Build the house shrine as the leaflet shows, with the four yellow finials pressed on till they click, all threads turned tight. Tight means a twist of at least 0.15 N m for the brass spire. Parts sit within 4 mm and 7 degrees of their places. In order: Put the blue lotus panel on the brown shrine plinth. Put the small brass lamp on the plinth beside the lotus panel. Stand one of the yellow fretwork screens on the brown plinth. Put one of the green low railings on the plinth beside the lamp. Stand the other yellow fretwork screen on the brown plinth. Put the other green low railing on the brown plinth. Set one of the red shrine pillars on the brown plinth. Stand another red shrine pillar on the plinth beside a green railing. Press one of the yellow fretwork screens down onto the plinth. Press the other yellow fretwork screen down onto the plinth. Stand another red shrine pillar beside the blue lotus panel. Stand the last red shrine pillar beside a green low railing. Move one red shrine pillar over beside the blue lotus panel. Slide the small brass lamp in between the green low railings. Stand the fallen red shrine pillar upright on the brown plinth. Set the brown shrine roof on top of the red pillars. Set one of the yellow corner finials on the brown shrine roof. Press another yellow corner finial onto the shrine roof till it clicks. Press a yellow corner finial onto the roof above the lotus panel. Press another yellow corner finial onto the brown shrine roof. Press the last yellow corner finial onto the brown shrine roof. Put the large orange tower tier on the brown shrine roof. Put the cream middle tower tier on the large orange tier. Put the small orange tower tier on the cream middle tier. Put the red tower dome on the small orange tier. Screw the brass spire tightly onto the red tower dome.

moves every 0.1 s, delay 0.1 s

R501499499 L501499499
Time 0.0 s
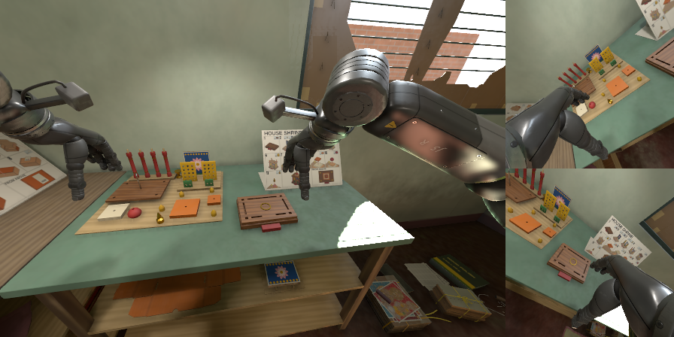C527 R526551336500600500488500599096t515488623i521606624m504606625r487607622l472604602e599533293 L418548330500600500512500401096t515512623i521394624m504394625r487393622l472396602e376542257 E493518

R501496498 L501495498
R501489497e499496500 L501488497501500500500e503499506
R501480497501500500500e497490499 L501479497e506498507
R500473497e496484498 L501473497e508492508
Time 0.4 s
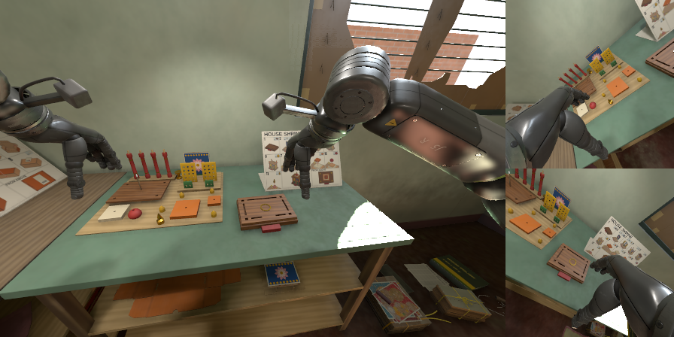C527 R526550337500600500488500599096t515488623i521606624m504606625r487607622l472604602e598534294 L418547331500600501512501401096t515512623i521394624m504394625r487393622l472396602e377544260 E493518

R500472498e495481498 L501473498e509487507
R501475499e497480497 L501475499e508485505
R501476500e498479496 L500477500e507483503
R500477500e498478495 L500477500e507482501
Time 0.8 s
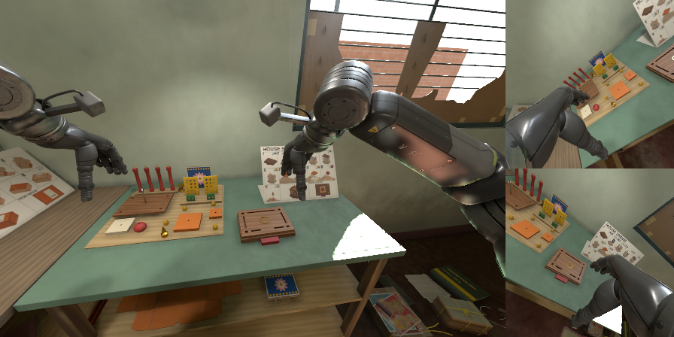C524 R525551344500600500488500599096t515488623i521606624m504606625r487607622l472604602e596537300 L417548337500600500512500401096t515512623i521394624m504394625r487393622l472396602e379550268 E493518

R500477500e498478496 L501477500e506482502
R501478500e499480496 L501478500e506484502
R501479500e499481497 L500479500e506486503
R500481500e499481497 L501480500e507487504
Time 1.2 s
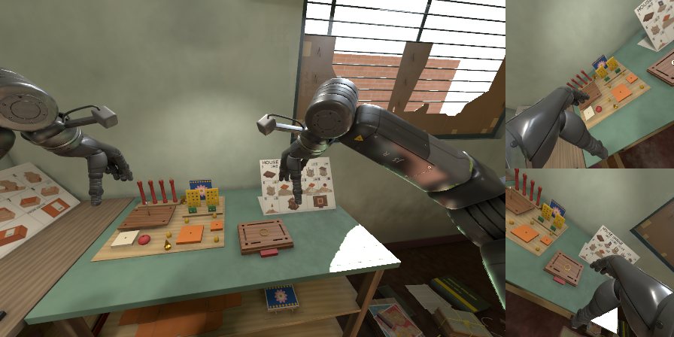C522 R524552348500600500488500599096t515488623i521606624m504606625r487607622l472604602e595540303 L417549342500600500512500401096t515512623i521394624m504394625r487393622l472396602e380554273 E493518

R500484500e500482497 L500483500e506489503
R501491500 L500491500499500500500e506496504
R501497500 Le505501505
R501500500499500500500 L501500500
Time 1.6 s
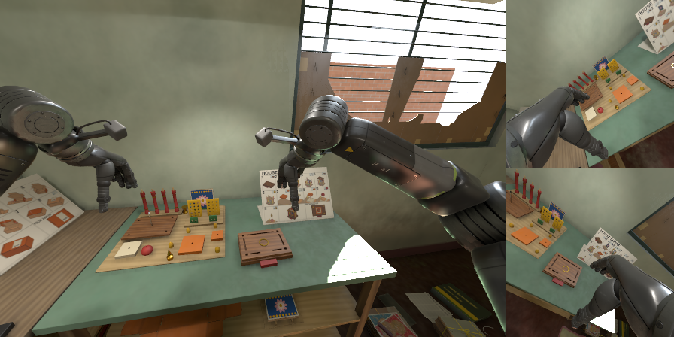C520 R524556352500600500488500599096t515488623i521606624m504606625r487607622l472604602e595542305 L416554346500600500512500401096t515512623i521394624m504394625r487393622l472396602e383559279 E493518

hold
hold
hold
B500500499
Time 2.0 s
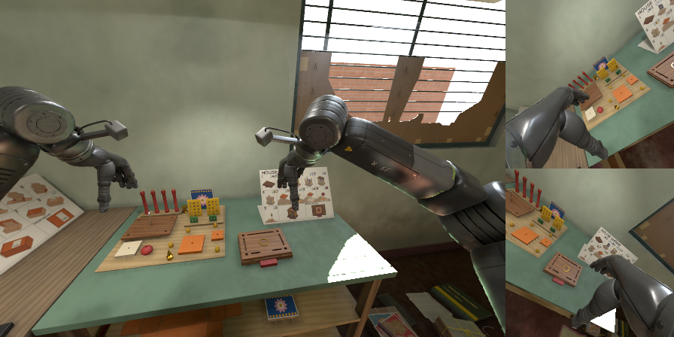C521 R524556352500600499488501599096t515488623i521606624m504606625r487607622l472604602e594541305 L416553346500600499512499401096t515512623i521394624m504394625r487393622l472396602e383559278 E493518

B504504493
B512510480
B522516465
B530521452
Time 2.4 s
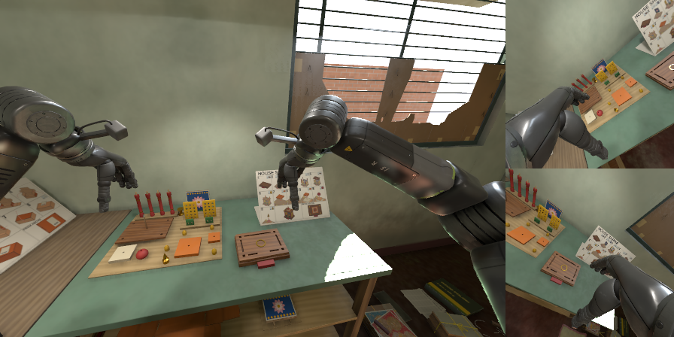C520 R523555353500600500488500599096t515488623i521606624m504606625r487607622l472604602e593542307 L416552346500600500512500401096t515512623i521394624m504394625r487393622l472396602e382559278 E493518

B537526442
B542529434
B545531429
B546532427
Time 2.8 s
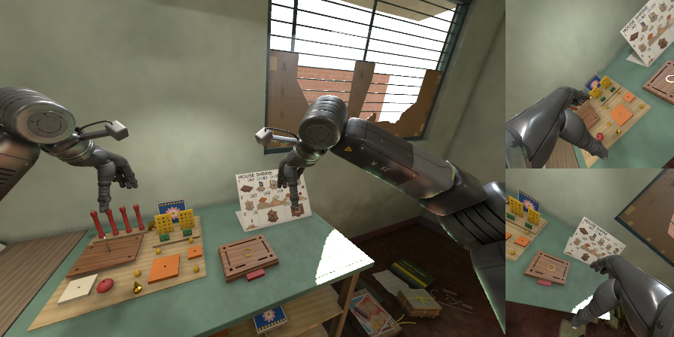C520 R524556352500600499488501599096t515488623i521606624m504606625r487607622l472604602e594542306 L416553346500600500512500401096t515512623i521394624m504394625r487393622l472396602e383559279 E493518

B544531429
B542529432
B538526439
B532523449
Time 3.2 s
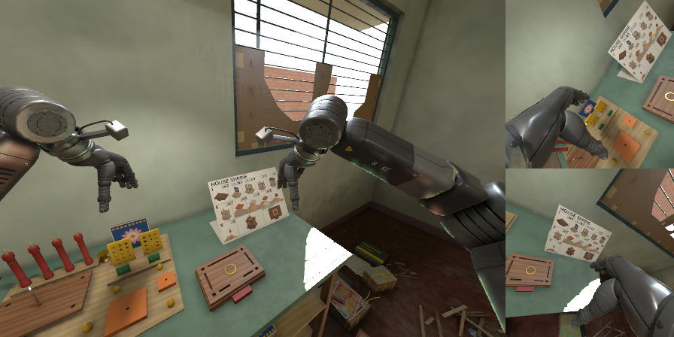C521 R524556352500600499488501599096t515488623i521606624m504606625r487607622l472604602e595541305 L416553346501600499512499401096t515512623i521394624m504394625r487393622l472396602e384559278 E493518

B524517461
B515511476
B506505489
hold
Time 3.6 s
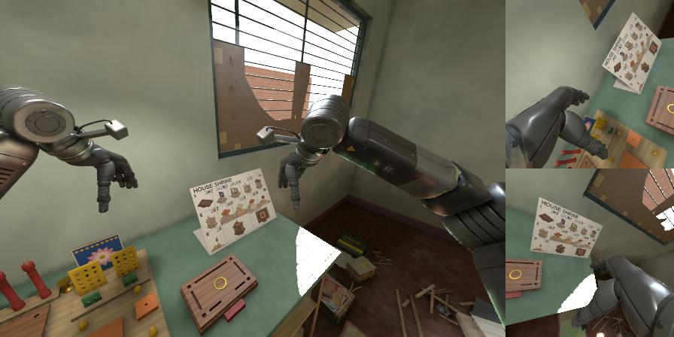C521 R524556351500600499488501599096t515488623i521606624m504606625r487607622l472604602e596541303 L417553345500600499512499401096t515512623i521394624m504394625r487393622l472396602e384558277 E493518

hold
hold
hold
hold
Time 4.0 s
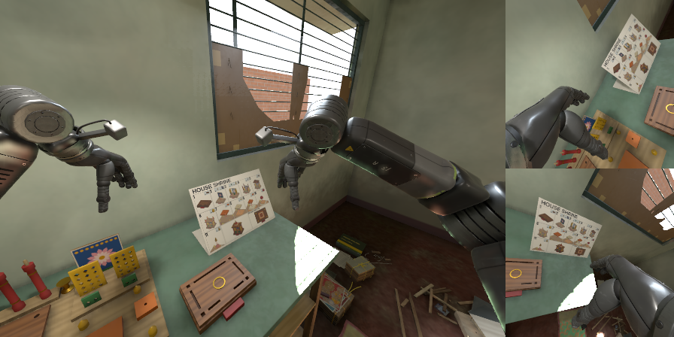C520 R524555352500600500488500599096t515488623i521606624m504606625r487607622l472604602e594541306 L416553346500600500512500401096t515512623i521394624m504394625r487393622l472396602e383559279 E493518

hold
hold
hold
hold
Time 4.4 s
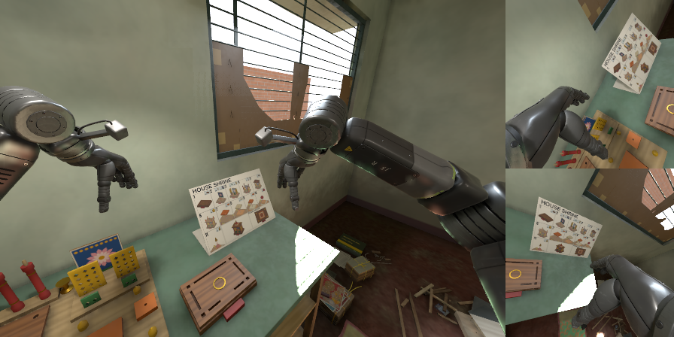C521 R524556352500600499488501599096t515488623i521606624m504606625r487607622l472604602e594541305 L416553346500600500512500401096t515512623i521394624m504394625r487393622l472396602e383559278 E493518

hold
E501501
E517512
E545533
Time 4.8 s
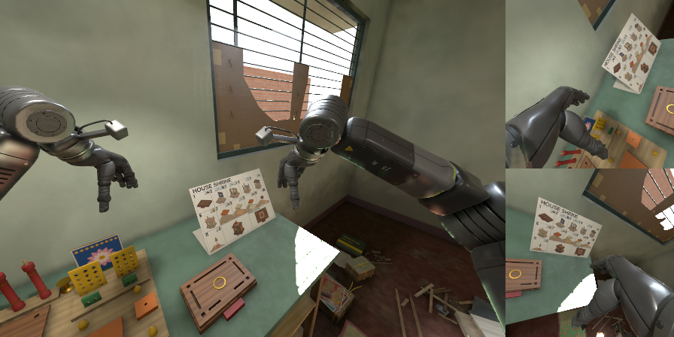C521 R526555352500600499490501599096t515488623i521606624m504606625r487607622l472604602e595541303 L418553347500600500510500401096t515512623i521394624m504394625r487393622l472396602e384558280 E494519

E578557
E602573
E608578
E592566
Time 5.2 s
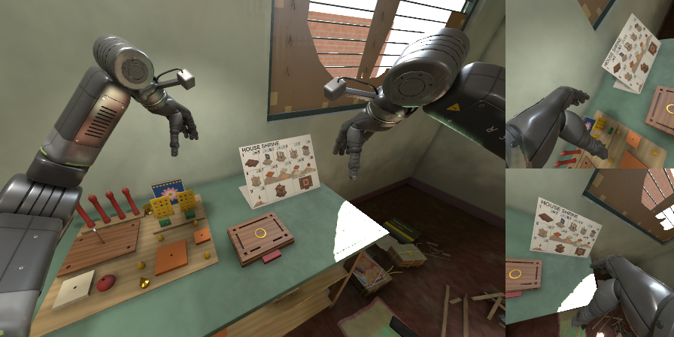C534 R563550338500600499522501598096t515488623i521606624m504606625r487607622l472604602e614536270 L460548368500600500479500402096t515512623i521394624m504394625r487393622l472396602e406553315 E512532

E560543
hold
hold
hold
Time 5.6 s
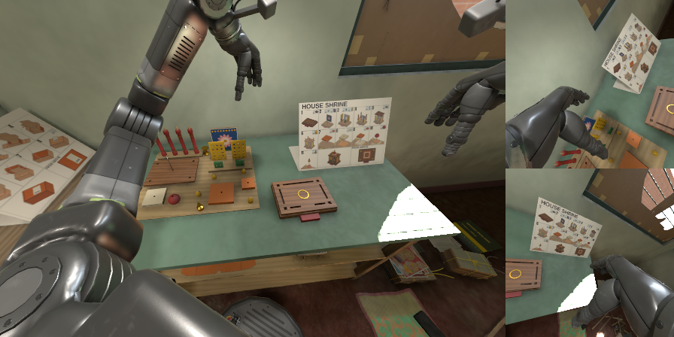C545 R590546319500600499546501589096t515488623i521606624m504606625r487607622l472604602e621532240 L498544375500600499454500411096t515512623i521394624m504394625r487393622l472396602e432550338 E527543

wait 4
R499499499
R497501499500499502500
R494503500500498504500
R490505500499498507500
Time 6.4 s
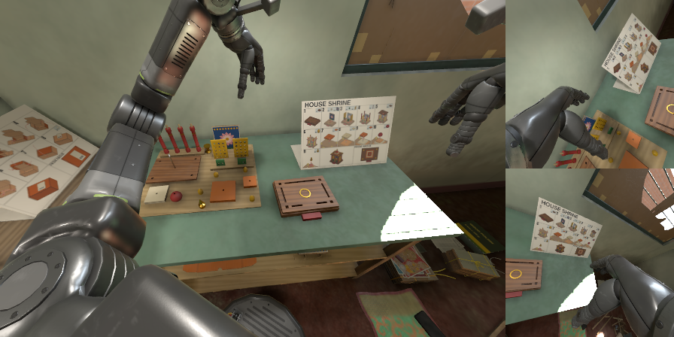C545 R589547319498600499546501589096t515488623i521606624m504606625r487607622l472604602e622533240 L498544375500600499453500412096t515512623i521394624m504394625r487393622l472396602e433550338 E528543

R486507501499497509500e500502501
R482509502499496512500e501502499
R479510501498496514500e501504500
R475509501498496517500e501507502
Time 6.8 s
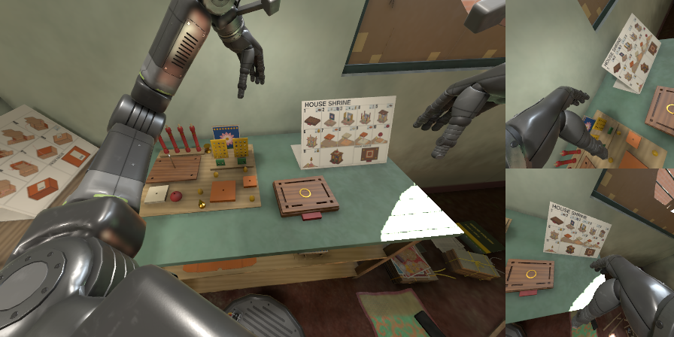C545 R583550320484599497541509591096t515488623i521606624m504606625r487607622l472604602e622534240 L498544375500600499453500412096t515512623i521394624m504394625r487393622l472396602e433549338 E528543

R471509501498496520500e502509501
R468507500497496523500e502510501
R466505499496496526500e502511501
R464501499496497528500e502512501
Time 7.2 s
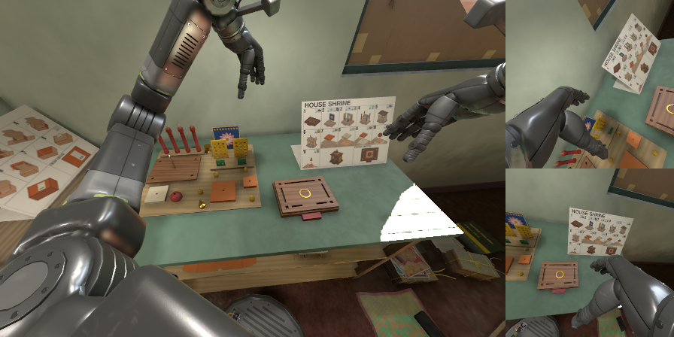C545 R572554321461592493533521592096t515488623i521606624m504606625r487607622l472604602e622537241 L498544375500600499453500412096t515512623i521394624m504394625r487393622l472396602e433550338 E528543

R464497499495499531500e501512500
R464492499494500534500e502512501
R467486500493502536500e502515501
R469480502491503538500e502514500
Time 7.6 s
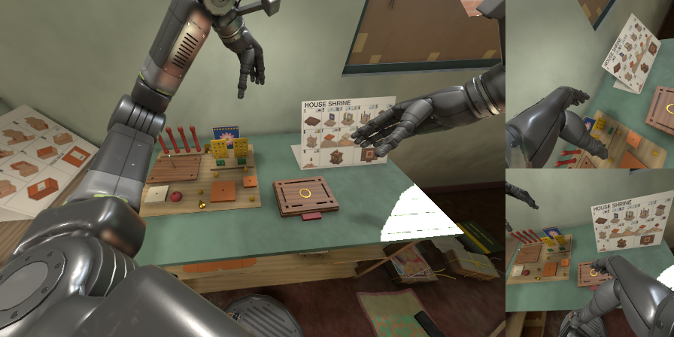C545 R553551320423562485515541590096t515488623i521606624m504606625r487607622l472604602e623543241 L498544375500600499453500412096t515512623i521394624m504394625r487393622l472396602e433550338 E528543

R475475505489505540500e502516500
R483470509487507542500e502515499
R492468513485510544500e502518499
R503467519483512544500e502518498
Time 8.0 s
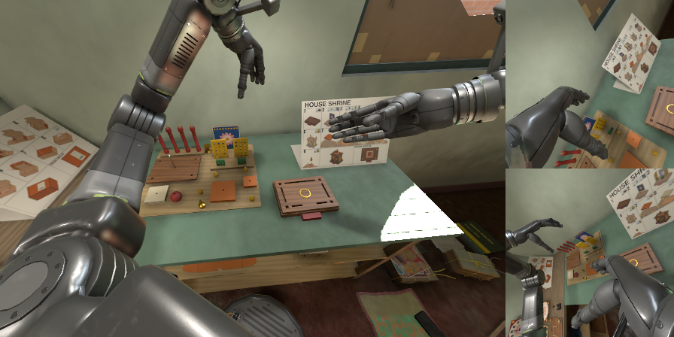C545 R543539324401508487494557582096t515488623i521606624m504606625r487607622l472604602e624549241 L498544375500600499453499412096t515512623i521394624m504394625r487393622l472396602e433549338 E528543

R514469525481513546500e501520499
R525474530478515546500e501518498
R536481536476516546500e501518497
R546492540474517546500e501517497
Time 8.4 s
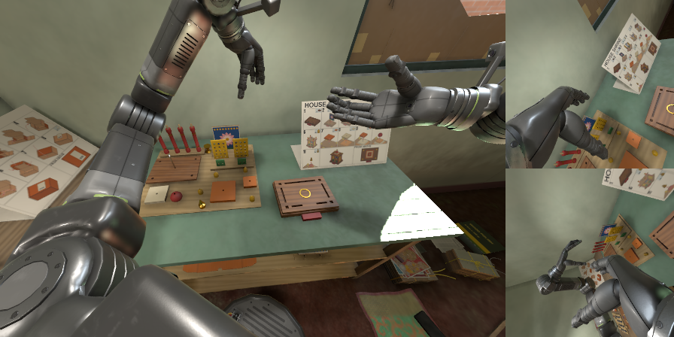C545 R551525336417446513468566568096t515488623i521606624m504606625r487607622l472604602e624557241 L498544375500600500453500412096t515512623i521394624m504394625r487393622l472396602e433550338 E528543

R554503542472518545500e500517498
R561515543470519545500e500516497
R564528540469519544500e499514499
R564541537468519543500e499513499
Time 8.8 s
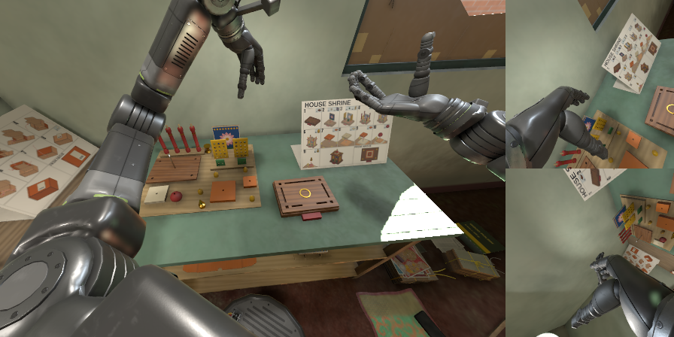C545 R576527355470423556442561553096t515488623i521606624m504606625r487607622l472604602e624562240 L498544375500600499453500412096t515512623i521394624m504394625r487393622l472396602e433550338 E528543

R561551531467519542500e499511499
R556561524467518541500e498510502
R549565516467517540500e498507502
R542570509467516539500e498505502
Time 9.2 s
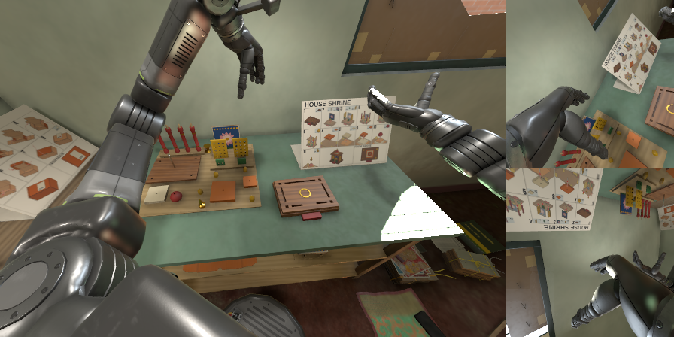C545 R602550369527456585423543547096t515488623i521606624m504606625r487607622l472604602e623566240 L498544375500600499453500412096t515512623i521394624m504394625r487393622l472396602e433549338 E528543

R533569501467515539500e497506504
R524567494469514538500
R515562488471512537500
R508555484473511537500
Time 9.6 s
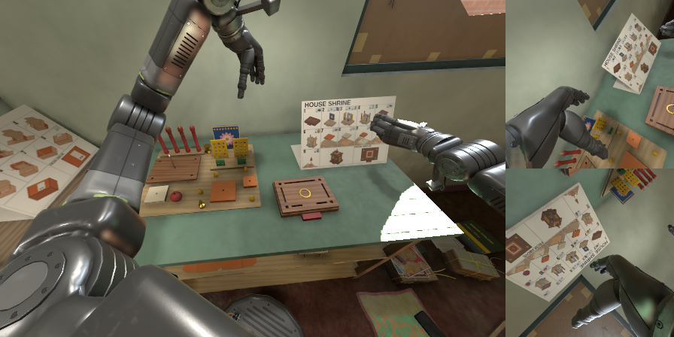C545 R616582369553518583415520549096t515488623i521606624m504606625r487607622l472604602e623569241 L498544375500600500453500412096t515512623i521394624m504394625r487393622l472396602e433550338 E528543

R502545482475511536500
R497537482477510536500
R494527482480509535500e498501504
R491519483482509534500e499499503
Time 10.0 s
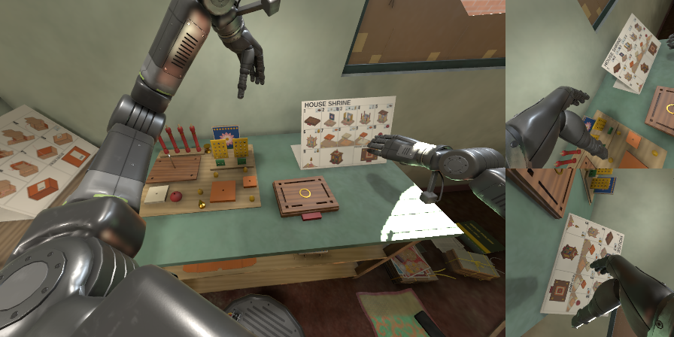C545 R616602361540569561419495559096t515488623i521606624m504606625r487607622l472604602e622570242 L498544375500600499453500412096t515512623i521394624m504394625r487393622l472396602e433550338 E528543

R490511485484508533500e499498503
R489505487486507532500e498501503
R490498489489507530500e499500503
R490495490490506528500e498502502
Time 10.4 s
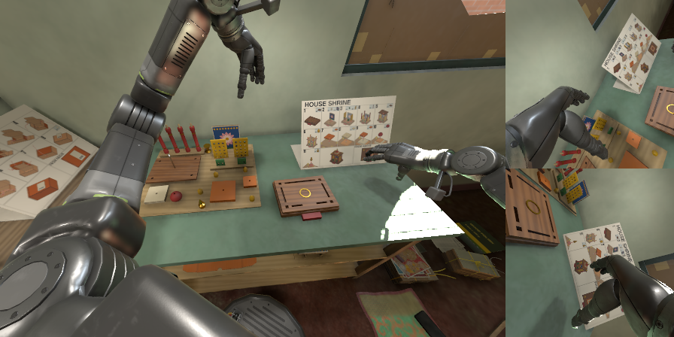C545 R611607355508591541434474570096t515488623i521606624m504606625r487607622l472604602e622569243 L498544375500600499453500412096t515512623i521394624m504394625r487393622l472396602e432549338 E528543

R492492492491505526500e498502503
R493489494492504524500e497502503
R494488495494504522500e499501502
R495487495495503519500e499500501
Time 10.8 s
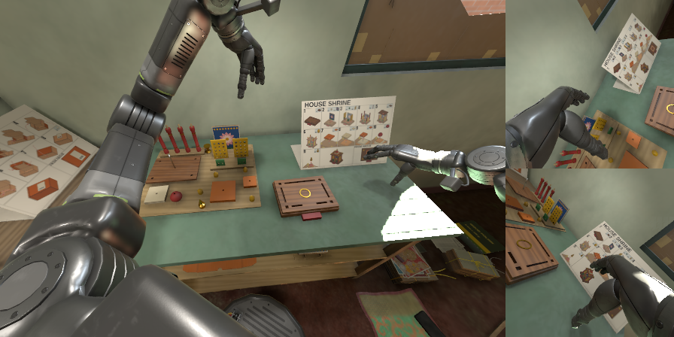C545 R607605352480593531449463578096t515488623i521606624m504606625r487607622l472604602e621570243 L498544375500600499453500412096t515512623i521394624m504394625r487393622l472396602e432550338 E528543

R496487495496503517500e500500501
R497487496497502515500e499500502
R498490497497501512500e498501502
R498492498498501509500e499500502
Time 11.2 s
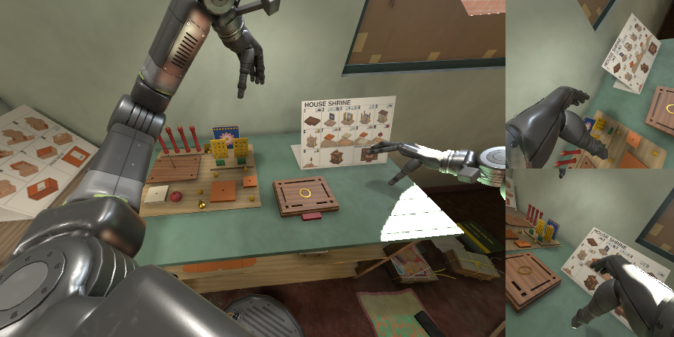C545 R604599350457586526463456582096t515488623i521606624m504606625r487607622l472604602e621570243 L498544375500600500453500412096t515512623i521394624m504394625r487393622l472396602e432550338 E528543

R498493498499501507500
R500495498499501504500
R500497498500500502500
hold
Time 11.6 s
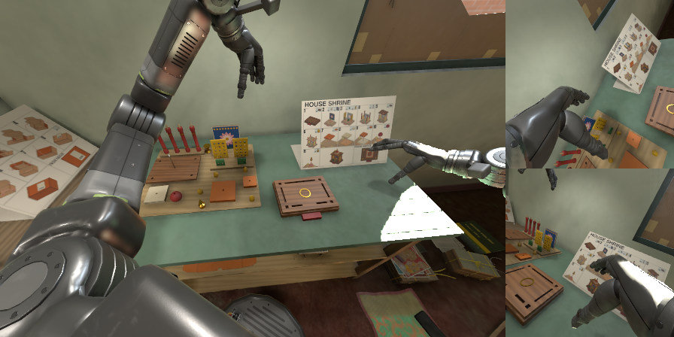C545 R604597349450583525468455584096t515488623i521606624m504606625r487607622l472604602e621570243 L498544375500600499453500412096t515512623i521394624m504394625r487393622l472396602e432549338 E528543

hold
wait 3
R499498498
hold
hold
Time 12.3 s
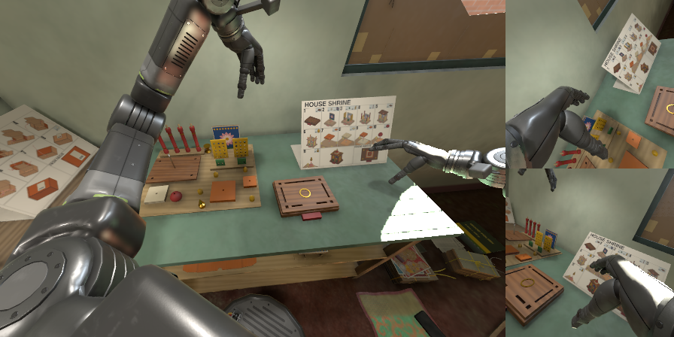C545 R604597349449582525468455583096t515488623i521606624m504606625r487607622l472604602e621570243 L498544375500600499453500412096t515512623i521394624m504394625r487393622l472396602e433549338 E528543

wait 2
Lr500504501
Li501500500m501500500r500524499l501512505
Li502500500m502500500r501557481l504543504
Li502500500r502558455l507562480
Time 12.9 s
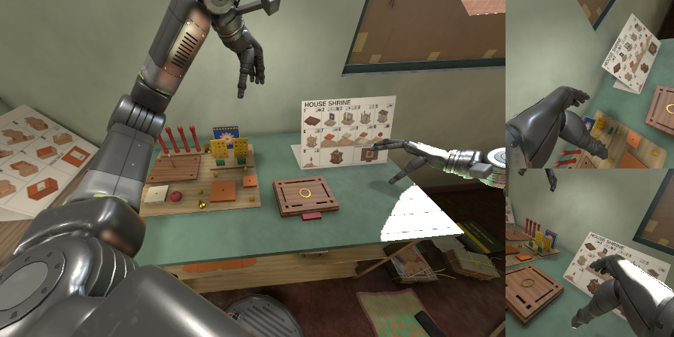C545 R604597349449582525468455583096t515488623i521606624m504606625r487607622l472604602e621570243 L498544375500600499453500412096t515512623i522395624m505394625r487411622l473404606e433549338 E528543

Lr503536450l505548456
Lr501510468l502520458
Lr501501489l500501477
Ll501500495
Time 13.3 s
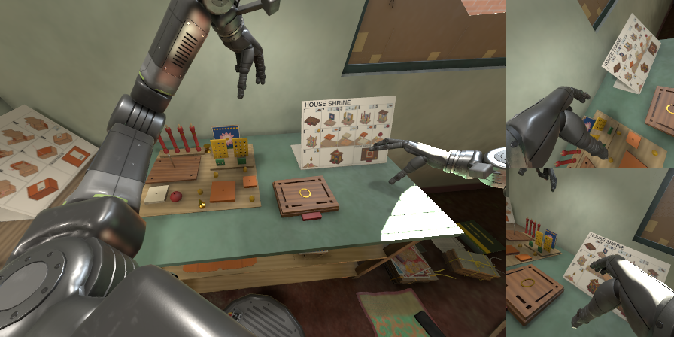C545 R604597349449582525468455583096t515488623i521606624m504606625r487607622l472604602e621570243 L498544375500600499453500412096t515512623i523394624m506394625r490460570l478462565e432549338 E528543

L498501501500499500500t500496501i500507501m500504500r500499497l501499497
L495506507500497500500t500491501i500512501m500509500e492499498
L490513516500495500500t500489501i501514501m500512500e485498496
L484520525500492500500t500487500i501512500m500512500r500500499l500500499e485505496
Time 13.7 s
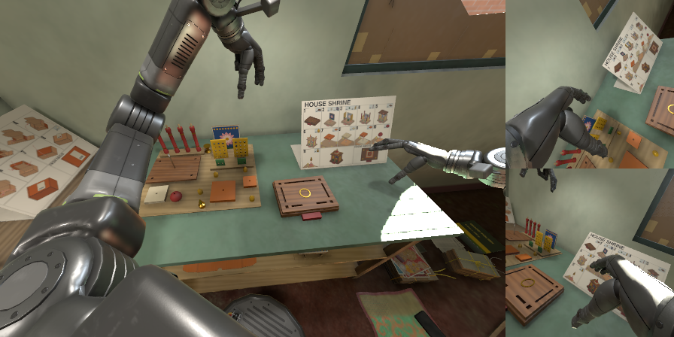C545 R604597349449582525468455583096t515488623i521606624m504606625r487607622l472604602e621570243 L497545377500600499456499410088t515506624i523405626m506400625r490459567l479461560e429549338 E528543

L481527531500489500500t500488500i500511500m500512500
L480533534500488500500t500488500i500511500m500512500
L480534534501488500500t500487500i500511500m500512500
L478534533501488500500t500488500i500512500m500512500
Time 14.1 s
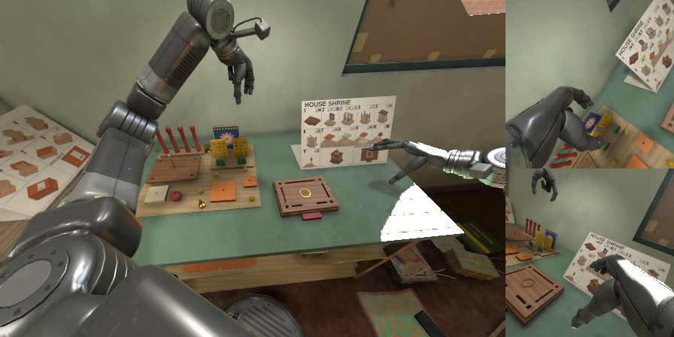C545 R604597349449582525468455583096t515488623i521606624m504606625r487607622l472604602e621570243 L490557390500600499469499405058t515490624i524419626m506416625r490460566l479461559e425555336 E528543

L478534532501489500500t500490500i500512500m500512500
L478534531501490500500t500491500i500506500m500511500
L478535531501490500500t500492500i500504500m500505500
L478535532501490500500t500497500m500504500
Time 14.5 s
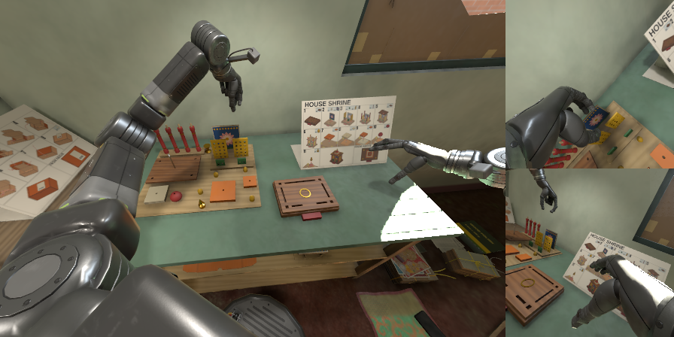C545 R604597349449582525468455583096t515488623i521606624m504606625r487607622l472604602e621570243 L481572404500600500484500401031t515477624i524431626m506431625r490460566l479461559e423560335 E528543

L478534533500490500500m500501500
L479533534500490500500t500493499i499505499m500505499r500500499l500500499
L480533533501491500500t500499500i500501500m500501500r500500499l500501500
L481532531501492500500t500499500i500499500r500501500
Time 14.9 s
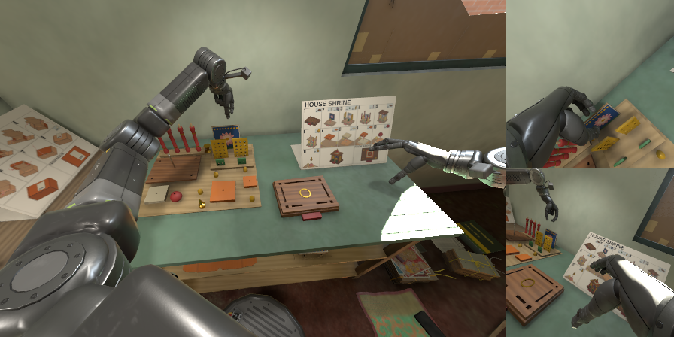C545 R604597349449582525468455583096t515488623i521606624m504606625r487607622l472604602e621570243 L473584416500600499497499400025t515474624i524434625m506433625r490460566l479461559e424563335 E528543

L482529528501493500500r500500501l500500501
L487522521501495500500
L492515513501496500500
L497506505
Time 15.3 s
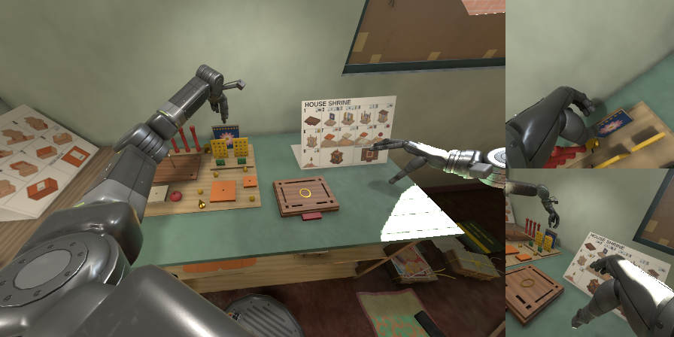C545 R604597349449582525468455583096t515488623i521606624m504606625r487607622l472604602e621570243 L465598428500600499507499400024t515473624i524433626m506434625r490460567l478461560e430566336 E528543

hold
L501498499
hold
Lt500499500i500502500m500501500
L502500495t500495500i500505500m500505500
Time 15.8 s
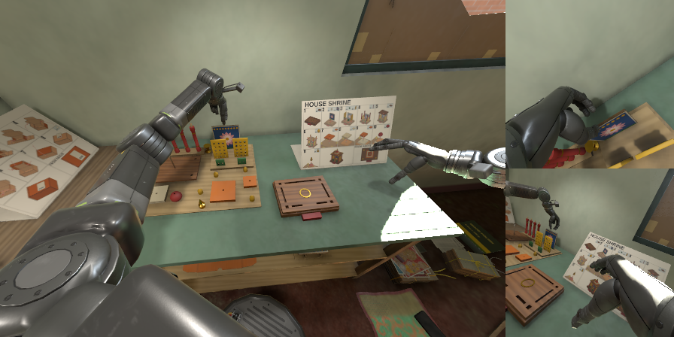C545 R604597349449582525468455583096t515488623i521606624m504606625r487607622l472604602e621570243 L465599430500600500508500400024t515473624i524433626m506434625r490460567l478461560e430567337 E528543

L505503491i500505500
L504508490500500501500t500496500i500506500m501505500
L502513493t500496500i500506500m501505500
L501515496t500496500i500506500m500505500
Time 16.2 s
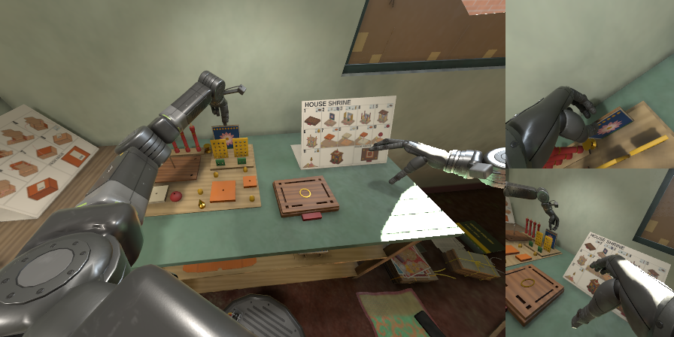C545 R604597349449582525468455583096t515488623i521606624m504606625r487607622l472604602e621570243 L466602427500600500508500400013t515468624i524440626m506439625r490460567l478461560e428569336 E528543

L501513498t500496500i500506500m500506500
L500508499t500496500i500506500m500506500
Lt500496500i500506500m500506500
Lt500496499i499502499m500501499r500500499
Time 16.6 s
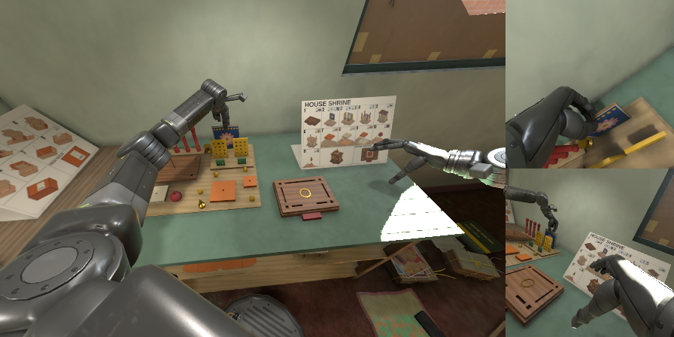C545 R604597349449582525468455583096t515488623i521606624m504606625r487607622l472604602e621570243 L466606427500600500508500400004t515465625i524446626m507446626r490460567l478461560e428571335 E528543

Lt501491497i499503498m499502498r500500497l501500498
L500500499t501486495i498505497m499504497
Lm499505497r500500497l501500497
Lt501487496i498508497m500507497r500500497
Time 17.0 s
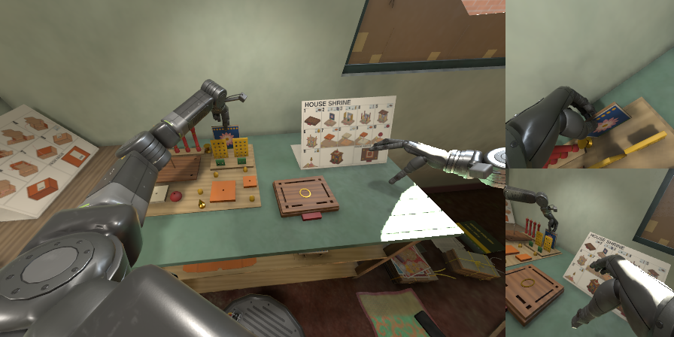C545 R604597349449582525468455583096t515488623i521606624m504606625r487607622l472604602e621570243 L467607427500600500508500400002t515462624i524446626m506446625r490460564l479461558e428571335 E528543

Lr500500497l501500497
L500494498r500500497
L500487499
L500482499r500500497l500500498
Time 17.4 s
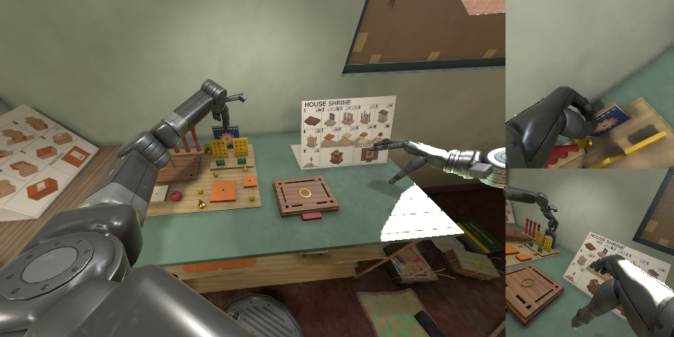C545 R604597349449582525468455583096t515488623i521606624m504606625r487607622l472604602e621570243 L467606427499600500508500400001t515463624i523446626m507446625r490460560l479461555e428570335 E528543

L500482498
L500487498
Lr500499498l500499498
L501497499
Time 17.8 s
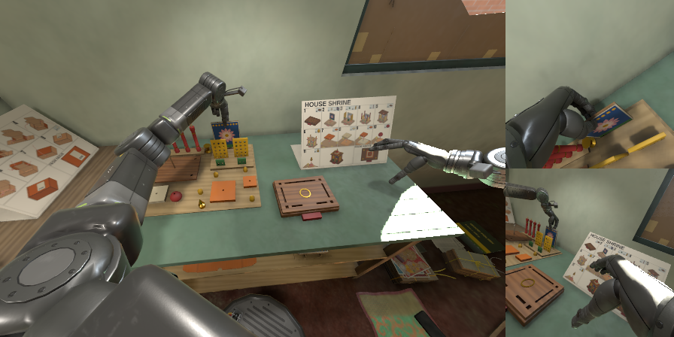C545 R604597349449582525468455583096t515488623i521606624m504606625r487607622l472604602e621570243 L466600427499600500508500400001t515463624i523446626m507446626r491460558l479461553e428568336 E528543

hold
Lr499499499l500499499
hold
hold
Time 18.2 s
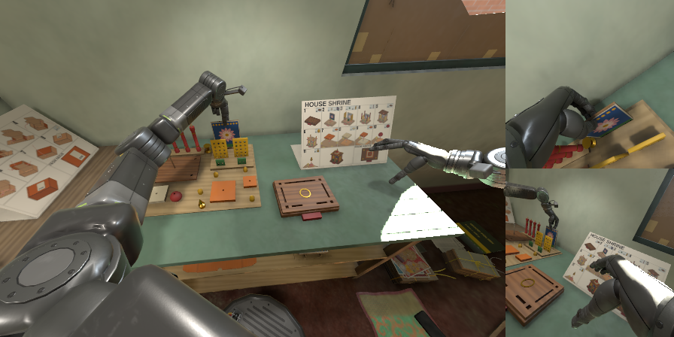C545 R604597349449582525468455583096t515488623i521606624m504606625r487607622l472604602e621570243 L467600427500600500508500400001t515463624i523446626m507446626r490459556l478459551e428568336 E528543

L500497498r500498500l500499500
L500496498
hold
L500498498
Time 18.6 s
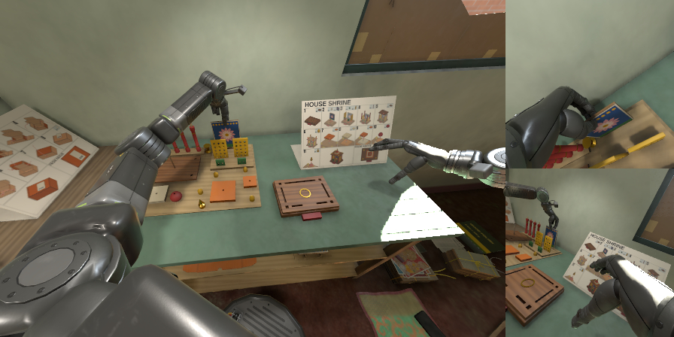C545 R604597349449582525468455583096t515488623i521606624m504606625r487607622l472604602e621570243 L467600427500600500508500400001t515463624i523446626m507446626r490457556l478458551e428568336 E528543

hold
hold
L506489498
L514479496499500500500
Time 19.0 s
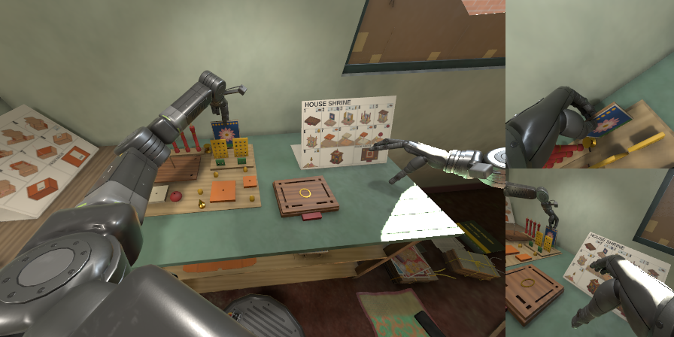C545 R604597349449582525468455583096t515488623i521606624m504606625r487607622l472604602e621570243 L467600426499600500508500400001t515463624i523446626m507446626r490457556l478458551e429568336 E528543

L525468494498500500500
L531463493497500501500
L535460491497500501500
L537461489497500501500
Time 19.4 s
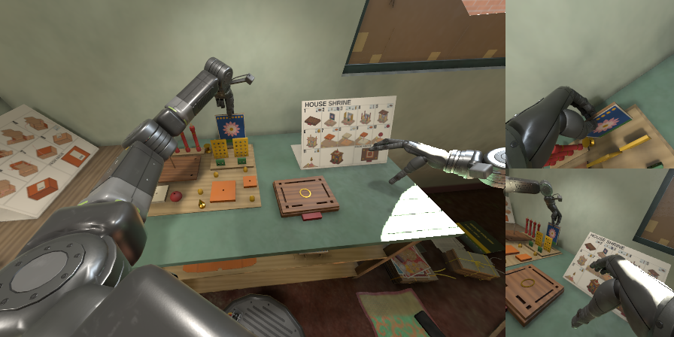C545 R604597349449582525468455583096t515488623i521606624m504606625r487607622l472604602e621570243 L475589425499600497508497400001t515463624i523446626m507446626r490457556l478458551e436563338 E528543

L539465485497500501500e532475505
L541470481497500501500
L542479476496499501500
L543489472496499501500
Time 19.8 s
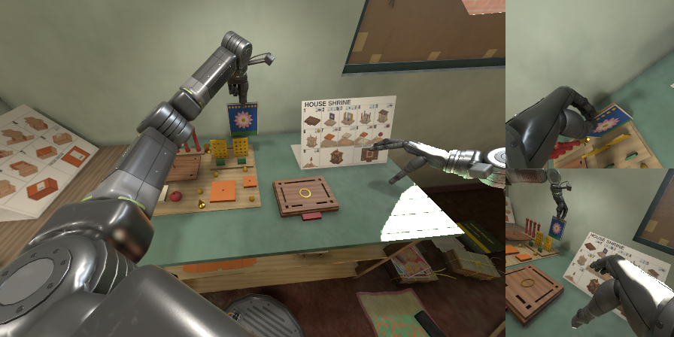C545 R604597349449582525468455583096t515488623i521606624m504606625r487607622l472604602e621570243 L493574418498600492509493401001t515463624i523446626m507446626r490457556l478458551e450553340 E528543

L543498469496500501500
L542505468496500501500
L540510467496499500500
L540514466495499500500
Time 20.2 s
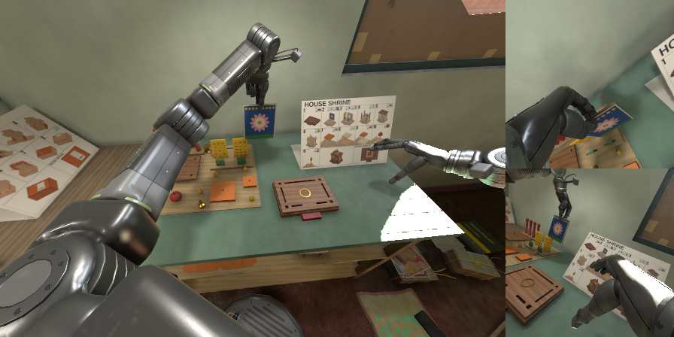C545 R604597349449582525468455583096t515488623i521606624m504606625r487607622l472604602e621570243 L510575406496599487510487401001t515463624i523446626m507446626r490457556l478458551e460555340 E528543

L538516467495500501500e523505497
L538518467495500501500t502487495i499507498r500500499
L536519468495500501500
L536520468495500501500
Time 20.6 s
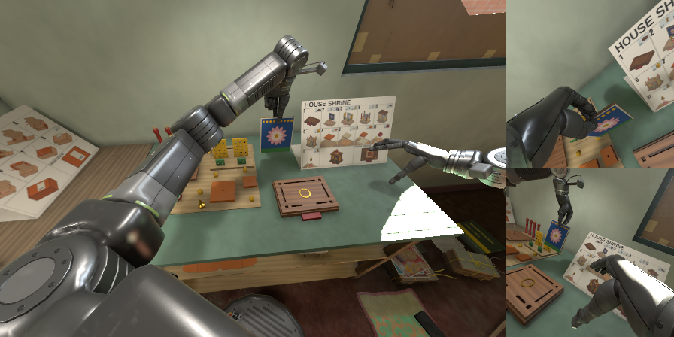C545 R604597349449582525468455583096t515488623i521606624m504606625r487607622l472604602e621570243 L526582392495598480511481402001t515463624i524446626m507446626r490457556l478458551e469558338 E528543

L536521469495499501500
L535522470495499501500e525502492
L531521473495500501500e520496493
L524517478496500500500e517495495
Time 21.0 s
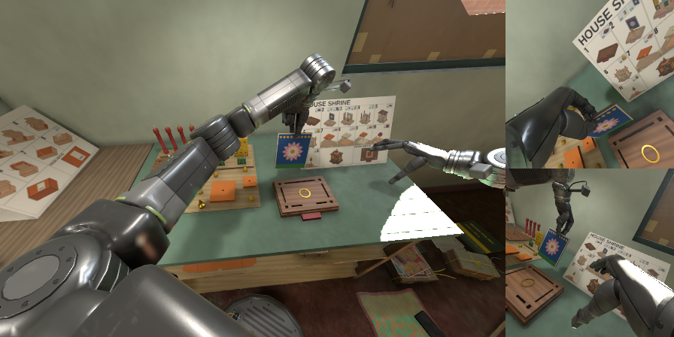C545 R603597349449582525468455583096t515488623i521606624m504606625r487607622l472604602e621570243 L539590381494596474512475404001t516463624i524447626m507446626r490457556l478458551e477561336 E528543

L514515486
L506514493
L500509499499500500500
hold
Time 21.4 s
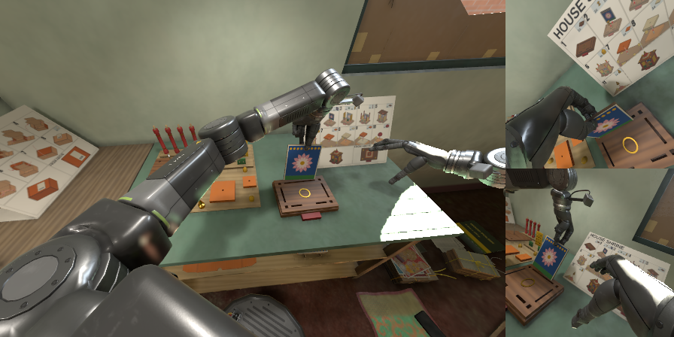C545 R603597349449582525468455583096t515488623i521606624m504606625r487607622l472604602e621570243 L547598375494595471512472405001t516463624i524447626m507446626r490457556l478458551e481561334 E528543

hold
hold
hold
hold
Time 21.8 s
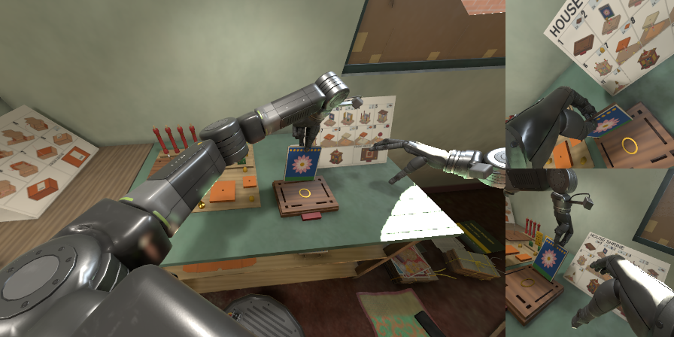C545 R603597349449582525468455583096t515488623i521606624m504606625r487607622l472604602e621570243 L547598375493595470512471405001t516463624i524447626m507446626r490457556l478458551e481561334 E528543

hold
L497499500
hold
hold
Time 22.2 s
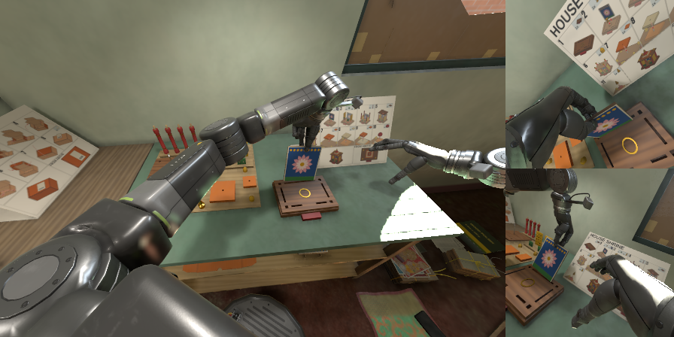C545 R603597349449582525468455583096t515488623i521606624m504606625r487607622l472604602e621570243 L546598375493595470512471405001t516463624i524447626m507446626r490457556l478458551e481561334 E528543

hold
L498499499500499499500
L497501499501498499500
L497502500
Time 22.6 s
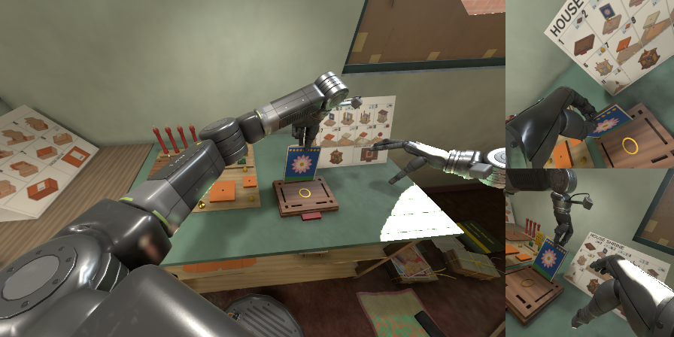C545 R603597349449582525468455583096t515488623i521606624m504606625r487607622l472604602e621570243 L546598375494595470512471405001t516463624i524447626m507446626r490457556l478458551e480562335 E528543

L498503500
L498502500
L499501500
L498500501
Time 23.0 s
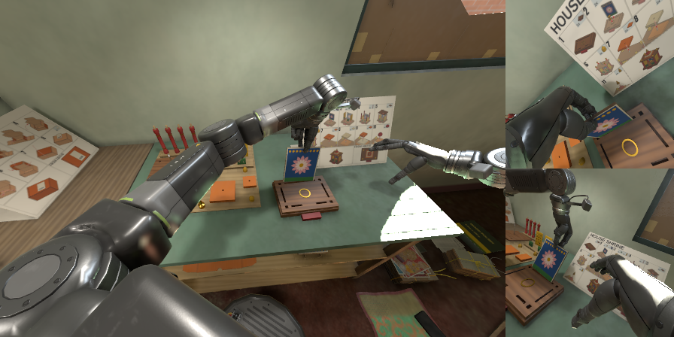C545 R603597349449582525468455583096t515488623i521606624m504606625r487607622l472604602e621570243 L546600375495596471513472405001t516463624i524447626m507446626r490457556l478458551e480563335 E528543

L498500502
hold
L500499499503500500500
L501498496505500500500
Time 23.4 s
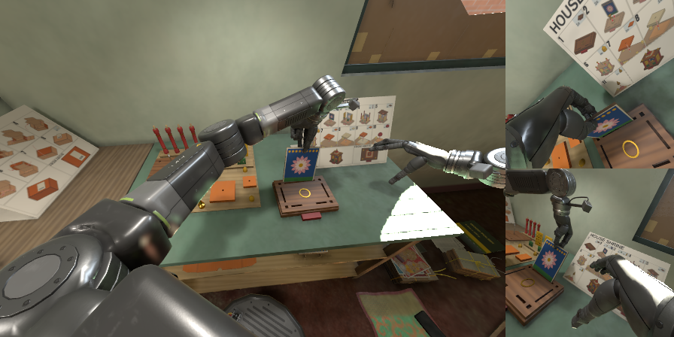C545 R603597349449582525468455583096t515488623i521606624m504606625r487607622l472604602e621570243 L546600376495596471513472405001t516463624i524447626m507446626r490457556l478458551e480563335 E528543

L501498494505500500500
L500498493504500500500
L501498493504500500500
L501498493505500501500
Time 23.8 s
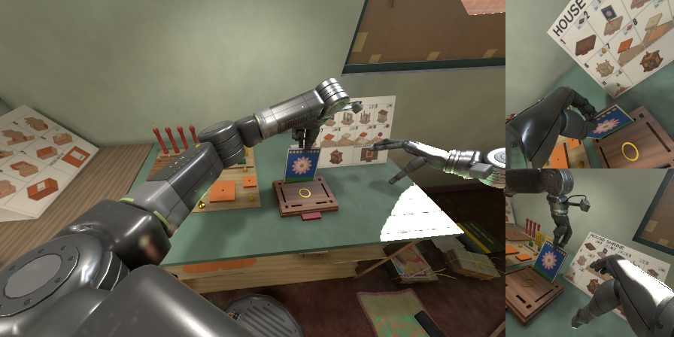C545 R603597349449582525468455583096t515488623i521606624m504606625r487607622l472604602e621570243 L547600374495597477513478403001t516463624i524447626m507446626r490457556l478458551e479564335 E528543

L501498493505500501500
L501498493504500500500
L501499493504500500500
L501499493504500500500
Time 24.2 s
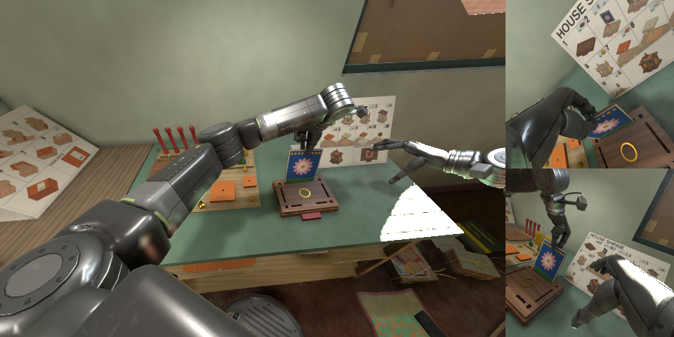C545 R603597349449582525468455583096t515488623i521606624m504606625r487607622l472604602e621570243 L548600372494599484514485402001t516463624i524447626m507446626r490457556l478458551e478565335 E528543

L501499493504500500500e499496501
L500499493504500499500t503487496i498507497m499507496e498495502
L499498494504499499500e496498501
L497499494504499499500e495500501
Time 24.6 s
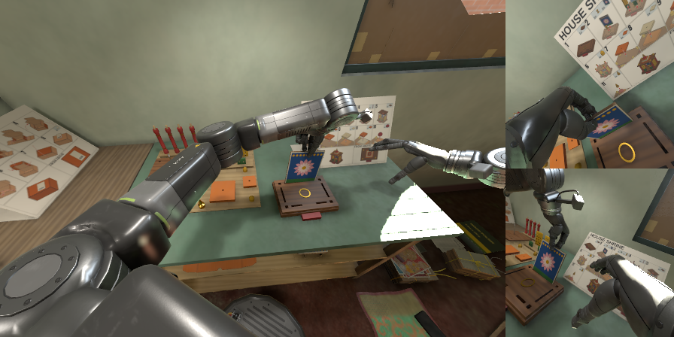C545 R603597349449582525468455583096t515488623i521606624m504606625r487607622l472604602e621570243 L549600369494599490513491401001t516463624i524447626m507447625r490457556l478458551e477564335 E528543

L497500494504500499500e494499502
L497500493504500498500
L496500493504500498500
L495501494503500498500
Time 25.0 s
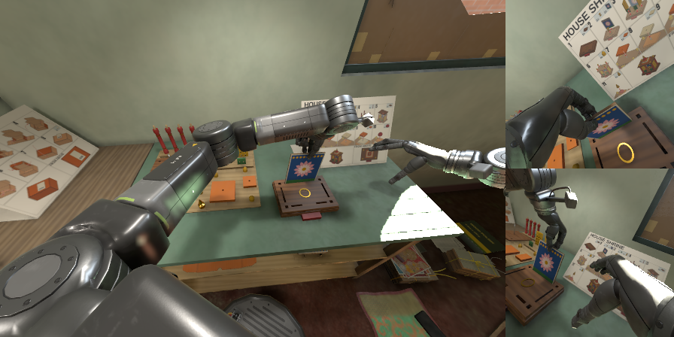C545 R603597349449582525468455583096t515488623i521606624m504606625r487607622l472604602e621570243 L548600367496600496514497401001t516463624i524447626m507447625r490457556l478458551e474564336 E528543

L495502495503500498500
L495502496
L495503497501500499500
L496503497
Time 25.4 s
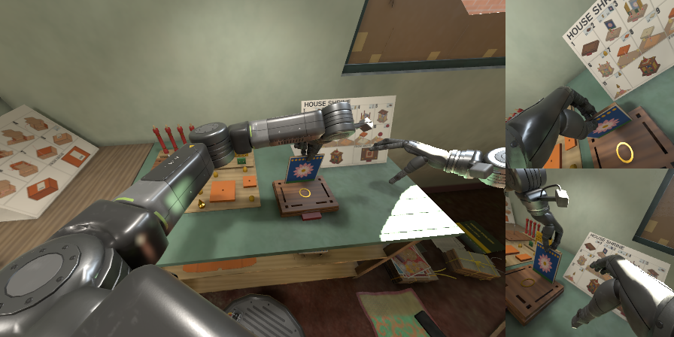C545 R603597349449582525468455583096t515488623i521606624m504606625r487607622l472604602e621570243 L547602365499600500514500401001t516463624i524447626m507447625r490457556l478458551e472566337 E528543

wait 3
Lt501492498i499504499m499503499
Lt500499500i500501500m500501500
L499499500501500500500t500501500i500499500m500499500
Lt500501500i500498500m500499500
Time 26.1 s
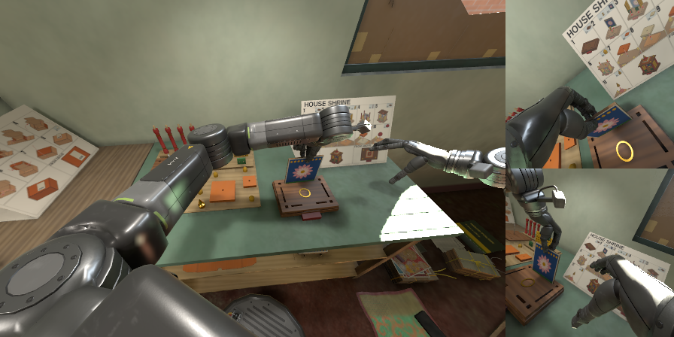C545 R603597349449582525468455583096t515488623i521606624m504606625r487607622l472604602e621570243 L546602365499600500514500401003t516464625i524446626m507446626r490457556l478458551e472566337 E528543

Lt500502499m500498499
Lt500502500i500497500m500497500
Lt500504500i500496500m500496500
L498499499t500502500i500495499m500496500r500501504l501502502
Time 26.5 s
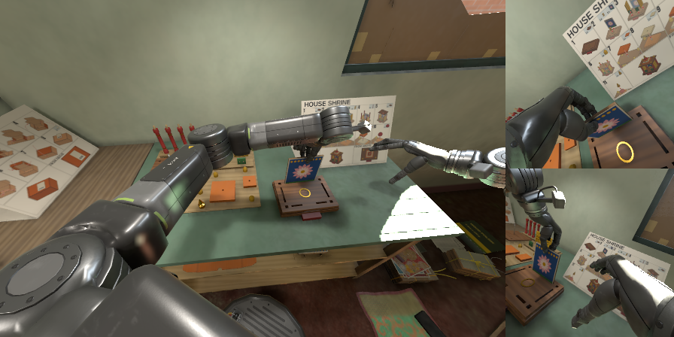C545 R603597349449582525468455583096t515488623i521606624m504606625r487607622l472604602e621570243 L546603365499600501514501401008t516466624i524443626m507443625r490457556l478458551e472566337 E528543

Lt499500500l500501503
Lt500499500r500502507l500502506
Ll500501504
L499498500t500499500r500500503
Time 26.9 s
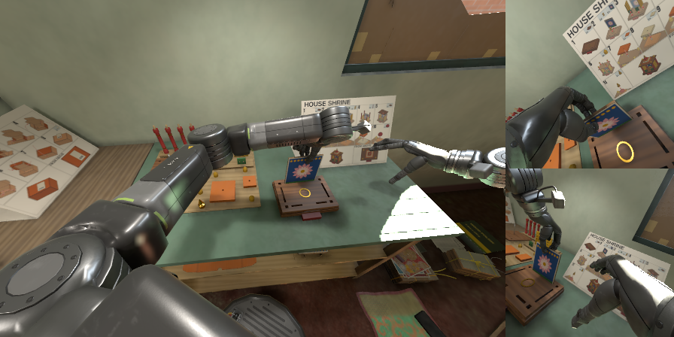C545 R603597349449582525468455583096t515488623i521606624m504606625r487607622l472604602e621570243 L546603365499600501514501401013t515467624i524439625m507440625r490459562l478460556e471566337 E528543

L499494500r500500502l501500502
L499489499r500500502
L499485499
L499484499r500500502l500500501
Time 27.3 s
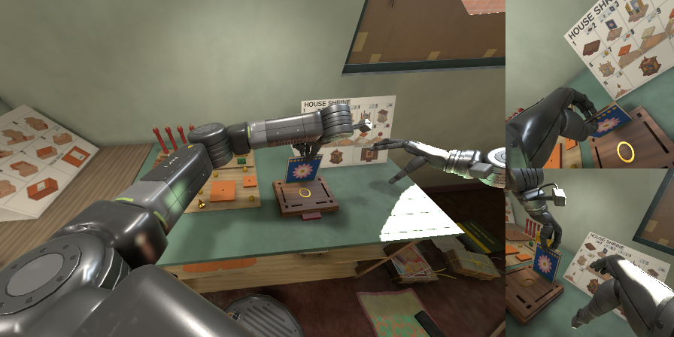C545 R603597349449582525468455583096t515488623i521606624m504606625r487607622l472604602e621570243 L546600365499600501514501401012t515467625i524439625m507440625r490459565l479461558e472565337 E528543

L499487499l500500501
hold
L498497500
hold
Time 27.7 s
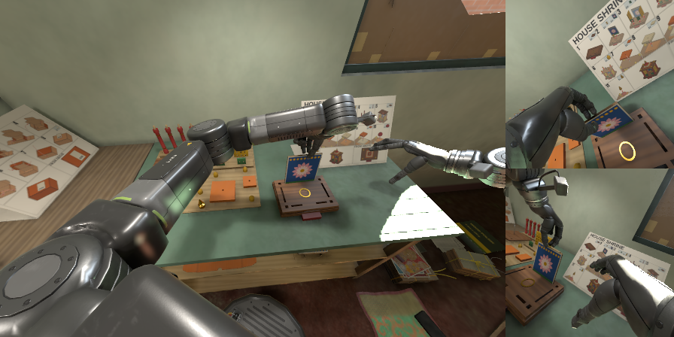C545 R603597349449582525468455583096t515488623i521606624m504606625r487607622l472604602e621570243 L546596365499600501514501401012t515467625i524439625m507440625r490459566l479461559e472563337 E528543

hold
Lt500503500i499498500m500497500
Lt500508500i499493500m500492500
Lt500513500i500487500m500487500
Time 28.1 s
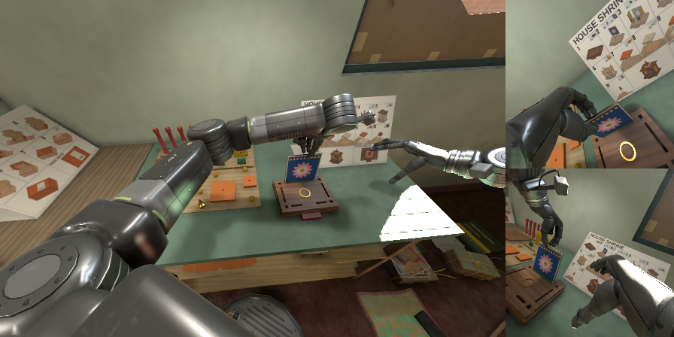C545 R603597349449582525468455583096t515488623i521606624m504606625r487607622l472604602e621570243 L546596365499600501514501401018t515470625i523437625m507436625r490459566l479461559e472563337 E528543

Lt500512500i500488500m500488500
hold
hold
hold
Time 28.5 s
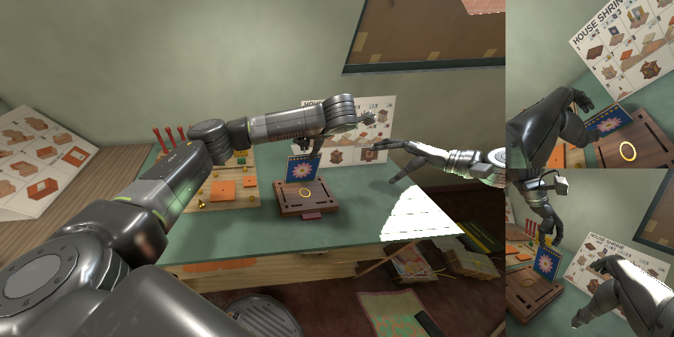C545 R603597349449582525468455583096t515488623i521606624m504606625r487607622l472604602e621570243 L546596365499600501514501401042t515481625i523425625m507425625r490459566l479461559e472563337 E528543

hold
L499500499
L499506499499501499500
L499512498499502499500
L499515499
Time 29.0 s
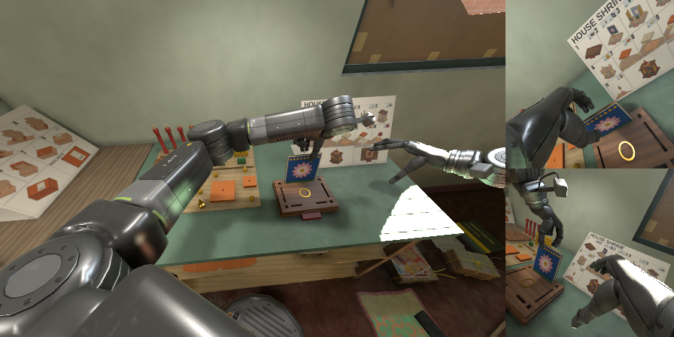C545 R603597349449582525468455583096t515488623i521606624m504606625r487607622l472604602e621570243 L546599365499600500513500401042t515482625i523425625m507424625r490459566l479461559e471565337 E528543

L499514499
L498509499
hold
hold
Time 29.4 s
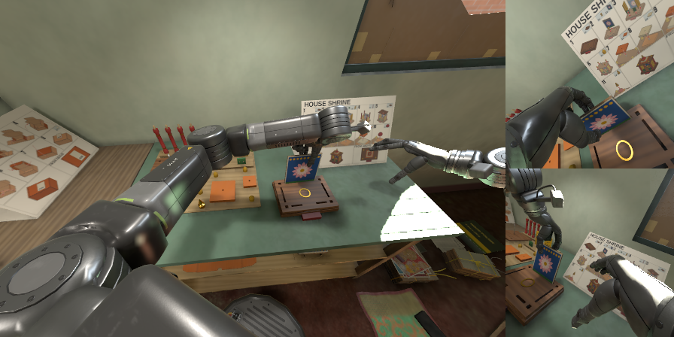C545 R603597349449582525468455583096t515488623i521606624m504606625r487607622l472604602e621570243 L546603365499600500512500401042t515482625i523425625m507424625r490459566l479461559e471567337 E528543

hold
L499499500t500494500i500504500m500505500
hold
Lt500494500i500504500m500505500
Lt500495500i500504500m500505500
Lt500496500i500504500m500505500
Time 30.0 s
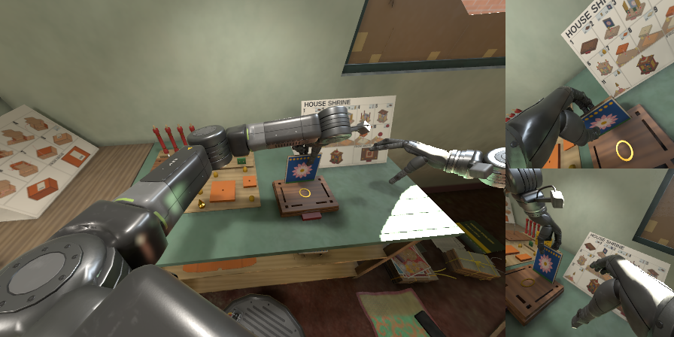C545 R603597349449582525468455583096t515488623i521606624m504606625r487607622l472604602e621570243 L546603365500600500512500401031t515475625i523429625m507430625r490459566l479461559e471567337 E528543

Lt500496500i500504500m500505500
Lt500495500i500504500m500505500
Li500504500m500505500
Lt500496500i500504500m500505500
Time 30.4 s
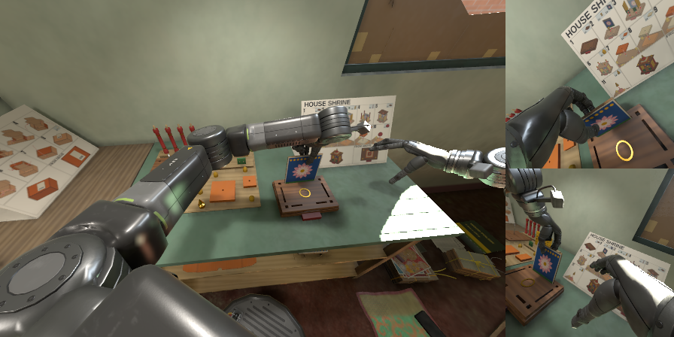C545 R603597349449582525468455583096t515488623i521606624m504606625r487607622l472604602e621570243 L546603365500600500512500401019t515470625i523434625m507437625r490459566l479461559e471567337 E528543

Lt500495500i500504500m500505500
Lt500495500i500504500m500505500
Lt499495500i500504500m500505500
Lt499495500i500504500m500505500
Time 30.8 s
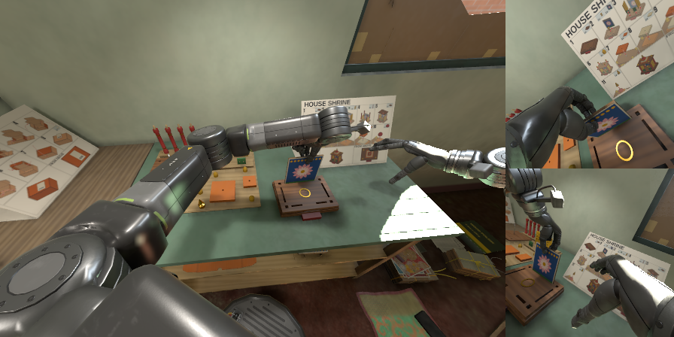C545 R603597349449582525468455583096t515488623i521606624m504606625r487607622l472604602e621570243 L546603365500600500512500401010t516465625i523439625m507442625r490459566l479461559e471567337 E528543

Lt500495500i500504500m500505500
Lt500500499i500504500m500500499
Lt500500499i500504500
Li500505500
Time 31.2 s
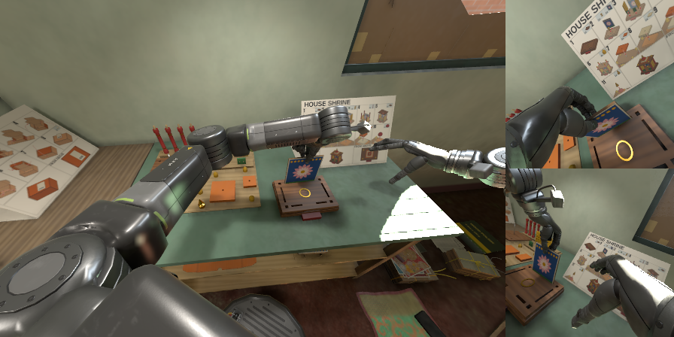C545 R603597349449582525468455583096t515488623i521606624m504606625r487607622l472604602e621570243 L546603365500600500512500401004t515463625i524444625m507444626r490459566l479461559e471567337 E528543

Lt500497499i500500499m499501500
Lt501491498i499501499m499504499r500500499l500500499
Lt501486496i499503498m499506498r500500497l500500497
Lt501486495i499506498m500506497l501500497
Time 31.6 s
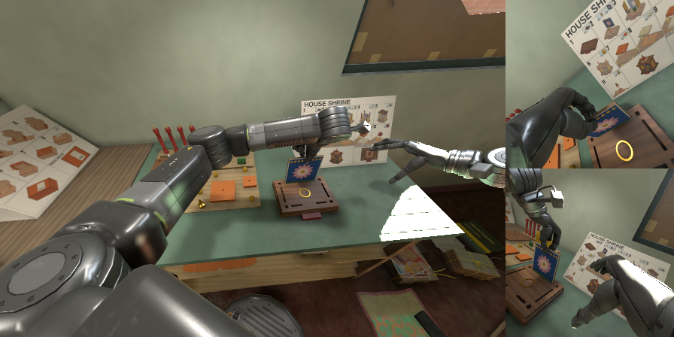C545 R603597349449582525468455583096t515488623i521606624m504606625r487607622l472604602e621570243 L546603365500600500512500401003t515462624i523444625m506445625r490459566l478461559e471567337 E528543

Lt501488496m500507497r500500497
Li499507498r500500497l501499498
Ll500500498
Lr500500497l500500498
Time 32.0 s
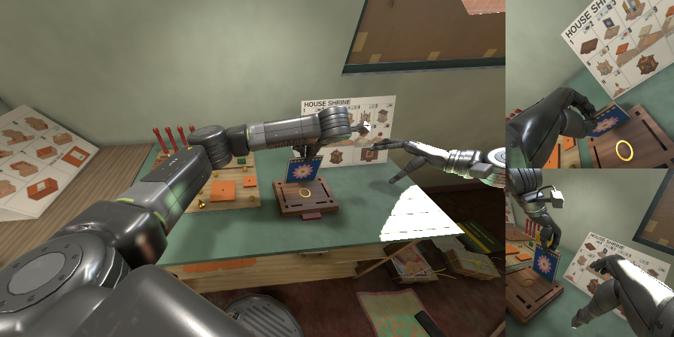C545 R603597349449582525468455583096t515488623i521606624m504606625r487607622l472604602e621570243 L546603365500600500512500401001t515462624i524445625m507445625r490459561l479460555e471567337 E528543

Li498506498r500500497l500500498
hold
Lt501490496i499504498m499505497r500500498l500500498
Lt500496499i500502499m500502499r500500501l501500500
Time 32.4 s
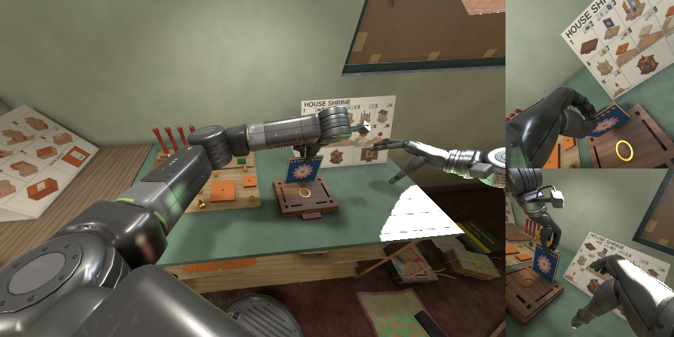C545 R603597349449582525468455583096t515488623i521606624m504606625r487607622l472604602e621570243 L546603365500600500512500401002t515462624i523445625m506445625r491460559l479460553e471567337 E528543

Lt500501500i501500500m500499500l500500501
Lt500501500i500499500m500499500
Lt500501500i500498500m500498500
Lt500502500i500497500m500497500
Lt500504500i500496500m500496500
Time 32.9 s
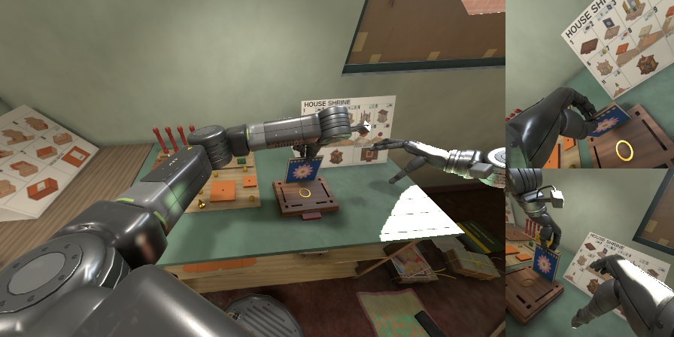C545 R603597349449582525468455583096t515488623i521606624m504606625r487607622l472604602e621570243 L546603365500600500512500401005t515464625i524444625m506444625r491460560l479460554e471567337 E528543

Lt500503500r500500502l500500502
Ll500501504
Lr500500502
Lr500500502
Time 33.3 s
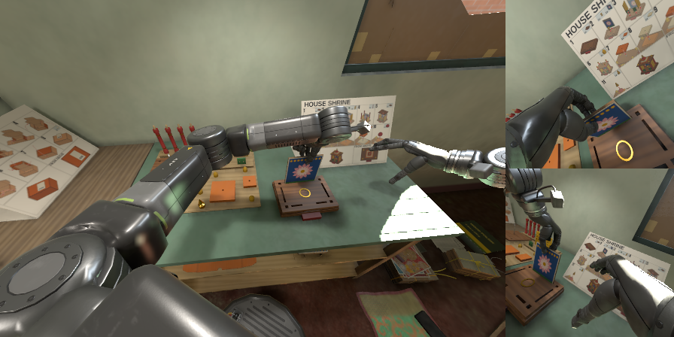C545 R603597349449582525468455583096t515488623i521606624m504606625r487607622l472604602e621570243 L546603365500600500512500401012t515467625i524440625m506440625r491460562l478461557e471567337 E528543

L499498499l501500502
L499496499r500500502
L499491500r500500502e500492501
L499487500r499500502l500500501
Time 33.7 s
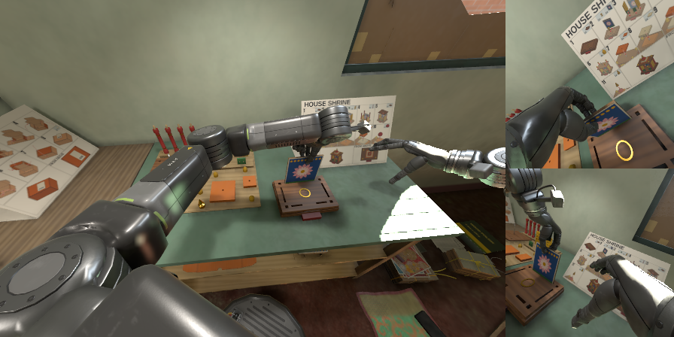C545 R603597349449582525468455583096t515488623i521606624m504606625r487607622l472604602e621570243 L546602365500600500512500401012t515467625i524440625m506440625r491460564l479461559e471566337 E528543

L498484500
L498485499r500500501
L499490499
hold
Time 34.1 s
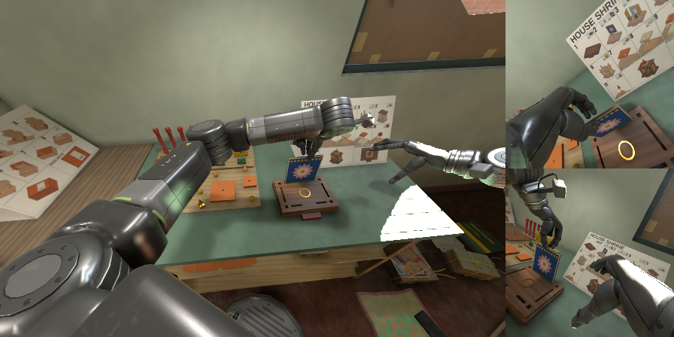C545 R603597349449582525468455583096t515488623i521606624m504606625r487607622l472604602e621570243 L546597365500600500512500401012t515467625i524440625m506440625r490460566l479461560e471563337 E528543

hold
hold
hold
hold
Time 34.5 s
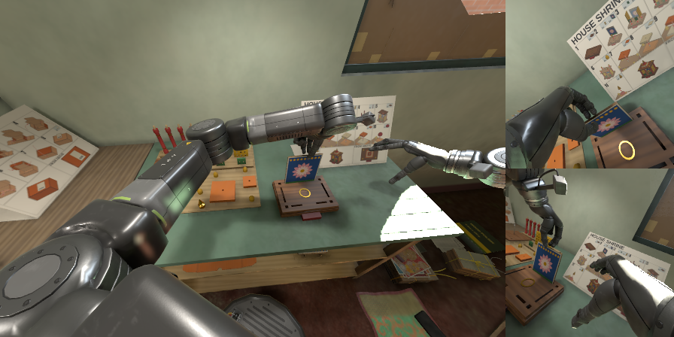C545 R603597349449582525468455583096t515488623i521606624m504606625r487607622l472604602e621570243 L546596365500600500512500401012t515467625i524440625m506440625r490460566l479461560e472563337 E528543

Lt500504500i500496500m500496500
Lt500509500i500490500m500490500
Lt500514500i500486500m500486500
hold
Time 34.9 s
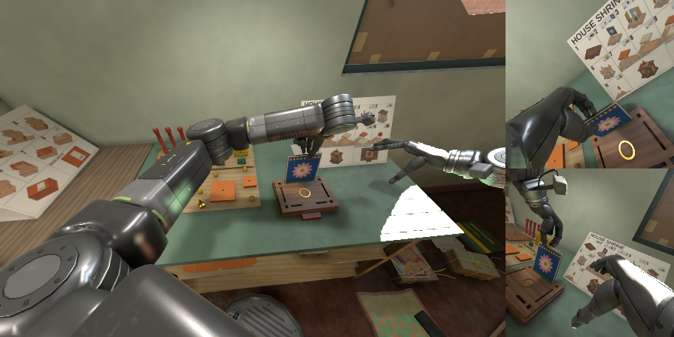C545 R603597349449582525468455583096t515488623i521606624m504606625r487607622l472604602e621570243 L546596365500600500512500401025t515473625i524433625m506433625r490460566l479461560e472563337 E528543

hold
hold
hold
hold
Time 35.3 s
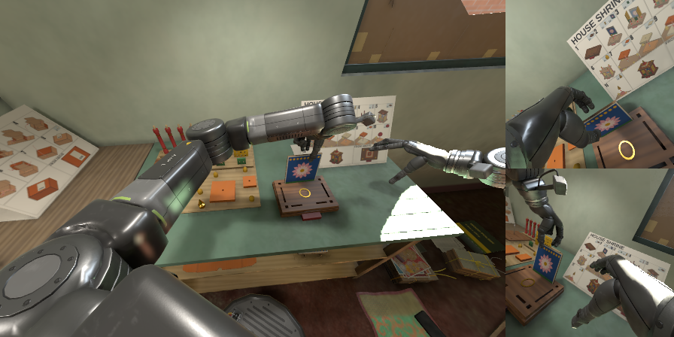C545 R603597349449582525468455583096t515488623i521606624m504606625r487607622l472604602e621570243 L546597365500600500512500401042t515482625i524425625m507425625r490460566l479461560e472563337 E528543

L498501499
L498507499500501499500
L498513498
L498515499
L498512499
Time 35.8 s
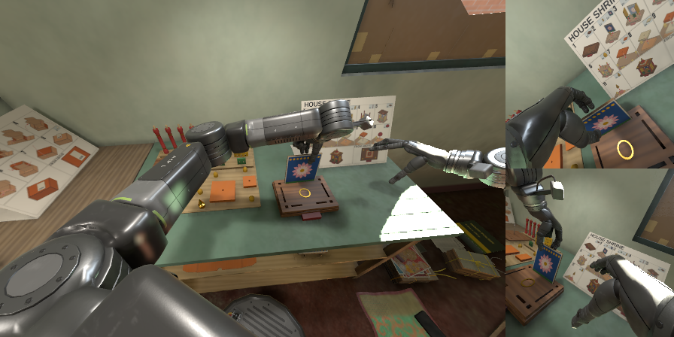C545 R603597349449582525468455583096t515488623i521606624m504606625r487607622l472604602e621570243 L546600364500600500511500401042t515482625i524425625m507425625r490460566l479461560e471565337 E528543

hold
hold
hold
L499499500t500494500i500504500m500505500
Li500505500
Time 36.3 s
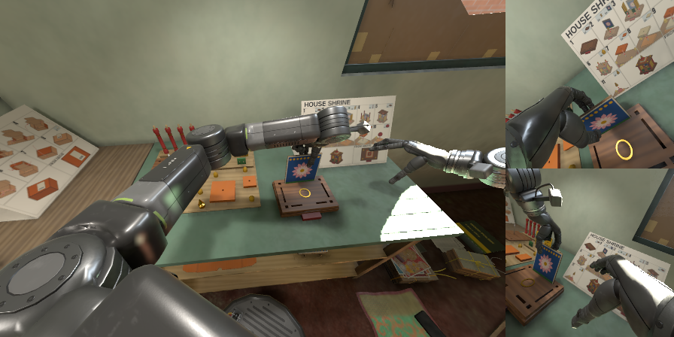C545 R603597349449582525468455583096t515488623i521606624m504606625r487607622l472604602e621570243 L546603364500600500511500401040t515481625i524426625m506426625r490460566l479461560e470567337 E528543

Lt500494500i500505500m500505500
Lt500495500i500505500m500505500
Lt500495500i500505500m500505500
Lt500495500i500505500m500505500
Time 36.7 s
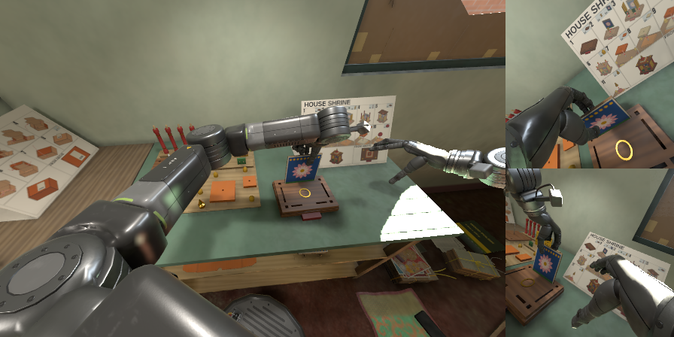C545 R603597349449582525468455583096t515488623i521606624m504606625r487607622l472604602e621570243 L546603364500600500511500401025t515473625i524433625m506433625r490460566l479461560e470567337 E528543

Lt500495500i500505500m500505500
Lt500495500i500505500m500505500
Lt500495500i500505500m500505500
Lt500495500i500505500m500505500
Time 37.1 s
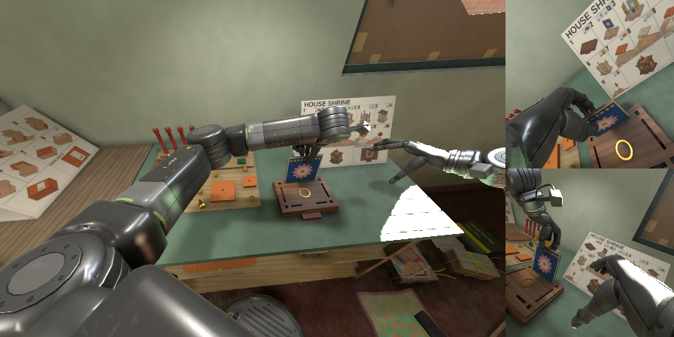C545 R603597349449582525468455583096t515488623i521606624m504606625r487607622l472604602e621570243 L546603364500600500511500401013t515467625i524439625m506439625r490460566l479461560e470567337 E528543

Lt500495500i500505500m500505500
Lt500495500i500505500m500505500
Lt500495500i500506500m500506500
Lt500499500i499506500m500503500
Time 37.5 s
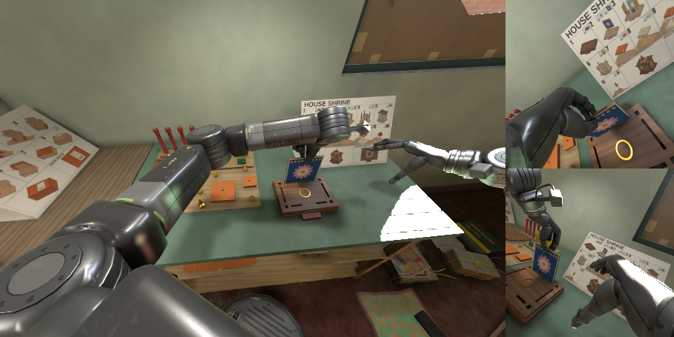C545 R603597349449582525468455583096t515488623i521606624m504606625r487607622l472604602e621570243 L546603364500600500511500401003t515463625i524445626m507445626r490460566l479461560e470567337 E528543

Lt500494498i499502499m500502499
Lt501488496i498503498m499503498r500500498l500500498
Lt501483494i498504497m499505497r500500497l501500497
Lt501486494i499506497
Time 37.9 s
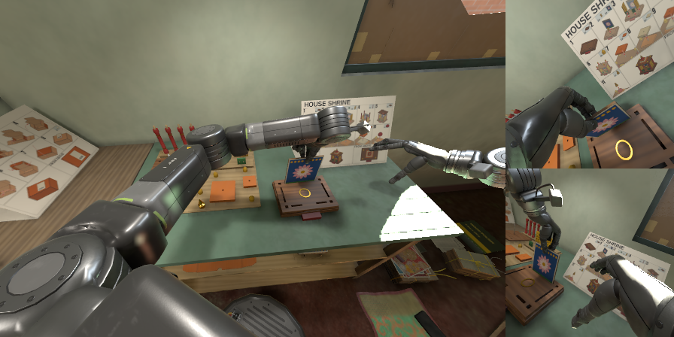C545 R603597349449582525468455583096t515488623i521606624m504606625r487607622l472604602e621570243 L546603364500600500511500401002t515461625i523445626m506445626r490460564l479461558e470567337 E528543

Lt502486495i499508497m500508496r500500497l501499497
Lr500500497
Ll500500498
Lt501486495i498507498m499507497r500500497l500500498
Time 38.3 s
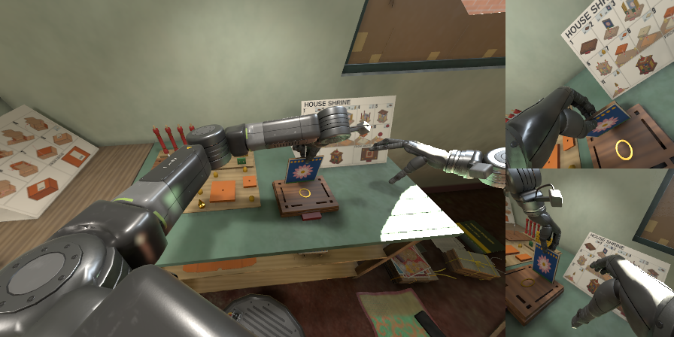C545 R603597349449582525468455583096t515488623i521606624m504606625r487607622l472604602e621570243 L546603364500600500511500401001t515462624i524445625m507445625r491460560l479460555e470567337 E528543

hold
Lr500499497l500499498
hold
Lt501488496i499506498m499506497
Lt500495499i500502499m500502499r500500501
Lt500501500i500499500m500499500r500501501l500501501
Lt500501500
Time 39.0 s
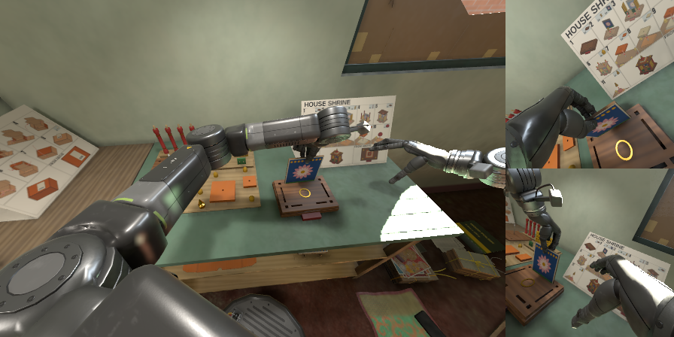C545 R603597349449582525468455583096t515488623i521606624m504606625r487607622l472604602e621570243 L546603364500600500511500401004t515463625i524444626m506444626r491460558l479460553e470567337 E528543

Lt500501500i500498500m500498500
Lt500502500i500498500m500498500
Lt500504500i500495500m500495500
Lt500503500m500496500r500500503l500500502
Li500498500
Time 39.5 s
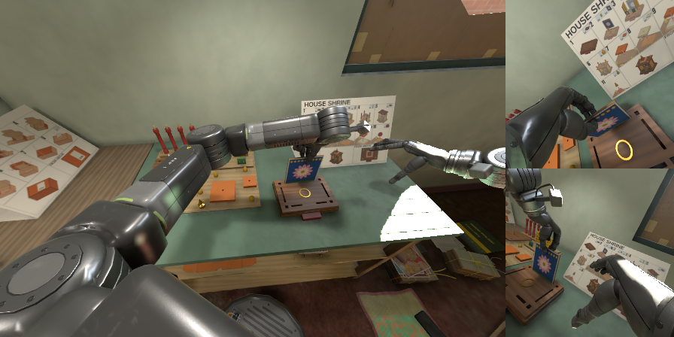C545 R603597349449582525468455583096t515488623i521606624m504606625r487607622l472604602e621570243 L546603364500600500511500401011t515466625i524441626m506440626r491460559l478461553e470567337 E528543

Lr500501503l500499504
Lr500500502l500500503
L499498499r499500502
L499497499r500500502l500500502
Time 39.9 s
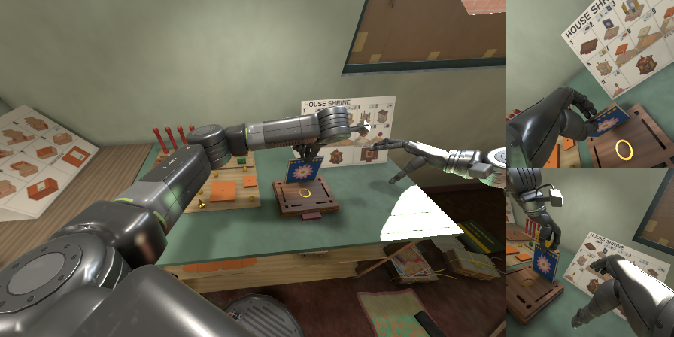C545 R603597349449582525468455583096t515488623i521606624m504606625r487607622l472604602e621570243 L546603364500600500511500401013t515467625i524440626m506439626r490460563l478460558e470567337 E528543

L499492499r500500502
L499487500r500500502l501500501
L499484500r500499502l501501501
L498485499
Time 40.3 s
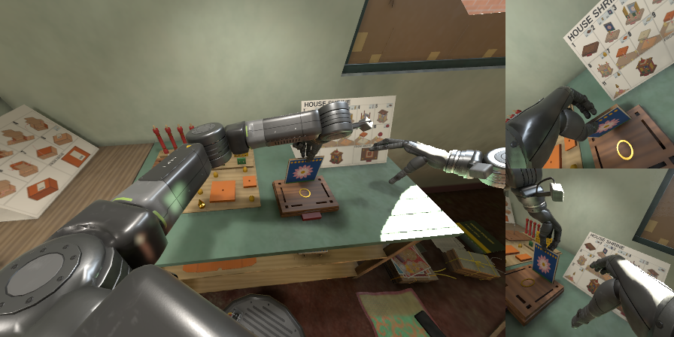C545 R603597349449582525468455583096t515488623i521606624m504606625r487607622l472604602e621570243 L546599365500600500511500401013t515467625i524440626m506439626r490460565l479461559e471565337 E528543

L498490499
hold
hold
hold
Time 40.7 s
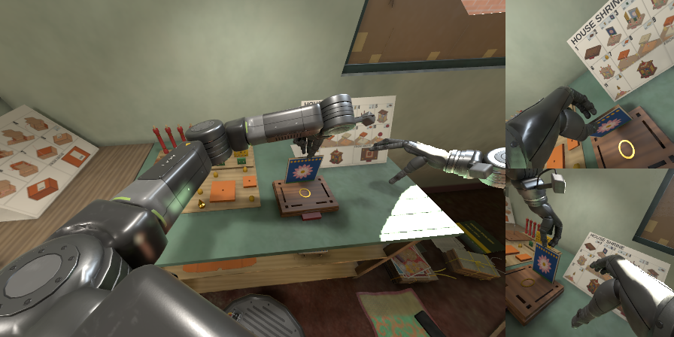C545 R603597349449582525468455583096t515488623i521606624m504606625r487607622l472604602e621570243 L546596364500600500511500401013t515467625i524440626m506439626r491460566l479461560e471564337 E528543

hold
hold
Li500499500
Lt500506500i500494500m500494500
Lt500510500i500490500m500490500
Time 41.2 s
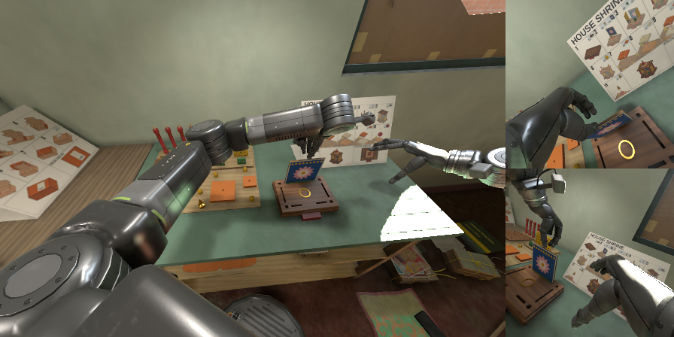C545 R603597349449582525468455583096t515488623i521606624m504606625r487607622l472604602e621570243 L546596364500600500511500401013t515467625i524439626m506439626r491460566l479461560e471564337 E528543

hold
hold
hold
hold
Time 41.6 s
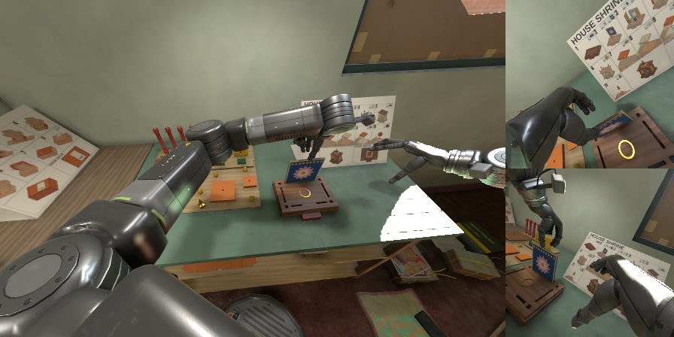C545 R603597349449582525468455583096t515488623i521606624m504606625r487607622l472604602e621570243 L546596364500600500511500401033t515477625i524430626m506429626r491460566l479461560e471564337 E528543

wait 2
L499504500
L499511500501500500500
L499515500
L499514500
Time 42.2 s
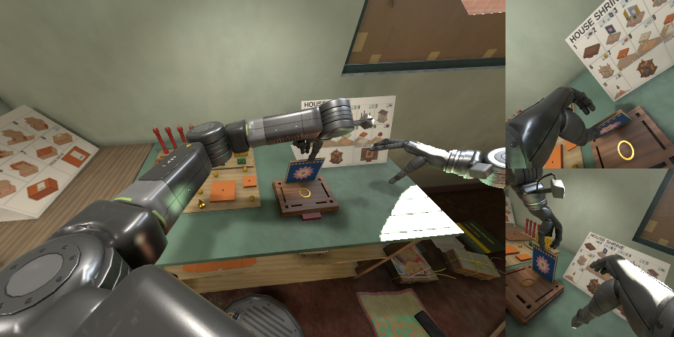C545 R603597349449582525468455583096t515488623i521606624m504606625r487607622l472604602e621570243 L547600365500600500511500401033t515477625i524429626m506429626r491460566l479461560e471566337 E528543

L498509500
hold
hold
hold
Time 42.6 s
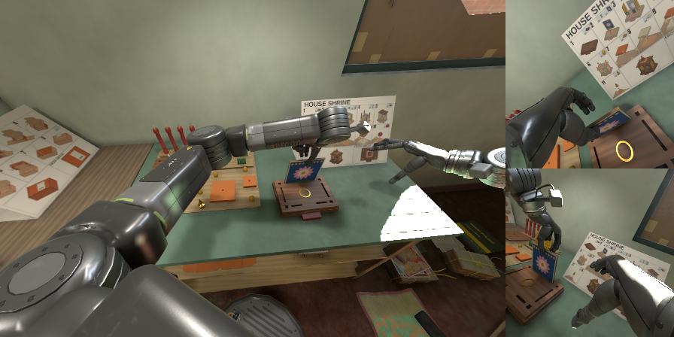C545 R603597349449582525468455583096t515488623i521606624m504606625r487607622l472604602e621570243 L546603365500600501511501401033t515477625i524429626m506429626r491460566l479461560e470567337 E528543

Lt500493500i500506500m500506500
Lt500492500i500507500
Li500507499m500506499
Lt500494499i500507499m500506499
Lt500495500i500506500m500506500
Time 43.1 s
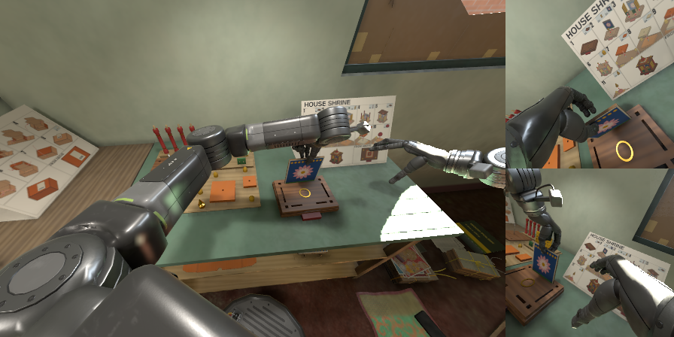C545 R603597349449582525468455583096t515488623i521606624m504606625r487607622l472604602e621570243 L546603365500600500511500401016t515469625i524438625m506437625r491460566l479461560e470567337 E528543

Lt500495500m500505500
Lt500496500i500505500m500505500
Lt500495500i500506500m500505500
Lt500495500i500506500m500505500
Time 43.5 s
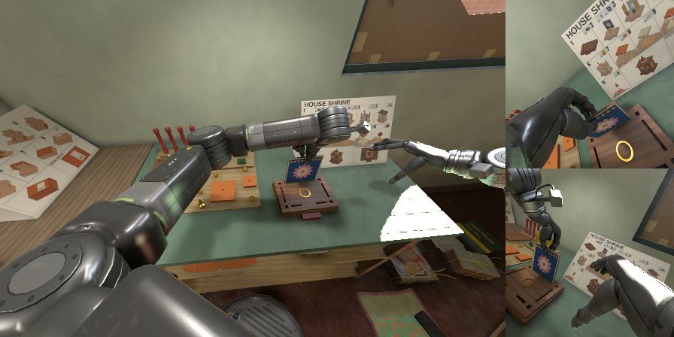C545 R603597349449582525468455583096t515488623i521606624m504606625r487607622l472604602e621570243 L546603365500600501511500401005t515463625i524444626m506443625r491460566l479461560e470567337 E528543

Lt500500499i500501500m500505500
Lt500496498i499503498m500501499
Lt501490497i498505498m500502498r499500499l500500499
Lt501485495i498507497m499504497r499500497l500500497
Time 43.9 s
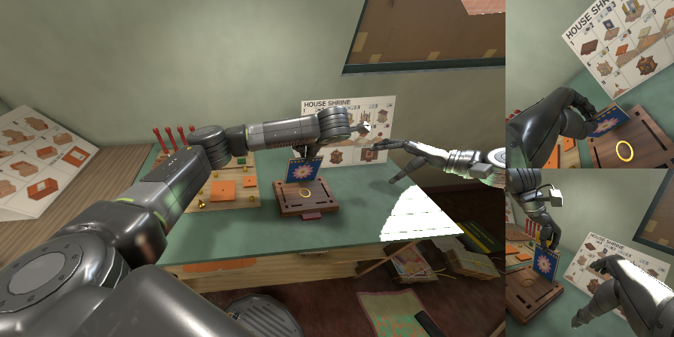C545 R603597349449582525468455583096t515488623i521606624m504606625r487607622l472604602e621570243 L546603365500600500511500401003t515463624i524446626m507445625r490460566l479461560e470567337 E528543

Lt502485495m499506497r500500497l501500497
Li498508497r500500497
Lr500500497l501499497
hold
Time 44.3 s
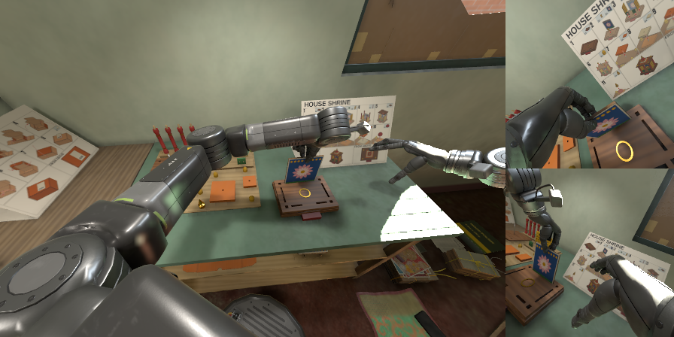C545 R603597349449582525468455583096t515488623i521606624m504606625r487607622l472604602e621570243 L546603365500600501511500401001t515462624i524446626m506445625r490460562l479461556e470567337 E528543

Lr500500497l500500498
Lt501486495r500499497l500500498
hold
hold
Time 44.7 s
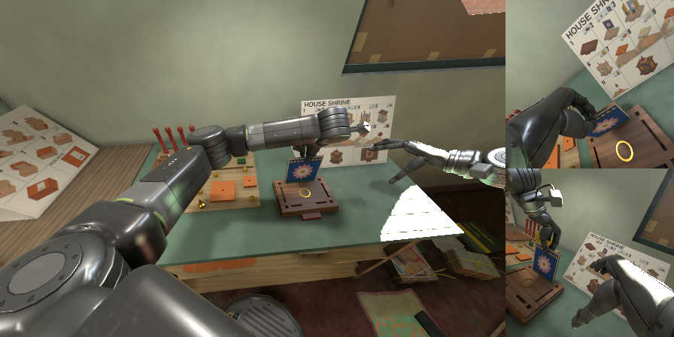C545 R603597349449582525468455583096t515488623i521606624m504606625r487607622l472604602e621570243 L546603365500600501511501401001t515462624i523446626m506445625r490459558l479460553e470567337 E528543

Lt499504500i500497500m500497500r500500498l500499499
Lt500503499m501497500
hold
Lt500503499i500498500m501497500
Lt499502500i499499500m499498500
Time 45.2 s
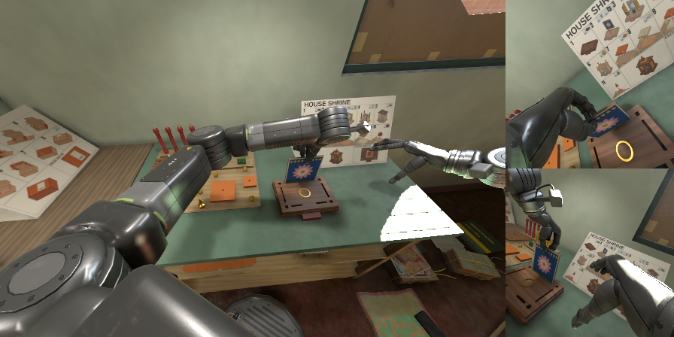C545 R603597349449582525468455583096t515488623i521606624m504606625r487607622l472604602e621570243 L546603365500600501511500401007t514465623i523443626m507442625r490459557l478459552e470567337 E528543

Lt499501501m499500500
Li499500500
Li499500500m499501500
Li499500500
Li499500500
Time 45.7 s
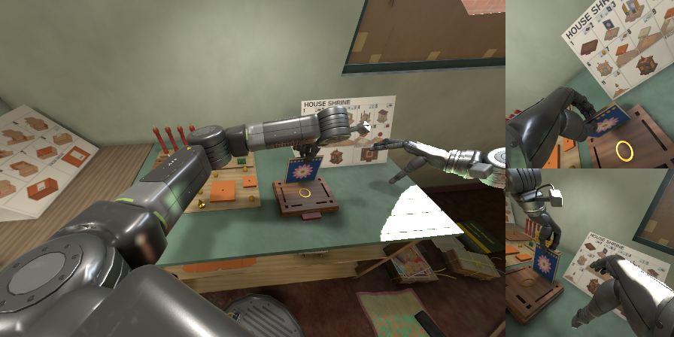C545 R603597349449582525468455583096t515488623i521606624m504606625r487607622l472604602e621570243 L546603365500600501511500401009t513466624i521442626m505442625r490459557l478459552e470567337 E528543

Lm499500500
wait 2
L499491499e502492501
L499483499
L498478500
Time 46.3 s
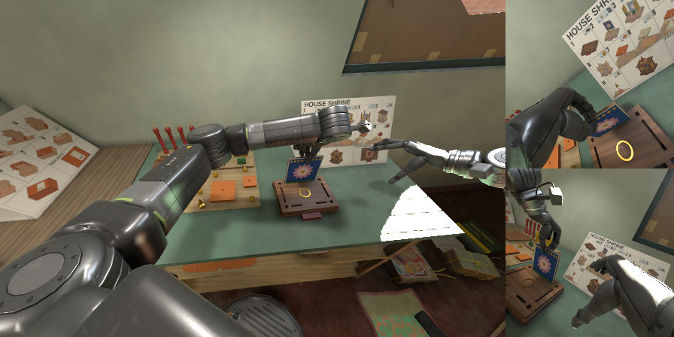C545 R603597349449582525468455583096t515488623i521606624m504606625r487607622l472604602e621570243 L546600365500600501511501401009t513466624i521442626m504442625r490459557l478459552e471565337 E528543

L497480501
L493480503
L490483504
L492489503
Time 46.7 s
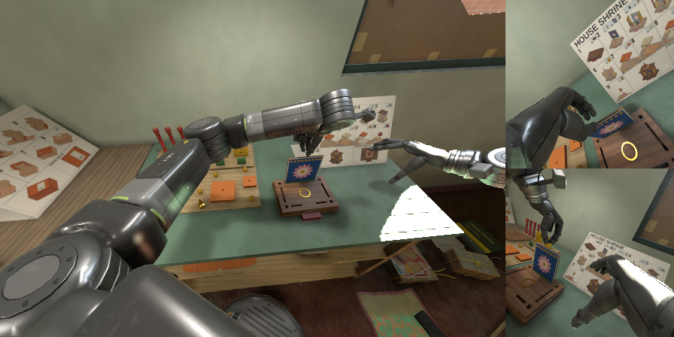C545 R603597349449582525468455583096t515488623i521606624m504606625r487607622l472604602e621570243 L544592366500600501511501401009t513466624i521442626m504442625r490459557l478459552e469562338 E528543

L496495501
hold
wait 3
Lt500504501i500493502m500503498
Lt500518503i498477503m501513485r500500501l500501500
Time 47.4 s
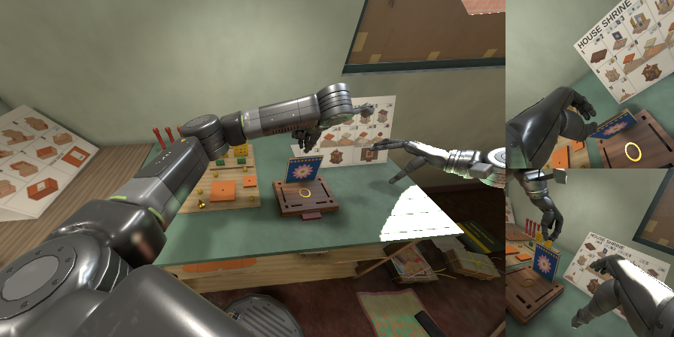C545 R603597349449582525468455583096t515488623i521606624m504606625r487607622l472604602e621570243 L544591366500600500511500401009t513466624i521442626m504442625r490459557l478459552e469561338 E528543

Lt501530502i497465501m501517467r500500503l500500502
Lt502539498i496464497m501510457r499498506l500501502
Li498477496m500501471r500500507l501501505
Lt501516496i497488496m501499487l500501503
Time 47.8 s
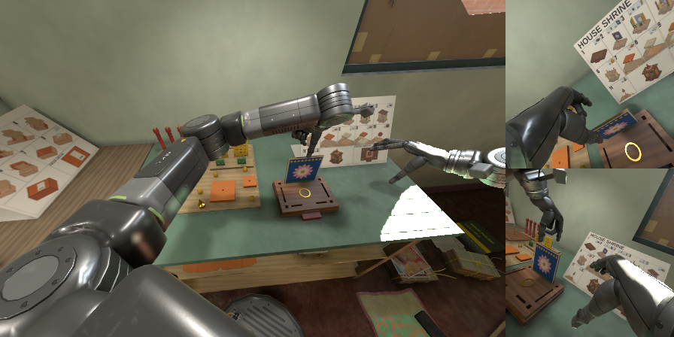C545 R603597349449582525468455583096t515488623i521606624m504606625r487607622l472604602e621570243 L544591366500600501511500401057t515502626i518402626m506459584r490459561l478460554e469561338 E528543

Lt500506498m501499495r500501503l500500502
Lm501499496l500500502
Lr500500501
hold
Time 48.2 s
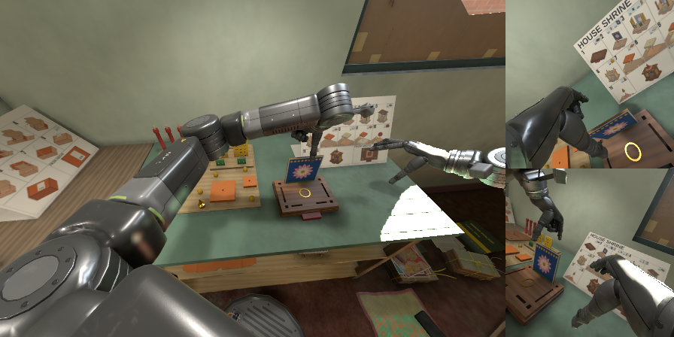C545 R603597349449582525468455583096t515488623i521606624m504606625r487607622l472604602e621570243 L544591366500600500511500401069t515512623i516399625m506456575r490460566l478461558e469561338 E528543

Ll501500501
hold
Lt500494501i499501500
L492498504500500501500t500488501i499506500l500500501
L483498509500501502500t500484501i500510500
L471500518500502503500t500486501
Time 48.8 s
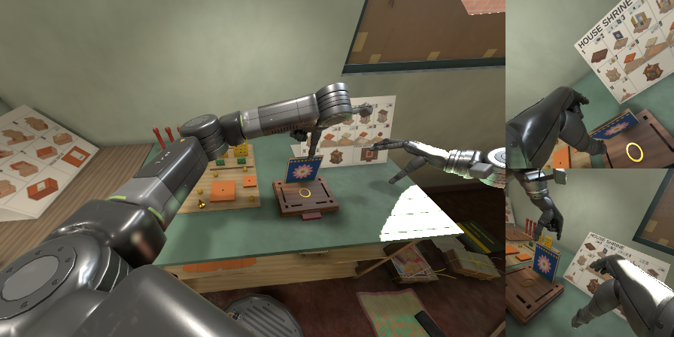C545 R603597349449582525468455583096t515488623i521606624m504606625r487607622l472604602e621570243 L542591367499600500511501401057t515503624i515406627m506456574r490460566l479461559e468561338 E528543

L463503525500503504500t500487500e469497505
L457505530500503505500t500487500i500506499
L456506532500504505500i500511500
L456507533500504505500t500497500i500511500
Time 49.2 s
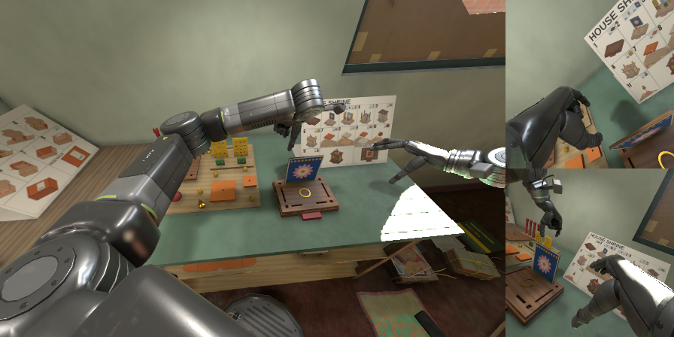C545 R603597349449582525468455583096t515488623i521606624m504606625r487607622l472604602e621570243 L525593380492600501506501400034t515485624i515416626m506456574r490460566l479461560e453560340 E528543

L457507533500504505500t500498500i500505500
L458507534500503505500t500501500
L457507535500503505500t500496499i500505499m500500499r500500499l500500499e476498498
L458507535500503504500t500499500i500502500m499500500r499500500l501500500e477497497
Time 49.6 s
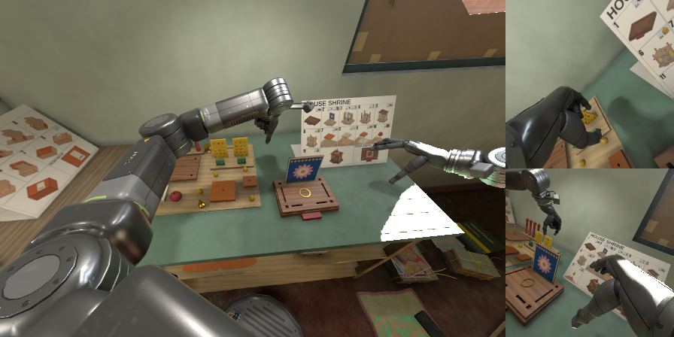C545 R604597349449582525468455583096t515488623i521606624m504606625r487607622l472604602e621570243 L508596394485599501501501400029t515483624i515423625m506456574r490460566l479461560e442561340 E528543

L458506535501504504500t500496500i500505500m500500499l500500499
L459508535501504504500t500501500i500499500m500500501r500500501l500500501
L459508535501503504500t500501500
L459509534500502504500
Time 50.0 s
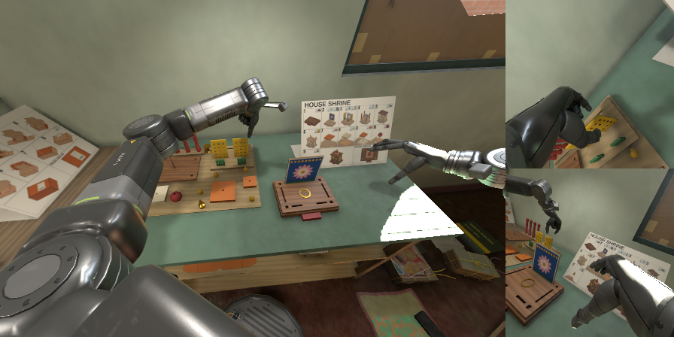C545 R604597349449582525468455583096t515488623i521606624m504606625r487607622l472604602e621570243 L491600409479598502496501400027t515482624i515424625m506456575r490460566l479461560e435561339 E528543

L458509533500503504500
L457512531501503504500l500500499
L456514527501503504500e490502497
L453517523501502504500e489503497
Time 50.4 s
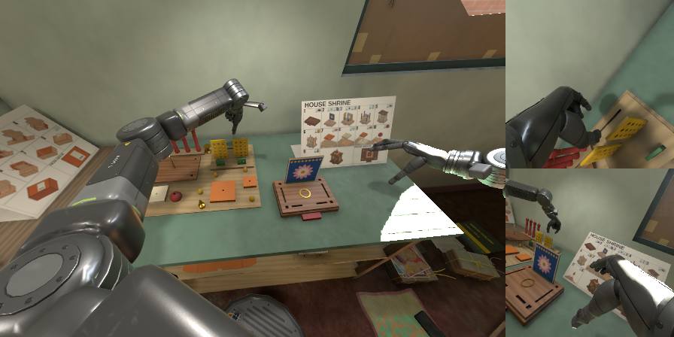C545 R604597349449582525468455583096t515488623i521606624m504606625r487607622l472604602e621570243 L473606422474596502492500400028t515482624i515424625m506456575r490460566l478461559e431562337 E528543

L453519518501502503500e486503496
L452523511501502503500e482507494
L454525503500503503500
L455527497500503503500
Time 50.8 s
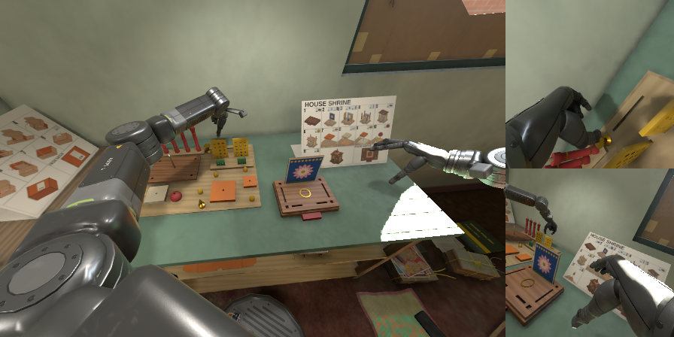C545 R604597349449582525468455583096t515488623i521606624m504606625r487607622l472604602e621570243 L454615428469595503488500401028t515483624i515424625m506456575r490460566l478461559e423565335 E528543

L459527492501502503500
L468523490501501502500
L479518491500501502500
L490510495
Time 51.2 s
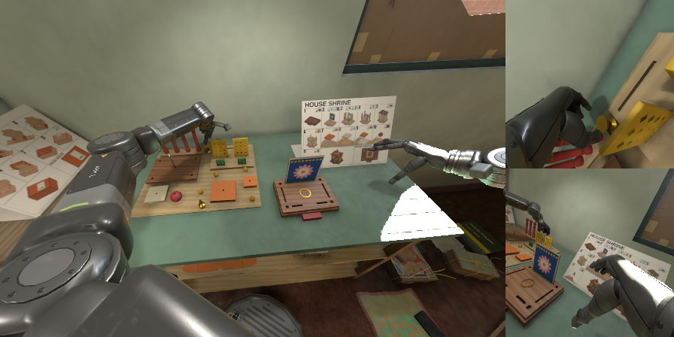C545 R604597349449582525468455583096t515488623i521606624m504606625r487607622l472604602e622570243 L440625425466594505486500401028t515483624i515424625m506456575r490460566l478461559e415568330 E528543

hold
L500499498
hold
hold
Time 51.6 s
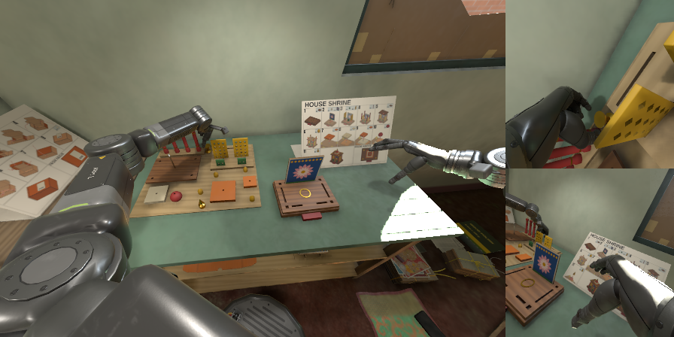C545 R604597349449582525468455583096t515488623i521606624m504606625r487607622l472604602e621570243 L439626425466594504486500401028t515483624i515424625m506456575r490460566l478461559e414568330 E528543

hold
hold
L502498499
L503498499
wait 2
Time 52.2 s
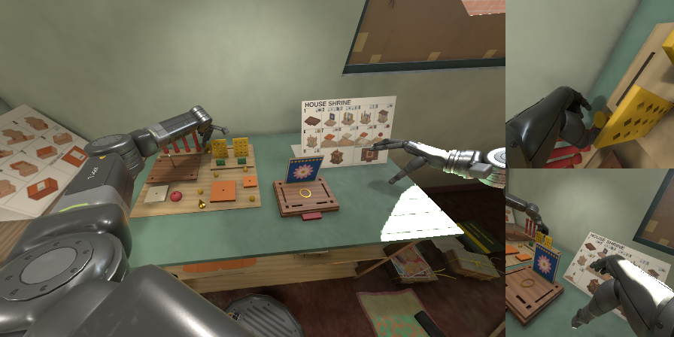C545 R604597349449582525468455583096t515488623i521606624m504606625r487607622l472604602e621570243 L440626425466594504486500401028t515483624i515424625m506456575r490460566l478461559e414568330 E528543

L501499498
L501503497
L501509497501501499500
L501512498
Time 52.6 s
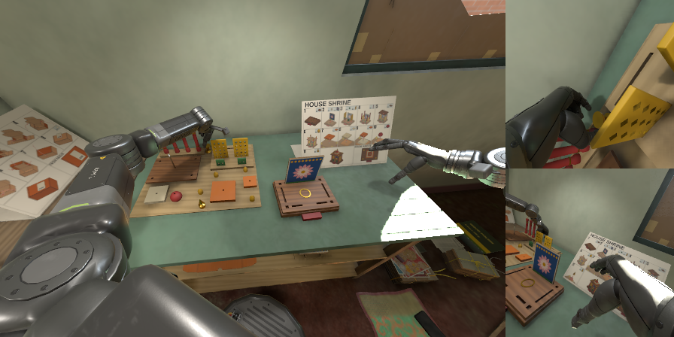C545 R604597349449582525468455583096t515488623i521606624m504606625r487607622l472604602e621570243 L440628424466594505485500401028t515483624i515424625m506456575r490460566l478461559e414569330 E528543

L500511498
L500506499
L500501499
hold
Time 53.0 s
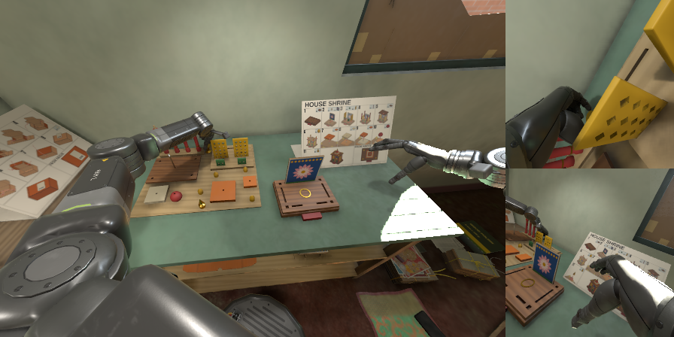C545 R604597349449582525468455583096t515488623i521606624m504606625r487607622l472604602e621570243 L440632424467594505485500401028t515483624i515424625m506456575r490460566l478461559e414571330 E528543

hold
Lt500497500i500502500
Lt500495500i500504500
Li500504500
Lt500496500i500504500
Lt500497500i500504500
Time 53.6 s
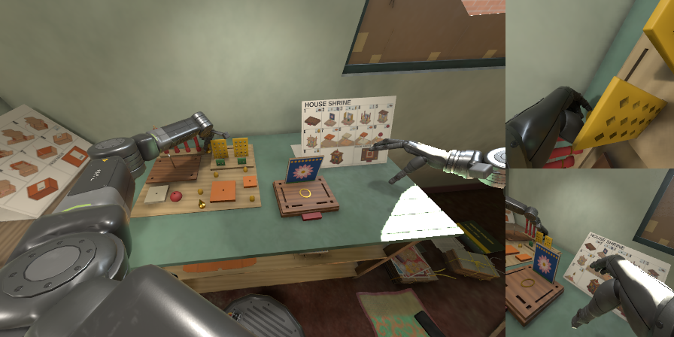C545 R604597349449582525468455583096t515488623i521606624m504606625r487607622l472604602e621570243 L440632424467594505485500401021t515478624i515427625m506456575r490460566l478461559e414571330 E528543

Lt500497500i500504500
Lt500496500i500504500
Lt500499500i500501500m500500499
Lt500495499i500505499m500500498r500500499
Lt501490498i501510498m500500497r500500497l501500497
Lt501488497i502512497m500500497
Li501511497m500500497r500500497
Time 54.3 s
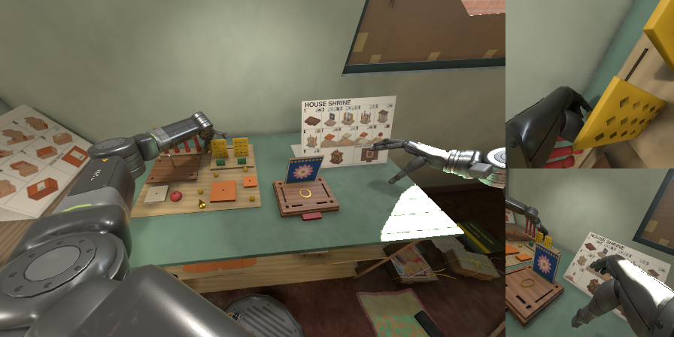C545 R604597349449582525468455583096t515488623i521606624m504606625r487607622l472604602e621570243 L440632424467594505485500401017t515475624i515431625m506456572r490460564l479461558e414571330 E528543

Lt501487497i501513497m500500497r500500497l501499498
L501494498m500500497r500500497l501499498
L501491498m500500497r500500497l500500498
L500489499m500500497r500500497l500500498
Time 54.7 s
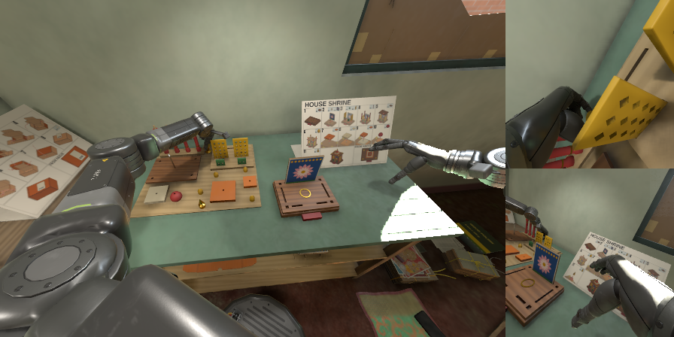C545 R604597349449582525468455583096t515488623i521606624m504606625r487607622l472604602e621570243 L440631424467594505485500401016t515475624i515431625m506456568r490460561l479460555e414570330 E528543

L500490499
L501492499t500487497m500500497r500499497l500499498
hold
hold
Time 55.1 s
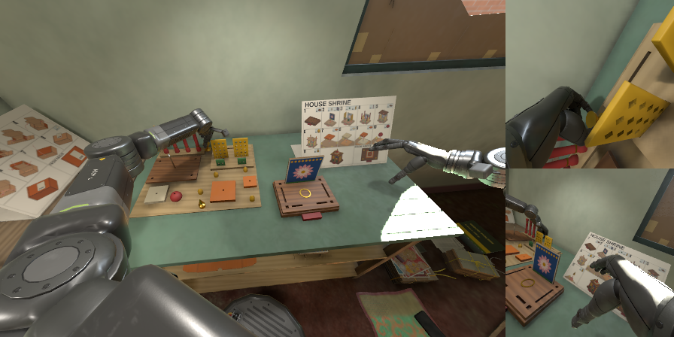C545 R604597349449582525468455583096t515488623i521606624m504606625r487607622l472604602e621570243 L440628424467594506485500401016t515475624i515431625m506456565r490459558l479460552e414569330 E528543

Lm500499498r499499499l500499499
hold
L501492499
L503480499r500498499
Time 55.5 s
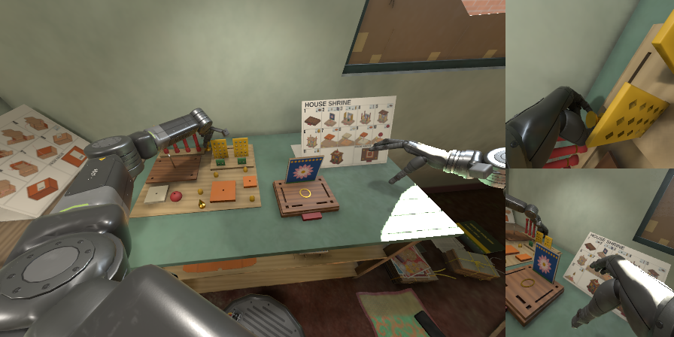C545 R604597349449582525468455583096t515488623i521606624m504606625r487607622l472604602e621570243 L440628424467594505485500401016t515475624i515431625m506455563r490458557l478458551e414569330 E528543

L508466498
L517456496e502484503
L525452492500501501500e505482505
L532453487
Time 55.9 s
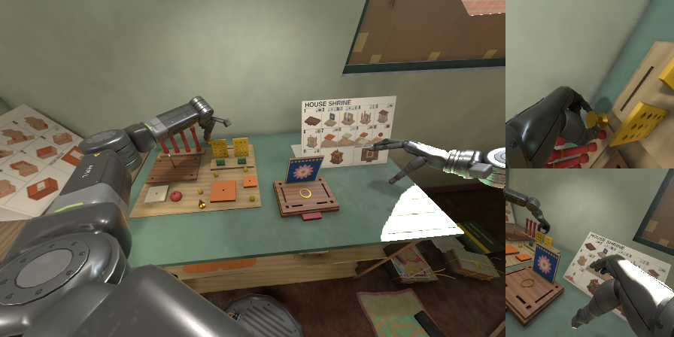C545 R604597349449582525468455583096t515488623i521606624m504606625r487607622l472604602e622570243 L445615424467594506485501401016t515475624i515431625m506455563r490457556l478458551e413566330 E528543

L537459480500501500500
L539465474500501500500
L540471468500502500500
L539476464
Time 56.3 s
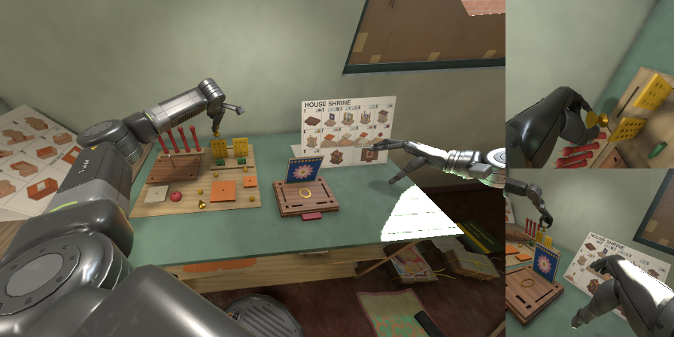C545 R604597349449582525468455583096t515488623i521606624m504606625r487607622l472604602e621570243 L459599415466594507483501401016t515475624i515431625m506455563r490457556l478458551e415560332 E528543

L539481461499501500500e506493503
L538485459499501500500
L538490457499502500500
L538494455500502500500
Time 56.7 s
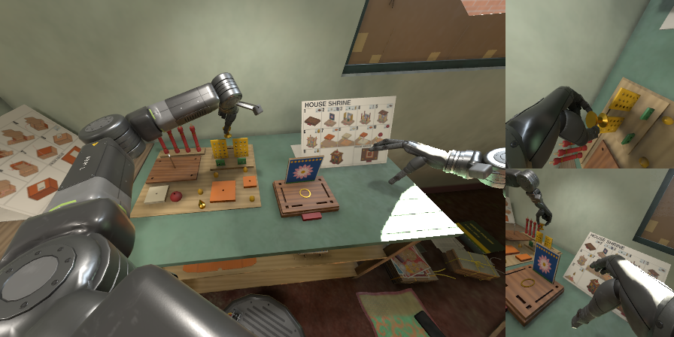C545 R604597349449582525468455583096t515488623i521606624m504606625r487607622l472604602e621570243 L477592398467594507481501402016t515475624i515431625m506455563r490457556l478458551e418558334 E528543

L537497455500502500500
L537500454499502500500e518500507
L537502455499503500500
L537503455499503500500
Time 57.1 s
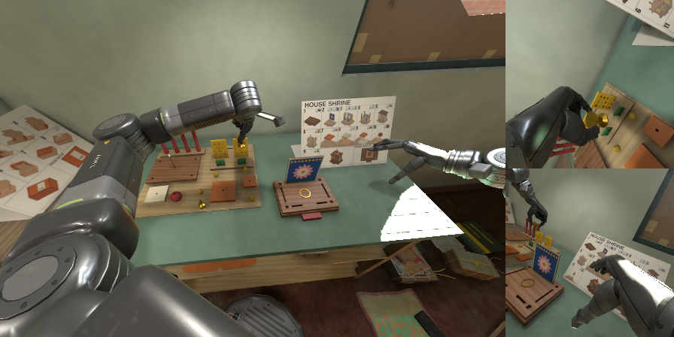C545 R604597349449582525468455583096t515488623i521606624m504606625r487607622l472604602e621570243 L492592380467594509477501403016t515475624i515431625m506455563r490457556l478458551e425558336 E528543

L537507455499503500500
L537508457499503500500e532503508
L538511458500503500500e534494508
L539512460500503500500e537484507
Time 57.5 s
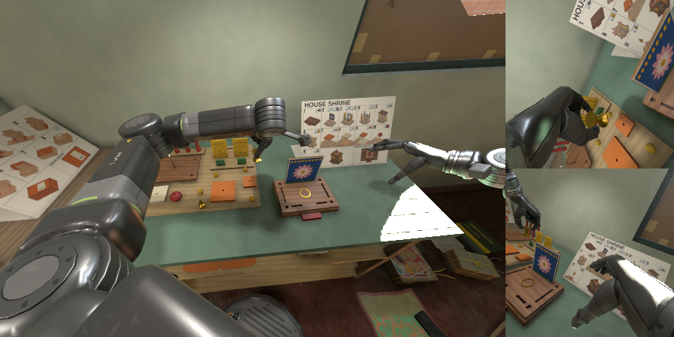C545 R604597349449582525468455583096t515488623i521606624m504606625r487607622l472604602e621570243 L507596362467594510473501404016t515475624i515431625m506455563r490457556l478458551e437559339 E528543

L540515462499503500500e541479505
L541517466499504500500e545479502
L543521470500504500500e547491500
L545523476500504500500e549505497
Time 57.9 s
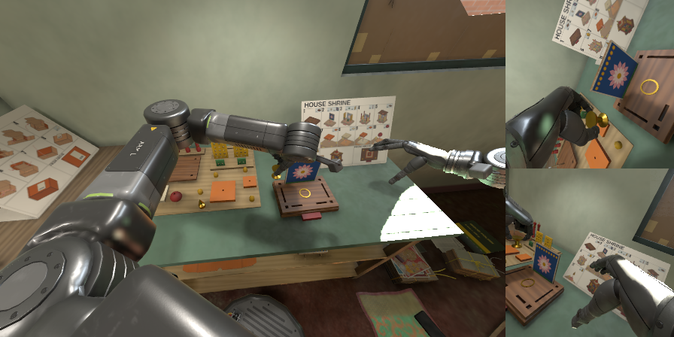C545 R604597349449582525468455583096t515488623i521606624m504606625r487607622l472604602e621570243 L524603348467594511468500405016t515475624i515431625m506455563r490457556l478458551e455552341 E528543

L546526485499504499500e545514495
L547527496499504499500e543516492
L542526506500504499500e537516491
L534522513e527512492
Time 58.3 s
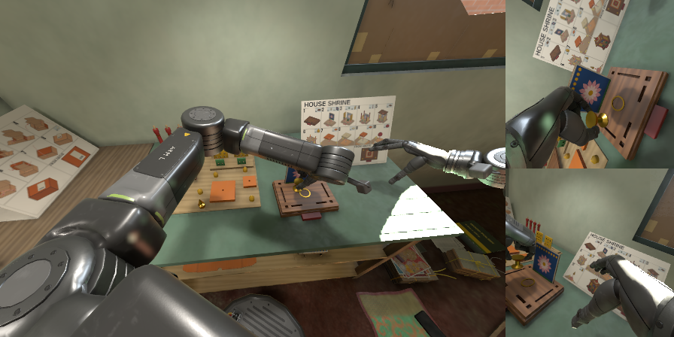C545 R603597349449582525468455583096t515488623i521606624m504606625r487607622l472604602e621570243 L543614345468594512463499407016t515475624i515431625m506455563r490457556l478458551e473558338 E528543

L522520514500503499500
L510516509
L502511504
L499504501
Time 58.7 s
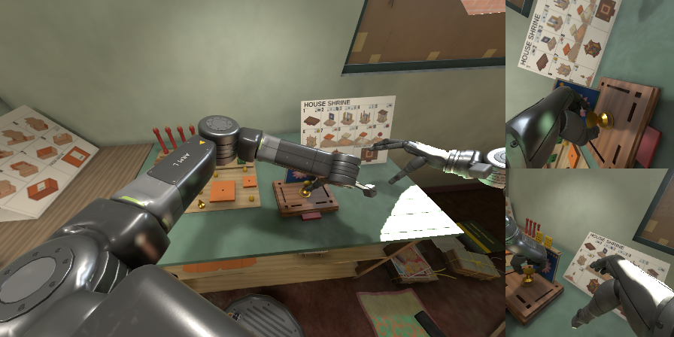C545 R603597349449582525468455583096t515488623i521606624m504606625r487607622l472604602e621570243 L549622349469594513461499408016t515475624i515431625m506455563r490457556l478458551e477562336 E528543

hold
hold
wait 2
L497499501
hold
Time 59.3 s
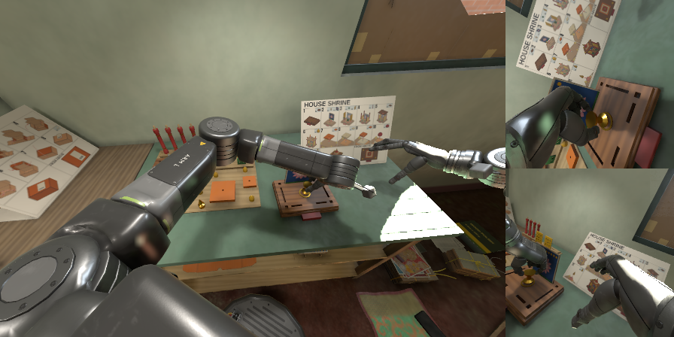C545 R603597349449582525468455583096t515488623i521606624m504606625r487607622l472604602e621570243 L549622349469594513461500408016t515475624i515431625m506455563r490457556l478458551e477562336 E528543

L497499500
hold
hold
L499499500
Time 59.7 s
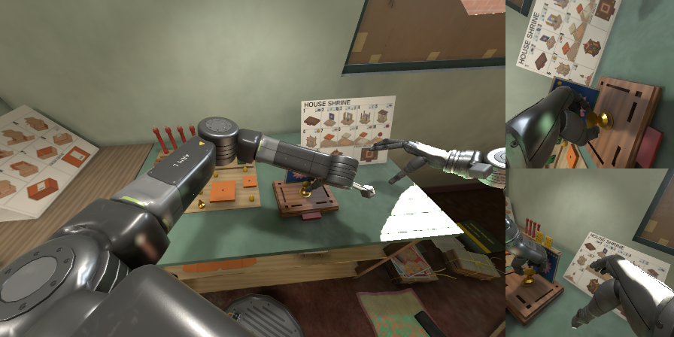C545 R603597349449582525468455583096t515488623i521606624m504606625r487607622l472604602e621570243 L549622350469594513461500408016t515475624i515431625m506455563r490457556l478458551e477562336 E528543

hold
L499501499501500500500
L499503498
L498504498502501500500
L498504499
L498505499
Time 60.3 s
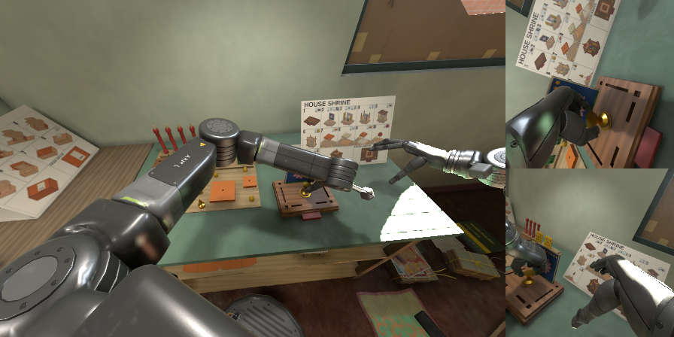C545 R603597349449582525468455583096t515488623i521606624m504606625r487607622l472604602e621570243 L549624349469594515460501408016t515475624i515431625m506455563r490457556l478458551e477563336 E528543

hold
hold
Lt502488497
hold
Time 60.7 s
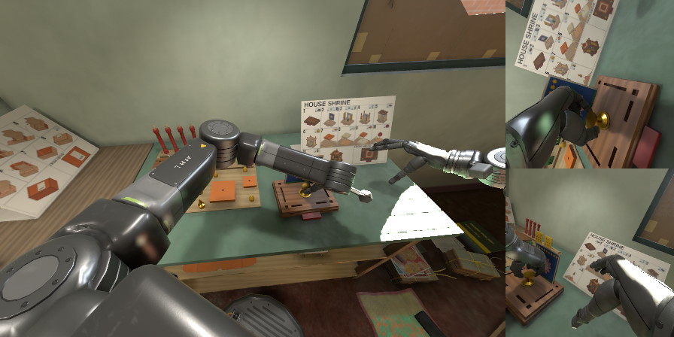C545 R603597349449582525468455583096t515488623i521606624m504606625r487607622l472604602e621570243 L549625349469594515460502408016t514474624i515431625m506455563r490457556l478458551e477564336 E528543

hold
L499499500t502489498i502510498
Lt501496499i501504499
L499498500t500501500i500499500
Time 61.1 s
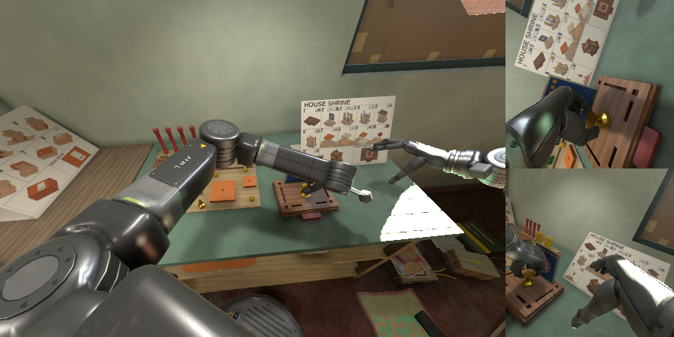C545 R603597349449582525468455583096t515488623i521606624m504606625r487607622l472604602e621570243 L549625350469594515460502408016t515475624i515431625m506455563r490457556l478458551e477564336 E528543

L499496499
L499490499t500501500i500499500
L497484499500499499500t500502500i500498500
L490480495499498498500t500505500i500496500m500500501
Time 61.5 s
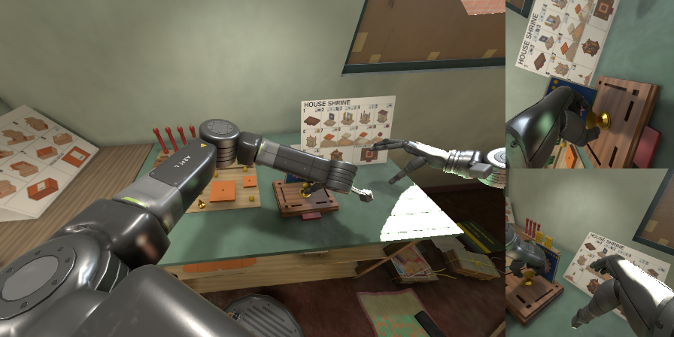C545 R603597349449582525468455583096t515488623i521606624m504606625r487607622l472604602e621570243 L549623349469594515460502408020t515477624i515429625m506455563r490457556l478458551e477562336 E528543

L480478490499496497500t500508500i500493500m500501505r500500503l500501504
L470475487499495497500t500506500i500495500m500502507r500502506l500501503e477488507
L462472487499494496500m500502507r500504505l501502506e469486508
L456472491499493496500m500500506r500502505e461487508
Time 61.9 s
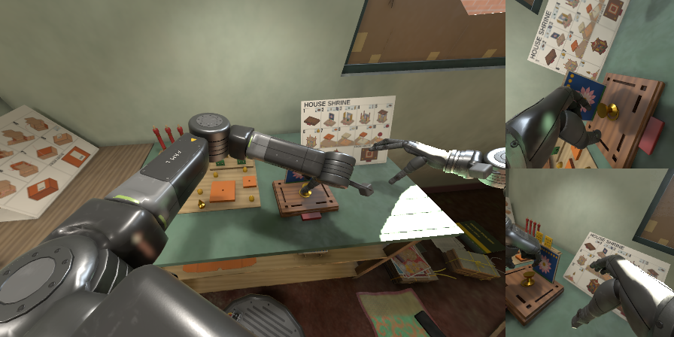C545 R603597349449582525468455583096t515488623i521606624m504606625r487607622l472604602e621570243 L540614345472595512465502406029t515484624i515422625m506457568r490458560l478460554e467558339 E528543

L454474497499494496500m500499504r500501505l500500503e457489506
L456479508499495497500m500499503r500499503l500500502e456491503
L459484519499495497500r500500502e454493501
L466492529499496498500e458496499
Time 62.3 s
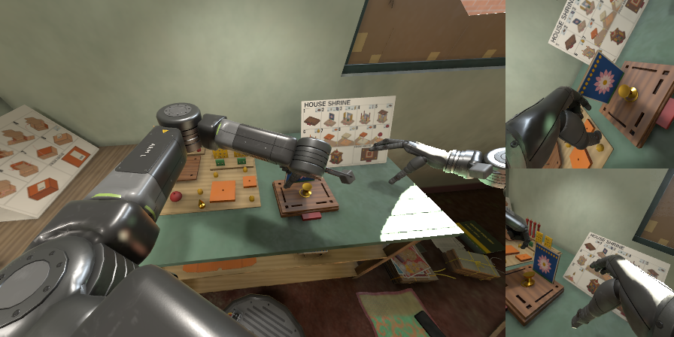C545 R604597349449582525468455583096t515488623i521606624m504606625r487607622l472604602e621570243 L523605346477597510473503404030t515484624i515422625m506456574r490460565l478461559e449554341 E528543

L473498534499496498500
L483501531l500500501
L490504521500498499500
L495503510
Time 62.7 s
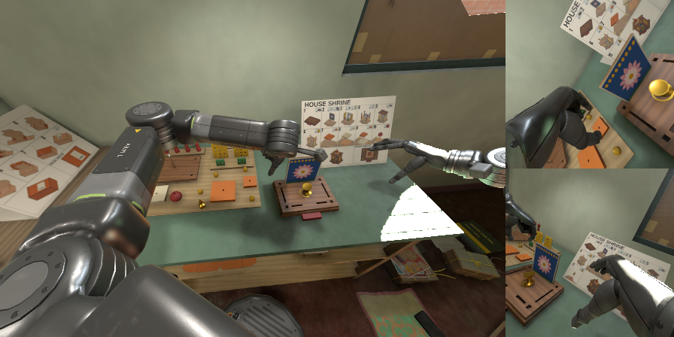C545 R604597349449582525468455583096t515488623i521606624m504606625r487607622l472604602e621570243 L514604359479598507478502403030t515484624i515422625m506456574r490460566l478461559e439554340 E528543

L498501503
hold
hold
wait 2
L500499499
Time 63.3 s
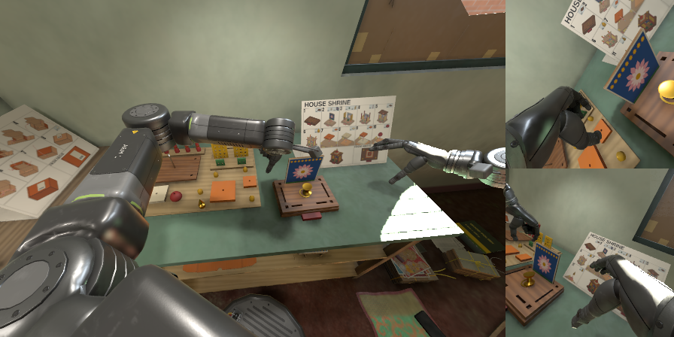C545 R604597349449582525468455583096t515488623i521606624m504606625r487607622l472604602e621570243 L513605360480598507478503402030t515484624i515422625m506456574r490460566l478461560e438554340 E528543

L500499498
L500499498
hold
hold
L504493491500501501500
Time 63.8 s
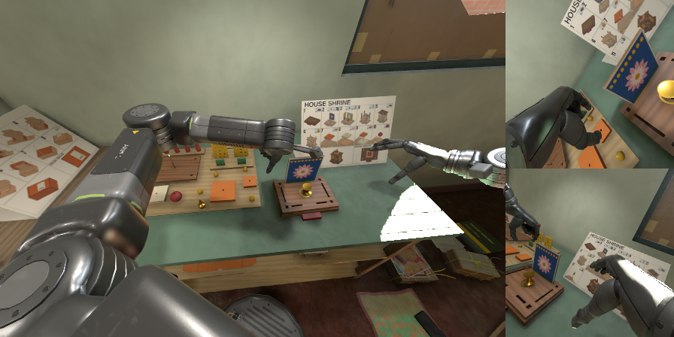C545 R604597349449582525468455583096t515488623i521606624m504606625r487607622l472604602e621570243 L513605360480598507478503402030t515484624i515422625m506456574r490460566l478461560e438554340 E528543

L509488481500503502500
L517488469500505503500
L522494462501506504500e533494502
L529505465501506504500e541499501
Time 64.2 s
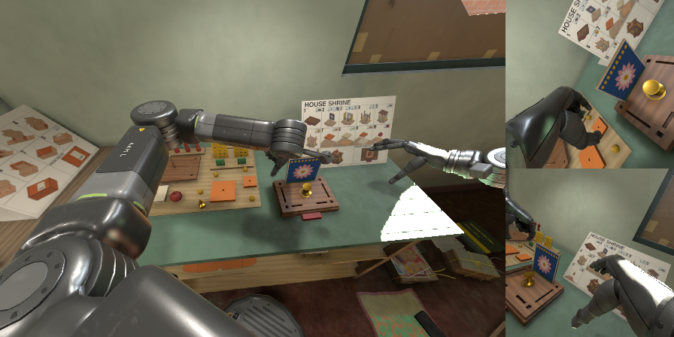C545 R604597349449582525468455583096t515488623i521606624m504606625r487607622l472604602e621570243 L519601350476597509472502404030t515484624i515422625m506456574r490460566l478461560e447553341 E528543

L534515474500505504500e543505500
L539523489500505504500
L543525501500505504500
L542524510500505503500
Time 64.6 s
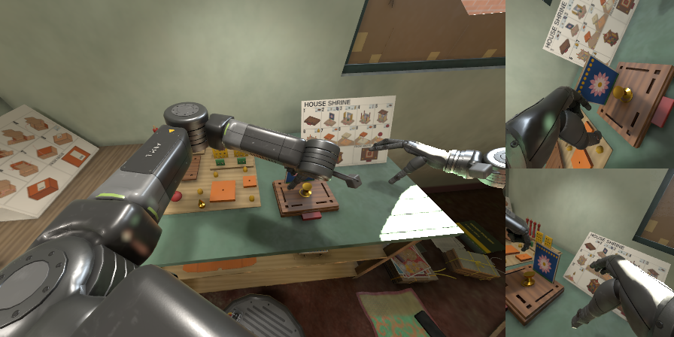C545 R604597349449582525468455583096t515488623i521606624m504606625r487607622l472604602e621570243 L535609344471595511465501406030t515484624i515422625m506456574r490460566l478461560e465556339 E528543

L539521514501504502500
L530517513501503501500
L520512510501503501500
L509506507
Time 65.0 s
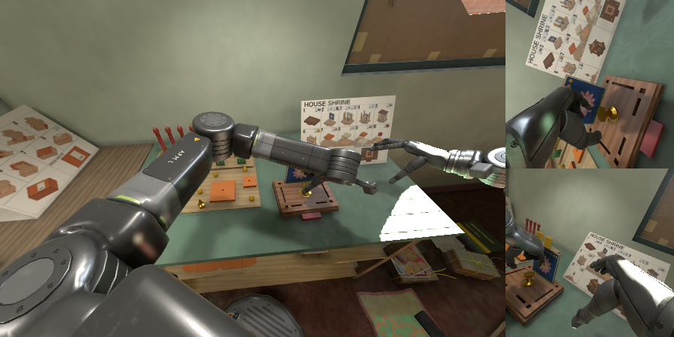C545 R603597349449582525468455583096t515488623i521606624m504606625r487607622l472604602e621570243 L548617349468594513461500408030t515484624i515422625m506456574r490460566l478461560e476560336 E528543

hold
hold
L499499499
hold
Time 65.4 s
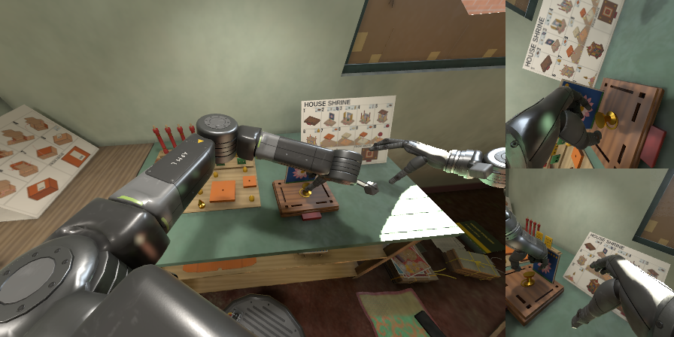C545 R603597349449582525468455583096t515488623i521606624m504606625r487607622l472604602e621570243 L549618349469594514460500408030t515484624i515422625m506456574r490460566l478461560e477560336 E528543

L498503499
L496509500e499502500
L496514500
L499514500
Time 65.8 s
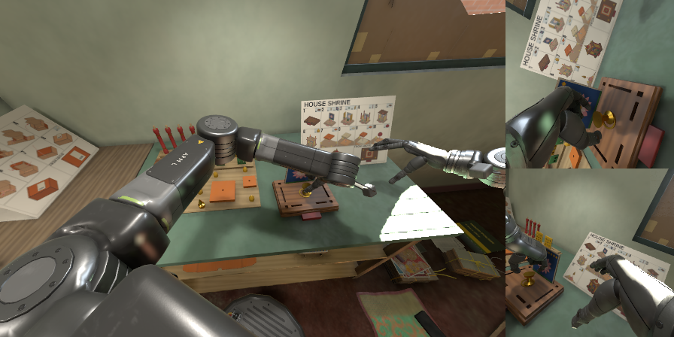C545 R603597349449582525468455583096t515488623i521606624m504606625r487607622l472604602e621570243 L548621350469594514460500408030t515484624i515422625m506456574r490460566l478461560e477561336 E528543

L500510499
L500505499
hold
hold
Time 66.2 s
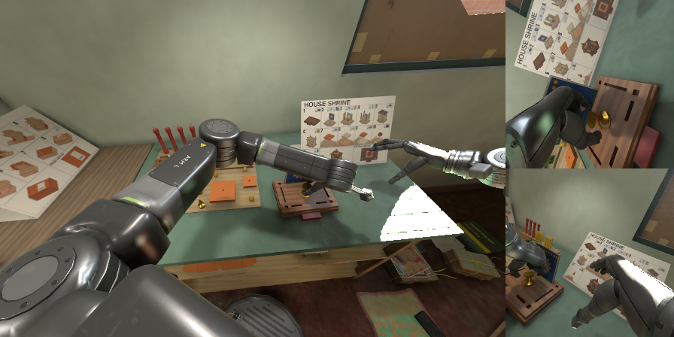C545 R603597349449582525468455583096t515488623i521606624m504606625r487607622l472604602e621570243 L549624349469594514460500408030t515484624i515422625m506456574r490460566l478461560e477563336 E528543

hold
hold
hold
L498498500
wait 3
Lt500495500i500505500
hold
Lt500495500i500505500
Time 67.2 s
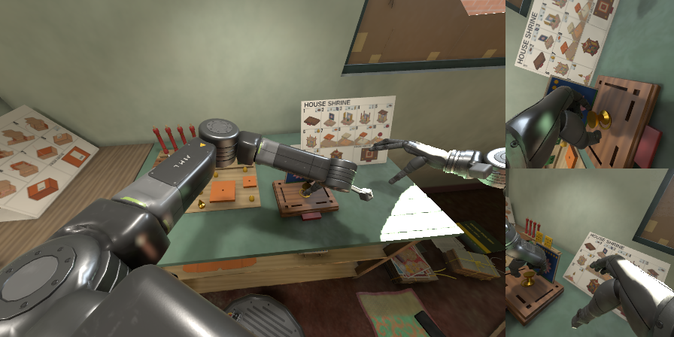C545 R603597349449582525468455583096t515488623i521606624m504606625r487607622l472604602e621570243 L548624350469594514460500408025t515481624i515426625m506456574r490460566l478461560e477563336 E528543

Lt500496500i500505500
Lt500496500i500505500
Lt500496500i500505500
Lt500496500i499500500
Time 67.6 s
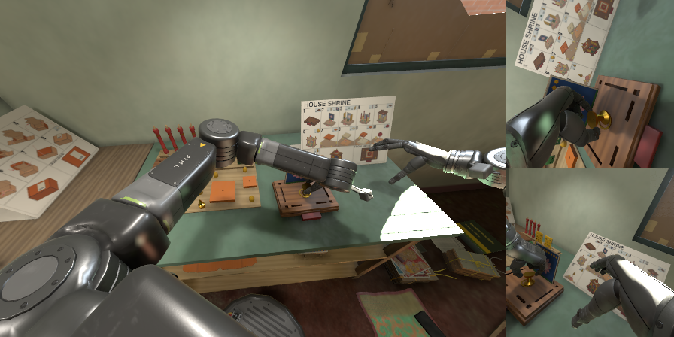C545 R603597349449582525468455583096t515488623i521606624m504606625r487607622l472604602e621570243 L548624350469594514460500408019t515477624i515430626m506456574r490460566l478461560e477563336 E528543

Lt500497499i500504499
Lt500493499i501509498m500500498r500500498l501500498
Lt501489497i502514496m500500497r500500497
Lt501488497i502513497m500500497r500500497l501500497
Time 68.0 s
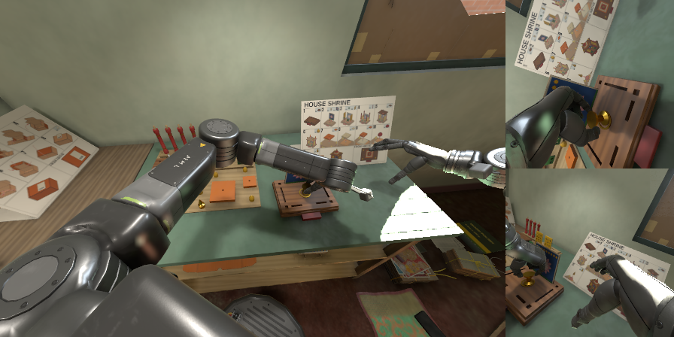C545 R603597349449582525468455583096t515488623i521606624m504606625r487607622l472604602e621570243 L548624349469594514460500408017t515476624i515431625m506456573r490460565l479461559e477563336 E528543

Lt501487497i502513497m500500497r500500497
L499497500m500500497r500500497l501500497
L499494500m500500497r500500497
L499492500m500500497r500500497l500500498
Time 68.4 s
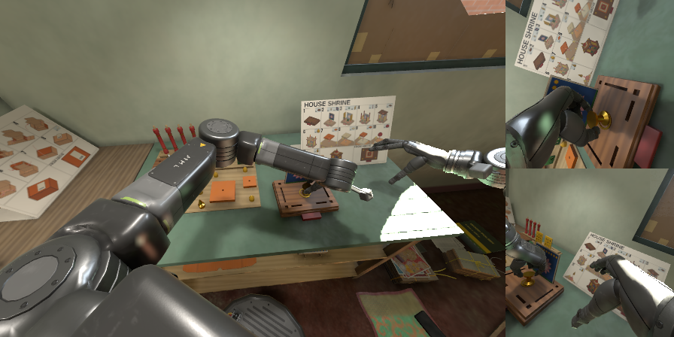C545 R603597349449582525468455583096t515488623i521606624m504606625r487607622l472604602e621570243 L549624350469594514460500408017t515476624i516432625m507456569r490460561l479461555e477563336 E528543

Lm500500497r500499497l500500498
hold
Lm500500497r500499498l500499498
hold
L498499499499500500500
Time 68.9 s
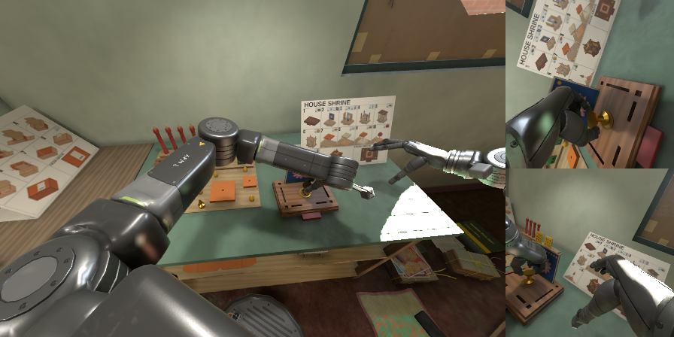C545 R603597349449582525468455583096t515488623i521606624m504606625r487607622l472604602e621570243 L549622350469594514460500408017t515476624i516432625m507456564r490459557l479460552e477562336 E528543

L499499499499500503500m500499499r499499499l500499499
L499499500500500507500
L500499500500500509500
L499499500500500508500r500498499l500499499
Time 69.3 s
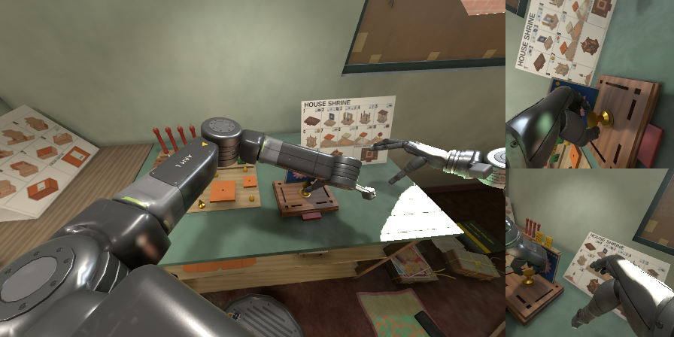C545 R603597349449582525468455583096t515488623i521606624m504606625r487607622l472604602e621570243 L548623350461591513460496408017t515476624i516432625m507455563r490458556l478459551e480562335 E528543

L499499499500500505500
hold
hold
hold
hold
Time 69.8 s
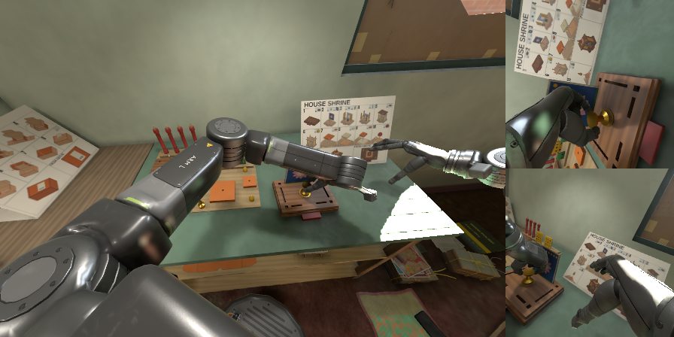C545 R603597349449582525468455583096t515488623i521606624m504606625r487607622l472604602e621570243 L548623349457589513461494408017t515476624i516432625m507455563r490457556l478458551e482562334 E528543

L499499500501500500500
L500501501502500501500
L500502500
L499502500
L498502500
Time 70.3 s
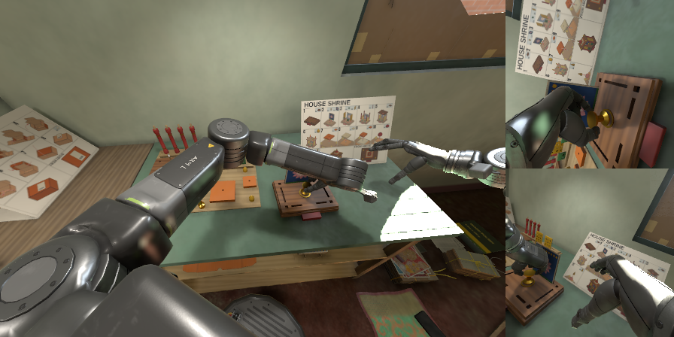C545 R603597349449582525468455583096t515488623i521606624m504606625r487607622l472604602e621570243 L548623350456589515461496408017t515476624i516432625m507455563r490457556l478458551e483562334 E528543

L498504500
L499504499
L499502499
hold
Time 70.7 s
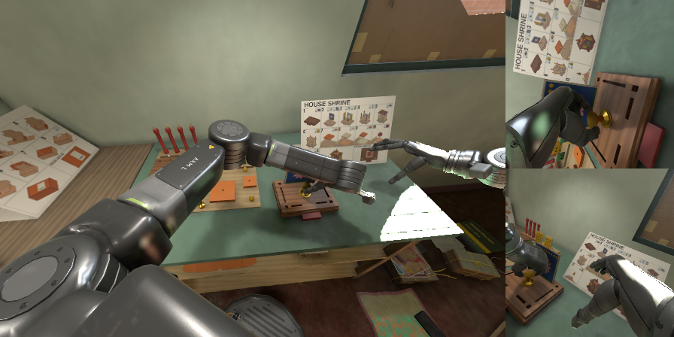C545 R603597349449582525468455583096t515488623i521606624m504606625r487607622l472604602e621570243 L548625350456589515461496408017t515476624i516432625m507455563r490457556l478458551e483563333 E528543

hold
Lt501492499i500507499
Lt500499500i500501500
Lt500501500i500499500
Lt500502500i501499500
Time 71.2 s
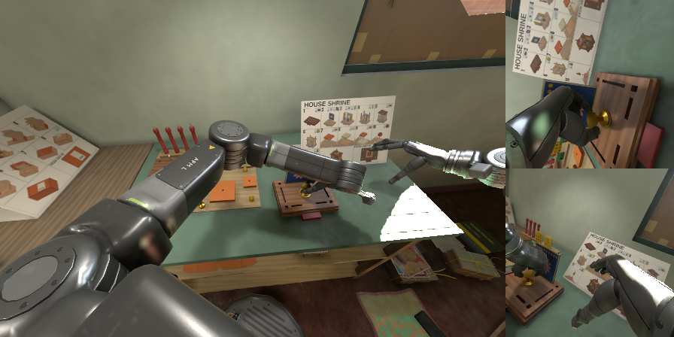C545 R603597349449582525468455583096t515488623i521606624m504606625r487607622l472604602e621570243 L548625350456589515461496408018t515477624i515431626m507455563r490457556l478458551e483563334 E528543

Lt500502500i500498500
Lt500502500i500498500
Lt500507500i500492500m500501503r500502502l500501502
Lt500508500i500490500m500501507r500501504l500501503
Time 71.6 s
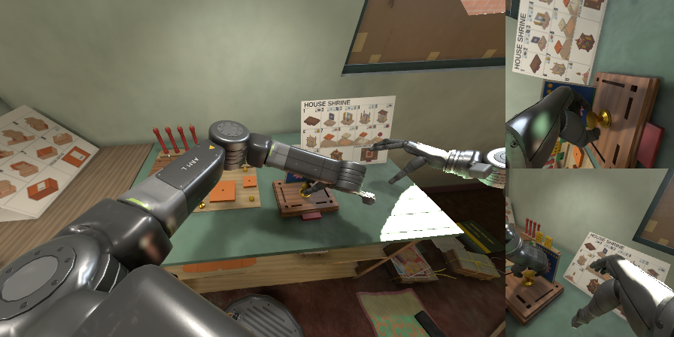C545 R603597349449582525468455583096t515488623i521606624m504606625r487607622l472604602e621570243 L548625350456589515461496408021t515479624i516429625m507455563r490457556l478458551e483563333 E528543

Lt500507500m500502507r500502507l501502506
Lm500500506l501501503
Lm500500504r500500504l501502503
Lm500499503r500500502l501501503
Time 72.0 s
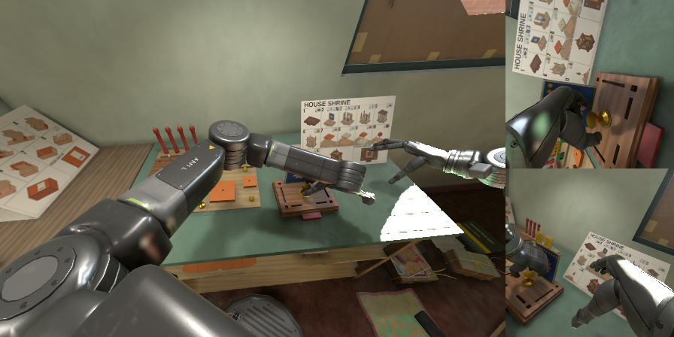C545 R603597349449582525468455583096t515488623i521606624m504606625r487607622l472604602e621570243 L548625350456589515461496408034t515487624i515420625m507457572r490459563l478460556e483563334 E528543

L499496500r500500502
L499488500r500500502
L498480499r500500502l500500501e501487501
L498476499r500501501l500500501
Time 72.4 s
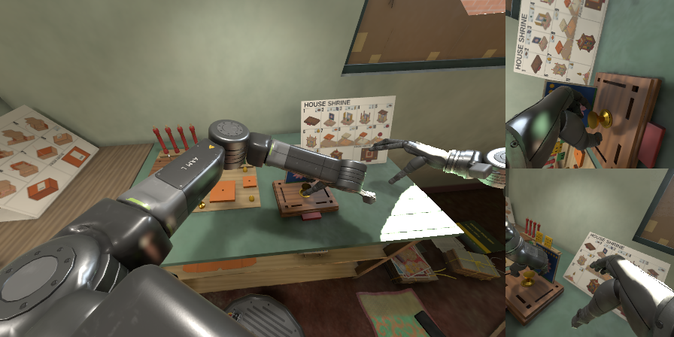C545 R603597349449582525468455583096t515488623i521606624m504606625r487607622l472604602e621570243 L548623350456589515461496408035t515487624i515419625m507456574r490459565l479461559e483561334 E528543

L495476498500499499500
L486481493500498498500
L476483489500497496500
L465483484500496494500
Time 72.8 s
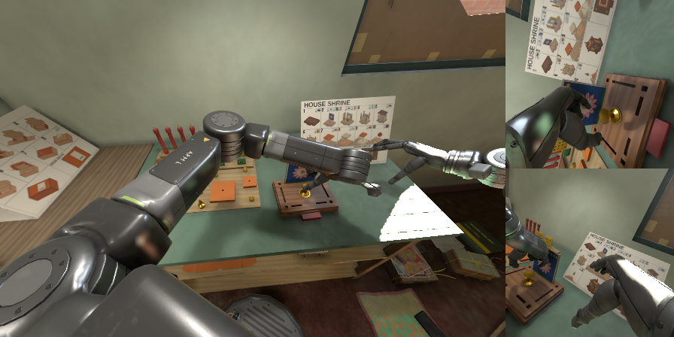C545 R603597349449582525468455583096t515488623i521606624m504606625r487607622l472604602e621570243 L545614348458590514462497408035t515487624i515419625m507456574r490460566l479461559e477557336 E528543

L457482484499496493500e460482511
L453481488499495493500e457472509
L453482498499494493500e454471506
L457485511499494493500e452480503
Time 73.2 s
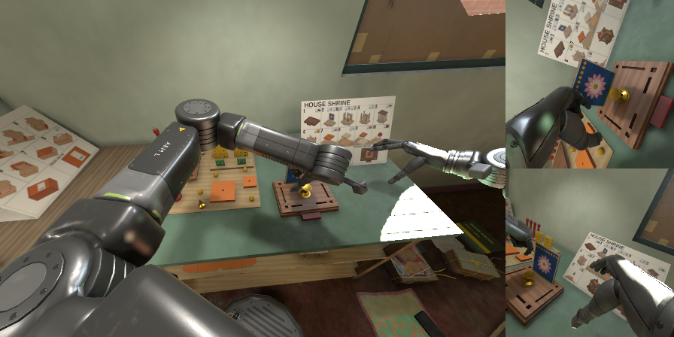C545 R603597349449582525468455583096t515488623i521606624m504606625r487607622l472604602e621570243 L529607343466594511468500405035t515487624i515419625m507456574r490460566l479461559e460548340 E528543

L463489524499495493500
L471493534499495493500
L478498536500495493500
L485501530500496494500
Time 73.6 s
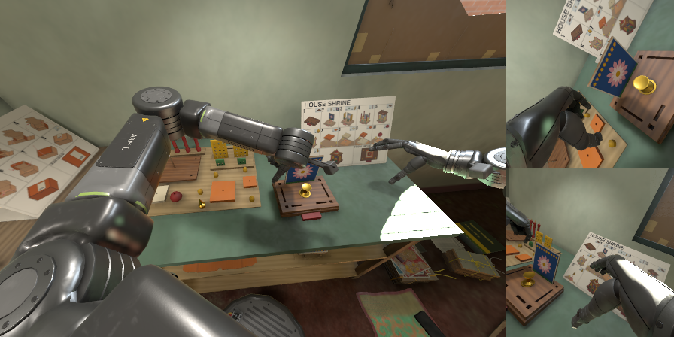C545 R604597349449582525468455583096t515488623i521606624m504606625r487607622l472604602e621570243 L516604353476597508475502403035t515487624i515419625m507456574r490460566l479461559e442547340 E528543

L492502519
L497501508500499499500
hold
hold
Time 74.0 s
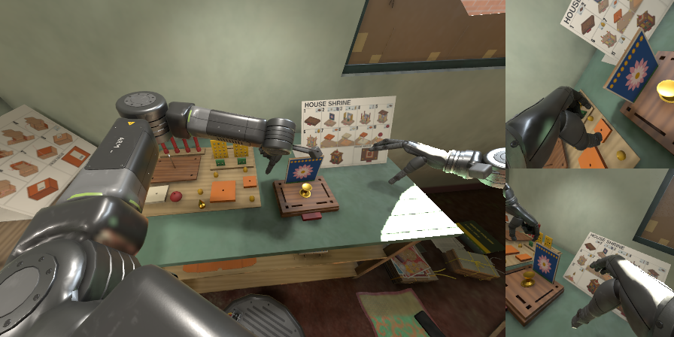C545 R604597349449582525468455583096t515488623i521606624m504606625r487607622l472604602e621570243 L513605360479598507478502403035t515487624i515419625m507456574r490460566l479461559e439548339 E528543

L499499499
hold
Lt500502501i500497501m499500503
Lt500508501i502489501m499498518
Lt500517500i505484500m498483538
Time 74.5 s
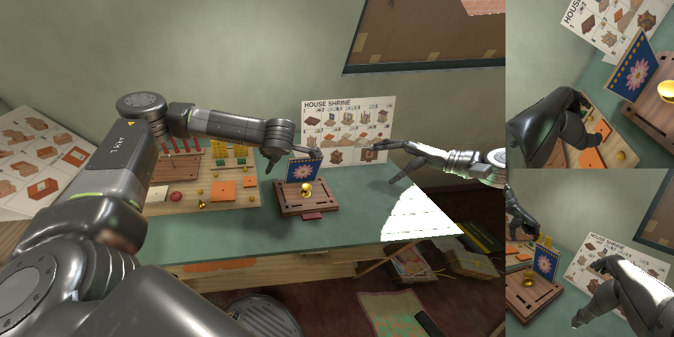C545 R604597349449582525468455583096t515488623i521606624m504606625r487607622l472604602e621570243 L513605360479598507478502403040t514490625i516415626m506457580r490460566l479461559e439548339 E528543

Lt501520498i506480498m500450545
Lt501516498i506486498m501446532
Lm502461510
Lm501480500
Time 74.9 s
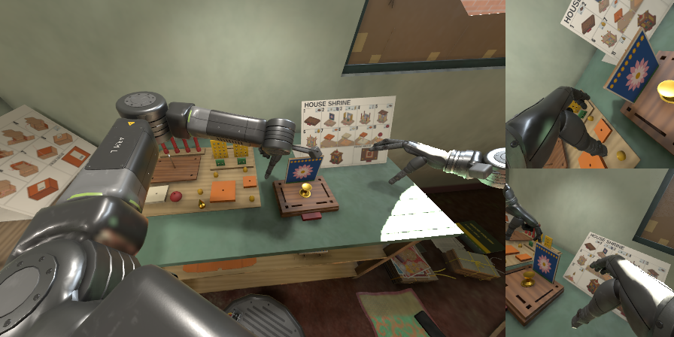C545 R604597349449582525468455583096t515488623i521606624m504606625r487607622l472604602e621570243 L513605360479598507478502403096t515511623i523395624m506403626r490460566l479461559e439548339 E528543

hold
L499499500t500499501i500502501m500502500
L495498506500499499500t500494501i500507501m500511500
L490498514500498498500t500488501i500511501m500512500
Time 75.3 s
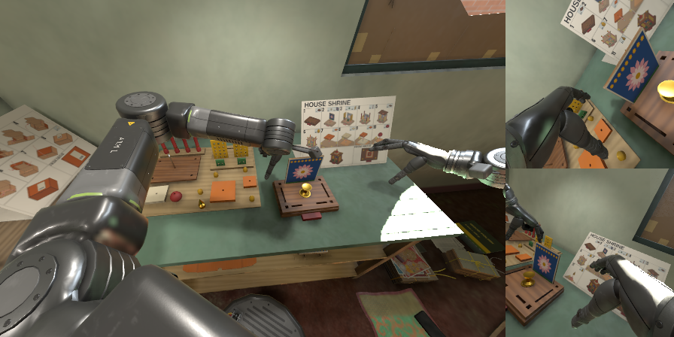C545 R604597349449582525468455583096t515488623i521606624m504606625r487607622l472604602e621570243 L512605361480598507478503402096t515511623i523398625m506400625r490460566l479461559e438548339 E528543

L482499525500497497500t500486501i500512500m500512500
L477500534500495496500i500511500m500512500e477499495
L473498541499494496500i500511500m500512500
L473496543499494495500t499497499i500511500m500512500
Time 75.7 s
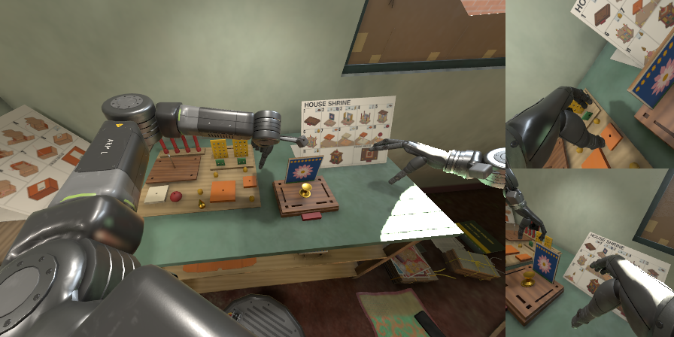C545 R604597349449582525468455583096t515488623i521606624m504606625r487607622l472604602e621570243 L505605374484599505484503401066t516496625i523414626m506416625r490460566l479461559e430548338 E528543

L473494543499493495500t499492500i500511500m500512500
L474494543500493495500t500489500i500511500m500512500
L475496543500492494500t500491500i500512500m500505500
L474499543500492494500t500490500i500506500m500506500
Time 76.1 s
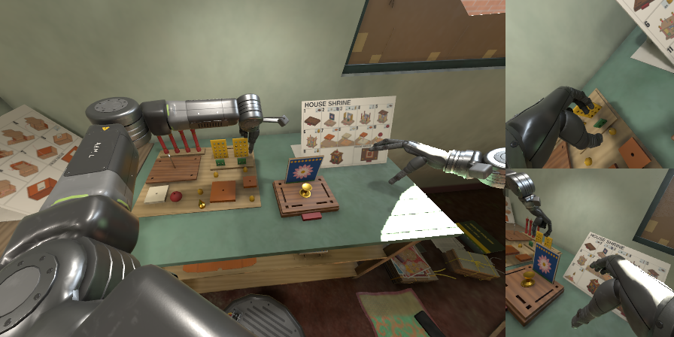C545 R604597349449582525468455583096t515488623i521606624m504606625r487607622l472604602e621570243 L495603392491600502495502400042t515486625i523428626m506430626r490460566l479461559e424550336 E528543

L474502541499492494500t500489500i500505500e497502499
L476504538499492494500t500493500m500501500
L481505530500493495500t500496499i500504499m500503499r500500499
L487506520501495497500t500498500i500501500m500501500r500499500
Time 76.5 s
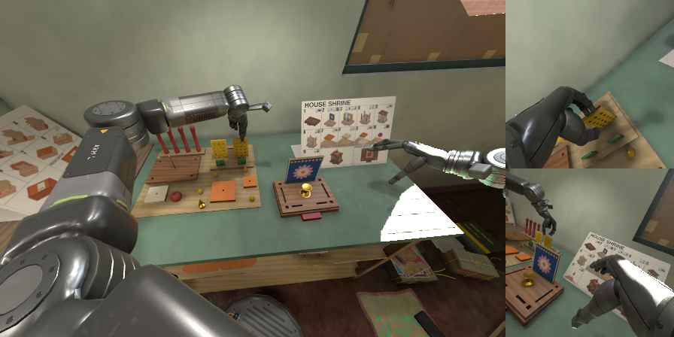C545 R604597349449582525468455583096t515488623i521606624m504606625r487607622l472604602e621570243 L486605408499600500506500400029t515477625i523433626m506433625r490460566l479461559e423551336 E528543

L493504510501497498500t500497500i500501500m500501500
Lt501493498i500503499m500502499r500500499l500500499
Lt500498500i500499500m500499500r500501500l500500501
Ll500500501
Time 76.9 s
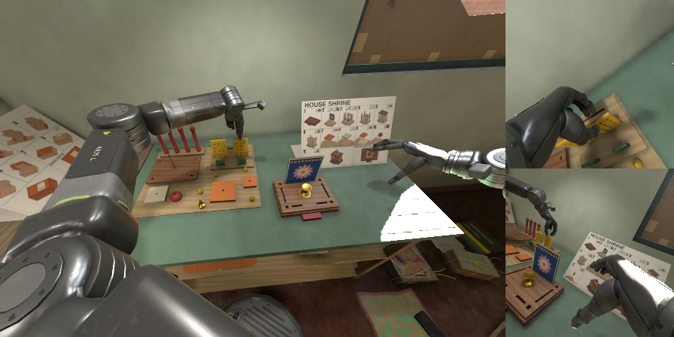C545 R604597349449582525468455583096t515488623i521606624m504606625r487607622l472604602e621570243 L484607411501600500508500400021t516471624i523435625m506435625r490460565l479461559e423552336 E528543

Lr500500501
L500499499
hold
L501499499l500500499
hold
L501499498
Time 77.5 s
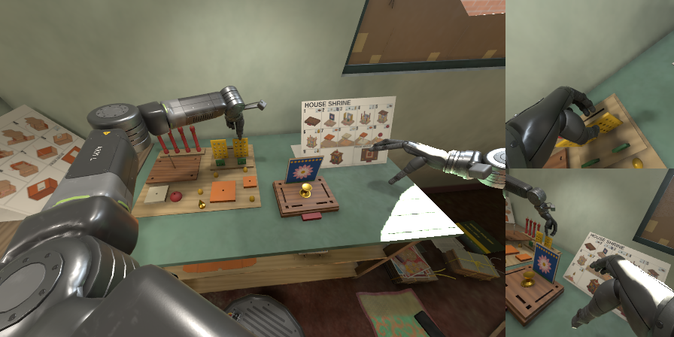C545 R604597349449582525468455583096t515488623i521606624m504606625r487607622l472604602e621570243 L484607411501600501508500400025t515473625i523433626m506433625r490460566l478461560e424552336 E528543

hold
hold
hold
L500505499t500494500i500505500m500504500
L499512499m500505500
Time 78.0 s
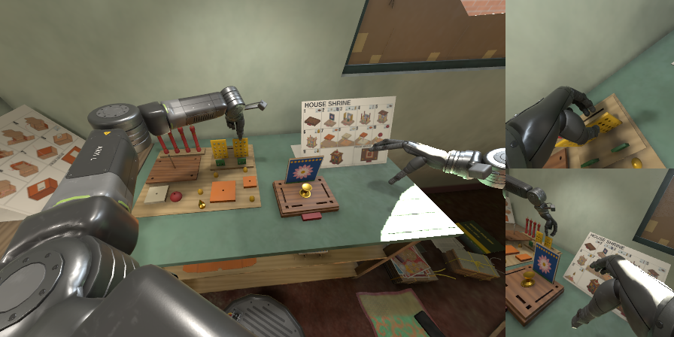C545 R604597349449582525468455583096t515488623i521606624m504606625r487607622l472604602e621570243 L484607411501600501508501400025t515473625i523433626m506433625r490460566l478461559e424553336 E528543

L499516499499500501500t500494500i500506500m500505500
L499513499t500495500i500506500m500505500
L500507499t500495500i500506500m500505500
Lt500495500i500506500m500505500
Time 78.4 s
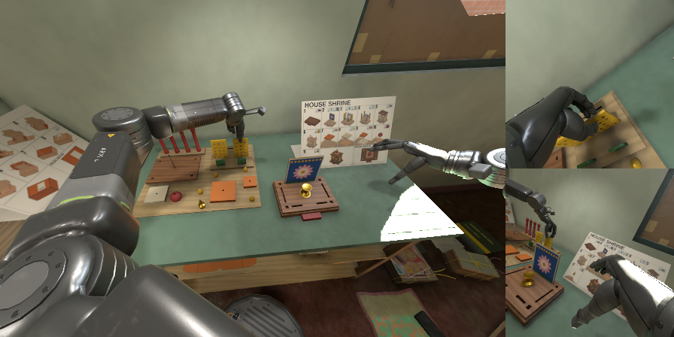C545 R604597349449582525468455583096t515488623i521606624m504606625r487607622l472604602e621570243 L484613410500600500508500400010t515466625i524441626m506440625r490460566l478461559e424555336 E528543

L500499499t500495500i500506500m500505500
Lt500494500i500506500m500505500
Lt500499499i500501499m500506499
Lt500493498i499504498m500502499
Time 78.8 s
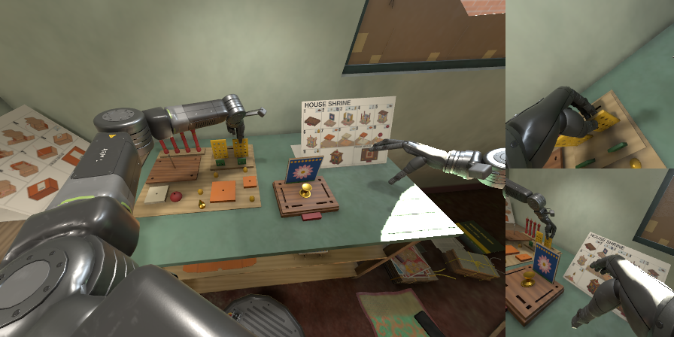C545 R604597349449582525468455583096t515488623i521606624m504606625r487607622l472604602e621570243 L484613411500600500508500400003t515463626i524445627m506445626r490460566l478461559e424555336 E528543

Lt501487495i498506497m500503497r500500498l501500498
Lt501482494i498508497m500504497r500500497
Lm499505497r500500497l501499497
L500497499t501485495m499506497r500500497
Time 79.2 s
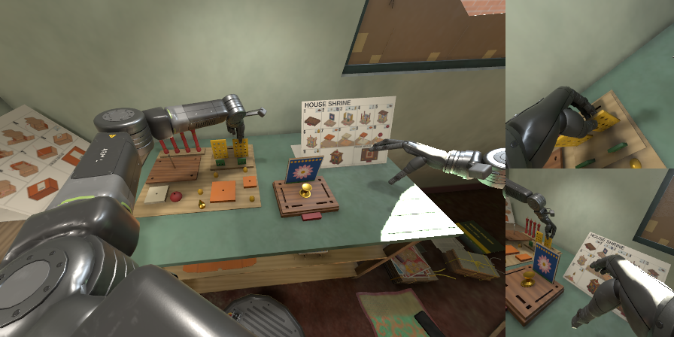C545 R604597349449582525468455583096t515488623i521606624m504606625r487607622l472604602e621570243 L484613411500600500508500400001t515462625i524446626m507445625r490460564l479461558e424555336 E528543

L500492499r500500497l501500498
L500485499t502485495r500500497l500500498
L500482499
L500483498r500500497l500500498
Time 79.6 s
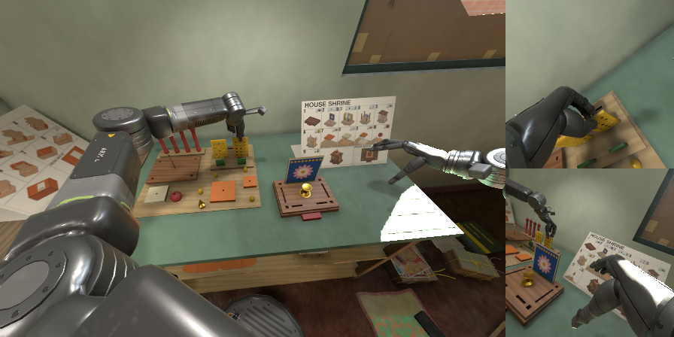C545 R604597349449582525468455583096t515488623i521606624m504606625r487607622l472604602e621570243 L484610411500600500508500400001t515462625i524446626m506445625r490460561l479460555e424554336 E528543

L500489498
Lr500499498l500499498
hold
hold
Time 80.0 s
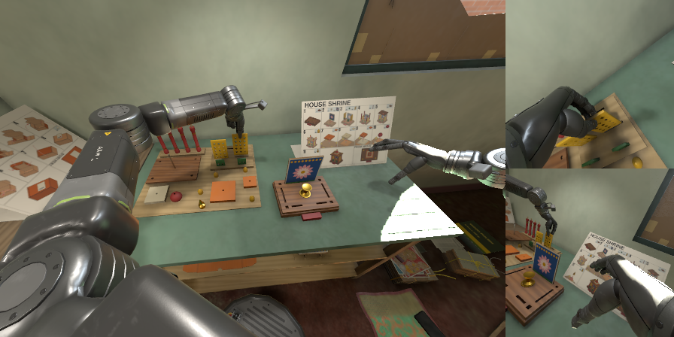C545 R604597349449582525468455583096t515488623i521606624m504606625r487607622l472604602e621570243 L484607411500600500508500400001t515462625i524446626m506445625r490460558l479460552e424553336 E528543

L502490493501504499500r499499499l500499499
L505481485502509499500e489491496
L510474474503513499500
L515472465503516499500r500499499
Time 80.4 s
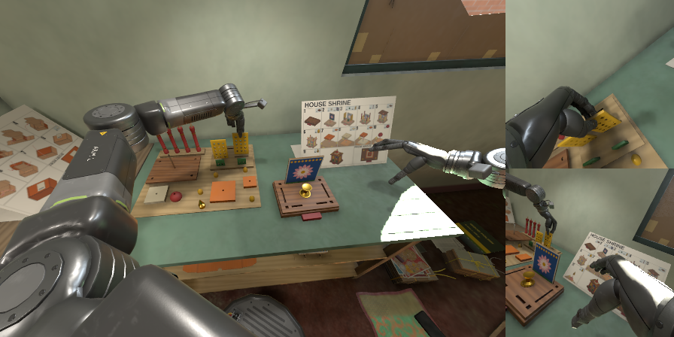C545 R604597349449582525468455583096t515488623i521606624m504606625r487607622l472604602e621570243 L485602407501600501500501400001t515462625i524446626m506445625r490459557l478459551e419550334 E528543

L519472459504517498500
L522475456504518498500
L523479455504518499500
L525480455503519499500e491493495
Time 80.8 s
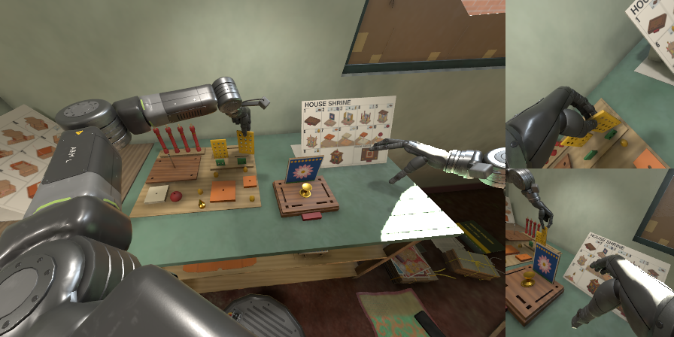C545 R604597349449582525468455583096t515488623i521606624m504606625r487607622l472604602e621570243 L493592391504600507476508403001t515462625i524446626m506445625r490458556l478458551e412548331 E528543

L526482455503519498500e494493496
L528484455503519498500e498495498
L529488456504518499500e502497501
L531490458504518498500e507497504
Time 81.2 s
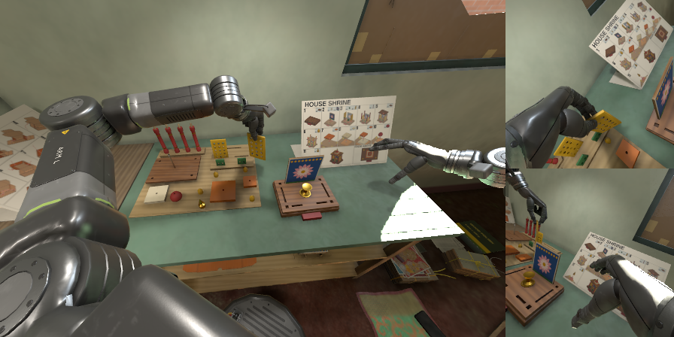C545 R604597349449582525468455583096t515488623i521606624m504606625r487607622l472604602e621570243 L504585373508599511452513413001t515462625i524446626m506445625r490458556l478458551e411546330 E528543

L534492459503518498500e511497506
L536494460503518498500e516497508
L538498462504518498500e521499509
L541501465504519499500e525499512
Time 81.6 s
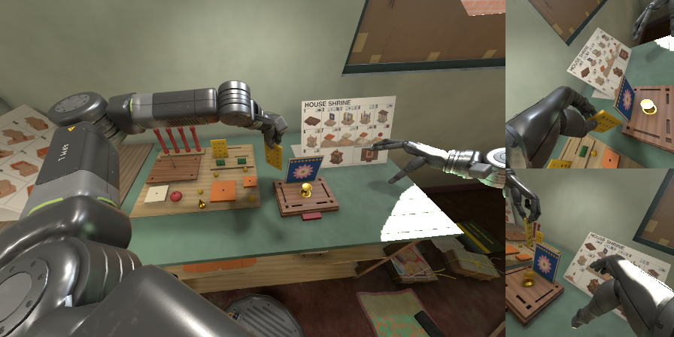C545 R604597349449582525468455583096t515488623i521606624m504606625r487607622l472604602e621570243 L519583357513598513432519429001t515462625i524446626m506445625r490458556l478458551e417545333 E528543

Re500502500 L544505470504519499500e531502513
L546509476504518498500e535504512
L548514484503518498500
L548518491504519498500
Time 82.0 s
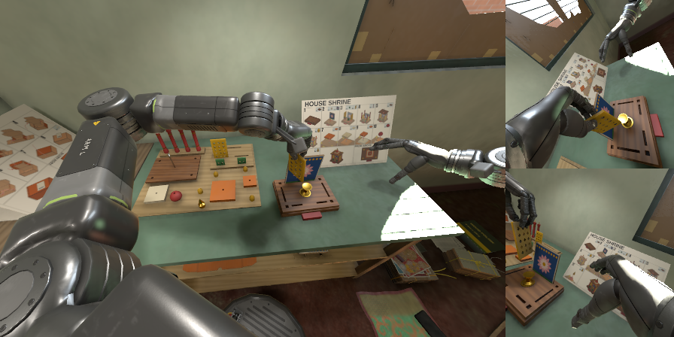C545 R604597349449582525468455583096t515488623i521606624m504606625r487607622l472604602e621570243 L534585347518597515418523447001t515462625i524446626m506445625r490458556l478458551e427545337 E528543

L546524501504519498500
L543525509504518497500
L536525514503516498500
L527525516503514498500
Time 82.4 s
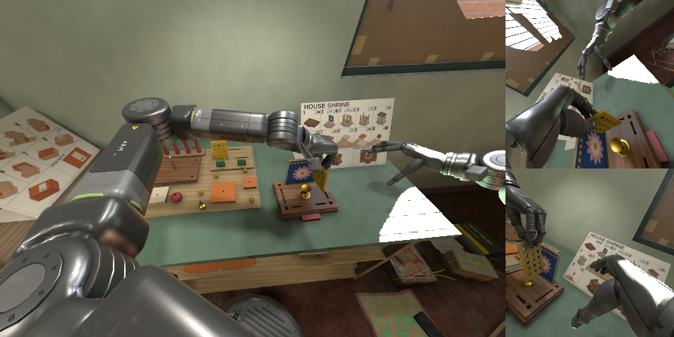C545 R604599350449582525468455583096t515488623i521606624m504606625r487607622l472604602e621571244 L556597347524596514407527475001t515462625i524446626m506445625r490458556l478458551e444553341 E528543

L515522512503509498500e515507502
L505518506502504499500e506507501
L500510502
R499496500500500500500 L499501500500500499500
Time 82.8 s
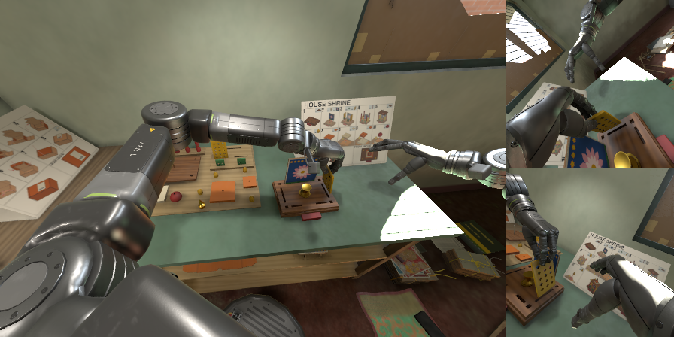C545 R603598349449582525468455583096t515488623i521606624m504606625r487607622l472604602e621571243 L562604350527595514405529486001t515462625i524446626m506445625r490458556l478458551e448554340 E528543

hold
L499499500
hold
R499498499 L499500500
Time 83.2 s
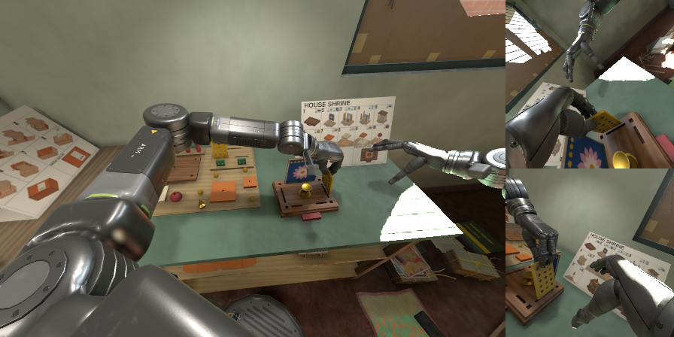C545 R604597349449582525468455583096t515488623i521606624m504606625r487607622l472604602e621571243 L562605351527595514405529486001t515462625i524446626m506445625r490458556l478458551e448555341 E528543

L497502499501500499500
L496504499
L496504499500500498500
L498503499
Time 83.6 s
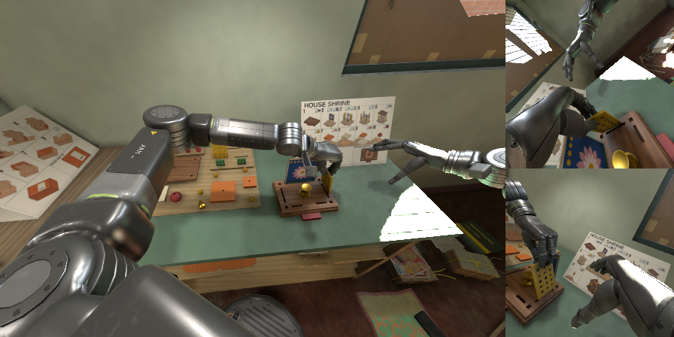C545 R604597349449582525468455583096t515488623i521606624m504606625r487607622l472604602e621570243 L561606351528595514406530486001t515462625i524446626m506445625r490458556l478458551e447557341 E528543

L498502499
R499499499 L497501499
L496500499500500501500
L498499498500500502500
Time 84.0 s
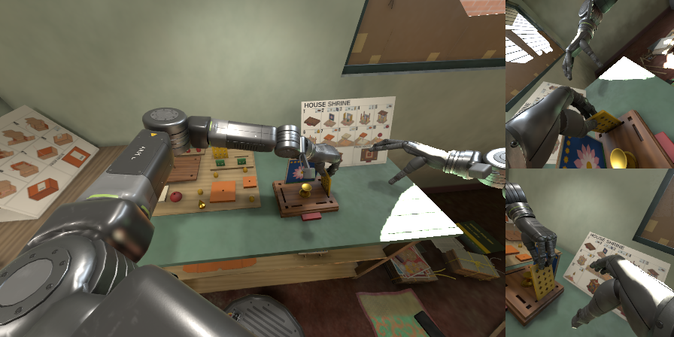C545 R604597349449582525468455583096t515488623i521606624m504606625r487607622l472604602e621570243 L561607351529595514406531486001t515462625i524446626m506445625r490458556l478458551e446557340 E528543

L500498498500500504500
L504499498500500505500
L506499498499500506500
L506498499499500506500
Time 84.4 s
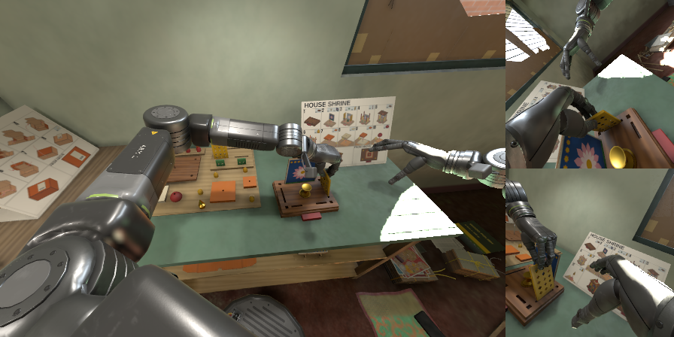C545 R604597349449582525468455583096t515488623i521606624m504606625r487607622l472604602e621570243 L561607350524596514404526486001t515462625i524446626m506445625r490458556l478458551e450555341 E528543

L506498499499500505500
L506498499500500505500
L506498498499500505500
L505498499499500505500
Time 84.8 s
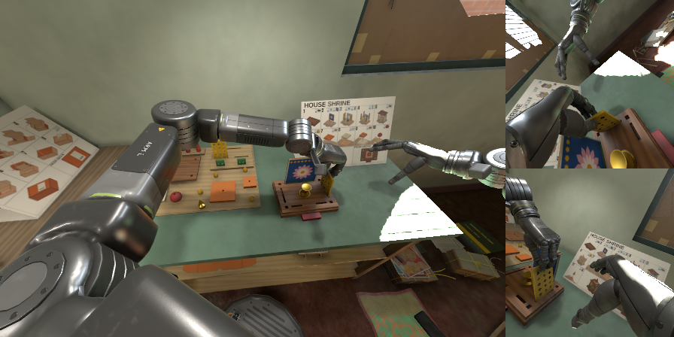C545 R604597349449582525468455583096t515488623i521606624m504606625r487607622l472604602e621570243 L564607350517598512403519486001t515462625i524446626m506445625r490458556l478458551e454553341 E528543

L505500499498500505500
L505499500498500505500
L505499502497500504500e514496499
L505499503496500504500e512496498
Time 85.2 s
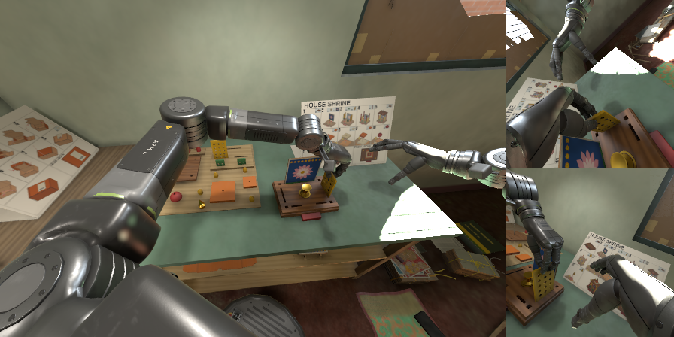C545 R604597349449582525468455583096t515488623i521606624m504606625r487607622l472604602e621571243 L566607350509599510402510485001t515462625i524446626m506445625r490458556l478458551e461550340 E528543

L504500504496500504500
L504499504496501503500
L502502505496500502500
L501501505495500502500
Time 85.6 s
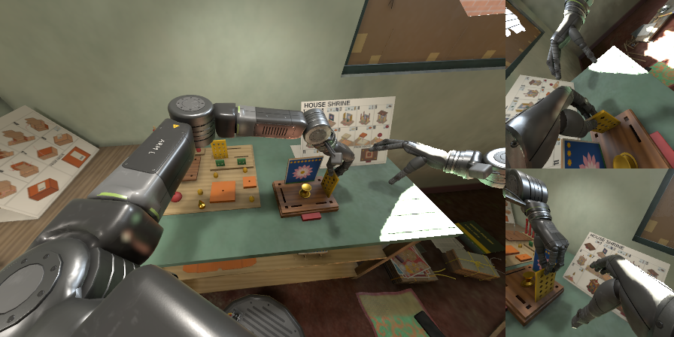C545 R604597349449582525468455583096t515488623i521606624m504606625r487607622l472604602e621571243 L568608351504600504401504486001t515462625i524446626m506445625r490458556l478458551e465551339 E528543

L501501504
L500503503498500501500
L500504502t503485495i498509497r500499499
hold
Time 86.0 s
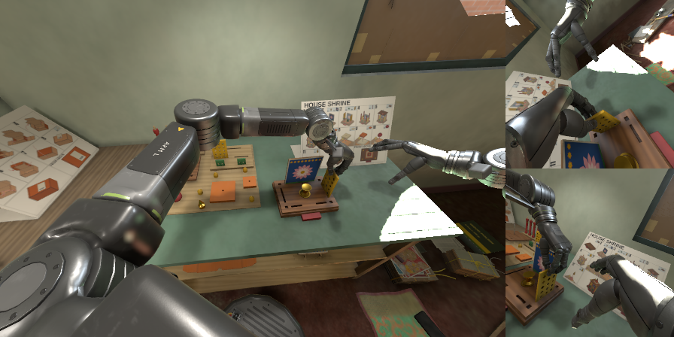C545 R604597349449582525468455583096t515488623i521606624m504606625r487607622l472604602e621570243 L569609353502600499401502485001t515462625i524446626m506445625r490458556l478458551e467553339 E528543

hold
Lt502489496i499505498m500502499
Lt501503500i500497501m500497500
Lt501502499i500497500
Lt501502499i500497500m500497500
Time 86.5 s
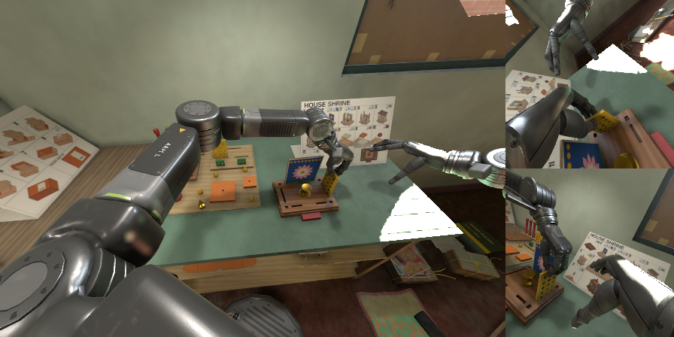C545 R604597349449582525468455583096t515488623i521606624m504606625r487607622l472604602e621570243 L569610353502600499401502485005t516463625i524444627m506443625r490457556l478458551e467553339 E528543

Lt501503499i500499500
Lt499504500i500501500m501500500
Lt499502501i499501500m499501500
Li499498500
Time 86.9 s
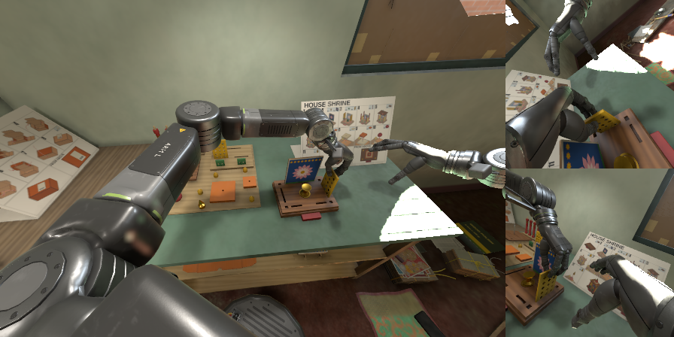C545 R604597349449582525468455583096t515488623i521606624m504606625r487607622l472604602e621570243 L569610353502600499401502485009t516467624i524443626m506442625r490457556l478458551e467553339 E528543

hold
Li499497500m499500500
Li499499500
Lm499500500
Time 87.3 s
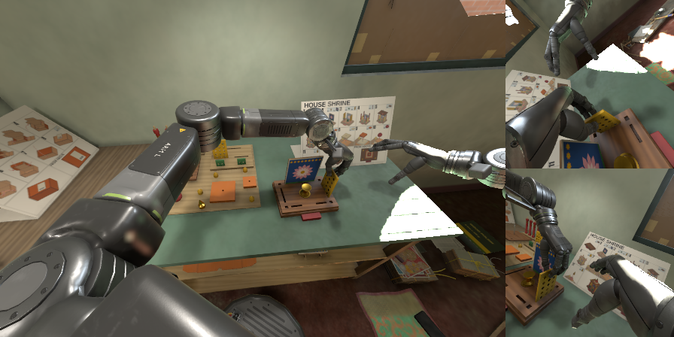C545 R604597349449582525468455583096t515488623i521606624m504606625r487607622l472604602e621570243 L569610353502600499401502485010t516466625i522440626m505442625r490457556l478458551e467553339 E528543

Li499501499
hold
hold
hold
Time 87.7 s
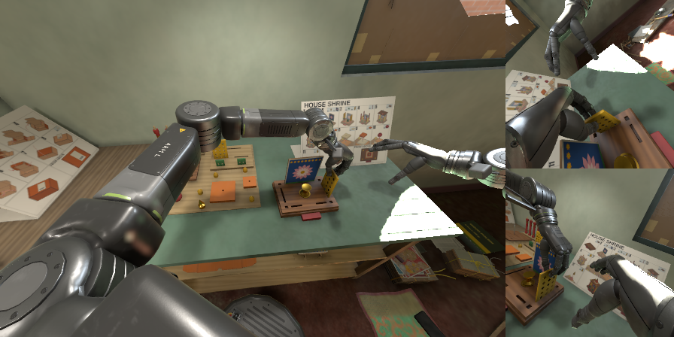C545 R604597349449582525468455583096t515488623i521606624m504606625r487607622l472604602e621570243 L569610353502600499401502485010t516466625i522441625m504442625r490457556l478458551e467553339 E528543

L498499500
L497499500
hold
hold
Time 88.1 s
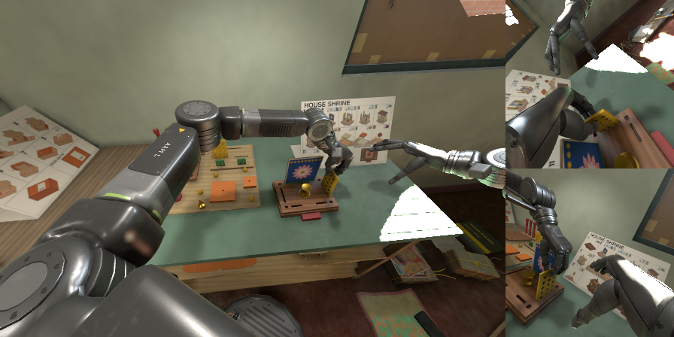C545 R604597349449582525468455583096t515488623i521606624m504606625r487607622l472604602e621570243 L569610353502600499401502485010t516466625i522441625m504442625r490457556l478458551e467553339 E528543

hold
L499493499
L499487499
L499484499
L499486499
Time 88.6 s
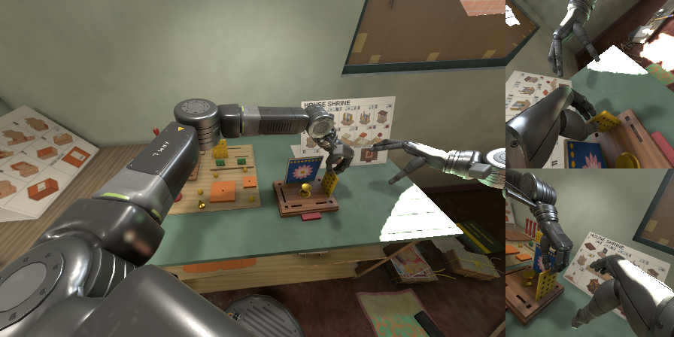C545 R604597349449582525468455583096t515488623i521606624m504606625r487607622l472604602e621570243 L569606353502600499401502485010t516466625i522441625m504442625r490457556l478458551e467551339 E528543

L499490500
hold
hold
hold
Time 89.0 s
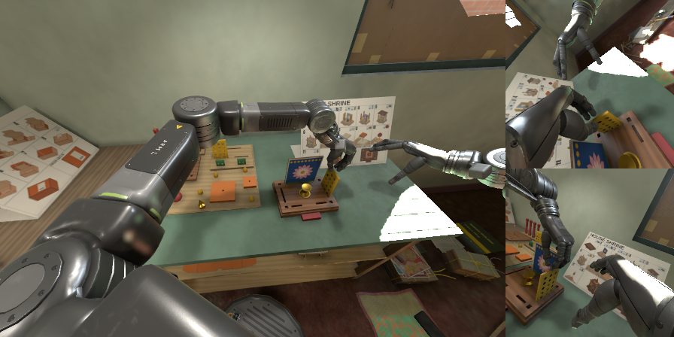C545 R604597349449582525468455583096t515488623i521606624m504606625r487607622l472604602e621570243 L569604354502600499401502485010t516466625i522441625m504442625r490457556l478458551e467551339 E528543

L492492501500496500500t499504500i502494500m502493500r500503510l501502508
L485485504500491501500t499506500i502493500m502492500e488485501
L475479508500486500500e477477501
L467478510500483500500l500500502e471479501
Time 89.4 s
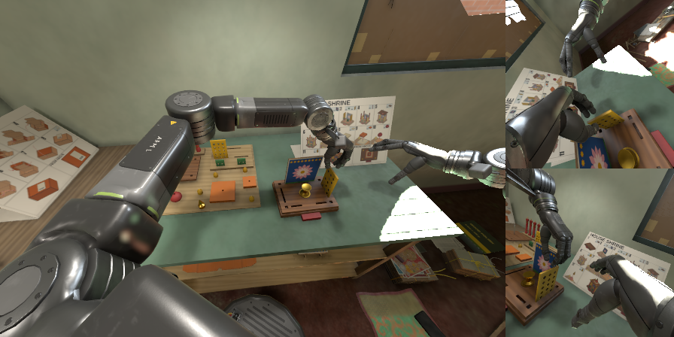C545 R603597349449582525468455583096t515488623i521606624m504606625r487607622l472604602e621570243 L565600355501600499403501477020t515471625i523436625m506435625r490460565l479461558e464548339 E528543

L462480513500481500500e468481501
L460485515500481501500
L460489517500481501500
L458495519500480501500
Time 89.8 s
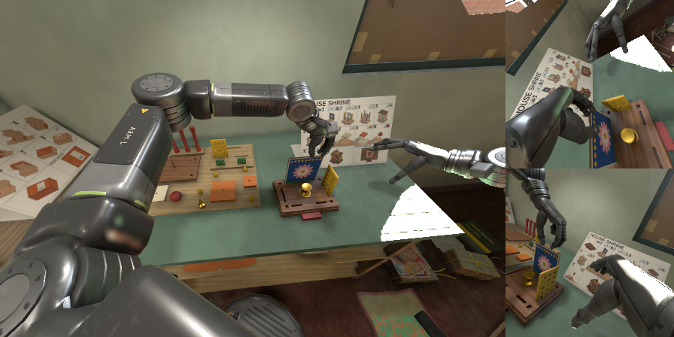C545 R604597349449582525468455583096t515488623i521606624m504606625r487607622l472604602e621570243 L548592362501600500414501450023t515472625i523434625m506434625r490460566l479461559e448538339 E528543

L459502519500480500500
L459508520500481500500e473501497
L460513520500481501500e477503497
L461516521500481501500e479505497
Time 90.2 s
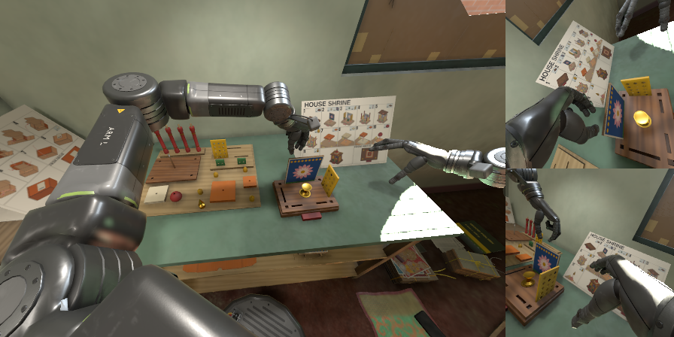C545 R604597349449582525468455583096t515488623i521606624m504606625r487607622l472604602e621570243 L532596370501600500431501428023t515472625i523434625m506434625r490460566l479461559e437539338 E528543

L462520521500480500500e481506497
L463521521500480500500e482507497
L464522520500481501500
L463523520500481501500
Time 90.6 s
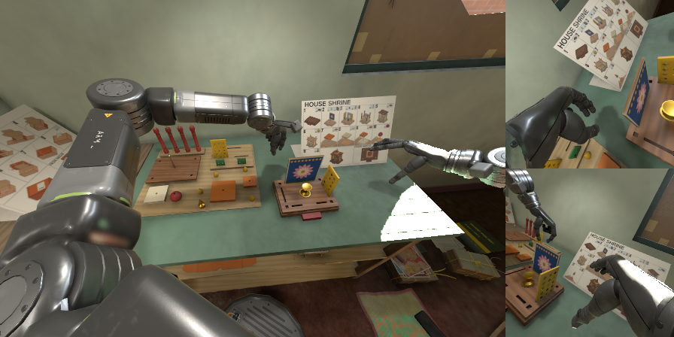C545 R604597349449582525468455583096t515488623i521606624m504606625r487607622l472604602e621570243 L517604379501600500453501412023t515472625i523434625m506434625r490460566l479461559e429542337 E528543

L462523521500481500500
L462523521500481500500
L461523521500480501500e491510498
L461523520500480501500e493508498
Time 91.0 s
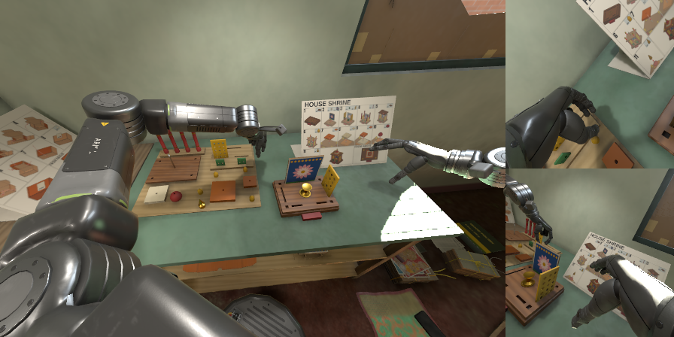C545 R604597349449582525468455583096t515488623i521606624m504606625r487607622l472604602e621570243 L501614388500600500479500402023t515472625i523434625m506434625r490460566l479461559e424547335 E528543

L462521519501481501500e493508498
L464520518501483500500e493510498
L471516514500486500500e496508499
L481511510500490500500
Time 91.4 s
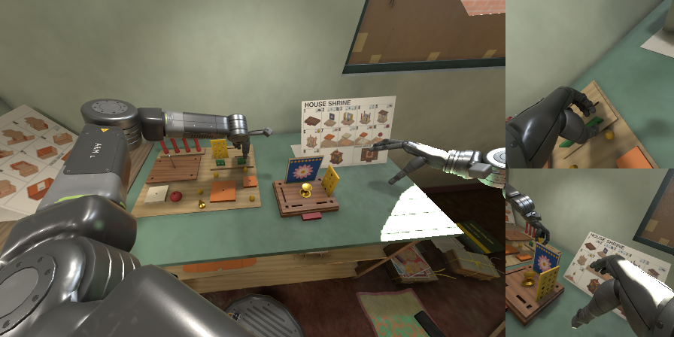C545 R604597349449582525468455583096t515488623i521606624m504606625r487607622l472604602e621570243 L487623396500600500503500400023t515472625i523434625m506434625r490460566l479461559e421550335 E528543

L490505504
hold
hold
hold
L500499499
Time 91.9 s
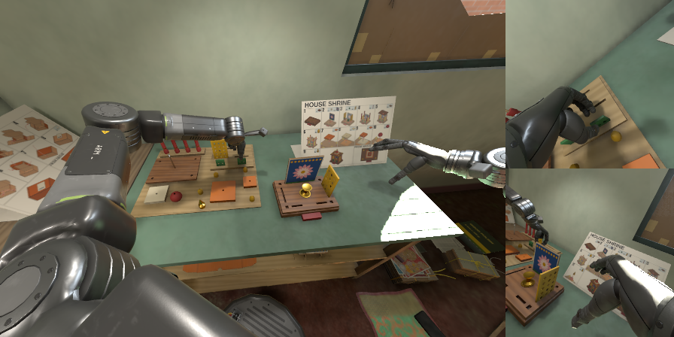C545 R604597349449582525468455583096t515488623i521606624m504606625r487607622l472604602e621570243 L485625397500600500508500400023t515472625i523434625m506434625r490460566l479461559e420551335 E528543

hold
hold
L501499499
hold
L501499499500499500500
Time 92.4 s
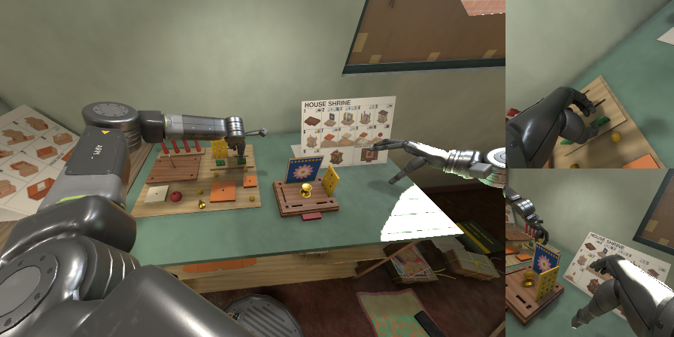C545 R604597349449582525468455583096t515488623i521606624m504606625r487607622l472604602e621570243 L485625397500600500508500400023t515472625i523434625m506434625r490460566l479461559e421551335 E528543

hold
hold
hold
L500506499t500495500i500503500m500503500
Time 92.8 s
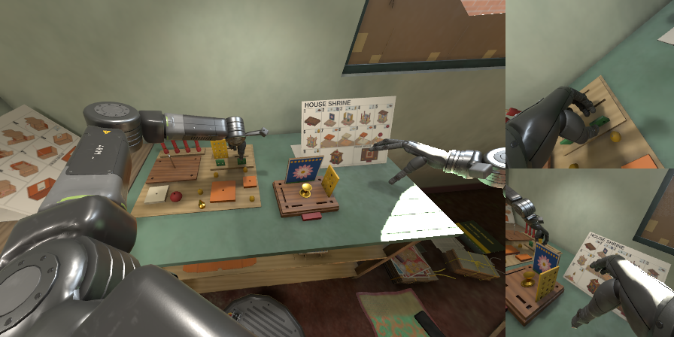C545 R604597349449582525468455583096t515488623i521606624m504606625r487607622l472604602e621570243 L485625397500600500508500400023t515472625i523434625m506434625r490460566l479461559e421551335 E528543

L500512499500501500500t500493500i500505500m500505500
L500515499i500505500m500505500
L500512499t500494500i500505500m500505500
L500508499t500495500i500505500m500505500
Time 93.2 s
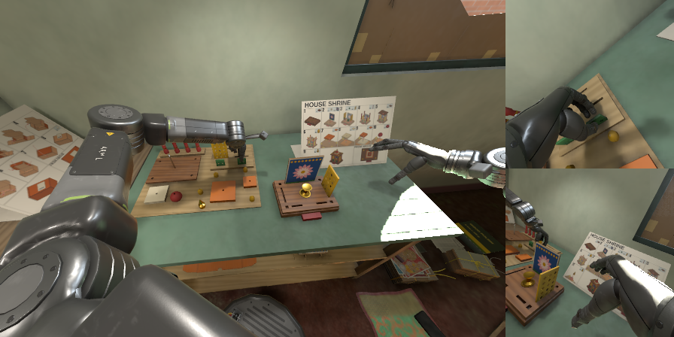C545 R604597349449582525468455583096t515488623i521606624m504606625r487607622l472604602e621570243 L485630397500600500508500400012t515466625i524439626m506439625r490460566l479461559e422554335 E528543

Lt500494500i500505500m500505500
Lt500494500i500506500m500505500
Lt500497500i500503500m500501500
Lt501493497i499503498m500502498
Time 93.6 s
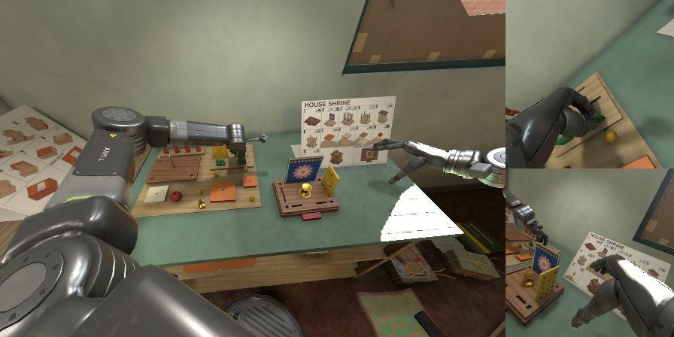C545 R604597349449582525468455583096t515488623i521606624m504606625r487607622l472604602e621570243 L485631397500600500508500400003t515462626i524444626m506444626r490460566l479461559e422554335 E528543

Lt502487495i499505497m500504497r500500498l500500498
Lt502485494i499506497m500506497r500500497
L500497499r500500497l501500497
L500492499r500500497
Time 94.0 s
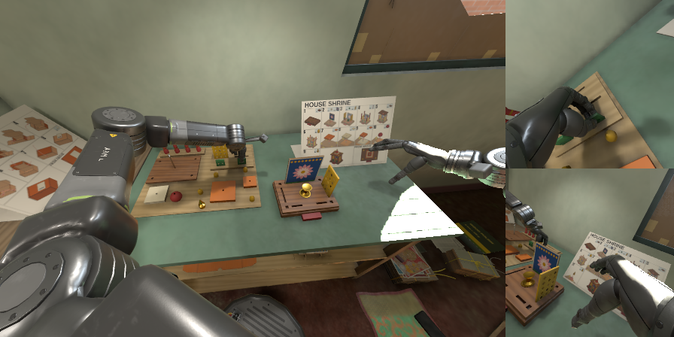C545 R604597349449582525468455583096t515488623i521606624m504606625r487607622l472604602e621570243 L485631397500600500508500400001t515460624i524444625m506443625r490460563l478461557e422554335 E528543

L500485499i498507497r500500497l501499498
L500482499r500500497l500500498
L500483499
L500490499m499507497r500499497l500500498
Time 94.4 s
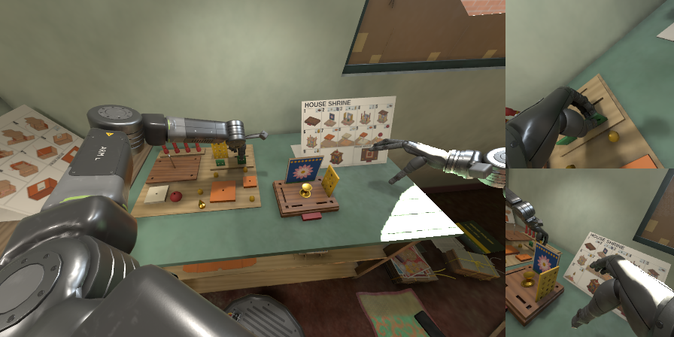C545 R604597349449582525468455583096t515488623i521606624m504606625r487607622l472604602e621570243 L485626397500600500508500400001t515460624i524444625m507443625r490460560l479460555e421552335 E528543

hold
Ll500499498
hold
Li499507498m500506497r500499499l500499498
L504496495499500499500
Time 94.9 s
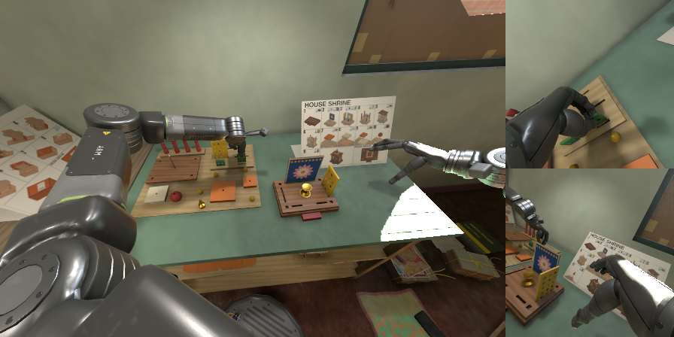C545 R604597349449582525468455583096t515488623i521606624m504606625r487607622l472604602e621570243 L485625397500600500508500400001t515460624i524444625m506444625r490459557l478459552e421552335 E528543

L511491489498499498500e506492502
L520487479496499497500r499499499l500499500e506492502
L527486470494498496500e509492503
L531488462493498496500
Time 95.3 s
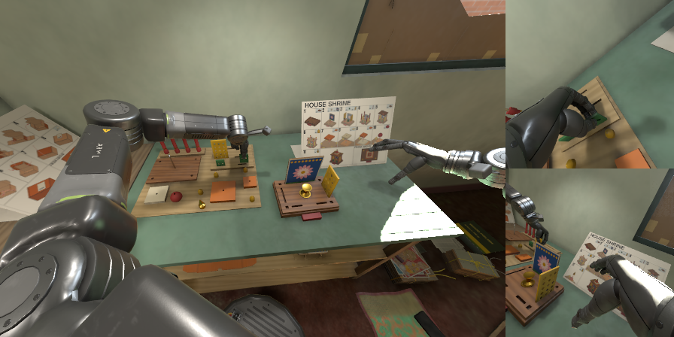C545 R604597349449582525468455583096t515488623i521606624m504606625r487607622l472604602e621571243 L491622391503600496509496400001t515460624i524444625m507443625r490458556l478458551e423549335 E528543

L532488458493498496500
L531493455493498496500
L530495454494499496500
L529498454494499496500e517499505
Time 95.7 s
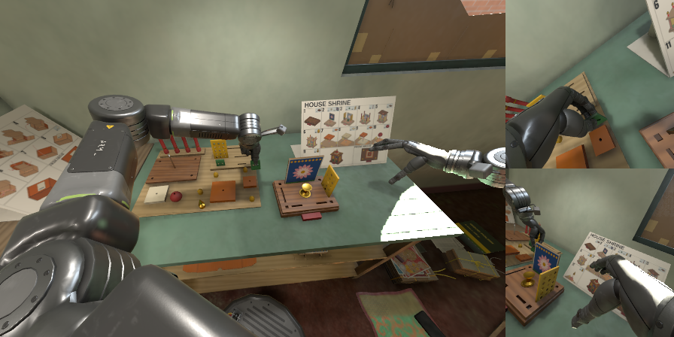C545 R604597349449582525468455583096t515488623i521606624m504606625r487607622l472604602e621570243 L504618374509599487511486402001t515460624i524444625m507443625r490458556l478458551e427548337 E528543

L529500454495499496500e519497505
L531501456495498497500e525499506
L534500457495499497500e530501506
L537502459495499497500e534503506
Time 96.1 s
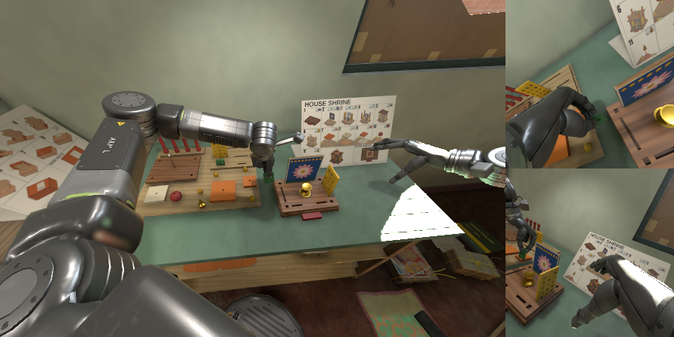C545 R604597349449582525468455583096t515488623i521606624m504606625r487607622l472604602e621570243 L516618356514597481512479403001t515460624i524444625m507443625r490458556l478458551e437548339 E528543

L539501462496499497500e537504505
L538501468497499498500e540502503
L532500476498500498500
L523502484498500499500
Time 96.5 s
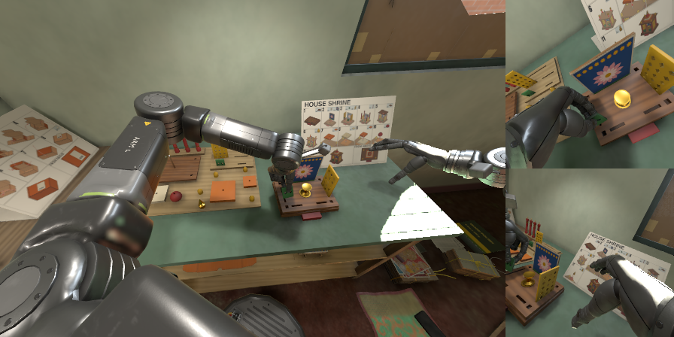C545 R604597349449582525468455583096t515488623i521606624m504606625r487607622l472604602e621570243 L532619341517595476513474404001t515460624i524444625m507443625r490458556l478458551e451549340 E528543

L511508491
L503508497
L499505499500500499500
hold
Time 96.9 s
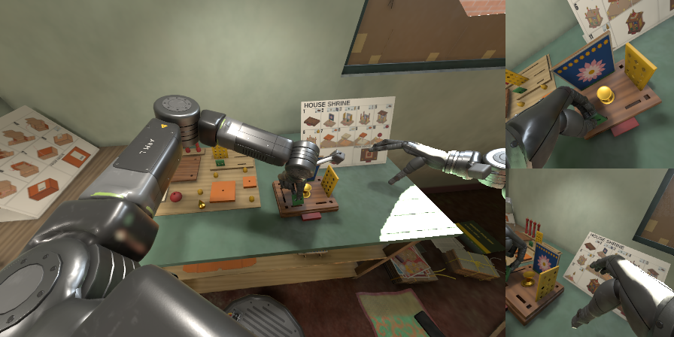C545 R604597349449582525468455583096t515488623i521606624m504606625r487607622l472604602e621571243 L537622338518595475513472405001t515460624i524444625m507443625r490458556l478458551e455551341 E528543

L499499500
hold
hold
L498501500501499499500
L498503500502498499500
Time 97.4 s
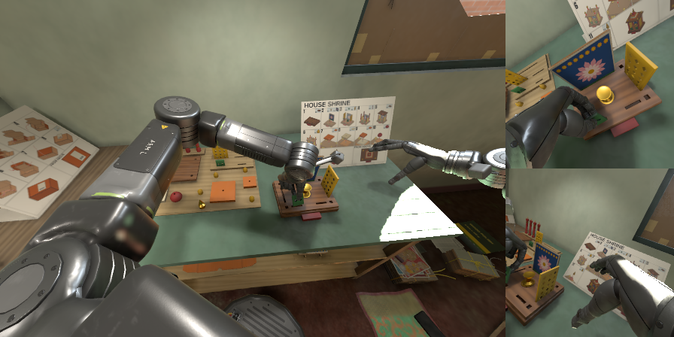C545 R604597349449582525468455583096t515488623i521606624m504606625r487607622l472604602e621571243 L537622338518595475512472405001t515460624i524444625m507443625r490458556l478458551e455551341 E528543

L498503500
L499502500
L499502500500499500500
L499501500
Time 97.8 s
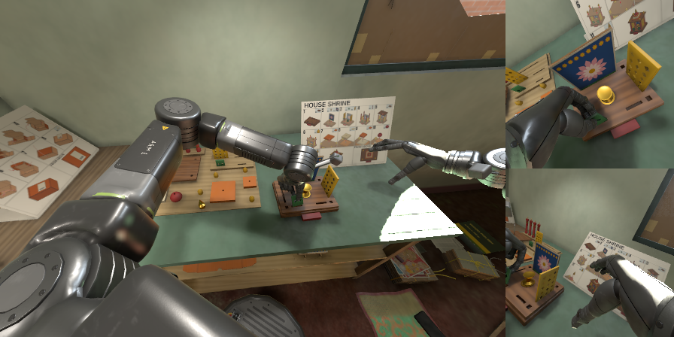C545 R604597349449582525468455583096t515488623i521606624m504606625r487607622l472604602e621571243 L537624339520595476514473405001t515460624i524444625m507443625r490458556l478458551e455552341 E528543

L499501501
L499500502
L498500501502500500500
L498500499505500500500
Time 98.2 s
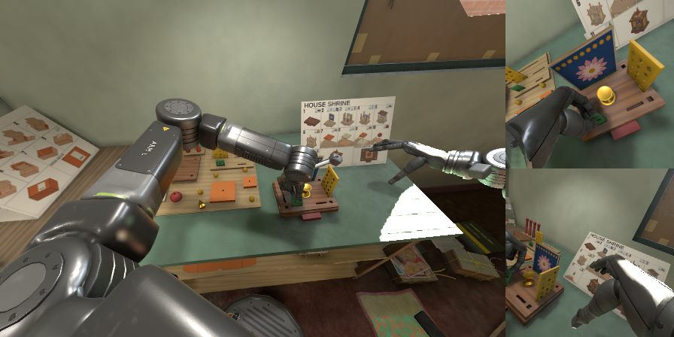C545 R604597349449582525468455583096t515488623i521606624m504606625r487607622l472604602e621571243 L537624339520595477515474405001t515460624i524444625m507443625r490458556l478458551e455553341 E528543

L498500496508500501500
L498500494510500501500
L499500493511500503500
L500500493511501505500
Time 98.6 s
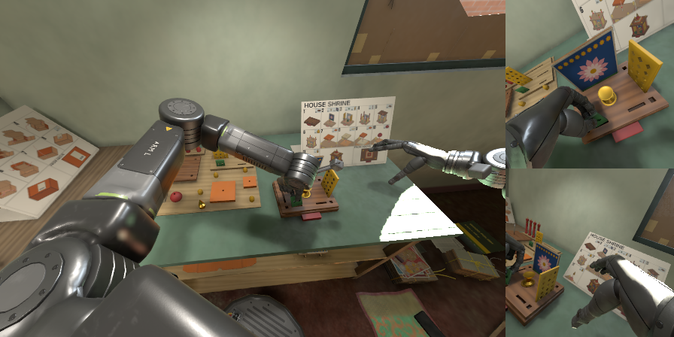C545 R604597349449582525468455583096t515488623i521606624m504606625r487607622l472604602e621571243 L536625338518598488515485402001t515460624i524444625m507443625r490458556l478458551e459552340 E528543

L502500494509501508500t503488496i498508497r500499499
L504501495507501510500e529495495
L505502496506500511500e531495494
L504503496504500510500
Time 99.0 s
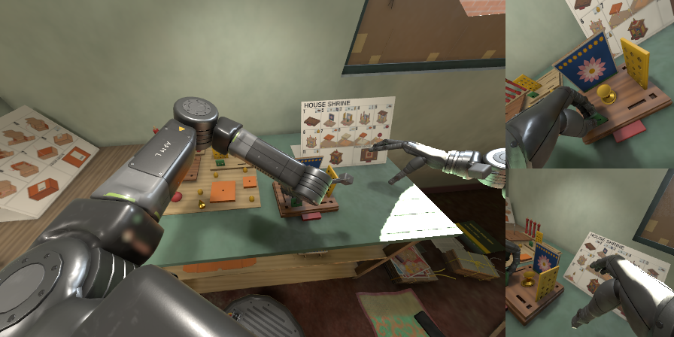C545 R604597349449582525468455583096t515488623i521606624m504606625r487607622l472604602e621571243 L537625337507600500514499401001t516460624i524444625m507443625r490457556l478458551e470550338 E528543

L503504497502500506500
L501504499502500502500
hold
L499501499
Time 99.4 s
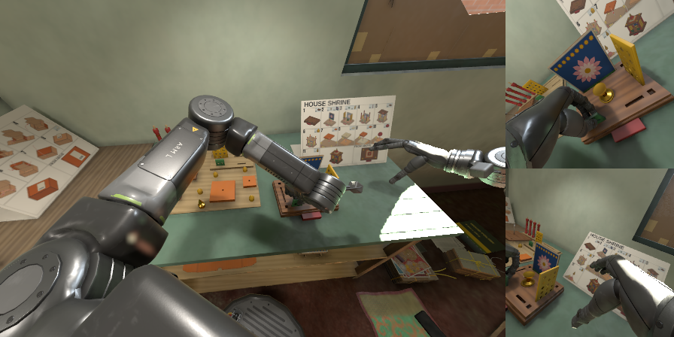C545 R603597349449582525468455583096t515488623i521606624m504606625r487607622l472604602e621570243 L538627336499600504515504401001t516460624i524444625m507444625r490457556l478458551e474551337 E528543

hold
hold
hold
hold
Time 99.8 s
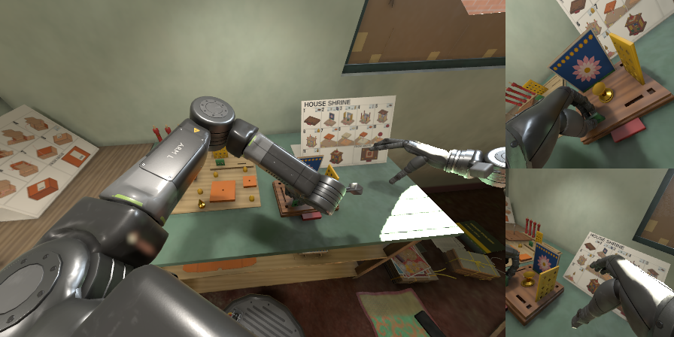C545 R604597349449582525468455583096t515488623i521606624m504606625r487607622l472604602e621570243 L538627336499600504515504401001t516460624i524444625m507444625r490457556l478458551e474551337 E528543

hold
L498499500
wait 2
Lt501489497i498506498m499505498
L498498500t500495499i499503499m500502499
Lt500501500i500499500m500499500
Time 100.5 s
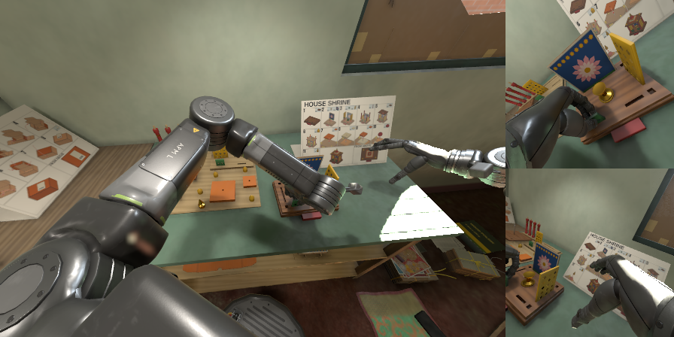C545 R603597349449582525468455583096t515488623i521606624m504606625r487607622l472604602e621570243 L538627336499600504515504401002t515461625i524444625m506443625r490457556l478458551e474551337 E528543

L499497500
L499490500t501501500i500498500m500498500
L498483500t501502500i500498500m500498500
L493479504t500505500i500496500m500496500r500500501
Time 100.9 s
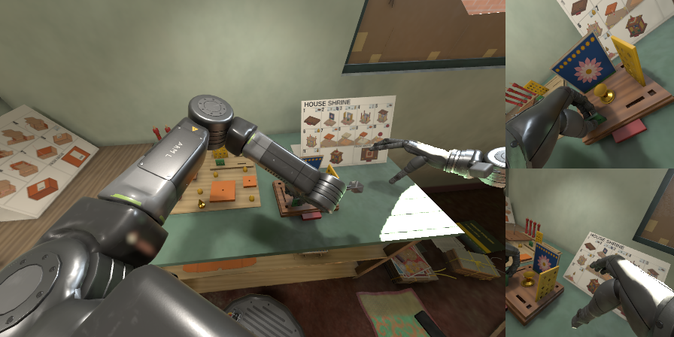C545 R603597349449582525468455583096t515488623i521606624m504606625r487607622l472604602e621570243 L538624336499600504515504401006t516463625i524442626m507441625r490457556l478458551e473549337 E528543

L486479510t500511500i500491500m500491500r500501502l500500503
L474481520i500493500m500493500r500502506l501502505e469486505
L465485528499501500500r500501504l501503506e458485505
L459487534r500503504l501502504
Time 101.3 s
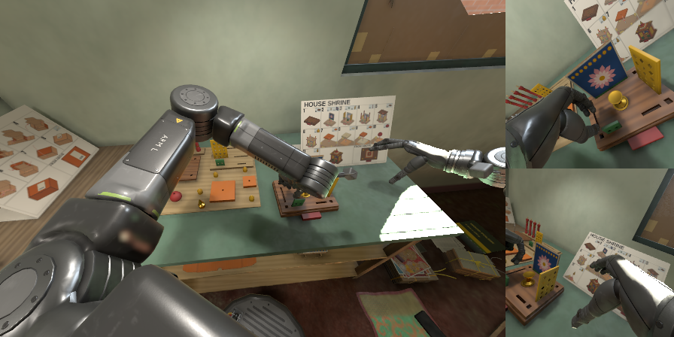C545 R604597349449582525468455583096t515488623i521606624m504606625r487607622l472604602e621570243 L529617344499600503514503401024t516473625i524434626m507433625r490459561l478460556e461544339 E528543

L458489535t499500499r500502503
L458490535500501500500r500501503l500500502
L459490536e452494494
L460490537r500500502e455495493
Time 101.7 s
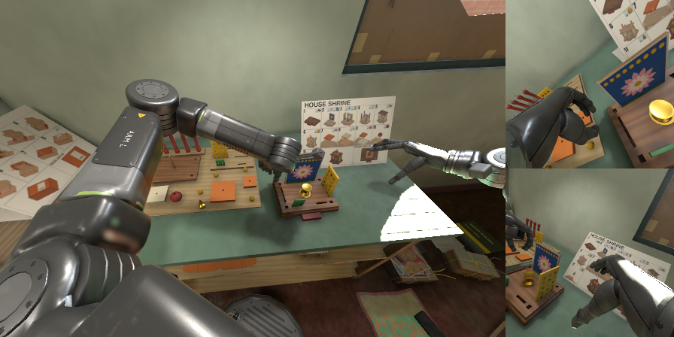C545 R604597349449582525468455583096t515488623i521606624m504606625r487607622l472604602e621570243 L515613356500600502513503401024t515473624i524434626m507433625r490461564l478461558e446542340 E528543

L461489537500501500500r500499502l501500501e459498491
L461488538e461500490
L461490538e465501489
L462489538499501500500e470501489
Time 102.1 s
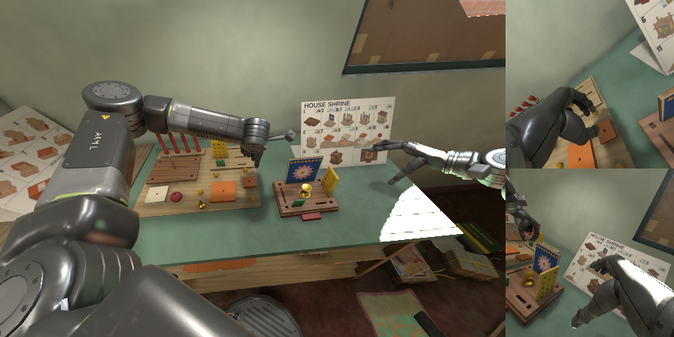C545 R604597350449582525468455583096t515488623i521606624m504606625r487607622l472604602e621571244 L497609374500600502512502401024t515473624i524434626m507433625r490460566l479461560e424541335 E528543

L462490538e473501489
L464487539500501500500
L463490538500501500500
L462493537500501500500
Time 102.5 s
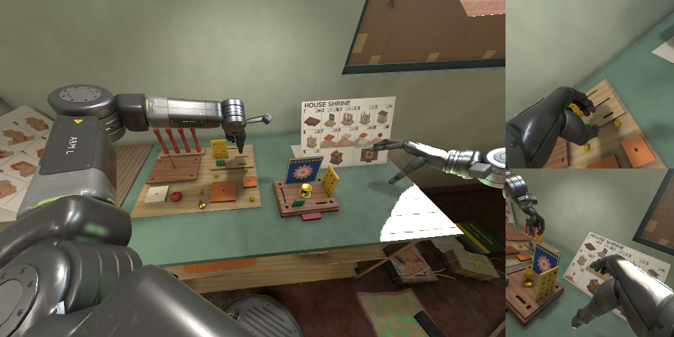C545 R604597349449582525468455583096t515488623i521606624m504606625r487607622l472604602e621571243 L482605390499600501510501401024t515473624i524434626m507433625r490460566l479461560e414542331 E528543

L460496537500501500500
L460499535500501500500e489504494
L463502530500501500500e492504496
L470504523e495502497
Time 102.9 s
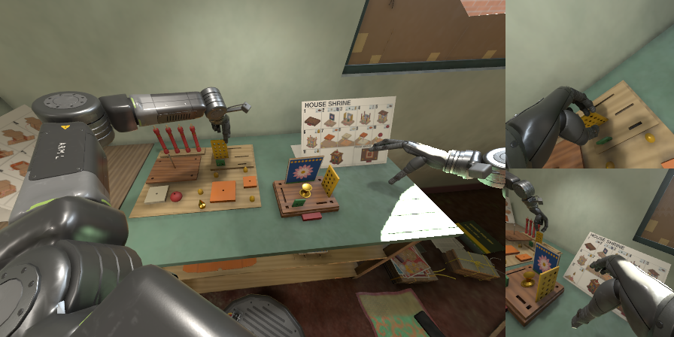C545 R604597349449582525468455583096t515488623i521606624m504606625r487607622l472604602e621570243 L466605405500600499509499400024t515473624i524434626m507433625r490460566l479461560e409543328 E528543

L480505515501501500500e497504499
L490503507e499504500
Le500501500
L500498499500500500500
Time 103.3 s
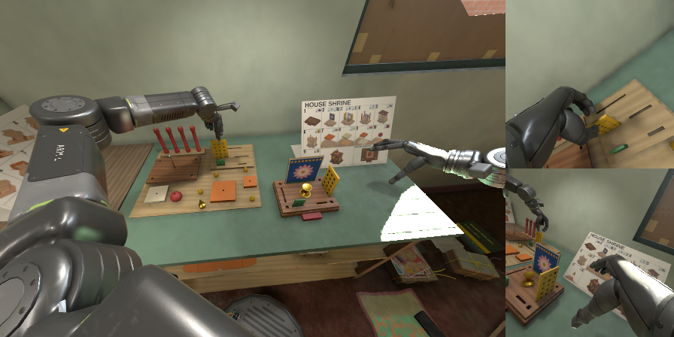C545 R604597349449582525468455583096t515488623i521606624m504606625r487607622l472604602e621570243 L461607409500600500508500400024t515473624i524434626m507433625r490460566l479461560e408544328 E528543

hold
L500499498
hold
L500500498t500498500i500503500m500503500
L501506498t500496500i500506500m500505500
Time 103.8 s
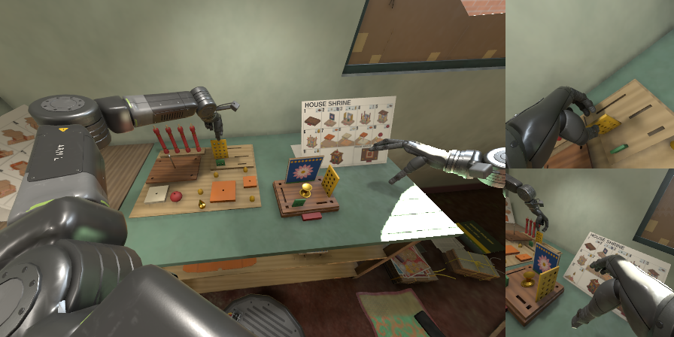C545 R604597349449582525468455583096t515488623i521606624m504606625r487607622l472604602e621570243 L461607409500600500508500400023t515472624i524434626m506434625r490460566l479461560e408544328 E528543

L501513498m500505500
L501516498t500497501i500506500m500505500
L501513499t500497500i500506500m500505500
L501507498t500496500i500506500m500505500
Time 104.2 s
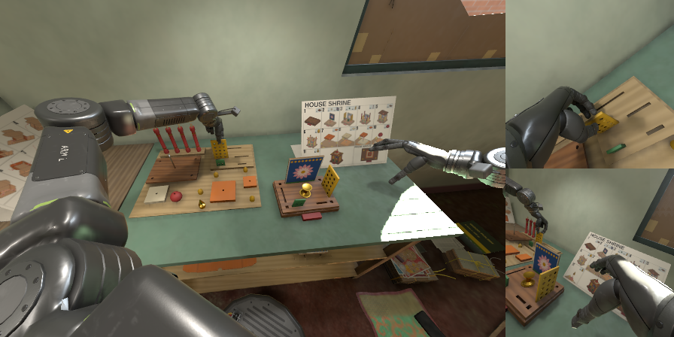C545 R604597349449582525468455583096t515488623i521606624m504606625r487607622l472604602e621570243 L461613409500600500508500400012t515468625i524442626m507440625r490460566l479461560e409546328 E528543

Lt500495500i500506500m500505500
L500499498t500496500i500506500m500505500
Lt500495500m500505500
L500499499t500497499i499504498m500501499
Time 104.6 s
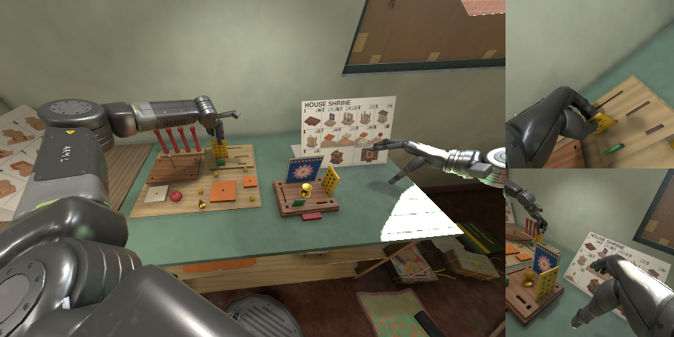C545 R604597349449582525468455583096t515488623i521606624m504606625r487607622l472604602e621570243 L461613409500600500508500400004t515465625i525447627m507446626r490460566l479461560e409547328 E528543

Lt501492497i498505497m499502498r500500498l500500499
Lt501487495i498507497m499504497r500500497l500500497
Lt502486495i498507497r500500497
Li498508497r500500497l501500497
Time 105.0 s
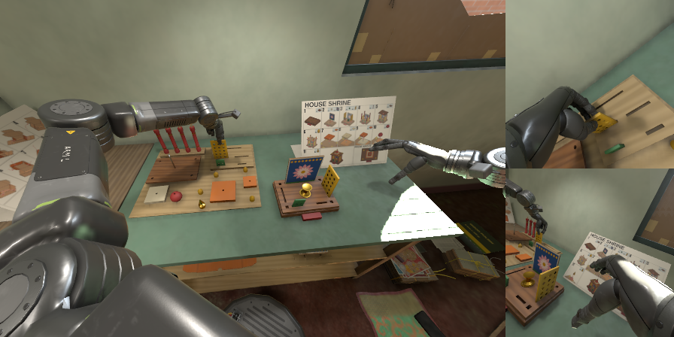C545 R604597349449582525468455583096t515488623i521606624m504606625r487607622l472604602e621570243 L461614409500600500508500400002t515463624i525447626m506446625r490460563l479461557e409547328 E528543

L500497499t501488496r500500497
L500491499r500500497l501499498
L500485499i497508497r500500497l500500498
L501482498
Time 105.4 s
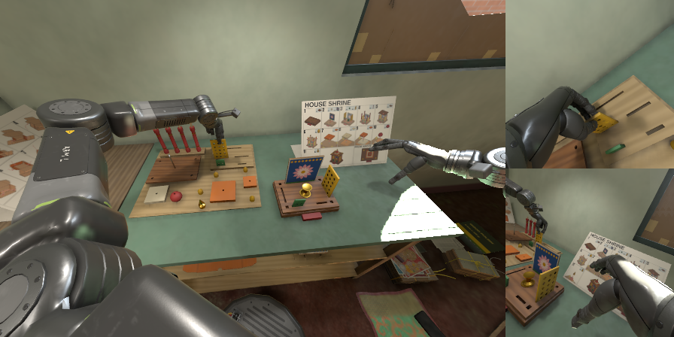C545 R604597349449582525468455583096t515488623i521606624m504606625r487607622l472604602e621570243 L461611409500600500508500400002t515463624i525447626m506446625r490460560l479460555e409546328 E528543

L501483498r500499497l500500498
L500489499
hold
Lm500505498r500499499l500499499
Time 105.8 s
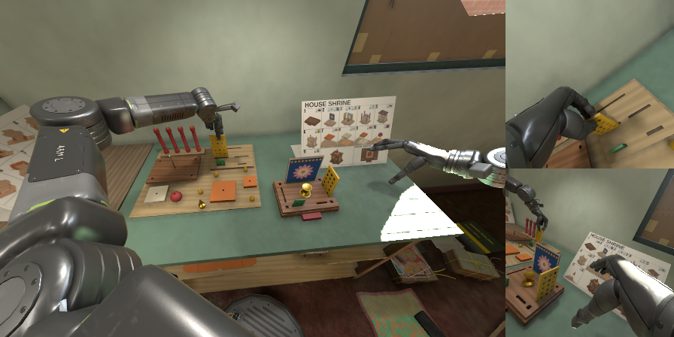C545 R604597349449582525468455583096t515488623i521606624m504606625r487607622l472604602e621570243 L461607409500600500508500400001t514463624i524448626m506446625r490459557l479460553e408545328 E528543

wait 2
Lr499499499l500499499
hold
L502498498
hold
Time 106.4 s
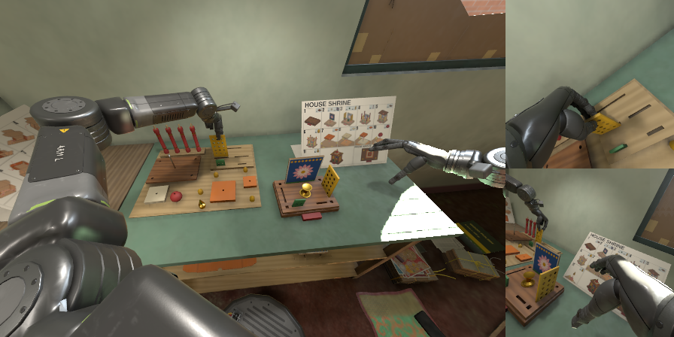C545 R604597349449582525468455583096t515488623i521606624m504606625r487607622l472604602e621570243 L461607409500600500508500400001t514463624i524448626m506446625r490458556l478458551e408545328 E528543

hold
hold
L507494495500504501500
L515490492500508502500
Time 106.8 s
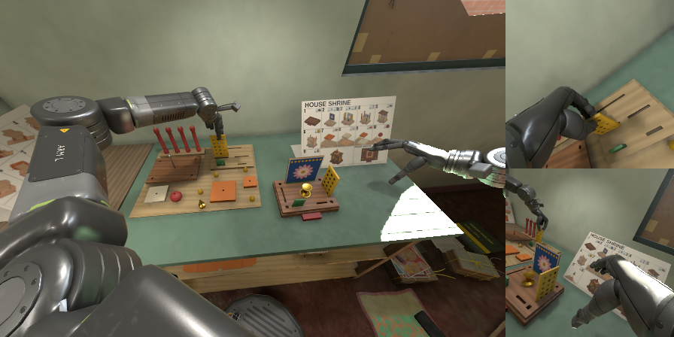C545 R604597349449582525468455583096t515488623i521606624m504606625r487607622l472604602e621570243 L462606408499600500506500400001t514463624i524448626m506446625r490458556l478458551e408545328 E528543

L525488487500512502500e507491503
L532488483499516503500
L536488480499518504500
L535489478498518504500
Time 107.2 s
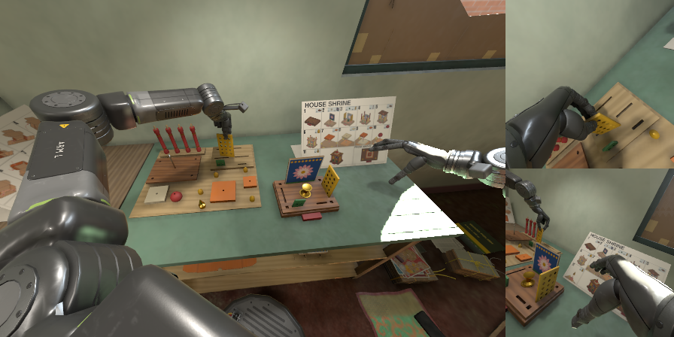C545 R604597349449582525468455583096t515488623i521606624m504606625r487607622l472604602e621570243 L474602402495600499486499401001t514463624i524448626m506446625r490458556l478458551e411542329 E528543

L535489475498518504500
L534490474499518504500
L532491472499519504500e509492503
L531492469498519503500e509492503
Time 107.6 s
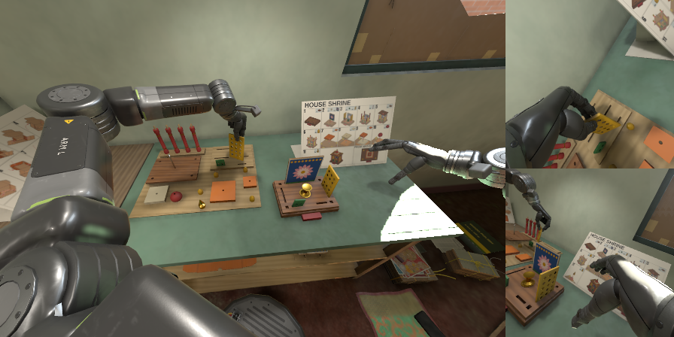C545 R604597349449582525468455583096t515488623i521606624m504606625r487607622l472604602e621570243 L487599392489599500461495408001t514463624i524448626m506446625r490458556l478458551e415539330 E528543

L530493467498519503500e507493502
L528495466499518504500e509494503
L527497464499518504500t503488496r500499500
L526498463498518504500
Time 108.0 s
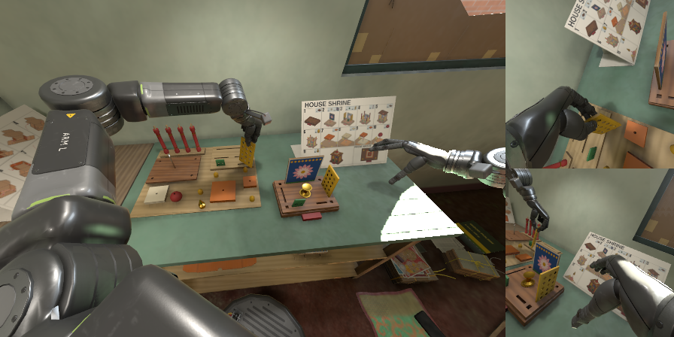C545 R604597349449582525468455583096t515488623i521606624m504606625r487607622l472604602e621570243 L499597379483599501439491421001t514463624i524448626m506446625r490458556l478458551e418537331 E528543

L527500462498518504500
L527502463498518503500
L529503464499518503500e519495506
L530504466499518504500e524494507
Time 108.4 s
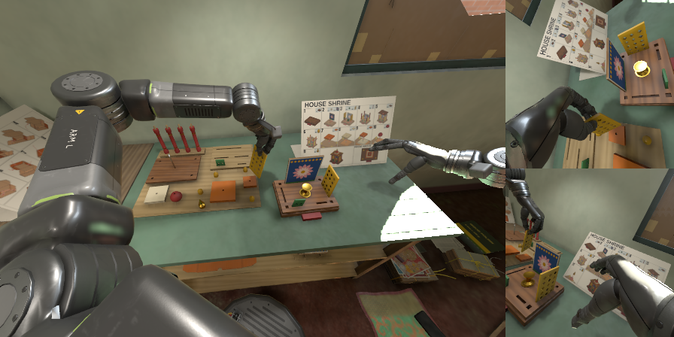C545 R604597349449582525468455583096t515488623i521606624m504606625r487607622l472604602e621570243 L510598364479598504421486440001t514463624i524448626m506446625r490457556l478458551e424535333 E528543

L534504467498519504500e530494508
L535505469498518504500e532496508
L537505472498518503500e535499508
L537505475499518503500e537501507
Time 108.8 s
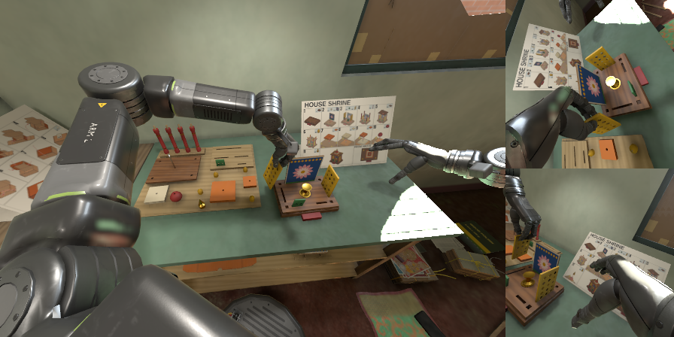C545 R604597349449582525468455583096t515488623i521606624m504606625r487607622l472604602e621570243 L524600352475596508409479463001t514463624i524448626m506446625r490457556l478458551e437534337 E528543

L534504479499516503500e535501505
L528505484499512502500e532502503
L517508490499507501500
L507510496500504500500
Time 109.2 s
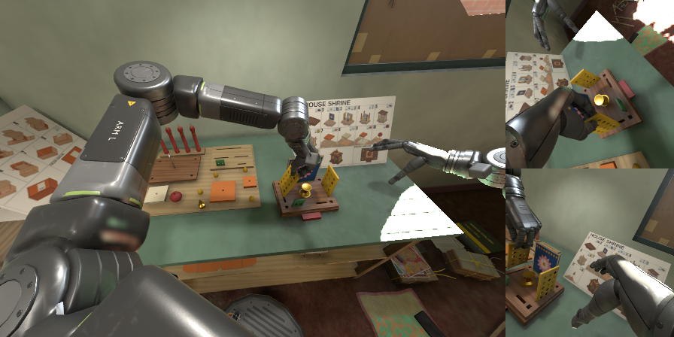C545 R603597349449582525468455583096t515488623i521606624m504606625r487607622l472604602e621570243 L535603345473596511405476480001t514463624i524448626m506446625r490457556l478458551e448534338 E528543

L500506499
hold
hold
hold
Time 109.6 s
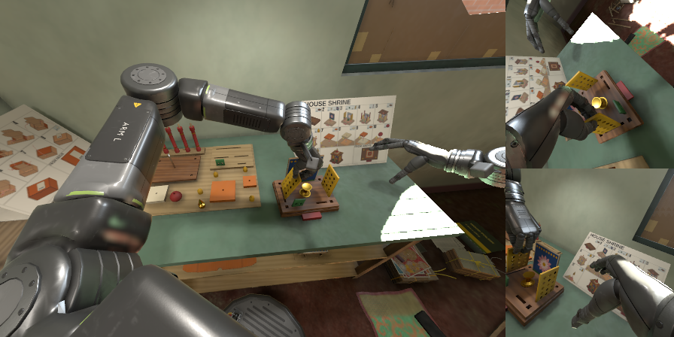C545 R604597349449582525468455583096t515488623i521606624m504606625r487607622l472604602e621570243 L536605345473596512405476481001t514463624i524448626m506446625r490457556l478458551e449535338 E528543

hold
hold
hold
L498499500
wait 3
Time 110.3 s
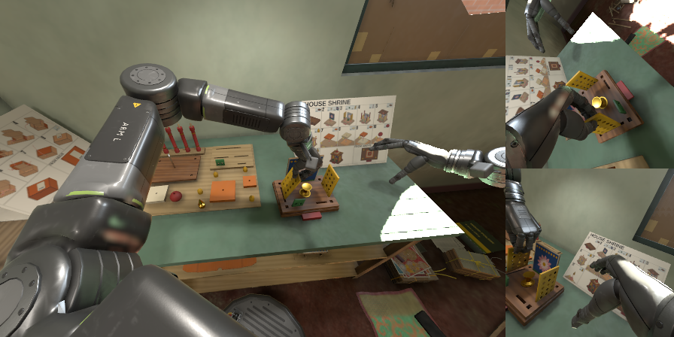C545 R604597349449582525468455583096t515488623i521606624m504606625r487607622l472604602e621570243 L536605345474596512405476481001t514463624i524448626m506446625r490457556l478458551e448535338 E528543

L499500499500500501500
L499503499
L498504499499500501500
L498504500
L499502500
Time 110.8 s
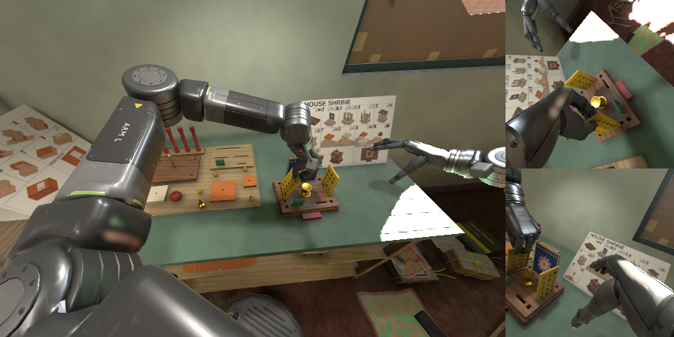C545 R604597349449582525468455583096t515488623i521606624m504606625r487607622l472604602e621570243 L535606345472595511405475481001t514463624i524448626m506446625r490457556l478458551e449536339 E528543

L500502499
L501501499
L501501499
L501500500
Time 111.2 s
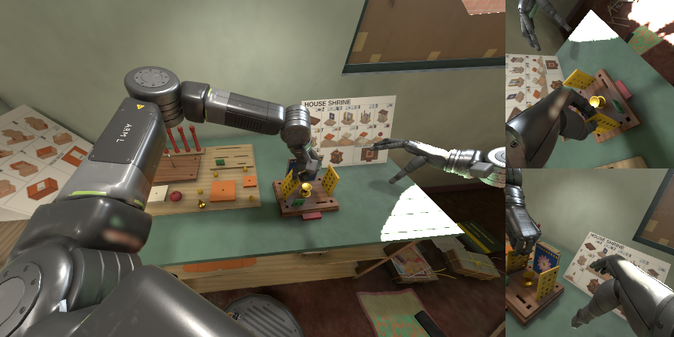C545 R604597349449582525468455583096t515488623i521606624m504606625r487607622l472604602e621570243 L536607345472595511405474481001t514463624i524448626m506446625r490457556l478458551e450536339 E528543

L500499499501500498500
L498498498501500496500
L494498497501500494500
L493498497501500494500
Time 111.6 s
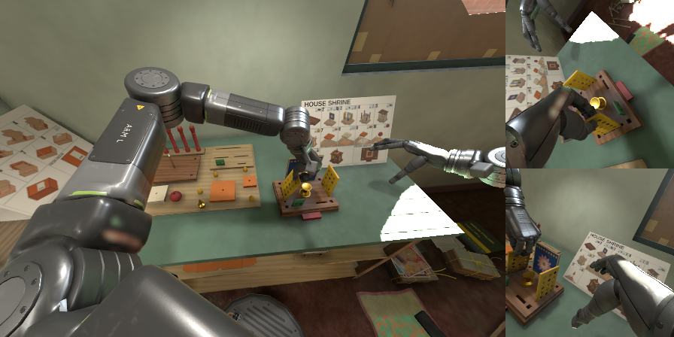C545 R604597349449582525468455583096t515488623i521606624m504606625r487607622l472604602e621570243 L536607345475596512404478481001t514463624i524448626m506446625r490457556l478458551e447537339 E528543

L492499497500500494500
L493499497500501494500
L493499497500500495500
L493499496500500495500i499507498m499506497
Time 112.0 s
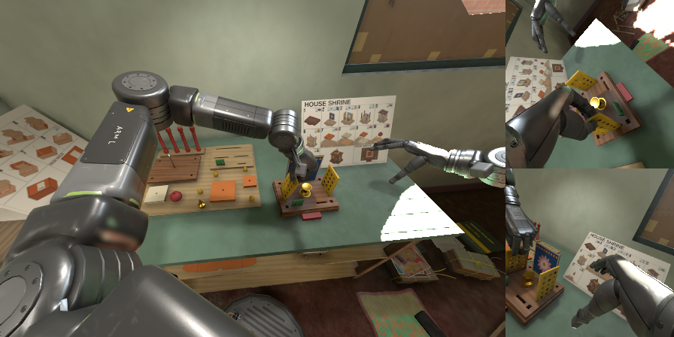C545 R604597349449582525468455583096t515488623i521606624m504606625r487607622l472604602e621570243 L534607344483598512403485481001t514463624i524448626m506446625r490457556l478458551e442538339 E528543

L492499497500500494500
L492499498499500494500
L493499499498500495500
L494499501498500495500
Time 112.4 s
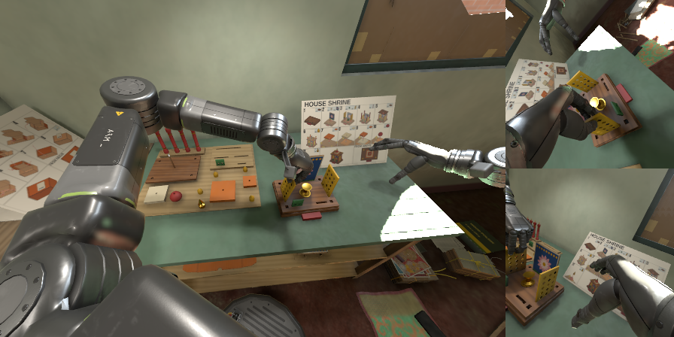C545 R604597349449582525468455583096t515488623i521606624m504606625r487607622l472604602e621570243 L531607343491599512402494481001t515463624i525448626m506446625r490457556l478458551e434541338 E528543

L493500503497499495500
L493500503497499496500
L494501503496500496500
L495501503496500496500
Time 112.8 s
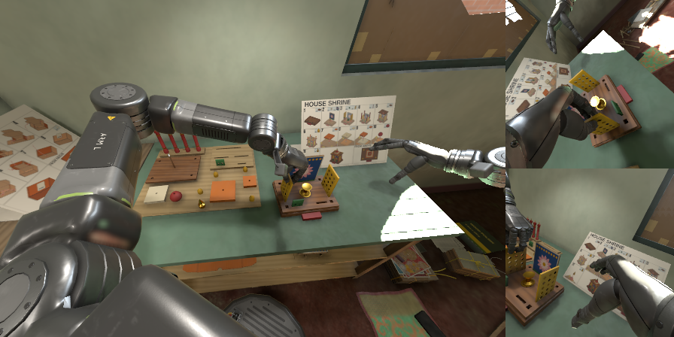C545 R604597349449582525468455583096t515488623i521606624m504606625r487607622l472604602e621570243 L529608344498600507402499481001t515463624i525448626m506446625r490457556l478458551e429543337 E528543

L495501504496500497500e492501498
L496502503498500498500
L497503503
L498504501
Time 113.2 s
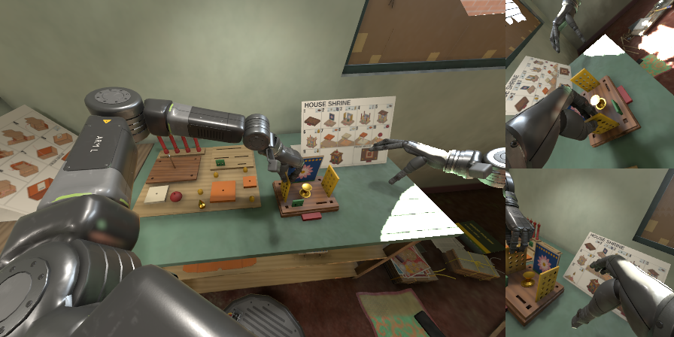C545 R604597349449582525468455583096t515488623i521606624m504606625r487607622l472604602e621571243 L528609346502600503402502481001t515463624i525448626m506446625r490457556l478458551e427545336 E528543

hold
hold
Lt500504500i500497501m500497500l501500500
Lt500505500
hold
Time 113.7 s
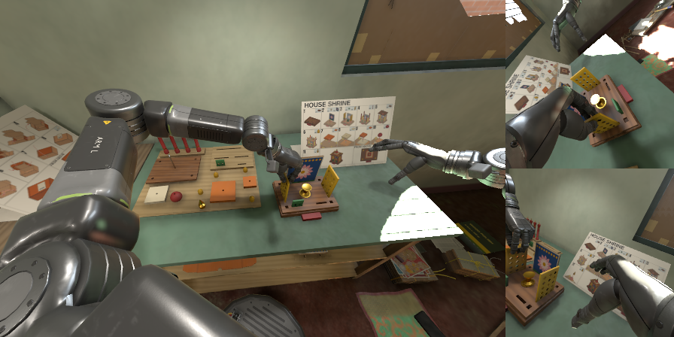C545 R604597349449582525468455583096t515488623i521606624m504606625r487607622l472604602e621570244 L527610347502600503402502481005t515465624i525446627m506445625r490457556l478458551e427545336 E528543

Lt500503500m500498500
Lt500500501m499499500
Lt500499500m499500500
hold
L499499499500500499500t500499500
hold
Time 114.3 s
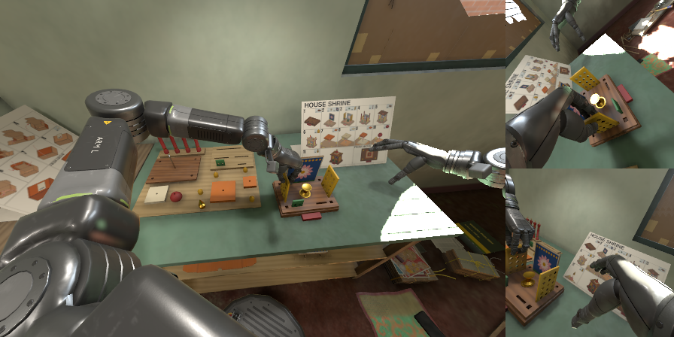C545 R604597349449582525468455583096t515488623i521606624m504606625r487607622l472604602e621570243 L527610346502600503402502481008t515467624i525445627m505443625r490457556l478458551e426545336 E528543

hold
hold
L500493499
L500487499
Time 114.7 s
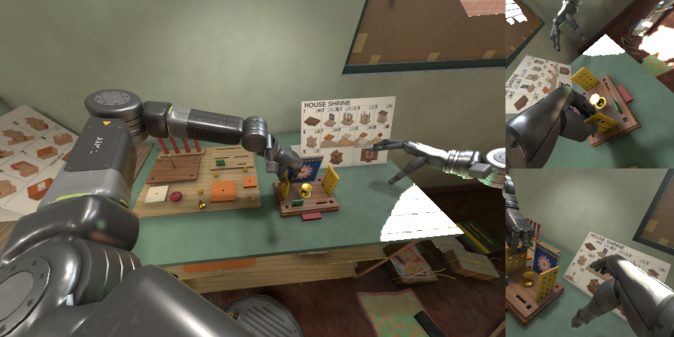C545 R604597349449582525468455583096t515488623i521606624m504606625r487607622l472604602e621570243 L527610346502600503402503481008t515467624i525445627m505443625r490457556l478458551e426545336 E528543

L500484499
L499486499
L499491499
hold
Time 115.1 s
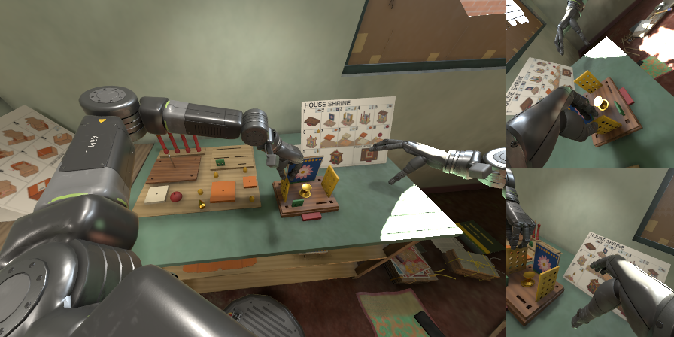C545 R604597349449582525468455583096t515488623i521606624m504606625r487607622l472604602e621570243 L527604346502600503402503481008t515467624i525445627m505443625r490457556l478458551e425543336 E528543

hold
L500499500
L497497502500499500500t500501500i499491500m502496501r500503510l501503509
L491492507500495500500t500505500i499487499m502491500
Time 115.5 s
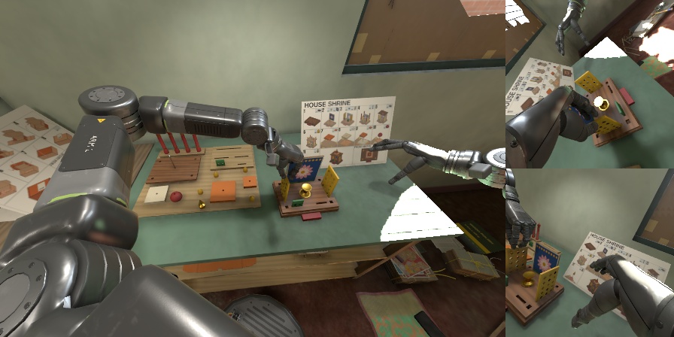C545 R604597349449582525468455583096t515488623i521606624m504606625r487607622l472604602e621570243 L527604347502600503402503480009t515467624i524443627m505442625r490458558l479459553e425543336 E528543

L482488514500490500500m501492500
L472487522500486500500i500496499
L465490527500483500500i500500499e474496488
L461495529500481500500
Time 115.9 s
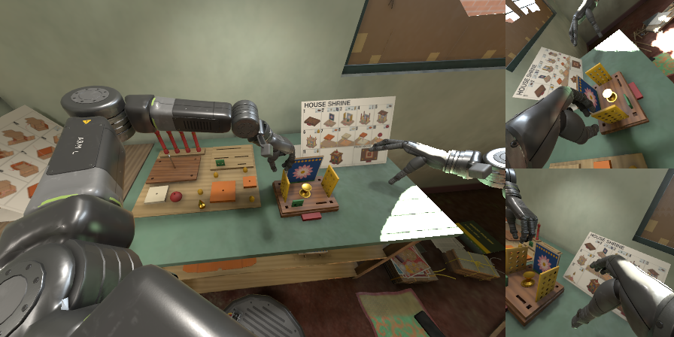C545 R604597349449582525468455583096t515488623i521606624m504606625r487607622l472604602e621570243 L517600355502600503407503463023t515472624i524434626m506434625r490460566l479461560e417542332 E528543

L461500529500481500500
L463505527499481500500
L464508525499481500500
L466512522500481500500
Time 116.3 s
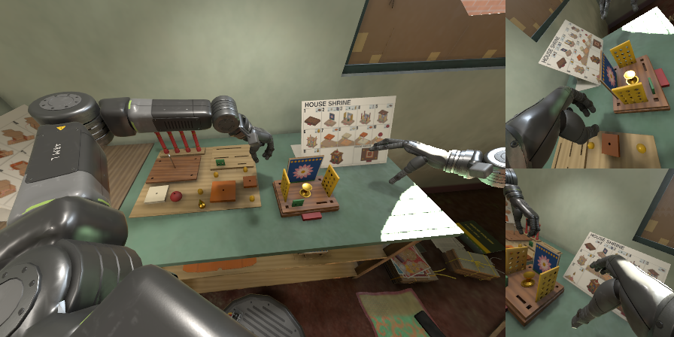C545 R604597349449582525468455583096t515488623i521606624m504606625r487607622l472604602e621570243 L502602366501600502420503439023t515472624i524434625m506434625r490460566l479461560e407544327 E528543

L467514521500481500500
L468515519500481500500e489505492
L469515519500481501500
L471516518500481501500
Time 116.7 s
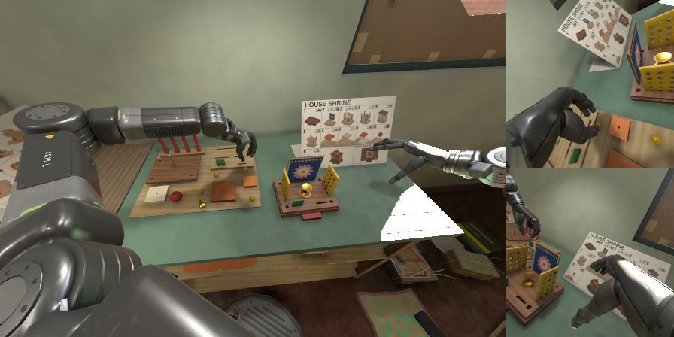C545 R604597349449582525468455583096t515488623i521606624m504606625r487607622l472604602e621570243 L491607374501600502437502422023t515472624i524434625m506434625r490460566l479461560e403547324 E528543

L472516517500481500500
L473515517500481500500
L473514517500481500500
L473513517500481500500
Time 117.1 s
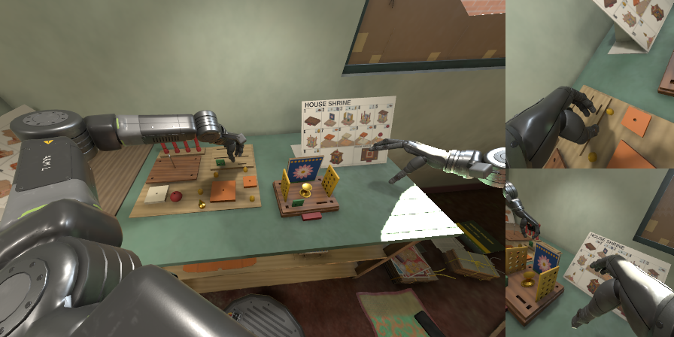C545 R604597349449582525468455583096t515488623i521606624m504606625r487607622l472604602e621570243 L478615383500600502463502407023t515472624i524434625m506434625r490460566l479461560e400550322 E528543

L474512516500481500500
L475512517499481500500e502501502
L475512517499481500500e505500504
L477510516500482500500
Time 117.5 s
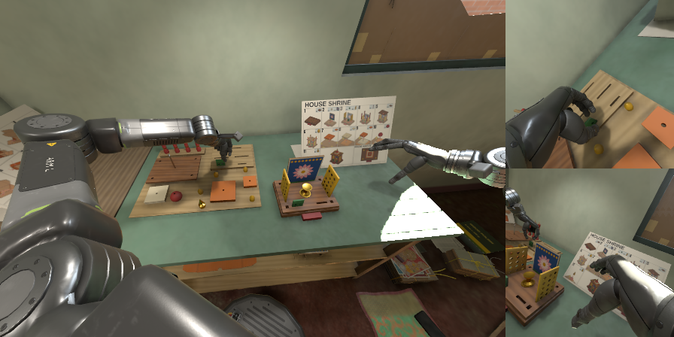C545 R604597349449582525468455583096t515488623i521606624m504606625r487607622l472604602e621570243 L467620390500600500489500401023t515472624i524434625m506434625r490460566l479461560e400551323 E528543

L479509514500484500500
L485508510500488501500
L491505506500492501500
L496502502
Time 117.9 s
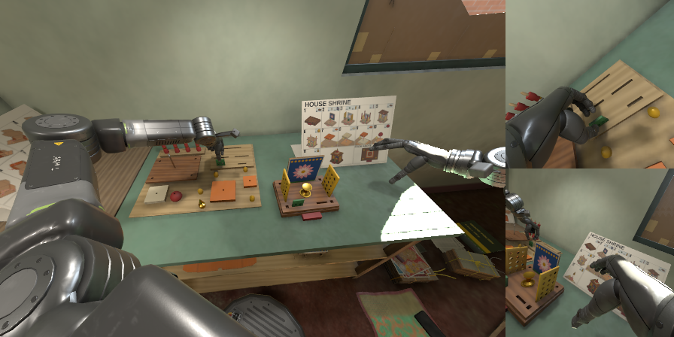C545 R604597349449582525468455583096t515488623i521606624m504606625r487607622l472604602e621570243 L461624395500600500507500400023t515472624i524434625m506434625r490460566l479461560e402552324 E528543

L499499500
hold
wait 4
L502499498
hold
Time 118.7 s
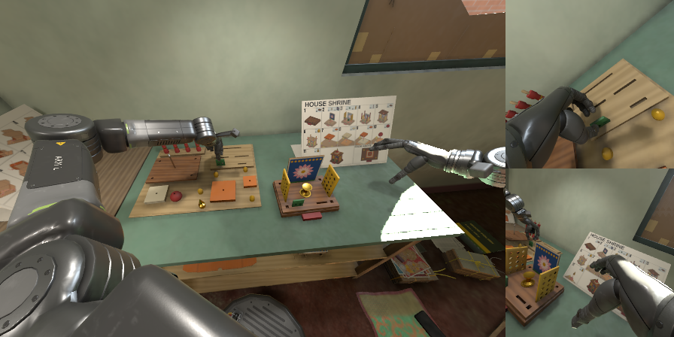C545 R604597349449582525468455583096t515488623i521606624m504606625r487607622l472604602e621570243 L460624395500600500508500400023t515472624i524434625m506434625r490460566l479461560e402552324 E528543

hold
hold
L499506499t500495500i500504500m500504500
L499513499m500505500
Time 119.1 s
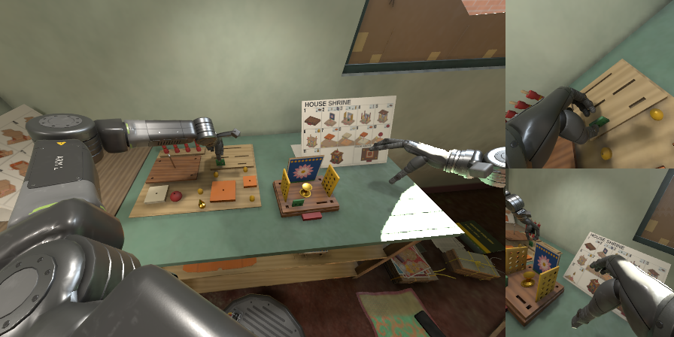C545 R604597349449582525468455583096t515488623i521606624m504606625r487607622l472604602e621570243 L461624395500600500508500400022t515472624i524434625m506434625r490460566l479461560e402552324 E528543

L499515499500500499500t500495500i500505500m500505500
L500512499t500495500i500505500m500505500
L500507498t500496500i500505500m500505500
L500502498t500495500i500505500m500505500
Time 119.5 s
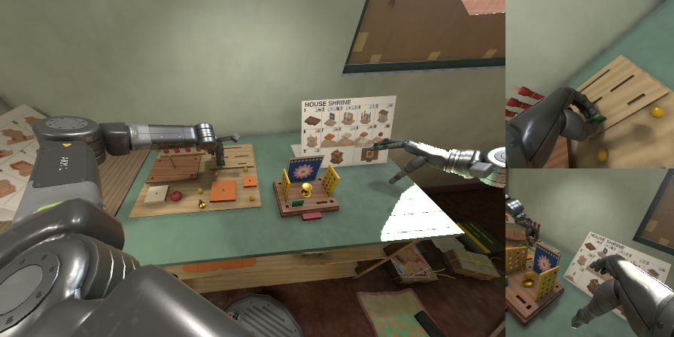C545 R604597349449582525468455583096t515488623i521606624m504606625r487607622l472604602e621570243 L460630395501600500508500400009t515465625i524441625m506441625r490460566l479461560e403554325 E528543

Lt500495500i500505500m500505500
Lt500495500i500505500m500505500
Lt500497499i499501499m500501499
Lt501492497i499503499m500503498r500500499l500500498
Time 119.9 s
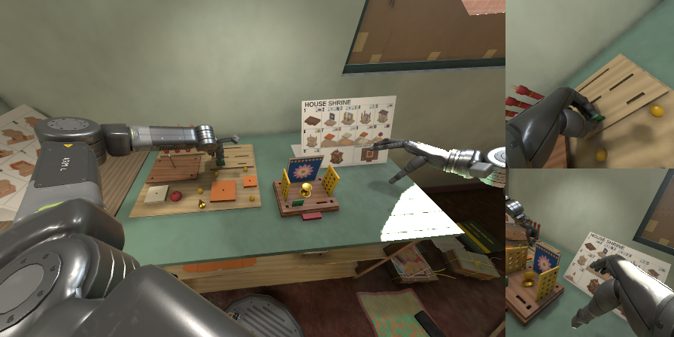C545 R604597349449582525468455583096t515488623i521606624m504606625r487607622l472604602e621570243 L460631395501600500508500400003t515463625i524445626m506445626r490460566l479461560e403554325 E528543

Lt501487495i499505498m500505497r500500497l500500497
Lt502486495i499506498m500506497l501500497
Li498507497m499507496r500500497l501499497
L500497499r500500497
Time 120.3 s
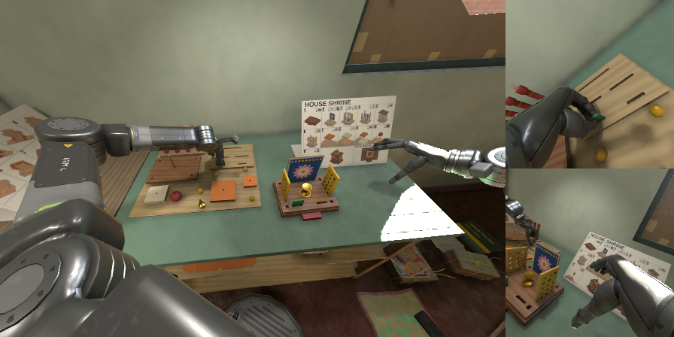C545 R604597349449582525468455583096t515488623i521606624m504606625r487607622l472604602e621570243 L460631395501600500508500400001t515461624i524445626m507445625r490460563l479461557e403554325 E528543

L500492499m499507497l500500498
L500486499r500500497l500500498
L501482499
L501483499r500499497l500499498
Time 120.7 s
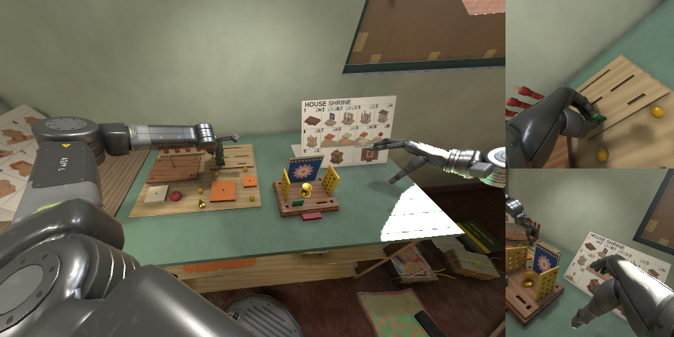C545 R604597349449582525468455583096t515488623i521606624m504606625r487607622l472604602e621570243 L460628395501600500508500400001t515461624i523445625m506445625r490460560l479461554e402553324 E528543

L500489499
hold
Lr500499498l500499498
hold
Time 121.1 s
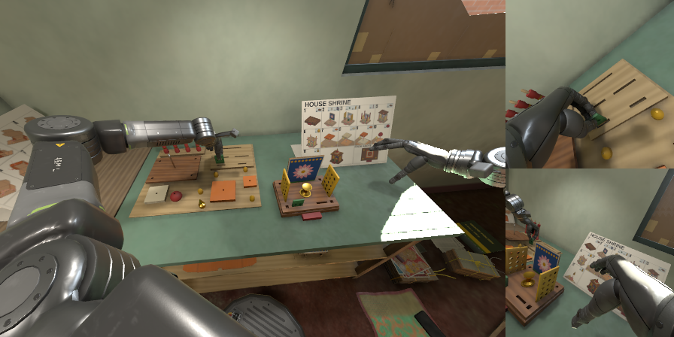C545 R604597349449582525468455583096t515488623i521606624m504606625r487607622l472604602e621570243 L460624395501600500508500400001t515461624i523445625m506445625r490459557l478459552e401553324 E528543

hold
L507490493501500500500t501487496r500498499l500499500
L515482487502500500500e500492500
L527475479503500499500
L536475473503500499500
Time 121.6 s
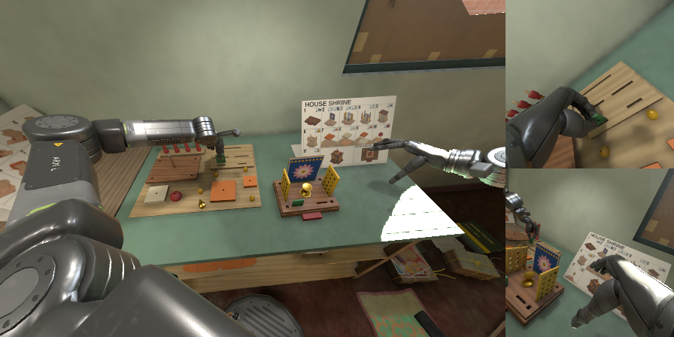C545 R604597349449582525468455583096t515488623i521606624m504606625r487607622l472604602e621570243 L464620392501600502508502400001t515461625i523445625m506445625r490457556l478458551e402550324 E528543

L542474468503500499500
L542475469503500499500
L543475469503500498500e522487514
L543476470503500498500
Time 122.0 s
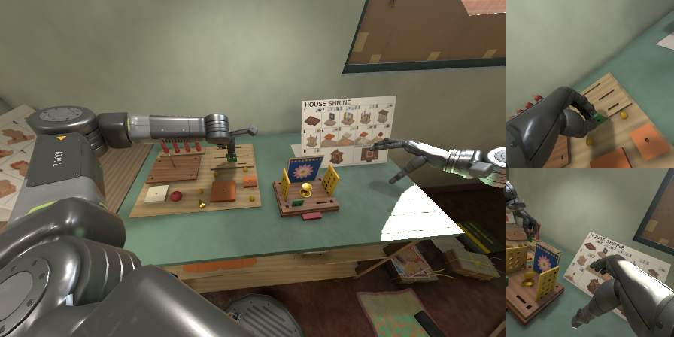C545 R604597349449582525468455583096t515488623i521606624m504606625r487607622l472604602e621570243 L481610380503600507508506401001t515461625i523445625m506445625r490457556l478458551e408547328 E528543

L544476469503501498500
L545477470503501499500
L545479471503500499500e539488516
L546480471503500498500e544485514
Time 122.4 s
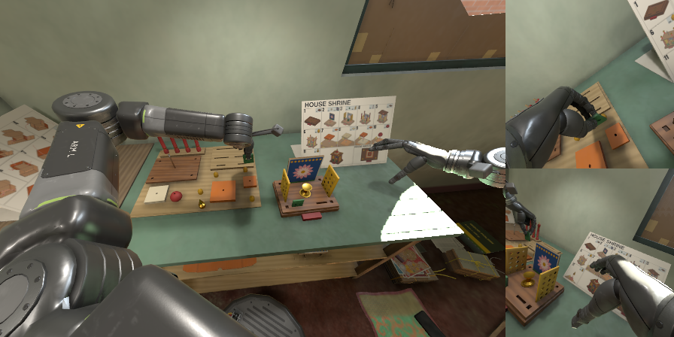C545 R604597349449582525468455583096t515488623i521606624m504606625r487607622l472604602e621570243 L499601368505599511508511401001t515461625i523445625m506445625r490457556l478458551e422543334 E528543

L546482471503500498500
L547484471504500498500
L549487471504501498500e553492508
L549493472504501498500e557493504
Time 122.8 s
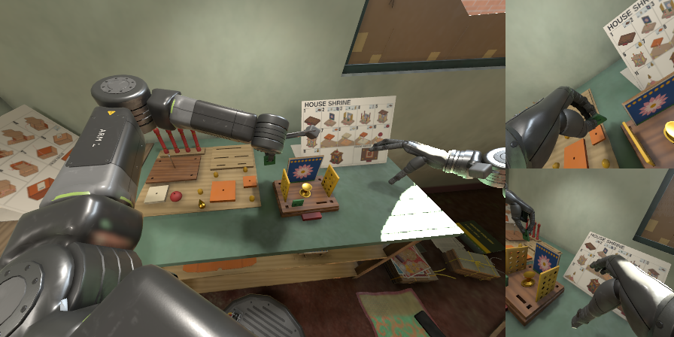C545 R604597349449582525468455583096t515488623i521606624m504606625r487607622l472604602e621570243 L518594357508598517508516402001t515461625i523445625m506445625r490457556l478458551e442538339 E528543

L549500473504500498500e560499501
L549508474504500498500e561506498
L547516476504500498500e557512495
L545523477504501498500e555516492
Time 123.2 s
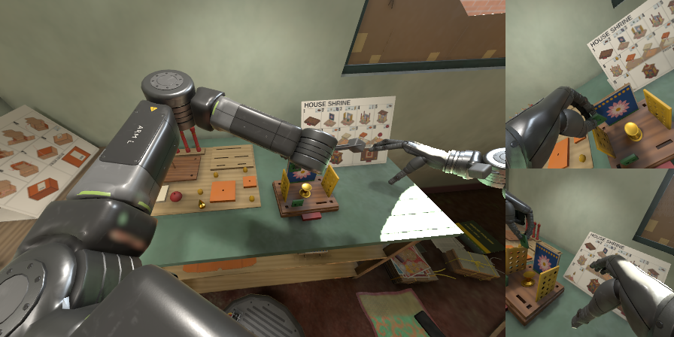C545 R604597349449582525468455583096t515488623i521606624m504606625r487607622l472604602e621570243 L538595347510597522508521403001t515461625i523445625m506445625r490457556l478458551e466539338 E528543

L541532479504501498500e550520490
L536536482504501497500
L530539485504500497500
L523540488504500498500
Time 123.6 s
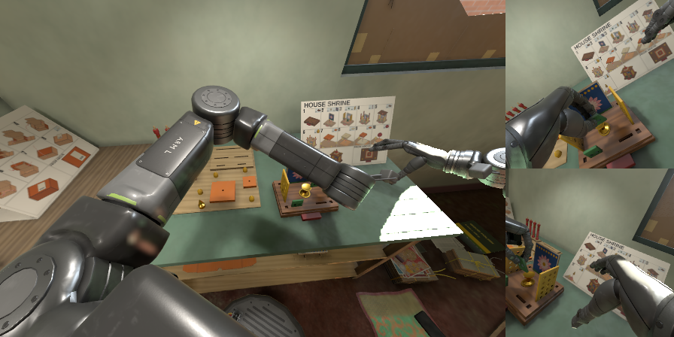C545 R604597349449582525468455583096t515488623i521606624m504606625r487607622l472604602e621571244 L555609339513595527508526404001t515461625i523445625m506445625r490457556l478458551e484550333 E528543

L513532492e522522490
L506524496e512514494
L501512499501500499500
hold
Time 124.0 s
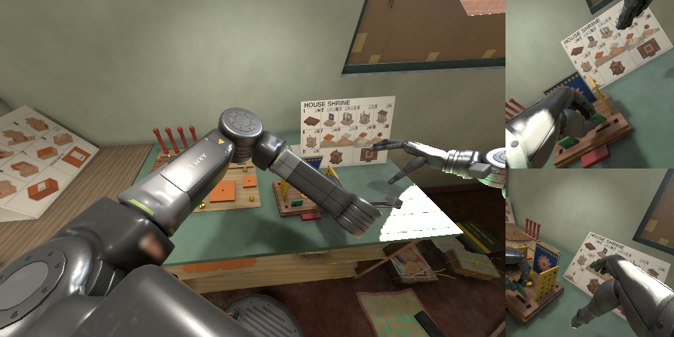C545 R603597349449582525468455583096t515488623i521606624m504606625r487607622l472604602e620570243 L560621336514594530509529405001t515461625i523445625m506445625r490457556l478458551e490556331 E528543

hold
hold
hold
L498499500
L497499500
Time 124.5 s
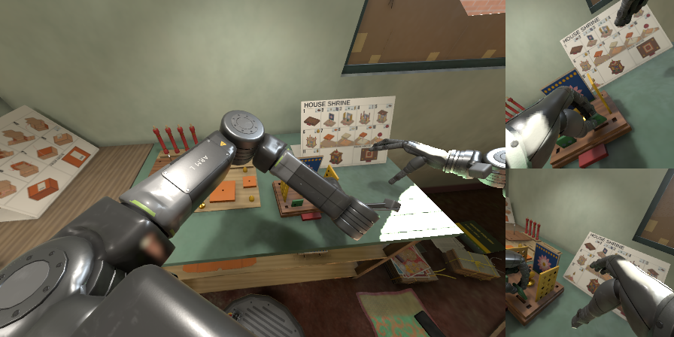C545 R603597349449582525468455583096t515488623i521606624m504606625r487607622l472604602e621570243 L561622336514594531509530405001t515461625i523445625m506445625r490457556l478458551e490556331 E528543

L497499500
hold
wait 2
L499501499499500500500
L499503499499499499500
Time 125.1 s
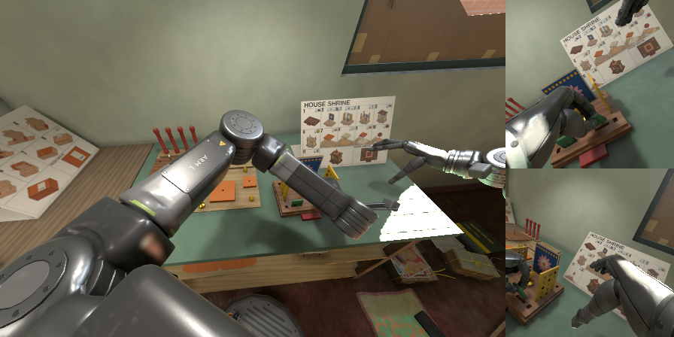C545 R603597349449582525468455583096t515488623i521606624m504606625r487607622l472604602e621570243 L560622336514594530509529405001t515461625i523445625m506445625r490457556l478458551e490556331 E528543

L498504499
L498502499
L499501498
L499500497
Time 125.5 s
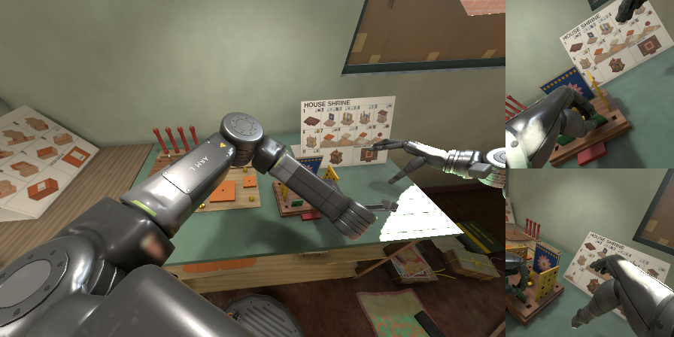C545 R603597349449582525468455583096t515488623i521606624m504606625r487607622l472604602e621570243 L560624336515594530510529405001t515461625i523445625m506445625r490457556l478458551e490557331 E528543

L499500497499500500500t500487495i499506498
L499500499497500500500
L498500502493500499500
L496500505490500499500
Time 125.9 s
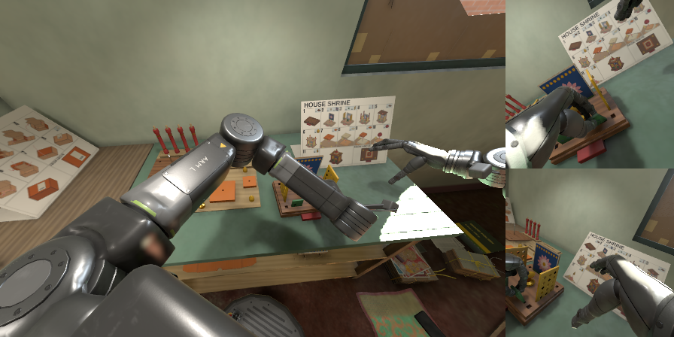C545 R603597349449582525468455583096t515488623i521606624m504606625r487607622l472604602e620570244 L560624336515595526510524404001t514461624i523445625m506445625r490457556l478458551e489558331 E528543

L496500506488500499500
L497500506488500501500
L499500505489500504500
L501501505490499507500
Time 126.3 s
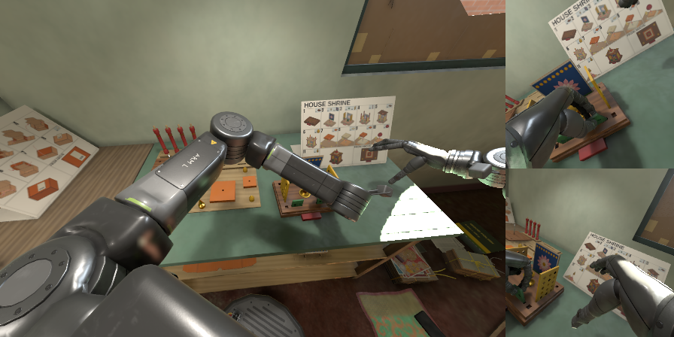C545 R603597349449582525468455583096t515488623i521606624m504606625r487607622l472604602e621570243 L560625337513599510510509401001t514461624i523445625m506445625r490457556l478458551e484558333 E528543

L503502504492499509500e509497496
L504502503493500509500
L503502503495500507500
L501503502
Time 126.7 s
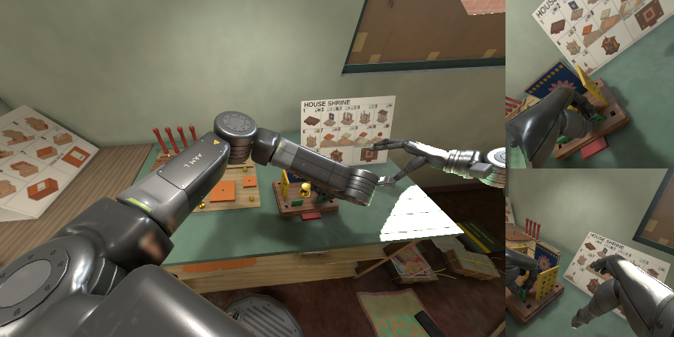C545 R603597349449582525468455583096t515488623i521606624m504606625r487607622l472604602e620570243 L561626339501600500510500401001t514461624i523445625m506445625r490457556l478458551e488557332 E528543

L500504501
hold
L499500500500500500500
hold
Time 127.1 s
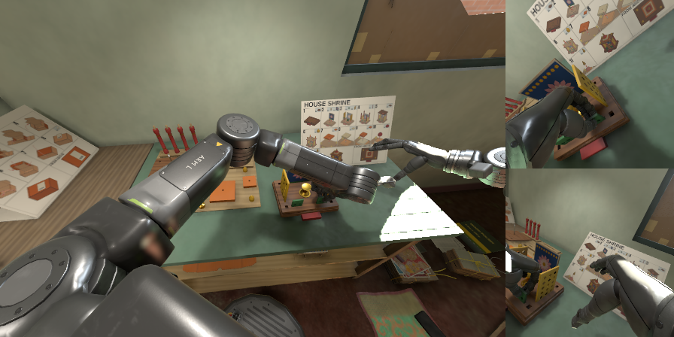C545 R603597349449582525468455583096t515488623i521606624m504606625r487607622l472604602e621570243 L561627339501600499510499401001t514461624i523445625m506445625r490457556l478458551e488558331 E528543

hold
L499499499t501492498i500504499m500504498
L498498499t500499500i500501500m500501500
Lt500501500i500499500m500499500
L499496500t500501500i499498500m500498500
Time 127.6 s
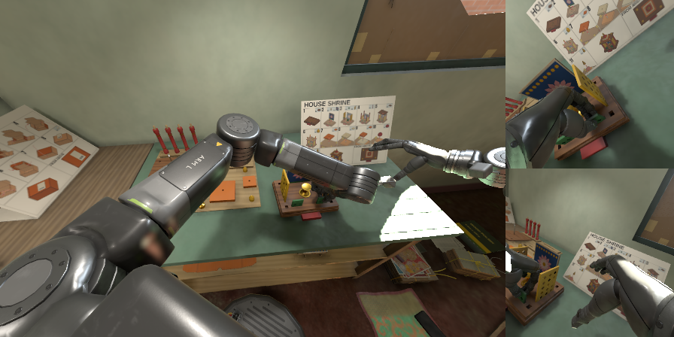C545 R603597349449582525468455583096t515488623i521606624m504606625r487607622l472604602e621570243 L561627339501600499510499401004t514463625i524444626m506444626r490457556l478458551e488558331 E528543

L499490500t500501500i500498500m500498500
L498482500t500502500i500497500m500497500
L492478499t500507500i500493500m500493500r500502502l500501502
L485477499500501500500t500512500i500488500m500489500r500501504l500501503
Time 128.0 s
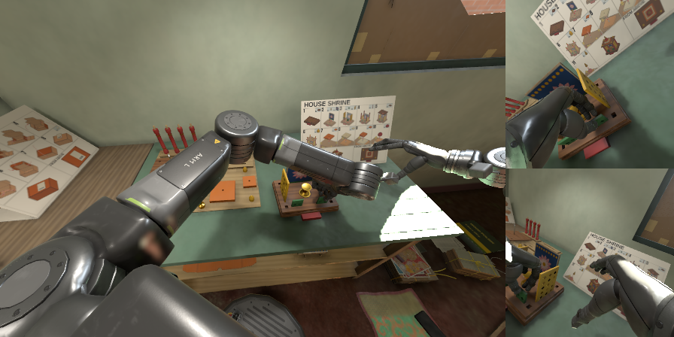C545 R603597349449582525468455583096t515488623i521606624m504606625r487607622l472604602e621570243 L560621339501600499510499401011t514466625i524440626m506440626r490457556l478458552e487555332 E528543

L473473501500502500500t501514500i500487500m500487500r500503505l501502505e474482511
L463468503500502500500r500501506l501501503e464476513
L457467507500502500500
L455469510500502500500r500500504l500500502
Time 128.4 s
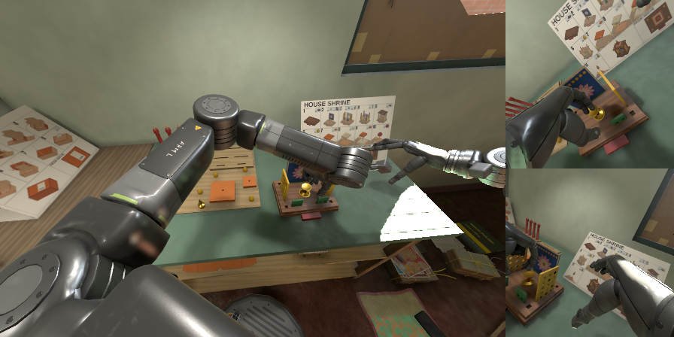C545 R603597349449582525468455583096t515488623i521606624m504606625r487607622l472604602e621570243 L547610340501600500508499400037t515479625i524427626m506427626r490460563l478460556e474547337 E528543

L453472514500502500500
Re499501501 L452474518500502501500r500500502e447485505
L452478522500503501500l500500501e446487502
L452482524l500500501e446490498
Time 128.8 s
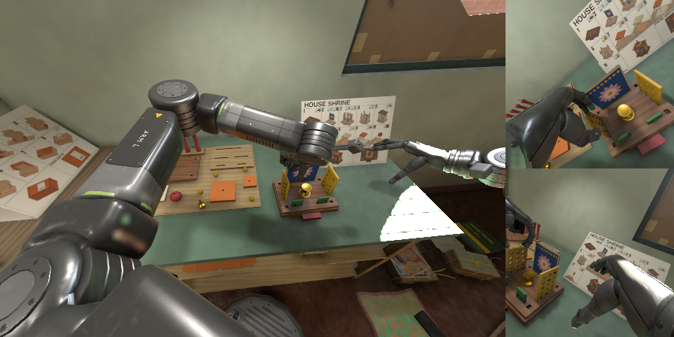C545 R604597349449582525468455583096t515488623i521606624m504606625r487607622l472604602e621571243 L529599348501600500504500400038t515480625i524427626m506427626r490460566l478460558e452541340 E528543

L452485527499502500500l501501502
L453488530500502500500
L455491531500503500500
L455492533
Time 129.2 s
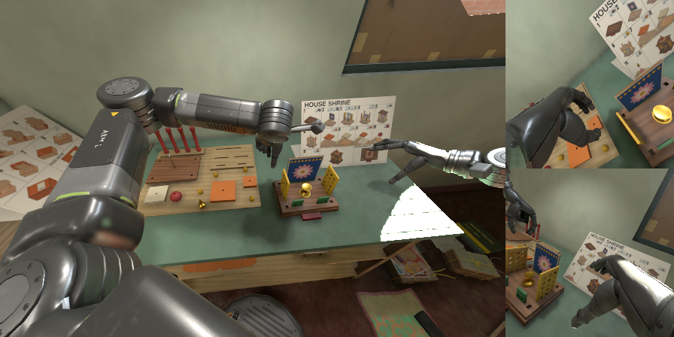C545 R604597349449582525468455583096t515488623i521606624m504606625r487607622l472604602e621571243 L510595360501600499501499400038t515480625i524427626m506427626r490460566l479461560e430541337 E528543

L456494534500502500500e456502485
L456495534501502500500
L456497534501503500500
L456497535
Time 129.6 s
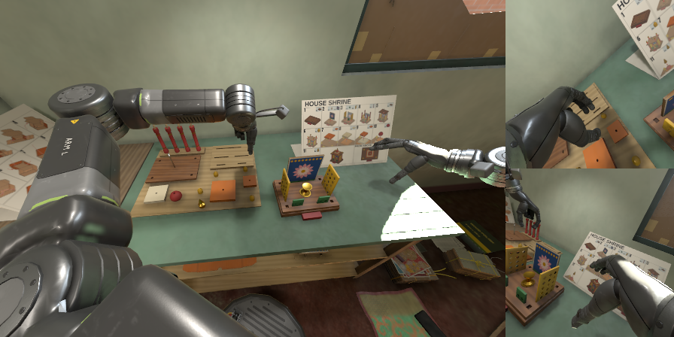C545 R604596349449582525468455583096t515488623i521606624m504606625r487607622l472604602e621570243 L492592374501600499497499400038t515480625i524427626m506427626r490460566l479461560e413542330 E528543

L456499535500502500500
L456499534500502500500e477506486
L457499534500503501500e481503487
L457499534e484503489
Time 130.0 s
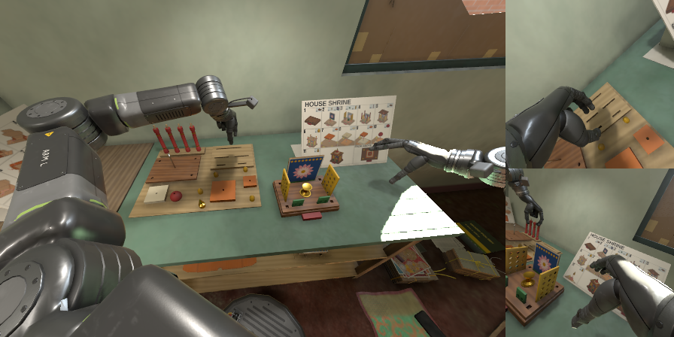C545 R604597349449582525468455583096t515488623i521606624m504606625r487607622l472604602e621570243 L474593389501600499494499400038t515480625i524427626m506427626r490460566l479461560e404545325 E528543

L456500534501502500500e487504490
L456499533501502500500
L456500532501503500500
L456499533501503500500
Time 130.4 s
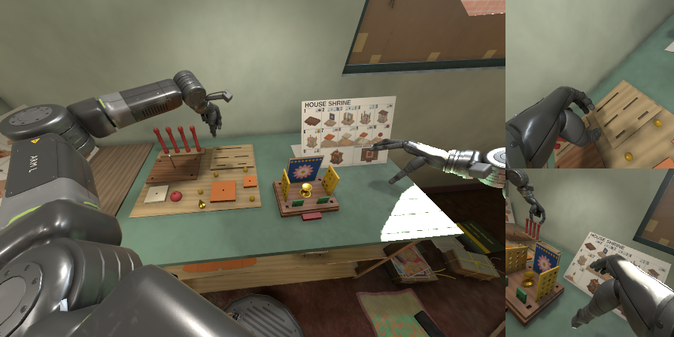C545 R604597349449582525468455583096t515488623i521606624m504606625r487607622l472604602e621571243 L456593403500600499491499400038t515480625i524427626m506427626r490460566l479461560e399547321 E528543

L456499532
L456498531501502500500
L456498530501502501500
L459499527501503501500
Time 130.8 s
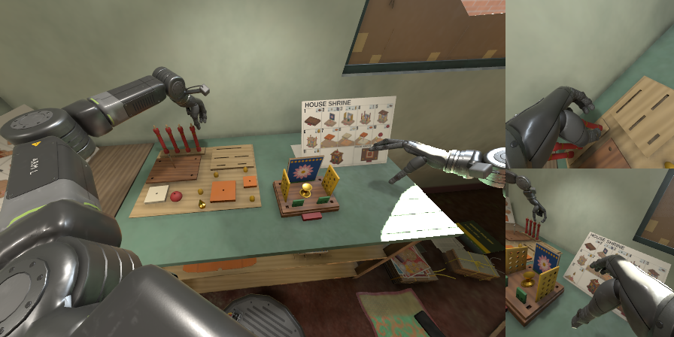C545 R604597349449582525468455583096t515488623i521606624m504606625r487607622l472604602e621571243 L438593417501600499488499401038t515480625i524427626m506427626r490460566l479461560e400549322 E528543

L468499521e508498507
L476500514
L489498507
hold
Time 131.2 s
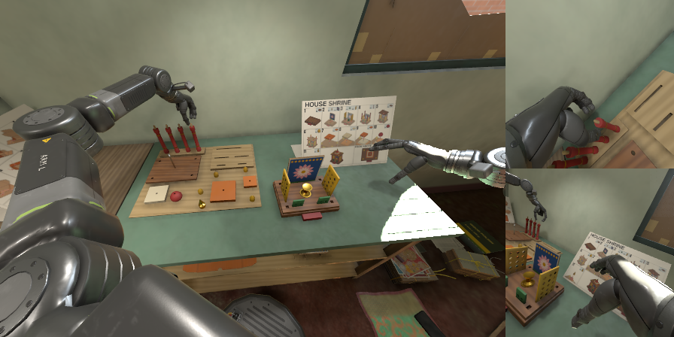C545 R604597349449582525468455583096t515488623i521606624m504606625r487607622l472604602e621570243 L428594424500600500486500401038t515480625i524427626m506427626r490460566l479461560e403548324 E528543

L500498498
L500498498500500500500
hold
hold
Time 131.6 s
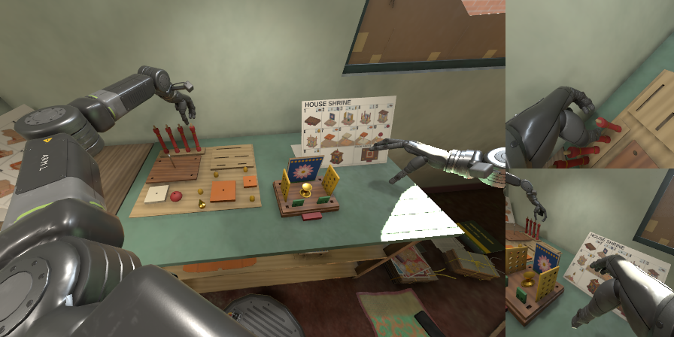C545 R604597349449582525468455583096t515488623i521606624m504606625r487607622l472604602e621570243 L428594424500600500486500401038t515480625i524427626m506427626r490460566l479461560e403548324 E528543

L501511498t500494500i500506500m500506500
L501522498
L500526498t500494500i500506500m500506500
L501521499t500494500i500506500m500506500
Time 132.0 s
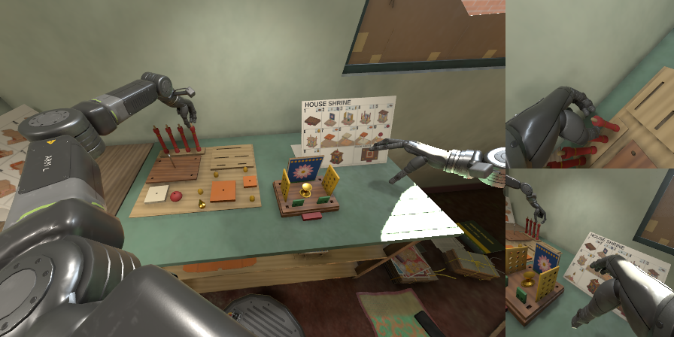C545 R604597349449582525468455583096t515488623i521606624m504606625r487607622l472604602e621570243 L428601424500600500486500401026t515474625i524433626m506433626r490460566l479461560e403551324 E528543

L501512499t500495500i500506500m500506500
Lt500495500i500507500m500506500
Lt500499499i500507499m500501499
Lt500496499i500502499m500502499
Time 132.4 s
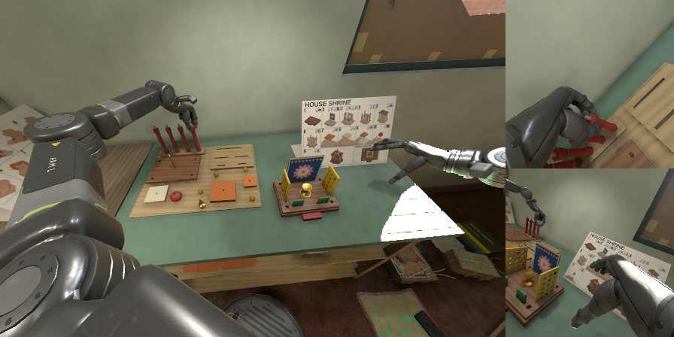C545 R604597349449582525468455583096t515488623i521606624m504606625r487607622l472604602e621570243 L428604424500600500486500401018t515471625i524439626m506438626r490460566l479461560e403552324 E528543

L500499498t500490497i499503498m500504498r500500499l500500499
Lt501487497m500505499r500500497l500500497
Lt501489497i499504499m500505498l501500497
L501497499i499505499r500500497
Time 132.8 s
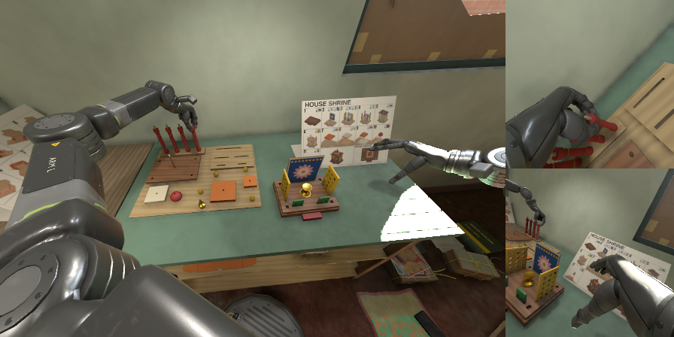C545 R604597349449582525468455583096t515488623i521606624m504606625r487607622l472604602e621570243 L428605424500600500486500401016t515469624i524439625m506438626r490460564l479461558e403552324 E528543

L501492499r500500497l501499497
L501486499m499506498
L500483498t501489497r499500497l500500498
L500483498i499506498r499500497l500500498
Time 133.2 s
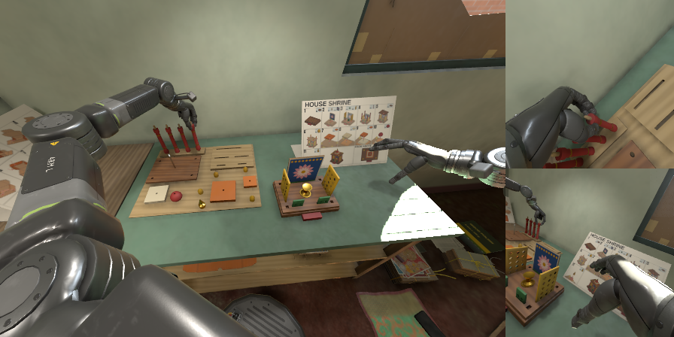C545 R604597349449582525468455583096t515488623i521606624m504606625r487607622l472604602e621570243 L428601424500600500486500401016t515469624i524439626m506438626r490460560l479460554e403551324 E528543

L500488498m500506498l500500498
Lr500499498l500499498
Lt501488497r500499498
Ll500499499
Lr500499499
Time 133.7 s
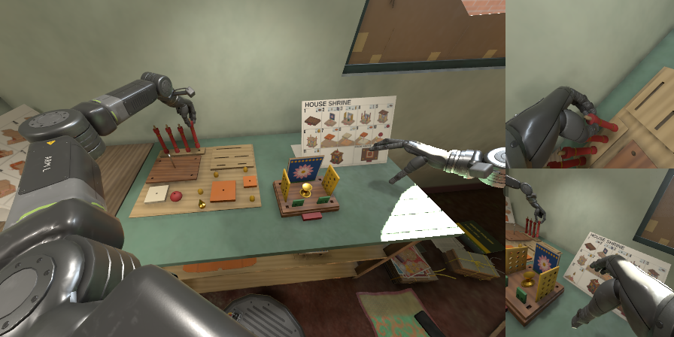C545 R604597349449582525468455583096t515488623i521606624m504606625r487607622l472604602e621570243 L428598423500600500486500401016t515469624i524439625m506438626r490459557l478459552e402550324 E528543

Lm500506497l500499499
Lt501487496i499506498r500498499
L502498498
hold
L502498498m500507497
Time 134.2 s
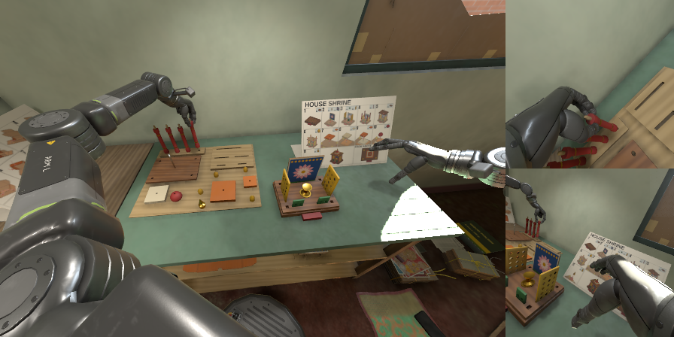C545 R604597349449582525468455583096t515488623i521606624m504606625r487607622l472604602e621570243 L428598423500600500486500401015t515469624i524439625m506438625r490457556l478458551e402550324 E528543

Lt501486496i499507498
hold
hold
L508494494500501500500
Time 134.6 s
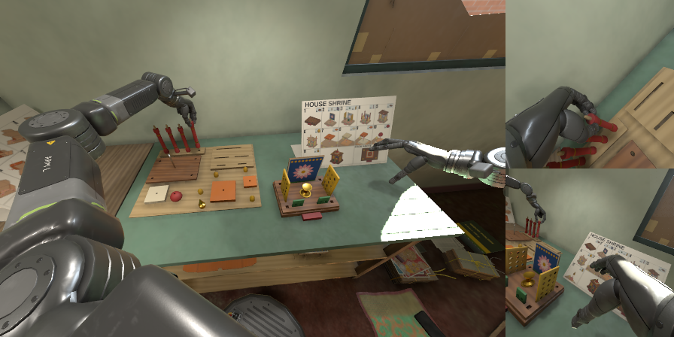C545 R604597349449582525468455583096t515488623i521606624m504606625r487607622l472604602e621570243 L428598423500600500486500401015t515469624i524439625m506438625r490457556l478458551e402550324 E528543

L518491489
L531489483501502500500
L541489480500503500500e498494498
L548489478500503500500e502493502
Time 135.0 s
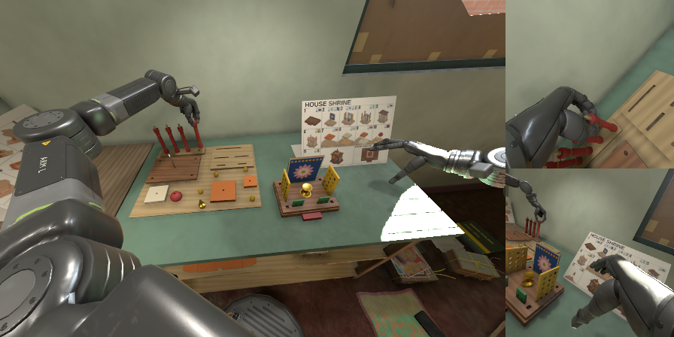C545 R604597349449582525468455583096t515488623i521606624m504606625r487607622l472604602e621570243 L437595419500600500483500401015t515469624i524439625m506438625r490457556l478458551e401549323 E528543

L550489479500503500500e506493504
L552491480500503500500e510495506
L553490482500503500500e515493510
L553492482e518493512
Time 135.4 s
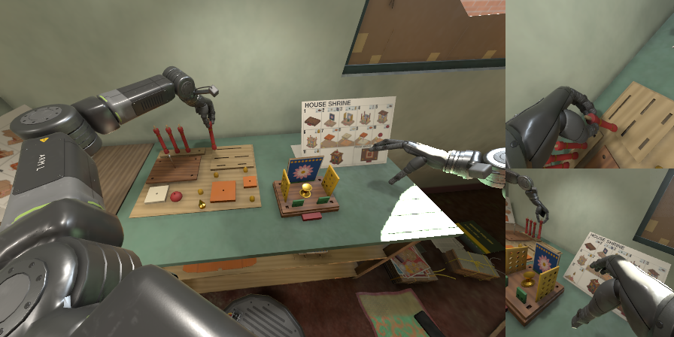C545 R604597349449582525468455583096t515488623i521606624m504606625r487607622l472604602e621571243 L455592412500600500480500402015t515469624i524439625m506438625r490457556l478458551e403547324 E528543

L553492482500503500500e520492512
L552493483500503499500
L553493484499503500500
L553493485499503500500
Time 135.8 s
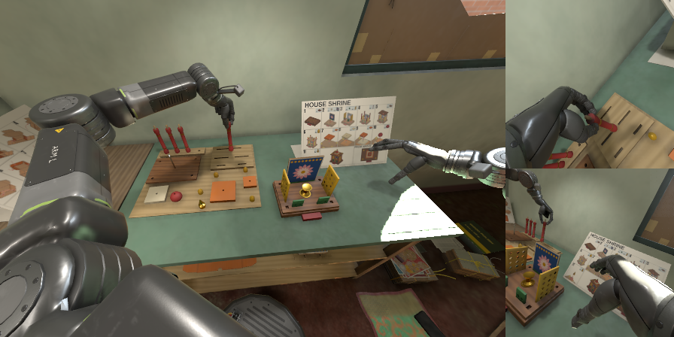C545 R604597349449582525468455583096t515488623i521606624m504606625r487607622l472604602e621571243 L479590405500600500476500403015t515469624i524439625m506438625r490457556l478458551e413544330 E528543

L553494485500503500500
L553494485501503499500e532492512
L553495485
L553495485500502500500
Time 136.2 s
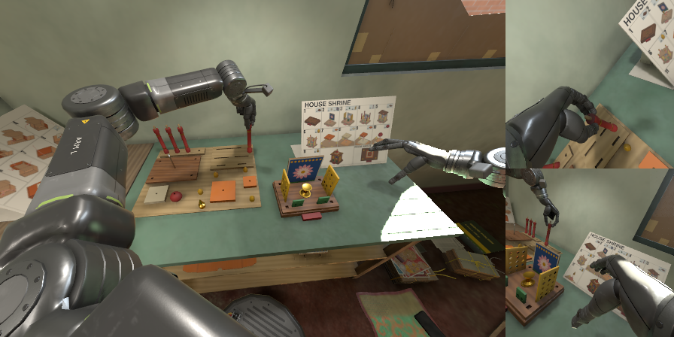C545 R604597349449582525468455583096t515488623i521606624m504606625r487607622l472604602e621570243 L500587399501600500472500404015t515469624i524439625m506438625r490457556l478458551e426540335 E528543

L553496485500503500500
L553496485500503500500e542496508
L553497484500503499500e544494506
L552497484500503499500
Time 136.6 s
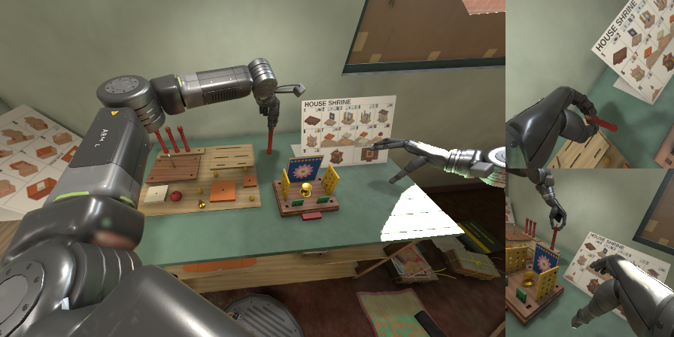C545 R604597349449582525468455583096t515488623i521606624m504606625r487607622l472604602e621570243 L522586393500600500469500405015t515469624i524439625m506438625r490457556l478458551e443539339 E528543

L552498484
L552498483501502500500
L551500481501503500500e548499497
L549502479500503500500e545499494
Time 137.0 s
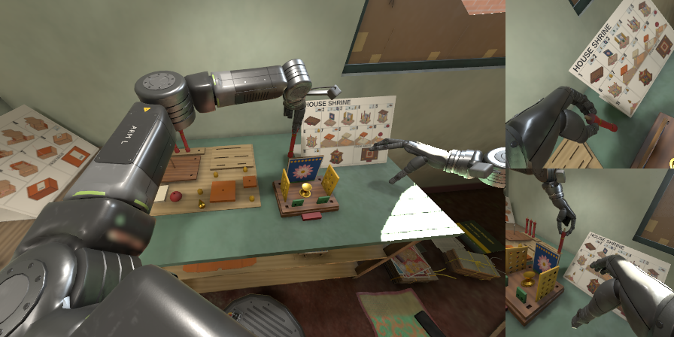C545 R604597349449582525468455583096t515488623i521606624m504606625r487607622l472604602e621570243 L544586386500600500465500406015t515469624i524439625m506438625r490457556l478458551e461538338 E528543

L548503477500503499500e545501493
L545506474
L539509471501502499500
L525512470500502500500t502486496m500507498
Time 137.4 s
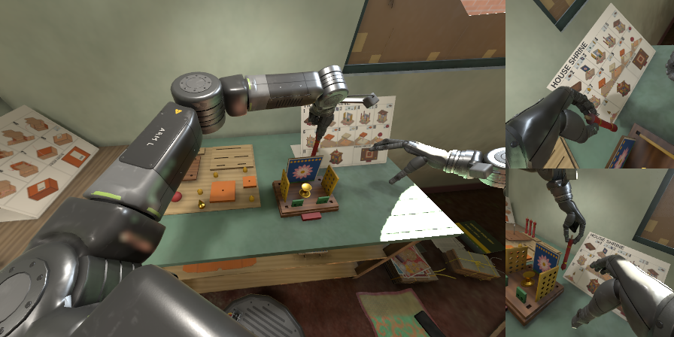C545 R604597349449582525468455583096t515488623i521606624m504606625r487607622l472604602e621571243 L563589377501600500462500407015t515469624i524439625m506438625r490457556l478458551e477540335 E528543

L511513474500502500500
L502513484
L499512493
L498508498
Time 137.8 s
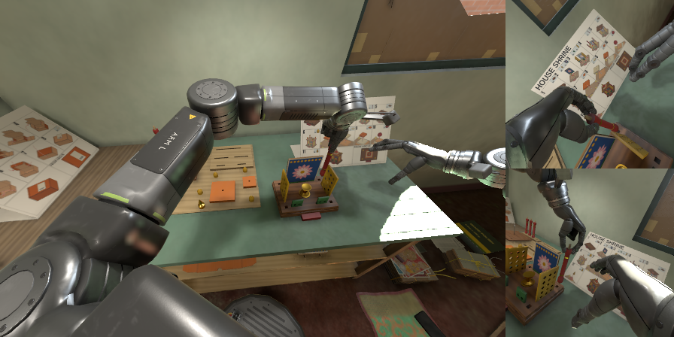C545 R603597349449582525468455583096t515488623i521606624m504606625r487607622l472604602e621571243 L568594368501600500460500408015t516469624i524439626m507438626r490457556l478458551e479542335 E528543

hold
hold
hold
hold
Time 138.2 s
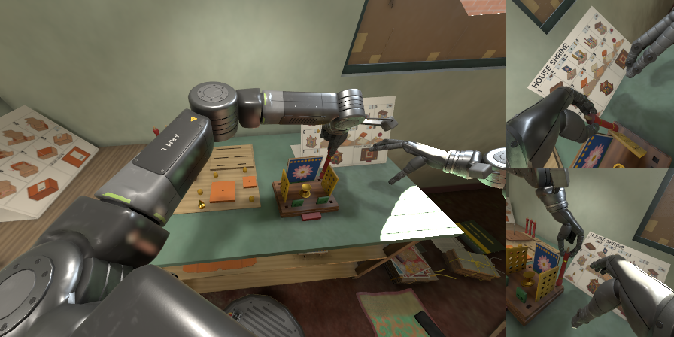C545 R603597349449582525468455583096t515488623i521606624m504606625r487607622l472604602e621571243 L568596368501600500460500408015t516469624i524439626m507438626r490457556l478458551e479542335 E528543

hold
L498498500
L497499501
hold
L497499500
hold
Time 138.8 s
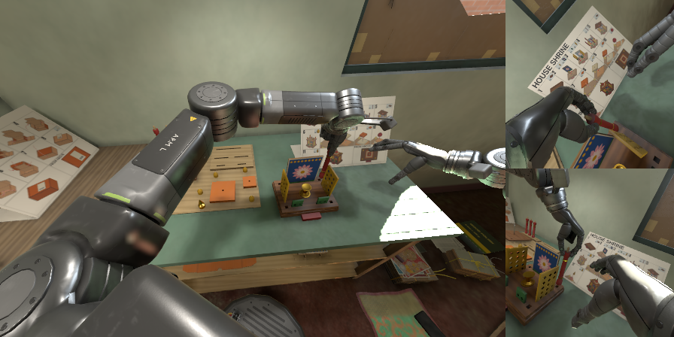C545 R604597349449582525468455583096t515488623i521606624m504606625r487607622l472604602e621571243 L568596368501600500460500408015t516469624i524439626m507438626r490457556l478458551e478543335 E528543

hold
hold
L498499498501500500500
L497500496502500501500
L496501496502500501500e501495499
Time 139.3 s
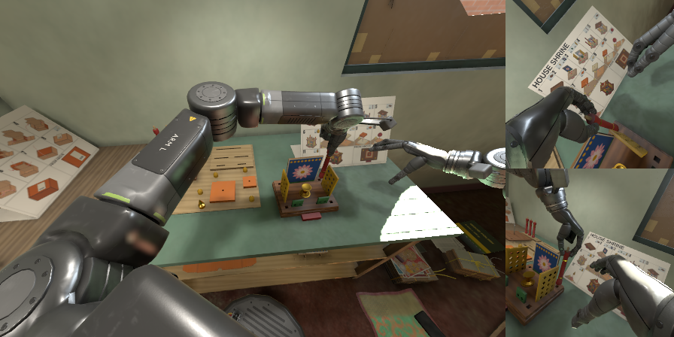C545 R604597349449582525468455583096t515488623i521606624m504606625r487607622l472604602e621571243 L568596368500600501460501408015t516469624i524439626m507438626r490457556l478458551e478542335 E528543

L497502497e501496499
L499503498e503502500
L499506499e502504500
L499505500e502504500
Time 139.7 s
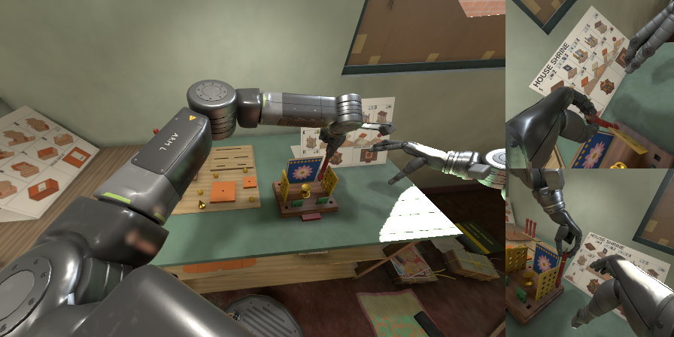C545 R603597349449582525468455583096t515488623i521606624m504606625r487607622l472604602e621571243 L567598367500600502460502408015t516469624i524439626m507438626r490457556l478458551e478542335 E528543

L499502500
L498505499
L498506499
L498503500
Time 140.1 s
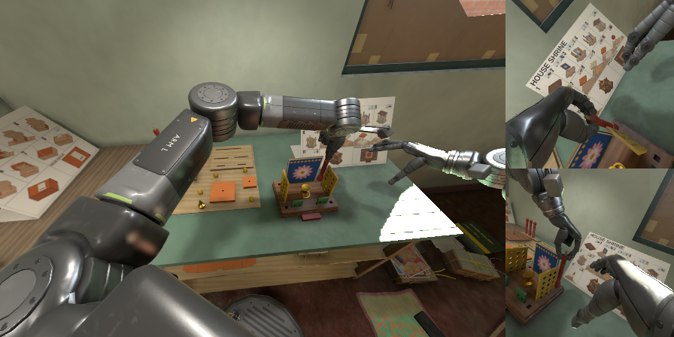C545 R604598349449582525468455583096t515488623i521606624m504606625r487607622l472604602e621571243 L567601367500600502460502408015t516469624i524439626m507438626r490457556l478458551e478543335 E528543

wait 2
Lt501489497i499506498m499506497
L499498500t500496499i499502499m500502499
Lt500501500i500499500m500499500
L499496499t500501500i500499500
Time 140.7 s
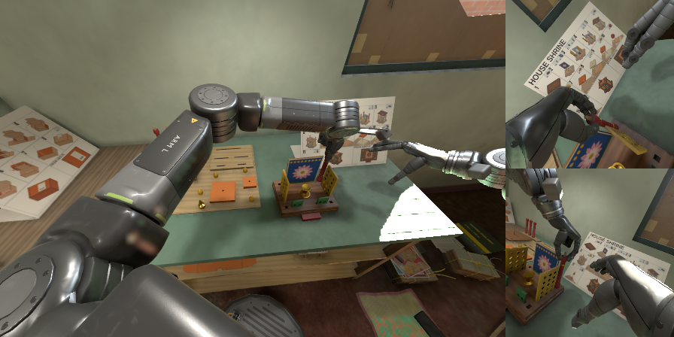C545 R604598349449582525468455583096t515488623i521606624m504606625r487607622l472604602e621571243 L567601367500600502460502408017t516470625i524439625m507438626r490457556l478458551e478544335 E528543

L499489499t500501500i500498500m500498500
L498481499t500502500i500498500m500498500
L498476500t500505500i500494500m500494500r500500501l500500501
L496478500t500509500i500490500m500490500r500500503l500502504
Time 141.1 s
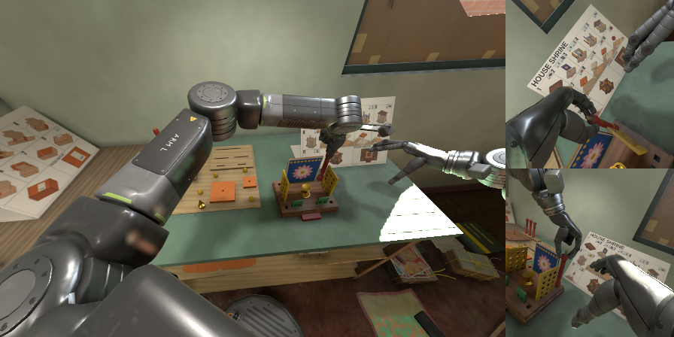C545 R604597349449582525468455583096t515488623i521606624m504606625r487607622l472604602e621571243 L567596367500600502460502408022t516472625i524436626m507435626r490457556l478458551e478541335 E528543

L488486503500499500500t500507500m500492500r500501503l500501503
L476494508r500502506l501502505
Re500500502 L462501513500498500500r500501504l500500503e468498508
L452503517500498500500r500500504l500500503e460499509
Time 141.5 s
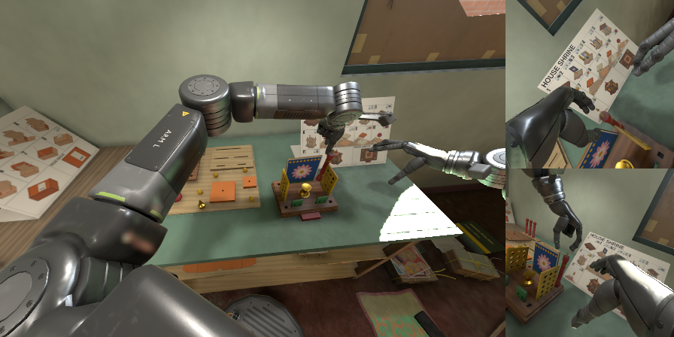C545 R603598349449582525468455583096t515488623i521606624m504606625r487607622l472604602e620571243 L561592370500600502461502408038t516480625i524427626m507426626r490459561l478460556e469539337 E528543

L446504519500497500500r500500502l500500502e454499507
L444503519500497500500r500500502
L444504518r500500502
L445503518499498500500t499499500l501500501
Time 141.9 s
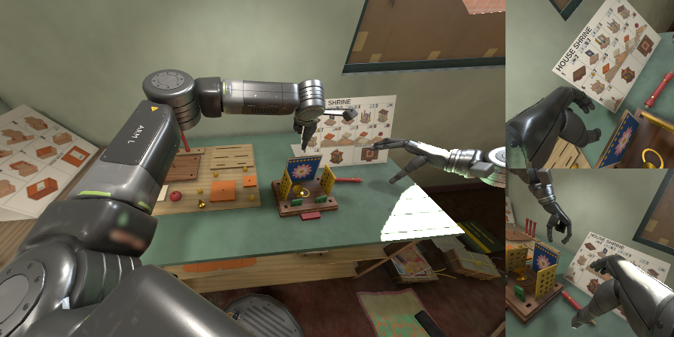C545 R604596349449582525468455583096t515488623i521606624m504606625r487607622l472604602e621570243 L540593377500600502464502407039t516480625i524427626m507426626r490459564l478460558e450538339 E528543

L445503518499497500500r500501501
L444502518500497500500e456503494
L445501517500498500500l500501501e456502491
L444500517500498500500e458502489
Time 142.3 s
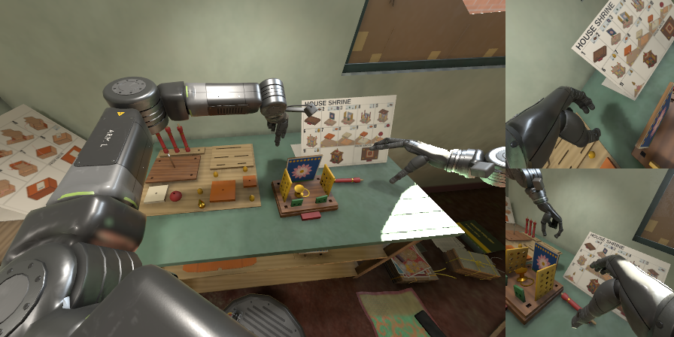C545 R604596349449582525468455583096t515488623i521606624m504606625r487607622l472604602e621570243 L520594384500600502467502405038t515479625i524427626m507426626r490460566l479460559e436540338 E528543

L445499516499497500500
L445498517500497501500
L445498517500497501500
L445498517500497500500
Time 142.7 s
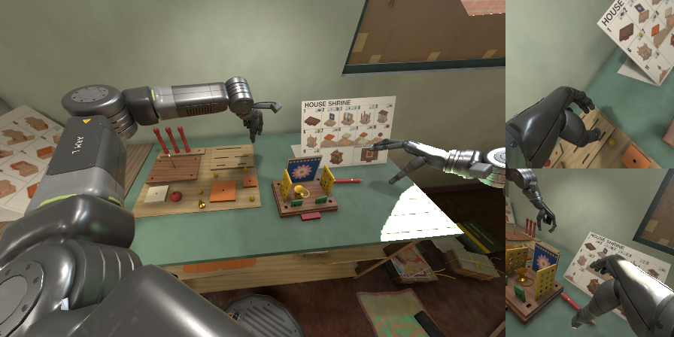C545 R604597349449582525468455583096t515488623i521606624m504606625r487607622l472604602e621570243 L495595392499600502471501404038t515479625i524427626m507426626r490460566l479461560e415543332 E528543

L444496517500497500500
L445496518500497500500e474504484
L446496518500497500500e478502485
L446496518500497500500e480503486
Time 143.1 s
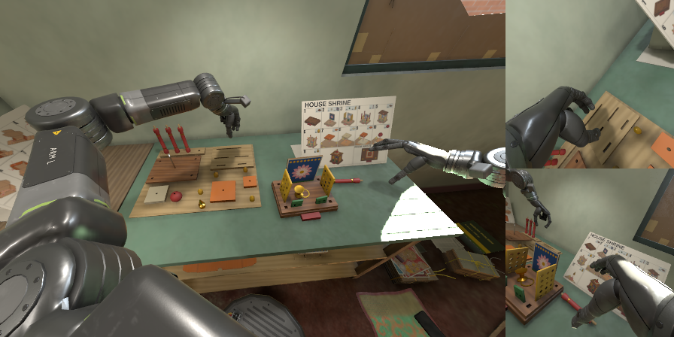C545 R604597349449582525468455583096t515488623i521606624m504606625r487607622l472604602e621570243 L473594400500600501475501403038t515479625i524427626m507426626r490460566l479461560e404546325 E528543

L445496518500497500500e483503487
L446496519500497500500
L445497520500497500500
L447498519500497500500
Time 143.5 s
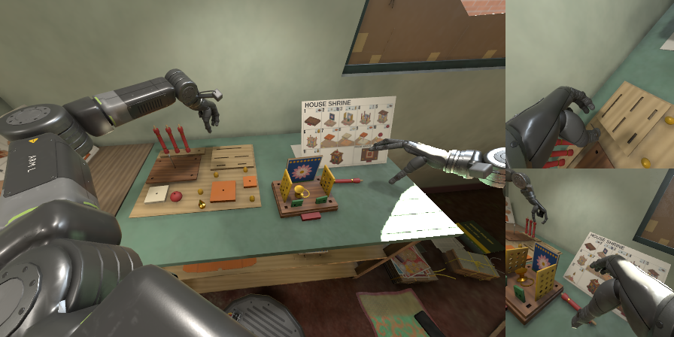C545 R604597349449582525468455583096t515488623i521606624m504606625r487607622l472604602e621570243 L451593408500600501479501402038t515479625i524427626m507426626r490460566l479461560e398547320 E528543

L447498519500497500500
L447498520500497500500
L449499519500497501500
L452499518
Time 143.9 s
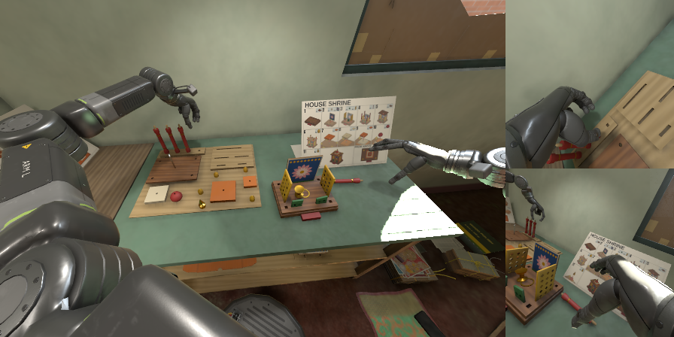C545 R604597349449582525468455583096t515488623i521606624m504606625r487607622l472604602e621570243 L429593417500600500483500401038t515479625i524427626m507426626r490460566l479461560e397549320 E528543

L462500514501498500500
L473501510501498500500
L487500504
hold
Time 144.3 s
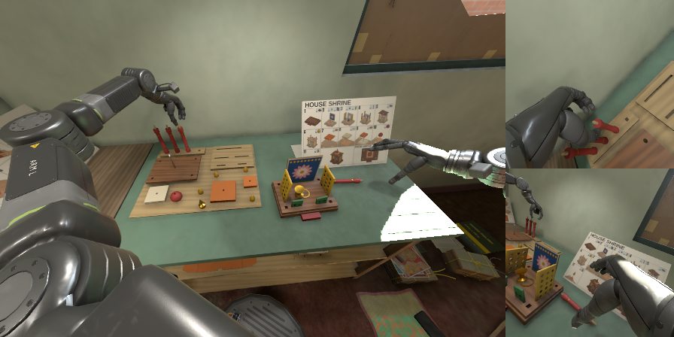C545 R604597349449582525468455583096t515488623i521606624m504606625r487607622l472604602e622570243 L415594422500600500486500401038t515479625i524427626m507426626r490460566l479461560e399549321 E528543

hold
hold
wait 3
L502498498
Le500496501
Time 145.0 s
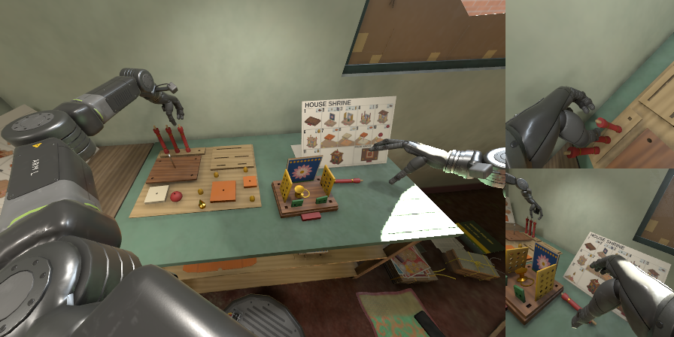C545 R604597349449582525468455583096t515488623i521606624m504606625r487607622l472604602e622570243 L414594423500600500486500401038t515479625i524427626m507426626r490460566l479461560e399549321 E528543

hold
hold
hold
hold
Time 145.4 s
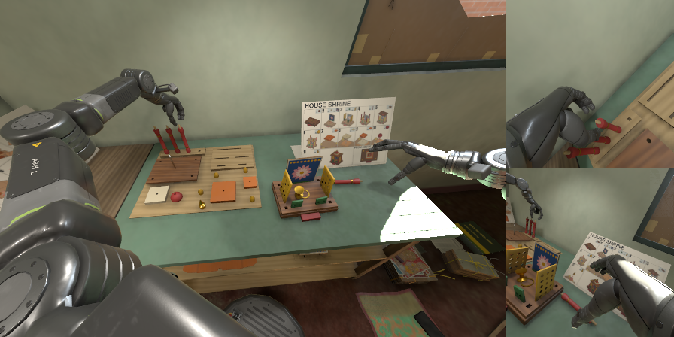C545 R604598349449582525468455583096t515488623i521606624m504606625r487607622l472604602e621571243 L415594423500600501486501401038t515479625i524427626m507426626r490460566l479461560e399549321 E528543

L501510498t500495500i499505500m500506500
L500522498
L499526498499500500500t500495500i500506500m500506500
L500522499t500495500i500506500m500506500
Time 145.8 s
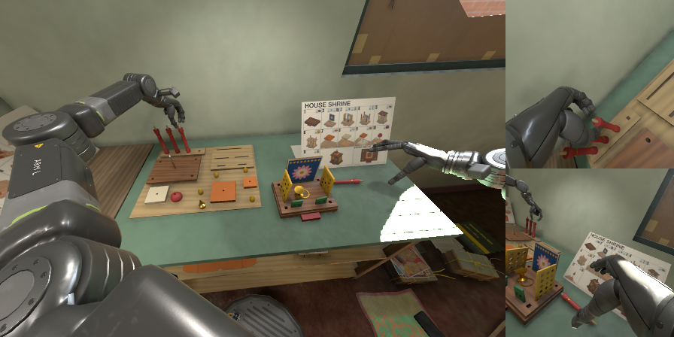C545 R604598349449582525468455583096t515488623i521606624m504606625r487607622l472604602e621571244 L414600422500600500486500401029t515475625i523431626m507431626r490460566l479461560e399551321 E528543

L501512499t500495500i500506500m500506500
Lt500495500i500506500m500507500
Lt500495500i500506500m500507499
Lt500500499i500506500m500501499
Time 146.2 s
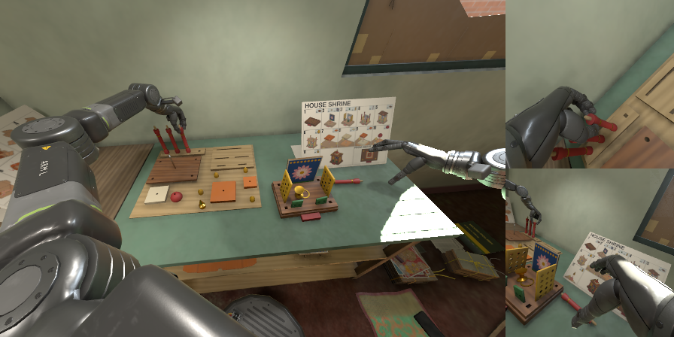C545 R604597349449582525468455583096t515488623i521606624m504606625r487607622l472604602e621571243 L415605422500600500486500401018t515471625i524438626m507438627r490460566l479461560e399552322 E528543

Lt500496499i500502500m499503499
L500499499t501490498i499502499m499505498r500500499l500499499
Lt501485497i499504498m499507498r500500497l501500497
Lt501486496i499505498m500507497l501500497
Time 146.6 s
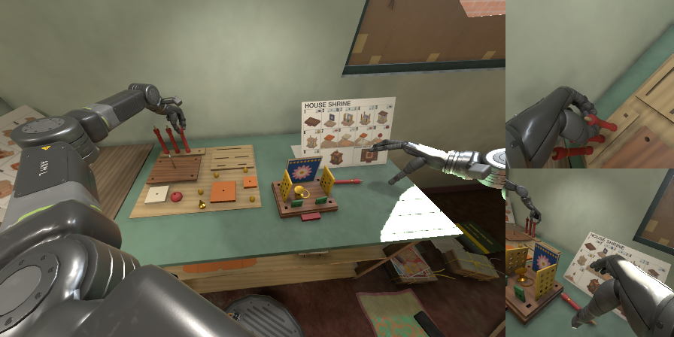C545 R604597349449582525468455583096t515488623i521606624m504606625r487607622l472604602e621571243 L414605423500600500486500401016t515471625i524440626m506439626r490460565l479461559e399552322 E528543

Li499506498r500500497l501499497
L501497498m500508497r500500497l501500497
L501492498t501487496l500500498
L501486498i499506498r500500497l500500498
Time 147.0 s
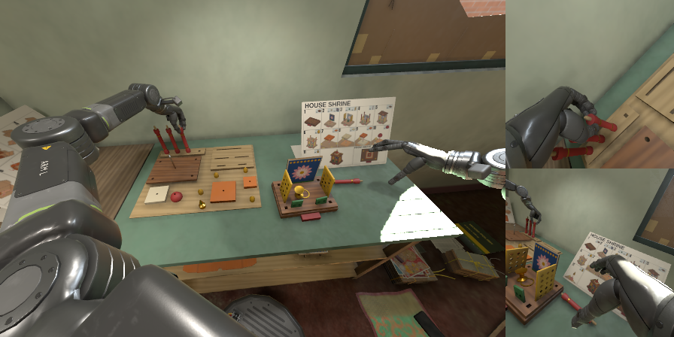C545 R604597349449582525468455583096t515488623i521606624m504606625r487607622l472604602e621571243 L415605422500600499486499401016t515470625i524440626m506439626r491460561l479461555e399552321 E528543

L500483499t501486496l500500498
L500484498r500499497l500499498
L500489498l500499498
Li499507498r499499498
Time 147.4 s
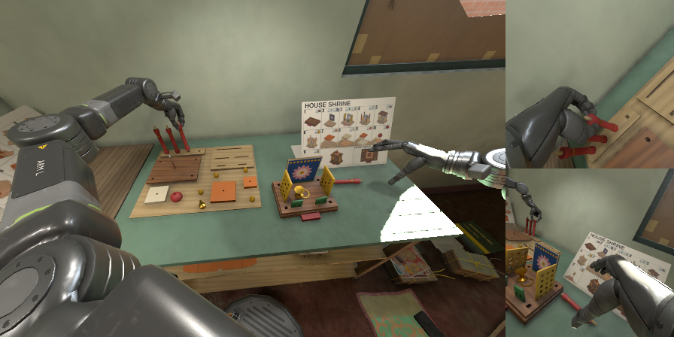C545 R604597349449582525468455583096t515488623i521606624m504606625r487607622l472604602e621571243 L414600423500600500486500401015t515470624i524440626m506439626r491460558l479460553e399551321 E528543

L500498499
L501498499r499499499l500499499
hold
L505493496
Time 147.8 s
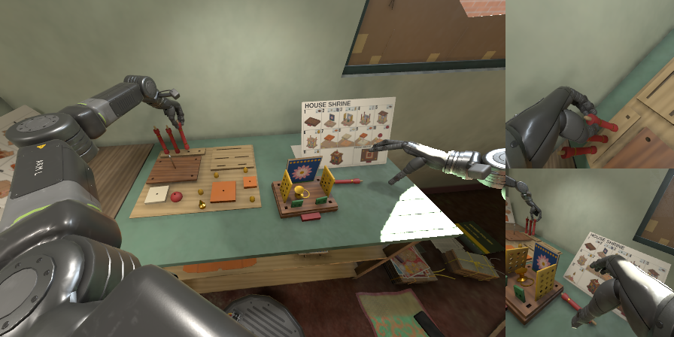C545 R604597349449582525468455583096t515488623i521606624m504606625r487607622l472604602e621571243 L415599422500600500486500401015t515470624i524440626m506439626r490459556l478459551e399551321 E528543

L510485492r500498499
L520476486500501500500
L531470480
L540468475500501500500
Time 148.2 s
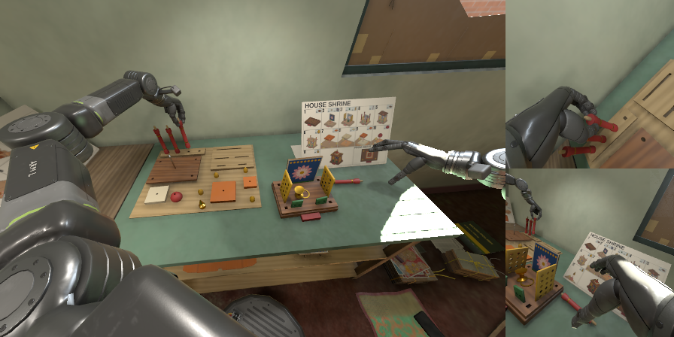C545 R604597349449582525468455583096t515488623i521606624m504606625r487607622l472604602e622571243 L420593419500600500485500401015t515470624i524441626m506439626r490457556l478459551e396549319 E528543

L543470473500501500500e495491493
L545473472e498490496
L545476472500501500500
L546478472500502500500
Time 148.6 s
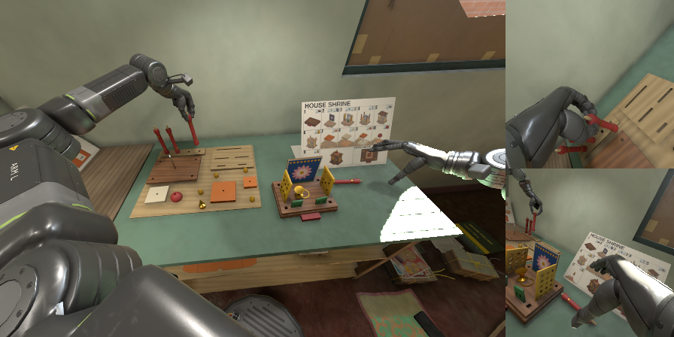C545 R604597349449582525468455583096t515488623i521606624m504606625r487607622l472604602e621570244 L435583410500600500484500401015t515470624i524441626m506439626r490457556l478459551e395546317 E528543

L547479472500503500500
L548481471
L549483470499503500500
L548484471499503500500e513488509
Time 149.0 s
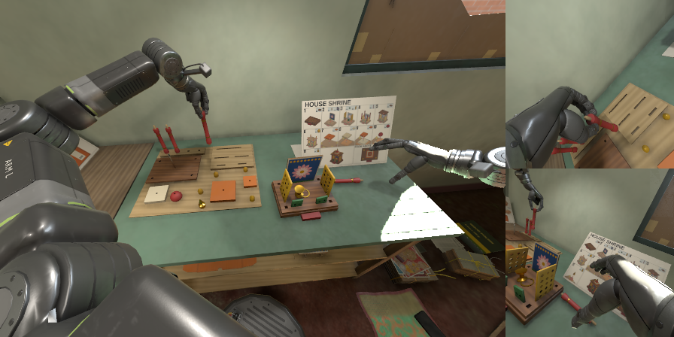C545 R604597349449582525468455583096t515488623i521606624m504606625r487607622l472604602e621570243 L456573397500600500481500402015t515470624i524441626m506439626r490457556l478459551e397542319 E528543

L548486471500504500500e515487510
L549487471500504500500e518485511
L549488471500504500500
L549490471500505500500
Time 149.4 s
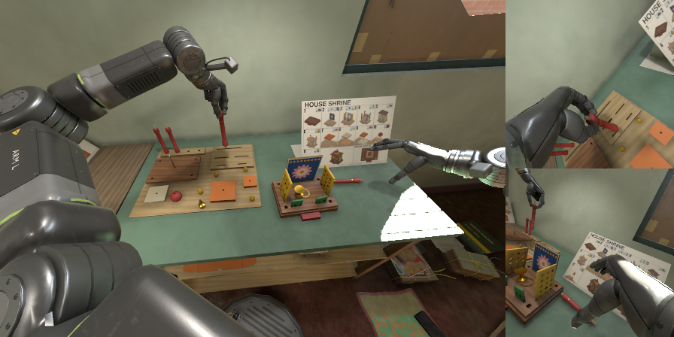C545 R604597349449582525468455583096t515488623i521606624m504606625r487607622l472604602e621570243 L476568386499600500476500403015t515470624i524441626m506439626r490457556l478459551e404537323 E528543

L550491471500506500500
L550493471499506500500
L550494471499506499500e530485512
L550496472500507499500e531485511
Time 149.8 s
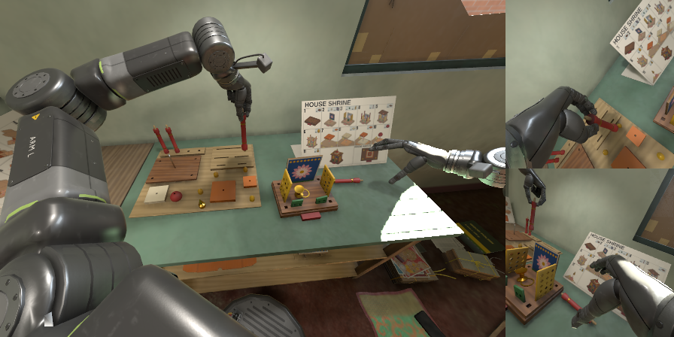C545 R604597349449582525468455583096t515488623i521606624m504606625r487607622l472604602e621570243 L496565374499600500469500405015t515470624i524441626m506439626r490457556l478459551e415532329 E528543

L549496472500508500500e534487511
L549498471500508500500e535489510
L549500472500508500500e538490509
L550501472500509500500e540492508
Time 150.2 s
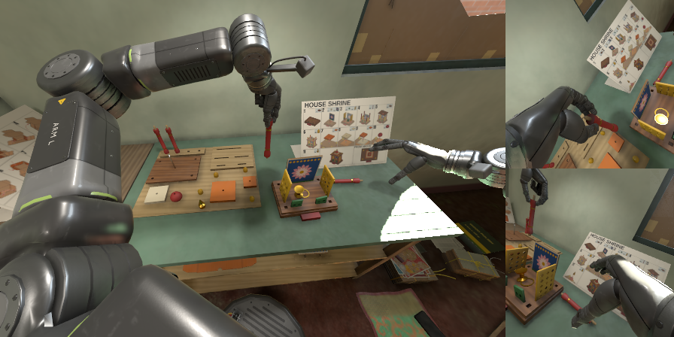C545 R604597349449582525468455583096t515488623i521606624m504606625r487607622l472604602e621570243 L516565363499600500459500409015t515470624i524441626m506439626r490457556l478459551e430526333 E528543

L551503473500510500500e541494507
L550505473500510499500e541496505
L549507474501510499500
L548510474501511500500
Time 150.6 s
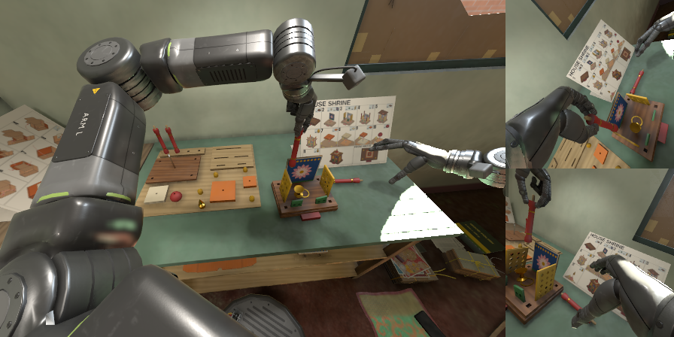C545 R604597349449582525468455583096t515488623i521606624m504606625r487607622l472604602e621570243 L535566353499600500448500415015t515470624i524441626m506439626r490457556l478459551e443525335 E528543

L549513475500511500500
L548516477500511499500e542505499
L546520478500512499500i498507497
L542526482500512500500
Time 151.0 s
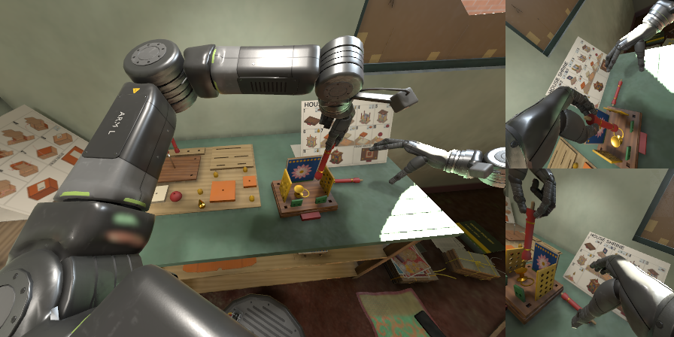C545 R604597349449582525468455583096t515488623i521606624m504606625r487607622l472604602e621570243 L557573342499600501434500425015t515470624i524441626m506439626r490457556l478459551e464527335 E528543

L538533486500511500500
L528537492501511499500
L515537500501510499500
L504532504500507499500e502519504
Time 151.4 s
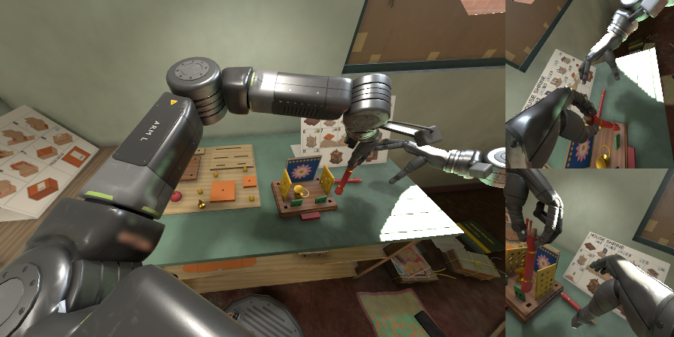C545 R603597349449582525468455583096t515488623i521606624m504606625r487607622l472604602e621570243 L571585338499600501424500435015t515470624i524441625m506439626r490457556l478459551e474533335 E528543

L498524504500504499500e499511504
L497514502e498508502
L498505500e500505501
Le501501500
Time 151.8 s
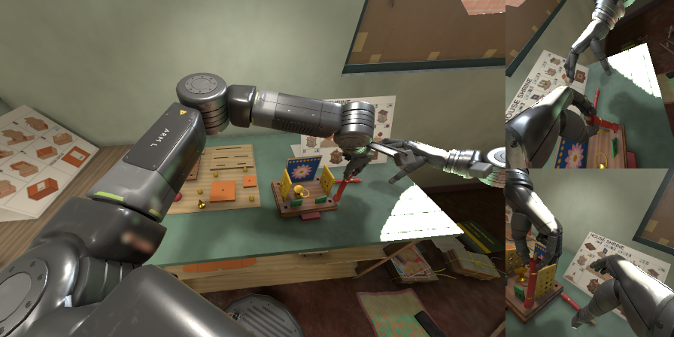C545 R603597349449582525468455583096t515488623i521606624m504606625r487607622l472604602e621570243 L572596339499600501419500441015t515470624i524441625m506439626r490457556l478459551e474540336 E528543

hold
L498499500
hold
hold
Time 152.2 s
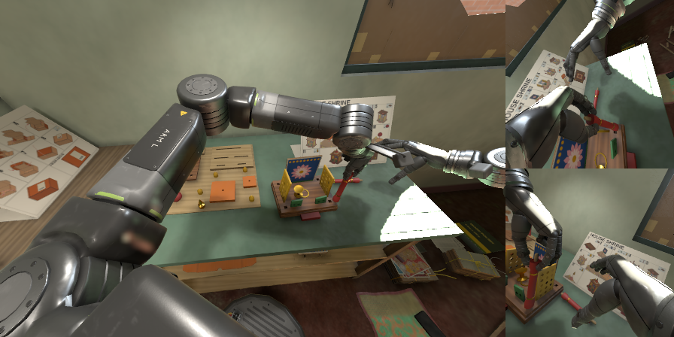C545 R604597349449582525468455583096t515488623i521606624m504606625r487607622l472604602e621570243 L572596339499600501419500441015t515470624i524441625m506439626r490457556l478459551e474539336 E528543

L498499500
L497499500
L496499500
L497499500
hold
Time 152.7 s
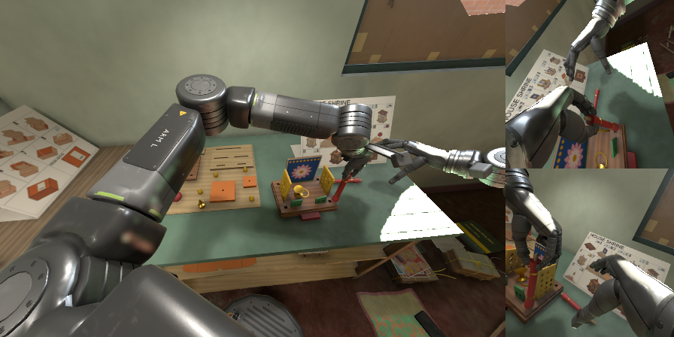C545 R603597349449582525468455583096t515488623i521606624m504606625r487607622l472604602e621570243 L571596339499600501419500441015t515470624i524441625m506439626r490457556l478459551e473539336 E528543

Lt500486496
hold
L497499500500500501500
L493500502501499502500
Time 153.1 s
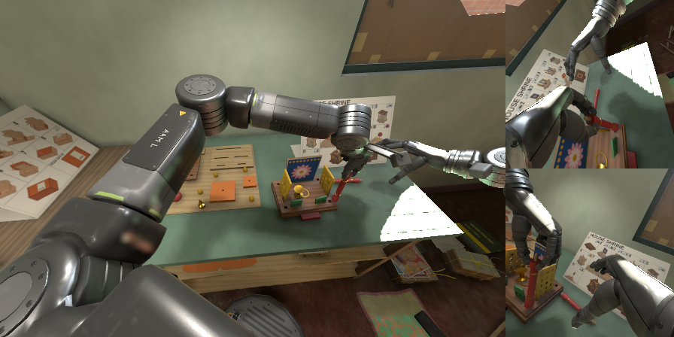C545 R603597349449582525468455583096t515488623i521606624m504606625r487607622l472604602e621570243 L571596339499600501419500441015t515470624i524441625m506439626r490457556l478459551e473539336 E528543

L493500502
hold
hold
hold
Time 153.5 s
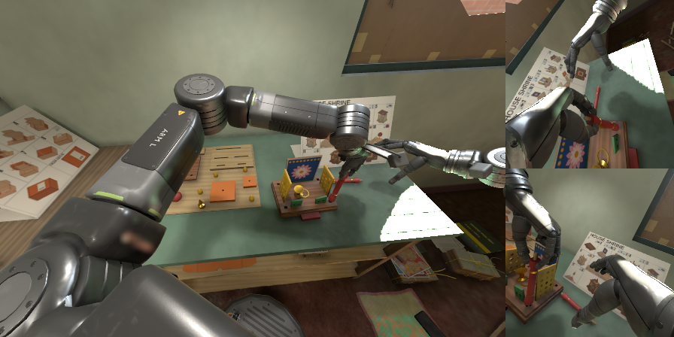C545 R604597349449582525468455583096t515488623i521606624m504606625r487607622l472604602e621570243 L570597340498600502420499440015t514470624i524441625m506439626r490457556l478459551e473539336 E528543

hold
hold
hold
L499498499
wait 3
L498499500501500500500
L498500500
L498501499501500500500
L498502499
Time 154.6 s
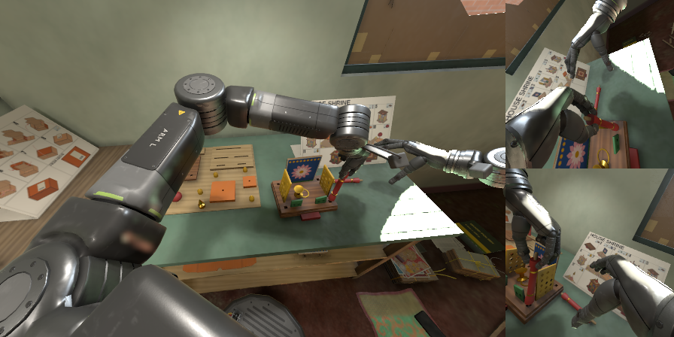C545 R604597349449582525468455583096t515488623i521606624m504606625r487607622l472604602e621570243 L570597340497600503420500440015t514470624i524441625m506439626r490457556l478459551e473539336 E528543

L498502499
L499503500
L499504500
L499505500
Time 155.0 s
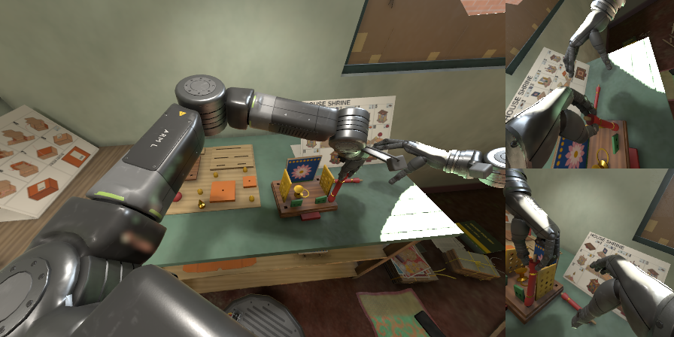C545 R604597349449582525468455583096t515488623i521606624m504606625r487607622l472604602e621570243 L570599340497600503420500440015t514470624i524441625m506439626r490457556l478459551e473540336 E528543

L498505499
L498505499
L498504500
hold
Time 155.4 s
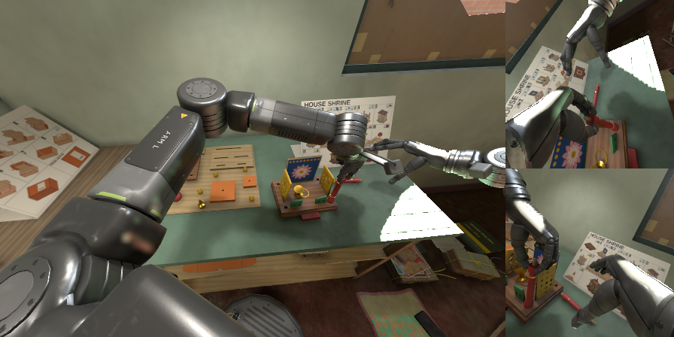C545 R604597349449582525468455583096t515488623i521606624m504606625r487607622l472604602e621570243 L570601340497600503420500440015t514470624i524441625m506439626r490457556l478459551e473541337 E528543

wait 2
L499499500t500493498i499503499m500504498
Lt500501500i500500501m500501500
L499498499i500499500m500499500
L498497499t500501500i500498500m500498500
L498490499t500501500m500497500
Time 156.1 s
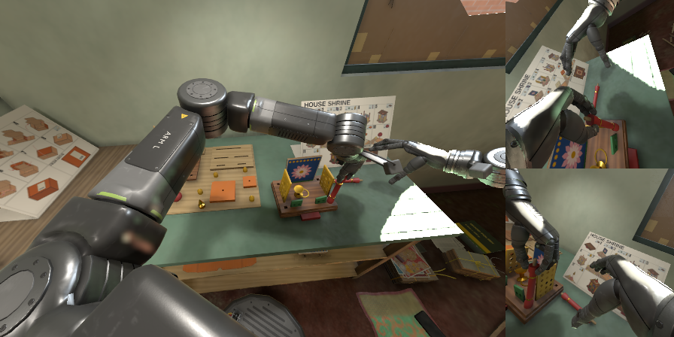C545 R604597349449582525468455583096t515488623i521606624m504606625r487607622l472604602e621570243 L570601340497600503420500440019t514472625i524439626m506438626r490457556l478459551e473541337 E528543

L499482500t500502500i500497500m500497500
L499477499t500507500i500491500m500491500r500502504l500500502
L498476500500501500500i500490500m500491499l500501503
L496479506500505500500t501504500m500494499r500502507l501502506
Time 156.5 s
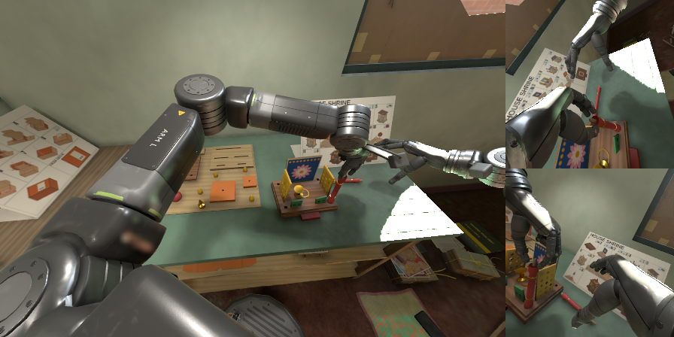C545 R604597349449582525468455583096t515488623i521606624m504606625r487607622l472604602e621570243 L570595340498600503420500440026t514475625i524435626m506433626r490457557l478459551e473539336 E528543

L494483514500509499500r500500504e489496502
L493493521499513499500r500500504l500500503e485503504
L493502525498516500500l500500502
L496513521498518500500r500500502
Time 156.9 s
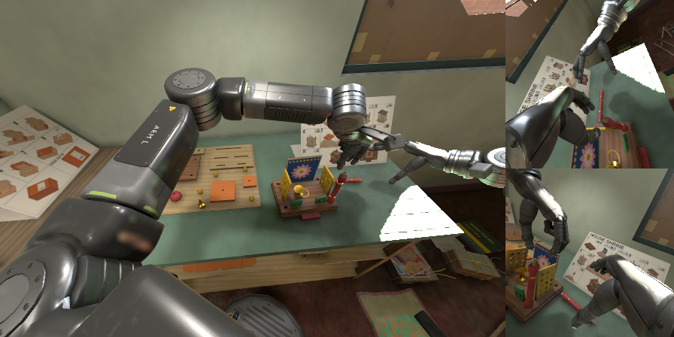C545 R603597349449582525468455583096t515488623i521606624m504606625r487607622l472604602e621570243 L568589345498600503414500450036t515479625i524428626m506427625r490459563l479460557e468537337 E528543

L499521513499518499500
L500525504499518499500r500501501l500500501
L500523499499517499500r500501501
L499518497499513499500
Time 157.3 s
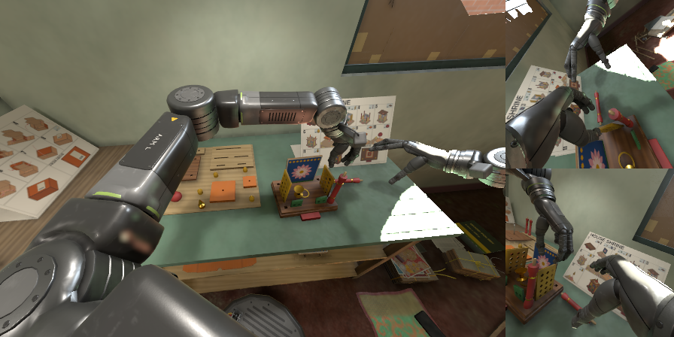C545 R604597349449582525468455583096t515488623i521606624m504606625r487607622l472604602e621570243 L568598351499600501403499476036t515479625i524428626m506427625r490459565l478461559e466548339 E528543

L499513497500509499500
hold
L498501499500502500500
hold
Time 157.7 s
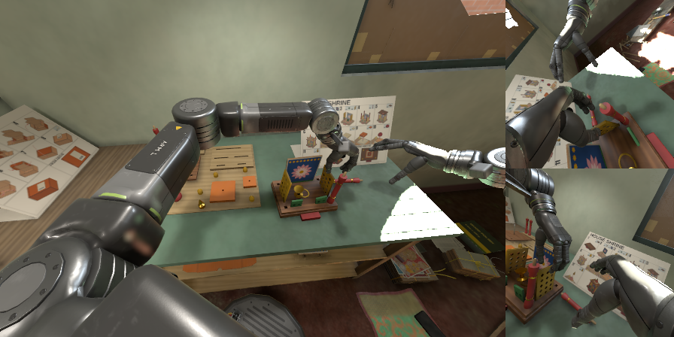C545 R604597349449582525468455583096t515488623i521606624m504606625r487607622l472604602e621570243 L568603350500600501401500487036t515479625i524428626m506427625r490460566l478461559e466552339 E528543

hold
hold
L500506500
L501513500
L500516499
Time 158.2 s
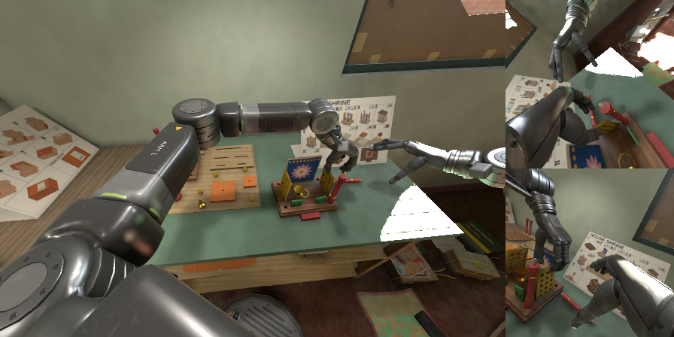C545 R604597349449582525468455583096t515488623i521606624m504606625r487607622l472604602e621570243 L568605350500600500401500487036t515479625i524428626m506427625r490460566l478461559e467553339 E528543

L499512499e502504500
L499507499
hold
hold
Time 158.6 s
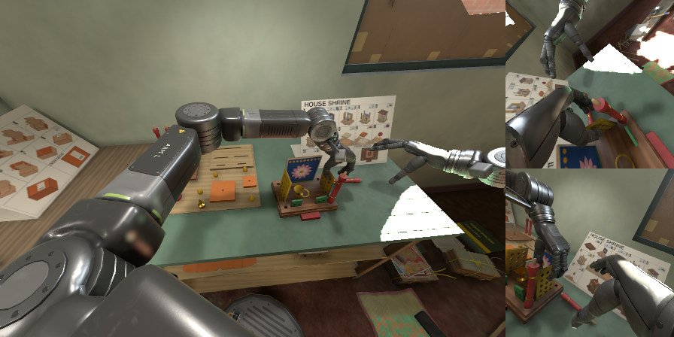C545 R603597349449582525468455583096t515488623i521606624m504606625r487607622l472604602e621570243 L569609350500600500401500487036t515479625i524428626m506427625r490460566l478461559e467554339 E528543

hold
Lt500496500i500503500m500503500
Lt500494500i500506500m500505500
Lm500505500
Lt500495500i500506500m500505500
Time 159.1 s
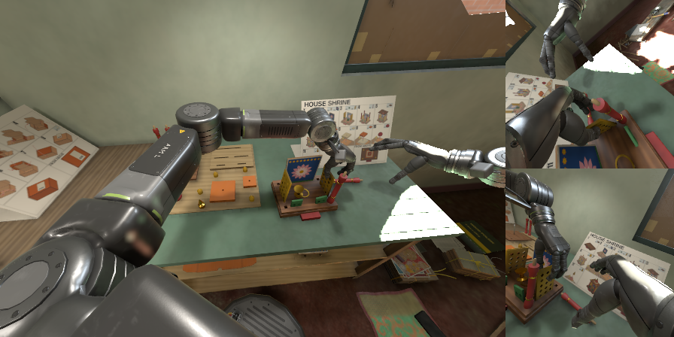C545 R604597349449582525468455583096t515488623i521606624m504606625r487607622l472604602e621570243 L569609350500600500401500487030t515476625i524431626m506430625r490460566l478461559e467554339 E528543

Lt500495500i500506500m500505500
Lt500495500i500506500m500505500
Lt500495500i500506500m500505500
Lt500495500i500506500m500505500
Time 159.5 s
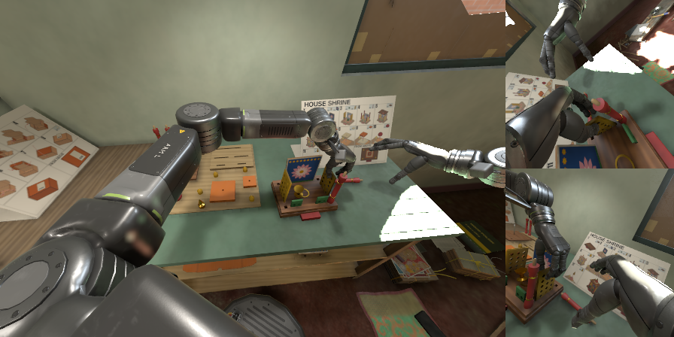C545 R604597349449582525468455583096t515488623i521606624m504606625r487607622l472604602e621570243 L569609350500600500401500487017t515469625i524438626m506436625r490460566l478461559e467554339 E528543

Lt500495500i500506500m500505500
Lt500495500i500506500m500505500
Lt500495500i500506500m500506500
Lt500499499i500502499m500506499
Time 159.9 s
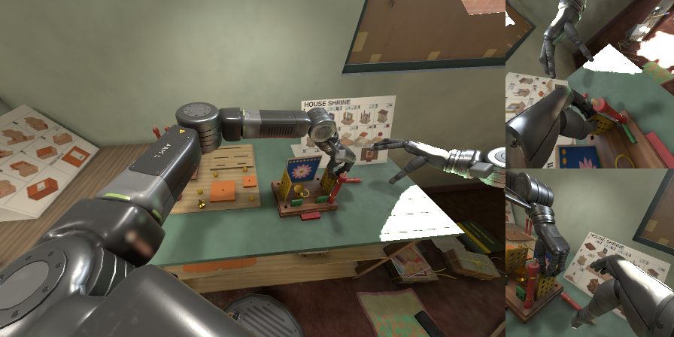C545 R603597349449582525468455583096t515488623i521606624m504606625r487607622l472604602e621570243 L569609350500600500401500487005t515464625i524445626m506443626r490460566l478461559e467554339 E528543

Lt500497499i499503499m500503500
Lt500492498i498506498m500501499l501500500
Lt501484495i499505498m500502498r500500497l501500498
Lt502481494i499506498m499504497
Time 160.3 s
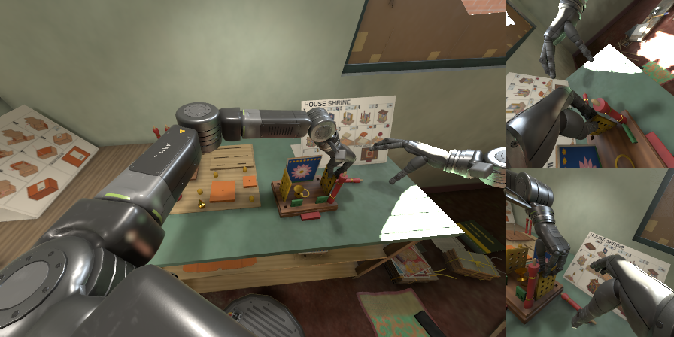C545 R604597349449582525468455583096t515488623i521606624m504606625r487607622l472604602e621570243 L569609350500600500401500487002t515465625i523448626m506447625r490460566l479461559e467554339 E528543

Lr500500497l501500497
Lt502484494r500500497
Li498507497l500500498
Lr500500497l500500498
hold
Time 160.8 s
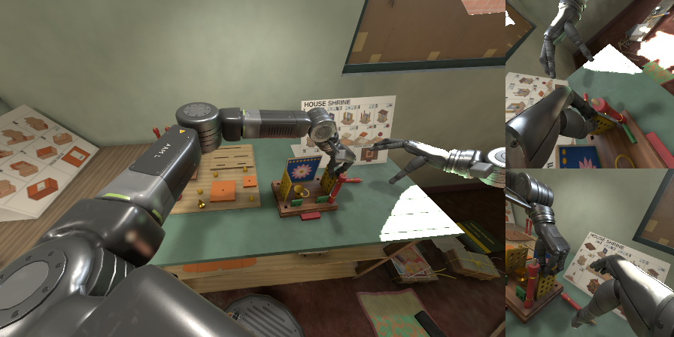C545 R603597349449582525468455583096t515488623i521606624m504606625r487607622l472604602e621570243 L569609350500600500401500487001t515464625i524449626m506447624r490460560l479460554e467554339 E528543

Lr500499497l500499498
hold
Li498506498r500499498l500499498
Lt500504500i500498501m500498500r500500501l501500501
Lm500497500
Lt501503499
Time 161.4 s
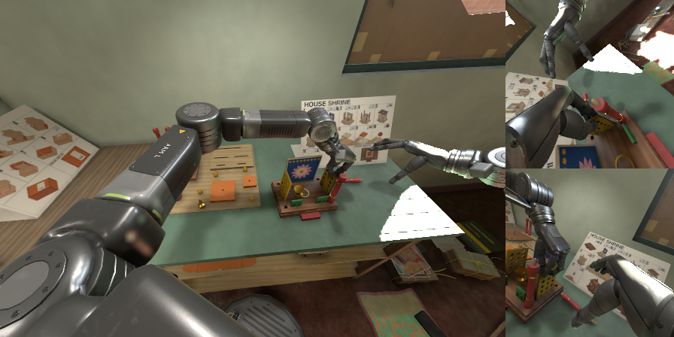C545 R603597349449582525468455583096t515488623i521606624m504606625r487607622l472604602e621570243 L569609350500600500401500487006t515467625i524448626m506446624r490459559l479459553e467554339 E528543

Lt501503499m500499500l501500500
Lt500502500m500501500
hold
Lt499500500
Lt499499500m499499501
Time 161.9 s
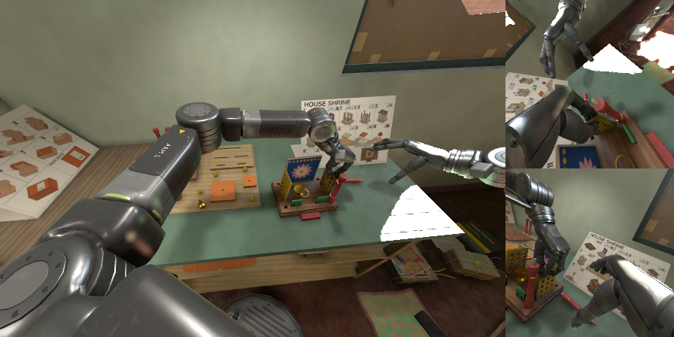C545 R603597349449582525468455583096t515488623i521606624m504606625r487607622l472604602e621570243 L569609350500600500401500487008t515469624i524448626m505445625r490459559l479459554e467554339 E528543

hold
Lt500499500
Lm499500500
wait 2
L499493499
L498487499
L498484499
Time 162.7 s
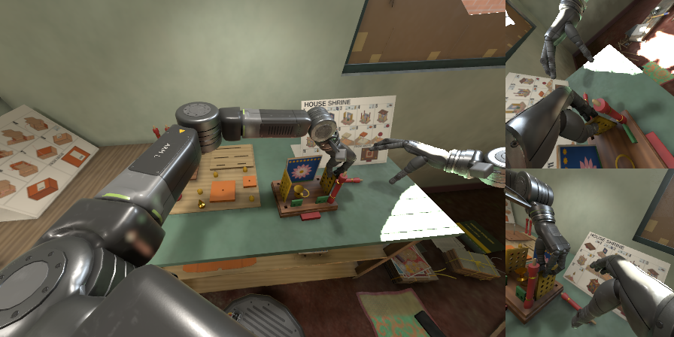C545 R604597349449582525468455583096t515488623i521606624m504606625r487607622l472604602e621570243 L569608350500600500401500487008t515469624i524448626m504445625r490459559l479459554e467554339 E528543

L498486500
L499491500
hold
hold
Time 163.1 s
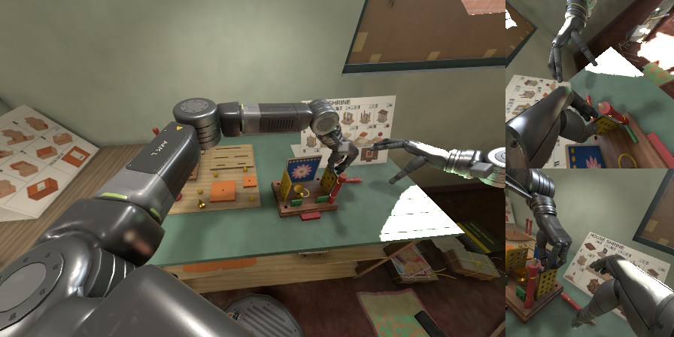C545 R604597349449582525468455583096t515488623i521606624m504606625r487607622l472604602e621570243 L569603350500600500401500487008t515469624i524448626m504445625r490459559l479459554e467552339 E528543

hold
L489492499t500498500i500493500m502495500r500500506l500501506
L476486499t500504500i500485500m502489500
L461485499t500510500i500482499m502484500
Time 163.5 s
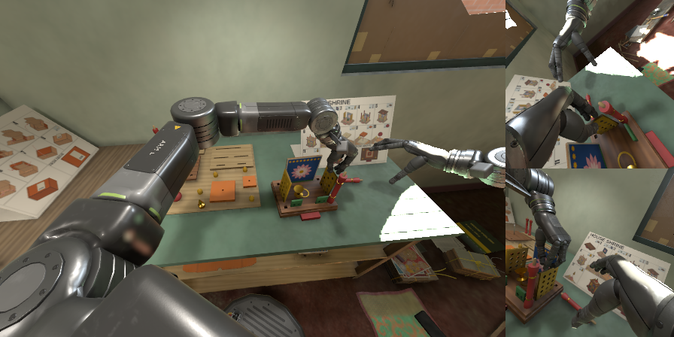C545 R603597349449582525468455583096t515488623i521606624m504606625r487607622l472604602e621570243 L564601350500600500401500487013t515469624i524442626m505440625r491460564l479461558e462550340 E528543

L450489497499499500500t500510500i500486499r500500502e454494503
L445497493e448496500
L444504489e447500497
L446507487e449504494
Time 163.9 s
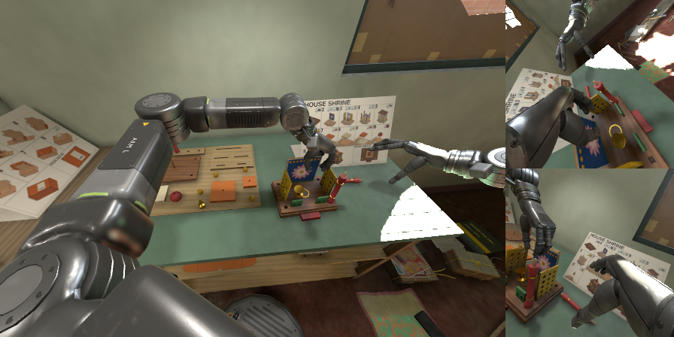C545 R604597349449582525468455583096t515488623i521606624m504606625r487607622l472604602e621570243 L544600348500600500401500486035t515478624i524428625m506428625r491460566l479461559e442549340 E528543

L449506489e452505491
L459504492e460501490
L471504495e473501492
L485503497
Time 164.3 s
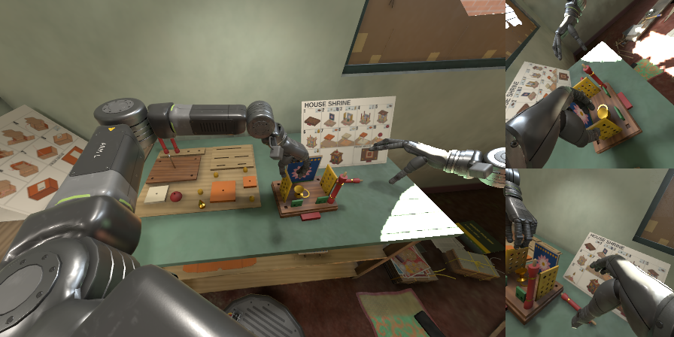C545 R604597349449582525468455583096t515488623i521606624m504606625r487607622l472604602e621570243 L527602345500600500401500486036t515478624i524428625m506428625r491460566l479461559e426550337 E528543

hold
hold
hold
hold
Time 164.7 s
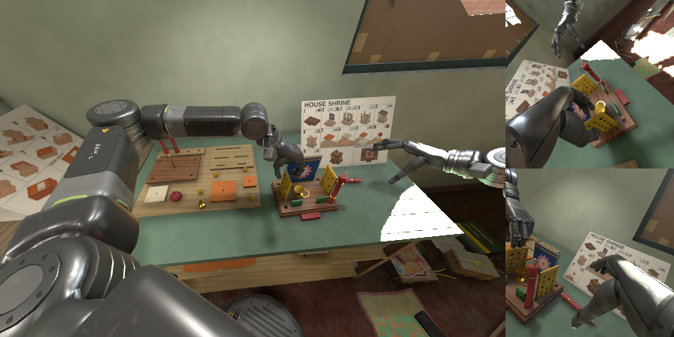C545 R604597349449582525468455583096t515488623i521606624m504606625r487607622l472604602e621570243 L526602345500600499401500486036t515478624i524428625m506428625r491460566l479461559e424550336 E528543

hold
hold
L501507499500501499500
L502514499501501499500
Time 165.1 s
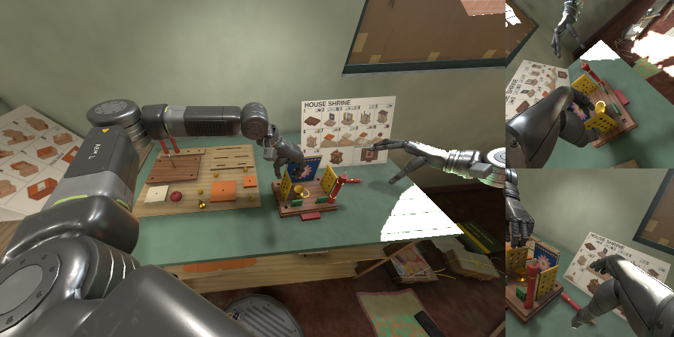C545 R604597349449582525468455583096t515488623i521606624m504606625r487607622l472604602e621570243 L526603345500600499401500487036t515478624i524428625m506428625r491460566l479461559e424551336 E528543

L501517499
L500514499
L499508499
hold
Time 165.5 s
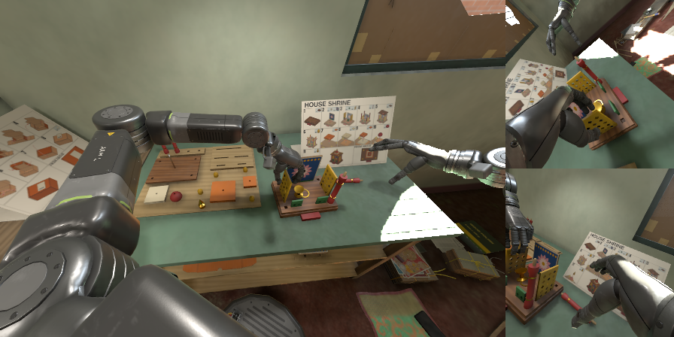C545 R604597349449582525468455583096t515488623i521606624m504606625r487607622l472604602e621570243 L527609344501600500401501487036t515478624i524428625m506428625r491460566l479461559e425554336 E528543

hold
hold
Lt500494500i500505500m500504500
hold
Li500505500m500504500
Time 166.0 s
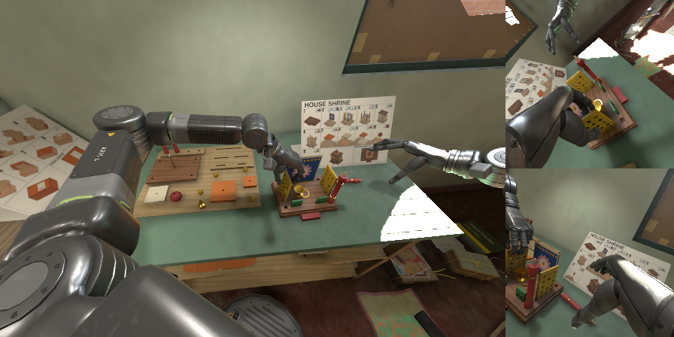C545 R604597349449582525468455583096t515488623i521606624m504606625r487607622l472604602e621570243 L527609344501600500401501487028t515474624i524431625m506431625r491460566l479461559e425554336 E528543

Lt500496500i500505500m500504500
Lt500496500i500505500m500504500
Lt500496500i500505500m500504500
Lt500496500i500505500m500505500
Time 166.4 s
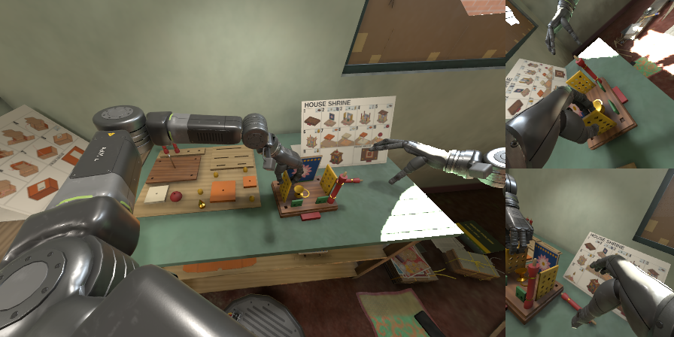C545 R604597349449582525468455583096t515488623i521606624m504606625r487607622l472604602e621570243 L527609344501600500401501487018t515470624i524437626m506435625r491460566l479461559e425554336 E528543

Lt500496500i500506500m500504500
Lt500496500i500506500m500505500
Lt500496500i500506500m500505500
Lt500496500i500506500m500505500
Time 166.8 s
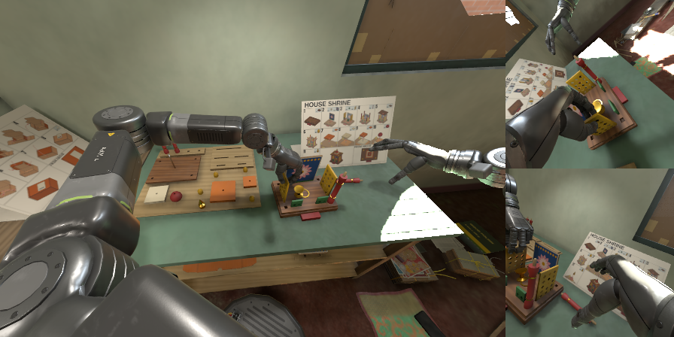C545 R604597349449582525468455583096t515488623i521606624m504606625r487607622l472604602e621570243 L527609345501600500401501487007t515465624i524444626m506441625r491460566l479461559e425554336 E528543

Lt500495500i500505500m500505500
Lt500500499i500501499m500505500
Lm500505500
Lt500494498i499505498m500501499
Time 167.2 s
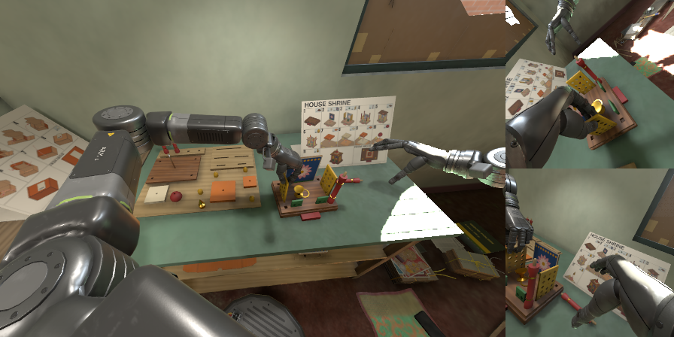C545 R604597349449582525468455583096t515488623i521606624m504606625r487607622l472604602e621570243 L527609345501600500401501487004t515466624i524446626m506447626r491460566l479461559e425554336 E528543

Lt501487497i499507498m500501498r499500498l500500498
Lt502483495i498509497m499503497r500500497
Lm499505497r500500497l500500497
Li497510497r500500497
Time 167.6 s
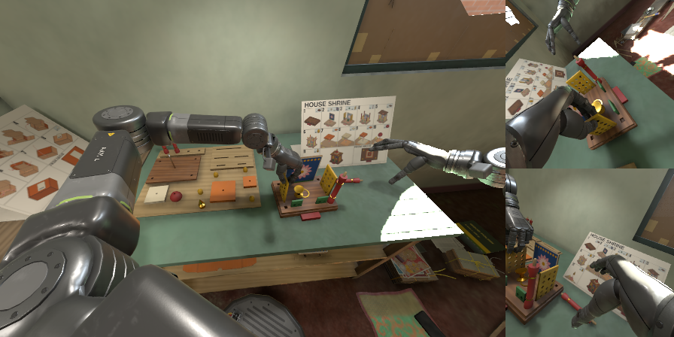C545 R604597349449582525468455583096t515488623i521606624m504606625r487607622l472604602e621570243 L527609345501600500401501487001t515463624i525447626m506446625r490460564l479460558e425554336 E528543

Lr500500497l501500498
Lr500500497l501499498
hold
Lm500504498r500500497l500500498
hold
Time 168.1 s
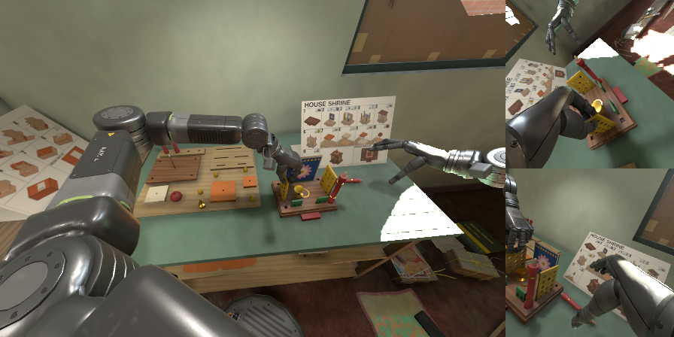C545 R604597349449582525468455583096t515488623i521606624m504606625r487607622l472604602e621570243 L527609345501600500401501487001t515463624i525447626m506446625r491460559l479460554e425554336 E528543

Lr500499498l500500498
hold
hold
L500500499i497510496r499499499l500499499
hold
hold
Lt501486496r500499499l500499499
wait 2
Lt500503499i500498500m500497500l501500500
Lt501502499
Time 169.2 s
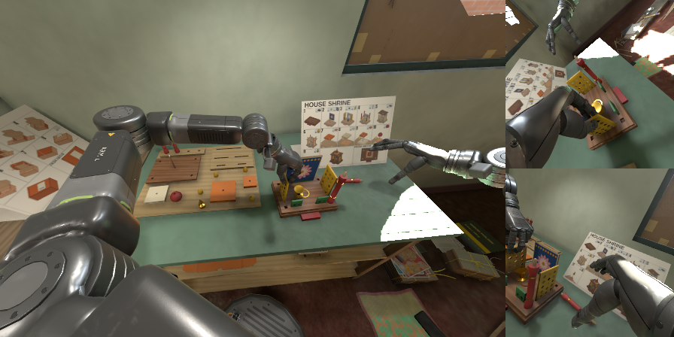C545 R604597349449582525468455583096t515488623i521606624m504606625r487607622l472604602e621570243 L527609345501600500401501487002t515463625i525447626m506446624r490458556l478458551e425554336 E528543

Lt501502499
Lt501504499
Lt500504500m500501500
Lt499502501
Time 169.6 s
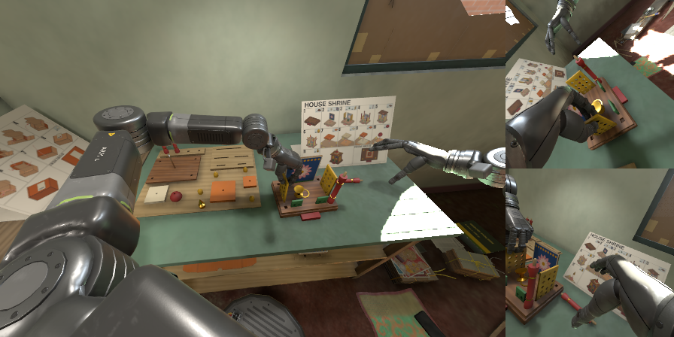C545 R604597349449582525468455583096t515488623i521606624m504606625r487607622l472604602e621570243 L527610344501600500401501487009t516468623i525446626m506444624r490458556l479458551e425554336 E528543

Lm499501500
hold
Lm499500501
Lm499500501
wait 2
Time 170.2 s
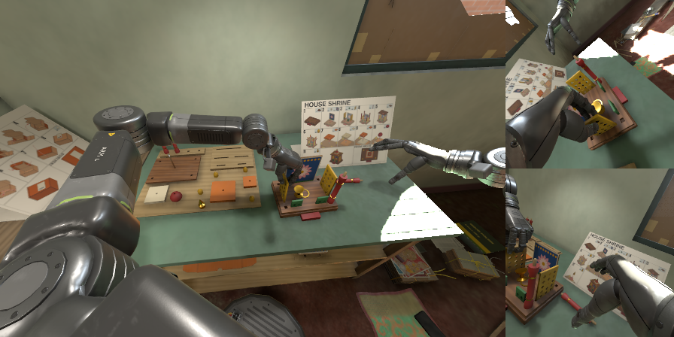C545 R604597349449582525468455583096t515488623i521606624m504606625r487607622l472604602e621570243 L527609344501600500401501487009t515469625i525446626m504444625r490458556l479458551e425554336 E528543

L500493499
L500487499
L500484499
L499486499
L499491499
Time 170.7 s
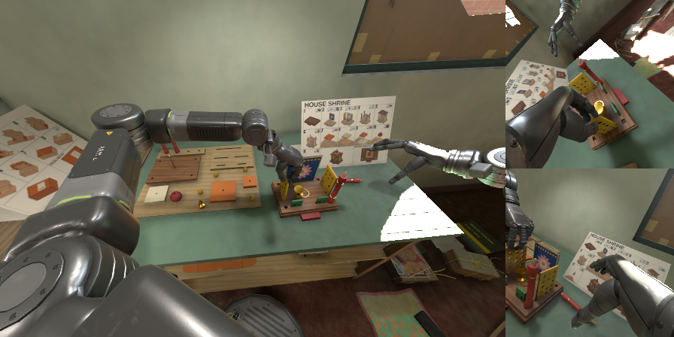C545 R604597349449582525468455583096t515488623i521606624m504606625r487607622l472604602e621570243 L527605344501600500401501487008t515469625i525446626m504444625r490458556l479458551e425552336 E528543

hold
hold
hold
L492495505500498500500t500501500i499492499m502493500r500502510l501503508
L482491511500495500500t500506500i500485500m502487500
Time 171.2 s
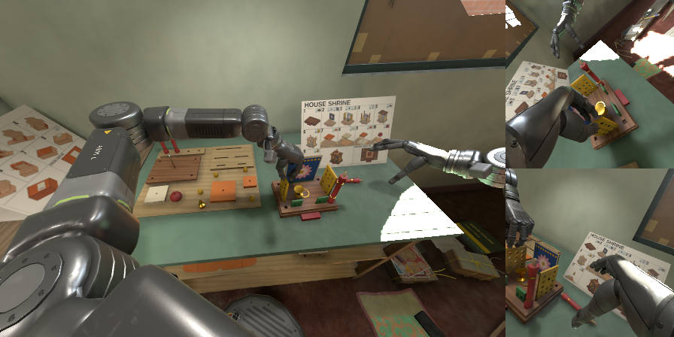C545 R604597349449582525468455583096t515488623i521606624m504606625r487607622l472604602e621570243 L527604345501600500401501487009t515469625i525445626m504444625r490458556l479458551e424552336 E528543

L469487520500492500500t500511500i500483500m502484500
L460486526500490500500i500488500l500500502e469494486
L455487529500488500500
L453488529500488500500m500498500
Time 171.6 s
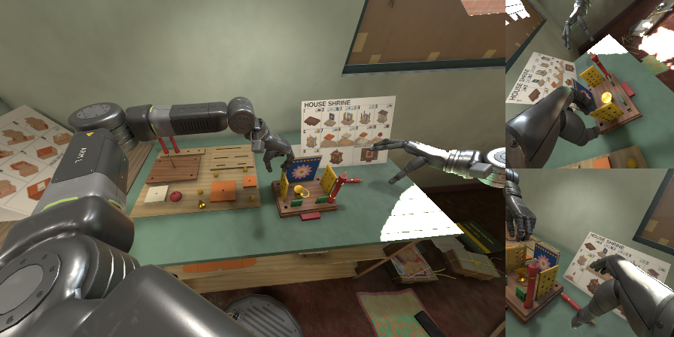C545 R604597349449582525468455583096t515488623i521606624m504606625r487607622l472604602e621570243 L516599352501600500403501477034t515478625i524429626m507429625r490460566l479461559e415550332 E528543

L452490529500488500500
L452491529500487501500
L452492529500487501500
L451494528500487501500
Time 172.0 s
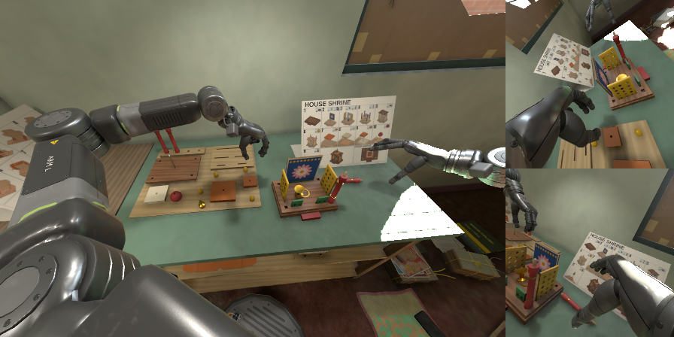C545 R604597349449582525468455583096t515488623i521606624m504606625r487607622l472604602e621570243 L495595366500600500409500458038t515480625i524427626m507427625r490460566l479461559e400551323 E528543

L451496528500487500500e478498482
L451496527500486500500
L451496527500486500500
L450498527500486501500
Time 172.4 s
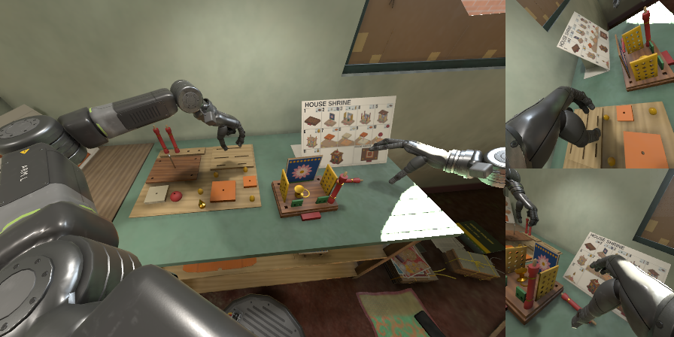C545 R604597349449582525468455583096t515488623i521606624m504606625r487607622l472604602e621570243 L475594378501600500419501442038t515480625i524427626m507427625r490460566l479461559e393551316 E528543

L450499527500486501500
L451499527501485500500
L451498526501485500500
L451498526500485501500
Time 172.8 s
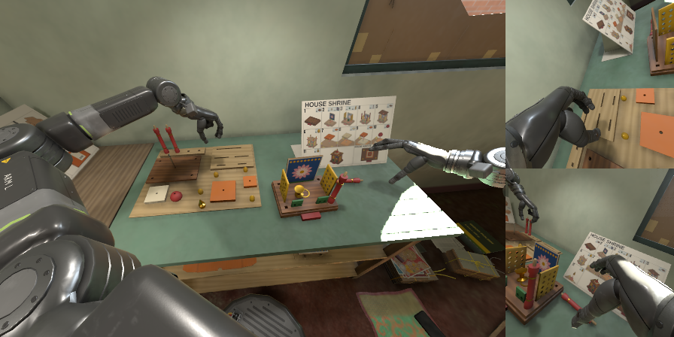C545 R604597349449582525468455583096t515488623i521606624m504606625r487607622l472604602e621570243 L454594389501600500432501426038t515480625i524427626m507427625r490460566l479461559e388552311 E528543

L451498527500485501500
L451499528500484501500
L451498528501484500500
L452498527501484500500
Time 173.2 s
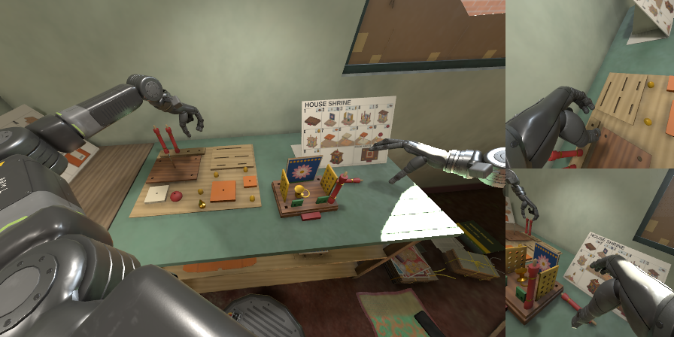C545 R604597349449582525468455583096t515488623i521606624m504606625r487607622l472604602e621570243 L434594401500600499450500413038t515480625i524427626m507427625r490460566l479461559e388552311 E528543

L452498527500484501500e506497508
L453498528500484501500e511496512
L454497528501484501500e513496514
L457498526501485501500e515495516
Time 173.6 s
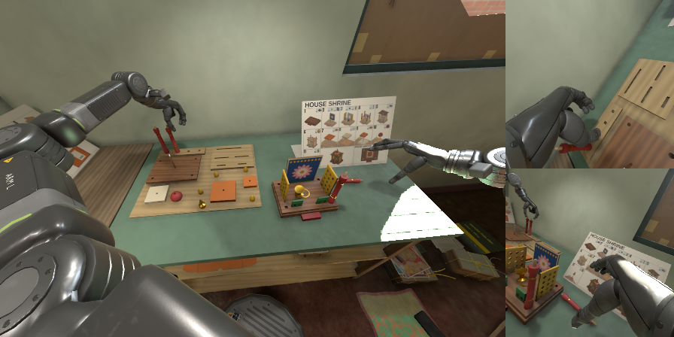C545 R604597349449582525468455583096t515488623i521606624m504606625r487607622l472604602e622570243 L414594413500600499471499404038t515480625i524427626m507427625r490460566l479461559e392551315 E528543

L466498520501488500500e515496514
L476499514500491500500e514498513
L488499506500495501500
hold
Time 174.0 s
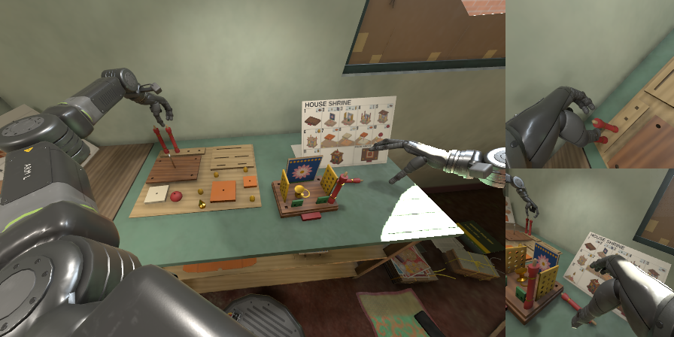C545 R604597349449582525468455583096t515488623i521606624m504606625r487607622l472604602e622570243 L402594421501600499485499401038t515480625i524427626m507427625r490460566l479461559e397550319 E528543

hold
hold
L501499499
L501505499t500494500i500506500m500505500
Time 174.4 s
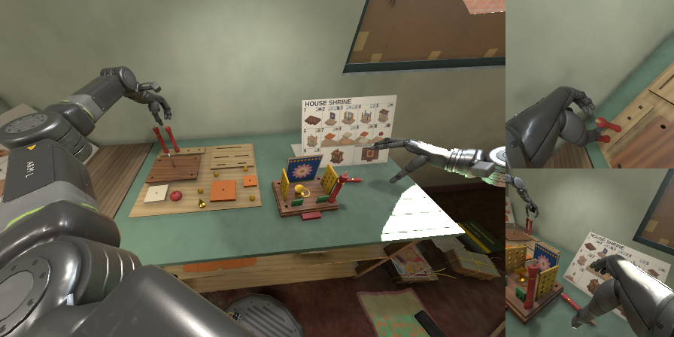C545 R604596349449582525468455583096t515488623i521606624m504606625r487607622l472604602e622570243 L401593421500600499487499401038t515480625i524427626m507427625r490460566l479461559e397550320 E528543

L501516499501500500500
L501523499t500494500i500506500m500505500
L500524499t500495500i500506500m500505500
L500517499t500495500i500506500m500505500
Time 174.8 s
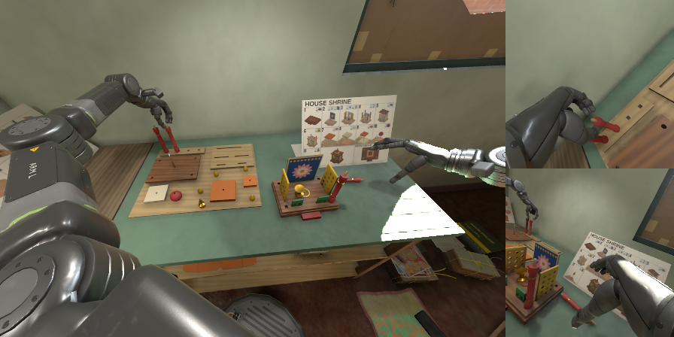C545 R604596349449582525468455583096t515488623i521606624m504606625r487607622l472604602e622570243 L401600421500600500487500401026t515473625i524433626m507432625r490460566l479461559e397552320 E528543

L500508498t500495500i500506500m500505500
Lt500495500i500506500m500506500
Lt500499500i499502500m500501500
Lt501493498i499503499m500502499
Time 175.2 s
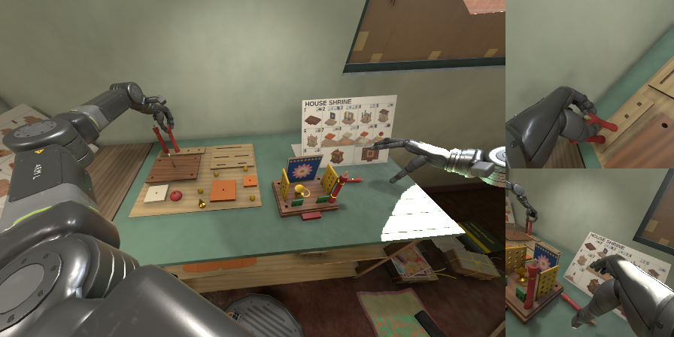C545 R604596349449582525468455583096t515488623i521606624m504606625r487607622l472604602e622570243 L401604421500600500487500401017t515470625i524439626m507437626r490460566l479461559e397553320 E528543

Lt501488496i499504498m499504498r500500497l500500498
Lt501485495i499506497m499506497
Li499507498r500500497l501500497
Li499508498m500507497r500500497
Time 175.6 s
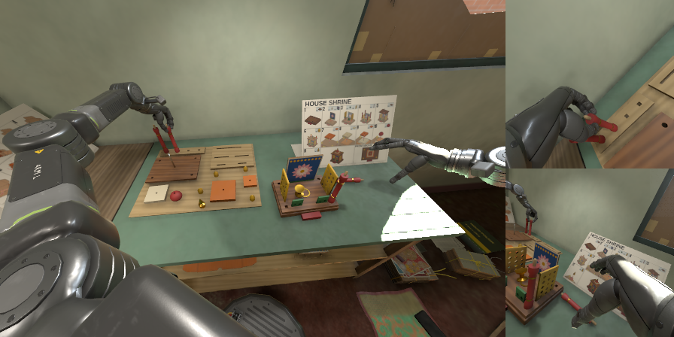C545 R604596349449582525468455583096t515488623i521606624m504606625r487607622l472604602e622570243 L401604421500600500487500401015t515468624i524439625m506437625r490460563l479461557e397553320 E528543

Lt501489497i499507498l501499498
L501495499t500491498i499505498m500506498r500500497l500500498
L501489499l500500498
L501484499r500499497l500500498
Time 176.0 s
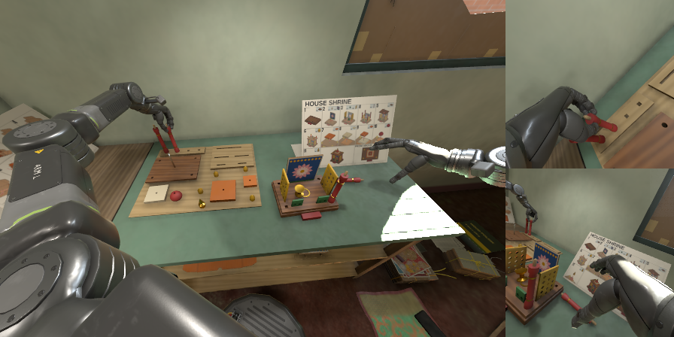C545 R604596349449582525468455583096t515488623i521606624m504606625r487607622l472604602e622570243 L401603421500600500487500401015t515469624i525440625m506437625r490460560l479461555e397553320 E528543

L500482498l500499498
L500486498
L500492498t501490497r499499498l500499498
hold
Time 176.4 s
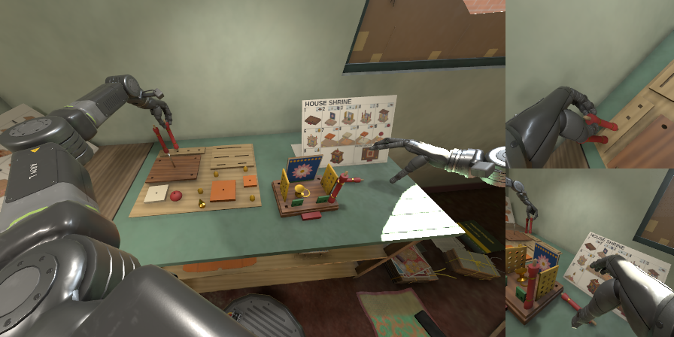C545 R604596349449582525468455583096t515488623i521606624m504606625r487607622l472604602e622570243 L401598421500600500487500401015t515469625i524440625m506437625r490459558l479460552e397552320 E528543

L501498499
Lr500499499l500499499
hold
hold
L501498498
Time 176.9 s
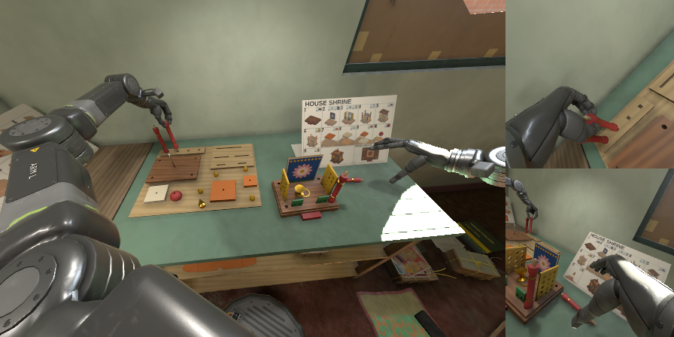C545 R604596349449582525468455583096t515488623i521606624m504606625r487607622l472604602e622570243 L401598421500600500487500401015t515469624i524440625m506437625r490457556l478458550e397551320 E528543

L502497498
hold
hold
hold
L509496493
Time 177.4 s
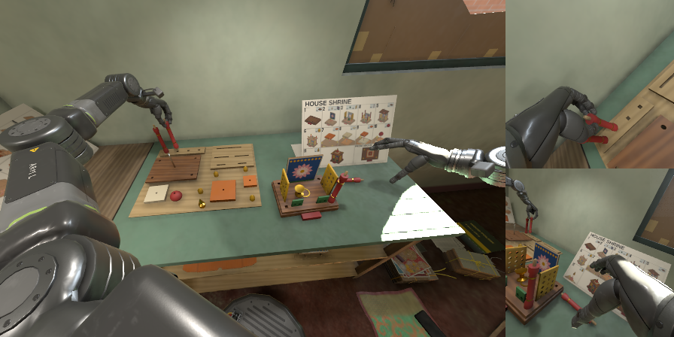C545 R604596349449582525468455583096t515488623i521606624m504606625r487607622l472604602e622570243 L401597421500600500487500401015t515469624i524440625m506437625r490457556l478458550e397551320 E528543

L520494488
L533493482
L542494478
L549495475t501488497i498506499m500506498
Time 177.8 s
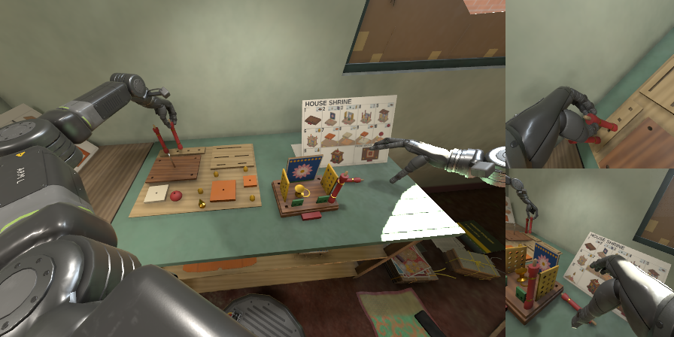C545 R604596349449582525468455583096t515488623i521606624m504606625r487607622l472604602e622570243 L413596415500600500487500401015t515469624i524440625m506437625r490457556l478458550e392551315 E528543

L551495474t501487496m500507497
L550495475t501486496i498507498e497497496
L551496475r500499500e500496500
L551496474e502496503
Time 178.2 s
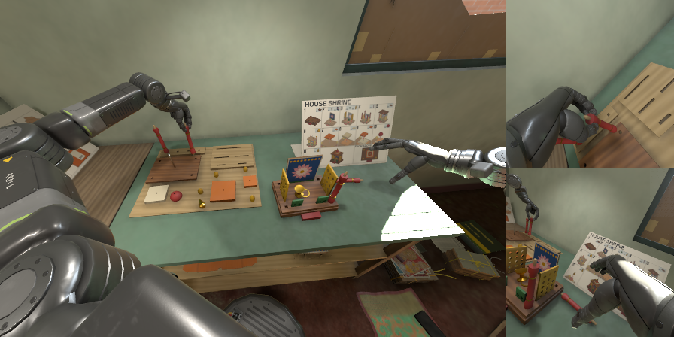C545 R604597349449582525468455583096t515488623i521606624m504606625r487607622l472604602e621570243 L433595406500600501487501401015t515468624i524440626m506437625r490457556l478458550e390552313 E528543

L551497474
L551496475
L551497475
L551498475500500500500
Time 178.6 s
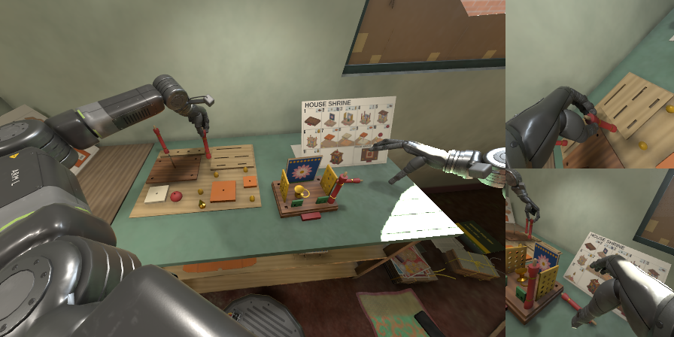C545 R604597349449582525468455583096t515488623i521606624m504606625r487607622l472604602e621570243 L454594396500600501487501401015t515468624i524440626m506437625r490457556l478458550e393551316 E528543

L550498476
L551497475e521493519
L551497475e523490519
L551497475
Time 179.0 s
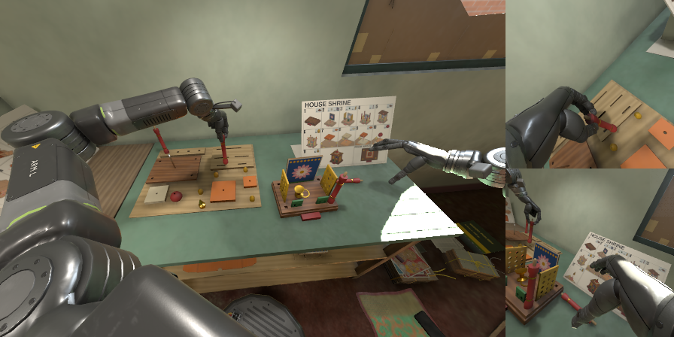C545 R604597349449582525468455583096t515488623i521606624m504606625r487607622l472604602e621570243 L474594386499600501487501401015t515468624i524440626m506437625r490457556l478458550e401548323 E528543

L551497475
L551498475
L550497476
L550497476t500489497i499506498e540492519
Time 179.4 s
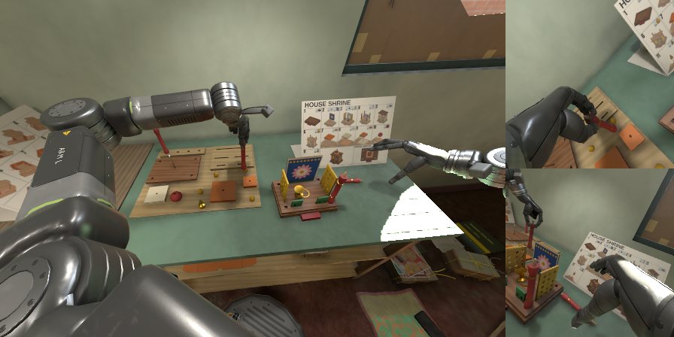C545 R604597349449582525468455583096t515488623i521606624m504606625r487607622l472604602e621570243 L495593376499600501487501401015t515468624i524440626m506437625r490457556l478458550e414546331 E528543

L550498475t500491497i499505498m501505498
L550498475
L548498476t500489497m500506498
L540499480t501490497i499504499m500505498
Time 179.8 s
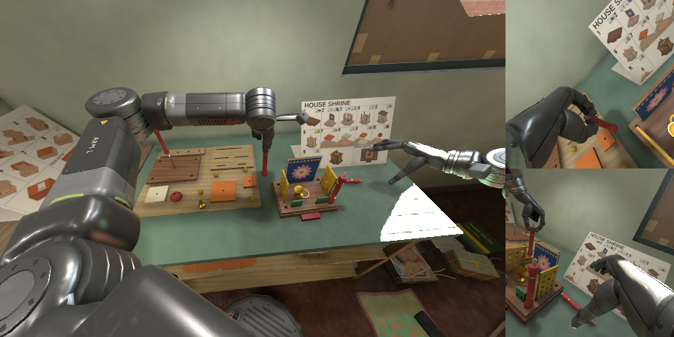C545 R604597349449582525468455583096t515488623i521606624m504606625r487607622l472604602e621570243 L515593367499600501487501401015t514469624i524440625m507437625r490457556l478458550e432544338 E528543

L530501484e532497506
Re500500501 L517505490t501490498e520498503
L507508495
L501504499
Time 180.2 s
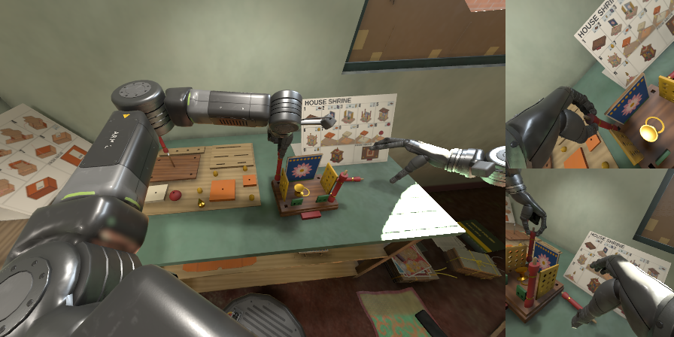C545 R604596349449582525468455583096t515488623i521606624m504606625r487607622l472604602e621570243 L523594362499600501487501401015t514469624i524440626m507437625r490457556l478458550e440543339 E528543

L498505499
hold
hold
hold
L499498499500500501500
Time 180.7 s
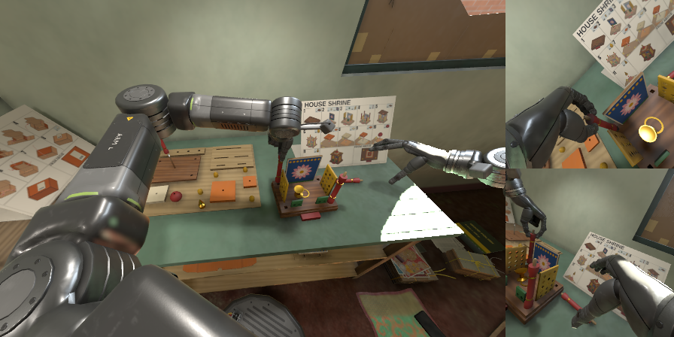C545 R604597349449582525468455583096t515488623i521606624m504606625r487607622l472604602e621570243 L524596362499600501487501401015t514469625i524440626m507437625r490457556l478458550e441544339 E528543

L499499499
L501500498500500500500
L502501497500500499500
L502502497
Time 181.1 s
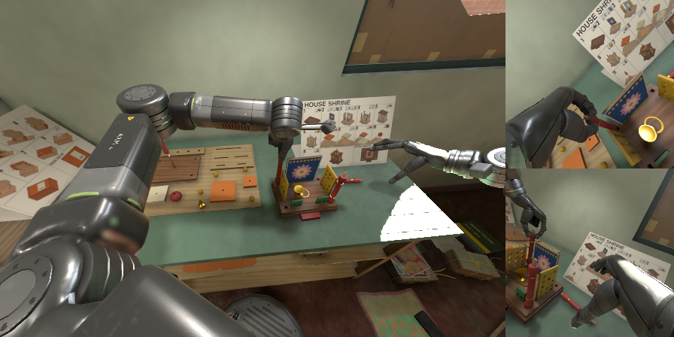C545 R604597349449582525468455583096t515488623i521606624m504606625r487607622l472604602e621570243 L524596362499600500487500401015t514469625i524440626m507437625r490457556l478458550e441544339 E528543

L500503498
L499504499
L499504500
L499505499
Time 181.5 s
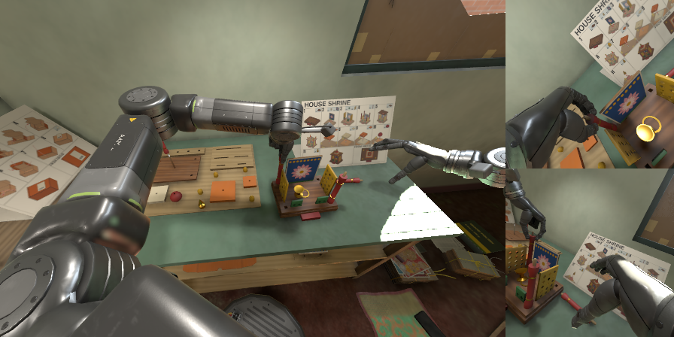C545 R604597349449582525468455583096t515488623i521606624m504606625r487607622l472604602e621570243 L524598362499600501487500401015t514469625i524440626m507437625r490457556l478458550e442545340 E528543

L499505499
L499505499
L499504499
hold
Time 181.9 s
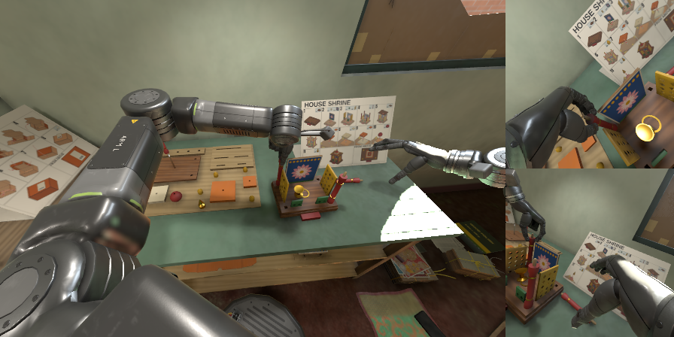C545 R604597349449582525468455583096t515488623i521606624m504606625r487607622l472604602e621570243 L524600361499600500487500401015t514469625i524440626m507437625r490457556l478458550e442546340 E528543

Lt502490497
hold
hold
L499499500t501493498i499503499m500504499
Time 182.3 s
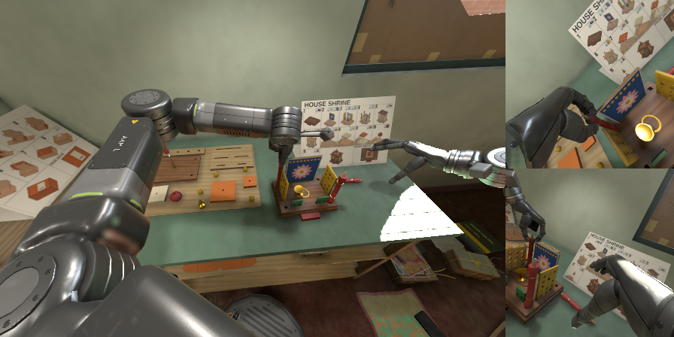C545 R604597349449582525468455583096t515488623i521606624m504606625r487607622l472604602e621570243 L524601361499600501487500401016t515469624i524440626m507437625r490457556l478458550e442547340 E528543

Lt500498500i500501500m500501500
L499498500t500501500i500499500m500499500
L499496499t500501500i500498500m500499500
L499489499t500502500i500498500m500498500
L500482499t500502500i500497500m500497500
L499477499t500505500i500493500m500494500r500501502l500501501
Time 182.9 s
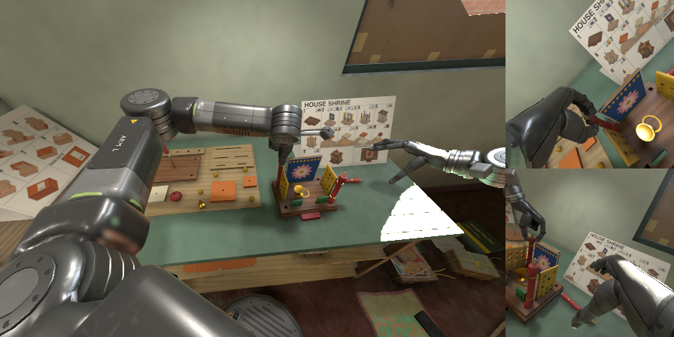C545 R604597349449582525468455583096t515488623i521606624m504606625r487607622l472604602e621570243 L524598361499600501487501401020t514471625i524438626m507435626r490457556l478458550e442545340 E528543

L497477500t500508500i500489500m500491500r500503503l500501503
L488484504m500495500r500502507l501502506
L477493509500498500500r500500505l500500504e480495497
L464497515500496500500r500500503l500500502
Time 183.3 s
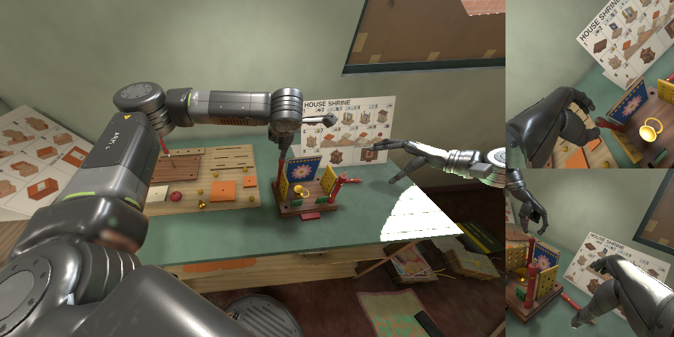C545 R604597349449582525468455583096t515488623i521606624m504606625r487607622l472604602e621570243 L521591363499600501487500401037t514479625i524427626m507427626r490459561l478460555e437543339 E528543

L454498519500495499500t501501500r500500502l500500502
L448499521500495499500r500500502
L446500522500495500500r500500502
L446500522500495500500r500500502l500500502e459504484
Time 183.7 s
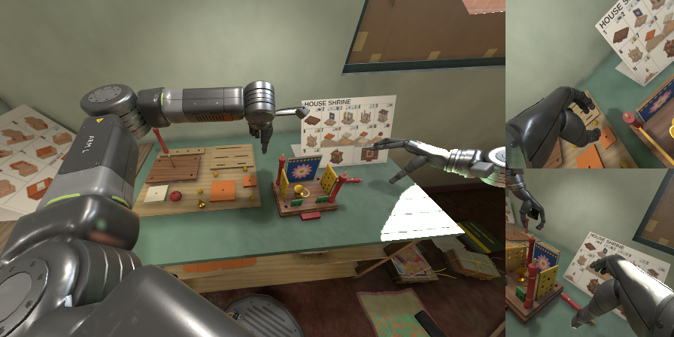C545 R604596349449582525468455583096t515488623i521606624m504606625r487607622l472604602e621570243 L503590371500600501494501400038t515480625i524426626m507427626r490459564l478460557e420544334 E528543

L448499521500495500500e462503482
L448499521500495500500r500501501l501500501e466504481
L447500521500495501500l501501501e469506481
L446499521500495501500e471506481
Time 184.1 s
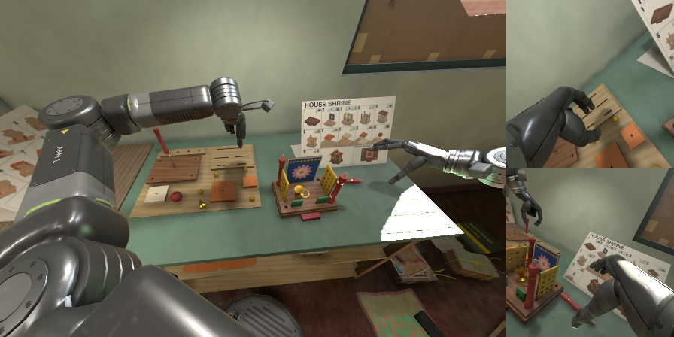C545 R604597349449582525468455583096t515488623i521606624m504606625r487607622l472604602e621570243 L482591380500600500501500400038t515480625i524426626m507427626r490460566l478460559e406547326 E528543

L448499521500495500500e474506481
L447498521500494500500e477506482
L448498521500494500500e480505483
L448498520501494500500e483504484
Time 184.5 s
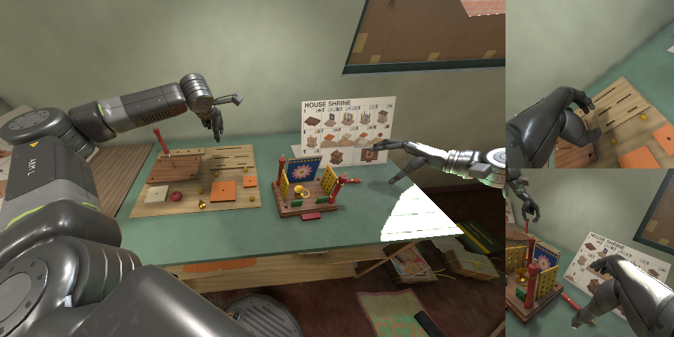C545 R604597349449582525468455583096t515488623i521606624m504606625r487607622l472604602e621570243 L460591389500600500509500400038t515480625i524426626m507427626r490460566l479461560e396549319 E528543

L448499520501494500500
L447499520500494500500
L447499521500494500500
L448499521500494500500
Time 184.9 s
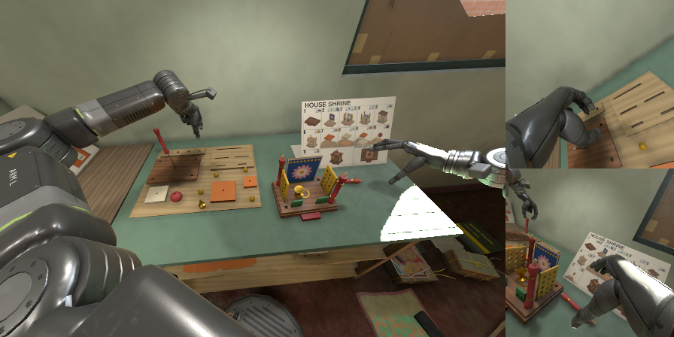C545 R604597349449582525468455583096t515488623i521606624m504606625r487607622l472604602e621570244 L439591398501600499517499401038t515480625i524426626m507427626r490460566l479461560e391551314 E528543

L448499521501494500500
L449499520501494501500
L448499521501493501500
L448501521500493500500
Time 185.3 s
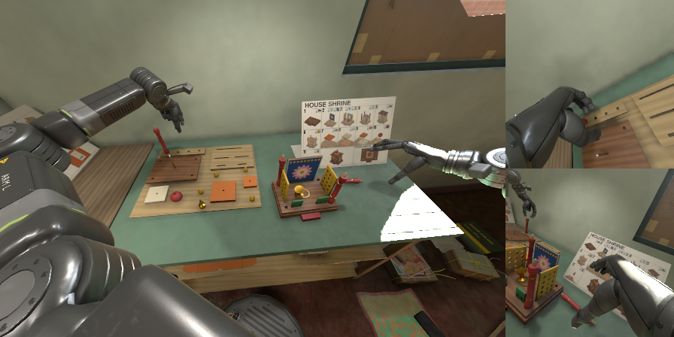C545 R604597349449582525468455583096t515488623i521606624m504606625r487607622l472604602e621570243 L417592408500600500525500403038t515480625i524426626m507427626r490460566l479461560e390552313 E528543

L448501521500493500500
Re500501500 L449501521501494501500e510496510
L454502519501494501500
L463501515501495500500
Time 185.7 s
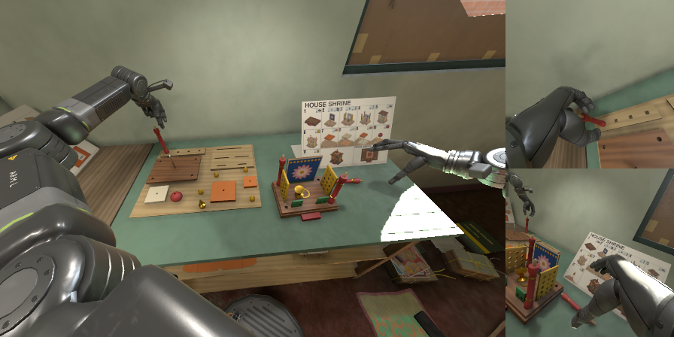C545 R604597349449582525468455583096t515488623i521606624m504606625r487607622l472604602e622570243 L396593417500600499534499406038t515480625i524426626m507427626r490460566l479461560e394550316 E528543

L475502510501497500500
L487500504
L496499500500499501500
L501498499
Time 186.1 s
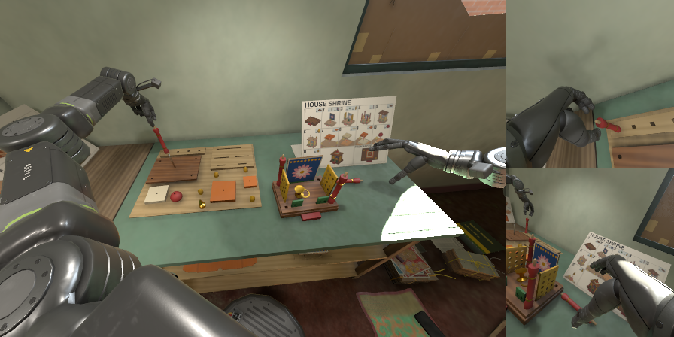C545 R604597349449582525468455583096t515488623i521606624m504606625r487607622l472604602e622570243 L387594421501600500538500407038t515480625i524426626m507427626r490460566l479461560e396550319 E528543

hold
hold
L501510498t500494500i500506500m500506500
L501521498501500500500
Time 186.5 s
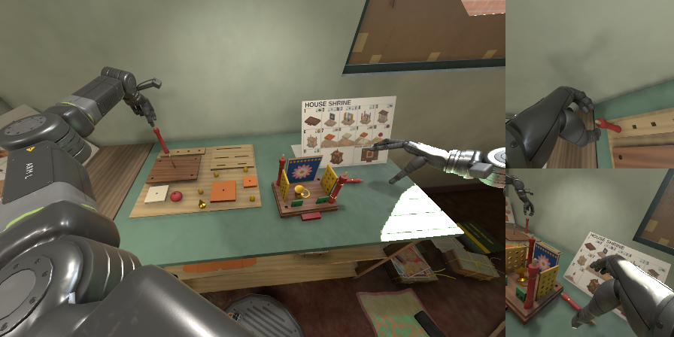C545 R604597349449582525468455583096t515488623i521606624m504606625r487607622l472604602e622570243 L387594421500600500538499408038t515480625i524426626m507427626r490460566l479461560e397551319 E528543

L501526498t500494500i500506500m500506500
L501521499t500495500i500507500m500506500
L501512499t500495500i500506500m500506500
Lt500495500i499507500m500506500
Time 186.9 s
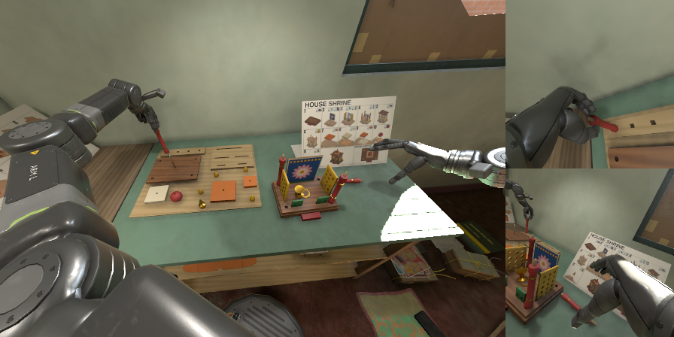C545 R604597349449582525468455583096t515488623i521606624m504606625r487607622l472604602e622570243 L387604421500600500538500408021t515472625i524435626m507436626r490460566l479461560e396553319 E528543

L501499498t499500500i499507500m500502500
Li500507499m500501499
Lt500493498i500502499m499504498
Lt502487497i499502499m499505498r500499498l500500498
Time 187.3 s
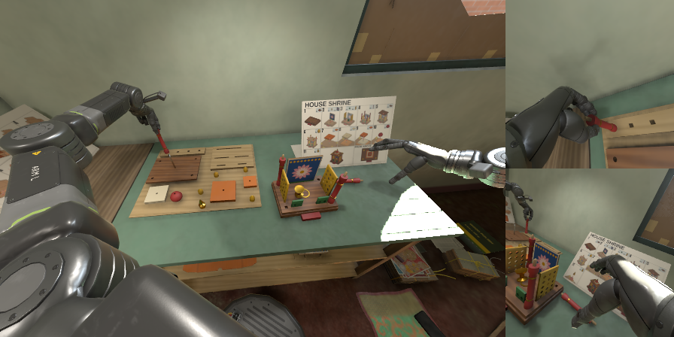C545 R604597349449582525468455583096t515488623i521606624m504606625r487607622l472604602e622570243 L387605421500600500538500408018t514473625i524442626m507438626r490460566l479461560e396553319 E528543

Lt502486497i499502499r500500497l501500497
Lt501488497i499504498m500506498r500500497
Lt501490497r500500497l501499497
L501497499r500500497
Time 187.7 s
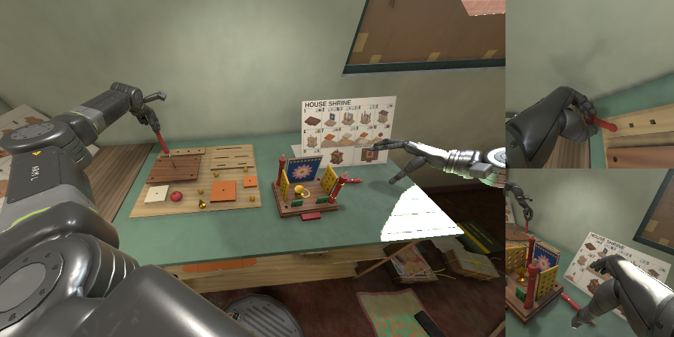C545 R604597349449582525468455583096t515488623i521606624m504606625r487607622l472604602e622570243 L387605421500600500538500408015t515470625i524440626m506438626r490460563l479461557e396554319 E528543

L501491499r500500497l500500498
L501485498r500500497l500500498
L501482498
L500484498r500499497l500499498
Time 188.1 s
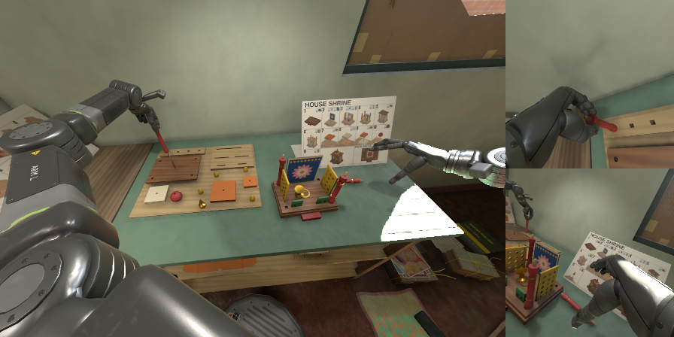C545 R604597349449582525468455583096t515488623i521606624m504606625r487607622l472604602e622570243 L387602421500600500538500408015t516470624i524441625m506438626r490460560l479460554e396553319 E528543

L500490499
L500495499
Lt500490498r499499499l500499499
hold
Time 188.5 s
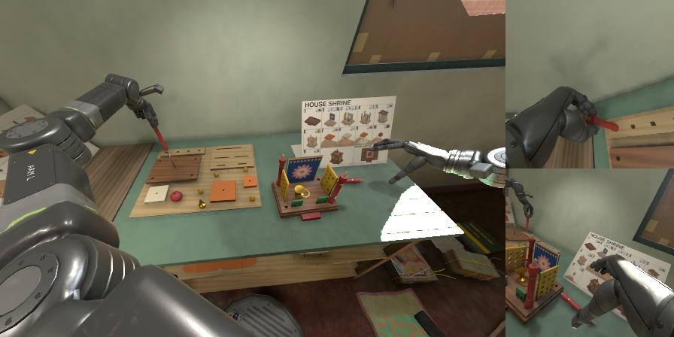C545 R604597349449582525468455583096t515488623i521606624m504606625r487607622l472604602e622570243 L387598421500600500538500408015t516470624i524441625m506438626r490459557l479459552e396552319 E528543

hold
L510496494500501501500r500499499
L520494490
L533493484500502500500
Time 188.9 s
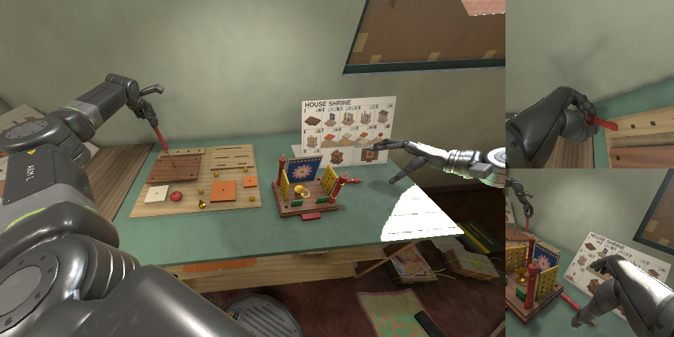C545 R604597349449582525468455583096t515488623i521606624m504606625r487607622l472604602e622570243 L388598420500600500538500407016t515470625i524441625m506438626r490458556l478459551e395552318 E528543

L541493478500503500500t500489497
L546494474500503500500t500488497r500499500
L548494472500503500500t500487496i499505498m500507497
L548495470500503500500t501486496i499506499m500508497e491498490
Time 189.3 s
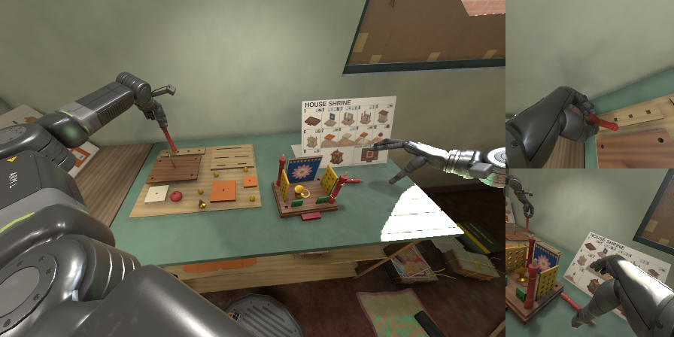C545 R604597349449582525468455583096t515488623i521606624m504606625r487607622l472604602e622570243 L406596411499600501534501406015t515470625i524441625m506438626r490457556l478459551e389552312 E528543

L546496468499504500500e493498492
L545496466499504500500i499506498e494499494
L545497465499503500500e496501497
L544496465500503500500e498500499
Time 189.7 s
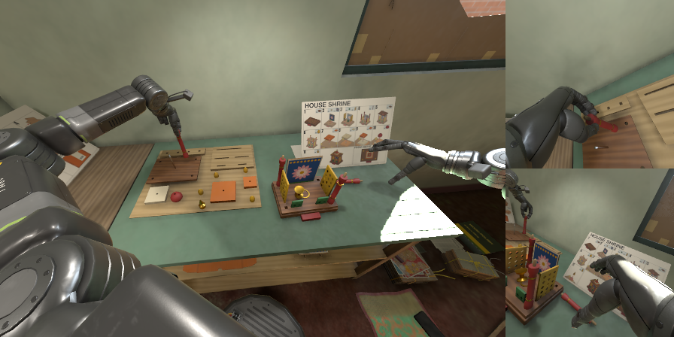C545 R604597349449582525468455583096t515488623i521606624m504606625r487607622l472604602e621570244 L425595398498600501530501405015t515470625i524441625m507438626r490457556l478459551e387552309 E528543

L543496464499503500500e501499501
L542496463499503500500e503498504
L542496462499503500500e505497506
L542497462499503500500
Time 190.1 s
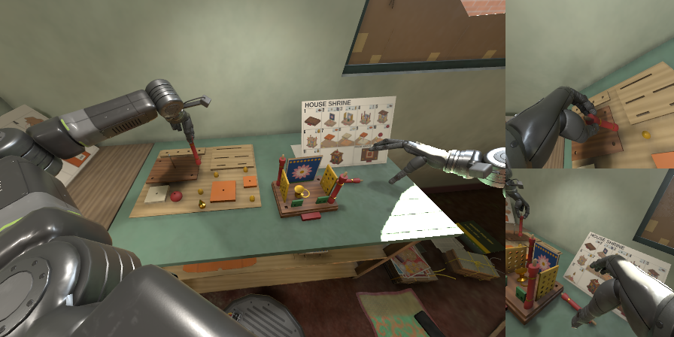C545 R604597349449582525468455583096t515488623i521606624m504606625r487607622l472604602e621570244 L442594384498600501526501403015t515469625i524441625m507438626r490457556l478459551e387552310 E528543

L542497461499503500500
L541498461500503501500
L541497462
Re500501500 L542497461499502500500e521491521
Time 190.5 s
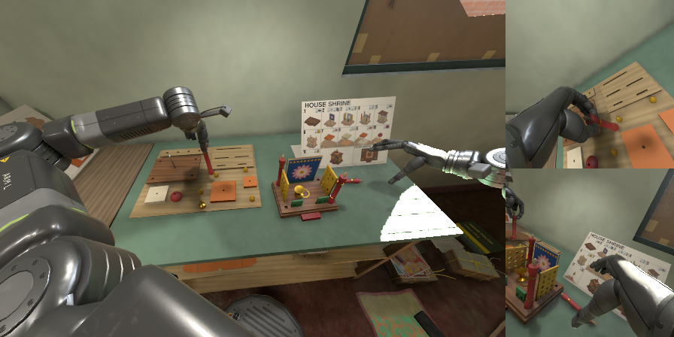C545 R604597350449582525468455583096t515488623i521606624m504606625r487607622l472604602e621570244 L458593369497600501522501402015t515469625i524441625m507438626r490457556l478459551e392551316 E528543

L542497462499503500500
L542498463
L543499464499502500500
L545498466499502500500e545489528
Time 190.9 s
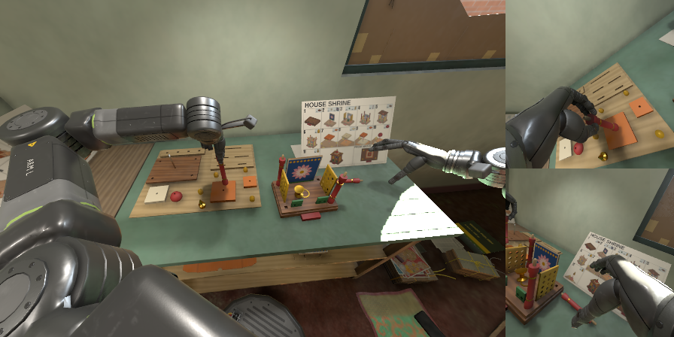C545 R604597349449582525468455583096t515488623i521606624m504606625r487607622l472604602e621570244 L475593354497600501519501402015t515469625i524441625m507438626r490457556l478459551e405547326 E528543

L546498468500502500500e550487527
L549499470500502500500e557477524
L550500473499502500500e561470518
L551498478499502500500e562462510
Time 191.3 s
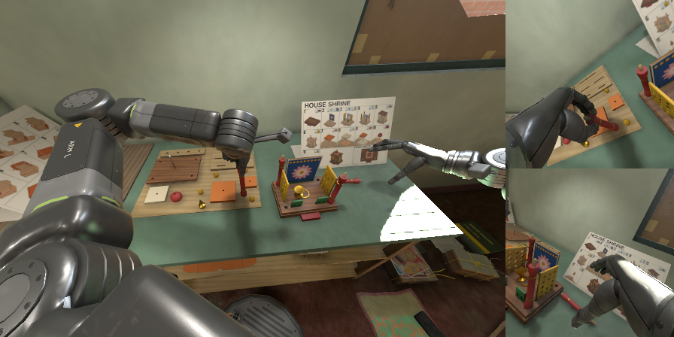C545 R604597349449582525468455583096t515488623i521606624m504606625r487607622l472604602e621570243 L495593341497600500516501401015t515469625i524441625m507438626r490457556l478459551e427538335 E528543

L551498482500502500500e562465504
L552500486e561474501
L551500490500501500500e556487500
L544501495e545496499
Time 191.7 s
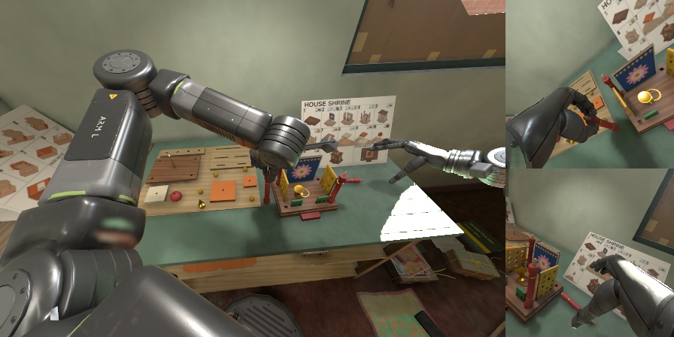C545 R604597349449582525468455583096t515488623i521606624m504606625r487607622l472604602e621570243 L515593334496600500515501401015t515469625i524441625m507438626r490457556l478459551e452527336 E528543

L533502498500501500500
L518506500
L506509500500501499500
L499507500
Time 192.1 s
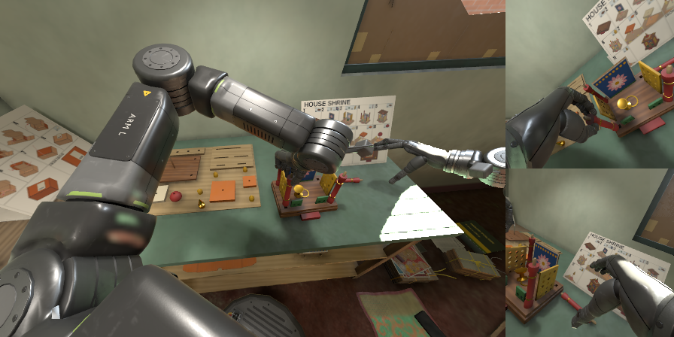C545 R603597349449582525468455583096t515488623i521606624m504606625r487607622l472604602e621570243 L527595334496600500514501401015t515469625i524441625m507438626r490457556l478459551e461528336 E528543

hold
hold
hold
hold
hold
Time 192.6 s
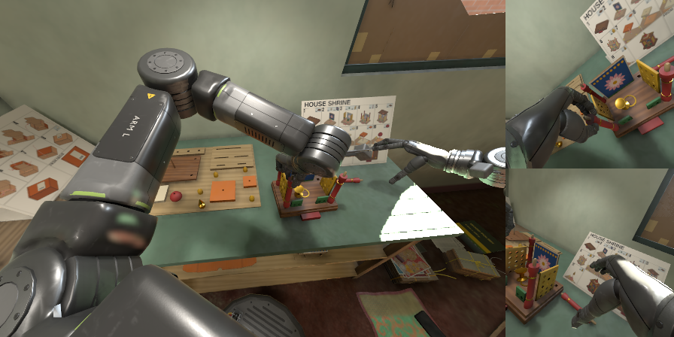C545 R604597349449582525468455583096t515488623i521606624m504606625r487607622l472604602e621570243 L527596334496600500513501401015t515469625i524441625m507438626r490457556l478459551e461529336 E528543

L498499500
L497500500
hold
hold
L499499500
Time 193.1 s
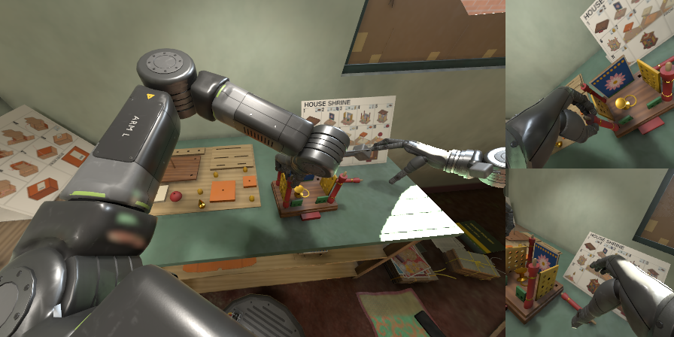C545 R604597349449582525468455583096t515488623i521606624m504606625r487607622l472604602e621570243 L527596334496600500513501401015t515469625i524441625m507438626r490457556l478459551e461529336 E528543

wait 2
L500500501
L501500502
L501501502
L500502501
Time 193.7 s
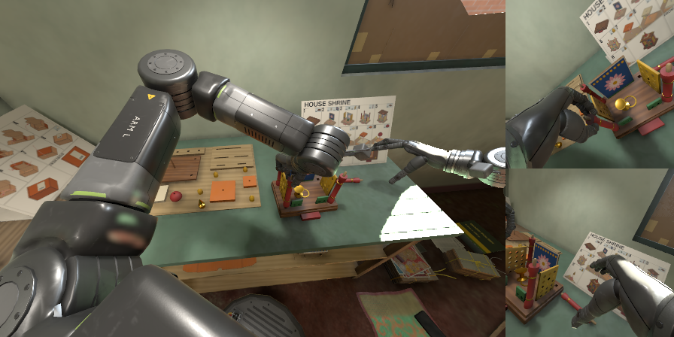C545 R604597349449582525468455583096t515488623i521606624m504606625r487607622l472604602e621570243 L528597335496600500513501401015t515469625i524441625m507438626r490457556l478459551e461530336 E528543

L499503500
L499504500
L499505499
L499505499
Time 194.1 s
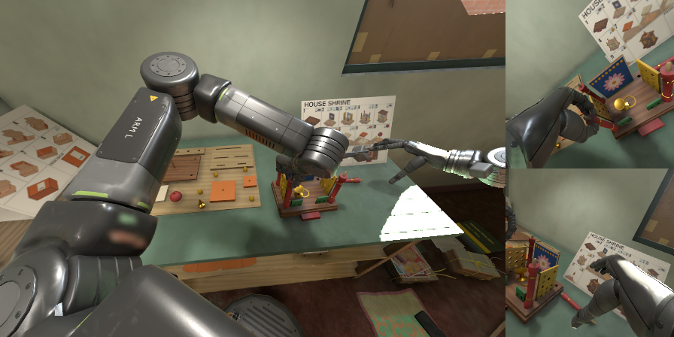C545 R604597349449582525468455583096t515488623i521606624m504606625r487607622l472604602e621570243 L528599335496600500513501401015t515469625i524441625m507438626r490457556l478459551e461531337 E528543

L499505499
L499505500
hold
Lt502486495m499509496
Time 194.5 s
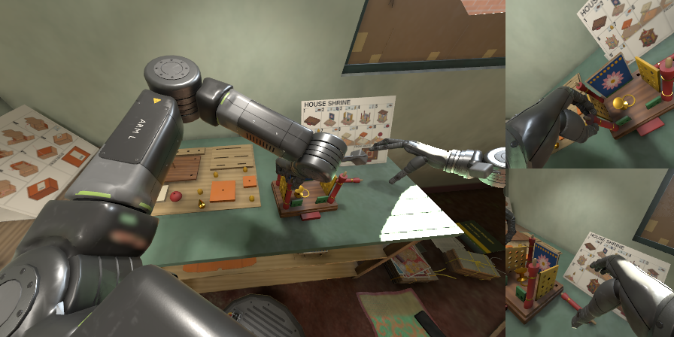C545 R604597349449582525468455583096t515488623i521606624m504606625r487607622l472604602e621570243 L528601335496600500513501401015t515469625i524441625m507438626r490457556l478459551e462532337 E528543

hold
hold
hold
L498500499t501493498i499503499m500504498
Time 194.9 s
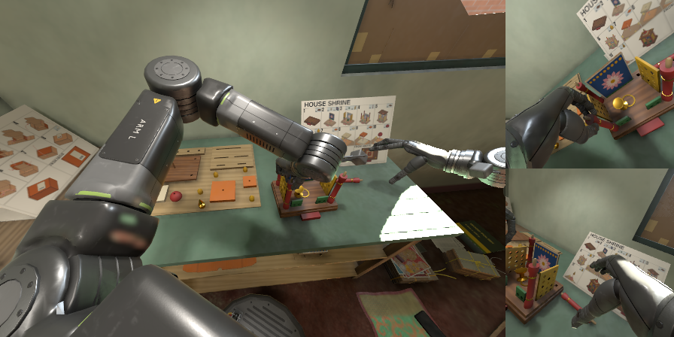C545 R604597349449582525468455583096t515488623i521606624m504606625r487607622l472604602e621570243 L528601335496600500513501401015t516470624i524441625m506439625r490457556l478459551e462532337 E528543

Lt499500500i500499500m500500501
Lt500501500m500499500
Lt500501500i500498500m500498500
Lt500502500i500498500m500498499
Lt500502500i500497500m500497500
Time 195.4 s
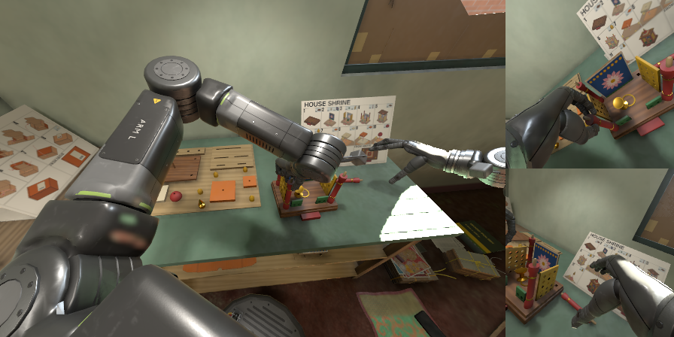C545 R604597349449582525468455583096t515488623i521606624m504606625r487607622l472604602e621570243 L528601335496600500513501401019t516472624i524439625m506437626r490457556l478459551e462532337 E528543

Lt500508500i500490500m500491500r500502503l500501501
Li500489500m500491500r500503504l500502505
Lr500502507l500501504
hold
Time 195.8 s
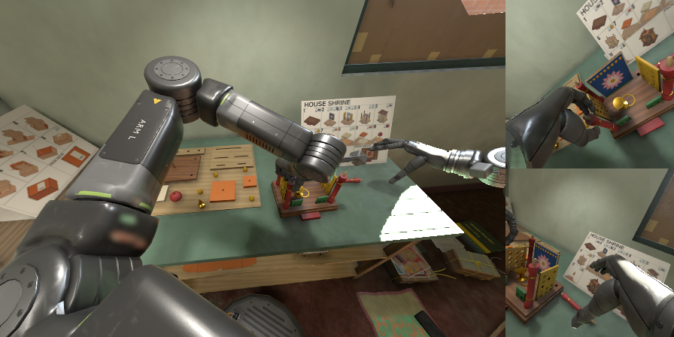C545 R604597349449582525468455583096t515488623i521606624m504606625r487607622l472604602e621570243 L528601335496600500513501401036t516479624i524429625m506428625r490459560l478460554e462532337 E528543

Lr500500504l501500502
hold
L499498500r500500502l500500502
L499497500l500500502
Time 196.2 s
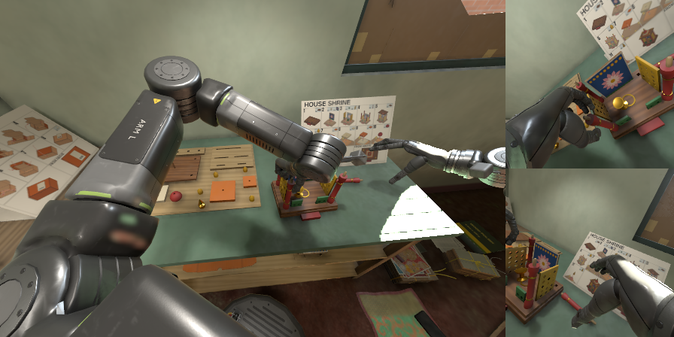C545 R604597349449582525468455583096t515488623i521606624m504606625r487607622l472604602e621570243 L528601335496600500513501401038t515480624i524427625m506427625r490460565l479460557e462532337 E528543

L499492499
L499486499
L499480499l500501501
L499477500e497486496
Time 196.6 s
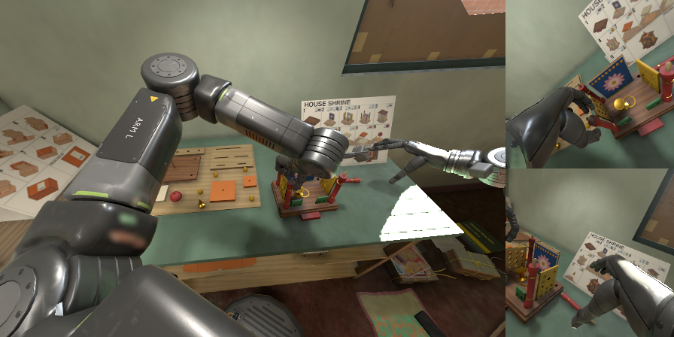C545 R604597349449582525468455583096t515488623i521606624m504606625r487607622l472604602e621570243 L528596335496600500513501401038t516480624i524427625m506427625r490460566l478461559e461530336 E528543

L504479501
L514487502499501500500
L528493504499503500500l501500500
L541497506500505500500
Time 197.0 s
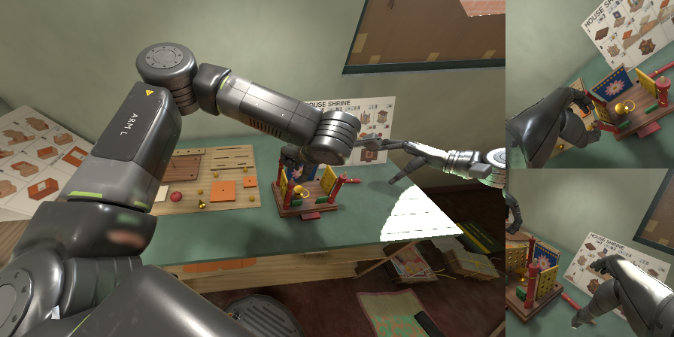C545 R604597349449582525468455583096t515488623i521606624m504606625r487607622l472604602e621570244 L534591336496600499511500401038t516480624i524427625m506427625r490460566l478461560e465527335 E528543

L549498507500507499500
L552498505500508498500e537503490
L551497504500510498500
L550497504501511498500
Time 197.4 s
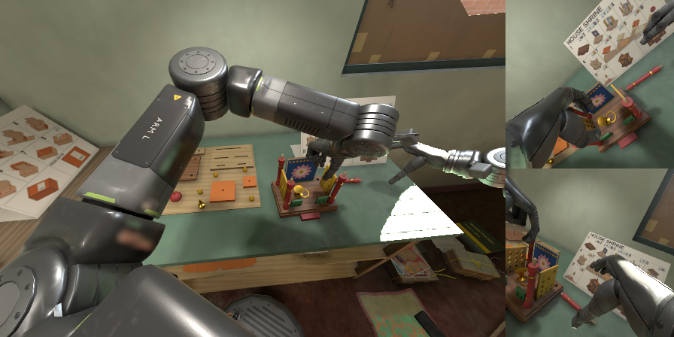C545 R603597349449582525468455583096t515488623i521606624m504606625r487607622l472604602e621570243 L555590338497600499500499400038t516480624i524427625m506427625r490460566l479461559e479528331 E528543

L542498504500511498500
L531500504500509498500
L518500503500506498500
L507500501
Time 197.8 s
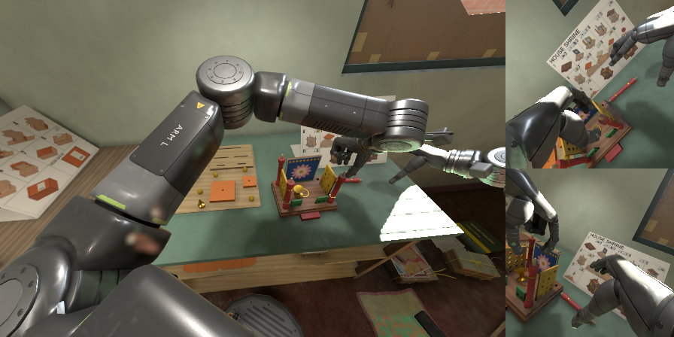C545 R603597349449582525468455583096t515488623i521606624m504606625r487607622l472604602e620570243 L569590340498600499488499401038t516480624i524427625m506427625r490460566l479461559e488531328 E528543

hold
hold
hold
L499510500t499498500i500502500m500503500
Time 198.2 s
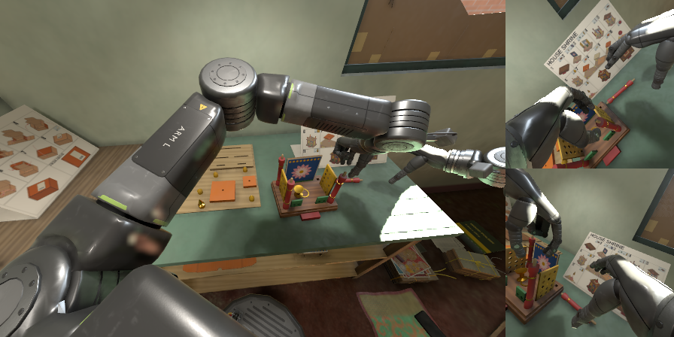C545 R603597349449582525468455583096t515488623i521606624m504606625r487607622l472604602e621570243 L569590340499600499487499401038t516480624i524427625m506427625r490460566l479461559e488532328 E528543

L499521500501500499500t499495500i500505500m500505500
L498526500m501505500e502511502
L498521500t500496500i500505500m501505500
L498512499t500496500i500505500m500505500
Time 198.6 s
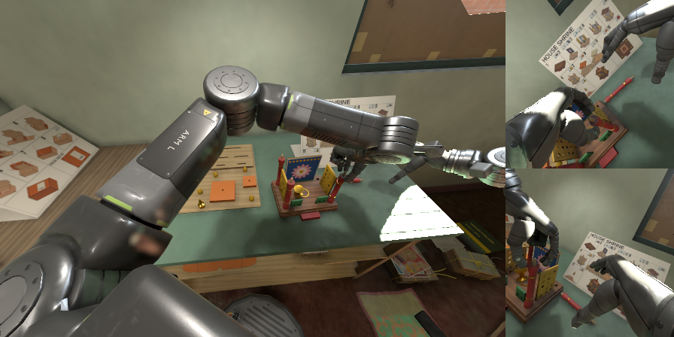C545 R603597349449582525468455583096t515488623i521606624m504606625r487607622l472604602e621570243 L569599340500600500487500401028t515475624i524432625m507432625r490460566l479461559e489535329 E528543

Li500505500m500505500
L499499499t500496500i499505500m500505500
Lt500496500i499505500m500505500
Lt500496500i500505500m500506500
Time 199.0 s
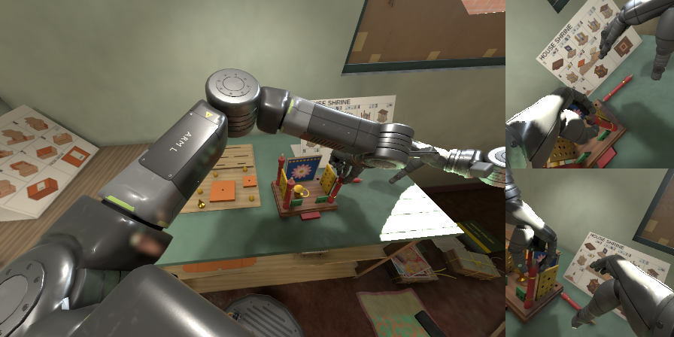C545 R603597349449582525468455583096t515488623i521606624m504606625r487607622l472604602e621570243 L569600340500600500487500401019t515472624i524438625m507438626r490460566l479461559e489536329 E528543

Lt500499500i500501500m500501499
Lt501494498i500501499m500502498
Lt501489497i499503499m499504498r500500497l500500498
Lt501486496i499506498m499507497
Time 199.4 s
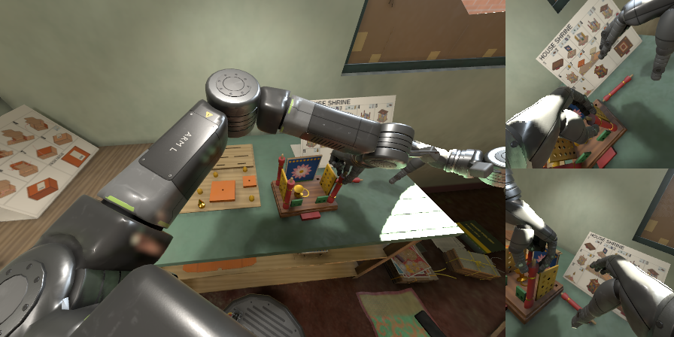C545 R603597349449582525468455583096t515488623i521606624m504606625r487607622l472604602e621570243 L569600340500600500487500401017t515471624i524439625m506438625r490460565l479461559e489536329 E528543

L498498499t501488497r500500497l501500497
L498492499t501488497i499507498m500507497r500500497
L499486500r500500497l501499497
L499484500r500500497
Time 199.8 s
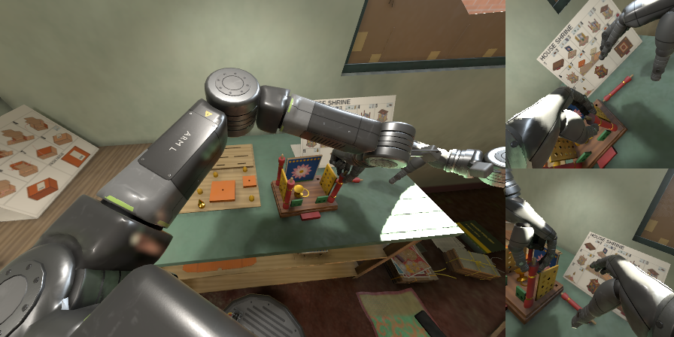C545 R603597349449582525468455583096t515488623i521606624m504606625r487607622l472604602e621570243 L570598340500600500487500401016t515470624i524440625m506439625r490460561l479461556e489535329 E528543

L498486500
L498491500r500499497l500500498
hold
hold
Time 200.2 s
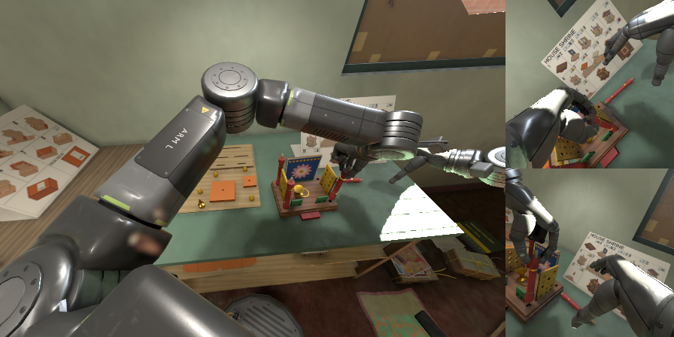C545 R603597349449582525468455583096t515488623i521606624m504606625r487607622l472604602e621570243 L569594340500600500487500401016t515470624i524440625m506439625r491459558l479460553e488533329 E528543

L509494502500503499500t500487497r499499498l500499499
L519489507500507499500
L524485519500511499500
L522485532500513499500r500498499l500499499e507503497
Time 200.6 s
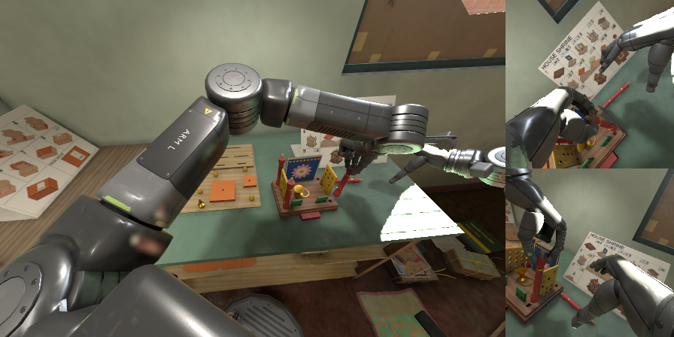C545 R603597349449582525468455583096t515488623i521606624m504606625r487607622l472604602e621570243 L576591343501600500479500402016t515470624i524440625m506439625r490458556l479459552e491534327 E528543

L511485545500512499500e501503501
L498488551500510499500e492506506
L484494549500507499500e483508511
L474500540500505499500e475507514
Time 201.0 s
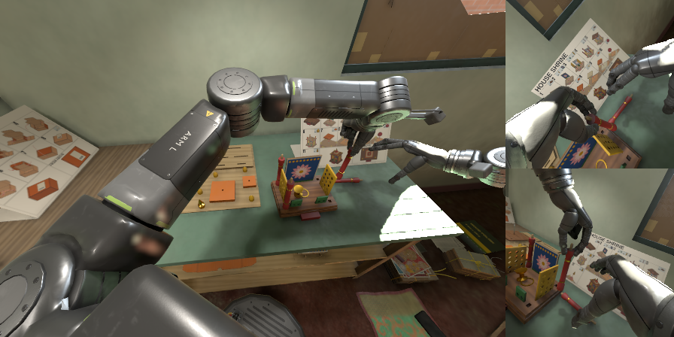C545 R603597349449582525468455583096t515488623i521606624m504606625r487607622l472604602e620570243 L577587362501600499465499406016t515470624i524440625m506439625r490457556l478458551e488536329 E528543

L470508523e471505514
L471514509501501499500e471505513
L480519500e482507509
L490517498e492507504
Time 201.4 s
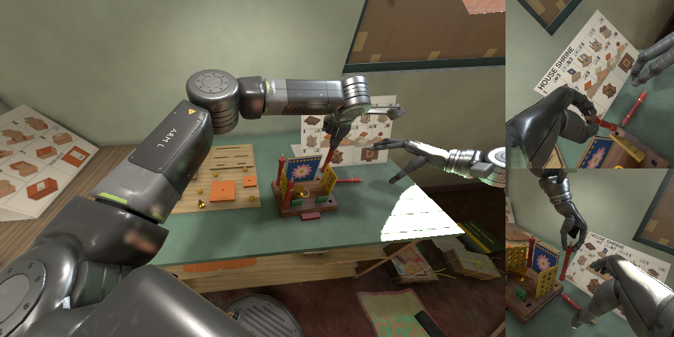C545 R603597349449582525468455583096t515488623i521606624m504606625r487607622l472604602e621570243 L567592369502600500463500407016t515470624i524440625m506439625r490457556l478458551e478538334 E528543

L497511498
hold
hold
hold
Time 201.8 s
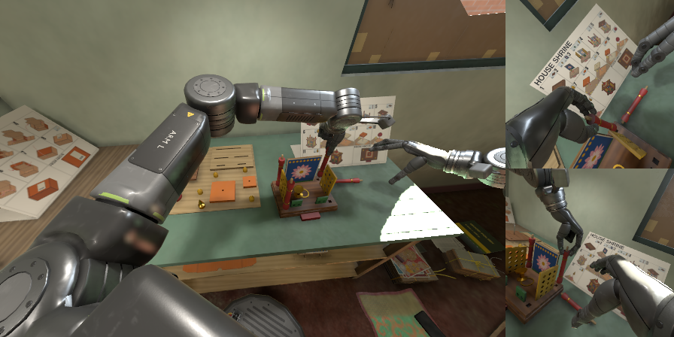C545 R603597349449582525468455583096t515488623i521606624m504606625r487607622l472604602e621570243 L567596368502600500463500407016t515470624i524440625m506439625r490457556l478458551e477539335 E528543

L498498499
hold
L498499499499501500500
L497500497498501501500m500506498
L496501497498501501500
L496503497
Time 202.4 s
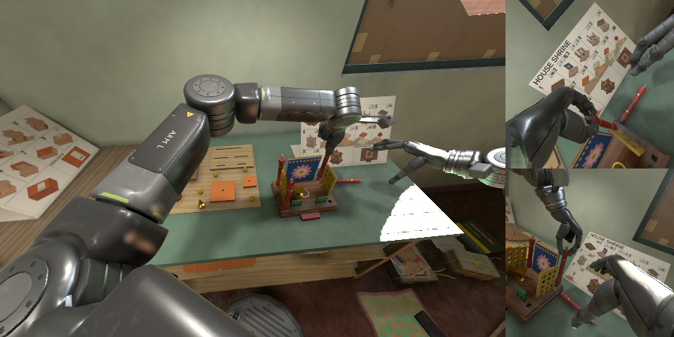C545 R604597349449582525468455583096t515488623i521606624m504606625r487607622l472604602e621570243 L566596368501600498462498408016t515470624i524440625m506439625r490457556l478458551e477539335 E528543

L497504499
L498505499
L499505499
L499505499
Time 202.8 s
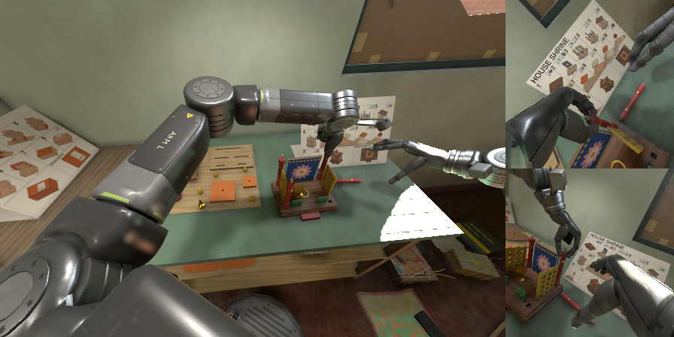C545 R604597349449582525468455583096t515488623i521606624m504606625r487607622l472604602e621570243 L566598368501600497462498408016t515470624i524440625m506439625r490457556l478458551e477540335 E528543

L499507499
L498499500
L498497500
hold
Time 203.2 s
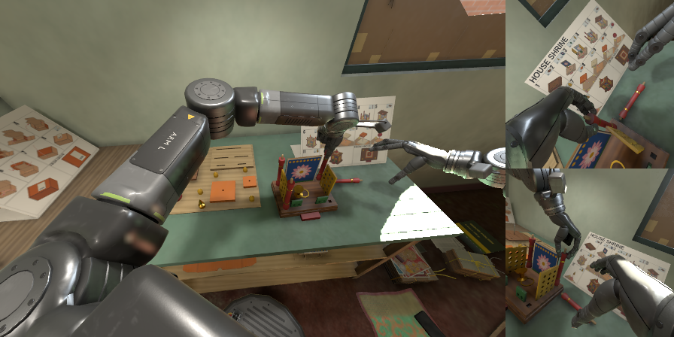C545 R604597349449582525468455583096t515488623i521606624m504606625r487607622l472604602e621570243 L566598368501600497461498408015t514470624i524440625m506439625r490457556l478458551e477541335 E528543

L499498499
hold
hold
L498497499
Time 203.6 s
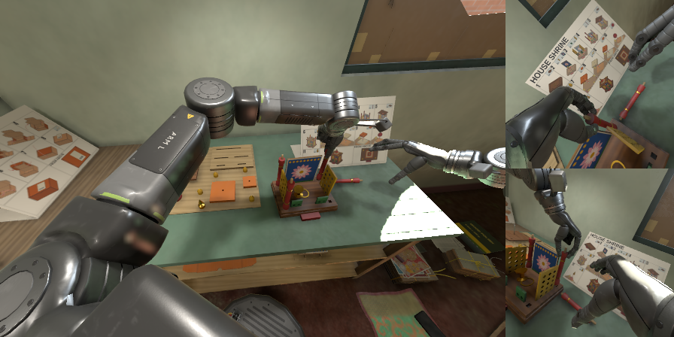C545 R604597349449582525468455583096t515488623i521606624m504606625r487607622l472604602e621570243 L566598368501600497461498408015t514470624i524440625m506439625r490457556l478458551e477541335 E528543

L498496499
L499496499501500500500t502487496i498507497
L499498498503500500500
L499499498
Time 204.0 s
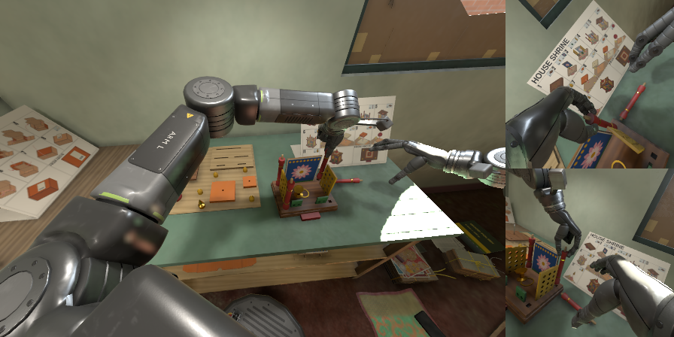C545 R604597349449582525468455583096t515488623i521606624m504606625r487607622l472604602e621570243 L566597367501600498462499408015t514470624i524440625m506439625r490457556l478458551e477540335 E528543

hold
hold
hold
L499500501500499502500
L499501501
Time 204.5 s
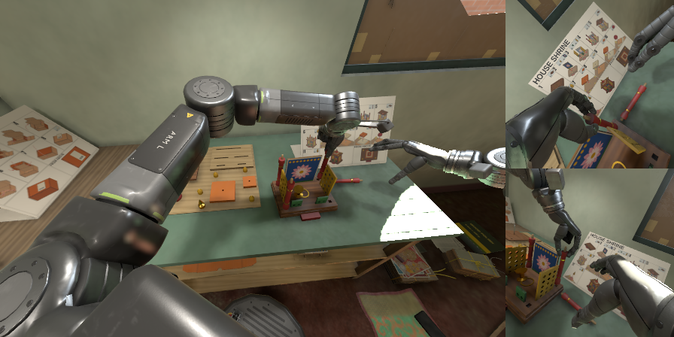C545 R604597349449582525468455583096t515488623i521606624m504606625r487607622l472604602e621570243 L566597367500600500462500408015t514470624i524440625m506439625r490457556l478458551e477540335 E528543

L499502500
L498503499501500500500
L498504499
L498504499
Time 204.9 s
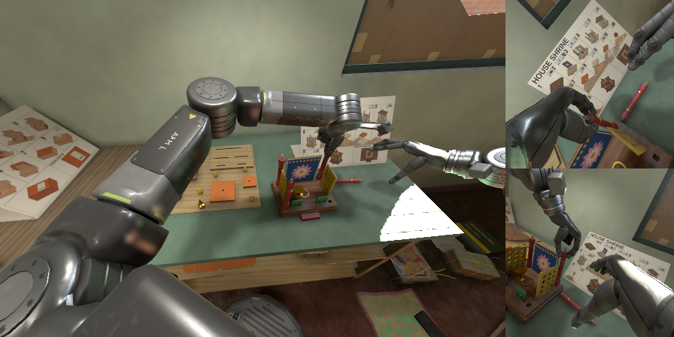C545 R603597349449582525468455583096t515488623i521606624m504606625r487607622l472604602e621570243 L566599368499600501462500407015t514470624i524440625m506439625r490457556l478458551e478541335 E528543

L499504500
L499505500
L499505499
L498503499
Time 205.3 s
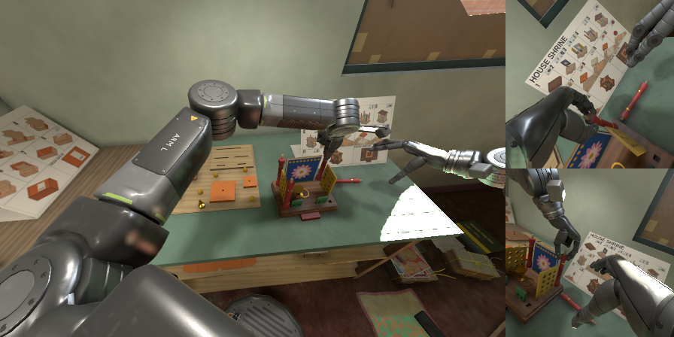C545 R603597349449582525468455583096t515488623i521606624m504606625r487607622l472604602e621570243 L566602368499600501462500407015t514470624i524440625m506439625r490457556l478458551e478542335 E528543

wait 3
Lt501493498i499504499m500503499
Lt500499500i500501500m500501500
Lt500501500i500499500m500499500
Lt500501500i500498500m500498500
Lt500502500i500498500m500498500
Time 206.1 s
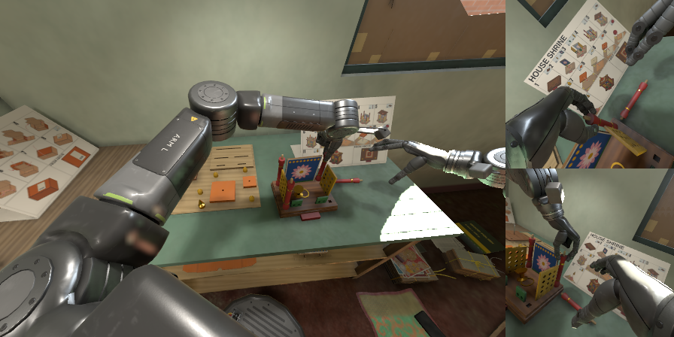C545 R604597349449582525468455583096t515488623i521606624m504606625r487607622l472604602e621570243 L566602368499600501462500407019t514472624i524438625m506437626r490457556l478458551e478542335 E528543

Lt500502500i500497500m500497500
Lt500507500i500492500m500491500r500501502l500501501
Lt501507500i500491500m500490500r500502506l501502505
Li500493500r500501504l500501504
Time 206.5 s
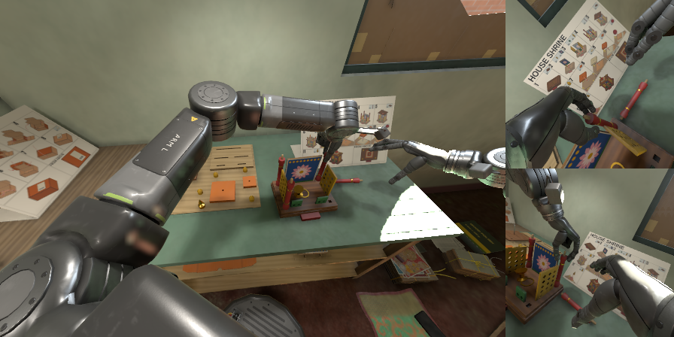C545 R603597349449582525468455583096t515488623i521606624m504606625r487607622l472604602e621570243 L566602368499600501462500407033t514478624i524430625m506429626r490458558l478460553e478542335 E528543

Lr500503504l500501503
Lr500502504l500500502
Li500499500
Ll501500502
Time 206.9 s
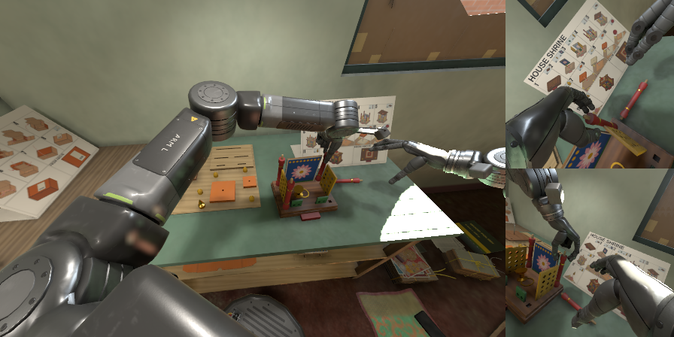C545 R604597349449582525468455583096t515488623i521606624m504606625r487607622l472604602e621570243 L566602368499600501462500407038t515480624i524427625m506426626r490461563l478460556e478542335 E528543

L499497499r500500502
L499492499l500500502
L499486499r500499501
L498480500r500499501
L498475500
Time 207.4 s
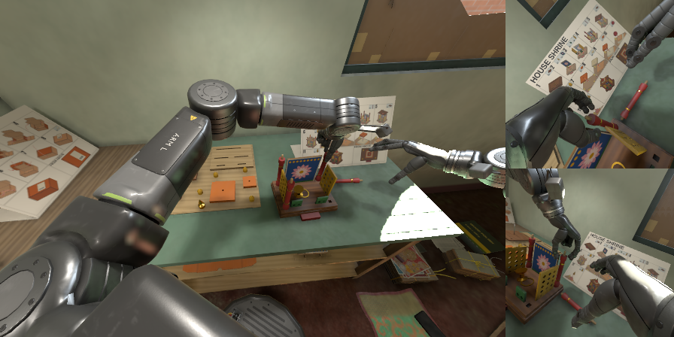C545 R603597349449582525468455583096t515488623i521606624m504606625r487607622l472604602e621570243 L566599367499600501462500407038t515480624i524427625m506426626r490460566l478460559e478540335 E528543

Re499500501 L498475498500501501500l501501501e500486497
L496479493501502502500
L493482485503505504500
L488486475505508507500
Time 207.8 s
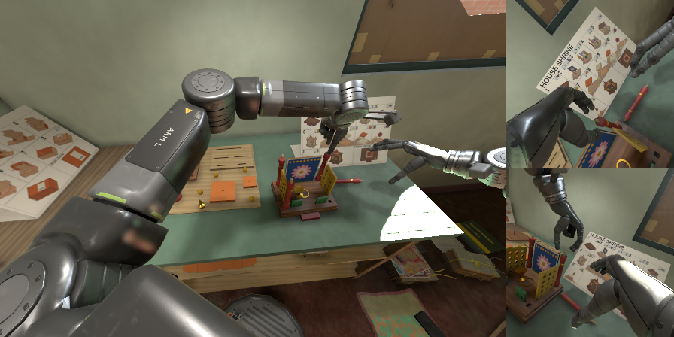C545 R604597349449582525468455583096t515488623i521606624m504606625r487607622l472604602e621570243 L565590366497600502460500408038t515480624i524427625m506426626r490460566l479461560e477535334 E528543

L485487467506511509500
L484489461507513511500e494481496
L485492459507514511500e498480494
L485495458507513512500
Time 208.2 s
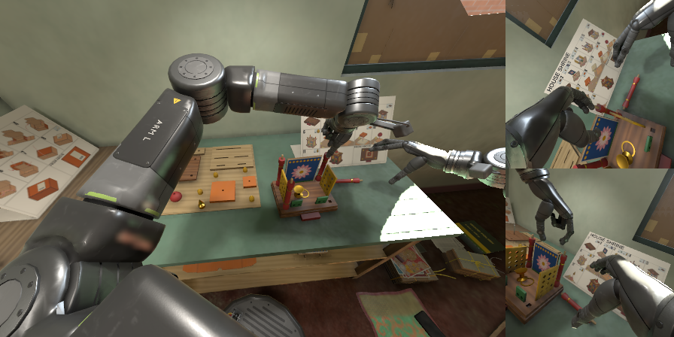C545 R604597349449582525468455583096t515488623i521606624m504606625r487607622l472604602e621570243 L559585353485598513446503416038t515480624i524427625m506426626r490460566l479461560e474527333 E528543

L485496459507513511500
L484496463507513511500
L485498468506512510500
L488500475504508508500
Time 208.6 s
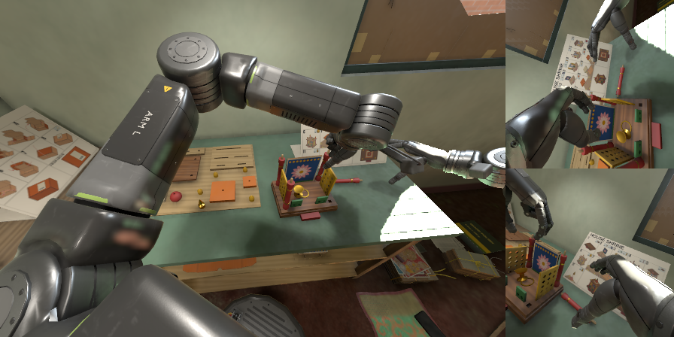C545 R603597349449582525468455583096t515488623i521606624m504606625r487607622l472604602e621570243 L553583338474593527431502428038t515480624i524427625m506426626r490460566l479461560e474522330 E528543

L492501485503505504500
L496500493
hold
hold
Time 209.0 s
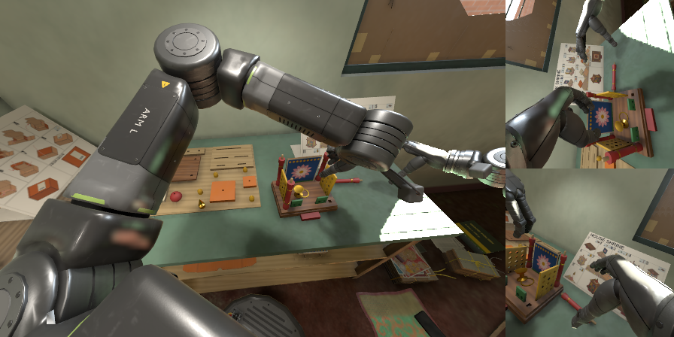C545 R604597349449582525468455583096t515488623i521606624m504606625r487607622l472604602e621570244 L550584332471590532426500432038t515480624i524427625m506426626r490460566l479461560e474521330 E528543

Li500499500m500501499
Lt500507501i499492502m499508497
Lt500518502i496480502m499524479
Lt500527499i495473499m500526463
Lt500524497i494478496m500518459
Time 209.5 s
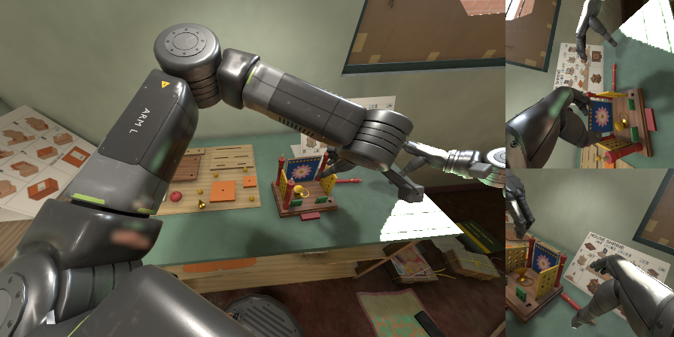C545 R604597349449582525468455583096t515488623i521606624m504606625r487607622l472604602e621570243 L551584332471590532426500432049t515493626i521411628m505445612r490460566l479461560e474521330 E528543

Lt500515497i495488497m501506475
Lm501502487
Lm500501494
hold
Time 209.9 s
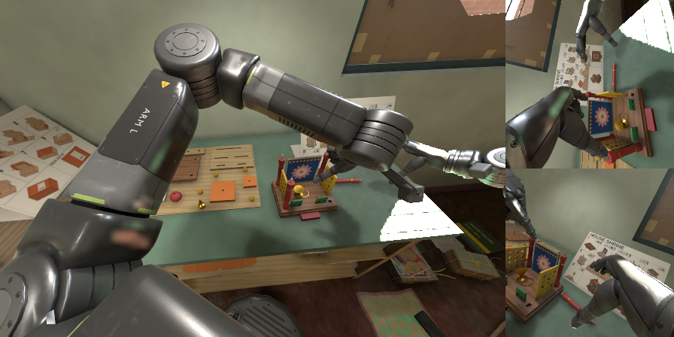C545 R604597349449582525468455583096t515488623i521606624m504606625r487607622l472604602e621570243 L551584332471590532426500432072t515512623i516394624m506456577r490460566l479461560e474521330 E528543

Lm500500499
Lt500499500i499505501
Lt500494502i499513502
Lt500489501i500517501
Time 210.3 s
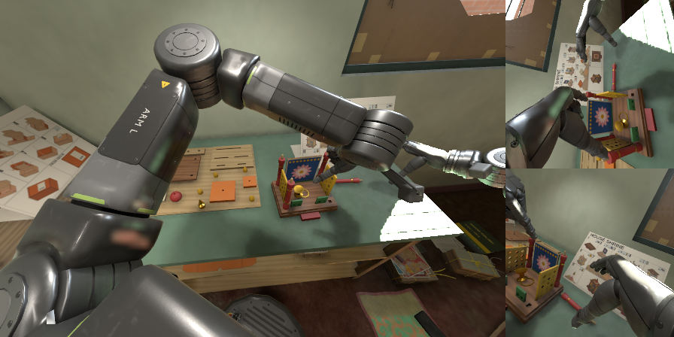C545 R604597349449582525468455583096t515488623i521606624m504606625r487607622l472604602e621570243 L551584332471590532426500432067t515510624i515401625m506457575r490460566l479461560e474521330 E528543

Lt500485501i500514501
Li500512500
Lt500490500i500506500
Lt500489500i500504500
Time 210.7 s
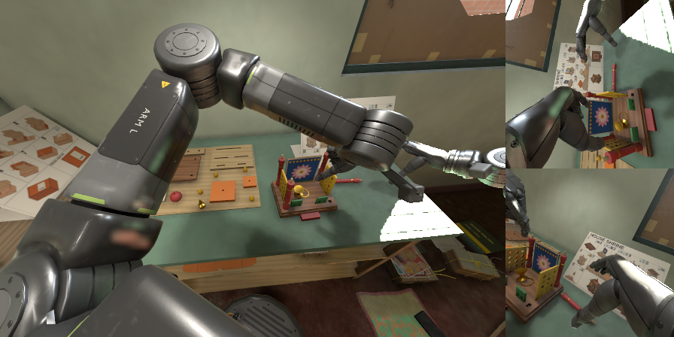C545 R604597349449582525468455583096t515488623i521606624m504606625r487607622l472604602e621570243 L551584332471590532426500432043t515495625i515418625m506457575r490460566l479461560e474521330 E528543

Lt500499500
Lt500497500i500507500m500500499r500500499l500500499
Li500503500m500500499r500500499l500499500
Lm500499500r499500500l500499500
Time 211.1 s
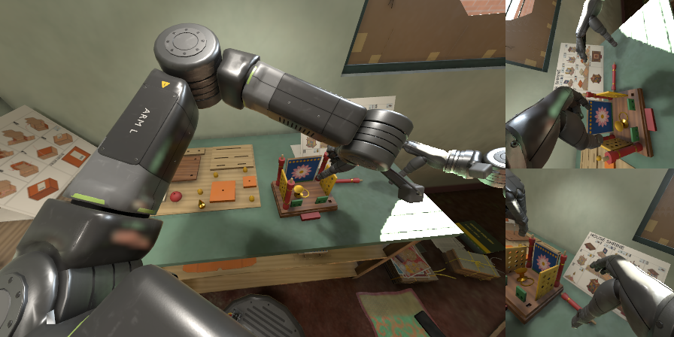C545 R604597349449582525468455583096t515488623i521606624m504606625r487607622l472604602e621570243 L551584332471590532426500432034t515489625i515422626m506457574r490460566l479461559e474521330 E528543

Lt500497500m500500501r500500501l500500501
Lt500500499i500501500l500501500
Lt500496499i500506499m500500499r500500499l500500499
Lt500497500i500499500m500500499r500500499l500500499
L497503502500501501500i500498500e501499499
L496509506501502502500m500500501l500500501
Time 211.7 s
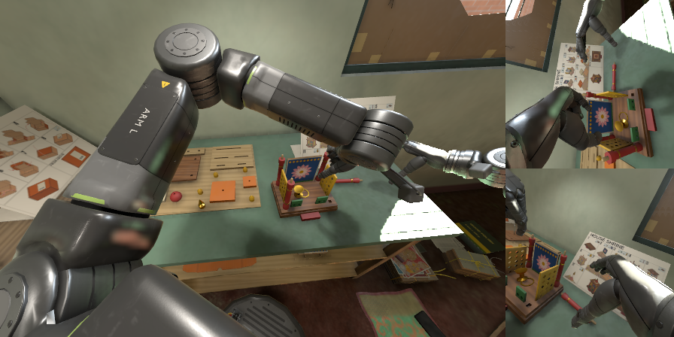C545 R604597349449582525468455583096t515488623i521606624m504606625r487607622l472604602e621570243 L551584333471590532426500432030t515485624i515423625m506456574r490460566l478461559e474521330 E528543

L495518510503502502500
L494525513504503503500
L493529515505504504500
L493530516506505504500
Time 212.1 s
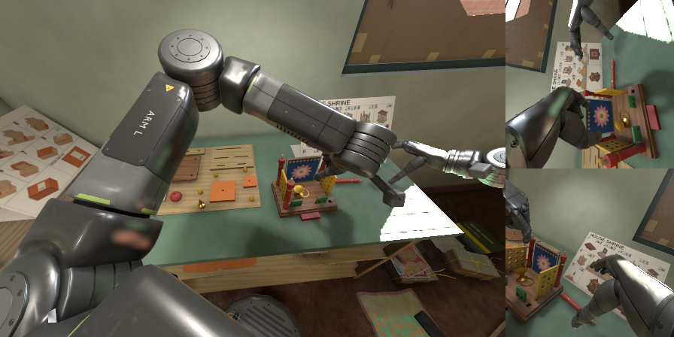C545 R604597349449582525468455583096t515488623i521606624m504606625r487607622l472604602e621570244 L549592337468588537424500435030t515484624i515422625m506456575r490460566l478461560e475525332 E528543

L491529515506505504500e501511504
L487529513506506504500
L485528511506506505500
L483529509507506505500
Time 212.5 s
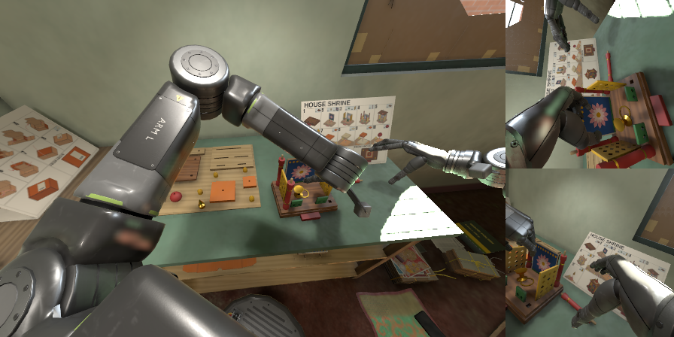C545 R604597349449582525468455583096t515488623i521606624m504606625r487607622l472604602e621570243 L545604344466582546419500441030t515484624i515422625m506456575r490460566l478461560e474530334 E528543

L486526506506505504500
L491523503504503503500
L495518501
L498515500
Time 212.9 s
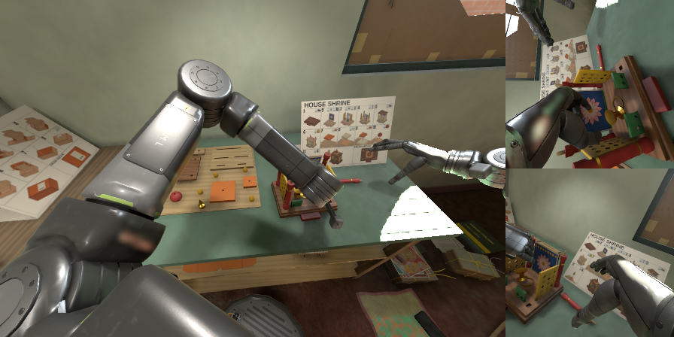C545 R604597349449582525468455583096t515488623i521606624m504606625r487607622l472604602e621570243 L541615346465577554416499446030t515484624i515422625m506456575r490460566l478461560e475536335 E528543

L499509500e500512503
L499504500e499508502
hold
hold
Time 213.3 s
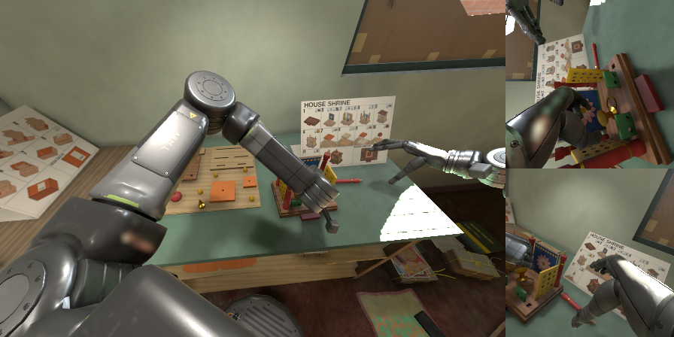C545 R604597349449582525468455583096t515488623i521606624m504606625r487607622l472604602e621570243 L541618347465576554416499446030t515484624i515422625m506456575r490460566l478461560e475539335 E528543

hold
L498506498
L497512498501501499500
L498515499
L499512500e501516502
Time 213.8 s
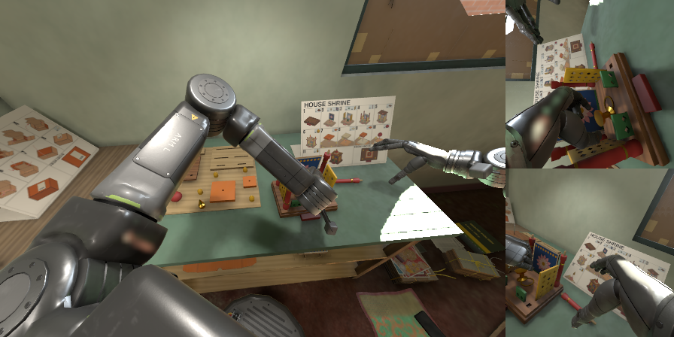C545 R604597349449582525468455583096t515488623i521606624m504606625r487607622l472604602e621570243 L540621346465576554416500446030t515484624i515422625m506456575r490460566l478461560e475540336 E528543

L500508500
hold
hold
hold
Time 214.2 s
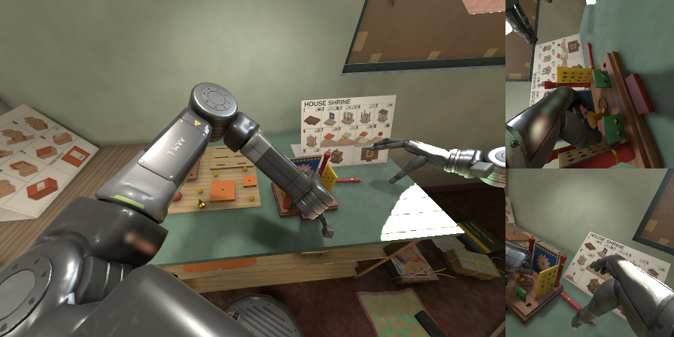C545 R603597349449582525468455583096t515488623i521606624m504606625r487607622l472604602e621570243 L540624346466576555415500447030t515484624i515422625m506456575r490460566l478461560e475544336 E528543

hold
Lt500495500i500505500
hold
Lt500495500i500505500
Lt500495500i500505500
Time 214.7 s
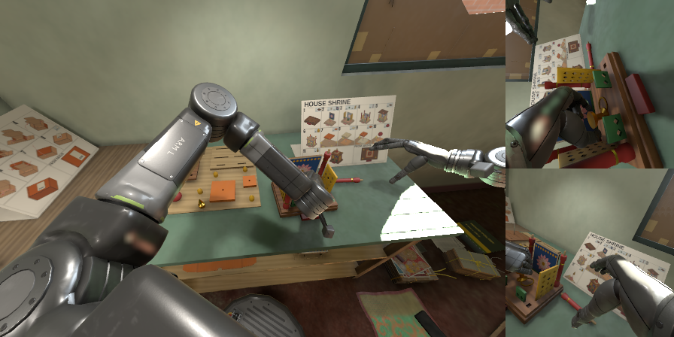C545 R604597349449582525468455583096t515488623i521606624m504606625r487607622l472604602e621570243 L540624346466576555415500447024t515480625i515426625m506456575r490460566l478461560e475544336 E528543

Lt500496500i500505500
Lt500496500i500505500
Lt500499500i500505500
Lt500496499i500504499m500500499l501500499
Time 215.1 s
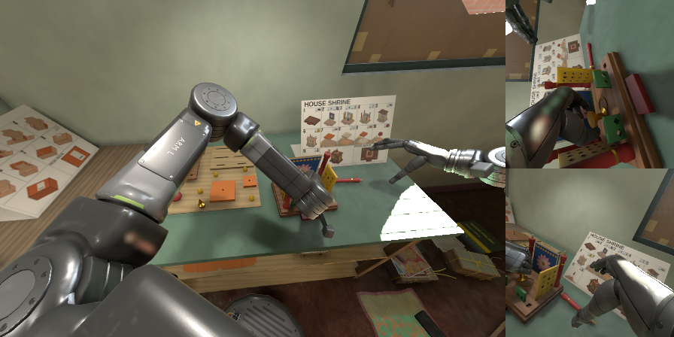C545 R603597349449582525468455583096t515488623i521606624m504606625r487607622l472604602e621570243 L540624346466576555415500447019t515477625i515430626m506456575r490460566l478461560e476544336 E528543

Lt501491498i501508498m500500497r500500498l501500498
Lt501486497i502511497r500500497l501500497
Li502512497m500500497r500500497
Lt500486497i501513497m500500497r500500497l501500497
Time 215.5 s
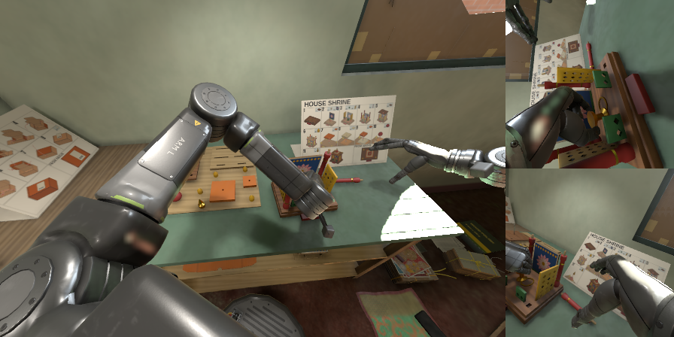C545 R603597349449582525468455583096t515488623i521606624m504606625r487607622l472604602e621570243 L540624346466576555415500447016t515475624i516432625m506456572r490460563l479461557e475544336 E528543

L499496499m500500497r500500497
L499492499t501487497m500500497r500500497l500500498
L499491500m500500497r500500497l500500498
L498494500
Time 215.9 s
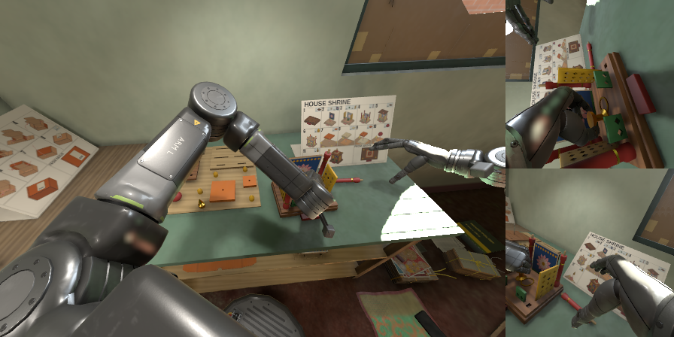C545 R603597349449582525468455583096t515488623i521606624m504606625r487607622l472604602e621570243 L540623346466576555415500447016t515475624i515432625m506456568r490460560l479461555e475543336 E528543

Lm500500497r500499498l500499498
hold
hold
L507499503498500502500m500499498r499499499l500499499
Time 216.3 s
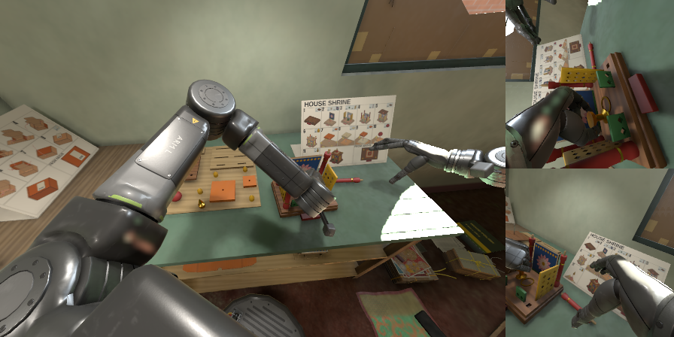C545 R604597349449582525468455583096t515488623i521606624m504606625r487607622l472604602e621570243 L540622346466576555415500447016t515475624i515432625m506456565r491459558l479460552e475543336 E528543

L514500505497500503500e509508498
L517500506497500504500e508514499
L515501505497500503500r500499499l500499499
L508500504498500502500
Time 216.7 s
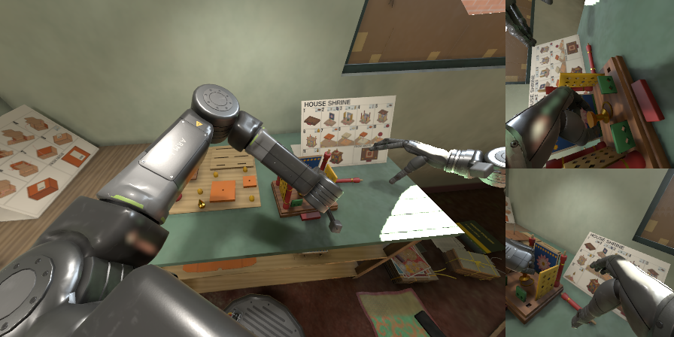C545 R604597349449582525468455583096t515488623i521606624m504606625r487607622l472604602e621570243 L546623348462577552416494447016t515475624i515432625m506455563r490459557l478459552e478547336 E528543

hold
hold
hold
L499500499
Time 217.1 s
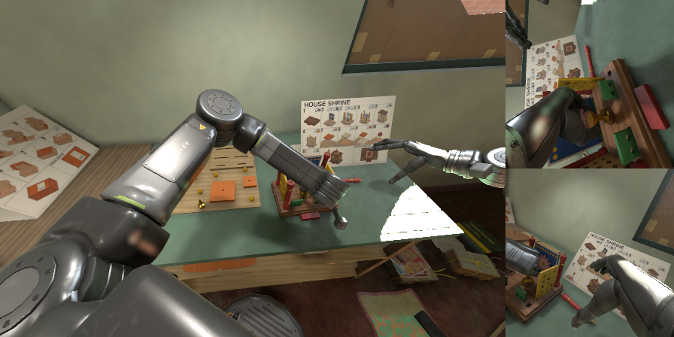C545 R603597349449582525468455583096t515488623i521606624m504606625r487607622l472604602e621570243 L547623349461577551416493447016t515475624i515432625m506455563r490458556l478458551e479547335 E528543

L498502499e499508501
L498504499501500500500e499511501
L498505500e496512502
L499505500e498511501
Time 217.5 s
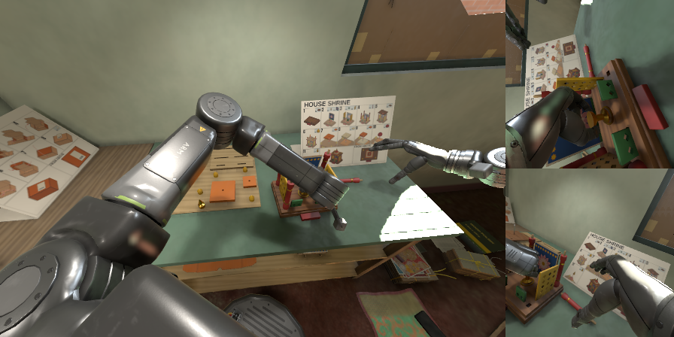C545 R604597349449582525468455583096t515488623i521606624m504606625r487607622l472604602e621570243 L547625349461576551416493447016t515475624i515432625m506455563r490458556l478458551e478551336 E528543

hold
hold
hold
Lt500491498i501509498r500499500
L498499500t500497499i500503499
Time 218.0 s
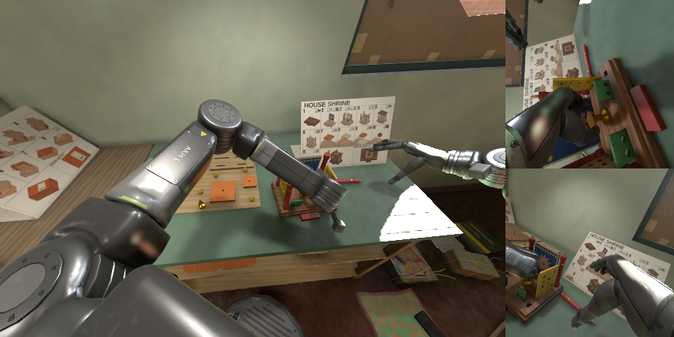C545 R604597349449582525468455583096t515488623i521606624m504606625r487607622l472604602e621570243 L547626349461576552416493447017t515476624i515432625m506455563r490457556l478458551e478552336 E528543

Lt500501500i500499500r500501500
Lt500501500i500499500r500501500
Lt500502500i500498500
Lt500502500i500498500
Lt500505500i500494500m500500502r500500501l500501501
Lt500510500i500490500m500501506r500502503
Lt500508500m500500506r500501506l501502505
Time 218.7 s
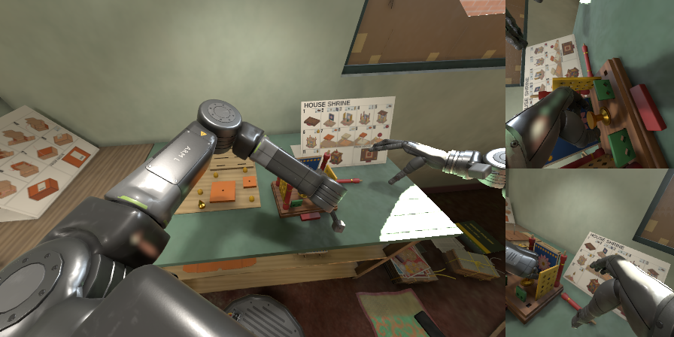C545 R604597349449582525468455583096t515488623i521606624m504606625r487607622l472604602e621570243 L547626349461576552416493447027t515482624i514424625m506456565r490459557l478459552e478552336 E528543

Lm500500506r500501504l501501503
Lm500500505r500500503l501501505
Lm500501504r500500502l500501504
L499498499r500500502l500501504
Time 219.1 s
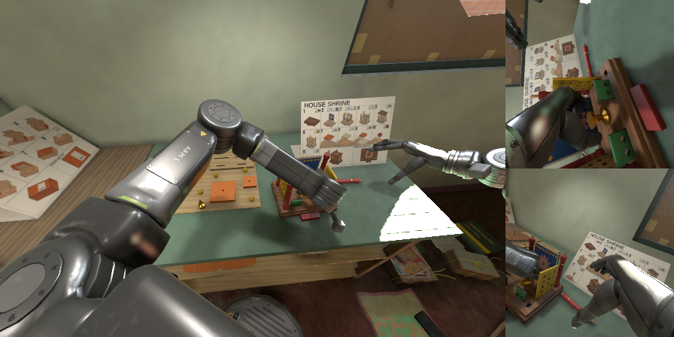C545 R604597349449582525468455583096t515488623i521606624m504606625r487607622l472604602e621570243 L547626349461576552416493447034t515487624i514420625m506456573r490460562l479461557e478552336 E528543

L499490499m500500501r500500502l500500502
L499482500m500500501r500500502
L499476500r500500502
L498473499499499499500
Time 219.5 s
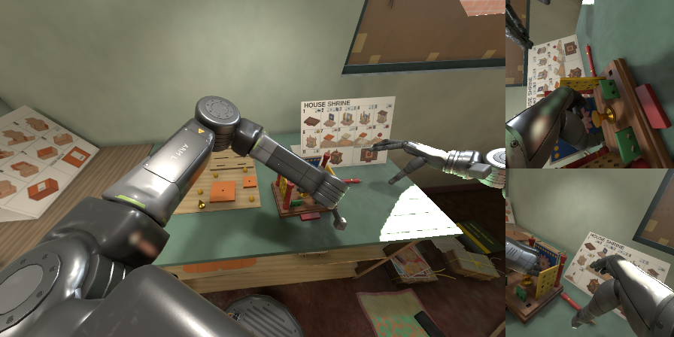C545 R604597349449582525468455583096t515488623i521606624m504606625r487607622l472604602e621570243 L547622349461576552416493447034t515487624i514420625m506457574r490460565l478461559e477550336 E528543

L497469500498496496500
L495465500496492493500e488484502
L492461500495488491500e485481502
L488458499494487490500e482482502
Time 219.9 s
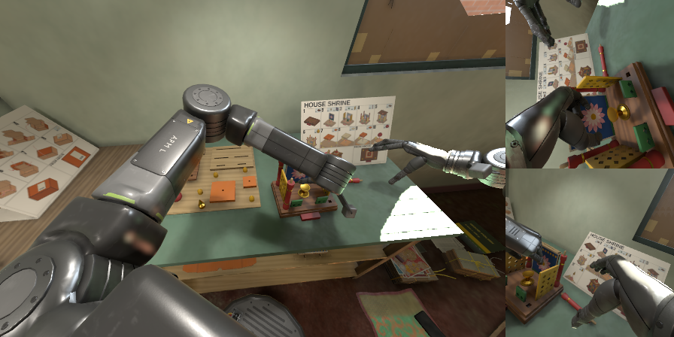C545 R603597349449582525468455583096t515488623i521606624m504606625r487607622l472604602e621570243 L546607349463582544421497439034t515487624i514420625m506457574r490460566l478461559e472542337 E528543

L483458499494486489500e476484502
L478461498494486489500e474485502
L472464496494486489500
L468468493494487489500
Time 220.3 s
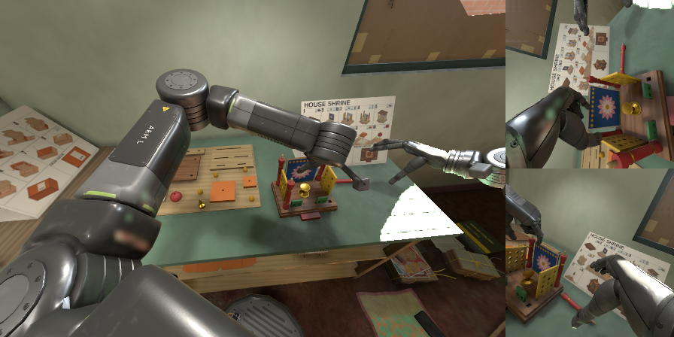C545 R604597349449582525468455583096t515488623i521606624m504606625r487607622l472604602e621570243 L538591348470590530434503425034t515487624i514420625m506457574r490460566l478461559e461536338 E528543

L463475490494487489500
L460482487493486490500
L457488485493486490500
L457492484494486490500e457501497
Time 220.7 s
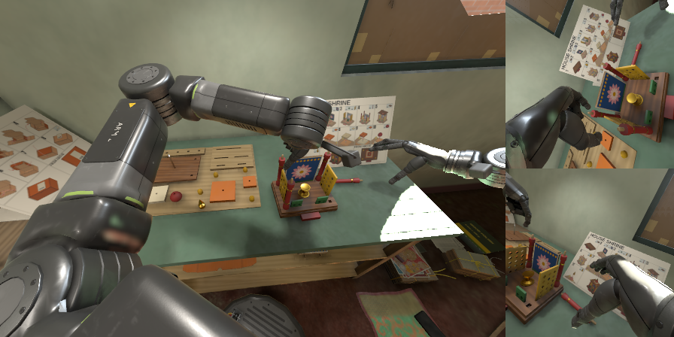C545 R604597349449582525468455583096t515488623i521606624m504606625r487607622l472604602e621570243 L523583342480597517450505413034t515487624i514420625m506457574r490460566l478461559e445535338 E528543

L456495484494486490500e456501494
L455494484493487490500
L456494485493487490500
L459495488494488491500
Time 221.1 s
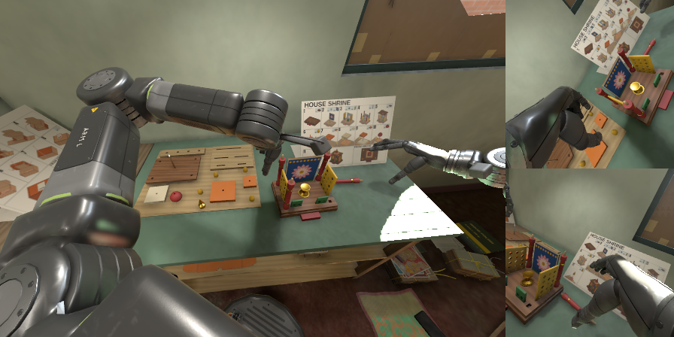C545 R604597349449582525468455583096t515488623i521606624m504606625r487607622l472604602e621570243 L508582337491599506466503406034t515487624i514420625m506457574r490460566l478461559e431536336 E528543

L468497491496490493500
L478499493497493495500
L489500496
hold
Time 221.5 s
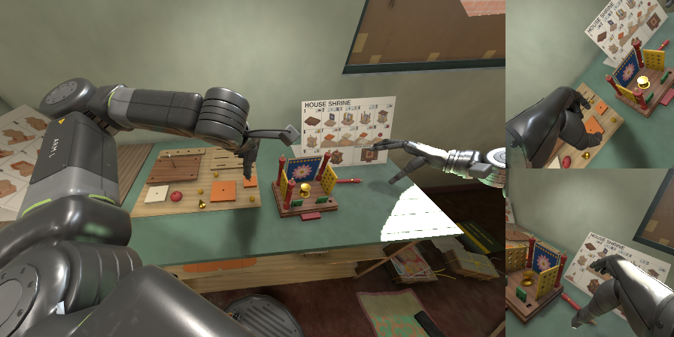C545 R604597349449582525468455583096t515488623i521606624m504606625r487607622l472604602e621570244 L497581333501600500478501402034t515487624i514420625m506457574r490460566l478461559e415539331 E528543

hold
hold
hold
hold
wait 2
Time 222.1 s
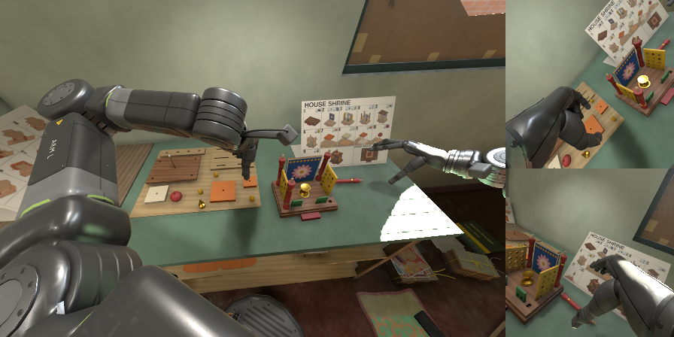C545 R604597349449582525468455583096t515488623i521606624m504606625r487607622l472604602e621570244 L496581333500600500478500402034t515487624i514420625m506457574r490460566l478461559e415539331 E528543

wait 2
Ri501500500r500492501l500499501
Ri502500500m501500500r500462496l502480507
Ri502500500m502500500r502438471l505448498
Rm502500500r502448450l507438471
Rr503476452l505461452
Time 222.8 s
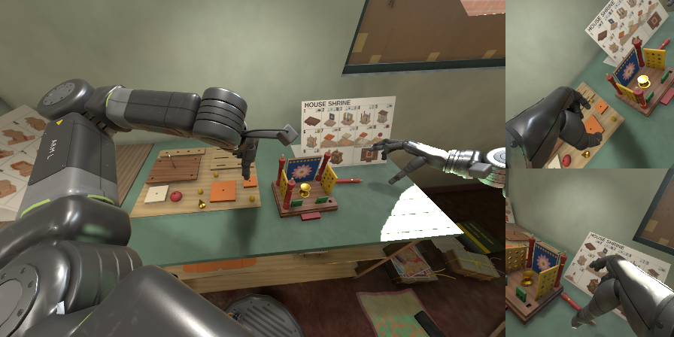C545 R604597349449582525468455583096t515488623i523606624m506606625r489544593l477550599e621570244 L496581333500600500478500402034t515487624i514420625m506457574r490460566l478461559e415539331 E528543

Rl502488463
Rl500501484
Rr500500498
R499501501499501499500t500505501i500491501m500494500r500500499l500500498
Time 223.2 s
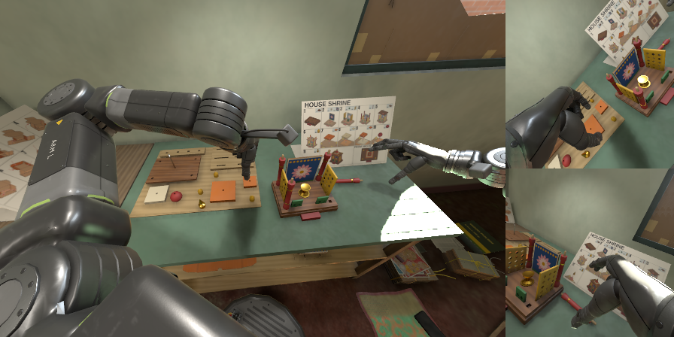C545 R604597349449582525468455583096t515488623i523606624m506606625r490540567l479539561e621570244 L496581333500600500478500402034t515487624i514420625m506457574r490460566l478461559e415539331 E528543

R498505504497503496500t500511501i500486501m500489500
R496511508495506493500t500511501i501487500m500488500
R495516512493508491500t500513500i501489500m500488500
R494520514492509490500t500512500i500488500m500488500
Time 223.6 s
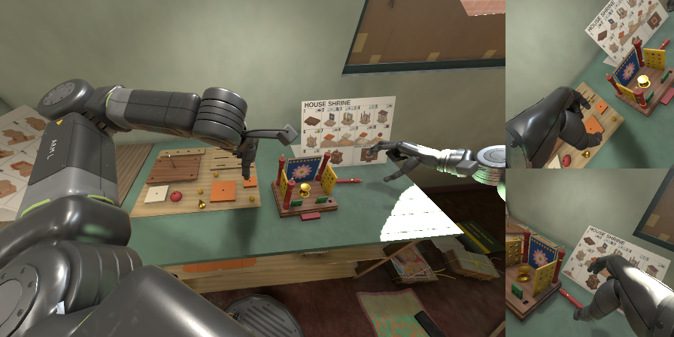C545 R603602353458588522471463588075t515501624i524589625m506593625r490540566l478539560e621568245 L496581333500600500478500402034t515487624i514420625m506457574r490460566l478461559e415539331 E528543

R494521515491510488500t500513500i500487500m500488500
R494524515491511488500t500512500i500488500m500488500
R494524516492511488500t500511500i500490500m500488500
R493527518491510488500t500510500i500495500m500490500e484486524
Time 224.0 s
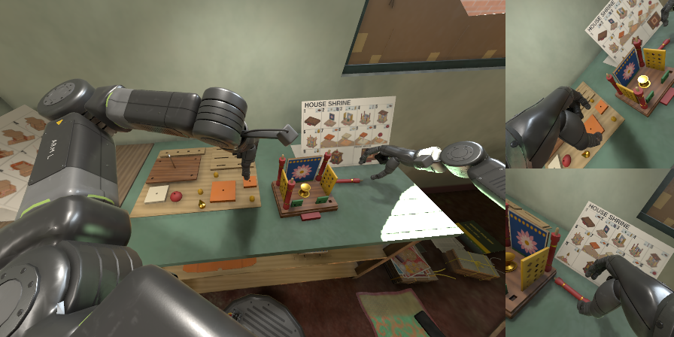C545 R602611358473595516478477595047t515515624i524575625m506579625r490540566l478539560e619565250 L496581333500600500478500402034t515487624i514420625m506457574r490460566l478461559e415539331 E528543

R492527519491510488500t500502500i500497500m500495500
R492528520491510488500t500503500m500497500
R492529519492510488500i500498500
R493526515493509490500t501513498i499493499m500493498r500500498l501501498 L500498498
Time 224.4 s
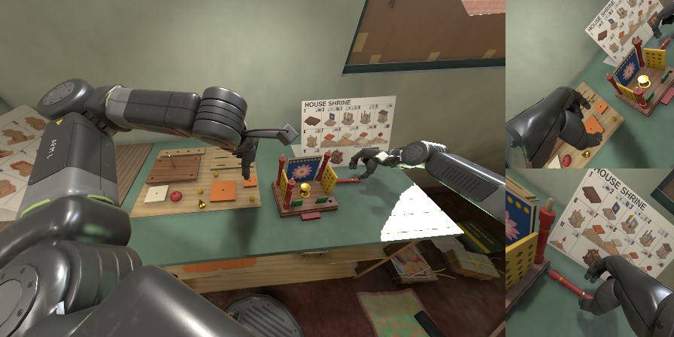C545 R599624367492600505491494599034t515521624i524570625m506571625r490540566l478539560e608561264 L496581333500600500478500402034t515487624i514420625m506457574r490460566l478461559e415539331 E528543

R495520510495506493500t500502500i500499500m500499500r499500500l501500499
R497512505497504495500i500502500m500501500r500500501
R499505501r500500501l500500501
hold
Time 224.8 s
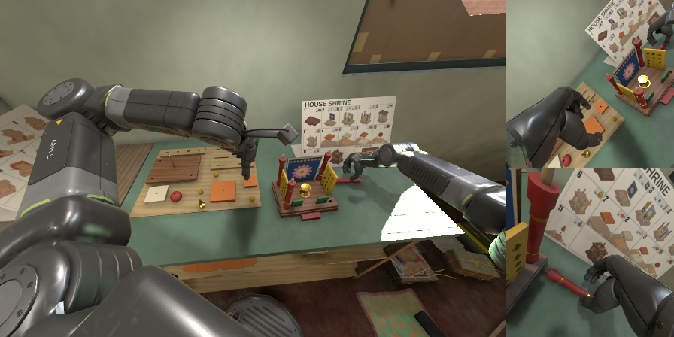C545 R598631370500600500497500600031t515524624i524570625m506570625r490540566l479539559e601562270 L496581333500600500478500402034t515487624i514420625m506457574r490460566l478461559e415539330 E528543

hold
hold
R500509499
R500519498500500501500
R500523498
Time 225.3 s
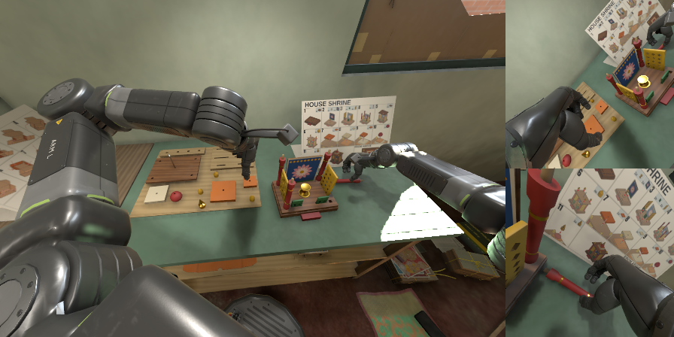C545 R598633370500600500497500600032t515523624i524570625m506570625r490540566l479539560e600565270 L496581333500600500478500402034t515487624i514420625m506457574r490460566l478461559e415539331 E528543

R501518499
R500510499
R500503499
hold
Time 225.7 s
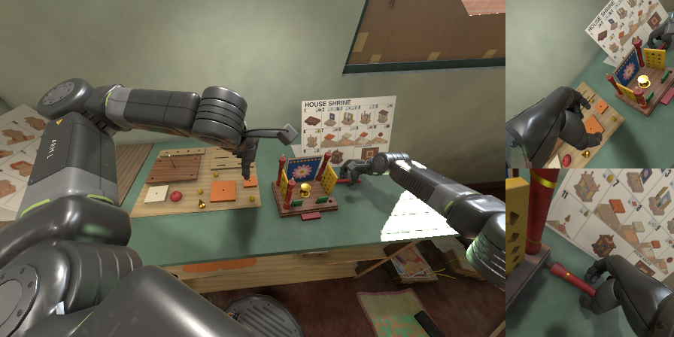C545 R598639370499600500497500600032t515523624i524570625m506570625r490540566l479539560e599568271 L496581333500600500478500402034t515487624i514420625m506457574r490460566l478461559e415539330 E528543

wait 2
Rt500506500i500496500m500496500
hold
Rt500506500i500496500m500496500
Rt500505500i500495500m500496500
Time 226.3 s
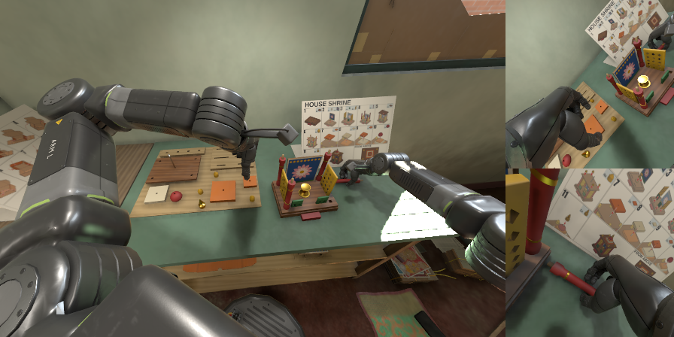C545 R598640370500600500497500600025t515528624i524567625m506567625r490540566l479539560e598568271 L496581333500600500478500402034t515487624i514420625m506457574r490460566l478461559e415539331 E528543

Rt500504500m500496500
Rt500504500i500495500m500496500
Rt500504500i500495500m500496500
Rt499500500i500499500m500495500
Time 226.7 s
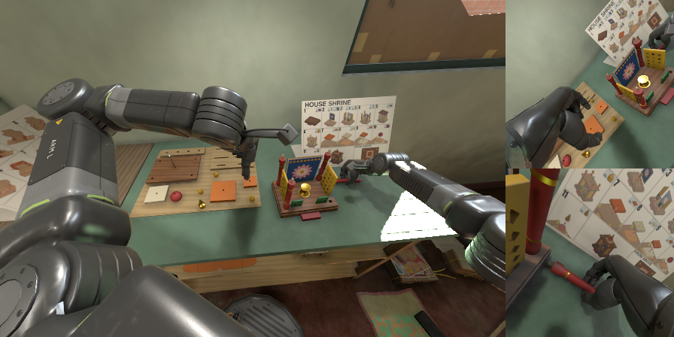C545 R598640370500600500497500600015t515532625i524562626m506562625r490540566l479539560e598568271 L496581333500600500478500402034t515487624i514420625m506457574r490460566l478461559e415539331 E528543

R500499498t500507498i499497499m500498499r500500499l500500499
Rt501516495i499494498m500496498r500500497l500500497
Rt502522492i499491497m500493496l501500497
Rt502520493r500500497
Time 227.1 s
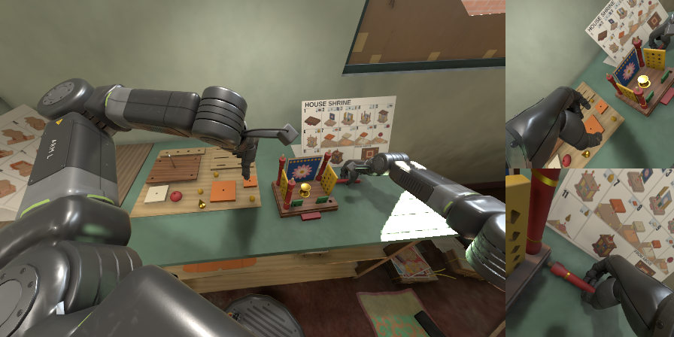C545 R598640369500600500497500600012t515534624i524561625m506561625r490540564l478539558e599568271 L496581333500600500478500402034t515487624i514420625m506457574r490460566l478461559e415539331 E528543

Rt502520493i498490497m499490496r500500497l501501497
hold
R500495499r500500497l500500498
R500489499r500500497l500500498
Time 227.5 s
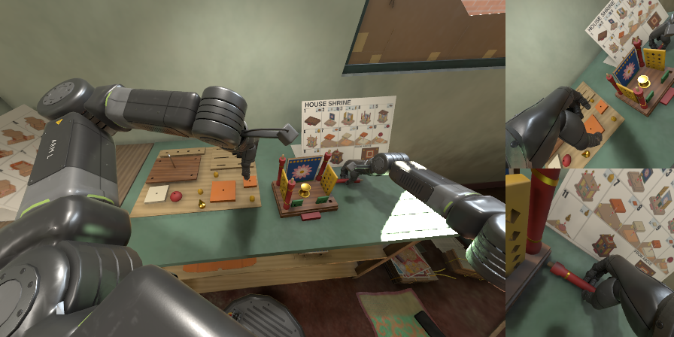C545 R598640369500600500497500600011t515534624i523561626m506561625r490540561l479540555e599568271 L496581333500600500478500402034t515487624i514420625m506457574r490460566l478461559e415539331 E528543

R500484499e503488500
R500483498r500501498l500501498
R501486498
hold
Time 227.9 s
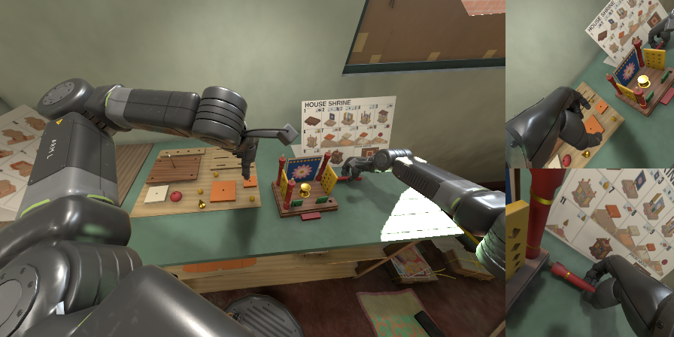C545 R598634369500600500497500600011t515534624i523561626m506561625r490541558l479540552e600564270 L496581333500600500478500402034t515487624i514420625m506457574r490460566l478461559e415539331 E528543

Rr499501499l500501499
R500499499
hold
R500498499r500501499
R501495498502498498500
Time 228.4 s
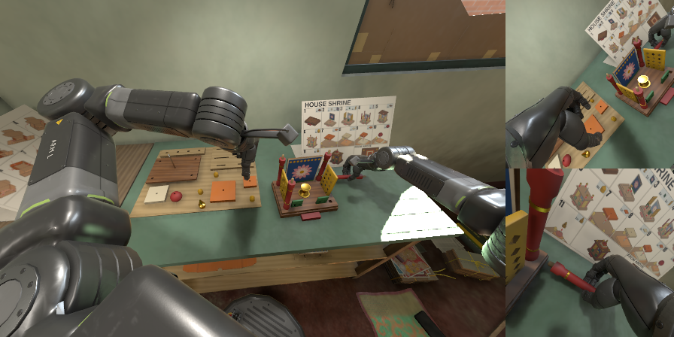C545 R598633369500600500497500600011t515534624i523561626m506561625r490542557l478542551e600564270 L496581333500600500478500402034t515487624i514420625m506457574r490460566l478461559e415539331 E528543

R501491497505496495500
R503486495507494492500
R503483492508492491500
R504482490509490490500
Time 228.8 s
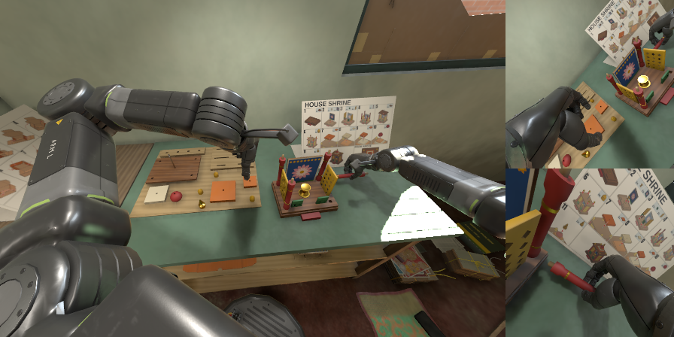C545 R599629368509599509489492599011t515534624i523561626m506561625r490542556l478542551e606559266 L496581333500600500478500402034t515487624i514420625m506457574r490460566l478461559e415539331 E528543

R503483488510490490500
R503483487510490490500
R501484485510490490500e516484482
R500485485510490490500
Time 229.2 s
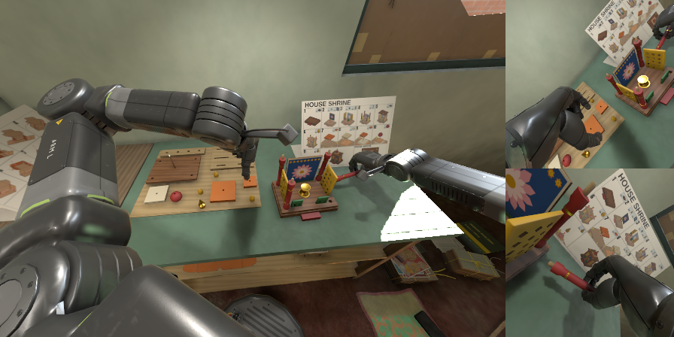C545 R601622364521595524473482595011t515534624i523561626m506561625r490542556l478542551e613552259 L496581333500600500478500402034t515487624i514420625m506457574r490460566l478461559e415539331 E528543

R499485484510489490500
R498486483510490490500
R497488483510490489500
R496488483510490489500
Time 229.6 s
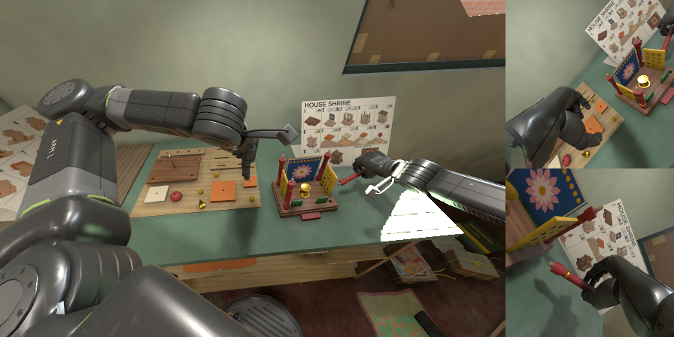C545 R601617360529588539459475588011t515534624i523561626m506561625r490542556l478542551e619553251 L496581333500600500478500402034t515487624i514420625m506457574r490460566l478461559e415539331 E528543

R496489483510490489500 L500499499
R494489483510490489500
R493490484510490490500
R491491484510490490500
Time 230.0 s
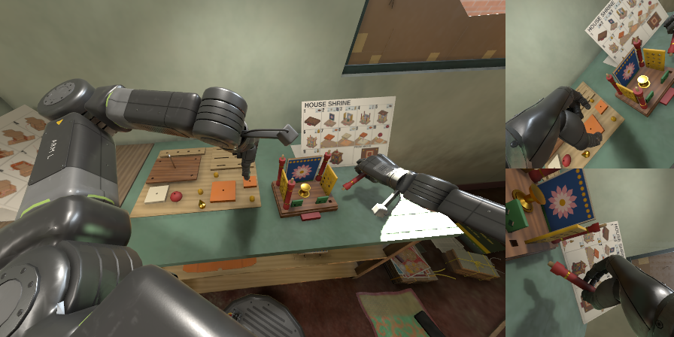C545 R598612353535574557441470575011t515534624i523561626m506561625r490542556l478542551e625560239 L496581333500600500478500402034t515487624i514420625m506457574r490460566l478461559e415539331 E528543

R490492484510490489500
R489493484511490489500
R489493485511490489500
R488495485510490490500
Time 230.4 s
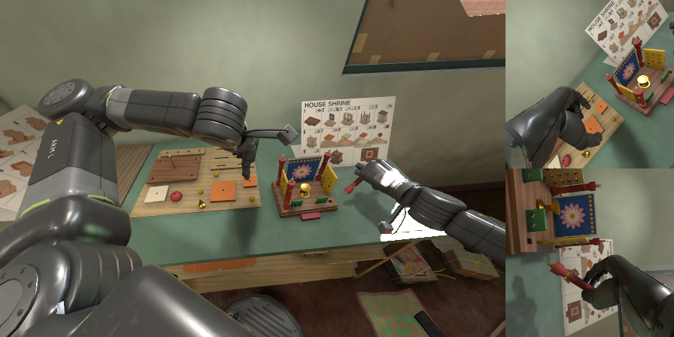C545 R594609348537559572427471562011t515534624i523561626m506561625r490542556l478542551e627568230 L497581333500600500478500402034t515487624i514420625m506457574r490460566l478461559e415539331 E528543

R486495486510490490500
R485496487510490489500
R485497488510490489500
R485498490510490489500
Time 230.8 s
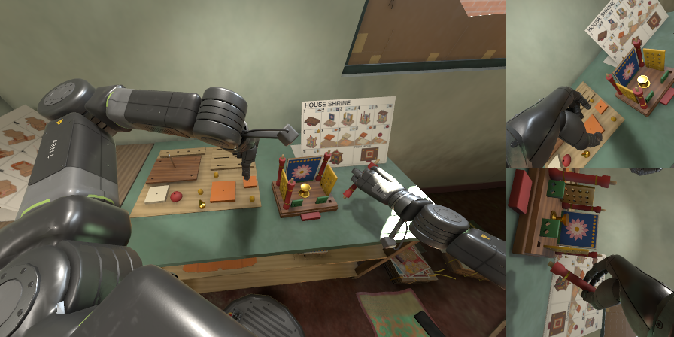C545 R588607343533543584415475547011t515534624i523561626m506561625r490542556l478542551e627575224 L497581333500600500478500402034t515487624i514420625m506457574r490460566l478461559e415539331 E528543

R484498491510490490500
R484498492510489490500
R484499492510489490500
R484500493510490489500
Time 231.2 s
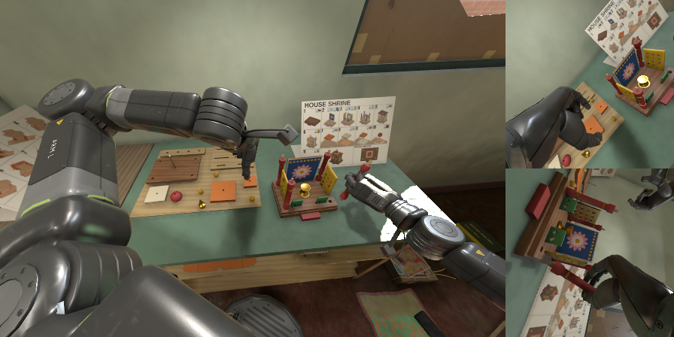C545 R583606341526528592407482532011t515534624i523561626m506561625r490542556l478542551e626581220 L497581333500600500478500402034t515487624i514420625m506457574r490460566l478461559e415539331 E528543

R483501494511490489500
R483501495511490490500
R484502496510491490500
R487502497508492491500
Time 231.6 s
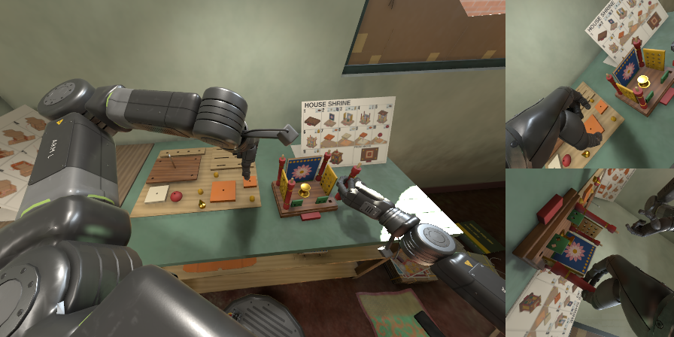C545 R575606339515509598401494515011t515534624i523561626m506561625r490542556l478542551e621594217 L497581333500600500478500402034t515487624i514420625m506457574r490460566l478461559e415539331 E528543

R489503498507493493500
R494506499504496496500
R497509499502498498500
R499506500
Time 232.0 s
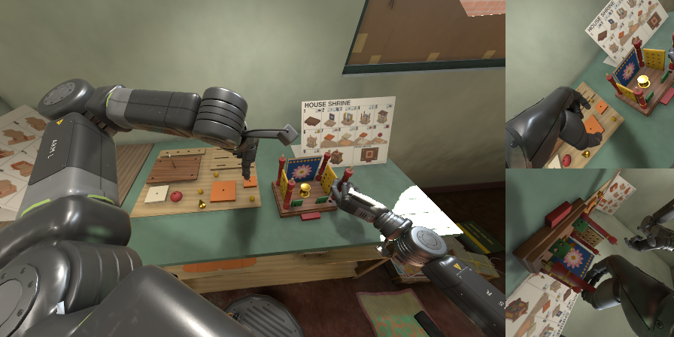C545 R571608338508502600400501508011t515534624i523561626m506561625r490542556l478542551e618599216 L497581333500600500478500402034t515487624i514420625m506457574r490460566l478461559e415539331 E528543

R500503499
Rt502519493i499489496r500501499
hold
hold
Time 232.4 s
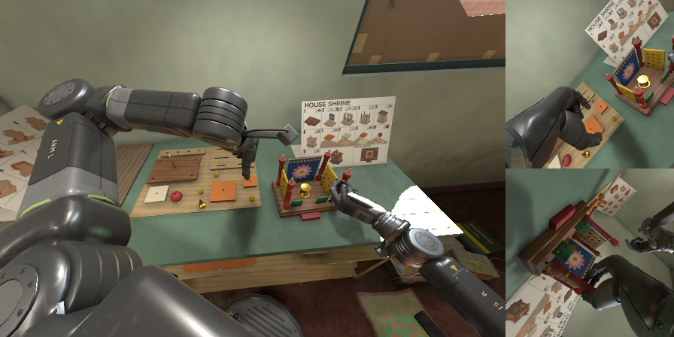C545 R571609338508502600400501508011t515534624i524561625m506561625r490543556l478542551e617600216 L497581333500600500478500402034t515487624i514420625m506457574r490460566l478461559e415539331 E528543

hold
hold
R500498501
hold
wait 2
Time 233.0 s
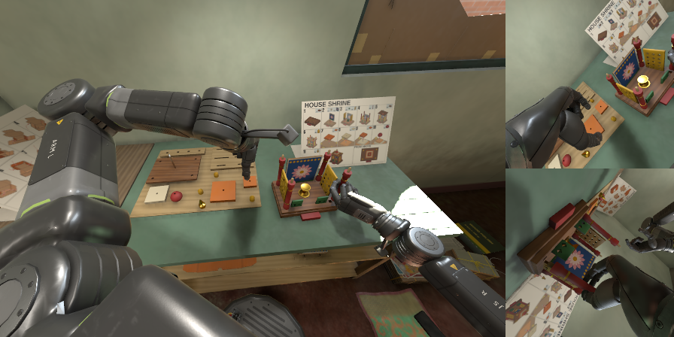C545 R571609339508502600400501508011t515534624i524560625m506561625r490543556l478542551e617600216 L497581333500600500478500402034t515487624i514420625m506457574r490460566l478461559e415539331 E528543

R497501501501500501500
R495503502
R496503501501500501500
hold
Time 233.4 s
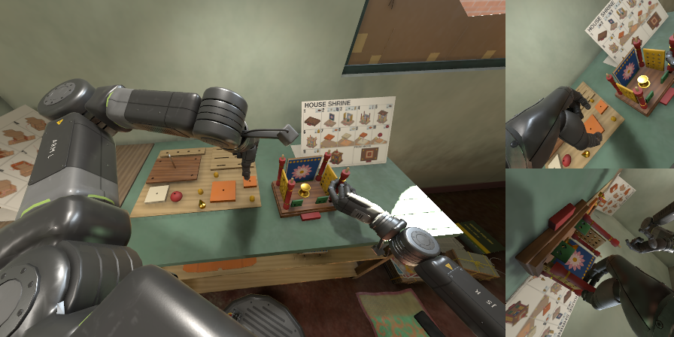C545 R570610339508501600400500508011t515534624i524560625m506561625r490543556l478542551e616602217 L497581333500600500478500402034t515487624i514420625m506457574r490460566l478461559e415539331 E528543

hold
hold
R500500500
R500503500501500500500
R500505499
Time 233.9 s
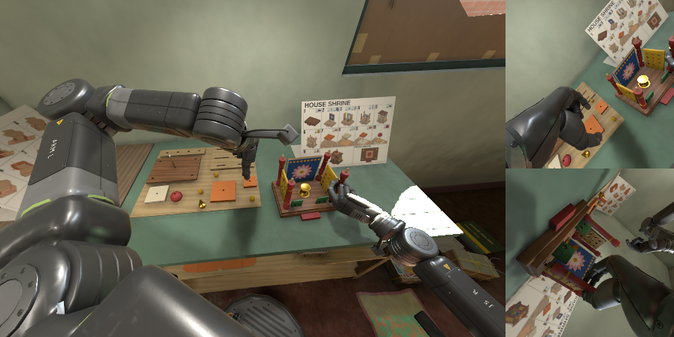C545 R570611339508500600400499508011t515534624i524560625m506561625r490543556l478542551e615603216 L497581333500600500478500402034t515487624i514420625m506457574r490460566l478461559e415539331 E528543

R499505499
R500505499
R500505499
R500506499
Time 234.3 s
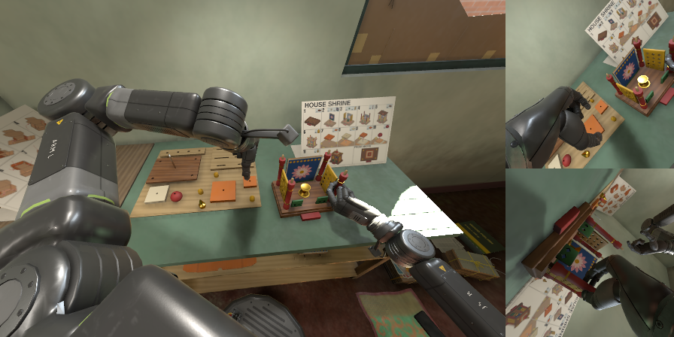C545 R570613339508500600400499508011t515534624i524560625m506561625r490543556l478542551e613606216 L497581333500600500478500402034t515487624i514420625m506457574r490460566l478461559e415539331 E528543

R500504500
R500502500
hold
hold
hold
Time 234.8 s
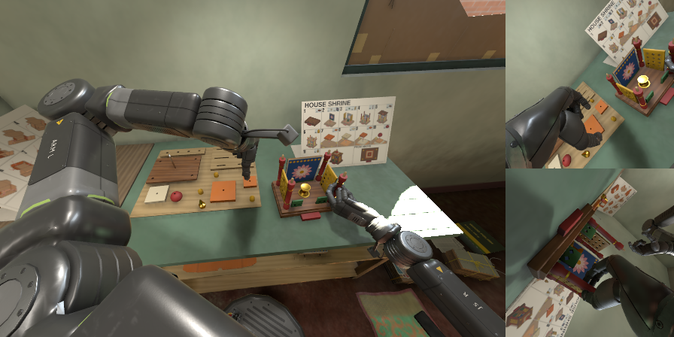C545 R570615339508500600400499508011t515534624i524560625m506561625r490543556l478542551e612607216 L497581333500600500478500402034t515487624i514420625m506457574r490460566l478461559e415539331 E528543

Rt503519494
R500500499t502509497i499495498m500496498
Rt500500499i500501500m500501500
Rt500499500
Rt500499500i500502500m500502500
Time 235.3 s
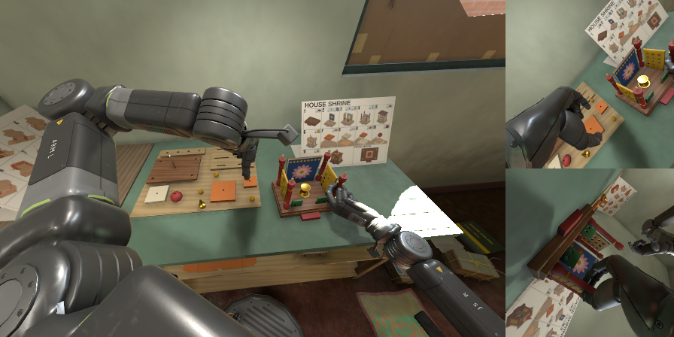C545 R570615339508500600400499508014t515532624i524561625m506562625r490543556l478542551e612607216 L497581333500600500478500402034t515487624i514420625m506457574r490460566l478461559e415539331 E528543

Rt500499500i500502500m500502500
Rt500498500i500503500m500503500
Rt501491500i500508500m500508500r500499502l500499503
Rt501489500i500510500m500509500r500498506
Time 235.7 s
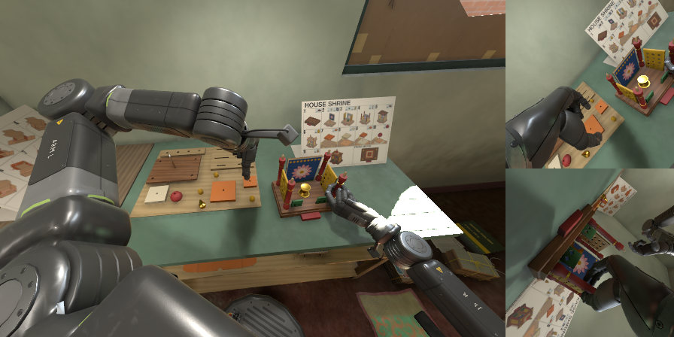C545 R570615339508500600400499508022t515529625i524566625m506566625r490543556l478541552e612607216 L497581333500600500478500402034t515487624i514420625m506457574r490460566l478461559e415539331 E528543

Rr500499504l501498506
Rt500496500r500497504
Rr500498504l500500503
Rl500500502
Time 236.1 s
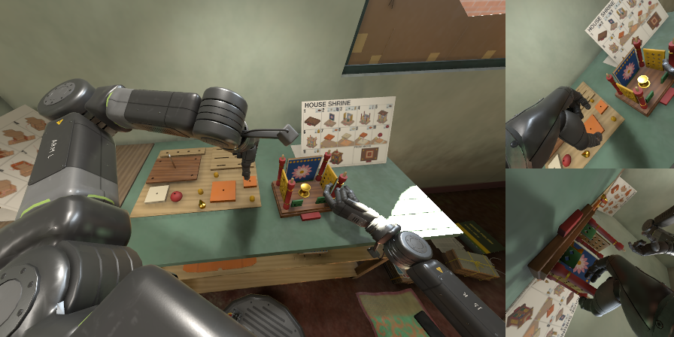C545 R570615339508500600400499508038t515520624i524574625m506573625r490539562l479539557e612607216 L497581333500600500478500402034t515487624i514420625m506457574r490460566l478461559e415539331 E528543

R499499495l500500502
R499498487r500501502
R499498480
R499497477
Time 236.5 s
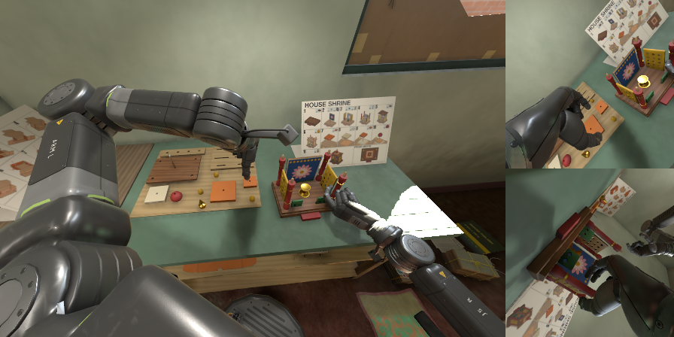C545 R570615335508500600400499508038t515520625i524574625m506573625r490540565l478539559e613606211 L497581333500600500478500402034t515487624i514420625m506457574r490460566l478461559e415539331 E528543

R498497476
R498497476
R500496482498501502500
R502493490495501505500
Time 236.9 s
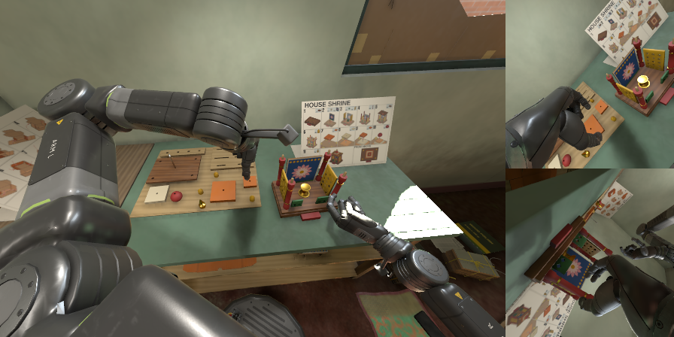C545 R569613326509501600400498509038t515520625i524574625m506573625r490540566l478539559e614605204 L497581333500600500478500402034t515487624i514420625m506457574r490460566l478461559e415539331 E528543

R505490496492502508500
R507488498489502511500
R509487498487502513500
R511486498487503514500
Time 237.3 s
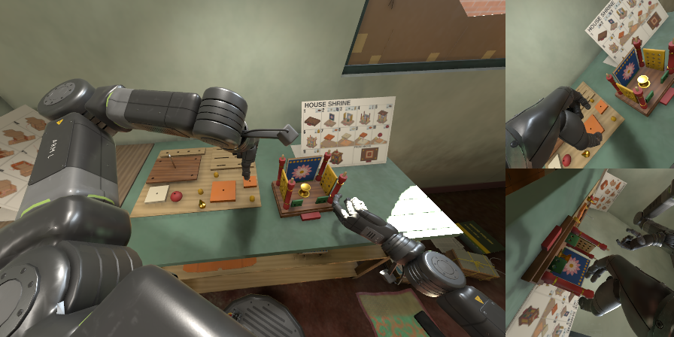C545 R572610325510517598402486513038t515520625i524574625m506573625r490540566l478539559e621595204 L497581333500600500478500402034t515487624i514420625m506457574r490460566l478461559e415539331 E528543

R512486497487503514500
R512486497486503514500
R512487499486503514500
R512486500486503514500
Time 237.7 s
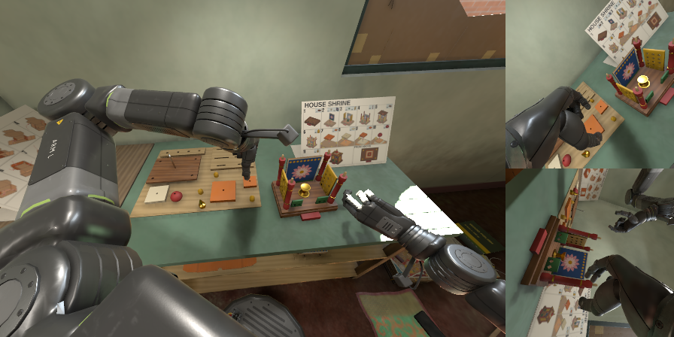C545 R577605324509537592407470521038t515520625i524574625m506573625r490540566l478539559e627581205 L497581333500600500478500402034t515487624i514420625m506457574r490460566l478461559e415539331 E528543

R513486501486503514500
R514486502486503514500
R514487503487503514500
R514487505486503514500
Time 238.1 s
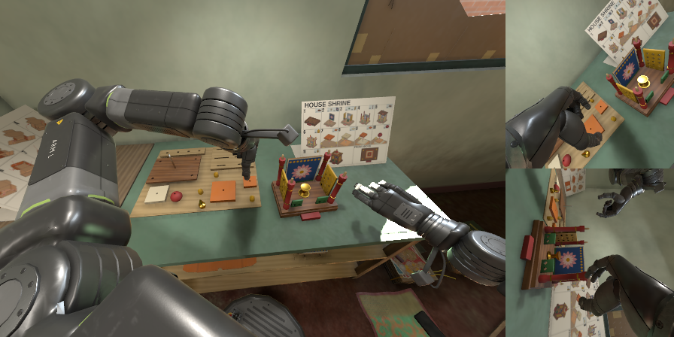C545 R582601324503555583416457532038t515520625i524574625m506573625r490540566l478539559e631567208 L497581333500600500478500402034t515487624i514420625m506457574r490460566l478461559e415539331 E528543

R514488508486503514500
R514488510486502514500
R513490512487502514500
R513491514487503513500
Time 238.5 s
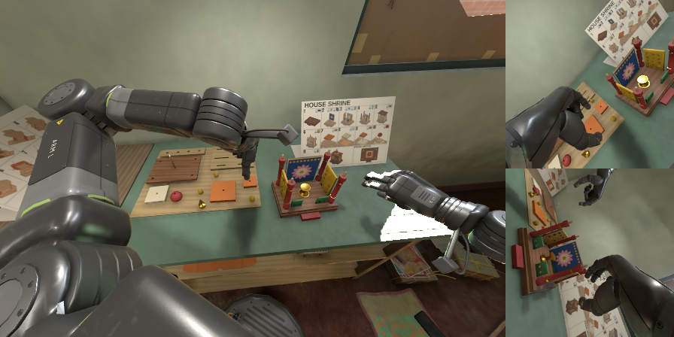C545 R587597327493570571427448544038t515520625i524574625m506573625r490540566l478539559e632554213 L497581333500600500478500402034t515487624i514420625m506457574r490460566l478461559e415539331 E528543

R512493515486503513500e497479520
R513493516486503514500
R513495517486503514500
R513496518486503514500
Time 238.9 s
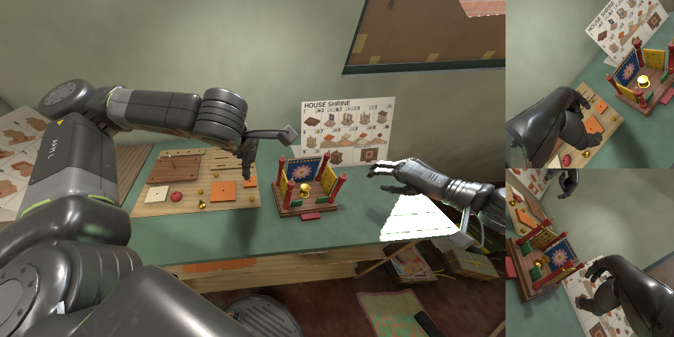C545 R592596333482579559438445556038t515520625i524574625m506573625r490540566l478539559e631549219 L497581333500600500478500402034t515487624i514420625m506457574r490460566l478461559e415539331 E528543

R513497518486503513500
R513498519487503513500
R514499519487503514500
R514500519487503514500
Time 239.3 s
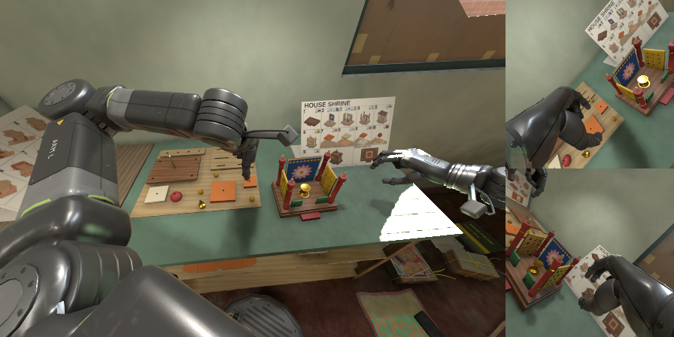C545 R598596341466584542453447570038t515520625i524574625m506573625r490540566l478539559e627543233 L497581333500600500478500402034t515487624i514420625m506457574r490460566l478461559e415539331 E528543

R514502519487503513500
R513503519487503512500
R511503516489503511500
R508503511492502508500
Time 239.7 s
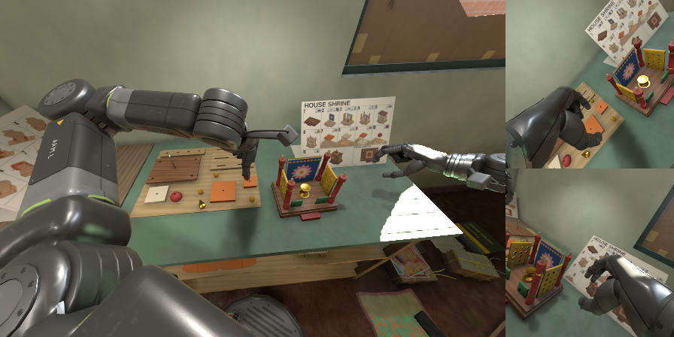C545 R603597348452583528465453581038t515520625i524574625m506573625r490540566l478539559e621544245 L496581333500600500478500402034t515487624i514420625m506457574r490460566l478461559e415539331 E528543

R505502505495501505500
R502500501
hold
hold
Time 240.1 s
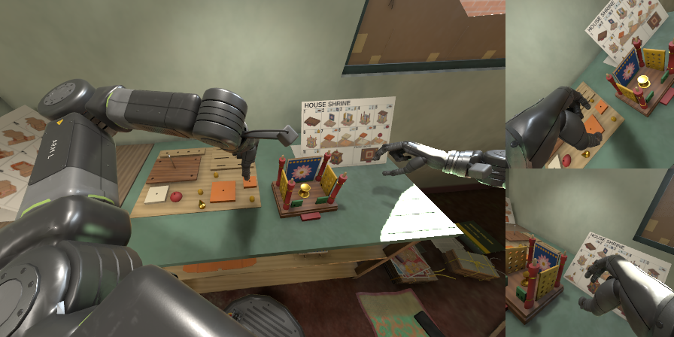C545 R604598349449582525468455583038t515520625i524574625m506573625r490540566l478539559e620546248 L496581333500600500478500402034t515487624i514420625m506457574r490460566l478461559e415539331 E528543

hold
Li501499500
Lt500503501i501495501m499500505
Lt500511501i504487501m499494525
Lt500519500i505481500m499469545
Lt500520498i507482498m503443542
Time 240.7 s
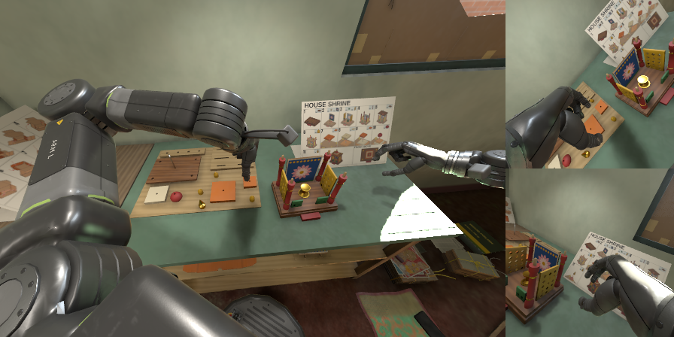C545 R604598349449582525468455583038t515520625i524574625m506573625r490540566l478539559e620546248 L496581333500600500478500402048t515494625i519408626m504456591r490460566l478461559e415539331 E528543

Lt500514497i503492498m502444524
Lt500507498i502496499m500466505
Lm499487500
hold
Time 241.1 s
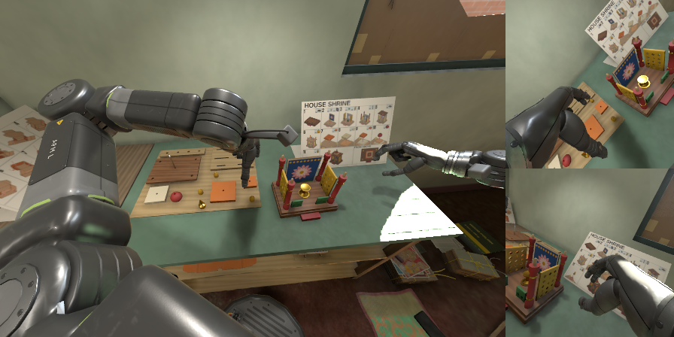C545 R604598349449582525468455583038t515520625i524574625m506573625r490540566l478539559e620546248 L496581333500600500478500402096t515512623i524394624m507396626r490460566l478461559e415539331 E528543

hold
hold
L491501506499499501500t500497501i500503501m500503499
L481503513499499502500
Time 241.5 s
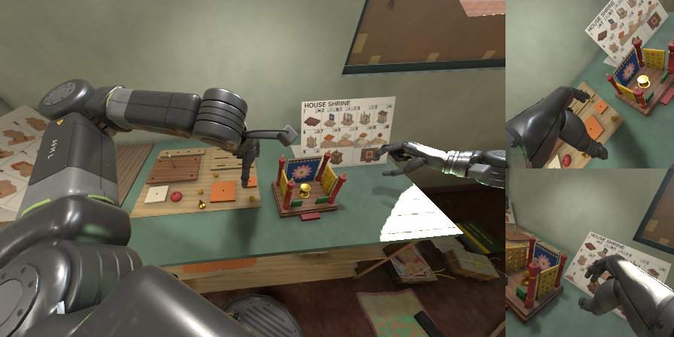C545 R604598349449582525468455583038t515520625i524574625m506573625r490540566l478539559e620546248 L495582334499600500479500402096t515512623i524395625m506395626r490460566l478461559e414540330 E528543

L469507522499498504500
L462510528499498506500
L457513532498497507500
L456514533498497508500
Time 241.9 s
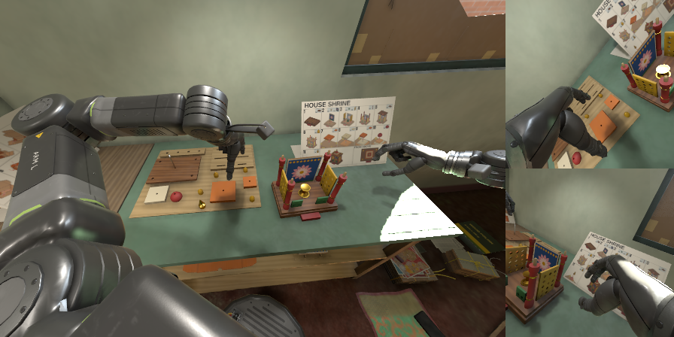C545 R604598349449582525468455583038t515520625i524574625m506573625r490540566l478539559e620546248 L481586345492600497482496402096t515510624i523397625m506397625r490460566l478461559e401545323 E528543

L456514533498497508500
L456514532499497508500
L456514531499497508500
L456514531499497508500
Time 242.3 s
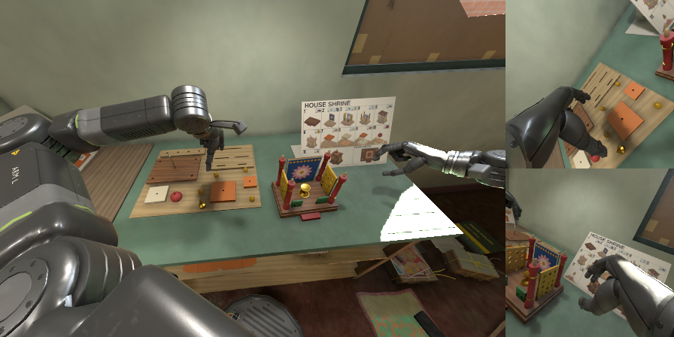C545 R604598349449582525468455583038t515520625i524574625m506573625r490540566l478539559e620546248 L462592359481598494487491401096t515510624i523397625m506397625r490460566l478461559e392550315 E528543

L456514531498497508500
L456514532498497509500
L456514532498497509500
L456514531499496509500
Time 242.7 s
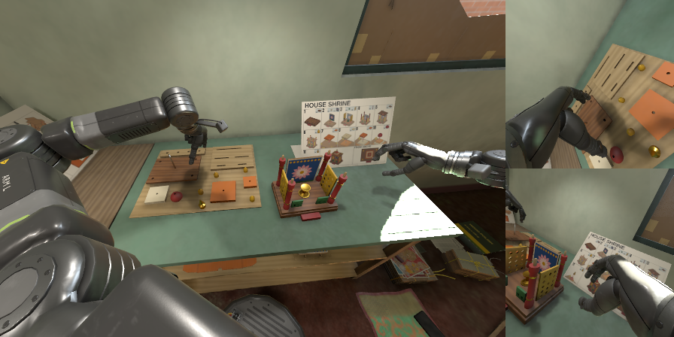C545 R604598350449582525468455583038t515520625i524574625m506573625r490540566l478539559e620546248 L444598372470595489492486401096t515510624i523397625m506397625r490460566l478461559e389552312 E528543

L456515531499496510500e500500501
L457515531498496510500e502498505
L457515532498497510500
L458515532498497510500
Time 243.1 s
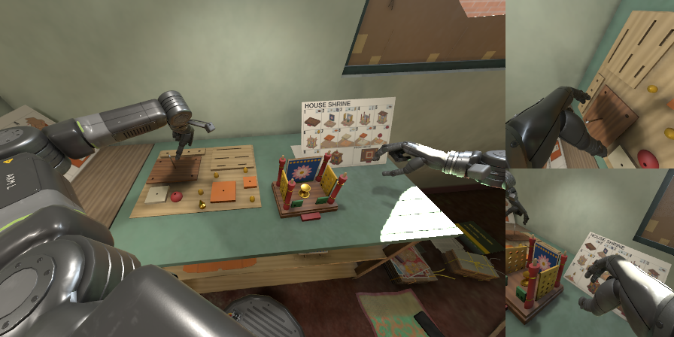C545 R604598349449582525468455583038t515520625i524574625m506573625r490540566l478539559e620546248 L426605385458589484500482402096t515510624i523397625m506397625r490460566l478461559e390552313 E528543

L459516532498496511500
L463516529499496510500
L471514522499497508500
L480510515500499506500
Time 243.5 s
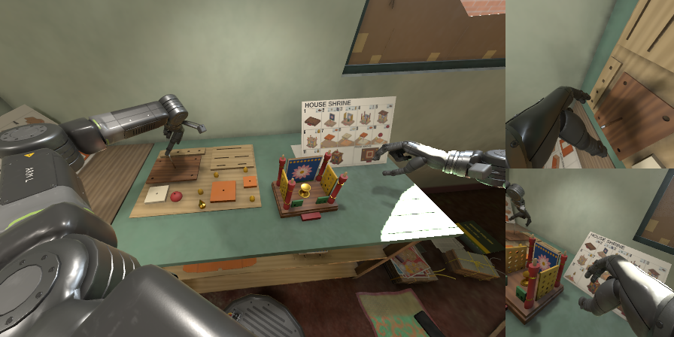C545 R604597349449582525468455583038t515520625i524574625m506573625r490540566l478539559e620546248 L409611397448582479507479402096t515509624i523397625m506397625r490460566l478461559e394553317 E528543

L491504507
L498500502501500501500
hold
hold
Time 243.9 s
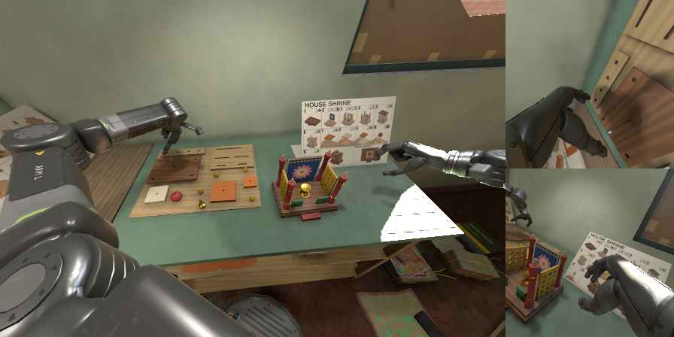C545 R604597349449582525468455583038t515520625i524574625m506573625r490540566l478539559e620546248 L407613399445581479508480402096t515509624i523397625m506397625r490460566l478461559e396554319 E528543

hold
hold
hold
L502498498
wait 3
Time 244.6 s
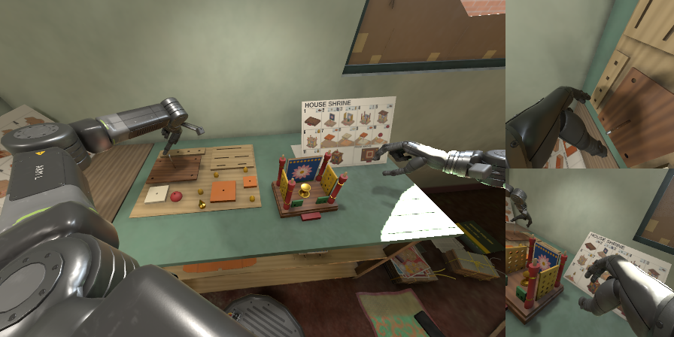C545 R604597349449582525468455583038t515520625i524574625m506573625r490540566l478539559e620546248 L407613399445581479508480402096t515509624i523397625m506397625r490460566l478461559e396554319 E528543

L500505499
L499514499
L499525499
L500532499e506506506
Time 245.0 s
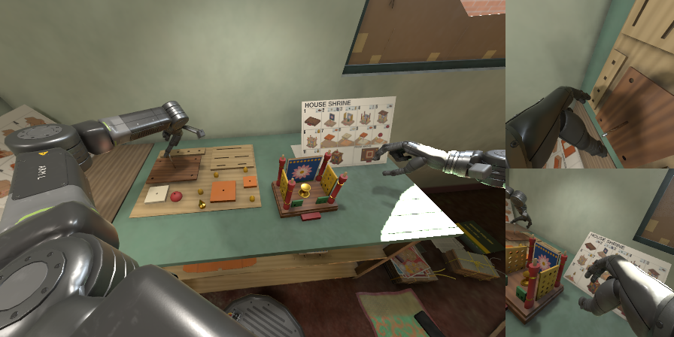C545 R604597349449582525468455583038t515520625i524574625m506573625r490540566l478539559e620546248 L407619399445581479508480402096t515509624i523397625m506397625r490460566l478461559e396555319 E528543

L501536498e507506506
L501535498500500500500e509507508
L501528499
L500519499
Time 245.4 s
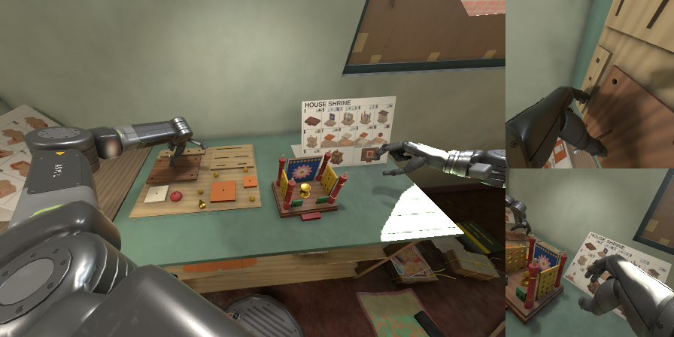C545 R604597349449582525468455583038t515520625i524574625m506573625r490540566l478539559e620546248 L407633399445581478508479402096t515509624i523397625m506397625r490460566l478461559e399558322 E528543

L500510498
hold
hold
Li501500500
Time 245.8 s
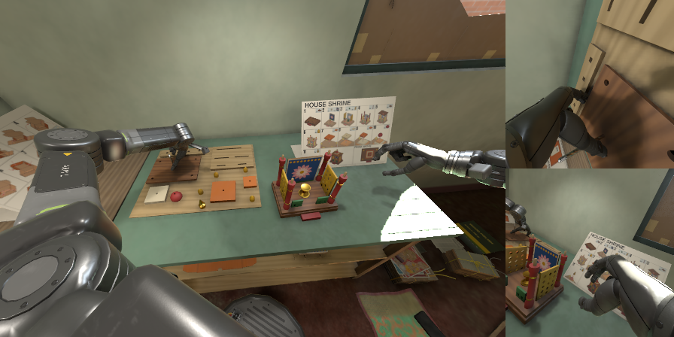C545 R604597349449582525468455583038t515520625i524574625m506573625r490540566l478539559e620546248 L407636399445581479508480402096t515509624i523397625m506397625r490460566l478461559e400559322 E528543

hold
L500499499t500492500i501506500m500507500
Lt500486500i501511500m500512500
Lt500488500i501513500m500512500
Lt500499500i501506500m500506500
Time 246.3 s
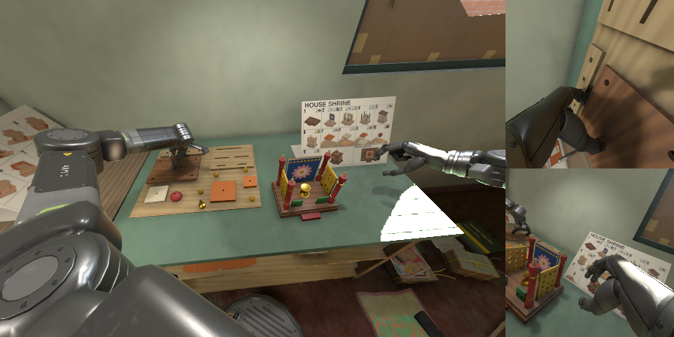C545 R604597349449582525468455583038t515520625i524574625m506573625r490540566l478539559e620546248 L407636399445581479508480402079t515500624i523405625m506406625r490460566l478461559e400559322 E528543

Lt500494501i500502501m500502500
Lt500486501i500505501m500505500r500500498l501500498
Lt500477500i500509501m500508500r500500497
Lt500478500i500510501m500510500r500500497l501500497
Li500511501m500511500r500500497
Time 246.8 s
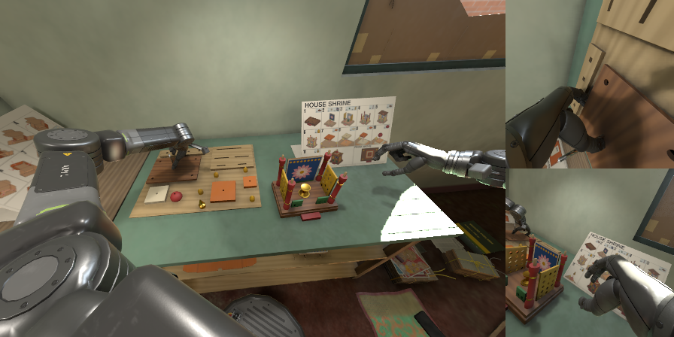C545 R604597349449582525468455583038t515520625i524574625m506573625r490540566l478539559e620546248 L407636399445581479508480402077t515498624i523405625m506406625r490460563l479461558e400559322 E528543

Lr500500497l500500498
Lr500500497l500500498
Lr500500497l500500498
hold
Lr500499498l500499498
L500496499
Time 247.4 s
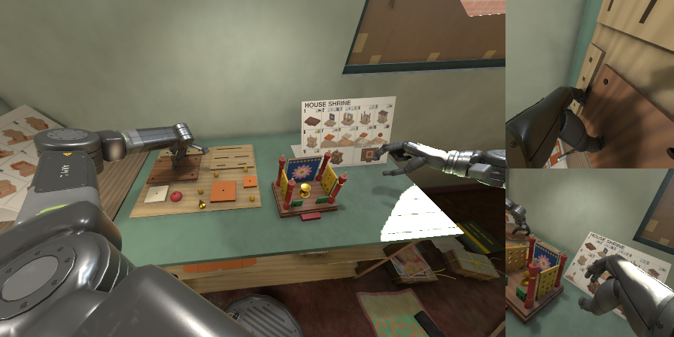C545 R604597349449582525468455583038t515520625i524574625m506573625r490540566l478539559e620546248 L407636399445581479508480402077t515498624i523405625m506406625r491460558l479460553e400559322 E528543

L500491499
L500487499r499499499l500499498
L501485498
L501487498
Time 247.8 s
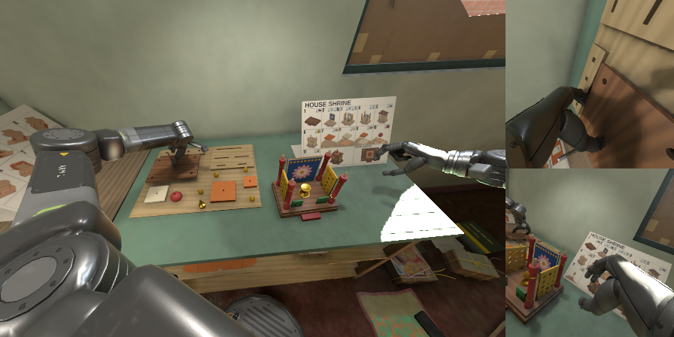C545 R604597349449582525468455583038t515520625i524574625m506573625r490540566l478539559e620546248 L407632399445581479508480402077t515498624i524405625m506406625r490459557l478459551e399558321 E528543

L501491499r500499499
hold
hold
hold
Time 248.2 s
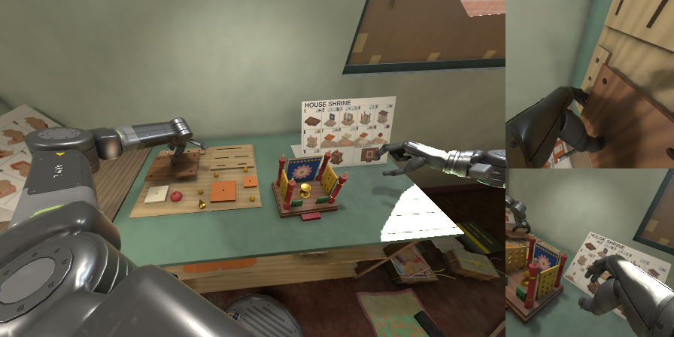C545 R604597349449582525468455583038t515520625i524574625m506573625r490540566l478539559e620546248 L407631399445581479508480402077t515498624i524405625m506406625r490458556l478459551e399558321 E528543

L507493498
L515487497
L526481496
L533477494
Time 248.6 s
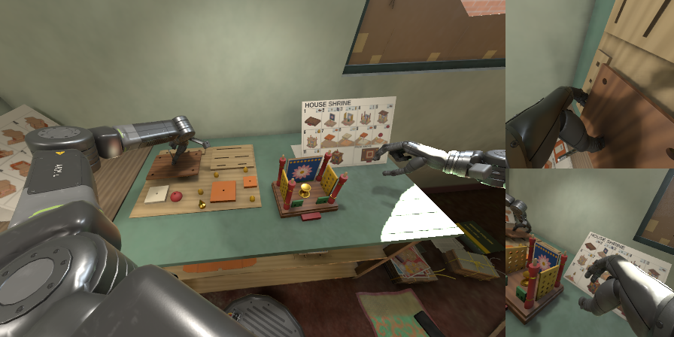C545 R604597349449582525468455583038t515520625i524574625m506573625r490540566l478539559e620546248 L412627398445581479508480402077t515498624i524405625m506406625r490458556l478459551e400557322 E528543

L540473492
L543472491500499501500
L544471489e516491512
L545471488e519488513
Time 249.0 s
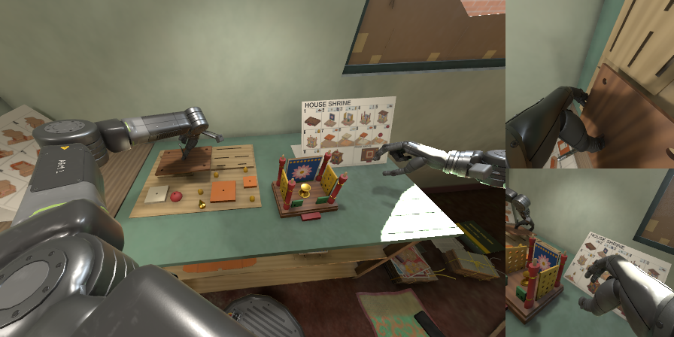C545 R604597349449582525468455583038t515520625i524574625m506573625r490540566l478539559e620546248 L429616395445581479509481402077t515498624i524405625m506406625r490458556l478459551e404554325 E528543

L544471487
L545472486
L544474485
R500499499 L545473485500499501500
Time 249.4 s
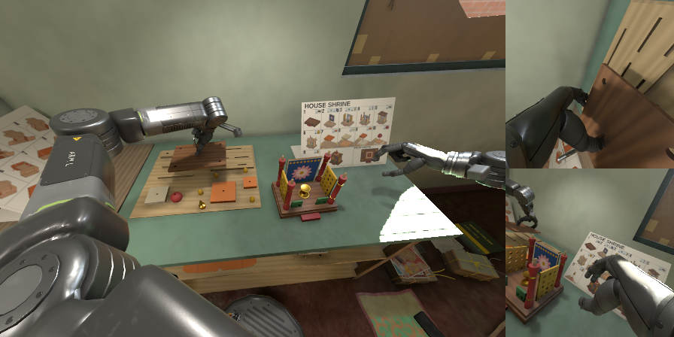C545 R604598349449582525468455583038t515520625i524574625m506573625r490540566l478539559e620546248 L447606390445581479509480402077t515498624i524405625m506406625r490458556l478459551e412551330 E528543

L545474485
L545476484e529487512
L545476483
L546477482
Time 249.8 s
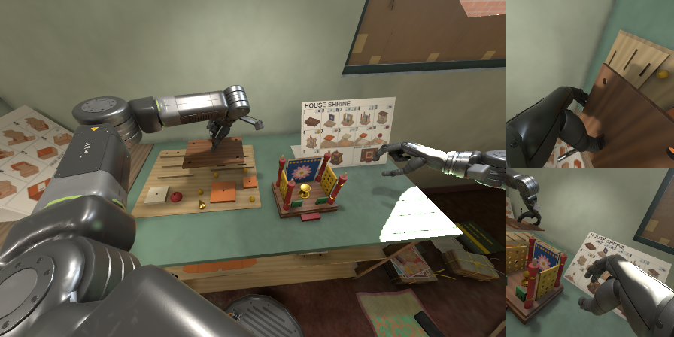C545 R604598349449582525468455583038t515520625i524574625m506573625r490540566l478539559e620546248 L465597384444580479510481402077t515498624i524405625m506406625r490458556l478459551e424546335 E528543

Re500501501 L547480482e537482509
L547482482e541473506
L547483482500499500500e544466502
L548484482e547464498
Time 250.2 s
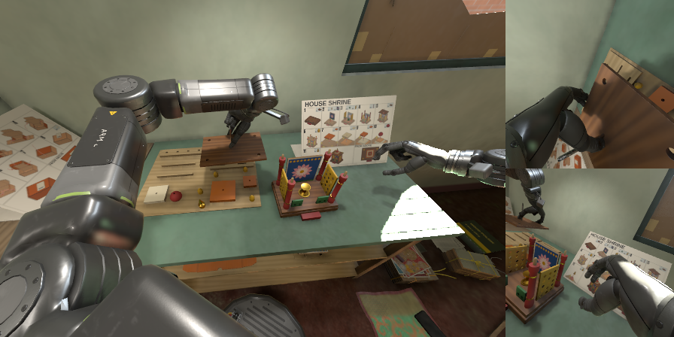C545 R604597349449582525468455583038t515520625i524574625m506573625r490540566l478539559e620545248 L484589377444580478510481402077t515498624i524405625m506406625r490458556l478459551e439536337 E528543

L549488482e550468495
L549489483
L549491484
L549494485
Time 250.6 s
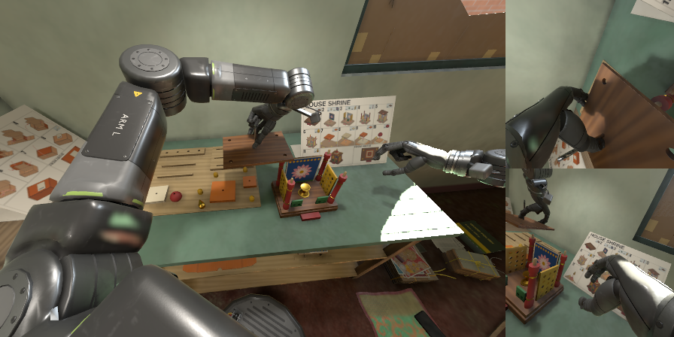C545 R604597349449582525468455583038t515520625i524574625m506573625r490540566l478539559e620545248 L504585370444580478511481402077t515498624i524405625m506406625r490458556l478459551e458528336 E528543

L549496485
L549496486
L550498486500500500500
L549500487
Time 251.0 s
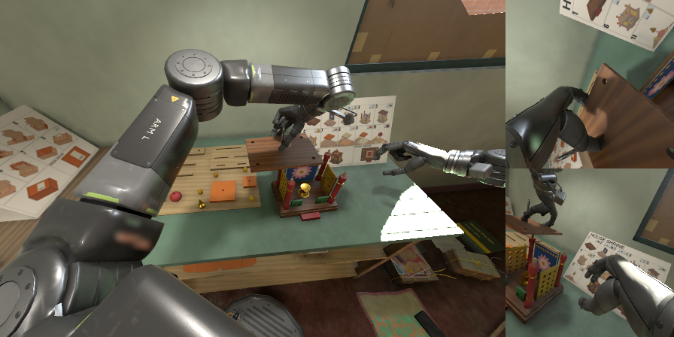C545 R604597349449582525468455583038t515520625i524574625m506573625r490540566l478539559e620545248 L522584365444580478511481402077t515498624i524405625m506406625r490458556l478459551e473529333 E528543

L547502488
L542503490
L532503493
Re499501501 L522504495e528518486
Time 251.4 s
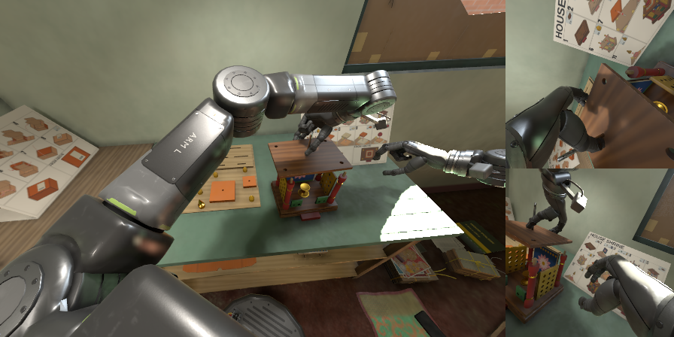C545 R603597349449582525468455583038t515520625i524574625m506573625r490540566l478539559e619545248 L542586361444580478511481402077t515498624i524405625m506406625r490458556l478459551e496536324 E528543

L510507497e516517494
L502509499e506514499
L498506500
hold
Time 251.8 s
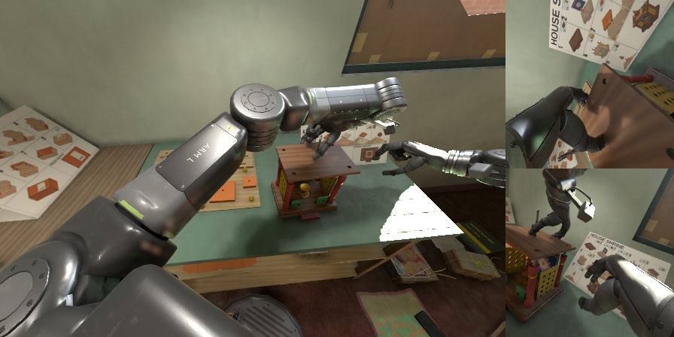C545 R603598349449582525468455583038t515520625i524574625m506573625r490540566l478539559e619545248 L546589360444580478511481402077t515498624i524405625m506406625r490458556l478459551e499541323 E528543

Lt499480500i499512501m501511499r500499499
hold
L499498499
hold
L497499500500499500500
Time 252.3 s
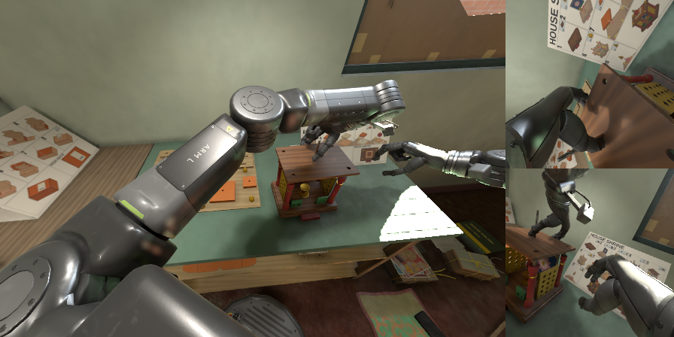C545 R603598349449582525468455583038t515520625i524574625m506573625r490540566l478539559e619545248 L546590360444580478511481402077t515498624i524405625m507406625r490457556l478459551e499541323 E528543

L497501500
L497503500
L498505499499500500500
L498505499
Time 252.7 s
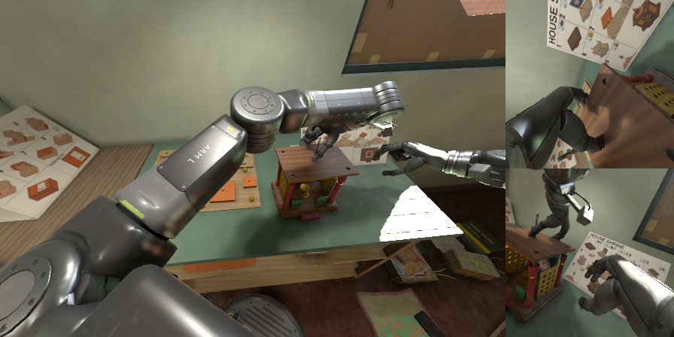C545 R603598349449582525468455583038t515520625i524574625m506573625r490540566l478539559e619545248 L545591360444580478512481402077t515498624i524405625m507406625r490457556l478459551e499542323 E528543

L498505499
L498504499500500500500
L498505499
L499504499
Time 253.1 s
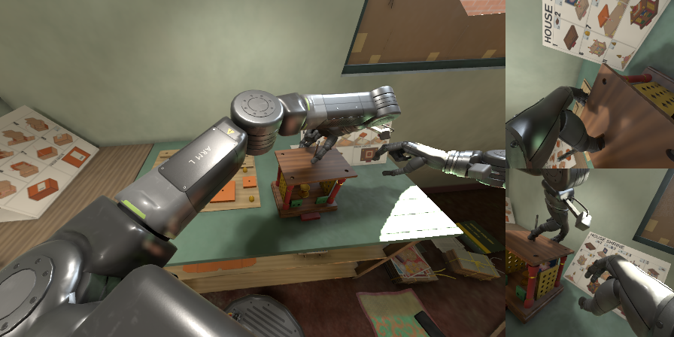C545 R603598349449582525468455583038t515520625i524574625m506573625r490540566l478539559e619545248 L545593360444580477512481403077t515498624i524405625m507406625r490457556l478459551e499543324 E528543

L499504499
L498504499
L498505499
L498503500
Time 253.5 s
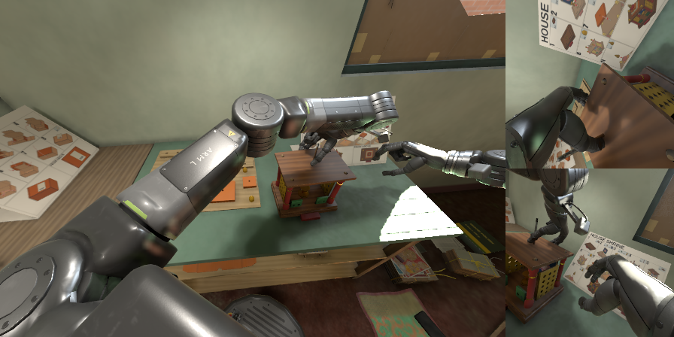C545 R603598349449582525468455583038t515520625i524574625m506573625r490540566l478539559e619545248 L545596360444580478512481403077t515498624i524405625m507406625r490457556l478459551e499545324 E528543

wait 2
Lt500480500i499511501m499510499
L498500499500500500500t500491501i499505501m500505500
Lt500501500i500499500m501500500
Lm501499500
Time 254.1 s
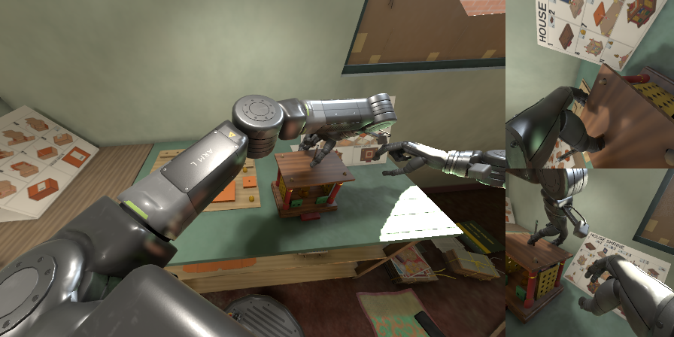C545 R603598349449582525468455583038t515520625i524574625m506573625r490540566l478539559e619545248 L545597360444580478512481402078t515499624i523405625m507406625r490457556l478459551e500545324 E528543

Lt500501500i500498500m500498500
Lt500501500i500498500m500498500
Lt500503500i500497500m500497500
Lt500509500i500495500m500492500r500501502l501502502
Li500495500m499493500r500502506l500502505
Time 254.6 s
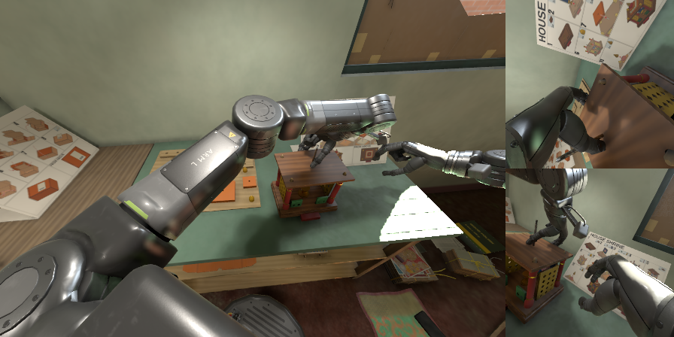C545 R603598349449582525468455583038t515520625i524574625m506573625r490540566l478539559e619545248 L545597360444579478512481403086t515503624i524401625m507402625r490457556l478459551e500545324 E528543

Lm499496500r500501504
Lr500501507
L498493499l501500502
L498485499r500501504
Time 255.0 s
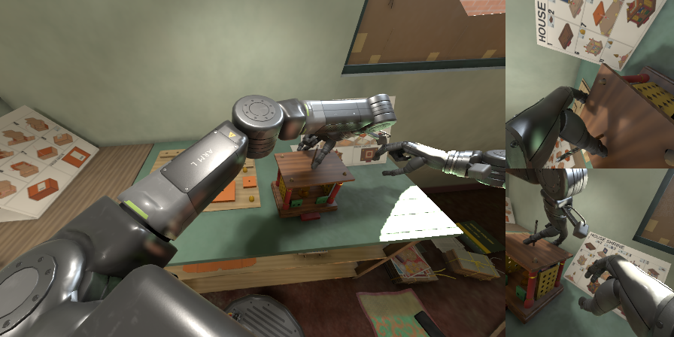C545 R603598349449582525468455583038t515520625i524574625m506573625r490540566l478539559e619545248 L545597360444579478512481403096t515510624i524397625m506397625r490459563l478461556e499545324 E528543

L499477499r500500502l500500502
L499474499l500500502
L499473499
L498473500l500500502
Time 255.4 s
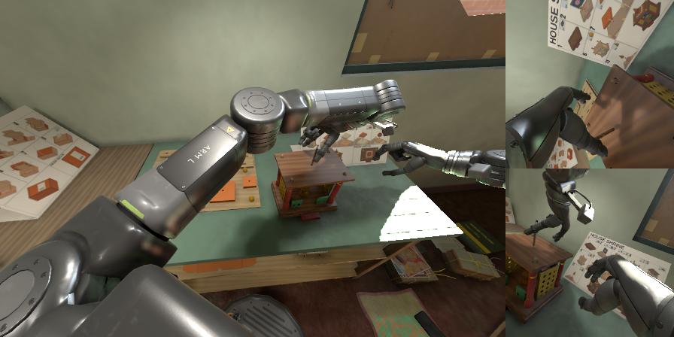C545 R603598349449582525468455583038t515520625i524574625m506573625r490540566l478539559e619545248 L545587360444579478512481403096t515510624i524397625m506397625r490460566l479461558e500540323 E528543

L498474500
L498474499
L497475499e502485493
L496478499e500486494
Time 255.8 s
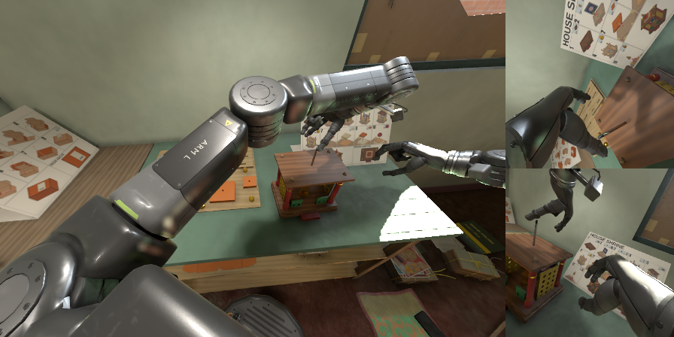C545 R603598349449582525468455583038t515520625i524574625m506573625r490540566l478539559e619545248 L545577360444579478512481403096t515510624i524397625m506397625r490460566l478461560e500535321 E528543

L493481498e497485497
L490483497e493485500
L490488497e494487501
hold
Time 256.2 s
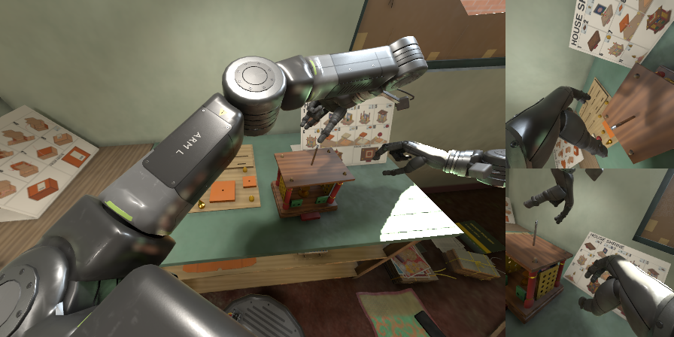C545 R603597349449582525468455583038t515520625i524574625m506573625r490540566l478539559e619545248 L542570360444580478512481403096t515510624i524397625m506397625r490460566l478461560e497529321 E528543

hold
hold
hold
hold
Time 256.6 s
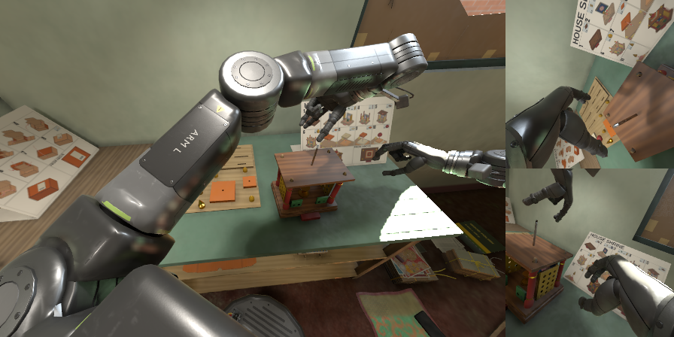C545 R603598349449582525468455583038t515520625i524574625m506573625r490540566l478539559e619545248 L542570359444579478512481403096t515510624i524397625m506397625r490460566l478461560e497528321 E528543

L496499500
L495499500
hold
hold
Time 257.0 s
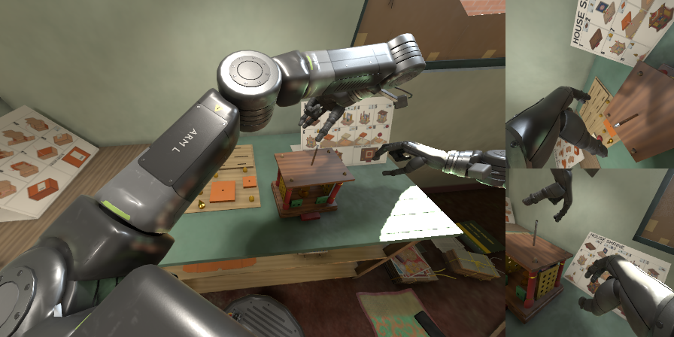C545 R603598349449582525468455583038t515520625i524574625m506573625r490540566l478539559e619545248 L542570360444579478512481403096t515510624i524397625m506397625r490460566l478461560e496528321 E528543

hold
L489503498501501498500t500494501i500503500m500504500
L478509495501501496500t500489500i500509500m500510500e466492517
L465516493502502493500t500487500i500511500m500512500
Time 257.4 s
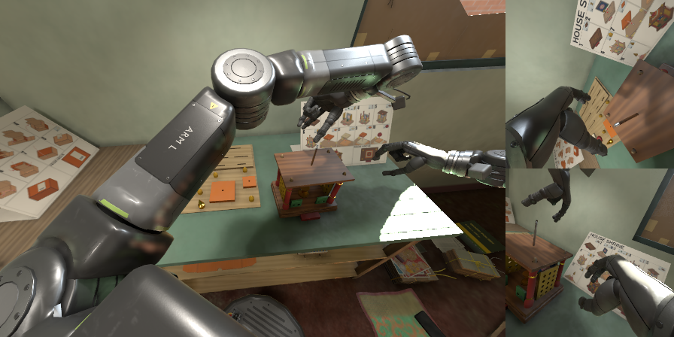C545 R603598349449582525468455583038t515520625i524574625m506573625r490540566l478539559e619545248 L538572359445581479510482402087t515503625i523402626m506401625r490460566l478461560e489526325 E528543

L458523491502502491500t500490500i500511500m500512500
L454528490503503490500t500489500i500511500m500512500
L453532489503503489500t500488500i500511500m500512500
L455535488503503488500t500489500i500511500m500512500
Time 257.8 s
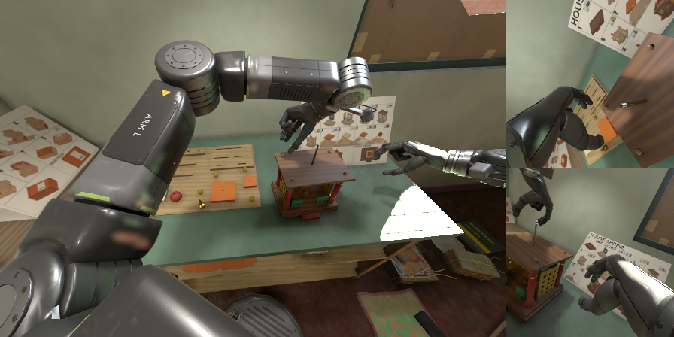C545 R603597349449582525468455583038t515520625i524574625m506573625r490540566l478539559e620545248 L521583356456589485504485401057t515489625i523417626m506417625r490460566l478461560e464527335 E528543

L457537488503503488500t500490500i500511500m500510500e441515509
L462542488503504488500t500498500i500502500m500502500
L468546489503504487500t500502500i500501500m500501500
L472550489504504486500t500498500i500503500m500502500
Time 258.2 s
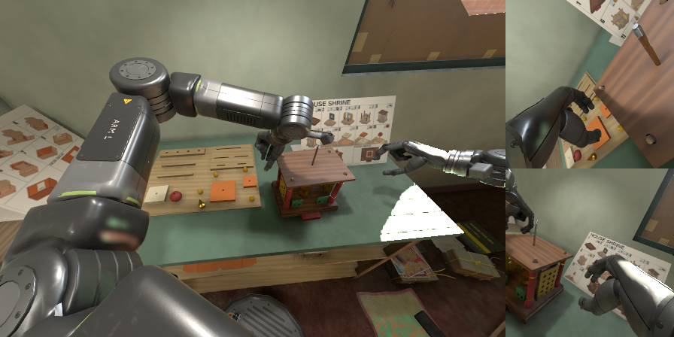C545 R604597349449582525468455583038t515520625i524574625m506573625r490540566l478539559e620545248 L507600352472596491497490401044t515483625i523424626m506425625r490460566l478461560e441535338 E528543

L476552490504504485500t500494499i500505499m500504499r500500499l501500499
L478552490504505485500t500499500i500502500m500501500r499500500l501500500e461531494
L481549491504505486500t500498500i500502500m500501500r499500500e464529492
L486539493503504489500t500492498i500504499m500504499r500500499l500500499e473525492
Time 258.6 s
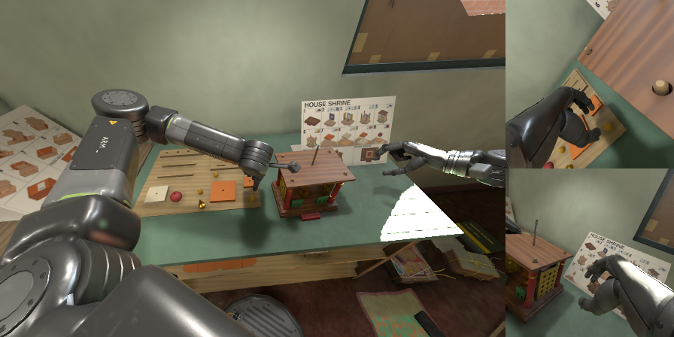C545 R604597349449582525468455583038t515520625i524574625m506573625r490540566l478539559e620545248 L499622348492600498489497401037t515480624i523428625m506427625r490460566l479461559e425549336 E528543

L492529496502502492500t500499500i500501500m500501500r501500500l500500501e483518495
L497515498502501495500i500498500m500499500l500500501
Lm500498501r500500501l500500501
hold
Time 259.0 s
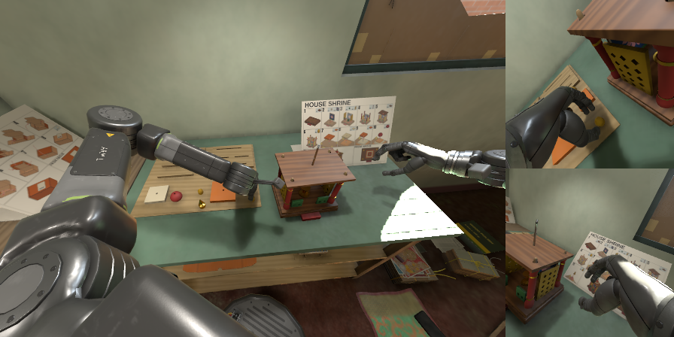C545 R604597349449582525468455583038t515520625i524574625m506573625r490540566l478539559e620545248 L497630347500600500487500401035t515478624i523428625m506428625r490460566l479461560e420553335 E528543

hold
L499499499
L499504500t500495500i500504500m500505500
L499513501
L500519501t500495500i500504500m500505500
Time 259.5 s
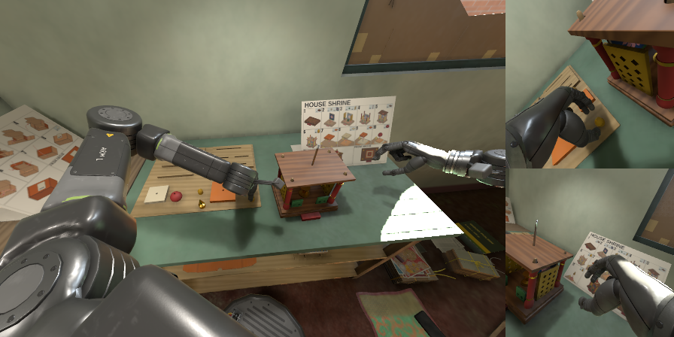C545 R604597349449582525468455583038t515520625i524574625m506573625r490540566l478539559e620545248 L497631348500600500487500401031t515476624i523430625m506430626r490460566l479461560e421554335 E528543

L500519500t500496500i500504500m500505500
L500514500t500496500i500504500m500505500
L499507499t500496500i500504500m500505500
L500501499t500496500i500504500m500506500
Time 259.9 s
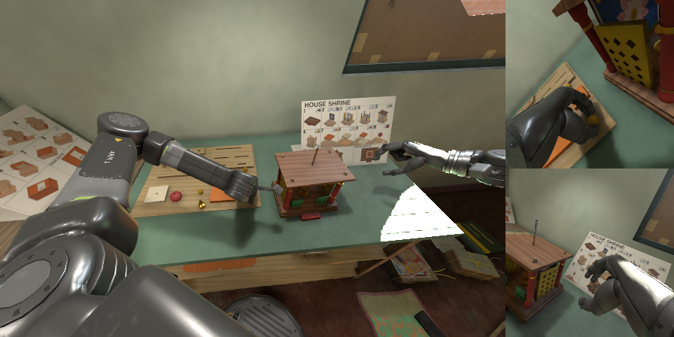C545 R604597349449582525468455583038t515520625i524574625m506573625r490540566l478539559e620545248 L497638348500600500487500401020t515471624i523435625m506437626r490460566l479461560e422558335 E528543

Lt500496500i500504500m500506500
Lt499501500i500504500m500500499
Li500504500
Li500505500
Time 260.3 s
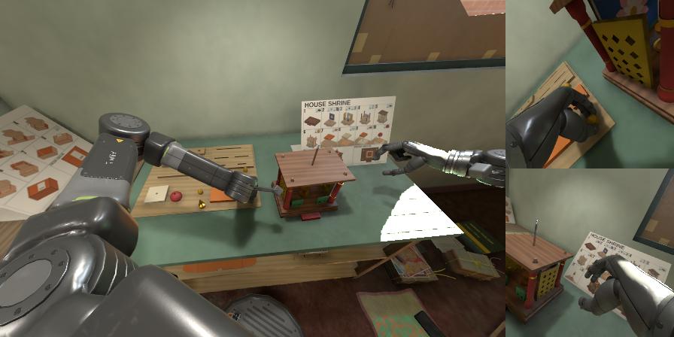C545 R604597349449582525468455583038t515520625i524574625m506573625r490540566l478539559e620545248 L497638348500600500487500401016t515471625i524439625m506439626r490460566l479461560e422558335 E528543

Li500505500
Lt501495499i500501500m500501500l500500499
Lt501492498i500500499m500503499r500500497l501500497
L499497499
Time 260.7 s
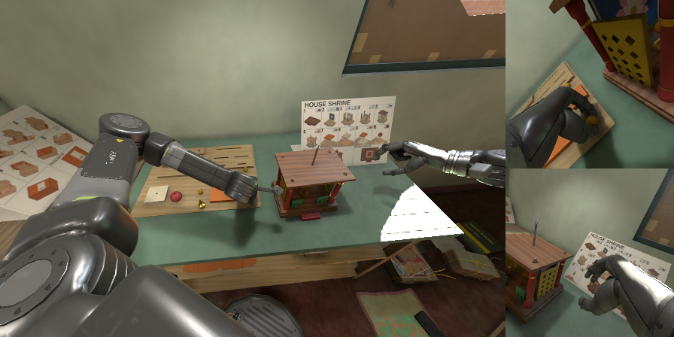C545 R604597349449582525468455583038t515520625i524574625m506573625r490540566l478539559e620545248 L497639348500600500487500401015t515470624i524442626m506439625r490460566l478461560e422558335 E528543

L499494499t500493499i499503499m500504499r500500497l501500497
L500491499t500493499i499504499m500505499r500500497l500500497
L500490500t500492498m500505498r500500497
L500492500t500491498r500500497l500499498
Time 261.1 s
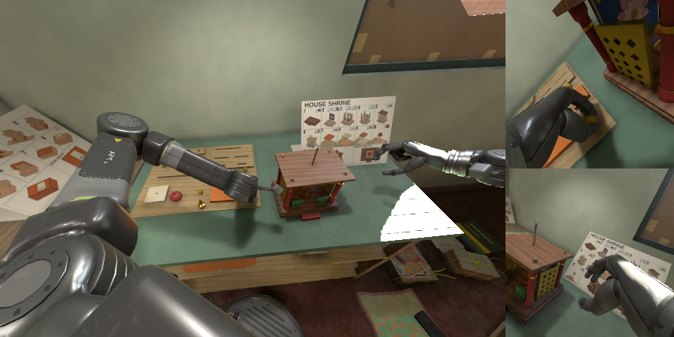C545 R604597349449582525468455583038t515520625i524574625m506573625r490540566l478539559e620545248 L497636348500600500487500401013t515469625i524442625m506439625r490460562l479461555e421557335 E528543

Lr500500497l501499498
L500498499l501499498
Lr500499498l500499498
hold
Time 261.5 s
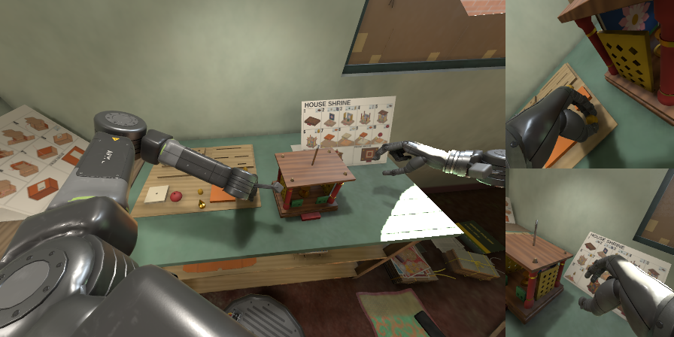C545 R604597349449582525468455583038t515520625i524574625m506573625r490540566l478539559e620545248 L497635348500600500487500401013t515468625i524442625m507439625r490460559l479460553e421556335 E528543

hold
L499499499r499499499l500499499
L500494499500501500500
L501483499500503500500e497488499
L504469500500506500500m499505498r500499499
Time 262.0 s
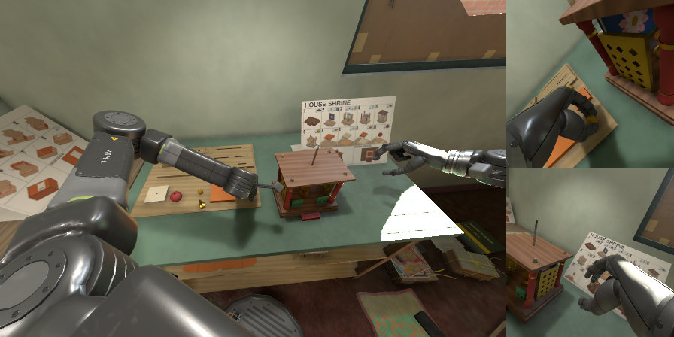C545 R604597349449582525468455583038t515520625i524574625m506573625r490540566l478539559e620545248 L497632348500600500485500401013t515468625i524442625m507439625r490458557l478458551e420555335 E528543

L507457501500508500500
L511449502501509500500
Re500502501 L515446503501510500500e497474496
L518447505501511500500e502472497
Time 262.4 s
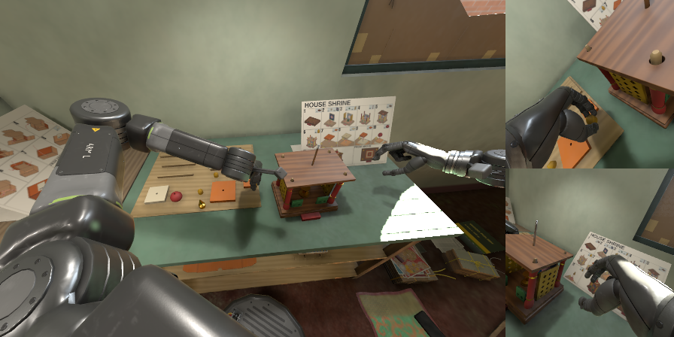C545 R604597349449582525468455583038t515520625i524574625m506573625r490540566l478539559e620546248 L501614349500600501473501404013t515468625i524442625m506439625r490458556l478458551e418546333 E528543

L522448508500511500500
L527453509500511500500
L532456512501512500500
L538464515501512500500
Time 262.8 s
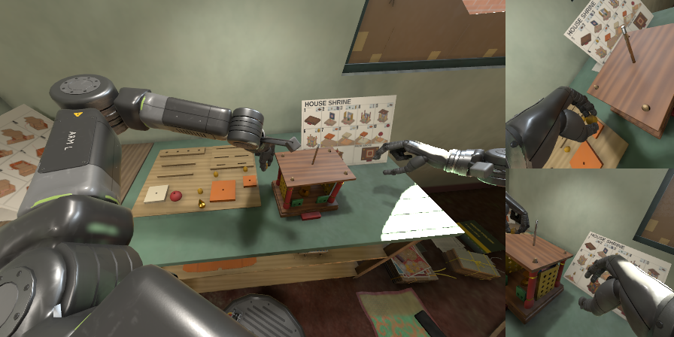C545 R604597349449582525468455583038t515520625i524574625m506573625r490540566l478539559e620545248 L512594353500600501458501409013t515468625i524442625m506439625r490458556l478458551e422536333 E528543

L543473517501512500500
L548483517501512500500e537489508
L551490516501513499500t500490497m500506498r500499499
L551495515501513499500t500489496i499504498
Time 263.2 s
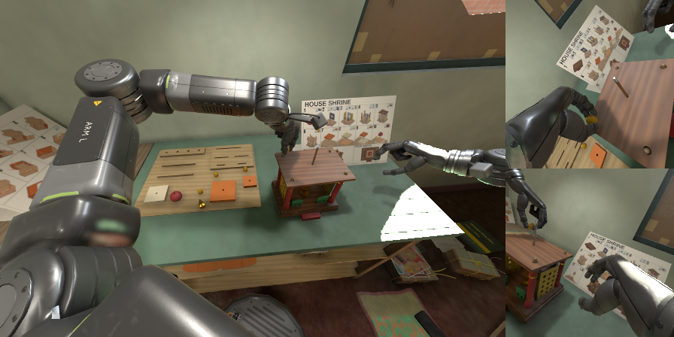C545 R604597349449582525468455583038t515520625i524574625m506573625r490540566l478539559e620546248 L531586360500600502443502418012t515468625i524442625m506439625r490457556l478458551e437532336 E528543

L552499513501513500500t500488496i499505498m500507497
L553501512502513500500
L554502510502513499500
L549503508501512499500e544509499
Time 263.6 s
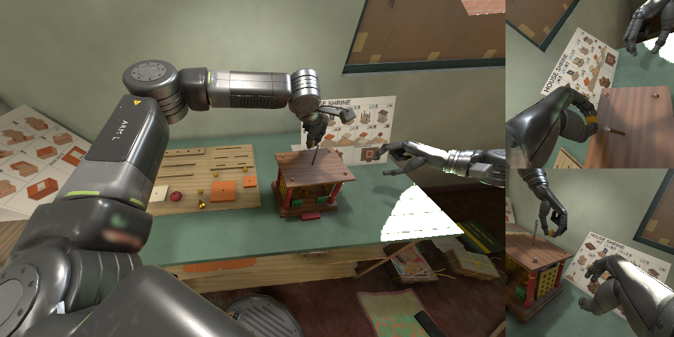C545 R604597349449582525468455583038t515520625i524574625m506573625r490540566l478539559e620546248 L550586365500600503430502429012t515468624i523442625m506439625r490457556l478458551e451533338 E528543

L541503505501510499500e538507497
L529505503501508499500
L514509501
L504509500
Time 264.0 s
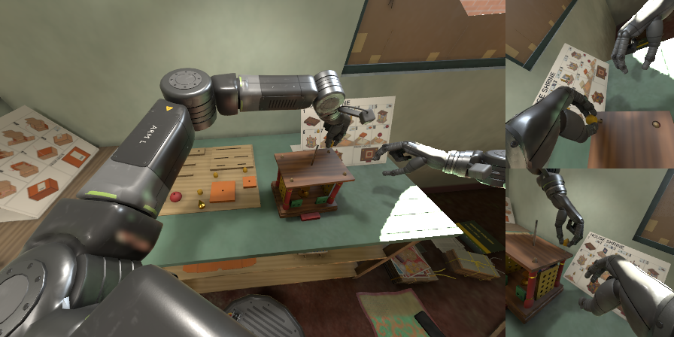C545 R604598349449582525468455583038t515520625i524574625m506573625r490540566l478539559e619546248 L566588367501600504421503439012t515468624i524442625m506439625r490457556l478458551e467537337 E528543

L499505500501500500500
hold
hold
L498499499
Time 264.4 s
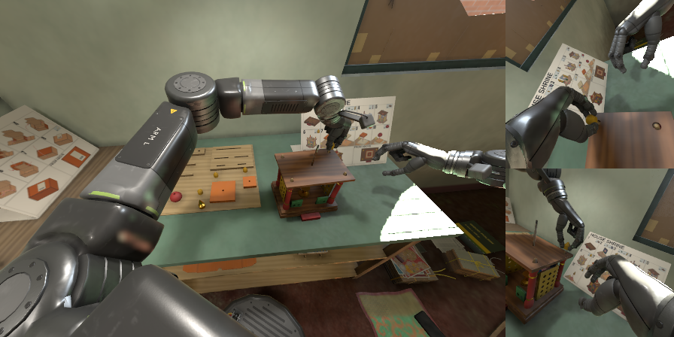C545 R604598349449582525468455583038t515520625i524574625m506573625r490540566l478539559e620546248 L567591367501600505421504439012t515468624i524442625m506439625r490457556l478458551e468539337 E528543

hold
L498500499501500499500
L498501498503500499500
L497503498
L498503499
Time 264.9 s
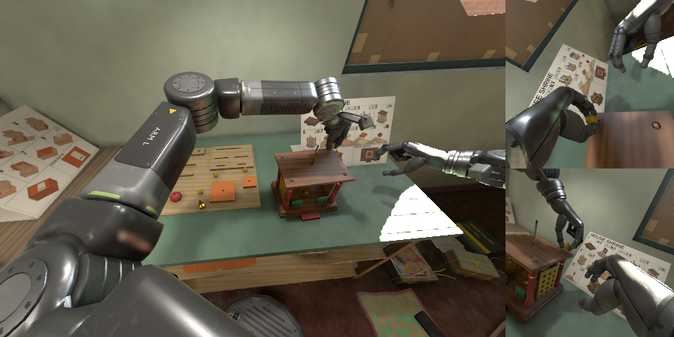C545 R604598349449582525468455583038t515520625i524574625m506573625r490540566l478539559e620546248 L566591367502600507421506439012t515468624i524442625m506439625r490457556l478458551e467539337 E528543

L498504499
L499505499
L499505499
L499505499
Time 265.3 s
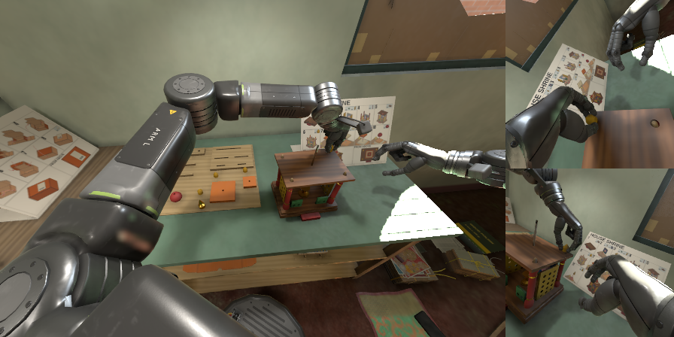C545 R604598349449582525468455583038t515520625i524574625m506573625r490540566l478539559e620546248 L566593367502600507421506439012t515468624i524442625m506439625r490457556l478458551e467539338 E528543

L498504499
hold
L499499500t500489497m500508497
L499499500
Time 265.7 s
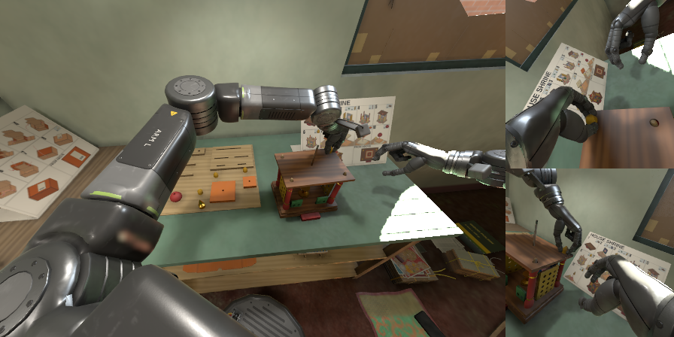C545 R604598349449582525468455583038t515520625i524574625m506573625r490540566l478539559e620546248 L566594367502600507421506439012t515467624i524442625m506439625r490457556l478458551e467540338 E528543

hold
hold
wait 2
Lt500493498i500503499m500505498
Lt500498500i500501500m500501500
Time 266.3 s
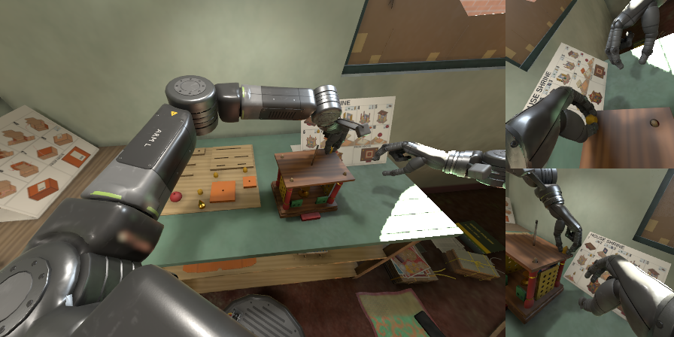C545 R604598349449582525468455583038t515520625i524574625m506573625r490540566l478539559e620546248 L566594367502600507421506439012t515468624i524442625m506439625r490457556l478458551e467540338 E528543

Lt500501500i500499500m500499500
Lt500501500i500498500m500499500
Lt500502500i500498500m500498500
Lt500503500i500497500m500498500
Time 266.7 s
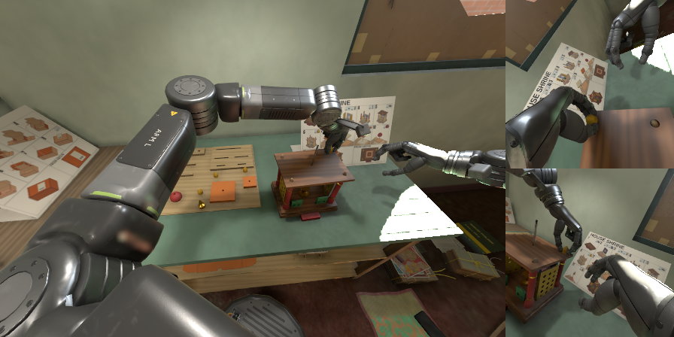C545 R604598349449582525468455583038t515520625i524574625m506573625r490540566l478539559e620546248 L566594367502600507421506439015t515469624i524441625m507437626r490457556l478458551e467540338 E528543

Lt500505500i500496500m500496500
Lt500506500
Lm500498500
Lt500505500
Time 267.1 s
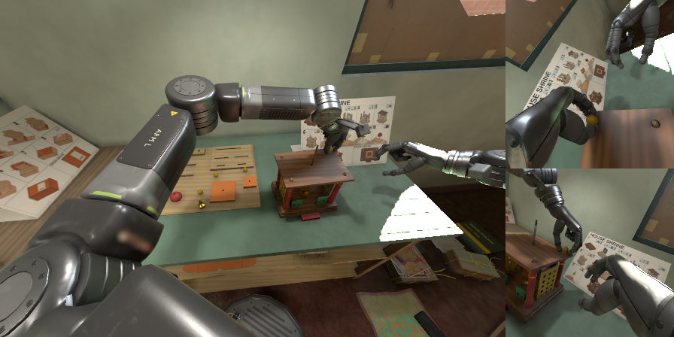C545 R604598349449582525468455583038t515520625i524574625m506573625r490540566l478539559e620546248 L566594367502600507421506439023t515473624i524437625m507433626r490457556l478458551e467540338 E528543

L498497499
L498491500499500501500
L498486500497500501500t500500501i500499500r500501501l500500501
L498486501495500501500t500497500i500498500r500502504l501502503
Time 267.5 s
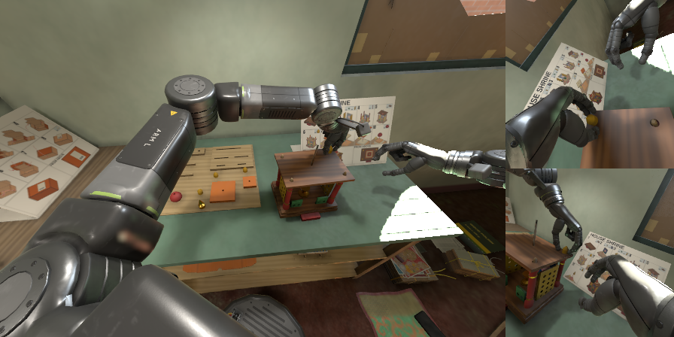C545 R604598349449582525468455583038t515520625i524574625m506573625r490540566l478539559e620546248 L566593367501600506421504439027t514476624i524436625m507433626r490457556l478458551e468539337 E528543

L498489501495500501500i500498500r500501503l500501503
Li500498500r500501506l500502505
L499497499499500500500l500501503
Ll500500503
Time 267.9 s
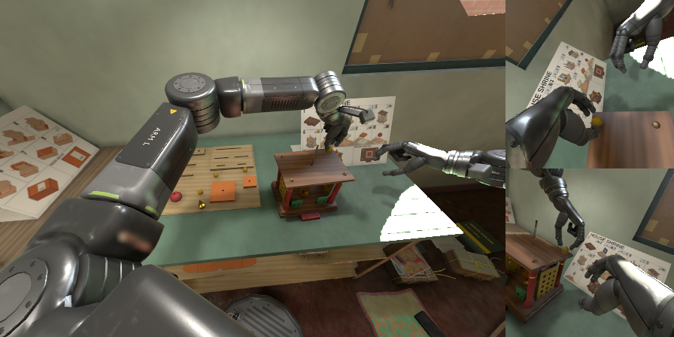C545 R604598349449582525468455583038t515520625i524574625m506573625r490540566l478539559e620546248 L566589367500600501421500439025t515474624i524434625m507433626r490459561l478460556e468539337 E528543

Lr500500502l501500502
Lr500500502
Lt500498501i500502501m500504500r500501503l501501502
Lt500496501i500504501m500506500
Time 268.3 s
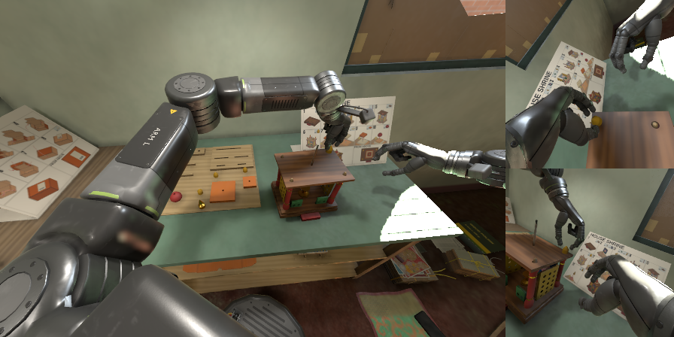C545 R604598349449582525468455583038t515520625i524574625m506573625r490540566l478539559e620546248 L566589367500600500421500439025t515473624i524433625m507433626r490459565l479461558e468539337 E528543

Lt500496500i500505500m500506500
Lt500494500i500507500m500506500
Lt500494500i500507500m500506500
Li500506500m500506500
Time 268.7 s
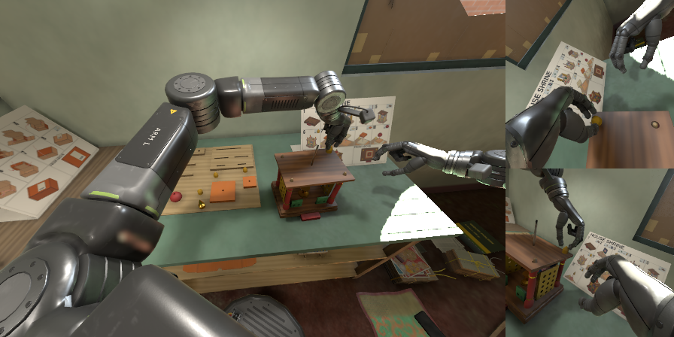C545 R604598349449582525468455583038t515520625i524574625m506573625r490540566l478539559e620546248 L566589367500600500421500439012t515468625i524440626m507441626r490460566l479461560e468539337 E528543

Lt500494499i500507499m500506499
Lt500494499i500506499m500503499
L498502500t500495500m500500499
L498505500t501496499i499502499m499503499r500500499
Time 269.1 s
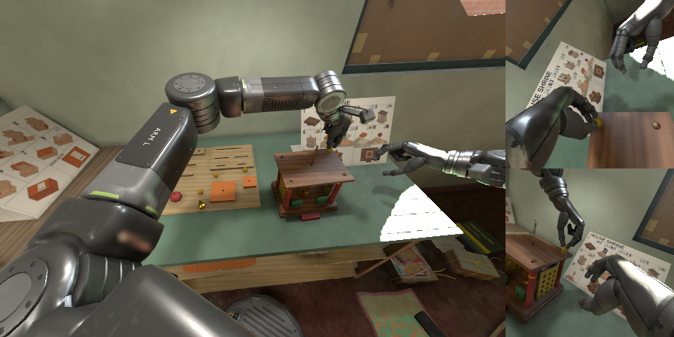C545 R604598349449582525468455583038t515520625i524574625m506573625r490540566l478539559e620546248 L566589367500600501421500439000t515462624i524448625m507446625r490460566l479461560e468539337 E528543

L498507499t501495498i499502499m499504499r500499498l500499498
L499509499r500500497
L499510499i499502499r500500498
L498511499m500501500r500500498l500500499
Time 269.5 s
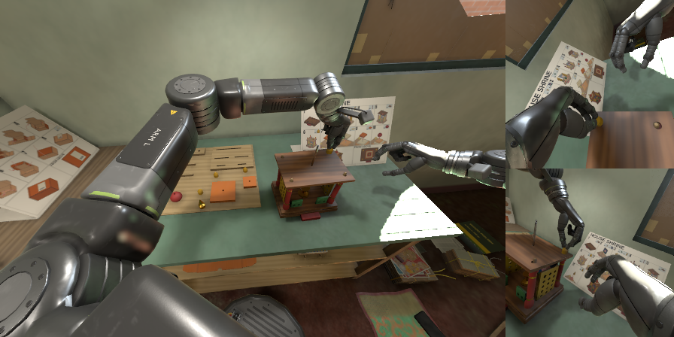C545 R604597349449582525468455583038t515520625i524574625m506573625r490540566l478539559e620546248 L566590368500600501421501439000t515460624i524449625m506448624r490460564l479460558e468540338 E528543

L498512499
L498513499t500495498
L498514499m501501500
hold
hold
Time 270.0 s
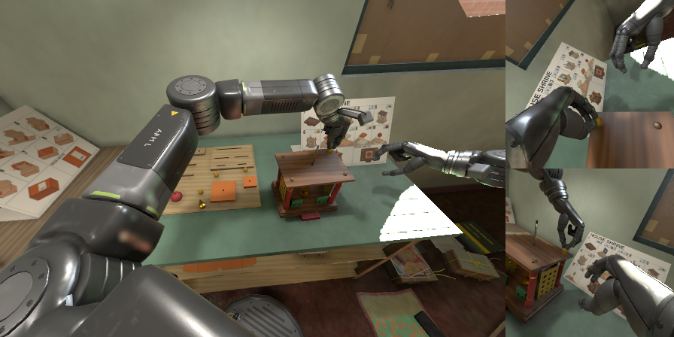C545 R604598350449582525468455583038t515520625i524574625m506573625r490540566l478539559e620546249 L566590368501600501421502439000t516462624i524448625m506449623r490460563l478460557e469540338 E528543

Lm500501500
L497510498t500497499i500501500
L497506499t499500500i500499500m500500501
L497501499t500501500m500499500
L495496500t500502500i500498500m500497500
L486496503500501500500t500503500i500498500m500496500
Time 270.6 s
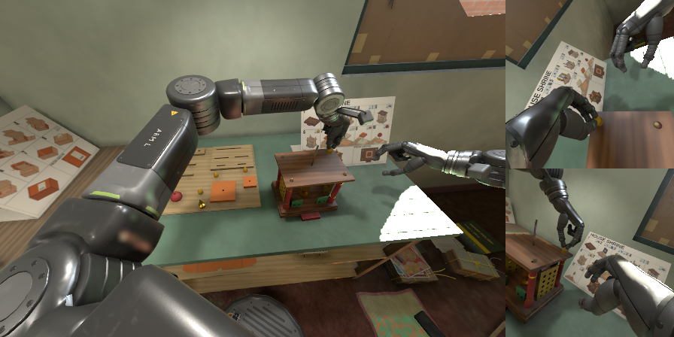C545 R604598350449582525468455583038t515520625i524574625m506573625r490540566l478539559e620546248 L566590368500600501421500439000t515463624i524447625m506449623r490460563l478460557e468540338 E528543

L474497508500502500500t500504500i500497500m500496500
L461502513500503500500t500509500i501488500m500488501r500500501l500500501
L452507515499503500500t500514501i499481500m500483502r500500502l500500502e459507505
L448511515499504500500i499480499m500485501e456507503
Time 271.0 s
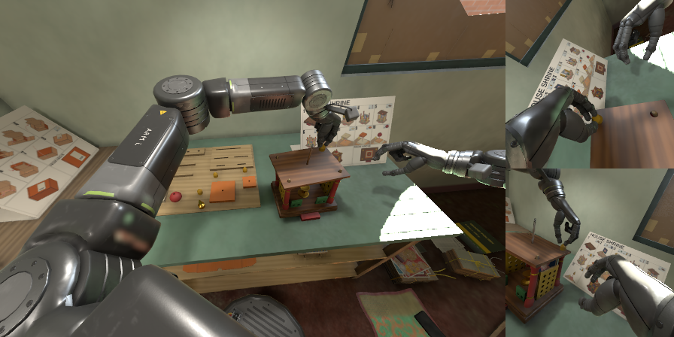C545 R603597349449582525468455583038t515520625i524574625m506573625r490540566l478539559e619546248 L555590372500600501419500441016t515470624i525437625m506439624r490460563l478460557e455541340 E528543

L445516514499504501500t500506500i498489498r500500502e453509500
L444521511499503502500t500502500i497501499m500497500e454513498
L448516509500503501500i500504501e456512495
L449516506500504501500i500507501r500500501e459510493
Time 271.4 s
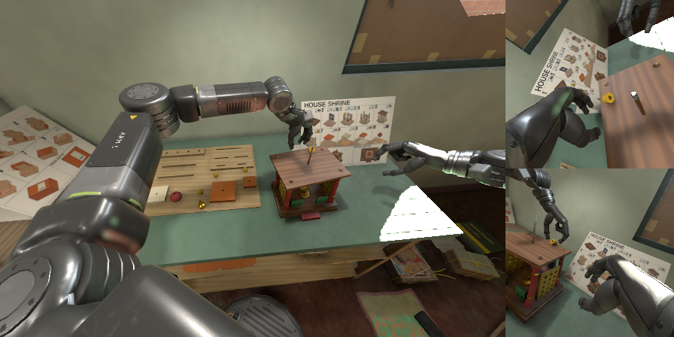C545 R604598349449582525468455583038t515520625i524574625m506573625r490540566l478539559e620546248 L536595376500600500417500445039t515478624i523420624m506428625r490460565l478460559e441544339 E528543

L450517504500504500500i501506501
L450519502499503500500l501501501
L450520501499503501500
L451520500500503501500
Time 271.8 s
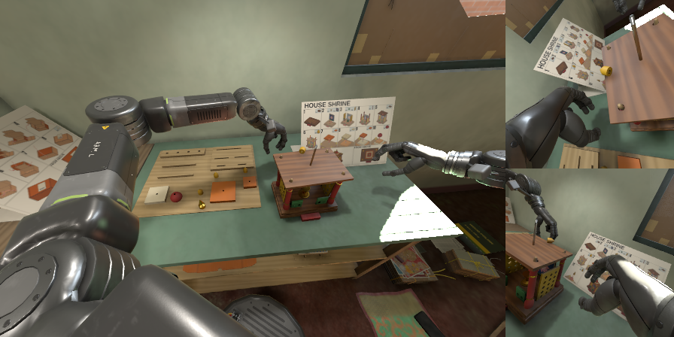C545 R604598349449582525468455583038t515520625i524574625m506573625r490540566l478539559e620546248 L513604379499600500414499450036t515479624i524427625m506428625r490460566l479461560e419550334 E528543

L450521499500504500500
L451521498500504500500
L450522498500503500500
L451522498499503500500
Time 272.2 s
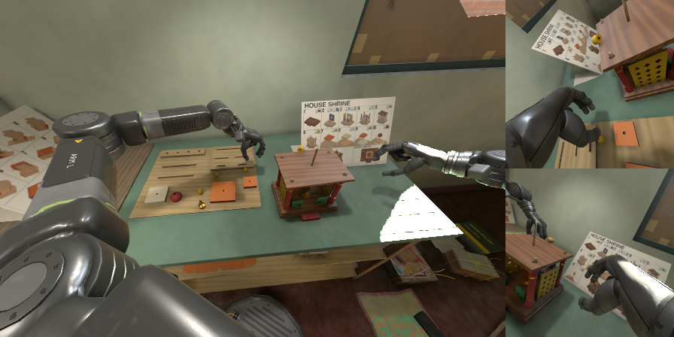C545 R604598349449582525468455583038t515520625i524574625m506573625r490540566l478539559e620546248 L493613379499600500411499454036t515479624i524427625m506428625r490460566l479461560e405555326 E528543

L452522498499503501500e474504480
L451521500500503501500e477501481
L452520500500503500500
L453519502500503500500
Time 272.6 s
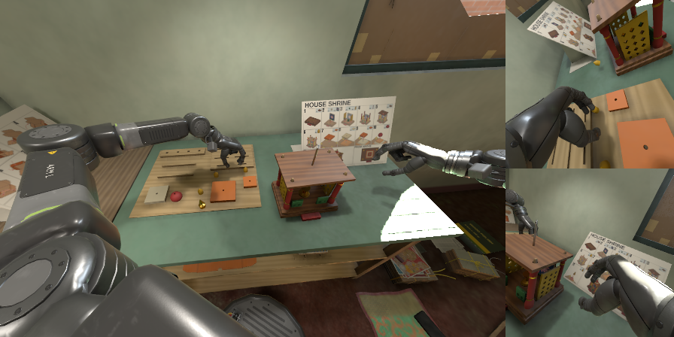C545 R604597349449582525468455583038t515520625i524574625m506573625r490540566l478539559e620546248 L473622379499600499409499458036t515479624i524427625m506428625r490460566l479461560e395556318 E528543

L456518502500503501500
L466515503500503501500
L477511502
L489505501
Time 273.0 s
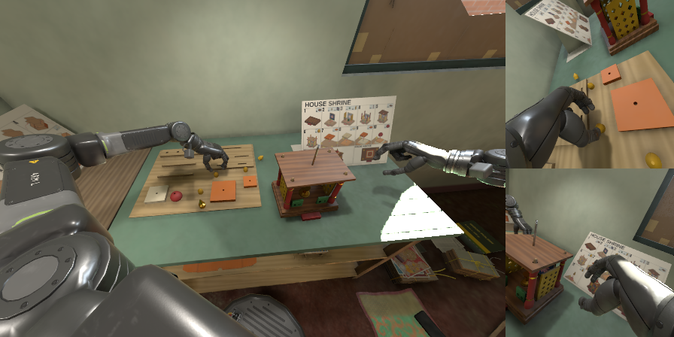C545 R604597349449582525468455583038t515520625i524574625m506573625r490540566l478539559e620546248 L458628380498600499408498461036t515479624i524427625m506428625r490460566l479461560e391557314 E528543

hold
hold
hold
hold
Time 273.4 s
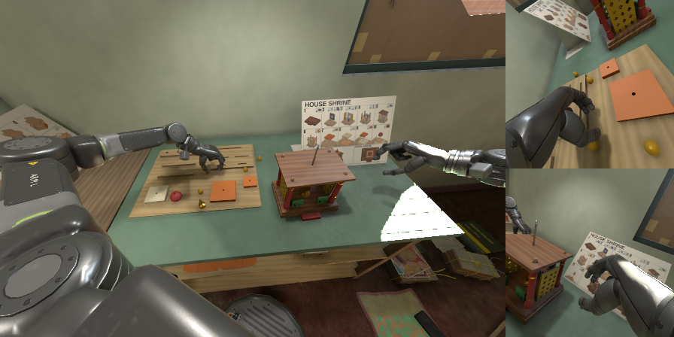C545 R604597349449582525468455583038t515520625i524574625m506573625r490540566l478539559e620546248 L455630380498600499408498462036t515479624i524427625m506428625r490460566l479461560e391558313 E528543

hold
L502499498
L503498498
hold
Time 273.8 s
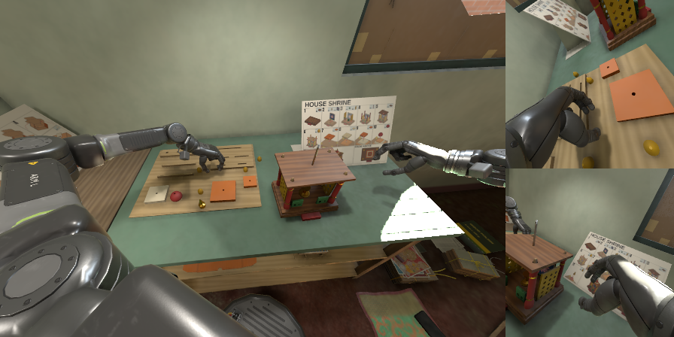C545 R604597349449582525468455583038t515520625i524574625m506573625r490540566l478539559e620546248 L455630380498600499408498462036t515479624i524427625m506428625r490460566l479461560e391558314 E528543

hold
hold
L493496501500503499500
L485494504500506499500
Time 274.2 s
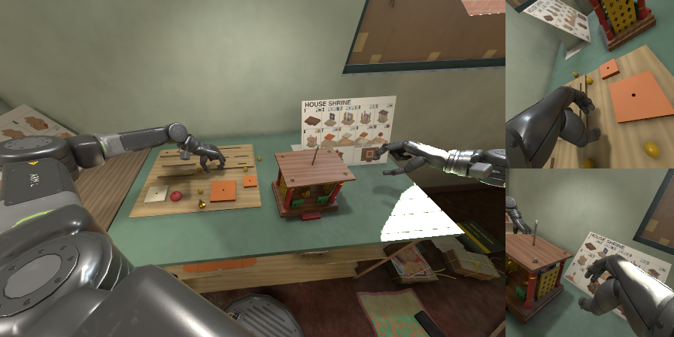C545 R604597349449582525468455583038t515520625i524574625m506573625r490540566l478539559e620546248 L455630380498600499407498462036t515479624i524427625m506428625r490460566l479461560e391558313 E528543

L474494507500509499500
L468496508500511499500
L467499510500512500500
L470500512501512500500
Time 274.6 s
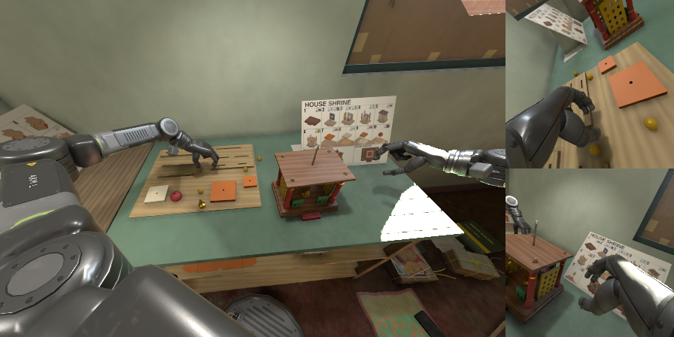C545 R604597349449582525468455583038t515520625i524574625m506573625r490540566l478539559e620546248 L445628384500600499403500474036t515479624i524427625m506428625r490460566l479461560e391559314 E528543

L477503511501509500500
L484503509500506499500
L492502504500504500500
hold
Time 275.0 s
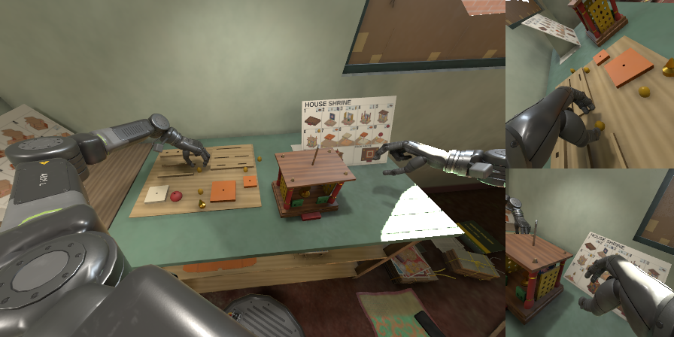C545 R604597349449582525468455583038t515520625i524574625m506573625r490540566l478539559e620546248 L436630388501600499401501486036t515479624i524427625m506428625r490460566l479461560e394560317 E528543

hold
hold
L500508499t500495500i500505500m500504500
L500516499
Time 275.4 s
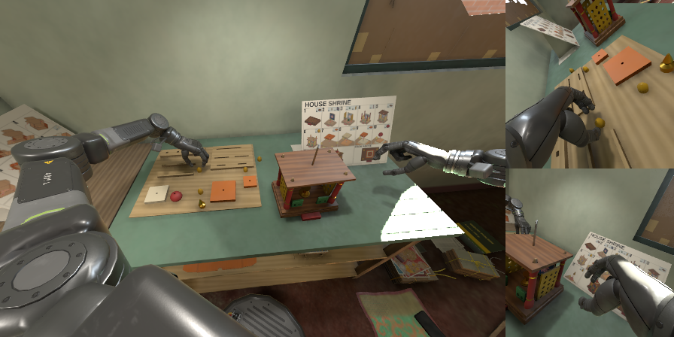C545 R604597349449582525468455583038t515520625i524574625m506573625r490540566l478539559e620546248 L436630388500600500401500487036t515479624i524427625m506428625r490460566l479461560e394561317 E528543

L500519498500499500500i500505500m500504500
L500515498t500496500i500505500m500504500
L500509498t500496500i500505500m500504500e503500502
Lt500496500i500505500m500504500
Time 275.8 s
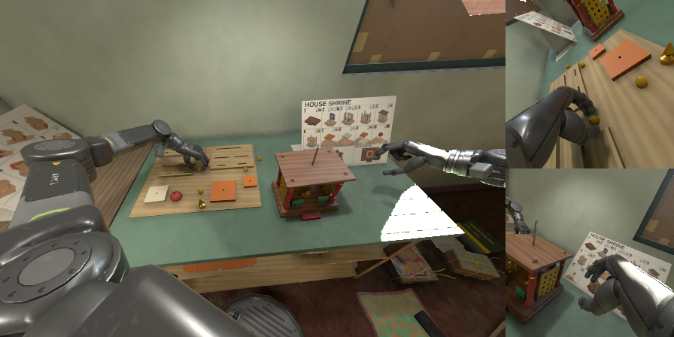C545 R604597349449582525468455583038t515520625i524574625m506573625r490540566l478539559e620546248 L435638388500600500401500486024t515473624i524435626m506434625r490460566l479461560e396563318 E528543

Lt500496500i500506500m500504500
Lt500496500i500506500m500504500
Lt499496500i500506500m500504500
Lt500499500i499501500m501500500
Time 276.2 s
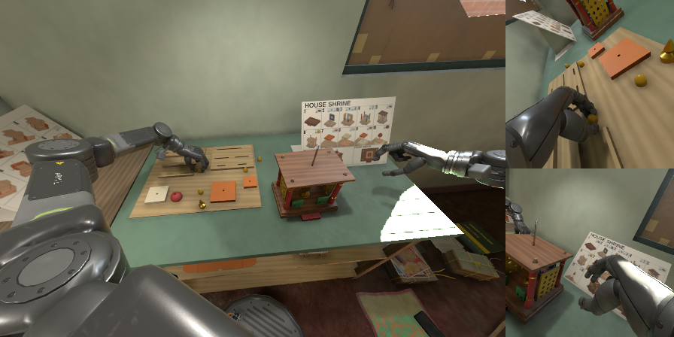C545 R604598349449582525468455583038t515520625i524574625m506573625r490540566l478539559e620546248 L436639388500600500401500486015t516469625i524441626m506438625r490460566l479461560e396563318 E528543

Lt500493498i499503499m500502499r500500499l500499499
Lt501488496i499504498m500504498r500500497l500500497
Lt501487495i499506497m499506497
Lt501488496r500500497l501500497
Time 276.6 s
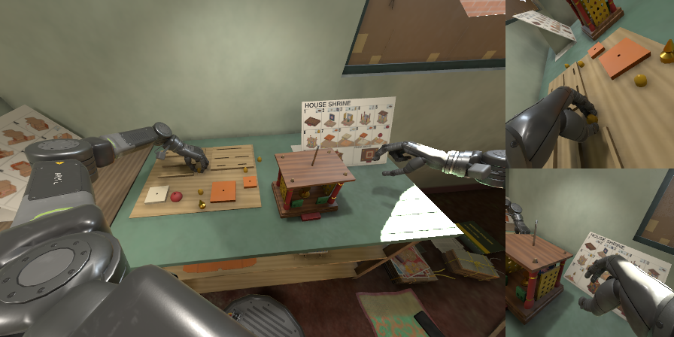C545 R604598349449582525468455583038t515520625i524574625m506573625r490540566l478539559e620546248 L436639388500600500401500486013t515467624i524441626m506438625r490460564l479461558e396563318 E528543

L501495499t501488497i499507498m500507498r500500497l501499497
L500491499m500507498r500500497
L500489499r500500497l500500498
L500491498r500500497l500500498
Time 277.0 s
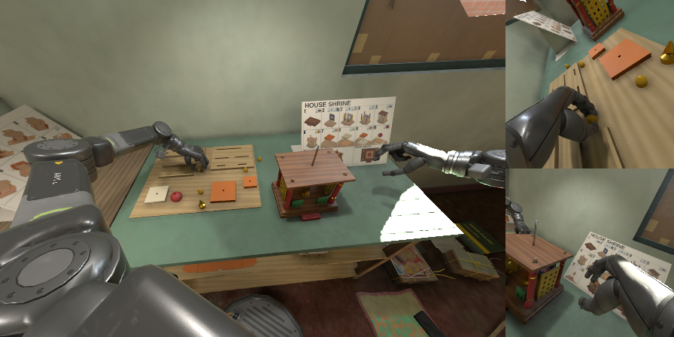C545 R604598349449582525468455583038t515520625i524574625m506573625r490540566l478539559e620546248 L435637388500600500401500486012t515467624i524443625m506438625r491460561l479460555e395562318 E528543

L501494498
Lt501487496r499499498l500499498
hold
hold
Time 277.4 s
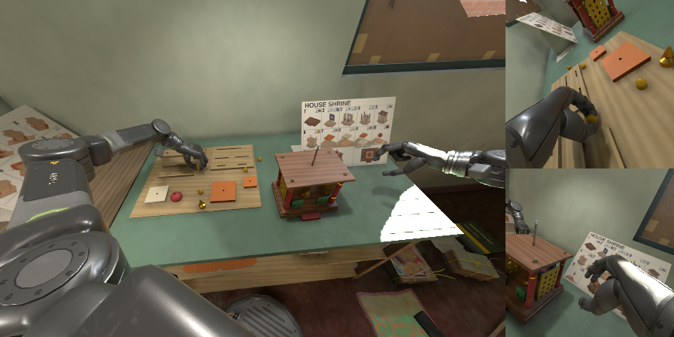C545 R604598349449582525468455583038t515520625i524574625m506573625r490540566l478539559e620546248 L436635388500600500401500486012t515467624i524443625m506438625r490459558l479460552e395562318 E528543

L509493497r500499499l500499499
L520487494501499501500
L532481489501497501500
L540478484500497500500m500507497r500499499
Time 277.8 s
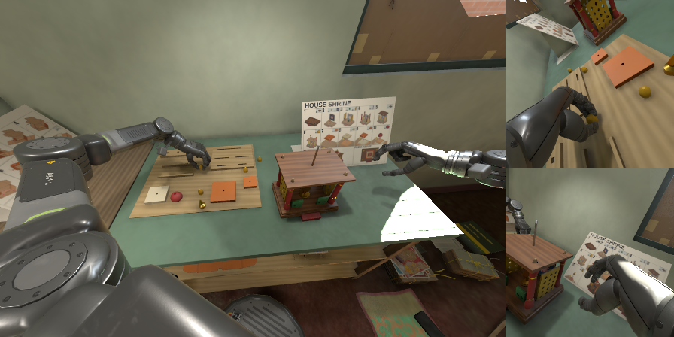C545 R604598349449582525468455583038t515520625i524574625m506573625r490540566l478539559e620546248 L442631386499600500401499484012t515467624i524443625m506438625r490459557l478459551e394560316 E528543

L546475480500497500500
L546474479500496500500
L545473477500496500500
L544473476500496500500
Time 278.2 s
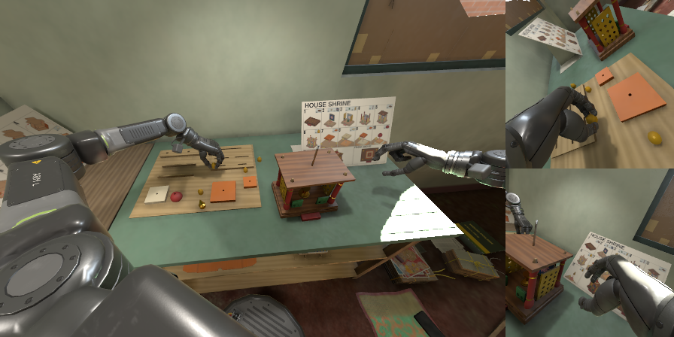C545 R604598349449582525468455583038t515520625i524574625m506573625r490540566l478539559e620546248 L461622378499600500402499480012t515467624i524443625m506438625r490458556l478459551e392558315 E528543

L545473475500496500500e503491504
L544473475500496499500
L543473474500496499500
L543473473500496500500
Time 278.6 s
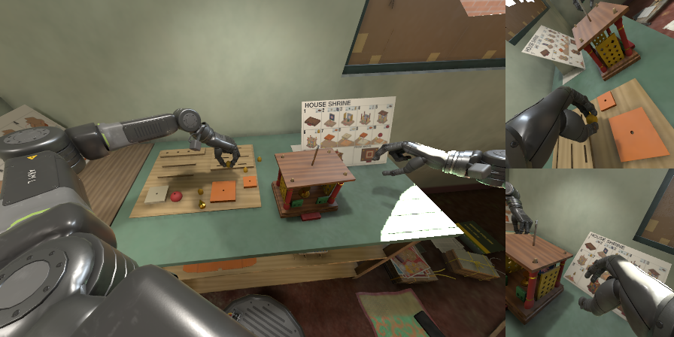C545 R604597349449582525468455583038t515520625i524574625m506573625r490540566l478539559e620546248 L478611368499600501403500474012t515467624i524443625m506438625r490458556l478459551e394554317 E528543

L543473473500495500500
L542473473500495500500
L543474473500495500500e520487517
L543474473500495500500
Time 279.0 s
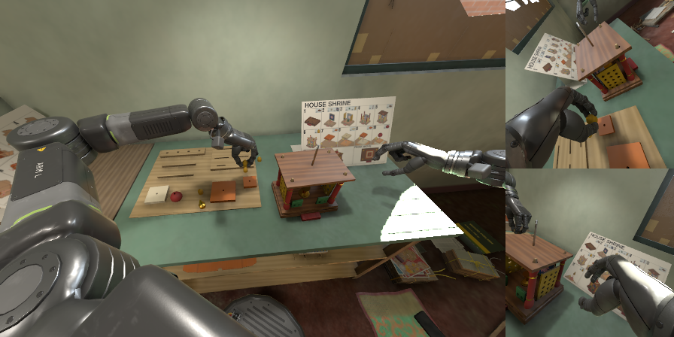C545 R604597349449582525468455583038t515520625i524574625m506573625r490540566l478539559e620546248 L493602359499600501405499469012t515467624i524443625m506438625r490458556l478459551e398552321 E528543

L544474473500495500500
L544475473500494500500
L544477474500494500500
L546478475500494500500
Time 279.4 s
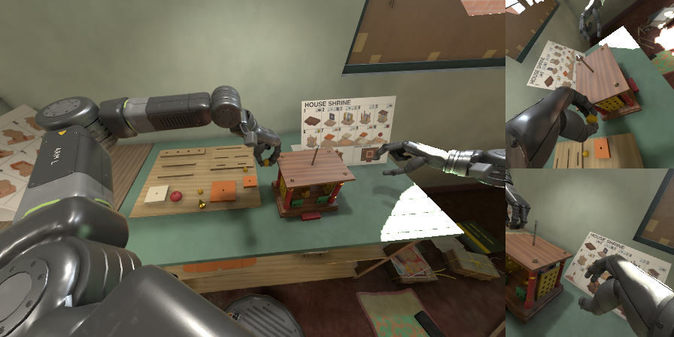C545 R604597349449582525468455583038t515520625i524574625m506573625r490540566l478539559e620546248 L511591348498600501408499462012t515467624i524443625m506438625r490458556l478459551e409546329 E528543

L547479477500494500500e549479517
L548481479501494500500
L550484481501494500500
L552487485501493500500
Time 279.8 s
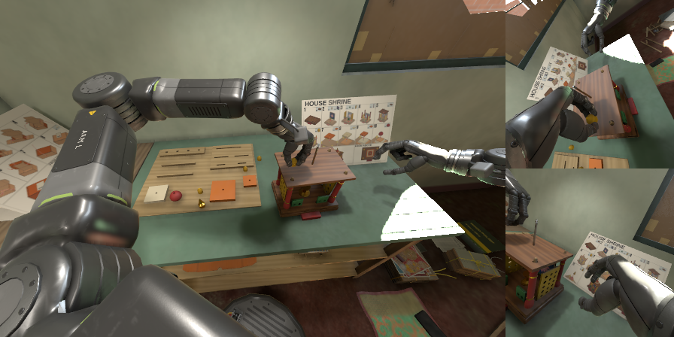C545 R604597349449582525468455583038t515520625i524574625m506573625r490540566l478539559e620545247 L533582339498600502412499453012t515467624i524443625m506438625r490458556l478459551e434536337 E528543

L553493489500493500500t502487496i498506498r500499499
L555497494500493500500
L554503500500494500500e559494497
L551508505501494500500e554500495
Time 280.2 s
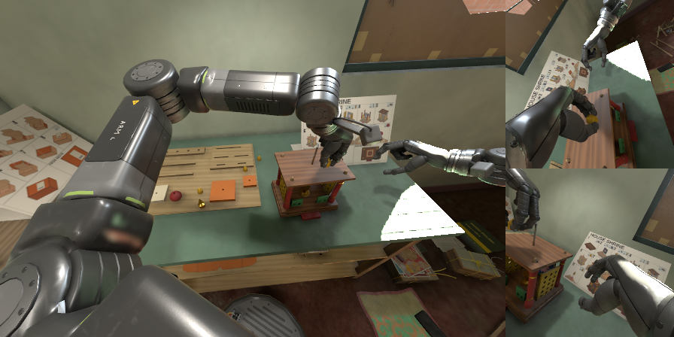C545 R604597349449582525468455583038t515520625i524574625m506573625r490540566l478539559e620545248 L553581336497600502416498446012t516467624i524442625m506438625r490457556l478459551e452533338 E528543

L542512509501494500500e545505494
L531515510501495500500
L516515508
L505512504501499499500
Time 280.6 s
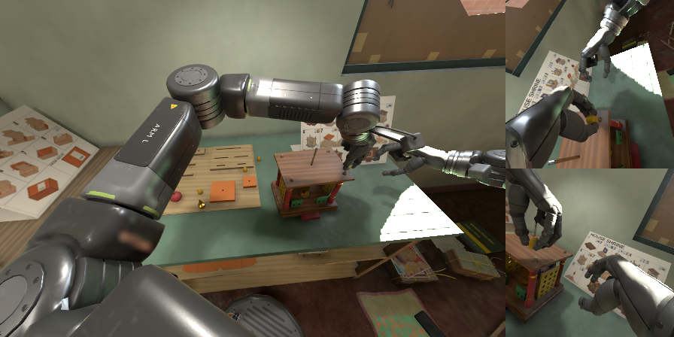C545 R603597349449582525468455583038t515520625i524574625m506573625r490540566l478539559e619546248 L569588340496600502420498440012t516467624i524442625m506438625r490457556l478459551e473536335 E528543

L500508501
hold
hold
hold
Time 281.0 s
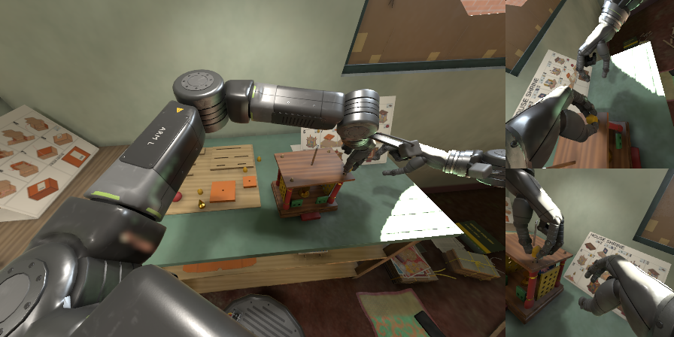C545 R604597349449582525468455583038t515520625i524574625m506573625r490540566l478539559e620546248 L570590340496600503421499439012t516467624i524442625m506438625r490457556l478459551e473537336 E528543

hold
L498499500
L496499501
hold
hold
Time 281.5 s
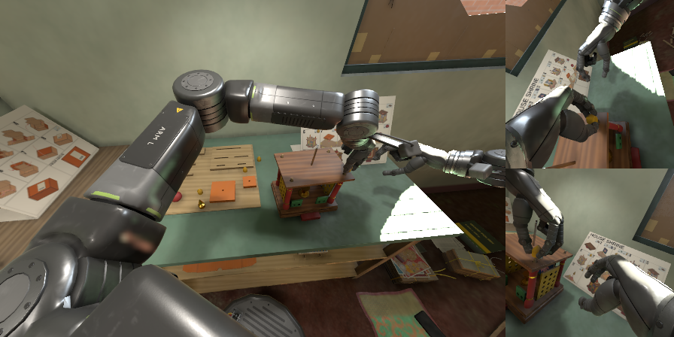C545 R604597349449582525468455583038t515520625i524574625m506573625r490540566l478539559e620546248 L570590340496600503421499439012t516467624i524442625m506438625r490457556l478459551e473537336 E528543

hold
hold
L498499499499500499500
L498500498
L498502498499499499500
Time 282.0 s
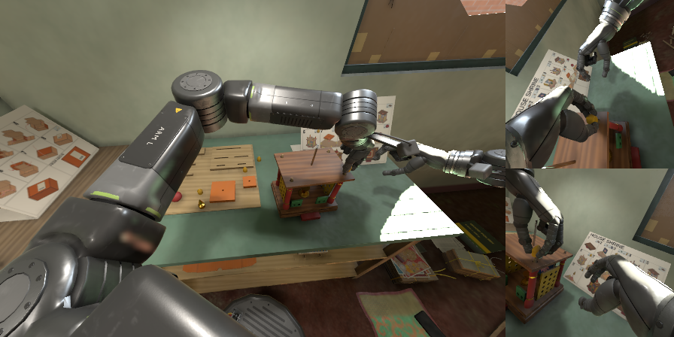C545 R604597349449582525468455583038t515520625i524574625m506573625r490540566l478539559e620546248 L569590340497600502421499439012t516467624i524442625m506438625r490457556l478459551e472538336 E528543

L498503499
L498504499
L498505499
L499505499
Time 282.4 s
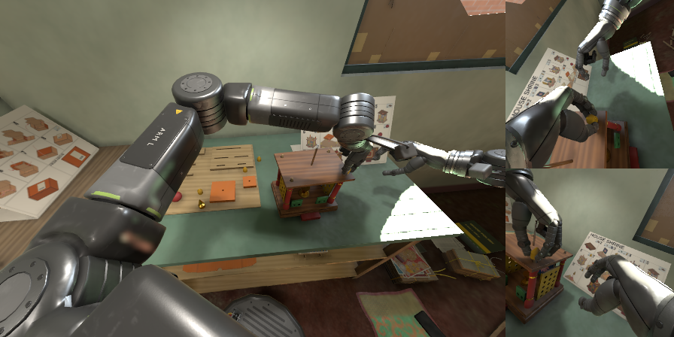C545 R604597349449582525468455583038t515520625i524574625m506573625r490540566l478539559e620546248 L569592340497600501421499439012t516467624i524442625m506438625r490457556l478459551e472539336 E528543

L499505500t500488496
L499504500
hold
L498500499
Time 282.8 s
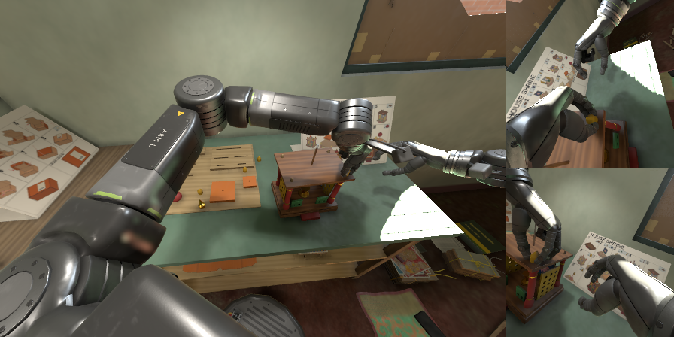C545 R604597349449582525468455583038t515520625i524574625m506573625r490540566l478539559e620546248 L570594340498600501421499439012t515467624i524443625m506439625r490457556l478459551e472540336 E528543

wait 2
Lt501490497i499504498m500506497
Lt500496499i500502499m500502499
Lt500501500i500499500m500499500
Lt500501500i500499500m500499500
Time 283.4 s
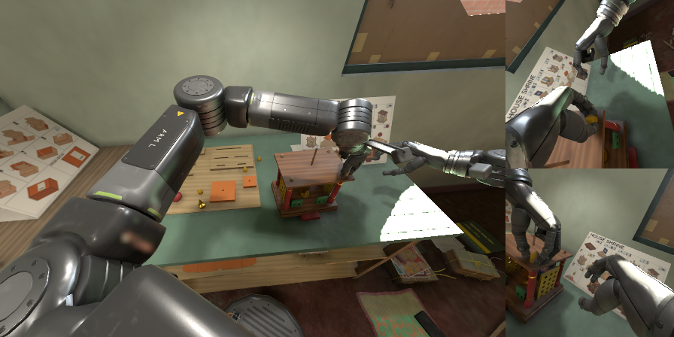C545 R604597349449582525468455583038t515520625i524574625m506573625r490540566l478539559e620546248 L569594340498600501421499439013t515468624i524442625m506438625r490457556l478459551e472540337 E528543

Lt500502500i500498500m500498500
Lt500502500i500498500m500498500
Lt500504500i500494500m500495500r500500501l500500501
Lt500503500i500492500r500502504l500500503
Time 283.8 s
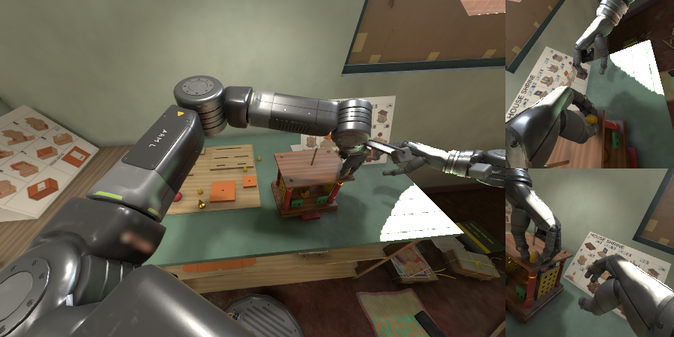C545 R603597349449582525468455583038t515520625i524574625m506573625r490540566l478539559e620546248 L569594340497600501421499439018t515471624i524440625m506435625r490457556l478459551e472540336 E528543

Li499492500m500498500r500503505l500501503
Li500497500m500501500r500502506l501502505
L499498500l500501503
L499493500i500501500l500500503
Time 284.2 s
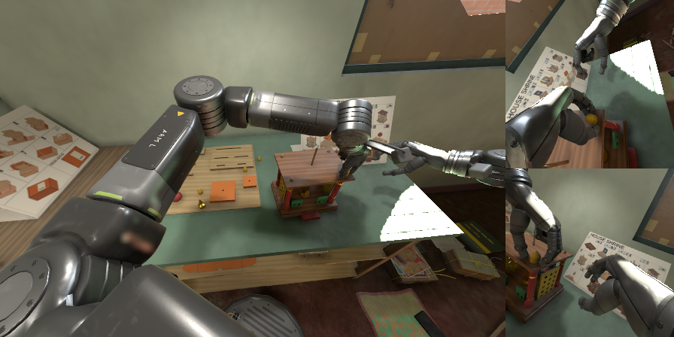C545 R604597349449582525468455583038t515520625i524574625m506573625r490540566l478539559e620546248 L569594340497600501421499439026t515473624i524432625m506433625r490460561l478460555e472540336 E528543

L498488500500500499500r500500502l500500502
L497486500500500498500r500500502
L497488501499500497500r500500502l500500501
L497492500r500500502l500500501
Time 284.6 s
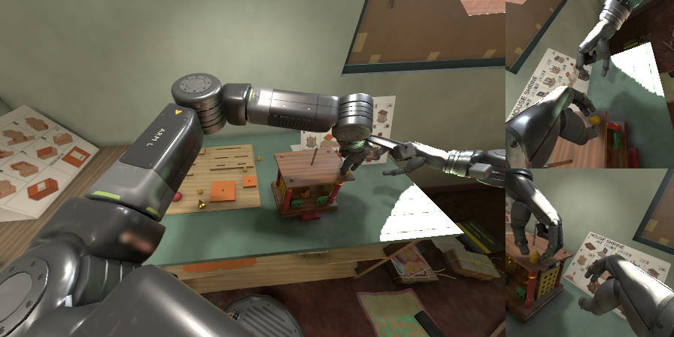C545 R604597349449582525468455583038t515520625i524574625m506573625r490540566l478539559e619546248 L569591340499600501421500439025t515473624i524433625m506434625r490460564l478460558e471539337 E528543

L498496500
Ll501501501
hold
hold
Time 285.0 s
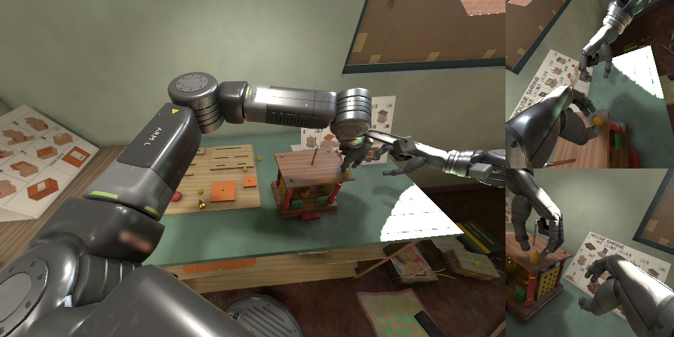C545 R604597349449582525468455583038t515520625i524574625m506573625r490540566l478539559e620546248 L569589340500600500421500439025t515473624i524433625m506434625r490460566l479461560e470538337 E528543

Lt500496500i500504500m500504500
hold
Lt500496500i500504500m500504500
Lt500496500i500504500m500504500
Lt500496500i500504500m500504500
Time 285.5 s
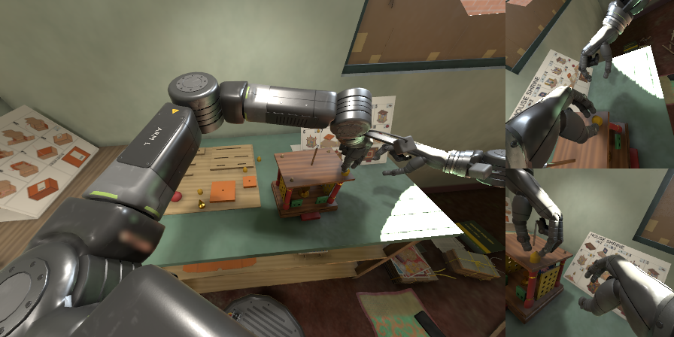C545 R604597349449582525468455583038t515520625i524574625m506573625r490540566l478539559e620546248 L569589340500600500421500439016t515469624i524437625m506438625r490460566l479461560e470538337 E528543

Lt500496500i500505500m500504500
Lt500496500i500505500m500504500
Lt500496500i500505500m500504500
Lt500496500i500505500m500504500
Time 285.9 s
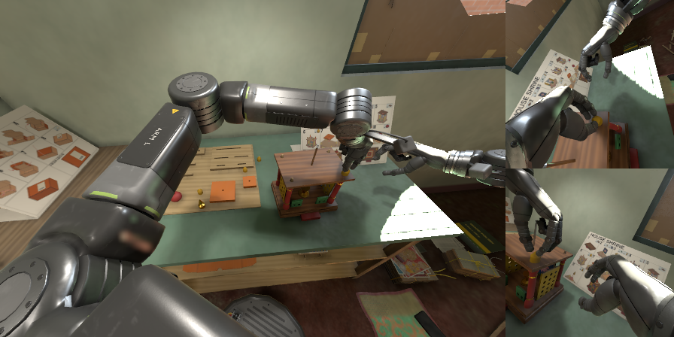C545 R604597349449582525468455583038t515520625i524574625m506573625r490540566l478539559e620546248 L569589340500600500421500439006t515464624i524443625m506443625r490460566l479461560e470538337 E528543

Lt500496500i500505500m500504500
L498501500t500496500i500504500m500504500
L498504499t500496500m500504500
L498507499t500493497i499503498m500502498r500500499l500500499
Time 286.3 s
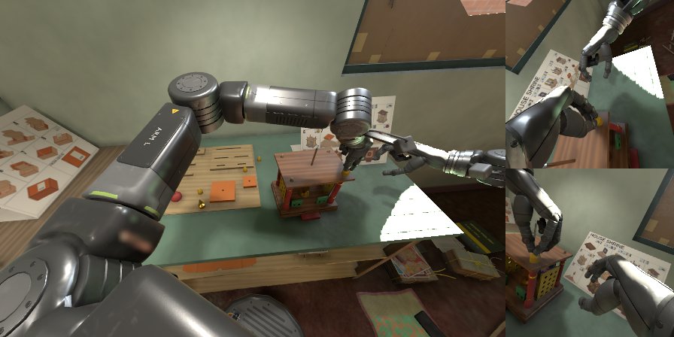C545 R604597349449582525468455583038t515520625i524574625m506573625r490540566l478539559e620546248 L569589340501600501421501439000t515461625i524448626m506447625r490460566l479461560e470539337 E528543

L499509499r500499498l500500498
L499510500m500500499
L498510500r500500498l500499498
L497511499
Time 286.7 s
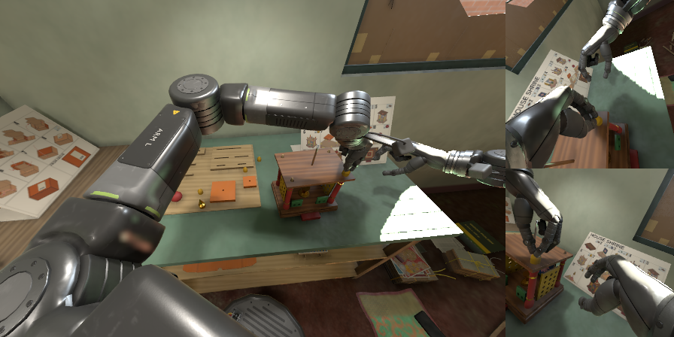C545 R604597350449582525468455583038t515520625i524574625m506573625r490540566l478539559e620546248 L570590341501600501421502439000t515459624i524447625m506449623r490459564l479461558e471540337 E528543

L497512499
L498513499
hold
L497513499
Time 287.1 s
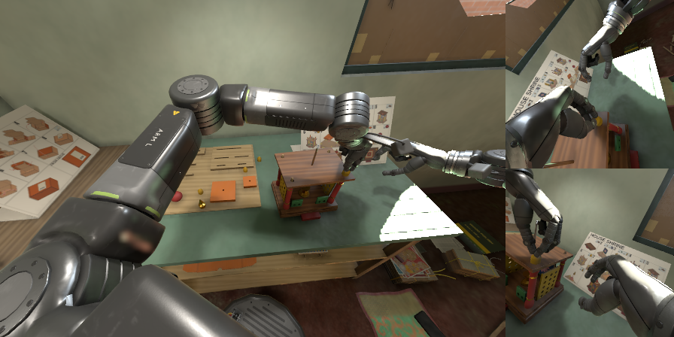C545 R604597350449582525468455583038t515520625i524574625m506573625r490540566l478539559e620546249 L570590341502600501421502439000t515460623i524446625m506450623r490460563l479460557e471540338 E528543

L497513499
hold
hold
hold
L497514499
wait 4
L498510500t500497499i499503499
L498507500t500499500i500501500m500500501
L498506499t500501500i500499500m500499500
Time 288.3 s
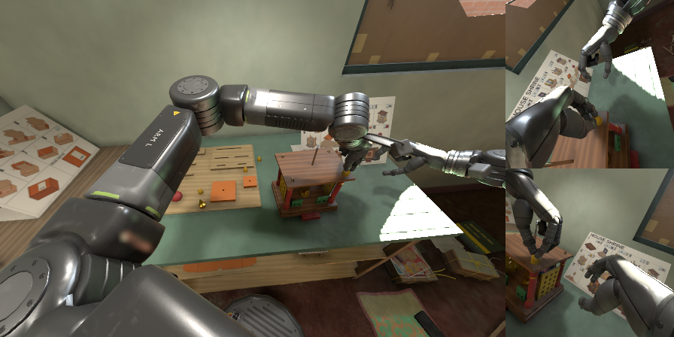C545 R604597350449582525468455583038t515520625i524574625m506573625r490540566l478539559e620546249 L570590341502600501421502439000t515459623i525445626m506450623r490460563l479460557e471540338 E528543

Lt500502500i500498500m500498500
Lt500502500i500497500m500497500
Lt500502500i500497500m500496501
Lt500509500i500491499m500487502r500500501l500500501
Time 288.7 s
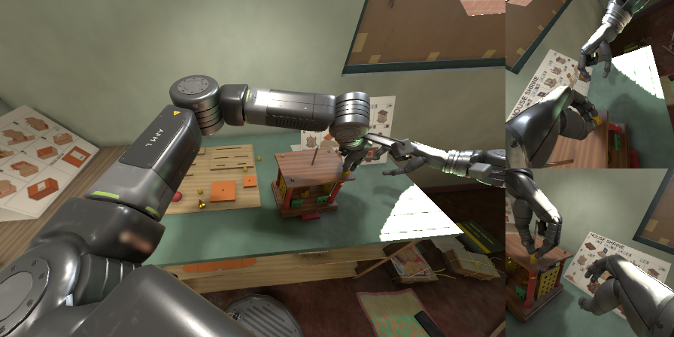C545 R604597349449582525468455583038t515520625i524574625m506573625r490540566l478539559e620546248 L569591340501600501421501439001t515462623i525442626m505450621r490460563l479460557e471540337 E528543

Lt501517500i499484499m501477504r500500502
Lt501517500i498482498m501472504l500500502
Lt500509501i498488499m501478503
Lt500502501i499499501m500496501
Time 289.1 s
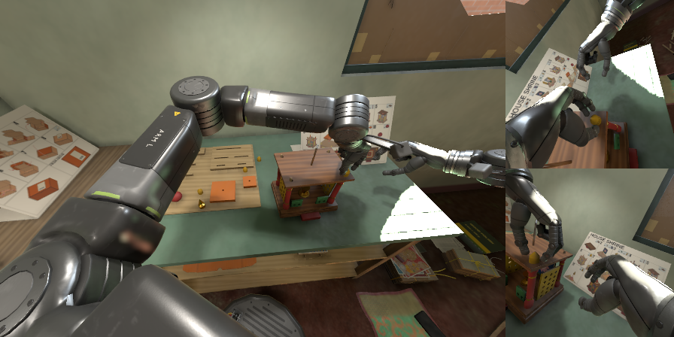C545 R604597349449582525468455583038t515520625i524574625m506573625r490540566l478539559e620546248 L569592340500600500421500439039t515478624i524425624m506425625r490460565l478460558e470540337 E528543

Li500504501m500505500r500500501l500501501
Lm500507500
hold
hold
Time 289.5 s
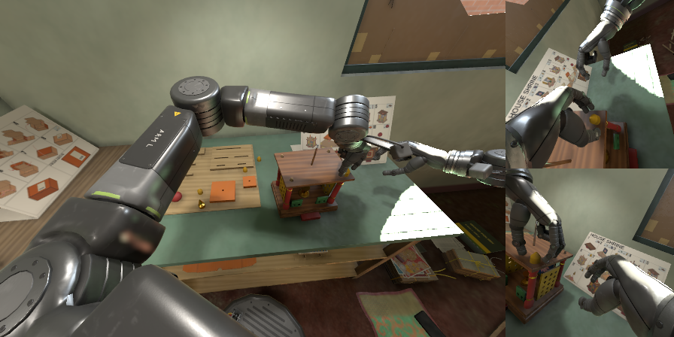C545 R604597349449582525468455583038t515520625i524574625m506573625r490540566l478539559e620546248 L569592340500600500421500439037t515479625i523427625m506427625r490460566l478461559e471540337 E528543

hold
hold
hold
L499491500
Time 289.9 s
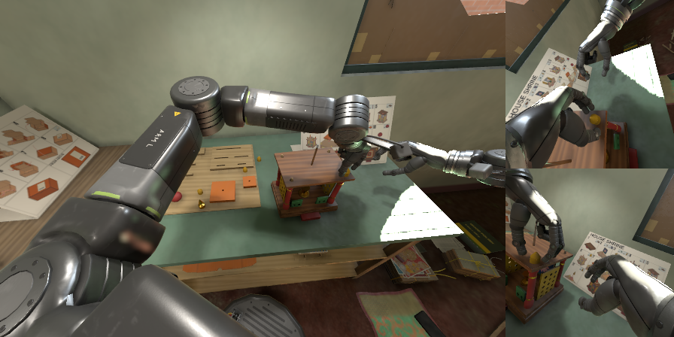C545 R604597349449582525468455583038t515520625i524574625m506573625r490540566l478539559e620546248 L569592340500600500421500439036t515479625i523427625m506427625r490460566l478461559e470540337 E528543

L499483500
L499480500
L499483499
L498488499
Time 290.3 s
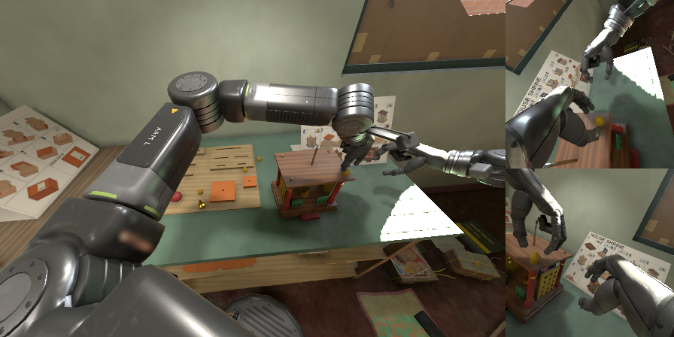C545 R604597349449582525468455583038t515520625i524574625m506573625r490540566l478539559e620546248 L569586340500600500421500439036t515479625i523427625m506427625r490460566l478461559e470538337 E528543

hold
L498499500
hold
hold
L496499509500497500500
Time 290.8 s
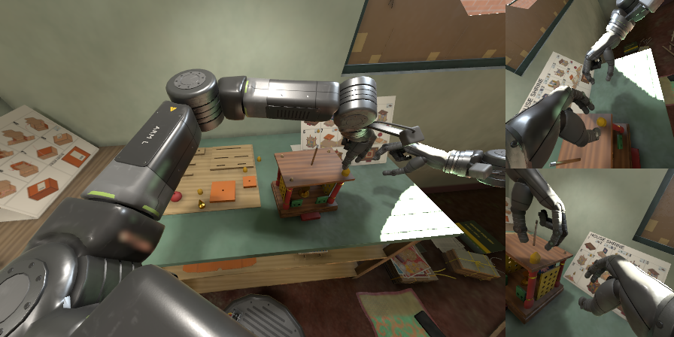C545 R604597349449582525468455583038t515520625i524574625m506573625r490540566l478539559e620546248 L569585340500600500421500439036t515479625i523427625m506427625r490460566l478461559e470537336 E528543

L492499520500494500500
L486501533500490500500e491500502
L481503542500486500500e490500502
L476505547500484500500e488502503
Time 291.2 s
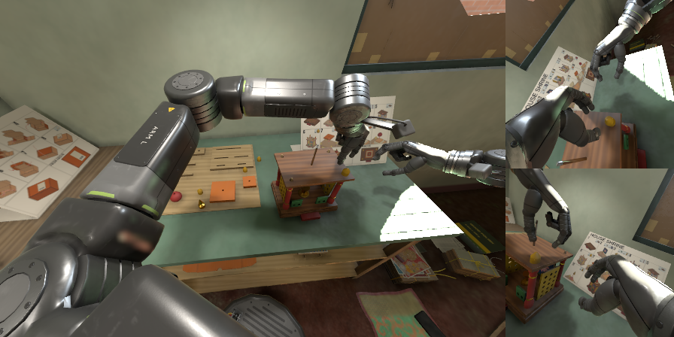C545 R604598349449582525468455583038t515520625i524574625m506573625r490540566l478539559e620546248 L566585350500600500428500431036t515479625i523427625m506427625r490460566l478461559e467537337 E528543

L471507547500484500500
L467508545500485500500
L464513542500485500500
L462515538500486500500
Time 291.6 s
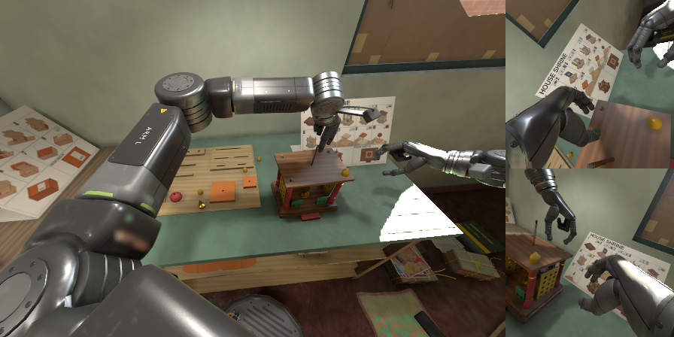C545 R604598349449582525468455583038t515520625i524574625m506573625r490540566l478539559e620546248 L554589369500600500445500417036t515479625i523427625m506427625r490460566l478461559e460540339 E528543

L461517535500487500500e478509503
L460520531500488500500e477508502
L460524529501488500500e479511502
L461528526501489500500e478513501
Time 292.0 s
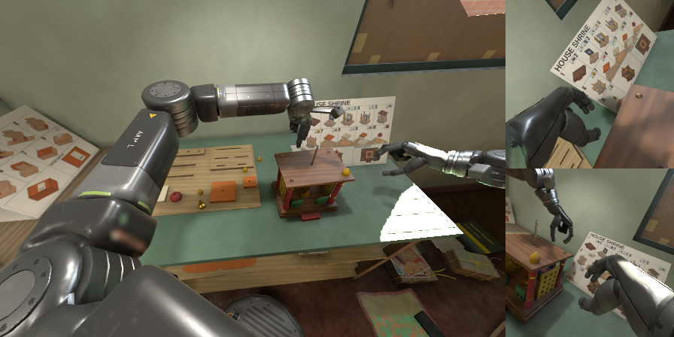C545 R604598349449582525468455583038t515520625i524574625m506573625r490540566l478539559e620546248 L539597383500600499461499408036t515479625i523427625m506427625r490460566l478461559e451544340 E528543

L462530525500491500500e481515501
L463530525500491500500e483515500
L464533524500492500500e486516500
L465536524500492500500
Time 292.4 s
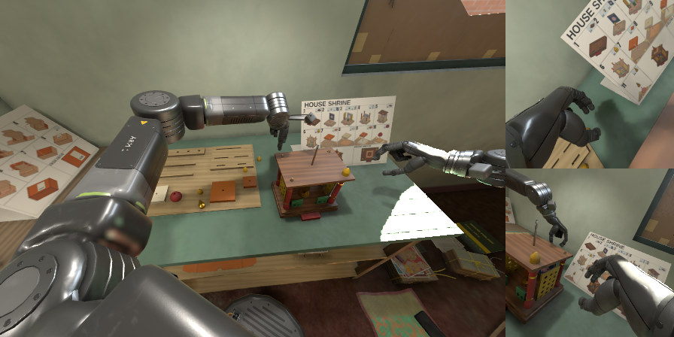C545 R604598349449582525468455583038t515520625i524574625m506573625r490540566l478539559e620546248 L524610394500600499474500403036t515479625i523427625m506427625r490460566l478461559e443550340 E528543

L467537523500493500500
L469536523501494500500
L473534521501495500500
L479529516500496500500
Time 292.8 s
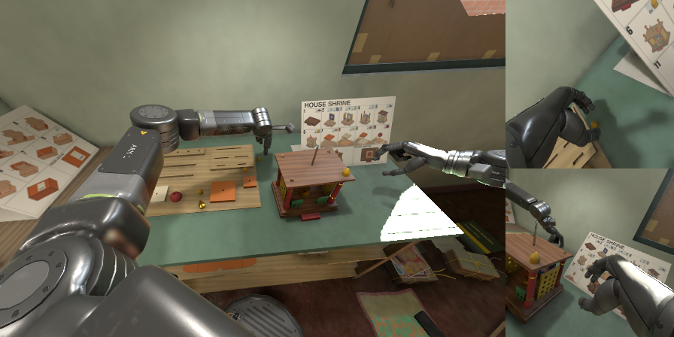C545 R604597349449582525468455583038t515520625i524574625m506573625r490540566l478539559e620546248 L511625404500600499483500401036t515479625i523427625m506427625r490460566l478461559e440558340 E528543

L487520510500497500500
L494510504
hold
L500499499
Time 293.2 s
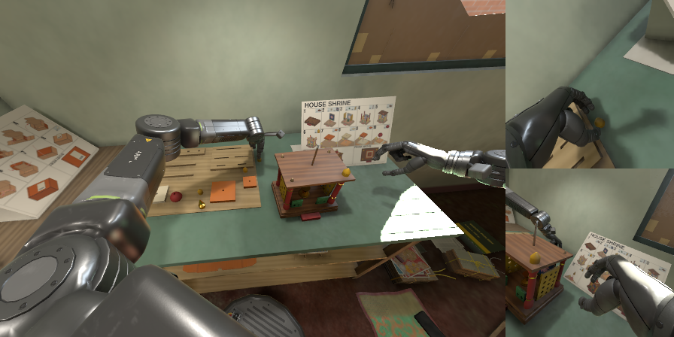C545 R604597349449582525468455583038t515520625i524574625m506573625r490540566l478539559e620546247 L506633408500600499487499401036t515479625i523427625m506427625r490460566l478461559e440561339 E528543

hold
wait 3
L501498498
hold
hold
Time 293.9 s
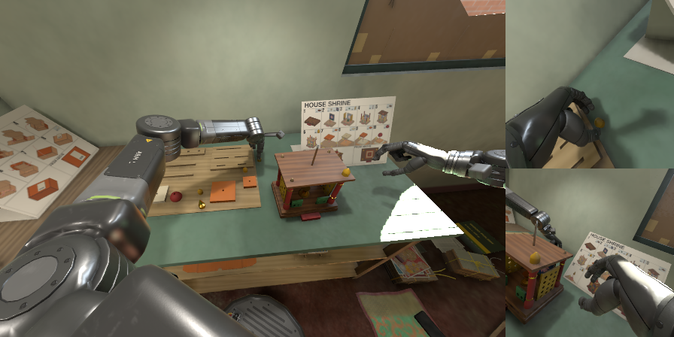C545 R604597349449582525468455583038t515520625i524574625m506573625r490540566l478539559e620546248 L506633408500600499487499401036t515479625i523427625m506427625r490460566l478461559e440561339 E528543

hold
L500507499t500497500i500501501m500503500
L499515498500499500500t500495500i500504501m500505500e507505501
L499519498t500495500i500505500m500505500
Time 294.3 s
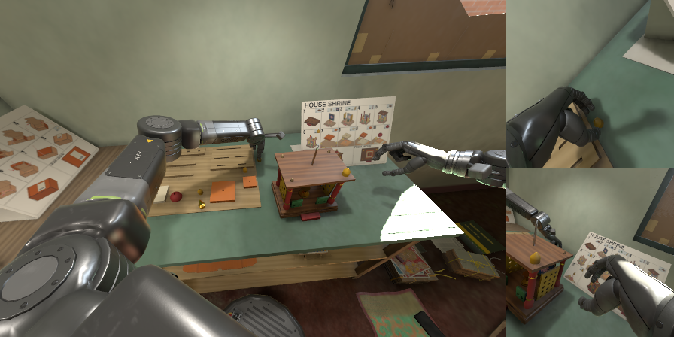C545 R604597349449582525468455583038t515520625i524574625m506573625r490540566l478539559e620546248 L506636408500600499487499401032t515476625i523428626m506430625r490460566l478461559e441563339 E528543

L500514499501500500500t500495500i500507500m500505500
L500509499501500500500t500495500i500507500m500505500
Lt500495500i500506500m500505500
L499499499t500495500i500507500m500505500
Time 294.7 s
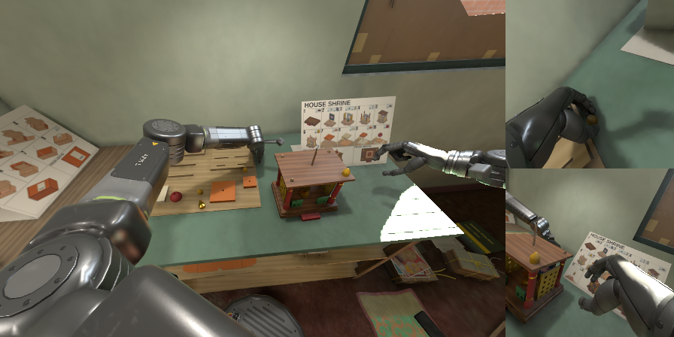C545 R604598349449582525468455583038t515520625i524574625m506573625r490540566l478539559e620546248 L506640408500600500487500401019t515470625i523437626m506437625r490460566l478461559e442564339 E528543

Lt500495500i500506500m500505500
Lt499500500i500507500m500501500
Lt500496499i500503499m500502499
Lt500490497i499503498m500504498r500500498l501500499
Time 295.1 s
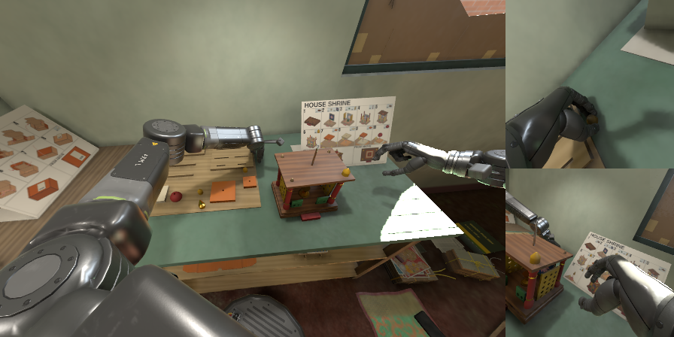C545 R604597349449582525468455583038t515520625i524574625m506573625r490540566l478539559e620546248 L506640408500600500487500401015t515470625i524442626m506439626r490460566l478461559e442564339 E528543

Lt501485496i499504498m500506498r500500497l501500497
Lt501489497i499503499m500505498
L500498499i499504499r500500497l501500497
L500495499i499505498r500500497
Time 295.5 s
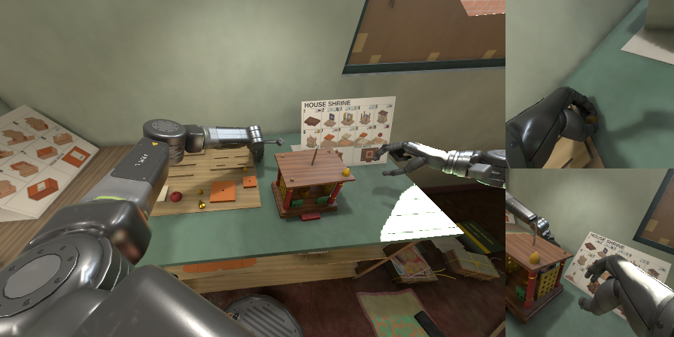C545 R604598349449582525468455583038t515520625i524574625m506573625r490540566l478539559e620546248 L506640408500600500488500401013t516468625i524441626m507438626r491460563l479461556e442564339 E528543

L500491499l501499498
L499490499r499500497l500500498
L500491499t501489497l500500498
L500494499m499506497r500499497l500500498
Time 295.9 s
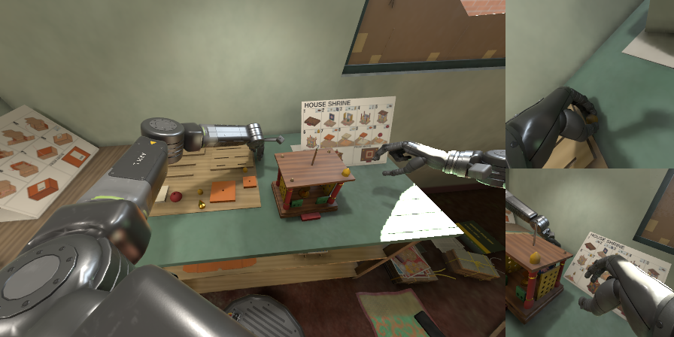C545 R604597349449582525468455583038t515520625i524574625m506573625r490540566l478539559e620546248 L506637408500600500488500401013t516468625i524442625m507439626r490460559l479461554e441563339 E528543

Ll500499498
Lr500499498
Lt500488496r499499499l500499499
Li499505498r499499499l500499499
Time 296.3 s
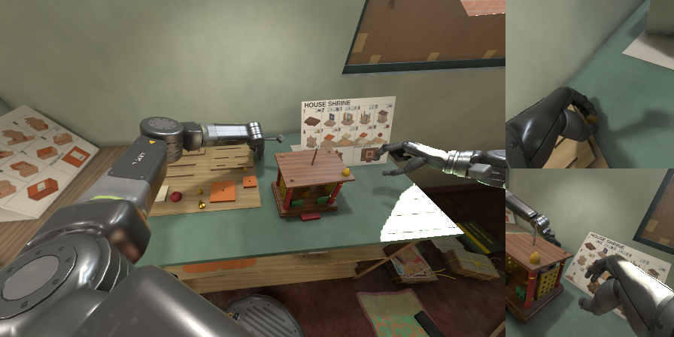C545 R604598349449582525468455583038t515520625i524574625m506573625r490540566l478539559e620546248 L506637408500600500488500401012t516467625i524442625m506439625r490459557l479460552e441563339 E528543

L503495496500501500500r500499499
L510487492500504500500i499506498r500499499l500499499
L519478486500507500500m500507497r500498499
L527470481500509501500t501488496
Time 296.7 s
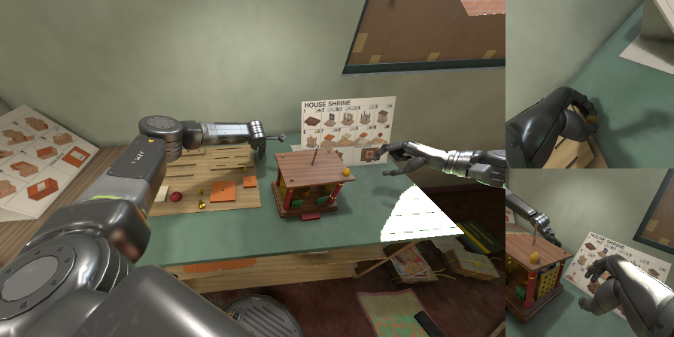C545 R604598349449582525468455583038t515520625i524574625m506573625r490540566l478539559e620546247 L510632405500600500483500402012t516467624i524442625m506439625r490458556l478458551e441561339 E528543

L532465478500510501500t501487496e510482502
L534462478500511501500e510480501
L533461478500512501500e511482501
L532461479500513500500e512483501
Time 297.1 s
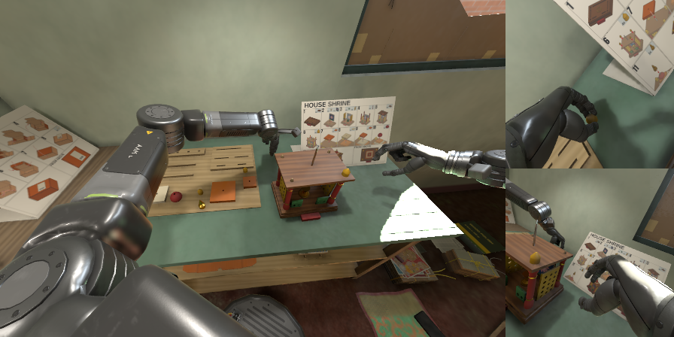C545 R604598349449582525468455583038t515520625i524574625m506573625r490540566l478539559e620546248 L523618397498600500468500405012t516467624i524442625m506439625r490457556l478458551e445554340 E528543

L533461479500513500500
L533462478500513501500
L534464475500514501500
L535466475500514500500
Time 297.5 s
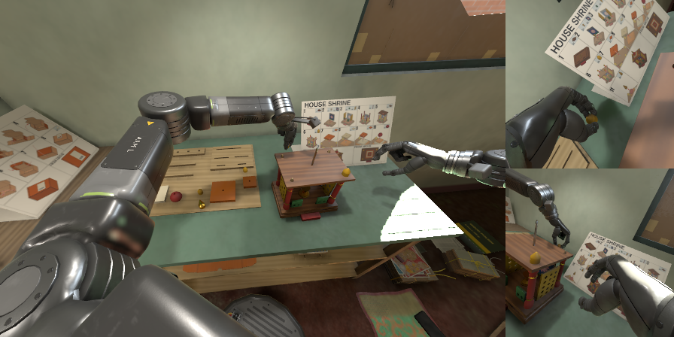C545 R604597349449582525468455583038t515520625i524574625m506573625r490540566l478539559e620546248 L537603388498600501450500413012t516467624i524442625m506439625r490457556l478458551e451547340 E528543

L536470474500514501500e524487498
L538472472500515501500e528485497
L540475470500516500500
L539479470500516500500
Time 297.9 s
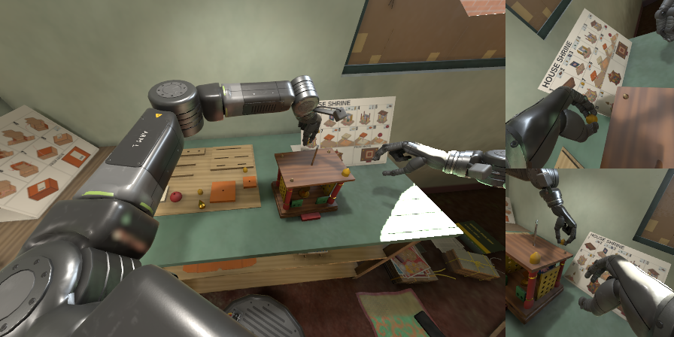C545 R604598349449582525468455583038t515520625i524574625m506573625r490540566l478539559e620546248 L553592377497600502433499426012t516467624i524442625m506439625r490457556l478458551e460542339 E528543

L536484472500514500500
L530489477500512500500
L521497483500508500500
L510505491500504500500
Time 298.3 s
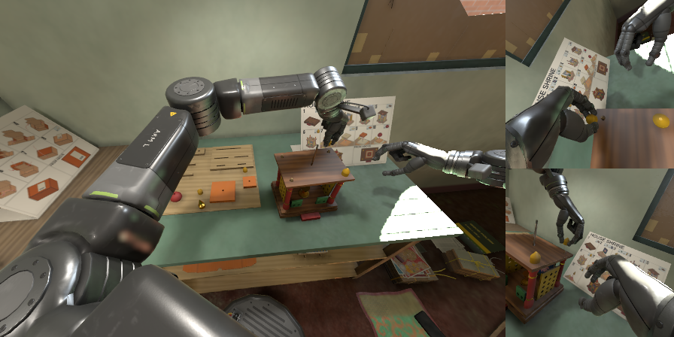C545 R604598349449582525468455583038t515520625i524574625m506573625r490540566l478539559e619546248 L565587367496600502422498438012t516467624i524442625m506439625r490457556l478458551e469541337 E528543

L502508496
hold
hold
hold
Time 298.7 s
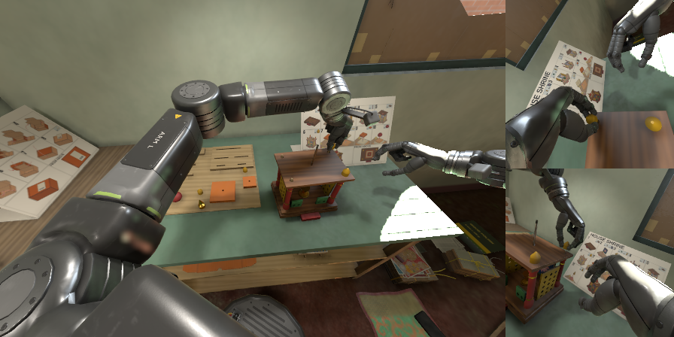C545 R604598349449582525468455583038t515520625i524574625m506573625r490540566l478539559e620546248 L566590366496600502421498439012t516467624i524442625m506439625r490457556l478458551e470542337 E528543

hold
L499499500
Lt500487496i498506498
L498500500501501499500
L497501501502501498500
L497503501
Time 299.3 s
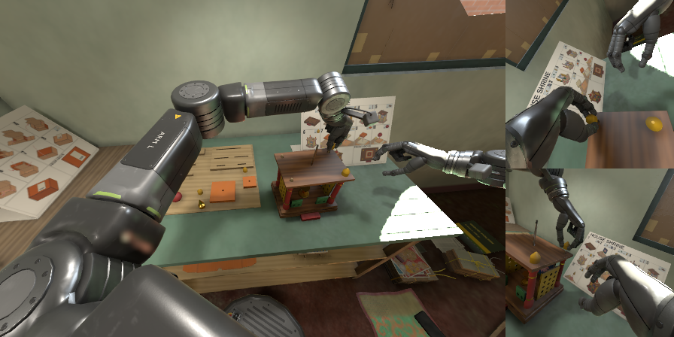C545 R604598349449582525468455583038t515520625i524574625m506573625r490540566l478539559e620546248 L566590367497600503420500439012t515467624i523442625m506439625r490457556l478458551e470542337 E528543

L498504500e501499500
L499505499
L500504499
L499505499
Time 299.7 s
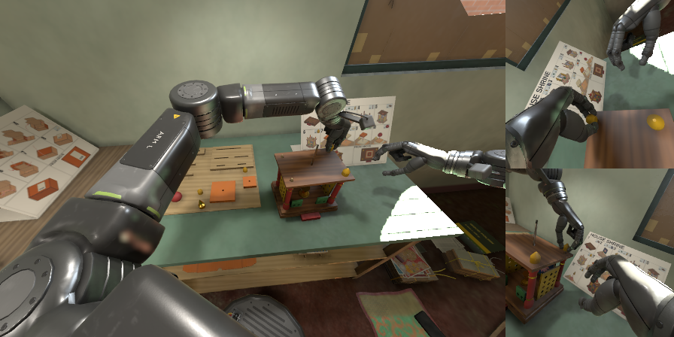C545 R604598349449582525468455583038t515520625i524574625m506573625r490540566l478539559e620546248 L566593367498600504420501439012t515467624i523442625m505439625r490457556l478458551e469543338 E528543

L499505499
L498505499
hold
hold
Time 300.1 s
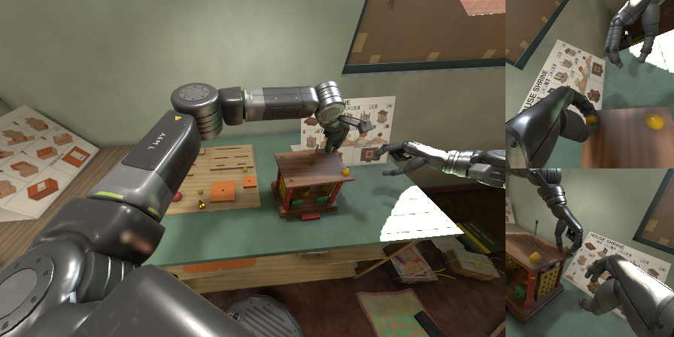C545 R604597349449582525468455583038t515520625i524574625m506573625r490540566l478539559e620546248 L566594367498600504420501439012t515467624i523442625m505439625r490457556l478458551e469544338 E528543

hold
L499500500
Lt500490497i499505498m500506498
Lt500496499i500502499m500502499
Lt500501500i500499500m500499500
Lt500501500i500499500
Lt500502500i500498500m500498500
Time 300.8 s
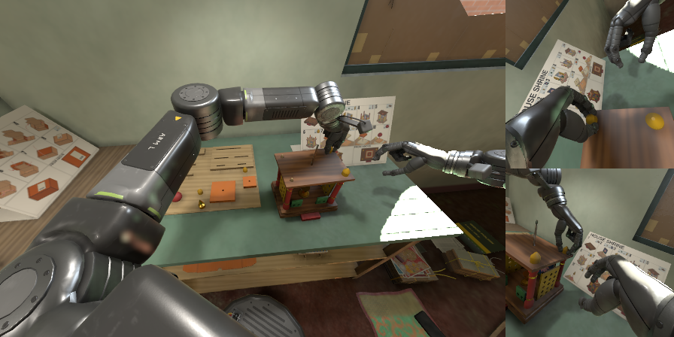C545 R604597349449582525468455583038t515520625i524574625m506573625r490540566l478539559e620546248 L566595367498600504420501439014t515468624i524441625m505438625r490457556l478458551e469544338 E528543

Lt500502500i500497500m500498500
Lt500505500i500494500m500495500r500501501l500500501
Lt500505500i500494500r500502504l500502504
Lt500506500m501498500r500501503l501503504
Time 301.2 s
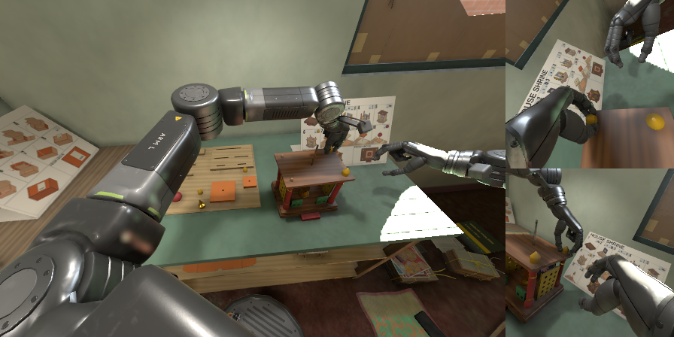C545 R604598349449582525468455583038t515520625i524574625m506573625r490540566l478539559e620546248 L566595367498600504420501439022t515471624i523435625m505433625r490458557l478459552e469544338 E528543

Lr500502506l500501504
Lr500500504l501500502
L498494499t500503501r500500504l500500502
L498488500499500499500r500500502
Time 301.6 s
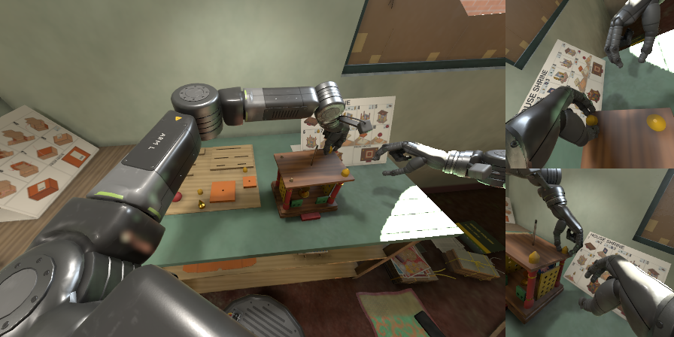C545 R604598349449582525468455583038t515520625i524574625m506573625r490540566l478539559e620546248 L566594367498600504420500439027t515475624i524433625m506433625r490459563l478460556e469544338 E528543

L498485500498500498500t500500501r500500502l500500502
L497487500497500498500t500497500r500500502
L497492500l501500502
Lr500501501
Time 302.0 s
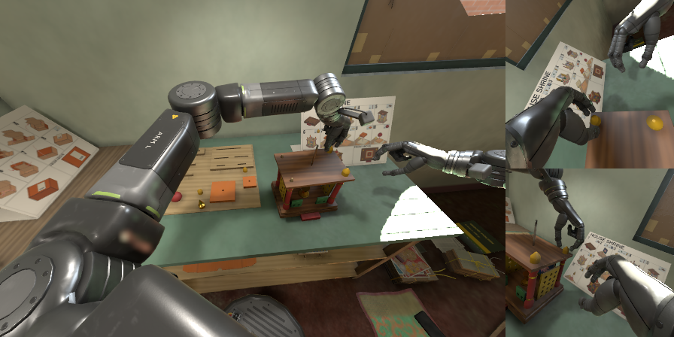C545 R604597349449582525468455583038t515520625i524574625m506573625r490540566l478539559e620546248 L566590367500600501420500439026t515474625i524433625m506433625r490459565l478461558e468543338 E528543

L499498500499500500500
Ll500500501
hold
Lt500494500i500504500m500505500
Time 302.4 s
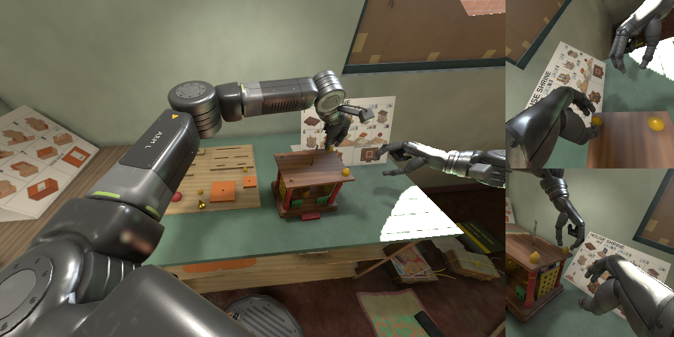C545 R604598349449582525468455583038t515520625i524574625m506573625r490540566l478539559e620546248 L566589367500600500420500439026t515474625i524433625m506433625r490460566l479461559e468543338 E528543

hold
Lt500495500i500504500m500505500
Lt500495500i500504500m500505500
Lt500495500i500504500m500505500
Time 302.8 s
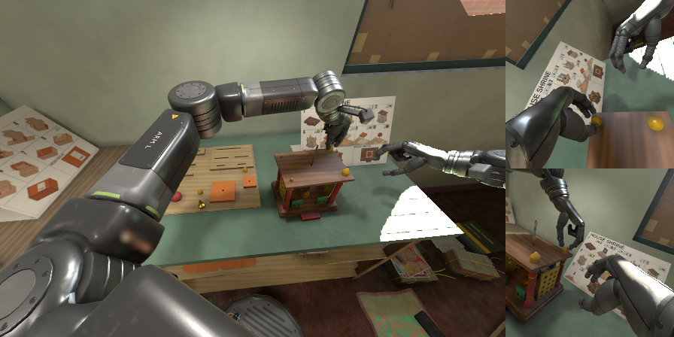C545 R604597349449582525468455583038t515520625i524574625m506573625r490540566l478539559e620546248 L566589367500600500420500440013t515467625i524438625m506439625r490460566l479461560e468543338 E528543

Lt500495500i500504500m500505500
Lt500495500i500504500m500505500
Lt500495500i500505500m500505500
L499500499i500505500m500500499
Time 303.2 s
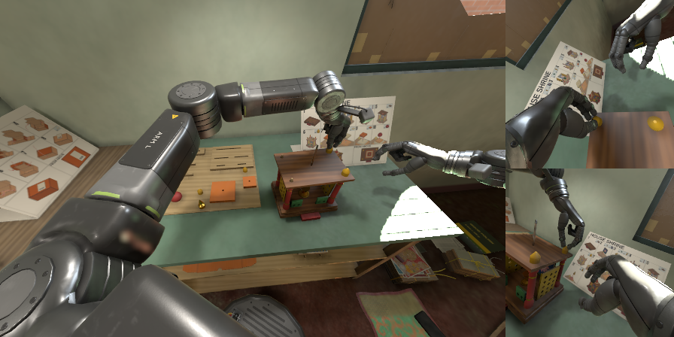C545 R604597349449582525468455583038t515520625i524574625m506573625r490540566l478539559e620546248 L566589367500600500420500440003t515462625i524443625m507444626r490460566l479461560e468543338 E528543

L499503499t500500499i500505500m500500499
L498506499t500497499i500502500m500502499
L498508499t500490497i499502499m499506499r500500499l500500499
L498509500r500500498l500500498
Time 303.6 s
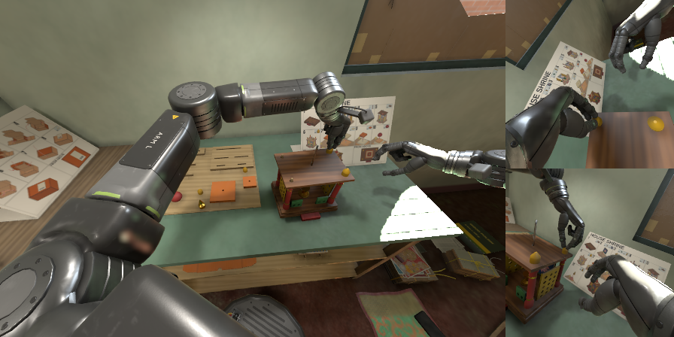C545 R604597349449582525468455583038t515520625i524574625m506573625r490540566l478539559e620546248 L566590367501600500420501440000t516461625i523447625m506443626r490460566l478461559e468543338 E528543

L498510499
L498512499m500506498r500499498l501500498
L498513499
hold
L498514499
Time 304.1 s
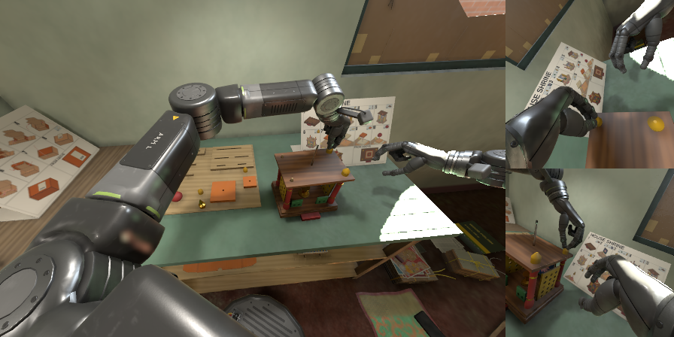C545 R604597350449582525468455583038t515520625i524574625m506573625r490540566l478539559e620546249 L567590368501600501420502440000t515461625i523448625m506444625r490459563l479461557e469544339 E528543

hold
hold
hold
L498515499
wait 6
L497507499t500495498m500503499
L497500499t500499500m500501500
L498499499t500501500i500499500m500499500
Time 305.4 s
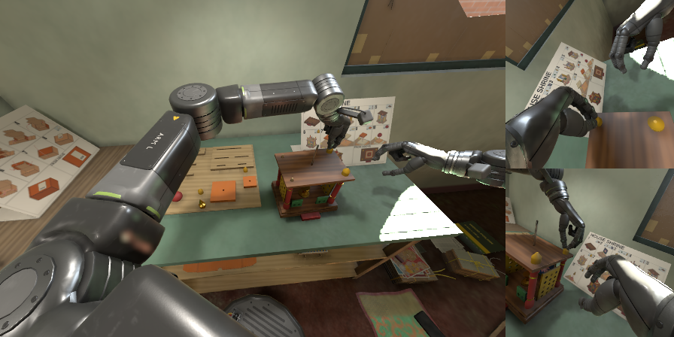C545 R604597350449582525468455583038t515520625i524574625m506573625r490540566l478539559e620546249 L566590368501600501420501440000t515461625i523448625m506443625r490459563l479461557e469544339 E528543

L499497499t500502500i500498500m500498500
L498490498t500502500i500497500m500497500
L497484498t500503500i500497500m500497500
L491484499500499500500t500508500i500492501m500493500r500500501l500500501
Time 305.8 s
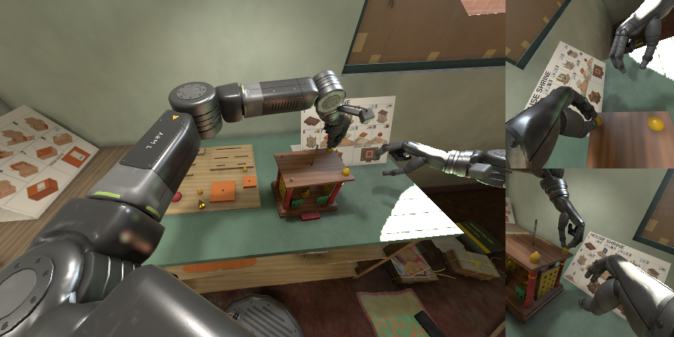C545 R603597349449582525468455583038t515520625i524574625m506573625r490540566l478539559e620546247 L566588367500600500420500439005t515463625i523446625m506441625r490459563l479461557e468542338 E528543

L483492500t500513500i501486501m500488500r500500502l500500502
L468499501500498500500t500514500i501485501m500487500
L455504502500497500500m500493500r500500502e459499505
L446506502500496500500i500495500l500500501e451500503
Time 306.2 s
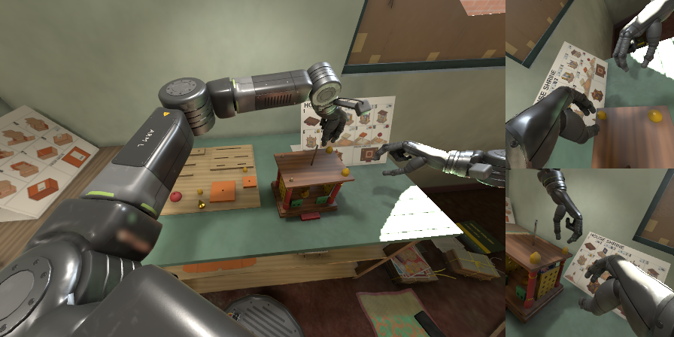C545 R603597349449582525468455583038t515520625i524574625m506573625r490540566l478539559e619546248 L557586368500600500422500438032t515476625i524431626m506428625r490459565l479461559e457541339 E528543

L443506500500496500500e447502500
L442507499499496500500e447504497
L441507498499496500500
L442506497499497501500
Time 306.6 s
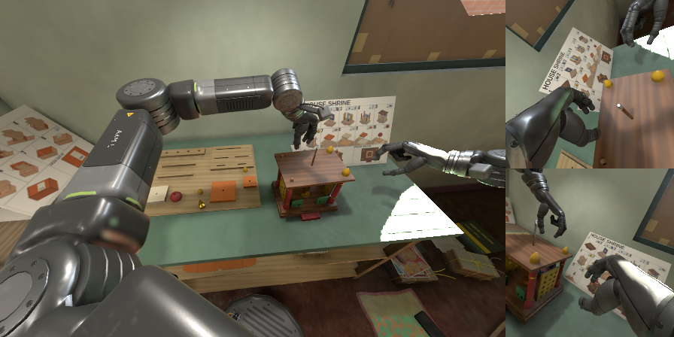C545 R604597349449582525468455583038t515520625i524574625m506573625r490540566l478539559e620546248 L534588368500600500426500433036t515479625i524428626m506427625r490459566l479461559e435542338 E528543

L442507496500497501500
L443508495500497501500
L443510493500496500500
L443512491499496500500e452508475
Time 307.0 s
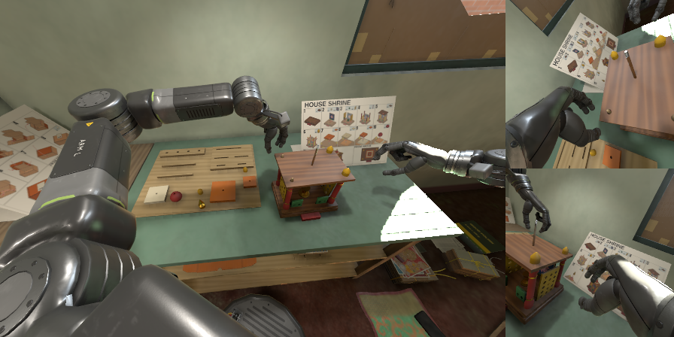C545 R604597349449582525468455583038t515520625i524574625m506573625r490540566l478539559e620546248 L511592367500600500429500430037t515479625i524428626m506427625r490459566l479461559e414546331 E528543

L444514490499497501500
L445516490500497501500
L447519490500497501500
L448521491499497500500
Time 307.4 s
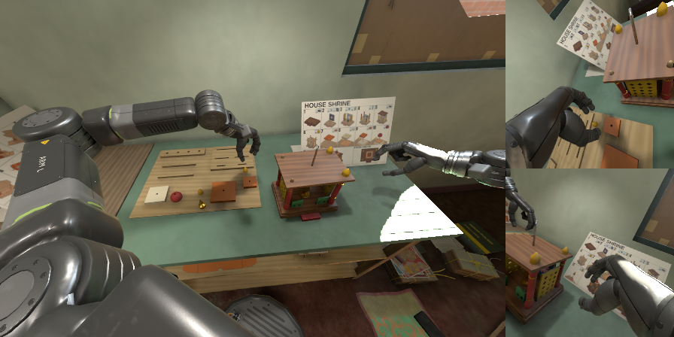C545 R604598350449582525468455583038t515520625i524574625m506573625r490540566l478539559e620546248 L488599363499600500432499426037t515479625i524428626m506427625r490459566l479461559e395551318 E528543

L448523491499497500500
L449525491500497501500
L451526491500497501500
L451529492
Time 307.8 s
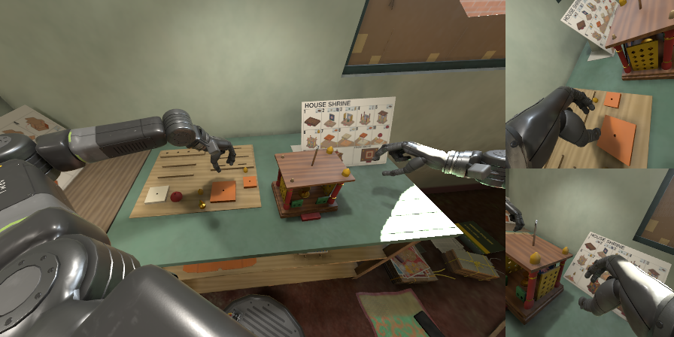C545 R604598350449582525468455583038t515520625i524574625m506573625r490540566l478539559e620546248 L468609360499600499435499424037t515479625i524428626m506427625r490459566l479461559e382555302 E528543

L452532493500497500500
L457534494500497500500e485503470
L463534494e489503477
L474530496500498501500e495501488
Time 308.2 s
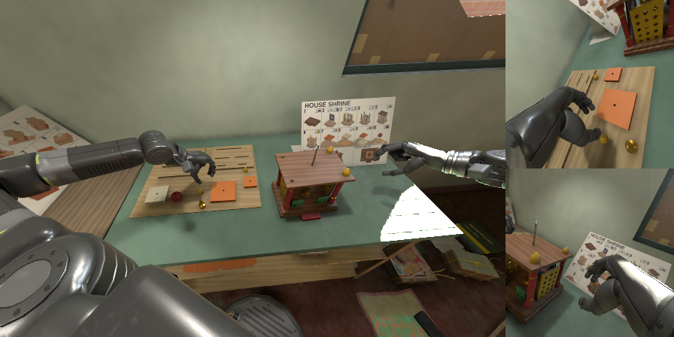C545 R604597350449582525468455583038t515520625i524574625m506573625r490540566l478539559e620546248 L449622358499600499438499421037t515479625i524428626m506427625r490459566l479461559e375555289 E528543

L485523497e498500496
L495514498e500500501
L499505499e500501500
L501499500500500500500
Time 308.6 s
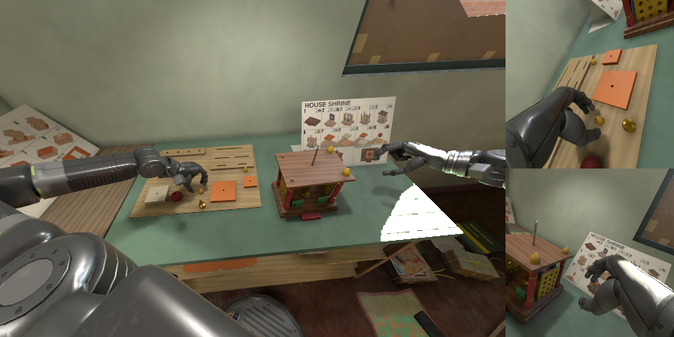C545 R604597350449582525468455583038t515520625i524574625m506573625r490540566l478539559e620546248 L443631357499600499439498420037t515479625i524428626m506427625r490459566l479461559e375556288 E528543

hold
hold
L502506500501500499500t500492500i500506500m500505500
L504515501
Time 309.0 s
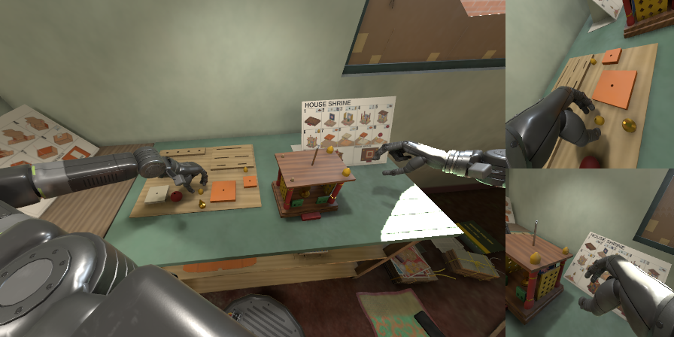C545 R604597350449582525468455583038t515520625i524574625m506573625r490540566l478539559e620546248 L443630357499600499440498420037t515479625i524428626m506427625r490459566l479461559e375555288 E528543

L503519500501500499500t500493500i500506500m500505500
L502516500t500494500i500506500m500505500
L500509499t500495500i500506500m500505500
Lt500494500i500506500m500505500
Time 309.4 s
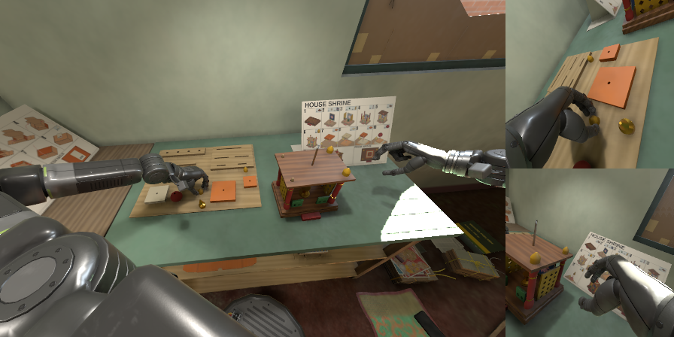C545 R604597350449582525468455583038t515520625i524574625m506573625r490540566l478539559e620546248 L444638358500600500439500420019t515469625i524436626m506435626r490459566l479461559e376556292 E528543

Li500506500m500506500
Lt500496499i500502499m500502499
Lt500491497i499503498m500503498r500500499l500500499
Lt501486495i499505498m500505497r500500497l500500497
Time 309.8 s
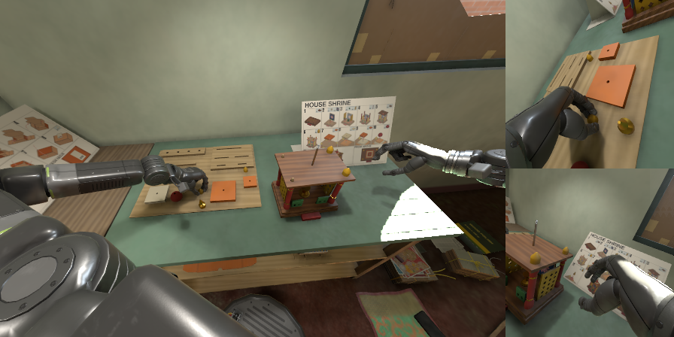C545 R604597350449582525468455583038t515520625i524574625m506573625r490540566l478539559e620546248 L444638358500600500439500420014t515468625i524440626m506437626r490459566l479461559e376556292 E528543

Lt501485495i499506498m500506497l501500497
L501499499i499507498m500507497r500500497
Lt501488496r500500497l501499498
Ll500500498
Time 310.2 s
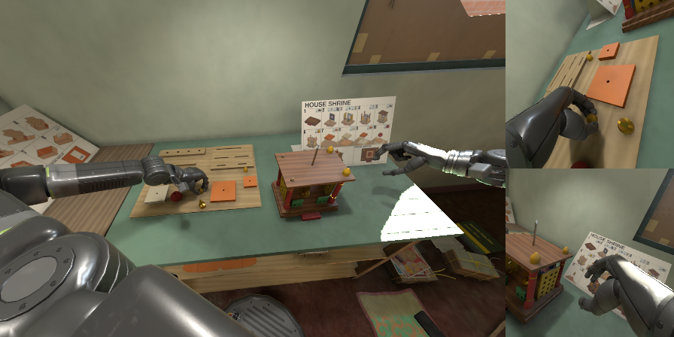C545 R604597350449582525468455583038t515520625i524574625m506573625r490540566l478539559e620546248 L444638358500600500440500420012t516466624i524440625m506437625r490459562l479461556e376556292 E528543

L500495499r499500497l500500498
L500492499t501487496l500500498
L500490499r500499497l500499498
L501491499
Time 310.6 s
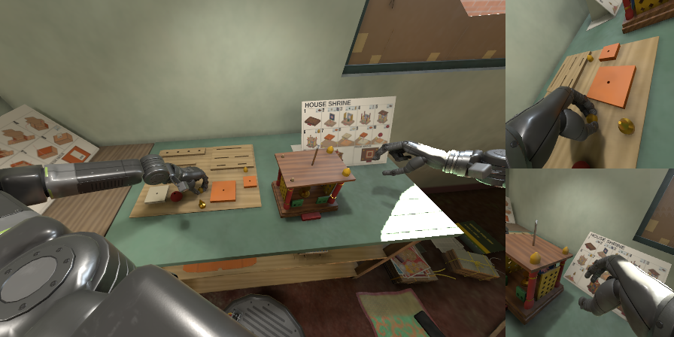C545 R604597350449582525468455583038t515520625i524574625m506573625r490540566l478539559e620546248 L444637357500600500439500420012t516466624i524441625m506437625r490459559l479460553e376555291 E528543

L501494499
Lr500499498l500499498
L500498499
hold
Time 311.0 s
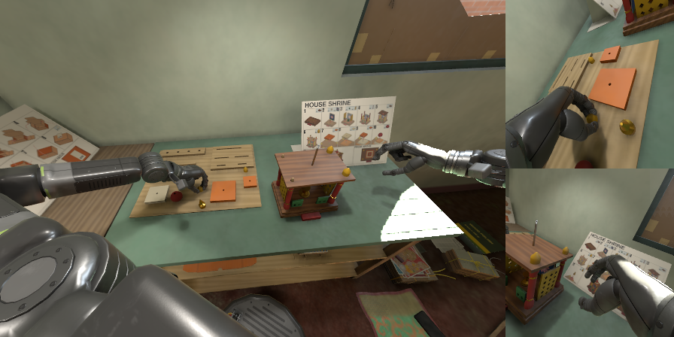C545 R604597350449582525468455583038t515520625i524574625m506573625r490540566l478539559e620546248 L444635357500600500439500420012t516466624i524441625m506437625r490458557l478459551e376555290 E528543

hold
L505487499
L512475498500501500500
L523465498501502500500
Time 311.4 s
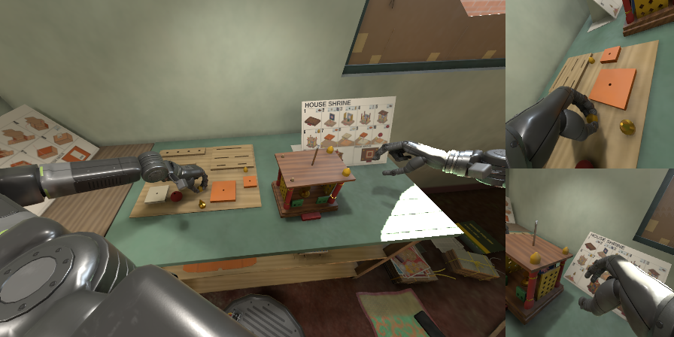C545 R604597350449582525468455583038t515520625i524574625m506573625r490540566l478539559e620546248 L445632357500600500439500420012t516466624i524441625m506437625r490458556l478458551e376555290 E528543

L534461497500502501500
L543460497500502501500
L547462499500503501500
L548466501500503500500
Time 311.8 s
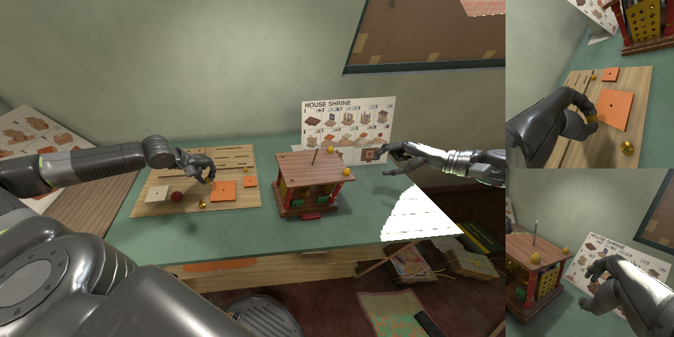C545 R604597350449582525468455583038t515520625i524574625m506573625r490540566l478539559e620546248 L459617357499600500437500422012t516466624i524441625m506437625r490458556l478458551e380555298 E528543

L549468502500503500500
L550469503500504501500e529490542
L551471504500505501500e534486542
L552472505500505501500
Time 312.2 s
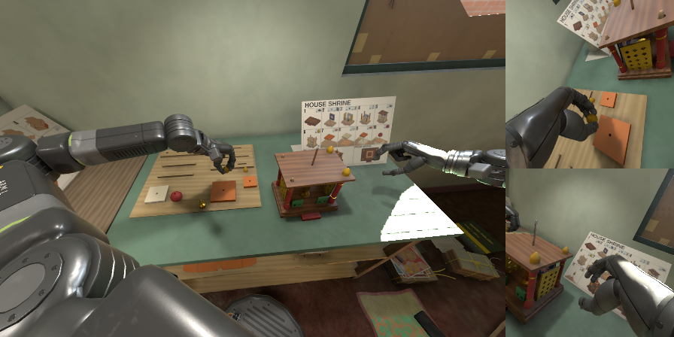C545 R604598350449582525468455583038t515520625i524574625m506573625r490540566l478539559e620546248 L479605358498600500433499426012t516466624i524441625m506437625r490458556l478458551e391552315 E528543

L552475505500505501500
L554475505501506501500
L554477505501507501500
L554479504501507501500e549484526
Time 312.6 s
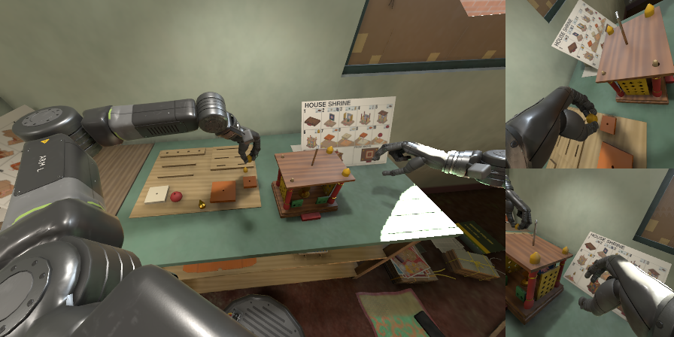C545 R604598349449582525468455583038t515520625i524574625m506573625r490540566l478539559e620546248 L500594360497600501427498431012t516466624i524441625m506437625r490458556l478458551e409546329 E528543

L553481503500506501500e548483522
L546486501500505501500
L535492499500505500500
L520500498
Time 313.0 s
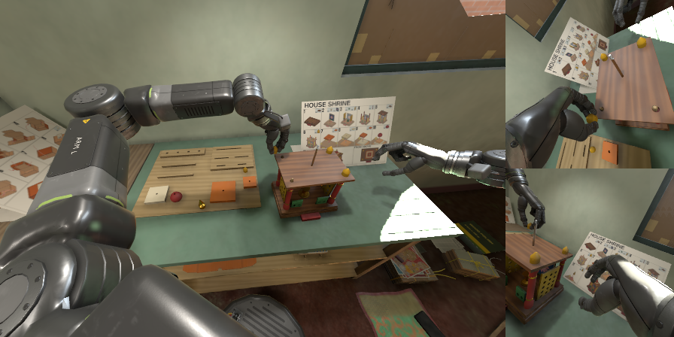C545 R604598349449582525468455583038t515520625i524574625m506573625r490540566l478539559e620546248 L520588362495600501422496438012t516466624i524441625m506437625r490458556l478458551e426541336 E528543

L508507498
L501507499501500500500
hold
hold
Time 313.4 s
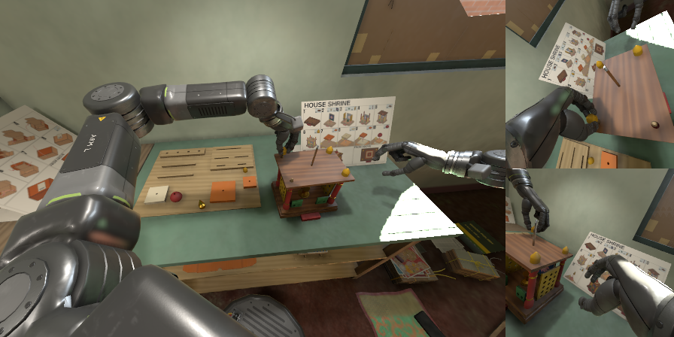C545 R604598349449582525468455583038t515520625i524574625m506573625r490540566l478539559e620546248 L524590362495600501421497439012t516466624i524441625m506437625r490458556l478458551e429542337 E528543

hold
L499499498
L498500498500500499500
L498501498
L498503498
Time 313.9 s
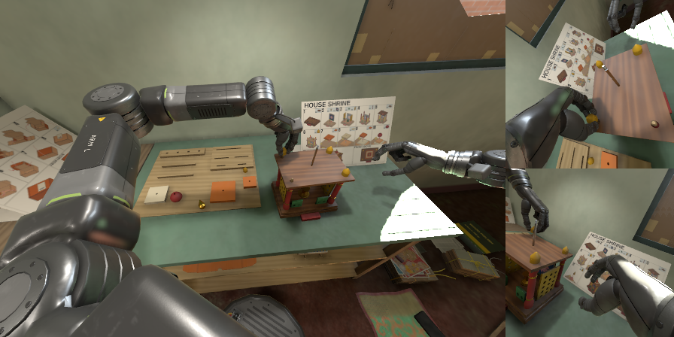C545 R604598349449582525468455583038t515520625i524574625m506573625r490540566l478539559e620546248 L524591361496600501421497439012t516466624i524441625m506437625r490458556l478458551e428543337 E528543

L499504499
L499505499
L499505499
L499505499
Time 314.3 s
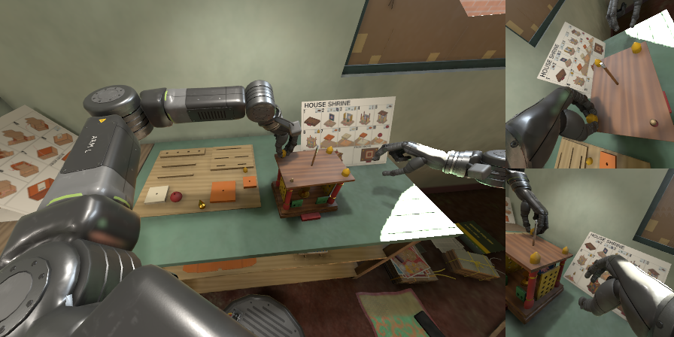C545 R604598349449582525468455583038t515520625i524574625m506573625r490540566l478539559e620546248 L524593361496600501421497439012t516466624i524441625m506437625r490458556l478458551e428544337 E528543

L499504499
L500502499
hold
hold
Lt502488496r499499500
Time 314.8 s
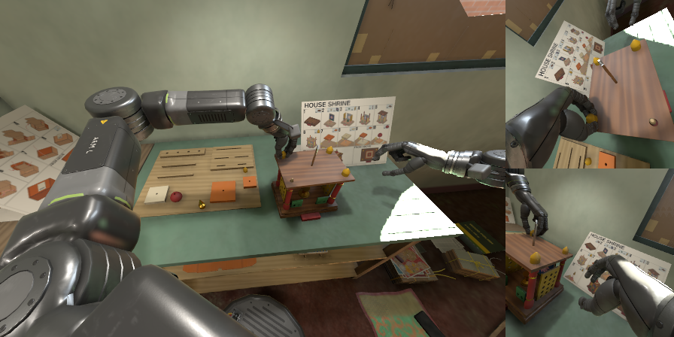C545 R604598349449582525468455583038t515520625i524574625m506573625r490540566l478539559e620546248 L524594361496600501421497439012t516466624i524441625m506437625r490457556l478458551e428544337 E528543

Lt501494498i499503499m500503499
Lt499500500i500499500m500499500r500501500
Lt500501500r501501500
Lt500501500i500498500m500498500
Lt500502500i500498500m500498500
Lt500503500i500496500m500497500
Lt500505500i500495500m500496500r500502502l500501501
Lm500498500r499501506l500502505
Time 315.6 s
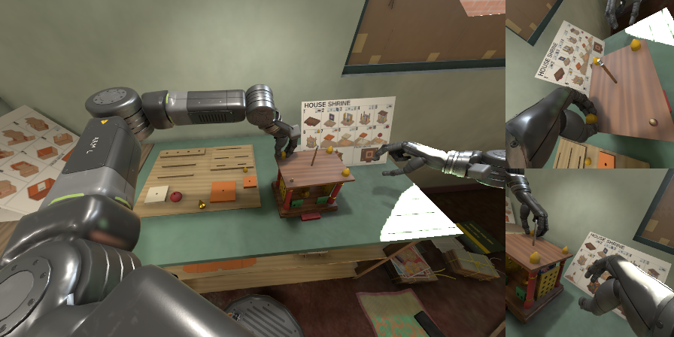C545 R604598349449582525468455583038t515520625i524574625m506573625r490540566l478539559e620546248 L524595361496600501421497439020t515470625i524437625m506433625r491458556l478458551e428544337 E528543

Lm500501500l500501504
Lr500500504l500500504
L499495500r500500502l501501504
L499489500500500499500i499500500r500500502l501501504
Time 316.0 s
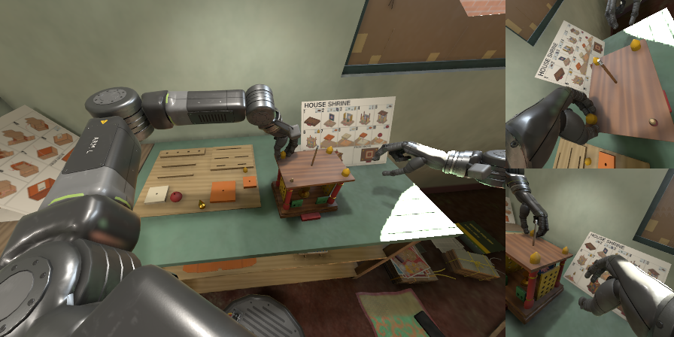C545 R604598349449582525468455583038t515520625i524574625m506573625r490540566l478539559e620546248 L524594361496600501421497439025t515473624i524434625m506433625r490460562l478460556e428544337 E528543

L499486501499500498500r500500502
L498488502499500496500r500500502
L498492502r500500502
hold
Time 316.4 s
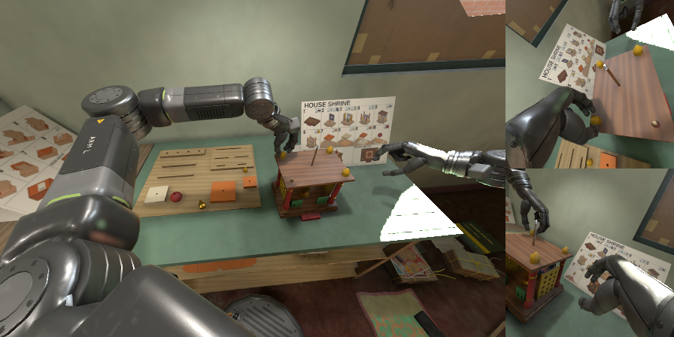C545 R604598349449582525468455583038t515520625i524574625m506573625r490540566l478539559e620546248 L524590362499600501421500439025t515473624i523434625m506433625r490460565l479461559e426544336 E528543

hold
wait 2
L500499499t500499500
Lt500495500i500505500m500505500
hold
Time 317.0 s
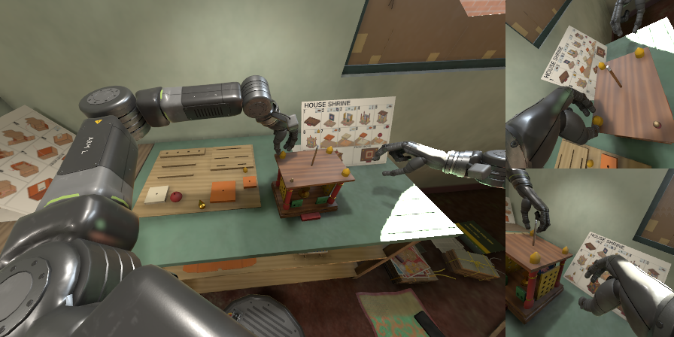C545 R604598349449582525468455583038t515520625i524574625m506573625r490540566l478539559e620546248 L524590362500600500421500439022t515472624i523435625m506434625r490460566l479461559e426544336 E528543

Lt500495500i500505500m500505500
Lt500495500i500505500m500505500
Lt500496500i500505500m500505500
Lt499495500i500505500m500505500
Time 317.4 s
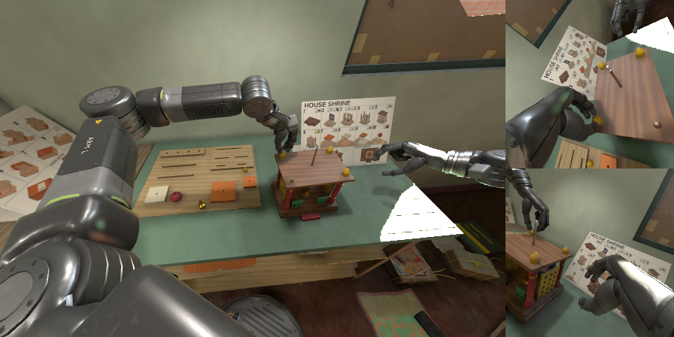C545 R604598349449582525468455583038t515520625i524574625m506573625r490540566l478539559e620546248 L524590362500600500421500439009t516465625i523442626m506441625r490460566l479461559e426544336 E528543

Lt499495500i500505500m500505500
Lt500495500i500506500m500505500
L499500499t500495500i500505500m500505500
L499503499t501494498i499503499m500502499
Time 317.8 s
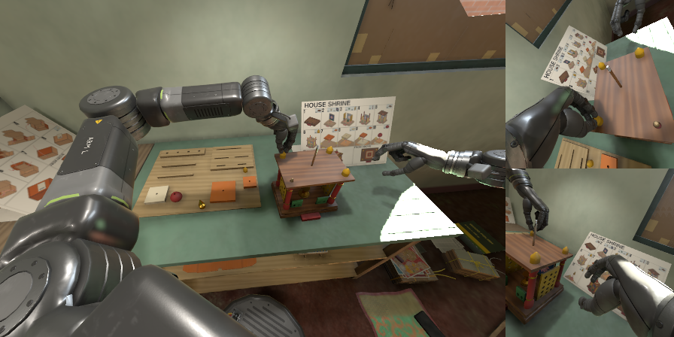C545 R604598349449582525468455583038t515520625i524574625m506573625r490540566l478539559e620546248 L524590362500600500421500439000t515461625i524447626m506447626r490460566l479461559e426544336 E528543

L500506499t501493497i499503498m500502498r500500499l500500499
L500509499499500500500t501490497i499505498m500504498r500500498l500500498
L499510499r500500497
L498510499
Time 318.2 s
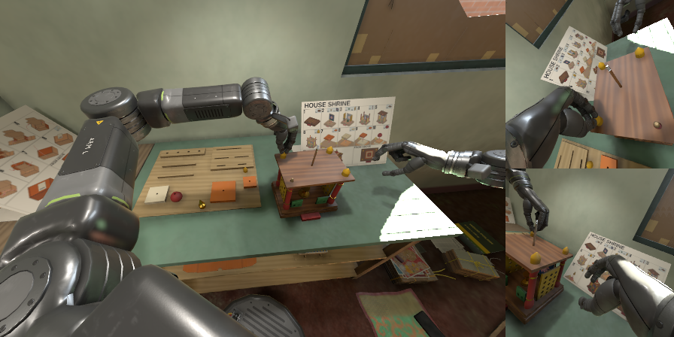C545 R604598350449582525468455583038t515520625i524574625m506573625r490540566l478539559e620546249 L524590363501600501421501439000t515460625i524447626m506449624r490460564l479461558e426545337 E528543

L498511499
L498512499
L498513499
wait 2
L498514499
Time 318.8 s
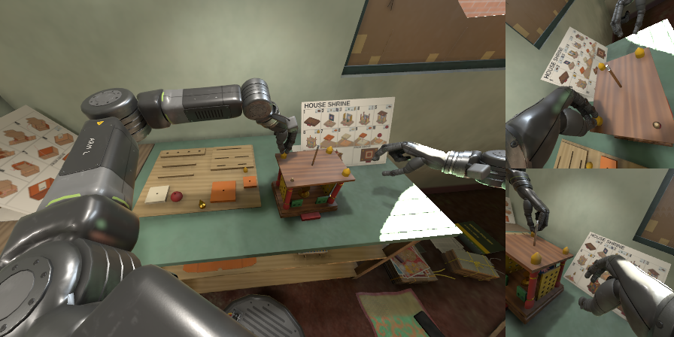C545 R604598350449582525468455583038t515520625i524574625m506573625r490540566l478539559e620546249 L525590363501600501421502439000t515459625i524447626m506450624r490460563l479461557e426545337 E528543

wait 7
L498506499t501494498i499504499m500501500
L498500499t500498500i500501500
L498498500t500501500i500499500m500499500
L499496499t500502500
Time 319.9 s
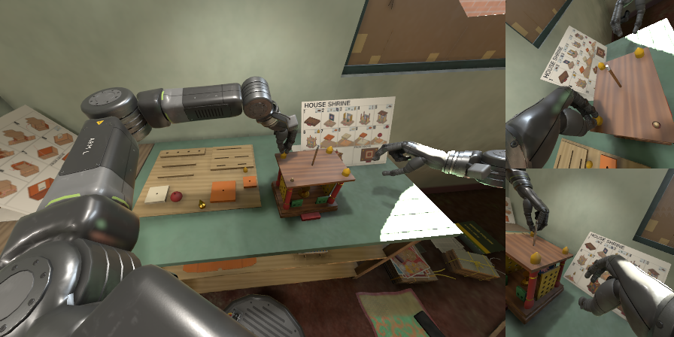C545 R604598350449582525468455583038t515520625i524574625m506573625r490540566l478539559e620546248 L524590362500600500421500439000t515460625i525447626m506450624r490460563l479461557e426544336 E528543

L499490498t500502500i500498500m500498500
L498485499t500503500i500497500m500497500
L494488503500502500500t500506500i500493500m500492501r500500501l500500501
L489499508500506500500t500511500i499489500m500487501r500500502
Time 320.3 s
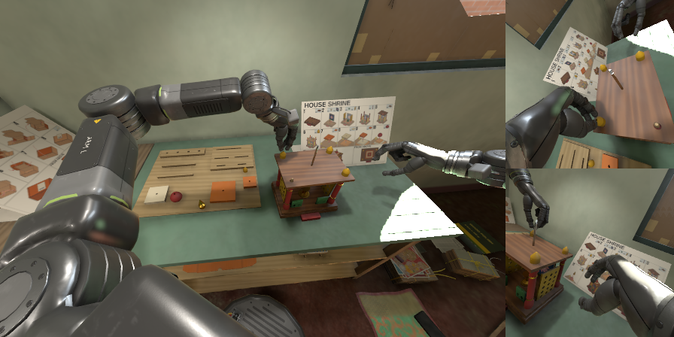C545 R604597349449582525468455583038t515520625i524574625m506573625r490540566l478539559e620546248 L523586363500600500420500440004t515464625i524443626m506446624r490460563l478461557e426543336 E528543

L480513515500511500500t500515500i499485500m500483501l500500502
L471524521500515500500i500488499m500487500r500500502
L466531524500518500500
L464534525500519500500m500497500
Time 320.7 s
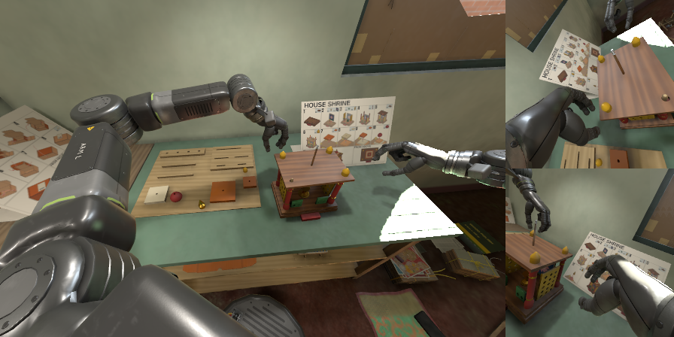C545 R604598349449582525468455583038t515520625i524574625m506573625r490540566l478539559e620546248 L513594370499600500410499456034t515478625i524428625m506429625r490460566l478461559e418549334 E528543

L464536525500520500500
L465537524500520500500e493518497
L467539522500520500500e500517500
L469541519500520501500
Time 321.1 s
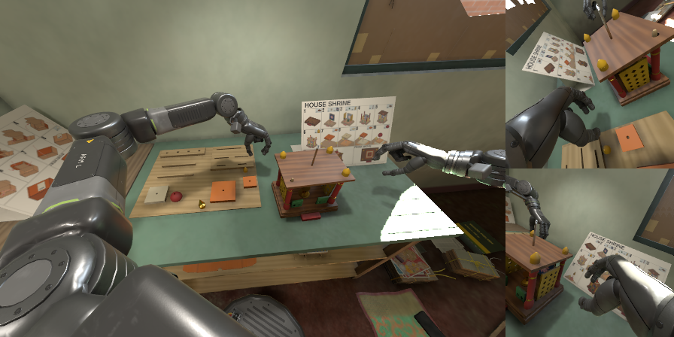C545 R604597349449582525468455583038t515520625i524574625m506573625r490540566l478539559e620546248 L499610381499600499402499483036t515479625i524427625m506428625r490460566l478461559e415557332 E528543

L472542516500520501500
L475542513500519500500
L482534509501515500500
L490525504501511500500
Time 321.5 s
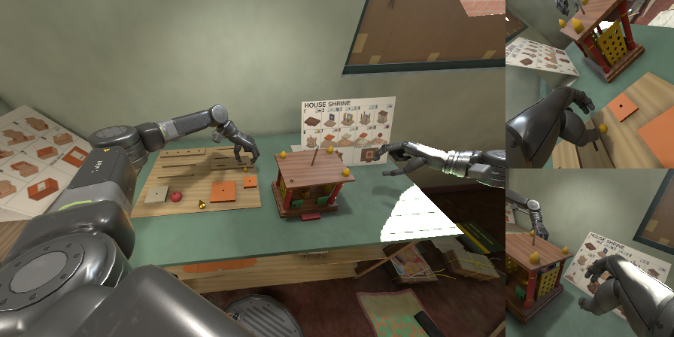C545 R604598349449582525468455583038t515520625i524574625m506573625r490540566l478539559e620546248 L489627387499600498400499508036t515479625i524427625m506428625r490460566l478461559e419566333 E528543

L496512501
L499504499
hold
hold
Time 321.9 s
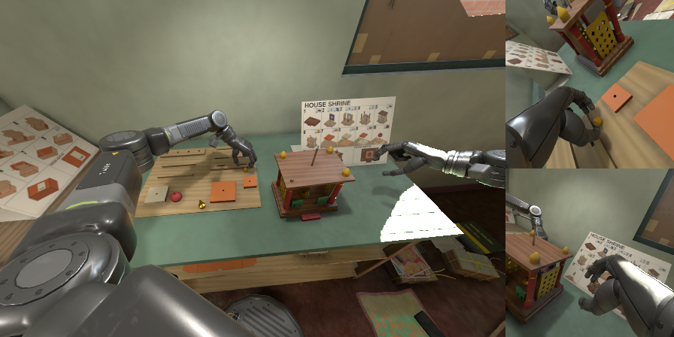C545 R604598349449582525468455583038t515520625i524574625m506573625r490540566l478539559e620546248 L488630387499600499401499513036t515479625i524427625m506428625r490460566l478461559e420568333 E528543

L502507500501500500500t500493499i500504500m500505500
L504515501501500499500
L503520501t500494500i500504500m500505500
L502518500t500497500i500504500m500505500
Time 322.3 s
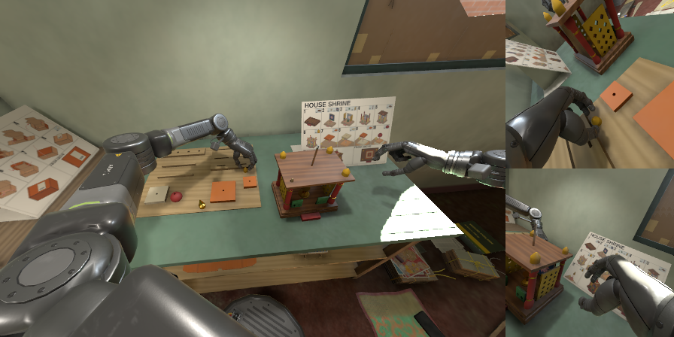C545 R604598349449582525468455583038t515520625i524574625m506573625r490540566l478539559e620546248 L489636388500600500401500513025t515472624i524431625m506433625r490460566l478461559e422570333 E528543

L500511499t500497500i500504500m500505500
Lt500496500i500504500m500505500
Li500504500m500505500
Lt500496500i500504500m500505500
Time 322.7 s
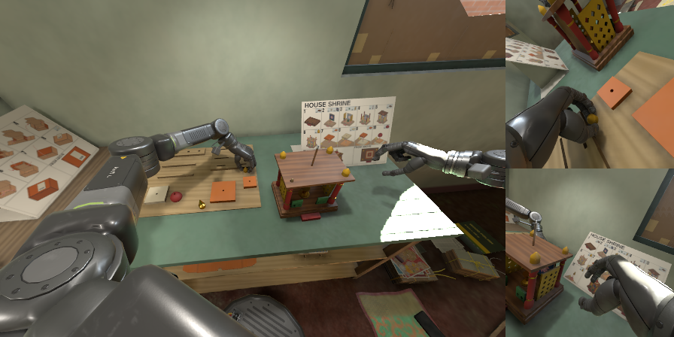C545 R604598349449582525468455583038t515520625i524574625m506573625r490540566l478539559e620546248 L489639388500600500401500513017t515469625i524436625m506438626r490460566l478461559e423572333 E528543

Lt500501500i500504500m500499500
Li500504500m500499499
Li500505500
Lt500494499i499500500m500503499
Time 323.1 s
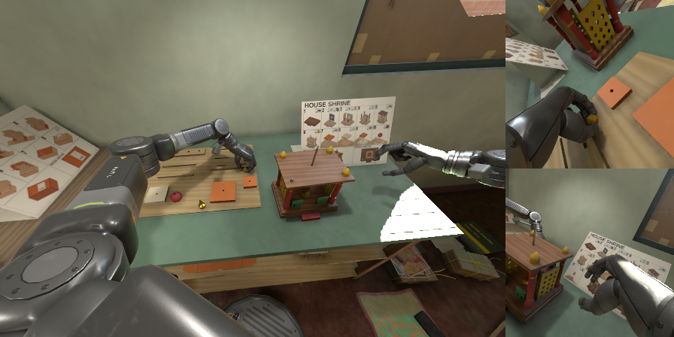C545 R604598349449582525468455583038t515520625i524574625m506573625r490540566l478539559e620546248 L489639388500600500401500513017t515471625i524441625m506438625r490460566l478461559e423572333 E528543

Lt501489497i499501499m500505499r500500498l501500498
L500498498t501491498i499500499m500504499r500500497
L500495498i499502499l501500497e500495501
L500492499i499503499m499506498r500500497
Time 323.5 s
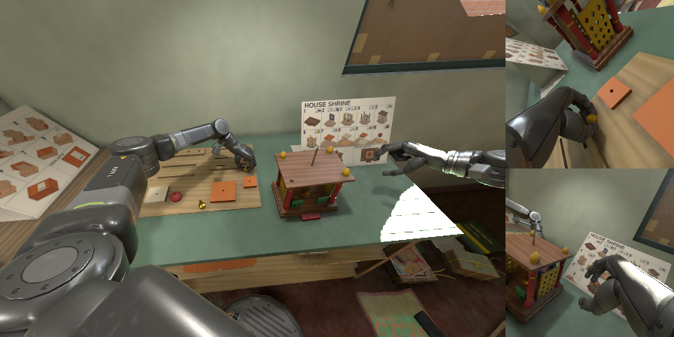C545 R604598349449582525468455583038t515520625i524574625m506573625r490540566l478539559e620546248 L489638388500600500401500513014t515468624i524439625m507438626r490460563l479461557e422571333 E528543

L500490500t500492498i499504499r500500497l501500498
L500491499r500500497l500500498
Lt500491498r500500497l500500498
Ll500499498
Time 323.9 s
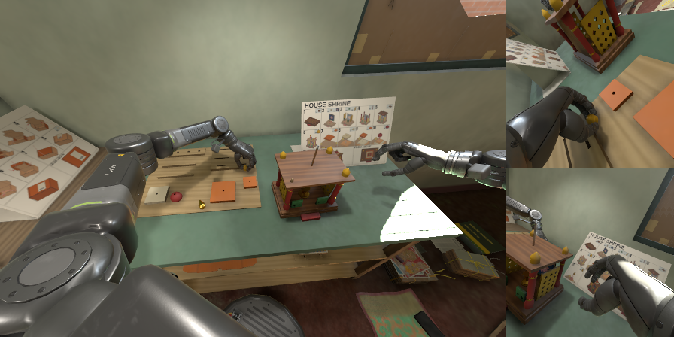C545 R604598349449582525468455583038t515520625i524574625m506573625r490540566l478539559e620546248 L489636388500600500401500512013t515468624i523440625m506439625r490460560l479461555e422570334 E528543

L500498499t500490497m500506498r500499497l500499498
Ll500499498
hold
L502493495501499500500t499490497r499499499l500499499
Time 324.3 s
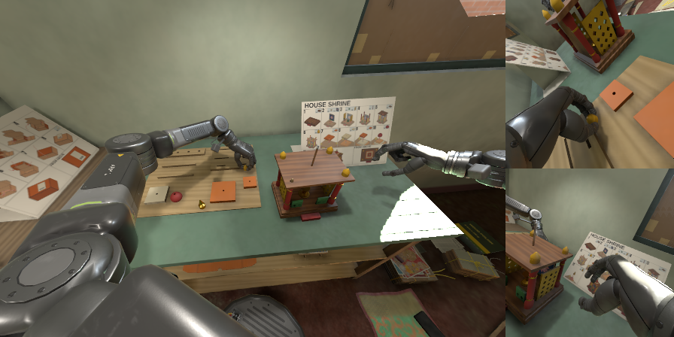C545 R604598349449582525468455583038t515520625i524574625m506573625r490540566l478539559e620546248 L489635388500600500401500513013t516467624i523440625m506439626r491459557l479460552e422570334 E528543

L506484489501495500500i500504498m500507497
L510473481501490500500r499499499l500499499
L514464472500486500500r500498499
L517458466501485500500t500489497i499504499
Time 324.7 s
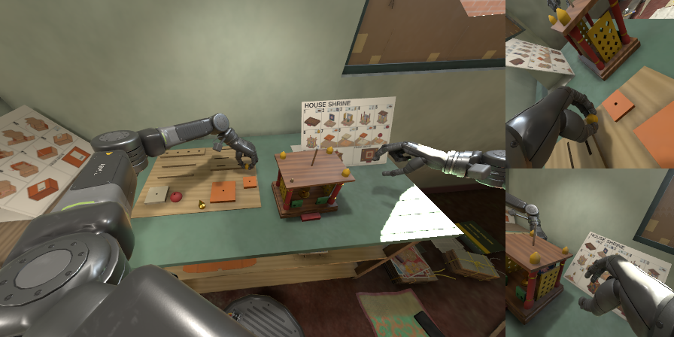C545 R604598349449582525468455583038t515520625i524574625m506573625r490540566l478539559e620546248 L493626381499600501400499500013t515467624i524440624m506439625r490458556l478458551e414565331 E528543

L518457463501484500500m500508497e479475491
L518458462500484500500
L518458462500484500500
L519458462500484500500
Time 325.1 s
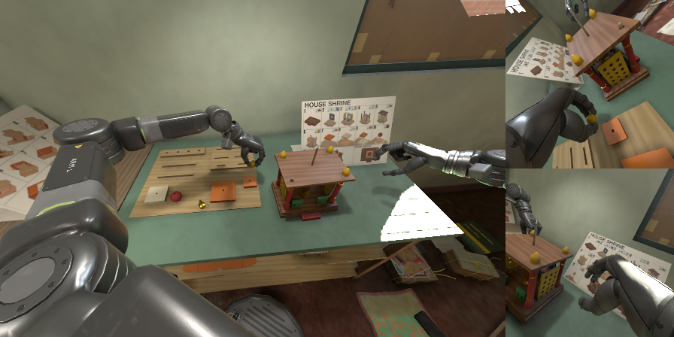C545 R604597349449582525468455583038t515520625i524574625m506573625r490540566l478539559e620546248 L499611368499600502402499481013t515467624i524440625m506439625r490457556l478458551e408557328 E528543

L521461461500484500500
L525465460500485500500
L531469460500485500500
L535475461500486500500
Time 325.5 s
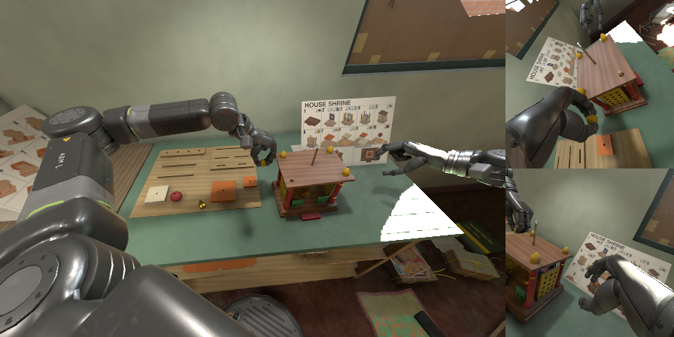C545 R604597349449582525468455583038t515520625i524574625m506573625r490540566l478539559e620546248 L510594351498600503409500458013t515467624i524440625m506439625r490457556l478458551e411549330 E528543

L539479460500486499500e542483518
L538485463500487500500e545481518
L533489470500489500500
L523496479500492500500
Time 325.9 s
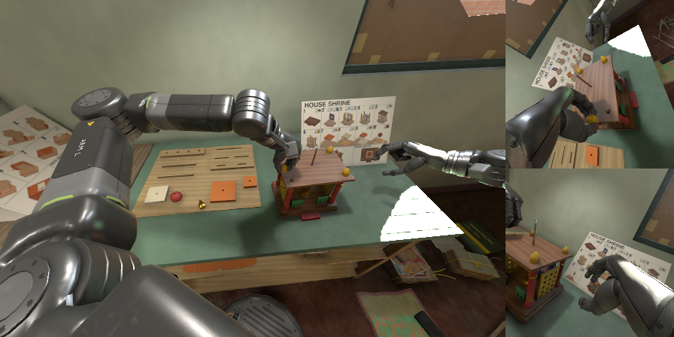C545 R604598350449582525468455583038t515520625i524574625m506573625r490540566l478539559e620546248 L524588337498600503418500443013t515467624i524440625m506439625r490457556l478458551e427543336 E528543

L511505488
L503508495
hold
L499501499
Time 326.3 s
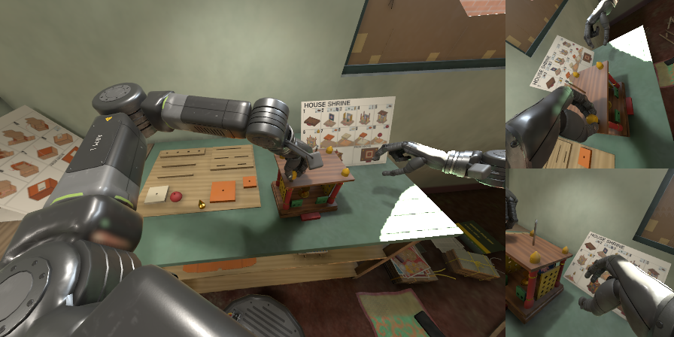C545 R604598349449582525468455583038t515520625i524574625m506573625r490540566l478539559e620546248 L528590334497600503420500440013t515467624i524440625m506439625r490457556l478458551e432543338 E528543

hold
Lt499489496m500508496
L500499500501499500500
L500500500501499499500
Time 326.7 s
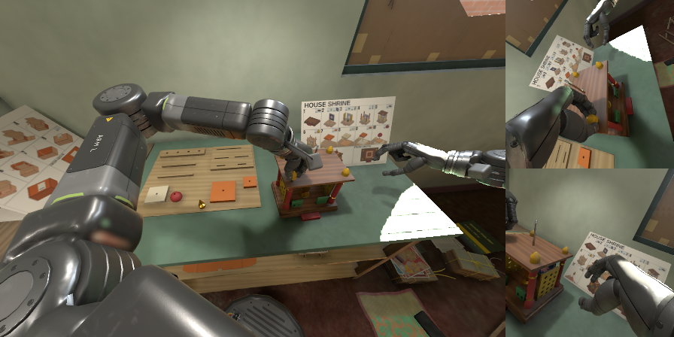C545 R604598349449582525468455583038t515520625i524574625m506573625r490540566l478539559e620546248 L528591334498600503420500440013t515468624i523441625m506439625r490457556l478458551e432543338 E528543

L500501500501499499500t499490498i500502500m500507497
L499502500501499499500t499492498i500501500m500506497
L499503500
L499505499
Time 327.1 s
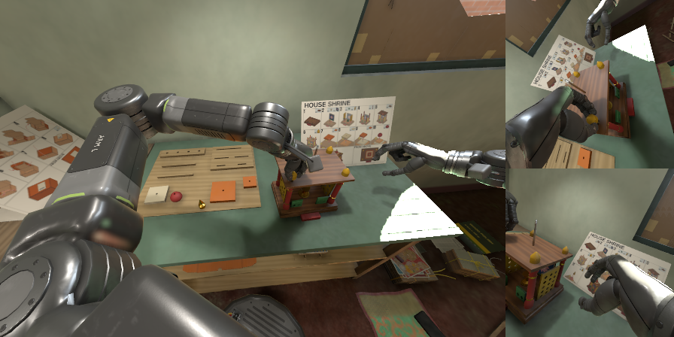C545 R604598349449582525468455583038t515520625i524574625m506573625r490540566l478539559e620546248 L528592334499600505421502439013t514468624i524440625m507439625r490457556l478458551e432544338 E528543

L499505499
L499505499
L499505500
L499504500
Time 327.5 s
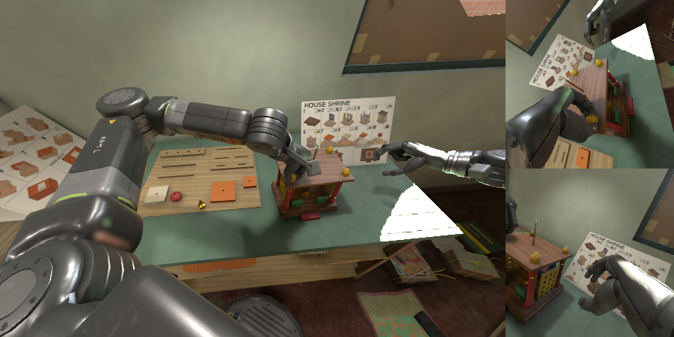C545 R604598349449582525468455583038t515520625i524574625m506573625r490540566l478539559e620546248 L528594334499600505421502439013t514468624i524440625m507439625r490457556l478458551e432545338 E528543

hold
hold
hold
Lt501493498
hold
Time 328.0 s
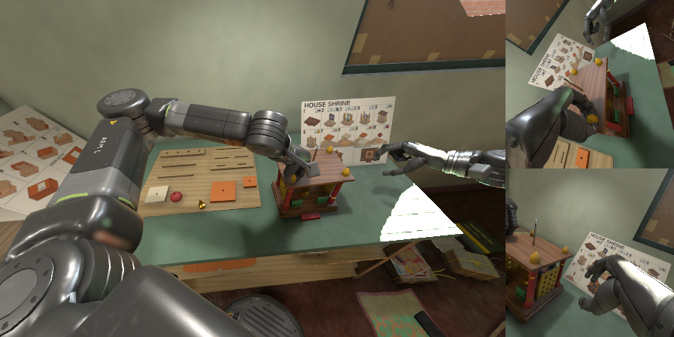C545 R604598349449582525468455583038t515520625i524574625m506573625r490540566l478539559e620546248 L528595335499600505421502439013t513468624i524440625m507440624r490457556l478458551e432546338 E528543

L499500499
hold
hold
Lt501494499m499504499
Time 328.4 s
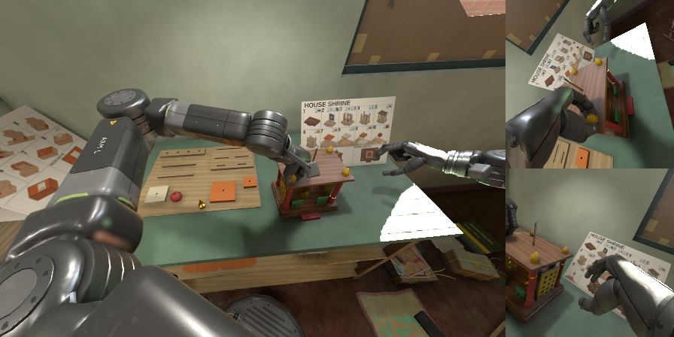C545 R604598349449582525468455583038t515520625i524574625m506573625r490540566l478539559e620546248 L528595335499600505421502439013t514468624i524440625m507440624r490457556l478458551e432546338 E528543

Lt500498500i500501500m500501500
Lt500501500i500499500m500499500
Lt500502500i500498500m501499500
Lt500502500i500498500m500498500
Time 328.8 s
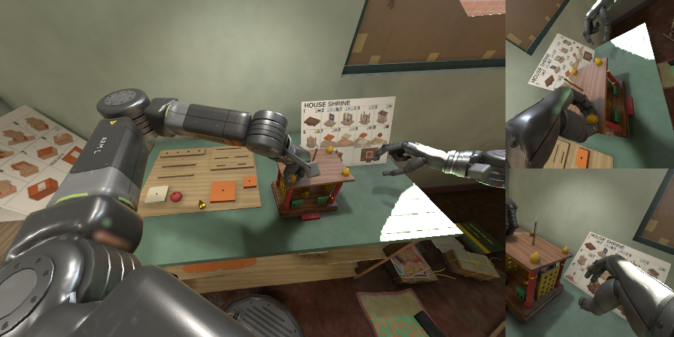C545 R604598349449582525468455583038t515520625i524574625m506573625r490540566l478539559e620546248 L528595335499600505421502439015t514469624i524438625m507438625r490457556l478458551e432546338 E528543

Lt500503500i500497500m500498500
Lt500504500i500497500m500497500
Lt500505500
Lt500505500
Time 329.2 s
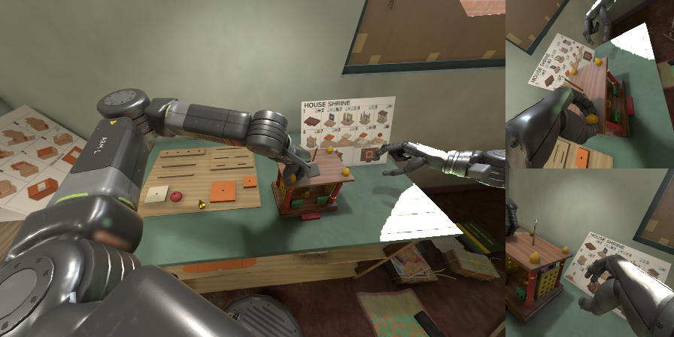C545 R604598349449582525468455583038t515520625i524574625m506573625r490540566l478539559e620546248 L528595334499600505421502439021t513471624i524435625m507435625r490457556l478458551e432546338 E528543

hold
L500498499
L499493500499500500500t501502501
L499487500498500500500t501501501i500499500
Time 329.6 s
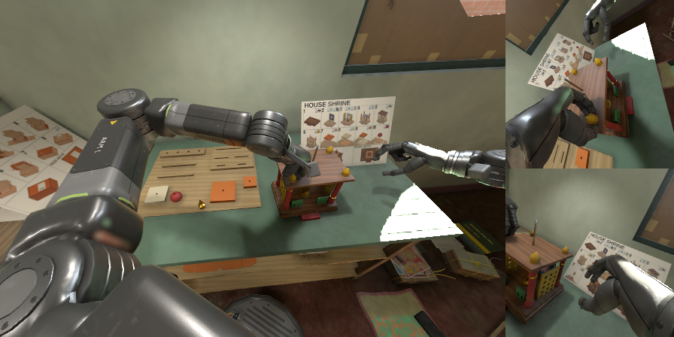C545 R604598349449582525468455583038t515520625i524574625m506573625r490540566l478539559e620546248 L528594334499600504421501439025t514475624i524435625m507435625r490457556l478458551e432545338 E528543

L499485500497500499500t501499500m500499500r500501502l500501501
L499487499497500499500i500499500r500502506l501502505
L499492500497500499500r500502504l500502504
L499497500r500501506l500501503
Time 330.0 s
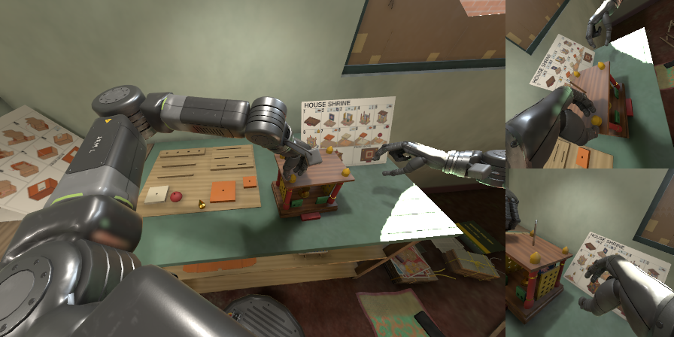C545 R604598349449582525468455583038t515520625i524574625m506573625r490540566l478539559e620546248 L528589335499600500421500439025t514474624i524434625m507434625r490459560l478460555e431544338 E528543

Lm500499500r500501505l501501503
Ll501501503
Lr500500503l501500504
Lt501496500i500505500m500504500r500500501
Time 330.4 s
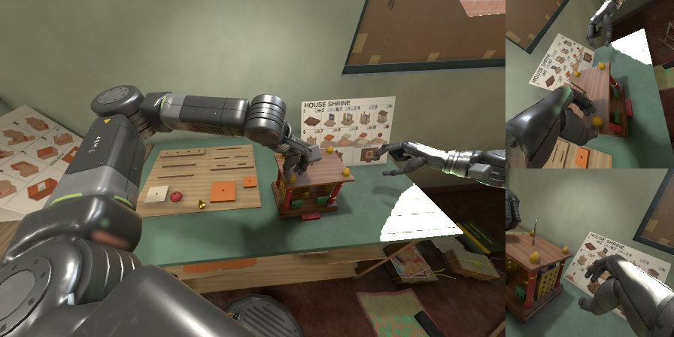C545 R604598349449582525468455583038t515520625i524574625m506573625r490540566l478539559e620546248 L528589335500600499421499439025t514474624i524434625m507433625r490460566l479461558e431544337 E528543

hold
Li500505500m500504500
Lt500497500i500505500m500504500
Li500505500m500504500
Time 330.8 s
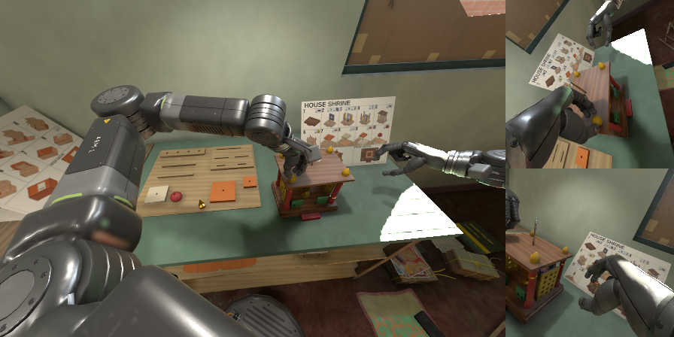C545 R604598349449582525468455583038t515520625i524574625m506573625r490540566l478539559e620546248 L528589335500600499421499439015t515469624i524440625m507438625r490460566l479461560e431544338 E528543

Lt500497500i499505500m500504500
Lt500497500i499505500m500504500
Lt500497500i500505500m500504500
Lt500497501i500505500m500505501
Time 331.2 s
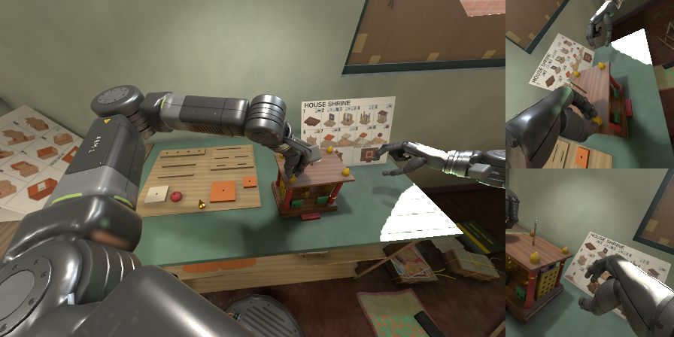C545 R604598349449582525468455583038t515520625i524574625m506573625r490540566l478539559e620546248 L528589335500600499421499439006t515466624i524446626m507443625r490460566l479461560e431544338 E528543

Lt500497500m500505500
Lt500496500m499500500
L499502499t500495500
L499505499t500499499i500502499m500502499
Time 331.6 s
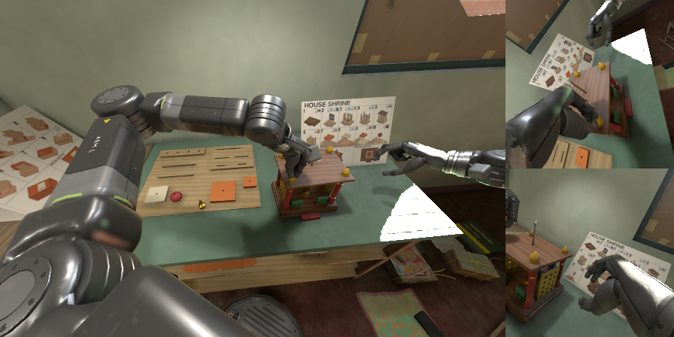C545 R604598349449582525468455583038t515520625i524574625m506573625r490540566l478539559e620546248 L528590335500600499421499439000t515462625i524449626m506445625r490460566l479461560e431544338 E528543

L499507499t500494497i499505498m500506498r500500499l500500499
L499509498r500500498l500500498
L499510498t500493498i499503499r500500497
L498510498l500499498
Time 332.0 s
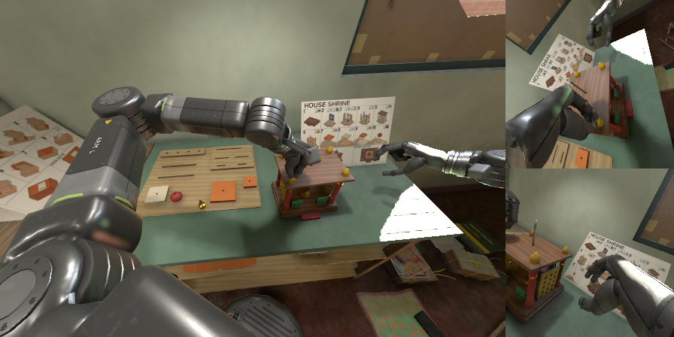C545 R604598350449582525468455583038t515520625i524574625m506573625r490540566l478539559e620546249 L528590335501600500421501439000t515463624i524451625m506447625r490460564l479461558e431545338 E528543

L498511499
hold
L497511498
hold
hold
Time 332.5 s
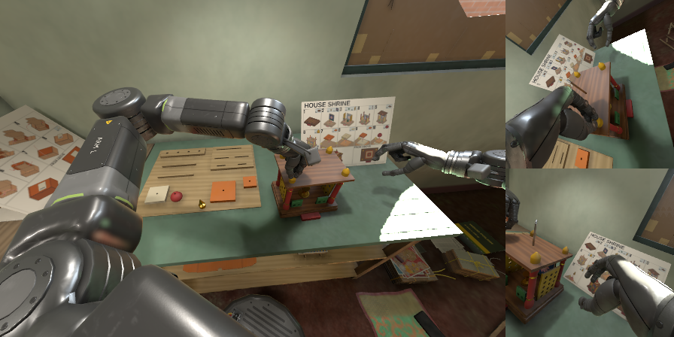C545 R604598350449582525468455583038t515520625i524574625m506573625r490540566l478539559e620546249 L528590335501600500421501439000t515464624i523452625m506447624r490460563l479460557e431545338 E528543

L498510498
L498504498t501495499i500499500m500501500
L498498498t500504500i502489502m500492501r500500501l500501501
L498497498t500513500i502481501m500483501r500500502l500501502
L499496499t500515500i500480500m500482500l500501502
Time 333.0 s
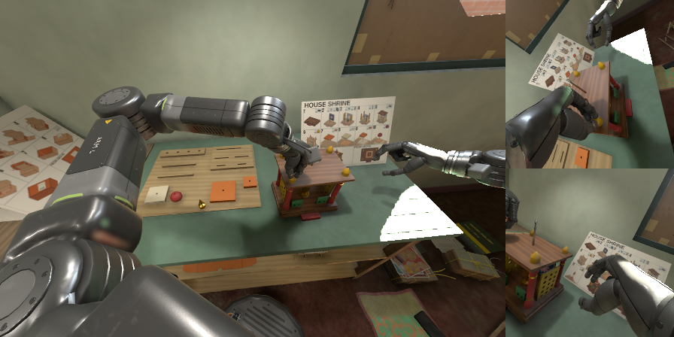C545 R604598350449582525468455583038t515520625i524574625m506573625r490540566l478539559e620546248 L528590335500600499421499439012t515468624i525442626m506439625r490460564l478461558e431544338 E528543

L499491498i499486499r500500502
L499486498t500505500
L498483499
L497483501
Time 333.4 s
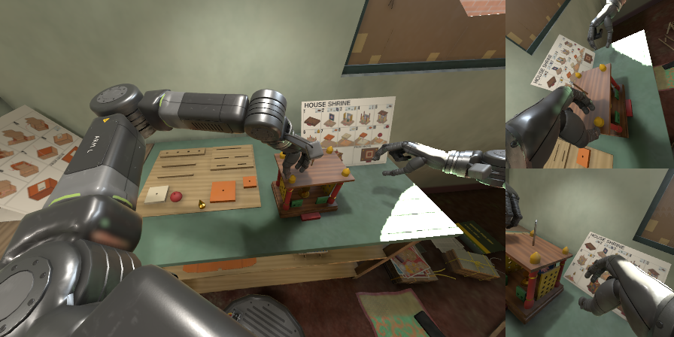C545 R604597349449582525468455583038t515520625i524574625m506573625r490540566l478539559e620546248 L527586334500600499421499439036t515478624i524428625m506427625r490460566l478461559e431543337 E528543

L494485502
L493487501
L495491500
hold
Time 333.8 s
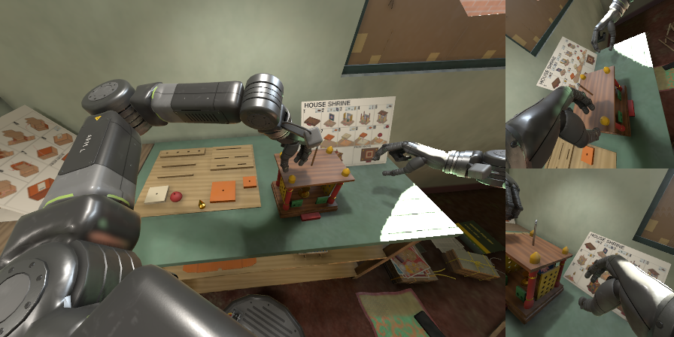C545 R604598349449582525468455583038t515520625i524574625m506573625r490540566l478539559e620546248 L525581335500600499421499439036t515479624i524428625m506427625r490460566l478461559e429541336 E528543

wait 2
Lt500502500i500497500
Lt500515502i500482500m500490501r500501505l501500502
Lt499535498i499461493m499476499r498491529l501500515
Lt500547488i497454486m498454489r495457547l497479541
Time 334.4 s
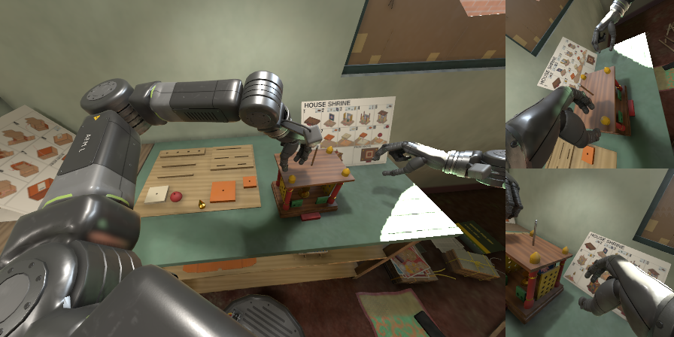C545 R604598349449582525468455583038t515520625i524574625m506573625r490540566l478539559e620546248 L526581335500600499421499439054t515488626i524416626m506421626r490461570l479462561e429541336 E528543

Lt500540483i497463483m498457485r495425536l490439539
Lt499524485i498480488r497427511l489417506
Lt500510491m499486491r502452491l491438484
Lr503479491l499472480
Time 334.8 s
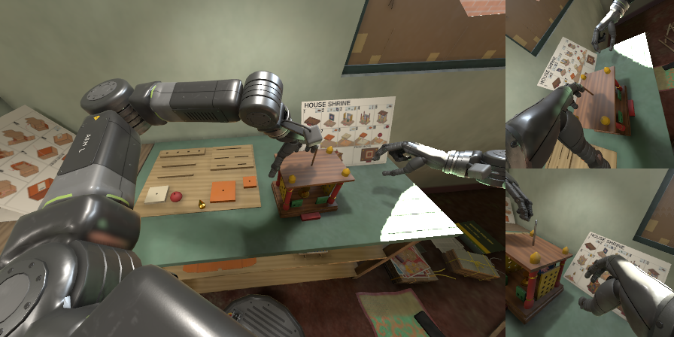C545 R604598349449582525468455583038t515520625i524574625m506573625r490540566l478539559e620546248 L526581335500600499421499439096t515532612i521373609m504376612r485392615l470404604e429541336 E528543

Lt501501498i500499499r502490494
L494501501t500493506i500506505m500507506r500505505l505506506
L486504504501502500500t500488509i500512510m500512510r500511509l503508509
L475510507501504500500t500488509i500512510m500512510r500512509l502508508
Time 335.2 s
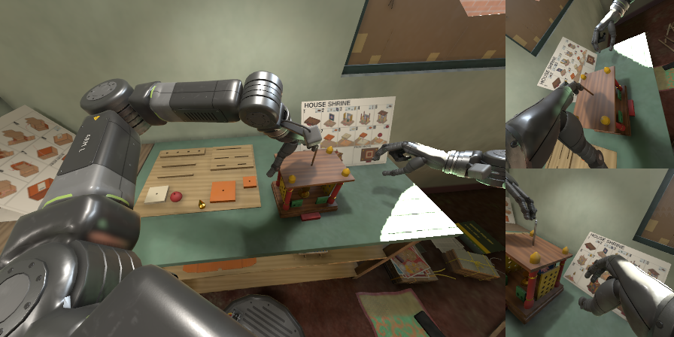C545 R604598349449582525468455583038t515520625i524574625m506573625r490540566l478539559e620546248 L524581336500600499421499439096t515532610i521374610m504374612r487374609l471380589e426542336 E528543

L465516510500505499500t500491506i500506505m500505504r500505504
L458521511500506499500i500506503m500505503r500504503l500504504e454516480
L456525511500507500500i500503502m500501501r500503502e453515476
L456527510500508500500t500502499i500507503m500503501e455514472
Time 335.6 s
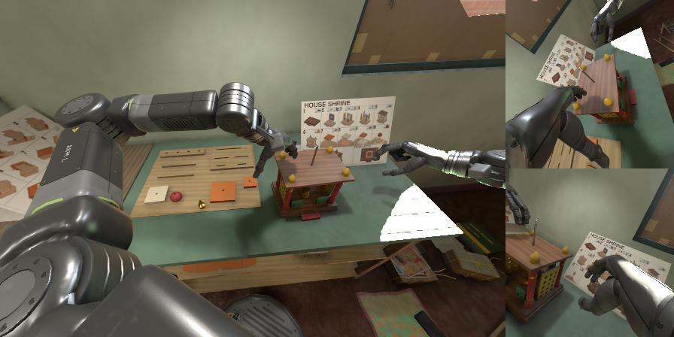C545 R604597349449582525468455583038t515520625i524574625m506573625r490540566l478539559e620546248 L510588340500600500416500445096t515521618i521385619m504384619r488383616l472387596e408548328 E528543

L458530510500509500500t500507496i500501501m500502501
L460531510501510499500t500501499
L462536510500510499500t500494502i500502500m500501500
L464536511501511499500t500483506i500508502m500503500
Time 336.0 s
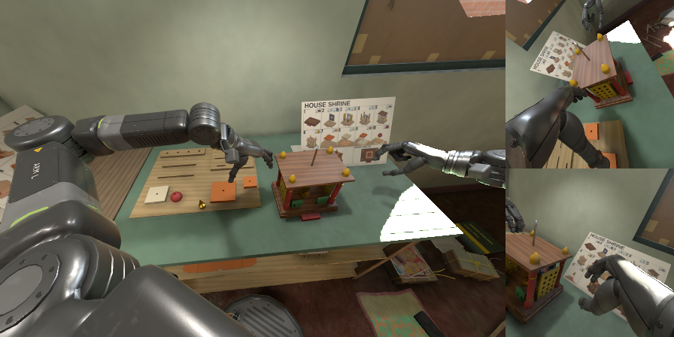C545 R604598350449582525468455583038t515520625i524574625m506573625r490540566l478539559e620546248 L494601344501600500410501457096t515524617i521386620m504386620r488385617l472388597e393554316 E528543

L465538512501512500500t500498501i500499499m500500501
L467538513501513500500t500498501i500500501m500501501
L468539514500514499500t500492502i500504502m500503501
L469537515501514499500t500501499i500498499m500499500
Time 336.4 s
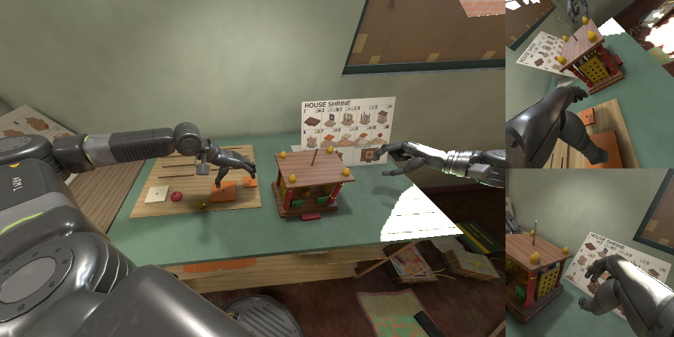C545 R604598350449582525468455583038t515520625i524574625m506573625r490540566l478539559e620546248 L480617350502600500404502473096t515516620i521389621m504387621r488385617l472388597e387557309 E528543

L470534516501514499500t500507498i500495498
L474529514501513500500
L481522510501510500500
L489513505501506500500
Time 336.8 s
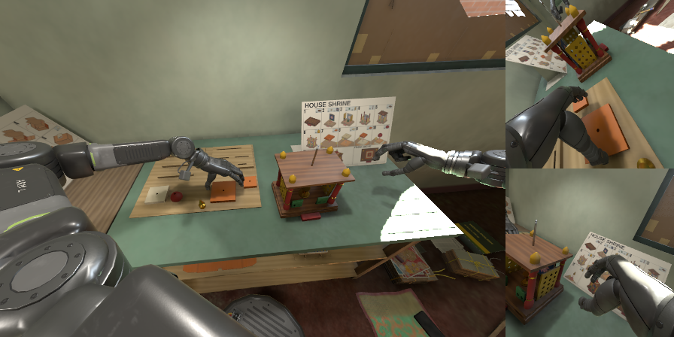C545 R604598350449582525468455583038t515520625i524574625m506573625r490540566l478539559e620546248 L468631356503600500401503490096t515520619i521386620m504386621r488385617l472388597e387558309 E528543

L496504501501503500500
hold
hold
hold
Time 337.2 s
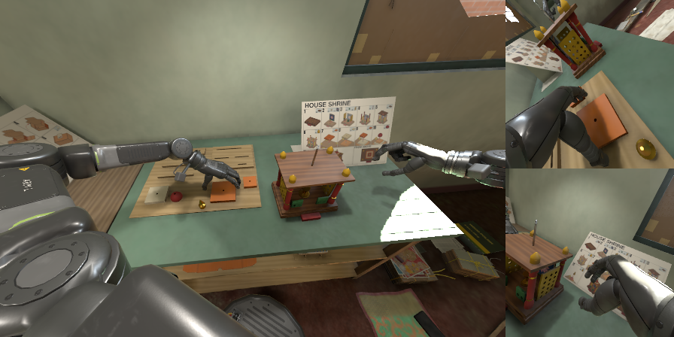C545 R604598350449582525468455583038t515520625i524574625m506573625r490540566l478539559e620546248 L466633357504600501400504494096t515520619i521386620m504386621r488385617l472388597e387559310 E528543

hold
hold
L501498499
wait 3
L501506498
L501513497
L500516497
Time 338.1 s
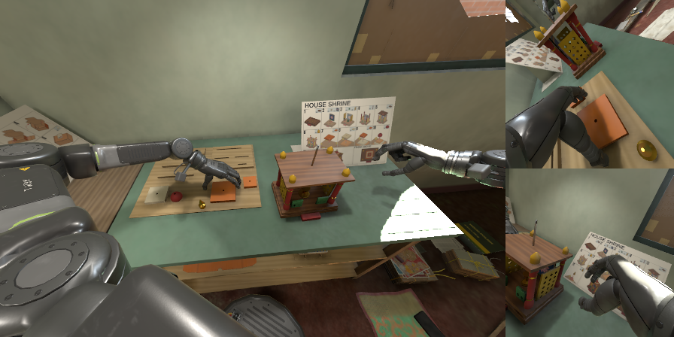C545 R604598350449582525468455583038t515520625i524574625m506573625r490540566l478539559e620546248 L467635357504600501400504494096t515520619i521386620m504386621r488385617l472388597e388559310 E528543

L500513498
hold
L500502498
hold
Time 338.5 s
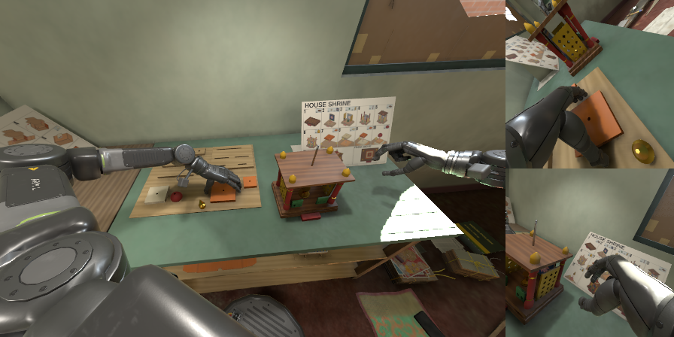C545 R604598350449582525468455583038t515520625i524574625m506573625r490540566l478539559e620546248 L467639357504600501400504494096t515520619i521386620m504386621r488385617l472388597e389560311 E528543

hold
hold
Lt501493504i500506504m500506503r500505503l500504503
hold
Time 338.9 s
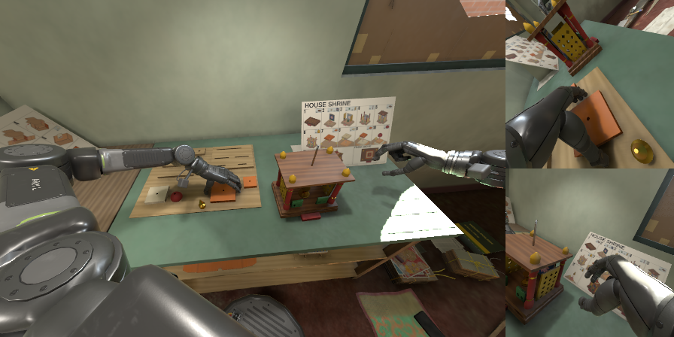C545 R604598350449582525468455583038t515520625i524574625m506573625r490540566l478539559e620546248 L467640357504600501400504494096t515519620i521387621m504387622r488386618l471389598e389560311 E528543

Lt500493503i500508504m500505503r500505503l500504503
Lt500493503i500507503m500505502r500505502l501506504
Li500506502m500505501r500505502l501506504
Lt500495502i501500500m500505501r500505501
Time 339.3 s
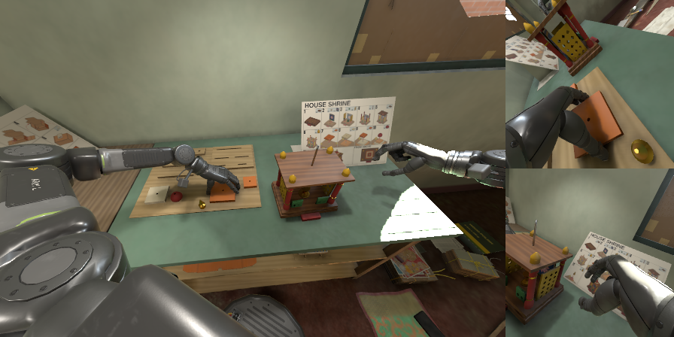C545 R604598350449582525468455583038t515520625i524574625m506573625r490540566l478539559e620546248 L467639357503600501400504494096t515513623i521395625m504395625r488393621l472396603e388560311 E528543

Lt500498501i500498499m500505500r500505500l500503502
Lt500498501m500505500r500505500l500503502
L501499499t500492502i500502500m500501500l500502501
Lt500483504i500506502m500501501
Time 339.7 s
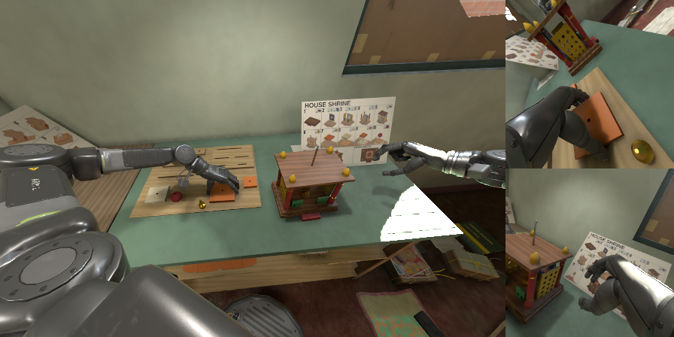C545 R604598350449582525468455583038t515520625i524574625m506573625r490540566l478539559e620546248 L467640357503600501400503494096t515513623i521394624m504398625r488398621l472401605e389560311 E528543

Lt500474505i500510503m500504501r500503501
Lt500475504i500509503m500506501r500504501
Lt500475503i499513503m500510500l499500500
hold
L500498499t499476503
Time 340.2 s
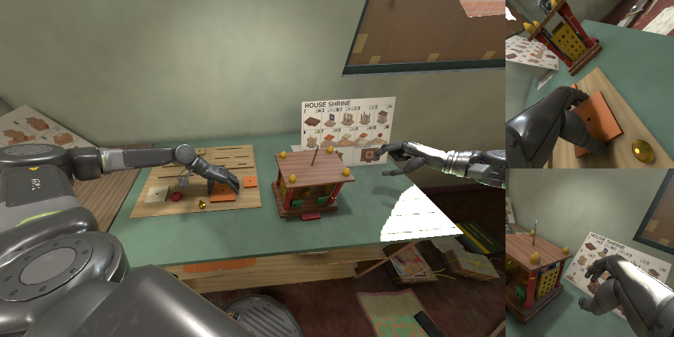C545 R604598350449582525468455583038t515520625i524574625m506573625r490540566l478539559e620546248 L467639357503600501400503494096t516509624i521396625m503397625r487397621l472403606e389560311 E528543

L500494499i500512503
L500491499
L501490499
L501492499500500500500
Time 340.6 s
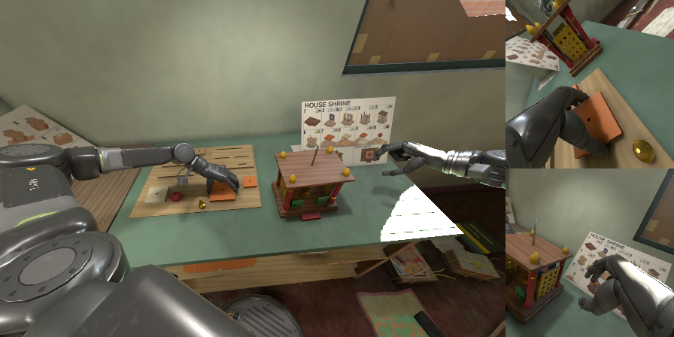C545 R604598350449582525468455583038t515520625i524574625m506573625r490540566l478539559e620546248 L467637357503600501400503494096t515509624i521396625m503397625r487397621l472404606e388560310 E528543

L501494499
L500497499
hold
hold
Lt498476503m501509501r501505501
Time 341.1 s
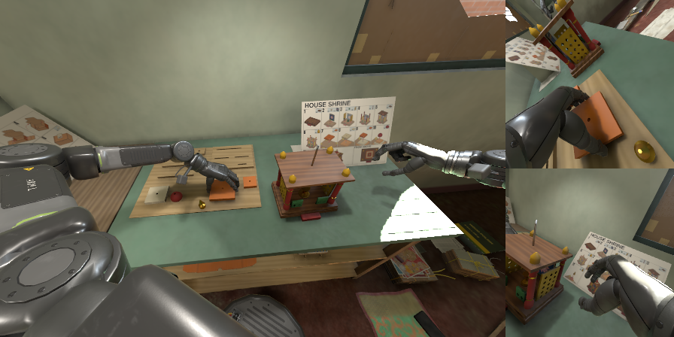C545 R604598350449582525468455583038t515520625i524574625m506573625r490540566l478539559e620546248 L467636357503600500400503494096t515509624i521396625m504397625r487397621l472403606e388560310 E528543

L502497498
L509490497
L519481496500499500500
L530470495
L537463494499499500500e510493513
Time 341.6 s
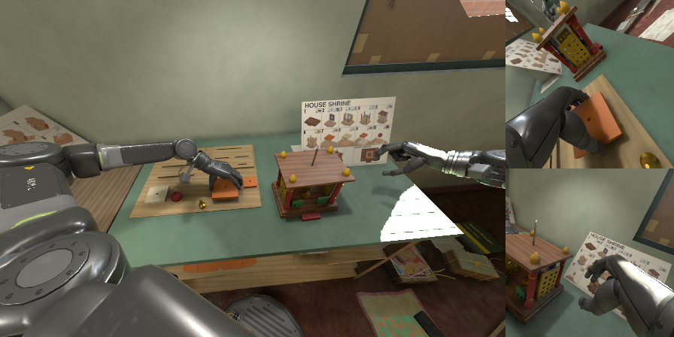C545 R604598350449582525468455583038t515520625i524574625m506573625r490540566l478539559e620546248 L472632356503600500400503494096t515508624i521396625m504397626r488397621l472403606e389559311 E528543

L539456493
L537454493500499500500
L535452493500498500500
L533452494
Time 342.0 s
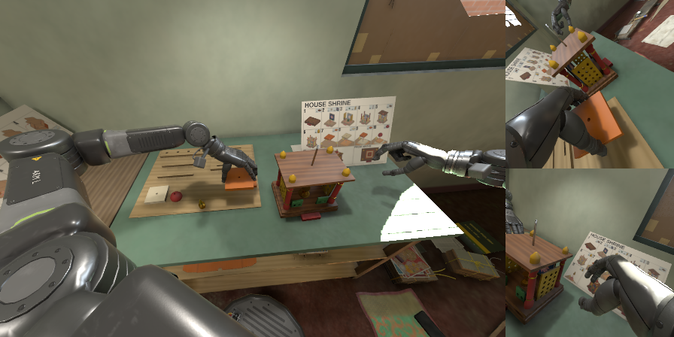C545 R604597349449582525468455583038t515520625i524574625m506573625r490540566l478539559e620546248 L488612353503600500400503492096t515508624i521396625m504397626r488397621l472403606e395556318 E528543

L533451494499499499500
L534451495e523484519
L536452496500499500500
L538453496500499500500
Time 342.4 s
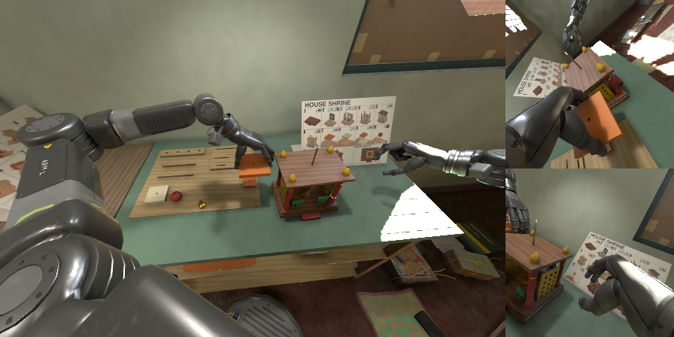C545 R604597349449582525468455583038t515520625i524574625m506573625r490540566l478539559e620546248 L502592351504600499401504491096t515508624i521396625m504397626r488397621l472403606e404549325 E528543

L540457495
L542461496500499499500
L546466497
L550470497500499500500e547478516
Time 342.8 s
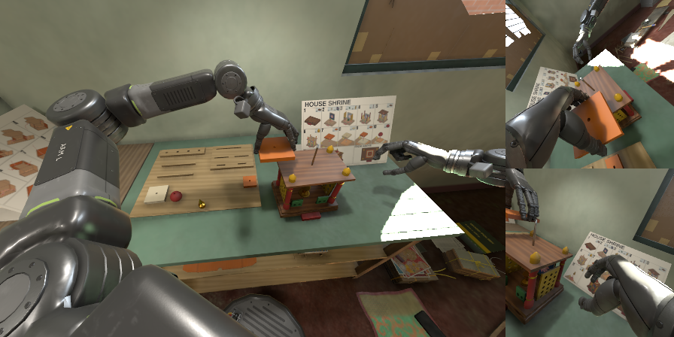C545 R604597349449582525468455583038t515520625i524574625m506573625r490540566l478539559e620545248 L520576350504600499401504489096t515508624i521396625m504397626r488397621l472403606e419542333 E528543

L553477496
L553483497500499500500
L548491497500499499500
L538496498
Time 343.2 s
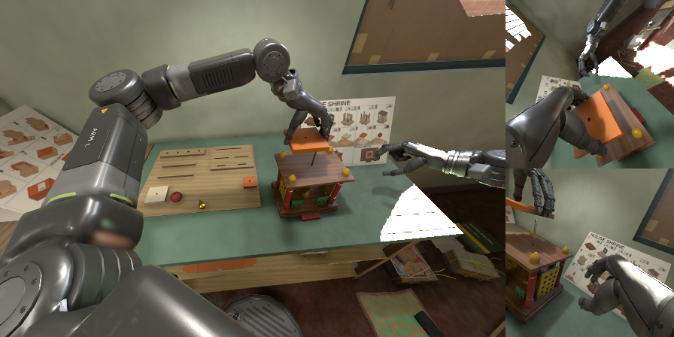C545 R604598349449582525468455583038t515520625i524574625m506573625r490540566l478539559e620546248 L541570350503600498401503488096t515508624i521396625m504397626r488397621l472403606e439536338 E528543

L523503499
L509508499
L500507499
hold
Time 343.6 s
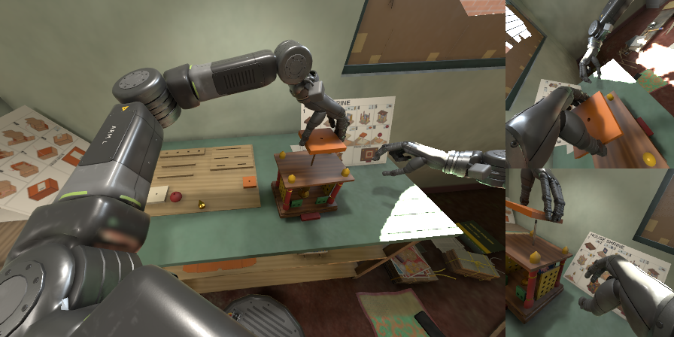C545 R604598349449582525468455583038t515520625i524574625m506573625r490540566l478539559e620546248 L547572349504600498401504488096t515508624i521396625m504397626r488397621l472403606e445537339 E528543

hold
hold
Lt499477503i499511503r500506501
hold
hold
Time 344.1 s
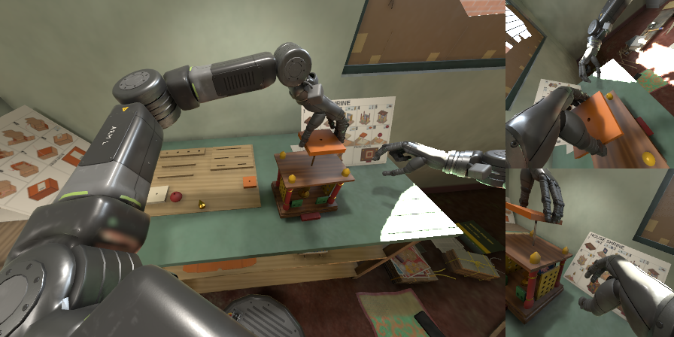C545 R604598349449582525468455583038t515520625i524574625m506573625r490540566l478539559e620546248 L547572349504600498401504488096t515508624i521396625m504397626r487397621l472403606e445537339 E528543

L498499500
hold
hold
hold
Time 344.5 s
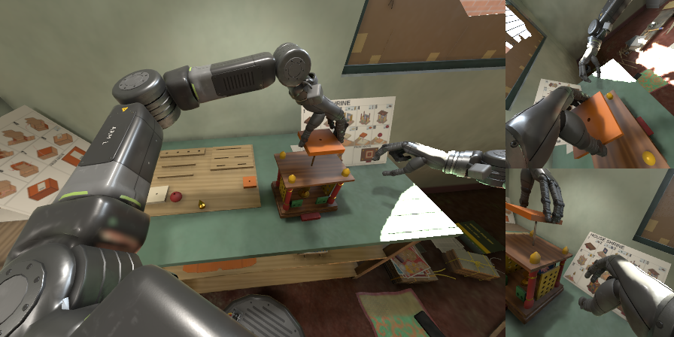C545 R604598349449582525468455583038t515520625i524574625m506573625r490540566l478539559e620546248 L547573349504600498401504488096t515509624i521396625m504398626r487397621l472403606e444537339 E528543

L498499499499500500500
L497500500498499499500
L497501500498499499500
L497502500
L498503499
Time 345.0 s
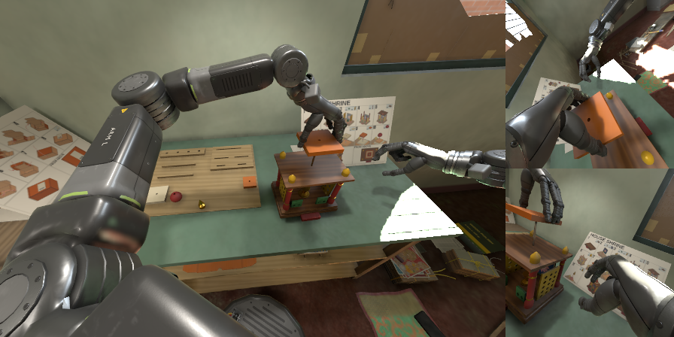C545 R604598349449582525468455583038t515520625i524574625m506573625r490540566l478539559e620546248 L546573350505600496401504487096t515509624i521396625m504398626r487397621l472403606e444538339 E528543

L499504499
L500505499e501500500
L499505499
L499505499
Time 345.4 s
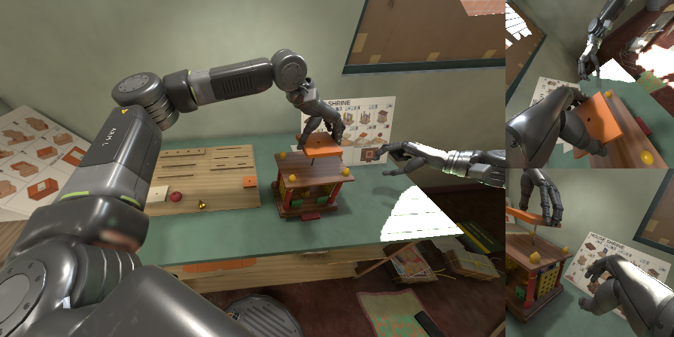C545 R604597349449582525468455583038t515520625i524574625m506573625r490540566l478539559e620546248 L546575350505600496401504487096t515509624i521396625m504398626r487397621l472403606e443539339 E528543

L499505499
L499504499
hold
hold
L499510499
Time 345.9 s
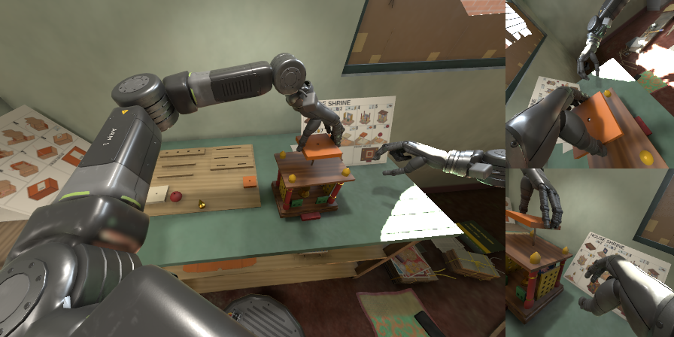C545 R604597349449582525468455583038t515520625i524574625m506573625r490540566l478539559e620546248 L546577350505600496401505487096t515509624i521396625m504398626r487397621l472403606e443539339 E528543

L499519499t499478503i500510502r501507502
L499528499
L499534499
L500525500i500510503r500505501e498510501
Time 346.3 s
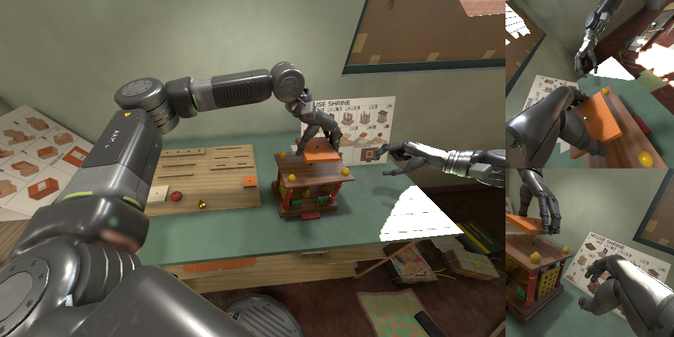C545 R604597349449582525468455583038t515520625i524574625m506573625r490540566l478539559e620546248 L547585350505600496401504487096t515508624i521396625m504398626r488397622l472403606e443544340 E528543

L499522498500500499500e500508501
L498520498
L499517498
L499509499
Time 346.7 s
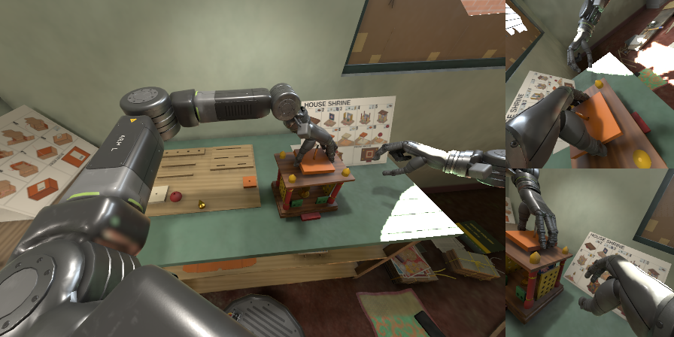C545 R604597349449582525468455583038t515520625i524574625m506573625r490540566l478539559e620546248 L546594349506600496401505487096t515509624i521396625m504397626r487397622l472403606e442547340 E528543

L499503499
hold
hold
L498503500500501498500
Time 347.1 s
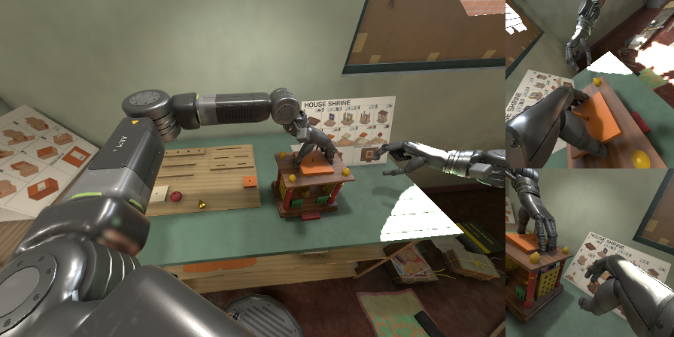C545 R604597349449582525468455583038t515520625i524574625m506573625r490540566l478539559e620546248 L547595350506600496401505487096t515509624i521396625m504398626r487397622l472403606e442547340 E528543

L498504500499501494500
L497506500498501493500
L498509500
L499500500501500501500
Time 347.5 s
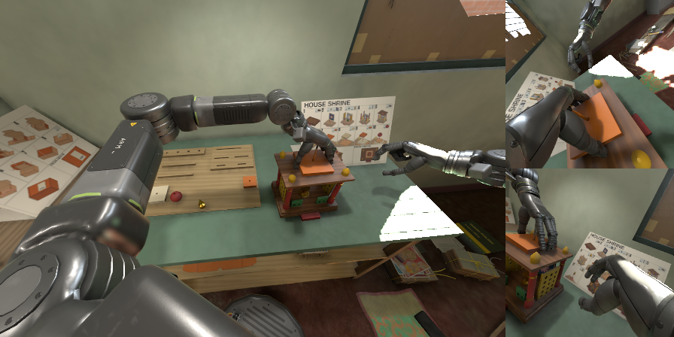C545 R604597350449582525468455583038t515520625i524574625m506573625r490540566l478539559e620546249 L547594350511599494401510488096t514510623i521397625m504398626r487398622l472403606e440549340 E528543

L500500500501500502500t501473504i500511503m500507500r500502500
hold
hold
hold
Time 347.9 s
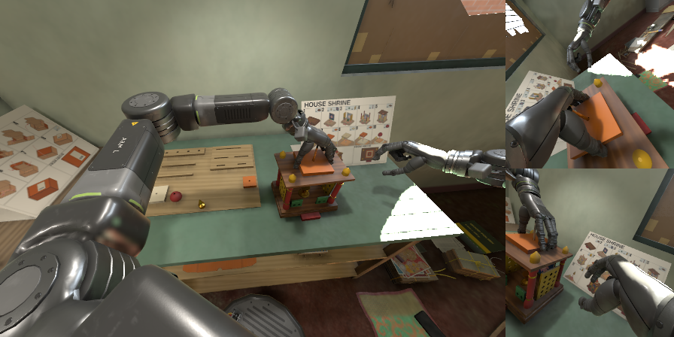C545 R604597349449582525468455583038t515520625i524574625m506573625r490540566l478539559e620546248 L547594350508600495401507488096t515509624i521396625m504398626r487397622l472403606e441548340 E528543

hold
L499487499499500498500
L499474499499500497500t500475503i500512503m501509500r500504501
L498460500498500496500
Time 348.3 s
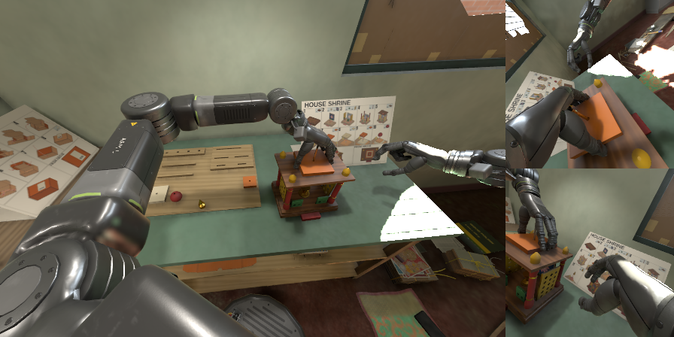C545 R604597349449582525468455583038t515520625i524574625m506573625r490540566l478539559e620546248 L547591349510599494401509488096t515509624i521396625m504397626r487397621l472403606e440547340 E528543

L497455499497500496500e497485498
L498459499497500496500
L498471499
L499485499499500499500t499477503i499514503r501505501
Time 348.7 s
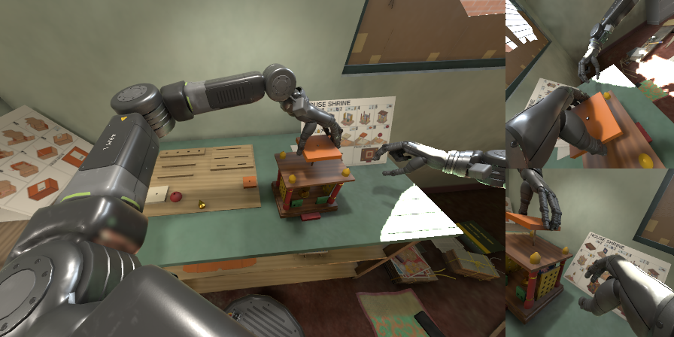C545 R604597349449582525468455583038t515520625i524574625m506573625r490540566l478539559e620546248 L546576349515598491402514487096t515508624i521395625m504397625r487396621l472403606e439543339 E528543

hold
hold
hold
L499499499
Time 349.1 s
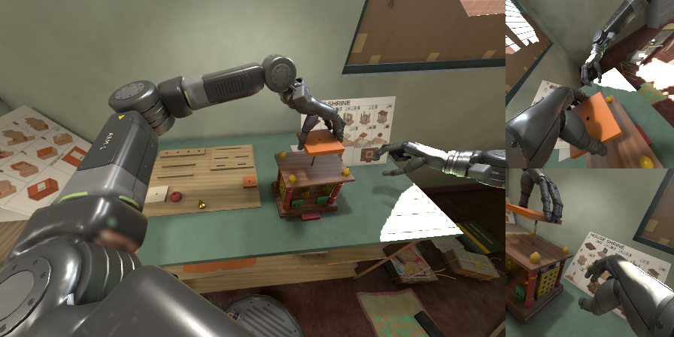C545 R604598349449582525468455583038t515520625i524574625m506573625r490540566l478539559e620546248 L546574349515598490402514487096t515508624i521396625m504397625r488397622l472403606e439542339 E528543

L499501500500500501500
L500504500499500502500
L500505500
L500505500t498477503
L499505499
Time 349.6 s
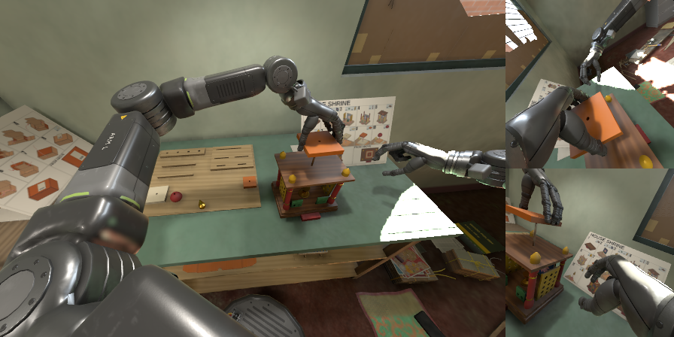C545 R604598349449582525468455583038t515520625i524574625m506573625r490540566l478539559e620546248 L546575350513598489402512487096t515508624i521396625m504397625r488397622l472403606e440543339 E528543

L499505499
L499505499
L499505499
hold
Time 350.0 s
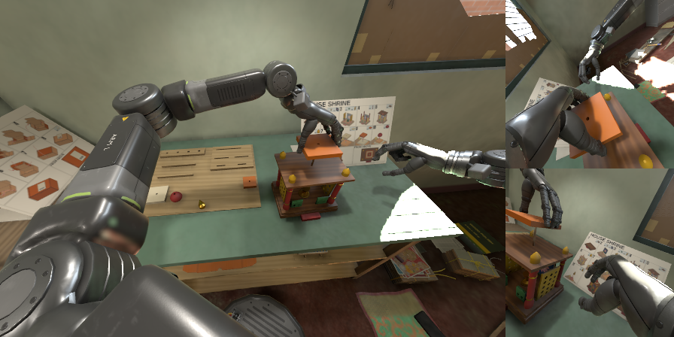C545 R604598349449582525468455583038t515520625i524574625m506573625r490540566l478539559e620546248 L547578350513598489402512487096t514508624i521396625m504397625r488397622l472403606e440544339 E528543

L499500499
hold
hold
L499506499
L499515499
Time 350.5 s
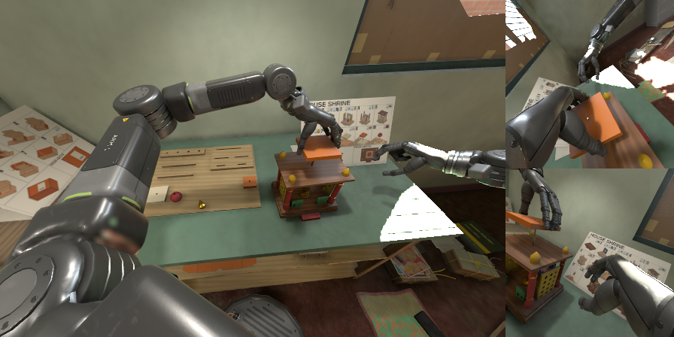C545 R604598349449582525468455583038t515520625i524574625m506573625r490540566l478539559e620546248 L546580350514598489402512487096t514508624i521396625m504397625r488397622l472403606e440545339 E528543

L499522499
L500522499e500509501
L500523499e498508500
L500523499e498508500
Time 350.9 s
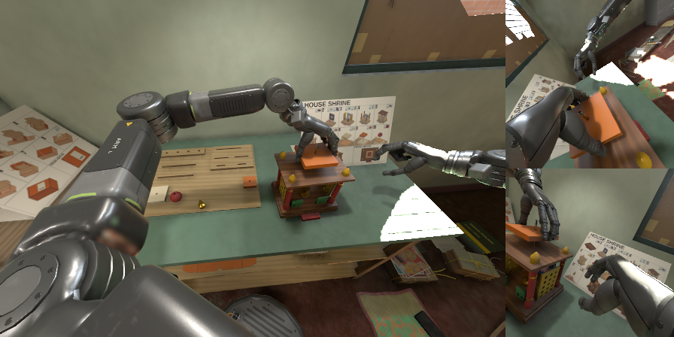C545 R604598349449582525468455583038t515520625i524574625m506573625r490540566l478539559e620546248 L547589349513598489402512487096t514508624i521396625m504397625r488397622l472403606e439549340 E528543

L499519499501500499500
L499517498
L499508499
L499509499
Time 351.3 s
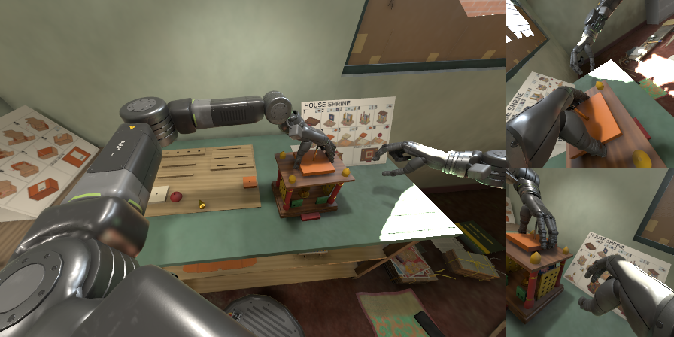C545 R604597350449582525468455583038t515520625i524574625m506573625r490540566l478539559e620546248 L547594350514599490402512487096t513509624i521397625m504397625r488397622l472403606e440551340 E528543

hold
Lt501477503i500512503r500505501
hold
hold
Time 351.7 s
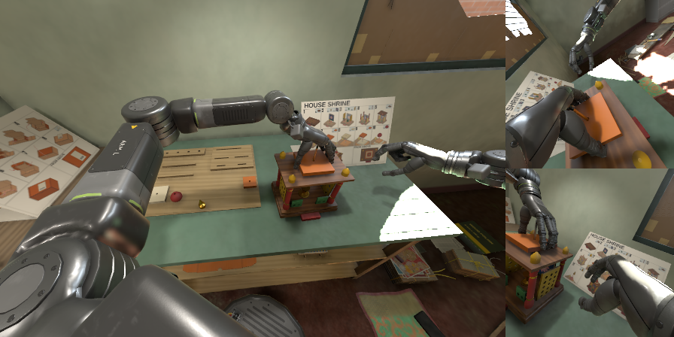C545 R604598350449582525468455583038t515520625i524574625m506573625r490540566l478539559e620546249 L547594350512599490401511487096t514510623i521397625m504398625r488397622l472403606e440550340 E528543

L497508500499499498500
L497510500498499497500
L497512500
L497515499t502473504i499511503m500507501r500503500
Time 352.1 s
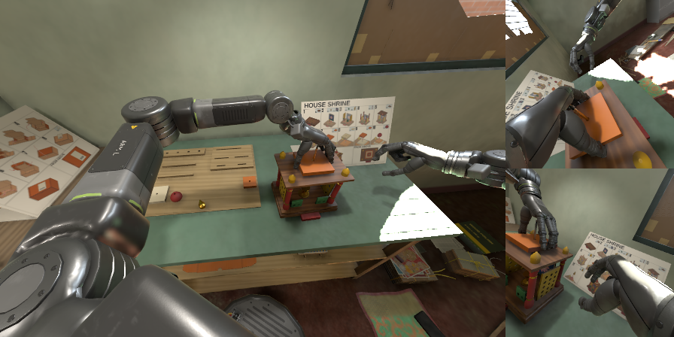C545 R604598350449582525468455583038t515520625i524574625m506573625r490540566l478539559e620546249 L547594350513599489402511486096t514510623i521397625m504398625r488398622l472403606e440551340 E528543

L499499500500500500500
L498499500500500499500
hold
Lt499475503m500509500r500505501
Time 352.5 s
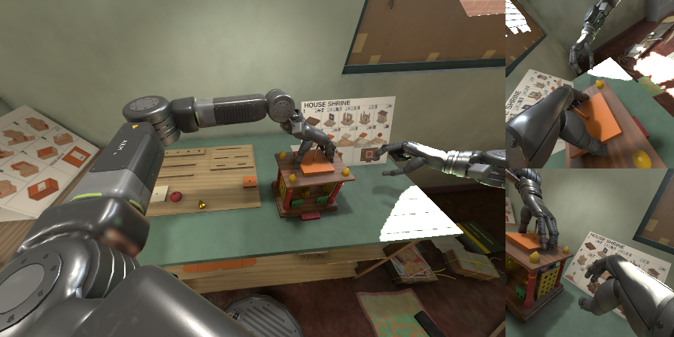C545 R604598349449582525468455583038t515520625i524574625m506573625r490540566l478539559e619546248 L547594350512599488402510486096t515508624i521396625m504397626r487397621l472403606e440551340 E528543

hold
hold
hold
hold
L498499499500500498500t499486502i500507502m501505500r500503501l500499500
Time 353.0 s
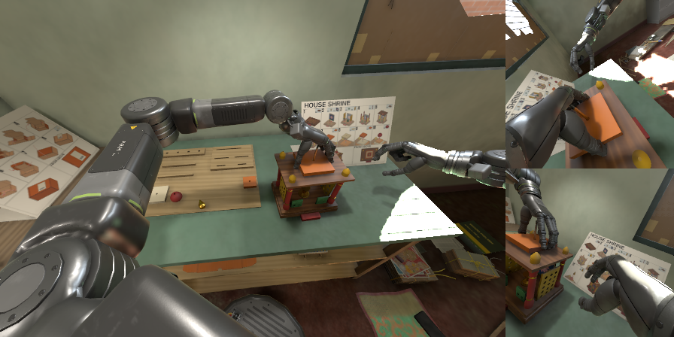C545 R604598349449582525468455583038t515520625i524574625m506573625r490540566l478539559e620546248 L547594350513598489402512486096t515508624i521396625m503397625r487397621l472403606e440551340 E528543

L498498498t500499500i500501500m500501500r500501500
Lt500501500i500499500m500499500r500499500
Lt500501500i500498499m500498500r500498500l500499499
Lt500501500i500495498m500497500r500497500l500498499
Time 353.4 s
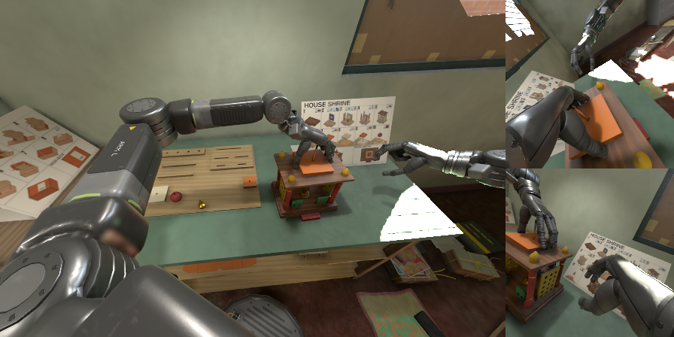C545 R604598349449582525468455583038t515520625i524574625m506573625r490540566l478539559e620546248 L546594349515598489402513486096t515510624i521398625m503396625r487396621l472402606e439551340 E528543

Lt500502499i500494497m500497499r500497500
Lt500508496i500489495m500493497r500493497l500492496
Lt500509495i500491496m500495497l501492495
Lt500506497i501494497
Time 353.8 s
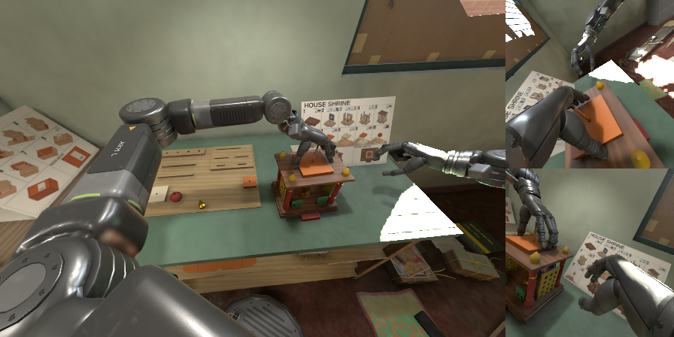C545 R604598349449582525468455583038t515520625i524574625m506573625r490540566l478539559e620546248 L546594349515598489402513486096t515515621i520393624m503391624r487390620l472397603e439551340 E528543

Lt500501500l500496497
Lt500499501m501499500r501500500
L499493499i500499500m501502502r501503502l499501501
L499484499t500497501i500500499m501500500
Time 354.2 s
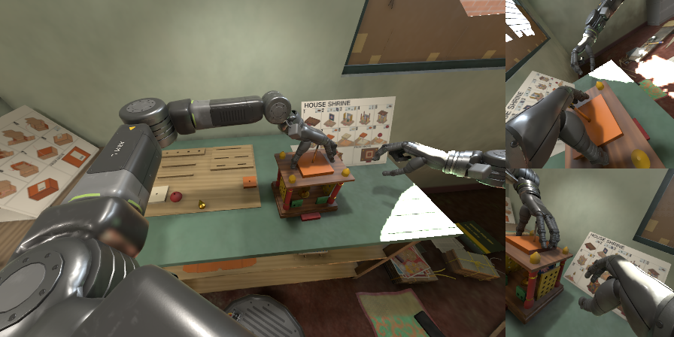C545 R604598349449582525468455583038t515520625i524574625m506573625r490540566l478539559e620546248 L546594349515598489402513486096t515518620i521393624m504389622r487388618l472391599e439551340 E528543

L499476500i500498499m500502501
L499473499i500499499
L499473499t500499501
L499472499e502486499
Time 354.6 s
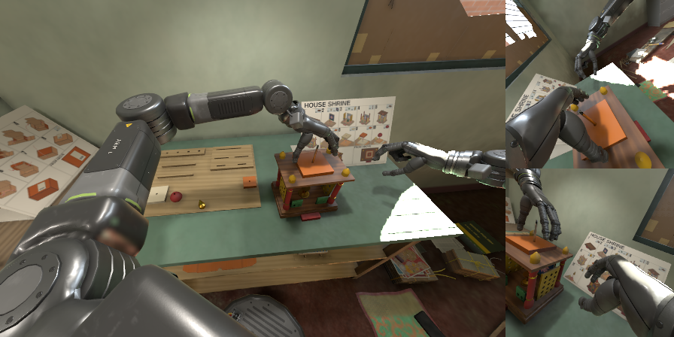C545 R604598349449582525468455583038t515520625i524574625m506573625r490540566l478539559e620546248 L546584350515598489402513486096t515515621i521392623m504391624r488391620l472393601e439547339 E528543

L499472499
L500473499
L496478499500499500500
L488487500500497500500
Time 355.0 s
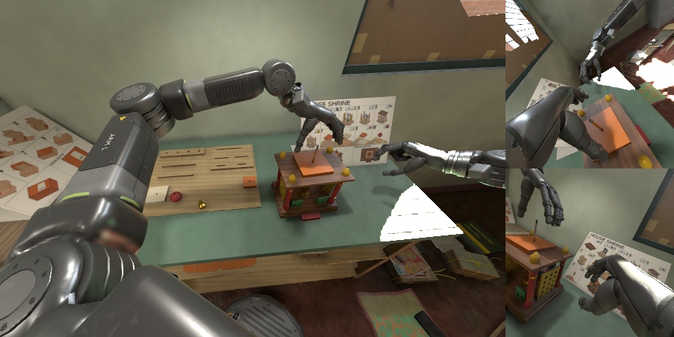C545 R604598349449582525468455583038t515520625i524574625m506573625r490540566l478539559e620546248 L546574350515598489402513486096t515515622i521392623m504391624r488391620l472394601e439542339 E528543

L475495502500494501500
L461502504500490501500
L451507504500487502500e454499487
L445511504499485502500
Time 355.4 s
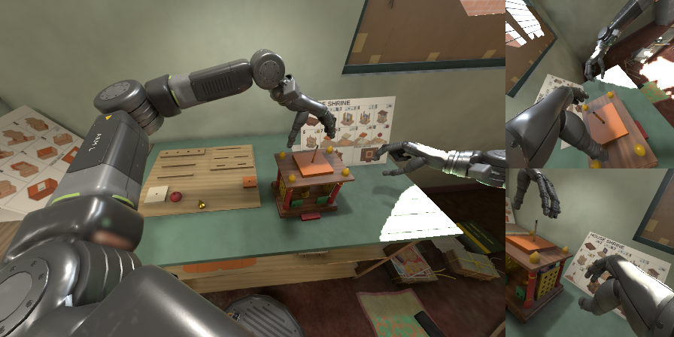C545 R604598349449582525468455583038t515520625i524574625m506573625r490540566l478539559e620546248 L535573351515598490404512476096t515515622i521392623m504391624r488391620l472394601e426542336 E528543

L444513503499485502500
L445517502500485502500
L446519501500485503500
L446520500500485503500
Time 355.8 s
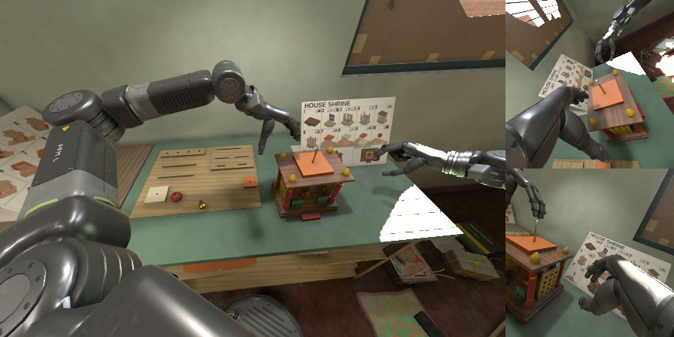C545 R604598349449582525468455583038t515520625i524574625m506573625r490540566l478539559e620546248 L513579353514599493411510455096t515515622i521392623m504391624r488391620l472394601e406546327 E528543

L447521499500485502500
L448522499500485502500
L448523498499485502500
L449524497499484503500
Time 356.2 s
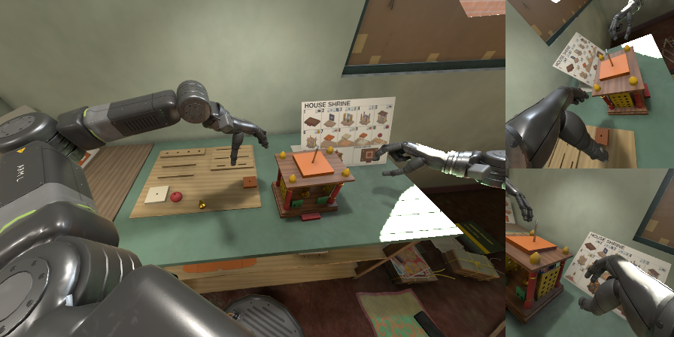C545 R604598350449582525468455583038t515520625i524574625m506573625r490540566l478539559e620546248 L491588353513599496423507437096t515515622i521392623m504391624r488391620l472394601e390551313 E528543

L450525497500484503500
L450526497500484503500
L450527497500484502500
L450527497500484503500e479508460
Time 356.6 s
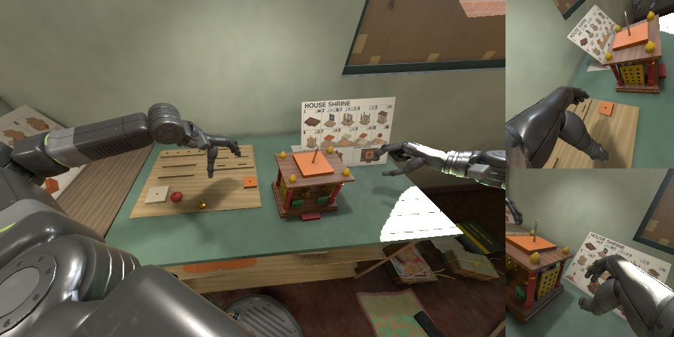C545 R604598350449582525468455583038t515520625i524574625m506573625r490540566l478539559e620546248 L470599353511599498439505421096t515515622i521392623m504391624r488391620l472394601e378555296 E528543

Re500501499 L451527497500484503500e483508460
L451527497500484503500e485507462
L451526498500484502500e489504464
L450527498500483502500
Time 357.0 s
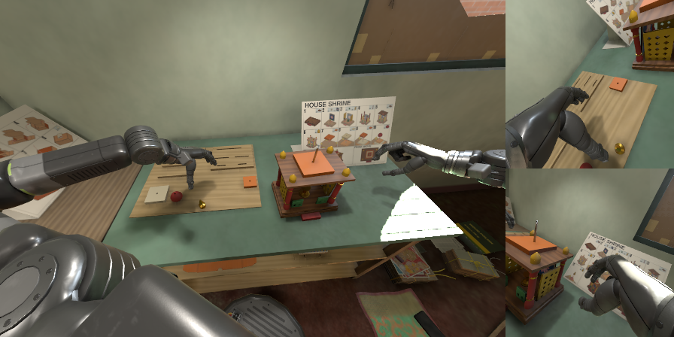C545 R604597350449582525468455583038t515520625i524574625m506573625r490540566l478539559e620546248 L450611352508600500458503409096t515515622i521392623m504391624r488391620l472394601e372557281 E528543

L450526499500483502500
L450525500500483503500
L450524501500483503500e497502478
L449524502500483503500e498503481
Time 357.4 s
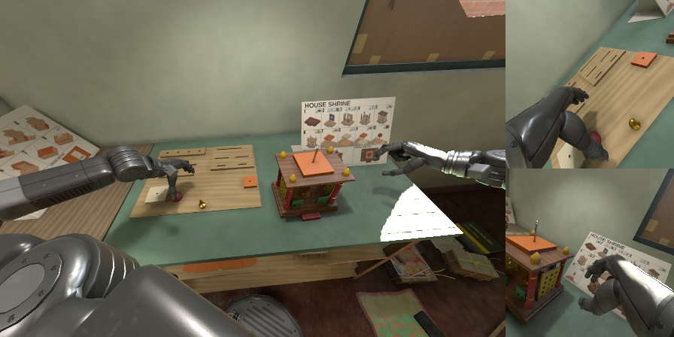C545 R604598350449582525468455583038t515520625i524574625m506573625r490540566l478539559e620546249 L429622352505600501481502402096t515515622i521392623m504391624r488391620l472394601e370557269 E528543

L449523503500483502500e499503485
L450521504500484502500e499505487
L458517504500486502500
L469513503500489502500
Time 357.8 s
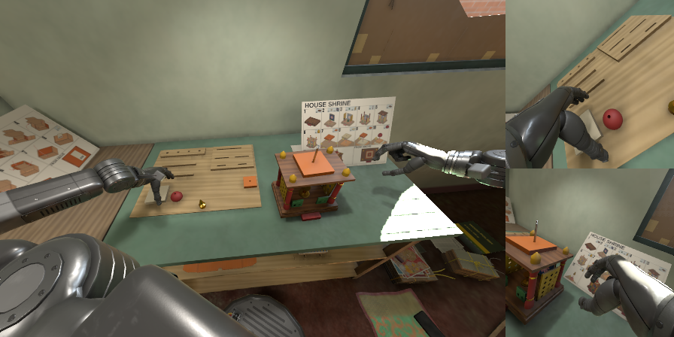C545 R604597350449582525468455583038t515520625i524574625m506573625r490540566l478539559e620546248 L408631354502600502504502400096t515515622i521392623m504391624r488391620l471394601e370559264 E528543

L481508501500493502500
L492503501
hold
hold
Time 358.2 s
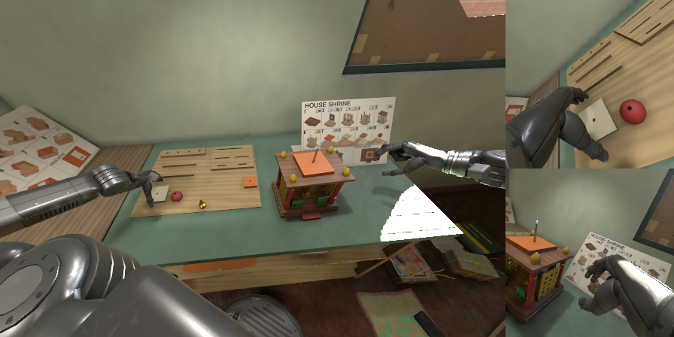C545 R604597350449582525468455583038t515520625i524574625m506573625r490540566l478539559e621546248 L401635355500600501513501401096t515515622i521392623m504391624r488391620l471394601e370559264 E528543

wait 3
L502498499
L503498499
hold
hold
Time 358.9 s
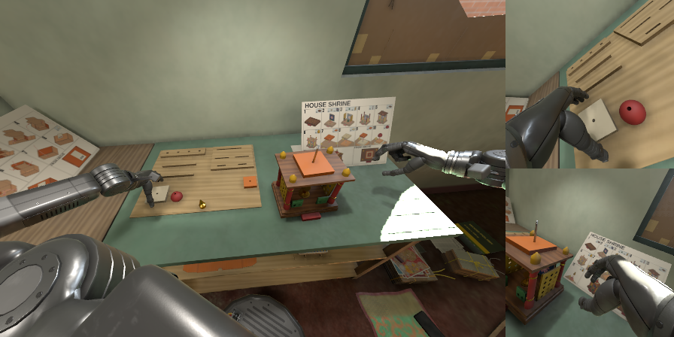C545 R604597350449582525468455583038t515520625i524574625m506573625r490540566l478539559e620546248 L401634355500600502513502401096t515515622i521392623m504391624r488391620l471394601e370559264 E528543

hold
L501505500
L501510500
L500512500
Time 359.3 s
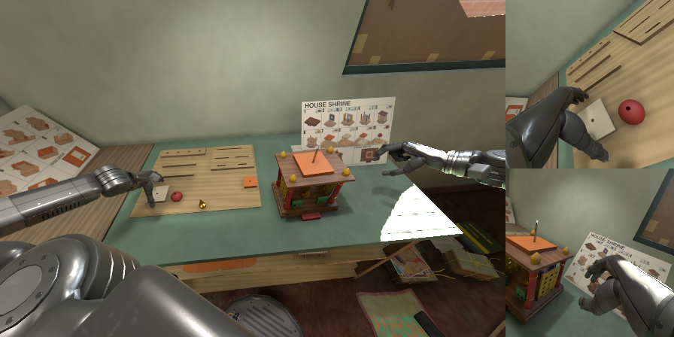C545 R604597350449582525468455583038t515520625i524574625m506573625r490540566l478539559e620546249 L402637355500600502512502401096t515515622i521392623m504391624r488391620l471394601e370560265 E528543

L500509500
L500505500501501500500
hold
L501499499500500500500
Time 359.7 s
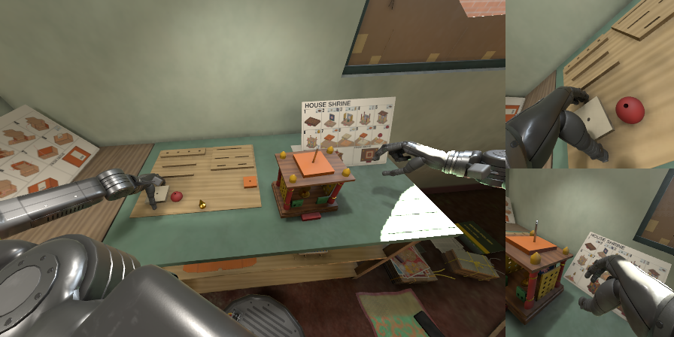C545 R604597350449582525468455583038t515520625i524574625m506573625r490540566l478539559e620546248 L401640355500600502512502401096t515515622i521392623m504391624r488391620l471394601e370560266 E528543

L501499499
hold
Lt500494502i500503502m500505501r500505501l501504503
hold
Li500504502m500504501l500504503
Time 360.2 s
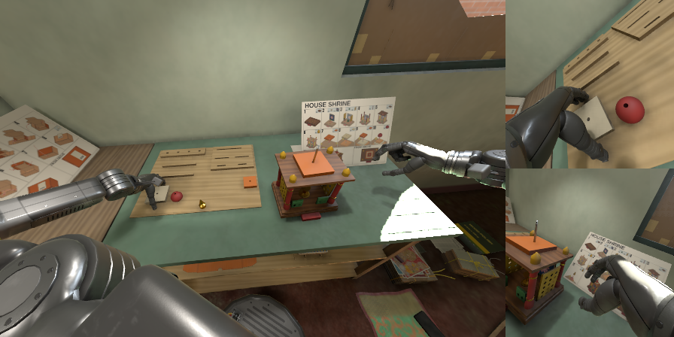C545 R604597350449582525468455583038t515520625i524574625m506573625r490540566l478539559e620546248 L401640355500600502512502401096t515513623i521393624m504394624r488394621l472396602e370560266 E528543

Li500505502m500504501r500506501l500504502
Lm500506501r500506500l500504502
Lt500501500i500505501r500505500l500499499
Lt500503499i500504500m500505500r500505500
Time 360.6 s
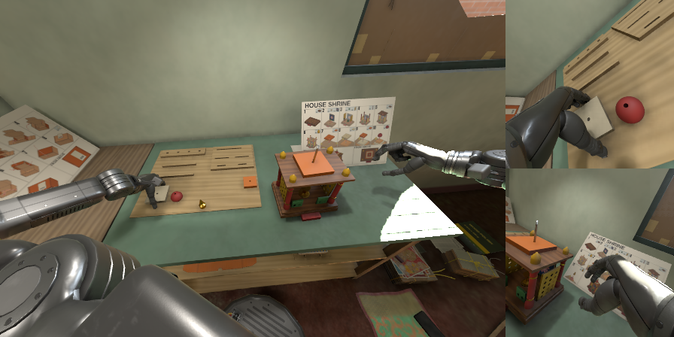C545 R604598350449582525468455583038t515520625i524574625m506573625r490540566l478539559e620546249 L401639355500600502512502401096t515510624i521398626m504398625r488401621l472402605e370560266 E528543

Li500503500m500505500r500505500
Li500503499m500505500r500505500l500497499
Li500504500m500505500r499505500
Li500504500m500505500r499505500
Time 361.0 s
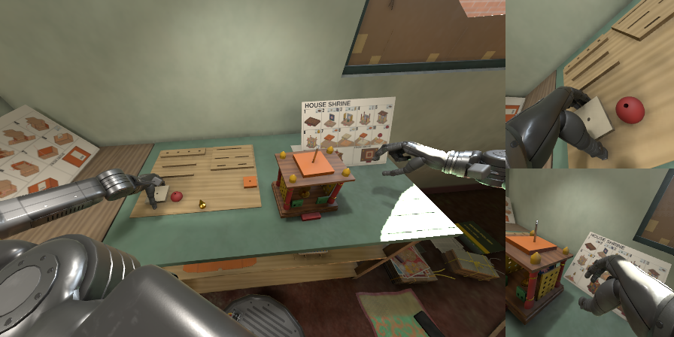C545 R604598350449582525468455583038t515520625i524574625m506573625r490540566l478539559e620546248 L401639355500600502512502401094t515513623i521404625m504402625r488406621l472397603e370560266 E528543

Li500505500m500506500r500505500l500502501
Lm500506500r500505500l500503502
Li500504500m500506501r500505500l500501501
Li500505500m500506501r500505500
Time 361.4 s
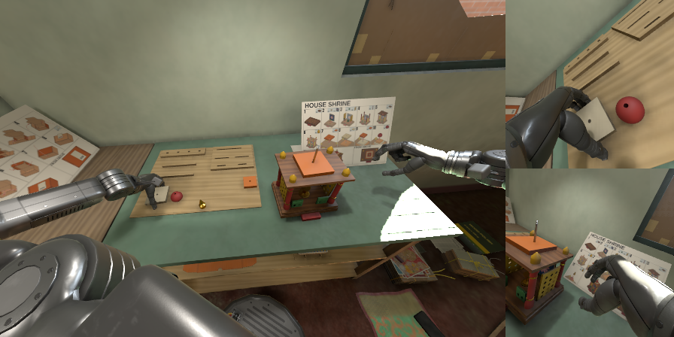C545 R604598350449582525468455583038t515520625i524574625m506573625r490540566l478539559e620546248 L401639355500600502512502401089t515513623i521410625m504407625r487413621l472399604e370560266 E528543

Lr500505500l500503502
Li500504500m500505500r500505500l500502501
Li500505500m500505500r500505500l500503502
Li500505500m500505500r500505500l500505502
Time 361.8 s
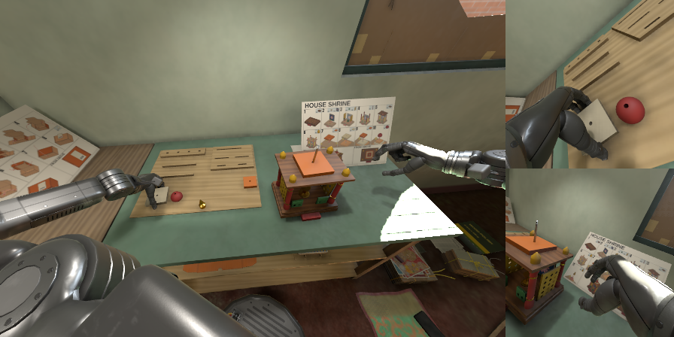C545 R604598350449582525468455583038t515520625i524574625m506573625r490540566l478539559e620546249 L401639355500600502512502401085t515513623i521415625m504411625r487419621l472402606e370560266 E528543

Li500505500m500505500r500505500
Li500505500m500505500r500505500l500502501
Li500505500m500505500r500505500l500504502
Li500505500m500505500r500499500l500509502
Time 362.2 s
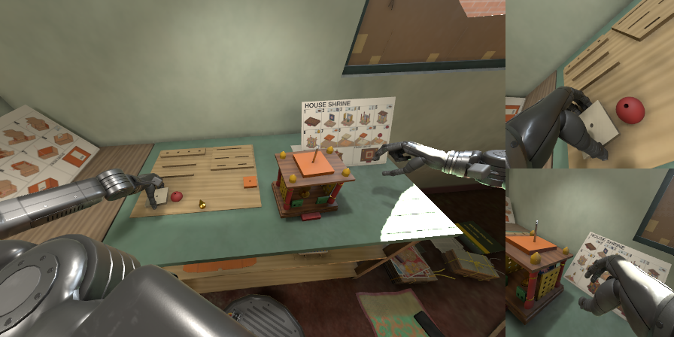C545 R604598350449582525468455583038t515520625i524574625m506573625r490540566l478539559e620546249 L401639355500600502512502401081t515513622i521419626m504415625r487423622l472406607e370560266 E528543

Li500505500m500505500l501503501
Li500501500m500505500l500504500
Lm500505500l500504500
Lm500505500
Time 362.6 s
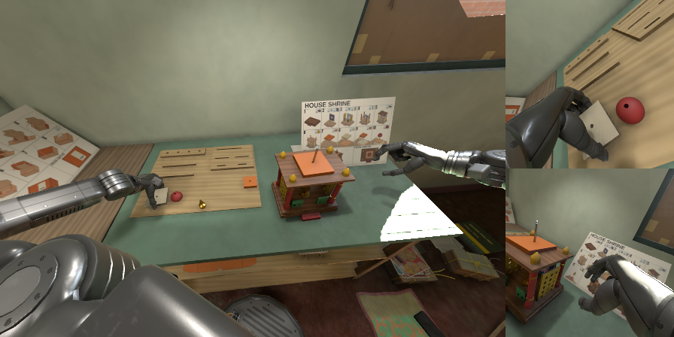C545 R604598350449582525468455583038t515520625i524574625m506573625r490540566l478539559e620546249 L401639355500600502512502401078t515514622i521420626m504422625r487423622l472414609e370560266 E528543

Lm499500500l500505500
Lt500492502i500504499m500501499r500501500l500508500
Lt500484504i500508499m500503499r500502500
Lt500480504i500511498m500505499
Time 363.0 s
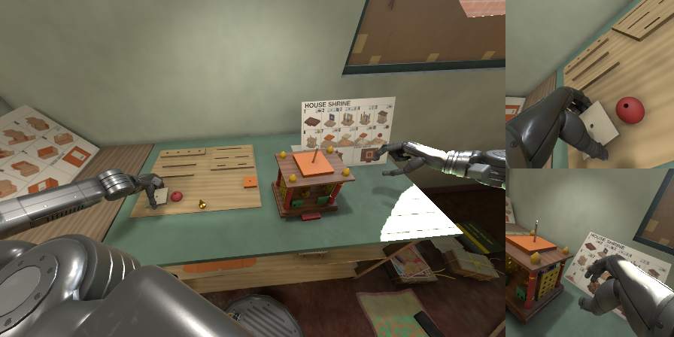C545 R604598350449582525468455583038t515520625i524574625m506573625r490540566l478539559e620546249 L401639355500600502512502401076t515512623i521420625m504422625r487423622l472422609e370560266 E528543

Lm500506499r500503500
Lt500479504i500515498m500510499l500504500
hold
L501498499
L500495499
L500491499
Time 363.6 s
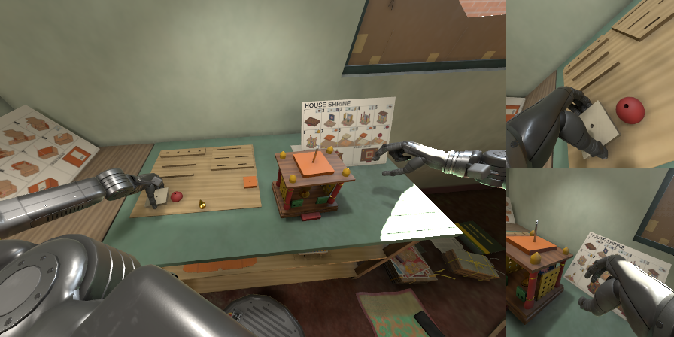C545 R604598350449582525468455583038t515520625i524574625m506573625r490540566l478539559e620546248 L401639355500600502512502401074t515512623i521422625m504423626r487424622l472428609e370560265 E528543

L501489500i500512498m500507498r500503499
L502492500
L501495500
hold
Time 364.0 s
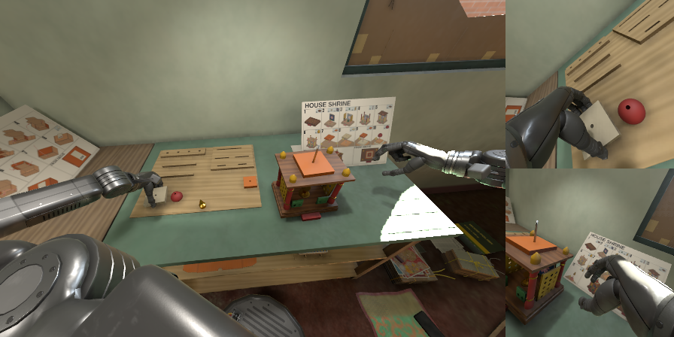C545 R604597350449582525468455583038t515520625i524574625m506573625r490540566l478539559e620546248 L401636355500600502512502401074t515512623i521422625m504424626r487425621l472428609e370559265 E528543

hold
hold
L501500500
L501502500
L501504499
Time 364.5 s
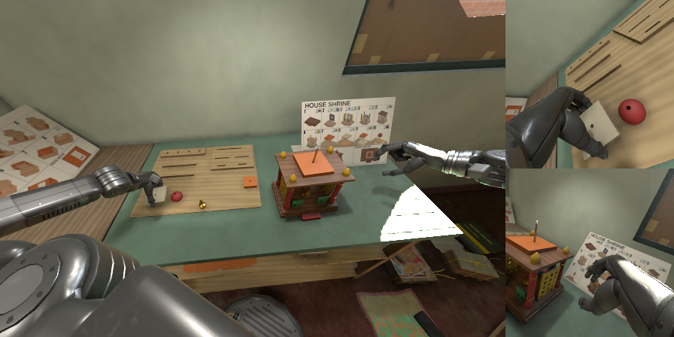C545 R604597350449582525468455583038t515520625i524574625m506573625r490540566l478539559e620546248 L401637355500600502512502401074t515512623i521422625m504424625r487425621l472428609e370559265 E528543

L501505499
L501505499
L501503500
hold
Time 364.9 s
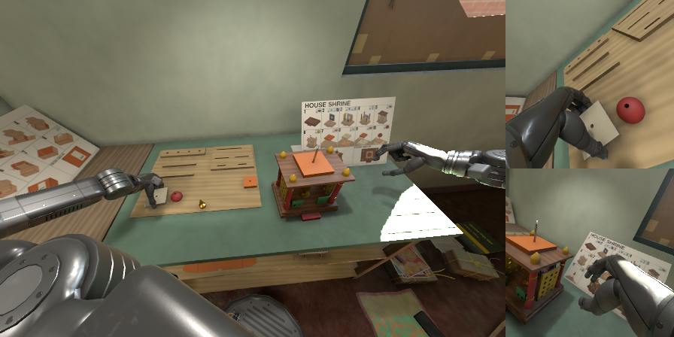C545 R604597350449582525468455583038t515520625i524574625m506573625r490540566l478539559e621546248 L401639355500600502512502401074t515512623i521422625m504424625r487425621l472428609e370559266 E528543

hold
L501499499t499482504i499510499m501506499r501501500
Lt500493502i500504500m500503500r500501500
Lt500501500i500499500m500499500r500499500
Ll500499500
Lt500501499i500498500m500498500r500498500l500497500
Lt500502499i500498500m500497500r500497500l500496500
Lt500504497i500495500m500494500r500495500l500494500
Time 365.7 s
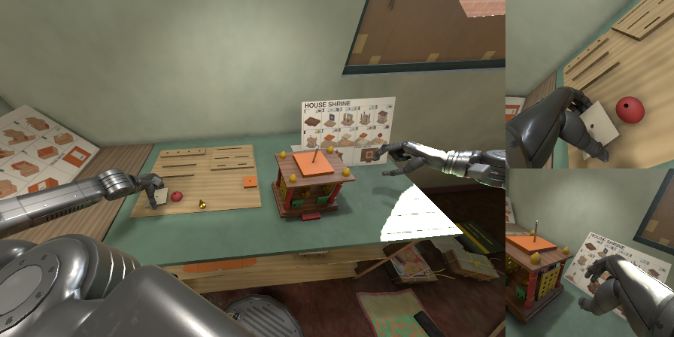C545 R604597350449582525468455583038t515520625i524574625m506573625r490540566l478539559e620546249 L401639355500600502512502401079t515515622i521420625m504422625r487423621l472426609e370559266 E528543

Lt500508495i500485500m500482500r500485500l500485500
Lt500506496i500481500m500475499r500482500l500483498
Lt500502498m500472497r500481500l501484496
Lt500499501i500492499m500486498r500487500l500488494
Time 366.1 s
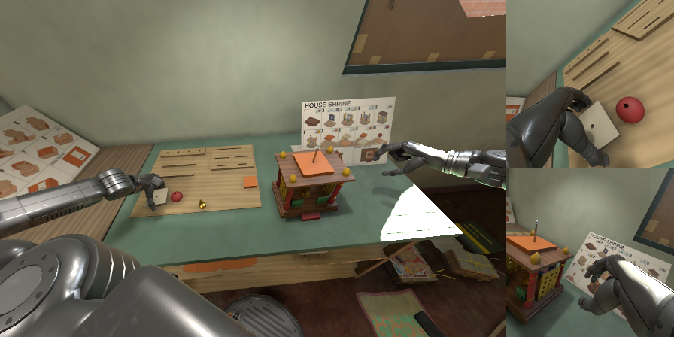C545 R604597350449582525468455583038t515520625i524574625m506573625r490540566l478539559e620546248 L401639355500600502512502401096t515522617i521402626m504400625r487406622l472409609e370559266 E528543

Lt500497502m500499500l500490495
Lt501496503m500506502l499493496
Lt501496503i500499500
Lt500495503
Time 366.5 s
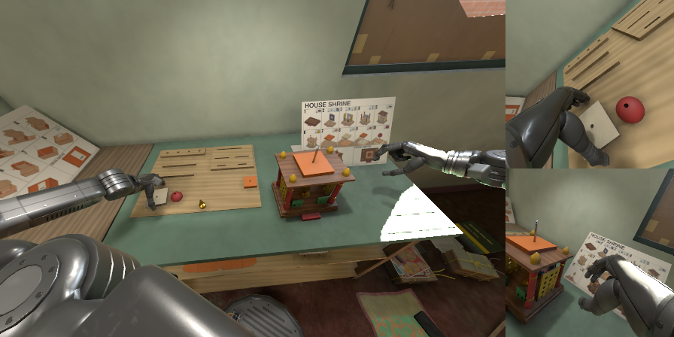C545 R604597350449582525468455583038t515520625i524574625m506573625r490540566l478539559e620546248 L401639355500600502512502401096t516518620i521397625m504395625r487396622l473401605e370559266 E528543

Lt499495502m500501500
Lt499495502
hold
Lt500498501
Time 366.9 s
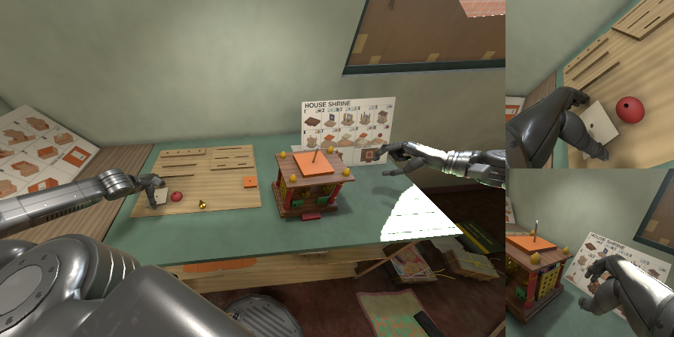C545 R604597350449582525468455583038t515520625i524574625m506573625r490540566l478539559e620546248 L401639355500600502512502401096t515513623i521397625m504397625r487396622l473401605e370559266 E528543

hold
hold
L500498500
L500496500
L500491499e500502495
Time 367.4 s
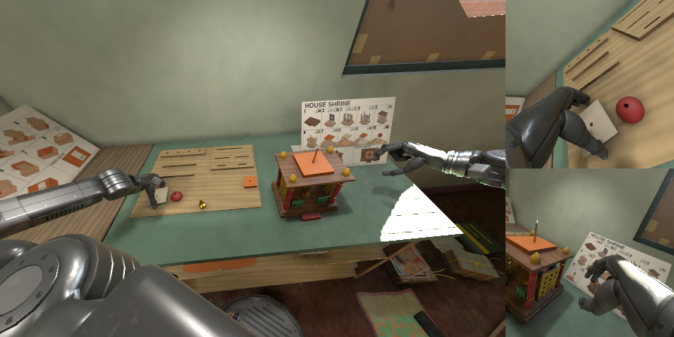C545 R604597350449582525468455583038t515520625i524574625m506573625r490540566l478539559e620546248 L401639355500600502512502401096t515512623i521397625m504397625r487396622l473401605e370559266 E528543

L501486499
L501483499t500498501
L501482499
L501487499
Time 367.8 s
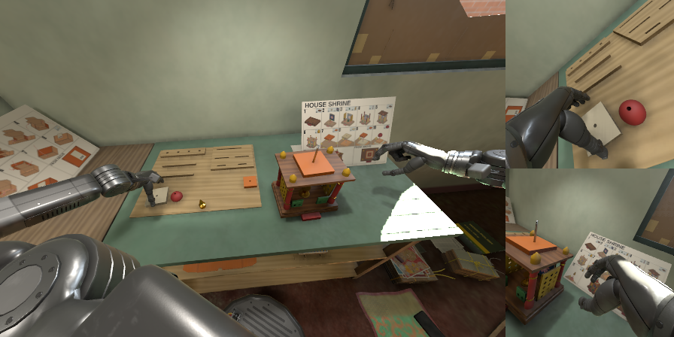C545 R604597350449582525468455583038t515520625i524574625m506573625r490540566l478539559e620546248 L401634355500600502512502401096t515510624i521397625m504397625r487396622l473401605e370559263 E528543

hold
hold
hold
L500491499500498500500
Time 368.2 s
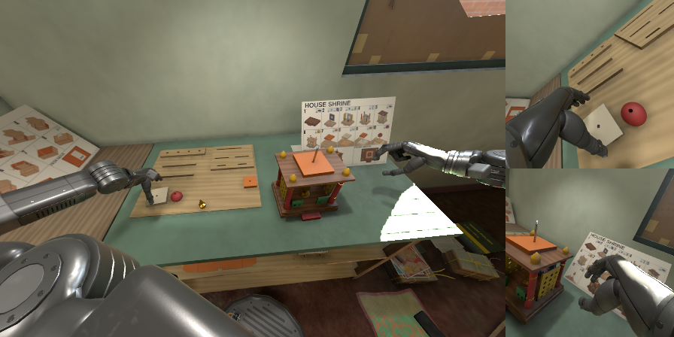C545 R604597350449582525468455583038t515520625i524574625m506573625r490540566l478539559e620546248 L401632355500600502512502401096t515509624i521397625m504397625r487396622l473401605e370558263 E528543

L500485497500497500500
L501486492500496500500
L502493488500496500500
L502503490500496500500
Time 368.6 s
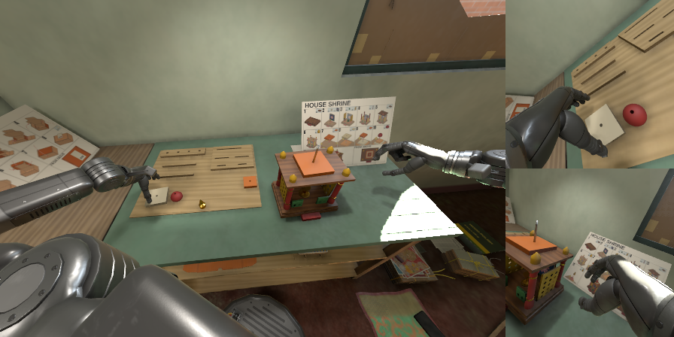C545 R604597350449582525468455583038t515520625i524574625m506573625r490540566l478539559e620546248 L401627353500600502516502401096t515509624i521397625m504397625r487396622l473401605e370558261 E528543

L503512495500497501500
L502515501500497501500e500507507
L501514504500497500500
L501508503
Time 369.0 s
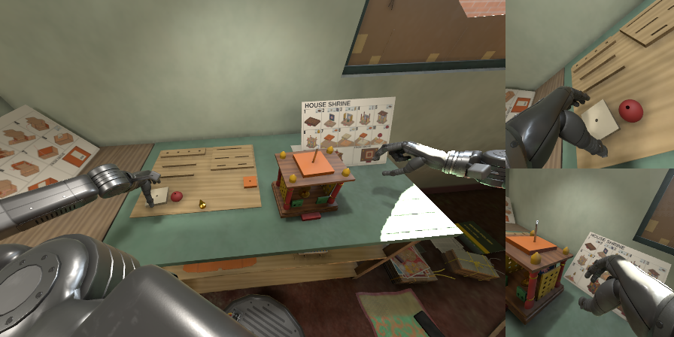C545 R604598350449582525468455583038t515520625i524574625m506573625r490540566l478539559e620546249 L402633352499600502521502402096t515510624i521397625m504397625r487396622l473401605e370560262 E528543

hold
hold
hold
L501505500
L501511500
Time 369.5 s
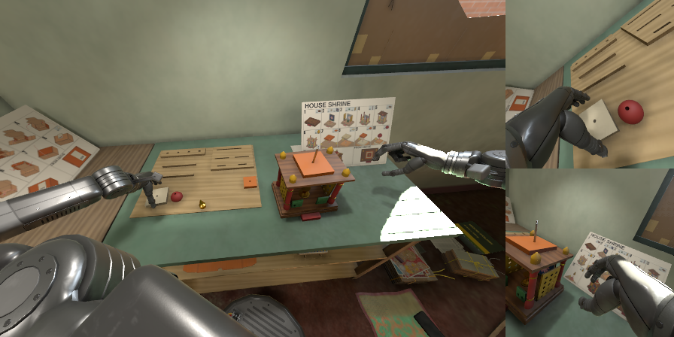C545 R604598350449582525468455583038t515520625i524574625m506573625r490540566l478539559e620547249 L402634352499600502522502402096t515510624i521397625m504397625r487396622l473401605e370561262 E528543

L501513500
L501511499
hold
L501501499
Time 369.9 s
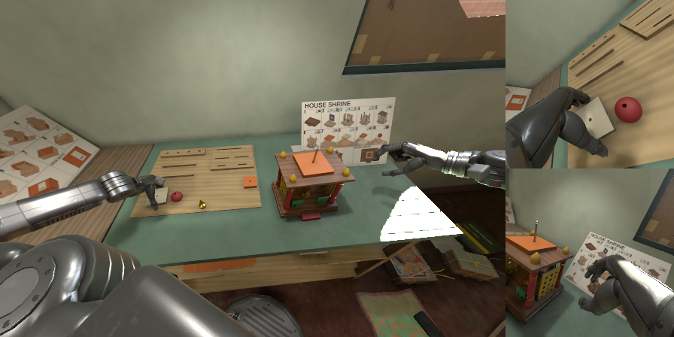C545 R604598350449582525468455583038t515520625i524574625m506573625r490540566l478539559e620546248 L402639352499600502522502402096t515510624i521397625m504397625r487396622l473401605e370561264 E528543

hold
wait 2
Lt500495501i500502500m500503500r500502500l500504502
Lt500493501i500505500m500505500r500504500l500506503
Li500505500m500505500r500504500
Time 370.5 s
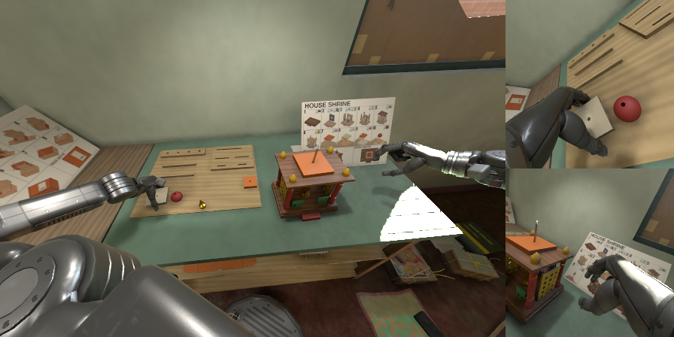C545 R604598350449582525468455583038t515520625i524574625m506573625r490540566l478539559e620547249 L402640352499600502522502402092t515506624i521400625m504399625r487398622l473405607e370561265 E528543

Lt500495500i500505500m500505500r500504500l500504502
Lt500496500i500505500m500505500r500504500l500504502
Lt500495500i500505500m500505500r500504500l500504501
Lt500494500i500505500m500505500r500504500l500504501
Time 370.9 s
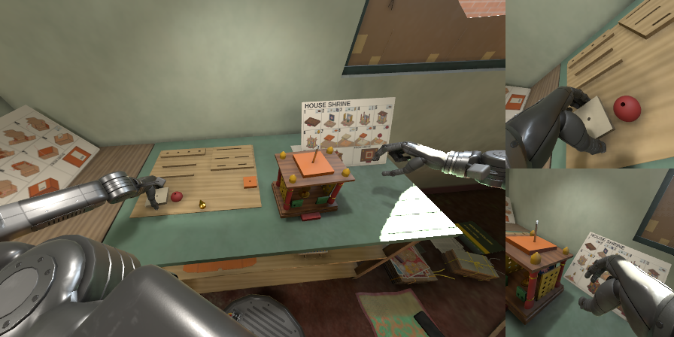C545 R604598350449582525468455583038t515520625i524574625m506573625r490540566l478539559e620547249 L402639352500600502522502402082t515503624i521407625m504405625r487403622l473411609e370561265 E528543

Lt500494500i500505500m500505500r500504500l500503500
Lt500494500i500505500m500505500r500504500l499500499
Lt500498500i500501500m500505500r500505500l499498499
Lt500497500i500501500m500501500r500505500l499496498
Lt500489501i500504500m500501500r500507500l499496498
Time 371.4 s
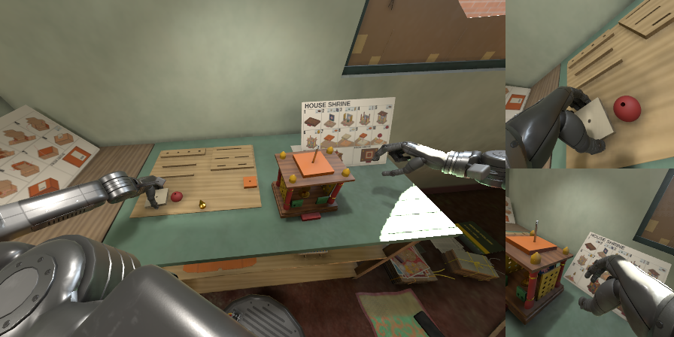C545 R604598350449582525468455583038t515520625i524574625m506573625r490540566l478539559e620547249 L402639352499600502522502402076t515501624i521410625m504410625r487410622l473417611e370561265 E528543

Lt500481501i500508500m500503500r500501500l499496498
Lt501476500i500511500m500505500r500502500l499496498
hold
Lm500505500l499497498
L500499501l499497498
L500496501l499497498
L500492500l499497498
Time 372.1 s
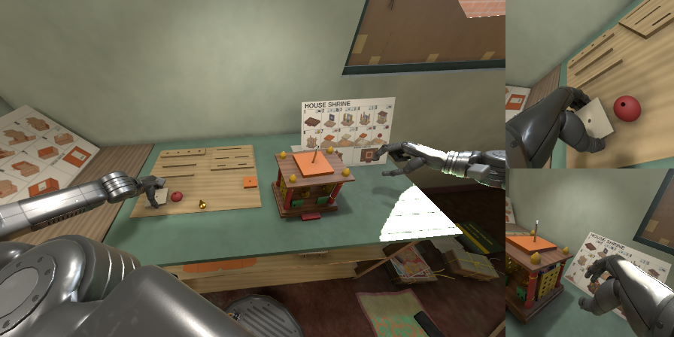C545 R604598350449582525468455583038t515520625i524574625m506573625r490540566l478539559e620547249 L402639352499600501522502402073t515499624i521411625m504410625r487410622l473417611e370561265 E528543

L501490499
L501491499
L501494500
hold
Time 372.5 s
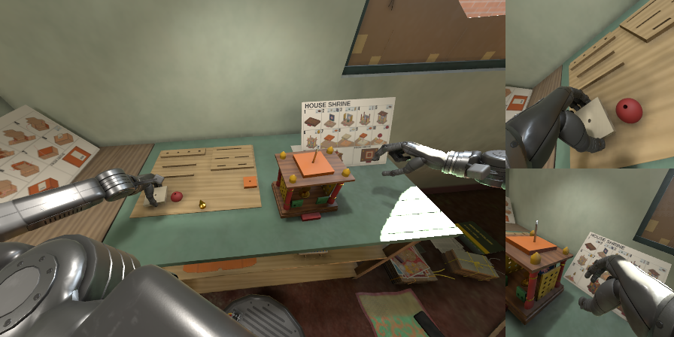C545 R604598350449582525468455583038t515520625i524574625m506573625r490540566l478539559e620547249 L402636352499600502522502402073t515499624i521411625m504410625r487410622l473418611e370561264 E528543

L501498499
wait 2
L505488500t499478499i500511500m500506499r501503500l499497498
L512476501e501499499
L525468503e499502506
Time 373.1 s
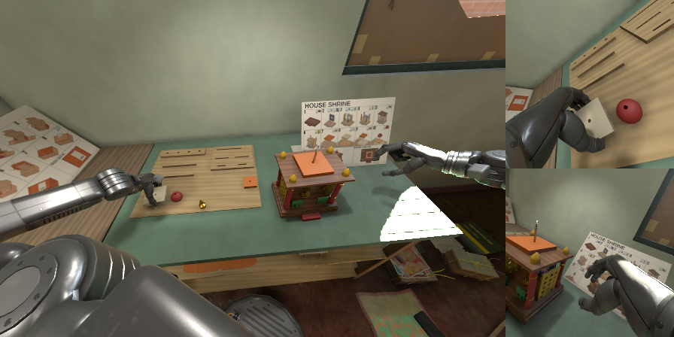C545 R604598350449582525468455583038t515520625i524574625m506573625r490540566l478539559e621546249 L403633352499600502522502402073t515498624i521411625m504410625r487410622l473418611e370560263 E528543

L537466505500501500500
L546468506
L551471506500501500500
L553473505500501500500
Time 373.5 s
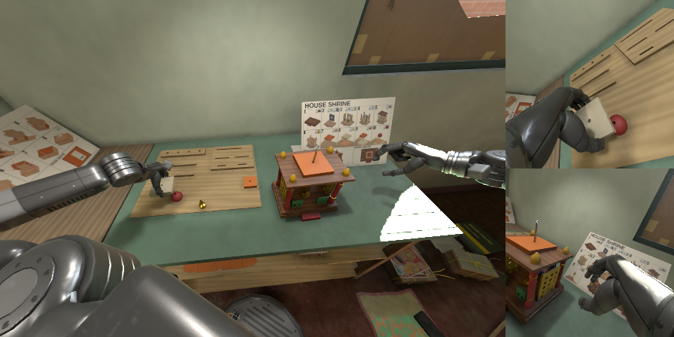C545 R604598350449582525468455583038t515520625i524574625m506573625r490540566l478539559e620546249 L415622354500600502521502402073t515498624i521411625m504410625r488410622l473418611e371560269 E528543

L552473504500501500500
L551474503
L552474502500501500500
L552474501
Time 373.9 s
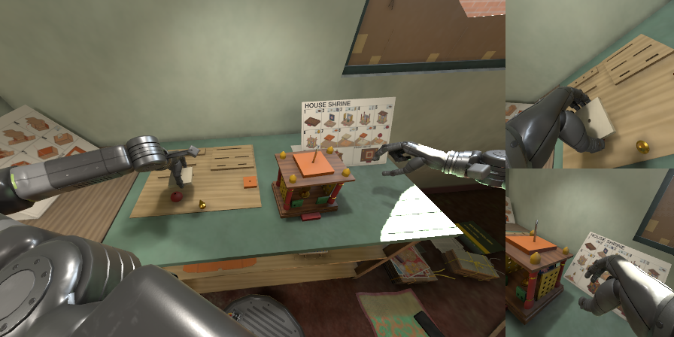C545 R604598350449582525468455583038t515520625i524574625m506573625r490540566l478539559e620546248 L439610356499600502520502402073t515498624i521411625m504410625r488410622l473418611e377556293 E528543

L552473500500501500500
L552473500
Re500499500 L552473499500501500500e538480548
L552474498
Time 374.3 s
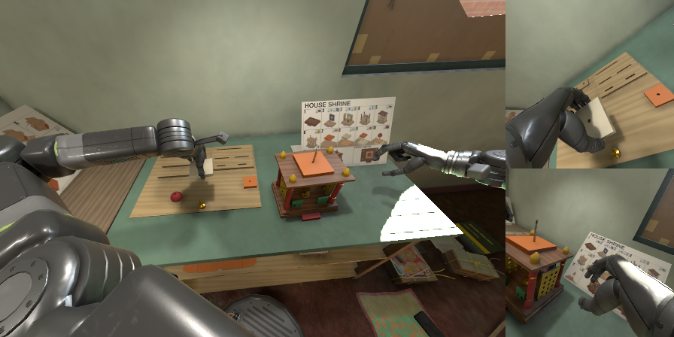C545 R604598350449582525468455583038t515520625i524574625m506573625r490540566l478539559e620546248 L460600356499600502519502402073t515498624i521411625m504410625r488410622l473418611e390550313 E528543

L551474498500501500500
L551474497499502500500
L552474497
L552475496t501479500r500503500l499496498e550477526
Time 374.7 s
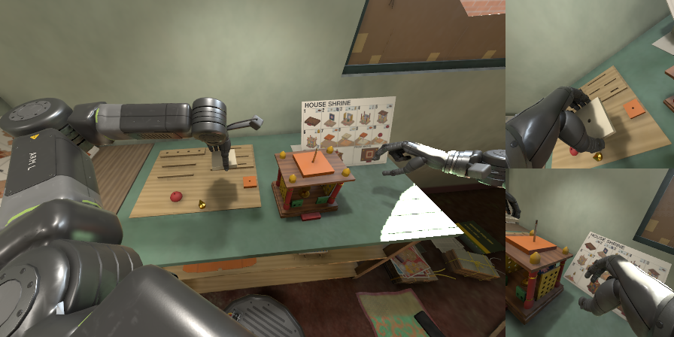C545 R604597350449582525468455583038t515520625i524574625m506573625r490540566l478539559e620546248 L481589356499600501517502402073t515498624i521411625m504410625r488410622l473418611e409541328 E528543

L552476496500501500500
L552477496
L553478496
L553479496500501499500
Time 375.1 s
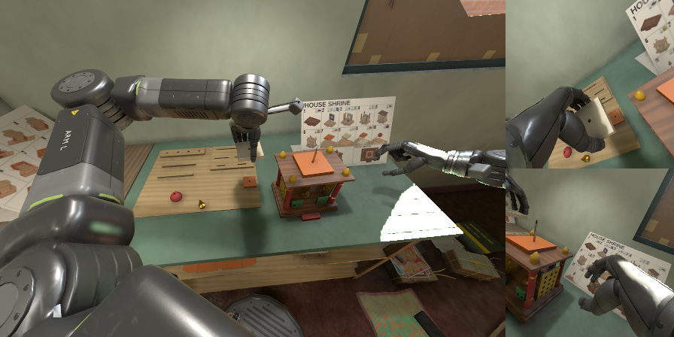C545 R604598349449582525468455583038t515520625i524574625m506573625r490540566l478539559e620546248 L502580354499600501516501401073t515499624i521411625m504410625r487410622l473417611e431533335 E528543

L553481496500502499500e552479503
L553483496e553473497
L554483496501501500500e554479495
L554486496e554488494
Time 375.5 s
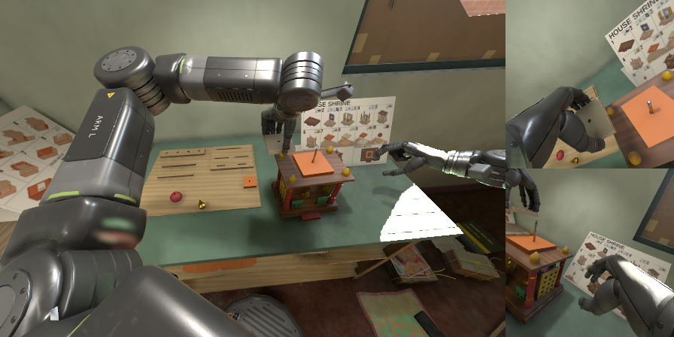C545 R604598349449582525468455583038t515520625i524574625m506573625r490540566l478539559e620546248 L522574353499600501515501401073t515499624i521411625m504410625r487410622l473417611e447526336 E528543

L552489496500501500500e551493492
L544493497
L534497498500501499500
L519503499
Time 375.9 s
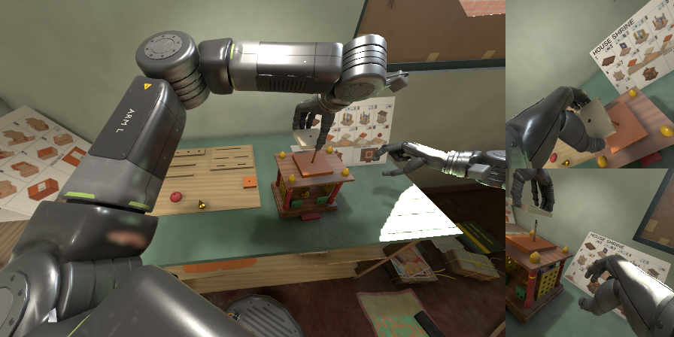C545 R604598349449582525468455583038t515520625i524574625m506573625r490540566l478539559e619546248 L544570352498600501514501401073t515499624i521411625m504410625r487410622l473417611e470523332 E528543

L507507499
L500506500
L498502500
hold
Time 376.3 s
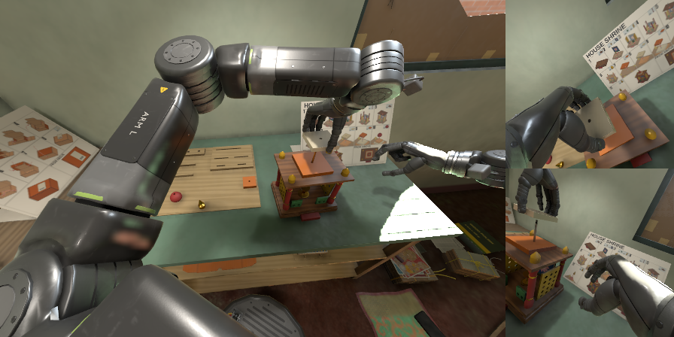C545 R604598349449582525468455583038t515520625i524574625m506573625r490540566l478539559e620546248 L548572352499600501513501401073t515499624i521411625m504410625r487410622l473417611e473524332 E528543

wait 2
Lt499479500
L497499499
L496499499
L496499500
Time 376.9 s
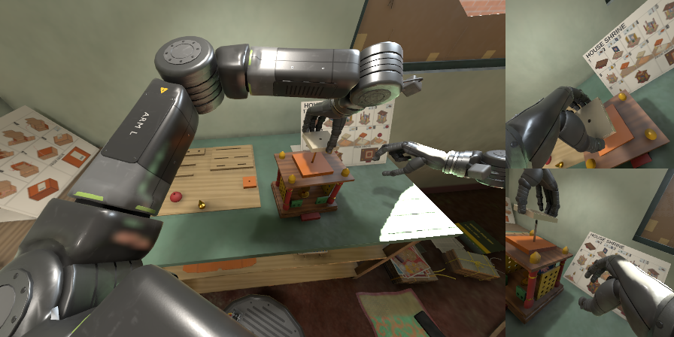C545 R604598349449582525468455583038t515520625i524574625m506573625r490540566l478539559e619546248 L548572352499600501513501401073t515499624i521411625m504410625r487410622l473417611e472525332 E528543

hold
hold
hold
L499500499
L499503499
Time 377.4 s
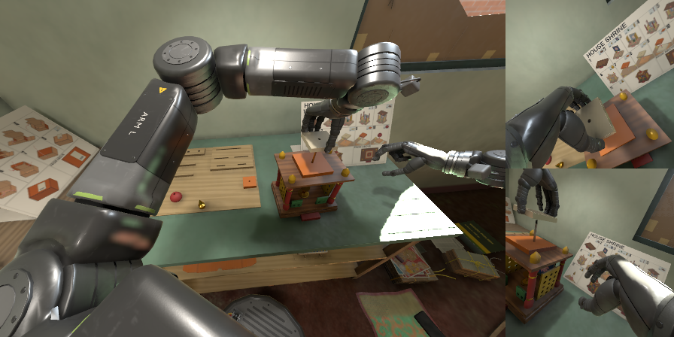C545 R604598349449582525468455583038t515520625i524574625m506573625r490540566l478539559e620546248 L548572352499600501513501401073t515499624i521411625m504410625r487410622l473417611e472525332 E528543

L499505500
L499505500
L498504500
L498505499
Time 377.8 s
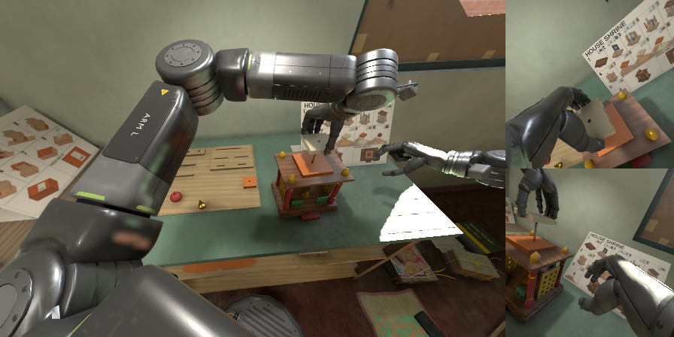C545 R604598349449582525468455583038t515520625i524574625m506573625r490540566l478539559e620546248 L548575352499600501513501401073t515499624i521411625m504410625r487410622l473416611e472526333 E528543

L498505499
L499505499
L499504499
L499504499
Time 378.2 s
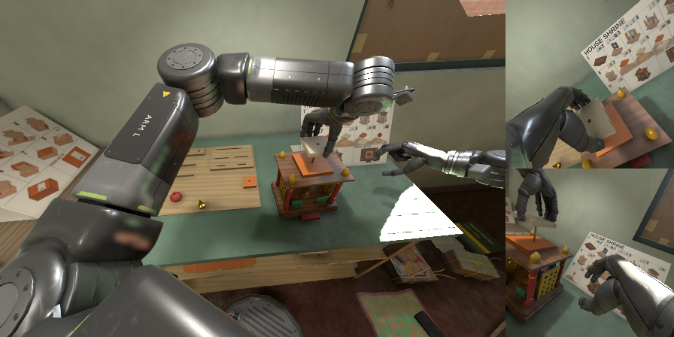C545 R604598349449582525468455583038t515520625i524574625m506573625r490540566l478539559e620546248 L548577352499600501513501401073t515499624i521411625m504410625r487410622l473416611e472527333 E528543

hold
hold
L498498500
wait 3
L499508499
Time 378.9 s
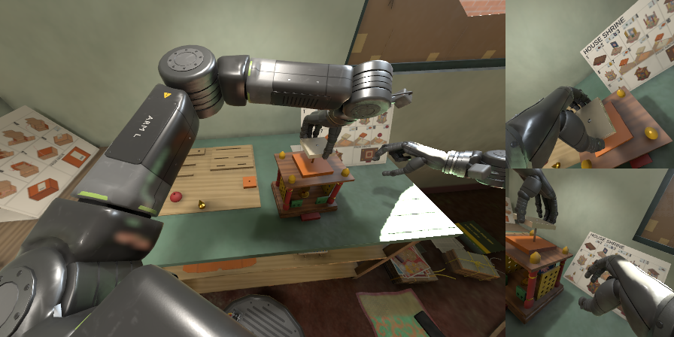C545 R604598349449582525468455583038t515520625i524574625m506573625r490540566l478539559e620546248 L548578352499600501513501401073t515499624i521411625m504410625r487410622l473416611e472528333 E528543

L499517499
L498523500
L498523500t501479500i499511500m501506500l500499499e500510503
L498522500e501508502
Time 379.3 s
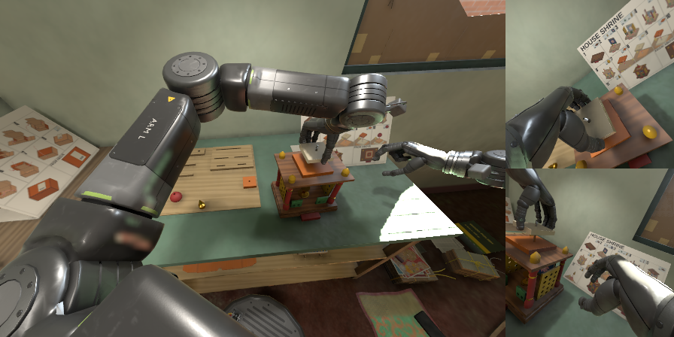C545 R604598349449582525468455583038t515520625i524574625m506573625r490540566l478539559e619546248 L548585352499600501513501401073t515499624i521411625m504410625r487410622l473416611e472532335 E528543

L499518499500500499500
L499510499
hold
hold
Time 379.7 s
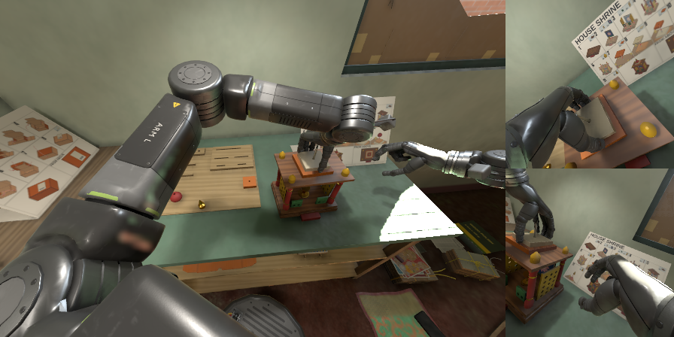C545 R604598349449582525468455583038t515520625i524574625m506573625r490540566l478539559e620546248 L548591352500600501513501401073t515499624i521411625m505410625r487410622l473418611e473534335 E528543

L498499500t500484500i500509500m500504500r500502500l500500499
Lt500495500i500503500m500501500r500501500l500499500
Lt500501500i500499500m500499500r500499500
Lt500501500i500499500r500498500
Lt500501500i500498500m500498500r500498500l500497499
Lt500501500i500497500m500497500r500497500l500497499
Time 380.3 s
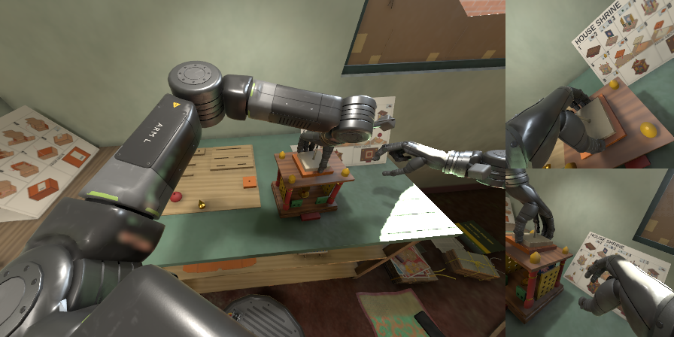C545 R604598349449582525468455583038t515520625i524574625m506573625r490540566l478539559e620546248 L548591352500600501513501401077t515501624i521410625m505409625r487409622l473417611e472534335 E528543

Lt500505500i500493500m500493500r500494500l499491498
L499499499m500492500r500494500l499491498
Lt500501500m500495500l499488496
Lm500499500l499491497
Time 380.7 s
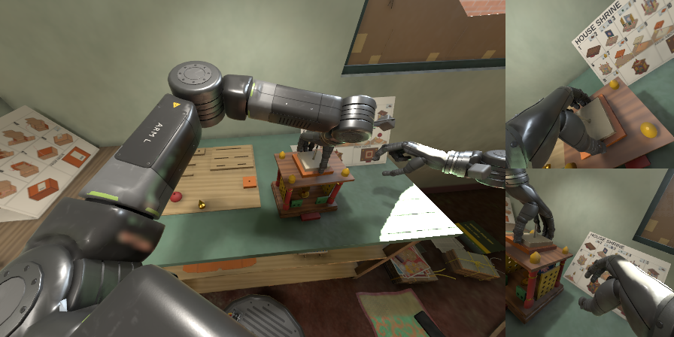C545 R604598349449582525468455583038t515520625i524574625m506573625r490540566l478539559e620546248 L548591352500600501513501401087t515505624i521403625m505403625r487403622l473412610e472534335 E528543

Ll499493497
L499498500
L499495500
L498488499
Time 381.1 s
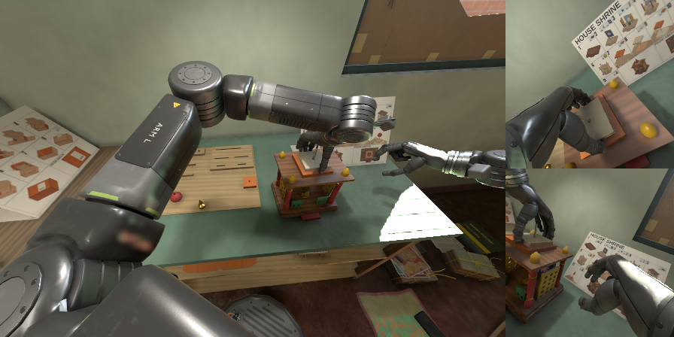C545 R604598349449582525468455583038t515520625i524574625m506573625r490540566l478539559e620546248 L548591352500600501513501401087t515504624i521402625m505402625r487402622l472404607e473533335 E528543

L498482499
L498477499
L498475500
L499473500
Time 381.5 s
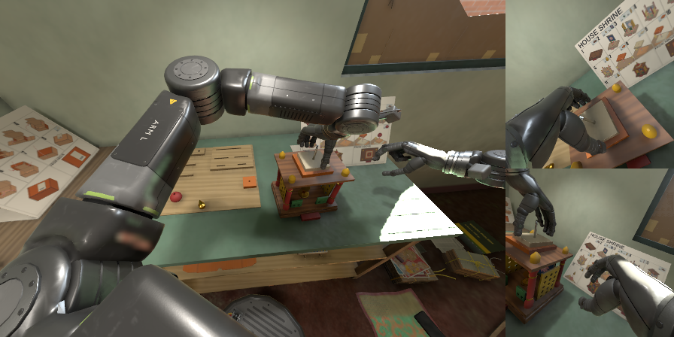C545 R604598349449582525468455583038t515520625i524574625m506573625r490540566l478539559e620546248 L548584352500600501513501401087t515504624i521402625m505402625r487402622l472404607e472530334 E528543

L499474500
L498475499
L496479500500501500500e497487496
L490489503500505500500e488492500
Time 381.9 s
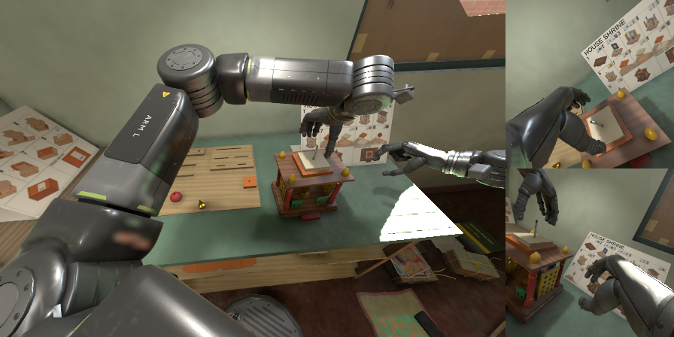C545 R604598349449582525468455583038t515520625i524574625m506573625r490540566l478539559e620546248 L548574352500600501513501401087t515504624i521402625m505402625r487402622l472404607e471525333 E528543

L483501506500509500500
L475512510500513500500
L470517512500517500500
L468519513500519500500
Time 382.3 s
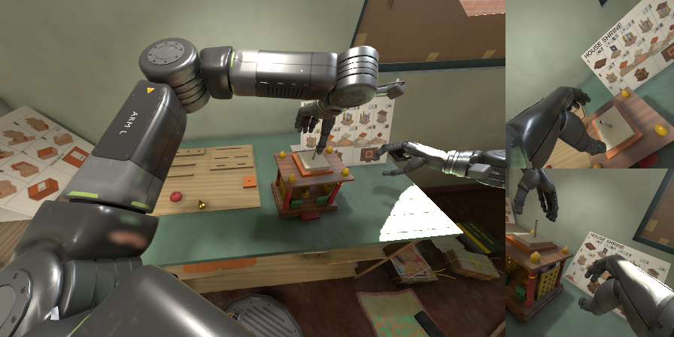C545 R603598349449582525468455583038t515520625i524574625m506573625r490540566l478539559e619546248 L541575355500600501499501400087t515504624i521402625m505402625r487402622l472404607e458527336 E528543

L469520512500519500500
L470521511500518500500
L471521511500519499500
L472522512500519499500e458516497
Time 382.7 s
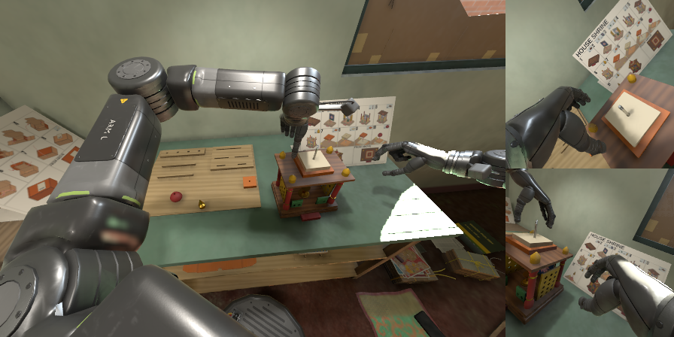C545 R604598349449582525468455583038t515520625i524574625m506573625r490540566l478539559e620546248 L529584360500600501472501404087t515504624i521402625m505402625r487402622l472404607e439535338 E528543

L473522512500519500500
L474523511500518500500
L474524510500519500500
L474524509500519500500
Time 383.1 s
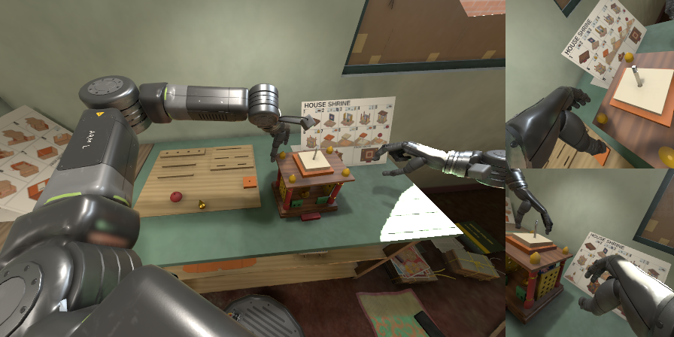C545 R604598349449582525468455583038t515520625i524574625m506573625r490540566l478539559e620546248 L518594365500600501448501415087t515504624i521402625m505402625r487402622l472404607e424542335 E528543

L475523509500519500500
L477524508500519500500
L478525506501519499500
L478525504501519499500
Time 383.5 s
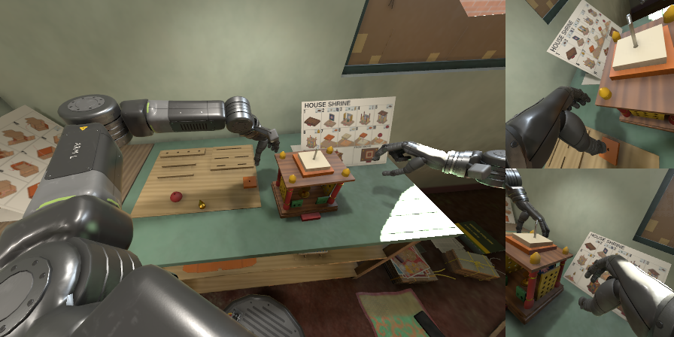C545 R604598349449582525468455583038t515520625i524574625m506573625r490540566l478539559e620546248 L508604369501600500427501432087t515504624i521402625m505402625r487402622l472404607e413549331 E528543

L477526502500519500500
L479526499500519500500
L481527498500519500500e490508494
L484528497501519500500
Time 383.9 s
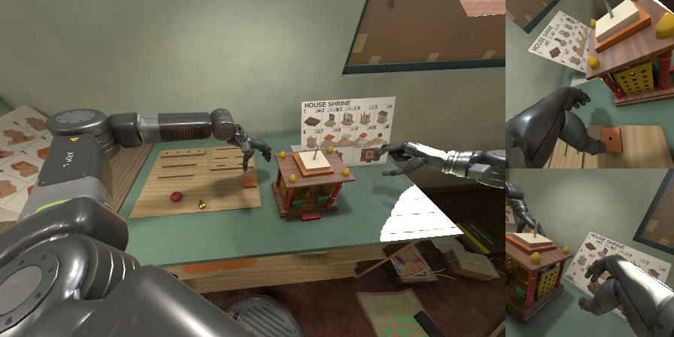C545 R604598349449582525468455583038t515520625i524574625m506573625r490540566l478539559e620546248 L500615370502600500411502454087t515504624i521402625m505402625r487402622l472404607e407553328 E528543

L486529497501519500500
L491529497500519500500
L494528498500518500500
L497522498501514500500
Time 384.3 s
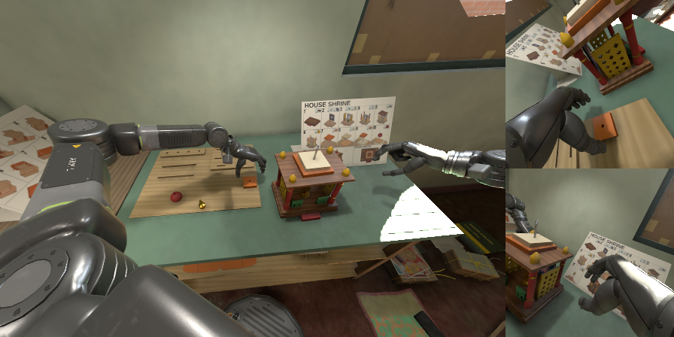C545 R604598349449582525468455583038t515520625i524574625m506573625r490540566l478539559e620546248 L495628369502600500402502479087t515504624i521402625m505402625r487402622l472404607e407559328 E528543

L498515498501510500500
L500507499
L500502499500502500500
hold
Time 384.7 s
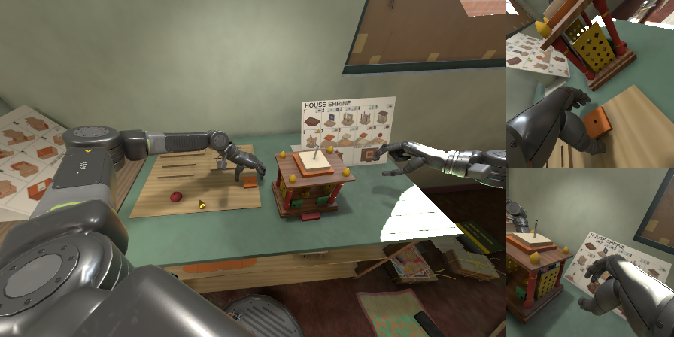C545 R604598349449582525468455583038t515520625i524574625m506573625r490540566l478539559e620546248 L494634369502600500400502490087t515504624i521402625m505402625r487402622l472404607e408561328 E528543

hold
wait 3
L501498498
hold
L501499499
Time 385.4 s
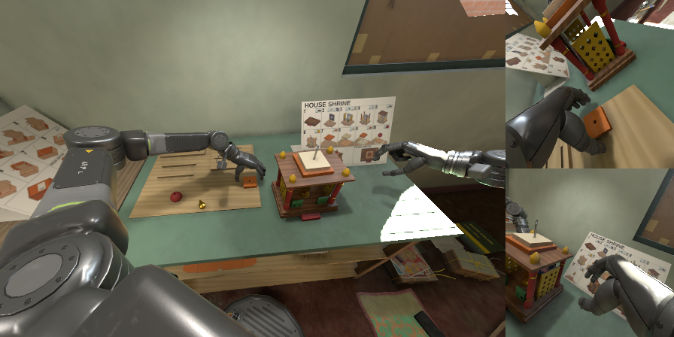C545 R604598349449582525468455583038t515520625i524574625m506573625r490540566l478539559e620546248 L494633369502600500400502491087t515504624i521402625m505402625r487402622l472404607e408561328 E528543

hold
hold
hold
L500505499500500501500t500493500i500506500m499505500r500505500l500505502
L500511499
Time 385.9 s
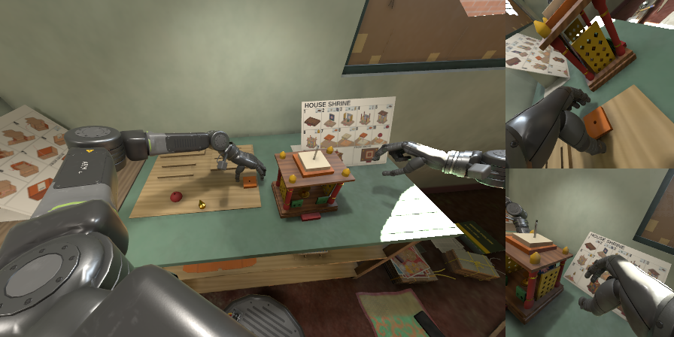C545 R604598349449582525468455583038t515520625i524574625m506573625r490540566l478539559e620546248 L495634369502600500400502491084t515502624i521404625m504403625r487403622l473406607e409561328 E528543

L499514499t500494500i500506500m500505500r500505500l500505502
L499511499t500494500i500506500m500505500r500505500l500505501
L500506499t499494500i500506500m500505500r500505500l500504500
Lt500494500i500506500m500505500r500505500l500503500
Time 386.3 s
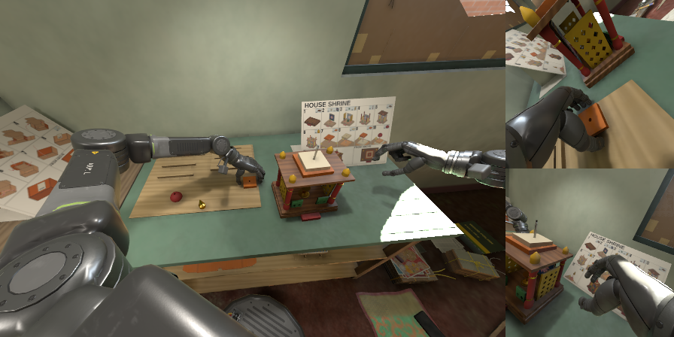C545 R604598349449582525468455583038t515520625i524574625m506573625r490540566l478539559e620546248 L494639369501600500400501491068t515495624i521413625m504410625r487410622l473414610e410563329 E528543

Lt500494500i500506500m500505500r500505500l500503500
Lt500494500i500506500m500505500r500505500l500504500
Lt500494500i500505500m500505500r500505500
Lt500494500i500505500m500505500r500505500l500503500
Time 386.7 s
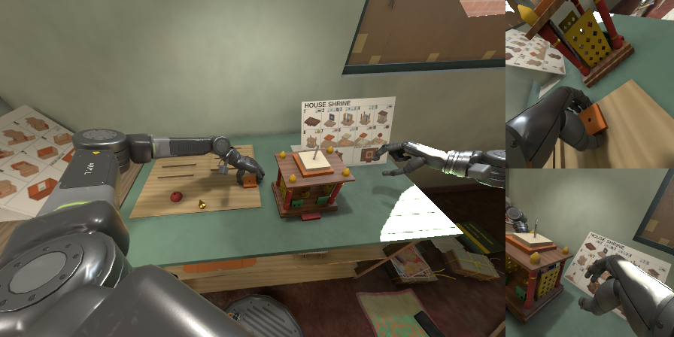C545 R604598350449582525468455583038t515520625i524574625m506573625r490540566l478539559e620546248 L494639369501600500400501491058t515490624i521420625m504416625r487416622l473419609e410563329 E528543

Li500505500m500501500r500505500l500504500
Lt500497500i500501500r500506500l500502500
Lt500492500i500503500m500502500
Lt501486499i500506499m500503499r500502500
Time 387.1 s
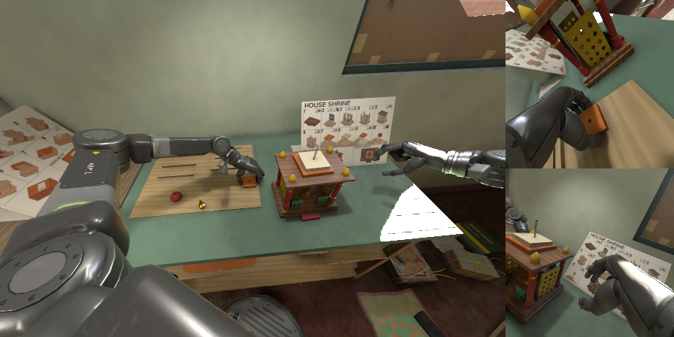C545 R604598349449582525468455583038t515520625i524574625m506573625r490540566l478539559e620546248 L494639369501600500400501491056t515489624i521421625m504416625r487421622l473421609e410563329 E528543

Lt501484498i500507499m500504499
Lt501483498i500508499m500504499l500501500
Li500509499m500503500r500503499l500502500
L500499499m500503500
L500496499
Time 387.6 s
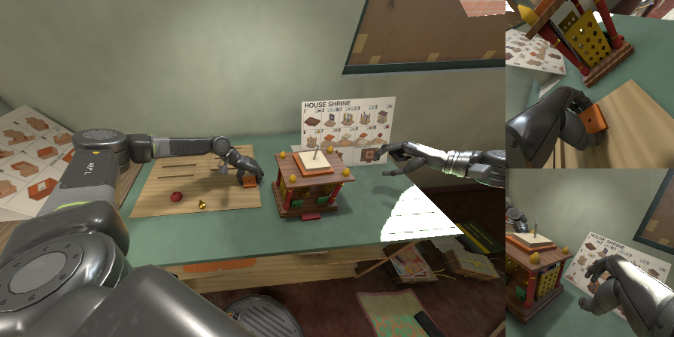C545 R604598349449582525468455583038t515520625i524574625m506573625r490540566l478539559e620546248 L494639369501600500400501491052t516487624i521421625m504420625r487421621l473423609e410563329 E528543

L500492499r501502500l500501500
L501490499e500493501
L500490499
hold
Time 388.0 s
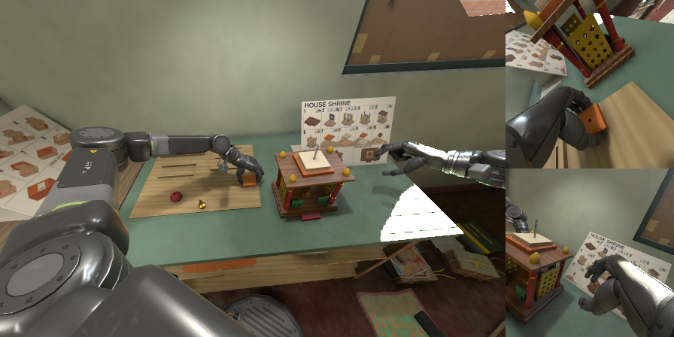C545 R604597349449582525468455583038t515520625i524574625m506573625r490540566l478539559e620546248 L494636369501600500400501491052t516487624i521421625m504420625r488420622l473424609e409561329 E528543

hold
hold
L501486498
L501472497
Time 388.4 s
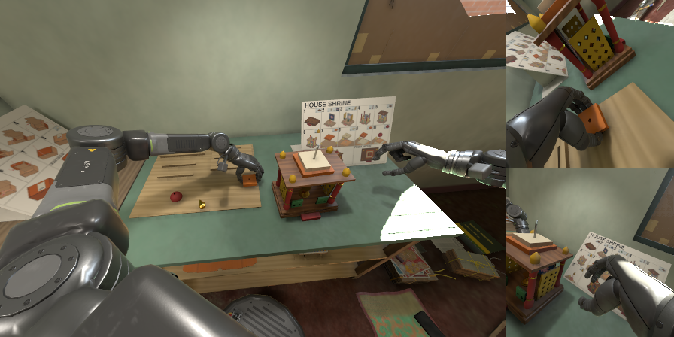C545 R604597349449582525468455583038t515520625i524574625m506573625r490540566l478539559e620546248 L494634369501600500400501491052t516487624i521421625m504420625r488420622l473424609e409561328 E528543

L503456495
L505448493500499500500
L508442491
L510443489e500479500
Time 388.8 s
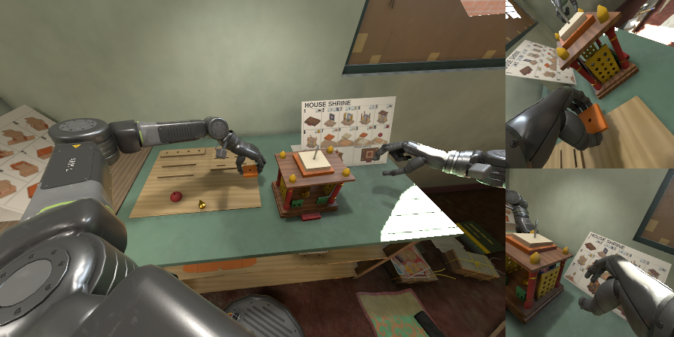C545 R604597349449582525468455583038t515520625i524574625m506573625r490540566l478539559e620546248 L496615367501600500401501490052t516487624i521421625m504420625r488420622l473424609e406555327 E528543

L516444488
L521446487
L526449486500499500500
L531453485
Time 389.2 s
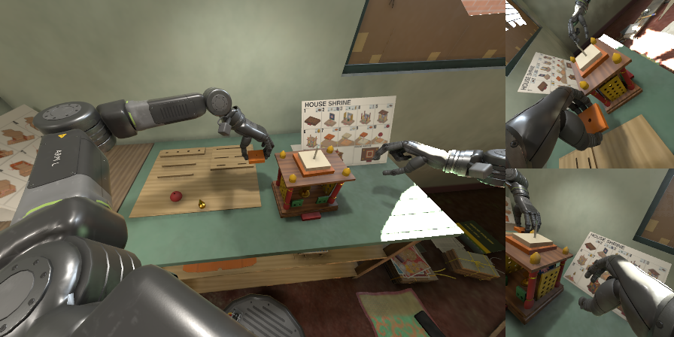C545 R604597349449582525468455583038t515520625i524574625m506573625r490540566l478539559e620546248 L504593362501600500401501489052t516487624i521421625m504420625r488420622l473424609e409546329 E528543

L537456485t499485498i499510499e528478512
L541461485e532476512
L546467486500499500500e538476512
L549472486
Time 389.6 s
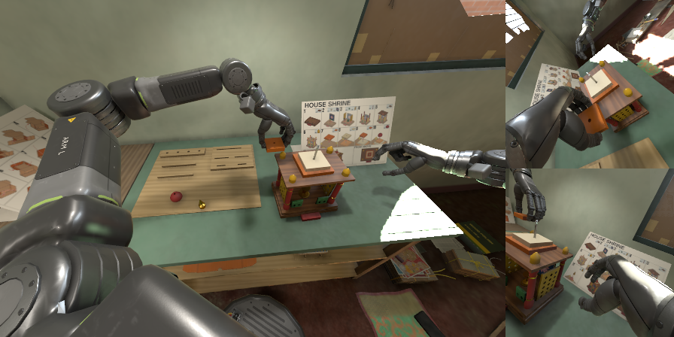C545 R604598350449582525468455583038t515520625i524574625m506573625r490540566l478539559e620546248 L521578356501600500401501488051t515487624i521421625m504420625r488420622l473424609e422537333 E528543

L551477486
L552481487
L546488489501499500500
L538493491e536490502
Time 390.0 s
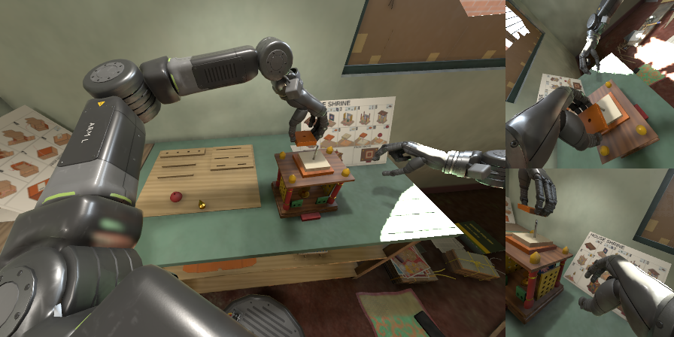C545 R604598349449582525468455583038t515520625i524574625m506573625r490540566l478539559e620546248 L541570351500600500401500488051t515487624i521421625m504420625r488420622l473424609e440532337 E528543

L523501494e522495501
L510508497500500499500
hold
L498503500
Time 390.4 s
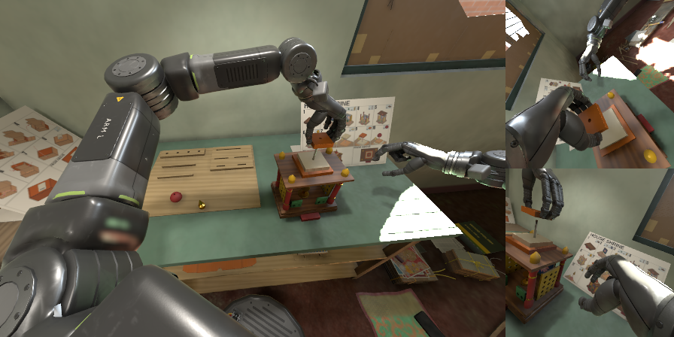C545 R604598349449582525468455583038t515520625i524574625m506573625r490540566l478539559e620546248 L547572350500600500401500487051t515487624i521421625m504420625r488420622l473424609e446531337 E528543

hold
Lt501485499r499503500
hold
L499499499
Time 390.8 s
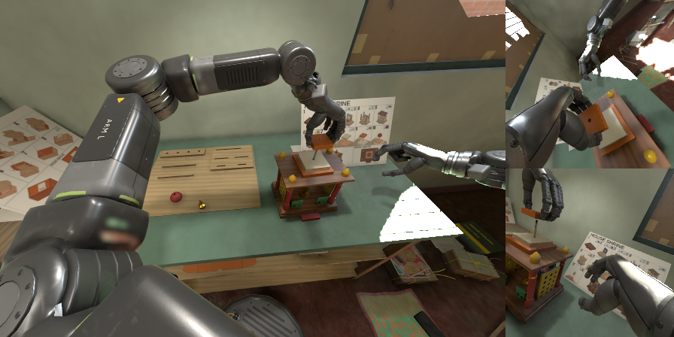C545 R604598349449582525468455583038t515520625i524574625m506573625r490540566l478539559e620546248 L547572350501600500401501487052t515487624i521421625m504420625r487421622l473424609e446531337 E528543

L498500499500499500500
L498502498
L498504498501499499500
L499505499
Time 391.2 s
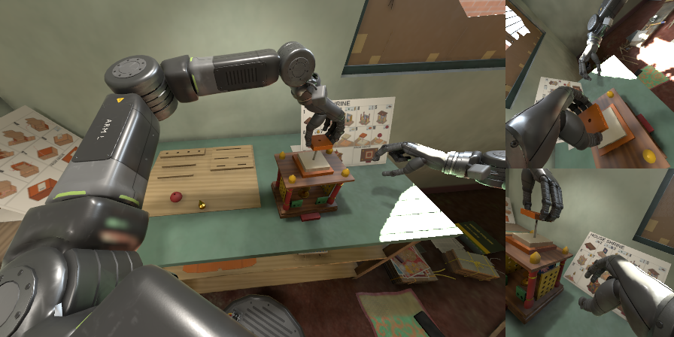C545 R604598349449582525468455583038t515520625i524574625m506573625r490540566l478539559e620546248 L547574350501600501401501486052t515487625i521421625m504420625r487421622l473424609e445532337 E528543

L499505500500500500500
L499504499
L499505499
L499505499
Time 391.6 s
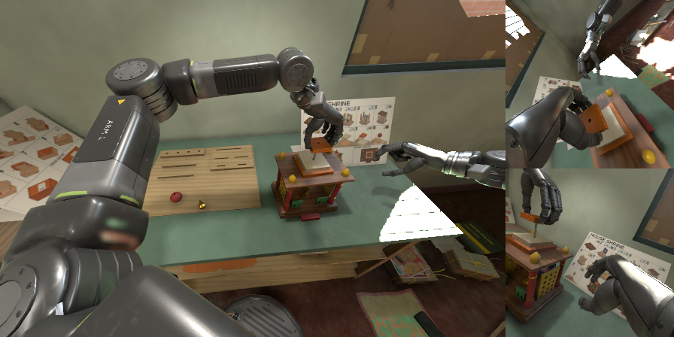C545 R604598349449582525468455583038t515520625i524574625m506573625r490540566l478539559e620546248 L547576350501600501401501486052t515487625i521421625m504420625r487421622l473424609e445533338 E528543

L499505499
L499504499
hold
hold
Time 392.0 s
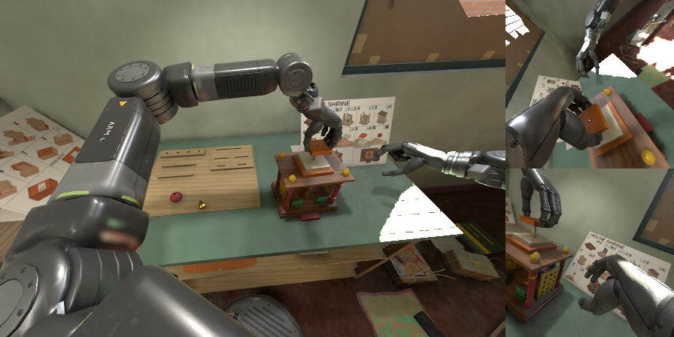C545 R604598349449582525468455583038t515520625i524574625m506573625r490540566l478539559e620546248 L547578350501600501401501486052t515487625i521421625m504420625r487421622l473424609e445534338 E528543

hold
L500506499
L500513499
L499519499501501501500
L499519499e500505501
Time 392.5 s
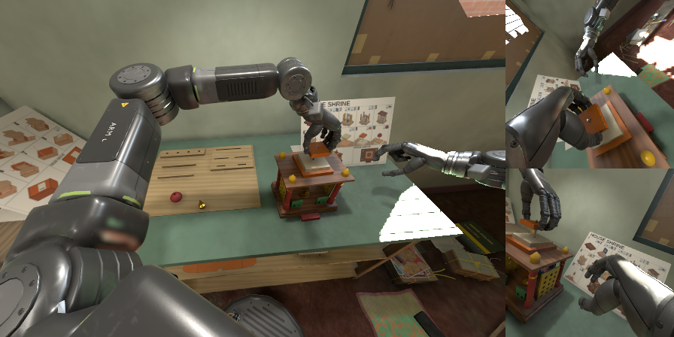C545 R604598349449582525468455583038t515520625i524574625m506573625r490540566l478539559e620546248 L547582350501600501401501486052t515487625i521421625m504420625r487421622l473424609e445536338 E528543

L499517499
L500512499
L499506499
hold
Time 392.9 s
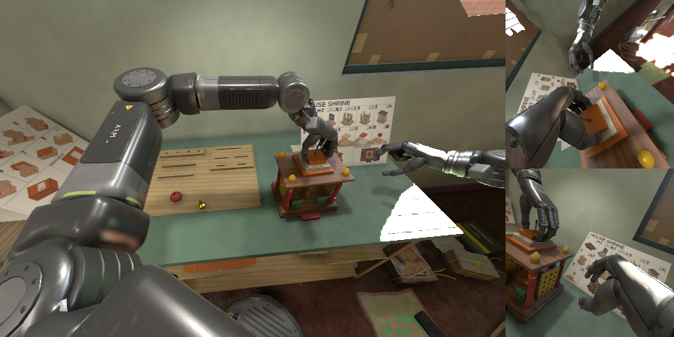C545 R604598349449582525468455583038t515520625i524574625m506573625r490540566l478539559e620546248 L547588350500600502401500487052t515487625i521421625m504420625r487421622l473424609e445537339 E528543

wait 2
Lt500492500i500505500m500501500r500501500
Lt500499500i500500501m500501500r500500501
Lt500501500i500499500m500499500r500499500l500499500
Lt500502500i500498500m500498500r500498500l500498500
Lt500502500i500498500m500497500r500497499l500497500
Lt500503500i500497500m500497500r500497500l500496500
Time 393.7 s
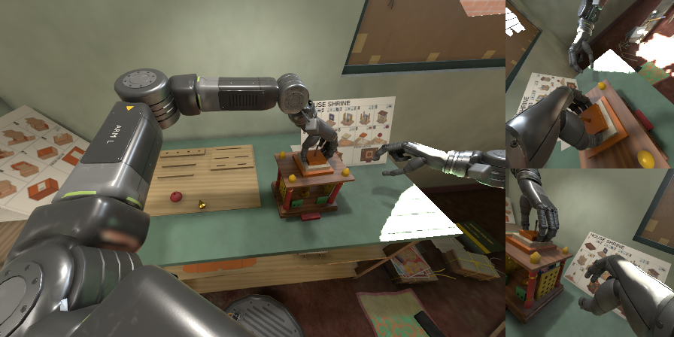C545 R604598349449582525468455583038t515520625i524574625m506573625r490540566l478539559e620546248 L547588350500600502401501487055t515489625i521419626m504418625r487418622l472422610e445537339 E528543

Lt500506500i500493500m500495500r500494500l500490500
Li500492499l500491500
Lt500502499i501492499l500494499
Lt500499500r501499499
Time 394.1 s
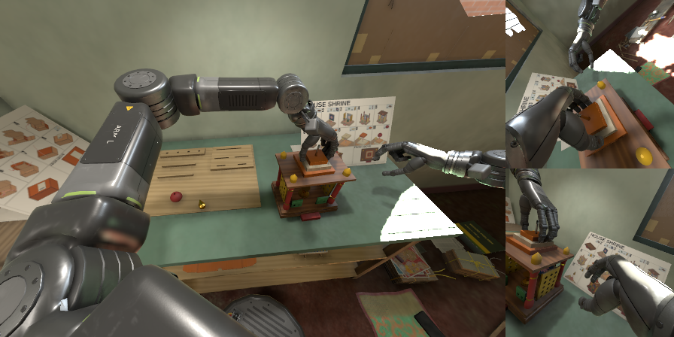C545 R604598349449582525468455583038t515520625i524574625m506573625r490540566l478539559e620546248 L547588350501600502401501487066t515494624i521412625m504414625r487413622l472411609e445537339 E528543

Lt500499500i500500501
L499498499i500503501l500497499
L499493499m500498501
L500486500l499496499
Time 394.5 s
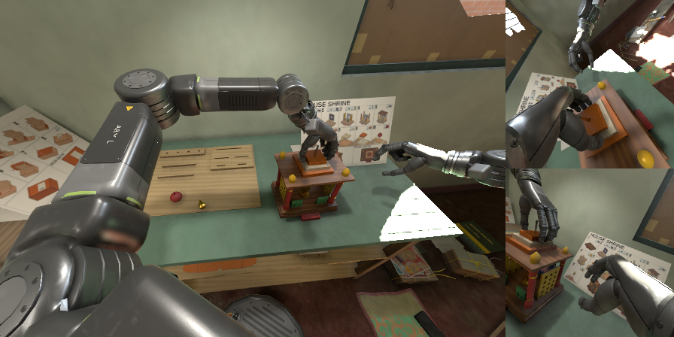C545 R604598349449582525468455583038t515520625i524574625m506573625r490540566l478539559e620546248 L547588350500600502401500487066t515493624i521412626m504414625r488412621l473414610e445537339 E528543

L500479499
L499475499m500501500l499498499
L499473499
L499474499
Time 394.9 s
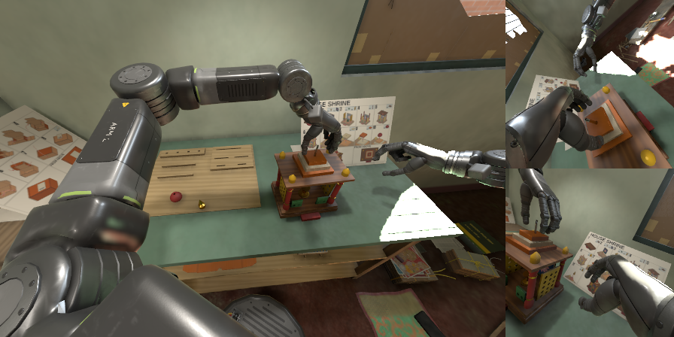C545 R604598349449582525468455583038t515520625i524574625m506573625r490540566l478539559e620546248 L547578350500600502401501487065t515493624i521413626m504413626r488412621l472411609e445534338 E528543

L496478499e500489497
L490484499
L477491498
L463497496
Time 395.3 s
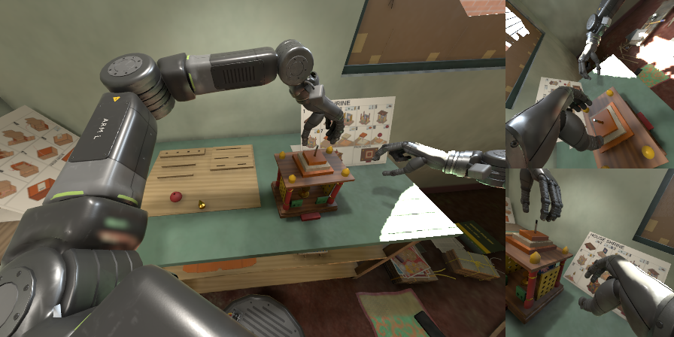C545 R604598349449582525468455583038t515520625i524574625m506573625r490540566l478539559e619546248 L543572350500600502401500487065t515493624i521413626m504413626r488412621l472410609e441531337 E528543

L453501496
L447505496
L445510496e451512487
L445514496e452514484
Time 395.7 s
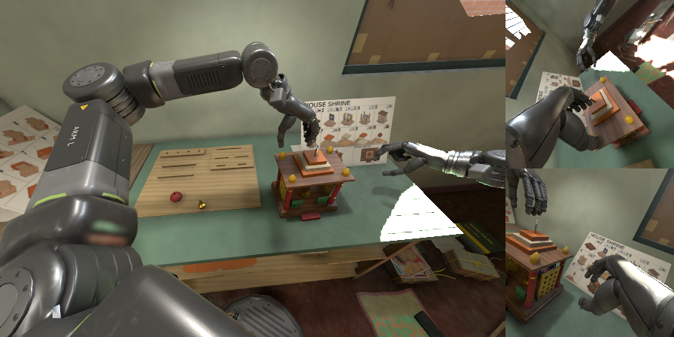C545 R604598349449582525468455583038t515520625i524574625m506573625r490540566l478539559e620546248 L523574348501600502401501487065t515493624i521413626m504413626r488412621l472410609e422535333 E528543

L448517497e453515481
L448520497
L450523497
L451525498499500501500
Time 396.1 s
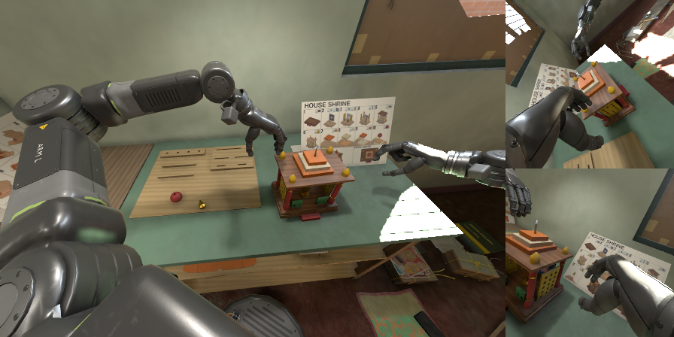C545 R604598350449582525468455583038t515520625i524574625m506573625r490540566l478539559e620546248 L502583348501600502401501487065t515493624i521413626m504413626r488412621l472410609e403542324 E528543

L452526499
L452528499
L453528499
L453529499
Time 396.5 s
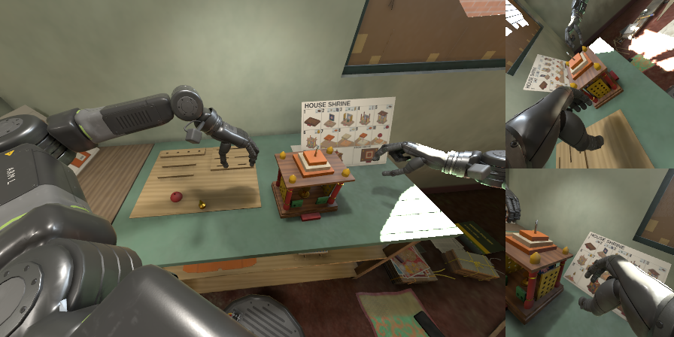C545 R604598350449582525468455583038t515520625i524574625m506573625r490540566l478539559e620546248 L483594348500600501401500487065t515493624i521413626m504413626r488412621l472410609e389550312 E528543

L454529500
L453529501
L454529501
L453529501
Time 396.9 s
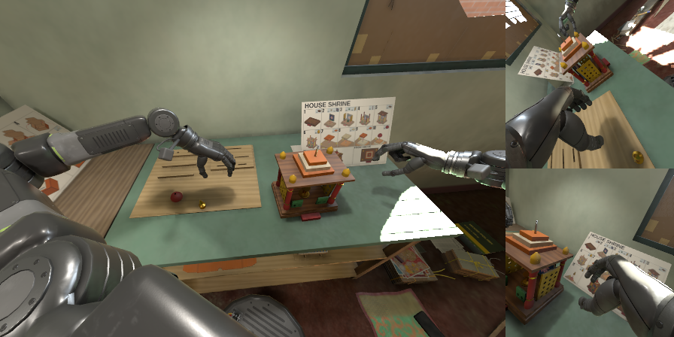C545 R604598350449582525468455583038t515520625i524574625m506573625r490540566l478539559e620546248 L464606348500600501401500487065t515493624i521413626m504413626r488412621l472410609e380555299 E528543

L453528501e488507472
L452527502499500500500e490507475
Re500501499 L452526502e491507478
L452525502
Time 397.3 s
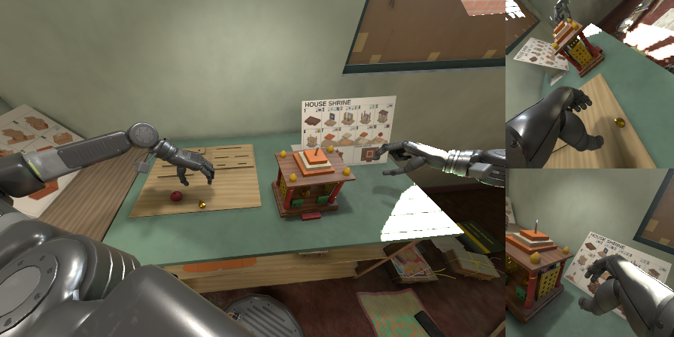C545 R604597349449582525468455583038t515520625i524574625m506573625r490540566l478539559e620546248 L444618349501600500401501487065t515493624i521413626m504413626r488412621l472410609e375557288 E528543

L452524502
L453523501
L461518502
L471514501
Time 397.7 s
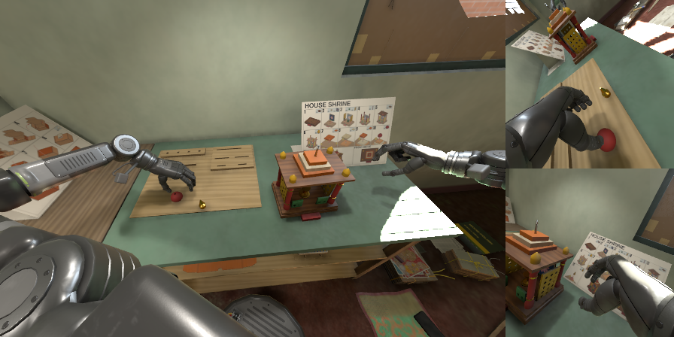C545 R604598350449582525468455583038t515520625i524574625m506573625r490540566l478539559e621547248 L425628351501600500401501487065t515493624i521413626m504413626r488412621l472410609e373558283 E528543

L483509500
L493503500500500501500
hold
hold
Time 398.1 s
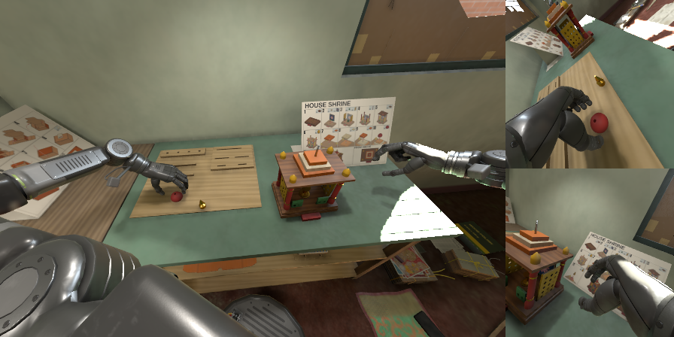C545 R604598350449582525468455583038t515520625i524574625m506573625r490540566l478539559e621547248 L421630351500600500401500487065t515493624i521413626m504413626r488412621l472410609e373558282 E528543

hold
hold
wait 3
L502508499t500495500i500504500m500505500r500506500l500507501
L502517499
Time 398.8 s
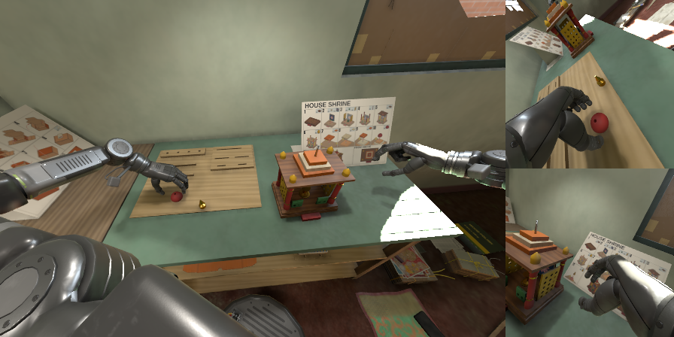C545 R604598350449582525468455583038t515520625i524574625m506573625r490540566l478539559e620547248 L421631351500600500401500487063t515492624i521414626m504415626r488414621l472412609e373558283 E528543

L501521499t500495500i500504500m500505500r500505500
L500518500t500496500i500504500m500505500r500505500l501504500
L501510499t500496500i500505500m500505500r500505500
Lt500496500i500505500m500506500r500505500l500503500
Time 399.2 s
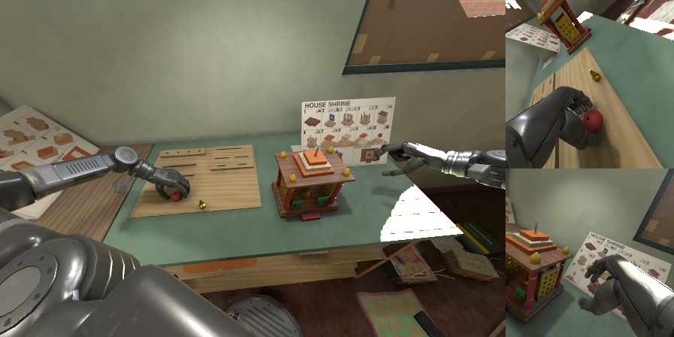C545 R604598350449582525468455583038t515520625i524574625m506573625r490540566l478539559e620546248 L421639351500600500401500487051t515487624i521420626m504422626r488421621l473419610e374558286 E528543

Lt500496500i500505500m500506500r500505500l500503500
L500499499t500496500i500506500m500506500r500504500l500503500
Lt500496500i500506500m500506500r500504500l500503500
Lt500496500i500506500m500503500r500504500l500503500
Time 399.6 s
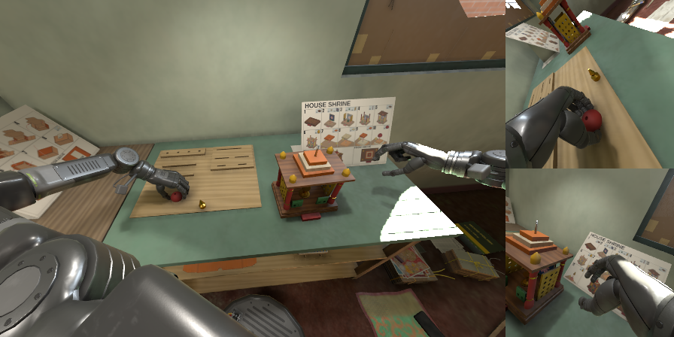C545 R604598350449582525468455583038t515520625i524574625m506573625r490540566l478539559e620547248 L421639351500600500401500487040t515483624i521427626m504428626r488427621l473423610e374558286 E528543

Lt500501500i500506500m500500499r500504500l500503500
Lt500498499i500502499m500502499r500506500l500505500
Lt500492499i500503499m500503499r500506500l500508500
Lt501488499i500503499m500504500
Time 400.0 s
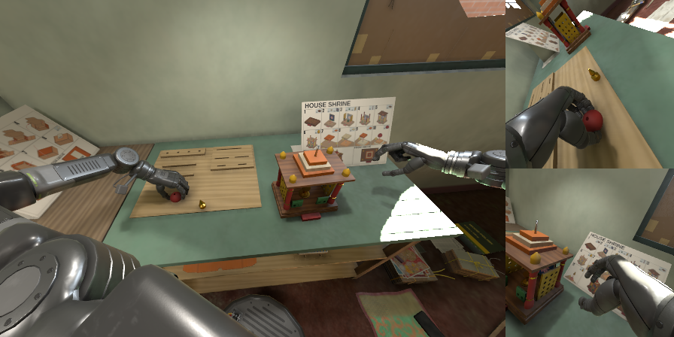C545 R604598350449582525468455583038t515520625i524574625m506573625r490540566l478539559e620547248 L421639351500600500401500487038t515483624i521429625m504430625r488433621l472429610e374558286 E528543

Lt501491499
L501498499t501491499i499505499
L501495499m500504499
L500491499t500491499
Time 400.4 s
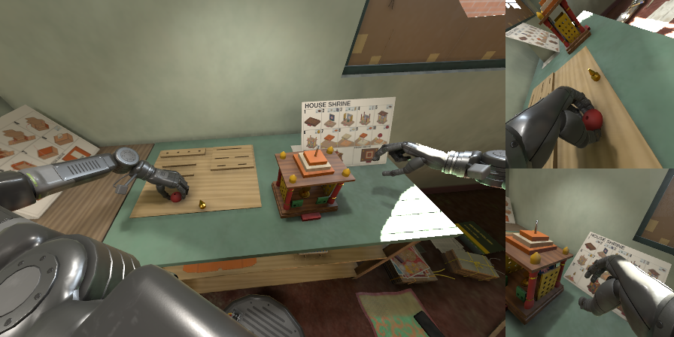C545 R604598350449582525468455583038t515520625i524574625m506573625r490540566l478539559e620547248 L421638351500600500401500487037t516481624i521429625m503430626r488435621l472433610e374558286 E528543

L500490499
L501491499
L501494499
hold
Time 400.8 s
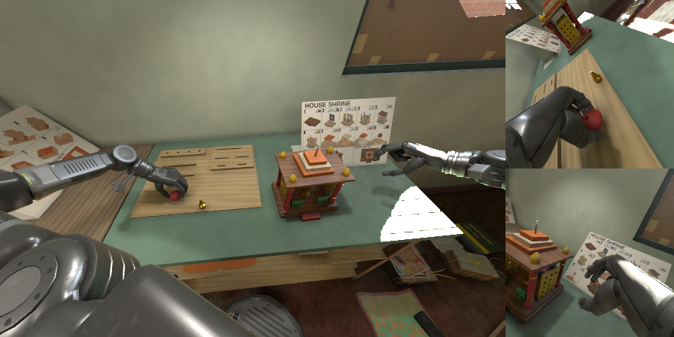C545 R604598350449582525468455583038t515520625i524574625m506573625r490540566l478539559e620547248 L421636351500600500401500487037t516481625i521429625m503430626r488435621l472433610e374558284 E528543

hold
hold
L510492499
L522484500
L535477501501500500500e502501505
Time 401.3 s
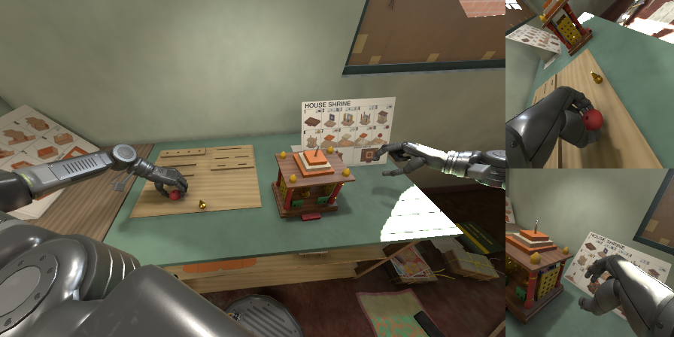C545 R604598350449582525468455583038t515520625i524574625m506573625r490540566l478539559e621547248 L424634351500600500401500487037t516481625i521429625m503430626r488435621l472433610e374558285 E528543

L544473501e503501509
L550469501501500500500
L551468501t499492498m501504498
L550469501501500500500
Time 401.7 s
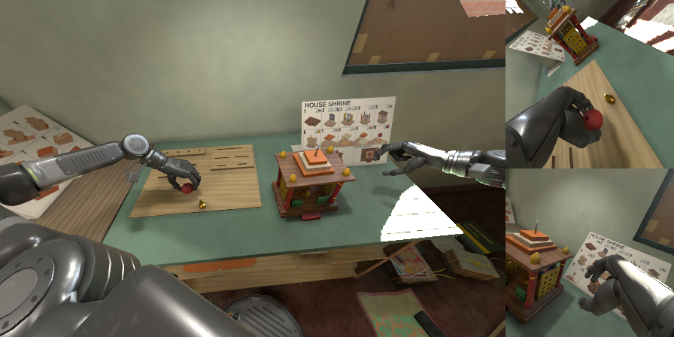C545 R604597350449582525468455583038t515520625i524574625m506573625r490540566l478539559e620546248 L441623352500600501401500487037t516481625i521429625m503430626r488435621l472433610e376557290 E528543

L549469501
L550468501
L551467501
L551468501501500500500t500490499i500505499
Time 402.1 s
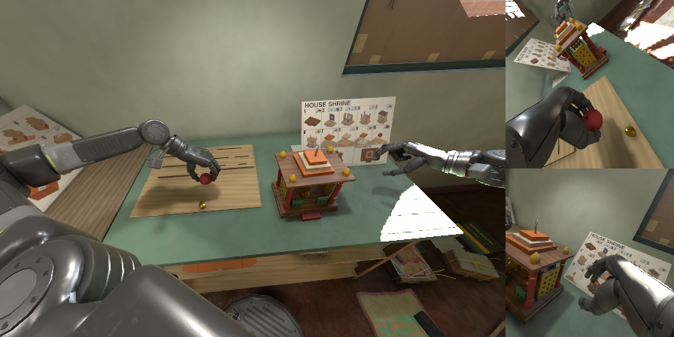C545 R604597350449582525468455583038t515520625i524574625m506573625r490540566l478539559e620546248 L461610353500600502401500487037t515481624i521429625m504430625r488435621l472433610e381555301 E528543

L550468500
L549468500e525486533
Re500499501 L550468500e529482533
L550469499501499500500t500489498i500506499
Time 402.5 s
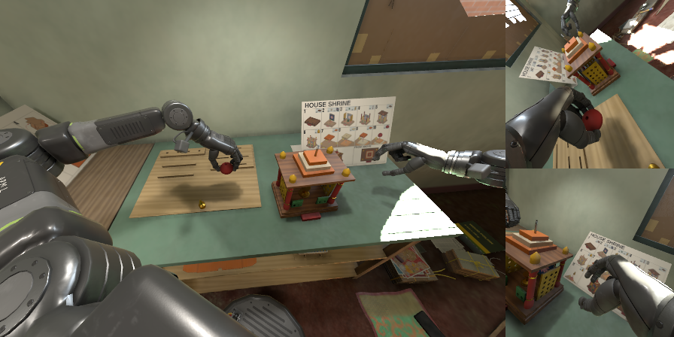C545 R604598350449582525468455583038t515520625i524574625m506573625r490540566l478539559e620546248 L482598353499600502401500487037t515481624i521429625m504430625r488435621l472433610e392550315 E528543

L550470499
L551469499t501489498
L551472498m500505499
L552473497
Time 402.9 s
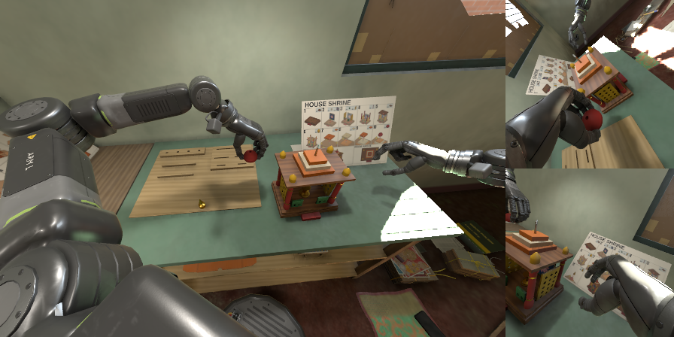C545 R604597349449582525468455583038t515520625i524574625m506573625r490540566l478539559e620546248 L502586353499600503401499486036t515481624i521429625m504430625r488435621l472433610e407541327 E528543

L553474497e546479521
L553476497e547478517
L554477497e550479514
L554480497e550484511
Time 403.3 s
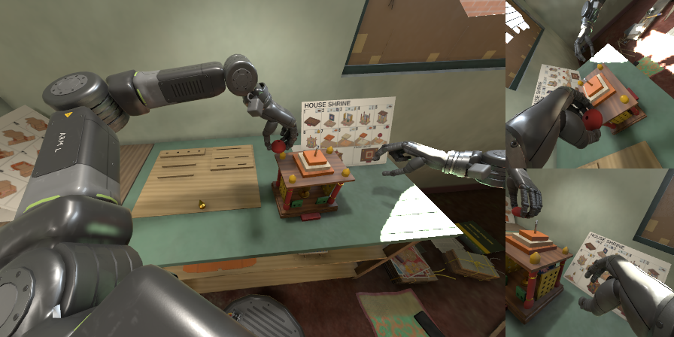C545 R604598350449582525468455583038t515520625i524574625m506573625r490540566l478539559e620546248 L524576352499600503401499486036t515481624i521429625m504430625r488435621l472433610e427533334 E528543

L552482497501500499500e551486508
L545487497t501488498i499507499m501505498
L535492497
L519501498
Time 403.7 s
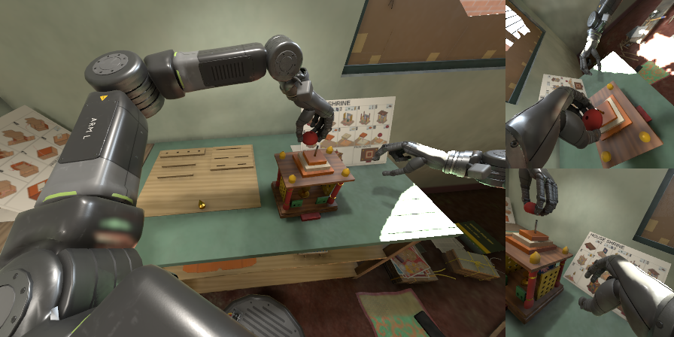C545 R604598349449582525468455583038t515520625i524574625m506573625r490540566l478539559e620546248 L543570352499600503401499486036t515481624i521429626m504430625r488435621l472433610e444529336 E528543

L507507498
L500506499
hold
hold
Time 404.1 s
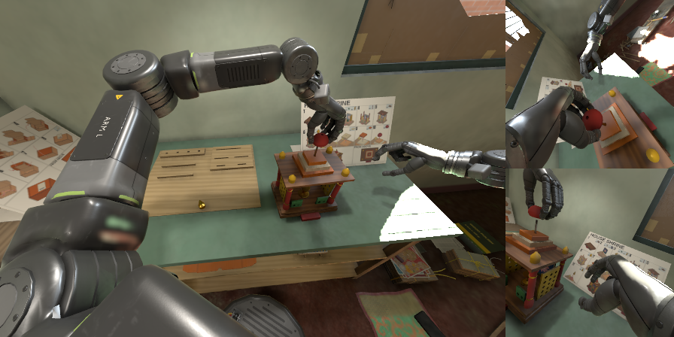C545 R604598349449582525468455583038t515520625i524574625m506573625r490540566l478539559e620546248 L547572351499600503401500486036t515481624i521429626m504430625r488435621l472433610e446529337 E528543

hold
hold
hold
L497500500
hold
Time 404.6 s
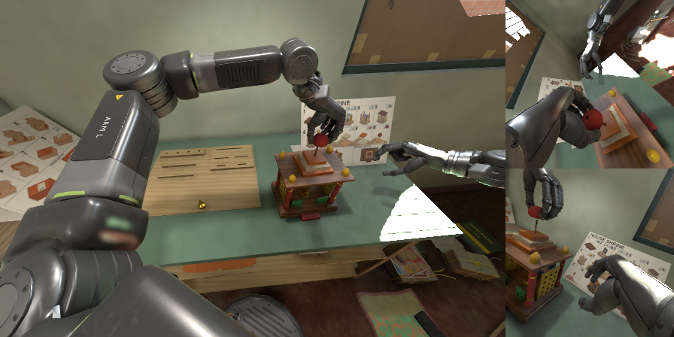C545 R604598349449582525468455583038t515520625i524574625m506573625r490540566l478539559e620546248 L547572351500600504401500486036t515481624i521429626m504430625r488435621l472433610e446530337 E528543

hold
hold
L499499499499501500500
L498499499497501499500
L498499500496500499500
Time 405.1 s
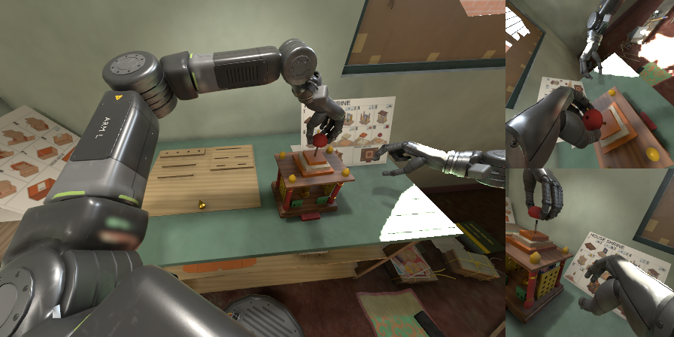C545 R604598349449582525468455583038t515520625i524574625m506573625r490540566l478539559e620546248 L547572351500600503401500487036t515481624i521429626m504430625r488435621l472433610e446530337 E528543

L498499500496500499500
hold
hold
hold
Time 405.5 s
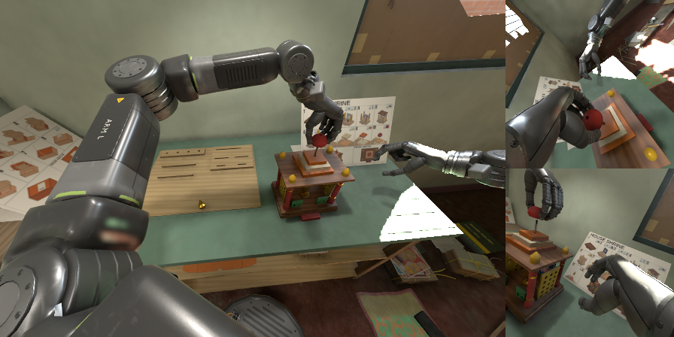C545 R604598349449582525468455583038t515520625i524574625m506573625r490540566l478539559e620546248 L547572351501600498401500487036t515481624i521429626m504430625r488435621l472433610e446531337 E528543

hold
L500499499
L500500499
L500501499
L500502499500499500500
L500502499
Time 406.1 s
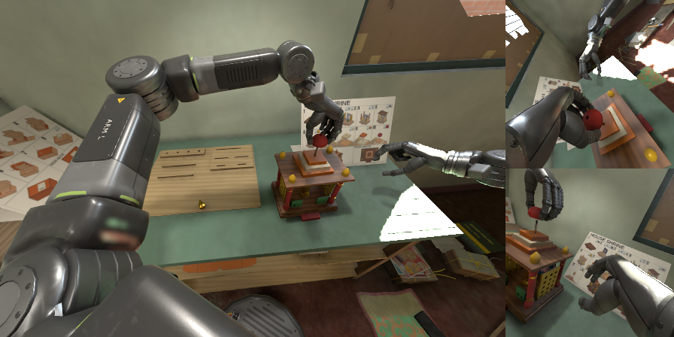C545 R604598349449582525468455583038t515520625i524574625m506573625r490540566l478539559e620546248 L547573351501600498401500487036t515481624i521429626m504430625r488435621l472433610e446532337 E528543

L499503499
L499504499
L499505499
L499505499
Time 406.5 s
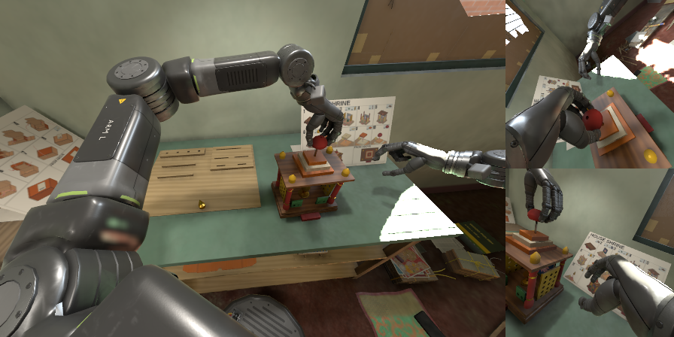C545 R604598349449582525468455583038t515520625i524574625m506573625r490540566l478539559e620546248 L547575351501600498401500486036t515481624i521429626m504430625r488435621l472433610e446532338 E528543

L499506500
L499506500
L499505499
L499504499e500500500
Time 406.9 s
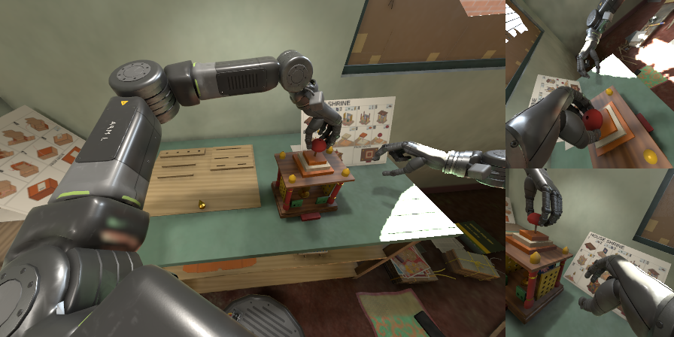C545 R604598349449582525468455583038t515520625i524574625m506573625r490540566l478539559e620546248 L547578351501600498401500486036t515481624i521429626m504430625r488435621l472433610e446534338 E528543

L499505499e500500500
L499505499e499501500
L499505499
L499505499
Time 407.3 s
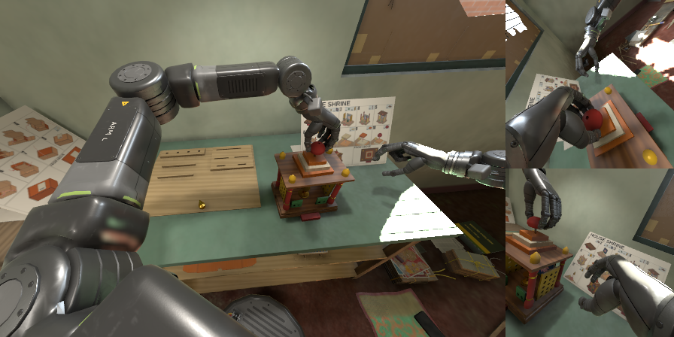C545 R604598349449582525468455583038t515520625i524574625m506573625r490540566l478539559e620546248 L547580351501600498401500486036t515481624i521429626m504430625r488435621l472433610e446534338 E528543

L499505499
L499505499
L499505499
L499505499t502488498m500505498
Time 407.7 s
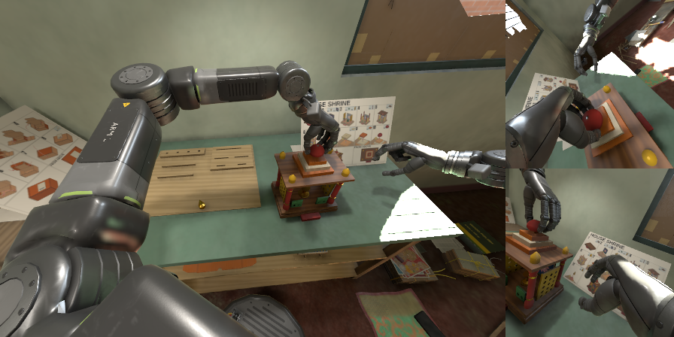C545 R604598349449582525468455583038t515520625i524574625m506573625r490540566l478539559e620546248 L547582351501600498401500486036t515481624i521429626m504430625r488435621l472433610e445535338 E528543

L499505499
L499503499
L499501499
hold
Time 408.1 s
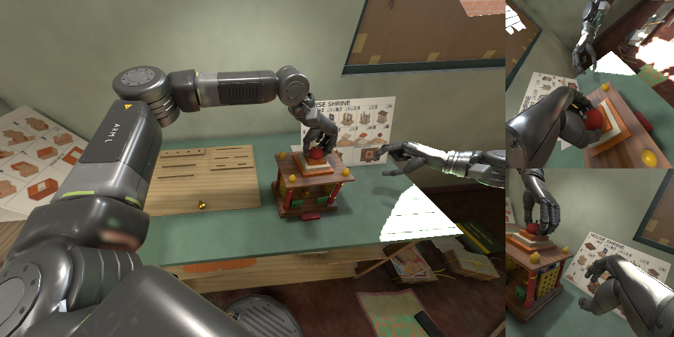C545 R604598349449582525468455583038t515520625i524574625m506573625r490540566l478539559e620546248 L547584351501600498401500486036t516481624i521429626m504430625r488435621l472433610e445536338 E528543

hold
Lt500491499i500505499m500503499
Lt500498500i500501500m500501500
Lt500501500i500499500m500499500r500499500l500499500
Lt500501500i500498500m500499500r500498500l500498500
Lt500502500i500498500m500498500r500497500l500497500
Lt500502500i500497500m500497500r500497500l500497500
Lt500505500i500491500m500493500r500492500l500492500
Lt500509500i500485500m500488500r500486501l501486500
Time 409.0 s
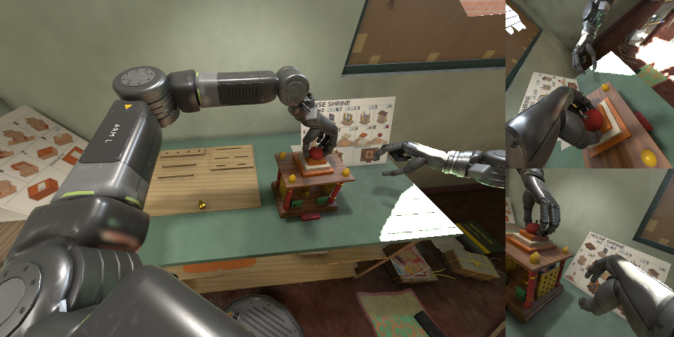C545 R604598349449582525468455583038t515520625i524574625m506573625r490540566l478539559e620546248 L547584351501600498401500486041t516484624i521427626m504428625r488432621l472430610e445536338 E528543

Lt500506500i500487499r500485500
Lt499503500i500495500m501492501l501493499
Li500501500m501498500l500495499
hold
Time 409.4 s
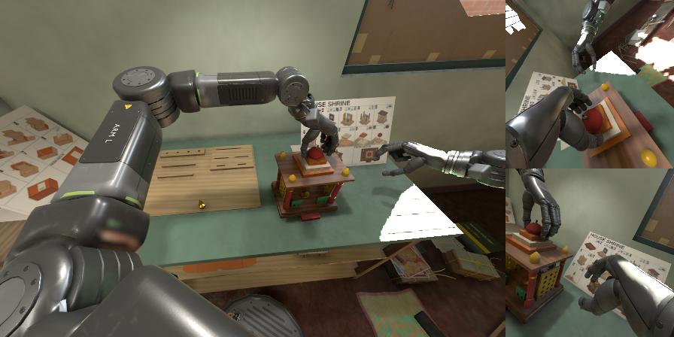C545 R604598349449582525468455583038t515520625i524574625m506573625r490540566l478539559e620546248 L547585351501600498401500486062t515491624i521413625m504415625r488416621l473416609e445536338 E528543

Ll499498500
L499497499i500501500
L499494500
L499489500
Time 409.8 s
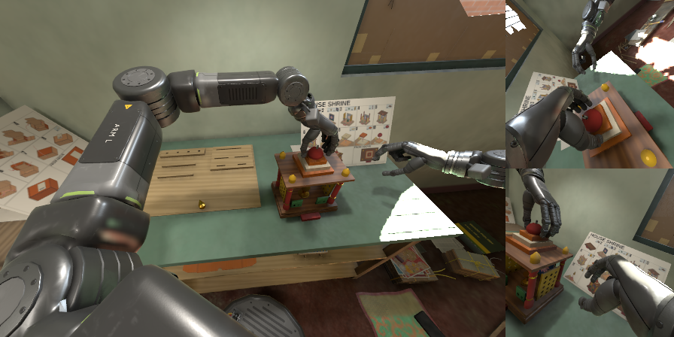C545 R604598349449582525468455583038t515520625i524574625m506573625r490540566l478539559e620546248 L547584351501600498401500486061t515491624i521415625m504416625r488415621l472413609e445536338 E528543

L499484499
L499479499
L499476499
L499477499e502489497
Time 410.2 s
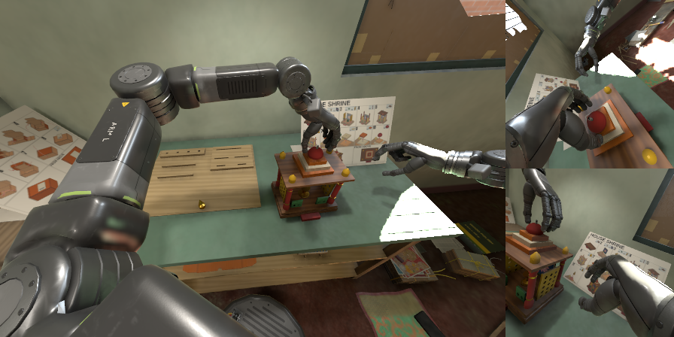C545 R604598349449582525468455583038t515520625i524574625m506573625r490540566l478539559e620546248 L547579351501600498401500486060t515491624i521416625m504416625r488415621l472413609e445534338 E528543

L497480499
L494482499
L492484498
L494490498
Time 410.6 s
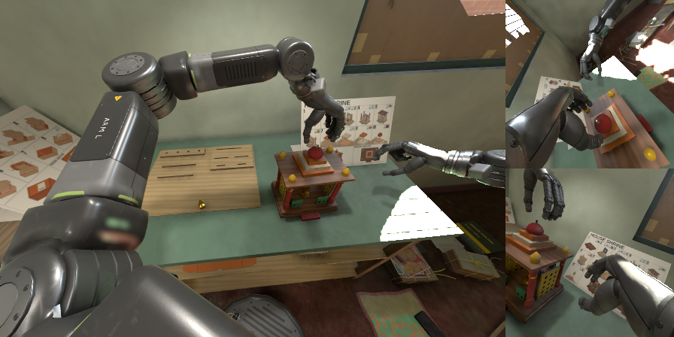C545 R604598349449582525468455583038t515520625i524574625m506573625r490540566l478539559e620546248 L546570351501600498401500486060t515491624i521416625m504416625r488415621l472413609e444529337 E528543

hold
hold
hold
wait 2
Lt500502500i499496500m500506498r500502500
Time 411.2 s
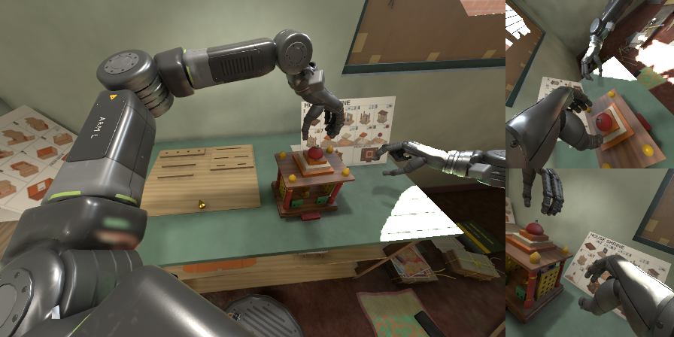C545 R604598349449582525468455583038t515520625i524574625m506573625r490540566l478539559e620546248 L545568351501600498401500486060t515491624i521416625m504416625r488415621l472413609e444529336 E528543

Lt500509501i497489501m500525487r500516495l501509501
Lt500516500i495483500m501536469r501535479l504530494
Lt500517498i495484498m502530456r502540456l507545473
Lt500512498m502515466r502525454l505535453
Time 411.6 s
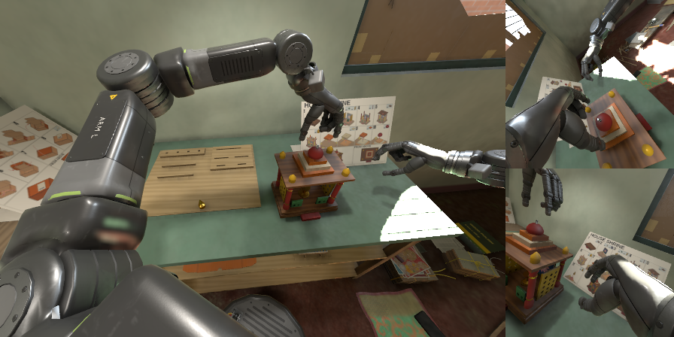C545 R604597349449582525468455583038t515520625i524574625m506573625r490540566l478539559e620546248 L545568351501600498401500486066t515506625i516398625m505453593r489452597l476447601e444529336 E528543

Lr501508470l502515461
Lm500501494l500501479
Lr500499497
Lr500500498
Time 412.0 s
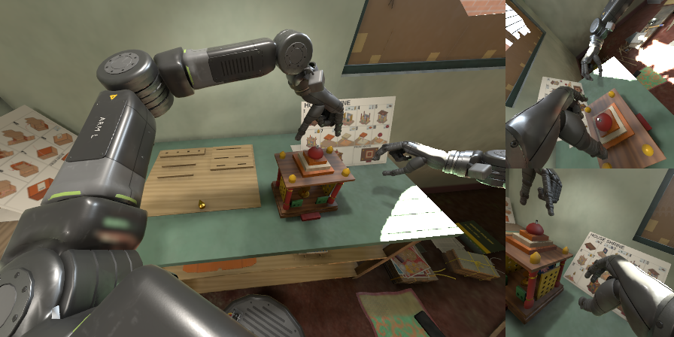C545 R604597349449582525468455583038t515520625i524574625m506573625r490540566l478539559e620546248 L545568351501600498401500486071t515512623i515396624m506457574r490460567l478461560e444529336 E528543

hold
Ll500500499
hold
L498499499t500493502i500502501
L491501498t500488501i500507501
L481504496t500484501i500512501
L468510494500499500500t500488500i500513500
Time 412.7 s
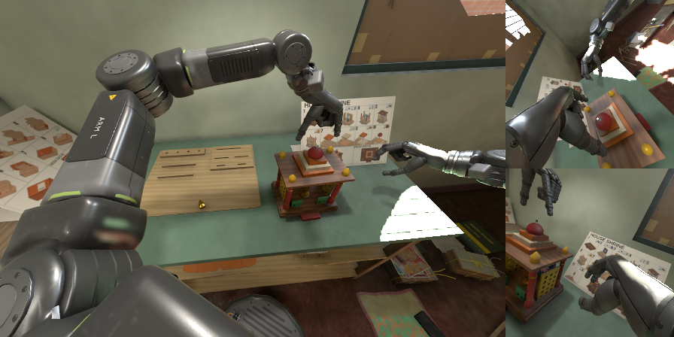C545 R604598349449582525468455583038t515520625i524574625m506573625r490540566l478539559e620546248 L543569350501600498401500486059t515503625i515402626m506457574r490460566l478461560e440530336 E528543

L457516492500498500500t500489500i500511500e459508494
L451521491500498500500t500488500i500511500e453512491
L448522491500498500500t500488500i500512500e449514487
L448525491500498500500t500499500i500502500
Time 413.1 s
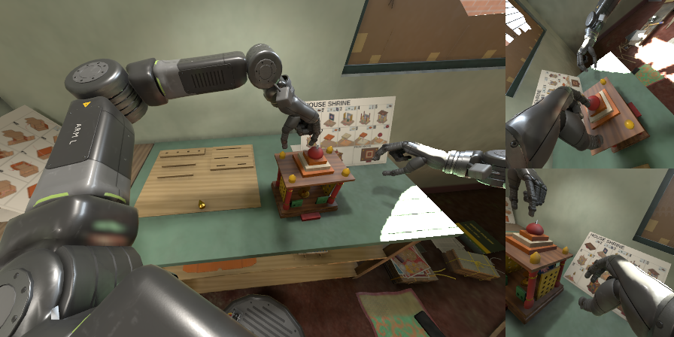C545 R604597349449582525468455583038t515520625i524574625m506573625r490540566l478539559e620546248 L526576348501600499401501484035t515488625i515418626m506457574r490460566l478461560e422535333 E528543

L450525491500498500500t501494499i501506499m500500498r500499498l501499499
L451526491500498501500t500499500i500503500m500499500r500499500l501500500
L451526492500497501500t500497500m500500501r500500501
L451527493500497501500t500498500i500503500m500500501r500500501
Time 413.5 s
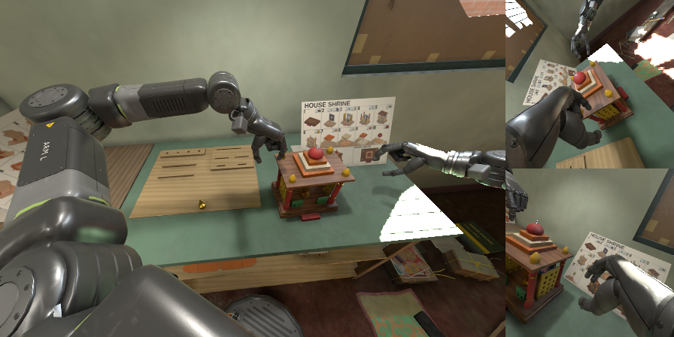C545 R604598350449582525468455583038t515520625i524574625m506573625r490540566l478539559e620546248 L505587344501600499402501481028t515483624i515424625m506456574r490459565l479461559e403543324 E528543

L451529494500496501500t500499500i500501500
L452530496500496500500
L453531497500496500500
L454531498500496501500
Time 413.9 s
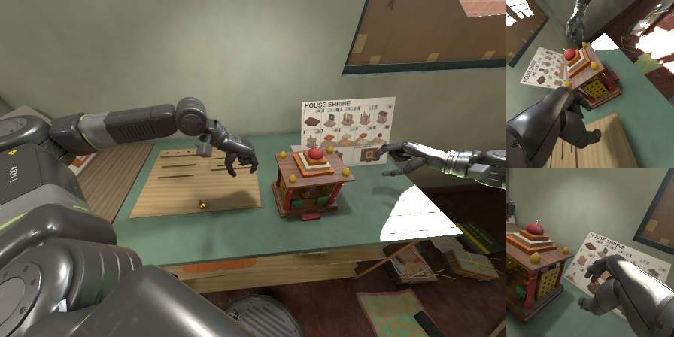C545 R604598350449582525468455583038t515520625i524574625m506573625r490540566l478539559e620546248 L486599343501600499403501475026t515482624i515425625m506457574r490460566l479461560e387552310 E528543

L454532498500495501500
L454531497500495501500
L453531497501495500500e480511459
L454530497501495500500e483510460
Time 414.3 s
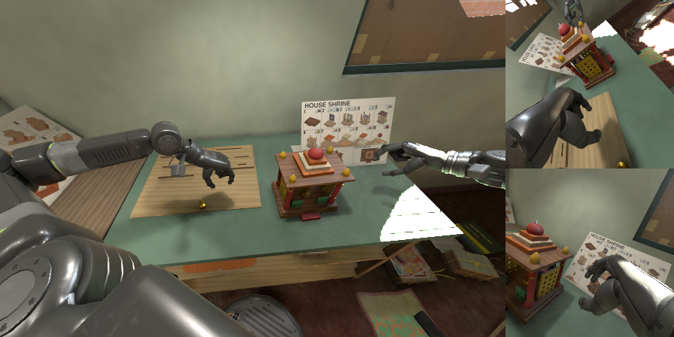C545 R604598350449582525468455583038t515520625i524574625m506573625r490540566l478539559e620546248 L467613342500600499405500469026t515482624i515425625m506457574r490460566l479461560e377556293 E528543

Re500501499 L457529497500495500500e486509464
L466524497500496501500
L477518498501497501500
L487511498
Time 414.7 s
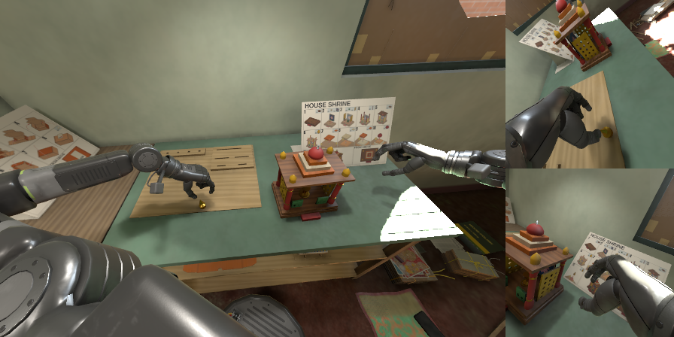C545 R604598350449582525468455583038t515520625i524574625m506573625r490540566l478539559e621547249 L451624342501600500407500463026t515482624i515425625m506457574r490460566l479461560e373559282 E528543

hold
hold
hold
hold
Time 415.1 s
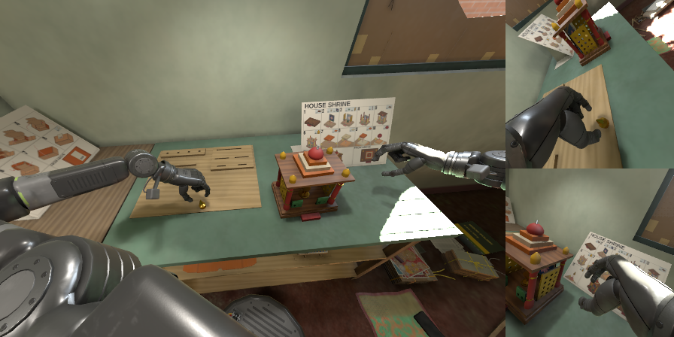C545 R604598350449582525468455583038t515520625i524574625m506573625r490540566l478539559e620547249 L449626342500600500407500462026t515482624i515425625m506457574r490460566l479461560e373559281 E528543

hold
L502499499
L503499499
hold
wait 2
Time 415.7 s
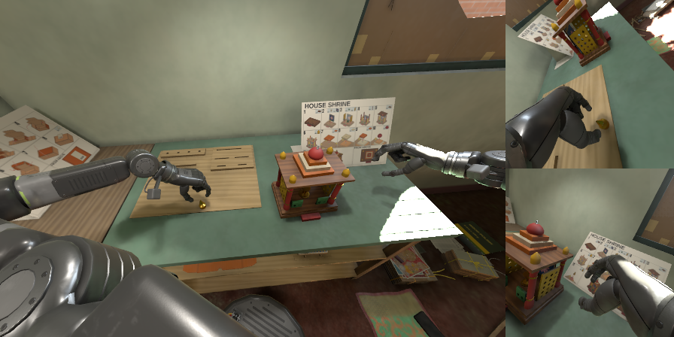C545 R604598350449582525468455583038t515520625i524574625m506573625r490540566l478539559e620547249 L449626342500600500407500462026t515482624i515425625m506457574r490460566l479461560e373559282 E528543

L500507499t500497500i500504500
L500515499t500495500i500505500
L500523499499500500500i500505500
L500526500t500496500i500505500
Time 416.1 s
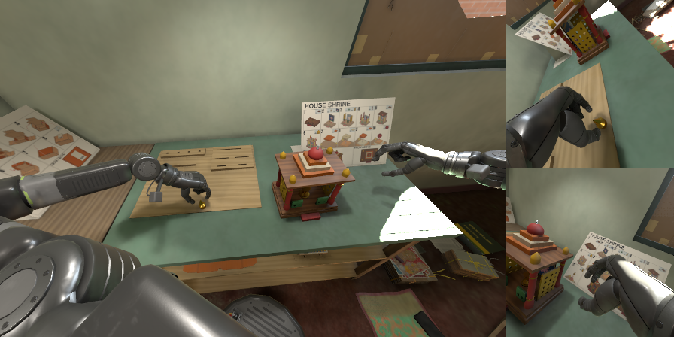C545 R604598350449582525468455583038t515520625i524574625m506573625r490540566l478539559e620547249 L449632342500600500407500462020t515478624i515429625m506457574r490460566l479461560e374559284 E528543

L500523499t500496500i500505500
L500517499t500496500i500505500
L500508499t500496500i500505500
L500502499t500496500i500505500
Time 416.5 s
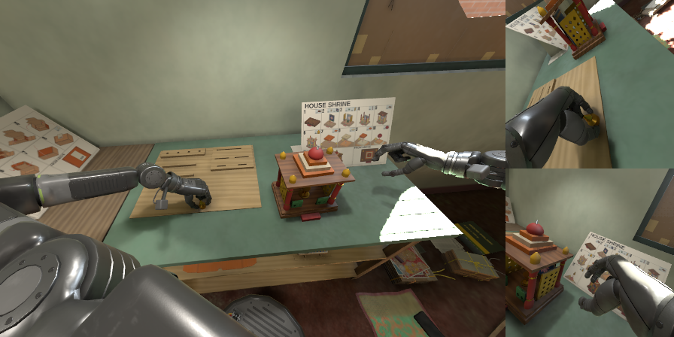C545 R604598350449582525468455583038t515520625i524574625m506573625r490540566l478539559e620547248 L449639342500600500407500462012t515473624i516435626m506457574r490460566l479461560e375558287 E528543

Lt500496500i500505500
Lt500499500i500502500
Lt500495499i500506498m500500499r500500499l500500499
Lt501490497i502511496m500500497r500500497l500500498
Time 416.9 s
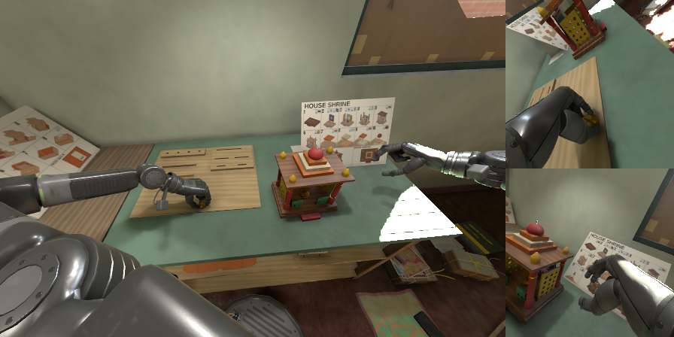C545 R604598350449582525468455583038t515520625i524574625m506573625r490540566l478539559e620547249 L449639342501600500408500462010t515472625i515437626m506457574r490460566l479461559e375558287 E528543

Lt501487496i502513495l501500497
Lt501487496i502512496m500500497r500500497
L500496499m500500497r500500497l501499497
L500492499t501487497m500500497r500500497
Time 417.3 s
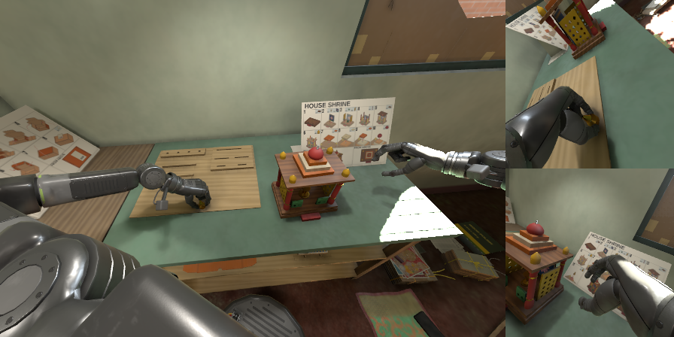C545 R604598350449582525468455583038t515520625i524574625m506573625r490540566l478539559e620547249 L449639341500600499407500462009t515471624i516438625m506456570r490460562l479461556e375558287 E528543

L501490499m500500497r500500497l500500498
L501490499m500500497r500500497l500500498
hold
Lm500500497r500499498l500499498
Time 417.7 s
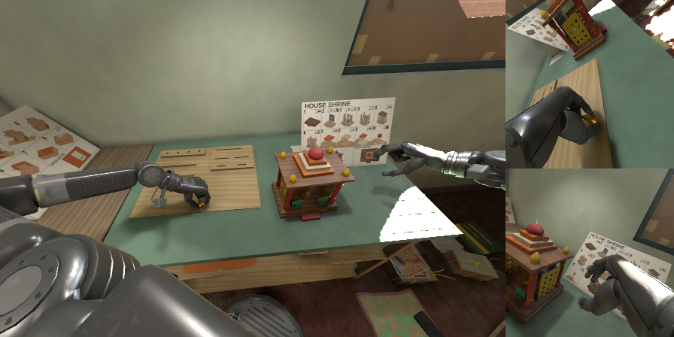C545 R604598350449582525468455583038t515520625i524574625m506573625r490540566l478539559e620547249 L449636341500600500407500462009t515471624i516438625m506456567r490460559l479460553e374558286 E528543

hold
Lt501487496m500500497r500499498
hold
L503493499m500499498r499499499l500499499
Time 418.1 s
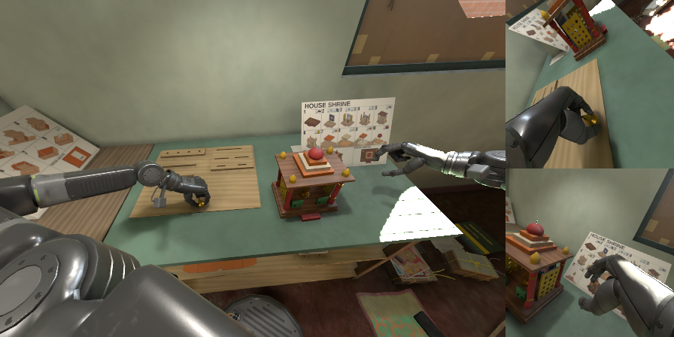C545 R604598350449582525468455583038t515520625i524574625m506573625r490540566l478539559e620547248 L449636341500600499407500462009t515471624i516438625m507456563r490459557l479460552e374558285 E528543

L508483498500499500500
L517473497
L527466497500500500500r500498499e503502508
L535462498
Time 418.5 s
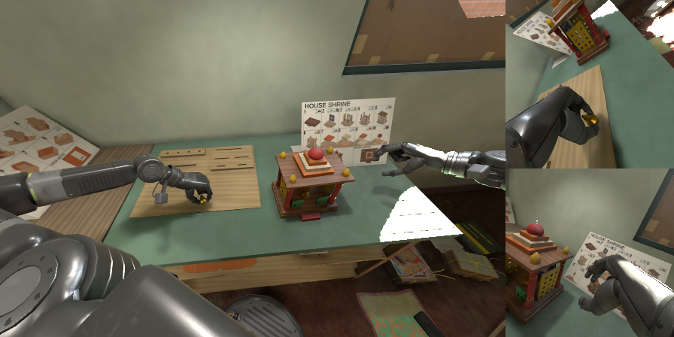C545 R604598350449582525468455583038t515520625i524574625m506573625r490540566l478539559e620547248 L455627341500600499408500461009t515471624i516438625m507455562r490458556l478459551e374558286 E528543

L539461499
L542461501
L542463503
L542464504
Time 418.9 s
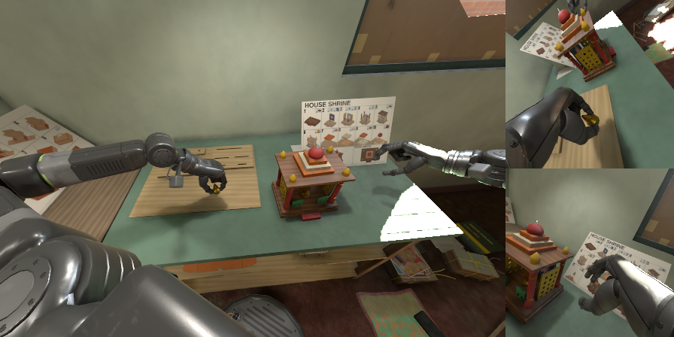C545 R604597350449582525468455583038t515520625i524574625m506573625r490540566l478539559e620546248 L471611341500600499408500462009t515471624i516438625m507455562r490457556l478459551e380555298 E528543

L542465505
L543467506499500500500
L544467507e534480538
L544468508e537478536
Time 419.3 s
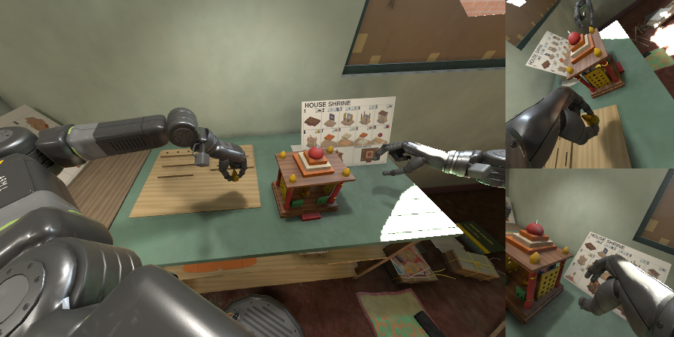C545 R604598350449582525468455583038t515520625i524574625m506573625r490540566l478539559e620547248 L489598344500600498408499462009t515471624i516438625m507455562r490457556l478459551e391550314 E528543

L545469509e539477533
L545471508e542477530
L546471508e544478527
L546473508
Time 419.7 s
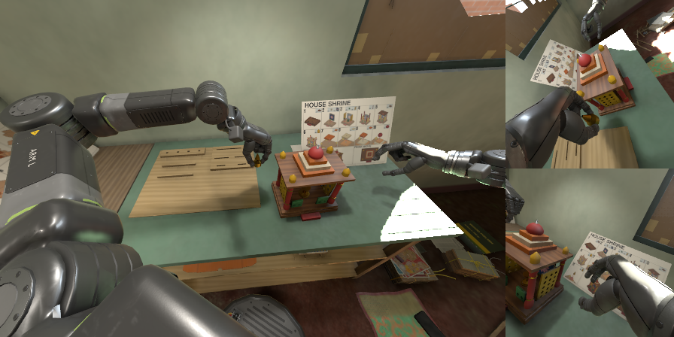C545 R604598350449582525468455583038t515520625i524574625m506573625r490540566l478539559e620546248 L507587348499600498408499462009t515471624i516438625m507455562r490457556l478459551e407540326 E528543

L548474508
L548475507500500500500
L548477505
L549478503e549484511
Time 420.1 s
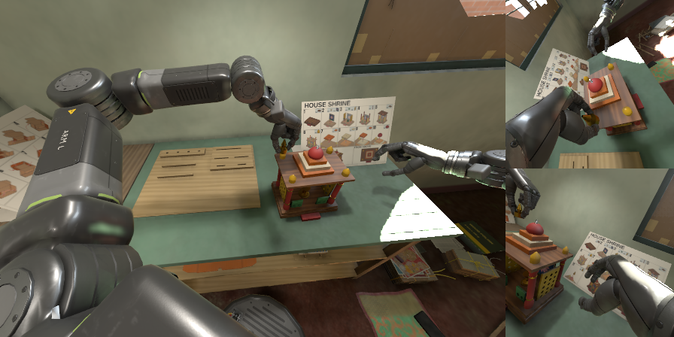C545 R604598349449582525468455583038t515520625i524574625m506573625r490540566l478539559e620546248 L527577351499600498408498462009t515471624i516438625m507455562r490457556l478459551e426533334 E528543

L549480502e549483507
L544484500
L536489499500499500500
L522496498
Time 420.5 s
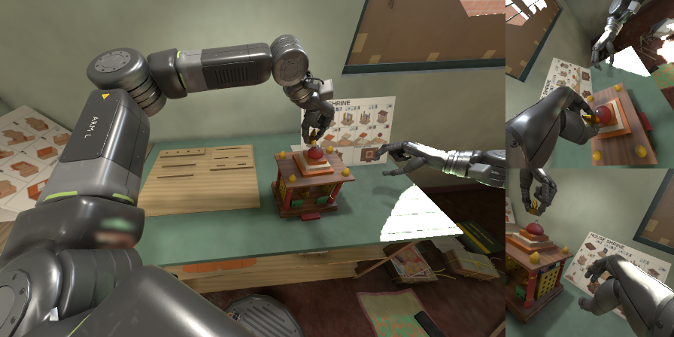C545 R604598349449582525468455583038t515520625i524574625m506573625r490540566l478539559e620546248 L543571352499600498408498462009t515471624i516438625m507455562r490457556l478459551e441528336 E528543

L510504499
L501507499
hold
hold
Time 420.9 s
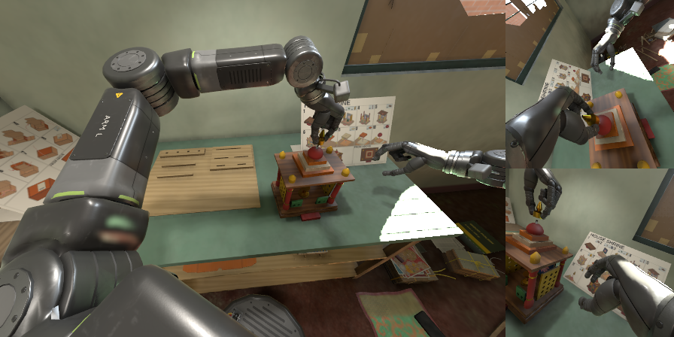C545 R604598349449582525468455583038t515520625i524574625m506573625r490540566l478539559e620546248 L548572351499600497408498461009t515471624i516438625m507455562r490457556l478459551e447528336 E528543

L499499499
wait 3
L498499500
L497499500
hold
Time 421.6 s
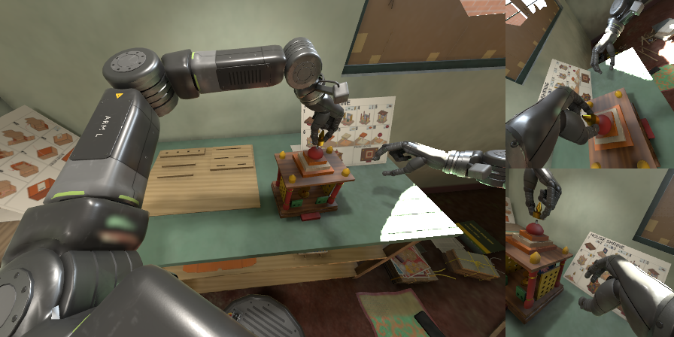C545 R604598349449582525468455583038t515520625i524574625m506573625r490540566l478539559e620546248 L547573351499600498408498461009t515471624i516438625m507455562r490457556l478459551e447529336 E528543

hold
hold
L499499498501501499500
L499500497502501499500
L498501497502501499500
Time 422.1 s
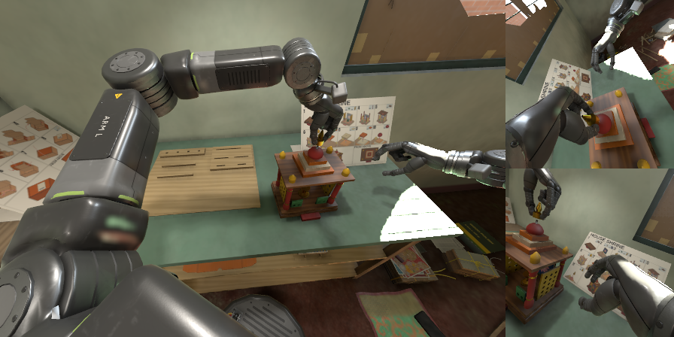C545 R604598349449582525468455583038t515520625i524574625m506573625r490540566l478539559e620546248 L547573351500600498408499462009t515471624i516438625m507455562r490457556l478459551e446529336 E528543

L498501499
L499502499
L499504499
L499505499
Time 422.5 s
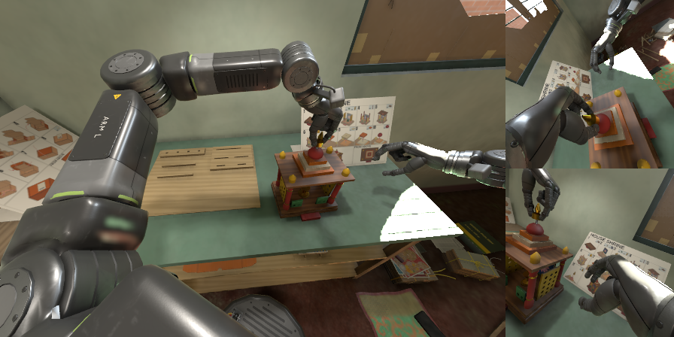C545 R604598349449582525468455583038t515520625i524574625m506573625r490540566l478539559e620546248 L547574351500600500407500462009t515471624i516438625m507455562r490457556l478459551e446529337 E528543

L499505500
L499504499
L499503499
hold
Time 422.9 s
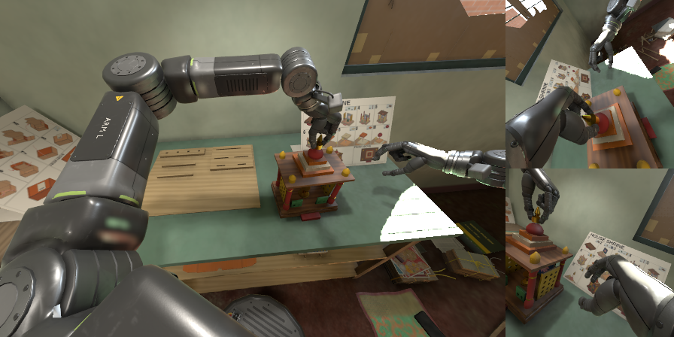C545 R604598349449582525468455583038t515520625i524574625m506573625r490540566l478539559e620546248 L547576351500600500407500462009t515471624i516438625m507455562r490457556l478459551e446530337 E528543

L499499499
hold
hold
L499499499
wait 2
Lt501491498i501509498m500500501r500500501l500500501
Lt500502500i500498500m500500502
Lt500505500i500495500m500500503r500501502l500501502
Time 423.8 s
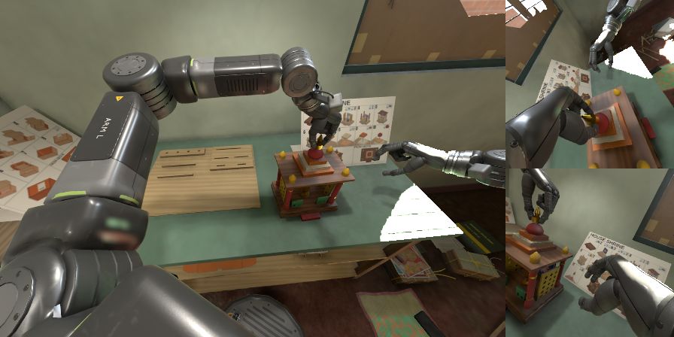C545 R604598349449582525468455583038t515520625i524574625m506573625r490540566l478539559e620546248 L547576351500600500407500462010t515472624i515437625m507455563r490457557l478459552e446530337 E528543

Lr500501502l501501502
Lt501503500i499498500m500500502r500501502
Lm500500502r500500502l501500502
Lt502500500
Lt501496499i501504499m500500502r500500501
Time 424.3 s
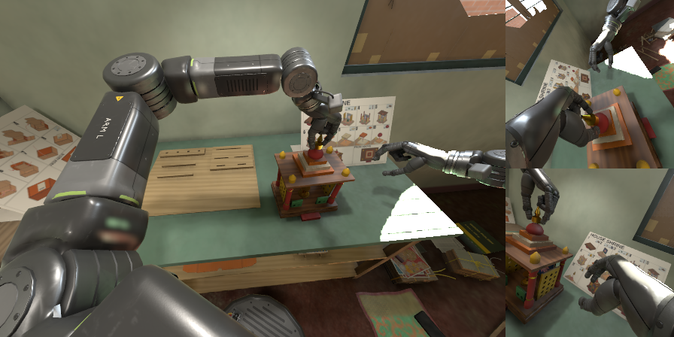C545 R604598349449582525468455583038t515520625i524574625m506573625r490540566l478539559e620546248 L547576351500600500407500462017t516476624i515433625m507455566r490458560l479460555e446530337 E528543

Lt501489498i502511498r500500501l500500501
Lt500484497i502516497
Lt497486498i502515497
Lt497487497i502514496m500500501
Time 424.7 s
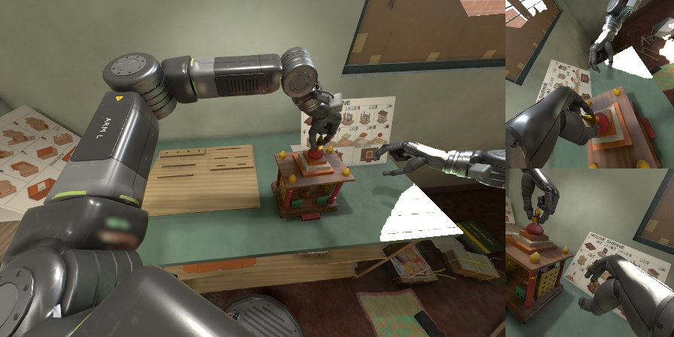C545 R604598349449582525468455583038t515520625i524574625m506573625r490540566l478539559e620546248 L547576351500600500407500462009t516471624i515438625m507455567r490458561l478460555e446530337 E528543

Li503514495
Lt497486496i504514495m500500501r500500501
Lt496485496i504515495
Lt497484496i504515495
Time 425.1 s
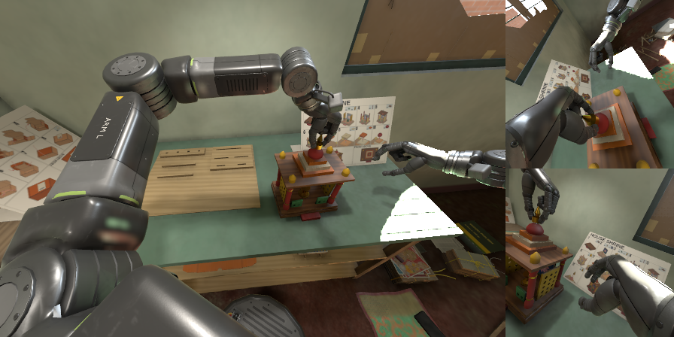C545 R604598349449582525468455583038t515520625i524574625m506573625r490540566l478539559e620546248 L547576351500600499407500462009t512471624i519438625m507455568r490458561l478460556e446530337 E528543

Lt498483497i503515495l500500501
Lt499482497i501515495
Li499515495
Lt496496500i503503500
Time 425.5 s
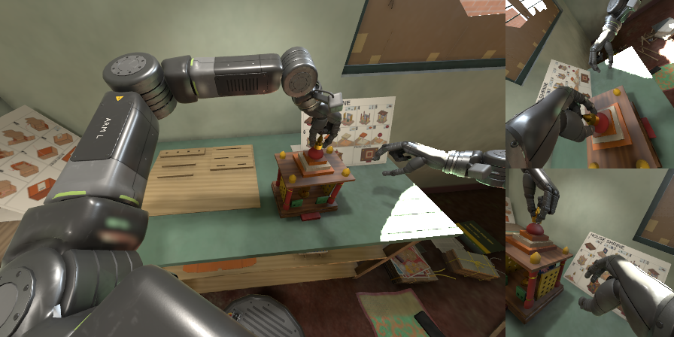C545 R604598349449582525468455583038t515520625i524574625m506573625r490540566l478539559e620546248 L547576351500600499408500462004t504467624i526442625m507455568r490458562l478460556e446530337 E528543

Lt495499500i504500500
Lt495501500i504499500
Lt499503500i501496500
Lt506506500i495493500m500500501
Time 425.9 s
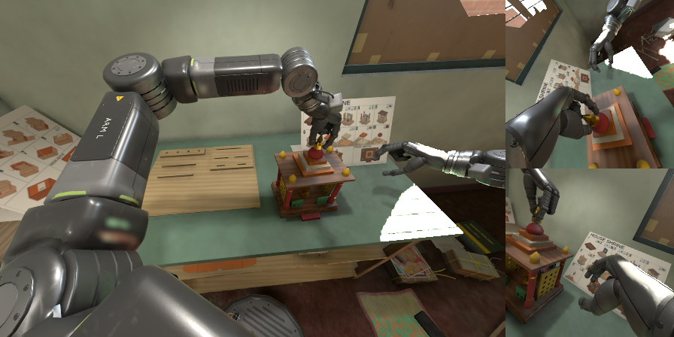C545 R604598349449582525468455583038t515520625i524574625m506573625r490540566l478539559e620546248 L547576351500600499407500462005t499468624i530441625m507455568r490458562l478460556e446530337 E528543

Lt513507500i489492500
Lt515506499i486495500
Lt511501499i491500500
Lt505494498i497507498
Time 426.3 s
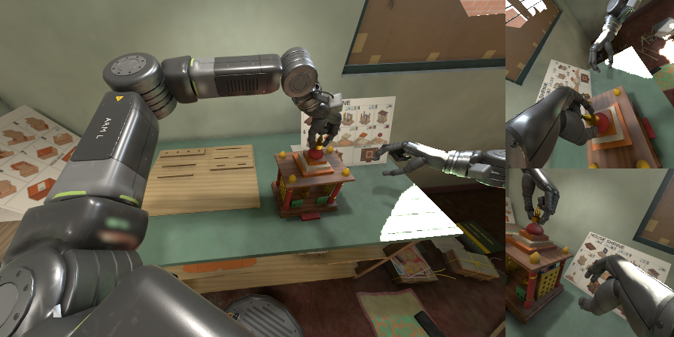C545 R604598349449582525468455583038t515520625i524574625m506573625r490540566l478539559e620546248 L547576351500600499407500462015t515474624i516434625m507455569r490458562l478460556e446530337 E528543

Lt502487497i501514497
Lt501485497i502515496
Lt498487497
Lt497487497i502514496
Lt497486497i503514496
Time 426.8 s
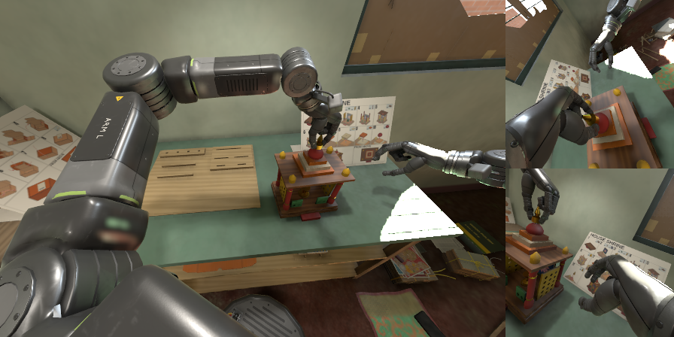C545 R604598349449582525468455583038t515520625i524574625m506573625r490540566l478539559e620546248 L547576351500600499407500462009t515471624i516438625m507455569r490458562l478460556e446530337 E528543

Lt496485497i504515496
Li505515495
Lt497483496i504515495
Lt499483497i502516495
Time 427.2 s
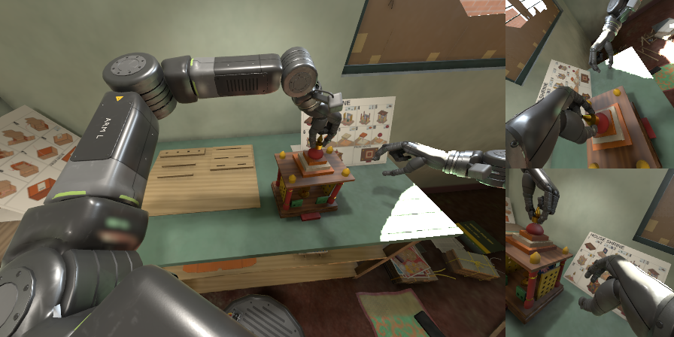C545 R604598349449582525468455583038t515520625i524574625m506573625r490540566l478539559e620546248 L547576351500600499408500462008t509470624i522439626m507455569r490458562l478460556e446530337 E528543

Lt501483497
Lt503483497i498515495
Lt497498500i503501500
Lt495501500i504498500
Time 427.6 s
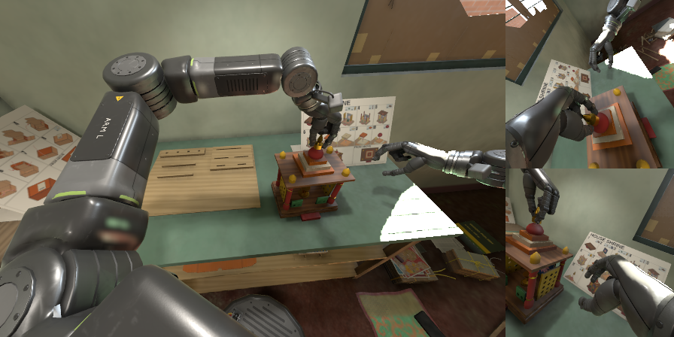C545 R604598349449582525468455583038t515520625i524574625m506573625r490540566l478539559e620546248 L547576351500600499408500462002t503466624i527443625m507455569r490458562l478460556e446530337 E528543

Lt497503500i503497500
Lt503505500i498494500
Lt510508500i491493500
Lt515507500i486494500
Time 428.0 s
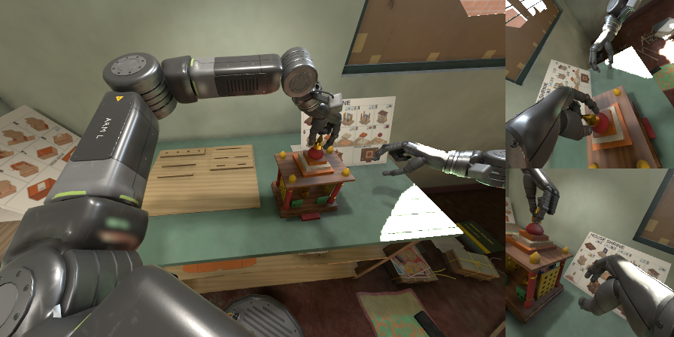C545 R604598349449582525468455583038t515520625i524574625m506573625r490540566l478539559e620546248 L547576351500600499407500462008t502470624i528438625m507455569r490458562l478460556e446530337 E528543

Lt513503500i489497500
Lt507496499i494504499
Lt503489498i500511498
Lt501485497i502515497
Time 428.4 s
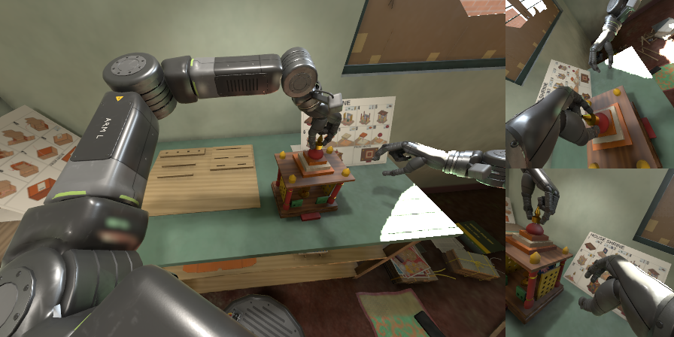C545 R604598349449582525468455583038t515520625i524574625m506573625r490540566l478539559e620546248 L547576351500600499407500462012t516473624i515436625m507455569r490458562l478460556e446530337 E528543

Lt498486496i502514496
Li502514496
Lt497486496
Lt497485496i503514495
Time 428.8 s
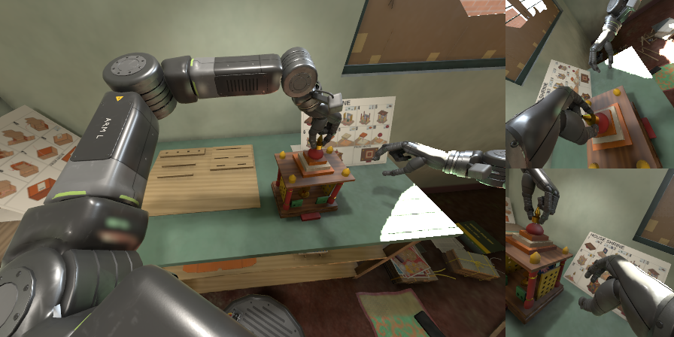C545 R604598349449582525468455583038t515520625i524574625m506573625r490540566l478539559e620546248 L547576351500600499407500462009t514471624i516438625m507455569r490458562l478460556e446530337 E528543

Lt497484496i504515495
Lt497483496i504515495
Lt498482497i503516496
hold
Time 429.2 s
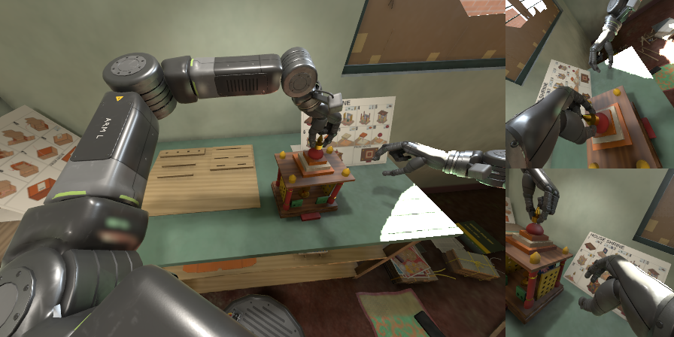C545 R604598349449582525468455583038t515520625i524574625m506573625r490540566l478539559e620546248 L547576351500600499408500462007t507470624i523440626m507455569r490458562l478460556e446530337 E528543

Lt502482497i500516495
Lt496496499i503503499
Lt494499499i504500499
Lt495501500i503498500
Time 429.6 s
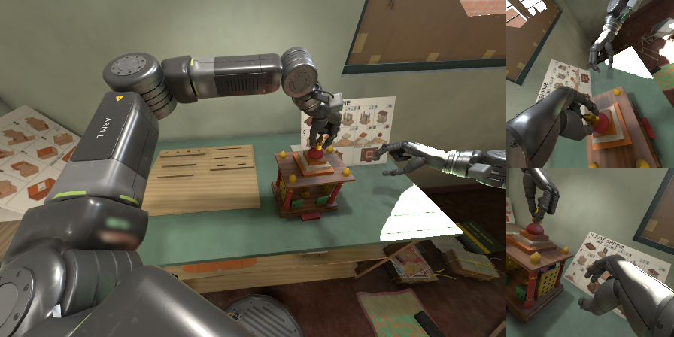C545 R604598349449582525468455583038t515520625i524574625m506573625r490540566l478539559e620546248 L547576351500600499408500462003t501467624i529443625m507455569r490458562l478460556e446530337 E528543

Lt500503500i500495500
Lt507506500i493493500
L499499499t514507500i488493500
Lt514506500i487495500
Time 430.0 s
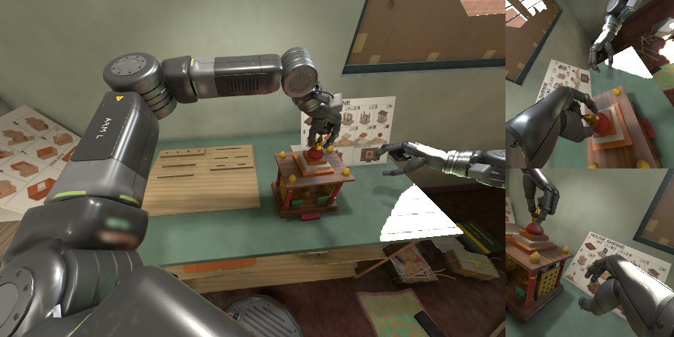C545 R604598349449582525468455583038t515520625i524574625m506573625r490540566l478539559e620546248 L547576351500600499407500462012t507472624i523436625m507455569r490458562l478460556e446530337 E528543

Lt509500499i492501499
Lt504492498i497508498
Lt502486497i501514497
Lt498485497i502515497
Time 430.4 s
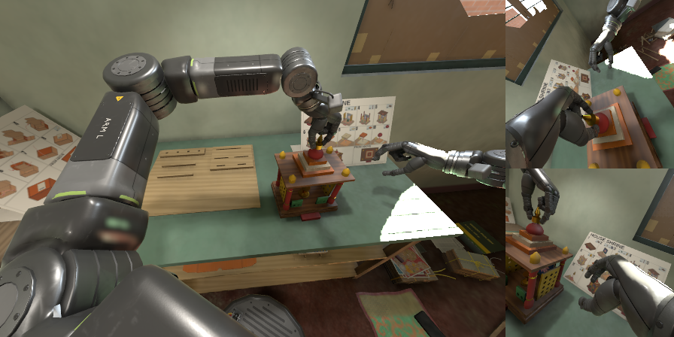C545 R604598349449582525468455583038t515520625i524574625m506573625r490540566l478539559e620546248 L547576351500600499407500462011t516472623i515437625m507455569r490458562l478460556e446530337 E528543

hold
Li503515496
Lt497485496i504515495
Lt497484496i505515495
Lt497483496i504515495
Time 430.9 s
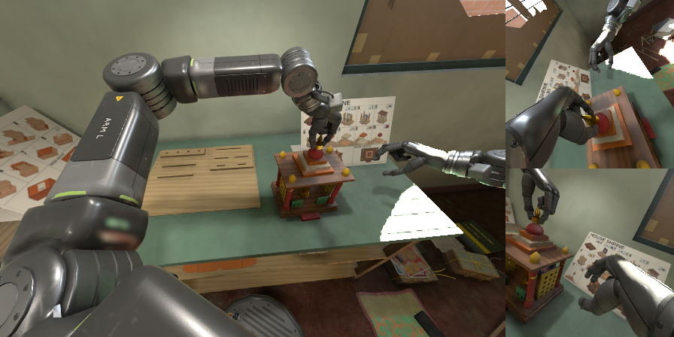C545 R604598349449582525468455583038t515520625i524574625m506573625r490540566l478539559e620546248 L547576351500600499407500462010t513472624i518438626m507455569r490458562l478460556e446530337 E528543

Lt498482497i503516495
Lt500482497
Lt501483497i499516495
Lt497496500i502503500
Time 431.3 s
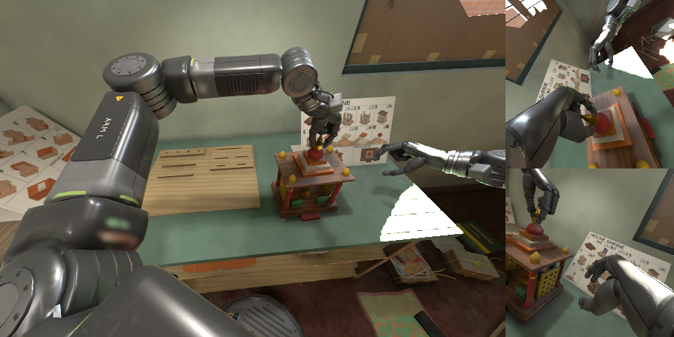C545 R604598349449582525468455583038t515520625i524574625m506573625r490540566l478539559e620546248 L547576351500600499408500462004t505467624i526442625m507455569r490458562l478460556e446530337 E528543

Lt496499500i503500500
Lt495501500i504498500
Lt498502499i502497499
Lt504505500i496494500
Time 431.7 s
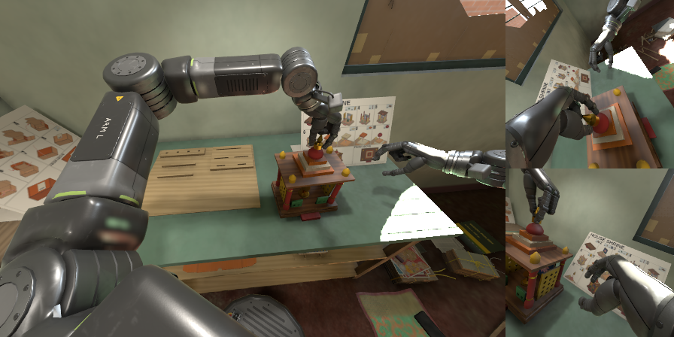C545 R604598349449582525468455583038t515520625i524574625m506573625r490540566l478539559e620546248 L547576351500600499407500462004t499468624i530441625m507455569r490458562l478460556e446530337 E528543

Lt512507500i489493500
Lt515507500i486494500
L499499499t512502500i490499500
Lt506495499i496506499
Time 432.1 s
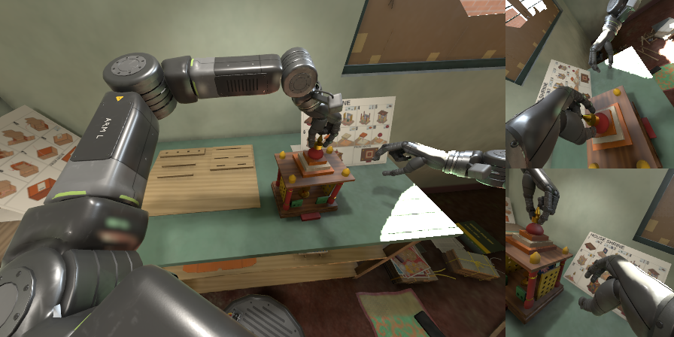C545 R604598349449582525468455583038t515520625i524574625m506573625r490540566l478539559e620546248 L547576351500600500407500462015t513475624i518434625m507455569r490458562l478460556e446530337 E528543

Lt502488498i500513498
Lt501485496i502515496
Lt498487496
Li502514496
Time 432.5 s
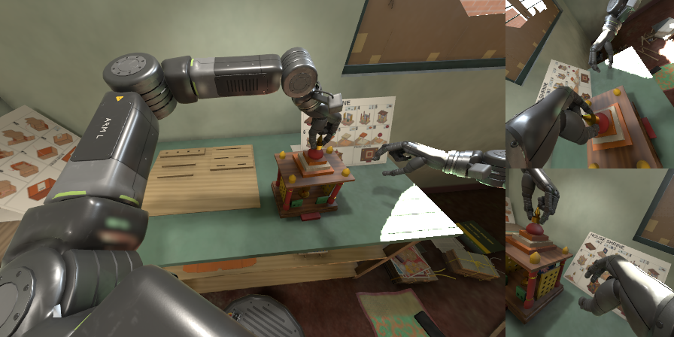C545 R604598349449582525468455583038t515520625i524574625m506573625r490540566l478539559e620546248 L547576351500600500407500462009t516471624i515438625m507455569r490458562l478460556e446530337 E528543

Lt497486497i504514496
Lt497485496
Lt497484496i505515495
Lt498483497i503515495
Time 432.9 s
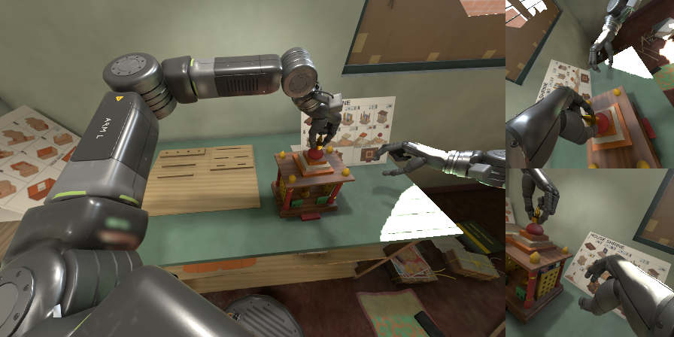C545 R604598349449582525468455583038t515520625i524574625m506573625r490540566l478539559e620546248 L547576351500600499407500462009t511471624i519438626m507455569r490458562l478460556e446530337 E528543

Lt499483497i502515495
Lt501483497i500515495
Li499515495
Lt496498500i503502500
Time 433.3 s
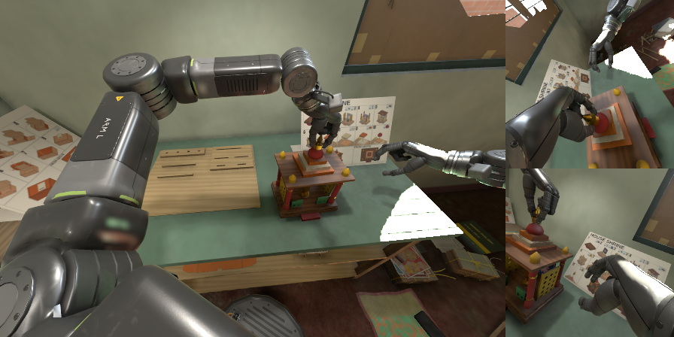C545 R604598349449582525468455583038t515520625i524574625m506573625r490540566l478539559e620546248 L547576351500600499408500462003t504467624i526442625m507455569r490458562l478460556e446530337 E528543

Lt495501500i504499500
Lt496502500i503497500
Lt502504500i499495500
Lt509507500i492492500
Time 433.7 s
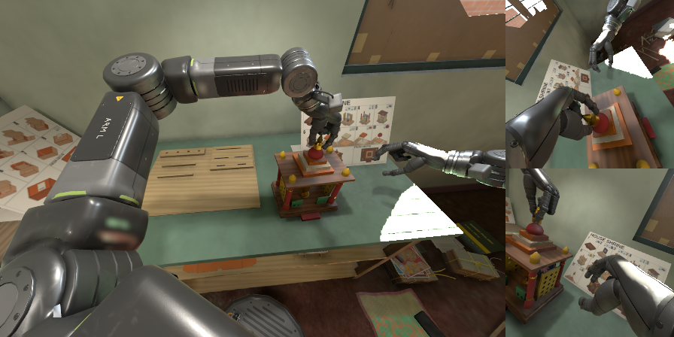C545 R604598349449582525468455583038t515520625i524574625m506573625r490540566l478539559e620546248 L547576351500600499407500462004t499468624i530441625m507455569r490458562l478460556e446530337 E528543

Lt514507500i486493500
Lt513505500i487496500
Lt508498499i493503499
Lt504490498i499510498
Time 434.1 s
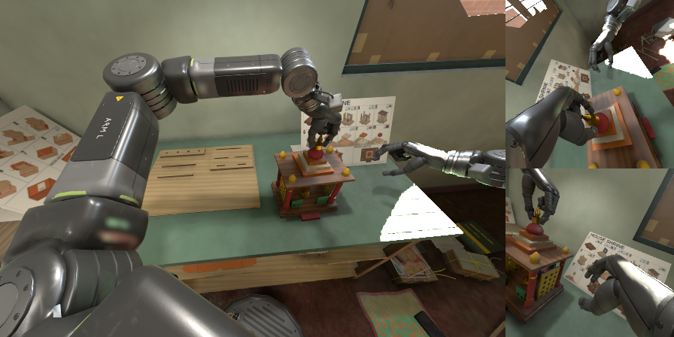C545 R604598349449582525468455583038t515520625i524574625m506573625r490540566l478539559e620546248 L547576351500600500407500462015t514475624i516434625m507455569r490458562l478460556e446530337 E528543

Lt501485497i502515497
Lt498486497i502514497
hold
Lt497487496i503514495
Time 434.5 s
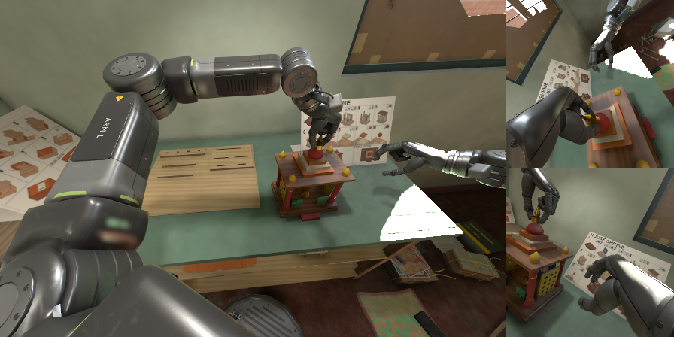C545 R604598349449582525468455583038t515520625i524574625m506573625r490540566l478539559e620546248 L547576351500600499407500462009t515471624i515438625m507455569r490458562l478460556e446530337 E528543

Lt497486496i504514495
Lt497485496i505515495
Lt497484497
Lt499483497i503515496
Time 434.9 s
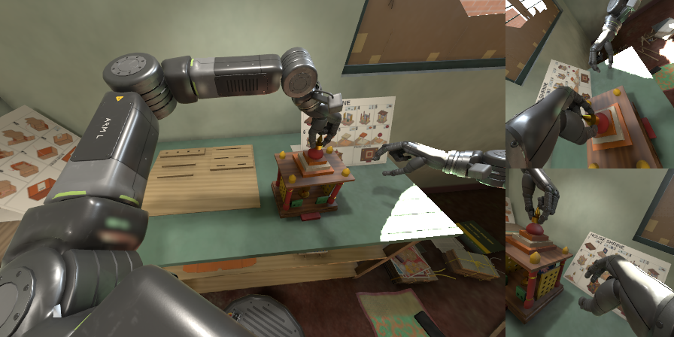C545 R604598349449582525468455583038t515520625i524574625m506573625r490540566l478539559e620546248 L547576351500600499407500462009t511471624i519439625m507455569r490458562l478460556e446530337 E528543

Lt500483497i501515495
Lt502483497i500515495
Lt497496500i503503500
Lt496499500i504500500
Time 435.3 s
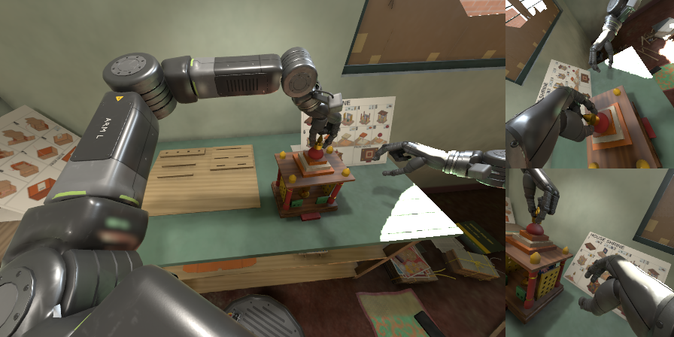C545 R604598349449582525468455583038t515520625i524574625m506573625r490540566l478539559e620546248 L547576351500600499408500462003t504466624i527442625m507455569r490458562l478460556e446530337 E528543

Lt495501500i503498500
Lt499503500i500496500
Lt506506500i495493500
Lt513508500i489493500
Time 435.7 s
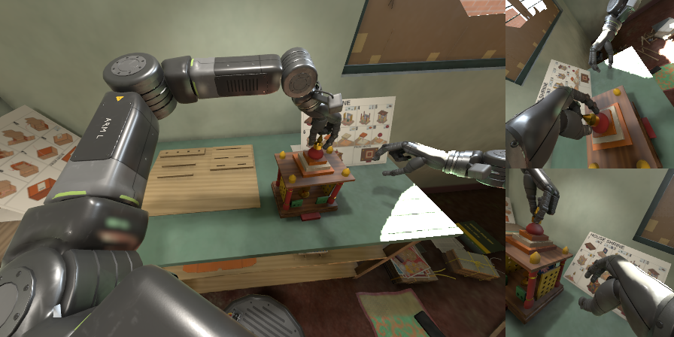C545 R604598349449582525468455583038t515520625i524574625m506573625r490540566l478539559e620546248 L547576351500600500407500462006t500468624i529440625m507455569r490458562l478460556e446530337 E528543

Lt515506500i487495500
Lt511501499i491500499
Lt505493498i496507498
Lt502487497i501513497
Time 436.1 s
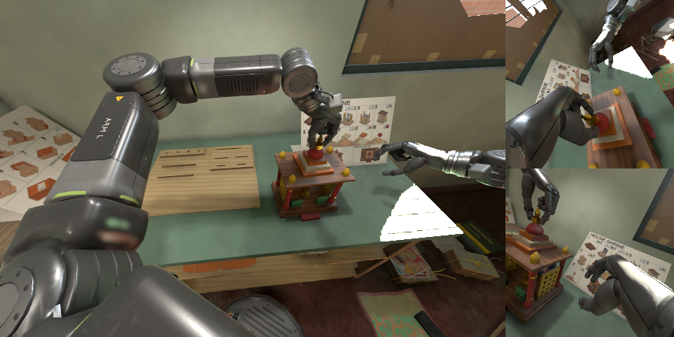C545 R604598349449582525468455583038t515520625i524574625m506573625r490540566l478539559e620546248 L547576351500600499407500462014t516474624i516435625m507455569r490458562l478460556e446530337 E528543

Lt501485497i502515497
Lt497486497
Li502514496
Lt497486496i503514495
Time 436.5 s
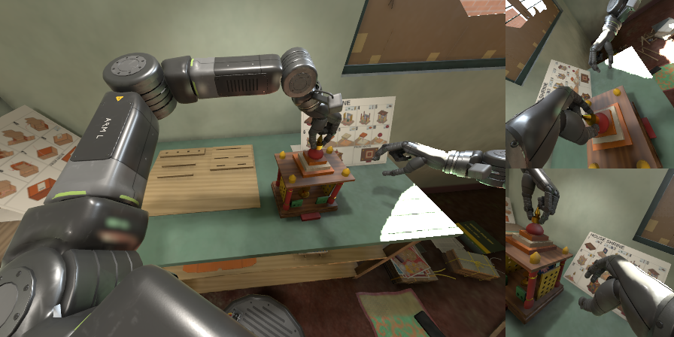C545 R604598349449582525468455583038t515520625i524574625m506573625r490540566l478539559e620546248 L547576351500600499407500462010t515471624i516438625m507455569r490458562l478460556e446530337 E528543

Lt497485496i504515495
Lt496484496i504515495
Lt497483497i503515496
Lt499482497i502516495
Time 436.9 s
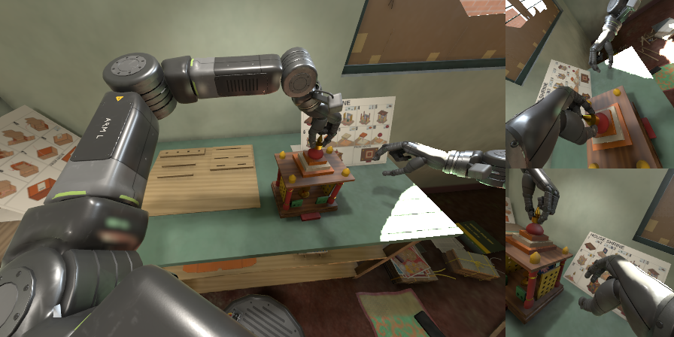C545 R604598349449582525468455583038t515520625i524574625m506573625r490540566l478539559e620546248 L547576351500600499407500462009t510471624i521439625m507455569r490458562l478460556e446530337 E528543

Lt501482497
Lt502482497i499515495
Lt495497499i503501500
Lt494500499i505499500
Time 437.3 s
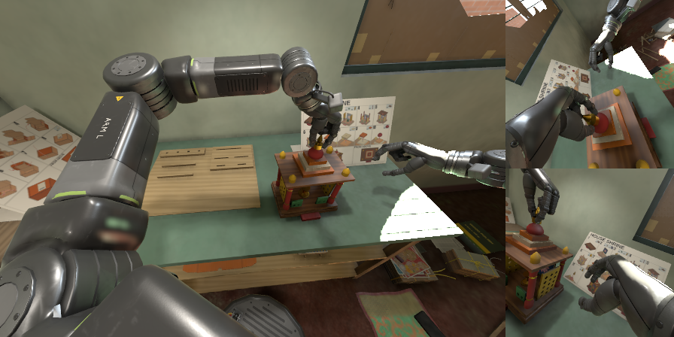C545 R604598349449582525468455583038t515520625i524574625m506573625r490540566l478539559e620546248 L547576351500600499408500462003t504467625i527443625m507455570r490458562l478460556e446530337 E528543

Lt496501499i503497500
Lt502504500i498494500
Lt510507500i491492500
Lt515507500i486493500
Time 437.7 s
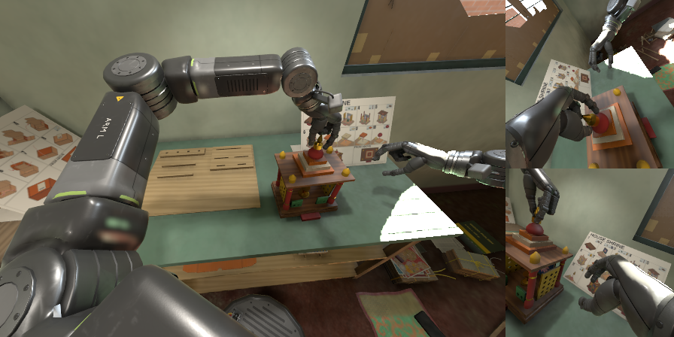C545 R604598349449582525468455583038t515520625i524574625m506573625r490540566l478539559e620546248 L547576351500600499407500462008t501470624i528438625m507455569r490458562l478460556e446530337 E528543

L499499499t513503500i489498500
Lt507497499i494504499
Lt503489498i500512498
Lt501485497i502515497
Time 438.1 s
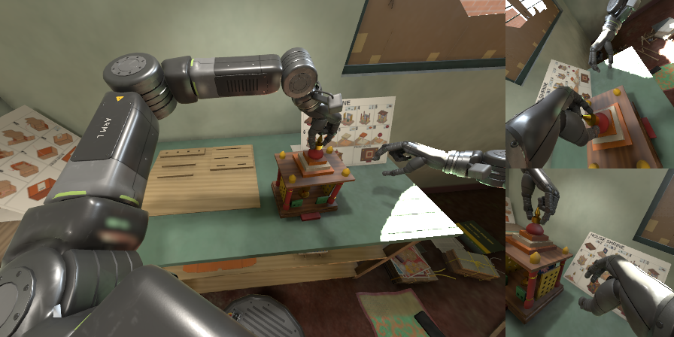C545 R604598349449582525468455583038t515520625i524574625m506573625r490540566l478539559e620546248 L547576351500600500407500462013t516473624i515436625m507455569r490458562l478460556e446530337 E528543

Lt498486497i502515496
hold
Lt497486496i503514495
Lt497485496i504515495
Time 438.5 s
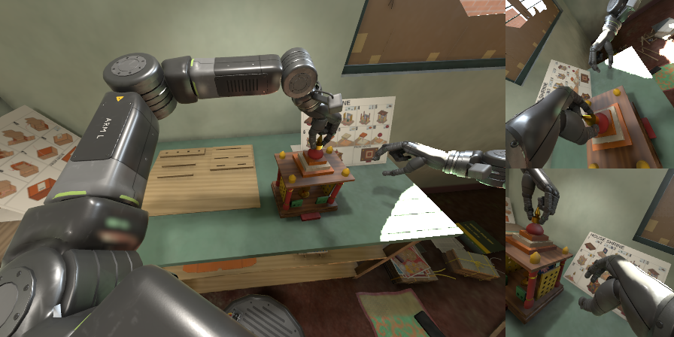C545 R604598349449582525468455583038t515520625i524574625m506573625r490540566l478539559e620546248 L547576351500600499407500462010t515472624i516437626m507455569r490458562l478460556e446530337 E528543

Lt496484496i504515495
Lt497483496i503515495
Lt498482497i502516495
Lt500482497i501516495
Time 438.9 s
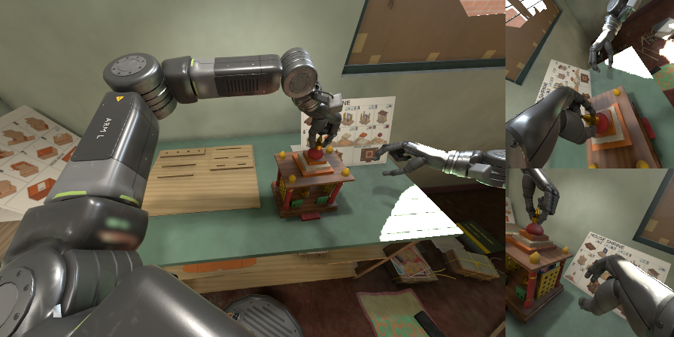C545 R604598349449582525468455583038t515520625i524574625m506573625r490540566l478539559e620546248 L547576351500600499407500462007t507470624i523440625m507455569r490458562l478460556e446530337 E528543

hold
Lt496496500i503502500
Lt495500500i504500500
Li504499500
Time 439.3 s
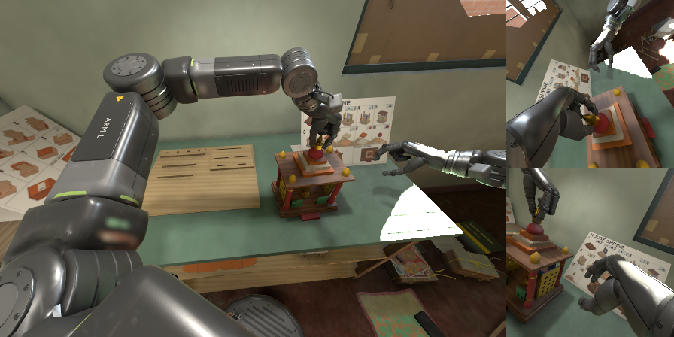C545 R604598349449582525468455583038t515520625i524574625m506573625r490540566l478539559e620546248 L547576351500600499407500462004t501467624i529442626m507455569r490458562l478460556e446530337 E528543

Lt500503499i500496499
Lt507507500i493493500
Lt513508500i487492500
Lt514506500i487495500
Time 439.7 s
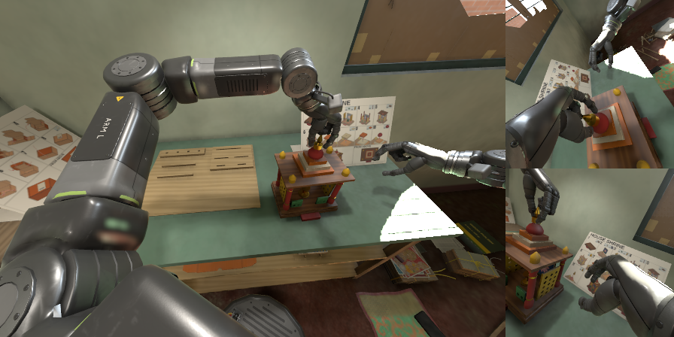C545 R604598349449582525468455583038t515520625i524574625m506573625r490540566l478539559e620546248 L547576351500600500407500462013t507473624i523435625m507455569r490458562l478460556e446530337 E528543

Lt509499499i492501499
Lt505492498i498509498
Lt502486497i502515497
Lt498486497i502515497
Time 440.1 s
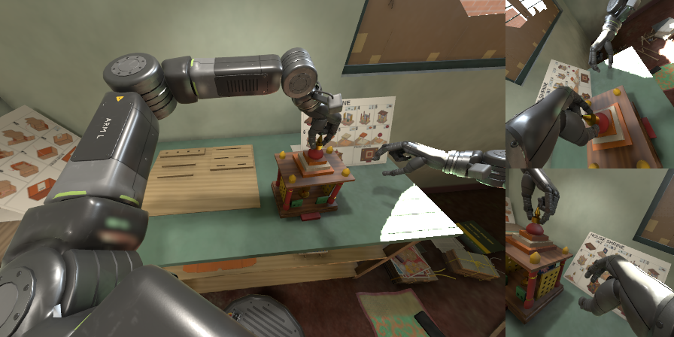C545 R604598349449582525468455583038t515520625i524574625m506573625r490540566l478539559e620546248 L547576351500600500407500462010t516471623i516437625m507455569r490458562l478460556e446530337 E528543

hold
Li503514496
Lt498486496
Lt497485496i504514495
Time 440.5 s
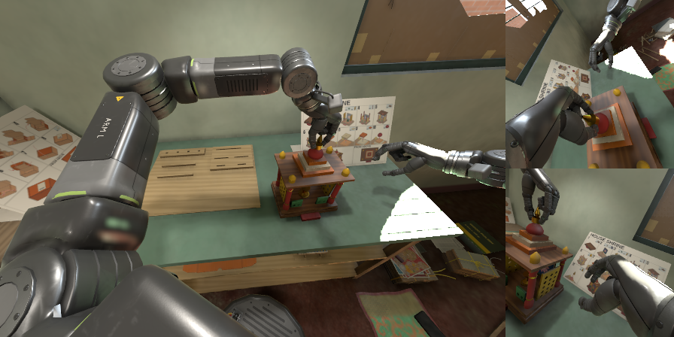C545 R604598349449582525468455583038t515520625i524574625m506573625r490540566l478539559e620546248 L547576351500600500407500462009t513471624i517438626m507455569r490458562l478460556e446530337 E528543

Lt498484497i504515495
Lt498483497
Lt500482497i502515495
Li500515495
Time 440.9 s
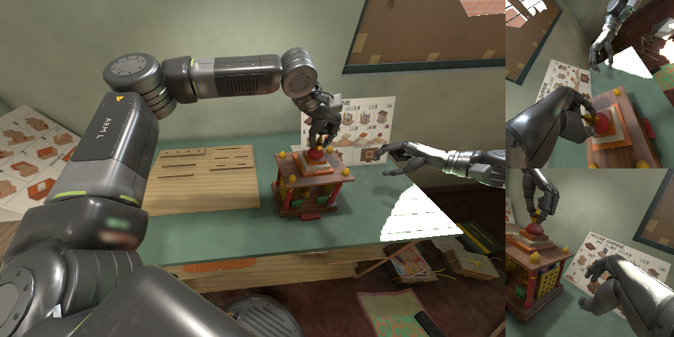C545 R604598349449582525468455583038t515520625i524574625m506573625r490540566l478539559e620546248 L547576351500600499408500462005t506468624i524441625m507455569r490458562l478460556e446530337 E528543

Lt496496500i503503500
Lt496499500i503500500
Lt495501500i504498500
Lt498502500i502497500
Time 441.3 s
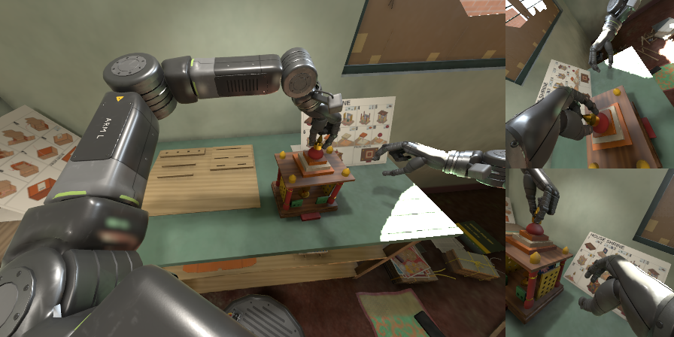C545 R604598349449582525468455583038t515520625i524574625m506573625r490540566l478539559e620546248 L547576351500600499407500462003t500467624i529442625m507455569r490458562l478460556e446530337 E528543

Lt504506500i496494500
Lt511508500i489493500
Lt515507500i486494500
Lt512502500i490499500
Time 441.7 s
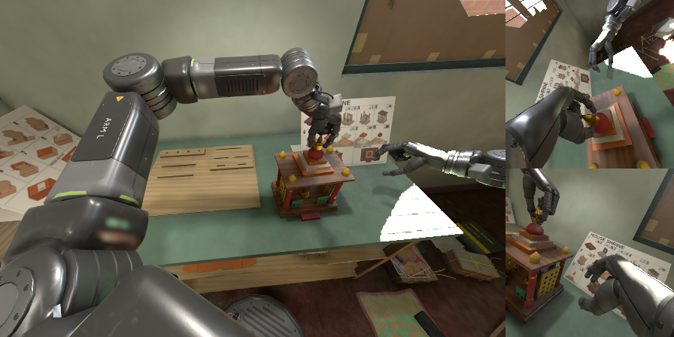C545 R604598349449582525468455583038t515520625i524574625m506573625r490540566l478539559e620546248 L547576351500600500407500462013t507473624i522435625m507455569r490458562l478460556e446530337 E528543

Lt507495499i496506499
Lt503487497i501513497
Lt501485496i502515496
Lt498487497
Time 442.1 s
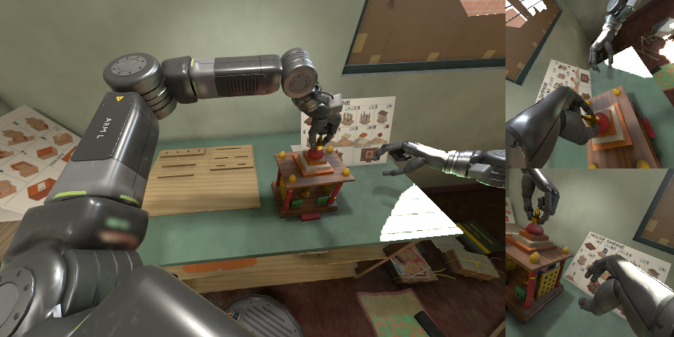C545 R604598349449582525468455583038t515520625i524574625m506573625r490540566l478539559e620546248 L547576351500600500407500462010t516471624i516438625m507455569r490458562l478460556e446530337 E528543

Lt497487497i502514496
Lt497486497i503514496
Lt497485496i504514495
Lt497484496i505515495
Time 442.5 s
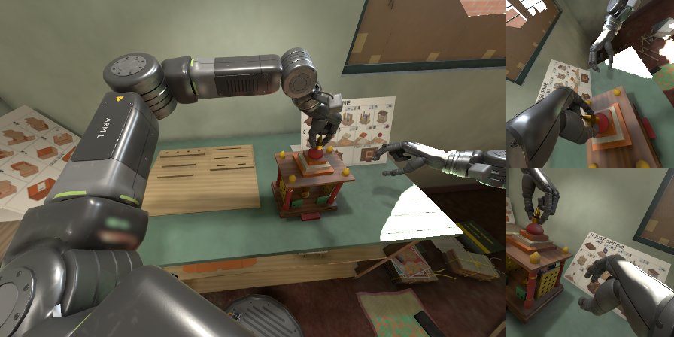C545 R604598349449582525468455583038t515520625i524574625m506573625r490540566l478539559e620546248 L547576351500600499407500462009t513471624i518438625m507455569r490458562l478460556e446530337 E528543

Lt498483496
Lt499483497i502515496
Lt501483497i500515495
Lt502483497i499515495
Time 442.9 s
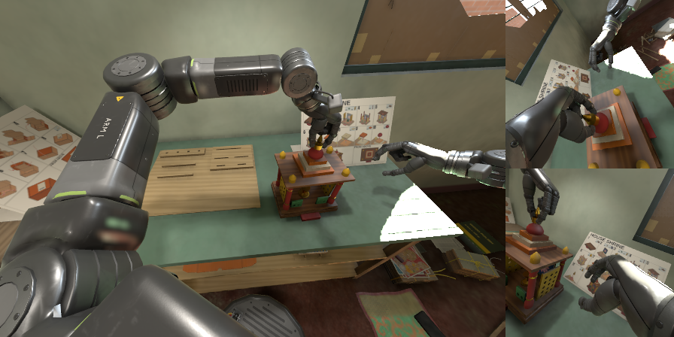C545 R604598349449582525468455583038t515520625i524574625m506573625r490540566l478539559e620546248 L547576351500600499408500462004t505468624i526442625m507455569r490458562l478460556e446530337 E528543

Lt496497500i503502500
Lt495501500i504499500
Lt496502500i503498500
Lt502505500i499495500
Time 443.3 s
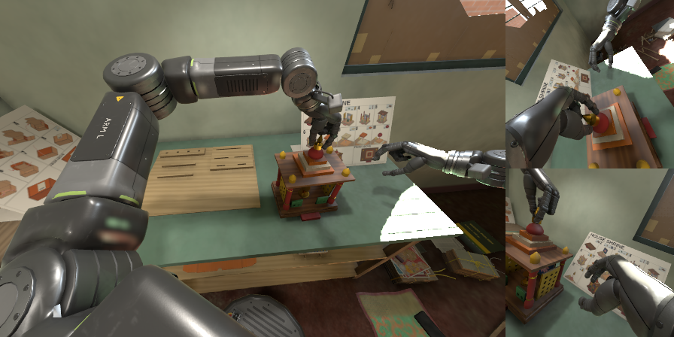C545 R604598349449582525468455583038t515520625i524574625m506573625r490540566l478539559e620546248 L547576351500600500407500462003t500467624i530442625m507455569r490458562l478460556e446530337 E528543

Lt509507500i492492500
Lt514507500i486493500
Lt513505500i487496500
Lt508498499i493503499
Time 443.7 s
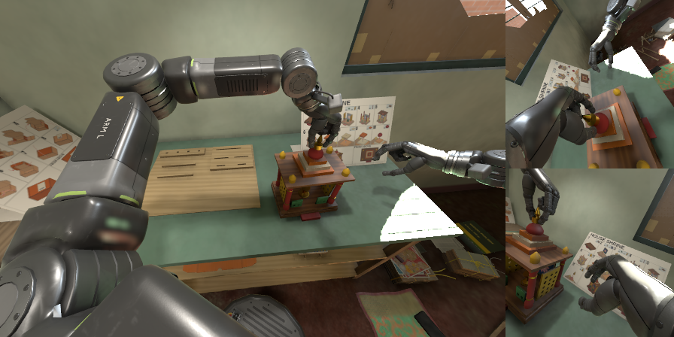C545 R604598349449582525468455583038t515520625i524574625m506573625r490540566l478539559e620546248 L547576351500600500407500462015t513475624i517434625m507455569r490458562l478460556e446530337 E528543

Lt503490498i499510498
Lt501485497i502515497
Lt498486497i502514497
Li502514496
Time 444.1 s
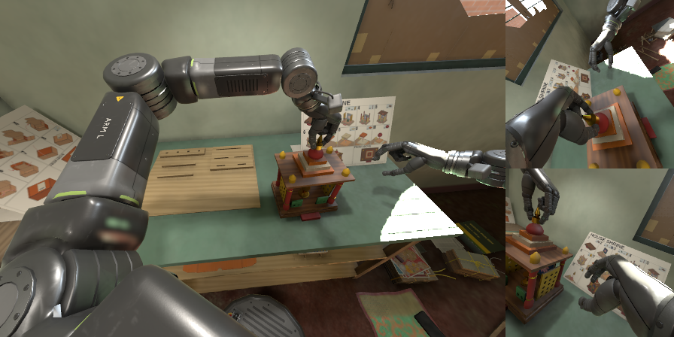C545 R604598349449582525468455583038t515520625i524574625m506573625r490540566l478539559e620546248 L547576351500600500407500462010t515471624i515438625m507455569r490458562l478460556e446530337 E528543

Lt498486496i503514495
Lt497485496i504514495
Li505514495
Lt497483496i504515495
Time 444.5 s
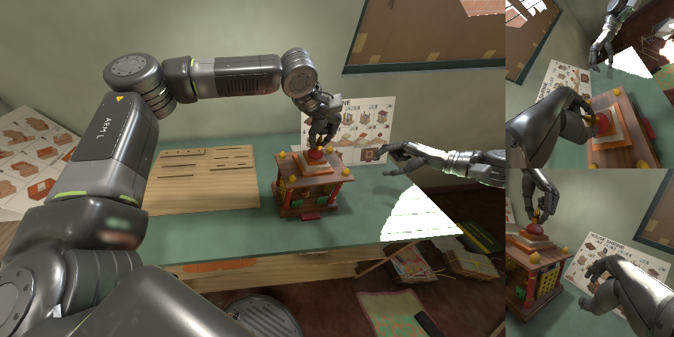C545 R604598349449582525468455583038t515520625i524574625m506573625r490540566l478539559e620546248 L547576351500600499407500462009t511471624i519439625m507455569r490458562l478460556e446530337 E528543

Li503515496
Lt500482497i501516495
hold
Lt496496500i502503500
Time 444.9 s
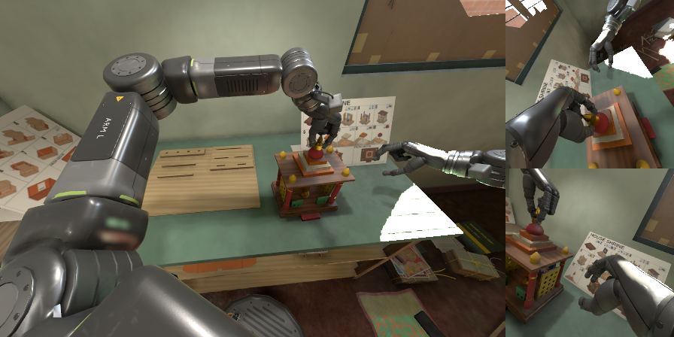C545 R604598349449582525468455583038t515520625i524574625m506573625r490540566l478539559e620546248 L547576351500600499407500462004t505468624i526442625m507455569r490458562l478460556e446530337 E528543

Lt496499500i503500500
Lt496501500i504498500
Lt499503500i501496500
Lt506506500i495493500
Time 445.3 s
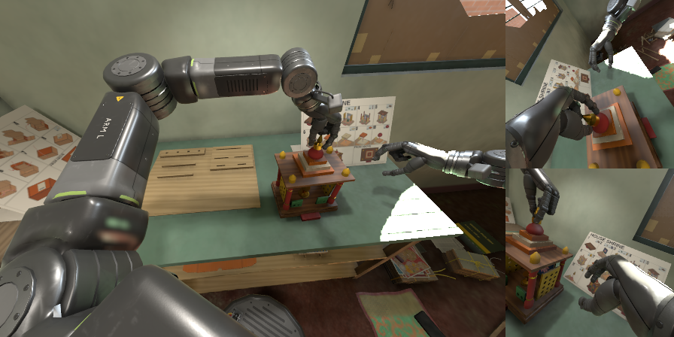C545 R604598349449582525468455583038t515520625i524574625m506573625r490540566l478539559e620546248 L547576351500600499407500462005t500468624i531441625m507455569r490458562l478460556e446530337 E528543

Lt512507500i488493500
Lt515506500i486495500
L499499499t511501499i491500499
Lt505493498i497507498
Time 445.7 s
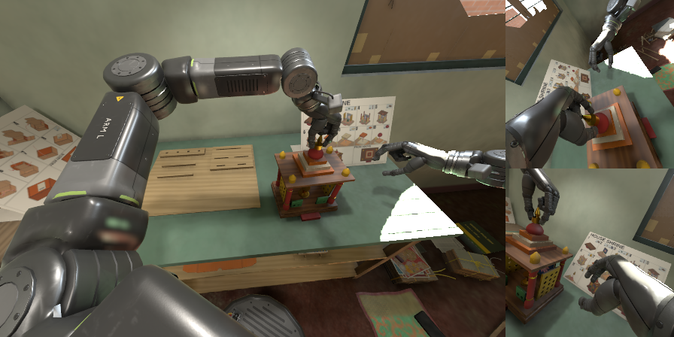C545 R604598349449582525468455583038t515520625i524574625m506573625r490540566l478539559e620546248 L547576351500600500407500462015t515475624i516434625m507455569r490458562l478460556e446530337 E528543

Lt502487497i501513497
Lt501485497i502515497
Lt498486497
Lt497486497i502514496
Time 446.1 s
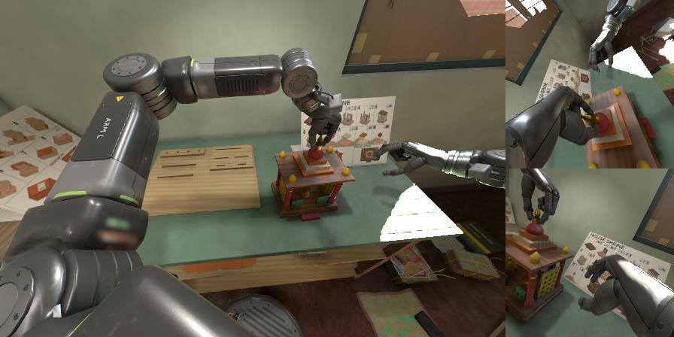C545 R604598349449582525468455583038t515520625i524574625m506573625r490540566l478539559e620546248 L547576351500600499407500462010t516472624i516438625m507455569r490458562l478460556e446530337 E528543

Lt496485496i503514495
Lt496484496i504515495
Lt496483496i504515495
Lt497482496i503515495
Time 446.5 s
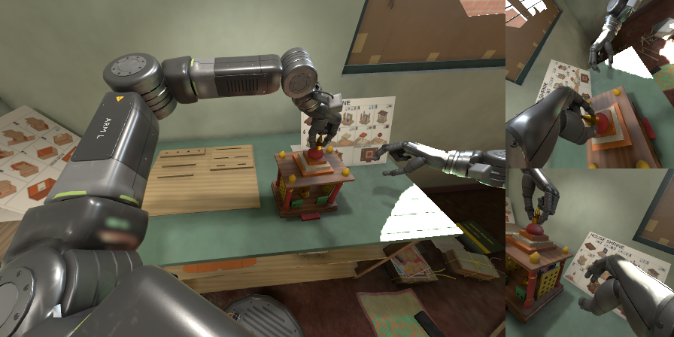C545 R604598349449582525468455583038t515520625i524574625m506573625r490540566l478539559e620546248 L547576351500600499407500462009t511471624i520439625m507455570r490458562l478460556e446530337 E528543

Lt499482497i502516496
Lt500482497
Lt502482497i499515495
Lt495497499i503501499
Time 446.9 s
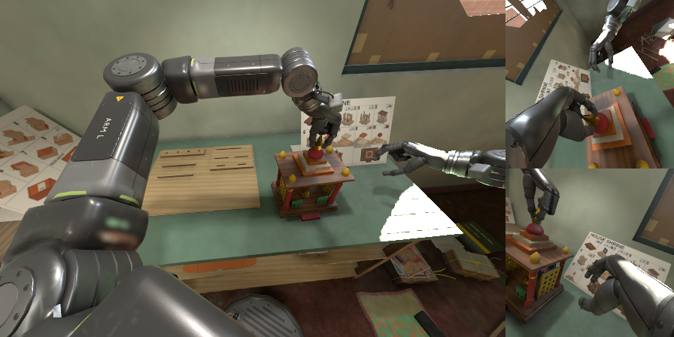C545 R604598349449582525468455583038t515520625i524574625m506573625r490540566l478539559e620546248 L547576351500600499408500462004t505468625i527443626m507455570r490458562l478460556e446530337 E528543

Lt494500499i504498499
Lt496501499i502496500
Lt502505500i497494500
Lt510507500i491493500
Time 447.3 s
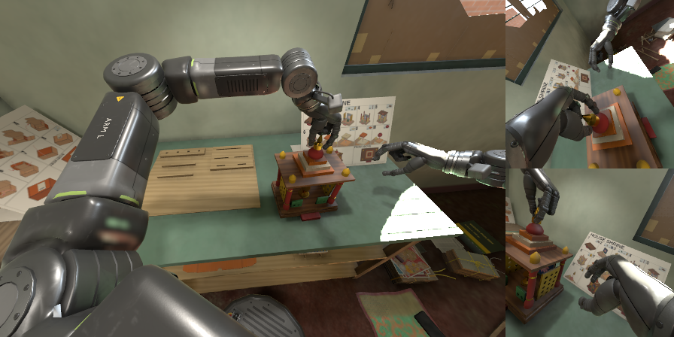C545 R604598349449582525468455583038t515520625i524574625m506573625r490540566l478539559e620546248 L547576351500600499407500462005t500468624i530441625m507455569r490458562l478460556e446530337 E528543

Lt514507500i486494500
Lt513503499i489497500
Lt507497499i494504499
L499499499t503489498i500511498
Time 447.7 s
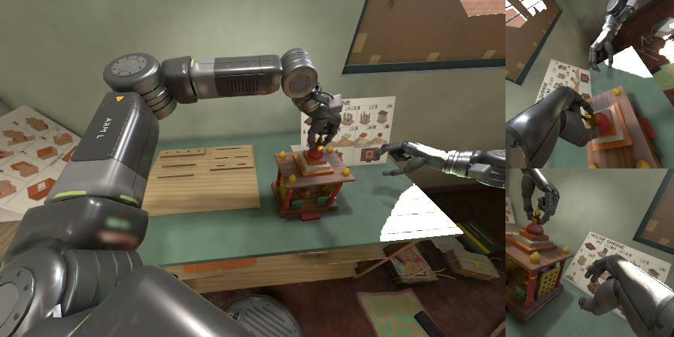C545 R604598349449582525468455583038t515520625i524574625m506573625r490540566l478539559e620546248 L547576351500600500407500462014t516474623i515435625m507455569r490458562l478460556e446530337 E528543

Lt501485497i502515497
Lt498486497i503515496
Lt497487497
Lt497486497
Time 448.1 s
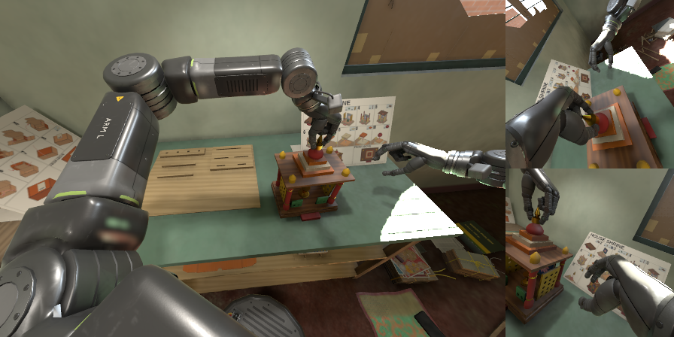C545 R604598349449582525468455583038t515520625i524574625m506573625r490540566l478539559e620546248 L547576351500600500407500462010t514471624i516437625m507455569r490458562l478460556e446530337 E528543

Lt497485496i503515495
Lt498484496i504515495
Lt498483497
Li502515495
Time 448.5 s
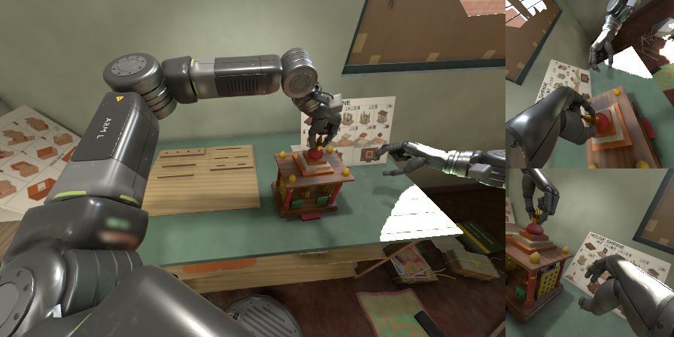C545 R604598349449582525468455583038t515520625i524574625m506573625r490540566l478539559e620546248 L547576351500600499407500462007t508470624i522439625m507455569r490458562l478460556e446530337 E528543

Lt501483497i501515496
Lt502483497i500515496
Lt496497500i503503500
Lt495500500i504499500
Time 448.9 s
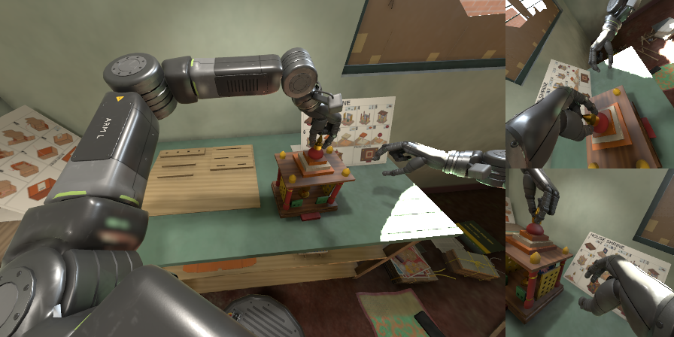C545 R604598349449582525468455583038t515520625i524574625m506573625r490540566l478539559e620546248 L547576351500600499407500462002t503466624i527443625m507455570r490458562l478460556e446530337 E528543

Lt496501500i504498500
Lt501504500i500496500
Lt507507500i493493500
Lt513508500i487493500
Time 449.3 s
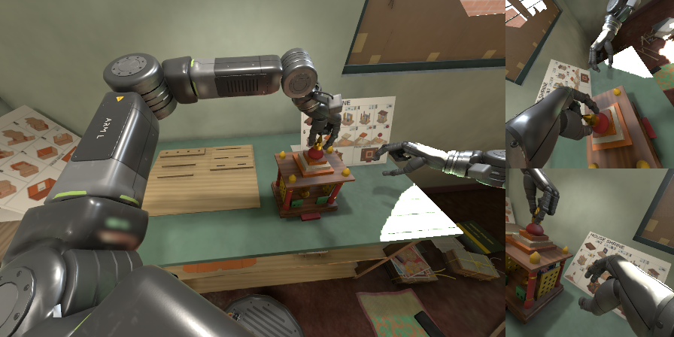C545 R604598349449582525468455583038t515520625i524574625m506573625r490540566l478539559e620546248 L547576351500600499407500462008t502470624i528438626m507455569r490458562l478460556e446531337 E528543

Lt514505500i487495500
Lt510500499i492501499
Lt505492498i498508498
Lt502486497i502514497
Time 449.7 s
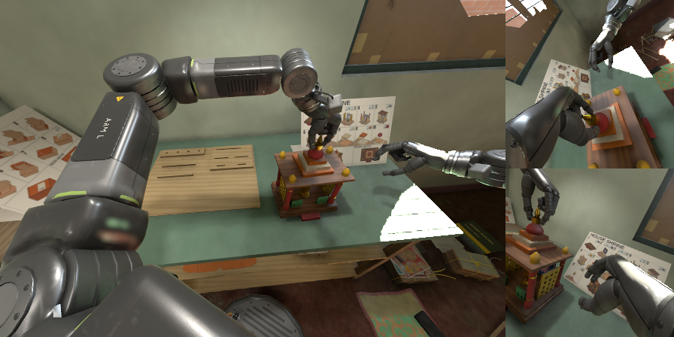C545 R604598349449582525468455583038t515520625i524574625m506573625r490540566l478539559e620546248 L547576351500600500407500462012t516472624i515436625m507455569r490458562l478460556e446530337 E528543

Lt498486497i503515497
Li502514496
Lt497487497
Lt498486496i503514495
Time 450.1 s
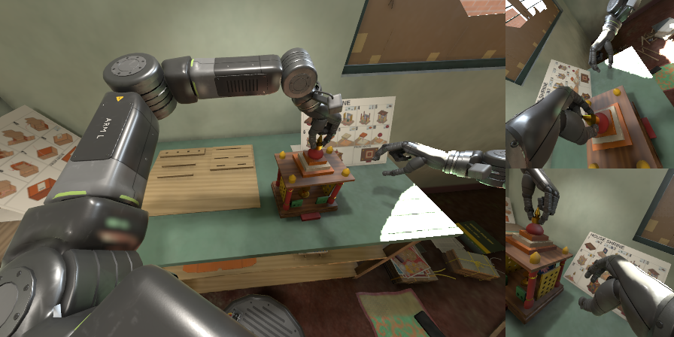C545 R604598349449582525468455583038t515520625i524574625m506573625r490540566l478539559e620546248 L547576351500600500407500462009t514471624i516438625m507455569r490458562l478460556e446530337 E528543

Lt497485496i504514495
Lt497484496i504515495
Lt498483497i503515495
Lt500483497
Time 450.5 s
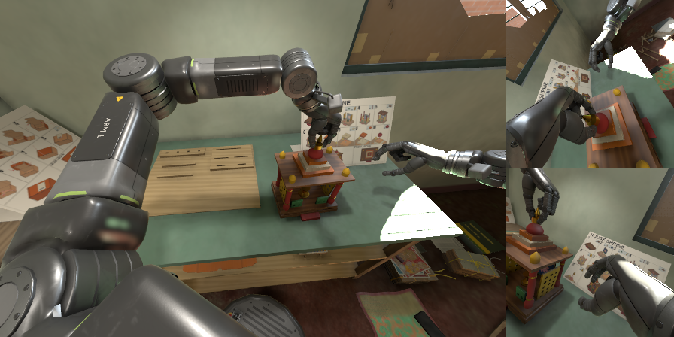C545 R604598349449582525468455583038t515520625i524574625m506573625r490540566l478539559e620546248 L547576351500600499407500462007t509470624i522440625m507455569r490458562l478460556e446530337 E528543

Lt502483497i500515495
Lt497496500i503503500
Lt495499500i503501500
Lt495501500i504498500
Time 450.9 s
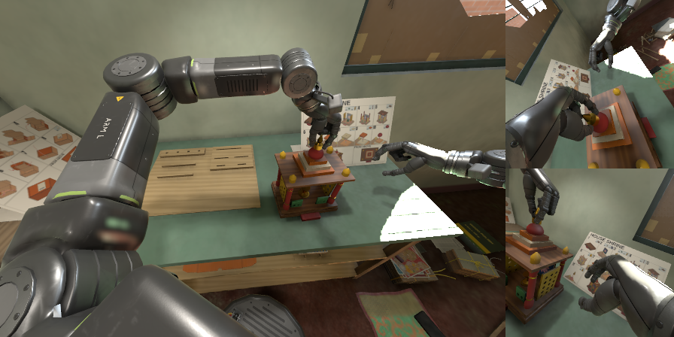C545 R604598349449582525468455583038t515520625i524574625m506573625r490540566l478539559e620546248 L547576351500600499408500462003t503467624i528443625m507455569r490458562l478460556e446530337 E528543

Lt498502500i502497500
Lt504506500i496494500
Lt511508500i489493500
Lt515507500i486494500
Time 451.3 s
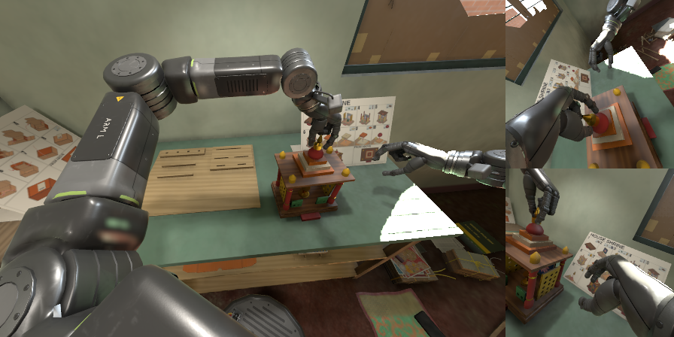C545 R604598349449582525468455583038t515520625i524574625m506573625r490540566l478539559e620546248 L547576351500600500407500462011t505472624i525437625m507455569r490458562l478460556e446530337 E528543

Lt512502500i490498500
Lt507495499i496505499
Lt502487497i500513497
Lt501485496i502515496
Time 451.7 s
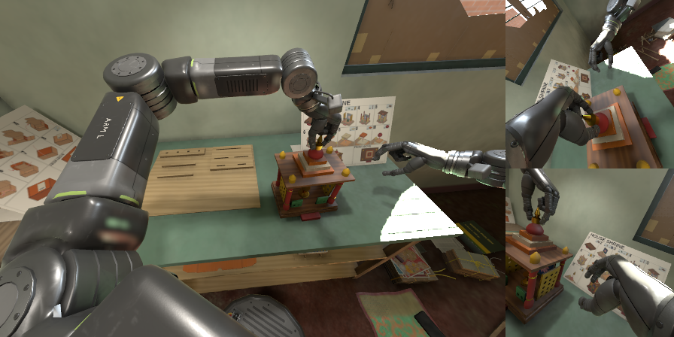C545 R604598349449582525468455583038t515520625i524574625m506573625r490540566l478539559e620546248 L547576351500600499407500462010t516472624i516437625m507455569r490458562l478460556e446530337 E528543

Lt498486497i502514497
Lt497487496i502514496
Lt497486497i503514496
Lt497485496i504514495
Lt496484496i504515495
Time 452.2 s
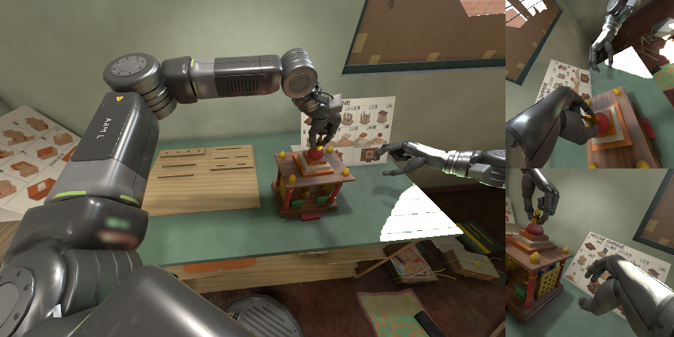C545 R604598349449582525468455583038t515520625i524574625m506573625r490540566l478539559e620546248 L547576351500600499407500462009t514471624i517438626m507455569r490458562l478460556e446530337 E528543

Lt497483496i503515495
Li502515496
Lt500482497i501515495
Li499515495
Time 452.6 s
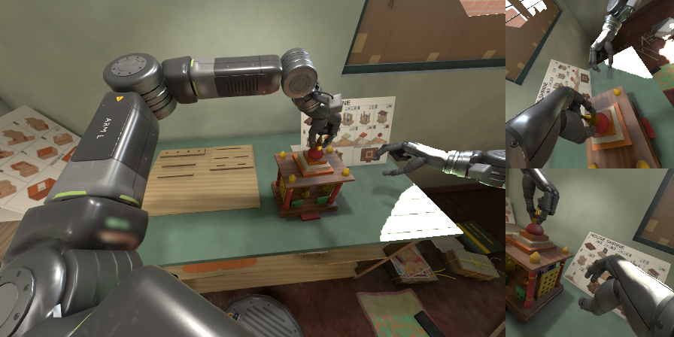C545 R604598349449582525468455583038t515520625i524574625m506573625r490540566l478539559e620546248 L547576351500600499408500462006t506469624i524441626m507455569r490458562l478460556e446530337 E528543

Lt496497500i503502500
Lt495500500i505499500
Lt496501500i504498500
Lt501504500i499495500
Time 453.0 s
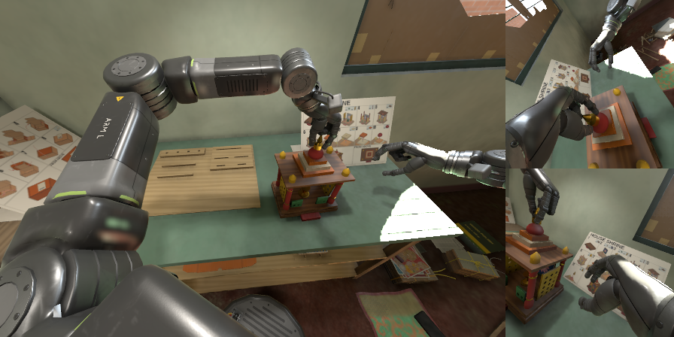C545 R604598349449582525468455583038t515520625i524574625m506573625r490540566l478539559e620546248 L547576351500600499407500462003t500467624i530442625m507455569r490458562l478460556e446530337 E528543

Lt509507500i492493500
Lt514507500i486493500
Lt514505500i488496500
L499499499t508498499i493502499
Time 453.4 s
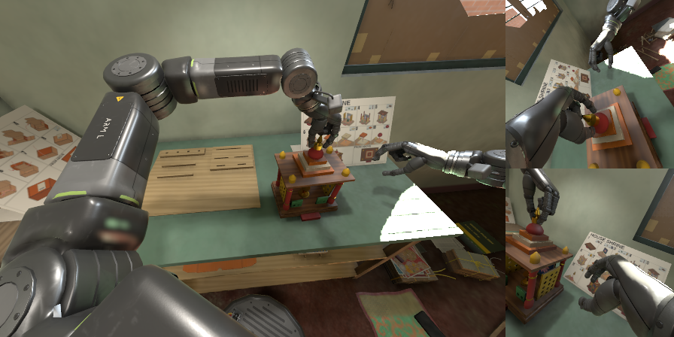C545 R604598349449582525468455583038t515520625i524574625m506573625r490540566l478539559e620546248 L547576351500600500407500462014t511474624i519434626m507455569r490458562l478460556e446530337 E528543

Lt504490498i499510498
Lt501485497i501515497
Lt498486497i502515497
Li502514496
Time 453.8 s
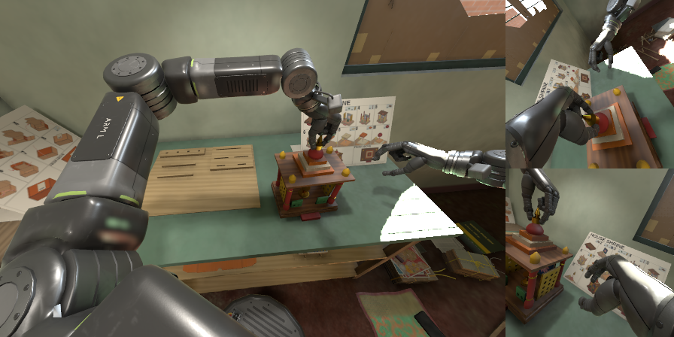C545 R604598349449582525468455583038t515520625i524574625m506573625r490540566l478539559e620546248 L547576351500600500407500462010t515471624i515437625m507455569r490458562l478460556e446531337 E528543

Lt498486496i503514495
Lt497485496i504514495
Lt497484496i505514495
Lt497483496i504515495
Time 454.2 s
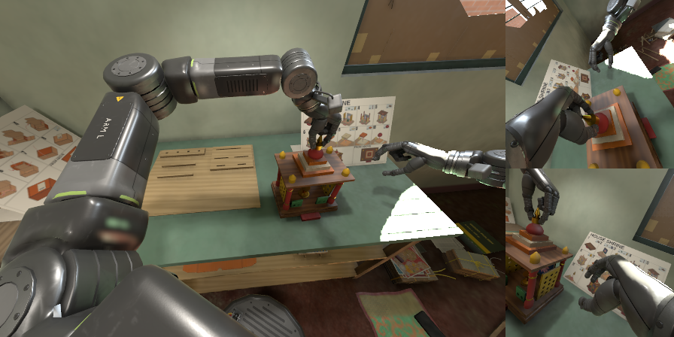C545 R604598349449582525468455583038t515520625i524574625m506573625r490540566l478539559e620546248 L547576351500600499407500462009t512471624i518438625m507455569r490458562l478460556e446531337 E528543

Li502515495
Lt500482497i501516495
hold
Lt496496500i503503500
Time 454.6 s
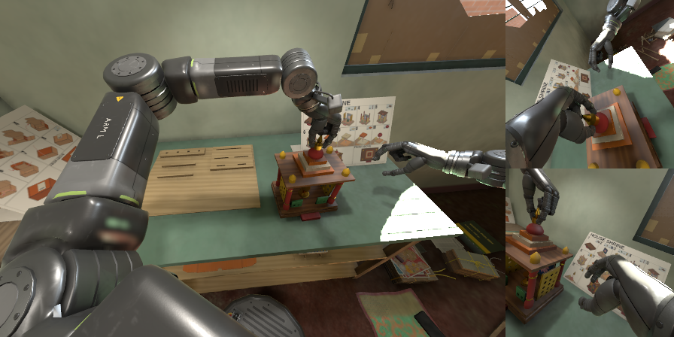C545 R604598349449582525468455583038t515520625i524574625m506573625r490540566l478539559e620546248 L547576351500600499408500462005t505468624i526442625m507455569r490458562l478460556e446530337 E528543

Lt495499500i503500500
Lt495500500i504498500
Lt499502499i501497499
Lt506506500i495493500
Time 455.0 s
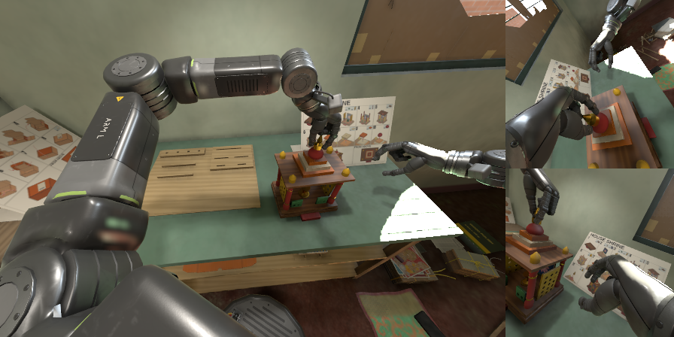C545 R604598349449582525468455583038t515520625i524574625m506573625r490540566l478539559e620546248 L547576351500600499407500462004t499467624i530441625m507455569r490458562l478460556e446531337 E528543

Lt513508500i488493500
Lt515506500i486494500
Lt511501499i491500499
Lt505493499i497507499
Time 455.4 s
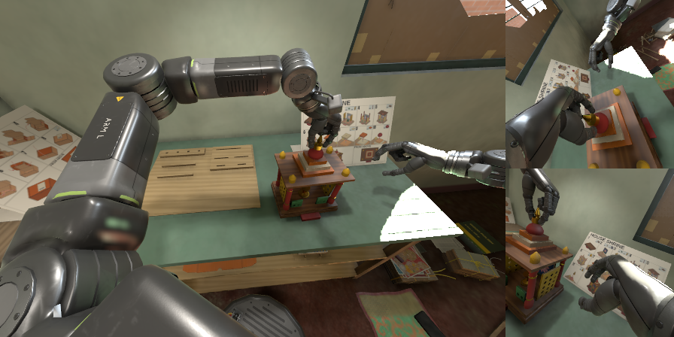C545 R604598349449582525468455583038t515520625i524574625m506573625r490540566l478539559e620546248 L547576351500600500407500462015t514475624i517434625m507455569r490458562l478460556e446531337 E528543

Lt502487498i501514498
Lt501485497i502515497
Lt497486496
Li503514495
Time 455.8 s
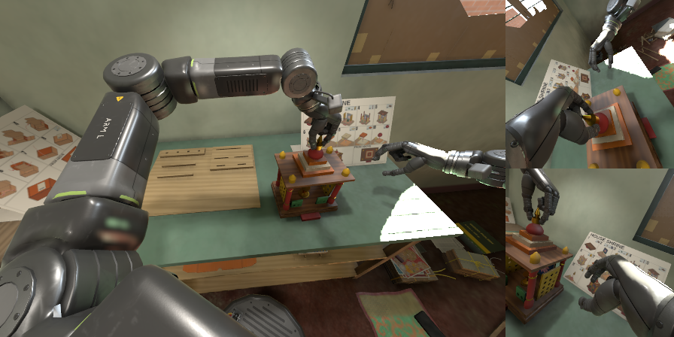C545 R604598349449582525468455583038t515520625i524574625m506573625r490540566l478539559e620546248 L547576351500600499407500462010t516472624i516437626m507455569r490458562l478460556e446531337 E528543

Lt496485496
Li504515495
Lt497483496i504515495
Lt497482496i503515495
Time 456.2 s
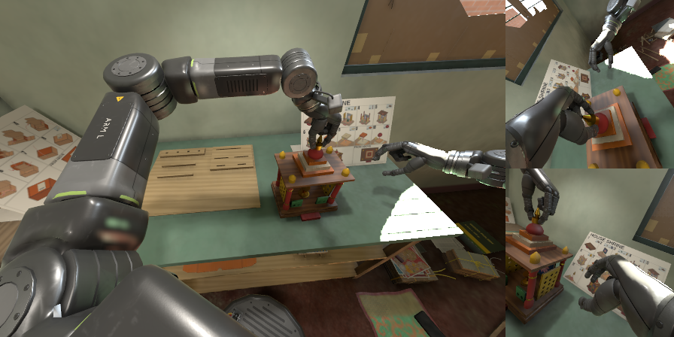C545 R604598349449582525468455583038t515520625i524574625m506573625r490540566l478539559e620546248 L547576351500600499407500462010t513472624i518438625m507455569r490458562l478460556e446531337 E528543

Lt498482497i501516496
Lt500482497
Li498515495
Lt495497499i504501499
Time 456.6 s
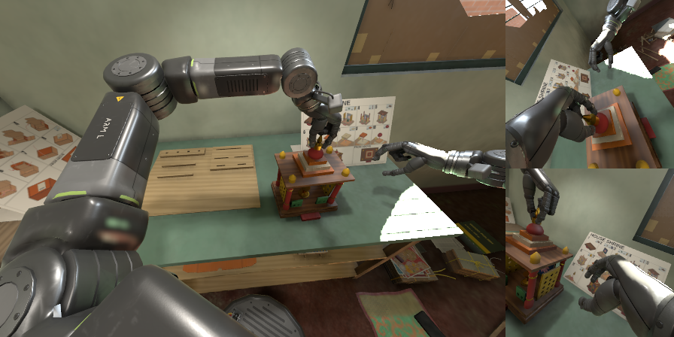C545 R604598349449582525468455583038t515520625i524574625m506573625r490540566l478539559e620546248 L547576351500600499408500462005t506468625i526442626m507455570r490458562l478460556e446530337 E528543

Lt493499499i505499499
Lt495500499i503497500
Lt502504500i497494500
L499499499t510507500i490493500
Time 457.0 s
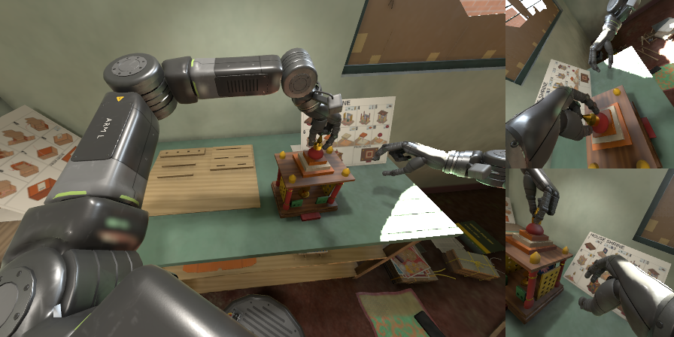C545 R604598349449582525468455583038t515520625i524574625m506573625r490540566l478539559e620546248 L547576351500600499407500462005t499468624i530441625m507455569r490458562l478460556e446531337 E528543

Lt515507500i486494500
Lt513503500i489497500
Lt507497499i495504499
Lt503489498i500511498
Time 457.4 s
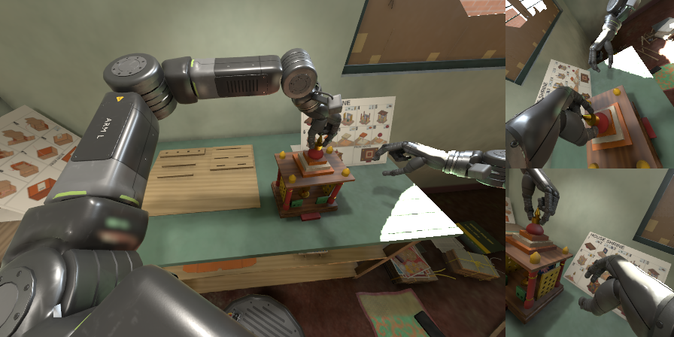C545 R604598349449582525468455583038t515520625i524574625m506573625r490540566l478539559e620546248 L547576351500600500407500462015t515474624i516434625m507455569r490458562l478460556e446531337 E528543

Lt501485497i502515497
Lt498486497i502515497
Lt497486497i502515496
Lt497486496i503515495
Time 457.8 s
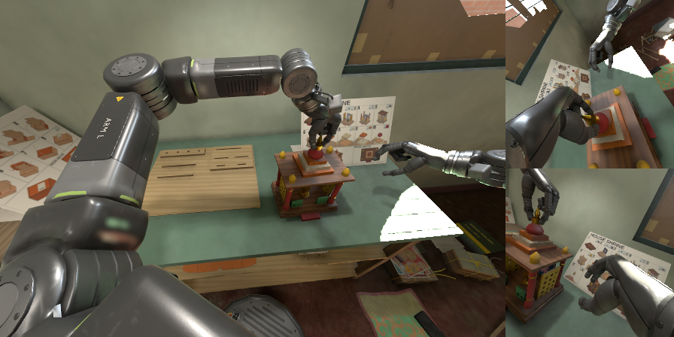C545 R604598349449582525468455583038t515520625i524574625m506573625r490540566l478539559e620546248 L547576351500600500407500462010t516472624i516437626m507455569r490458562l478460556e446531337 E528543

Lt497485496i504515495
Lt497484496i505515495
Lt497483496i503515495
Lt499482497i502516495
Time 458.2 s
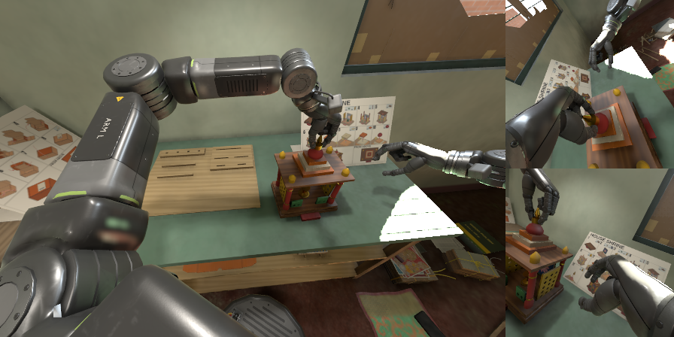C545 R604598349449582525468455583038t515520625i524574625m506573625r490540566l478539559e620546248 L547576351500600499407500462008t510471624i521439626m507455569r490458562l478460556e446531337 E528543

Lt501483497
Lt502483497i499515495
Lt497497500i503502500
Lt495500500i504500500
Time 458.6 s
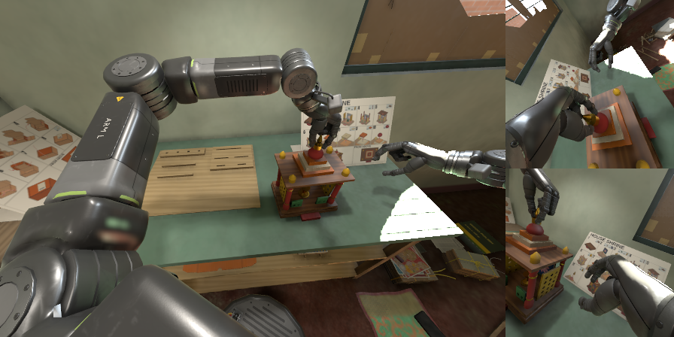C545 R604598349449582525468455583038t515520625i524574625m506573625r490540566l478539559e620546248 L547576351500600499408500462003t503467624i527442625m507455569r490458562l478460556e446531337 E528543

Lt496501500i504498500
Lt500503499i500496499
Lt507507500i493493500
Lt513508500i487493500
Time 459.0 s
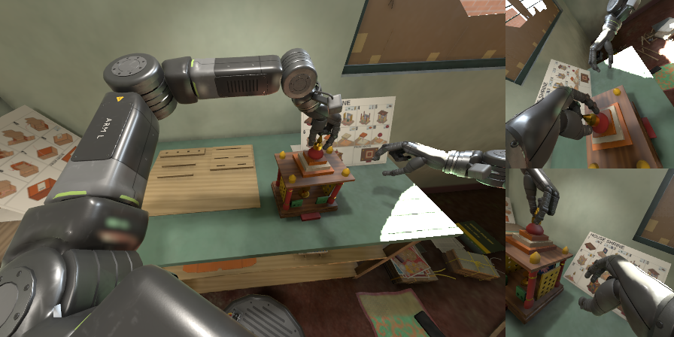C545 R604598349449582525468455583038t515520625i524574625m506573625r490540566l478539559e620546248 L547576351500600499407500462005t500468624i530441625m507455569r490458562l478460556e446531337 E528543

Lt514506500i487495500
L499499499t510499499i493501499
Lt505491498i498509498
Lt501486497i501514497
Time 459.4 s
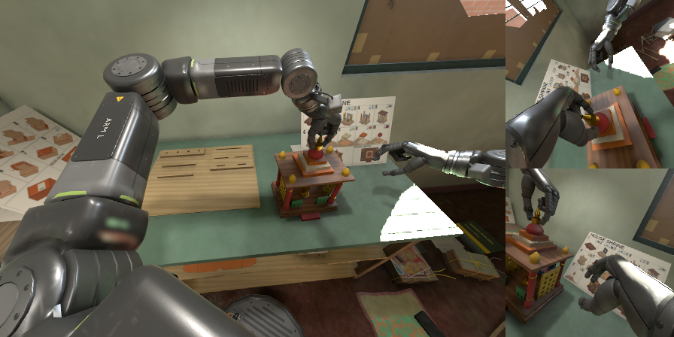C545 R604598349449582525468455583038t515520625i524574625m506573625r490540566l478539559e620546248 L547576351500600500407500462013t516474624i516435625m507455569r490458562l478460556e446531337 E528543

Lt498486497i502515497
Lt497487497
Lt497487497i503514496
Lt497486496i503514495
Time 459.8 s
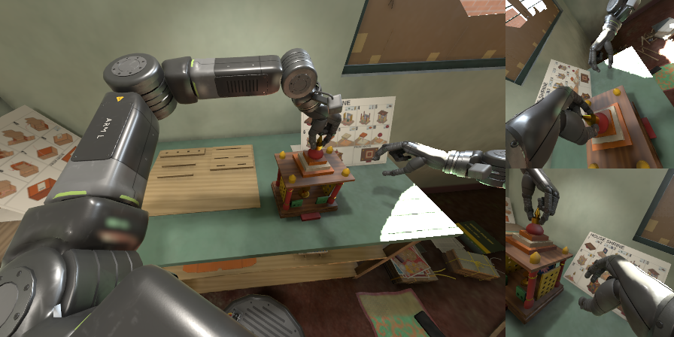C545 R604598349449582525468455583038t515520625i524574625m506573625r490540566l478539559e620546248 L547576351500600500407500462009t514471624i516438625m507455569r490458562l478460556e446531337 E528543

Lt498485496i504514495
Lt498484496i504515495
Lt498483497
Lt499483497i501515495
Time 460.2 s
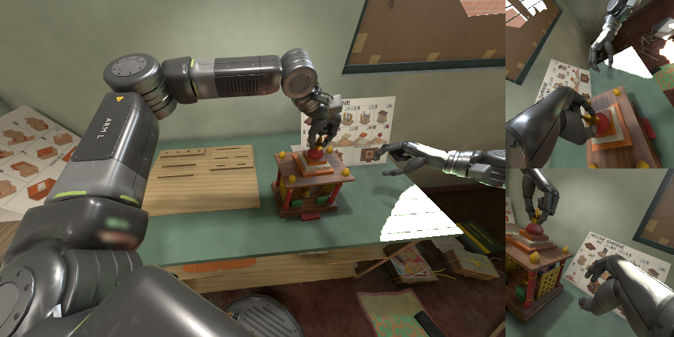C545 R604598349449582525468455583038t515520625i524574625m506573625r490540566l478539559e620546248 L547576351500600499407500462007t509470624i522440625m507455569r490458562l478460556e446531337 E528543

Lt502483498i500515496
Lt496496500i504503500
Lt496498500i504500500
Lt495501499i504498499
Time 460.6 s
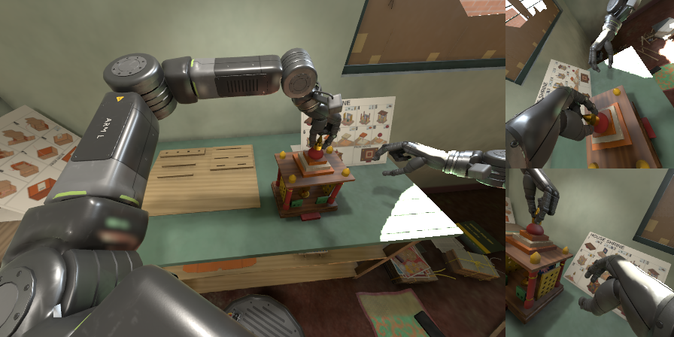C545 R604598349449582525468455583038t515520625i524574625m506573625r490540566l478539559e620546248 L547576351500600499408500462003t502467624i528443626m507455569r490458562l478460556e446531337 E528543

Lt498502500i501497500
Lt504506500i496494500
Lt511508500i489493500
Lt515506500i486494500
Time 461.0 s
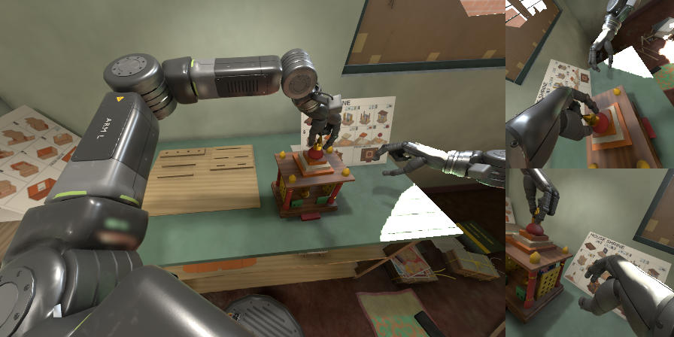C545 R604598349449582525468455583038t515520625i524574625m506573625r490540566l478539559e620546248 L547577351500600500407500462009t502470624i527438625m507455569r490458562l478460556e446531337 E528543

Lt512502499i490498500
Lt506495499i496505499
L499499499t502488498i500513498
Lt501485497i502515497
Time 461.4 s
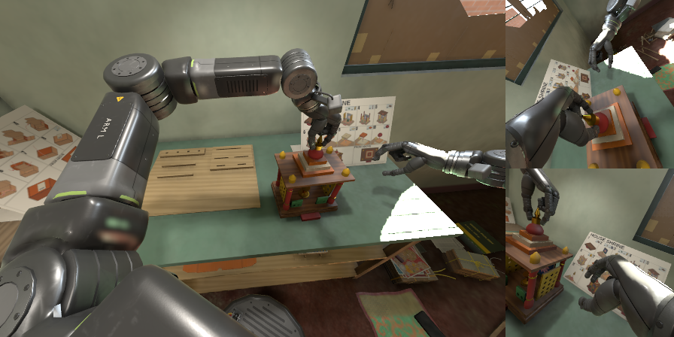C545 R604598349449582525468455583038t515520625i524574625m506573625r490540566l478539559e620546248 L547577351500600500407500462011t516472624i515436625m507455569r490458562l478460556e446531337 E528543

Lt498487497i503514496
hold
Lt497486496i503514495
Lt497485496i503514495
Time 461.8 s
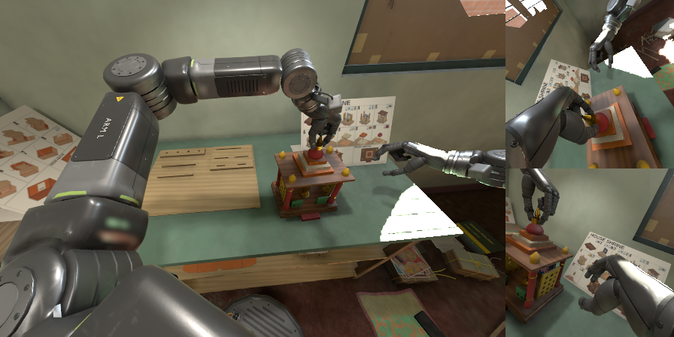C545 R604598349449582525468455583038t515520625i524574625m506573625r490540566l478539559e620546248 L547576351500600500407500462009t514471624i517438625m507455569r490458562l478460556e446531337 E528543

Lt497484496i503515495
Lt498483497i503515496
Lt499483497i502515495
Lt500482497i501515495
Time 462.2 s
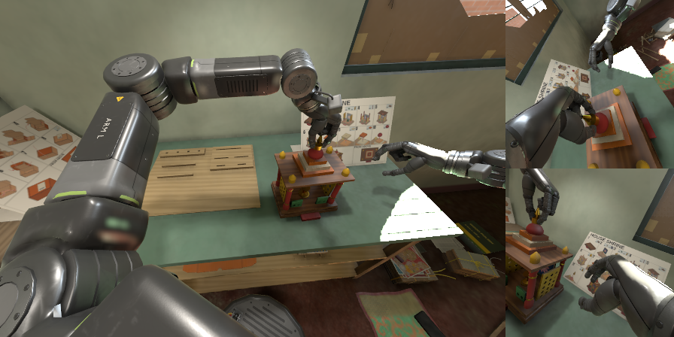C545 R604598349449582525468455583038t515520625i524574625m506573625r490540566l478539559e620546248 L547576351500600499407500462007t508470624i522440626m507455570r490458562l478460556e446531337 E528543

Li499515495
Lt496497500i504502500
Lt495501500i505499500
hold
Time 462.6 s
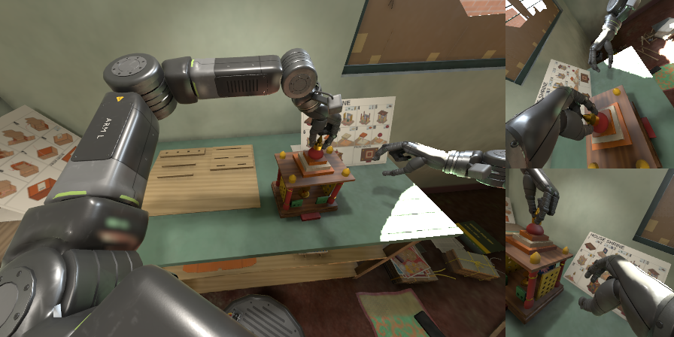C545 R604598349449582525468455583038t515520625i524574625m506573625r490540566l478539559e620546248 L547576351500600499407500462003t501466624i528442626m507455569r490458562l478460556e446531337 E528543

Lt502505500i499495500
Lt509507500i492493500
Lt514507500i486493500
Lt514505500i488496500
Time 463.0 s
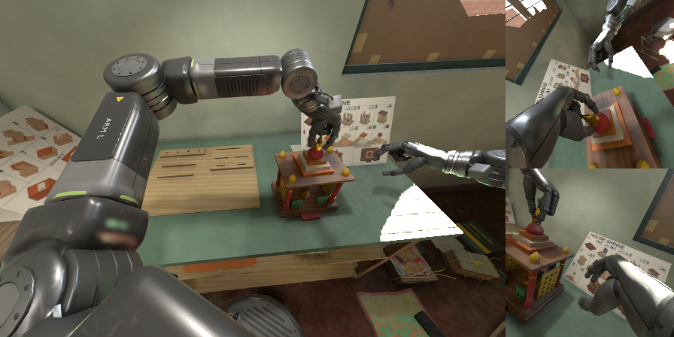C545 R604598349449582525468455583038t515520625i524574625m506573625r490540566l478539559e620546248 L547577351500600500407500462011t506472624i525436625m507455569r490458562l478460556e446531337 E528543

Lt508498499i493502499
Lt504490498i499510498
Lt501485497i502515497
Lt497486497i502515497
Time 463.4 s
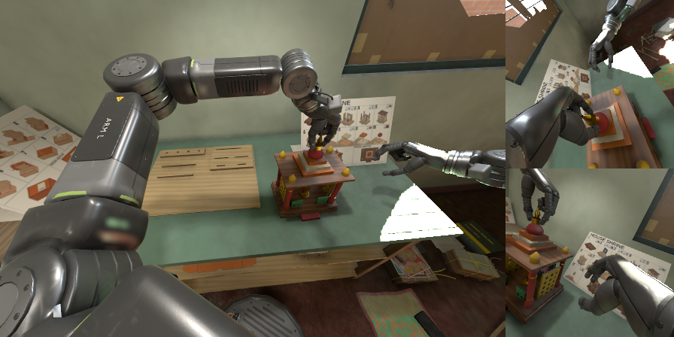C545 R604598349449582525468455583038t515520625i524574625m506573625r490540566l478539559e620546248 L547577351500600499407500462010t516472624i516437625m507455569r490458562l478460556e446531337 E528543

Li502514496
Lt497486496
Li503514495
Lt497485496i505515495
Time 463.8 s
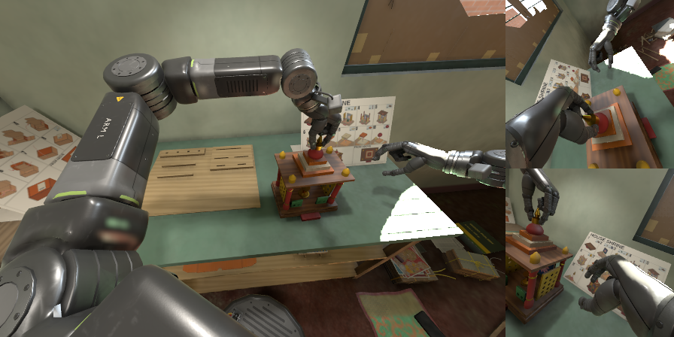C545 R604598349449582525468455583038t515520625i524574625m506573625r490540566l478539559e620546248 L547576351500600499407500462009t514471624i516438626m507455569r490458562l478460556e446531337 E528543

Lt497484496
Lt497483496i503515495
Lt500482497i501516495
Lt501482497
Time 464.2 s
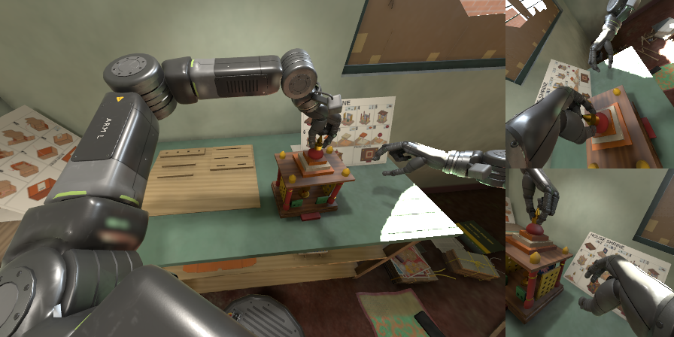C545 R604598349449582525468455583038t515520625i524574625m506573625r490540566l478539559e620546248 L547577351500600499408500462006t507469624i524440625m507455569r490458562l478460556e446531337 E528543

Lt496496500i503503500
Lt496499500i504500500
Lt496501500i504499500
Lt499503500i501496500
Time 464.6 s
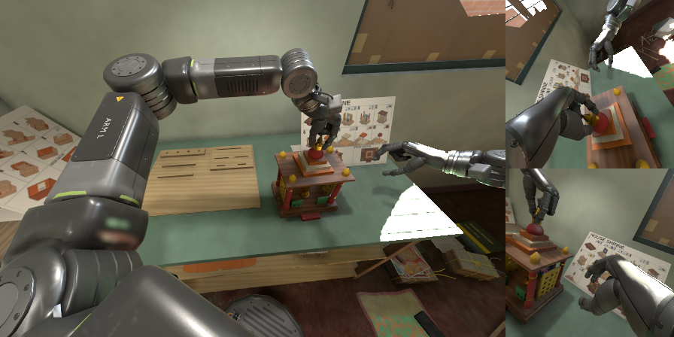C545 R604598349449582525468455583038t515520625i524574625m506573625r490540566l478539559e620546248 L547576351500600499407500462003t501467624i529442626m507455569r490458562l478460556e446531337 E528543

Lt505506500i494493500
Lt512507500i488492500
Lt515506500i486495500
Lt511501499i491500499
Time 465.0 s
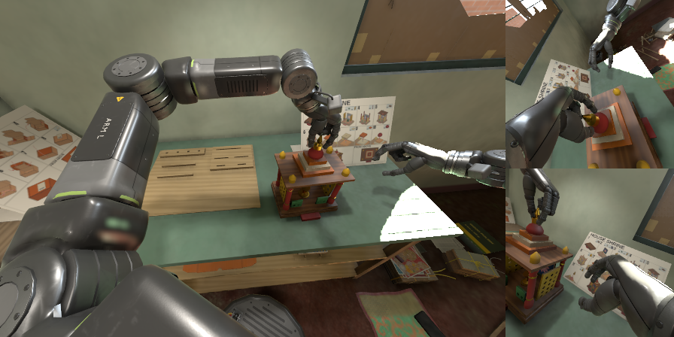C545 R604598349449582525468455583038t515520625i524574625m506573625r490540566l478539559e620546248 L547577351500600500407500462013t508473624i521434626m507455569r490458562l478460556e446531337 E528543

Lt506494498i497507498
Lt502487497i501514497
Lt501485497i502515497
Lt497486497
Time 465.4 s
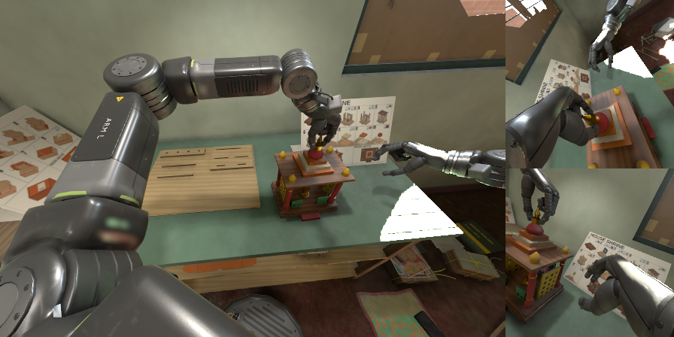C545 R604598349449582525468455583038t515520625i524574625m506573625r490540566l478539559e620546248 L547577351500600499407500462011t516472623i515437625m507455569r490458562l478460556e446531337 E528543

Li502514496
Lt497485496i503514495
Lt497485496i504515495
Lt497484496i505515495
Lt497483497
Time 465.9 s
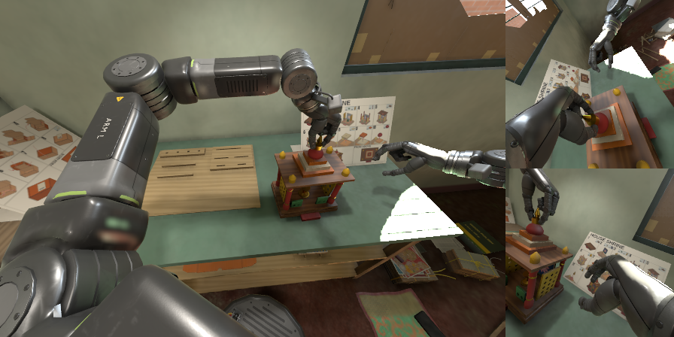C545 R604598349449582525468455583038t515520625i524574625m506573625r490540566l478539559e620546248 L547576351500600499407500462009t511471624i518438625m507455569r490458562l478460556e446531337 E528543

Lt499482497i502516495
Lt501482497i501516495
hold
Lt496498500i504502500
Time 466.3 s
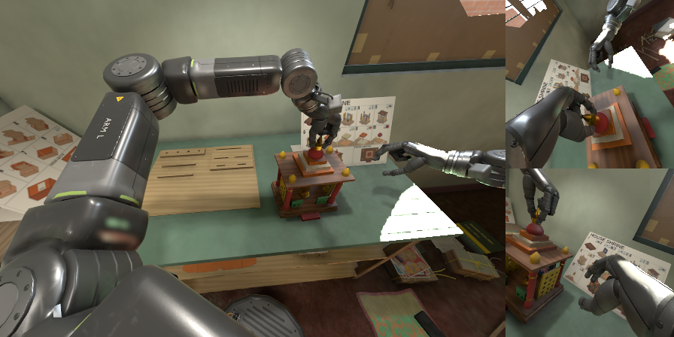C545 R604598349449582525468455583038t515520625i524574625m506573625r490540566l478539559e620546248 L547576351500600499408500462004t504467624i527442625m507455569r490458562l478460556e446531337 E528543

Lt495501500i504499500
Lt497502500i503497500
Lt502505500i497494500
Lt510507500i490492500
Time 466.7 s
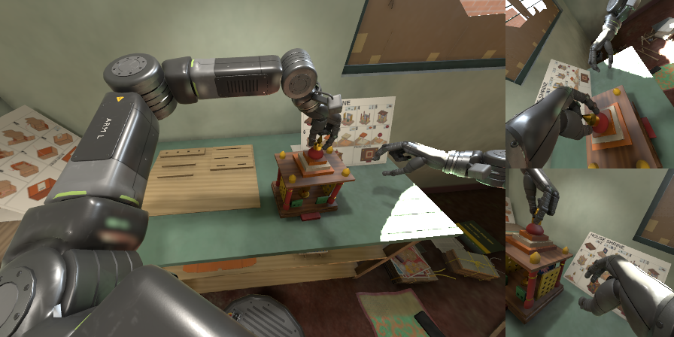C545 R604598349449582525468455583038t515520625i524574625m506573625r490540566l478539559e620546248 L547577351500600499407500462005t500468624i531441625m507455569r490458562l478460556e446531337 E528543

L499499499t515507500i486494500
Lt513503499i489498500
Lt507497499i495504499
Lt503489498i500511498
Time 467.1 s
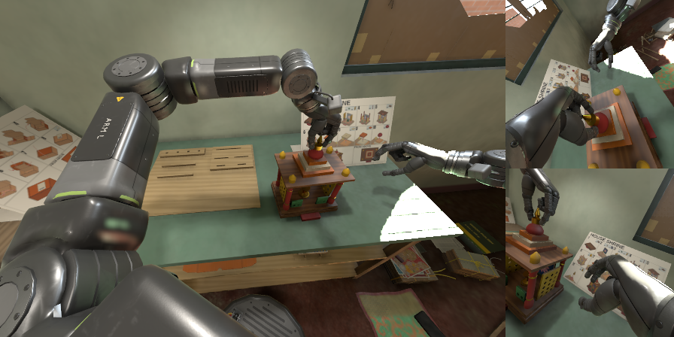C545 R604598349449582525468455583038t515520625i524574625m506573625r490540566l478539559e620546248 L547577351500600500407500462015t515474624i516434625m507455569r490458562l478460556e446531337 E528543

Lt501485497i502515497
Lt498486497i502515496
Lt497486497
Lt497486496i503515495
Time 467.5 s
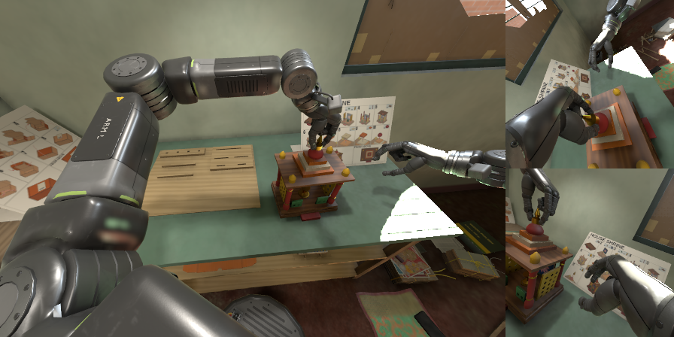C545 R604598349449582525468455583038t515520625i524574625m506573625r490540566l478539559e620546248 L547577351500600499407500462010t515471624i516437626m507455569r490458562l478460556e446531337 E528543

Lt496485496
Lt497484496i504515495
Lt497483496i503516495
Lt498482497i502516495
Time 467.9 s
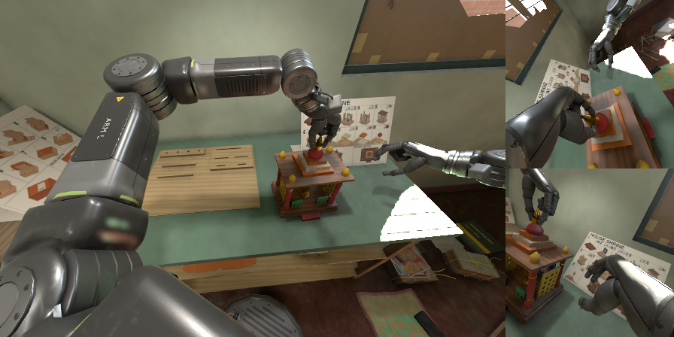C545 R604598349449582525468455583038t515520625i524574625m506573625r490540566l478539559e620546248 L547577351500600499407500462009t511471624i521438626m507455569r490458562l478460556e446531337 E528543

Li501516495
Lt502483497
Lt497497500i503502500
Lt495500500i503499500
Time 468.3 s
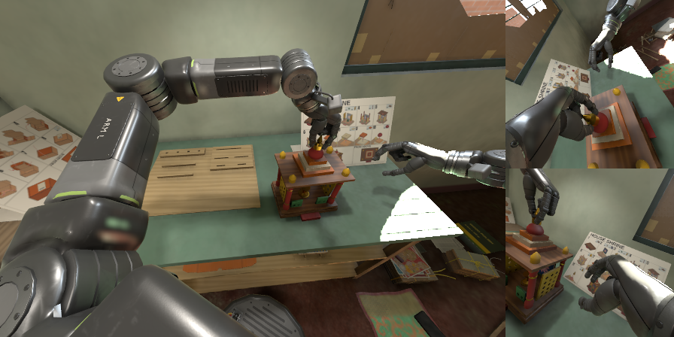C545 R604598349449582525468455583038t515520625i524574625m506573625r490540566l478539559e620546248 L547577351500600499407500462002t503466624i528443625m507455569r490458562l478460556e446531337 E528543

Lt496502500i503498500
Lt500504500i500496500
Lt507507500i493493500
Lt513507500i487493500
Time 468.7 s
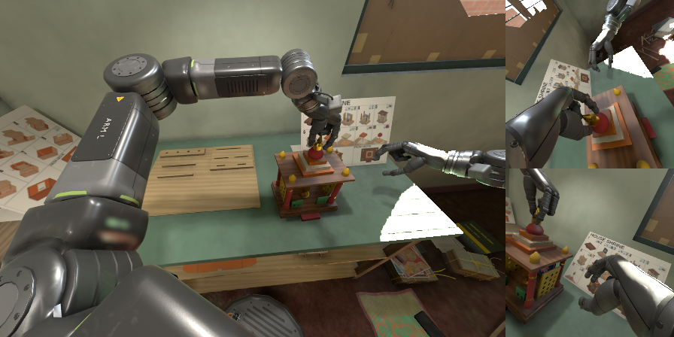C545 R604598349449582525468455583038t515520625i524574625m506573625r490540566l478539559e620546248 L547577351500600500407500462009t502470624i528438625m507455569r490458562l478460556e446531337 E528543

Lt515505500i487495500
Lt510500499i493501499
L499499499t504492498i498509498
Lt501486497i501515497
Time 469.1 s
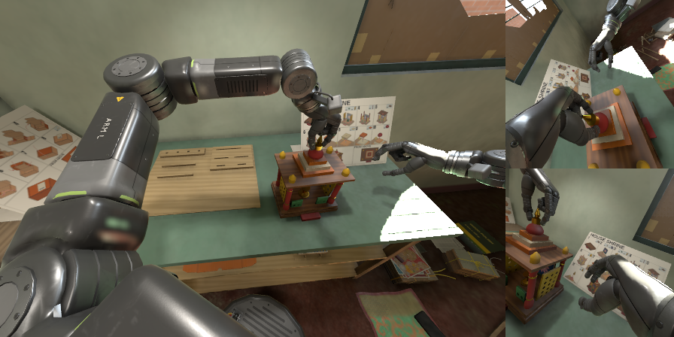C545 R604598349449582525468455583038t515520625i524574625m506573625r490540566l478539559e620546248 L547577351500600500407500462012t516472624i516436625m507455569r490458562l478460556e446531337 E528543

Lt498486497i502515497
Lt497487497
Li503514496
Lt497486496i503514495
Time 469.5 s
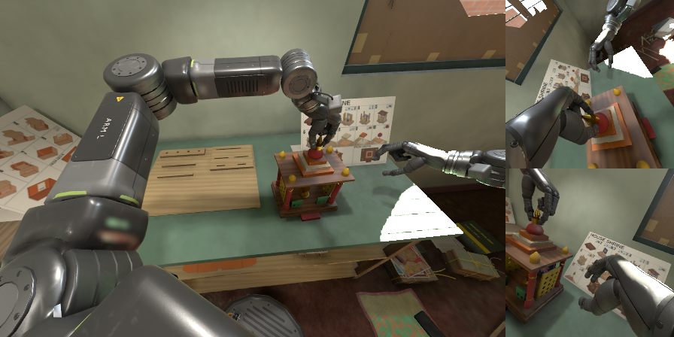C545 R604598349449582525468455583038t515520625i524574625m506573625r490540566l478539559e620546248 L547577351500600500407500462009t514471624i516438626m507455569r490458562l478460556e446531337 E528543

Lt498485496i504514495
Lt498484496i504515495
Lt498483497
Lt500483497i501515495
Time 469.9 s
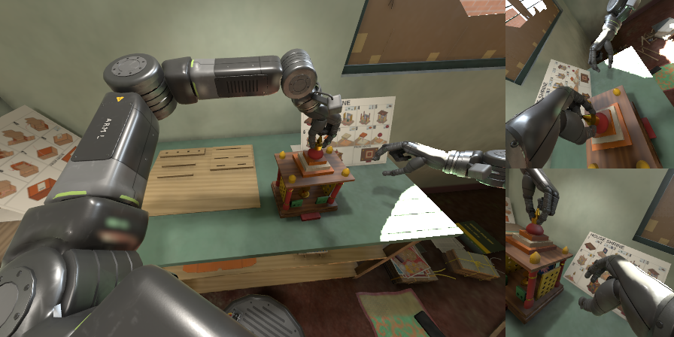C545 R604598349449582525468455583038t515520625i524574625m506573625r490540566l478539559e620546248 L547577351500600499407500462007t508469624i523440625m507455569r490458562l478460556e446531337 E528543

Lt501483497i499515495
Lt496496500i503503500
Lt496498500i504501500
Lt495500500i505499500
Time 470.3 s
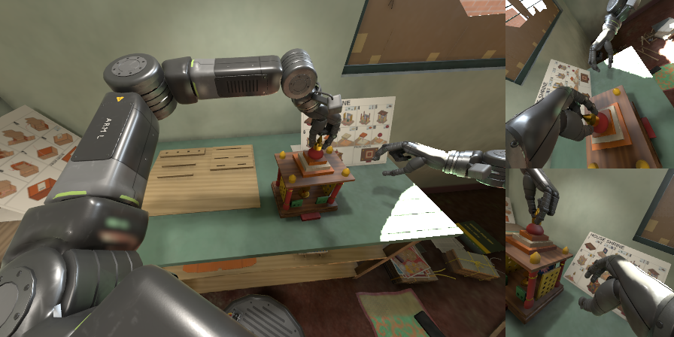C545 R604598349449582525468455583038t515520625i524574625m506573625r490540566l478539559e620546248 L547577351500600499408500462003t502467624i528442626m507455569r490458562l478460556e446531337 E528543

Lt498502500i502497500
Lt504506500i496494500
Lt511508500i489492500
Lt515507500i486494500
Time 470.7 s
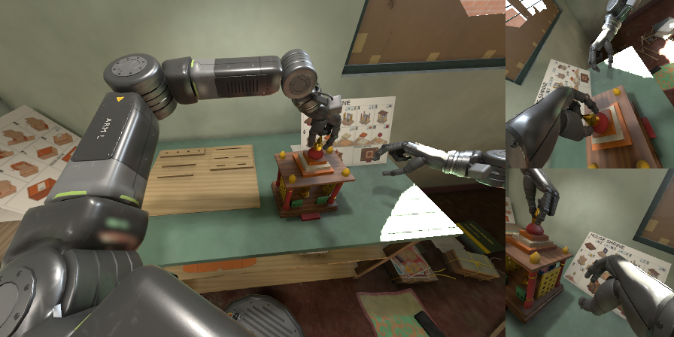C545 R604598349449582525468455583038t515520625i524574625m506573625r490540566l478539559e620546248 L547577351500600500407500462011t505472624i525436625m507455569r490458562l478460556e446531337 E528543

Lt512502499i490498499
Lt507495499i496506499
Lt502487497i500512497
Lt501485497i502515497
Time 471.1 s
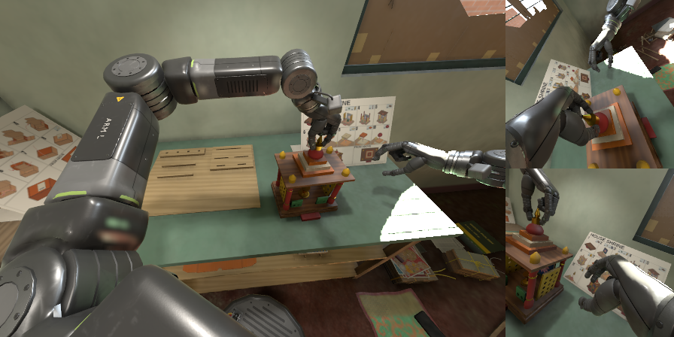C545 R604598349449582525468455583038t515520625i524574625m506573625r490540566l478539559e620546248 L547577351500600500407500462010t516471624i516437625m507455569r490458562l478460556e446531337 E528543

Lt497487497i502514497
Lt497487497i502514496
Lt497486496i503514495
Lt497485496i504514495
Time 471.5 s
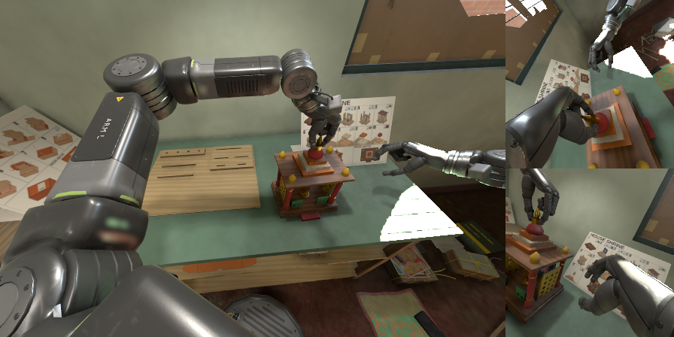C545 R604598349449582525468455583038t515520625i524574625m506573625r490540566l478539559e620546248 L547577351500600499407500462009t514471624i516438625m507455569r490458562l478460556e446531337 E528543

Lt497484496i505515495
Lt497483497
Li502515495
Lt500483497i500515495
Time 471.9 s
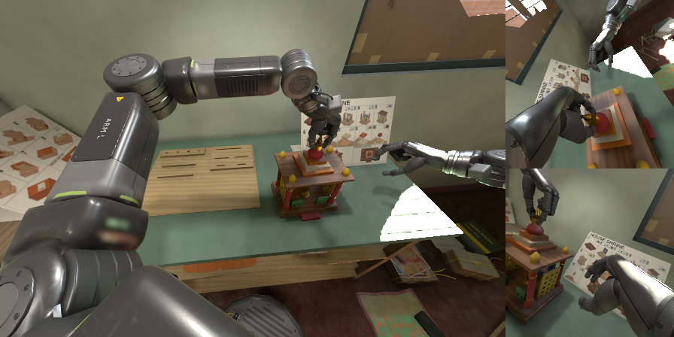C545 R604598349449582525468455583038t515520625i524574625m506573625r490540566l478539559e620546248 L547577351500600499408500462006t507469624i524440625m507455569r490458562l478460556e446531337 E528543

Lt502483497i499515496
Lt496497500i503502500
Lt495501500i504499500
Li503497500
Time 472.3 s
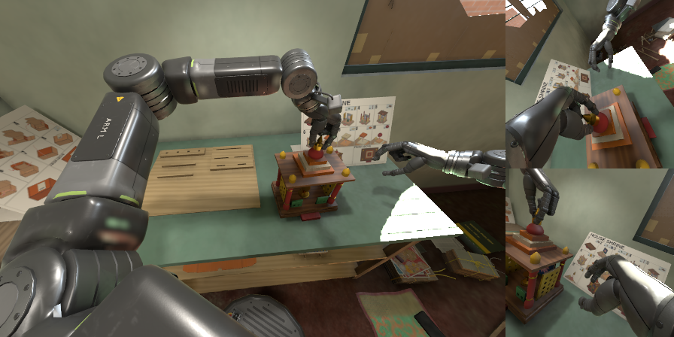C545 R604598349449582525468455583038t515520625i524574625m506573625r490540566l478539559e620546248 L547577351500600500407500462003t501467624i529443625m507455569r490458562l478460556e446531337 E528543

Lt502505500i499495500
Lt509507500i492493500
Lt514508500i487493500
L499499499t514505500i488496500
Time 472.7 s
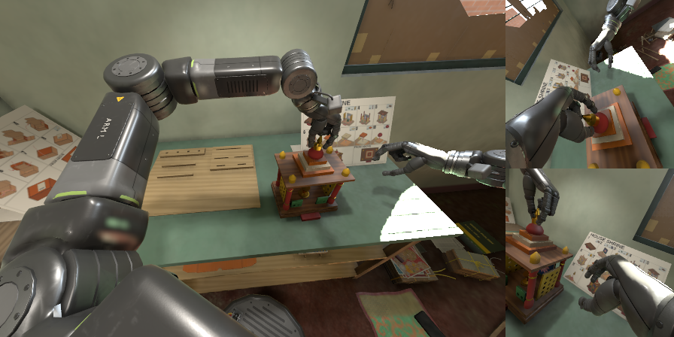C545 R604598349449582525468455583038t515520625i524574625m506573625r490540566l478539559e620546248 L547577351500600500407500462013t508473624i522435625m507455569r490458562l478460556e446531337 E528543

Lt508498499i493502499
Lt503490498i498510498
Lt501485497i502515497
Lt498486497i503515497
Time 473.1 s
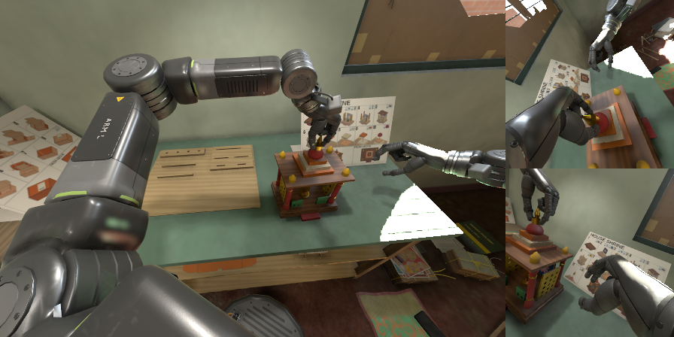C545 R604598349449582525468455583038t515520625i524574625m506573625r490540566l478539559e620546248 L547577351500600500407500462010t516471624i515437625m507455569r490458562l478460556e446531337 E528543

Li502514496
Lt497486496i502514495
Li503514495
Lt497484496i505514495
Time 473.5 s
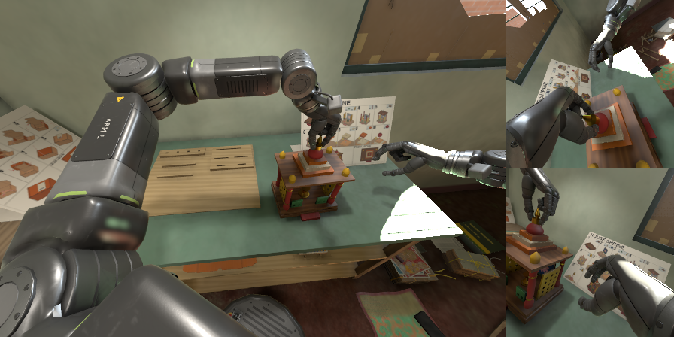C545 R604598349449582525468455583038t515520625i524574625m506573625r490540566l478539559e620546248 L547577351500600500407500462009t513471624i517438625m507455569r490458562l478460556e446531337 E528543

Lt497483496i504515495
Lt498483497i503515496
Lt500482497i501516495
hold
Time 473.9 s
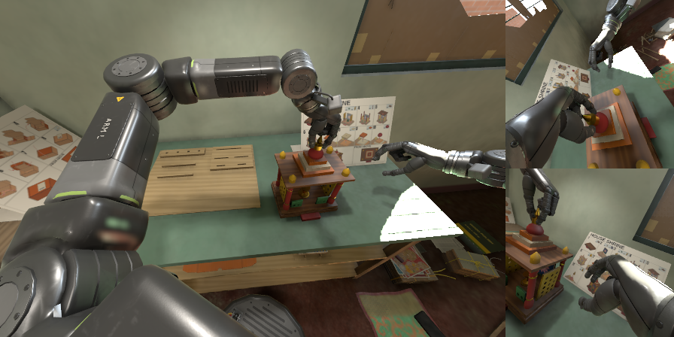C545 R604598349449582525468455583038t515520625i524574625m506573625r490540566l478539559e620546248 L547577351500600499407500462005t505468624i526442626m507455569r490458562l478460556e446531337 E528543

Lt497496500i502502500
Lt496500500i503499500
Lt495501500i503498500
Lt499503499i501496499
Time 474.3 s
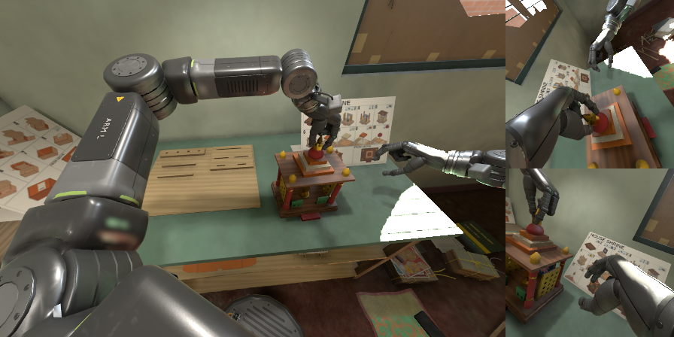C545 R604598349449582525468455583038t515520625i524574625m506573625r490540566l478539559e620546248 L547577351500600499407500462004t500467624i530442625m507455569r490458562l478460556e446531337 E528543

Lt505506500i494493500
Lt512508500i488493500
Lt515506500i486495500
Lt511501500i491500500
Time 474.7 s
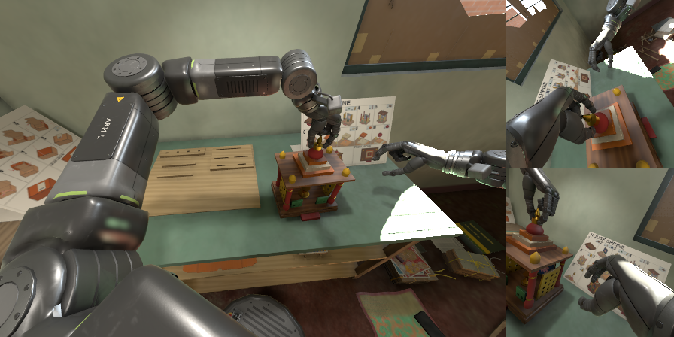C545 R604598349449582525468455583038t515520625i524574625m506573625r490540566l478539559e620546248 L547577351500600500407500462015t511474624i519434625m507455569r490458562l478460556e446531337 E528543

Lt506493499i497507499
L499499499t502486497i501514497
Lt501485496i502515496
Lt497486496i502515496
Li503514496
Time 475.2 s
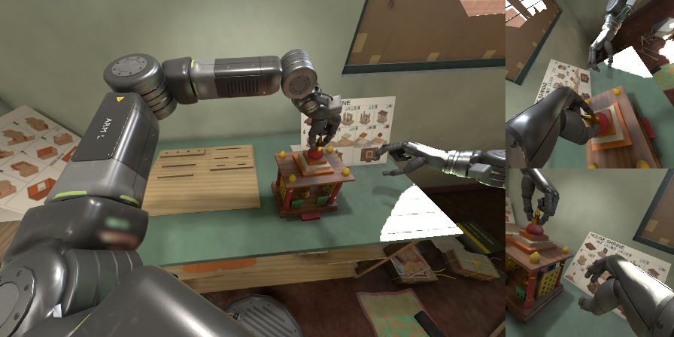C545 R604598349449582525468455583038t515520625i524574625m506573625r490540566l478539559e620546248 L547577351500600499407500462010t516472624i515437625m507455569r490458562l478460556e446531337 E528543

Lt497485496i504515495
Lt496484496i504515495
Li503515495
Lt497483496i503516495
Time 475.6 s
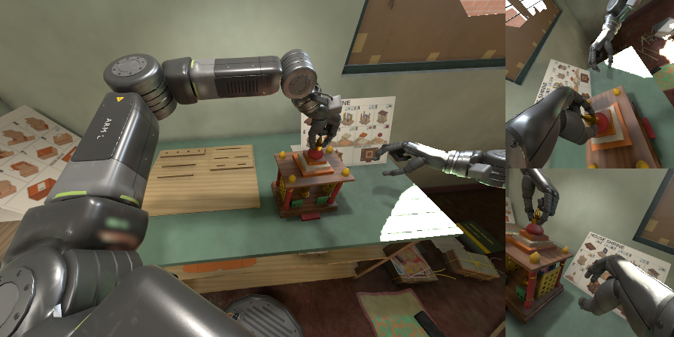C545 R604598349449582525468455583038t515520625i524574625m506573625r490540566l478539559e620546248 L547577351500600499408500462009t512471624i520438625m507455570r490458562l478460556e446531337 E528543

Lt498482497
Lt499482497i501516496
Lt500482497
Lt493497499i503501500
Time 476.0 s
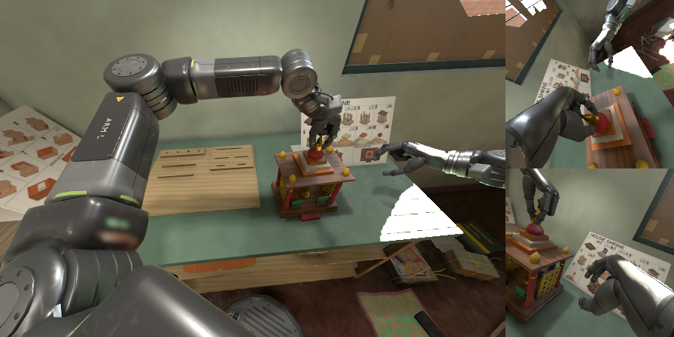C545 R604598349449582525468455583038t515520625i524574625m506573625r490540566l478539559e620546248 L547577351500600499408500462003t506468625i528444625m507455570r490458562l478460556e446531337 E528543

Lt492499499i504497500
Lt494501499i502496500
Lt502504500i497494500
Lt510507500i490493500
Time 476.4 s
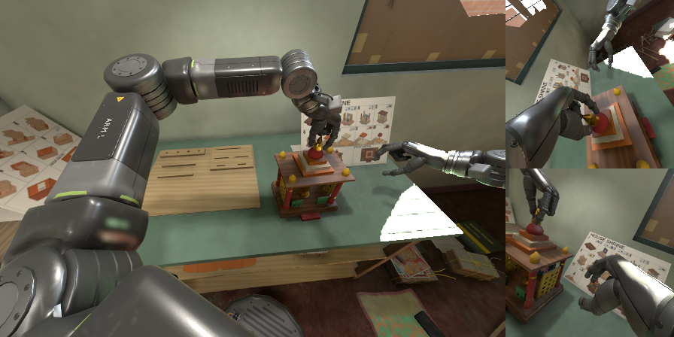C545 R604598349449582525468455583038t515520625i524574625m506573625r490540566l478539559e620546248 L547577351500600499407500462006t500469624i529440625m507455569r490458562l478460556e446531337 E528543

Lt514507500i486494500
Lt512503499
Lt507497499i495504499
Lt504489498i500511498
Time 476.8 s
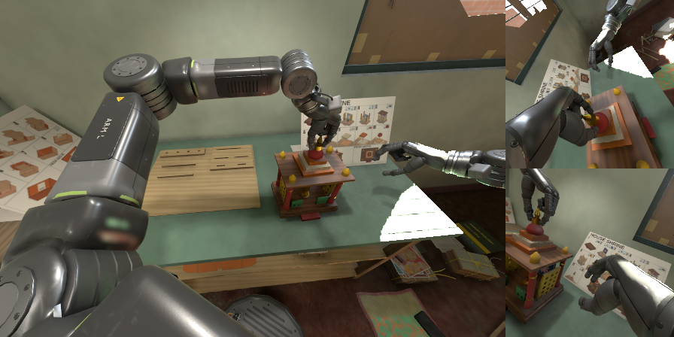C545 R604598349449582525468455583038t515520625i524574625m506573625r490540566l478539559e620546248 L547577351500600500407500462013t515474624i516435625m507455569r490458562l478460556e446531337 E528543

Lt502485497i502515496
Lt498486497i502515496
hold
Li502514496
Lt498486496i503515495
Lt498485496i504515495
Lt498484496i504515495
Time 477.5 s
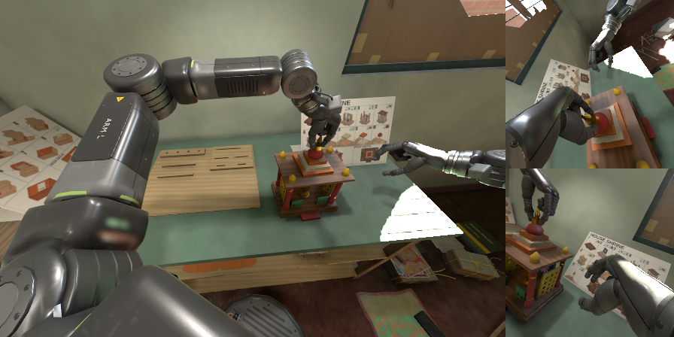C545 R604598349449582525468455583038t515520625i524574625m506573625r490540566l478539559e620546248 L547577351500600499407500462010t513471624i517438625m507455569r490458562l478460556e446531337 E528543

Lt498484496i503515495
Lt498484497
Li500515495
Lt502488497i500512496
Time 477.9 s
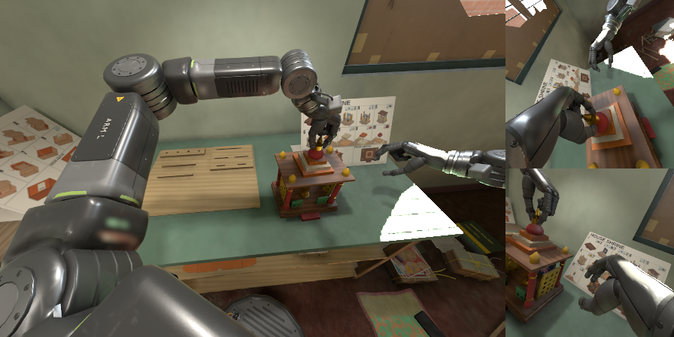C545 R604598349449582525468455583038t515520625i524574625m506573625r490540566l478539559e620546248 L547577351500600500408500462007t509469624i522439625m507455569r490458562l478460556e446531337 E528543

Lt499495499i502506498
Lt495501499i503499499
Lt494503500i502497500
Lt499504500i499496500
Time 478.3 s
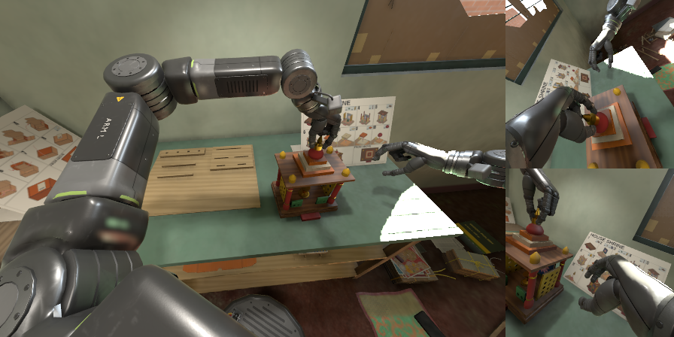C545 R604598349449582525468455583038t515520625i524574625m506573625r490540566l478539559e620546248 L547577351500600500408500462008t506470624i526439625m507455569r490458562l478460556e446531337 E528543

Lt505505500i495496500
Lt509504500i491496500
Lt509502500i492498500
Lt499499500i500499500m500500501
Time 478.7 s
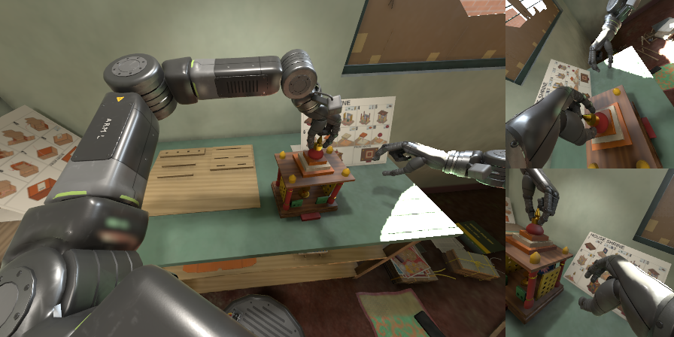C545 R604598349449582525468455583038t515520625i524574625m506573625r490540566l478539559e620546248 L547577351500600500407500462015t511475624i519434625m507455569r490458562l478460556e446531337 E528543

Lt502499500i498499500m500501504r500500502l501501502
Li497498500l501501503
L499498499i497499500m499501504r500500502
L499490499m499500503r500501501
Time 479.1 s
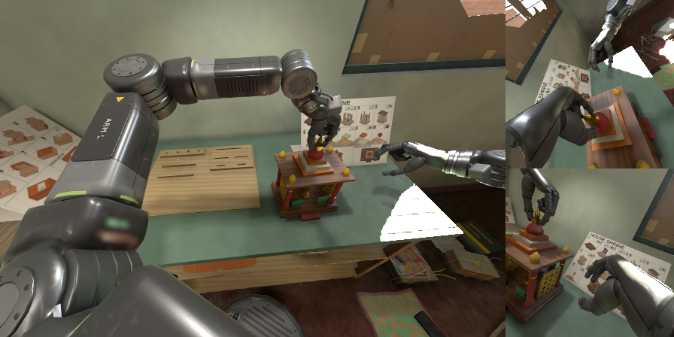C545 R604598349449582525468455583038t515520625i524574625m506573625r490540566l478539559e620546248 L547577351500600499407500462015t514474624i516432625m507456573r490458564l479461559e446531337 E528543

L499481499r500501501
L499477499i499500500
L499481499m501500500r500501501
L499488499
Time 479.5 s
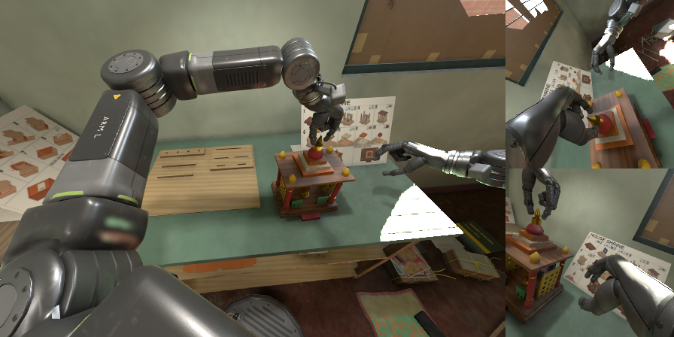C545 R604598349449582525468455583038t515520625i524574625m506573625r490540566l478539559e620546248 L547570351500600500407500462015t514474624i515432625m506457575r490459565l479461559e446528336 E528543

Lm500500499r500501501
hold
hold
Lt500501501i500498501m500500501
Lt500509502i500490502m500502510
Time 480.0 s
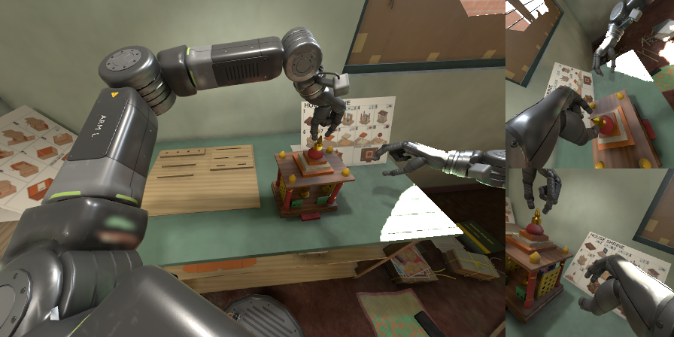C545 R604598349449582525468455583038t515520625i524574625m506573625r490540566l478539559e620546248 L547568351500600500407500462016t514475625i515431625m506457574r490460566l479461559e446528336 E528543

Lt500520502i502482502m499489532
Lt501531499i505471499m498461546
Lt501526498i506479499m499441537
Lt501518497i504486498m501451517
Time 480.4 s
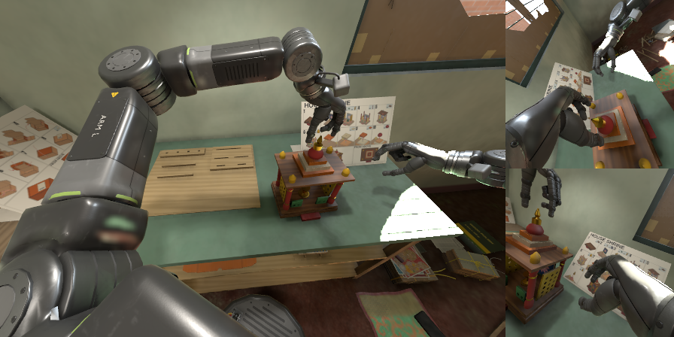C545 R604598349449582525468455583038t515520625i524574625m506573625r490540566l478539559e620546248 L547568351500600500407500462077t515504625i519402626m505421623r490460566l479461559e446528336 E528543

Lt500508498i504492498m502474502
Lm502490499
hold
L499499499500499500500t500497501i501504501m500504500
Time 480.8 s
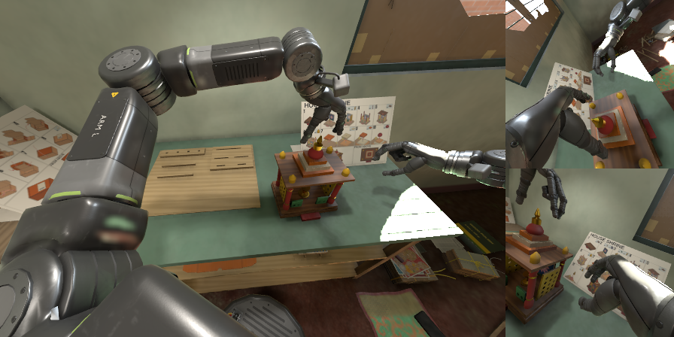C545 R604598349449582525468455583038t515520625i524574625m506573625r490540566l478539559e620546248 L547568351500600500407500462096t515512623i523395624m507394625r490460566l479461559e446528336 E528543

L499499499500495500500t500491501i500510501m500511500
L499500499501491500500t500486501i500512500m500512500
L499500499501487499500t500487500i500511499m500512500
L500501499500485499500t500489500i500511500m500512500e504489496
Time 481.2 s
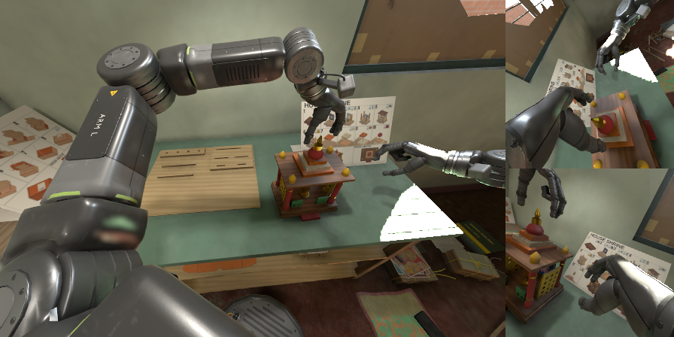C545 R604598349449582525468455583038t515520625i524574625m506573625r490540566l478539559e620546248 L547569351501600500412501452075t515498624i523409625m507408625r490460566l479461559e446526336 E528543

L500501499500483500500t500488500i500513500m500512500
L499501499500483500500t500486500i500513500m500512500
L499501499500484500500t500499500i501500500m500501500
L499501500500484500500t500495500i500501500m500502500r500500499l500500499
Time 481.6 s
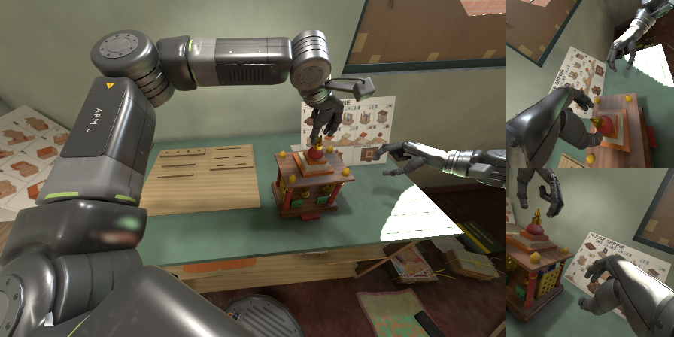C545 R604597349449582525468455583038t515520625i524574625m506573625r490540566l478539559e620546248 L547570351501600500426500433049t515485625i524422625m506421625r490460566l479461559e448522334 E528543

L499501499500484500500t500499500i500504500m500504500r499500500l500501500
L499501499500484500500t500496500i500505500r500500501
L499501499500484500500t500499500i500501500m500501500r500500501l500500501
L499500499501484500500t500494499i500502499m500502499r500500499l500499500
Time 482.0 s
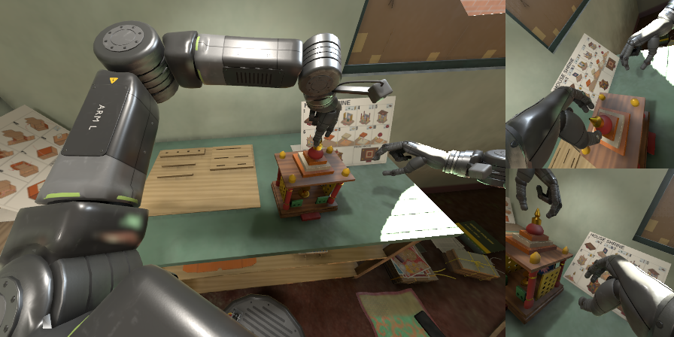C545 R604597349449582525468455583038t515520625i524574625m506573625r490540566l478539559e620546248 L547570351501600500443500418045t515484625i524424625m506424625r490460566l479461560e453519333 E528543

L499501499500484500500t500497500i500502500m500502500r500499500
L499501499500484501500t500497500m500502500e515492495
L499501500500484501500t500501500i500499500m500500501l501500500
L499500499500484500500i500499500
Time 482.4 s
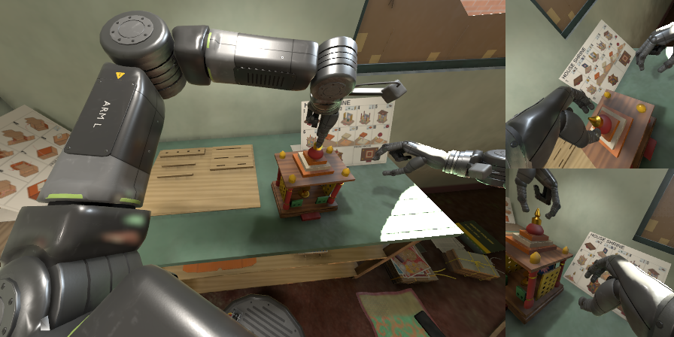C545 R604597349449582525468455583038t515520625i524574625m506573625r490540566l478539559e620546248 L547571351500600500463500407040t515480624i524426625m506425625r490459566l479460559e458516331 E528543

L499501499500484500500t500501500i500500501r500501500
L499502500500484500500i500501500
L499502500500484500500i500501500
L499503499500484500500
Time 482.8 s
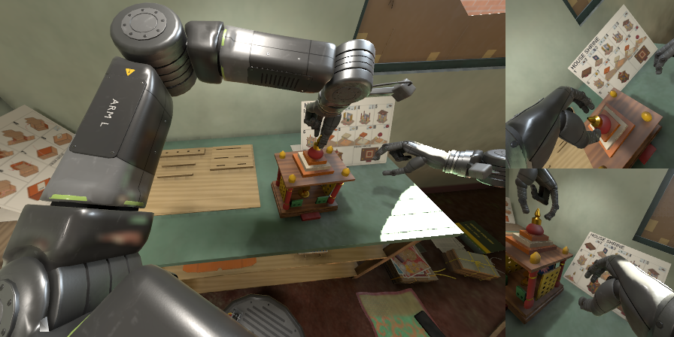C545 R604597349449582525468455583038t515520625i524574625m506573625r490540566l478539559e620546248 L547572351500600500486500401041t515481624i524426625m506425626r490460566l479461559e464515330 E528543

L498503499500485500500
L499505499500488500500e513498496
L498508500500493500500
L499510499500497500500
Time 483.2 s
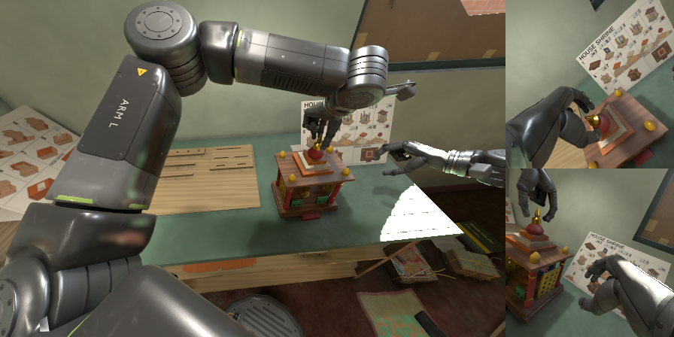C545 R604597349449582525468455583038t515520625i524574625m506573625r490540566l478539559e620546248 L547574351500600500502500400041t515481624i524426625m506425626r490460566l479461559e468515328 E528543

L498507499500499500500
hold
hold
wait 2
Lt500496500i500504500m500505500
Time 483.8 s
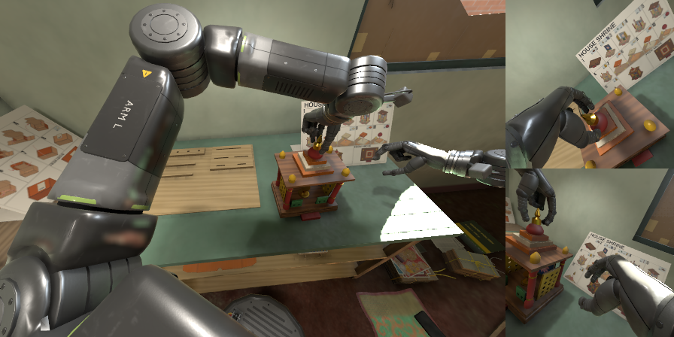C545 R604597349449582525468455583038t515520625i524574625m506573625r490540566l478539559e620546248 L547576351500600500503500400041t515481624i524426625m506425626r490460566l479461559e469516329 E528543

Lt500495500i500505500m500506500
Li500505500m500506499
Lt500496500i500505500m500506499
Lt500496500i500505500m500506500
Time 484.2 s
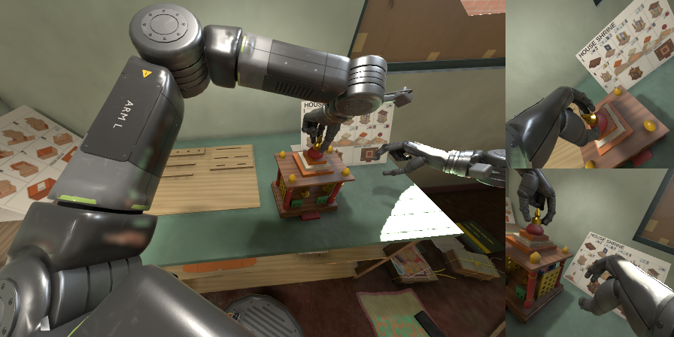C545 R604597349449582525468455583038t515520625i524574625m506573625r490540566l478539559e620546248 L547576351500600500503500400029t515476624i524432626m506432625r490460566l479461559e469516329 E528543

Lt500496500i500505500
Lt500496500i500506500m500502500
Lt499496500i500506500m500499500
Lt499496500i500506500
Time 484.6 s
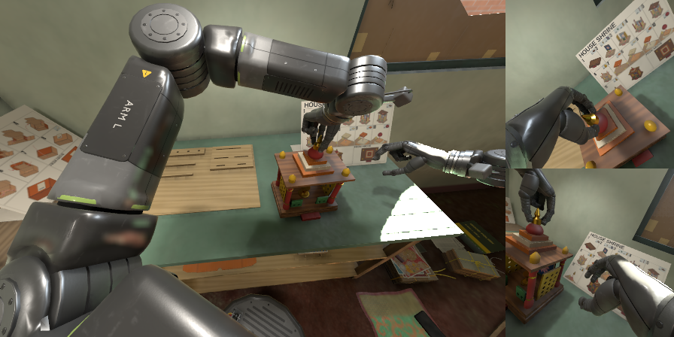C545 R604597349449582525468455583038t515520625i524574625m506573625r490540566l478539559e620546248 L547576351500600500503500400020t515472624i524438626m506435626r490460566l479461559e469516329 E528543

Lt500498499i500502499m500502499
Lt502487496i498507497m499509497r500499498l500500499
Lt503476491i497512495m499514495r500500497l500500497
Lt503476491i498513495r500500497
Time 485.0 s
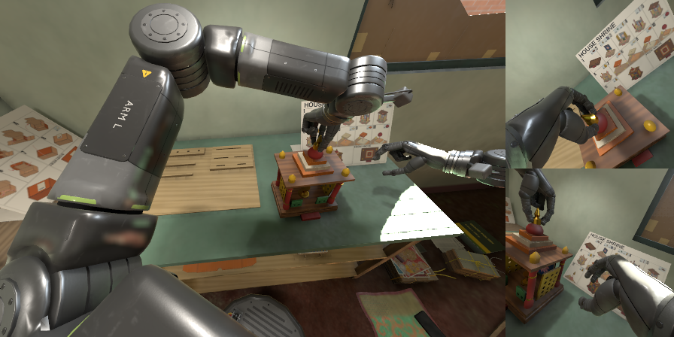C545 R604597349449582525468455583038t515520625i524574625m506573625r490540566l478539559e620546248 L547577351500600500503500400016t515469624i524440625m506437625r490460564l479460558e469516329 E528543

Lt503479493i498511496m500510496r500500497l501500497
Lt503479493i498511496r500500497
Lt503481493i498510496r500500497l500500498
Lr500500497l500500498
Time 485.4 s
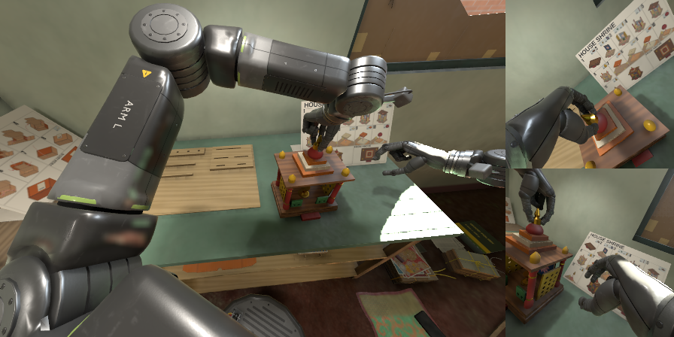C545 R604597349449582525468455583038t515520625i524574625m506573625r490540566l478539559e620546248 L547577351500600500503500400015t515469624i524440625m506437625r490460560l479460555e469516329 E528543

Ll500500498
Lr500499497l500499498
hold
hold
Lr499499499l500499499
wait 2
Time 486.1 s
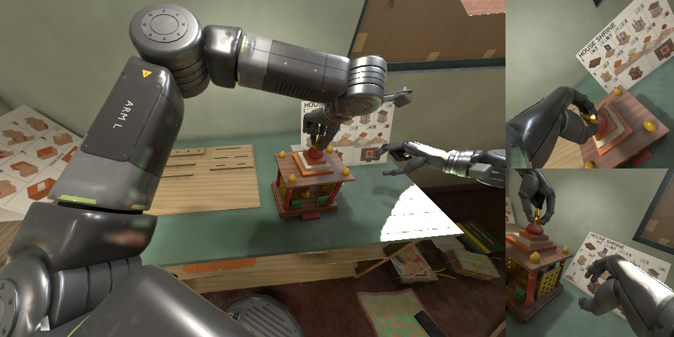C545 R604597349449582525468455583038t515520625i524574625m506573625r490540566l478539559e620546248 L547577351500600500503500400015t515469624i524440625m506437625r490459557l478459552e469516329 E528543

Lr500498499
hold
L498498500
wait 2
L498500500
L498501500
L498502499500504500500
L499501499500509500500
L498501500500511500500t503478492i497511496m500511495
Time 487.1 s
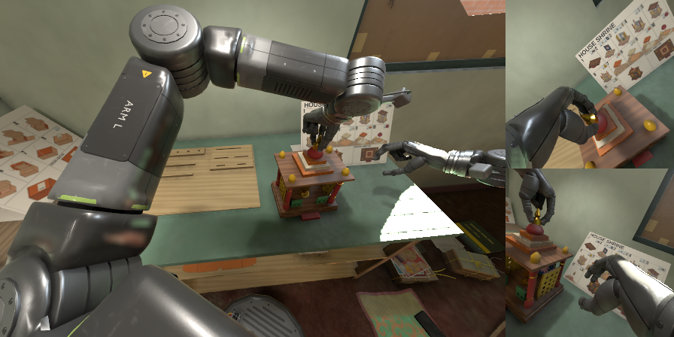C545 R604597349449582525468455583038t515520625i524574625m506573625r490540566l478539559e620546248 L547577351500600501500501400015t516469623i524441625m506437625r490457556l478458551e467516330 E528543

L498501500500511500500t503475491i497513496m500512495
L498501499500512500500t502472489i497514495m500513495
L499501499500512500500i497515494
L499501499500512500500
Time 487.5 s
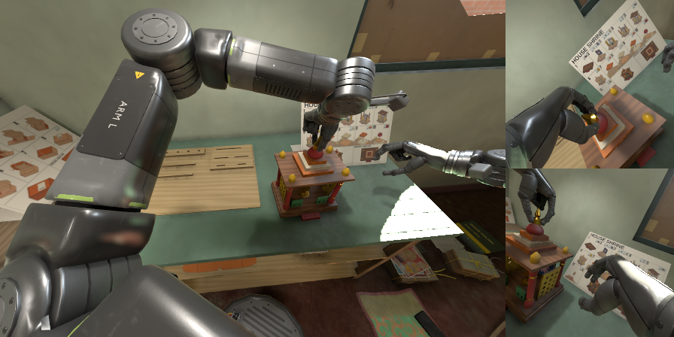C545 R604597349449582525468455583038t515520625i524574625m506573625r490540566l478539559e620546248 L547577351500600501484501401015t518469624i524440625m506438625r490457556l478458551e463517331 E528543

L499501499500511500500t500472489
L499501499499512500500
L498501499499511500500e490501502
L498501499500507500500t498472488
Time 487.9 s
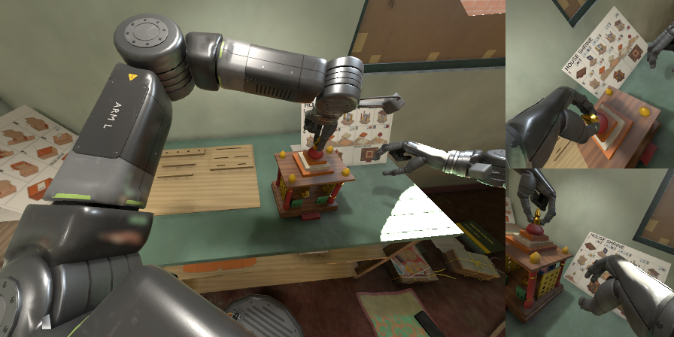C545 R604597349449582525468455583038t515520625i524574625m506573625r490540566l478539559e620546248 L547577351501600500469500405014t519469624i523441625m506439625r490457556l478458551e459518332 E528543

hold
Lt496473488
L499501499
hold
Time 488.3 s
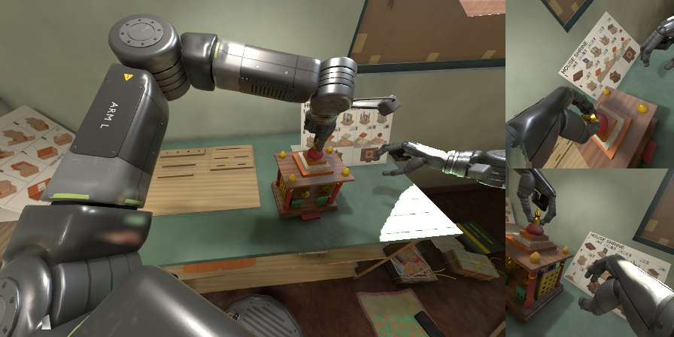C545 R604598349449582525468455583038t515520625i524574625m506573625r490540566l478539559e620546248 L547577351501600501465501406014t519468623i523440625m506439625r490457556l478458551e459518332 E528543

L499501499500503500500
L498501499500508500500t495473489m499511495
L498501499499511500500
L498501499499512500500
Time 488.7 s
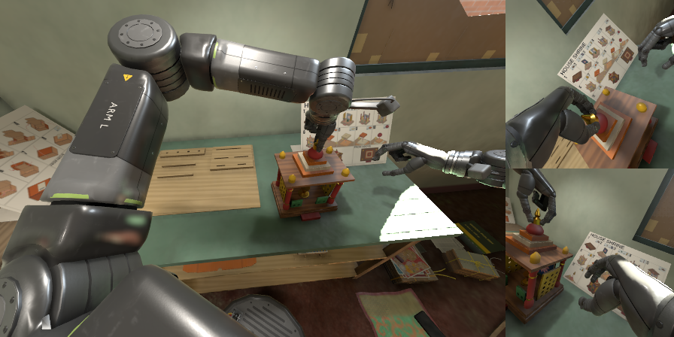C545 R604598349449582525468455583038t515520625i524574625m506573625r490540566l478539559e620546248 L547577351501600501459501409014t518468623i523440625m506438625r490457556l478458551e457519333 E528543

L499501499500512500500
L499501499500513500500
L498501499500513501500t495473489i498514495
L498501499500513500500
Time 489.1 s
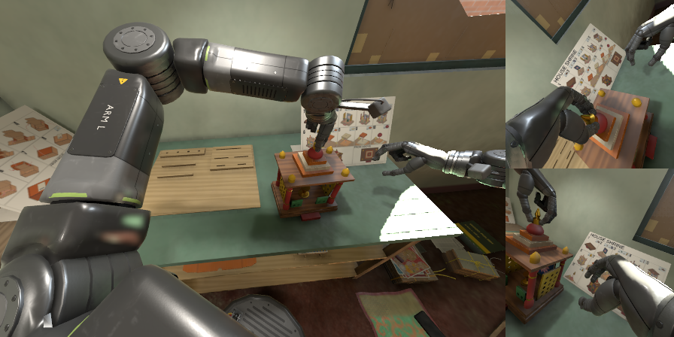C545 R604598349449582525468455583038t515520625i524574625m506573625r490540566l478539559e620546248 L547577351501600501444501417014t518468623i523441625m505438625r490457556l478458551e453521334 E528543

L498501499500513500500
L498501499500512500500
L499501500500510500500t495474489m500513494
hold
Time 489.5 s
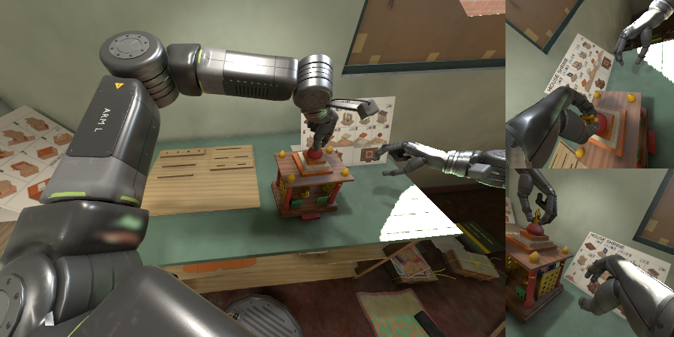C545 R604598349449582525468455583038t515520625i524574625m506573625r490540566l478539559e620546248 L547577351500600501431501427014t517468623i523441625m505438625r490457556l478458551e450523335 E528543

hold
L498501499
hold
Lt494474489
L498501500500505500500
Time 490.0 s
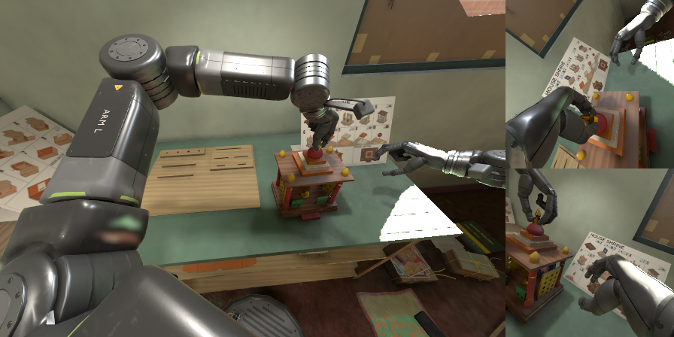C545 R604598349449582525468455583038t515520625i524574625m506573625r490540566l478539559e620546248 L547577351501600501429501429014t517468623i523441625m505438625r490457556l478458551e450524335 E528543

L498501499500509500500
L498501500499511500500e495503501
L498501499499512501500
L498501500500512501500
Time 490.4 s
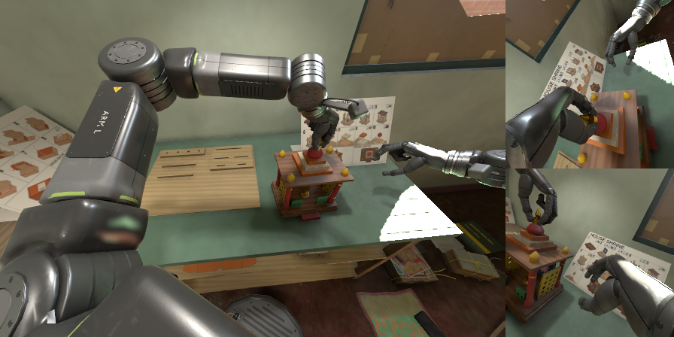C545 R604598349449582525468455583038t515520625i524574625m506573625r490540566l478539559e620546248 L547577351501600500422501438014t516468623i523441625m505438625r490457556l478458551e448525335 E528543

L498501500500512500500
hold
L498501500500504500500t493474489
hold
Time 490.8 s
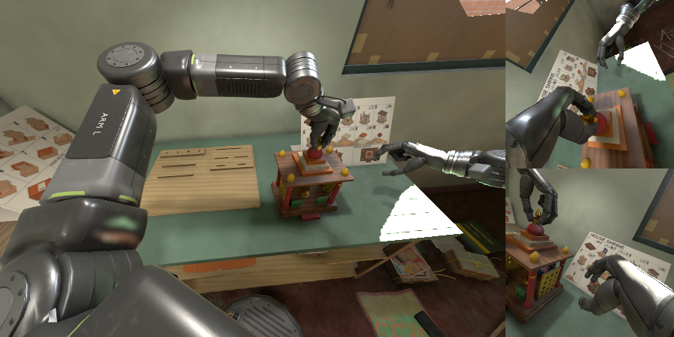C545 R604598350449582525468455583038t515520625i524574625m506573625r490540566l478539559e620546248 L547577351501600500415501447014t516468623i523441625m505438625r490457556l478458551e446526336 E528543

hold
Lt495481493i499510496m500510496
Lt498493498i500503499m500503499
Lt500501500i500499500m500499500
L498501500500500500500t500501500i499498500m500499500
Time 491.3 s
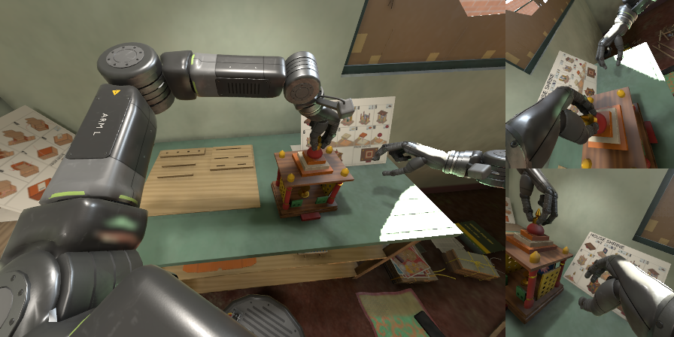C545 R604598350449582525468455583038t515520625i524574625m506573625r490540566l478539559e620546248 L547577351500600501414501448016t517469623i523440625m505437625r490457556l478458551e446527336 E528543

Lt499502500i499498500m500499500
Lt499502500i500498500m500498500
Lt499505500i500493500m500494500r500501501l500501501
Lt499512500i501485500m500489500r500500503l500501504
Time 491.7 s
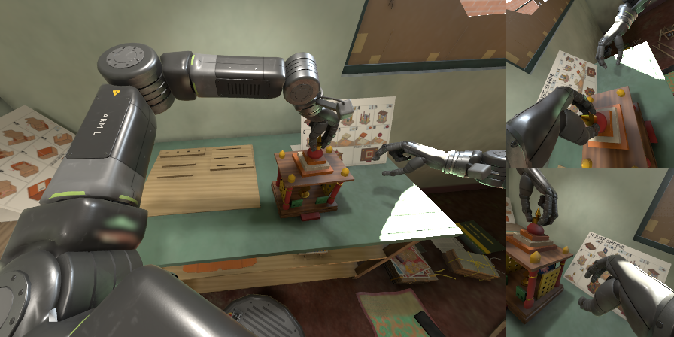C545 R604598349449582525468455583038t515520625i524574625m506573625r490540566l478539559e620546248 L547578351500600501414501448023t516473624i523436625m505433625r490457556l478459552e446527336 E528543

Lt499510501m501491500r500501504l500501503
Lt500506501i501493500r500503504l501502503
Lr500503504l501502503
Li500501500r500502504l501501503
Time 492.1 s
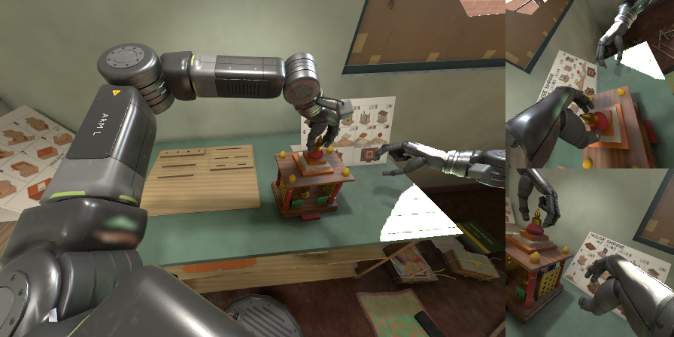C545 R604598349449582525468455583038t515520625i524574625m506573625r490540566l478539559e620546248 L547578351500600501414501448043t515482625i524424625m506425625r490460562l479461556e446527336 E528543

Lr500500502
L499497499r500500502l500500502
L499495499
L499488499r500500502
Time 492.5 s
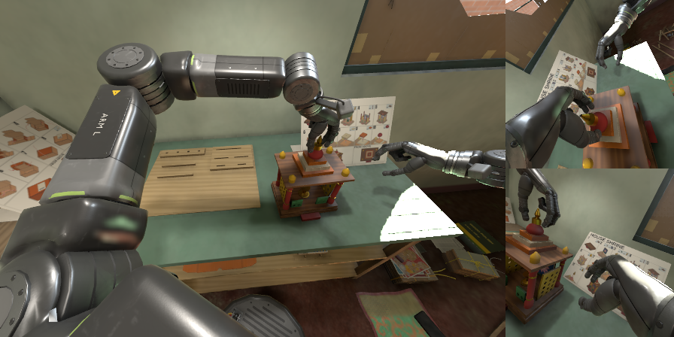C545 R604598349449582525468455583038t515520625i524574625m506573625r490540566l478539559e620546248 L547577351500600501414501448043t515482625i524425625m506425625r490461565l479462559e446526336 E528543

L499481499r500499501
L499475499r500499501
L499473498
L499474498
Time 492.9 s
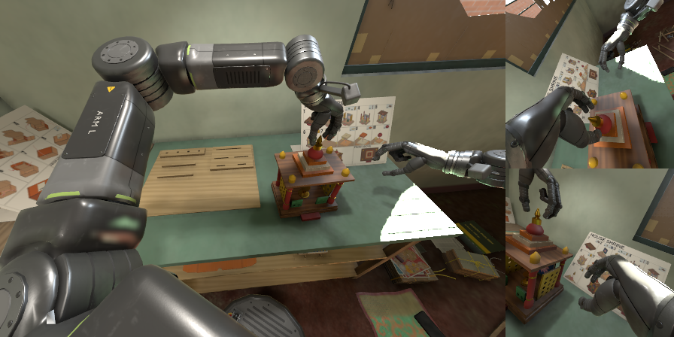C545 R604598349449582525468455583038t515520625i524574625m506573625r490540566l478539559e620546248 L547568351500600501414501448043t515482625i524425625m506425625r490460566l478461559e446524335 E528543

L497478496
L491480489e493490495
L483481480e486488493
L476478470e479486491
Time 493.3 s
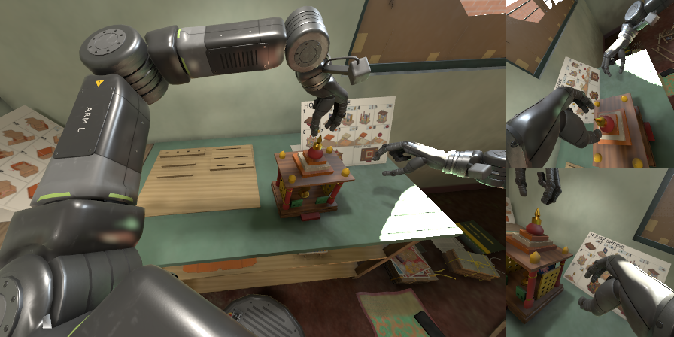C545 R604598349449582525468455583038t515520625i524574625m506573625r490540566l478539559e620546248 L545561348500600501414501448043t515482625i524425625m506425625r490460566l478461559e445521333 E528543

L472475464e476487490
L471474462e476487489
L473476464e478489489
L478480472e484491490
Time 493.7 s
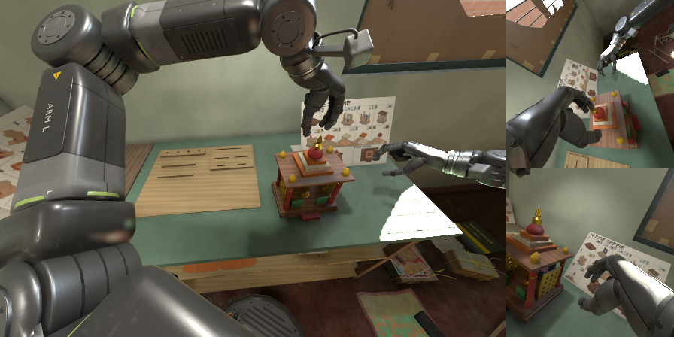C545 R604598349449582525468455583038t515520625i524574625m506573625r490540566l478539559e620546248 L533550332501600501414501448042t515482625i524425625m506425625r490460566l478461559e434514328 E528543

L484486480
L492492489
L497496495
hold
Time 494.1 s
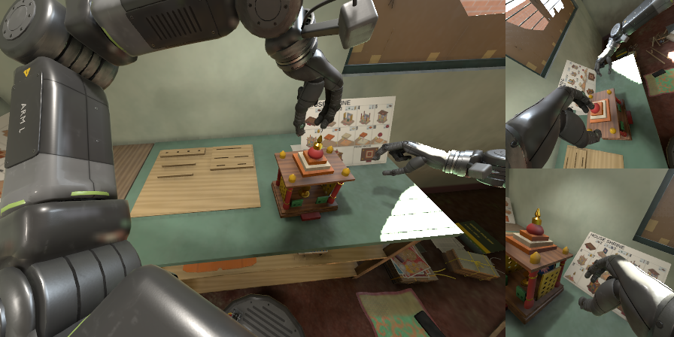C545 R604597349449582525468455583038t515520625i524574625m506573625r490540566l478539559e620546248 L529546327501600501414501448042t515482625i524425625m506425625r490460566l478461559e430512326 E528543

hold
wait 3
L500500499
hold
hold
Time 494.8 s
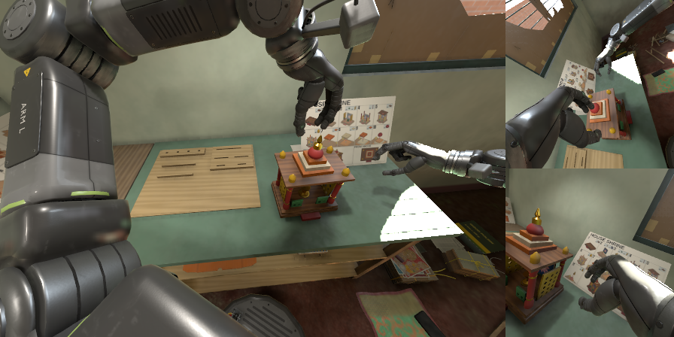C545 R604597349449582525468455583038t515520625i524574625m506573625r490540566l478539559e620546248 L529547327500600501414501448042t515482625i524425625m506425625r490460566l478461559e431512326 E528543

hold
Ri498507500m498495500r500499496l501499497
Ri498509501
Ri497509500m499492497
Ri499509500m500492497r500499497l500499497
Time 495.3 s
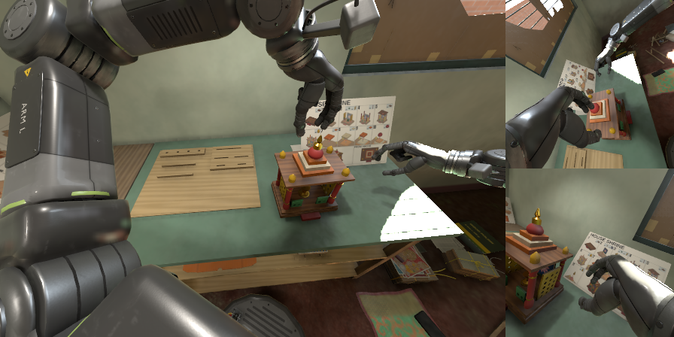C545 R604597349449582525468455583040t515520625i522581626m504568625r490539562l479539557e620546248 L529547327500600501414501448042t515482625i524425625m506425625r490460566l478461559e431512326 E528543

Ri500509500m501492497r500499497
Ri501509500m501492497
Ri501509499m500492496
Ri501509499m500493496
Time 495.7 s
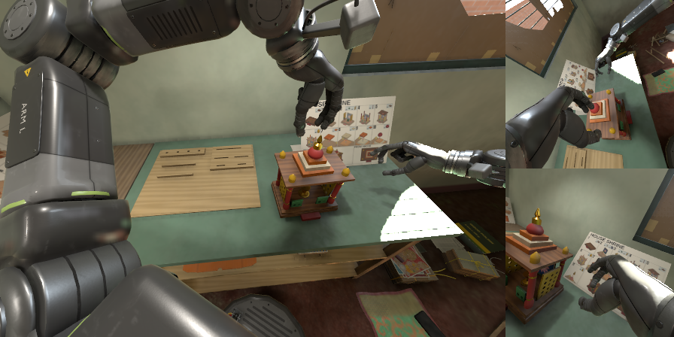C545 R604597349449582525468455583040t515520625i522594626m505556620r490538559l479538554e620546248 L529547327500600501414501448042t515482625i524425625m506425625r490460566l478461559e430512326 E528543

Ri501509498m500493496
Ri501509498m500493496
Ri501509497m500493495
Ri501509497m500493495
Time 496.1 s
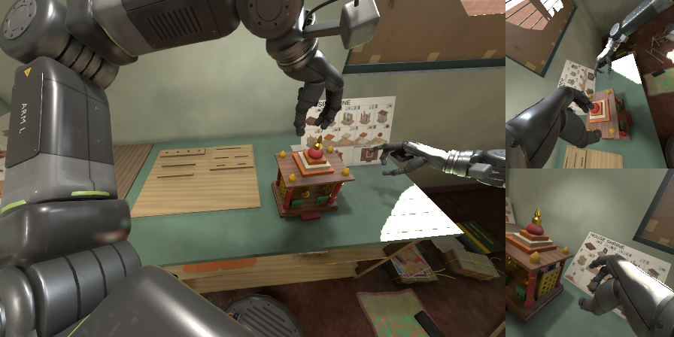C545 R604597349449582525468455583041t515520625i523604624m505549615r490538559l479538554e620546248 L529547327500600501414501448042t515482625i524425625m506425625r490460566l478461559e430512326 E528543

Ri501508497m500494495
Ri501508497m500494495
Ri500508496m500494494
Ri500508496m500494494
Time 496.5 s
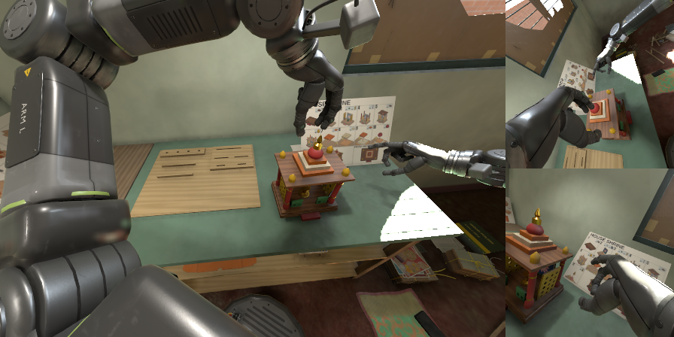C545 R604597349449582525468455583043t515520625i524616619m505539608r490538559l479538554e620546248 L529547327500600501414501448042t515482625i524425625m506425625r490460566l478461559e430512326 E528543

R498499499i500507496m500495494
Ri501507496m500495494
Ri501506496m500495494
Ri501505497m501496494
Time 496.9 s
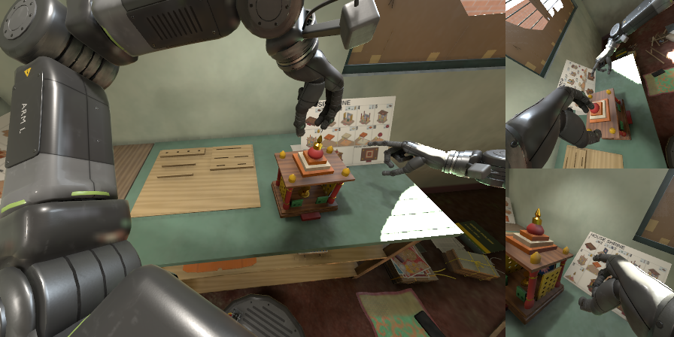C545 R603597349449582525468455583044t515520625i525626614m505533600r490538559l479538554e620546248 L529547327500600501414501448042t515482625i524425625m506425625r490460566l478461559e431512326 E528543

Ri500504497m501496494
R500503499501499499500i500503498m500496494
R500511500503497498500i500503498m500496494
R499520502506494497500m500497495 L499499499
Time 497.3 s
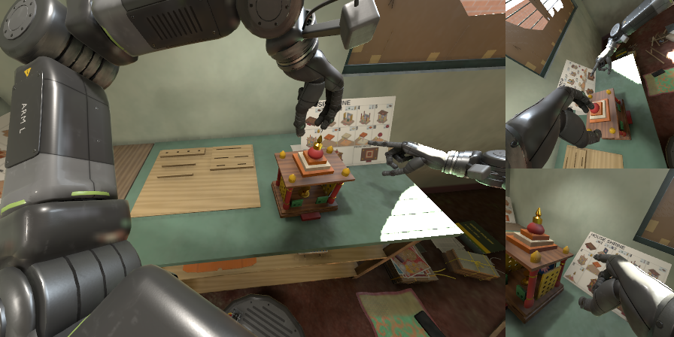C545 R604599350450583525466454582043t515520625i525630611m505527592r490538559l479538554e620548248 L529547327500600501414501448042t515482625i524425625m506425625r490460566l478461559e431512326 E528543

R499526503508492496500i500503498m500499496
R499530503509491496500i500503498m500500497
R499531503509491495500i500503498m500500498
R497529502508491495500i501503497m500500497
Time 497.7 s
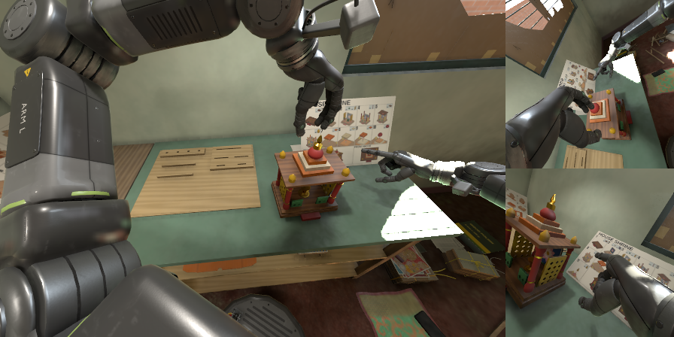C545 R604610351451582529455448573044t515520625i525632609m505526587r490538559l479538554e617556252 L529547327500600501414501448042t515482625i524425625m506425625r490460566l478461559e430512326 E528543

R496526502508492496500
R493522501508493496500i500503497m500501498
R489517500507493496500i500503497m500501498
R486512499506493496500i500503497m500501498
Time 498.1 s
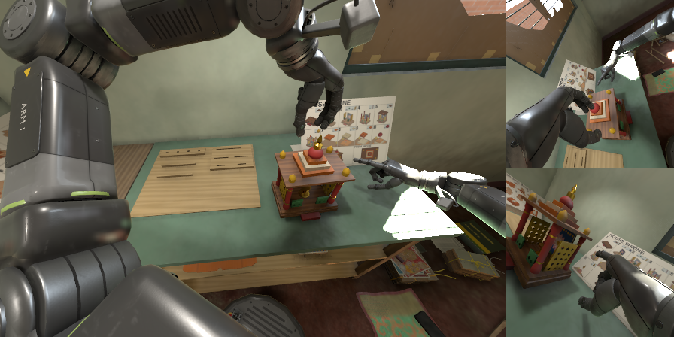C545 R601621352453582533443443560046t515520625i526636605m505527584r490538559l479538554e611569259 L529547327500600501414501448042t515482625i524425625m506425625r490460566l478461559e430512326 E528543

R484509498506494497500i501503497m500501498
R484506498506495497500i501503496m500501498
R485504497504496498500i500503496m500501497
R489502497503497499500i500504495
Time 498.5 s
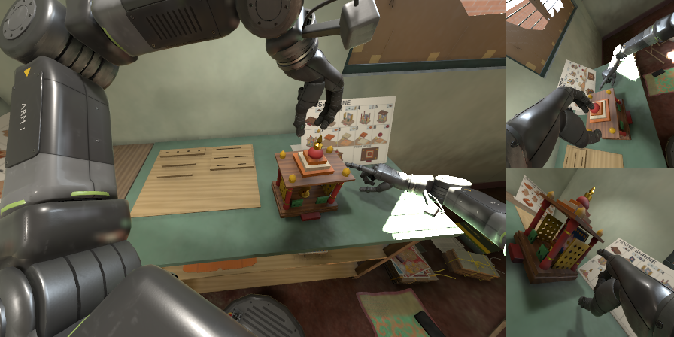C545 R595624352453581535437442551049t515520625i527640601m505528581r490538559l479538554e610571259 L529547327500600501414501448042t515482625i524425625m506425625r490460566l478461559e430512326 E528543

R494500498m500501497
hold
Ri500501499m500501498
Rm500501498
Rm500501498
R496499500501500501500m500501498
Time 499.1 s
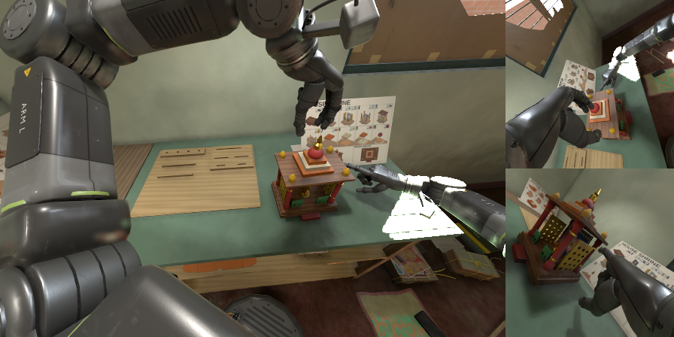C545 R594625352453581536436441549051t515520625i527643597m505530577r490538559l479538554e610571259 L529547327500600501414501448042t515482625i524425625m506425625r490460566l478461559e431512326 E528543

R492500502502500502500m500501498
R488500502503500503500m500501498
R487499502503500503500m500501498
R485499501502500503500m500501498
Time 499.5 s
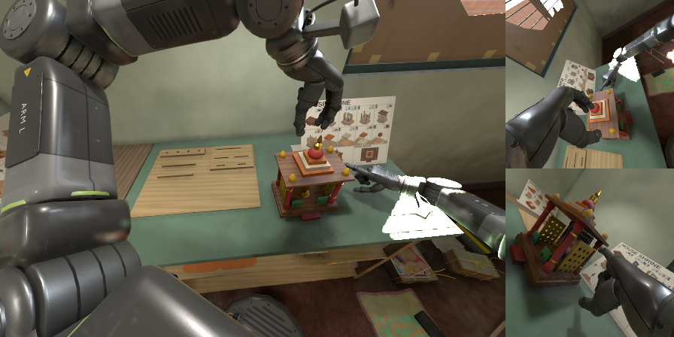C545 R590625353451578538438438547052t515520625i527643597m505531574r490538559l479538554e610572259 L529547327500600501414501448042t515482625i524425625m506425625r490460566l478461559e431512326 E528543

R482499499m500501498
R481500497m500501498
R481499497m500501498e504494497
R480499497m500502498
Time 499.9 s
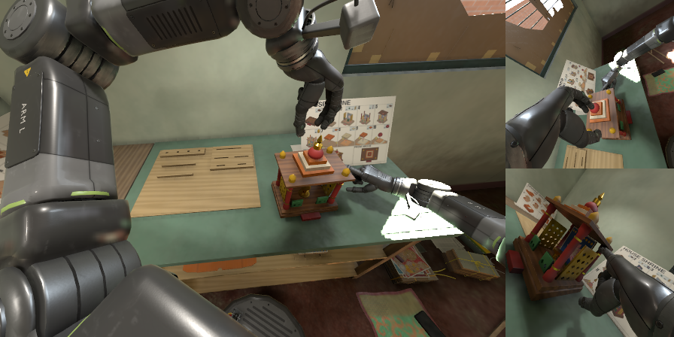C545 R584625353449577539439436547053t515520625i527643597m505533572r490538559l479538554e612571257 L529547327500600501414501448042t515482625i524425625m506425625r490460566l478461559e431512326 E528543

R480498498
R482499498m500502498
R484498500
R488499502m500502498
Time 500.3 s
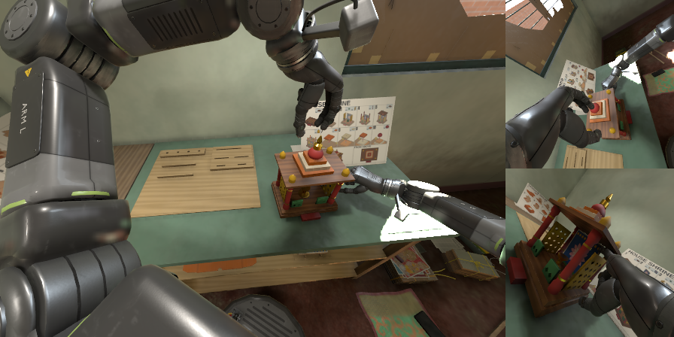C545 R576626352449577539439436547054t515520625i527643597m505535569r490538559l479538554e613570256 L529547327500600501414501448042t515482625i524425625m506425625r490460566l478461559e431512326 E528543

R493499504m500502498
R497499503
R499498502m500502498
R499499501
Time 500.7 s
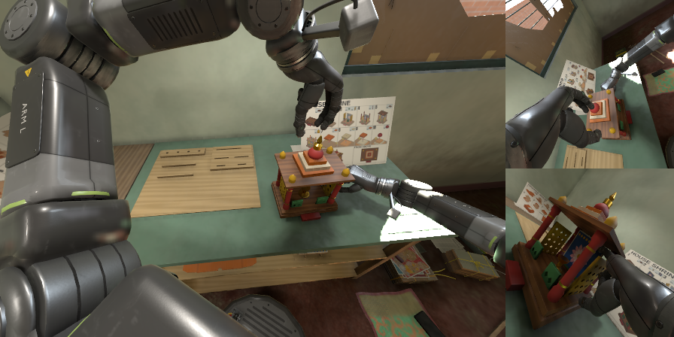C545 R574626354449577539439436547055t515520625i527643597m505537567r490538559l479538554e612571257 L529547327500600501414501448042t515482625i524425625m506425625r490460566l478461559e431512326 E528543

R499499501m500502498
R499499501m500502498
hold
R499499501
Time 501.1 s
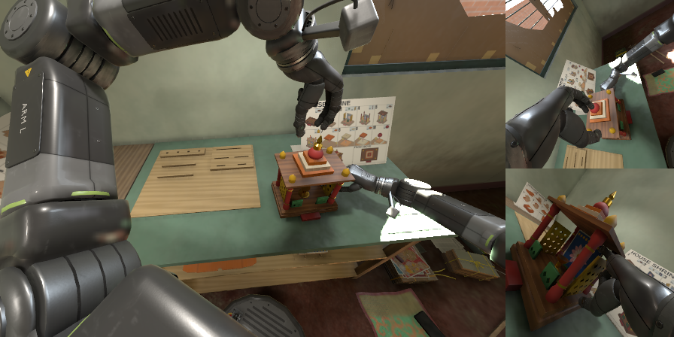C545 R573625355449577539439436547056t515520625i527643597m505540564r490538559l479538554e611571258 L529547327500600501414501448042t515482625i524425625m506425625r490460566l478461559e431512326 E528543

hold
R500498501
hold
hold
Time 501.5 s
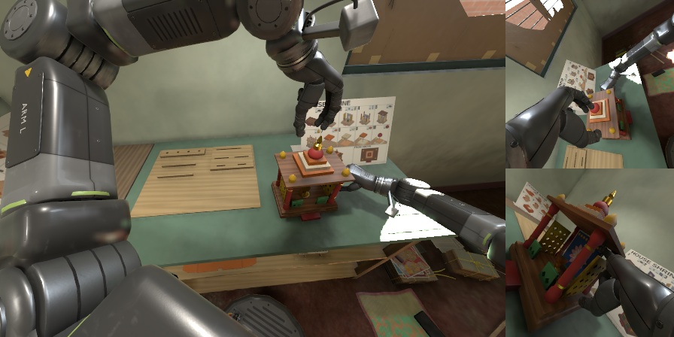C545 R573625355449577539439436547056t515520625i527643597m505540564r490538559l479538554e610571259 L529547327500600501414501448042t515482625i524425625m506425625r490460566l478461559e431512326 E528543

R499499500
hold
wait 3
R500499500
hold
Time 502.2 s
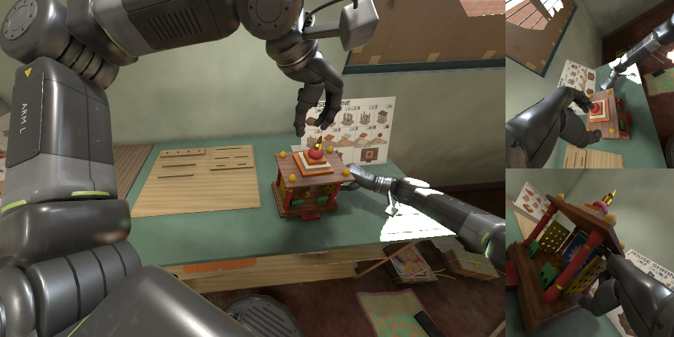C545 R573625356449577539439436547056t515520625i527643597m505540564r490538559l479538554e610571259 L529547327500600501414501448042t515482625i524425625m506425625r490460566l478461559e431512326 E528543

hold
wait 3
R499499500
hold
hold
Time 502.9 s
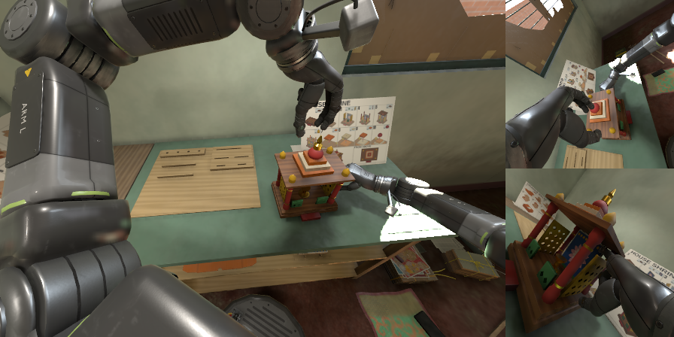C545 R573626356449577539439436547056t515520625i527643597m505540564r490538559l479538554e610571260 L529547327500600501414501448042t515482625i524425625m506425625r490460566l478461559e431512326 E528543

hold
R500498500
hold
hold
hold
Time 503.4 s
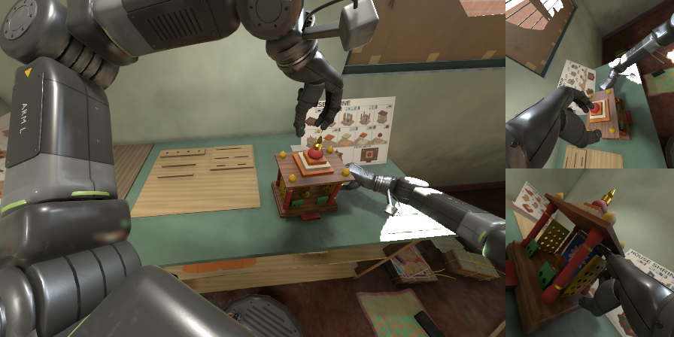C545 R573625356449577539439436547056t515520625i527643597m505540564r490538559l479538554e609571260 L529547327500600501414501448042t515482625i524425625m506425625r490460566l478461559e431512326 E528543

hold
R500499500
hold
R499499500
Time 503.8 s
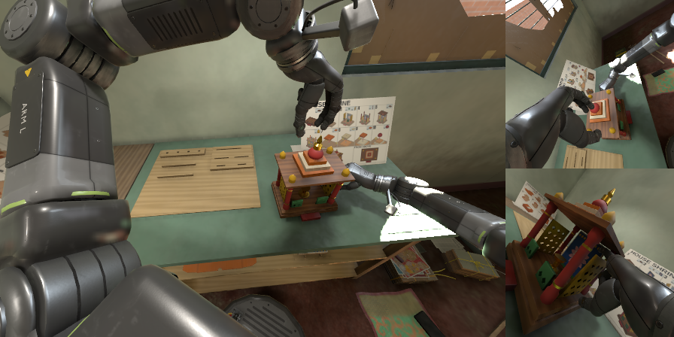C545 R573625357449577539439436547056t515520625i527643597m505540564r490538559l479538554e609572260 L529547327500600501414501448042t515482625i524425625m506425625r490460566l478461559e431512326 E528543

hold
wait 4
R500499500
hold
hold
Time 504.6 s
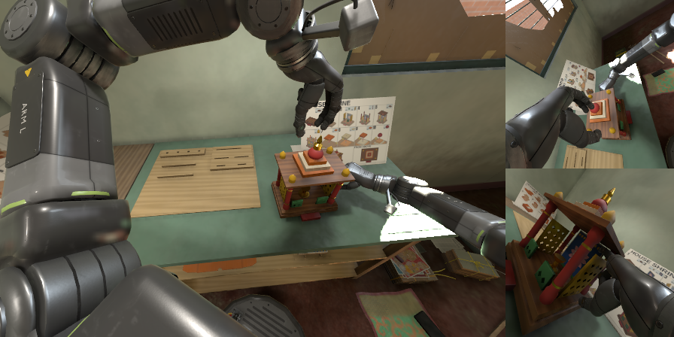C545 R573625357449577539439436547056t515520625i527643597m505540564r490538559l479538554e609572261 L529547327500600501414501448042t515482625i524425625m506425625r490460566l478461559e431512326 E528543

hold
R499499500
hold
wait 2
R501498495
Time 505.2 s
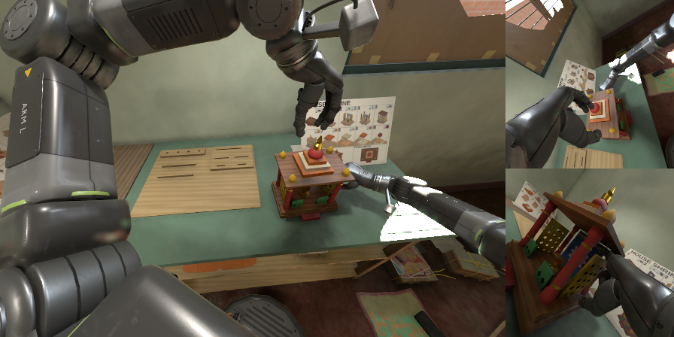C545 R573626357449577539439436547056t515520625i527643597m505540564r490538559l479538554e609572261 L529547327500600501414501448042t515482625i524425625m506425625r490460566l478461559e431512326 E528543

R503499491501499501500
R507499488
R510499489
R516499492
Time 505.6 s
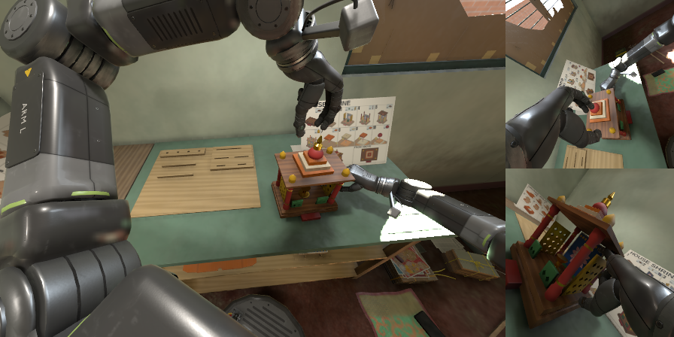C545 R576626354448576539439435546056t515520625i527643597m505540564r490538559l479538554e611572258 L529547327500600501414501448042t515482625i524425625m506425625r490460566l478461559e431512326 E528543

R521499495
R524499496
R523499497
R521501497
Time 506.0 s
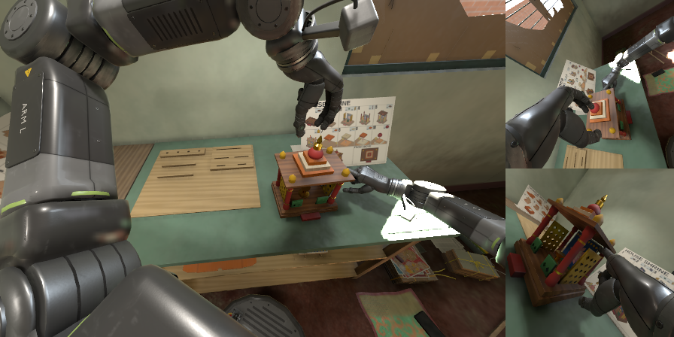C545 R585625352448576539439435546056t515520625i527643597m505540564r490538559l479538554e611573257 L529547327500600501414501448042t515482625i524425625m506425625r490460566l478461559e431512326 E528543

R518504497
R512508497
R504511498
R496510498
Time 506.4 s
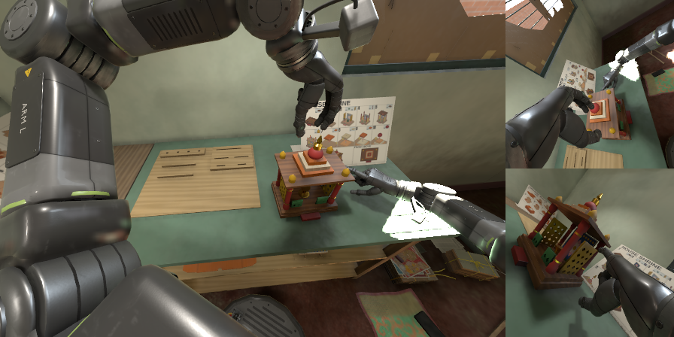C545 R590629351448576539439435546056t515520625i527643597m505540564r490538559l479538554e609576259 L529547327500600501414501448042t515482625i524425625m506425625r490460566l478461559e431512326 E528543

R493507498
R493502498
R494500498
R496499498
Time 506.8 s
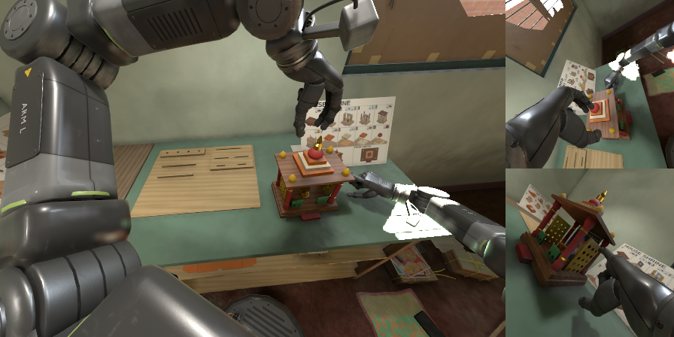C545 R588631351448576539439435546056t515520625i527643597m505540564r490538559l479538554e609577259 L529547327500600501414501448042t515482625i524425625m506425625r490460566l478461559e431512326 E528543

R497499498
R497498499
hold
R498499499
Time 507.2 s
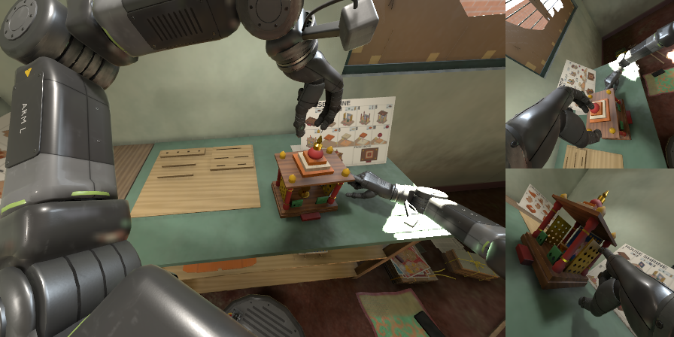C545 R586631351448576539439435546056t515520625i527643597m505540564r490538559l479538554e609577258 L529547327500600501414501448042t515482625i524425625m506425625r490460566l478461559e431512326 E528543

hold
R498499499
hold
hold
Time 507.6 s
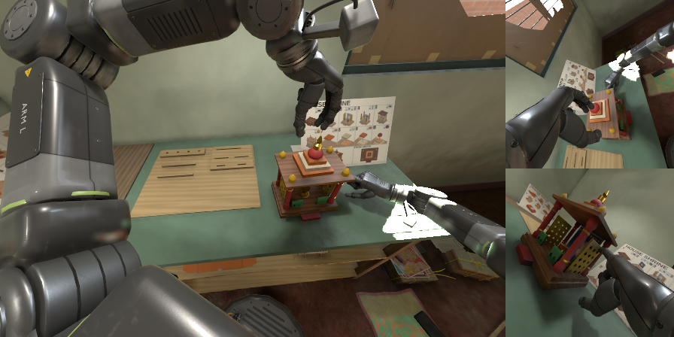C545 R586631351448576539439435546056t515520625i527643597m505540564r490538559l479538554e610577258 L529547327500600501414501448042t515482625i524425625m506425625r490460566l478461559e431512326 E528543

R499498499
hold
R498499499
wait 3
R499499498
hold
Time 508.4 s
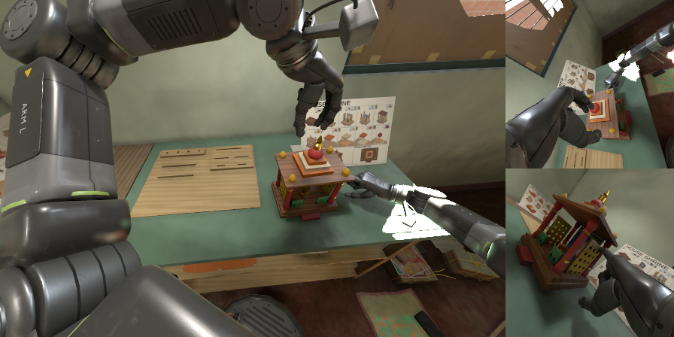C545 R586631351448576539439435546056t515520625i527643597m505540564r490538559l479538554e610576258 L529547327500600501414501448042t515482625i524425625m506425625r490460566l478461559e431512326 E528543

R499498499
hold
hold
R499499499
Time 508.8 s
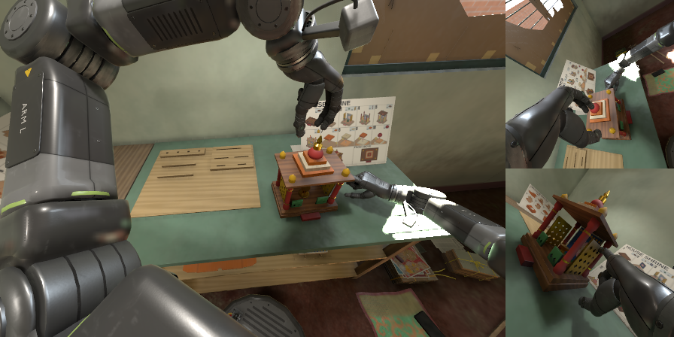C545 R585631351448576539439435546056t515520625i527643597m505540564r490538559l479538554e610576257 L529547327500600501414501448042t515482625i524425625m506425625r490460566l478461559e431512326 E528543

hold
R499499499
hold
R499499499
hold
R499499499
hold
R498498499
hold
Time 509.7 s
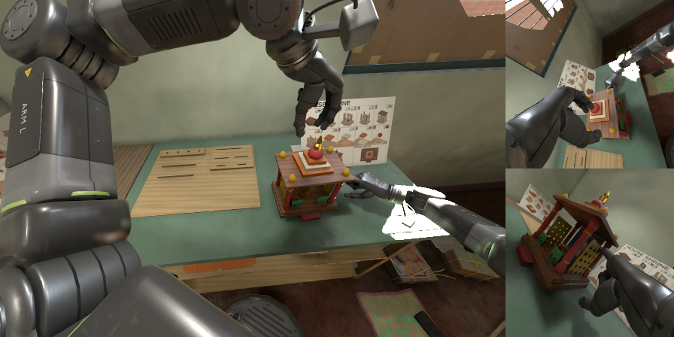C545 R585631351448576539439435546056t515520625i527643597m505540564r490538559l479538554e610576257 L529547327500600501414501448042t515482625i524425625m506425625r490460566l478461559e431512326 E528543

hold
R499499499
hold
hold
hold
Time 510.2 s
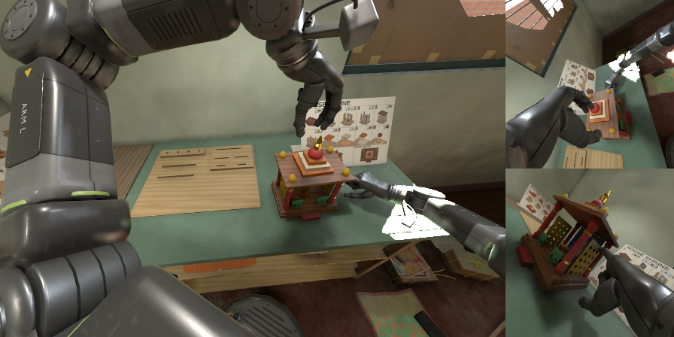C545 R585631351448576539439435546056t515520625i527643597m505540564r490538559l479538554e610576257 L529547327500600501414501448042t515482625i524425625m506425625r490460566l478461559e431512326 E528543

R498499499
hold
hold
hold
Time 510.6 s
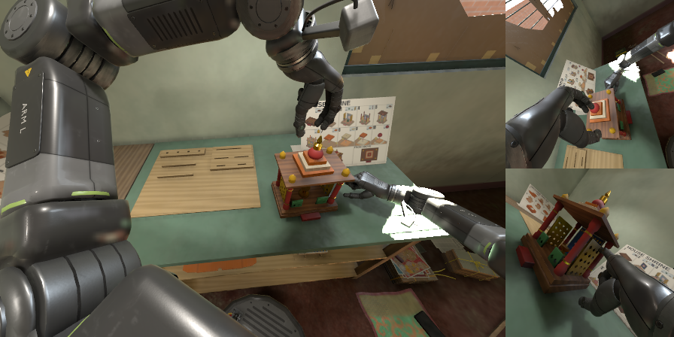C545 R584631351448576539439435546056t515520625i527643597m505540564r490538559l479538554e610576257 L529547327500600501414501448042t515482625i524425625m506425625r490460566l478461559e431512326 E528543

R502498498t500497500i500487513m500497513r500502506l500501503
R506498497500501500500t500492500i497444529m500518551
R509498496t500490500i498449525m501539557
R512498495500501499500t500492500i498464511l501500502
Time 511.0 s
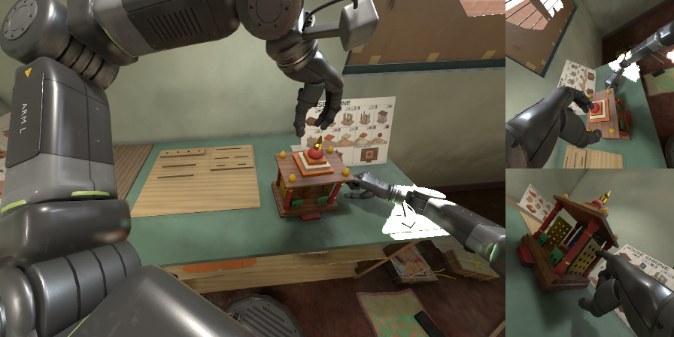C545 R586631350448576539440435546046t515515625i525609621m505543600r491540565l478539557e611576256 L529547327500600501414501448042t515482625i524425625m506425625r490460566l478461559e431512326 E528543

R518495494i499486502m501530513r500500501
R525492493m500513503l500500502
R530489492
R532488492
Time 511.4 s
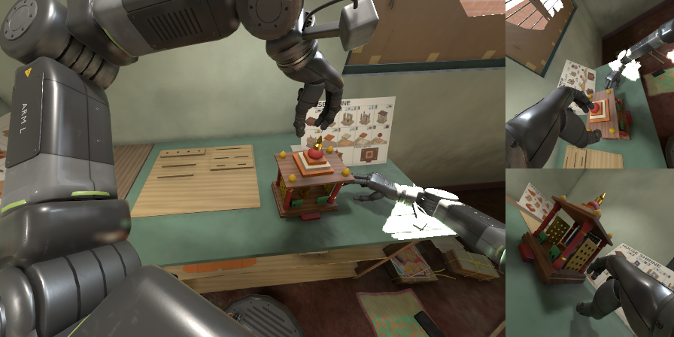C545 R594629348449577540439436547060t515509625i524585626m506583625r491540566l479538559e612575255 L529547327500600501414501448042t515482625i524425625m506425625r490460566l478461559e431512326 E528543

R532488492
R531489492
R525490493
R517492493
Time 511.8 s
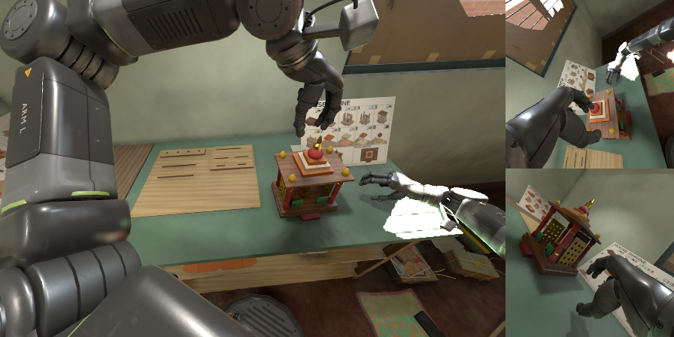C545 R607625345449576540439436547060t515509625i524585626m506584625r491540566l479539559e608577259 L529547327500600501414501448042t515482625i524425625m506425625r490460566l478461559e430512326 E528543

R508495495
hold
hold
hold
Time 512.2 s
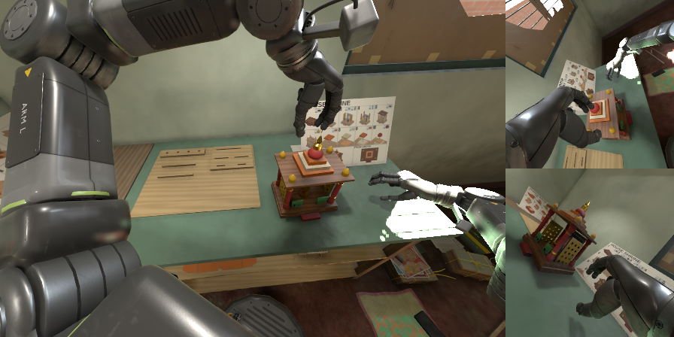C545 R611623344449576540439436547060t515509625i524585626m506584625r491540566l479539559e606578261 L529547327500600501414501448042t515482625i524425625m506425625r490460566l478461559e431512326 E528543

hold
hold
hold
hold
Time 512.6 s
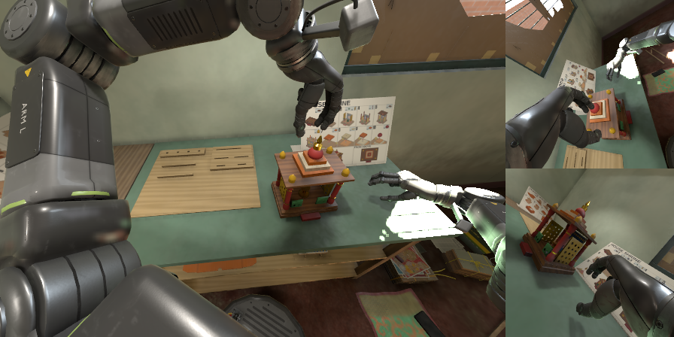C545 R611623344449577539439436547060t515509625i524585626m506584625r491540566l479539559e606578261 L529547327500600501414501448042t515482625i524425625m506425625r490460566l478461559e430512326 E528543

hold
hold
hold
hold
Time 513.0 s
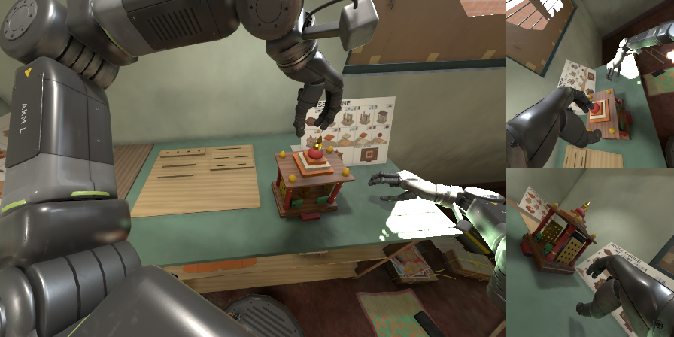C545 R611623344449577540439436547060t515509625i524585626m506584625r491540566l479539559e606578261 L529547327500600501414501448042t515482625i524425625m506425625r490460566l478461559e430512326 E528543

hold
hold
hold
hold
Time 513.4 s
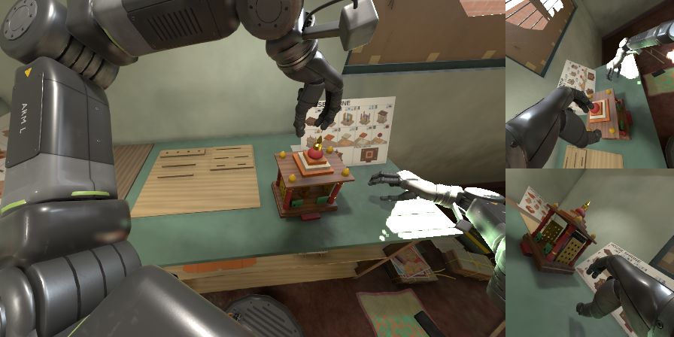C545 R611623344449577540439436547060t515509625i524585626m506584625r491540566l479539559e606578261 L529547327500600501414501448042t515482625i524425625m506425625r490460566l478461559e430512326 E528543

hold
hold
hold
hold
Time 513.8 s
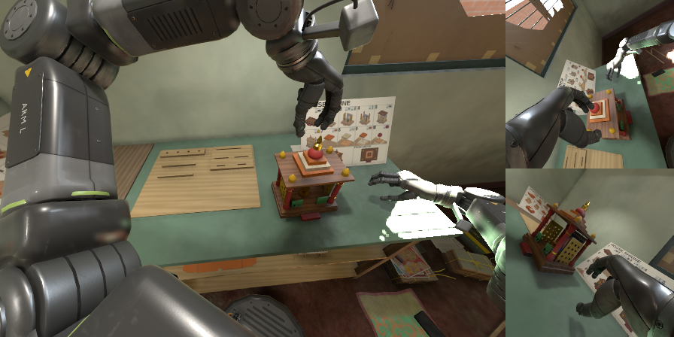C545 R611623344449577540439436547060t515509625i524585626m506584625r491540566l479539559e606578261 L529547327500600501414501448042t515482625i524425625m506425625r490460566l478461559e430512326 E528543

done
